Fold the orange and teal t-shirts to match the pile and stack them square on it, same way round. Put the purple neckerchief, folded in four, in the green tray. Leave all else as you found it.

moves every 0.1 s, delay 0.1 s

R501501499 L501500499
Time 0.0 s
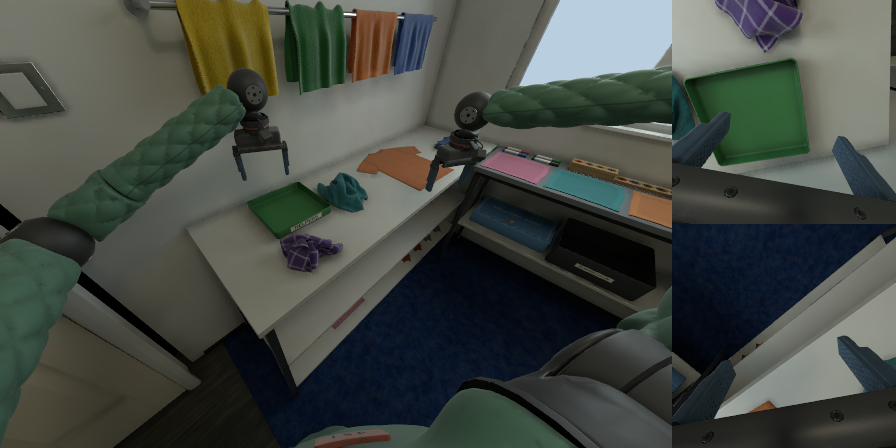C542 R586597401499600500405499470110e673512311 L449586397500600500405500470110e366582322 E483541

E491500
E467501
E433502
E400503
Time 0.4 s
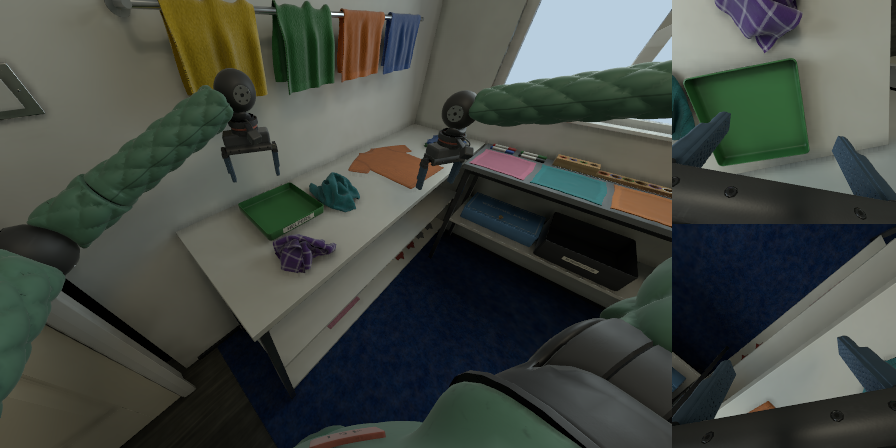C542 R574597407500600500407500463110e667511323 L438586393500600500407500463110e360582312 E479541

E376504
E365505
E372504
E394504
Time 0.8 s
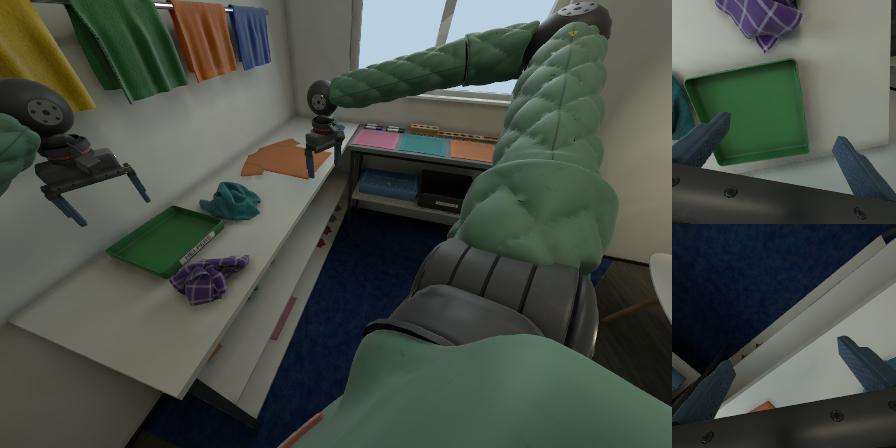C542 R477596420500600500437499422110e599511393 L365586341500600500437500422110e337582233 E449542

E428502
hold
hold
hold
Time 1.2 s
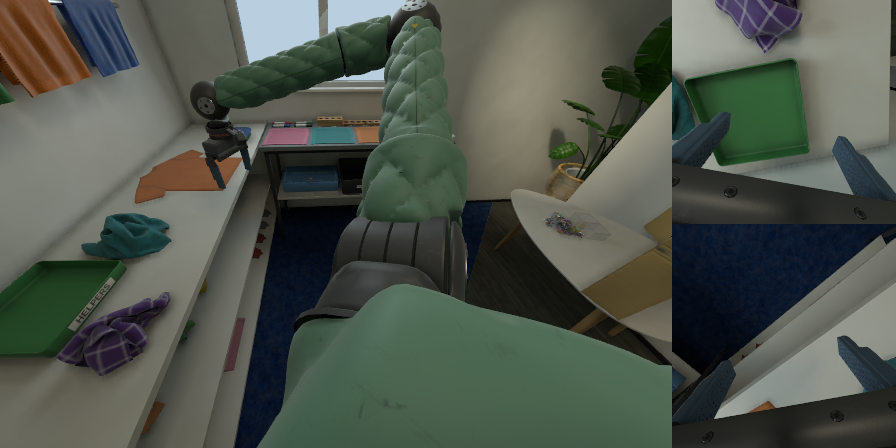C543 R420596404500600500464499407110e544511415 L338586295500600500463500407110e344582184 E432543

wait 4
R502501501
L501501501
Re486486498 Le501502491
Re485484498 Le501501491
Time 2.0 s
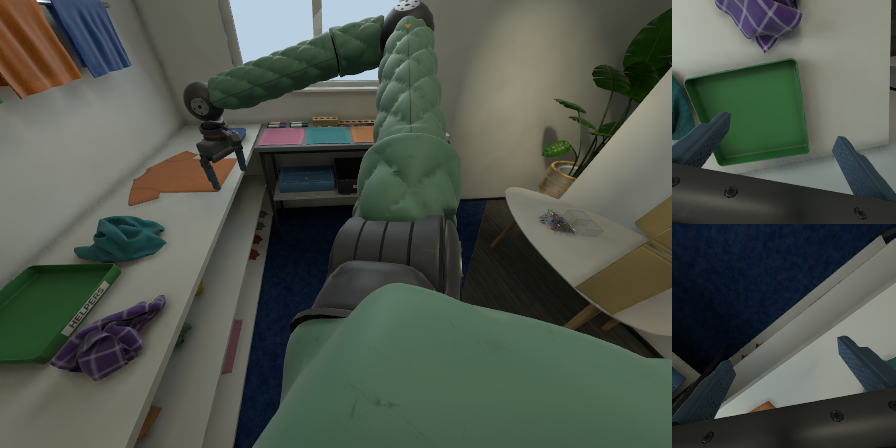C543 R418596403500600500465499406110e542511416 L337586293500600500464500407110e344582182 E431543

Re485482499 Le501500490
Re484481499 Le501500490
Re484480499 Le502499490
Re483480499 Le502499490
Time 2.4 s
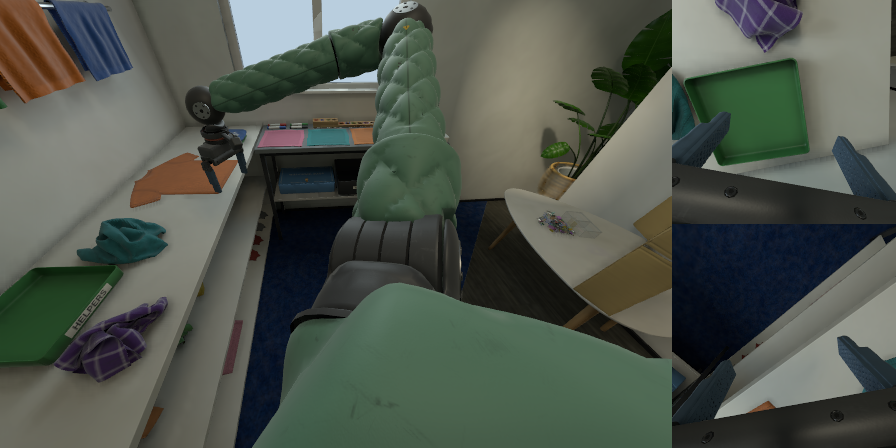C543 R418599403500600500465499406110e542512416 L337589293500600500464500407110e345583181 E431543

R502501501e483478499 Le502497489
Re482477499 Le502496489
Re482476499 Le502496489
Re481475500 Le503496489
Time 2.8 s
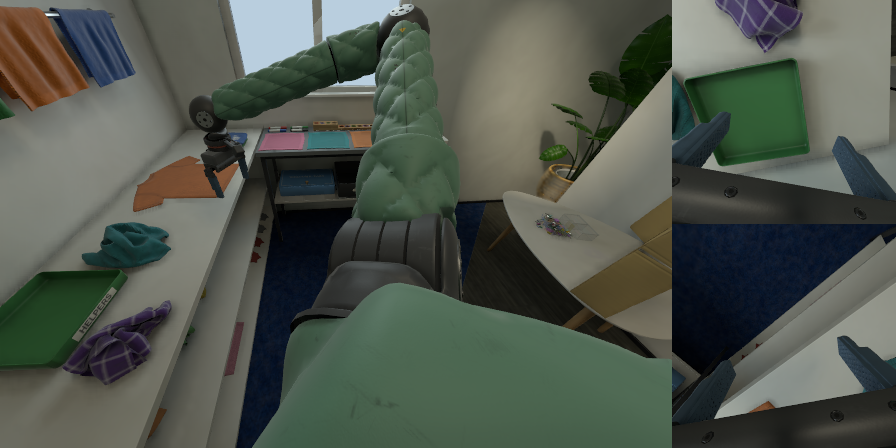C543 R418604403500600499465499407110e541513417 L337594294500600500464500407110e345586180 E431543

Re481474500 Le503495488
R502501501e480473500 Le503493488
Re479473500 Le503493488
Re478472500 Le503493488
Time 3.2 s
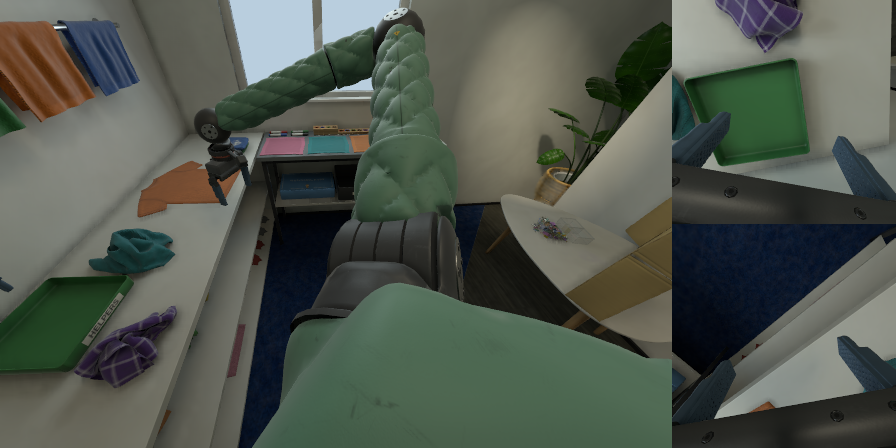C543 R419612403500600499464499407110e539514418 L337601294500600500464500407110e346590179 E431543

Re478473500 L502502501e504493488
Re478474500 Le504493489
Re478474500 Le504492489
Re477473500 Le504492489
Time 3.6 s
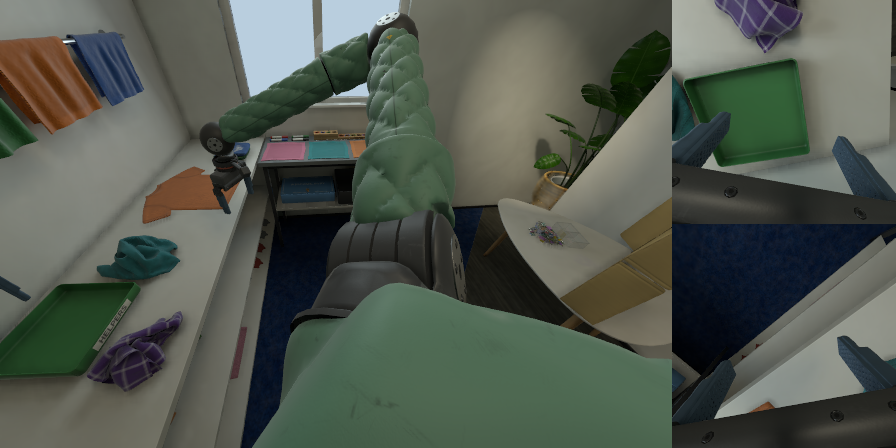C543 R419620403500600499465499406110e536516419 L337610294500600500464500407110e348594178 E431543

Re476473500 Le504492489
Re476474500 Le504492489
Re476474500 Le504491489
Re475474500 Le504491489
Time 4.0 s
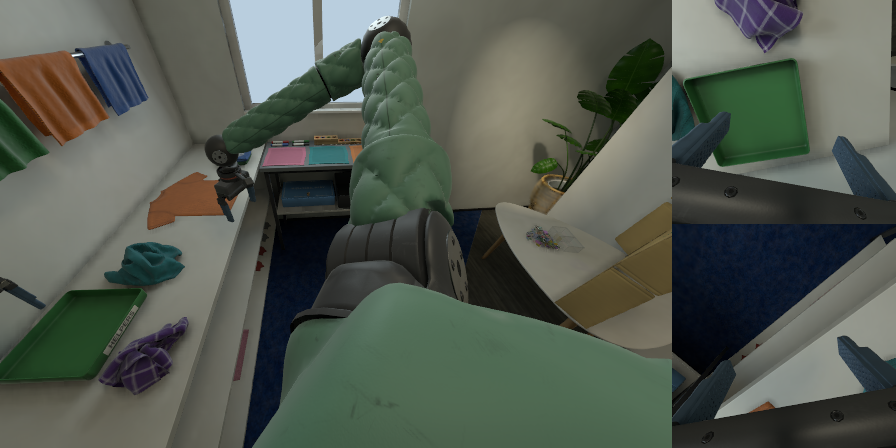C543 R419629403500600499464499407110e532518420 L337619294500600500464500407110e349598176 E431543

Re474474500 Le504491489
Re474475500 Le504491490
Re474475500 Le504491490
Re474476500 Le504491490
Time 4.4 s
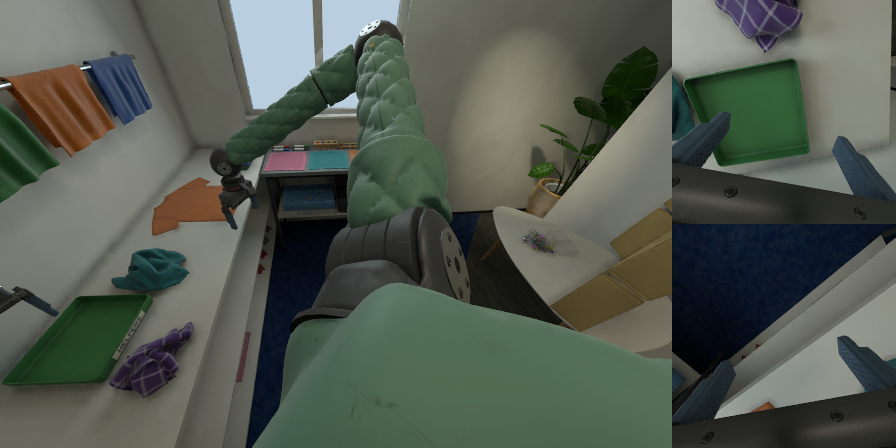C543 R419638403500600499464500407110e528519420 L337628294500600500464500407110e351602175 E431543

Re474476500 Le504491490
Re474477500 L501499500e504490490
Re474478500 Le504490490
Re473478499 Le505490491
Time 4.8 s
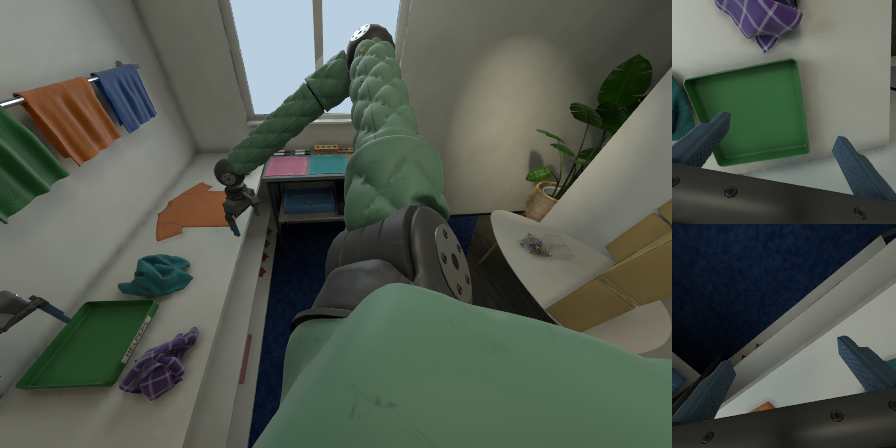C543 R419646404500600500464500407110e524521421 L338636294500600500464500407110e352606174 E431543

Re472477499 Le505490491
Re472478499 Le505489491
Re472479499 Le505488491
Re472479499 Le505488491
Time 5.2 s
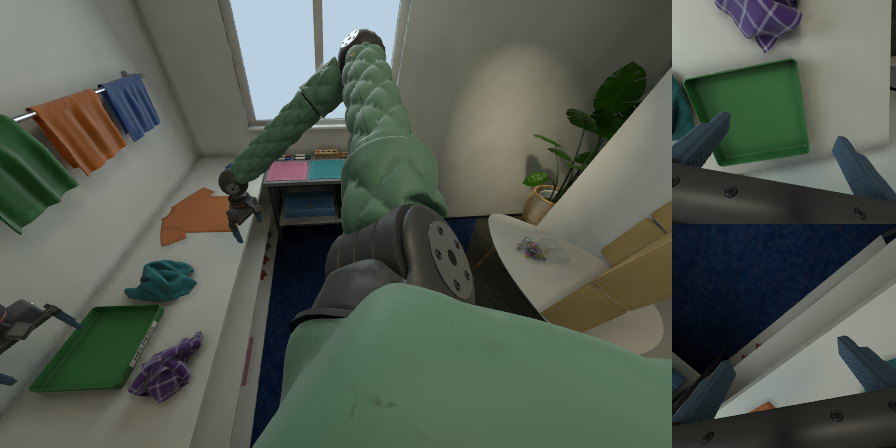C543 R419655404500600500464500407110e519523422 L338645294500600500464500407110e354610174 E431543

Re472480499 Le504489492
Re474483498 Le504491492
Re476485498 L502500501e503493492
Re477486498 Le503493493
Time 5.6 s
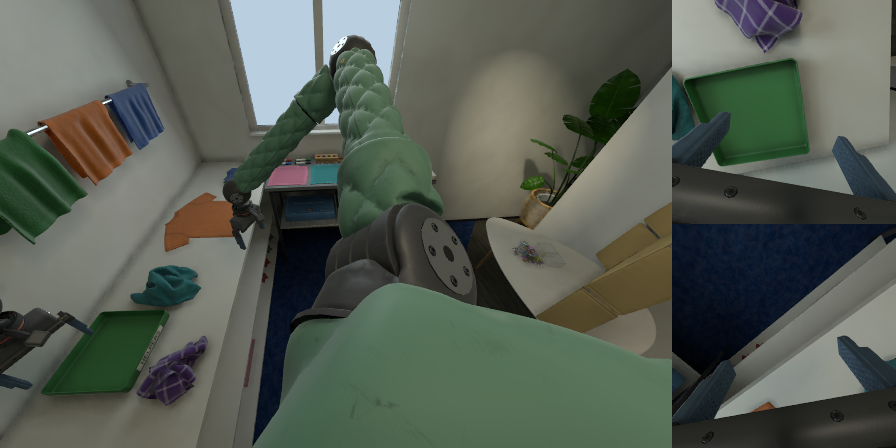C543 R419664404500600500464500407110e514526422 L338654294500600500464500407110e356614173 E431543

Re478488498 Le503494493
Re479489498 Le503495493
R502500501e480490498 Le502496493
Re481491498 L501499501e502496493
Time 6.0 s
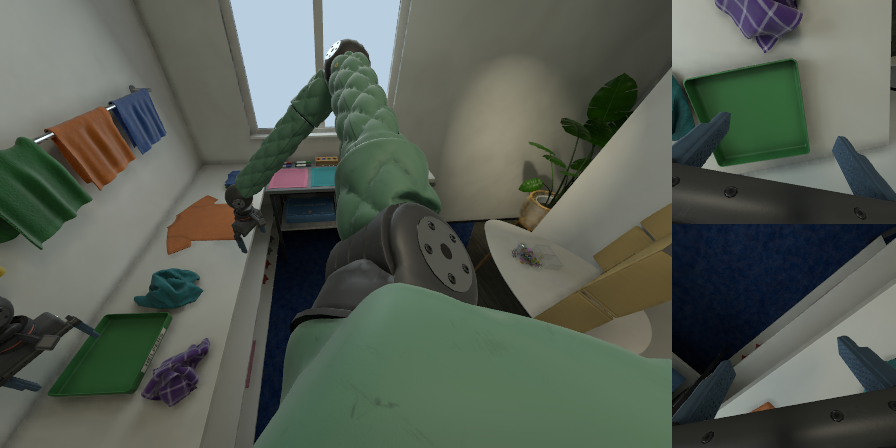C543 R420669404500600500464500407110e511527422 L338659294500600500464500407110e357616173 E431543

Le502497493
hold
R501500501
hold
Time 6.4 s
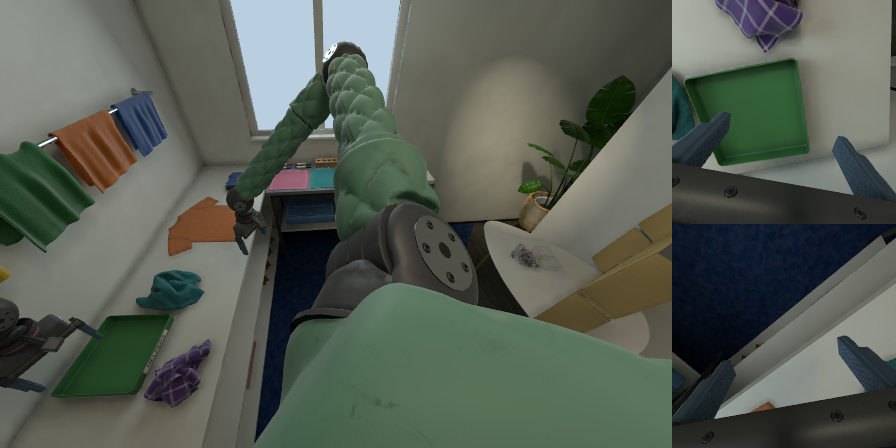C543 R420671404500600500464500407110e510528423 L338661294500600500464500407110e357617173 E431543

hold
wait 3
R503499502
R505498504
R508497506
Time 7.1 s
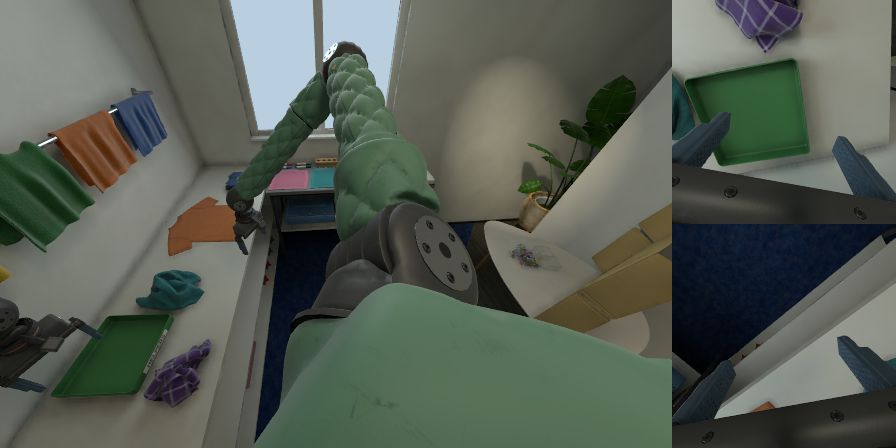C543 R420671404500600500464500407110e510528423 L338661294500600500464500407110e357617173 E431543

R510496507501500500500e500499500
R512495508501501499500e502499500
R513494509e504499500
R515494510501501499500e507499500 L501500500
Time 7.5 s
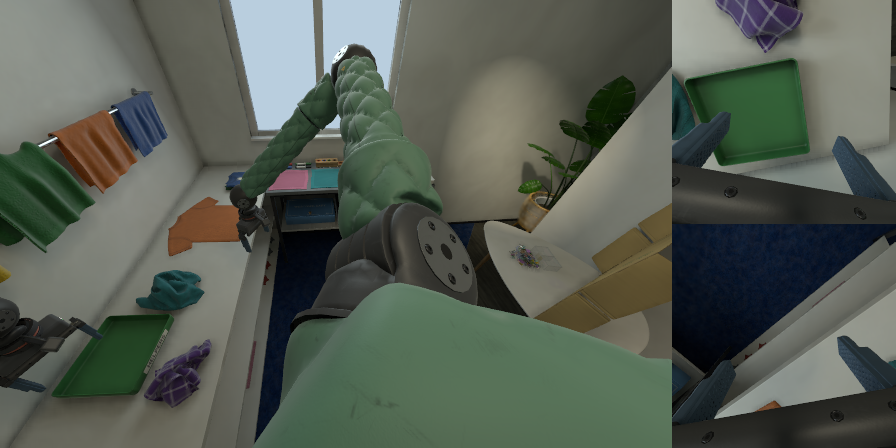C543 R423669406500600500464501407110e517529423 L338661294500600500464500407110e357617173 E431543

R517493510e510500500
R518492509501501499500e513502500
R519493509501502499500e518507501
R520493509e518507500
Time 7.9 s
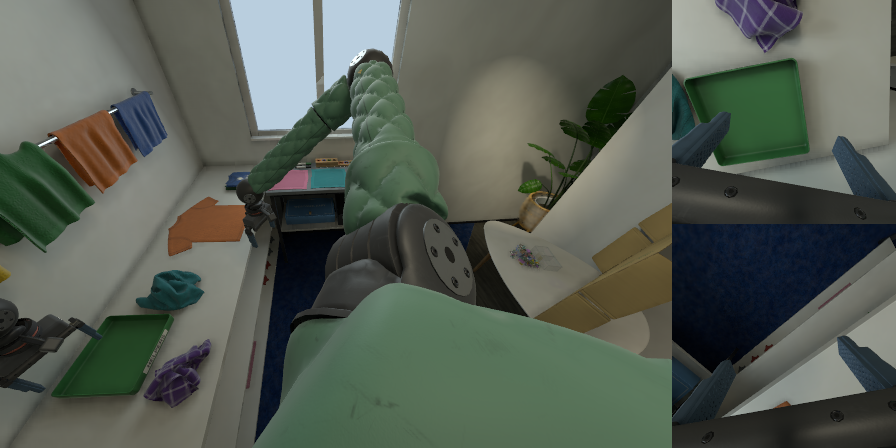C543 R429666410501600502463502407110e528532424 L338661294500600500464500407110e357617173 E431543

R521494508501501499500e518507500
R521494506501501499500e518511499
R521495505501501499500e517512498
R520496504501501499500e518514498
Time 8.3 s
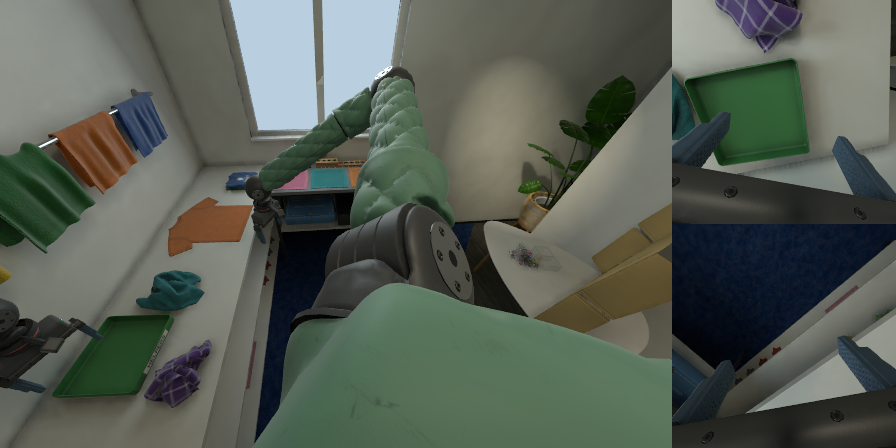C543 R437664412503600503461504408110e544542423 L338661294500600500464500407110e357617173 E431543

R520496502e520518497
R520496500500501499500e519520497
R520498498
R518499496
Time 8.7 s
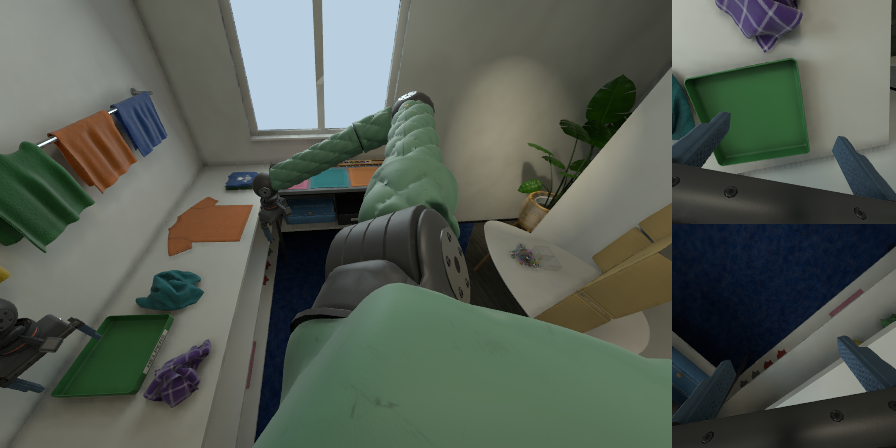C543 R444661413504600503460505408110e560557420 L338661294500600500464500407110e357617173 E431543

R514500494e506510497
R511500491499500500500e503510498
R508501490e502513498
R507502489e499515498
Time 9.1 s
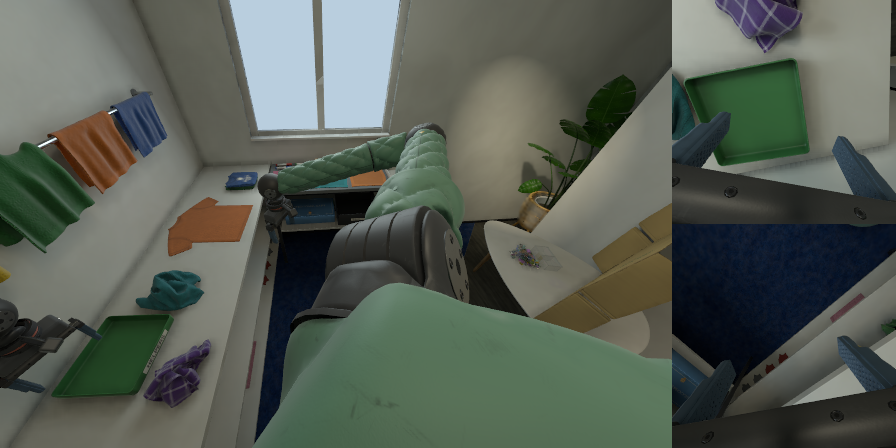C543 R449661410504600503460504409110e571575415 L337661294500600500464500407110e357617173 E431543

R505502488e497517498
R503502486499499501500e496524496
R500501486e494527496
R498501486499499501500e491530495
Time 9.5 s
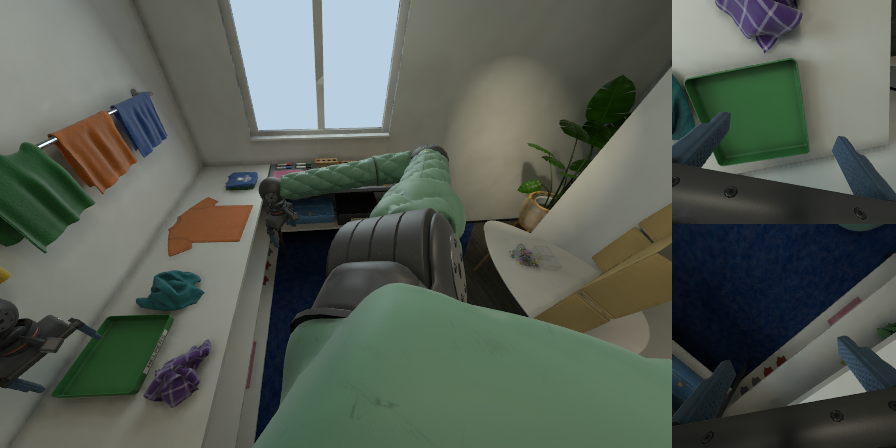C543 R451662406504600503460504409110e575588411 L337661294500600500464500407110e357617173 E431543

R497501486499499501500e489532494
R496500486499499501500e488532494
R496500486499499501500e487533493
R495500487499499501500e485532493
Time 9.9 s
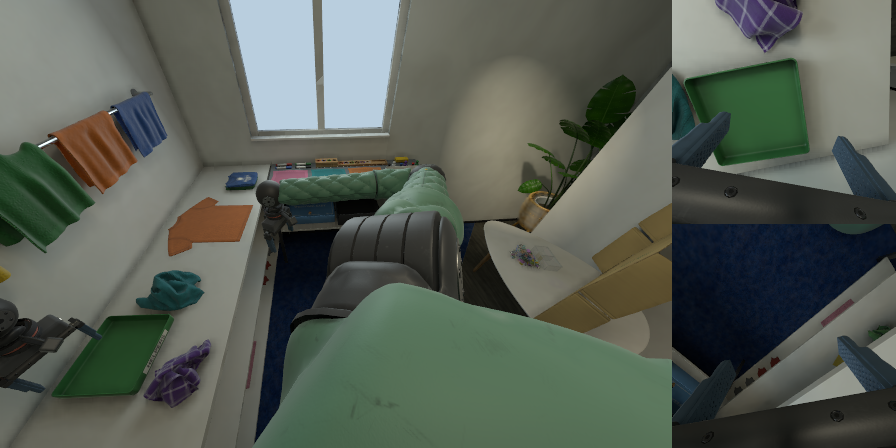C543 R449662399503600501461502408110e575602406 L337661294500600500464500407110e357617173 E431543

R495500488499499501500e484531493
R496500489500499501500e484528494
R496499490500499501500e484524495
R497499492499499501500e484522496
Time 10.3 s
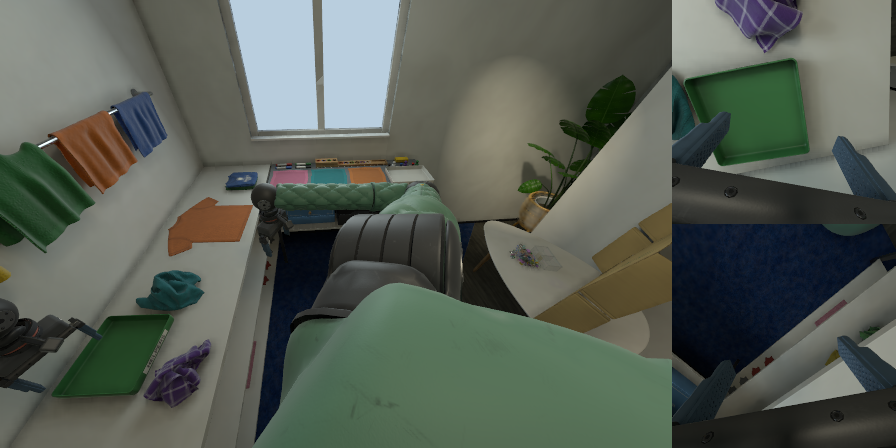C543 R446661393502600501463501407110e573614402 L337661294500600500464500407110e357617173 E431543

R497499494499499501500e484519497
R498501495e485516498
R499500496e485511500
Re487508501
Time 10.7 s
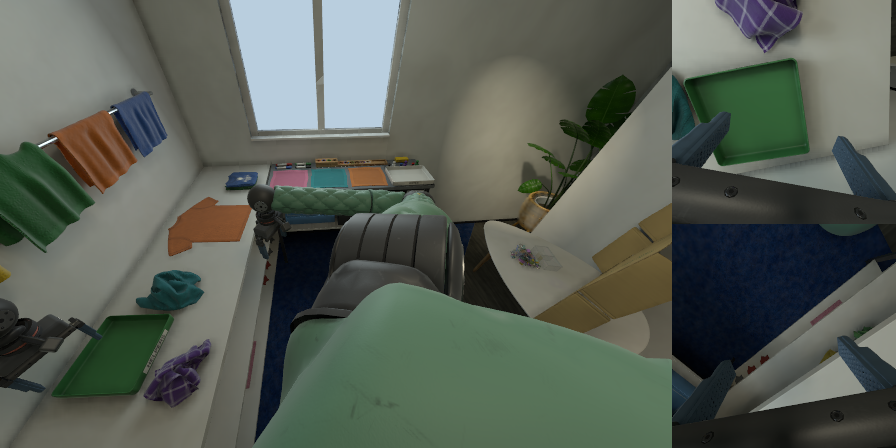C543 R444660390500600500464500407110e571620399 L337661294500600500464500407110e357617173 E431543

hold
hold
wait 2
R502502501
R503503501
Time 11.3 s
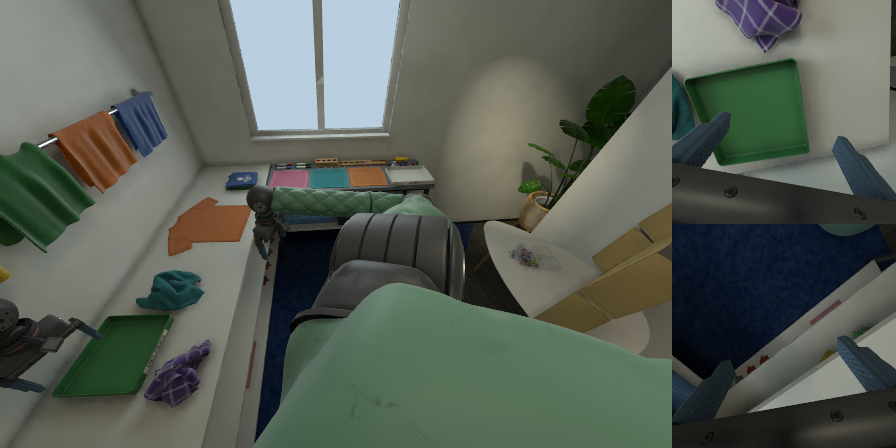C543 R444660389500600500464500407110e571622399 L337661294500600500464500407110e357617173 E431543

hold
hold
hold
L506500492
L510500484
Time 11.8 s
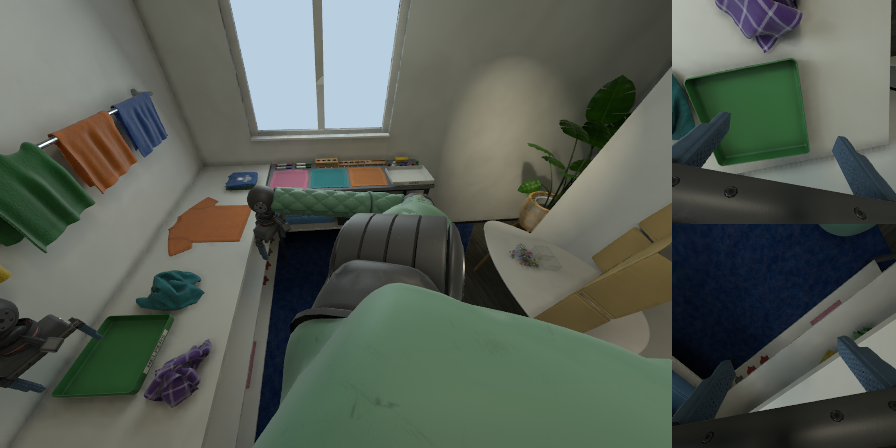C543 R444660389500600500464500407110e571622399 L337661294500600500464500407110e357617173 E431543

L512500478
L513500477
L513501474
L514500473
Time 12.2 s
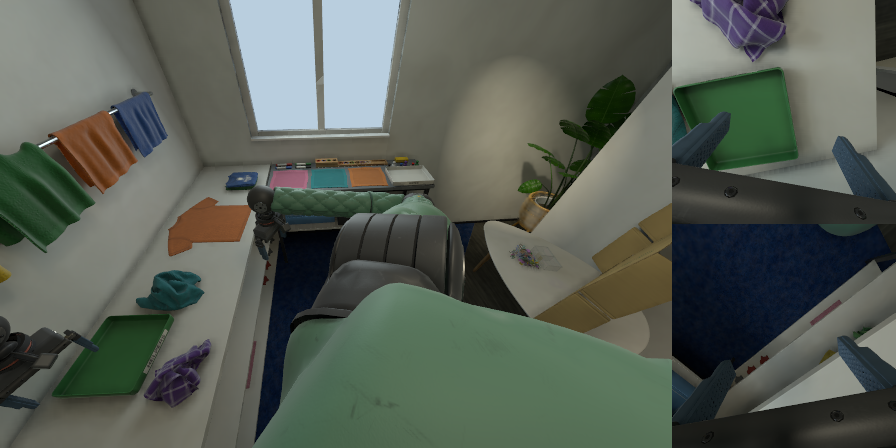C543 R444660389500600500464500407110e571622399 L342661286500600500464500407110e358618164 E431543

L515500470
L516501469
L517501468
L518500467e509495457
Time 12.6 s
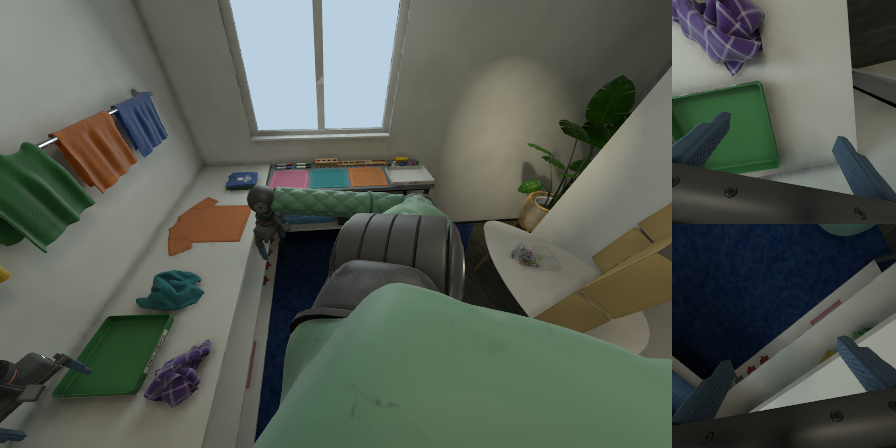C543 R444660389500600500464500407110e571622399 L347661273500600500464500407110e360619151 E431543

L518500465
L518500464
L518500466
L518500465
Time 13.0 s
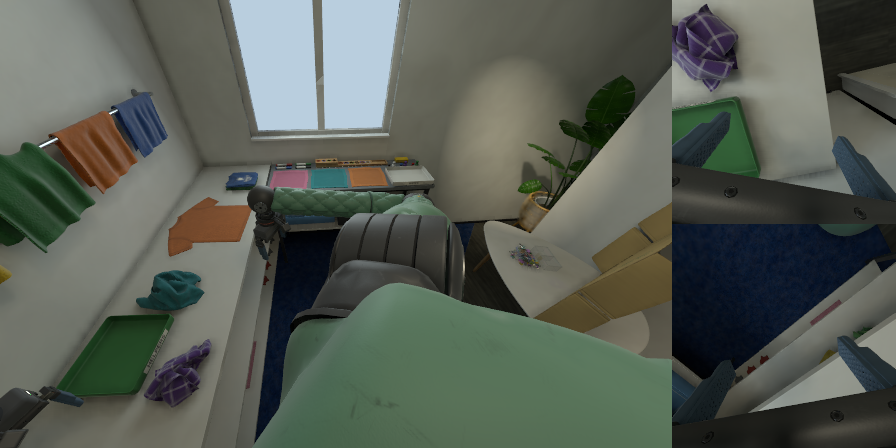C543 R444660390500600500464500407110e571622399 L355661258500600500464500407110e364617136 E431543

L518500465
L517500466
L517500468
L517500469
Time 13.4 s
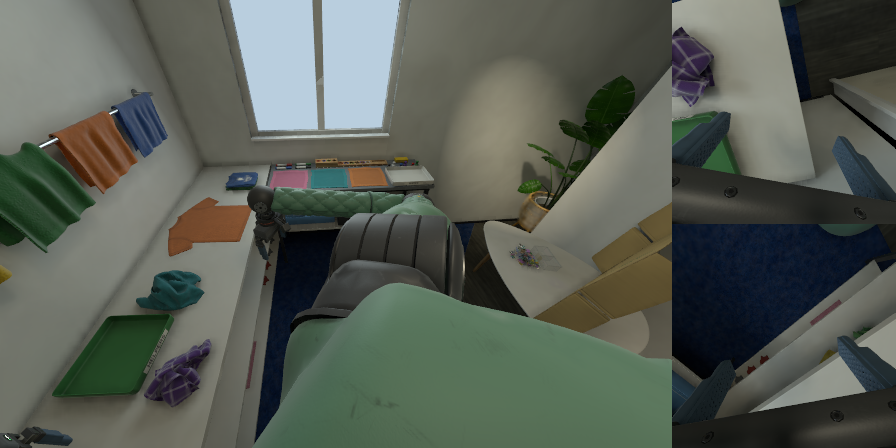C543 R444660390500600500464500407110e571622399 L362660243500600500464500407110e370615121 E431543

L516500470
L515501471
L514501474
L513500477e516483466
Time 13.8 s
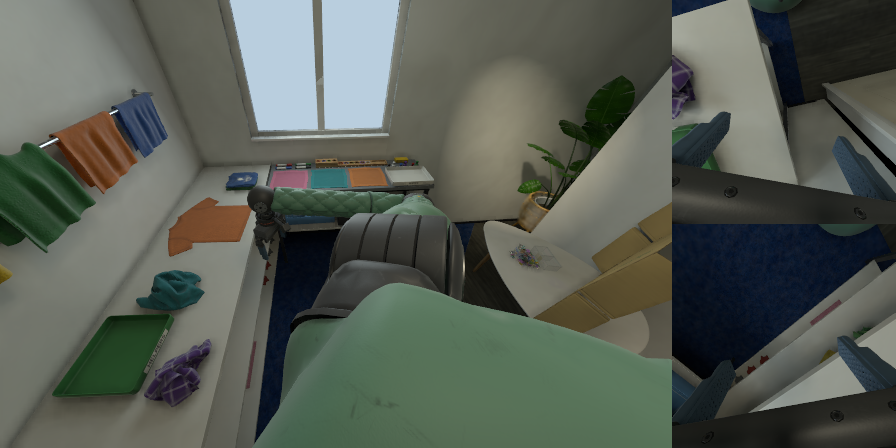C543 R444660390500600500464500407110e571622399 L368660230500600500464500407110e376612108 E431543

L512500478
L510500481
L507501489
hold
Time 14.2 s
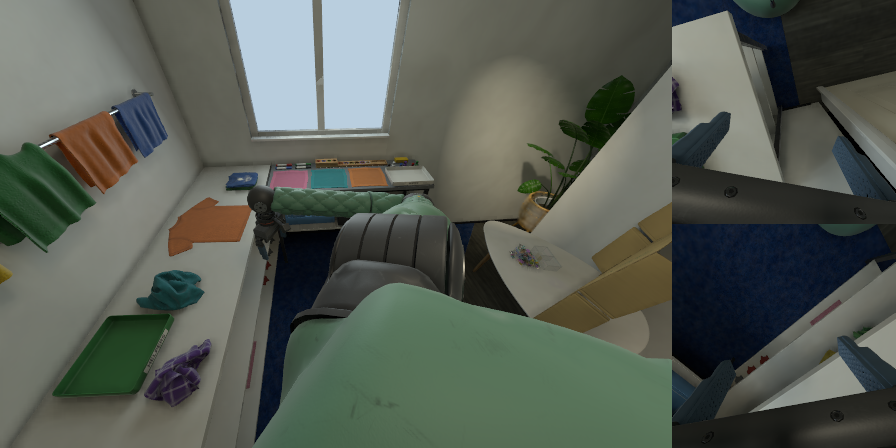C542 R444660390500600500464500407110e571622399 L372660221500600500464500407110e381607098 E431543

hold
hold
hold
L502500501
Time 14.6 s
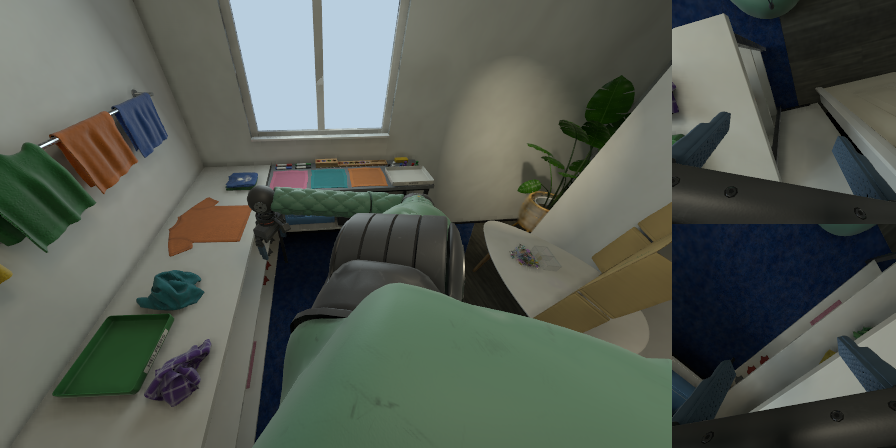C542 R444660390501600500464500407110e570622399 L373660219500600500464500407110e381607097 E431543

L503500501
hold
hold
hold
Re489511499
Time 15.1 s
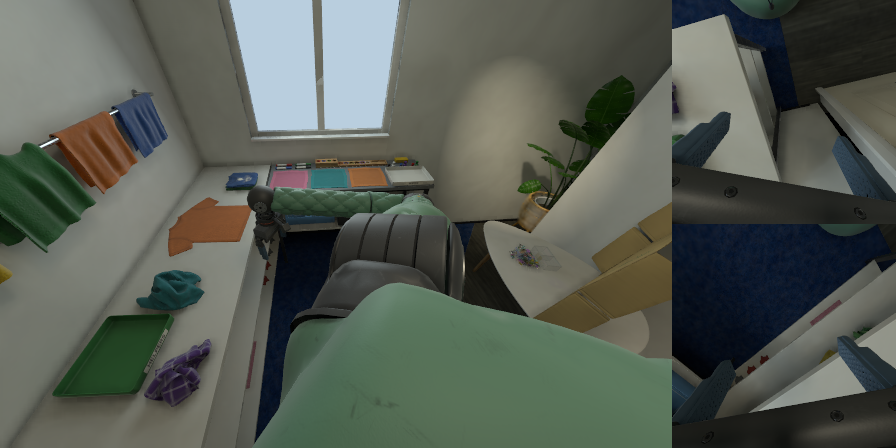C542 R444660390500600500464500407110e570622399 L373660219500600500464500407110e381607097 E431543

Re488524491
Re486533485
R502501500e484534483
Re483533483
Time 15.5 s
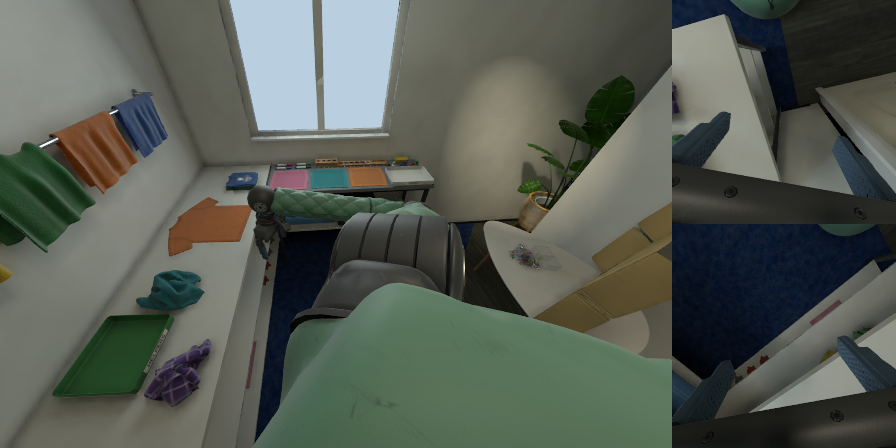C542 R444660390500600500464500407110e570629395 L373660219500600500464500407110e381607097 E431543

Re481532483
Re480532482
Re482524487
hold
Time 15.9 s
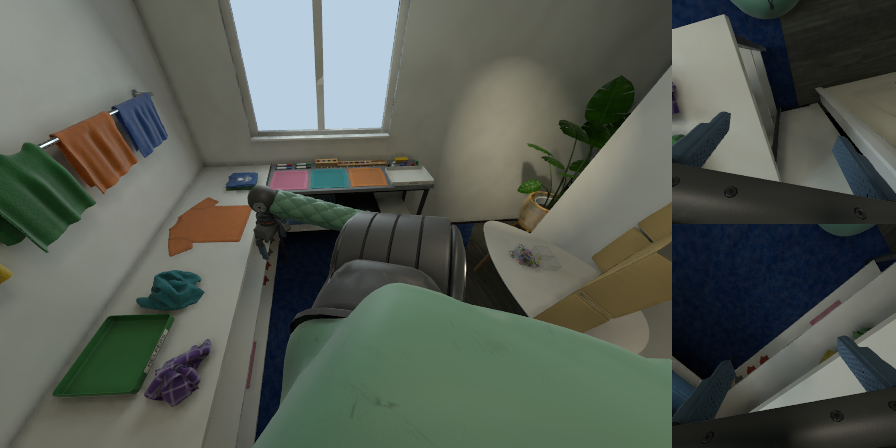C542 R444660390500600500464500407110e566642386 L373660219500600500464500407110e381607097 E431543

hold
hold
B500498501
B501495502
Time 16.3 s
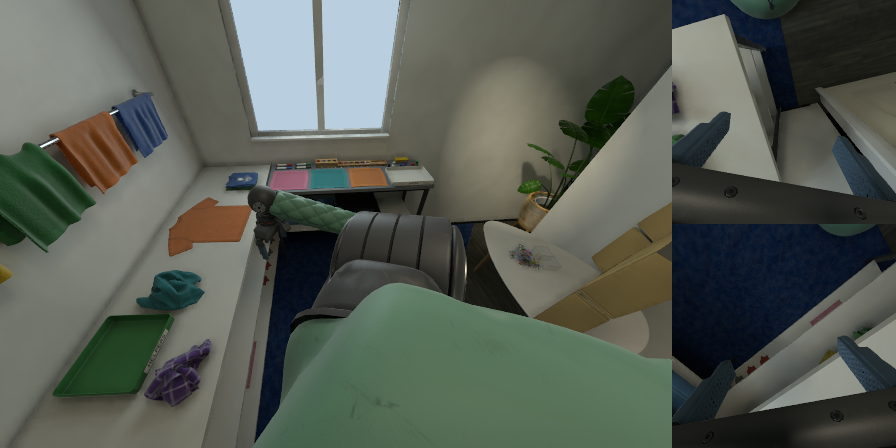C542 R444660390500600500464500407110e566645384 L373660219500600500464500407110e381607098 E431543

B502491503
B503486504
B504481505
B505477507
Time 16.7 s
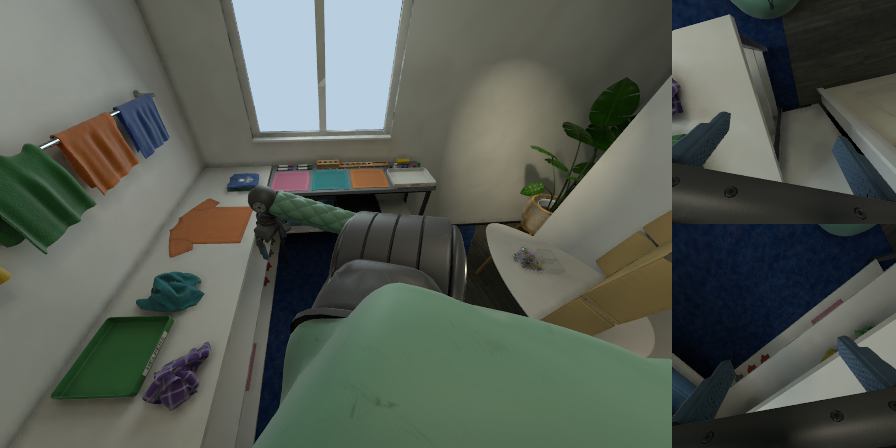C542 R444660391500600500464500407110e566645384 L373660220500600500464500407110e381607098 E431543

B506473508
L499503499 B507467508
B508463509
B509460512
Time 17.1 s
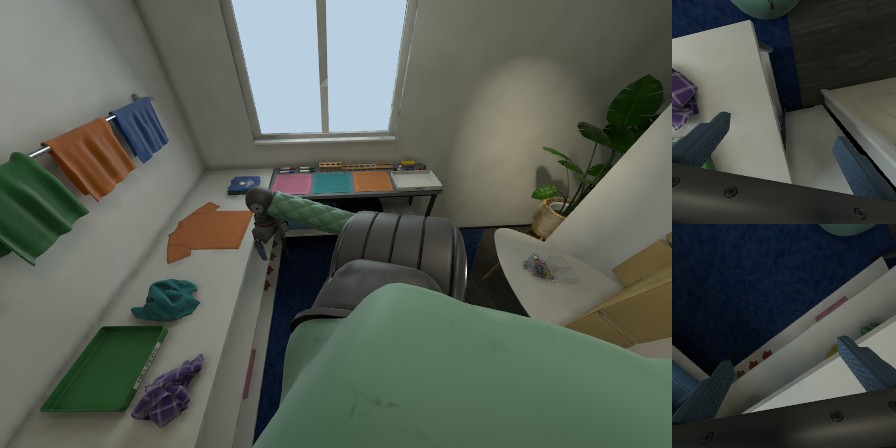C543 R440660389500600500464500407110e559645382 L370660219499600500464500407110e375607095 E431543

B510458514
B511456515
B511453515
B511449516
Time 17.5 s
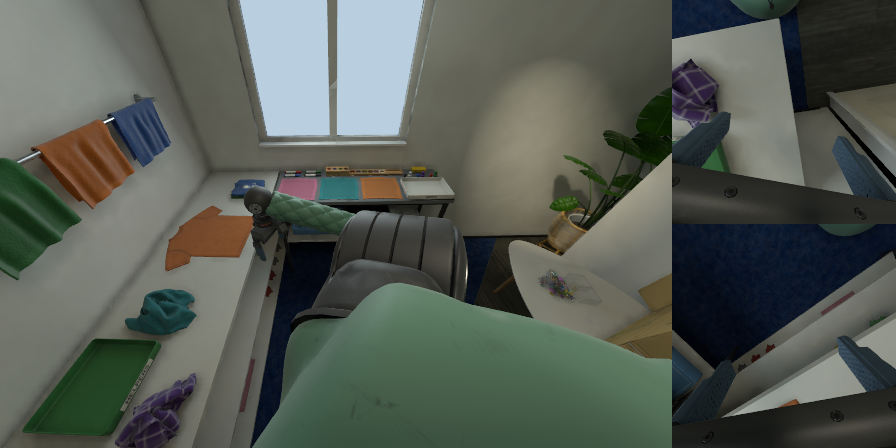C543 R440661388500600500464500407110e560645380 L370661218500600500464500407110e377607093 E431543

B512445517
B514441518
B514441518
B513440519
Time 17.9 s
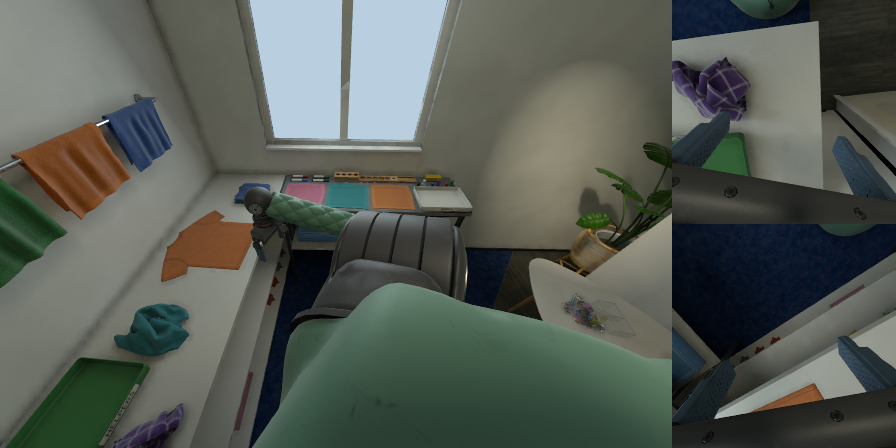C543 R442662386501600499464500407110e562645379 L371661215500600499464500407110e381606090 E431543

B513438519
B514436520
B516433520
B516434520
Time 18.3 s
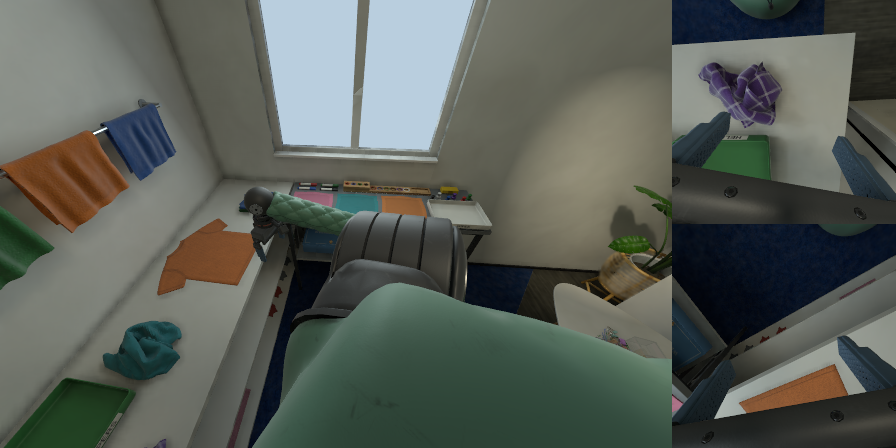C543 R442660386500600500464500407110e562646377 L371661215500600500464500407110e379606088 E431543

B515434520
B515434521
B515433521
B515433520
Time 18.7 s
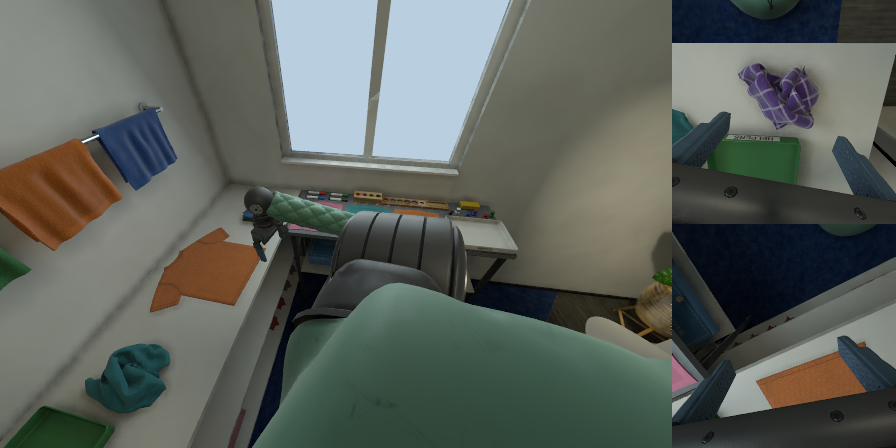C543 R442661385500600500464500407110e563645375 L371661215500600500464500407110e379606087 E431543

B515434520
B516434521
B515437519
B514438519
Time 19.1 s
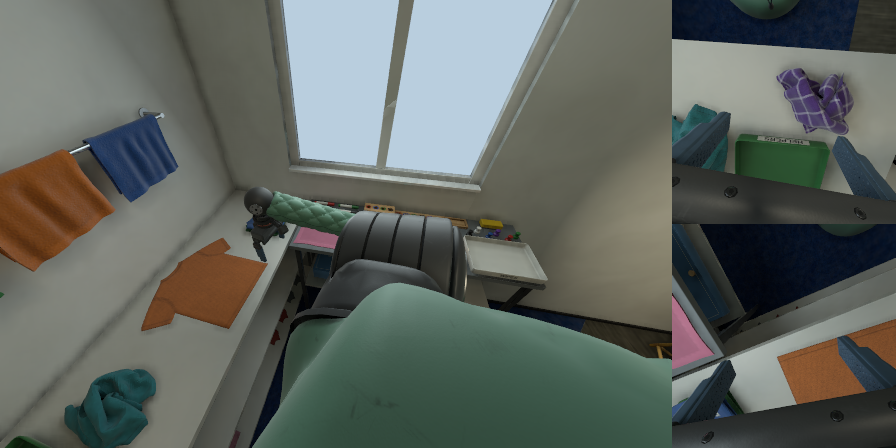C543 R442661385500600500464500407110e562645375 L371660215500600500464500407110e379606086 E431543

B514438519
B513442518
B513444517
B512446516
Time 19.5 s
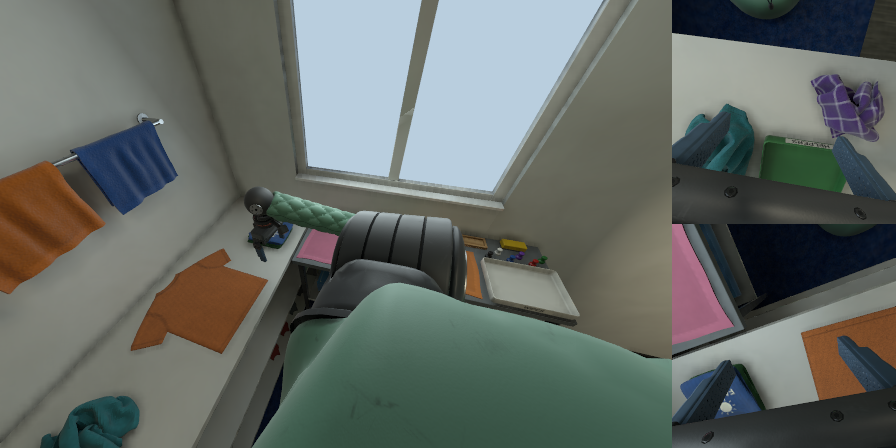C543 R442661385500600500464500407110e562645379 L371661215500600500464500407110e381606089 E431543

B511449515
B511452515
B510456514
B509459513
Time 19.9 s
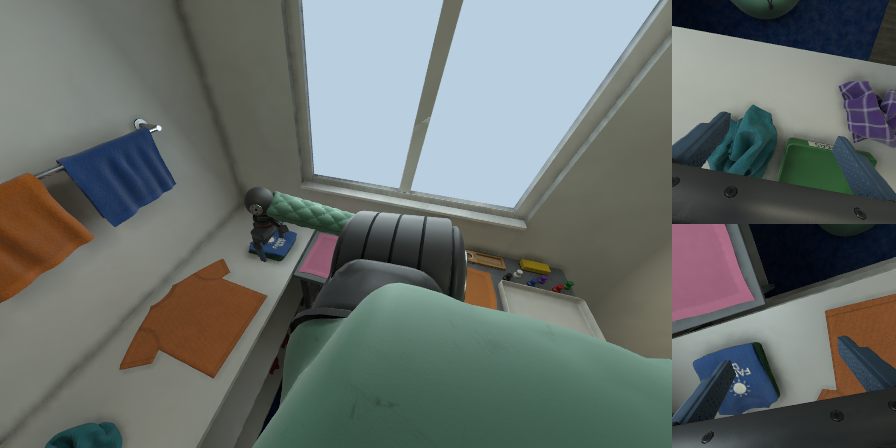C543 R442661385500600500464500407110e562645376 L371660214500600500464500407110e380606087 E431543

B508462512
B508466510
B507471509
B506474508
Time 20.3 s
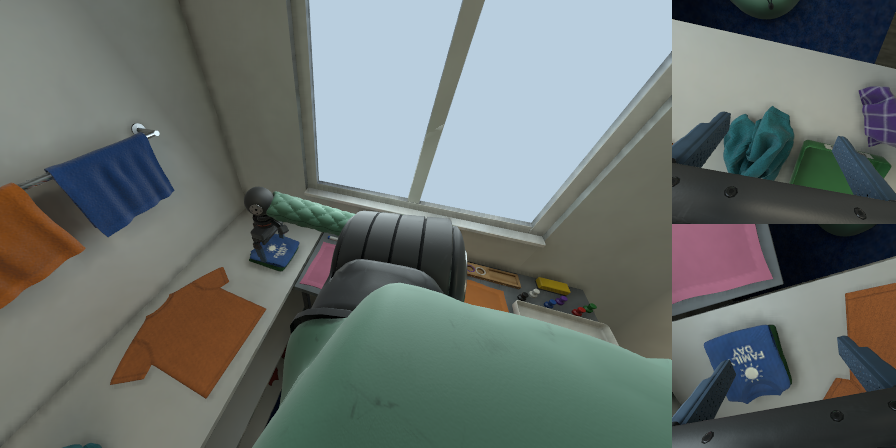C543 R442661385500600500464500407110e562645377 L371660214500600500464500407110e380605087 E431543

B504479507
B503483505
B503487504
B502492502
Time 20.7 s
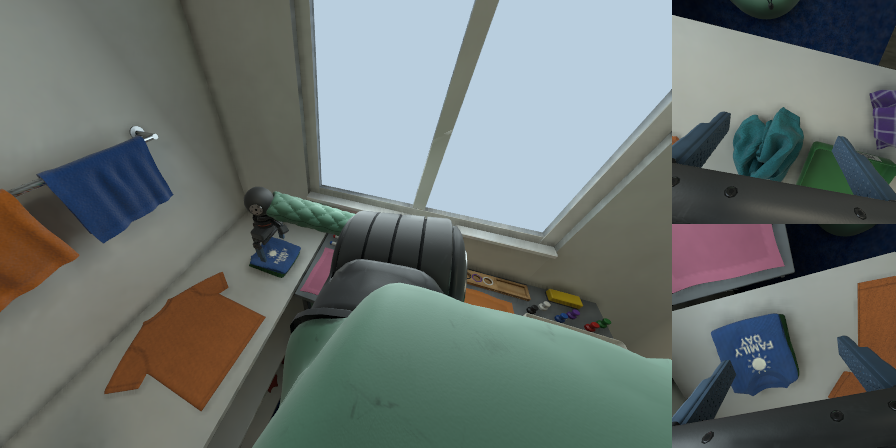C543 R442661385500600500464500407110e562645378 L371661214500600500464500407110e381605088 E431543

B501496501
hold
hold
hold
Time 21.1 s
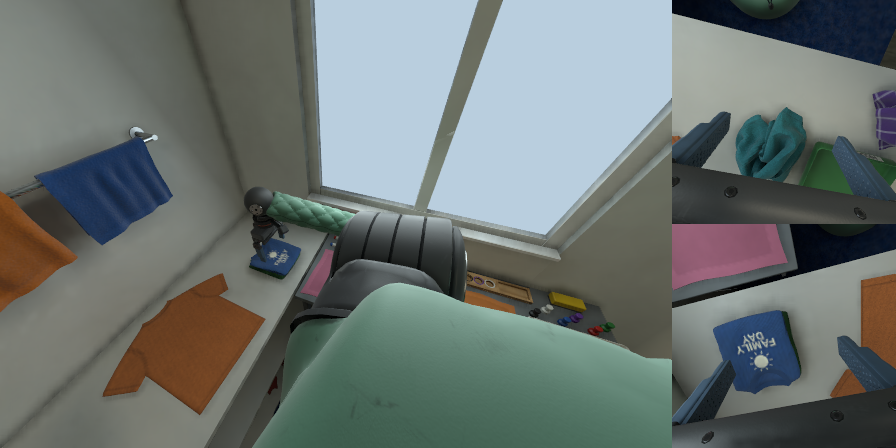C543 R442661385500600500464500407110e562645379 L371661214500600500464500407110e381605089 E431543

hold
hold
E513504
E539513
E574524
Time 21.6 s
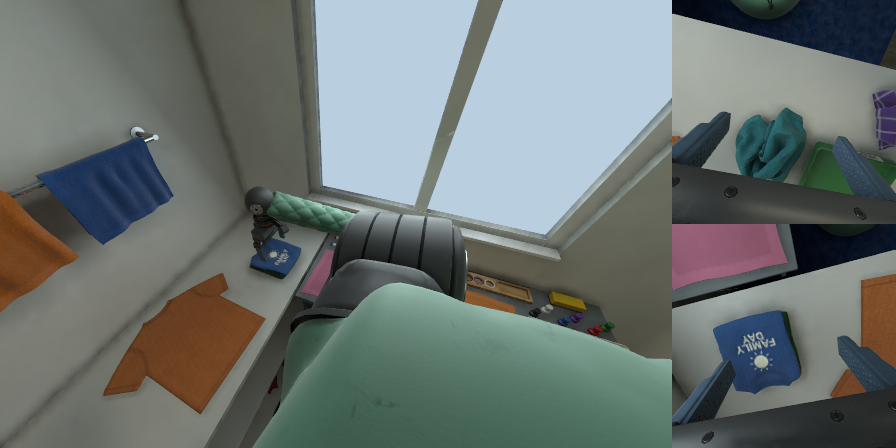C543 R443661386500600500463500407110e563645379 L371661216500600500464500407110e380606090 E432543

E606534
E629540
E638543
E631541
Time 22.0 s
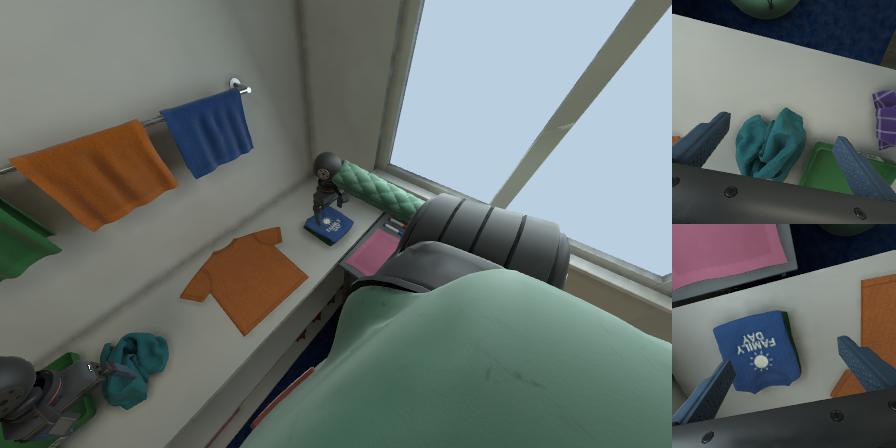C550 R506658397500600500431500428110e615643346 L376658266500600500431500427110e337603146 E454550

E609535
E576524
hold
hold
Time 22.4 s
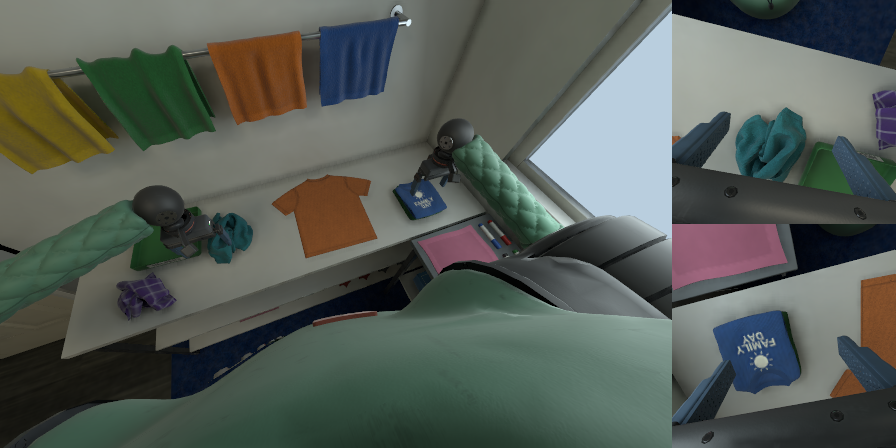C559 R580656379500600500406500466110e654640284 L405655320500600500406500466110e317600230 E480558

hold
hold
hold
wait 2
R487500496500500500497e509487512 L505501504500500500497
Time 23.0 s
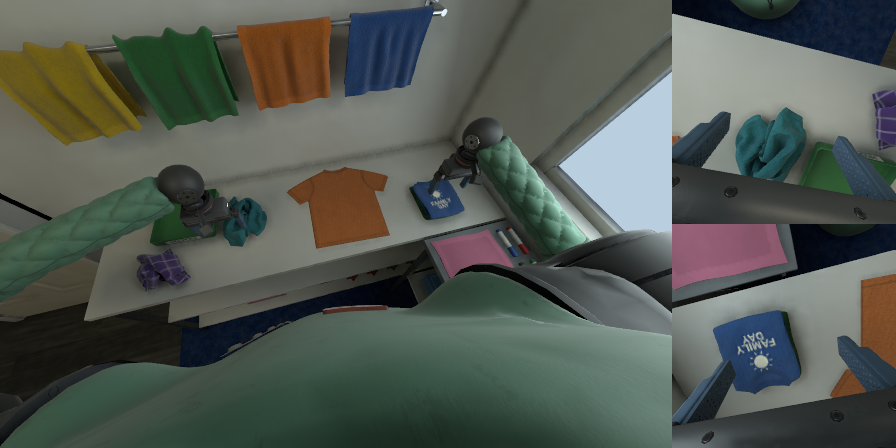C561 R594655371500600500403500475110e659640269 L414655329500600500403500475110e317600248 E486560

R475500493e517475520 L512501509500500500493
R469501492500501500493e519470526 L515501513500501500500
R466502492500501500491e514473529 L516502514500501500496
R463502491e510475531 L517502515
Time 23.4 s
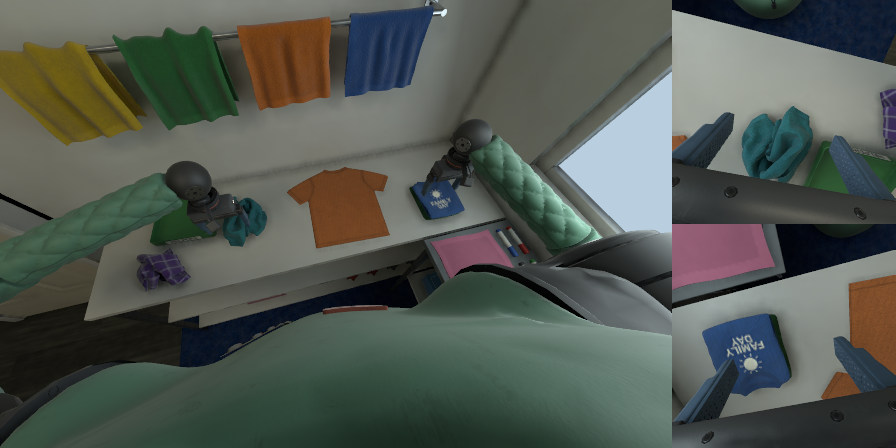C561 R585655369500600499403500476103e664631275 L418655333500600500403500475103e320603254 E486560

R462502490501501501495e505479532 L517503517501501500495
R459504488e499486534 L517504518
R458505488500501501494e493492536 L518505519500501500494
R457506489e488496537 L518505521
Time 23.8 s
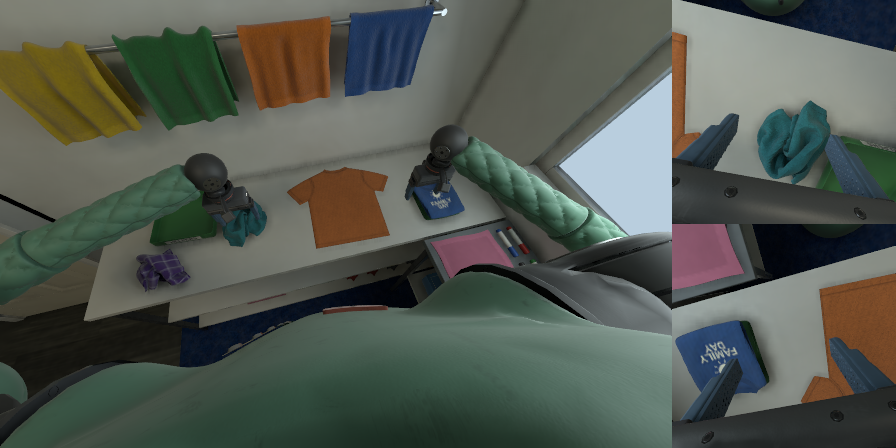C561 R569657364501600500403501477094e667622287 L425656340500600500403500477094e325607264 E486560

R456507489500501501495e480509532 L518506523500501499495
R456508489e476515530 L517508523
R455510488500501501494e470523527 L517509524501501500494
R456510489e469521527 L516509525
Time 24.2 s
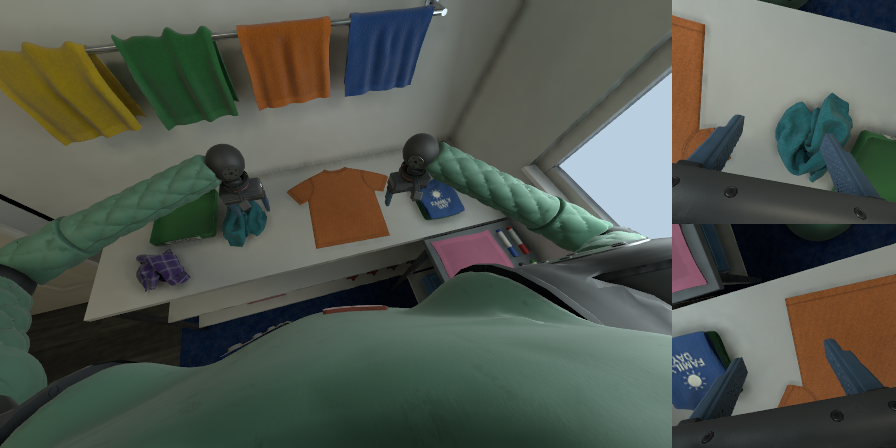C561 R554659360500600499402500478083e661624300 L432658349500600499403500478083e333612274 E486560

R456511489500501500494e469519527 L516510526501501500494
R455512490501501500500e469514530 L516511527
R457514490501501500494e470515527 L514512527500501500494
R458514489500501501500e466521521 L513512528500502500500
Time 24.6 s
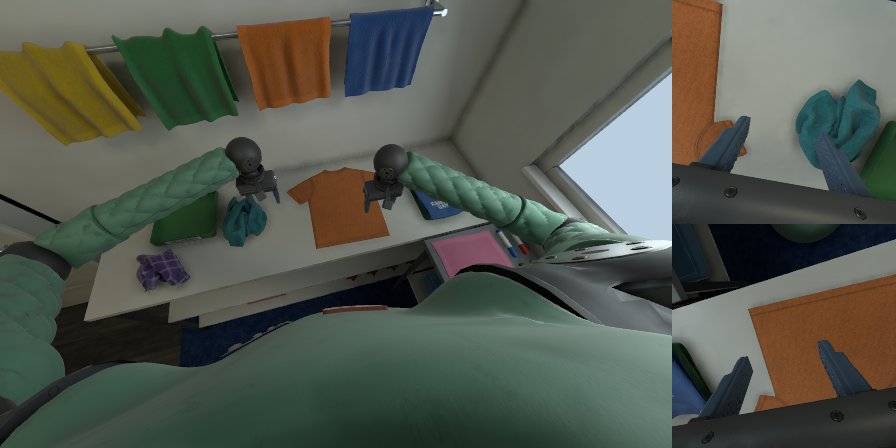C561 R533665355501600500402501480071e648632310 L440663361500600500402500479071e341616284 E486560

R460514490500501501494e464524515 L513513527501502500494
R461514490e467514520 L512513527
R463515490500501500494e469510522 L511514527501500500495
R466517491e469514514 L509516527
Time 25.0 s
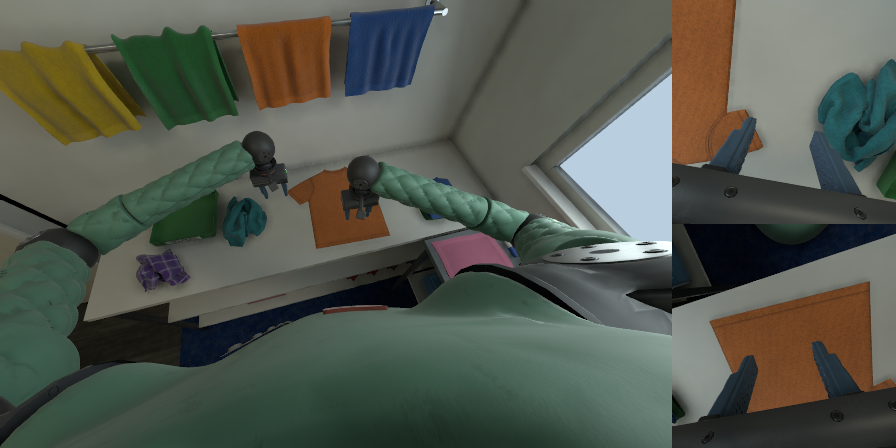C561 R518670352500600500402500481059e635639318 L445668372500600500402500481059e349618293 E486560

R467520492500500500495e468519507 L509519527500500499494
R468522493 L507522527
R470524493500500501495 L506526527501500500496
R473525493 L505528526
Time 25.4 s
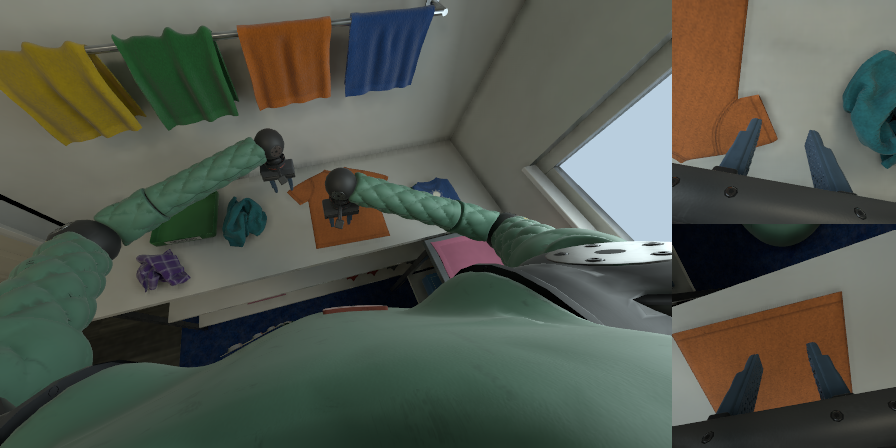C561 R502679348501600500402501481048e622646321 L450676386500600499402500481048e357621300 E486560

R476524494501500500496 L504528525501500500495
R477525494 L503528524
R479524495500500500497 L503527522501500500497
R482522495 L502525520
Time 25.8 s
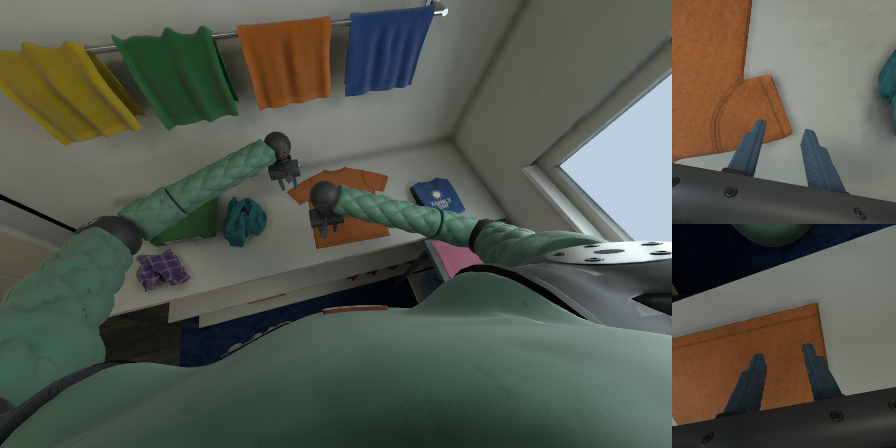C561 R491689346501600500402501481039e612653320 L452688397500600500402500481039e366625305 E486560

R484520495 L502522518
R491513497 L500513511
hold
R500500499 L500500499
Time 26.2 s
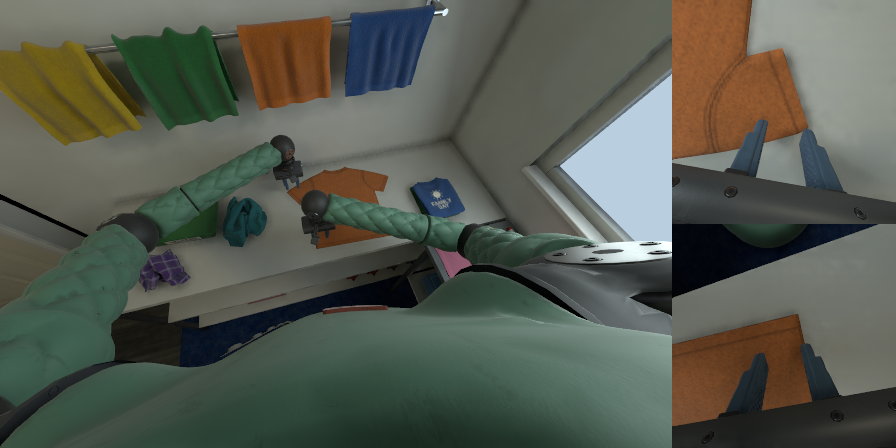C561 R484697344501600500402501482036e607657318 L452697404500600500402500481036e372627308 E486560

hold
hold
hold
R499500500 L499500499
L498500499
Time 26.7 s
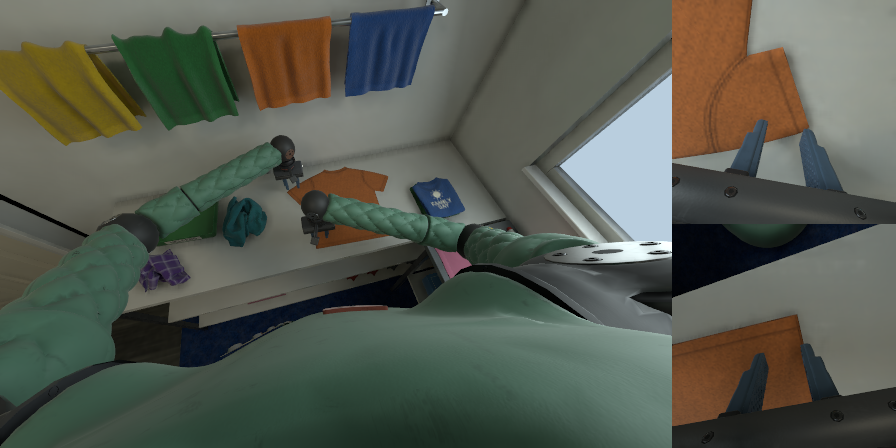C561 R484697344500600500402500482036e607657318 L452697405500600500402500481036e372627308 E486560

hold
hold
hold
R500503498 L501502498e503498505
R501507497 L502505496
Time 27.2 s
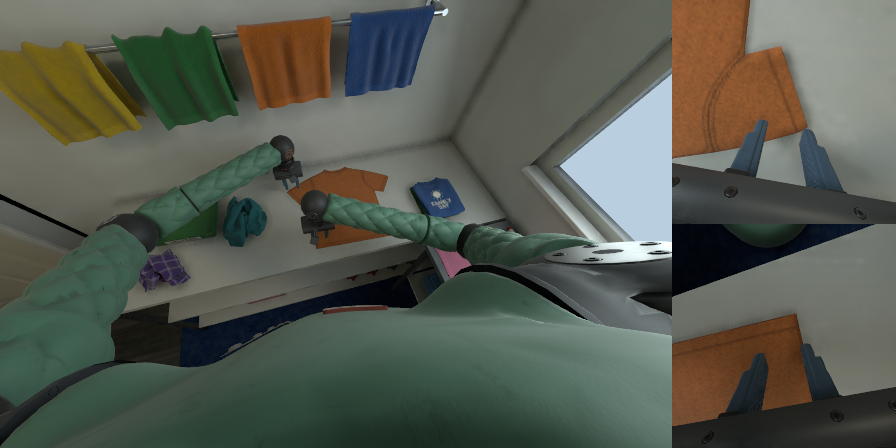C561 R484696345500600500402500482036e606657319 L452697405500600500402500481036e372627307 E486560

R502509497 L503507494
R502509496 L504509493499501500500
R501509496 L503508494
R501508497501500501500 L502507495
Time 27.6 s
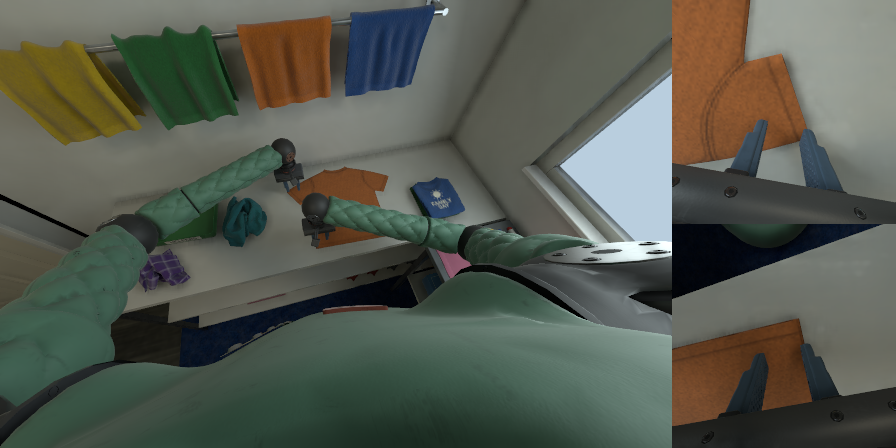C561 R485699344500600500402500482036e607657317 L453699403500600500402500481036e372627307 E486560

hold
hold
L500500499
hold
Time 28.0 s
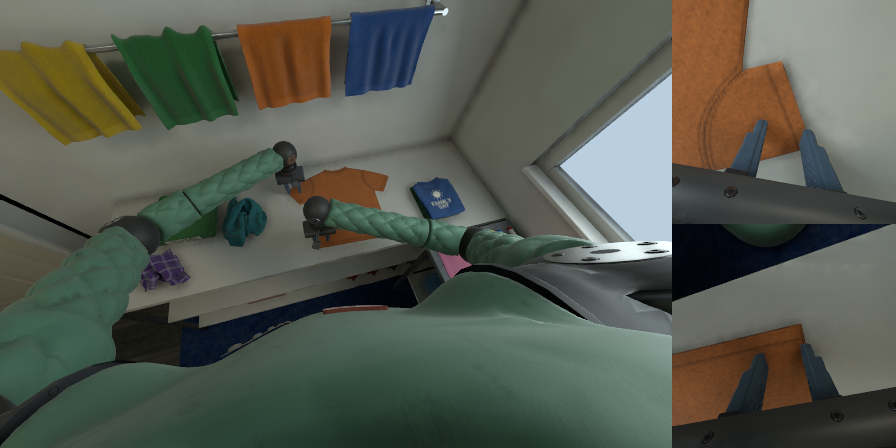C561 R485701343500600501402500482036e608658316 L454701402500600499402500482036e372628307 E486560

hold
R500501498
hold
R500501498
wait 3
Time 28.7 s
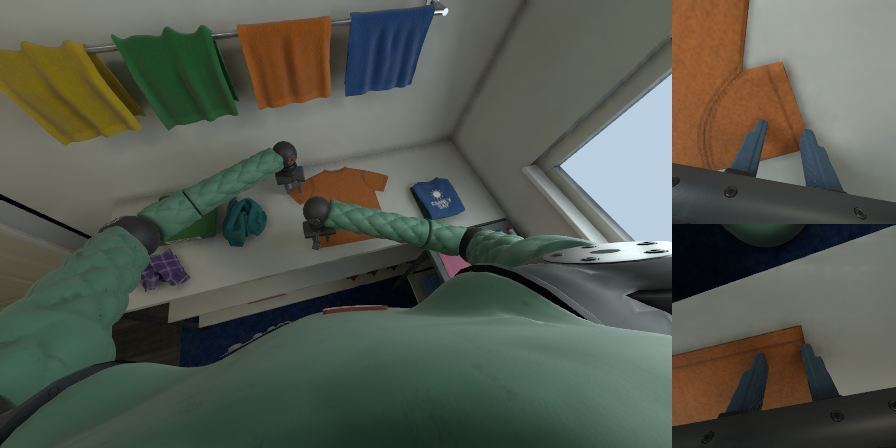C561 R485701343500600501402500482036e608658316 L453701402500600499402500482036e372628307 E486560

R500501499
R500502499 L500502499
R500503499 L500503499
R500504499 L500504499
R500504499 L500503499
R500504499 L500503499
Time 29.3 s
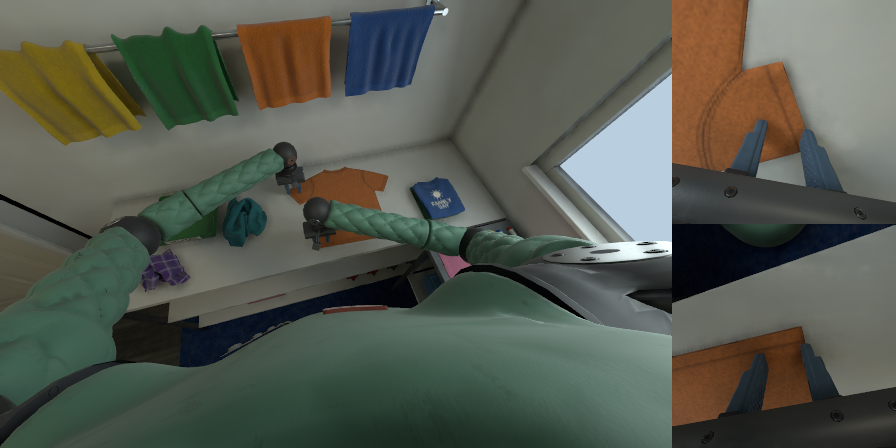C561 R485702343500600501402500482036e608658316 L454702402500600499402500482036e373629307 E486560

R500503499 L500503499
R499503499 L500504499
R499503499 L499503499
R500503499 L499503499
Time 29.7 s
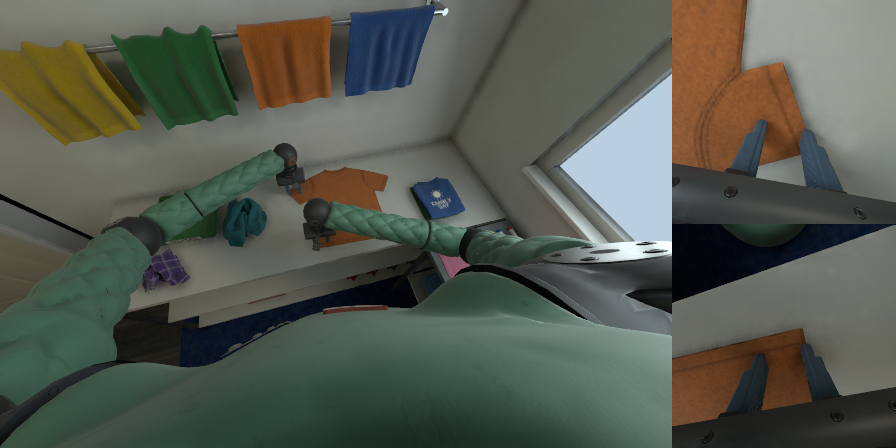C561 R485704343500600501402500482036e608658315 L454703402500600499402500482036e373629307 E486560

R501504499500500500494 L500503499500500500495
R502503499 L502504499
R503503500500500500490 L503504500500500500490
R503503500 L504503500
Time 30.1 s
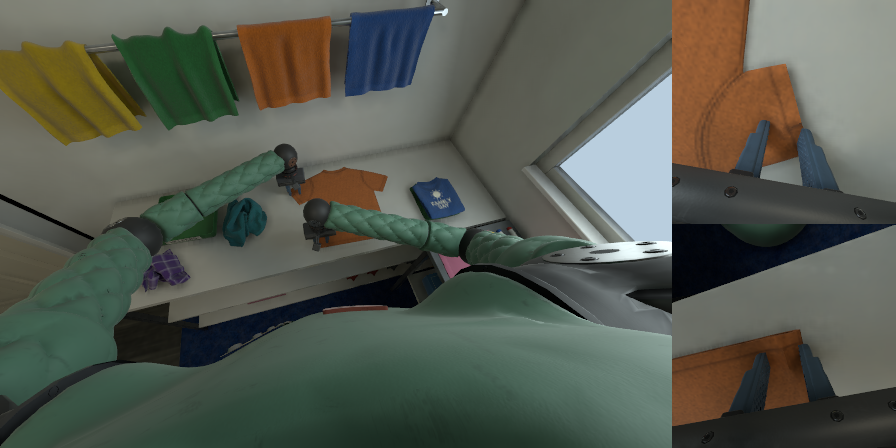C561 R485704343500600501402500482032e608658316 L454704402500600499402500482031e373629307 E486560

R503503500499500500494 L504503499500500500494
R504503500 L504503499
R504503500500500500495 L504503499500500500495
R504503499 L504503499
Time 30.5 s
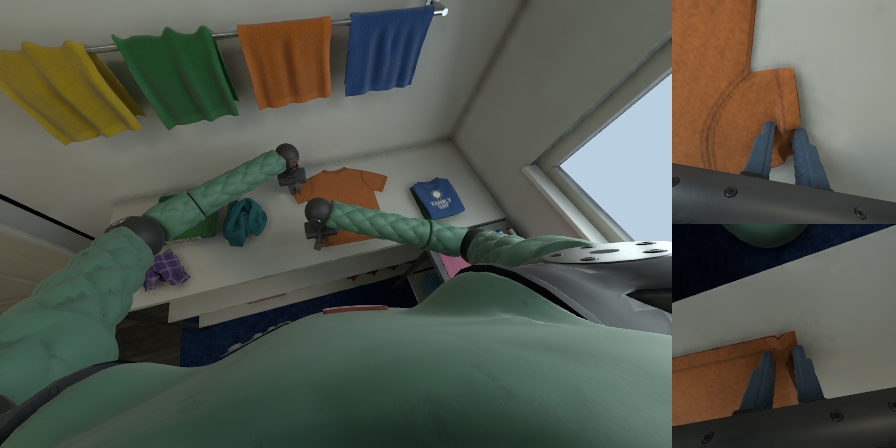C561 R486704343500600500402500481020e609658316 L455704403500600499402500482020e375630308 E486560

R503504499500500500495 L504502499501500500495
R503503500 L504502499
R504503500500500500497 L504503499500500499497
R504503500 L504503499
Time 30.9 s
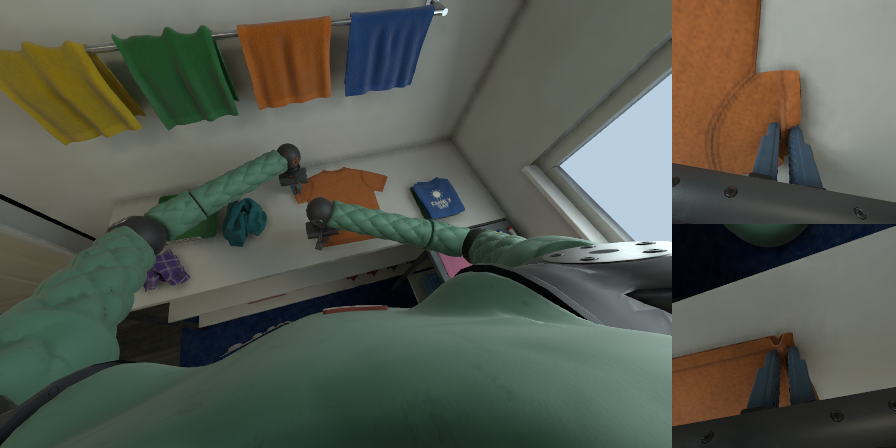C561 R487704343500600500402500481010e610657315 L456704403499600500402499482011e375630308 E486560

R503503499 L503503499500500500495
hold
hold
L501502498
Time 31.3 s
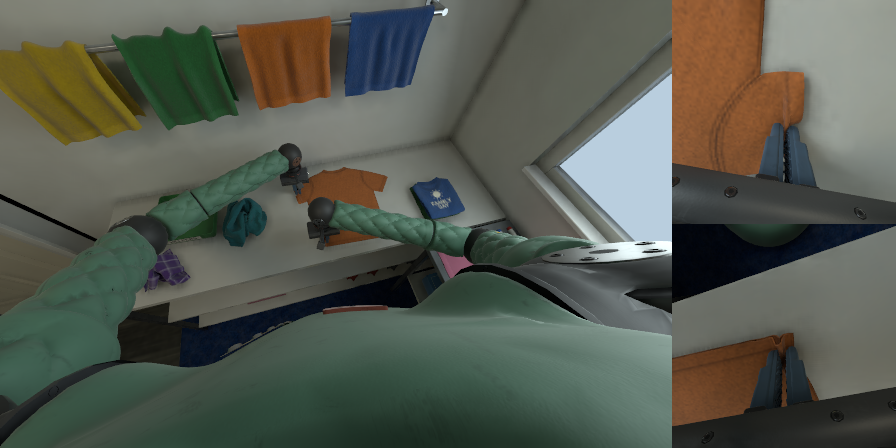C561 R488704344500600500402500481007e611657315 L457704403499600500402499482004e376630308 E486560

hold
L501503498
hold
hold
hold
R501504499
hold
R501503499
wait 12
R501504499
hold
R501503499
hold
hold
hold
hold
hold
hold
hold
hold
hold
hold
R501504499
hold
R501503499
hold
hold
hold
hold
hold
hold
hold
R501504499
hold
R501503499
hold
hold
hold
hold
hold
hold
hold
hold
R502502499500500501500 L502498499
R503500499499500503500 L504493499499500501500
R503498500499500504500 L505489499499500503500
R503496500499500504500 L506486500500500503500
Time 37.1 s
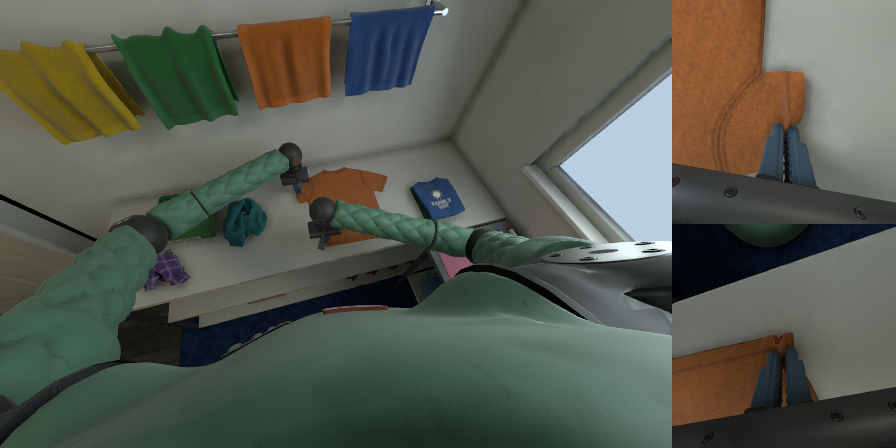C561 R489703343498600500402498481006e613657314 L458703403499600499402499482004e376630309 E486560

R503494500499500505495 L507485500500500503500
R504494500499500505500 L508485500499499503500
R504495500499500506500 L510485500499499504500
R504494500499500507500 L511485501499500505500
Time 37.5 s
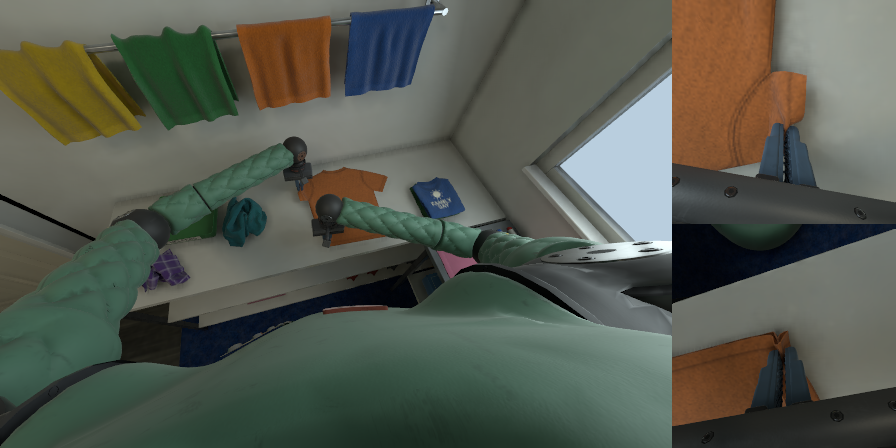C561 R490701344491600498402491481004e617655313 L461697403494600499402494481004e378627312 E486560

R505494500499500508500 L512485502499500505500
R506494500499500508500 L514485502499500505500
R505494500498500508500 L516487501499500505500
R505495500498500508500 L515490502499500505500e519491517
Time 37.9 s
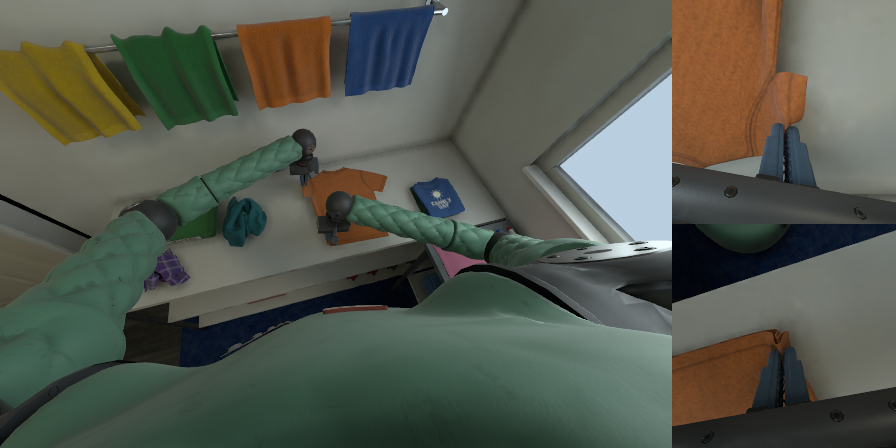C561 R492698344480598496404480482004e624653309 L466690404488599497403487481004e383625317 E486560

R505495500499500508500 L515491502499500505500
R506496500499500508500 L515491502499500505500
R506496500499500509500 L516492502499500505500
R506496500499500508500 L515493502500500506500
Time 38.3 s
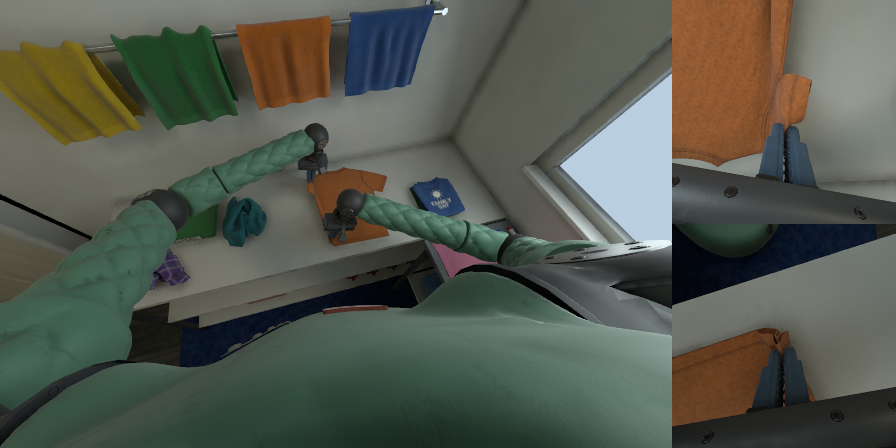C561 R494696344470595494406470482004e631650306 L472686405481598496404481481004e390622323 E486560

R506497500499500507500 L515495501500501505500
R504497500499500507500 L513496501499501504500
R504497500499500506500 L512497501499500504500
R504498500499500505500 L510498501
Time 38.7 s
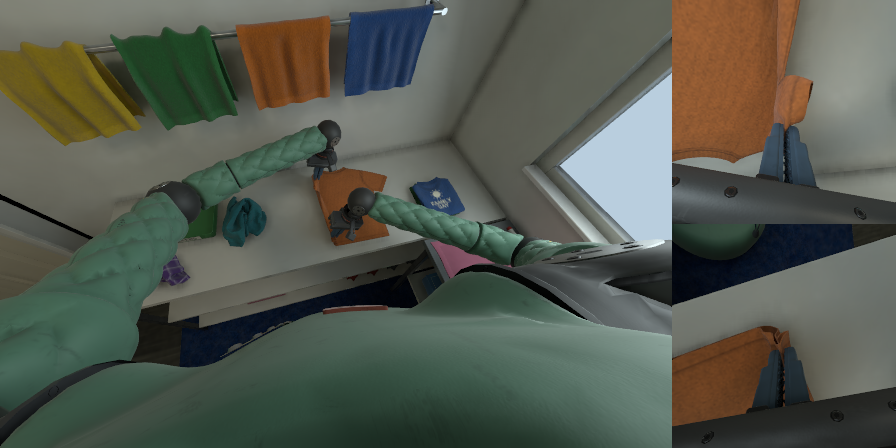C561 R497694345458591492411457483004e637647302 L479683406473596495405473482004e398620328 E486560

L507499500500500502500
hold
hold
hold
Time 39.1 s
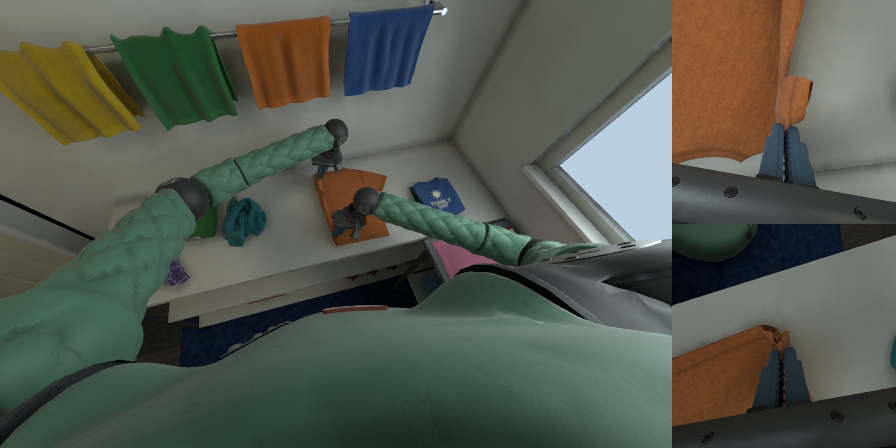C561 R498693345454588491413453483004e639646301 L482682407470595494407469482004e402619330 E486560

hold
hold
hold
hold
R501501499499500502500 L505501500500500501500
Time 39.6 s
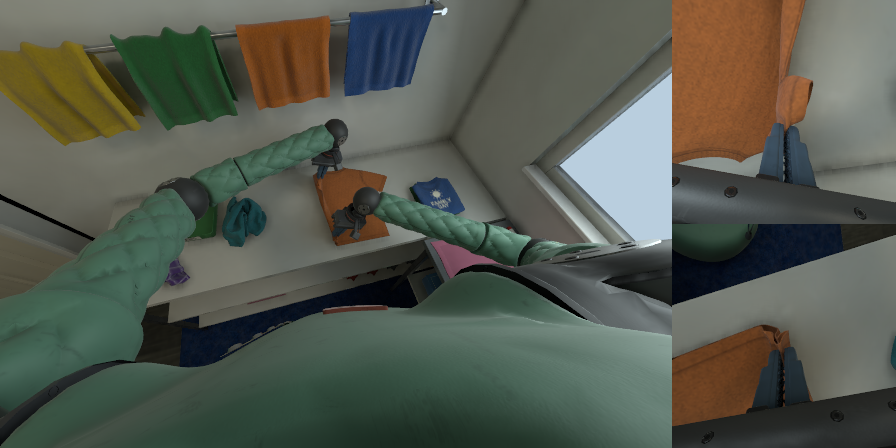C561 R498693345454589491413453483004e639646301 L482682407470595494407469482004e402619330 E486560

R502501499499500504500 L511502502500500503500
R504502500499500506500 L515502502500500504500
R504502500499500506500 L516503502500500504500e525494510
R502502499499500507500 L517505502499500504500
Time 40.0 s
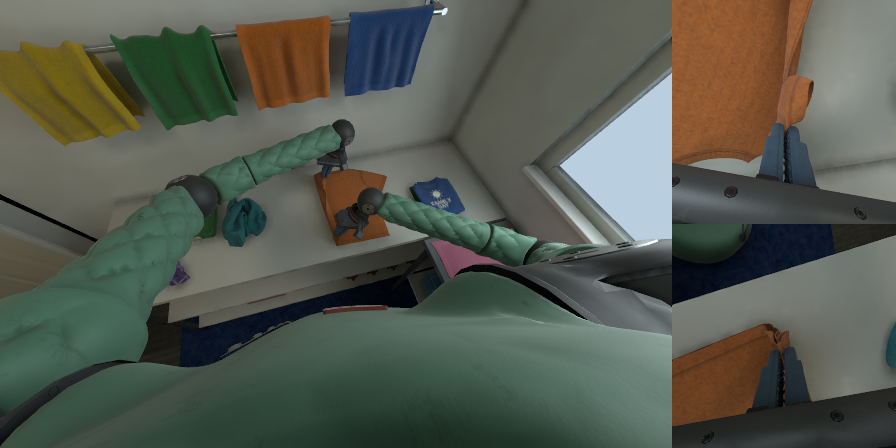C561 R499694346449585490416448484004e642645299 L487683408466594493408465482004e407619331 E486560

R501503499499500507500 L516506502499500505500
R501504499499500507500 L517508502499500505500
R500504499498500507500 L517508502500500505500
R499504499499500506500 L516510502500501504500
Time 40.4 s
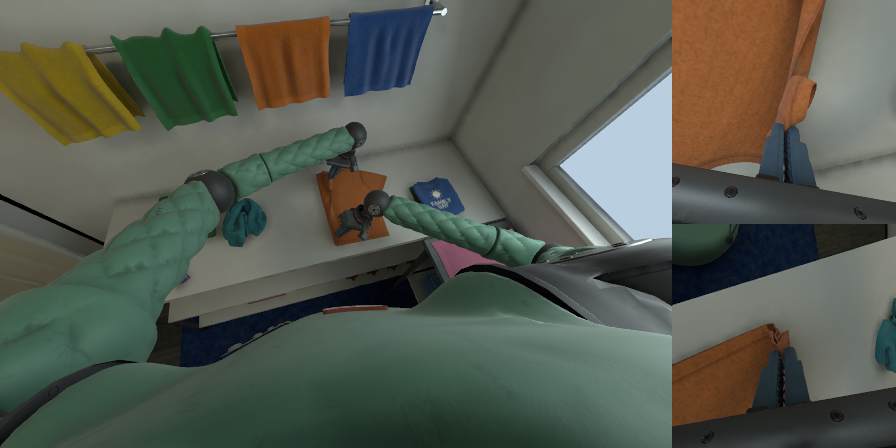C561 R500695346440580488422439485004e645643296 L494686410459591492411458483004e418618335 E486560

R499505499499500505500 L515512502500501503500
R499506498499501504500 L514513501500500503500
R499506499499501504500 L513515501500500503500
R498505499500500504500 L512515501500500502500
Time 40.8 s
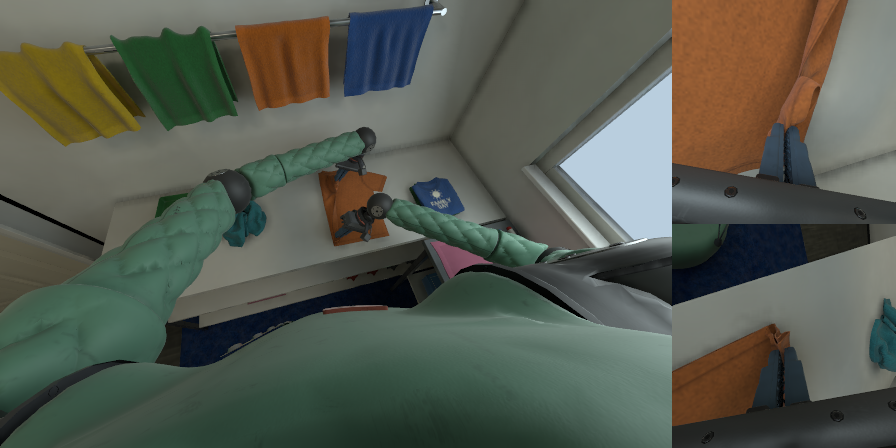C561 R500697346435575487426434487004e646643293 L501692411454589491413454483004e429619336 E486560

R499505499500499504500 L509515501500500502500
R499505498500500504500 L508514501500500502500
R499505498499500503500 L507512500500500502500
L504507499
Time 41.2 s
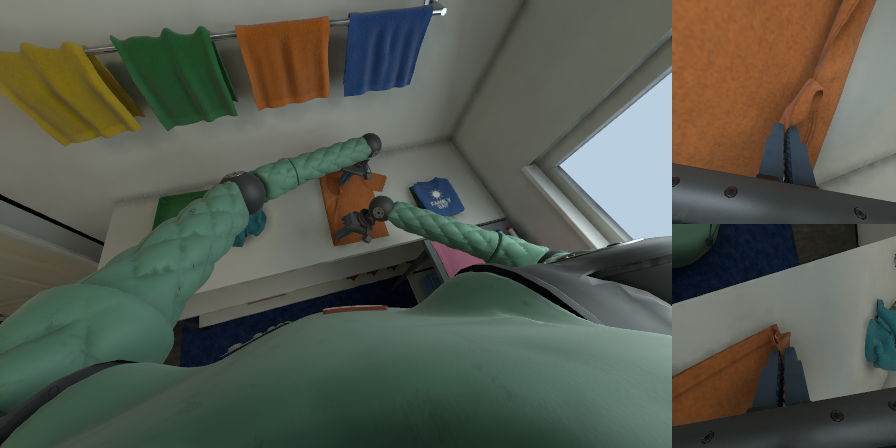C561 R499699346431571487430430487004e646644291 L504697412452587491414451484004e438620336 E486560

R499501499
hold
hold
hold
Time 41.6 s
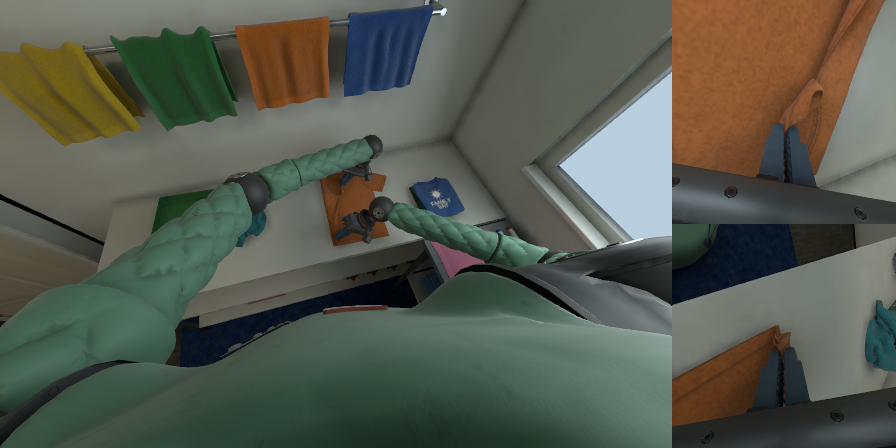C561 R499699346430570486431429487004e646644291 L505699412451587491415450484004e440620335 E486560

hold
R499500500
hold
hold
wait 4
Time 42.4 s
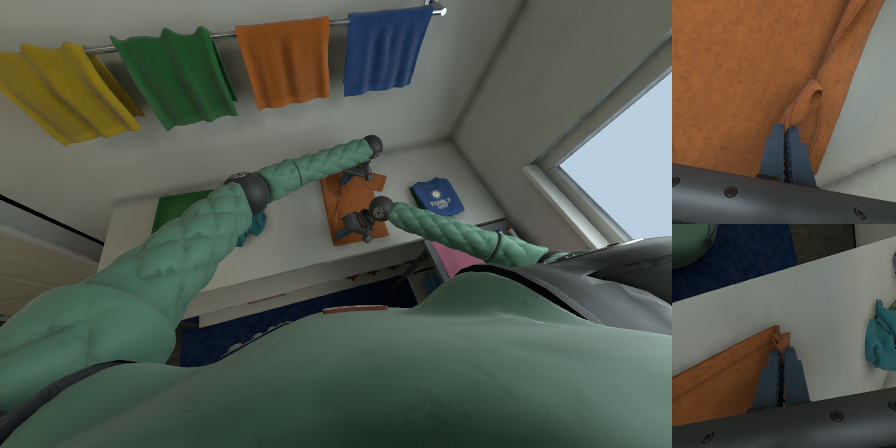C561 R499699346430570486431429487004e646644291 L505699412451587491415450484004e440620335 E486560

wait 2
R499500499501500499510 L500500499500500500510
R499499498501500499517 L500499499500500499519
R499498498500500499500 L500498499
R499498499500501498515 L500498499500500498523
R499498499501500498500
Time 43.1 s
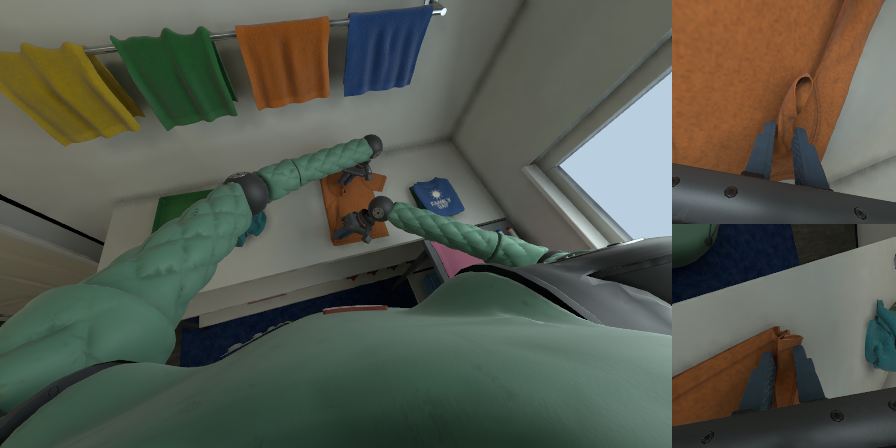C561 R499699346431571487430430487021e646644291 L505699412452587491414451484023e440620336 E486560

R499499498501500498500 L499499498500500499500
L500499498500500499500
hold
R500500499 L499500499
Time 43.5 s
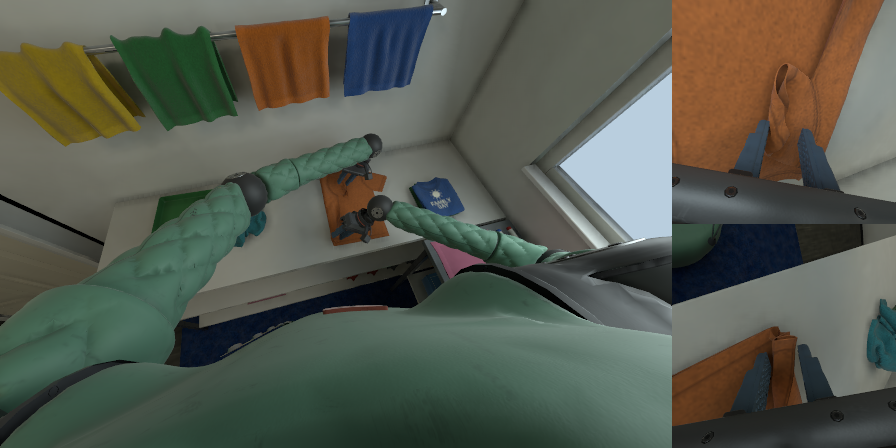C561 R499698346433573488428432487030e646644292 L506698412454588491413453484032e439621335 E486560

hold
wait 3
L498499498
Le505495503
L499500499
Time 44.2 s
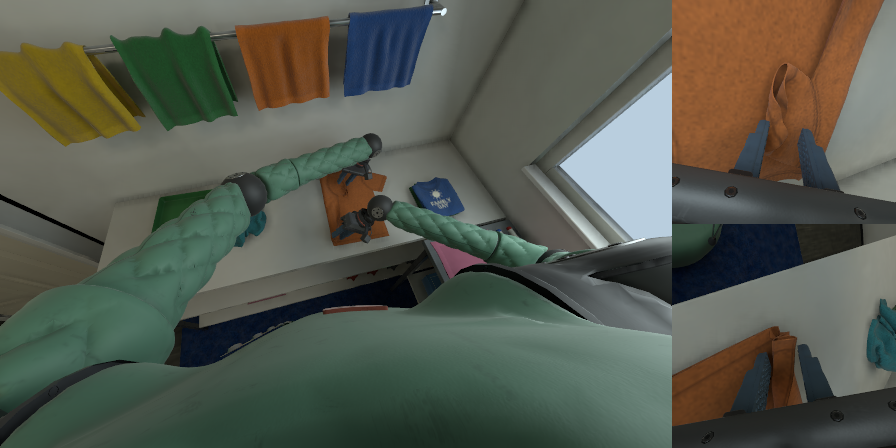C561 R499698346433573488428432486030e646644292 L506698412454588491413453484032e438621335 E486560

hold
hold
hold
R502501500501500497500 L502500499501500498500
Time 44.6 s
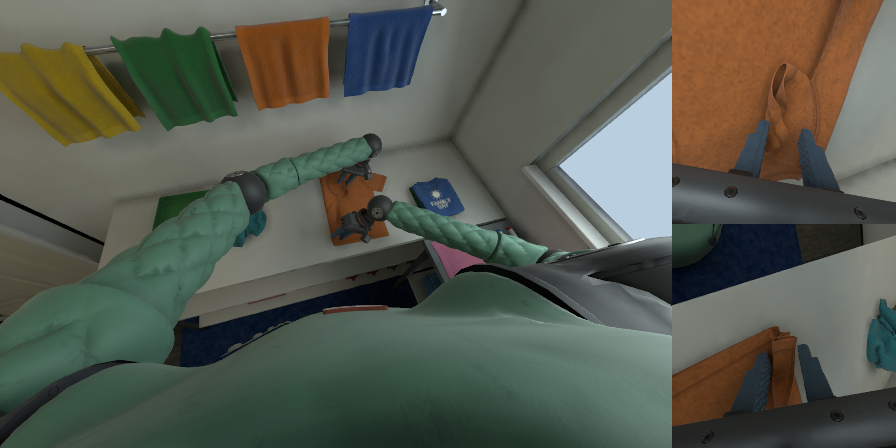C561 R499698346433573488428432486030e646644292 L506698412454588491413453484032e438620336 E486560

R505501501501500495500 L505500500501500496500
R507501501501500493500 L507500500501500495500
R508501500501500493503 L508500500501500494503
R508500500501500492500 L508500500502500494500
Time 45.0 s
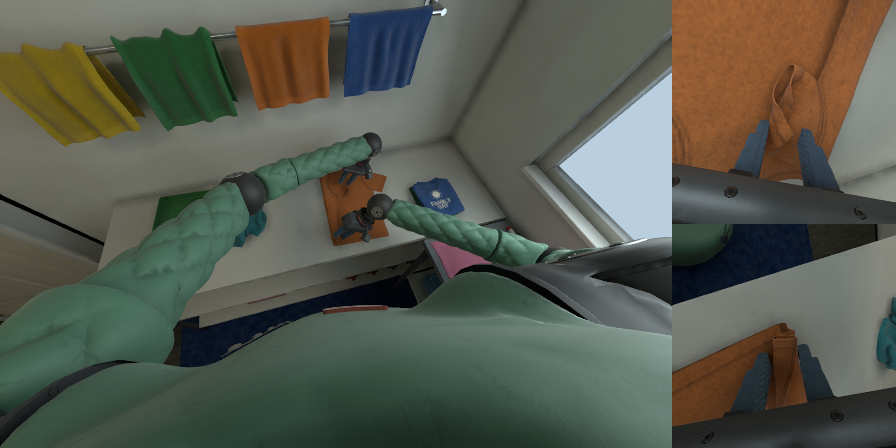C561 R501699346439578489423438486030e646643293 L508698412459591492411458483032e438620335 E486560

R509501501502500491504 L509500501502500493500
R510501501502500490500 L510500501502500493500
R511501501502500490500 L510500501501500493500
R511500502502500490500 L512499501501500492500
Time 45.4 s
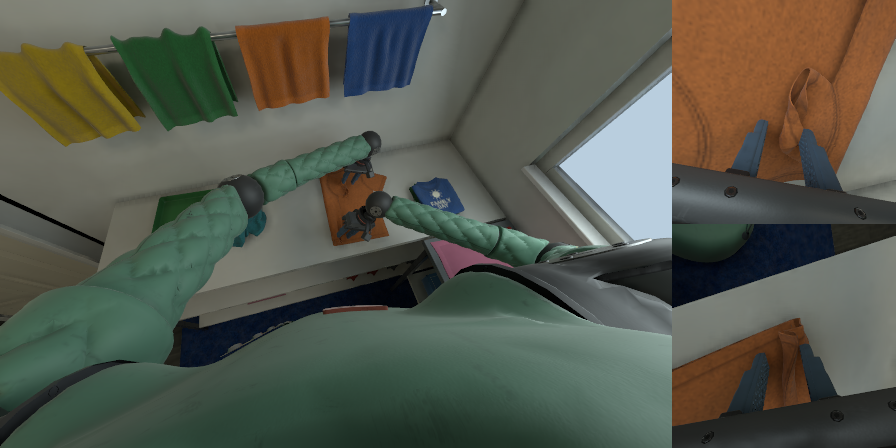C561 R505699347448585490417447484034e646642296 L512698413467594494408466482035e436622335 E486560

R511499501502500490500 L512497501502500491500
R511498501502500489500 L512495501502500491500
R511498501502500489500 L512494501502500492500
R512497502502499489500 L512493501502500492500
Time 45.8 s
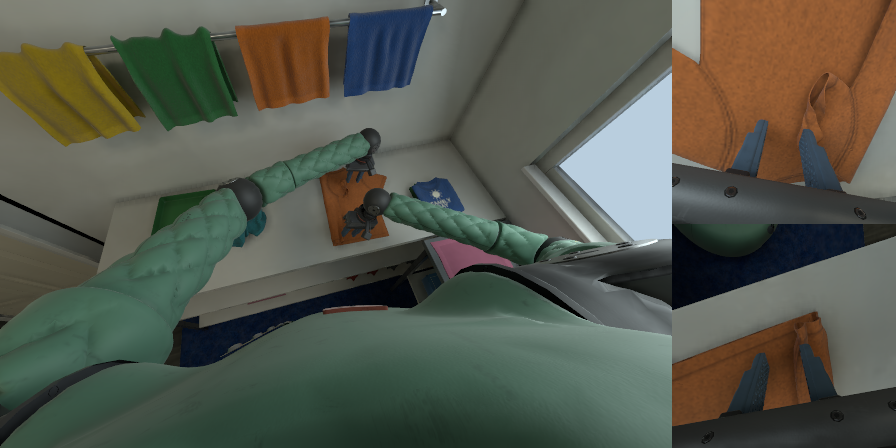C561 R511698348463593493409462483034e646640299 L518697414480598496404479482035e435624333 E486560

R513496501502500489500 L511492501502500491500
R513494501502500490500 L509491500501500493500
R513492501501500491500 L507490500501500495500e501496503
R514489502501500491500 L507487499501500496500
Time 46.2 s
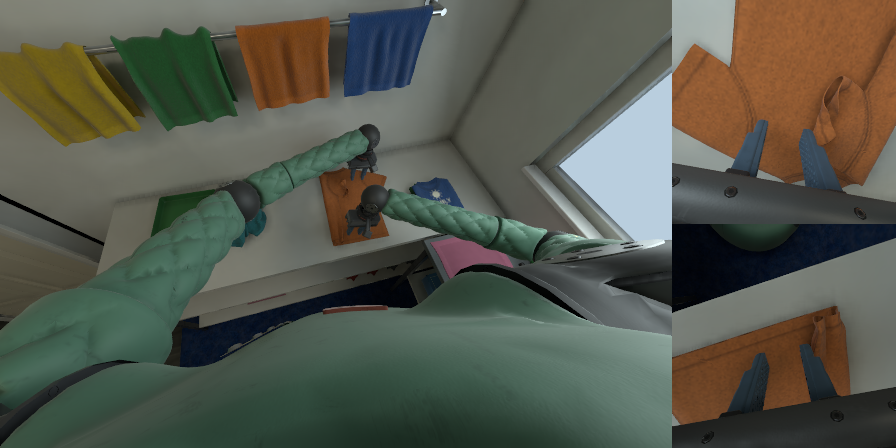C561 R516696349477597496404477482034e645639303 L522693415490600498402490481035e433625332 E486560

R513486502502500491500 L505486499501500496500
R512485501502500492500 L505485498501500497500
R513485501501500492500 L505484498500500497500
R513484502501500493500 L504484499500500497500
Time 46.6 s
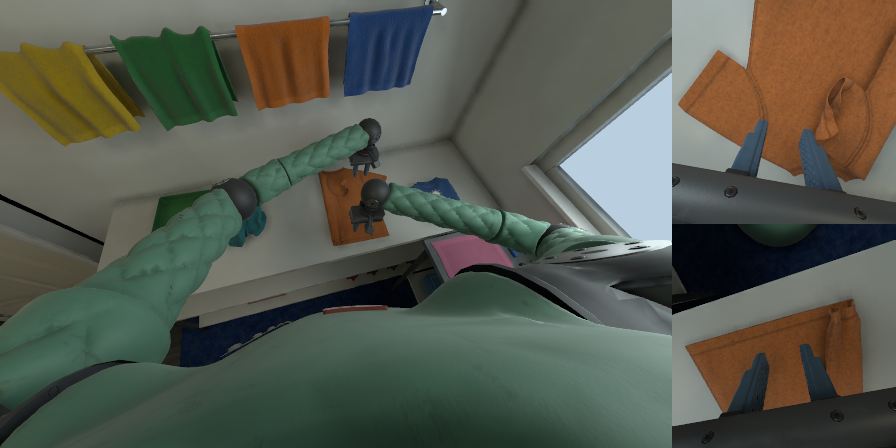C561 R522691350488599498403487482034e646636306 L525688415495600500402495481035e431624333 E486560

R512484502501500493500e502489512 L503485498501500497500
R511485501501500494500 L502486498501500498500
R509486501501500495500 L501487498500500498500
R505492499501500497500 L501492498
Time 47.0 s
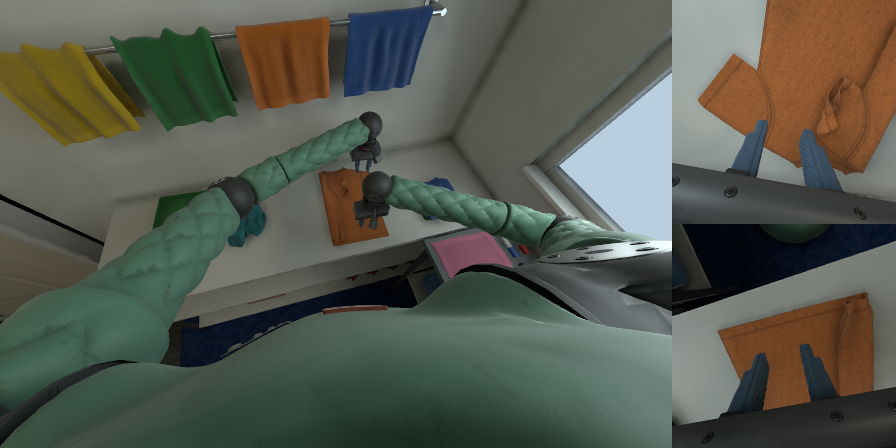C561 R528683351498600500402498482034e647632310 L527681415499600500402499481035e430623333 E486560

hold
R500500499
L499500499
R498501499500500500497 L498500499500500500497
R491501498500500500497 L491501499
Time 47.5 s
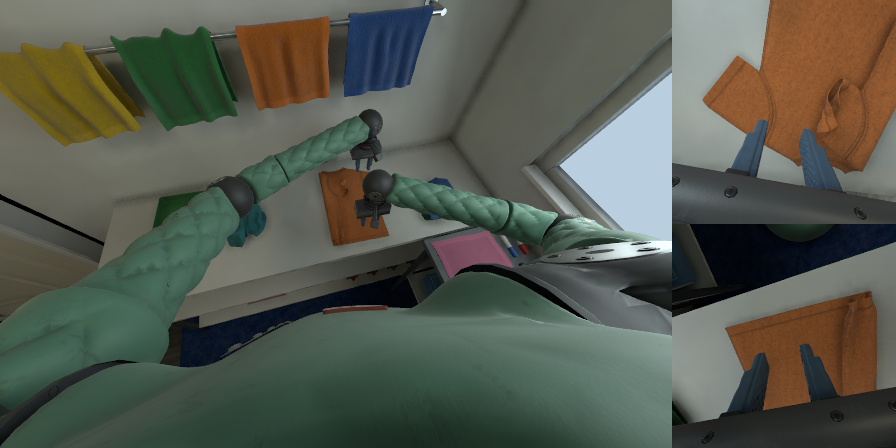C561 R529682351500600500402500482034e648631311 L527679414500600500402500481035e429623334 E486560

R484502496 L484503499
R478503495500500499496 L479505499501500499496
R476504494500500499491 L478506499501500499490e486500499
R475506494 L476508499500500500500
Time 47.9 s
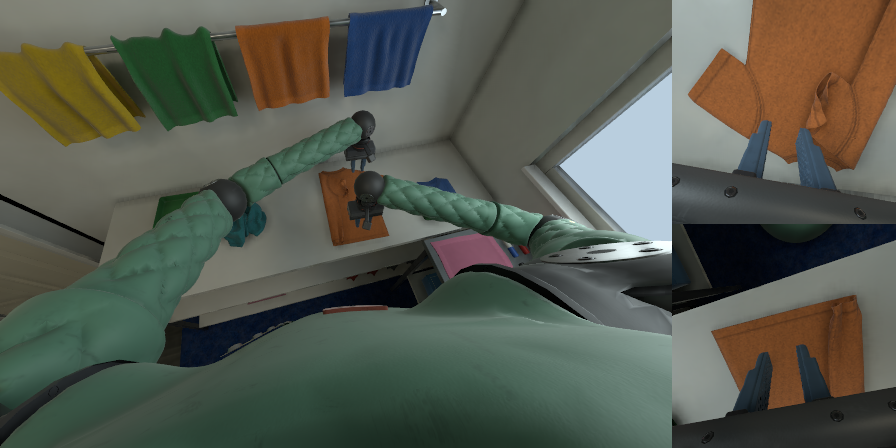C561 R521682350500600500402500482022e642635313 L520681415500600501402501481022e424624332 E486560

R475508494500500500493 L476509498500500500494
R474511493 L476512497
R474512493500499500494 L477513497500500500494
R475513493 L477515496
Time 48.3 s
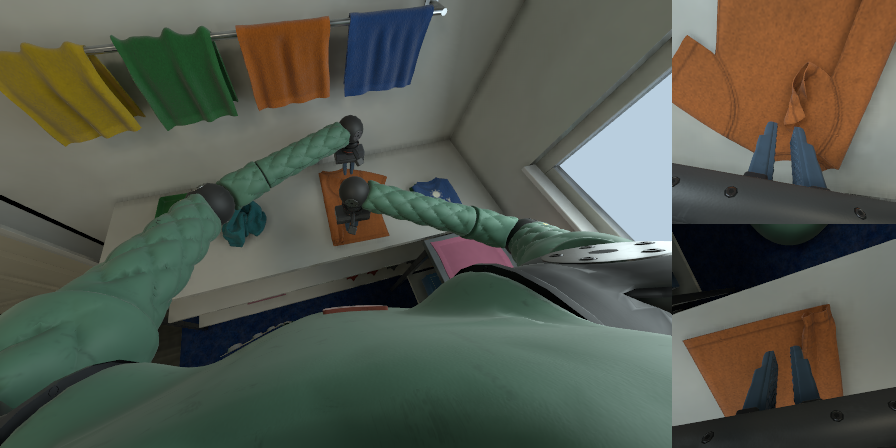C561 R511686348501600500402501481009e633642314 L510685414501600500402501481010e417625330 E486560

R476513493500500501500 L479516496500500500497
R477515493 L481517495
R477517493500500500491 L482519494500500500495
R482518494 L486520495
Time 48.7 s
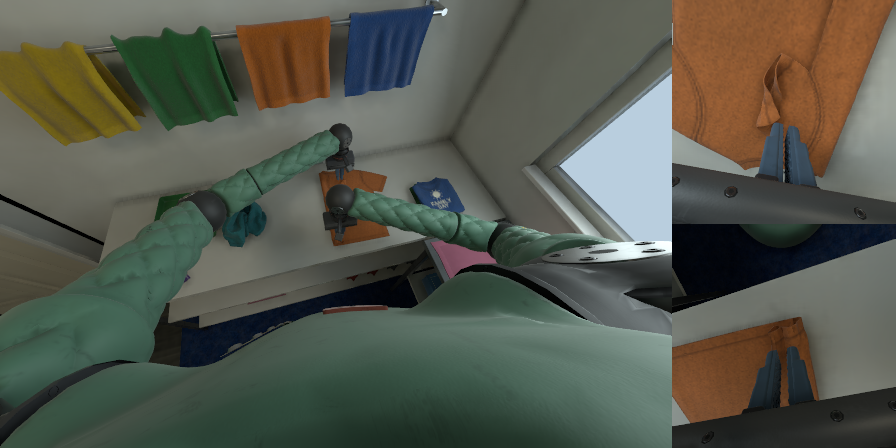C561 R502691345500600499402500481009e624649315 L503691413500600500402500481004e411628326 E486560

R487519495 L490520496e499503498
R493519497 L496519497
R498517499e498501501 L499516499
R501510499 L500510499
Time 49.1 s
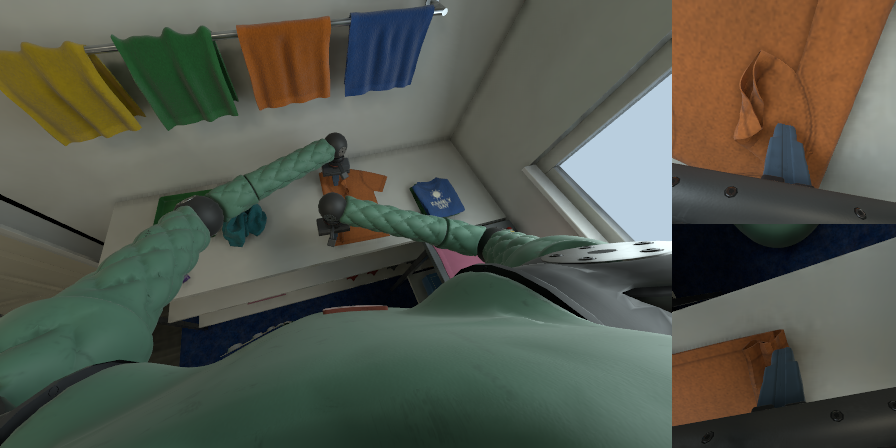C561 R497699344500600500402500481000e619653314 L499699412500600500402500481000e408631324 E486560

hold
hold
hold
R501501500 L503500499
R503501500 L506500500
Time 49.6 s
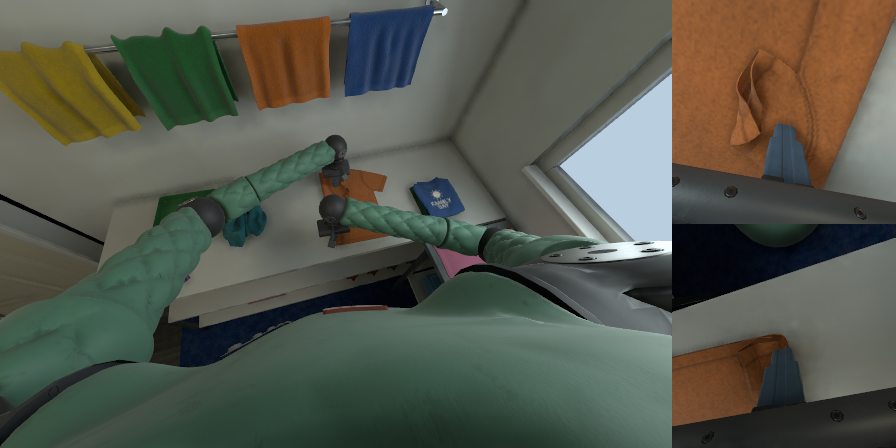C561 R497701344500600500402500481000e619653314 L499702412500600500402500481000e409631324 E486560

R505501500 L509500501
R506500500 L509500501
R506500500 L509500501
R507501500 L510500501
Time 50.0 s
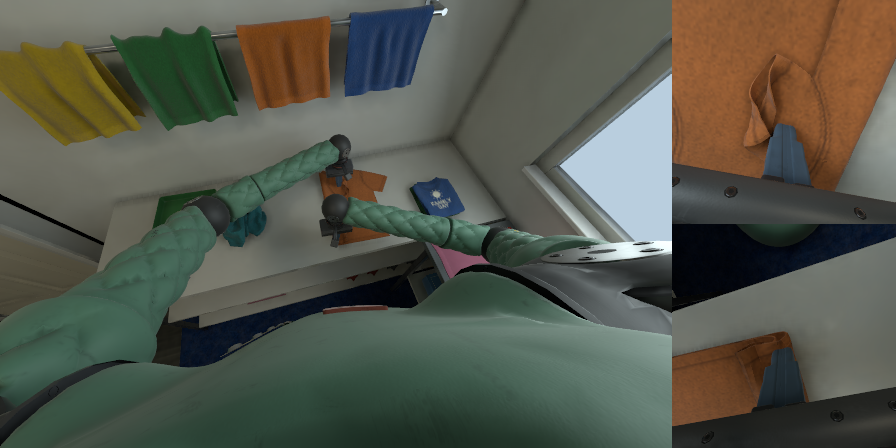C561 R499701345500600500402500481000e621652313 L503702412500600500402500481000e412631324 E486560

R508501500 L512500501
R508501501 L512500501
R507501501 L511500501
R507500501 L512500501
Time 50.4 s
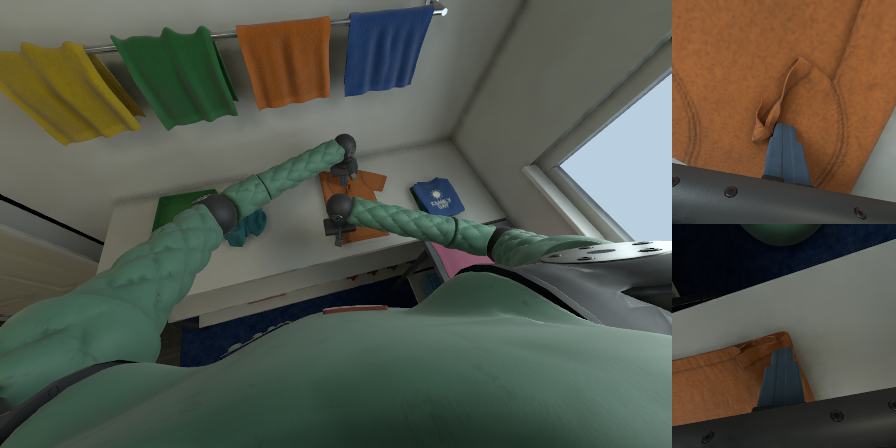C561 R503702345500600500402500481000e624651313 L508702413500600500402500481000e417631326 E486560

R508500500 L513500501
R508501501 L512500501
R507501501 L511500501
R507500501 L511500501
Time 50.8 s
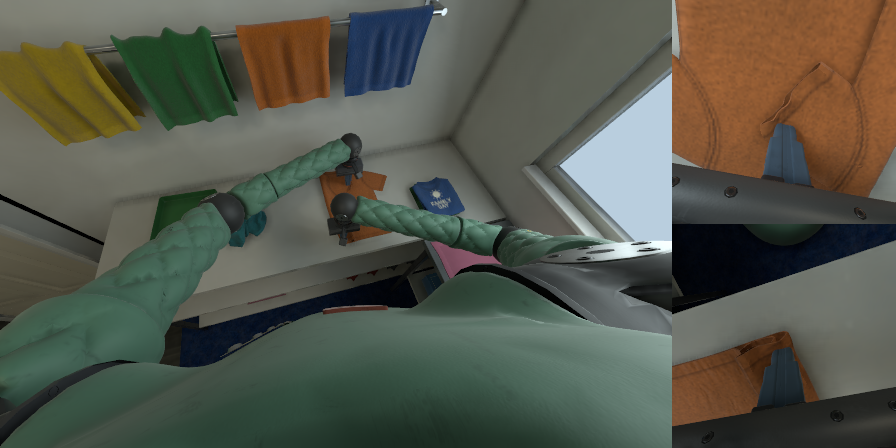C561 R506702346500600500402500481000e627649312 L513702414500600500402500481000e422631327 E486560

R507500500 L510500501
R506501500 L509500501
R505501500 L509500500
R504501500 L507500500e512494506
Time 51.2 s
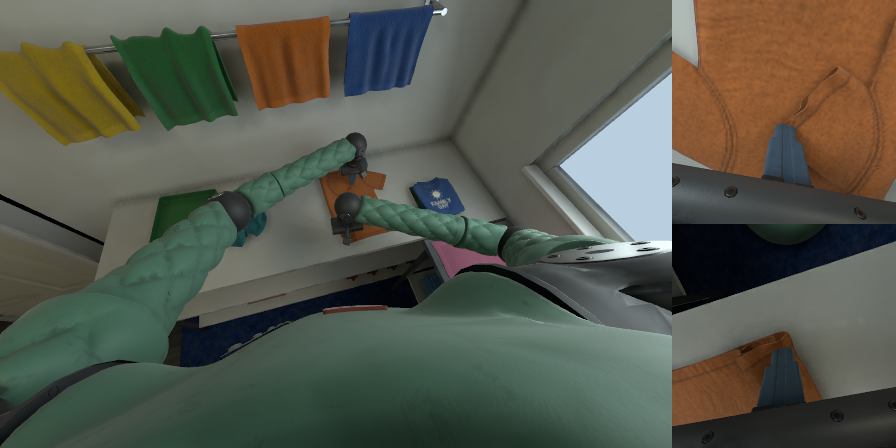C561 R509702346500600500402500481000e629647311 L517702415500600500402500481000e426631328 E486560

R502500500 L503500500e509495505
hold
L499500499500500500500
hold
L500499498500500500510
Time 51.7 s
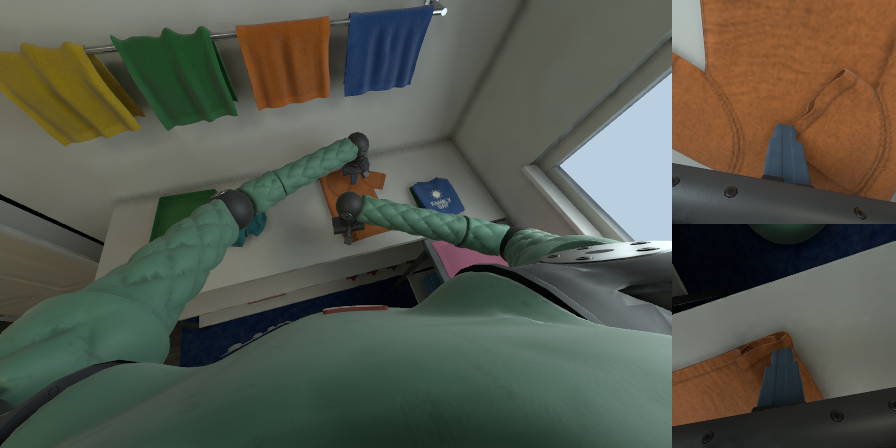C561 R510702347500600500402500481000e630647311 L519702415500600500402500481000e428630329 E486560

R497501498 L500496497500500500506
R494501497501501500500 L499494495500500500508
R491501497 L499492493
R490501497 L499490492500500500508
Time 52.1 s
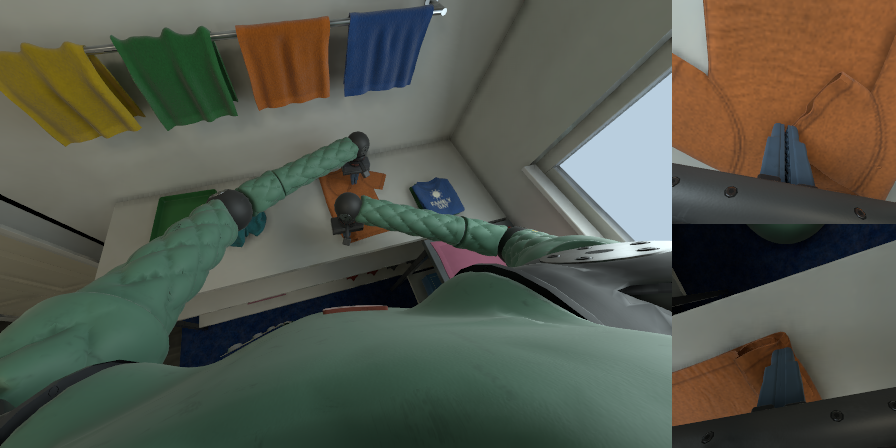C561 R509702346500600500402500481000e629648311 L519701415500600500402500481002e427630329 E486560

R490501497 L499489491
R489501497 L499489491500500500504
R488500496 L499489490
R488500496 L499488490500501500504
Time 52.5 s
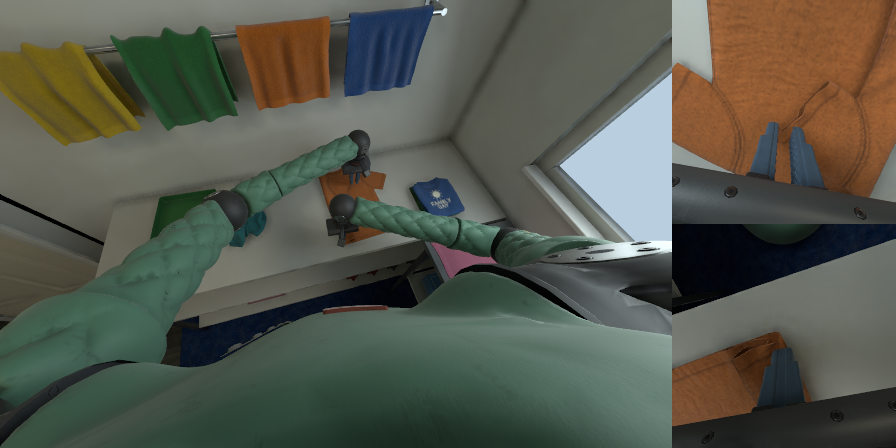C561 R504702345500600500402500482000e626650311 L519696411500600500402500481014e424630328 E486560

R489500497 L499489491
R489501497 L500490492
R491501497 L499491493
R493501497 L499492494
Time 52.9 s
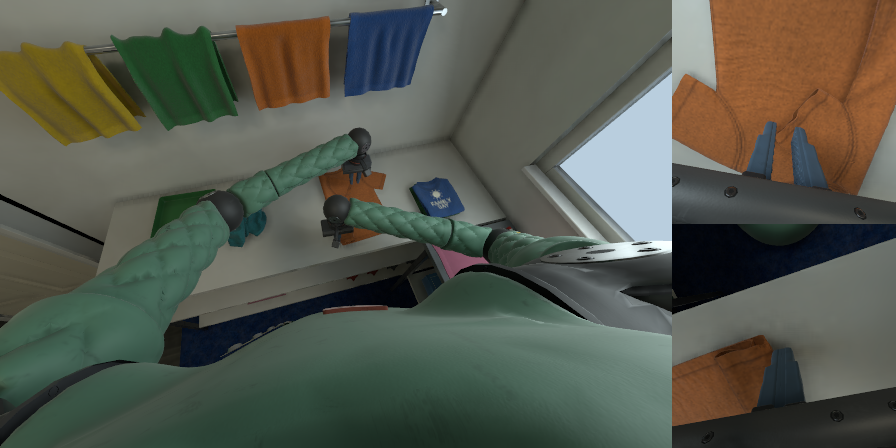C561 R500702344500600500402500482000e622652312 L519691408500600500402500482018e421630328 E486560

R496501498 L499495496
L500499497500500500503
hold
R499500499 L500500499
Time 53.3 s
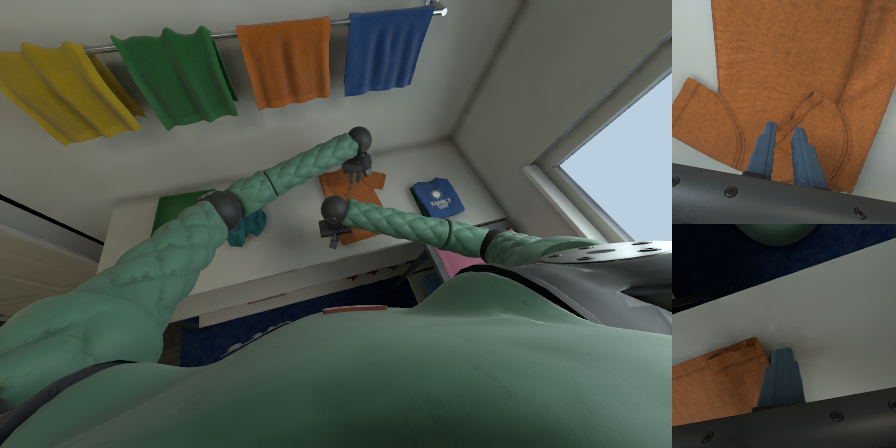C561 R498702344500600500402500482000e620653312 L519690406500600500402500482018e420630328 E486560

hold
hold
hold
R503489499500498500510 L491497497500498500500e494497501
R506478499500496500508 L483493495500496500505e486497499
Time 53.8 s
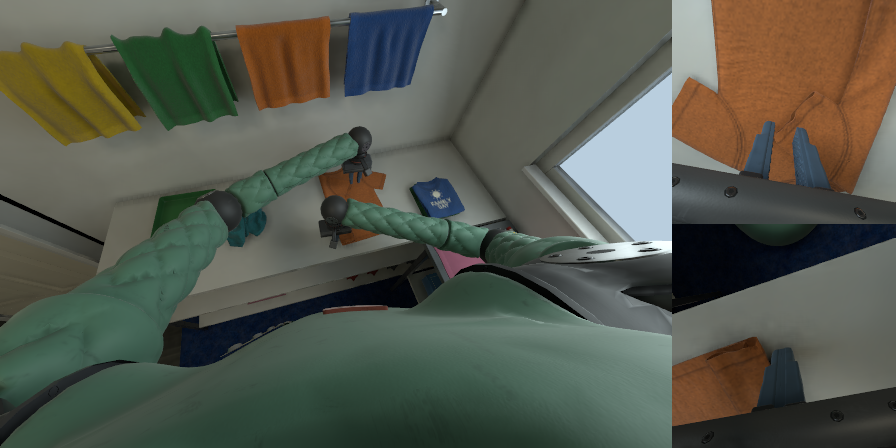C561 R498702344500600500402500482000e620653312 L519690407500600500402500482021e420630328 E486560

R508473499500495500500 L478491494500494500500e482499497
R509474500500495500500 L478492493500494500507
R512477501500494500504e513484511 L478493493500495500500
R514482502500495500507 L479493493500495500500
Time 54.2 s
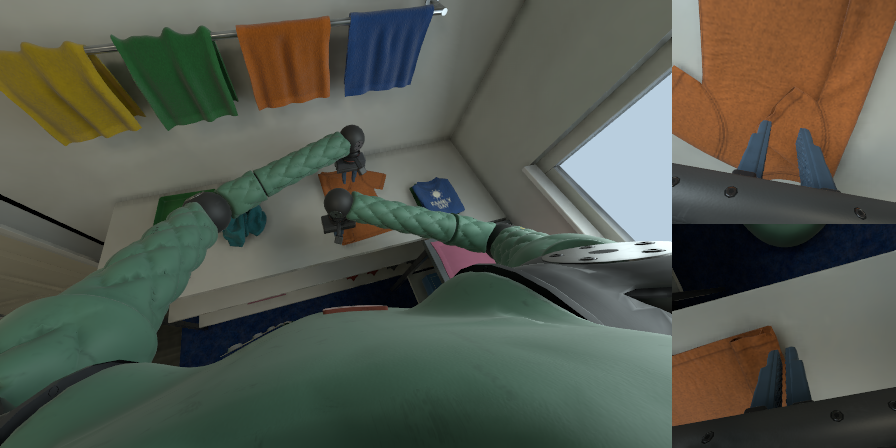C561 R502692344500600500403500475006e624649315 L511686405500600500403500475028e412630326 E486560

R518488504500497500500 L480494493
R522491505500499500507 L480495491
R529493508 L479496490
R533493510500500500503 L480496488
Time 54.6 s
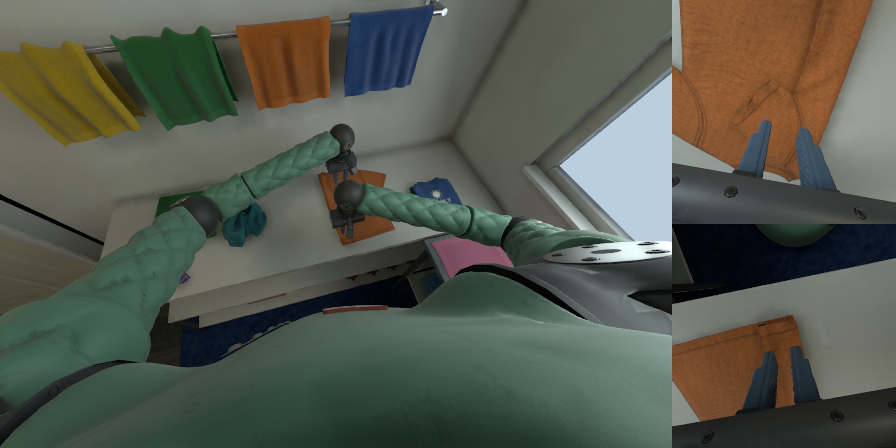C561 R510685346500600500404500470015e632642316 L503684402500600500404500470028e404630323 E486560

R538493512 L479496486
R542494513500500500504 L480496484e480499493
R545494515 L481496483e480498493
R546495516500500500503 L482496482
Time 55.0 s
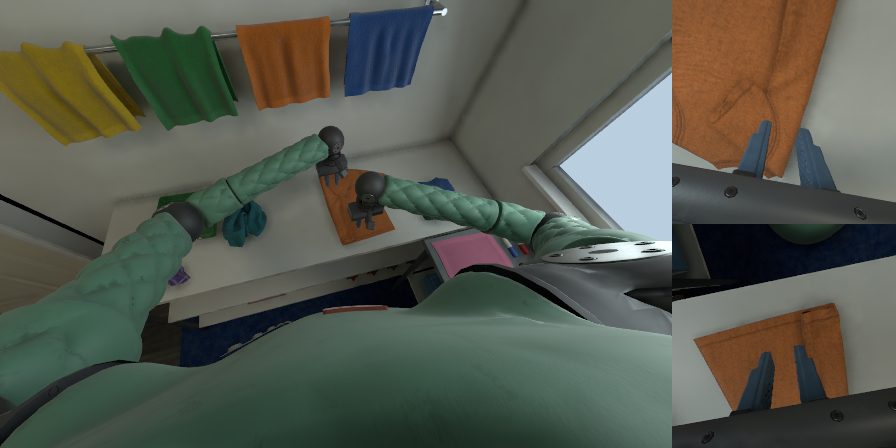C561 R525682351499600500404499470022e646631313 L494682396500600500404500471028e394631319 E486560

R545496516 L485497481
R545497518500500499503 L486498480
R540497518 L491498480
R534498517 L494499480
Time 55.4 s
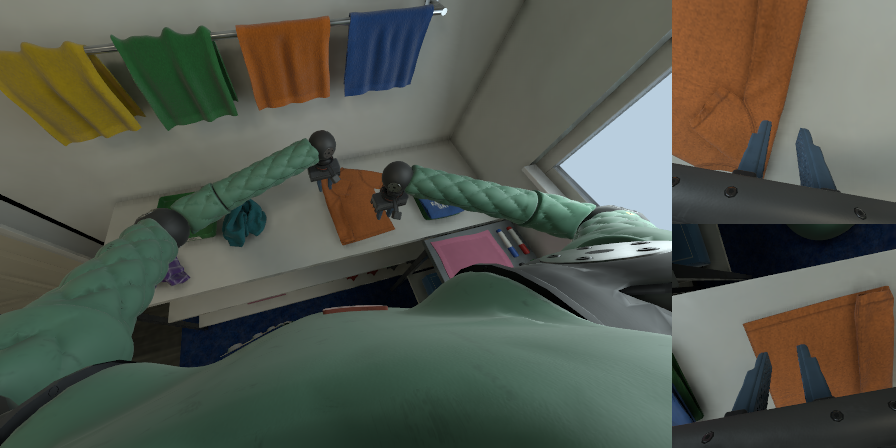C561 R545680359499600500405500470028e660616308 L488680389500600500404500471028e386631314 E486560

R527500517 L501500478
R521501521 L506501475
R514502529 L514502469
R510503538 L521503463e507509496
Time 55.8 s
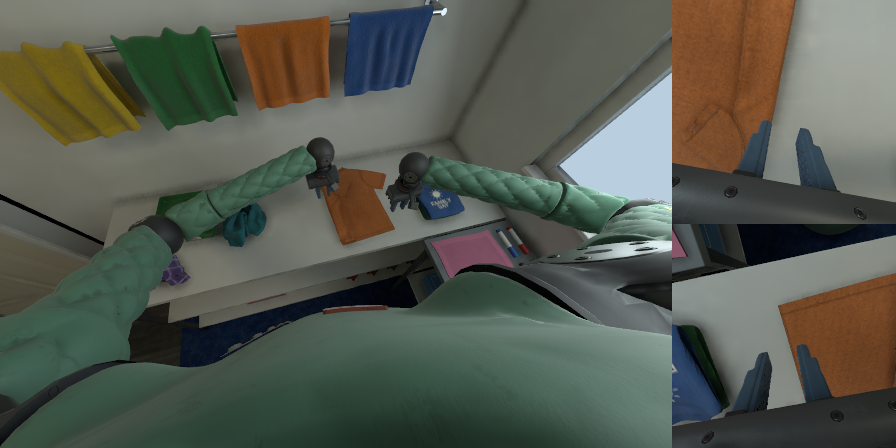C561 R557680368500600500405500470028e666608306 L488680380500600500404500471028e383634310 E486560

R506504546 L527505459e512511496
R504504551 L530505458e516514496
R501505552 L533506460e520515497
R499506551 L534507464e524514499
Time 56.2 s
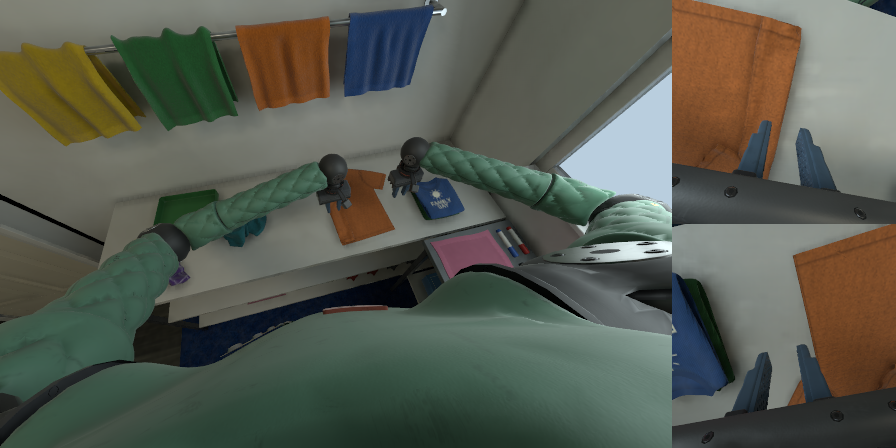C561 R561682387500600500405500470028e661611312 L498681364500600500404500470028e386639307 E486560

R497506545 L533506473e525511502
R496506539 L531507482
R494507530 L527508493
R493508523e481508517 L525508501
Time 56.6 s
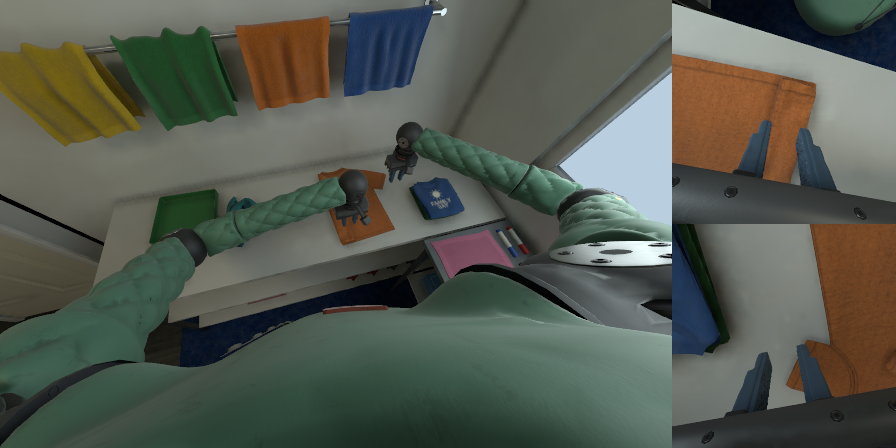C561 R560684407500600500405500470028e652617321 L513684352500600500404500471028e396645307 E486560

R493509519 L526509505
R494510517 L527510506
R494511515 L530511506
R494512513 L529512507
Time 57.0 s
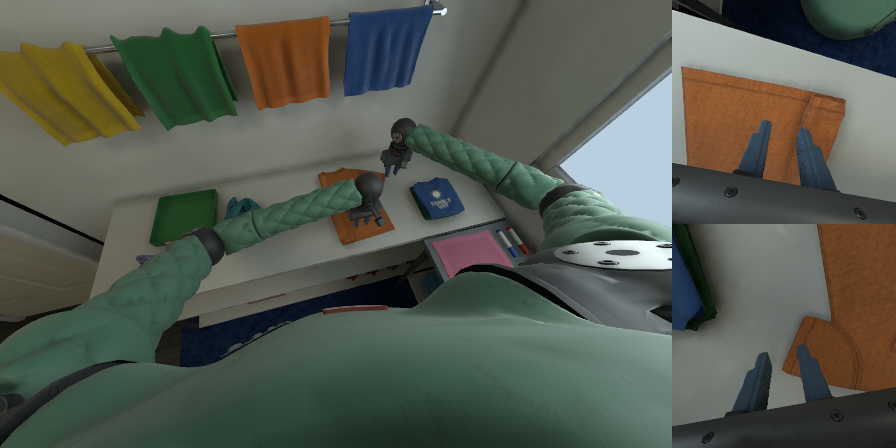C561 R558687415500600500405500470028e645620326 L523687353500600500404499470028e408647309 E486560

R493512512 L530512507e531499509
R493512509 L529512507e530498509
R493511507 L529511507e531499507
R492511505 L528512506e531500506
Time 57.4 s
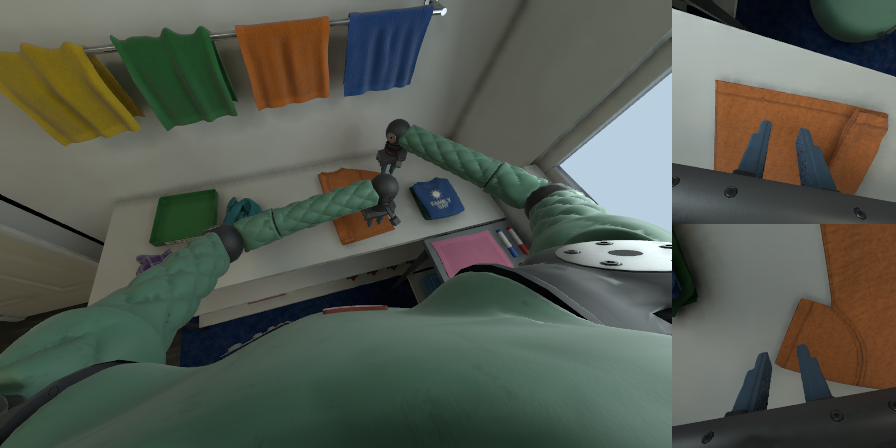C561 R555693422500600500405500470028e640623329 L537693357499600500404499471028e420647312 E486560

R492511504 L527511506e530499505
R493511503500500500500 L525510505e528498504
R495506501 L514506502
L504502500
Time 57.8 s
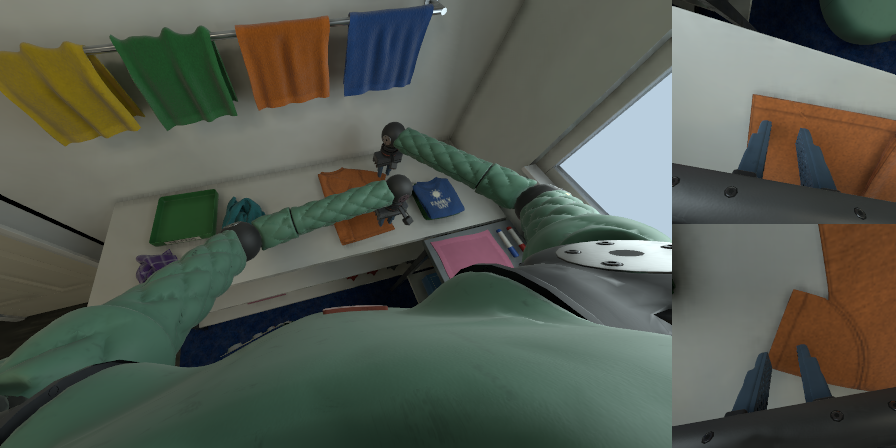C561 R551698424500600500405500470028e635626330 L549698360499600500404499471028e432647314 E486560

hold
hold
R500504499 L502505500500499500500
R501508499500499500500 L504509501500498499500
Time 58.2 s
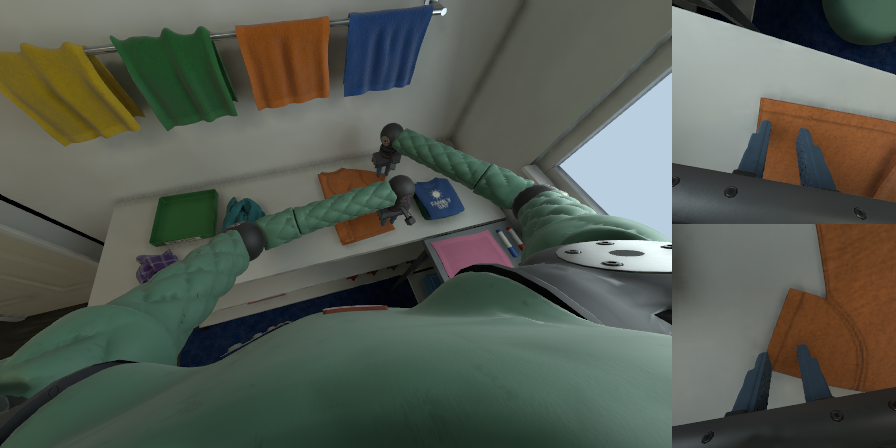C561 R551699424500600500405500470028e635626331 L550698361500600500404500471028e433647314 E486560

R500509499500498500500 L505511501501498499500
R500507499500498500500 L504509501501498500500
R500505498 L503506500
hold
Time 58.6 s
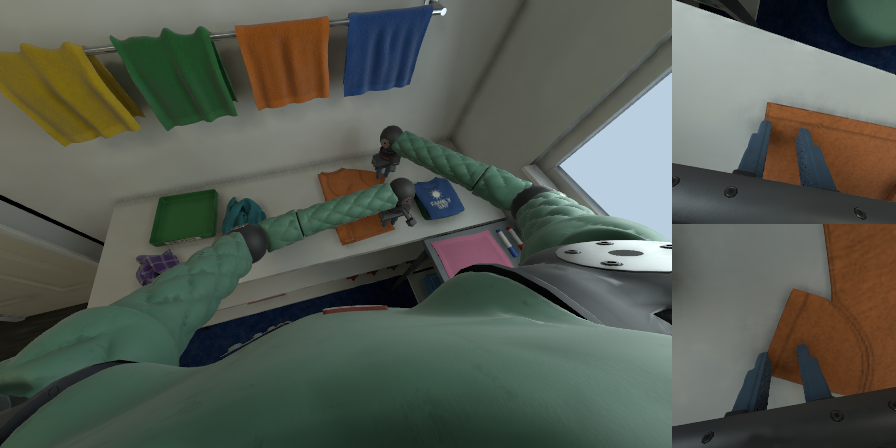C561 R551702424500600500405500468028e634627330 L552702361500600500405500468028e435649313 E486560

R499500499
hold
hold
hold
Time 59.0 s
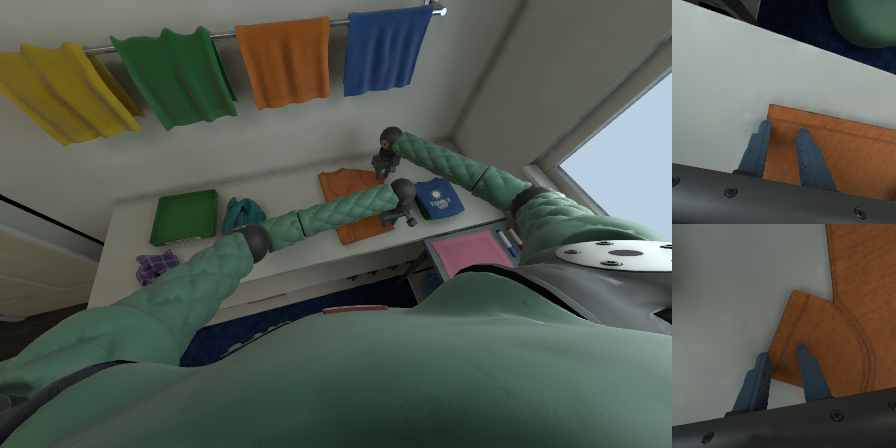C561 R551703424500600500405500468028e634627330 L552703362500600500405500468028e436649313 E486560

R500501499
R500502499 L499502499
R500503499 L499503499
R499503499 L499503499
R499503499 L500503499
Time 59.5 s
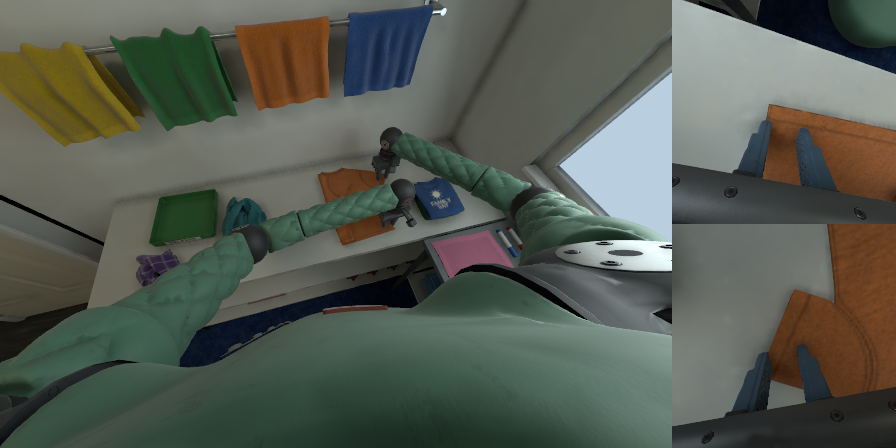C561 R551704424500600500405500468028e634628330 L552704362500600500405500468028e436649312 E486560

R499503499 L500503499
R499503499500500500497 L499503499500500500495
R498503498 L498503499
R497503498500500500491 L497503498500500500490
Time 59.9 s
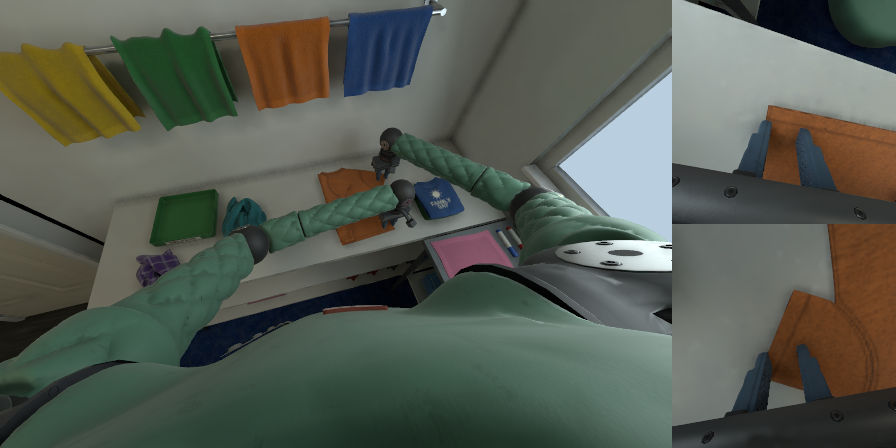C561 R551704425500600500405500468028e633628331 L552704362500600500405500468026e436649313 E486560

R496503498 L496503498
R496503498500500500495 L496503498500500499496
R495503497 L496503498
R495503497500500500495 L496503498500500500496
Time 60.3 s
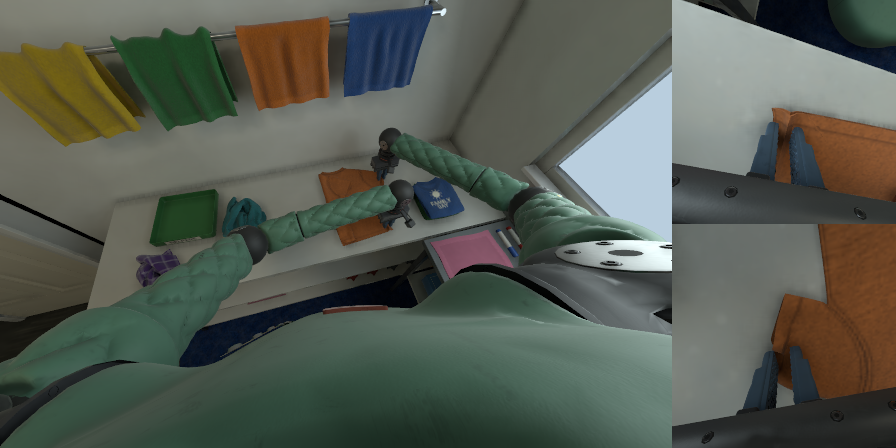C561 R550704424500600500405500468015e633628331 L551704362501600500405501468014e435649312 E486560

R496503497 L496503498
R496503497500499500497 L496503498500500500497
R496503497 L496503498
R496503497500500500495 L497503498
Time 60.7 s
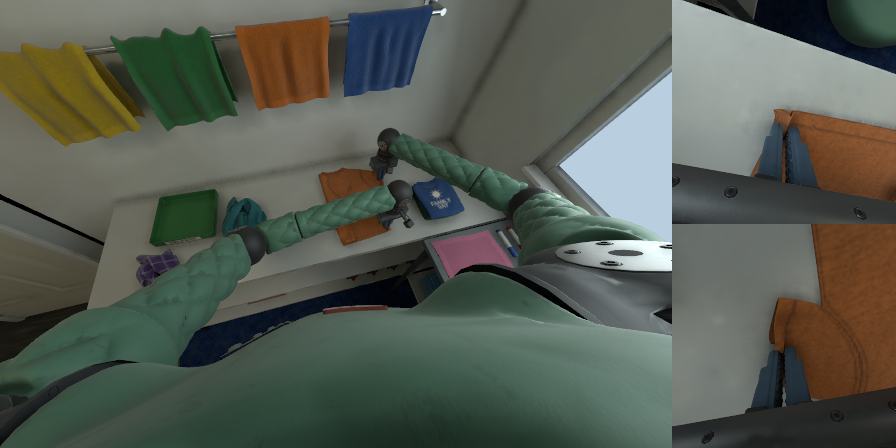C561 R549704424500600500405500468005e633628331 L550704361500600500405501468005e434650312 E486560

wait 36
R499504498
hold
R499503498
hold
L499504499
hold
L498503498
hold
hold
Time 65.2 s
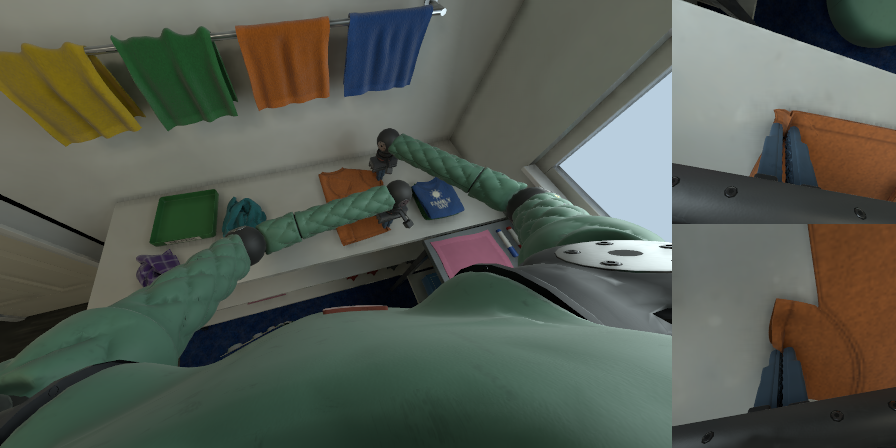C561 R548704424500600500405500468002e632629331 L550704361501600500405501468005e433650312 E486560

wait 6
L499504499
hold
L499503499
hold
hold
R497499498500500499500 L498501498501500499500
R496494497501500498500 L497499498501500497500
R494490497501500498500 L497497498501500496500
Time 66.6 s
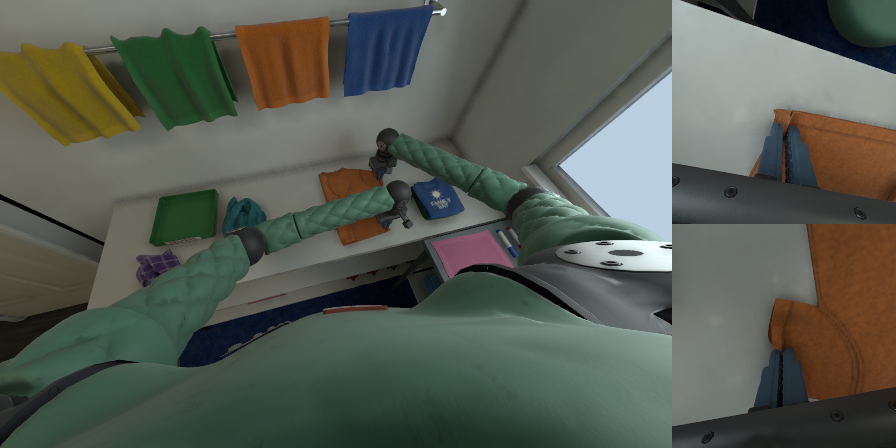C561 R548703423501600500405501468002e632629331 L549704361501600501405502468005e433650311 E486560

R494488496501500497500 L497495498501500496500
R493487496501499497500 L497494498502500496500
R493488497501499497500 L496494498502500496500
R492487497501500497500 L496494497502500495500
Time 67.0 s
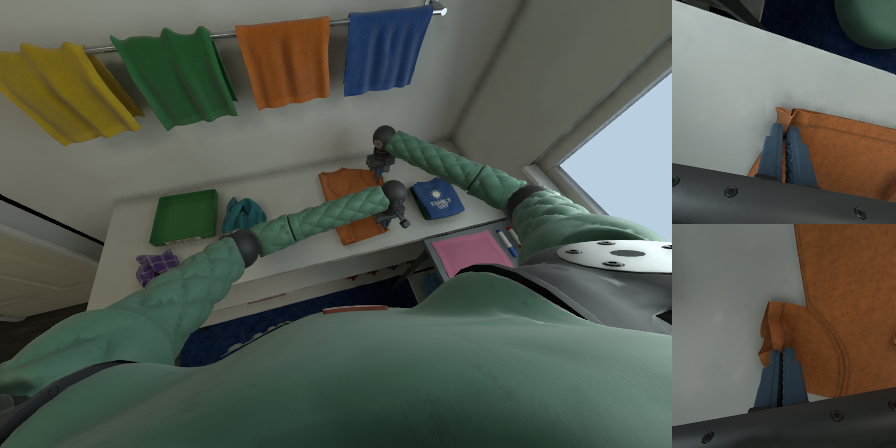C561 R546698422505600502406505467002e632628332 L549702360507600503406508468005e429651310 E486560

R490487496501500497500 L495495497502500495500
R489487496501500496500 L494494497502500494500
R488487495501500496500 L494493498502500494500
R488488495501500496500 L493494498502500493500
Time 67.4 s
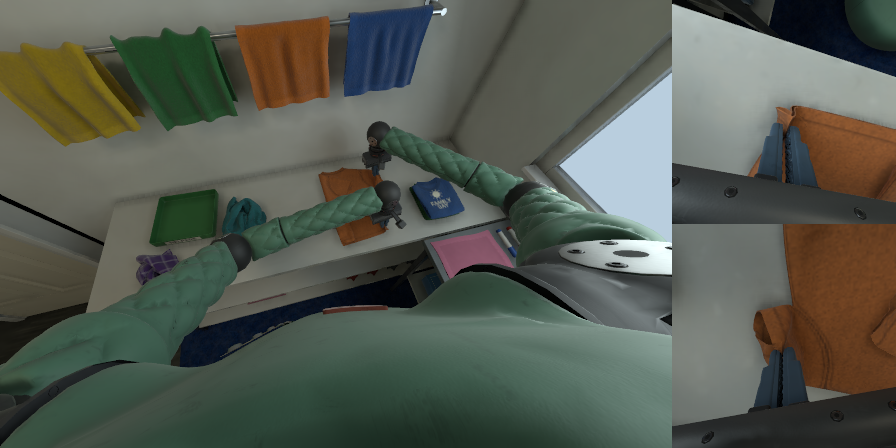C561 R542693421510599503406510468002e630627334 L547699359515599505407516468005e423653307 E486560

R487488495501500496500 L494494496502500493500
R485488494502500495500 L493495496502500493500
R484490494502500495500 L492495496503500493500
R484491494502500495500 L491495497503500492500
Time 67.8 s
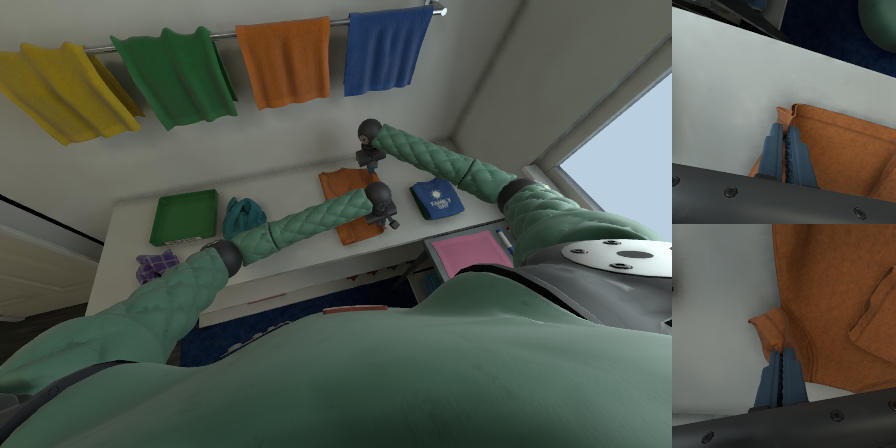C561 R536688419516599506407517468002e627627337 L544696359525596508409526469005e417655303 E486560

R483491493502500495500 L491495496503500491500e480503490
R482492493502500494500 L491495496503500491500
R481494493501500494500 L491496496503500491500
R481495493502500494500 L491497496503500491500
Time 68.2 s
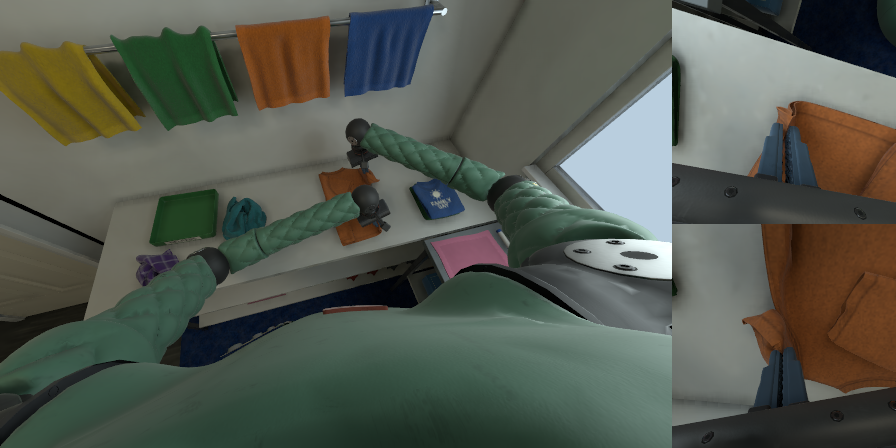C561 R530684417522597508408524468002e622628340 L541694358535593512412537470005e408656298 E486560

R481497492502500494500 L492498496503500492500
R481499493502500494500 L493500496502500493500
R481502492502500494500e478502511 L493501497502500493500
R481505492502500494500 L493503497502500493500
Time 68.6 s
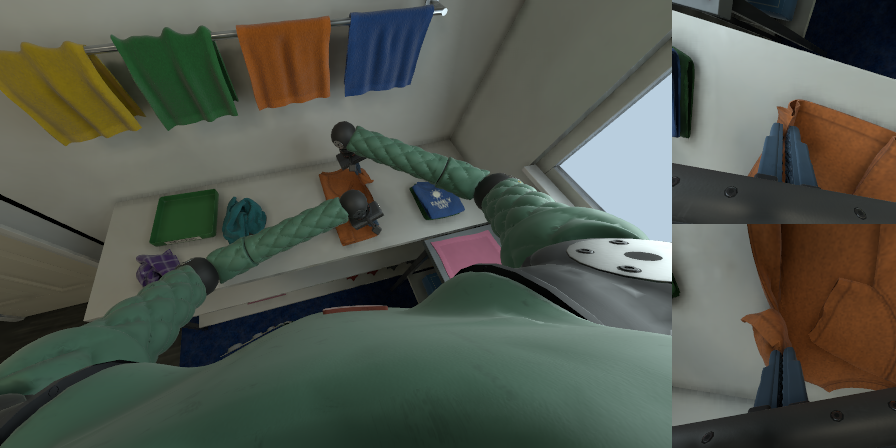C561 R521683414532594511411533469002e614630344 L538693356547587516418549472005e401659291 E486560

R481506493502500494500 L493504497502500494500
R482507494502500495500 L494505497502500494500
R483508493502500495500 L496504498503500494500
R484508493502500495500 L497505498502499494500
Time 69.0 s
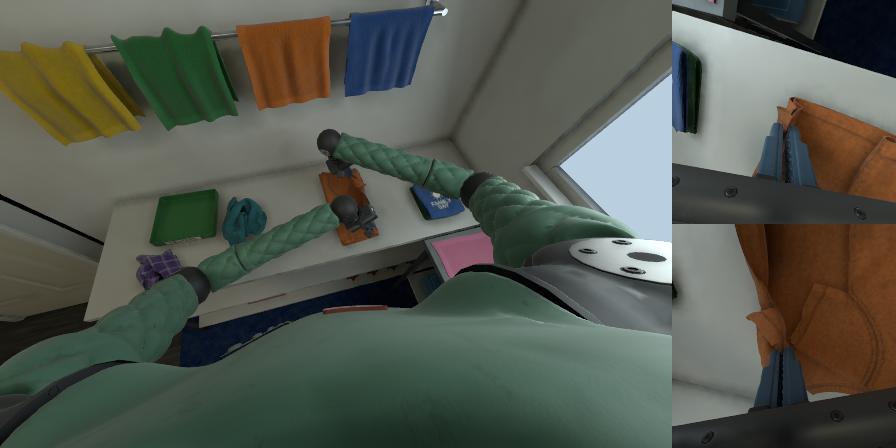C561 R514686411539591513414541470002e606632347 L535695355555582518423558473005e396661285 E486560

R486508494502500495500 L498505498502499495500
R487509495502500495500 L499504499502500496500
R488510495502500495500 L499504499502500496500
R488511495501500496500 L499505499501500497500
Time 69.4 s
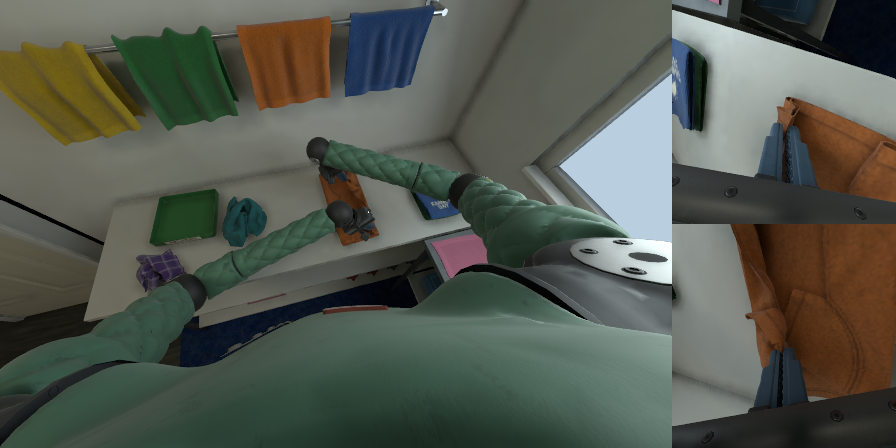C561 R508689409546587516417549472002e599634348 L535697355560577521427564475005e394663280 E486560

R489511496501500496500 L499505499501500497500
R489511495501500496500 L499504499501500497500e496498501
R491511495502500496500 L499505499501500497500
R492511496502500497500 L499504499501500497500
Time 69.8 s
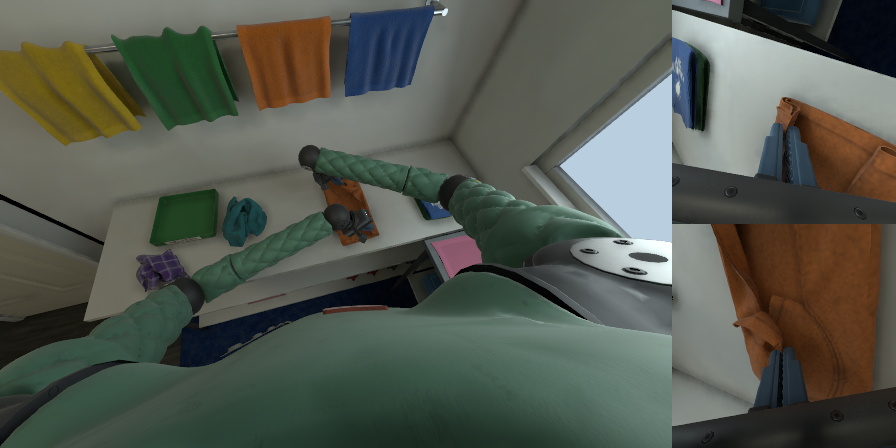C561 R504694408551584517420554473002e592636349 L535698355563574522430567476005e393663278 E486560

R492511497501499497500 L500504499501500497500
R493511497501500497500 L500503499501500498500
R494510497501500498500 L500503499501500498500
hold
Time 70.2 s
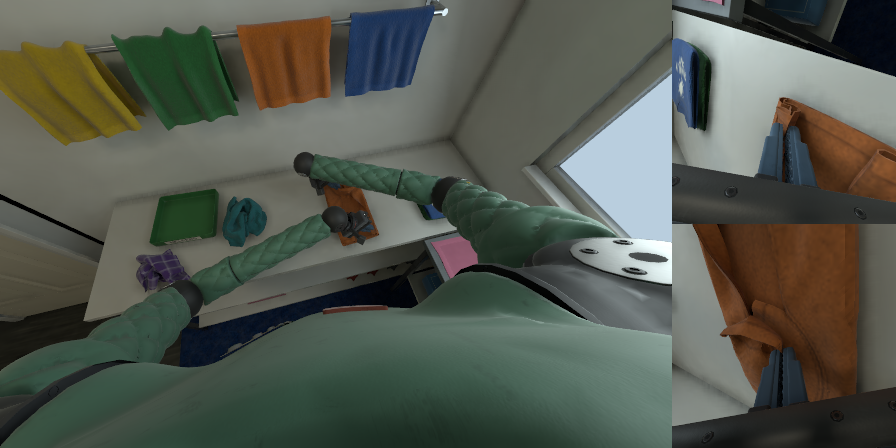C561 R501699407555582519423558474002e587638349 L535700355566571523433570476005e392664276 E486560

R499502499500500499500
hold
hold
hold
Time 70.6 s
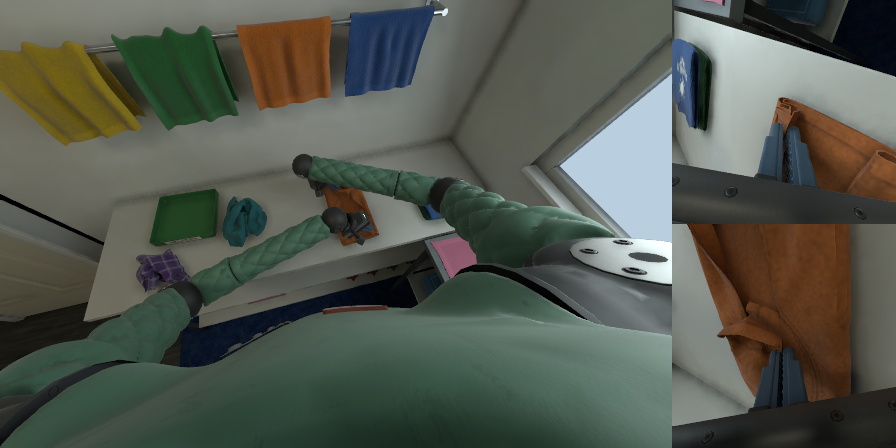C561 R500700406556581519423559474002e586639349 L535700355567571523433570477005e392664276 E486560

hold
L501501499
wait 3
R501499499500500501510 L500499499500500500504
R502498500500500502522 L501497499500501501515
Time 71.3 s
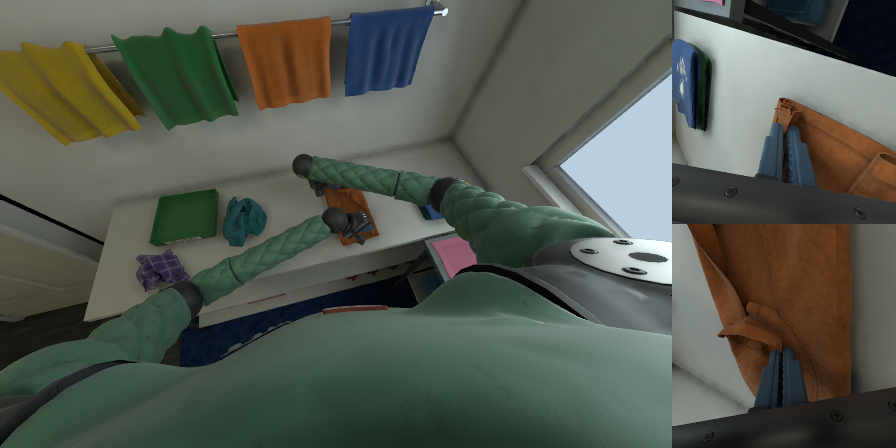C561 R500700406555581519423559474002e586639349 L535700355567571523433571477005e392664276 E486560

R503497500500500503500 L502496500
R503496500499500503530e504496503 L502496500500500501514
R503496500499500503500 L502496500499500502500
R502496500499500503500 L502496500
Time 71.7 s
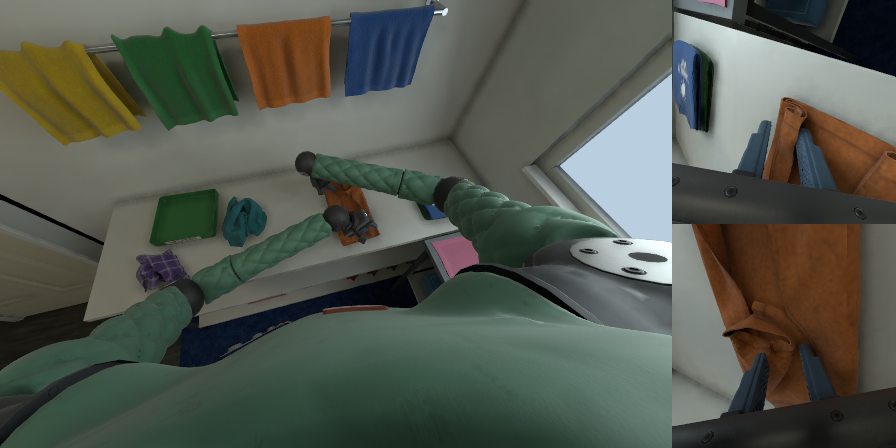C561 R502698407552584518421555473034e589638348 L536698355566572522432569477028e393663277 E486560

hold
hold
hold
hold
R499501499500500502500 L499501498499500503500
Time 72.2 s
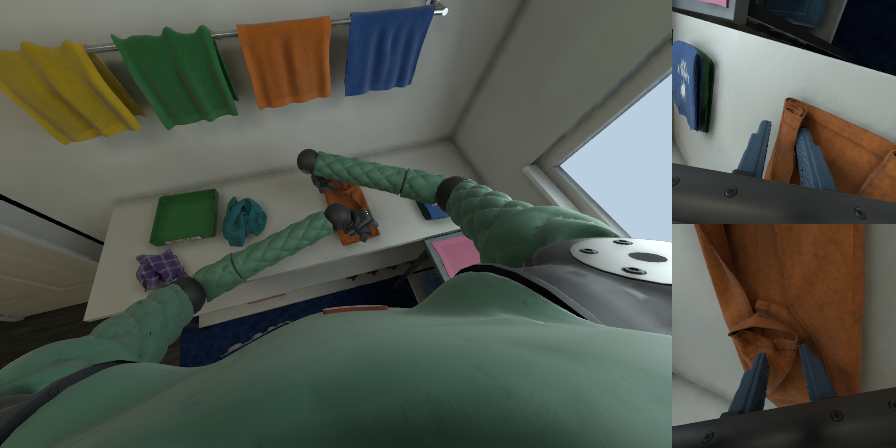C561 R502697407550585517420553472034e590637348 L536698356565573522431568476028e393663278 E486560

R499502498499500504500 L498501498499500506500
R499502498498500506500 L498501499498500507500
R498502497498500507500 L498501498497500508500
R497502497498500507500 L498501498497500508500
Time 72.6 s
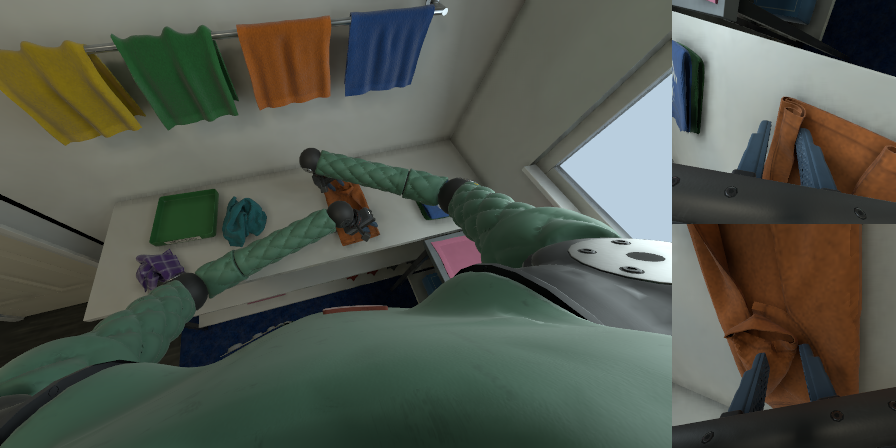C561 R502698407544588515416547472034e592638347 L536698356559578520426562475028e395662281 E486560

R497502497498500507503 L497501498497500509500
R498502497497500508500 L495502498497500510500
R498503497497500509500 L495502497497500510500
R497502497497500509500 L495502498497500511500
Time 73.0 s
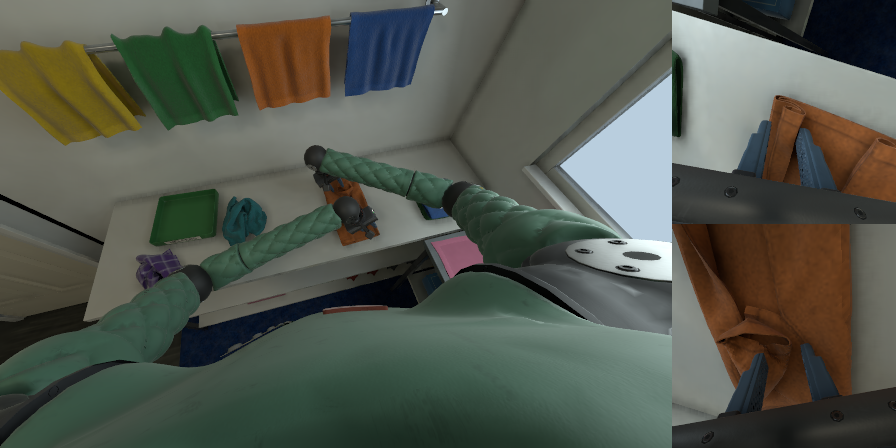C561 R501699406536593512412538470037e595639345 L535698355549586517419552472028e397660286 E486560

R495501497497500509500 L495502497497500511500
R494501496497500509500 L493502497496500511500e508489519
R492502495498500508500 L491501496496500512500
R487501494498500508500 L488501496496500512500
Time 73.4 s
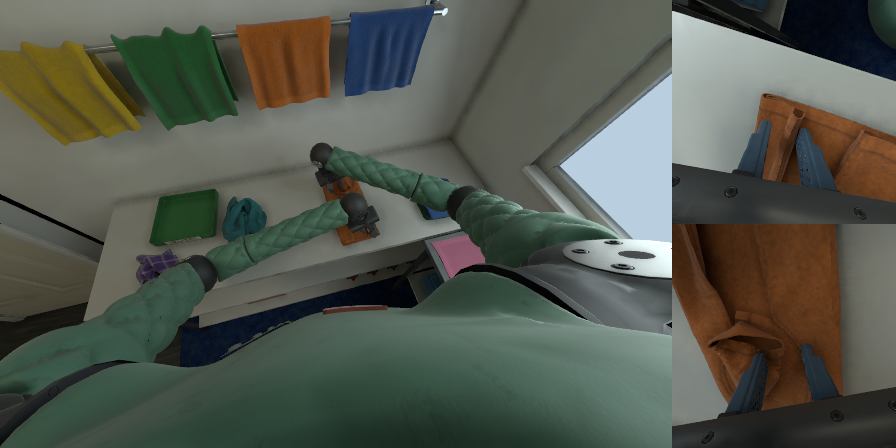C561 R499700405521597507408522468037e599641342 L532699354533594511411535470028e400658292 E486560

R483501494498500507497 L485502494496500512500
R479501493497500507496 L482501493496500512500
R478501492497500507509 L481500492496500512500
R479497492498500507500e491503501 L480497492496500511500
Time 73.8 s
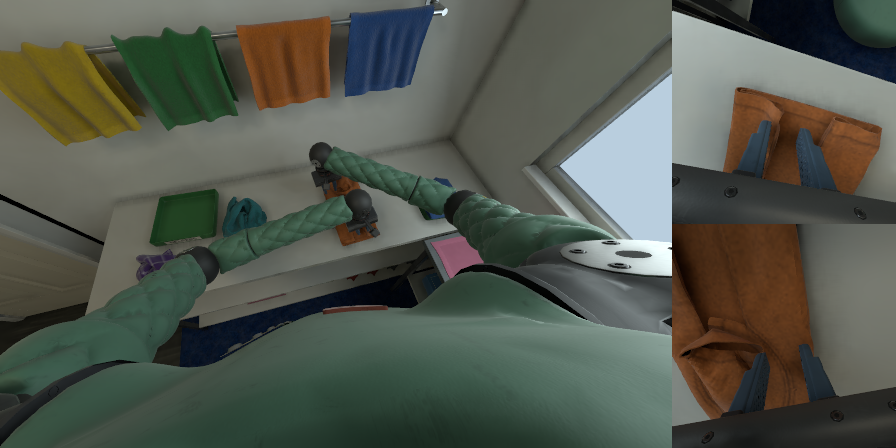C561 R491700402511599503406511468033e597644340 L525700352516599506407517468028e402654298 E486560

R481492493499500506500 L481493493497500510500
R483486494499500506500 L481488493497500508500
R488484494498500505500 L481484493497500507500e492489510
R494482496 L483482494e490489508
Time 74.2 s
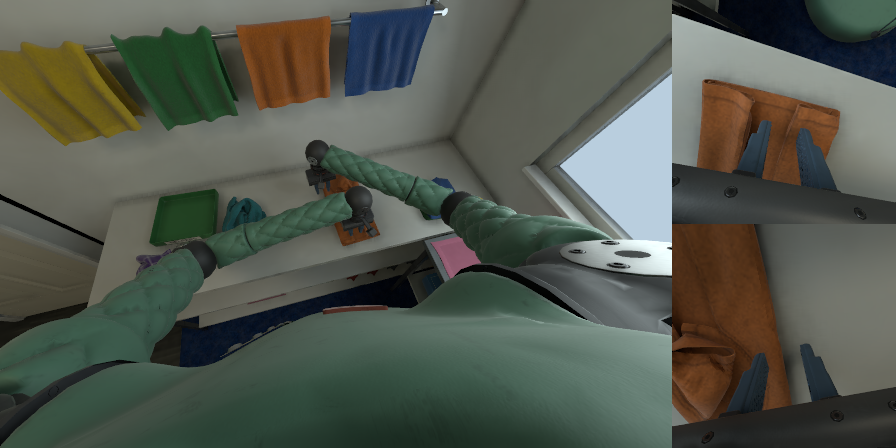C561 R484696400502600501405502468036e595645339 L517696349502600501405503468028e401651301 E486560

R499483497 L486483494e489492504
R503483498 L487483494
R506484498 L489484495
R508483499 L490484496
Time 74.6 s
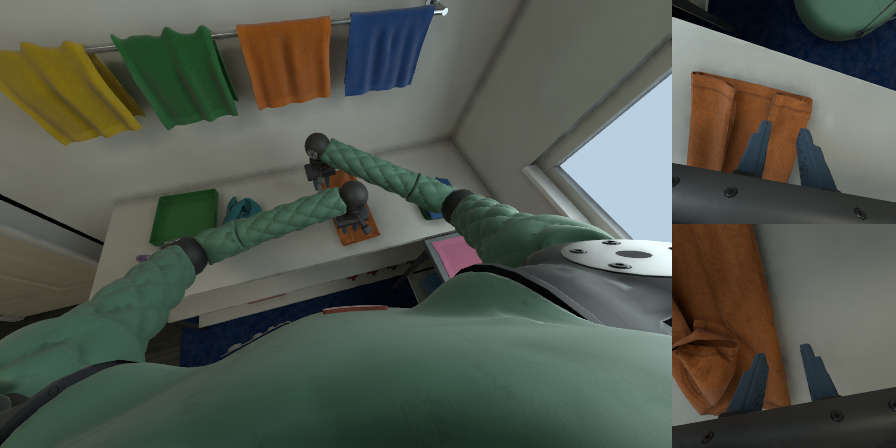C561 R484689399500600500405500468036e596644340 L512689347500600500405500468028e396648302 E486560

R510484499 L491484496
R511484500 L492484497
R513485500 L493485497
R514486501 L494487497
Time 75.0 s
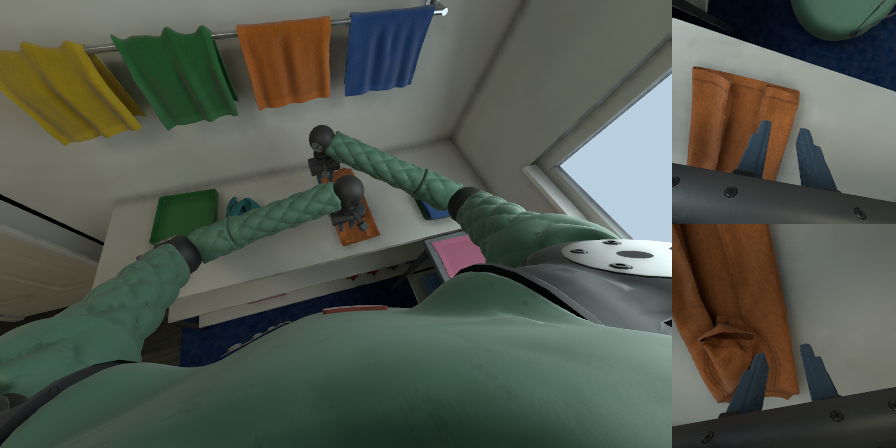C561 R489681399500600500405500468036e600641341 L508681346500600500405500468028e392646302 E486560

R514488501 L495488497
R508493500 L497493498
hold
hold
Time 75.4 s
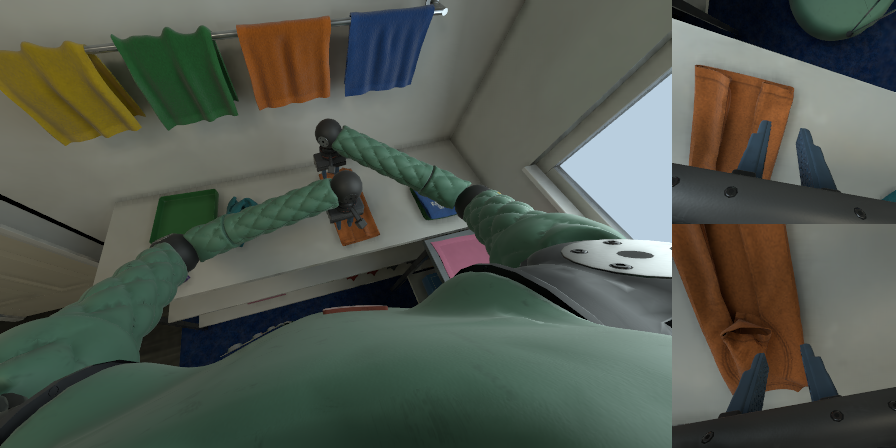C561 R493677400500600500405500468036e604639341 L507677345500600500405500468028e391645303 E486560

R499500499
R500500499 L499500499500501500500
R504500500 L498501498500504500500
R509501502500501500496 L497501497500507500500
R512502503500502500500 L496501497500510500500
R513502502500503500494 L496502497501511500500
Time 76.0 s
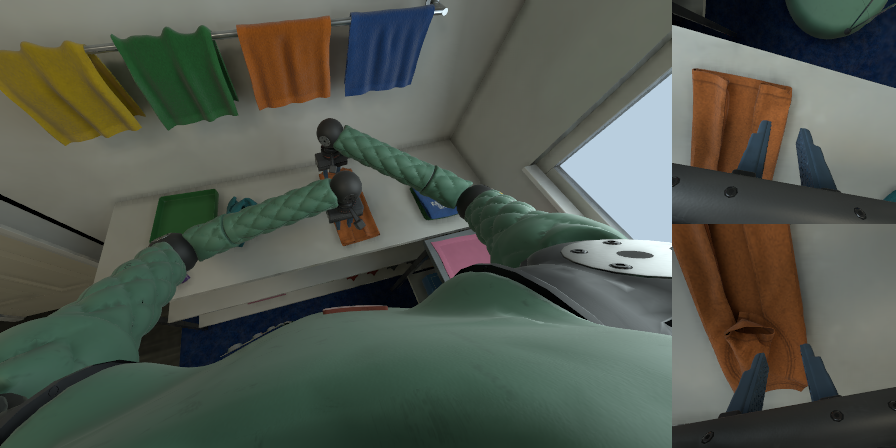C561 R495677400500600500405500468036e606639341 L506677345500600500404500473028e390644303 E486560

R513502502500503500500 L495502497501512500500e491489506
R513502503501503500497 L495502496500513500500e491488507
R514503504501503500500 L495502496500513500500
R514503504500503500496 L495502496500514500503
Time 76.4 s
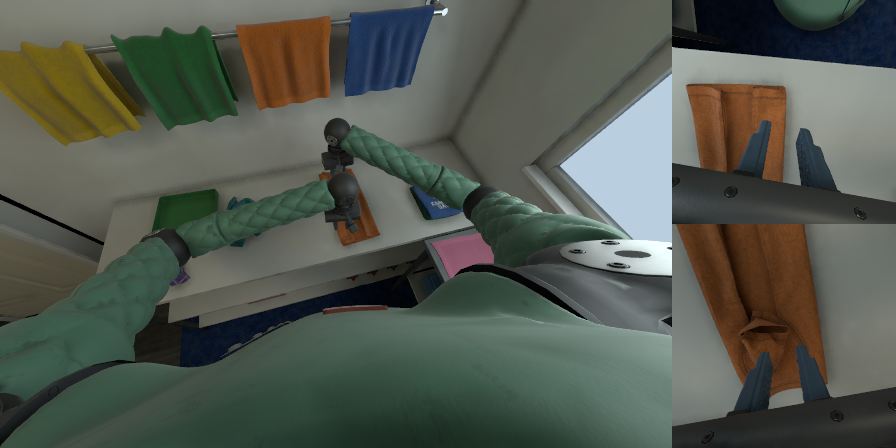C561 R501678402500600500404500472027e610638339 L504678344500600500400500491028e386640305 E486560

R514503504500503500500 L495502497500515500500
R514504504500503500497 L495503496500515500500
R514505503500503500500 L495503496500516500500
R513505503500503500496 L495502497500517500500
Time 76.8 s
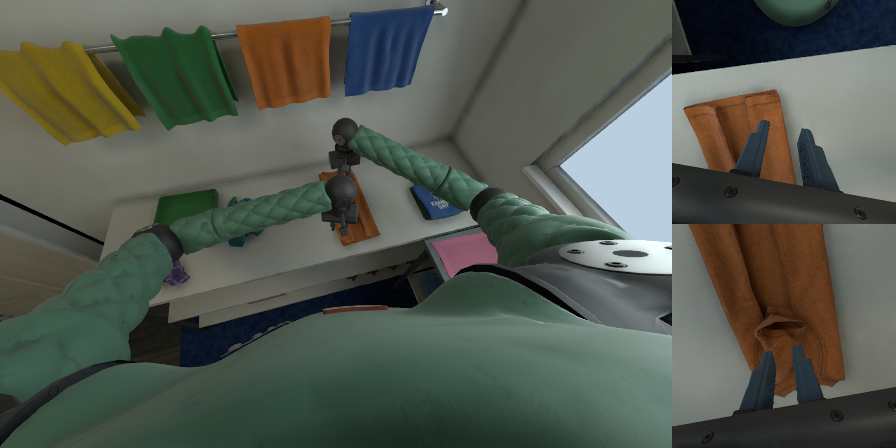C561 R507680404500600500403500477020e614637337 L502679343500600500401500512031e383637306 E486560

R512505503500503500500 L495503497500517500500
R511505503500503500500e504496501 L496503497500517500500
R510505503500504500500 L496503498500517500500
R510505503501504500495 L496503498500517500500
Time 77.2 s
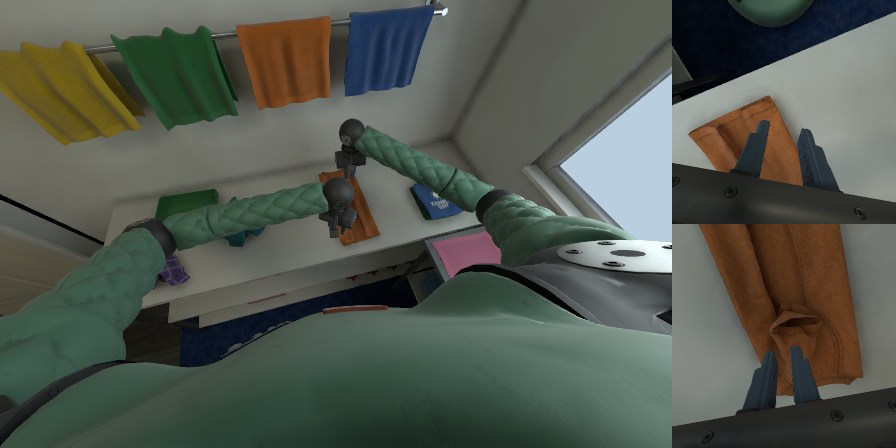C561 R513682406500600500402500481016e618637335 L501679342500600500407500537031e380633308 E486560

R509506502501504500500 L497503498500517500500
R509506502500503500500 L497503499500517500500
R508507502500503500500 L497504498500517500500e496487508
R507508502500504500500 L497504498500517500500
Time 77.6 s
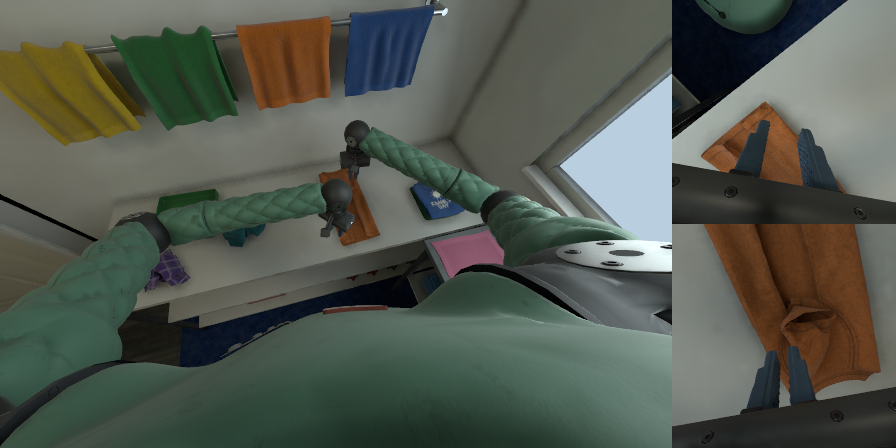C561 R517684408500600500401500487011e620636334 L499681342500600500419499559031e378629311 E486560

R506508502500504500500 L498503499500516500500
R506507502500503500497 L498504499500515500500
R505507502500503499500 L498504498500515500500
R505507502500503499496 L498504498500515500500
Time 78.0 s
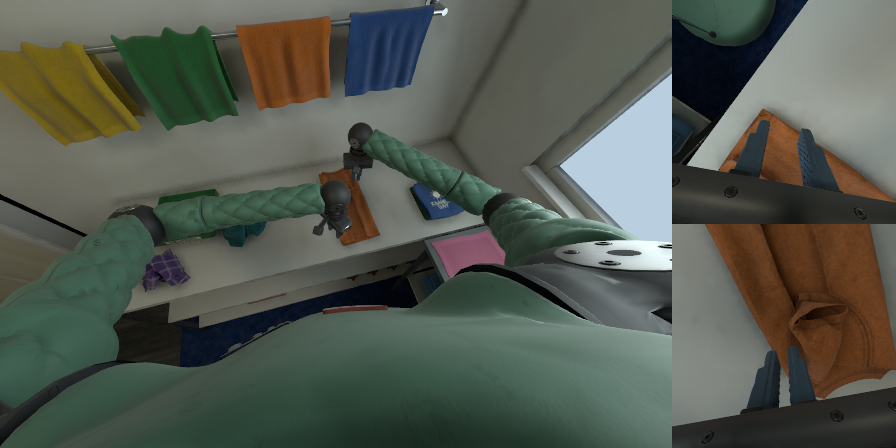C561 R520687409499600500400499492011e621637332 L499682342500600500436499577031e377625313 E486560

R504508501501503500500 L498503499500514499500
R503507501501503500495 L498503498500513499500
R502507500500503500500 L498503498500512500500
R502507500500502500500 L499503499500511500500
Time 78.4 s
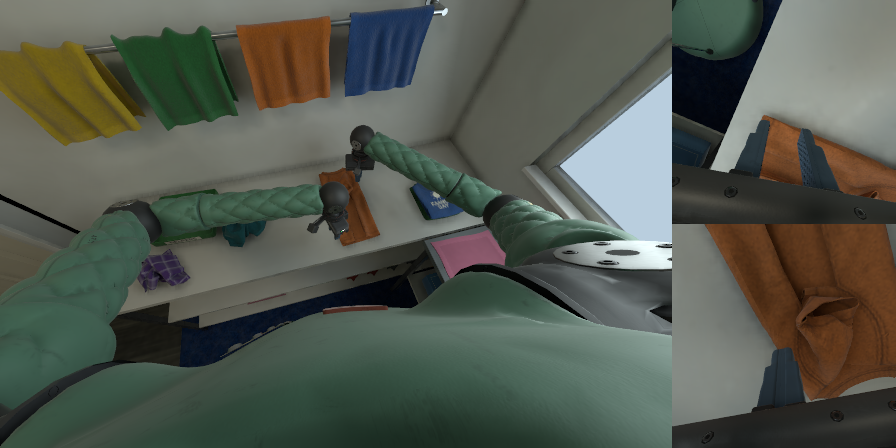C561 R522691410500600501400500496000e622638331 L498684341500600500453500588031e375622314 E486560

R501507500500502500500 L500503499500510500500
R501505500500502500500 L499503499500509500500
R500503500 L499502499500506500500
hold
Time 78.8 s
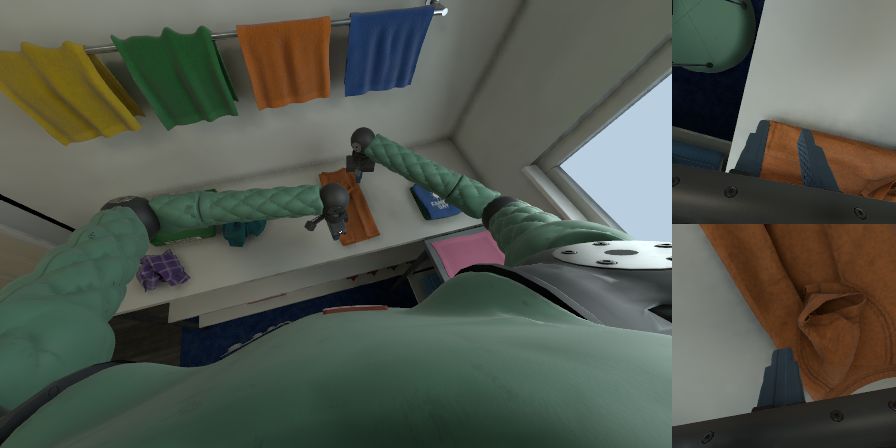C561 R523693411500600500400500500000e621639330 L498685341500600500468500595031e375620316 E486560

hold
hold
hold
R500503492500503500500
R501507486500506500500
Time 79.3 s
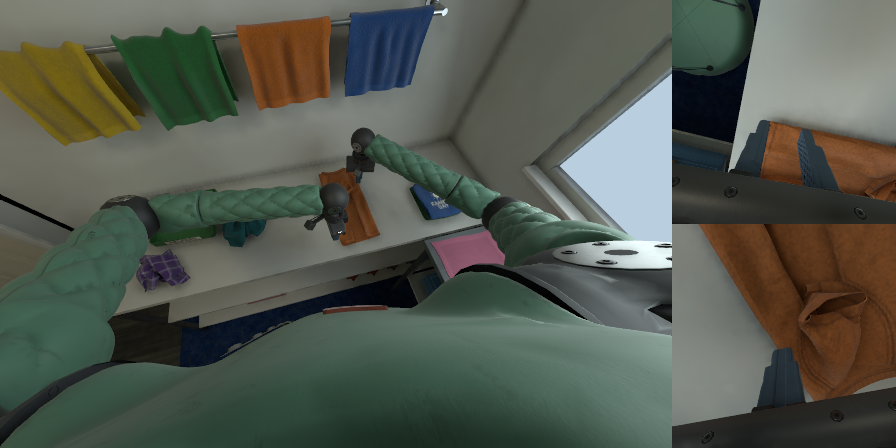C561 R523694411500600500400500500000e621639330 L498685341500600500469500595031e375620316 E486560

R500509485500507499500
R498507487500507499500
R494505492500506500500
R490503496500504500500
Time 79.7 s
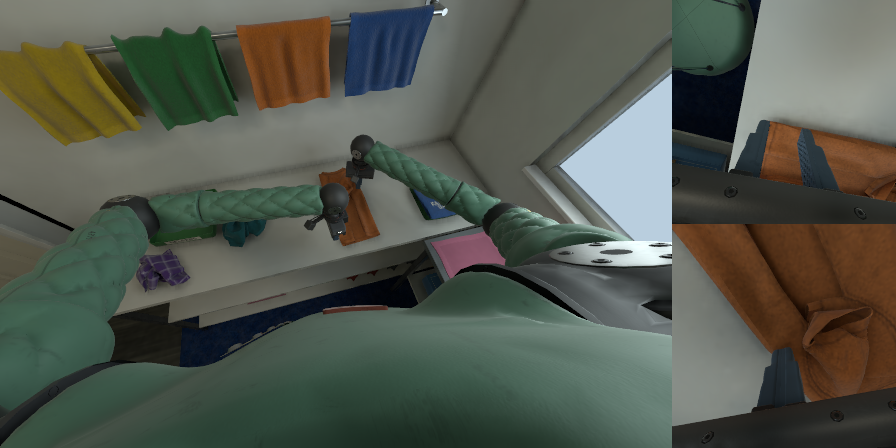C561 R523697405500600500400500509000e622641327 L498685341500600500469500595031e375620316 E486560

R486502499
R482501500
R478501502
R475501503
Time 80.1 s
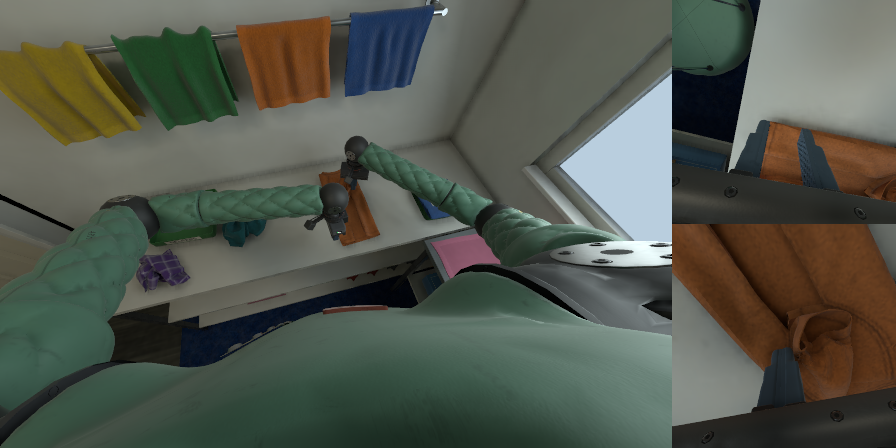C561 R517698405500600500401500513000e618644328 L498685341500600500469500595031e375620316 E486560

R475501503
R476501503
R476501504
R476501505
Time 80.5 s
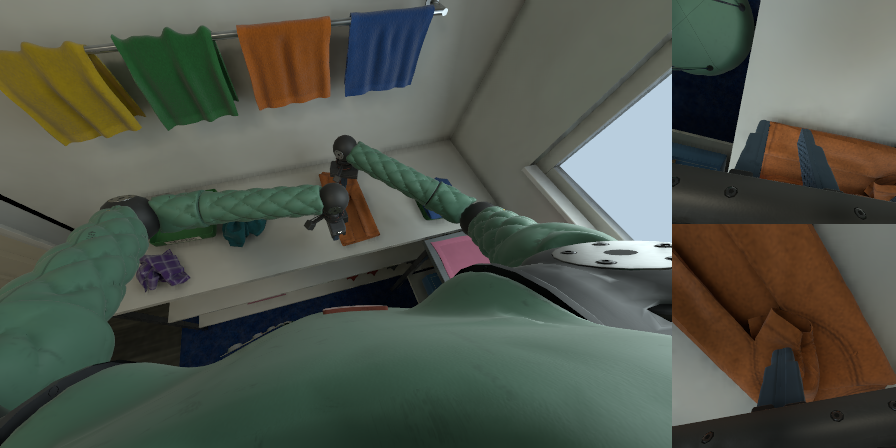C561 R506698407500600500401501513000e609646331 L498685341500600500469500595031e376620316 E486560

R475502506
R475503506e474500513
R476502505501500500500
R476501503
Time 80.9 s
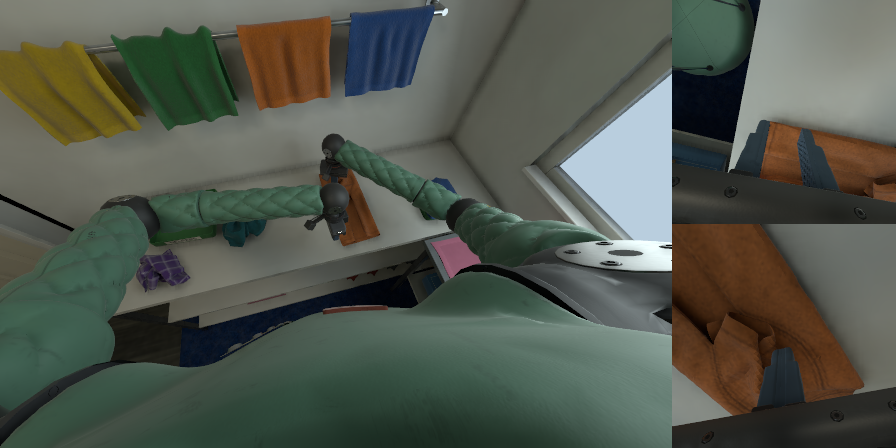C561 R497699409500600499401501513000e600647335 L498685341500600500469500595031e376620316 E486560

R478499499500497500500
R479495496500495500500
R482489495500492500500
R486485494500489500510
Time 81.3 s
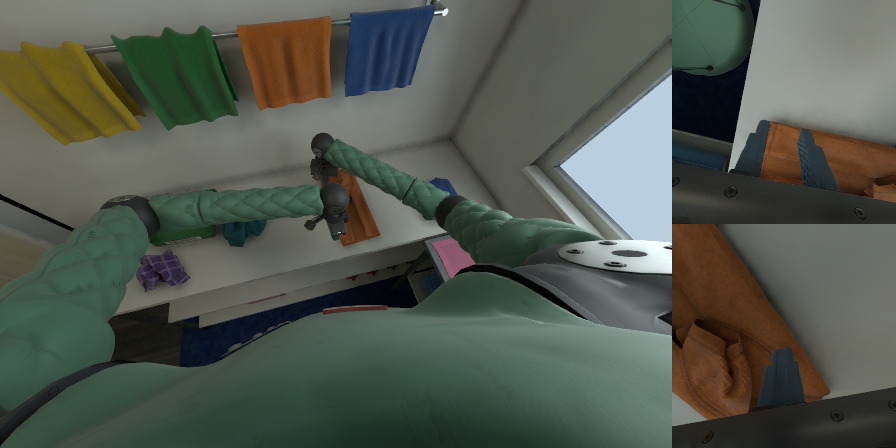C561 R487698409501600500400501508000e592648338 L498685341500600500469500595031e376620316 E486560

R494484495500488500507
R500485495500490500508
R504486494500490500500
R506488492500490500506
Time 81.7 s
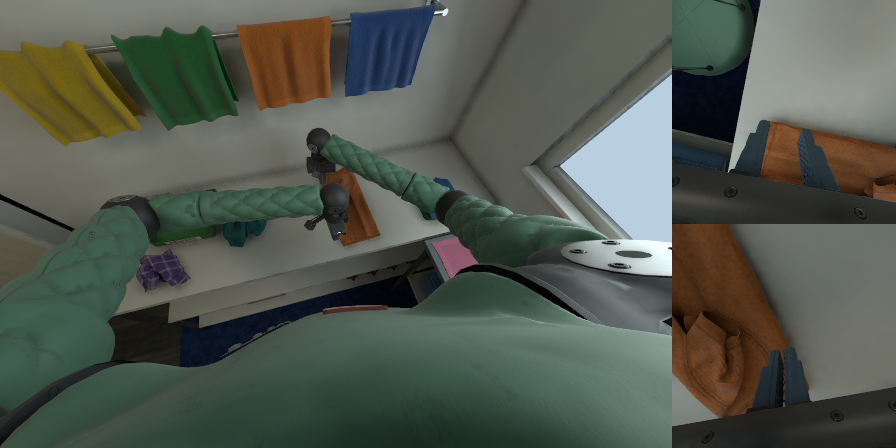C561 R485691407501600500400501491004e592645340 L498685341500600500469500595031e376620316 E486560

R509489492500491500500
R511489491500491500503
R513489491500491500500
R516491490500492500503
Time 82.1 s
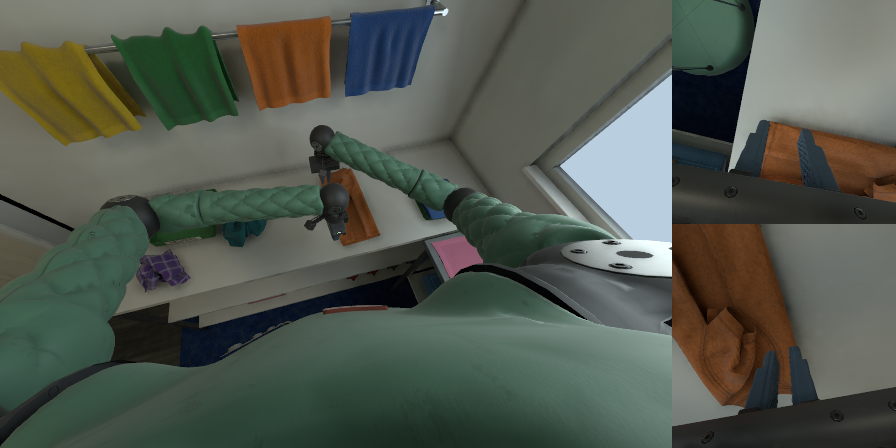C561 R489686404501600501403501477013e597643341 L498685341500600500469500595031e376620316 E486560

R517491490500492500500
R519492490500493500500
R521493491499493500500
R522493491499493500504e521489499
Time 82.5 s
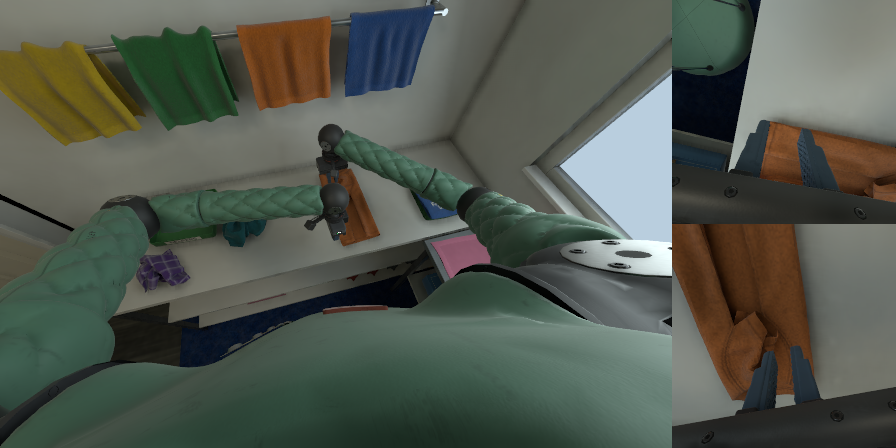C561 R497682401500600501406500467016e606640340 L498685341500600500469500595031e376620316 E486560

R523493492500494500500
R522494493500495500500
R513498495500497500500
hold
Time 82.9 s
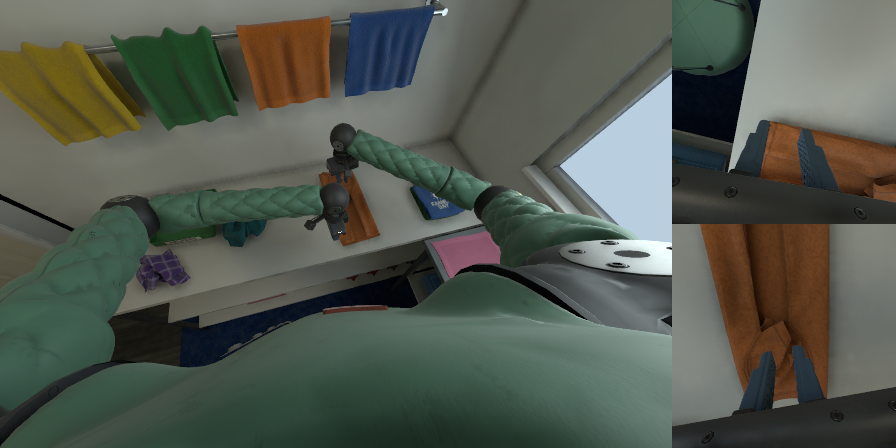C561 R505680398500600500409500459020e616636337 L498685341500600500469500595031e376620316 E486560

hold
R499500499
R501500498500499500500
R509500495500496500500
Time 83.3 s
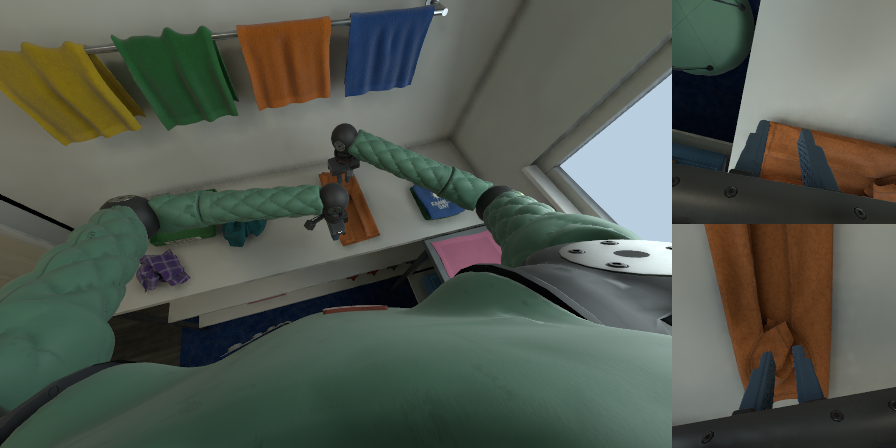C561 R506680398500600500409500458020e617635337 L498685341500600500469500595031e376620316 E486560

R517500491500492500503
R522500488500489500500
R524501487500488500504
R524501487500487500500
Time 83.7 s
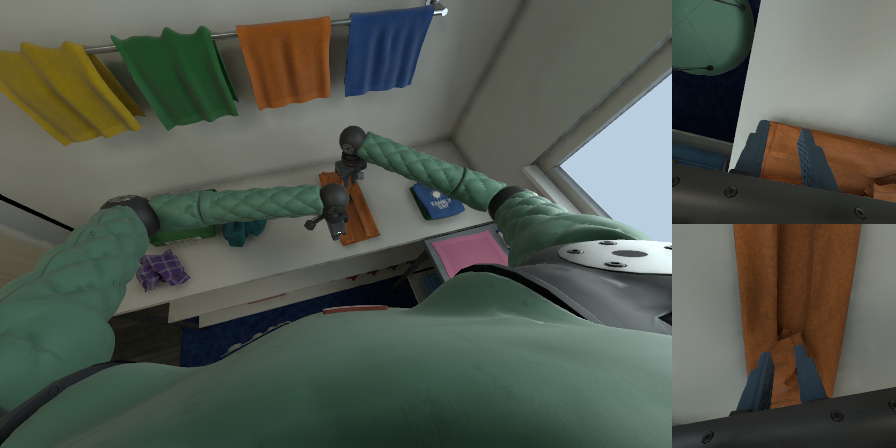C561 R514680394500600500415500447024e624633335 L498685341500600500469500595031e376620316 E486560

R525501487500486499500
R525501486500485499500
R525502484499484500504
R524502482499484500500
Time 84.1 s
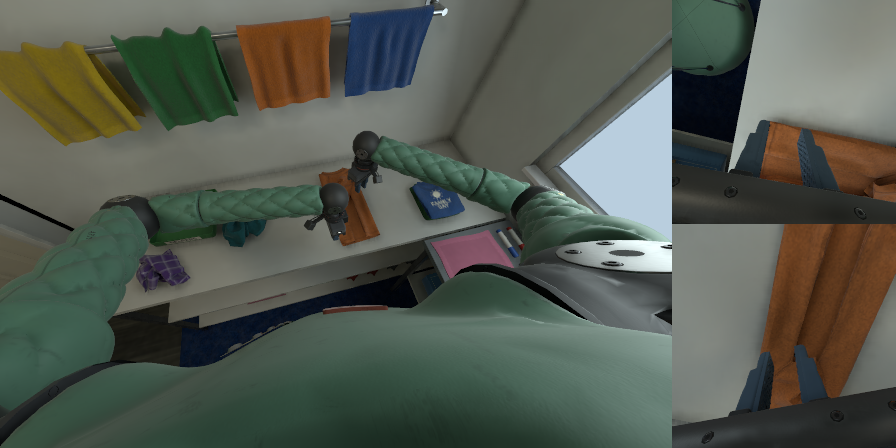C561 R524680389500600501428501430028e635627330 L498685341500600500469500595031e375620316 E486560

R523502481500483500500
R519503482500483500500
R517503481499482500504
R514504480499482500500
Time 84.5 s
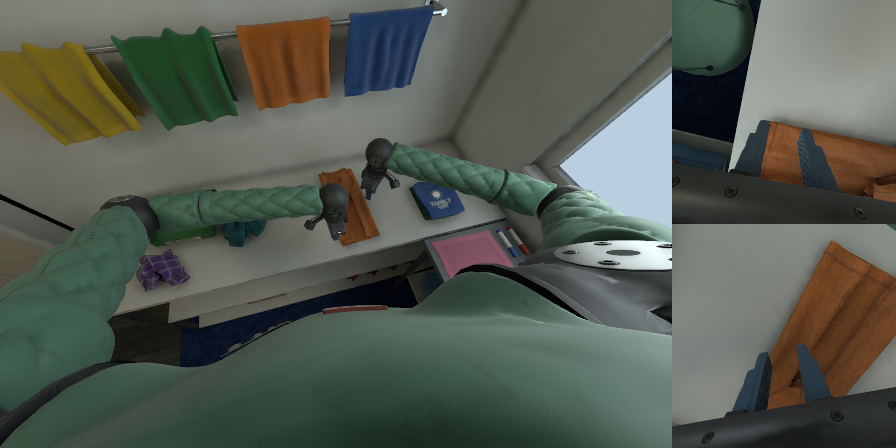C561 R533681383500600501445500416028e645621325 L498685342500600500469500595031e375620316 E486560

R510504479500482500500
R507505478500482500500 L501502499
R505506479500482501500 L503504500501500499500
R504509479500482502500 L505506501501500498500
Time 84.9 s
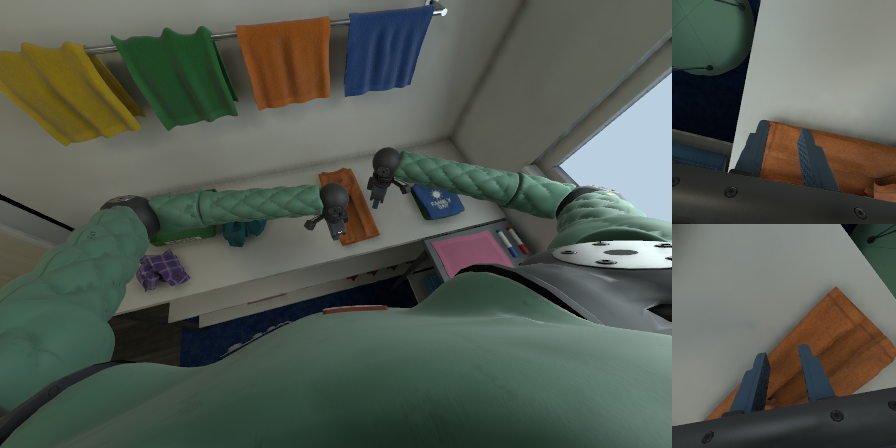C561 R538683374500600500470500405032e652616322 L498685342500600500469500595031e375620316 E486560

R502510480500483502500 L506508501501500498500
R501512480500484502500 L508510502501500498500
R500513481500485502500 L509512502501501498500
R499514482500485501500 L510512502
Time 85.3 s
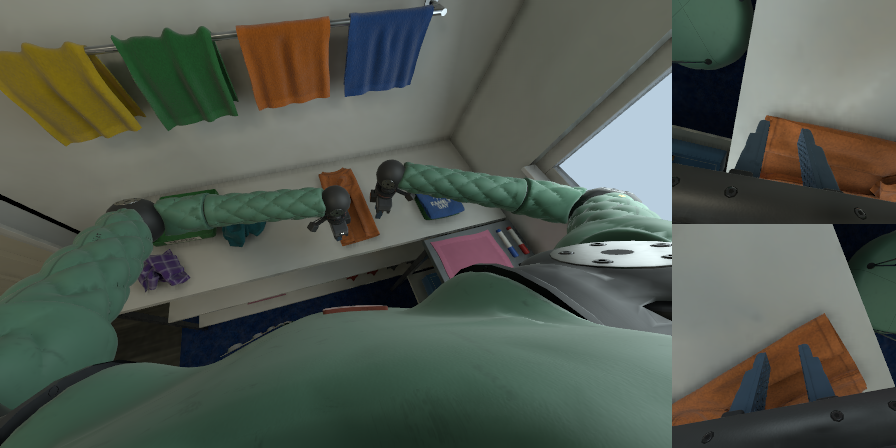C561 R539688365496600500498500400032e656613318 L501689343503600501469500595031e377622316 E486560

R499514484500486501500 L510512503500500498500e509503504
R497514484500487501500 L509512503
R496513485500488501500 L509512502501500499500
R495512486500489502500 L509511502501500499500
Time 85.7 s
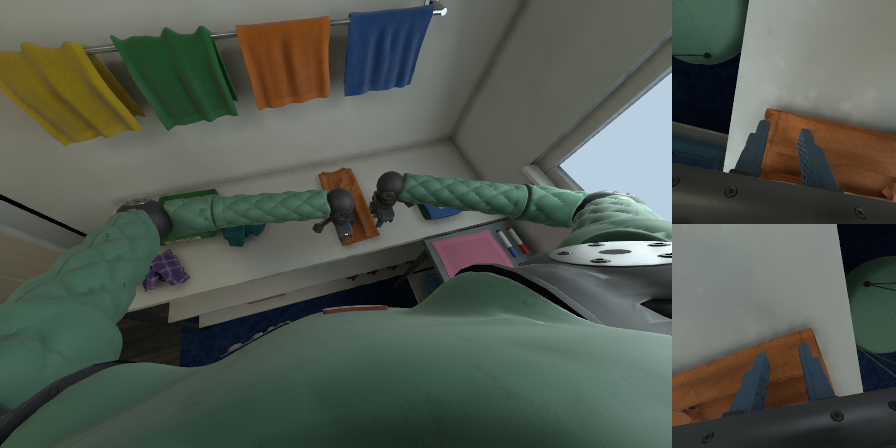C561 R539693359495600499516500401032e657614316 L505693344505600501470500595031e380624317 E486560

R496510488500490501500 L507510501501500498500
R497506492500494501500 L504506500
R498503496500498500500
hold
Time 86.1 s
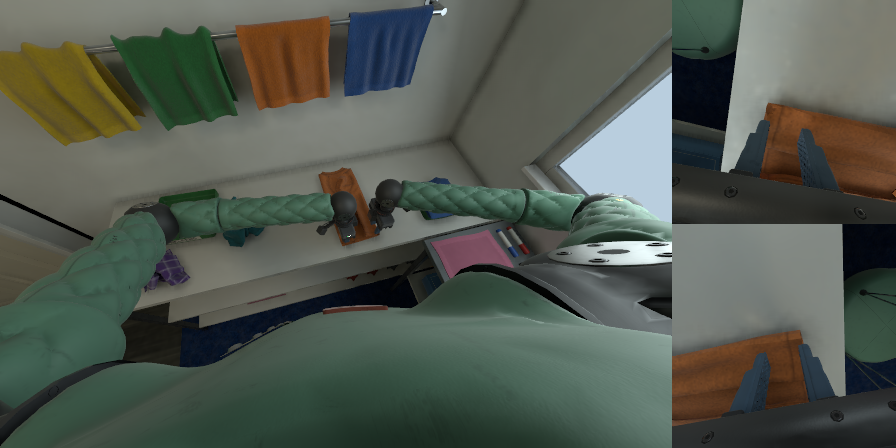C561 R537697354493600498530500405032e657615315 L508697345507600502470500595031e383626316 E486560

hold
hold
Re498506497
R499500499e497515489
Re496520484
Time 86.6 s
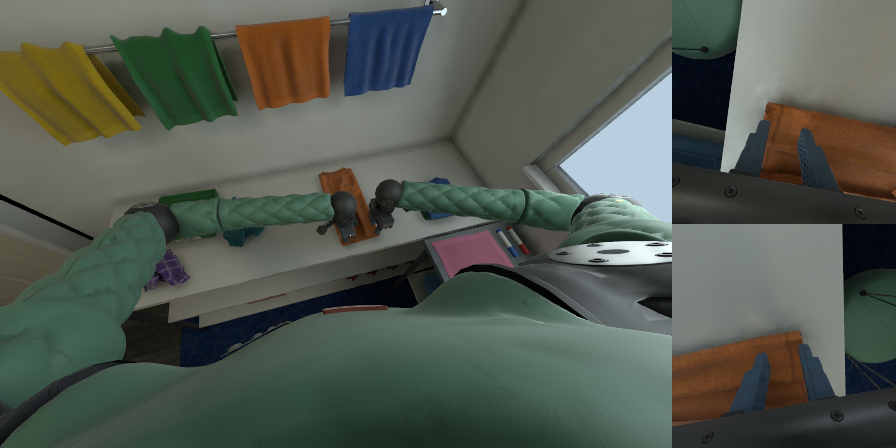C561 R537697355494600498530500405032e657616315 L508697345507600502470500595031e383626316 E486560

Re495522483
Re494522483
Re493523482
Re492523482
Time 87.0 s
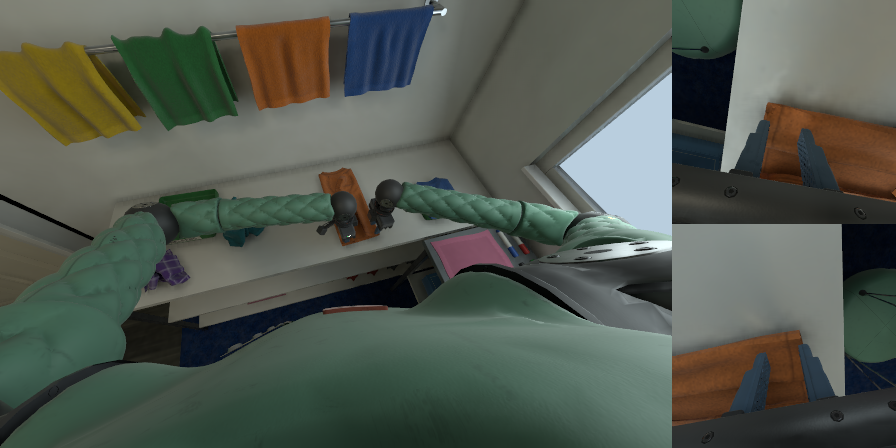C561 R537697355494600498530500405032e655624307 L508697345507600502470500595031e383627316 E486560

Re491524481
Re490525480
Re488525480
Re486526479
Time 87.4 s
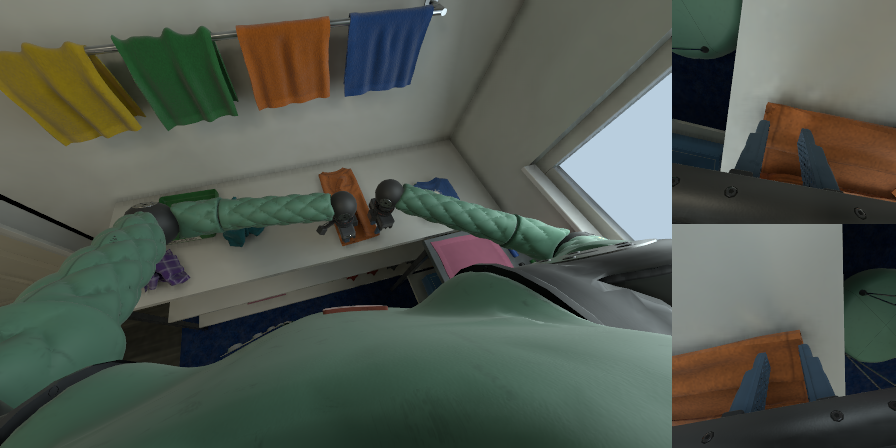C561 R537697355493600498530500405032e653634298 L508697345507600502470500595031e383626316 E486560

Re485527478
Re483526478
Re481526478
Re482524480
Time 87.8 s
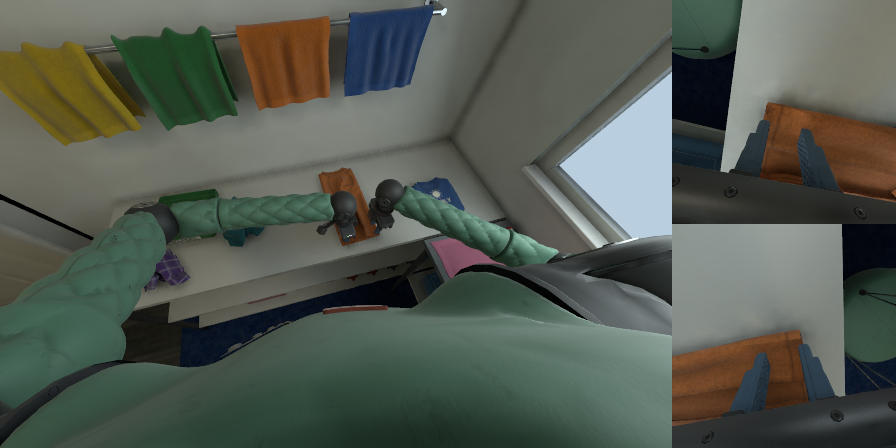C561 R537697355493600498530500404032e647645288 L508697345507600502470500595031e383626316 E486560

L499501499
hold
hold
hold
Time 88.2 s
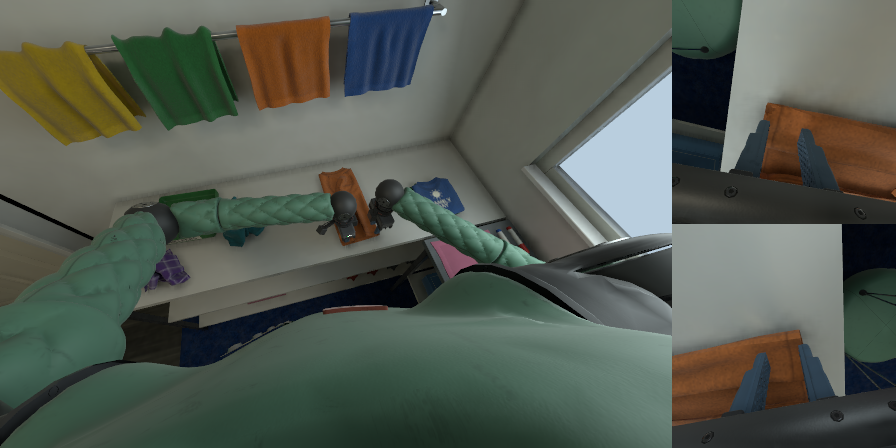C561 R537697355493600498530500404032e643651282 L508697346507600502470500595031e383626317 E486560

hold
R499505498 L500505499500501500500
R498510498 L500510499
R498512499 L500512500
R498511500 L500511500
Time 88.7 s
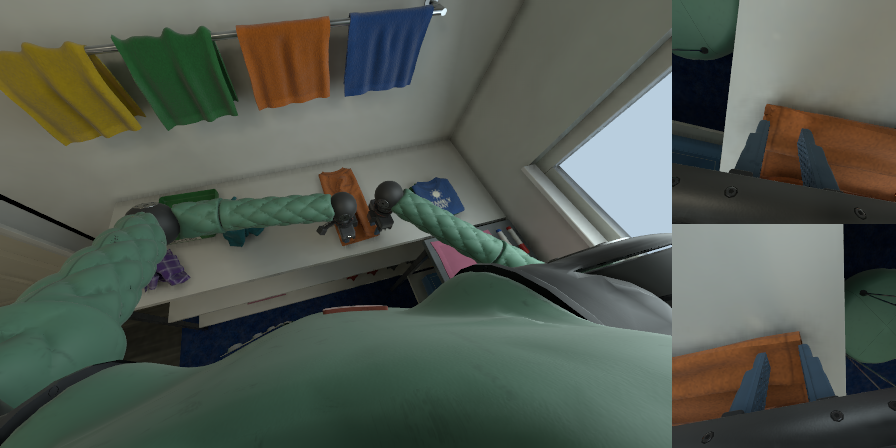C561 R537698355494600498530500404032e643651282 L508698346507600502471500596031e383627316 E486560

R498507499
Re496504500 L499503499
hold
hold
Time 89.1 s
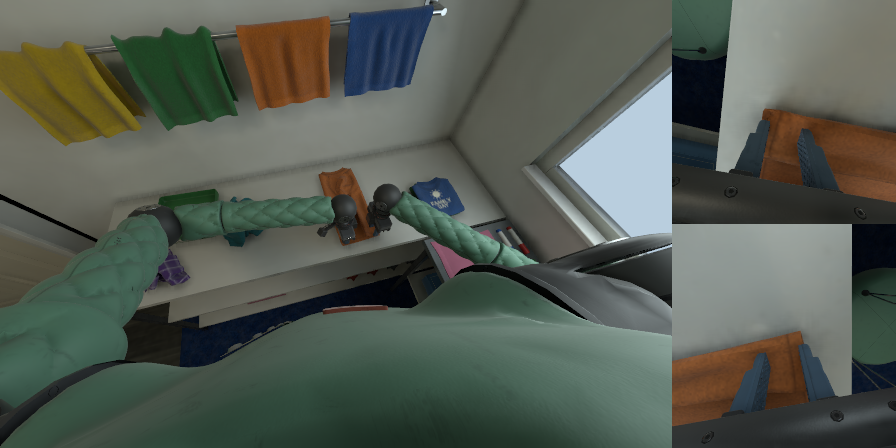C561 R536702355494600498530500404032e642652281 L508702346507600502471500596031e384628316 E486560

hold
hold
R499502499 L500502499
R499503499
R500503499 L500503499
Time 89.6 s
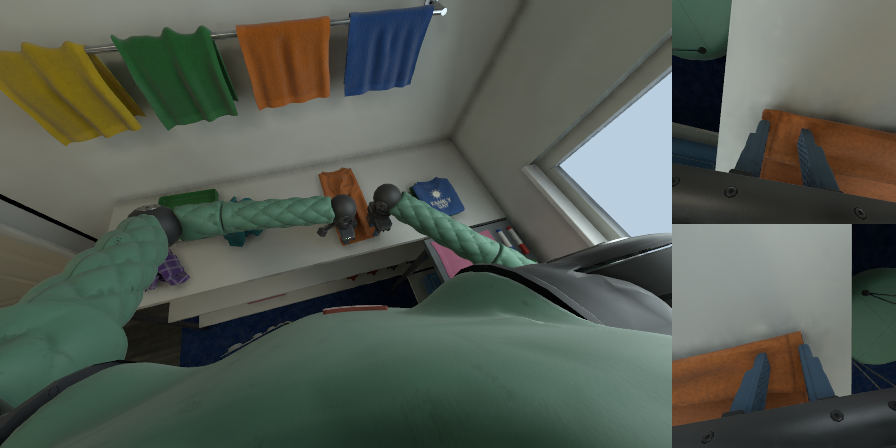C561 R536702355494600498530500404032e642652281 L508702346507600502471500596031e384628315 E486560

R500503499 L500503499
R499503499 L500503499
R499503499500500500495 L499503499500500500495
R499503500 L499503500
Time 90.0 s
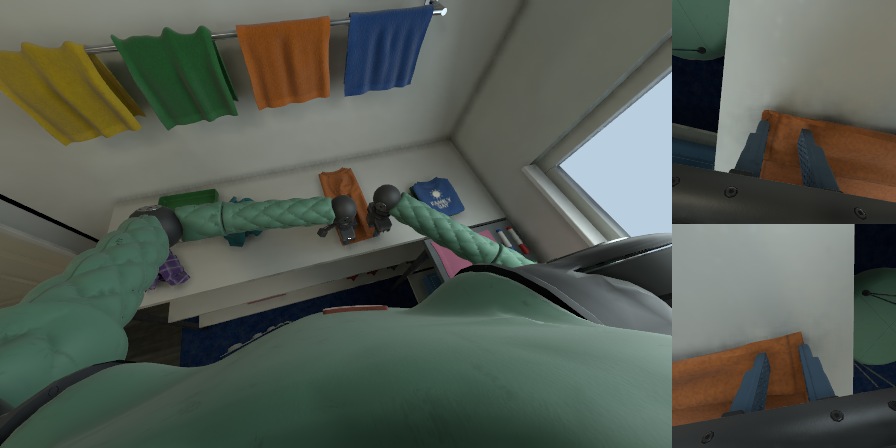C561 R536703355494600498530500404032e642652281 L508703346507600502471500596031e384629315 E486560

R499502501500500500490 L499503501500500500490
R499502502 L499503502
R498503502500500500493 L498502503500500500490
R498503502 L498502503
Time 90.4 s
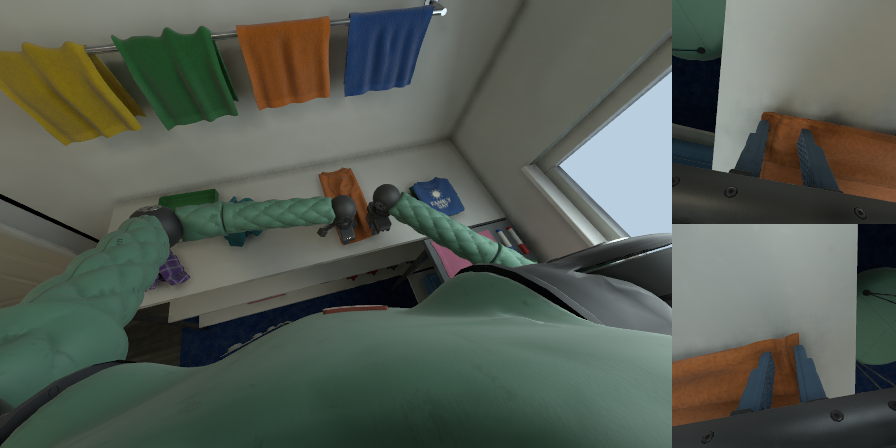C561 R536703356494600498530500404022e641653282 L508704347507600502471500596031e384629316 E486560

R498502502500500500495 L498503502500500500490
R498502502 L499503502500500500490
R498502502500500500497 L498503503500500500490
R499502502 L498503503501500500495
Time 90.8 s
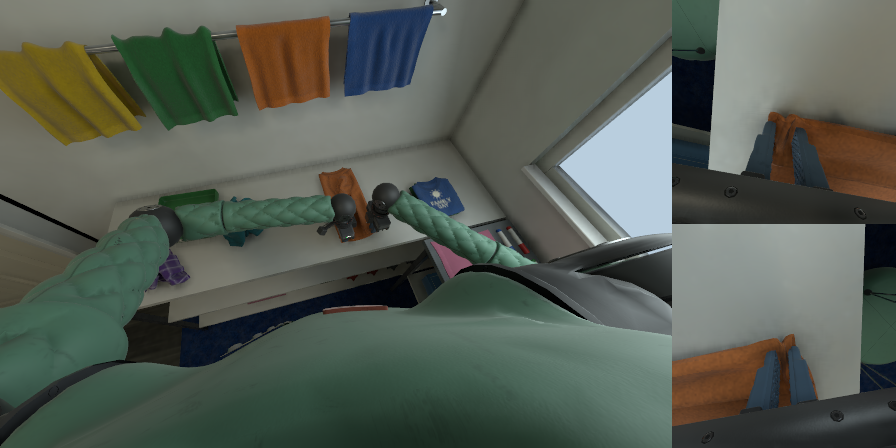C561 R536703357494600498530500404011e640653283 L508703348507600502471500596013e384629316 E486560

R499503502500500500495 L498502502501500500494
L499503501
R499502500
hold
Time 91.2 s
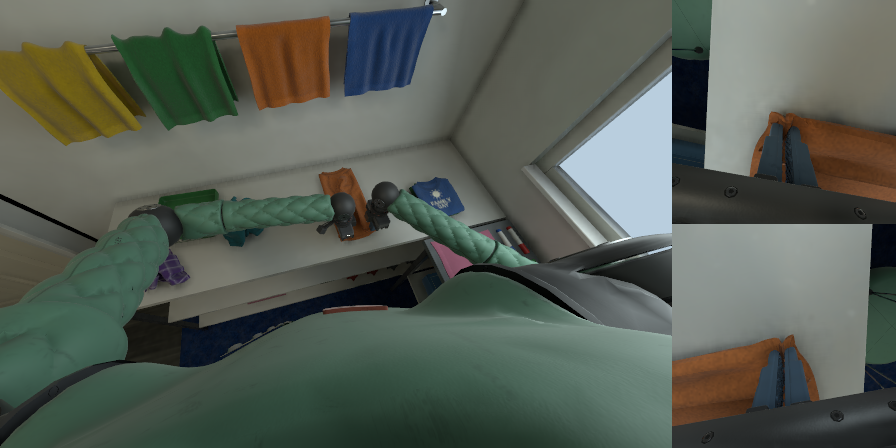C561 R535703358493600498530500405004e640653283 L507703349507600502471500596006e384628316 E486560

hold
R500503499
hold
hold
hold
hold
hold
hold
hold
hold
hold
hold
hold
hold
hold
hold
hold
hold
hold
hold
hold
hold
hold
hold
R499504499
R499503499
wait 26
R501500494 L500499495
R503497489 L501495491
R504495486 L502494487500499500500
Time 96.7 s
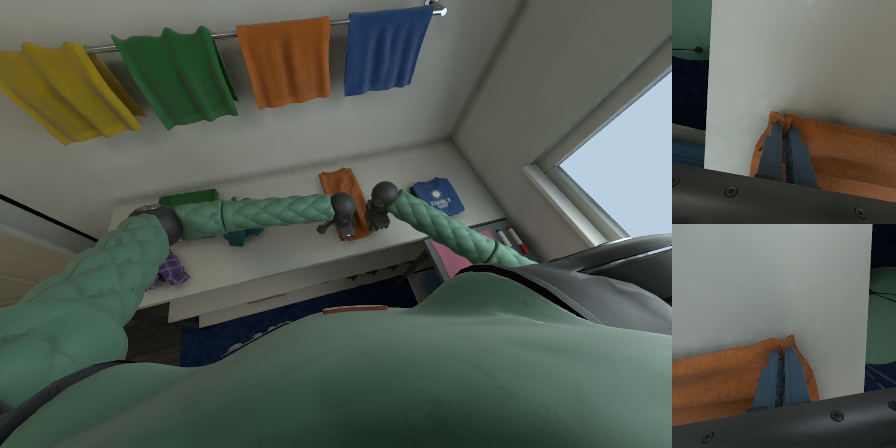C561 R535703357494600498530500405004e640653283 L508703349507600502471500596005e384628316 E486560

R504494484 L503494484
R505495482499500500500 L504495481
R506497480 L504497481
R506498480 L505498480
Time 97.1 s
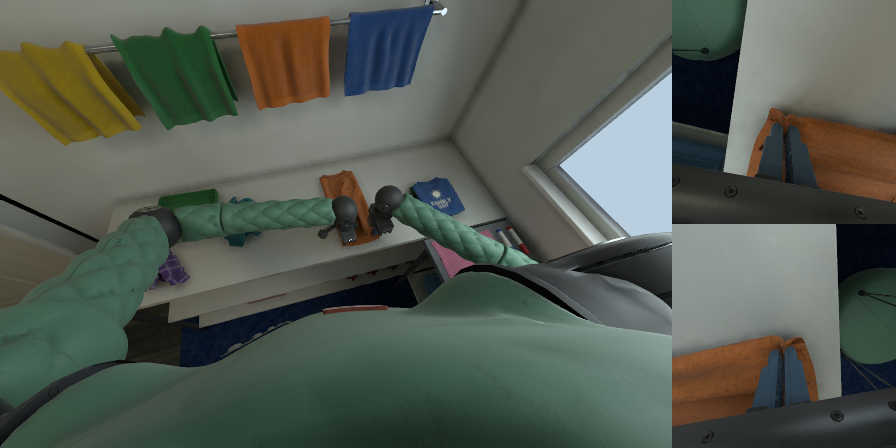C561 R537700351493600498530500405004e644650279 L509700342507600502470500595005e384629315 E486560

R505499479 L505499480
R505499481 L505499481
R505500481e507495489 L505500481
R504500483e506496489 L505500482
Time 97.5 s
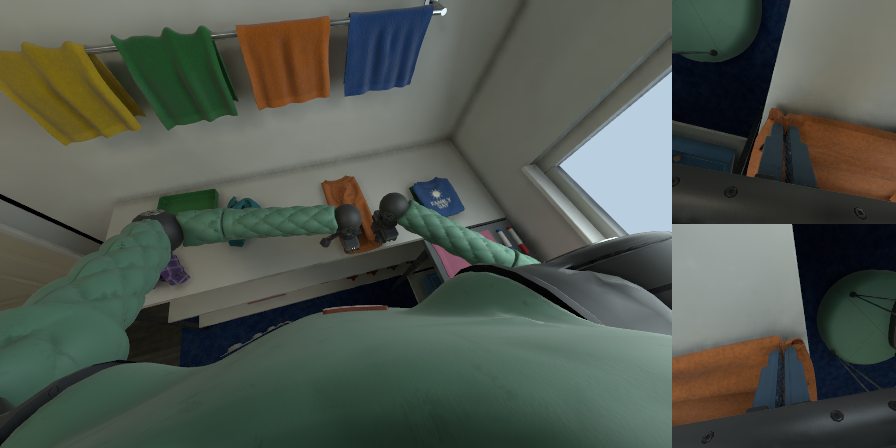C561 R540700343493600497530499405004e649647275 L511699335507600502470500595005e384632314 E486560

R503500485e505497492 L504500484
R501500491 L502501491
hold
hold
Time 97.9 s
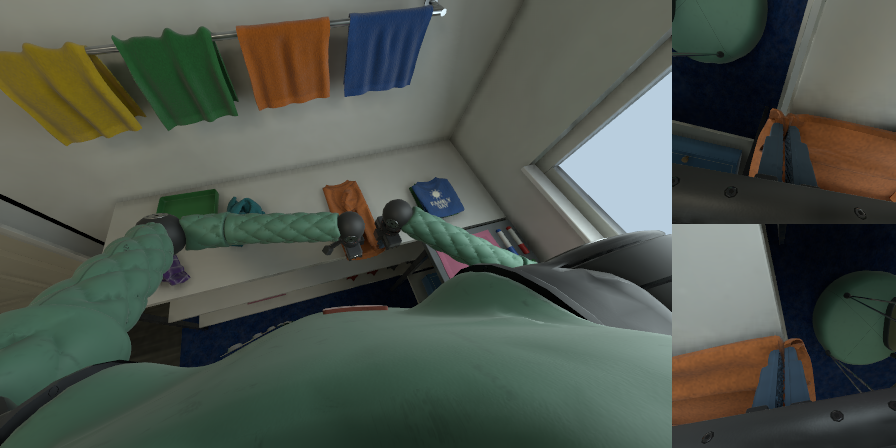C561 R541700338493600497530499404004e651646271 L513700329507600502470500595005e385633313 E486560

hold
R500501499
L500500498
R499496501 L500495500
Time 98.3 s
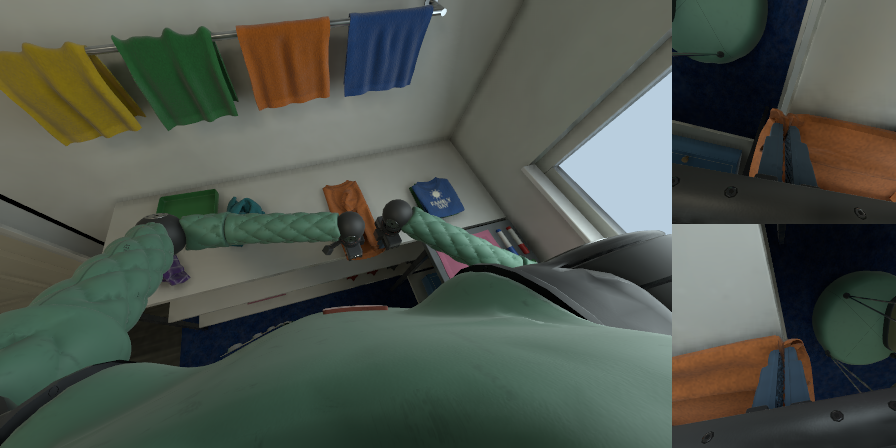C561 R542700337493600497530499404004e651646271 L513700329507600502470500595005e386633313 E486560

R499490503499500500500 L499490503499500500500
R498486505 L498486505498500500500
R497485507498500499500 L497485505498500499500
R497484508498500499500 L497484506498500499500e497488508
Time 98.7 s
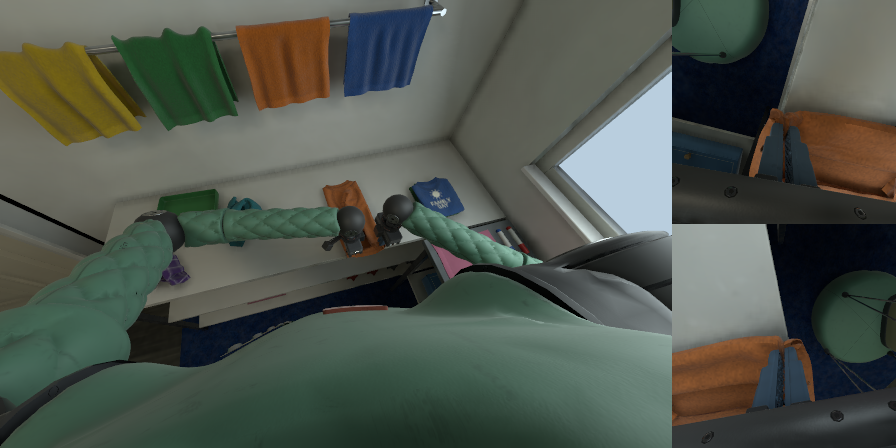C561 R541695339493600496530498405004e651646273 L513695331507600500470502595005e385632314 E486560

R497484508498500499500 L497484508497500499500
R496483510498500499500 L497484510
R496483511497500499500 L496485511498500499500
R495483513 L495484513497500499500
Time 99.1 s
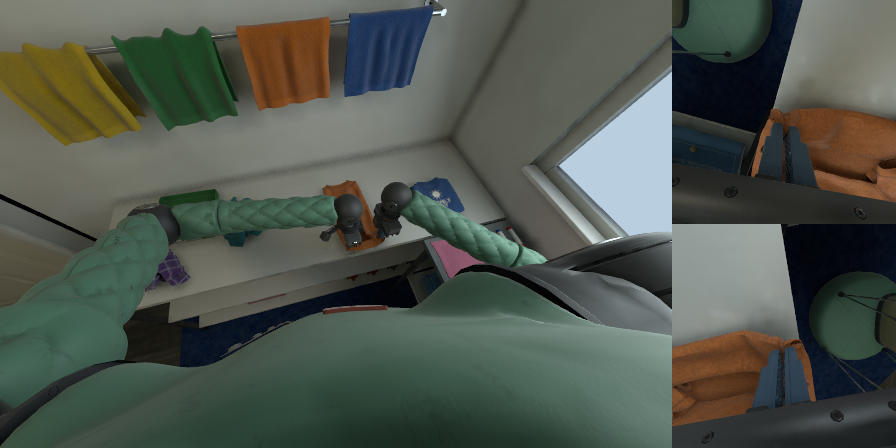C561 R540689343495600493530495405004e649647279 L512689334508600497470505595005e384628316 E486560

R494483514498500499500e491500526 L494483515
R494484516497500499500e495492534 L494484516498501499500
R494485518497500499500e498486539 L494485517497500499500
R493486519497500499500e498483539 L493486519497500499500
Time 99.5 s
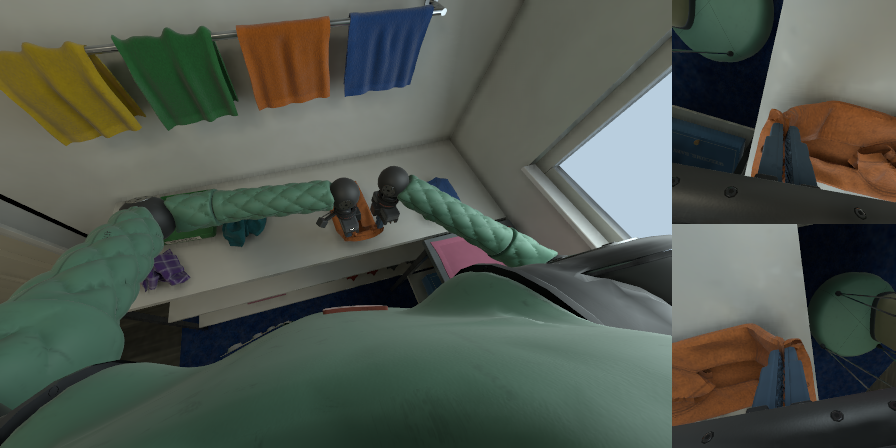C561 R538681350496599489530490405004e646645289 L510681341510599493471510595005e382623319 E486560

R493487520e497484537 L493487520498500499500
R493488522498500500500e496483537 L492488521498500499500
R492489522497500500500e494484536 L492489522498500500500
R492489524497501499500e492483536 L492489525498500500500
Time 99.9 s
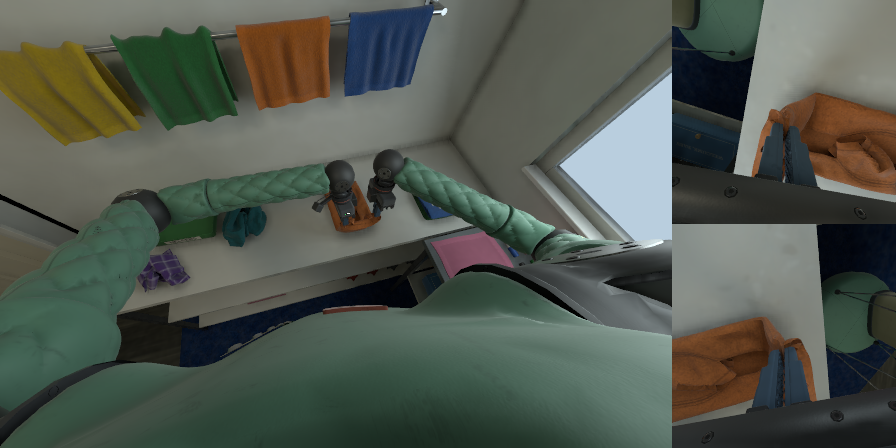C561 R535676358497599486530487405004e646638304 L507676349511599489471513595005e381619320 E486560

R492490525498501499500e491484534 L492491524497500499500
R492492526498500499500e490483535 L491493526
R491494525498500500500e487490529 L491494525498500499500
R491497525498500500500e485493526 L492497525498500499500
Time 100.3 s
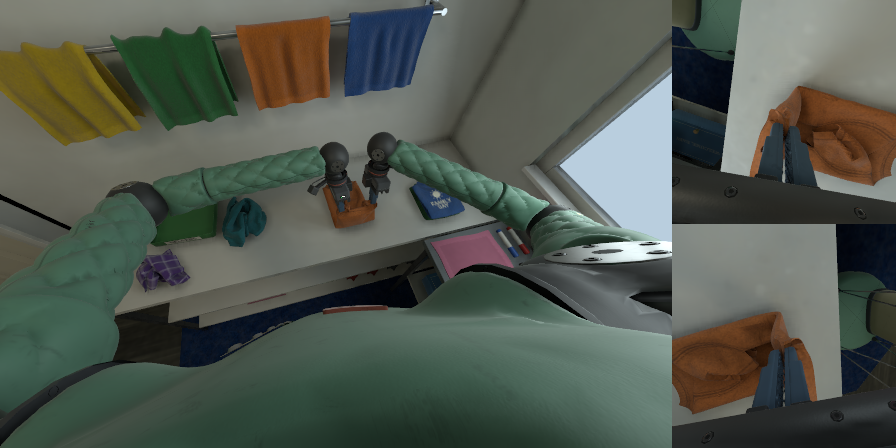C561 R532672369499598482529483406004e643631318 L504672360511598486471517594005e380615323 E486560

R491500524497500499500e485491527 L491500525498500499500
R492503525497500499500e483493525 L491504525497500499500
R492506525498500499500 L491507524497500499500
R492508524498500499500 L492509524498500499500
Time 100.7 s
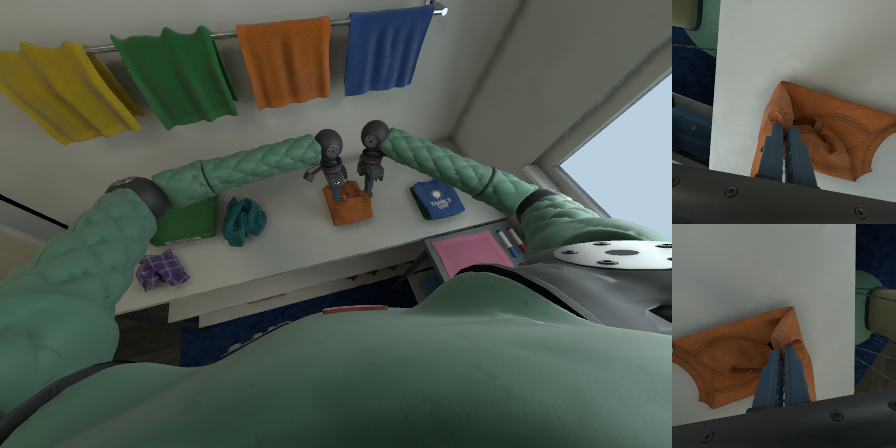C561 R528672381500597477529478407004e638627328 L500672372513597481471522593005e381613324 E486560

R492510524497500499500e479499520 L492510524498500499500
R492511523498500499500e482491523 L493510523498500499500
R492511523498500499500e482493522 L493511523497500499500
R493511520497500499500 L493512520497500499500
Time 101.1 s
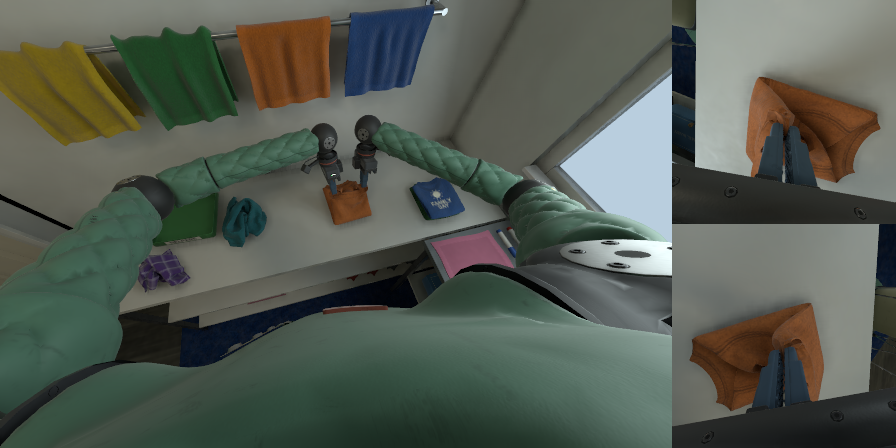C561 R525676391501596473529474408004e630626335 L497676382514596477472526592005e384613325 E486560

R494512518497500499500 L493513518497500499500
R494513517497500499500 L494513517497500499500
R494515516497500499500 L494515516497500499500
R494516514497500499500 L494516515497500499500
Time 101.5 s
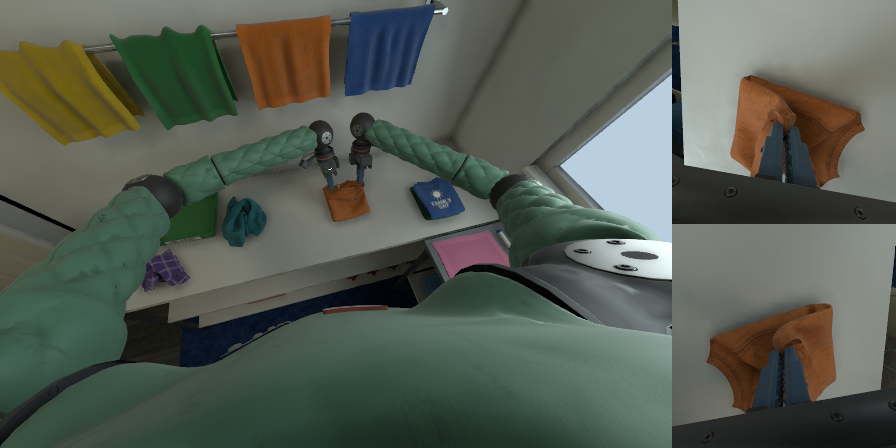C561 R523682400502595468528468409004e623627340 L495681391516595472472532591005e388614327 E486560

R495516513498500499500 L495516513498500499500
R495515512497500499500 L496515512498500499500
R497514510496500499500 L496514510497500499500
R497515509496500498500 L496514509496500499500e518501506
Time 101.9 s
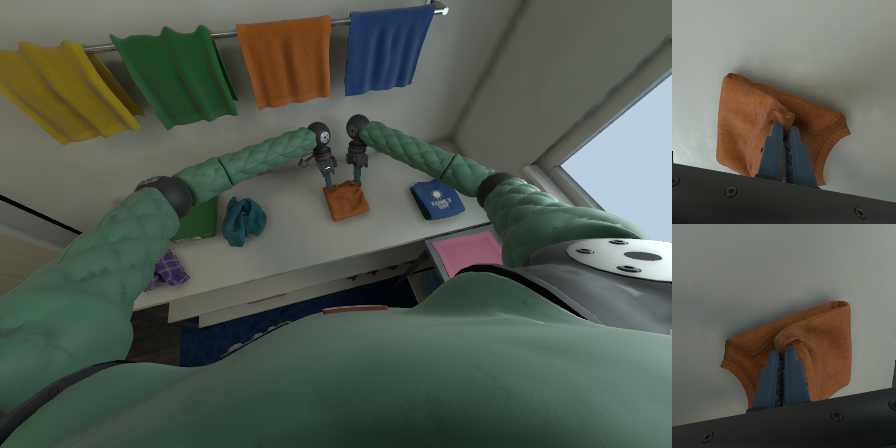C561 R521688405504593464528464411004e616629343 L493687396517593468473536589005e393616327 E486560

R497515508497500498500 L497515507496500499500
R497514506497500499500 L497514507496500499500
R497513505497500499500 L497514505497500499500
R498508503498500499500 L498508503498499499500
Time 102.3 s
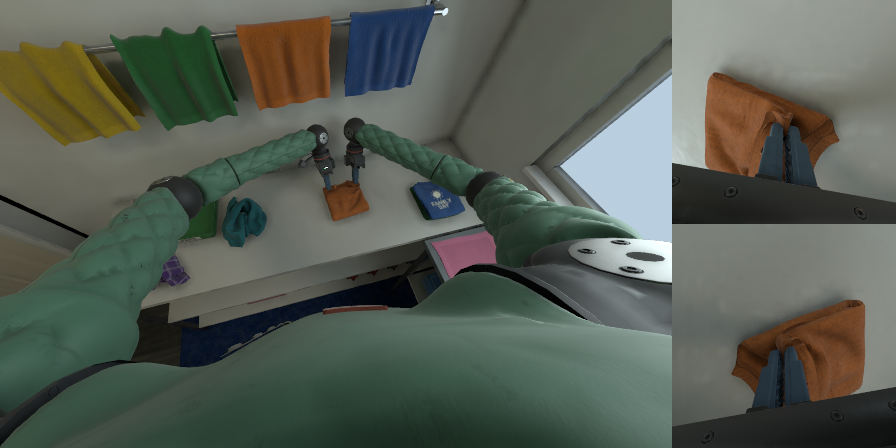C561 R520694409505591458527459413004e609631345 L492694400519590462474542587005e399618329 E486560

L499503500
hold
hold
R500500499
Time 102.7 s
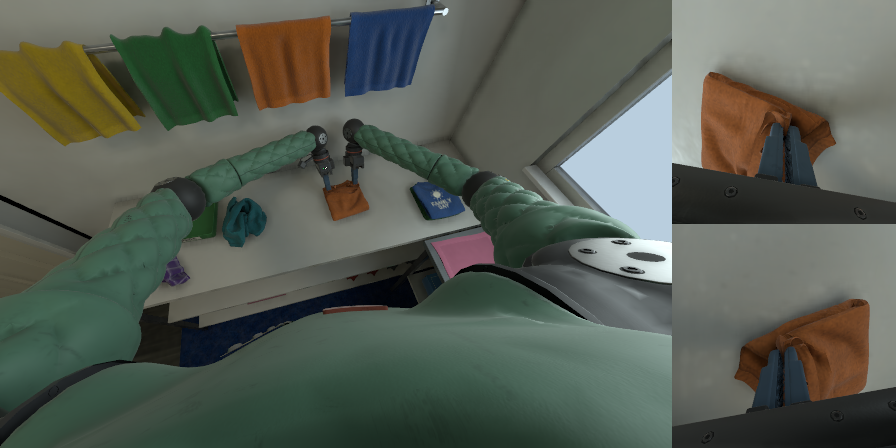C561 R519696410506590457527457414004e607631346 L491696401520590460473544586005e400619329 E486560

hold
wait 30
R501501496 L500501499501501500500
R502501493501500500500 L500501498503501501500
R502502492502500500500 L500501498503500501500
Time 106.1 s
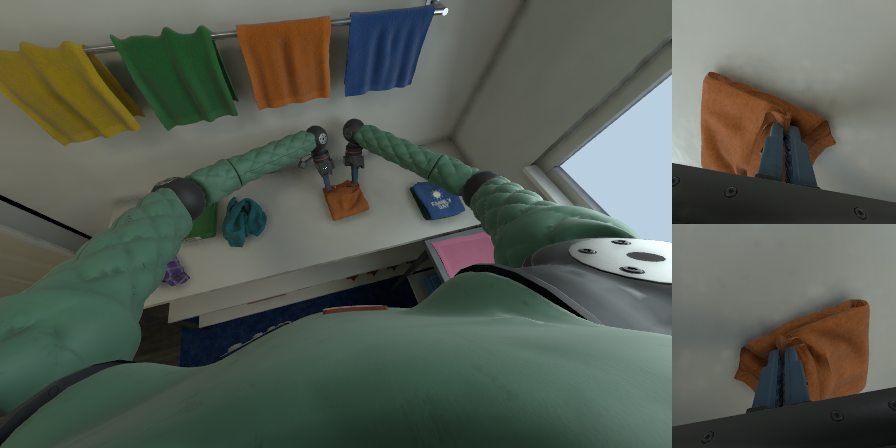C561 R520696410506590457527457414004e608631346 L491696401520590460473544586005e400619329 E486560

R501501493502500500500 L499501498502500501500
R501501495 L500501498501500500500
hold
hold
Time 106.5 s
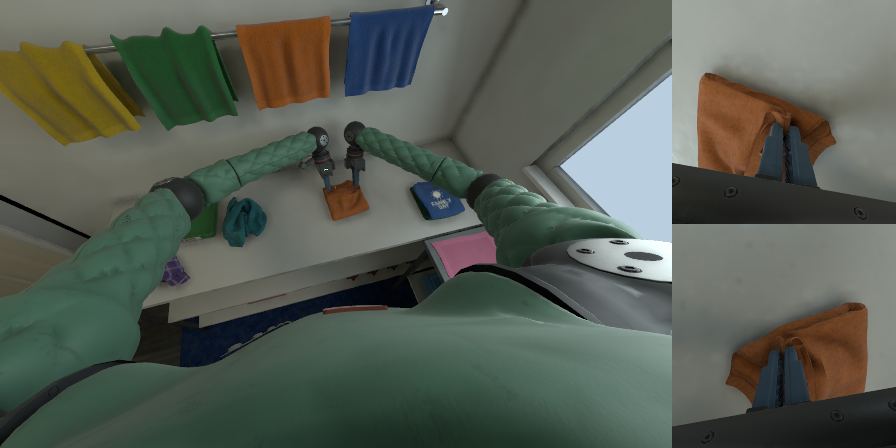C561 R520697408506591459527459413004e610631344 L491696401518591463473541587005e399619328 E486560

hold
hold
R500499497501500501510 L500499497501500500505
R500499496502500501517 L500499496502500500516
R501498495 L500498495
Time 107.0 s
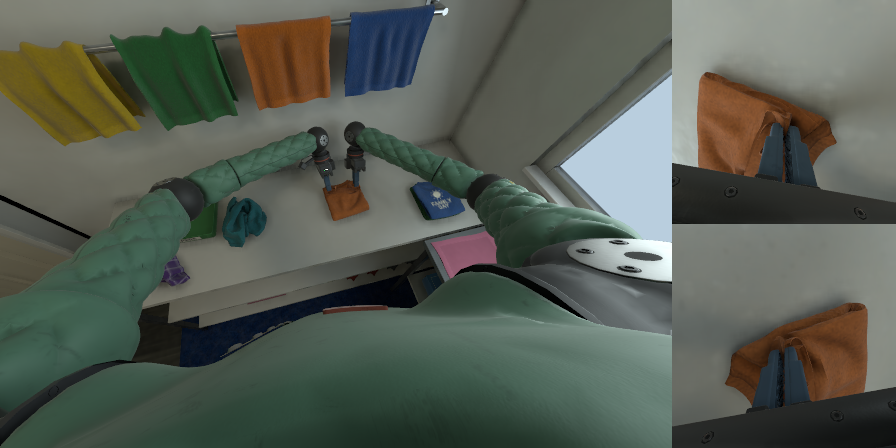C561 R521697407506591459527459413004e611631344 L492696401518591463473540587005e399619328 E486560

R500498495502500500521 L500498494502500501522
R500498495502500501500 L500498495
R500499495 L500498495501499500500
R500499497501500500500
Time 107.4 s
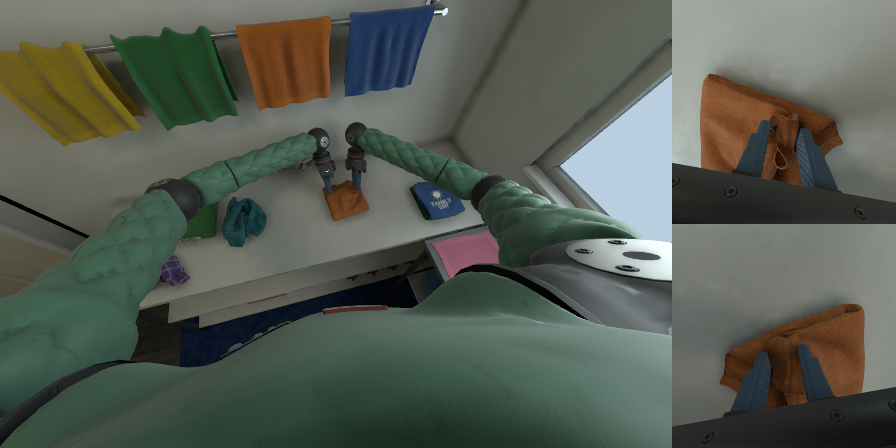C561 R521696406504592462528462412030e613631343 L492695399517592466473538589030e397619328 E486560

hold
hold
R500500499
hold
L500500499501500500500
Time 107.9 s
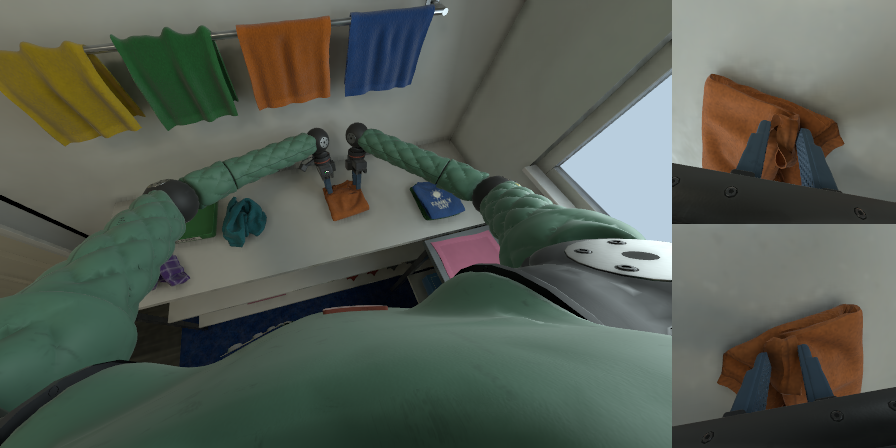C561 R521696405504593462528463411030e614631342 L492695399518592466472537588030e396619327 E486560

R499501500502500501500 L500501500503500501500
R498501501505500502500 L500502500505501502500
R497501501507500502500 L500502501506501502500
R497501502507500502500 L501502501507500502500
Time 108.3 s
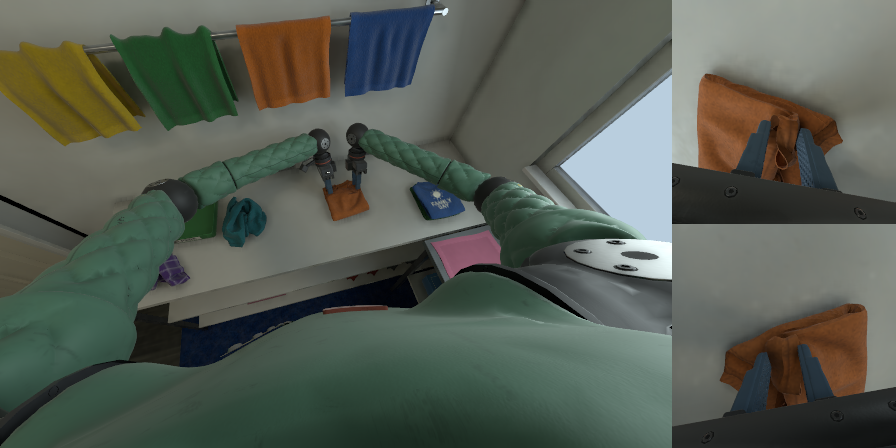C561 R521696405503594465528466410030e615631341 L492696399516594470472534590030e396618327 E486560

R496502504507500502500 L501502502507500502500
R496502505507500502500 L500503502507500502500
R496502506508500502500 L499503503508500502500e499495503
R496502508509500503500 L498502503509500503500
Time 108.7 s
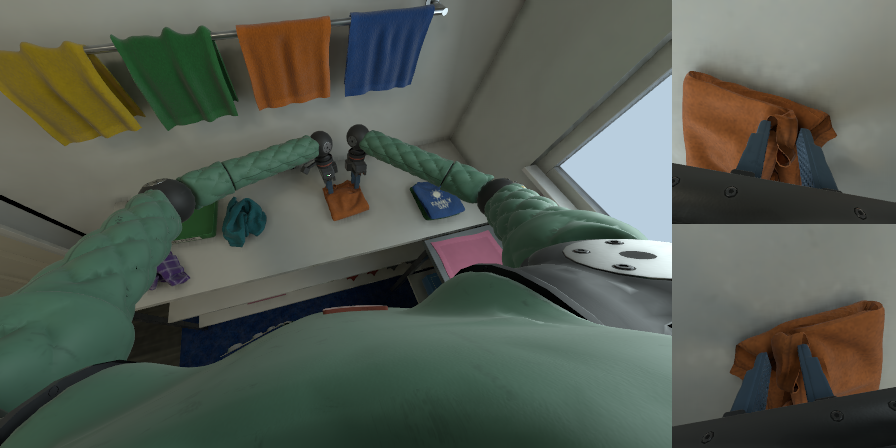C561 R519697408500597475529476407030e617632340 L493697400513597480471523593030e394618327 E486560

R495502512509500503500 L496501509510500503500
R494502516510500503500 L494502514510500503500
R493501519510500503500 L492502520509500503500
R493501522510500503500 L492502523510500503500
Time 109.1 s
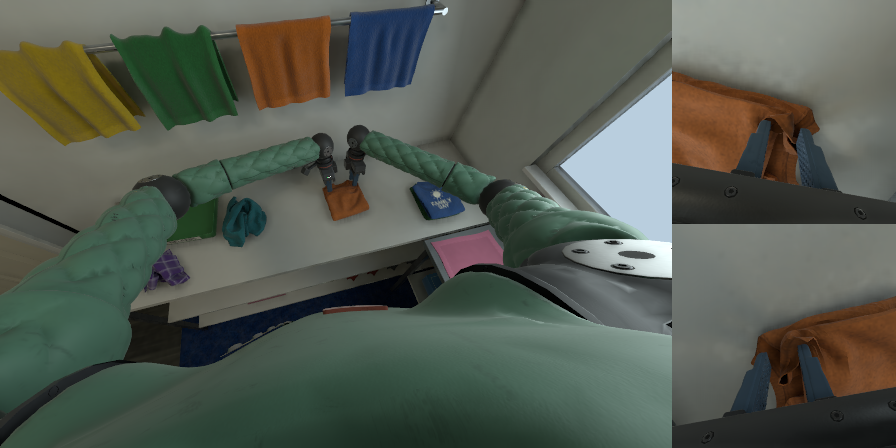C561 R517697414495599490530492405030e618632339 L491697405508600495471507595030e392615328 E486560

R492500523510501503500 L492500524510500503500
R492499522510501503500 L493498522510500503500
R494492515509500503500 L495491515509500502500
R497484507507500502500 L497485506507500502500
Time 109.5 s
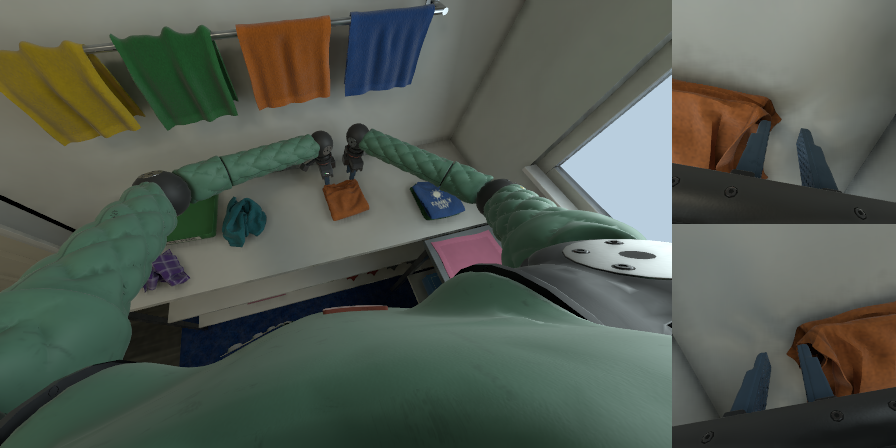C561 R514697424491600504529507405030e617632340 L488697415504600509471493595030e393613329 E486560

R499479501505500501500 L498479502505500502500
R500478499503500501500 L499478499503500501500e497488505
R502482497 L498482496
R503486496 L497486494499500499500
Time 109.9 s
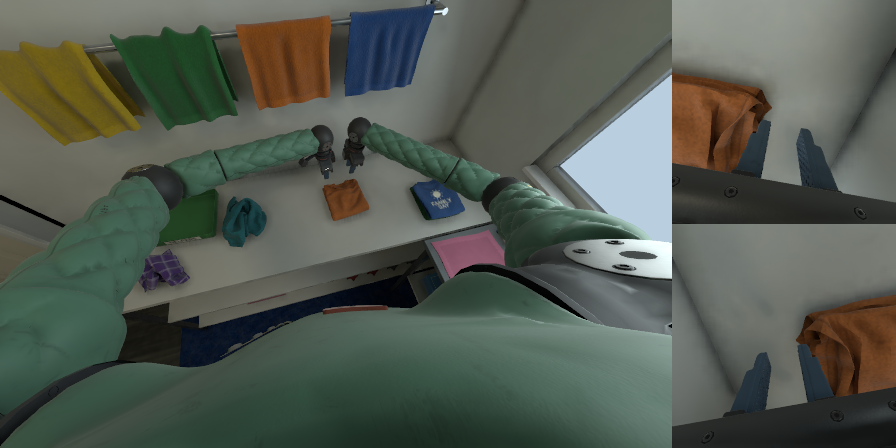C561 R514688425489599510529513405030e619630340 L487688416502599515471486595030e390609330 E486560

R505488494499500499500 L496487491498500499500
R507488492498500499500 L495488488
R509488489498500499500 L494489485498500500500
R511489487498500499500 L493490482
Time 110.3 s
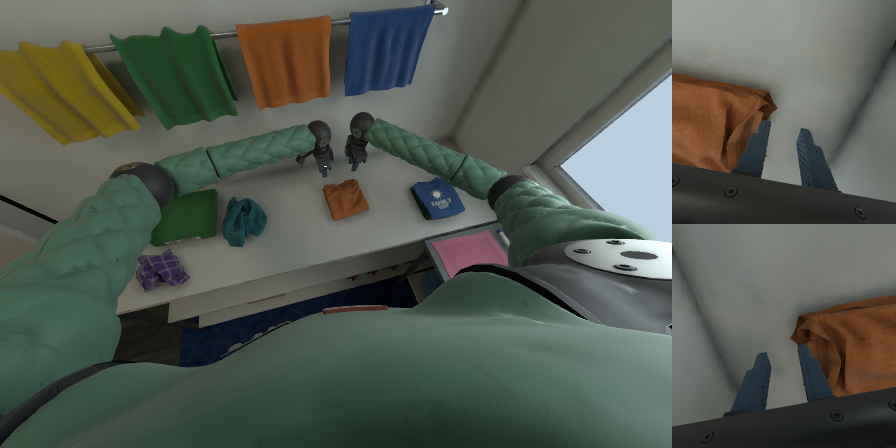C561 R517683422490599509529511405030e622628340 L486683413503599513471488595030e386607329 E486560

R512491486 L492491479498500499500
R513493486498500500500 L491493478
R514494485 L491494478
R514494484499500499500 L490495477498500500500
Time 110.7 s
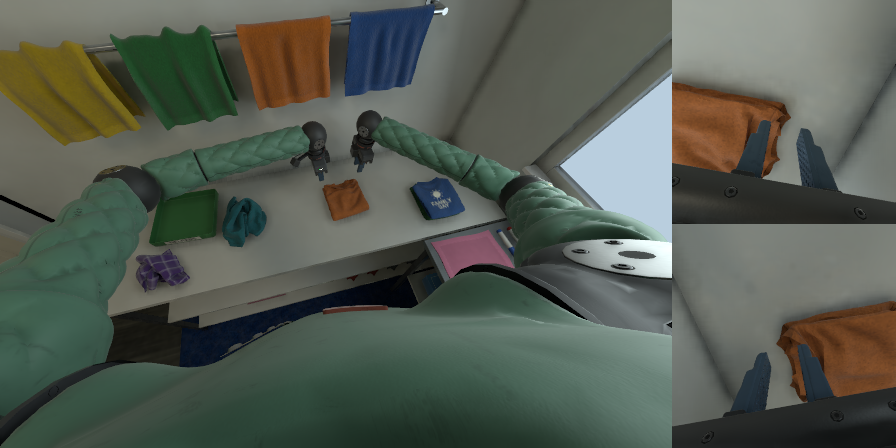C561 R522679417490599506529509405030e628625337 L483679405504599511471490595030e379606326 E486560

R515495483499500499500 L490496476e487497493
R515496484 L490497476
R515498483498500500500 L491497476499500499500
R514498483 L491499476498500499500
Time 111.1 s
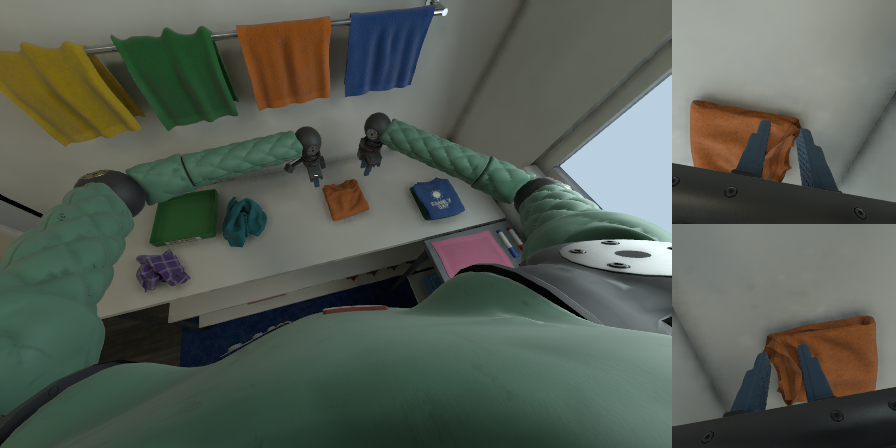C561 R529678410491599505529507405030e636623333 L479678395504599509471492595030e372605322 E486560

R514498484 L491499477
R513500486499500499500 L491500480499500500500
R508501491 L494500486
R502500497
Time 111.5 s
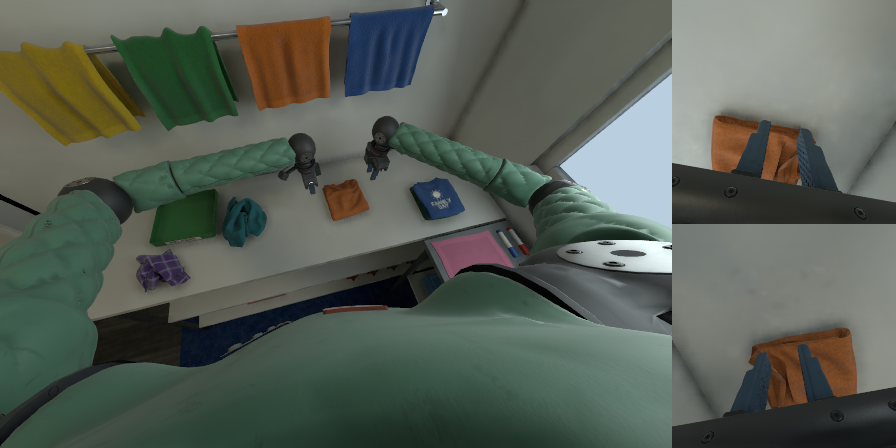C561 R535677405491600503529505404030e642620329 L475677386505600508471494595030e366606318 E486560

R499500499
hold
R498500498 L499500498500499500503
R494501492 L494496494499496500500
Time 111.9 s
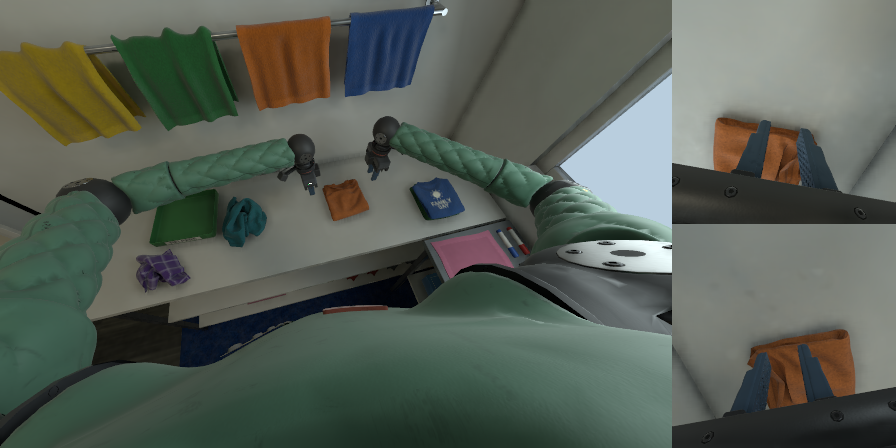C561 R535677404492600503529505404030e643620329 L475677386505600507471494595030e365606317 E486560

R490502485500500499500 L488493489499493500505
R486502480 L484491485499490500500
R485502480500500499503 L484490484499488500500
R485503479499500498500 L483490484498487500500
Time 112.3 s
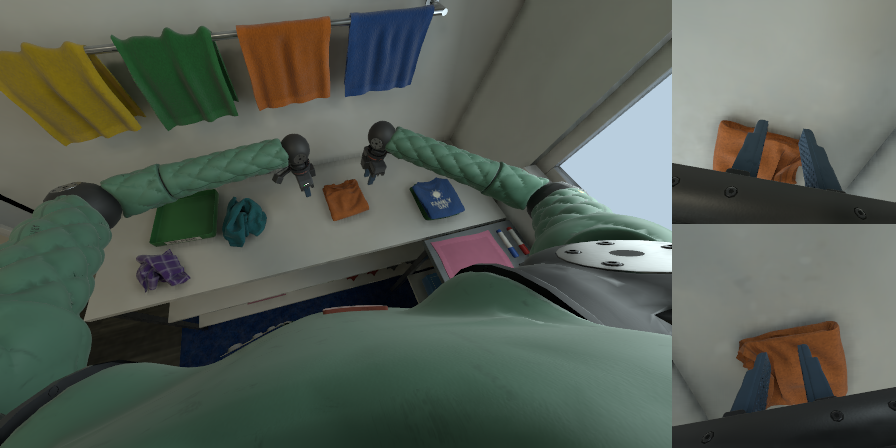C561 R530678399492600503529505405030e642622329 L470674381504600506460496591035e361606314 E486560

R484505478 L483490483498487500505e486496491
R483505478499500498500 L481490482498486501500
R484504478 L480489482498485501504
R485504479500499498500 L479489481498484500500
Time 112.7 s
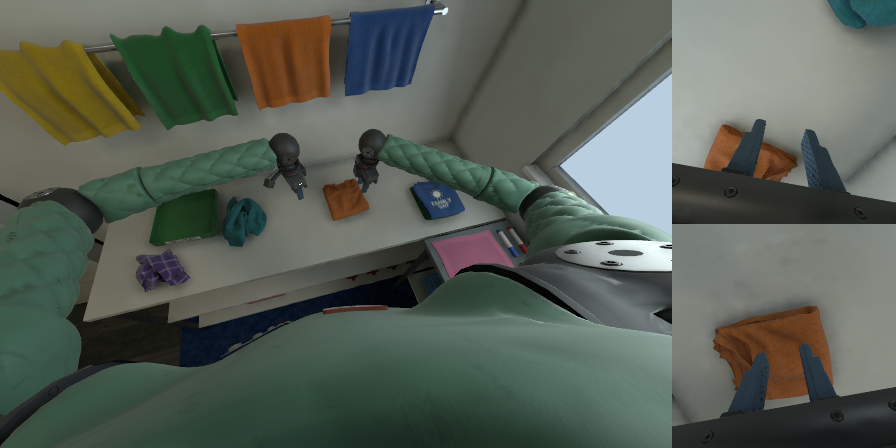C561 R524679390495600501529503404033e639625329 L463669374502600504442497581044e355604309 E486560

R486506479500499498503 L479490480498484500503
R487506482499500498500 L480491481498484500500
R488506484499500498500 L479491482498483501503
R491506487499500498500 L480492482498482501500
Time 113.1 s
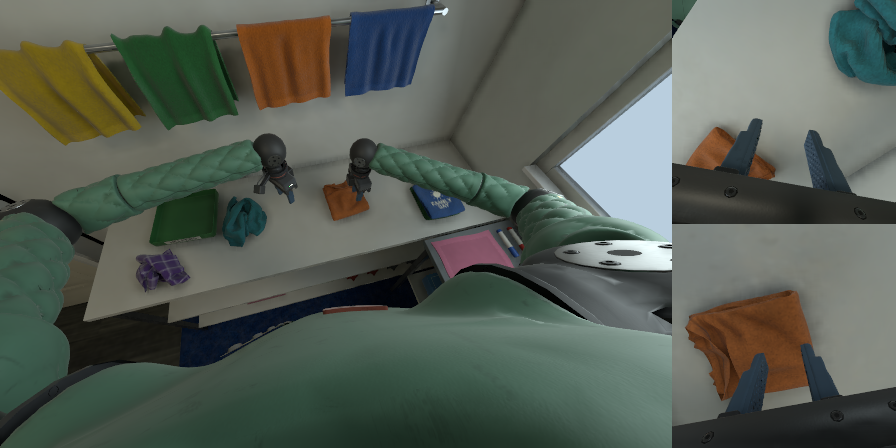C561 R519681382498600501530501405036e636628329 L454664367501600502424499565050e347604301 E486560

R494507489 L480493482498482500500
R495508491500500499500 L480494482498482500500
R496508493 L480495484499482500500e487496484
R497507494 L481495485500482500500
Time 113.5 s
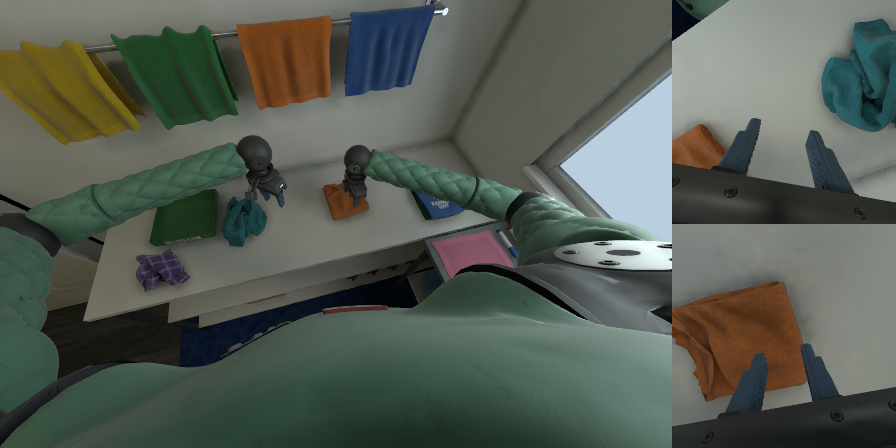C561 R516684378500600500530500405036e633631329 L446661360500600500409500542050e340604293 E486560

R498508495 L482495485500483500500
R499509495 L483496485500483500500
R499509495 L483496487500483500500
R498508496 L485496488500484500500
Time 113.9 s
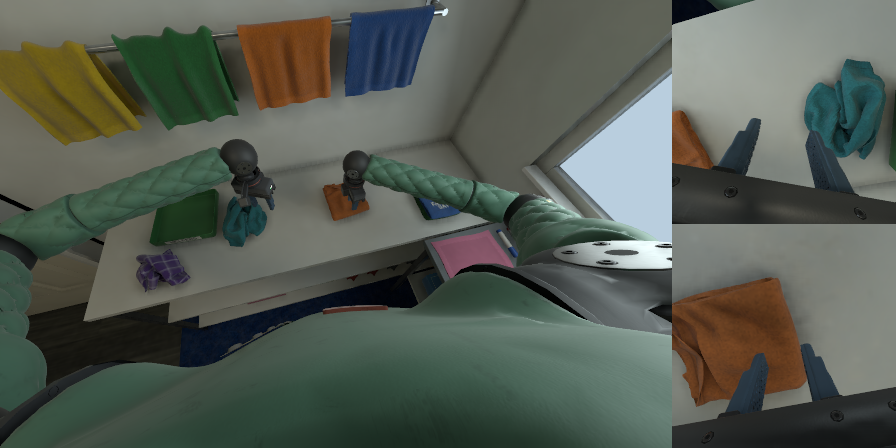C561 R515688376500600500530500405036e633632328 L438659354501600500401500517050e334603285 E486560

R498508497 L485497488499485500500
R499508498 L487498489499486500500
R500508498 L487499490500486500500
R500508498 L489499491500487500500
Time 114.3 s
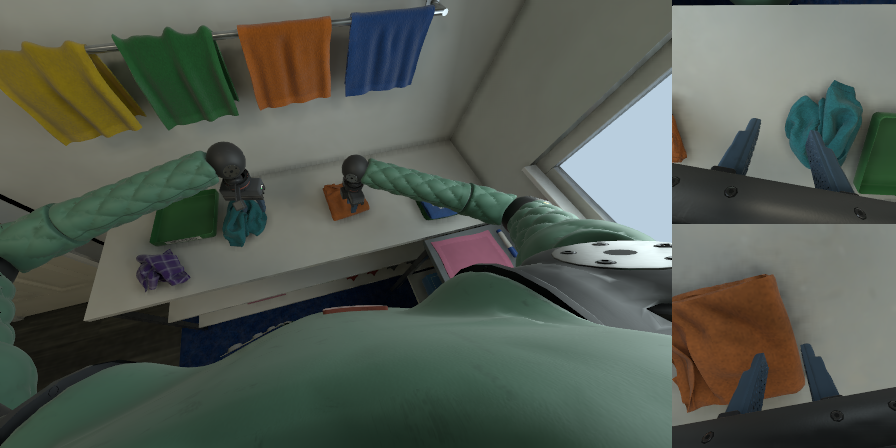C561 R515691375500600500530500405036e632634327 L433658350501600500400501497050e330603277 E486560

R500508498 L489499492500488500500
R500507498 L491500493500489500500
R500506499 L493501494500491501500
L495500496500494501500
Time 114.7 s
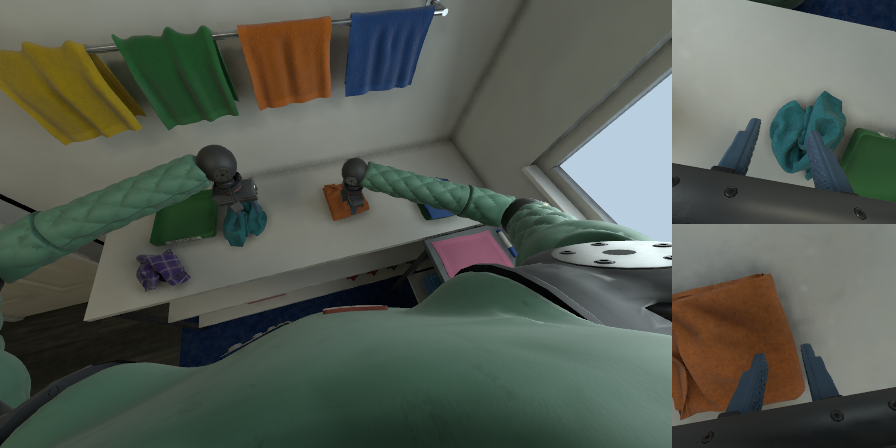C561 R515694375500600500530500405036e632635327 L428657347501600500403501478050e327603272 E486560

hold
hold
L501501499
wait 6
Re493513492
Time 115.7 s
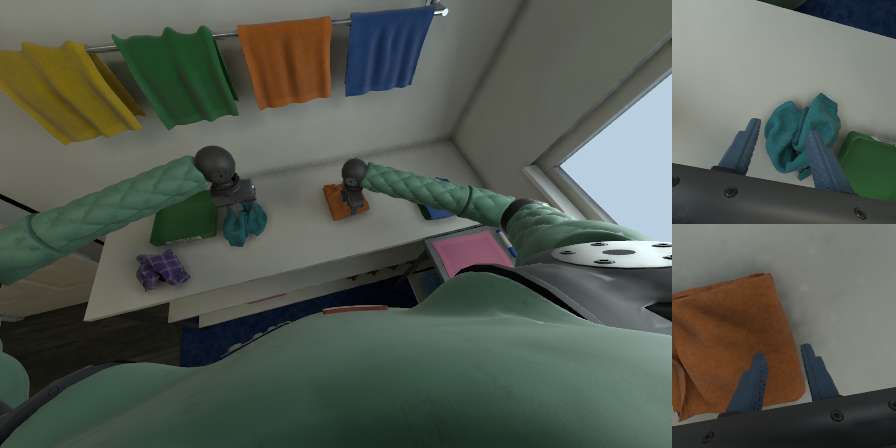C561 R515695375500600500530500405036e632635326 L427657346500600500403500474050e327602271 E486560

Re489523484
Re487526481
Re486525482
Re484525481 Le500497504
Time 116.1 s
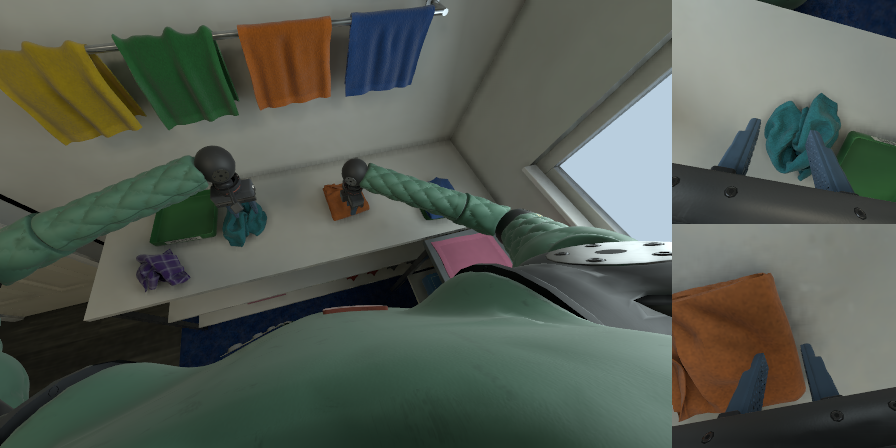C561 R515694375500600500530500405036e629642320 L427657346500600500403500474050e327602270 E486560

Re483525481
Re485519486
hold
R501501499
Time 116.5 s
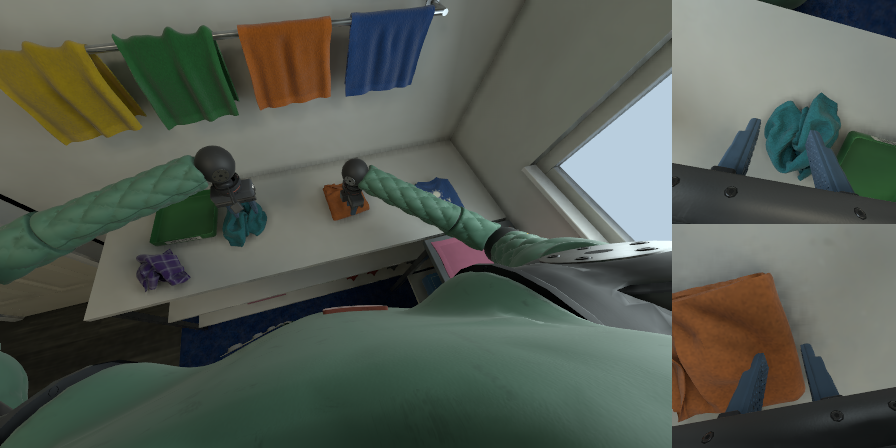C561 R514694375499600500530500405036e624652312 L427657346500600500403500474050e326602271 E486560

hold
hold
hold
R501504499
R501509499
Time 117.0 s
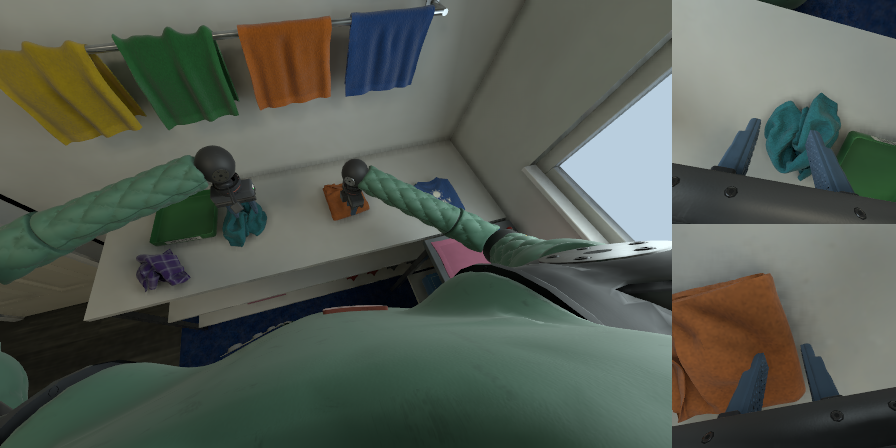C561 R515695375500600500530500405036e624652311 L427657346500600500403500474050e326602271 E486560

R501513499
R501514500
R500513500499500500500
R500511499
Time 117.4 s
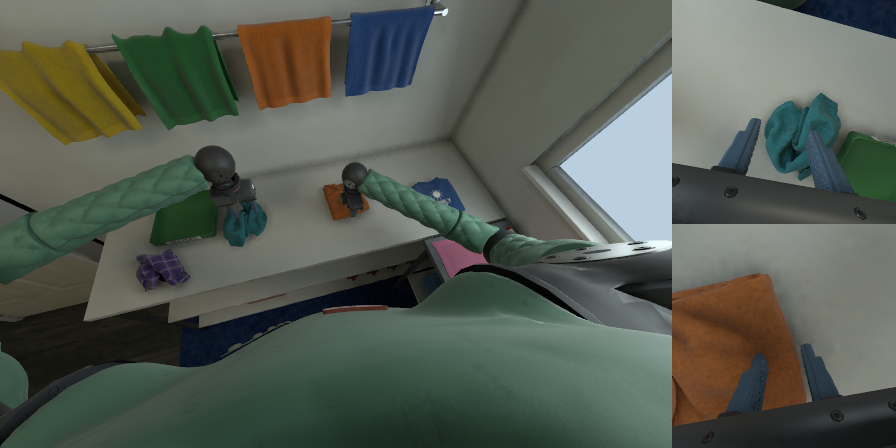C561 R515699375500600500530500405036e624653310 L427657346500600500403500474050e326602271 E486560

hold
hold
R501501500
hold
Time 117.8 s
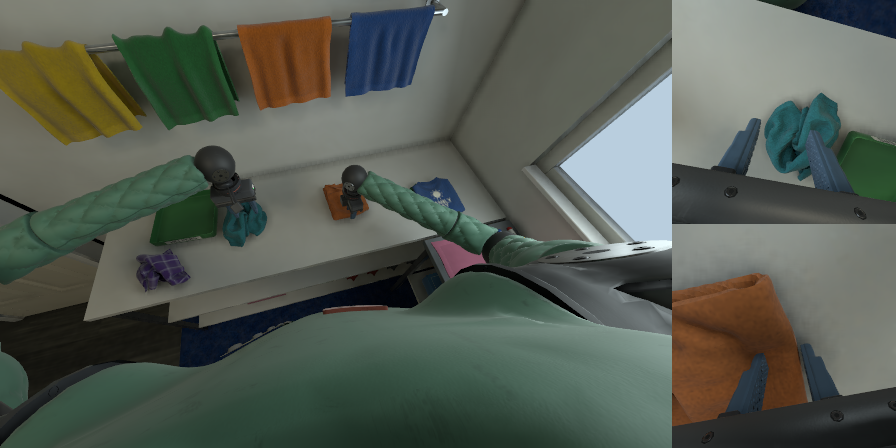C561 R515702375500600499530499405036e623653310 L427657346500600500403500474050e326602271 E486560

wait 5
R500502499
R500503499
hold
hold
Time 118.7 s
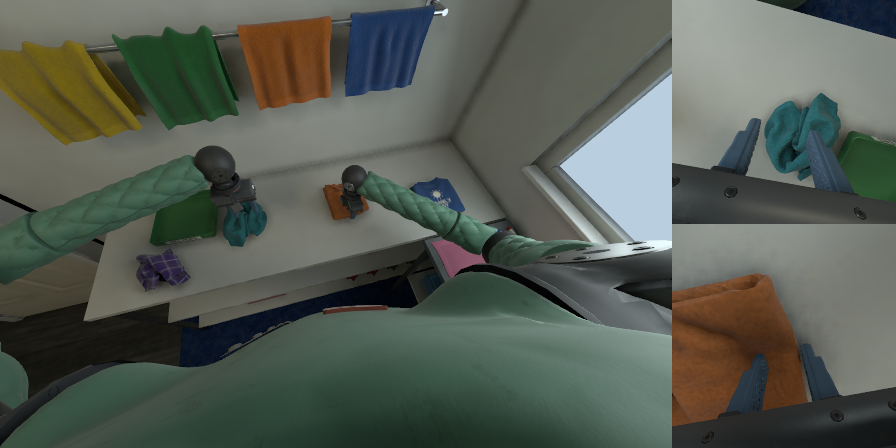C561 R515702375500600499530499405036e623653310 L427657346500600500403500474050e326602271 E486560

R501503499
R501503500500500500496
R500503501
R500503502500500500491
R499502502
R499503502500500500494
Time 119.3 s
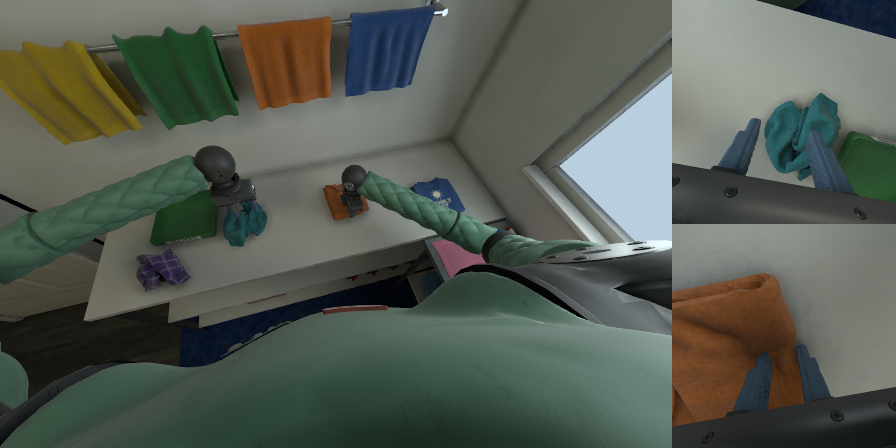C561 R515702376500600500530500405027e623653310 L427657346500600500403500474050e326602271 E486560

R499503502
R500503502500500500495
R500503502
R499502502499500500494
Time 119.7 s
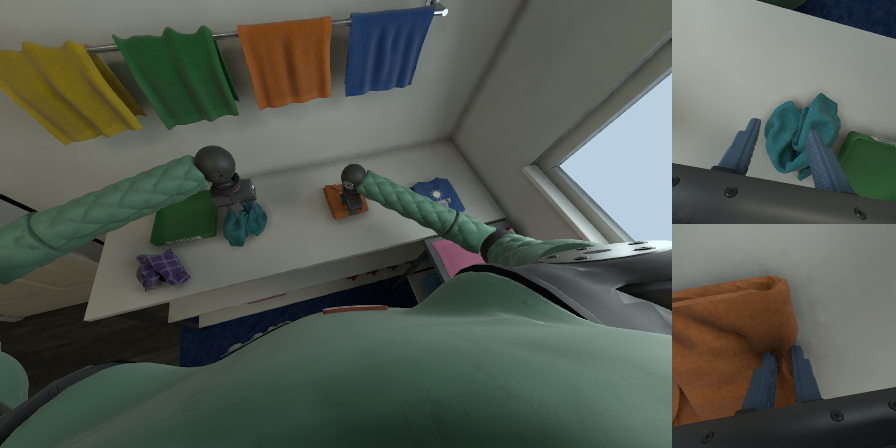C561 R514703378500600500530500405017e623653311 L427657346500600500403500474050e326602271 E486560

R499503502
R500503502500500500496
R500503502
R500503501
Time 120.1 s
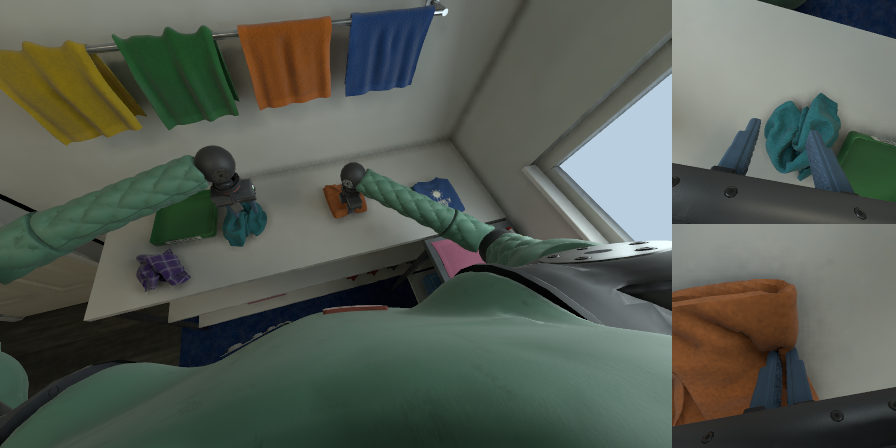C561 R514702379500600500530500405007e622653312 L427657346500600500403500474050e326602271 E486560

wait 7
R501504500
hold
R500503499
hold
hold
R501503499
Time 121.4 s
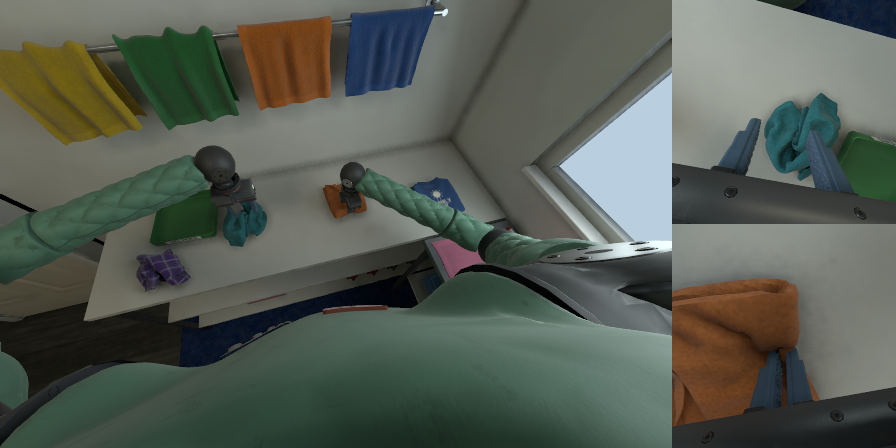C561 R514702379500600500530500405007e621653312 L427657346500600500403500474050e326602271 E486560

hold
hold
hold
hold
hold
hold
hold
hold
hold
hold
hold
hold
R501504499
hold
R501503499
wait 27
R501498499
R501493500
R500488500
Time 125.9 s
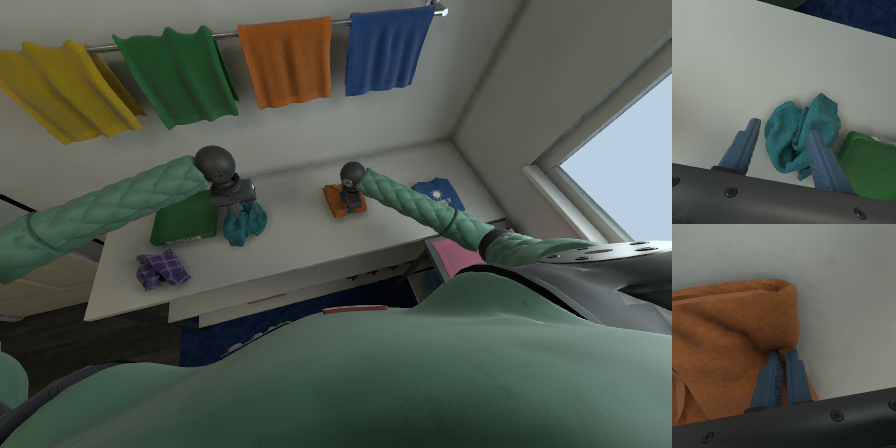C561 R514702379500600500530500405007e621653312 L427657346500600500403500474050e326602271 E486560

R500485500
R500482501500500499495
R499482502
R498482503
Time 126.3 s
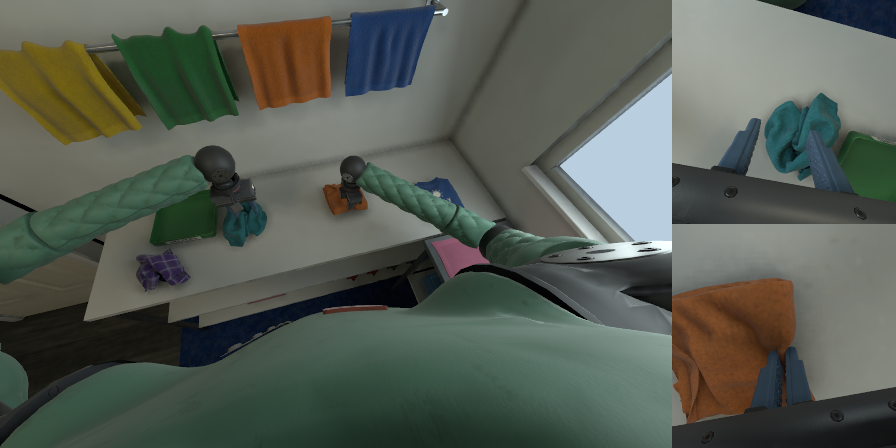C561 R514695380501600500530500405006e622652314 L427657346500600500403500474050e326602271 E486560

R498483505
R498482507
R498483509
R497485510
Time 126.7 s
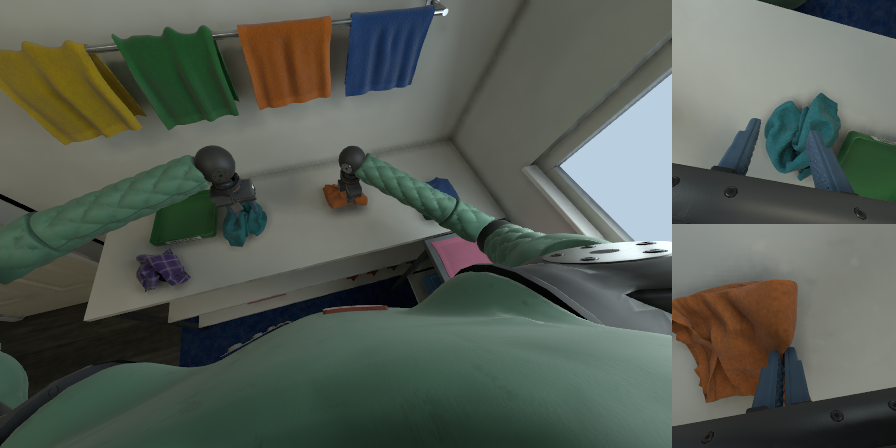C561 R513687382501600500530499405004e620650318 L427657346500600500403500474050e326602271 E486560

R497487510
R497488510
R498491508
R500495504
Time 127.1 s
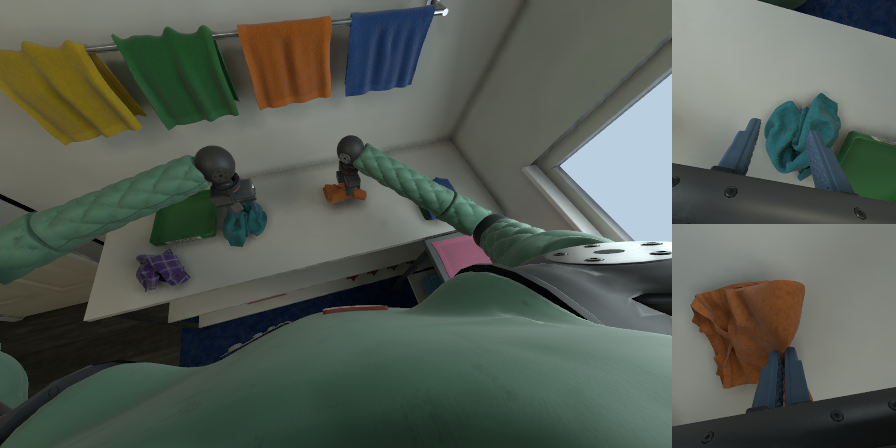C561 R511682386501600500530499405004e618649322 L427657346500600500403500474050e326602271 E486560

hold
hold
R500500499
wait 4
R500496502
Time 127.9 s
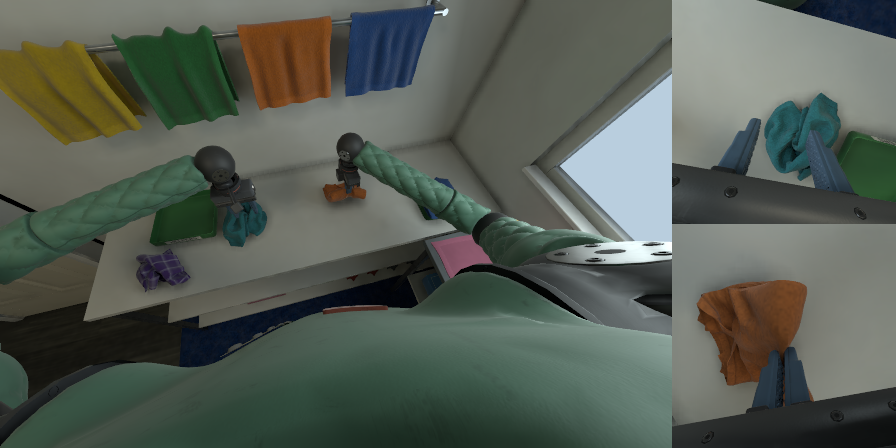C561 R511680388501600500530499405004e617648323 L427657346500600500403500474050e326602271 E486560

R499492506501501501500
R498489508e497491514
R498489507e500484520
R498486508e499485519
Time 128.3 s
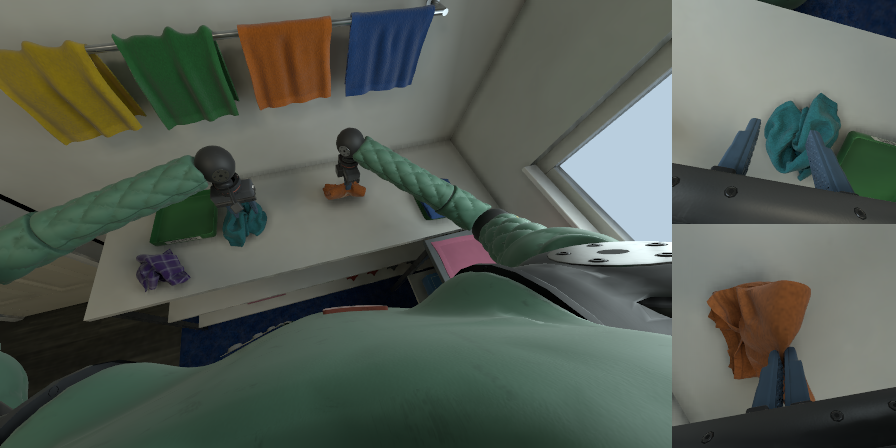C561 R510677390500600500529500404004e617647325 L427657346500600500403500474050e326602271 E486560

R498485507e495490515
R498483507e498487516
R499483505e502481519
R500482504500500501500e502482517
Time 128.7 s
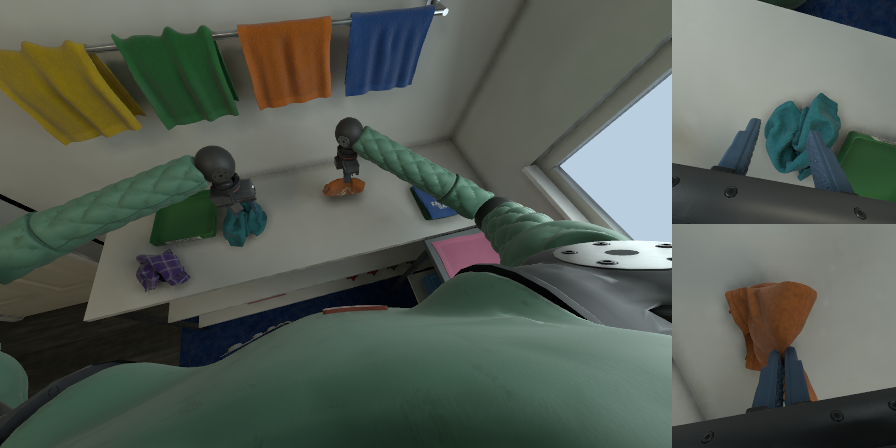C561 R509671393500600500529500404004e618641332 L427657346500600500403500474050e326602271 E486560

R500482502e503482516
R501482500e504479517
R502480501e503480516
R502482501e503481515
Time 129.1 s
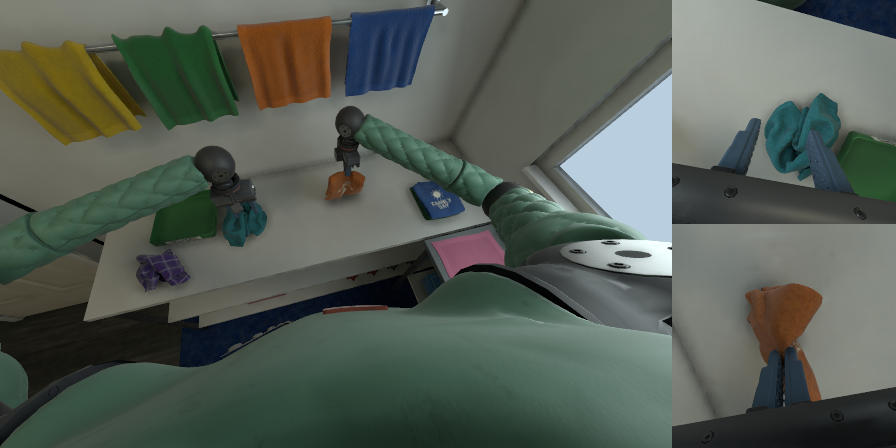C561 R509662395499600500529501404004e621632338 L427657346500600500403500474050e326602271 E486560

R502483500e504479515
R503483501e503482512
R503485501e500489508
R503487500e499491508
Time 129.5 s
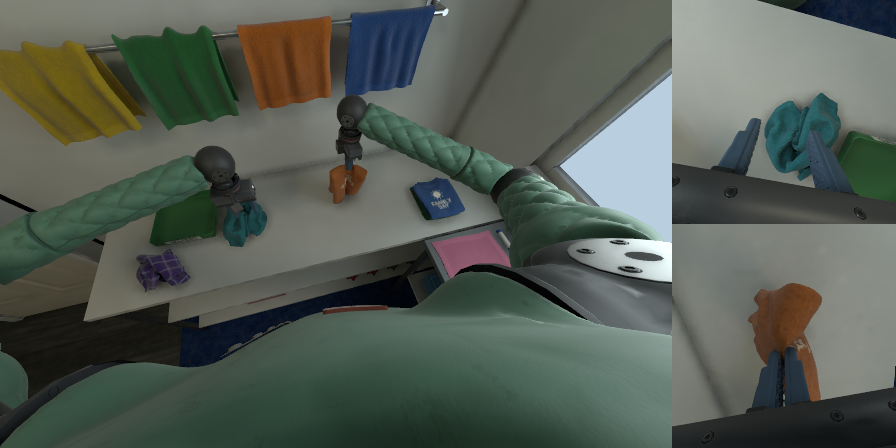C561 R510655395499600500529500404004e624624343 L427657346500600500403500474050e326602271 E486560

R502488499e500489509
R502493499e499492507
R501498499
hold
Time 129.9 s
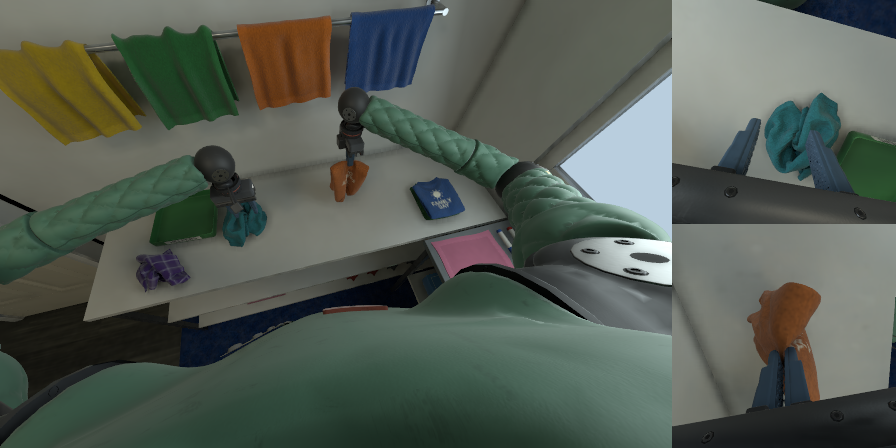C561 R511651395499600500530500404004e625620345 L427657346500600500403500474050e326602271 E486560

hold
hold
hold
hold
hold
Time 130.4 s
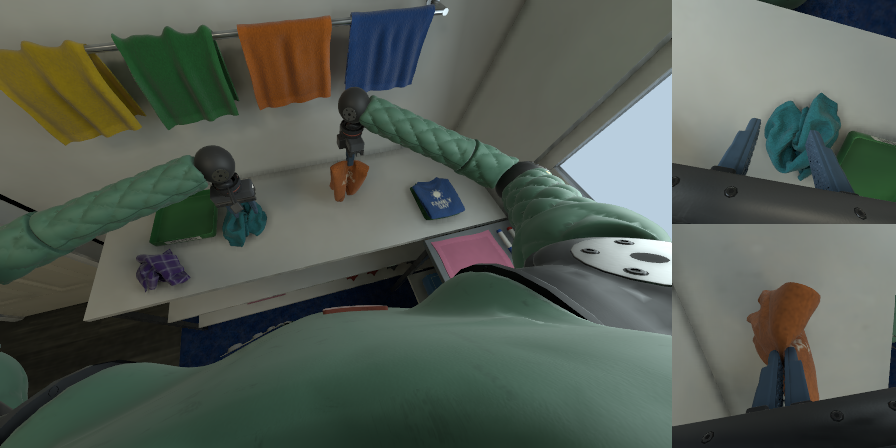C561 R511651395499600500530500404004e625620345 L427657346500600500403500474050e326602271 E486560

hold
hold
hold
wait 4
R501500500500504500500
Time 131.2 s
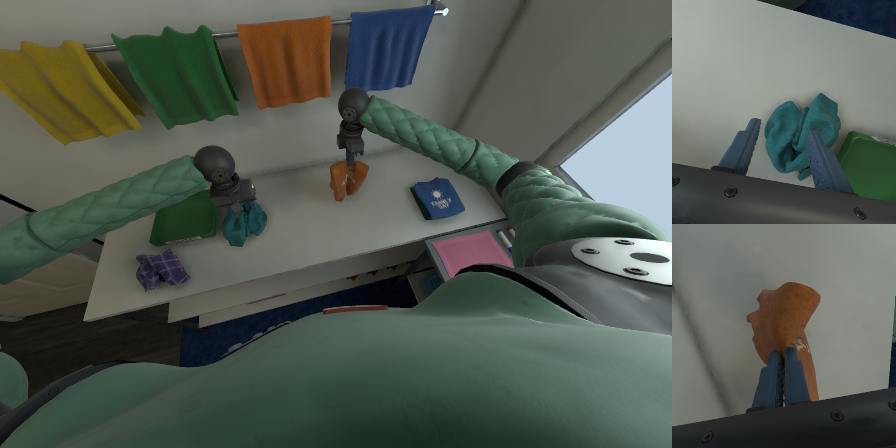C561 R511651395499600500530500404004e625620345 L427657346500600500403500474050e326602271 E486560

R502500500500507500500
R502500500501509500500
R502500500501509500500
R502500500500510500500e499494505
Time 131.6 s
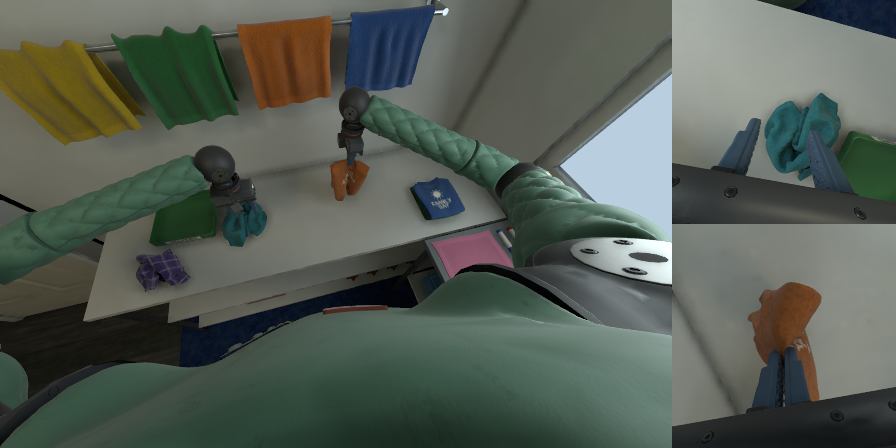C561 R512651396499600501520501402004e625620344 L427657346500600500403500474050e326602271 E486560

R502501500500510500500e501486508
R502500500500511500500
R502500500500511500500
R502500500500511500500
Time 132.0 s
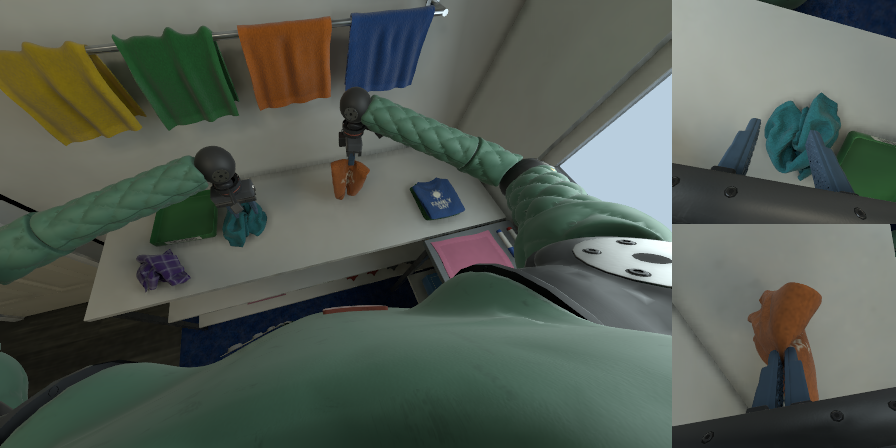C561 R512651396500600501506501400004e627617345 L427657346500600500403500474050e326602271 E486560

R503500500500512500500
R503500500500513500500
R502500501500513500500
R502500501500513500500
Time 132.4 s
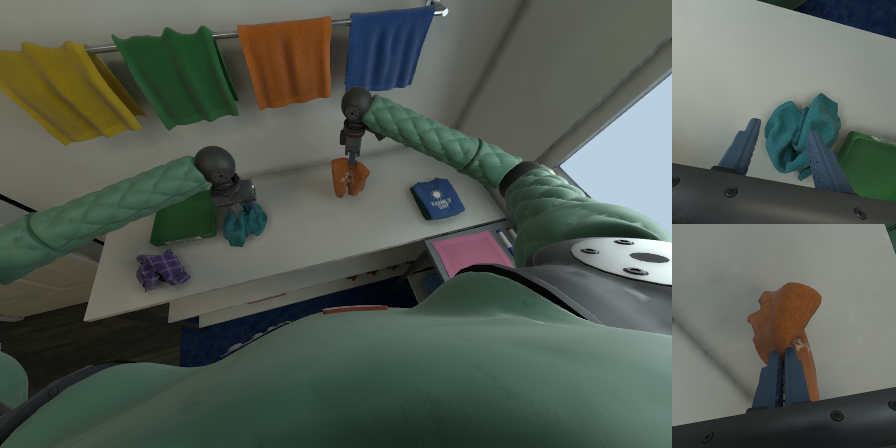C561 R514651397500600500486500401004e627619344 L427657346500600500403500474050e326602271 E486560

R502500501500513500500
R503500500500513500500e497501502
R503500500500514499500e500494505
R503500501500515500500e502487508
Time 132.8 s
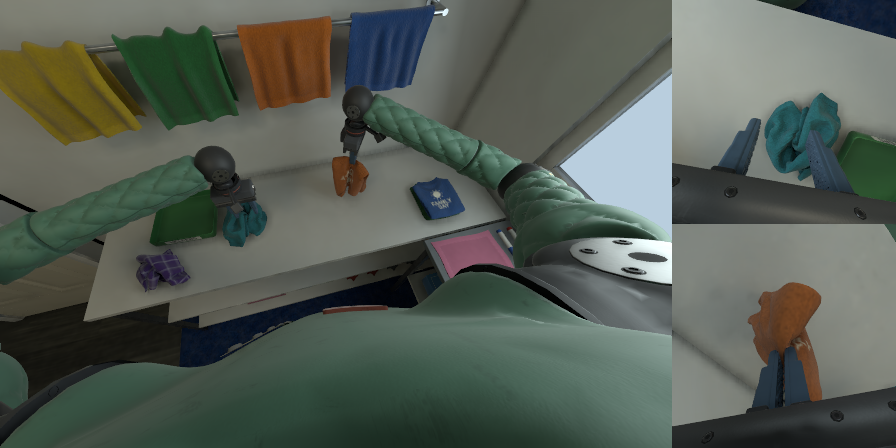C561 R514651398500600500467500405004e627620344 L427657346500600500403500474050e326602271 E486560

R502500501500515500500
R503500501500515500500
R503501501500515500500
R503500501500515500500
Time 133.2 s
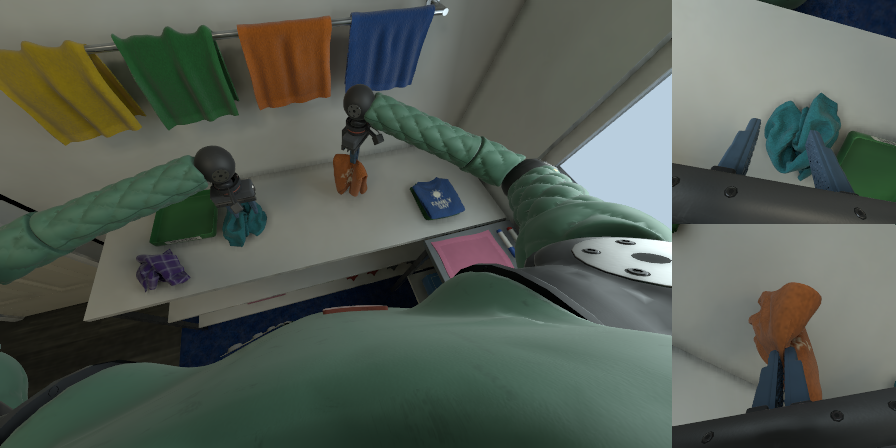C561 R515651398500600500450500414004e628617345 L427657346500600500403500474050e326602271 E486560

R503500501501516500500
R503500501501516500500
R503500501500516500500
R503500501500516500500e498494505
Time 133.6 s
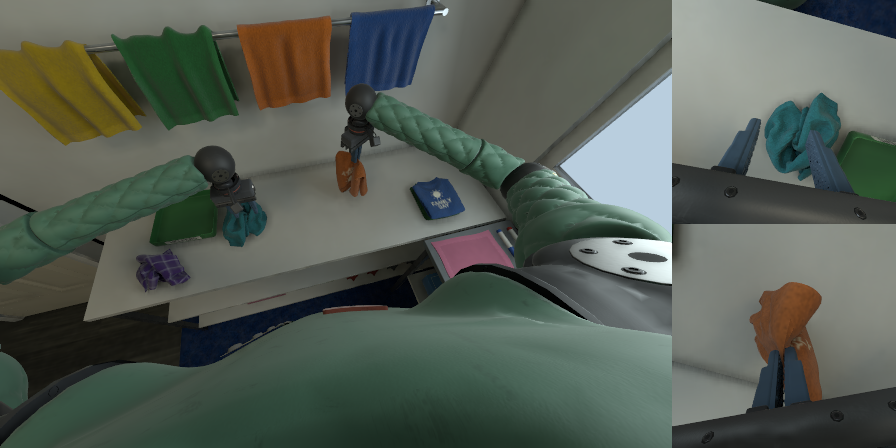C561 R517650399500600500429500430004e628619343 L427657346500600500403500474050e326602271 E486560

R502501501500516500500e501487508
R503500502500516500500
R503500501500517500500
R503500501500517500500
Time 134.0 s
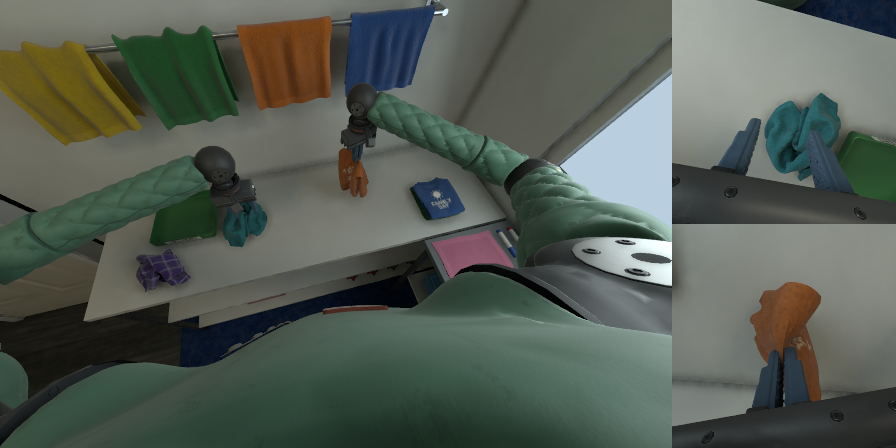C561 R518651401500600500414500449004e629617344 L427657346500600500403500474050e326602271 E486560

R503500501500516500500
R503500501500516500500
R503500501500517500500
R502500501500517499500e496502502
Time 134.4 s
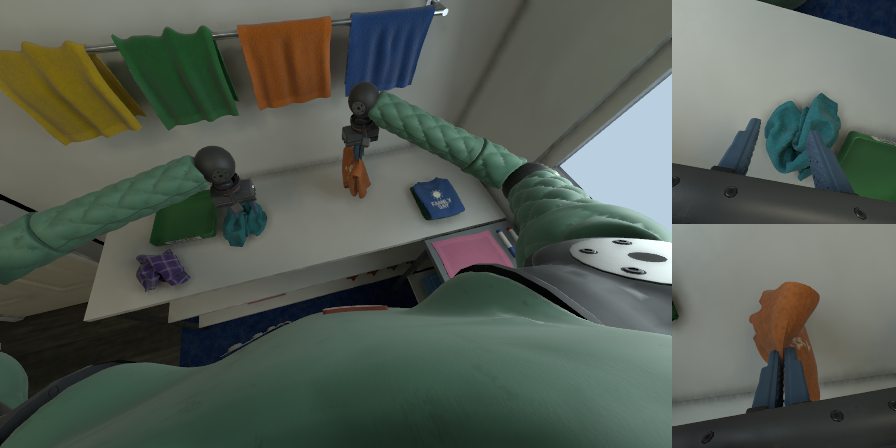C561 R519651401500600500405500468004e629619343 L427657346500600500403500474050e326602271 E486560

R502500501501517499500e499494506
R503500502501517500500e502488507
R503500501500516501500
R503499501500516500500
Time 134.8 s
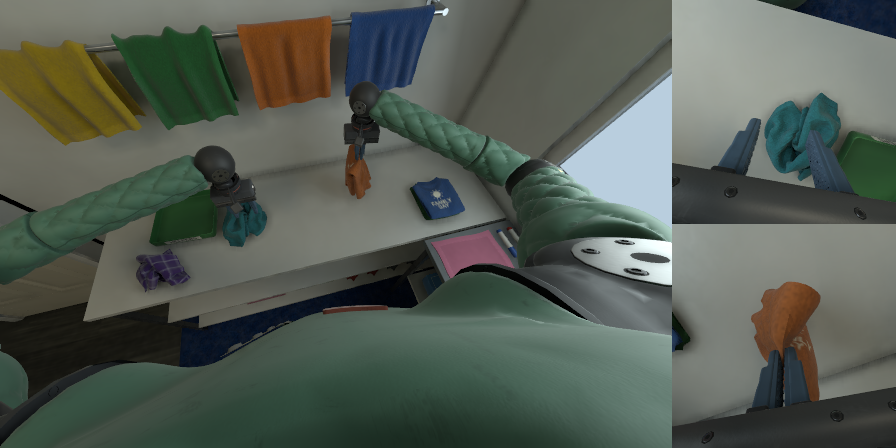C561 R520651402500600500400500496004e630617344 L427657346500600500403500474050e326602271 E486560

R502501500500516500500
R502500502500517500500
R502500502500517500500
R502501501500516500500
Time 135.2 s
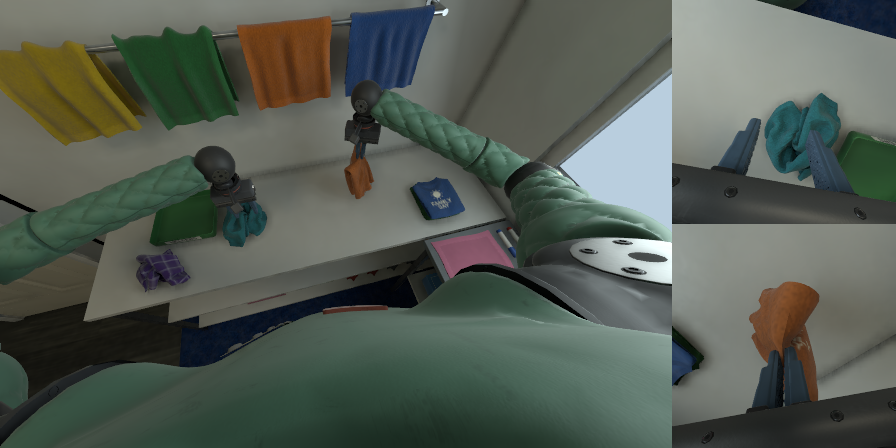C561 R521650403500600499402500520004e630618343 L427657346500600500403500474050e326602271 E486560

R503501501501515500500e496502502
R503500501501515500500
R502500502500516500500
R502500501500515500500e497496505
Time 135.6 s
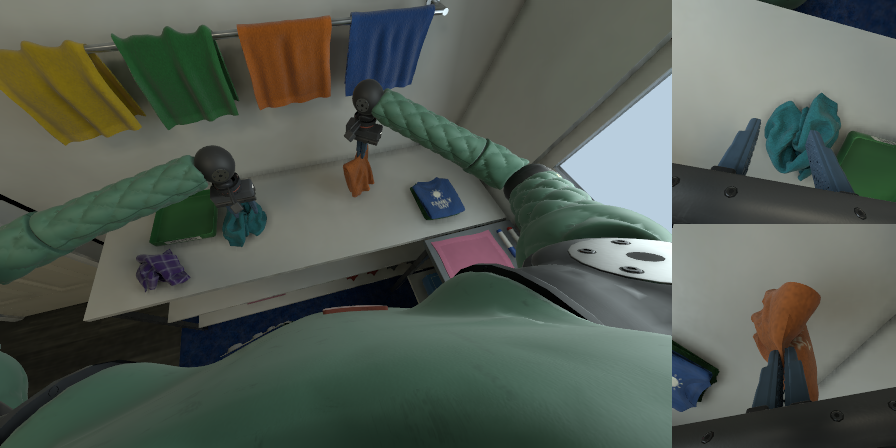C561 R522650404500600500409500542004e630619342 L427657346500600500403500474050e326602271 E486560

R502500501500515500500e501488507
R502499501500515500500
R502501501500514500500
R502501501500513500500
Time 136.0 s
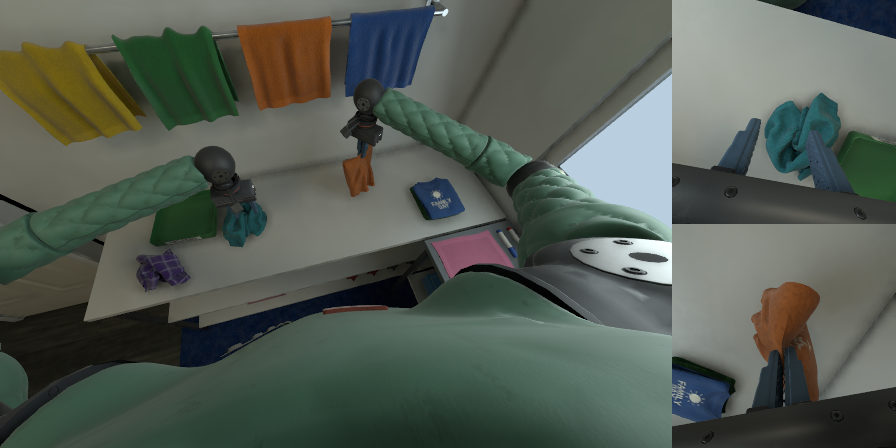C561 R522651405500600499421501561004e631617343 L427657346500600500403500474050e326602271 E486560

R502500501501513500500
R501500501501513500500
R501500501500513500500
R502500501500513500500e495502503
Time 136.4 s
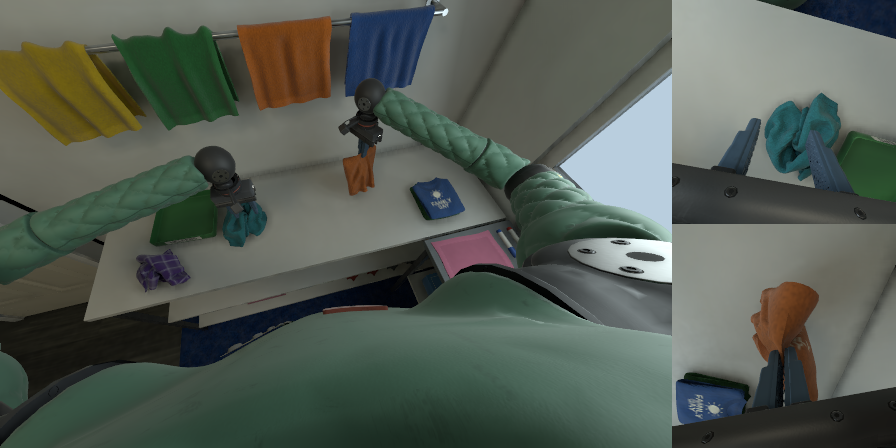C561 R523651406500600500434500575004e630619342 L427657346500600500403500474050e326602271 E486560

R502500501500512500500
R502500501500511500500
R501500500500511500500
R502500500500511500500
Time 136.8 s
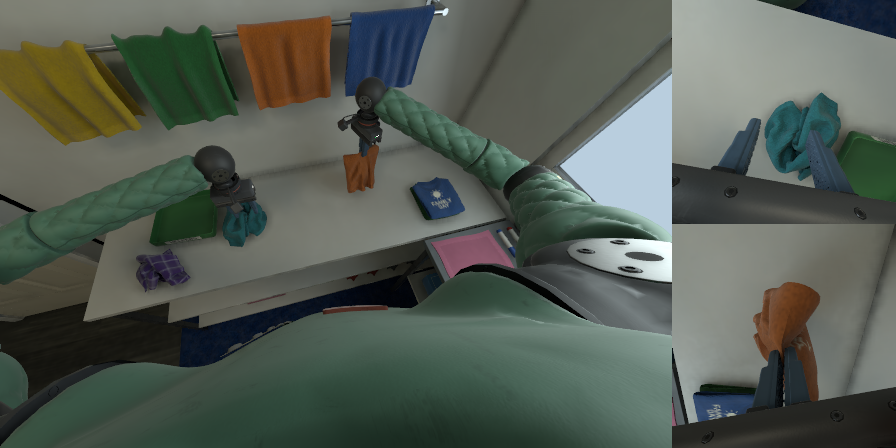C561 R524651407500600499448500585004e630620342 L427657346500600500403500474050e326602271 E486560

R502500500500511500500e499494505
R501500501501510500500e502486508
R501500501501510500500
R501500500500509500500
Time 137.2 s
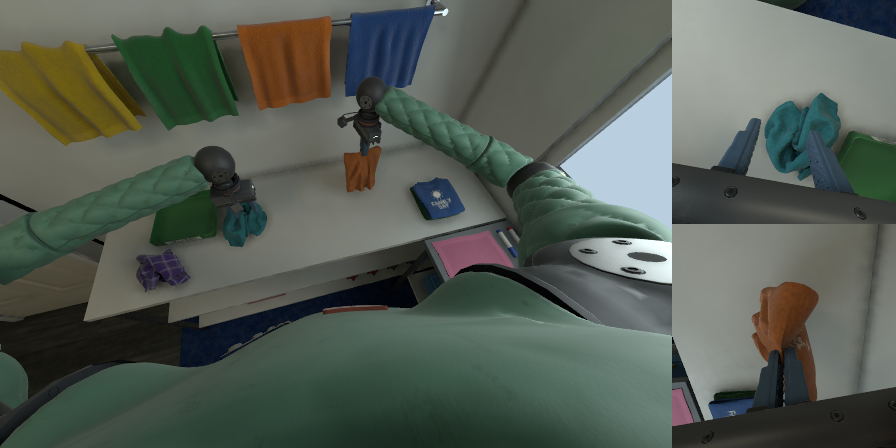C561 R524651408500600500462500592004e631618342 L427657346500600500403500474050e326602271 E486560

R501501500500508500500
R501500500500505500500
hold
R500500499
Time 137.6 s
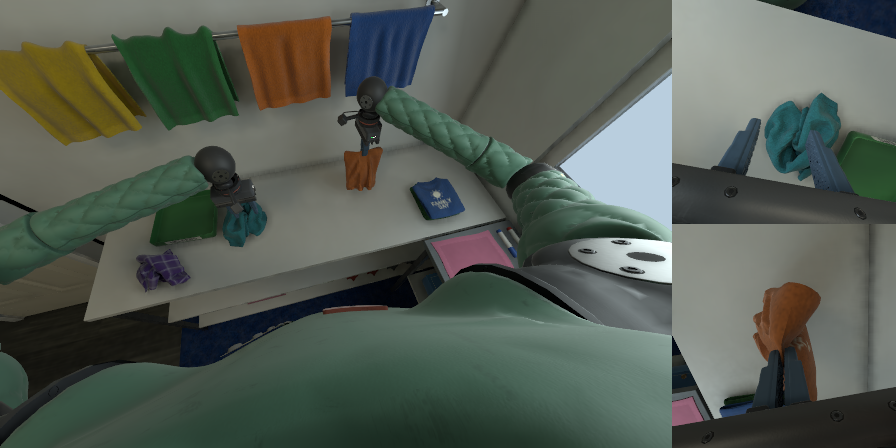C561 R525651408500600499471500596004e631618342 L427657346500600500403500474050e326602271 E486560

hold
hold
hold
hold
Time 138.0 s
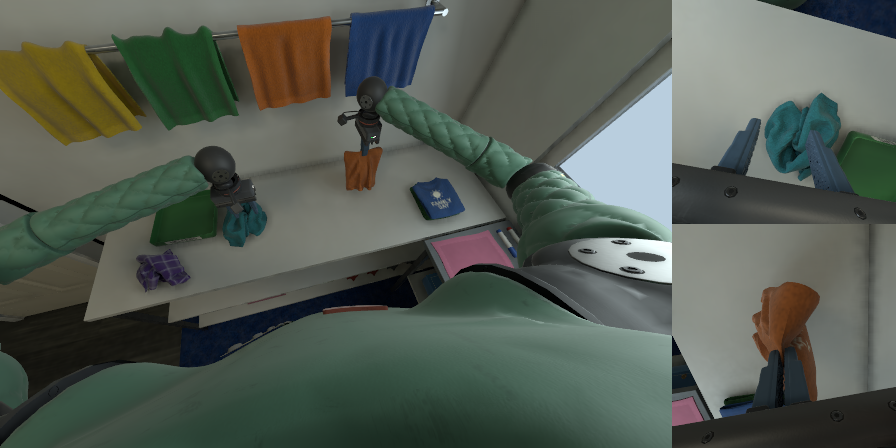C561 R525651408500600500471500596004e631618342 L427657346500600500403500474050e326602271 E486560

hold
hold
hold
hold
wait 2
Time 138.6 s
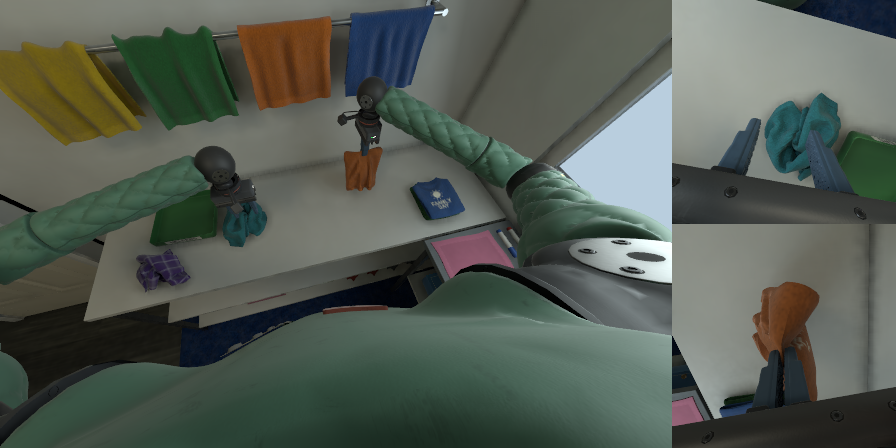C561 R525651408500600500471500596004e631618342 L427657346500600500403500474050e326602271 E486560

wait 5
R501504496501500500500
R501507493503500500500
R502509492504500501500
R502509491504500501500
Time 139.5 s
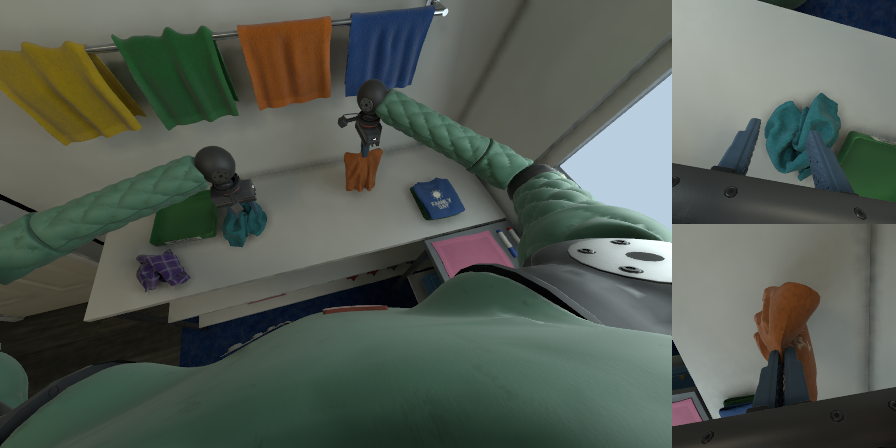C561 R525652407500600500471499596004e632619341 L427657346500600500403500474050e326602270 E486560

R503511491504501501500
R502511490504501501500
R502511490504500501500e506501494
R503512489504500501500
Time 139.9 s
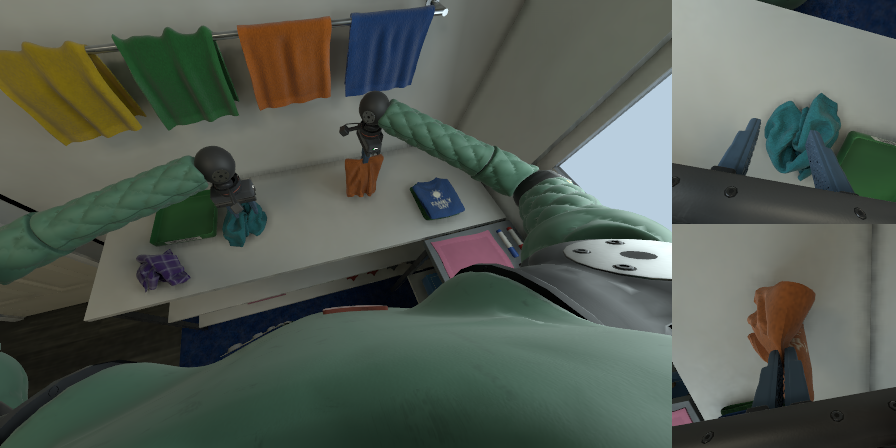C561 R526656404498600507471492595004e636620337 L427657346500600500403500474050e326602271 E486560

R503511488505500501500
R503511487505500501500
R503511486505500501500
R504510486505500502500
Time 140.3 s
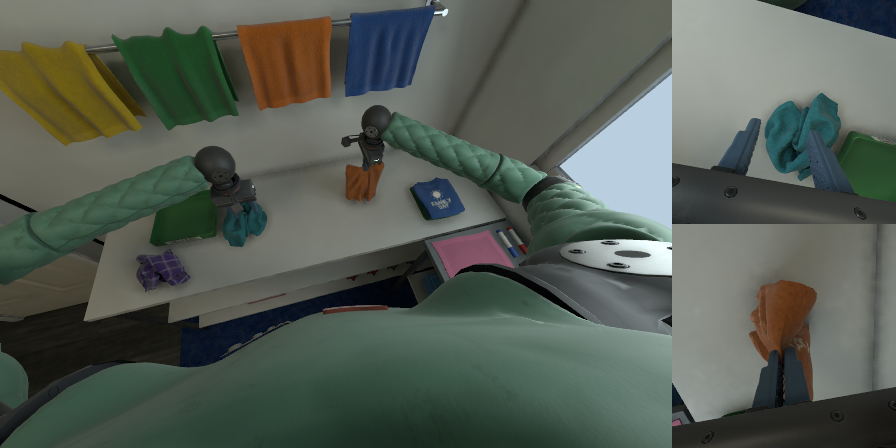C561 R527661400497599513471487595004e640620332 L427657346500600500403500474050e326602271 E486560

R504511485504500502500
R504511485504500501500
R504511483505500501500
R504510483505500501500
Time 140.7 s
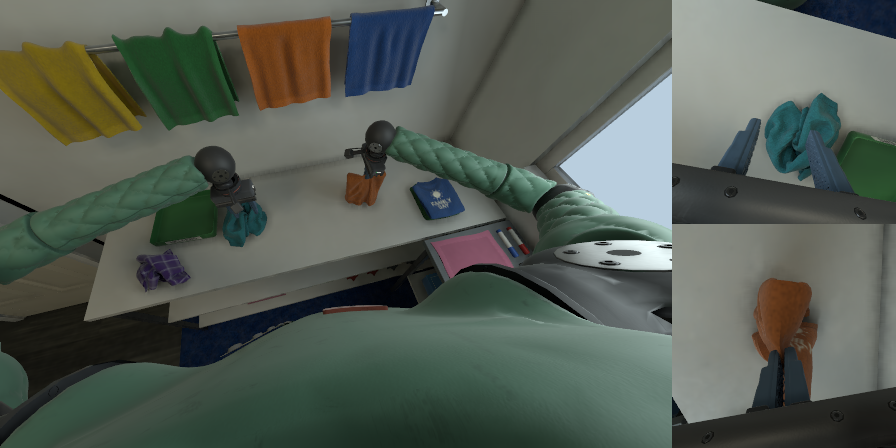C561 R528666393494598520471479594004e645621326 L427657346500600500403500474050e326602271 E486560

R504511483505500501500
R504511483505500501500
R504512483505500501500e509499490
R504513483505500501500
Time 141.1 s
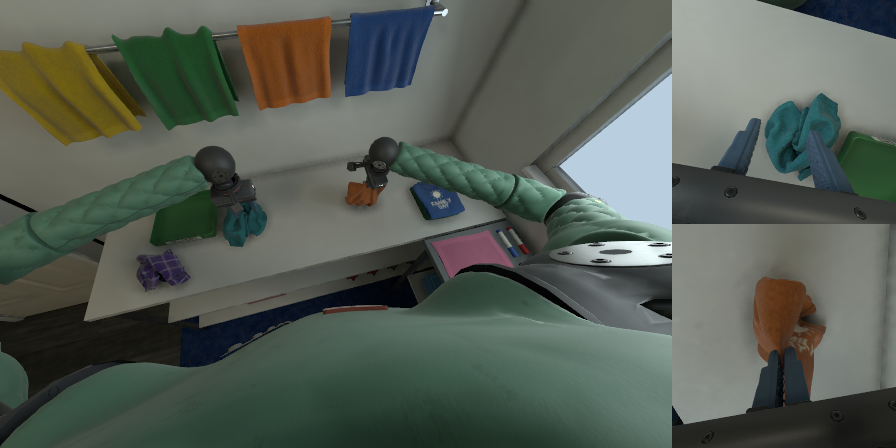C561 R530670387493596526472473592004e650621320 L427657346500600500403500474050e326602271 E486560

R504512485505500502500
R504513485505500502500
R504513484505500501500
R504514484505500501500
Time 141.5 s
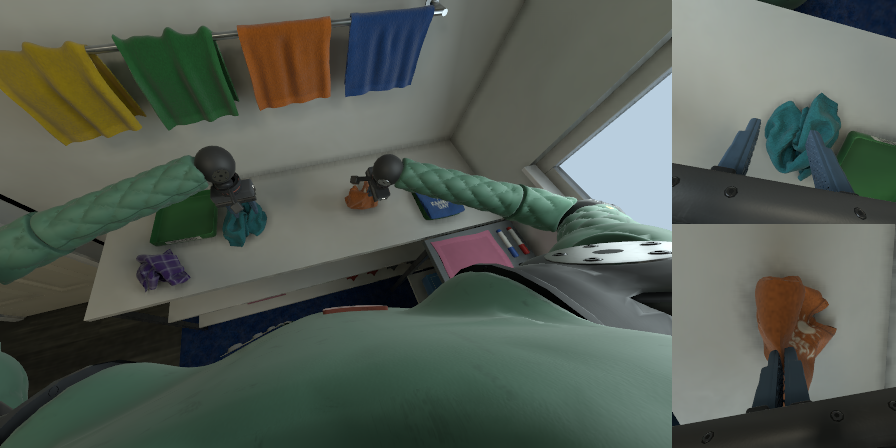C561 R532676380491594534473465589004e655621314 L427657346500600500403500474050e326602271 E486560

R503514485505500501500
R503514485505500501500
R503513486505500501500
R503513488504500501500
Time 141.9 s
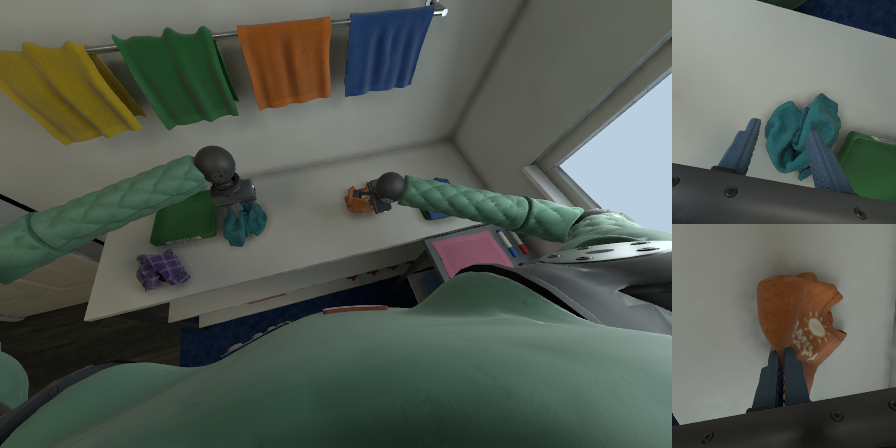C561 R533681374489591541473458587004e658622308 L427657346500600500403500474050e326602271 E486560

R503513488504500501500
R503513488505500501500e504501493
R503512489505500501500
R502513490504500501500
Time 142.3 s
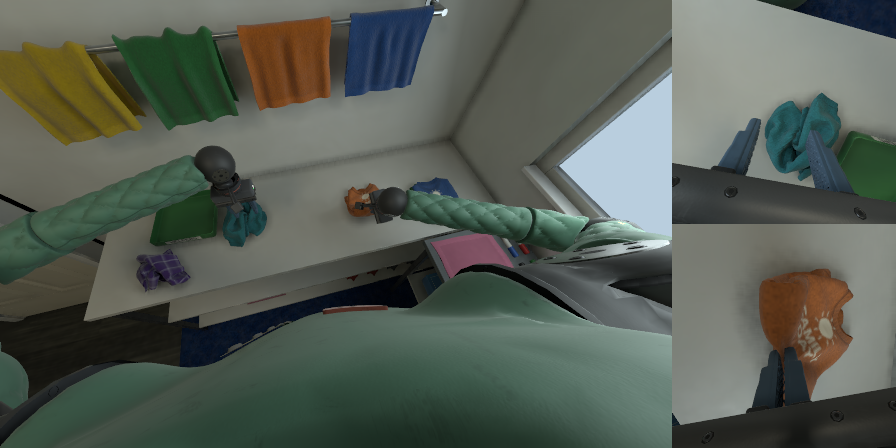C561 R535686369488588545474453584004e660622304 L427657346500600500403500474050e326602271 E486560

R501512491504500502500
R501511491504500501500
R502511492504500501500
R502511492503500501500
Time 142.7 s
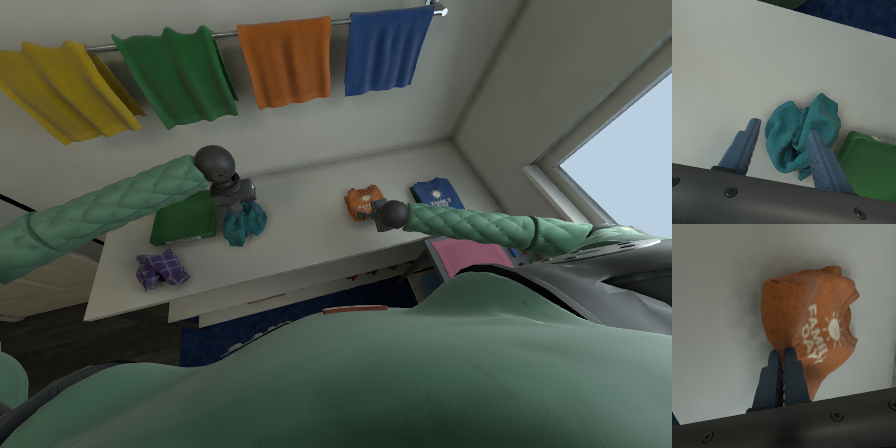C561 R536692365486585551475447581004e661623299 L427657347500600500403500474050e326602271 E486560

R501510493503500501500
R501509494503500500500
R501506496502500500500
hold
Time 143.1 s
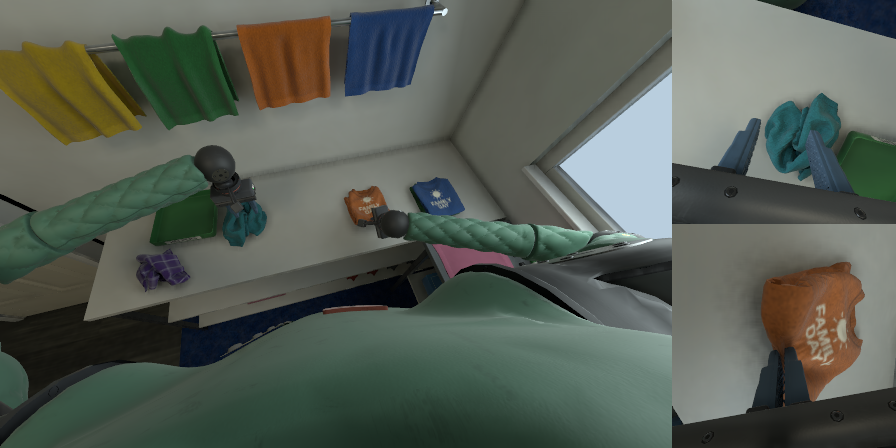C561 R536696363486582555475443579004e662624296 L427657347500600500403500474050e326602271 E486560

hold
hold
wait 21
R500504498
R500507497e497507495
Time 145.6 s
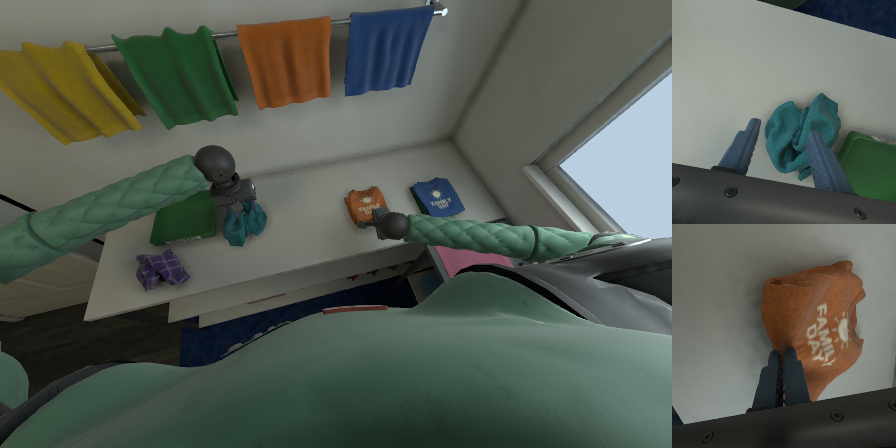C561 R537696363485582555475443578004e662624295 L427657347500600500403500474050e326602271 E486560

R500508496e496510491
R500506496e497509491
R500504497e497506495
hold
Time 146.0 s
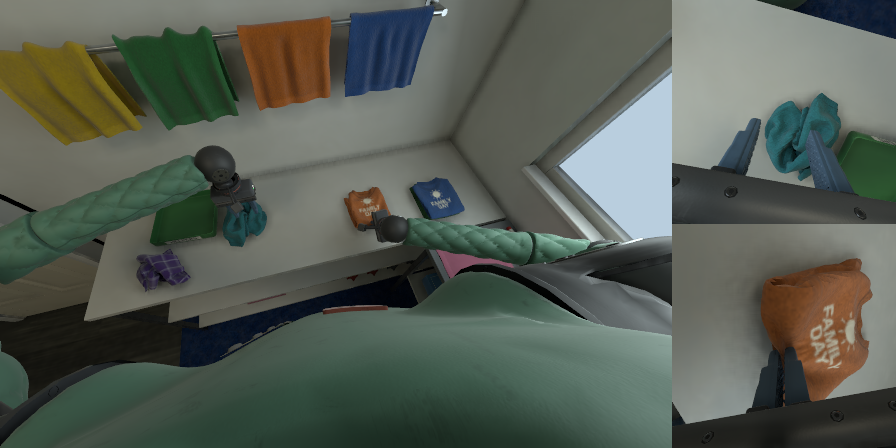C561 R537699361485582555475443578004e662628292 L427657347500600500403500474050e326602271 E486560

hold
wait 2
R500499500500500500510
R500499501499500500521
R500498501498500500500
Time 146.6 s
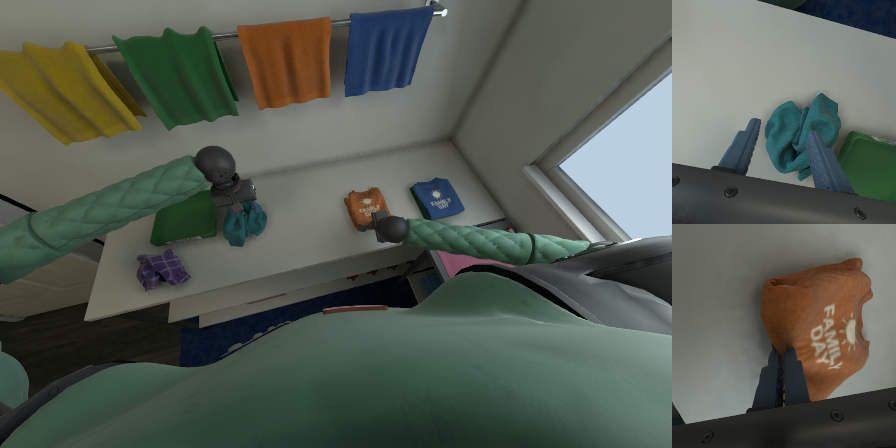C561 R537700362485582555476443578011e661628291 L427657347500600500403500474050e326602271 E486560

R499498501498500499510
R499498501
R499498501499500500500
hold
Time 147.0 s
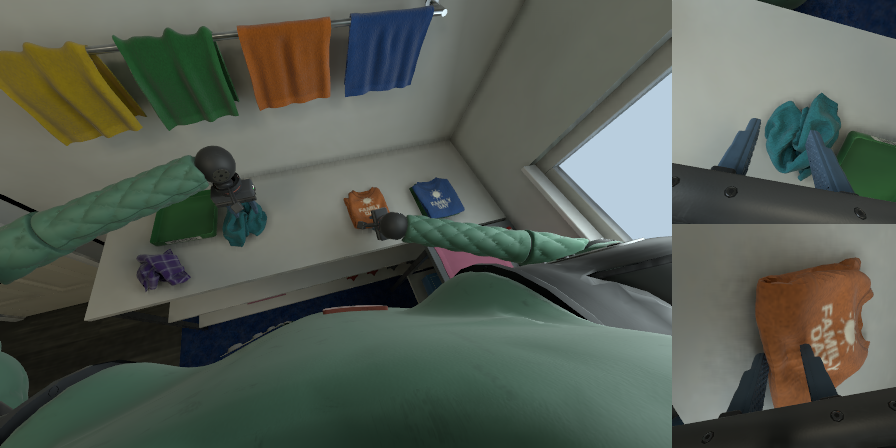C561 R536699362486583553475445580035e661628293 L427657347500600500403500474050e326602271 E486560

hold
hold
hold
R500495498499498499500 L506502499500504500500
R500490496497497497500 L513503500500508500496
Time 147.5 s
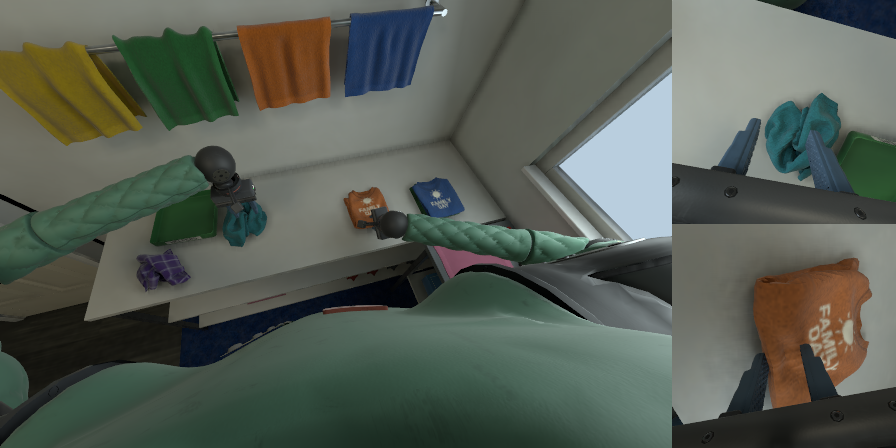C561 R536698363486584553475446580035e661628293 L427657347500600500403500474050e326602271 E486560

R501487496497496497500 L517503501500510500500
R501487496497496497503 L518503500500511499493
R501487496496496497500 L518503500501511499500
R500487496496496496500 L518504500501512500500
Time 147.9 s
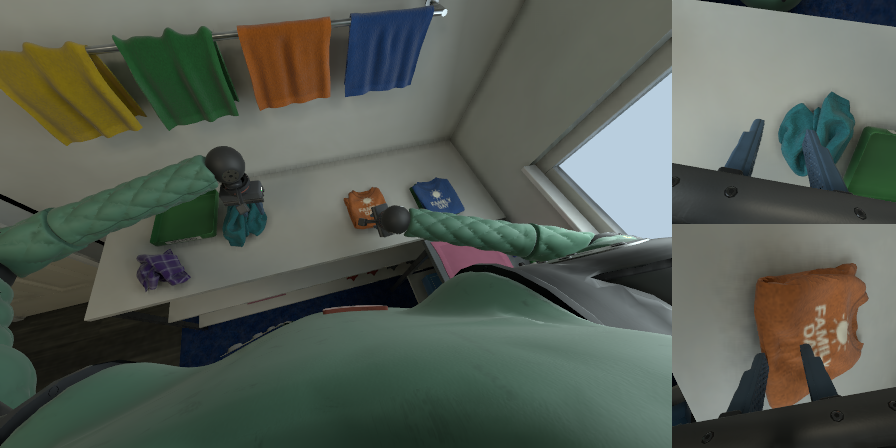C561 R537693361486586548469450581038e662624295 L433658347500600499401500488043e329604276 E486560

R500488497496496496500 L517504500500512500500
R500490497496495496500 L516504500500512500500
R500490498496493496500 L516503501500510500500
R500491499497490496500e501489514 L515503501500509500497
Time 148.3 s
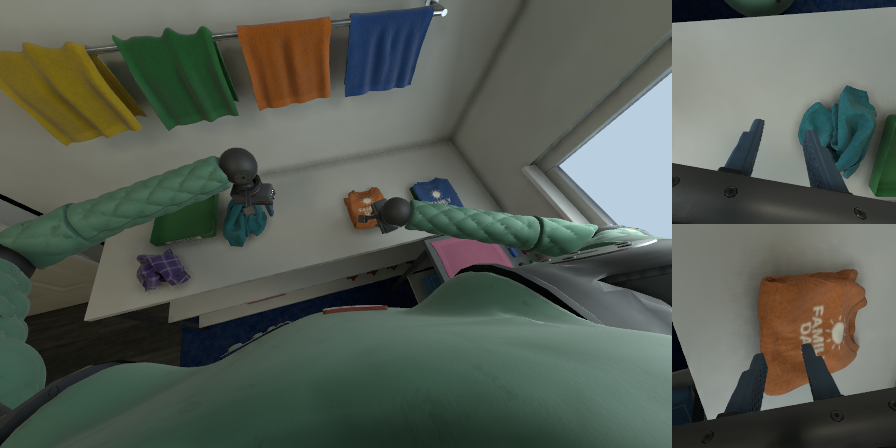C561 R537688360488590542461457581038e662622299 L441660348500600500400500505043e333606282 E486560

R501492500498488495500 L514503501500508500500
R501492500498486495500 L515504501500507500500
R502493500498486495500 L514504501500507500500
R503493501498486495500 L514504501500507499500e509500514
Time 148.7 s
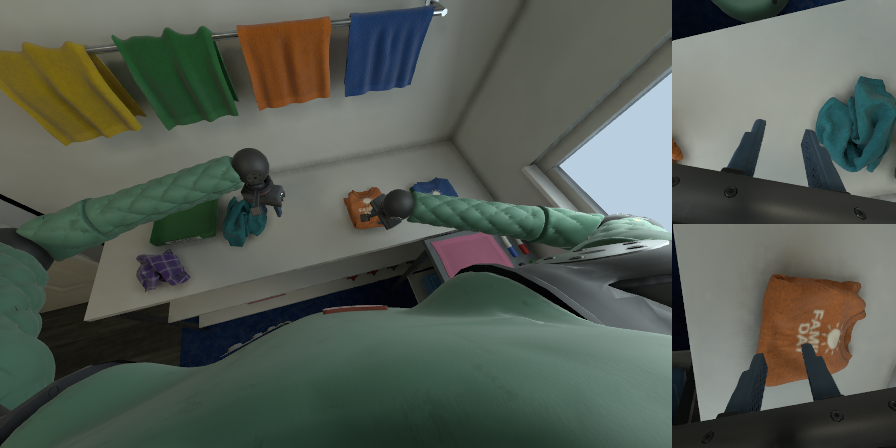C561 R537685360488592537447462576038e663617303 L447661348500600500401500516040e338608287 E486560

R504492502498485495500 L514504501501508499500
R504492503498485495500 L514504501501508500500
R505492504498484495500 L514504501500508500500
R506493504497484495500 L514504502500508500500
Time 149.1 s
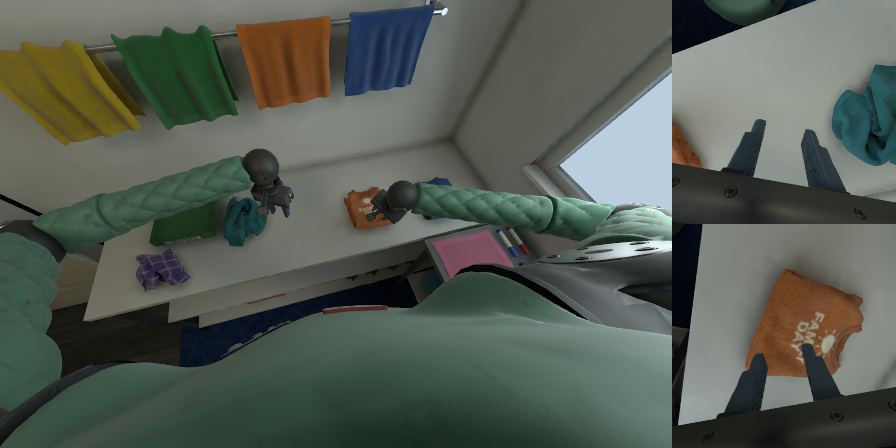C561 R539680361487594532427470561038e665611307 L454662350500600500404500529040e341608293 E486560

R506493504497484494500 L514504502500508500500
R507494504498484494500e500487511 L513504501500508500500
R508495505498484494500 L512504501500509500500
R508494505498483494500 L513503501500509500500
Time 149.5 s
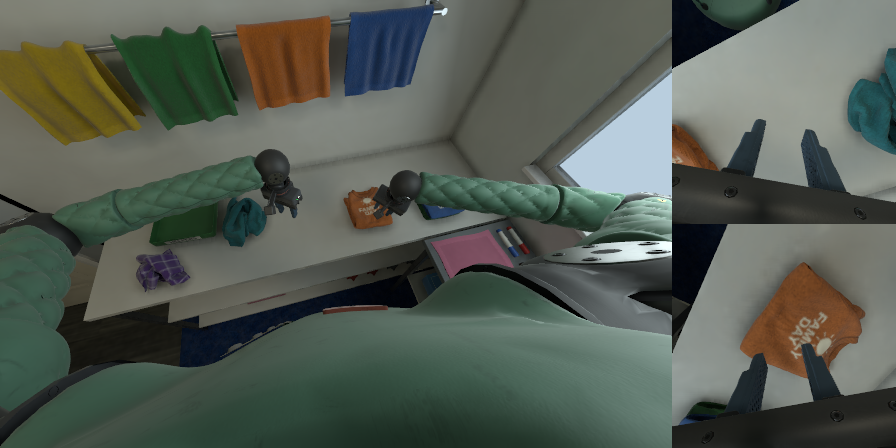C561 R541678363488596526414477546038e666605310 L459664351500600499408500538040e346609297 E486560

R507495504497483495500 L513504501500508500500
R508496505497483494500 L513504501501509499500
R509496505498483494500 L512504501501509499500
R509497504498483494500 L511504501500509500500
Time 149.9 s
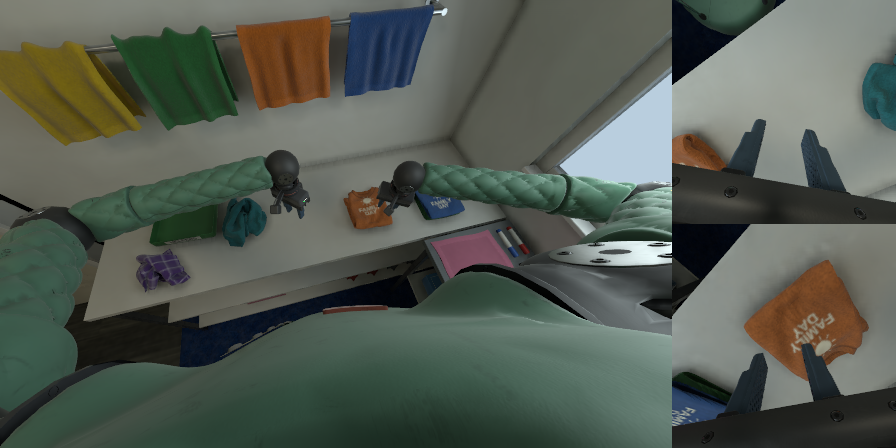C561 R545675366491598519403487520038e667600312 L466665352500600500414500552040e350610302 E486560

R509498504497483494500 L512504501500509500500
R508499503497483494500 L512504501500509500500
R508500503498482495500 L511505501500508500500
R507500503499481497500 L511504500500507500500
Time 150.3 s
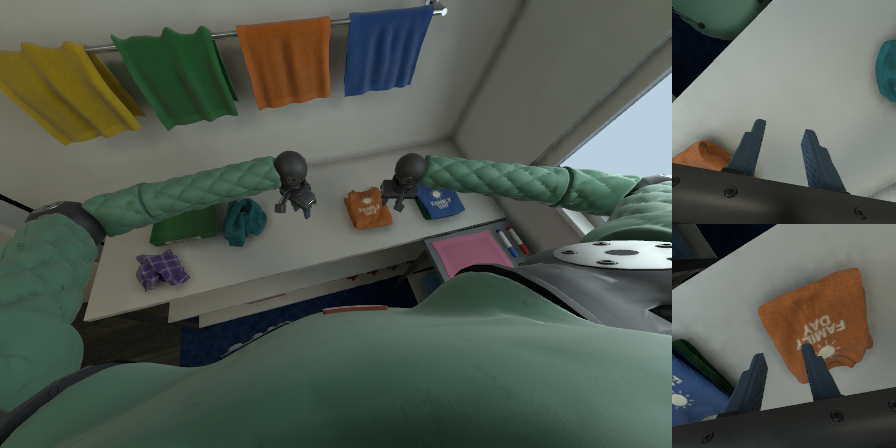C561 R549674368495599514400496495038e667597314 L471667353500600500422500563040e354610305 E486560

R506500503500482498500 L511504500500507500500
R507500502499482498500 L511504501500507500500
R507500502499481499500 L510504501500507500500
R507500502499481499500 L510504501501507500500
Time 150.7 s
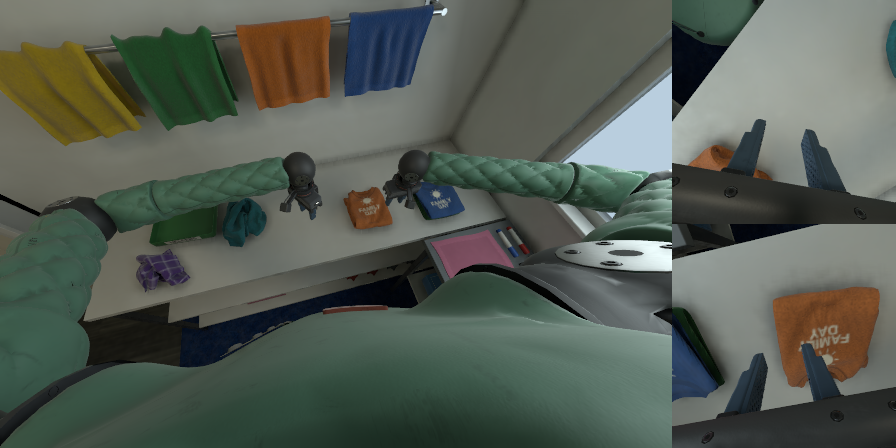C561 R553674370496599511405499468038e668594314 L476669353500600499429501571040e358611309 E486560

R507501502499482498500 L510504500501506500500
R506501502500482498500 L510504500500506499500
R506500503500482499500e500492504 L510504501500506499500
R507500502499483499500 L509504501500506500500
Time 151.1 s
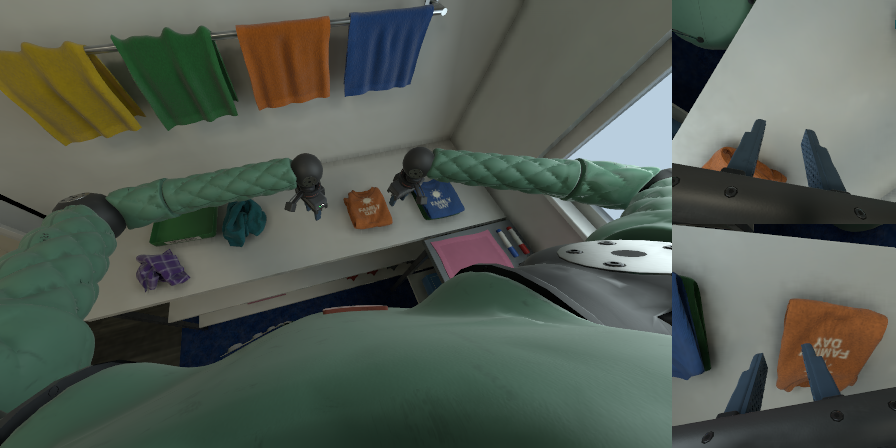C561 R556675371495599509418501443038e670591314 L480670354500600500437500577040e362612312 E486560

R507500502499483498500 L509504501500506500500
R507501502499483498500 L509504500500507500500e509497509
R507501502499483498500 L509504500500506500500e509497509
R507501501499483499500 L508504500500506500500
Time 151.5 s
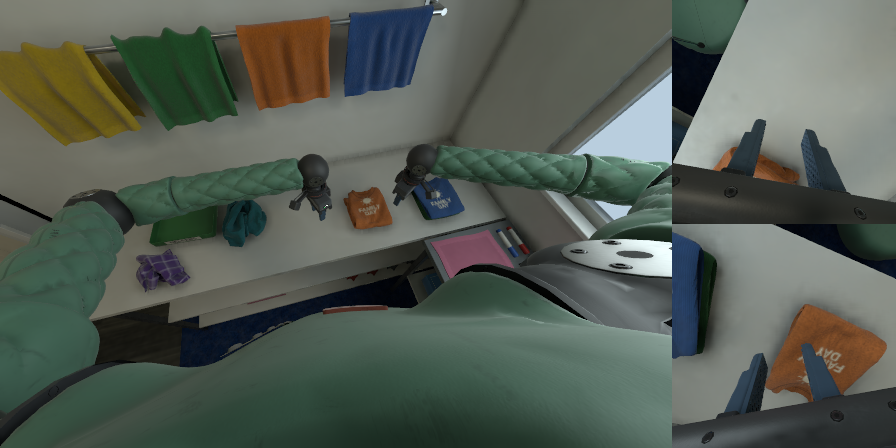C561 R559675373495600506435502424038e671588314 L484672355500600499444501583040e365612315 E486560

R506501501500483499500 L507504500500506500500
R506500502500484499500 L507503500501506500500
R506500502499485498500 L507503500501506500500
R506501501499485498500 L507504500500505500500
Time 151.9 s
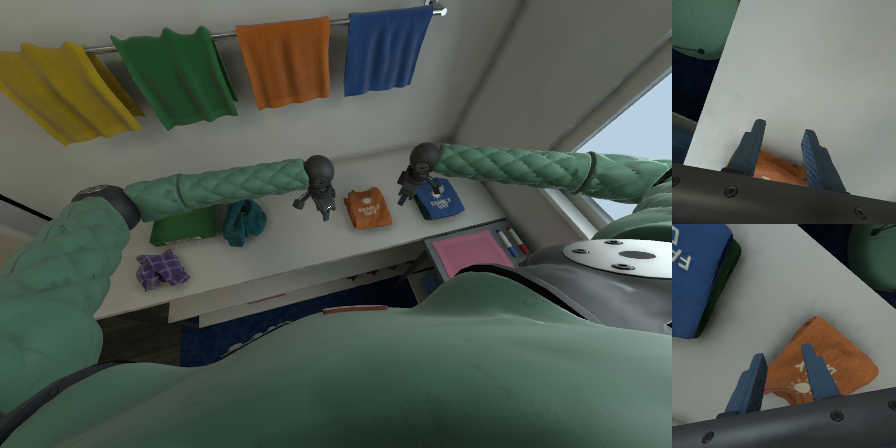C561 R562675374495600504456502410038e671586314 L488673356500600500452500588040e368611317 E486560

R506502501500485499500 L506504500500505500500
R507501501500486499500 L506503500500505499500
R506501501499486499500 L506503500500505499500
R505501500499486498500 L505503499500505500500
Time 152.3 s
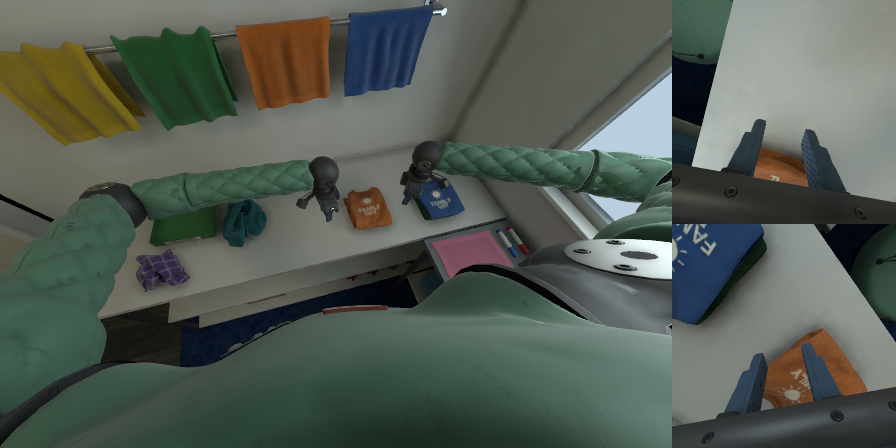C561 R565676375496600503477502403038e672585313 L491675356500600499459501591040e371611319 E486560

R505502500500487498500 L505503499500505500500
R506501501500487499500 L505503500500505500500
R505501501500488499500 L504503500500504500500
R505501501500488499500 L503502499501504500500
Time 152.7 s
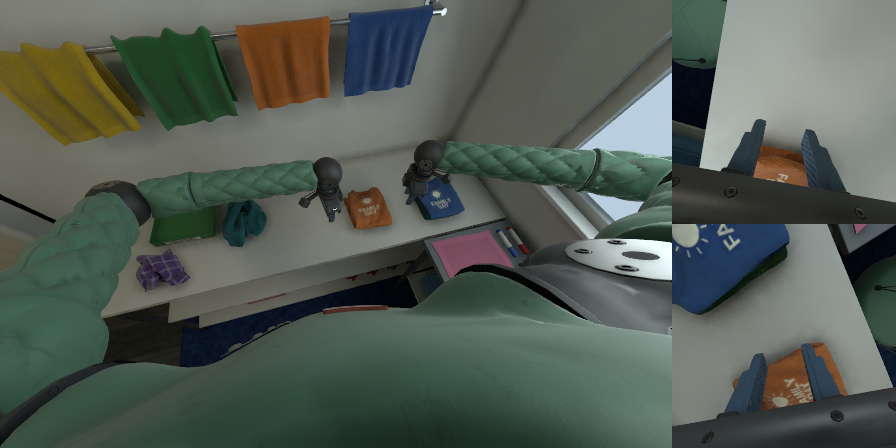C561 R567676376498600501497501400038e672584313 L493676356500600499466501594040e373611320 E486560

R504502500499489499500 L503502499501504500500
R505501500499490499500 L503502499500504500500
R504501500500490499500 L503503500500504500500
R504501500500491499500 L502502500500503500500
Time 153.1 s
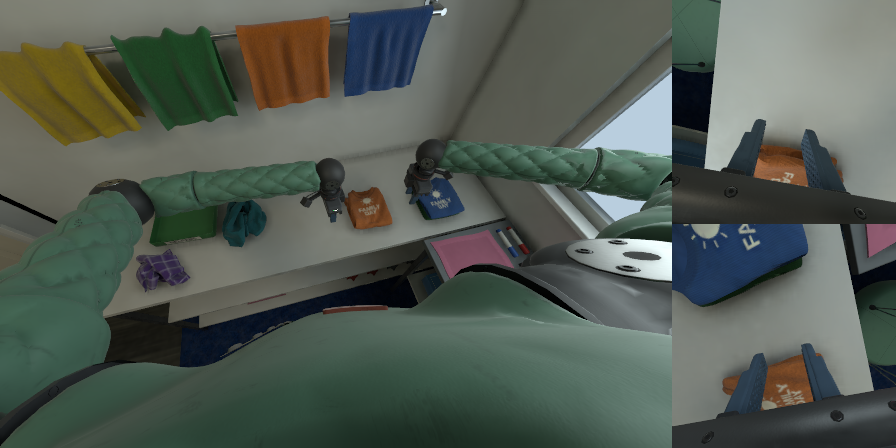C561 R570677376499600500514500401038e672583313 L495677356500600499471500596040e375611322 E486560

R502501499500494499500 L501501499
R500501499500498500500
hold
hold
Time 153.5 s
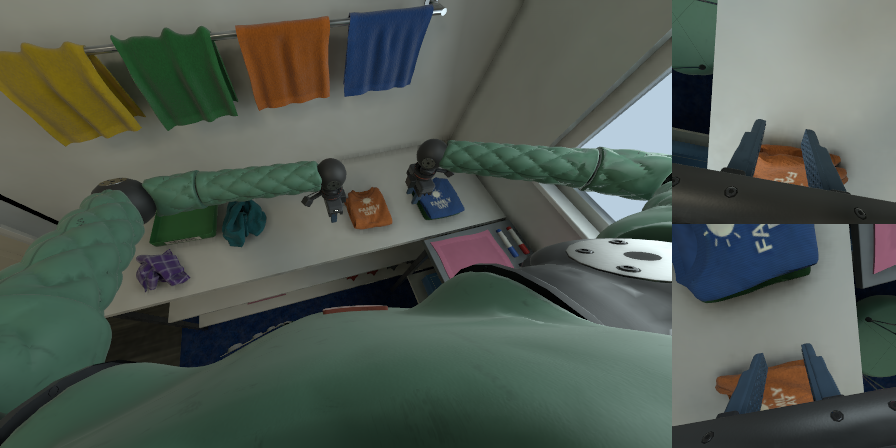C561 R571677377500600500523500403038e672583313 L496677357500600499474501597040e375611322 E486560

hold
L500501499
R499500498
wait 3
R493504495500500500503 L507504499500501499500
R486508491500501501500 L515509500501502498500
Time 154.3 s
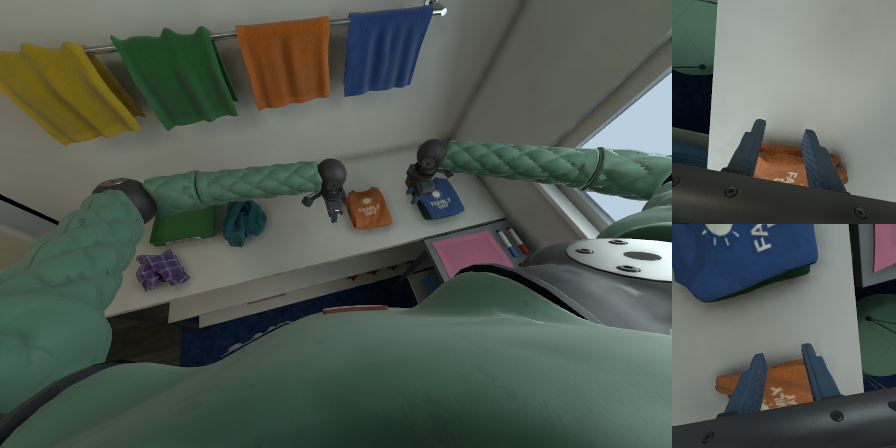C561 R571677377500600500523500403038e673583313 L496677357500600499474501597040e375611322 E486560

R482512488500501502500 L521512500501502498500
R480514487500501502500 L525513501501502498500
R479515486500501502500 L527514500501502498500e524508508
R477515485500501502500 L527515500501502498500e525508508
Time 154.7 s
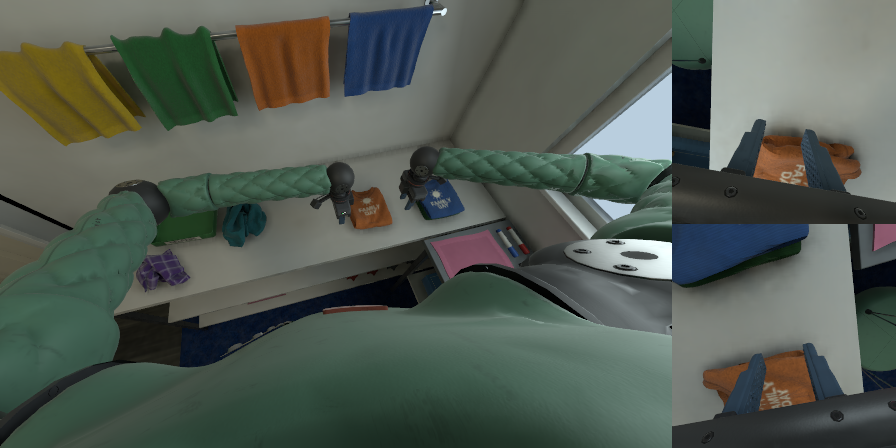C561 R564682372498600500521500402041e670587315 L504682357502600500477500597040e382615324 E486560

R477515485500501502500e489515510 L526515501501502498500e524509506
R478514486500501502500 L526514500501502498503e524510505
R482512488 L522512500501502498500e520508504
R484510489499501501500 L519510500501502498500
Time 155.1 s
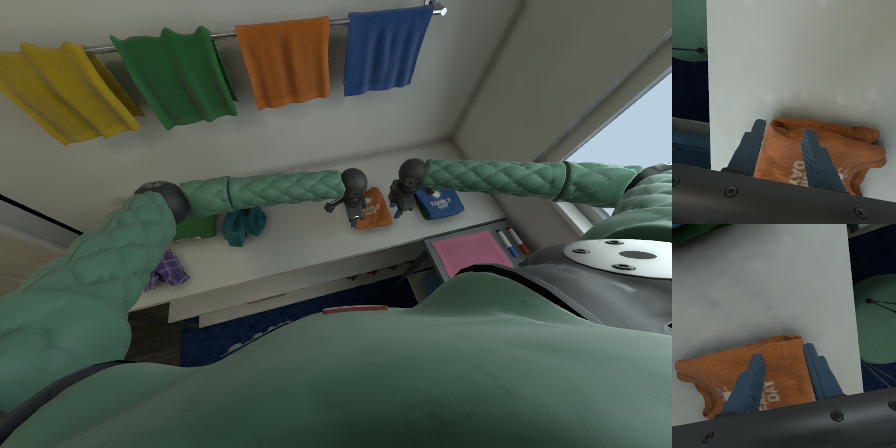C561 R555687367495600499520500402041e666593317 L514687358505600501479500598040e392619326 E486560

R490506494 L510506500
hold
hold
hold
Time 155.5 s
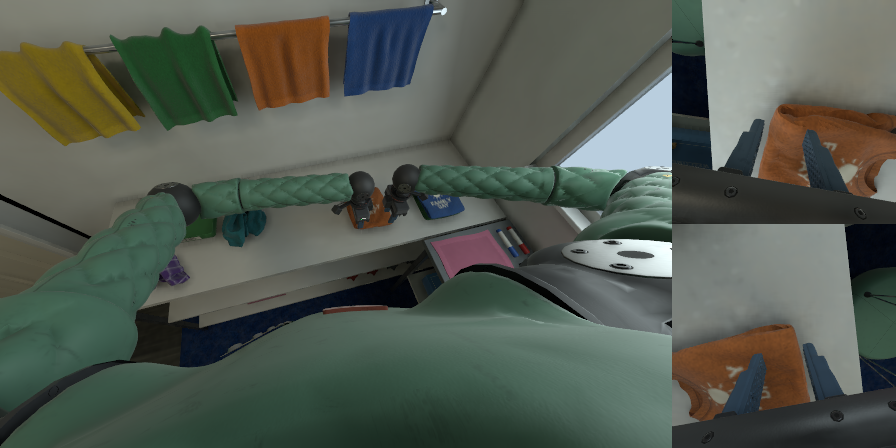C561 R550691364494600498519500402041e664597318 L521691358507600501481500598043e396621327 E486560

hold
hold
Re499505498
Re500511493
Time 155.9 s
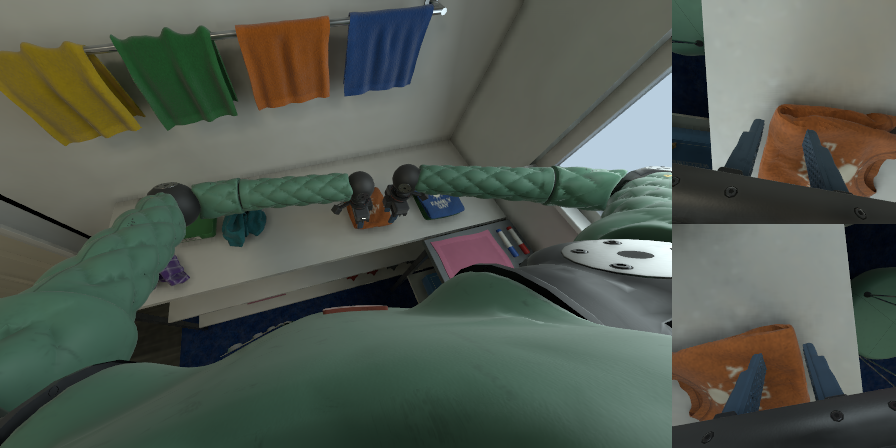C561 R550690364494600498519500402041e664597318 L521690358507600502481500598043e396621327 E486560

Re499515491
R499500498e499518489
Re498519488
Re497521487
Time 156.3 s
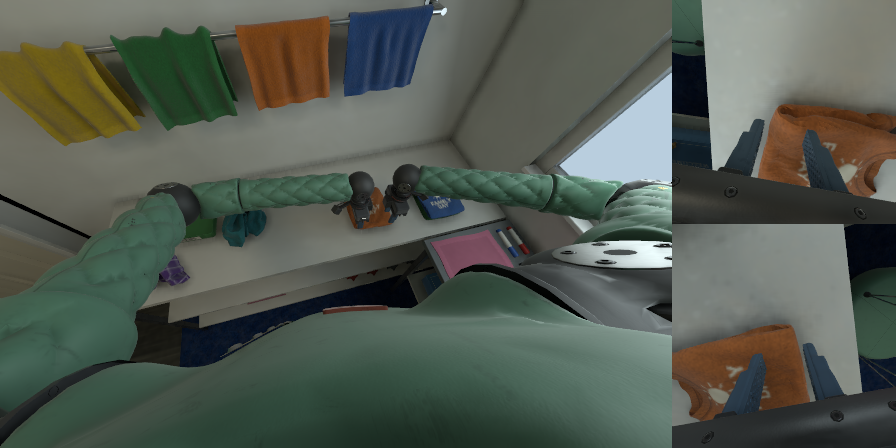C561 R550690364494600498519500402041e664602314 L521691358507600502481500598043e396621327 E486560

Re497520487
R499501499e496520488
Re495522486
Re495523485
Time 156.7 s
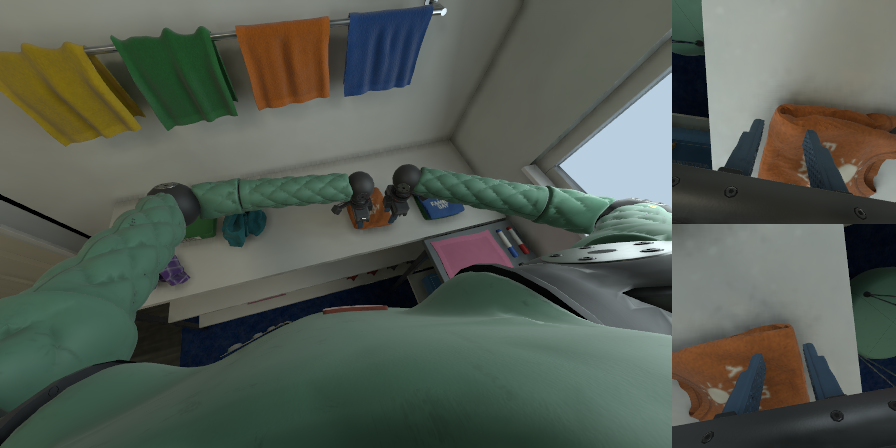C561 R550691364493600498519500402041e664610308 L521691358507600502481500598043e396621327 E486560

Re494524485
Re493524485
Re491525484
Re490526483
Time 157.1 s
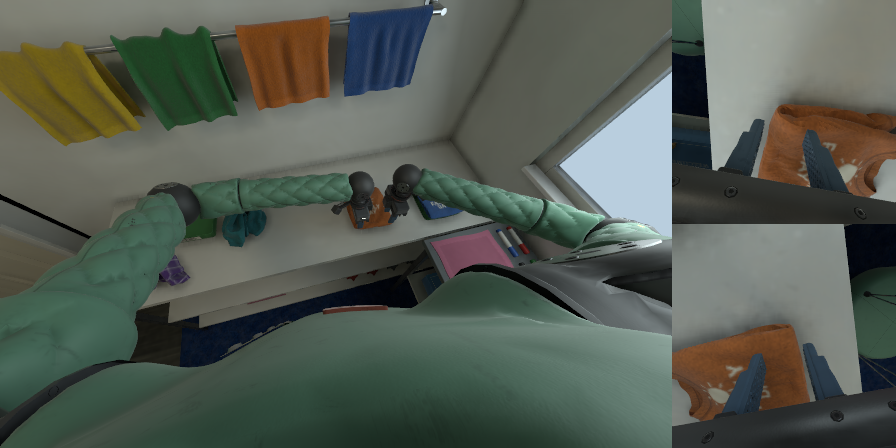C561 R550690364493600498519500402041e662620301 L521691358507600502481500598043e396621327 E486560

Re488528482
Re487528482
Re485529481
Re483530481
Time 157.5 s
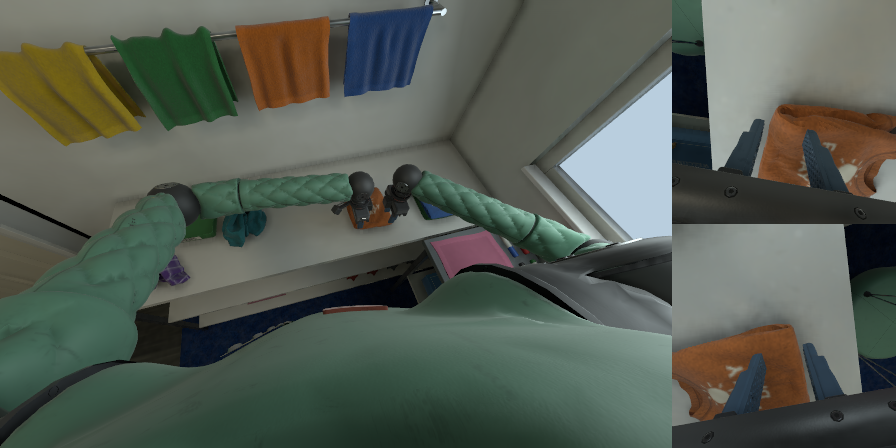C561 R550691364493600498519500402041e658631293 L521691358507600502481500598043e396621327 E486560

Re481530481
Re480529481
Re478529481
Re476529482
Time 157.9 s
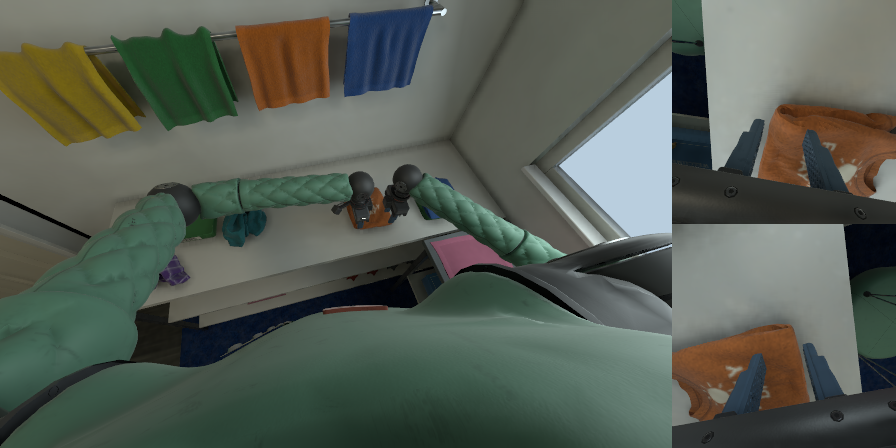C561 R550691364493600498519500402041e651643284 L521691359507600502481500598043e396621327 E486560

Re474529482
Re472529482
R499501498e476523486
Re486512494
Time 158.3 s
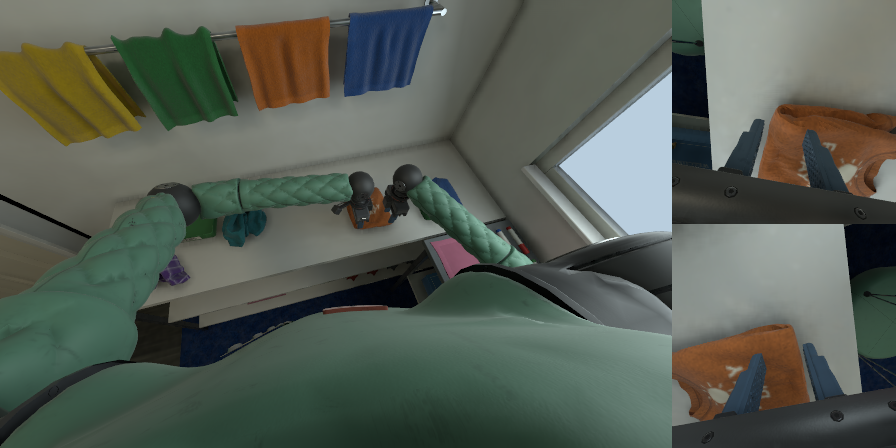C561 R550691364493600499519500402041e640655275 L521691359507600502481500598043e396621327 E486560

hold
hold
hold
R500504499 L500504499
R500508499 L501509499
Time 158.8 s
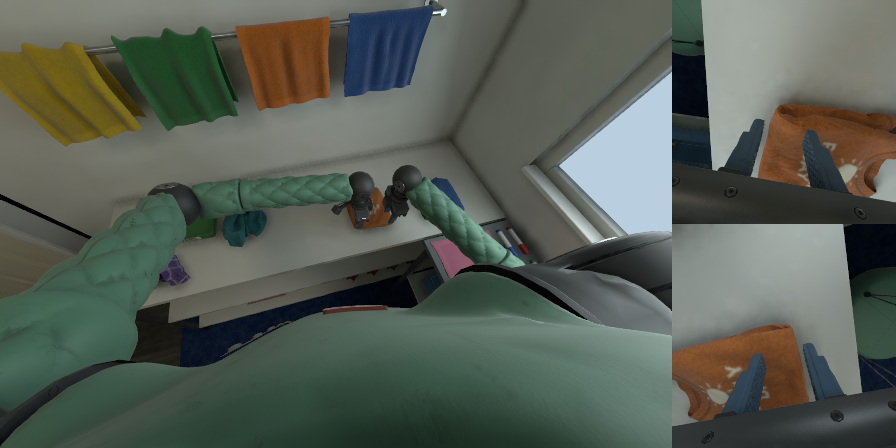C561 R550691364494600499519500402041e637658272 L521691359507600502481500598043e396621327 E486560

R500511499 L501512499
R500513499 L501513499
R501514499 L501514499500501499500
R500514499 L502515499
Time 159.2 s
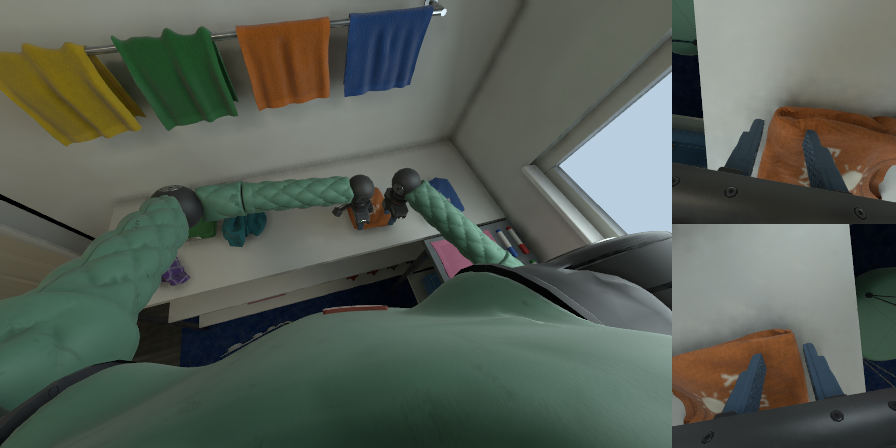C561 R551694364494600499519500402041e637658271 L522694359507600502481500598043e398623326 E486560

R500512499 L502513499
R500510499 L501510499
R500506499 L500505499
R500502499 L500502499
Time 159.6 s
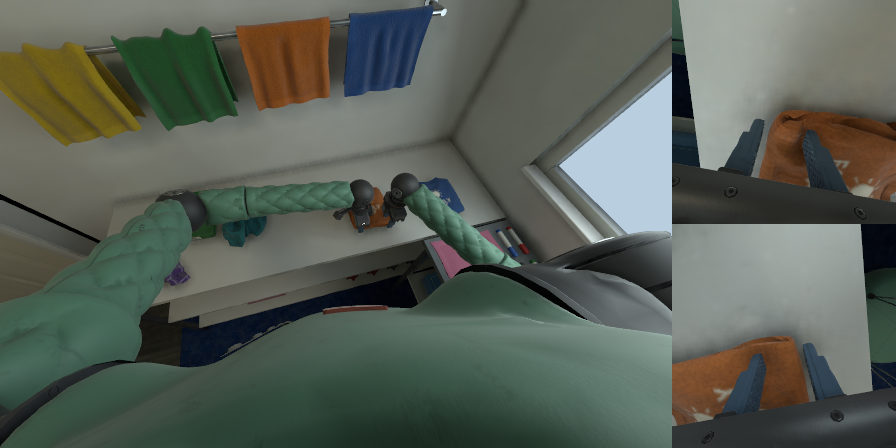C561 R551700364494600499519500402041e637658270 L523701359508600501482500598043e399625325 E486560

hold
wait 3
R499501499 L499501499
R499502499 L499502499
R499503499 L499503499
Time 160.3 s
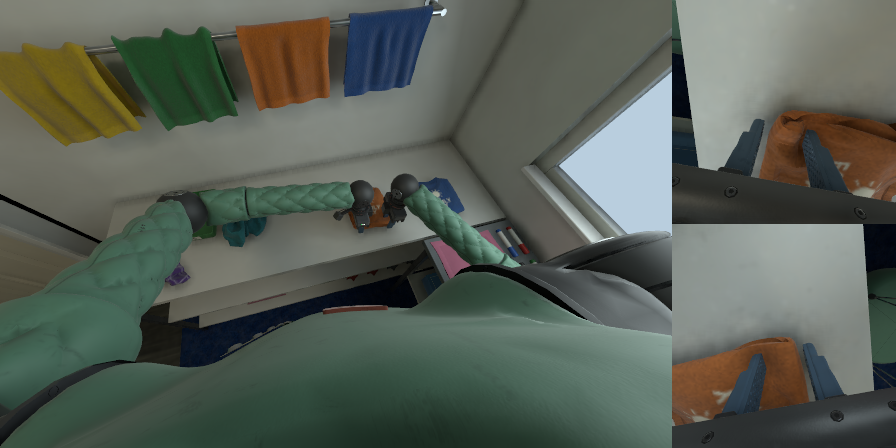C561 R551701364494600499519500402041e637658270 L523701359508600501482500598043e399626325 E486560

R500503499 L500503499
R500503499 L500503499
R499503499500501500495 L500503499500500500493
R499503500 L499502500
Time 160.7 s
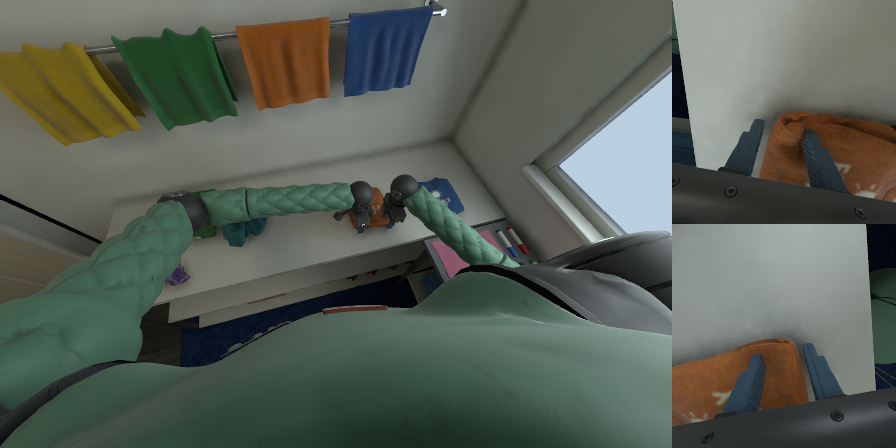C561 R551702364494600499519500402041e637658270 L523702359507600501482500598043e399626325 E486560

R499502501500500500489 L499501501500500500487
R499502502 L499501502
R499502502500500500494 L499501503500500500494
R499502503 L499502503
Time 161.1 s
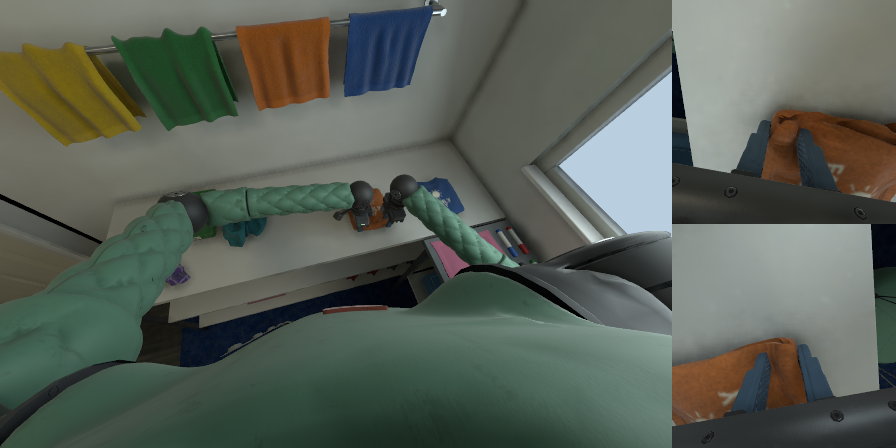C561 R551703365493600499518500402030e637659270 L523702360507600501482500598030e399626325 E486560

R499502503500500500493 L499502503500500500494
R498502503 L499502503
R498502503500500500494 L499502503500500500493
R499502503 L499503502
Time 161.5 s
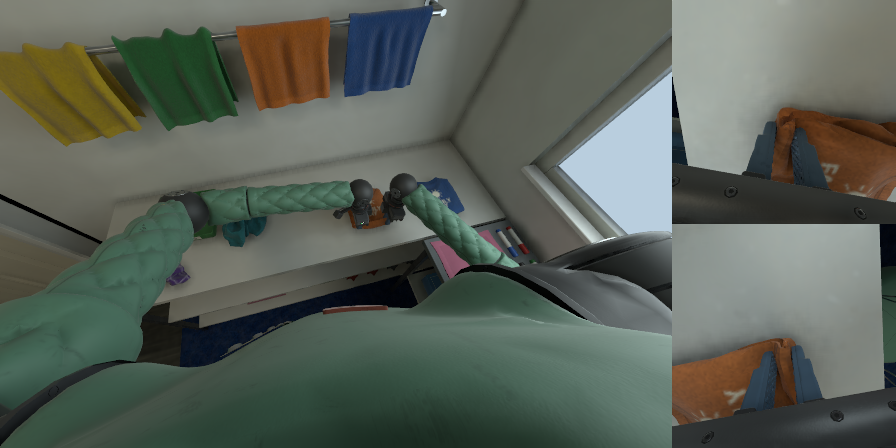C561 R551703367493600499518500402018e636659271 L522703361507600501482500598018e400626325 E486560

R499503502500500500494 L498503502500500500495
R498503502 L498502503
R498502502 L499502503500500500495
R499502502 L499503501500500500495
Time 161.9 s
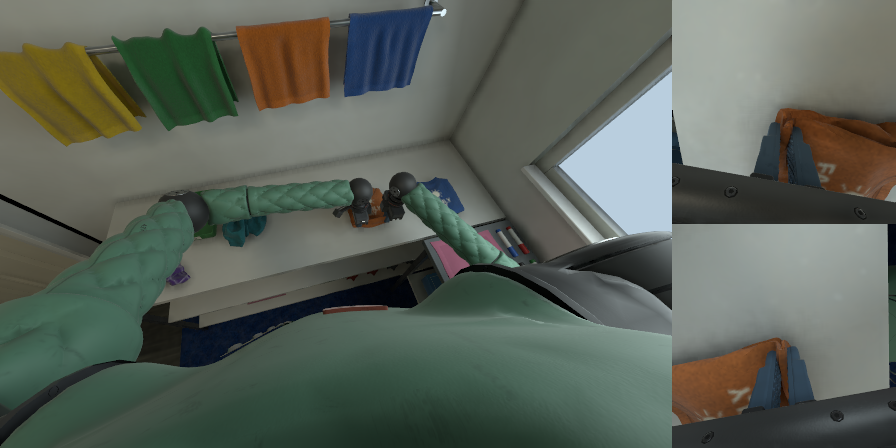C561 R550703368493600499518500402009e635659273 L522703363507600501482500598010e400626326 E486560

L499503500
R499503499
hold
hold
hold
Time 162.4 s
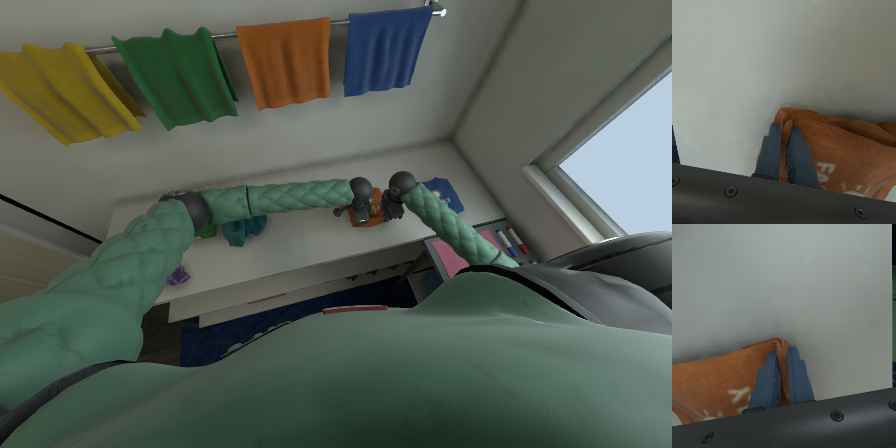C561 R550703369493600499518500402009e635659273 L522703364507600501482500598008e400626326 E486560

hold
hold
hold
hold
hold
hold
hold
hold
hold
hold
hold
hold
hold
hold
hold
hold
hold
L499503499
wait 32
R500496500502500500500 L498496500501500500500
R500489501503500500500 L497489500503500501500
R500483501503500500500 L497483501504500501500
R500479501503500500500 L498479502504500501500
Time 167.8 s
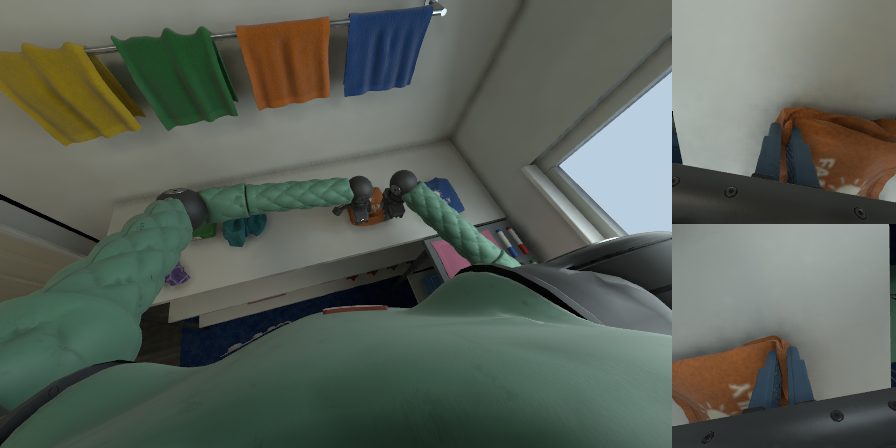C561 R550700369493600501518502402009e636659273 L522701364507600503482498598008e399624326 E486560

R500478504 L498477504
R499477507e498500513 L497477506
R498476511e494501518 L496476511
R497476514 L495476514
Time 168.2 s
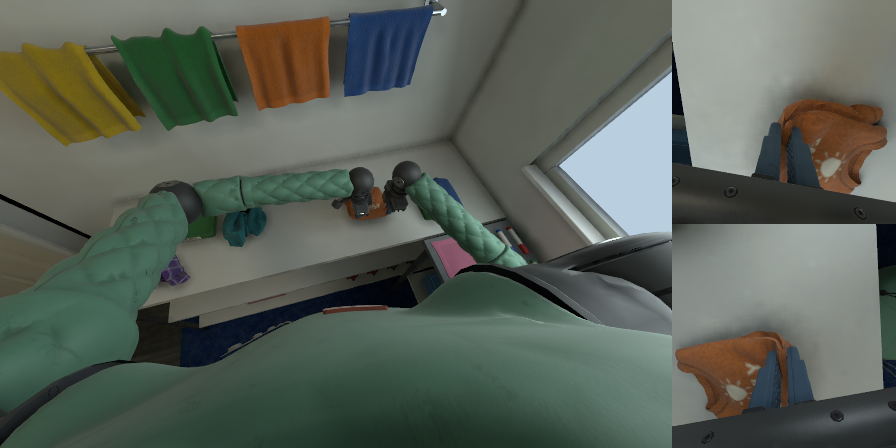C561 R550690372493600504518505402009e637657276 L521689367506600506482495598008e397620328 E486560

R497475516 L495476515
R497475516501500500500e501490529 L495476516
R497475516e509481534 L496475515
R497477515e512477535 L496477514
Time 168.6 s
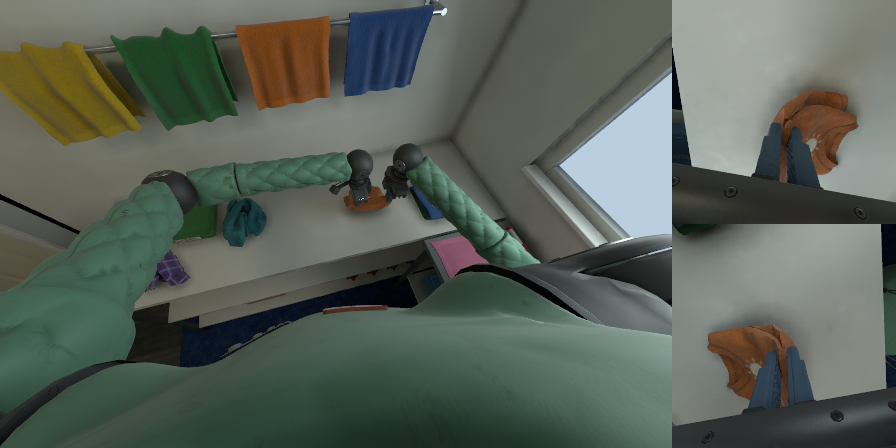C561 R549679379493600504518505402009e636655285 L519679373506600506482495598008e397614331 E486560

R498478514e512476534 L496477514
R498478514e511475533 L496479514
R497480513e509476530 L496481513
R497482512e503483525 L496482512
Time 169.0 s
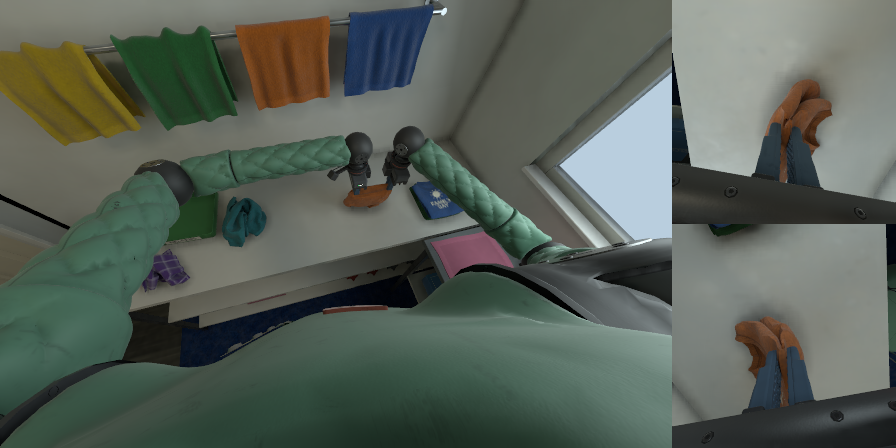C561 R548669385493600504518505402009e642645298 L518669380506600506482495598008e396609334 E486560

R498484511e503484523 L497484511
R498487509e505482522 L497487509
R500492506e504486515 L498492505
hold
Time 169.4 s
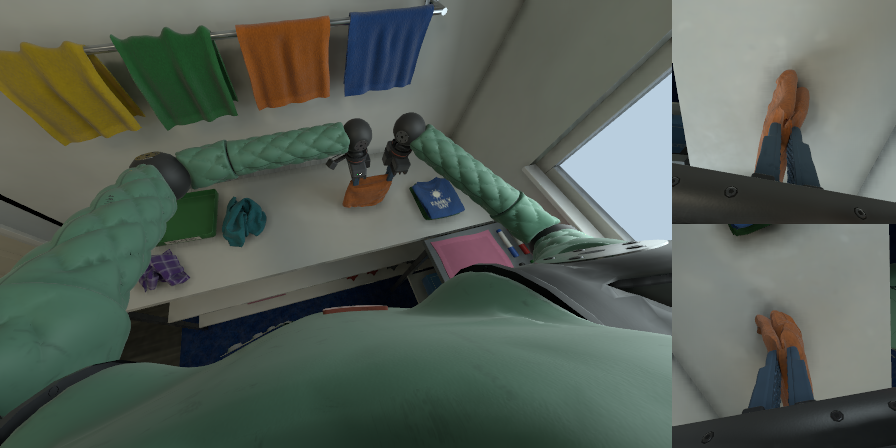C561 R547663389493600504518505402009e645637307 L517663384506600506482495598008e396604336 E486560

hold
hold
R499499499
R499500499 L499500499
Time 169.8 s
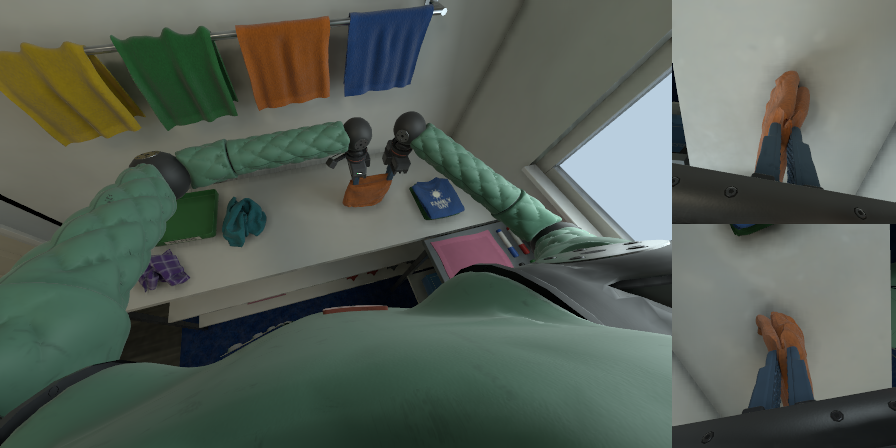C561 R547663390493600504518505402009e645636307 L517663384506600506482495598008e396604336 E486560

hold
hold
hold
hold
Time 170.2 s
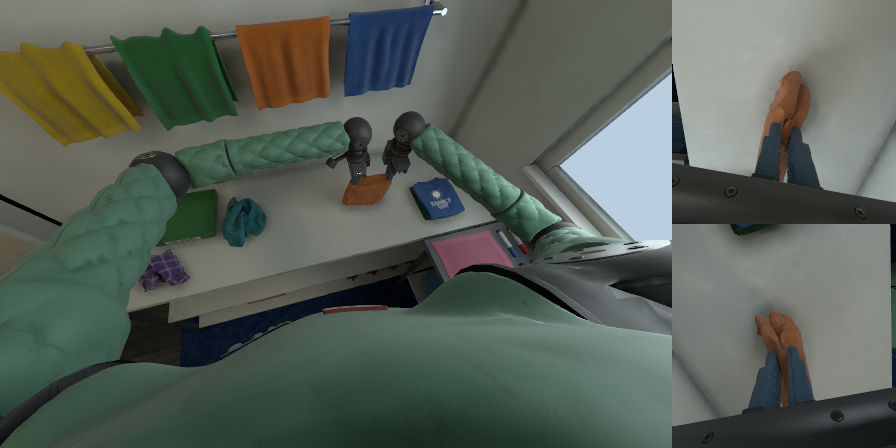C561 R547663390493600504518505402009e645636308 L517663384506600506482495598008e396604336 E486560

hold
hold
hold
hold
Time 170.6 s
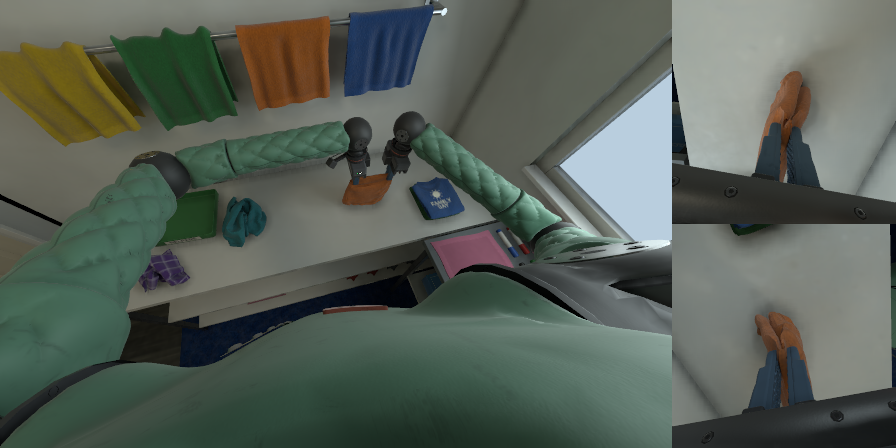C561 R547663390493600504518505402009e645636308 L517663384506600506482495598008e396604336 E486560

hold
hold
hold
hold
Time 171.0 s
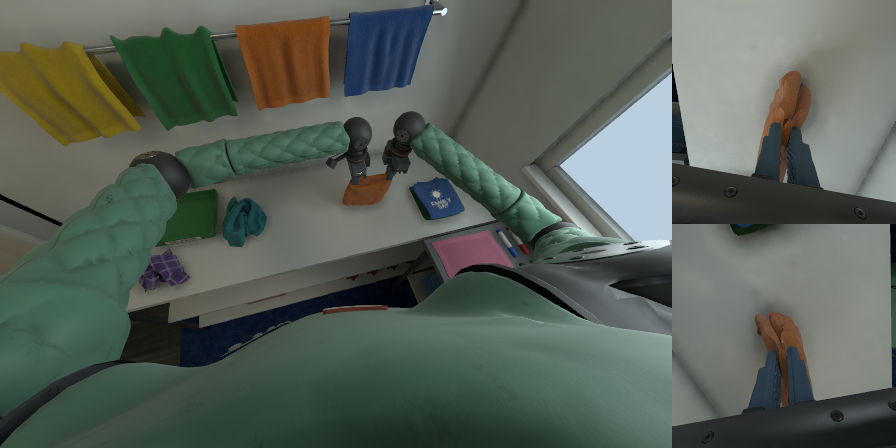C561 R547663390493600504518505402009e645636308 L517663384506600506482495598008e396604336 E486560

hold
hold
hold
hold
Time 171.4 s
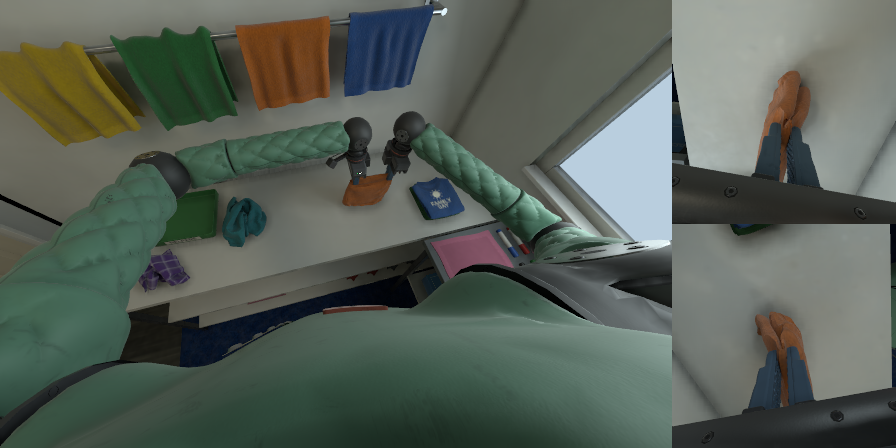C561 R547663390493600504518505402009e645636308 L517663384506600506482495598008e396604336 E486560

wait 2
R499500499 L498500499 B500500499
R497500500500499500500 L496500499500499500500 B500500498
R495500501 L495500500 B500501496
R493500502500499500500 L493501501500499500500 B499501494
R492500503500499500500 L491500501500498500500 B499502492
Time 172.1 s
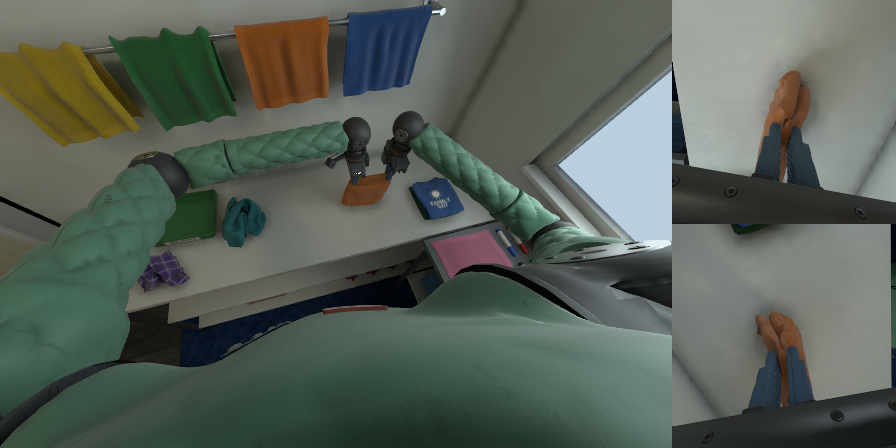C561 R546663390492600504519505402009e644636308 L516663385506600506481495598008e395604335 E486560

R491500503500498500500 L490500501 B499502491
R489500503500498500500 L489500501501498500500 B499502490
R487500504501498500500 L488501502501498500500 B498503488
R486500505501497500500 L486500502500497501500 B498504486
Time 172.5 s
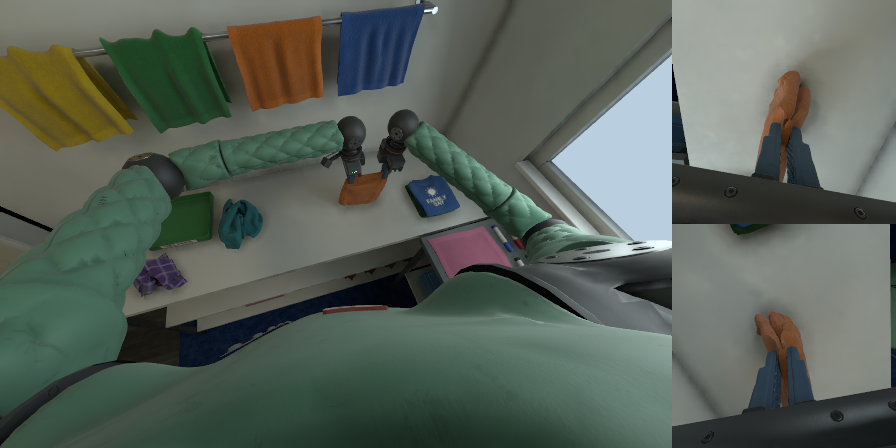C561 R543663392492600503521505402009e641637311 L512663386506600507479495598008e392604334 E486560

R484500505500496500500 L484500501500497501500e492495499 B498504485
R483500506500497500500 L483500502500497500500 B498503484
R482500507500497499500 L482500502500497500500 B498504482
R481500506500496499500 L482500502500496500500 B498504481
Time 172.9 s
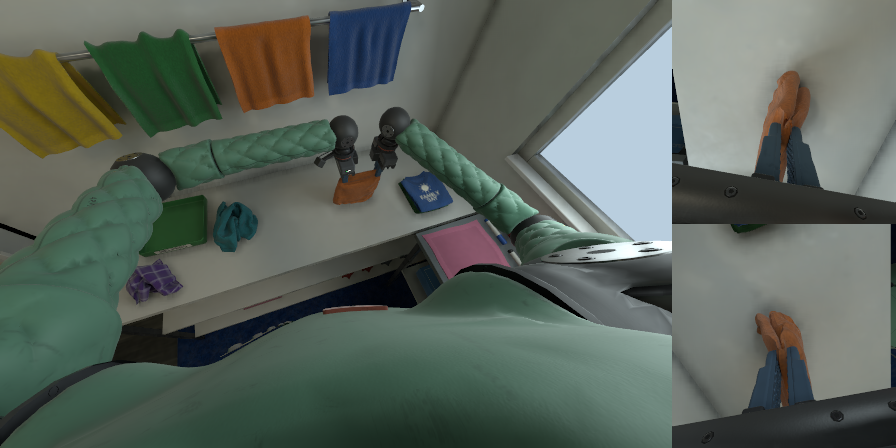C561 R536663395492600503526505404009e636639316 L506663387505600507474495597008e388603333 E486560

R479499506501496500500 L480500502500496500500 B498505480
R478500506501496500500 L479500502500496500500 B498505480
R477500506500496500500 L478500501500496500500 B498505479
R476500506500496500500 L477501501500496500500 B497505478
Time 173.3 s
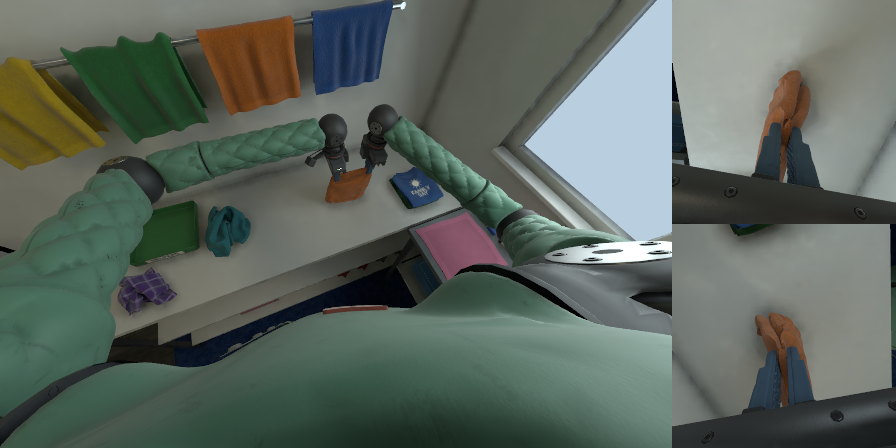C561 R529663397492600503531505405009e629641320 L499663388505600507470495595008e382603330 E486560

R476500506500495500500 L477501501500495500500 B497505477
R476500506500495500500 L476500501501495500500 B498505476
R474500505500495500500 L476499501501495501500 B498506476
R473500505501496500500 L475500501500495501500 B497506476
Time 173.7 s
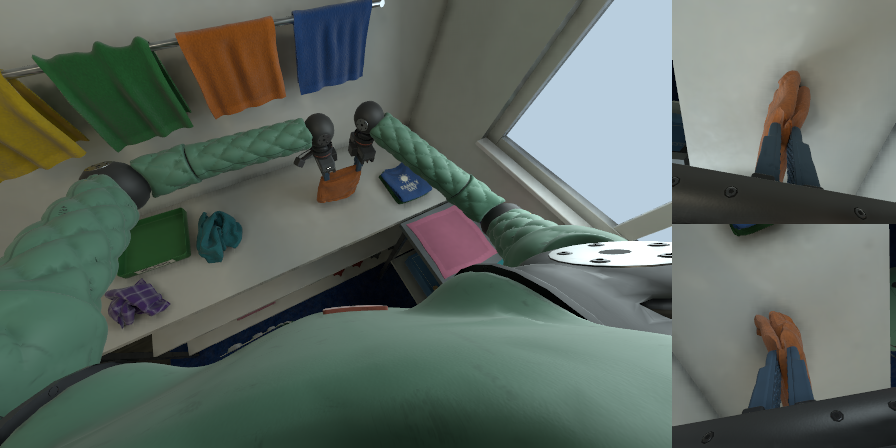C561 R517663401492600502538505408009e620642327 L489663389505600508462495592008e375603326 E486560

R472499505501495500500 L474500499500495500500e485496492 B497506475
R473500504500495500500 L474500498500495500500e483495491 B497506475
R472500504500495500500 L474500499500495500500 B497506474
R473500503500495500500 L475501498500495500500 B497505475
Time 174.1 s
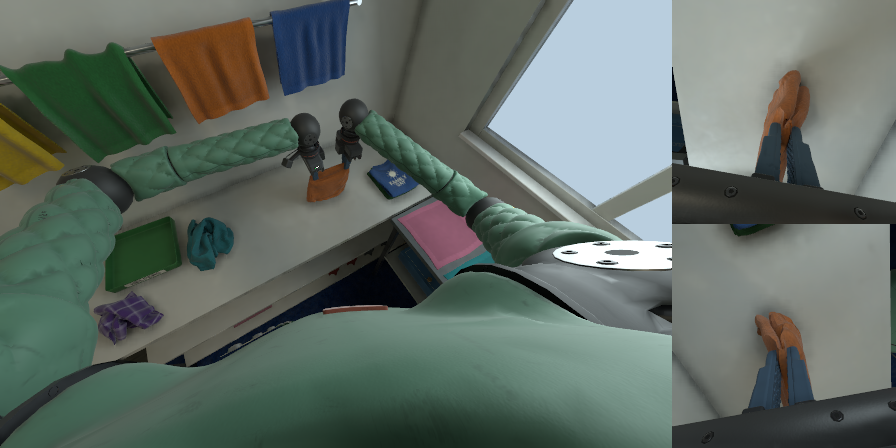C561 R506663403492600501544505411009e611643333 L478663390504600508456495589008e368601321 E486560

R473500503501495500500e472502513 L475500498500495500500 B497506475
R474500502501495500500 L475500498500496500500 B497506476
R473500501500495500500 L475500497500496500500 B498506476
R474500501500496500500 L476500496500495500500 B498505476
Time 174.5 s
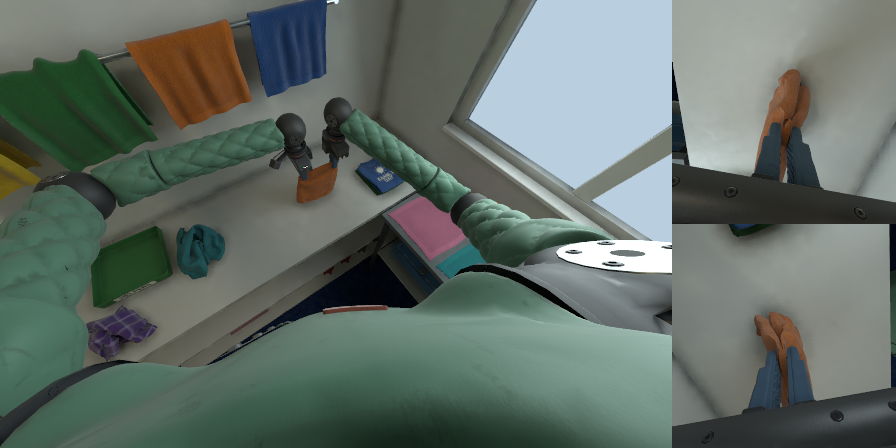C561 R495663405492600501551505414009e601644337 L468663389504600508449495586008e360601316 E486560

R475501501500496500500 L477500497500495501500 B497505477
R476500501500496500500 L478501496500496501500 B497505478
R477499499501496500500 L480500495500496500500 B498505479
R477500499501496500500 L480500495500496500500 B498505479
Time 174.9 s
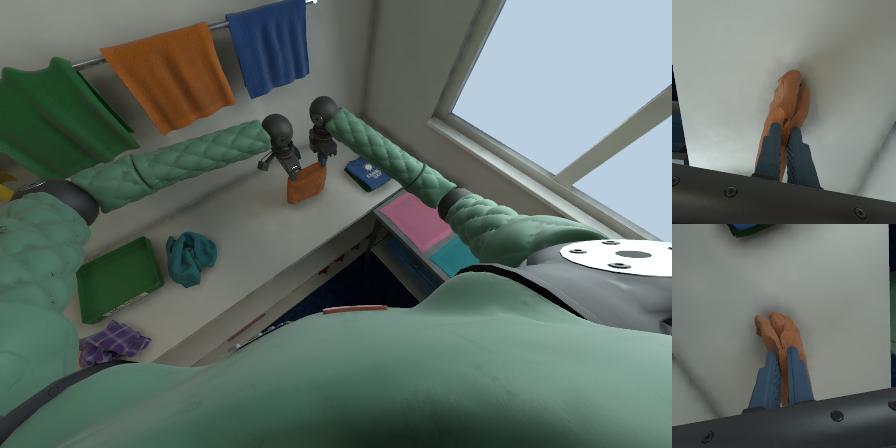C561 R484663406492600500556505417009e592644342 L458663388503600508444495583008e354600311 E486560

R479501500500496500500 L481501496500496500500 B498505481
R481500499500496500500 L482501496500496500500e490496492 B498504482
R482500498500496500500 L483500495500497500500 B498504483
R484500499500497500500 L485500495500497501500 B498504484
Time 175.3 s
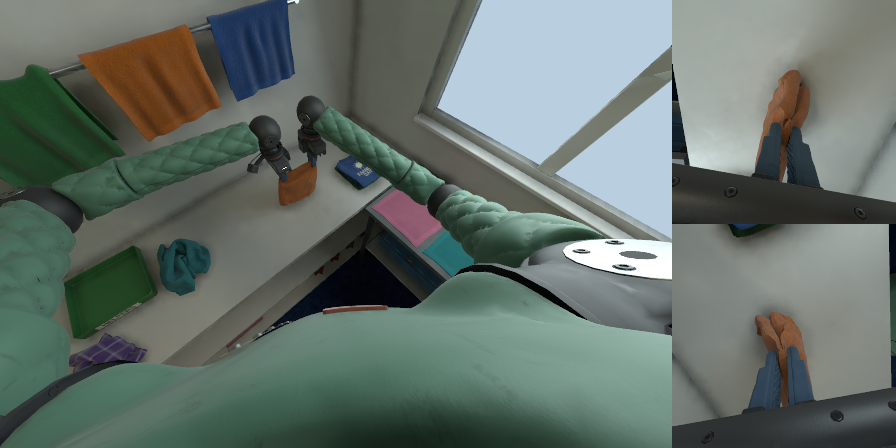C561 R475663406492600500561505421009e585643345 L450663387503600509439495579008e349599306 E486560

R485500499500497500500 L487501495500497501500 B498503485
R486500498 L488500496 B498503487
R488500498501498501500 L489500497500498500500 B499503488
R490500498501498500500 L491500497500498500500 B499502490
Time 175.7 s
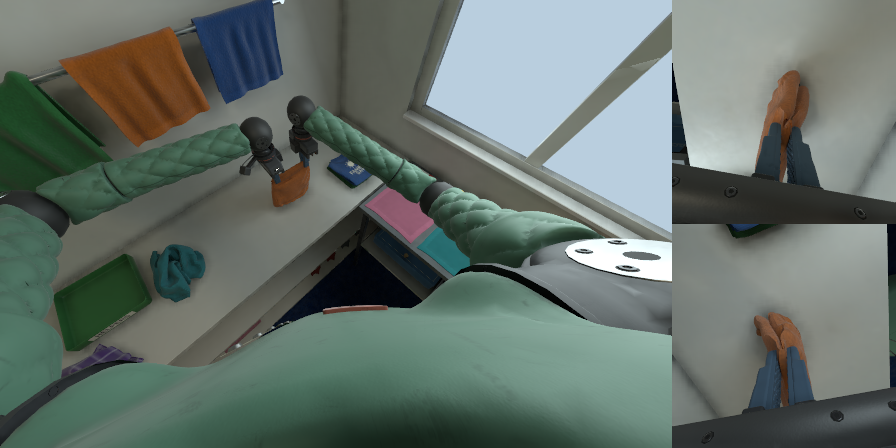C561 R469663405492600499564505424009e580643346 L445663385502600509436495577008e345598302 E486560

R492500499500498500500 L492501497500498500500 B499502492
R493500499 L494500497 B499502493
R495500499500499500500 L495500497500499500500 B499501494
R497500499 B500501496
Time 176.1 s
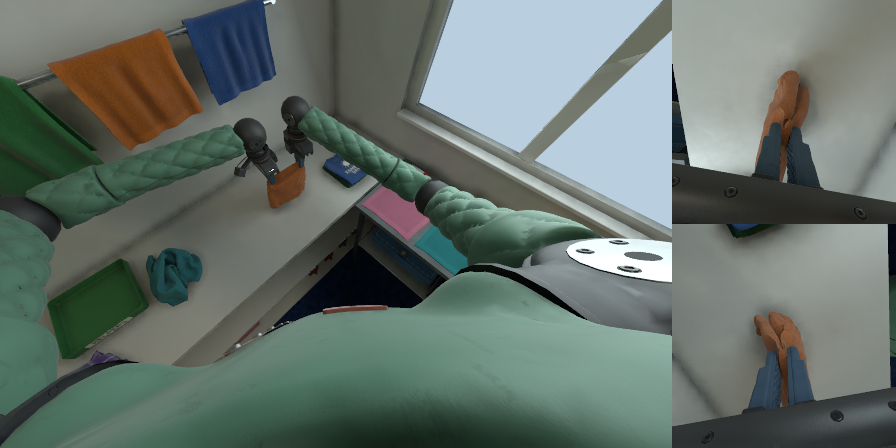C561 R464663405491600499566505425009e576642347 L441663384502600509434495575008e343598299 E486560

L500500499
hold
L500500499
R501500499
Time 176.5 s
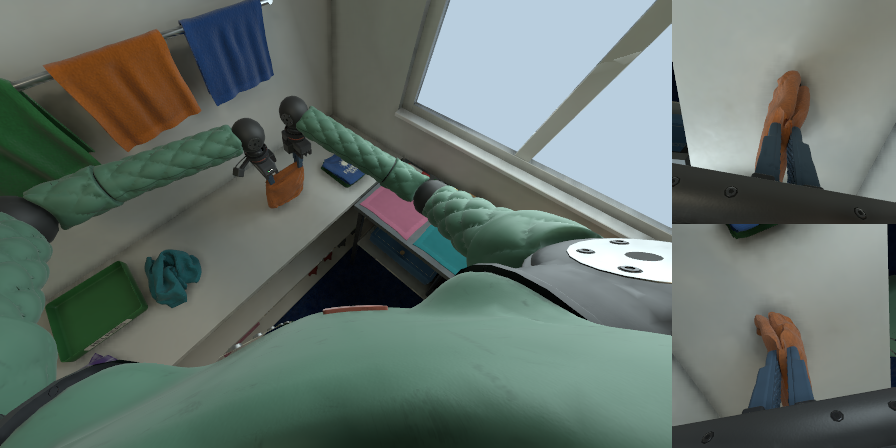C561 R463663405492600499567505426009e575642348 L440663384502600509433495574008e342598299 E486560

hold
hold
hold
hold
R501500499
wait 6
R503495505e502488511 L503495505
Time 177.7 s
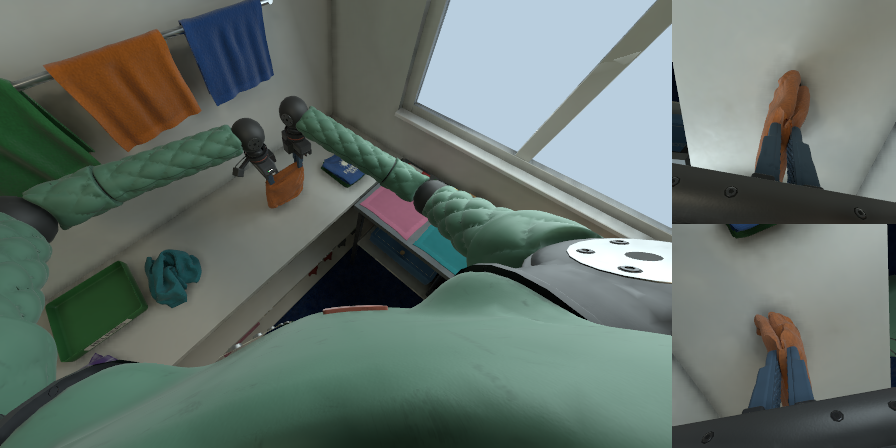C561 R463663405492600499567505426009e575642348 L440663384502600509433495574008e342598299 E486560

R505489511501499501500e507478518 L506489510501499501500
R507485515e505478517 L507485514
R507484516501499501500 L508485515501499501500
R508484517501499501500 L508484516501499501500
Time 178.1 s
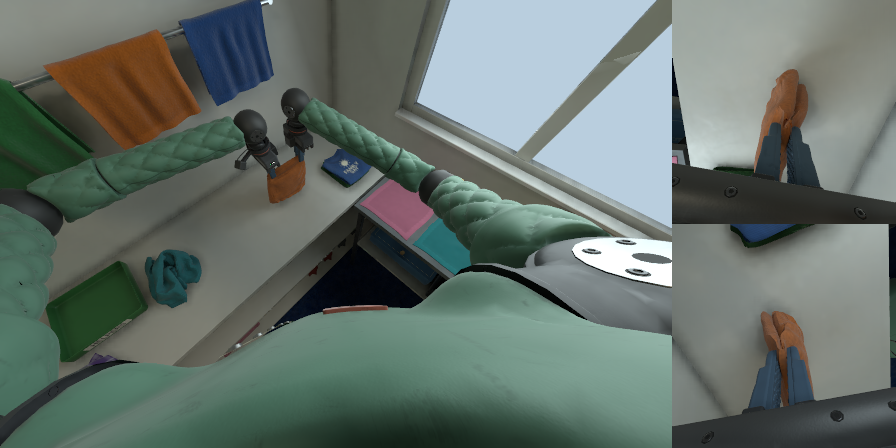C561 R464658409491600500567506426009e578636352 L442658389501600509433494574008e344596302 E486560

R508483518501499501500 L510483517501499501500
R509483520501499501500 L510483519501499501500
R510484521501499501500 L511484520501499502500
R511486522502499501500 L512486521501499502500
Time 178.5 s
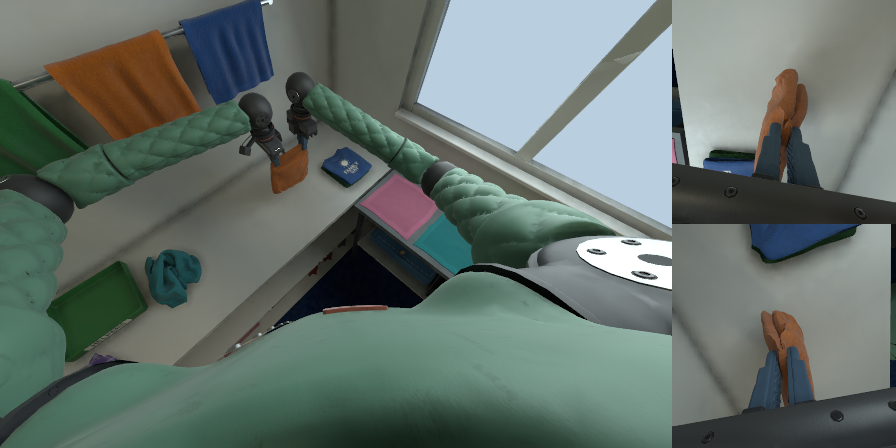C561 R467652417490599501568508427009e580631356 L445652396500599510432493573008e349594308 E486560

R512488523502499501500 L514488522501498501500
R514493523501499501500 L514493522502498501500
R515495524501499501500 L515496523502499501500
R515498525501499501500 L515498524501499501500
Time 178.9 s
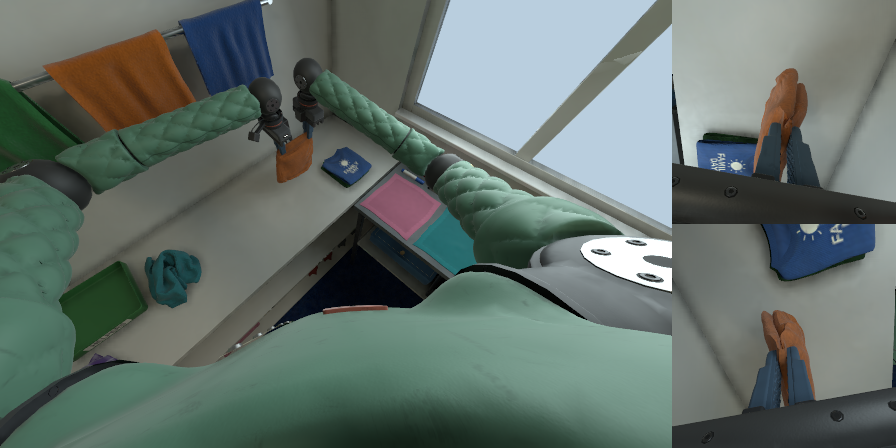C561 R472647427488599502569510429009e581627359 L450647405498599512430490571008e356592316 E486560

R516499525501498501500 L517499525501499501500
R516500525 L517500524501499501500e527497521
R516500525 L517501524501499501500e528497521
R516500525501499500500 L517500524e528498519
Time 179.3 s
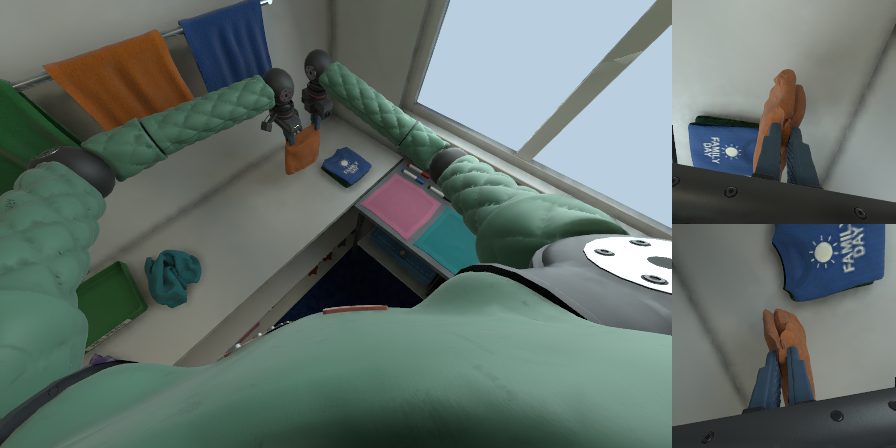C561 R479647439487599503571511430009e583623360 L458647418496599512429489570008e366591324 E486560

R517500524 L517500524501499500500e529500518
R518499525501499501500 L518499524e531498519
R517500524501499501500 L518500523501499501500
R516499523 L517500522501499501500
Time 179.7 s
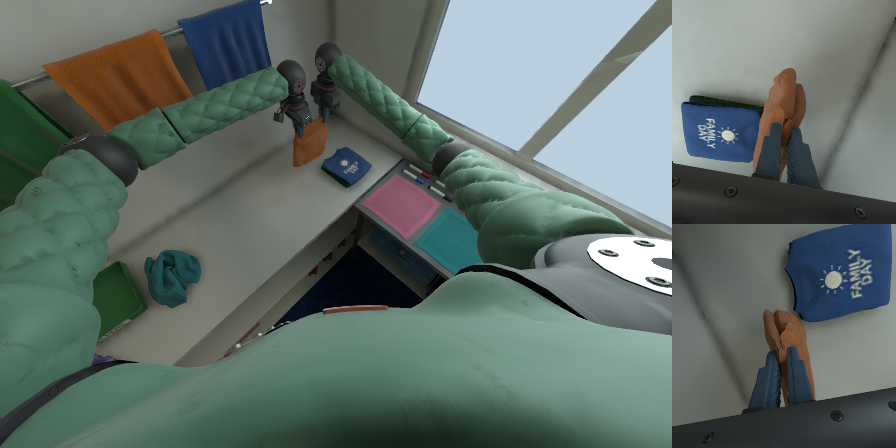C561 R487646450486599503572512431009e585619362 L466646428496599513429488569008e376589331 E486560

R516500522501499500500 L516500521501499501500
R516500521 L516500520
R515499520501499500500 L516500520501499500500
R514499518 L514500518
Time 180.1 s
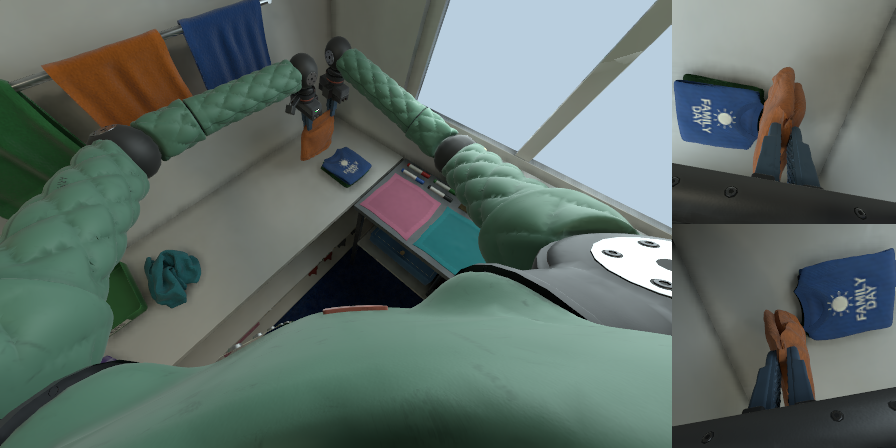C561 R493647459486599503572513432009e585616364 L472646437495599513428487568008e388588337 E486560

R514500517501500501500 L513499516501499500500
R513500516501500501500 L513499515
R511499514501499500500 L511499513501499501500
R506499507 L507500507
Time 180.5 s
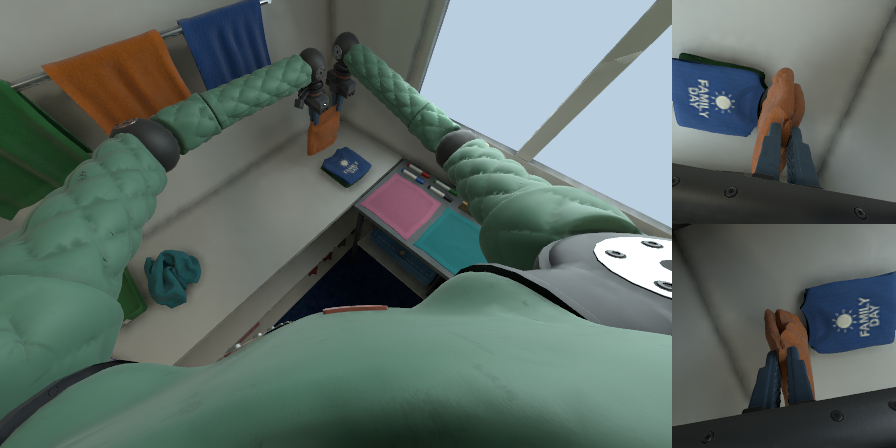C561 R499647468485599504573514433008e585613366 L479646446495599514427487567008e398588341 E486560

L501500501501500500500
hold
hold
hold
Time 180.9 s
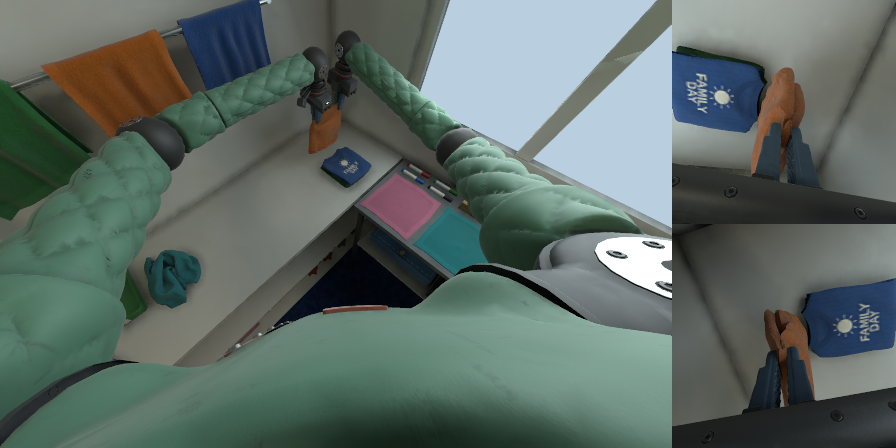C561 R500646469485599504573514433008e585612366 L480646447494599515427486567008e400587342 E486560

hold
hold
hold
hold
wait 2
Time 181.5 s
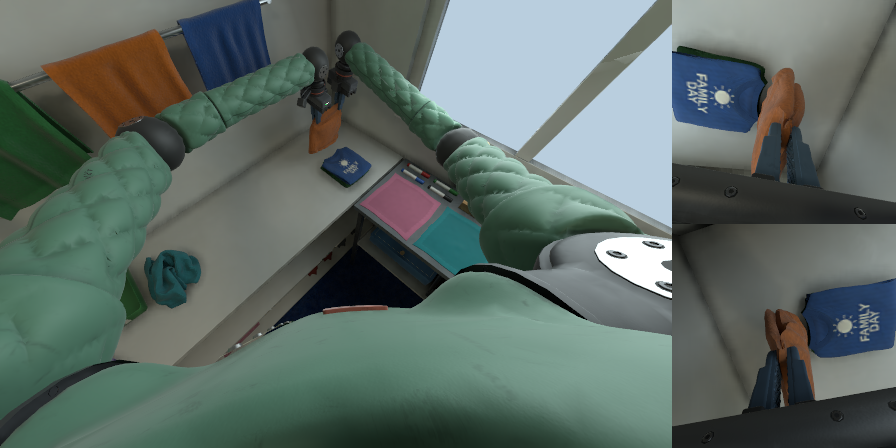C561 R500646469485599504573514433008e585612366 L480646447494599514427486567008e400587342 E486560

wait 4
R500504498 L501505497
R502509497501500501500 L502509496501500501500
R504512496 L503512495
R504512496502500501500 L504511495501500501500e510503502
R504513495 L505513494501500501500
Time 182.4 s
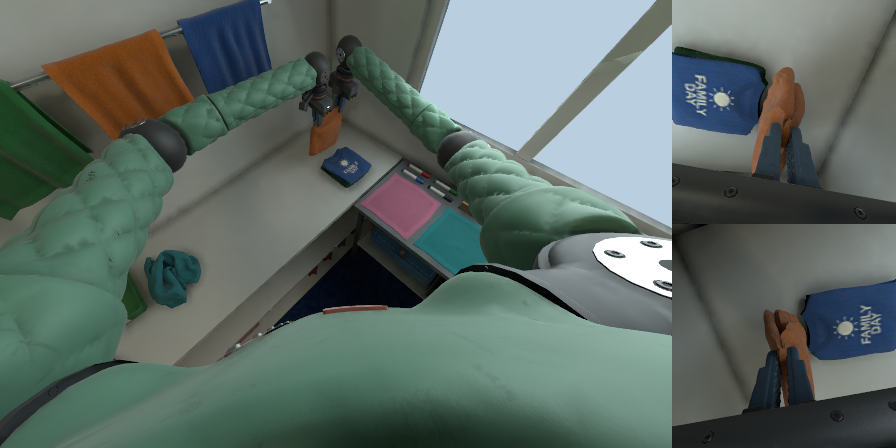C561 R501649469484599505573515433008e587614365 L480649446494599515427485567008e401589342 E486560

R505513494501500501500 L505513494502500502500
R506511494501500502500 L506513493
R507511492502500502500 L506512492502499501500
R508512490 L507512490502500502500
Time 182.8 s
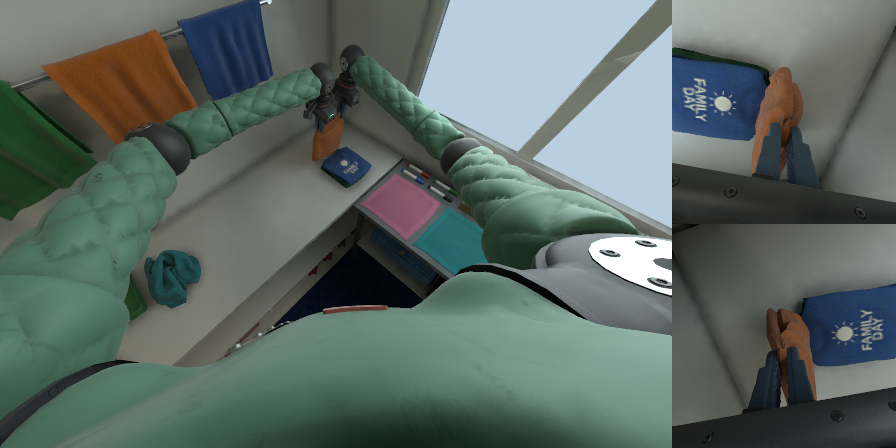C561 R504655467482598507573518434008e590617362 L483655444492598517427482566008e402591342 E486560

R509512489502500501500 L508512489
R510511489502500502500 L510511488501500502500
R511512488502500502500 L511511487502500502500
R512511487502500502500 L512511487502500502500
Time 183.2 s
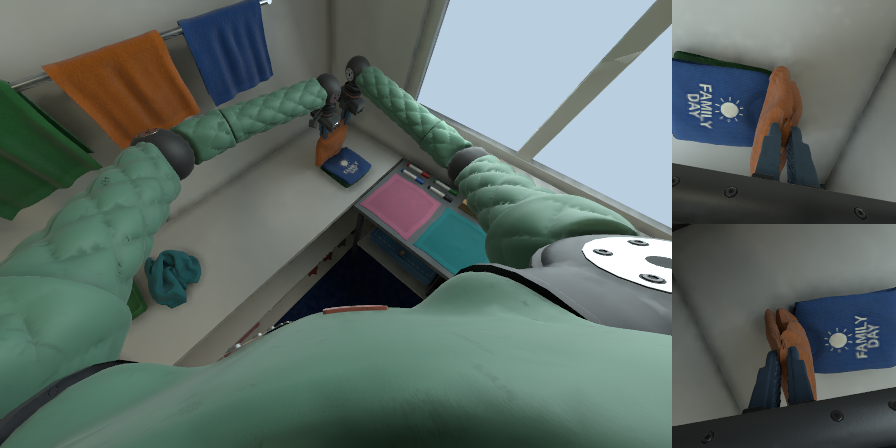C561 R507660463480598509572521434008e596621358 L487660440489598519428479566008e403594341 E486560

R512511486502500502500 L511512486502500502500
R512511486502500502500 L512512486502500502500
R512512487502500502500 L512512486502500502500e511505501
R511512487502500502500 L511511487502500502500e511504502
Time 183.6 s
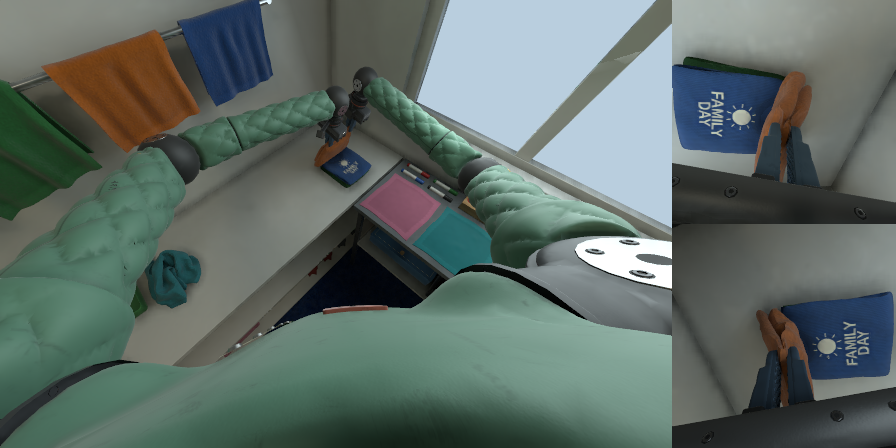C561 R513665458477597512571525435008e604625352 L492665435486597522429475565008e405597340 E486560

R511513487502500503500 L511512486502500503500e512506501
R511513487502499503500 L511513487502500503500e512507500
R511512487503499502500 L511512487503500503500
R512512487503500502500 L510513487
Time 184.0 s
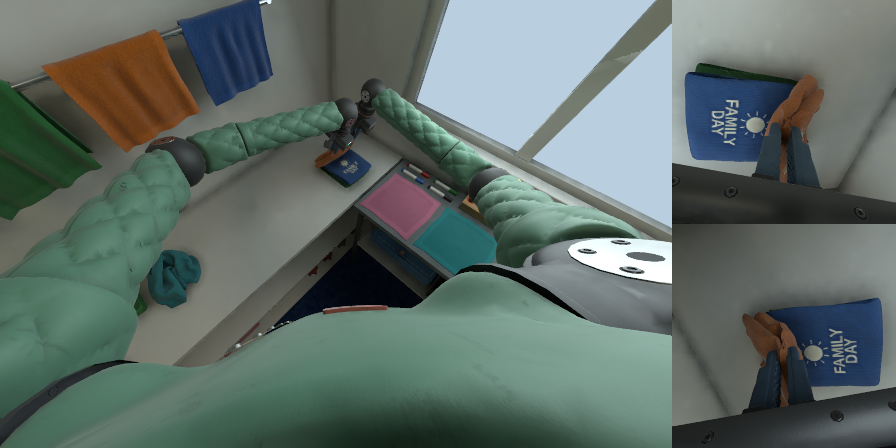C561 R518670453473595514571530436008e611629346 L497670430483595525430470565008e407599341 E486560

R511512487502500503500 L510512487502499502500
R510512488502500503500 L510512487502500503500
R510512488502500502500 L511512488503500503500
R509512489502500502500 L510512489503500502500
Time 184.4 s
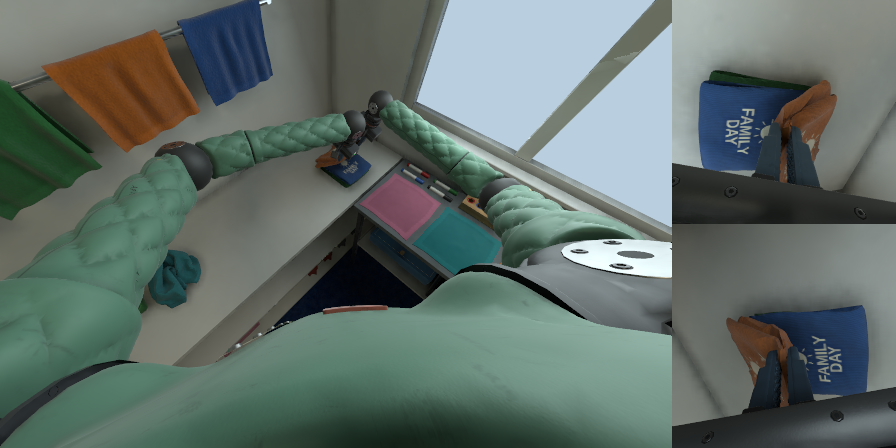C561 R522676448470594518569534437008e619631339 L502676425479594528431466563008e410602340 E486560

R509512489503500502500 L509512489502500502500
R509511489503500503500 L508511489502500503500
R508510490503500503500 L508511490503500503500
R508511491502500503500 L507511490503500503500
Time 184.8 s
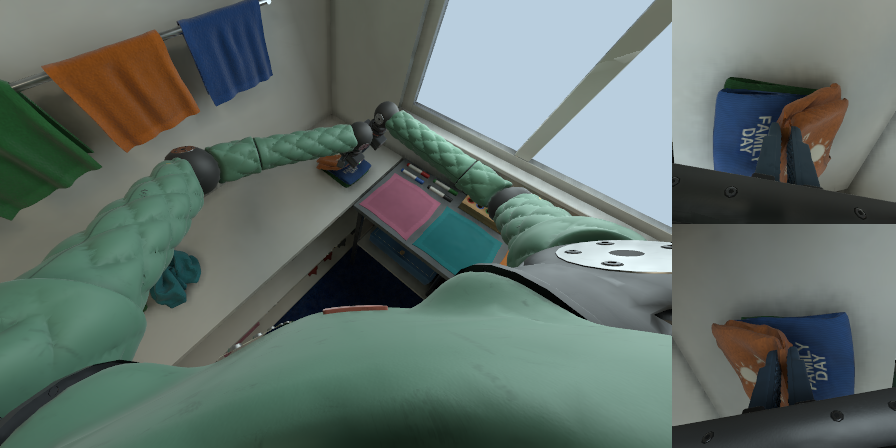C561 R526680444467592521568539438008e624633333 L506681421476592531432461562008e413605340 E486560

R507510492502500503500 L506510491502500503500
R506510491503500502500 L506509491502500502500e512502501
R506508492503500502500 L506509492503500502500
R506508493502500502500 L505508493503500502500
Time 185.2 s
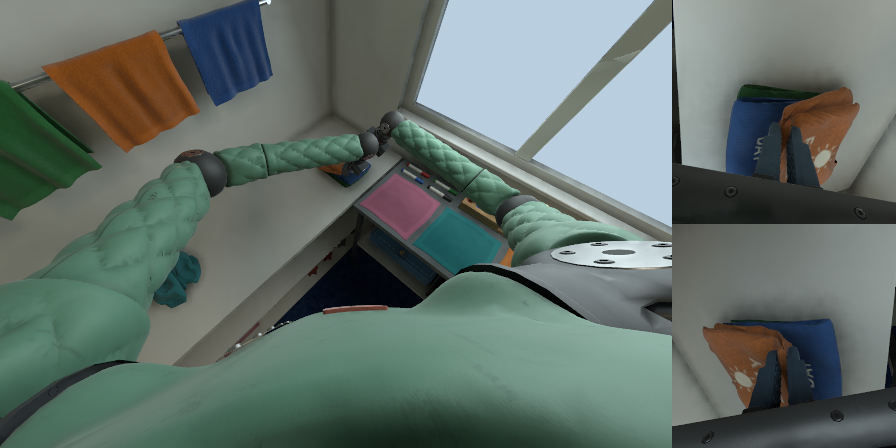C561 R529684441463590524566543439008e629635327 L509685418472590534434457561008e417607340 E486560

R505507494502500502500 L505508493502500502500
R503505496
hold
hold
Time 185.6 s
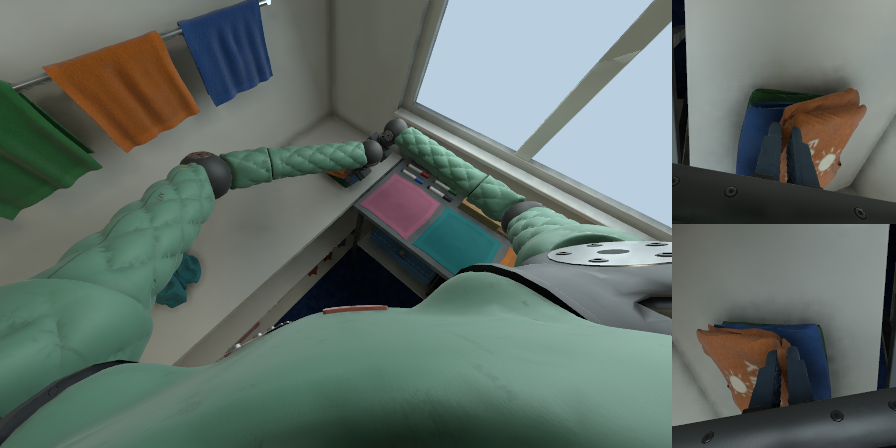C561 R532688439461588527565547441008e631636324 L511688416470588537435453559008e419608340 E486560

L499501498
hold
hold
hold
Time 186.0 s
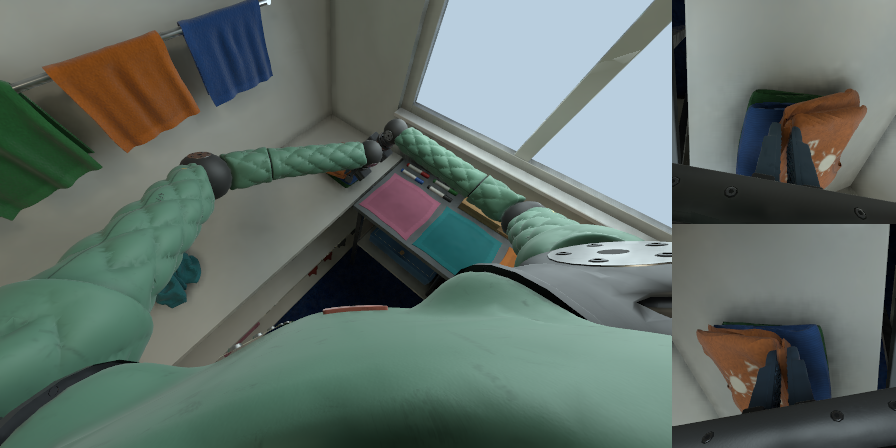C561 R532688439461588527565547441008e631636324 L511688416470588537435453559008e419608340 E486560

L499500498
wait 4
R501502497501500501500 L500502498501500501500
R503505495502500502500 L501504497502500502500
R505507493502500502500 L503506497502500503500
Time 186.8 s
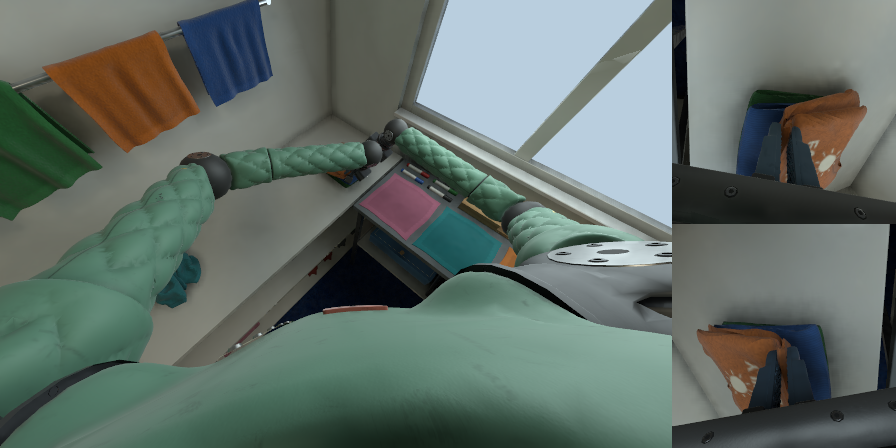C561 R532689439460588527565548441008e632636323 L511689416470588537435452559008e419608339 E486560

R506507493502500502500 L503507497502500503500
R505507494503500502500 L502507497502500503500
R504506494502500502500 L501506497502500502500
R502504496
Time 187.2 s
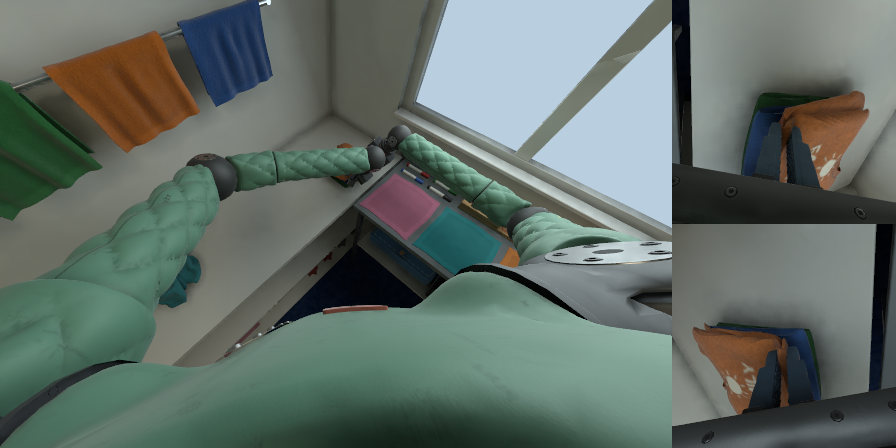C561 R534691436457585530563552442008e635637319 L513691415466585540437448558008e422610340 E486560

L500501498501499501500
hold
L499501499500500500500
hold
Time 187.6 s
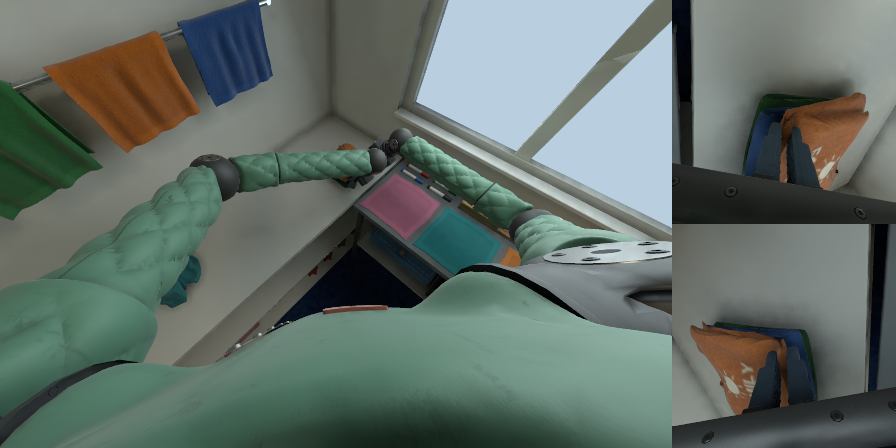C561 R535692436456585530563553443009e635637318 L513692415465584541437447557008e423610340 E486560

hold
R500501499 L500500498500500500510
R501501499501500500519 L500500498500500500520
hold
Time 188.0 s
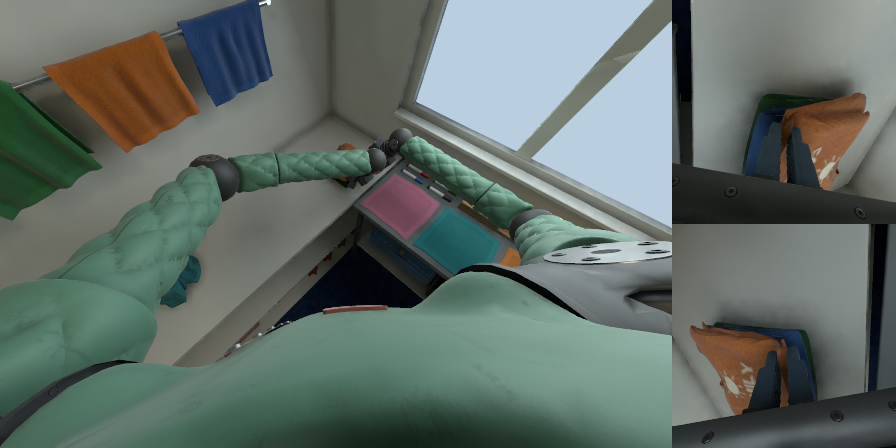C561 R535692436456585530563553443009e635637318 L513692415465585541437447557008e423610340 E486560

R501501499500500500532 L500502498500501500512
hold
R500499498 L500502499500500499500
R500499498
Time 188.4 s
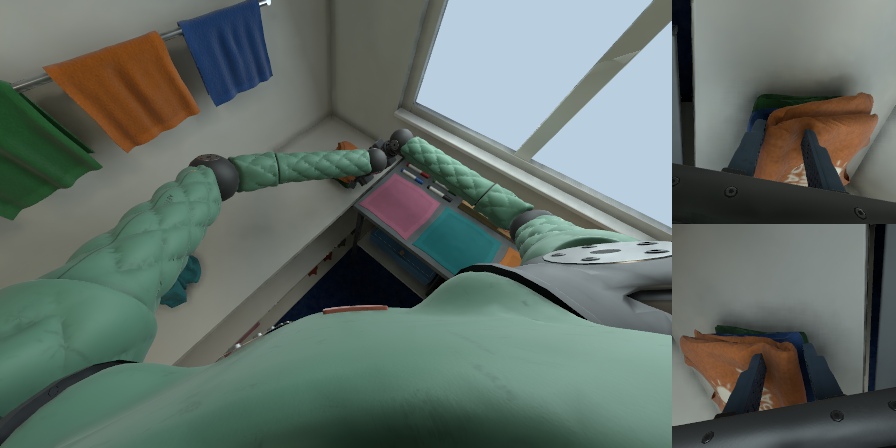C561 R535693436456585530563553443040e636637318 L513692415465585541438447558039e423610340 E486560

hold
L500502498
hold
hold
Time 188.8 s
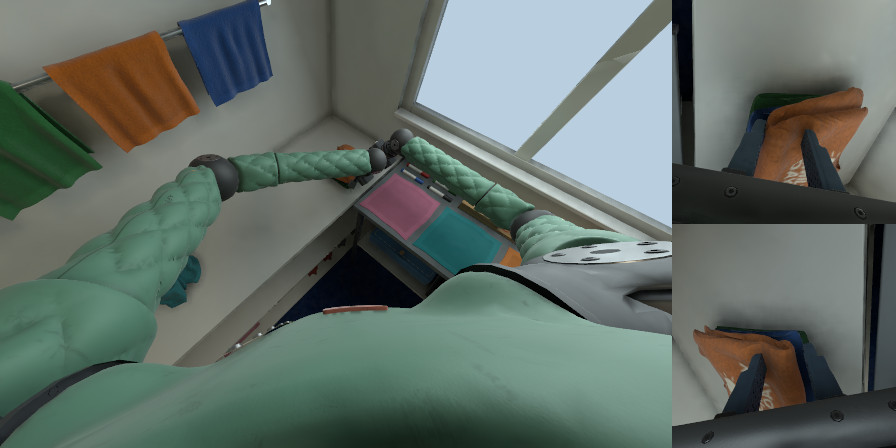C561 R536692436456585530563553443040e636637318 L513692415466585541437447557039e423610340 E486560

R501494496499500499500 L504496494499500499503
R503488494498500497504 L508491490498500497506
R504484494497500496500 L509486490497500496500
R503483494496500495500 L507484491496500496500e499494503
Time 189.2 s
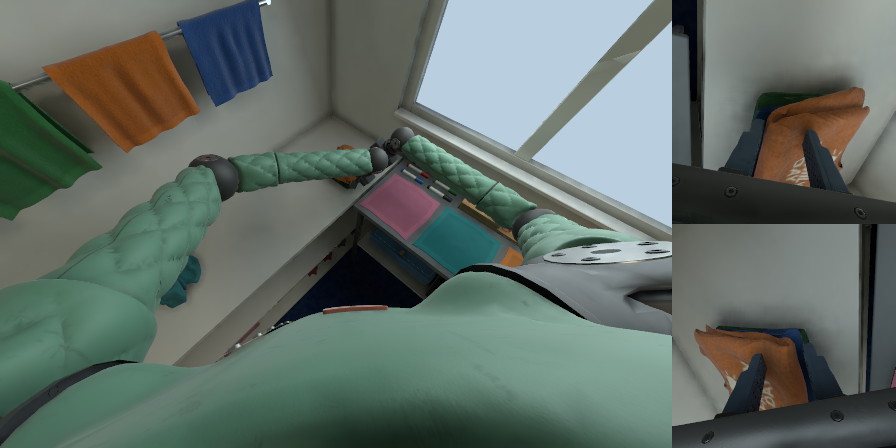C561 R536691435457585530563552442040e637636318 L515691413467586540437449558042e422610339 E486560

R502481497495500494500 L504482494495500494500
R500481499493500492500 L500481497493500492500
R497480502492500491500 L496481500492500491500
R494479504491500491500 L494481502492500491500
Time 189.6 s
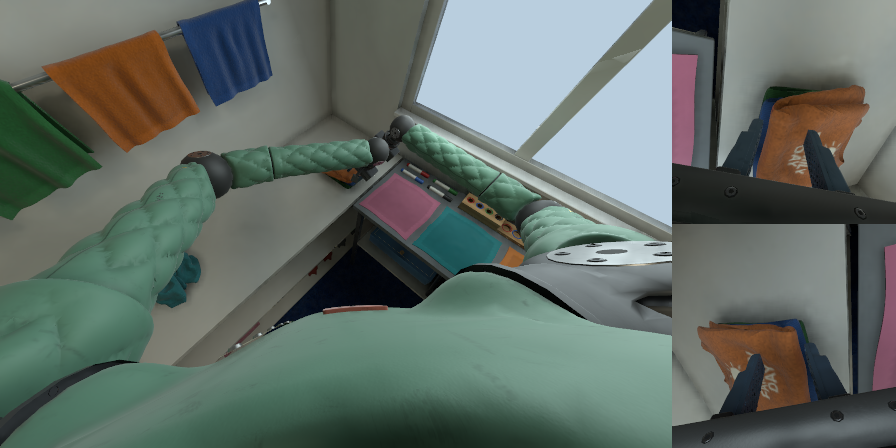C561 R537682434465591523568541439044e637631323 L517682410475591533433459562045e418608340 E486560

R492480507491500491500 L492481503492500491500
R491480509492500491500 L489481505492500491500
R490483510493500491500 L487482508492500492500
R488483512493500492500 L485483510493500492500
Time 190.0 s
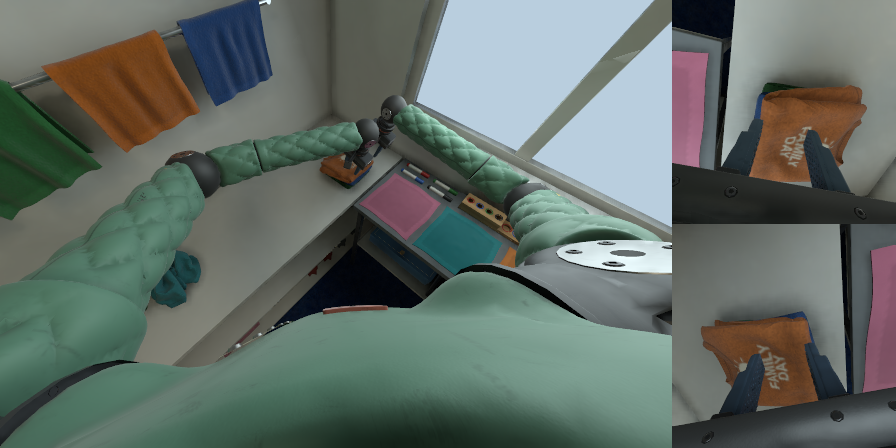C561 R535674437478597511572524435044e630627334 L514674412488597521428477566045e411607339 E486560

R487485513494500493500 L484485511494500493500e490493500
R489487512495500495500 L484488510495500494500
R494493506497500497500 L490493506
R497497501 L496497501
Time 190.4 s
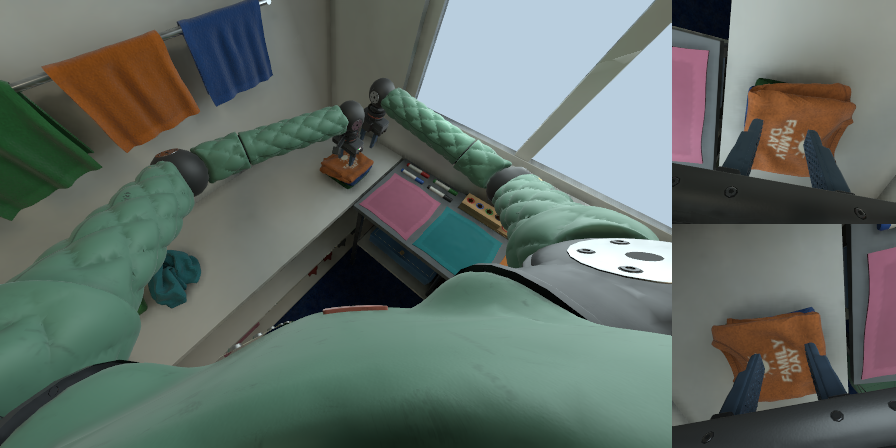C561 R531668442488599502574510433044e620624344 L508668417498599512427490567045e406605338 E486560

hold
hold
L491504499
L481509499499499499496
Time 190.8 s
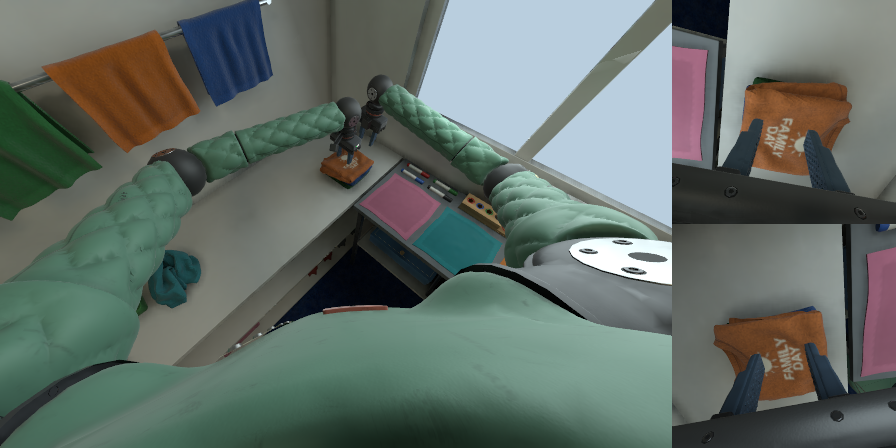C561 R530667443489599501574509433044e618623346 L507667417498599511426491567045e405604338 E486560

L474513499498499498500
L473515499498499498493
L474518499498499498500
L476519499498499498497
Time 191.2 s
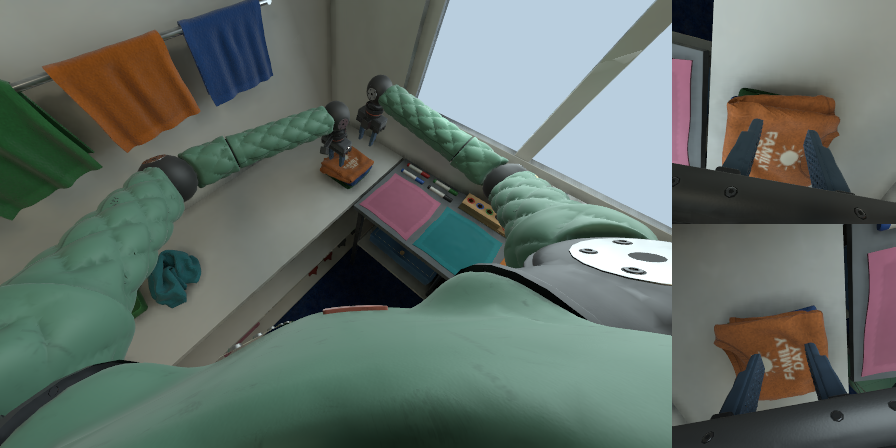C561 R530667443489599501574509433044e618623346 L498672417500600509425494566038e399607334 E486560

L477521500498499497500
L478524500498498497500
L482526500e498508495
L483527501
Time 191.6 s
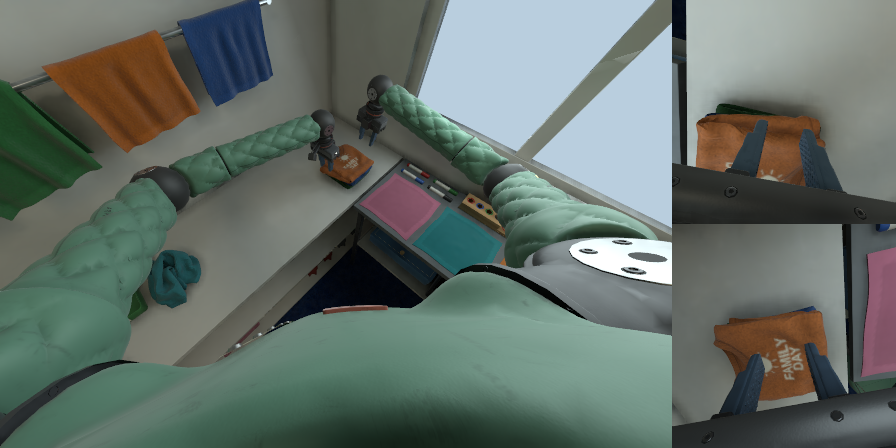C561 R530667443489599501574509433044e619623346 L489680418504600506424499565035e393612330 E486560

L486527502500500500500
L491527500
L496524500
L499520500
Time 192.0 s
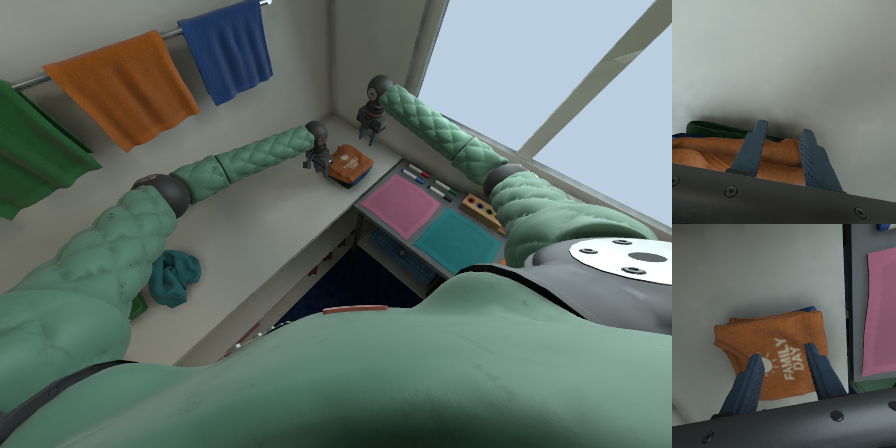C561 R530667443489599501574509433044e619623345 L483693418504600505424500565035e392615327 E486560

L500511500
L500504499
hold
hold
L502500501
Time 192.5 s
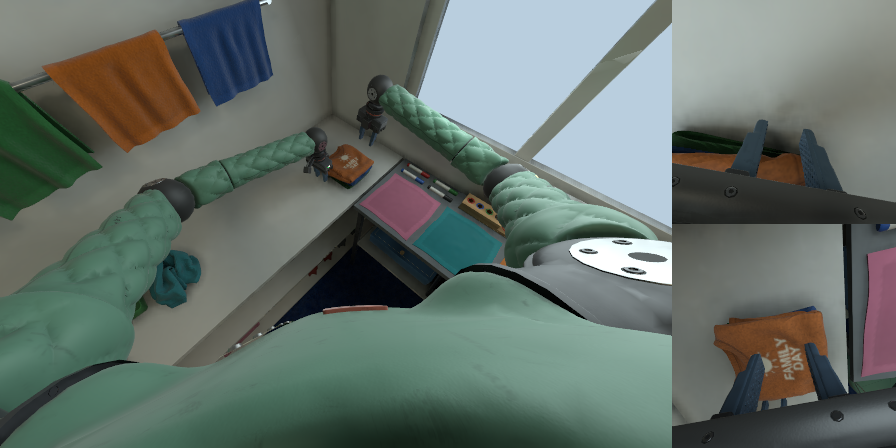C561 R530667443489599501574509433044e619623346 L483698419504600505424500565035e394618327 E486560

L504500504
L506499506
L507499506
L507499506
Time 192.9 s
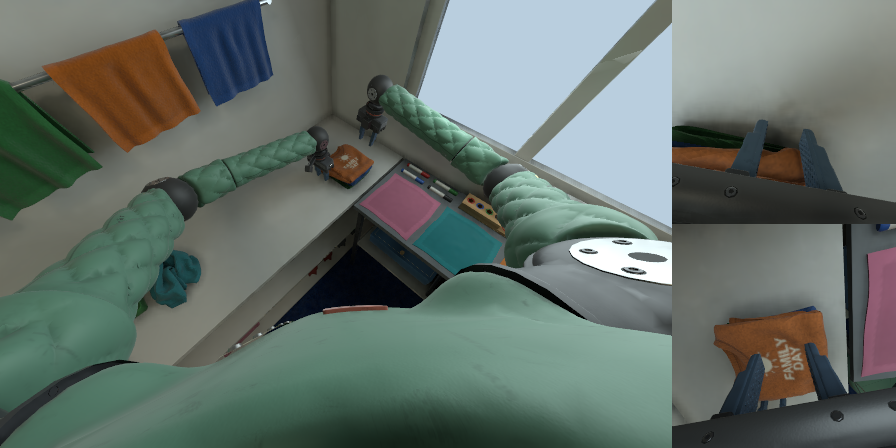C561 R530667443489599501574509433044e619623346 L485698421504600505424500565035e397618328 E486560

L507499507
L507499506500500499500
L506499504
L502500502500500500497
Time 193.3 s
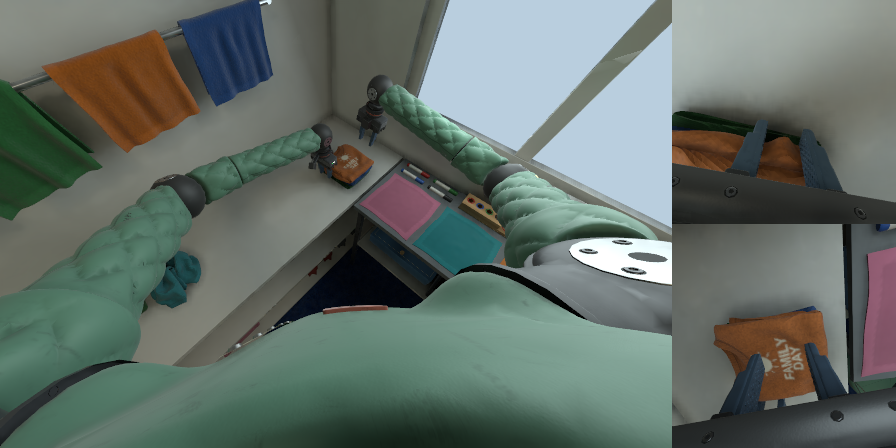C561 R530667443489599501574509433044e619623346 L488698424505600505424501565035e401617330 E486560

L500500500500500500496
L499500499500500500490
L500500499501500500503
hold
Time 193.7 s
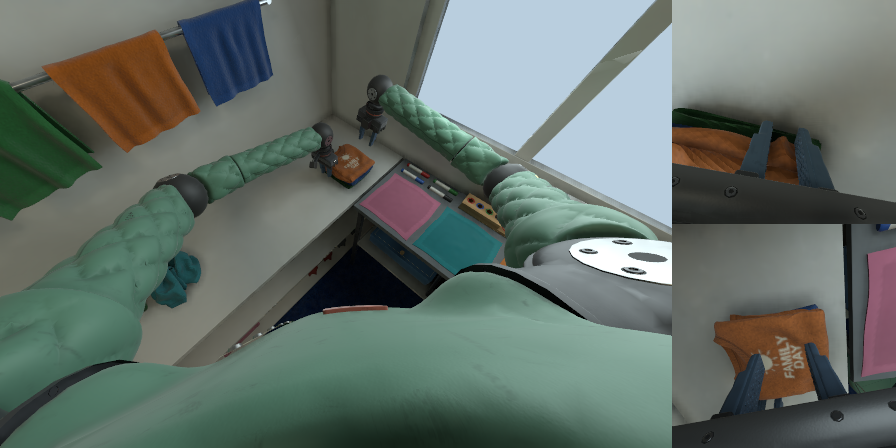C561 R530667443489599501574509433044e619623346 L488698425505600505424501565026e402617330 E486560

hold
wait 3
L499499499
hold
hold
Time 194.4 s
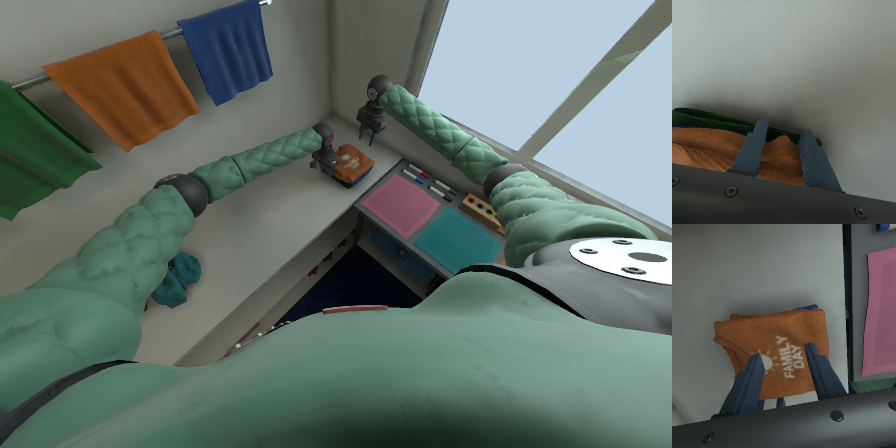C561 R530667443489599501574509433044e619623346 L489698425505600505424500565035e402617330 E486560

L499500499
hold
L498500498
L493499492e496498500
L487497485
L485494485
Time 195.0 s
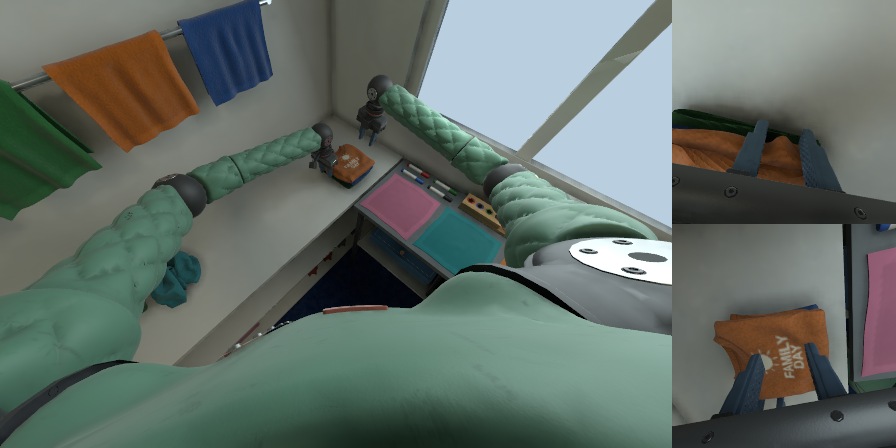C561 R530667443489599501574509433044e618623345 L487697424505600505424500565035e400617330 E486560

L489492487499500500506
L494487490
L499483491500500500510
L502478491
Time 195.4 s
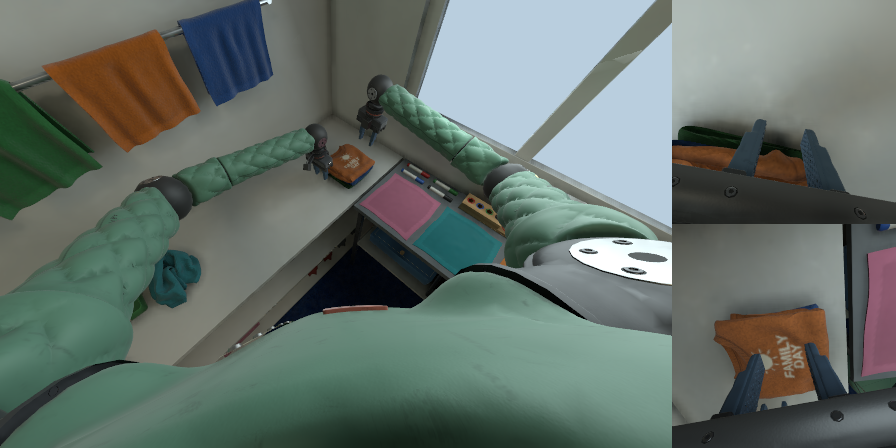C561 R530667443489599501574509433044e619623346 L483693419505600505424500565041e393616327 E486560

L504473489500500500503
L507469489e498488506
L508469489e499488506
L507471490e500489506
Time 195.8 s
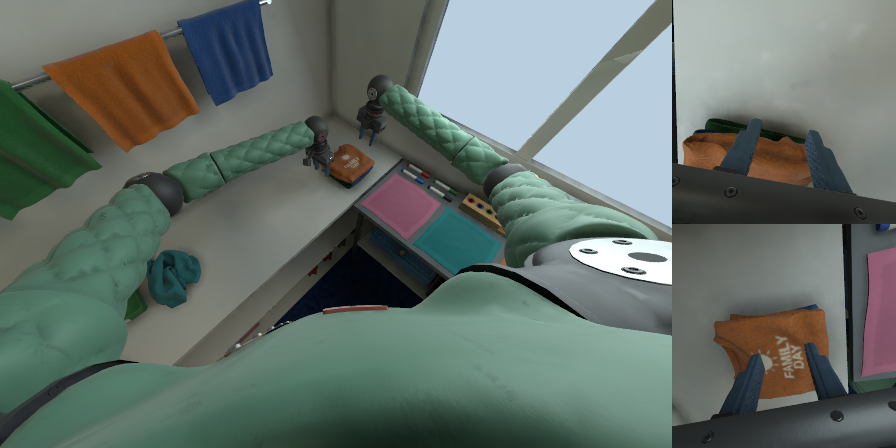C561 R530667443489599501574509433044e619623346 L485682415505600505424500565048e389612328 E486560

L506474492
L504484494
L501495497499500500503
hold
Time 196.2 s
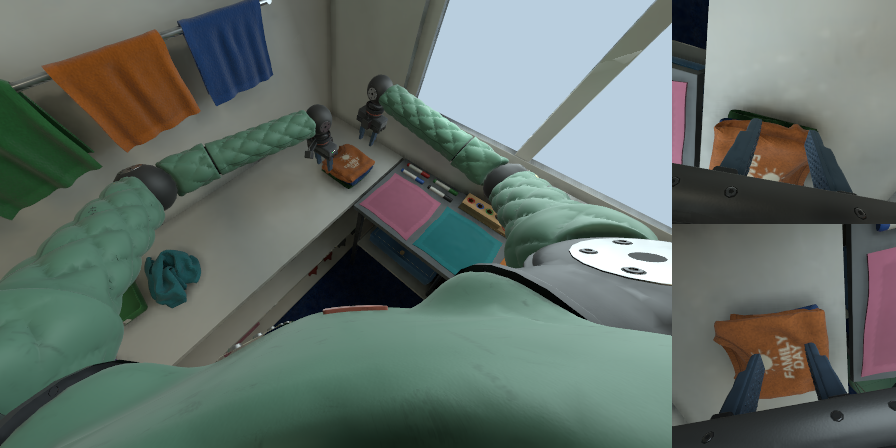C561 R530667443489599501574509433044e619623346 L488672412505600505424500565048e387608329 E486560

hold
hold
hold
hold
R498498493500502499500 L491498491500497500500
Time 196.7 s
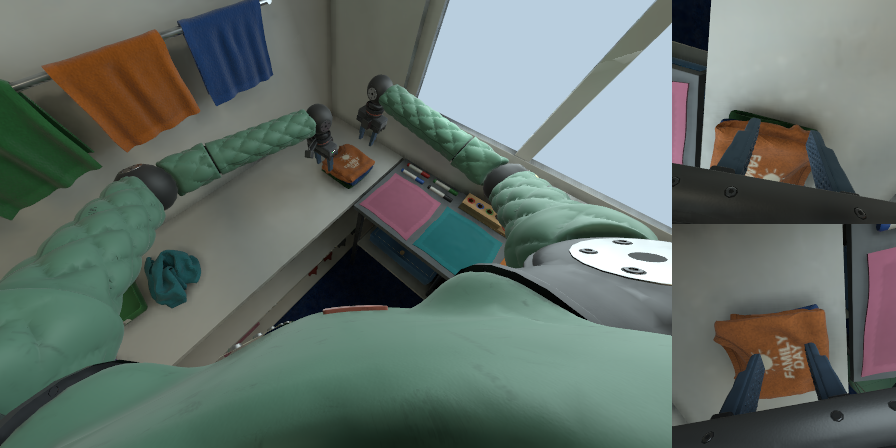C561 R530667443489599501574509433044e619623346 L488672412504600504424501565051e388608329 E486560

R496497486500503498503 L482496482500493500500
R494495481500504498500 L475494477500491500500
R492495480500504498500 L473494476499491500500
R491495478500504497500 L471493475498490501500
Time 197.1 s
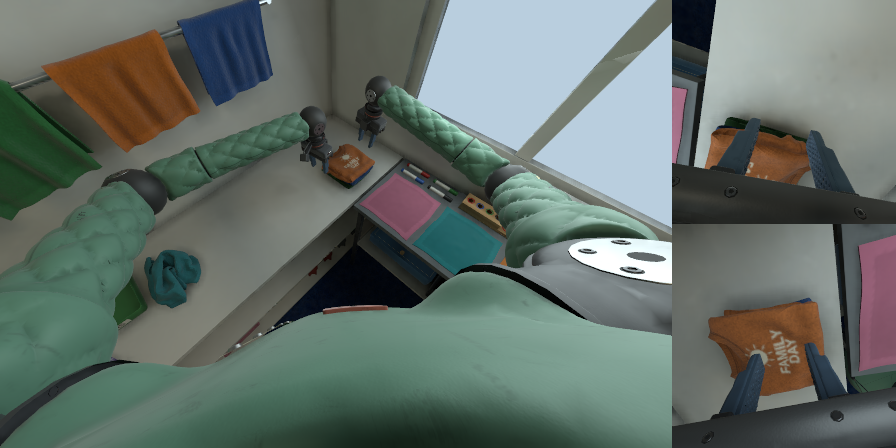C561 R529666438491600501571507430044e620624344 L482670406504600505419500558051e380609325 E486560

R490495477499505497500 L470493474498488501500e475498485
R488495475499505497500 L469494473498488501500e473497483
R486496473499505497500 L468494472498488501500
R483497472499506497500 L466495471498487501500
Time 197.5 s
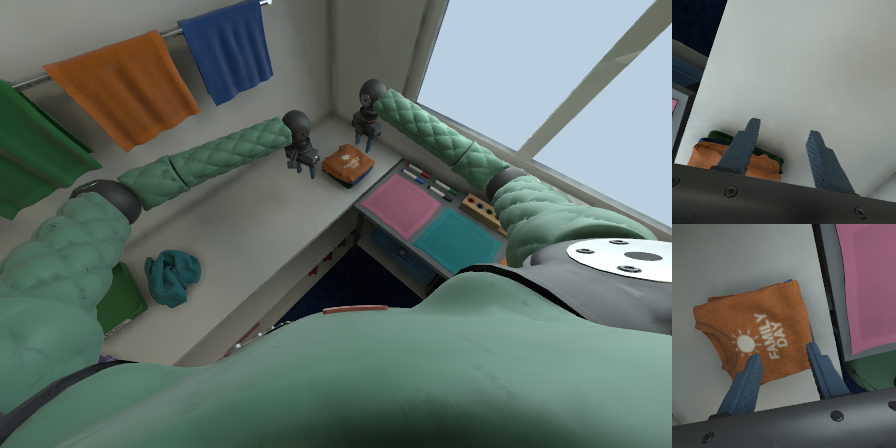C561 R526664430494600501567505426047e621625343 L471667397502600503411501546051e368609317 E486560

R481497471499506497503 L465495470498486501500
R478498471500508497500 L465496471499487501500
R475499471500511498500 L465496472499487501500
R472500470499515499500e484507505 L465497471499487500500e472496473
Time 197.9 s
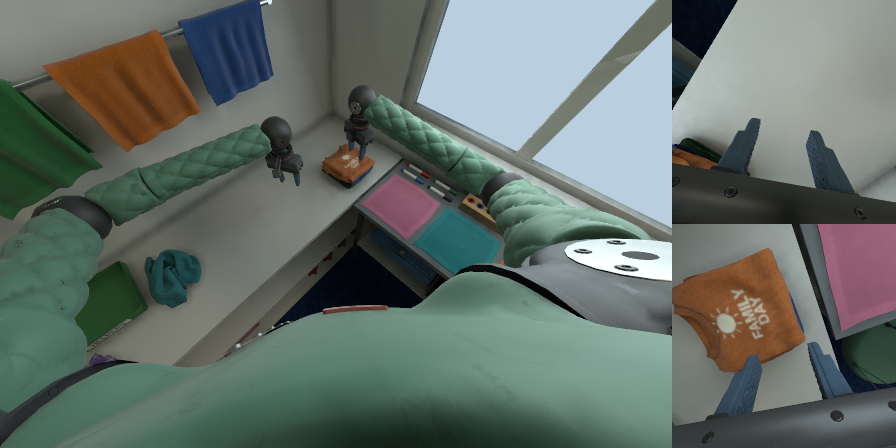C561 R518662417499600501559501419050e619629342 L455665384500600502403500526051e355609306 E486560

R471500469499517500500e486502507 L466498472499488500500
R470500468500518500500e489496510 L466498474500488500500
R469500467500518500500e486498510 L467498475500488500500
R470500468500517500500e485496512 L470498476500489500500
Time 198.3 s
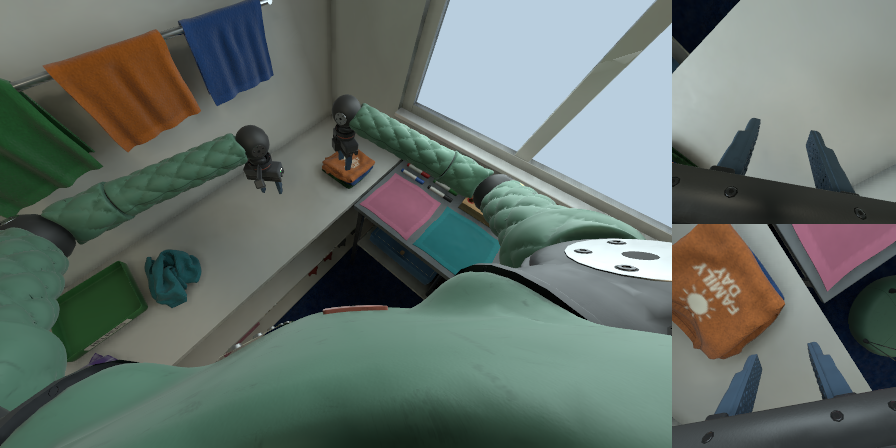C561 R505662404500600500538500407050e615630344 L441663372500600501400500507051e342607292 E486560

R469501467500516500500e482500510 L471499477499489500500
R470500469500515500500e482498511 L473499480499490500500
R470501469500515500500e481498511 L474499481500490500500
R473500471500514500500e482494513 L476500483500491500500
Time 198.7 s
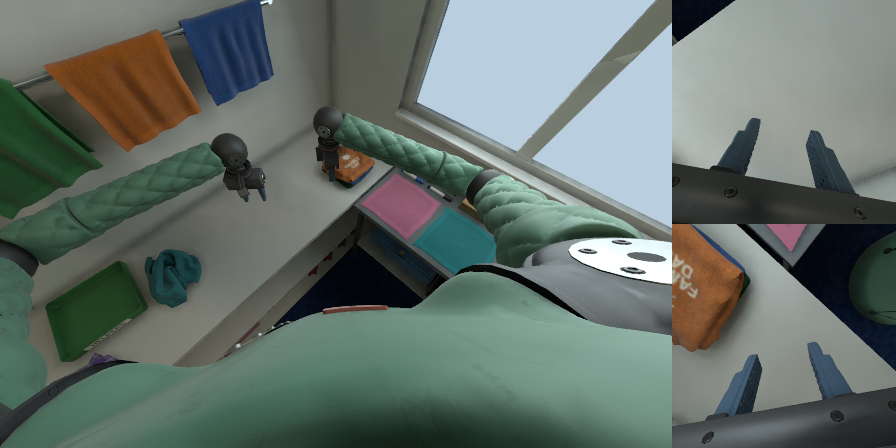C561 R492662391501600500515500401050e609629347 L428662363500600501400500491051e333605280 E486560

R474500472499512501500e481497511 L479500484500492500500
R476500475499511501500e481500509 L481499486500493501500
R479501478500510500500e483495512 L484500488500494501500
R488500486500506500500e489492511 L491500492500496500500
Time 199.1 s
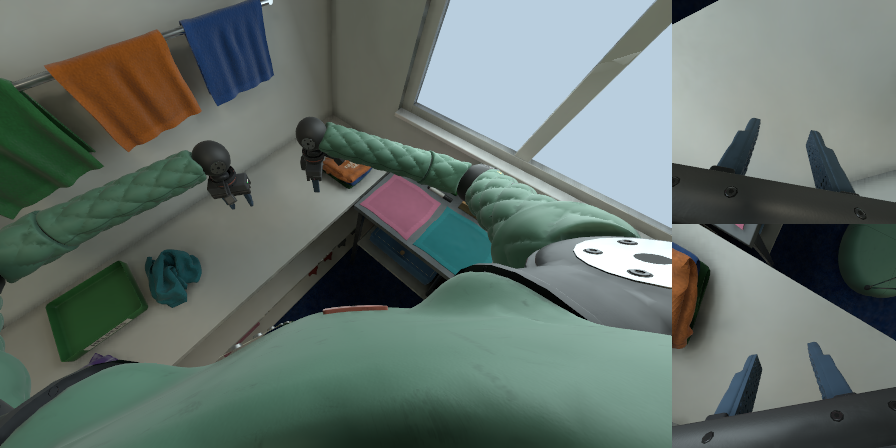C561 R481662379500600500496500400050e603628351 L419662356500600501402500479051e327603270 E486560

R497500495 L497501497
hold
hold
hold
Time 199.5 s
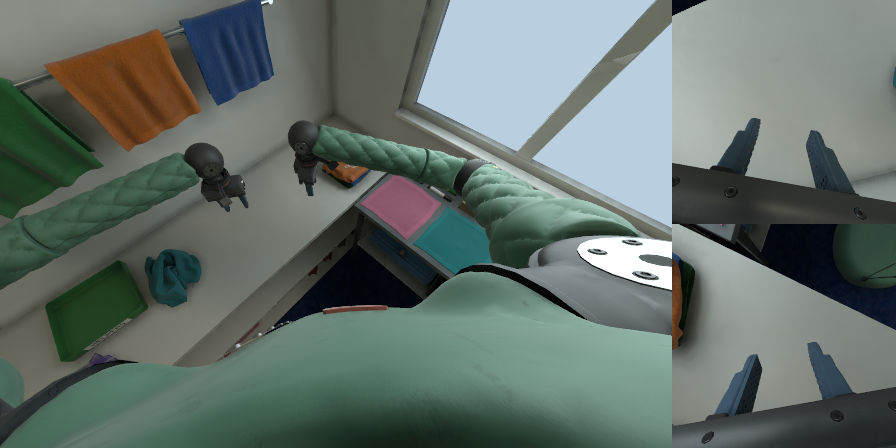C561 R478662376501600500490500400050e601626354 L416662355500600501403500475051e325602267 E486560

L501500499
L502500499
R502501499 L503500499
hold
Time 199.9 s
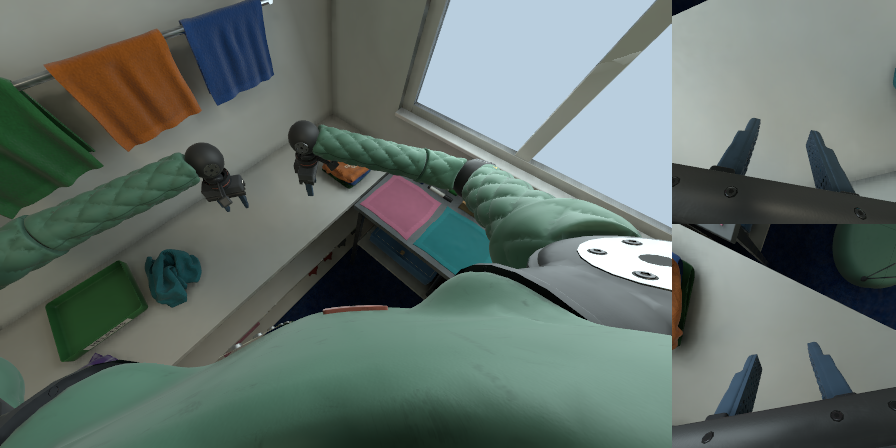C561 R478662376500600500490500400050e601626354 L416662355500600501403500475051e325602267 E486560

hold
hold
B500500503
B500499513
R501500499 B501499526
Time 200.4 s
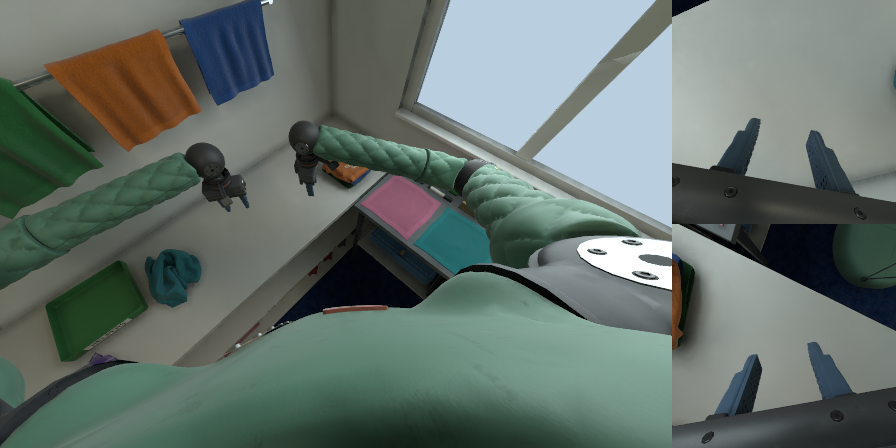C561 R478662376500600500490500400050e601626354 L417662355500600501403500475051e325602267 E486560

B502499539
B502498552
B503497563
B503497568
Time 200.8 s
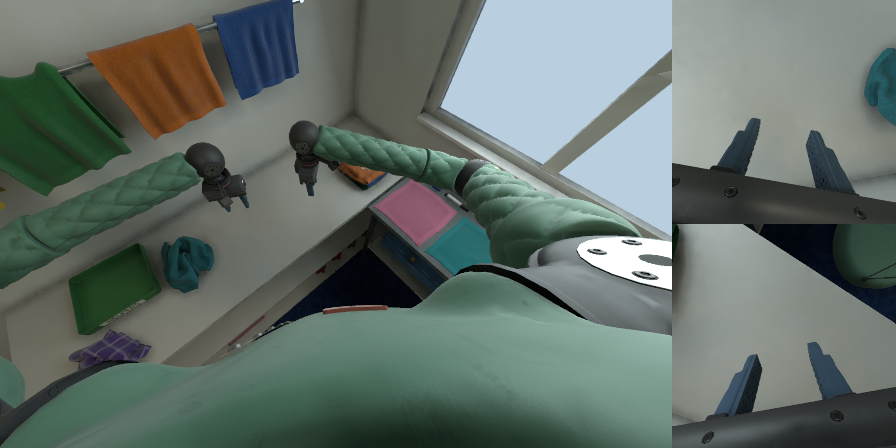C561 R478662376500600500490500400050e601626354 L416662355500600501403500475051e325602267 E486560

B503498574
B503498575
B503497574
B503497570
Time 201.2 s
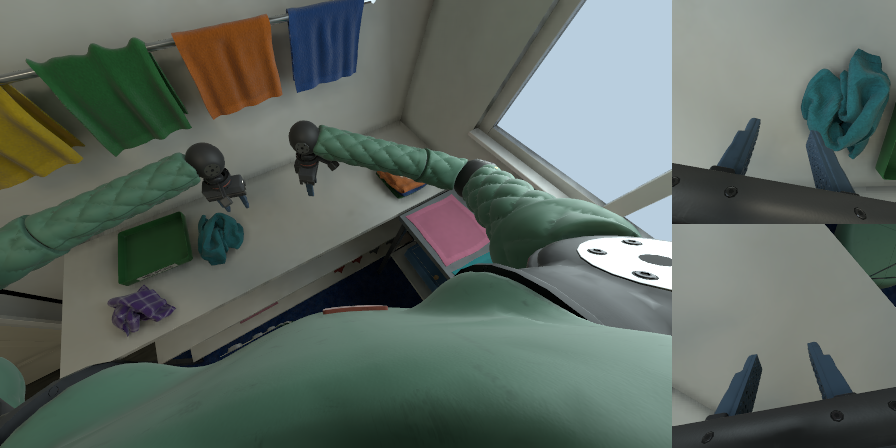C561 R478662376500600500490500400050e601626354 L417662355500600501403500475051e325602267 E486560

B503498564
B502498554
B501499541
B501499529
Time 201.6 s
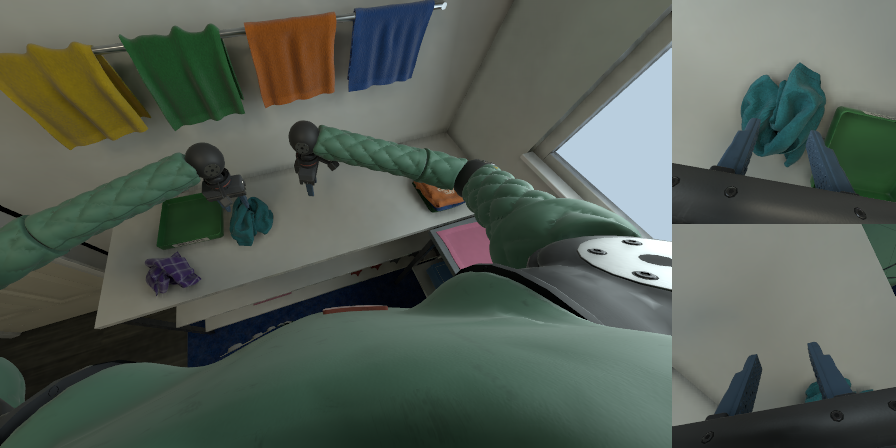C561 R478662376501600500490500400050e601626354 L417662355500600501403500475051e326602267 E486560

B501500515
hold
hold
hold
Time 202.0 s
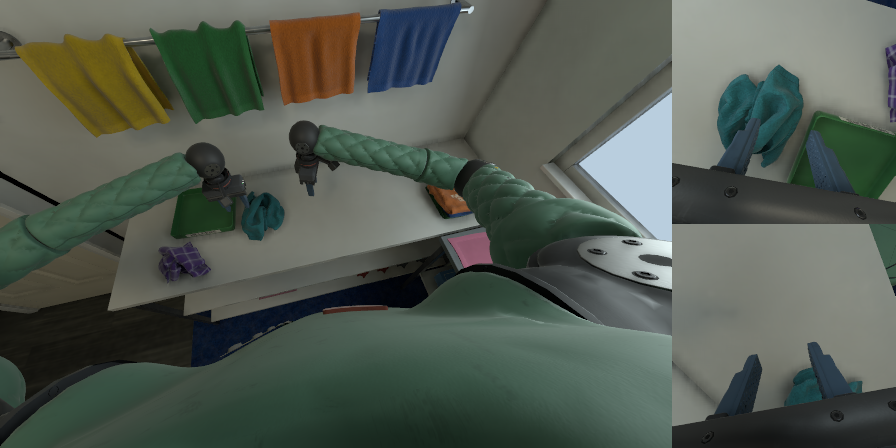C561 R479662376501600500490500400050e601626354 L417662355500600501403500475051e326602268 E486560

hold
hold
E511498
E532494
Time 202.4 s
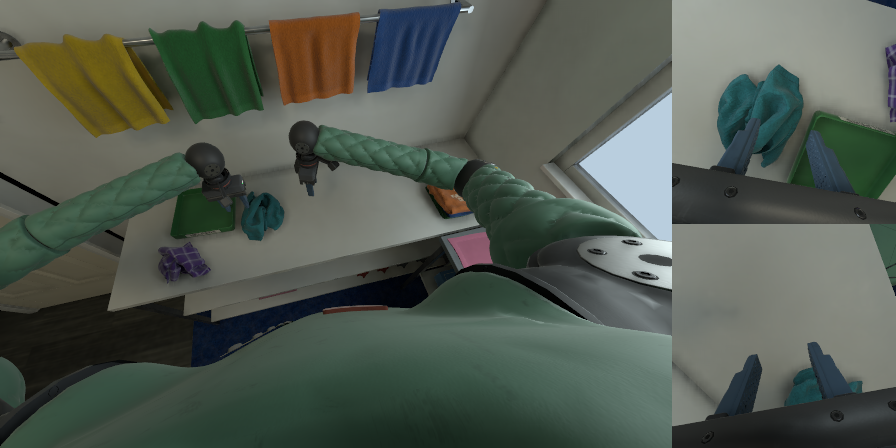C561 R478662376500600500490500400050e601626354 L417662355500600501403500475051e325602267 E486560

E552489
E557488
E542491
hold
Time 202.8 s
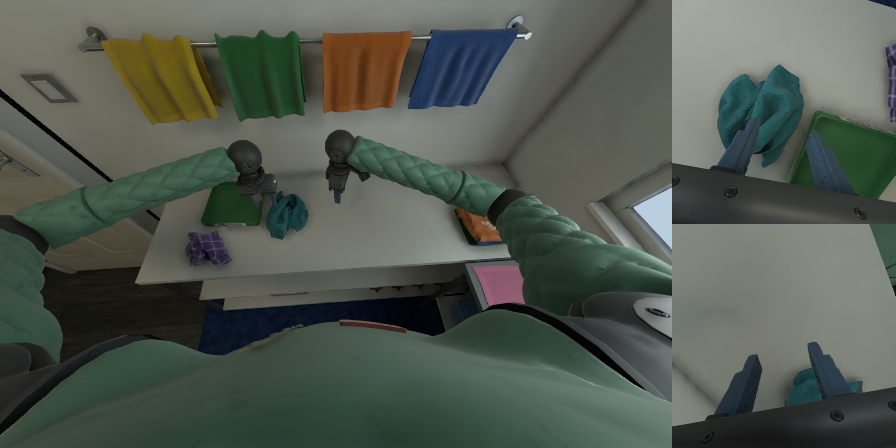C558 R507663377500600500471500404050e623627331 L442663368500600501400500495051e336603300 E497558

hold
hold
hold
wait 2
R492501495500500500497 L492499497500503500500
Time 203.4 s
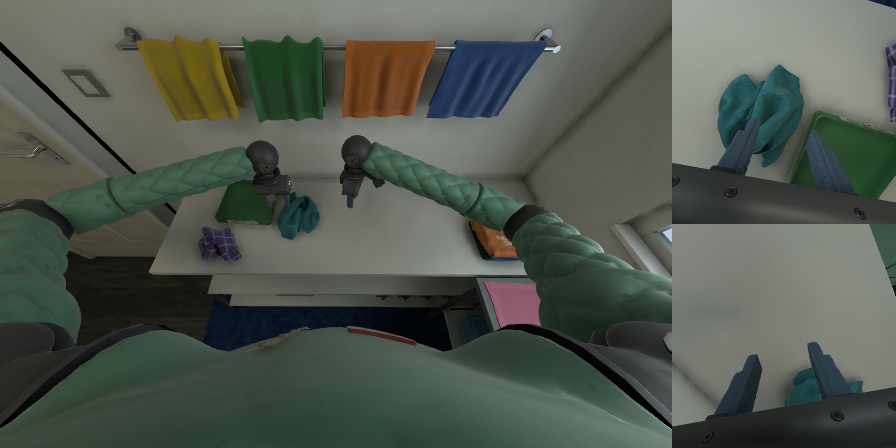C558 R514663376500600500466500406050e628627325 L449663371500600501400500500051e339603308 E500557

R483501492500500500495 L483499494500506500500
R476501489 L476498492500508500500
R475502489 L475498491500508500500
R474503488e479502511 L473498491500509500500
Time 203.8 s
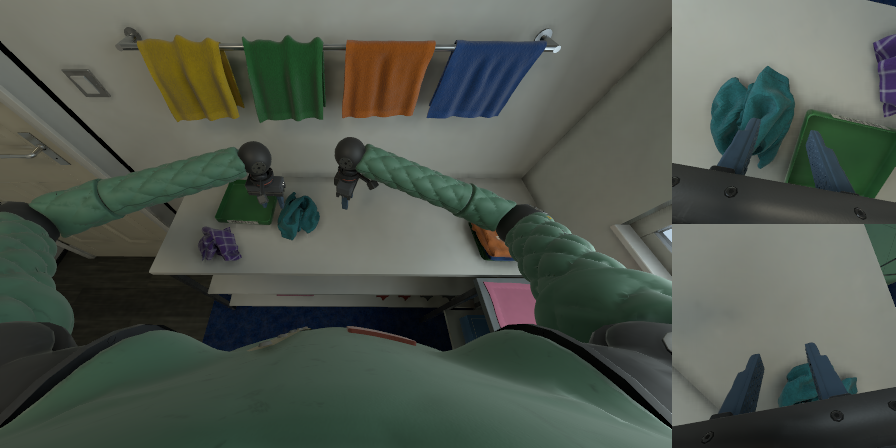C558 R508663374500600499466500406045e623629326 L443662369500600501400500507051e335600304 E500557

R473504488500501500495e482492518 L473498491500510500500
R471505489e480493518 L471498490500511500500
R471506489500500501497e476502512 L471498488500511500500
R470507489501500501500 L470498487500512501500
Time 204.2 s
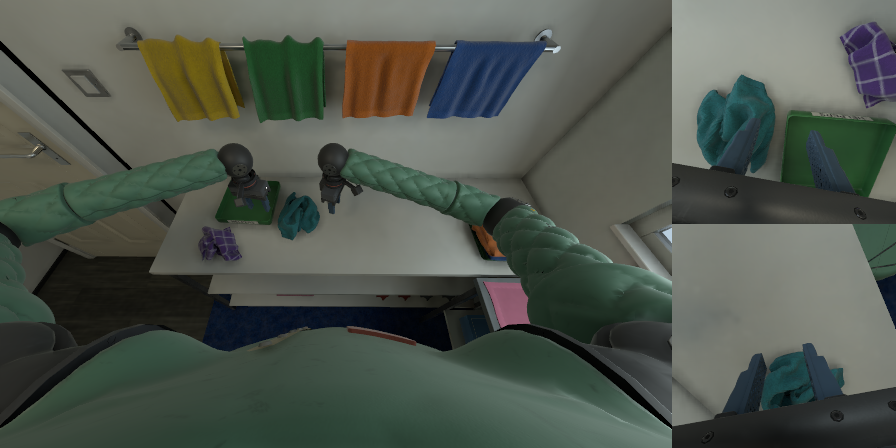C558 R498664370501600499466500406040e615628332 L433661366501600501402501519051e327594295 E500557

R471508489501501500496 L471498487500512501500
R470509491 L471499486500512500500
R471510494 L472499486500512500500
R472511495500500501500 L473500486500513500500
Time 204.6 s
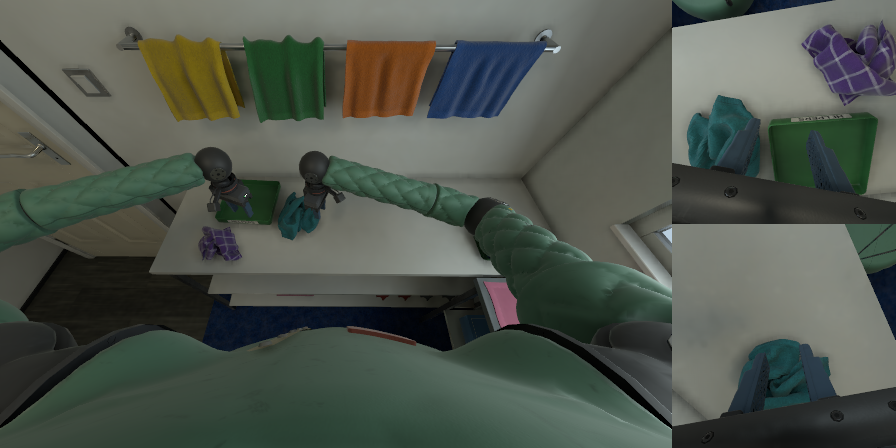C558 R483668365501600500465500406034e604632335 L418661360500600501408500538051e319587284 E500557

R474511496 L475500486499514501500
R475513498 L476500485500515501500
R476515499 L478500485500515500500
R477518498 L479500484500515500500
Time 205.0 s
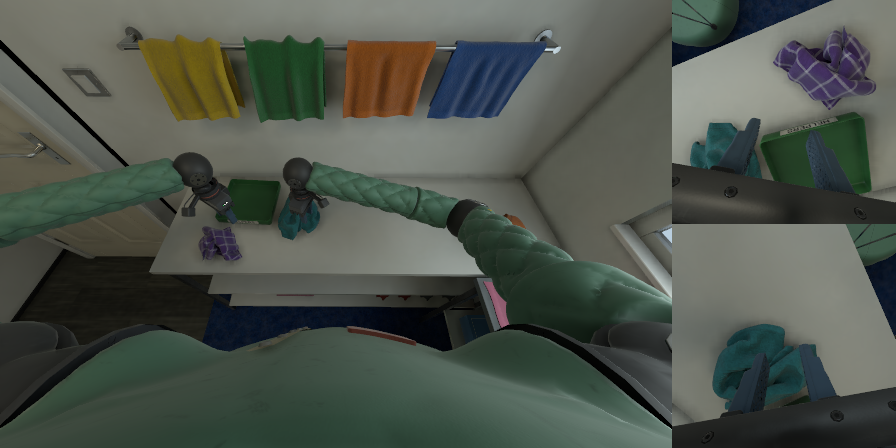C558 R472673364500600500465500406034e594636336 L407660354500600500418500557051e314580273 E500557

R479520498 L480500484500515500500
R481522498 L482500485500514500500
R482522499 L484500486500513500500
R484521499 L486500486500512501500
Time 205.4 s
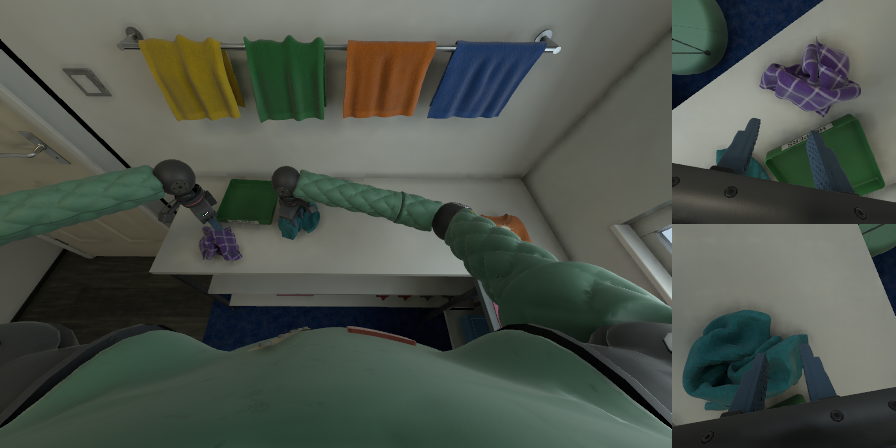C558 R462681364500600500465500406034e585639336 L398660348501600500432500573051e310573264 E500557

R487519500 L487500487500511501500
R488518499 L490500488500510500500
R490516498 L492500490500509500500
R494510499 L496500493500506500500
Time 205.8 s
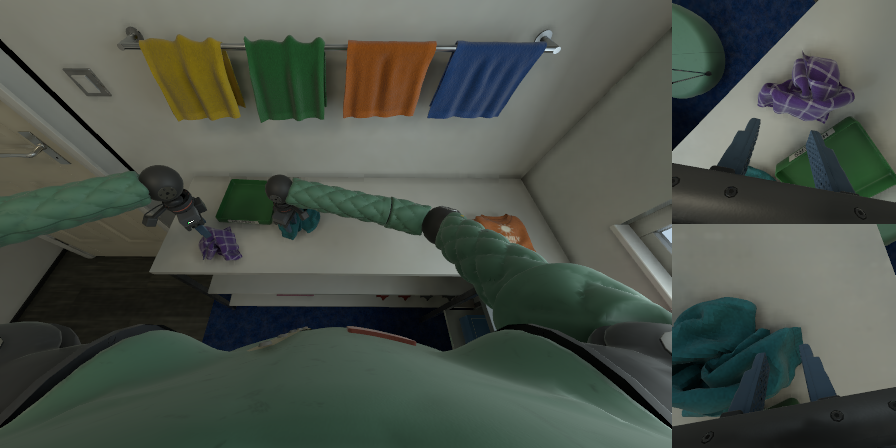C558 R456689364500600500465500406034e579642334 L392660343500600500445500584051e308568257 E500557

L499500497
R501501500
hold
R501501499500500500497
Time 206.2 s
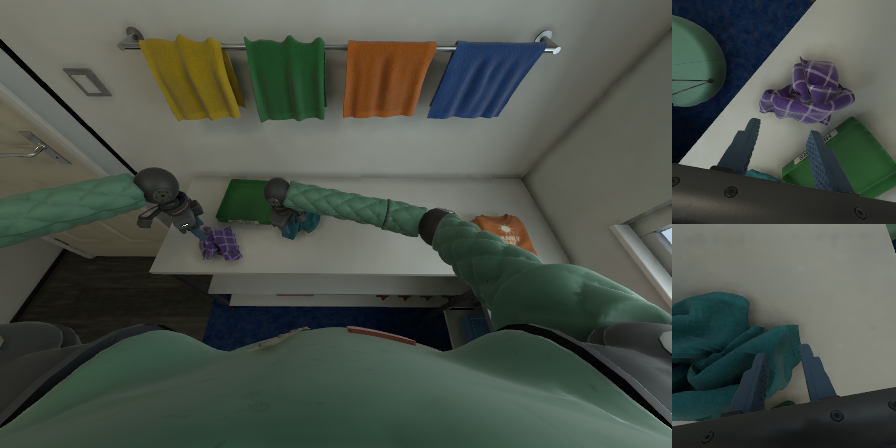C558 R454692364500600500465500406034e577643334 L391660342500600500450500587051e308567255 E500557

R500504499
R499509498
R499513498
R499515498
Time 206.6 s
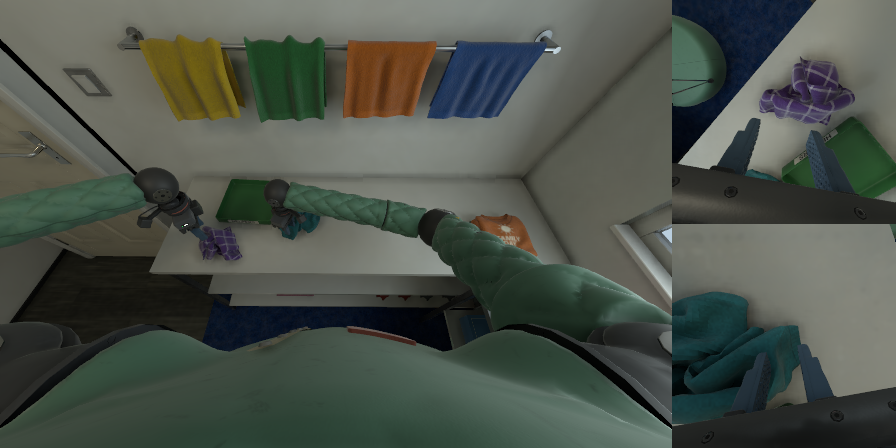C558 R454693364500600500465500406030e577643333 L391660342500600500450500586051e308567255 E500557

R500516499e495501500
R500516499
R500514499
R499511498501500500497
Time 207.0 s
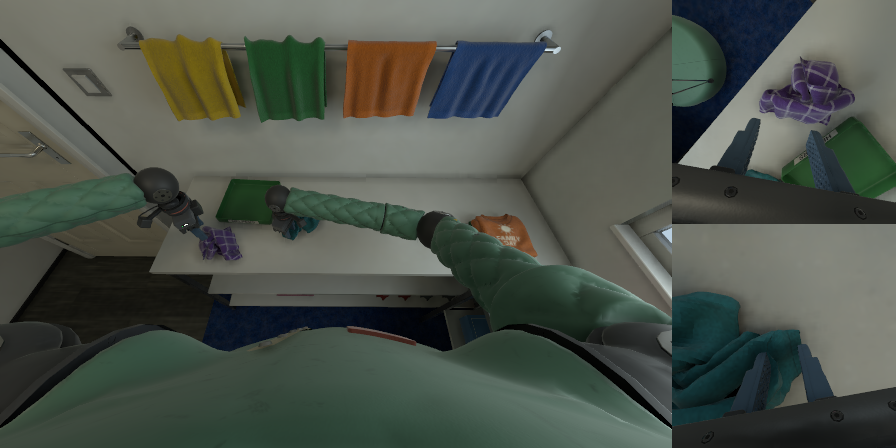C558 R453699364500600500465500406031e576645332 L391660342500600500450500586051e308567255 E500557

R500507498
hold
R501501499
hold
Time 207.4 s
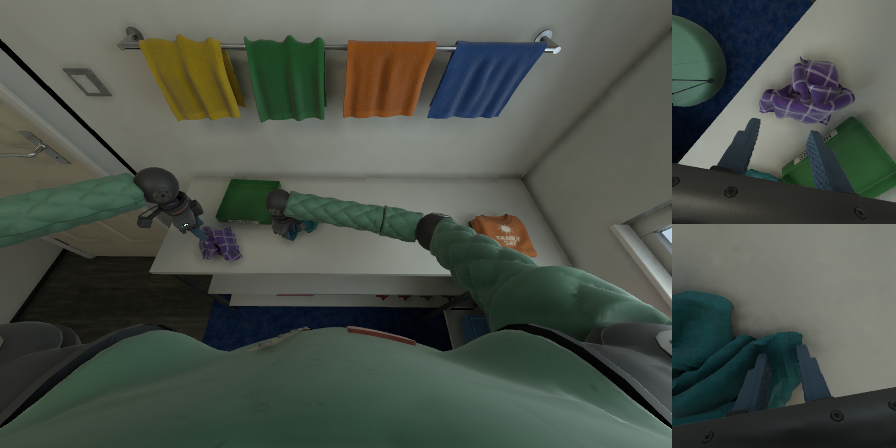C558 R453703363500600501465501406028e576645332 L391660342500600500450500586051e308567255 E500557

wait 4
R501502499
hold
R501502499
R501502499
R501503499500501500496
hold
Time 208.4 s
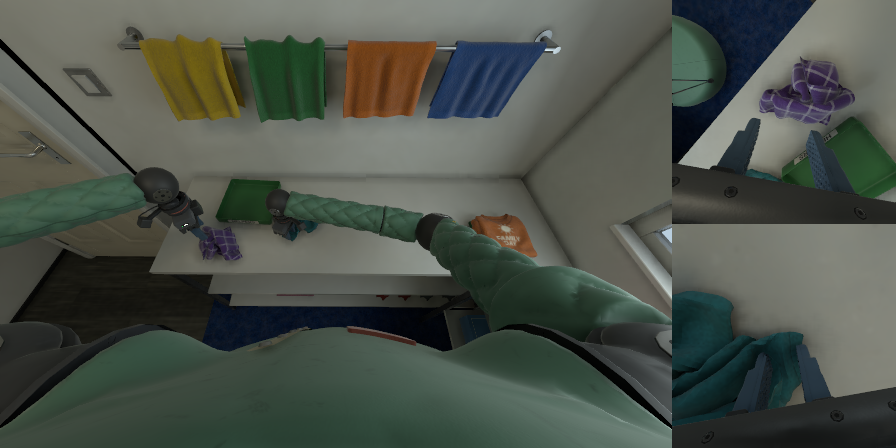C558 R453703364500600501465501406028e575646332 L391660342500600500450500586051e308567255 E500557

R501502501499500500490
R502502501
R502503501500500500496
R502503502
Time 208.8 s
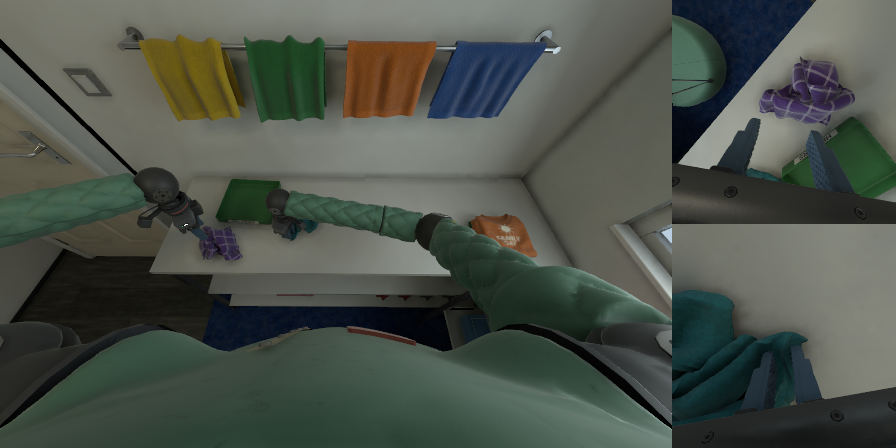C558 R453703364500600500464500407017e575646332 L391660342500600500450500586051e308567255 E500557

R502502502500500501496
R502502502
R502503502500500500497
R502503502
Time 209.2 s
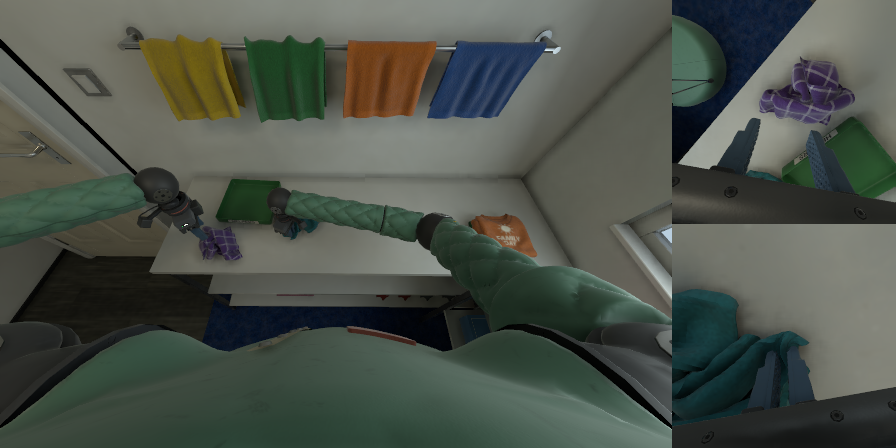C558 R453703365500600500464500407009e576645332 L391660342500600500450500586051e308567255 E500557

R502502502
hold
hold
hold
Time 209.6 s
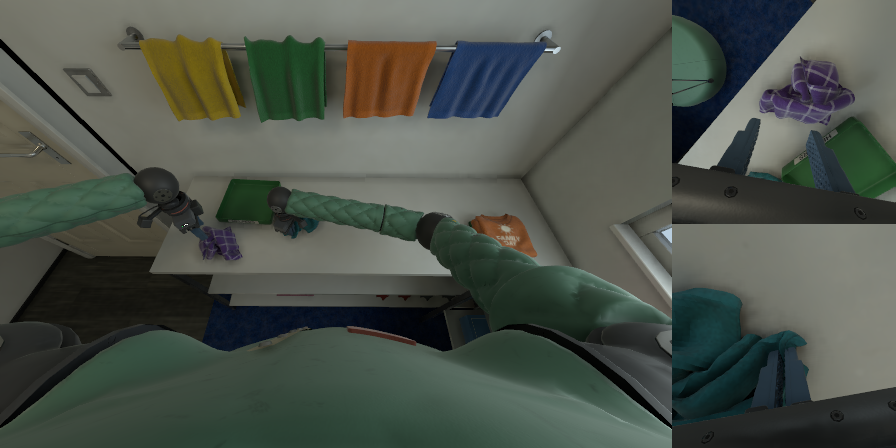C558 R454703366500600500464500407005e576645332 L391660342500600500450500586051e308567255 E500557

R502503500
hold
R502502500
hold
hold
hold
hold
R501503499
hold
hold
hold
R502502500
hold
hold
R501503499
hold
R501502499
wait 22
R501503500
hold
hold
R501502499
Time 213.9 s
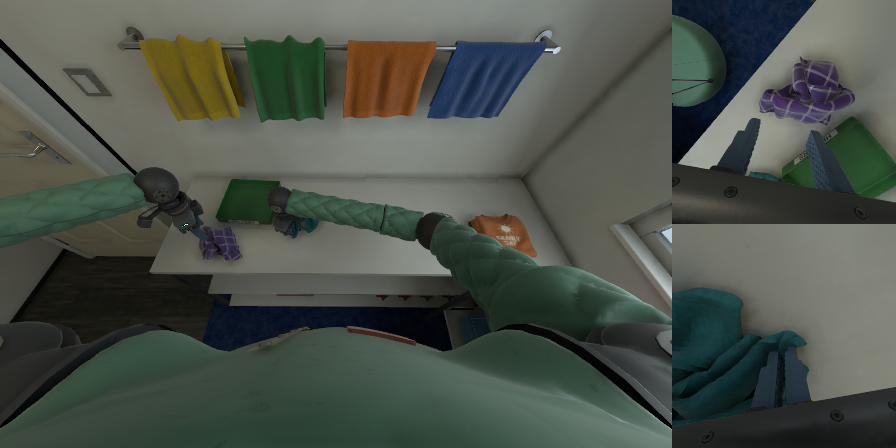C558 R454703366500600500464500407005e576645332 L391660342500600500450500586051e308567255 E500557

hold
hold
hold
R502503499
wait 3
R501502500
hold
hold
R501501499
R502495499
R503488500
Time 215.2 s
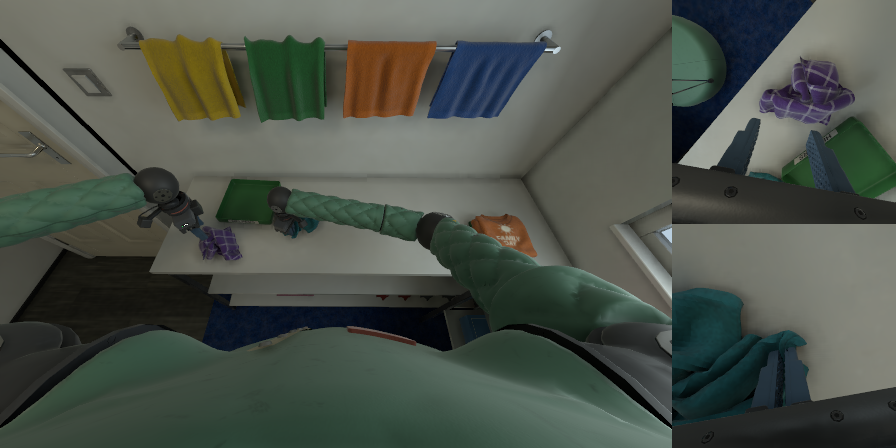C558 R454703366500600500464500407005e576645332 L391660342500600500450500586051e308567255 E500557

R504481500500499500495
R505477500
R506475500
R507474500500499500500
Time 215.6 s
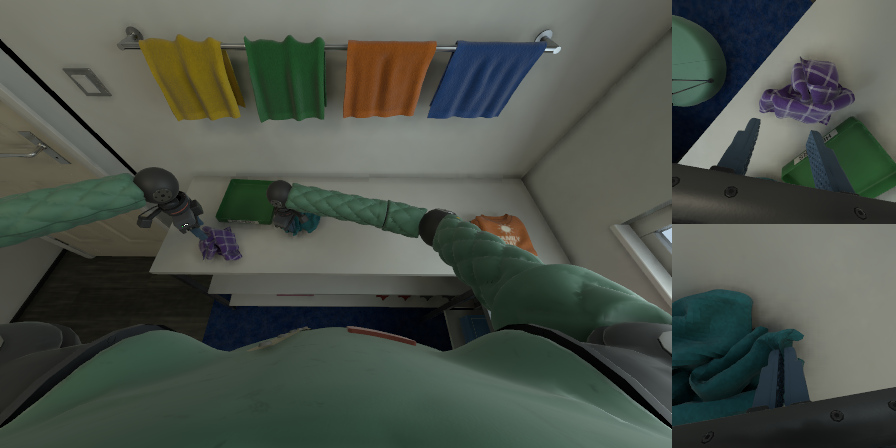C558 R455695366500600500465500406004e578643334 L391660342500600500450500586051e308567255 E500557

R508473500500498500500
R510474501500497500500
R512475502500496500500
R513476503500496500500
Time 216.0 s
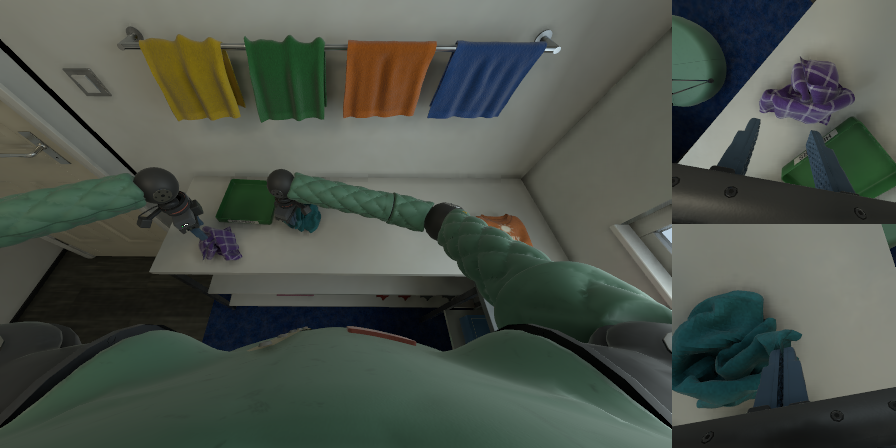C558 R459683367500600501468501405002e581639336 L391660342500600500450500586051e308567255 E500557

R512477503499497500500
R513480503499497500500
R512482503500497500500
R511486502500498500500
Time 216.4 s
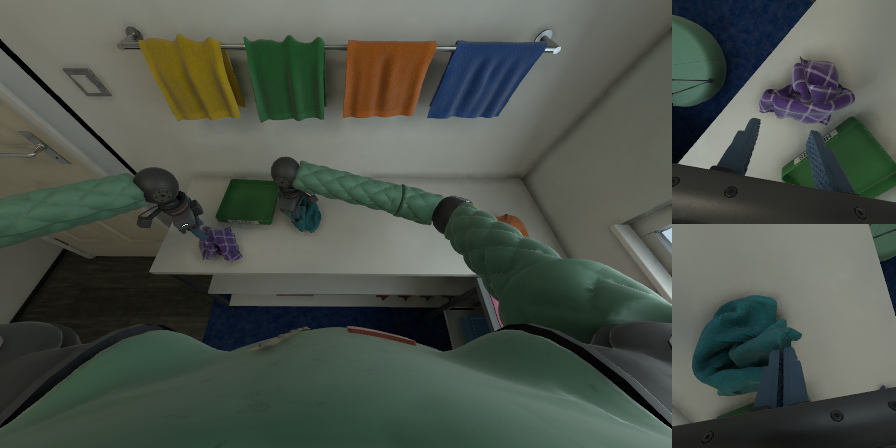C558 R463675368500600500473500404002e586635339 L391660342500600500450500586051e308567255 E500557

R507492501e502492505
R503498500500499500500
hold
hold
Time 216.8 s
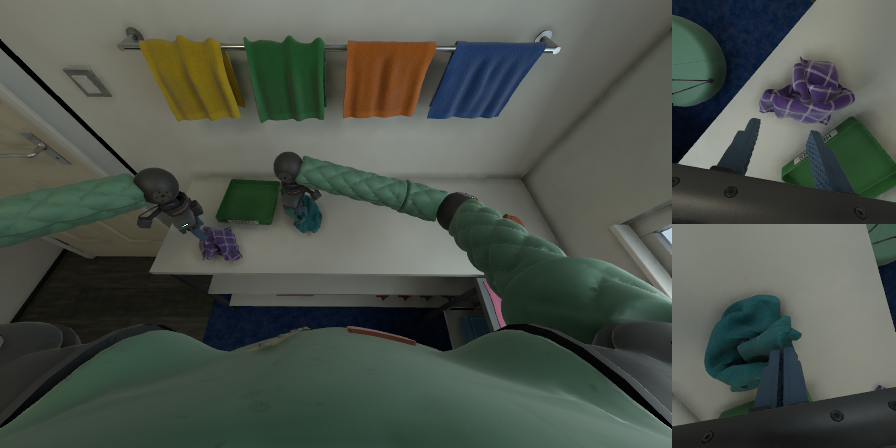C558 R466671369500600500475500403002e588633340 L391660342500600500450500586051e308567255 E500557

hold
hold
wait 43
R505491501500499502500
R510483502501498504500
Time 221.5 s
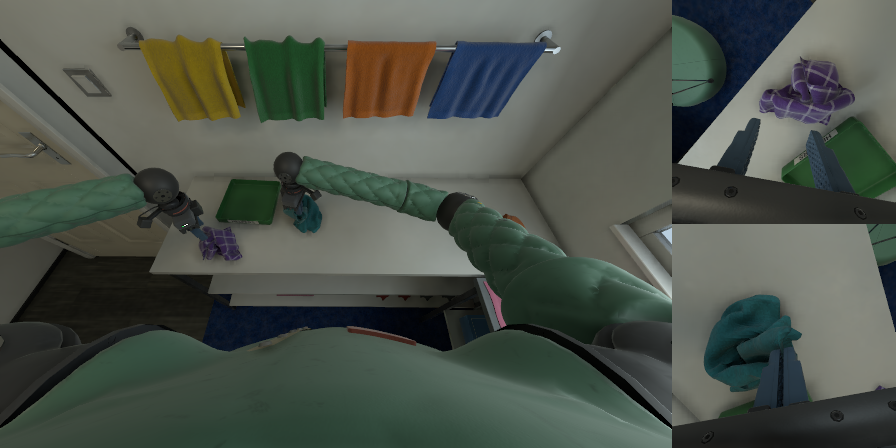C558 R466671369500600500475500403002e588633340 L391660342500600500450500586051e308567255 E500557

R513477503501497505500
R513476502500497505500
R514474502500496505500
R515473501501496506500
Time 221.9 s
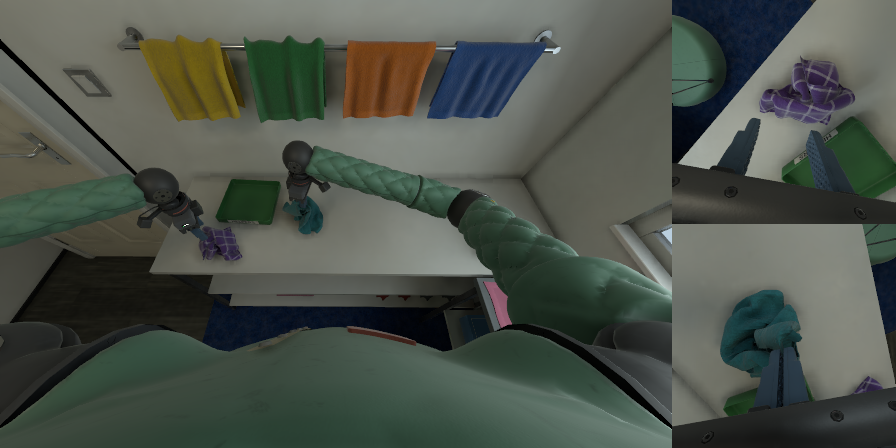C558 R471661371493600500479499402002e595630340 L391660342500600500450500586051e308567255 E500557

R516472501501496506500
R518470501500496506500
R519470501500496507500
R520468500501496507500
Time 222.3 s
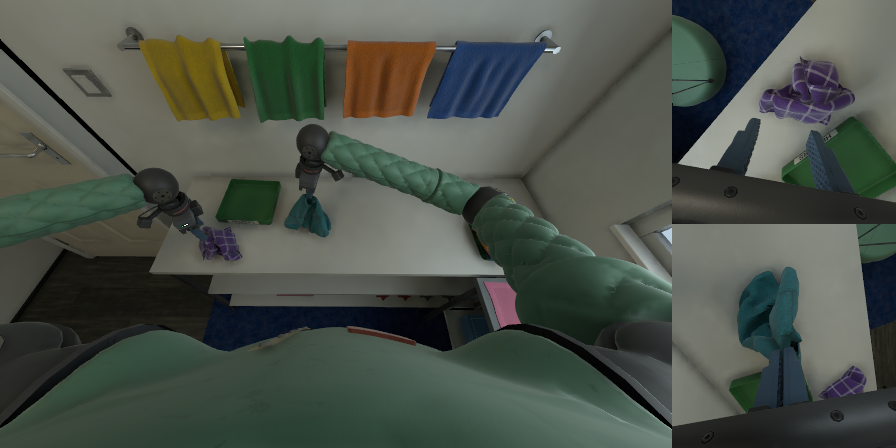C558 R478648372484599501485498401002e604626340 L391660342500600500450500586051e308567255 E500557

R521467500501495507500
R522466499500495508500
R523467498500496509500
R524467498501498509500
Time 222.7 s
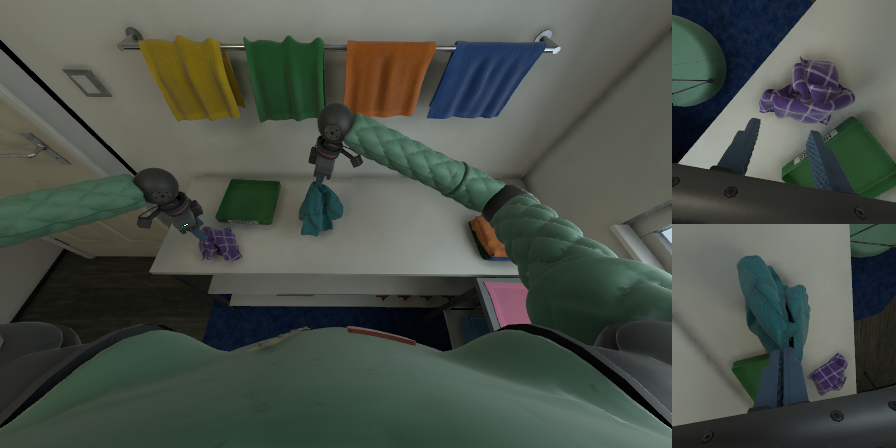C558 R485636372474597500491498400002e615622337 L391660342500600500450500586051e308567255 E500557

R526467497501498510500
R526467495501498510500
R527467494501497510500
R526468493501497510500
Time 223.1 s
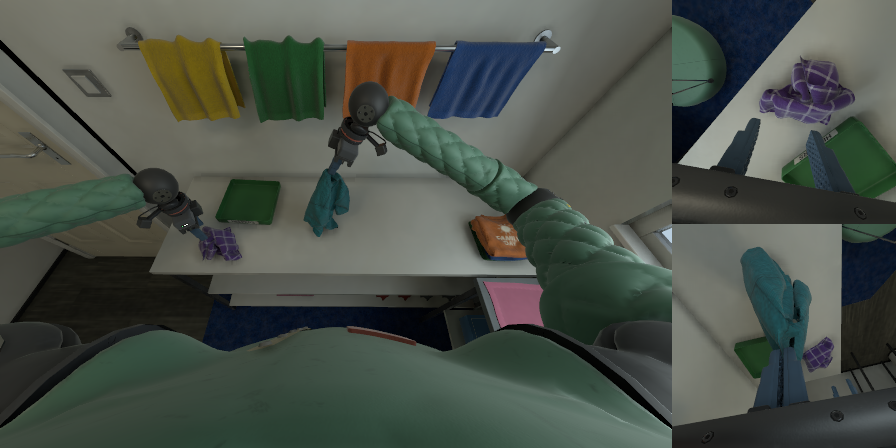C558 R496621371461592501495498400002e628619332 L391660342500600500450500586051e307567255 E500557

R526468492501498510500
R525468492501498509500
R522467493501498509500
R519468493501498509500
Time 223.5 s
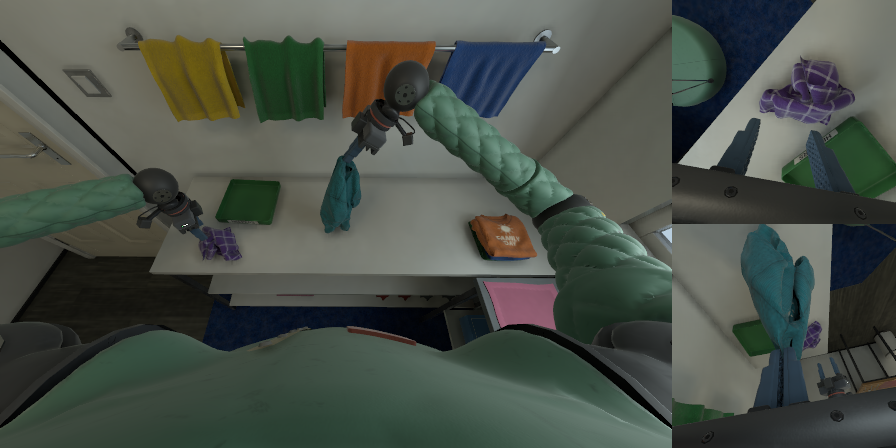C558 R507605368447585500499500400002e640616325 L390660342500600500450500586051e307567255 E500557

R517469494500499508500
R516470494500499507500
R514469493500500507500
R514470492500500507500
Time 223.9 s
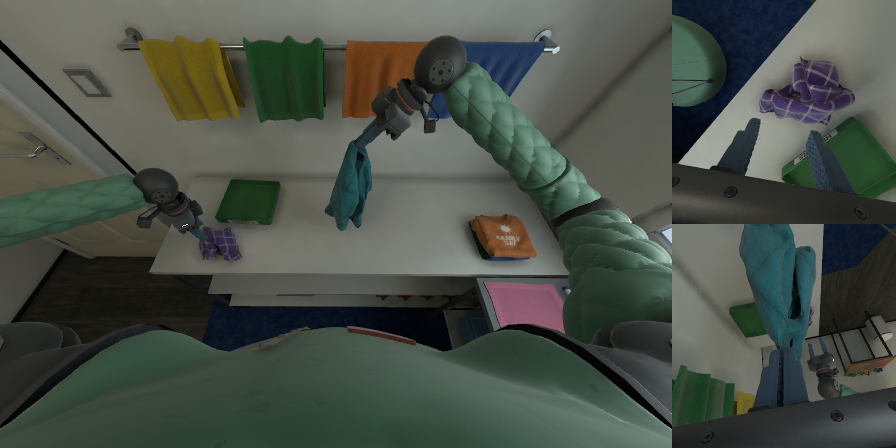C558 R514592366438578500500500400002e647612320 L390660342500600500450500586051e307567255 E500557

R512473493500500506500
R511474493500500505500
R509476494500500505500
R508478494500499505500
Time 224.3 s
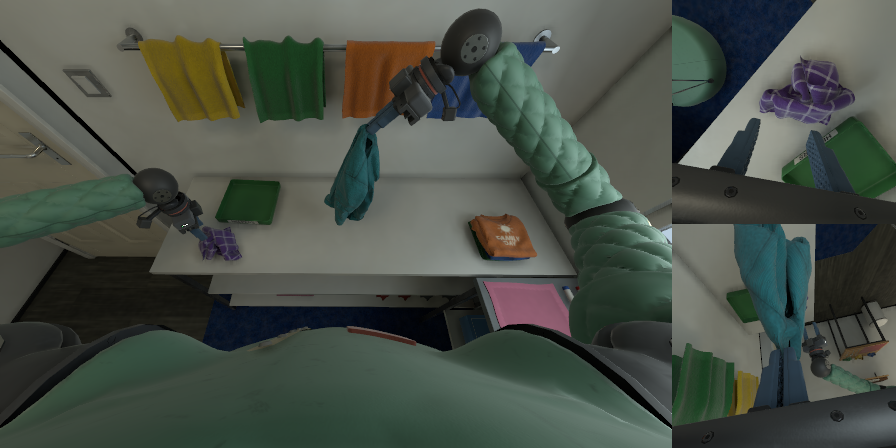C558 R519580363432573500500500400002e652609318 L390660342500600500450500586051e307567255 E500557

R505487496
R503496498500500501500
hold
hold
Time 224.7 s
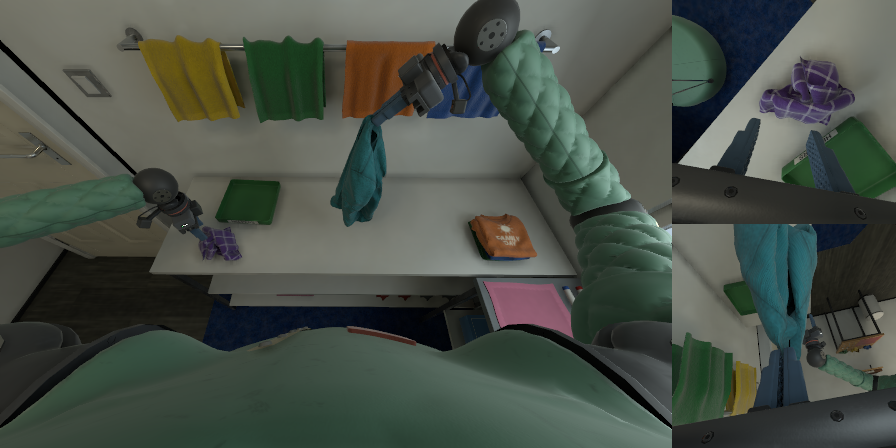C558 R520575362429571500500500400002e653608317 L390660342500600500450500586051e307567255 E500557

hold
hold
hold
hold
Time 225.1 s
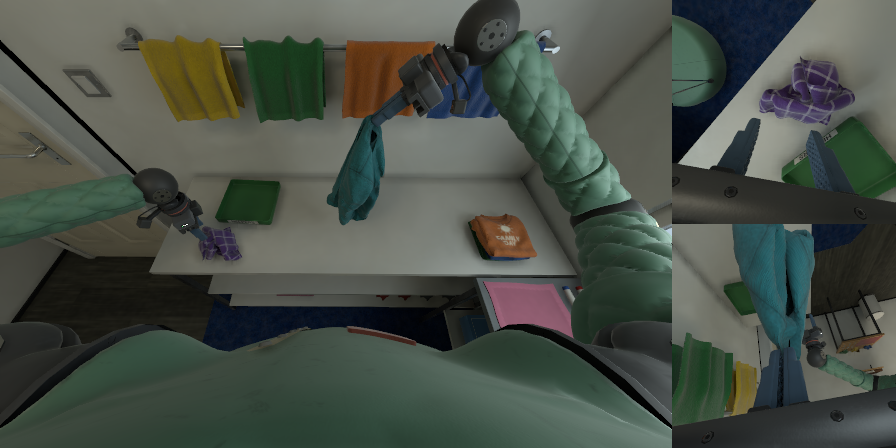C558 R520575362429571500500500400002e653608317 L390660342500600500450500586051e307567255 E500557

hold
hold
hold
R501500498
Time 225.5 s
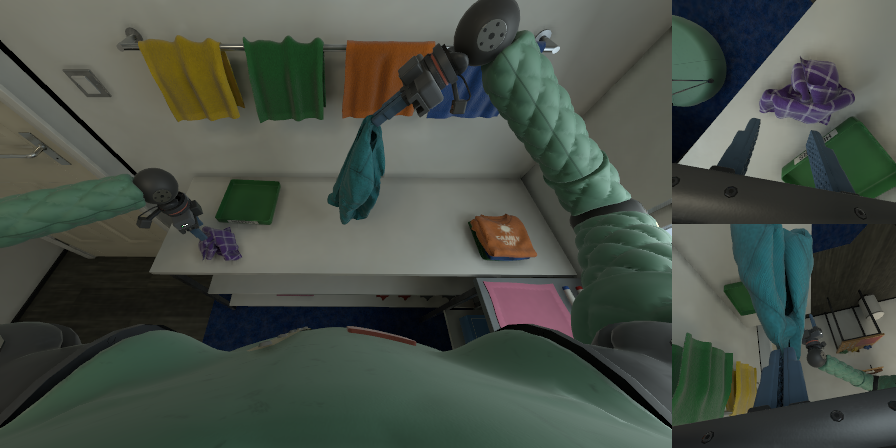C558 R520575362429571500500500400002e653608317 L390660342500600500450500586051e307567255 E500557

hold
hold
hold
hold
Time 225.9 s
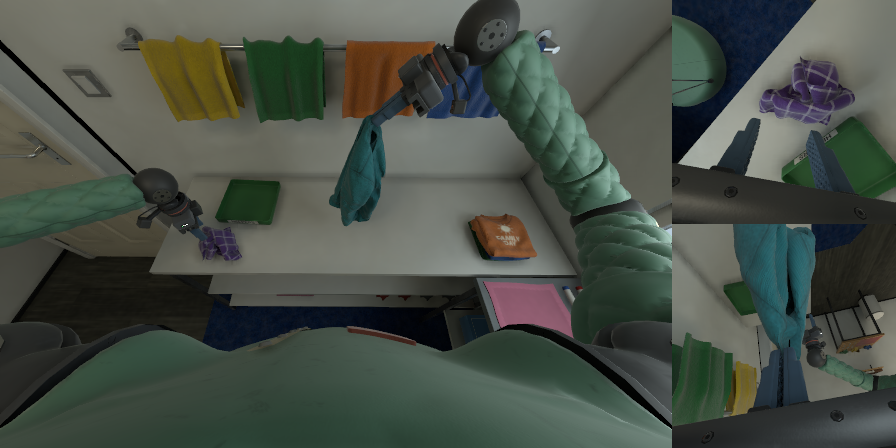C558 R520575362429571500500500400002e653608317 L390660342500600500450500586051e307567255 E500557

hold
hold
hold
hold
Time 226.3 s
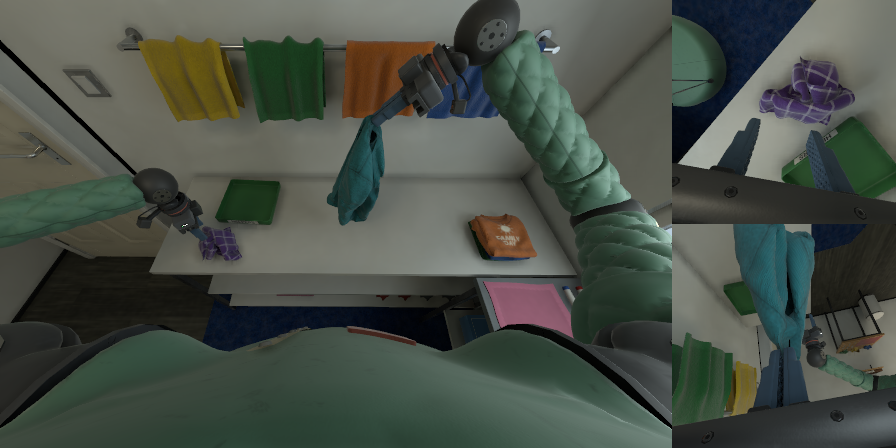C558 R520575362429571500500500400002e653608317 L390660342500600500450500586051e307567255 E500557

hold
hold
hold
hold
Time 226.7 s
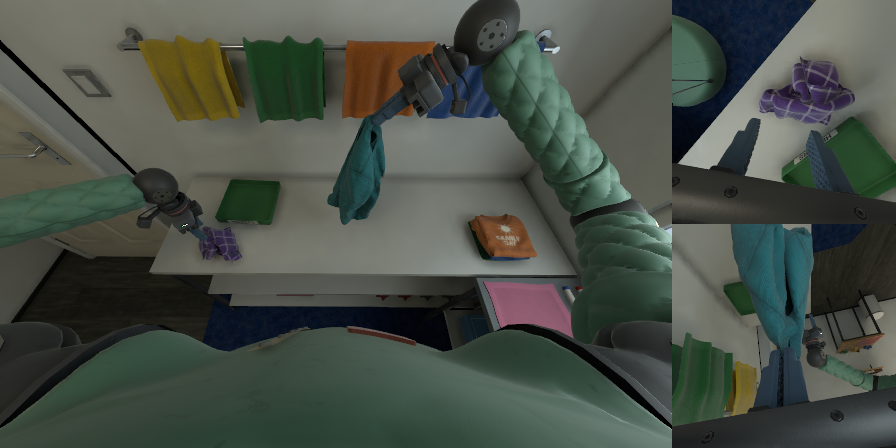C558 R520575362429571500500500400002e653608317 L390660342500600500450500586051e307567255 E500557

hold
hold
hold
hold
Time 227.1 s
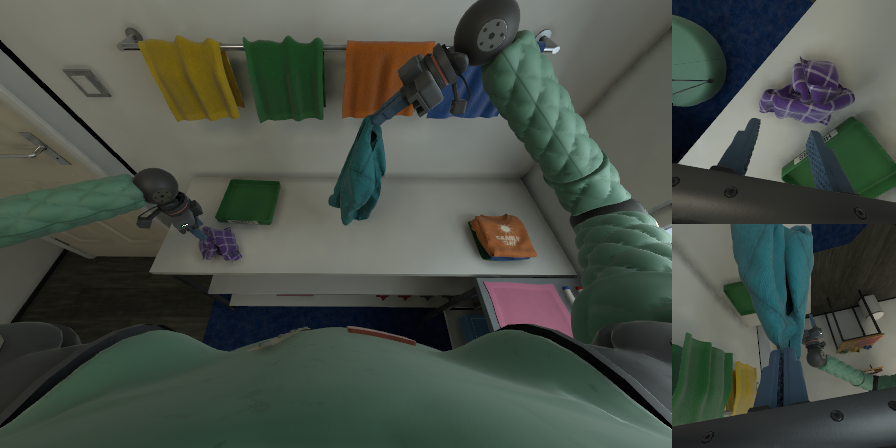C558 R520575362429571500500500400002e653608317 L390660342500600500450500586051e307567255 E500557

hold
hold
hold
hold
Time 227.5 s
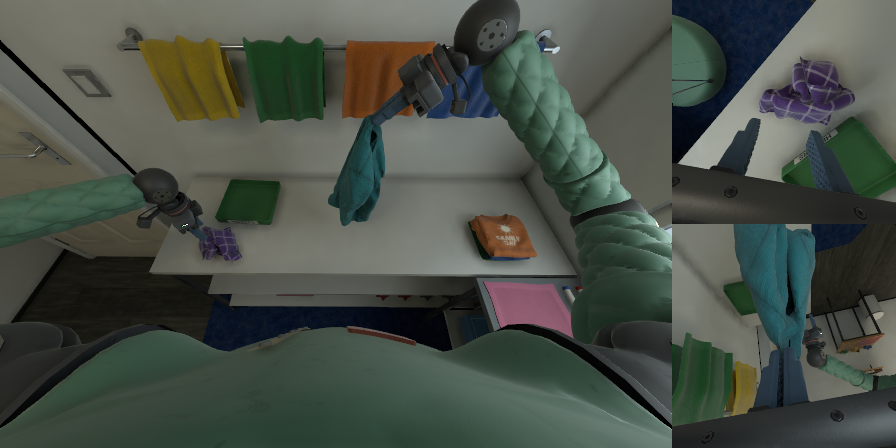C558 R520575362429571500500500400002e653608317 L390660342500600500450500586051e307567255 E500557

hold
hold
hold
hold
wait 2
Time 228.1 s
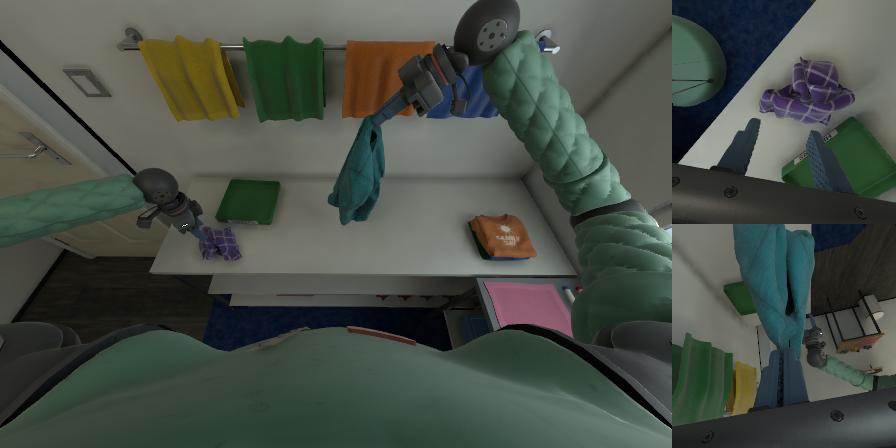C558 R520575362429571500500500400002e653608317 L390660342500600500450500586051e307567255 E500557

hold
hold
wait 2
L502500499500500500503
L508497501501501497500
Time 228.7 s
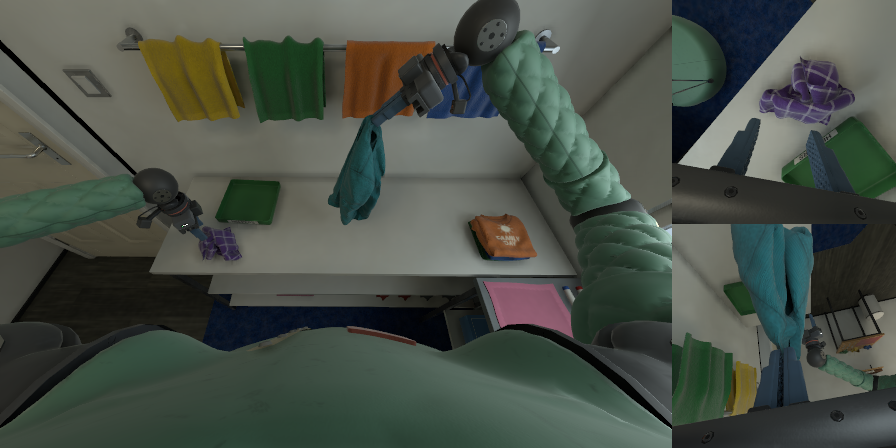C558 R520575362429571500500500400002e653608317 L390660342500600500450500586051e307567255 E500557

L514492503502503493507
L519489504503505491500
L522488504503505490506
L523487504503505489500
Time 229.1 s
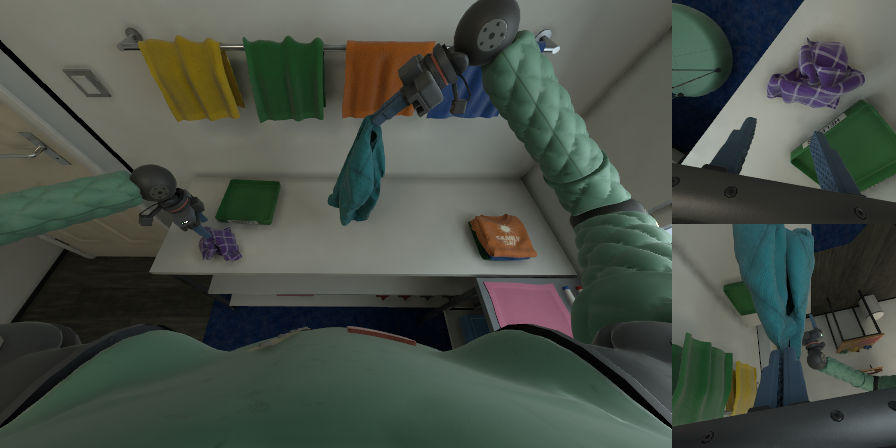C558 R520575362429571500500500400002e653608317 L396657343510599503454502589064e307566254 E500557

L525486505503506488506
L527486505503506488500
L528485505504507487506
L529483505504507486500
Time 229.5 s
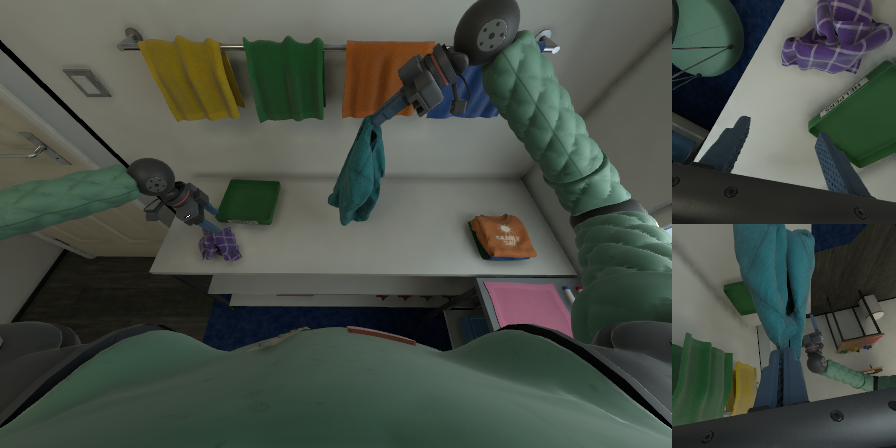C558 R520575362429571500500500400002e653608317 L405652345525597505461505592070e307566255 E500557

L529483505504507485507
L530482505504507485500e502503509
L530482506504507485507e502503511
L530482506504507486500
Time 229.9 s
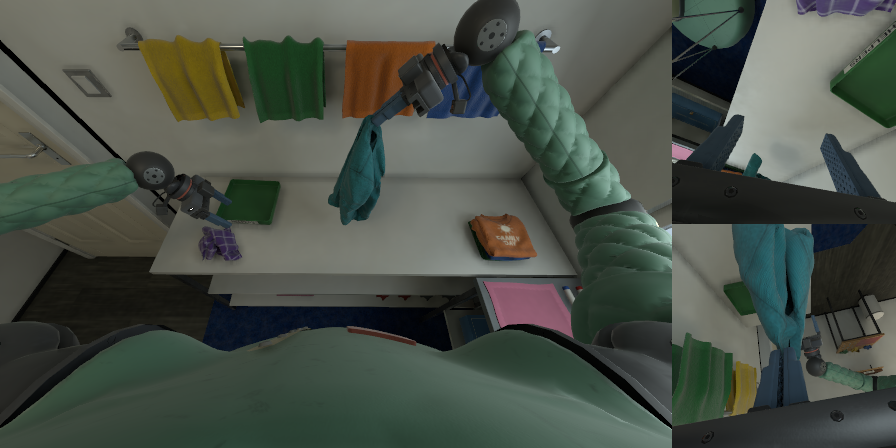C558 R520575362429571500500500400002e653608317 L419643349548588507474507596090e307566256 E500557

L530482505504507485506
L529482504504506486500
L528482504504506486505
L526483504503507487500
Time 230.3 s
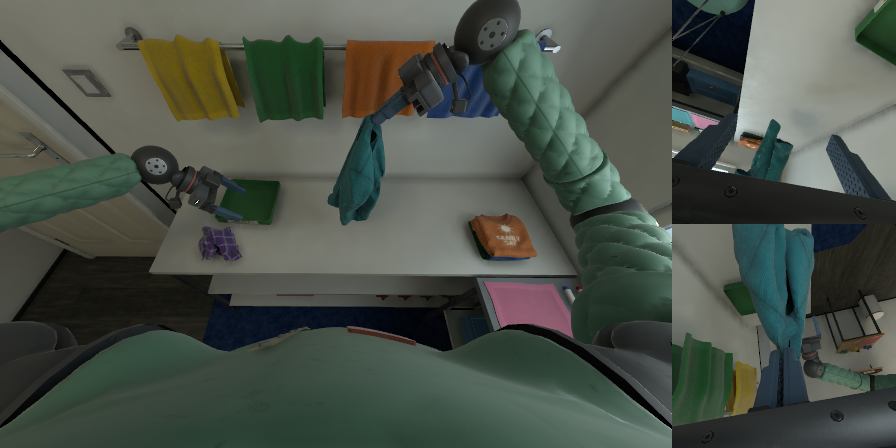C558 R520575362429571500500500400002e653608317 L431635351566575506485505599101e308568259 E500557

L524485504503506488505
L523486504503505489500
L522487503503505489504
L519487502503505490500
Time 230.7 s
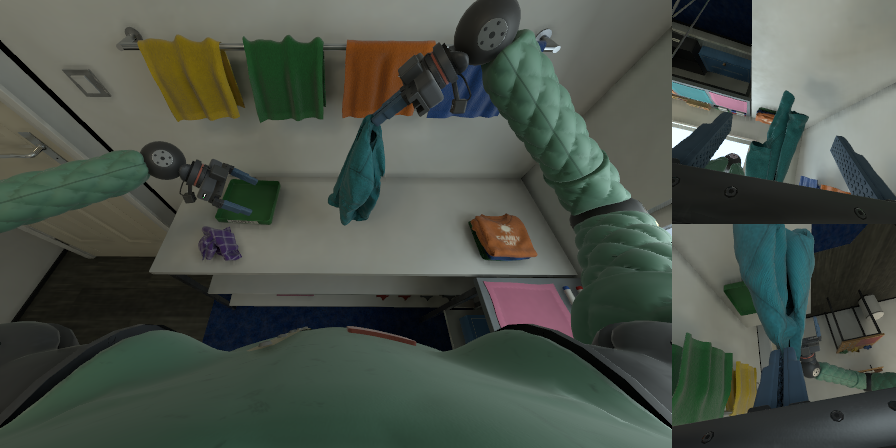C558 R520575362429571500500500400002e653608317 L440630353577564503494503600106e309572264 E500557

L517489501502504492500
L510494500501502495500
hold
hold
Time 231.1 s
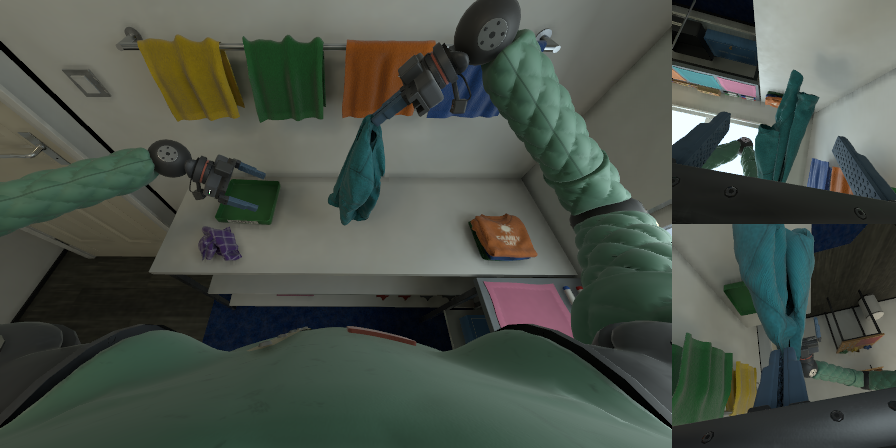C558 R520575362429571500500500400002e653608317 L446625354584555500500501600110e311576267 E500557

hold
hold
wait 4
R509501501500500499500 L497501497500500502497
R518502503 L493502495500500503493
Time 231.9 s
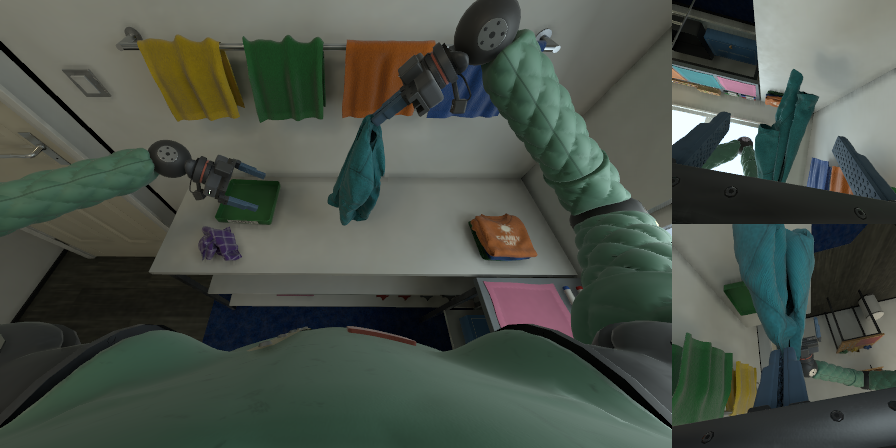C558 R520575362429571500500500400002e653608317 L446625354584554500499501600110e311576267 E500557

R524502503500500498500 L490501494501500503500
R526503503500500498500 L489501494501500504495
R526504504500500498500 L488502494500500504500
R528505506500500497500 L487504493500500504494
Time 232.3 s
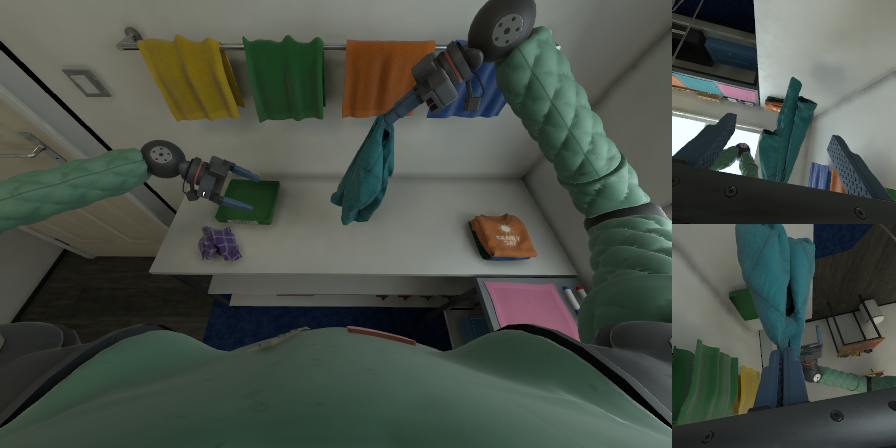C558 R528576364431572500500500400002e658606312 L442626352581558501499500600098e309573264 E500557

R530506506500500497500 L485504493500500505500
R532507505500499497500 L484504493500500505495
R533508504500499497500 L483505493500500505500
R533509504500500497500 L482506492500500506494
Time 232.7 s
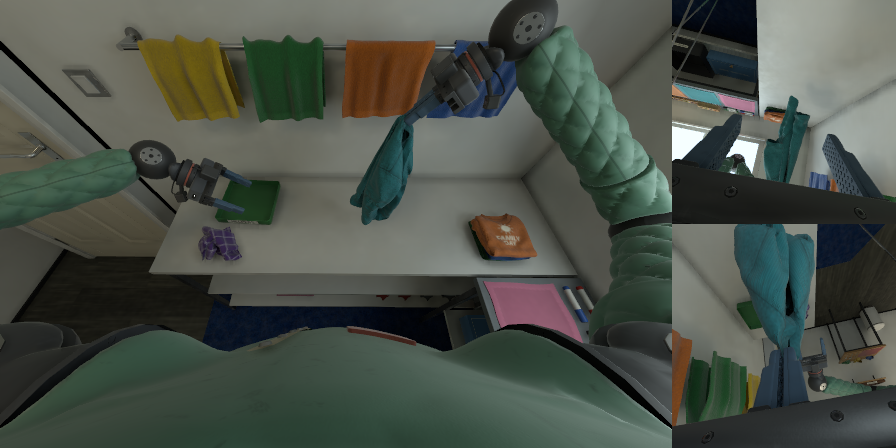C558 R539578367434575500500500400002e665603305 L436627350578563500499500600087e308569259 E500557

R534509504500500497500 L481507492500501506500
R533509504500500497500 L480507493500501506491
R533510503500500496500 L479508493500500507500
R533511503500500496500 L479509493500500508490
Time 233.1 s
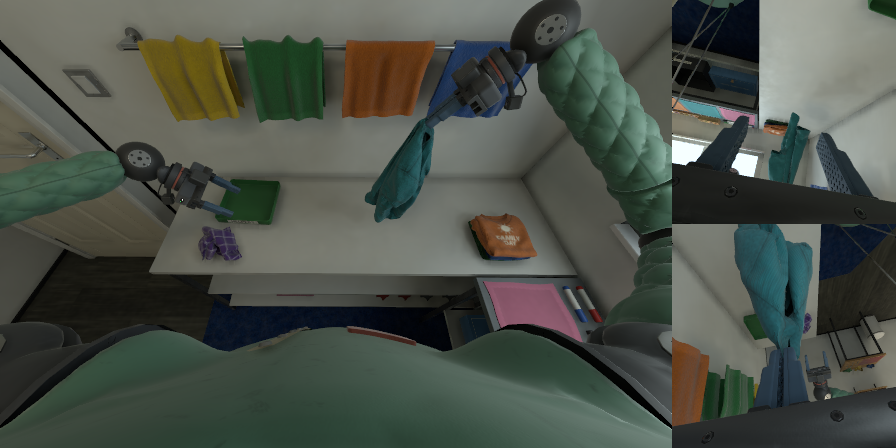C558 R554582369437578499501500400002e672599296 L427630347572570500500500600073e306565254 E500557

R532513502500500496500 L479512493501500509500
R530514502500500497500 L479515493500500509491
R528513502500500497500 L479516493500500508500
R527514502500500497500 L479517494500500508492
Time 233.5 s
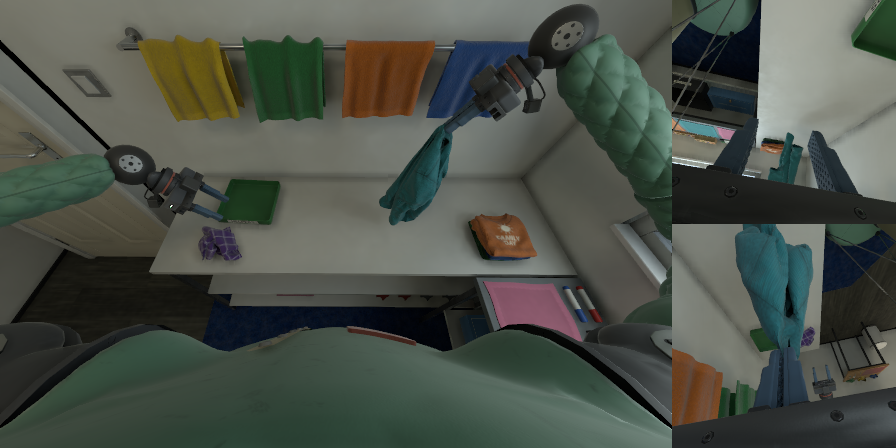C558 R567587371441581499501500400002e678596287 L418634345563578500500500600054e305561250 E500557

R524514501501500497500 L481517495500500508500
R523514500500500497500 L482518495500500507494
R521512500500500497500 L483516495500500506500
R517511500500500497500 L485514495500500505500
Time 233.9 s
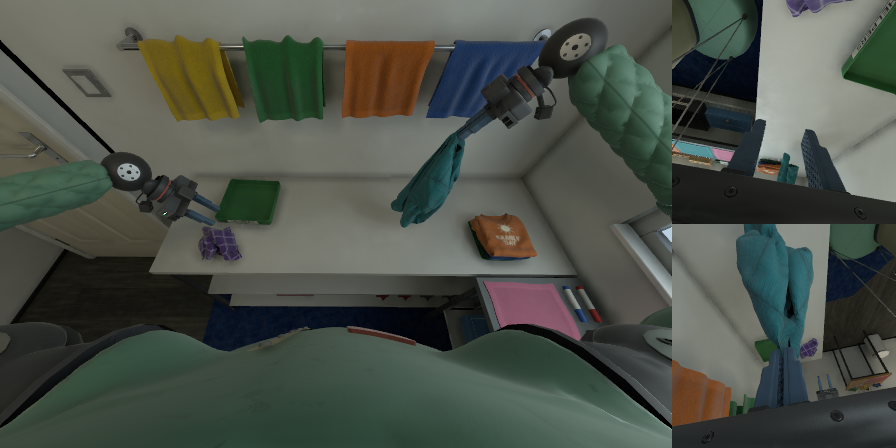C558 R578592372445583499501500400002e682593280 L409641343554584500500500600040e305560247 E500557

R510507499 L491508497500500504500
hold
R501500499
hold
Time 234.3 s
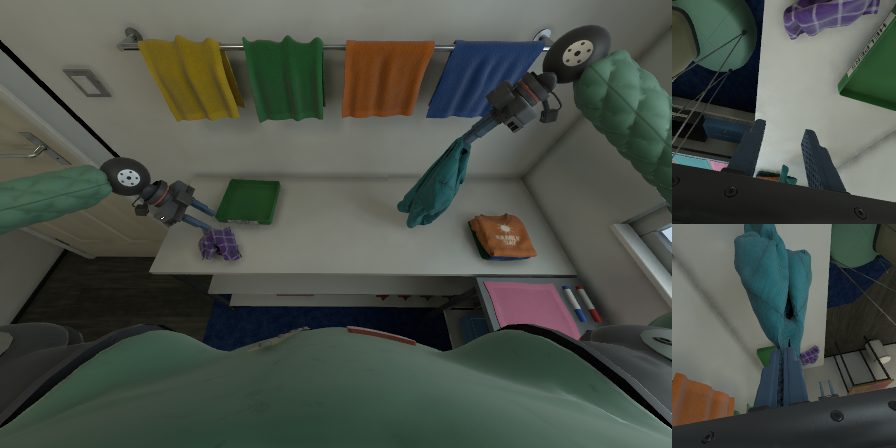C558 R582595373447585499501500400002e683591278 L405645342550587500500500600040e305559246 E500557

hold
hold
R500501498
hold
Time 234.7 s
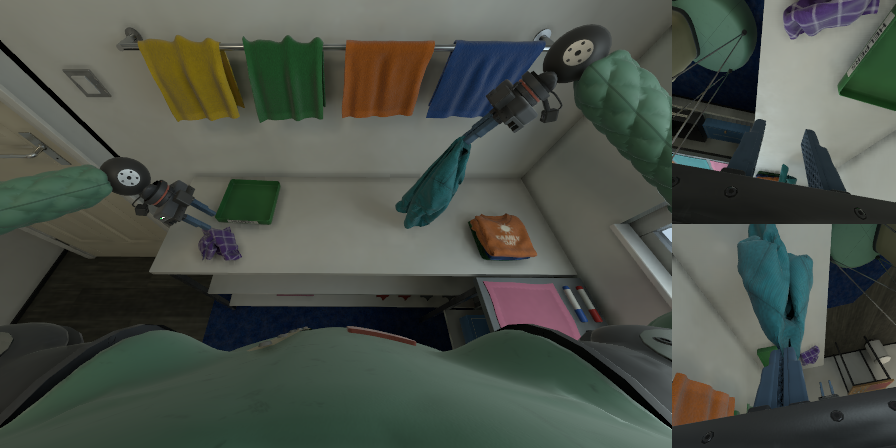C558 R582595373447585499501500400002e683591277 L405645342550587500500500600040e305559246 E500557

R500501499
R500500499 L500501499
hold
hold
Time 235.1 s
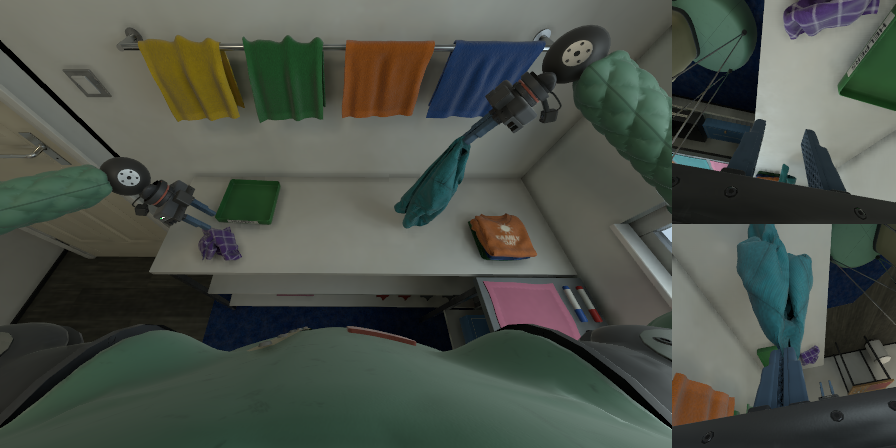C558 R582595373447585499501500400002e683591278 L405645342550587500500500600040e305559246 E500557

hold
hold
hold
hold
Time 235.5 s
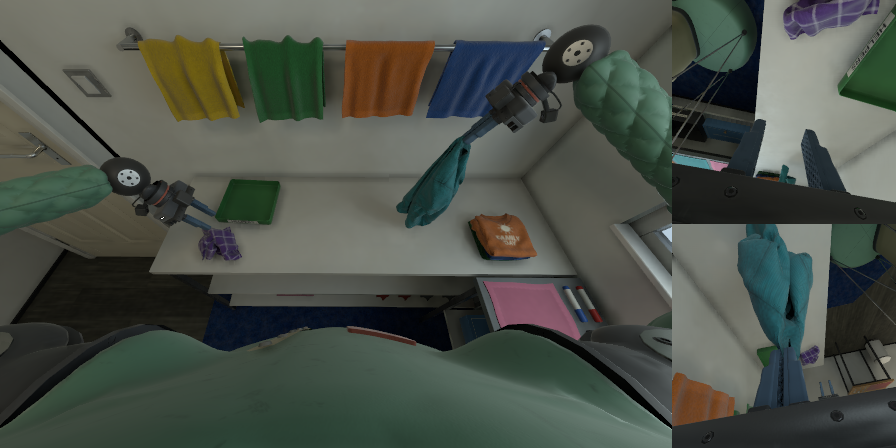C558 R582595373447585499501500400002e683591278 L405645342550587500500500600040e305559246 E500557

hold
hold
R499502499
R495507499
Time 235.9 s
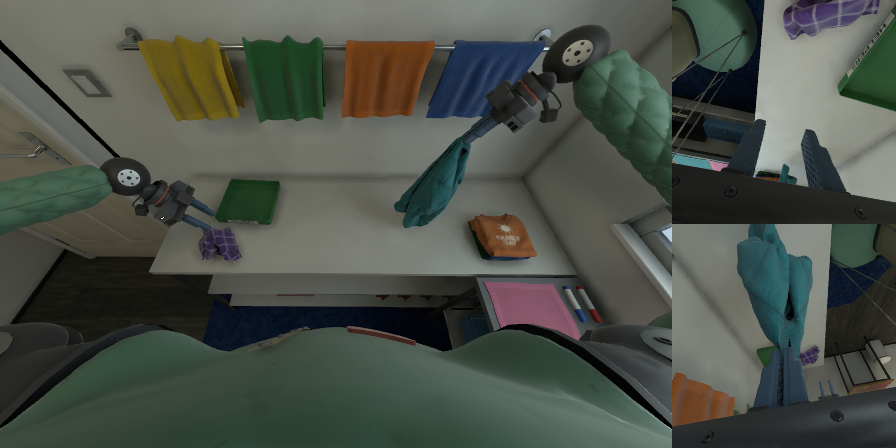C558 R582595373447585499501500400002e683591278 L405645342550587500500500600040e305559246 E500557

R490512499500500499500
R487515498500500498500
R486516498501500498500
R485517499501500498500
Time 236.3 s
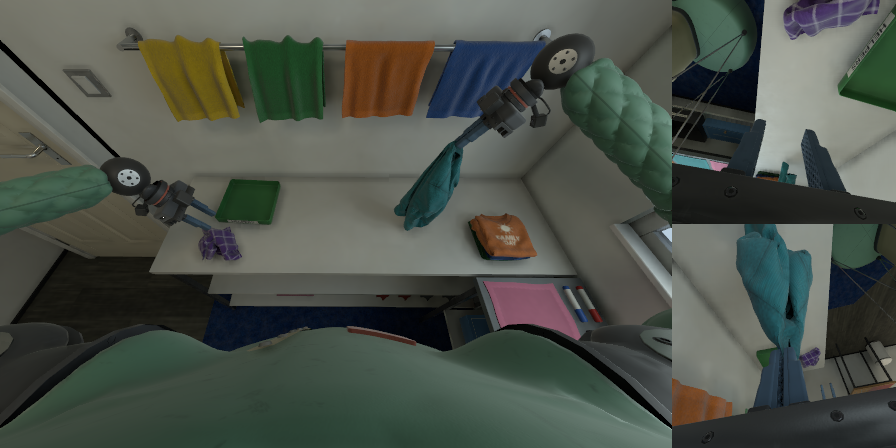C558 R579598373448585499501499400002e682594280 L405645342550587500500500600040e305559246 E500557

R484518499500500498500
R483519499500500498500
R484519499500500498500
R482520498500500497500
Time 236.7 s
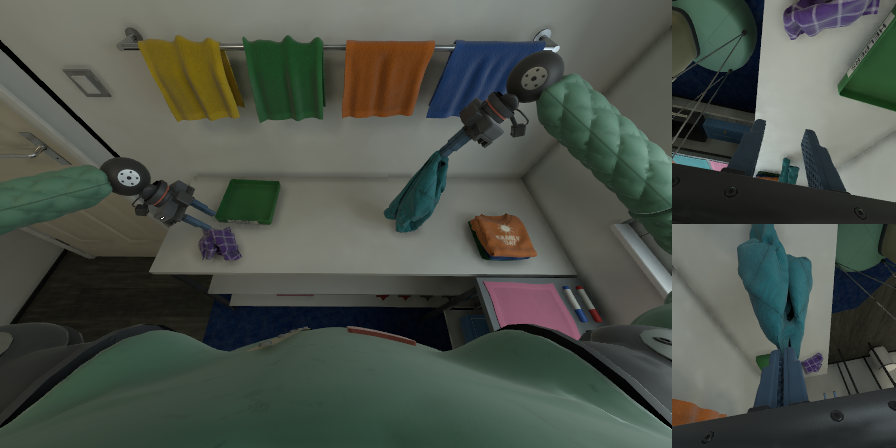C558 R571607373451587500500500400002e678599283 L405645342550587500500500600040e305559246 E500557

R481521498500500497500
R480522499501500497500
R480522499501500497500
R479522499500500496500
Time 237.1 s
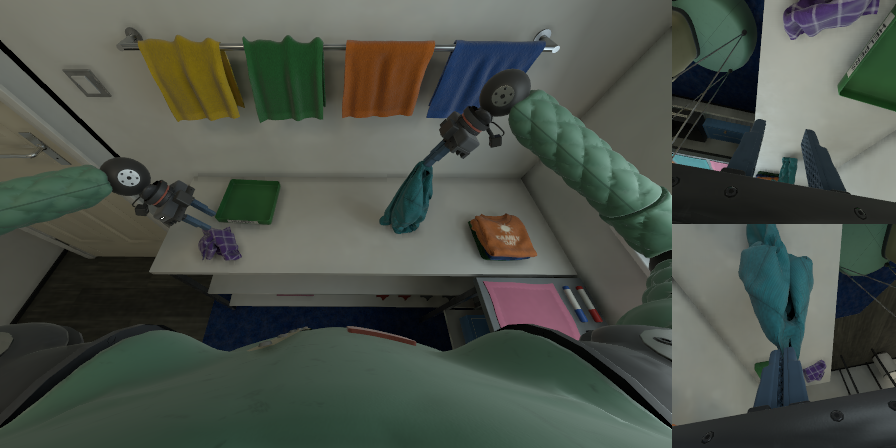C558 R563616373455589500500500400002e674605288 L405645342550587500500500600040e305559246 E500557

R478523499500500496500
R477523499500500496500
R477524499500500496500
R477525499500500496500
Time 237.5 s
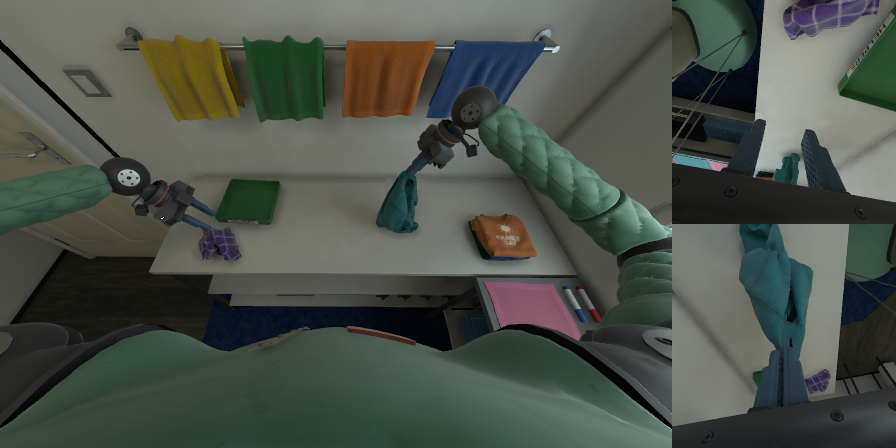C558 R553625373460592500500500400002e667611294 L405645342550587500500500600040e305559246 E500557

R476525498501500496500
R475525498501500496500
R475525499500500496500
R475526499500500496500
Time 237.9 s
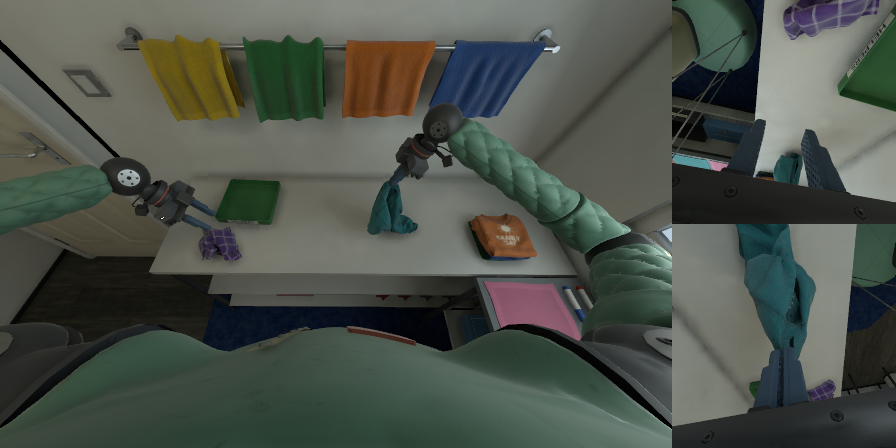C558 R542636372466594500500500400002e659619300 L405645342550587500500500600040e305559246 E500557

R475526499500500496500
R475525499500500496500
R475525499500500496500
R474526499501500496500
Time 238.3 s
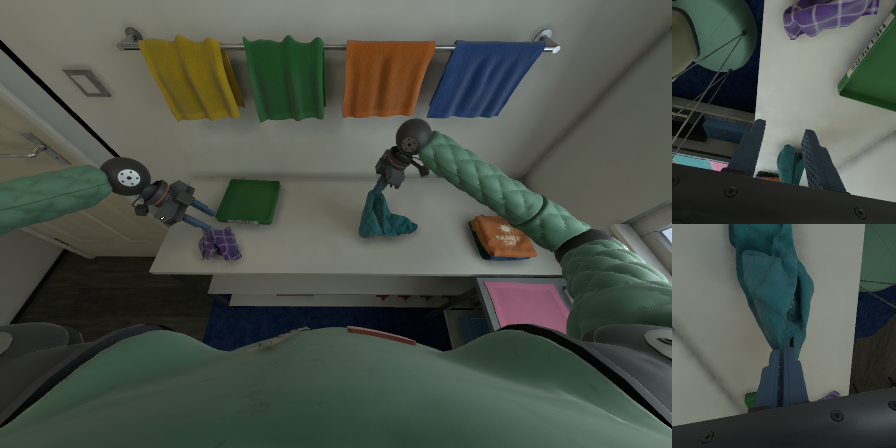C558 R533645372471596500500500400002e650625306 L405645342550587500500500600040e305559246 E500557

R475525499501500496500
R475525499500500496500
R475526499500500496500
R476524499501500496500
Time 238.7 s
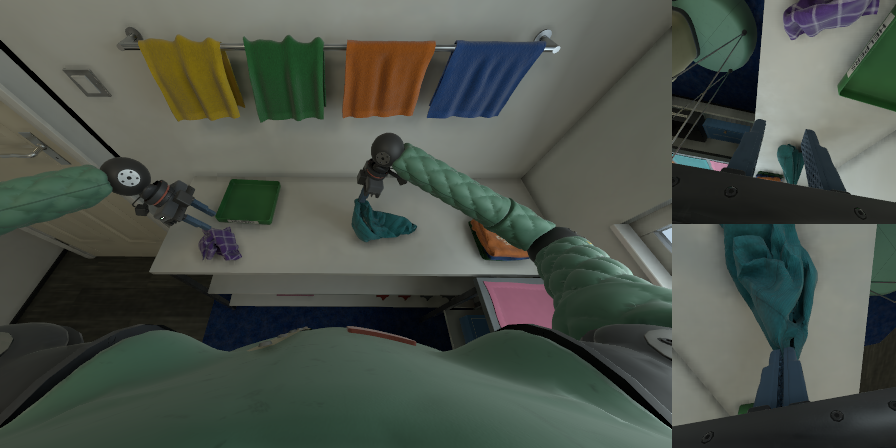C558 R520657372478598500500500400002e640632311 L405645342550587500500500600040e305559246 E500557

R476525499500500496500
R476524499500500496500
R477524499500500496500
R477523499501499496500
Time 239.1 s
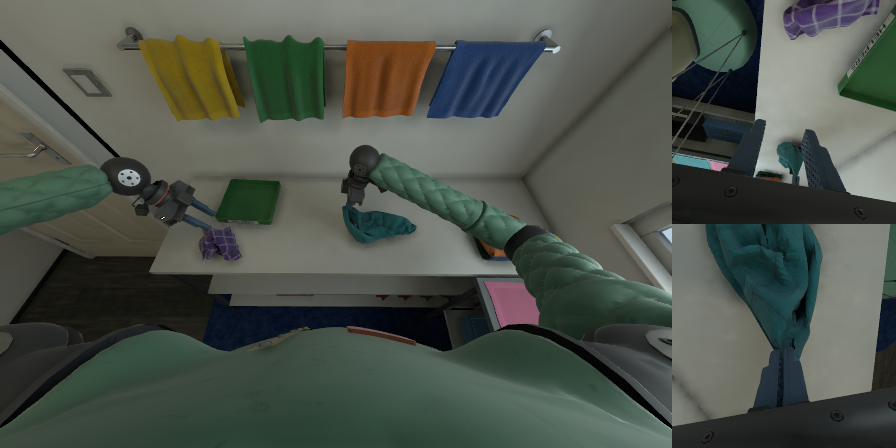C558 R509668372484599500500500400002e629637315 L405645342550587500500500600040e306559246 E500557

R477523499501500497500
R478522499500500497500
R479522498500500497500
R480521499500500497500
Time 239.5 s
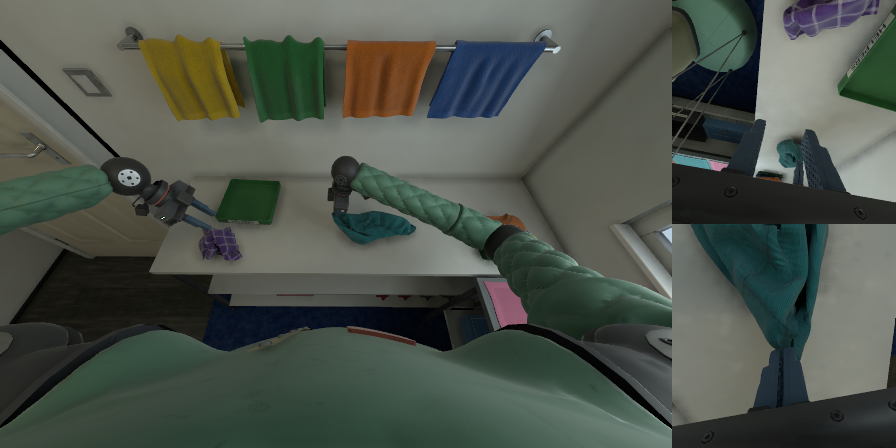C558 R501676372489599500500500400002e619641319 L405645342550587500500500600040e306559246 E500557

R481520499500500497500
R481519499501500497500
R481519499501500497500
R483518499500500498500
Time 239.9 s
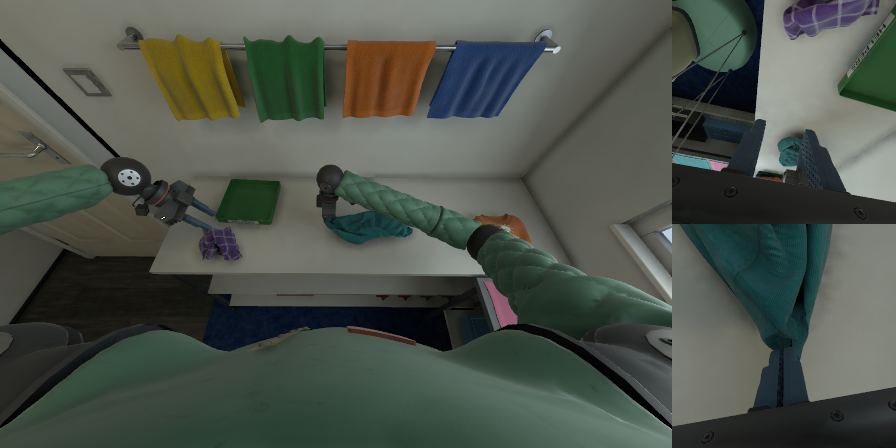C558 R491686372494600500500500400002e609645321 L405645342550587500500500600040e306559246 E500557

R484517499500500498500
R485517499
R485515499500500499500
R487515499500500498500
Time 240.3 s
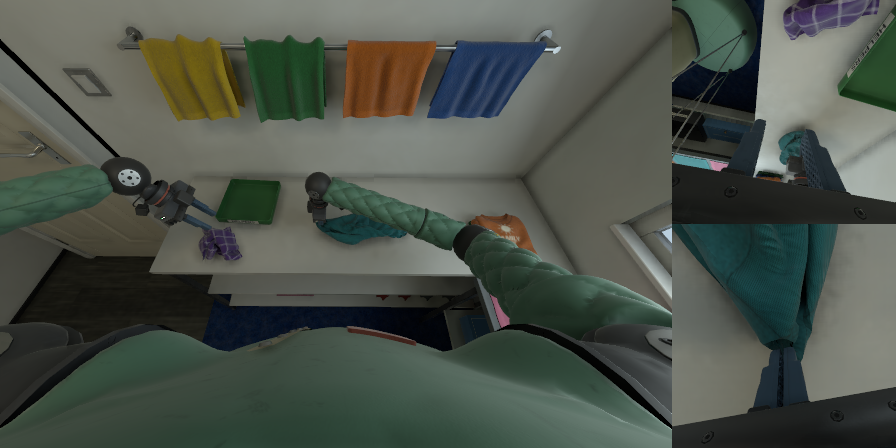C558 R483694372497600500500500400002e601647322 L406645342550587500500500600040e306559246 E500557

R488513499
R493508500
hold
hold
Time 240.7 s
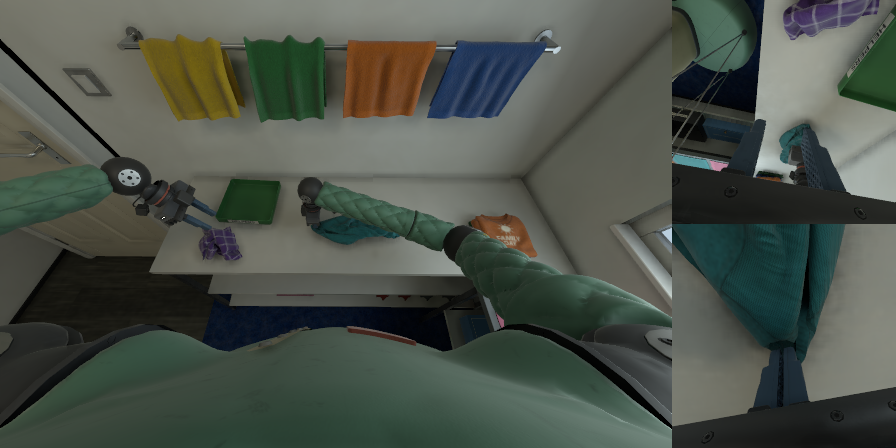C558 R478699372499600500500500400002e595649323 L406645342550587500500500600040e306559246 E500557

R501500499
hold
hold
R500500499500500499510
R500499499501500499522
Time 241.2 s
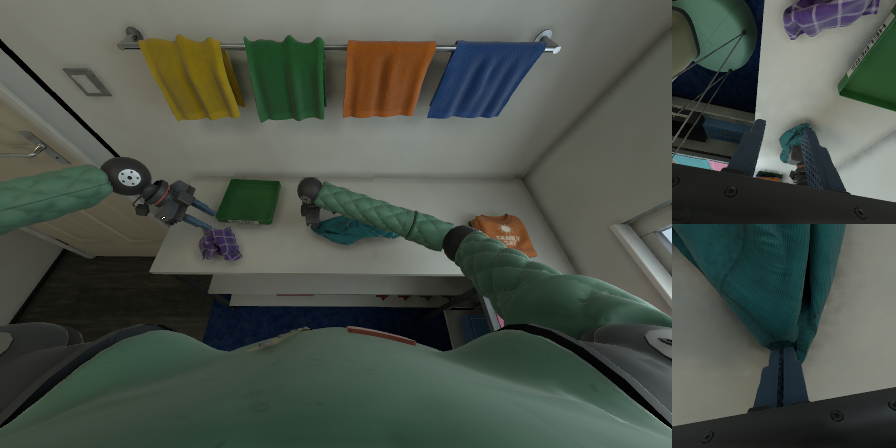C558 R478699372499600500500500400002e595649323 L406645342550587500500500600040e306559246 E500557

hold
R501499499500499500533
hold
R500500499
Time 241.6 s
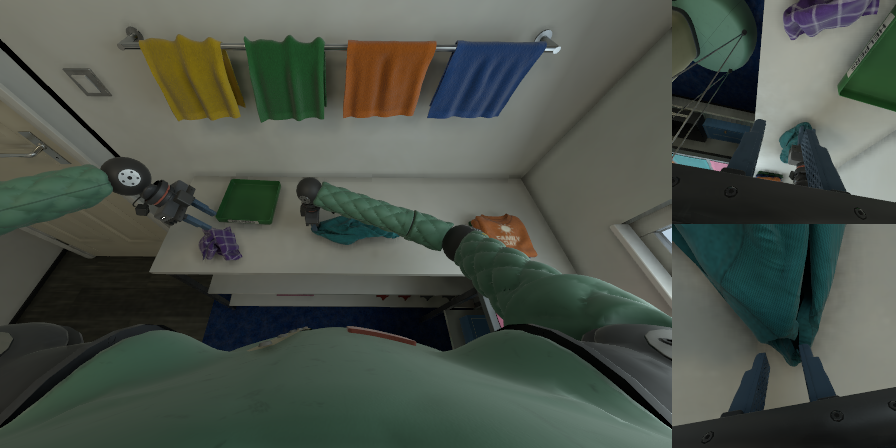C558 R478698372500600500501500400035e595649323 L406645342550587500500500600040e306559246 E500557

R500500499
hold
hold
hold
R501494499501500500503 L508502499499497502500
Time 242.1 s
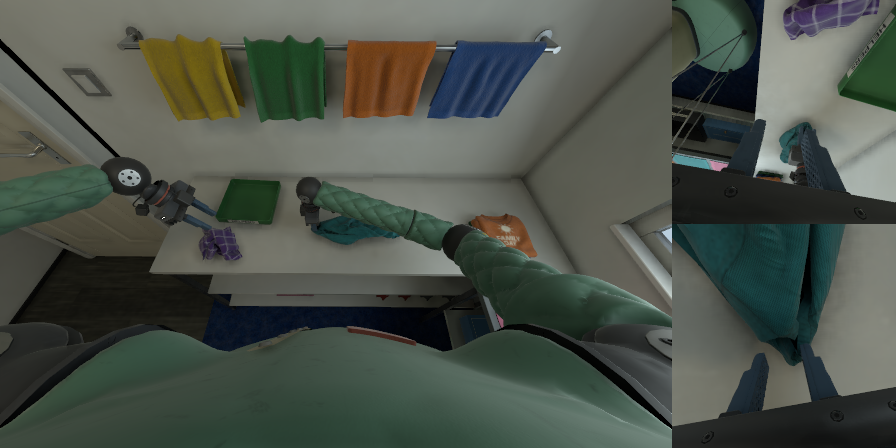C558 R478698372500600500501500400035e595649324 L406645342550587500500500600040e306559246 E500557

R501488499501501500505 L515503499498494504500
R502484500 L519504499497493506500
R503482499500500500503 L521504499497492507500e504514522
R503481499 L522505499497490508500
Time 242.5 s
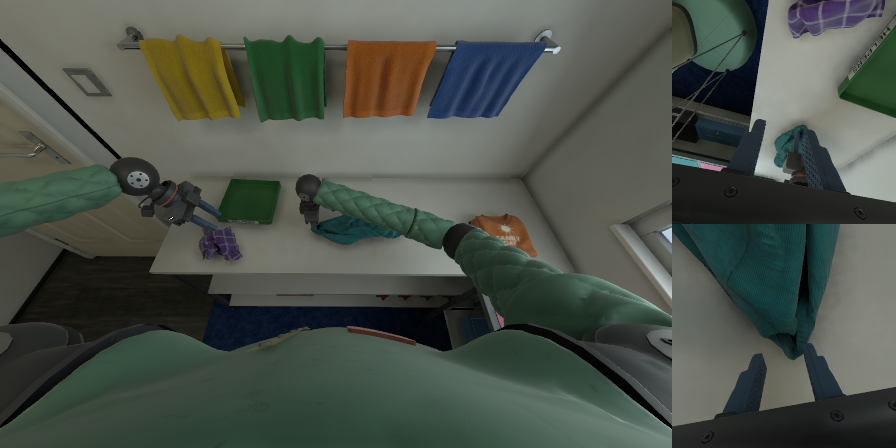C558 R478694372500600501500501400040e595648325 L410646342545589501493503600040e307563250 E500557

R504481499500500500504 L523505499496490508500
R505481499 L523506498495490508500
R506480499500500500505 L524506499496489509500
R507480499 L524506499496489509500
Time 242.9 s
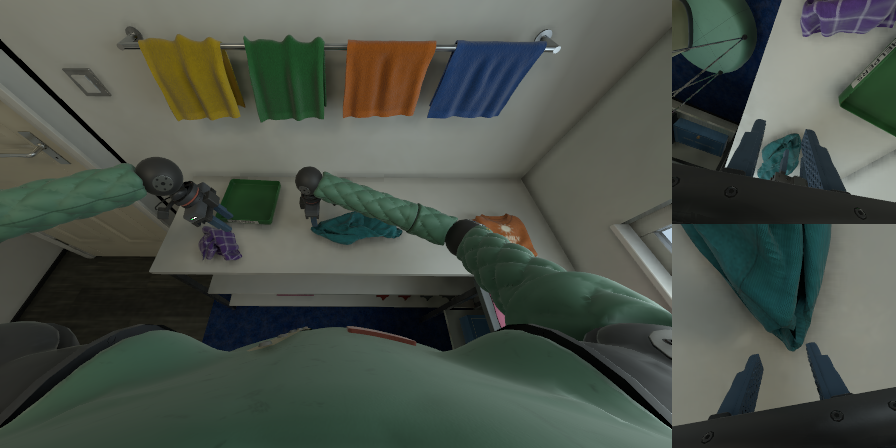C558 R479685372501600501500501400047e597645326 L419648342534594501478507597040e309569260 E500557

R509481499499500501506 L525506498497489508500
R514482499 L525507498498490507500
R520482498500500500505 L525507498498491507500
R526483498 L524506499499492507500
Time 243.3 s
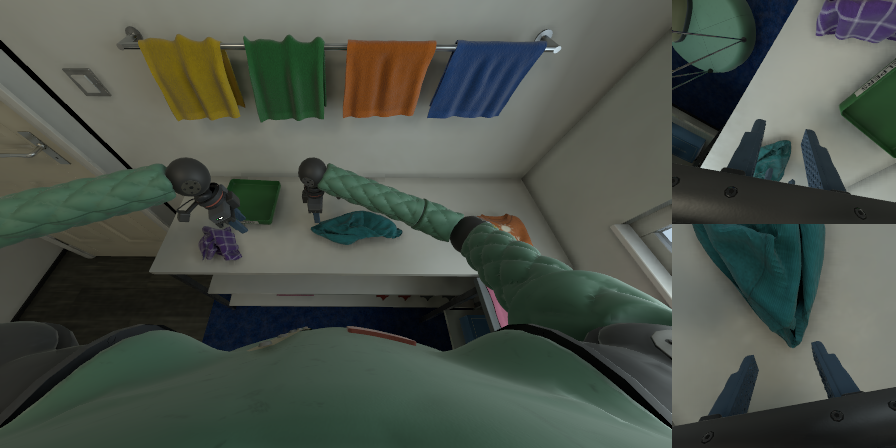C558 R482678372500600500501500400058e600643327 L428650342524597501463508593040e314579272 E500557

R531484498500501500505e527483503 L523506499499492507500
R535485497e532480501 L522507498499492506500
R539486497500500500505 L521507499499492506500
R540489496 L519506499499493506500
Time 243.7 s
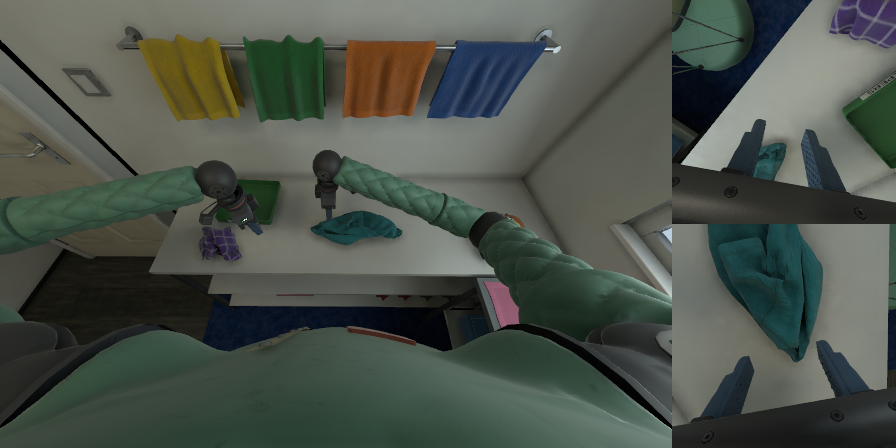C558 R495670371500600501500501400068e612637326 L439654341513599502450505586040e320588284 E500557

R542489496500500500504 L518506498499493505500
R541490496 L517505498499493505500
R539492496500500500503 L515505499499494505500
R537494497 L513505499500495504500
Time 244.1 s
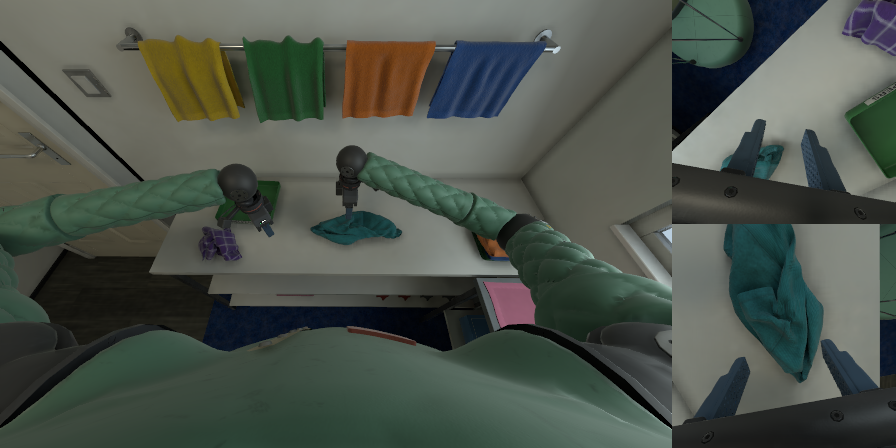C558 R512665370500600501500501400077e627632321 L446656341505600501441502580040e327595294 E500557

R533494498 L511504499500495503500
R520496498 L507502498500497502500
hold
R500501499
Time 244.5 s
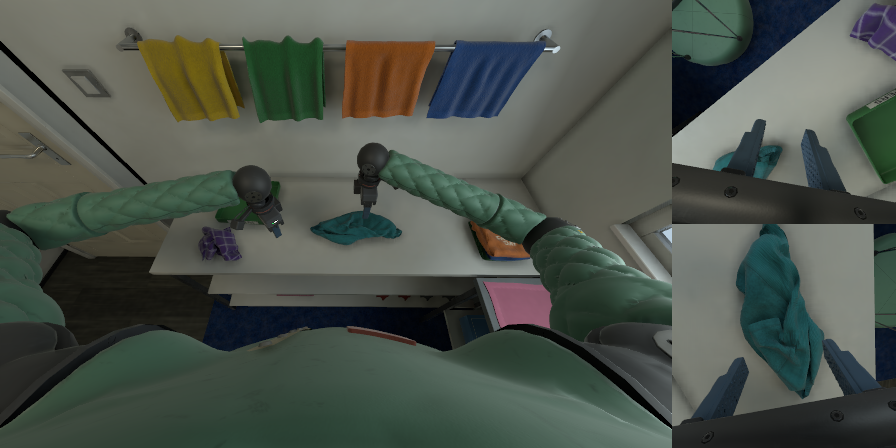C558 R525663369500600501500501400080e638628315 L450658341500600501435500576040e331600299 E500557

hold
hold
R501500499
R507500499
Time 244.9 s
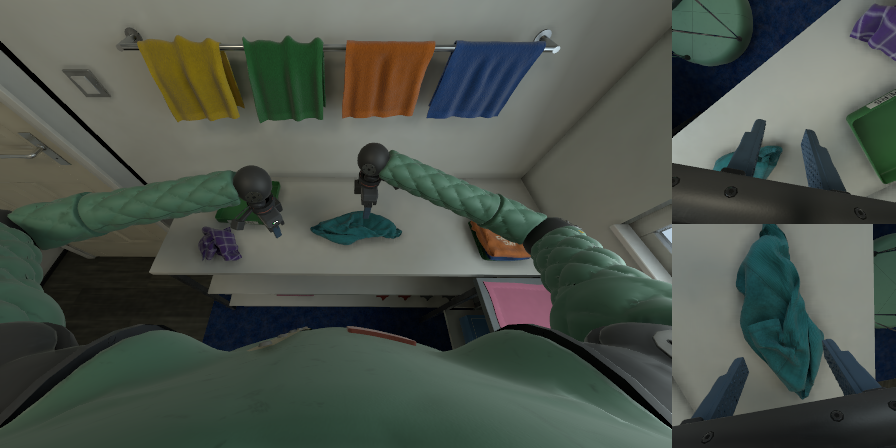C558 R525663369500600501500501400080e638628315 L450658341500600501436500576040e332600299 E500557

R516501499
R525502499500500500503
R531502499
R535502499
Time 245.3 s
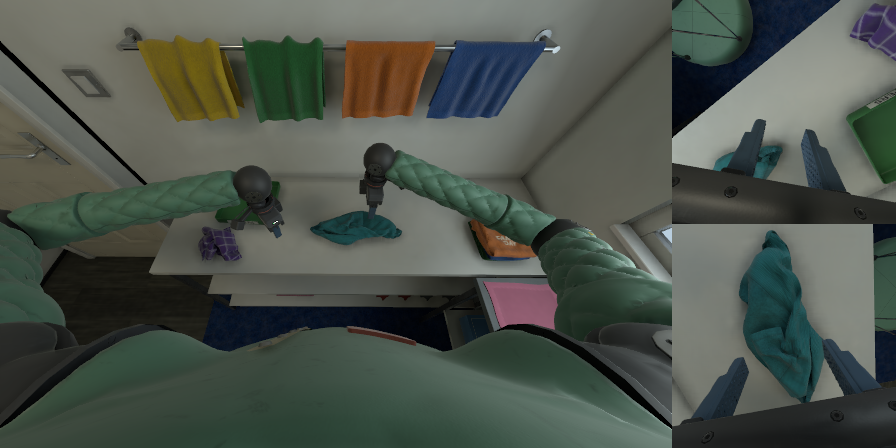C558 R530663369500600501500501400083e642627312 L450658341500600501436500576040e332600299 E500557

R538503498
R540503498499500500503
R540502499
R541502500
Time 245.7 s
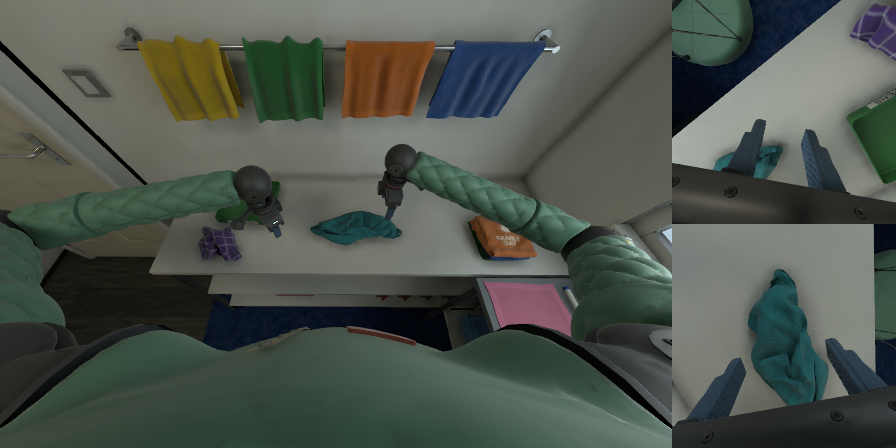C558 R546664369500600500500500400086e654621304 L450658341500600501436500576040e331600299 E500557

R540503499
R537503499500500499503
R535502499
R532501499
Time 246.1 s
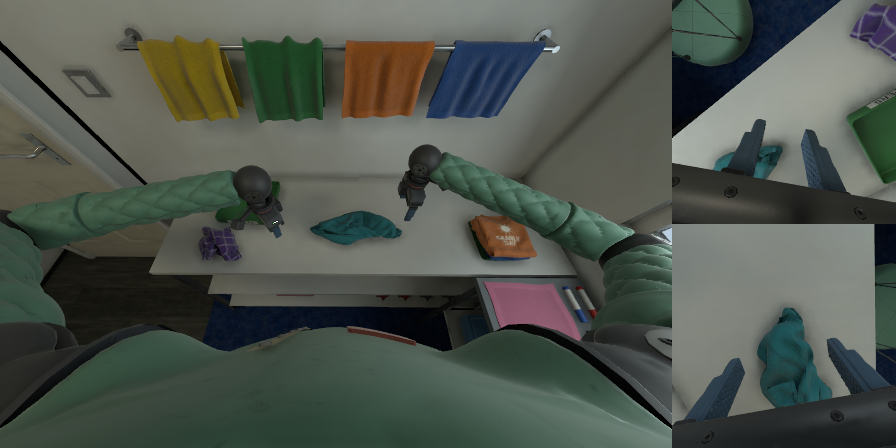C558 R563665369500600500500500400089e665614295 L450658341500600501436500576040e331600300 E500557

R528501499
R519502499
R509501499
L499501500
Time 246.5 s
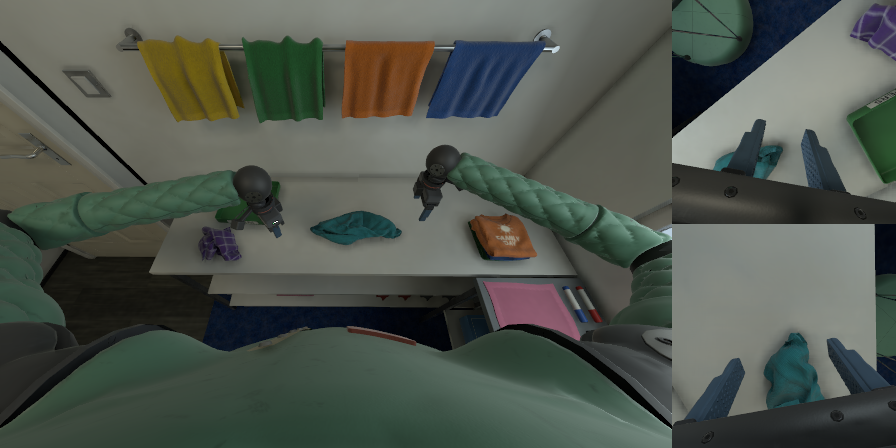C558 R574665370500600500500500400089e671609288 L450658341500600501436500576040e331600300 E500557

hold
hold
hold
hold
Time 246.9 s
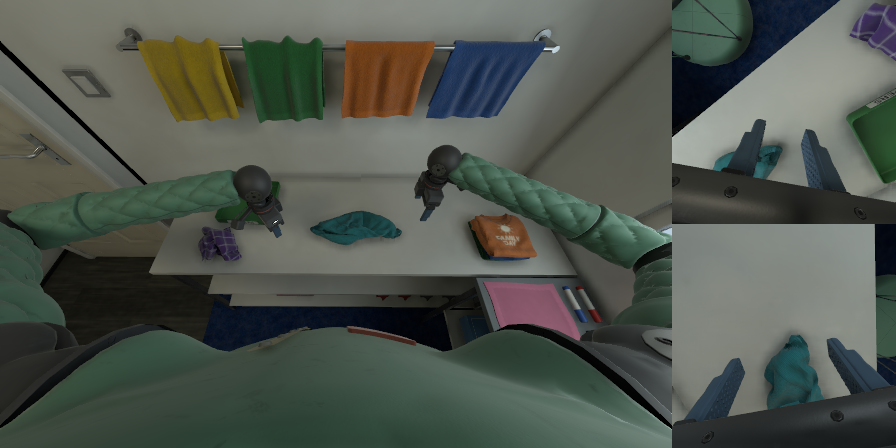C558 R575665370501600500500500400089e671608288 L450658342500600501436500576040e331600300 E500557

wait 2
L506504499501497499503
L513507499503493499505
L517509499504491498500
L518509499505490497500
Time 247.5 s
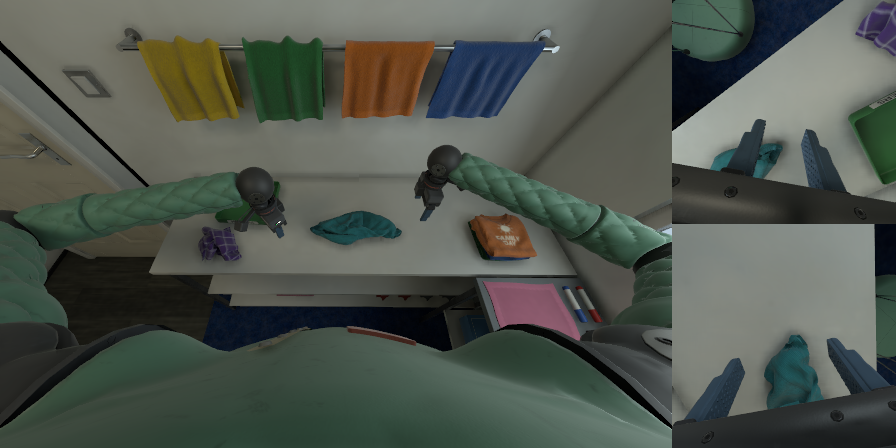C558 R575665370501600500500500400089e671608288 L452659342501600502432499573045e333602301 E500557

L519510499505490497500
L521511499505489497505
R499501499 L523511500506488497500
L523512500507487497504e518519509
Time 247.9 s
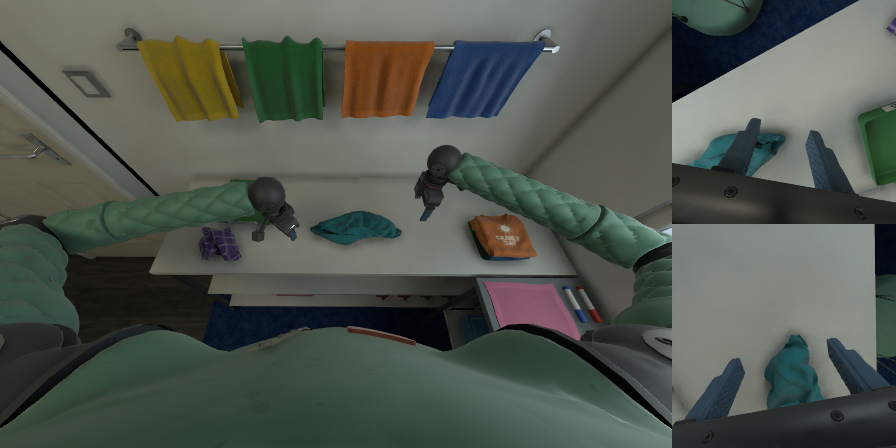C558 R575665370501600500500500400089e671608288 L460662342504600509423497564050e338609302 E500557

L524513500507487497500
L524512499506487496503
L525513499507486496500
L525513500507486496503
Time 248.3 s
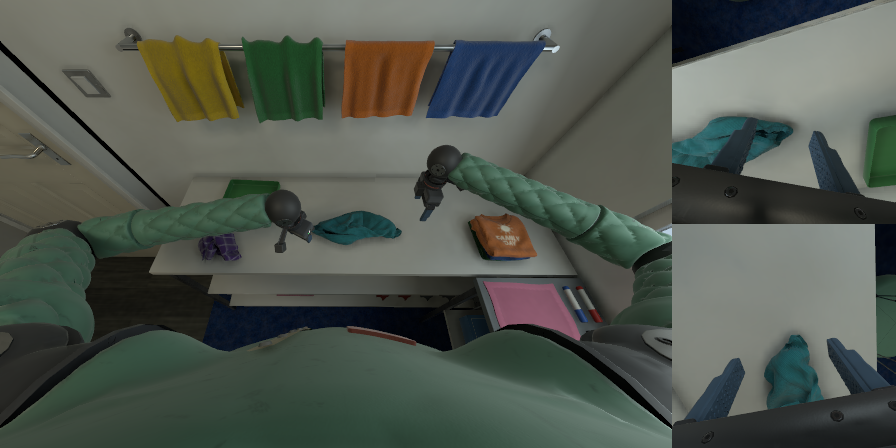C558 R574665370501600500500500400089e671609288 L470667342505598519412496547057e345619305 E500557

L525513500507486496500
L525512500507486497503
L523512500507487497500
L523512499506487496503e525522503
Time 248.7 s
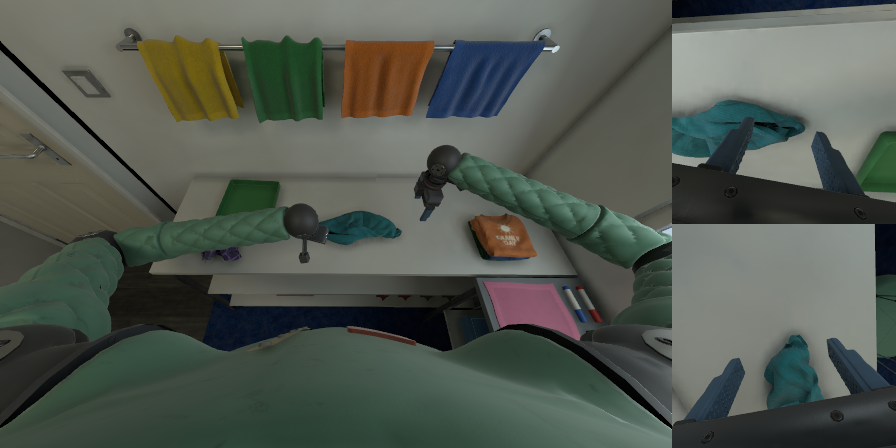C558 R574665370500600500500500400089e671609288 L482673343505595531403497525063e356631306 E500557

L521511499506488497500
L521511499506488497500
L519510499506489497500
L517509500505491497504
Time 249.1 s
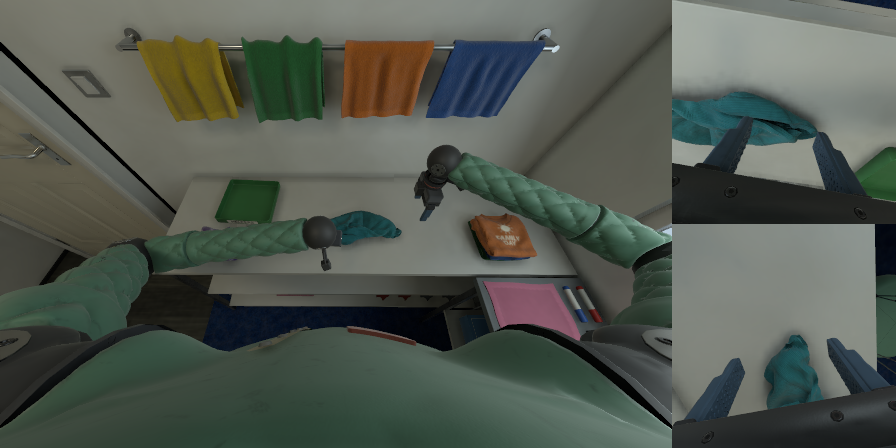C558 R574665370500600500500500400089e671609288 L491677343503592539400500509066e366641306 E500557

L514508500504491498500
L512507499504492498500
L508505499
hold
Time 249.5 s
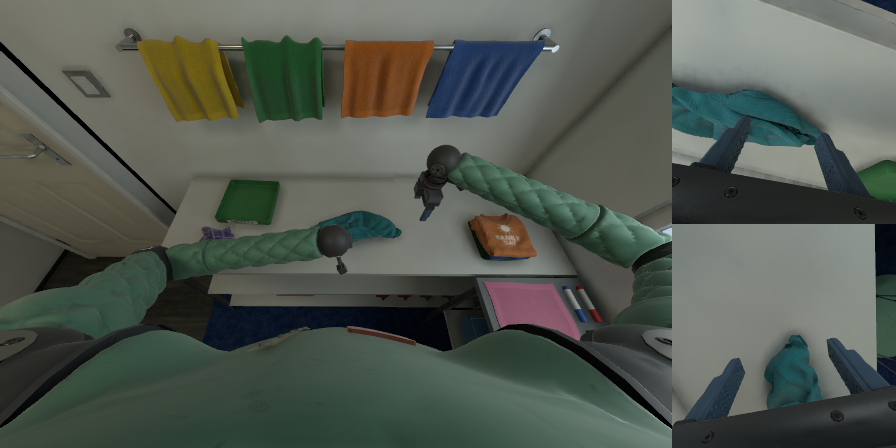C558 R574665370500600500500500400089e671609289 L498681343500589546400503493070e375648304 E500557

hold
hold
hold
hold
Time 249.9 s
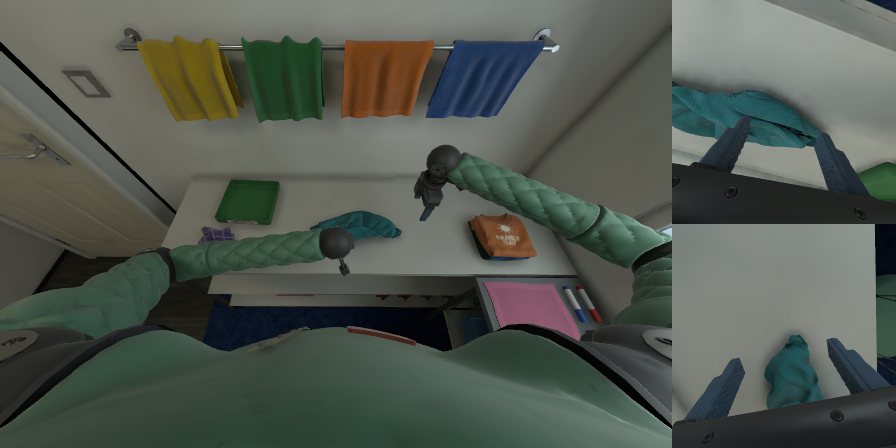C558 R574665370500600500500500400089e671609289 L499681343500589546400504492070e375649304 E500557

L497501499
hold
hold
hold
L500501502499496499497e503499504
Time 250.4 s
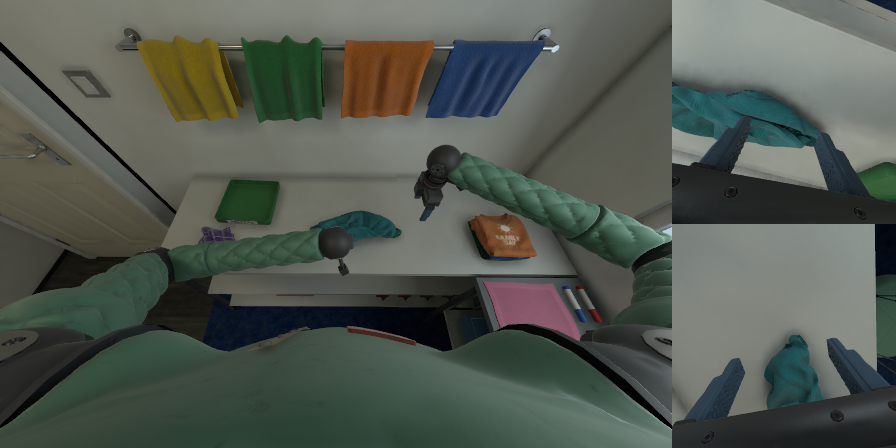C558 R574665370500600500500500400089e671609289 L499682343500589546400504492070e375649304 E500557

L500501505497493498492
L500502506496492497500
L500503506495491496496
L500503507495489496500
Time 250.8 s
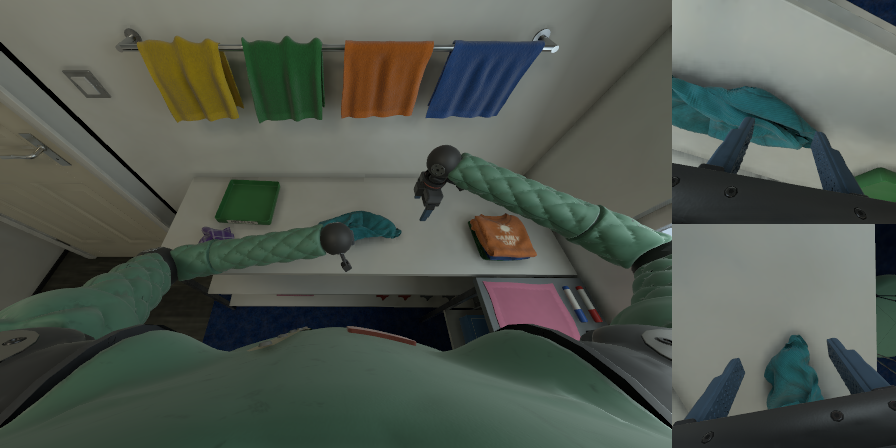C558 R574665370500600500500500400089e670609288 L499682345498590543401506484062e376649304 E500557

L500503507495489496494
L500504507494488496500
L499504507493488496494
L500504506493487496500
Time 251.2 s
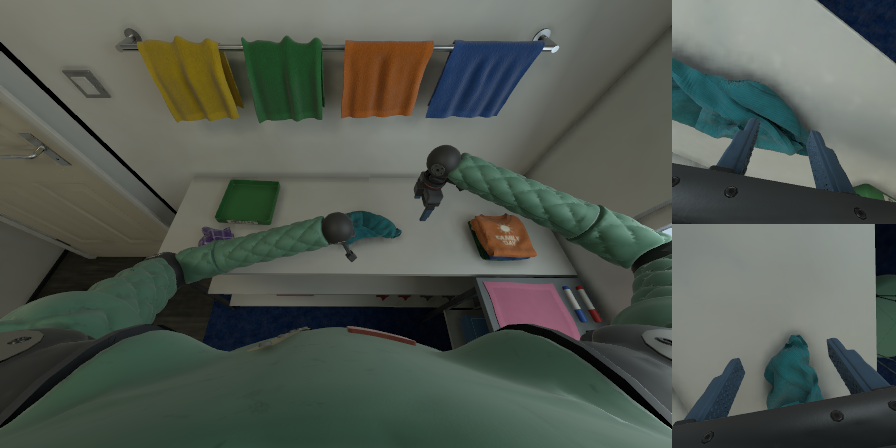C558 R574665370500600500500500400089e670609289 L499683348498593536405509470051e380653302 E500557

L500504507494487495493e510507498
L500505506494486495500e509507497
L500506506493486495496
L500506505493486496500
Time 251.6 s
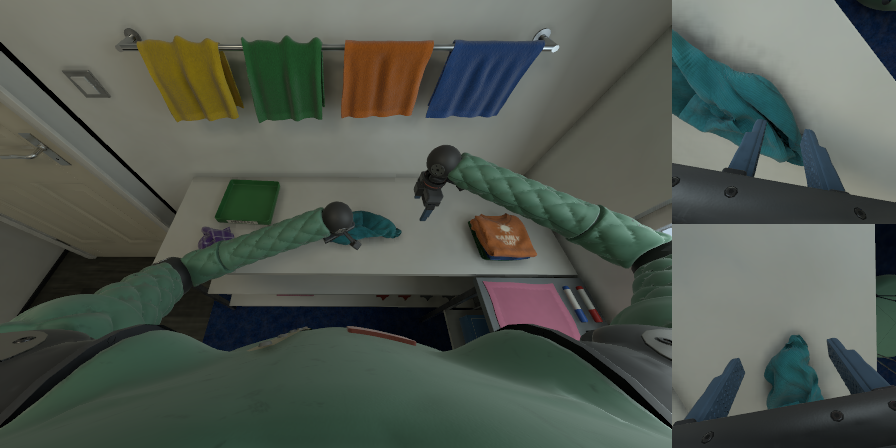C558 R574665370500600500500500400089e670609289 L499685351498597525415512448038e383657299 E500557

L500505505494486496500
L499506504494485497500
L499506504495485498500
L499506503496486499500
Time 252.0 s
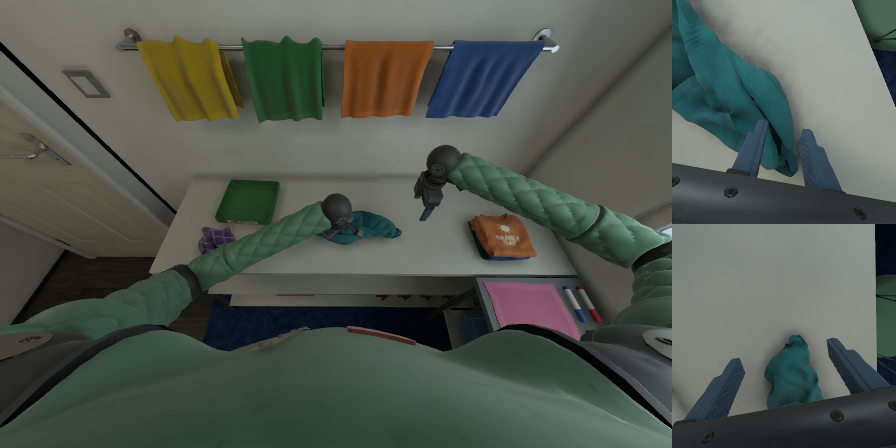C558 R574665370500600500500500400089e670609289 L499687354499599515429510430034e388661295 E500557

L499506503496486499500e512506498
L499506503496487499500
L499507502495488499500
L499506501496488499500
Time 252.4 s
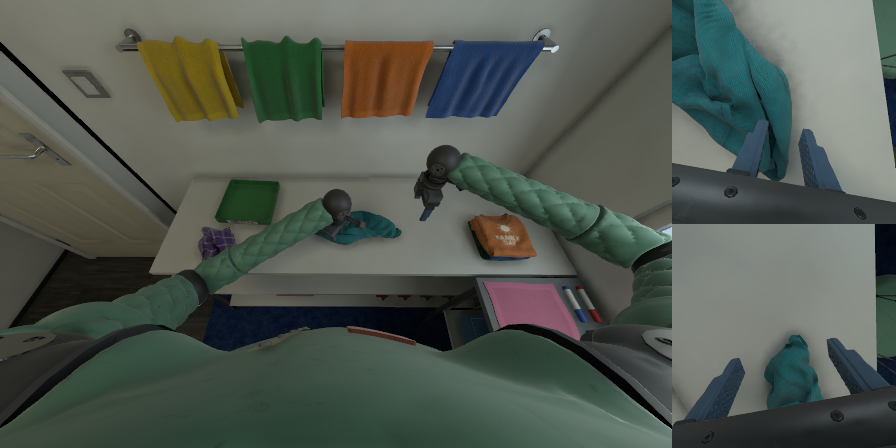C558 R574665370500600500500500400089e670609289 L499690356499600508445506417034e392664293 E500557

L499506502497489499500
L499505501497490499500
L499505500497492499500
L499504500498495500500
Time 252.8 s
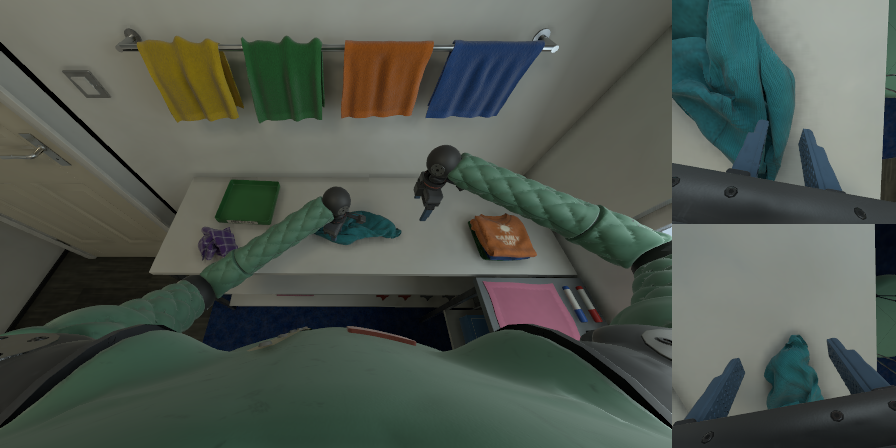C558 R574665370500600500500500400089e670609289 L499692357499600502458502409034e396668290 E500557

hold
L499500499
hold
hold
hold
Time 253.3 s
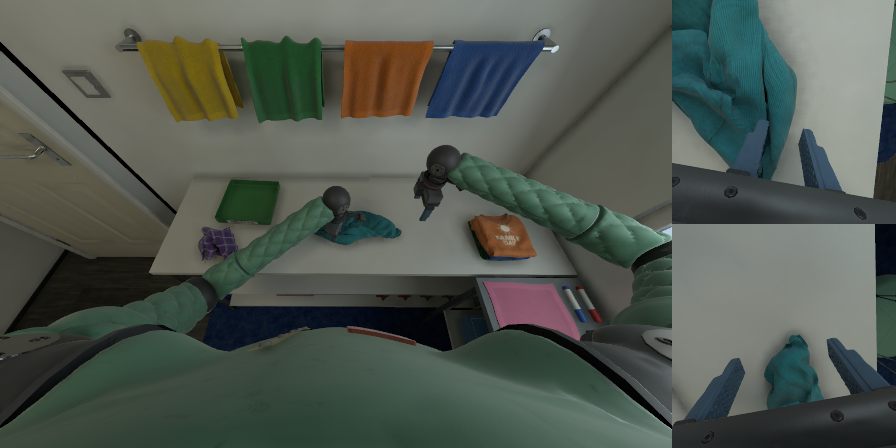C558 R574665370500600500500500400089e670609289 L499693357499600500463499407034e397668289 E500557

L499504499
L499508499
L499512499
L499513499501500499500
L499513499e498500501
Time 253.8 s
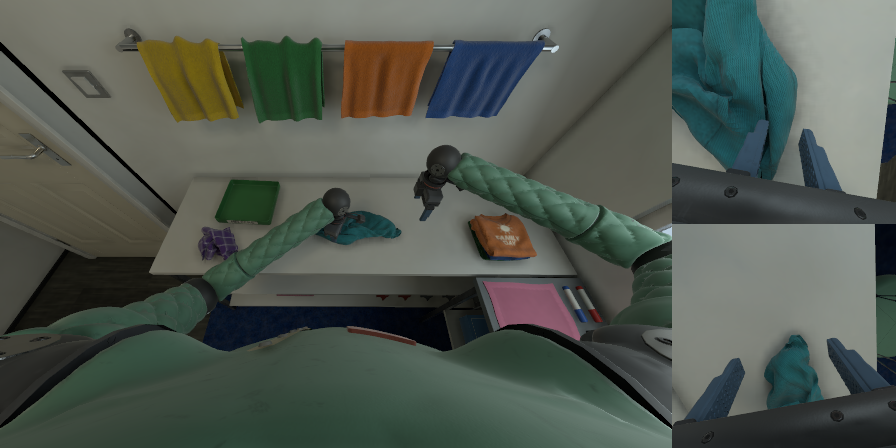C558 R574665370500600500500500400089e670609289 L499695357499600500463500407034e397669288 E500557

L499513499e499499502
L499512500
L500510499
L499506499
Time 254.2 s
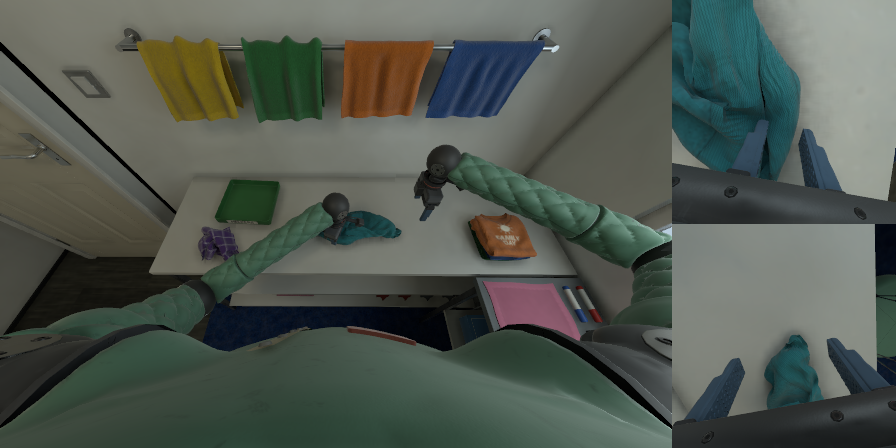C558 R574665370500600500500500400089e670609289 L499701357500600500463500407034e396669287 E500557

L499502499
L499501499
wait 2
L499501499
L499502499
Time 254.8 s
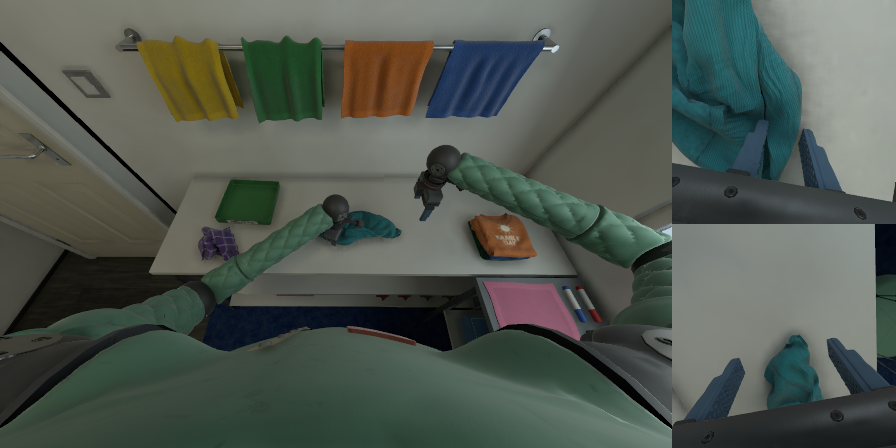C558 R574665370500600500500500400089e670609289 L499702357500600501463501407034e396669286 E500557

L499503499
L500503499
L500503499
L499503500500501500494
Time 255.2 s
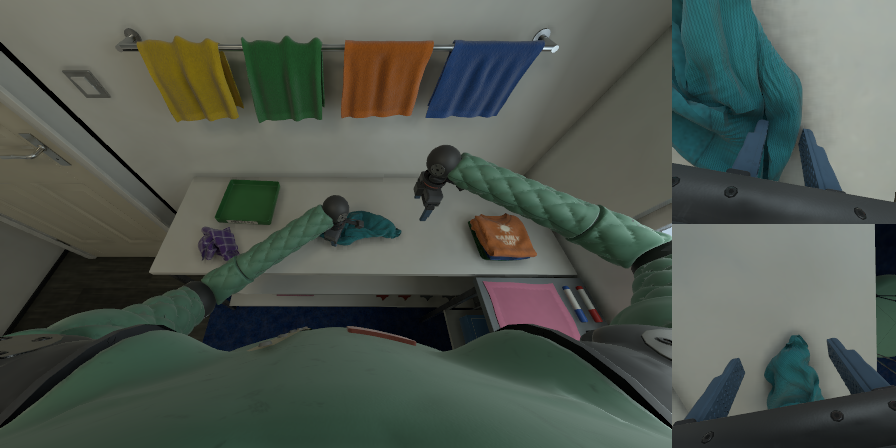C558 R574665370500600500500500400089e670609289 L499703357500600500463501407034e396669286 E500557

L499503501
L500502502500500500488
L501502502
L501502502500500500495
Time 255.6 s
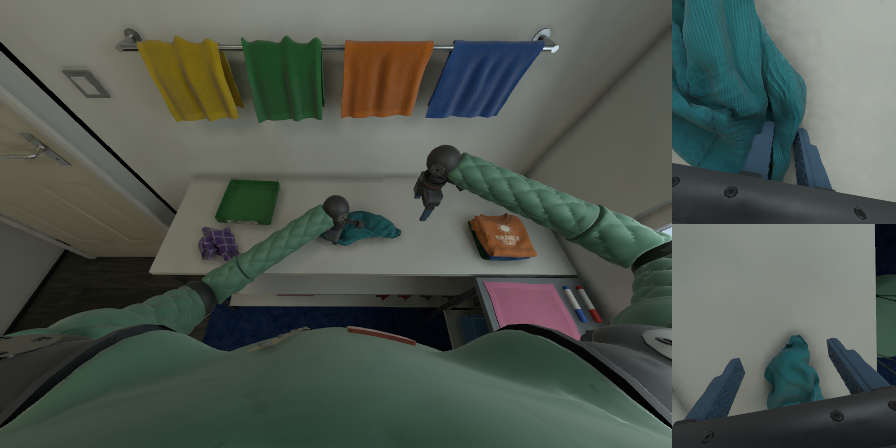C558 R574665370500600500500500400089e670609289 L499704357500600500463500407022e396669287 E500557

L500502502
L500502502500500500494
L500503502
L501502502500500500497
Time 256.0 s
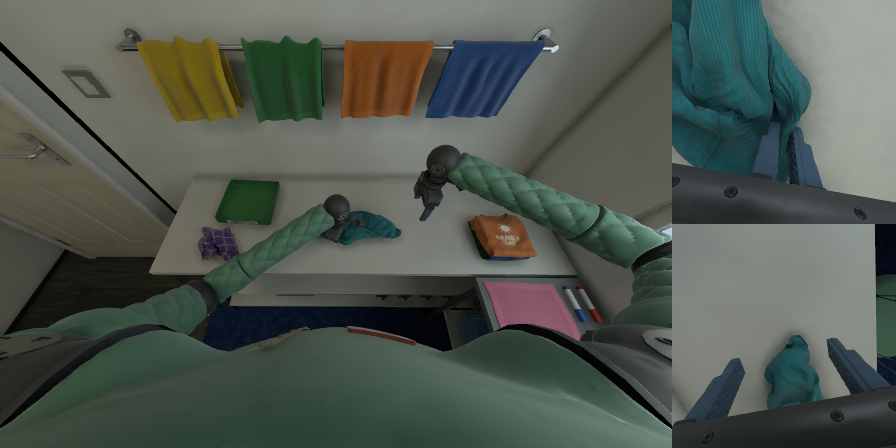C558 R574665370500600500500500400089e670609289 L500705359500600500463500407011e397669287 E500557

L501502503
L500503502500500500495
L499502501
L499502500
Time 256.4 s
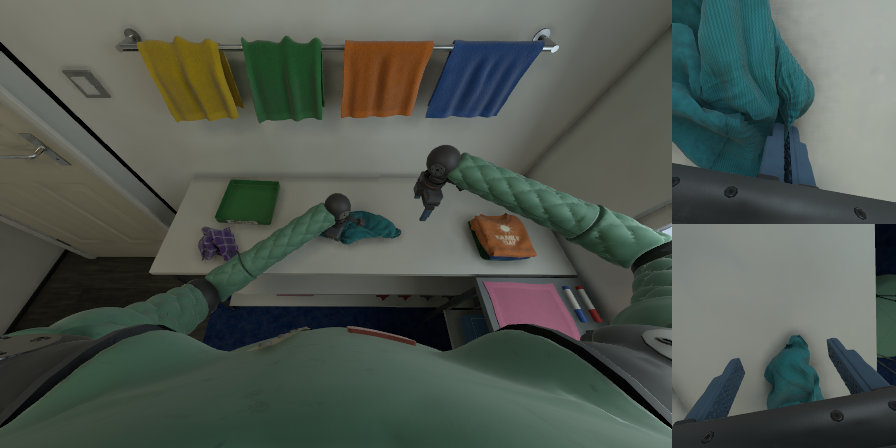C558 R574665370500600500500500400089e670609289 L500705360500600500463500407003e398669288 E500557

hold
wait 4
L498496499501501500500
L497490498501503499500
L497485498500505499500
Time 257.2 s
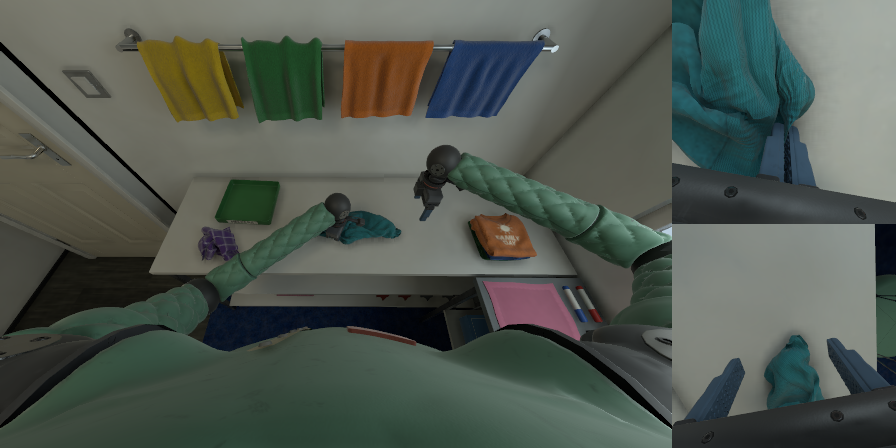C558 R574665370500600500500500400089e670609289 L500704360500600500462500407003e398669288 E500557

L496482497500506500500
L496483497500507500500
L495484497500508500500
L495485496500511500500
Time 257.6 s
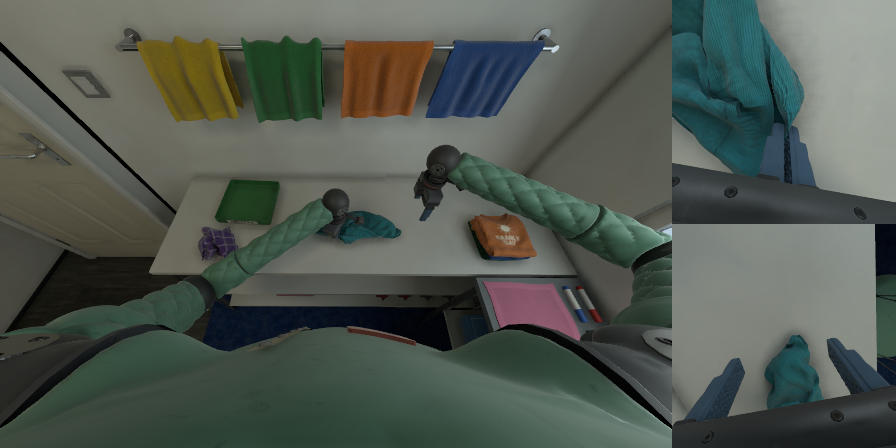C558 R574665370500600500500500400089e670609289 L499697359500600501454501411003e395667290 E500557

L494486496500514500500
L493486496500515500500e489487516
L492485496500515500500
L492486496500515500500
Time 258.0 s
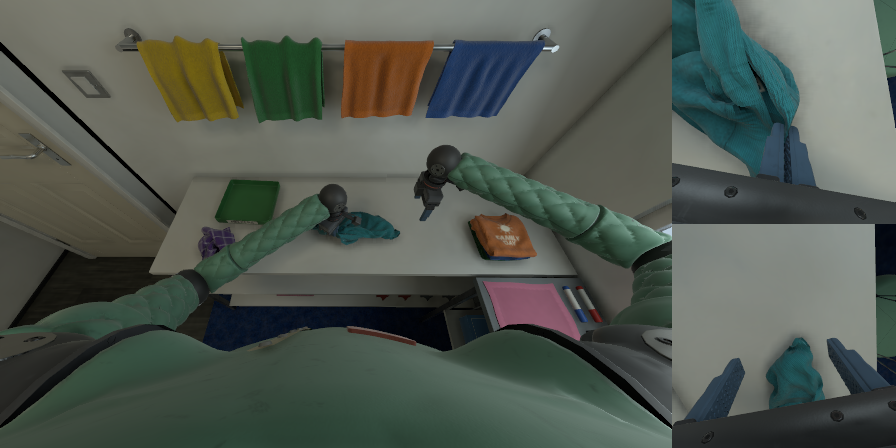C558 R574665370500600500500500400089e670609289 L497691358501600501441501419003e391663294 E500557

L493487496499515500500
L493489496499515500500
L492490496500515500500
L492492496500514500500
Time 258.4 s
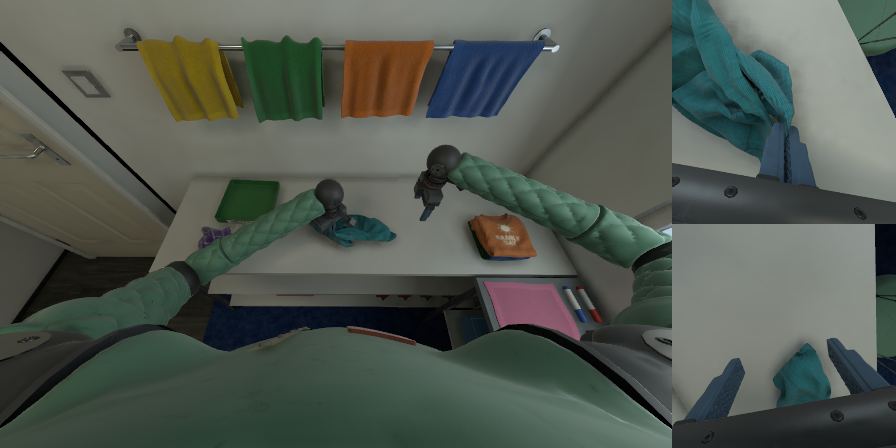C558 R574665370500600500500500400089e671609288 L494685357500600500422500437003e386658298 E500557

L492494496500513500500
L492495497500513500500
L492496497500512500500
L493497497500510500500
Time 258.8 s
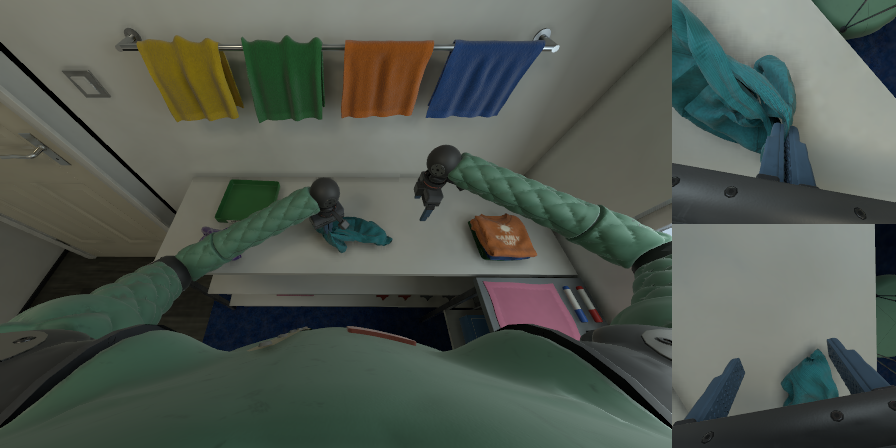C558 R574665370500600500500500400089e671609288 L491682355500600500411500454003e380654300 E500557

L494499496500508500500
L496500497500505500500
hold
hold
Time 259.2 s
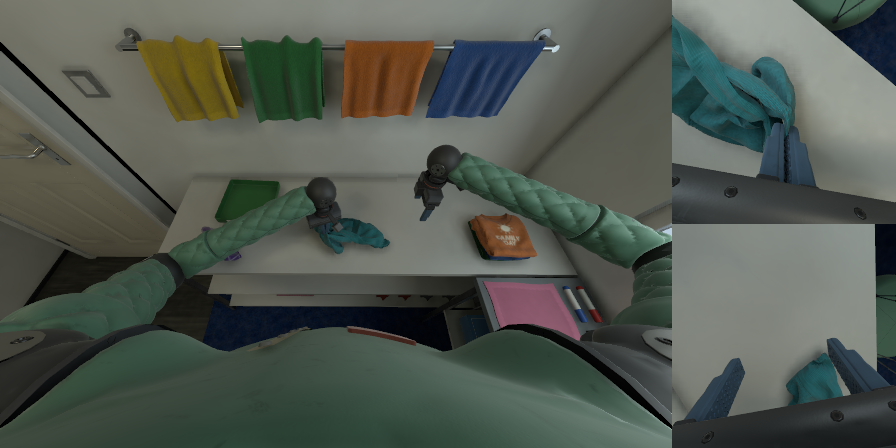C558 R574665370500600500500500400089e671609288 L489681354500600500407500464003e377652301 E500557

hold
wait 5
R497500500500499500500 L497500497500504500500
R494500500500499500497 L494500496500508500500
R492500500500499500500 L493501495500510499500e490490504
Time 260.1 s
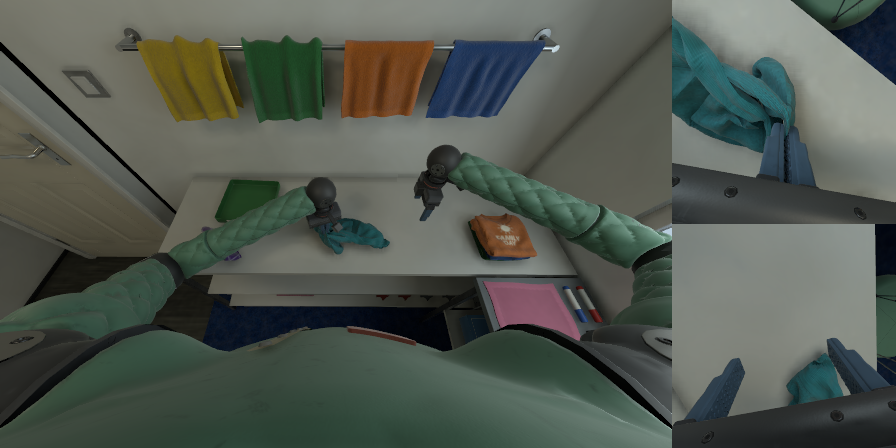C558 R574665370500600500501500400089e670609289 L489681354500600500406500467003e377652301 E500557

R491501500 L493501494500511499500
R491501500500499500500 L492501494500511500500
R490501500500499500497 L491501494500511500500
R490501500500499500500 L491500494500512500500
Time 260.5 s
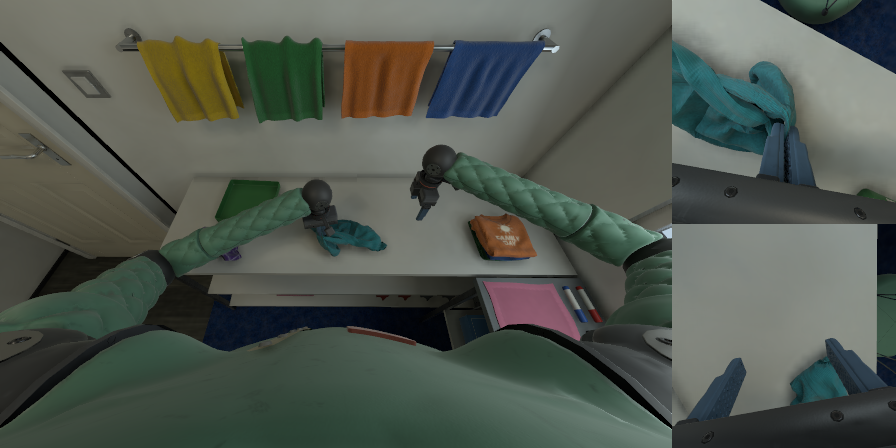C558 R571666370500600500502500400086e669610291 L486681352501600500402501482003e372648301 E500557

R489501500500498500500 L490500494500513500500
R488501500 L490501494500514500500
R487501500501499500495 L489501495500514500500
R486501500501499500500 L488501495500515500500
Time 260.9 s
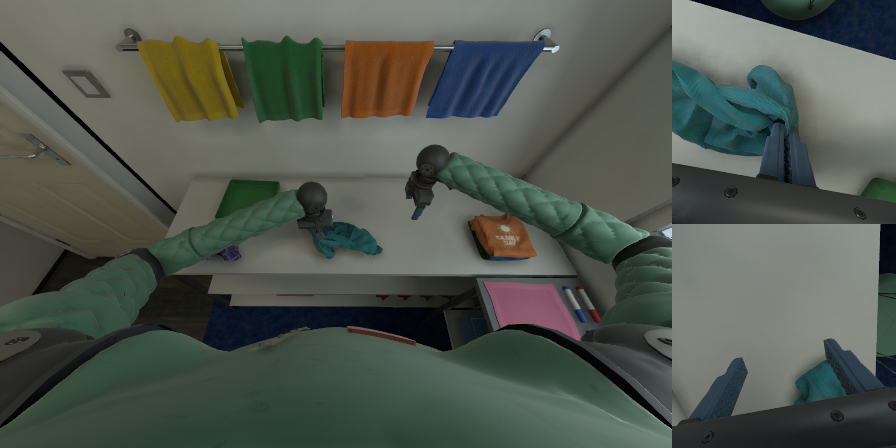C558 R566666371500600499504499400083e666613293 L482681350501600500400501501003e367645301 E500557

R485501501500498500500 L489501495499515500500
R484502501 L488501495499516500500
R483502501500499500495 L487501496500516500500
R483502500500499500500 L487501496500516500500
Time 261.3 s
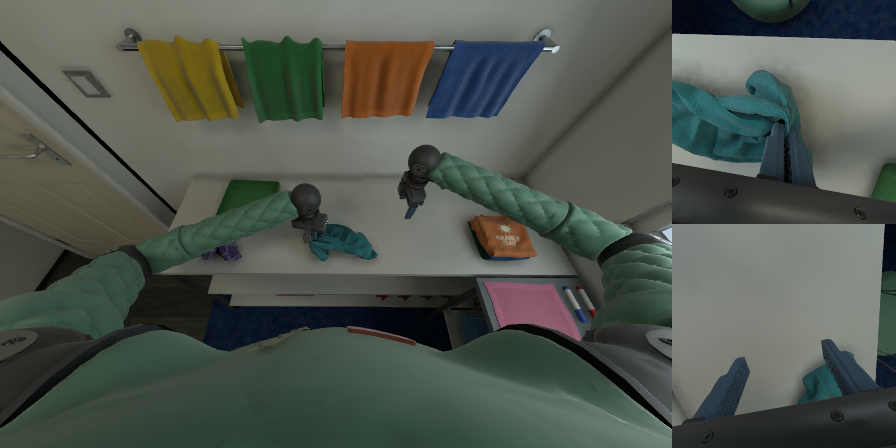C558 R560666371500600500506500400078e662615297 L478681348500600499403500523003e361640301 E500557

R482502500500498500500 L487501496500516500500
R482502500 L487501497500517500500
R482502500500498500496 L486501498500517500500
R482502501 L486501499500517500500
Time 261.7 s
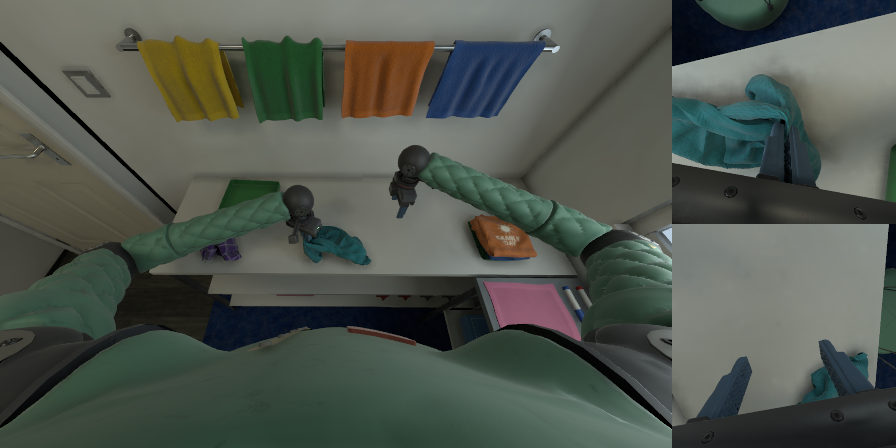C558 R553667372500600500508500400073e658619301 L472681347500600499411500546003e356635301 E500557

R481503501501498500500 L486501499500516500500
R480503501 L486501499500516500500
R480503501500499500497 L486501500500516500500e488484503
R479503500500498500500 L486502501500517500500
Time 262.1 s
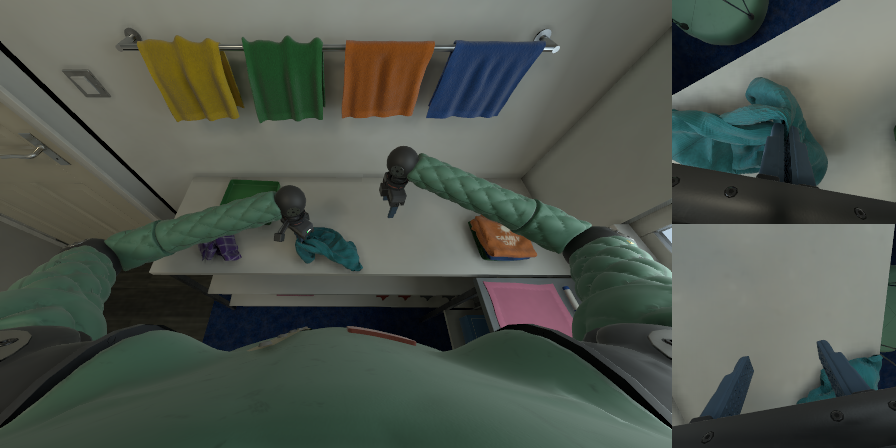C558 R547668372500600500511500401069e652622305 L467682347500600499423501564003e350629300 E500557

R480503500500498500500 L487502501500516500500
R479503501 L486502500500515500500
R479503501500499500500 L487501501500515499500
R479503500500498500500 L487502502500515500500
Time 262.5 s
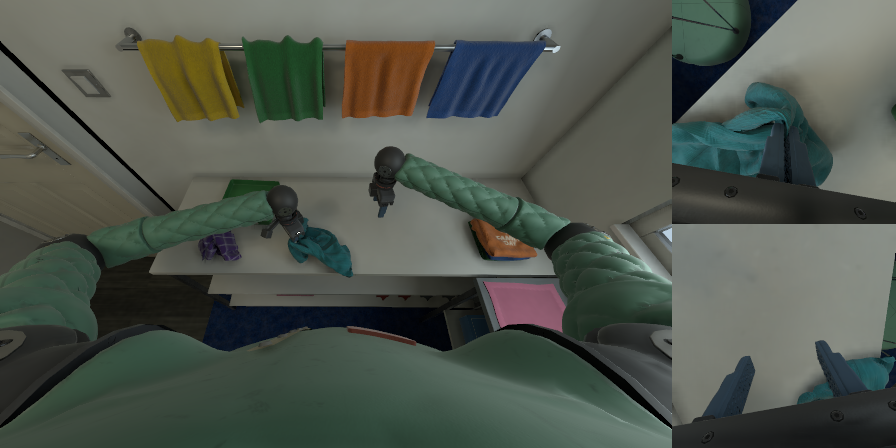C558 R538669373500600500513500401066e646625310 L462682347500600499441501581003e345623299 E500557

R480503500500498500496 L487502503500515500500
R480504500 L487502503500514500500
R481504501501499500500 L487502502501513500500
R481503501 L489502502501513500500
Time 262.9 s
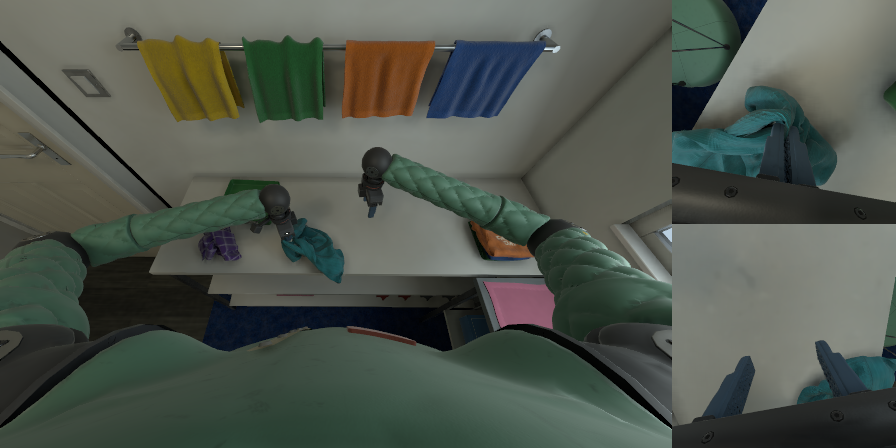C558 R528671373500600499515499401066e639628314 L455683349500600499462501593003e341618298 E500557

R482503500500499501500 L490501503500512500500
R483503500500498501500 L489501503500511500500
R484503500 L490502503500510500500
R484502500500499500500 L491502503500510500500
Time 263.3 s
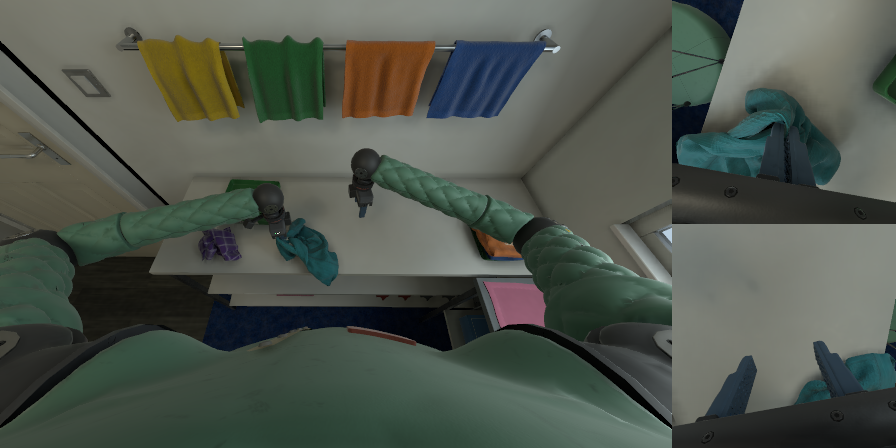C558 R520672374500600500517500401062e633631317 L450683350500600499479501598003e338614297 E500557

R487503500 L492502502500509500500
R492502500 L495501501
R498501499500500500497
L501500499500501501500
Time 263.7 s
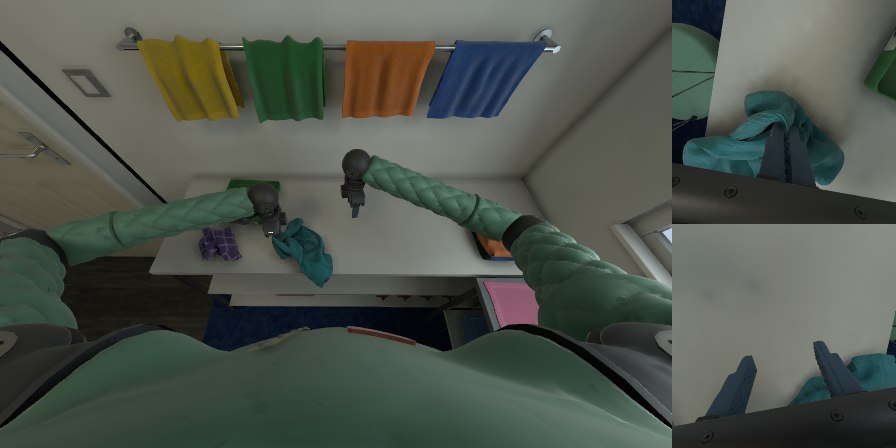C558 R514673374500600500518500402062e628633320 L447684351500600499491501600003e336612296 E500557

hold
hold
hold
hold
hold
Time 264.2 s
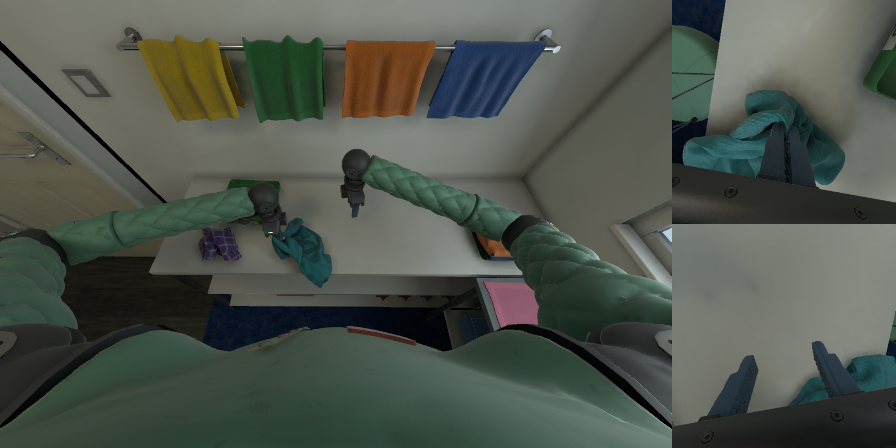C558 R514673374500600500518500402059e628632320 L447684351500600499492501600003e336612296 E500557

hold
R502500499 L503500499
hold
R502501499
hold
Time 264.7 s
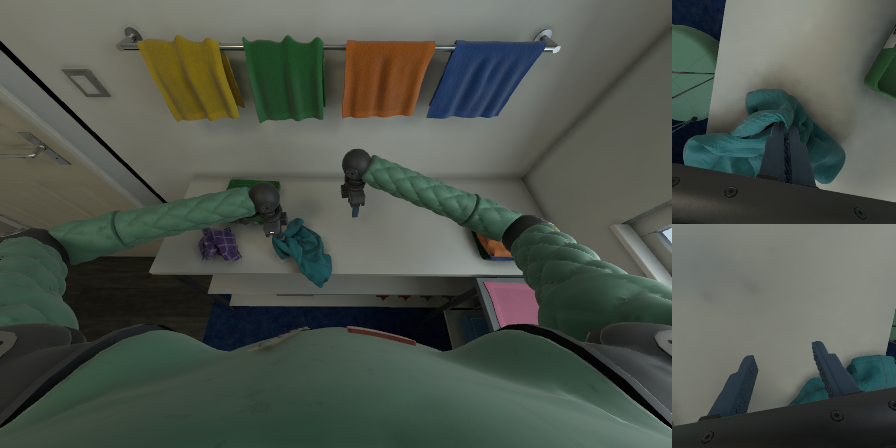C558 R515672374500600500518500402059e628632320 L448684351500600499492501600003e336612296 E500557

hold
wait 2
R494501495500503501500 L500501499500500496500
R486503491500507502500 L500501499500500492500
R480504489500510503500 L499501499501500490500
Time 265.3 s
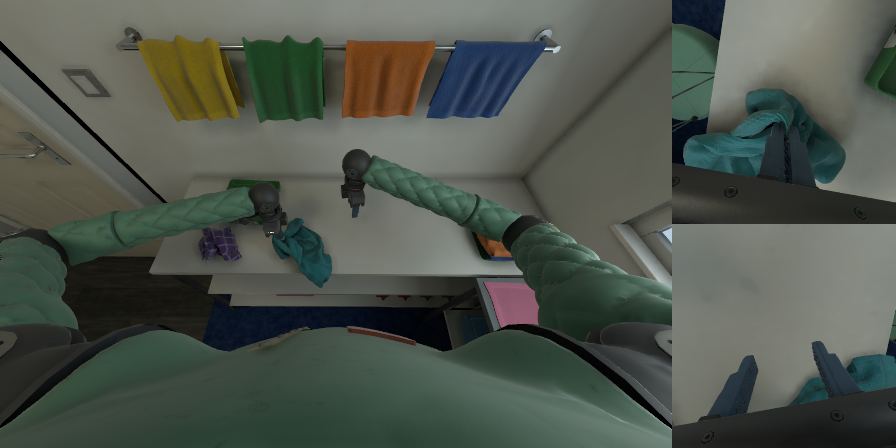C558 R514673374500600499516500401059e627633320 L447684351502600499492501600003e335612295 E500557

R478504488500512503500 L499500499501499488500
R475505486499513503500 L499500499500499487500
R475505485499513504500 L500501499500500486500
R474506484499514504500 L500501499500500485500
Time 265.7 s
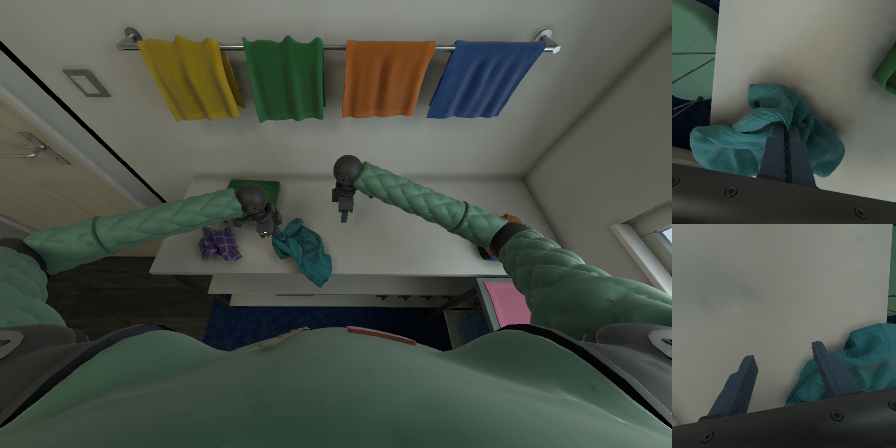C558 R505674369495600499500499400059e621639318 L447684351518598500491502600003e330610288 E500557

R474506485500515504500 L500500499500500485500
R475505486500513504500 L500500499501500487500
R478505487499512503500 L499500500501500488500
R480504488499511503500 L500500499500500489500
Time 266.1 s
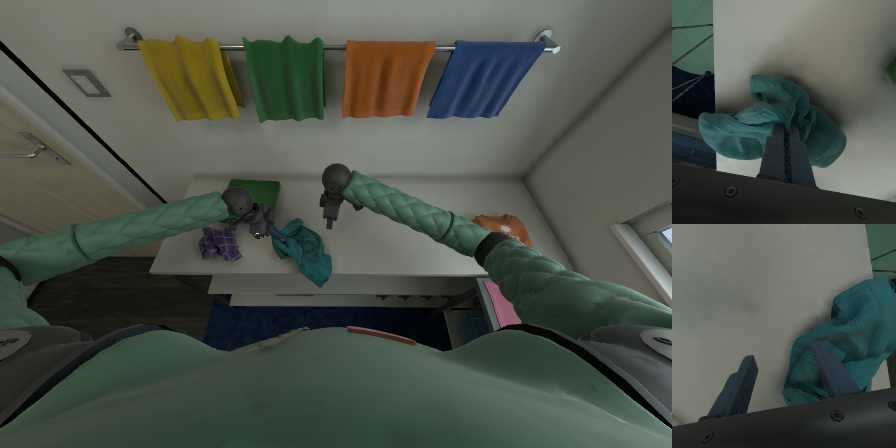C558 R494676363490599500479498402059e614647315 L447684352538592500492503600003e326607281 E500557

R483504490500509503500 L500500499500500491500
R491502495500505502500 L501500499500500495500
L501500499500500498500
hold
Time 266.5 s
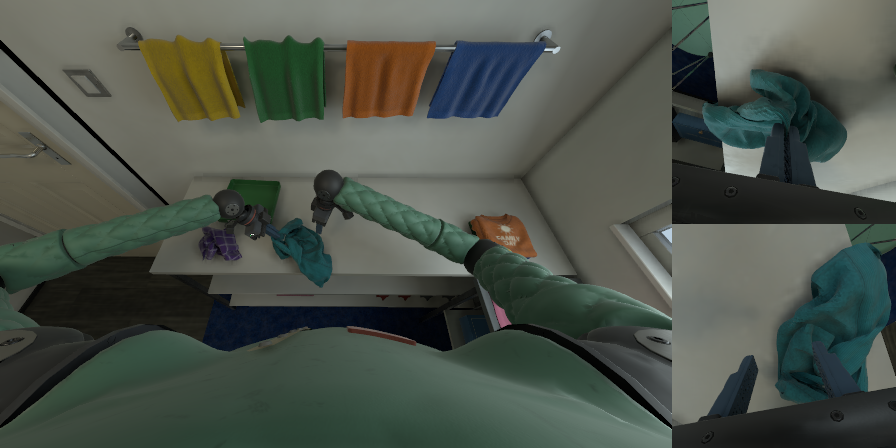C558 R487678360486599500467496406059e609652313 L446684352550587500492504600003e323605276 E500557

hold
hold
hold
R496503499500504500497
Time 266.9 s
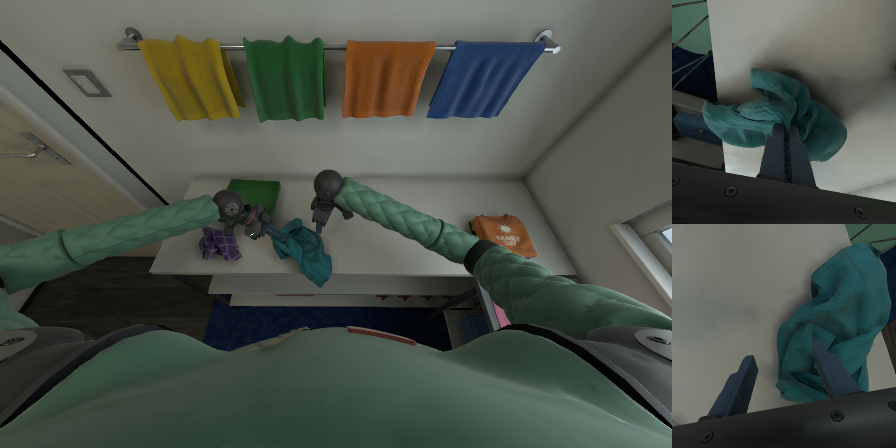C558 R486678360486599500467495406059e608652312 L446684352550587500492504600003e323605276 E500557

R491506501499509500493
R488508502498513501500
R486509503498514501495
R485510503498515501500e481508499
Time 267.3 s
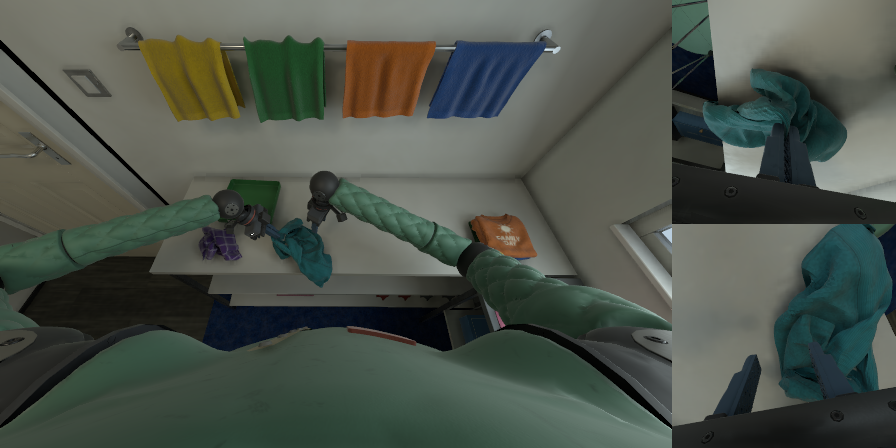C558 R482680361485599500454493412047e604655311 L446684352550587500492504600003e323605276 E500557

R484510503498516501496
R486510504498516501500
R486510503498515501497
R488509503498513501500
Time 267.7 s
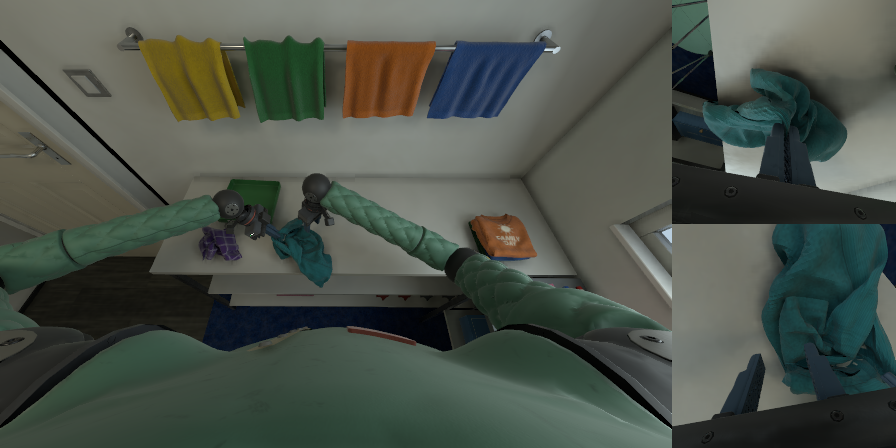C558 R476684362484599500437490423043e597659309 L447684352550587500492504600003e323605276 E500557

R489507501499511501500
R495504501
R499501500500502500500
R501500499
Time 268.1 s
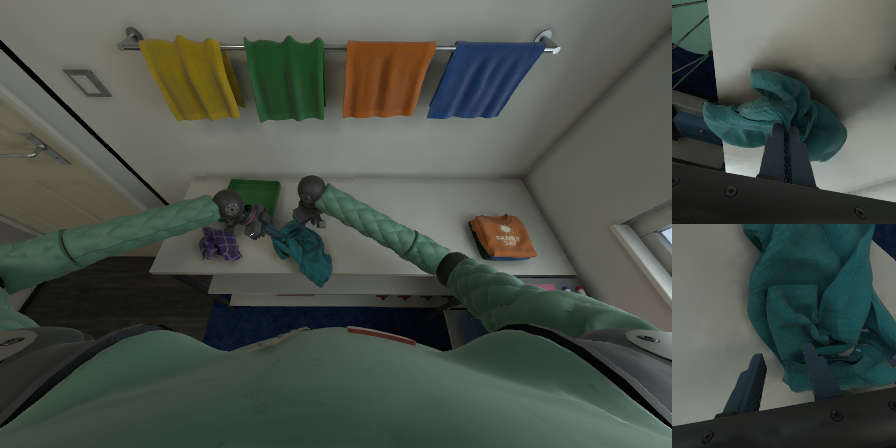C558 R472687363483599500426488434040e591662307 L447684352550587500492504600003e324605276 E500557

hold
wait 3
R500501499
R500505499
R500509499
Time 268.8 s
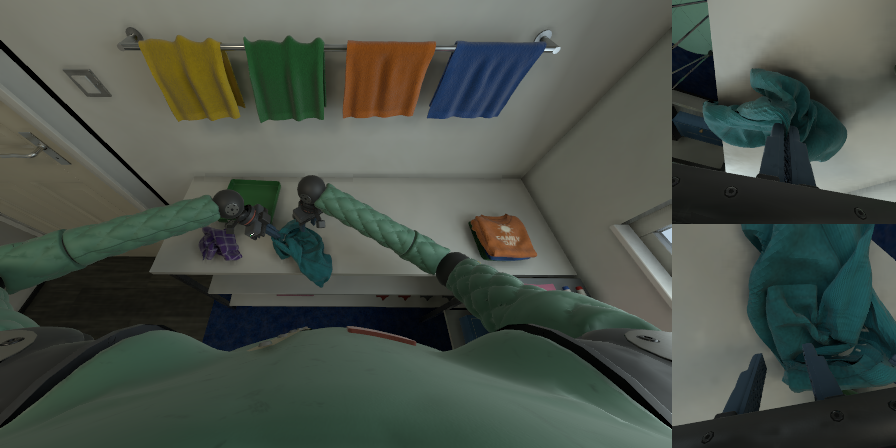C558 R472687363483599500426488434040e591662307 L447684352550587500492504600003e323605276 E500557

R500513498
R500515498500500499497
R500517498
R500517499
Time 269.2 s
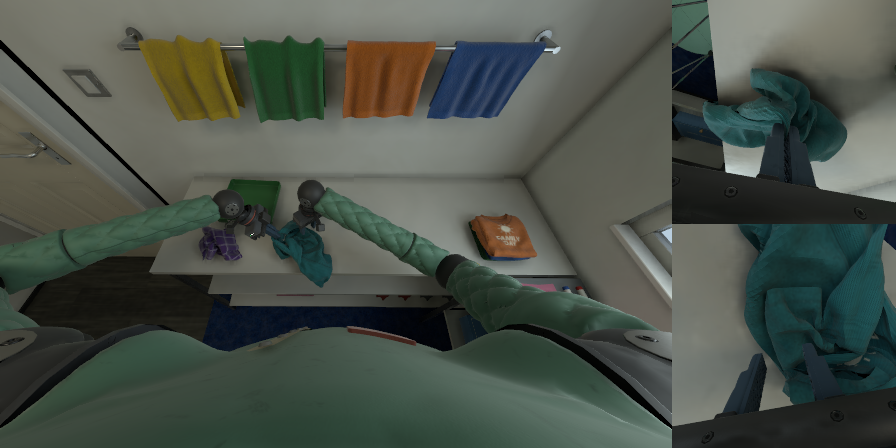C558 R471692363484599500426488434039e591663306 L447684352550587500492504600003e323605276 E500557

R500516499
R500516499500500499500
R500514498
R500511498
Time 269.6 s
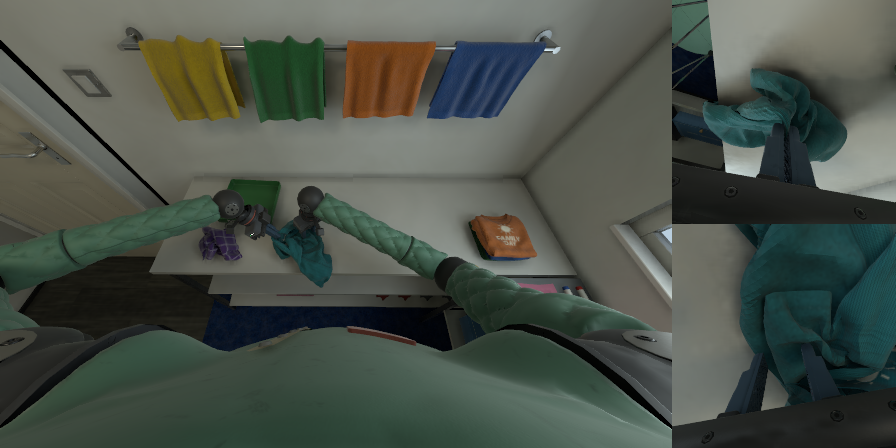C558 R471699363485599500426489434037e590664304 L447684352550587500492504600003e323605276 E500557

R500506499
hold
R501501499501500500497
R501501499501500500509
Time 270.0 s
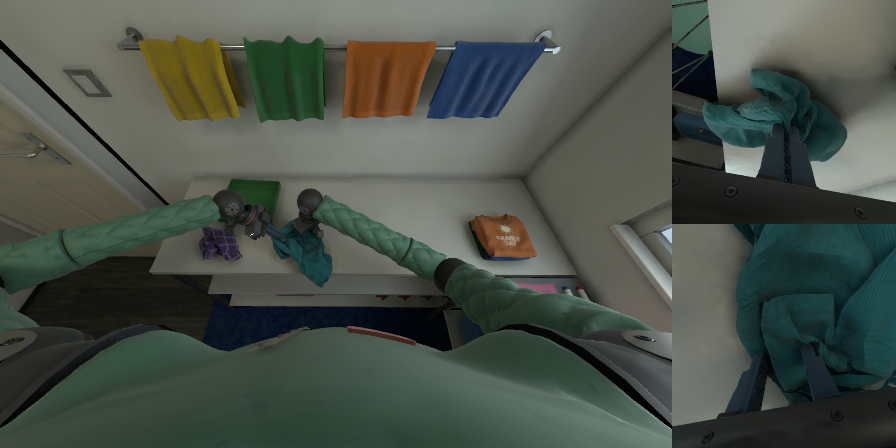C558 R471701363485599500426489434037e590665304 L447684352550587500492504600003e324605276 E500557

R501501499500500500497
hold
hold
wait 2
R502500500500500500497
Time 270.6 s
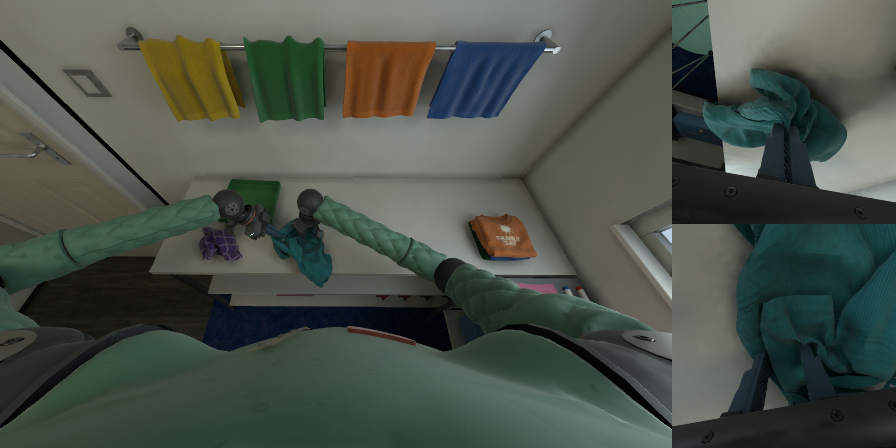C558 R471702363486599500426489434034e590665304 L447684352550587500492504600003e324605276 E500557

R503500501500500500490
R504501502
R503501502500500500494
R503501502
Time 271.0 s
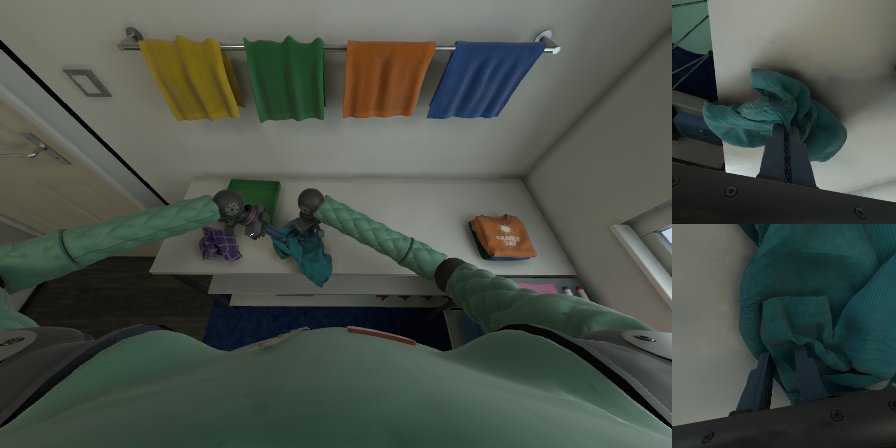C558 R471702363486599500426489434024e590665304 L447684352550587500492504600003e324605276 E500557

R503500501500500500494
R504500501
R504500501501500500496
R503501502
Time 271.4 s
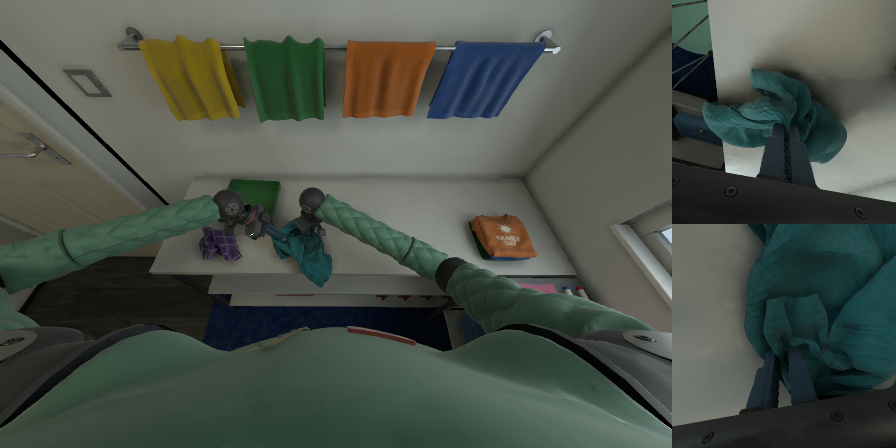C558 R473702364486599500426489434012e591664304 L447684352550587500492504600003e324605276 E500557

R503501501
hold
R501500500
R500500500500500500495
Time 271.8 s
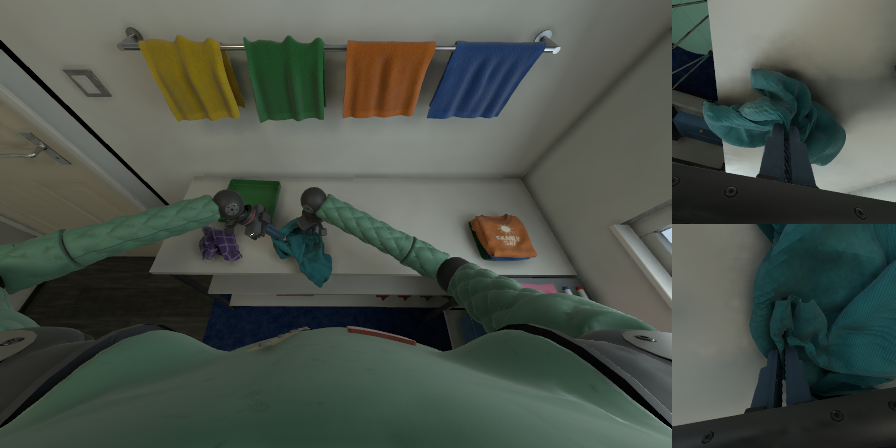C558 R474702365486599500426490434006e592664304 L447684352550587500492504600003e323605276 E500557

R501501500
hold
hold
R501500499
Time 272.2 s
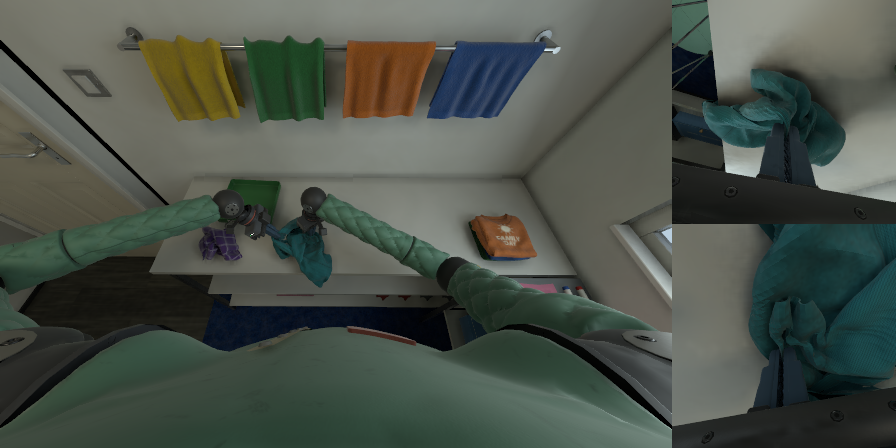C558 R474702365486599500426490434002e591664304 L447684352550587500492504600003e324605276 E500557

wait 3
R502495499500498500500
R502488499500495500500
R503484499501493500500
R505483499501492500500
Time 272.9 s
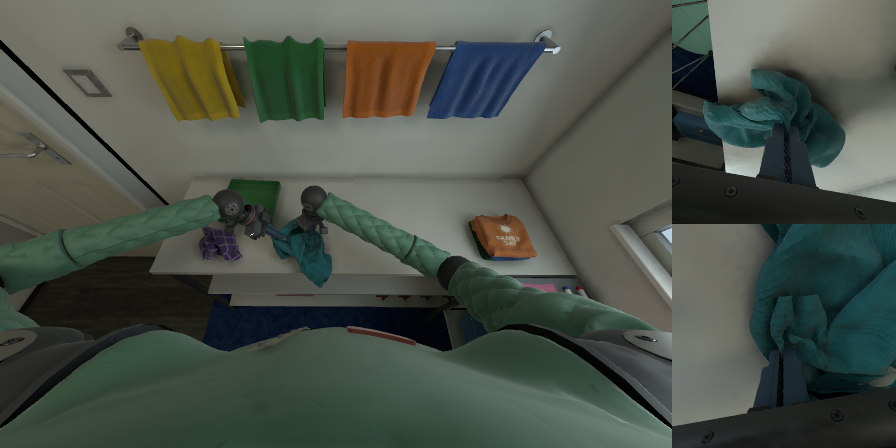C558 R474699365486599500428490431002e592663305 L447684352550587500492504600003e323605276 E500557

R506483499501491500500
R507483499501490500500
R509483498501488500500
R511483497502487500500
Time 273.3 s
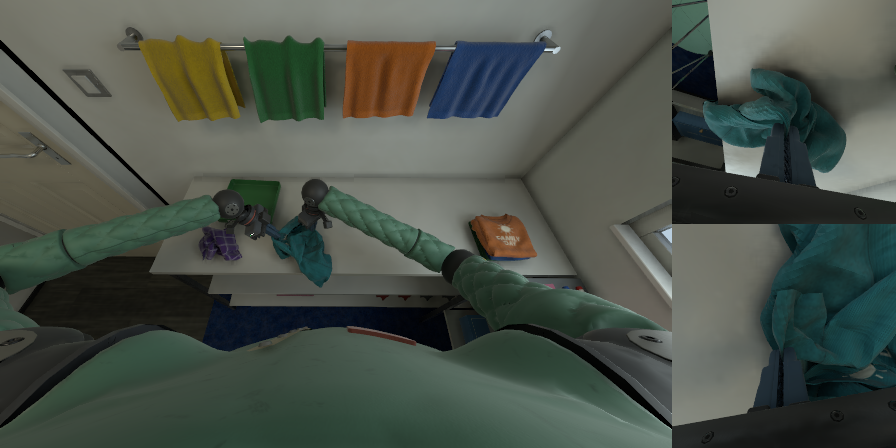C558 R476692365486599500438491422002e595660309 L447684352550587500492504600003e323605276 E500557

R514484497502488500500
R516485498501489500500
R516487497501489501500
R516488497501490500500
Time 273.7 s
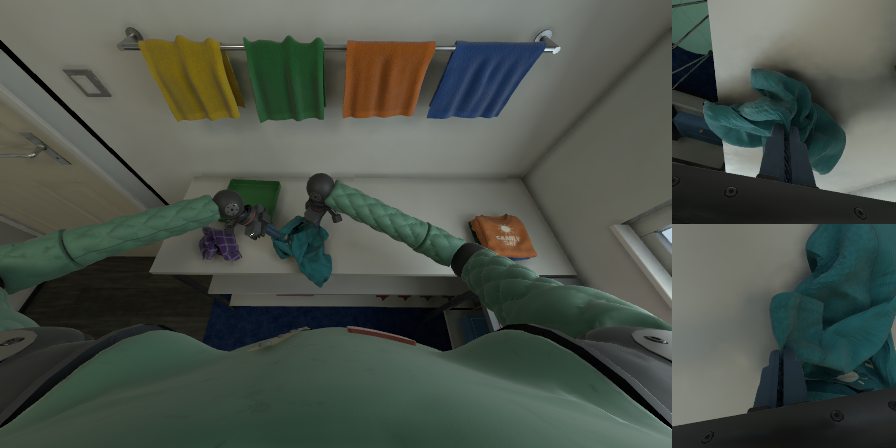C558 R481685364486599500453493412002e602655312 L447684352550587500492504600003e323605276 E500557

R515490497501491500500
R514492498501492500500
R509497498
hold
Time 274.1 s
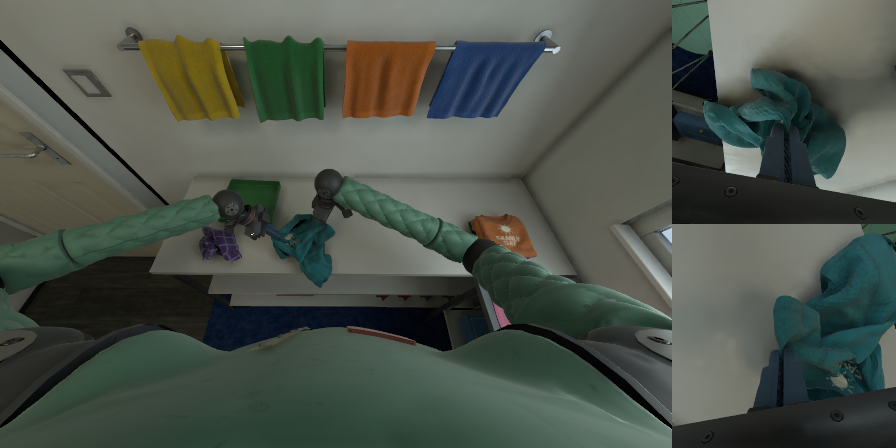C558 R487681363486599500464495407002e608652313 L446684352550587500492504600003e323605276 E500557

R501501499500499500500
hold
hold
R501500499
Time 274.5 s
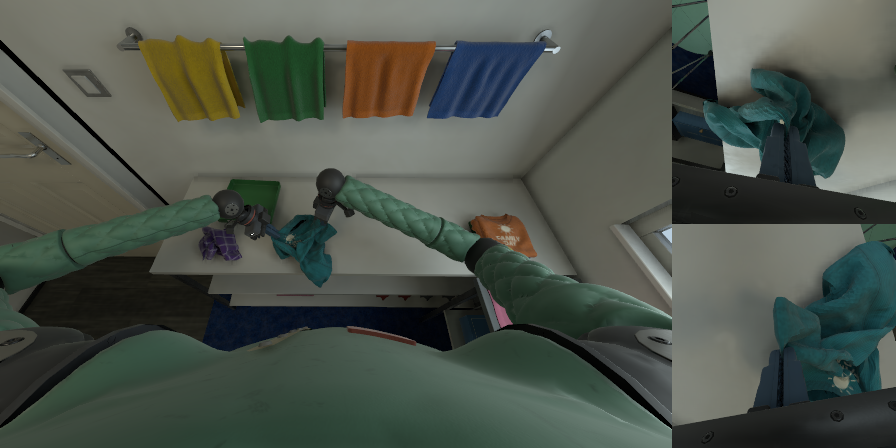C558 R488680363486599499467495406002e609651313 L446684352550587500492504600003e323605276 E500557

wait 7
R507495497502498500500 L504494499502500501500
R513490495503496501500 L506488500503501502500
R516487494504495501500 L508484501503501503500e502496510
R516486494504495501500 L509483501504501503500
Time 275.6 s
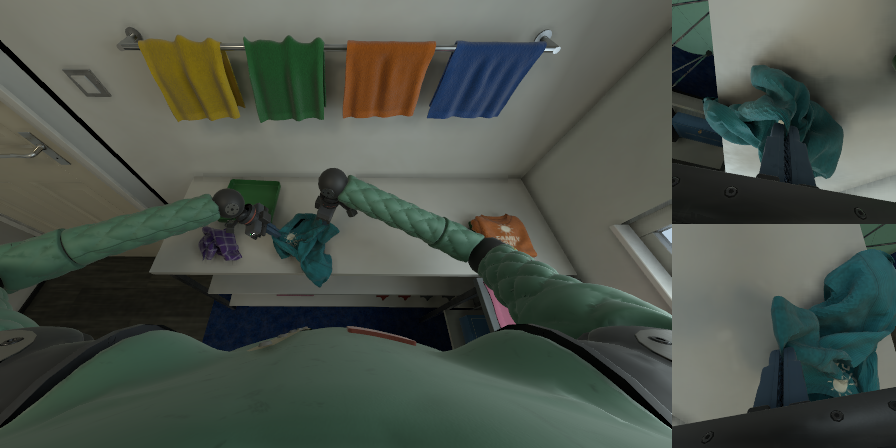C558 R491678362486599501469497405002e613650313 L448681352549587502492502600003e323605277 E500557

R518485495504494501500 L509482501504501504500
R519483494505493501500 L510481501504502504500
R520481494505493501500 L511479501505502504500
R520481494505493501500 L512478501505501504500
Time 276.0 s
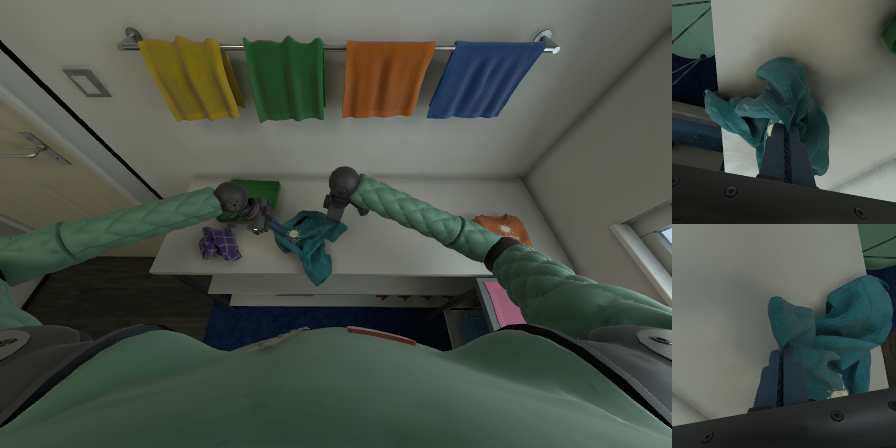C558 R498671360484598507478503403002e621646311 L451674353544589506494496600003e324603280 E500557

R520480494505493501500 L512477501505501504500
R522479495506492501500 L513475501505502505500
R523478495506492501500 L515474501506502505500
R522478494506492501500 L515475500506502505500
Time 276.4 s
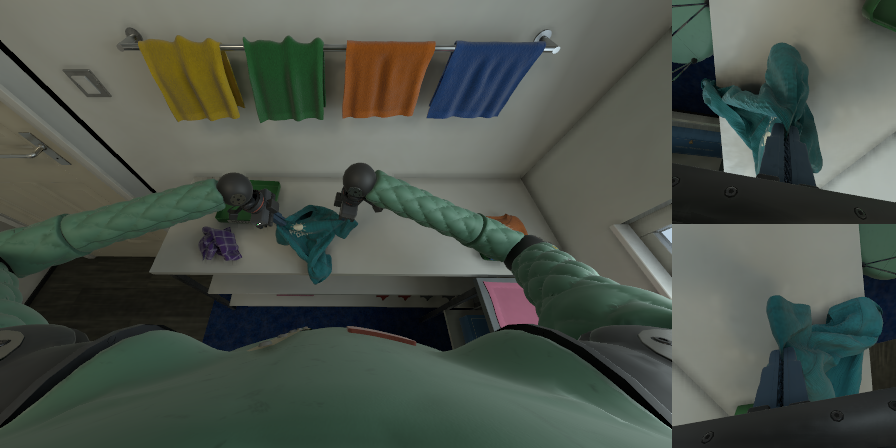C558 R506662358481597513488511401002e632640310 L456663354539591512497488599003e326603285 E500557

R522476494506494501500 L515473500506501504500
R522474495506496501500 L517472500506500503500
R522474496506498501500 L518472500506500503500
R523473496507499501500 L520471499507500502500
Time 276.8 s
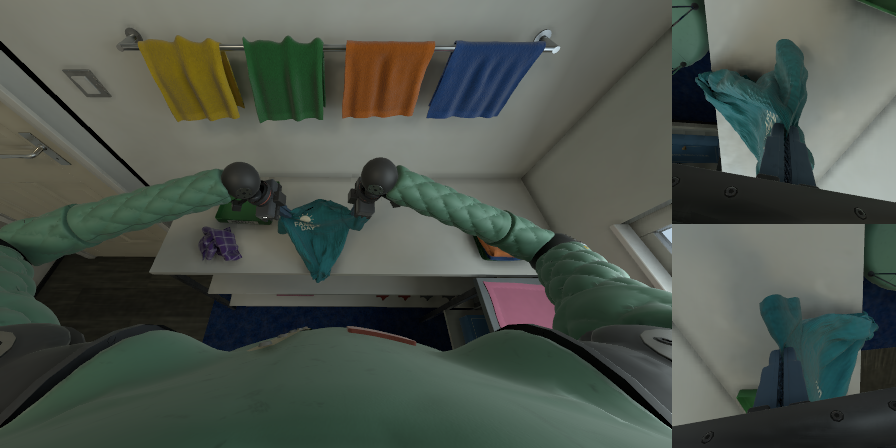C558 R515652356478596520497519402002e642633307 L462652354534592519499480598003e329604292 E500557

R522474496507499501500 L520471499507500502500
R522473496507498501500 L520471498506499502500e516499527
R522473496507498501500 L521470498506499502500
R522473497506499501500 L521471499507499502500
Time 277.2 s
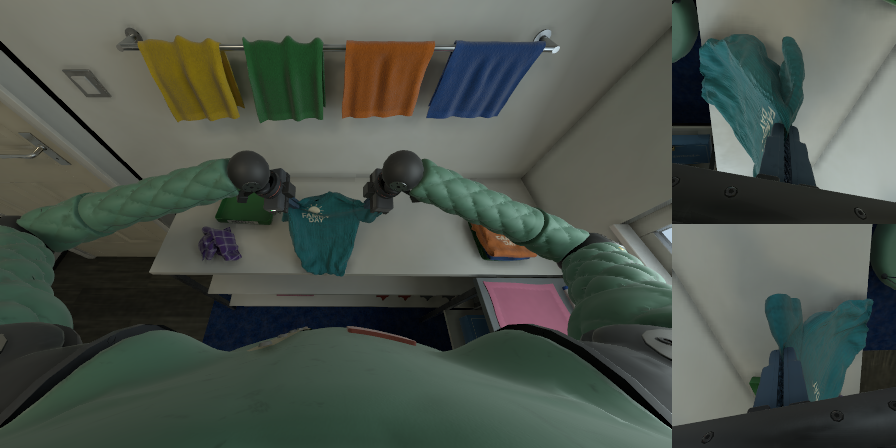C558 R524640355476593529499529404002e653625302 L470639354530591528499470596003e335605301 E500557

R521473497506499501500 L521470499507500502500
R520473498507499501500 L519471499506500502500
R520473499507499500500 L518472499506499502500
R520474500506499501500 L518473499506499502500
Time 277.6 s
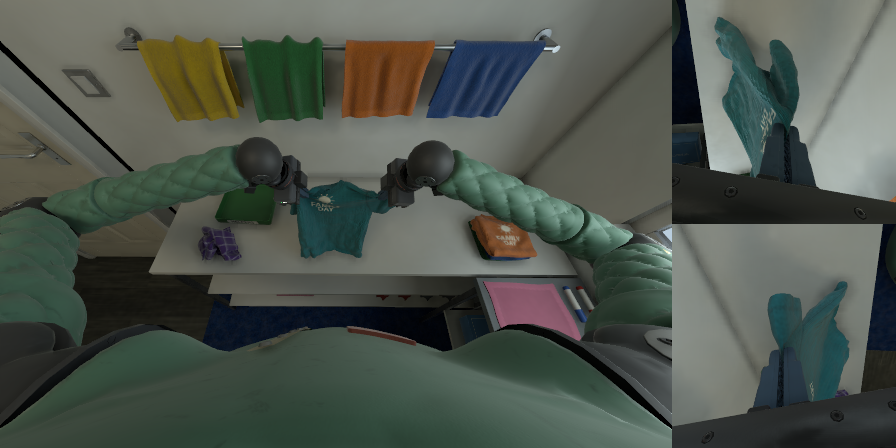C558 R533628354474589537500538408002e662616297 L479626354528589537500462592003e343604313 E500557

R517478501505499501500 L517473500506499502500
R510488501 L515475500506499502500
L509485500
hold
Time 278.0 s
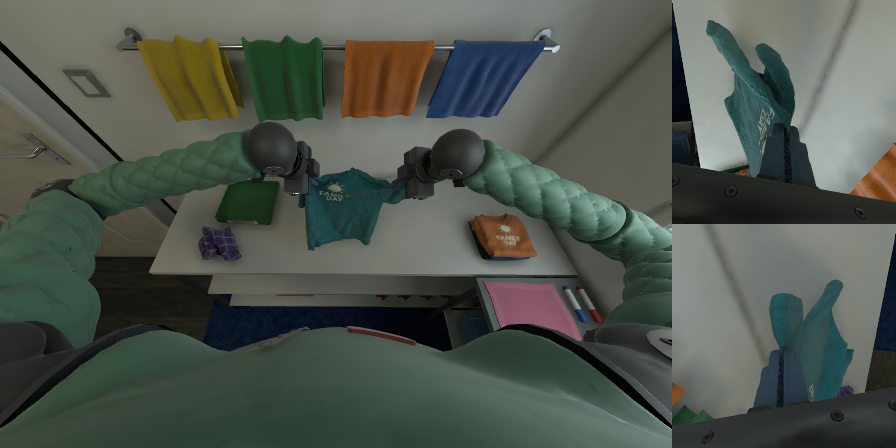C558 R540619355473586543500545411002e669608293 L486614355524586545499454589003e352603324 E500557

hold
hold
hold
hold
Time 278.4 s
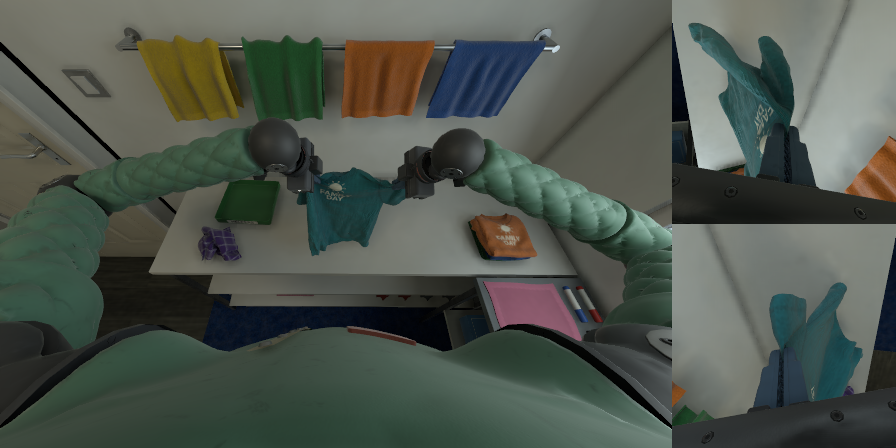C558 R540619355473586543500545410002e669608293 L487613355524586546499453588003e354603326 E500557

R499500499
R498500499 L498501499
hold
hold
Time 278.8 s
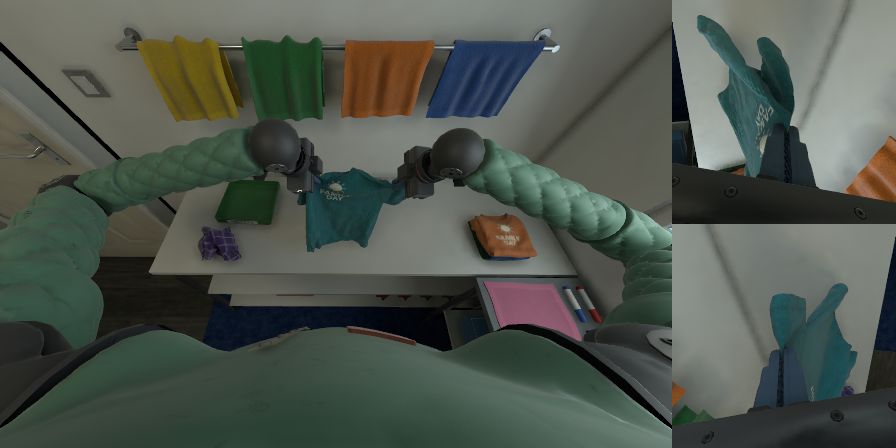C558 R540619355473586543500545410002e668608293 L486613355524586546499453588003e353603326 E500557

hold
hold
hold
hold
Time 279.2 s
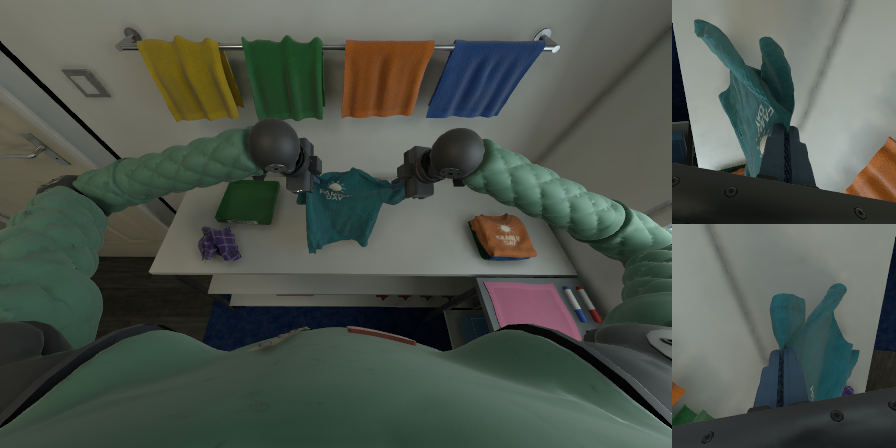C558 R539619355473586543500545410002e669609293 L486613355524586546499453588003e353603325 E500557

hold
hold
hold
hold
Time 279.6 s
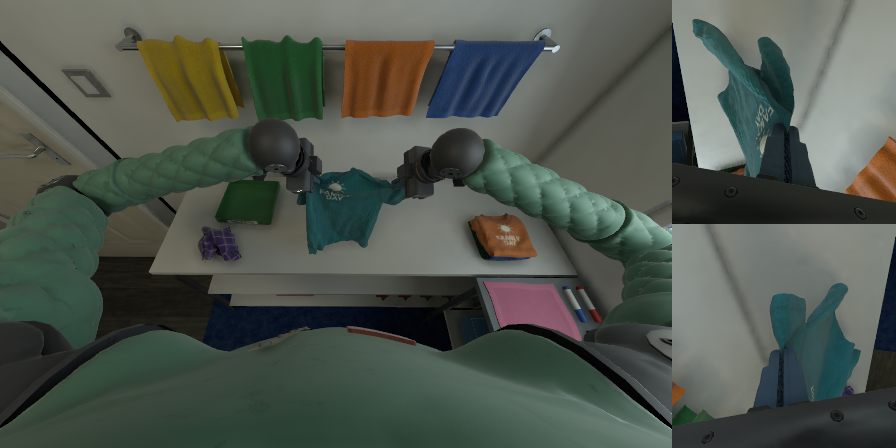C558 R539619355473586543500545410002e668609293 L486613355524586546499453588003e353603325 E500557

hold
hold
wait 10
R507498504502500500500 L507499504501500500500
R516495509503501499500 L516497509503500501500
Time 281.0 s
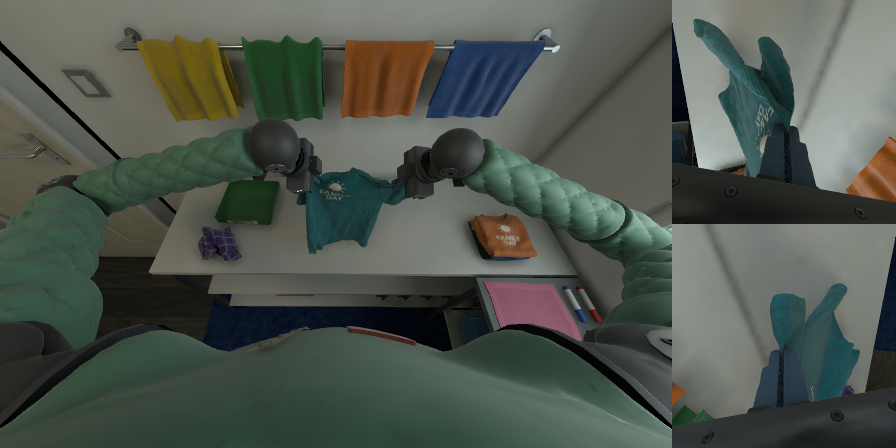C558 R539619355473586543500545410002e668609293 L486613355524586546499453588003e353603325 E500557

R522493513503501499500 L522496513503499501500
R522492515504500499500 L523496515503499501500
R523492517505501499500 L523496517504499501500
R523492519505501499500 L522496519505499501500
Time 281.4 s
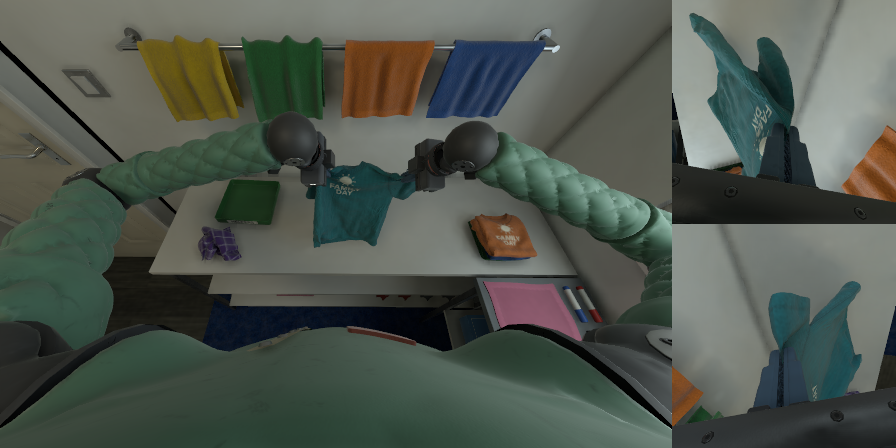C558 R546617360474585546500548412002e674603288 L493612359523585548499451587003e363603333 E500557

R522493522505501499500 L522497521505499501500
R521493523505501498500 L521497524504499502500
R519494525505501498500 L518497525504500502500
R516495526506501498500 L515497525505500501500
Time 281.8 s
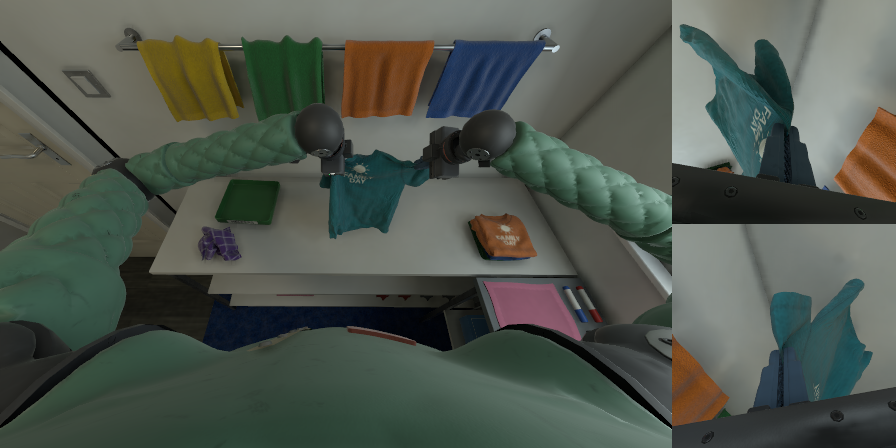C558 R556613369476582552500554416002e678597283 L503610369520582554499445584003e374603341 E500557

R512496527506501498500 L511498526505499501500
R507497527506501499500 L507498528505499501500
R503498528505500499500 L503499529505499501500
R501500530505500499500 L500500530505500500500
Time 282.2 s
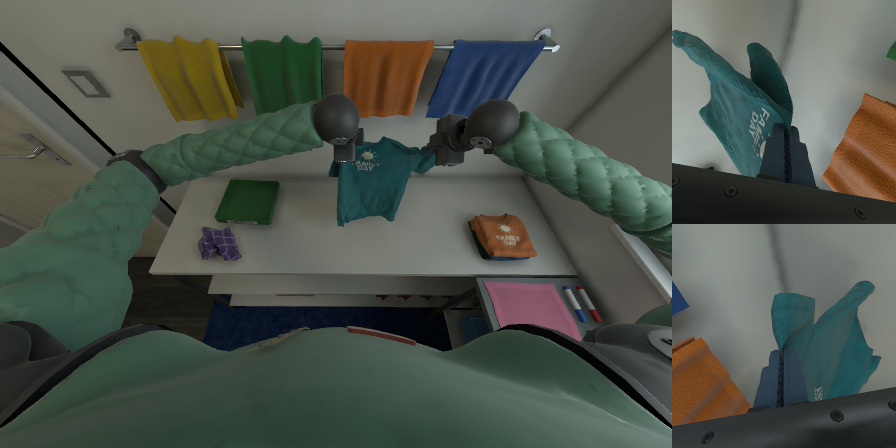C558 R563611382478578559500561421002e678596283 L510609382518579559500440580003e379601345 E500557

R499500530505500500500 L499501529505500500500e499494502
R499501529504501500500 L498502529505500500500e500494502
R500502529504501500500 L499503529505500500500e501497502
R499503528504500500500 L499503528504500500500e502499502
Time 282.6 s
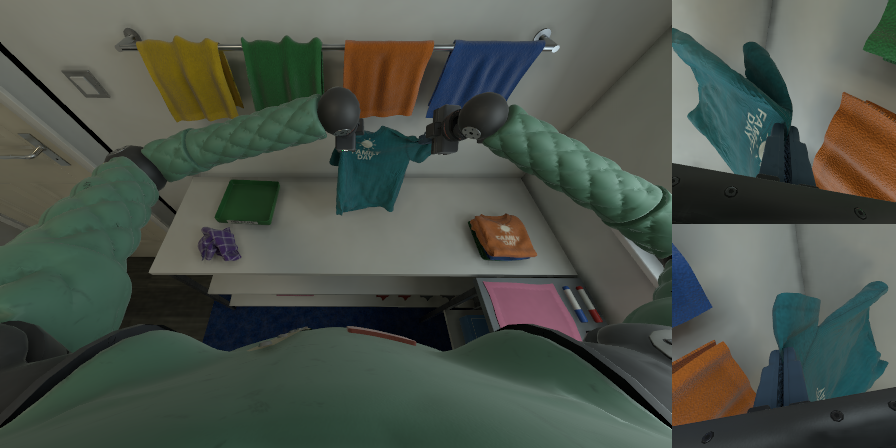C558 R563611394479574563500565424002e675599288 L510609393517575564500435576003e380599346 E500557

R499503526504500500500 L499502526504500499500e501499501
R499503524504500499500 L499502525504500499500
R499503523504500499500 L499503523503500500500
R499503520503500500500 L499503519502500500500
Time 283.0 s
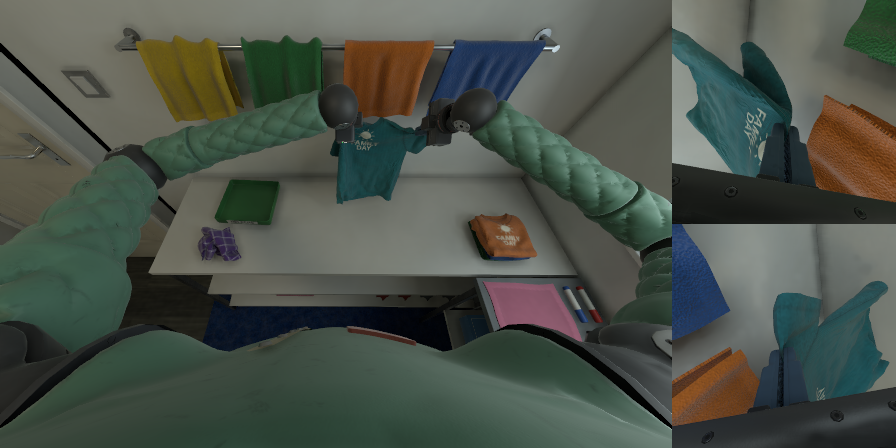C558 R563613407479571568500569428002e671603293 L510611407517571568500431572003e380598346 E500557

R499502511 L499502511502500500500
hold
hold
hold
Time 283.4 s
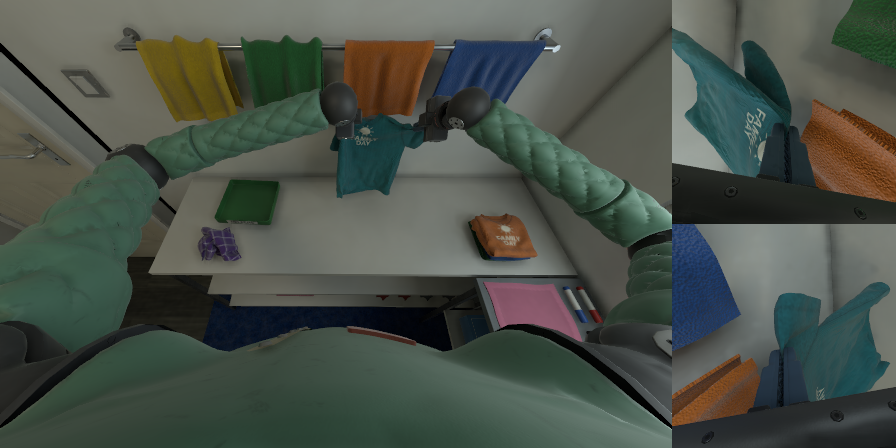C558 R563614413479569569500571429002e669604295 L510612412517569570500429571003e380598346 E500557

hold
hold
R498500500 L498500500
hold
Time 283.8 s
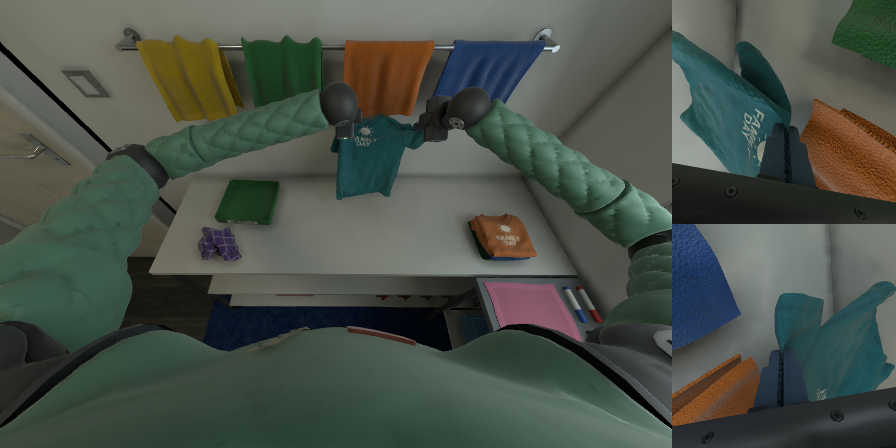C558 R563614413479569569500571429002e669604295 L510611412517569570500429570003e380599346 E500557

hold
hold
hold
hold
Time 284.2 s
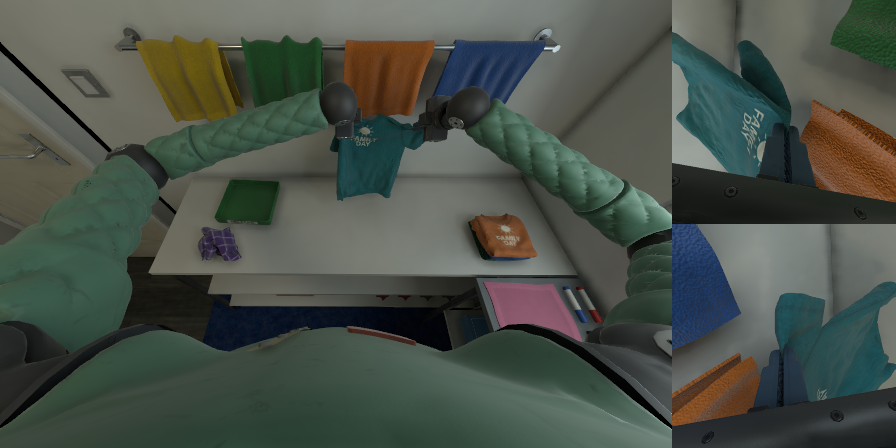C558 R563614413479569569500571429002e669605295 L510611413517569570500429571003e380598346 E500557

hold
L498500499
hold
hold
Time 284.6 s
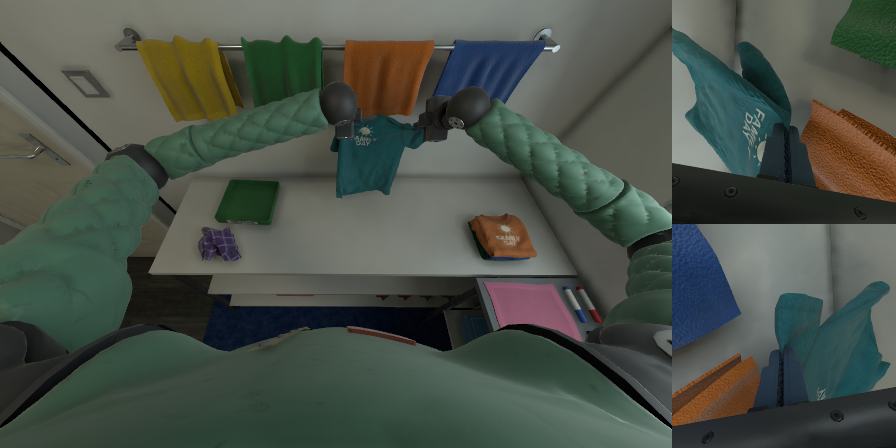C558 R563614413479569569500571429002e669605295 L510611413517569570500429571003e380598346 E500557

R499504498 L499506498
R499512497 L499514496
R499519496 L499520495
R500522494 L499522494
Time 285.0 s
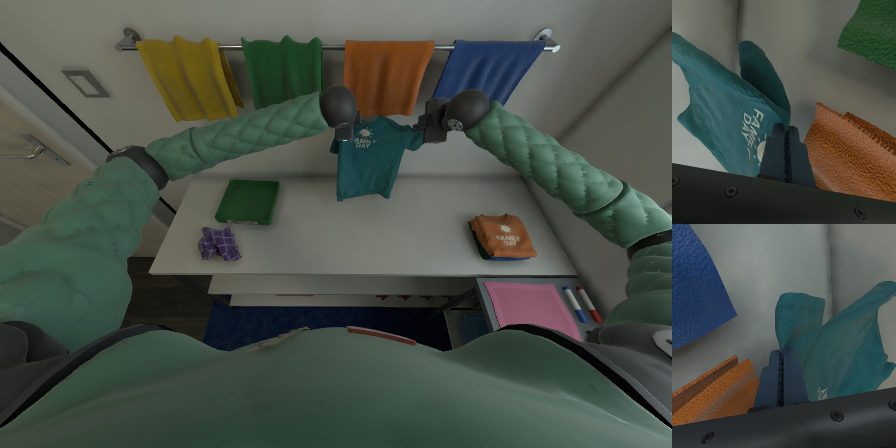C558 R563616413479569569500571429002e669605294 L510614412517570570500429571003e380600345 E500557

R499522492 L499523492
R499522491 L498523490500499500500
R499523488 L498523488499499500500
R499523486499500499500 L499524486
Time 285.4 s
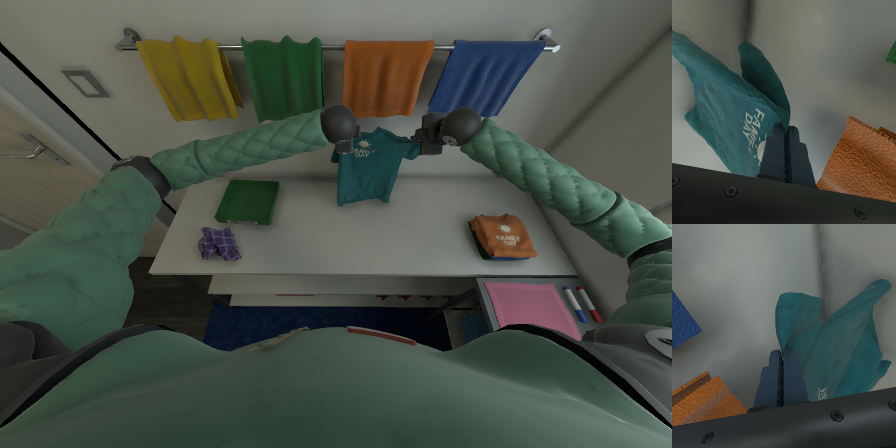C558 R563624411479569569500571429002e669608291 L510622410517569570500429571003e379605343 E500557

R499523483 L499523483499500500500e498510494
R499523481499500500500 L499525479e497510493
R499524477498500500500 L498524477499500500500
R499524474 L499525474498500500500
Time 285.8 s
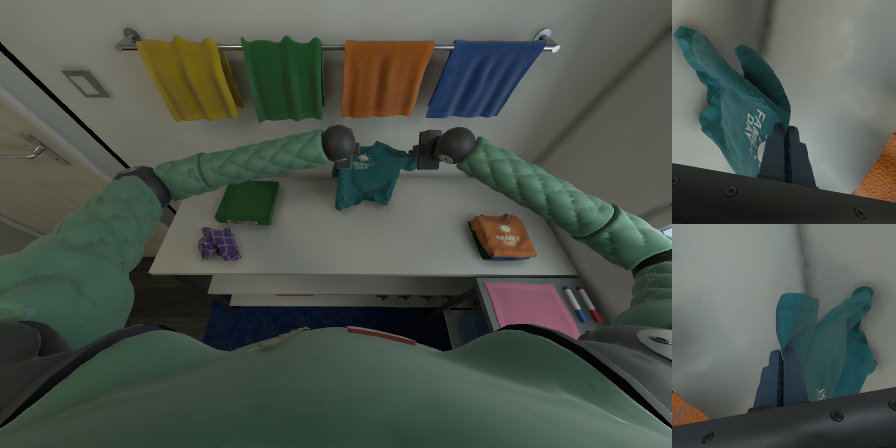C558 R563635404479570568500570428002e671610285 L510633403517571569499430572003e378610339 E500557

R499524473499500500500 L499525472
R499525472499500500500 L499525471498500500500
R499525471498500500500 L499526471
R499526472 L499526471499500500500
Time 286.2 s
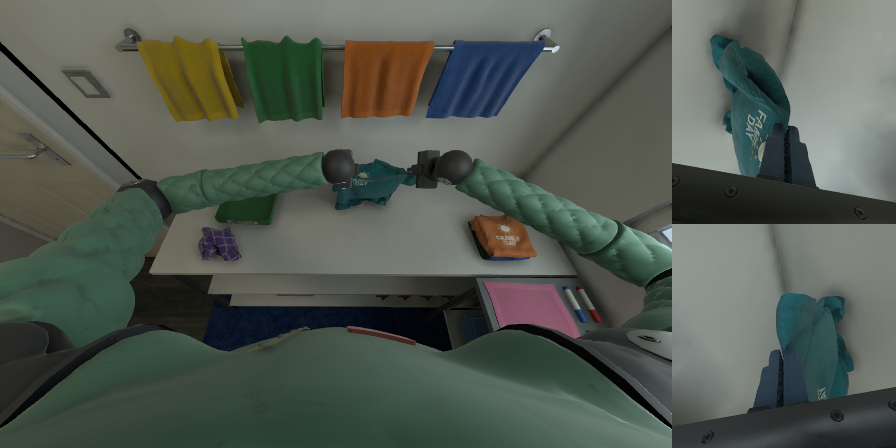C558 R563644394479571567500569427002e674611278 L510643393517572567499432573003e377617335 E500557

R499526472498500500500 L499527472499500500500
R499526473 L499527472498500500500
R499526473498500500500 L499527472498500500500e499512491
R499526472 L499526472498500500500
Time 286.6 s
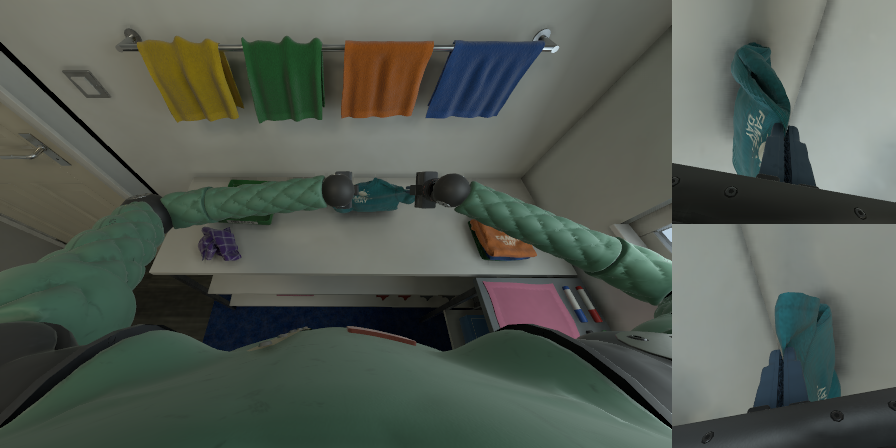C558 R563656382479573565500566425002e676612270 L510655380517574565499434575003e376624329 E500557

R499525472498500499500 L499526472
R499525473 L499526472498500500500
R499525473498500500500 L498526472
R499524472 L498525472498500500500
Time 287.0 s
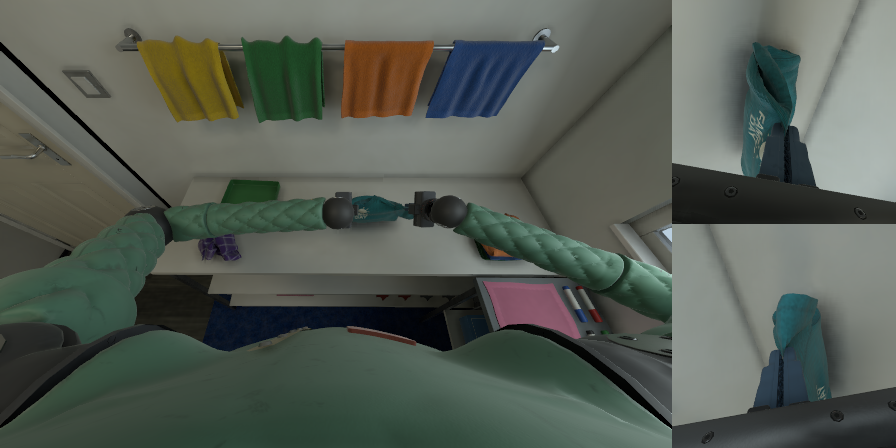C558 R563667370479575563501565424002e677613264 L510666369517575563499436577003e375630324 E500557

R499523473499500500500 L499523473
R499523473498500500500 L499524473498500500500e501511490
R499522474 L499523474e501510491
R500521475498500500500 L499522475498500500500e501510490
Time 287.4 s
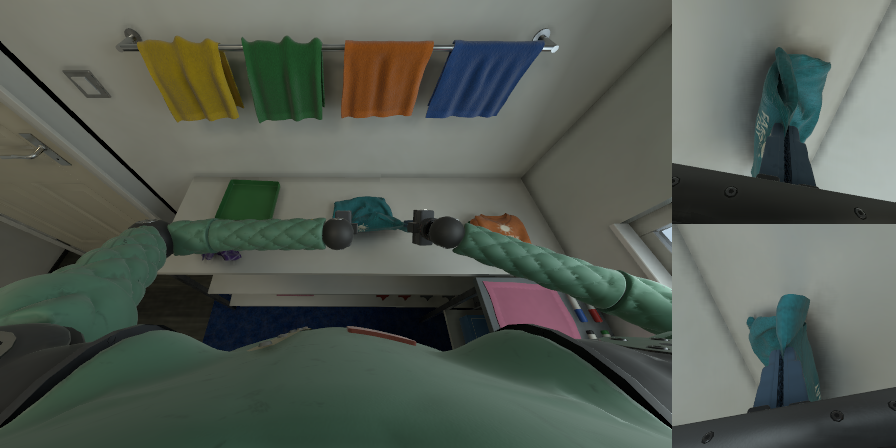C558 R563677359479576561500563422002e678614257 L510676358517577562499438578003e375636319 E500557

R500521476 L499521475e501511489
R499520476498500499500 L499520475498500500500e501510490
R499519476498500499500 L499519476e501509491
R499517478498500500500 L499518478498500500500
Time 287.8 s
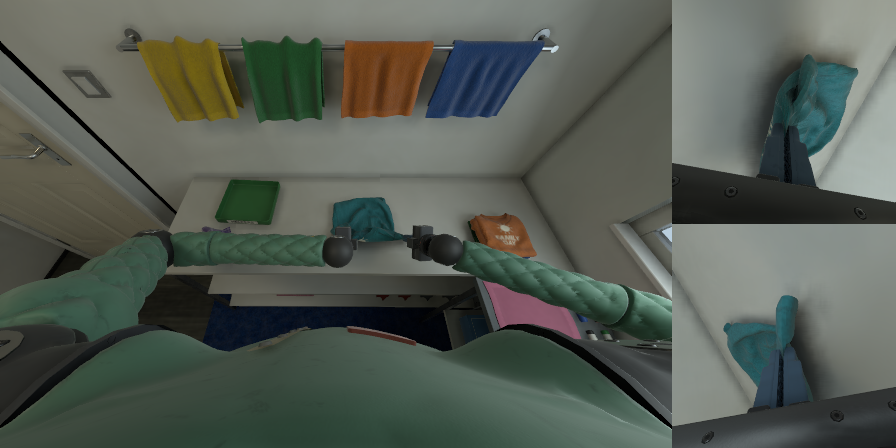C558 R563686349479578559500561421002e679615252 L510685347517578560499440580003e375641314 E500557

R499517478498500500500 L499517479498500500500
R499515481 L499516480498500500500
R499514481499500500500 L499515481
R499513483498500500500 L499513482499500500500
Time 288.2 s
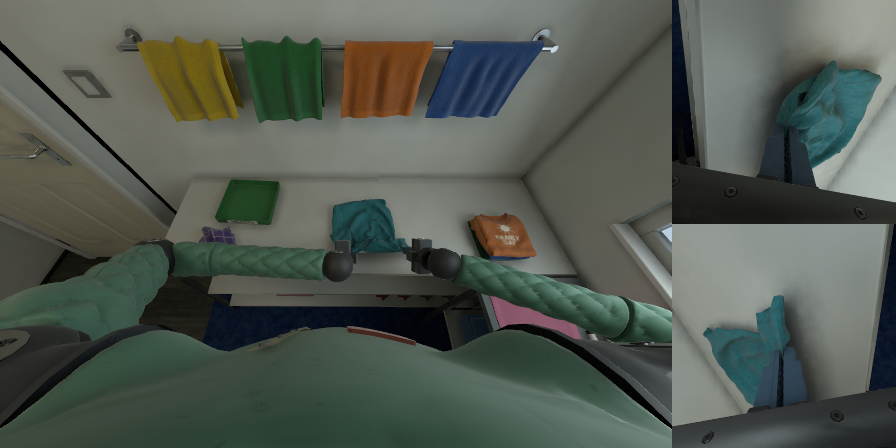C558 R563693341479579557500559419002e679615248 L510692339517580557499442581003e375645309 E500557

R499509487 L499510487
R499504494 L499505494
hold
hold
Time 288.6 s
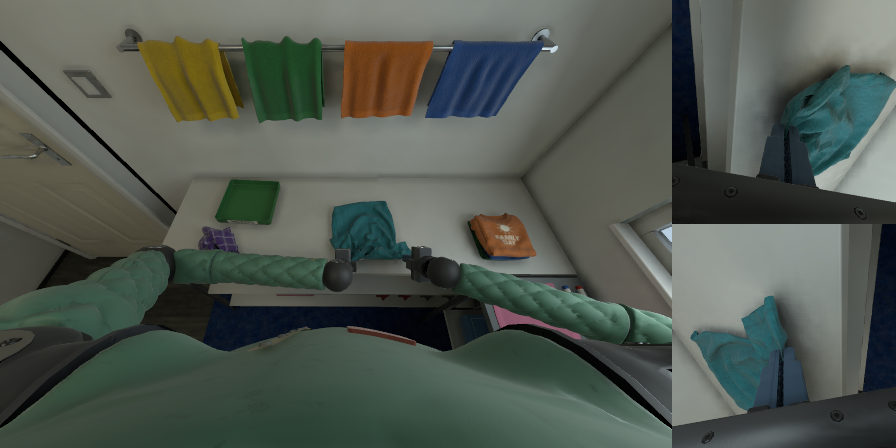C558 R563696336479580556500557418002e679616246 L510696334517581557500443582003e375648306 E500557

hold
hold
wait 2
R500501499500500500510 L499501499500500500510
R500502499500500500522 L500502499500500500521
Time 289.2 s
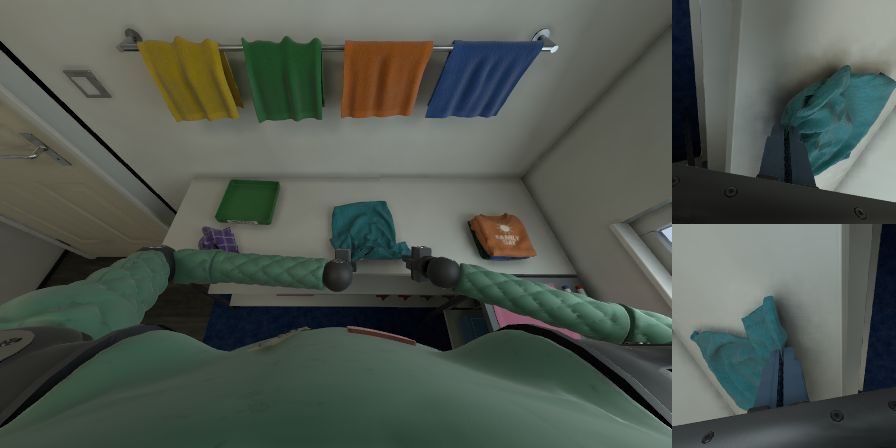C558 R563696336479580556500557418002e679616246 L510696334517581557500443582003e375648306 E500557

R500502498 L500503498
R499502498500500500523 L500502498500500500512
R499502498 L499502499
L499502499
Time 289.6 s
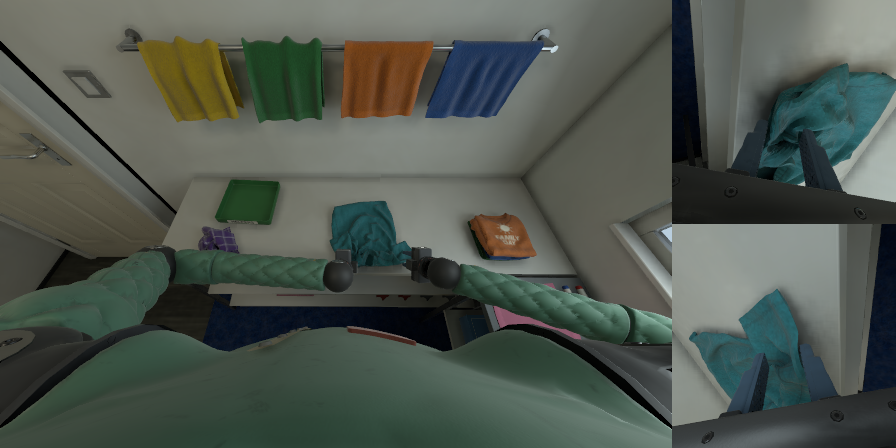C558 R563697336479580556500557418035e679616245 L510697334517581556500443582035e375648306 E500557

R500501499
hold
hold
hold
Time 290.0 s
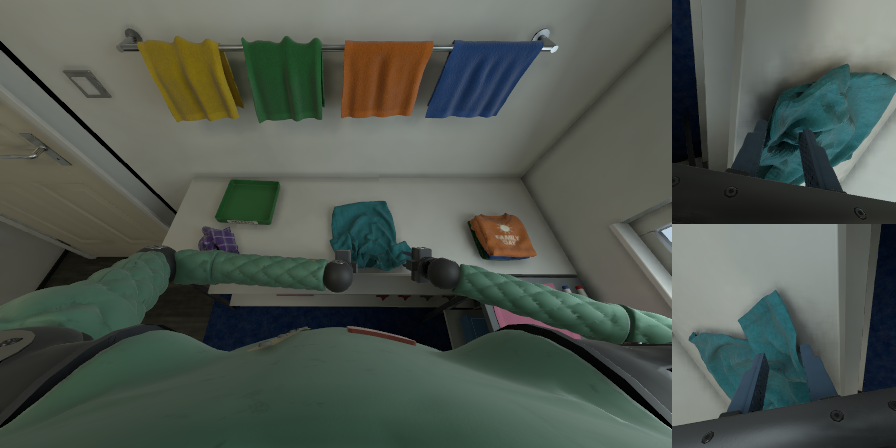C558 R563697336479580556500557418035e679616245 L510697333517581556500443582035e375648306 E500557

hold
hold
R501490499497501498504 L497490498497500501503
R503479498493502497509 L494479498493499502509e500490513
R504473498490502496500 L492473498490498503500e500487516
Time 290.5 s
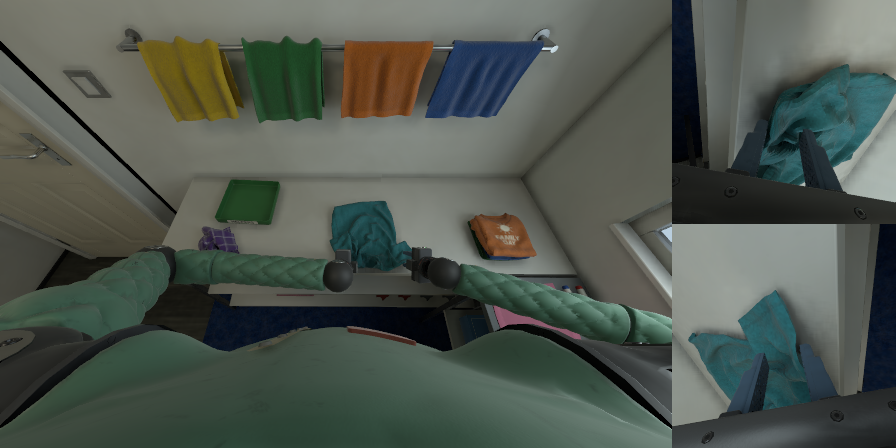C558 R564696335480581555500556417037e679615246 L510696333516582555500444583035e375648306 E500557

R504473499489502495506 L490473499488498503506e500488515
R504473500488503494500 L489473498487498503500e499488514
R502475501486503494506 L487476499487498504506
R501479504486502495500 L486480503486499504500
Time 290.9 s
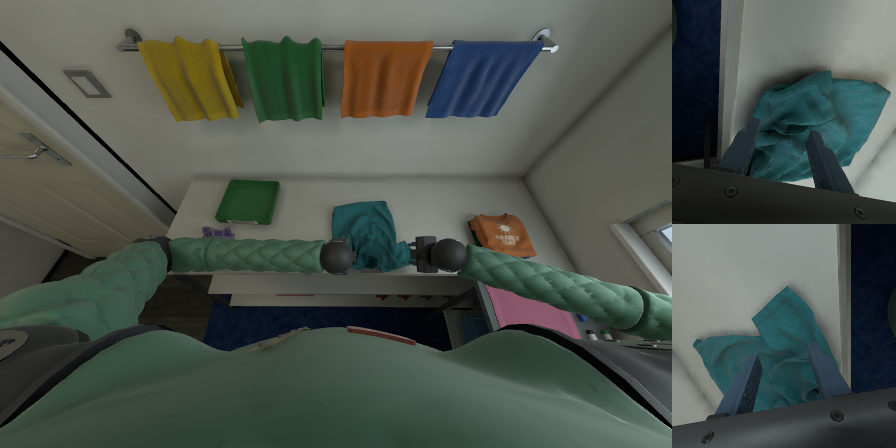C558 R566684335488590542501542409050e681611253 L506684333512590541499459591050e374643312 E500557

R500483509486501496506 L485484509486499504506
R500486516486501496500e490506533 L484486518486499504500
R499488522486501497505e486509536 L483488525487499503504
R500491527487501497500 L483490531487500503500
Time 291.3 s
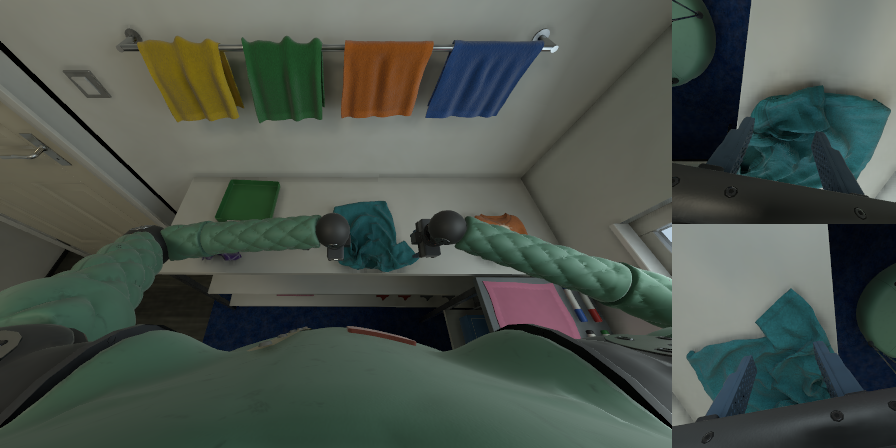C558 R566676339494597522501523403062e678612264 L500676337505597522500478598062e372637316 E500557

R499493529488500497503 L483493533488500503504
R499495528490500497500 L485496532490499503500
R499498524492501497500 L487498527492499502500
R499499514495501498500 L492499516495500501500
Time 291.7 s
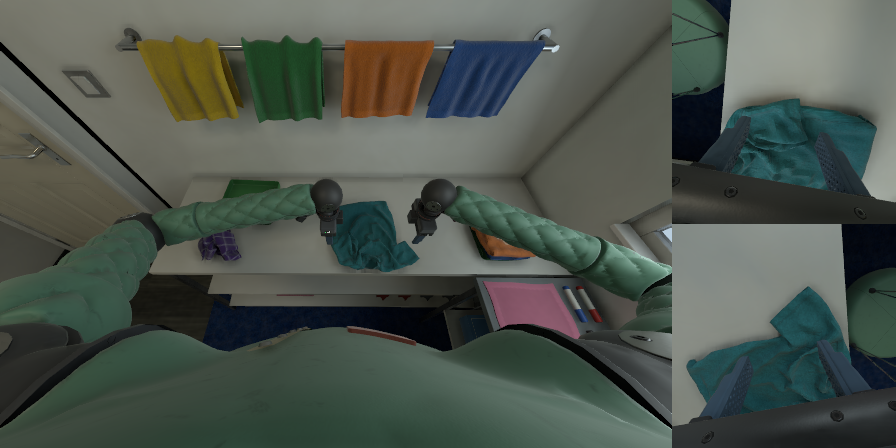C558 R567673351499600505501505400070e671617277 L493673350501600504500496600070e370630320 E500557

R499500504 L497500505
hold
hold
hold
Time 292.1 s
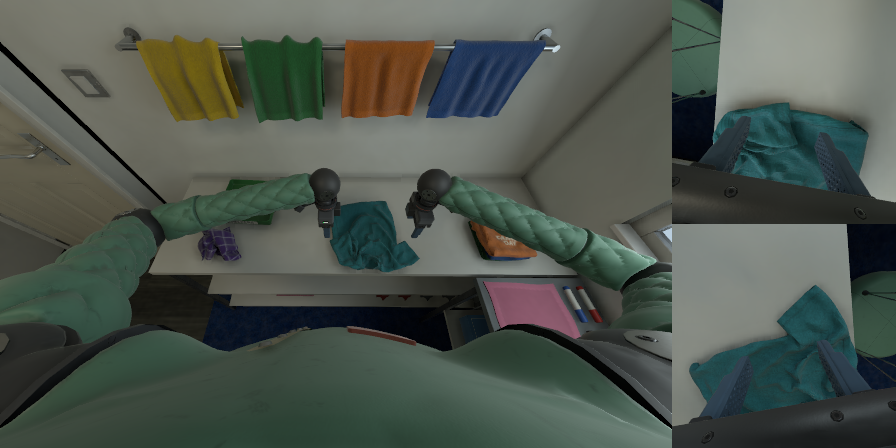C558 R567673354500600500500500400070e669618280 L492672354500600500500500600070e371629321 E500557

hold
L499502500
hold
hold
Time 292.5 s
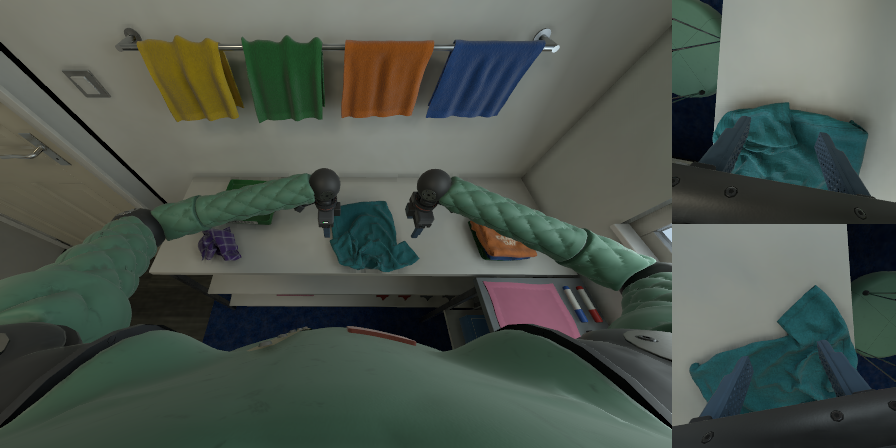C558 R566673355500600500500500400070e669618281 L492673354500600500500500600070e370629322 E500557

hold
R498501508 L500502507
R496503518 L500504517
R495505525 L500505524
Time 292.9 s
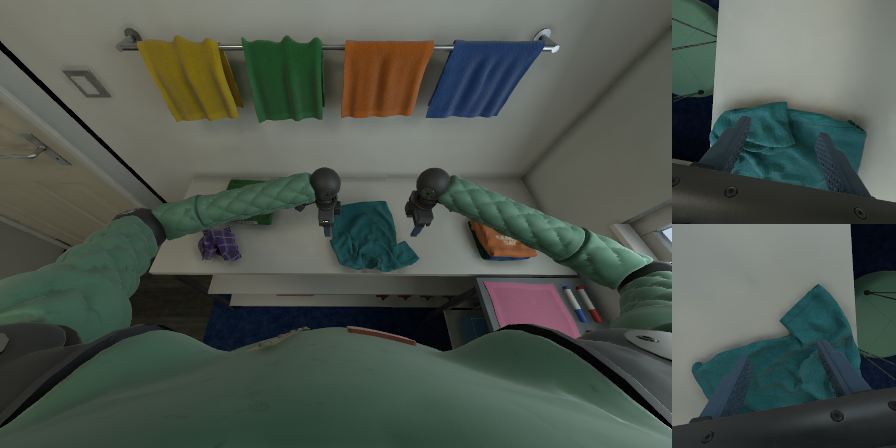C558 R566673357500600500500500400070e668619282 L492673357500600500500500600070e371629322 E500557

R494505528 L500505527
R494505531 L501505529
R493506532 L501505530
R493506534 L502506531
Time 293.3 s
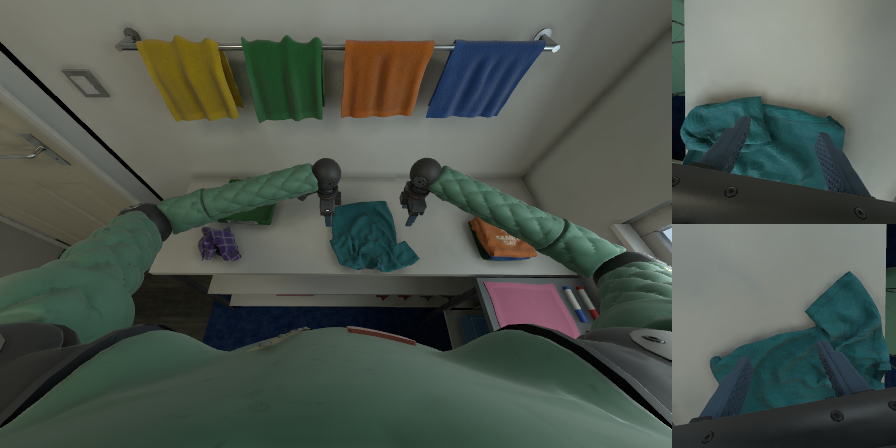C558 R564675370500600500500500400070e663622288 L493675369500600500500500600070e374627325 E500557

R493506534 L501506532
R493505535 L501506533
R494505534 L501506532
R494505532 L501506530501500500500
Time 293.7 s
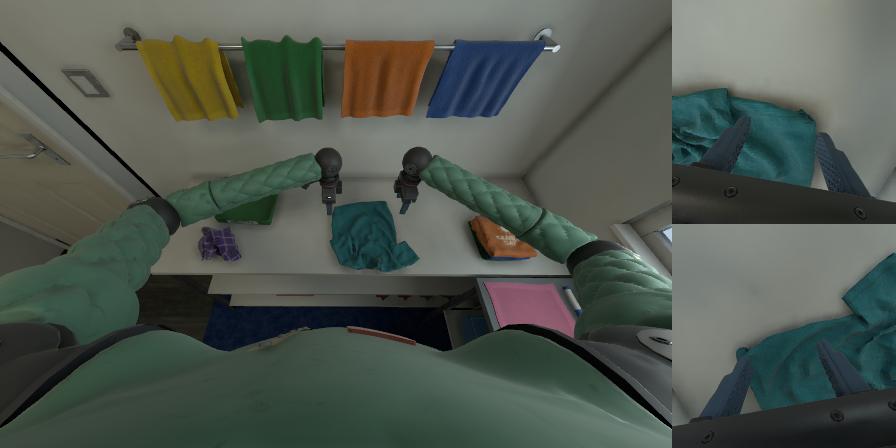C558 R561678385500600500500500400070e655625297 L493678383500600499500501600070e378626329 E500557

R494505528 L500505527
R495504525501500501500 L501504524
R496503521 L501503519e511494510
R498502512 L500502511
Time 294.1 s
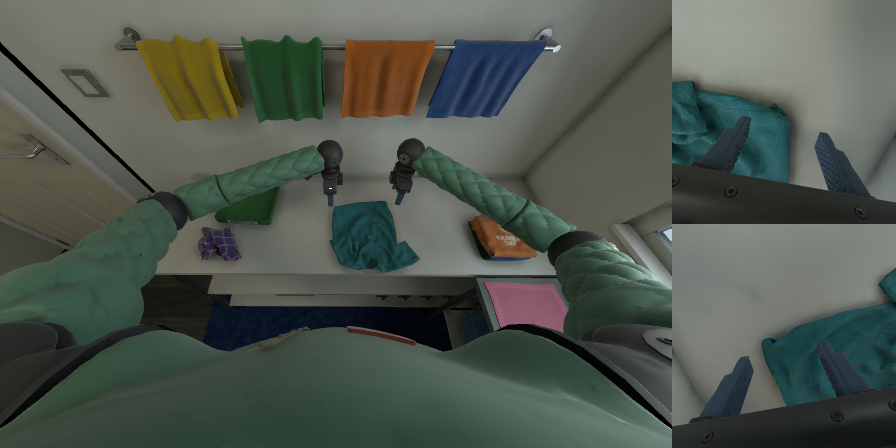C558 R559680397499600500501500400070e648627304 L494680394500600500500500600070e383625332 E500557

hold
hold
hold
R499500499
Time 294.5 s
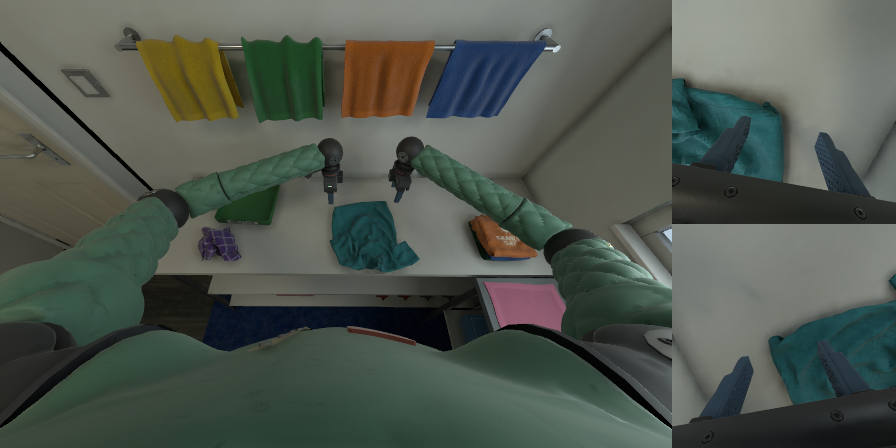C558 R559680399499600500500500400070e646627306 L494680396500600500500500600070e384624334 E500557

hold
R498502497500500499494 L500502496500500500494
R497504493 L501505490
R496507490500500500486 L503508485500500500486
R496510489 L504510483
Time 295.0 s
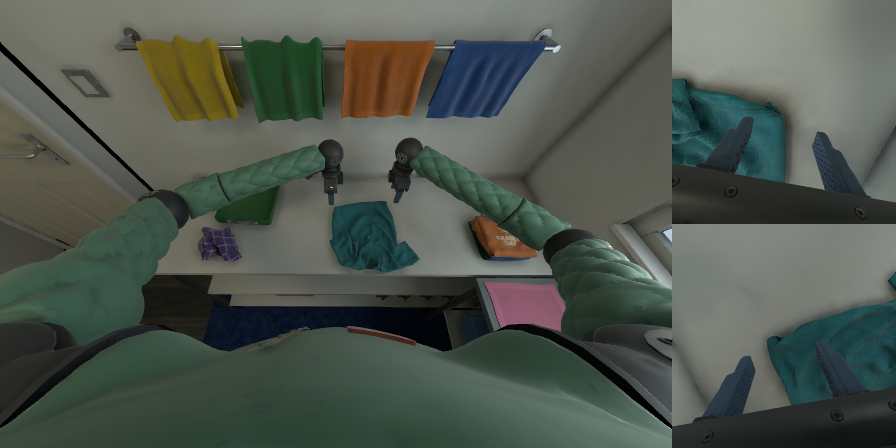C558 R559681398500600500501500400064e646628305 L495681394500600500500500600064e384624333 E500557

R496513488500500500490 L504512482500500500490
R495514488 L504514482
R495515488500500499490 L503516484500500500490
R496517489 L502517485
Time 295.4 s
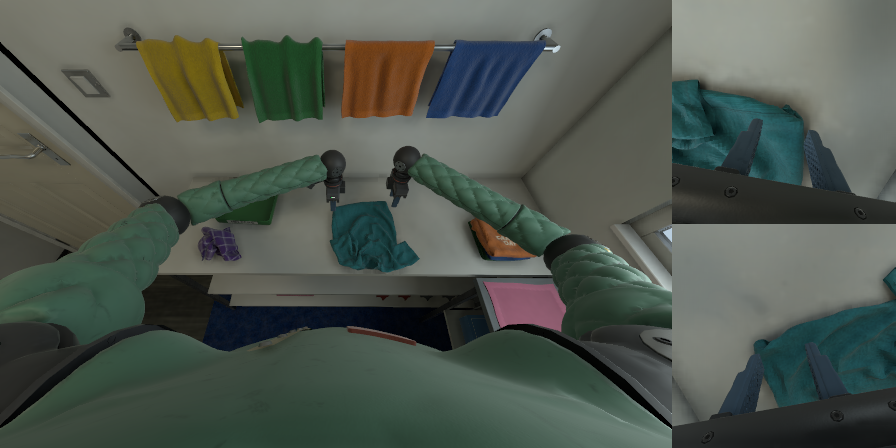C558 R557685394500600500500500400046e647630303 L496685388500600500500500600046e384628331 E500557

R497519490499500500496 L502518487500500500496
R498519492 L501519490
R499519494 L501520492
R499519495 L500520494
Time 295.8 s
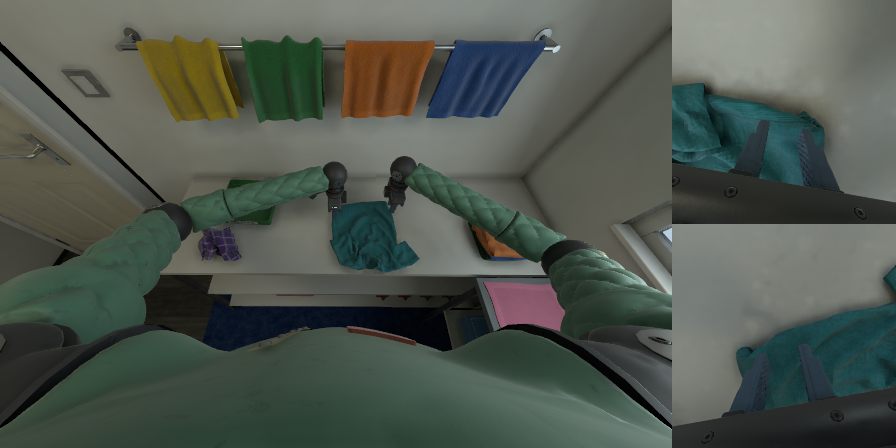C558 R556693390500600499500499400032e646633301 L498692383500600500500500600032e384632328 E500557

R499518495 L500518495
R499516496 L499516497
R499512498 L499512497
L499506498
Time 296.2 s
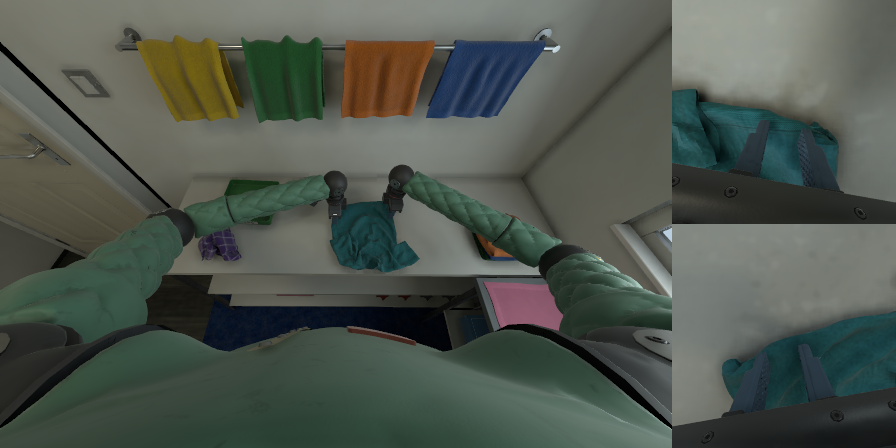C558 R556701388500600499500499400032e645635299 L498701381500600500500500600032e385635326 E500557

R500501499
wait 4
L500500499
hold
hold
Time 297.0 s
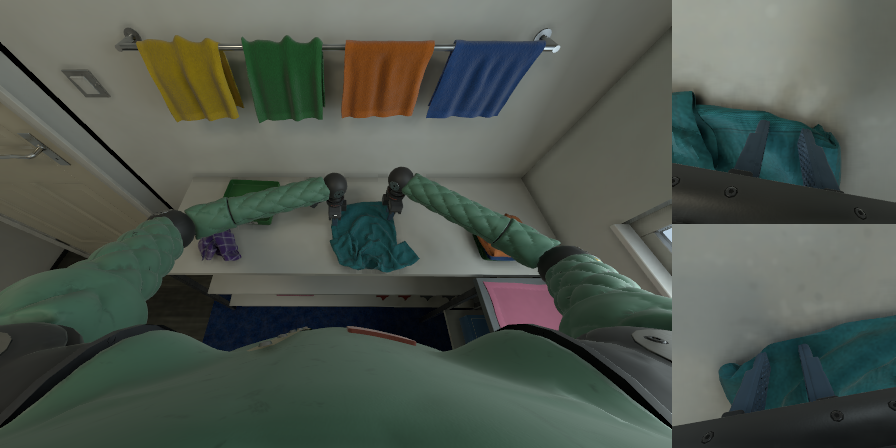C558 R556703388500600499500499400032e645636299 L498703380500600500500500600032e385635325 E500557

L499500499
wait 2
R499501499 L499502499
R499503499 L499503499
R499504499 L499503499
R499503499 L500503499
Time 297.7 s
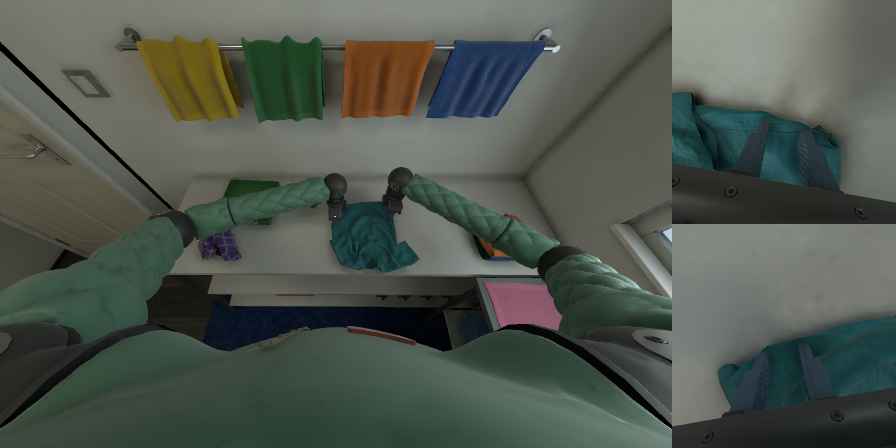C558 R556703388500600499500499400032e645636299 L498703380500600500500500600032e385635325 E500557

R499503499 L500504499
R500503499500500500495 L499504499500500500495
R500503499 L499503499
L499503499
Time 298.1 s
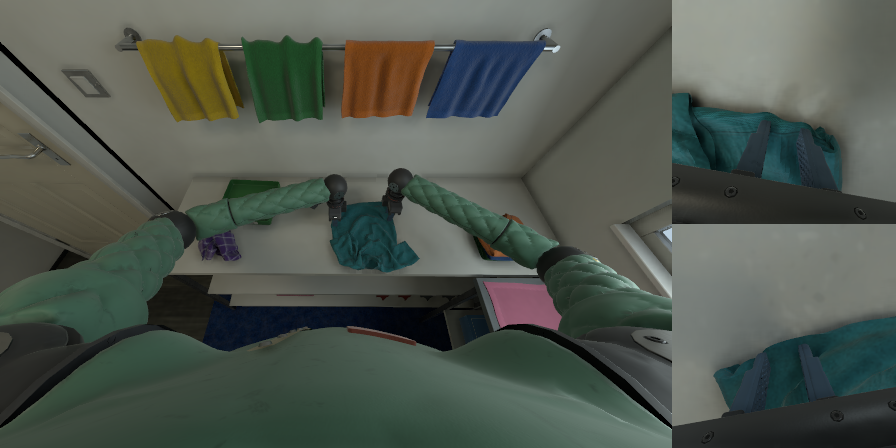C558 R556704388500600499500499400027e645636298 L498704380500600500500500600027e386636325 E500557

R499502499 L499503499
R499503499 L499503499500500500497
hold
L499503499
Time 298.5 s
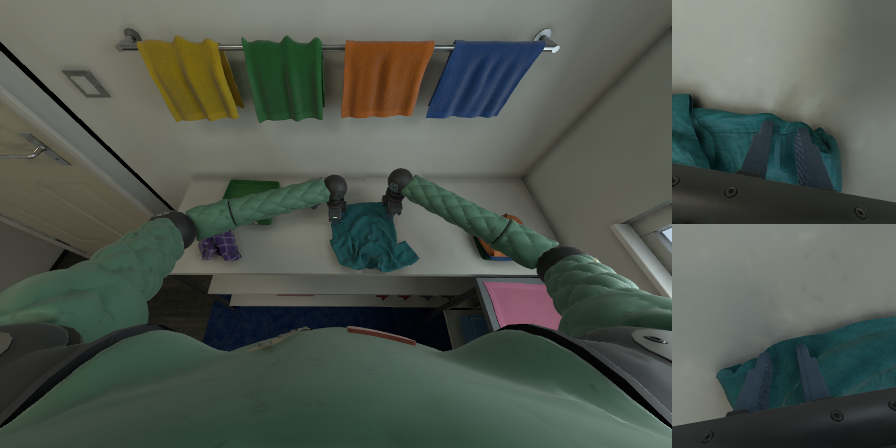C558 R556704388500600500500500400027e644636299 L498705381500600500500500600024e386636325 E500557

hold
hold
hold
L499503499500500500503
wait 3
L499503499500500500497
hold
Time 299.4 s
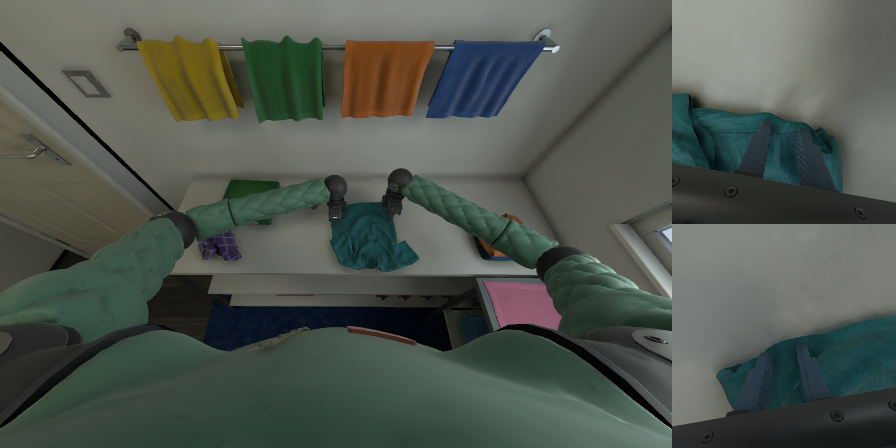C558 R556704388500600500500500400027e644636299 L498705381500600501500499600027e386636325 E500557

hold
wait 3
L499503499499500500503
hold
hold
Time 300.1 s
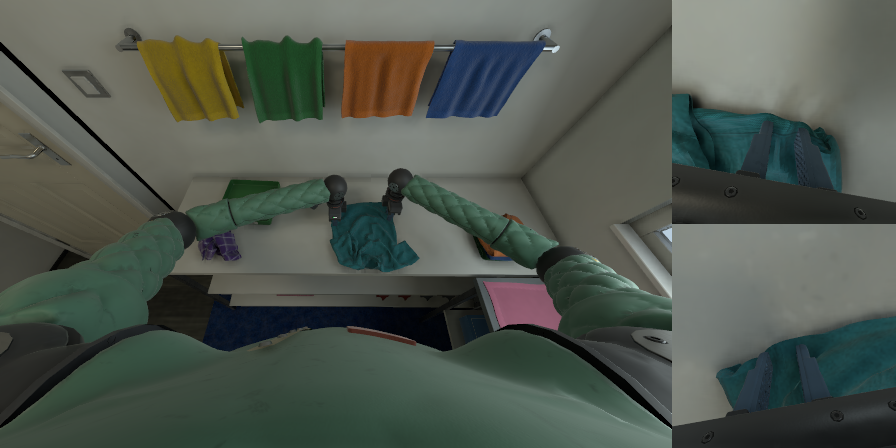C558 R556704388500600500500500400027e644636299 L498705381500600501500499600025e386636325 E500557

hold
L499503498500500500497
hold
hold
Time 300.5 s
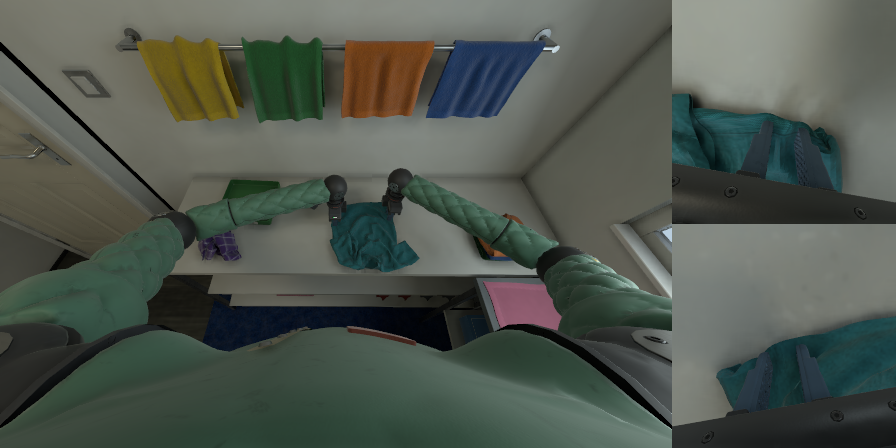C558 R556704388500600500500500400027e644636299 L498705381500600501500499600025e386636325 E500557

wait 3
L499503499499500500503
hold
hold
L499503499500500500497
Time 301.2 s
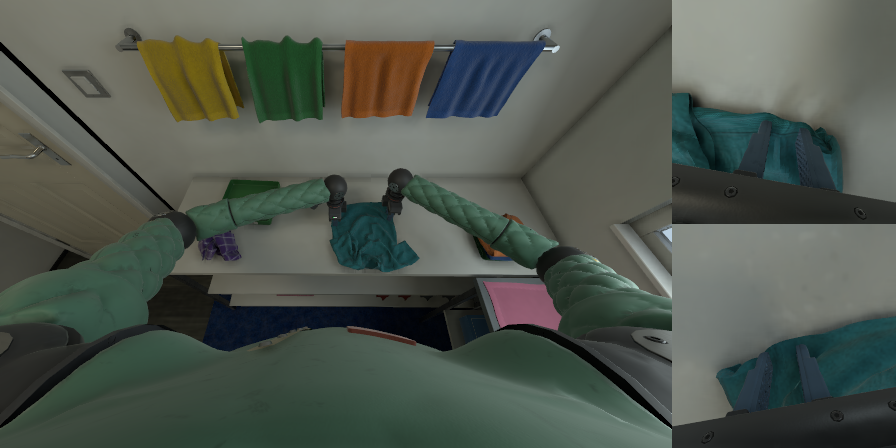C558 R556704388500600500500500400027e644636299 L498705381500600500500500600027e386636325 E500557

hold
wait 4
L499503498499500500503
hold
hold
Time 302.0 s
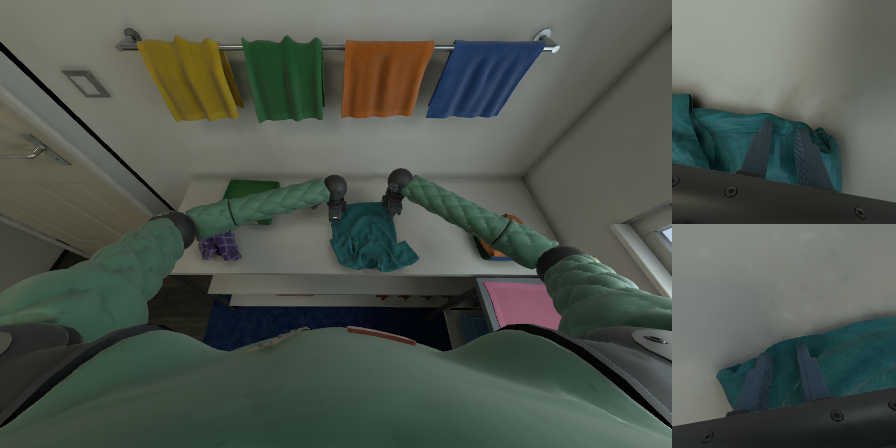C558 R556704388500600500500500400027e644636299 L498705381500600501500499600025e386636325 E500557

L498504499500500500497
hold
L499503499
hold
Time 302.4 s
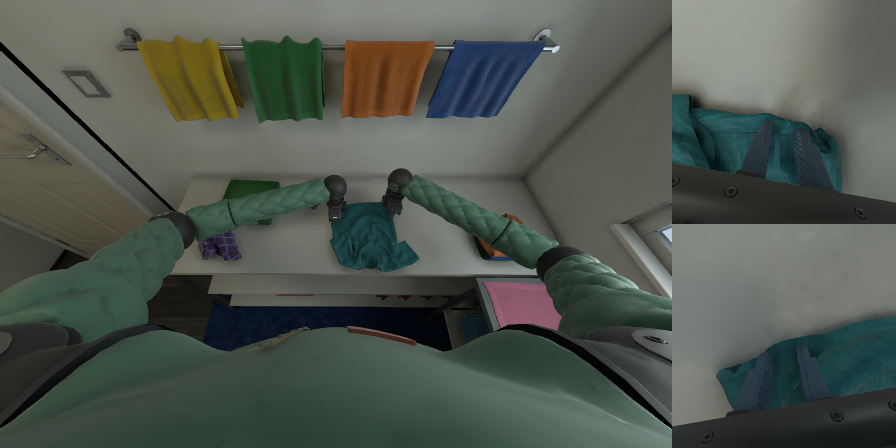C558 R556704388500600500500500400027e644636299 L498705381500600501500499600025e385636325 E500557

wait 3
L499503498499500500503
R499503499500500499494 L499503498499500500497
hold
R499503499500500500500
L499503499500500501497
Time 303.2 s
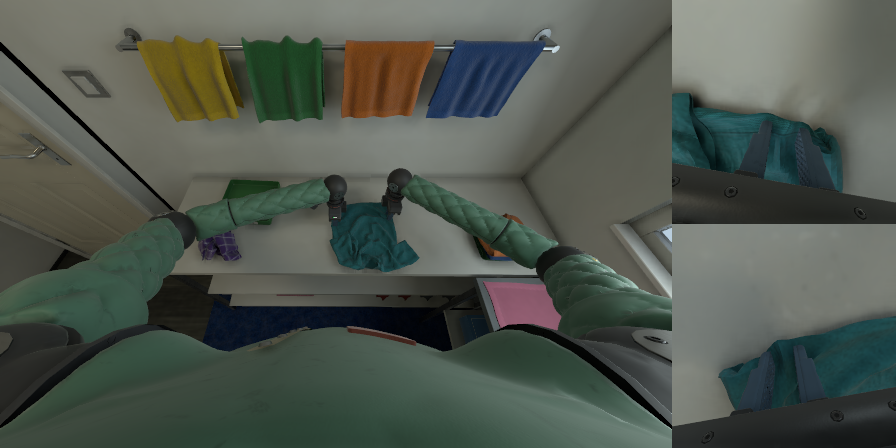C558 R556704388501600500500500400021e644636299 L498705381500600500500500600022e386636325 E500557

hold
hold
R500503498500500500495 L498503499500500500497
hold
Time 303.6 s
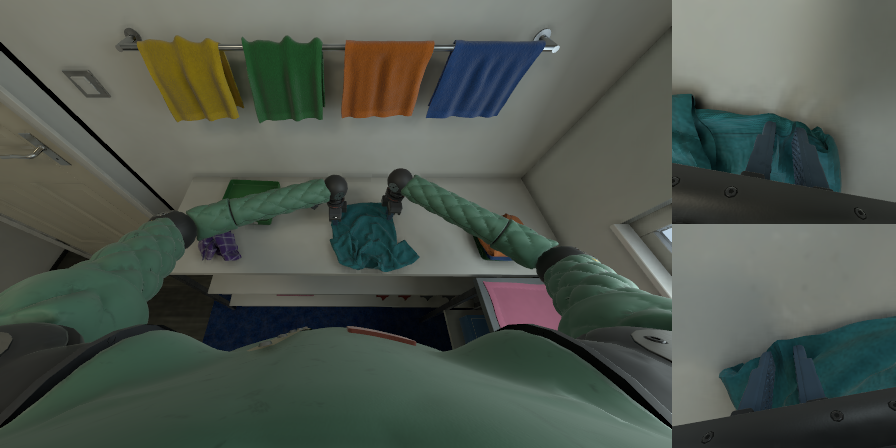C558 R556704388500600500500500400021e644636299 L498705381499600501500499600019e386636325 E500557

R499503499500500500494 L499503498499500500494
hold
R499502499500500499496 L499503499500500500497
hold
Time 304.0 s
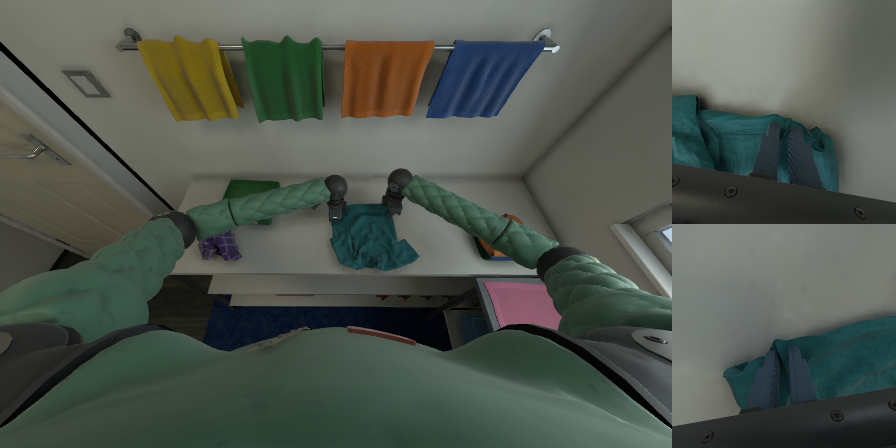C558 R556704388500600500500500400012e644636299 L498705381499600500500500600011e386636325 E500557

R499503498500500500500 L499504499500500500497
L499503499
R500503499500500500495
hold
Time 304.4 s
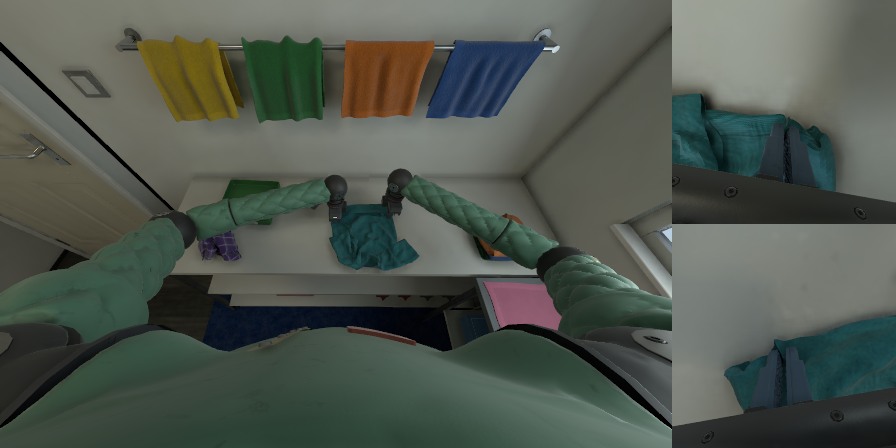C558 R556704388500600500500500400006e644636299 L498705381499600501500499600004e386636325 E500557

hold
L499503499500500500490
hold
hold
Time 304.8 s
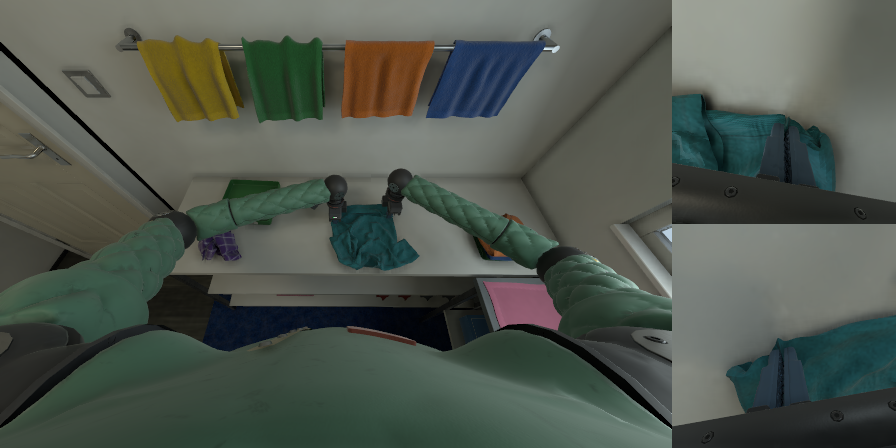C558 R556704388500600500500500400003e644636299 L498705381499600501500499600003e386636325 E500557

hold
R499502499
hold
R499503499
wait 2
R500496501 L498497502
R501489502 L497489505
R501483504 L497482508499500499500
R501479506 L498479509
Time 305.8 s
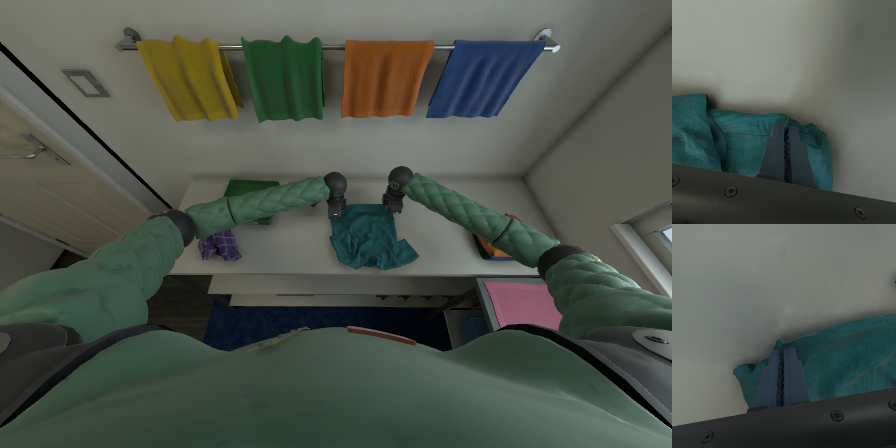C558 R556701389500600500500500400003e645635299 L498702382500600500500500600003e385635326 E500557

R502477508 L497478511
R502476509502500500500 L497475513502500500500
R502477510503500500500 L497476514503500500500
R501476512504500500500 L497476516504500500500
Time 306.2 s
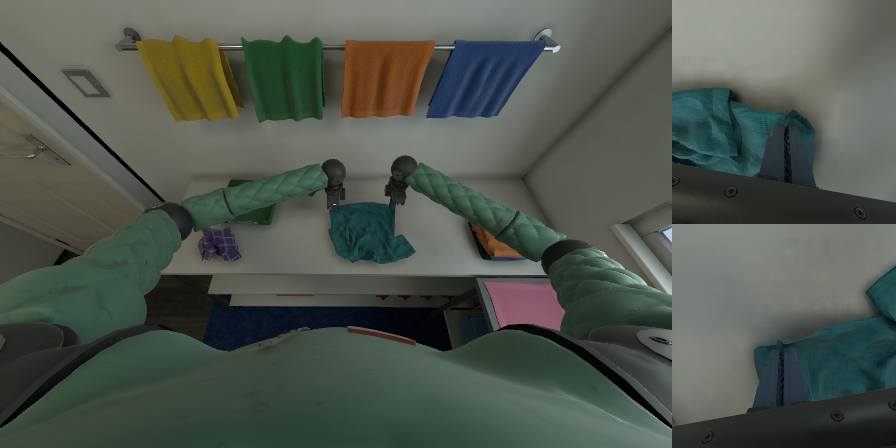C558 R557692392500600501500501400003e646632301 L497692387500600501500499600003e385631328 E500557

R501476514505500500500 L497476517505500500500
R501477514506500500500 L498476518506500500500
R501479514505500500500 L498479516505500500500
R501480514504500500500 L498481516505500500500
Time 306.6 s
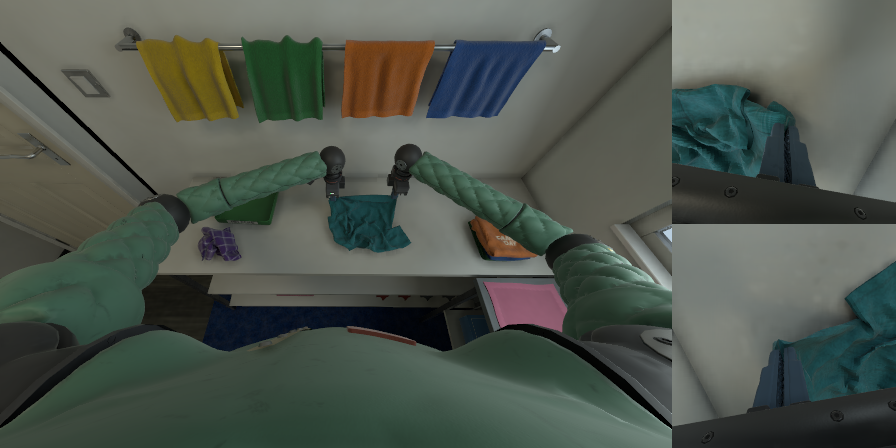C558 R558683398500600508500508400003e647629303 L496683394500600507500493600003e384626332 E500557

R500483513504500500500 L497484514504500500500
R500487510504500500500 L498487512503500500500
R500492506 L498492507
L499498502501499500500
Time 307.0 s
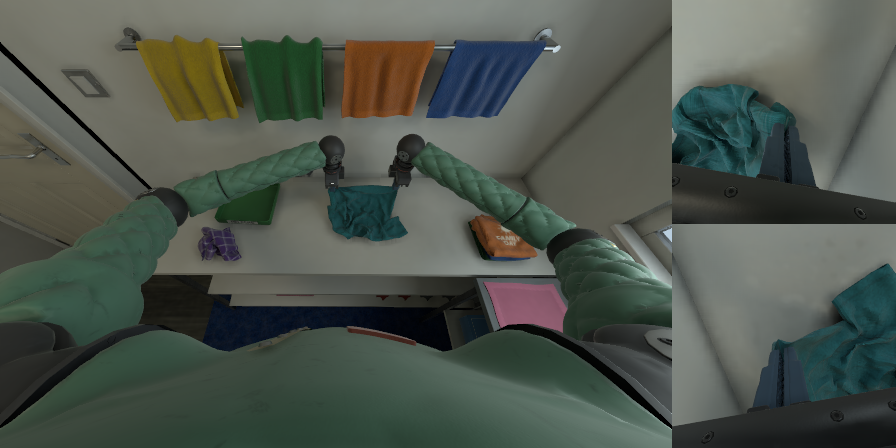C558 R559675404500599514500514401003e648627305 L495675401500599513500487599003e384623334 E500557

hold
R499500499
hold
hold
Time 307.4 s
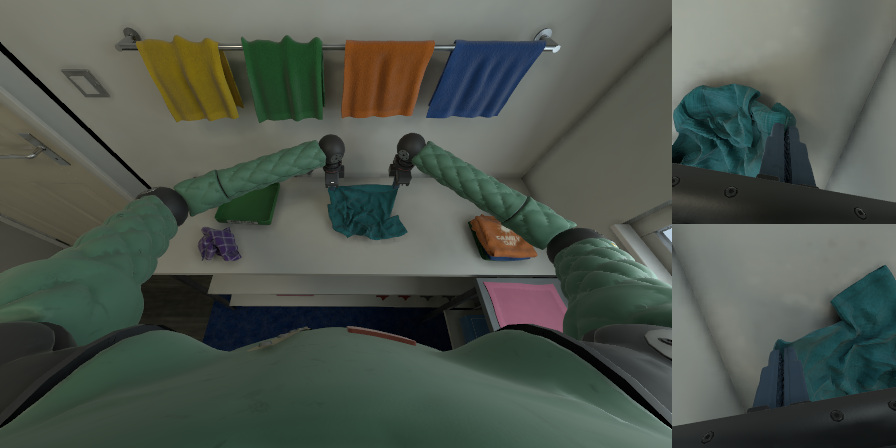C558 R559675404500599514500514401003e648626306 L495675401500599513499487599003e384623334 E500557

hold
hold
hold
hold
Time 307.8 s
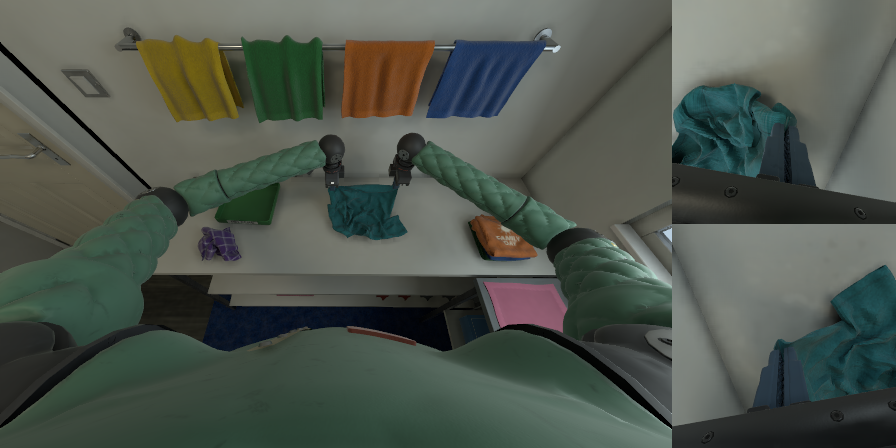C558 R559675404500599514500514401003e648626306 L495675401500599513499487599003e384623334 E500557

hold
hold
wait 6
R499502508502500500500 L500502509502501500500
R498504518503500500500 L500504518504501500500
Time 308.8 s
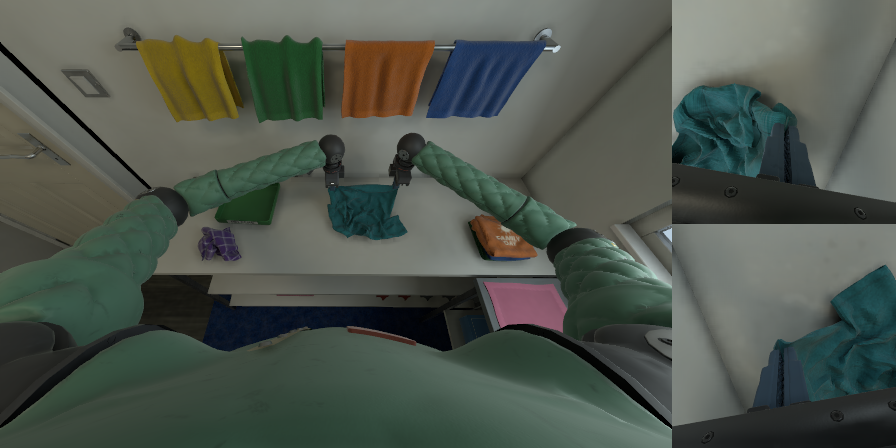C558 R559675404500599514500514401003e648626306 L495675401500599513499487599003e384623334 E500557

R498507520504500499500 L500506520504500500500
R498509515505499499500 L500509515505500500500
R499512507505500500500 L500512507505500500500
R500514497504500500500 L500515497504500500500
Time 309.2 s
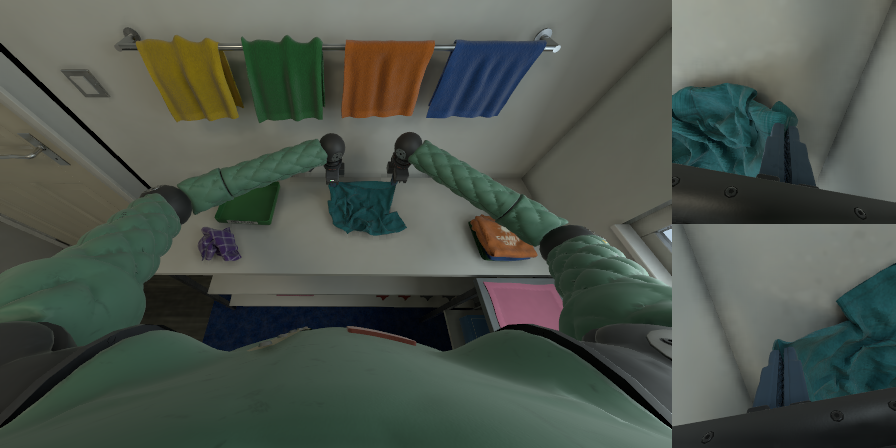C558 R558677411500598518501518402003e645627308 L496677408500598518499482598003e386622336 E500557

R500518488504500500500 L499519488503500500500
R499520483503500500500 L499521483503500500500e497508493
R499519479502500500500 L499519479503500500500
R499516477502500500500 L500516477
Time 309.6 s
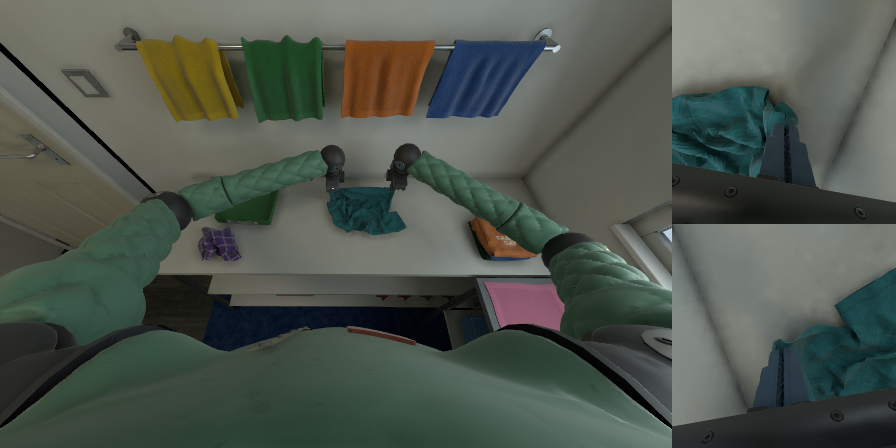C558 R558684408500597524501524403003e646630304 L496685406500597524500476597003e385626333 E500557

R499513475502500500500 L499513475501500500500
R500512473 L499512473502500500500
R500511472501500500500 L499512471
R499510473502500500500 L499510473501500500500
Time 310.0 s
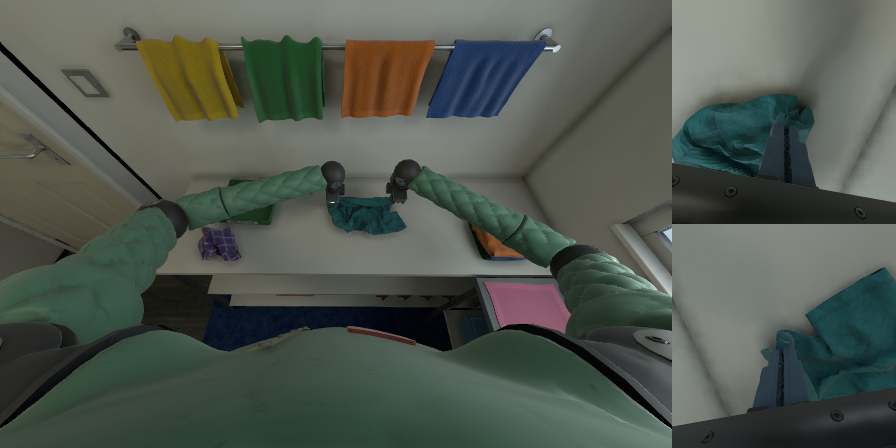C558 R558691398500597526501526403003e650632296 L496691395500596526500474596003e382630328 E500557

R499511473 L499510473
R499510475 L499510475
R499509476 L499510476
R499509477 L499510477
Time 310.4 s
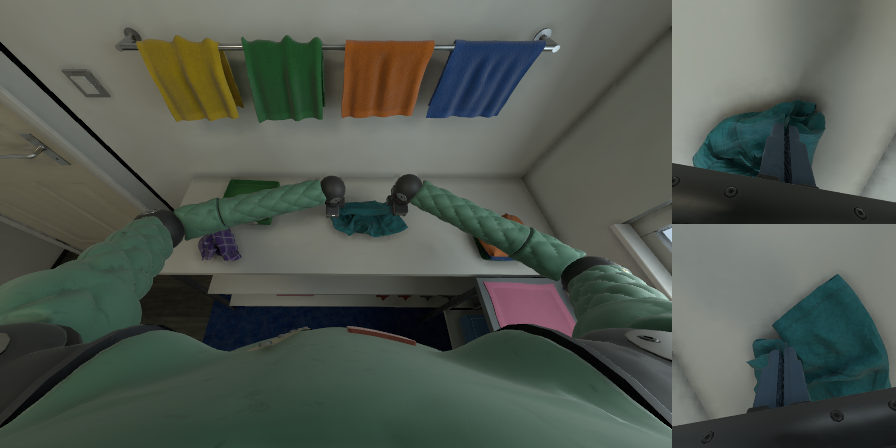C558 R558695387500596528500528404003e654633289 L496695385500596528500472596003e379633324 E500557

R499508479 L499508479
R499507480 L499507480
R500507482 L500507481
R499506484 L500506484
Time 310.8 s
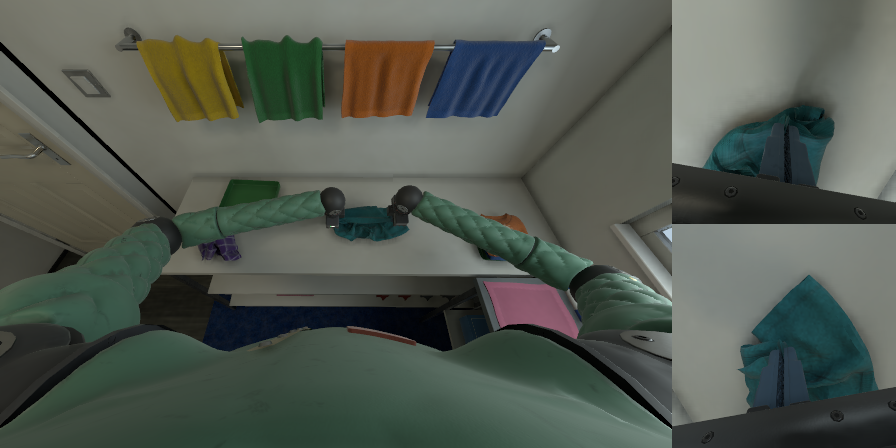C558 R558698379500596528500528404003e656633284 L496698376500596527500473596003e377636320 E500557

R499503490 L499503491
hold
hold
hold
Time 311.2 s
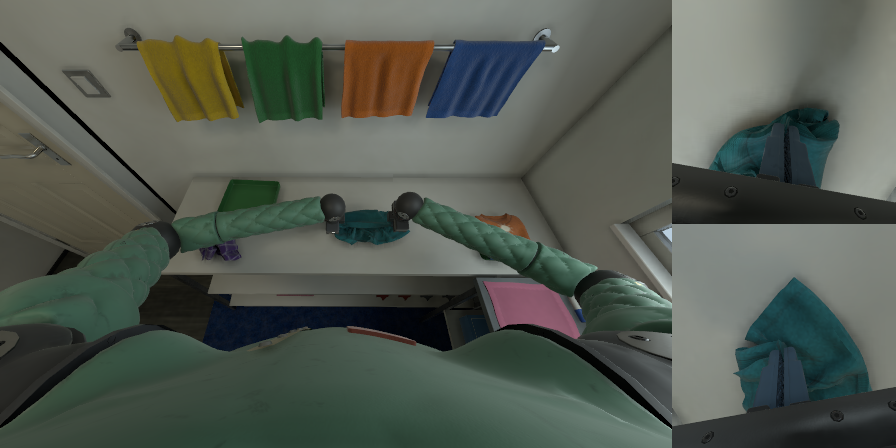C558 R558700374500596528501528404003e657633282 L496699372500596527500473596003e377637318 E500557

hold
hold
hold
R500500499499500499510 L499500499500500500510
R500499500499500500518 L500500499499500499518
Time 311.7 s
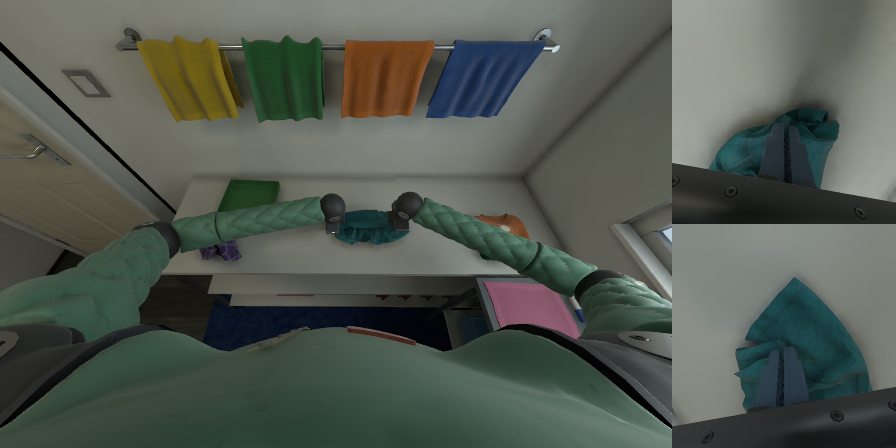C558 R558700374500596528501528404003e657633282 L496699372500596527500473596003e377637318 E500557

R499499500499500500500 L500499500e501496505
R499499500498500500509 L499499500499500500513
R499498500 L499498500499500500500
R500498500499500500500
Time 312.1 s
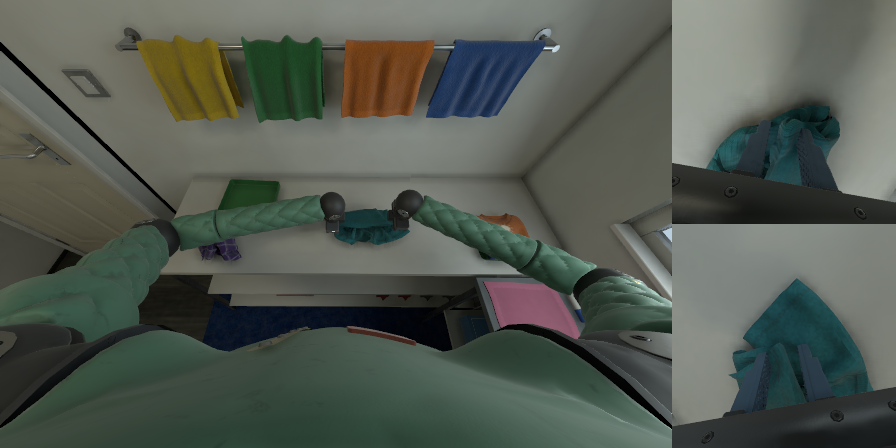C558 R558699375500597525501525403030e657633283 L496699372500597526500474597030e376636319 E500557

L499500499499500500500
hold
hold
R501491499497500500509 L497491499497500500510
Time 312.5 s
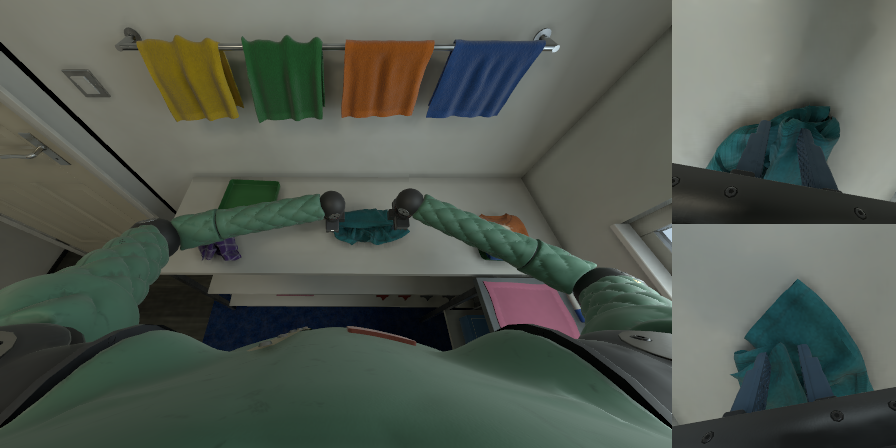C558 R558698375500597524501524403030e657633283 L496699372500597524500476597030e377636319 E500557

R503482499494500500522 L494481499494500500523
R504476500492500500500 L492475501492500500500
R503476501491500500512 L492477502491500500530
R501478505491500500500 L494479505491500500500
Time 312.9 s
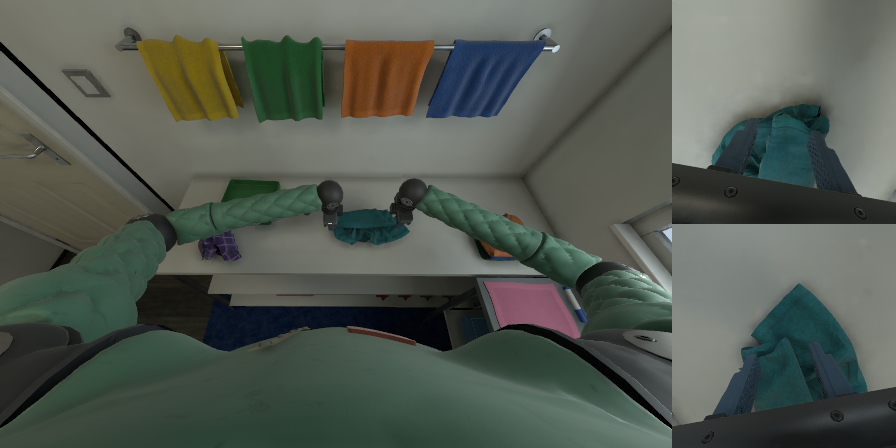C558 R560691375500599516501516401062e658630286 L494691372500599516500484599062e375633321 E500557

R499481508492500500509 L497482508492500500509
R497485514493500499500 L500485514493500500500
R495488519494500499506 L501488520494500500506
R493491522495500500500 L502492522495500500500
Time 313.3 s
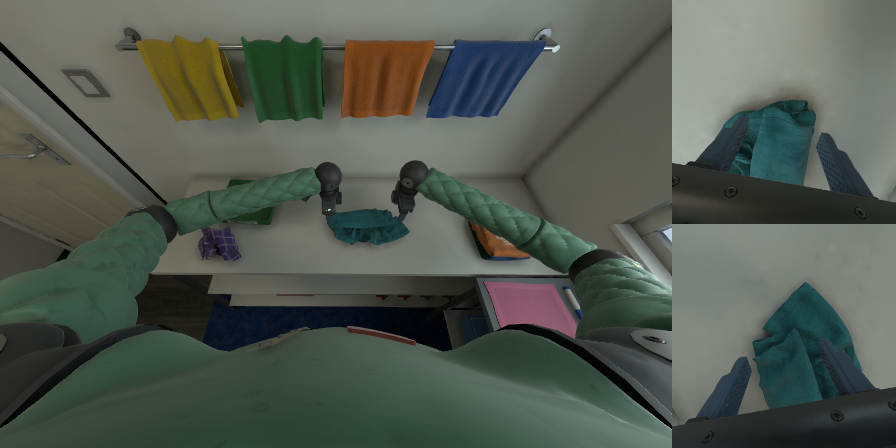C558 R559683380500600504501504400080e656628293 L493683377500600504500496600080e376629325 E500557

R494495521496500500500 L503495520497500500500
R496498513 L501497512
R498499504 L499499503500500500500
hold
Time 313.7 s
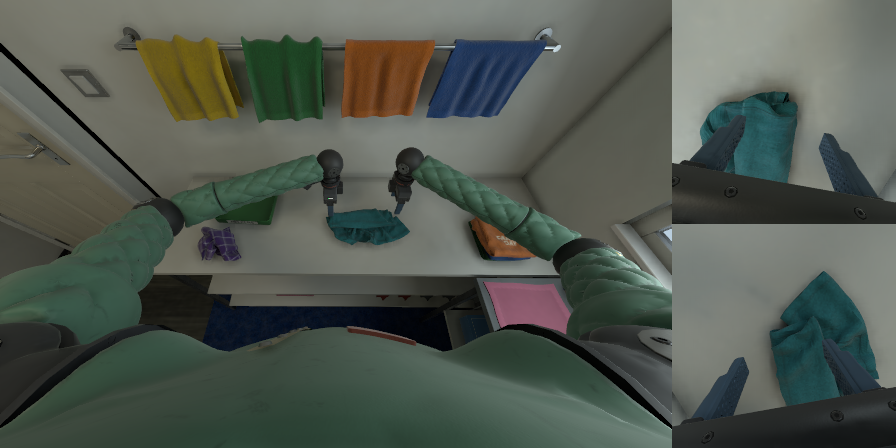C558 R558681386500600499501499400080e650628300 L494681384500600500500500600080e380627329 E500557

hold
R495503503497500500494 L502504506497500500494
R491507508494500500486 L504508513494500500486
R487509512492501500500 L506510518492500500500
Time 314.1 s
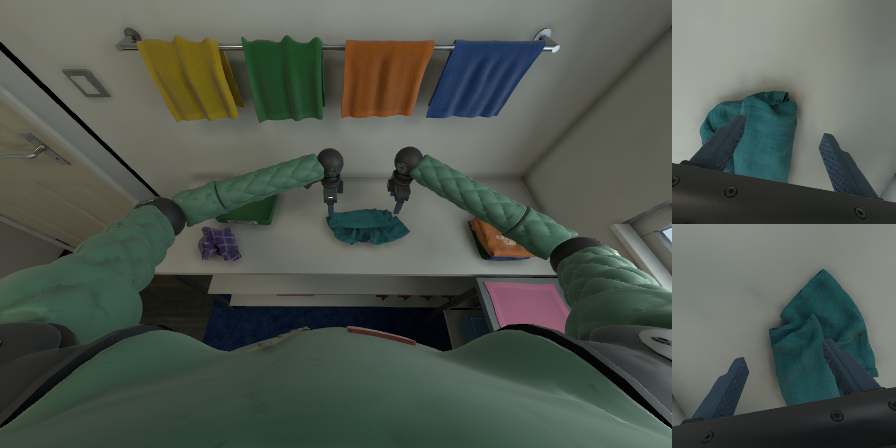C558 R556682388500600497501497400080e649629302 L495682386500600497500503600080e381627330 E500557

R486509512492501500483 L505510519491500500481
R486508511492500500500 L506508518492500500500
R489507509494500500500 L504506515494500500500
R493504504496500500500 L503503508496500499500
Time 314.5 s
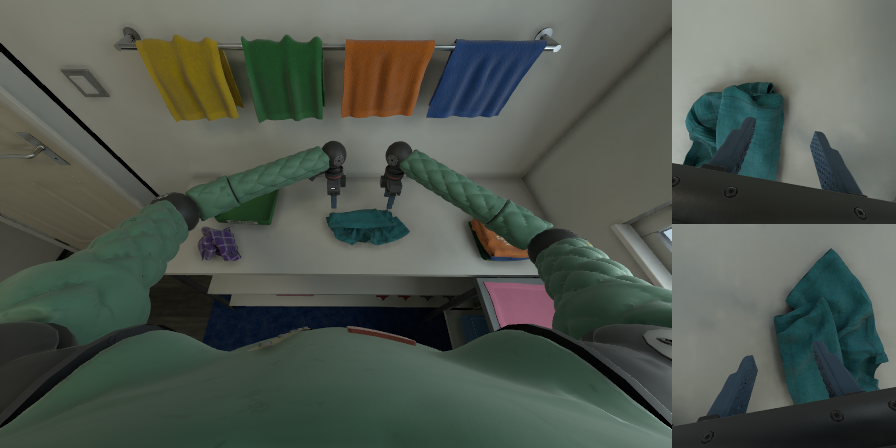C558 R551686393500599485500485401060e640632308 L497686393500599485500515599060e390627334 E500557

hold
hold
hold
R500501499501504500497 L499502498501496501500
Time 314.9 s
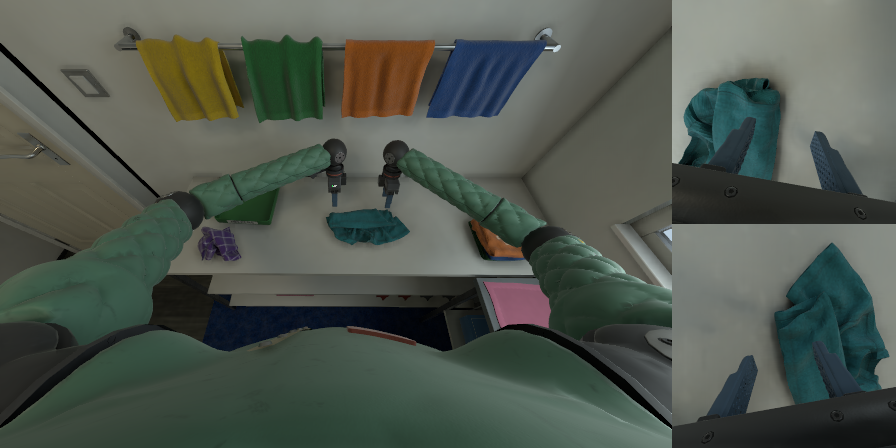C558 R550686393500598482500482402060e637632311 L498686395501598482500518598060e392628335 E500557

R500501499502508499495 L498502497502491501496
R500501498503511499500 L498502496503489501500
R500501497503512499500 L498502496503488501493
R501502497503513499500 L498503495503487501500
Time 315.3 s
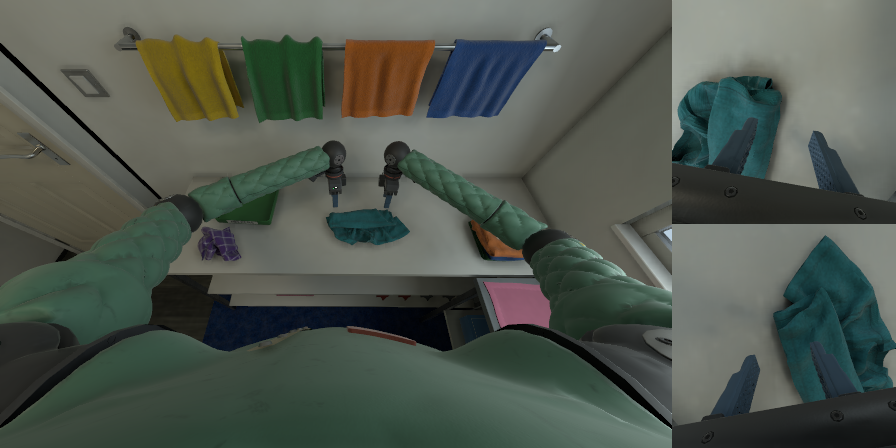C558 R550686393499599486488485402055e638633309 L498687394501599485487515598053e391629333 E500557

R501502497503514498495 L498503496503486502497
R501502497503514498500 L498503496503486502500e500503497
R501502497503515498497 L498502496503485501497e499503497
R501502497504516498500 L497503495504484501500
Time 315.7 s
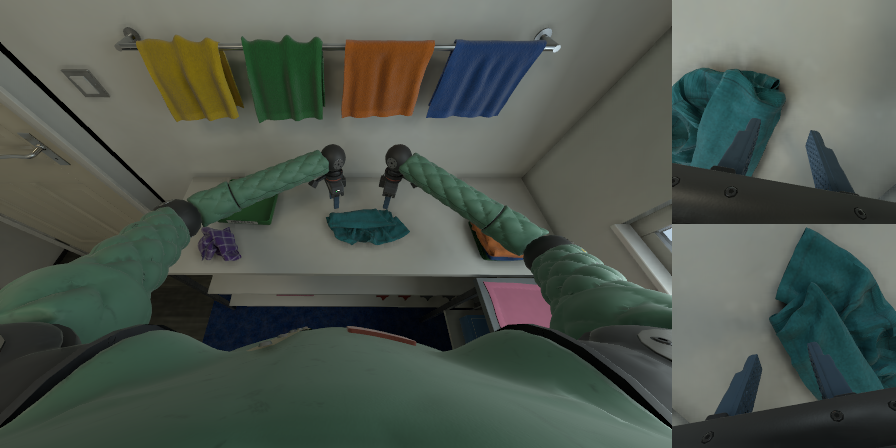C558 R551687392498599490468490406047e639635306 L497688392501599490467510594047e390631331 E500557

R500502497504516499496 L498503495504484501497
R501502497504517499500 L498503495504483502500
R501502497504518498497 L498503496504482502496
R501502498504518498500 L498504496504482502500
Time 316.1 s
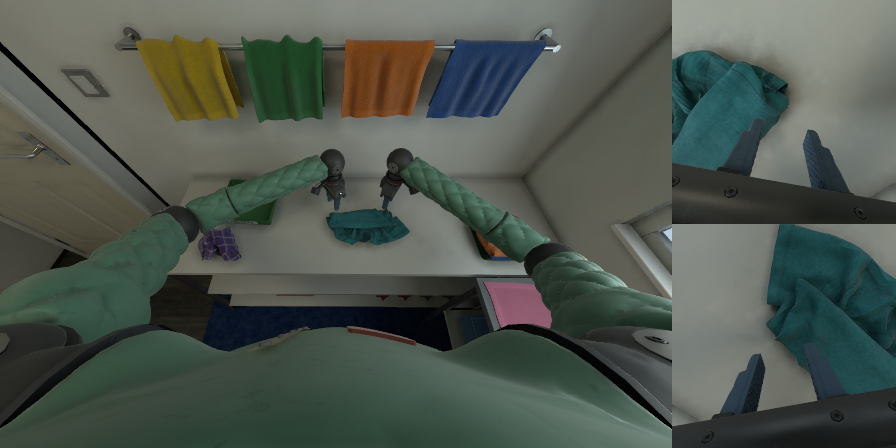C558 R552688392499600496445496416040e639638302 L496689391501600496444504583040e388634328 E500557

R500503497504518498500 L498504496503482501500
R500503497503518499500 L499503496502482501500
R500502497501518499500 L499503496501482501497
R500503497500518500500 L499504496500482500500
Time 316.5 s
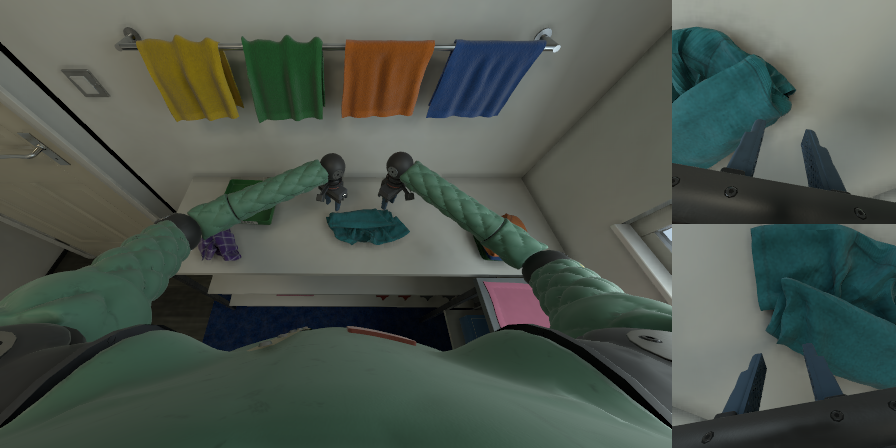C558 R552689391500600501425500434040e639642298 L496690390499600500424500565037e388638324 E500557

R499503497500518500497e492506499 L499503496500482500500
R499503497500517500500 L499504496500482500500
R499503497500517499500 L499503497501483500500
R499503497500517499500 L498503496500484500500
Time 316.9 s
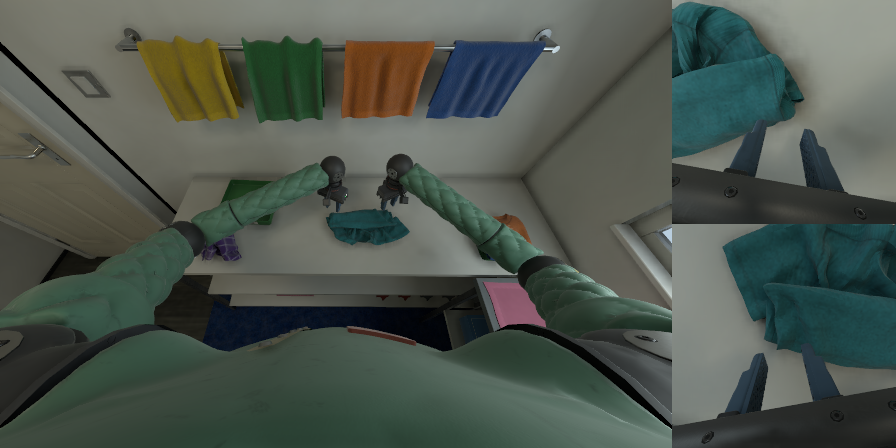C558 R552690390500600500412500453037e637645296 L496692389499600499411500545037e390643321 E500557

R500502497501516500500 L498503496500484500497
R500502497500515500500 L499503498500485500500
R500502497500514500497 L499503497500486500500
R499502498500514500500 L499503497500486500500
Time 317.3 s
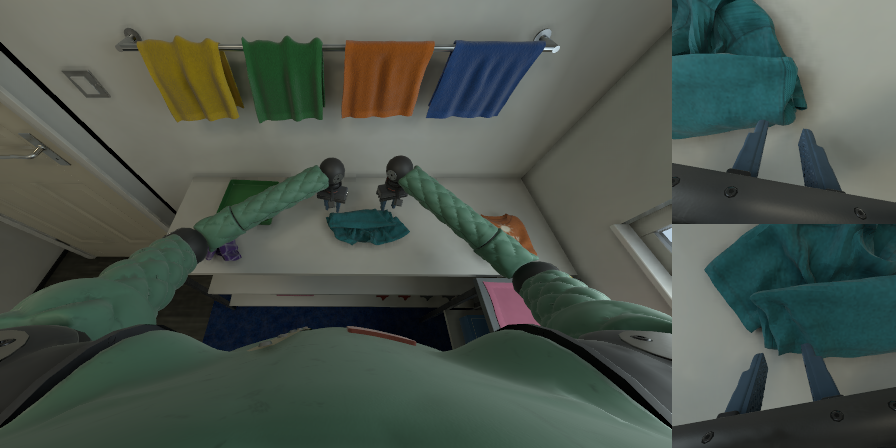C558 R552691389500600500402500479034e635648293 L496693388499600499402499521034e391646318 E500557

R499503498500512500500 L499502498501487500500e504504499
R499502499500511500500 L500503498501489500500
R500502499500510499500 L499502498500491500497
R499501498501506499500 L500501498500494500497
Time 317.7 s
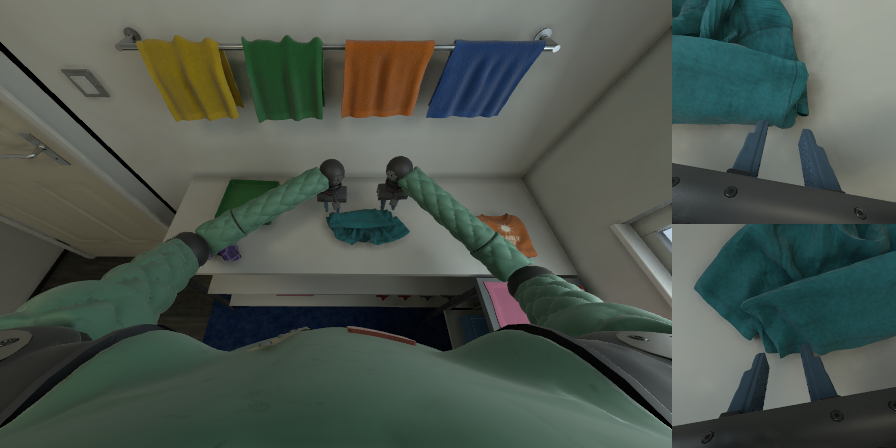C558 R552692389500600500400500496034e632651292 L495694387499600500400499503034e392649315 E500557

hold
R500500499500500500500 L500501499500500500500
hold
L499500500
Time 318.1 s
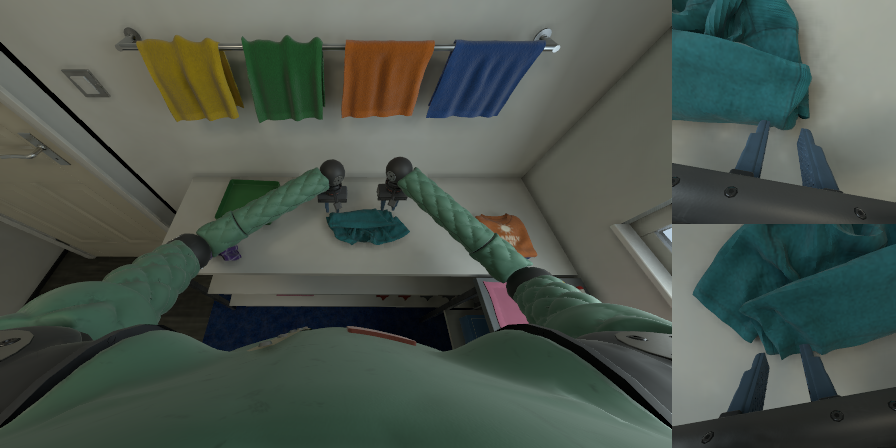C558 R552692389501600500400501500034e632652291 L496694387499600500400499499031e393650315 E500557

hold
L499500499
R499500499
hold
L499501499
R499504499 L499505499
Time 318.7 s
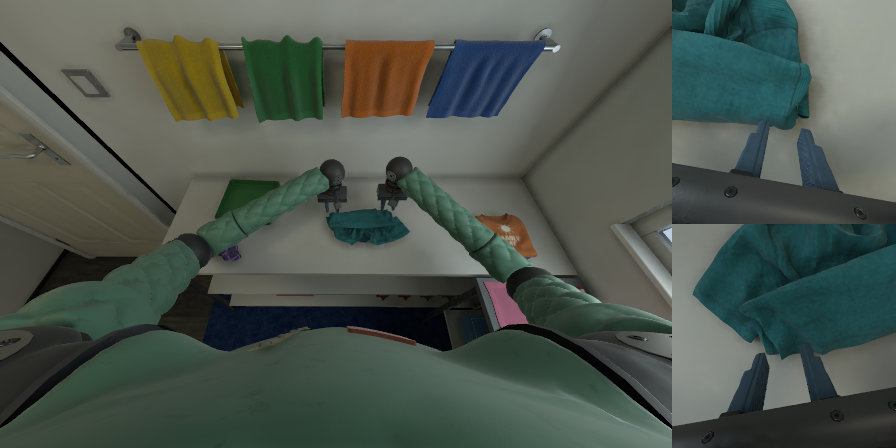C558 R552692389501600500400501500034e632652291 L495694387499600500400499499031e393650315 E500557

R499508499 L499510499
R499511499 L500514499
R499512499 L500515500500500499500
R499511499 L500514500
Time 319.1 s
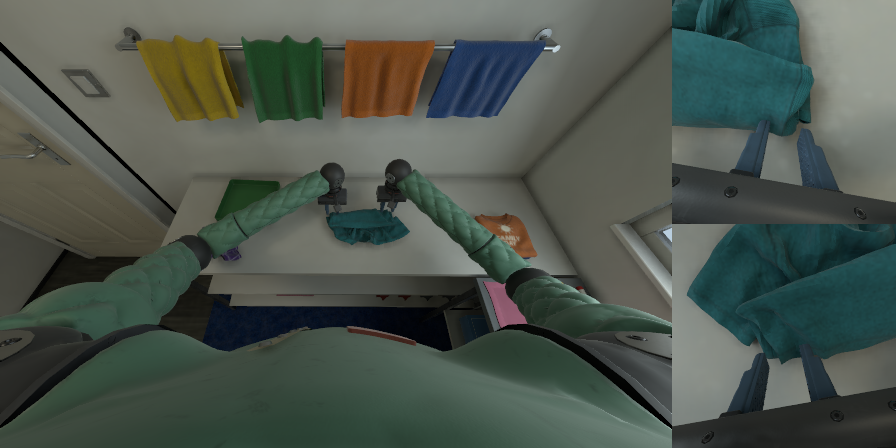C558 R552695389501600500400501500034e631653291 L495697387499600499400499499031e393650314 E500557

R499509498501500501500 L499511499
R499505498 L499507499501500500500
R500502499500500500500 L499503499
R499500500
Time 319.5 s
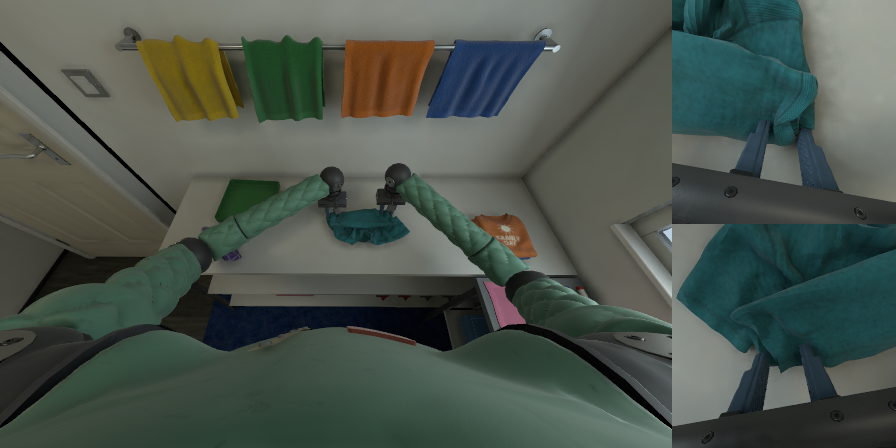C558 R552698389500600500400500500034e631654289 L495702387500600500400500499031e394652313 E500557

hold
hold
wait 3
R498500499500500500494 L499501499500500500496
R497500499500500500488 L499501499500500500490
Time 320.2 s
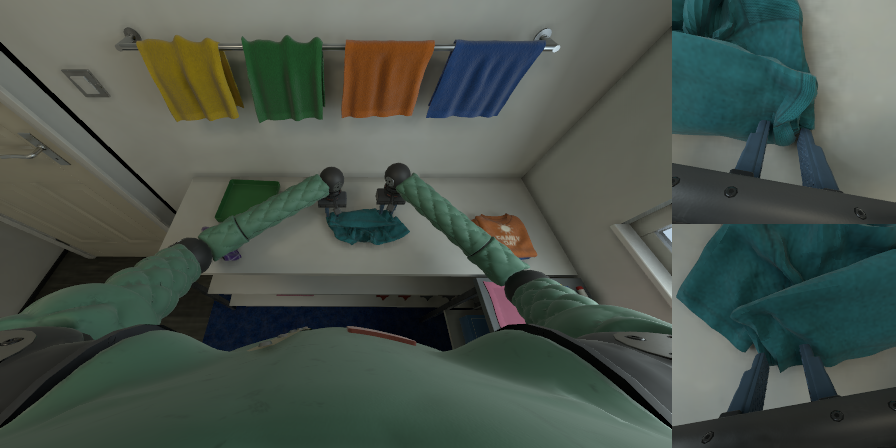C558 R552698389500600500400500500034e631653289 L495702387500600500400500499031e393652313 E500557

R496500499
R496500499500500500495 L500500499500500500494
R496500499
R497501499500500500494 L499500499500500500495
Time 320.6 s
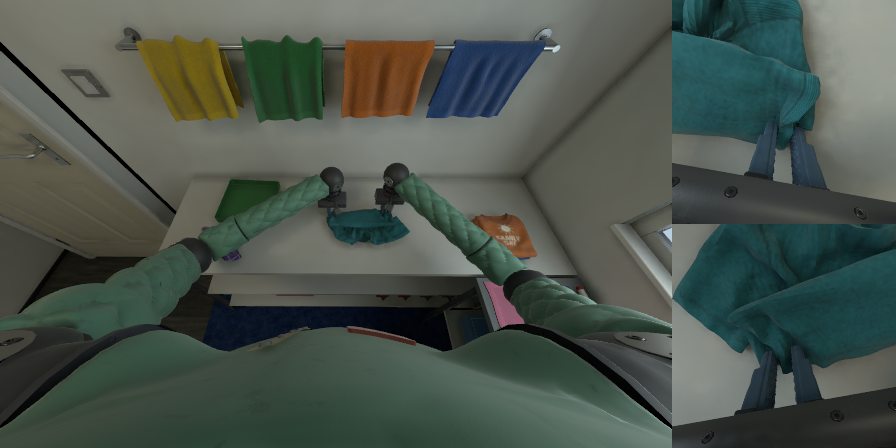C558 R551698389500600500400500500017e630654290 L495702387500600500400500499016e394652313 E500557

R496501499
R496500499500500500496 L499501499500500500496
R496500499
R497500499
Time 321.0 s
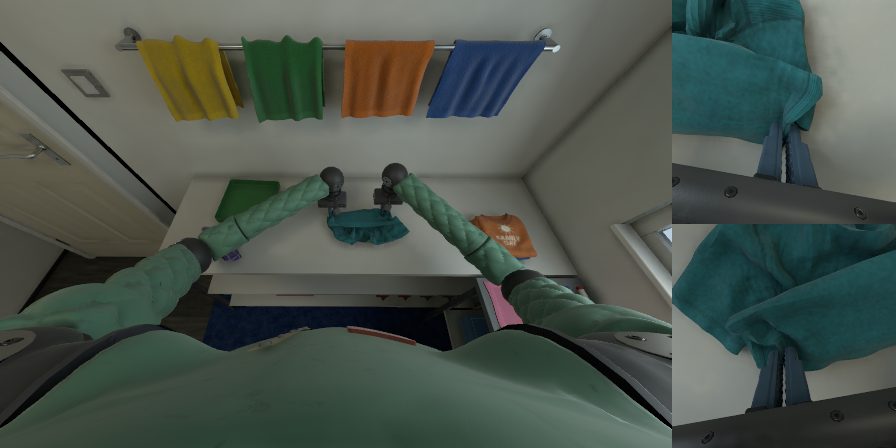C558 R549699389500600500400500500005e629654290 L495702387500600500400500499006e393652313 E500557

R497500499500500500495
hold
hold
hold
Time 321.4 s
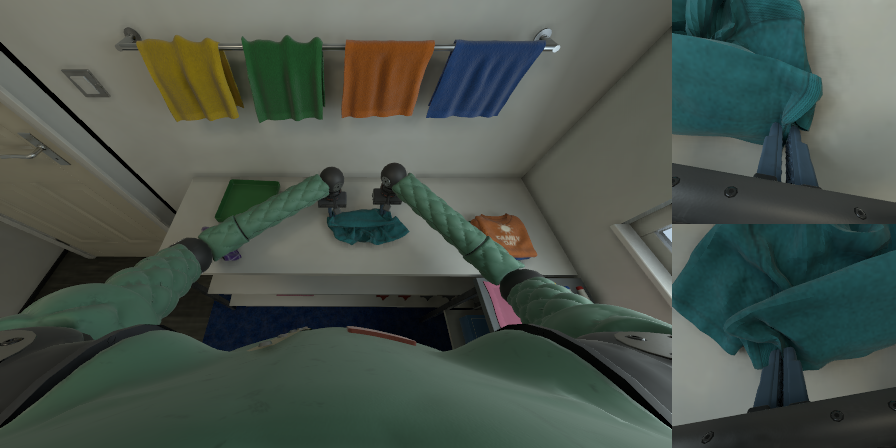C558 R549698389500600500400500500002e628654290 L495702387500600500400500499006e394652313 E500557

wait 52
R500496499 L499495499
R501491499 L499489499
R503487499 L499485500
R503486499 L498484500501500500495
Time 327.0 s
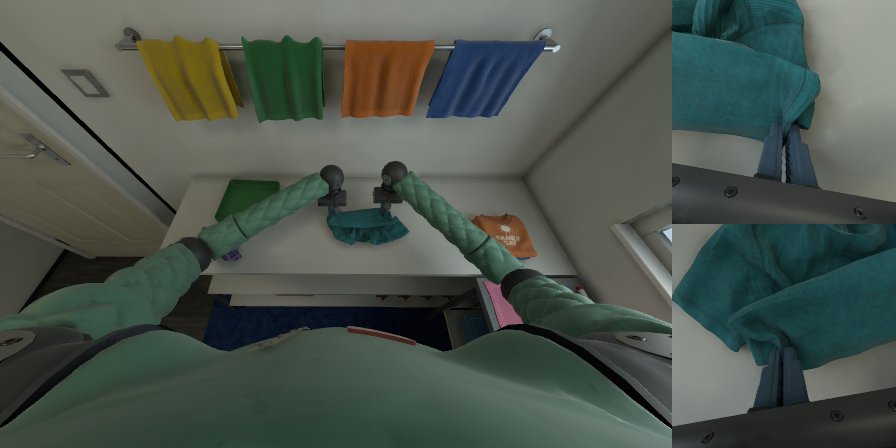C558 R549696389500600500400500500002e629654291 L495699387500600500400500499006e393651313 E500557

R503484499501500499500 L498481499
R503484498 L498480499
R503483499 L499479499
R503483499 L499480499e499491509
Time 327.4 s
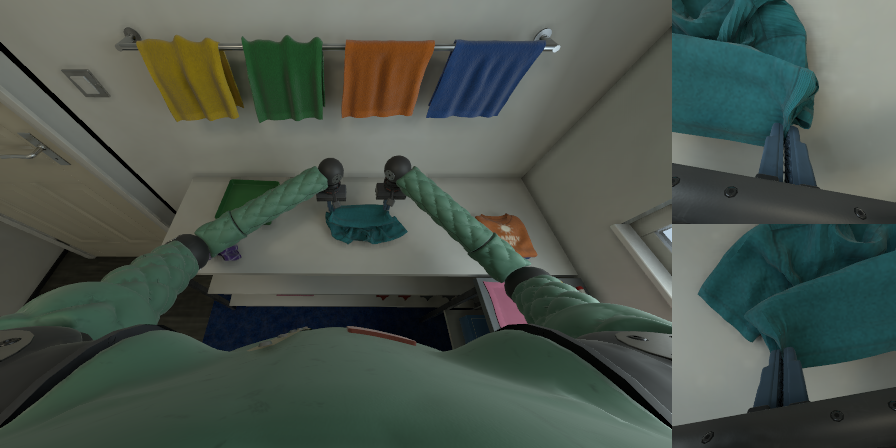C558 R551689388500600501400500500002e631652291 L495691387500600501400500499004e392650314 E500557

R504484499 L498482499
R503486499 L498483500500501500500
R502487498 L498485499
R502489498 L498487499
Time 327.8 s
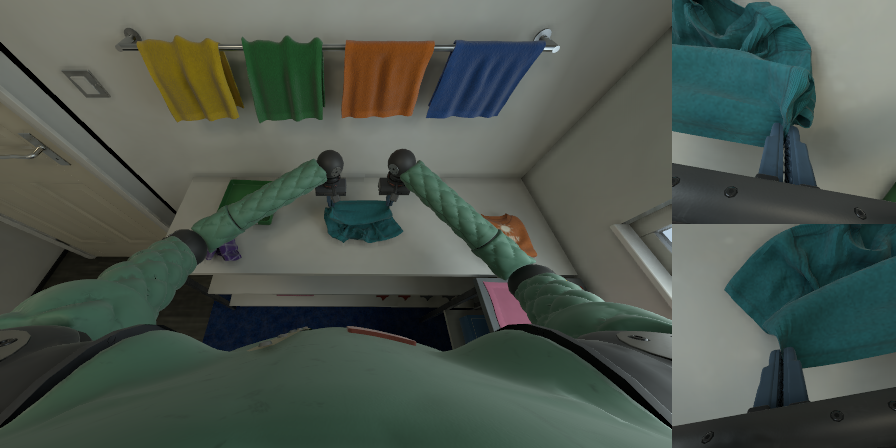C558 R552683388500600501400500500002e632651292 L494683387500600501400500500004e391647317 E500557

R501494499 L498492499
hold
hold
R500500499
hold
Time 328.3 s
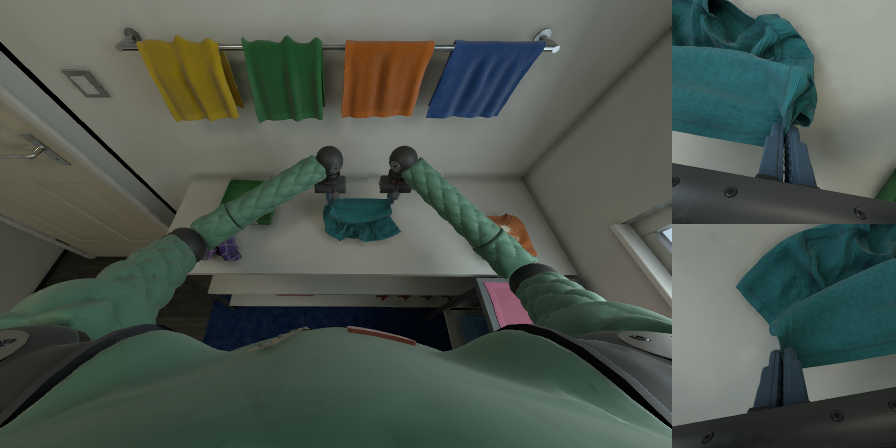C558 R553680388500600500400500500002e633650293 L494680387500600501400500500004e390646318 E500557

hold
hold
R500500499
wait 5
R500491496e502495506 L499492497
R499482493e510487510 L499482494
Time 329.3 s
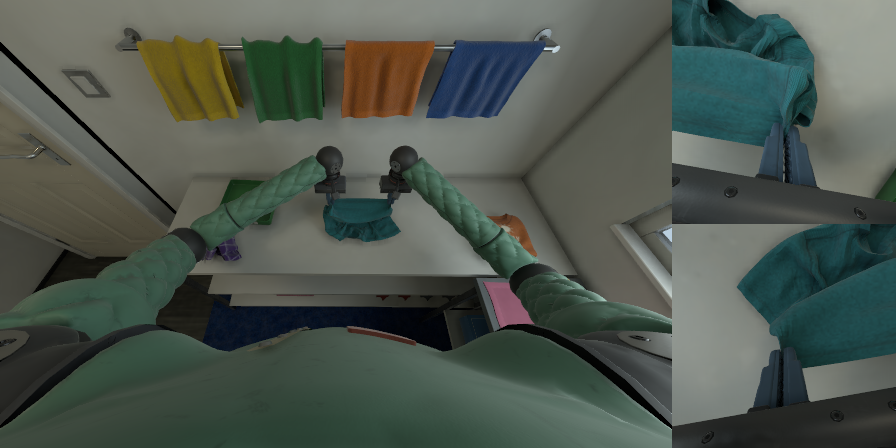C558 R553680388500600501400500500002e633650293 L494680387500600501400500500004e390646317 E500557

R499476491501500500500e516479514 L499476492e494486511
R499475490e518475515 L499476490500500500500e488477517
R498471489e521469517 L498472490501500500500e483468522
R497470488500500500500e522465519 L498471488e485470520
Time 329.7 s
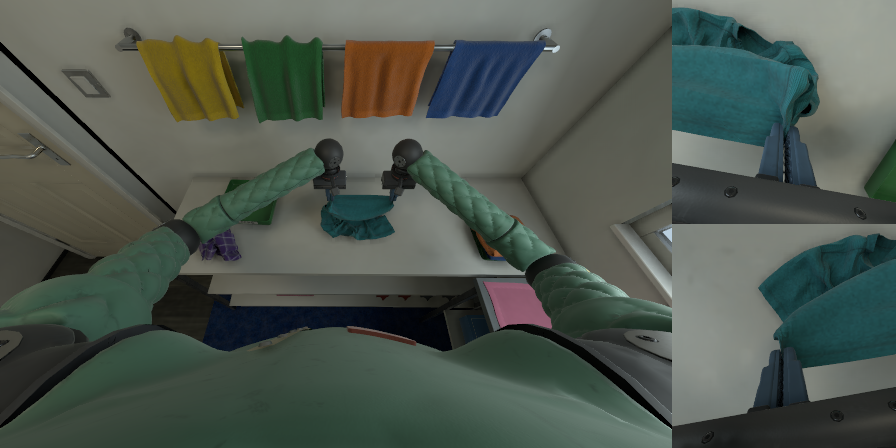C558 R553670384501600502400501500002e640642296 L494670384500600501400500500004e387641321 E500557

R498469488e522462519 L497469488e485468520
R498467486501500500500e518466516 L497467486500500500500e484461522
R497466485e515468514 L496466485e484462520
R496465483e513470514 L497465484500500499500e486463518
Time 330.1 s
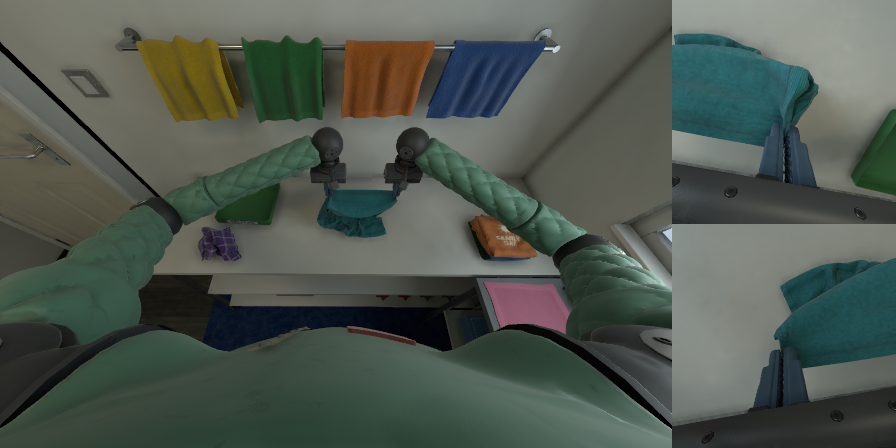C558 R552656379501600503400501500002e650627302 L493656378500600503400500500004e379627329 E500557

R496464483e512468515 L496465484e488464517
R495464482e510470514 L496464483e489463517
R495463482e510467516 L495463482e488456517
R494461481499500501500e510460517 L494462481499500500500e487451517
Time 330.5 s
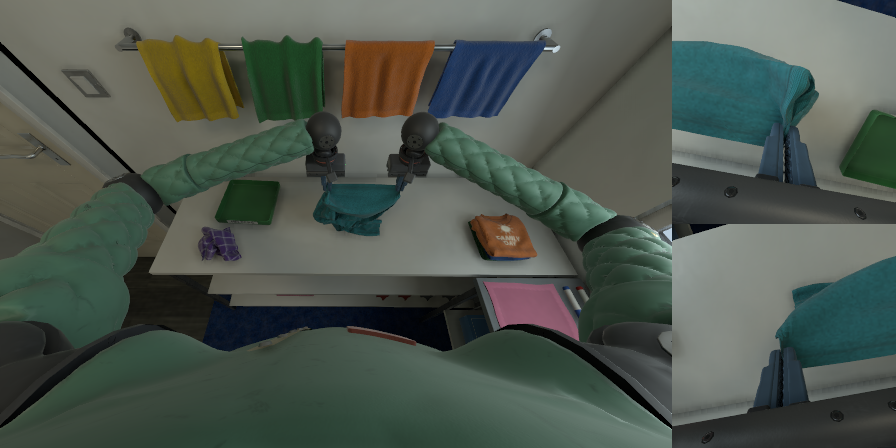C558 R551641372501600503400501500002e656614307 L492641372501600503400501500004e373611335 E500557

R494462480e508461517 L493463480498500500500e490461511
R493463480498500500500e505464516 L493463479e491465509
R492466479e502468515 L493466478498500500500e491464508
R492468479498500500500e502468514 L493468479e492468506
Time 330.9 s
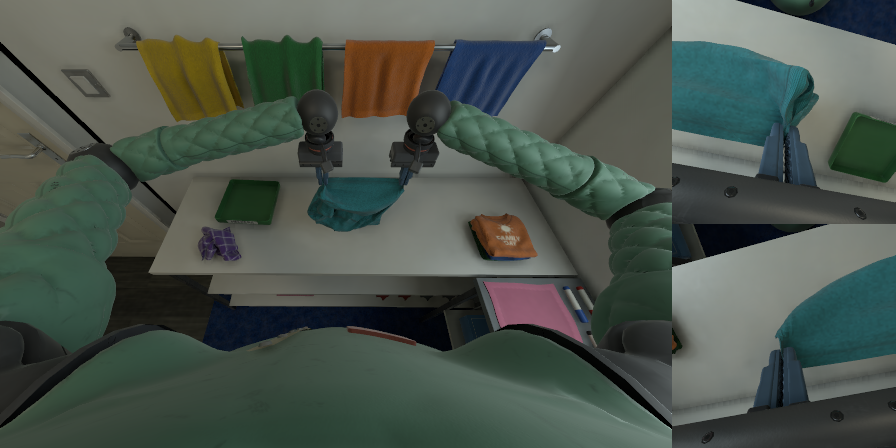C558 R548625364500600502400500500002e661598312 L489625363500600502400500500004e368594341 E500557

R493472477498500500500e502470512 L493472477498500500500e492467505
R493474476497500500500e500476510 L493475475497500500500e492469504
R493477475496500500500e500475509 L493478475496500500500e495479502
R493480474495500500500e500477509 L493481474495500500500
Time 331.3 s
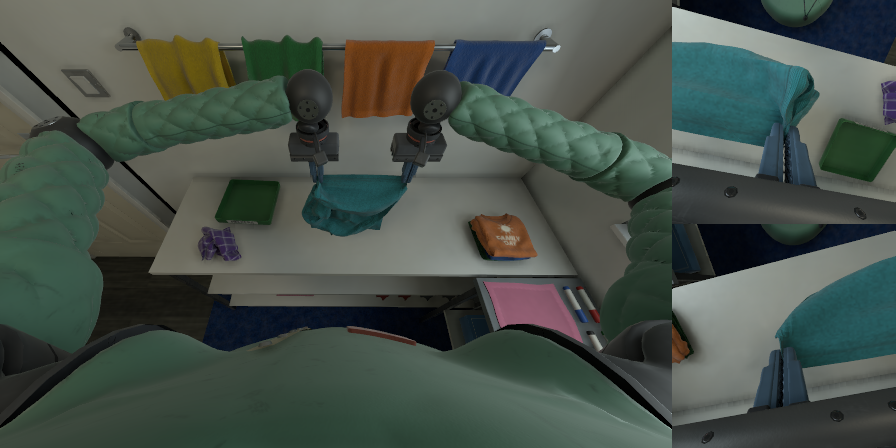C558 R546613354500600498400500499002e663585316 L487613354500600498400500499004e364580342 E500557

R494483474495500500500e499484507 L493483474495500500500
R494485474495500500500e500484506 L494485474496500500500
R494487475496500500500e500480506 L495488475496500500500e496484500
R495490478497500500500e499485505 L495491478496500500500e494476500
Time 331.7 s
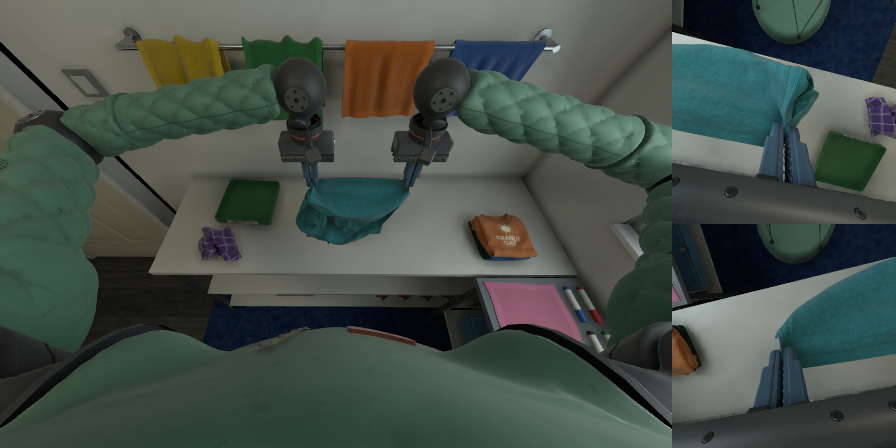C558 R544607345500600493400500499002e663576319 L485607345501600493400501499004e362576342 E500557

R497495486 L496494487e495483499
R498499495499500500500
R499500499
L500501499
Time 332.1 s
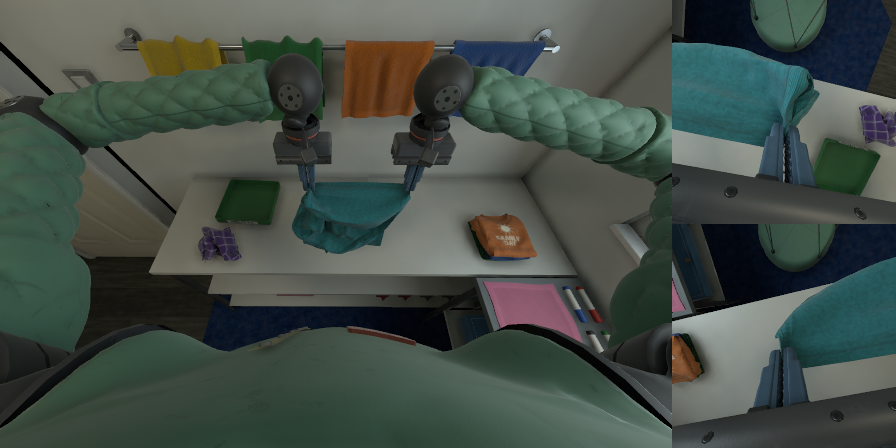C558 R542604339500599490400500499002e663572320 L484604339501599489400501499004e360569342 E500557

hold
hold
hold
hold
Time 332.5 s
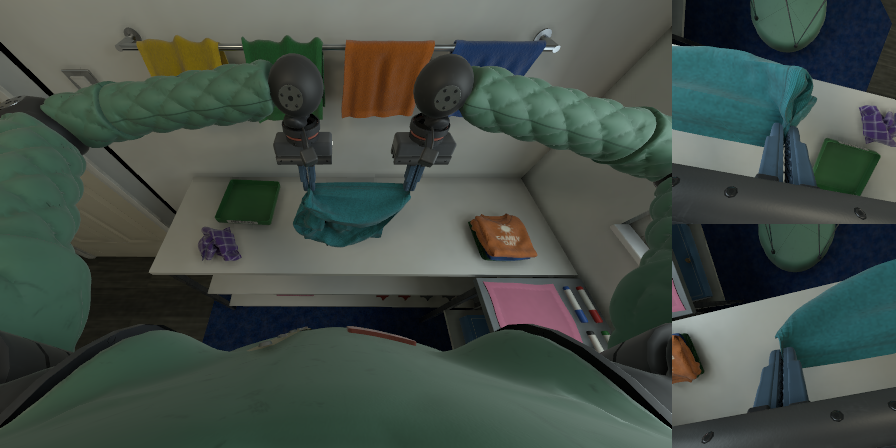C558 R543604339500599489400500499002e663572319 L484604339501599489400501499004e360569342 E500557

hold
hold
hold
hold
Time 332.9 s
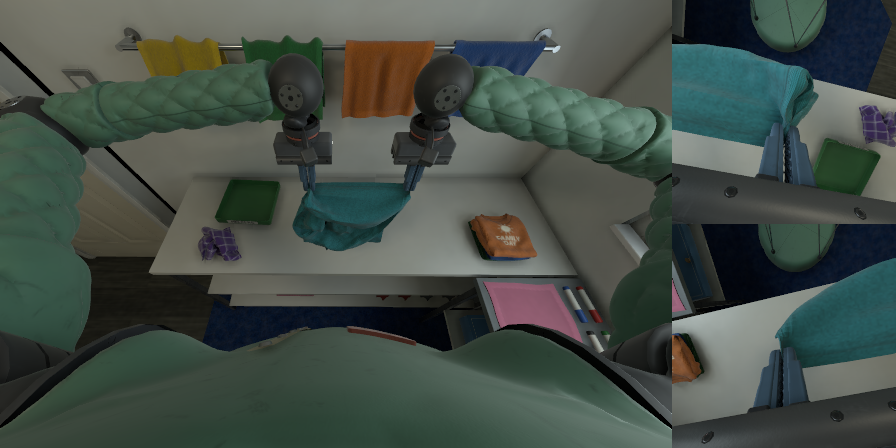C558 R543604339500599490400500499002e664572320 L484604339501599489400501499004e360569342 E500557

hold
hold
hold
hold
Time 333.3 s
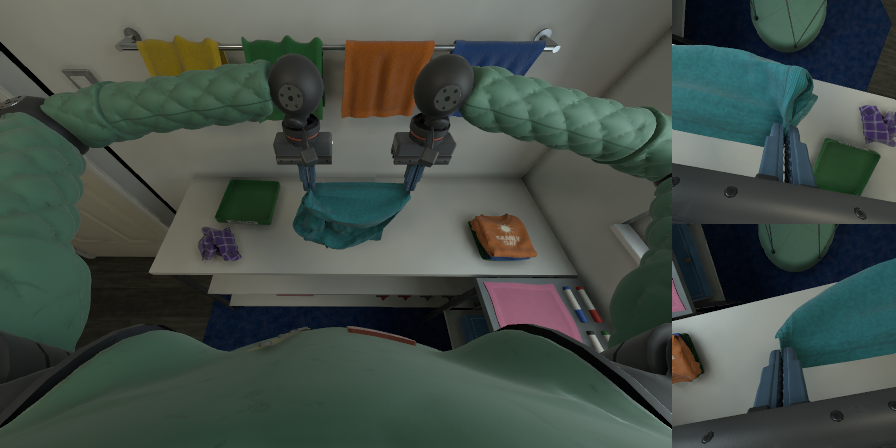C558 R543604339500599490400500499002e664572320 L484604339501599489400501499004e360569342 E500557

hold
hold
hold
hold
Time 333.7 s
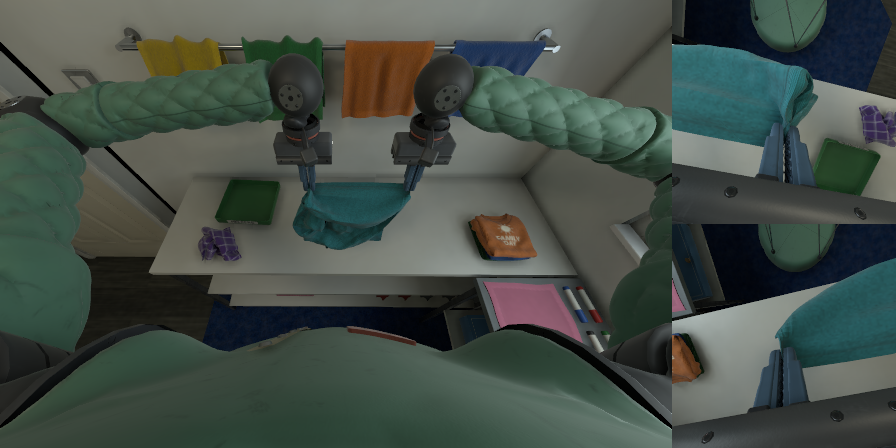C558 R543604339500599490400500499002e664572320 L484604339501599489400501499004e360569342 E500557

hold
hold
hold
hold
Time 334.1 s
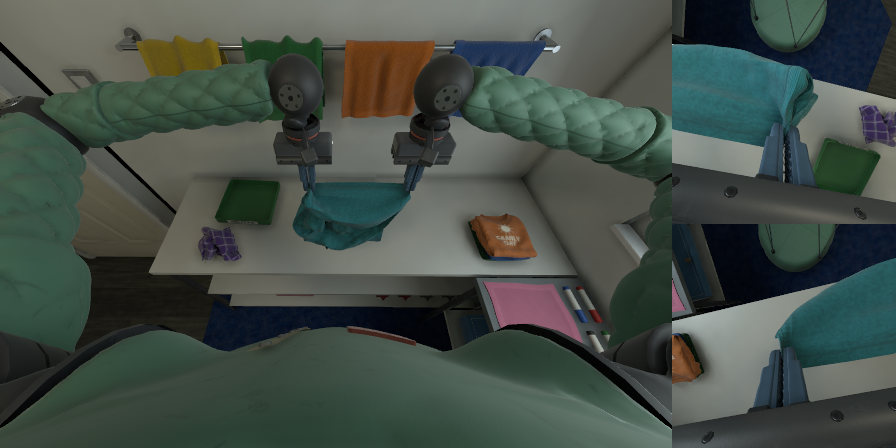C558 R543604339500599490400500499002e664572320 L484604339501599489400501499004e360569342 E500557

hold
hold
R494501492498500500500 L494501492498500500500
R489501485496500500500 L489501484496500500500
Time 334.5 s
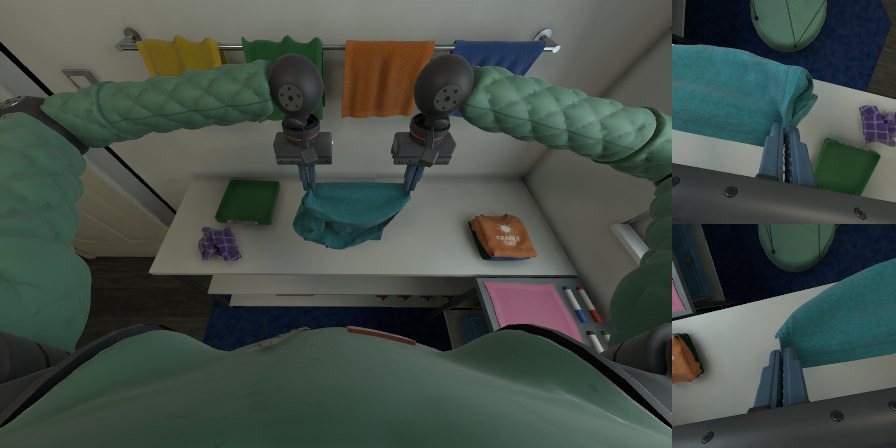C558 R542604339500599489400500499002e663572320 L484604339501599489400500499004e360569342 E500557

R485501482495500500500 L486501481495500500500
R485501481495500500500 L485502481495500501500
R486502480495500500500 L486503481495500501500
R487503481494500500500 L487503480494501500500
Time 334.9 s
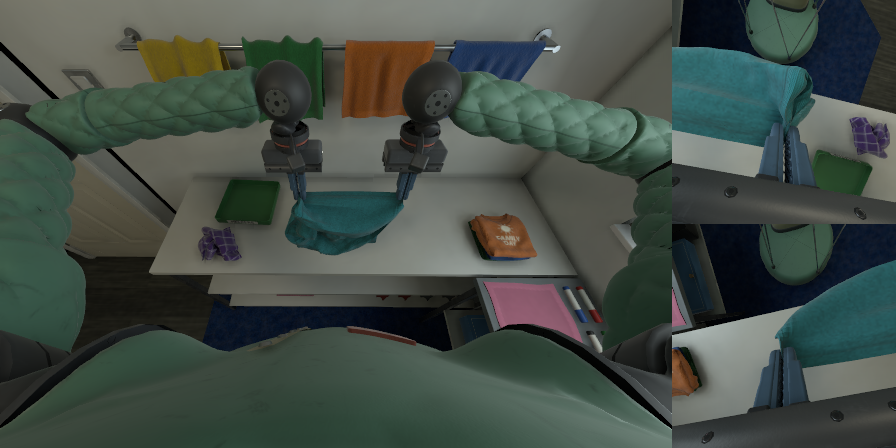C558 R537604331500598482400500499002e660574324 L478605331500598482400500499004e355570338 E500557

R488504481494500500500 L488503480494500500500
R490505481494500500500 L490504481494500500500
R492505482494500500500 L492506482495500500500
R493506483495500500500 L494507482495500500500
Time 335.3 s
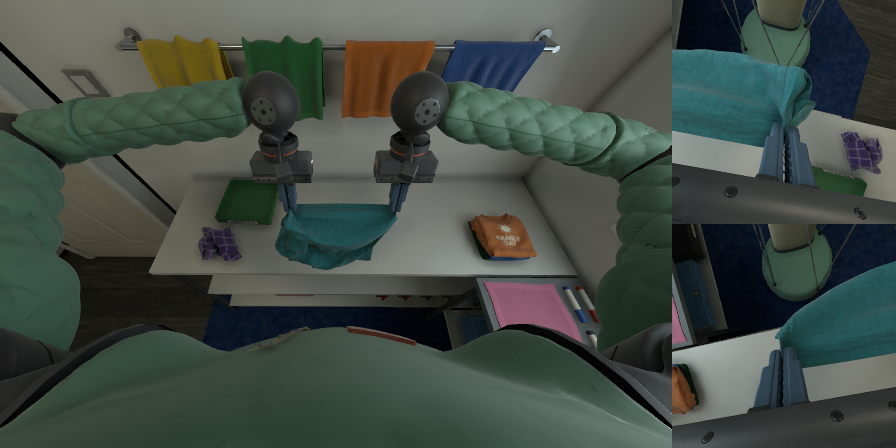C558 R532606324500596474400500499002e655577328 L474606323500596474400500500004e350572333 E500557

R495510483497500500500 L495510483
R496515483498500500500 L496515483498500500500
R497520484498500500500 L497520483498500500500
R497525484 L497525484498500500500
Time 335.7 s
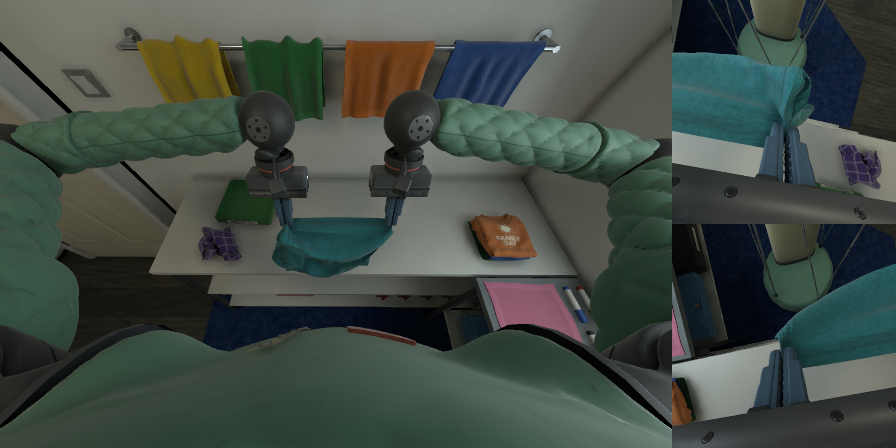C558 R530611317500595469400500499002e654581328 L472611317500595470400500499004e348575330 E500557

R497528484499500500500 L497527485
R497530486499500500500 L498530486499500500500
R498532488498500500500 L499531488498500500500
R499531491 L499531491e498514493
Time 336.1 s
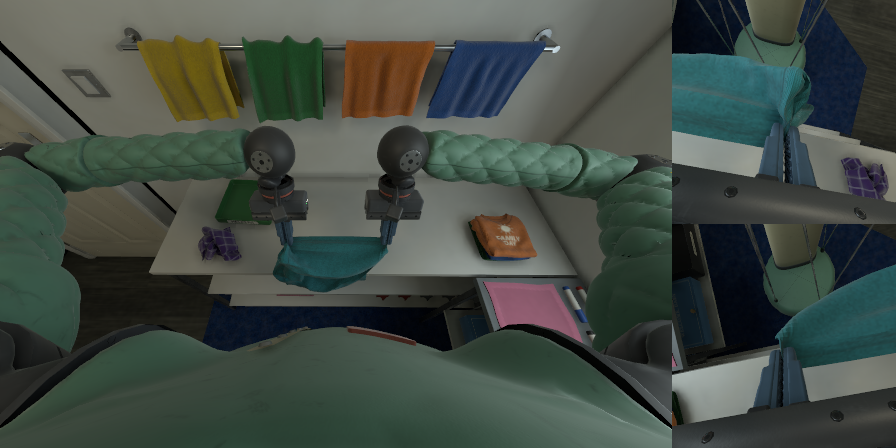C558 R529623311500594467400500499002e653588326 L471623311500594467400500499004e346583327 E500557

R501530493 L500530493e498512494
R503530495502500500500 L502530495502500500500
R505529496503500500500 L505529496503500500500
R508531496503500500500 L507530496503500500500
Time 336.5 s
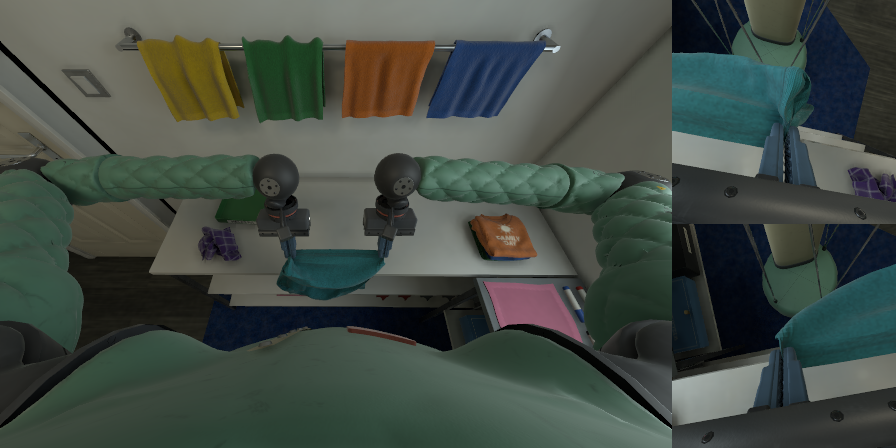C558 R530636309500595467400500499002e654595322 L471636309500595468400500499004e346589324 E500557

R510531497503500500500 L510531497503500500500
R512531498503500500500 L512531498503500500500
R513532498504500500500e512503483 L513532498504500500500
R513531498504500500500 L513531498504500500500
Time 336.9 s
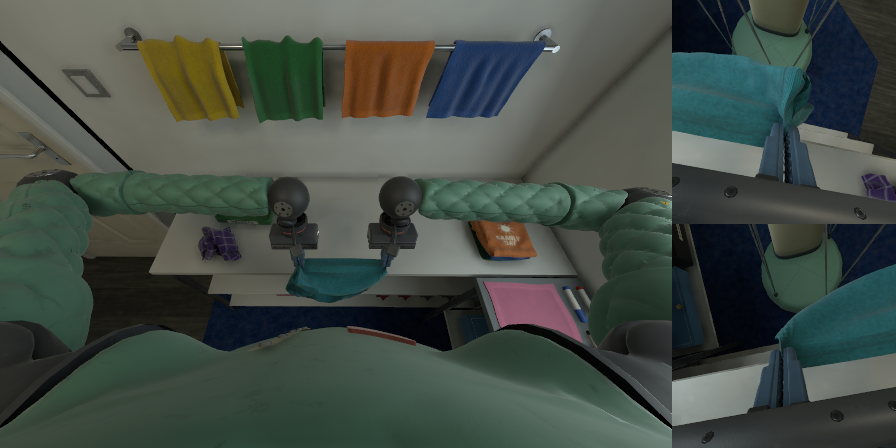C558 R534649308500596471400500499002e658600315 L475649308500596471400500499004e350597324 E500557

R513530498504500499500 L512530499504500500500
R513530500504500500500 L512530501504500500500
R513530504507500500500 L513530504507500500500e514513505
R514530508509500500500 L514531507509500500500e514512506
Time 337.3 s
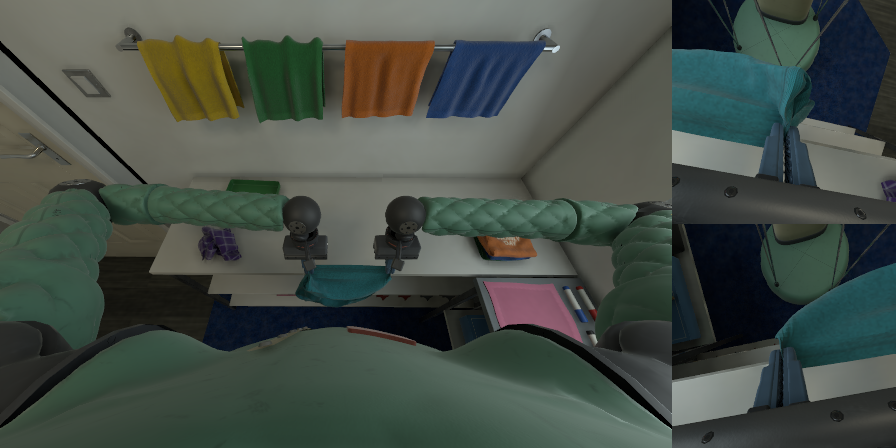C558 R539662309500597477400500499002e663602307 L481662308500597477400499499004e355606325 E500557

R514530511510500500500 L514530511510500500500
R513528514510500500500 L513528514510500500500
R511527517510500499500 L511527517510500499500
R509525519510500499500 L509525519510500499500
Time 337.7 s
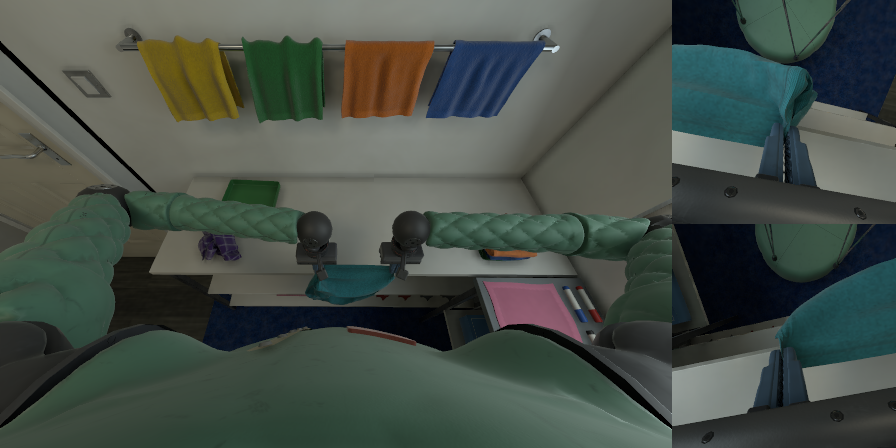C558 R545674314500600491400500499002e667603300 L487674314499600491400499499004e362612327 E500557

R506520519509500500500 L505521519509500500500
R504518520509500500500e500500500 L503518520509500500500
R502517523508500500500 L502516523508500500500
R501515525508500500500 L501515525508501500500e503497504
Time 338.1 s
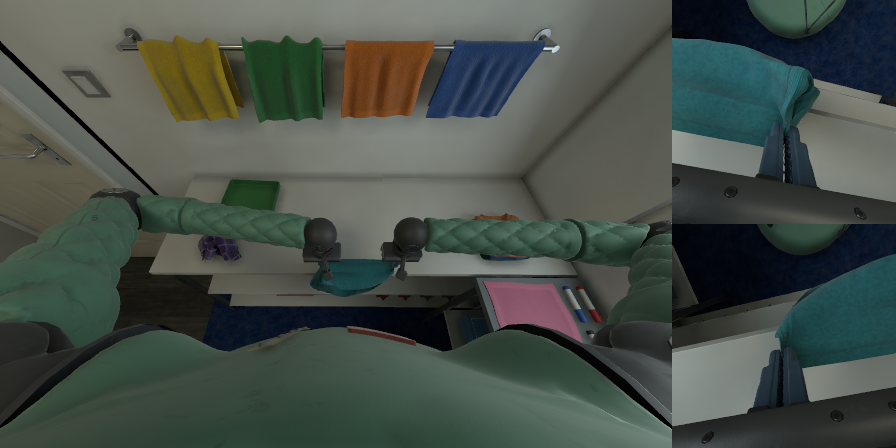C558 R548683324500600504400500499002e669604297 L489683323500600504400500499004e365615328 E500557

R501513526508500500500 L500514527508500500500e502495505
R501512528508500500500 L501512528508500499500
R500511529507500500500 L501511529507500500500
R500509529507500500500 L500509529507500500500
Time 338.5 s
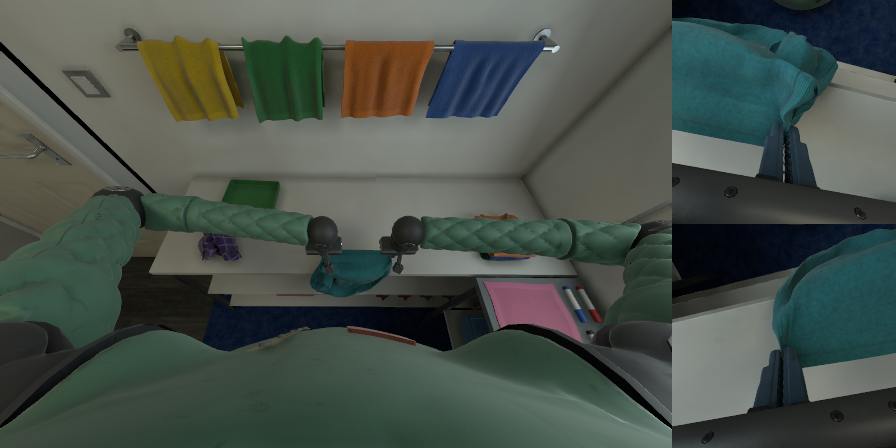C558 R548688335500599515400500499002e667605298 L490688335500599515400500500004e366615329 E500557

R500508527507500500500 L500507528507500500500
R500506526507500500500e495500509 L499506526507500500500e502495505
R500505525506500499500 L499505524506500500500e502494506
R499504524504500499500 L499505524504500499500e502495504
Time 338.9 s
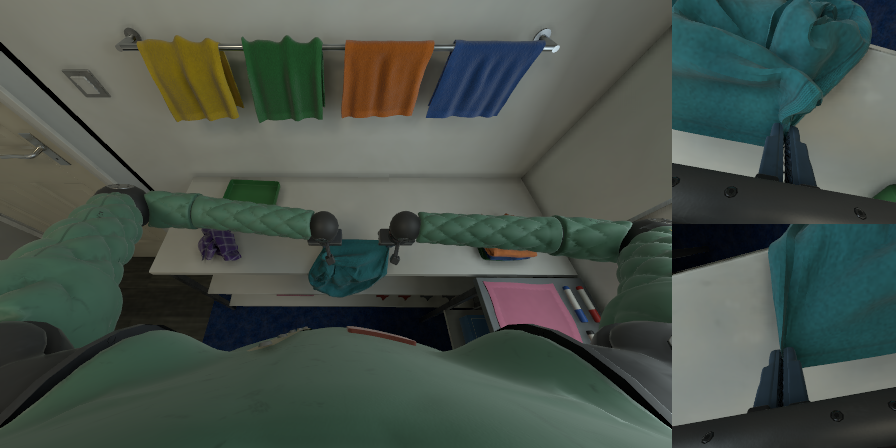C558 R549691347500597524400500499002e666606300 L490691347499597524400499500004e367614330 E500557

R499504522503500500500 L499505523503500499500e502496504
R500504522503500500500 L499504522504500500500
R500503521504500500500 L499503520504500500500
R499502520504500500500 L499502520503500500500
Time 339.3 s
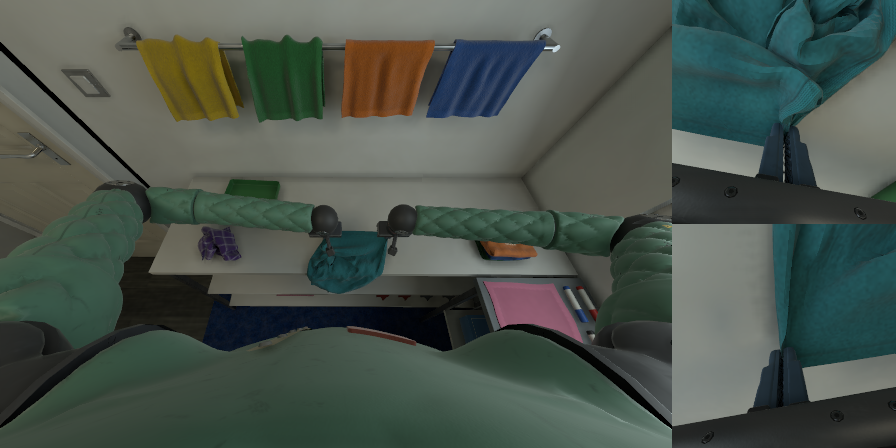C558 R549693357500596528400500499002e664606303 L490693357500596529400500500004e368613331 E500557

R499502519503500500500 L499502520503500500500
R499502518503500500500 L499502519503500500500e504495505
R500501518 L499502518503500500500e504494506
R500500516502500500500 L500501515
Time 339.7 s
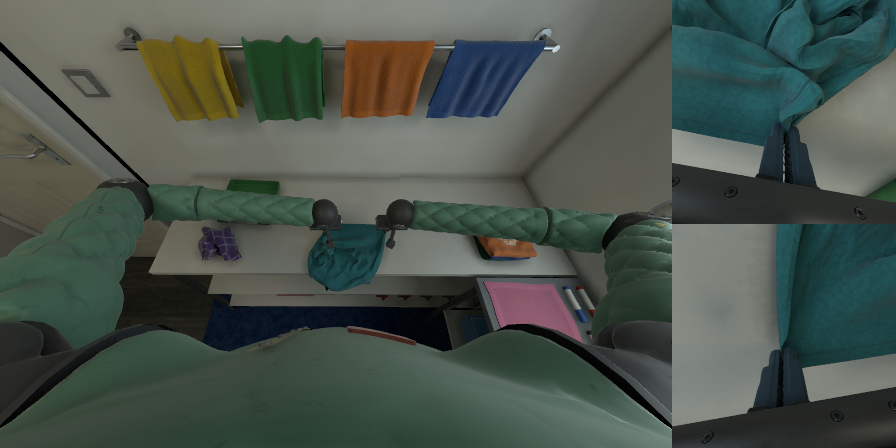C558 R548694365500595532400500499002e662607305 L490694365499595532400500499004e369612332 E500557

R499500509 L499501509501500500500
hold
hold
L500500498
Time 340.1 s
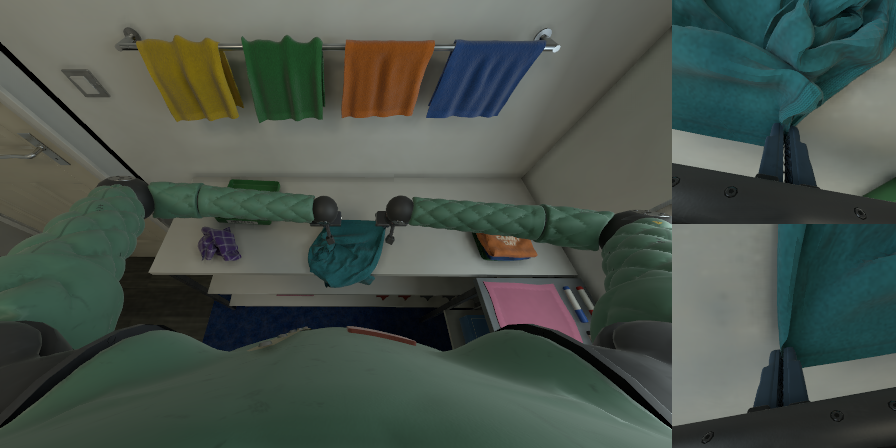C558 R548694369500594534400500499002e661607306 L490694369499594534400500499004e370611333 E500557

hold
R500501500
hold
hold
hold
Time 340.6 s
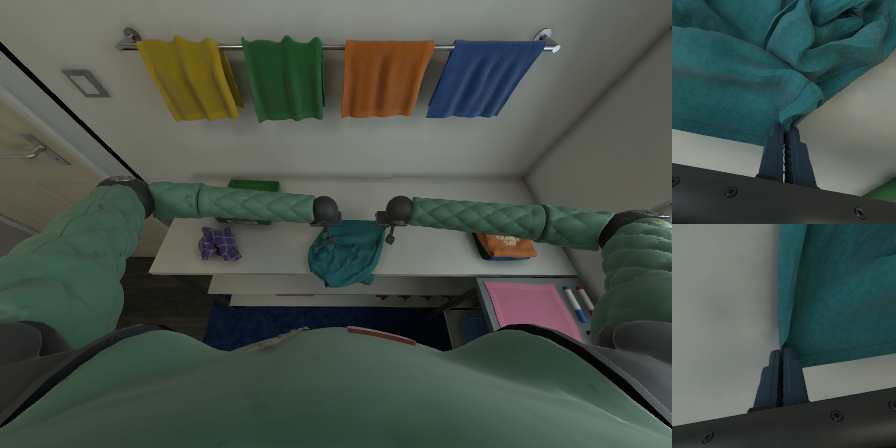C558 R549694369500594534400500499002e661607306 L490694369499594534400500499004e370611333 E500557

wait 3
R499501506501500499500 L499501507501500500500
R499502514502500499500 L499502515502500500500
R499502520502500500500e493498511 L499502520502500500500
R500502522502500500500 L499502522502500500500
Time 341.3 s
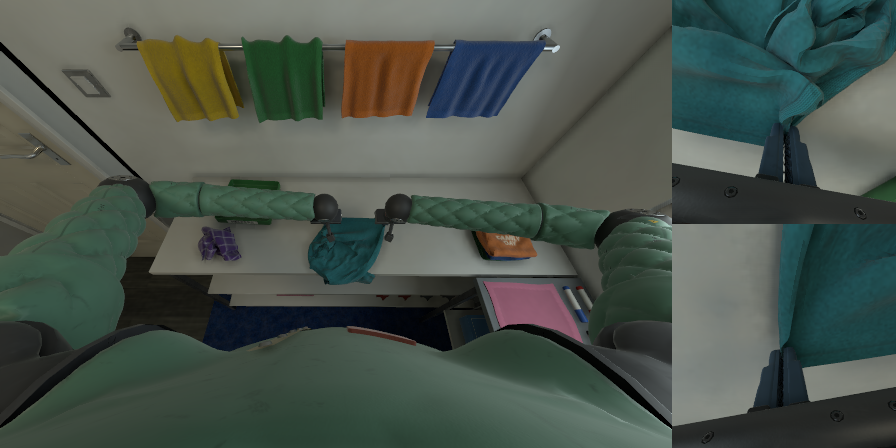C558 R548694374500594535400501499002e660608307 L490694373499594535400500499004e370611334 E500557

R500502524502500500500 L499502524502500500500
R500502526503500500500 L499503526502500500500e506495507
R500502528503500500500 L499503528503500499500e507494508
R499503529503500500500 L499502529503500499500
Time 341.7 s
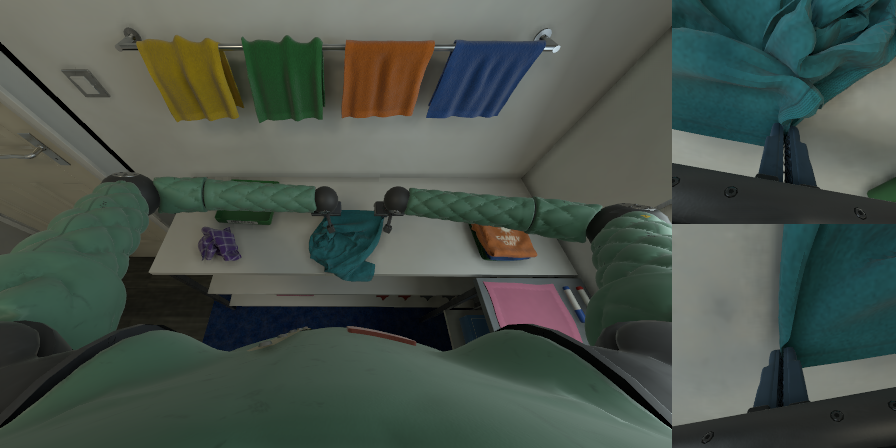C558 R549695384500592538400500499002e658607310 L490695384499593538400500499004e372610336 E500557

R499503530503501500500 L499503529503500500500
R500503530e487501514 L499503531503500500500
R500503530502500500500e487500515 L500503531503500500500
R500504531503500500500e486501515 L500503531
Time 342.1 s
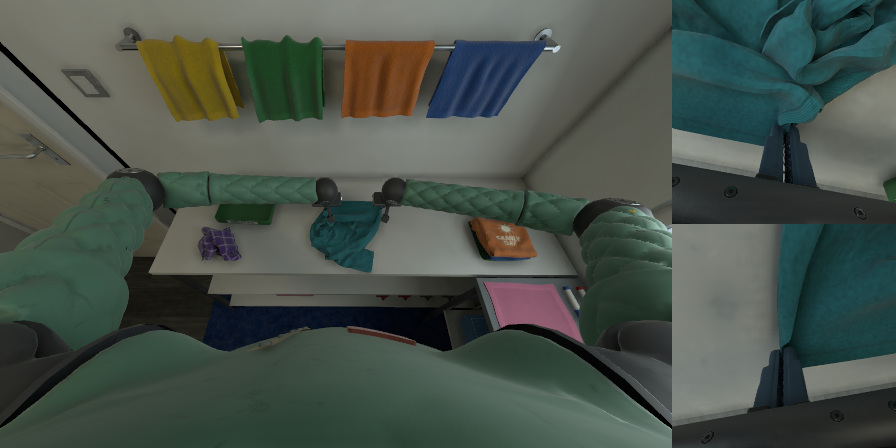C558 R549697398500591541400500500002e654608314 L490697397500591541400500499004e375609338 E500557

R499504530503500500500 L499504530502500500500
R499503529503500499500 L499503529503500500500e512498508
R500503528503500499500 L499503527503501500500e512498508
R500502526 L499502526e512499507
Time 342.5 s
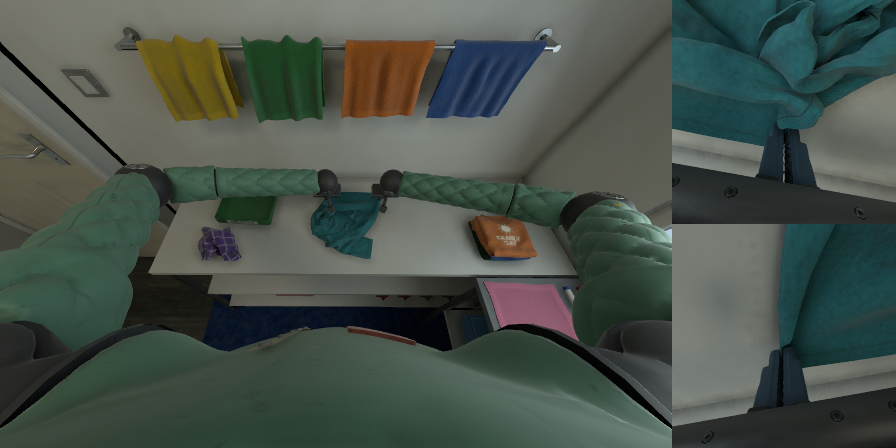C558 R548698411501590544400501500002e649609319 L490698410500590544400500499004e379608340 E500557

R500502524502500500500 L499503525502500500500e512500506
R500503523502500500500 L500503523e513500506
R499503520502500500500 L500503519502500500500e512501505
R500501517 L499502517502500500500e511501505
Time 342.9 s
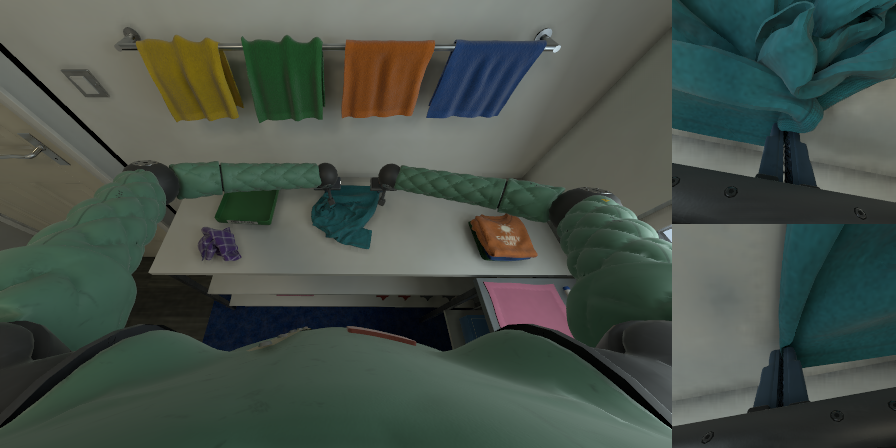C558 R548700421500589546400500500002e644609323 L490699421500589546400500500004e383608343 E500557

R500500509501500500500 L499502509e507501503
Le505501502
R499500499
hold
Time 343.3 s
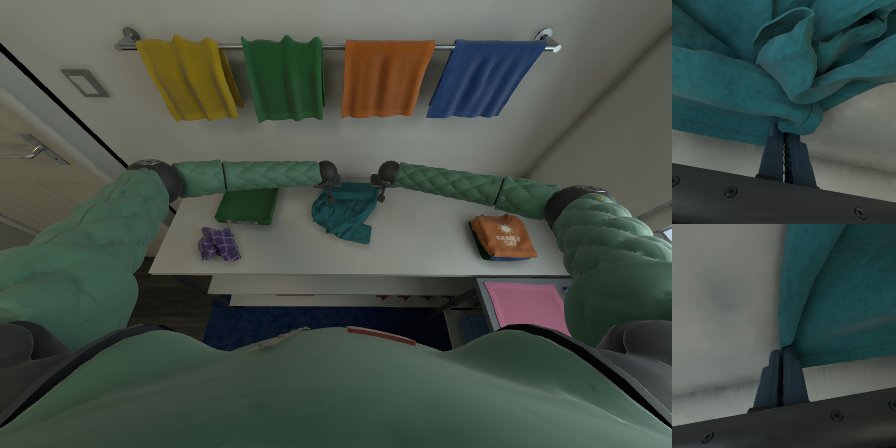C558 R549700425500588547400500500002e642609324 L490700425500588547400500500004e385608343 E500557

hold
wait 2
L499500499500500499510
L499500499500500499517
hold
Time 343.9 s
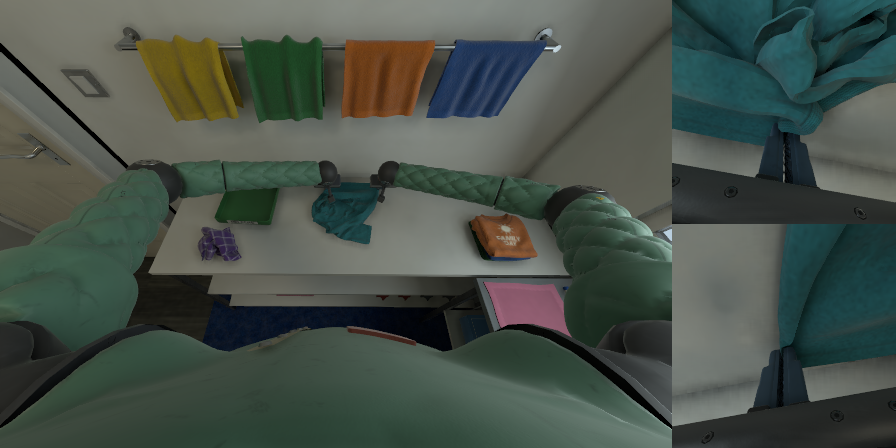C558 R548700425500588547400500500002e642609325 L490700425500588547400500500004e384608343 E500557

L499500500500500500526
hold
hold
hold
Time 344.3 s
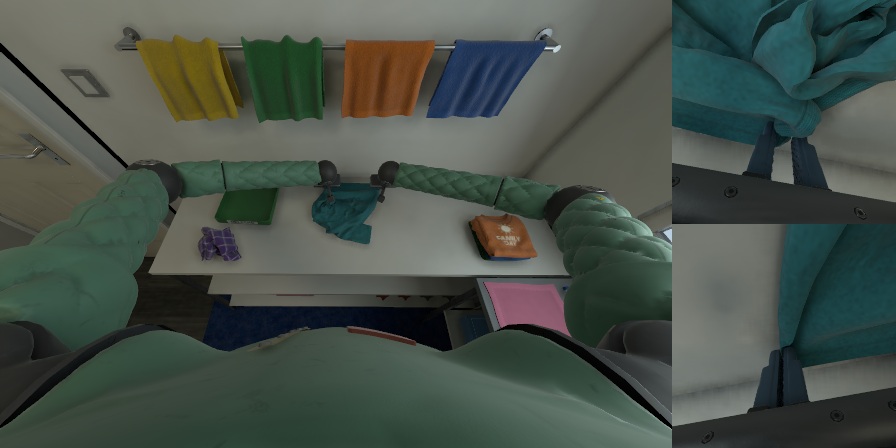C558 R549700425500588547400500500002e642610325 L489700425500588547400500500028e384608343 E500557

hold
hold
hold
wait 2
L499491498499500500500
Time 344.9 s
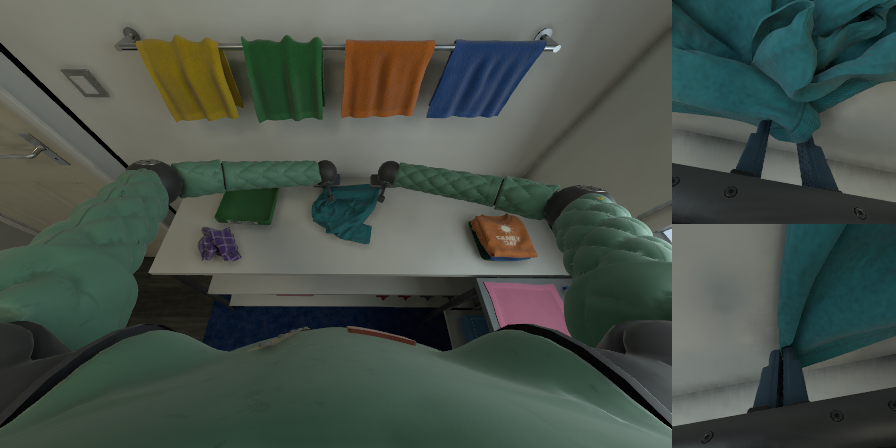C558 R549700425500588547400500500002e642610325 L489700425500588547400500500030e384608343 E500557

L499482497498499500504
L499476497496499500500e499486506
L498475495495500500505e499484507
L497473494494500501500
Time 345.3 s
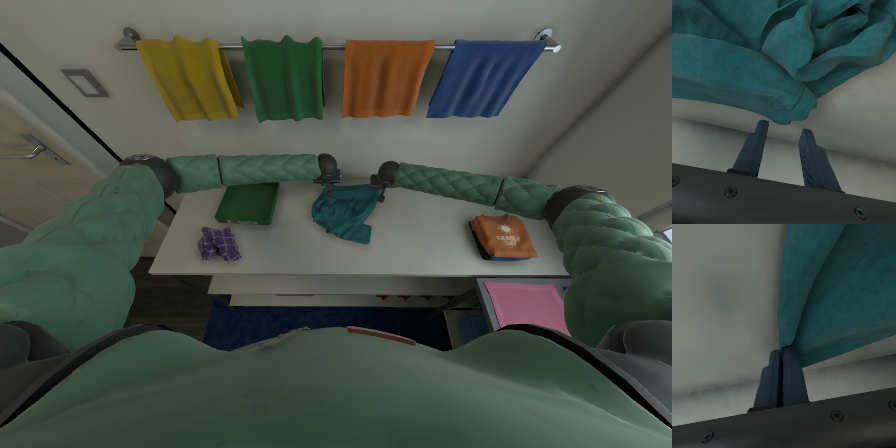C558 R549700425500588547400500500002e642610325 L489693424500590544400501499034e383605344 E500557

L496474489493500501500
L495472484491500500500
L494471477490500500500e491484502
L492472473490500500500e490484501
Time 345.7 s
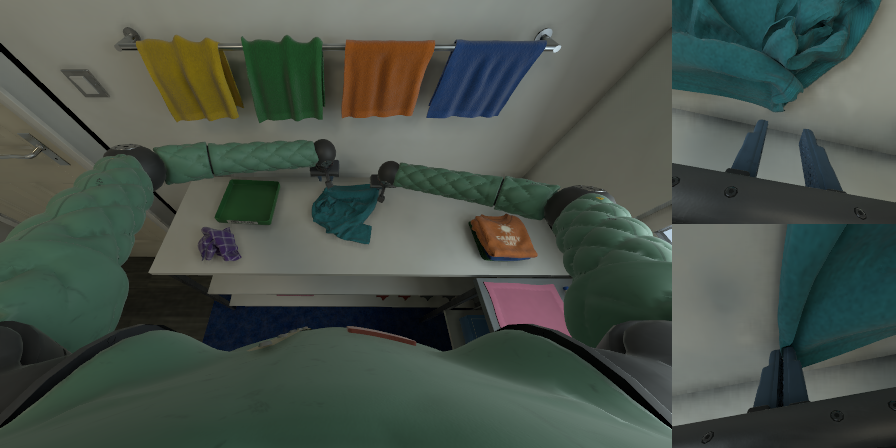C558 R548700425500588547400500500002e642610324 L488680419500595533400500499035e379598345 E500557

L492474469489500500500e489487499
L492478468489500500500e490490498
L492481468488500500500e492492498
L494485470487500500500e495494499
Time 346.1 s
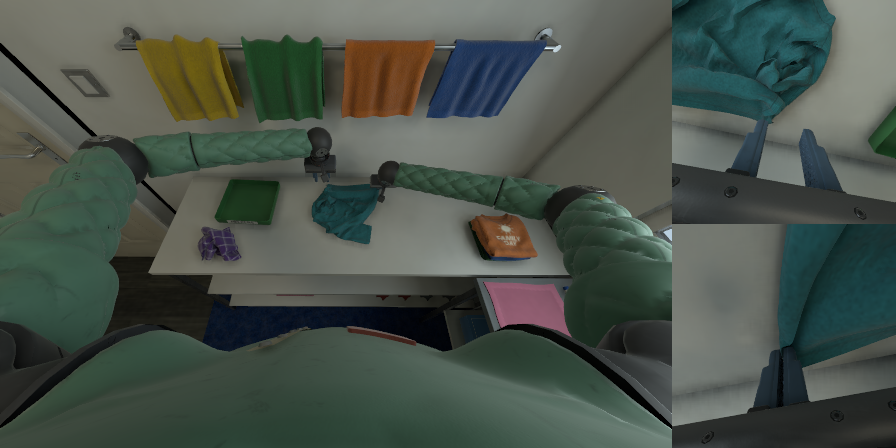C558 R549700425500588547400500500002e642609325 L485670408500598520400500499035e373591344 E500557

L494488472486500500500
L495491473486500500500
L496493475487500500500
L497495478488500500500
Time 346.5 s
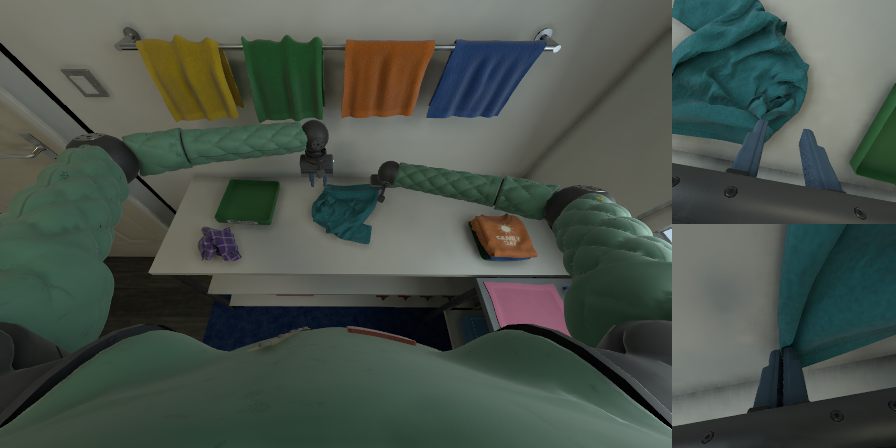C558 R549700425500588547400500500002e642610325 L483664395500600498400500499035e370589343 E500557

L497496481490500500500
L497499488494500500500
hold
hold
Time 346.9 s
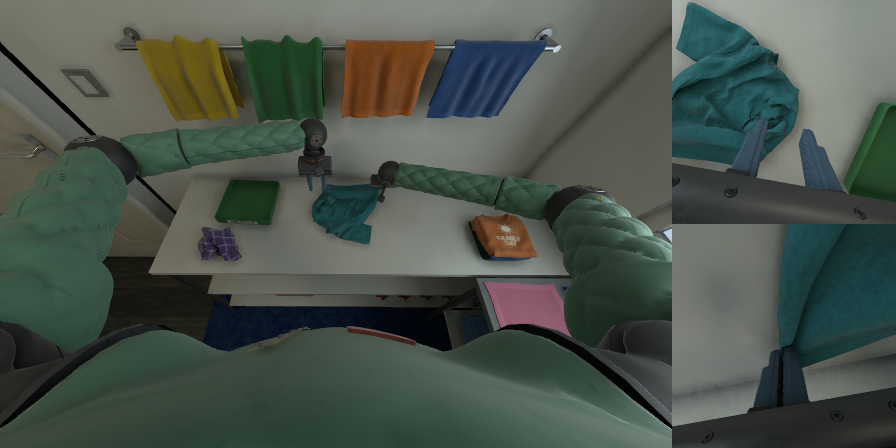C558 R549700425500588547400500500002e642610325 L482663388500599487400500499035e369590342 E500557

L500500499
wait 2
L501507507503500500503
L502514515507500500506
L503520521509500500500e510504505
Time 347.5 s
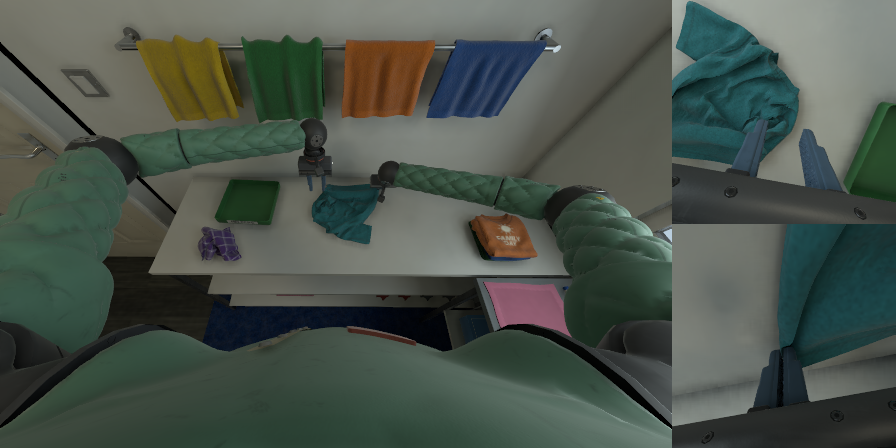C558 R549700425500588547400500500002e642609325 L482663389500599487400500499035e369590342 E500557

L504522525511500500503
L504522527512500500500
L504524528513500500504
L503523528513500500500
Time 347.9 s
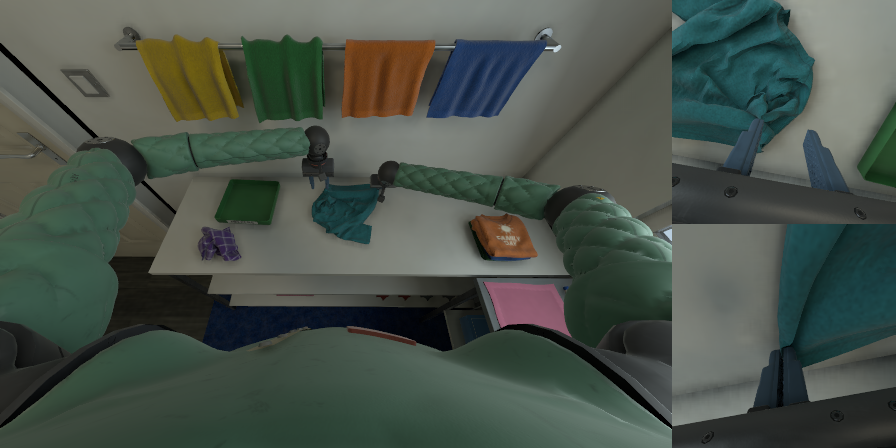C558 R549700425500588547400500500002e642609325 L483672400500600503400500499044e373593343 E500557

L503521526512500500500
L503519523511500500500e512508503
L503516519509500499500e511507503
L501509511505500499500
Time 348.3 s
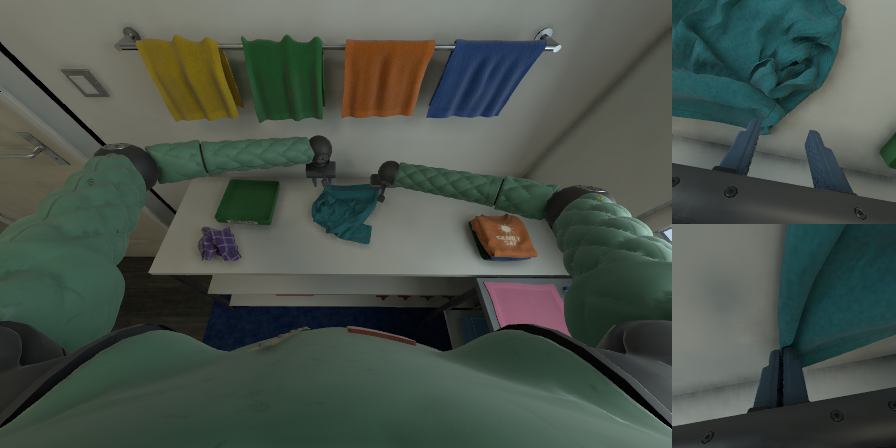C558 R549700425500588547400500500002e642609325 L485681411499598518400499499048e377597344 E500557

L500504503502500500503
hold
hold
hold
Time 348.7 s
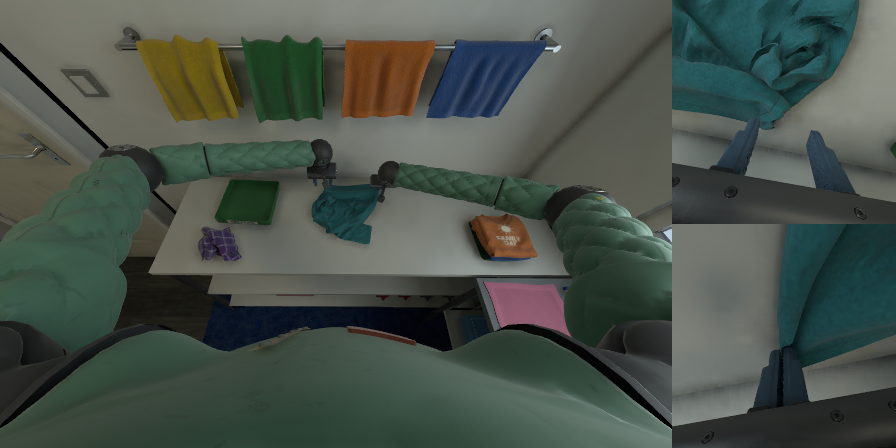C558 R549700425500588547400500500002e642610325 L485684415500597524400500499051e378598344 E500557

hold
L500502500501505501500
L500503500501509502496
L501504501501512503500
L501505502501514504495
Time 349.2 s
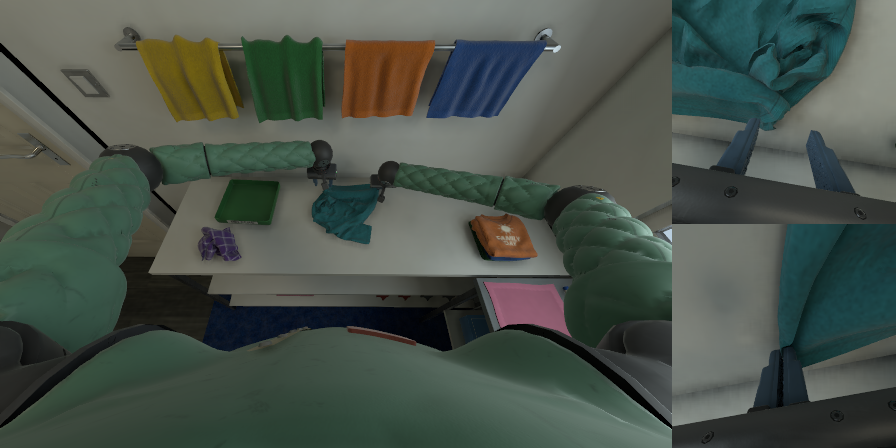C558 R549700425500588547400500500002e642610325 L485685415500597524400498506051e378597345 E500557

L501506502501516504500
L501507501501516504500e508495506
L501507501501517504500
L501507502501518505497
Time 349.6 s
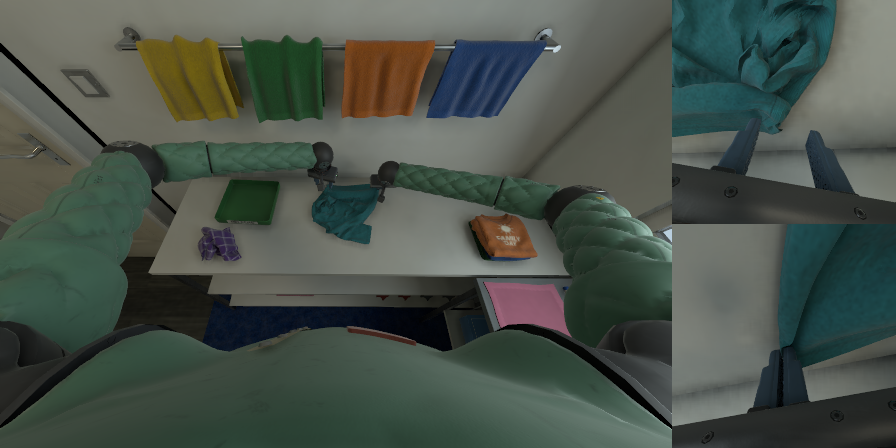C558 R549700425500588547400500500002e642610325 L486687416500597526404492528046e379596346 E500557

L501506503501518505500
L501506502501517504500
L502506502500516504500
L502506501500514504497e510496506
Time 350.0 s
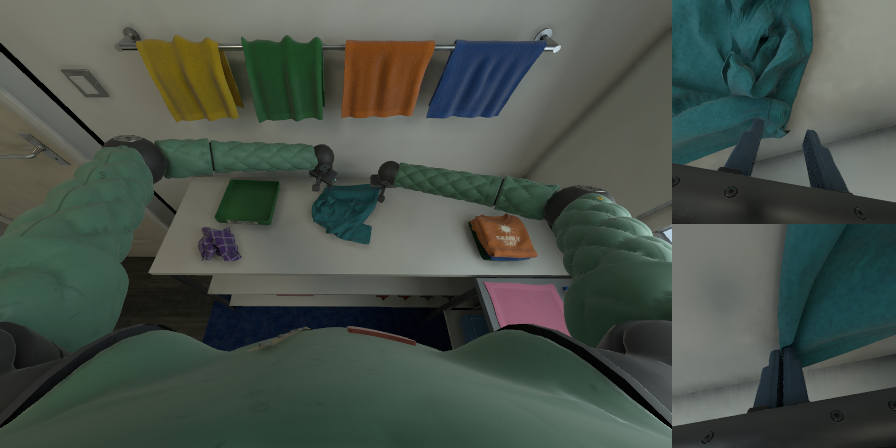C558 R549700425500588547400500500002e642610325 L487690417500596527415486551043e381594348 E500557

L501505501501513503500e509495506
L500504501501511503500
hold
L499501499500502500500
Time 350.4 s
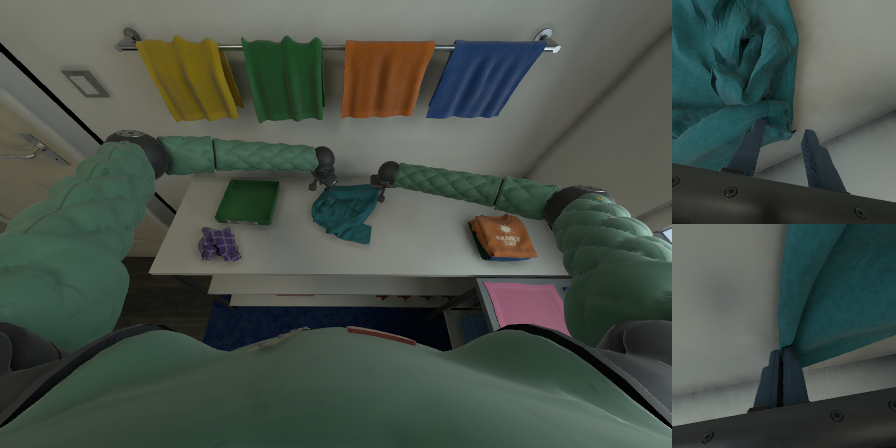C558 R549700425500588547400500500002e642610324 L487692418500596528428481567040e383592349 E500557

L499500499
hold
hold
hold
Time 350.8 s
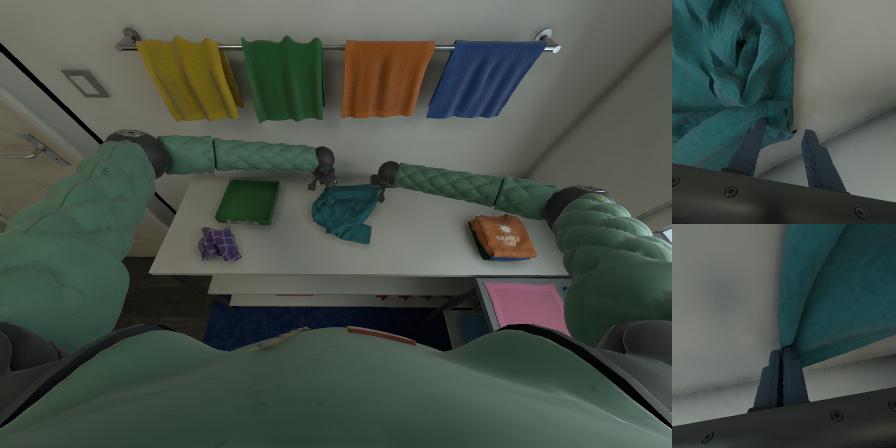C558 R549700425500588547400500500002e642610325 L488692418501596527429481568040e383592349 E500557

L499501499499504501500
L498501498498508502500
L497501497498511503500
L497501497498513503500
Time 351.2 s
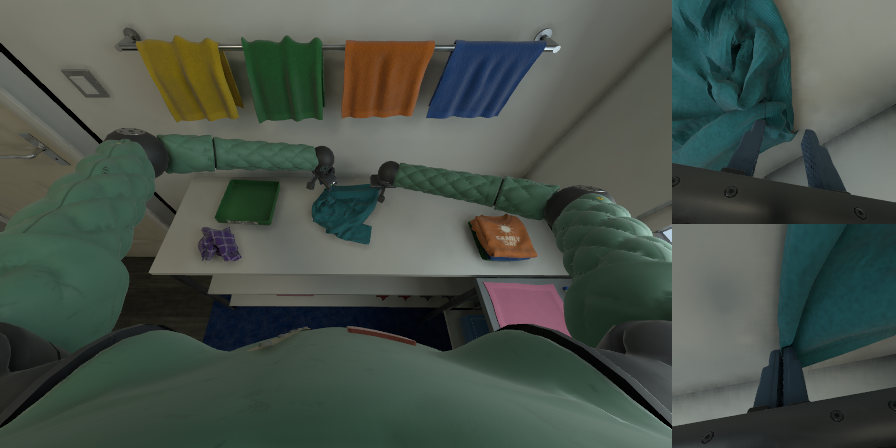C558 R549700425500588547400500500002e642610324 L487692418501597526435481574040e383591350 E500557

L498502497497515504500
L498503497496516504500
L498504497496516504500
L498505497497515503500e509496506
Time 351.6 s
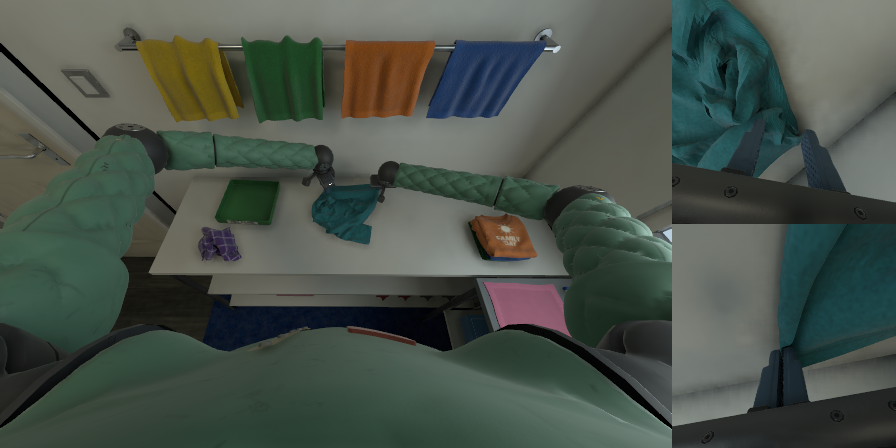C558 R549700425500588547400500500002e642610324 L486693417501598521454482587040e384589351 E500557

L499508497497513503500
L500511498498510502500
L500513498498507501500
L499515498499504501500
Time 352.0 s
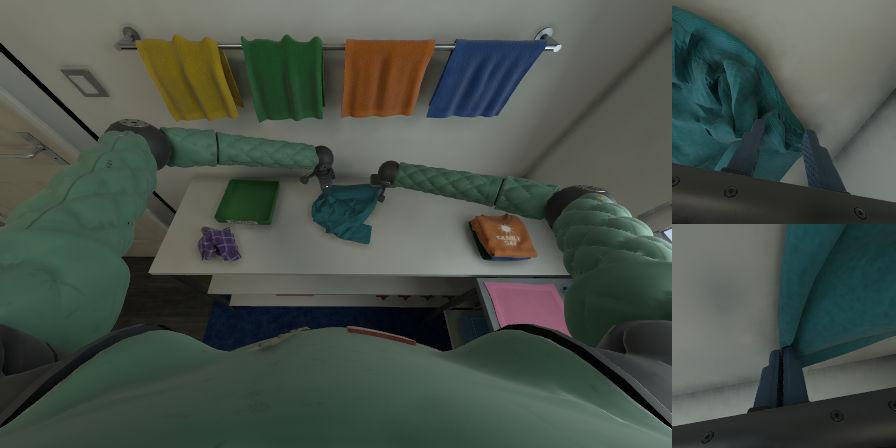C558 R548700425500588547400500500002e642609324 L486697417500599517471484594040e386587352 E500557

L499511499
hold
L499501499500500500500
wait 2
L500500499500500500493
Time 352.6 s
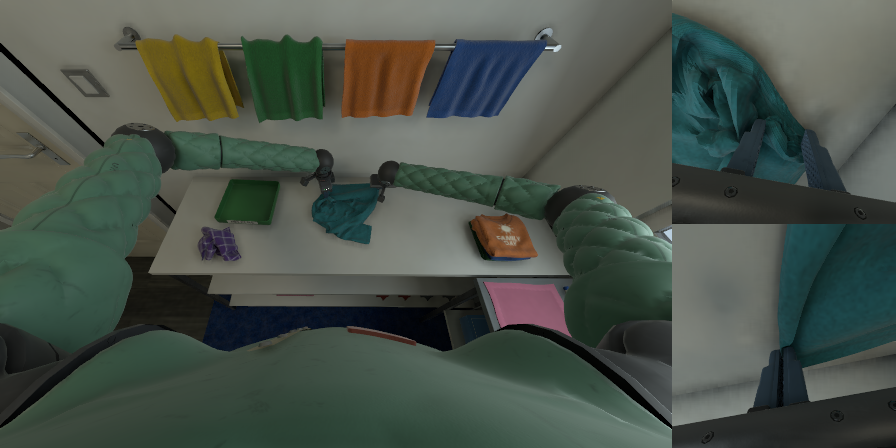C558 R549700425500588547400500500002e642609324 L486700417500599516473485595040e387589352 E500557

hold
hold
hold
L499500499500500500494
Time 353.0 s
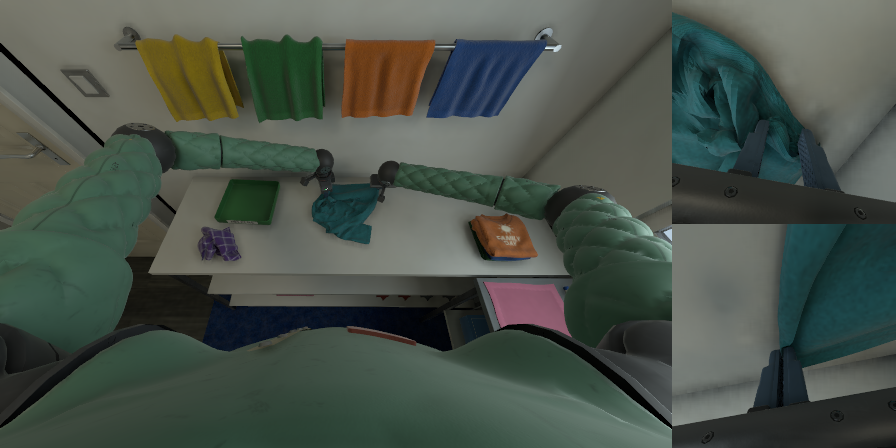C558 R549700425500588547400500500002e642609324 L486700417500599516473485595033e388589352 E500557

hold
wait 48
L499500499500500500493
hold
hold
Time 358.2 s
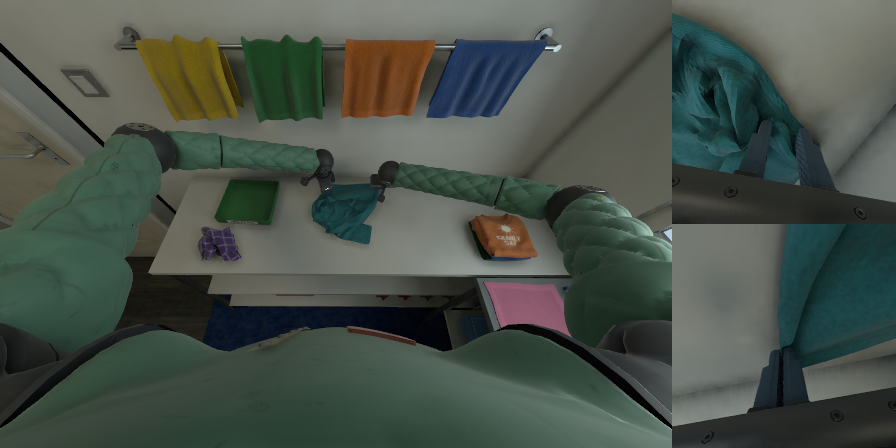C558 R549700425500588547400500500002e642609324 L486700417500599516473485595027e387589352 E500557

hold
L500501499500500500493
hold
hold
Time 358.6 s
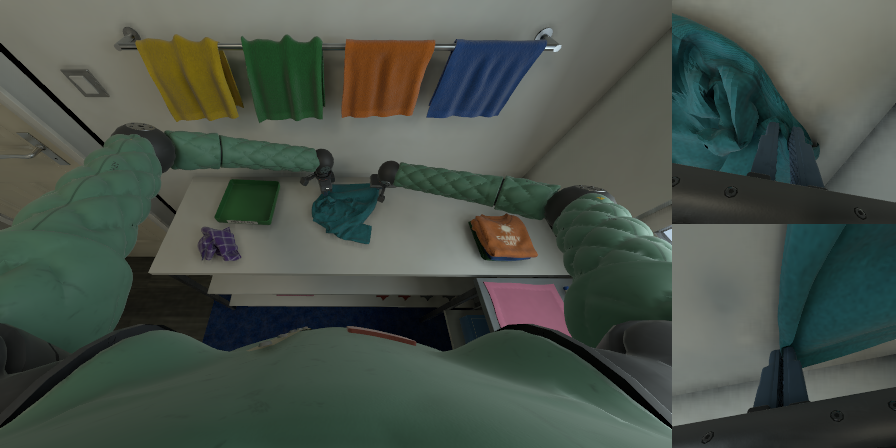C558 R549700425500588547400500500002e642609325 L486700417500599515473485595013e388589352 E500557

L499500499
L499500499501500500495
hold
hold
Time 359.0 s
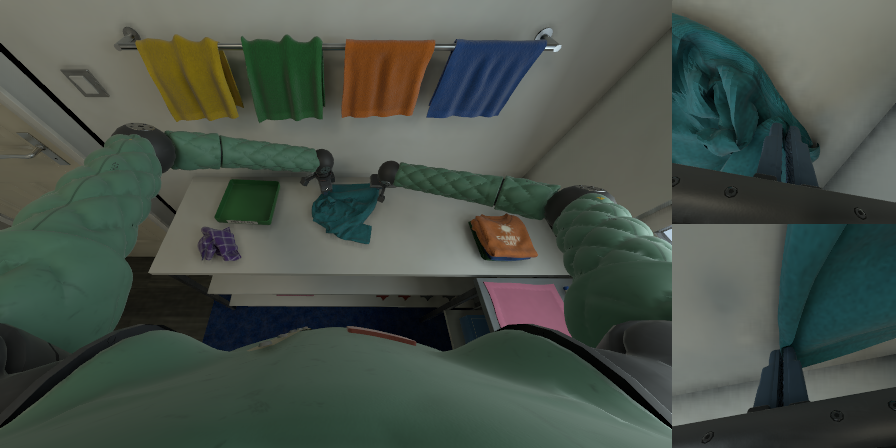C558 R549700425500588547400500500002e642609324 L486700417500599516473484595006e388589352 E500557

hold
L499500499500500500495
hold
hold
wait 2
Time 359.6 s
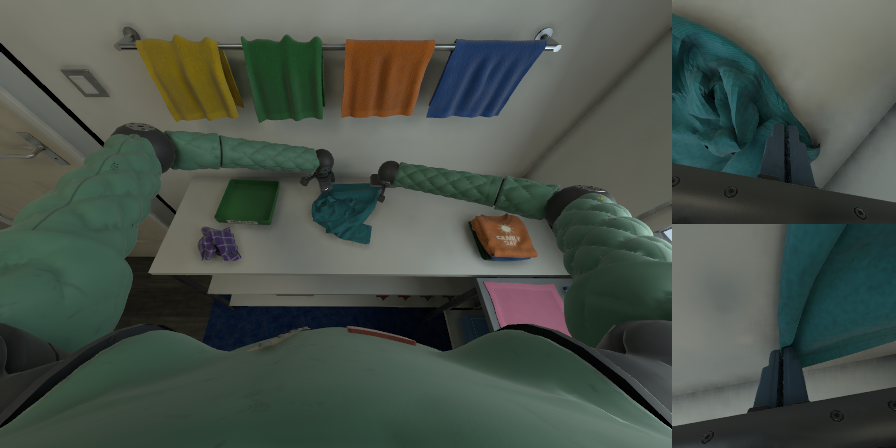C558 R549700425500588547400500500002e642609324 L486700417500599516474484595002e387589352 E500557

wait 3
L498495499501503500500
L496490499503507501500
L495486499504509502500
L495484499505510502500
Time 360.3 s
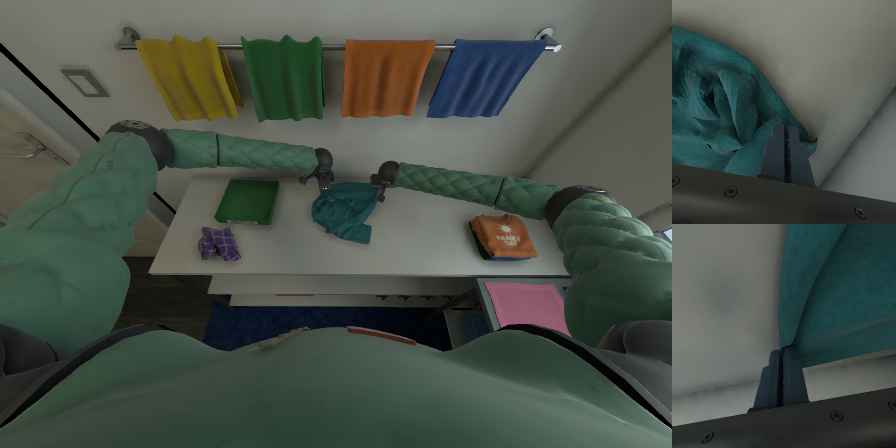C558 R548700425500588547400500500002e642609324 L485697417500598519480482596002e386588352 E500557

L496483500504512502500e497487502
L496484499503513503500e499486503
L497484498502514503500e499485503
L497484497502514504500
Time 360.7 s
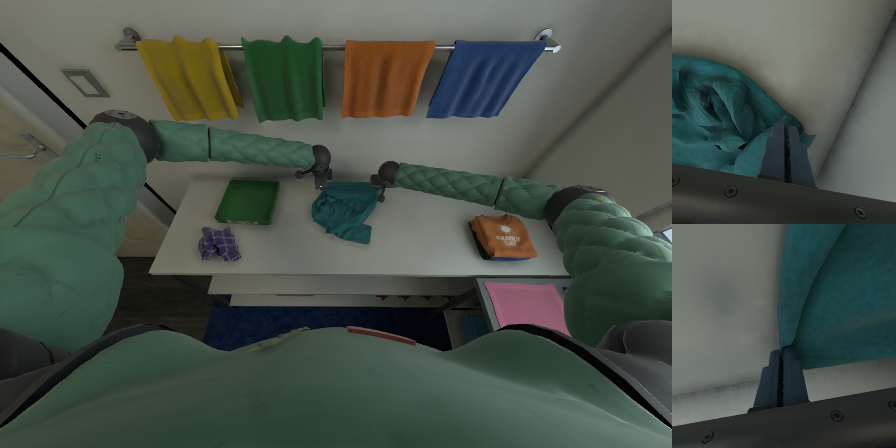C558 R549700425500588547400500500002e642610325 L484691417500597524498476597002e383582352 E500557

L497484497501514504500
L498486496501513504500
L499488495501513503500
L499490496501512503500
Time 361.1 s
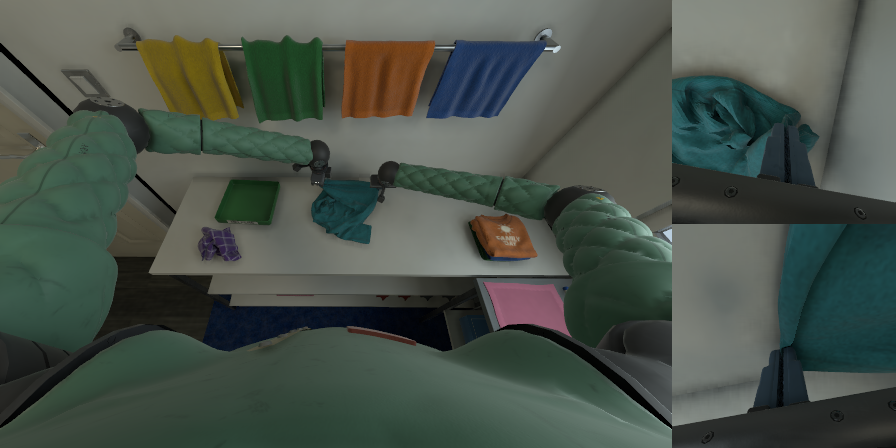C558 R548700425500588547400500500002e642610324 L483684415500597526519475595002e381576353 E500557

L499491496501510503500
L499493496501509503500
L499496498
hold
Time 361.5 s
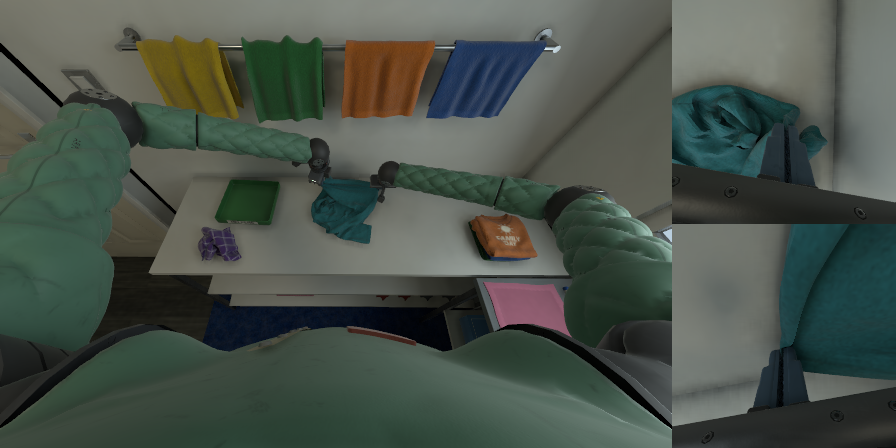C558 R548700425500588547400500500002e642610324 L483681414500596527533474591002e380572353 E500557

L499500499
hold
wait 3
R500492494499500500500 L499498497500502500500
R500484489497500500500 L499497496499503501500
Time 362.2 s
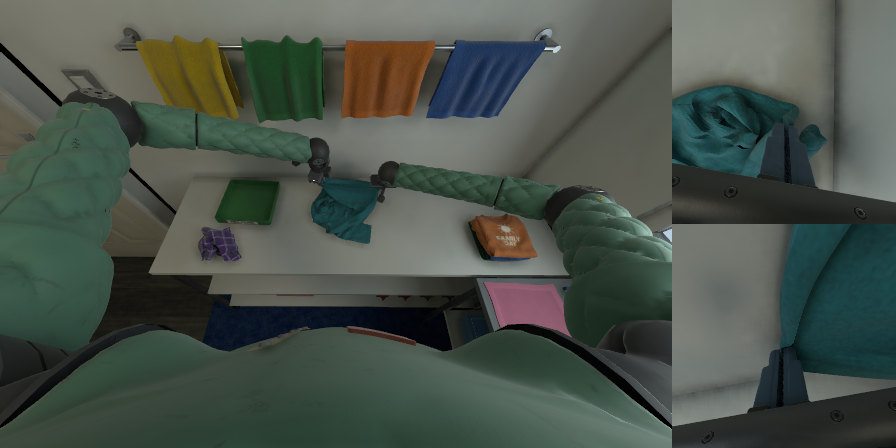C558 R548700425500588547400500500002e642610324 L483680414500596527534475591002e380571353 E500557

R500478487496500500500 L499495494499503501500
R500477486495500499500 L499493493500503501500
R500477485495500499500 L499492493500503501500e500494501
R499475484494500500500e505485504 L498491492499504501500e501492502
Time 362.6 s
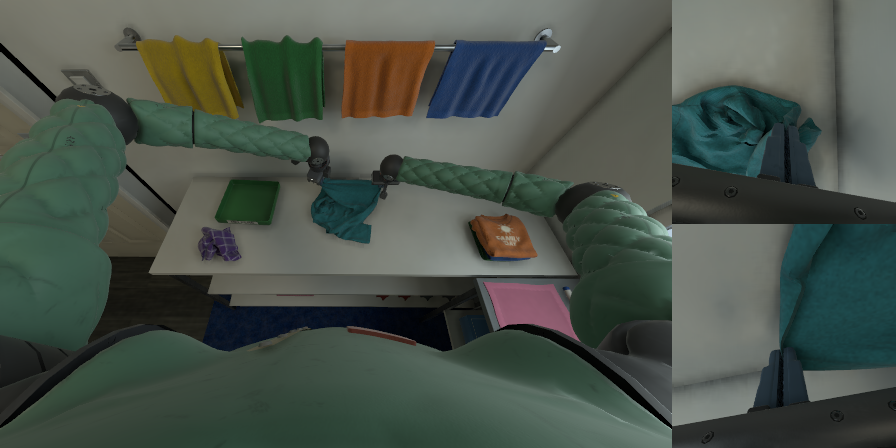C558 R549690419500591542400500500002e646606324 L483678412500596527538476589002e379570353 E500557

R500474482494500500500e505484504 L498490490499504501500e499492501
R500472482494500500500 L498487490499504501500
R499470481494500500500 L499485488499504501500
R499470480493500500500 L499484487499505501500
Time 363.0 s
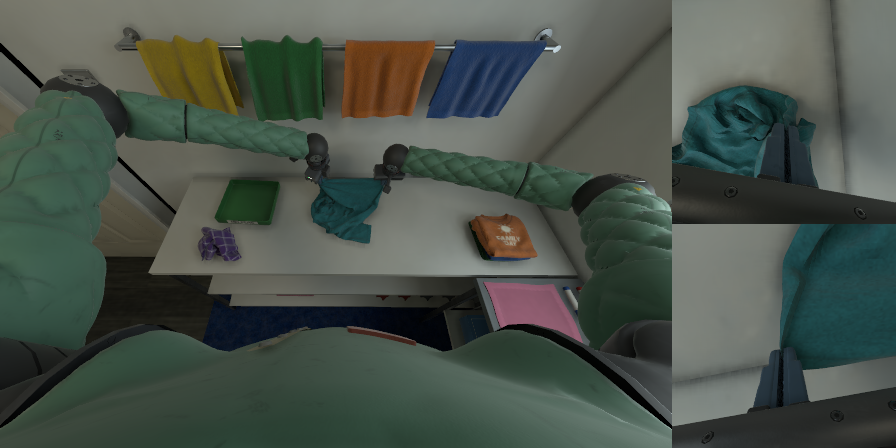C558 R549679412500594534400500500002e650599323 L482673409500597525544477587002e377565352 E500557

R500469479493500500500 L498483487499505501500
R499468478493500500500e504485503 L497482486499504501500
R498467477494500500500e505485502 L497479483498503501500
R498466477495500500500e505484502 L497475481497501501500
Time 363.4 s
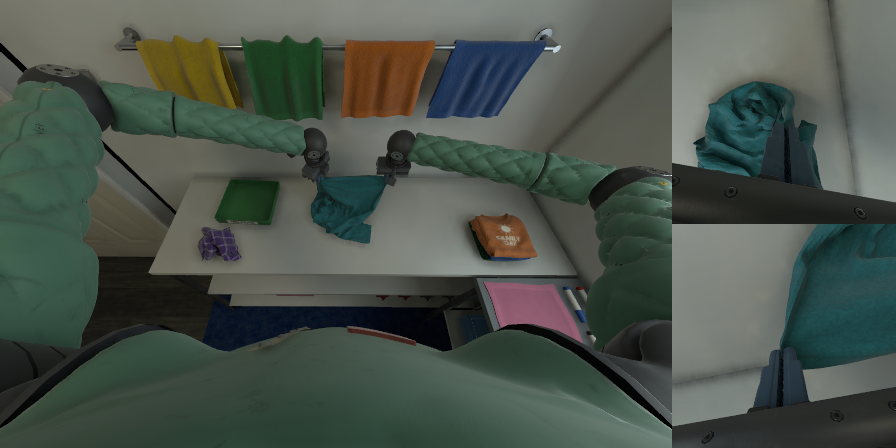C558 R549665403500597525400500499002e654593322 L482665403500597524549479584002e373561351 E500557

R497466476495500500500 L496470479496500500500
R496464476495500500500 L495467476495500500500e490480495
R495465476495500499500e499494503 L495464475495500500500e490479494
R494465476496500499500e501488504 L495462473495500500500e490480494
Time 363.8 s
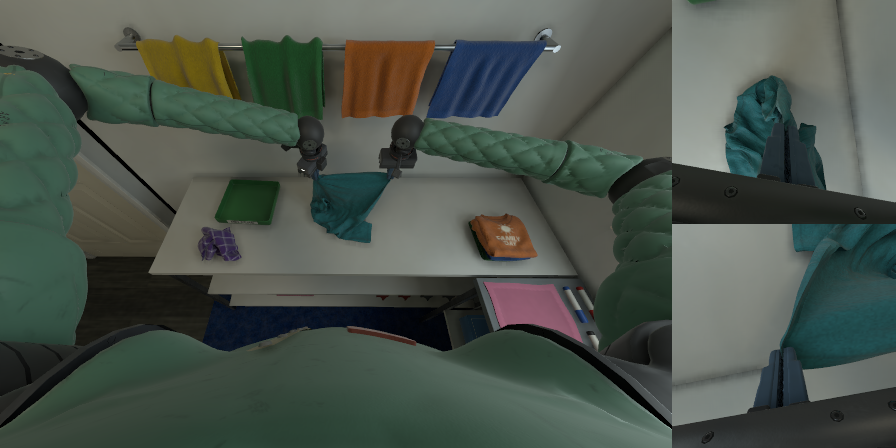C558 R548650394500598518400500499002e658587322 L480652394500598518550484585002e369553349 E500557

R494467474495500500500e501485505 L494462472495500500500e488481493
R494464474495500500500e501484504 L495461472495500500500e490480491
R494466474495500500500e500488504 L495465472495500501500e491483493
R495467474496500500500e500488504 L495466473496500501500e490484493
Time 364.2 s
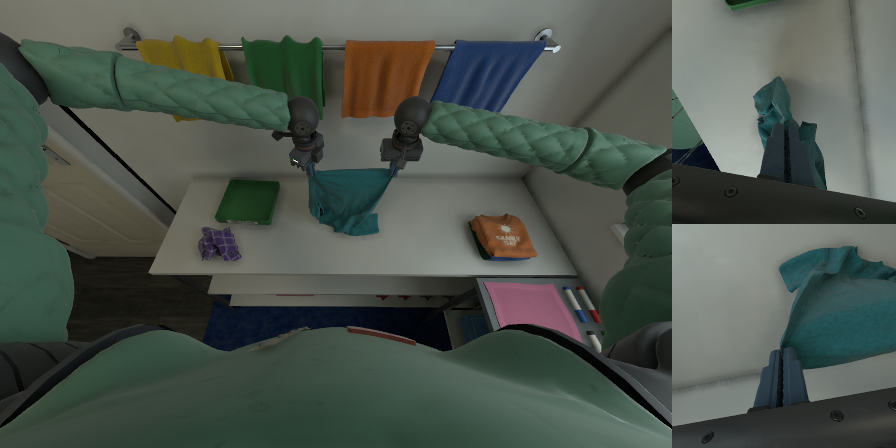C558 R546635383500599512400500499002e659581322 L478635383501599512550490586002e363544345 E500557

R495467474496500500500e500488504 L495467473496500500500e491484492
R495466473496500500500e500487504 L495466473496500500500e492484492
R495467473496500500500 L495467473496500500500e493484492
R495470473496500500500 L495470473496500500500
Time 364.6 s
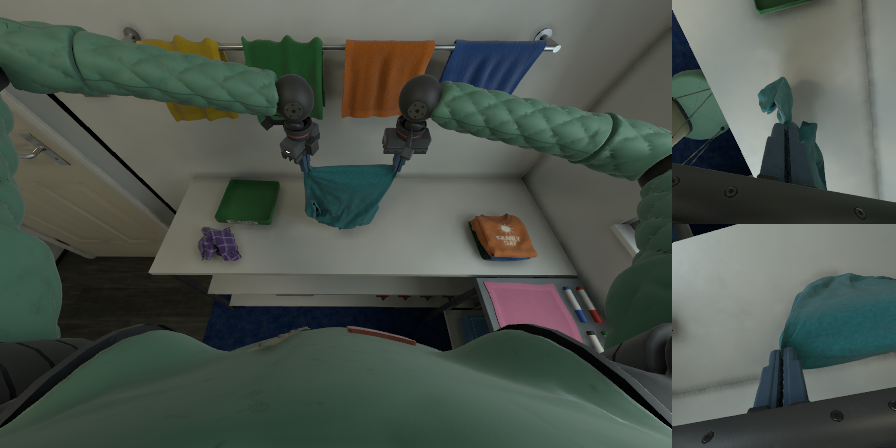C558 R544621372500600507400500499002e661575322 L477620372500600506550494587002e358536340 E500557

R495472473496500500500 L495473473496500500500
R495476473496500500500 L495476473496500500500
R494480473496500500500 L495480473496500500500
R494483473496500499500 L495484472495500500500
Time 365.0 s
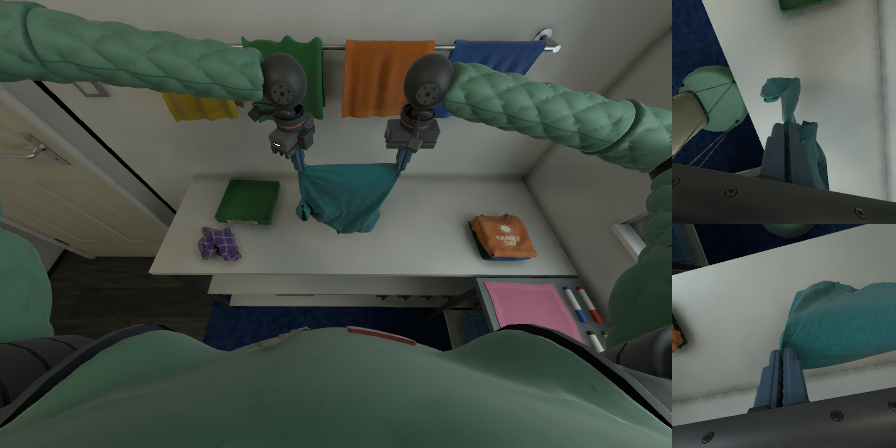C558 R542609361500600501400500499002e661570322 L475609361501600501550499587002e354531336 E500557

R494486472496500499500 L495486472495500501500e495494495
R495488472496500500500 L494488472496500501500e494492494
R495490471495500500500 L494490471496500500500e494494493
R495492472495500500500 L495492472495501500500
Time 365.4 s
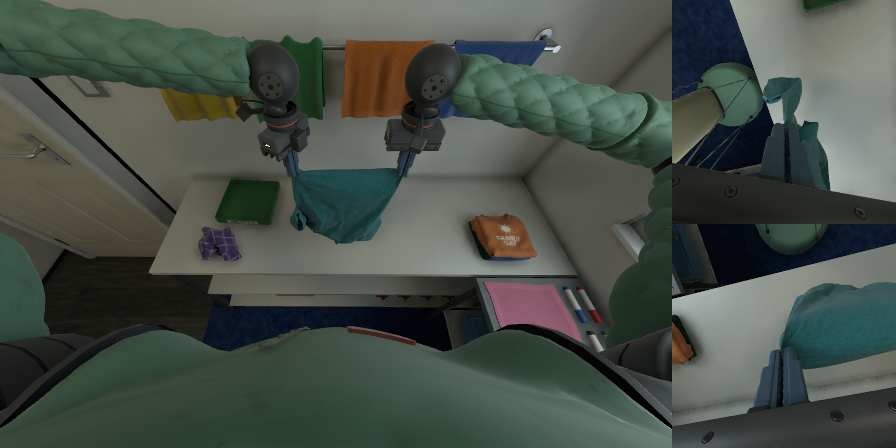C558 R540603350500600496400500499002e661568324 L473603349500600495549504587002e351527333 E500557

R494493473496500500500 L495493473496501500500
R495494477497500500500 L495495477497500500500
R497497486498500500500 L497497485
R499500494
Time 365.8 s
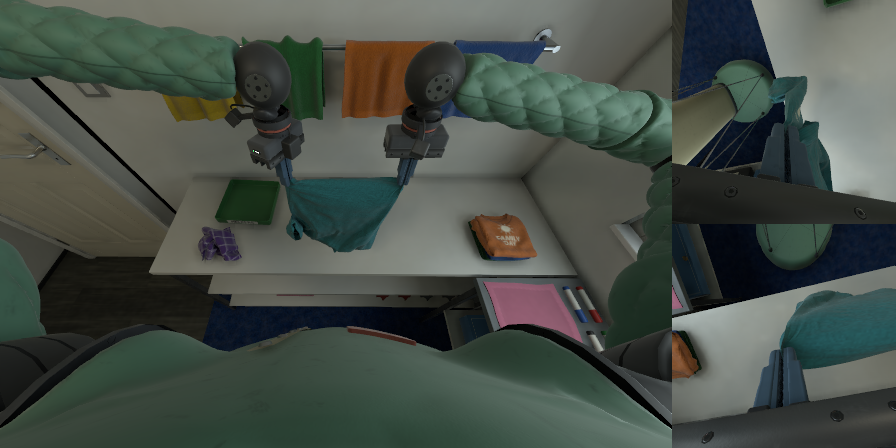C558 R538600340500600490400500499002e660567325 L471600339500600490550508586002e348527330 E500557

L500501499499500500500
hold
R500500499
hold
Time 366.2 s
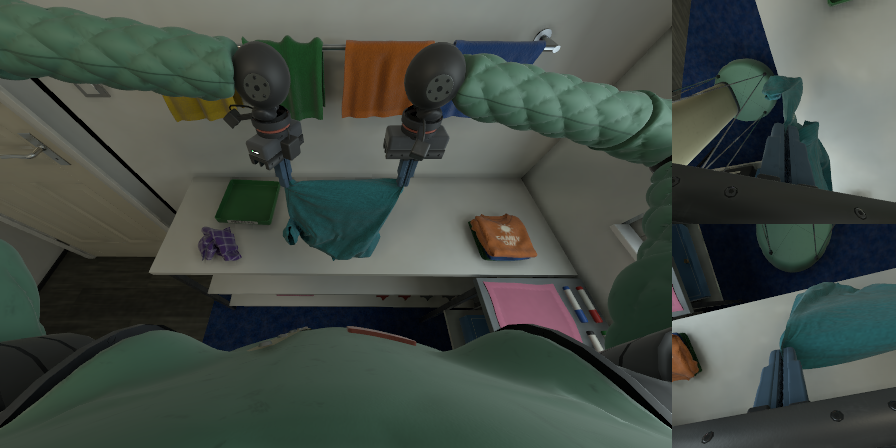C558 R538600339500599490400500499002e660567325 L471600339501599489550509586002e347527330 E500557

L500500498
hold
hold
hold
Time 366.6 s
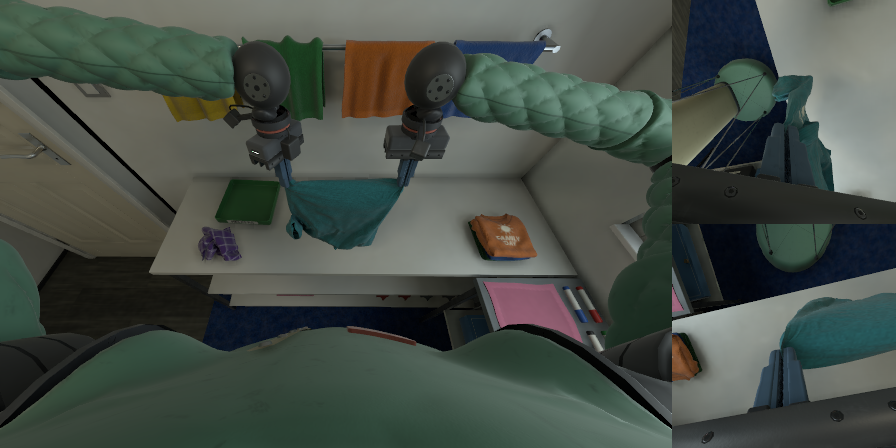C558 R538600339500599490400500499002e660567325 L471600339501599489550509586002e347527330 E500557

L500501498
hold
hold
L500500499
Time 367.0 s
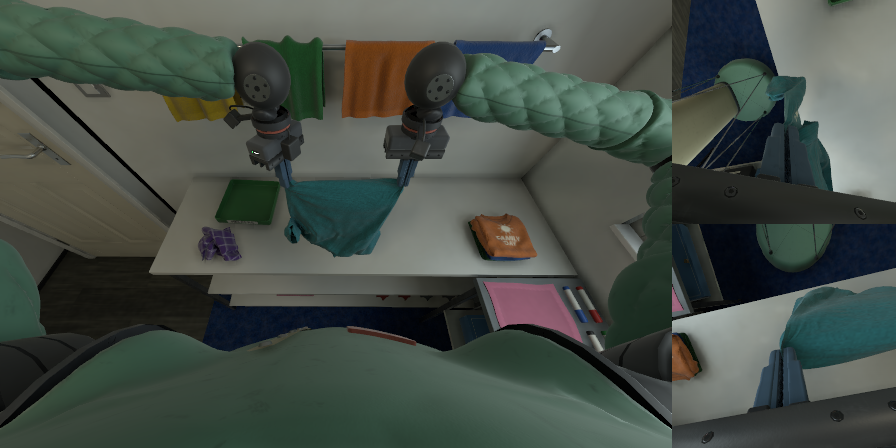C558 R538600339500599490400500499002e660567325 L471600339501599489550509586002e347527330 E500557

hold
hold
hold
hold
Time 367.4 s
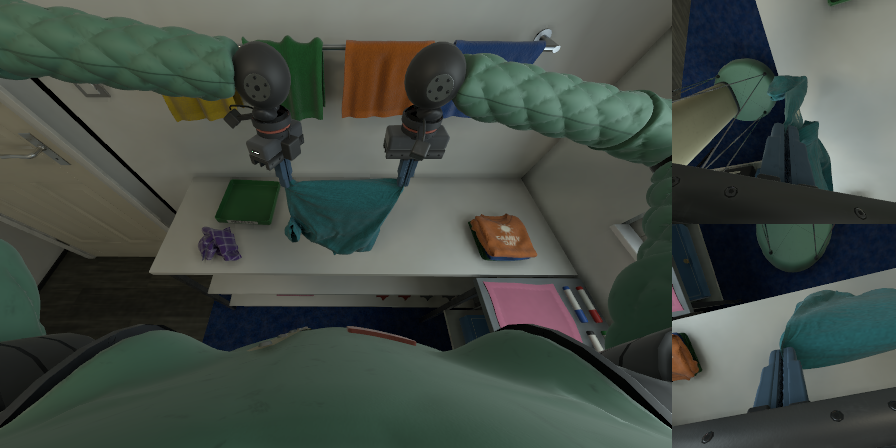C558 R538600339500599490400500499002e660567325 L471600339501599489550509586002e347527330 E500557

hold
hold
hold
hold
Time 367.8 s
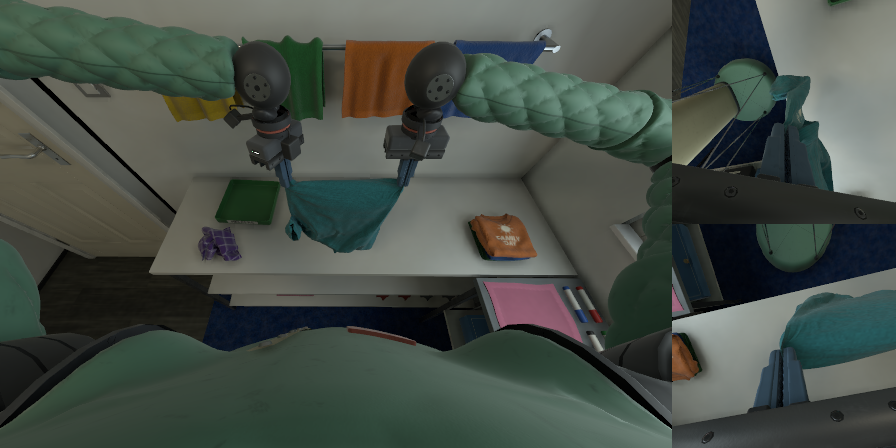C558 R538600339500599490400500499002e660567325 L471600339501599489550509586002e347527330 E500557

hold
hold
hold
hold
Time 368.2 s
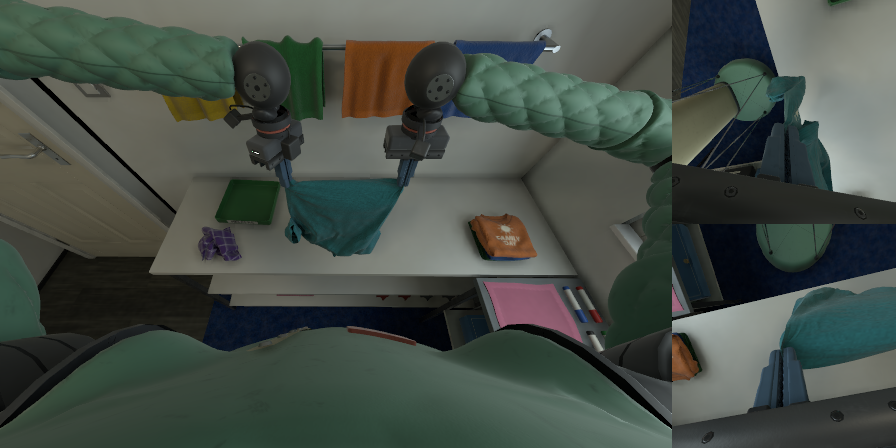C558 R538600339500599490400500499002e660567325 L471600339501599489550509586002e347527330 E500557

hold
hold
hold
hold
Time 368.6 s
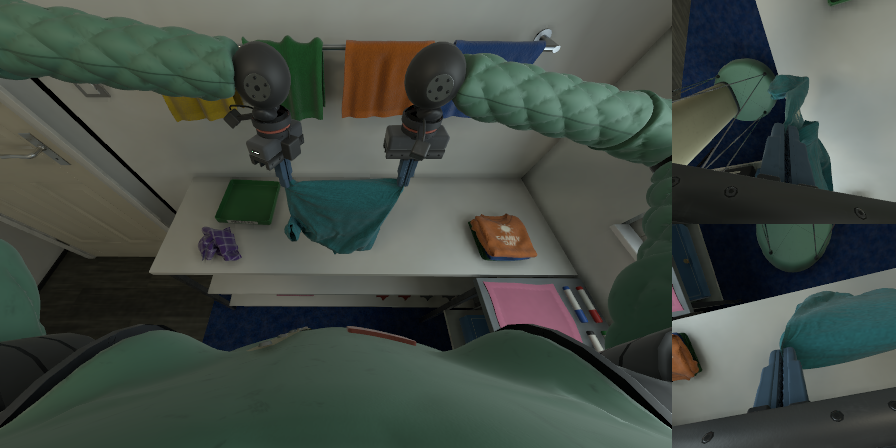C558 R538600339500599490400500499002e660567325 L471600339501599489550509586002e347527330 E500557

hold
R497501491498500500500 L497501490498500500500
R495501483496500500500 L495501482496500501500
R494502479494500500500 L494502479495500501500e495501497
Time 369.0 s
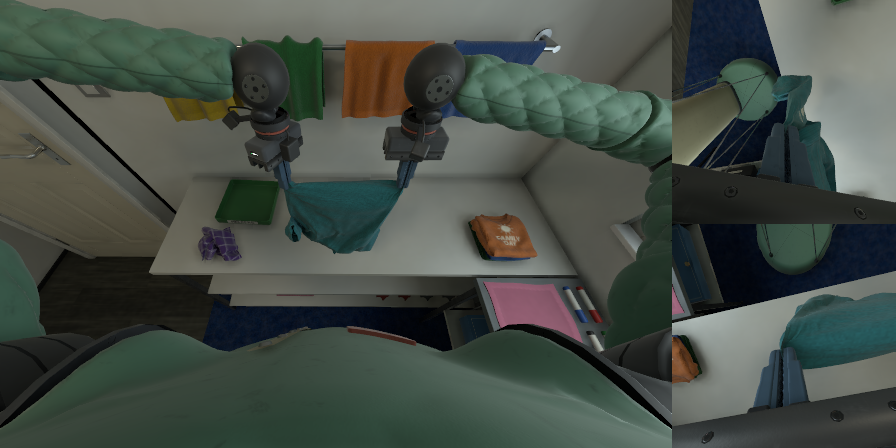C558 R537600338500599489400500499002e660568325 L470600337501599488550510586002e347527329 E500557

R493503477494500500500e495502505 L494503479494500500500e496503496
R493505478494500500500e495502505 L494505479494500500500e495506496
R494505479493500500500 L494506478493500500500e496507497
R495506480493501500500 L495506480493500500500
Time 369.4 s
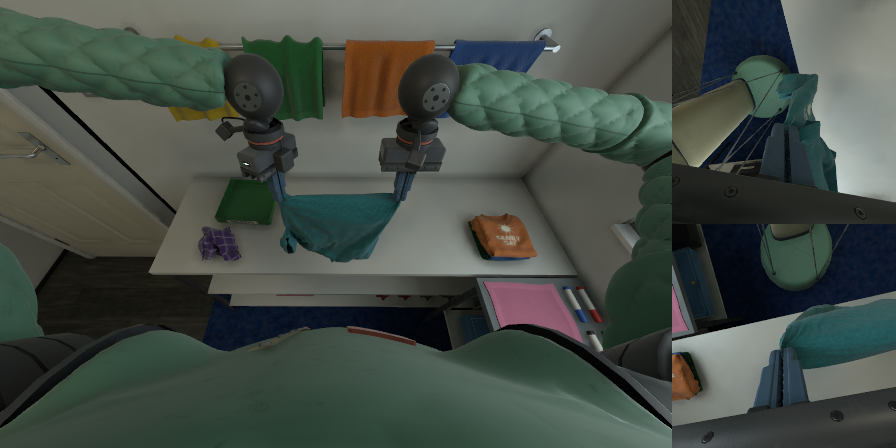C558 R535601328500598479400500499002e658568327 L468601328500598479550518585002e345528327 E500557

R495507481493501500500 L496507481494500501500
R496509482495500500500 L496509482495500501500
R497511484497500500500 L496511484496500500500
R497514484498500500500 L497514485
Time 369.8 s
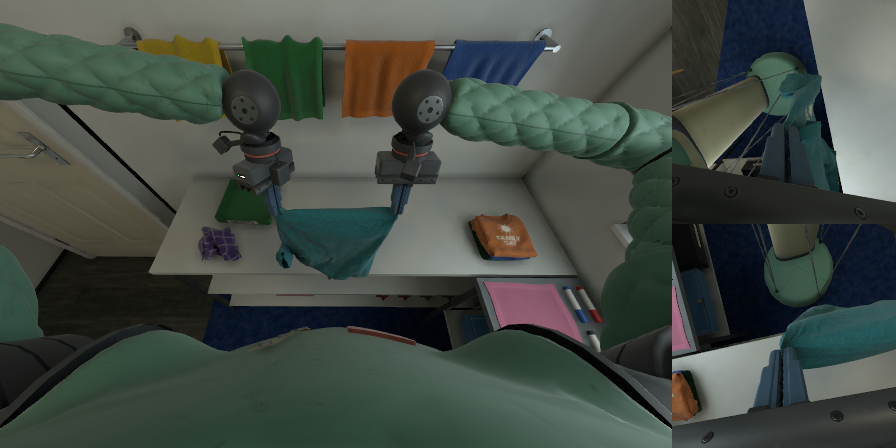C558 R533605321500596471400500500002e657571328 L466605320500596471550525583002e343531326 E500557

R497518485498500500500 L497518485499500500500
R497522485 L497522485499500500500
R497524486499500500500 L497524486498500500500e498513501
R497527487499500500500 L497527486e500514502
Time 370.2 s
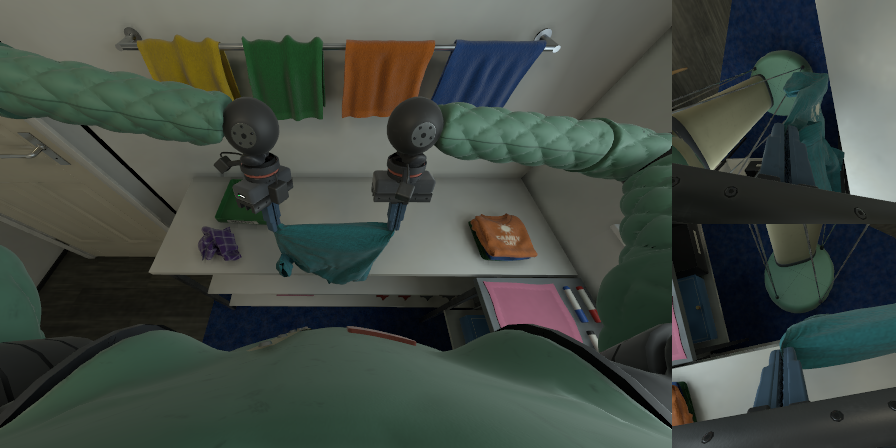C558 R532612315500595469400500500002e656576327 L465612315500595469550527583002e342536326 E500557

R498529488499500500500 L498528488499500500500e502517503
R499529489498500500500 L499529489499500500500e503518504
R499529491 L499529491499500500500e503516504
R500529493 L499529493
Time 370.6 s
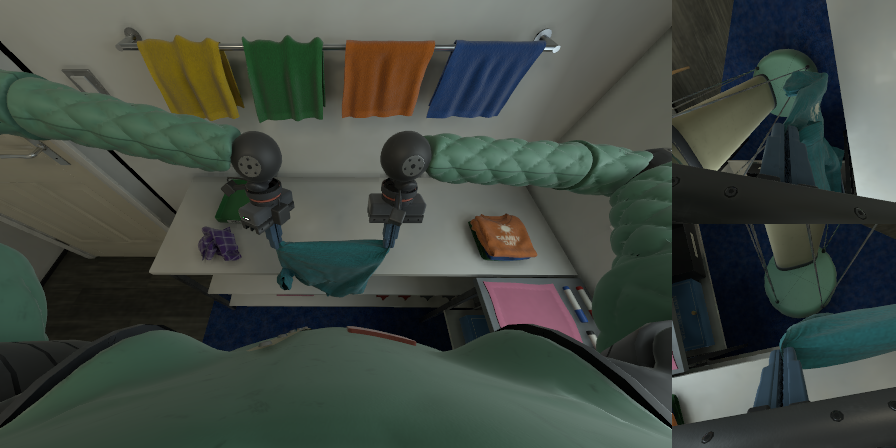C558 R531625310500594466400500500002e656584325 L464625310500594467550529582002e342543327 E500557

R501529495501500500500 L501529495501500500500
R503529496502500500500 L503529496502500500500
R506529497503500500500 L506529497503500500500
R509530497503500500500 L508530497503500500500
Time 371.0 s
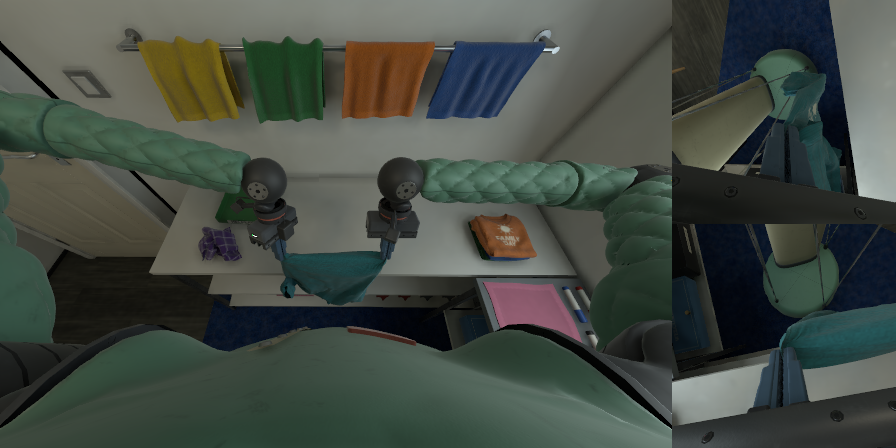C558 R532638309500595468400500500002e656591322 L465637308500595468550528582002e344551329 E500557

R511530497503500500500 L510530497503500500500e514515513
R512530497504500500500 L512530497503500500500
R512530498504500500500 L513530498503500500500
R513529499503500500500 L513529499504500500500
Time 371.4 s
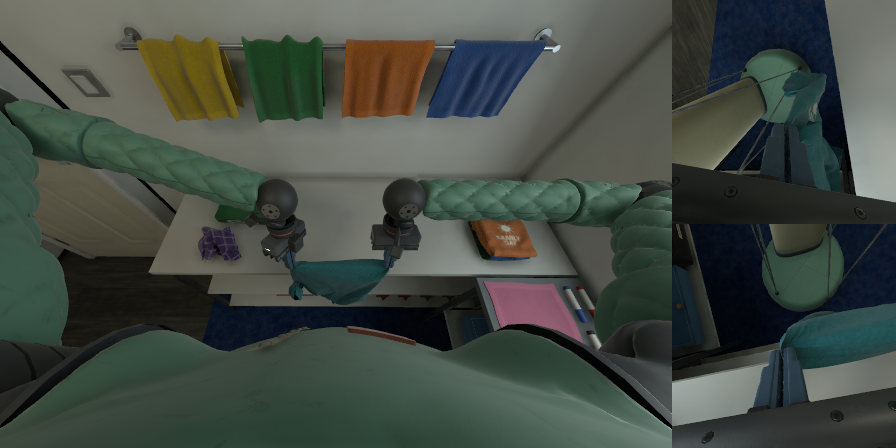C558 R536649308500596472400500500002e661595315 L469649308500596472550524583002e350558335 E500557

R513530499503500500500 L512530500504500500500
R513530501505500500500e510501485 L513530501505500500500
R513529503508500500500 L513529503507500500500
R515529508509500500500 L514530508509500500500
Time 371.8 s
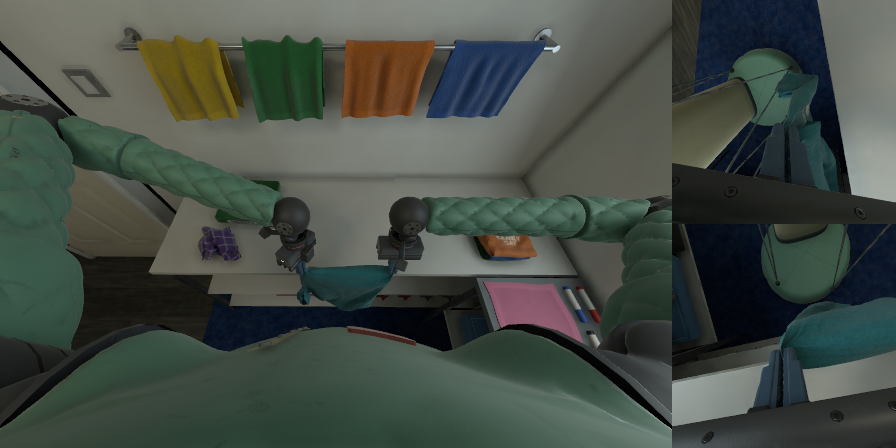C558 R541662309500598478400500500002e665597307 L475662308500598478550519585002e357568340 E500557

R516529511509500500500 L515529511510500500500e522516512
R515527514510500500500 L515527514510500500500e522513512
R513526516510500500500 L513526516509500500500
R510523518509500499500 L510523517509500500500
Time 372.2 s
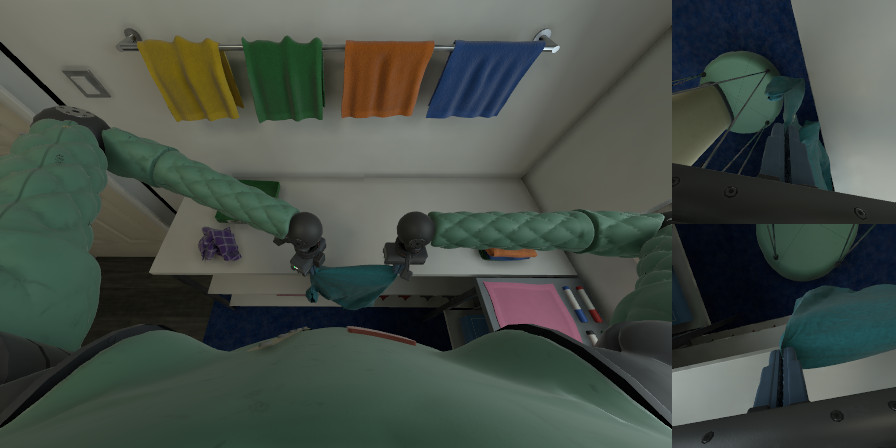C558 R548674314500600491400500500002e670598300 L481674314499600492550508586002e366576346 E500557

R506520518509500499500 L506520518509500500500
R503518520509500500500 L503519521509500499500
R502516523508500500500 L501516523508500499500
R502515525508500500500e497500505 L501515525508500500500
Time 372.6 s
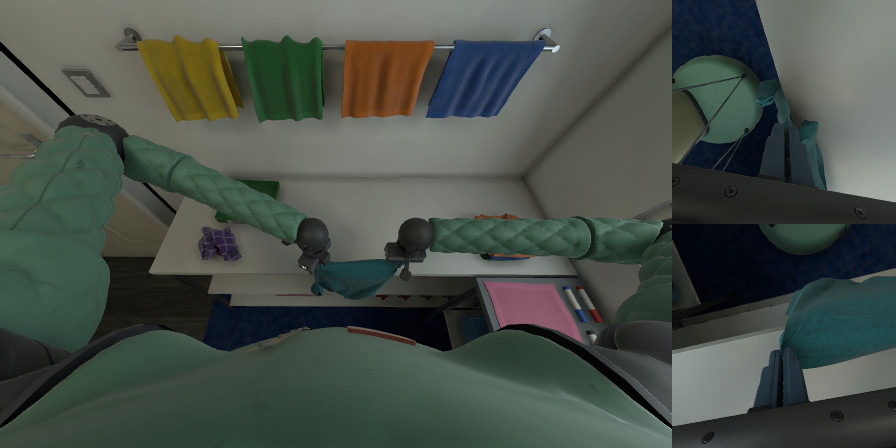C558 R551683323500600504400500500002e671600297 L484683323500600504550497587002e371581347 E500557

R501514527508500500500 L501514527508500500500
R501512529508500500500 L501513529508500500500
R500511530507500500500 L501511529508500500500e504498503
R500509528507500500500 L500509529507500500500e504497503
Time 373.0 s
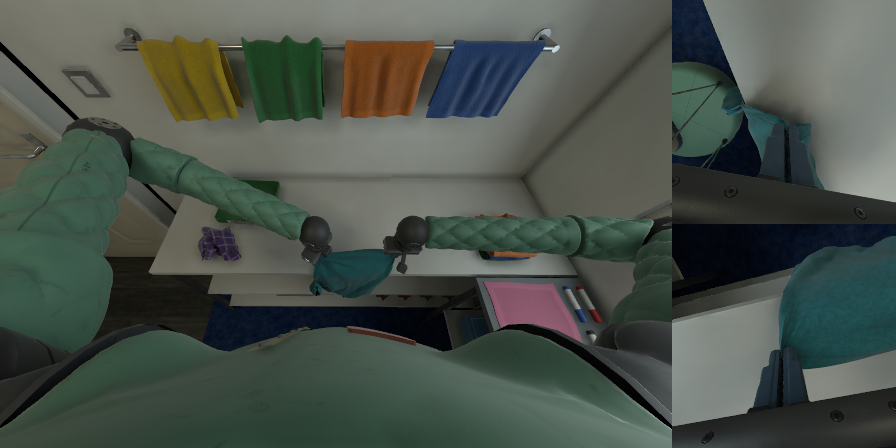C558 R551688335500599515400500500002e669601298 L484689335499599515550488586002e372583347 E500557

R500508528507500500500 L500508529507500500500e503497503
R500507526506500499500 L499507526506500500500e502498502
R499505526505500500500 L499506526506500500500e502497502
R499505525504500500500 L499505525504500499500
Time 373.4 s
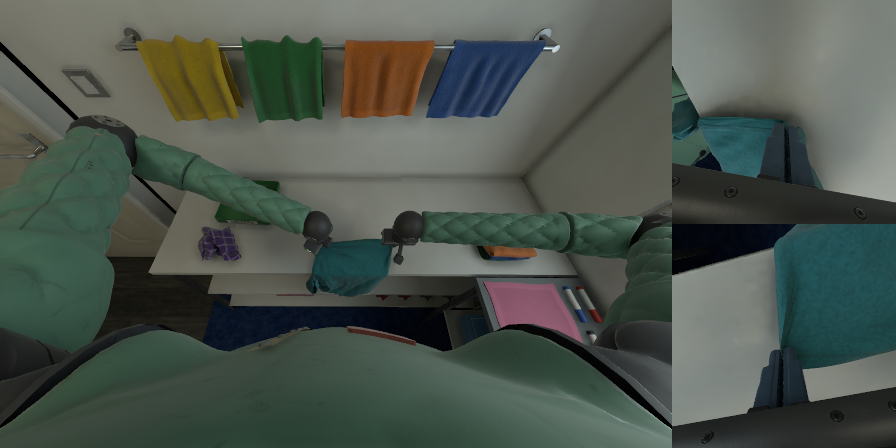C558 R552691346500597522400500500002e667602300 L485691346499597523550481585002e374582348 E500557

R500505524504500500500 L499505524503500500500
R499504523503500500500 L499505522503500500500
R499504522503500500500 L500504522503500500500
R499503522e493499512 L499504521503500500500
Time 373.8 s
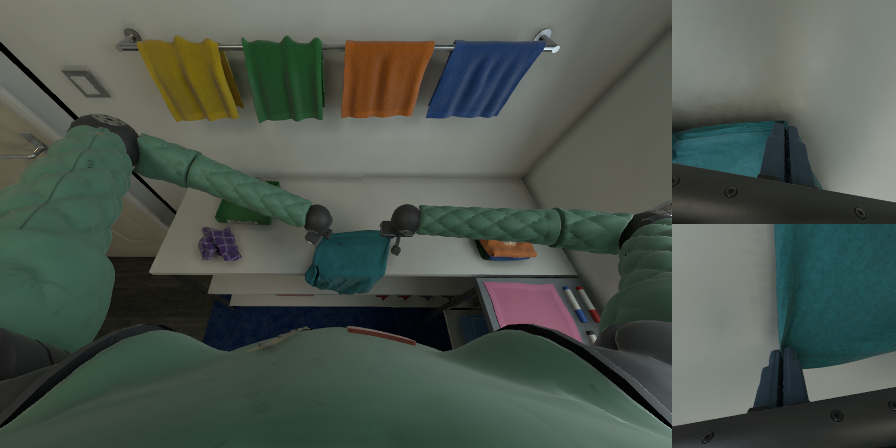C558 R551694358499596528400499500002e665603303 L485694357499596528550476583002e375582349 E500557

R500503521502500499500e493499512 L499503521503500500500
R499502520503500500500e493500510 L499503520
R499503519503500500500 L499502520502500499500
R500502518502500500500 L500502518503500499500e504496503
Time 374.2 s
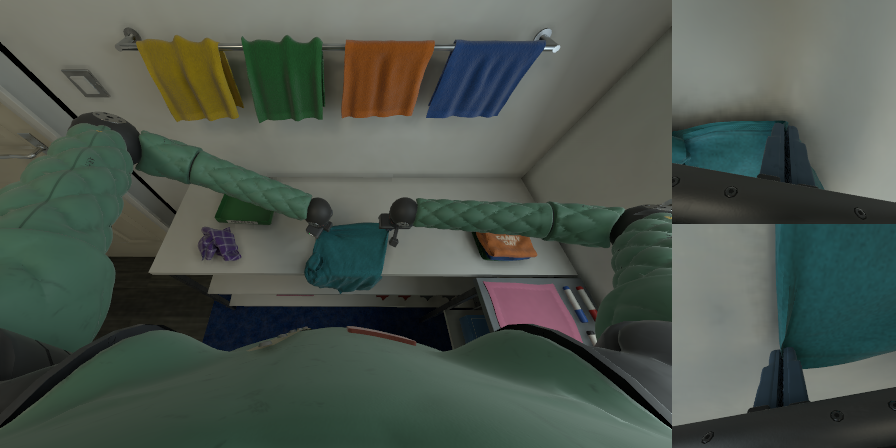C558 R551695366500595530400500500002e663603306 L485695366499595530550474583002e376581349 E500557

R500501518502500500500 L499502518503500500500
R500500517502500500500 L500501517
R499501516502500500500 L500500516502500500500
R499500509 L499500509
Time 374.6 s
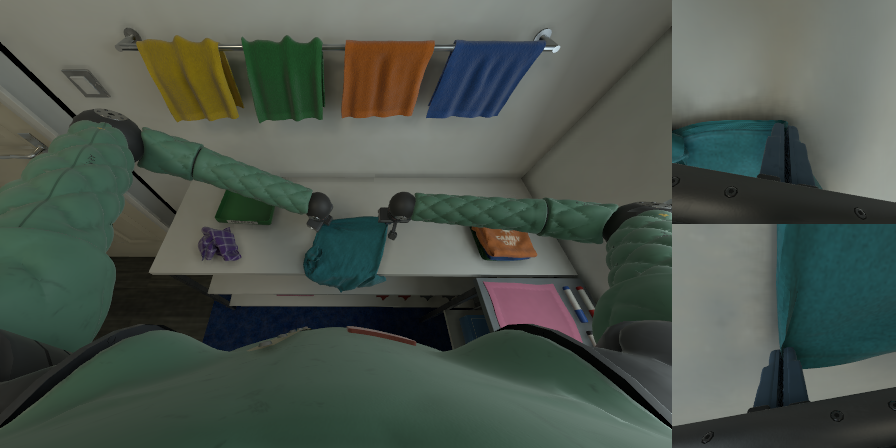C558 R552695375500594533400500500002e661603308 L485695374500594533550471582002e377580350 E500557

hold
L499500500
hold
hold
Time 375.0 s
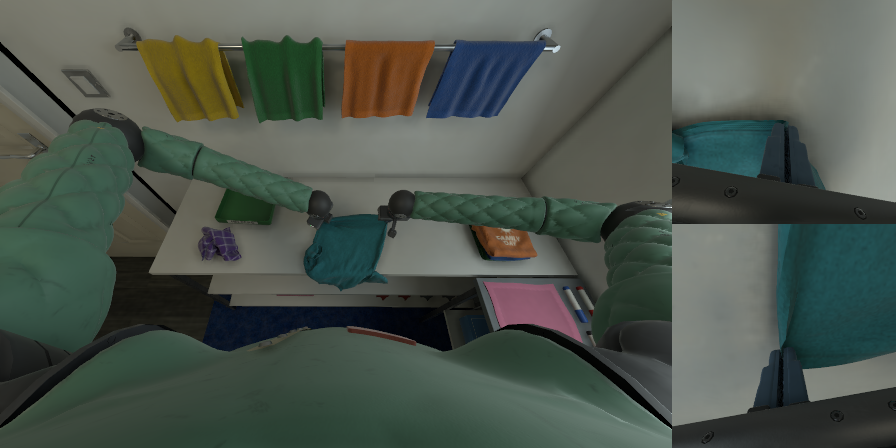C558 R551695376499594534400499500002e661603309 L485695376500594534550470582002e377580350 E500557

hold
hold
L498501499
hold
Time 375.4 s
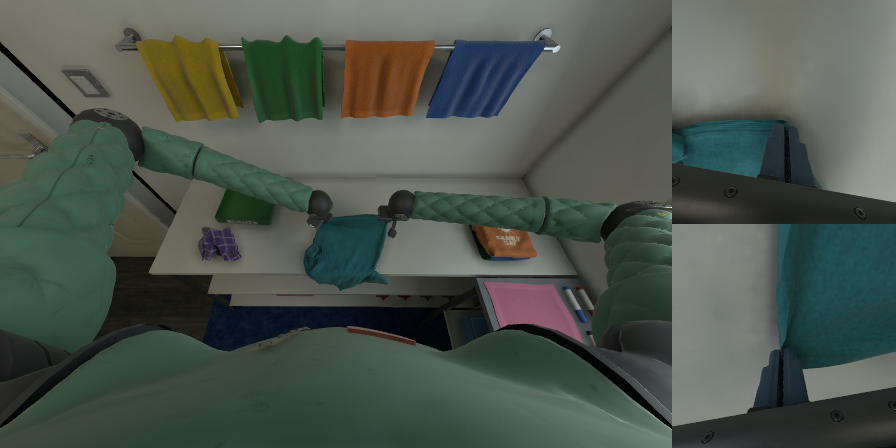C558 R551695376499594534400499500002e661603308 L485695376500594534550470582002e377580350 E500557

hold
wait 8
R499501507501500499500 L499501507501500500500
R499502515 L499501515
R499502520502500500500e491499512 L499502520502500500500
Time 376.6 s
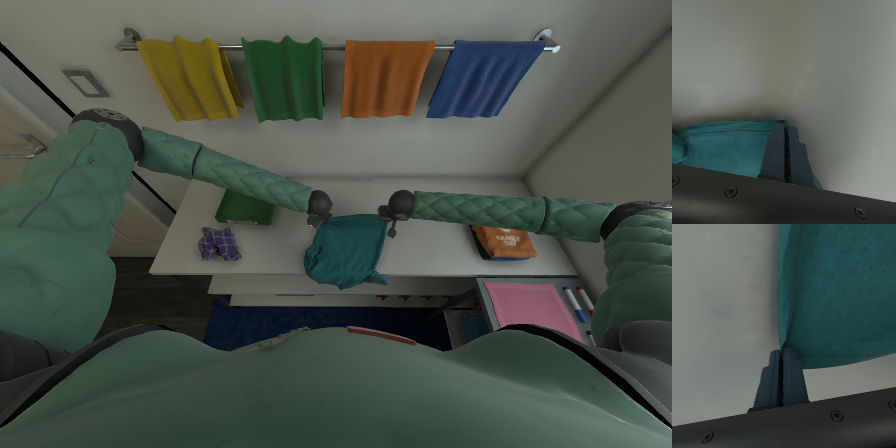C558 R551695378500594534400500500002e660604309 L484695377500594535550470582002e377580350 E500557

R500502522502500500500 L499503522
R500502524503500500500 L499503524502500500500
R499502525503500500500 L499502525503500500500e506497504
R499503526503500499500 L499502526503500499500e507498504
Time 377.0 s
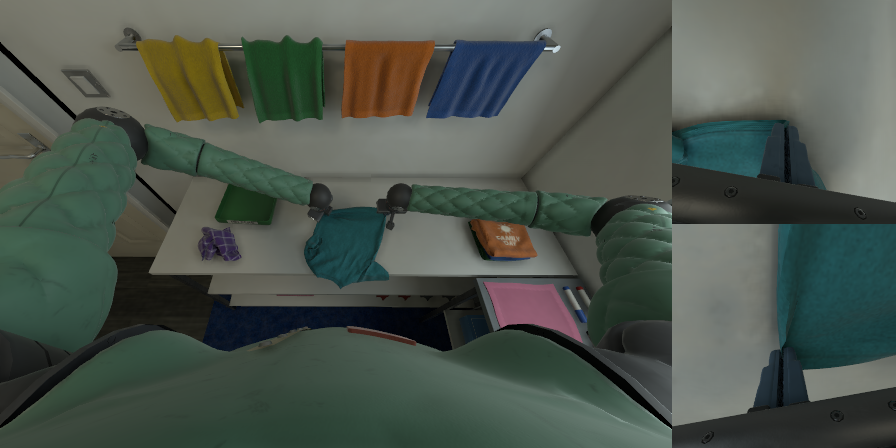C558 R551696386500593536400500500002e658604312 L484696386499593536550469581002e379580351 E500557

R499503529503500499500 L499503529503500500500e509498505
R499504530 L500504529503500500500
R500504530502500500500 L500504530
R500504529502500500500e486502514 L499504530502500500500
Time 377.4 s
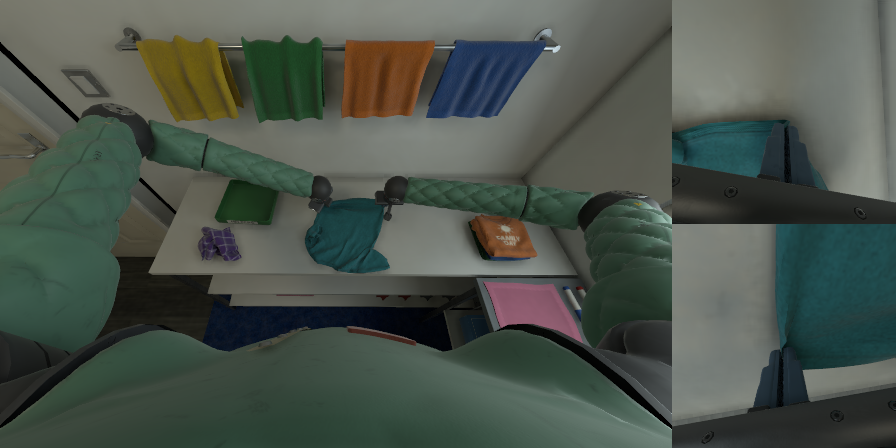C558 R551698400500592540400500500002e653605317 L484697399500592540550465580002e382579353 E500557

R499503528502500500500e486500515 L499504529
R499503528502500500500e485501515 L500504527502500500500
R500504526 L500504526
R500503524 L499503524502500500500
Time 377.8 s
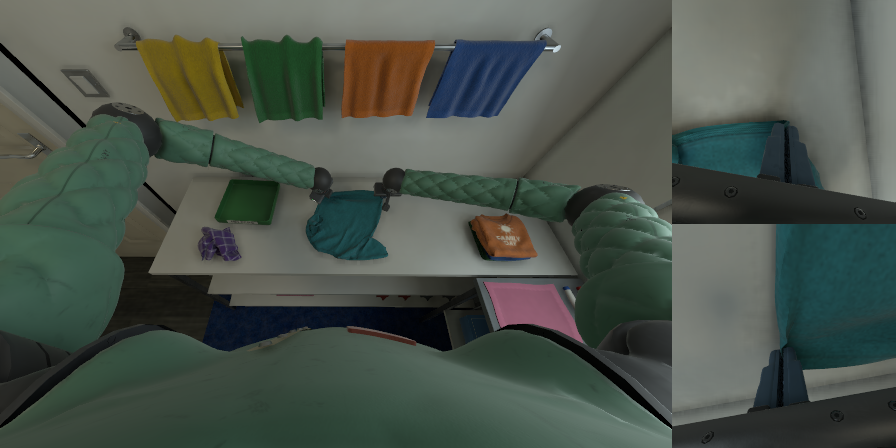C558 R551699412500591542400500500002e649605321 L484699412499591542550464579002e386579354 E500557

R500503522502500499500 L499503522
R499503520 L499504519e512502504
R499503516 L499503516501500500500e511500504
R500501509 L499501510
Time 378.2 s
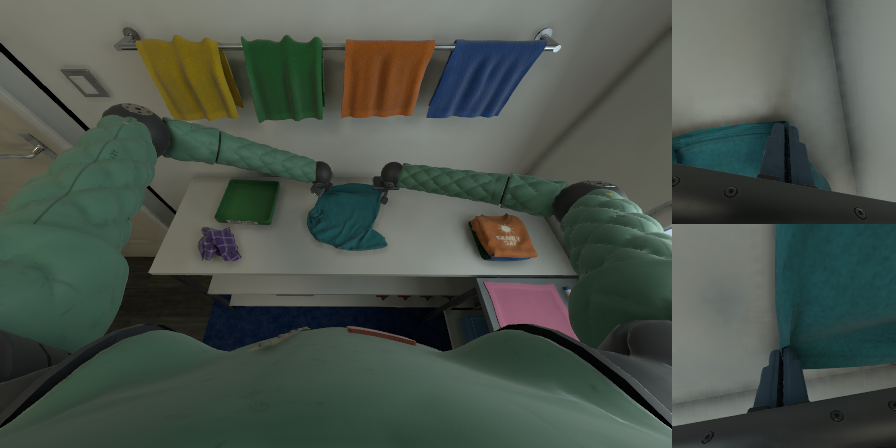C558 R551701422500590544400501500002e644606325 L484701422500590543550463578002e389580355 E500557

R500501502
hold
hold
hold
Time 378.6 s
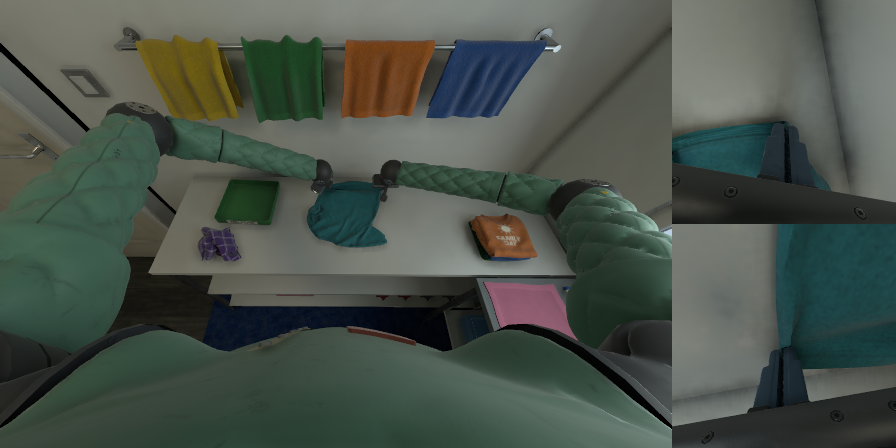C558 R551701425500590544400501500002e643606326 L484701425499590544550462578002e390580356 E500557

hold
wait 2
L499500499501500499510
L499500499500501499516
hold
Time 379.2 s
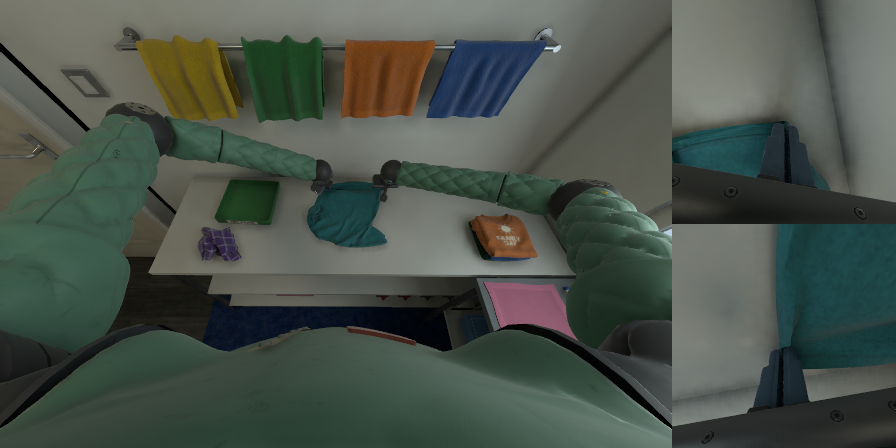C558 R551701425500590544400501500002e643606326 L484701425500590544549462578006e390580356 E500557

L499500499500500500510
hold
hold
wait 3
L498492499500497499500
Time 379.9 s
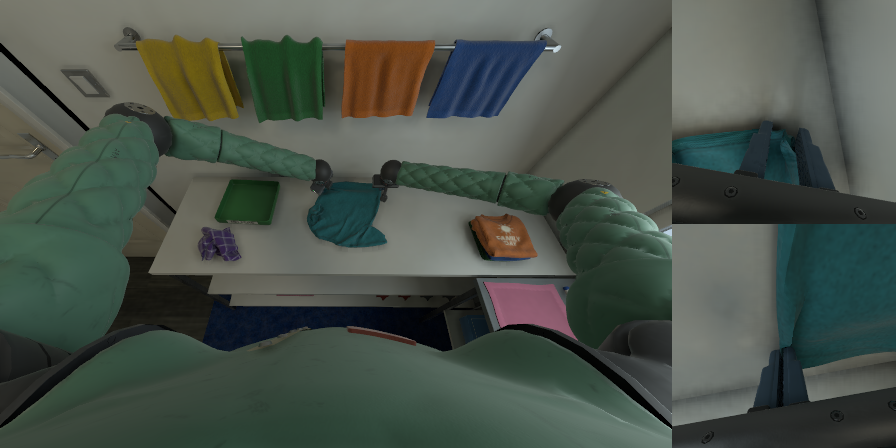C558 R551701425501590544400501500002e643606326 L484701425500590544550462578026e390580356 E500557

L497483498499495498503
L497478498498494497500
L497479498498493497504
L496482499498491497500
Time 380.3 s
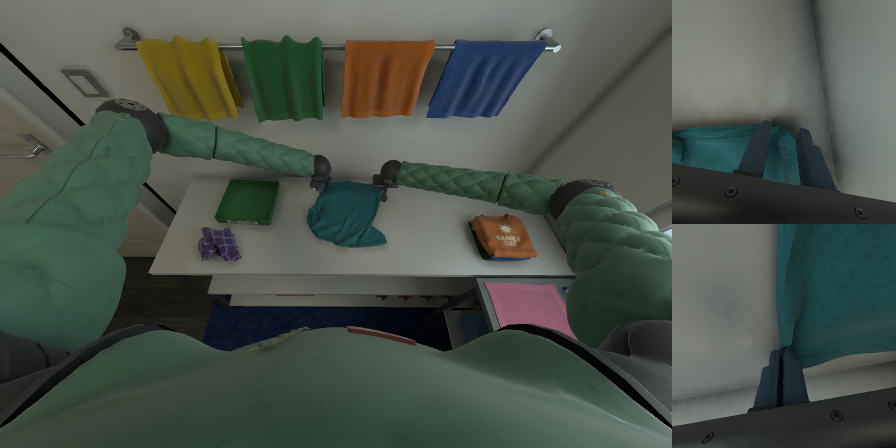C558 R551701425500590544400501500002e643606326 L483695424500591542544462581029e387577355 E500557

L496483498497490496500
L496485496497489496500e498495500
L496485495497487496503
L495486492496485496500
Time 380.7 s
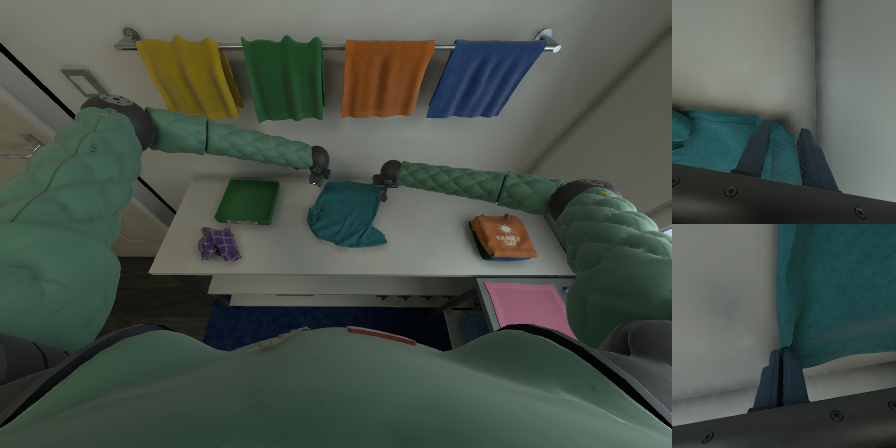C558 R551701425501590544400501500002e643606326 L482688424499592539530463588030e384574354 E500557

L495486489496485496500
L495486487496485495500
L495487486496485495500
L495487484496484495500
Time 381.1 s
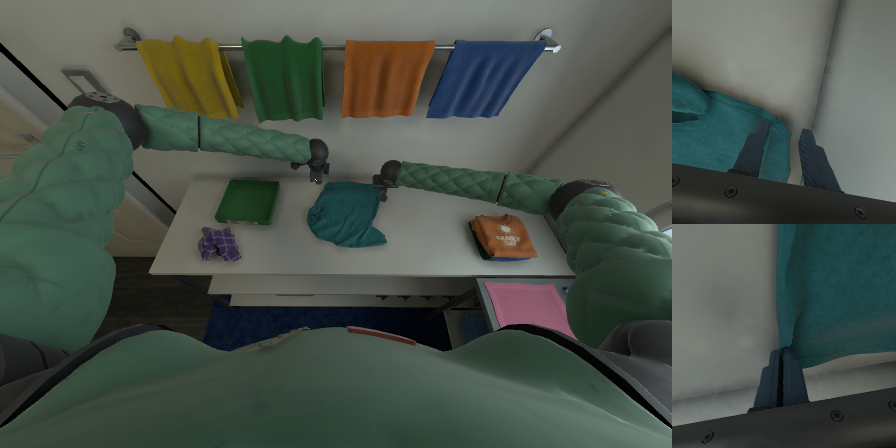C558 R551701425501590544400501500002e643606326 L480681420497594533507467594033e379573352 E500557

L494488483496483495504e494500497
L495489481495483495500e492499496
L495490480495483495505
L496492479495483495500
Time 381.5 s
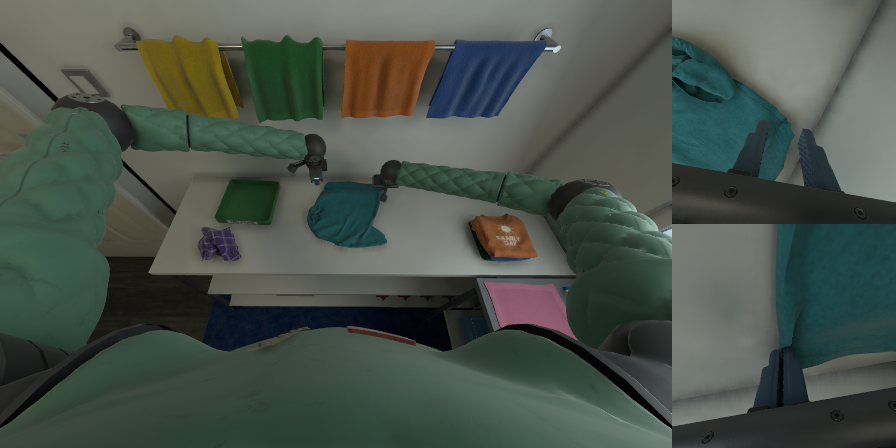C558 R551701425501590544400501500002e643606326 L479676414497596528485472595033e375573350 E500557

L496494481495483495500
L496496482496483495500
L496498482496483495503
L498500482495483497500e498505498
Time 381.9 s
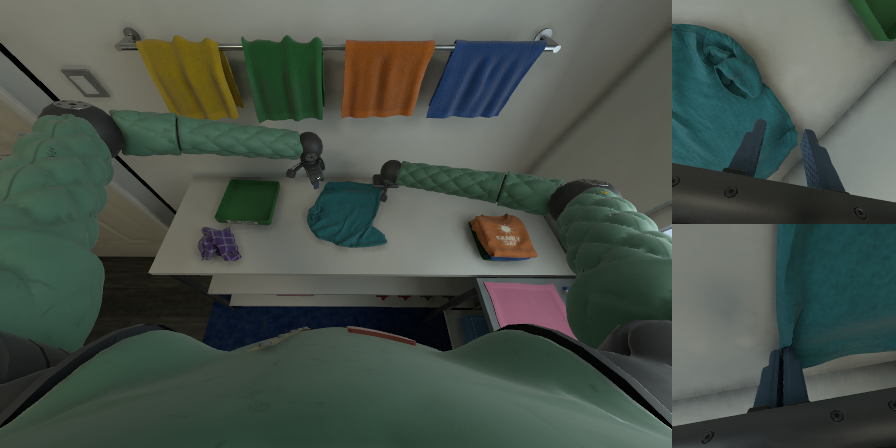C558 R551701425501590544400501500002e643606326 L477673405498598520456482588038e369575347 E500557

L497501483495482498500
L497500484495483499500
L497501483495483499503
L498500483496483499500
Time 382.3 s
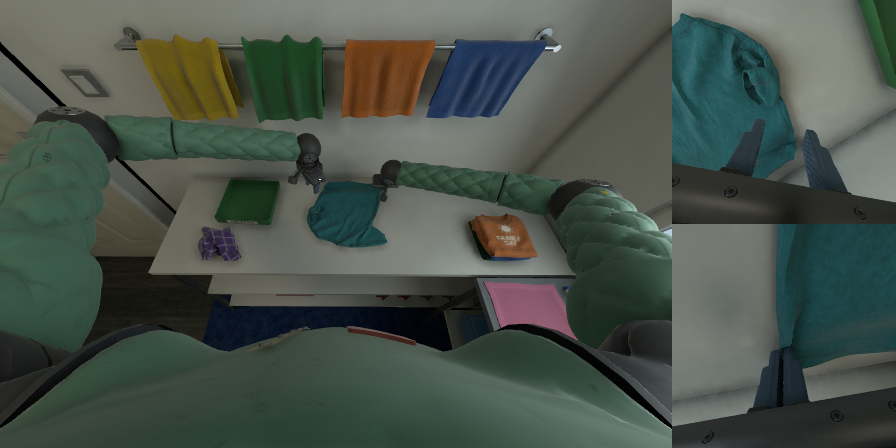C558 R551701425501590544400501500002e643606326 L475672398498599512434489575041e367576345 E500557

L498501484496484499500
L498501484496484500500
L498501484496484500503e500504499
L498500485496485499500e500503499
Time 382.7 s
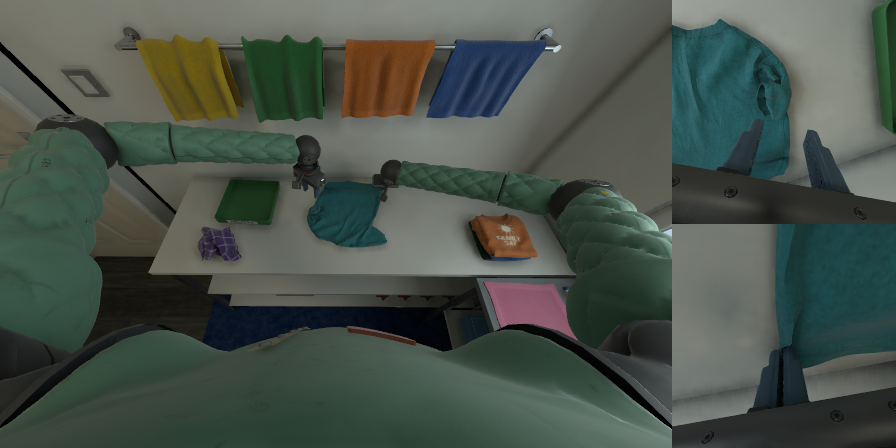C558 R551701425501590544400501500002e643606326 L475673392497600505418494557044e365579343 E500557

L498500485496486499500e499504498
L498501485496487499500
L499501487496487499500
L499501487497488499500
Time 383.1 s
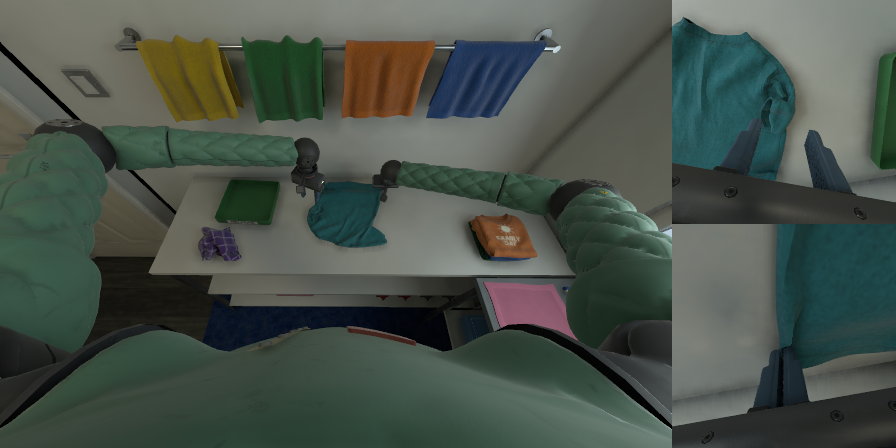C558 R551701425501590544400501500002e643606326 L474673386497600500409497540047e364581341 E500557

L500500488497489499503
L500500489497490500500
L499500490497491500500
L499500493499494500500
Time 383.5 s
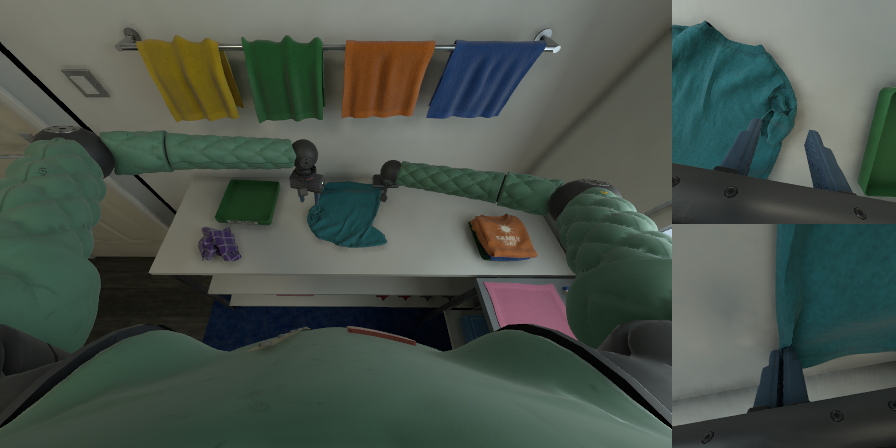C558 R551701425501590544400501500002e643606326 L474673381499600494402500522050e362583340 E500557

hold
L500501499
L500501499
hold
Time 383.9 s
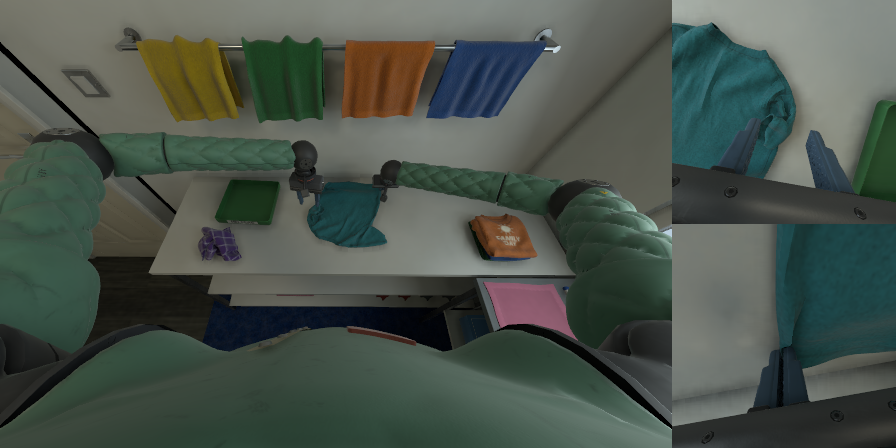C558 R551701425501590544400501500002e643606326 L474673380499600493401500517050e361584339 E500557

hold
L500502500500504500500
L501503501500508500500
L502504502501511500500
L502504502501512500500e507497506
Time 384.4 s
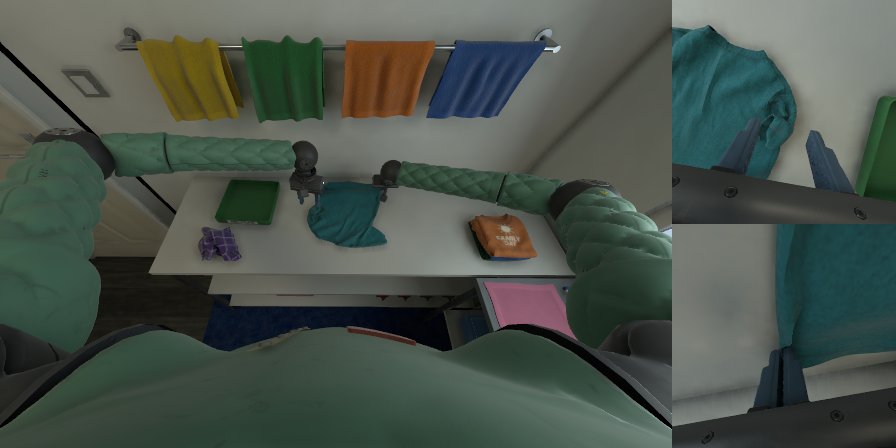C558 R551701425501590544400501500002e643606326 L474673380499600493402500521050e362584340 E500557

L502504502501513500500e507497506
L502504503501514500500e507498506
L502504503502516499500e507499505
L502505503502516499500
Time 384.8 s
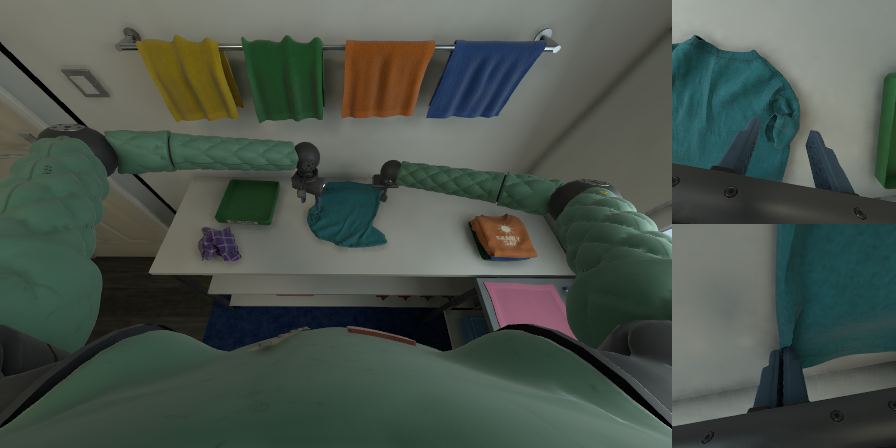C558 R551701425501590544400501500002e643606326 L475675381498600495409500541050e364582341 E500557

L502505503502517500500
L502506504502517500500
L503505504502517500500
L503506504501518500500
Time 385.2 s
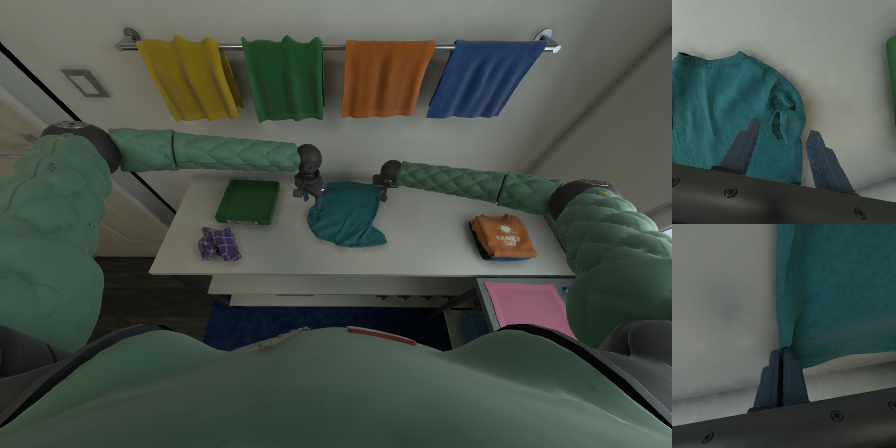C558 R551701425501590544400501500002e643606326 L476677383498600498422499562050e366582342 E500557

L503506504501518500500
L503506504502517500500e508497506
L503506503502517500500e508497506
L503505503502517500500e507498505
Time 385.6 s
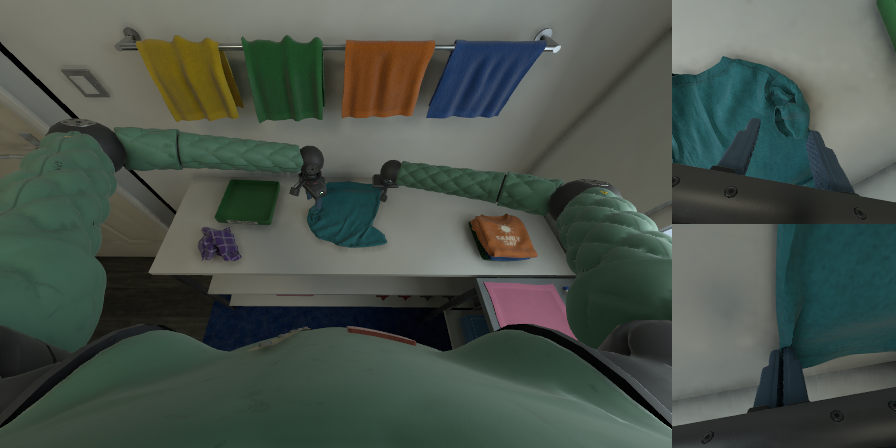C558 R551701425501590544400501500002e643606326 L478679385497600501440498580050e368581344 E500557

L502505503502517500500e507498505
L502505504502516500500
L502505504501516500500
L503504503501515500500
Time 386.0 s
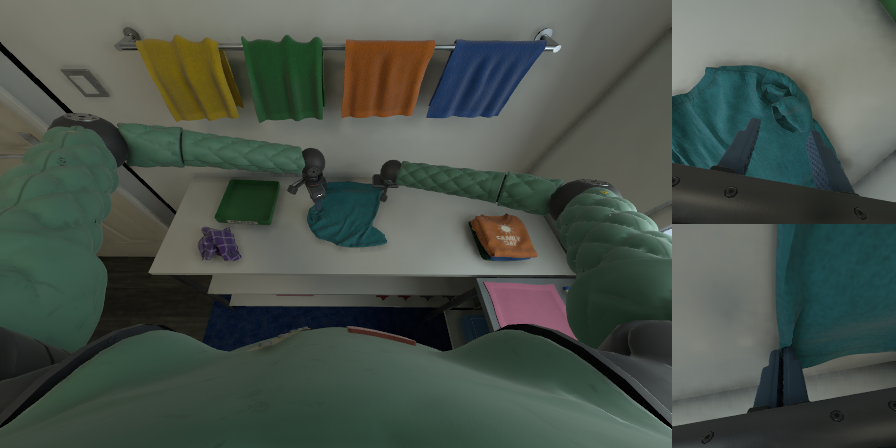C558 R551701425501590544400501500002e643606326 L479681387498600504462496592050e370580346 E500557

L502504502501513500500
L502504502502512500500
L501504502501511500500
L501504501501510500500
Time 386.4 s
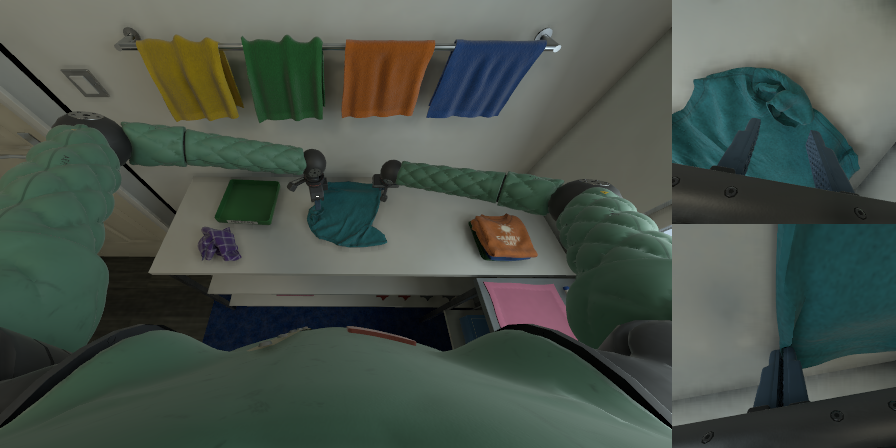C558 R551701425501590544400501500002e643606326 L480683389499600506482494598050e371579347 E500557

L501502500501506499500
hold
L499500499500500500500
hold
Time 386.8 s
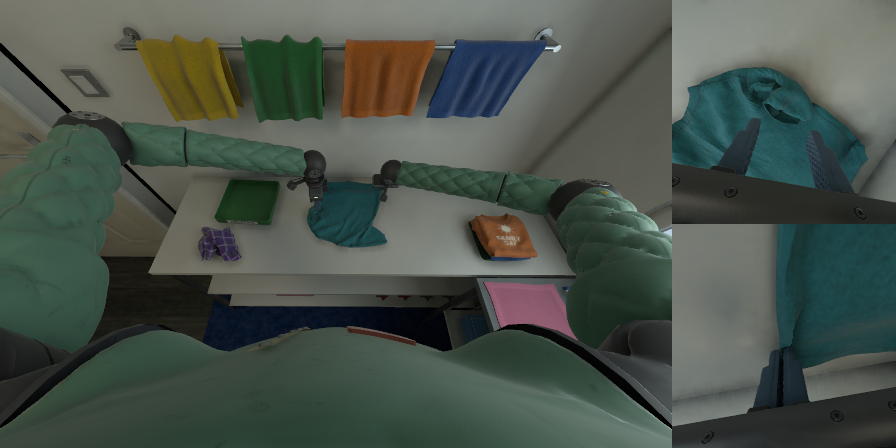C558 R551701425501590544400501500002e643606326 L480684390500600507491493599050e371579347 E500557

L500501499500499500500
L500501499500496500500
L500501499500492500500
L499501498500489499500
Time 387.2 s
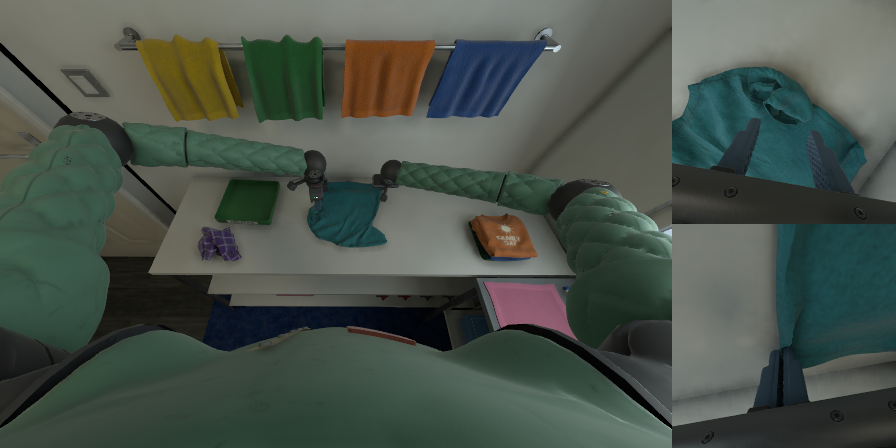C558 R551701425501590544400501500002e643606326 L480684390499600506487494599050e371580347 E500557

L499501498500488499497e503503501
L499501498500487499500
L500502498499486499500
L500503498499485499500
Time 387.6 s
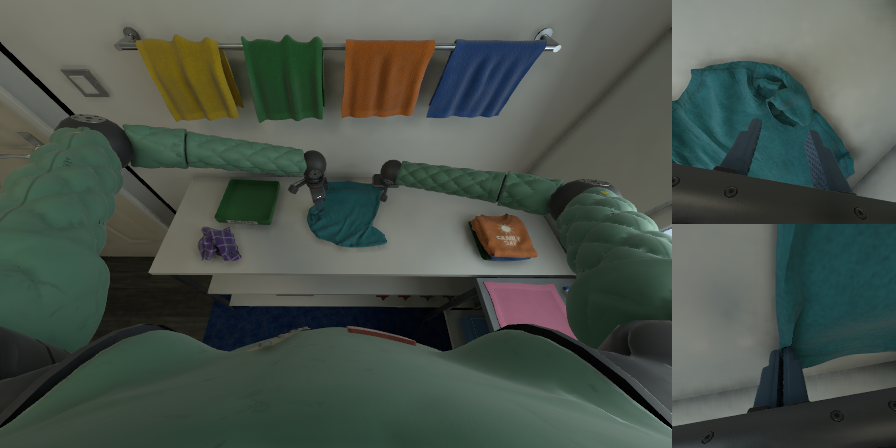C558 R551701425501590544400501500002e643606326 L480684389500600506469494595047e371581346 E500557

L500503499500484499500
L500504498500483500500
L500506498500483500500
L500506498500483499497e504507500
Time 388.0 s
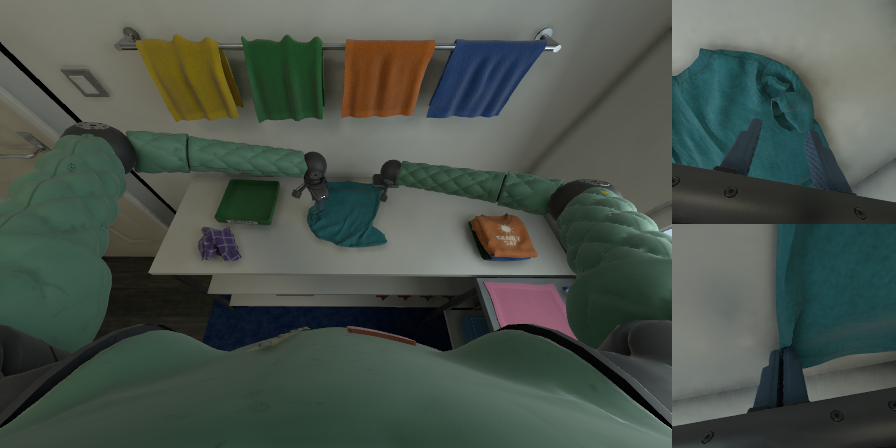C558 R551701425501590544400501500002e643606326 L480685389499600505450495586047e371584345 E500557

L500506498499482499500
L500506498499482499500
L500508498500482499500
L499508499500483499500
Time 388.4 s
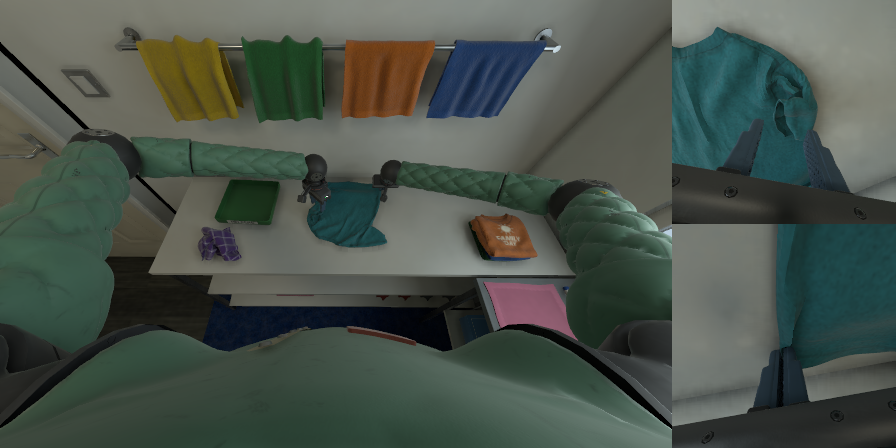C558 R551701425501590544400501500002e643606326 L481688388499600504427497568044e371588344 E500557

L499508498500483499500
L500508499500483499497
L500509499500484499500e504509499
L500511498499487499500
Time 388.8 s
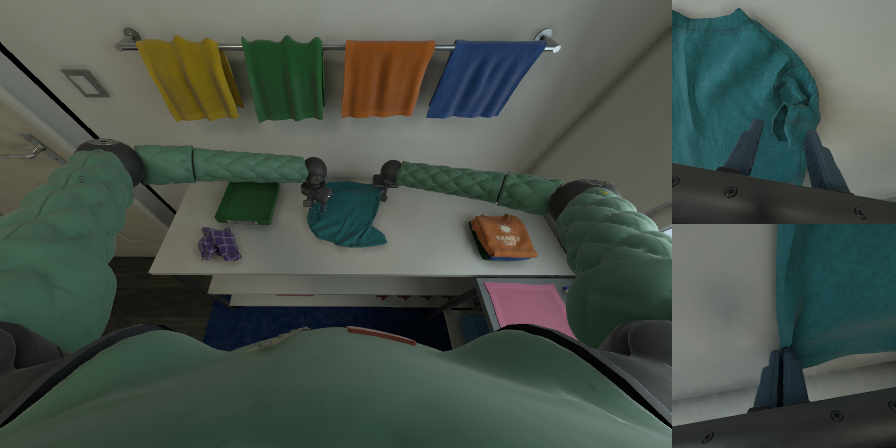C558 R551701425501590544400501500002e643606326 L481692388500600503412498547041e371592343 E500557

L499512499499490499500
L499514499498493500500
L500516499498494500500
L500517498499494500500
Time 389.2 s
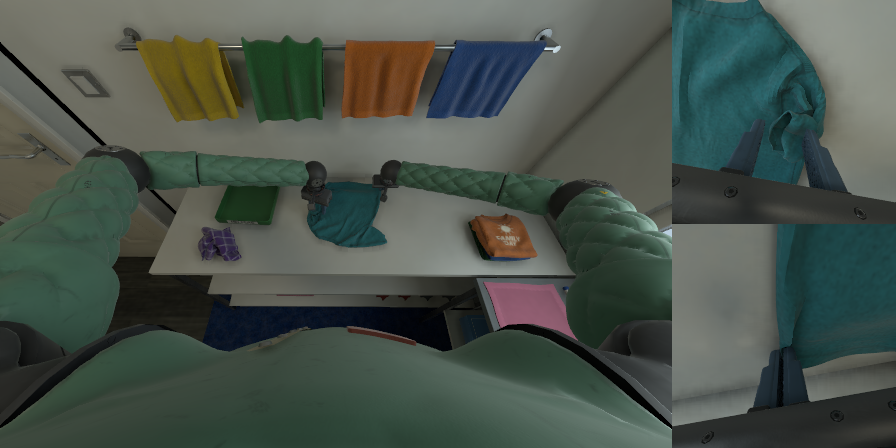C558 R551701425501590544400501500002e643606326 L481697388500600501406499535041e372596342 E500557

L500515498499494500500
L500509499
hold
hold
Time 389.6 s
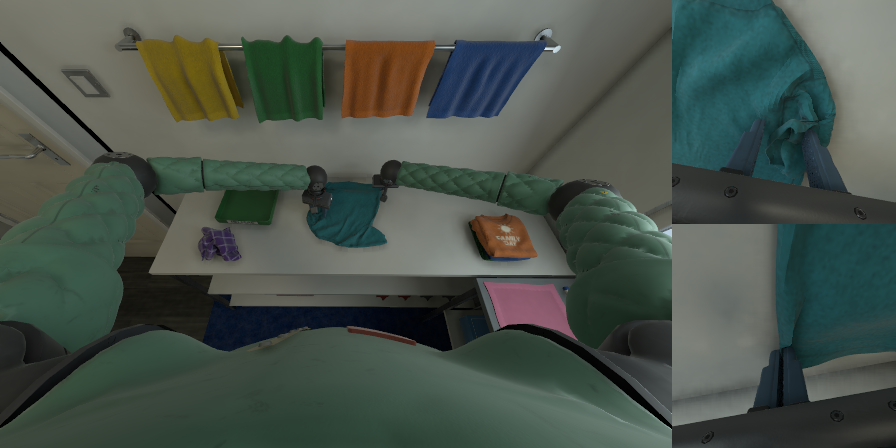C558 R551701425501590544400501500002e643606326 L481702388500600499404500528041e374600341 E500557

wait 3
L499500499500500500494
hold
hold
L500501499
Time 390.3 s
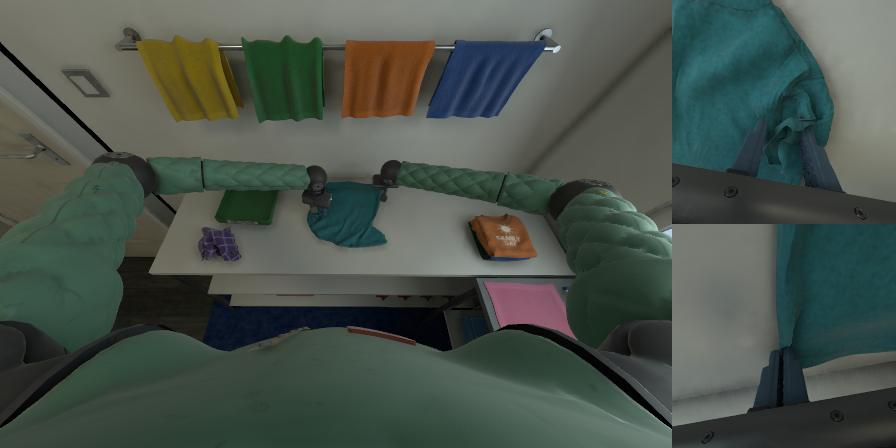C558 R551701425501590544400501500002e643606326 L480702388500600499404500529035e373600341 E500557

L500501499500500500493
hold
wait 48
L500500499501500500493
hold
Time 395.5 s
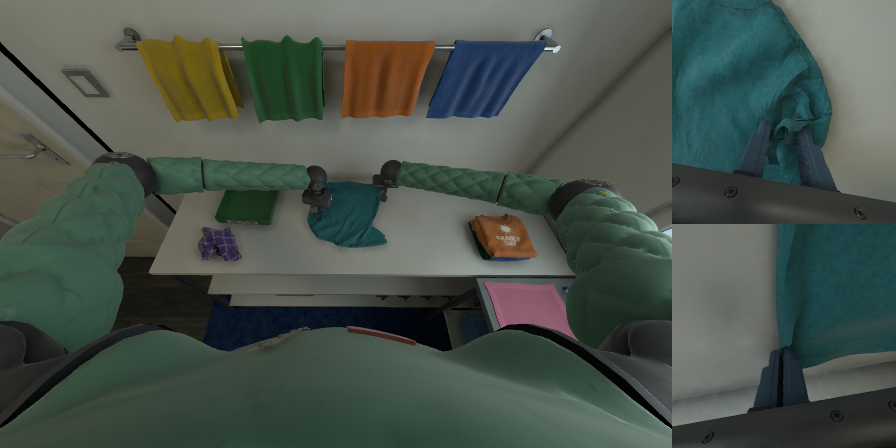C558 R551701425501590544400501500002e643606326 L481702388500600499404500529028e374600341 E500557

hold
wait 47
L499500499500500500492
hold
hold
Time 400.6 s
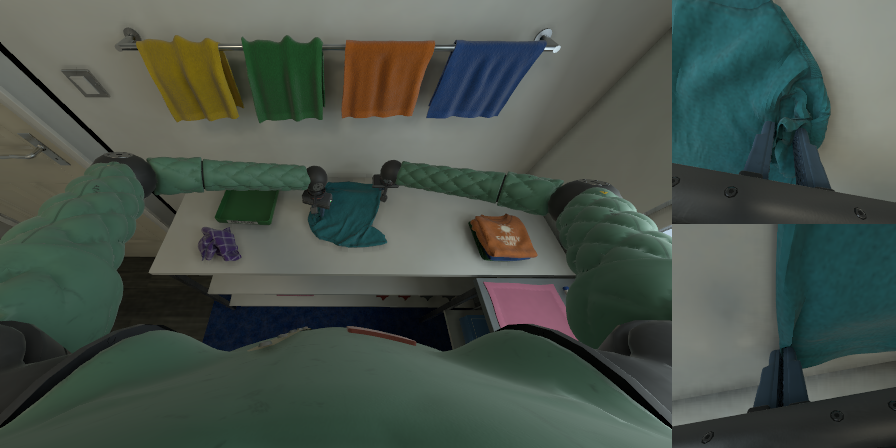C558 R551701425501590544400501500002e643606326 L481702388500600500404500529021e373600341 E500557

L500501499
L500501499500500499495
hold
L499500499500500500500
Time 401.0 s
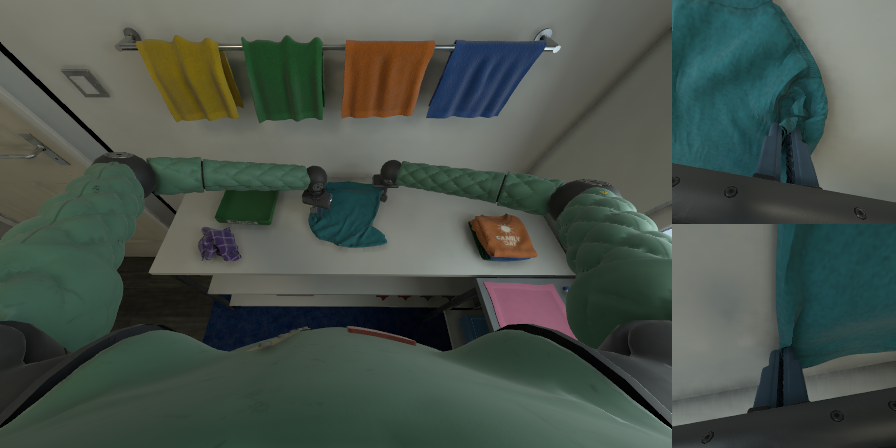C558 R551701425501590544400501500002e643606326 L481702388500600500404500529007e373600341 E500557

L500500499500500500495
hold
hold
L499501499
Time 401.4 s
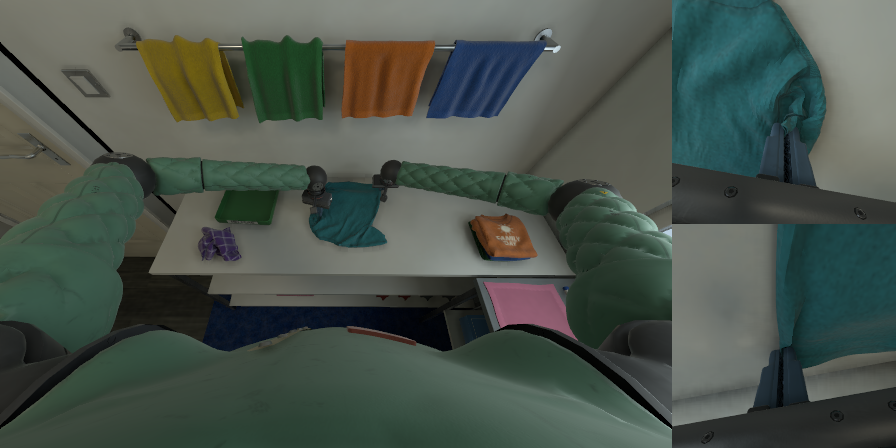C558 R551701425501590544400501500002e643606326 L481702388500600500404500528004e373600341 E500557

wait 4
L498495499e502495504
L496489498
L494485497500500501500
L493485496
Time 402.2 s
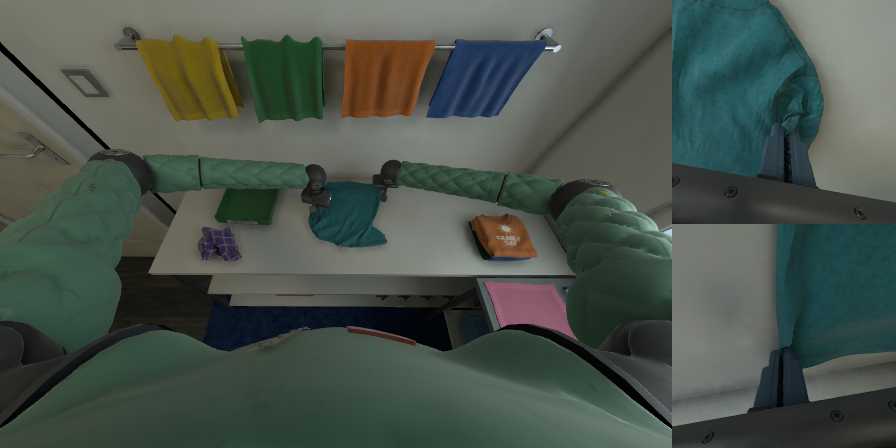C558 R551701425501590544400501500002e643606326 L480700388500600500404500529004e372598341 E500557

L491484496500501500500
L490486495500502498500
L489486494500502497500
L487487493500502497500
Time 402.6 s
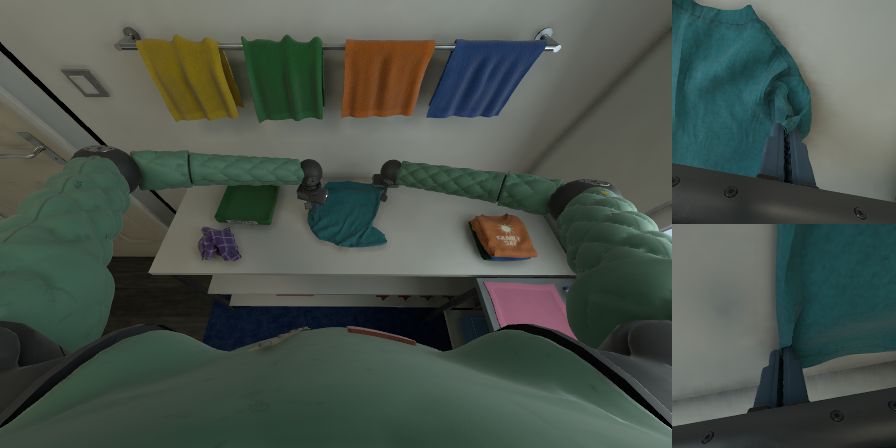C558 R551701425501590544400501500002e643606326 L477693386501600500405501530004e367594339 E500557

L486488492500502496500
L485491493500502496500
L487493493500502497500
L489495494500501498500e490494494
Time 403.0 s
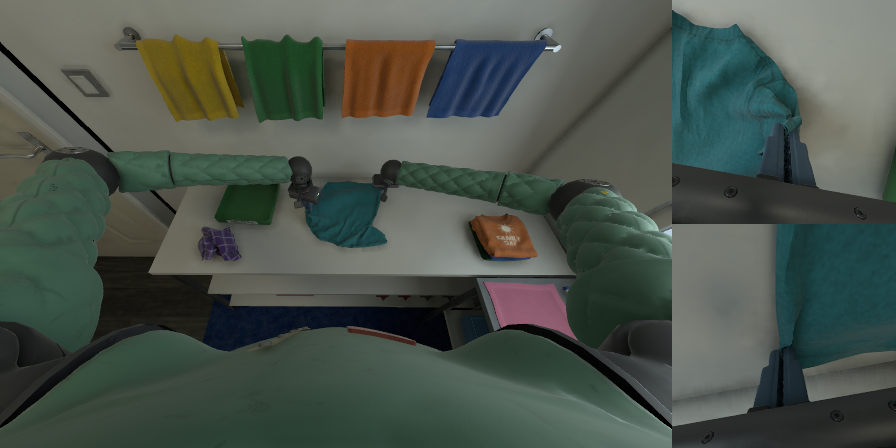C558 R551701425501590544400501500002e643606326 L472688384505600500405505532004e359592334 E500557

L493497496500501499500
hold
hold
hold
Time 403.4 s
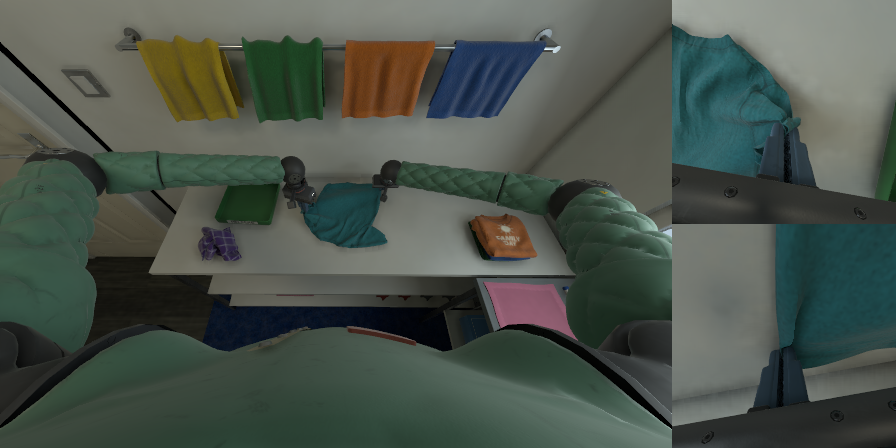C558 R551701425501590544400501500002e643606326 L468686382508600500406508534003e356590332 E500557

hold
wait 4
L495503497500500498500
L490505494500501497500
L486506491501501497500
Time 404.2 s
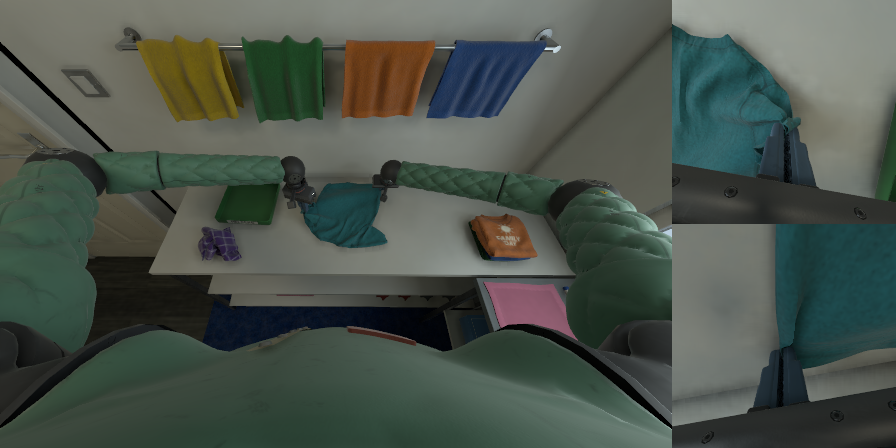C558 R551701425501590544400501500002e643606326 L467687382509600500406508534003e355590331 E500557

L486506490501501497500
L486508487500501496500
L488509486500501495500
L491509485500500496500
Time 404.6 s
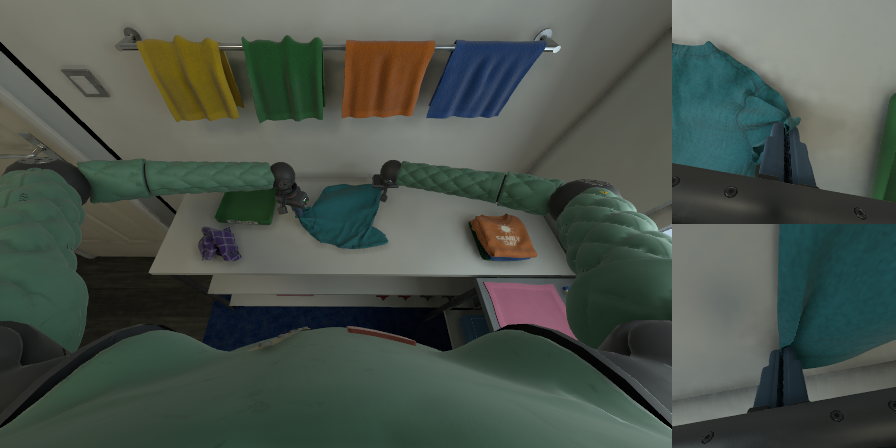C558 R551701425501590544400501500002e643606326 L462689378514599500407513536003e348591325 E500557

L494508484500498496500
L496508483499497497500
L496508482499496497500e494503492
L498508480499495497500e495503493
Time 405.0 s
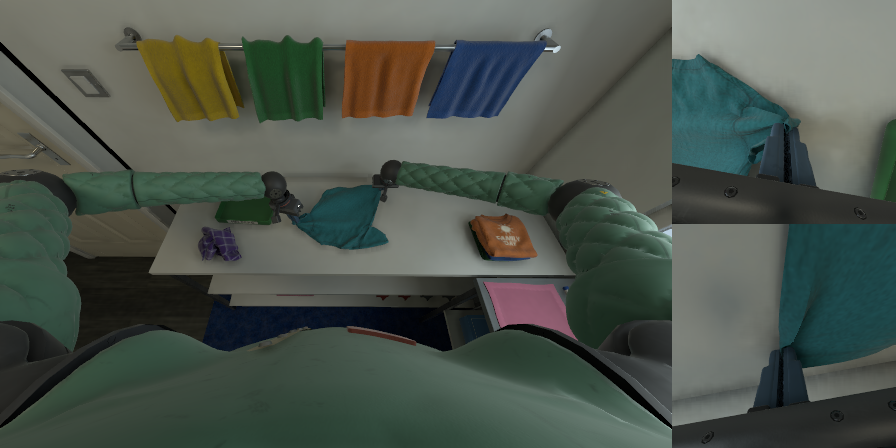C558 R551701425500590544400501500002e643606326 L459692373519598501408518534003e343593319 E500557

L499507481499495497500
L499506483499496498500
L499505485499497499500
L500503490499498499500
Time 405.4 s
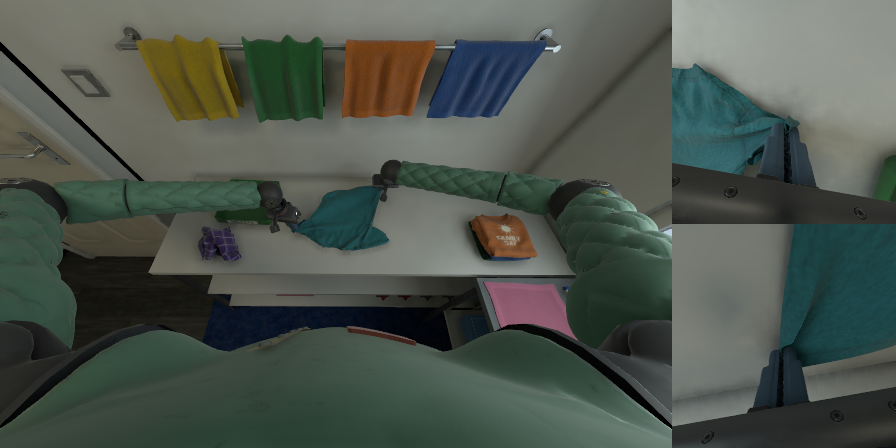C558 R551701425500590544400501500002e643606327 L458695365524597501406523527003e340594314 E500557

L500502496
hold
hold
hold
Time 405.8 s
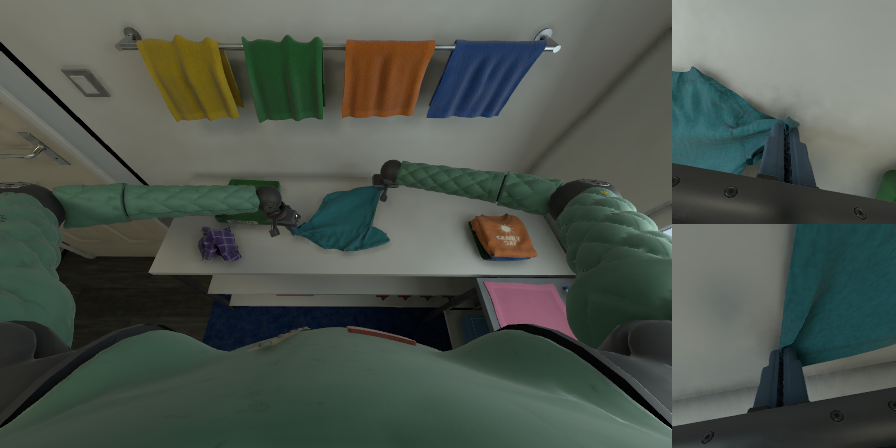C558 R551701425500590544400501499002e643606327 L459696362525597501406524525003e339595313 E500557

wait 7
L500502500
L501504500
R501501500 L502506501500500501500
L503507501
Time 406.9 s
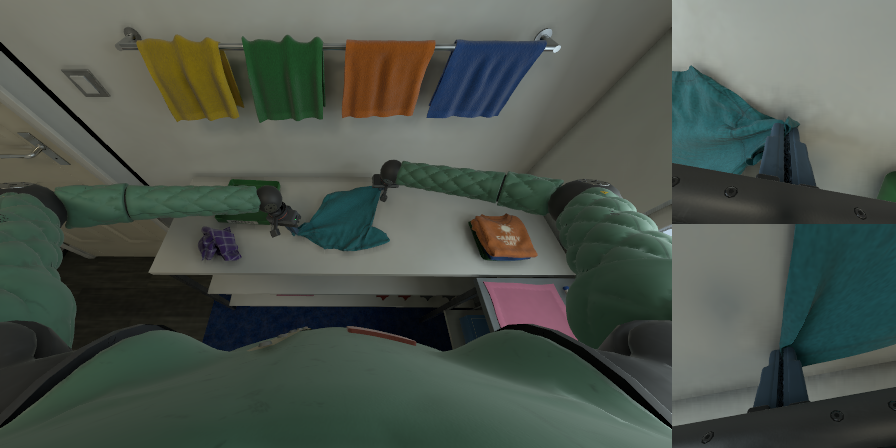C558 R551701425500590544400501499002e643606327 L459697363525597501406524525003e339596313 E500557

R502501500501500501500 L503507501
R502501499 L503507501499500501500
L503507501
R501501500 L502506501
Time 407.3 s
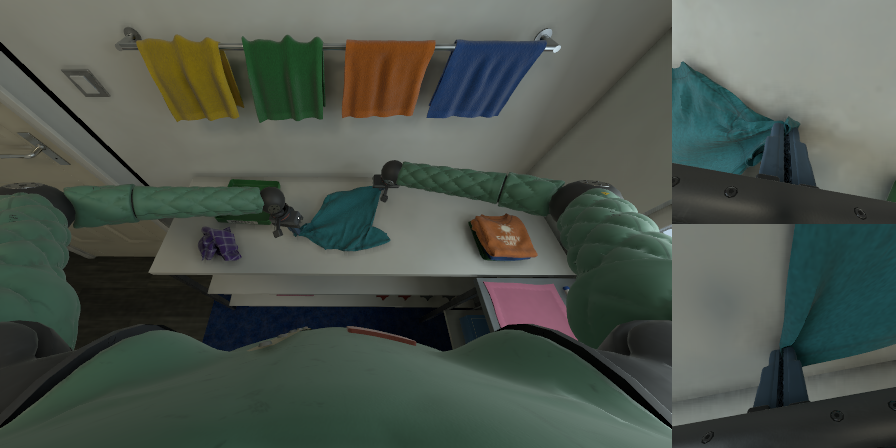C558 R551701425499590544400499499002e644606326 L460700363524597500406523525003e341597315 E500557

hold
hold
hold
R501501499500500500510
R501501499500500500507 L500501499
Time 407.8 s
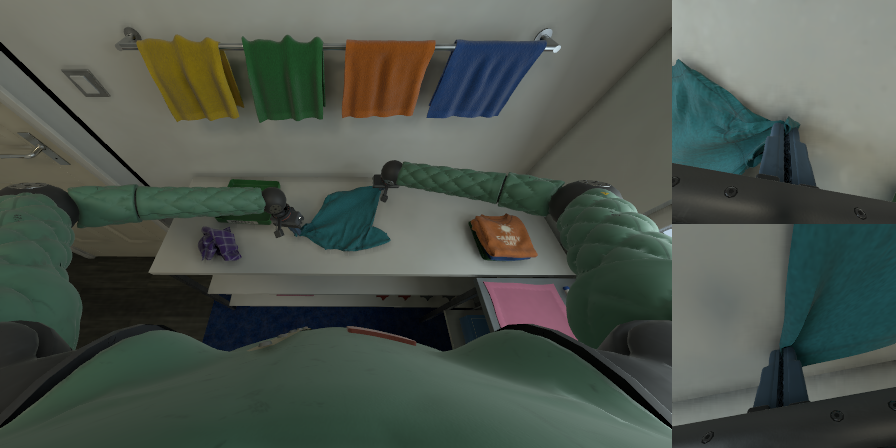C558 R552701425499590544400499499002e644606326 L461701364524597500406523525003e342598315 E500557

R501500499500501499517
hold
R499500499500500500519
R500500499
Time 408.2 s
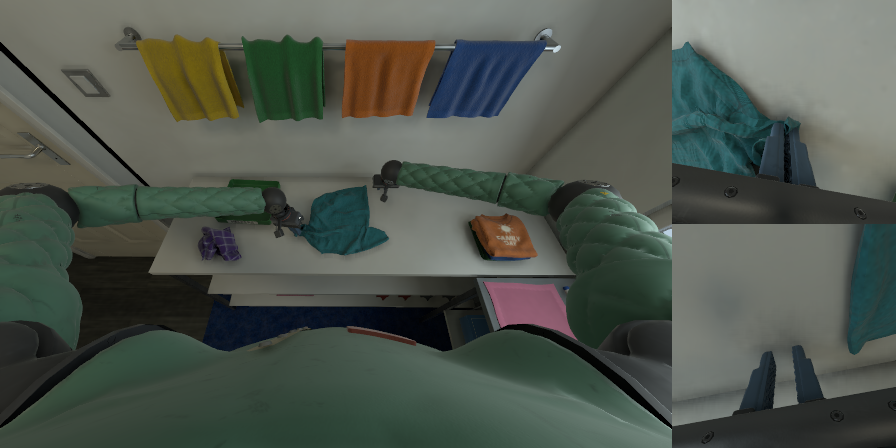C558 R552701425500590544400500500028e643606326 L460701364524597500406523525003e342598315 E500557

hold
R500500498
hold
R500500499
hold
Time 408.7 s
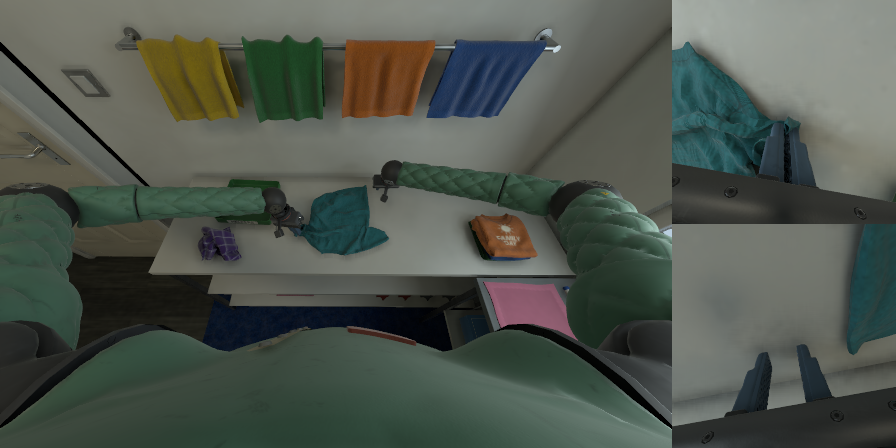C558 R552701425500590544400500500028e644606326 L460701364524597500406523525003e342598315 E500557

R500499499
R501491499499500500500
R502481500498500500500e500488507
R502475500498500500500e501485507
R501473498497500499503e501486506
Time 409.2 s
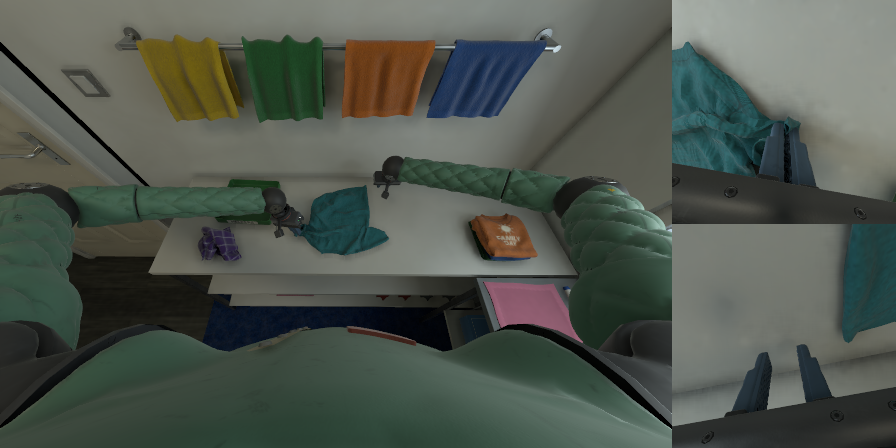C558 R552697425500590543400500500028e645604327 L460701364524597500406523525003e342598315 E500557

R499471496496500500500e500486507
R497469493494500500506
R494467487492500500500
R492465482491500500500
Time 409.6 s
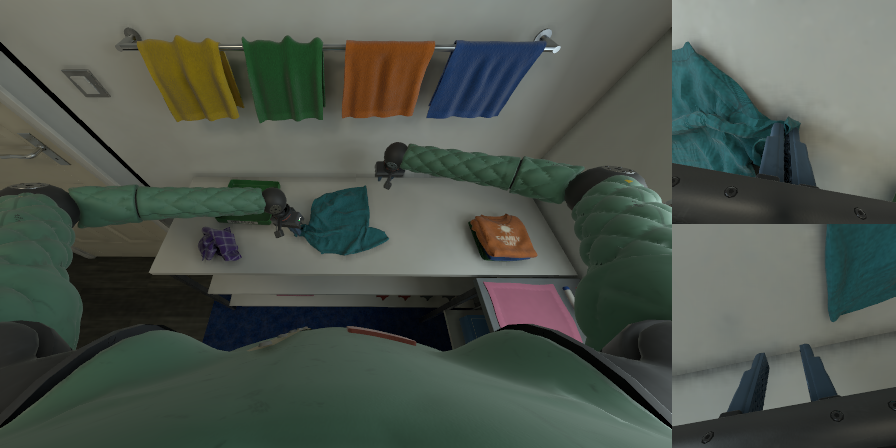C558 R551684423500593536400500500034e647597328 L460702364524597500406523525003e342599315 E500557

R490465477491500500500
R489466472490500500505e501484506
R489470468490500500500e500486506
R489475466490500500500e500489505
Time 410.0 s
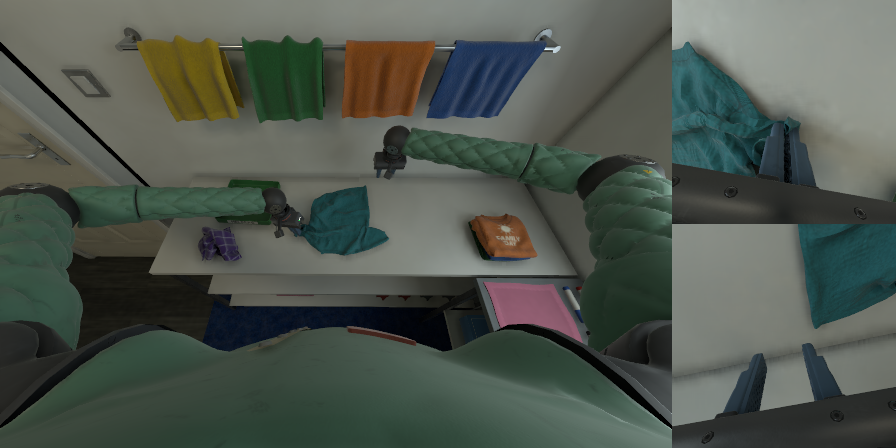C558 R547669413500597523400500500039e649591329 L460702364524597500406523525003e342599315 E500557

R489482466491500500500
R491487467491500500505
R493491466492500500500
R494492465492500500500
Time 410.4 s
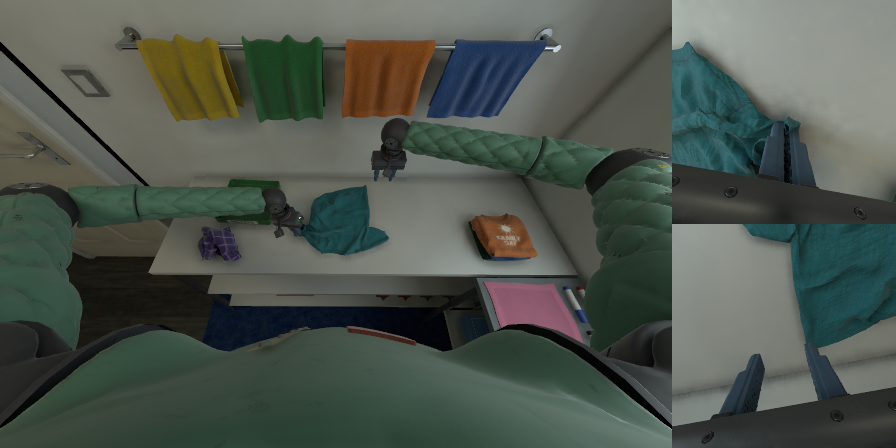C558 R543661399500599510400500500044e650587329 L460701364524597500406523525003e342598315 E500557

R494494463493500500500e501499499
R494495464493500500504e502498499
R495496465494500500500e501500499
R495497466494500500500e501503498
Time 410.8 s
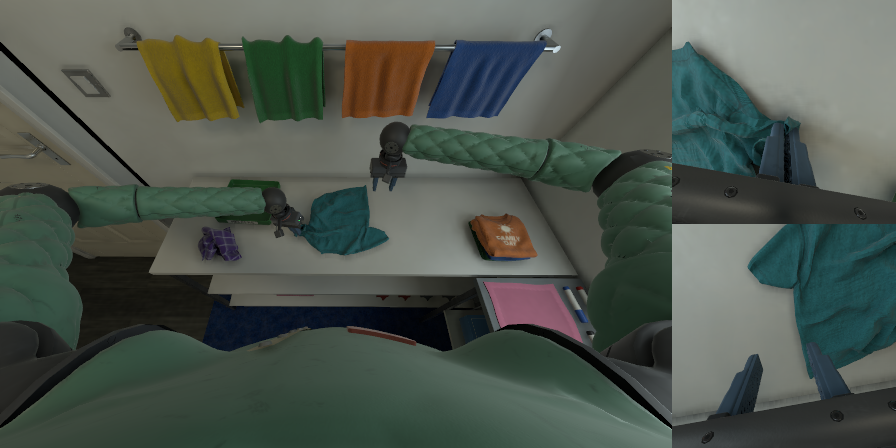C558 R541658384500600500400500499048e652586327 L460702364524597500406523525003e342598315 E500557

R496499468495500500500e501502498
R497500473495500500500
R499501483
hold
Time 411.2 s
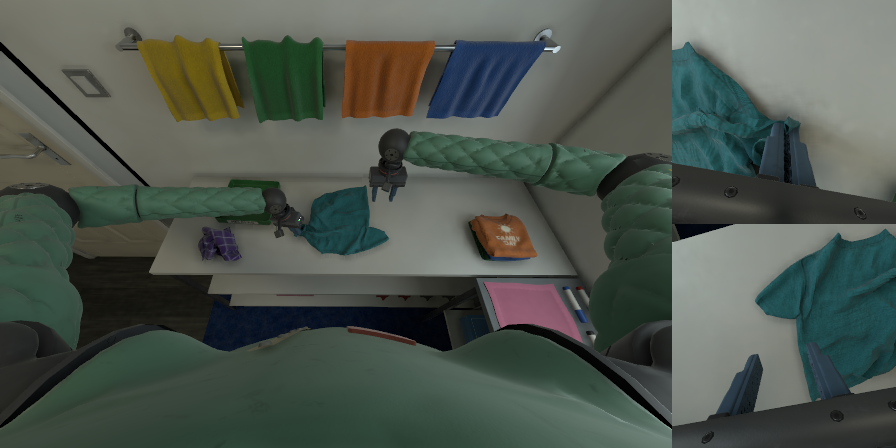C558 R539658373500600494400500499048e654587326 L460702364524597500406523525003e342598315 E500557

hold
hold
R500500499
hold
L497500498
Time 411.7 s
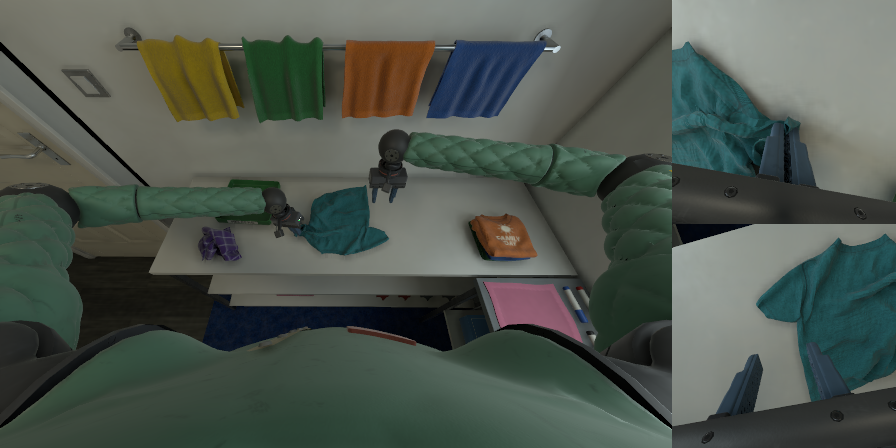C558 R539658372501600493400501499048e654587325 L460702364524597500406523525003e342598315 E500557

L494501497501500499500
L492501496
L491501495500500498500
L491501495
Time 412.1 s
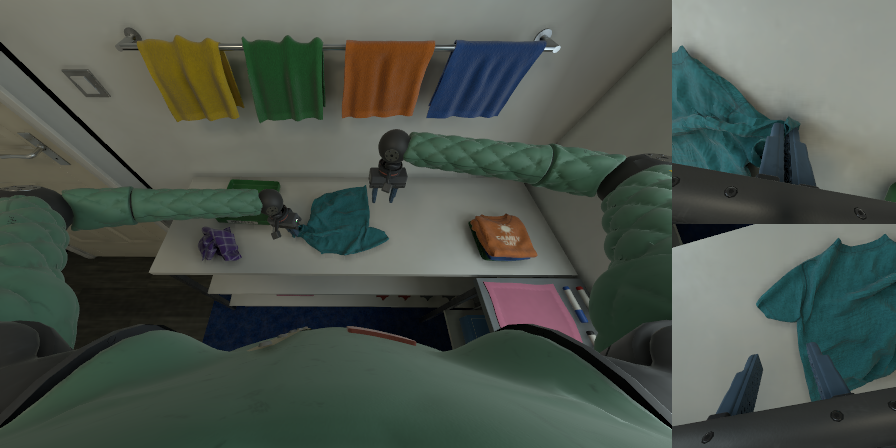C558 R539658372501600493400500499048e654587325 L458702363525597500406524525003e341598313 E500557

L490502495500500499500
L491501496501501499500
L493501497
L496501497500500499500
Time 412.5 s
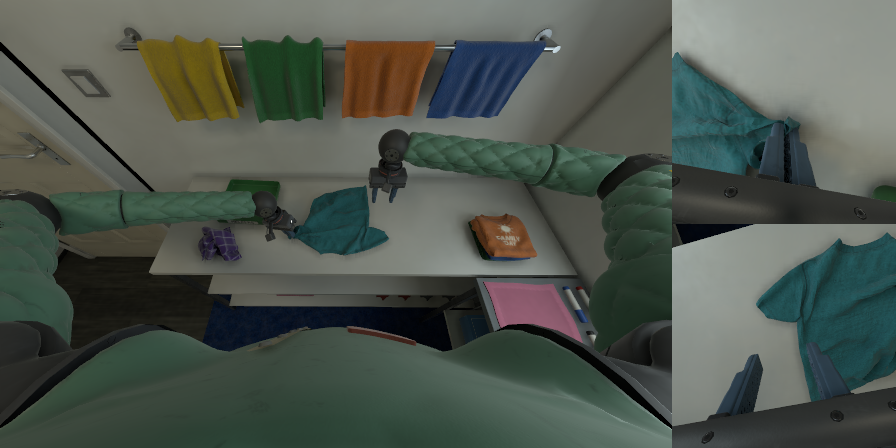C558 R539658372501600493400500499048e654587325 L454702362527596501407526526003e337597310 E500557

hold
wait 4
L501500499
hold
L501501499
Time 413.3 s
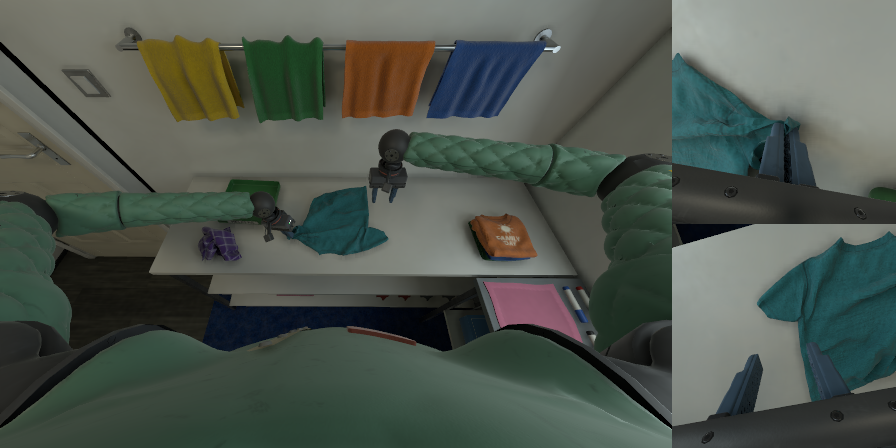C558 R539658372501600493400501499048e654587325 L453702361528596500407527526003e336597309 E500557

hold
hold
L500500499500500500510
L500500499500500500518
hold
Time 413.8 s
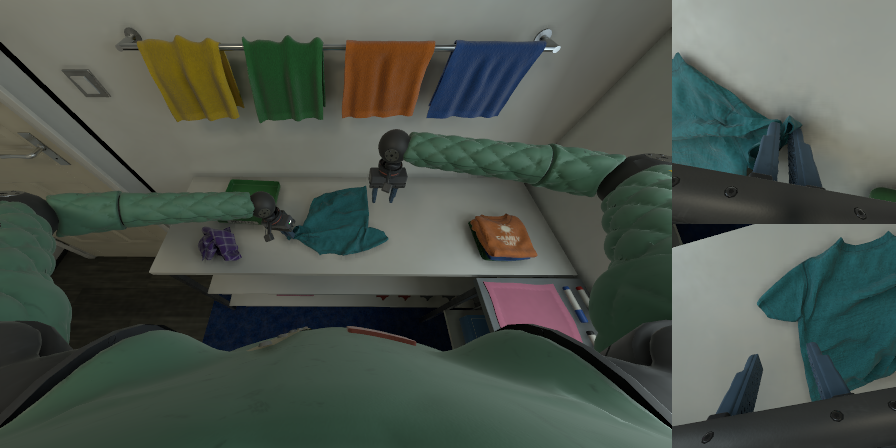C558 R539658372501600493400501499048e654587325 L454702361528596500407527526021e336597309 E500557

L500500500500500500509
hold
L500500499
hold
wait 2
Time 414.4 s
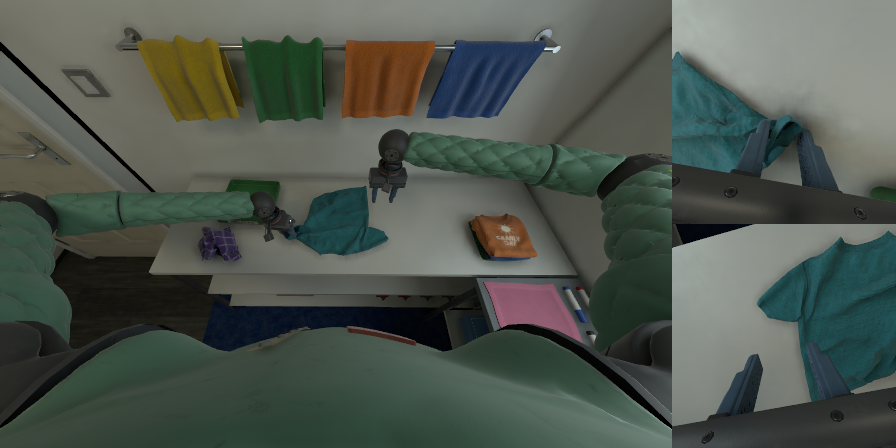C558 R539658372501600493400501499048e654587325 L453702361528596500407527526030e336597309 E500557

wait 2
R500503496500496501500 L499497499500501501500e503496506
R499505494501491501500 L498494499500502501500e503494507
R499507493501489501500 L499492500501503501500
R498507493501489501500 L499493499501504502503
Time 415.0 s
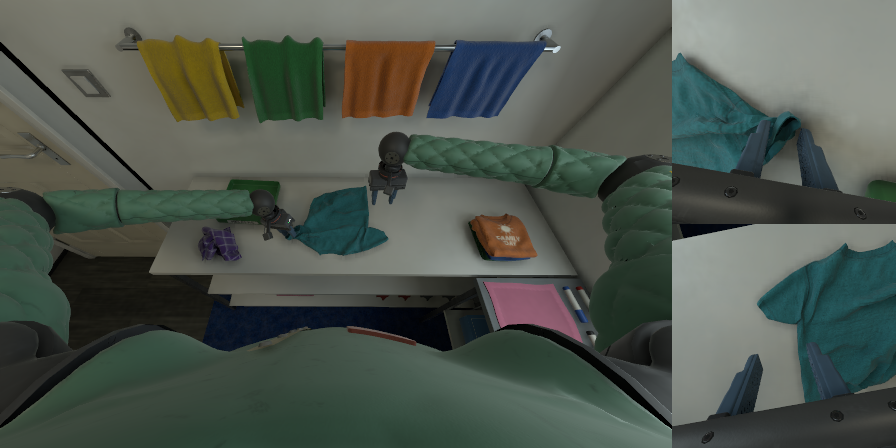C558 R539659371500600493400500493048e655587325 L453700361527596500407526527030e336595309 E500557

R498507492501487501500 L499492499501504502500
R498507492501487501497 L499492499501504502500
R498508491501486501500 L499491499501505502500
R498508491501485501500 L499491499501505502500
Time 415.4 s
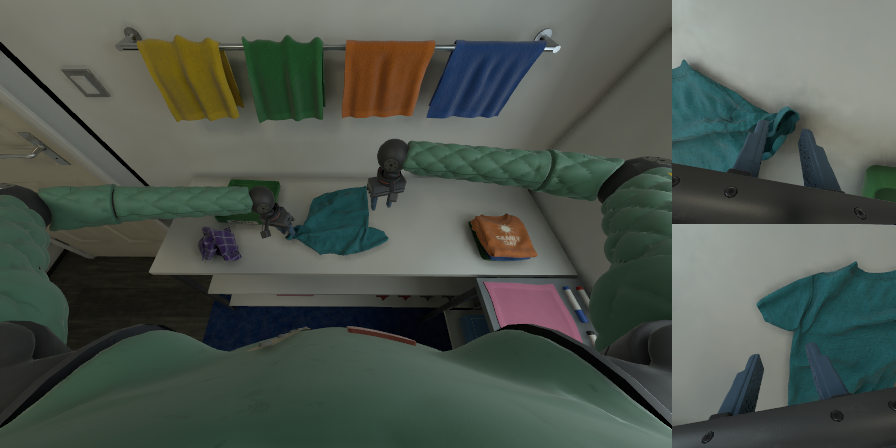C558 R538662367500600495404498473045e655588324 L452696361524597500409523534033e336593310 E500557

R498508492501485501500 L499492499501505502500
R497508492501484501500 L500493499502506502500
R497508492501485501500e495498505 L500493499502509502503
R497507492501486500500 L500493499502513502500
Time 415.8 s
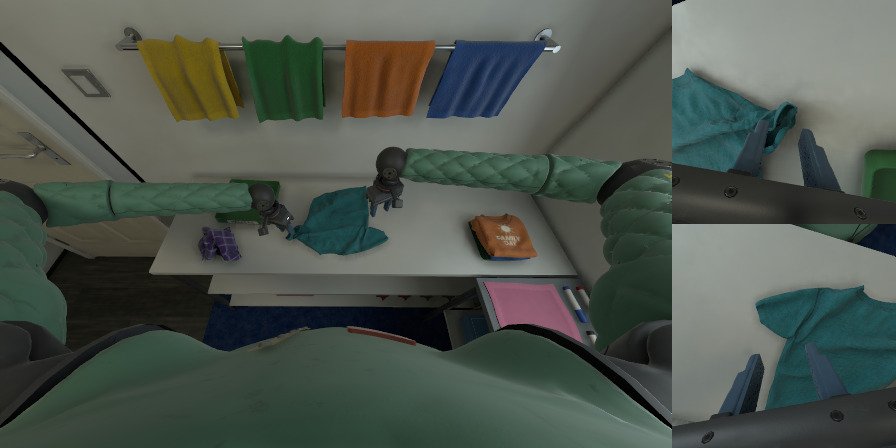C558 R537665364499600496413498451045e655589324 L452693361521598500411519542033e336591311 E500557

R498507492501487500500 L501493499503516502500
R497508492501487501500 L502493498503518502500
R498508492501487501500 L502493498503518502500e506491511
R498508492502487500497 L503493498503518502500
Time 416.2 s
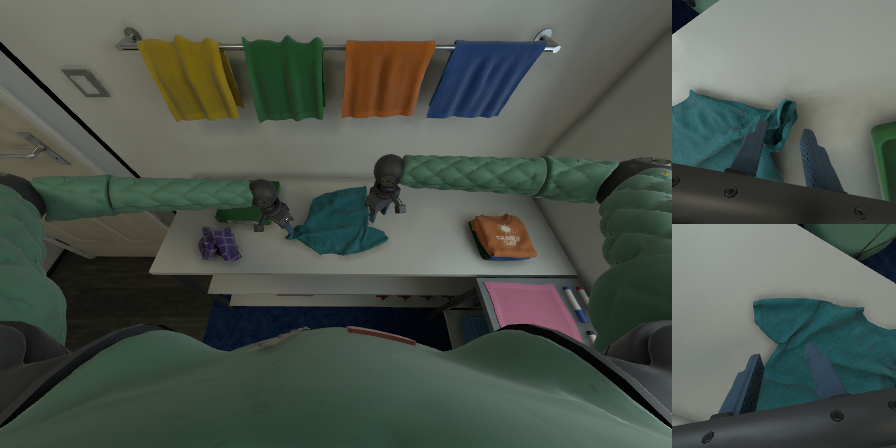C558 R536668361499600498424498435045e654589325 L452690361518598499424515563036e336588313 E500557

R497508492502486500500 L503493497503519502500
R497508492501486500500 L504494497503519502500
R497507492501487501500 L505494497503518502500
R497507492501487501500 L506493497503519502500
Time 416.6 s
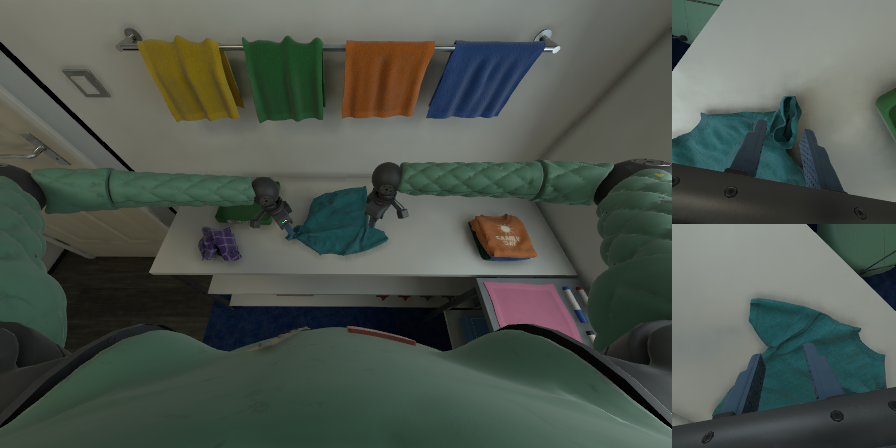C558 R535672358499600500439499421042e654590325 L454687360515599499444510582036e338585316 E500557

R497507493501486500500 L506494497503519502500e508492513
R497508493502486500500 L506495496503519503500
R497507493502487501500 L507495496503518502500
R497506493501487501500 L508494496503518502500
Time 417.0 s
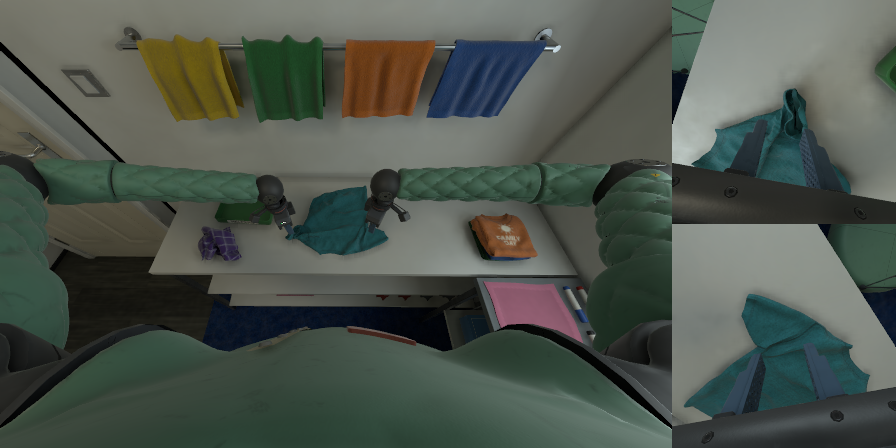C558 R533674355499600502456501410042e653590325 L456684359511599499468504595036e340582320 E500557

R497506494501487500500e496497505 L508495496503517502500
R497506494501487500500 L508496496503517502503
R497506494501488501500 L508497496503517502500
R497506494501488501500 L509498496503516502500
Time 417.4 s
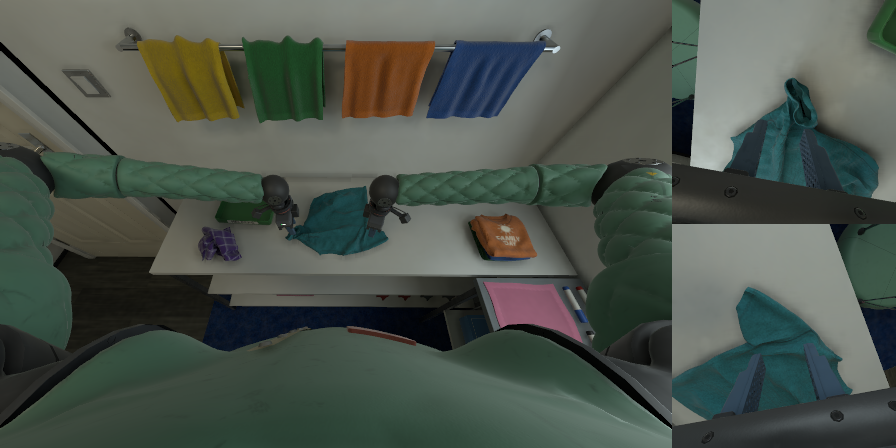C558 R532677353498600503474502403042e653590326 L460682358509600501494500600039e343580324 E500557

R498505495501489500500 L509498496502515502500
R498504496501489500500 L509498496502515501500e510494512
R498504496501490500500 L509498496502514501500
R498503496501490501497 L508498496502513501500
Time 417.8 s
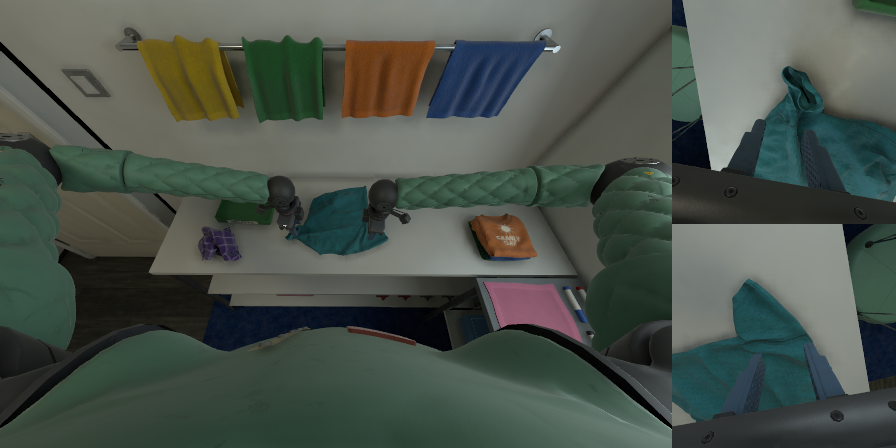C558 R531678352497600503489503401042e652590326 L463681357507600502514497599039e346578328 E500557

R497503496501491501500 L508499496502513502500
R498504497501492500500 L508500496502512502500
R498504497501492500500 L508500496502511501500
R499503497501493500500 L507500497502510501500
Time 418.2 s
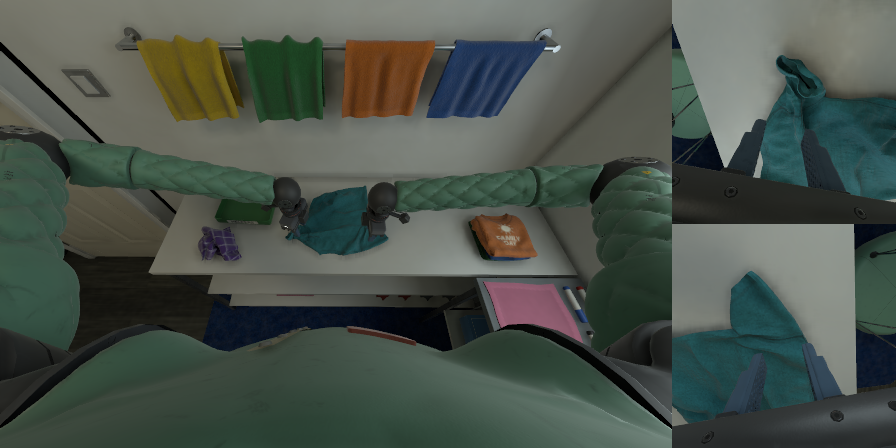C558 R530680351495600504504505400039e652590327 L467680356505600504535494594039e350577332 E500557

R499501498
R500500499500498500500
hold
R500501499
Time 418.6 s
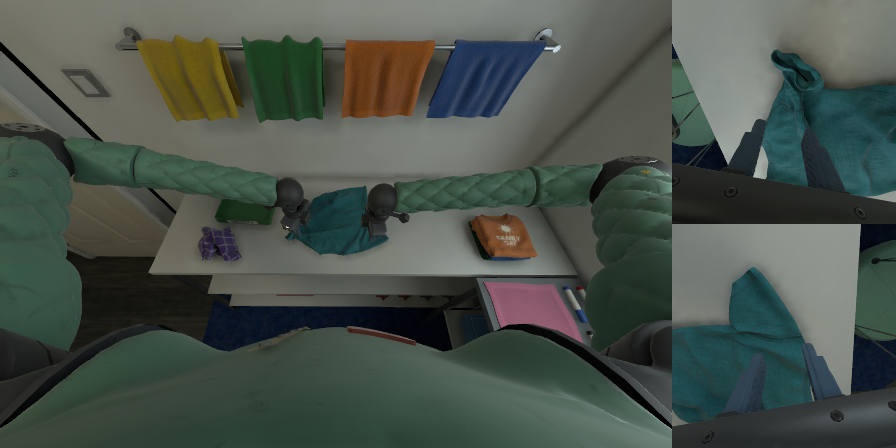C558 R530680350495600505510505401039e651590327 L468680355505600505541493591039e351577333 E500557

hold
hold
hold
R500501499
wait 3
R495507497500499499500e493501507 L502507497500503500500
R490513494499497499495e486505511 L504513497499505501495
R487519493499495498500e482509513 L505519496498507502500
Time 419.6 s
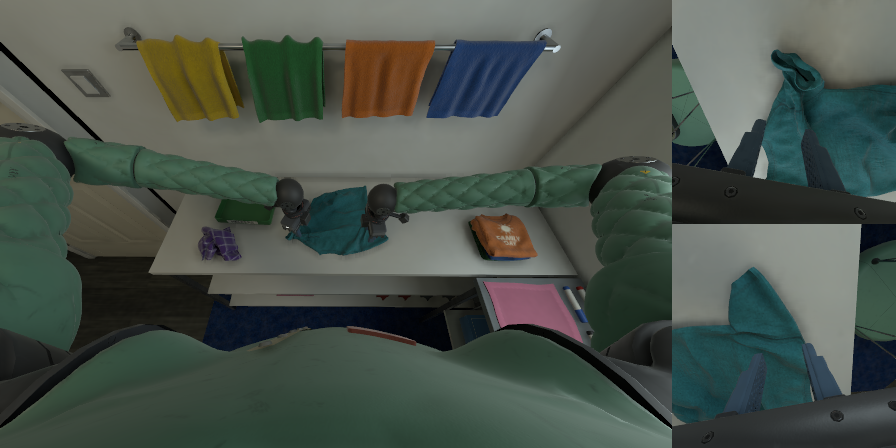C558 R529681350495600504510505401039e650590328 L468681355505600505542493590039e352577333 E500557

R487522493498494498491 L506522497498508502491
R489524494498494498500 L505524497498508503500
R490525495498494498500 L504525497498508503500e518507512
R493525497499495498500 L503526498499506502500
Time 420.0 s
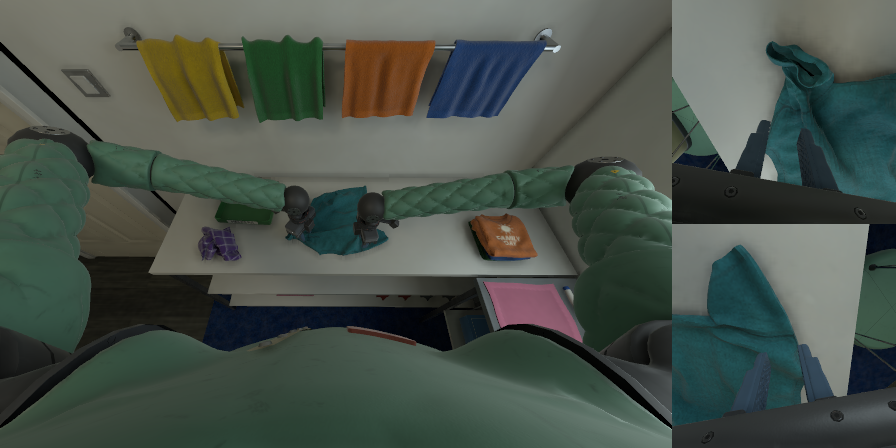C558 R524689348497600502517502401030e643595332 L470688354503600502551497586030e357581337 E500557

R494524498 L503525499499504501500
R497522499500499499500 L501522498
R498519499 L501518499
R499512499 L500511499
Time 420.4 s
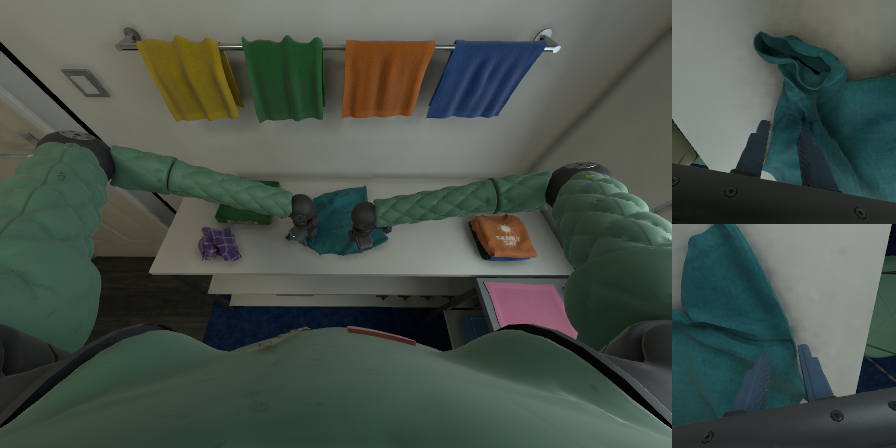C558 R521700347500600500523500403030e638601334 L472700354500600499558500582030e362586339 E500557

hold
L500501499
hold
hold
hold
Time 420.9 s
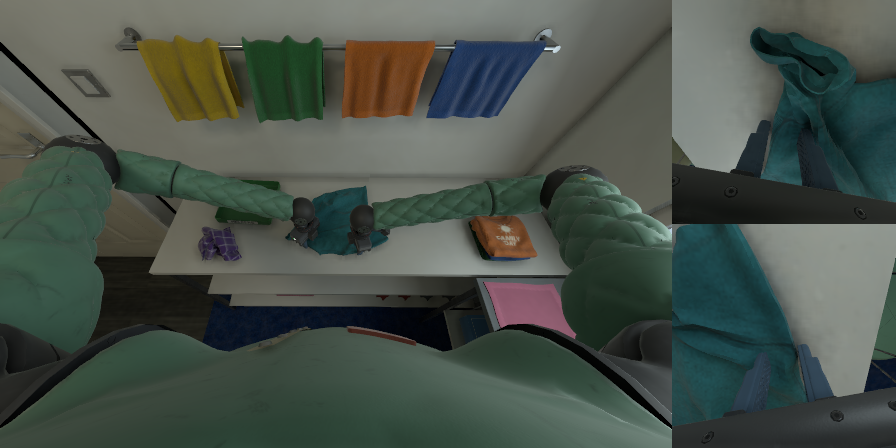C558 R521703347500600500523500403030e637602334 L472703353500600500558500582030e363588339 E500557

R500501499
R500502499 L500502499
R500503499 L500503499
R500503499 L500503499
R500503499 L500503499
R500503499 L500503499
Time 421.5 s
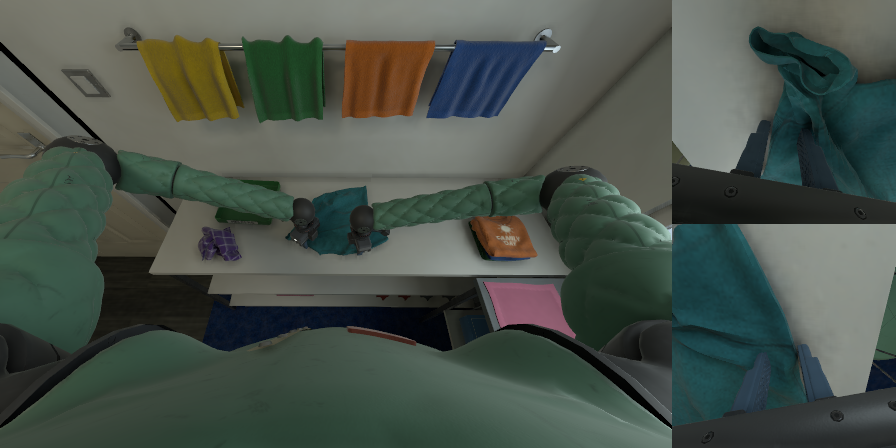C558 R521704347500600500523500403030e637603334 L472704353500600500557500582030e363588339 E500557

R500504499 L500503499
L500503499
R501503499 L500503499
R501504499500500500495 L500504499500500500495
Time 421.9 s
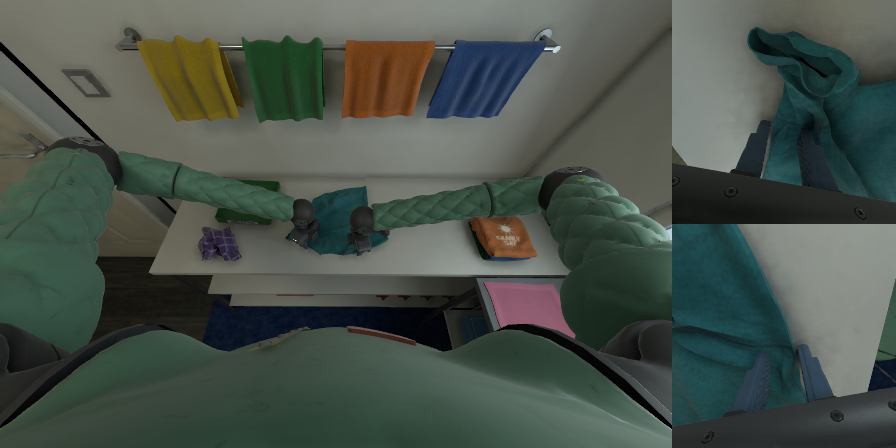C558 R521705347500600500523500403030e637603333 L472705354500600500557500582030e363589339 E500557

R500503500 L501504500
R500503501500500500491 L501503501500500500490
R500503502 L501503501
R500503502500500500496 L501503500500500500497
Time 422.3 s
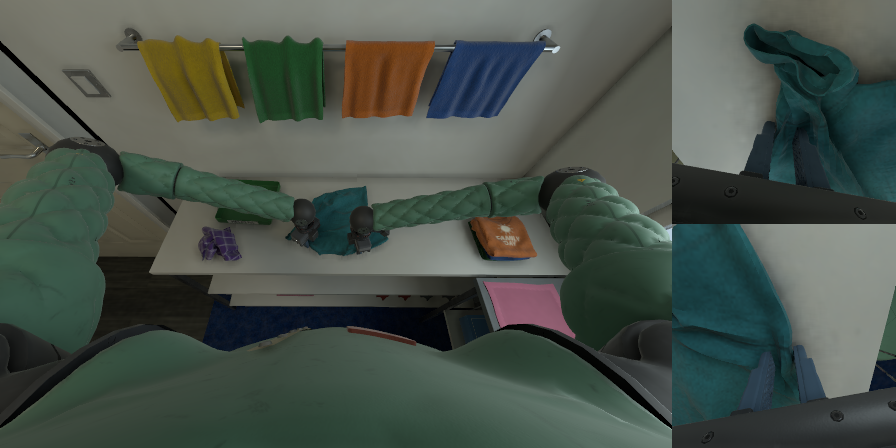C558 R521705348500600501523501403021e637603334 L472705354500600500558500582020e364589339 E500557

R500503502 L501503501
R500503501499500500496 L501503501500500500496
R499503502 L501503501
R499503502500500500496 L501503501500500501497
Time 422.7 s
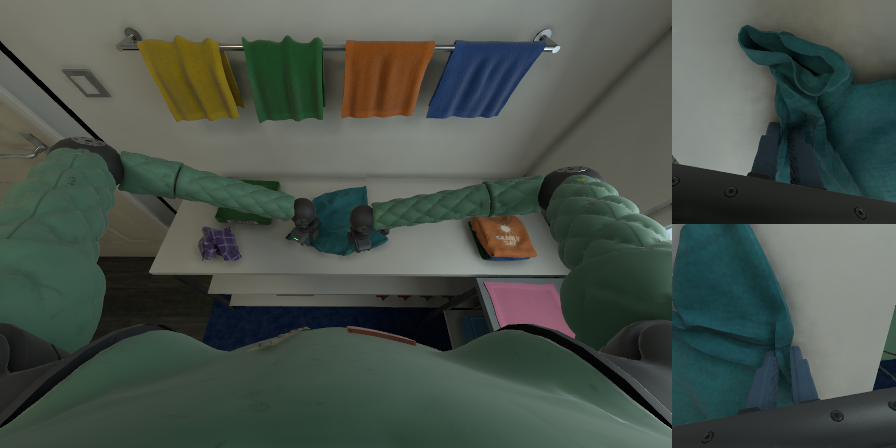C558 R521705349500600500523500403013e637603334 L473705355501600500558499582012e364589340 E500557

L501503501
R500503501500500500497 L501503501499500500497
R500502502 L501503501
R499502502 L501503500
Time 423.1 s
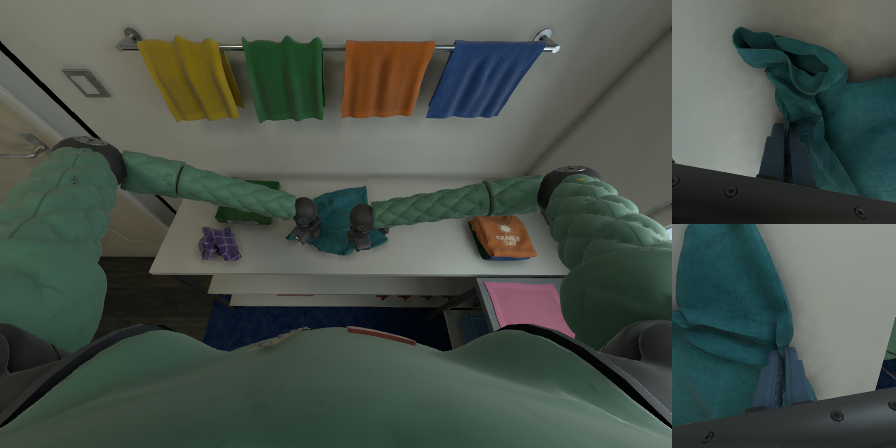C558 R520705349500600500523500403005e636603334 L473705356500600500558500582003e365589340 E500557

R499503501
hold
L500503499
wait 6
R500502499
hold
R500503500
hold
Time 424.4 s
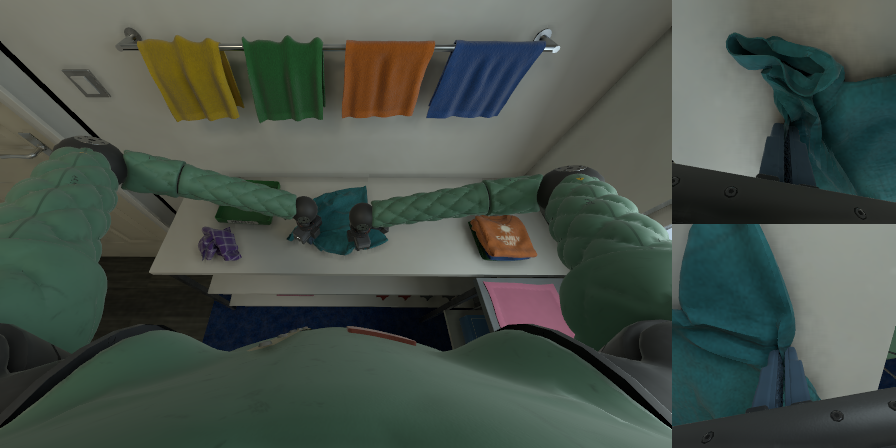C558 R520705350500600500523500403005e636603334 L474705356500600500558500582003e365589340 E500557

hold
hold
hold
hold
hold
hold
hold
hold
hold
hold
hold
hold
L500504499
hold
L500503499
hold
hold
hold
hold
R500502499
hold
R500503499
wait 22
R502496502502502500500 L499496500503496500500
R504489506504503500500 L499488502505492500500
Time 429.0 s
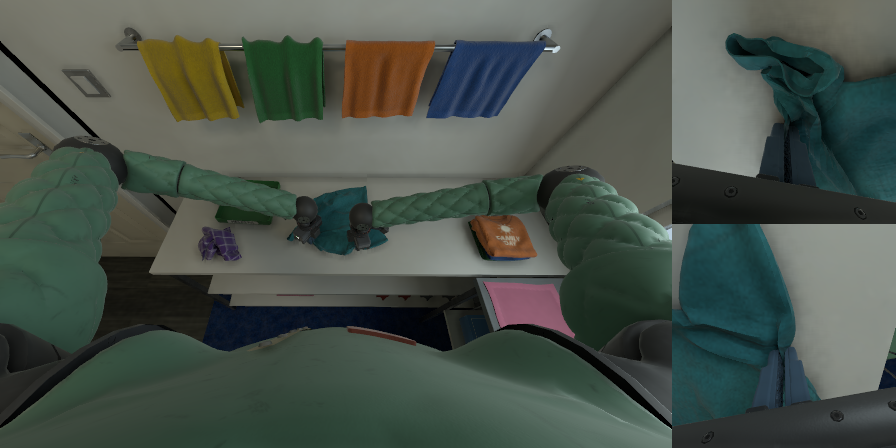C558 R520705350500600500523500403005e636603334 L474705356500600500558500582003e365589340 E500557

R505482508506504500495 L500482502506489500500
R507478508506504500500 L501478502506487500500
R511477509507505500500 L502477501506486499500
R513478509507504500500 L503477501507486498500
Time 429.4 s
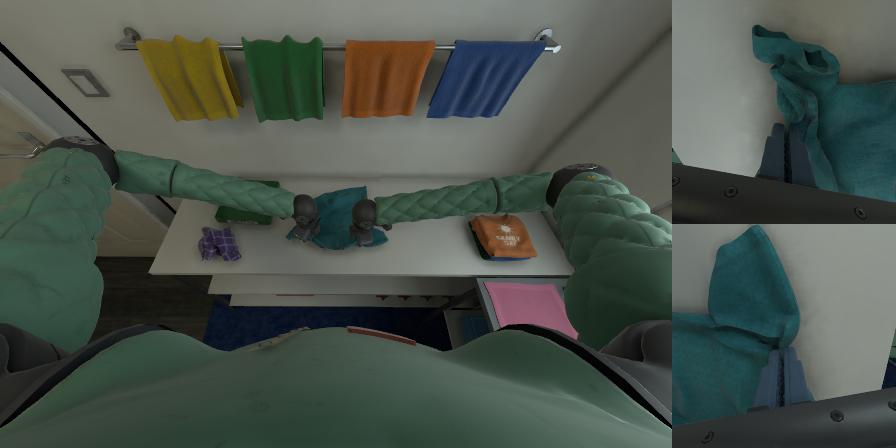C558 R523697353500600507518507402003e640600333 L474698357500600508545493589003e362588338 E500557

R514479509506504500500 L504478501507486498500
R514481508506504501500 L505481501506487498500e500497501
R514484507505503501500 L506485501505488498500
R513488506505503500500e510489496 L506488500504491499500
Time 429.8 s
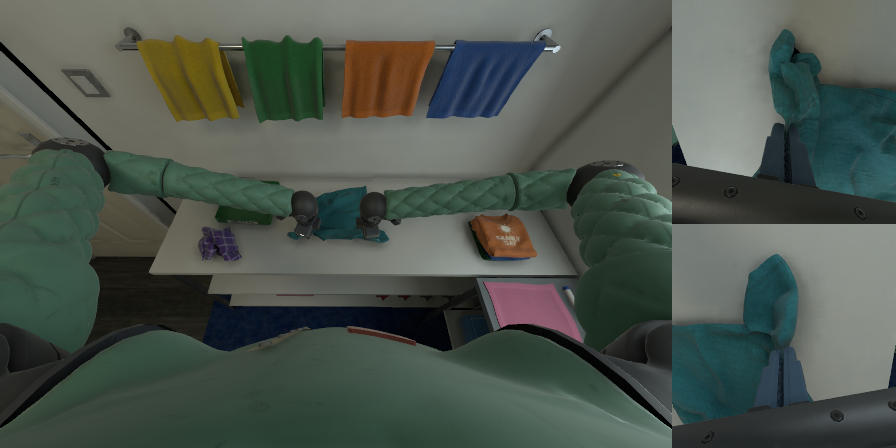C558 R528689357500599515512515402002e647595329 L475689358500599516528485595003e360587337 E500557

R508493503 L503493499502495500500
L500498500501498500500
hold
hold
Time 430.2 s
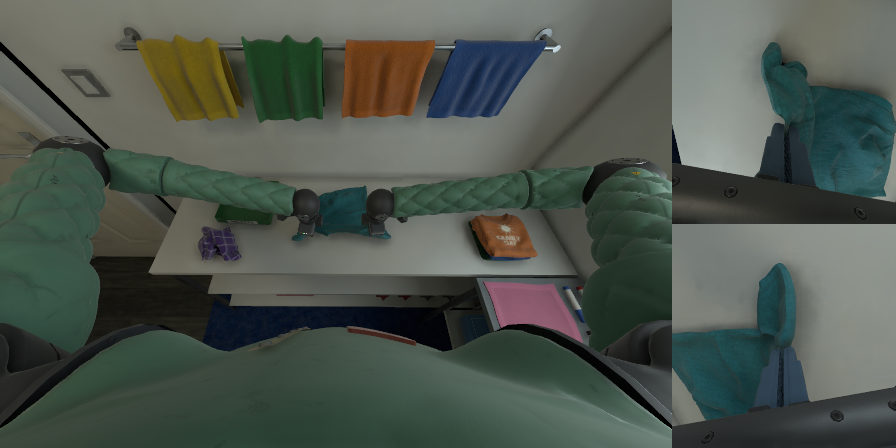C558 R532684359500598521509521403002e650592328 L477684359500598521517480596003e360587337 E500557

hold
hold
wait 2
R501491503502500500500 L501491502502499499500
R502481506503500501500 L502481506503498499500
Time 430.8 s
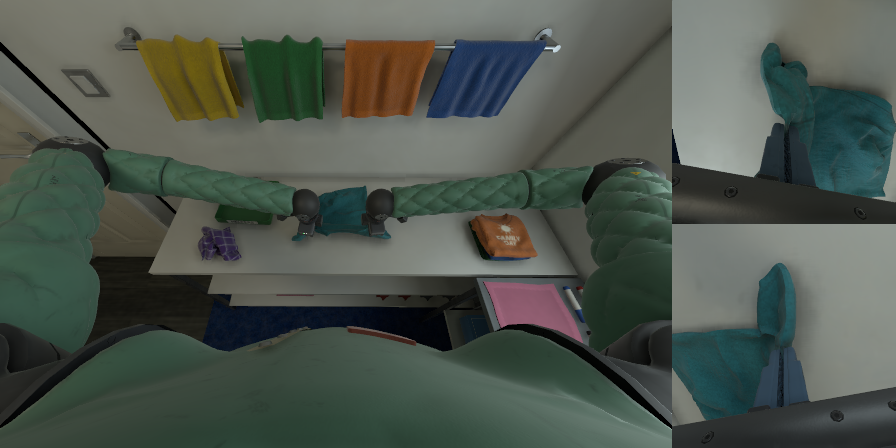C558 R532684359500598521509521403002e650592328 L477684359500598521517480596003e360587337 E500557

R502474509504501502500 L503474509503498498500
R502474509504501502500 L503474510504498498500
R503471511504501501500 L503472511505497498500
R503469513505501501500 L504469512505497498500e498485503
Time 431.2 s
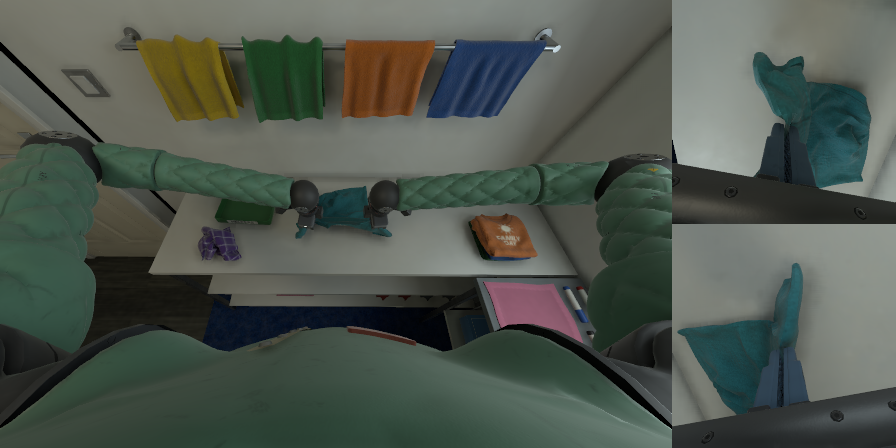C558 R533675363498597526508526404002e653588327 L478675363502597525513475596003e358583337 E500557

R503467513505501502500 L504467514505497498500e498482504
R504465515505501502500 L504465516505496497500e499481504
R504464516505501502500 L505464516505496497500e498484503
R504463517506501502500 L505463517505497497500e500484503
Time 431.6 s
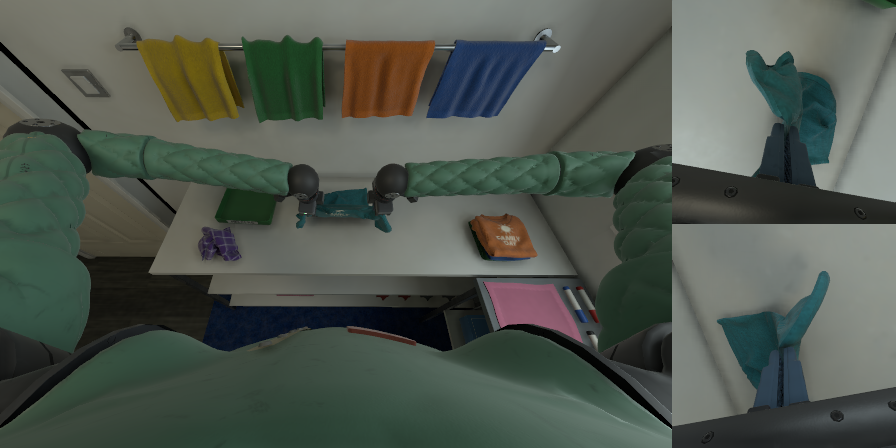C558 R534660369496595532505532406002e656581325 L480660369504594533507467594003e357576338 E500557

R505463519507501501500 L505463519506498498500e503483505
R506463521507500500500 L506462521507499500500e504482507
R506463522507500500500 L507463522507500500500e507481508
R506462524508500500500 L507463523507500500500
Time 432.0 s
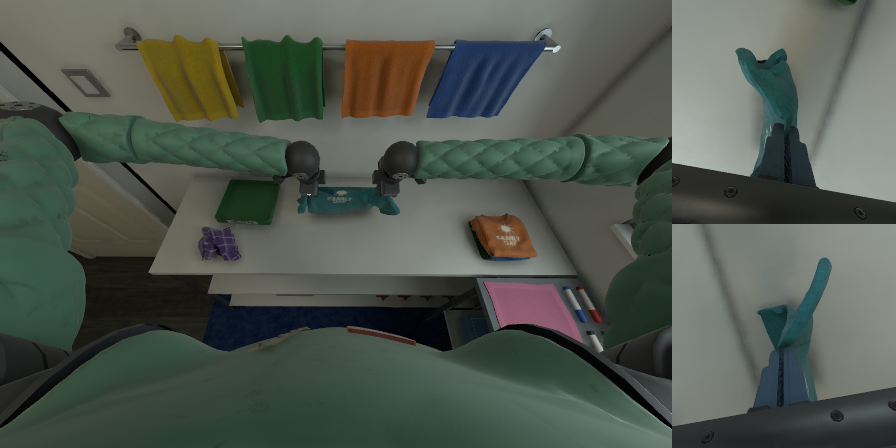C558 R536644377495591541504541409002e659573324 L482644377505591541503459591003e357569340 E500557

R507464523507500500500e504481500 L506463523508500500500
R506464521507500500500e502481501 L506465521508500500500
R505464518507500500500 L505465518507500500500
R504464515507500500500 L504464515507500500500
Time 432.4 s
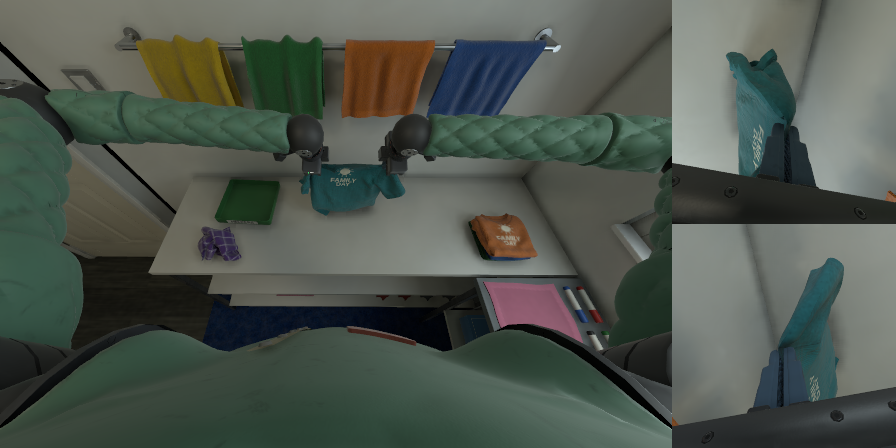C558 R539628387494587550504550413002e662565323 L485628387505586550503450586003e359561342 E500557

R503466512507500500500 L503466512506500500500
R502467510507500500500 L503467509506500500500e503483503
R502468508506500500500e499491501 L502467508506499500500e503482503
R502469506506500499500e499488502 L501470506506499500500e502484503
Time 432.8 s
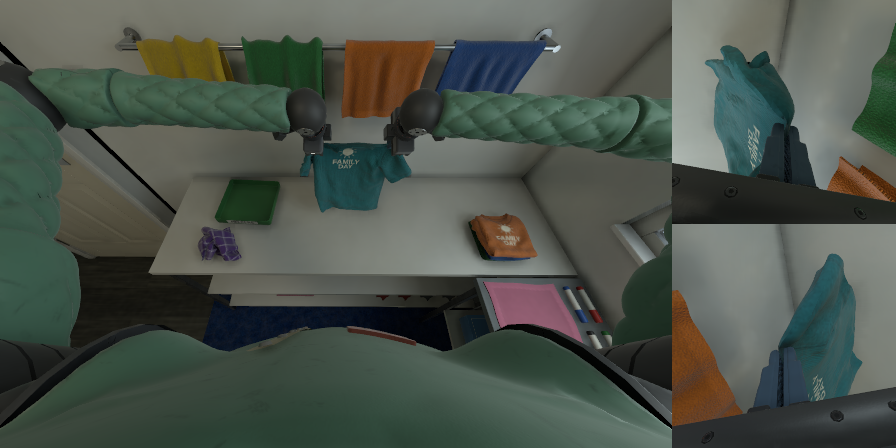C558 R541614394494581558504558419002e663560322 L487614393505582558504442582003e360555343 E500557

R501472505505500499500e500488502 L500473505505500500500
R500474504504501500500 L500475504505500500500
R499487501503501500500 L499487501
hold
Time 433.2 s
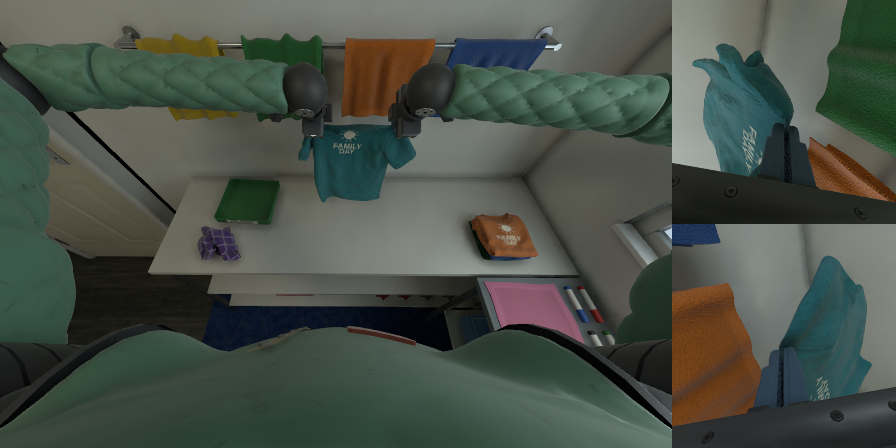C558 R541600396495577563504564423002e664553321 L487600396505577564503436577003e361547343 E500557

hold
hold
hold
hold
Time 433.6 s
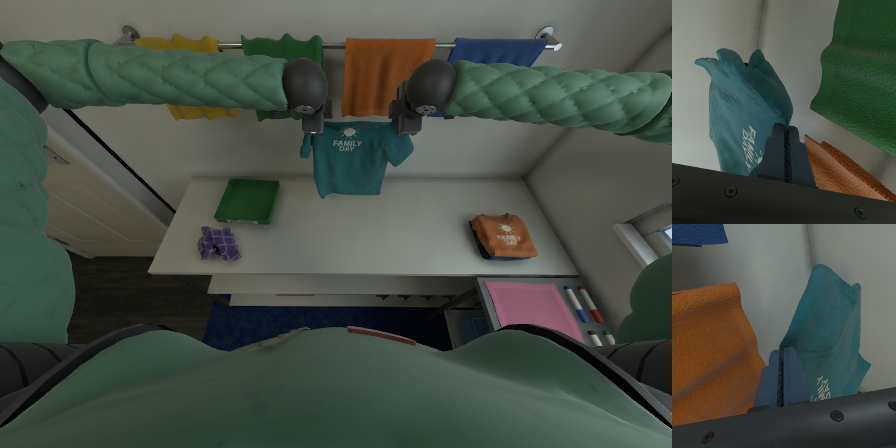C558 R541599396495576565504565424002e664553321 L487599396505576564503436576003e361547343 E500557

hold
L498500498
R499500499
hold
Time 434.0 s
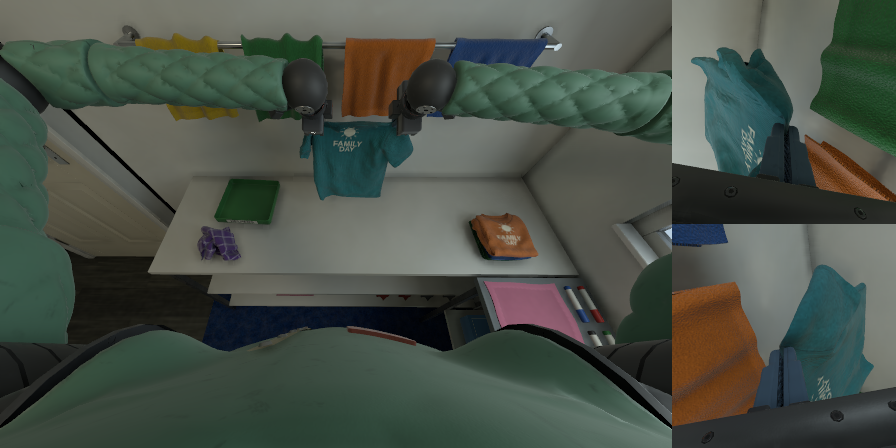C558 R541599396495576565504565424002e664553321 L487599396505576564503436576003e360547343 E500557

hold
hold
hold
hold
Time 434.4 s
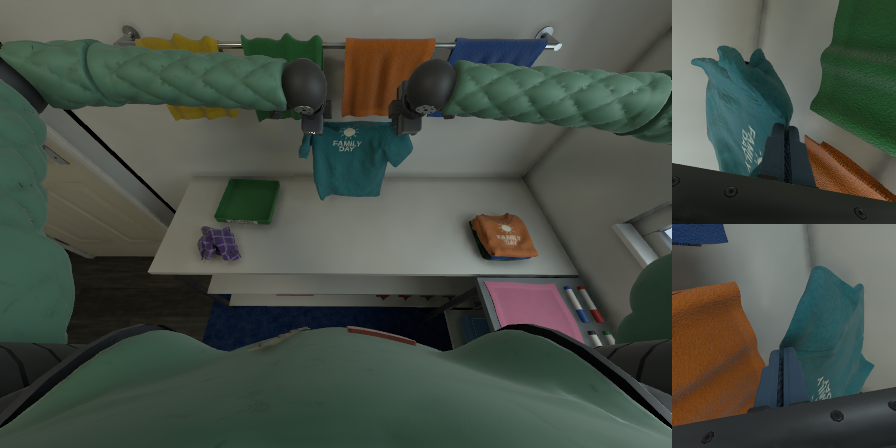C558 R541599397495576565504565424002e664553321 L487599396505576564503436576003e360547343 E500557

hold
hold
hold
hold
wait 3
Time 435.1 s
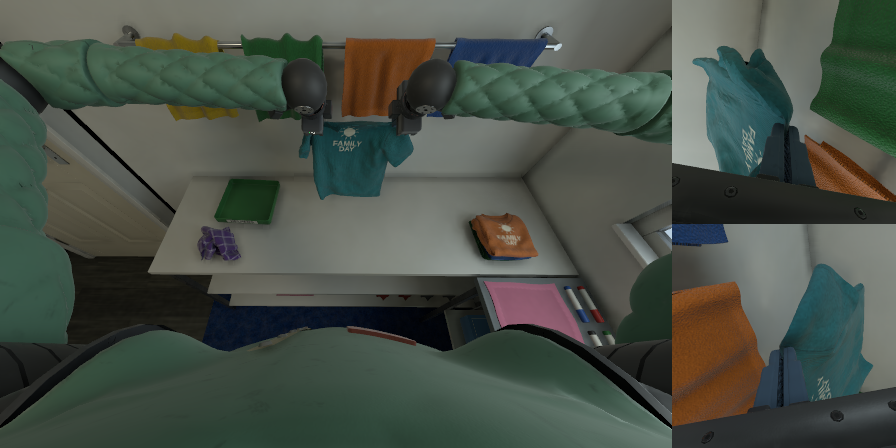C558 R541599396495576565504565424002e664553321 L487599396505576564503436576003e360547343 E500557

hold
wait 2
R499505504502500500500 L500505505502500500500
R498510510504499500500 L500510511504500500500
R498514514505499500500 L500514515506500500500
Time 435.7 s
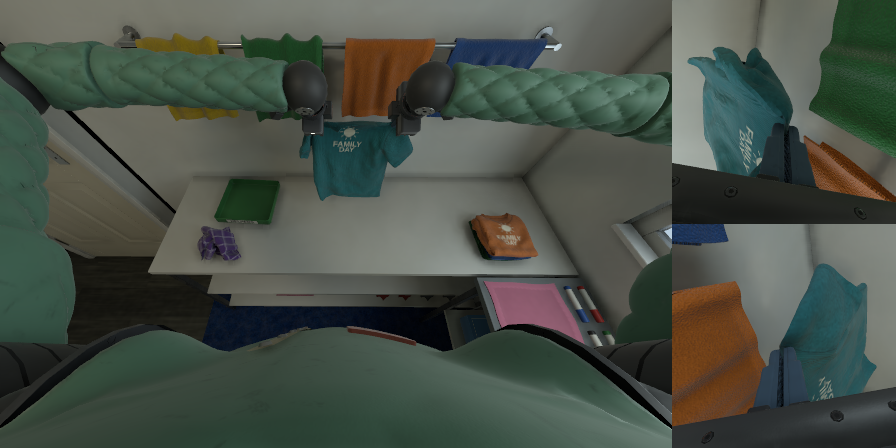C558 R541600397495576565504565424002e664554322 L487600397505576565503435576003e361547344 E500557

R499515514506500500500 L501514515506500500500
R499516515507500500500 L501515515507500500500
R499517515507500500500 L500516515507500500500
R499519516507500500500 L499519516507501500500
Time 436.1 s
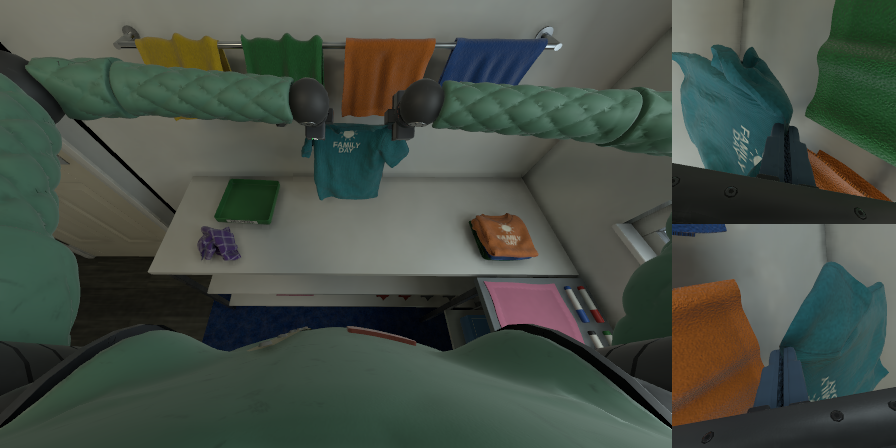C558 R541607405494569572504572431002e662559323 L488607405505569572503428569003e362552344 E500557

R499520517507500500500 L499519518507501500500e506512503
R500521517507500500500 L499521517507500500500
R499521513507500500500e494514505 L500520513507500500500
R499519502505500500500e496511503 L500516502
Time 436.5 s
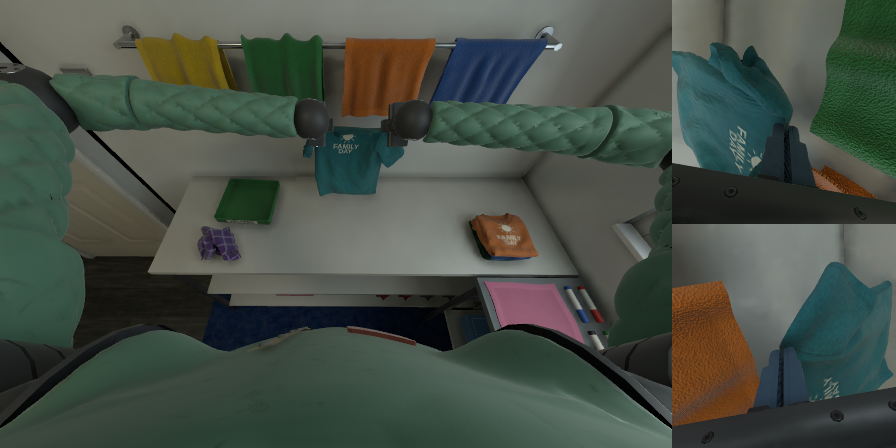C558 R541614412494563577504578437002e661565324 L488614412505563578504422563003e363558345 E500557

R499516488 L499511488
R500515475 L499508474
R499515467499500500500 L499509467
R499517467498500500500 L500513467498500500500e500508499
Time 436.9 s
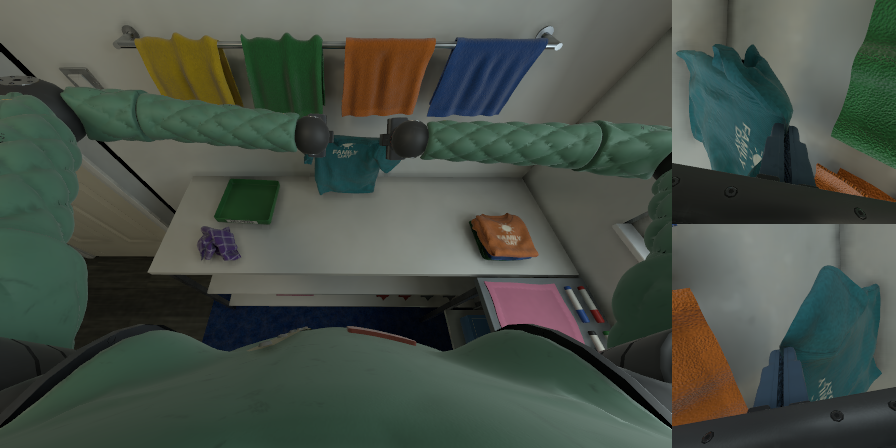C558 R541623406494560580504580440002e661569322 L488620406505560580504420560003e363562344 E500557

R500520471497500499500 L500519470497500500500e499509499
R500524473496500500500 L499523473497500500500e501511499
R499525474496500500500 L499526474496500500500
R499525474497500500500 L500526474496500500500
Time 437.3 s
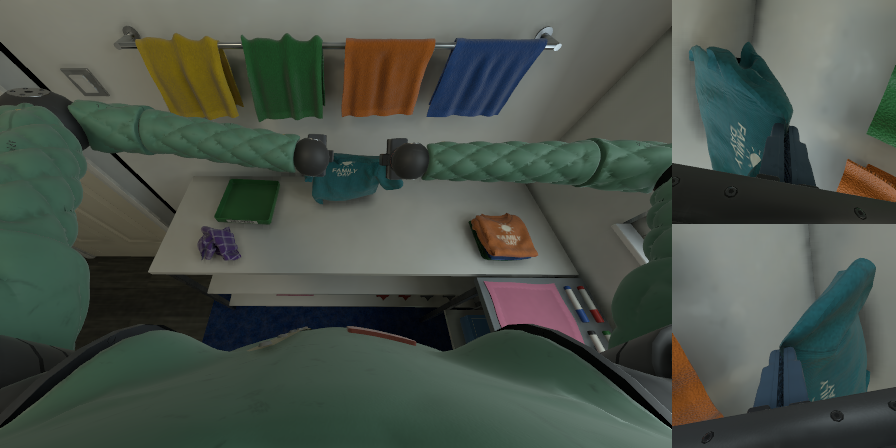C558 R541630396494563577504578437002e663574319 L488627396505562578504422562003e362567344 E500557

R499525474497500500500e499509498 L500527474497500500500
R499525474497500500500 L499528474497500500500
R499526474497500500500 L499529475497500500500
R499526476497500500500 L499528476497500500500
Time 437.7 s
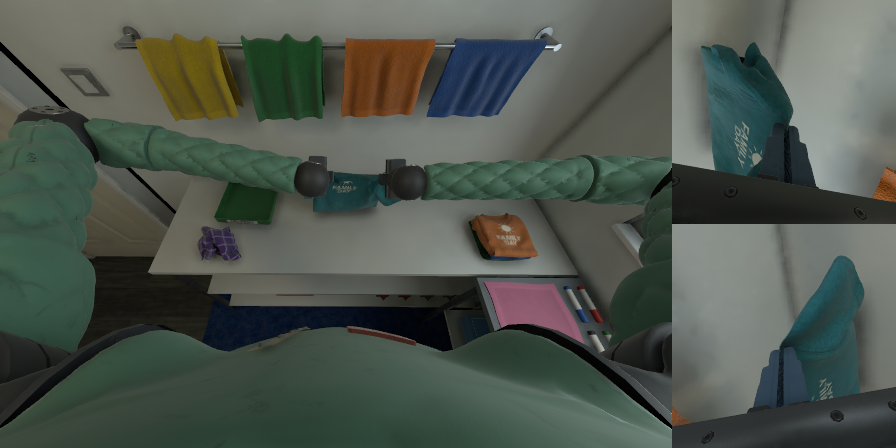C558 R541642384494567574504574433002e664578317 L488640384505567574504425567003e363574343 E500557

R499526476497500500500 L500528476497500500500e503515499
R500527476496500499500 L499530475496500500500e503515498
R500527476496500499500 L499529476496500500500e503516497
R499525477497500500500 L499528476497499500500e503517497
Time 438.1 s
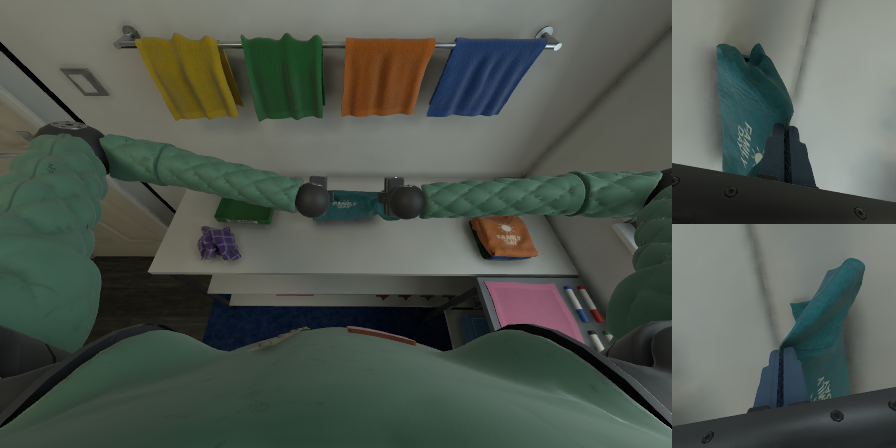C558 R541653374494571571504571430002e664584315 L488651374505570571504429570003e363582342 E500557

R499527475497500500500 L499529476497500500500e504517497
R499525476497500500500 L499528477497500500500
R499525477496500500500 L499527477496500500500
R499524478496500500500e498508499 L500525477496500500500
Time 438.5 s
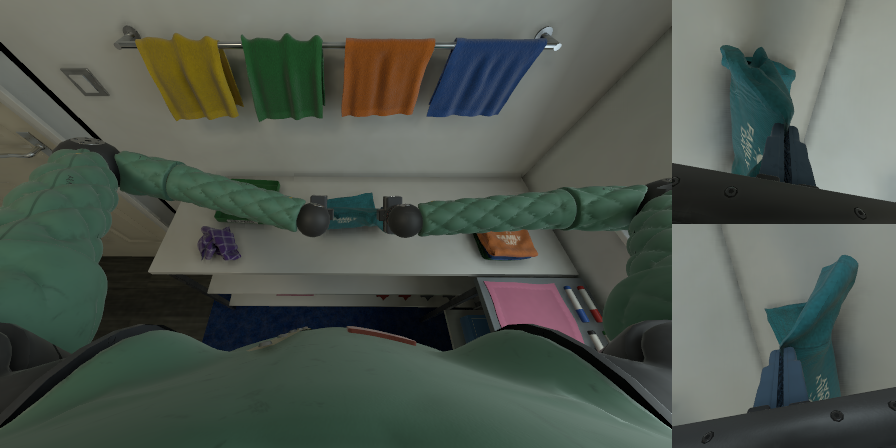C558 R541664365494574567504568426002e664590313 L488663365505573568503432573003e365590340 E500557

R499525477496500500500e497509499 L500525477497500500500
R499524478497500500500e498510498 L499525478497500500500
R500524478497500500500e498510497 L499525478496500500500
R500522479497500500500 L499524479497500500500
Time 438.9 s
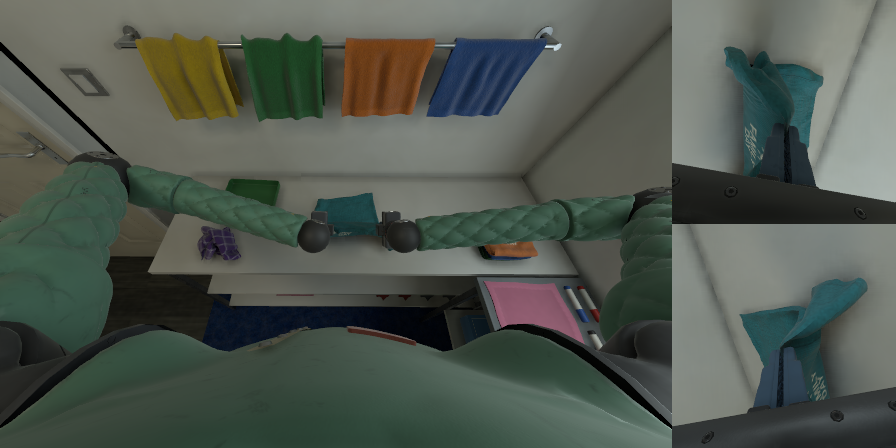C558 R540674355494577563504564423002e663595311 L488674355505577564504436577003e366597338 E500557

R500521480497500500500 L499522481497500500500
R499522480497500500500 L499523480497500500500e503512496
R499521481496500500500 L500521481497500500500e503509498
R500521481496500500500 L500521481496500500500
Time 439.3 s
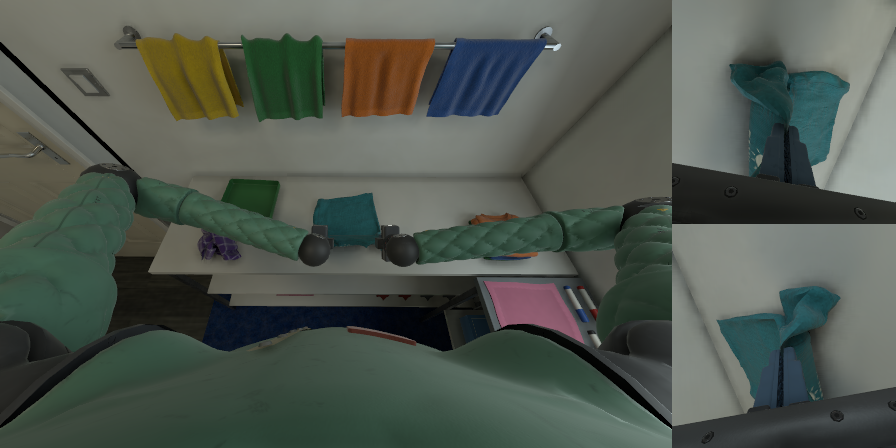C558 R540683347494580560504560420002e663600309 L488683347505580560504440580003e367604336 E500557

R500519483496500500500 L499519483496500500500
R499518483496500499500 L499518483496500500500
R499517484496500499500 L499518484496500500500
R499516485497500500500 L499517486497500500500
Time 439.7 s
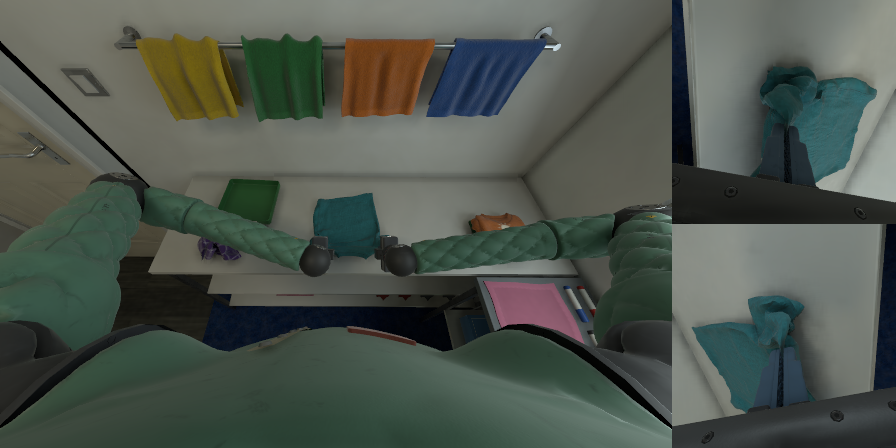C558 R541691341494583555504555417002e662604307 L488691340505583555504444583003e368609334 E500557

R499515487497500500500e498503501 L499515487497500500500e501505498
R499509492 L499509491e501501500
R499503497 Le500498501
hold
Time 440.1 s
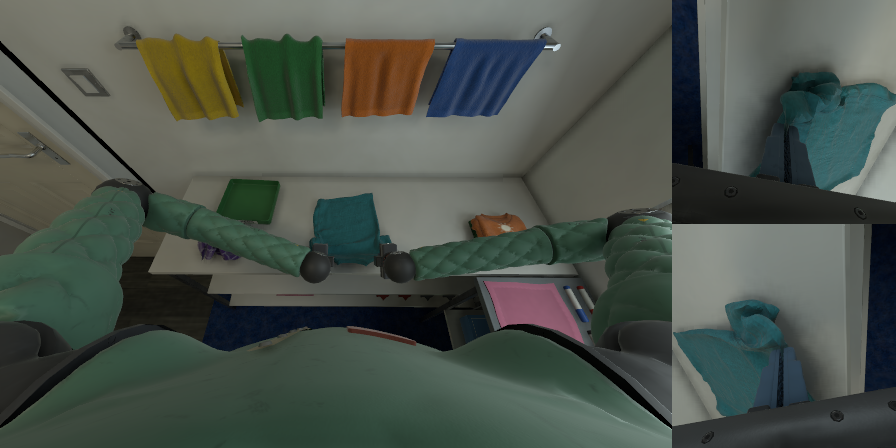C558 R541696337494585552504553415002e661606307 L488696336505585553504447585003e369612332 E500557

hold
hold
hold
L500501500
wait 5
R500503498 L499503498
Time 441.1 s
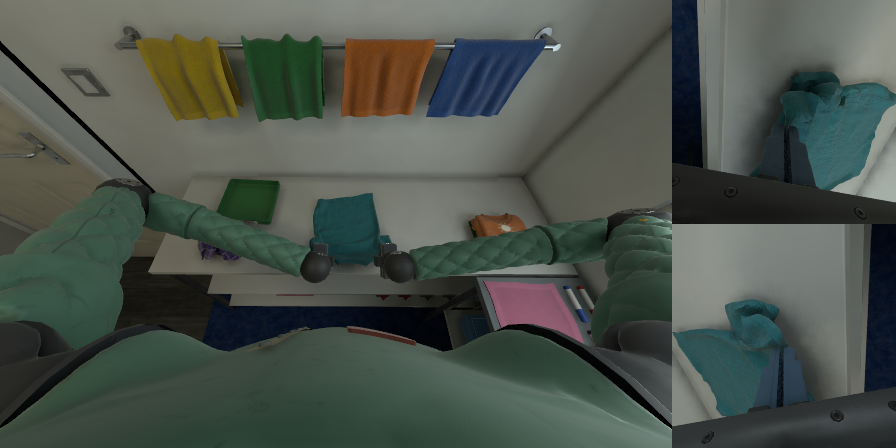C558 R541696337494585552504553415002e661606307 L488696337505585553504447585003e369612332 E500557

R500506496499500500500 L499505496499500499500
R500508495 L499507495
R499509496498500500500 L499508495498500500500
R499509496 L499508495
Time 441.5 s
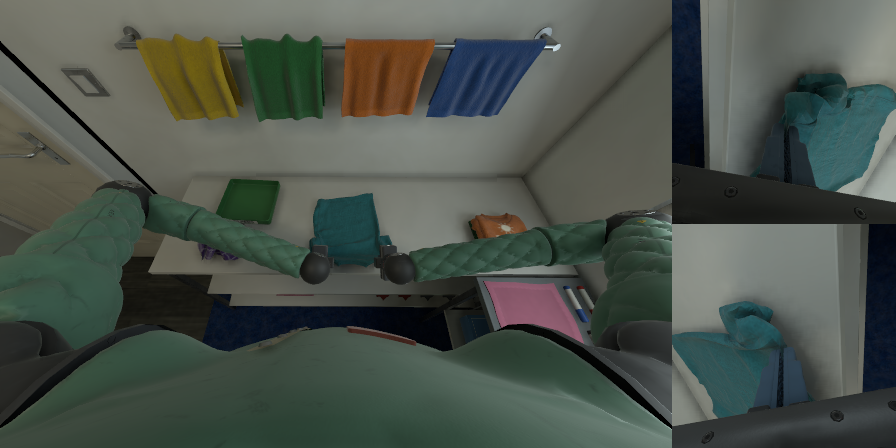C558 R541698335494586551504552414002e661607306 L488698335505585552503448585003e368613332 E500557

R499507496499500500500 L500507496499500499500
hold
L499502499
hold
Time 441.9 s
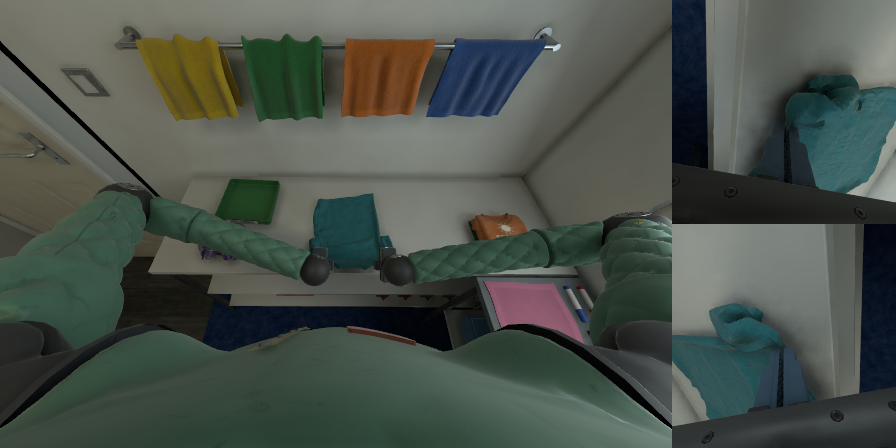C558 R541701334494586550504550414002e661608306 L488700334506586550503450586003e368615331 E500557

hold
hold
hold
R500501500
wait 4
R500500499500500500510 L499500499500500501506
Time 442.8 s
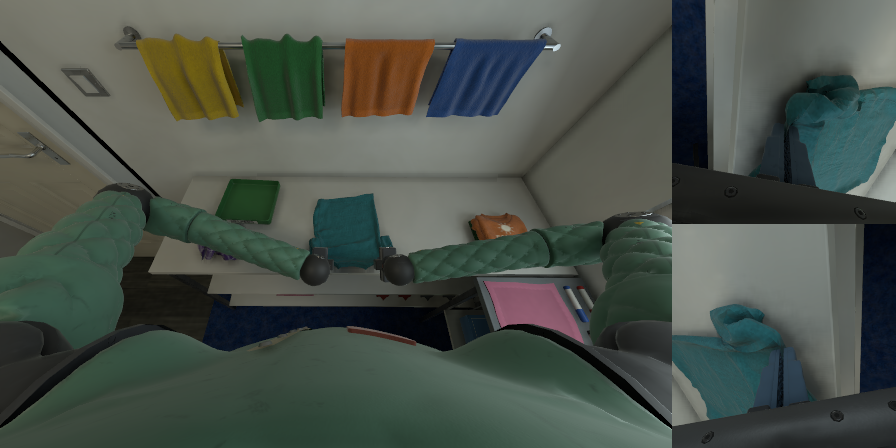C558 R541701335494586550504550414002e661608306 L488701334506586550503450586003e368614331 E500557

R499500498500500500516 L499500498500500501515
R499500498
R499500498499500499510 L499501498500500500508
R499499498
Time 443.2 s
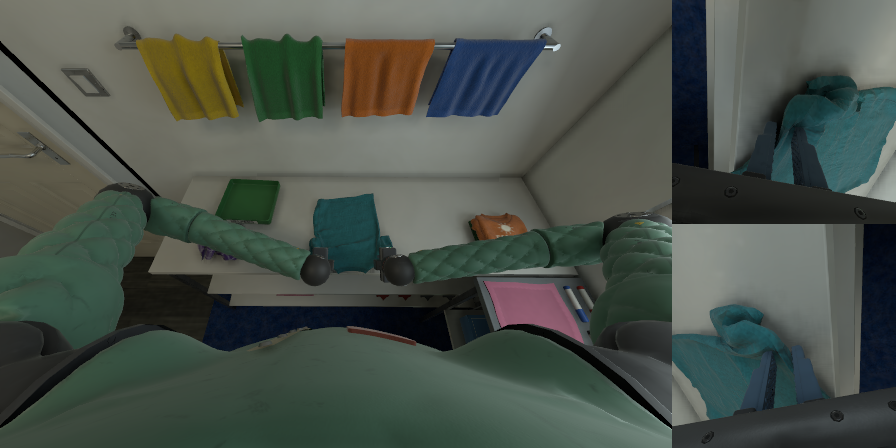C558 R541701334494586550504550414026e661608306 L488700334505586550503450586026e369615331 E500557

hold
hold
hold
R500492494499501501500 L499491494498499500500e500494504
R501483489498502501503 L499482489497498500503e497491505
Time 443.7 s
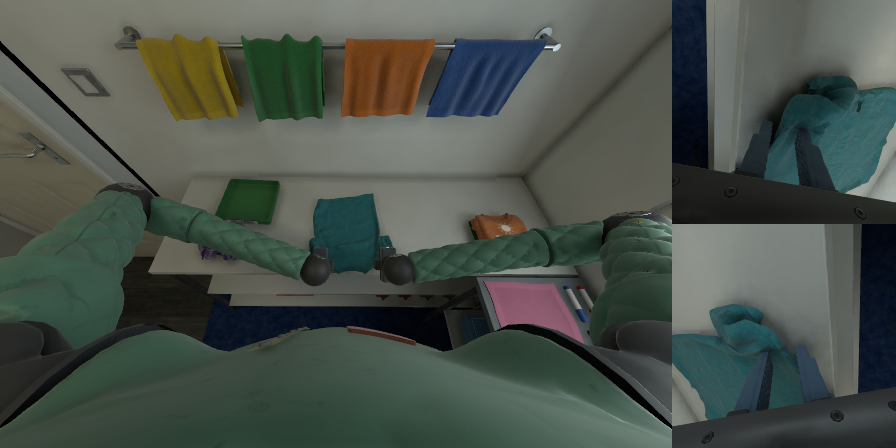C558 R541700334495587549504550413026e661608306 L488700334505586550503450586026e369615331 E500557

R501477488497502501500 L498477488496498499500e495489503
R501477490495502501506 L497477490495497499506e493488502
R503479494493505502500 L496478494493495498500e491487501
R504480498492508502500 L495480498492493497500
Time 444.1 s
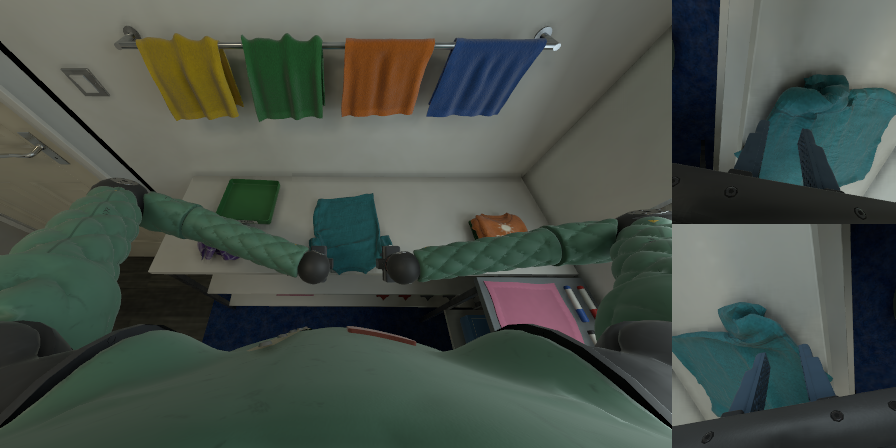C558 R541691330494589545501545411032e664604305 L487691330504589545500455589032e367611332 E500557

R505482503491510503500 L493482503490491497500
R505483506490510503504e506481504 L492483506489490497504
R507484511489510503500e505479505 L490484511489489497500
R508486515489511503500e505480505 L489485515490489497500
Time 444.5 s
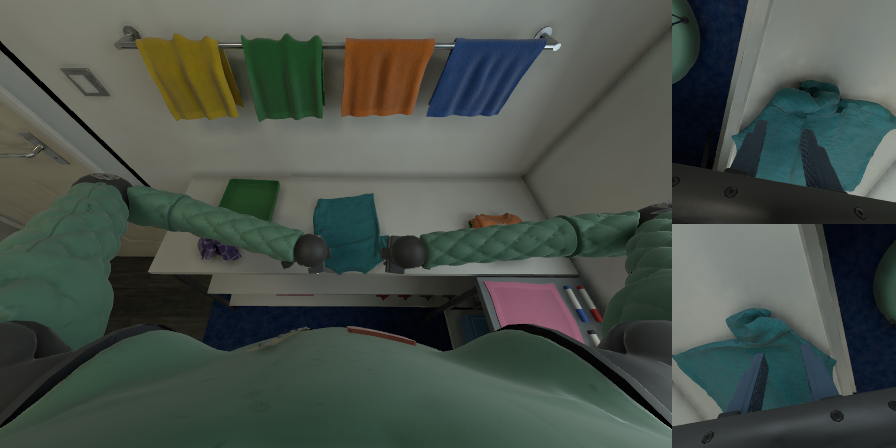C558 R544683331496594534487533406036e667598305 L485683331503594533487468594036e362606331 E500557

R508489519490510503500 L489489518491490497500
R508491520492509503504 L490492520491491497504
R507493521492508502500 L489495522492492497500
R506496519494506502500 L491497519494494498500
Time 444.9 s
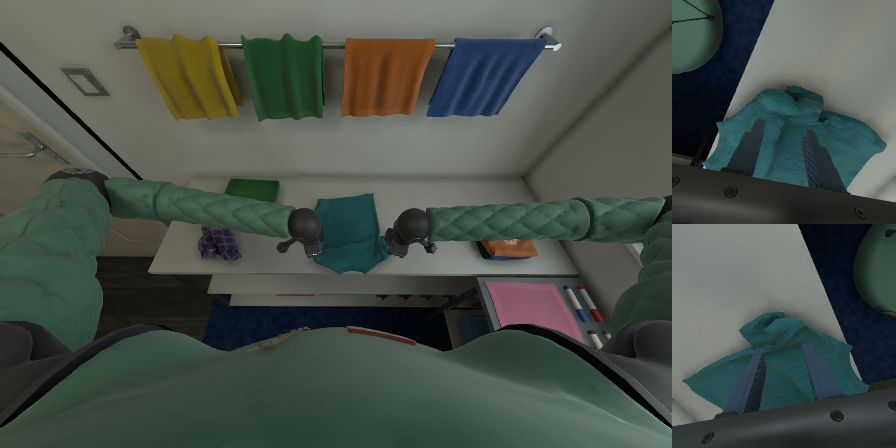C558 R548678339495598520472518406040e669591305 L480677339504598519471483594040e355600329 E500557

R503498512496504501500 L494499512497496499500
R501500504
L500501499500500500500
hold
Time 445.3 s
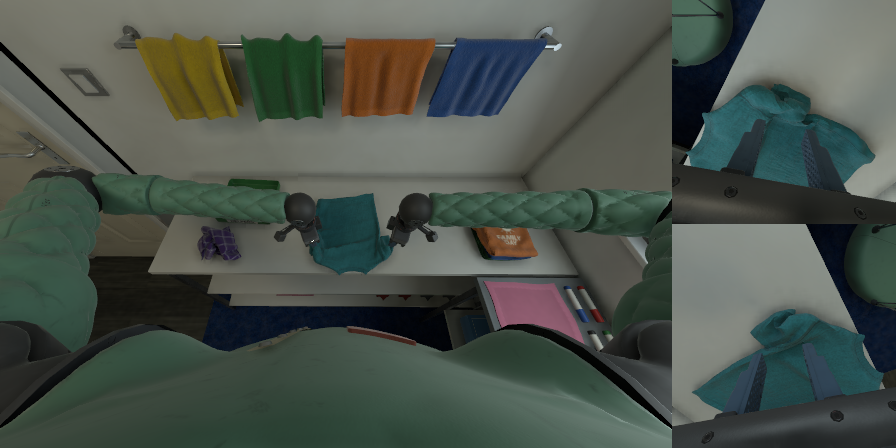C558 R549676344495599514466511407040e669589306 L478676344505599514465489593040e353598327 E500557

hold
hold
L499501499
R499501498
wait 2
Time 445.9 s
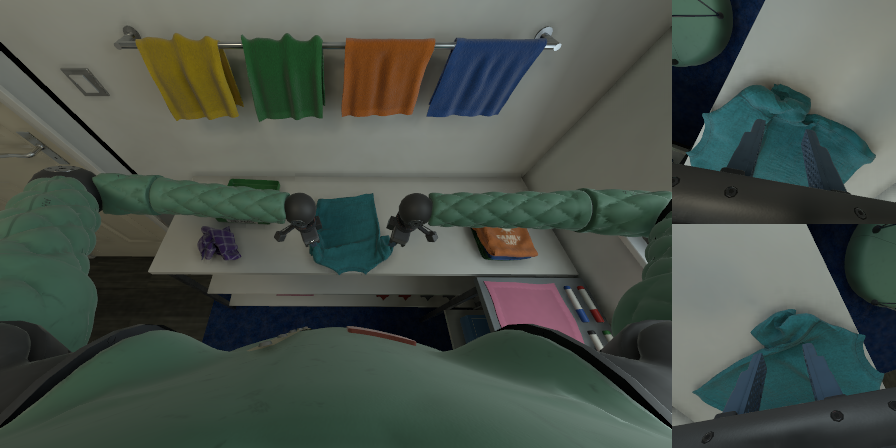C558 R549677344495599514466511407040e669589306 L478676344505599514465489593040e353598327 E500557

R500501499
hold
R502501500500502500500 L498501499500498500500
R504501503500506500500 L495502500499494500500
R507501505499509500500 L492502500499490500500e497498498
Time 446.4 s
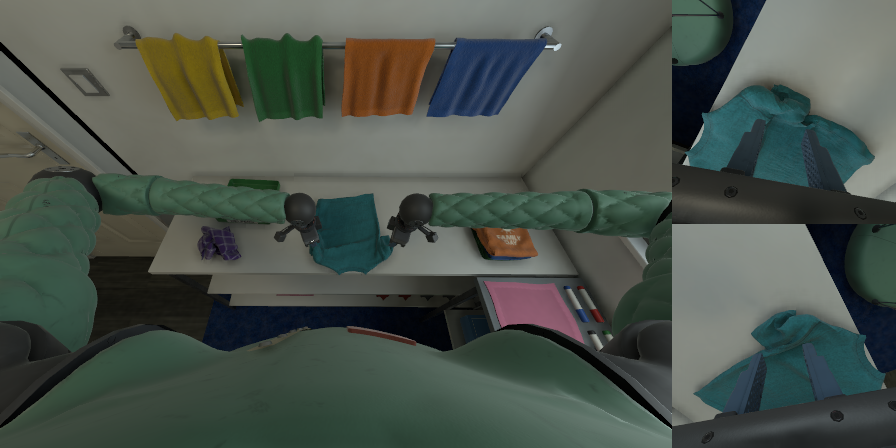C558 R550677344495599514465511407040e670589305 L478677344504599514464489593040e353598327 E500557

R508501505499510500500 L491502500499488500500
R509502506499511499497 L491502501499487500497
R509503506499513499500 L491503501499487500500
R508504507498513500500 L491504501499486500500
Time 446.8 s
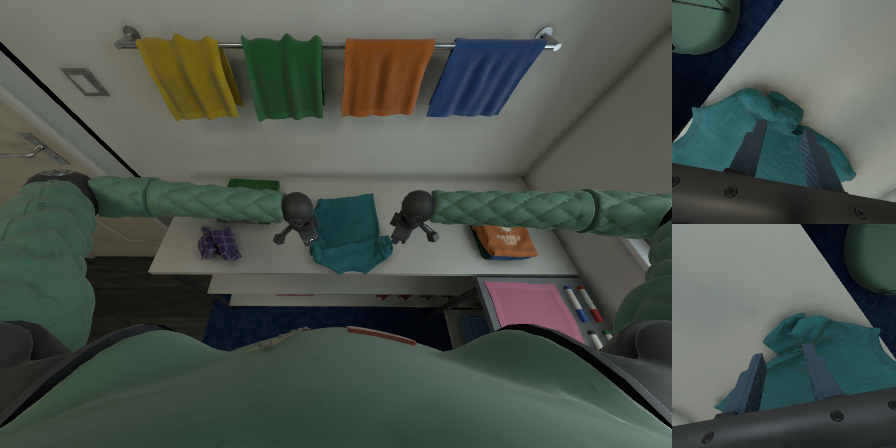C558 R553677347497599513452510413040e670589304 L475677344502599512450491586037e351598325 E500557

R508505506498514500500 L490506500498485500500
R507506506499515499500 L491507499498484500500
R506507506499515499500e497502504 L493506499498484500500
R506508505498516500497e497502504 L493508499498483500497
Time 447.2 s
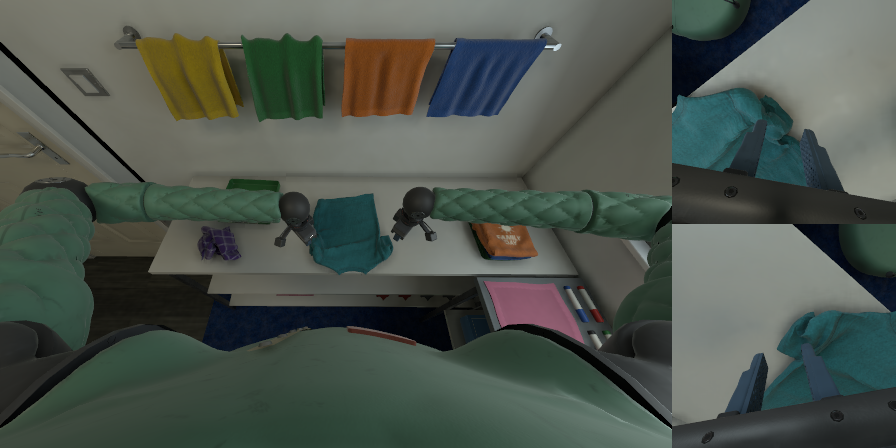C558 R557680351501599510433508427037e671590303 L471680345499600510430493571037e349601322 E500557

R506509504498516500500 L494509500499482501500
R505510504498516499500 L494510499499482501500
R503510503498516499500 L495511499498482500500e501507497
R502511503499517500500 L496512499498482500500
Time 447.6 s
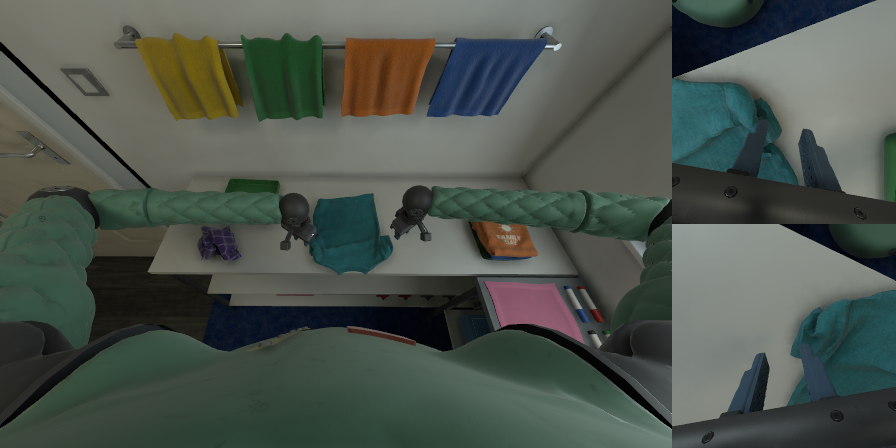C558 R559683353503600507419506442034e670592304 L468682345497600507415493553034e349605319 E500557

R502511502499517500500 L497512499498482500500
R502511501498516499497 L498512498498483500497
R501512501498515499500 L498512498499483500500
R500512500499515500496 L498512498499483500500
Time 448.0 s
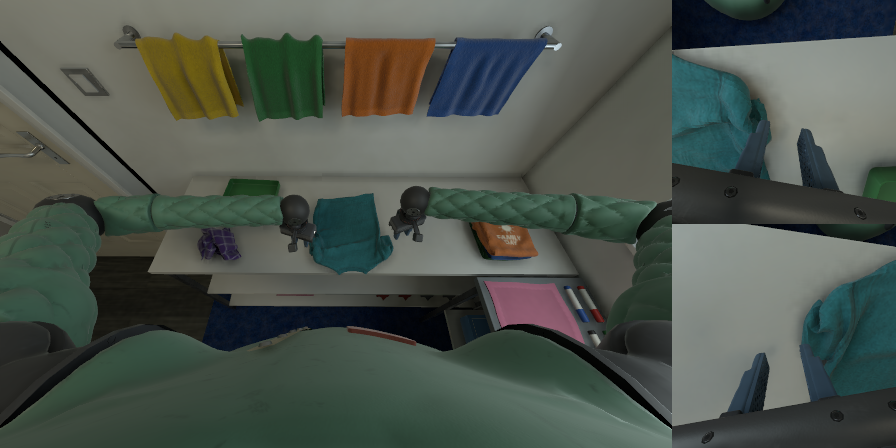C558 R560688354505600503406506466033e668595304 L467688345495600502404495526031e349609317 E500557

R500512499499515500500e495507503 L499512499499484500500
R499513499499514500500e494507504 L500514498499485500500
R497515498500512500500e493509504 L502515497500486500500
R496517498501510500500 L502516497501486500500
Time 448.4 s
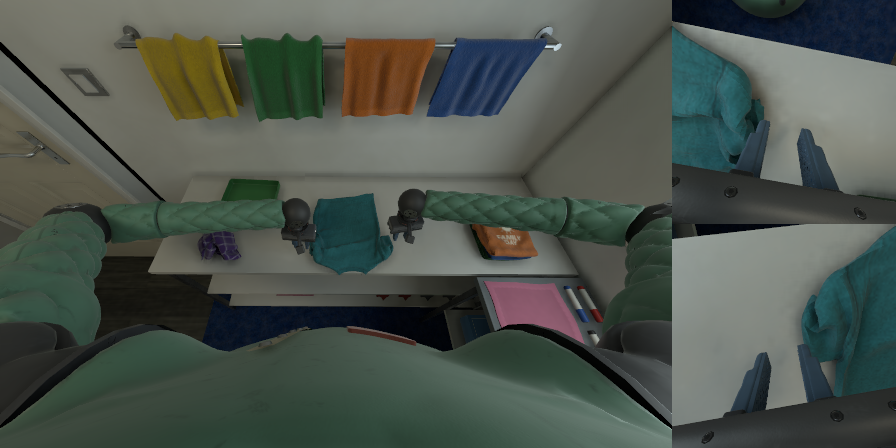C558 R560693354505600500401505487030e667599304 L467693344495600500400495503031e350614315 E500557

R495516498501509500500 L503516497501487500500
R494514499501508500500 L505515497501489500500
R493513498500507500500 L508514497501492500500e510509503
R495509499500505500500 L507509498501496500500
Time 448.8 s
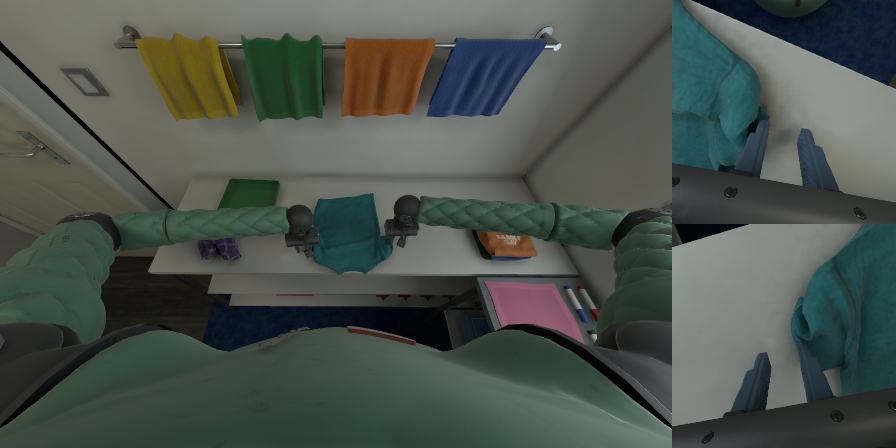C558 R558700354505600500400505500030e664603304 L469700344495600500401495485031e352619312 E500557

R497504500 L504504499500498500500
hold
hold
hold
hold
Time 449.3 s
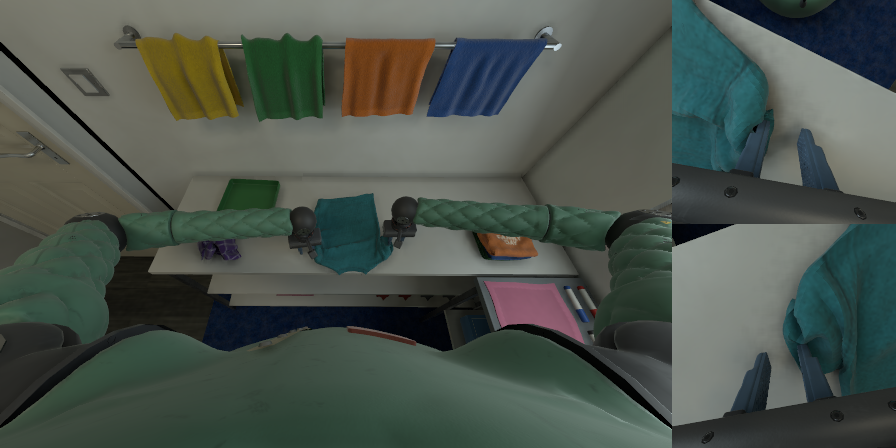C558 R557701354505600500400505503030e663605305 L471701343495600500402495482031e354621313 E500557

hold
R500501499 L499502499
R500502499
L500502499
R499502499 L500502499
R499502499
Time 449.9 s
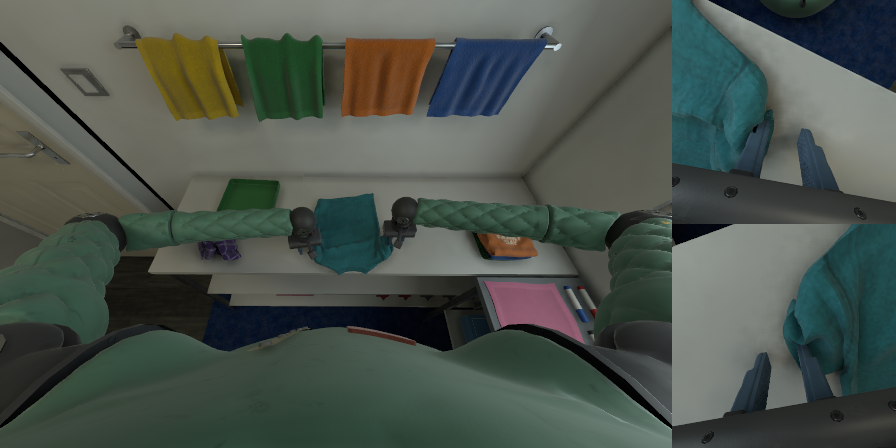C558 R557702354505600500400505503030e663606305 L471702343495600500402495482031e354621313 E500557

R500502499 L499502499
R500502499 L499503499
R500502499
R499502499 L500502499
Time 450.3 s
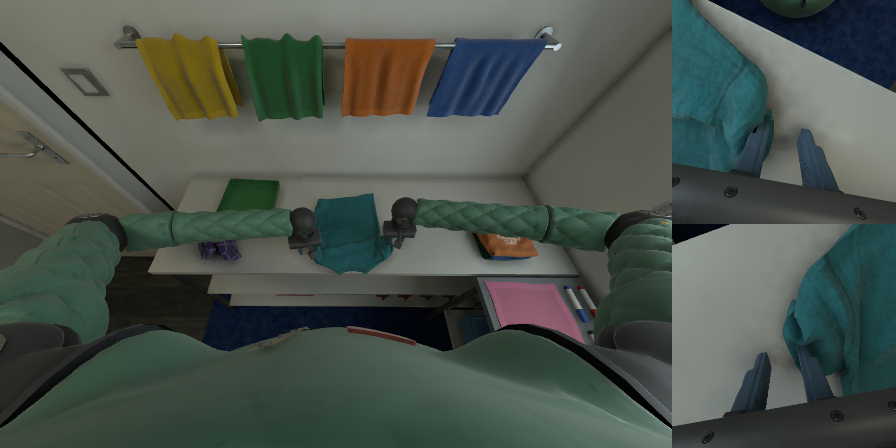C558 R557702354505600500400505503030e663606305 L471703343495600500402495482031e354621313 E500557

R500502499 L499502500500501500500
R501502499500498499500 L497502500500503500500
R503502500500495499500 L496502500500505500500
R504502500500494500500 L495502500500506500500
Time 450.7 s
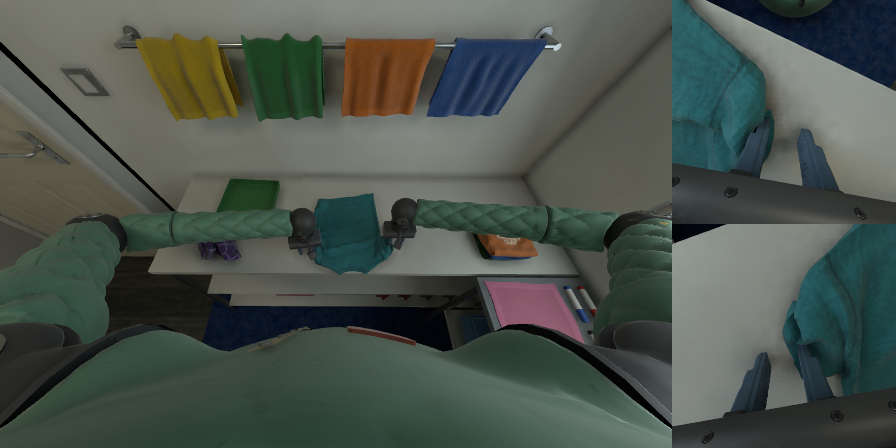C558 R557703354506600500400506502030e663606305 L470703343495600500401495484031e354621313 E500557

R505502500500494500500 L494502501500507500500
R505501500500493500500 L493502501500508500500
R505501501500493500500 L492502501500508500500
R505502501500492499500 L491502501500509500500
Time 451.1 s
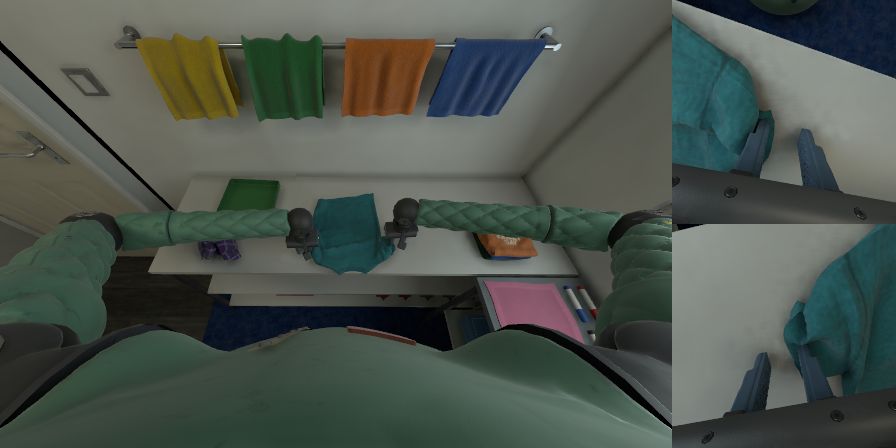C558 R559703354505600500400505494030e664605304 L468703344495600500400495493031e353619313 E500557

R505501501499492499500 L491501502499510500500
R506501502499492500500 L491501502499510500500
R507501502500491500500 L491502503500510501500
R506501502500491499500 L491502502500510501500
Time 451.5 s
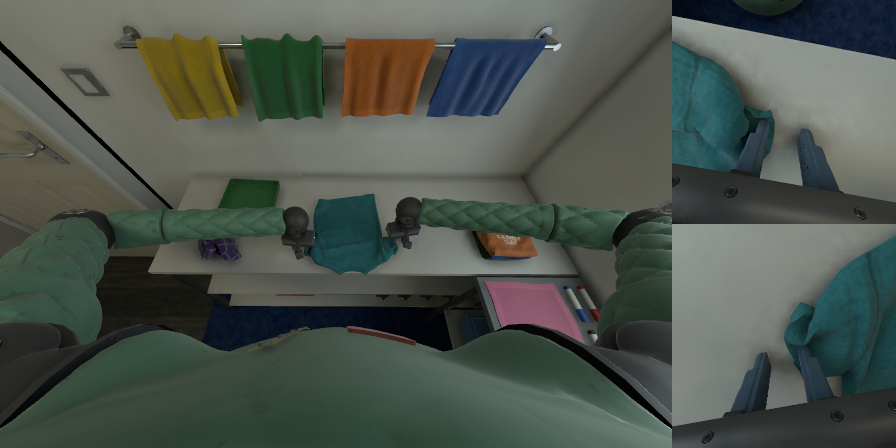C558 R562703355505600500402505481030e665603304 L465703345496600500400496508031e350616312 E500557

R506501501500490499500 L491501503500510500500
R506501502500491500500 L491501503500509500500
R506502502499491500500 L492502503500509501500
R505501502499491500500 L492502503499509501500
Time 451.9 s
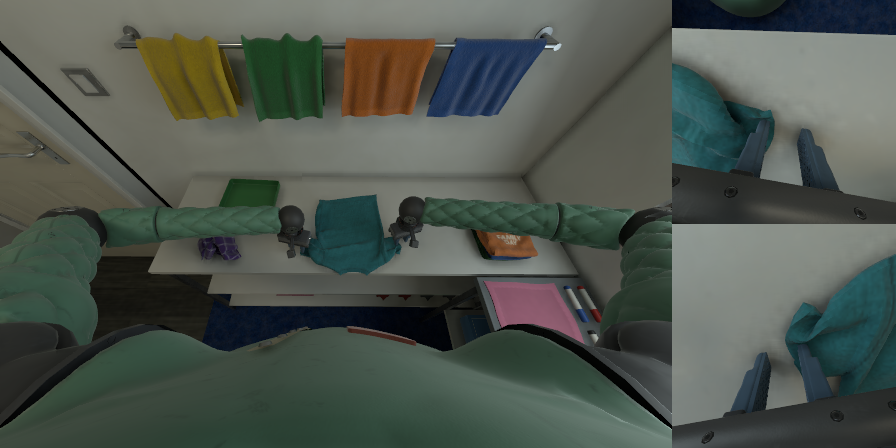C558 R564703356505600501405505469030e666601303 L461703346495600500402496521031e348614312 E500557

R505501502500492500500 L492501503499509500500
R505501502500493499500 L493501503500508500500
R504501502500493499500 L494502503500507500500
R503501502500493500500 L494502503500507500500
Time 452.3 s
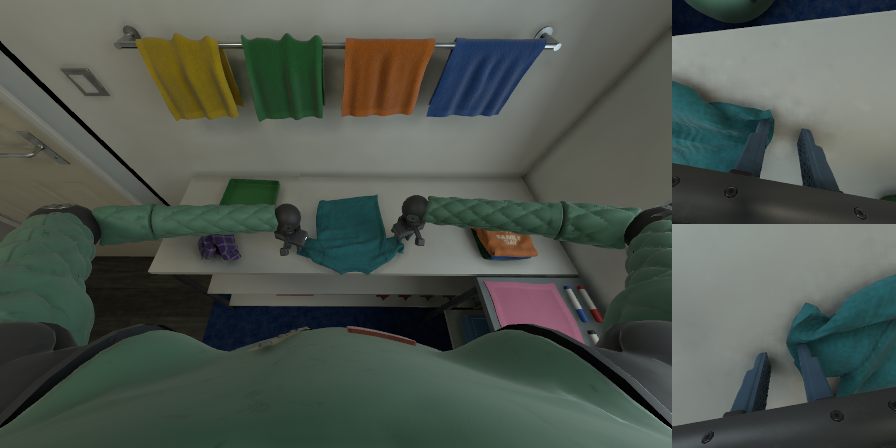C558 R567703357505600500410505456030e667600303 L458703348495600500406496535031e346611312 E500557

R503501502500494500500 L494501502500506501500
hold
L499502500500501500500
hold
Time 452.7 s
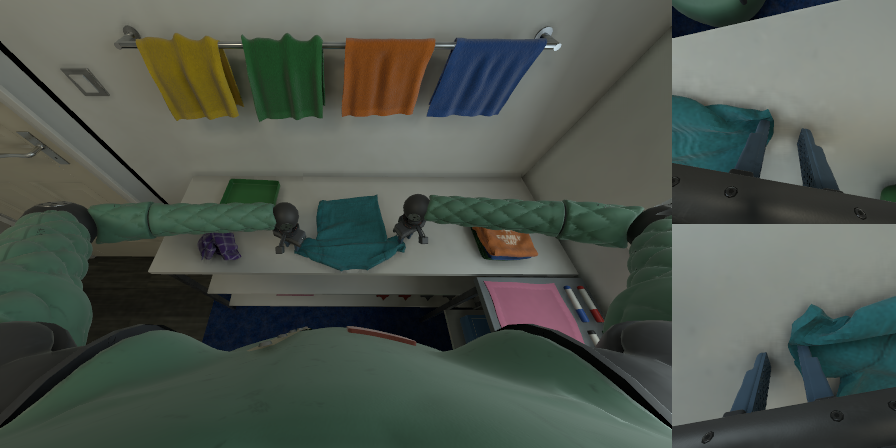C558 R568703358505600501414505449030e667599303 L456703349495600500409495542031e345610312 E500557

L499501499
hold
R500500499 L499500499
R500491499 L499491499
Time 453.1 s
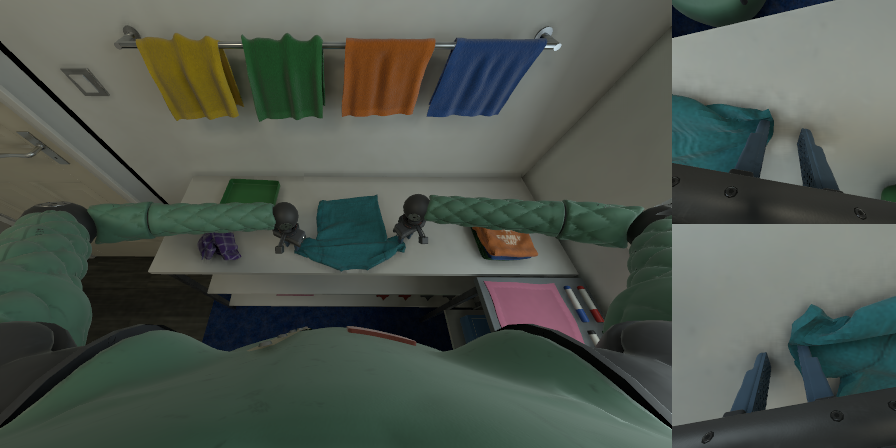C558 R568703358505600501414505449030e667599303 L456703349495600500409496542031e345609312 E500557

R501481500 L499481499500500501500
R501476500 L499476500
R500476502 L500476501
R497480506500495500500 L503479506501505500500
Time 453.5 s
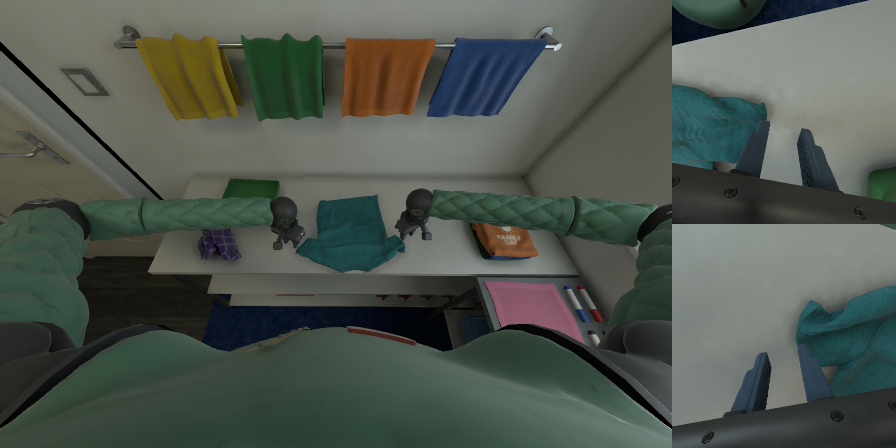C558 R568695358505600501414505449030e669596302 L456695349494600500409495542031e344607312 E500557

R494482511500490500503 L506482511502510499500e504487513
R489484519501487501500e492492517 L511483519502513499500
R485484526502486501500e488493522 L515484527502514499503
R482485533502485501500e484496525 L520485534502515499500
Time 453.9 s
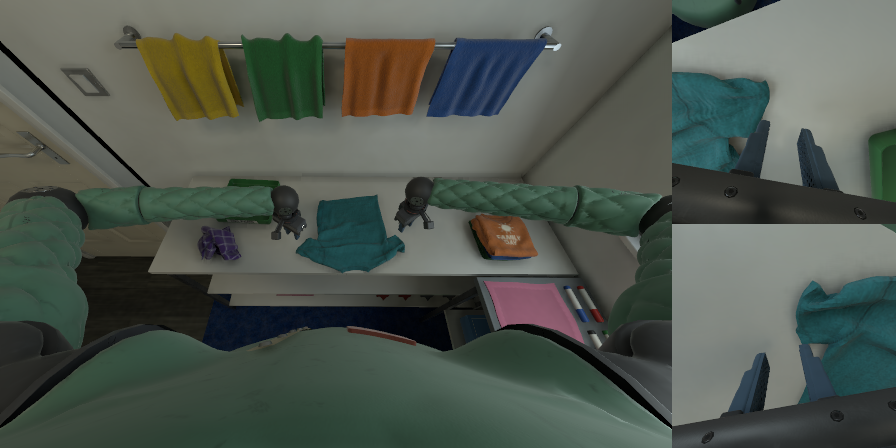C558 R566688364504600502421505439033e668592306 L458688355496600503415495553031e345602317 E500557

R479487537502485501500e480498528 L522487538502515499500
R478490538502485501500e478499529 L522490540502516498500
R479494536502484501500e479500527 L520494538502516498500
R482496533502484501503e479499525 L516497534502517500500
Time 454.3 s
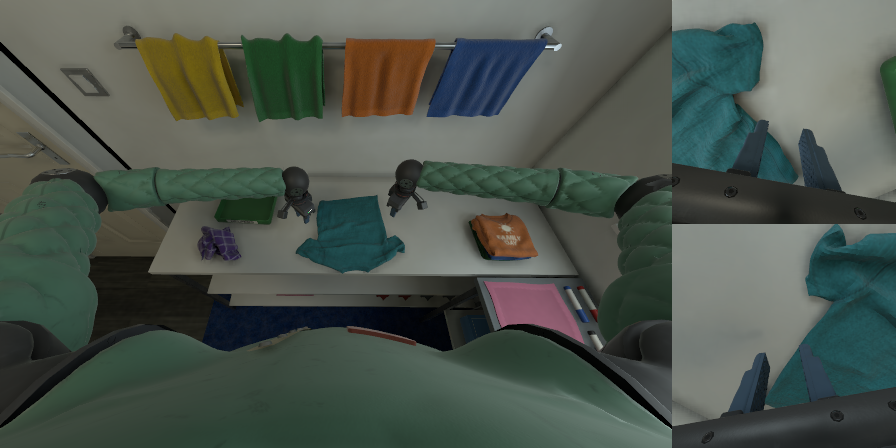C558 R556683380502600506438505422033e661591315 L468683372499600506431495572034e353599326 E500557

R485499529502484500500 L513499530502517501500
R486500527502484499500 L512500527502517501500
R487502527501485498500 L511501527501518501500
R488502525501486499500 L510502526501517501500
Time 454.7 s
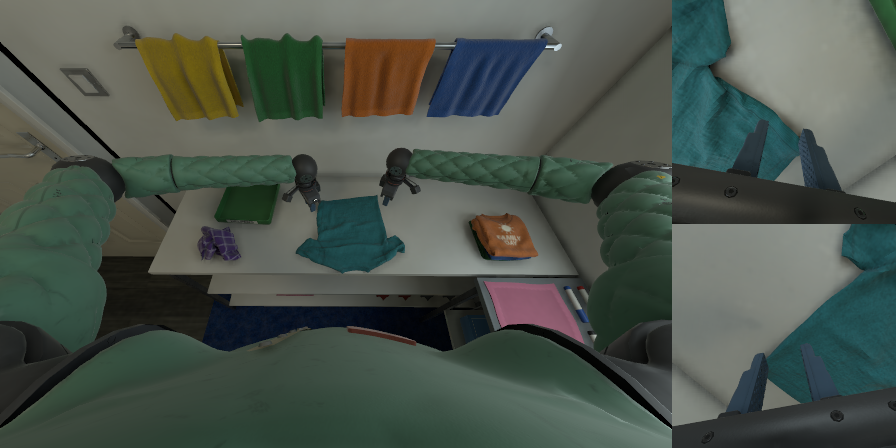C558 R550682393500600508458507409036e654591324 L474682385500600508452493587034e360596334 E500557

R488503525501485499500 L509504525501517501500
R490504523502486499500 L508505522502516502500
R490504521502487499500 L506505521502515502500
R492505519501488499500e481501516 L506505519501514501500
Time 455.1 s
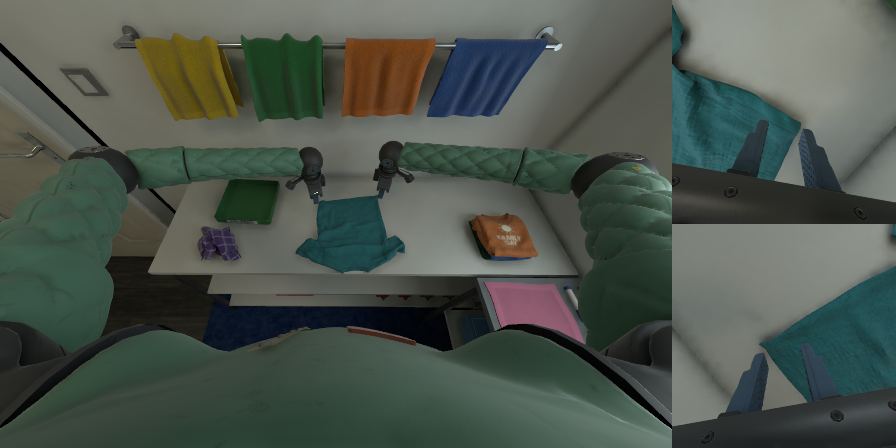C558 R545684404500600509478509403036e647591330 L478684396499600510475491596034e367595339 E500557

R492506517501489499500e481500516 L505506517501512501500
R493507515501490499500 L504507514501511501500
R494507513501492499500 L503507512501510501500
R497504507501495499500 L501504507501506500500
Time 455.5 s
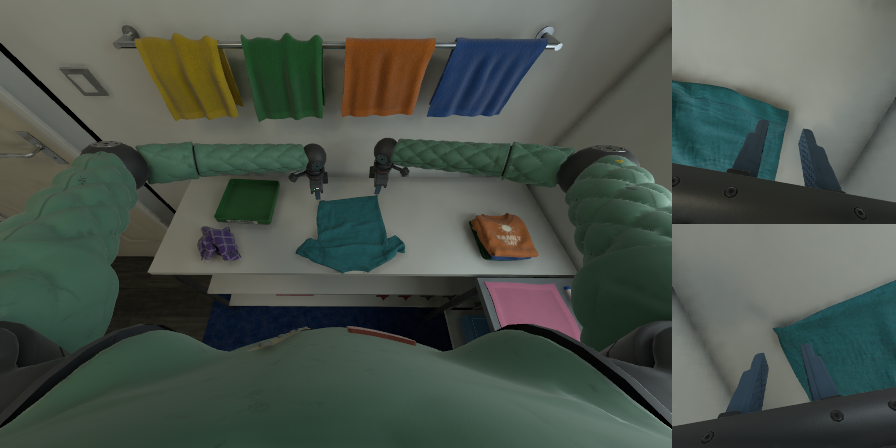C558 R542686411500599510494510401036e641591335 L480686403499599510493490599034e372594343 E500557

hold
L500500499
hold
hold
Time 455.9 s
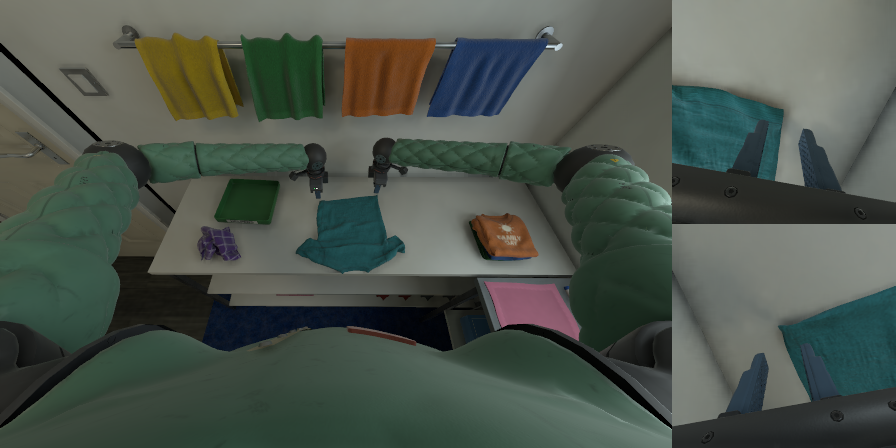C558 R542687412501599511497511401036e639591337 L480687404500599511496489599034e373594343 E500557

hold
R499506501 L501506501
R499512502 L503512502e512505505
R499518503500500501500 L504517503e514507505
R498519504 L504519504
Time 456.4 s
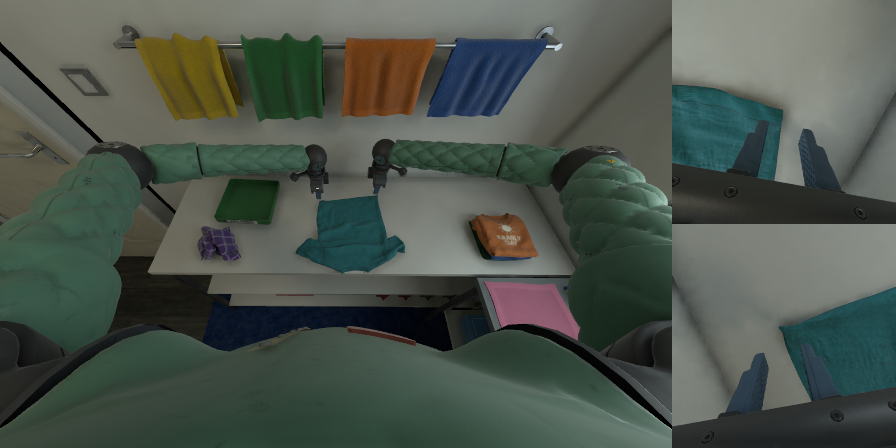C558 R542688413501599511497511401036e638592337 L481688405500599511496489599034e375595344 E500557

R498520503 L504520505
R499519503501500500500 L504519504501500500500
R499517503 L504517504
R499514502 L503514503
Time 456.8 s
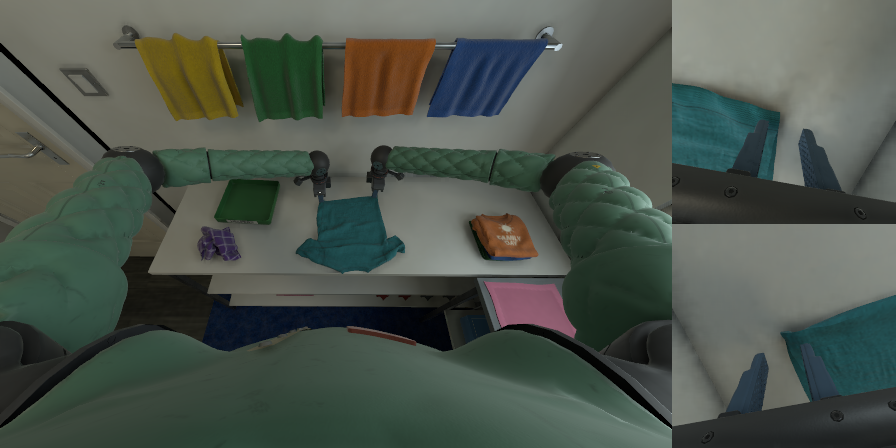C558 R541698415500599511497511401036e635597337 L483698407500599511496489599034e379599344 E500557

R499509500 L501509501
hold
L500500499
hold
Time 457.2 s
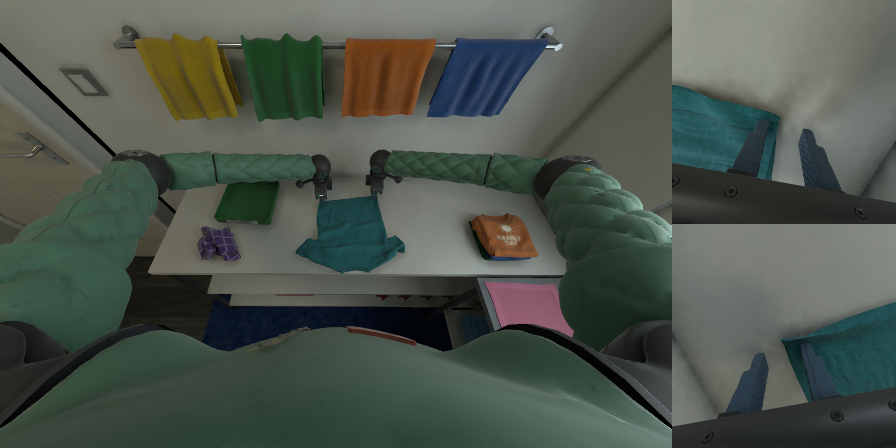C558 R541702416499599511497511401036e634599337 L484702408500599512496488599034e381601344 E500557

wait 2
R499499500 L500500499
L500499499
hold
R500500499
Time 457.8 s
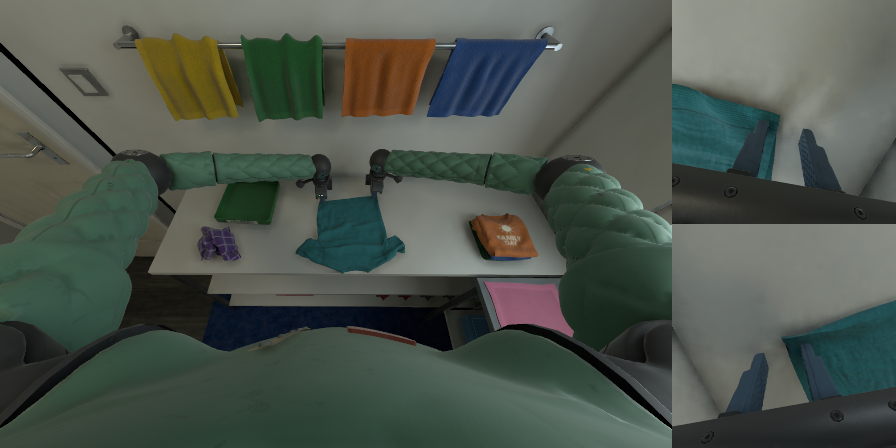C558 R541701416499599512497512401036e634599337 L484701408500599512496488599034e381601344 E500557

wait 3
R500501499 L500502499
R500502499
L499502499
R499502499 L499502499
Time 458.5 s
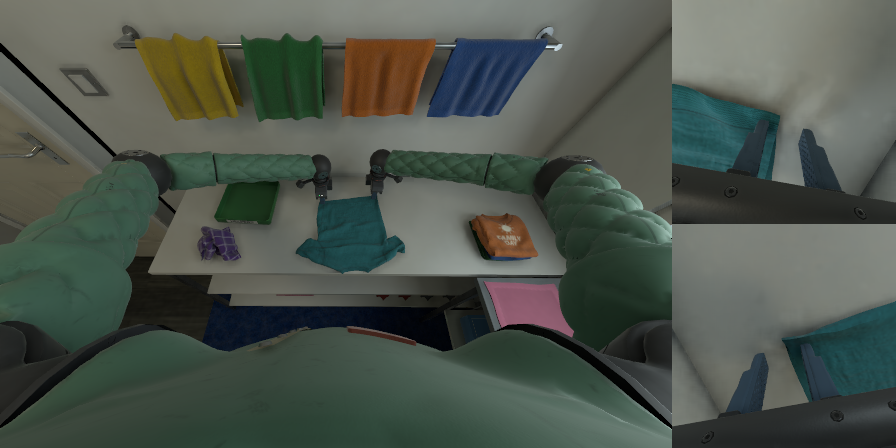C558 R541702416500599512497512401036e634599337 L484702408500599512496488599034e381602344 E500557

hold
R500502499 L500502500
R500501500
R500502500 L500502500
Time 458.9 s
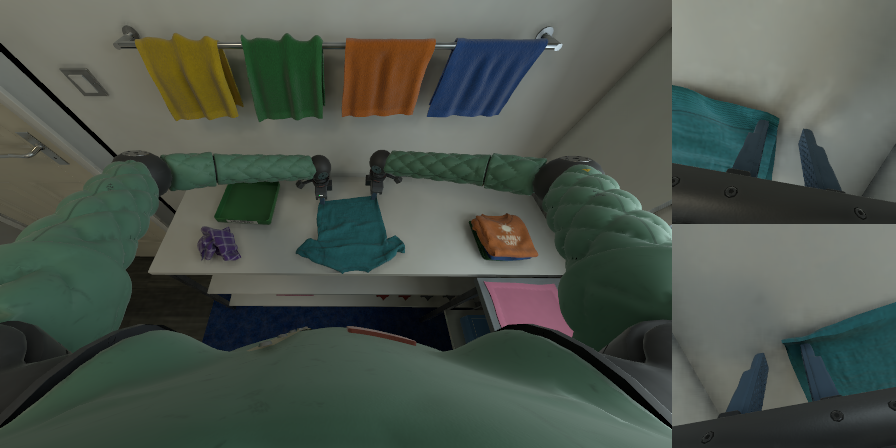C558 R541702416500599512497512401036e634599337 L484702409500599512496488599034e381602344 E500557

R500502501501500500500 L500502502501500500500
R500502502 L500502504
R501502503501500500500 L500502505501500500500
R501501503502500500500 L500502506501500500500
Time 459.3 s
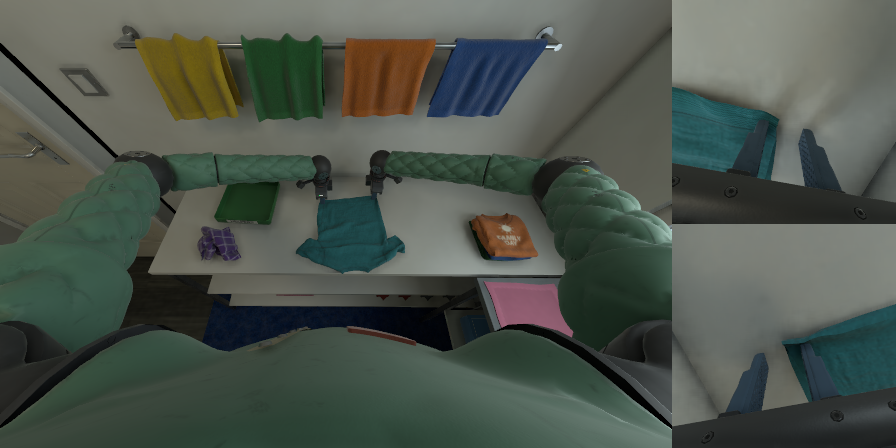C558 R541703417499599512497512401036e633599337 L484703410500599512496488599034e382602345 E500557

R502501503 L500502506502500500500
R502502504 L500501507
R502502504502501499500 L500501507502500500500
R501501504 L500501508
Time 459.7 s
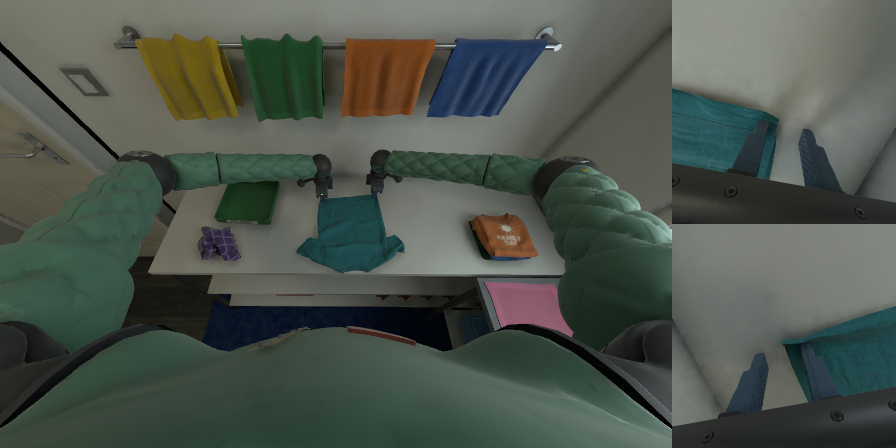C558 R541703419499599514497514401036e633599338 L484703413500599514496486599034e383603345 E500557

R501501504502500500500 L499501508502500500500
R502501505502500500500 L500501508
R502501504502500500500 L500500507502500500500
R502501504502500500500 L500500508503500500500
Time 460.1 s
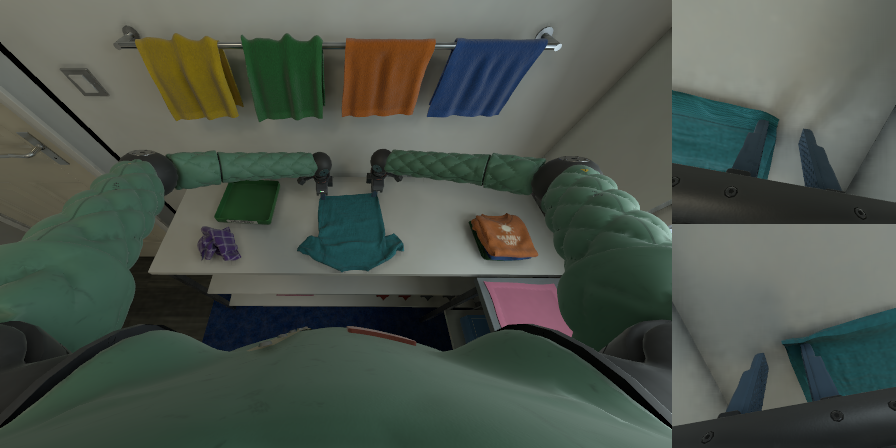C558 R542702421500599516496516401036e633599338 L484703416500599516496484599034e384602346 E500557

R502501504502500500500 L500500508
R501501504502500500500 L500500507502500500500
R501501504502500499500 L500501507
R501501504502500499500 L500500506502500500500
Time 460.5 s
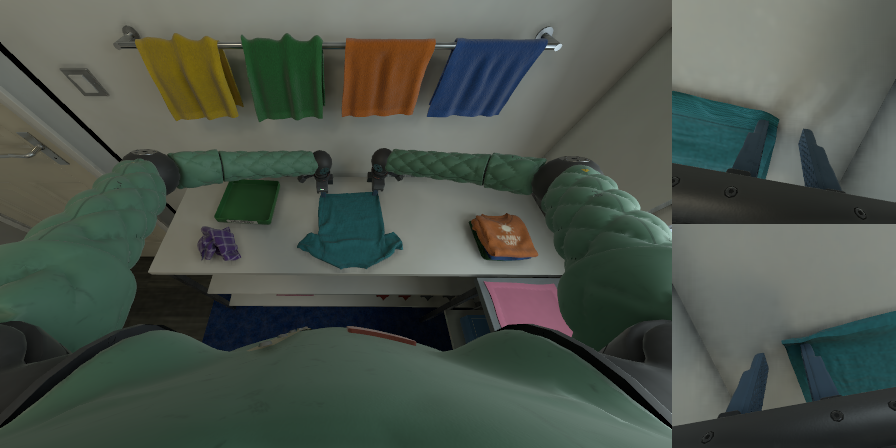C558 R543702423500598518496518402036e633599337 L485703420500598518496482598034e385602346 E500557

R501501503502500500500 L501500505
R501501503502500500500 L500501505
R501501502 L500501505501500500500
R501501501
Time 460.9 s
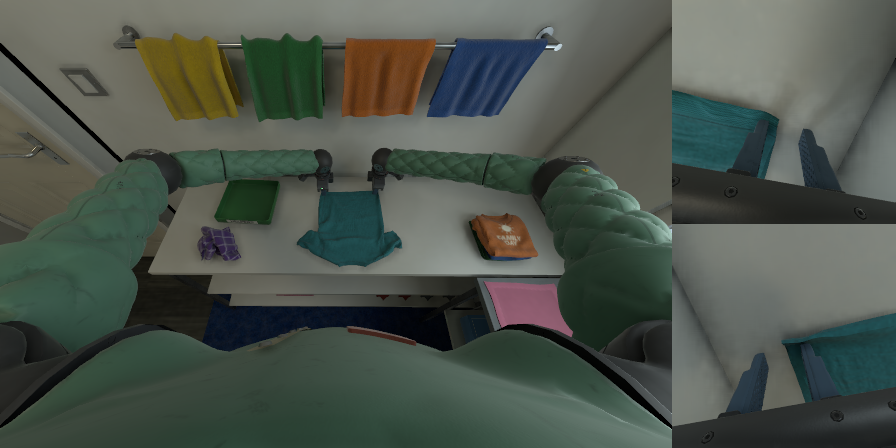C558 R543702424500598520496520402036e633599338 L485703422500598520496480598034e386603347 E500557

R500501500501500500500 L500500501
R500501500 L500501500501499500500
hold
hold
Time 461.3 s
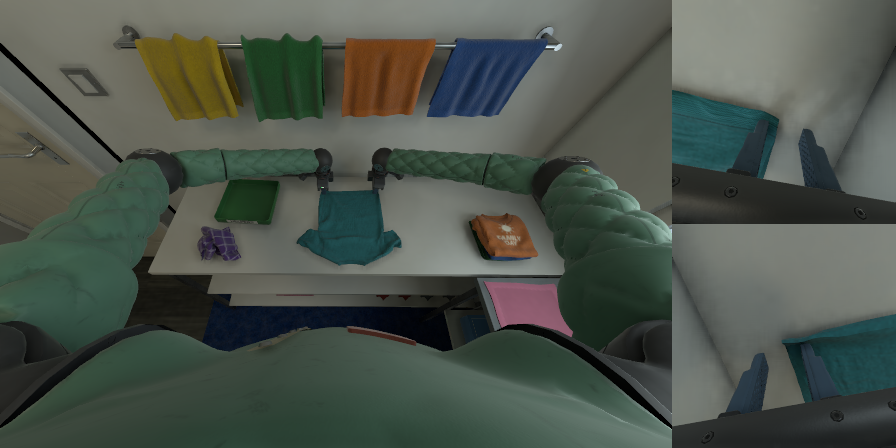C558 R543702425500598521496521402036e633599337 L485702424500598521496479598034e387603347 E500557

R500500499 L499499499
R500493499 L499490499
R500484499 L500480498
R499479498 L500474498
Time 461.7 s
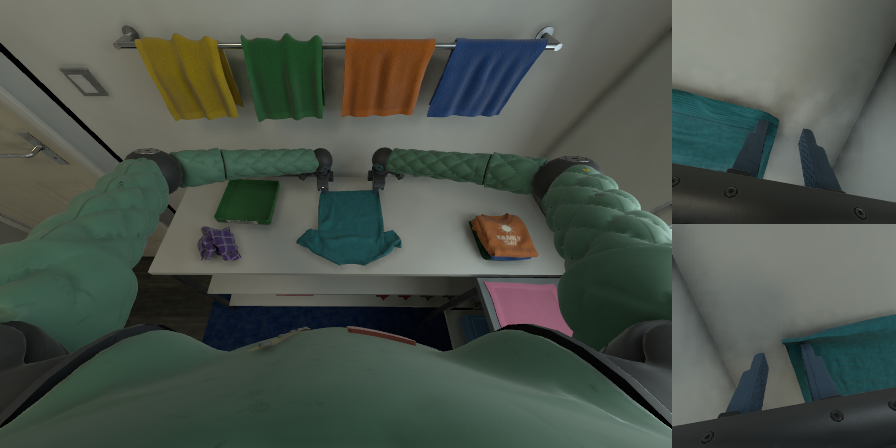C558 R544701425500598521496521402036e633599337 L485701423500598521496479598034e386602347 E500557

R499481497 L501475496
R499487497499504501500 L502479495500497499500
R499493497499508501497 L503485493499492498500
R500495496499511501500 L506488488498488498500e504499503
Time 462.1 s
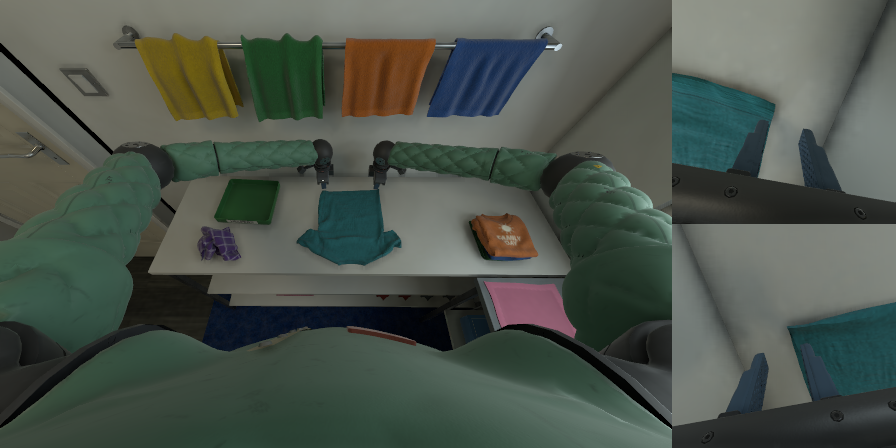C558 R544694424500598521496521402036e636596337 L485691423500598521495479598034e383598347 E500557

R500495495498513502500 L510488482497486498500
R500496494498515503500e496502502 L514488476497485498500
R499497493498516503500 L518489470497484498500
R499497492498516502500 L522490466497484498500
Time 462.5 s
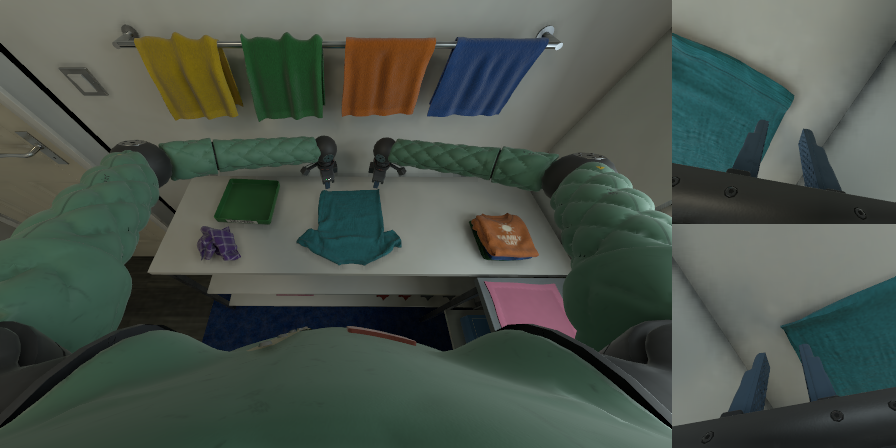C558 R544691423501598518475518405033e636596336 L490685415499598517474483595034e383597347 E500557

R499498491498517502500 L525491462497484498500
R499497492498517503497 L528492459497483497500e514511502
R499498492497517503500 L530494458496483497500
R499499493497517502500 L530496460496483498500
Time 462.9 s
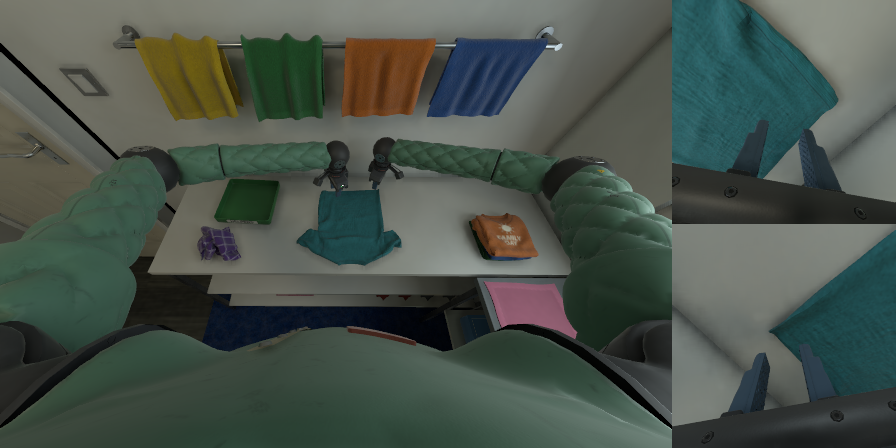C558 R543690420501599515452513413033e637598335 L500681400499599513451488586034e386601347 E500557

R499500494498518502500 L530497461496482498500
R499500495498518502500 L529498465497482498500
R499499496499517502500e495504502 L528500468498483498500
R499499497499517502500e494503503 L528501471498483498500
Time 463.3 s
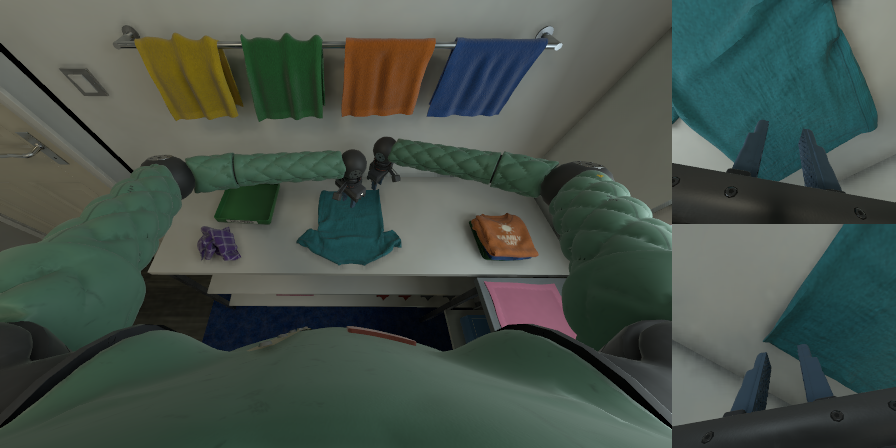C558 R543689417501599511431508428030e637600334 L513679384499600508430494571034e393608347 E500557

R499500498499517502500 L528502473498483499500
R499501498499516501500 L529501475499484499500e527514501
R499501498499516501500 L529503475499484500500e528514501
R499500498499516501500 L529503476499484499500
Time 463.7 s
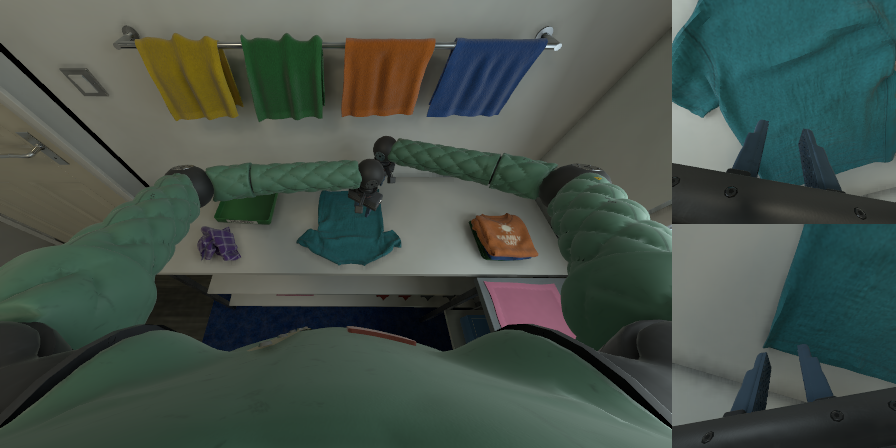C558 R543689417501600509415505448030e637602333 L526680373499600505414496552034e403616347 E500557

R499500498499516501500 L529504476498484499500
R499500498499514501500 L528504479499486499500
R498500499499514501500 L528504480499486499500
R499500499500513501500 L527505481499487500500
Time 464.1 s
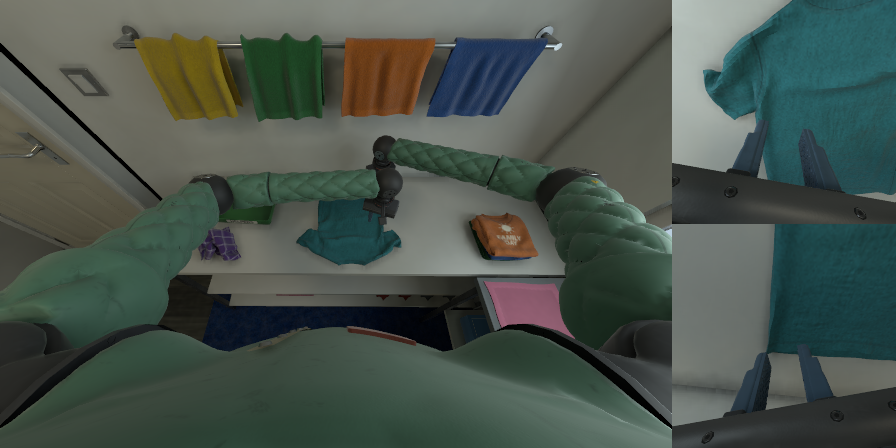C558 R543689416501600507406503466030e636604333 L537681365499600503406498533034e414623345 E500557

R499500498500513501500 L526506483499487500500e527512496
R499500498499512501500 L524506484499488499500e524511496
R498500499499511501500 L523506485499489499500
R498500499500510500500 L521507487499490499500
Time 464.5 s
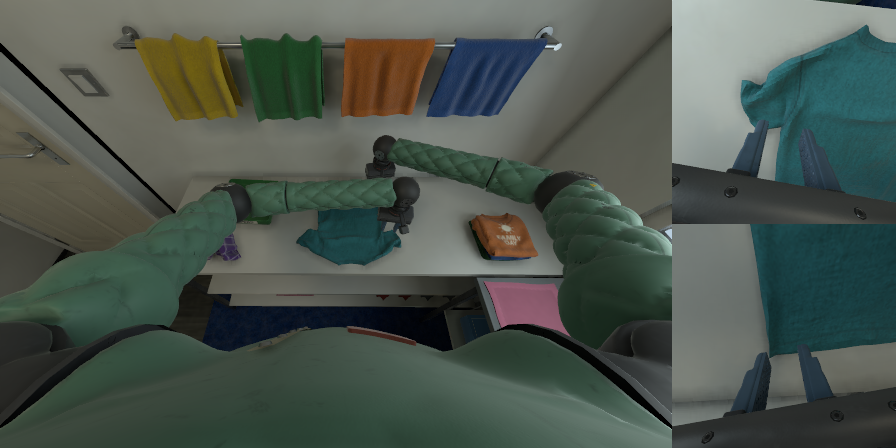C558 R542689416500600506401501487030e636606332 L550683357499600501401499512034e425629343 E500557

R498500499500509500500e495501503 L519506489500491499500
L511504493500495500500
R499500499
R499500499500500500500
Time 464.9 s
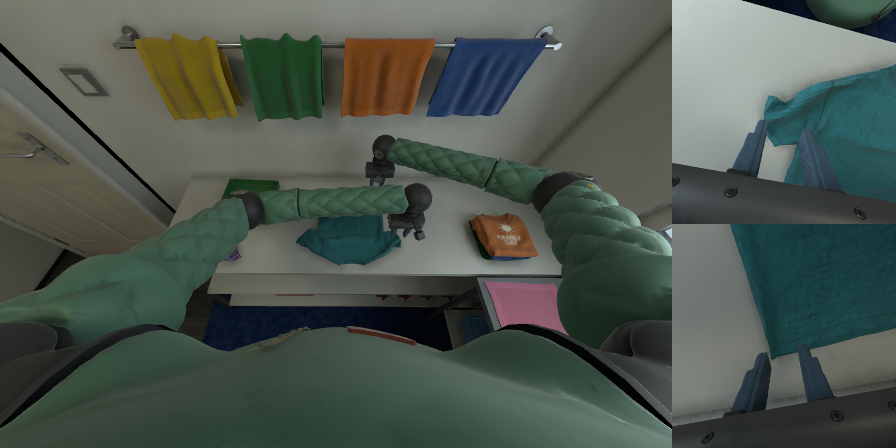C558 R542689416500600505400500499030e635606332 L557685353500600500400500500034e433633341 E500557

R499500499
hold
hold
R501504500499500500500 L502506500
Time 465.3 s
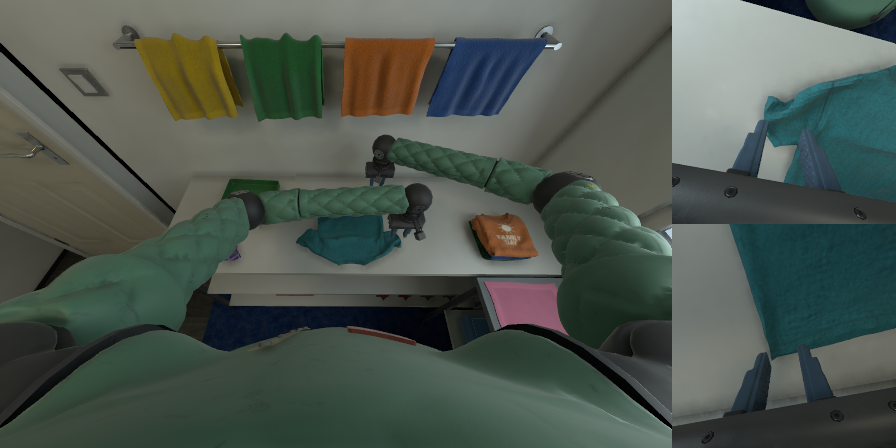C558 R542689416500600505400500499030e635606332 L557685353499600500400499500034e433633341 E500557

R503508501 L505513502500499499500
R503512502498500500500 L506518503
R503514502498500500500 L505520502
R501517500498500500500 L502522501
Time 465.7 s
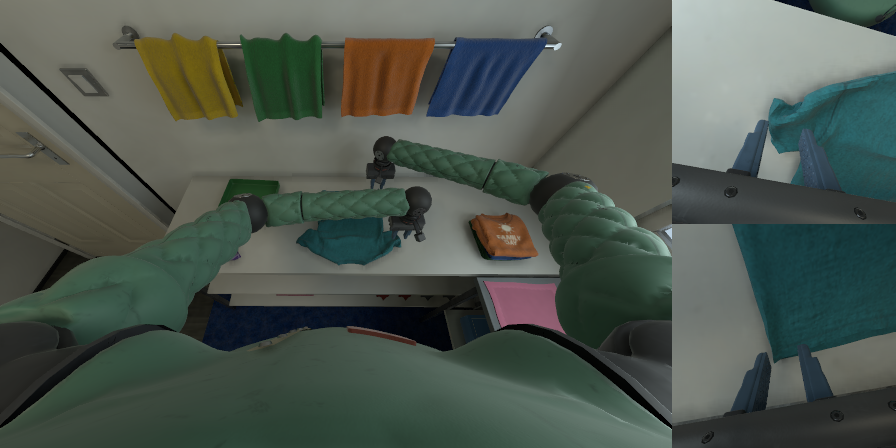C558 R543693417500600503400500499030e634607332 L559691354500600500400500499034e434635340 E500557

R501518499 L500522500e503504497
R500517499499500500500 L499520499
R499514499499500500500 L499516499
R499509499 L499510499
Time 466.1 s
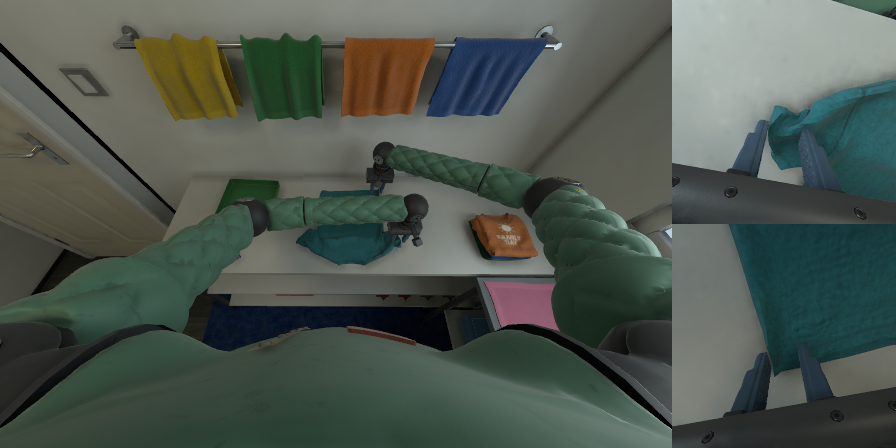C558 R544700418500600500400500499030e632610332 L560700354500600500400500499034e435637338 E500557

hold
hold
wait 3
R498500499
hold
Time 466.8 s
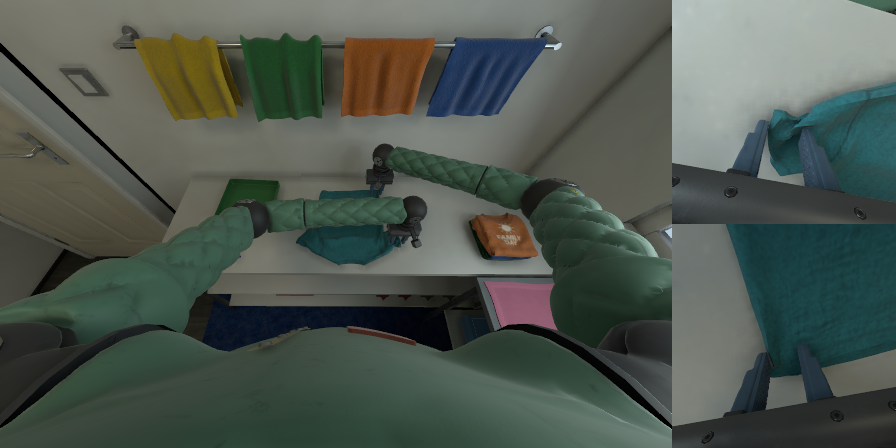C558 R544702418500600500400500499030e631611332 L560701354500600500400500499034e435638337 E500557

hold
hold
L499501499
R499502499 L499502499
R499503499 L499503499
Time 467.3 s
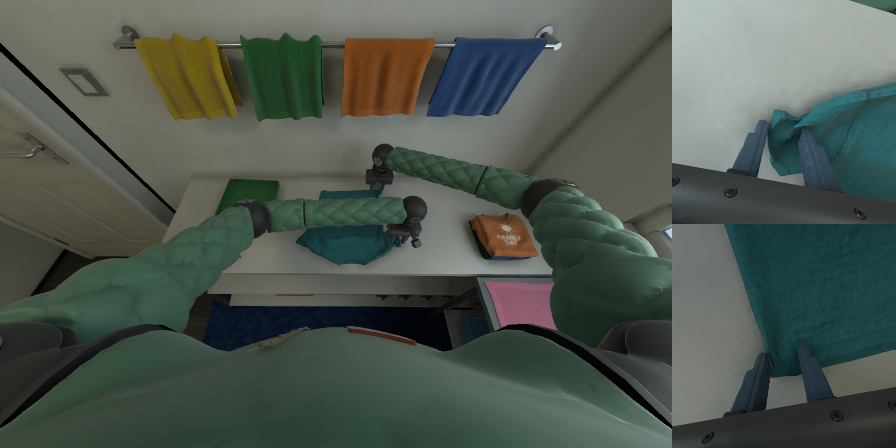C558 R544702418500600500400500499030e631612332 L560702354500600500400500499034e435638337 E500557

R499503499 L499503500
R500503499 L499503500
R500503499 L499503499
R499503499 L499503499
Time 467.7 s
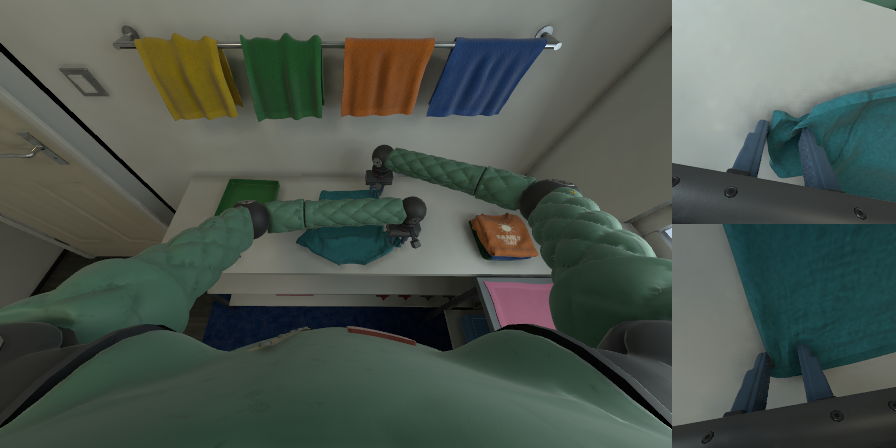C558 R544703418500600500400500499030e631612332 L560703354500600500400500499034e435639337 E500557

R499503499 L500503499
L500503499
L499504499
R499503499500500499496 L498504500500500500495
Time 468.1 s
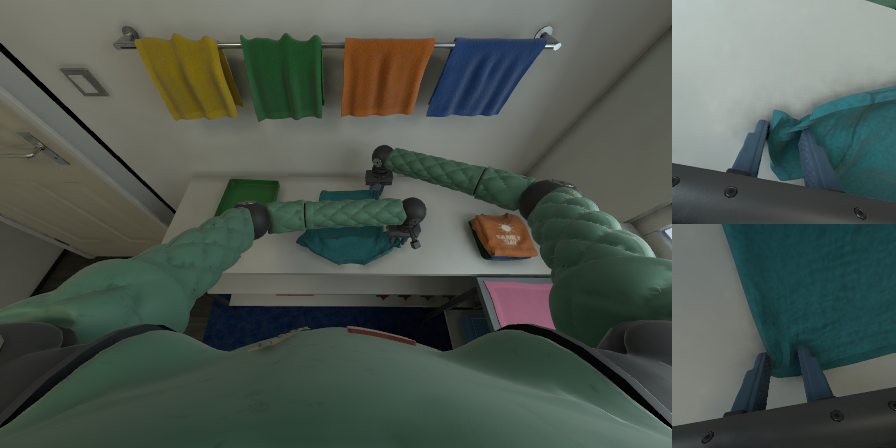C558 R543703418499600500400499499030e630612332 L560704354500600500400500499034e436639337 E500557

R498503499 L497503500
R497504499500500499490 L496503499500500499490
R497503498 L496503499
R498503498500500500497 L496503499500500499496
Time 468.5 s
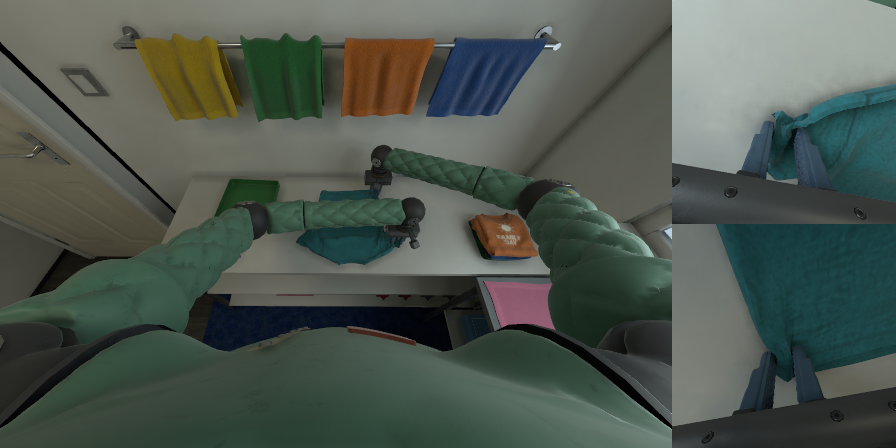C558 R543703418500600500400500499020e630613333 L559704355500600500400500499024e435639337 E500557

R497503498 L496503499
R497503498500500499497 L496503499500500500495
R497503499 L496503499
R497503499500500500496 L496503499500500500496
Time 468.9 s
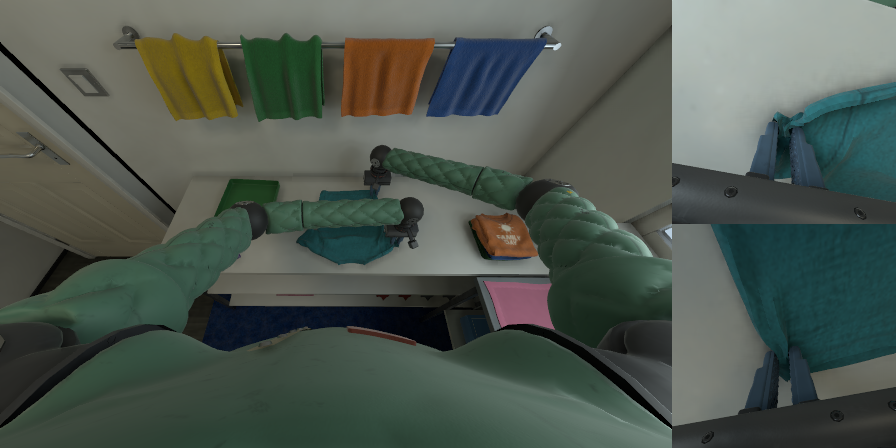C558 R542703418500600500400500499013e629613333 L558704355500600500400500499014e434639337 E500557

R497503499 L496503499
R497503498500500500497 L496503499501500499497
R497503498 L496503499
L496503499500500500495
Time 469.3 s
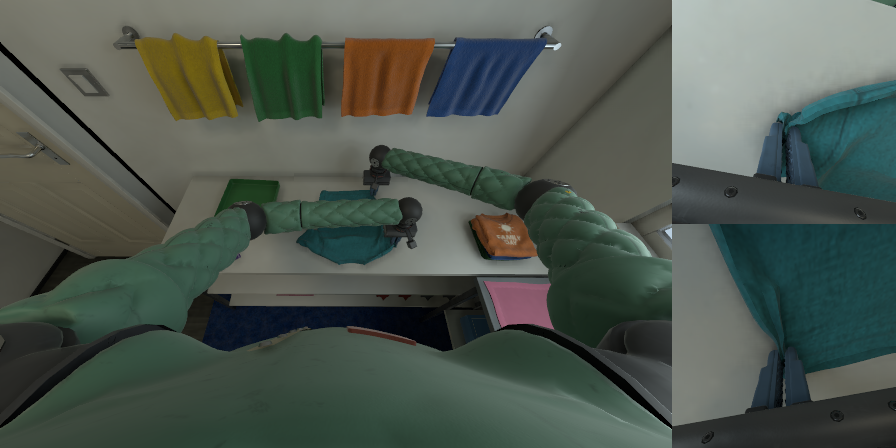C558 R541703418500600500400500499005e629613333 L557704355500600500400500499006e433639337 E500557

R498502499
hold
R499503499500500499490
hold
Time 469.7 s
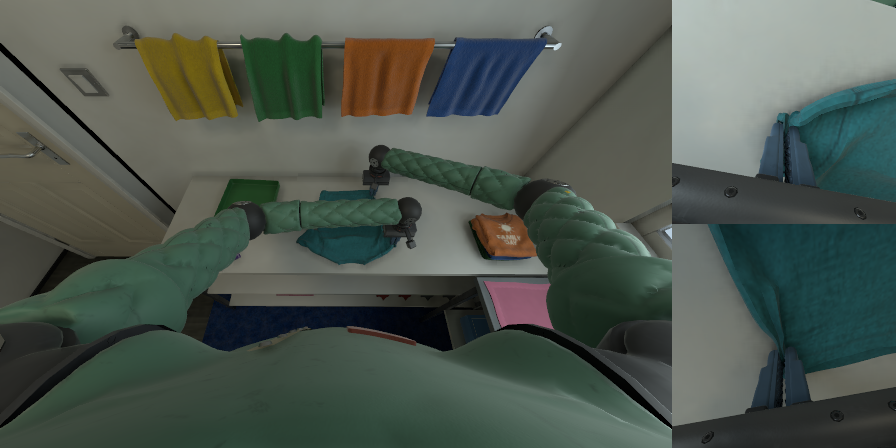C558 R540703418500600500400500499004e628613333 L556704355500600500400500499004e432639336 E500557

hold
R499503498500500500500
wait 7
R498501499500500498500 L496498499500500499500
R497499499500500496500 L494493498500500497500
R496497499500500495500 L492489499500500496500
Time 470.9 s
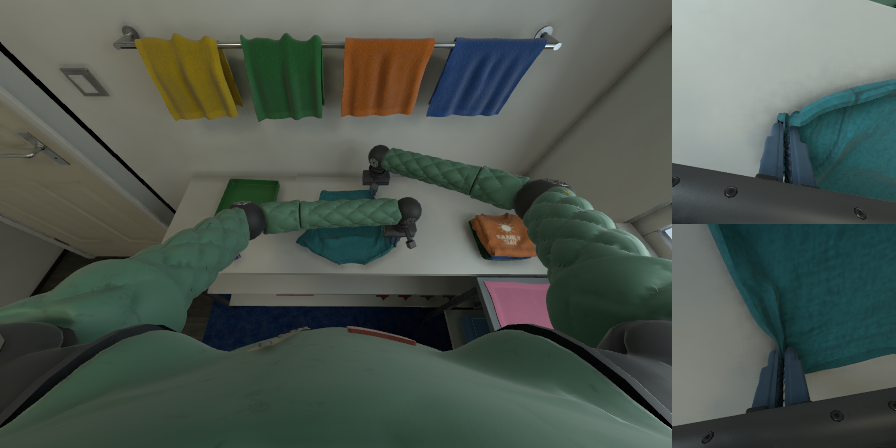C558 R540703418501600500400501500004e628613334 L556703354500600500400500500004e431639336 E500557

R495494498500500495500 L492487499500500496500
R494493499500500494500 L491486499500500496500
R494492499500500493500 L489485498500500496500
R493492499500500492500 L487485499500500496500
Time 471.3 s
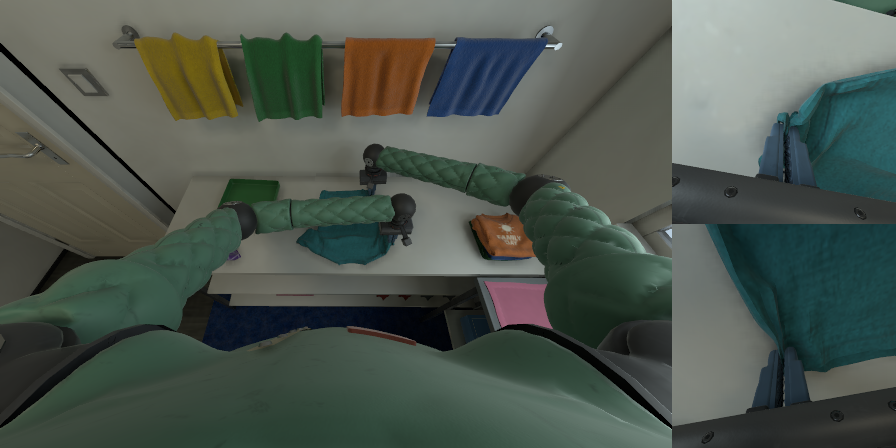C558 R539701417509600500400509499004e625612336 L553698354506600500400506499004e425639336 E500557

R492492499500500492500 L486485499500500495500
R492492500500500491500 L485485499500500494500e477495499
R492491500500500490500 L483486499500500494500e475494499
R490492499500500490500 L482488499500500494500
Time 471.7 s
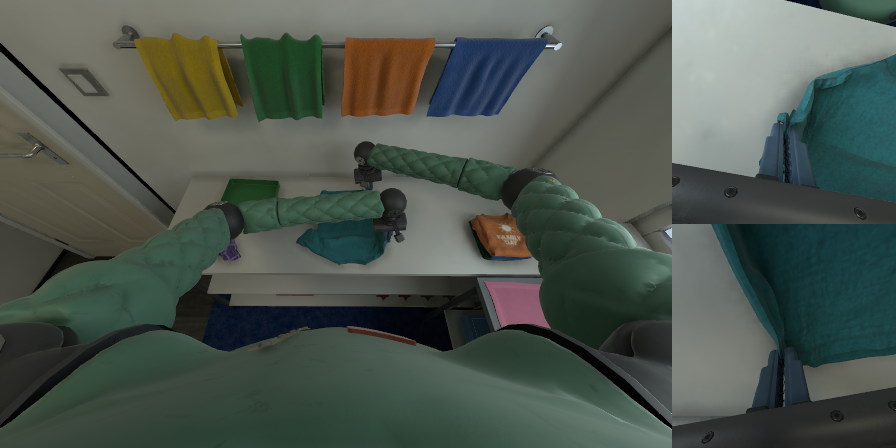C558 R536698417520598500402520499004e620610340 L548691354514599500401514499004e416638335 E500557

R491494498500500491500 L483491499500500494500
R491494499500500491500 L483492499500500494500
R492495499500500491500 L483493499500500494500
R491496499500500491500 L483495499500500495500
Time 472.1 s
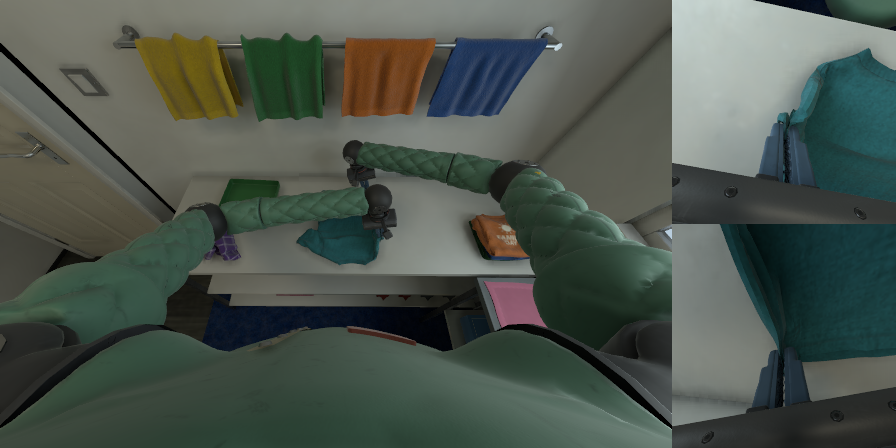C558 R533695417533594500406533499004e613608345 L541686354522598500402522499004e405637332 E500557

R492496499500500492500 L484496500500500495500
R492497499500500493500 L486497499500500495500
R494498499500500494500 L488498499500500496500
R496499499500500496500 L492499499
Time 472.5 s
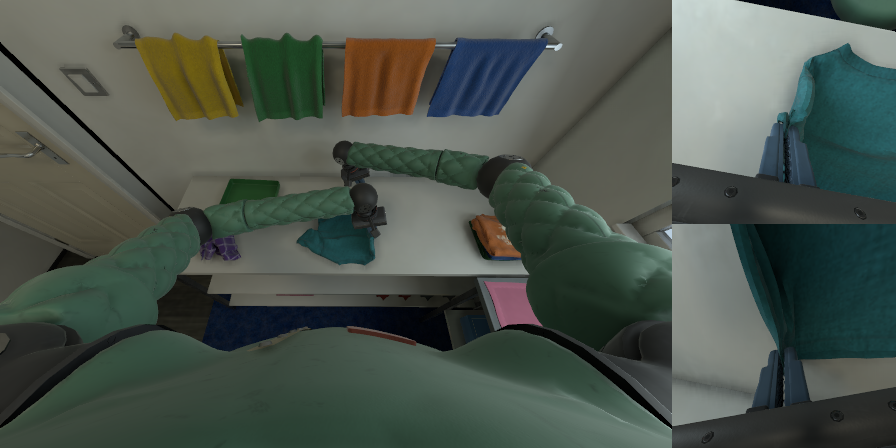C558 R530693417544590500410544499004e606607349 L534684354529596500404529499004e395637328 E500557

Re491497505 L497500499500500499500
hold
hold
hold
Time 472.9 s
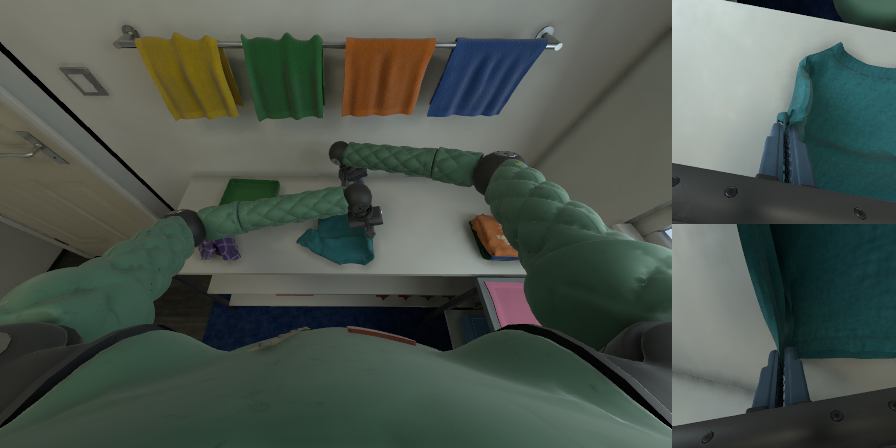C558 R529693417547588500412547499004e604606350 L532684354531595500405531499004e393637327 E500557

hold
R501501499 L500501499
L501502499
hold
hold
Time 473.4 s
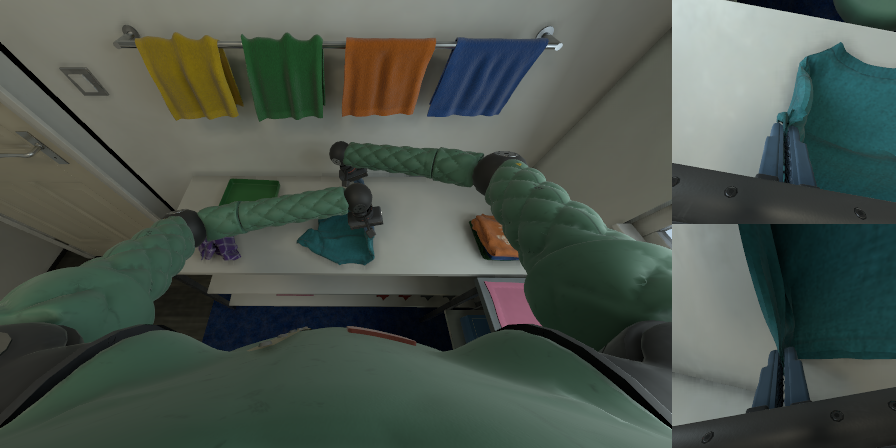C558 R529693417547588500412547499004e604606350 L532684354531595500405531499004e393637327 E500557

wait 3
R498500499501500498500 L494501499500500498500
R495501499501500495500 L487501499500500497500e484496495
R493501499500500493500 L482503499500500496500
R493501499500500493500 L481504499500500495500
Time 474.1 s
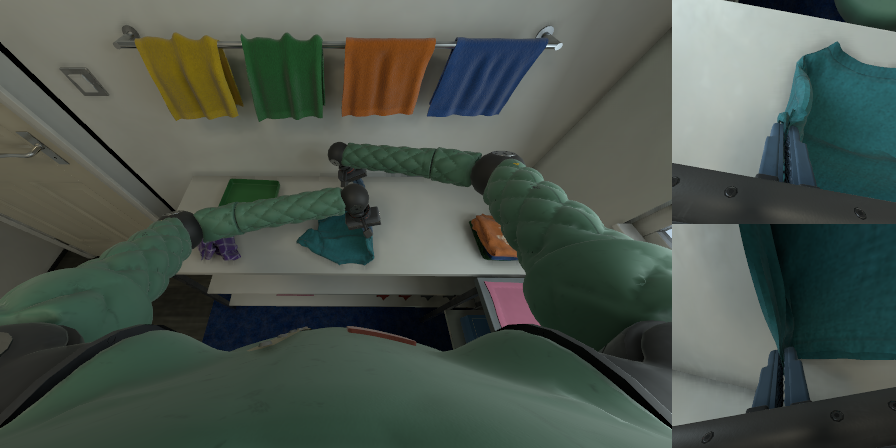C558 R528693417549587500413549500004e601606351 L530684354533594500406533499004e389637326 E500557

R495503499500500492500 L480506499500500495500
R496503499500500492500 L481507499501500495500
R497504499501500492500 L481509499500500495500
R499504499501500493500 L481510499500500495500
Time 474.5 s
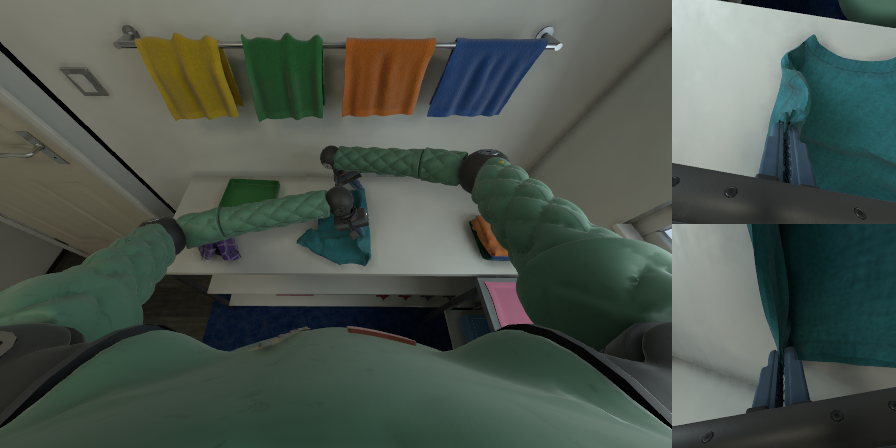C558 R526694417558582500418558500004e594607353 L523686354539592500408539499004e379637319 E500557

R499505499500500494500 L483512499500500495500
R500506499500500494500 L484515499500500496500
R501507499500500495500 L486516499500500496500
R501507499500500496500 L488517499500500497500e489499491
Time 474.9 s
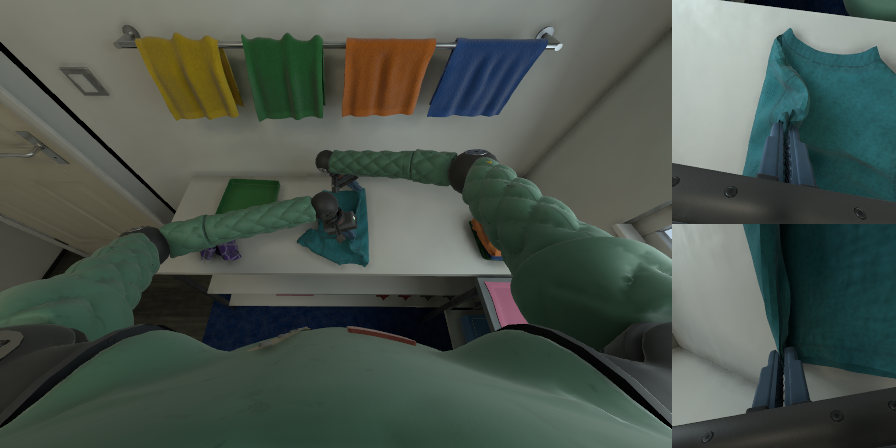C558 R526696417566575500425566500004e589608354 L515691354546589500411546499004e371637312 E500557

R501506499500500496500 L491516499501500497500e492499494
R501506499500500496500 L493513500
L496508499500500499500
hold
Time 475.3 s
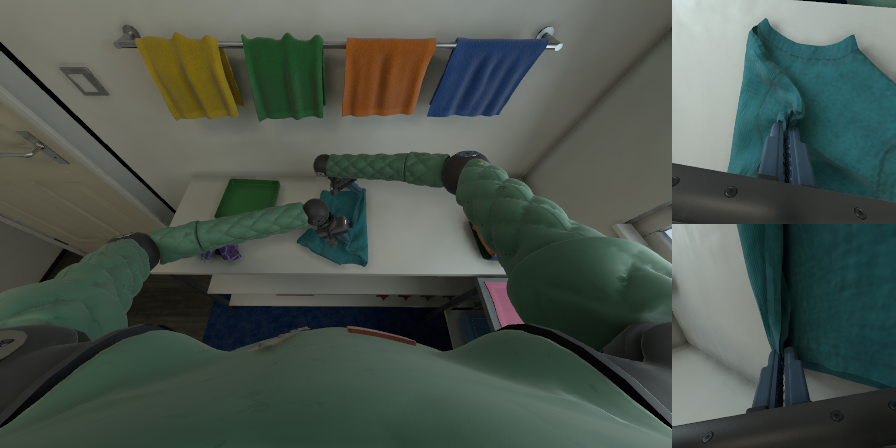C558 R526699417571571500429571500004e585609354 L510698354550587501413550500004e366637308 E500557

hold
R501501499
hold
L500501499
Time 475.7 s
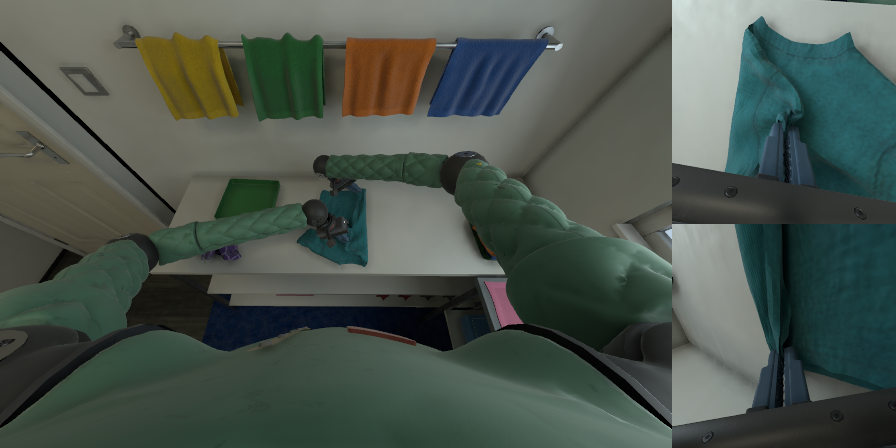C558 R526699417571570500430571500004e584609354 L510698354550587500413550500004e366637308 E500557

R501500499
R502500499
hold
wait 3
L504501499
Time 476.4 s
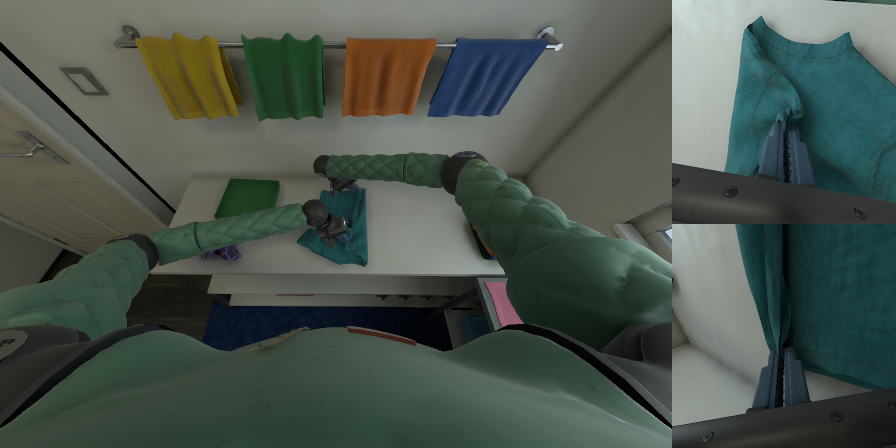C558 R526699417571570500430571500004e585610354 L510698354550587500413550500004e366637308 E500557

R501501499 L507501499500500501500
R502501499 L509501499
L510501499500500502500
R502501499 L509501499
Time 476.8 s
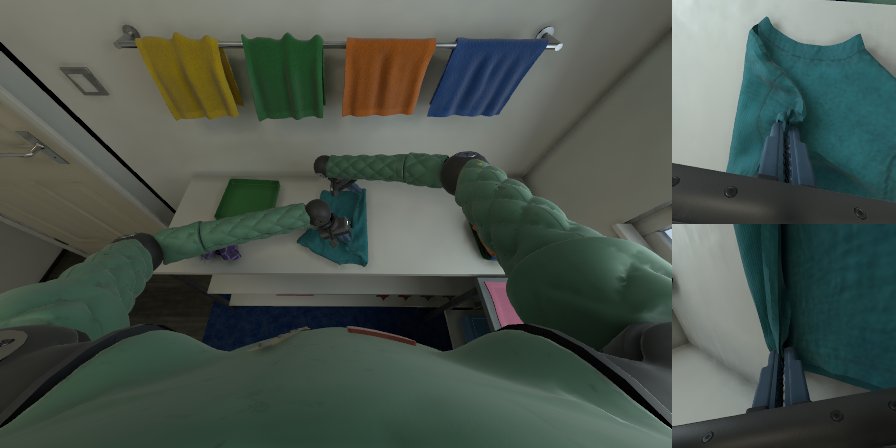C558 R526699417571570500430571500004e585610354 L512699354549587500413549499004e368638309 E500557

L508500499500500501500
L505500499500500501500
hold
hold
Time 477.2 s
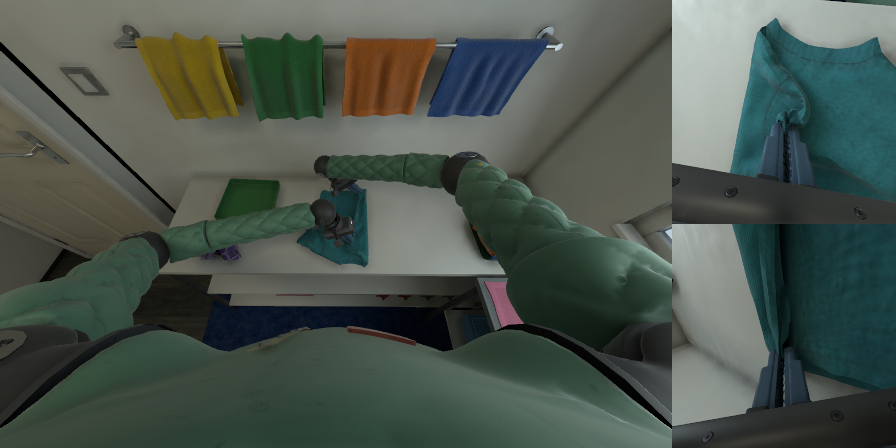C558 R527700417571570500430571500004e585610354 L515699354547588500412547499004e371639310 E500557

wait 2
R500499499500499502510 L500501499500500501510
R500499499500499504500 L500501499500500502511
R500499499500500504500 L500500500500500503500
R500499499500500504506 L499500500501500504514
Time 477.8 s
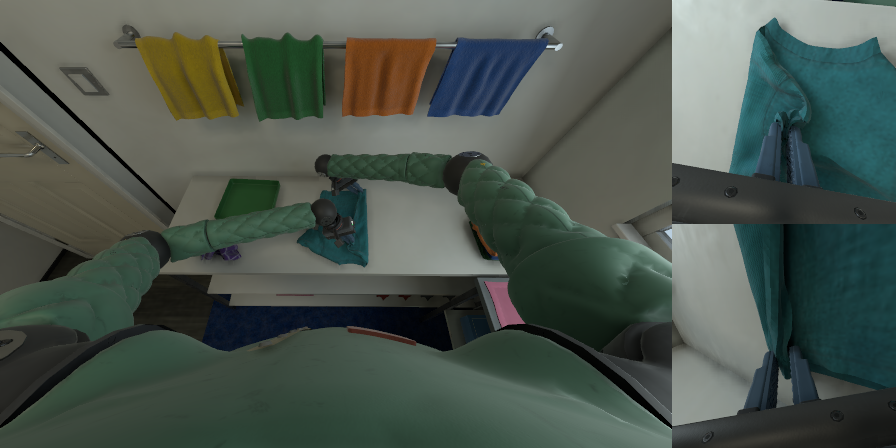C558 R526699417568573501427568499014e586609354 L515699354545589500411545499015e372639311 E500557

R500499500500500504500 L499500499501500504500
R500499500500500504500 L500500499500500503500
R499499499 L500501499
hold
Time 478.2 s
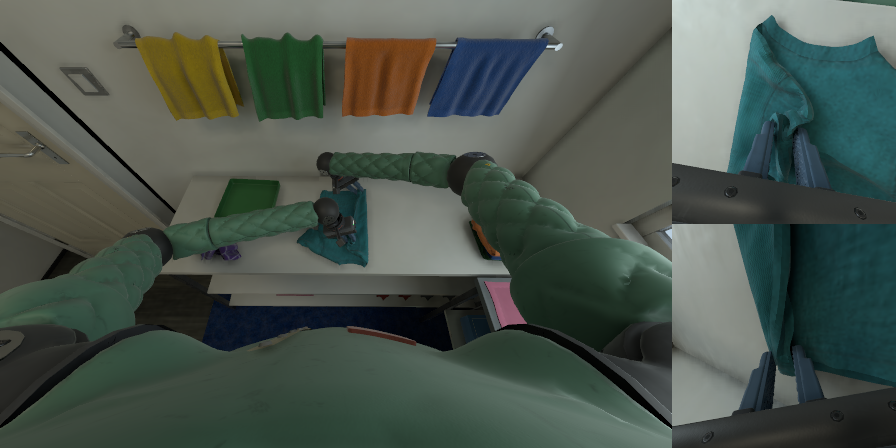C558 R526699418564577500423564499020e589609353 L514698354541591500409541499022e373639313 E500557

hold
hold
R500500499500500504500 L500500499500500503500
R499500499500500507500e505499499 L498501499500501505500
R498501499501501509500 L497501499500501506500
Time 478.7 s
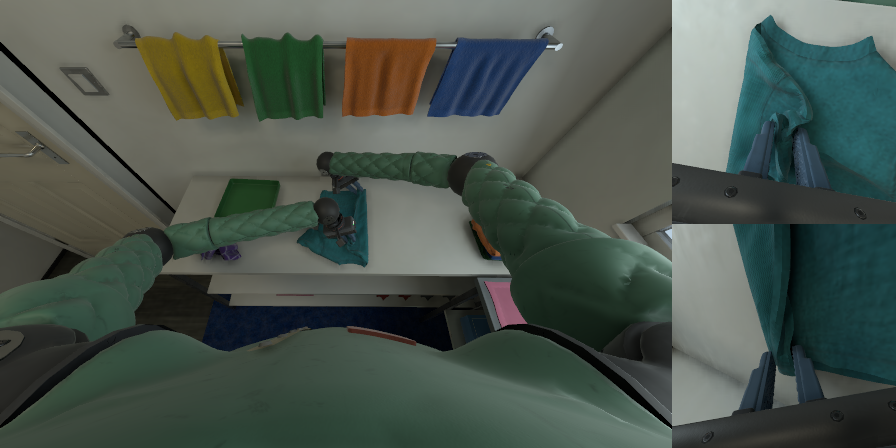C558 R526698418564577501423564499020e590609353 L514699354541591500409541499022e374638313 E500557

R496500499501501510500 L496501499500500507500
R495500498500500511500 L494500499500500508500
R493500499500500512503 L493500499500500508503
R492501499500500513500 L491501499500500509500
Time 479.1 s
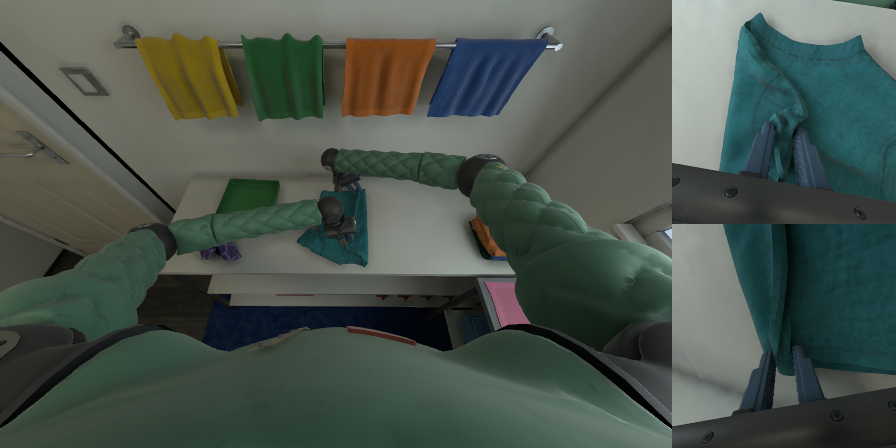C558 R524699417551586500414551500020e596610351 L512699354531595500405531500022e375637316 E500557

R490502499500500513500 L489502499500500509500
R487502499500500514500e506504496 L485501499501500510500
R484501499500500514500 L481501499501500510500
R483501499500500514500 L479500499500500509500
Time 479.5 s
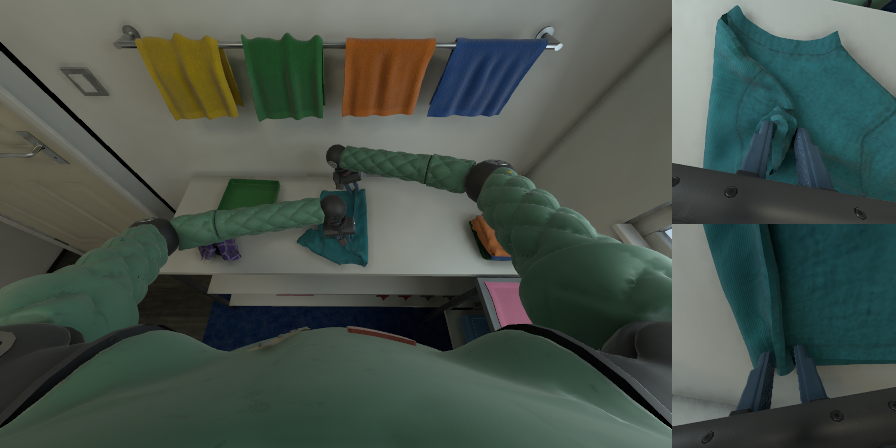C558 R520699417536593500407536500023e601611348 L508699354520598500402520500025e376635319 E500557

R485501499501500513500 L481500499499500508500e498490508
R489498499501500510500 L485497500500500507500
R494494499501500506504 L489493500500500505503
R496489498501500504500 L491489499500500503500
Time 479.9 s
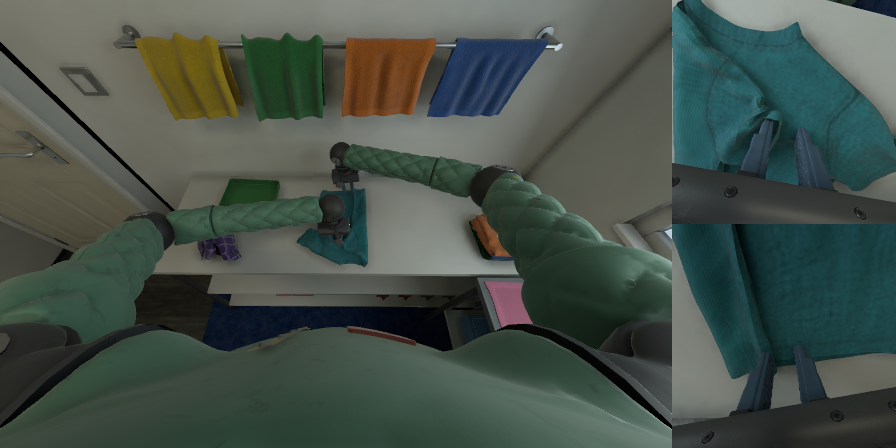C558 R513699417516599501401516500023e605614346 L499698354506600500400506500025e375631321 E500557

R496485497502500504505 L493486500500500502504
R497483497502500504500 L494484500500500503500
R499482498501500504500 L496483501
R499482498501500503500 L497483501500500502500
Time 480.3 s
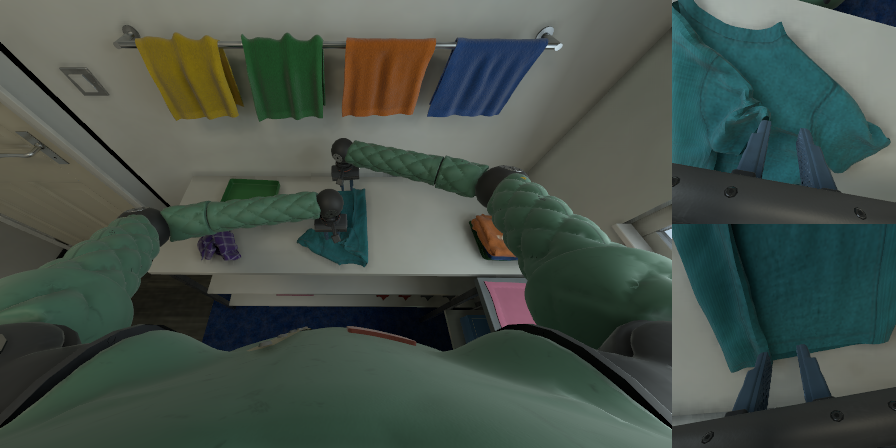C558 R511693417510599503401510500028e608613345 L496693354502600500400502500029e373628323 E500557

R499484498501500502500 L498485501500500502500
R499491498500500501500 L499491500
R500497498500500501503
Re496498503
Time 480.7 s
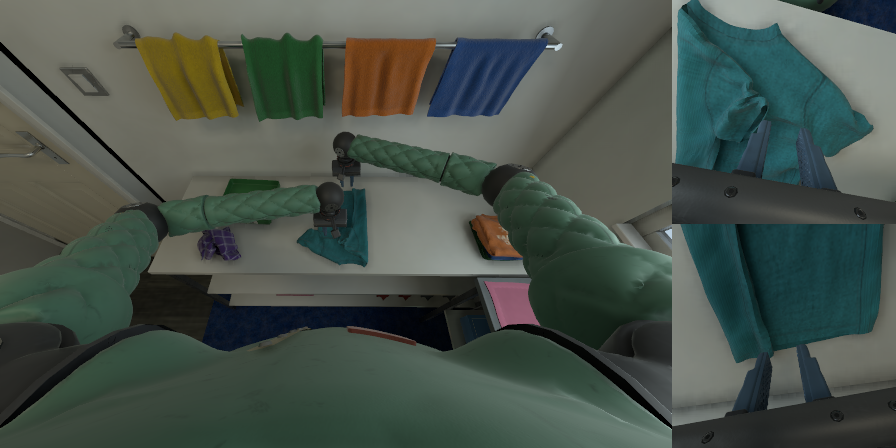C558 R511686416507600504400507500028e611611344 L494686355500600500400500500029e373626325 E500557

hold
hold
hold
hold
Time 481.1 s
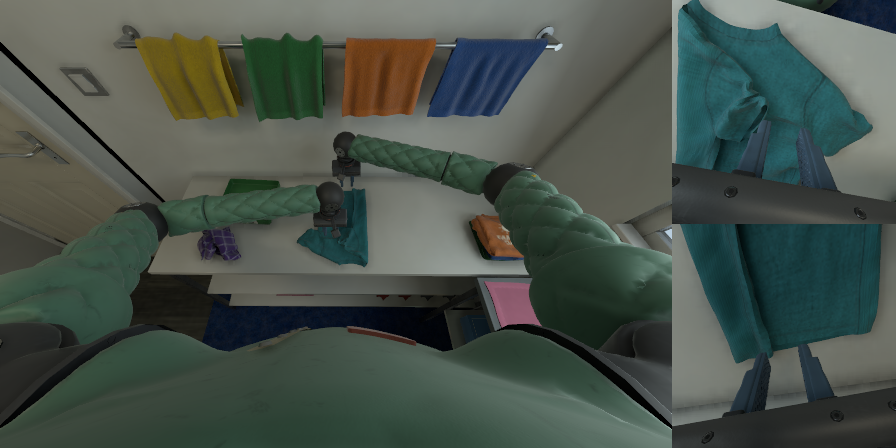C558 R511687416506600504400506500031e612611345 L494686355500600500400500500029e373626325 E500557

R492501499 L492501499500500500503
R484503499500500501500 L482502500e485492496
R477504499 L473503501
R475504500500500502500 L470503502
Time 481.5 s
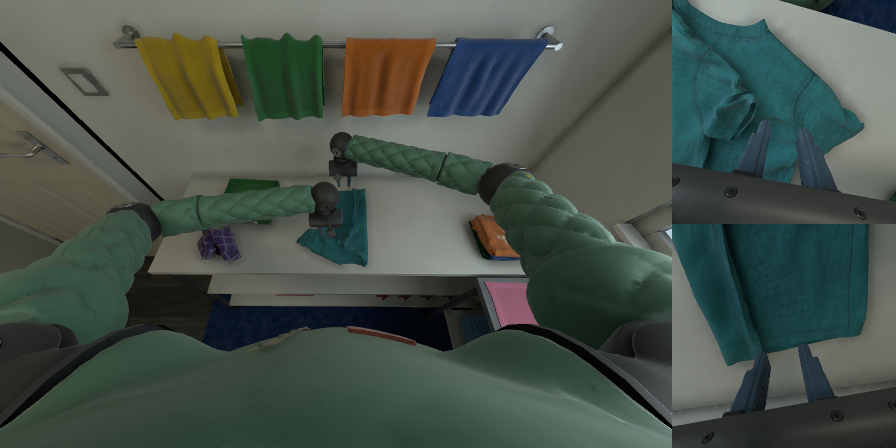C558 R507687416506600504400506500031e609611345 L491687355499600500400499500029e369625323 E500557

R472504499500500502500 L468503501
R471504499500500502500 L467503501500500500505
R473504499500500502500e474503507 L469503501
R474504499500500502500 L470503501
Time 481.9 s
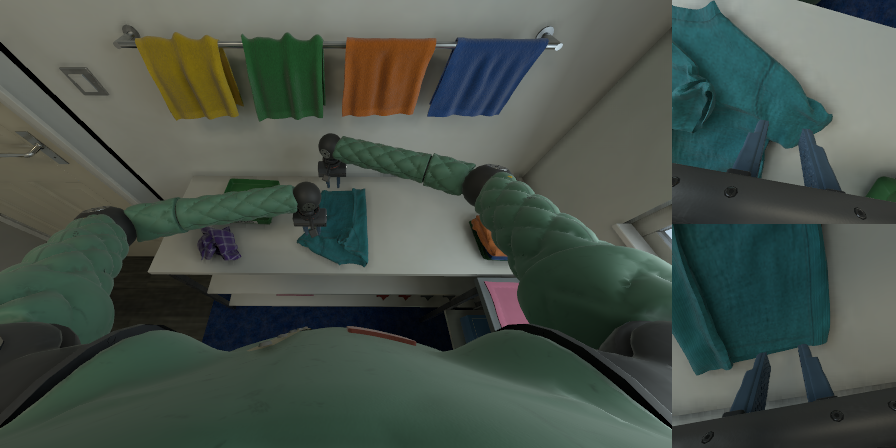C558 R494689416503600503400503500031e600614347 L476688356500600500400500500034e359621317 E500557

R478503500500500502500 L474503501
R481503499 L477503501e484490491
R490501500 L488501500e492493497
Le499498501
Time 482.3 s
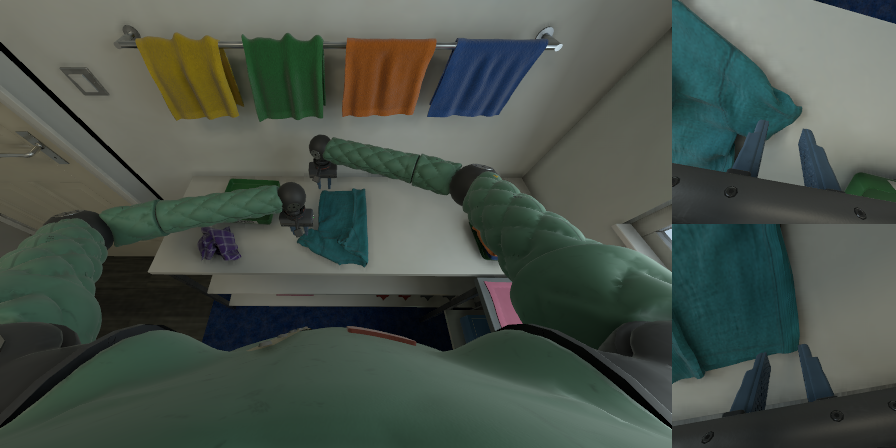C558 R485690416501600503400501500031e593616349 L465689357500600500400500500034e350617311 E500557

L501501499500500500500
hold
hold
L501500499
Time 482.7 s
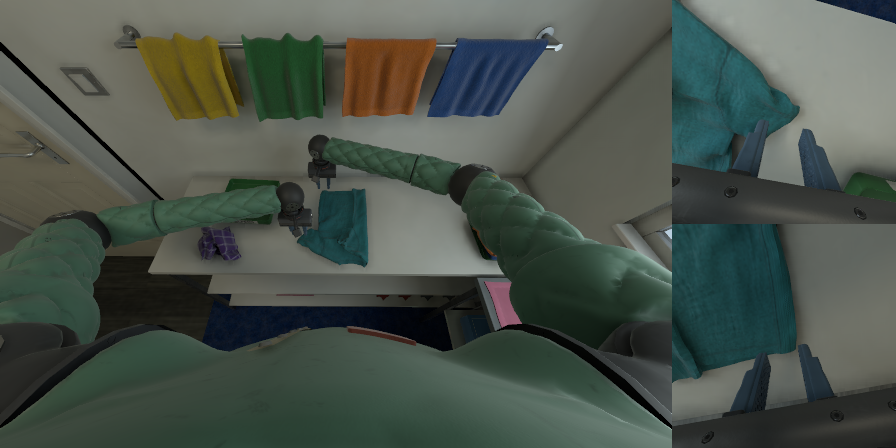C558 R485690416501600503400501500031e592616349 L465689357500600500400500500034e349616310 E500557

R500500498
L502500499
R501500499 L502500499
hold
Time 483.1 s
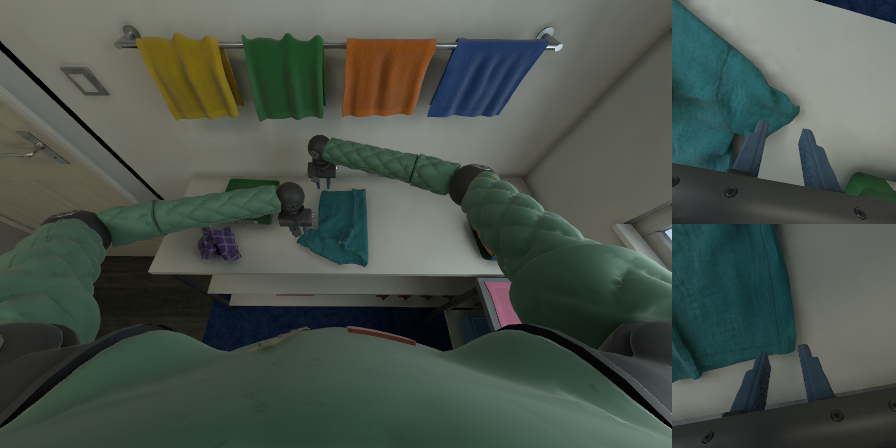C558 R485690416501600503400501500031e592616349 L465689357500600500400500500034e350616311 E500557

L501500499
hold
R501503499500500501497 L501504499
R500510499500499501497 L501511498
R499517500499499500500 L501518497500500500497
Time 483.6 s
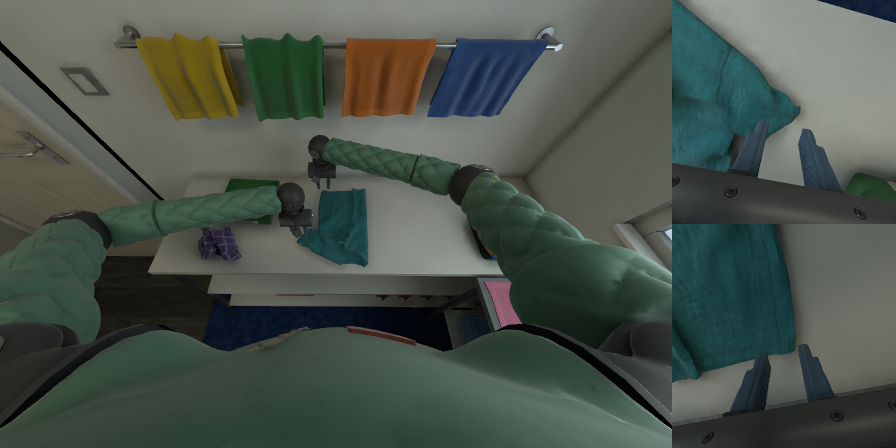C558 R485691416500600503400500500031e592616349 L465690357500600500400500500034e350617311 E500557

R498520500499500500500 L501523496
R498520500499500501500 L501523496
R498519499499500501500 L501520497501499500497e505506500
R500513500 L500515497
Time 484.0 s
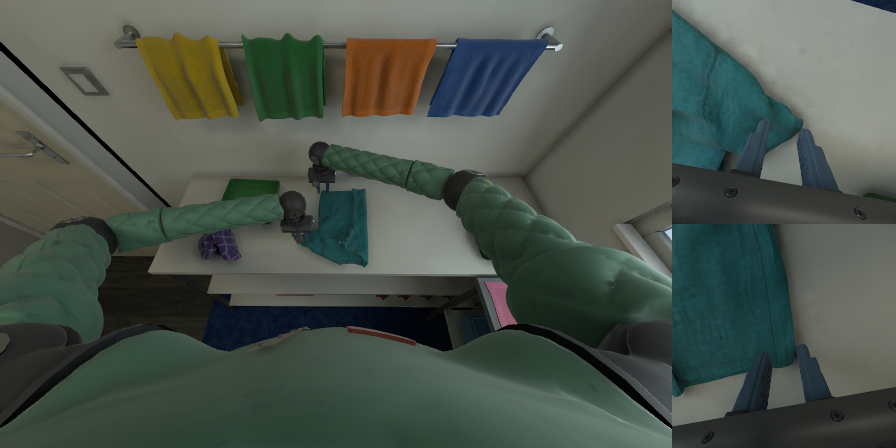C558 R484699417499600501400499499028e589619348 L465699356500600500400500500030e351620309 E500557

R500506499
R501501499500500500500 L501502499
hold
hold
hold
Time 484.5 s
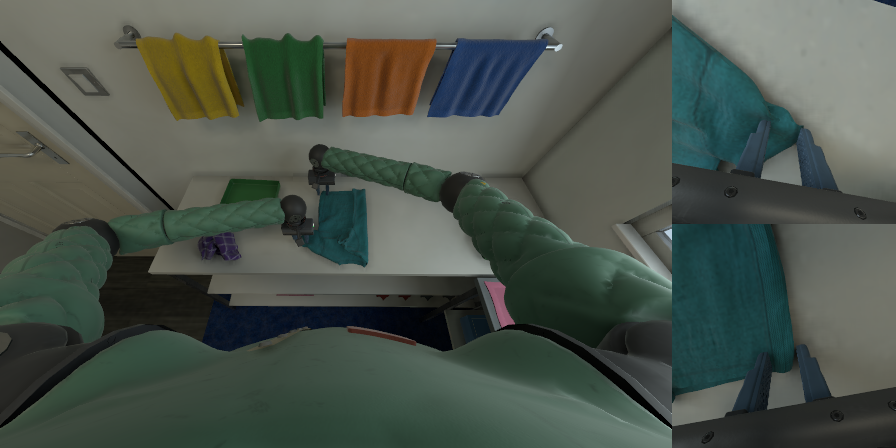C558 R484702417500600500400500499028e587621347 L465702355500600500400500499030e351621308 E500557

R501501499
R501502499 L500502499
R501503499 L500503499
R501503499500500500497 L501503499
R501503499 L501503499
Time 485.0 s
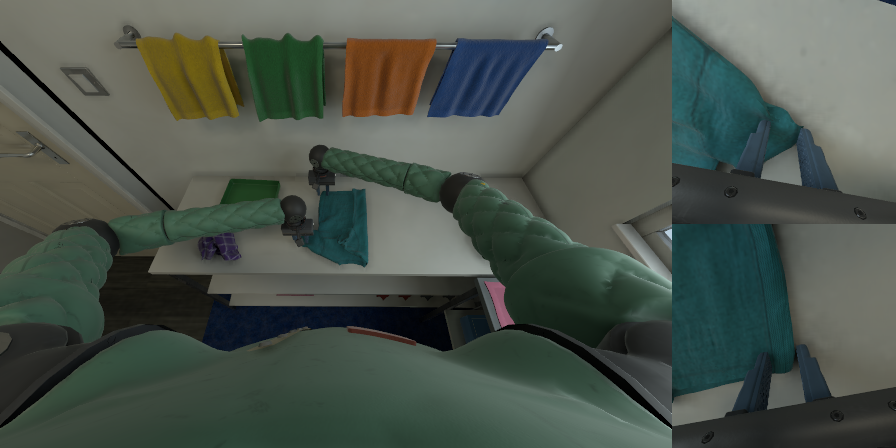C558 R484703417500600500400500500028e587621347 L465703355500600500400500499030e351621308 E500557

R501504499 L501503499
R500504499 L501503499
L501503499
L500504499
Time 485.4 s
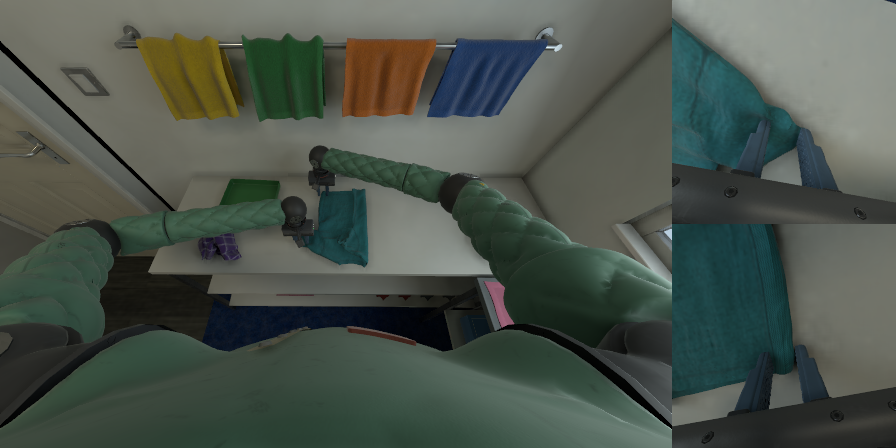C558 R484703417500600500400500500025e587622347 L465704355500600500400500499030e352622308 E500557

L500504500
R501503499500500500497 L501504499500500500496
R502503499 L502503499
R503503499500500501494 L503503499500500500490
R504503499 L504503499
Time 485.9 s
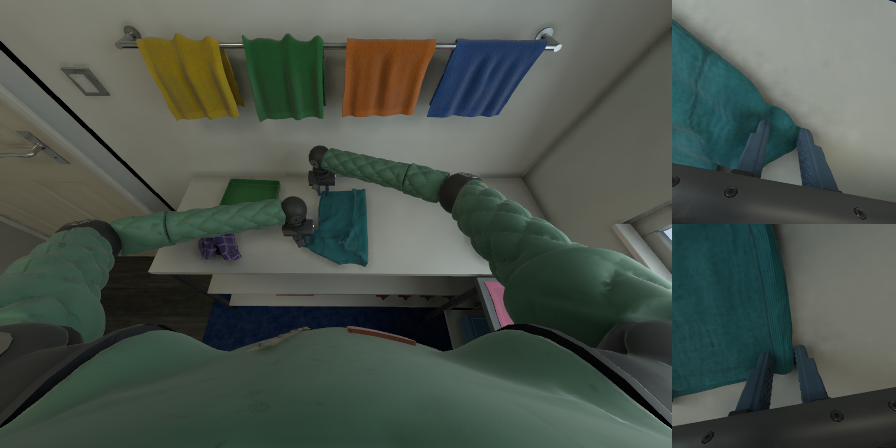C558 R484703417500600501400500500019e587621348 L466704356500600500400500499030e352622309 E500557

R504503498500500501496 L504503499500500500490
L503503499500500500496
R503503499500500500497 L503502499500500500492
R504503499 L504502499
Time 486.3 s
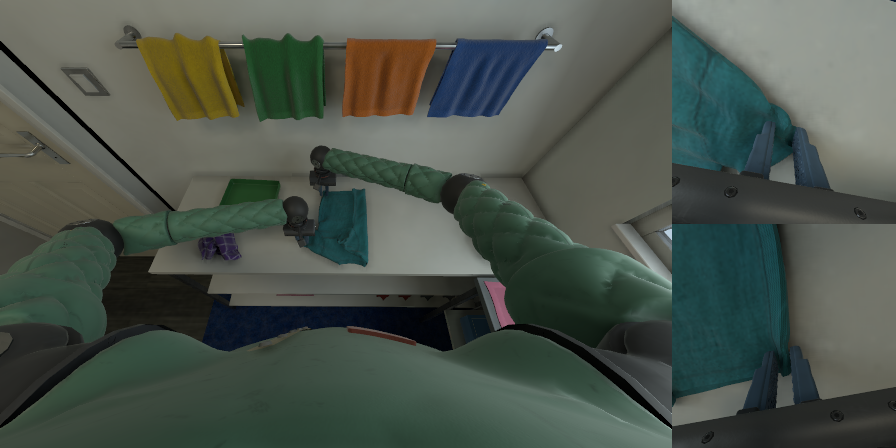C558 R485703417499600501400499500012e588622347 L467704356500600500400500499018e353623309 E500557

R504503498500500500497 L504503499500500500497
R504503498 L504503499
R503503499500500500497 L504502499500500500497
R503503499 L504502499
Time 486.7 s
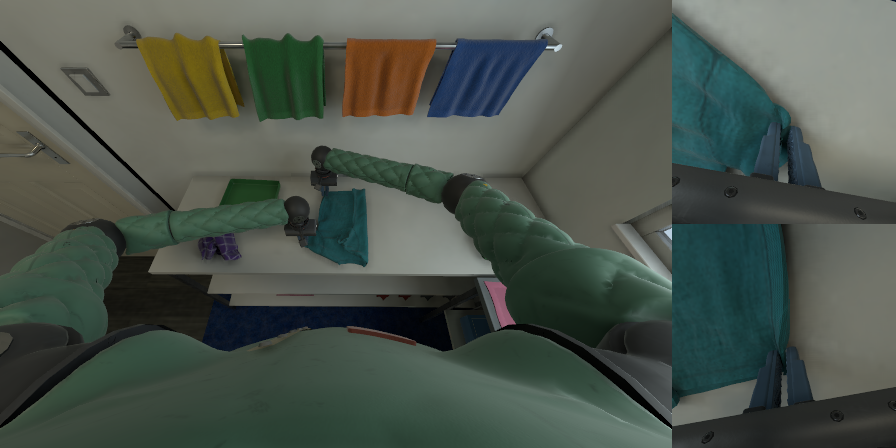C558 R486703417500600501400500500004e589622347 L468704356500600500400500499005e354623310 E500557

L504503499
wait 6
L501502498
hold
R501504498 L501503499
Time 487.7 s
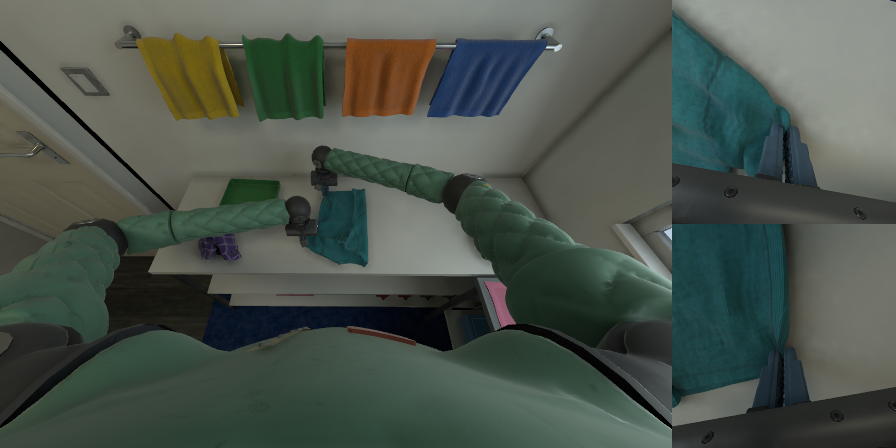C558 R486703417500600501400500500004e589622347 L468704356500600500400500499005e354623310 E500557

hold
R502503498
hold
R501503499
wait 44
R502502499499500502500 L503497498501501501500
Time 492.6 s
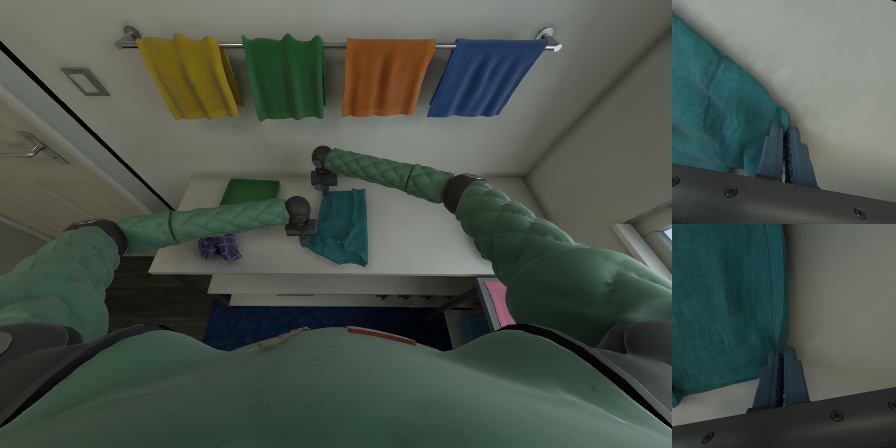C558 R487703417500600501400500500004e589622347 L468704356500600500400500499005e354623310 E500557

R502500499499500504500 L506492498501501503500
R503498498500499506500 L508488499500500504495
R504496498500499507500 L509486499500500504500
R505495499500500507500 L510485499500500504500
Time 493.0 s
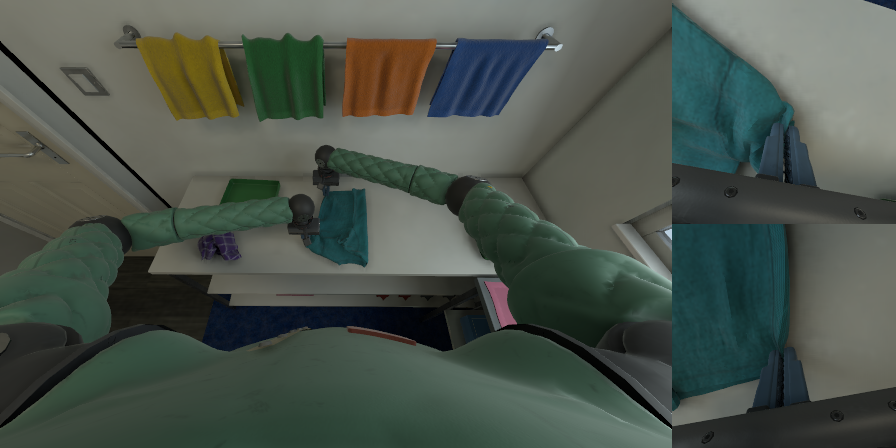C558 R487703417494600500400494499003e592622345 L470700355496600500400496499004e356623312 E500557

R505494499500500508500 L511485498500500505500
R506493499500500509500 L512486499500500506500
R507492499500500510500 L515486499500500506500
R508492499500500510500 L517486499500500506500
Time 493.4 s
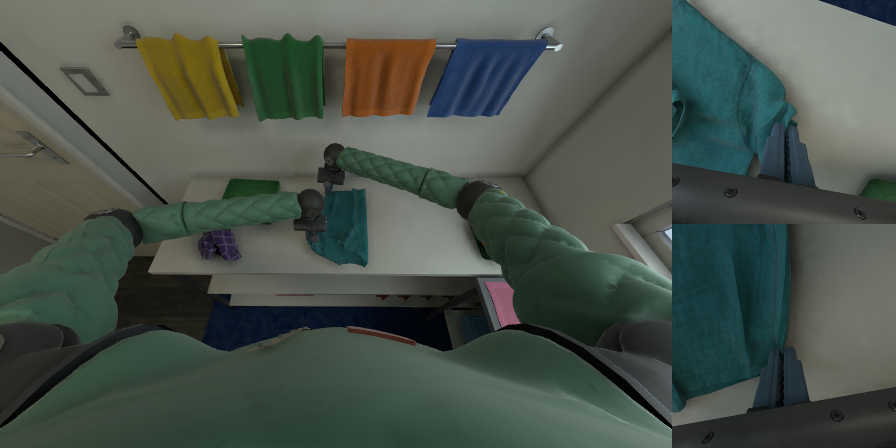C558 R489700417482598500402482499003e599624342 L475693355489599500401489500003e361623317 E500557

R510493499500500510500 L517487499500500507500
R509494499500500511500 L518489499500500507500e527499522
R510495499500500511500 L519491499500500507500
R510495499500500512500 L519492500500500508500
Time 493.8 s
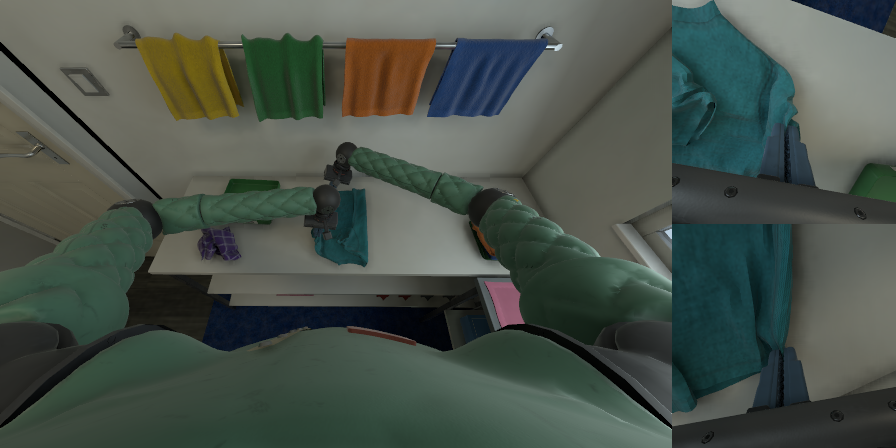C558 R493696417467594500406467499003e607626337 L482688355479598500402479500003e371623325 E500557

R510497499500500512500 L519495499500500508500e531493525
R508499499500500511500 L521498499500500508500e532484530
R507499499500500510500 L522499499500501507500e534480531
R506502498500500510500 L522503499500500507500e535481529
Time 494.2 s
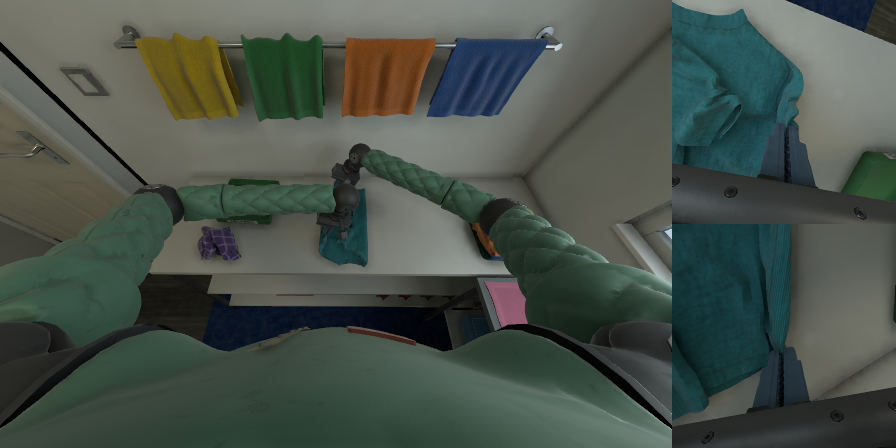C558 R496695417452588499412452499003e614629331 L491686355468595500405468500003e383621335 E500557

R505503499500500510500 L521505499500500506500e535482526
R504505499500500509500 L520507499500500506500e535482524
R502505499500500509500 L519508499500500506500e535481523
R501506498500500508500 L516509499500500505500e533482520
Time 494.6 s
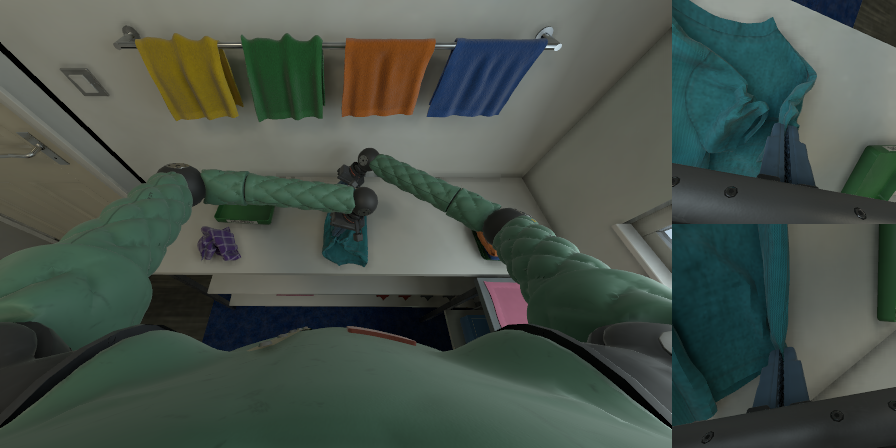C558 R498696417440580499420440499003e617633326 L499688355459591500409459500003e397613346 E500557

R500505499501500506500 L514509499500500504500e531481518
R499506499501500505500 L512510499500500504500e529483515
R499507499500500505500 L511511499500500504500e526492510
R499506500500500505500 L510512499500500503500e520503503
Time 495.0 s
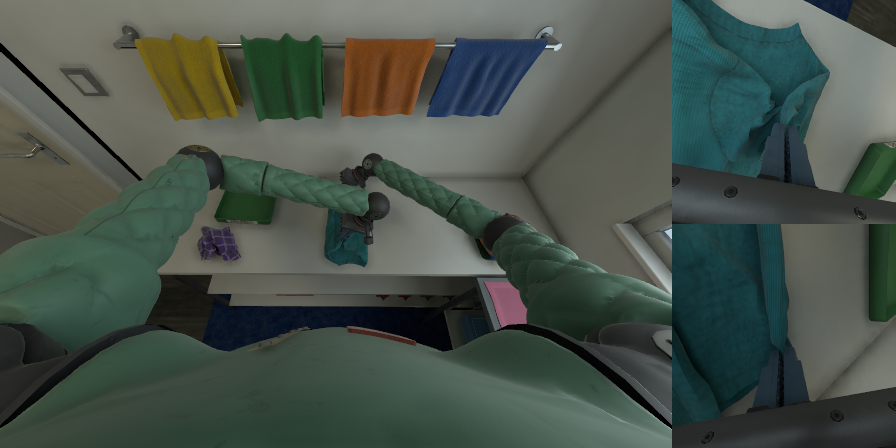C558 R499699417433574499426433499003e617637322 L505692355453588500412453500003e411605354 E500557

R499506499500500504500 L508511499500500503500e517505501
R499503499500501503500 L504506499
R499501499500501501500
R499500499
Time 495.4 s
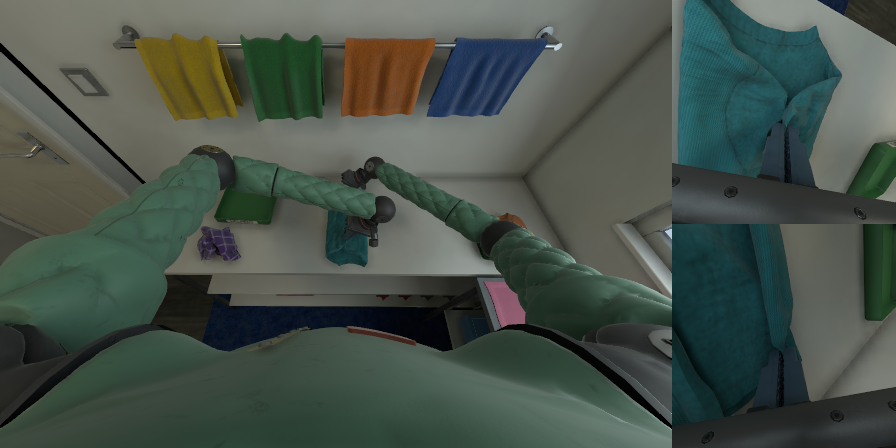C558 R498700417429570500430429500003e616640320 L508695355450586500414450500003e418606355 E500557

L499501499
hold
hold
R499500499 L498501499
R498500499
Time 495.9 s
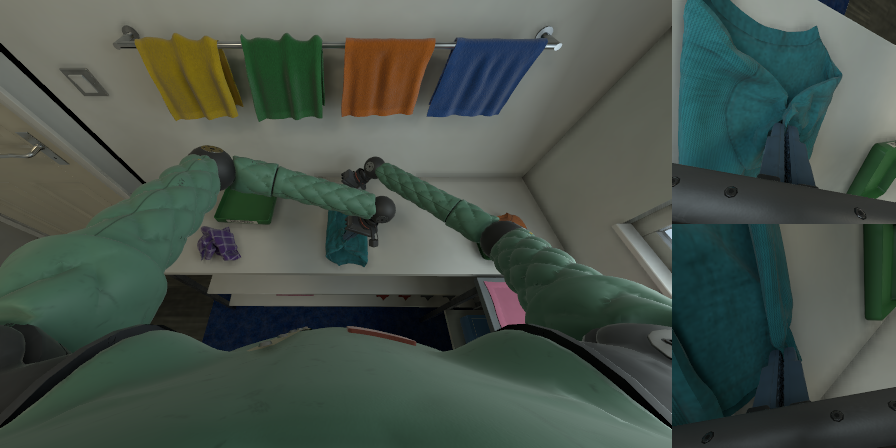C558 R498700417429570500430429500003e617640320 L508696355450586500414450500003e418607355 E500557

L498501499
hold
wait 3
R500500500 L500501499
R501500500 L501501500
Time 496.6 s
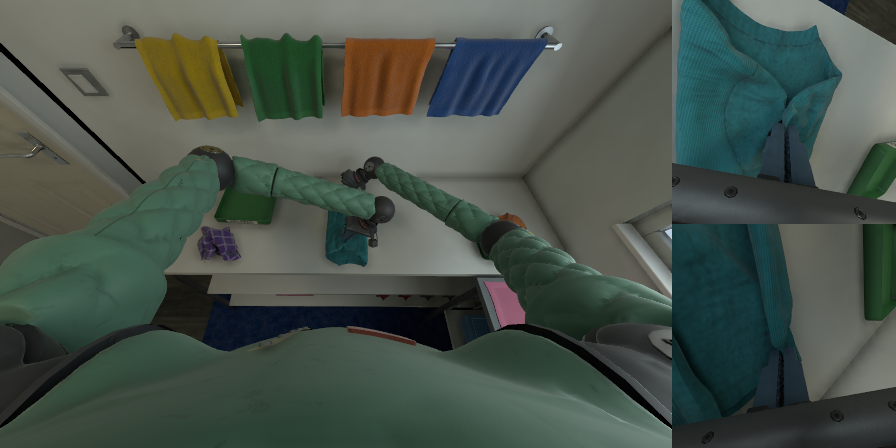C558 R498700417429570500430429500003e616640320 L508696355450586500414450500003e417607355 E500557

R502500499 L502501500
R503500499 L503501499500499500500
R503500499 L503501499
R502500499 L502501499
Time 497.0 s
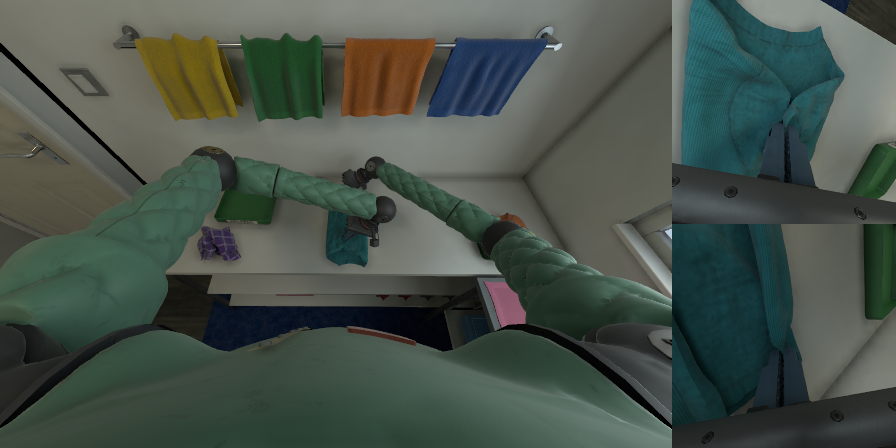C558 R500700417429570500430429500003e617640320 L509696355450586500414450500003e418607355 E500557

hold
hold
R499500499
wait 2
R500499499500500498505 L500500499501500498510
R501499499500500496511 L500499499501500496513
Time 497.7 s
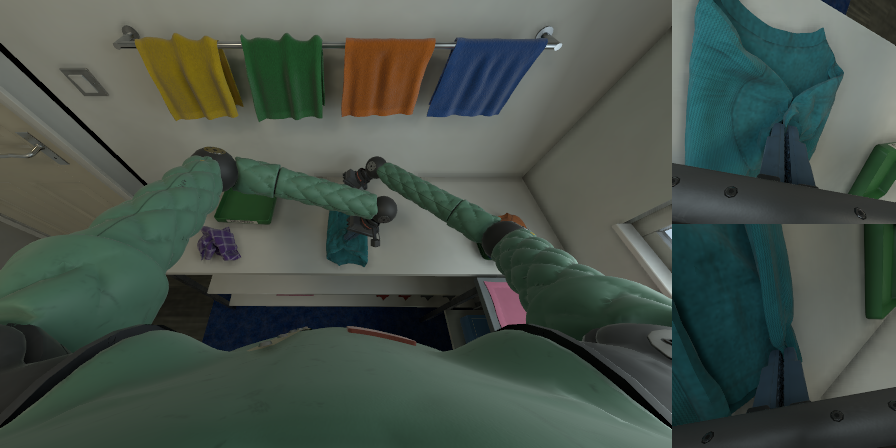C558 R500700417429570500430429500003e617640319 L510696355450586500414450500003e419607355 E500557

R501498499500500496500e497492510 L500499499500500495500
R501499499500500496506 L501499500500500494506
R501499499500500495500 L501499500500500494500
R501499499500500496500 L500499499500500495500
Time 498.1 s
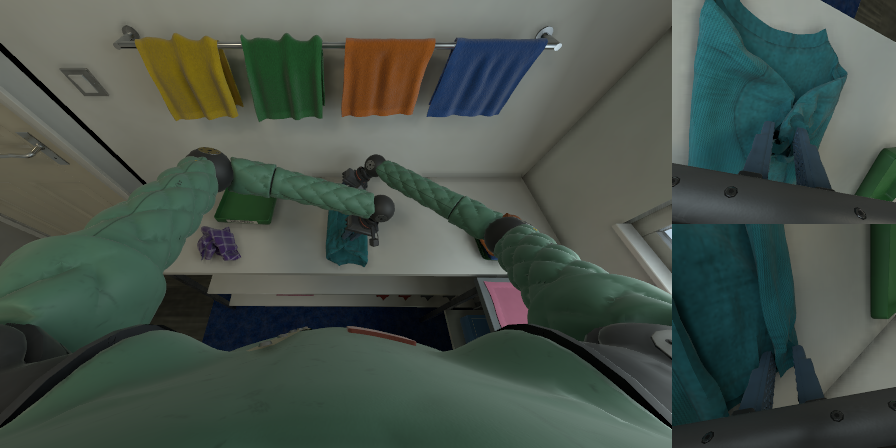C558 R501700417433574500426433500020e619637322 L510696355456590500410456499022e415607354 E500557

hold
R500500499500500499500
hold
hold
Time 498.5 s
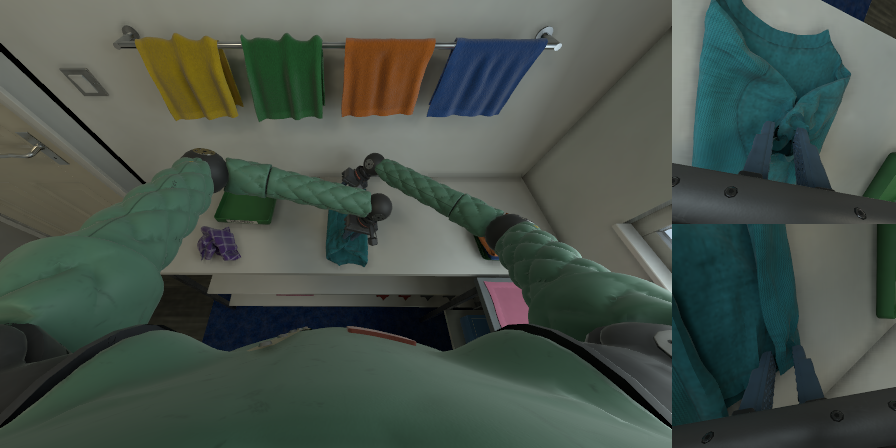C558 R501699417436577500423436500020e619636323 L511695355460592500408460499022e413608354 E500557

R500501498500500497500 L500501499500500498500
R501500498500500493500 L501501499500500496500
R502500499501500491500 L502501499500500495500
R503500500501500490500 L504501500500500495500
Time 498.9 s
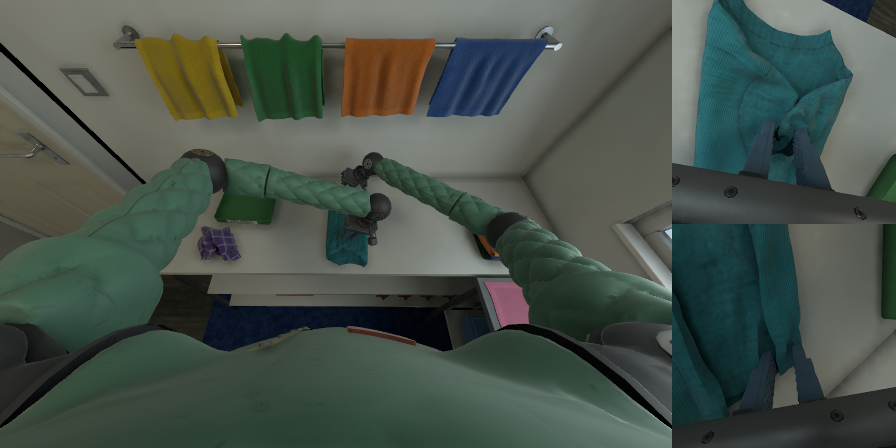C558 R501699417439580499420439500020e619634324 L511696355462593500407462499022e412608353 E500557

R504500499500500489500 L505501500500500494500
R505499499500500488503 L506501499501500494503
R506501499500500487503 L506501498501500493500
R506501499500500487503 L508501498500500493500
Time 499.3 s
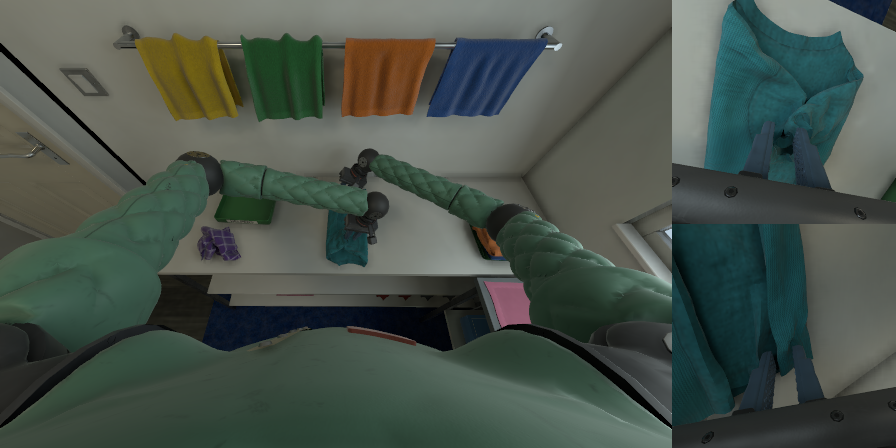C558 R503699417453588500412453499020e618630328 L513696356470595500405470499022e409609352 E500557

R508501499500500486500 L511501499500500492500
R511500499500500486497 L515500500500500491500e497503498
R513501499500500486500 L514499499500500490500e496502498
R513501499500500487500 L511497499500500491500
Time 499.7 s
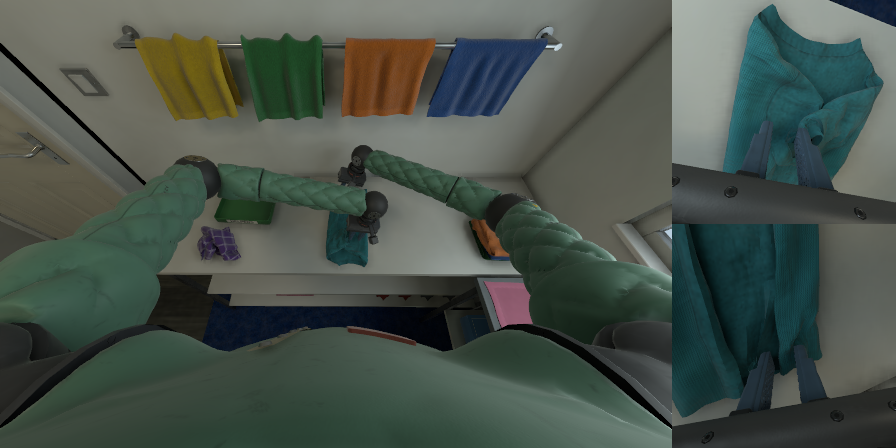C558 R508700417471596500404471499023e617625333 L519696355481598500402481499025e407611351 E500557

R510498499500500490500e492489512 L506495499500500493500
R507495499501500494506 L502493499500500495503
R506492499501500496500 L500490499500500496500
R505490498501500497507 L498487500500500497500
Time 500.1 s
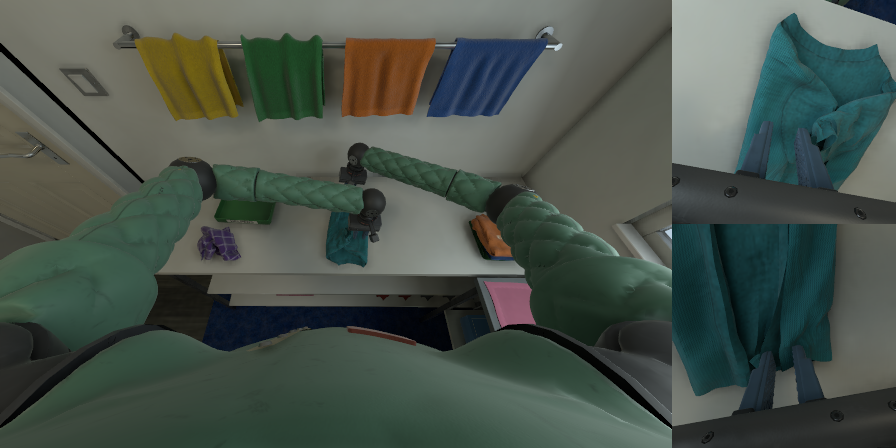C558 R512699417485599501401485499020e616621336 L522694355492600500400492499025e404611349 E500557

R504487499501500497500 L496484500500500497500
R503486498501500497500 L494484500500500497500
R502484498501500497500 L493483500500500497500
R502484498500500497503 L492483500500500498500
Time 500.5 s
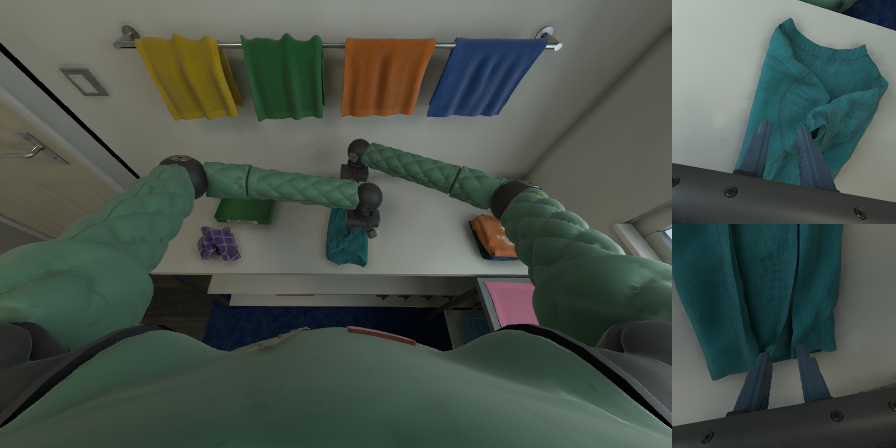C558 R514694416489599503401489499027e618618337 L520687356496600500400496499028e399609349 E500557

R502484498500500498500 L491483500500500498503
R501487498501500498500 L492485500500500498500e488490500
R501492499 L494491500e493492501
hold
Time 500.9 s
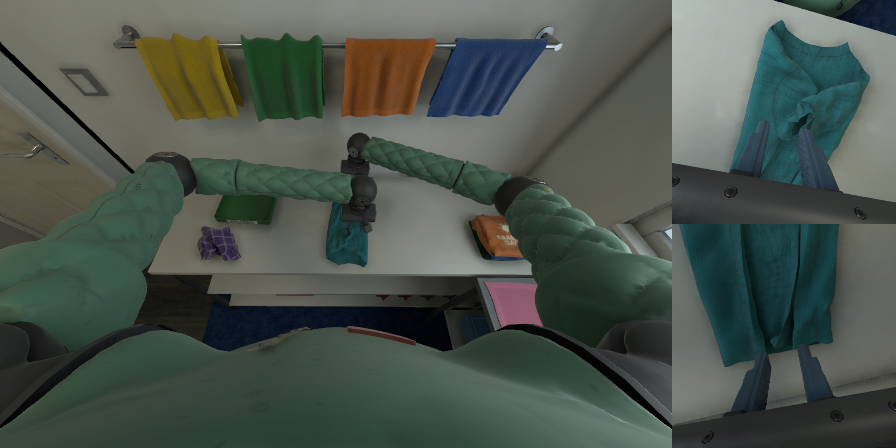C558 R515687416493600503400493499030e619615338 L517680356500600500400500499031e394606349 E500557

hold
hold
hold
hold
R500500499500497499500 L497501499500504500500
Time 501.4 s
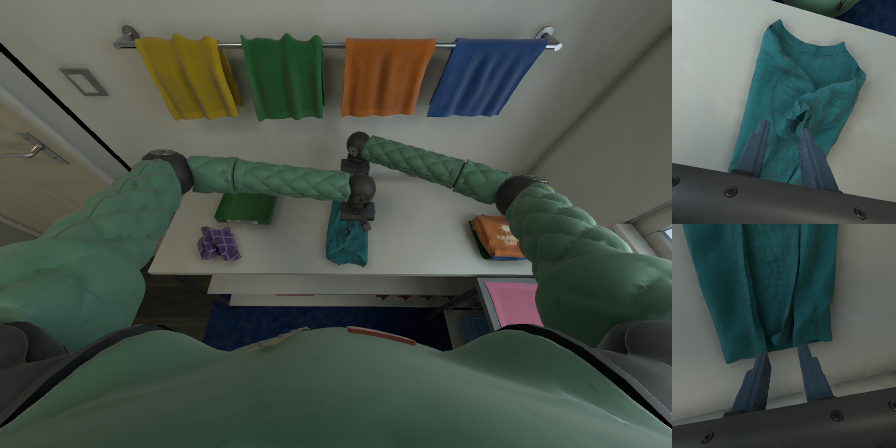C558 R515687416493600504400493499030e619615338 L517679356500600500400500499031e393605349 E500557

R501500499500493499500 L495502499500509500497
R502500499500491499500 L494502500500511500500
R503500500501491499500 L494502500500512500500
R503500500501491499500 L494503500500512499500
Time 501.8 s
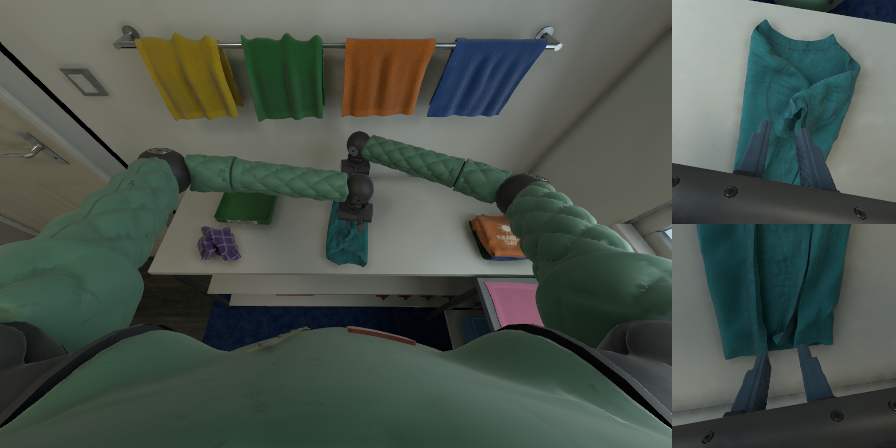C558 R516687416494600503401494491030e620614339 L515680356500600500400500510028e392603349 E500557

R503500499501490499500e497494505 L493503499500513500497
R503500499500489498500 L492503500500515500500
R504500500500489498500 L493503500500516500500
R504501500501489499500 L493504500500515500500e497491503
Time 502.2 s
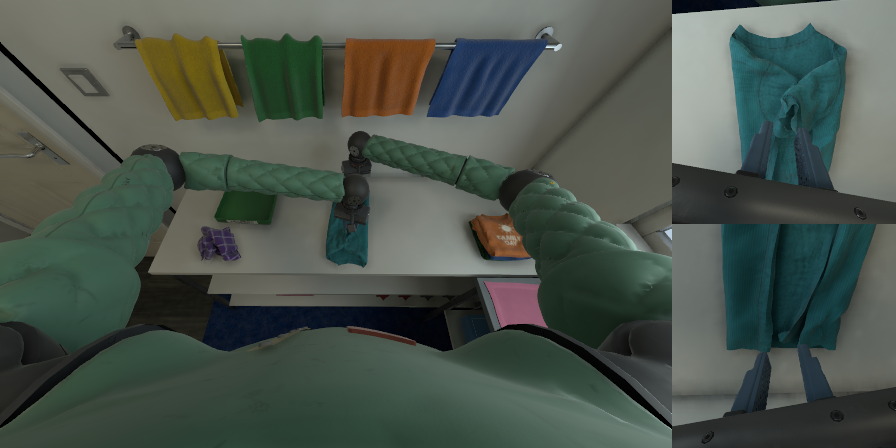C558 R518687416496600503403497476030e620611339 L512681357500600500404500530025e390601349 E500557

R505500500501488499500 L493503500500516500497
R504500500501487498500 L493504500500517500500
R504500500501487498500 L493504500500517500500
R505500500501487498500 L493504500500517500500
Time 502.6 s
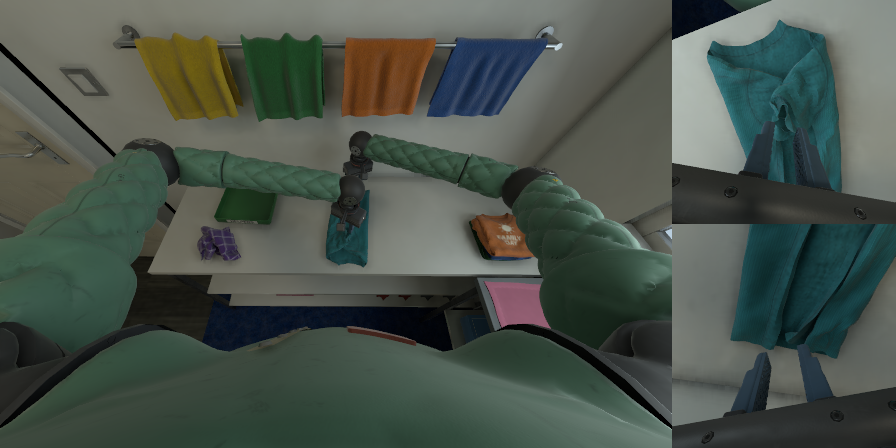C558 R520687417497600504410499457030e621609340 L509682357500600500416500554022e388597350 E500557

R505500499500487498500 L494504500500518500496
R505500499500486498500 L494505500500519500500e499491503
R506500500501486498503 L494505500500519500500e499490503
R506500500501486499500 L495505499500519500500e500492503
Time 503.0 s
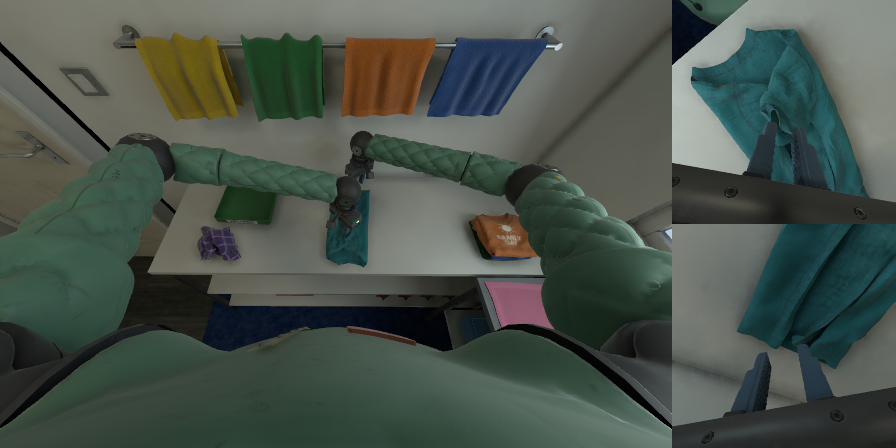C558 R522687417499600504420502440030e622607340 L507684357500600500434500575018e387594350 E500557

R506500500501486499500 L496505500500519500500e499494502
R506501499501485499500 L496506499500519500500e501493503
R505501499500484499500 L496505499500518500497
R505502499500484500500 L497505499500518500500
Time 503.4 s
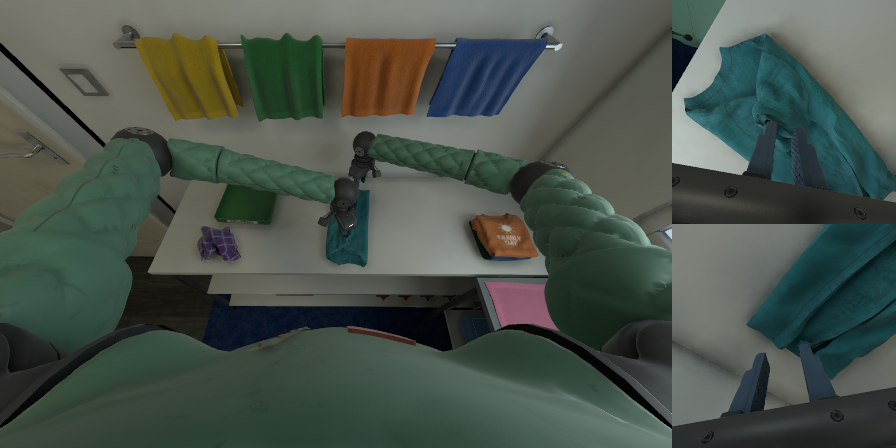C558 R525687417500600506435504424033e624605340 L505686358500600500457501591018e386591351 E500557

R505503500500485500500e499495503 L497506500500517500500
R506504499500485500500 L497506500500517500500
R505504499501486500500 L497505499500517500500
R505503500501486500500 L497505499500516500500
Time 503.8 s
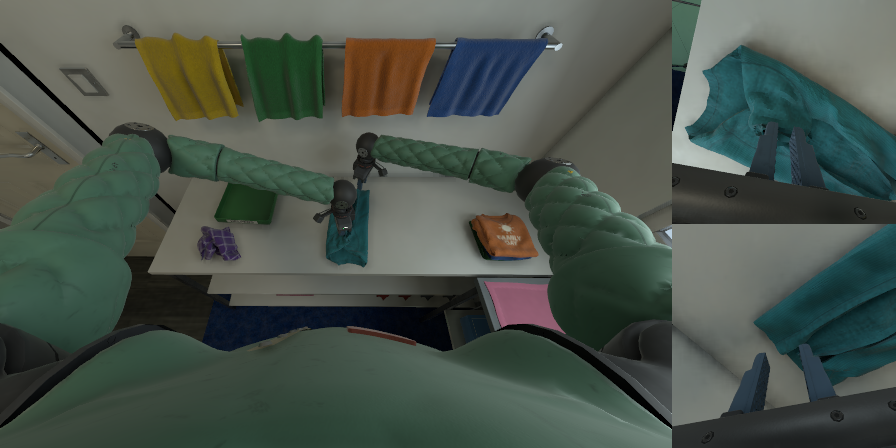C558 R527688417499600505452504412033e626603340 L504688358500600499479501598015e387589352 E500557

R505503500500487499500 L498505499500515500500
R505504499500487499500 L498506499500515500500
R504505499500488500500 L498506499501514499500e504495503
R504504499500489500500 L499505500501513499500
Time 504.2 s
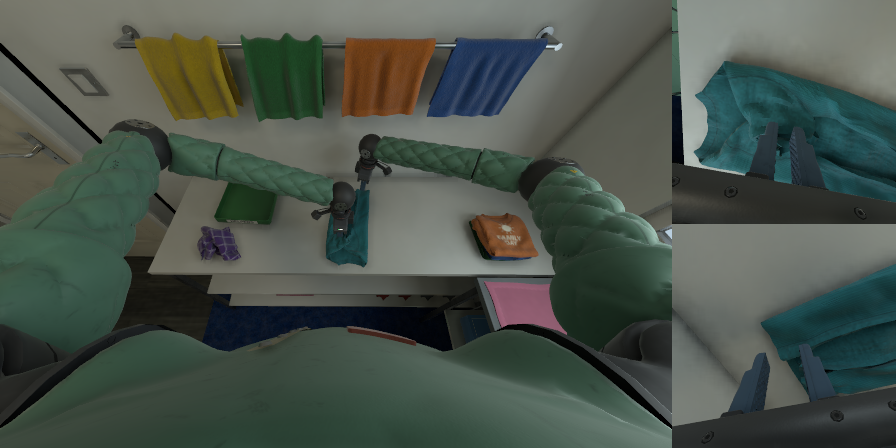C558 R529690417498600506473505404033e628602340 L503691358500600499505501600015e387588353 E500557

R504504499501489500500 L499504500500512500500
R504504499501490500500 L499505499500511500500
R503503499500492500500 L499504499500509500500
R501502499500495500500 L499502499500506500500
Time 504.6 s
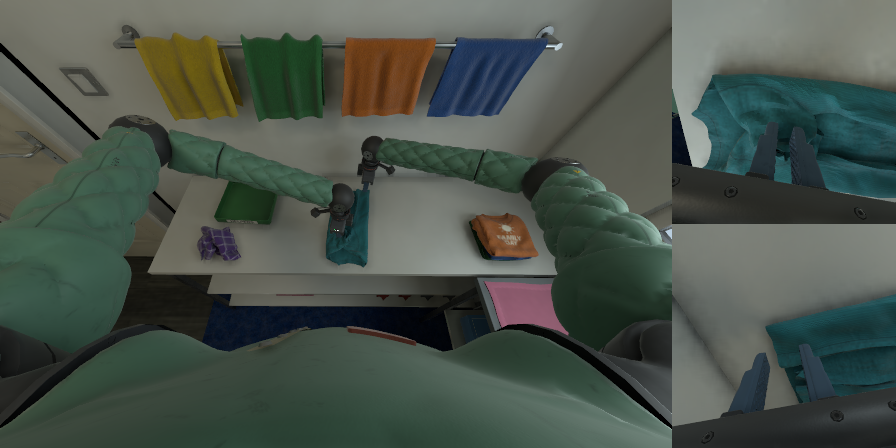C558 R531691418497600506488506401033e629602339 L503692358500600500522500598015e388586354 E500557

R500501499 L500501499
hold
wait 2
L501502499
L503503499
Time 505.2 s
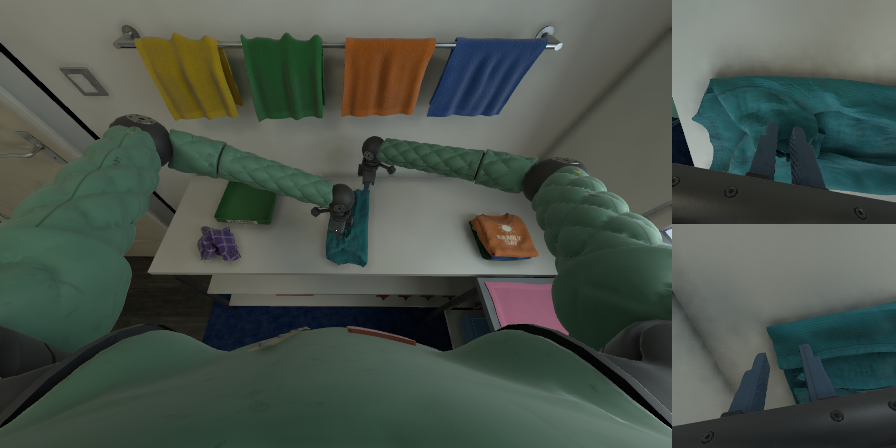C558 R531692418497600506491505401033e629602339 L503692358500600500526500597015e389586354 E500557

L505504499
L505504499
L504504499
L503504499
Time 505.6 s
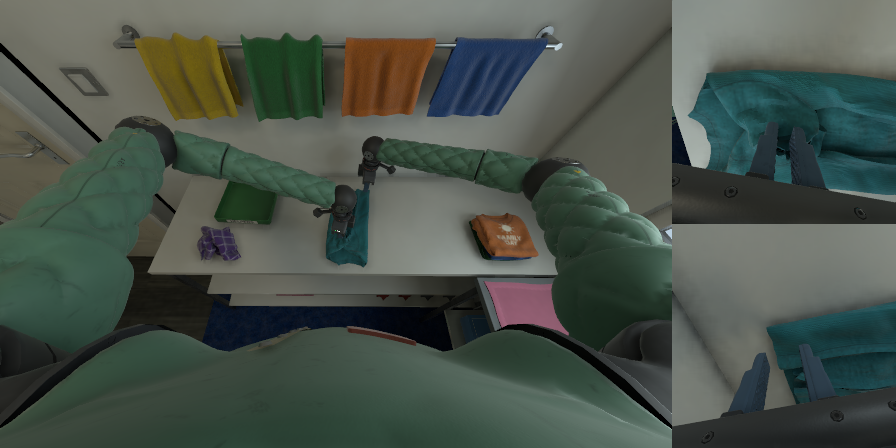C558 R531692418497600506491505401033e629602339 L505694358500600499526500597015e391587354 E500557

L504504499
L504504499500500500497
L504505499501500500509
L503505499
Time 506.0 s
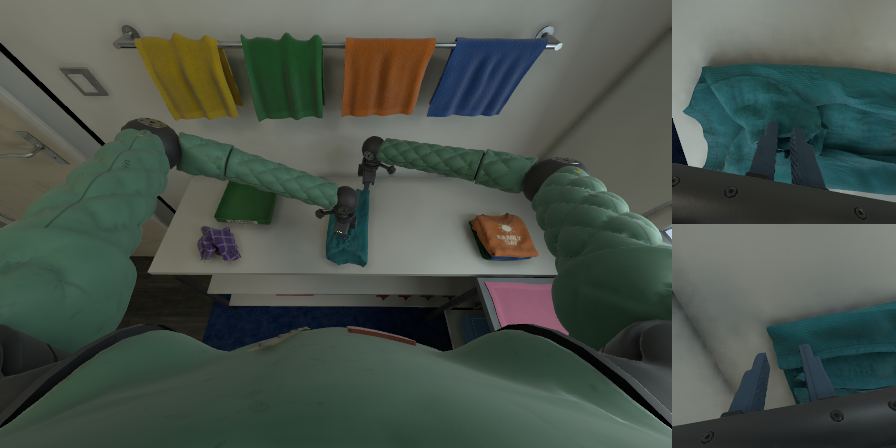C558 R531692418497600506491505401033e629602339 L507695358500600499526501597014e392588355 E500557

L503505499
L502505499
L502506499
L502506499
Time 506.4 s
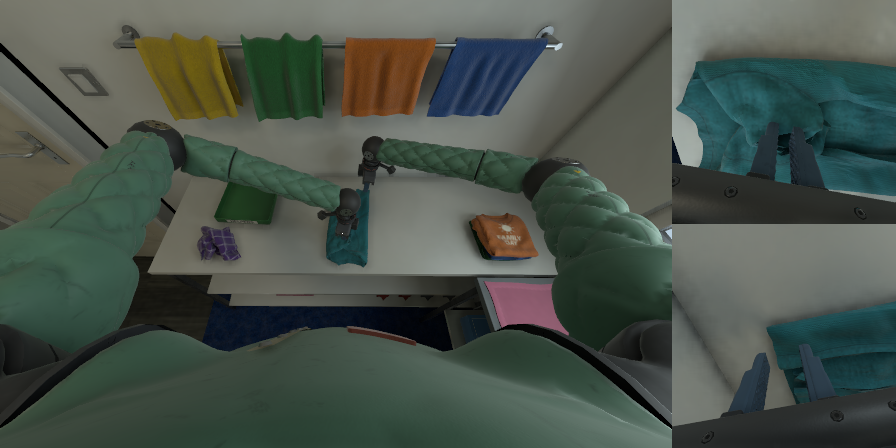C558 R531692418497600506491505401033e629602339 L508697358500600500526500597014e394590355 E500557

L502506499
L502505499
L502506499
L502506499
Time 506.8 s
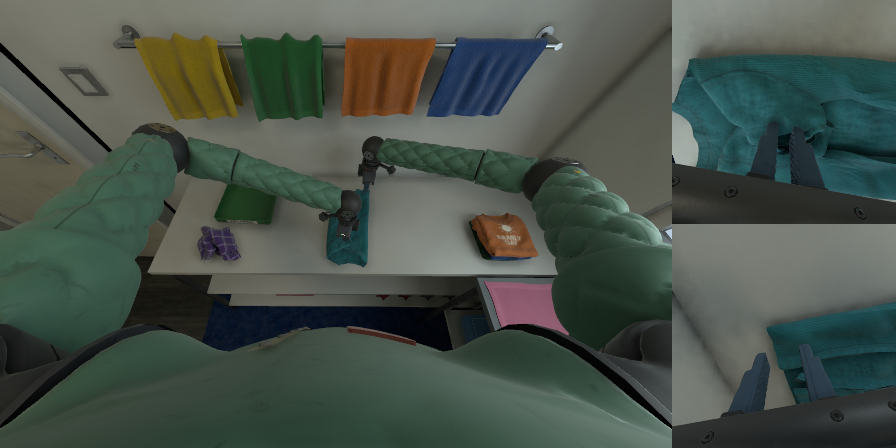C558 R531692418497600506491505401033e629602339 L509700358500600500526500597014e395591355 E500557

L501505499
hold
hold
hold
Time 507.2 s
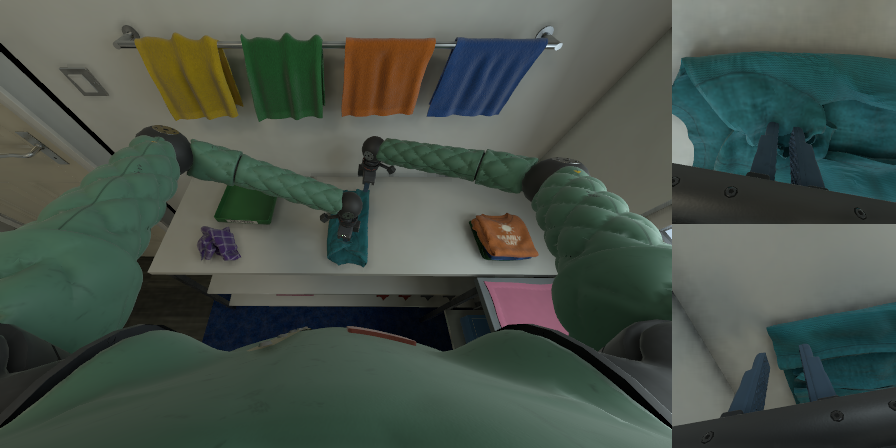C558 R531692418497600506491505401033e629602339 L510701358500600500526500597014e396593355 E500557

hold
L499490499500500500503e501491503
L499479500500500500506
L500475501
L499476500500499500503
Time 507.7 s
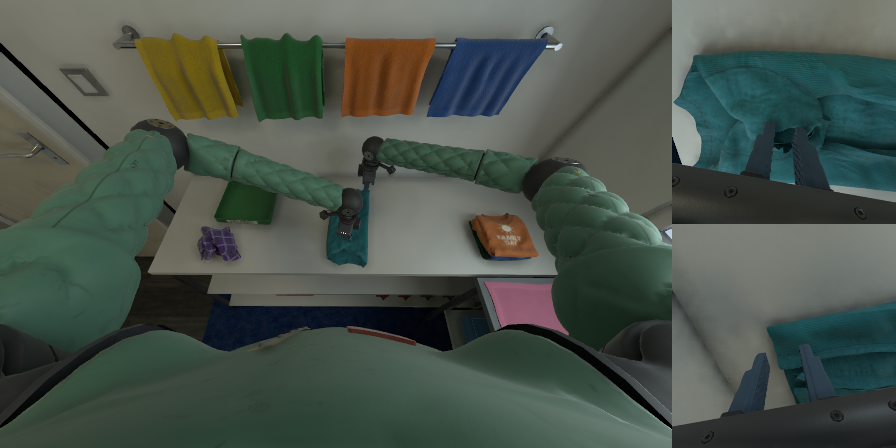C558 R531692418497600506491505401033e629602339 L510697358500600500526500597020e396589356 E500557

L498478505500498500500
L497482512500497500503
L496484523501495500500
L495485534502494500504e500487503
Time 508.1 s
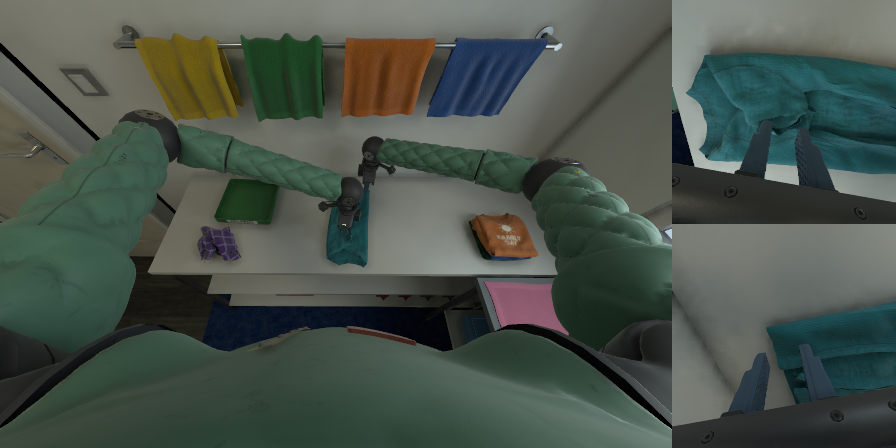C558 R531692418497600506491505401033e629602339 L509687362500600500522500598026e394584356 E500557

L494488541502494500500
L494491542501495500500
L494495541501496500500
L495499539501498499500e505499502
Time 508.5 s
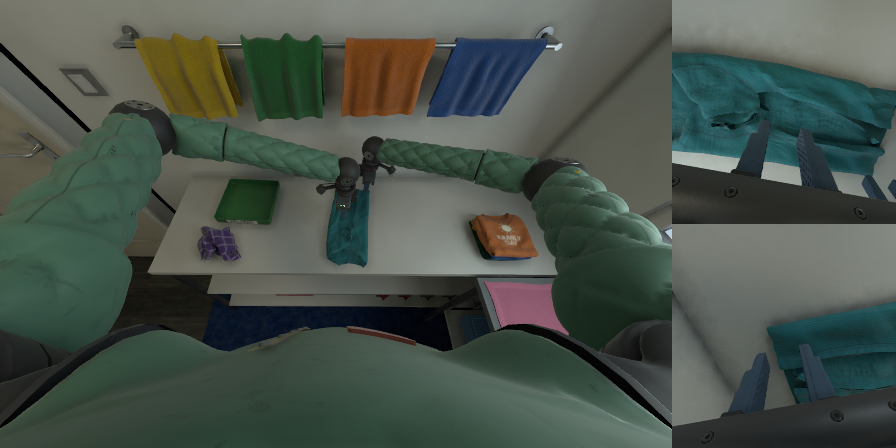C558 R531692417497600506491505401033e629602339 L507682380500600502514498599030e392580357 E500557

L495502537501499499500e506500502
L496503537501499499503e507502502
L496505535501499499500e509506502
L496507534501499499500e509505502
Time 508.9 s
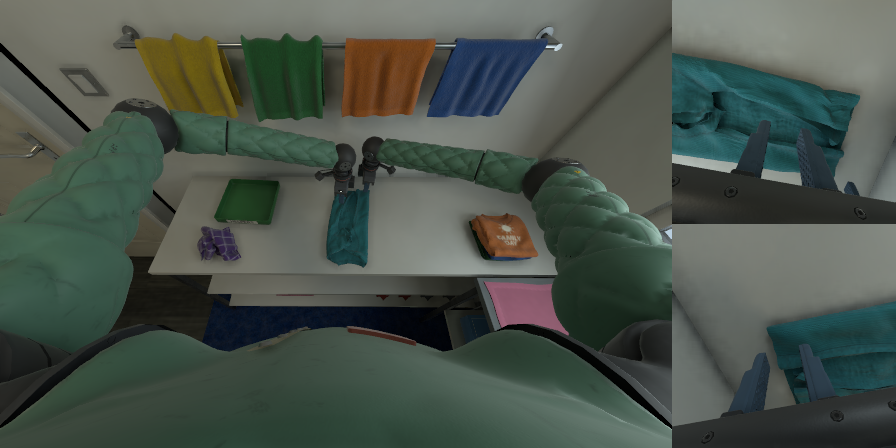C558 R531692417497600506491505401033e629602339 L505683394501600503512497599030e394579357 E500557

L496509533501499499500
L497510531501499499500
L497511528501499499500
L497512526501499499500
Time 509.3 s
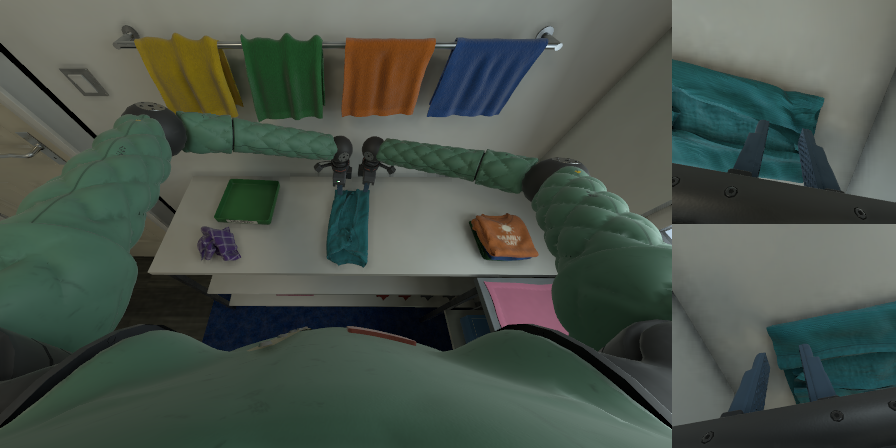C558 R531692417497600506491505401033e629602339 L504686410502600503511496599033e397581358 E500557

L497513524501499499500
L497512521501499499500e514509502
L498507512
hold
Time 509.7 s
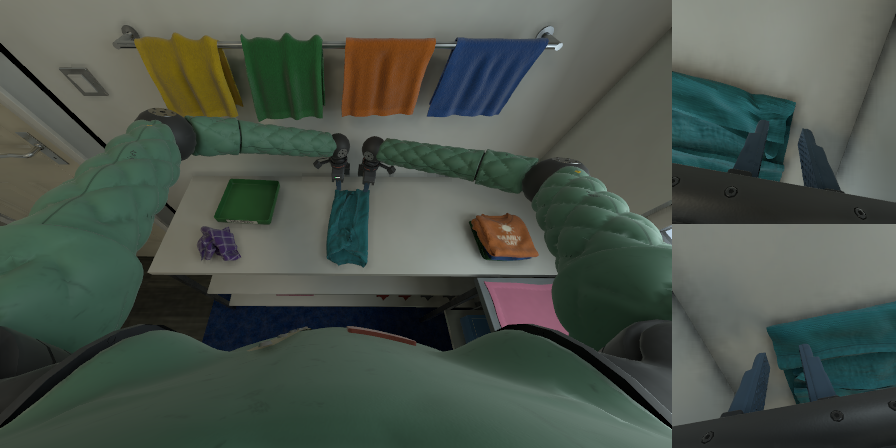C558 R531692417497600506491505401033e629602339 L503691420504600504509496599033e401584358 E500557

L500500499
hold
L499501499
R499506498499500500500 L499506498
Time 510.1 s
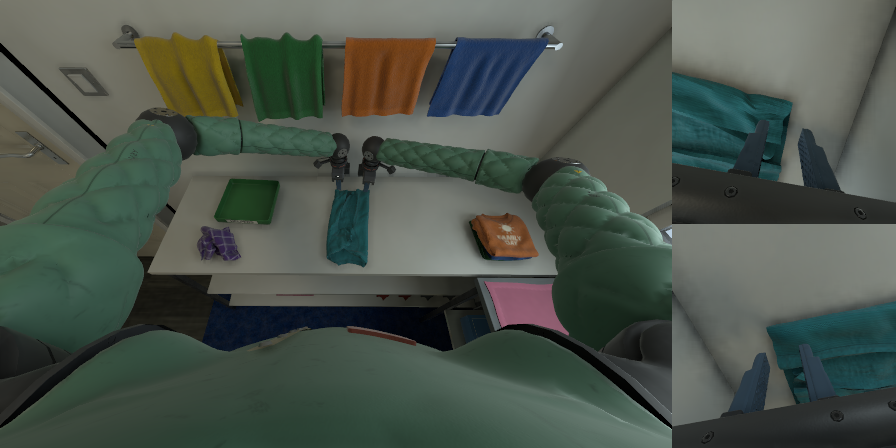C558 R531691417497600506491506401033e629602339 L503691420504600504509496599033e401584359 E500557

R499511497498500500500 L500511496499500500500
R499515497497500500500e488506505 L500516494498500500500
R499516498498500500500e487506505 L500517494498500500500
R498516498498500500500 L500516494498500500500
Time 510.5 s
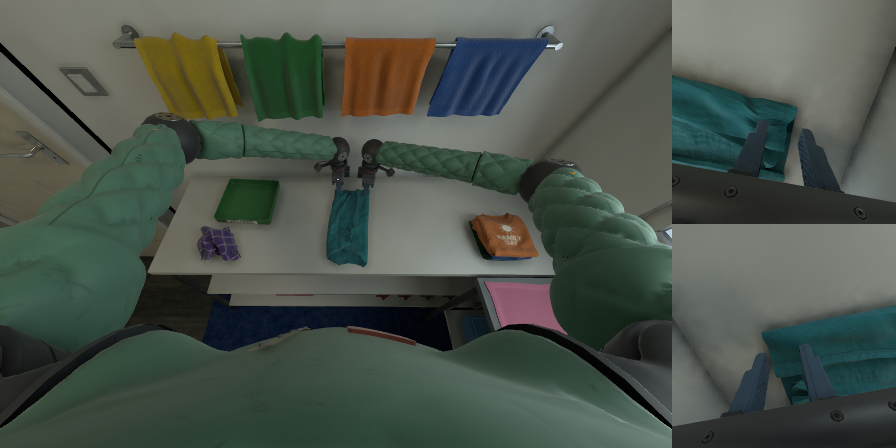C558 R531696417497600503491502400033e628603339 L503696419503600502509497600033e402587358 E500557

R498513497498500500500 L500513495
R500508497 L499508496499500500500
hold
hold
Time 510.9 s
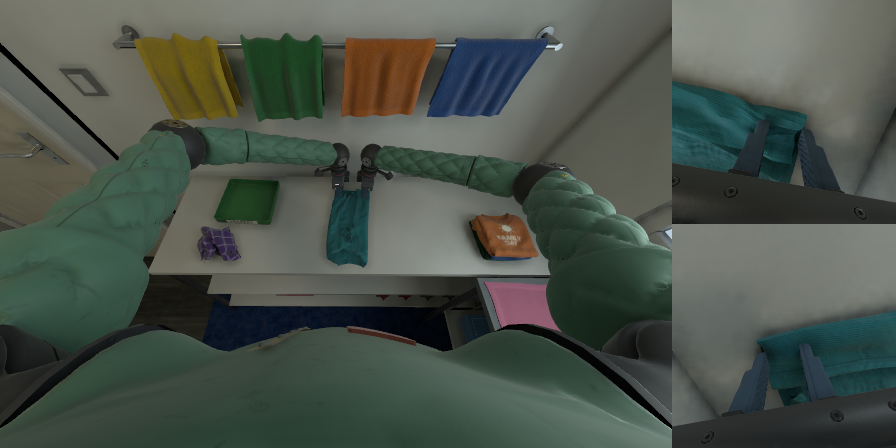C558 R531701416497600500491500400033e626605339 L503701417503600500509500600033e404591357 E500557

R499500499
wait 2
L500501499
R499502499 L500502499
R499503499 L499503499
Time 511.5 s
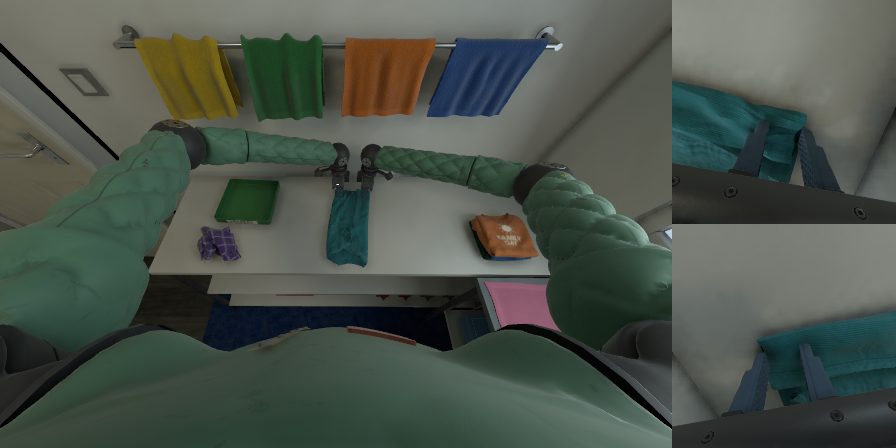C558 R531701416497600500491500400033e626606339 L503701417503600500509500600033e404591357 E500557

R500503499 L499503499
R500503499 L500503499
R499503499 L500503499
R499503499 L499503499
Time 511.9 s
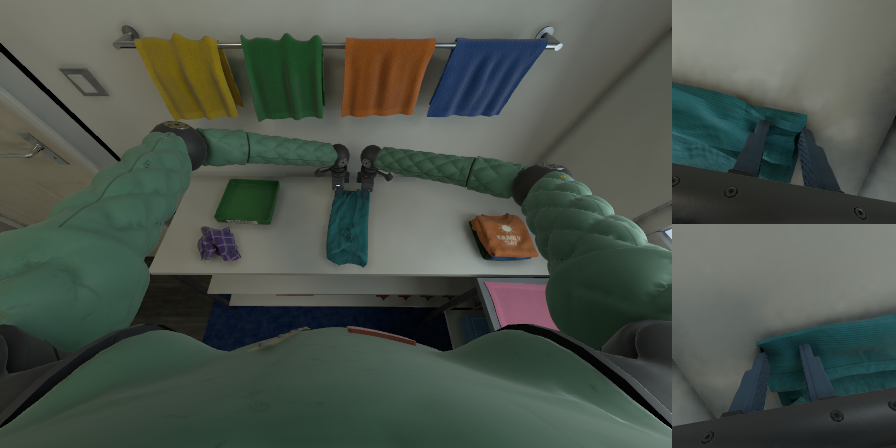C558 R531703416497600500491500400033e625606339 L503703417503600500509500600033e404592357 E500557

R500503499 L499503499
R499503499 L500503499
L500503499
R500503499500500500495 L499503499500500500495
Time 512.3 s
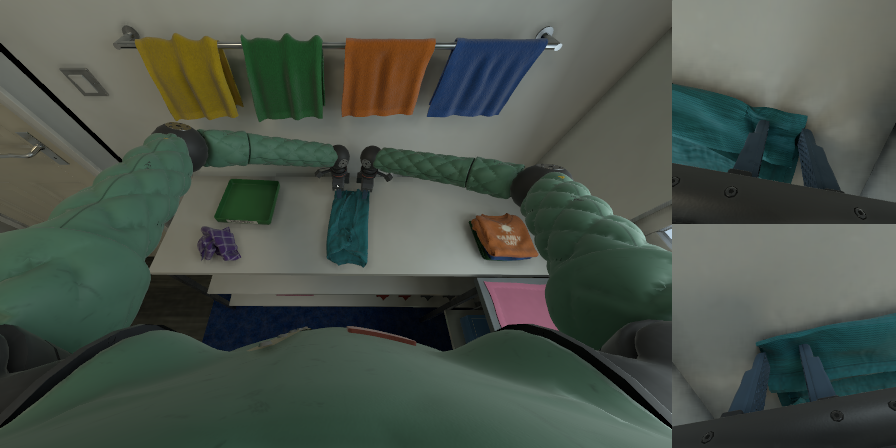C558 R531703416497600500491500400033e625607339 L503704418503600500509500600033e405592357 E500557

R499503498 L499503498
R499503496500500500490 L499503496500500500490
R499503496 L499503496
R500503496500500500496 L499503496501500500496
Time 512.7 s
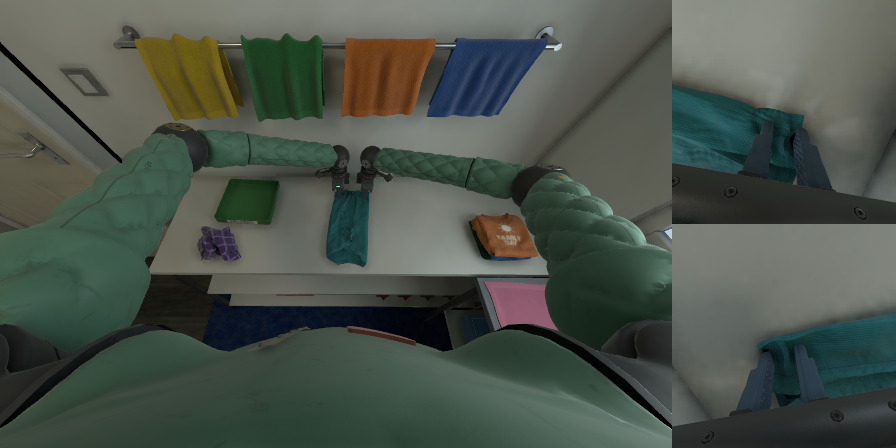C558 R531703416497600500491500400023e625607339 L503704417504600500509500600023e405593357 E500557

R500503496 L499503496
R499503496500500500495 L499503496500500500496
R499503495 L499503495
R499503495500500499495 L499503495500500500495
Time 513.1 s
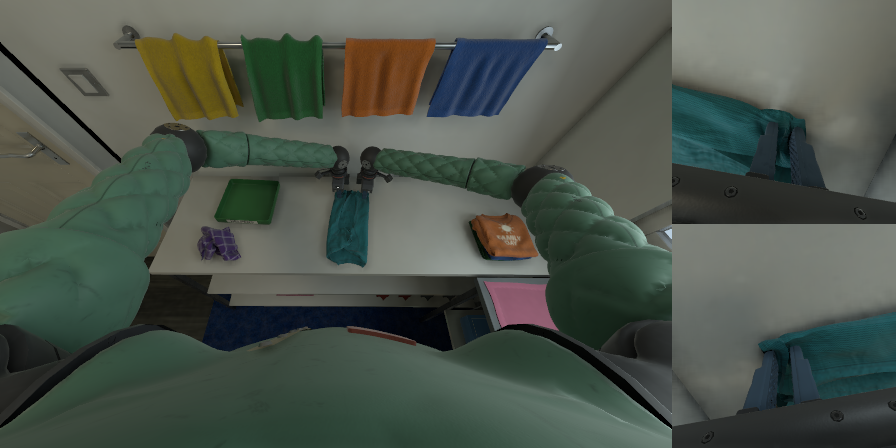C558 R531703415496600500491500400015e626607339 L503704416504600500509500600014e404593357 E500557

R500503495 L498503495
R500503496500500500496 L498503496500500500497
R500503496 L498503496
R500503496 L499503496
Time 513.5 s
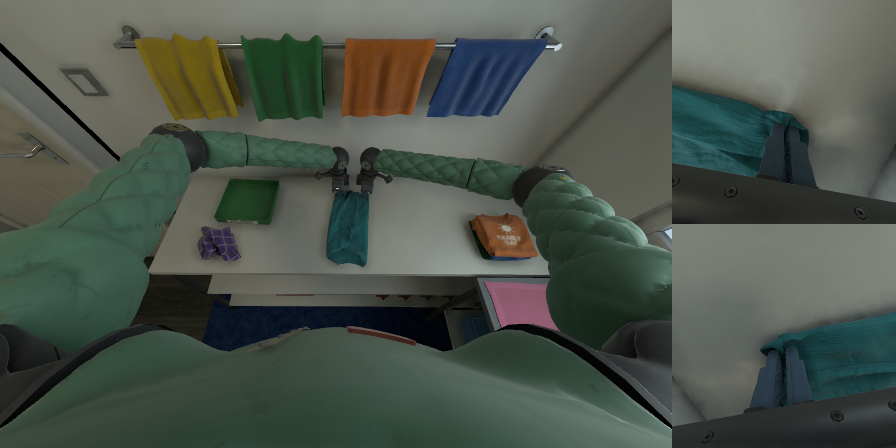C558 R531703414497600500491500400007e626607338 L503704415504600500510500600004e403593357 E500557

hold
hold
R500503498 L498504498
hold
L498503498
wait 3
L499504498
hold
hold
L498503498
hold
hold
L499504498
hold
hold
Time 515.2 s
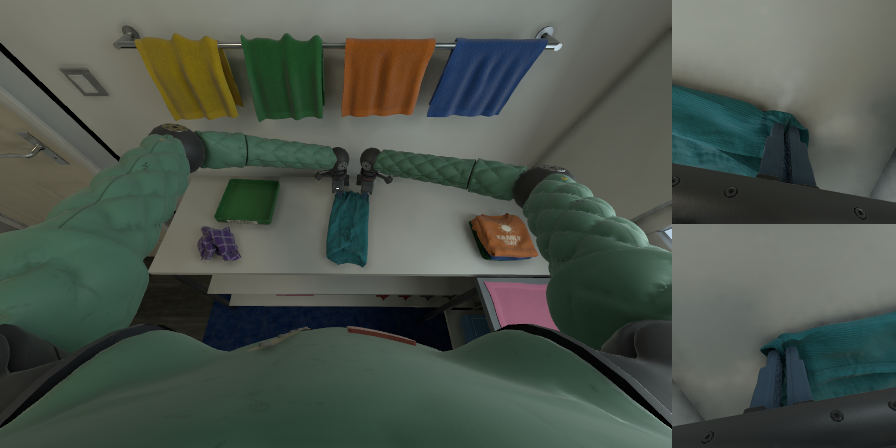C558 R530703413497600500491500400007e626607338 L503704414504600500510500600004e403593357 E500557

L498503498
hold
hold
hold
L499504498
hold
hold
L499503499
hold
hold
hold
hold
hold
hold
hold
L499504498
hold
L499503498
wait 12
L499504498
hold
hold
L499503498
hold
R500504498
hold
R500503498
L499504499
hold
hold
R500497498501500500500 L498497497501500500500
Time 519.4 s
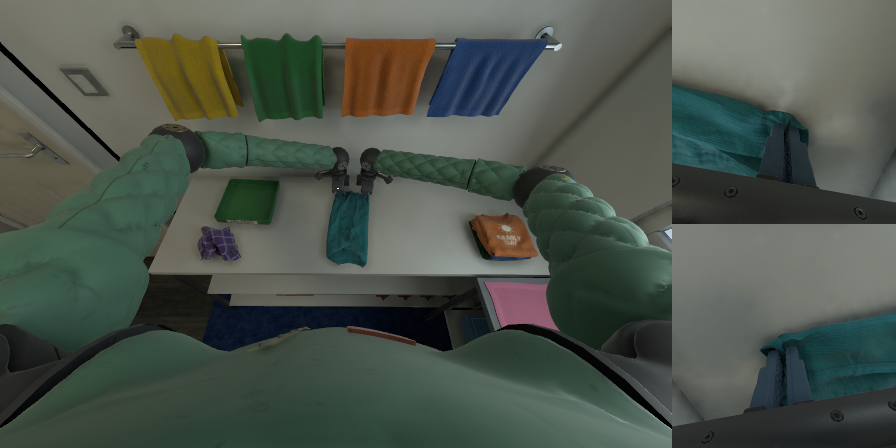C558 R530703413497600500491500400007e626607338 L503704414504600500510500600004e403593357 E500557

R500491496503500500500 L497491495503500499500
R500486495504500500500 L497485494504500499500
R500483493504500501500 L497481493504500499500
R500481492504500501500 L498480491504500499500
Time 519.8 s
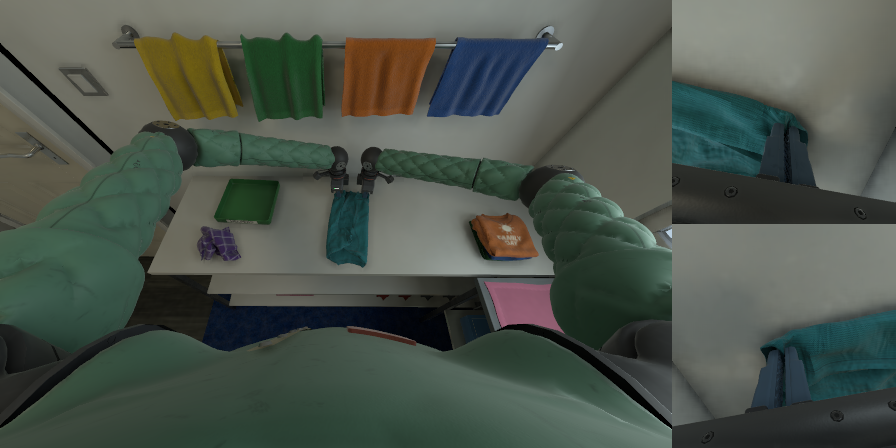C558 R530698411496600504491504401005e629606337 L502699412505600504510496599003e399591356 E500557

R500482490504500500500 L497481490504500499500
R498481488504500500495 L498480488504500499500e490487500
R498480486504500499500 L497480486504500499500
R498479484505500499500 L498480483504500500500
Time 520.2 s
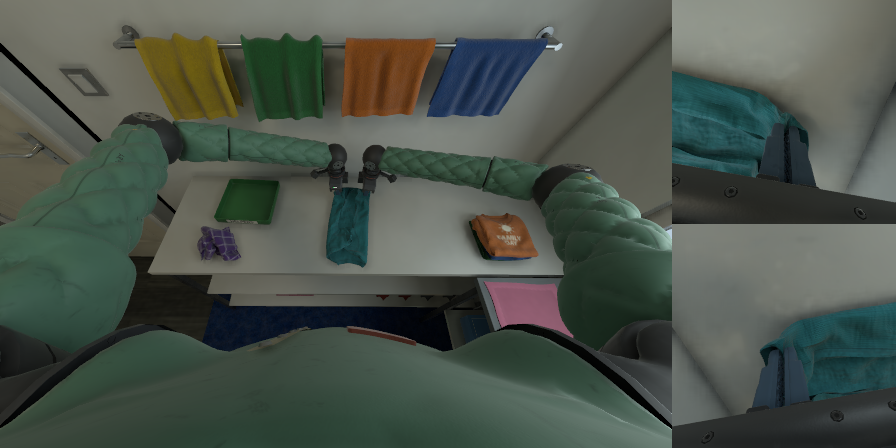C558 R531691408496599510490509401004e635603335 L501691409506599509510490599003e393585356 E500557

R497481482505500500500 L498482481503500500500
R498483481504500500500e507493498 L498482481504500500500
R497485481503500499500 L498485481504500500500
R497486481504500499500 L498487480504500499500
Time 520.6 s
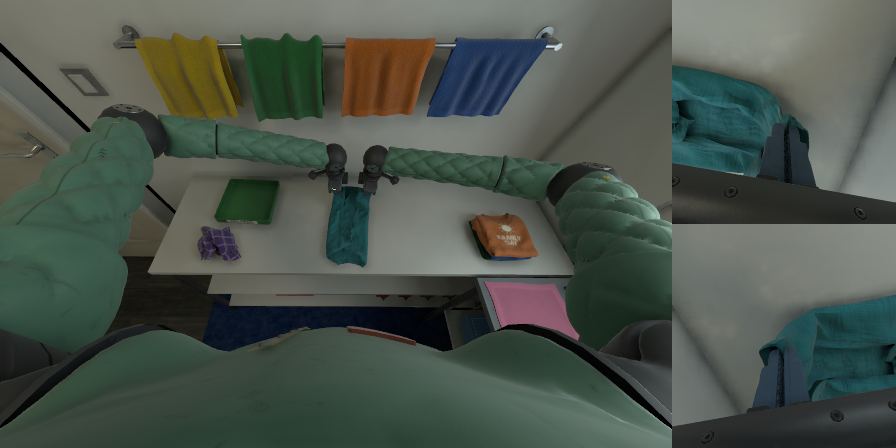C558 R530682400496599517490516402004e640599332 L501682401506598516510483598003e387580355 E500557

R497489480504500500500 L497489480503500499500
R497491480503500500500 L497490480503500500500
R497492481503499499500 L498492481503500500500
R498493483503500499500 L498494483503500500500e496496499
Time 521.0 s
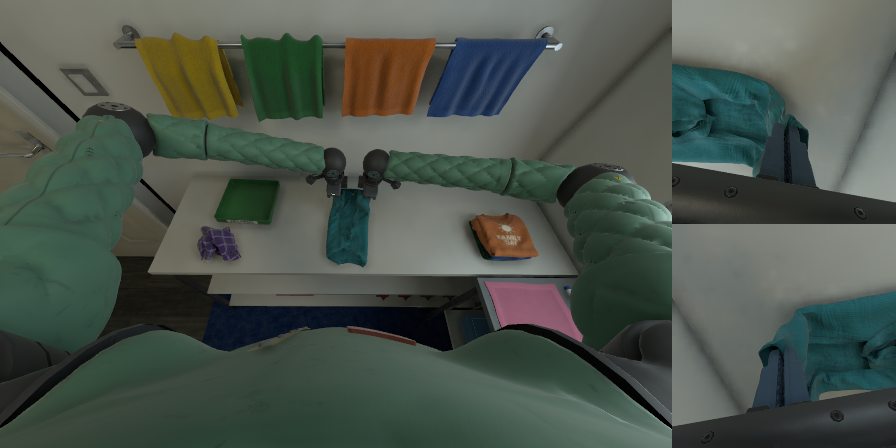C558 R529677392497598522491521403004e643598330 L500677393507597521509478597003e383578353 E500557

R499495486502500500500 L498496486502500500500
R499497491501500500500 L499497491
hold
hold
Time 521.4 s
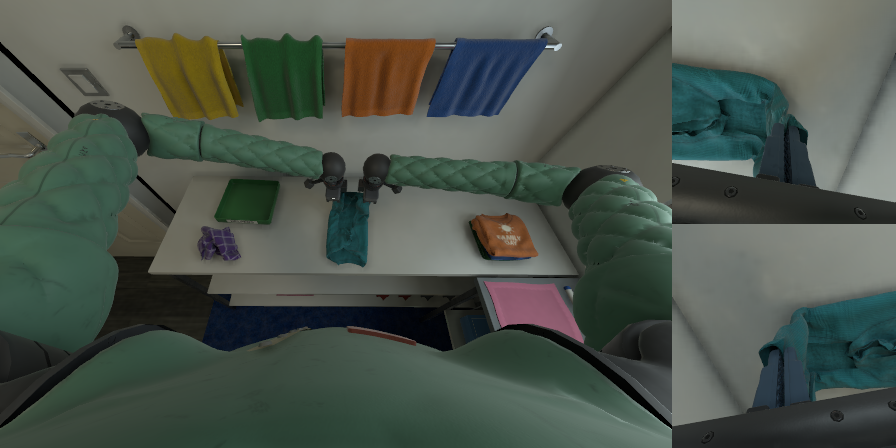C558 R529675388497597524491524403004e645598329 L500675389507597524509476597003e380577353 E500557

R499501499
hold
hold
L499500498
L499500498
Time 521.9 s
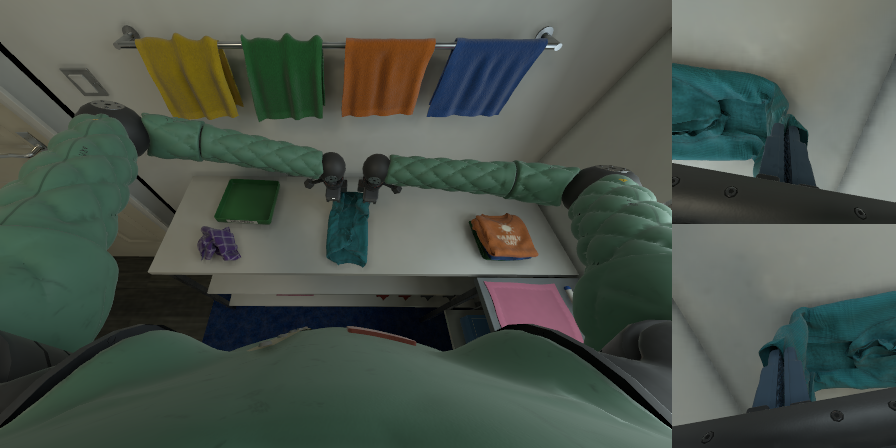C558 R528675387497597524491524403004e645598329 L500675389507597523509476597003e381577352 E500557

hold
hold
hold
R499498493501500500500 L499498493501500500500
R498496487502500500500 L499496487502500499500
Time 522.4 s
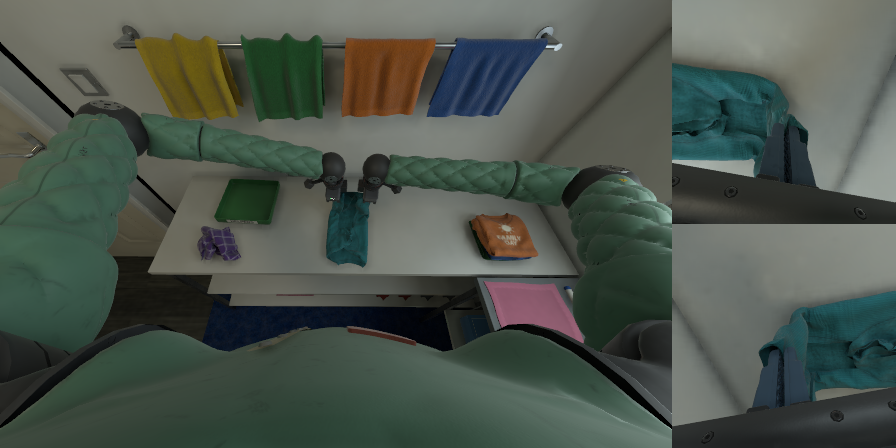C558 R528675387497597524491524403004e645598329 L500675388507597524509476597003e380577352 E500557

R498496483503500500500 L498496484502500499500
R497497482503500500500 L498497482502500500500
R498498481503500499500 L498498481503500500500
R498499480503500499500e501500499 L498499480503500499500
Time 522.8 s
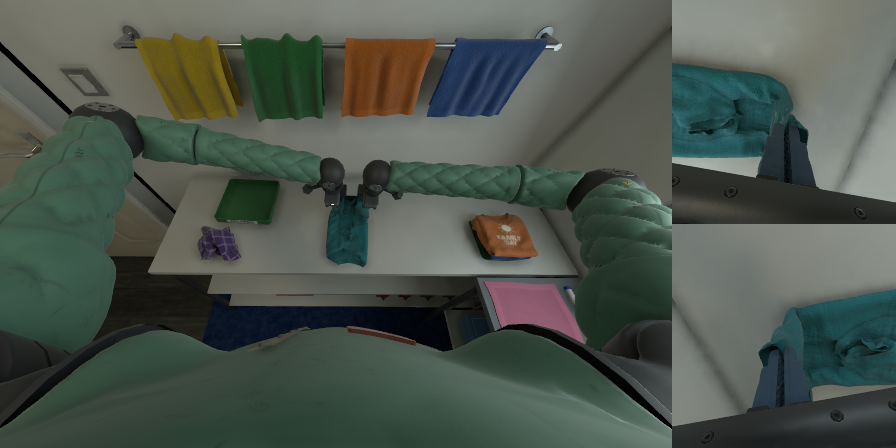C558 R528673381497596528491528404004e647598327 L499673382508596527509473596003e378577351 E500557

R497499479503500500500 L498500479503500499500
R497500478503500500500 L498500479503500500500e498501499
R497503476503500500500 L497503477503500500500
R497505476503500499500 L497505476503500500500
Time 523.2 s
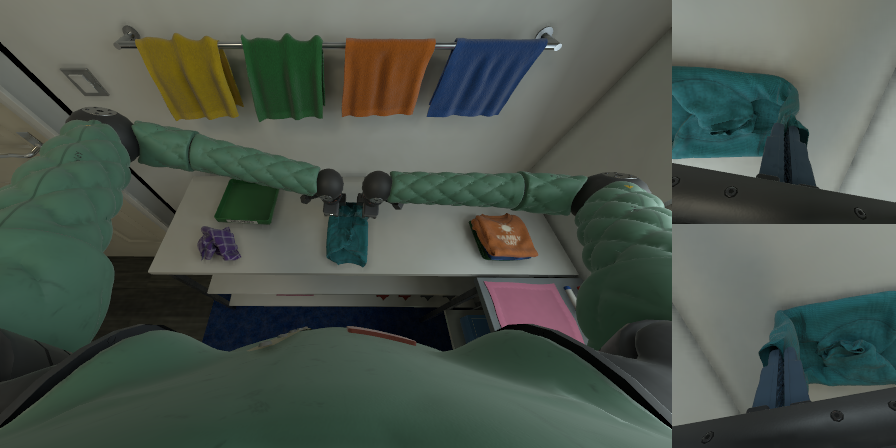C558 R527673372498595532491532406004e649599325 L499673373508595531509468594003e376579350 E500557

R497508476503500499500 L497508475503500500500
R496511475503500500500 L497511475503500500500
R497513476503500500500 L497513476503500500500
R498513477503500500500 L497513477503500500500
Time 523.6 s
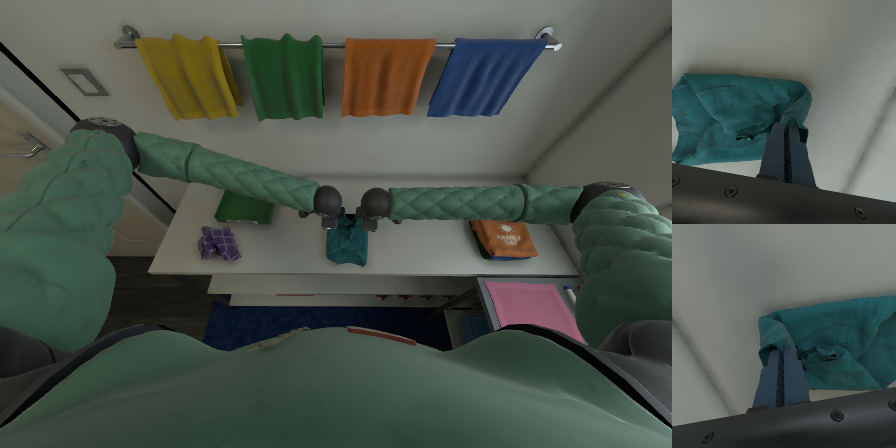C558 R526677362498593536491536407004e649604322 L497677363509593535509464593003e375583348 E500557

R498514478503500499500e498509497 L498514477502500499500e500511496
R497515478e497509498 L498515479502500499500
R497516480502500500500e497510497 L497516481502500500500
R498517482 L497517481
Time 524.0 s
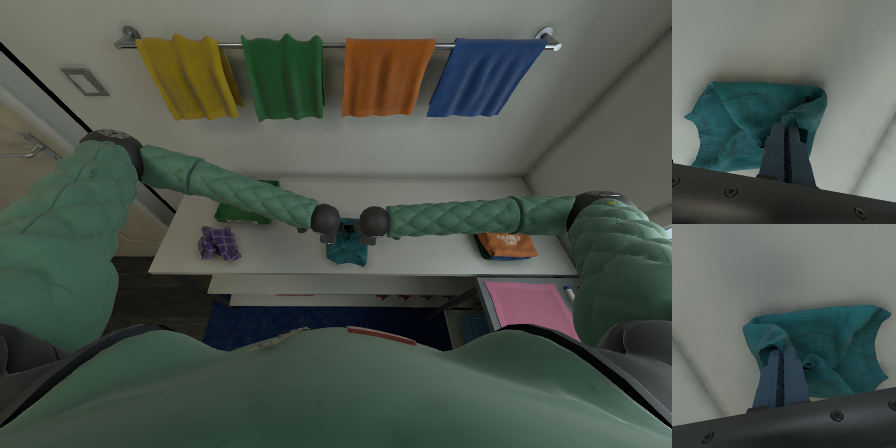C558 R525682354499592539491539408004e649608320 L497682355509592538509461592003e374589346 E500557

R498516485502500500500 L498516484501500500500
R498516486 L499517486502500500500
R499517488 L499517489
R499516490501500499500 L499516491501500500500
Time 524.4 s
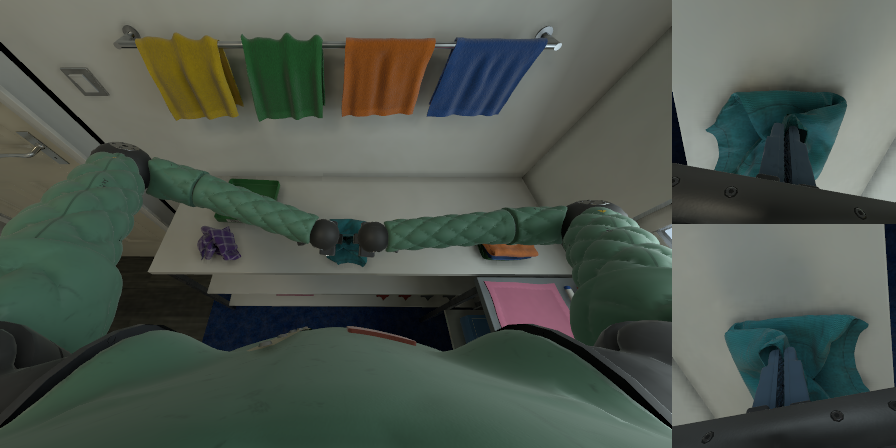C558 R524689347498591542491541409004e648613317 L496689348509591541509459591003e375596344 E500557

R499516492 L498515492
R499513494502500500500 L499514493501500499500
R500508496 L499509496e501502499
R500503498
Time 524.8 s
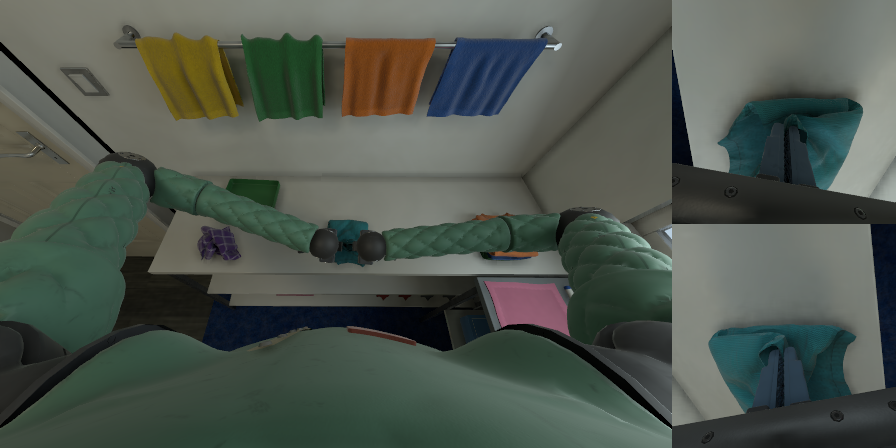C558 R524695344499590543491543410004e647617315 L496695345510590541508458590003e375601342 E500557

L500500499
hold
R499500499
hold
R499501498 L499501498
R499502496 L499502496
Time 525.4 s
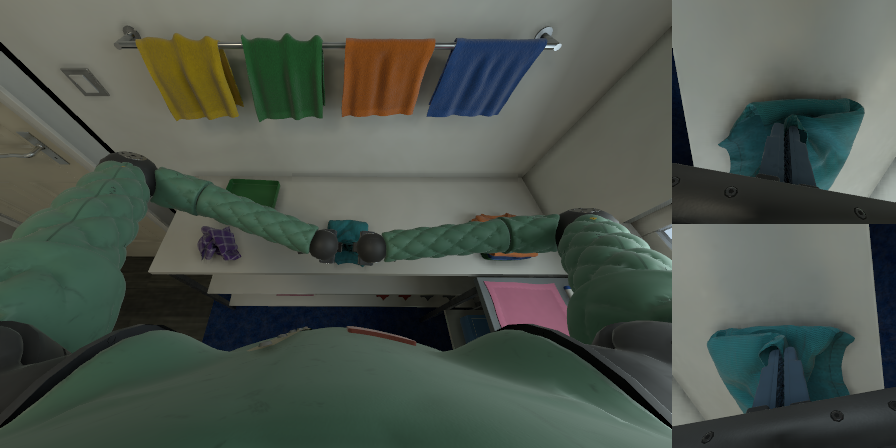C558 R524695344499590543491543410004e647618315 L496696345510590542508458590003e376601343 E500557

R499503495 L499503495500500501500
R499504494499500500500 L499503494
R499504494 L500504494
R499503494 L500504494
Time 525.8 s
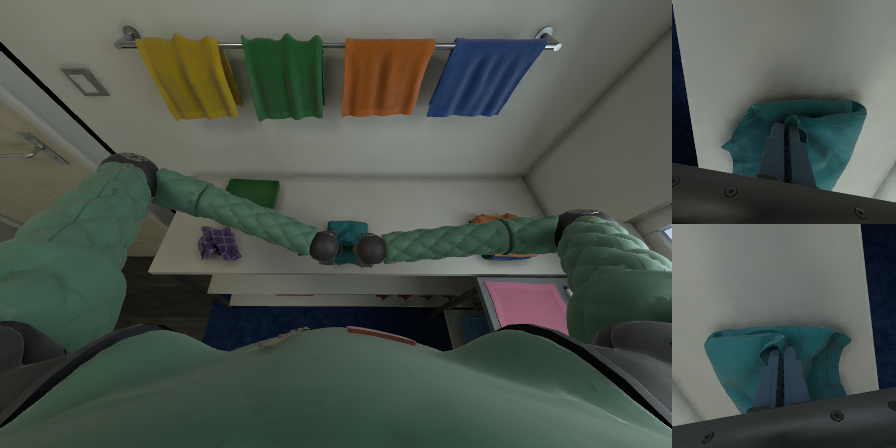C558 R524696343499590543491543410004e647619315 L496696344509591541509458590003e376602342 E500557

R499502495
L499501498
R500501499
hold
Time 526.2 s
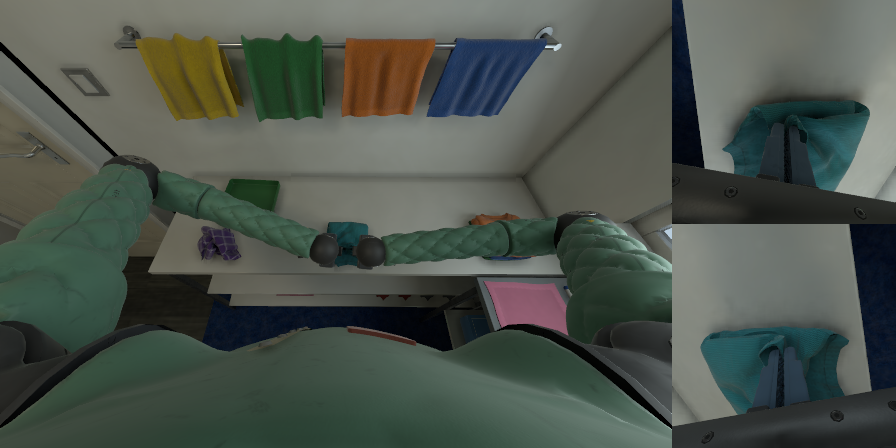C558 R524697341499591542491542410004e647619314 L495697343509591541509458590003e376603342 E500557

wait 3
R499500499500500500510 L500500498500500500505
R499500498500500500512 L500500498500500500512
R500500498499500500500 L500500498
R500500498499500500511 L499499498499500500506
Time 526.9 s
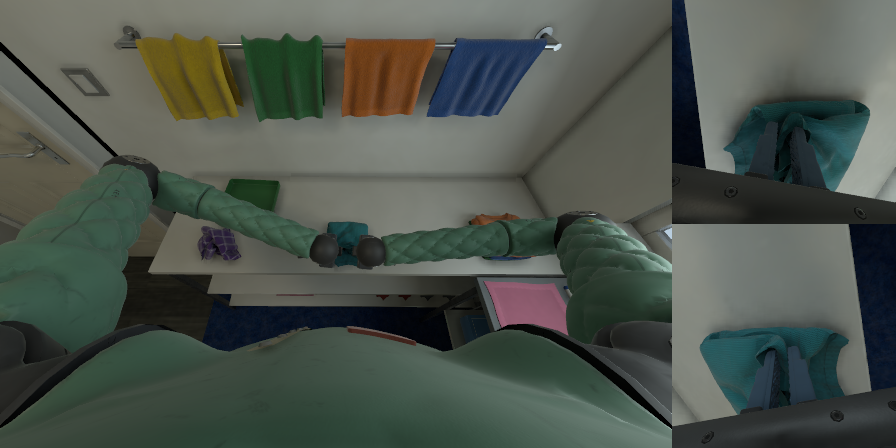C558 R524697341499591542491542410011e647619314 L496697342509591541509458590016e376603342 E500557

R500499499
hold
L500500498
hold
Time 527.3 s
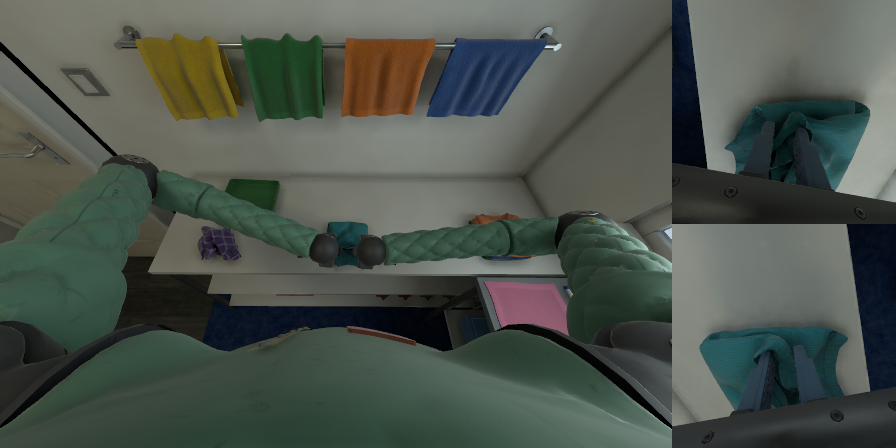C558 R524697341499591541491541409022e647619314 L495697342509591540509459591022e376603342 E500557

hold
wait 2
R499496491496499500504 L498497493496501500504
R498491485492499500506e501491506 L498492487492501501506
R498484489491500501500e502487508 L498485490491500501500
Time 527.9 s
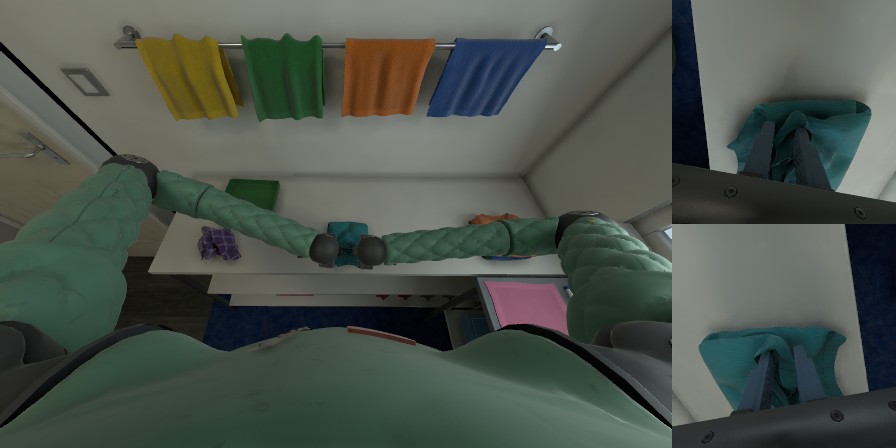C558 R524697341499591541491540409022e647619314 L495696341509591540509459591022e376602342 E500557

R499479497491500501500 L499480496491500501508
R500476501490500501500 L500476502490500501500
R500477504490500501504 L500477505490500501500e497473509
R501483509491500501500 L500483509491500501500
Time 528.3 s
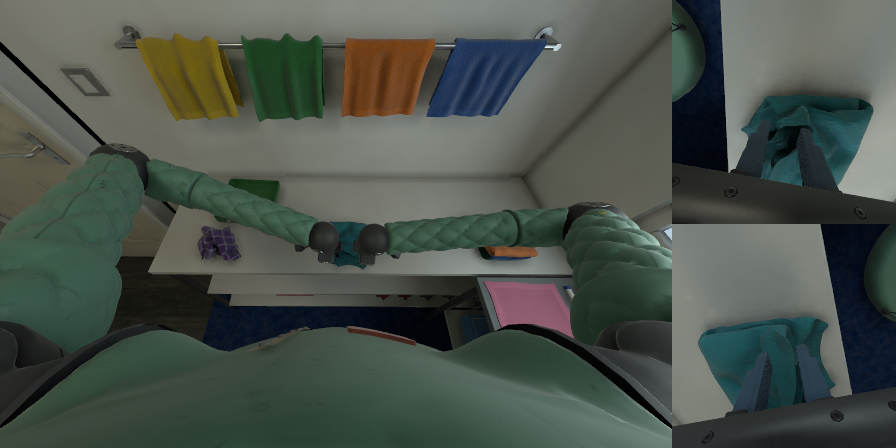C558 R524688337497596526492526404028e649613317 L495688339508596525510474596030e374595344 E500557

R501488514492500501500 L501488513492500501503
R502493518493500500500 L501493517493500500500
R503494522493500500500 L501494522493500500500
R503496525494500501500 L501497525494500501500
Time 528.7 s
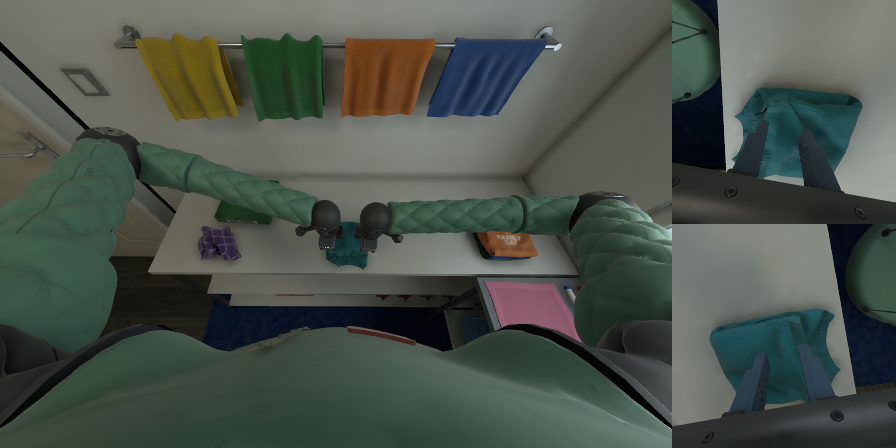C558 R524682343496599514491514401032e649607320 L495682344507599513510486598033e374587347 E500557

R503498526495500501503 L502498527495500501500
R504499525495500500500e496490510 L501499526495500500500
R503499523496500500500e496491510 L501499523496500500500
R501500513e497495506 L500500513
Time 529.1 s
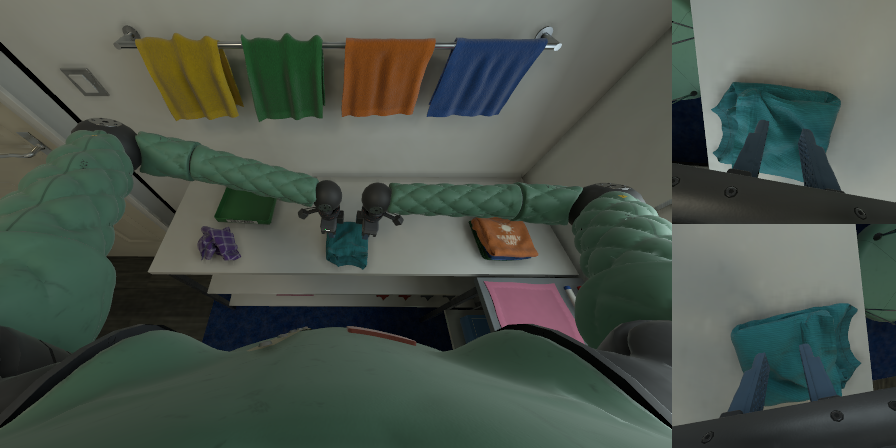C558 R526680354495600505491505400035e649603322 L496681356506600505510495599033e375583348 E500557

R500500504
hold
R500501499500500500500
R500501499
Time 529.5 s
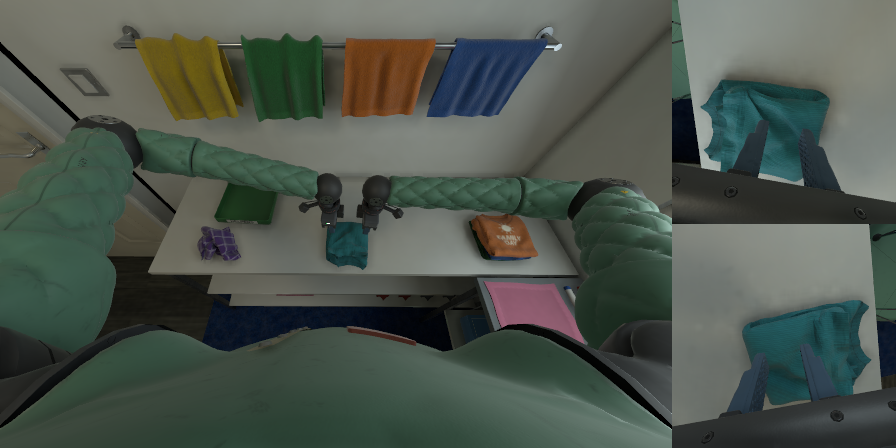C558 R526680358495600504491503400035e649602323 L496681359506600503510497599033e376583349 E500557

hold
hold
L500500499
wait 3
R499504507 L500504508499500501503
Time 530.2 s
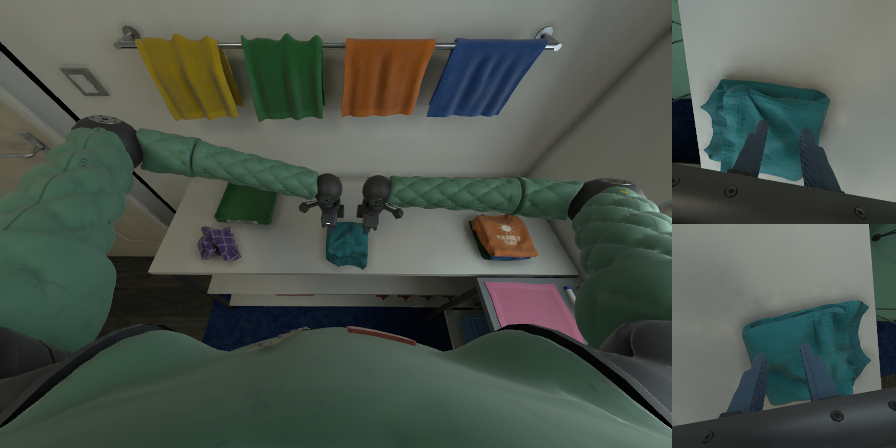C558 R526680358495600503491503400035e649602323 L496680359506600503510496599033e376583349 E500557

R498508515499501500504 L500508518499500501506
R497513520 L500513522499499501500e510501505
R498516520499500499507 L500516522499499501506
R499519516499500499500 L500518519498500501500
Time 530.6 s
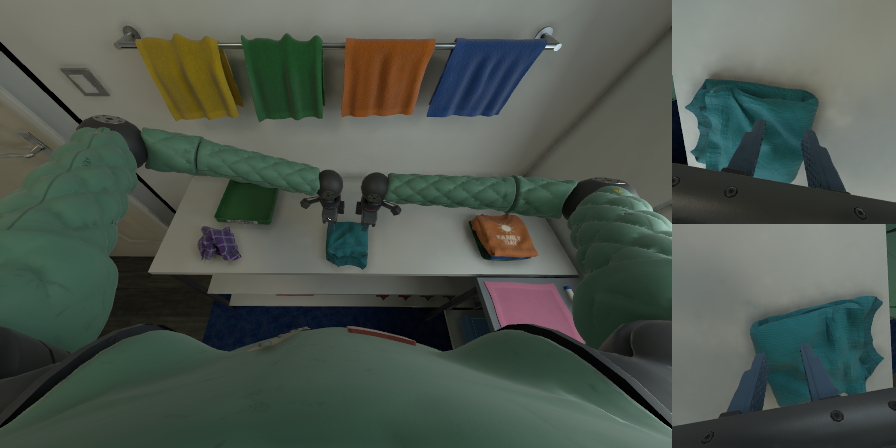C558 R526682362495600502491502400035e646603325 L496683364505600502510498599039e378583350 E500557

R499521512499501499500 L500520514
R499523508 L500523509
R499524505 L500524504
R500523502500500500500 L500523502
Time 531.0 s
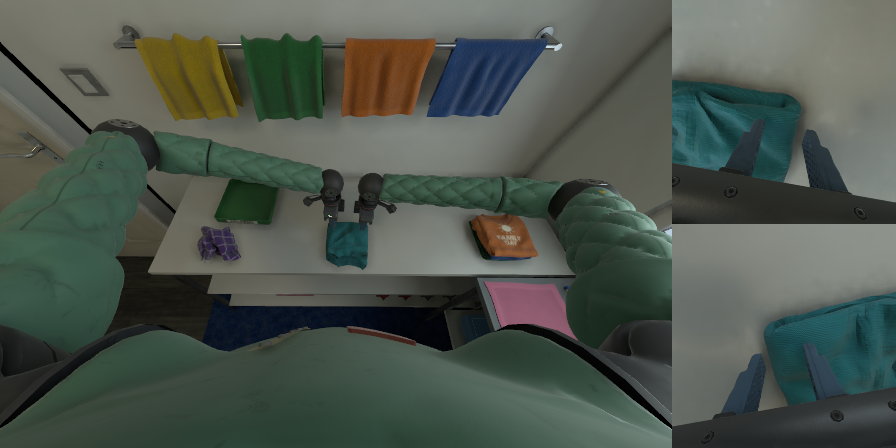C558 R525692369496600501490500401042e642607326 L497692372504600499510500600042e381587350 E500557

R500521501 L500521501e509510501
R500512500 L500512500
hold
L499501499500500501500
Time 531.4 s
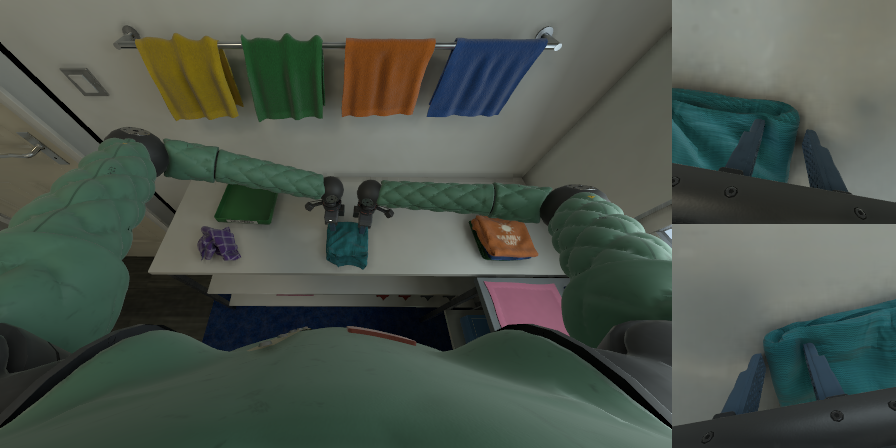C558 R525700370496600500490500401042e640610326 L497700373504600500510500600042e384591350 E500557

hold
hold
hold
R500501499
R500502499 L500501499
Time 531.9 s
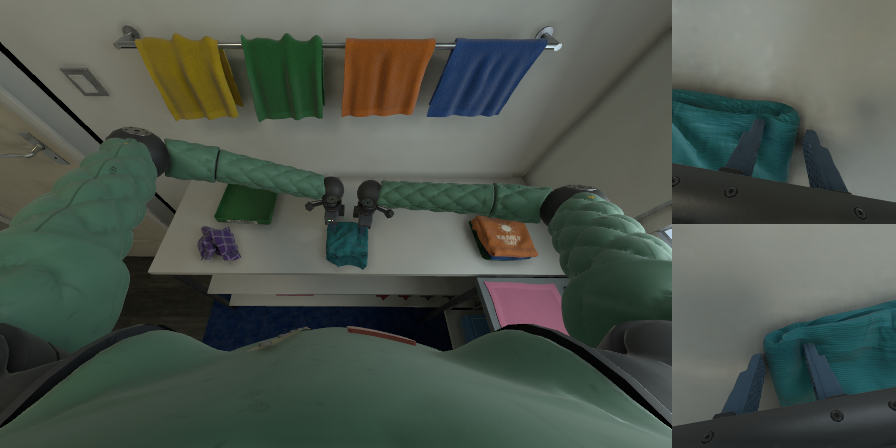C558 R525700370496600500490500401042e641610326 L497700373503600499510500600042e384591351 E500557

L500503499
R499502499
R499502499 L499503498
L499503498
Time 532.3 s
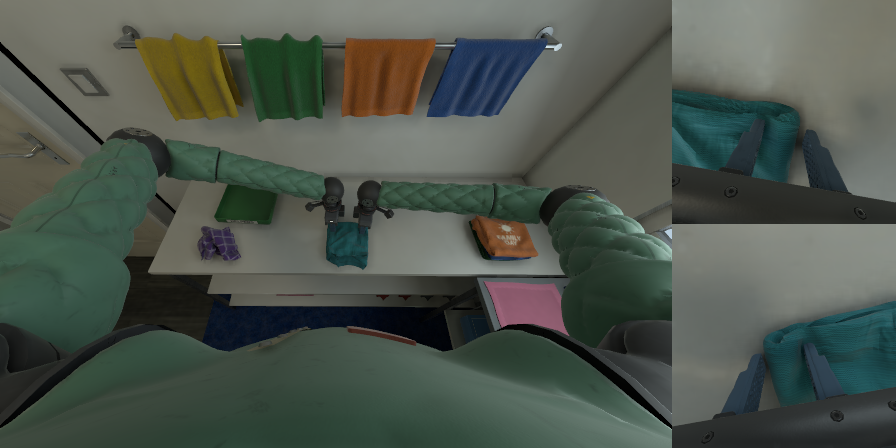C558 R525701370496600500490500401042e640611326 L497701373503600499510500600042e384591351 E500557

R500502499 L500504499
L500504499
R500502499
hold
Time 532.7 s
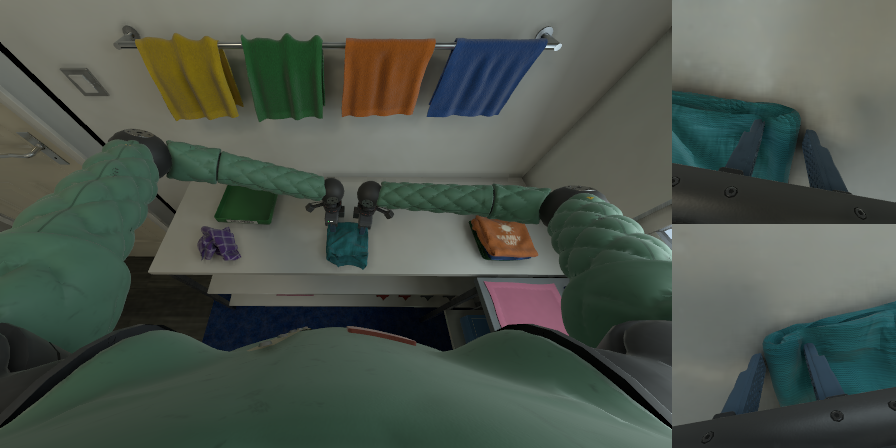C558 R526701370496600500490500401042e640611326 L497702373503600499510500600042e385592350 E500557

R499502499
R499502500 L500503499
R500502499500500500494 L500503499500500500494
R500502498 L499502497
R499502496500500500489 L499502496500500500488
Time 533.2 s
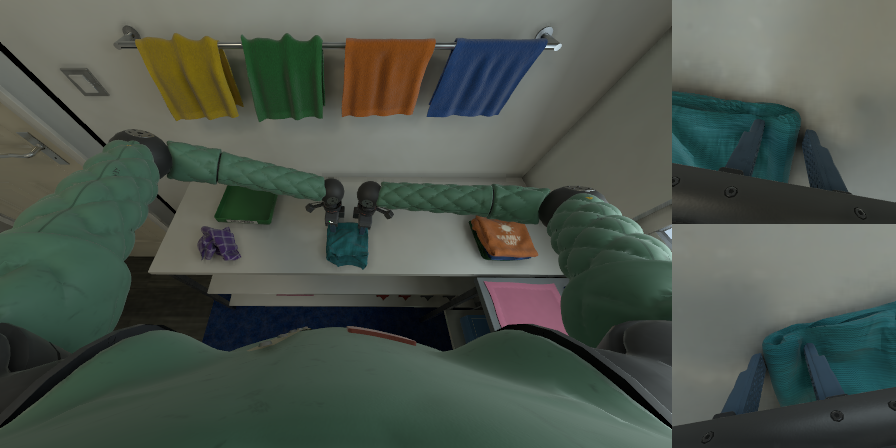C558 R525702370496600500490500401041e640611326 L497702373503600499510501600042e385592350 E500557

R499501496 L499503496
R499502496501500500493 L499503496501500500494
R499503495 L499503495
R499502495500500500494 L499503495500500500493
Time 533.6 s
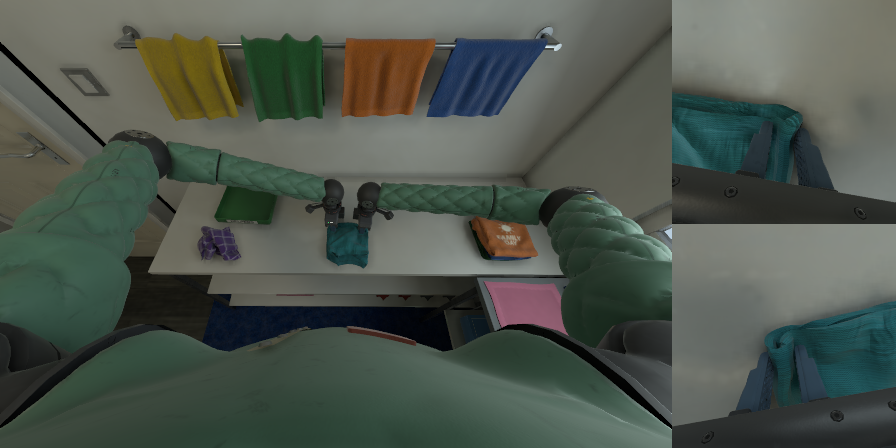C558 R525702369496600500490500401024e640611325 L497702372503600499510500600025e384592350 E500557

R500502495 L499503495
R500503496500500499493 L499503495500500500493
R500503496 L499503495
R499503495500500500494 L498504495500499500494
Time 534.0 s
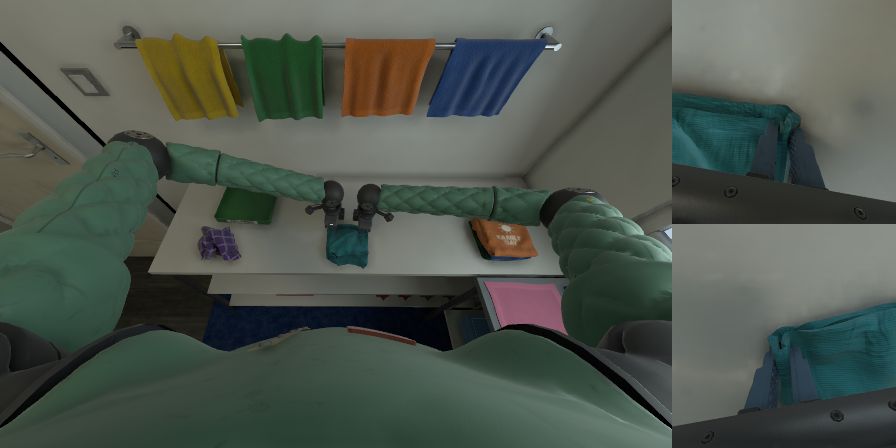C558 R525702368496600500490500401014e641612325 L497702371503600499510500600014e384593350 E500557

R499503495 L498503495
R500503495500500500495 L498503495500500500495
R500503496500500500495 L499504496500500500495
L499504497500500500500
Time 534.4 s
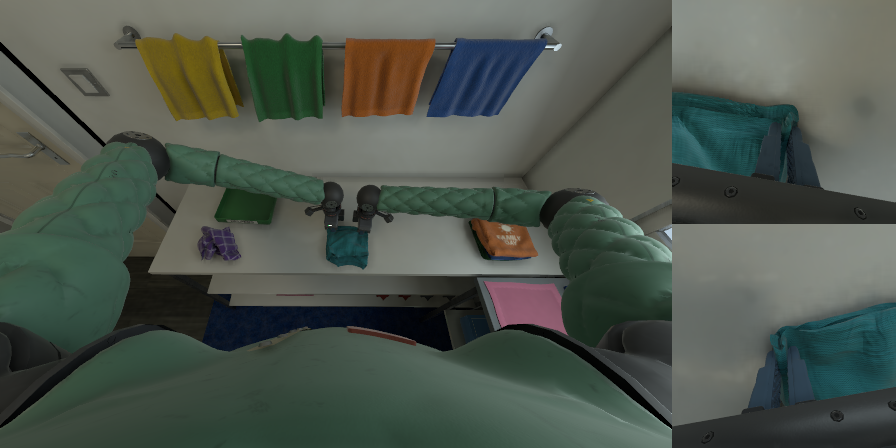C558 R525702366496600500490500400009e641612325 L497702369503600499509500600008e383593350 E500557

L499503497
hold
hold
hold
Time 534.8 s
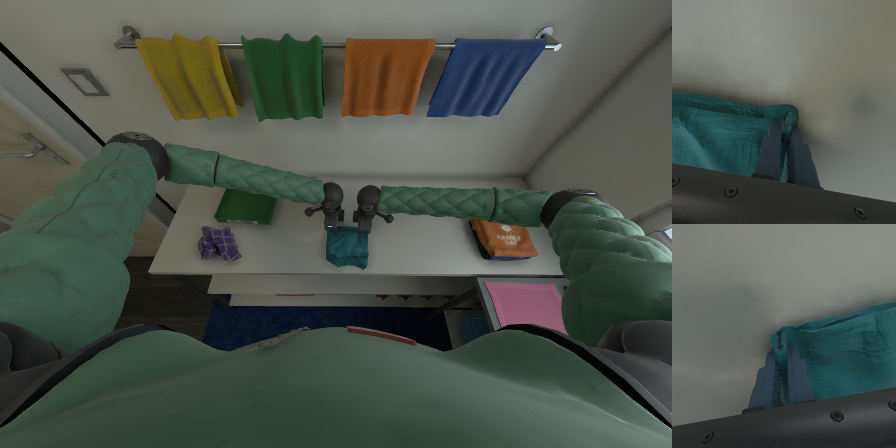C558 R525702366496600500490500400009e641612325 L497702369503600500509500600008e383593350 E500557

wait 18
R500495497501500500500 L498495498501500500500
R500488496 L497487497501500499500
R500482496502499500500 L497481496502500499500
R500478496503499500500 L498478495502500499500
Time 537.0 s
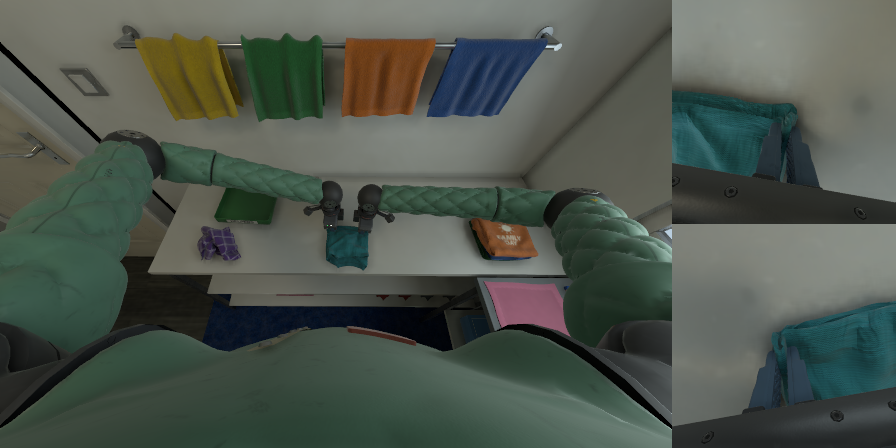C558 R525699365496600501490501400008e642611324 L496699368504600500509499600007e382592349 E500557

R500476495503500500500 L498475495502500498500
R500475494 L498474494502500498500
R500473493502500501500 L497472493502500499500e492483501
R500471492502500501500 L498472491502501500500
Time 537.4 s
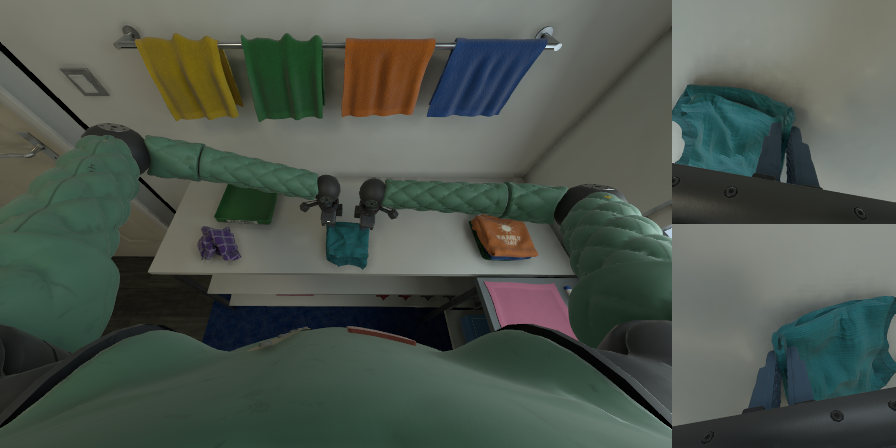C558 R525687363495600505491505401008e645607324 L495687366506600504509495599007e377587348 E500557

R500470491502500500500e505486503 L498470491502501499500
R500469491502500500500e505484504 L498469491502500499500
R499468491502500500500 L498468492502500499500
R499467493502500500500 L498468492502500500500
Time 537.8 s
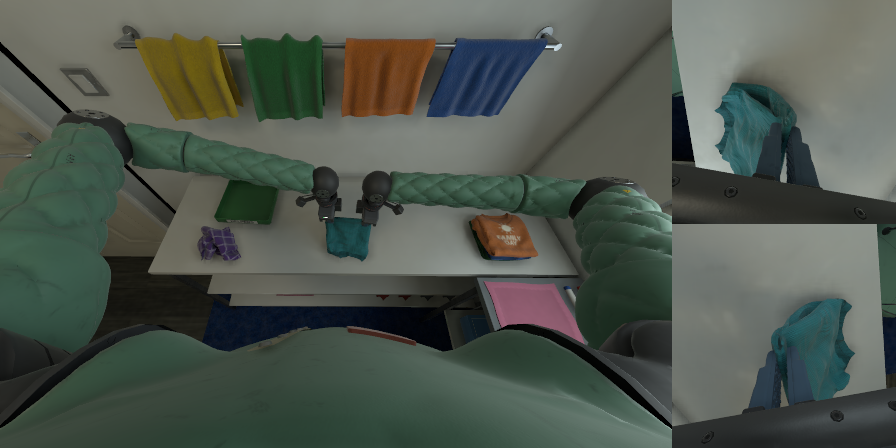C558 R525674360494599509491508401008e649601324 L495674363508599507510492599007e373579348 E500557

R499465494 L498465494
R499466494501500500500 L499466494
R500467495 L499468495501500500500e496481501
R500468496 L500468497e498479502
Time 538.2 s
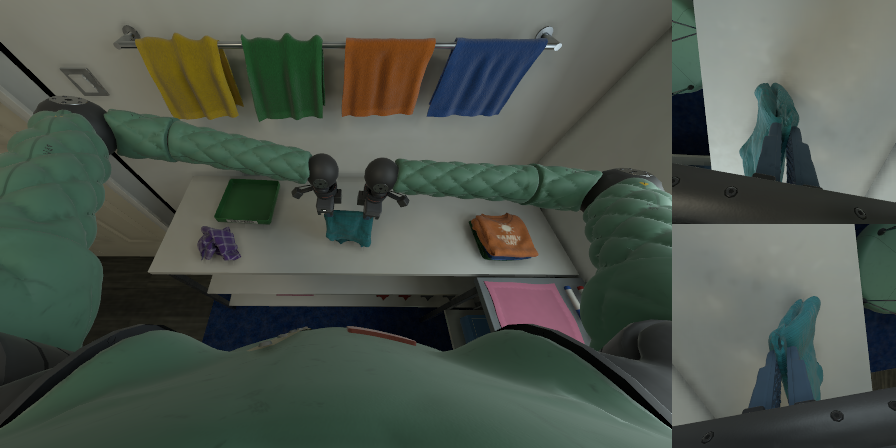C558 R525659357494599511491510401008e651596325 L495659360508599509510490599007e370572348 E500557

R503472498500499499500 L503472498500499500500e501483503
R506476500501498499500 L506475498500498500500e503487504
R512478502500498500500 L511478500500498500500e510489507
R517479503500498500500 L516479501500498500500
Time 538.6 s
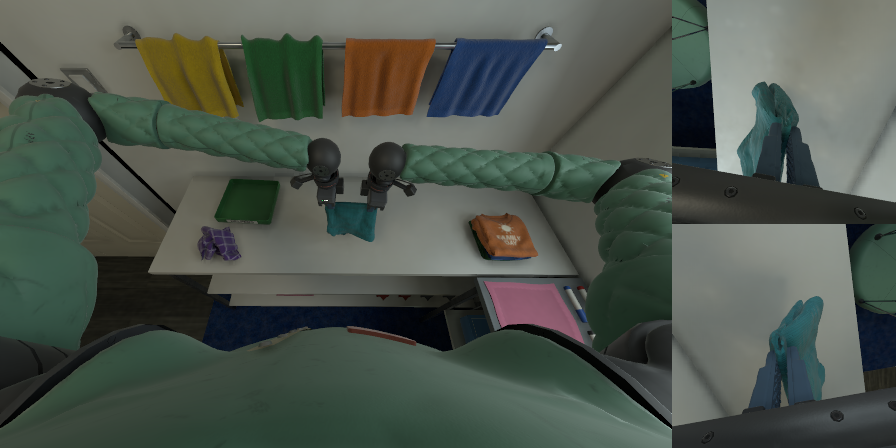C558 R527647357494599511493511401008e653590325 L496647360508599510508489599007e370565349 E500557

R521482504500498500500 L520482501500497500500
R521485504500498500500 L520485501
R520487504500498500500 L520487502500498500500
R518489504500498499500 L517490502
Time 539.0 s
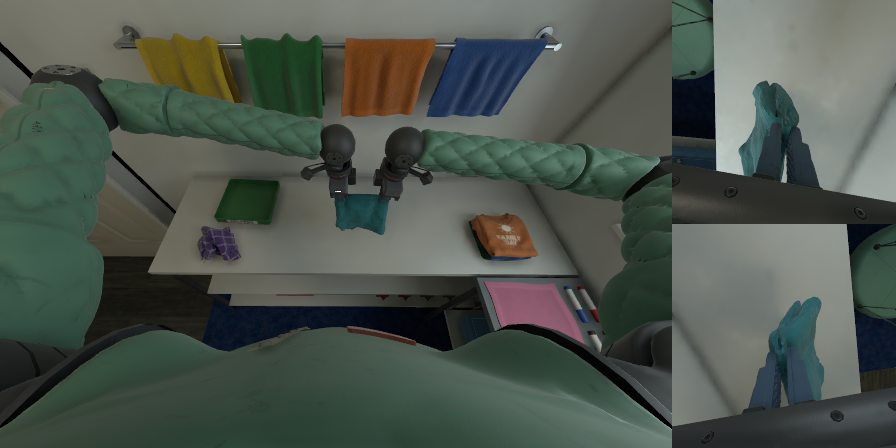C558 R535640359493599511496510401008e659584320 L505640361508599510504490599007e376561353 E500557

R511493503 L510494501
hold
R499501499500500500500
hold
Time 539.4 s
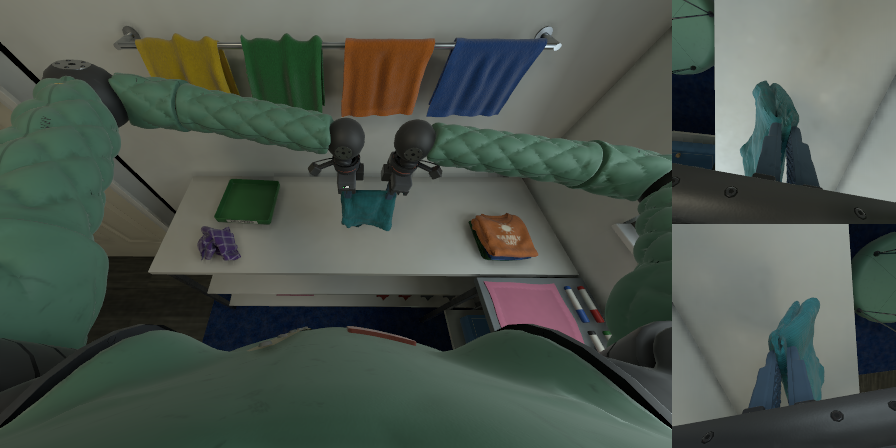C558 R539637361494599511497510401008e663581317 L509637362508599510503490599007e381560355 E500557

hold
hold
R499500499
hold
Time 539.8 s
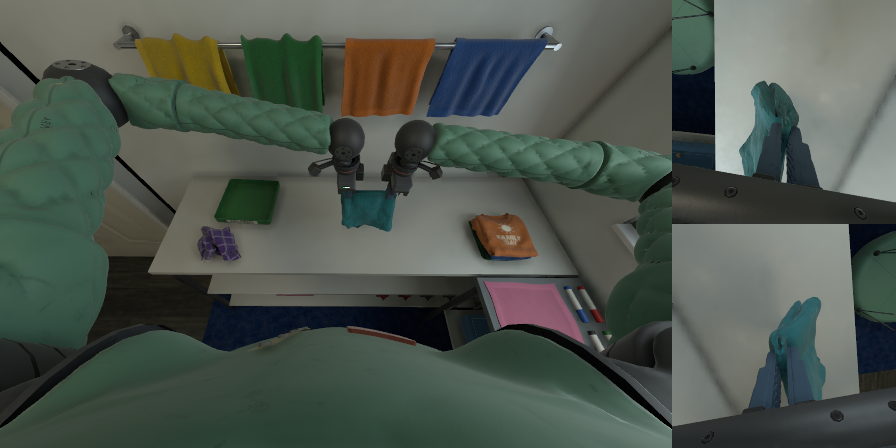C558 R540637361493599510497510401008e663581317 L509637362508599510503490599007e381560355 E500557

R499500499 L499500499
hold
hold
hold
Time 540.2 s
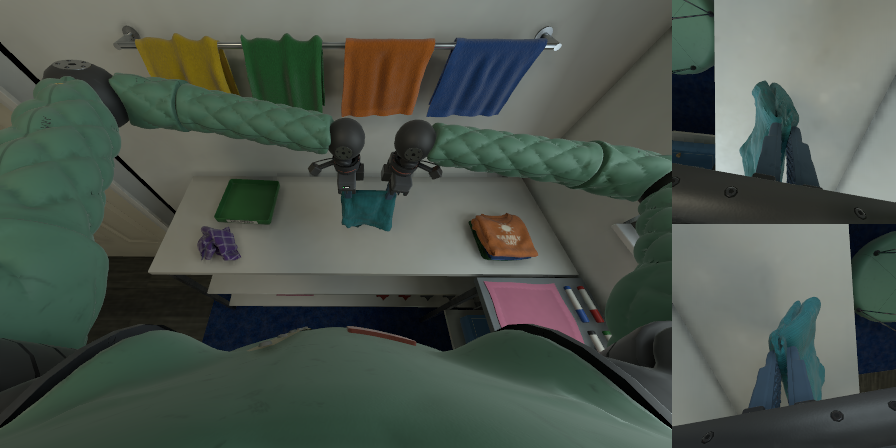C558 R539637361493599510497510401008e663581317 L509637362508599510503490599007e381560355 E500557

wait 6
R499500499 L498501499
R497500499 L497501499500499500500 B500500499
R496500500500499500500 L495500499 B500500497
R495500501 L494500499500499500500 B500500495
R493500501500499500500 L493500499501498500500 B500501494
R491501501501498499500 L491501500 B499501492
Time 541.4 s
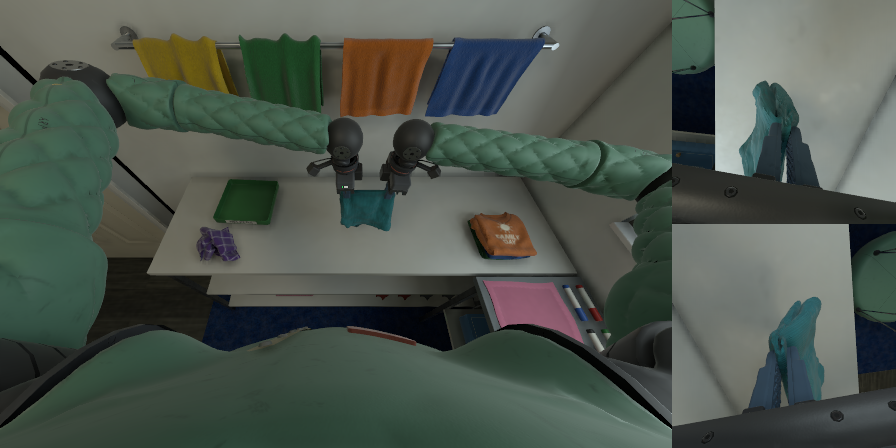C558 R538637361493599510498510401008e662581318 L508637362508599510502490599007e380561355 E500557

R489501502501498499500 L488501500500498500500 B499500490
R488500502500498500500e490499512 L487500500500498500500 B500500489
R488500503500498500500 L487500500500497501500 B500501488
R486501504500497500500 L486501500500497501500e489497495 B499501486
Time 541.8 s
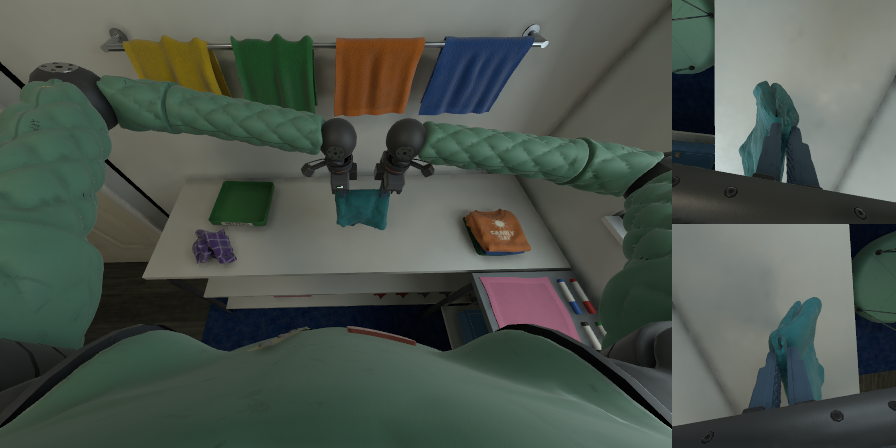C558 R534637362493599510501511401008e659582322 L504637362507599510500490599007e376561353 E500557

R484501503500497500500 L484501499500497500500e486497493 B499501484
R484499502500497500500 L483500499500497500500 B499501483
R482499503500496500500 L482500499500496500500 B499501482
R481501503500496500500 L481501499500496500500 B499500481
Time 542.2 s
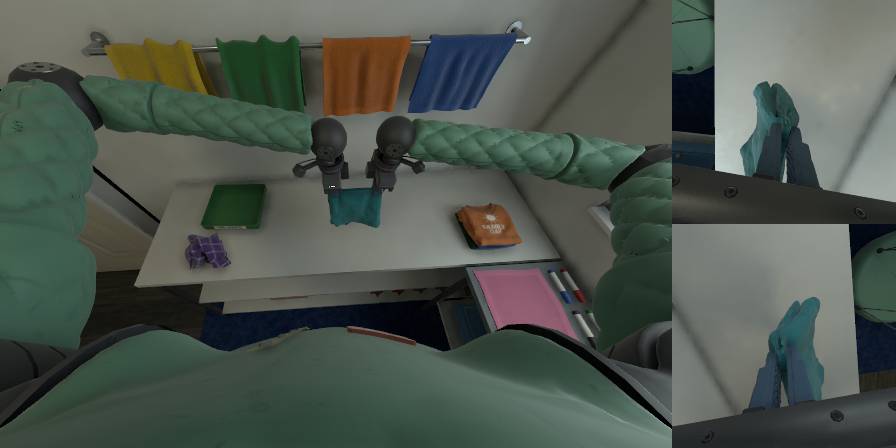C558 R528637364493599510505510401008e654583327 L497637362507599511495490599007e371559350 E500557

R480501503501496500500 L480500499500496500500 B500500480
R480501503501496500500 L479500499500496500500 B500501480
R479500503500496500500 L479501498500496500500 B499502479
R477500503500496500500 L477501498500495500500 B499501477
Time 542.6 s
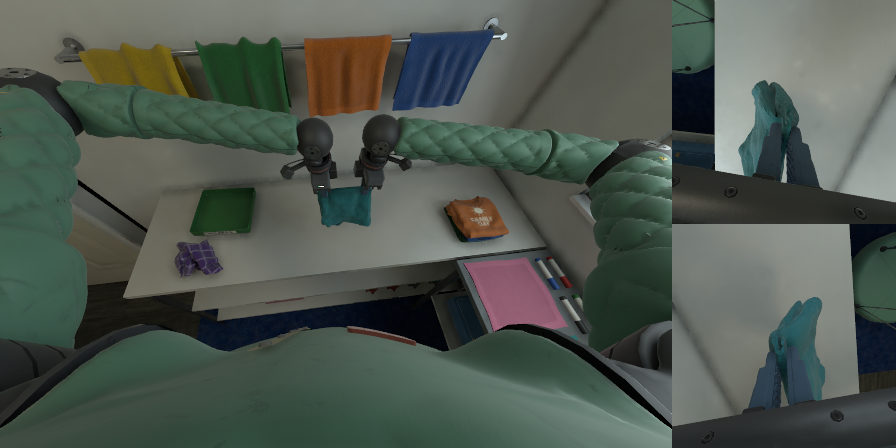C558 R520637366492599510511511401008e647584333 L489637362506599511489490599007e363560345 E500557

R476500502500495500500 L476500497500495501500e481497487 B499501476
R477500502500495500500 L477500497500495501500e482496487 B499501476
R477500502500495500500 L478501496500495500500e482497486 B499501476
R476501501501495500500 L477501496500495500500 B499501476
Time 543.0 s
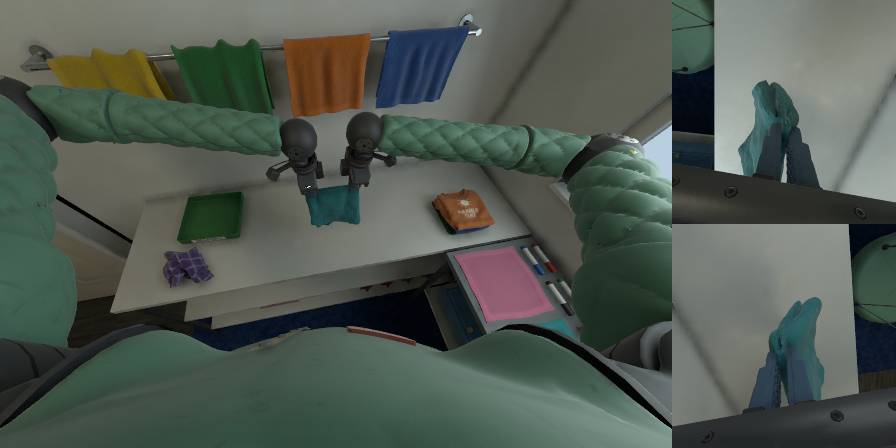C558 R511637367491599509517510402008e640586338 L481637362505599511483490598007e356559340 E500557

R476501501501495500500e478499515 L476500496500495500500 B499501475
R475501500500496500500 L476500495500495501500 B499501475
R475500500500495500500 L476500494500495501500 B499501475
R476500500500495500500 L476500495500495500500 B499502475
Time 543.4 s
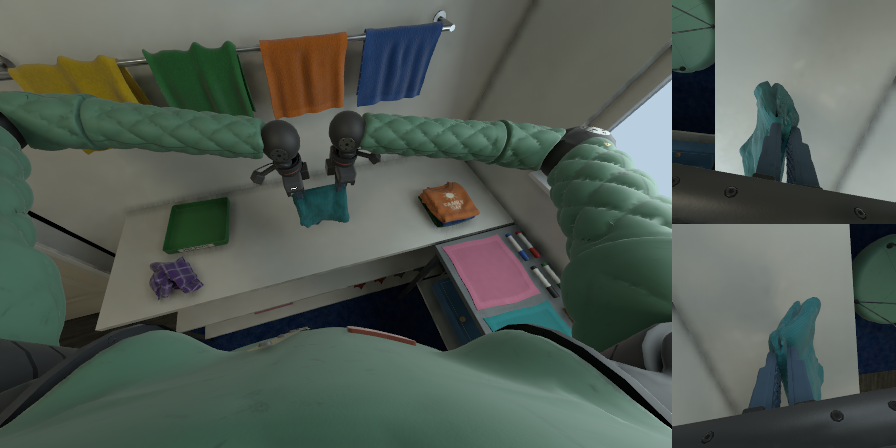C558 R501637368491599509524511404008e630586344 L471637361505599511476490597007e348558333 E500557

R476500499500495500500 L477500494500495500500 B499502475
R475500498500495500500 L477500493500495500500 B499501475
R477500498501495500500 L478501493500496501500 B499501475
R479500498501496500500 L479501493500496501500e486496484 B499501476
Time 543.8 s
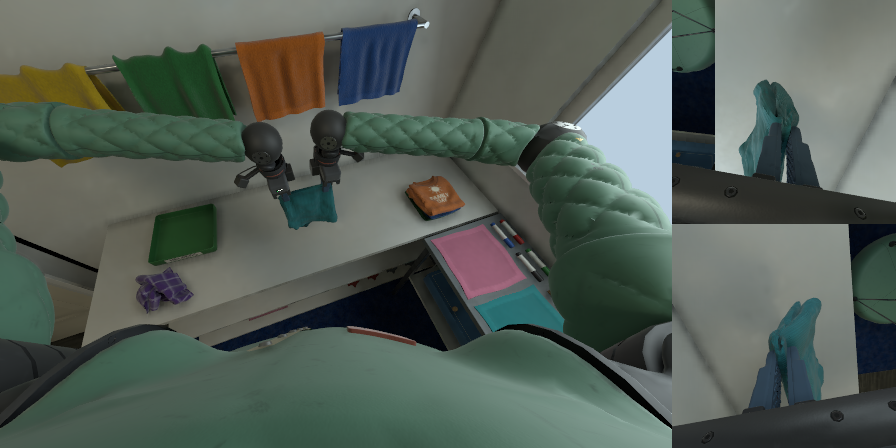C558 R489637368490599507532510406008e620587351 L460637358504599512468490594007e338558323 E500557

R479500498500496500500 L480501493500495500500 B499501477
R479500497500496500500 L480500493500495500500 B499501478
R480500497500496500500 L481500492500496501500 B499501479
R480501496500496500500 L482500492500496501500 B499501479
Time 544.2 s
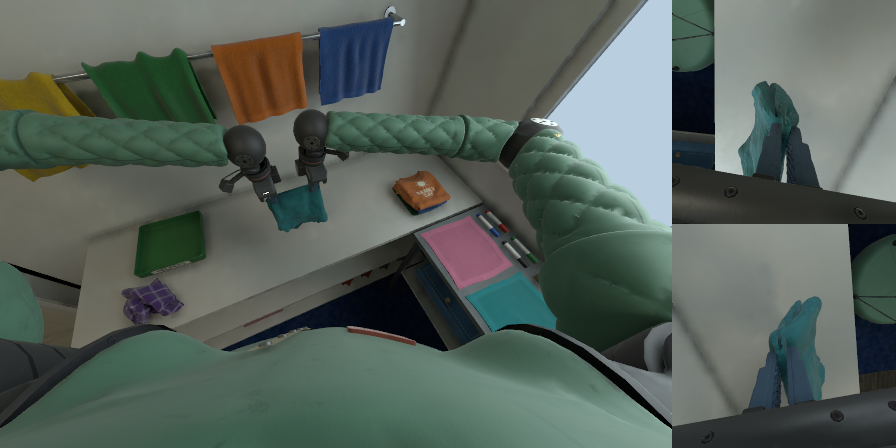C558 R479637367490599507538510408008e610587355 L451637356503599512462490592007e331557314 E500557

R482501496500496501500 L484500492500496500500 B499501480
R484500497501496501500 L485500493500496500500 B499501481
R485500497501496500500 L486500493500497501500 B499501483
R486500496500497500500e483497506 L486501493500497501500 B499501484
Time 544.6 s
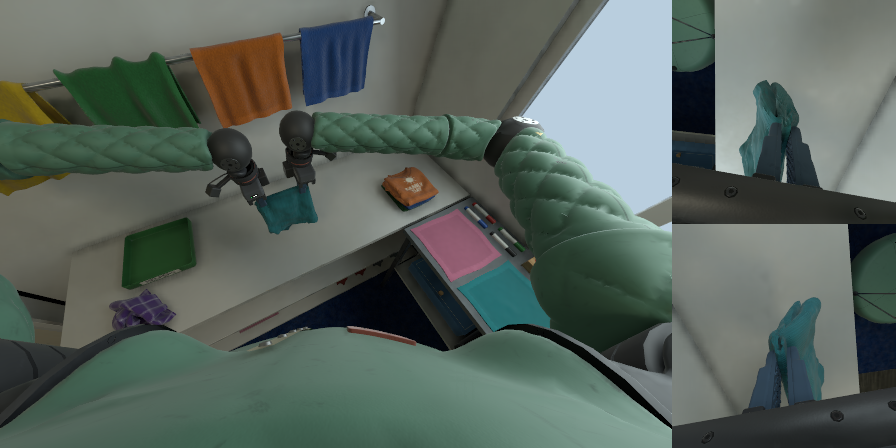C558 R471637366489599506544511411008e603588358 L444637353502599512457490590007e326557306 E500557

R486500496500497500500 L487501493500497500500 B500501485
R488500497 L489500494500497500500 B500500486
R489501497500498500500 L491500494500497500500 B499500487
R492500497500498500500 L492500494 B499501489
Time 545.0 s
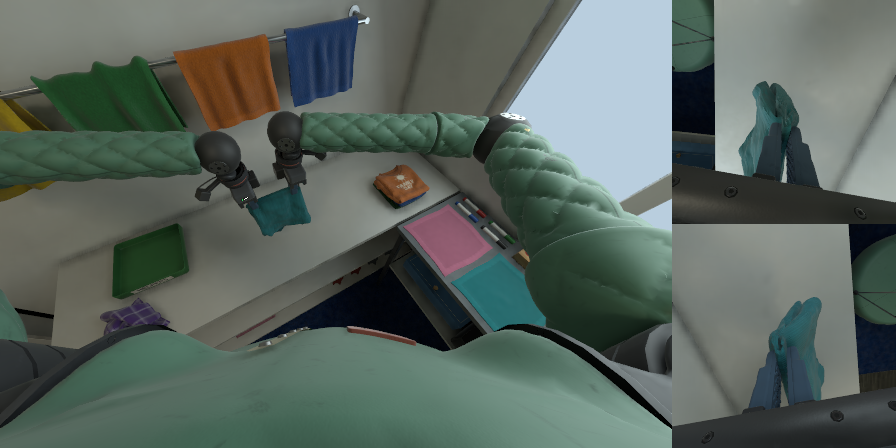C558 R465637365489599506547510413008e597587360 L438637351502599512453490588007e323557300 E500557

R493500497500498500500 L493500495500498501500 B500501491
R494500497 L494501496 B500500493
R496501498500499500500 L496501497500499500500 B500500494
R498500498501499500500 L497500497 B500500495
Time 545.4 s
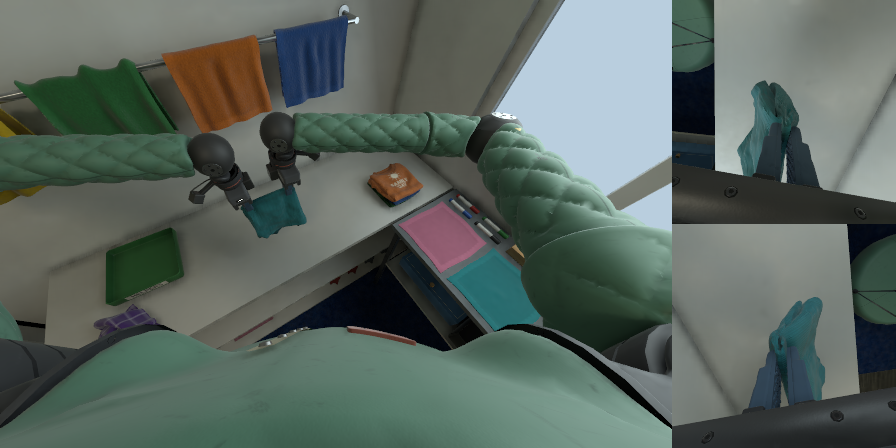C558 R461637364489599505550510414008e593588361 L435637349501599512450490586007e321557296 E500557

R499500499
R500500499 L500500498
hold
hold
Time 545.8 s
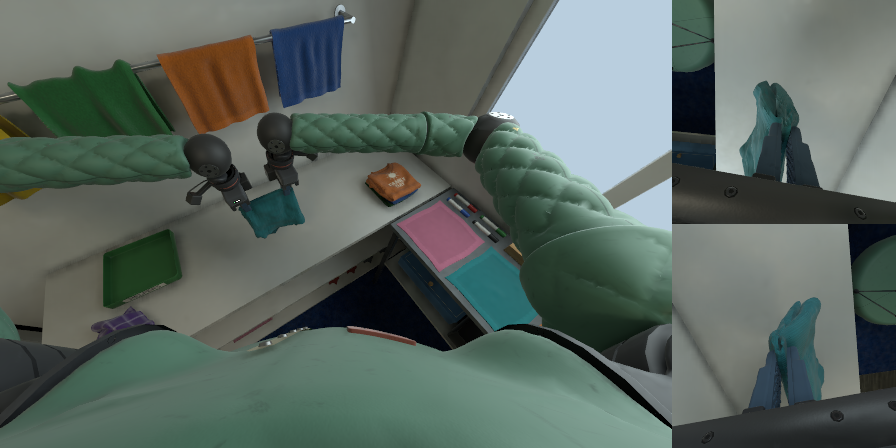C558 R460637364489599506550511414008e592588361 L433637349501599512450490586007e320557295 E500557

hold
hold
hold
R501500499
hold
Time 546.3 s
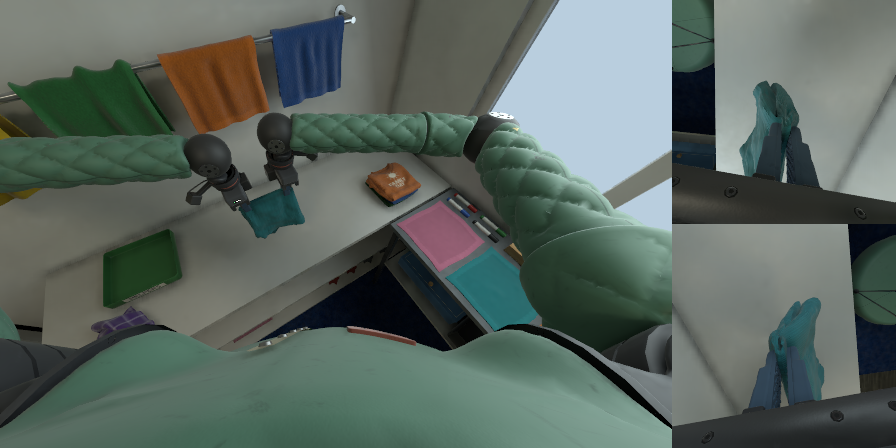C558 R460637364489599506550511414008e592588361 L433637349501599512450490586007e320557295 E500557

hold
hold
hold
hold
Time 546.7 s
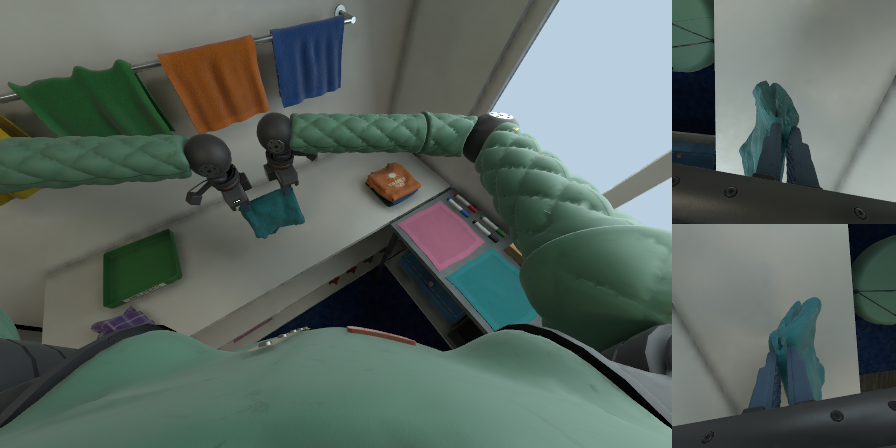C558 R460637364489599506550511414008e592588361 L433637349501599512450490586007e320557295 E500557

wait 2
Le499507499
Le499516497
Le500518497
Le499515497
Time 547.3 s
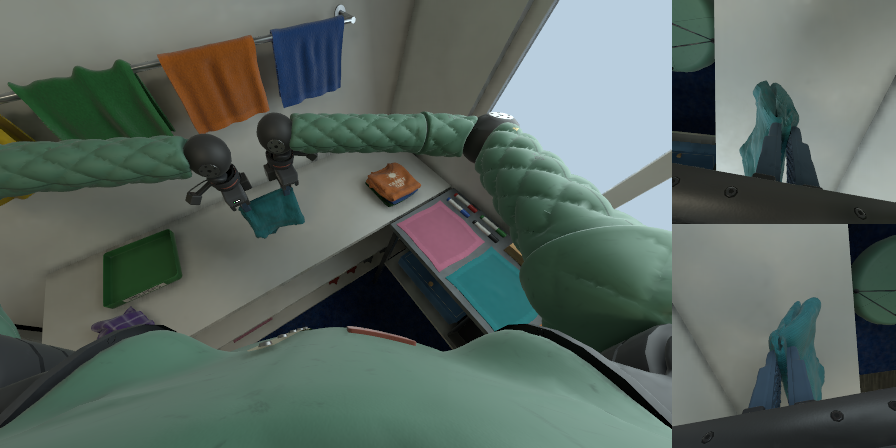C558 R460637364489599506550511414008e592588361 L433637349501599512450490586007e319560294 E500557

Le500517497
Le500517497
Le501518497
L501500499e500515497
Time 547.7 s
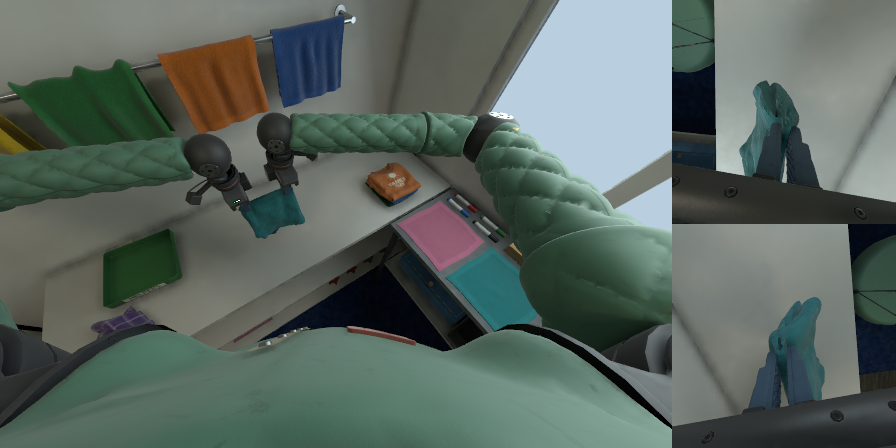C558 R460637364489599506550511414008e592588361 L433637349501599512450490586007e319568292 E500557

Le501517497
Le501517497
Le501517497
Le502518497
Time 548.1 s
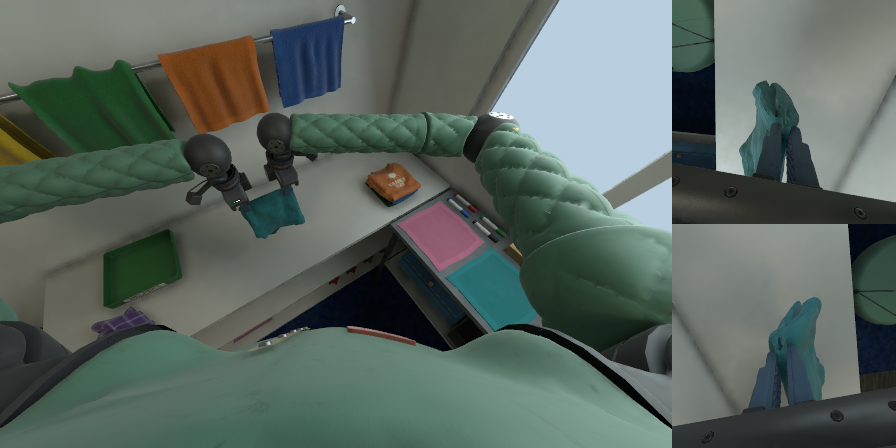C558 R460637364489599506550511414008e592588361 L433637349501599512450490586007e319575290 E500557

Le503517498
Le502517497
Le503518497
Le504519497
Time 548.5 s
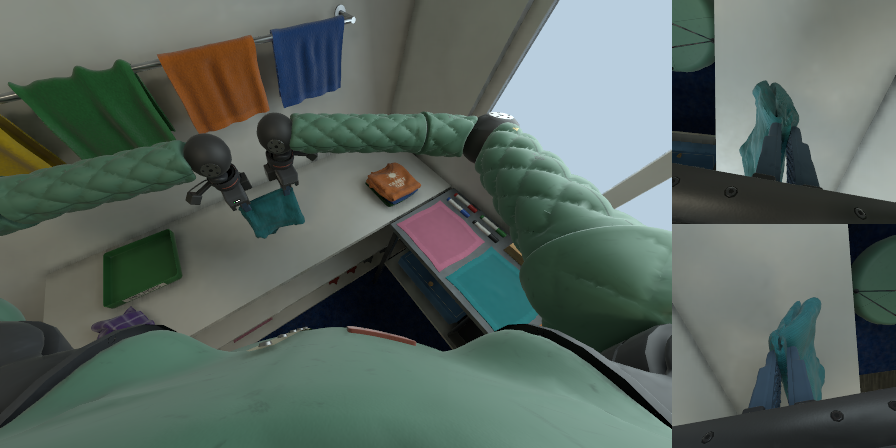C558 R460637364489599506550511414008e592588361 L433637349501599512450490586007e320582288 E500557

Le504519497
Le504519497
Le505520497
Le505520497
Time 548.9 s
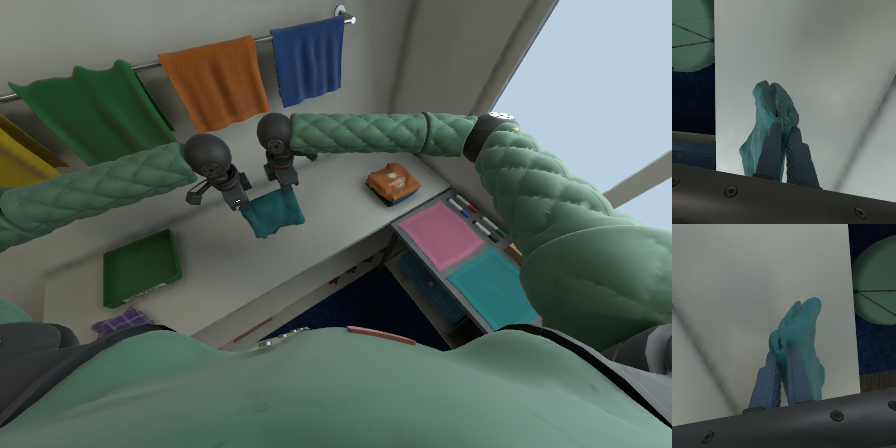C558 R460637364489599506550511414008e592588361 L433637349501599512450490586007e321589285 E500557

Le505519497
hold
hold
hold
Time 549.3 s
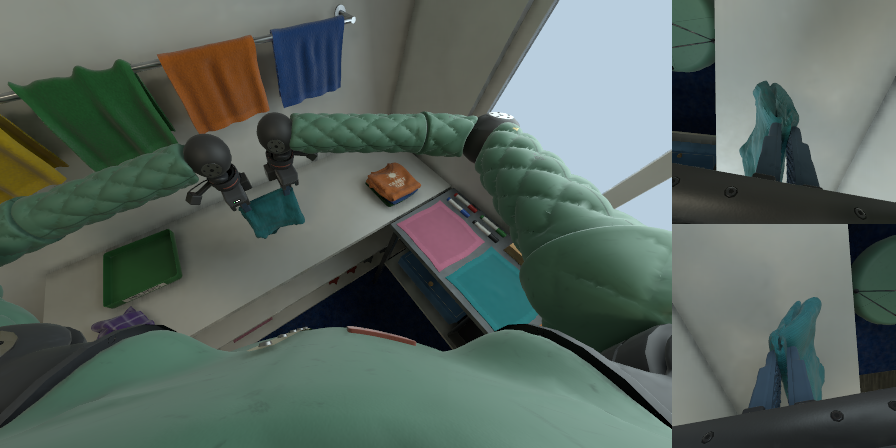C558 R460637364489599506550511414008e592588361 L433637349501599512450490586007e323596284 E500557

hold
Re498505499
Re497519495
Re496531491
Re494535489
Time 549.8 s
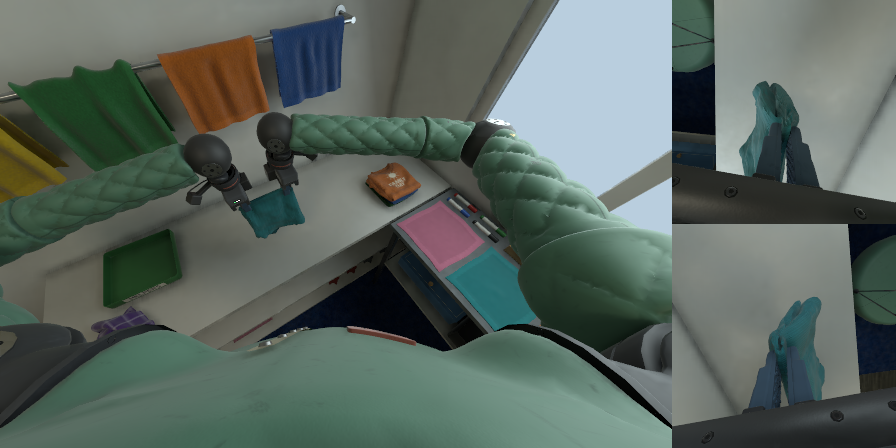C558 R460637364489599506550510414008e592591360 L434637349501599512450490586007e323596284 E500557

Re493536488
Re492536487
R501501498e490535486
Re489532486
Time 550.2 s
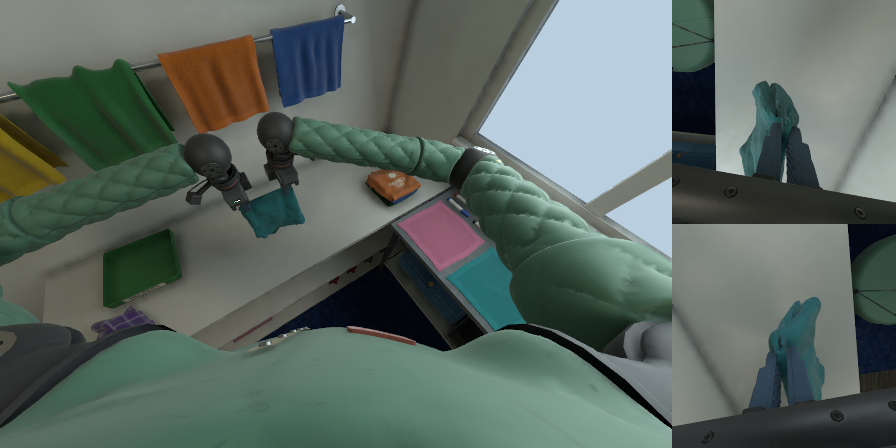C558 R460637364489599506550510414008e590607355 L434637349501599512450490586007e323596284 E500557

Re488533485
Re487532485
Re487528486
hold
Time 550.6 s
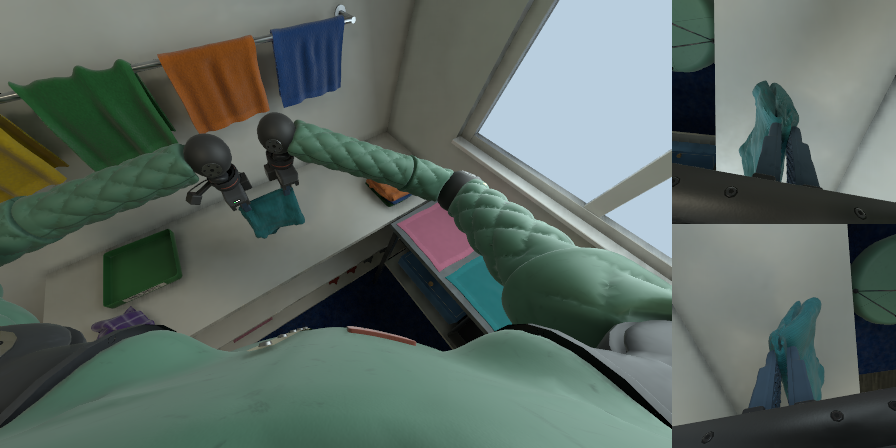C558 R460637364489599506550511414008e586621348 L434637349501599512450490586007e323596284 E500557

hold
hold
hold
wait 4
R509499502501500501500e510490504 L509499502501500501500
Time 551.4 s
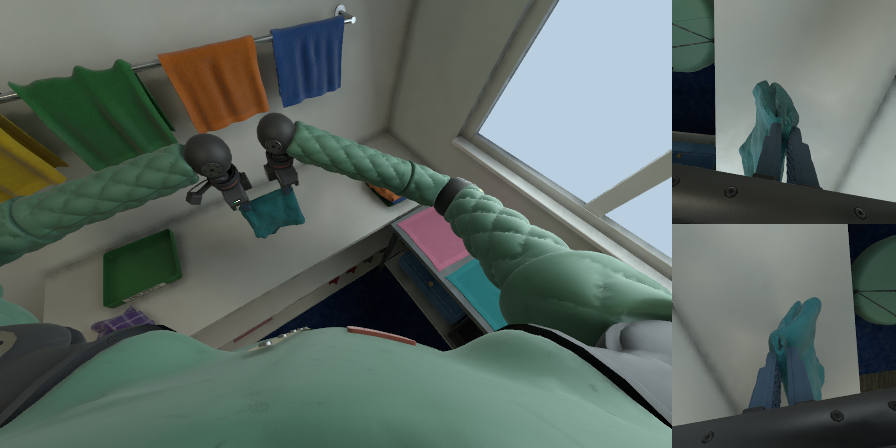C558 R460637364489599506550511414008e584625346 L434637349501599512450490586007e323596284 E500557

R517498506502500501500e523478508 L517497505503500501500
R522497509503500502500e530471510 L522497508503500502500
R523496509503500502500e531470509 L523497508503500502500
R523496509503499502500e527480503 L523497509503499502500
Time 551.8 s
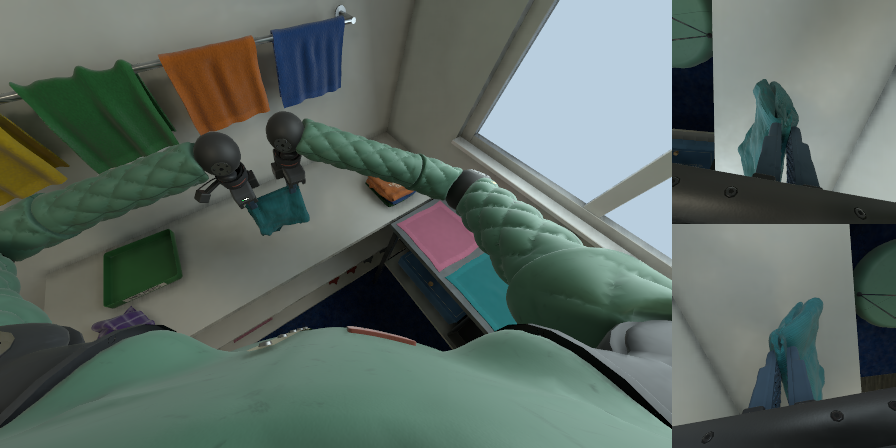C558 R464637366488599508550513415008e593618349 L438636351500599515450487586007e328600291 E500557

R523496510504499502500e526489497 L523496509504499502500
R524496510504500503500 L524496510504500503500
R526496512504500503500 L526496511504500503500
R527497513504500502500 L527497513504499503500
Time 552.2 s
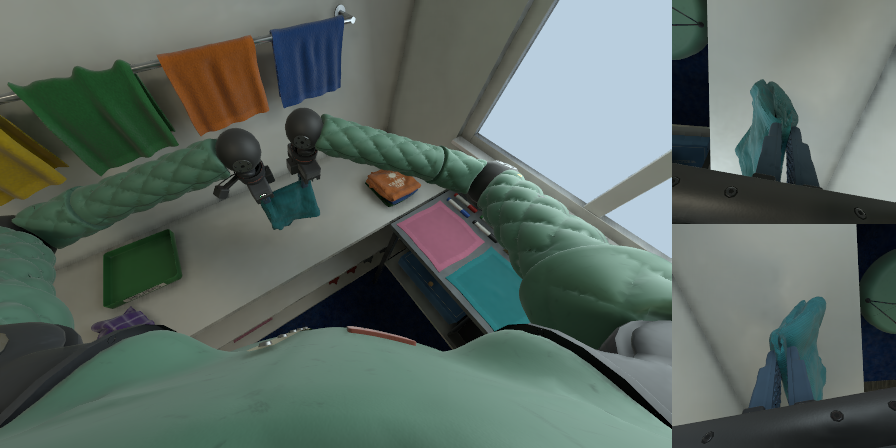C558 R473635370485598513551519416008e605612347 L447635355497598519450482585007e336606301 E500557

R527497514504500502500 L528497514505499502500e525503531
R528498515504500503500 L528497514505500502500e523493533
R529498516505499503500 L529498515505500503500e523485537
R529498517505499502500 L529499517505500503500e524484536
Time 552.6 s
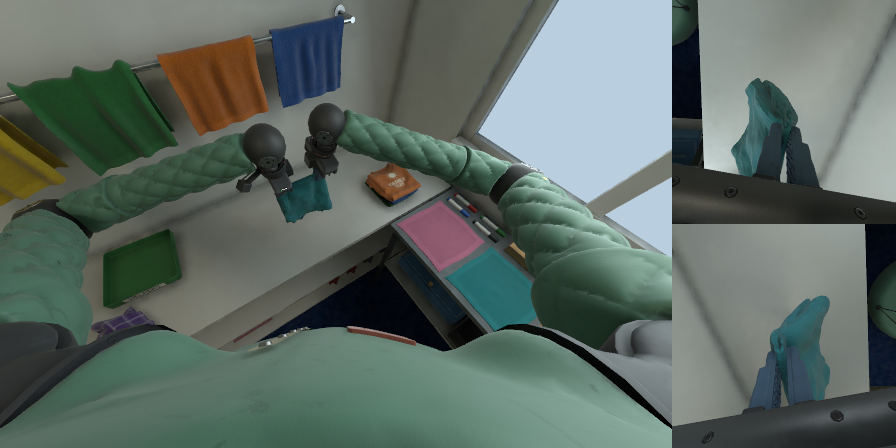C558 R485633377481596519550526417008e616610343 L460633362493596526450474583007e346607314 E500557

R529499518504500502500 L529499518504500502500e528491532
R530500519504500502500e523504483 L530499519504499502500e530494531
R531501520504500502500e522505483 L531500520504499502500e530486533
R531501521504500502500 L531500521503500502500e530486531
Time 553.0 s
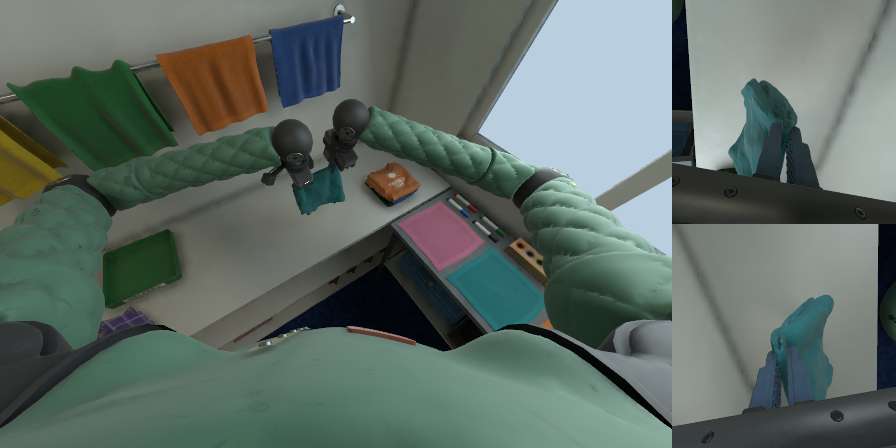C558 R497633386477594525549533419008e628609337 L472633370489594532451467581007e357603328 E500557

R530499523504499502500 L530500522503500502500e531494526
R530500524503499502500 L530500524504500502500
R530501525503500502500 L530500525504500502500
R529501525504500502500 L529500524503500502500
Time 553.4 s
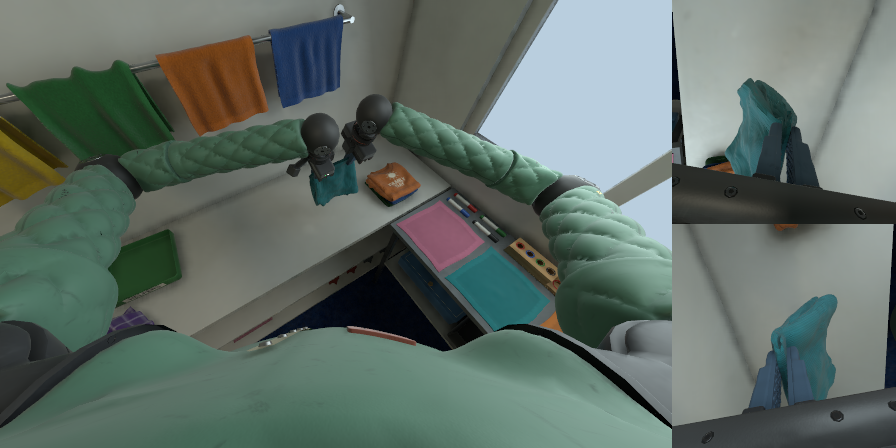C558 R510633396474592529549538422008e638607330 L485633380486592536452462579007e370599339 E500557

R529500525504500502500 L528500524504499502500
R528500525504500502500 L528500525504499502500
R527500525504500502500 L527500525504500502500
R527500526503500502500 L527500525504500501500
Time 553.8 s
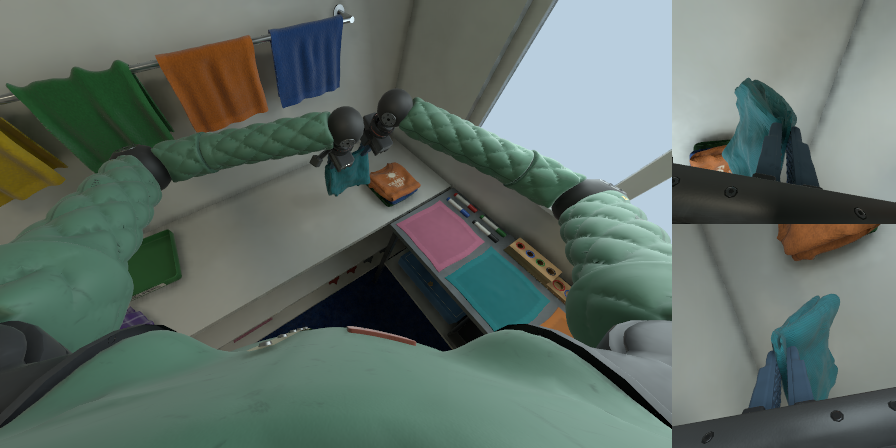C558 R522633407471590533548543424008e645605325 L497633391482590540452457576007e384599347 E500557

R525500525503500502500 L525501524503500501500
R525500525503500501500 L524501525502500501500
R525500526502500501500 L524500525502500501500e529493513
R523500526502499501500 L523500526e529493512
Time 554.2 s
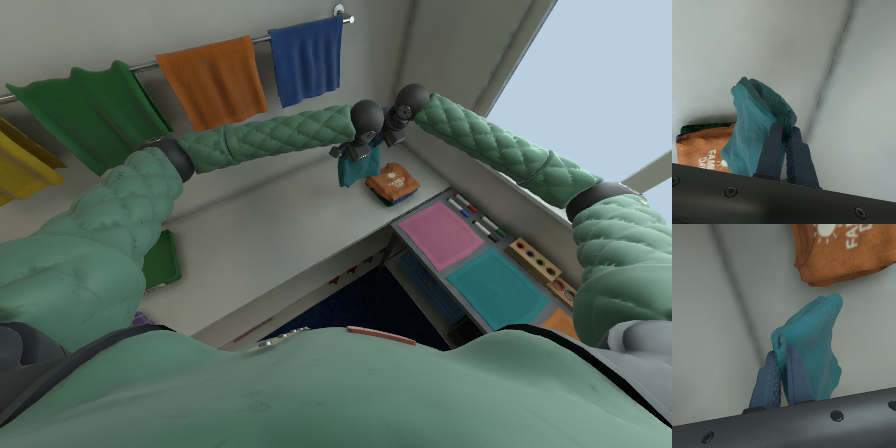C558 R534633418469588536547548426008e650603321 L508633402480588543453453575007e397598353 E500557

R521501525 L521501526502500500500e528494510
R520502526 L519502526502500500500
R519501526502500501500 L518501525502499501500
R518502525 L517502525
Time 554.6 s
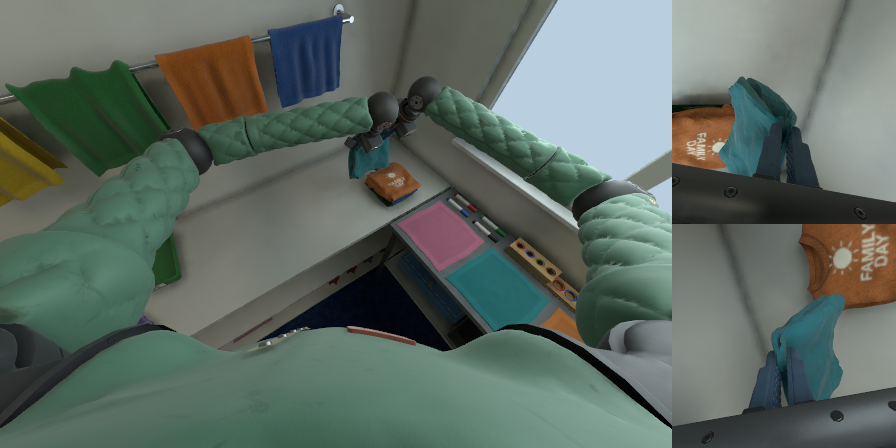C558 R543634430468587537547549427008e651602321 L518633414479587545453451574007e408595357 E500557

R517501525 L517502525501500500500
R515501525501500500500 L515502524501500500500
R514501524502500500500 L514502524502500500500
R513502522 L513502523
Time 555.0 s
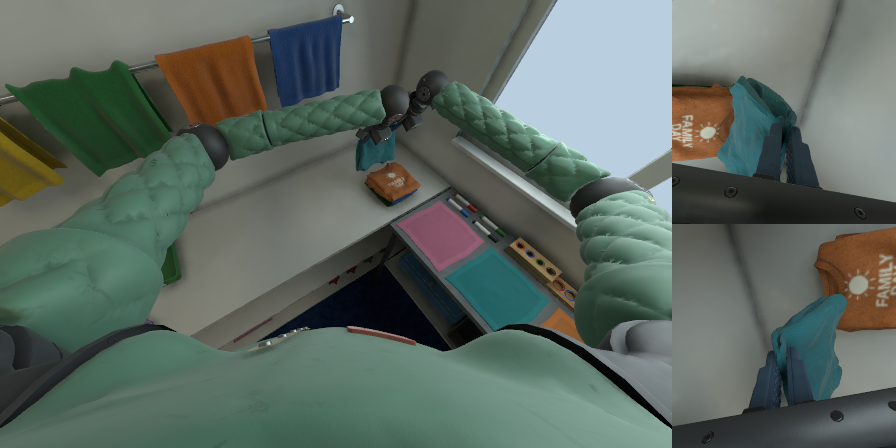C558 R550634440467586538547551428008e649601323 L525634424478586546453450573007e418594360 E500557

R513501521501500501500 L511501522
R512501521501500501500 L511501520501500501500
R511501520 L510501520502500501500
R509501518502500500500 L510502518e522495503
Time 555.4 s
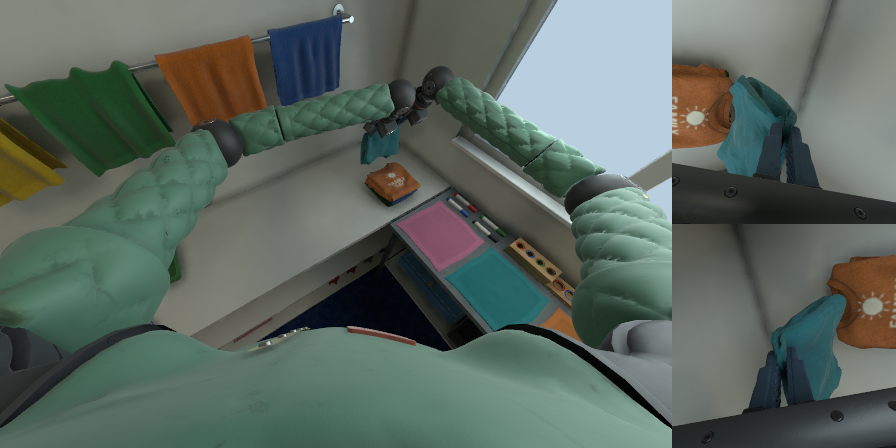C558 R557635451466585539547552428008e647601325 L531635435477585547453448572007e427592361 E500557

R508501516 L507502516e519494503
R505500510 L504501509
hold
hold
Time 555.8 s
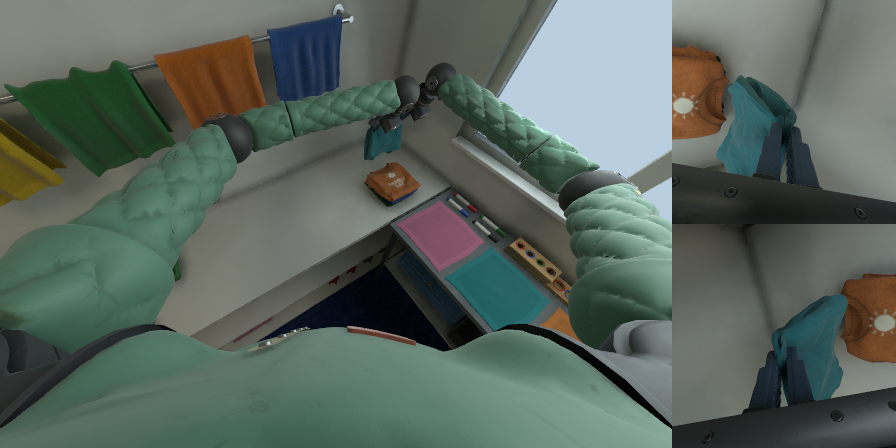C558 R560635458465585540547553429008e645600327 L535635442477585548454447571007e433590362 E500557

hold
hold
L499500499
R500500499
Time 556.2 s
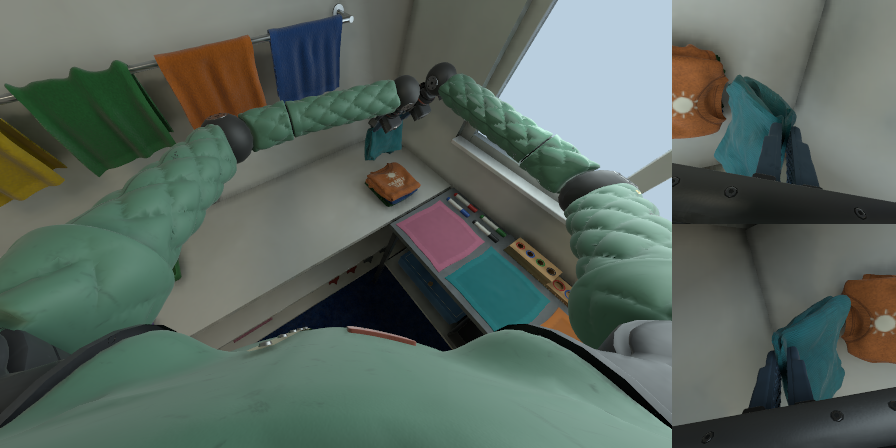C558 R560635458465585541547553429008e645600327 L535635442477585548454447571007e433590362 E500557

R500500499
hold
hold
hold
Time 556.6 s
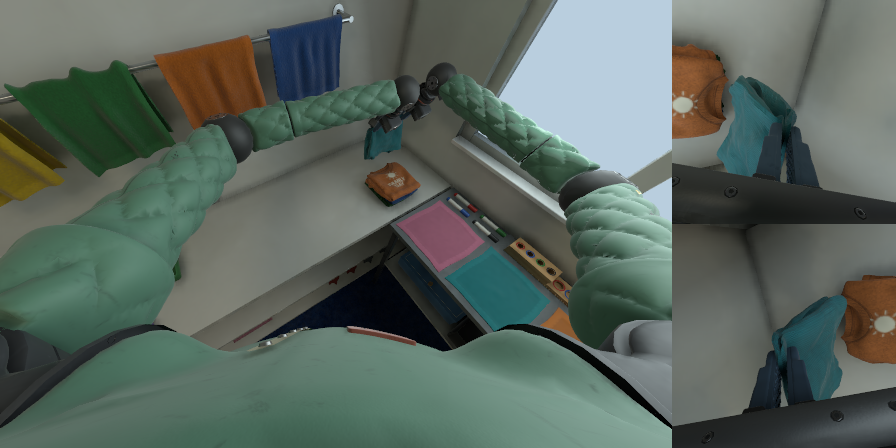C558 R560635458465585541547553429008e645600327 L535635442477585548454447571007e433590362 E500557

hold
hold
hold
hold
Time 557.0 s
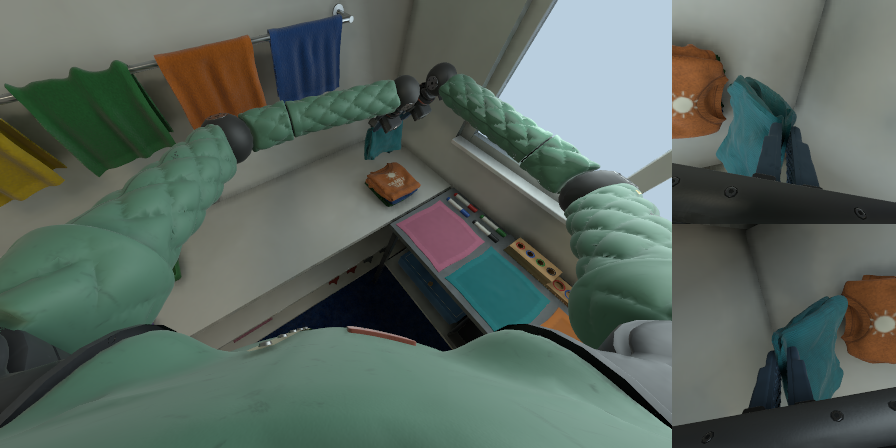C558 R560635458465585541547553429008e645600327 L535635442477585548454447571007e432590362 E500557

hold
hold
hold
hold
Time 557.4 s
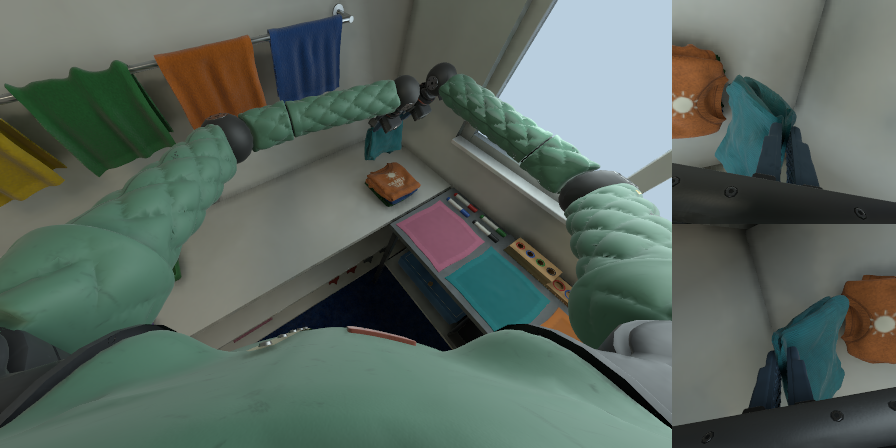C558 R560635458465585541547553429008e645600327 L535635442477585548454447571007e432590362 E500557

hold
hold
R499504500501500501500 L498504500501500501500
R498509500 L498509500502499501500
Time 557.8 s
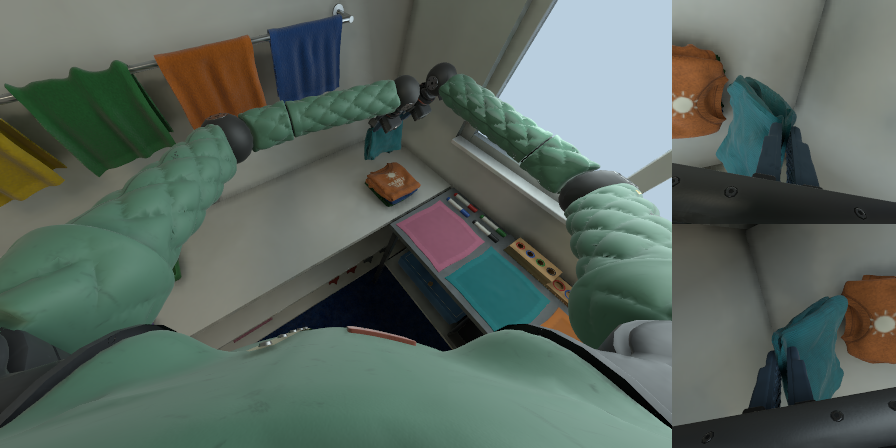C558 R560635458465585541547553429008e645600327 L535635442477585548454447571007e432590362 E500557

R497512500501500501500 L498512500502499501500
R497512500502500501500 L498513500502500501500
R498512500502500501500 L497513499502500501500
R498513499502500501500 L498514499502500501500
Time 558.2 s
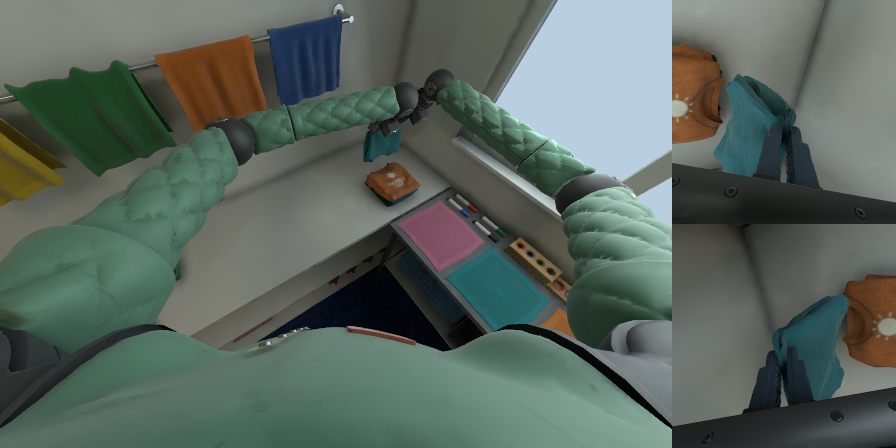C558 R560639459464584542546555430008e644603326 L535639443475583550454445570007e433592362 E500557

R498514498502500501500 L499514499502500501500
R499515498502500501500 L499515499502500501500
R500516498502500502500 L500516497502500501500
R501517497502500502500 L500517496502500501500
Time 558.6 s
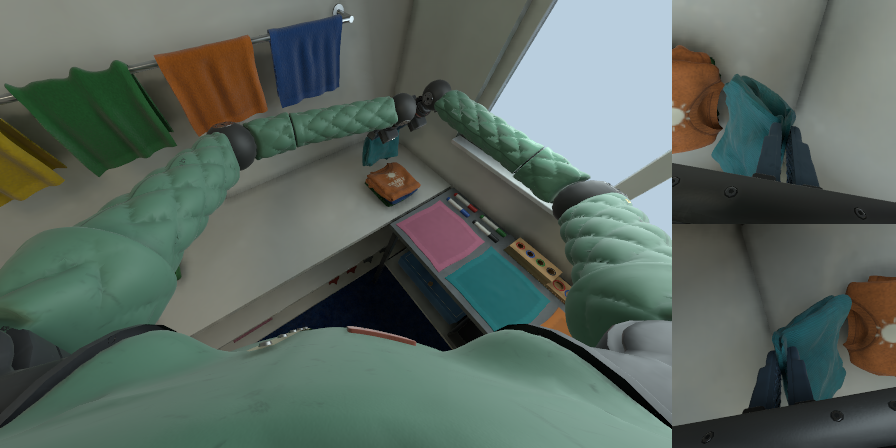C558 R560646459463582544545557432008e644606324 L534646443474581552455442568007e434595361 E500557

R502518495502500501500 L501518495502500501500
R503516494503500501500e499506497 L502517494503500502500
R503515492 L504515492
R505512490502500501500 L505512490502500501500
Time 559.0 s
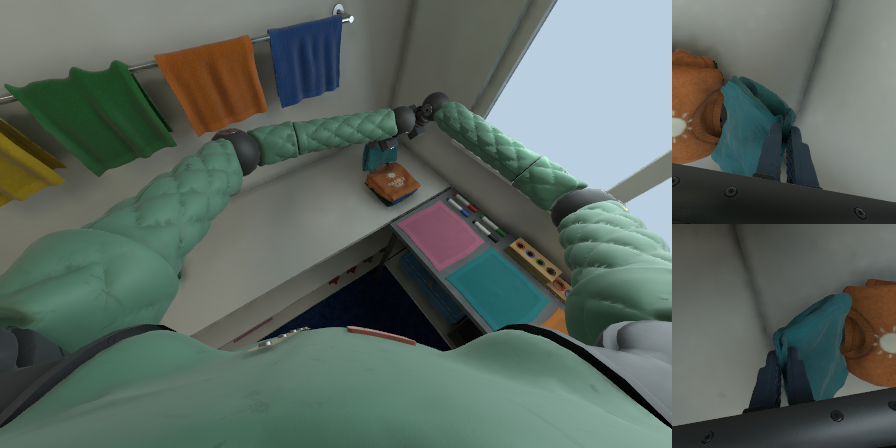C558 R561653457461579546544561433008e645610321 L535654441472579554456439566007e435598360 E500557

R506509487503500501500 L506510487502500501500e510503499
R508508484503500501500 L508509484502500501500
R510507483502500501500 L509507483502500501500
R510507482501500502500 L510507482502500501500
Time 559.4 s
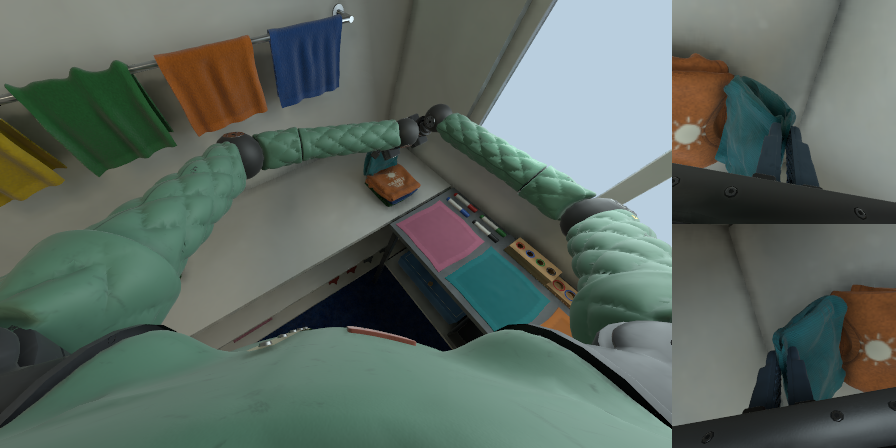C558 R564658453460577549543563435008e650611315 L538658437471577557457437564007e437600359 E500557

R510507482501500501500 L510506482
R509506483 L510506482501500501500
R510506483501500500500 L509506482
R509506483501500501500 L509507483
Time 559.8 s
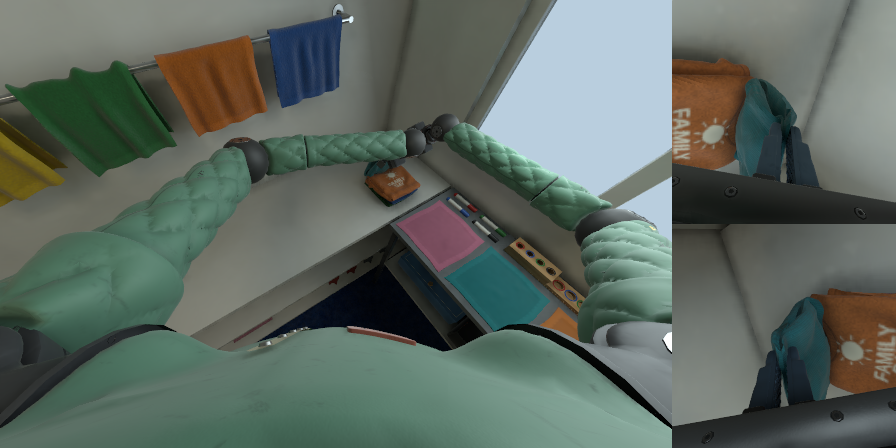C558 R568661446459576550542565436008e655612308 L543661429470576558458435563007e440603358 E500557

R509508483501500501500 L509508484501500501500
R509510484 L509510484
R509511485501500500500 L509511484
R508512485 L508511485501499500500
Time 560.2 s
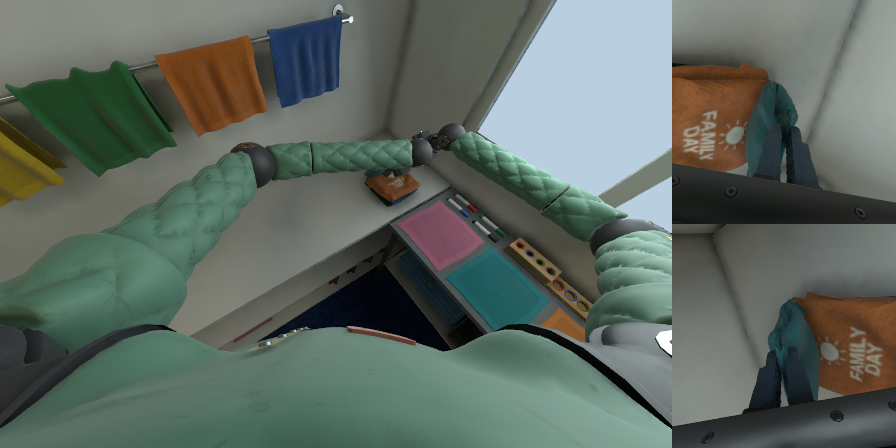C558 R572664439458575551541566437008e660612302 L547664423469575559459434563007e443606357 E500557

R507512486501500501500 L507512486
R507512486 L507513486e512505497
R508512487 L507512486
R507511487 L507511487
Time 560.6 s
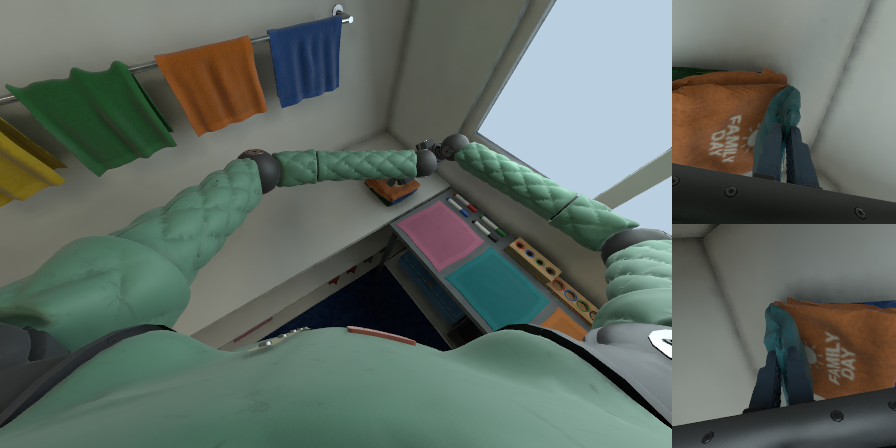C558 R576669434457574552540567438008e663612296 L551669417469574559459433562007e446609355 E500557

R506511487 L506511487
R506511487 L506511488
R506510489 L506511488
R506510489 L506511488
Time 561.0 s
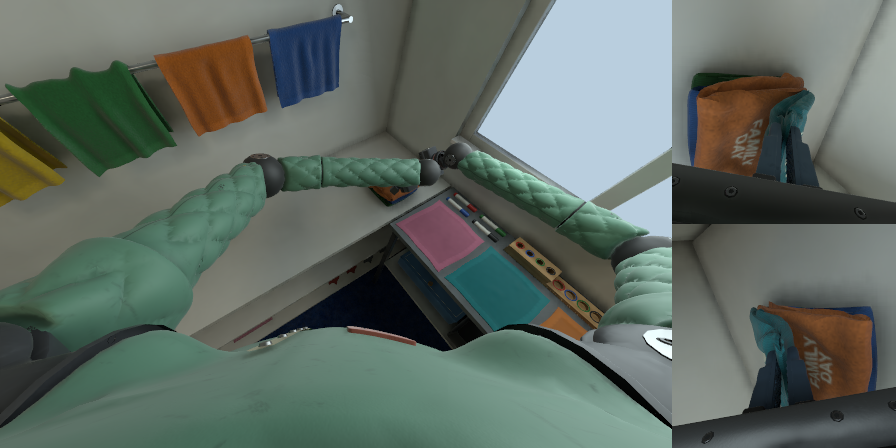C558 R579674429457574552540567438008e666612292 L554674413469574559459433562007e449612354 E500557

R505509489 L505510489
R505509490 L505509490
R505509490 L504509491
R505509491 L504508491
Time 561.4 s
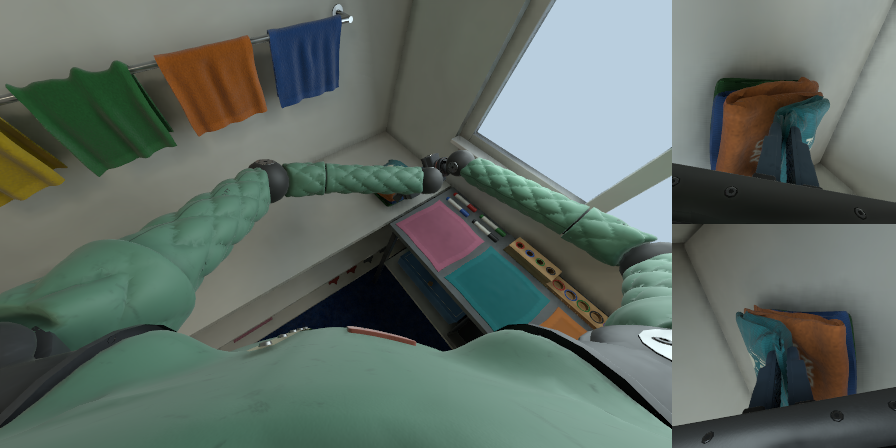C558 R582678425457574552540567438008e667612288 L557678408469574559459433562007e452615352 E500557

R504508492 L504508492
R503507493 L503507492
R502504495 L501505495
hold
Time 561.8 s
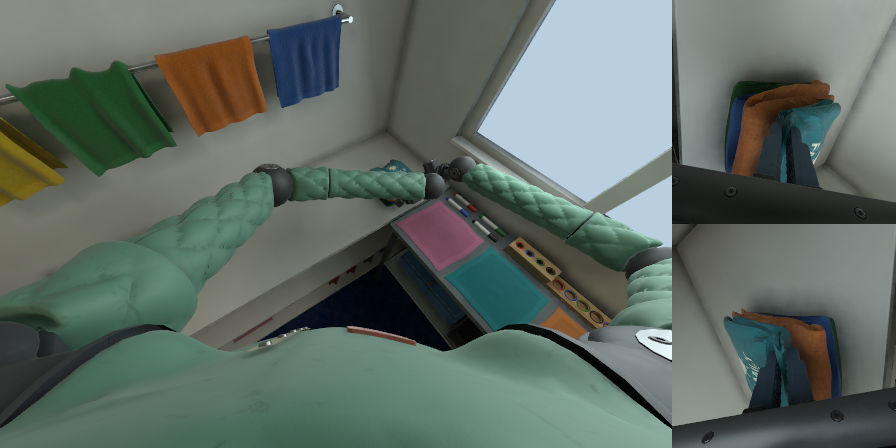C558 R584682422457574552540567438008e669612286 L559682406469574559459433562007e454618351 E500557

hold
hold
hold
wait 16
R499501498501500500500 L499501498501501501500
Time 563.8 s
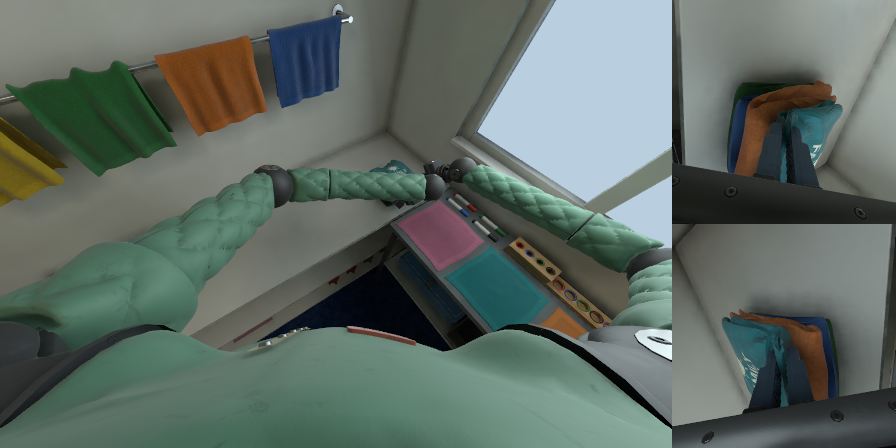C558 R584682421457574552540567438008e669612285 L559682405469574559459433562007e454618351 E500557

R499502497 L500502497
R499503496501500500500 L500502497
R500503497502500501500 L500503497502500500500
R500503497 L500504496502500501500
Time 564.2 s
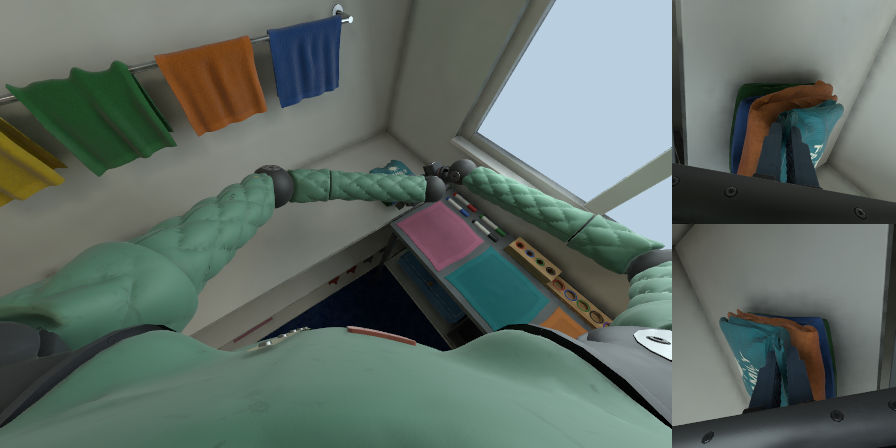C558 R584683420457573553540568438008e669612285 L559683404469573560460432562007e454618350 E500557

R500503497 L500504496
R499503497501500500500 L500502497501500501500
R499503497 L500502497
R499501498501500500500
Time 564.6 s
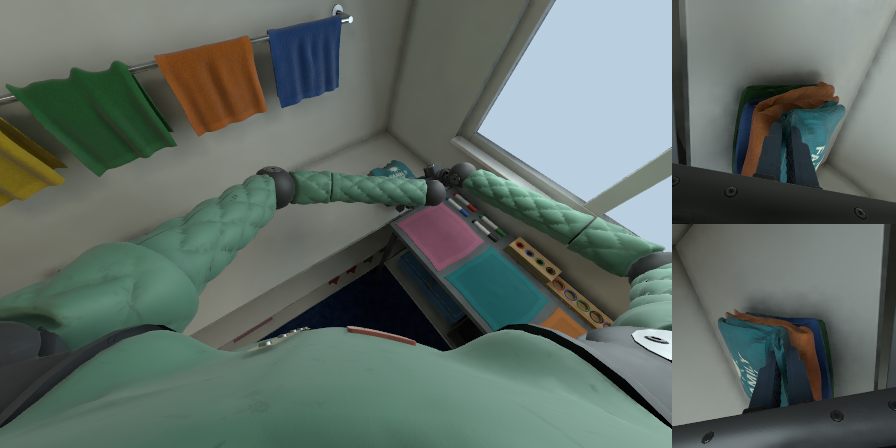C558 R584685420456572553540569439008e669613284 L560684404468572562461431560007e455619350 E500557

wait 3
R499500498
R499500498500500500509 L499500499500500500510
R500499498 L499499498
R500499498500500500514 L499499498501500499520
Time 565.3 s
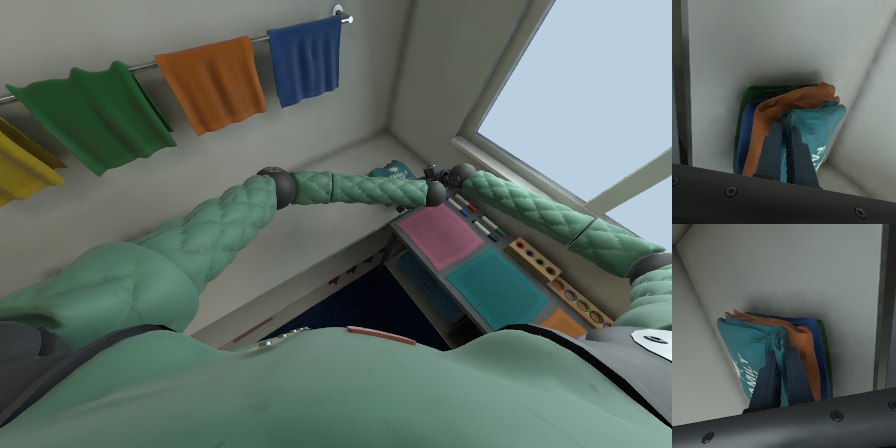C558 R584685419456572554540569440008e670613283 L560685403468572562461430560007e455619350 E500557

R500499498 L500499498
R499499498500500500507 L500499498500500500506
R499499498
R500499498
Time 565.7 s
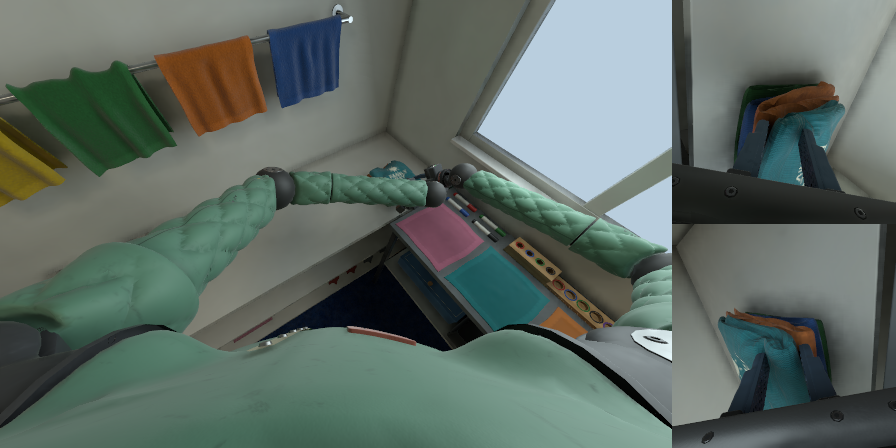C558 R585684419456572554540569440034e670613283 L560684403468571562461430560033e455619350 E500557

hold
hold
hold
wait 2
R502496493 L502497493499500499503e506497501
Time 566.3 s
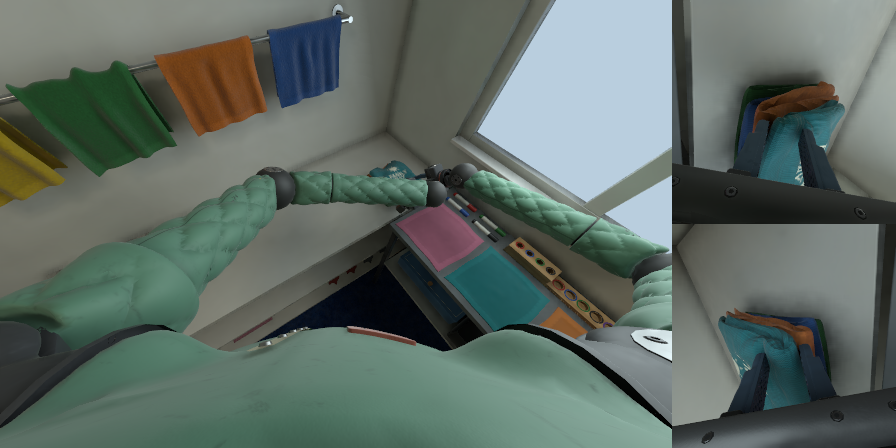C558 R585684419456572554540569440034e670612283 L560684403468572562461430560034e455619350 E500557

R505493488499501500504 L505493488499500499504
R507490487499501499500 L507490487499500499500
R505489488498500498500 L507489487498500498500
R504486491497500498500 L504487491496500497500
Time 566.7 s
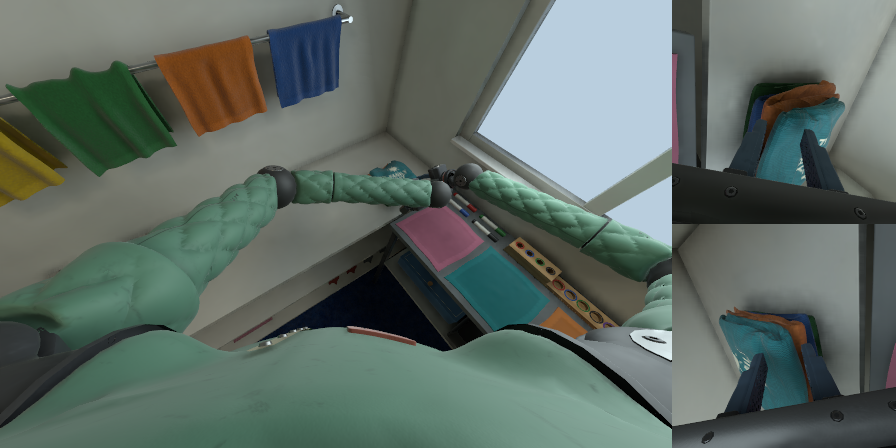C558 R587681415457573553540568439038e673610280 L563681398469573561460432561038e456618350 E500557

R501484495495500497500 L501485495495500497500
R500481496493500495500 L500481497493500496500
R500479496492500494500 L500478496492500495500
R500477496491500494500 L500477496491500494500
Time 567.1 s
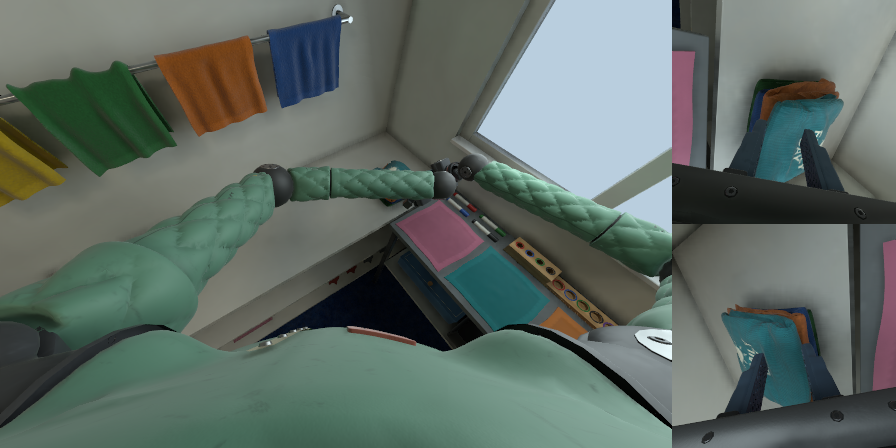C558 R589674413462579547543561433038e675605281 L564674397473580554456440567038e454617351 E500557

R500476496491500494500 L500477496491500494500e496495503
R499478497492500495500 L499479497492499494500e496493504
R497480499492500495500 L498480499492500495500e496495503
R495480502492500495500 L495481502492500495500e495497502
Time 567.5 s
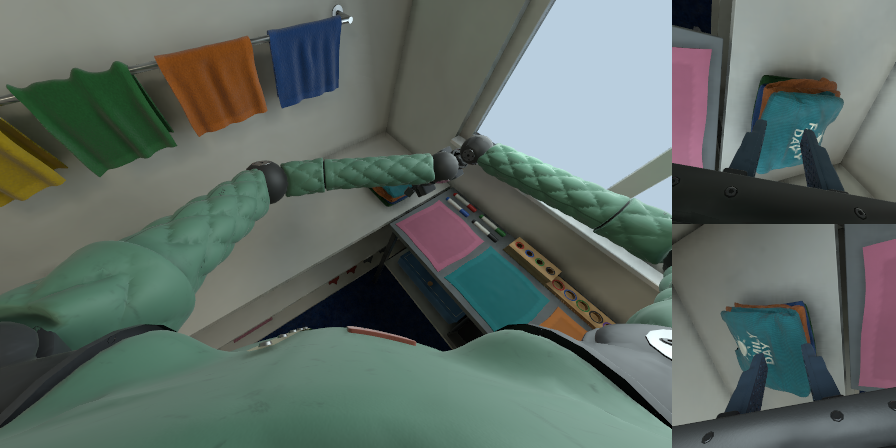C558 R589665412468587537548548427038e675601285 L564664395480588543451453573038e450616352 E500557

R493481505492500495500 L493483504493500495500e493497502
R491483508493500495500 L491483507493500495500
R490484510493500495500 L489484509493500496500
R489484512493500495500 L488484511493500496500
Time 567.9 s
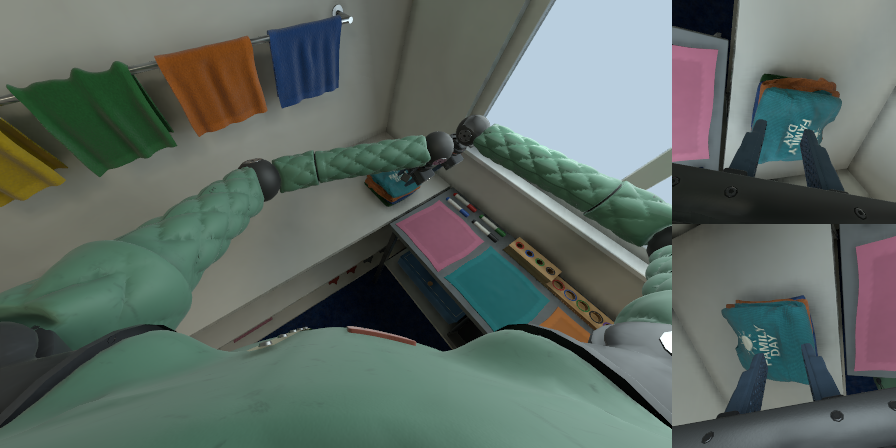C558 R587658414474592528550538422038e671599293 L562658397486593535449463578038e445615353 E500557

R488484513493500496500 L487485513493500495500
R488487514494500496500 L486488513494500496500
R487488514494500496500 L486488514494500496500
R487490514494500496500 L487490514495500496500
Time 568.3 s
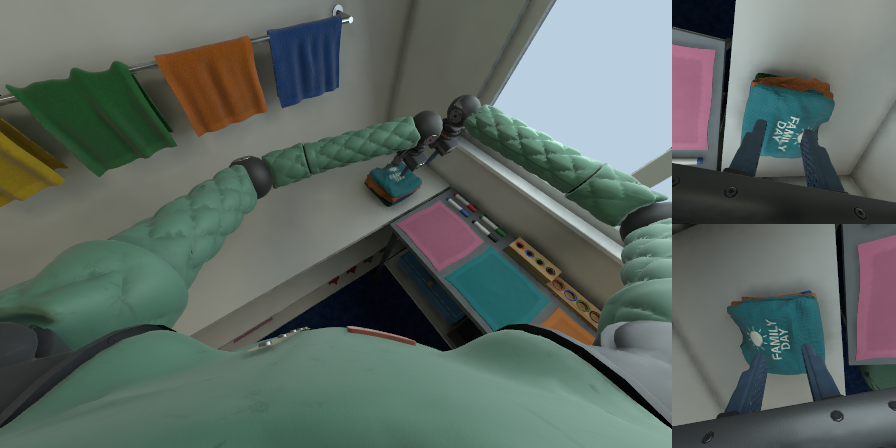C558 R582651420481597517553525419038e665599304 L556651403493597524447476581038e440613354 E500557

R488491514495500496500 L487491513495500497500
R488493513496500497500 L488492512496500497500
R490494511496500497500 L489494511496500497500
R493496506 L492497507
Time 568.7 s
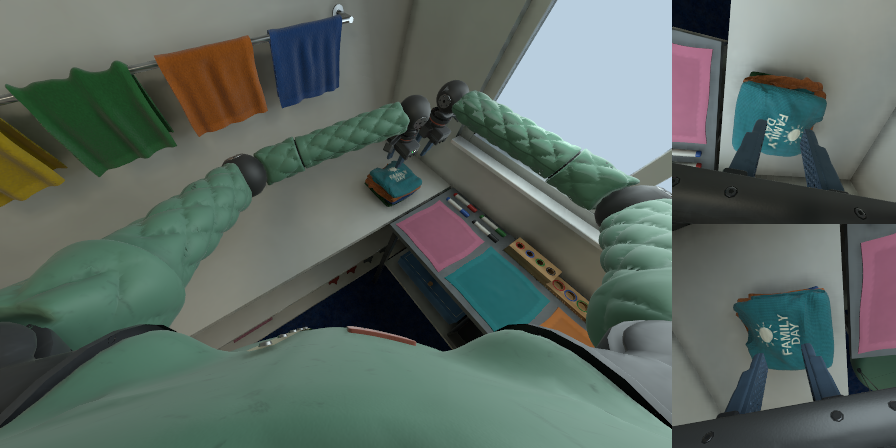C558 R577647426485598510554516417038e657599315 L551647409498599517446485583038e437612354 E500557

R497498502
hold
L500499498
hold
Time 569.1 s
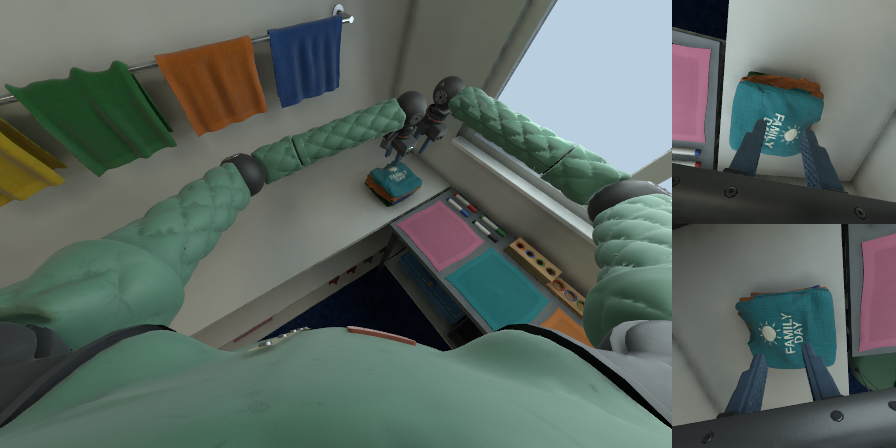C558 R576647428487599508554514417038e655599318 L550647411499599515446486583038e436612354 E500557

hold
R498500499
R498500499
hold
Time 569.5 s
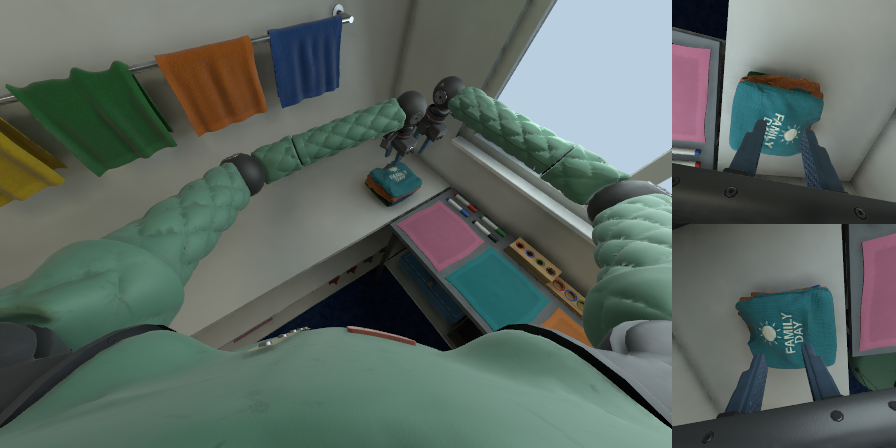C558 R576647428487599508554514417038e655599318 L550647411499599515446486583038e435612354 E500557

hold
R496500493500504500500e497499504 L492500494500498500500
R492500488499508500500 L483501490499496500500
R489500485499510500500 L478501488499495499500
R488501485499511500500 L478501487499494499500
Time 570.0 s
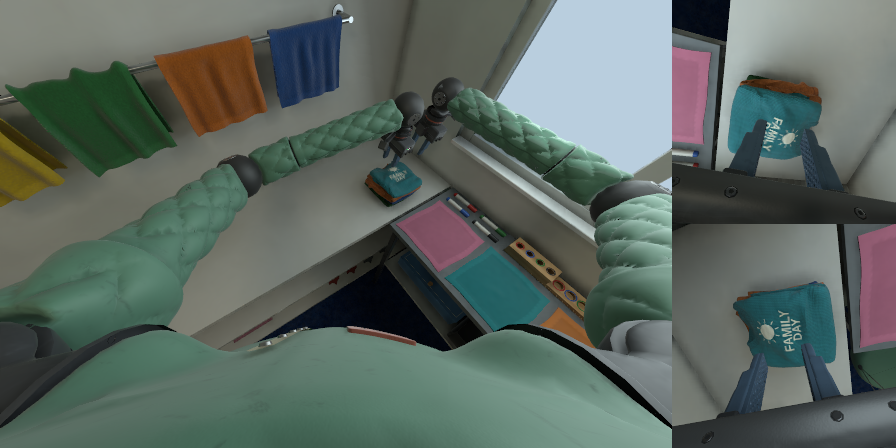C558 R574647425487599509549514414038e655598317 L547647409498599515443487581038e432613353 E500557

R488502484499512499500 L476502487499494500500
R488502483499513499503 L476502486499494500503e481504496
R487501481499514500500 L474502485499494500500
R487500480498514500500 L473501484499494500500
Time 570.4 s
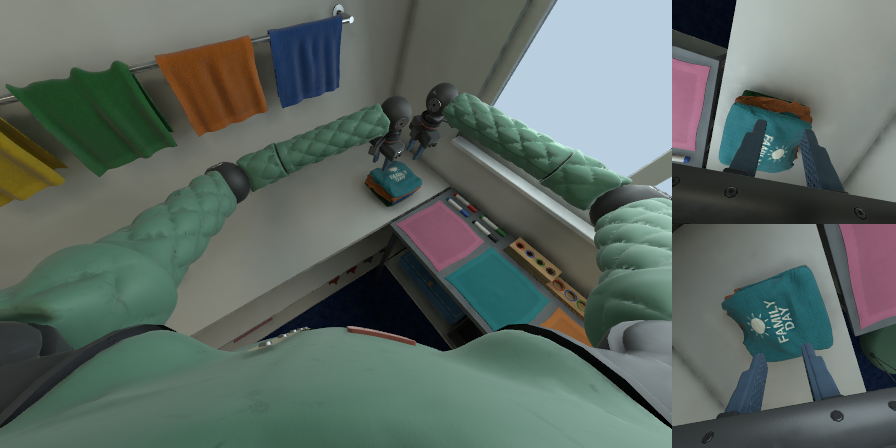C558 R570647419489599509533512407038e656600316 L538647404498599514436488576038e423617351 E500557

R487501480498515500500 L472501483498493499500e476503494
R485502479498516500500 L470501483498492499504e470492498
R485501479499515500500 L469501483499493500500e470491498
R484501478499516499500 L468502482499493500500e471497494
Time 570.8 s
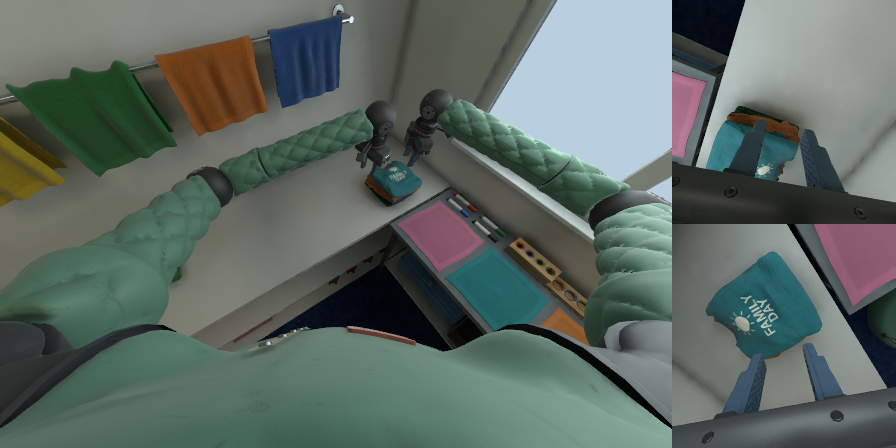C558 R565648412491599509515510402041e657602314 L528647398498599512430490571038e411617348 E500557

R484502477498517499500 L468502481498492499500e469492495
R484502476498517500503 L468501482498492499500e467488495
R484501476498517500500 L466501482498492500500e469495491
R484501476498517500500 L466503480498491500500e470504486
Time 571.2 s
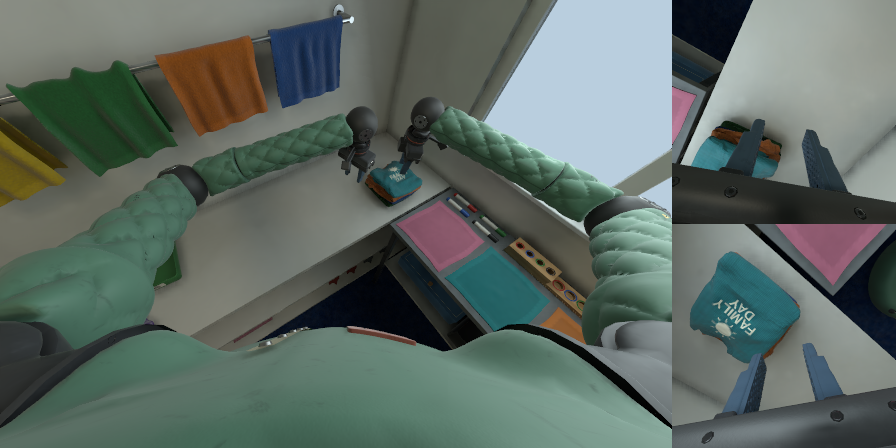C558 R559648403494599509490508401041e656605313 L514648391497599510422492562042e396614345 E500557

R482502475498518500500 L466502480498491499503
R482502475498519500500 L465502480498491499500
R482502475498518500500 L465502480498492500500e466488489
R483502474498518499500 L465502480499492500500e464481490
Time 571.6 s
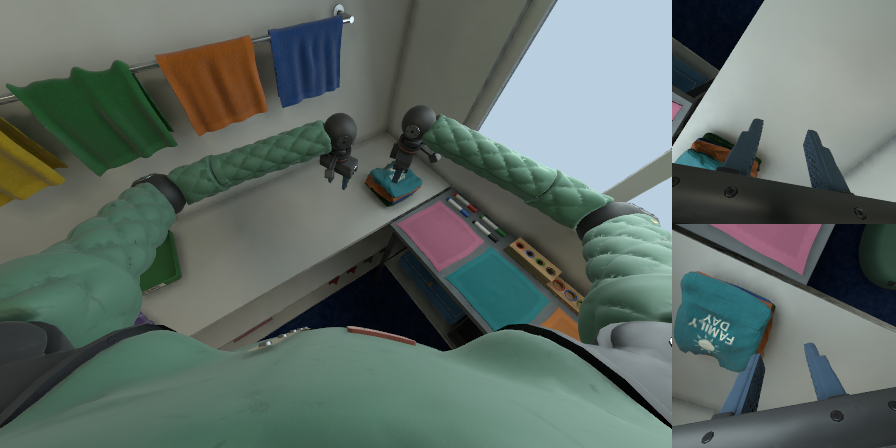C558 R552649391496600507461505408044e655610312 L499649382497600507414494551045e383616338 E500557

R483502475498518499500 L465501481499491500500e468489486
R483502475498519500503 L464503479498491499500e468498480
R483502475498518500500 L465502480498492499500
R483501476498518500500 L466502481498492499503
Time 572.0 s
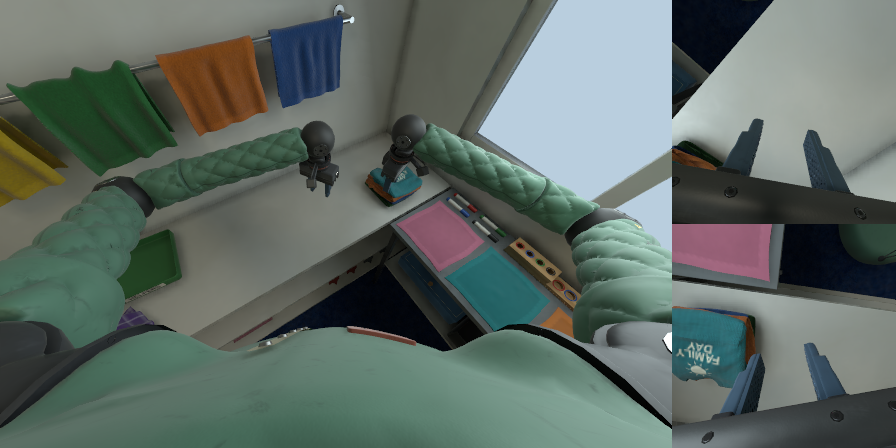C558 R545649381498600505438503422044e652615312 L484649373497600505408496539045e367611331 E500557

R483501476498518499500 L467502481498492500500
R483502476498518499500e488510504 L467502480498492500500
R485502477498517500500e493502506 L468502481499492500500
R485502477499516500500e496495509 L469502482499492500500
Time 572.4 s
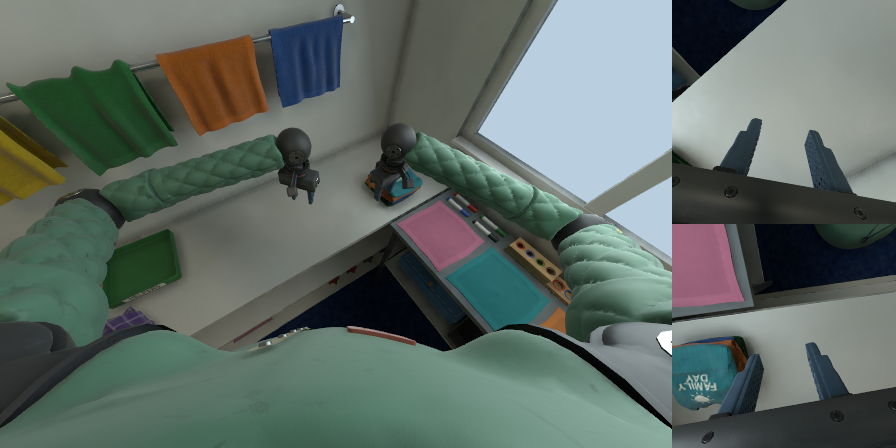C558 R538650371500600503419502441047e648620312 L470650365498600502404497528048e354610321 E500557

R485502477499516500500e497492511 L470502482498492499500
R485501479498515500503e496492511 L471501484498493499500
R487502480498514500500e494497509 L473502484499493500500
R487502480498514500500e494497509 L474502484499493500500
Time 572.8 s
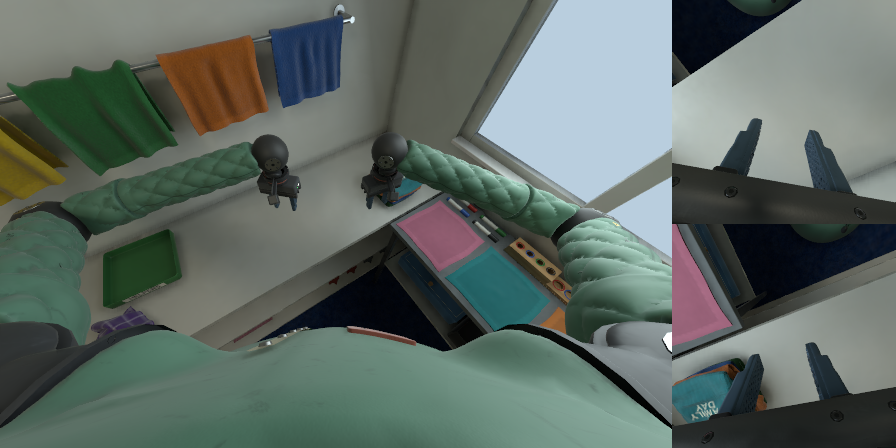C558 R532650362500600501408501462047e647618315 L457650358499600500401499517048e342608310 E500557

R488502481498514500500e495495509 L476502485499494500500
R489501482499513500500e493498507 L476502486499494500503
R489501483499512500500e492504505 L477501486499494500500
R489502483499512500500e493500507 L479501486499495500500
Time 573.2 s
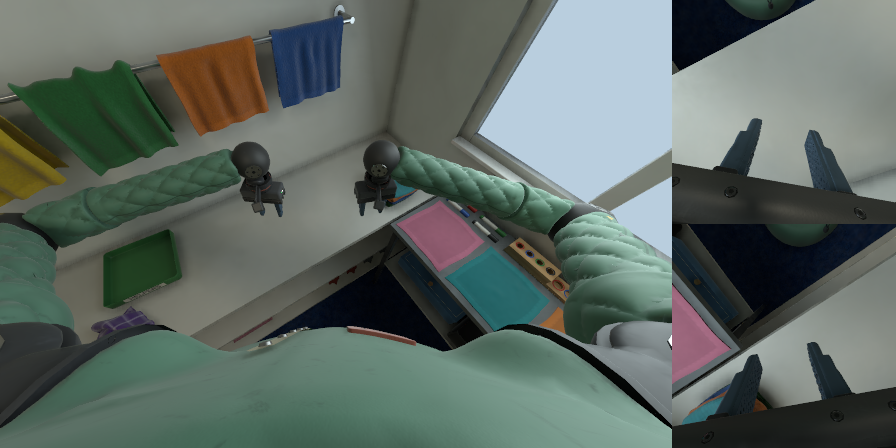C558 R527651354501600499402500482050e645617318 L446651352499600498400499507048e333604299 E500557

R491502485499511500500e496493510 L481502488499495499500
R492501487499509500500e496495508 L483501490499495499500
R495501491499506500500 L489501493
hold
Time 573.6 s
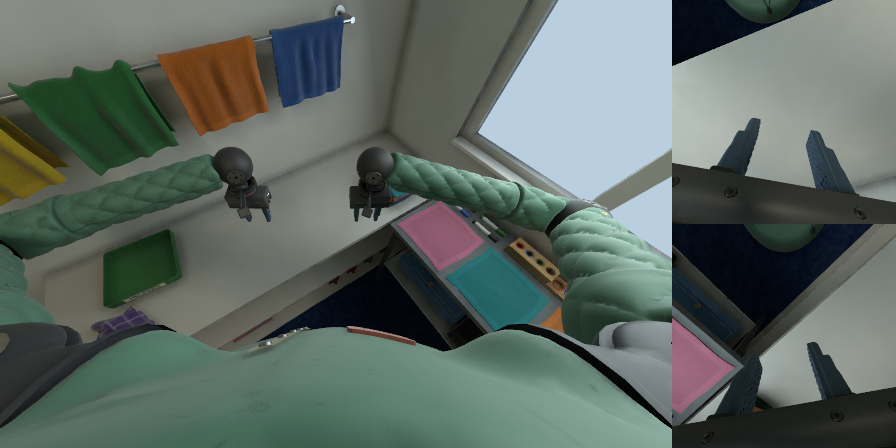C558 R522651348500600497400500498050e644616321 L438651347500600497400500500051e326599290 E500557

hold
hold
hold
hold
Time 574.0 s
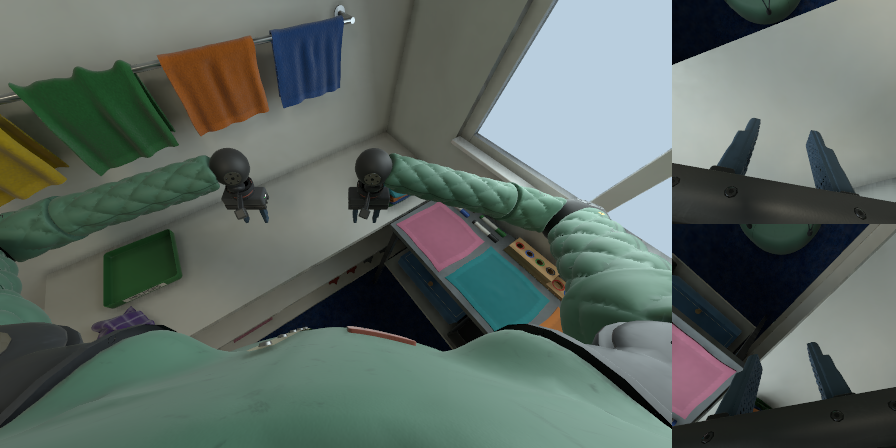C558 R522652347500600496400500500050e643616321 L437652347500600497400500499051e326599290 E500557

R502500498 L502500499
hold
hold
hold
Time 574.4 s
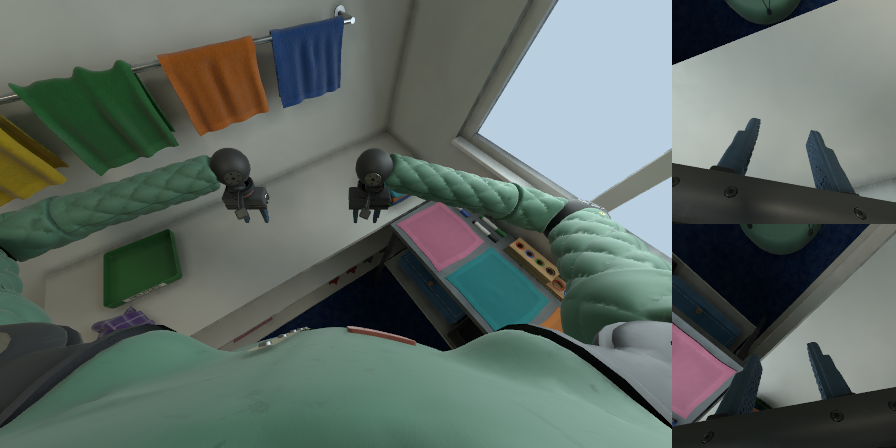C558 R522651347500600496400500500050e643616321 L437651347500600497400500499051e326599290 E500557

B499502503
B498508513
R500500499 L500501498 B495518526
B492527540
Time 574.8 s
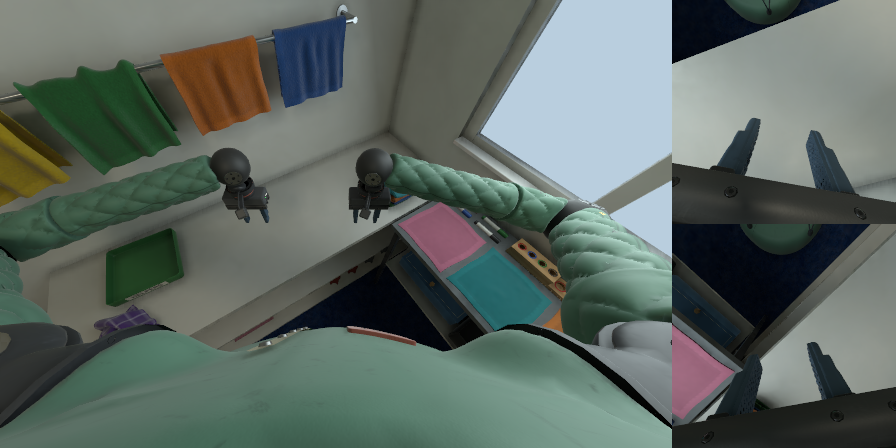C558 R522652347500600496400500500050e642616320 L437651347500600497400500499051e325599290 E500557

B490535552
B488540561
B486545569
B484548575
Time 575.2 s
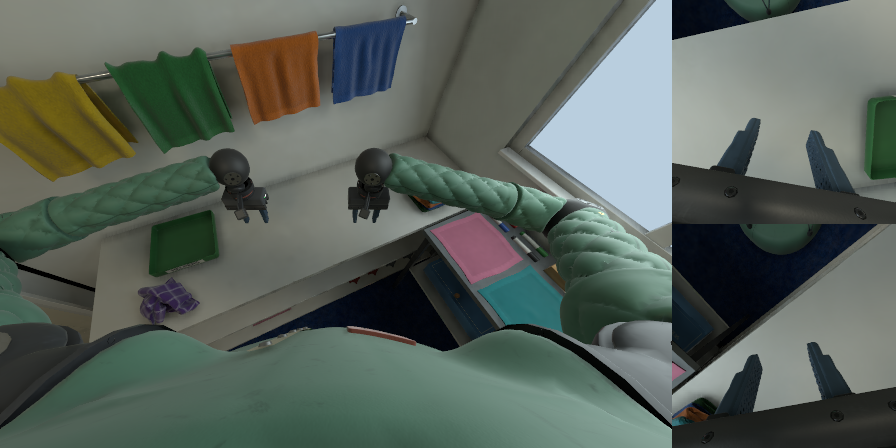C558 R522651347500600496400500500050e638616324 L437652347500600497400500499051e321599284 E500557

B484548574
B484548574
R501501499 B485546570
B487541563
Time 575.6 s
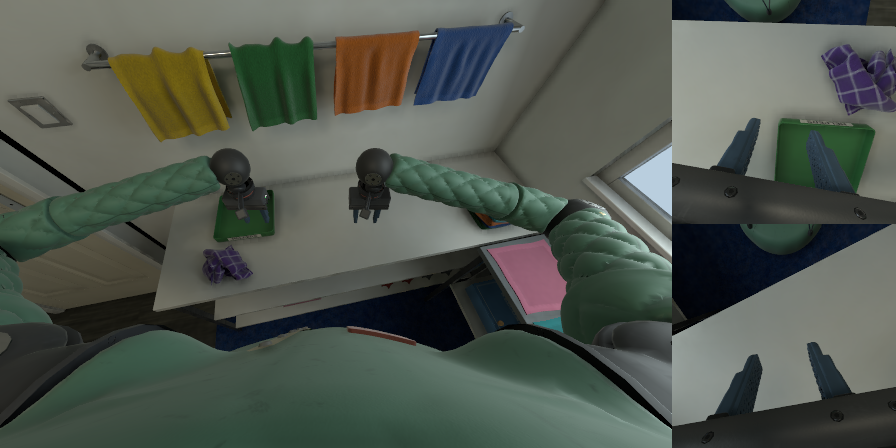C558 R522651347500600496400500500050e643616320 L437652347500600497400500499051e326599290 E500557

B490534552
B492527541
B495517527
B498507512
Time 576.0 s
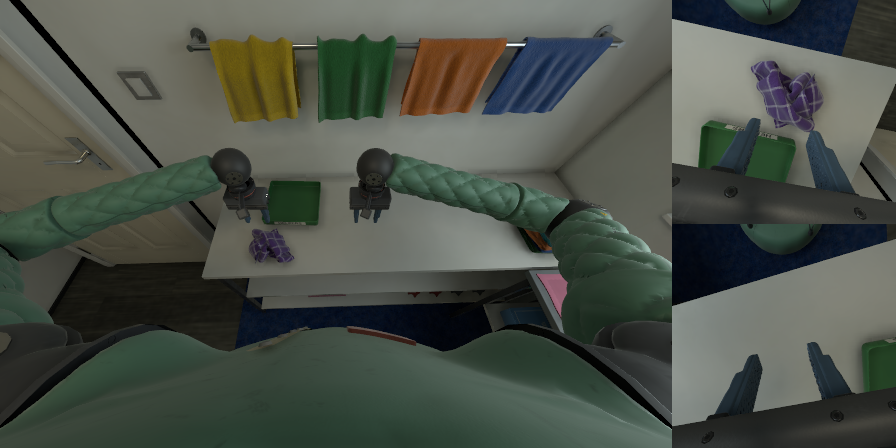C558 R523651348501600496400501500050e643616322 L438652347501600497400501499051e326600289 E500557

hold
hold
hold
hold
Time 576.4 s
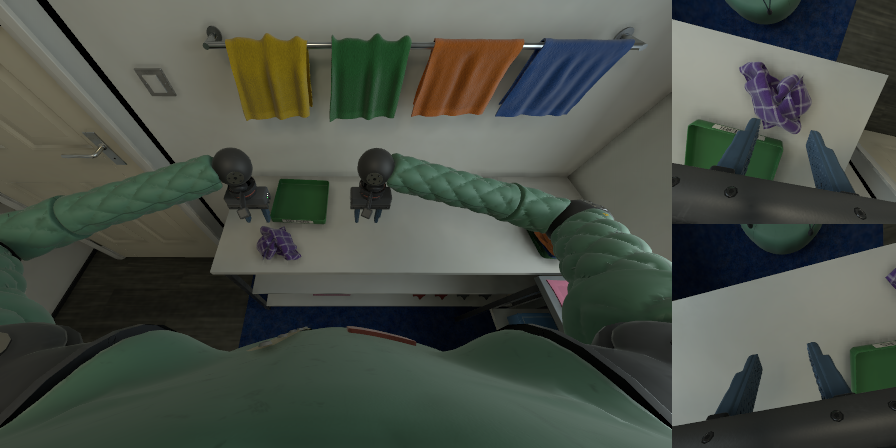C558 R523652348500600496400500500050e644616320 L438652347500600497400500499051e326600291 E500557

hold
hold
hold
hold
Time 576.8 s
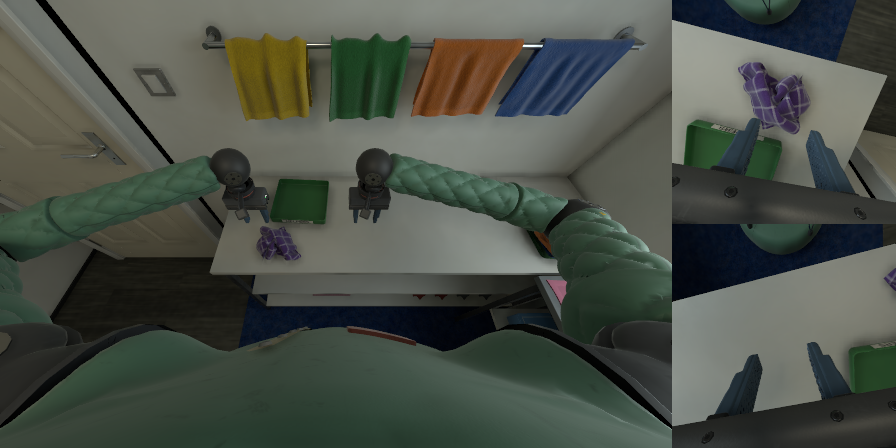C558 R522651347500600496400500500050e644616321 L437652347501600497400500499051e326599290 E500557

R495503502501496501500 L500503499500503500500
R487506504501491501500 L499506497501506500497
R481507505502489501500 L498509497501507499500
R480508506502488501500 L497509497501508499500
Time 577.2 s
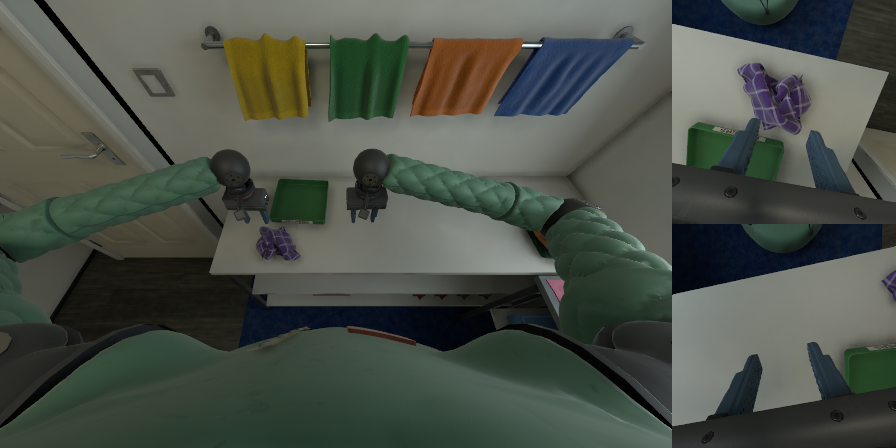C558 R519653348500600497400499493050e641617322 L437653347500600497400500503051e325599289 E500557

R478509507502487501500 L497510497501509499500
R479509508502486502497 L498510496501509499500
R477510508503485502500 L498511496500510500500
R475510509503484502500 L498512497501510500500
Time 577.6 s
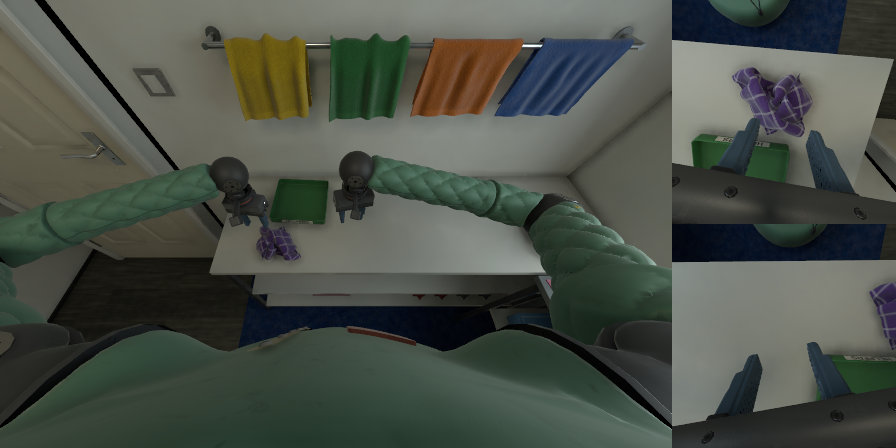C558 R512655351499600500403499477050e634618327 L436656346502600498401502514051e324599287 E500557

R474510510503484502500 L497513497501510499500
R473510509503483502500 L497513496501511499500
R472511509503483502500 L497512496501512499500
R471511509503482502497e477498516 L497512496501512499496
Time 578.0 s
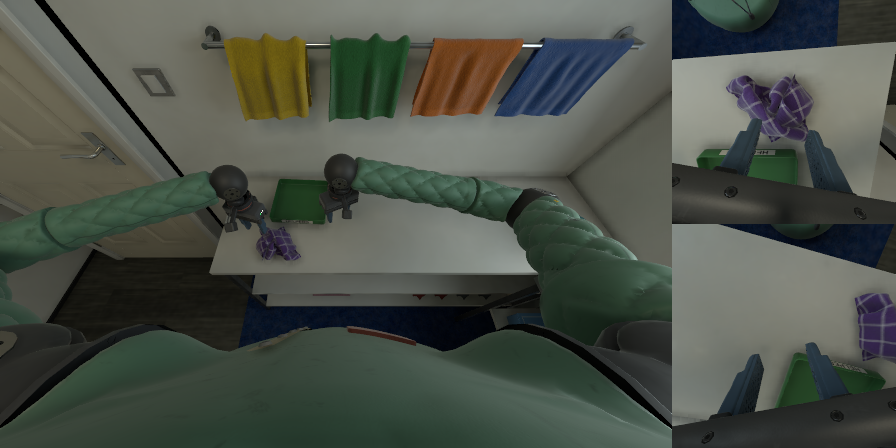C558 R499660356496600503413498452047e625620333 L434662345502600499405503531048e323599284 E500557

R472511510503482502500e477496516 L497513496501512499500
R472511510503482502500 L497513496501512499500
R472511510502483502500 L497513496501511499500
R472511509503483502500 L497513496501511499500
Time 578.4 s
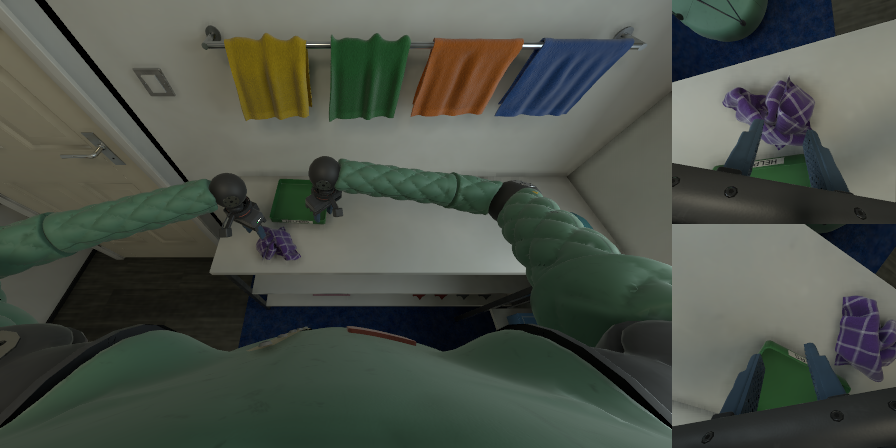C558 R487665361492600505428498430044e616619339 L433667343504600499412504548044e322598282 E500557

R473509509503483503500 L497512496501511499500
R474510509503483502497 L497512496501511499500
R476509508502485502500 L498511497501510499497
R477509507502486502500 L498511497501509499500
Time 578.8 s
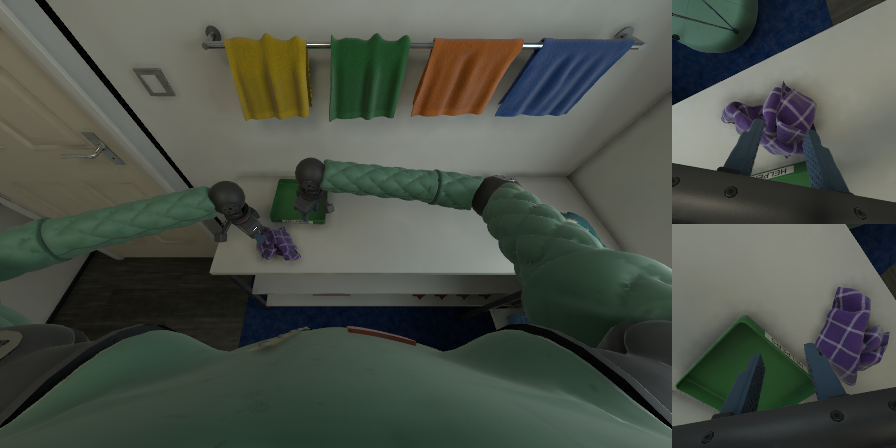C558 R474669365488599506449499414044e606619343 L431673342505600500421504562044e321598279 E500557

R479508507503487502500 L499510497501509499500
R480508506503488502500 L498509496501508500500
R483507506502489501500 L498508497501507500500
R485506505501490501500 L499508497501507500500
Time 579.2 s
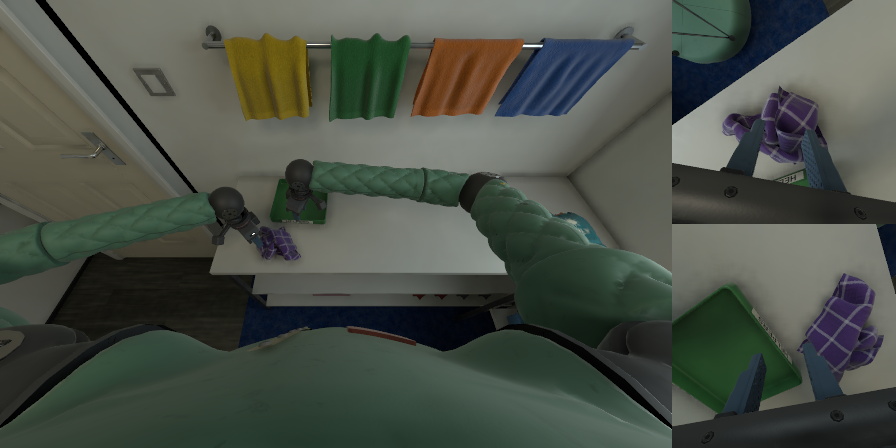C558 R466672368484599507464501407041e599619346 L430677341507600500429505571041e321598278 E500557

R491503502501494501500
L500502499500501500500
hold
L501500499
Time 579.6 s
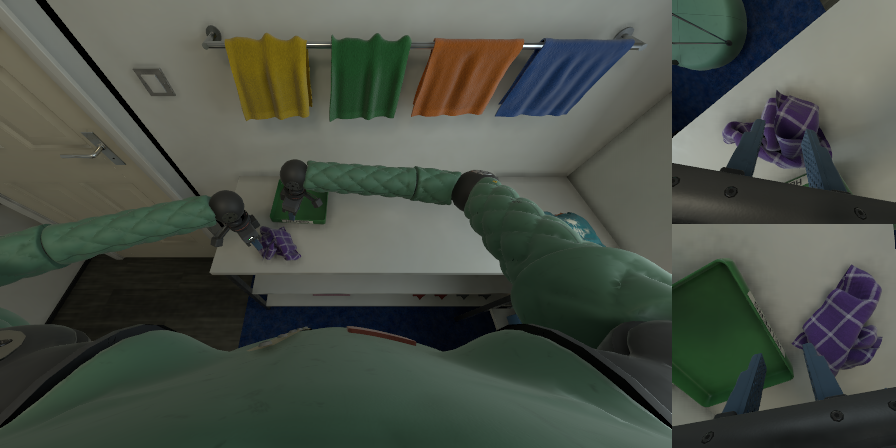C558 R460674370483598506476502403041e595619347 L430679341507600500435504576041e321598277 E500557

R503500499
R512498498e509495500 L502498503500498500500
R522497496500501500500e519493498 L504497508500495501497
R530496495 L506496511500493501500
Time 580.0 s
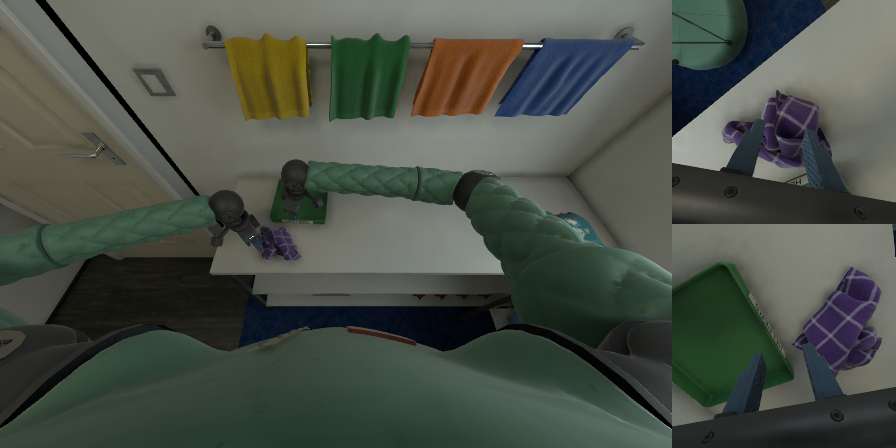C558 R462674369483598507476502403041e597618347 L430679341507600500434504575041e321598277 E500557

R534496494500501500500 L507496512499493501496
R537495494500502500500 L507497513499493501500
R539495493499502500500 L507498514500492501500e509505516
R541494493499502500500 L508498515500491501500
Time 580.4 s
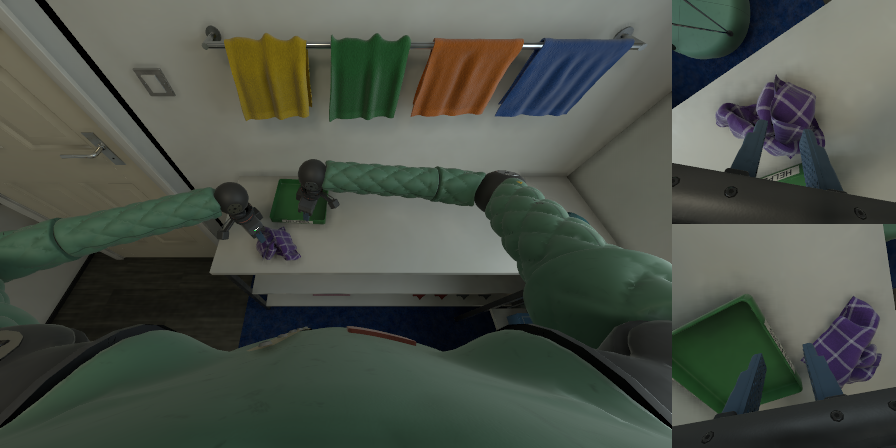C558 R476672368483598507473502404041e610616343 L432677347506600500427504568036e323601282 E500557

R543494493 L508498516500491501500
R545494493500502500500 L509500517500491501500
R547494493e541486481 L510501518500491502497
R548495494500501500500e541484480 L512502520500491502500
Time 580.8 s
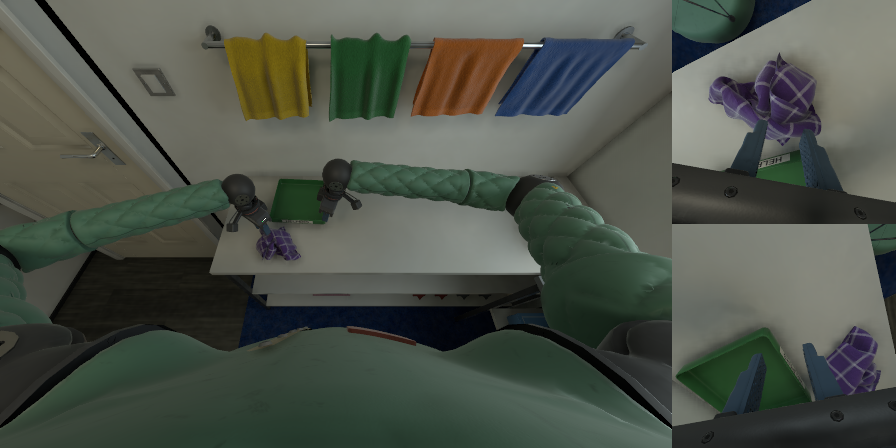C558 R491669365483598507471502404041e627612336 L434676353504600500419504559036e327603287 E500557

R549495494499501500500e541484477 L514504523500491501496
R550495493499501500500e541485474 L515507523500491501500
R549494493500501500500e539484473 L514507522500491501500
R549495494500501500500e539482472 L512509519500492501500
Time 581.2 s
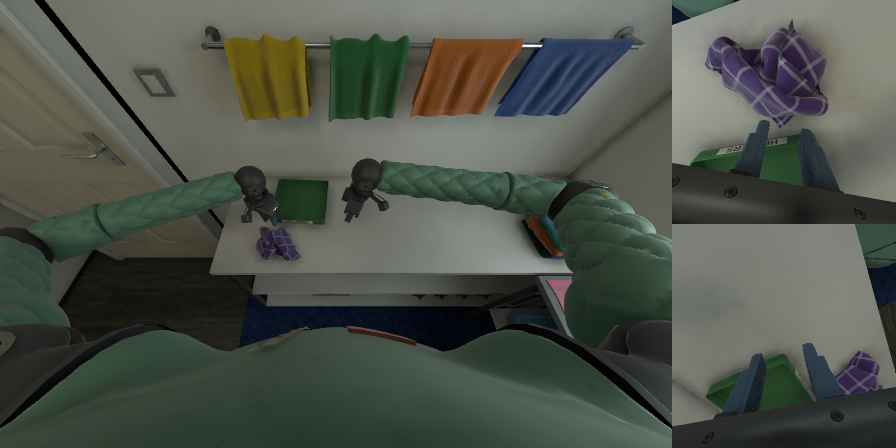C558 R511667363482598507469501405041e645606326 L439678362503600500412502548032e333609295 E500557

R546495494500501500500 L509509514500492501500
R546495494500501500500 L506511509500493501500
R544496494499501500500 L504511504501495501500
R542497495 L501513500501497501500
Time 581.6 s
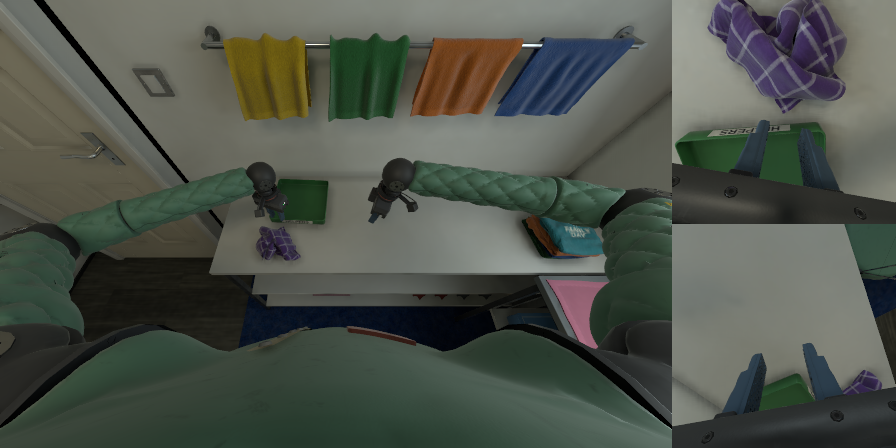C558 R531664361482598507468501405041e661598312 L443681370501600499407501536032e339613300 E500557

R539497495 L500515499
R538497496 L500517499500500500500
R535497496 L500517500
R531498496e516483481 L500517500
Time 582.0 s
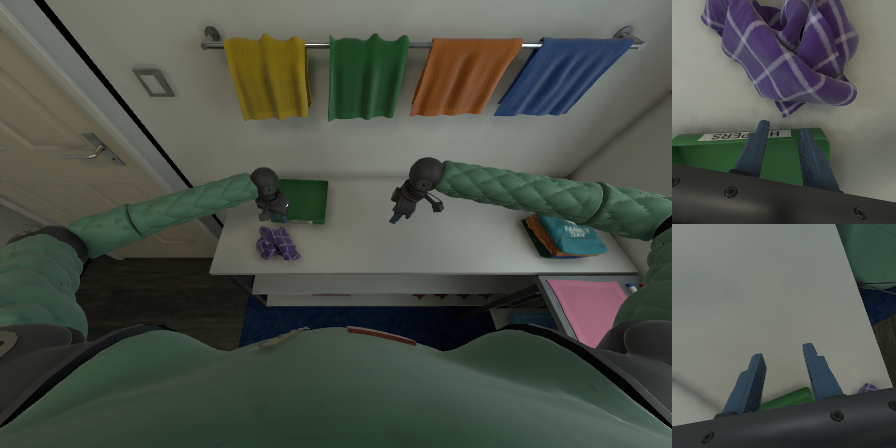C558 R549663359482598507467500405041e673591300 L444687371500600500406500533032e340616300 E500557

R526498497 L499516499
R516499498 L499510498
R505500498
hold
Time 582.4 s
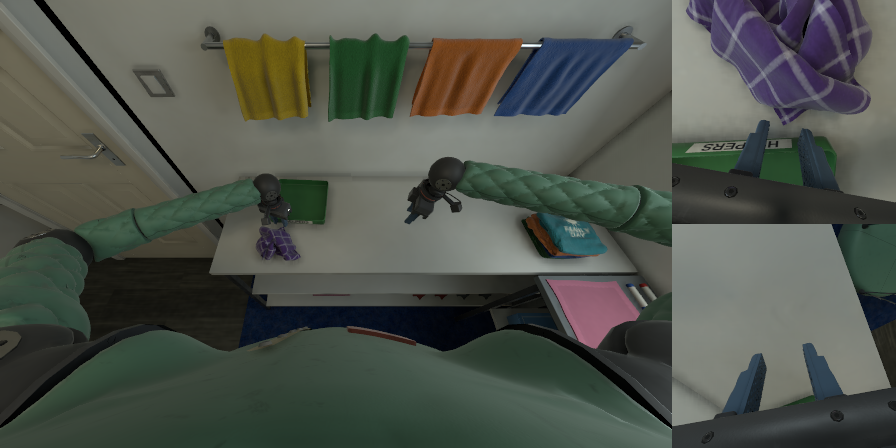C558 R561662358482598507467500405041e679586291 L443694371500600500406500533032e341619299 E500557

hold
hold
hold
R499500499 L499500499
R498500499 L498500499
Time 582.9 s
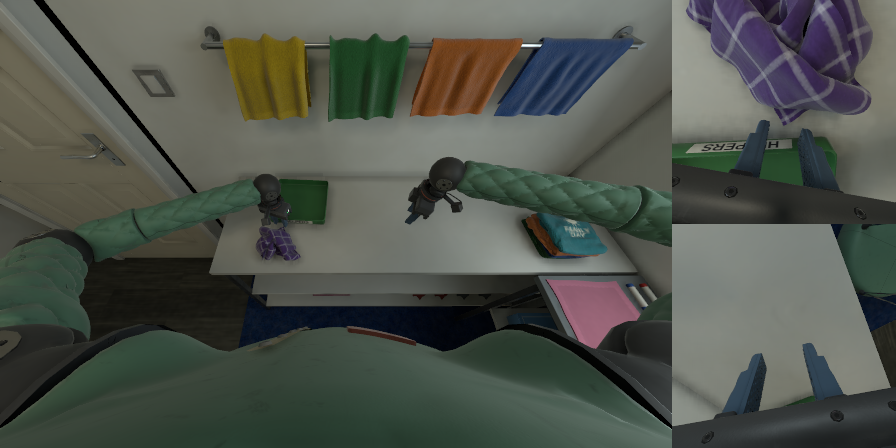C558 R562662358482598506467500405041e679586291 L444694371500600500406500533032e341618299 E500557

hold
R498501499
L499501499
hold
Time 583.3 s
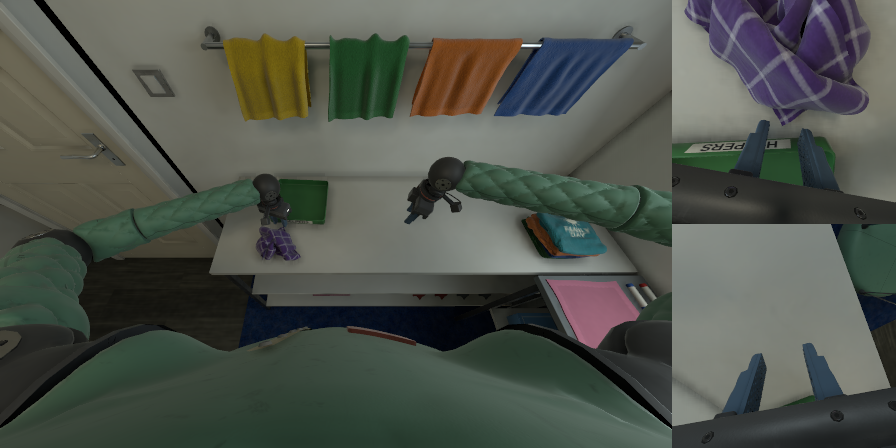C558 R561662358482598506467500405041e678586292 L443694371500600500406500533032e341618299 E500557

R500500499 L499503499
L499507498
L499512498
L499515498
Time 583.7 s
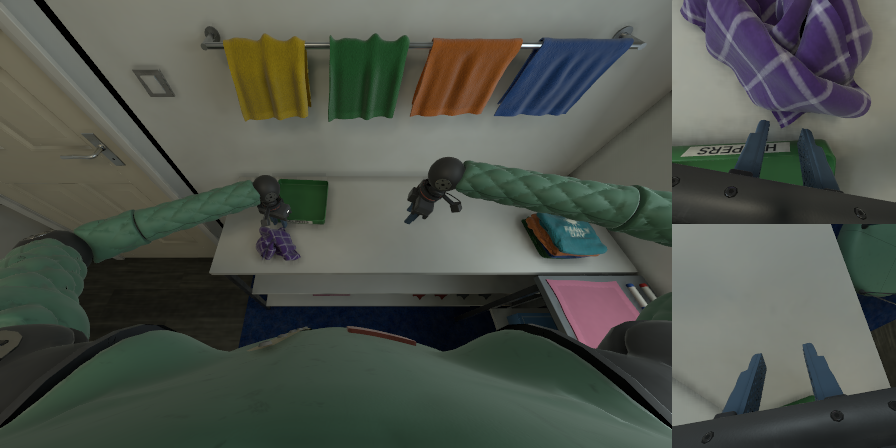C558 R561662358482598506467500405041e678586292 L443696370500600500406500533032e341619299 E500557

L499516497
L499515497
L499512497
hold
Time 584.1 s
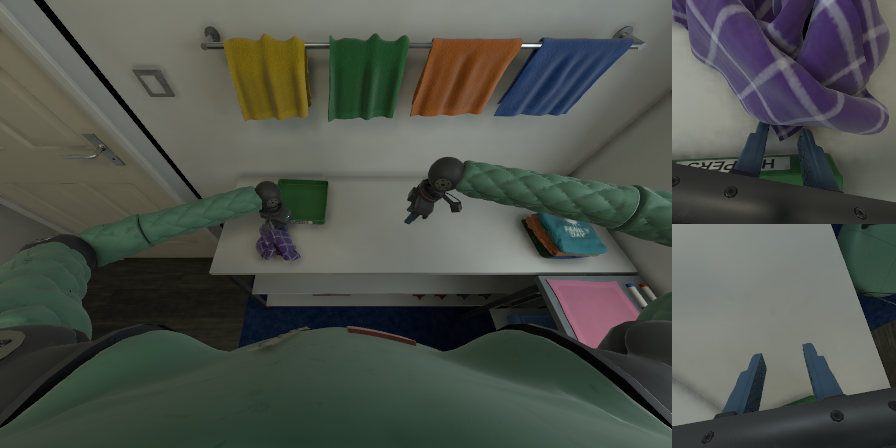C558 R561662358482598506467500405041e678586292 L443702370500600500406500533032e342621298 E500557

L500501499500500500497
L500500500
hold
hold
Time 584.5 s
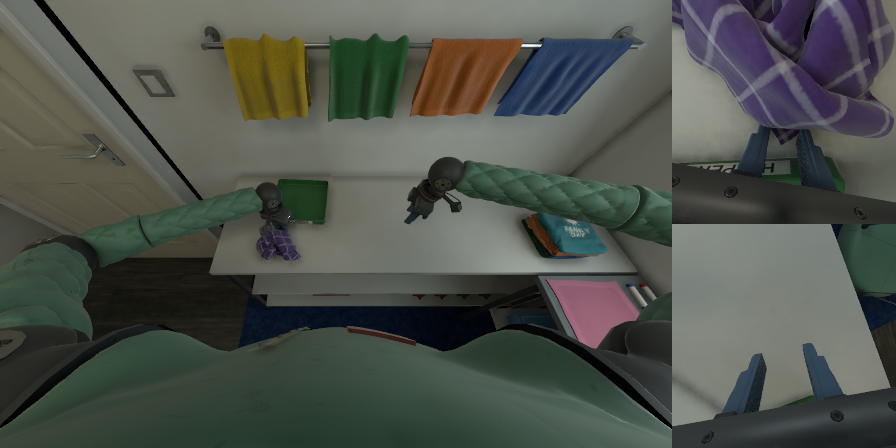C558 R561662358482598506467500405041e678586292 L443703370500600500406500533029e342622298 E500557

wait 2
L499502499
L499503499
L500503499
L500503499
L500503499
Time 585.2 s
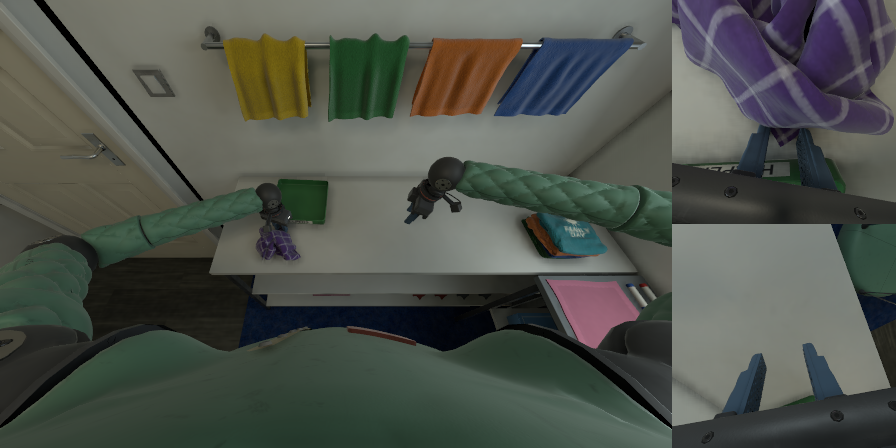C558 R561662358482598506467500405041e678586292 L443704370500600500406500533029e342622298 E500557

L499503499
L500503499
L500503499
hold
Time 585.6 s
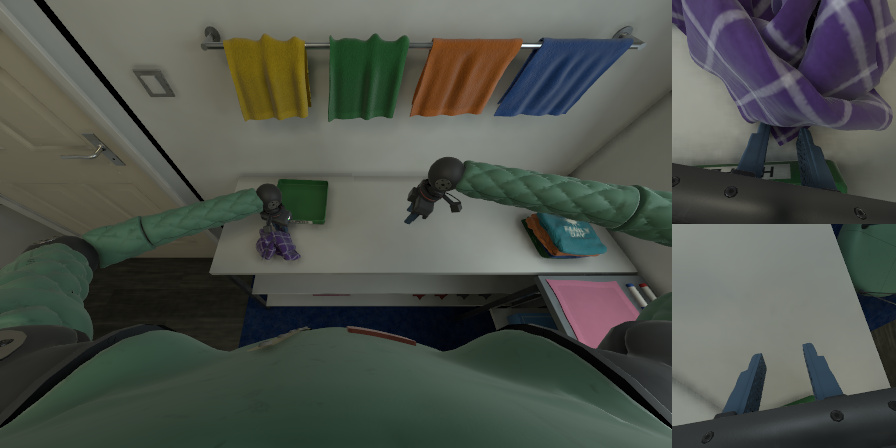C558 R561662358482598506467500405041e678586292 L443704370500600500406500533029e343622298 E500557

L499503499500500500497
hold
hold
hold
L500503499500500500495
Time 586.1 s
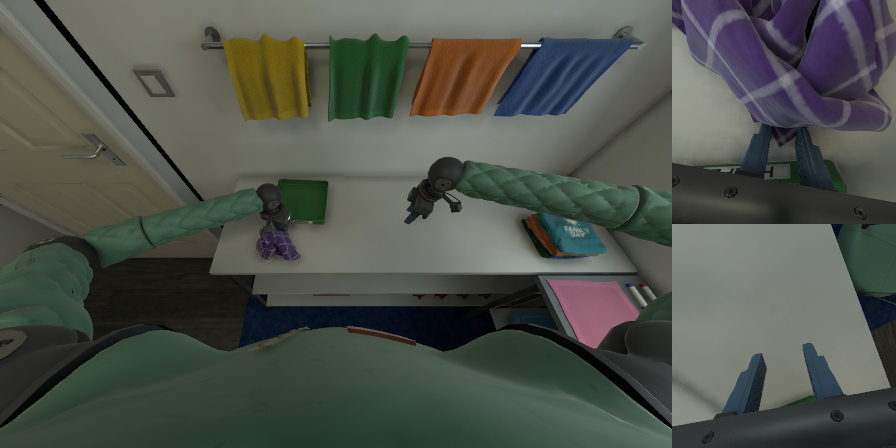C558 R561662358482598506467500405041e678586292 L442704370500600500406500533026e343622298 E500557

hold
hold
hold
L499503499500500500496
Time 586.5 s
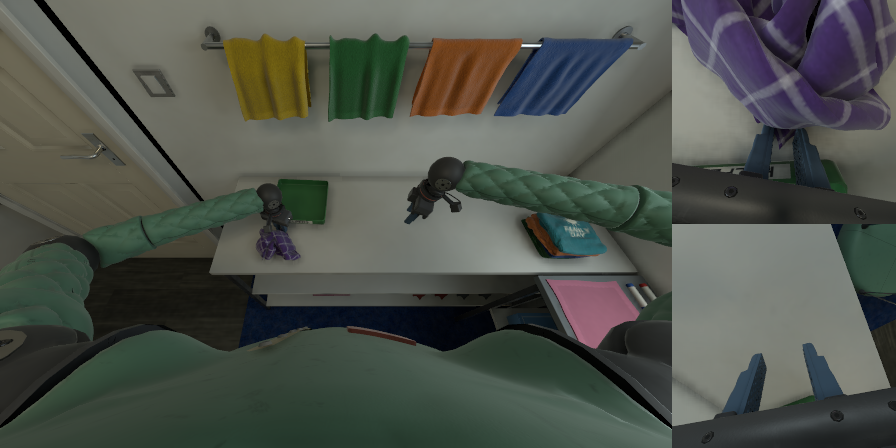C558 R561662358482598506467500405041e678586292 L443704370500600500406500533021e343622298 E500557

hold
hold
hold
L500503499501500500496
hold
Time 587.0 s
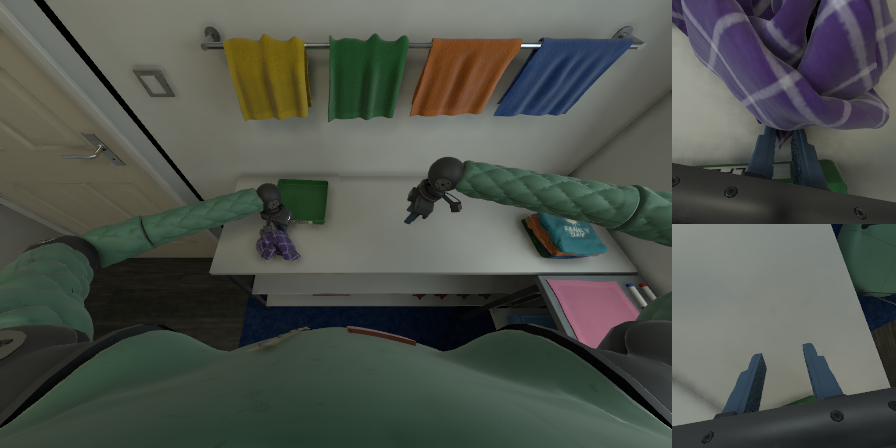C558 R561662358482598506467500405041e678586292 L442704370500600500406500533013e343622298 E500557

L499502499500500500497
L499503499500500500493
hold
L500503498500500500510
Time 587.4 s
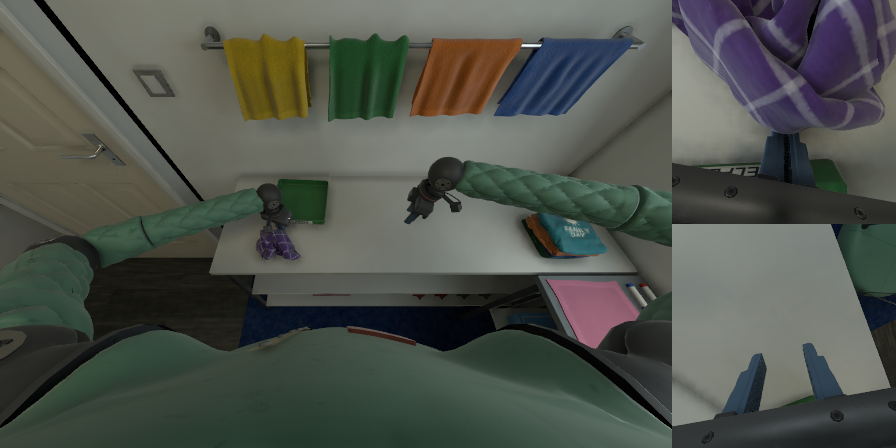C558 R561662358482598506467500405041e678586292 L442704370500600500406500533003e343622298 E500557

hold
hold
hold
hold
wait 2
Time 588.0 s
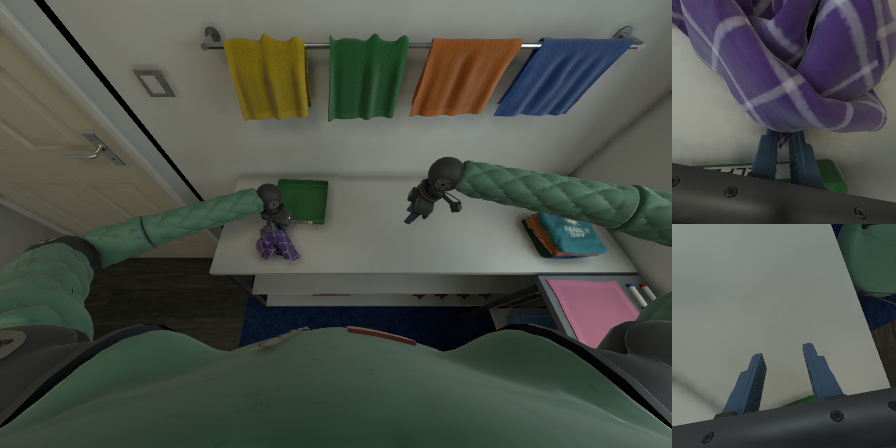C558 R561662358482598506467500405041e678586292 L443704370499600500406500533013e343622298 E500557

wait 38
L499503499500500499496
hold
L499503499500500500500
hold
L500503499500500500497
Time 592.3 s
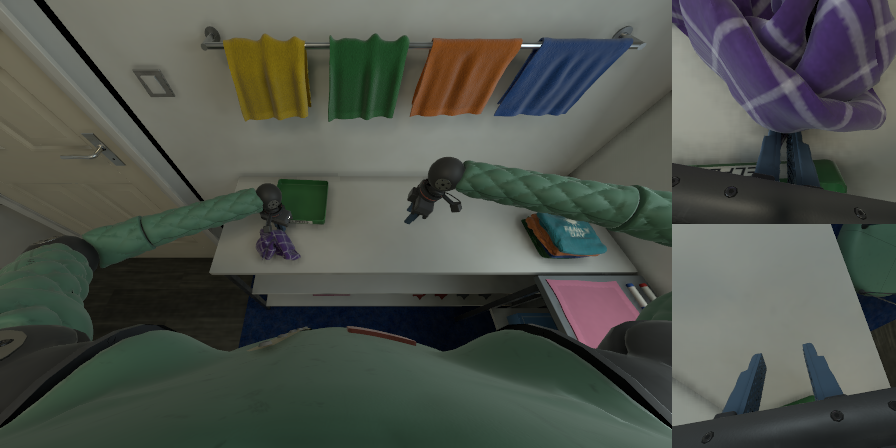C558 R561662358482598506467500405041e678586292 L442704370500600500406500533008e343622298 E500557

hold
L500502499500500500505
hold
L500503499501500500495
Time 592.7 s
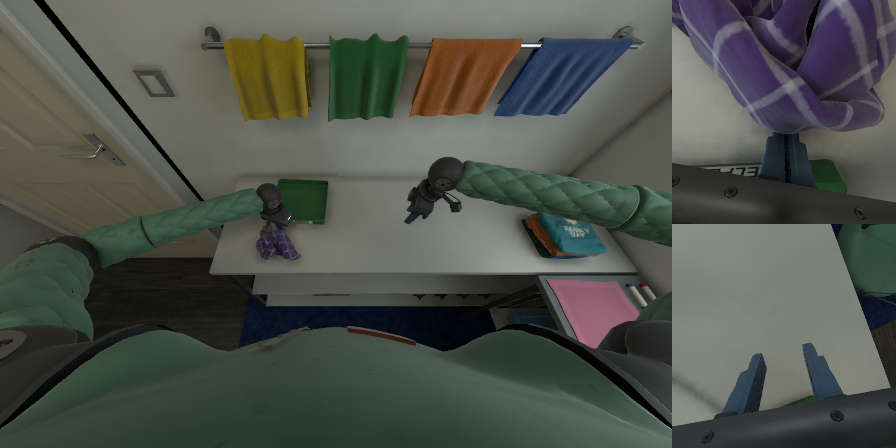C558 R561662358482598506467500405041e678586292 L443704370500600499406500533004e343622298 E500557

hold
L499503498500500500500
hold
hold
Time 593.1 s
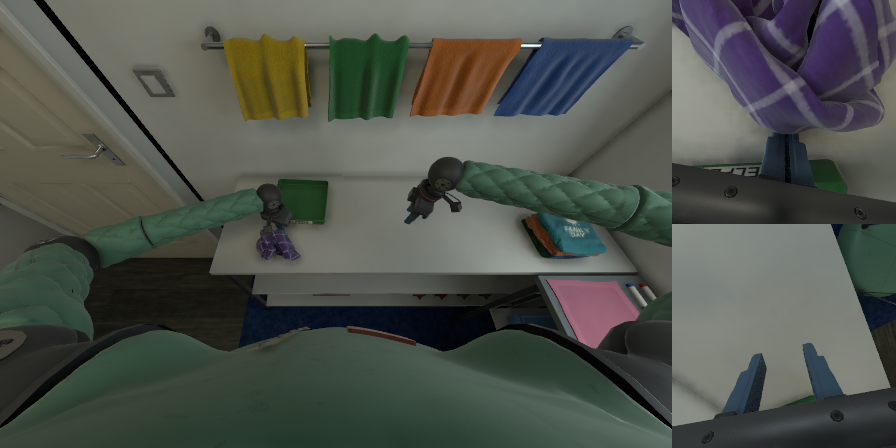C558 R561662358482598506467500405041e678586292 L443704370500600500406500533002e343622298 E500557

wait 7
L500497499
L500491498
L501485498
L502481498
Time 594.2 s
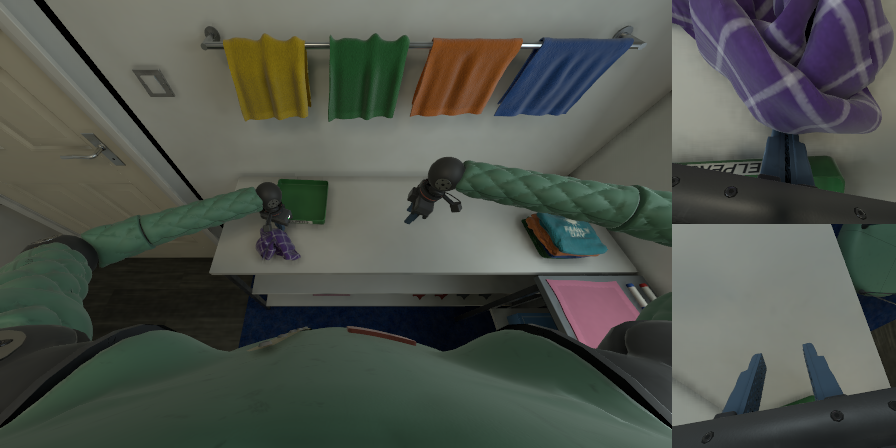C558 R561662358482598506467500405041e678586292 L443702369500600500406500533002e342622298 E500557

L502480497
L502480496
L504479496
L505479496
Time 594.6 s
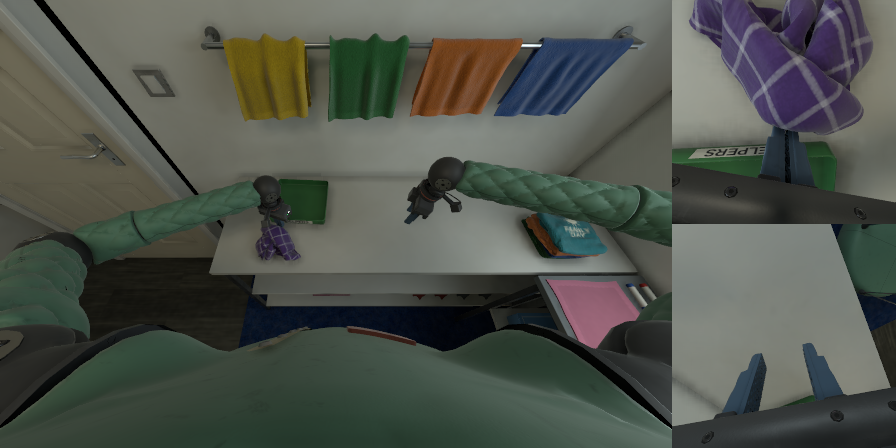C558 R561662358482598506467500405041e678586292 L444693369500600500406500533002e341619298 E500557

L506479495
L507480494
L508481493
L508483493
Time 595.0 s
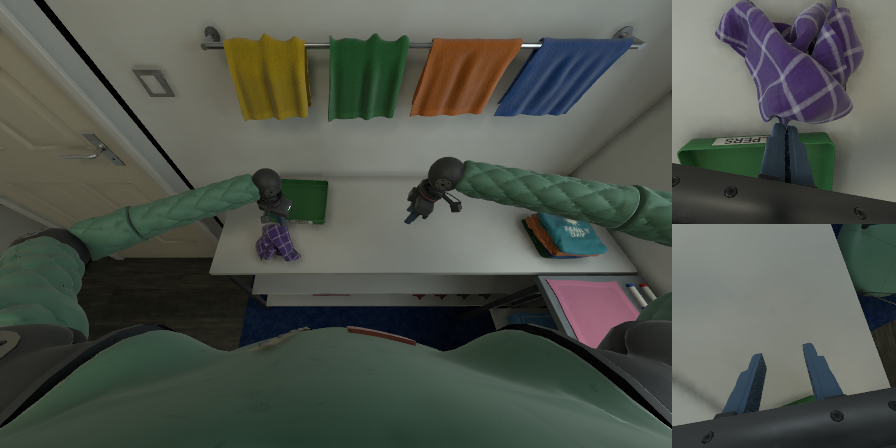C558 R561662358482598506467500405041e678586292 L446685367500600500406500533002e341617299 E500557

L507486494
L506488495
L503493496
hold
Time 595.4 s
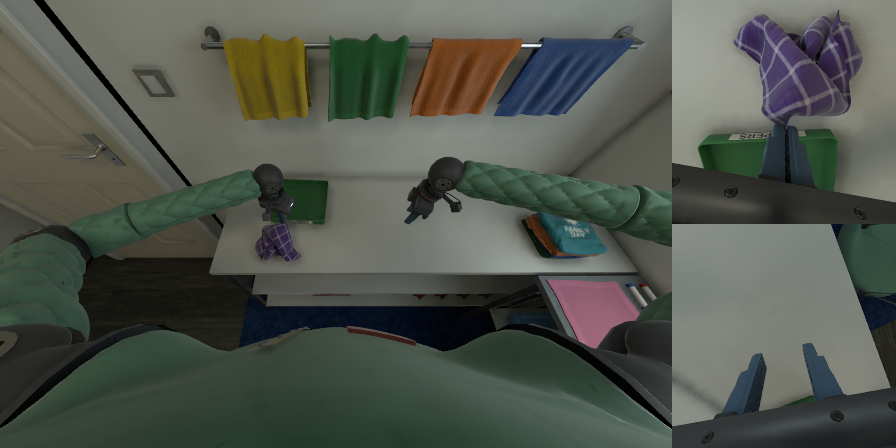C558 R561662358482598506467500405041e678586292 L450678365500600500406500533002e341617301 E500557

hold
hold
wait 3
L500491497501500499500e499494504
L500481495502500499500
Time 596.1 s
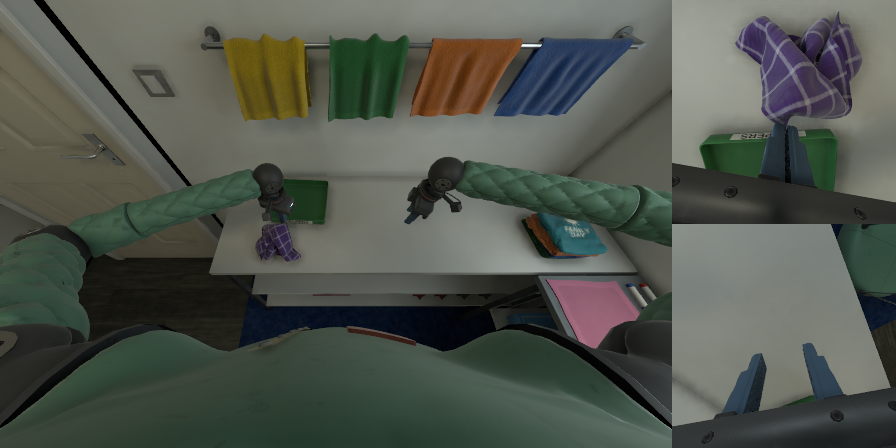C558 R561662358482598506467500405041e678586292 L450677364500600500406500533002e341616301 E500557

L501474494503500500500
L502474492
L502472493502500500500
L503470494503500500500
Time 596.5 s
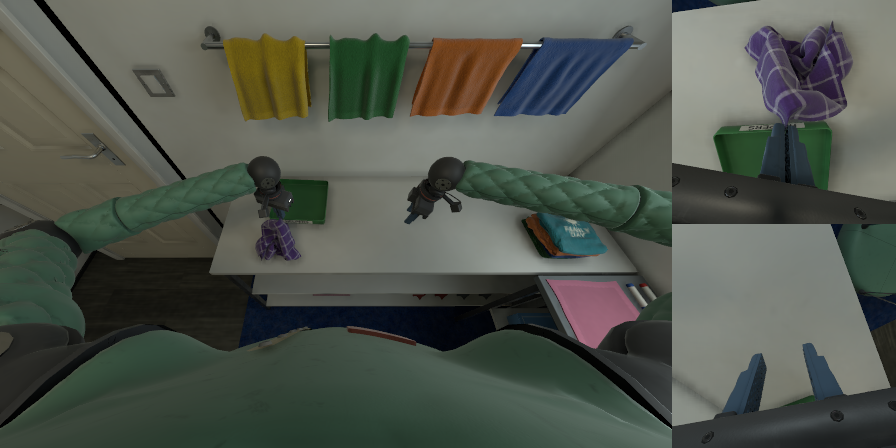C558 R561662358482598506467500405041e678586292 L451666362500600503406499533002e339613302 E500557

L504468494503500500500
L504468495503500500500
L505466496503500500500
L506465497503500500500
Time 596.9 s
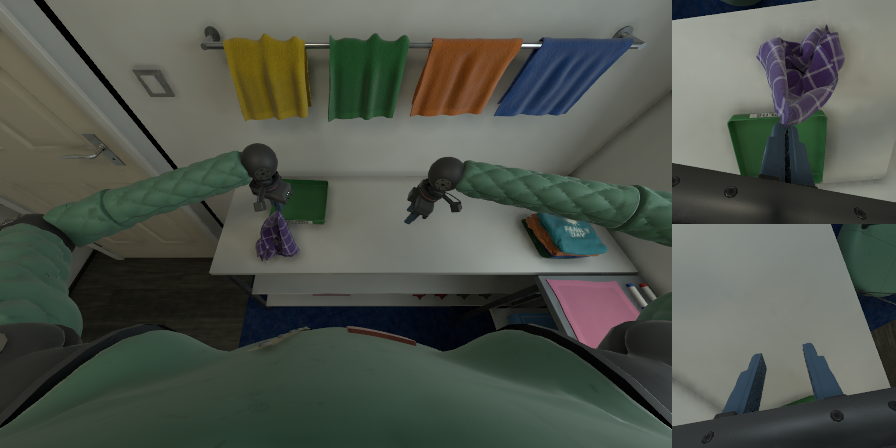C558 R561662358482598506467500405041e678586292 L452652360500600508406498533002e338609303 E500557

L508464499504500500500e505488516
L510461500504500500500
L512461500504500500500
L515460501504500500500
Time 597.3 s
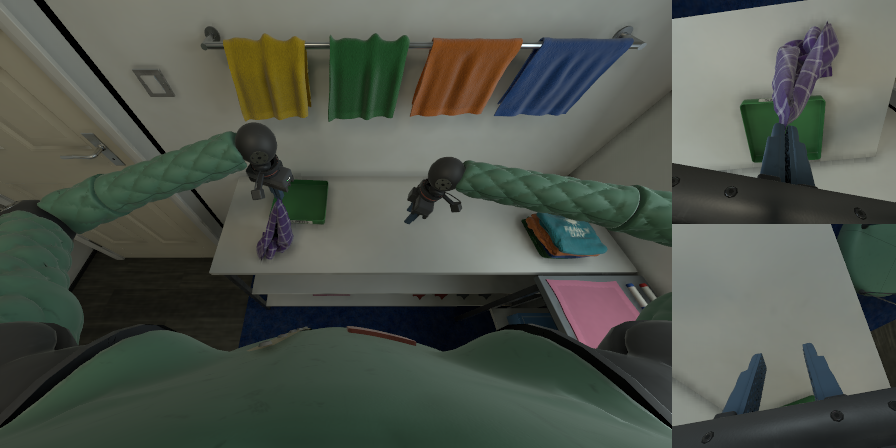C558 R561662358482598506467500405041e678586292 L456636360500599514406496533002e339604309 E500557

L519459502505500500500
L521461502504500500500e519488530
L522464503504500500500e518474533
L523466503504500500500e515461534
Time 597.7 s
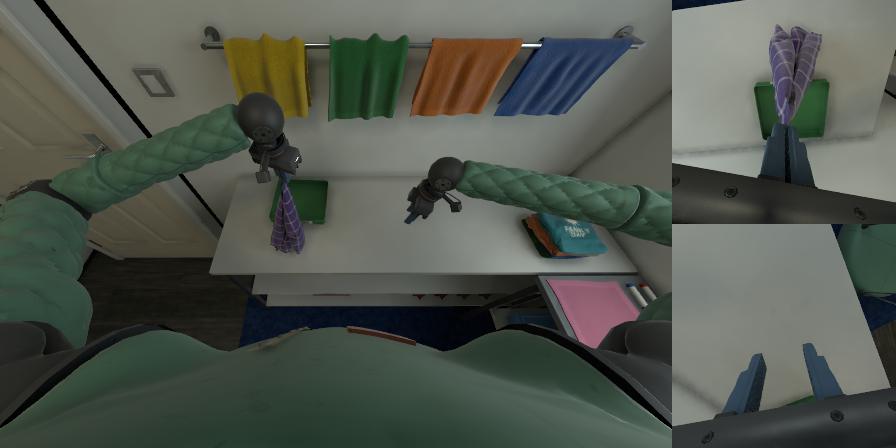C558 R561662358482598506467500405041e678586292 L465618361500598520406494532002e346600319 E500557

L524471503504500500500e514454533
L525474502504501500500e517456531
L526477504504500500500e521464529
L528479505503500499500e523465527
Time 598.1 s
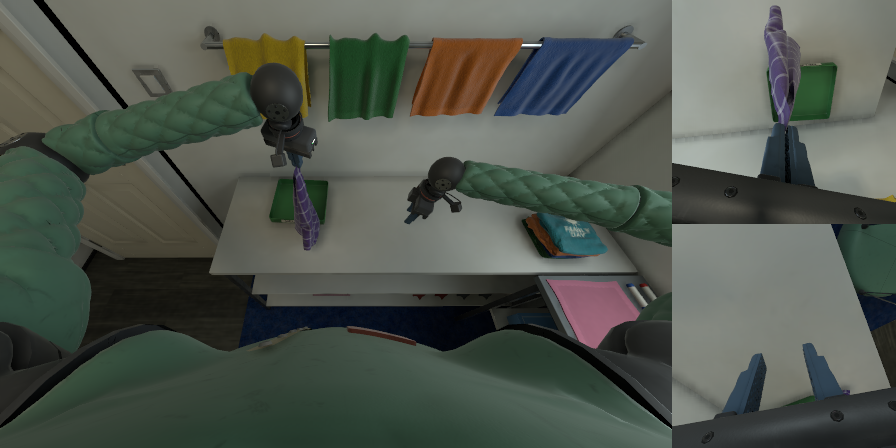C558 R561662358482598506467500405041e678586292 L475606363500596526406491532002e353582333 E500557

L529480506503500499500e525473525
L530481505503500500500e530481525
L532484506503500500500e529475524
L532485507504500500500e528472522
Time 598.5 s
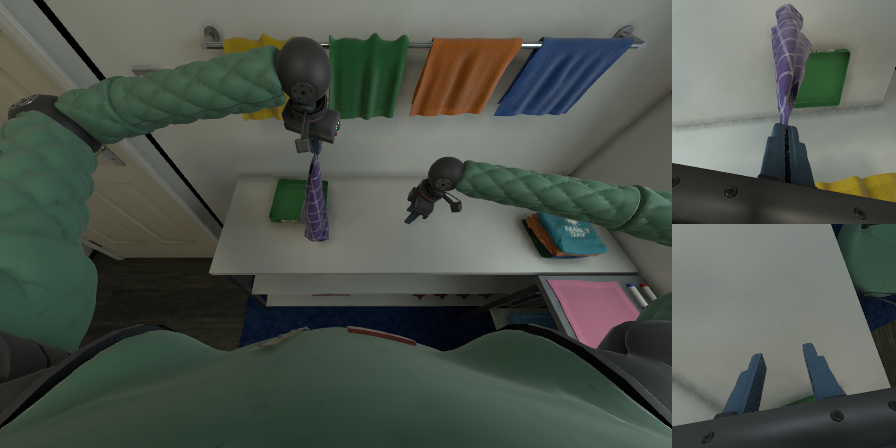C558 R561661358482598506467500405041e678586292 L488597366500595530406490532002e364570345 E500557

L531486507504500499500e529479519
L530490506503501499500
L529490507503500500500
L528492507502500500500
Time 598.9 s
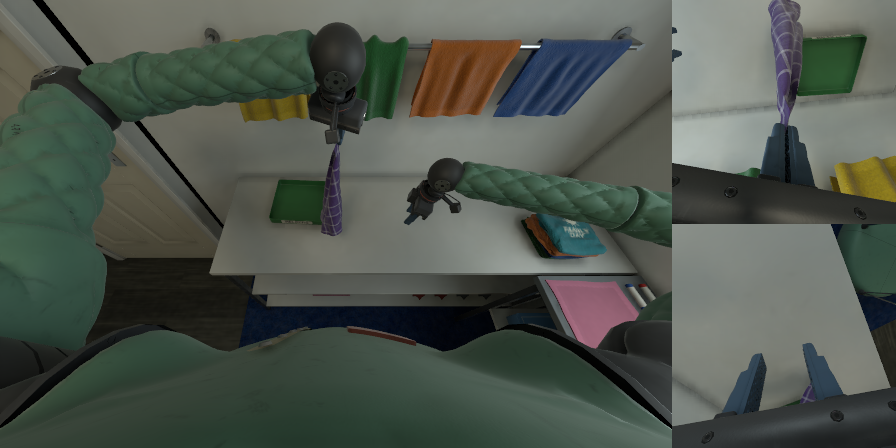C558 R561663358482598506467500405041e678586292 L500593369500594534406489532002e376562353 E500557

L527495506502500500500e525483513
L524496505502500500500e523473511
L514496502e513479507
hold
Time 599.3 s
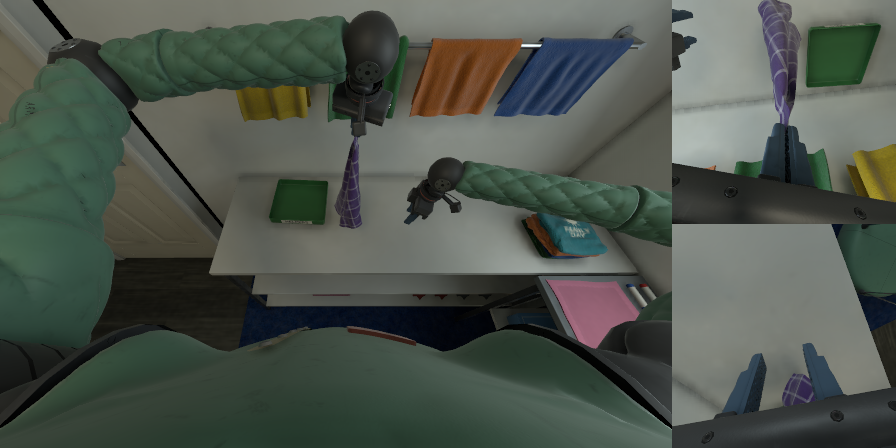C558 R561662358482598506467500405041e678586292 L513590373499593537406487531002e388554359 E500557

hold
L498500499
L499501499
hold
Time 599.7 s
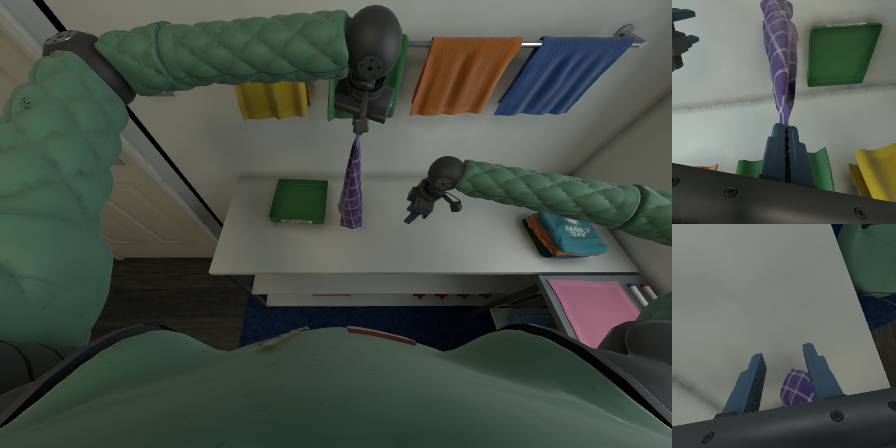C558 R561661358482598506467500405041e678586292 L513589373500593537406488531002e389551359 E500557

hold
L499501498
hold
hold
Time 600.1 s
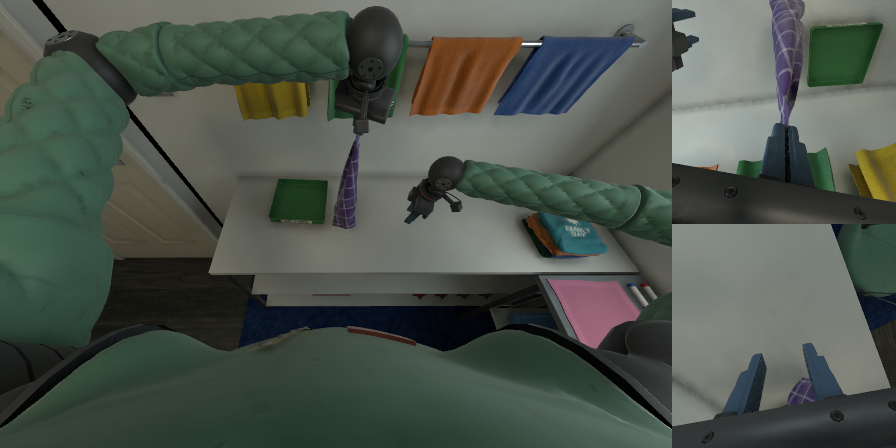C558 R561661358482598506467500405041e678586292 L513589372500593537406487531002e389551359 E500557

hold
L499500499
hold
hold
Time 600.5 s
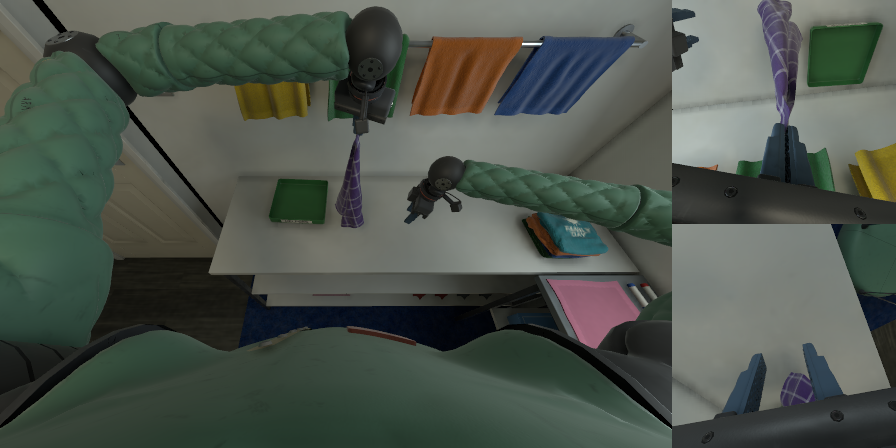C558 R561661358482598506467500405041e678586292 L513589373500593537406487531002e389552359 E500557

hold
hold
hold
hold
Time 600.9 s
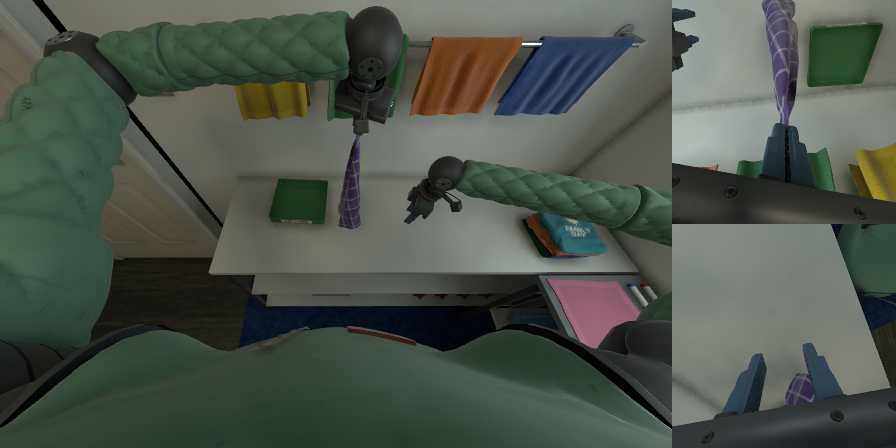C558 R561661358482598506467500405041e678586292 L513589373500593537406487531002e389552359 E500557

hold
hold
hold
hold
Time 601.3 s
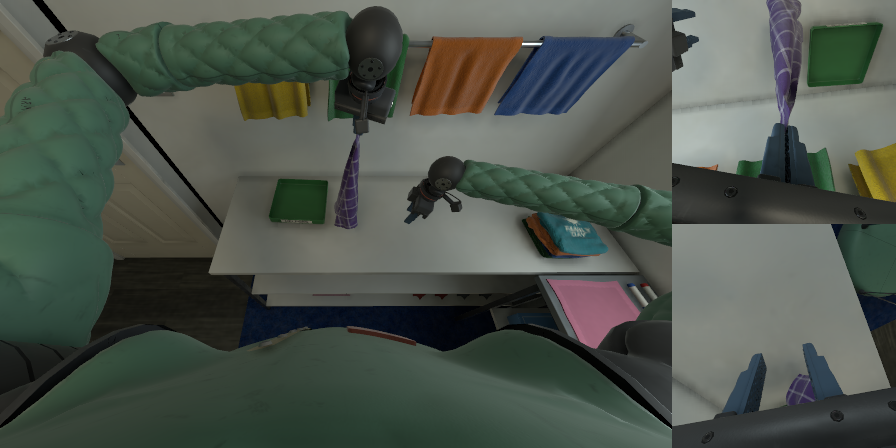C558 R561661358482598506467500405041e678586292 L513589373500593537406487531002e389552359 E500557

hold
hold
hold
hold
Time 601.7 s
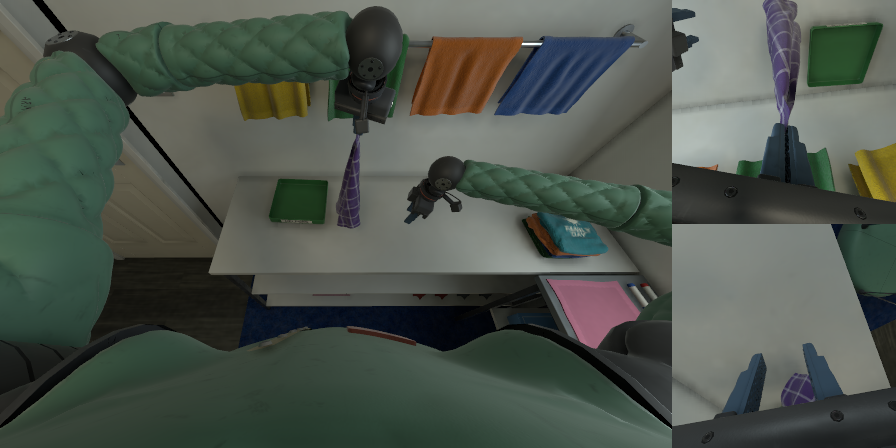C558 R561661358482598506467500405041e678586292 L513589373500593537406487531002e389552359 E500557

hold
hold
hold
hold
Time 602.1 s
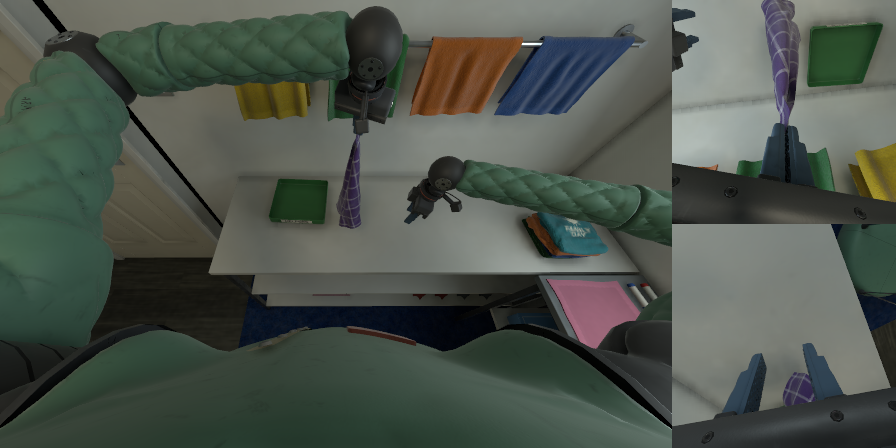C558 R561661358482598506467500405041e678586292 L513589373500593537406487531002e389552359 E500557

hold
hold
hold
hold
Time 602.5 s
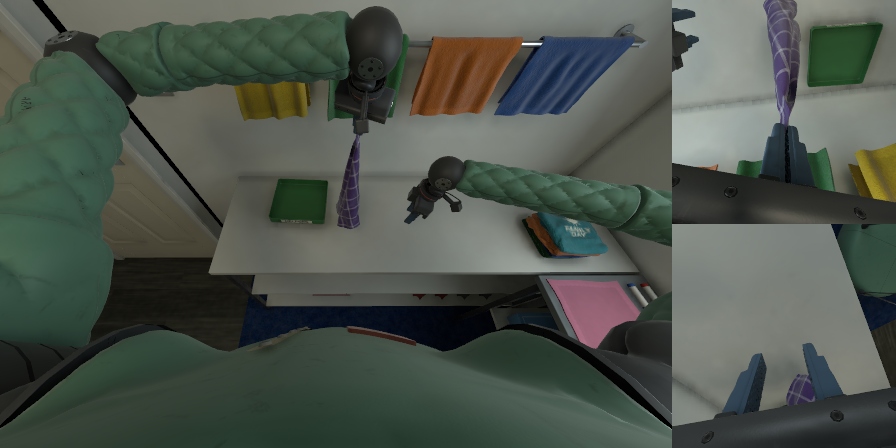C558 R561661358482598506467500405041e678586292 L513589373500593537406487531002e389552359 E500557

hold
hold
hold
hold
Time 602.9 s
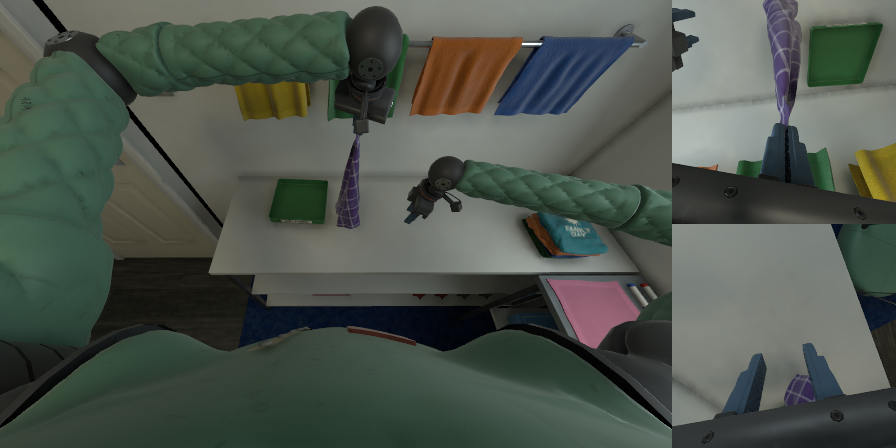C558 R561661358482598506467500405041e678586292 L513589373500593537406487531002e389552359 E500557

hold
hold
hold
hold
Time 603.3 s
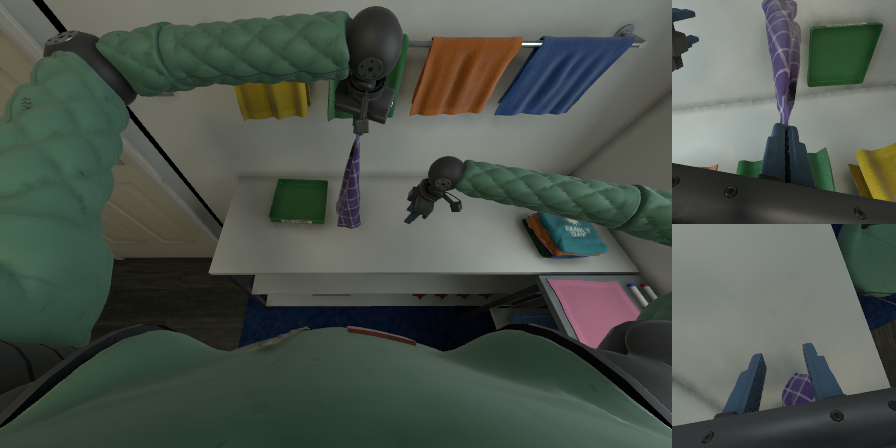C558 R561661358482598506467500405041e678586292 L513589373500593537406487531002e389552359 E500557

hold
hold
R497501501501499504500
R496502503502498508500
R496502504502497510500
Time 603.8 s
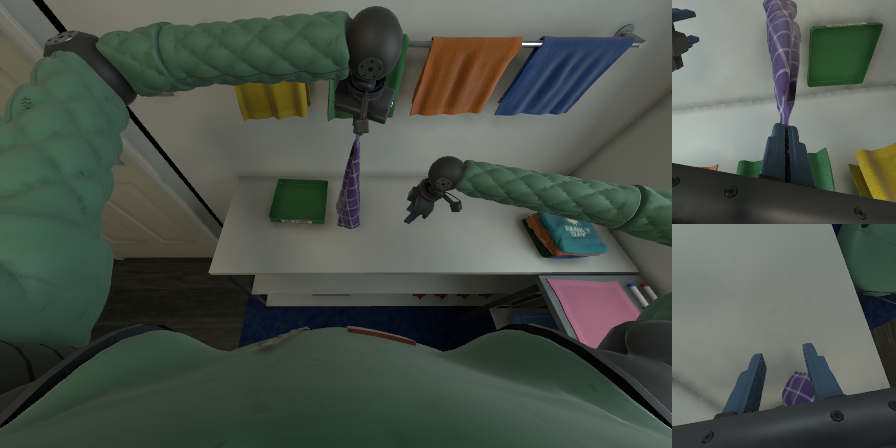C558 R560661358482598507468500405041e678586291 L513589373500593537406487531002e389552359 E500557

R495502504502497511503
R494503505502496513500
R493503505502496514500
R493502506502496515500
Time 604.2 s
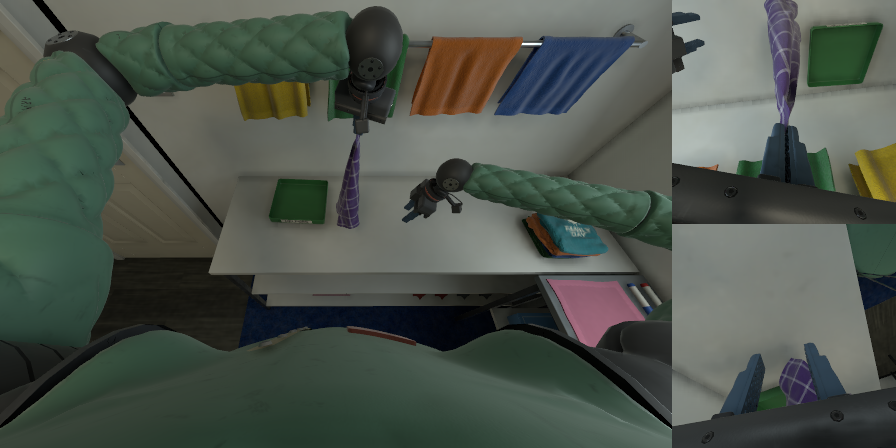C558 R558662361464593508473498404044e680585287 L513589373500593537406487531002e389552359 E500557

R493502506502496515500
R493503505502495516500
R493502506503495516500
R493501506503495516503
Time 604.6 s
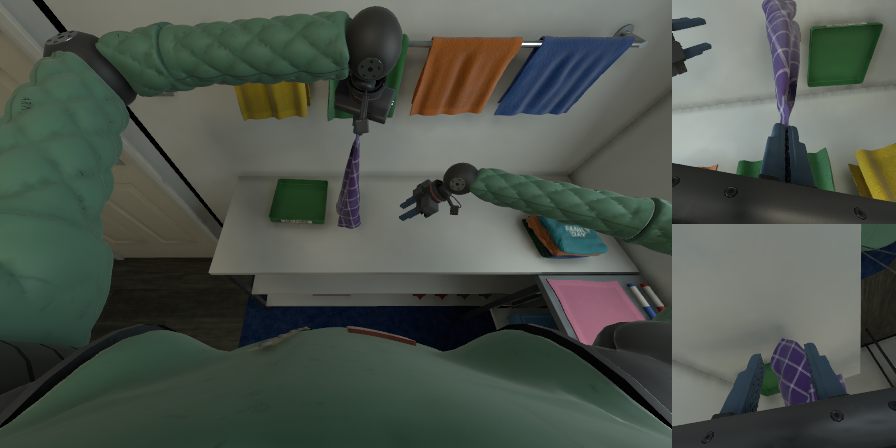C558 R556663364444582507480495402044e682586282 L513589373500593537406487531002e389552359 E500557

R493501506502495516504
R493502506502496516500e496511500
R494501505503496516500
R495500505503496515500
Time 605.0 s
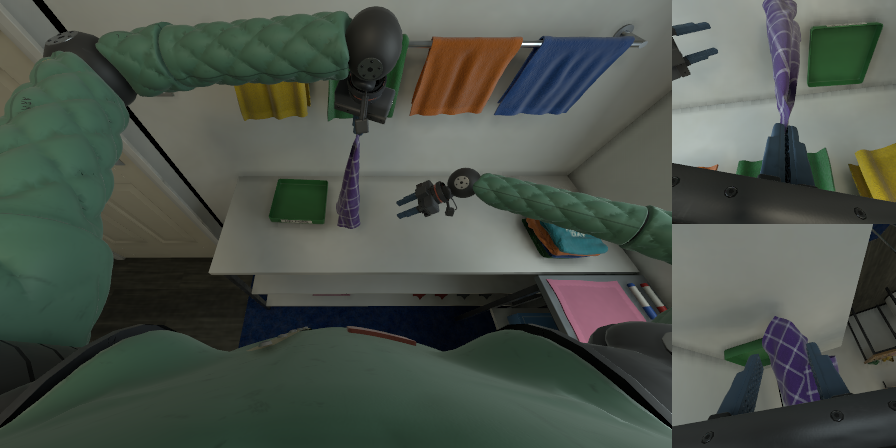C558 R553664367426567505488494401048e681590280 L513589373500593537406487531002e389552359 E500557

R495501505502496515500
R495501504502496514500
R495500504502496512503
R495500503502497511500
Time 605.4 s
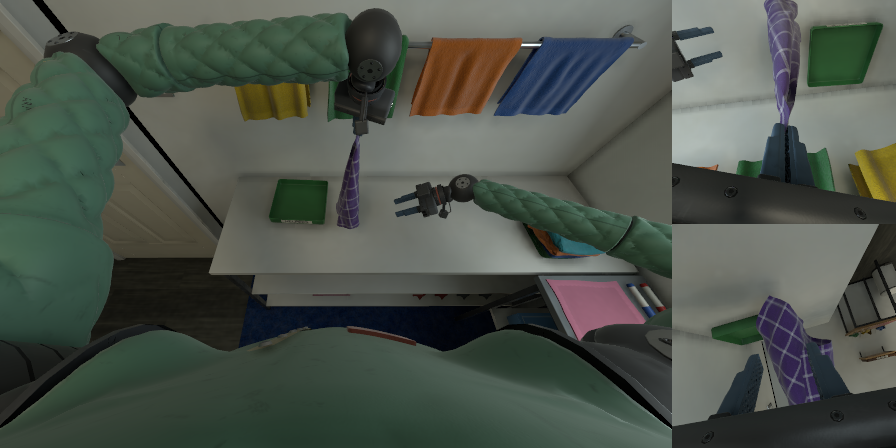C558 R552664369413549502495495400048e679598278 L513589373500593537406487531002e389552359 E500557

R496500503502498509500
R497501500501499506500
hold
hold
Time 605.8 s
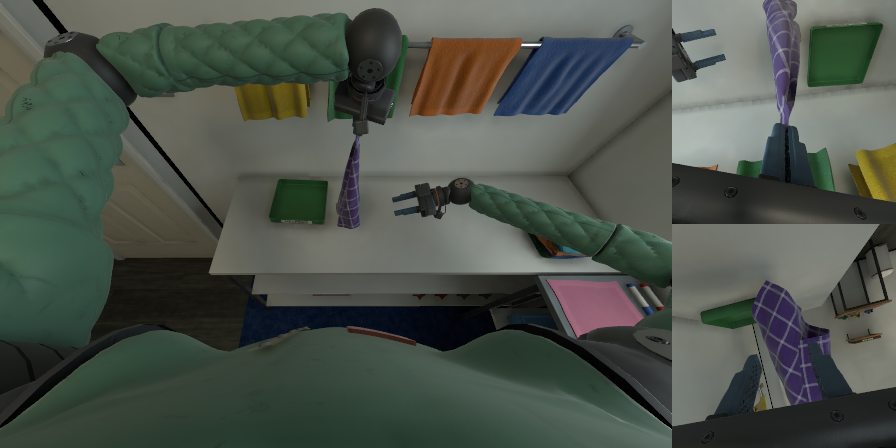C558 R550664371407537500499497400051e677604277 L513589373500593537406487531002e389552359 E500557

hold
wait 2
R499498499 L499499499
R499493499e498493506 L499493499e501495500
R500486499e498485506 L499486499e501487500
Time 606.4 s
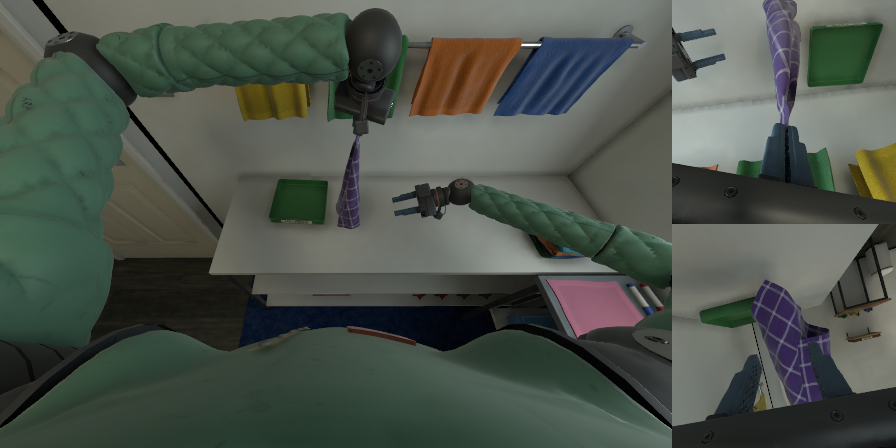C558 R550664371407537500499497400051e677604277 L513589373500593537406487531002e389552359 E500557

R500479499e498482504 L499479498e501481500
R499476498e498482503 L499476498e501480500
R499478499e497483504 L499477498e501481500
R499478499e497481505 L499478499e501480500
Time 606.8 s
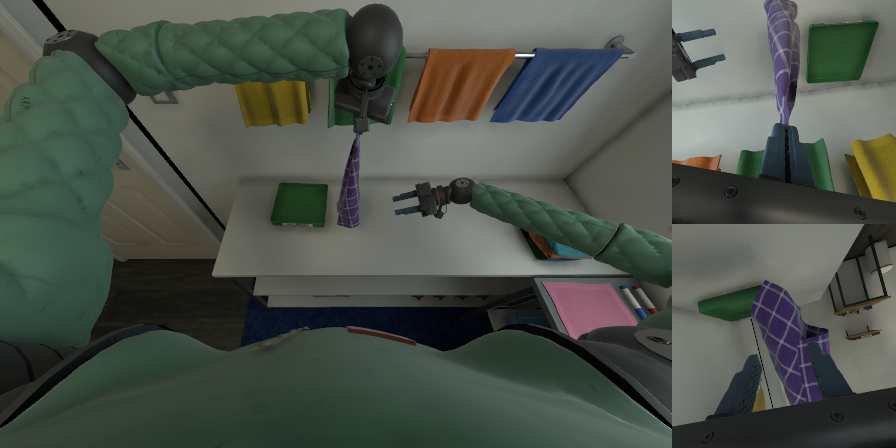C558 R550663370407537500499497400051e678603277 L513588373500593537406487531002e389551359 E500557

R499481499e497483505 L499480499e501481500
R499482499e497484504 L498482499e501482500
R499481499e497484504 L498481499e501482500
R499481499e497484504 L499481498e501482500
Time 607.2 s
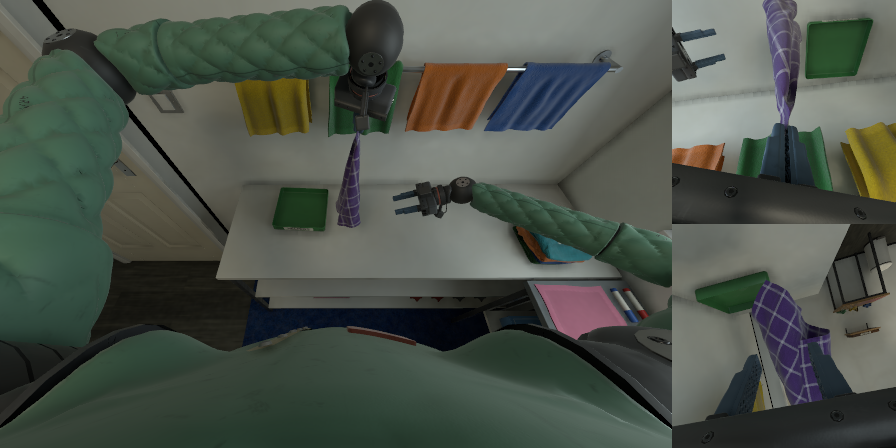C558 R550662371407537500499497400051e678603277 L513587373500593537406487531002e389551359 E500557

R499481499e497484504 L499481498e501482500
R499482498e497484504 L499483498e501483500
R499483499e496484505 L499483499e501483500
R499488499e495487505 L499488499e501486500
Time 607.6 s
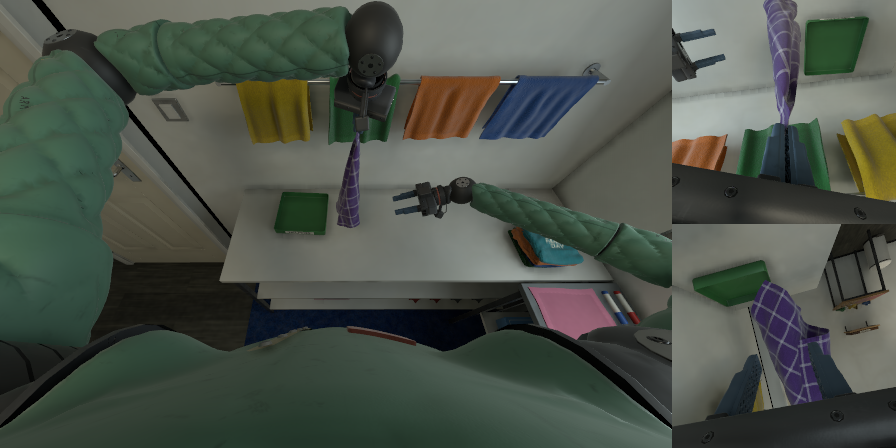C558 R550662371407537500499497400051e678602277 L513588372500593537406487531002e389550359 E500557

hold
hold
hold
hold
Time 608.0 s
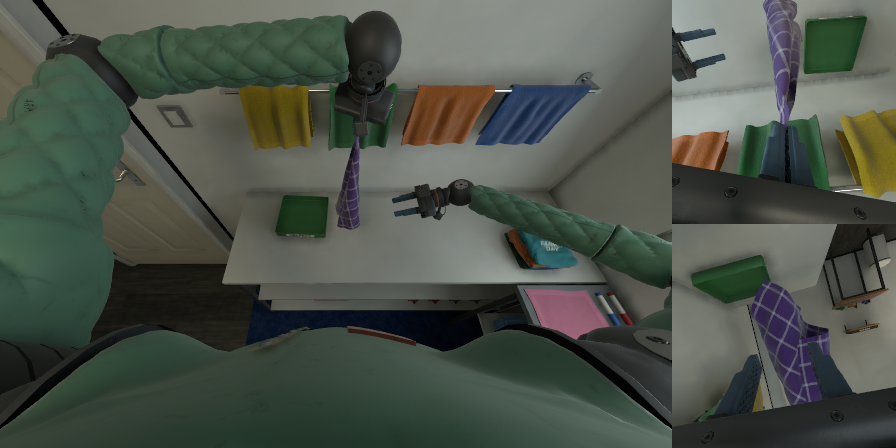C558 R550665370407537500499497400051e677604277 L513590373500593537406487531002e389553359 E500557

hold
hold
hold
R498500498497500502500
R498501497493501504497
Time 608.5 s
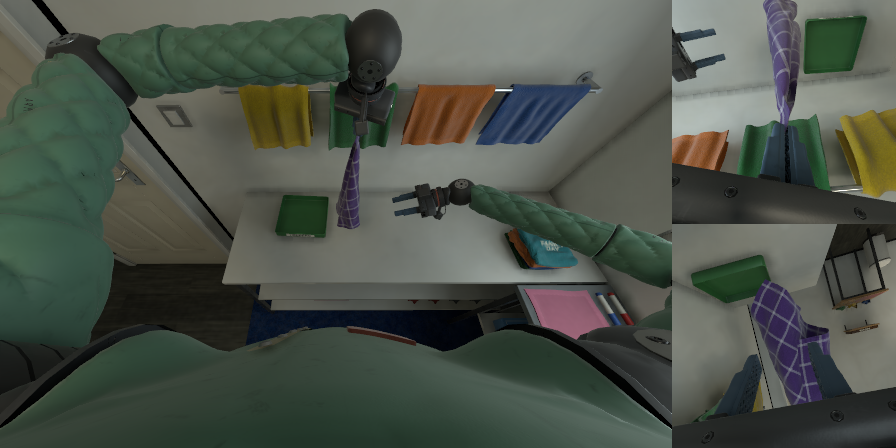C558 R550664370407537500499497400051e677604277 L513590373500593537406487531002e389552359 E500557

R497501496491501505500
R497501496491501505500
R496501495490501506500
R496501495489502506500
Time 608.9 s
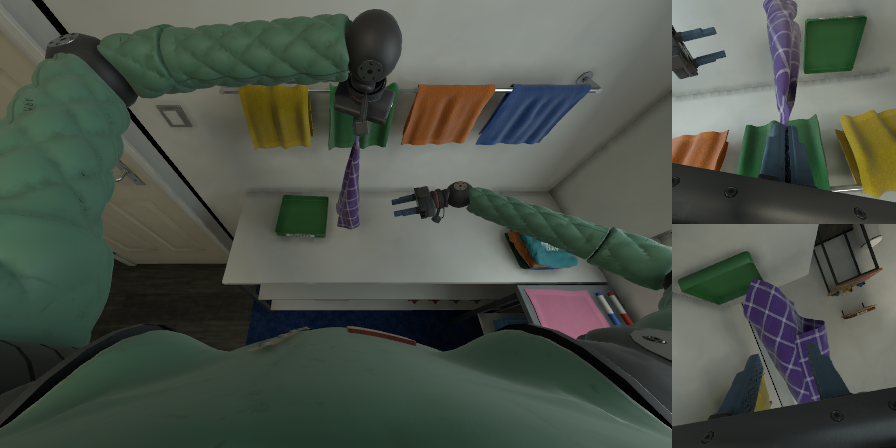C558 R550665369405529497498483401048e676606277 L513590373500593537406487531002e389552359 E500557

R496501496489502506500
R496501496488501507497
R496502495487501508500e490522497
R495501495487502508500e488527492
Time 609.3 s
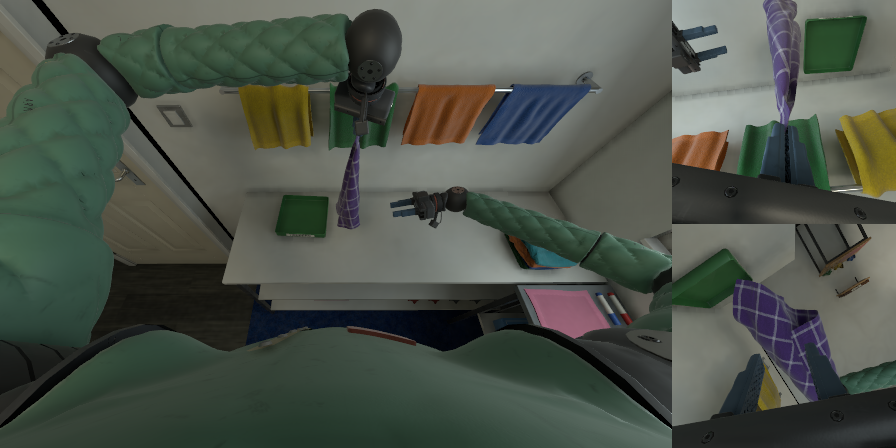C558 R549665368402521495499469405045e674610276 L513590373500593537406487531002e389552359 E500557

R494502495487502508500e487528491
R495501496487502508497e487526492
R494502496486502508500e486528491
R494502496486502508500e485528490
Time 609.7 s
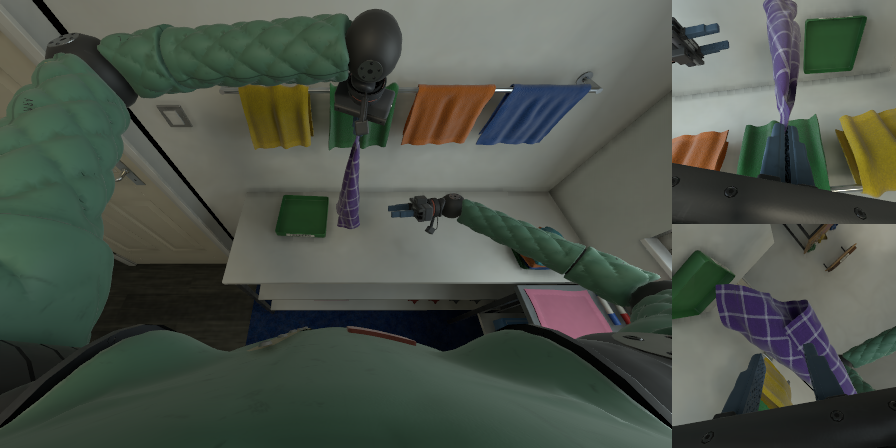C558 R547666366400508494501450413042e670621271 L513590373500593537406487531002e389552359 E500557

R493502496485502509500e483528489
R494502497485502509500e482528489
R493502496486500509500e481528492
R493502495486498510496e479529494
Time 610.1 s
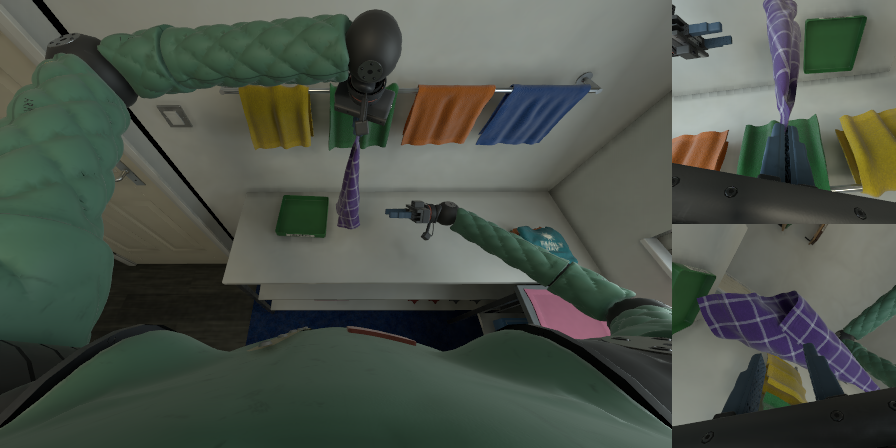C558 R545667365400493497507431428042e665632265 L513590373500593537406487531002e389552359 E500557

R493502496486496510500e477529496
R493502496486495509500e475529497
R492502496486495509500e473529496
R492502495487495510500e472528496
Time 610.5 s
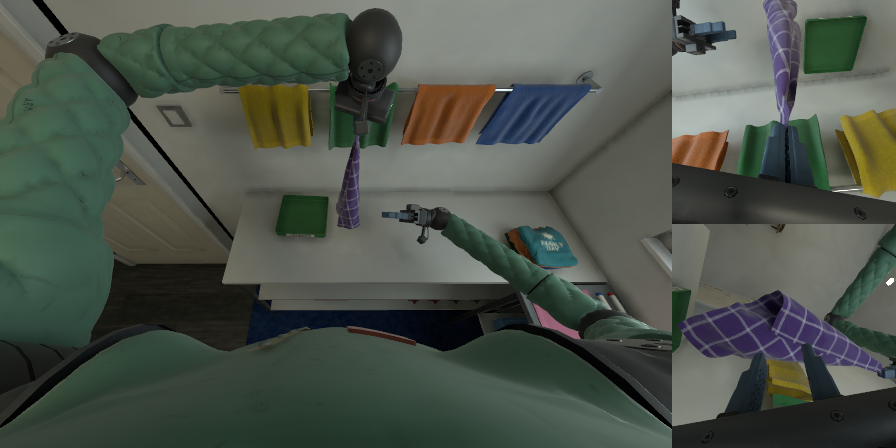C558 R542667364402480495520421442038e656643261 L513589373500593537406487531002e389552359 E500557

R491503495487495510500e471527496
R491503496488495509497e471526495 L499500498
R491502497488495509500e470526494
R492502497488496508500e471525494
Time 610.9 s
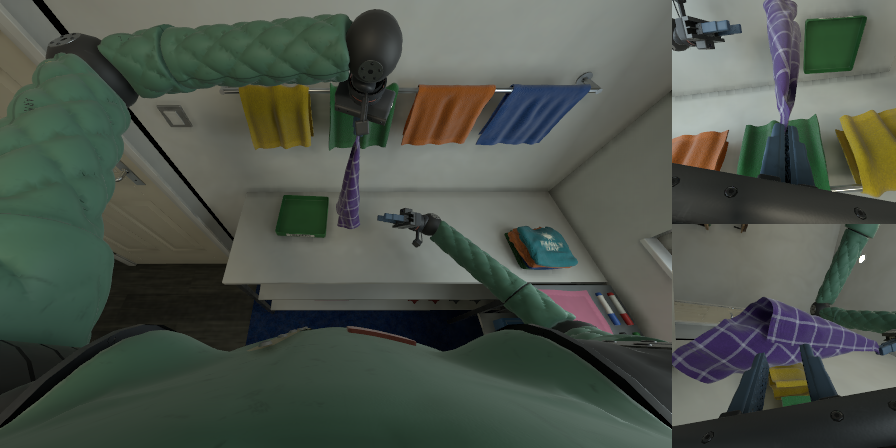C558 R539668363407465493535415461035e646654257 L513590373500593537406487531002e389552359 E500557

R491503497488496508500e470524493
R492503497489496508500e469523493
R492502498490496508500e469521494
R491502497490496507497e468520493
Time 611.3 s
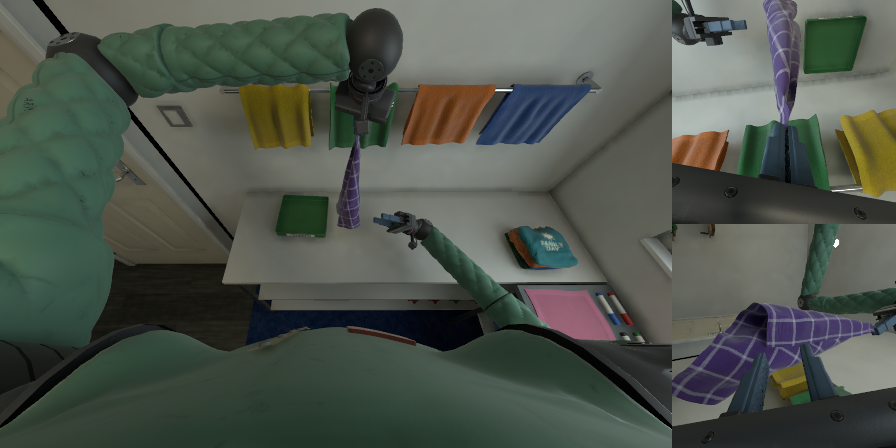C558 R536669362413451494549415480035e634664252 L514589373500593537406487531002e389552359 E500557

R492502498491496506497e469518493
R493503498491497506500e469518493
R493502498491497506500e469517493
R494501498493497505500e471515494
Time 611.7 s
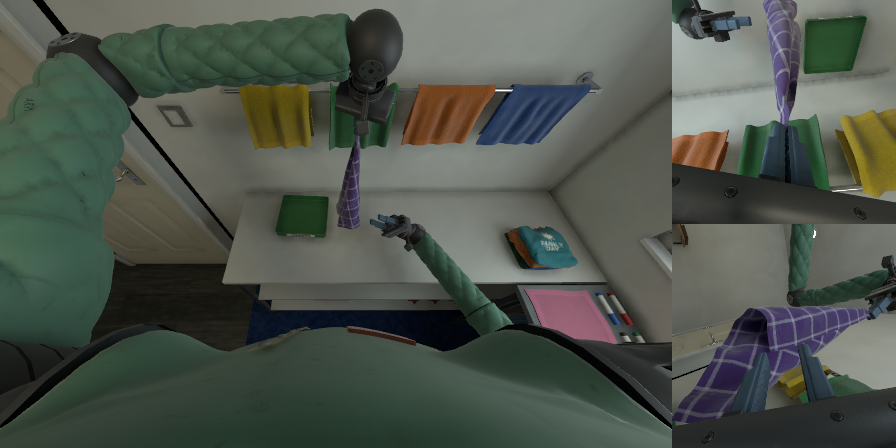C558 R533670362418443497557418495032e622671247 L514590373500593537406487531002e389552360 E500557

R496501499496499503500e481509499
hold
hold
hold
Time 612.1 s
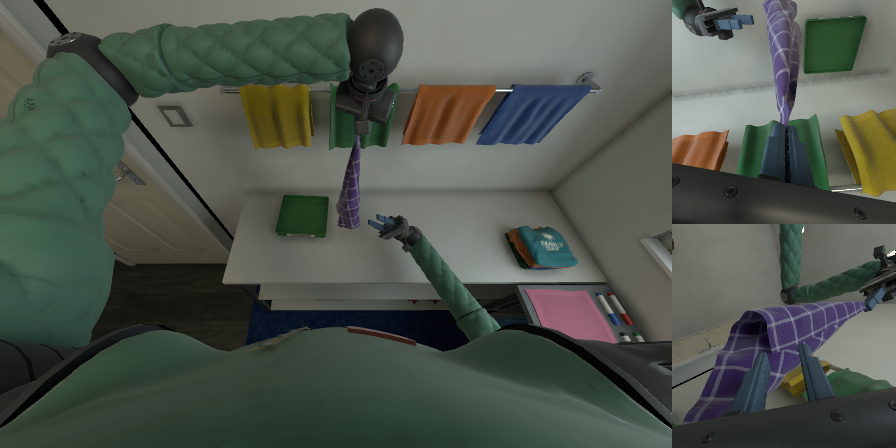C558 R532670362420440499560420500032e615675244 L514589373500593537406487531002e390552360 E500557

hold
hold
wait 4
R495500499e491503505
R490499500e484506504
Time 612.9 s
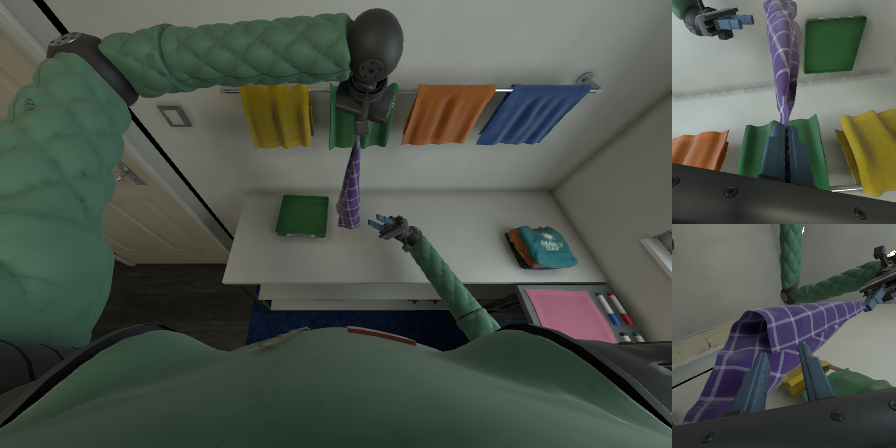C558 R532670362420440499560420500032e615675244 L514589373500593537406487531002e390552360 E500557

R487498500e480508504
R486498501e480508503
R485497500e476509502
R484496500e473510501
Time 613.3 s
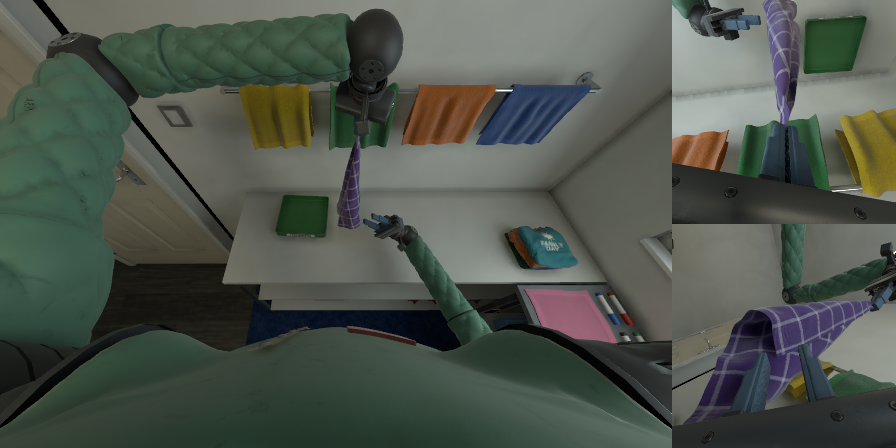C558 R527669362420440499560420500032e608678243 L514589373500593537406487531002e390552360 E500557

R485495499e478507502
R485493499
R487492499
R488491499
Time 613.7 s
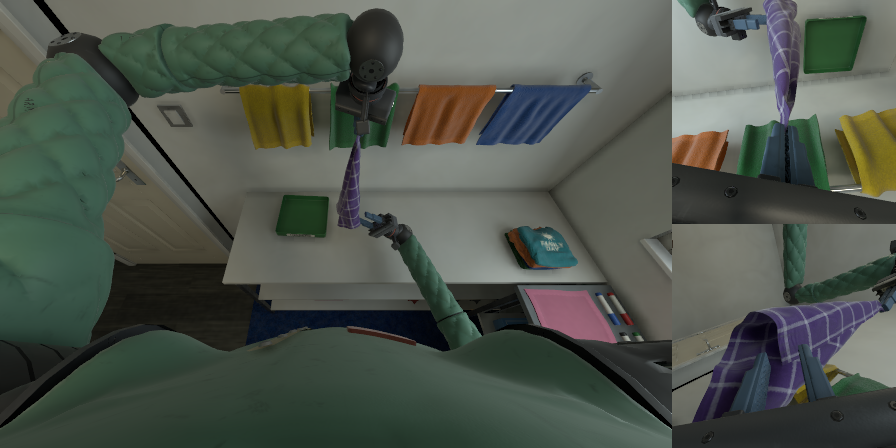C558 R521667362420440499560420500032e600681242 L514589373500593537406487531002e390552360 E500557

R491492499
R492493499
R495496499
hold
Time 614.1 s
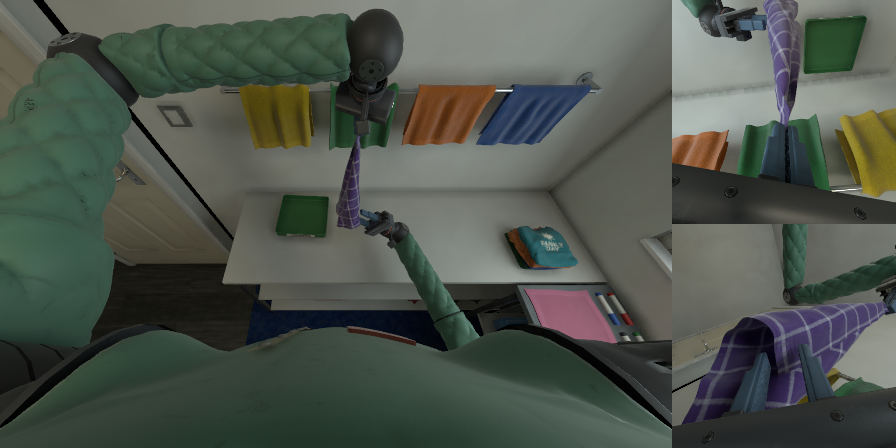C558 R517663362420440499560420500032e598682242 L514590373500593537406487531002e390552360 E500557

hold
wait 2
R499500499500500500492
R500499499
R501498499500500500486
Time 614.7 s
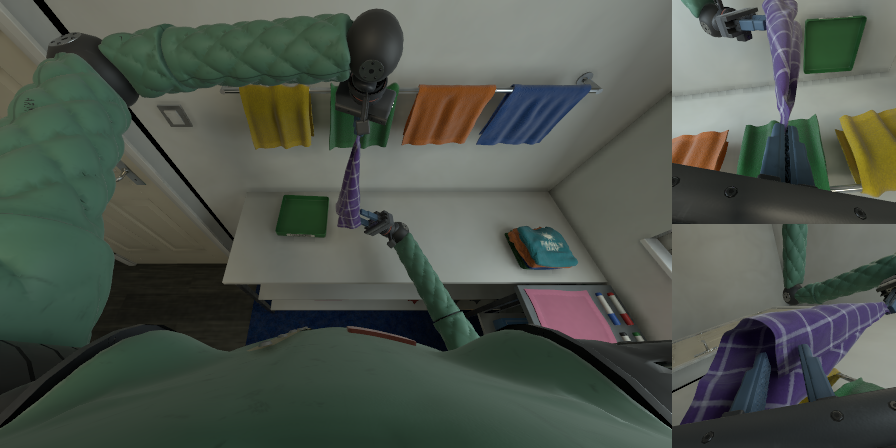C558 R517663362420440499560420500032e598682242 L514589373500593537406487531002e390552360 E500557

R502498499
R502498499500500500494
R502498499
R501497499500500500496
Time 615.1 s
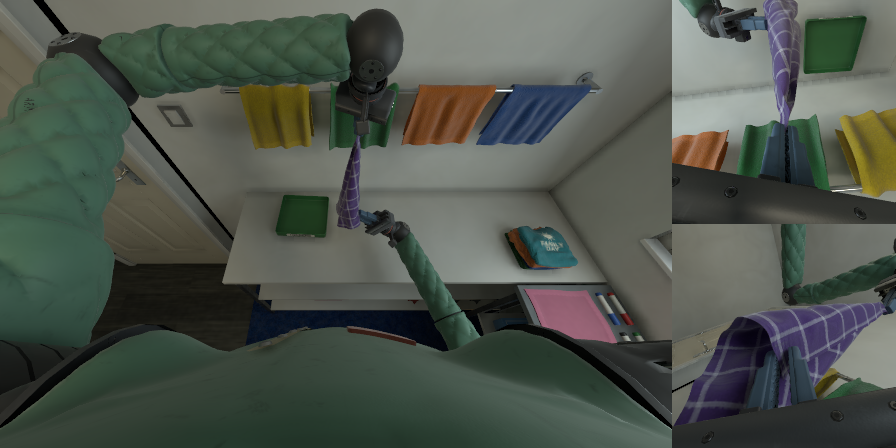C558 R518662362420440499560420500012e599681242 L514589373500593537406487531002e390552360 E500557

R501497499
R501497499500500500495
R501498499
hold
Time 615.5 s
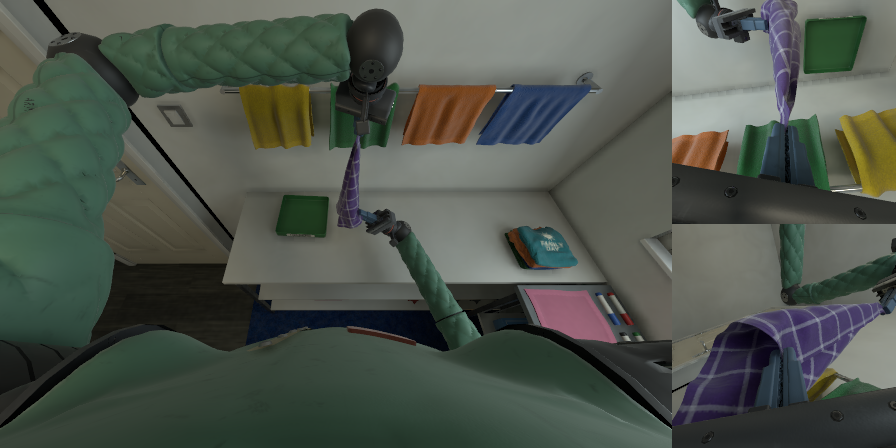C558 R519661362420440499560420501002e599681242 L514589373500593537406487531002e390552360 E500557

R500500498
hold
hold
hold
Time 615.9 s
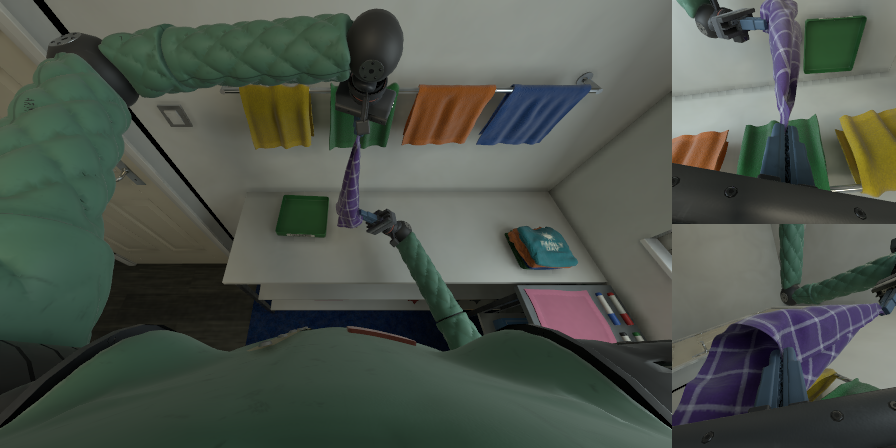C558 R519661362420440499560420501002e600681241 L514589373500593537406487531002e390552360 E500557

hold
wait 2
R507501500501500497500 L499501498500499498500
R514500500502500493500 L499502497500497497500
R519500500502500491500 L499503497499496496500
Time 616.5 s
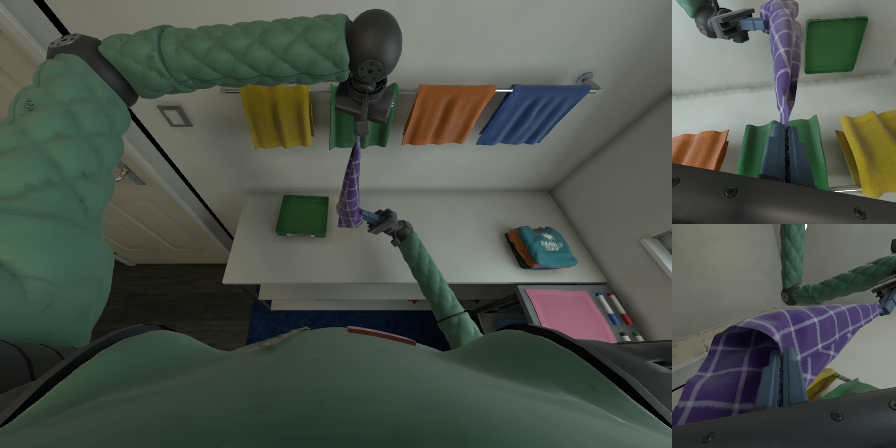C558 R520661362419441499559419500002e601681242 L514590373501593537405488530002e390553359 E500557

R520500499502500491500 L499503496498497496500
R521500499503500491500e529489508 L499504496498496496500
R522499499503500490500 L498505496499496496500
R524499500503500489500 L498506496499495495500
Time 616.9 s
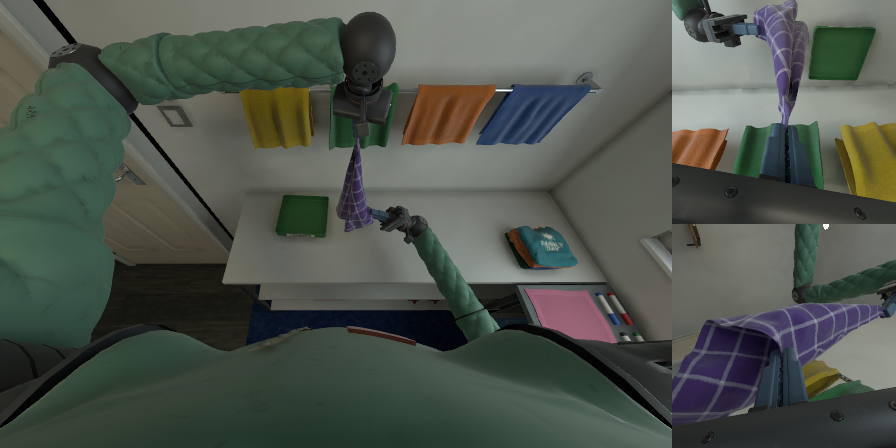C558 R528660363412452497548412497002e612677242 L514591372504593535403494525002e387556359 E500557

R524498500503501488500 L499506496498495495500
R525497499503501488500 L499507496498495495500
R527498499503501488500 L499508495498495495500
R528497499502501487500 L499510494498494494500
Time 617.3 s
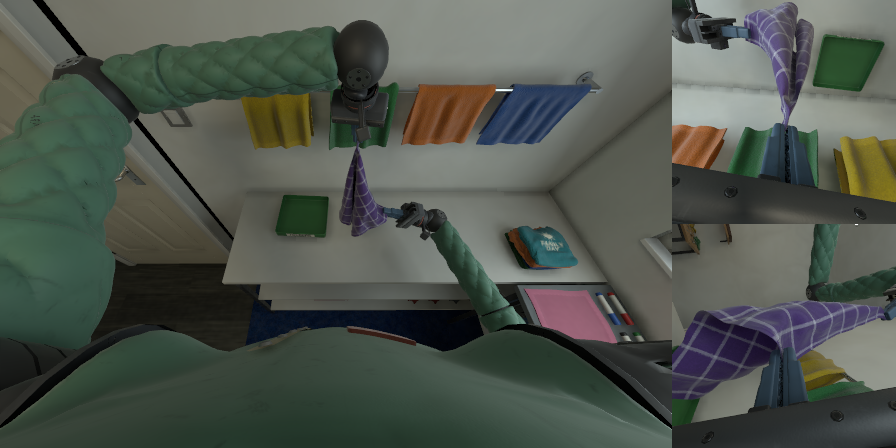C558 R541659363405470497531405493002e626670243 L513594370509594533402503517002e385560358 E500557

R528497499502501486500 L500511494497494494500
R530495499502501485500e538473505 L500512494496494493500
R531494499502501486500e538471505 L500514494496494493500
R532493498502502485500 L500517494497493493500
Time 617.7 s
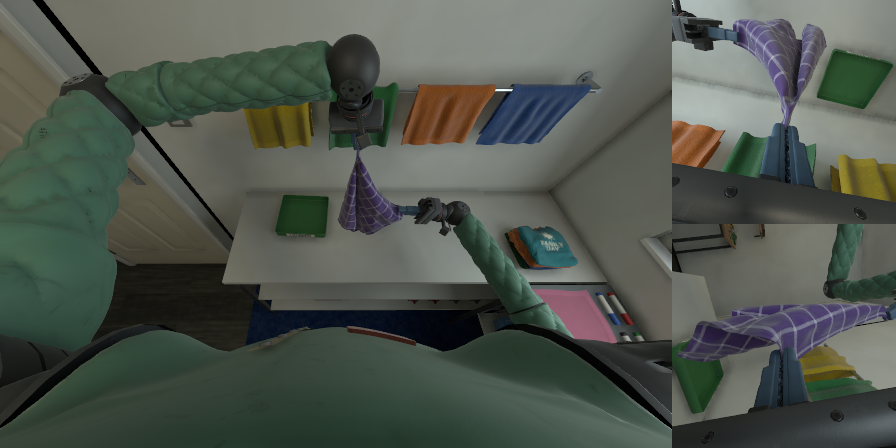C558 R553658363401490498511401489002e640660242 L514598369514594530401513508002e383566356 E500557

R530493498502502485500 L501518494497493494500
R529492497502501485500 L501518493496493493500
R527492498502501485500 L501518493496493493500e495517494
R526491498501502484500 L501520493496493493500
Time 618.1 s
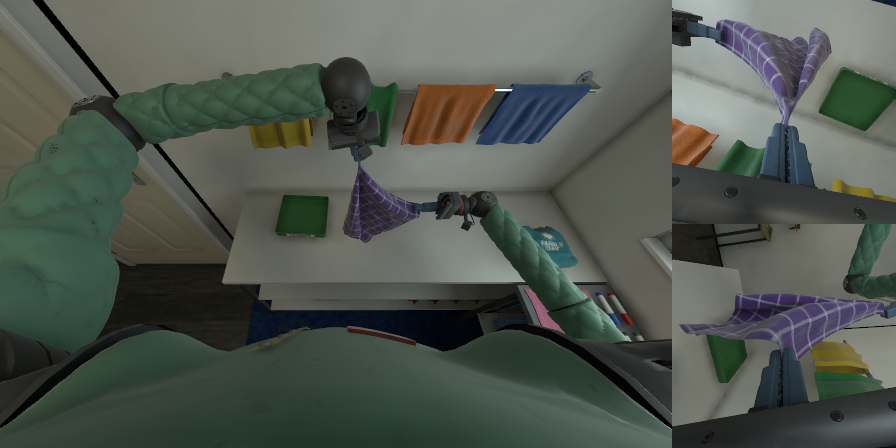C558 R566654363401511500489402486002e656647241 L514606366521594526403522497002e380575353 E500557

R524491497501502484500 L501521493495493493500
R523490496501502485500 L501521492495494493500
R522489496501502485500 L501521492495494494500
R520488495501502485500 L501522492495494494500
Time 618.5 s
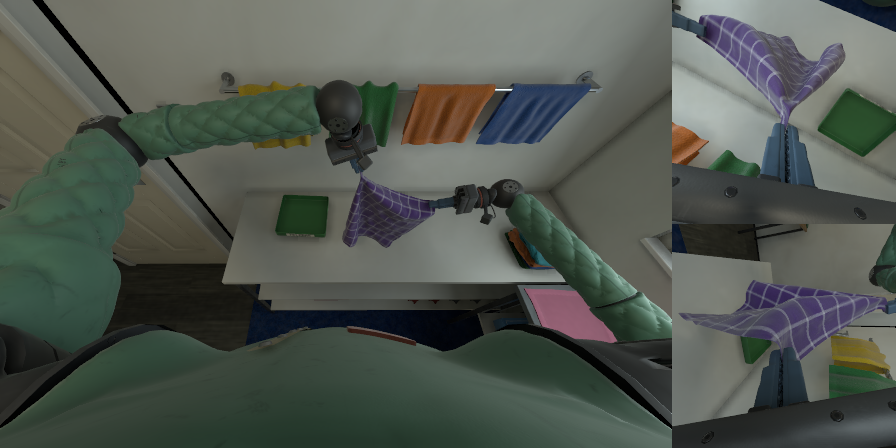C558 R577650362406533503467407486002e669632240 L515614364527594522406531486002e377583350 E500557

R518489495500502486500 L502521492495493494500
R515490495500502486500 L502520491496494494500
R512489495500502486500 L502519492496494494500
R511490494500502487500e516465506 L501518492496495495500
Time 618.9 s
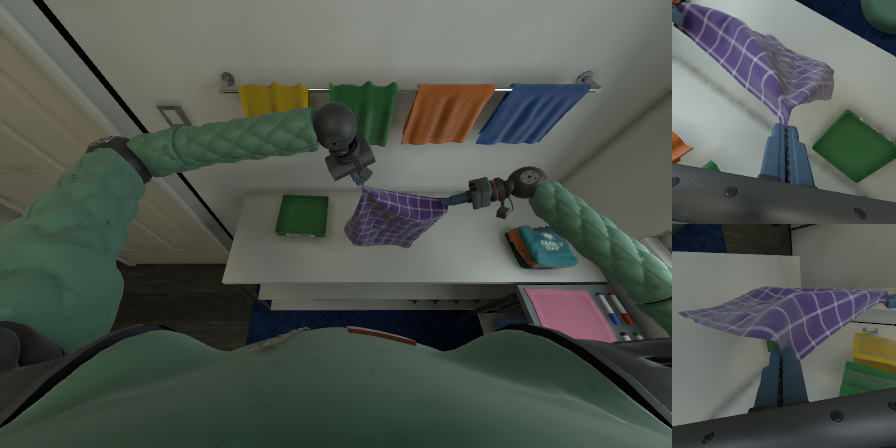C558 R584645361415552506447416487002e679616240 L517623361533592519411537475002e375593346 E500557

R510490494500502488500 L501517492496495496500
R509490494500502488500 L502517492496495496500
R508491494500502488500 L503516492496495496500
R506491494500501490500 L503514493497496496500e501512495
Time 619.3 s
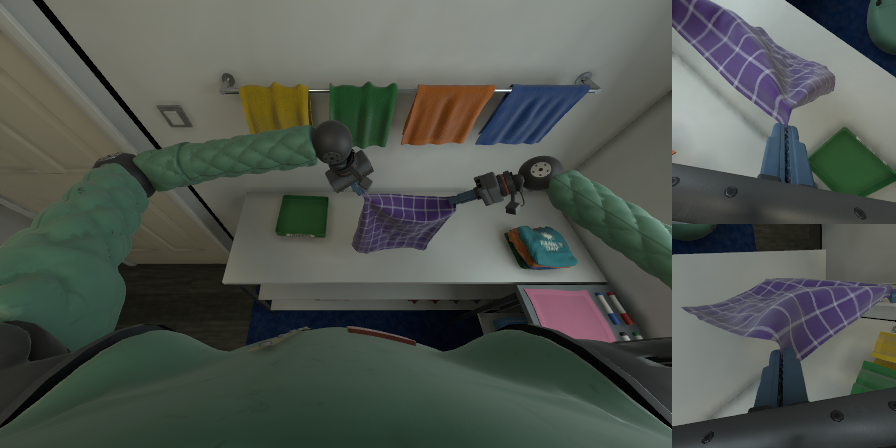C558 R589642359426567509433427489002e686600241 L518631358538591516415541466002e373601342 E500557

R505491494499501490500 L502513493497496497500e501509496
R504492494499501491500 L502513493497496497500e501510496
R503493495500501492500 L502510494497497497500
R501496496500501495500 L501507496498498498500
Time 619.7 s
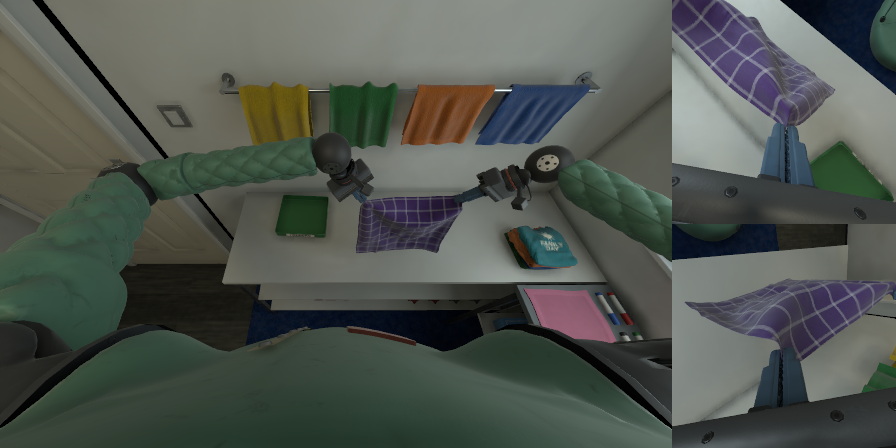C558 R591638357436576509423437490002e690589242 L519636356541590514419543459002e373606339 E500557

hold
R500500498
L499500498
hold
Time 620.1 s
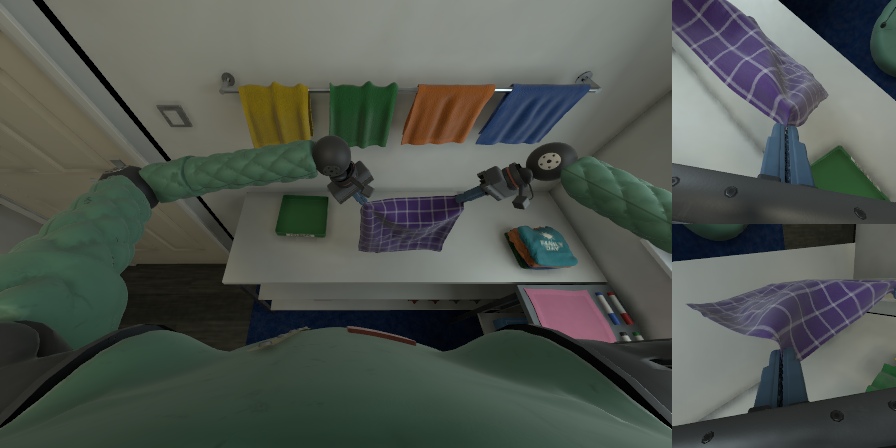C558 R592637356438578510421439491002e691586243 L520637355542590513420543458002e373607338 E500557

hold
L498500499
hold
L498500499
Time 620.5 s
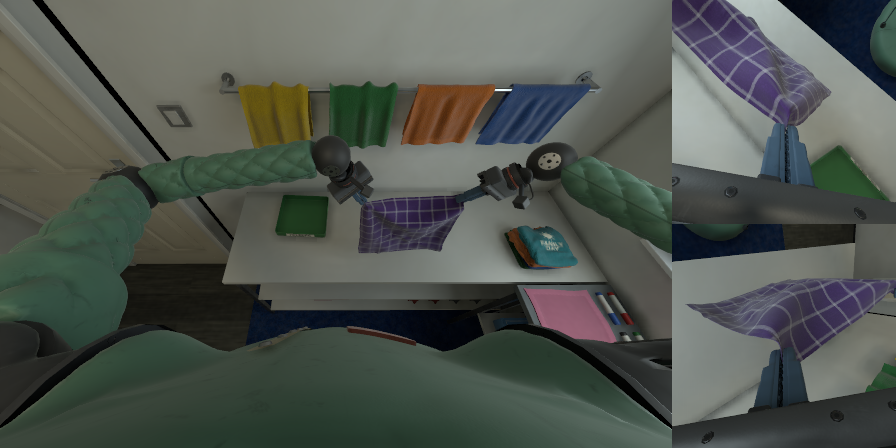C558 R591637356438578510421439491002e690586243 L520637355542590513420543458002e373607338 E500557

hold
hold
hold
hold
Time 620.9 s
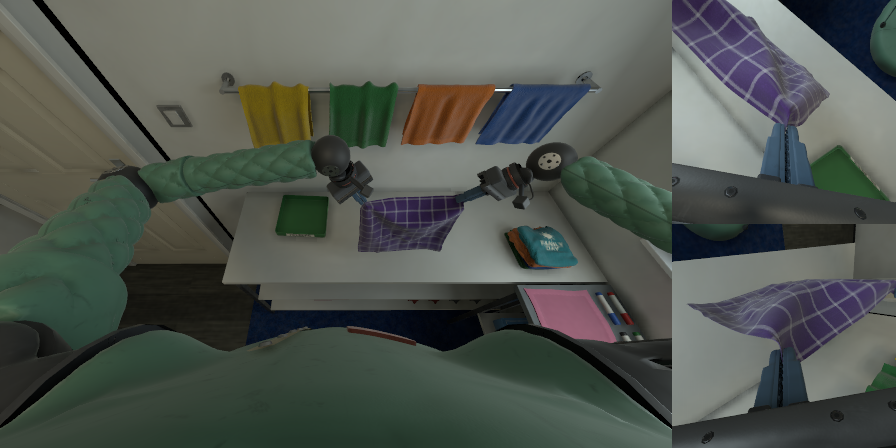C558 R591637356438578510421439491002e690586243 L519637355542590513420543458002e372607338 E500557

hold
hold
hold
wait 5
R500500490499500499500 L500501491498500501500
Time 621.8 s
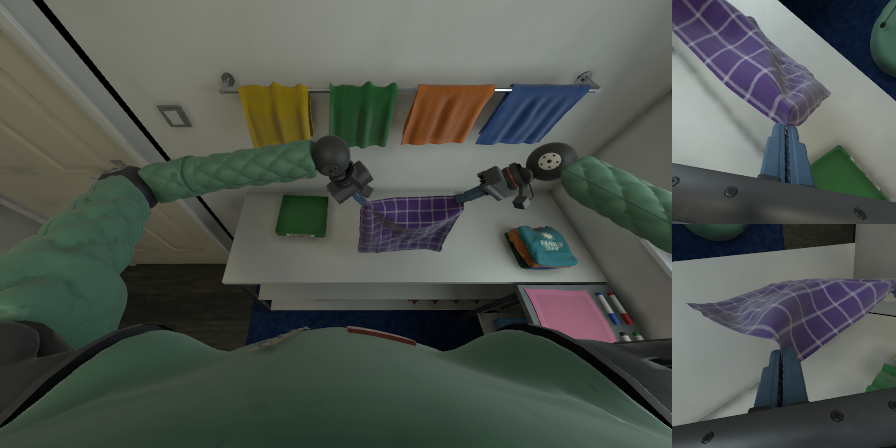C558 R591637356438578510421439491002e690586243 L519637355542590513420543458002e372607338 E500557

R500501481497500498500 L501502484496500501500
R501502476495500497500 L501502480496500501500
R502503475494500497500 L500503480495500502500
R502503476495500498500 L501504480494500502500
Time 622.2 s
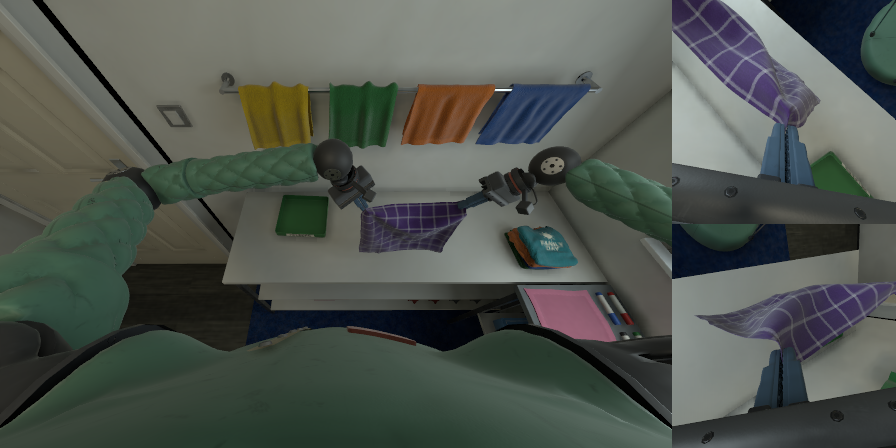C558 R592638350440580506420441494002e692578241 L520637349541591509420540456002e374609338 E500557

R502504476495500498500 L501505480494500502500
R502505475494500497500 L501506480494500502500
R502505474494500497500 L501506479494500502500e508502503
R503505475494500497500e500454512 L501507478494500502500e506500504
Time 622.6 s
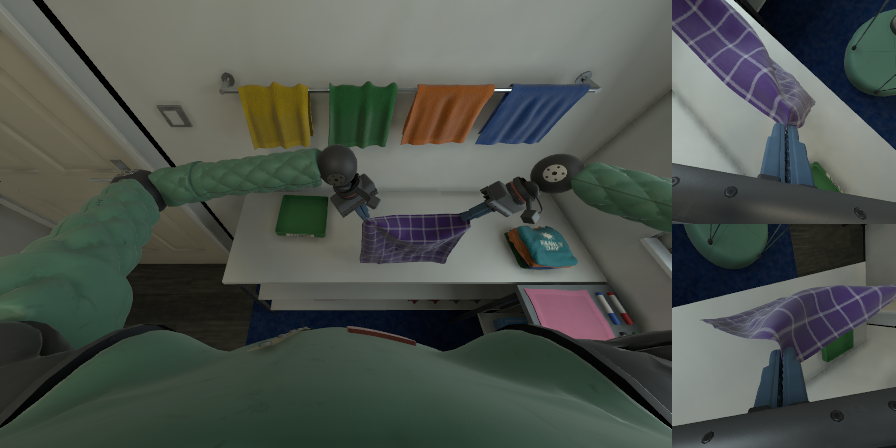C558 R592639342443582500418443498002e694560243 L521639342538592502419534453002e376611339 E500557

R504505475494500497500e499470507 L501508478494500502500e509505502
R502507476494500498500e498485505 L501510479493500502500
R503508476494499497500e499489504 L502509479494500502500
R503511477496499498500 L502512479495500501500
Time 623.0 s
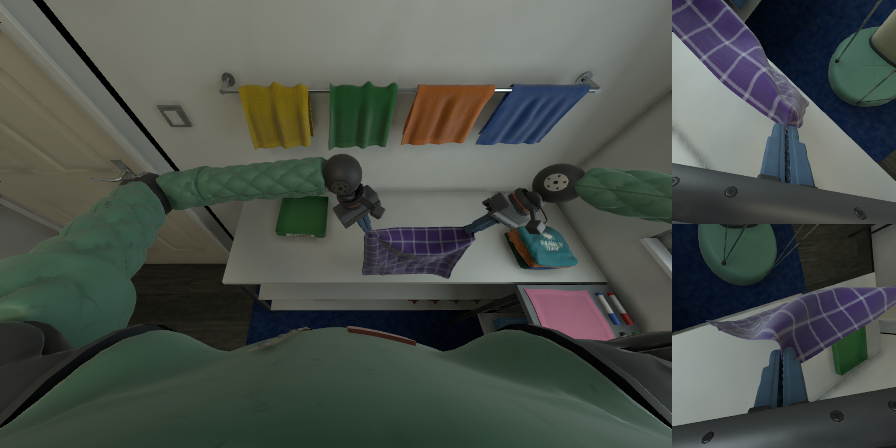C558 R594643331446584492416447504002e694539248 L522643333535593492418526450002e379613339 E500557

R502513478497500500500 L502514479497500500500
R502517477497500500500 L502518478497500500500
R502521477497500500500 L502521478497500500500
R502524478497500499500 L502524479497500500500
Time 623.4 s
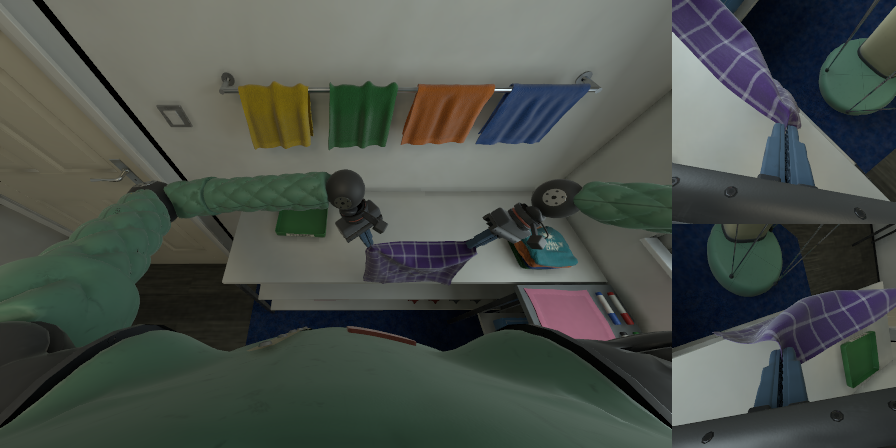C558 R595649322447584488415447506002e693534249 L524649324534593487418523448002e381619337 E500557

R502526479497500499500 L502526480497500500500
R502527482497500500500 L501528482497500500500e502513491
R502528485497500500500 L500529486497499500500e501512491
R501528490 L500528490e500511491
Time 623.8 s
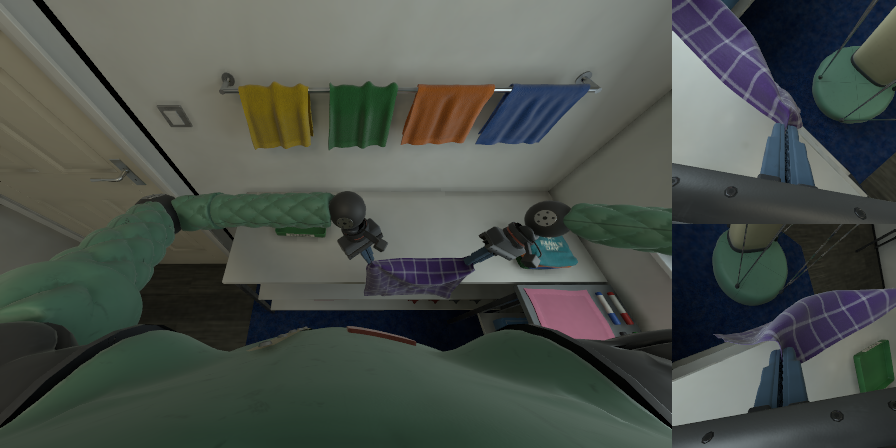C558 R596660314447583484415447509002e694539248 L525660316534592483418521447002e381626332 E500557

R500529493 L499529493500500500500
R499530495502500499500 L499530495502500500500
R499532496503500499500 L499532496503500500500
R499533497503500500500 L499533497504500500500
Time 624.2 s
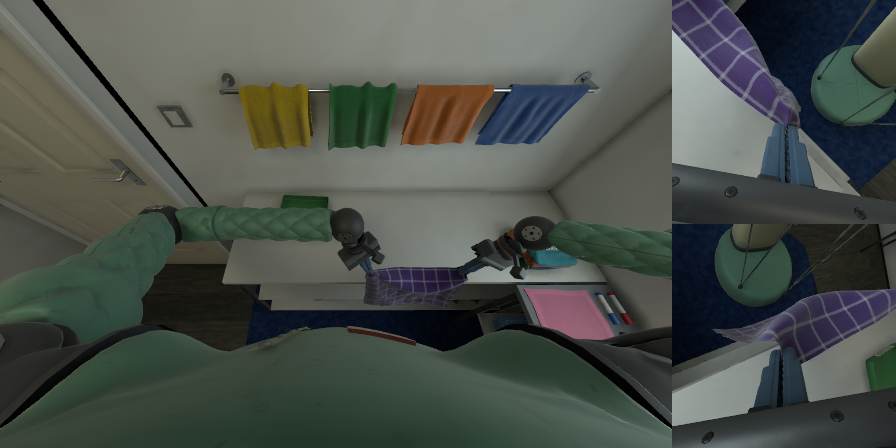C558 R597673312447584484415448508002e695554244 L525673314534593483418521447002e381631327 E500557

R499533497503500500500 L499535497504500500500e501510492
R500534498504500500500 L499535498504500500500e501509493
R500533499504500499500 L499533499503500499500e501509492
R499533499504500499500 L499533500504500500500
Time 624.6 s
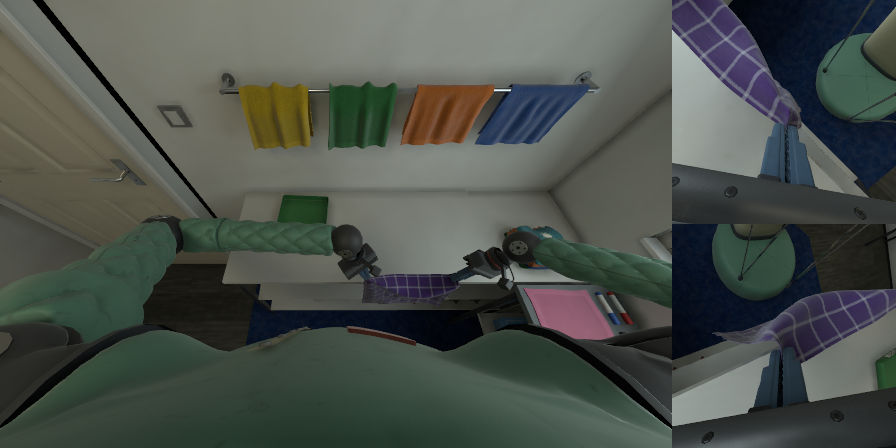C558 R597687312447584488415447505002e693571237 L525688313534593488418523448002e380636323 E500557

R499532500504500500500 L499532501505500500500
R499534505505501500500 L499534505505500500500
R499534511506501499500 L499533511506500500500e503506496
R499533516507500499500 L499533516507500500500e504504498
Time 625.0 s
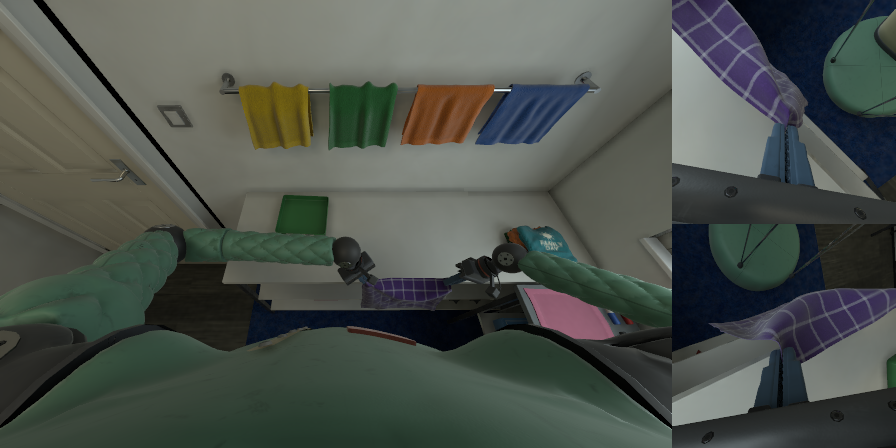C558 R597702313447584494415447502002e690586232 L525702316534594494417527450002e380641318 E500557

R500530520507500500500 L499530520507500500500e504504499
R499524522506500500500 L498525522506500500500e504503501
R499520523506500499500 L498520523505499500500e504501503
R499514525505500499500 L499515525505499499500e505498505
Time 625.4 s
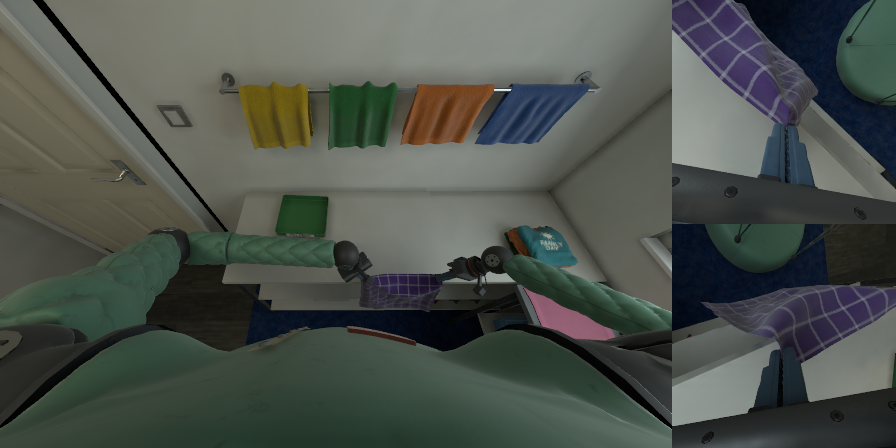C558 R596713322447585501415447497002e685603229 L524713324534594503417531453002e381643317 E500557

R499512527505500500500 L499512527505500500500
R500510529504501500500 L499510530504500500500
R499509531504501499500 L499509532504500500500
R499508533504500499500 L499508533504500500500e507493511
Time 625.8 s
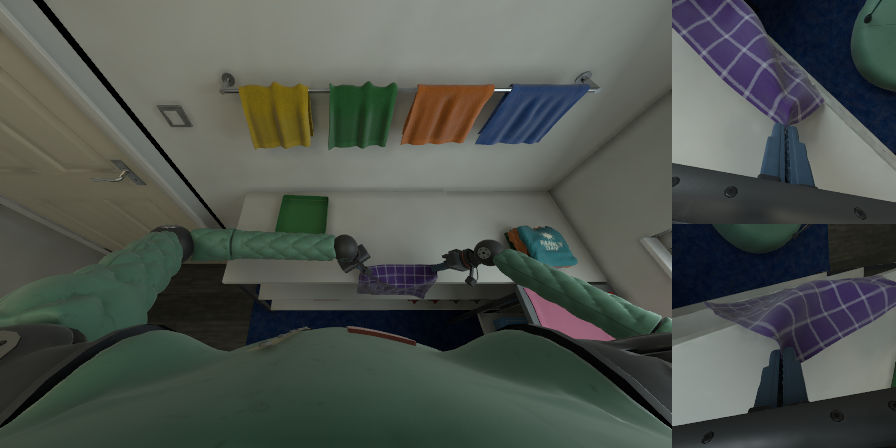C558 R597718334447584507415447494002e680614231 L524719337534594508418534455002e383642319 E500557

R499507535504500500500 L499507534504500500500e507492512
R499506535504500500500 L499506535504500500500e508493512
R499506535504500499500 L499505535504500500500e508494511
R500505534504500499500 L499505534503500500500e508494511
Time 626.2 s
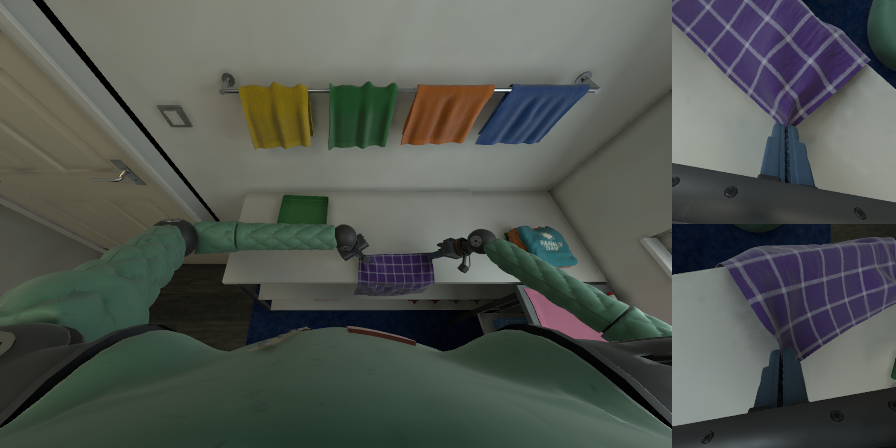C558 R596721348447584510415447492002e674624237 L524721350534593513417536456002e385640322 E500557

R499504533503500500500 L499505533503500499500e508494510
R499504531503500500500 L499504531503500500500e508494510
R499504530 L499503530503500500500e509494510
R499503529502501499500 L499503528502500500500e510495510
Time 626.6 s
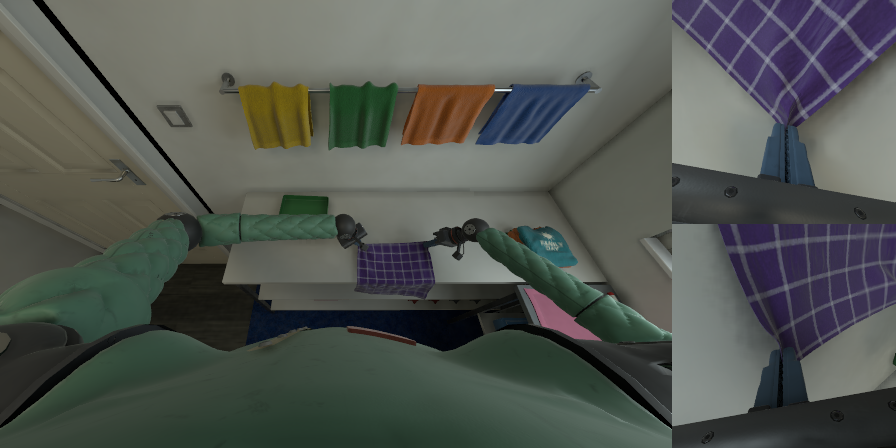C558 R596724364447583514415448489002e668632244 L524723366534593517417538458002e388638326 E500557

R500502529503501500500 L499503529502500500500e510495510
R499502529503500500500 L499503530503500500500e511495510
R500502528 L499502529e510494510
R499502527502500499500 L499502527502500500500e511495509
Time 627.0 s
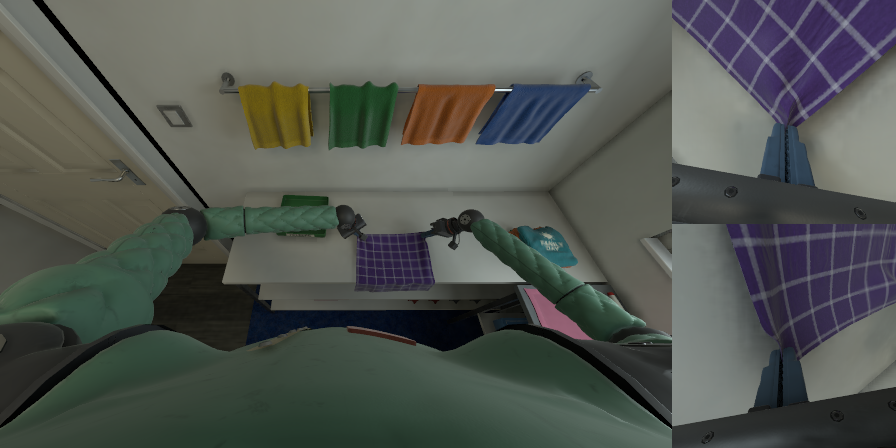C558 R596724377447583517415448487002e663638251 L524725379534592520417539460002e391636329 E500557

R499502527 L499502527502500500500e511495509
R498502526502500500500 L499502525502499500500e511495509
R499502526502500500500 L499502526502499500500e512495509
R500502524 L499503525502500500500e512496508
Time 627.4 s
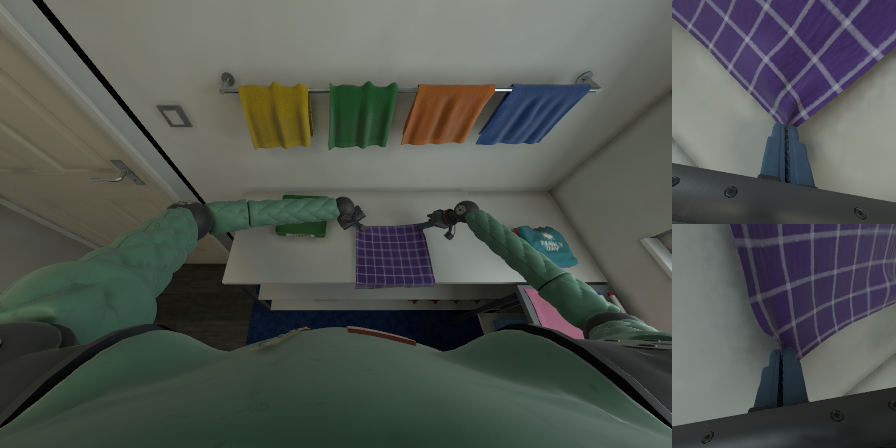C558 R596725387447583519415448486002e658642260 L524725389534592522417540460002e395634332 E500557

R500502524502500499500 L499503524e513496508
R499503523 L499503522501500500500e513496508
R499502523 L499502522502500499500e513496508
R499502522501501500500 L499502522
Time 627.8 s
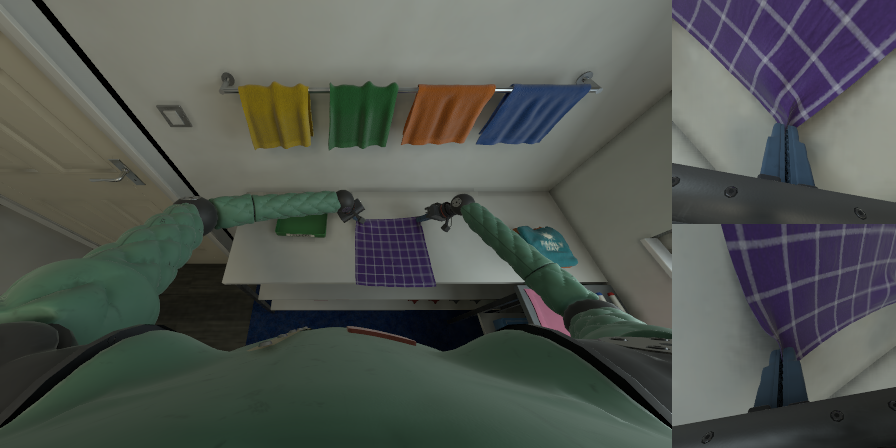C558 R596727399447582520415449485002e652645267 L524727401534591524417541461002e399632335 E500557

R499502521 L499502521501500500500
R499503520502500500500 L499502520
R499502520 L499502519501500500500
R499503518 L499503519502500500500
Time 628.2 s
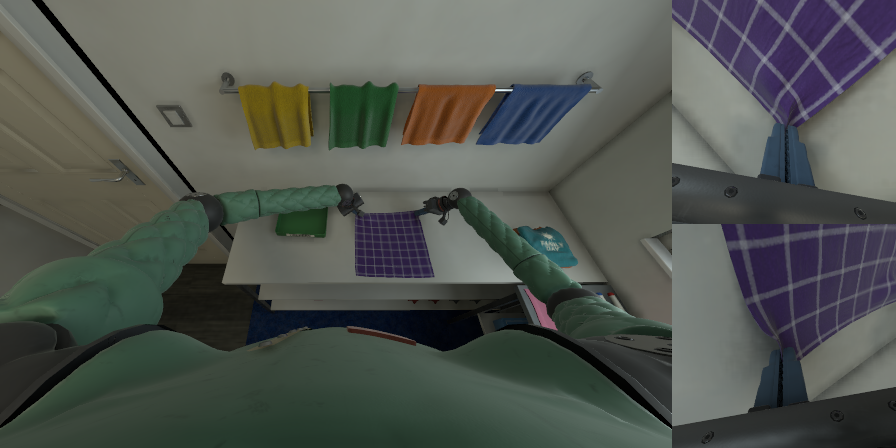C558 R596728407446582522416449485002e647647275 L524728409534591525418541461002e403631337 E500557

R500501518501500499500 L499502518
R499502517 L499502517e515496508
R499501516 L499501516
R499501509 L499501510501500500500
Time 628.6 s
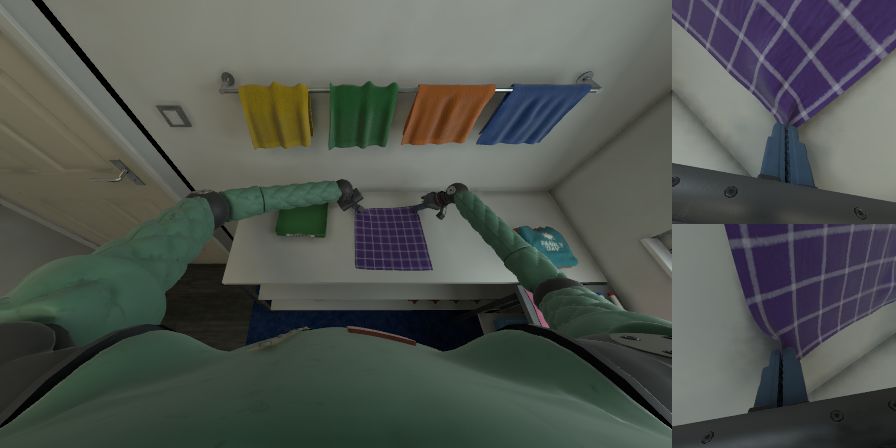C558 R596729416447582522415449484002e643648282 L524729418534590526418542462002e407630339 E500557

hold
hold
R500500498501500500500
hold
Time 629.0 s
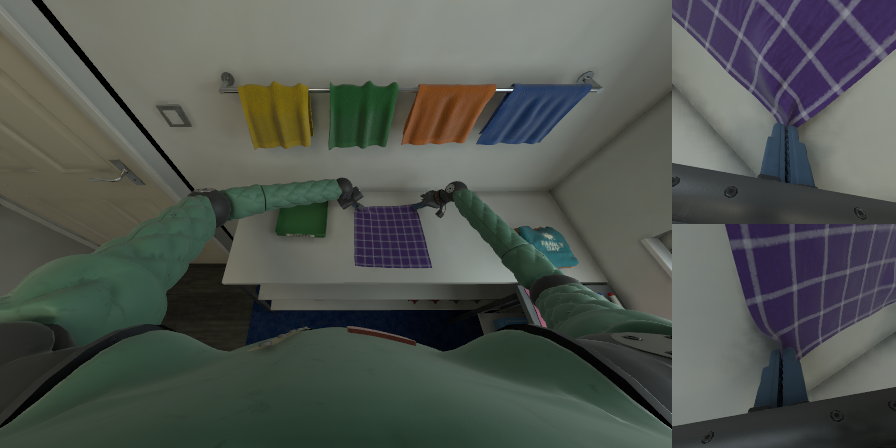C558 R596729417447582523415449484002e641648284 L524729420534590527417542462002e409630340 E500557

hold
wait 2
R499499499
R499499500
L500499500
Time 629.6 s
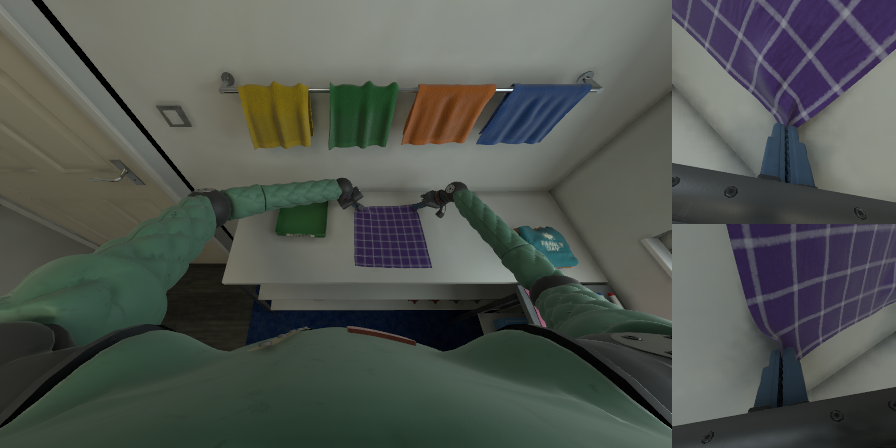C558 R596729417447582523415449484002e641648283 L524729420534590527417542462002e409630340 E500557

hold
L499500499
hold
hold
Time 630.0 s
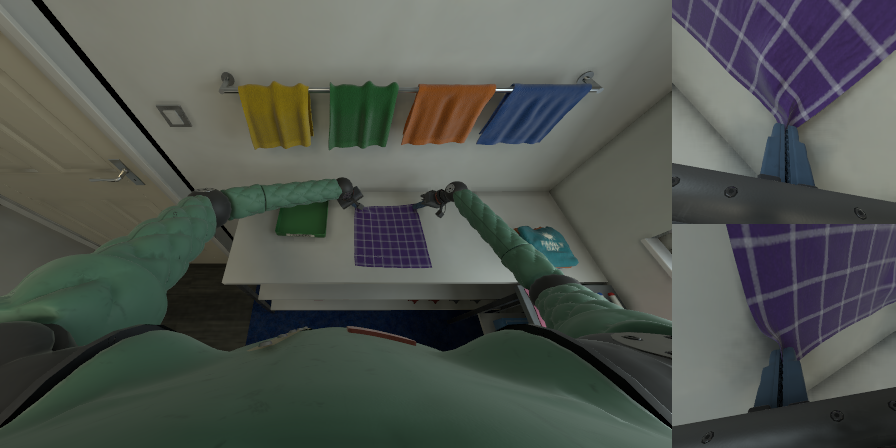C558 R596729418447582523415449484002e641648284 L524729420534590527417542462002e409630340 E500557

hold
R499495497501501498500 L499495498501499501500
R499490496501502495500 L499490496501499503500
R499486494502502494500 L499487494502499503500
R499486494502502494500 L499487493502499503500
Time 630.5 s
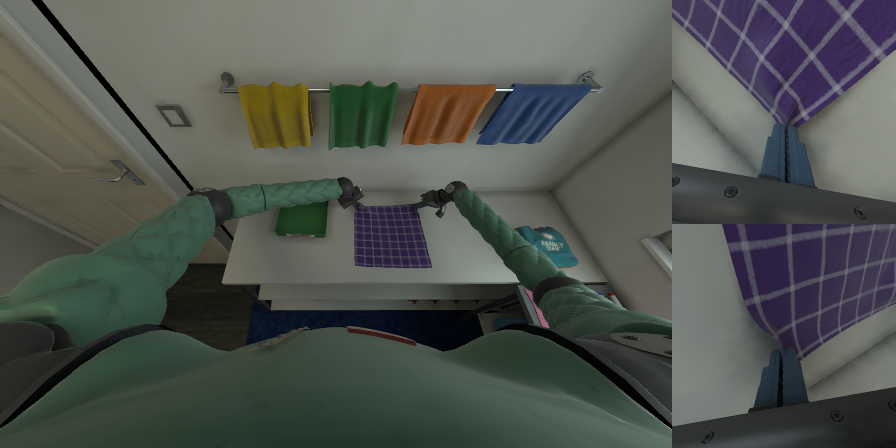C558 R596727417450583524413452485002e643647282 L524727419532591528417541462002e408629340 E500557

R499487493502502494500 L498488493502499504500
R499487493502502494500 L499487493501499504500e503492506
R500486491502501494500 L499487491502499504500e501492505
R500486490502501496500 L498487490502499503500e499494504
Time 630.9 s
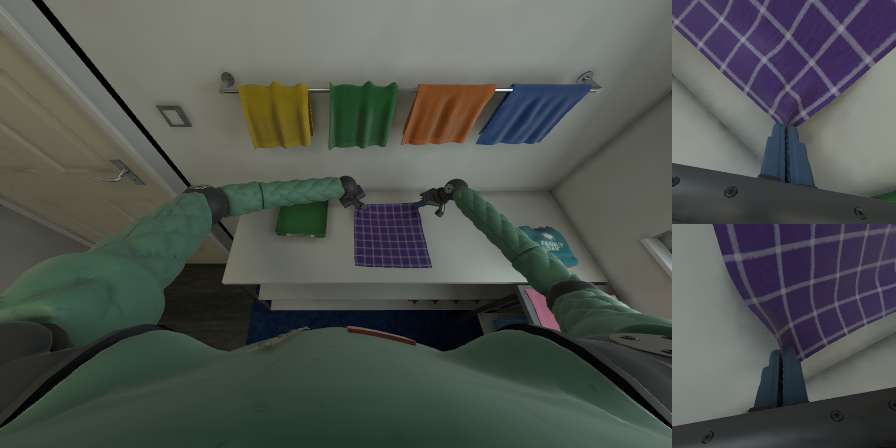C558 R596721415458586528409461486002e648644279 L524721417527591531415537462002e406627341 E500557

R499486489503501498500 L499487488502500501500e497497501
R499485488503500499500 L499485487503500500500e495497500
R499485486503500500500 L499485485503500500500
R500486484503500500500 L499486485503500500500
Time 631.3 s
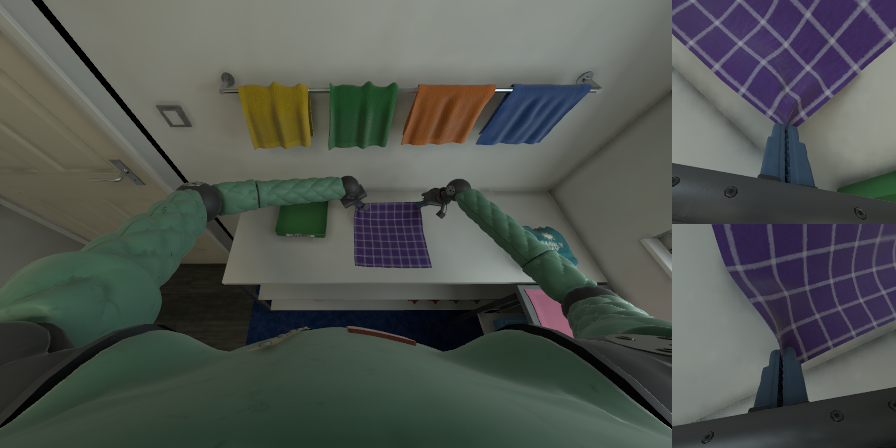C558 R596715410462587532407465486002e653641273 L524715412524591534415536462002e403625341 E500557

R499486483503500500500 L499487483503500500500
R499487482504500500500 L499488481503500500500
R498489481503500500500 L499489482503500500500
R498490480503499500500 L499490481504500500500e494499499
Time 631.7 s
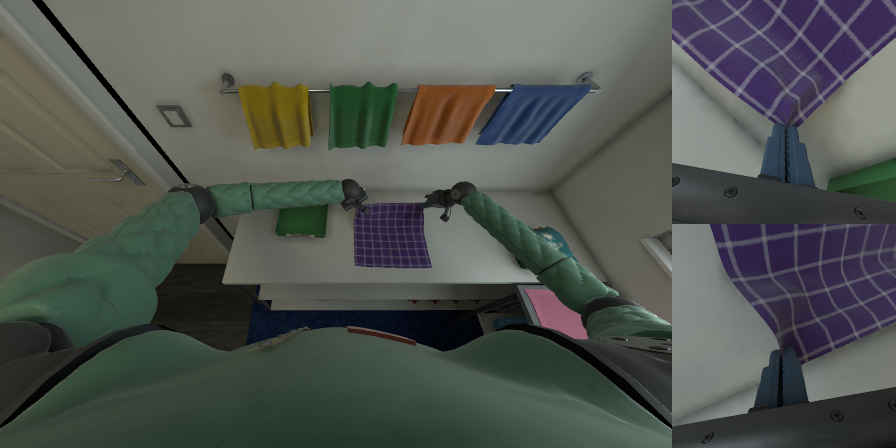C558 R596710405462585536407465485002e659638266 L524710407524590538415538464002e398625340 E500557

R499490480503500500500 L499491480504500500500
R499491479503500500500 L499491479503500500500
R499492477503500500500 L499492478503500500500
R499494476503500500500 L499493477503500500500
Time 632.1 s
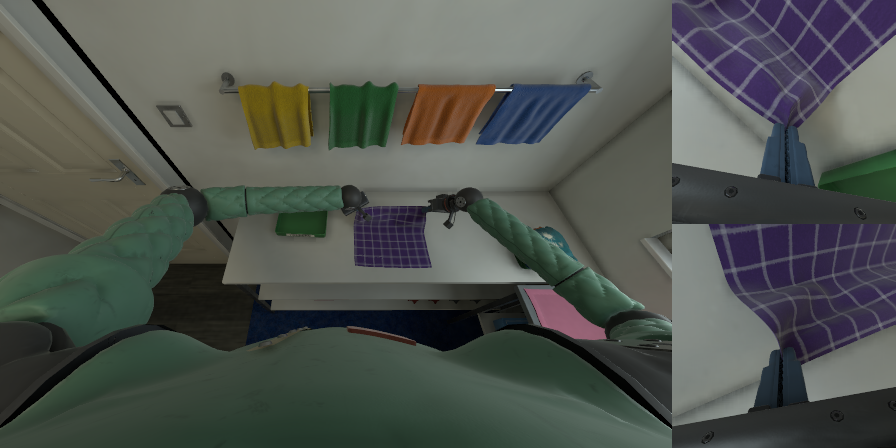C558 R596705396462584540407466483002e664634258 L523705398523587543415539466002e394625338 E500557

R499494476504500500500 L499495476503500500500e496503496
R498496476504500500500 L499497477503500500500e497502497
R499499476504499500500 L499499477504500500500e497505495
R499501477503499500500 L499502476504500500500e497508493
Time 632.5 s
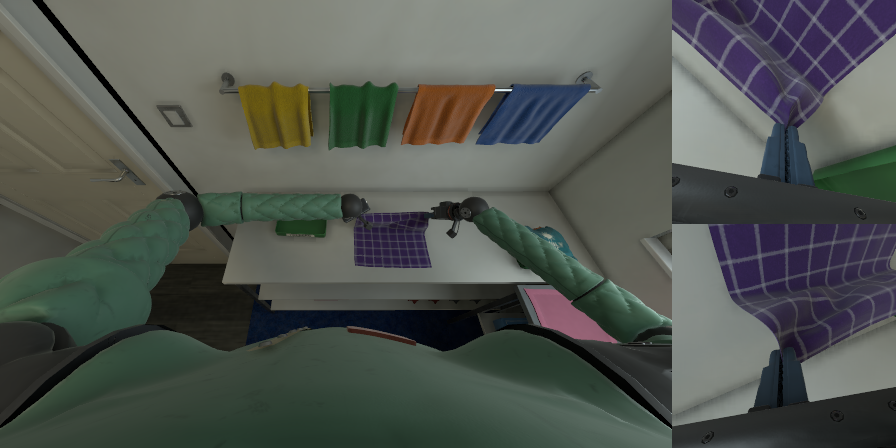C558 R596702386462581544407467481002e669630249 L523702388523585547415541468002e391627335 E500557

R499503476503500500500 L499504476503500500500e498508493
R499504476503500500500 L499505476503500500500e499509492
R499506476504500500500 L499506477504500500500e499509492
R499506477504500500500 L499507477504500500500e499510492
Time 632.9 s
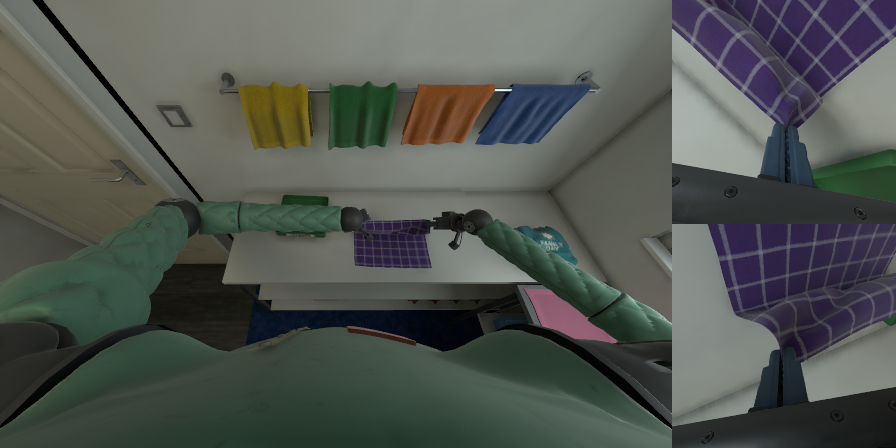C558 R596703376462579548408468479002e672626241 L523704379523583551415542470002e389631332 E500557

R499507478503500500500 L499508478503500500500e500510492
R498508479503500500500 L499508479503500500500e500509492
R498510481503500499500 L499509481503500500500e501509492
R499511481503500499500 L499511481503500500500e501510492
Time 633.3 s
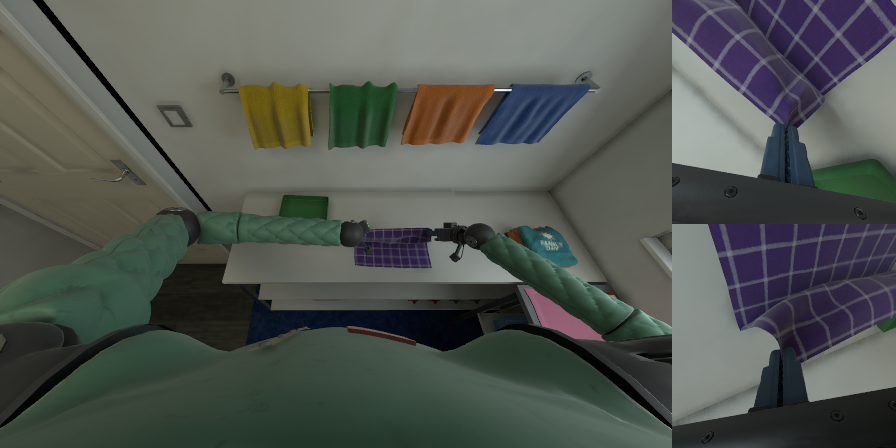C558 R596706367462577552408469478002e674624233 L523707370523580555415544472002e388636328 E500557

R499512481503500500500 L499512481503500499500e502510492
R499513482503500500500 L499513482503500499500
R498513484503500500500 L499514484503500500500
R499513485 L499514486
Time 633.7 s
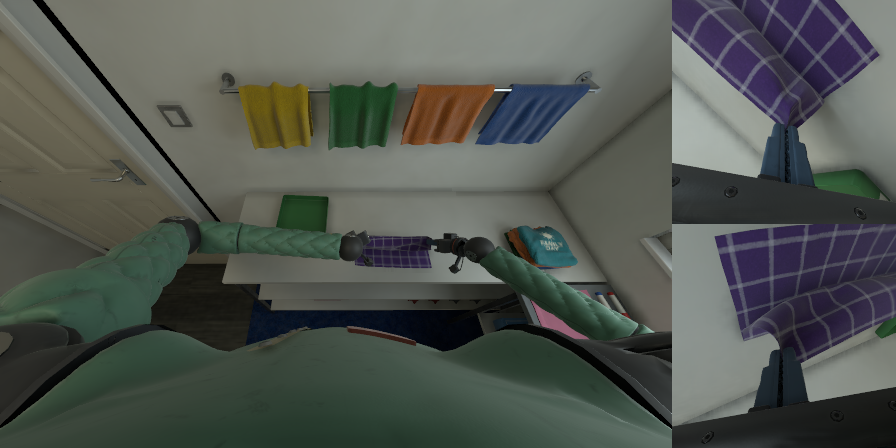C558 R596711360462574555408470477002e674625227 L523711362524578558415545474002e388640323 E500557

R499513487502500500500 L499513487502500500500
R499513489 L499513488
R499513489502500500500 L499514489502501500500e503505496
R499513490 L499513490e504504497
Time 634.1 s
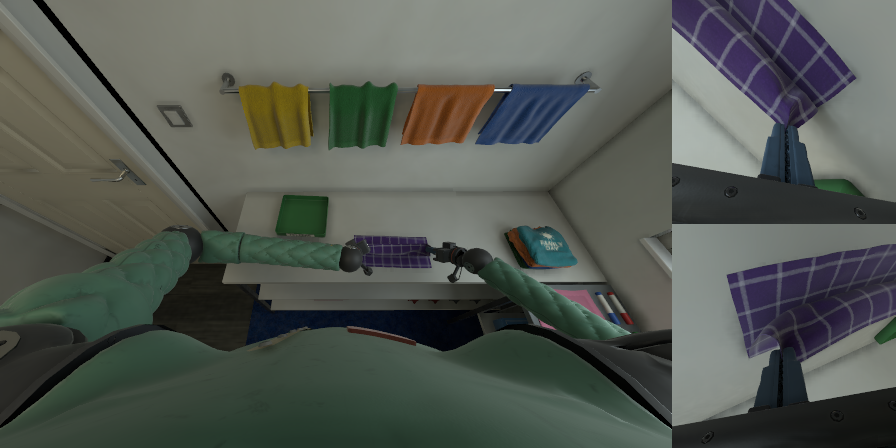C558 R595717355462573557408470476002e672626222 L523717357523576560415546475002e388645319 E500557

R499513491 L499513491501500500500e504505496
R499513491501500499500 L499513492501500500500e504506496
R499512492 L499513493502500500500e504506496
R499511494502500500500 L499511493e503505496
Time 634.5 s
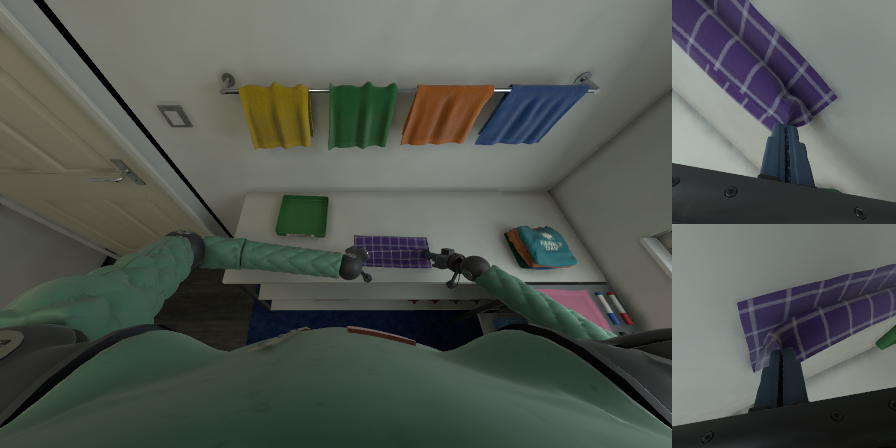C558 R595722352462572558408471475002e670628219 L523722354523575561414546476002e389647317 E500557

R499507496501500500500 L499507495e502502498
Le502500501
hold
hold
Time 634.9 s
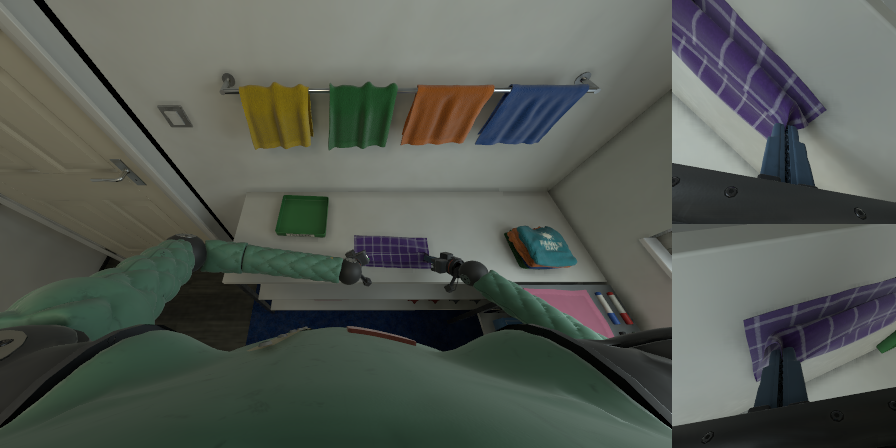C558 R595726350462571559408471475002e669630218 L523726352523574563414546477002e390649316 E500557

hold
R499494502 L499495502
R499488506 L499489505
R500485509 L499485507
R500484510 L500484508e500491510
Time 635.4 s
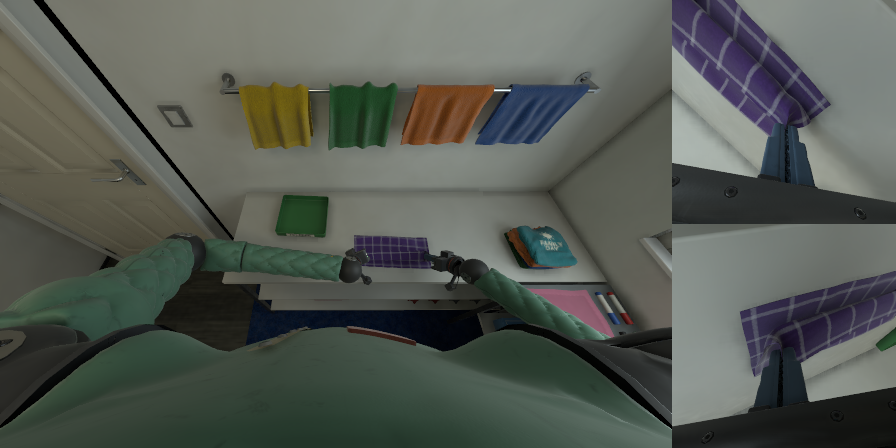C558 R595724350462571559408471475002e670629218 L523724353523575562414546477002e389648316 E500557

R499482511 L500483510e500490512
R499482512 L500482511e500490512
R499481514 L499481513e500489512
R499481516 L499481514e500489511
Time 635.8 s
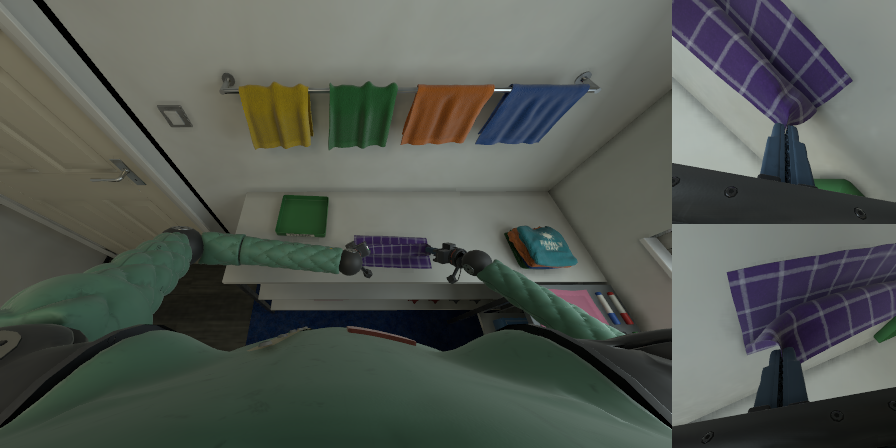C558 R595717355462571559408471475002e671627221 L523717357523575562414546477002e388644320 E500557

R499482517 L499483515e500489511
R499482518 L499483516e500488512
R499483518 L499484516e501489511
R499485518 L499485516e501489511
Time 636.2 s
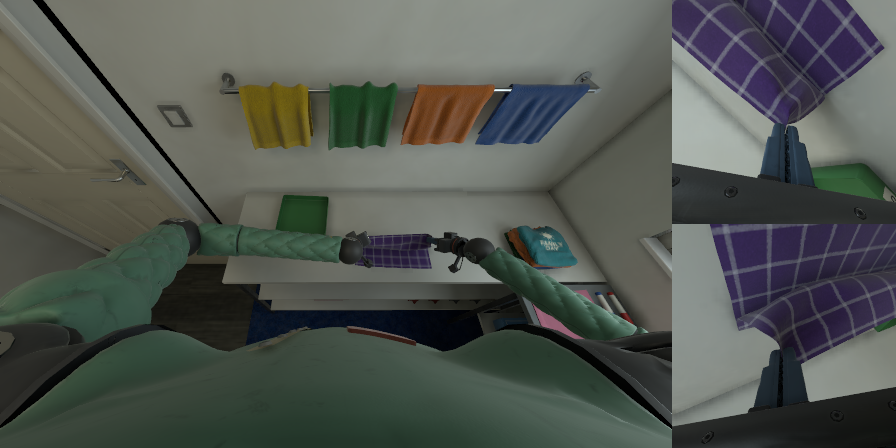C558 R595708363462571559408471475002e673626227 L523708364523575562414546477002e388640324 E500557

R499489517 L499488515e502490510
R499491516 L499491515e502492509
R499492515 L499493515e502493508
R499493514 L499495514e503493508
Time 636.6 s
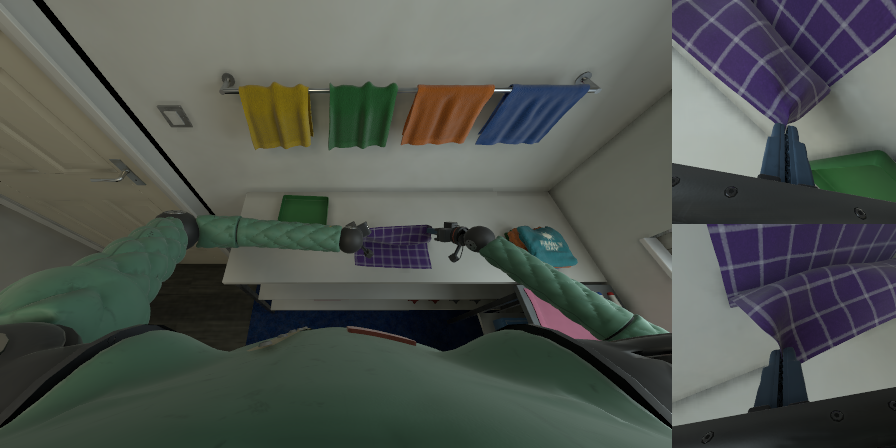C558 R595703371462571559408471475002e673626232 L523703371523575562414546477002e387636327 E500557

L499497508e503495506
R499500501 Le502498503
hold
hold
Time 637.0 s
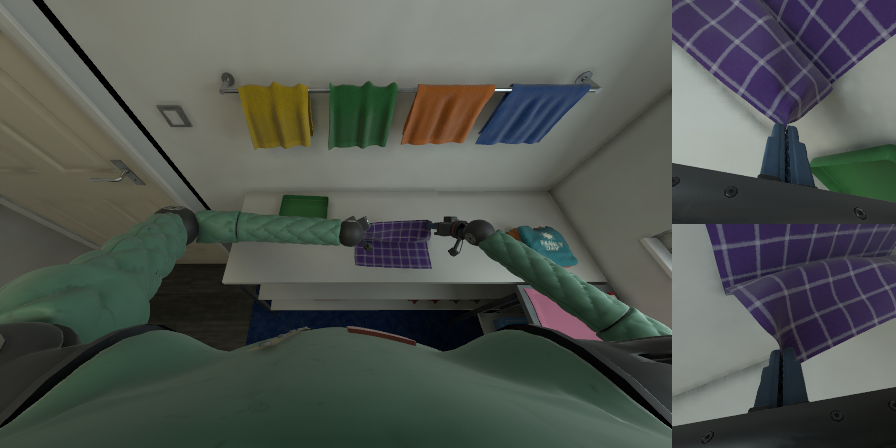C558 R595701375462571559408471475002e673626235 L523701375523575562414546477002e388634328 E500557

hold
hold
hold
hold
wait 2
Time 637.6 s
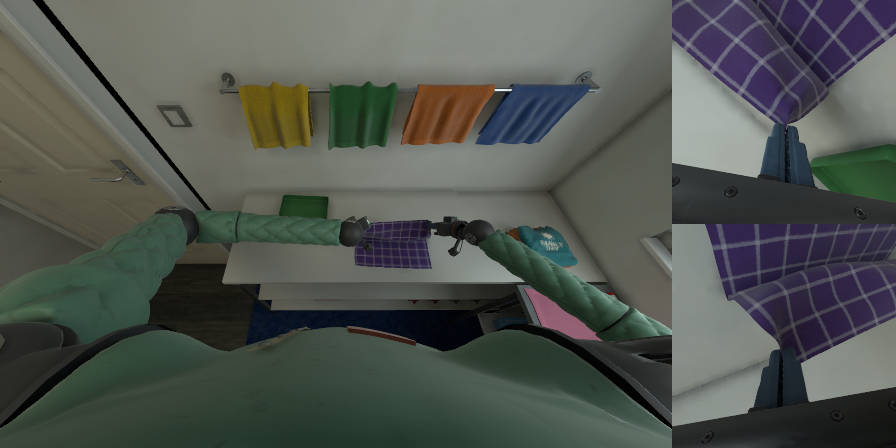C558 R595701375462571559408471475002e673627235 L523701375523575562414546477002e387634329 E500557

R500496503 L499496504
R500492508 L500493509
R500490513 L500491513
R499490515 L499490514e503490509
R499491516 L499490516501500499500e503489510
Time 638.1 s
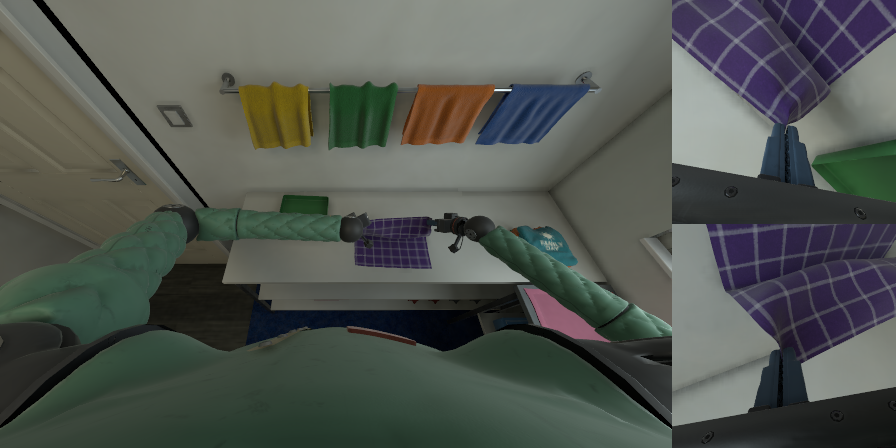C558 R595698378462571559408471475002e673626237 L523699379523575562414546477002e388633330 E500557

R499491517 L499491517e503490510
R499492518 L499493518
R499493517 L499493518
R499495515 L499495515
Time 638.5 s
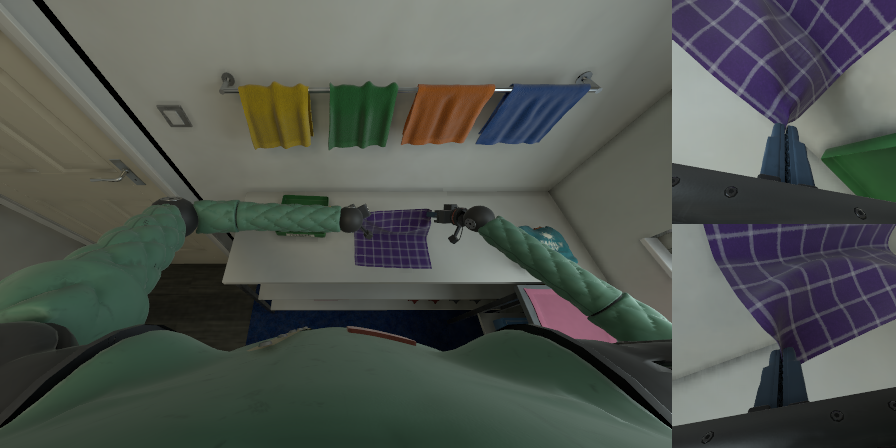C558 R595695386462571559408471475002e672628243 L523695386524574563415547477002e388629333 E500557

R498496512501501500500 L499496512
R499497507 L499498507
hold
hold
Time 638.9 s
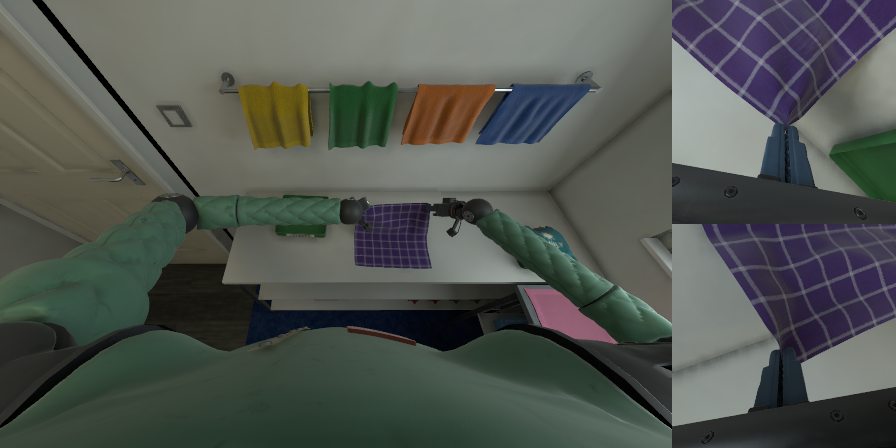C558 R595693391462571560407471475002e670630246 L523693391524574563415547477002e388628334 E500557

hold
R499500499
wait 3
R499501499 L499501499
R499506499500499500500 L499506498e504498503
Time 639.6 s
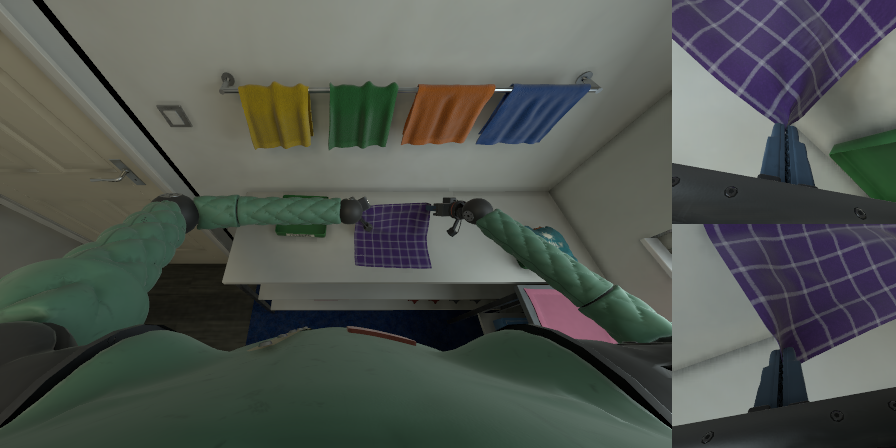C558 R595693391462571560407471475002e670630246 L523693392524574563415547477002e388628334 E500557

R498511498 L499511498499500500500
R498512497 L499513497
R498511495 L499511495
R499508489 L499509489
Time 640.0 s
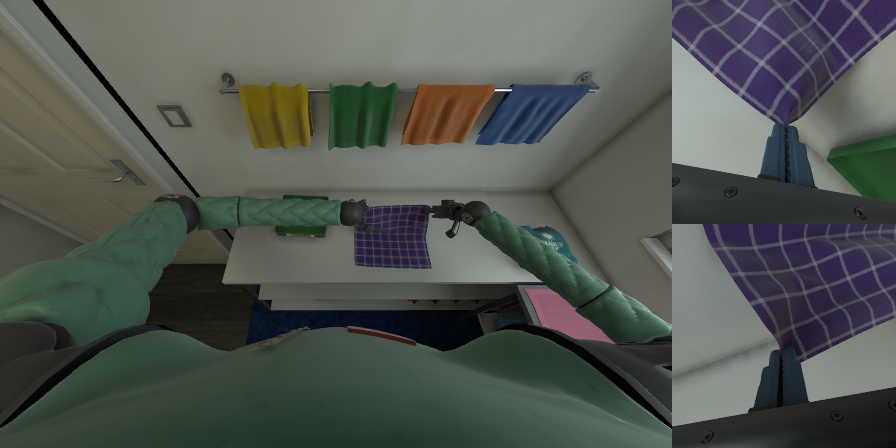C558 R595696391462571559408471475002e669631246 L523696391524575562415547477002e389629334 E500557

R499507483 L499507483
R499506479 L499507479e501506496
R499507477 L499507477e502505496
R500510478 L499510478e502507495
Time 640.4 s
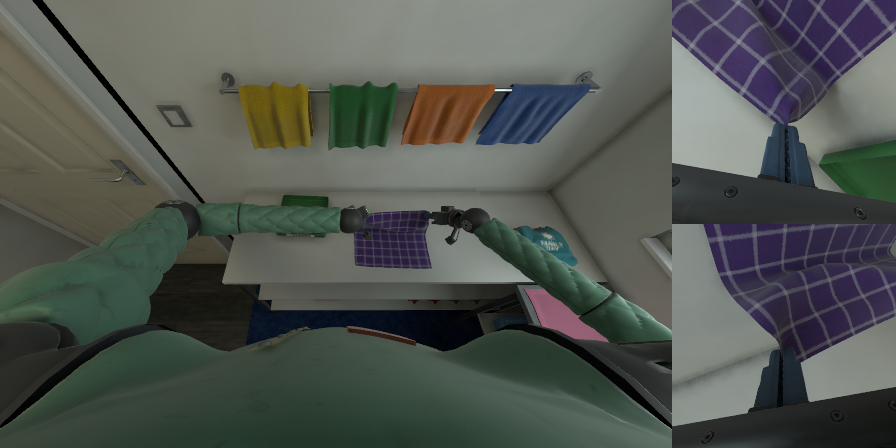C558 R595700385462571559408471475002e670630242 L523700385524575562415547476002e389632331 E500557

R500512480 L499513480e503509494
R499514482 L499515482e503510494
R499515482 L499515482e504509493
R499517481499500500500 L499516482e504510493
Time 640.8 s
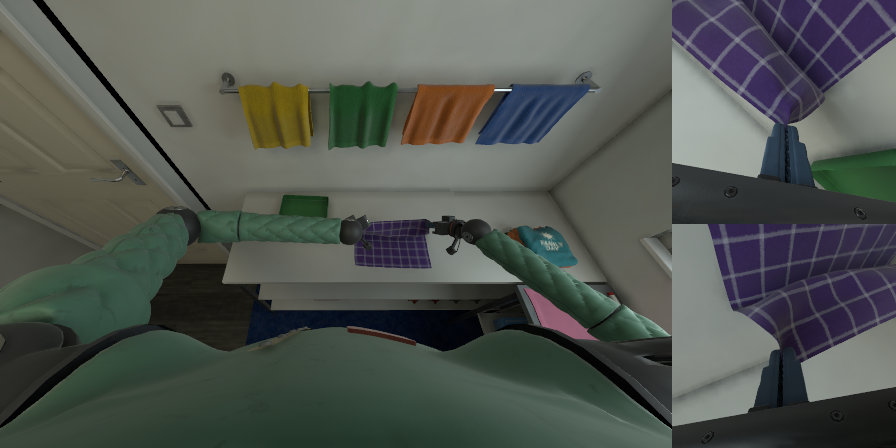C558 R595705377462571559408471475002e671629236 L523705377524575562415547476002e388635328 E500557

R499516482 L500516482e504510493
R499516483 L500517482e504510493
R499515484 L499516483e504509493
R499516484 L499516485e504508494
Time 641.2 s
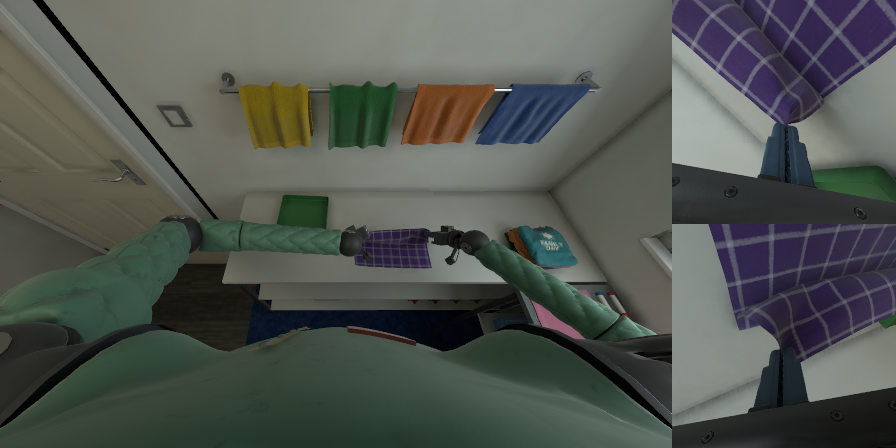C558 R595711371462571559408471475002e671630232 L523711371524575562415547476002e389640324 E500557

R499516485 L499516485e504508494
R499515486 L499515486e505508494
R499514487 L499515488e504507494
R499514488 L499515489e505507495
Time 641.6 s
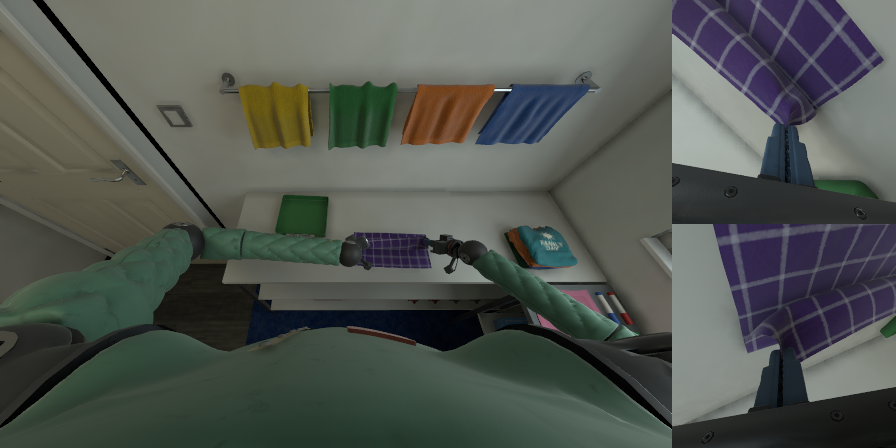C558 R595718364462571559408471475002e669631228 L523718364524575562415547477002e389644321 E500557

R499513489 L499514489e504506495
R499512490 L499512491e504505496
R499510492 L499510493e504504497
R499506496 L499507495e503503499
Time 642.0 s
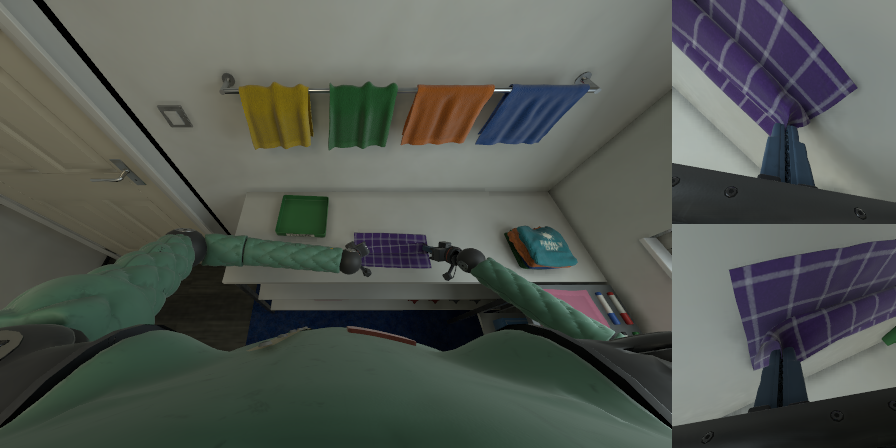C558 R595723360462571559408471475002e668632225 L523724360524575562415547477002e390647318 E500557

hold
hold
R499500499
hold
hold
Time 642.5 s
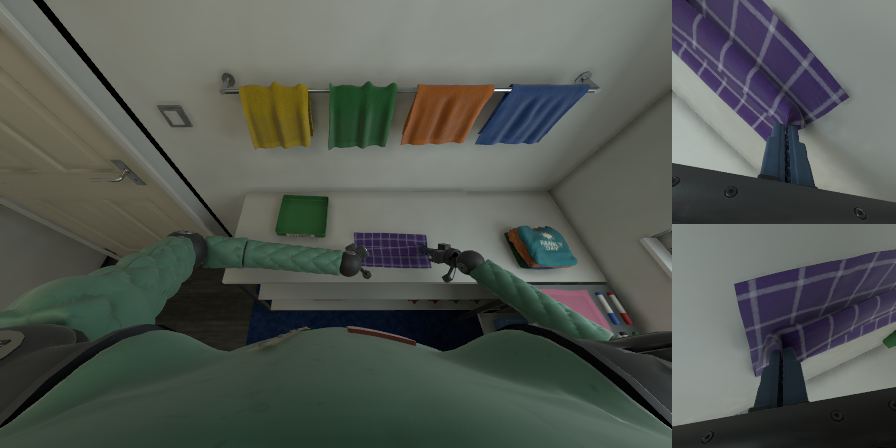C558 R595725359462571559408471475002e668632225 L523726359524575562415547477002e390648317 E500557

R500500498 L499500499
R500500497501500499510 L499500498501499500510
R500500496501499499505 L499500497501499500505
R499501495500499500504 L499500496500500500508
R499500495500500500500 L499499496
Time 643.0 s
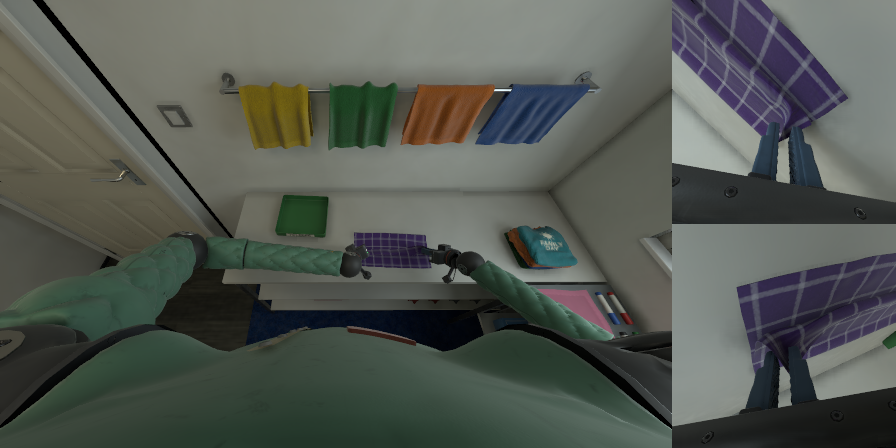C558 R596725358462571559408472474012e668632224 L523726358523574563415547476012e391648317 E500557

R499500494500500500509 L499499495500500500516
R499499494 L499499495
R499498496 L499499495
hold
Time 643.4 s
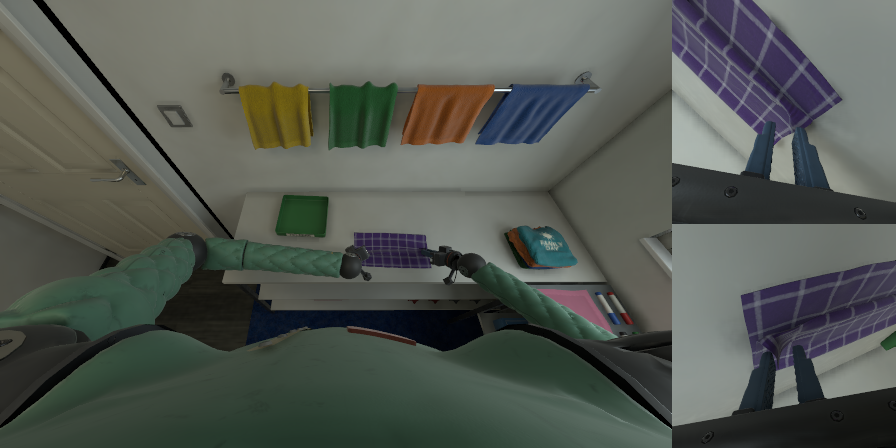C558 R596725356462571559408471474020e669631223 L523725357523574563415546476020e390648316 E500557

hold
hold
hold
hold
R499490496499501500500 L500491496499500500500e500494507
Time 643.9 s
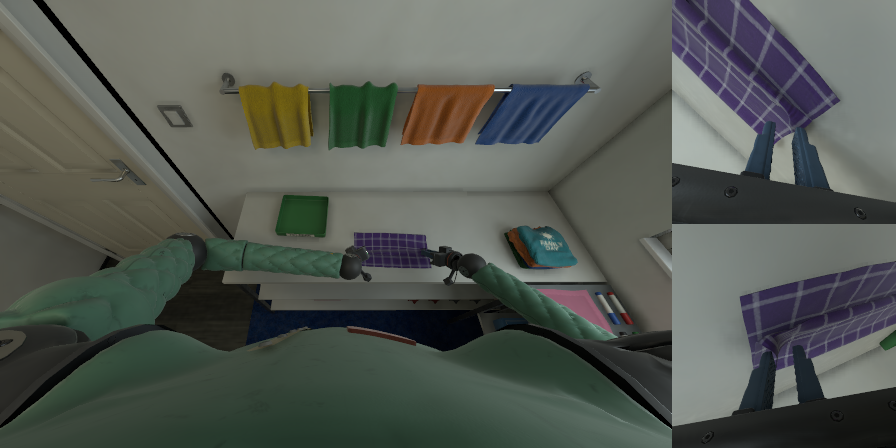C558 R596725356461571559408471474020e669631223 L523725356523574563415547476020e390648316 E500557

R499481494497501500500 L500482494497501500500
R500478494495500499500 L499479494495501500500
R499481495495500499500 L499483494495501500500
R499486496496499499500 L500487496496503502500
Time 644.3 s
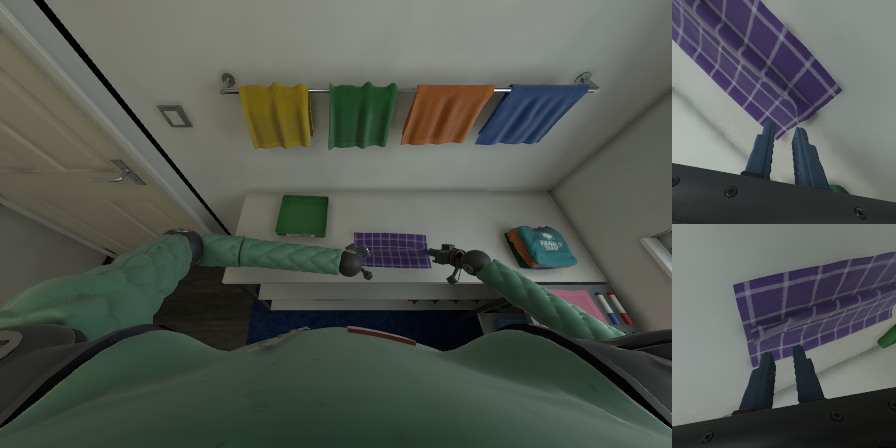C558 R596718354462574555407471476020e671627222 L523718354524578559415545475020e388646318 E500557

R499493497496497498500 L501493497497505503500e503488515
R499496499497495496500 L501497499497507504500
R499498499498494495497 L501498500497509506497
R498498499498493494500 L501498500498511507500
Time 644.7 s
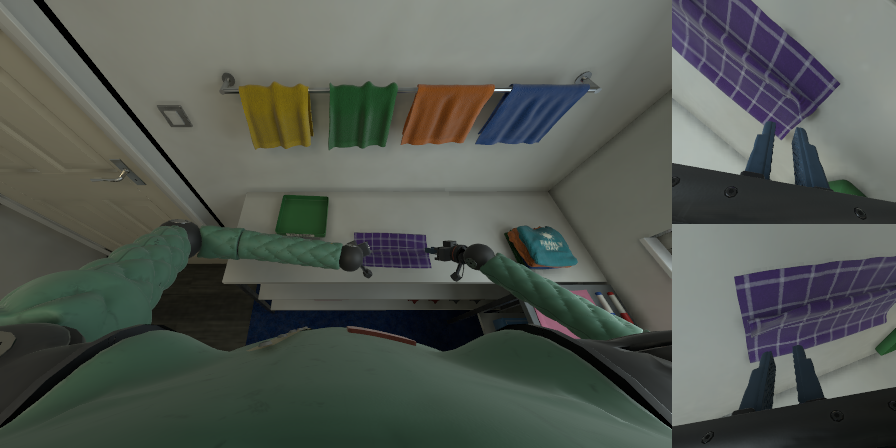C558 R596715354463578551407473474020e675623225 L524715354524581554411541479020e388641323 E500557

R498497500498493494500 L501498500498511506500
R498498500498492494500 L502499500498511506500
R498498500498492494500 L502498502498511507500e509481521
R498498501498492494500 L502499502498512507500
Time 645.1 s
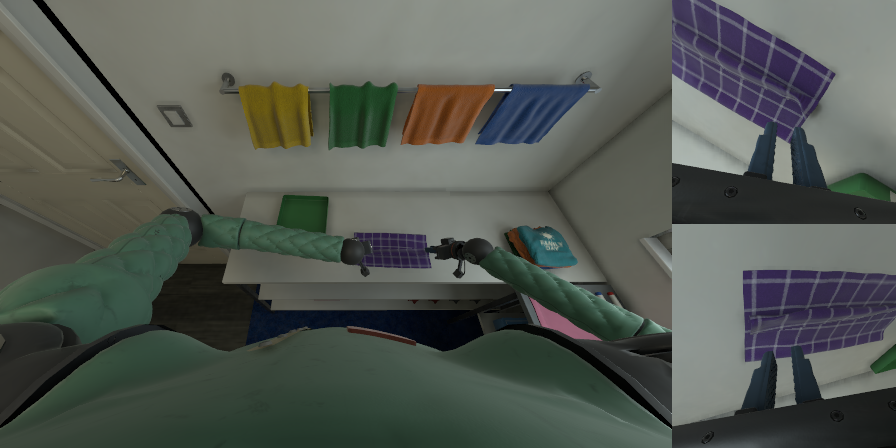C558 R595714354465582544409480465017e677620231 L525714354524585547405531492017e390636329 E500557

R497498502498492494500 L502498504497512507500
R497499502498492494497 L503499503497512507500
R497499503498492493500 L504499503497513508497e515479521
R497499502498492493500 L504499503497513508500e516478522
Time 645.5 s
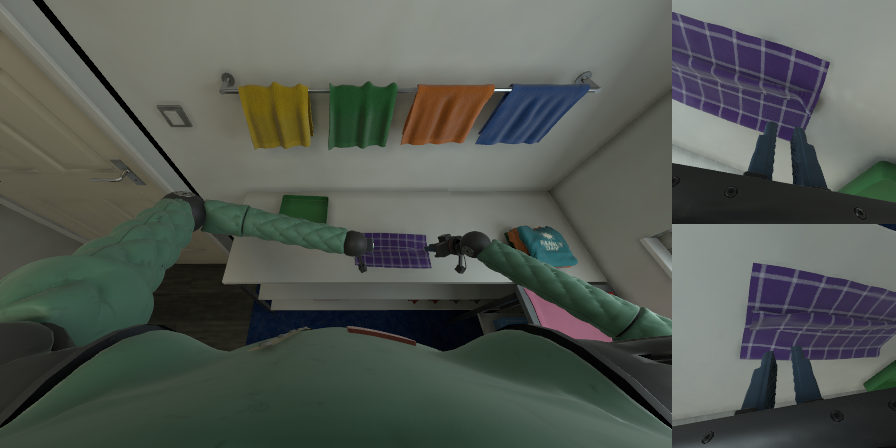C558 R594713355467586538412487455017e677619236 L526713355523589540403521509017e393628336 E500557

R496499503498492493500 L503499504498513508500e516478521
R496499503497491493500 L503500505497514508500e517479520
R497499503497491493500 L503500504497513508500e517479518
R497500503497491493500 L504499505497514508500e519479518
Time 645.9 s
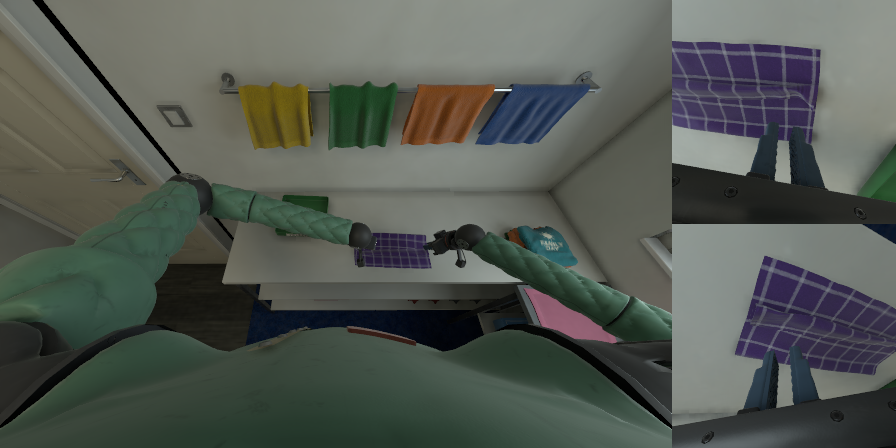C558 R593713356473591530418494443014e676620241 L528713358518593531405509530014e399620345 E500557

R497500504498491493496 L503500504497514508497e520480517
R497500504498491493500 L503500504497513508500e520481516
R497500503498491493500 L503500503498514508500e521482515
R496501502497490493500 L503500504498515508500
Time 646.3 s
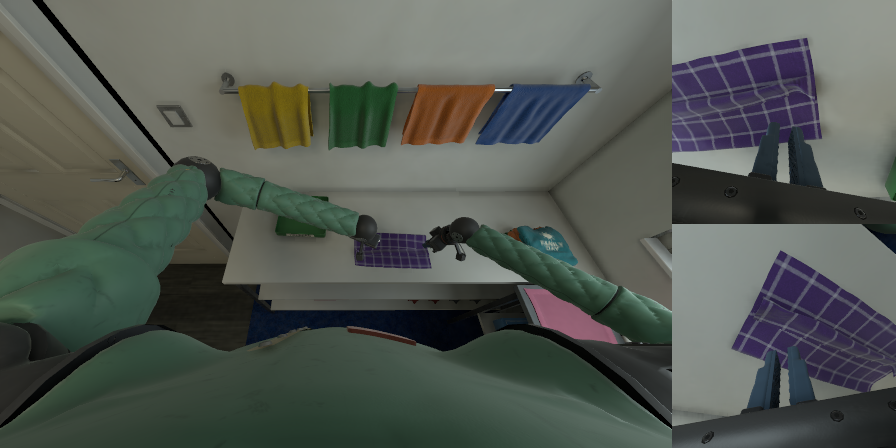C558 R592713358478594525425500434010e675621247 L530713359514596525411501546012e406611351 E500557

R496500503498490494500 L503501503497515506500
R496500503498489495500 L503501504497515504500
R496501502498489496500 L503501503498515503500
R496501503498489497503 L504501503498516502503e514486508
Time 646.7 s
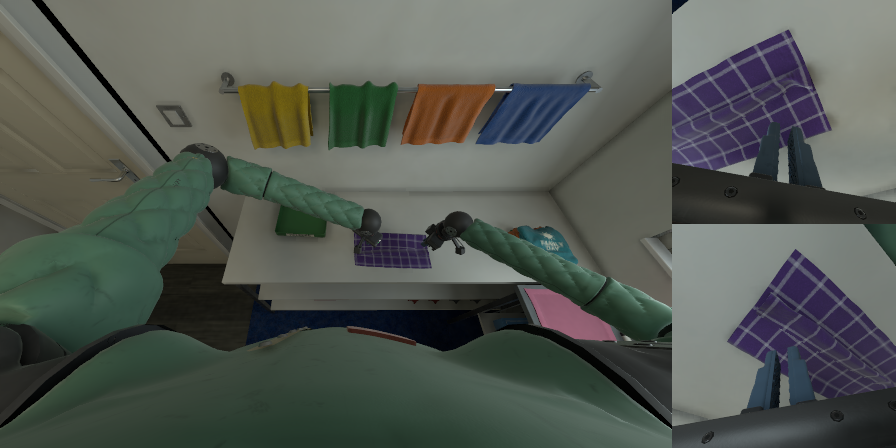C558 R591713360483597518438504422010e673623253 L531713362510598518426495567011e412605356 E500557

R496502503498489497500 L504502503498516502500e514486508
R496502504498489497496 L505502504498515502500
R495503503497488497500 L505503503497515502495
R496502504498489497500 L504503503497515502500
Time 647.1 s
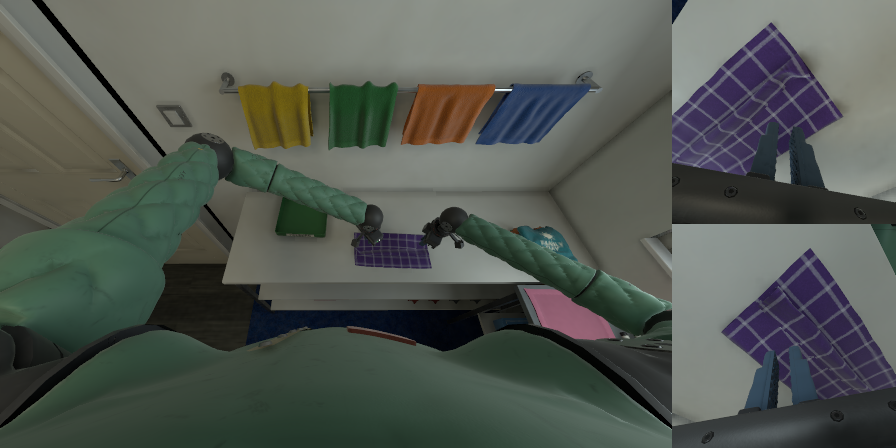C558 R589714361485598512452504412008e672624257 L534714363510599512444495582014e417600359 E500557

R496503503498490496500 L503503503498515502500
R496503503498490496500 L503503503498515502500
R496504502498490497500 L503504502498514502500e515493504
R497504502498490498500 L502505502498514502500e515493504
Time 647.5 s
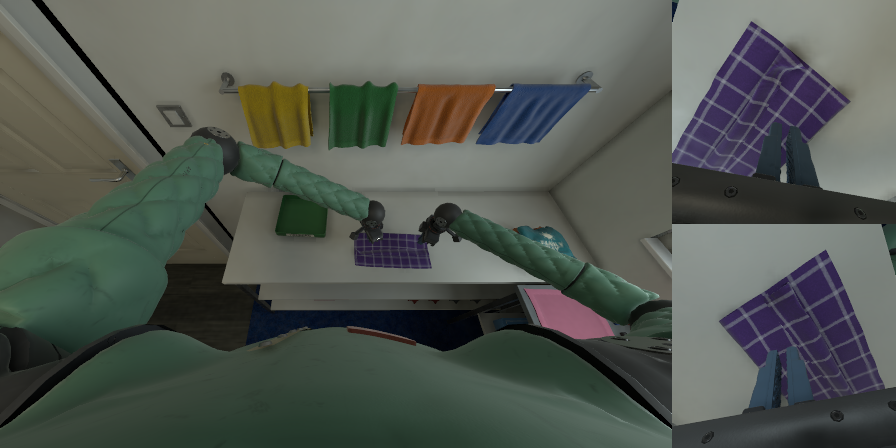C558 R588715363489599507467503406008e669626263 L536715365509599507463497593007e422597360 E500557

R497505501498490497503 L502505502498513502500
R497505502498490497503 L502505501498513502500
R498505501498491497503 L501505501499513502503
R498506501499491498496 L500505500499512502503
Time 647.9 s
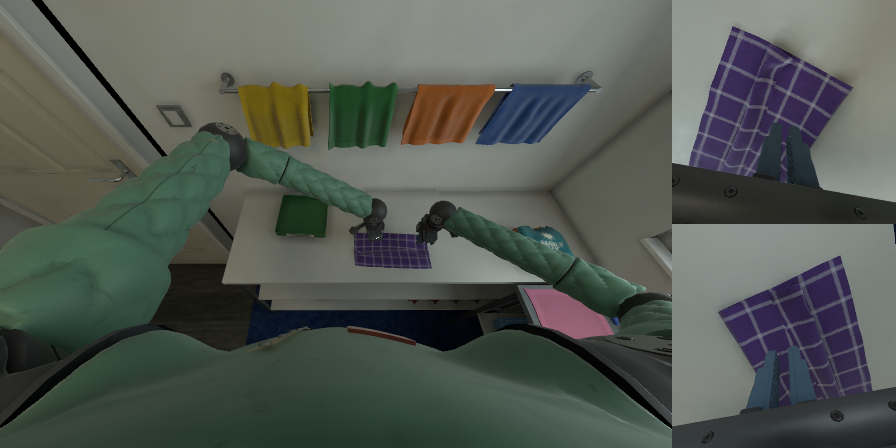C558 R587717364492600502481501402012e667627267 L537717366507600502482499598007e427595361 E500557

R498506500499492498500 L500506500498512501503
R499505499498492497500 L500506499498511501497
R500506499498493497500 L499506499499510501500e511500501
R500510500499495499500 L499509499499507501500
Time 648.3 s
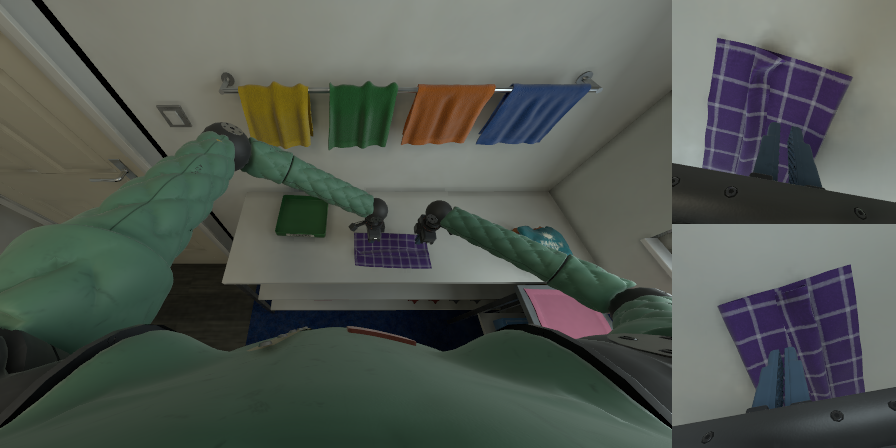C558 R587720364495600499493499400004e665628270 L537720366505600498499502600010e430595362 E500557

R500514499 L499514499
R499518498 L499519498
R498520499501500499500 L499520499
R499513499 L499513499
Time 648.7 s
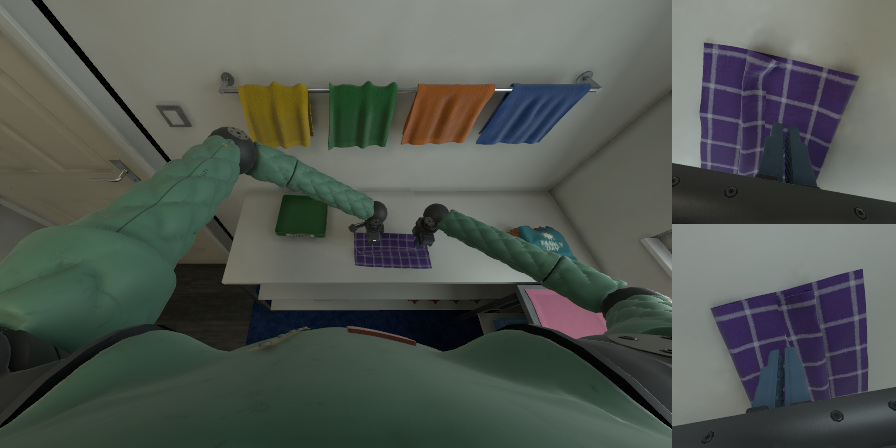C558 R587726364495600498496498400004e664630270 L537726366504600497504502600004e432597361 E500557

L499505499
R500500499500500500500
hold
R499500500
R499500503 L500501499501500500500
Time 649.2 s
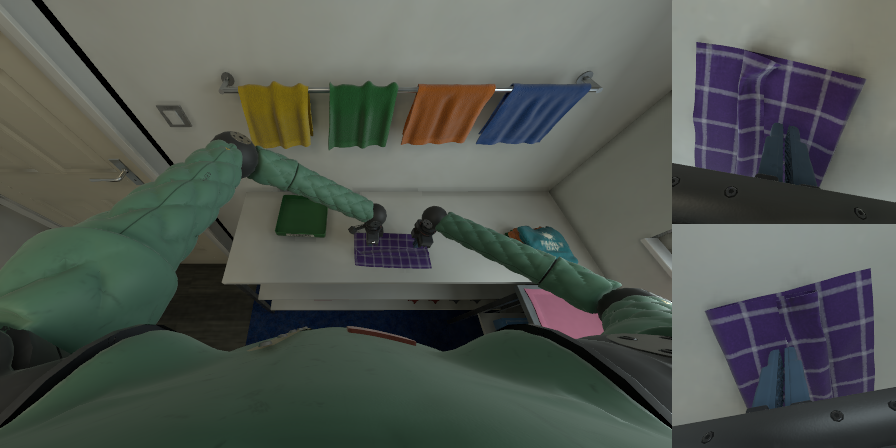C558 R587728364496600499496499400004e663632270 L537728366504600497504502600004e433600360 E500557

R499501506 L499503499
R499503507 L499504499
R499505505499500500500 L499505499
R499507503 L500506498
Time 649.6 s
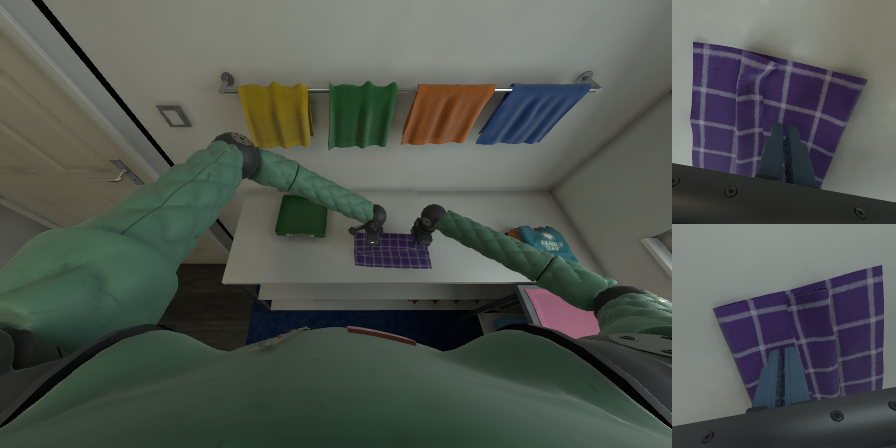C558 R587729367496600499496498400004e661632272 L537729366504600498504502600004e433600360 E500557

R499507501 L499506498
R500505499 L499504499
L499502499
hold
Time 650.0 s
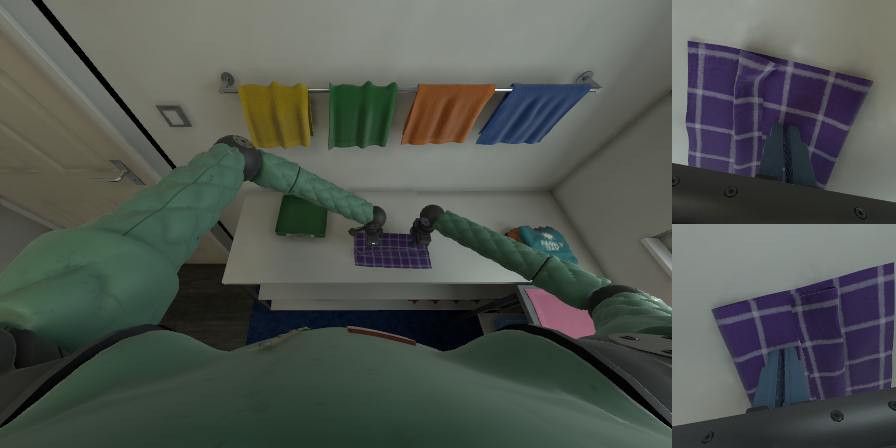C558 R587731367496600498496498400004e660634273 L537731366504600498504502600004e434602359 E500557

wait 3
R499501499 L499501499
L499502499
R499501499 L499502499
R499501499
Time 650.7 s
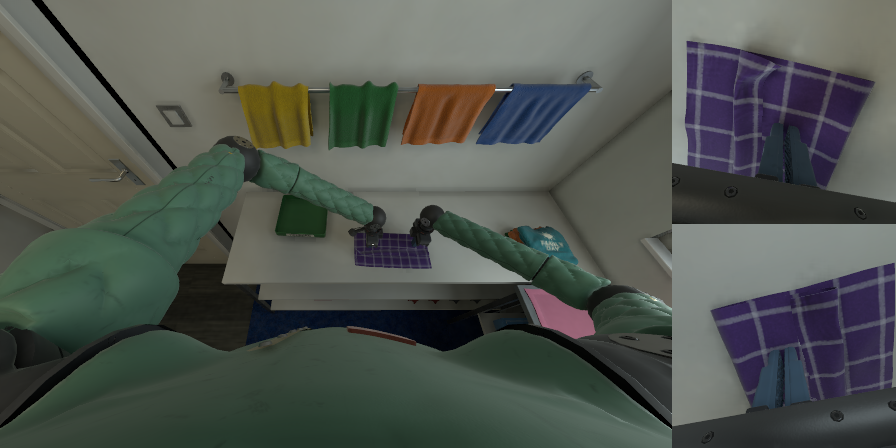C558 R587732367496600498496498400004e660634273 L537732366504600498504502600004e434602359 E500557

R499502499 L499502499
hold
R499501499 L500502499
L500502499501500500497
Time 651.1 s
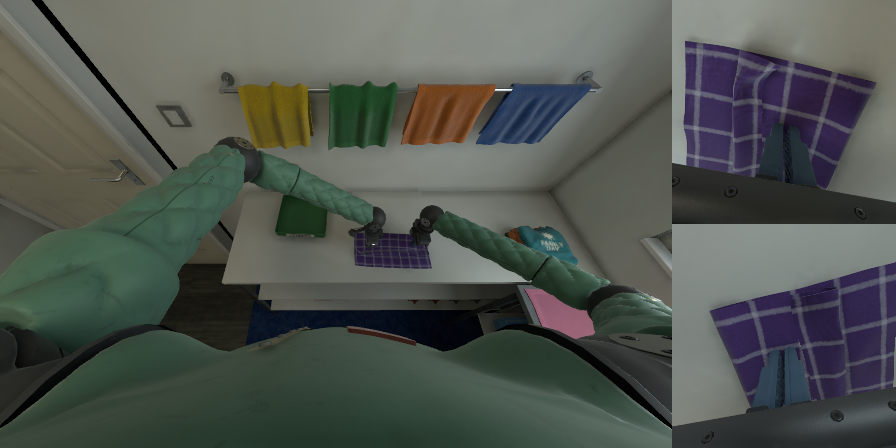C558 R587732368496600498496498400004e660634273 L537732366504600498504502600004e434603359 E500557

R499501499500500500509 L499501499500500500507
R499502498 L499502498500500500500
R499501497500500500517 L499502498500500500517
R499501496 L499501496
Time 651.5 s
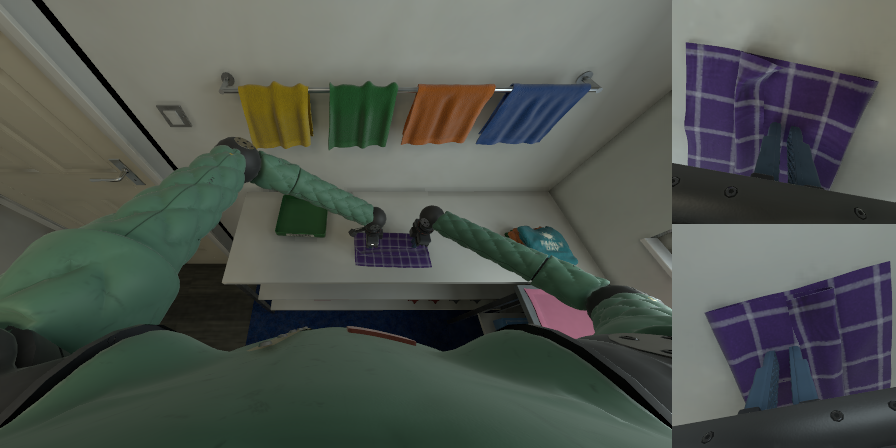C558 R587732367496600498496498400020e660634273 L537733366504600499504501600018e434603359 E500557

R499501495500500500509 L498501495500500500508
R499501494 L498501494
R499501494500500500509 L499502495500500500507
R499501493 L499501494
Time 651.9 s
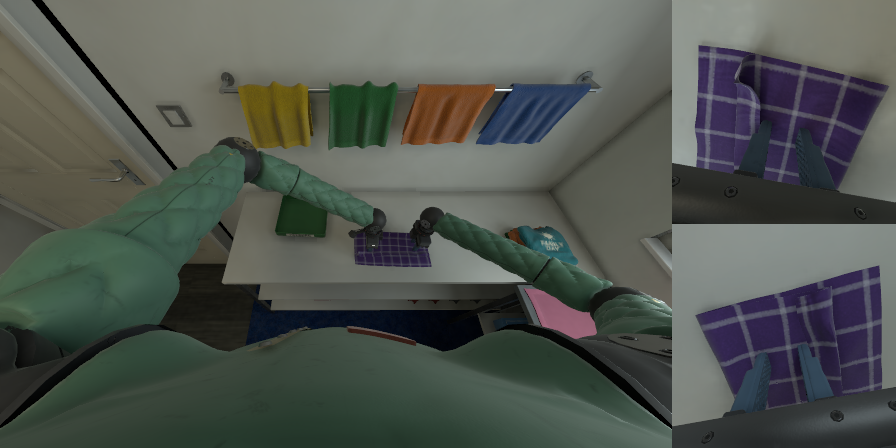C558 R587732366496600498496498400038e660634272 L537732364504600499504501600034e434603359 E500557

R499501493500500500509 L499501494500500500508
R499501493 L499501494
R499501494500500500508 L499502495500500500507
R499501494 L498501494
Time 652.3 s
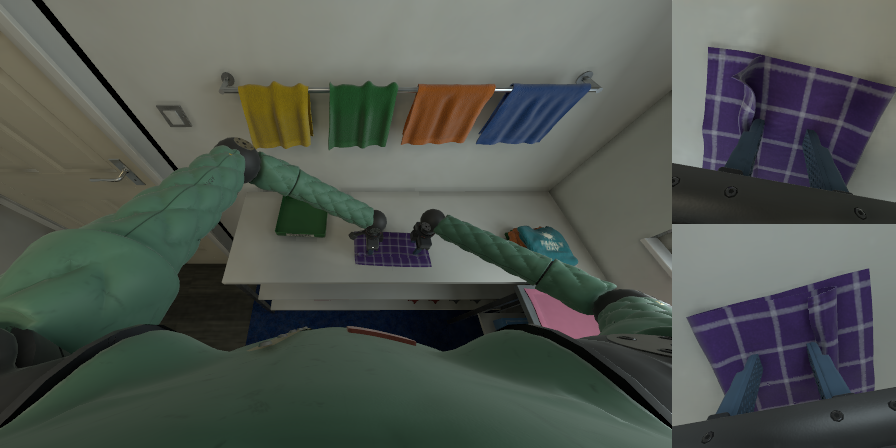C558 R587732363496600499496499400056e661633270 L537732362503600499504501600049e434603359 E500557

R499501494499500500509 L498501494499500500507
R499501493 L499502494
R499501493500500500509 L499502495500500500508
R499501493 L499501494
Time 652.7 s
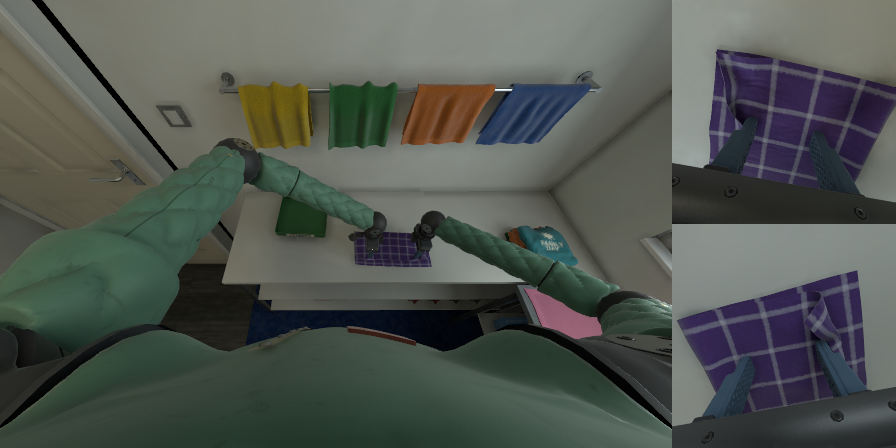C558 R587732361496600498496498400074e662633269 L537732361503600499504501600064e434603359 E500557

R499501494499500500509 L499501494500500500508
R499501494 L499501494
R499501494500500500508 L499501495499500500507
R499501493 L498502494
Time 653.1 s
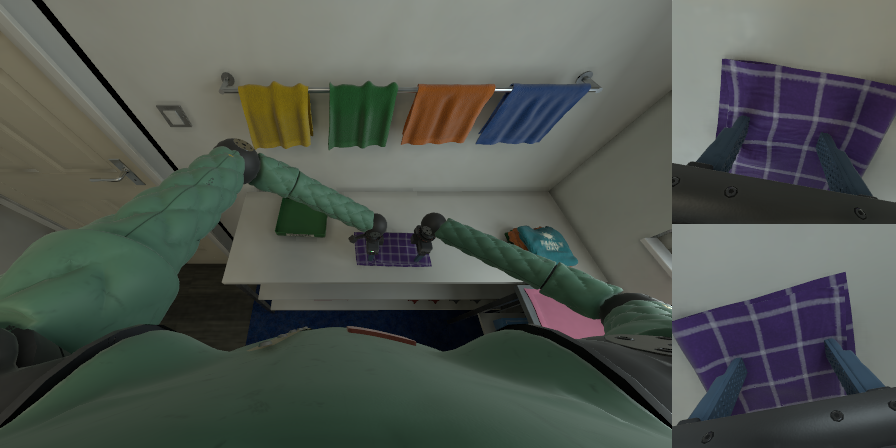C558 R586732359496600498496498400091e663632268 L537732359503600499504501600079e433604359 E500557

R499501494499500500509 L498502494500500500508
R499501494 L499501494
R499501494499500500509 L499501495500500500507
R499501493 L499501494
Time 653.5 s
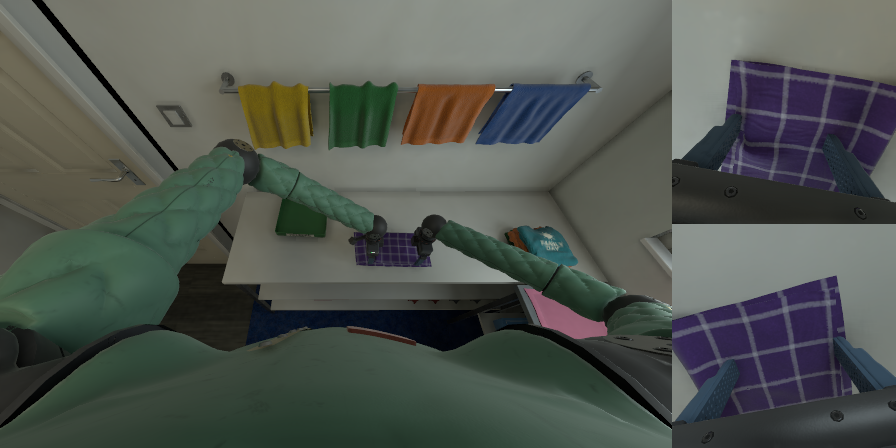C558 R586732357496600498496498400109e664632267 L537732357503600499504501600095e433604359 E500557

R499501493 L499501494
R499501494 L499502495
R499501496 L499502496
hold
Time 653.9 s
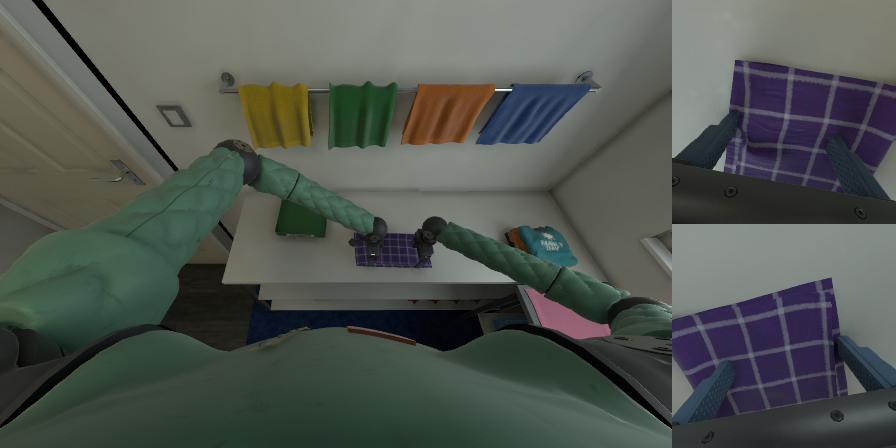C558 R587732355496600498496498400110e665631266 L537732355503600499504500600095e433604358 E500557

hold
hold
R499493497500500499500 L499493499498500499500
R499486496500500499496 L499484500498500499497
R499483496500502500500 L499481502499502499500
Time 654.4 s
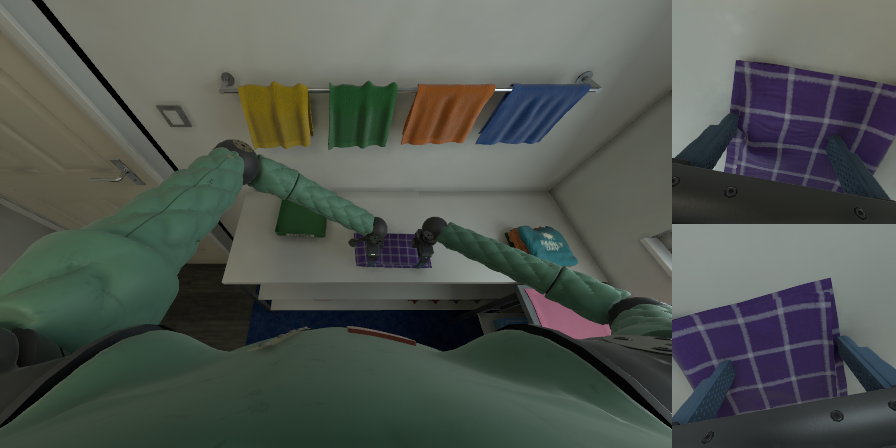C558 R586731354496600498496498400110e665631265 L536732355503600498504501600095e432604358 E500557

R498485495500504500492 L500484503499505499495
R498487494500507501500 L501487505500507499500
R497488493501510501491 L501488509500509499496e504487505
R497489493501511501500 L501489512500511499500
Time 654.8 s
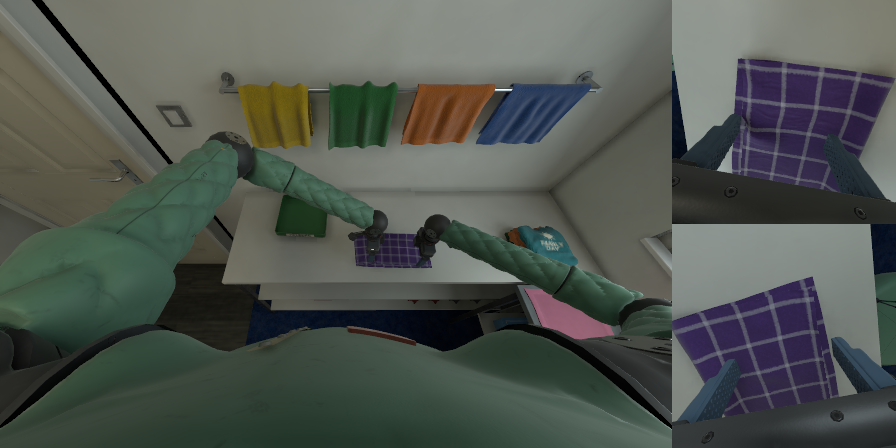C558 R586724352496600499490498400098e668628264 L537724357505600497510502599089e430599360 E500557

R496490492501511501491 L502490513501512499495
R496492492501512501500 L503492513501512498500
R495494492501513501494 L504494514501512498495
R494497492501513501500 L504496512500513499500
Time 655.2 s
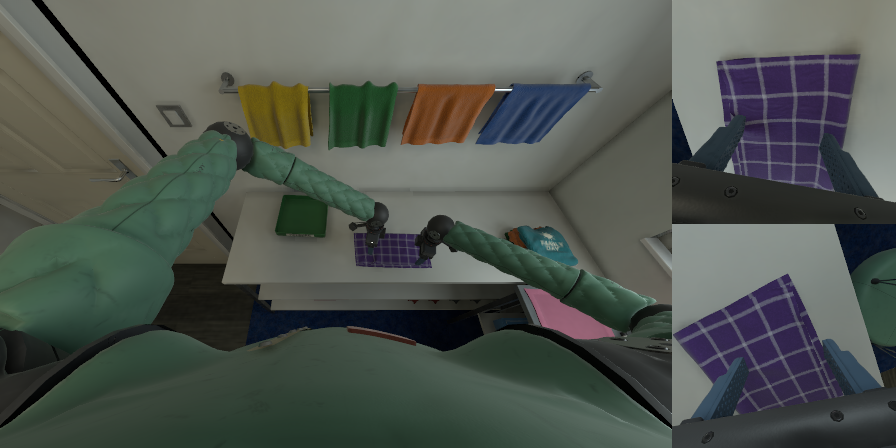C558 R585720350494600501474500404080e669627260 L538720362506600497527501596080e431594362 E500557

R493498492500513500495 L505498511500514500494
R492498492500514500500 L506499511500514500500e513496501
R491499493500514500494 L507499510500514500494e514497501
R490499493500514500500 L507498511500514500500e514498501
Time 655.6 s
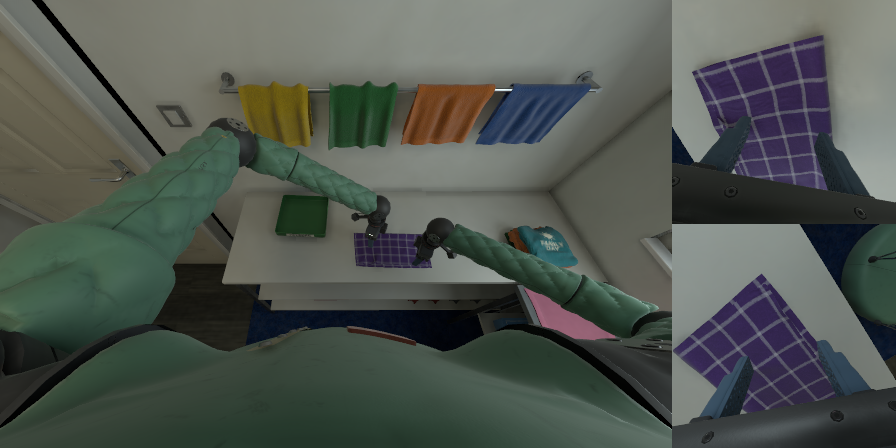C558 R582719347494600503455500411069e669628257 L540719368506600495546501589069e434592363 E500557

R489499493500514500494 L508499510500514500494
R488499494500515500500 L509498510501515499500
R488500496500515499495 L509499508501515499495
R488500497500515499500 L509500507500515500500
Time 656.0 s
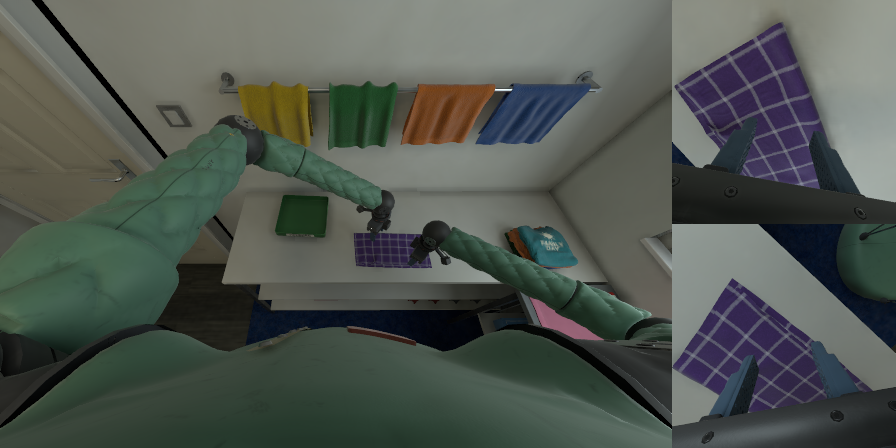C558 R578718344494600504437499423057e667632255 L544718372505600494564501577057e439591363 E500557

R488500498501515500495 L509501505500515500495
R488501499501515500500 L509501505500515500500e516503498
R488502500500515500495 L509502505501514500496e517502498
R488503500500515500500 L510502505501514500500e518503498
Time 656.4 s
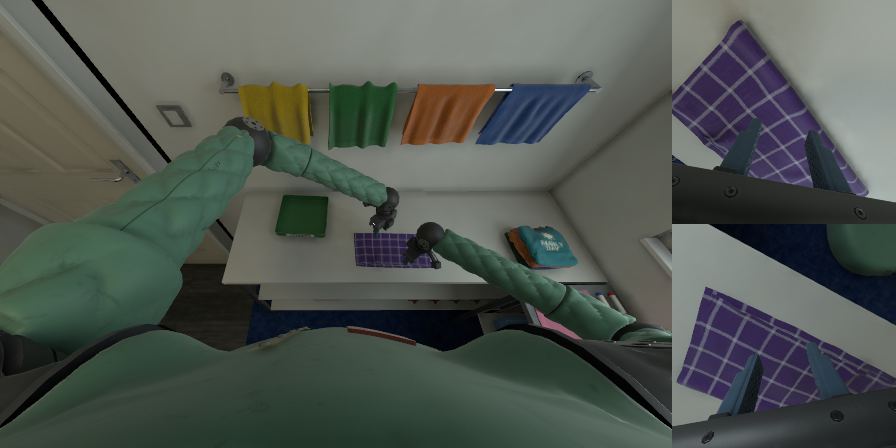C558 R574718344495600505423500436048e663637253 L548718375504600493578501563047e444592363 E500557

R488504500500514500496 L510503503500515500495e517506497
R489503501500513500500 L509503503500514500500e514507496
R489503501500514500496 L509504502500514500497e515507496
R490504500500513499500 L508504500500513500500e515507496
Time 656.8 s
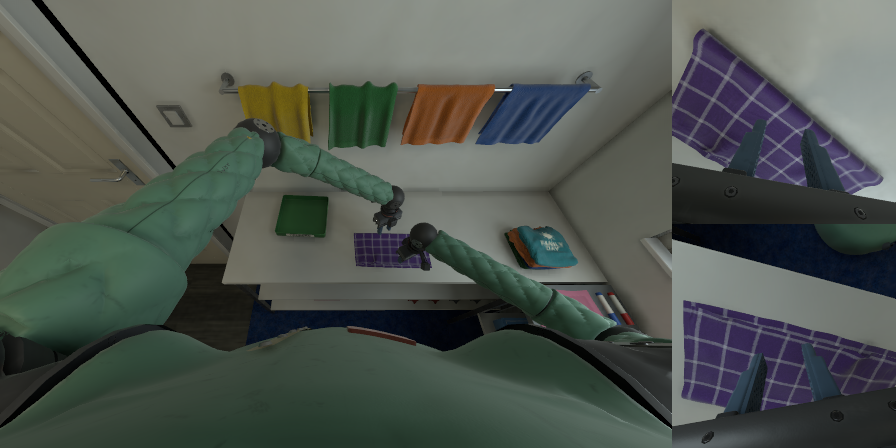C558 R569720344496600506410499457039e657643252 L553719378502600493590501543038e450593362 E500557

R490505501501513499500 L508504500501513500500e514506496
R491505501501512500500 L507505500501512499500e513507496
R491507500500512500500 L507507498500512499497e515508496
R493508500500511500500 L506507498500511500500e513509495
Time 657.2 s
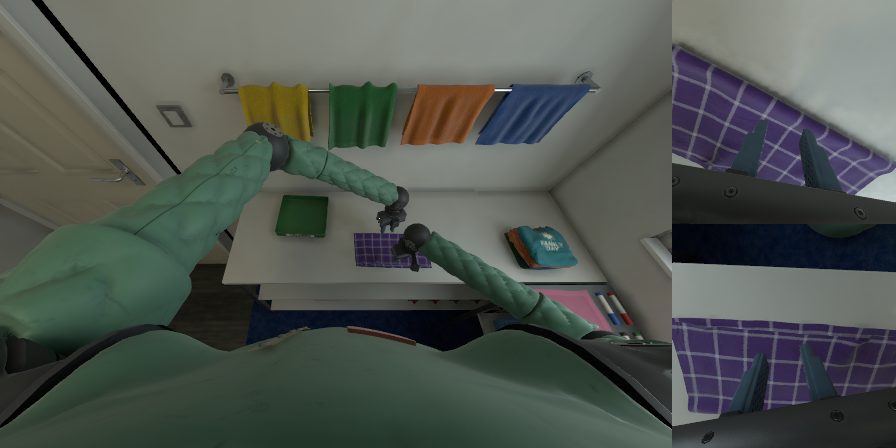C558 R565721345498600506403500475035e652649251 L557721378501600493597501525035e455595361 E500557

R493508501500511500496 L506507498500511500500e513509495
R493509502500510500500 L505509497500510500500
R493509501500509500500 L505509496501509500500
R494509501500509500500 L504509496501509500500
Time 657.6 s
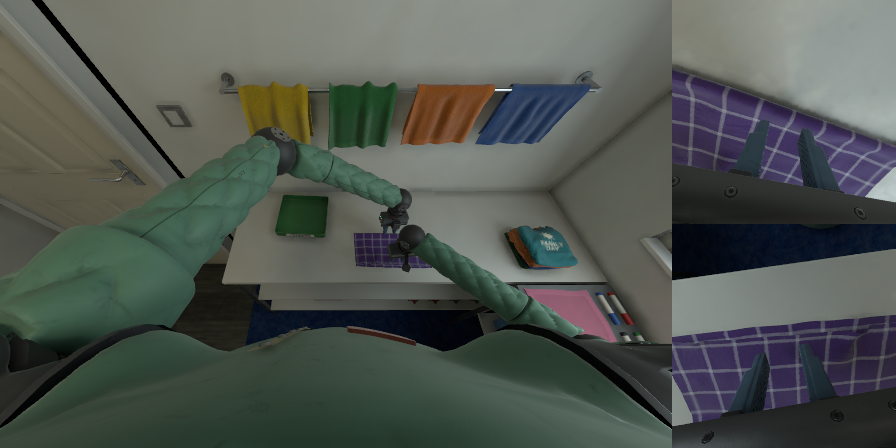C558 R563724346499600506401499489033e647654249 L559724378500600492599501511032e459597360 E500557

R496508500501508499500 L503507497500507500497
R497505500 L502505498500504500500
R498502499
R499500499500500500500
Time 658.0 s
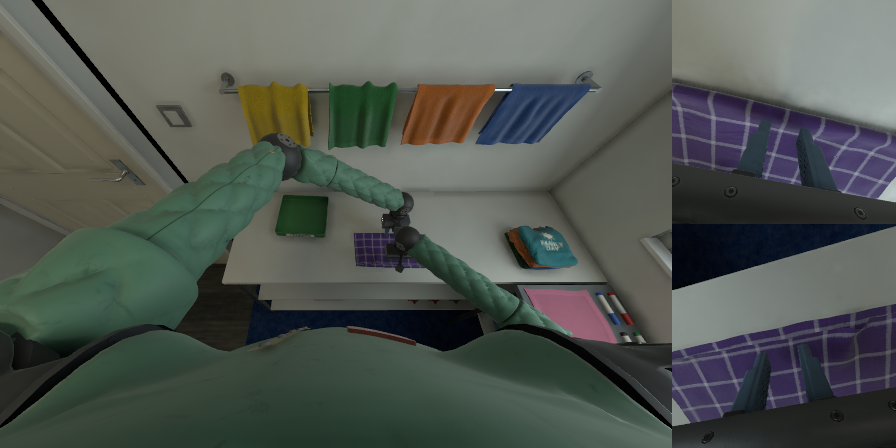C558 R560728346500600507400500501031e643657248 L561728377499600492600501499029e462599358 E500557

hold
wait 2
R499503502 L499502500500501499500
R499506504500501500500 L499505501
R500507503 L499507501500501499500
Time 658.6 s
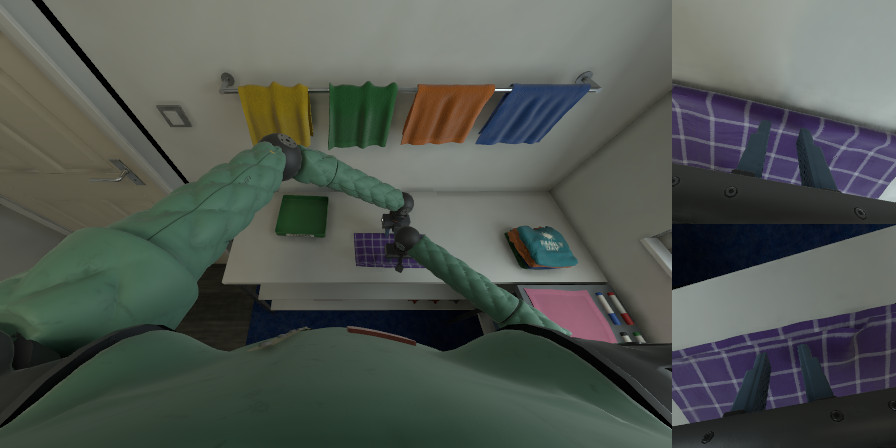C558 R560728346500600507400500501031e643658248 L561728377499600493600501498029e462600358 E500557

R500507501501501499500 L499507500
R499507500 L499506499
R499505499 L499505499
R499503499
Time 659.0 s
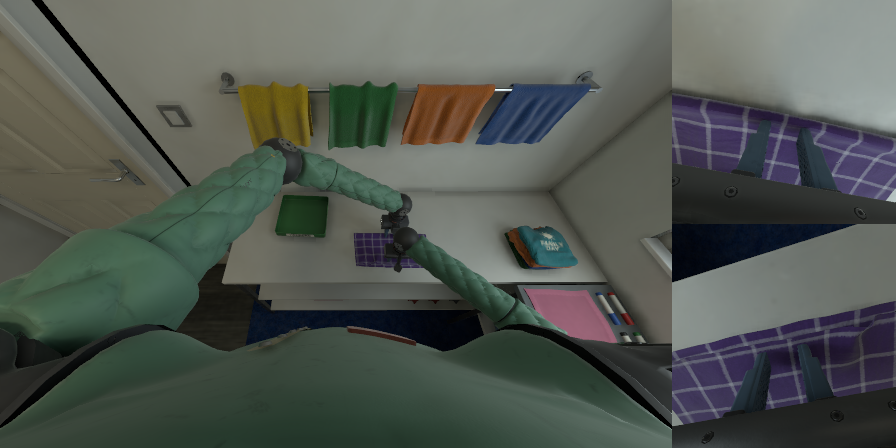C558 R560731348501600507400500503031e641659249 L561731377500600492600500497029e462602357 E500557

hold
hold
hold
L499501499
R499502499 L499502499
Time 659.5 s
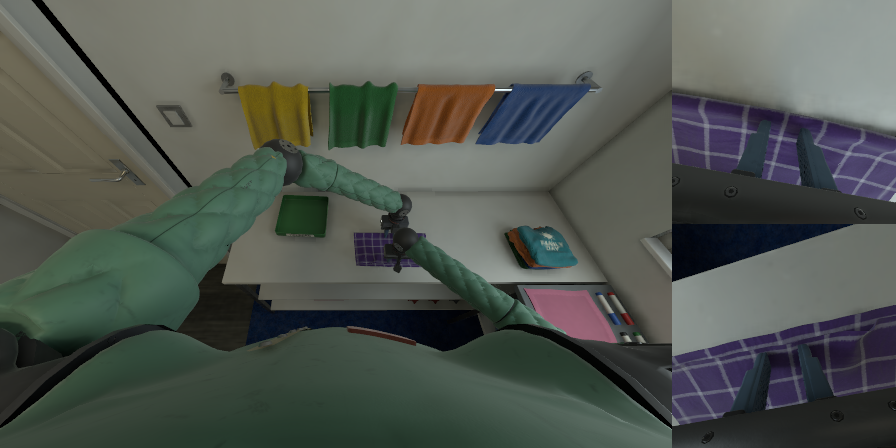C558 R560732348501600507400500503031e641659249 L561731378500600492600500497029e462603357 E500557

R499503499 L499503499
R499503499 L499503499
R500503500 L500503499
L500503499
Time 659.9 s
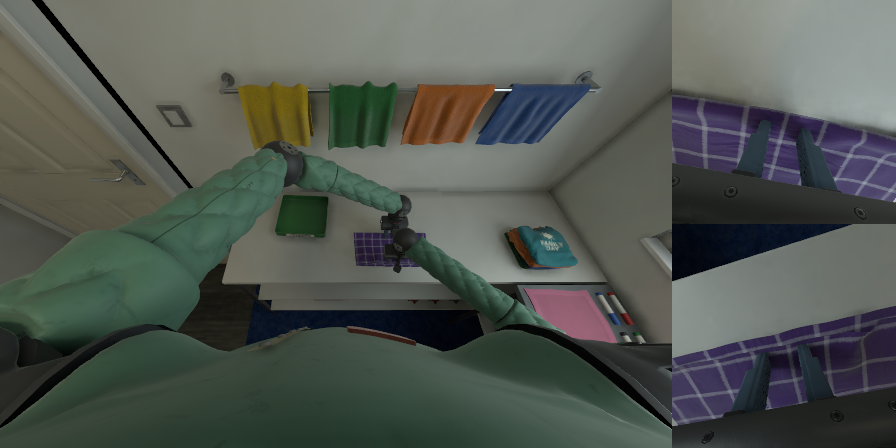C558 R560732348500600507400500503030e641659249 L561733378500600493600500497029e462603357 E500557

R499503499500500500497 L499503498
hold
R500503499500500500490
hold
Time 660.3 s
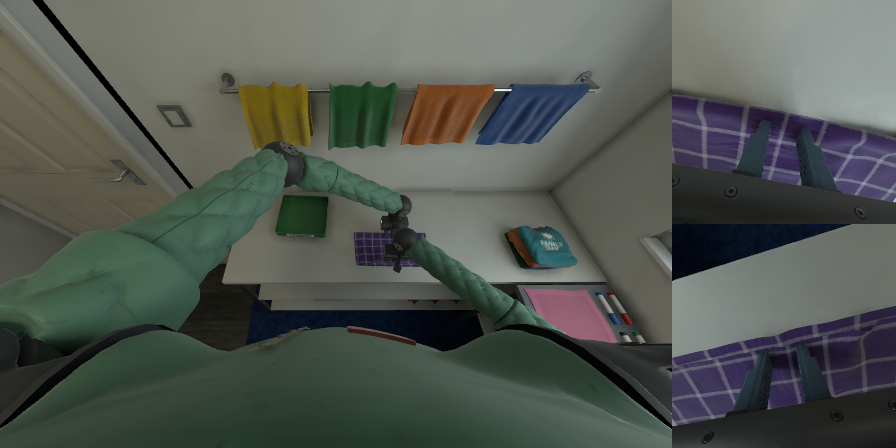C558 R560732348500600507400500503028e641659249 L561733378500600493600500497029e463604357 E500557

R500503499500500499505 L499503498500500499497
L499503498500500499497
hold
L499503499500500500497
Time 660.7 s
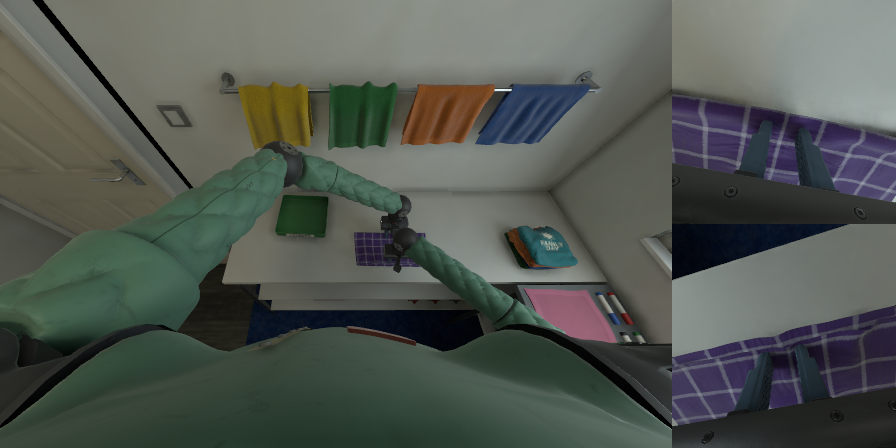C558 R560732348500600507400500503026e641659249 L561733378500600493600500497027e462604357 E500557

hold
hold
R500502499500500500496 L499502498500500500497
hold
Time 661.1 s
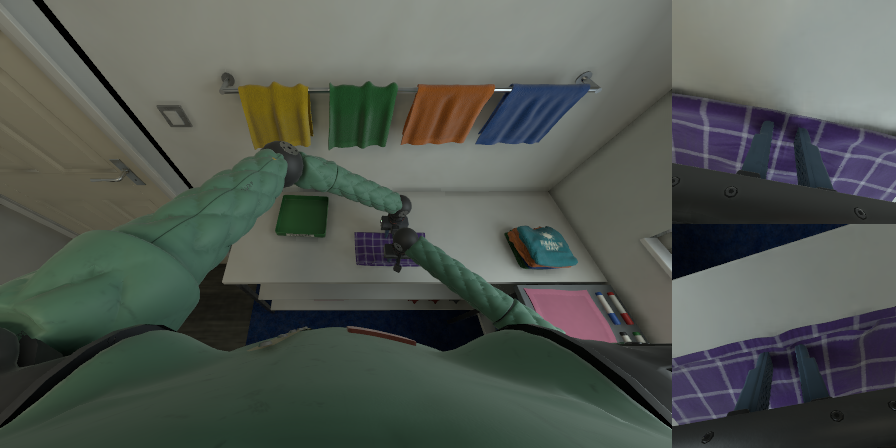C558 R560732348500600507400500503026e641659249 L561733378500600493600500497021e462604357 E500557

R500503499500500500495
L499503498
hold
hold
R499503498500500499496 L499503499500501499496
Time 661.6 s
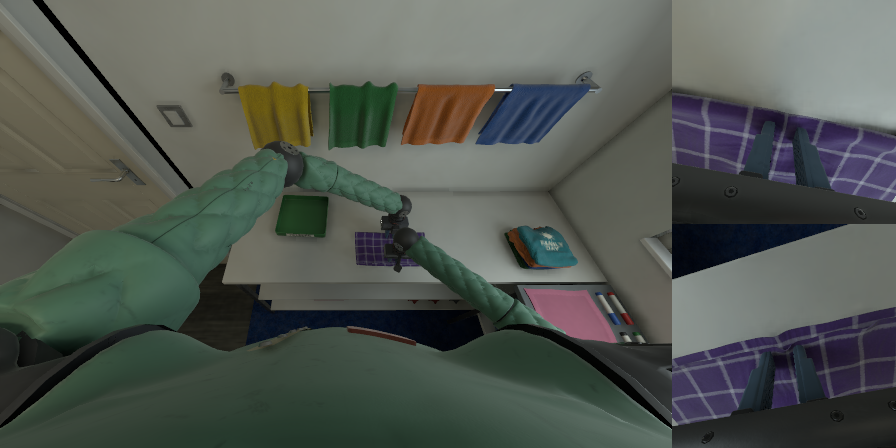C558 R561732348500600507400500503021e641659249 L561733378500600493600500497021e463604357 E500557

hold
L498503498499500500500
R500503499500500500497 L499503498
L499502498500500500500
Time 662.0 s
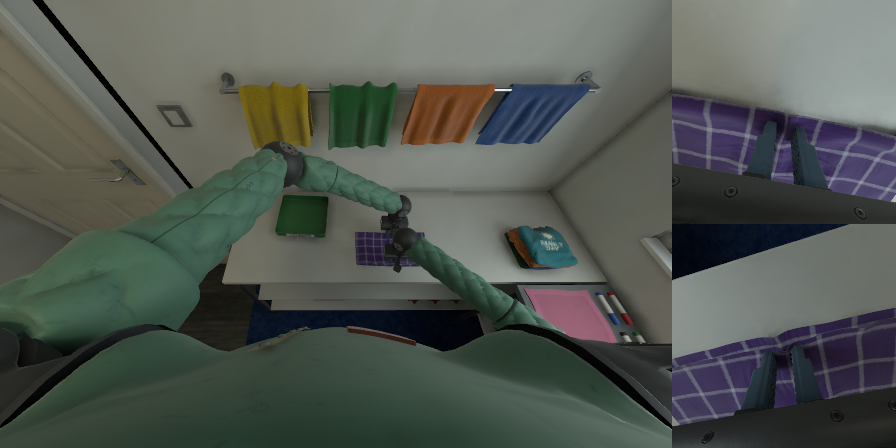C558 R560732348500600507400500503016e641659249 L561733378500600493600500497018e462604357 E500557

hold
R500503498500500500497 L499503498500500500495
hold
hold
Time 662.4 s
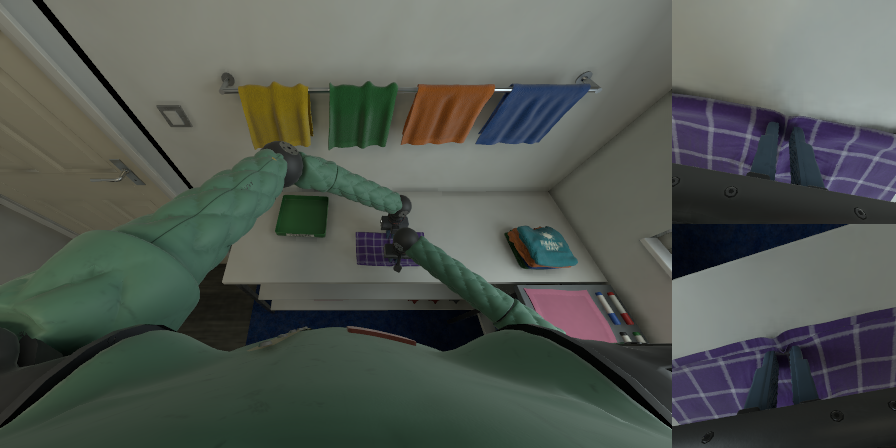C558 R561732348500600507400499503014e641659249 L561733378500600493600500497013e462604357 E500557

hold
R499503499500500499495 L499503499500500500496
hold
hold
hold
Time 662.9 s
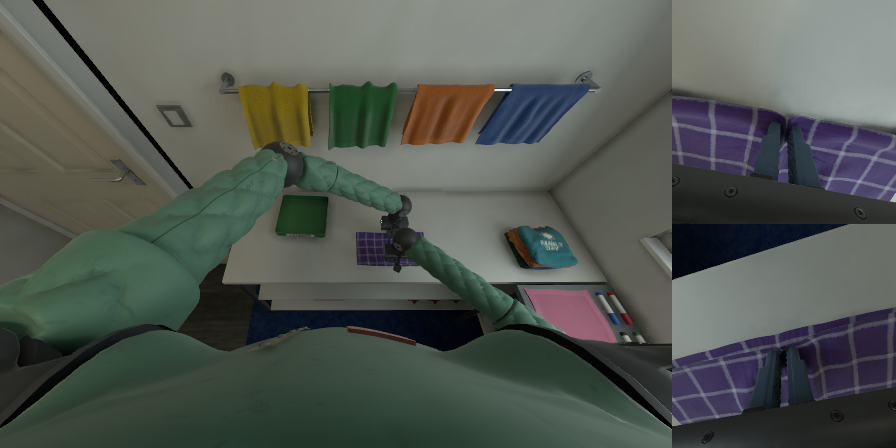C558 R560732348500600507400500503008e641659249 L561733378500600493600500497010e462604357 E500557

R500503499500500500497 L498503498500500500497
hold
R500503498500500500505
hold
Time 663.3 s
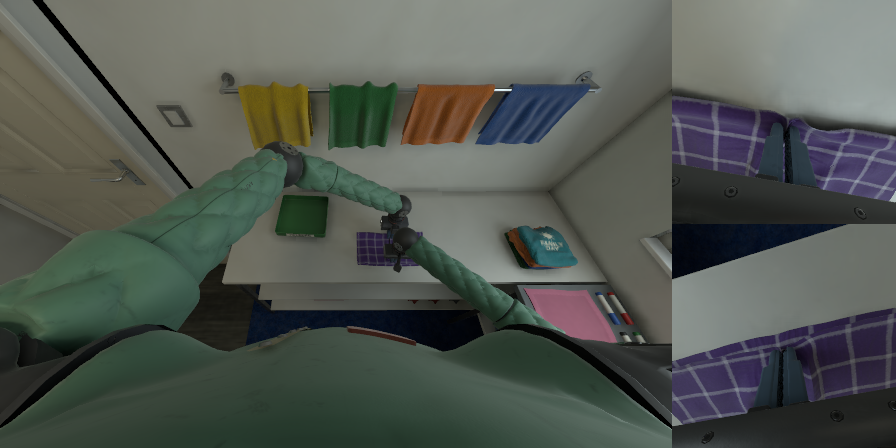C558 R560732348500600507400500503002e641659249 L561733378500600493600500497004e462604357 E500557

R499503498500500500495 L499503499500500500495
hold
hold
R500504499
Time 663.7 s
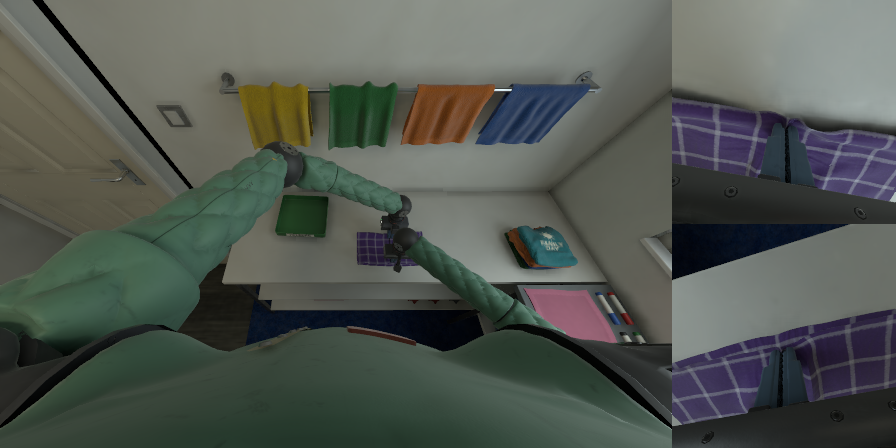C558 R560732348500600507400500503002e641659249 L561733378500600493600500497002e462604357 E500557

hold
R500503498
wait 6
R499501499 L499500499
R499499498 L498497499
R499496498500501499500 L499494499
R500493498 L499492499
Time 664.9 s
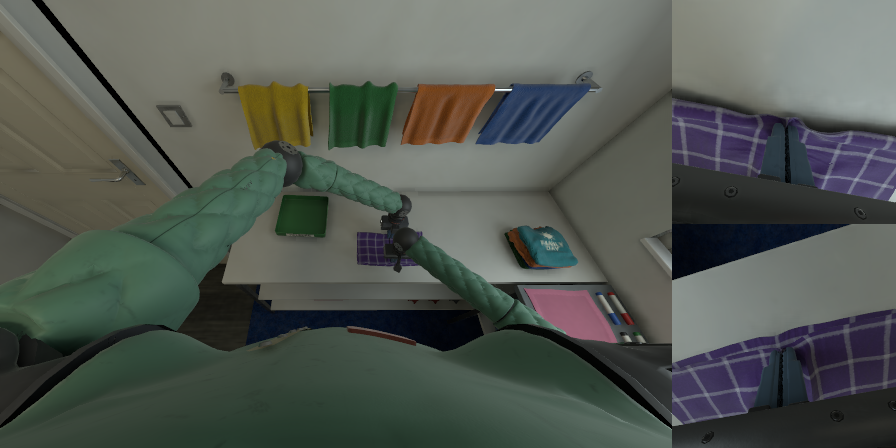C558 R560732348500600507400500503002e641659249 L561732378500600493600500497002e462603356 E500557

R499492498 L499491499
R499492499 L499491499
R499493499 L499493499500499500500
R500495499 L499495499
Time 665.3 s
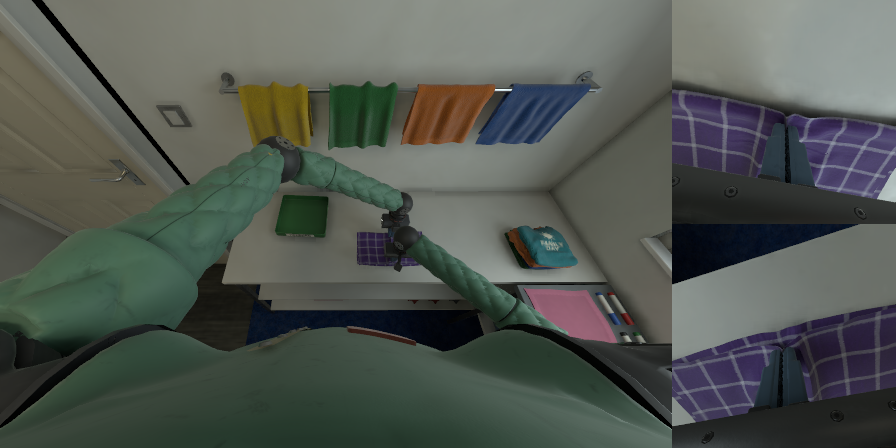C558 R560728348501600507400500503002e642658249 L561728378500600493600500497002e461601358 E500557

L499497499
hold
R499500499
hold
R499501499
R499503499 L499503499
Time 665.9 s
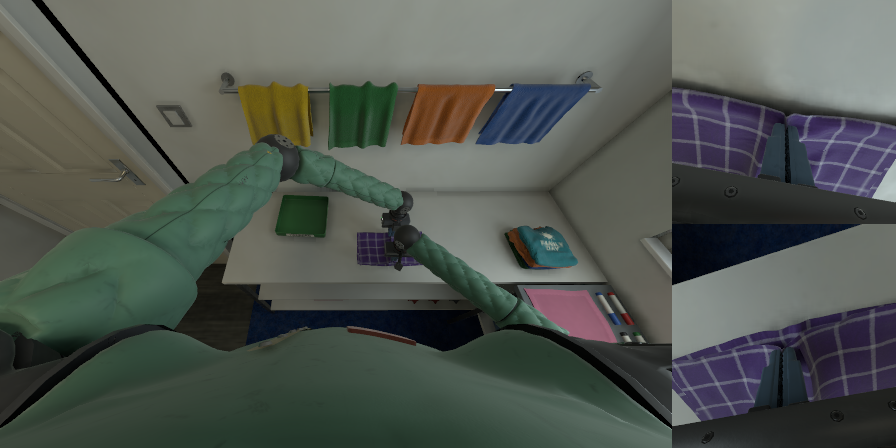C558 R560727348501600507400500504002e642658249 L561727377500600493600500498002e460600358 E500557

R499506498 L499505499
R499508498500499500500 L499506499501500500500
R499509499 L499507500
R499508499 L499507500
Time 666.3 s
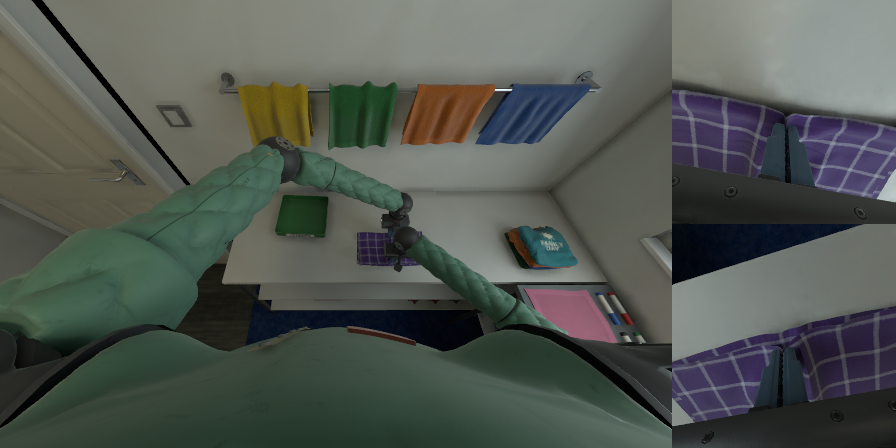C558 R560729348500600507400500503002e642658248 L561729377500600493600500497002e460601358 E500557

R499507499 L499506500
hold
R499502498
hold
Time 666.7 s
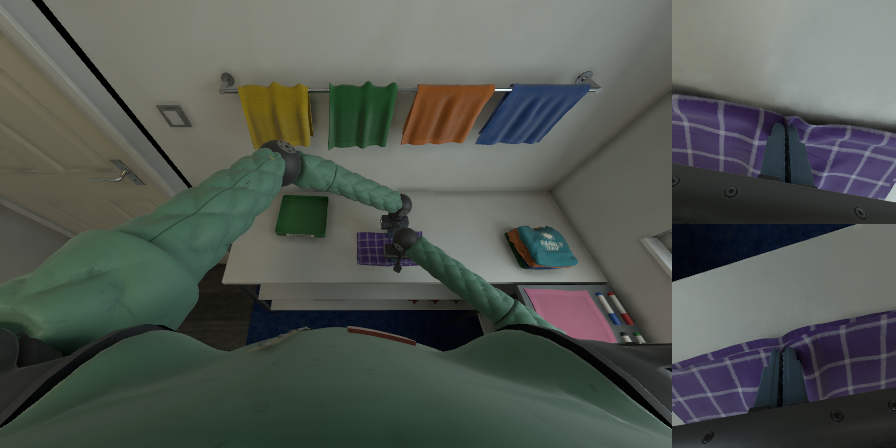C558 R560732348500600507400500503002e641659248 L561731378500600493600500498002e461603357 E500557

hold
hold
hold
R499501499
hold
R499502499
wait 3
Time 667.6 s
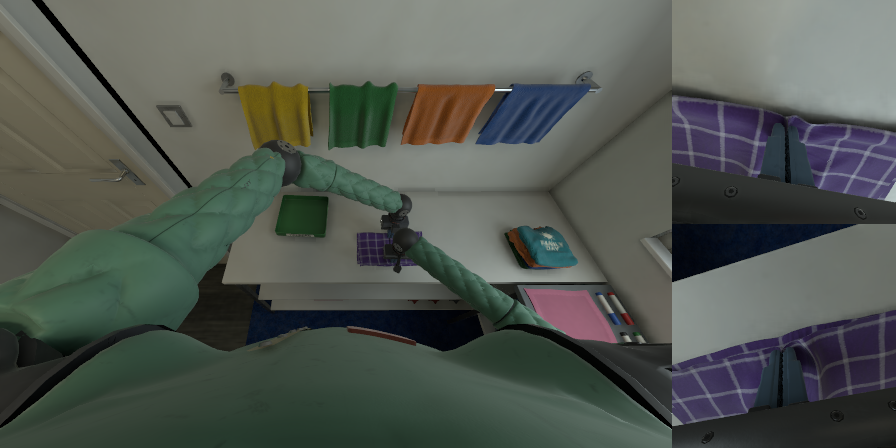C558 R560732348500600507400500503002e641659248 L561731378500600493600500498002e461603357 E500557

hold
hold
R499502499
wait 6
R500501499500500500510
R500501499500500500508
hold
hold
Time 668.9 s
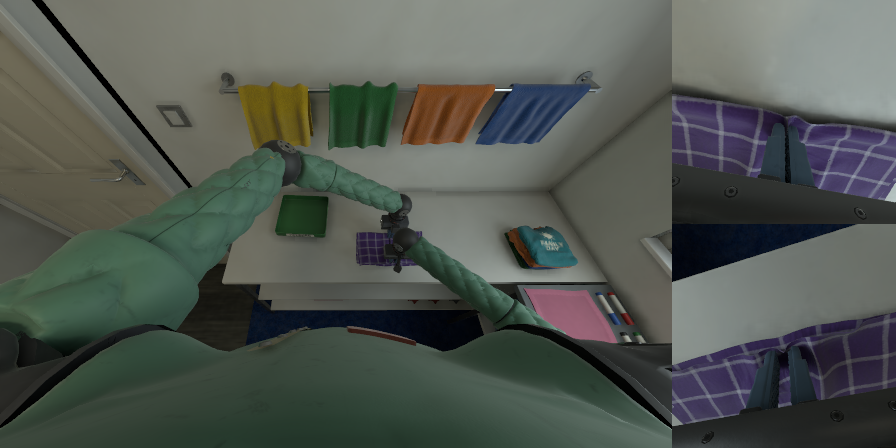C558 R560732348500600507400500503011e641659248 L561731378500600493600500498002e461603357 E500557

R499500499
hold
R499500499500500500508
hold
hold
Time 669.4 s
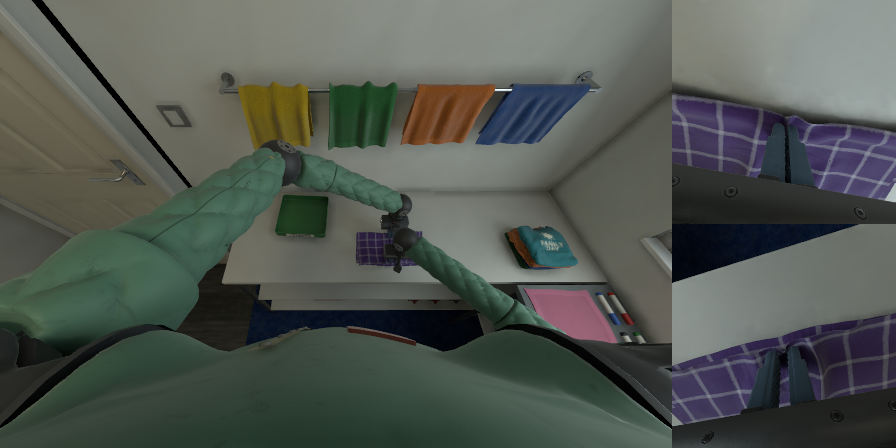C558 R560732348500600507400500503018e641659248 L561731378500600493600500498002e461603357 E500557

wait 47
R499500499500500500507
hold
hold
hold
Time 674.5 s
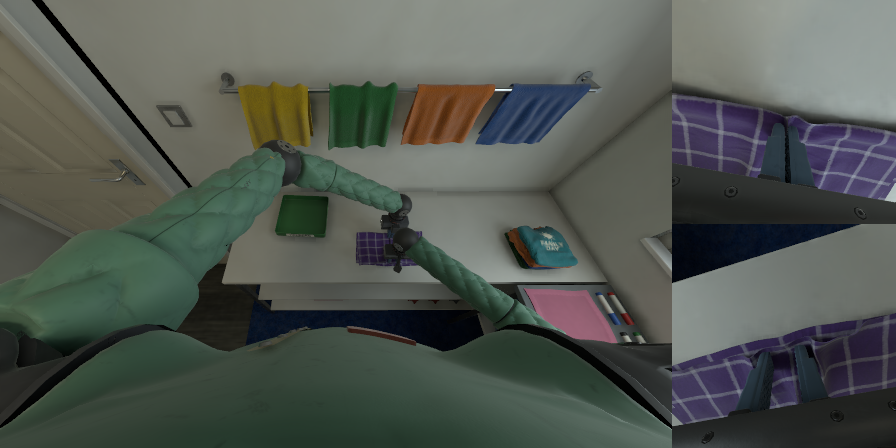C558 R560732348500600507400500503024e641659248 L561731378500600493600500498002e461603357 E500557

R499500499500500500508
R499501499
hold
R500502499
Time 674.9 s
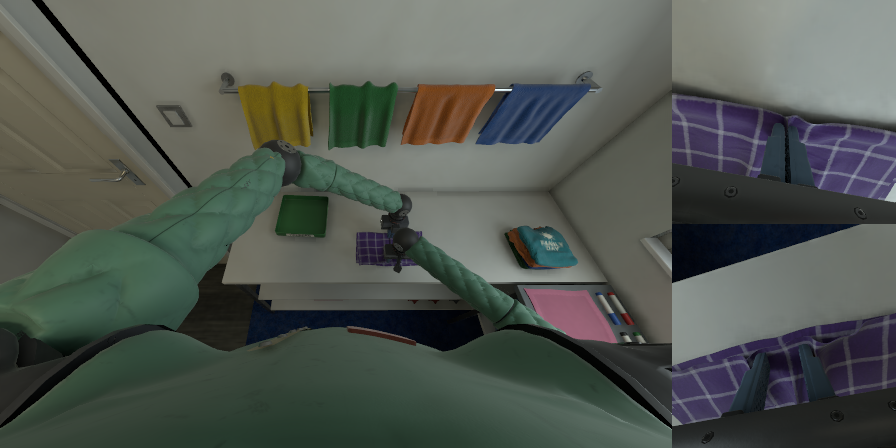C558 R560732347500600507400500503032e641659248 L561731378500600493600500498002e461603357 E500557

hold
R499502499500500499497
R499502499500500499509
hold
hold
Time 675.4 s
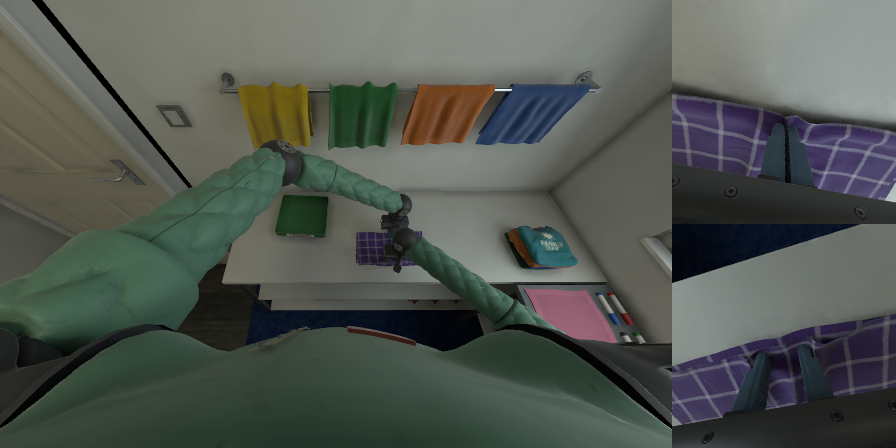C558 R560732348500600507400500503030e641659249 L561731378500600493600500498002e461603357 E500557

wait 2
R500499499501499500500
R500497498502498500500
R500497496504498500500
R499497494504499500500
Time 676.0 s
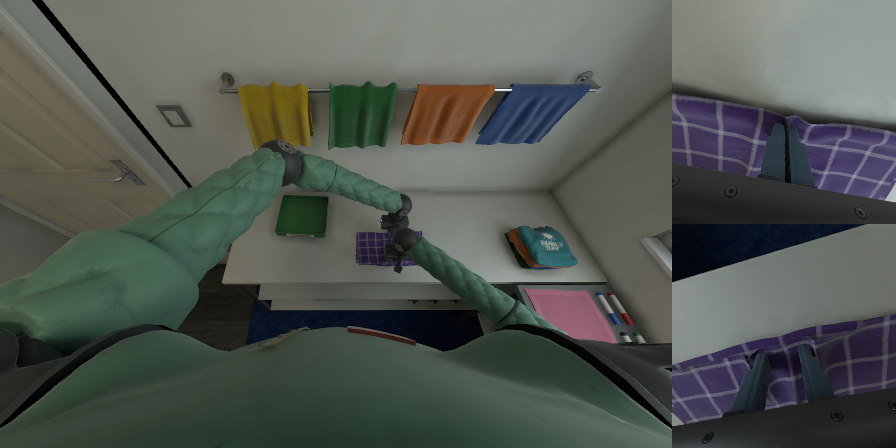C558 R561732347500600508400500501031e642659248 L561731378500600493600500498002e461603357 E500557

R499498494504500500500
R499500494504500500500
R500503494
R499504496
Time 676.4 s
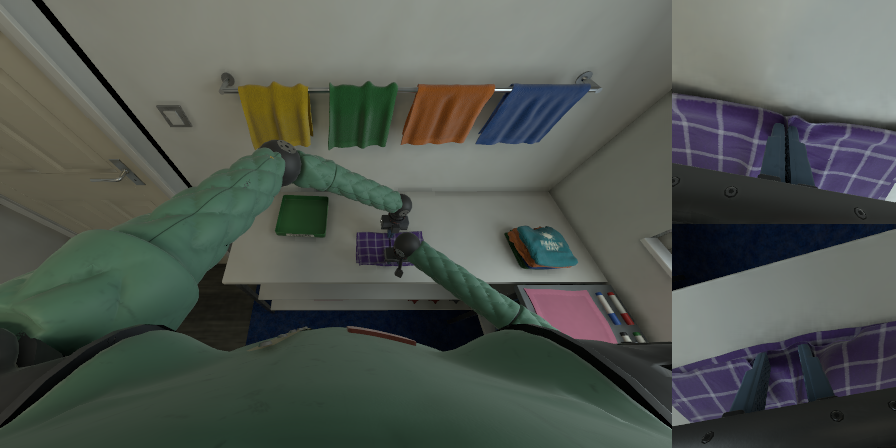C558 R560731345500599514400500500031e643657244 L561731378500600493600500497002e461603357 E500557

R499503499
hold
hold
hold
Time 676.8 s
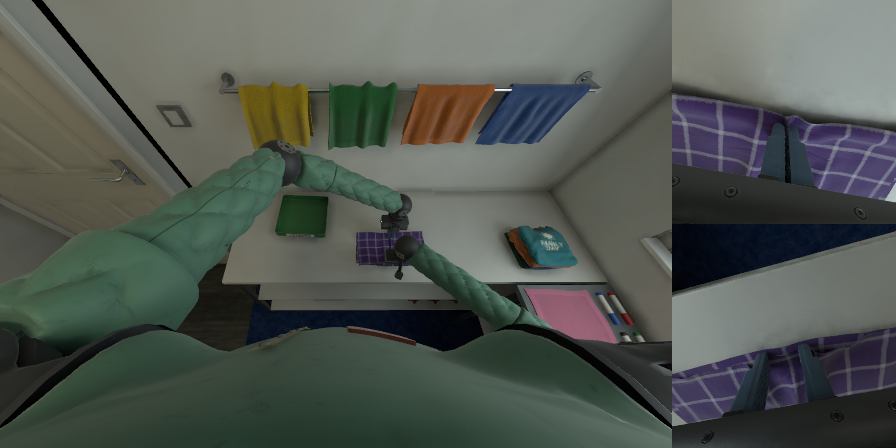C558 R560732345500599514400500500031e643658244 L561731378500600493600500498002e461603357 E500557

R499501499
R499502499
R499503499
R500503499
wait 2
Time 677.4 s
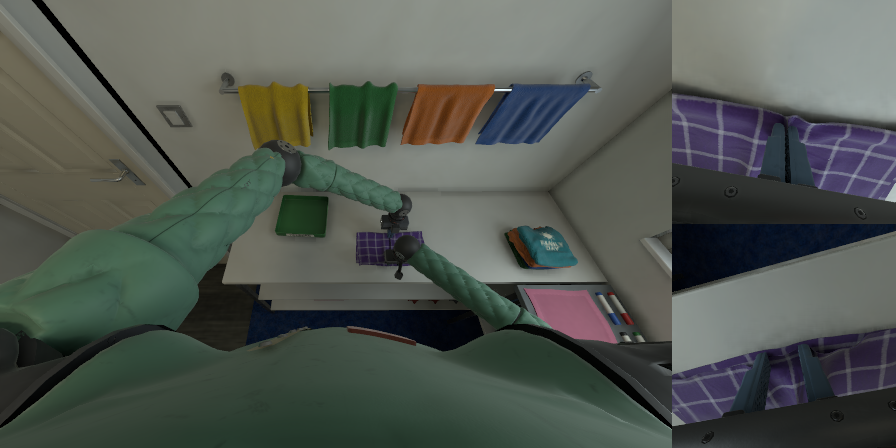C558 R560732345500599514400500500031e643658244 L561731378500600493600500498002e461603357 E500557

hold
hold
R499503499500500499496
hold
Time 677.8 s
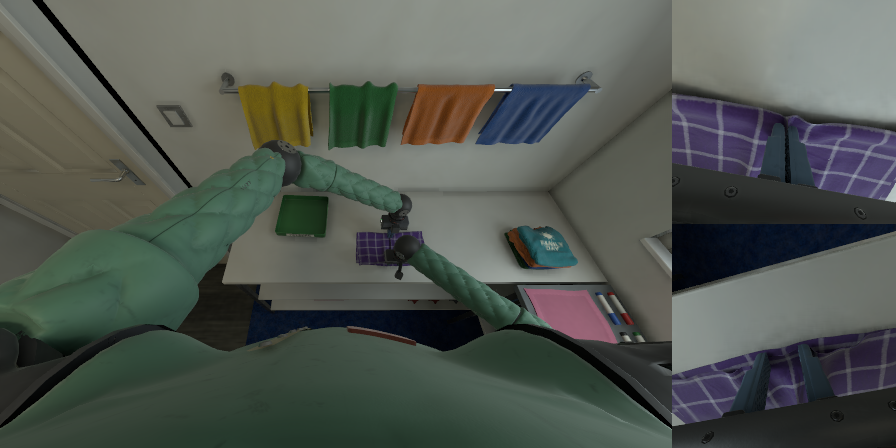C558 R561732345499599514400499500031e643658244 L561731378500600493600500498002e461603357 E500557

hold
hold
R500503499500500500495
hold
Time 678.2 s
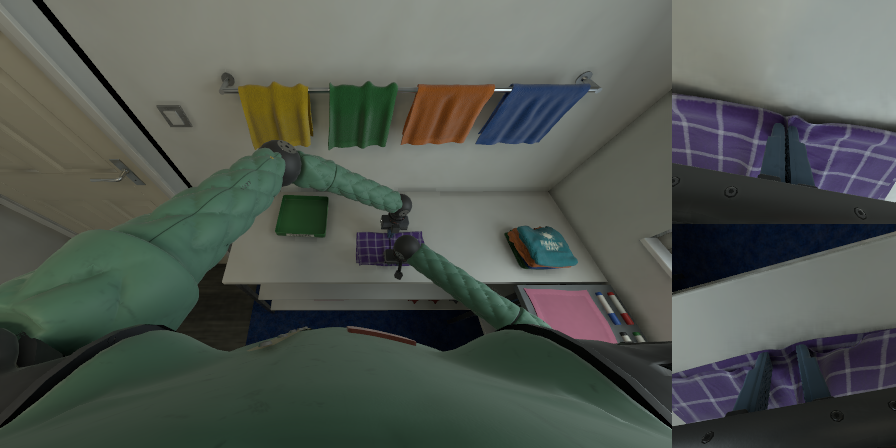C558 R560732345500599514400500500028e643658244 L561731378500600493600500498002e461603357 E500557

hold
hold
R500503499500500499495
hold
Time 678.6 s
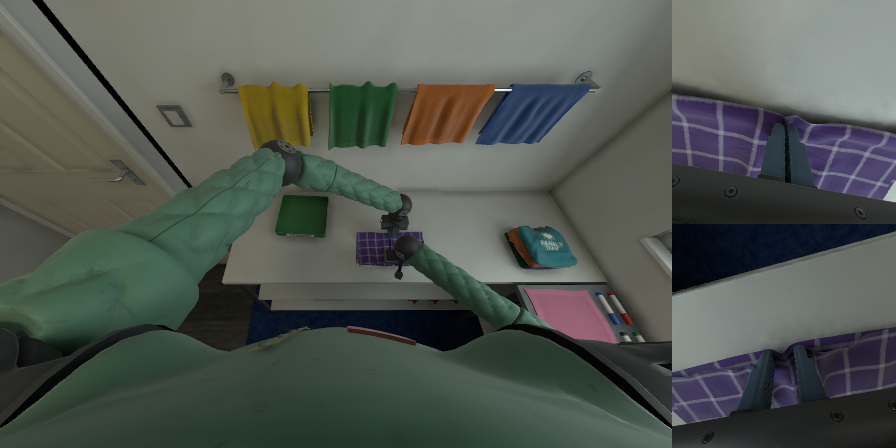C558 R560732345499599514400499500023e643658244 L561731378500600493600500498002e461603357 E500557

hold
hold
R500502499500500500496
hold
R500503499500500499497
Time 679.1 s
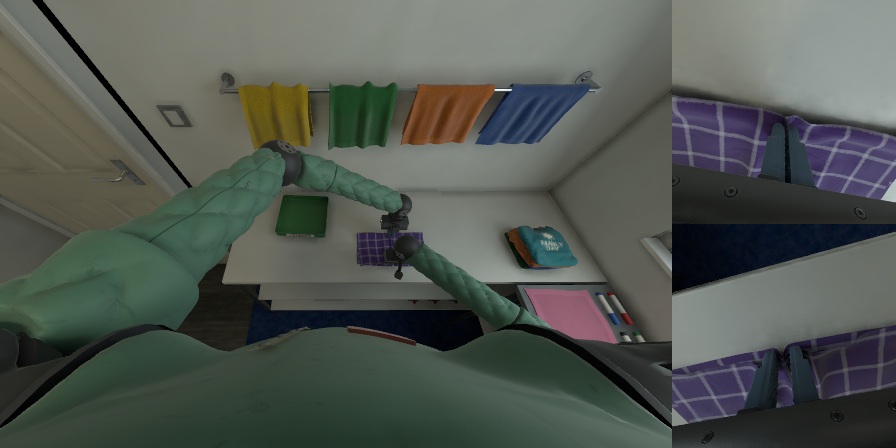C558 R560732345500599514400500500014e643658244 L561731378500600493600500498002e461603357 E500557

hold
R499503499500500500497
hold
hold
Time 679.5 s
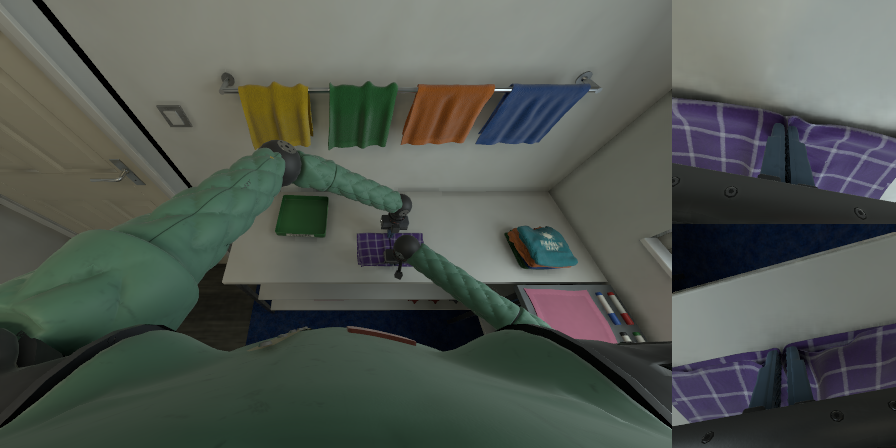C558 R560732345500599514400500500008e643658244 L561731378500600493600500498002e461603357 E500557

hold
R500503499500500499497
hold
R500503499501500500504
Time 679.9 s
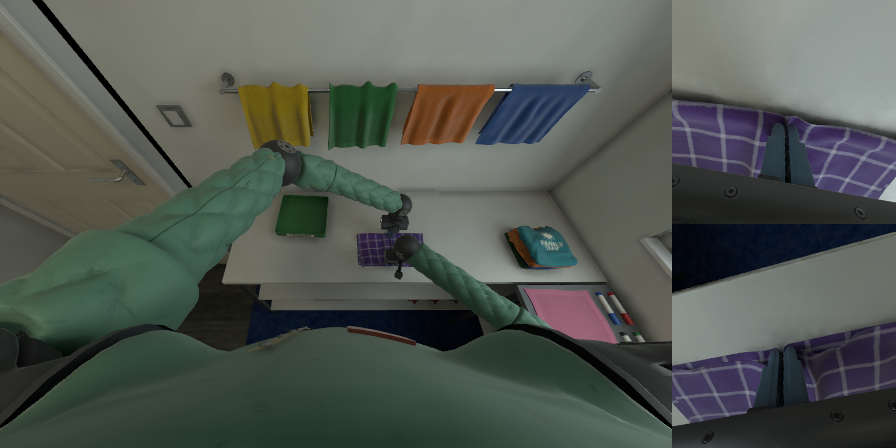C558 R560732345500599514400500500003e643658244 L561731378500600493600500498002e461603357 E500557

hold
R500503499500500500495
hold
hold
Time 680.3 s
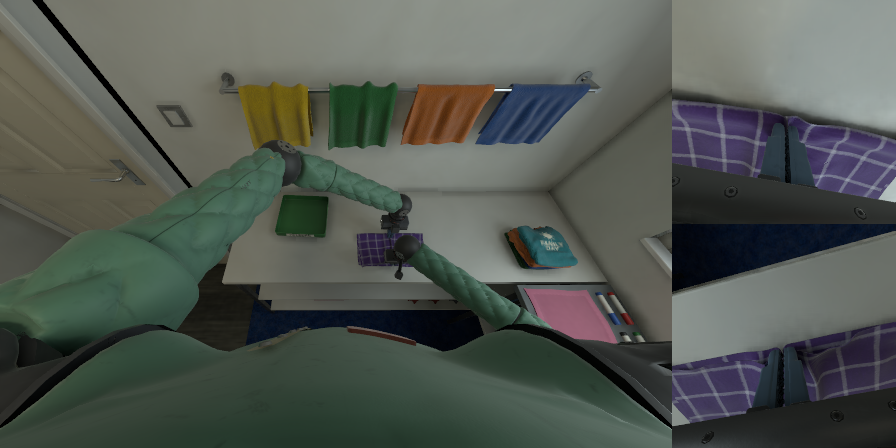C558 R561732345500599514400500500004e643658244 L561731378500600493600500498002e461603357 E500557

hold
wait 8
R499498499 L499496499e503498500
R499492499499501499500 L499492499e503494502
R500487499 L499488499
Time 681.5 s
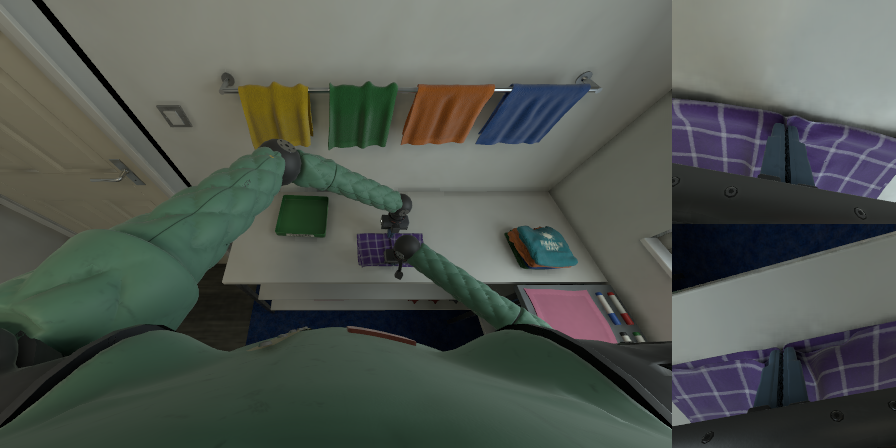C558 R560731345500599514400500500002e643658244 L561730378500600493600500497002e461603357 E500557

R499484499499501500500 L499487498
R499483499499501500500 L499485499
R499482500 L499484499
R500481500 L499482500
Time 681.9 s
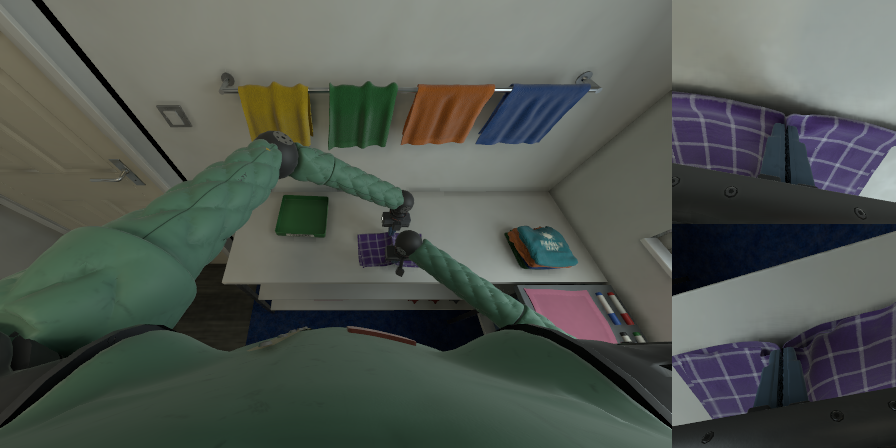C558 R560724345500599512400500502002e644657245 L561724378500600494600500497002e460598359 E500557

R499481499 L499482498e500489504
R499482499 L499482499e500488504
R499484499 L500482499e499491503
R499486499 L499485499e499493502
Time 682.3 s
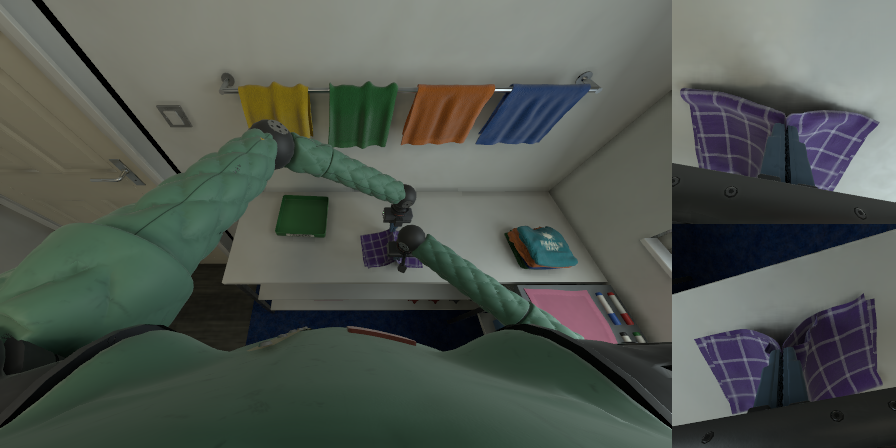C558 R560717345500599513400500502002e646655246 L561717378500600494600500498002e458593361 E500557

R500489499 L499487499e500494502
R499493499 L499492499e502497501
hold
hold
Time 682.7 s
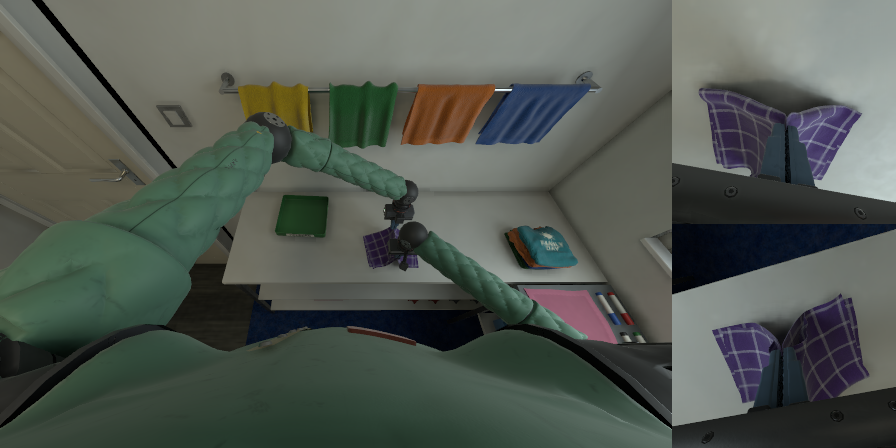C558 R560712345500599512400500502002e647654246 L561712378500600493600500497002e456589363 E500557

hold
hold
R499495499 L499494499
R499489499 L499489499
R500485499 L499485499
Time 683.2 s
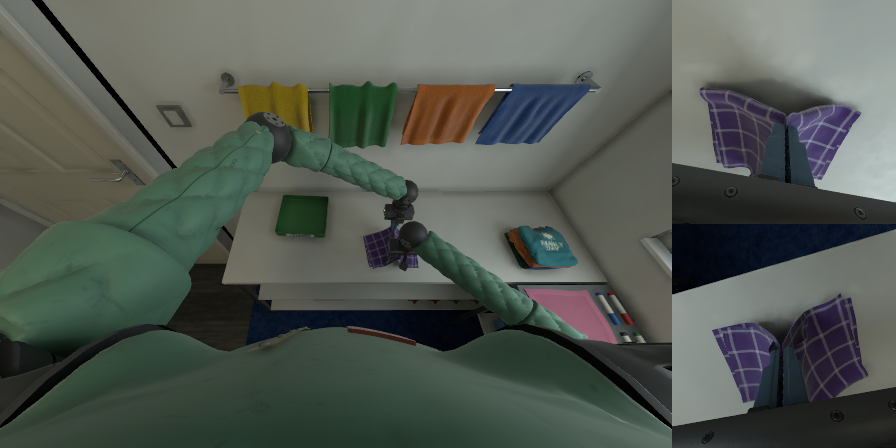C558 R560711345500599512400500502002e647654246 L561711377500600493600500498002e456588363 E500557

R499483499 L499484499
R499482500 L499483500
R499482500 L499483499499500500500
R499481499 L499481499e501488503
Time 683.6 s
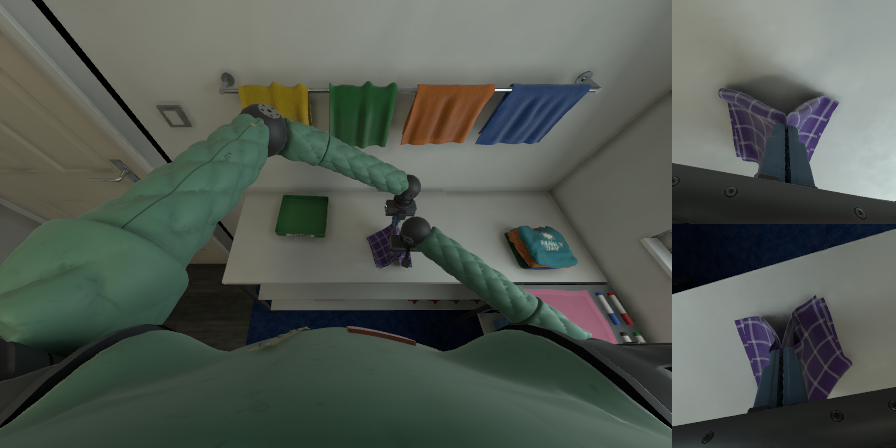C558 R561704345501599512400500502002e649653248 L561704378500600494600500498002e454584364 E500557

R499480499 L499480499500499500500e500487503
R500479500499498500500 L498479499500497500500e498487503
R500478500499495500500 L496478499500494500500e495488503
R500477501500492500500 L491476501500492500500
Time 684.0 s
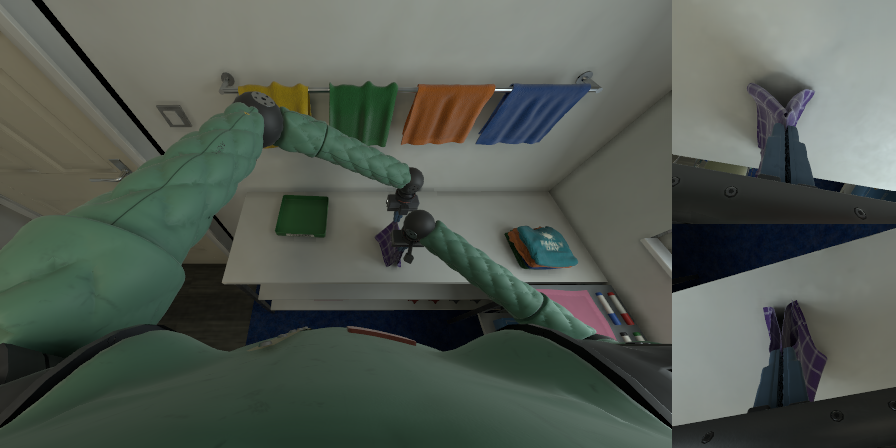C558 R561695345500599512400500501002e650651250 L561696377500600493600500500002e453578366 E500557

R499478502500490500500 L487478501500490500500
R499482503500489500500 L485482502500489500500
R499488503500489500500 L486488502500489500500
R499492503500489500500 L486492501499489500500
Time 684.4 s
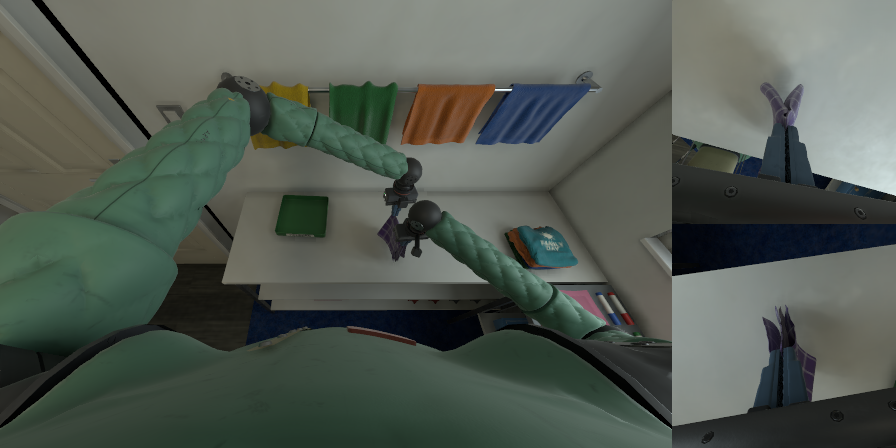C558 R561686346499599512401500487002e654647254 L557686378501600493599500513002e446572367 E500557

R498494503500489500500 L486494500500489500500
R498495504500489500500 L485495500500489500500e489495501
R497497503500489500500 L486496500500490500500
R497497503500490500500 L486497500500490500500
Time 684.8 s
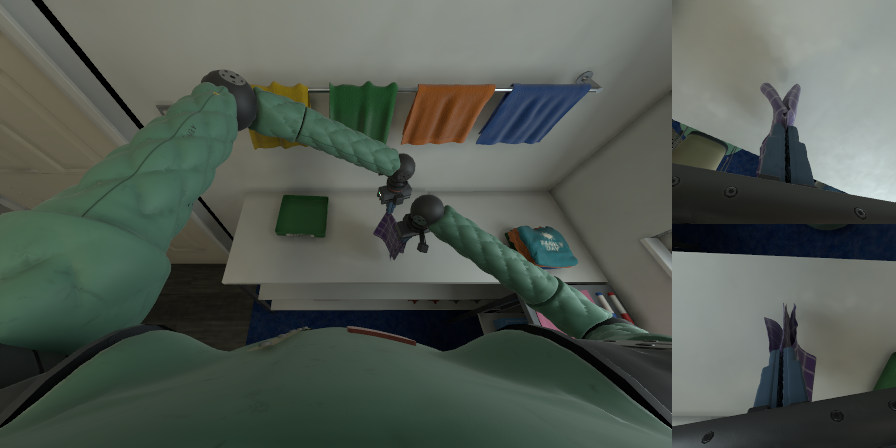C558 R561683348497599511404500471002e656644258 L551683379502600493595500530002e439569368 E500557

R496497504500490500500 L486498500500490500500
R496498504500491500500 L486498500500491500500
R496499504500491500500 L486498499500491500500
R496499504500492500500 L487499499500492500500
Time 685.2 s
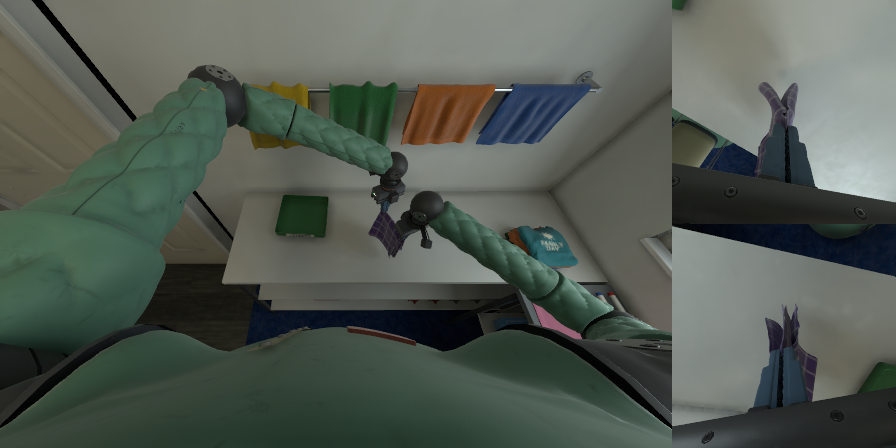C558 R559682350495599511410500457002e657642261 L546682379503600493590500543002e434567368 E500557

R496499504500492500500 L488499499500492500500
R496500503500493500500 L489500499500493500500
R496500503500494500500 L490500499500494500500e497499500
L494500499
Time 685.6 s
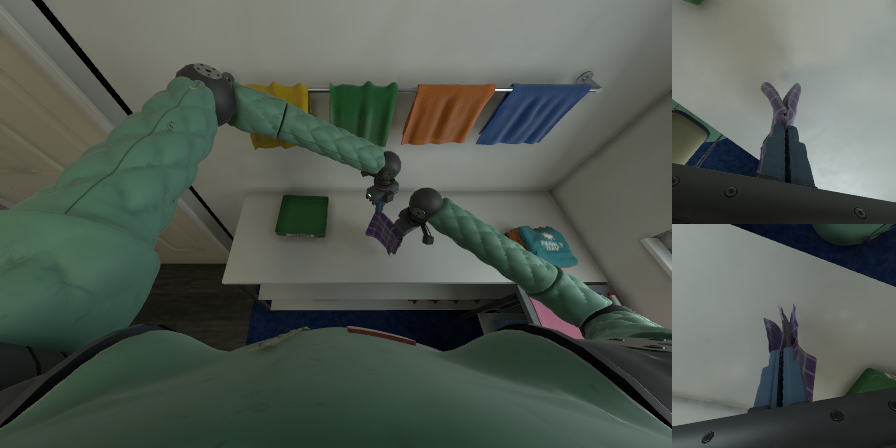C558 R558682352494599510415500447002e657641264 L541682379504600494585500553002e429567368 E500557

L498499499500499500500
L499500499
hold
hold
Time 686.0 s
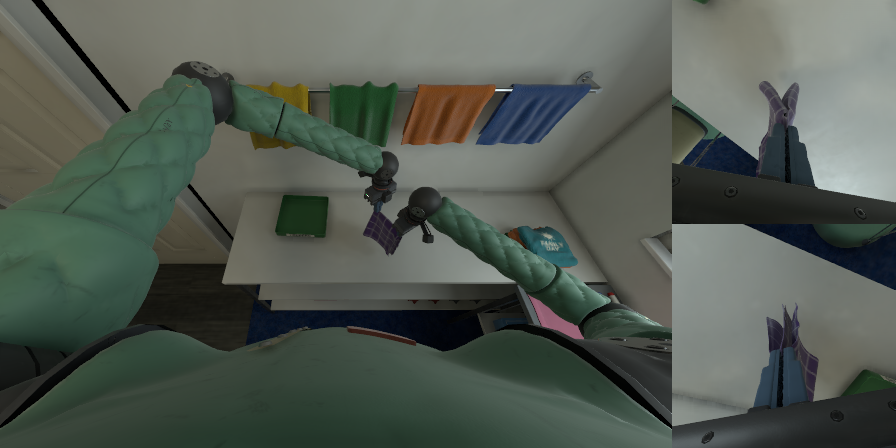C558 R558682352493599510417500445002e657641265 L540682379504600494583500556002e428566368 E500557

hold
hold
hold
hold
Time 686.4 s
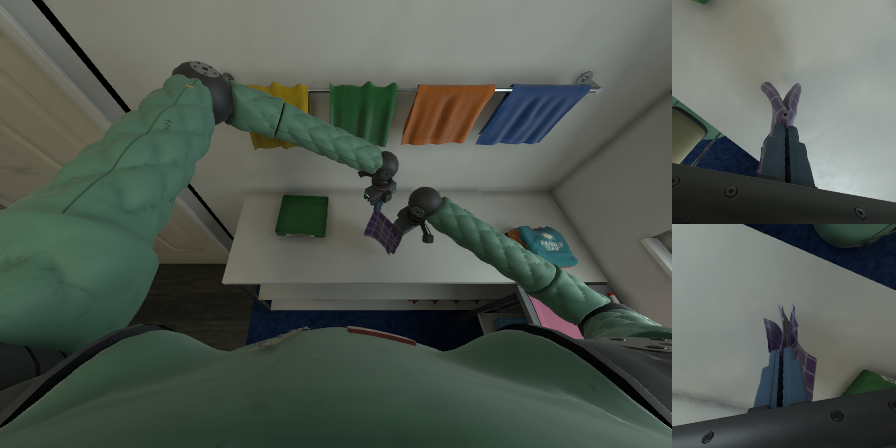C558 R558682352493599510417500445002e657641265 L539682379504600494583500556002e428566368 E500557

hold
hold
hold
hold
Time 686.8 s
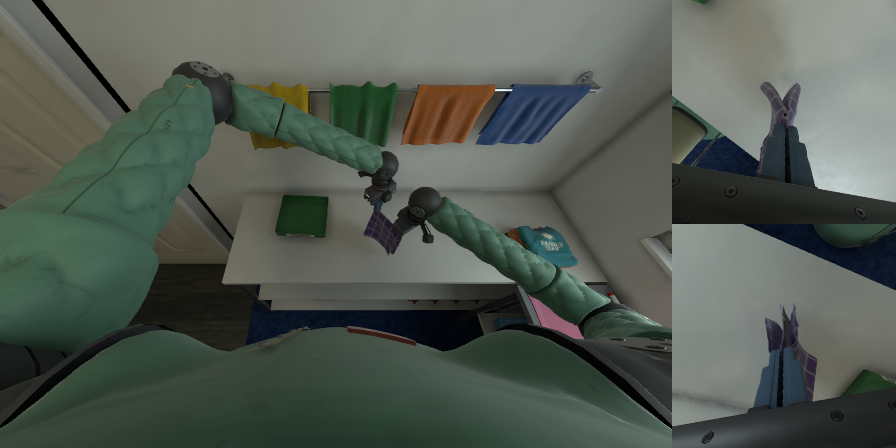C558 R558682352493599510417500445002e657641265 L539682379504600494583500556002e428566368 E500557

hold
hold
hold
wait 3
R498500502501497499500 L496500500502497499500
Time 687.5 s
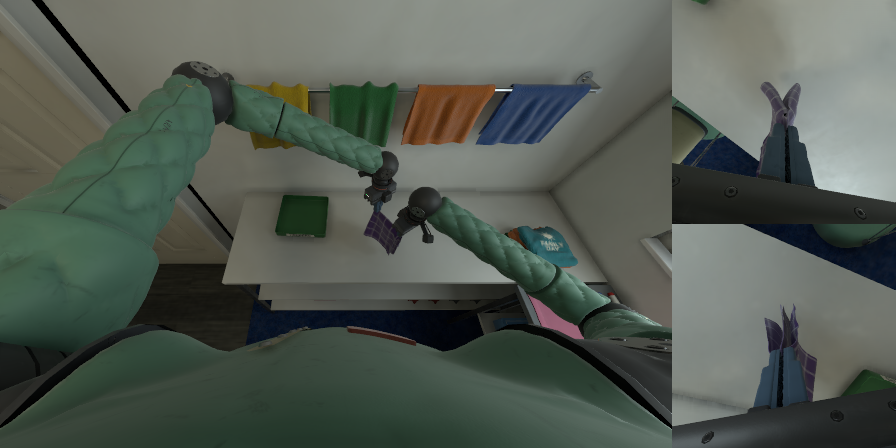C558 R558682352493599510417500445002e657641265 L539682379504600494583500556002e428566368 E500557

R498500505502495498500 L493500502503495498500
R497499507503494497500 L491499502503494498500
R497499508503493497500 L490499503502493497500
R497499509503492497500 L490499503503493497500
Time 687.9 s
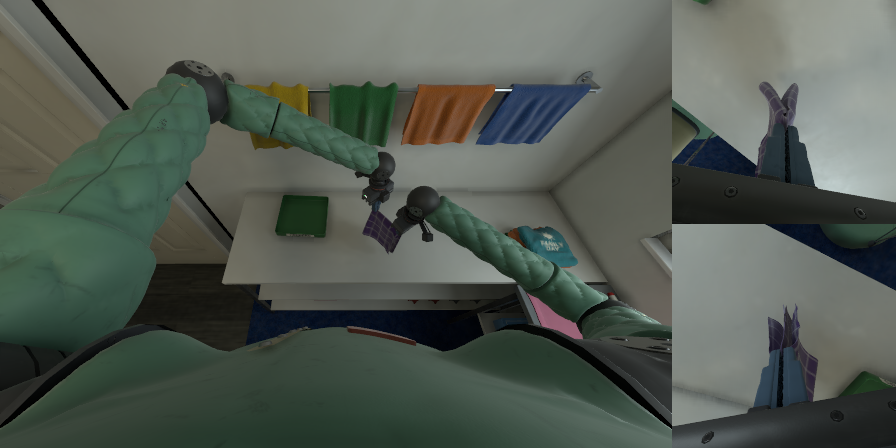C558 R557682354495599511419502441002e656641267 L538682380506600497580497559002e425565367 E500557

R497499510504492497500 L489500504503492497500
R496499511504492497500 L490500504504492497500
R496499511504491497500 L489500504504491497500
R495500512504490496500 L488499504504491497500
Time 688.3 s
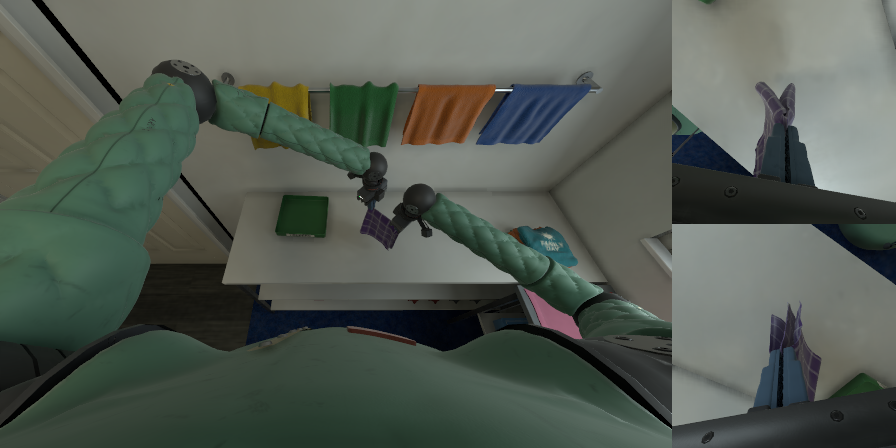C558 R556681359498599517428510431002e656640271 L534681382511599502572490569002e419565367 E500557

R495499514504490496500 L487499505504491496500e487498498
R494499514504490496500 L487499506504490496500e488499498
R494499515504490497500 L487499506505490496500e486503497
R494500515504490496500 L488500506505490496500
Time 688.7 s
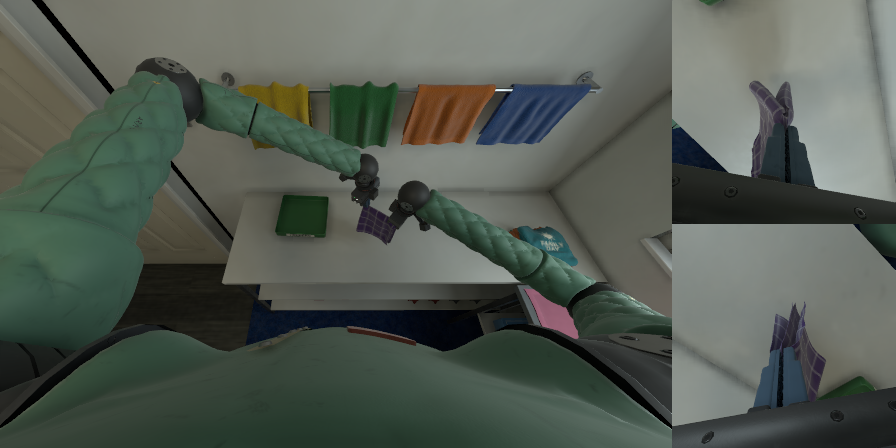C558 R554681365500598522440518422002e654639276 L529680385515598510561483578002e412563366 E500557

R494499515505490496500 L487500506505490496500
R493499515506490497500 L487500506505490496500
R493499517507490497500 L486500507506490497500
R492500517507490497500 L486500507507490498500
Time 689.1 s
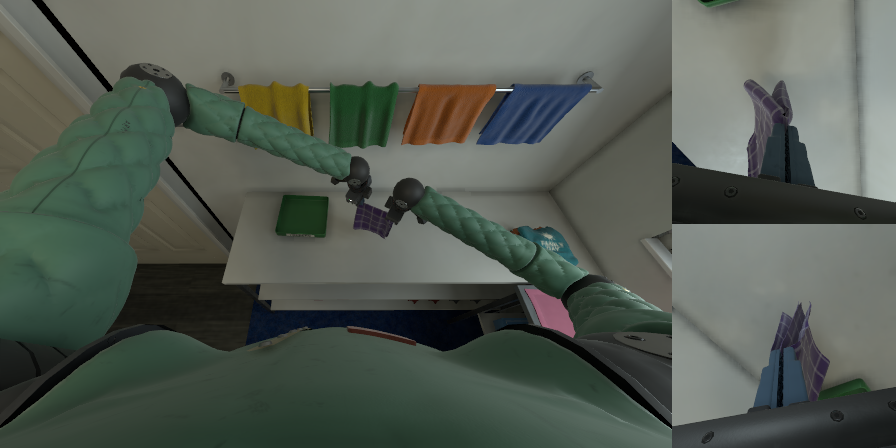C558 R552680372501596529453526416002e653638281 L524680388519596520547473584002e405565363 E500557

R491501517507490498500 L486500508508490498500
R492500518507491498500 L487500508507490498500
R491499518507491498500 L487500507507490498500
R491500517507490498500 L488500507507491498500
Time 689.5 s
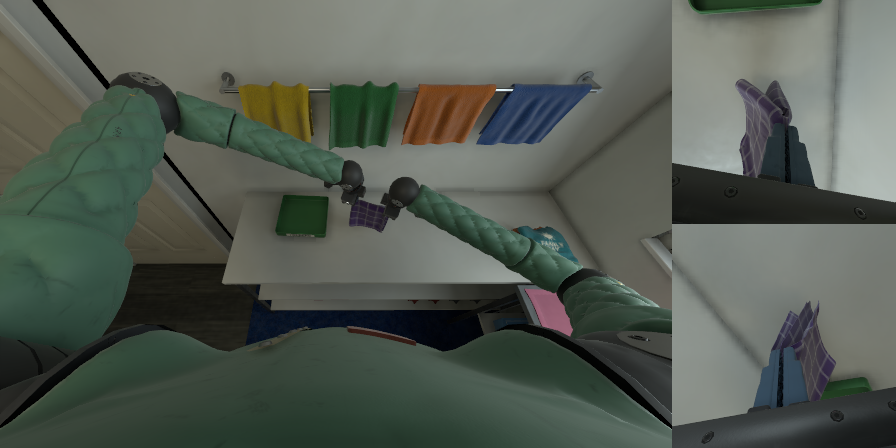C558 R549680379500593537465535413002e651638285 L519680391518593531535465587002e399569361 E500557

R491500517507491498500 L487500508507491498500
R490500517507491498500 L488501507507491498500e494507497
R490500516506492498500 L488501506507492498500
R491500515506492499500 L489500506506492498500
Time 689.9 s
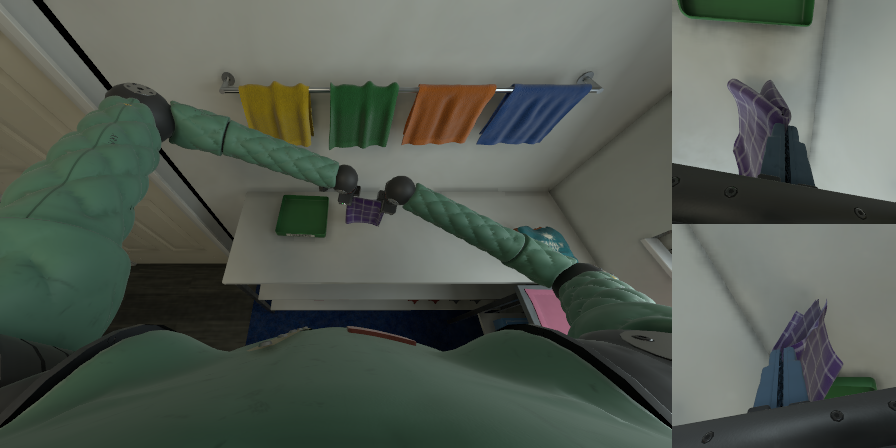C558 R545680388497588547479546413002e650637288 L514680395515589543521454586002e395572359 E500557

R491500514506492499500 L489500506505492498500
R491500514506493498500 L490501506505493499500
R491500513505494498500 L491501505505494499500
R493501512504494499500 L492501505505494499500
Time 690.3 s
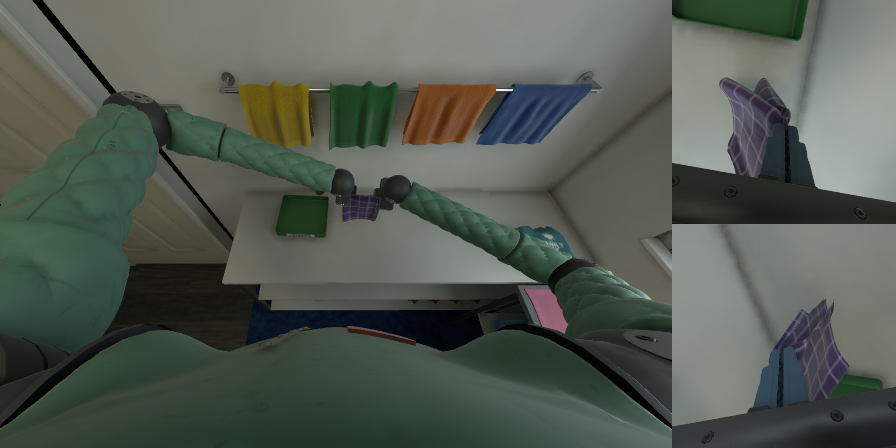C558 R542680394493584554490553416002e648637291 L509680398512585552510447584002e392576358 E500557

R494501510504495499500 L492500504504495499500
R495500505503497499500 L495500502503497499500
hold
R499500499
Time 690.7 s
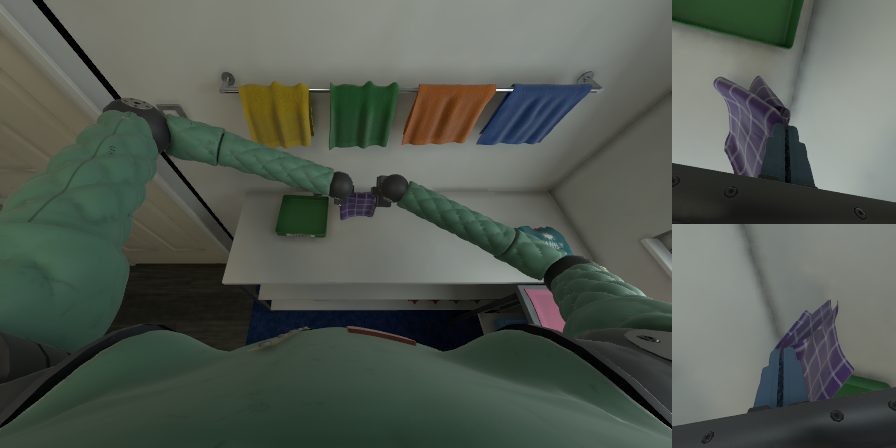C558 R540680399491581558497558418002e647637292 L507680400509582557504442582002e390578356 E500557

hold
hold
hold
hold
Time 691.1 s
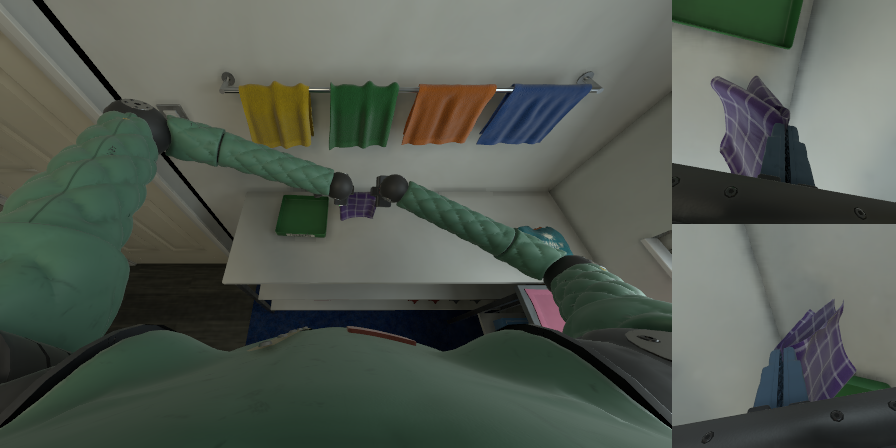C558 R539680399491581558497558418002e647637292 L507680400509581557504442581002e390579356 E500557

hold
hold
hold
hold
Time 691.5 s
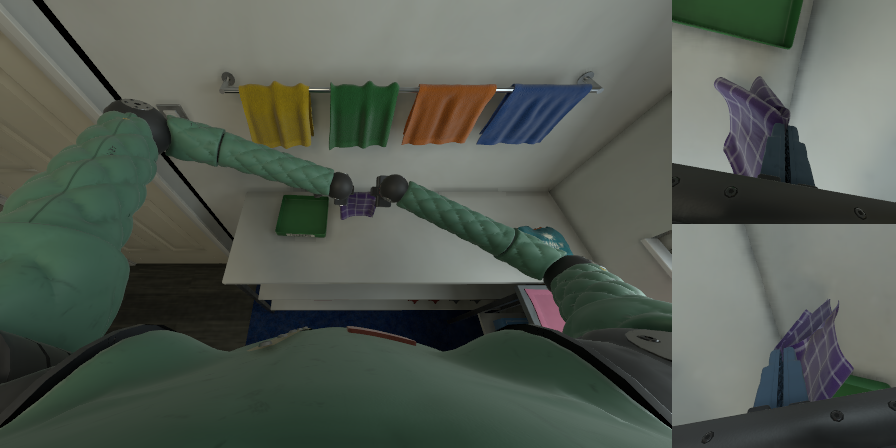C558 R539680399491581558497558418002e647637292 L507680400509581557504442581002e390579356 E500557

hold
hold
hold
hold
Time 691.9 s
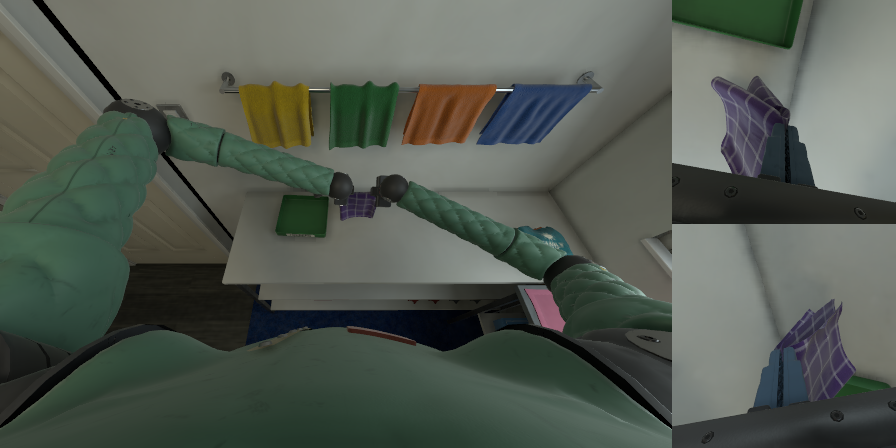C558 R539680399491581558497558418002e647637292 L507680400509581557504442581002e390579356 E500557

hold
hold
hold
hold
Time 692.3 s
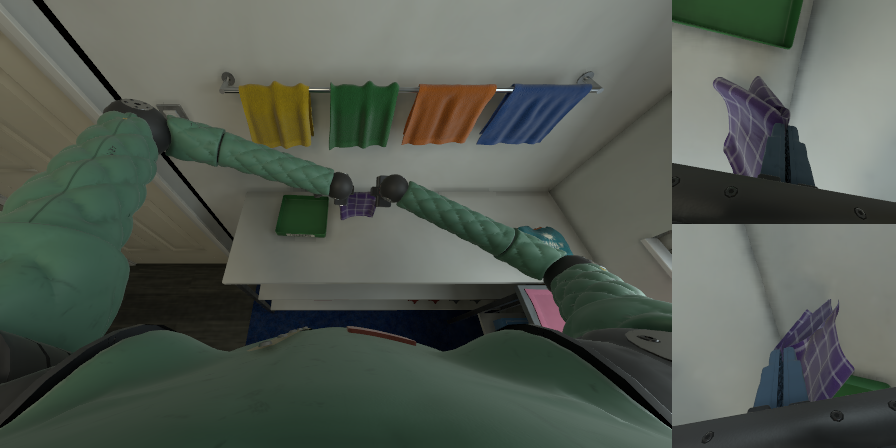C558 R539680399491581558497558418002e647637292 L507680400509581557504442581002e390579356 E500557

hold
hold
R499506499 L499507499
R499513500 L499514500499500500500
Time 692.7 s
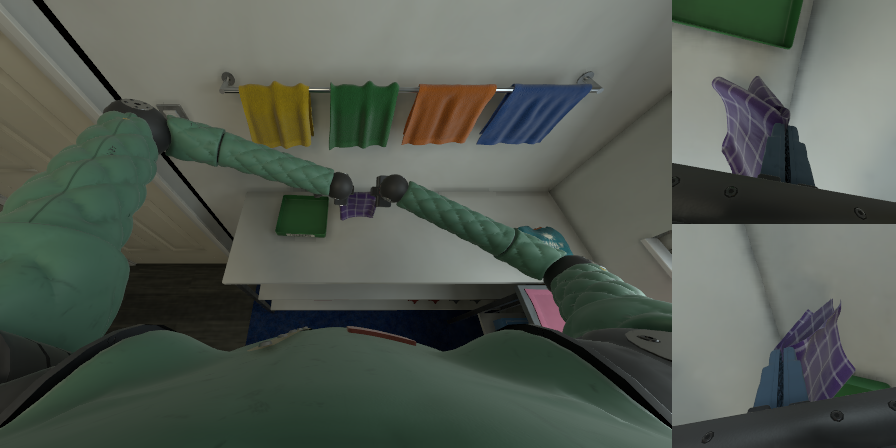C558 R539680399491581558497558418002e647637292 L507680400509581557504442581002e390579356 E500557

R499517500 L499517499
R499517499499500500500 L499517499e506508500
R499517497 L499518498e506508500
R499517496 L499518497
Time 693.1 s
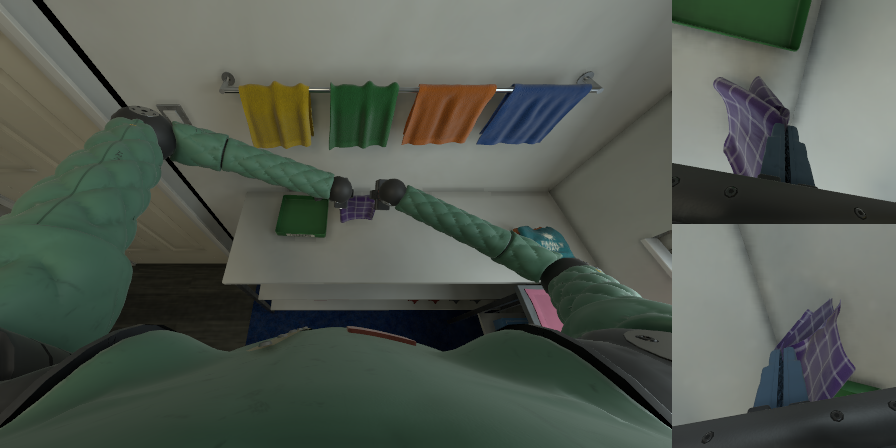C558 R539687399491581557497557418002e646639291 L507687401509582557504443582002e391582356 E500557

R499517490 L499518490
R499515485 L498515484
R499513480 L498513479
R498509478 L498509478
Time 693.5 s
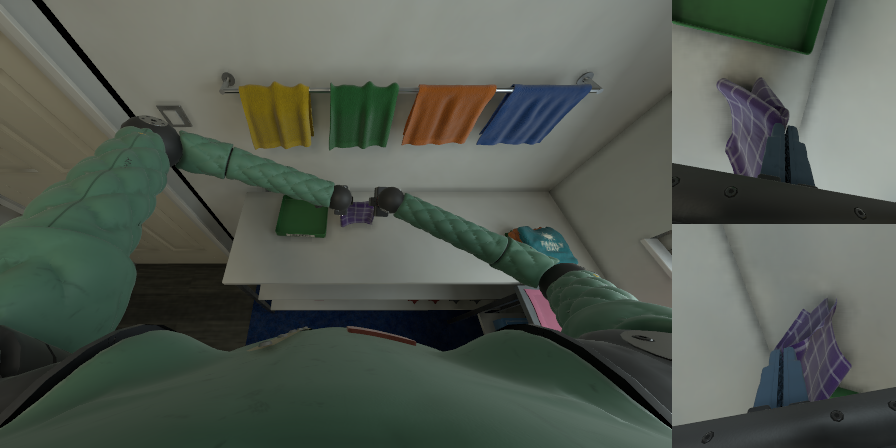C558 R539693396491582557496557418002e646642288 L507693398509582557504443582002e392588355 E500557

R498506477 L498506477e500504499
R498505477 L498505478
R498504477 L498504477
R498504477 L498504477
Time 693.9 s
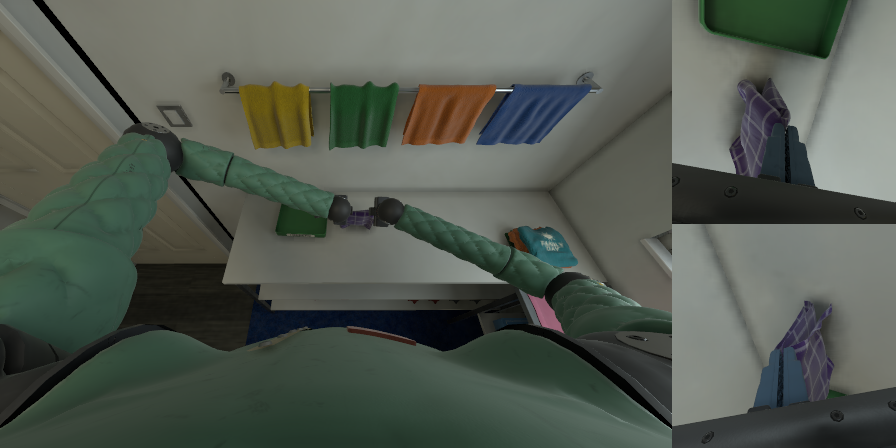C558 R539697387490582557496557418002e648643283 L506697388510582557504443582002e391591354 E500557

R498503478 L498503478
R498502478 L498503477
R498502479 L497502479e500502499
R498502480 L497502480
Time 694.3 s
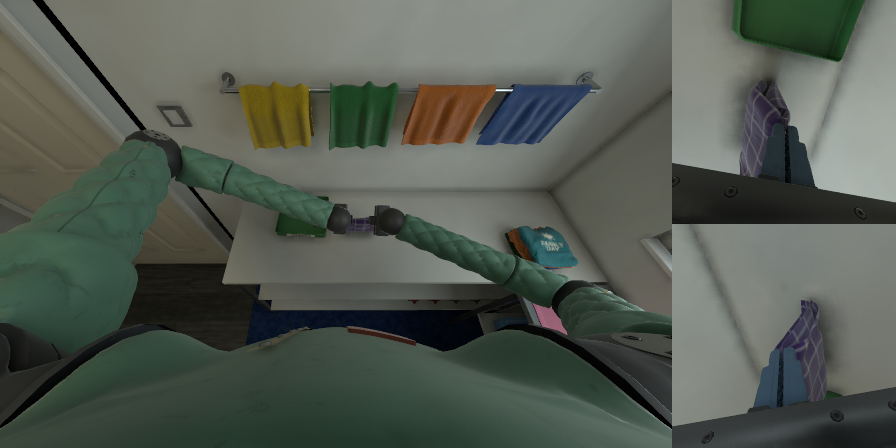C558 R539698378491582557496557418002e650643278 L506698379509582557504443582002e390594352 E500557

R498501482 L498501482
R498501484 L499501483
R499500490 L499500491
hold
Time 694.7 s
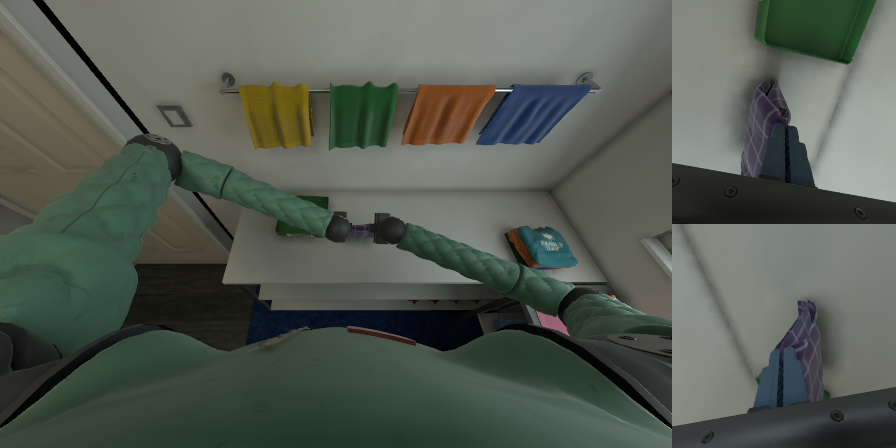C558 R538698371490582557496557418002e651644274 L505699372509582557504443582002e389596351 E500557

hold
hold
hold
hold
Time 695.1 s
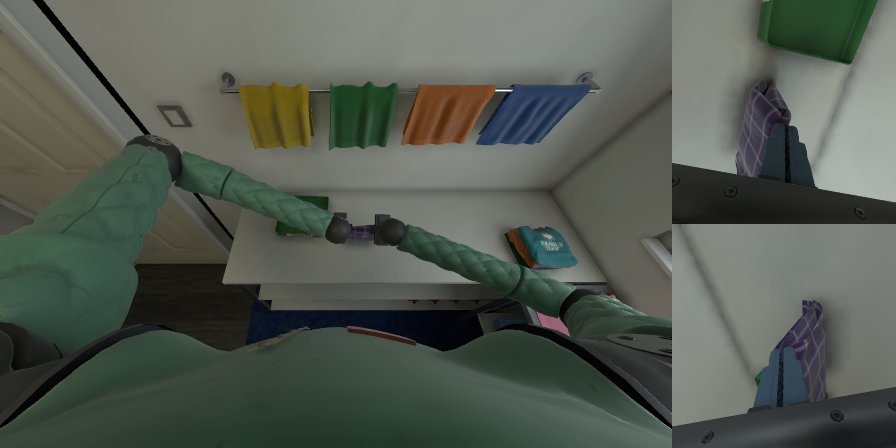C558 R538698369491582557496557418002e651644274 L505699371509582557504443582002e389596351 E500557

hold
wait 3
R498509493 L498509492
R498517487 L498517486
R498520484501500500500 L498519483
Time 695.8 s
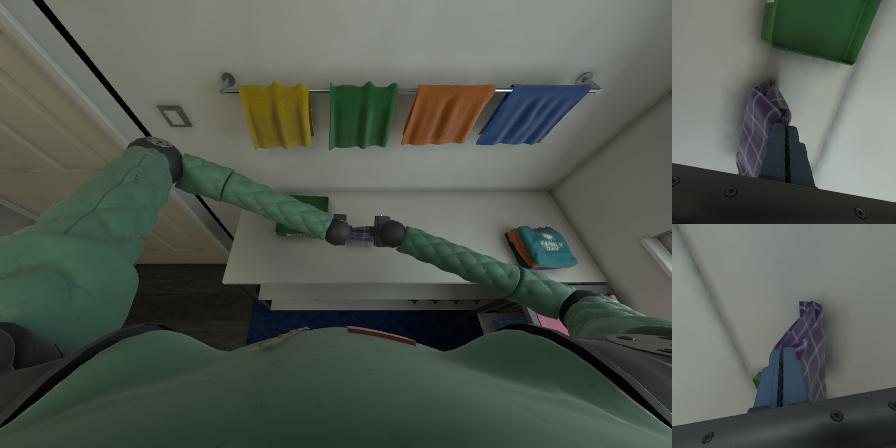C558 R538701368490582557496557418002e651644273 L505701369509582556504443582002e389597351 E500557

R499517484 L499517484e504510498
R499515484e500502495 L498515485
R499512486 L499512486
R499508488 L499508487
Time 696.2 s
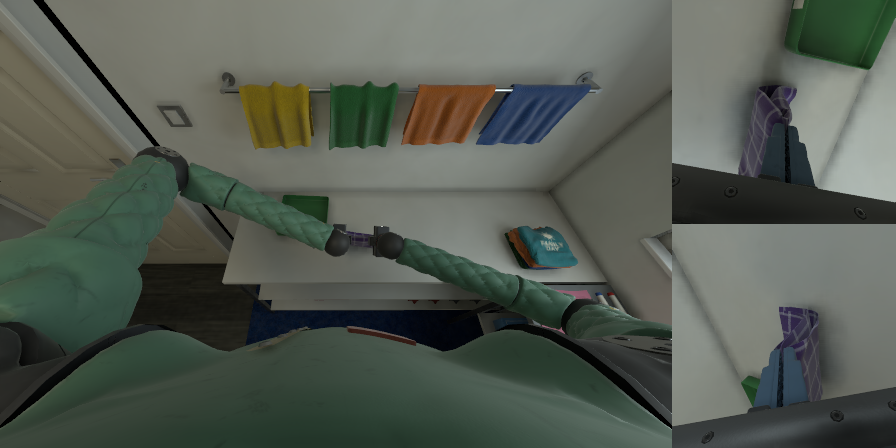C558 R538707362490581558496557418002e651646268 L505707363509582557504443582002e391603350 E500557

R498504489 L499504489
R498497491 L498497491
R499490493 L498490492
R499480494 L499480493
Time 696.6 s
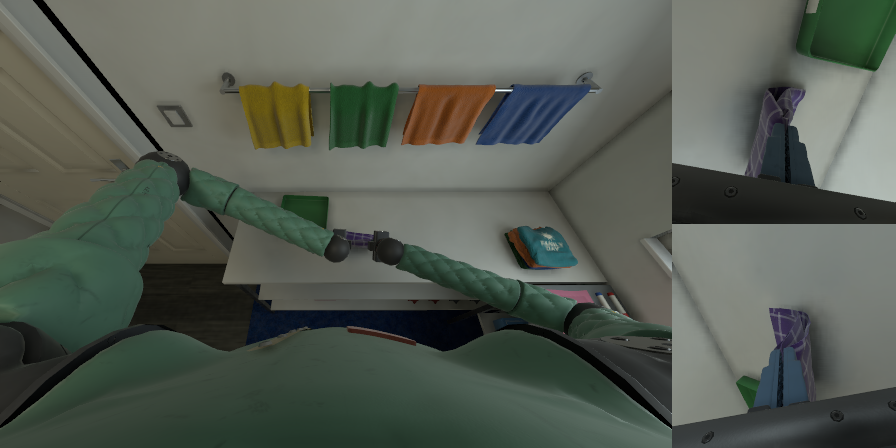C558 R537708358490581557496557418002e652646266 L505708359509582557504443582002e391605348 E500557

R499474494 L499474495e497483506
R499471496 L499472496
R498472498 L498472498
R495474503 L496474503
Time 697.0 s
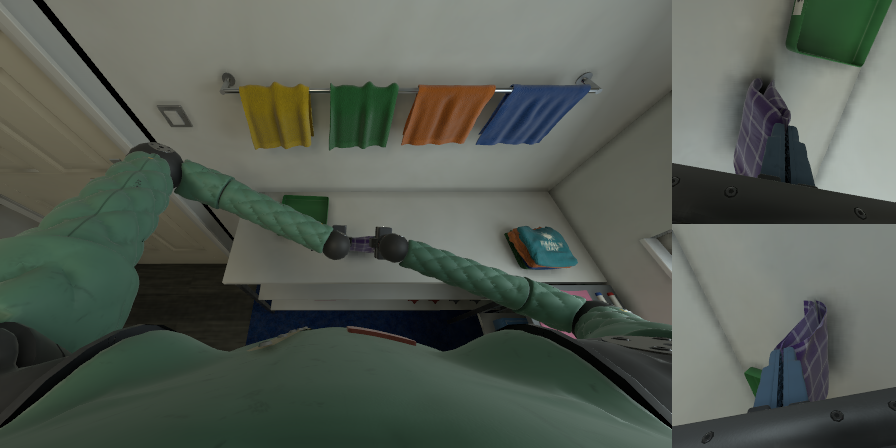C558 R537697356490581557496557418002e654644267 L504697357509582557504443582002e389600350 E500557

R492473507 L493473507e490478504
R489474511 L489475511e488476503
R487476514 L486476514e485474502
R485480516 L485481515
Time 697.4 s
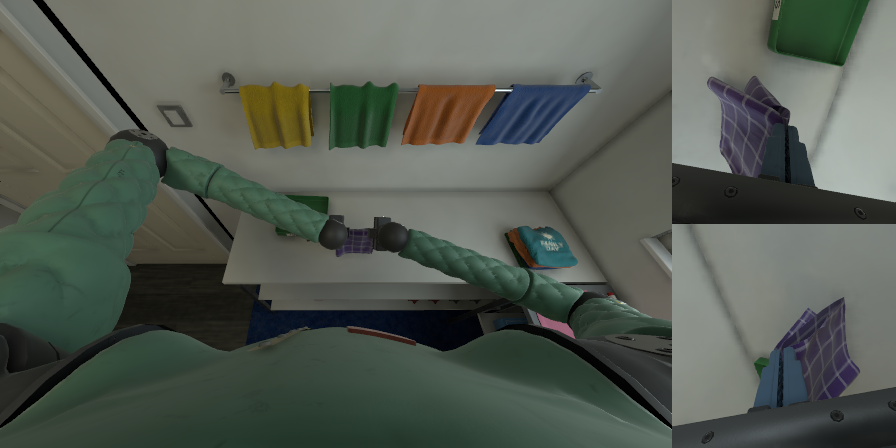C558 R534685360490581557496557418002e653643272 L501685361509582557504443582002e384592351 E500557

R484487515 L485486515
R483491515 L483491516
R482495514 L482495515
R480497516 L480497515
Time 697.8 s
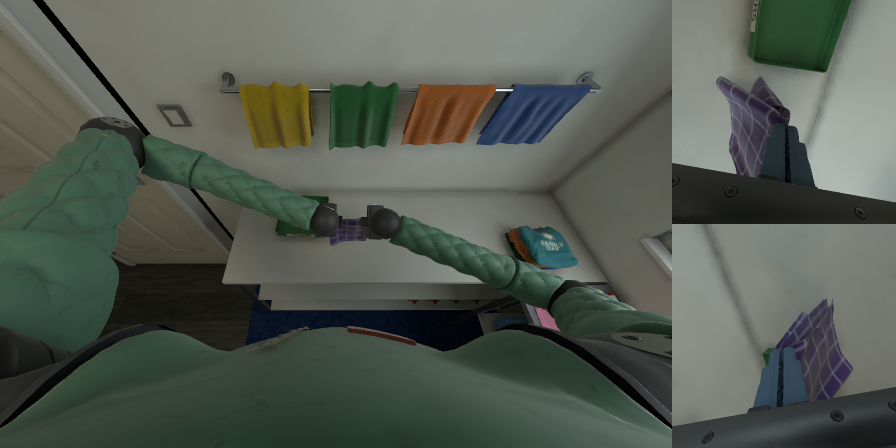C558 R529680366490581557496557418002e647645280 L496680367509582557504443582002e377584349 E500557

R478498517 L478497516e482486493
R477497517 L476498517e482484493
R477498517 L476499518
R476499517 L476499518
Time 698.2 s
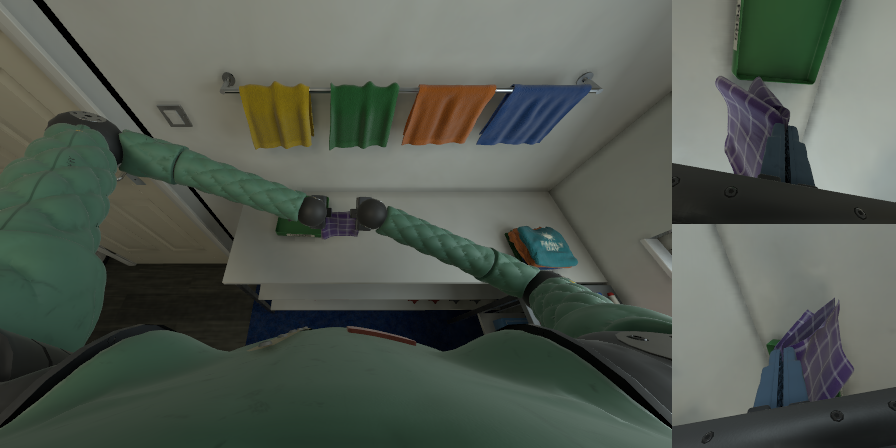C558 R519679374491581557497557418002e638649287 L486679375509582557504443582002e369579346 E500557

R475498518 L475498518
R476499517 L476499517
R477499517e476502522 L477499517e486488492
R477500517 L477500516e487488493
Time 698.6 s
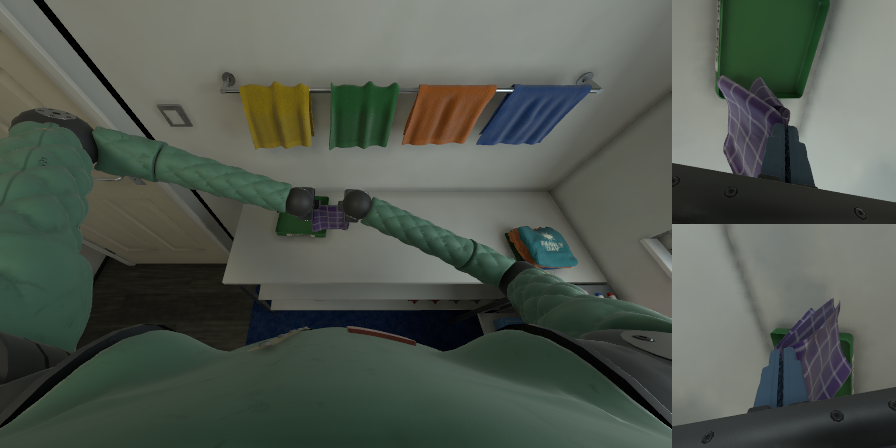C558 R508678382491581557497557418002e628653295 L476678383510582556504443582002e361575341 E500557

R478500516 L478500516e487488493
R480501515 L480501515
R480500515 L480500515
R481501514 L481502514
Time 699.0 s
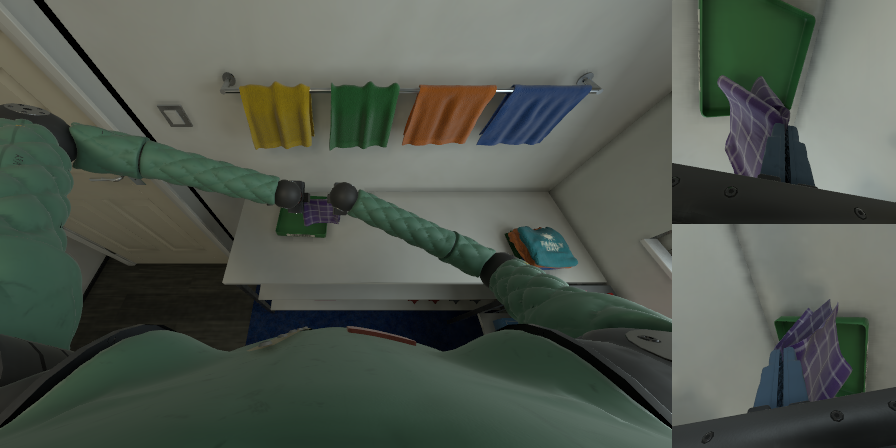C558 R499678389491581557497557418002e618654302 L466678390510582556504443582002e355571337 E500557

R482502513 L481502514
R483503513 L483502513
R483502513 L484502512
R484502512 L484503512e498494499
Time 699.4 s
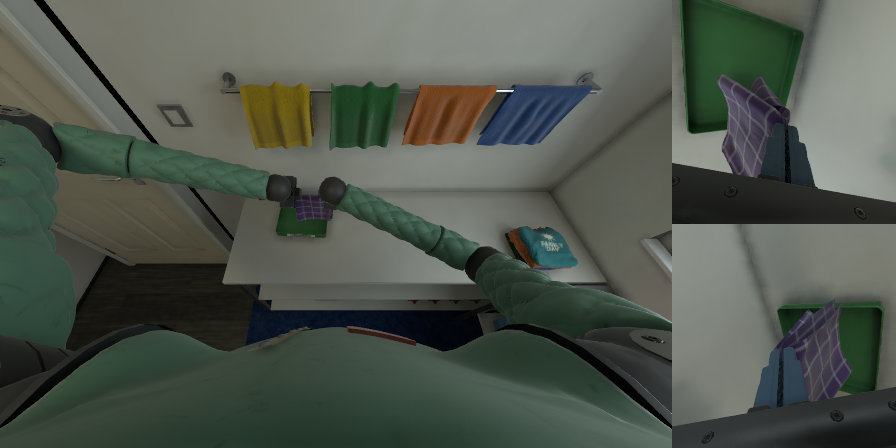C558 R491679395491581557497557418002e609655307 L459679397510582557504443582002e351569334 E500557

R484503512 L484503512
R485503511 L485503512
R487503510 L486503510
R487503509 L487503510
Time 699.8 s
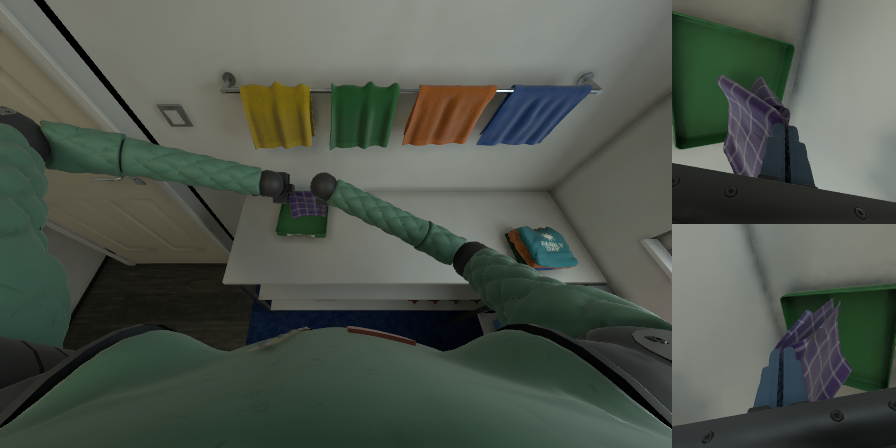C558 R484680401491581557497557418002e602655312 L451680402510582556504443582002e348567332 E500557

R488503509 L487503509
R488503509 L488503509
R490503508 L490503507
R494502504 L494502504
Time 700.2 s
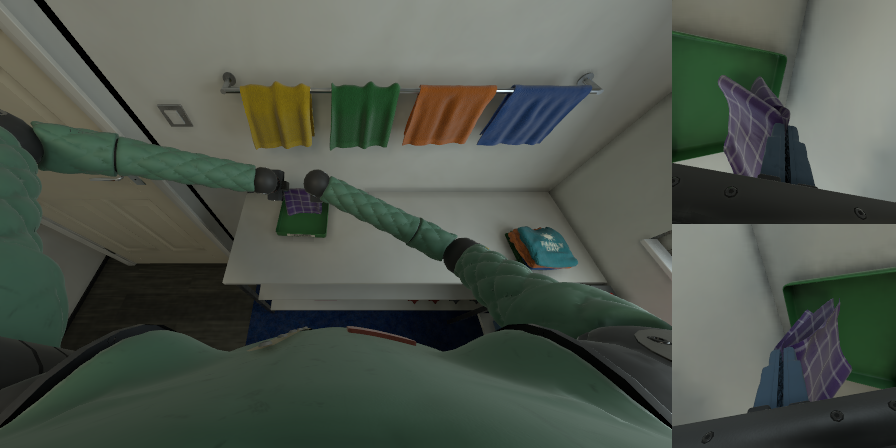C558 R479681405491581557497557418002e596655315 L446682406510582557504443582002e347566330 E500557

hold
hold
R502500499500500501500
L501500499
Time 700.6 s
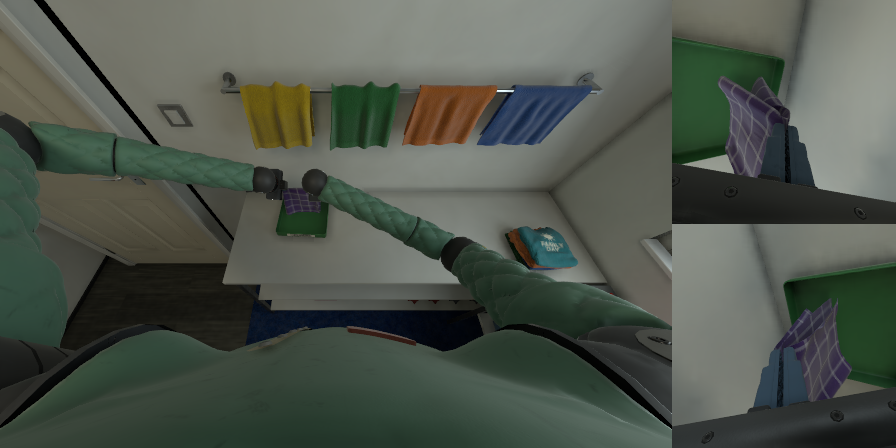C558 R477682406490581557496557418002e594655315 L445682407510582557504443582002e346566329 E500557

hold
hold
R502500498 L502500498
hold
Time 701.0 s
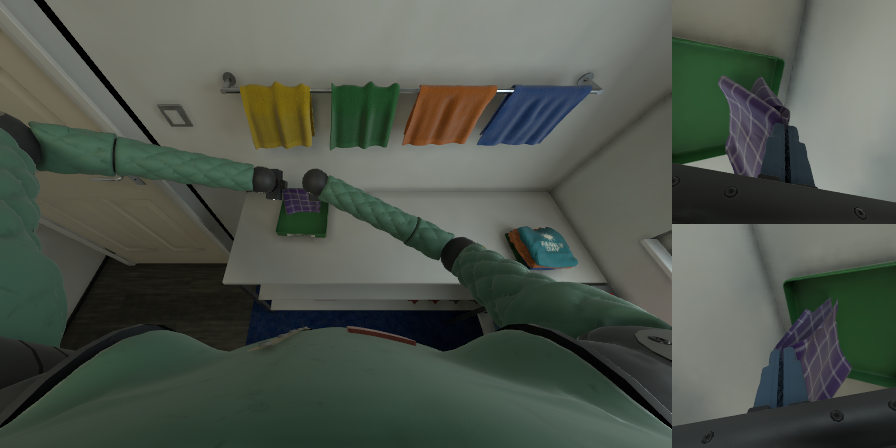C558 R477682406490581557496557418002e594655315 L445682407510582557504443582002e346566329 E500557

hold
hold
hold
hold
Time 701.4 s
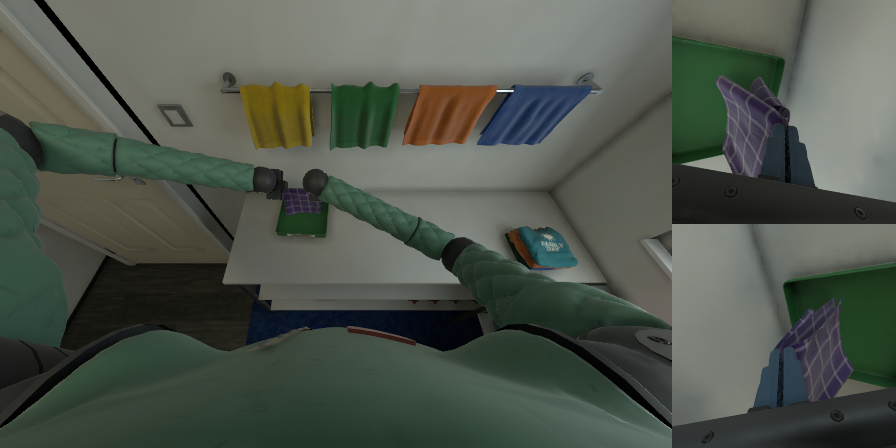C558 R478682406490581557496557418002e594655315 L445682407510582557504443582002e346566329 E500557

hold
hold
hold
hold
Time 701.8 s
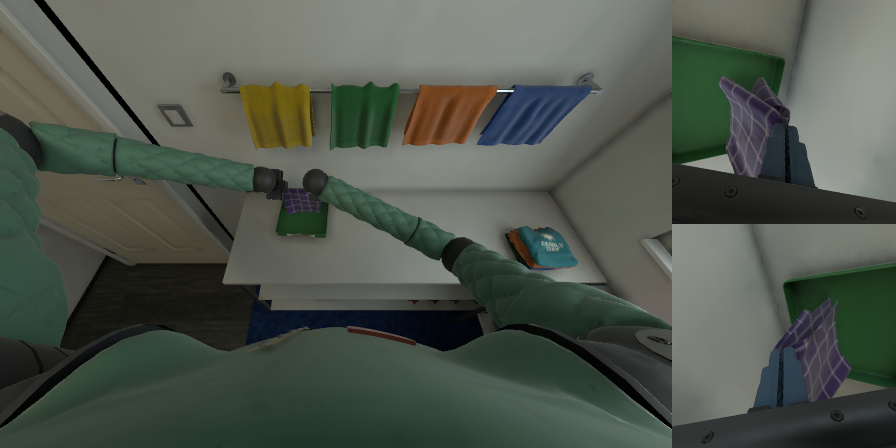C558 R478682406490581557496557418002e594655315 L445682407510582557504443582002e346566329 E500557

hold
hold
hold
R502505502501500500500 L502505502501500500500
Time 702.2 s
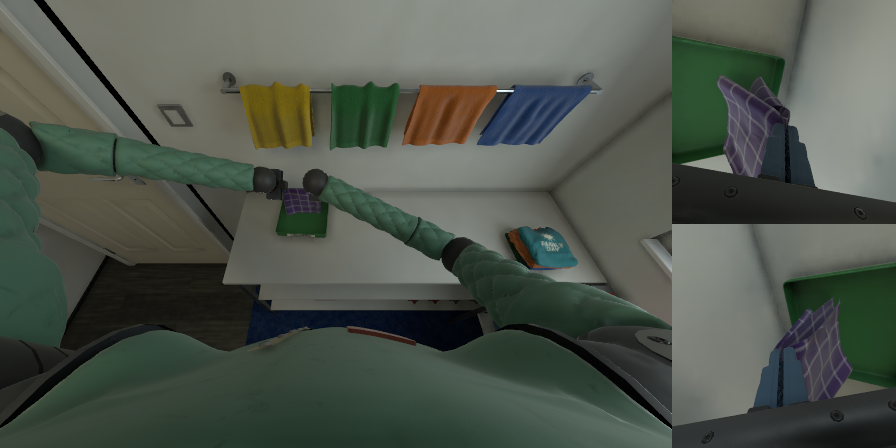C558 R478682406490581557496557418002e594655315 L445682407510582557504443582002e346566329 E500557

R502509505502500500500 L502509505502500500500
R502512508503500499500 L502512508503500500500e509506508
R502512509503500499500 L501512510503500500500e510508508
R502512511503500500500 L501512511503500500500
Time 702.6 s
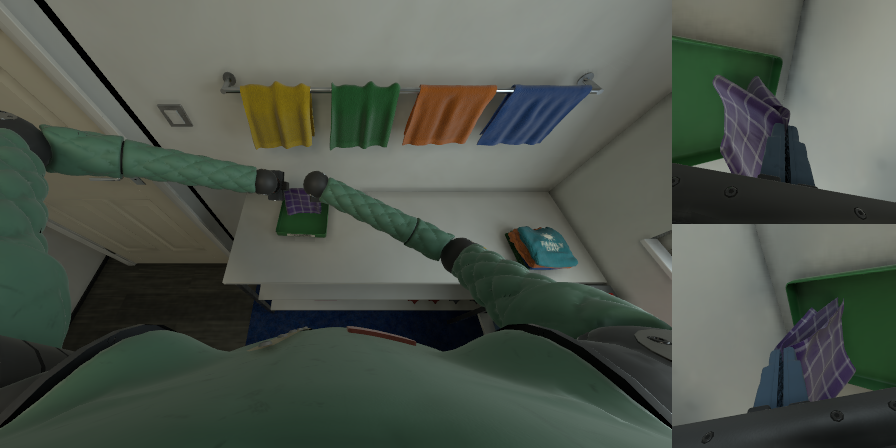C558 R478685409491580560497560420002e594655315 L445685410510580559504441580002e348568331 E500557

R502512512503500500500 L502511512503500500500
R502510513503500500500 L502509513504500500500
R502508515504500500500 L502508515504500500500
R502507517504500500500 L502507517504500500500
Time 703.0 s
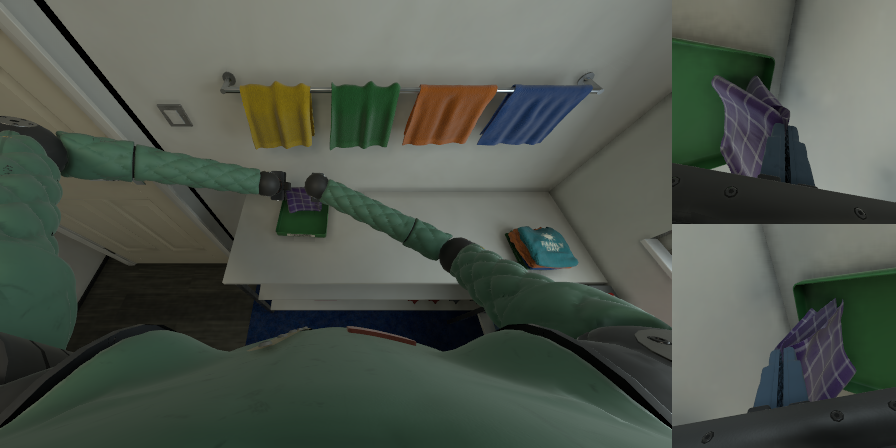C558 R478689413491578562497562422002e593655315 L446689415510578562504438578002e350573332 E500557

R502506518504500500500 L502505518504500500500
R502503518503500500500 L502504518503500500500
R502502517502500500500 L502502518502500500500e513503510
R502500516 L502501515e513499511
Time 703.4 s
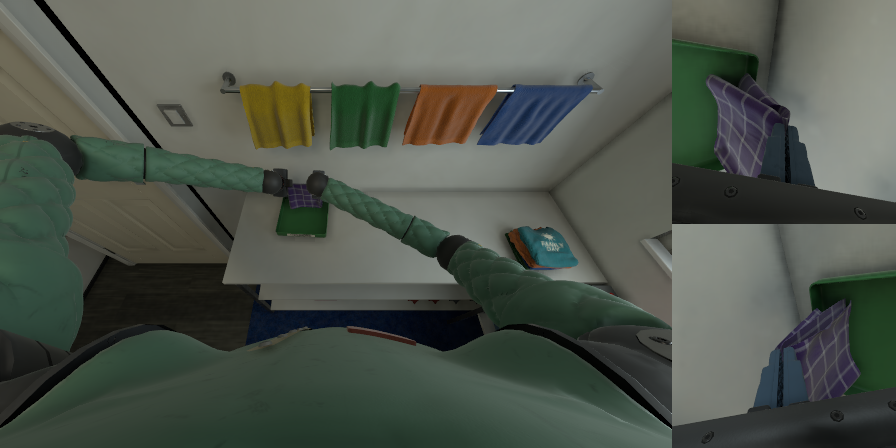C558 R479692422491574566497566425002e591655317 L446692423510575566504434575002e353577334 E500557

R502501515501500500500 L501501514501500500500e512499510
R502501512 L501500513
R501500509 L502499510
R502500506 L501500506
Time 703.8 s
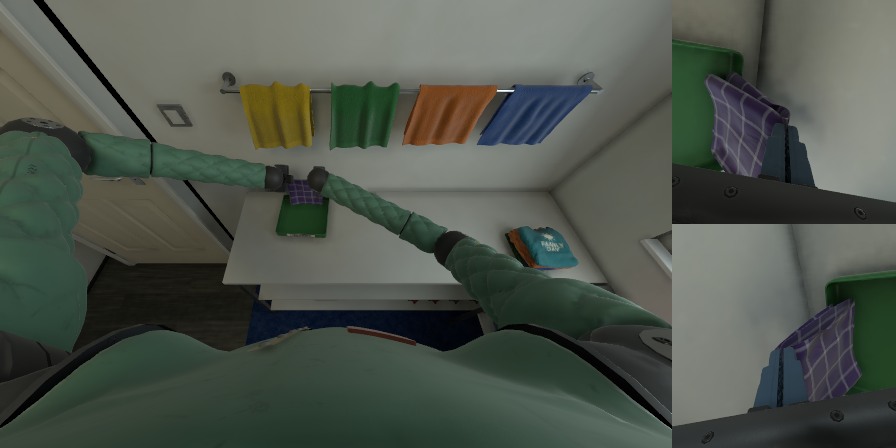C558 R479693428491574567497567426002e589653319 L446693430510574566504433574002e356577336 E500557

hold
R501500499
L501499498
hold
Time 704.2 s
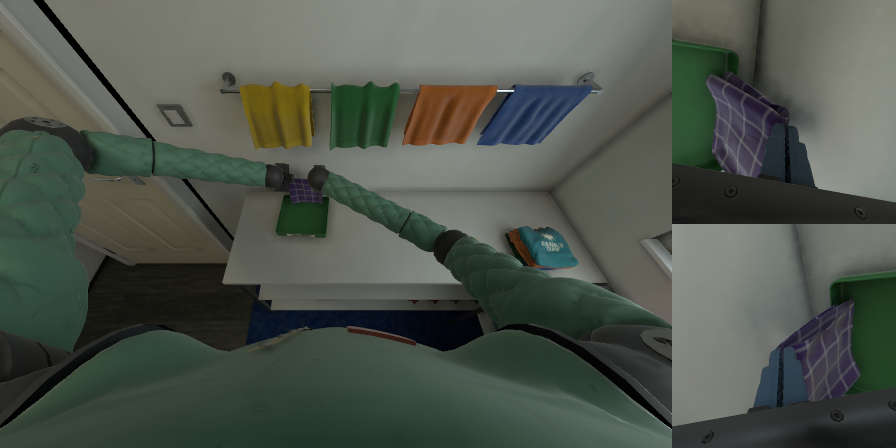C558 R479693430491574567497567426002e588652320 L446693431510574566504433574002e357577337 E500557

hold
hold
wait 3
R501505497 L500505497
R501509494 L500510494
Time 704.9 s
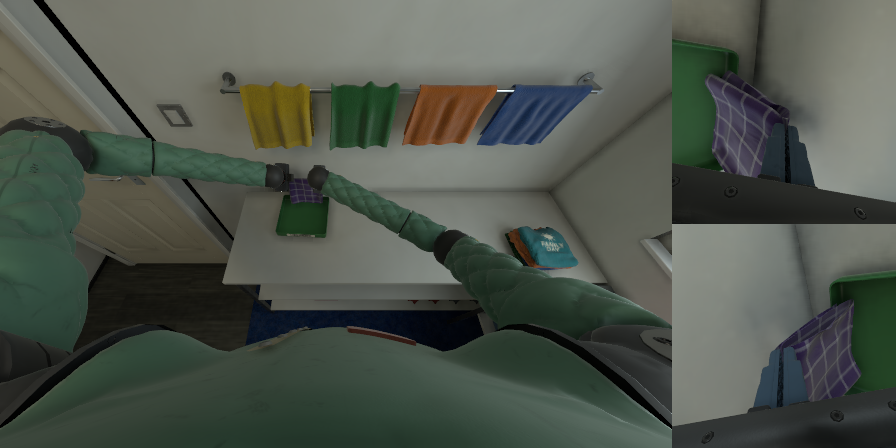C558 R479693430491574567497567426002e588652320 L446692431510574566504433574002e357577337 E500557

R500510491 L500511491
R500507489499500500500 L500507488
R500505484 L500506484499500501500
R500504481499500500500e502501498 L500504481
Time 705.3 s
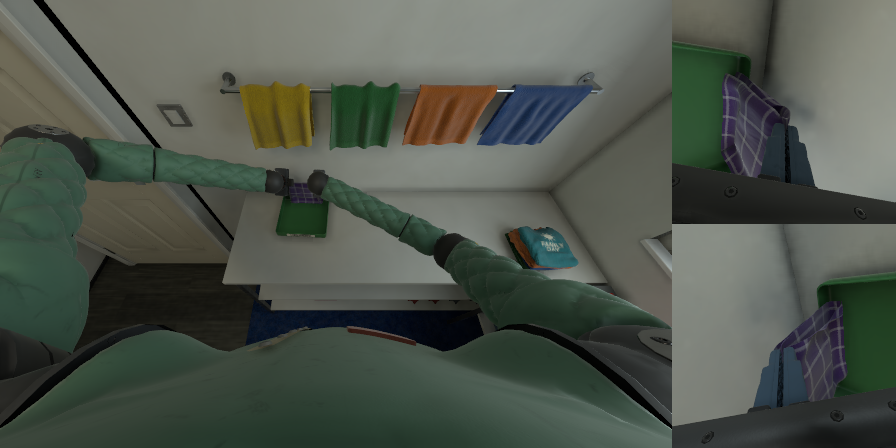C558 R479696426491574566497566425002e588654318 L446696427510574566504433574002e356580335 E500557

R500504479499500500500 L500504479499500500500
R500503480 L500503479499500500500e498501498
R500504479499500500500 L500503480499500500500e499500499
R500504480 L500503480499500500500e499501499
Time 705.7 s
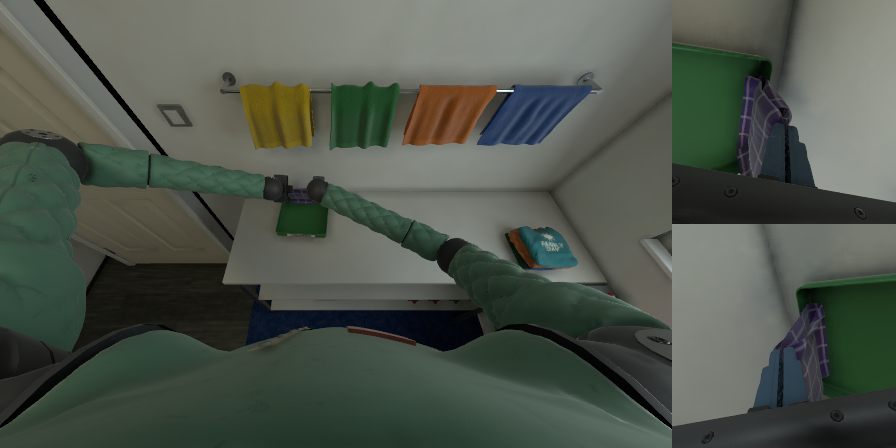C558 R478698419491575566497566425002e591656315 L446698420510575565504434575002e353580333 E500557

R500503482499500500500 L500504481
R500502483 L500503483499500500500
R500502485499500500500 L500503485
R500503487 L500502487
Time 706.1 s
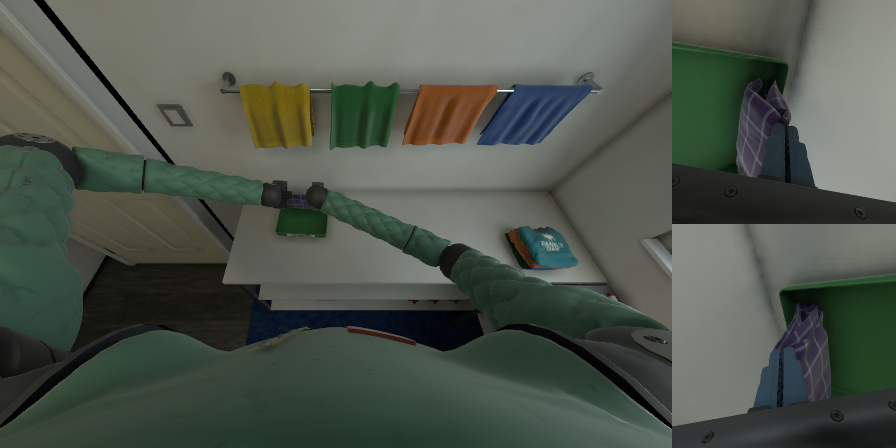C558 R478699410491576565497565424002e593658311 L445699412510576564504435576002e351581331 E500557

R501502492 L500501492
L501500497
hold
hold
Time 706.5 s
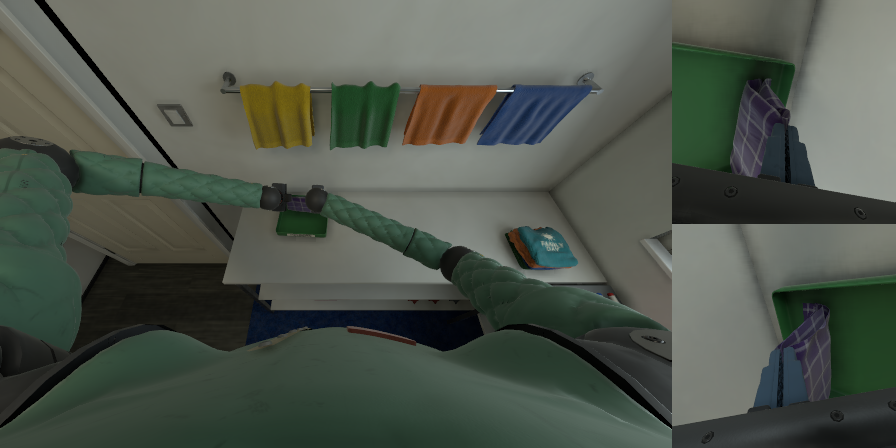C558 R478699408491576564497564423002e593659310 L445699410510576564504435576002e350582330 E500557

hold
hold
hold
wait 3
R501500499
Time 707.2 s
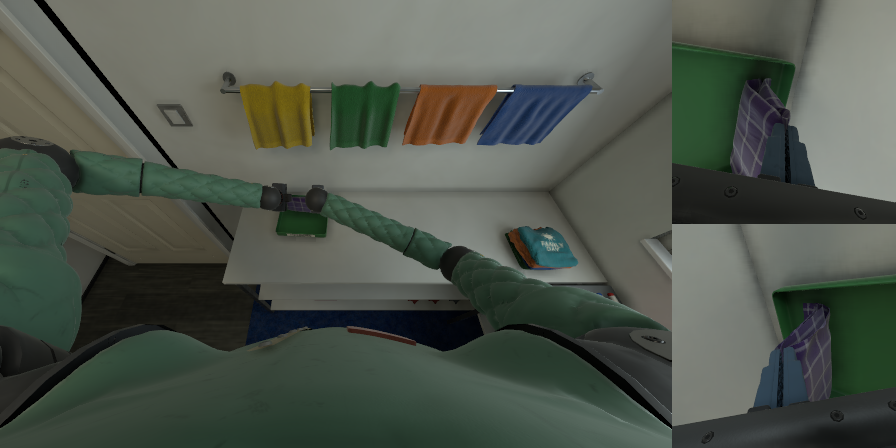C558 R478699408491576564497564423002e593659310 L445699410510576564504435576002e350582329 E500557

hold
R501502498 L501503498
R500506496501500500500 L500507496
R500511493502500500500 L500511493501500500500
R500513492 L500512492
R501514491502500500500 L500514491502500500500
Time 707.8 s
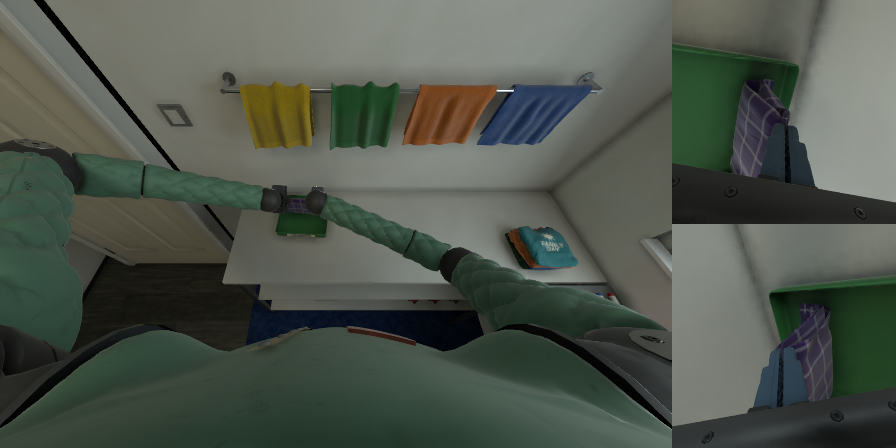C558 R478701407491576565497565424002e593660309 L445701409510576564504435576002e350584329 E500557

R501514490 L501514491e505512500
R500515489 L501516489e505512500
R500515489 L501516488e505510501
R500516487 L500516487
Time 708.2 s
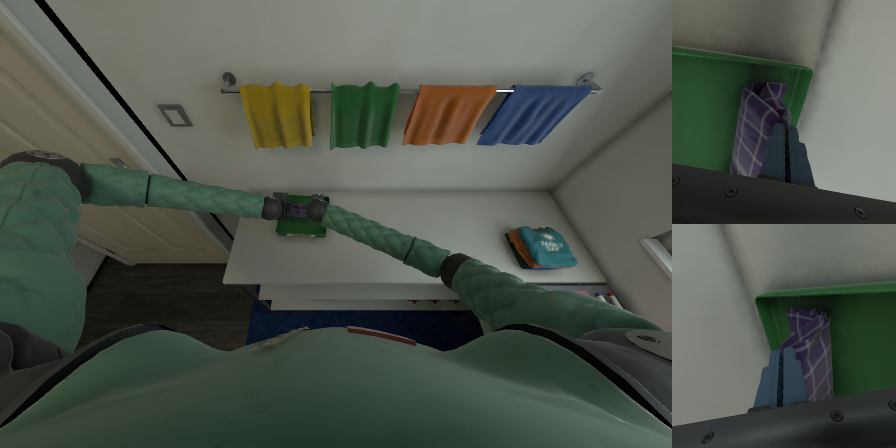C558 R478708403491574566497566425002e593662305 L445708405510575565504434575002e350589327 E500557

R500516486499500501500 L500515487499500500500
R500513488 L500513488
R500513489499500500500 L500513488499500501500
R501512489 L500512489499500501500
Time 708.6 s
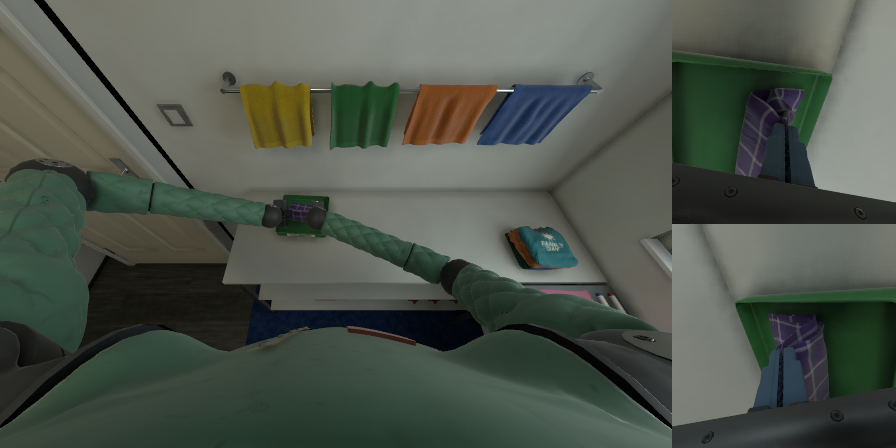C558 R477714398491575566496566425002e594665301 L445714400510576565504435576002e350593326 E500557

R501510490499500500500 L501510490499500500500
R501507493 L501506493
hold
hold
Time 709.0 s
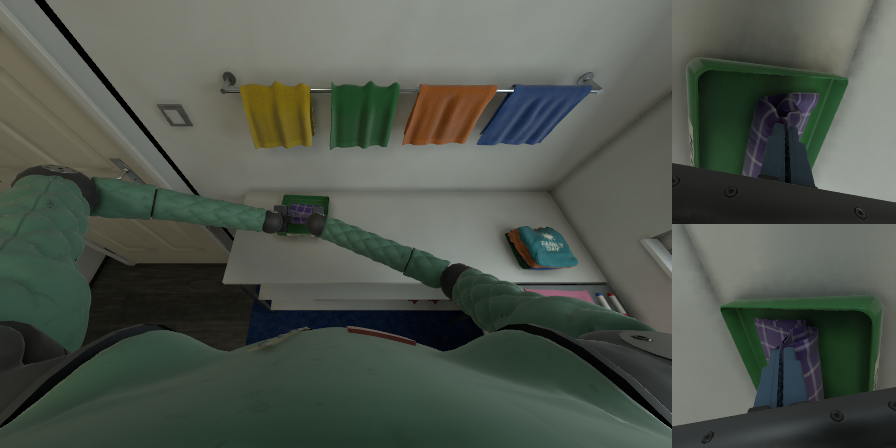C558 R477718395491576565496565424002e594666299 L445718396510576564504436576002e350595325 E500557

R501500499
hold
R501501498499500500500 L501501498499500500500
R501503495497500500500 L500503494497500500500
R500504491494500500500 L500505491494500501500
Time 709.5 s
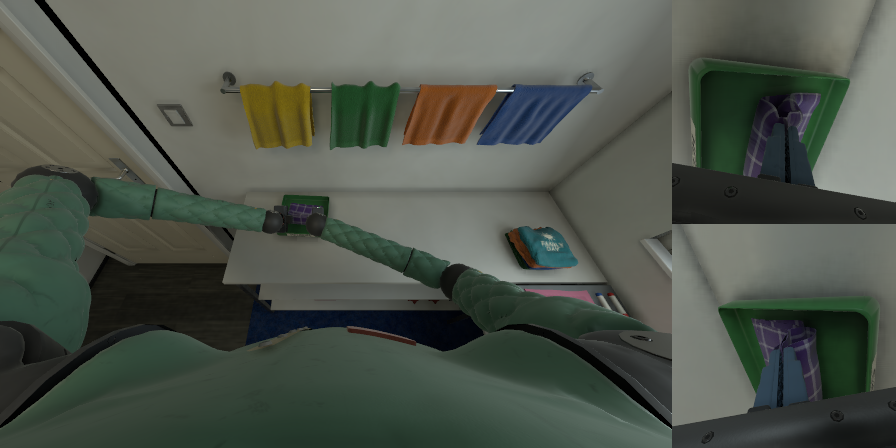C558 R477718394491577564496564423002e593666299 L445718396510577563504437577002e350595325 E500557

R500506489492499501500 L500506489492499501500e508491511
R500507489491500501500 L501506489491499501500e509488513
R501508489490500500500 L500507488490500501500e509488513
R500508489489500500500 L500508489489500500500e510488514
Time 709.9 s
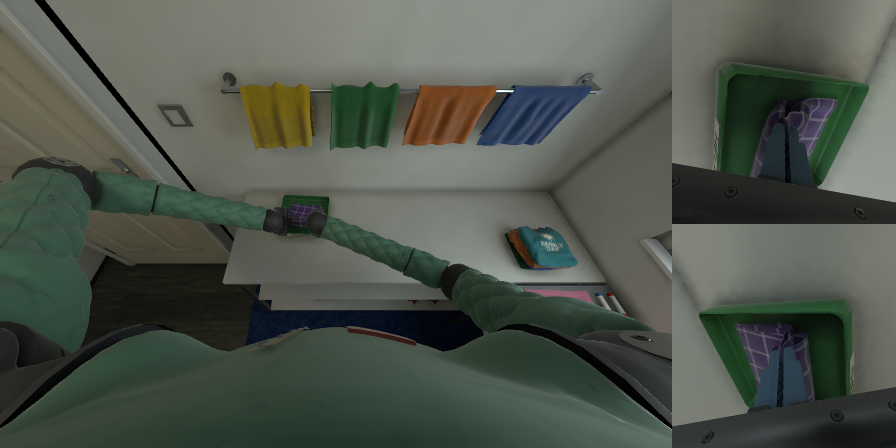C558 R477721391490582556496556417002e593666299 L444721392509583555504445583002e352592328 E500557

R501508491489500501500 L500508491489500500500e511489514
R501508492489500501500 L500507492489500501500e509494510
R501507493490500501500 L500506494490500501500e507498507
R500505494490500500500 L501506494490500501500e508498508
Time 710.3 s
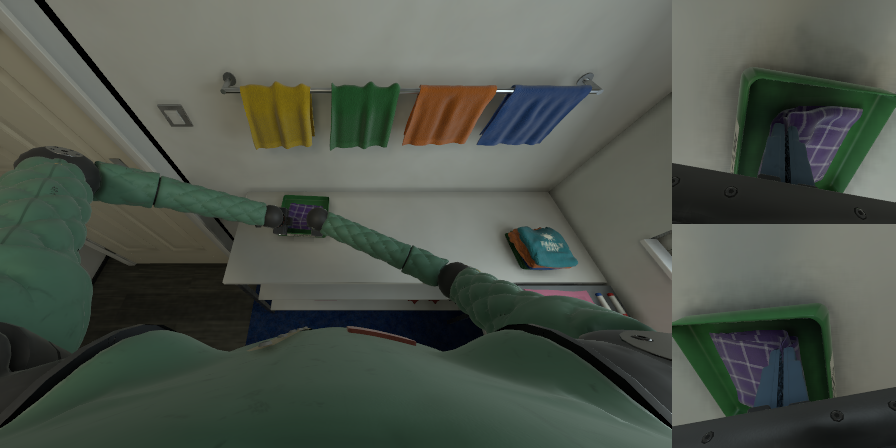C558 R477724387490590542496542409002e592666300 L444724389509591541504458591002e354589331 E500557

R500505495491500500500 L501505495492500501500e509499508
R500504497493500501500 L501504496493500500500e508498507
R501503497 L501503497496500500500e506499505
hold
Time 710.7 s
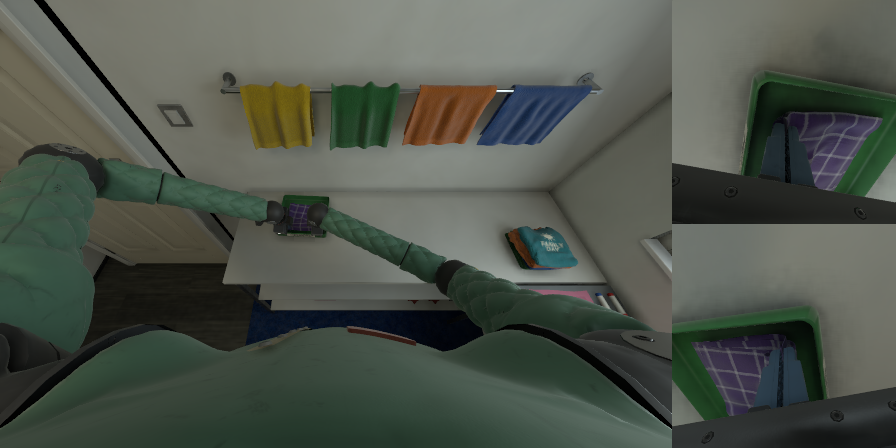C558 R477726385489595529496529404002e590665302 L444727387508595529504471596002e356588333 E500557

hold
hold
R500501499 L500501498
R500503498499500500500 L500502498499500500500
R501504497498500500500 L501504497498501500500
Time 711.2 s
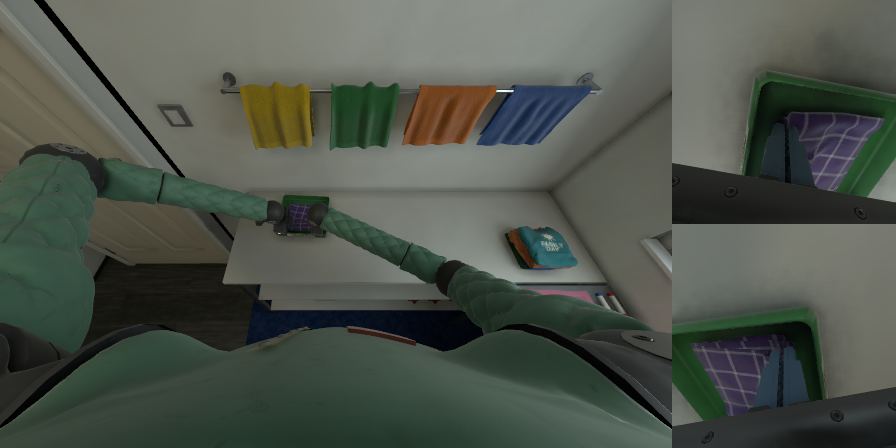C558 R477727385489595529496529404002e590666301 L444727387508596528504471596002e356588333 E500557

R501504497 L501504497
R501503497499500500500 L501503497499500500500
R501503497499500499500 L500502497499500500500
hold
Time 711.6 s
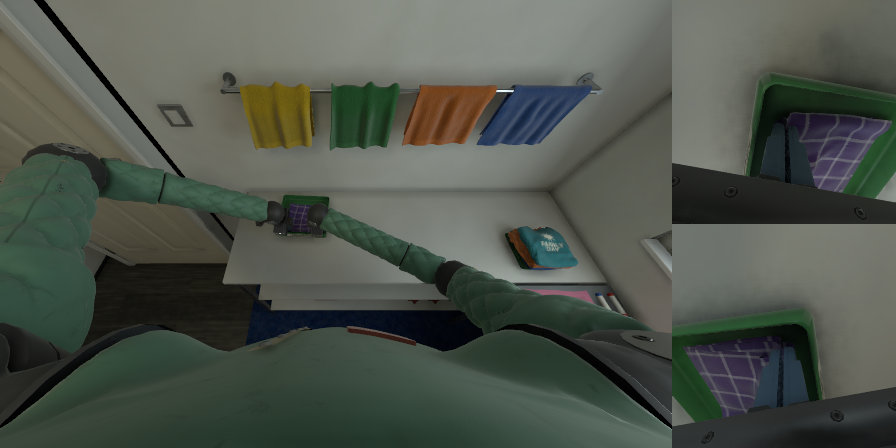C558 R477728384489596527496527404002e590666301 L444728386508596526505473596002e357588333 E500557

R501501498499500500500
hold
hold
R501500500500500500510 L501501499500500500510
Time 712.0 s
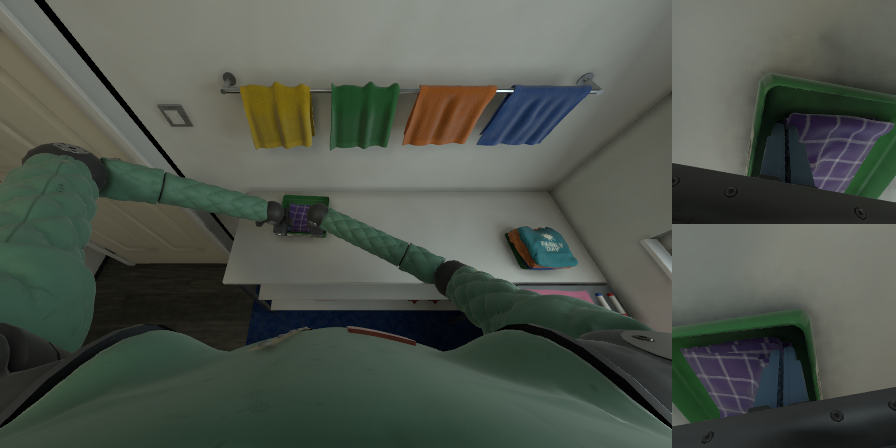C558 R477728384489596526496526403002e589666301 L444728385509596526505474596002e357588334 E500557

R501500501500500500509 L501501499500499501509
R501500501 L501500500
R501500501501500501500 L501499501
R501498502501500501503 L501498501500500500503
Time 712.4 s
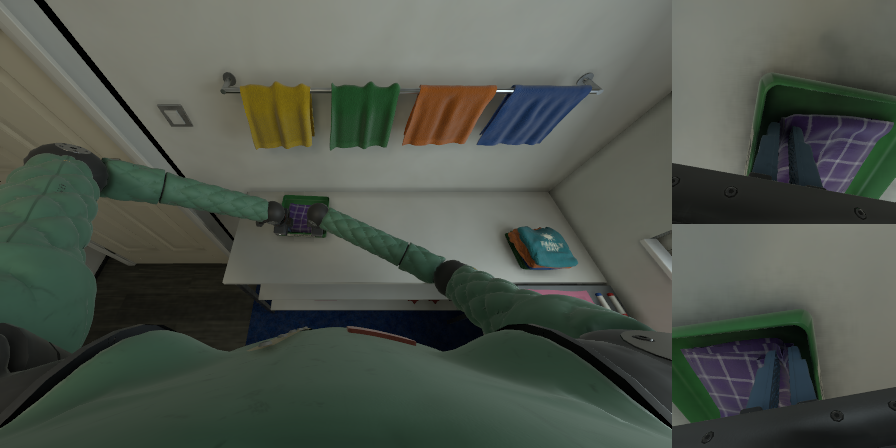C558 R477728384489596526496526403011e589666302 L444729385508596526504474596011e357589334 E500557

L501498501
R500498500
hold
R501500500
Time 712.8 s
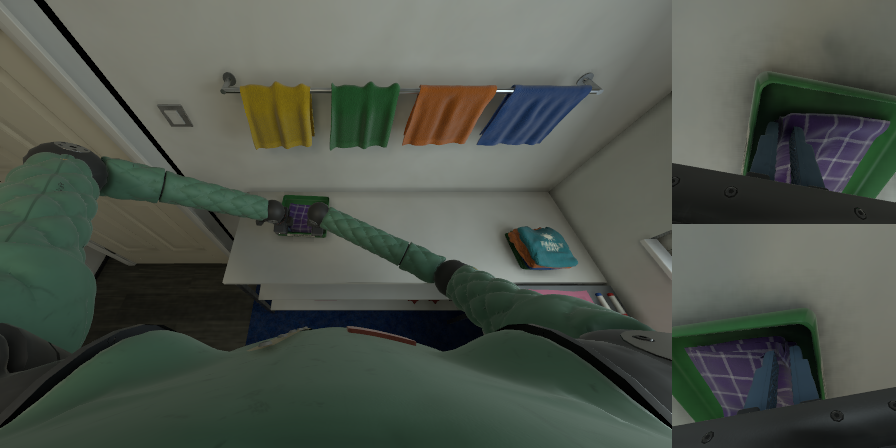C558 R477728385489596527495526404014e589665302 L444728386508596526504474596014e357588334 E500557

hold
hold
hold
R500495498 L501495499
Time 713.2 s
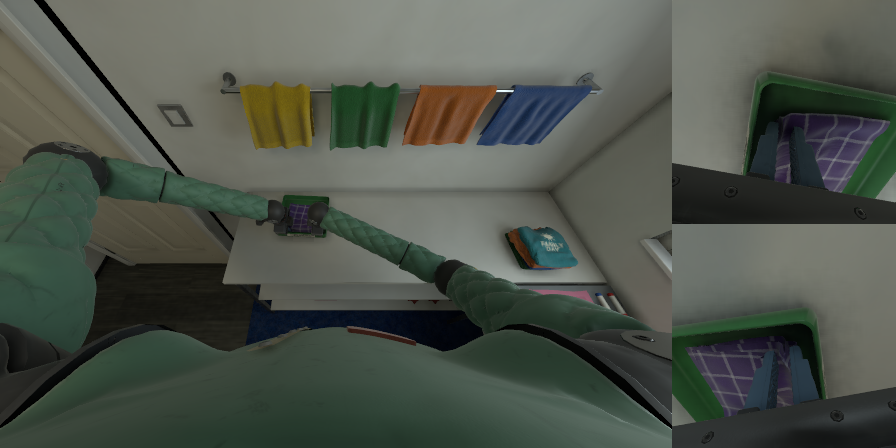C558 R477728385489596527495526404014e590665302 L444728386508596526504474596014e357588334 E500557

R500490497 L501489498
R501487497 L501485498
R501485497499500500500 L501484497500500500503
R501483498 L501483497
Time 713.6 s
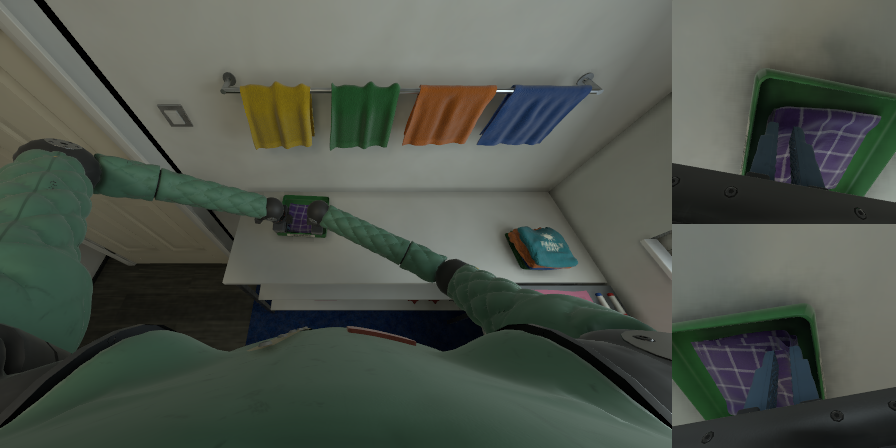C558 R477723384489596527496526404014e590665302 L444723386508596526504474596014e356586333 E500557

R501482498500500500504 L500483497499500500504
R502483497 L499483498
R503484497500500500506 L498484498
R503486497 L499486497
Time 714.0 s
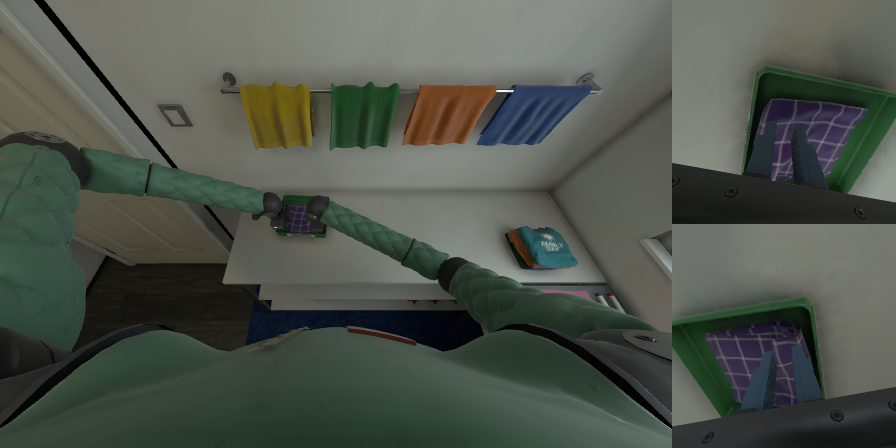C558 R477716384489596526496526403020e592664303 L444716386508597525504475597018e353581332 E500557

R503488498 L499488497e495496497
R502493498e500496508 L500493498500501500503
hold
hold
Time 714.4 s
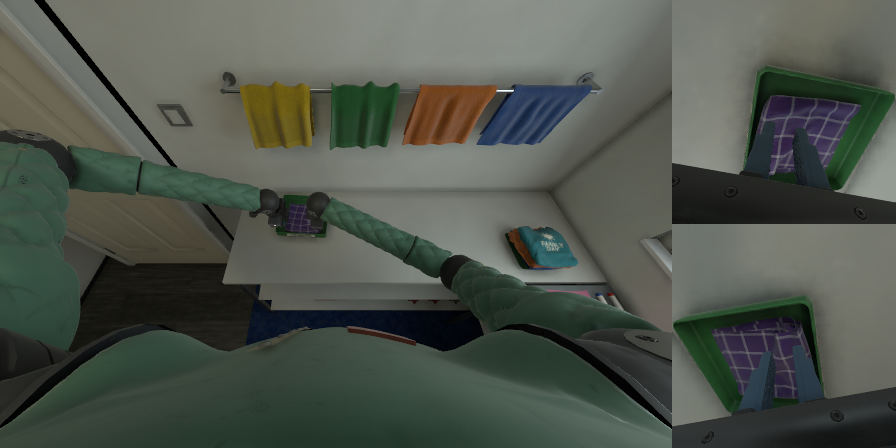C558 R478711383489596526496526403020e593663305 L443711385508597525505475597021e350579331 E500557

hold
R498504502497500499500 L502505501498499500500
R495508505494500499497 L504509503495499501497
R493511506492500499500 L506512504492500501500
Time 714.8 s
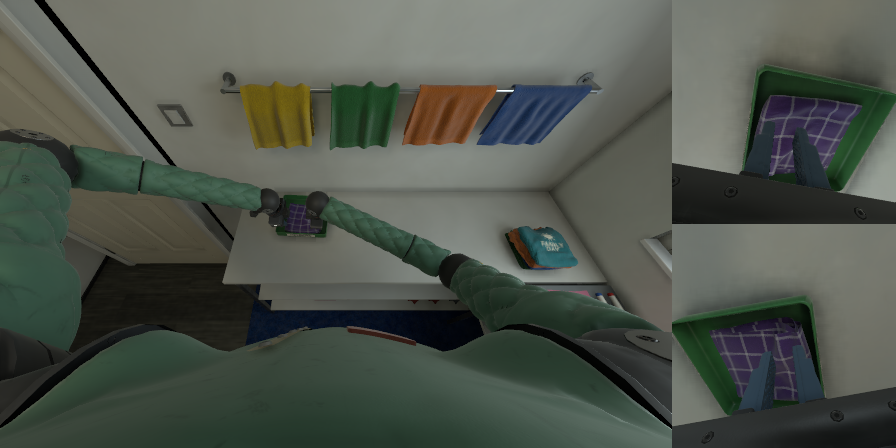C558 R477712384490597523496523403020e593662306 L443713386508597523504477597021e351579331 E500557

R494514506492500498500 L506513505491500501495
R495515505491500498500 L506515504491500500500e517510511
R496516503490501498500 L505516502491500500500e513519505
R498517500492501499500 L502517499492500501500e511521502
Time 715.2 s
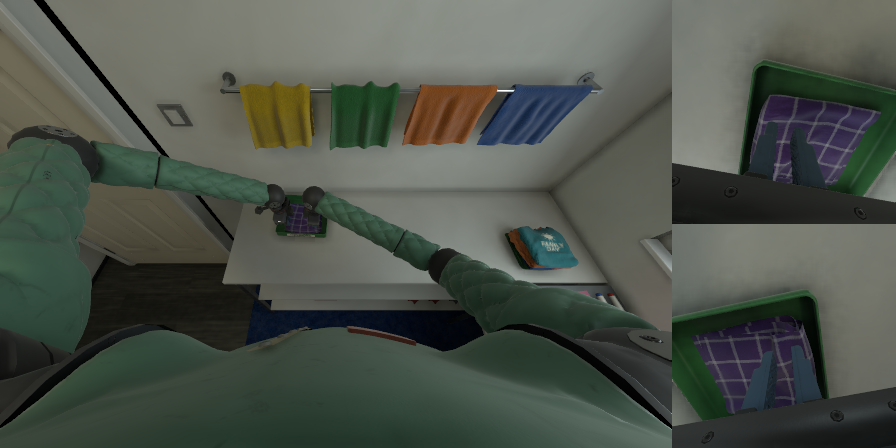C558 R475718386492599512496512401017e585662309 L445718388507599512504488599016e357581336 E500557

R500517499496500499500 L501517498495500501500e512515504
R501517499498500500500 L501517498498500500500e512511505
R501517499 L501517499499500500500
R502516499499500500500 L501516499499500500500
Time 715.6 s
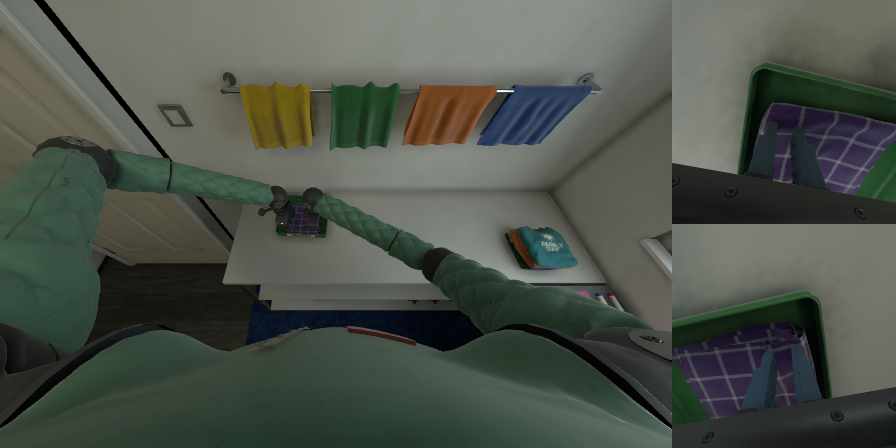C558 R474726387493600504496503400017e580662310 L446726388507600503504497600016e361587337 E500557

R501514499499500500497 L501513500
R501508499499500500496 L501508499
R501503498500500500509
hold
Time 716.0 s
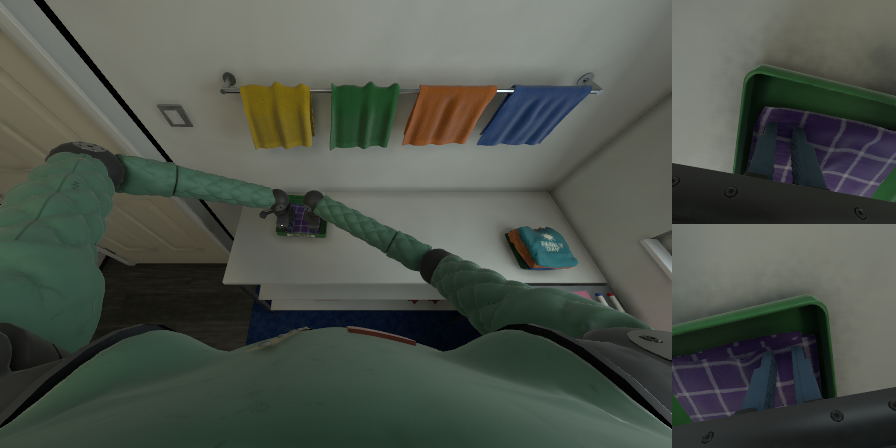C558 R474731387494600502496502400017e579663309 L446731388507600502504498600016e363591337 E500557

hold
hold
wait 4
R500502500 L501501499
L501502499
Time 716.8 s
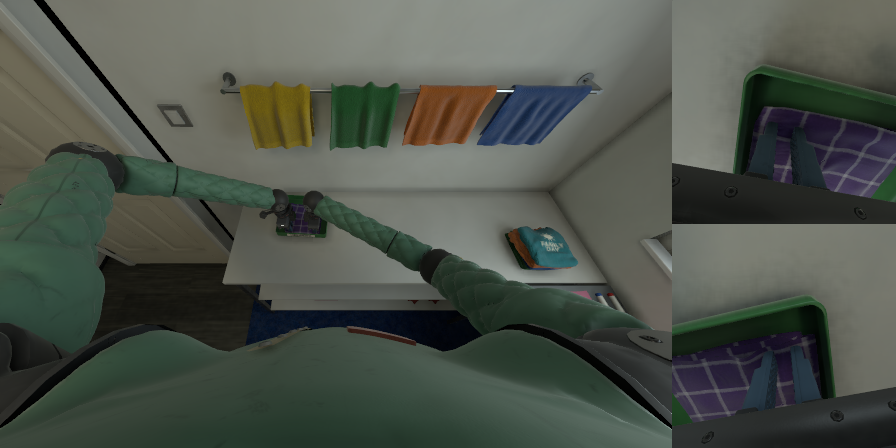C558 R474731386494600502496502400016e579663309 L446731388507600502504497600016e363591337 E500557

L501503499
R501502499 L501503499
L501503499
hold
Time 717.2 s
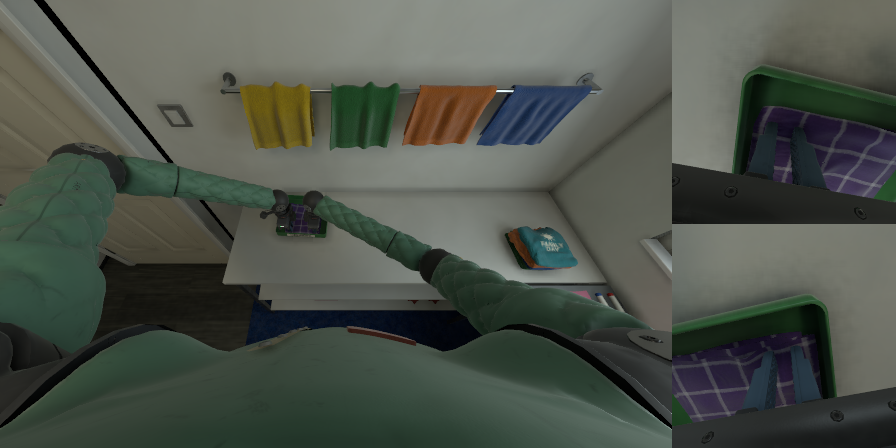C558 R474731387494600502496502400016e578663310 L446732388507600502504497600016e363591338 E500557

hold
R501503499
L501502498
L501502498500500500500
R501502499
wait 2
R501496499 L501495499
R500489499 L501488499
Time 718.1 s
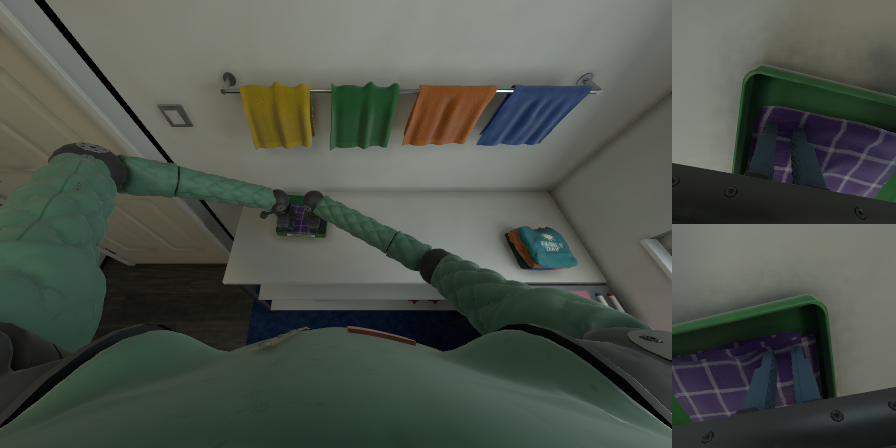C558 R474731387494600502496502400016e578663310 L446732388507600502504498600016e364591338 E500557

R500483499501500501500 L501481499
R501480498501500501504 L501478498501500500504
R501478498502500500500 L500476498502500500500
R502477498503500500509 L498476499503500500508e493484500
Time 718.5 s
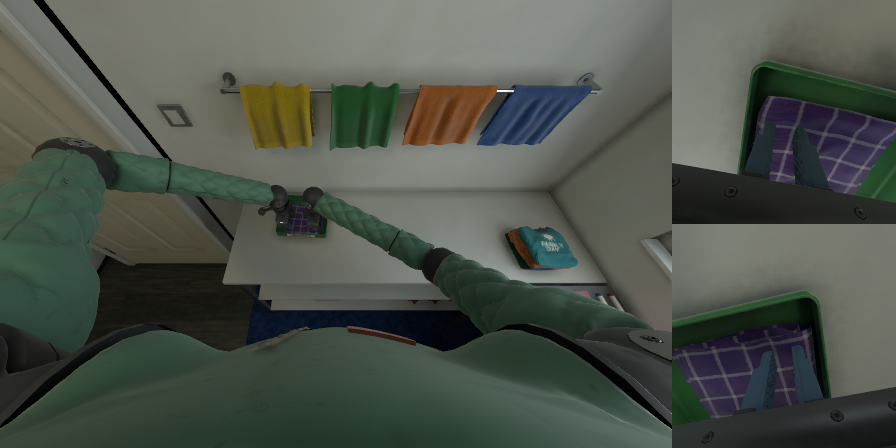C558 R474723386493600503495503400020e580662310 L446723387507600503504497600020e360587336 E500557

R504477497504500500500 L497477498503500500500e491485498
R507477496504500500507 L495477496504500500507e488487494
R509478495504500500500 L492479494504500500500
R510480494504500500506 L491480494504500500505
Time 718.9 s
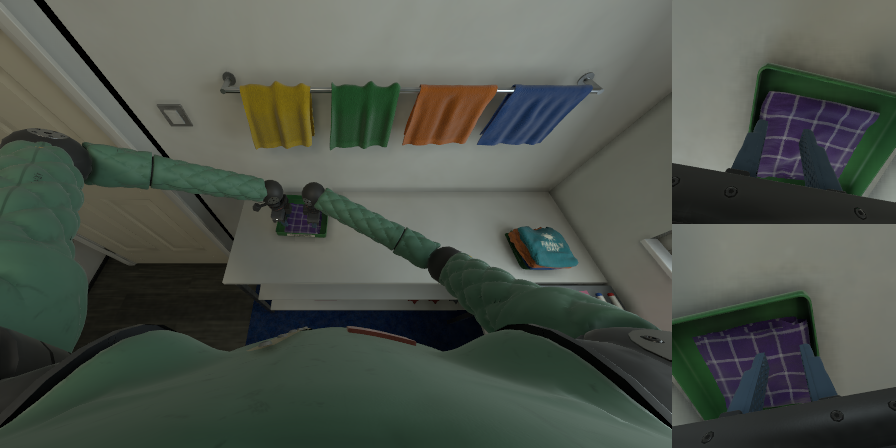C558 R476713385493599509496509400034e585661310 L444713387507599508504491600035e355581334 E500557

R510483493504500500500 L490483494504500500500
R509486494503500500500 L492486495503500500500
R507493496 L496493496
L499498498
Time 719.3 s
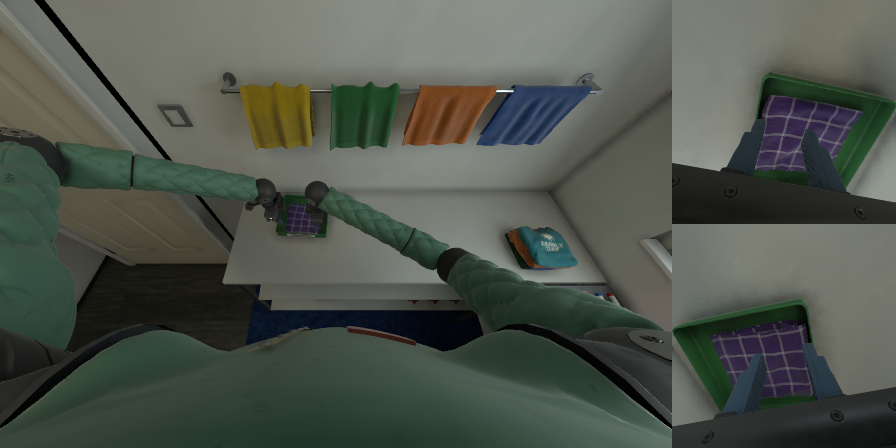C558 R480706383493599514495514401040e591660309 L440706385507599513504486599040e348577329 E500557

R501501499
hold
R502500498500500500503 L501500498500500500503
R508498493 L499498493501500500500
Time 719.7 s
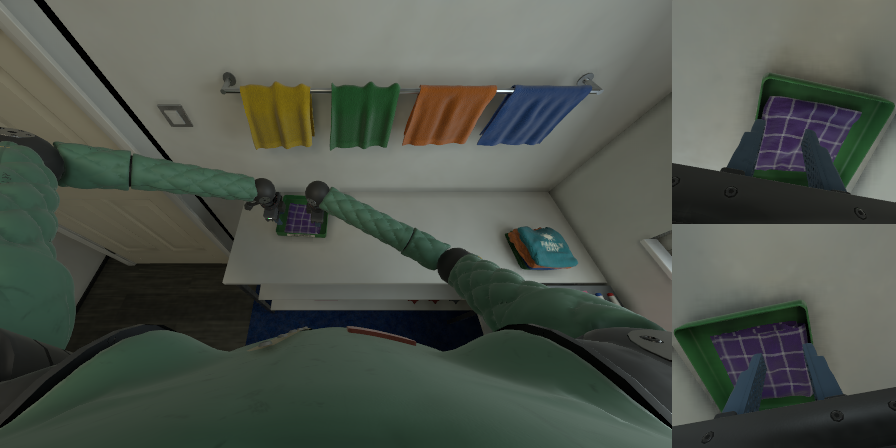C558 R480706383493599514495514401040e592660309 L440706385507599513504487599040e347576329 E500557

R515496488501499500503 L497495487501500500506
R520494484 L497494483501499500500
R523493482502499500504 L497493481501499500504
R525493482 L496494480e492496493
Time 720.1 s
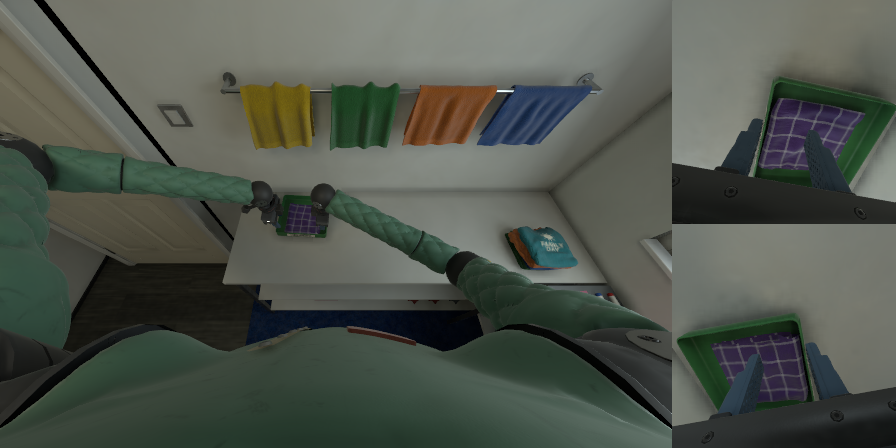C558 R486704378493599515496515401051e598660306 L438704380507599514504485599050e344576326 E500557

R526493480501500500505 L495493479502500500505e491494492
R528493479501500500500 L495492479502499500500
R530492478501499499505 L494492476502499500505
R531492477502499499500 L494492475
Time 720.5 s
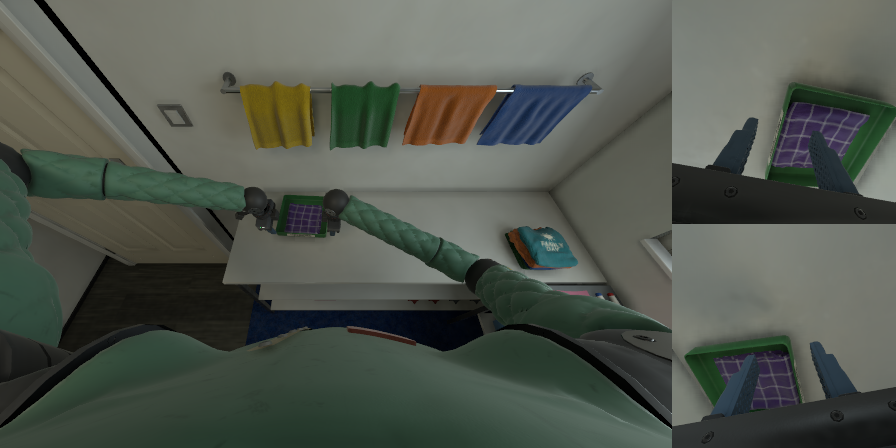C558 R497700370493598517497517402060e610660300 L436700371508598517503483598060e339574321 E500557

R531492476502499500505 L494492474501499500505
R532492475 L494491474502499500500
R533491475501499500505 L494491474502499500505
R533491475502499500500 L493491474
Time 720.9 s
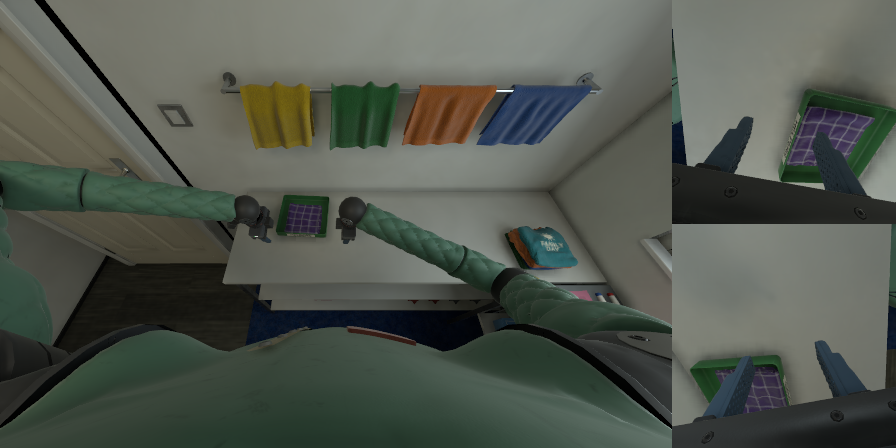C558 R509697362493598519498519402065e624657292 L433697362507598519502481598065e332573313 E500557

R533491476502499500505 L494491473501500500505e489495485
R532491476 L494491473502499500500e490494486
R532491476501500499504 L494491474502499500505e489497483
R531492476502499499500 L495492476e489498483
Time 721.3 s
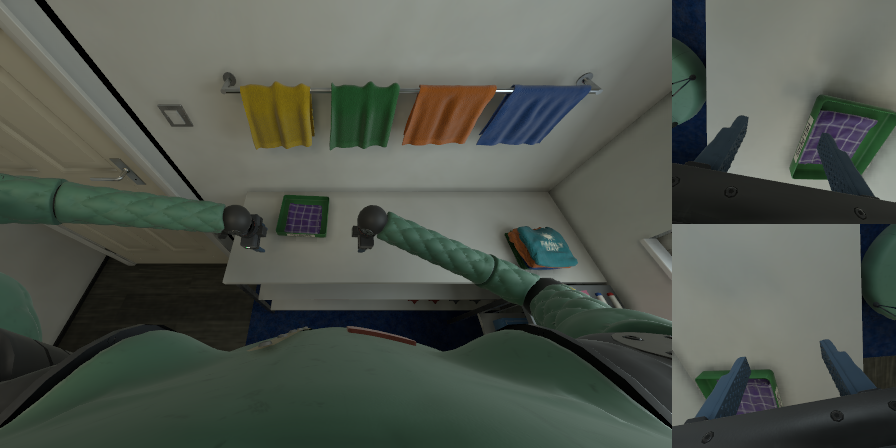C558 R524692351493597522499522402079e639651283 L430692350507597522500478598080e326572305 E500557

R530492477502499500504 L494492476501500500504e490496484
R528493478 L495493477502499501500
R526493480501499500504 L495493479502499501503
R525493482 L495493480
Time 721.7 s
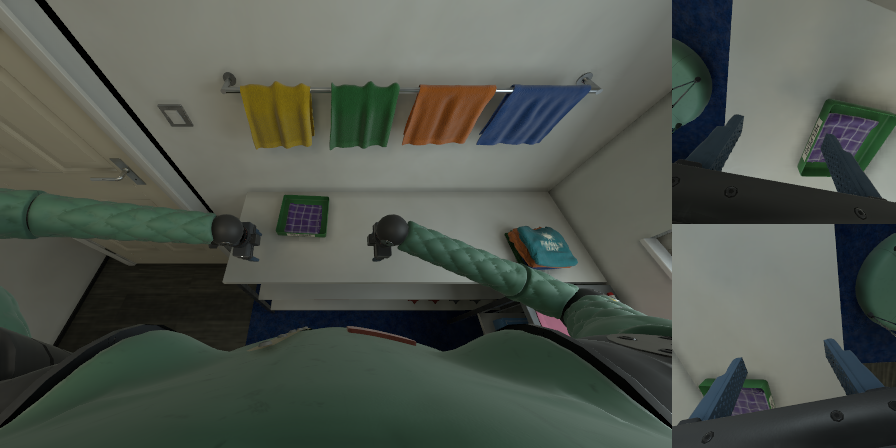C558 R536688342493597524500524403087e652644275 L427689341507597524500476597087e321571297 E500557

R524495482501500500503 L496494481501500500503
R521495484501500500500 L497495483501499500500
R519496485 L497495485501499500500
R511498491 L498497491
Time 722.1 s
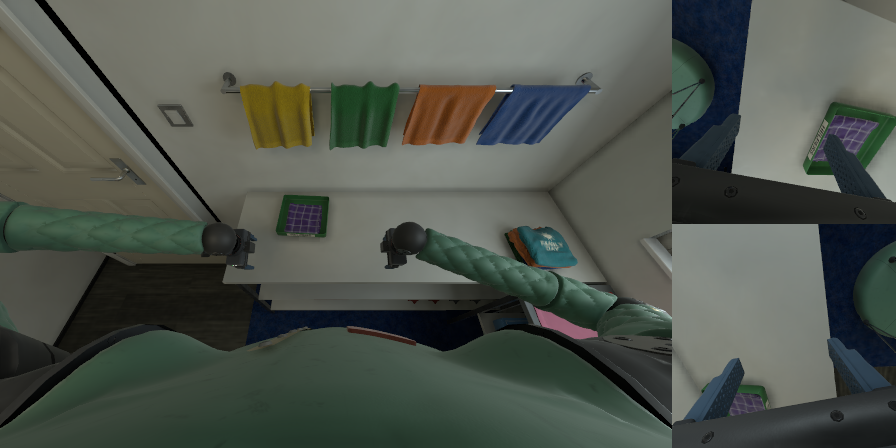C558 R544686336493596526501526403090e662636267 L425686334506596526499475597090e318571290 E500557

hold
hold
hold
hold
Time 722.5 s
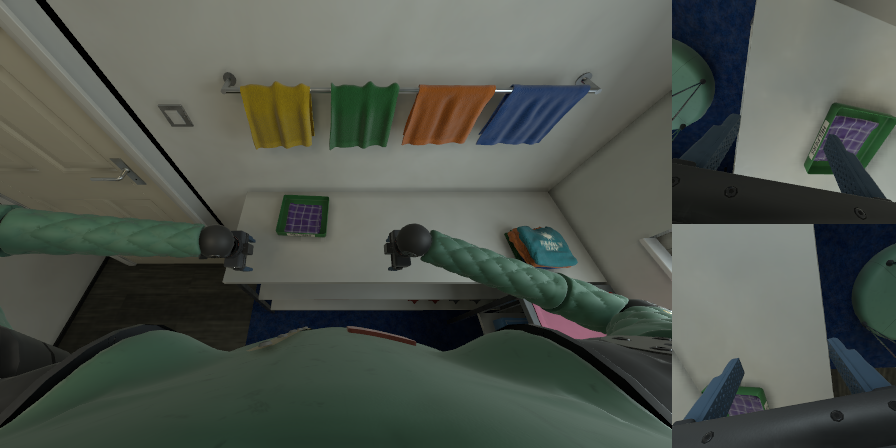C558 R547685334493596525501526403090e665633266 L425685333506596526499474597090e317570288 E500557

hold
R501500498 L501500497
hold
hold
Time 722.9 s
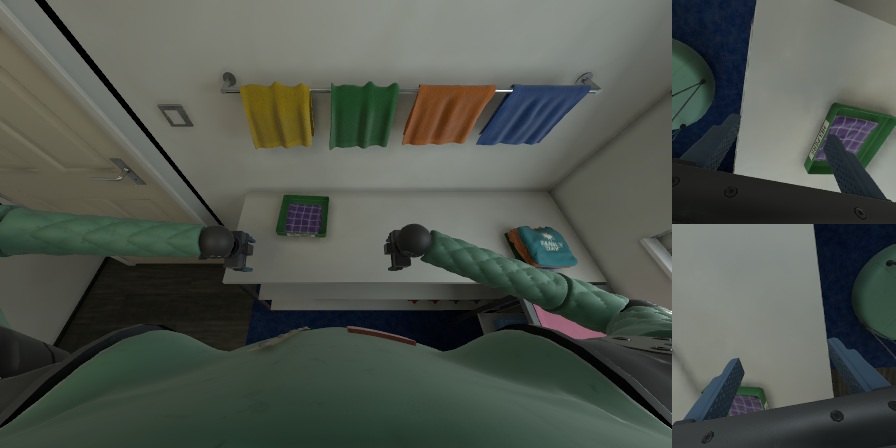C558 R547685333493596525501526403090e665633265 L425685332506596526499474597090e317570287 E500557

hold
hold
hold
hold
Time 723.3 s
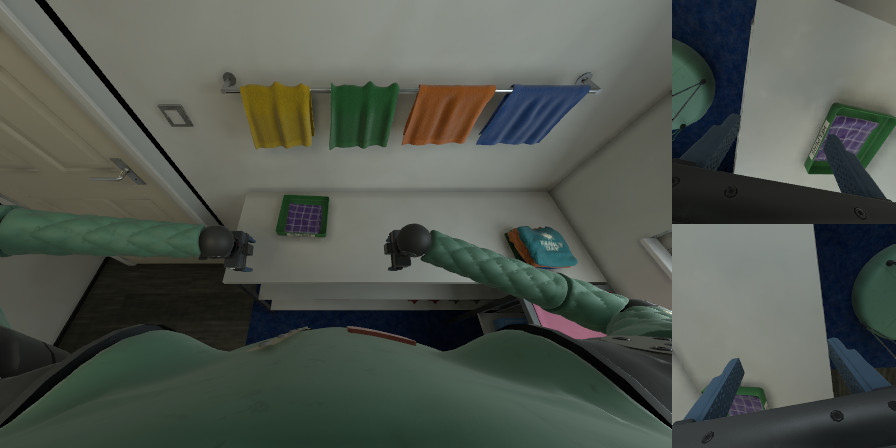C558 R547685334493596525501526403090e665633265 L425685332506596526499474597090e317570288 E500557

hold
hold
hold
hold
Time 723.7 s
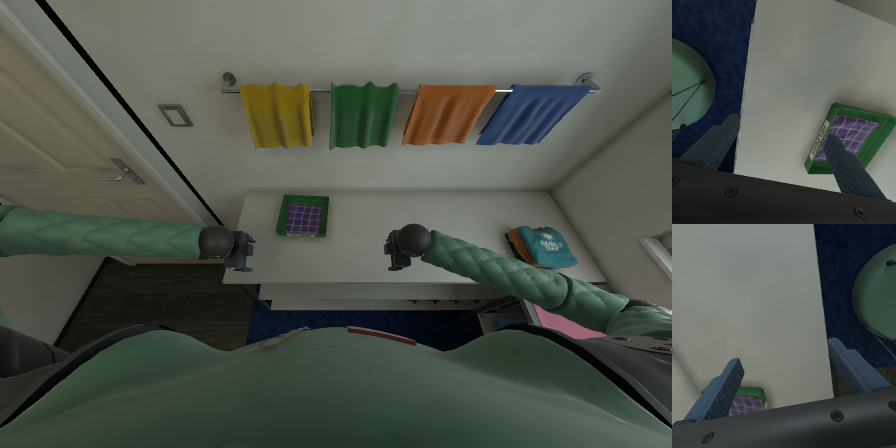C558 R547685334493596525501526403090e665633265 L425685332506596526499474597090e317570287 E500557

done
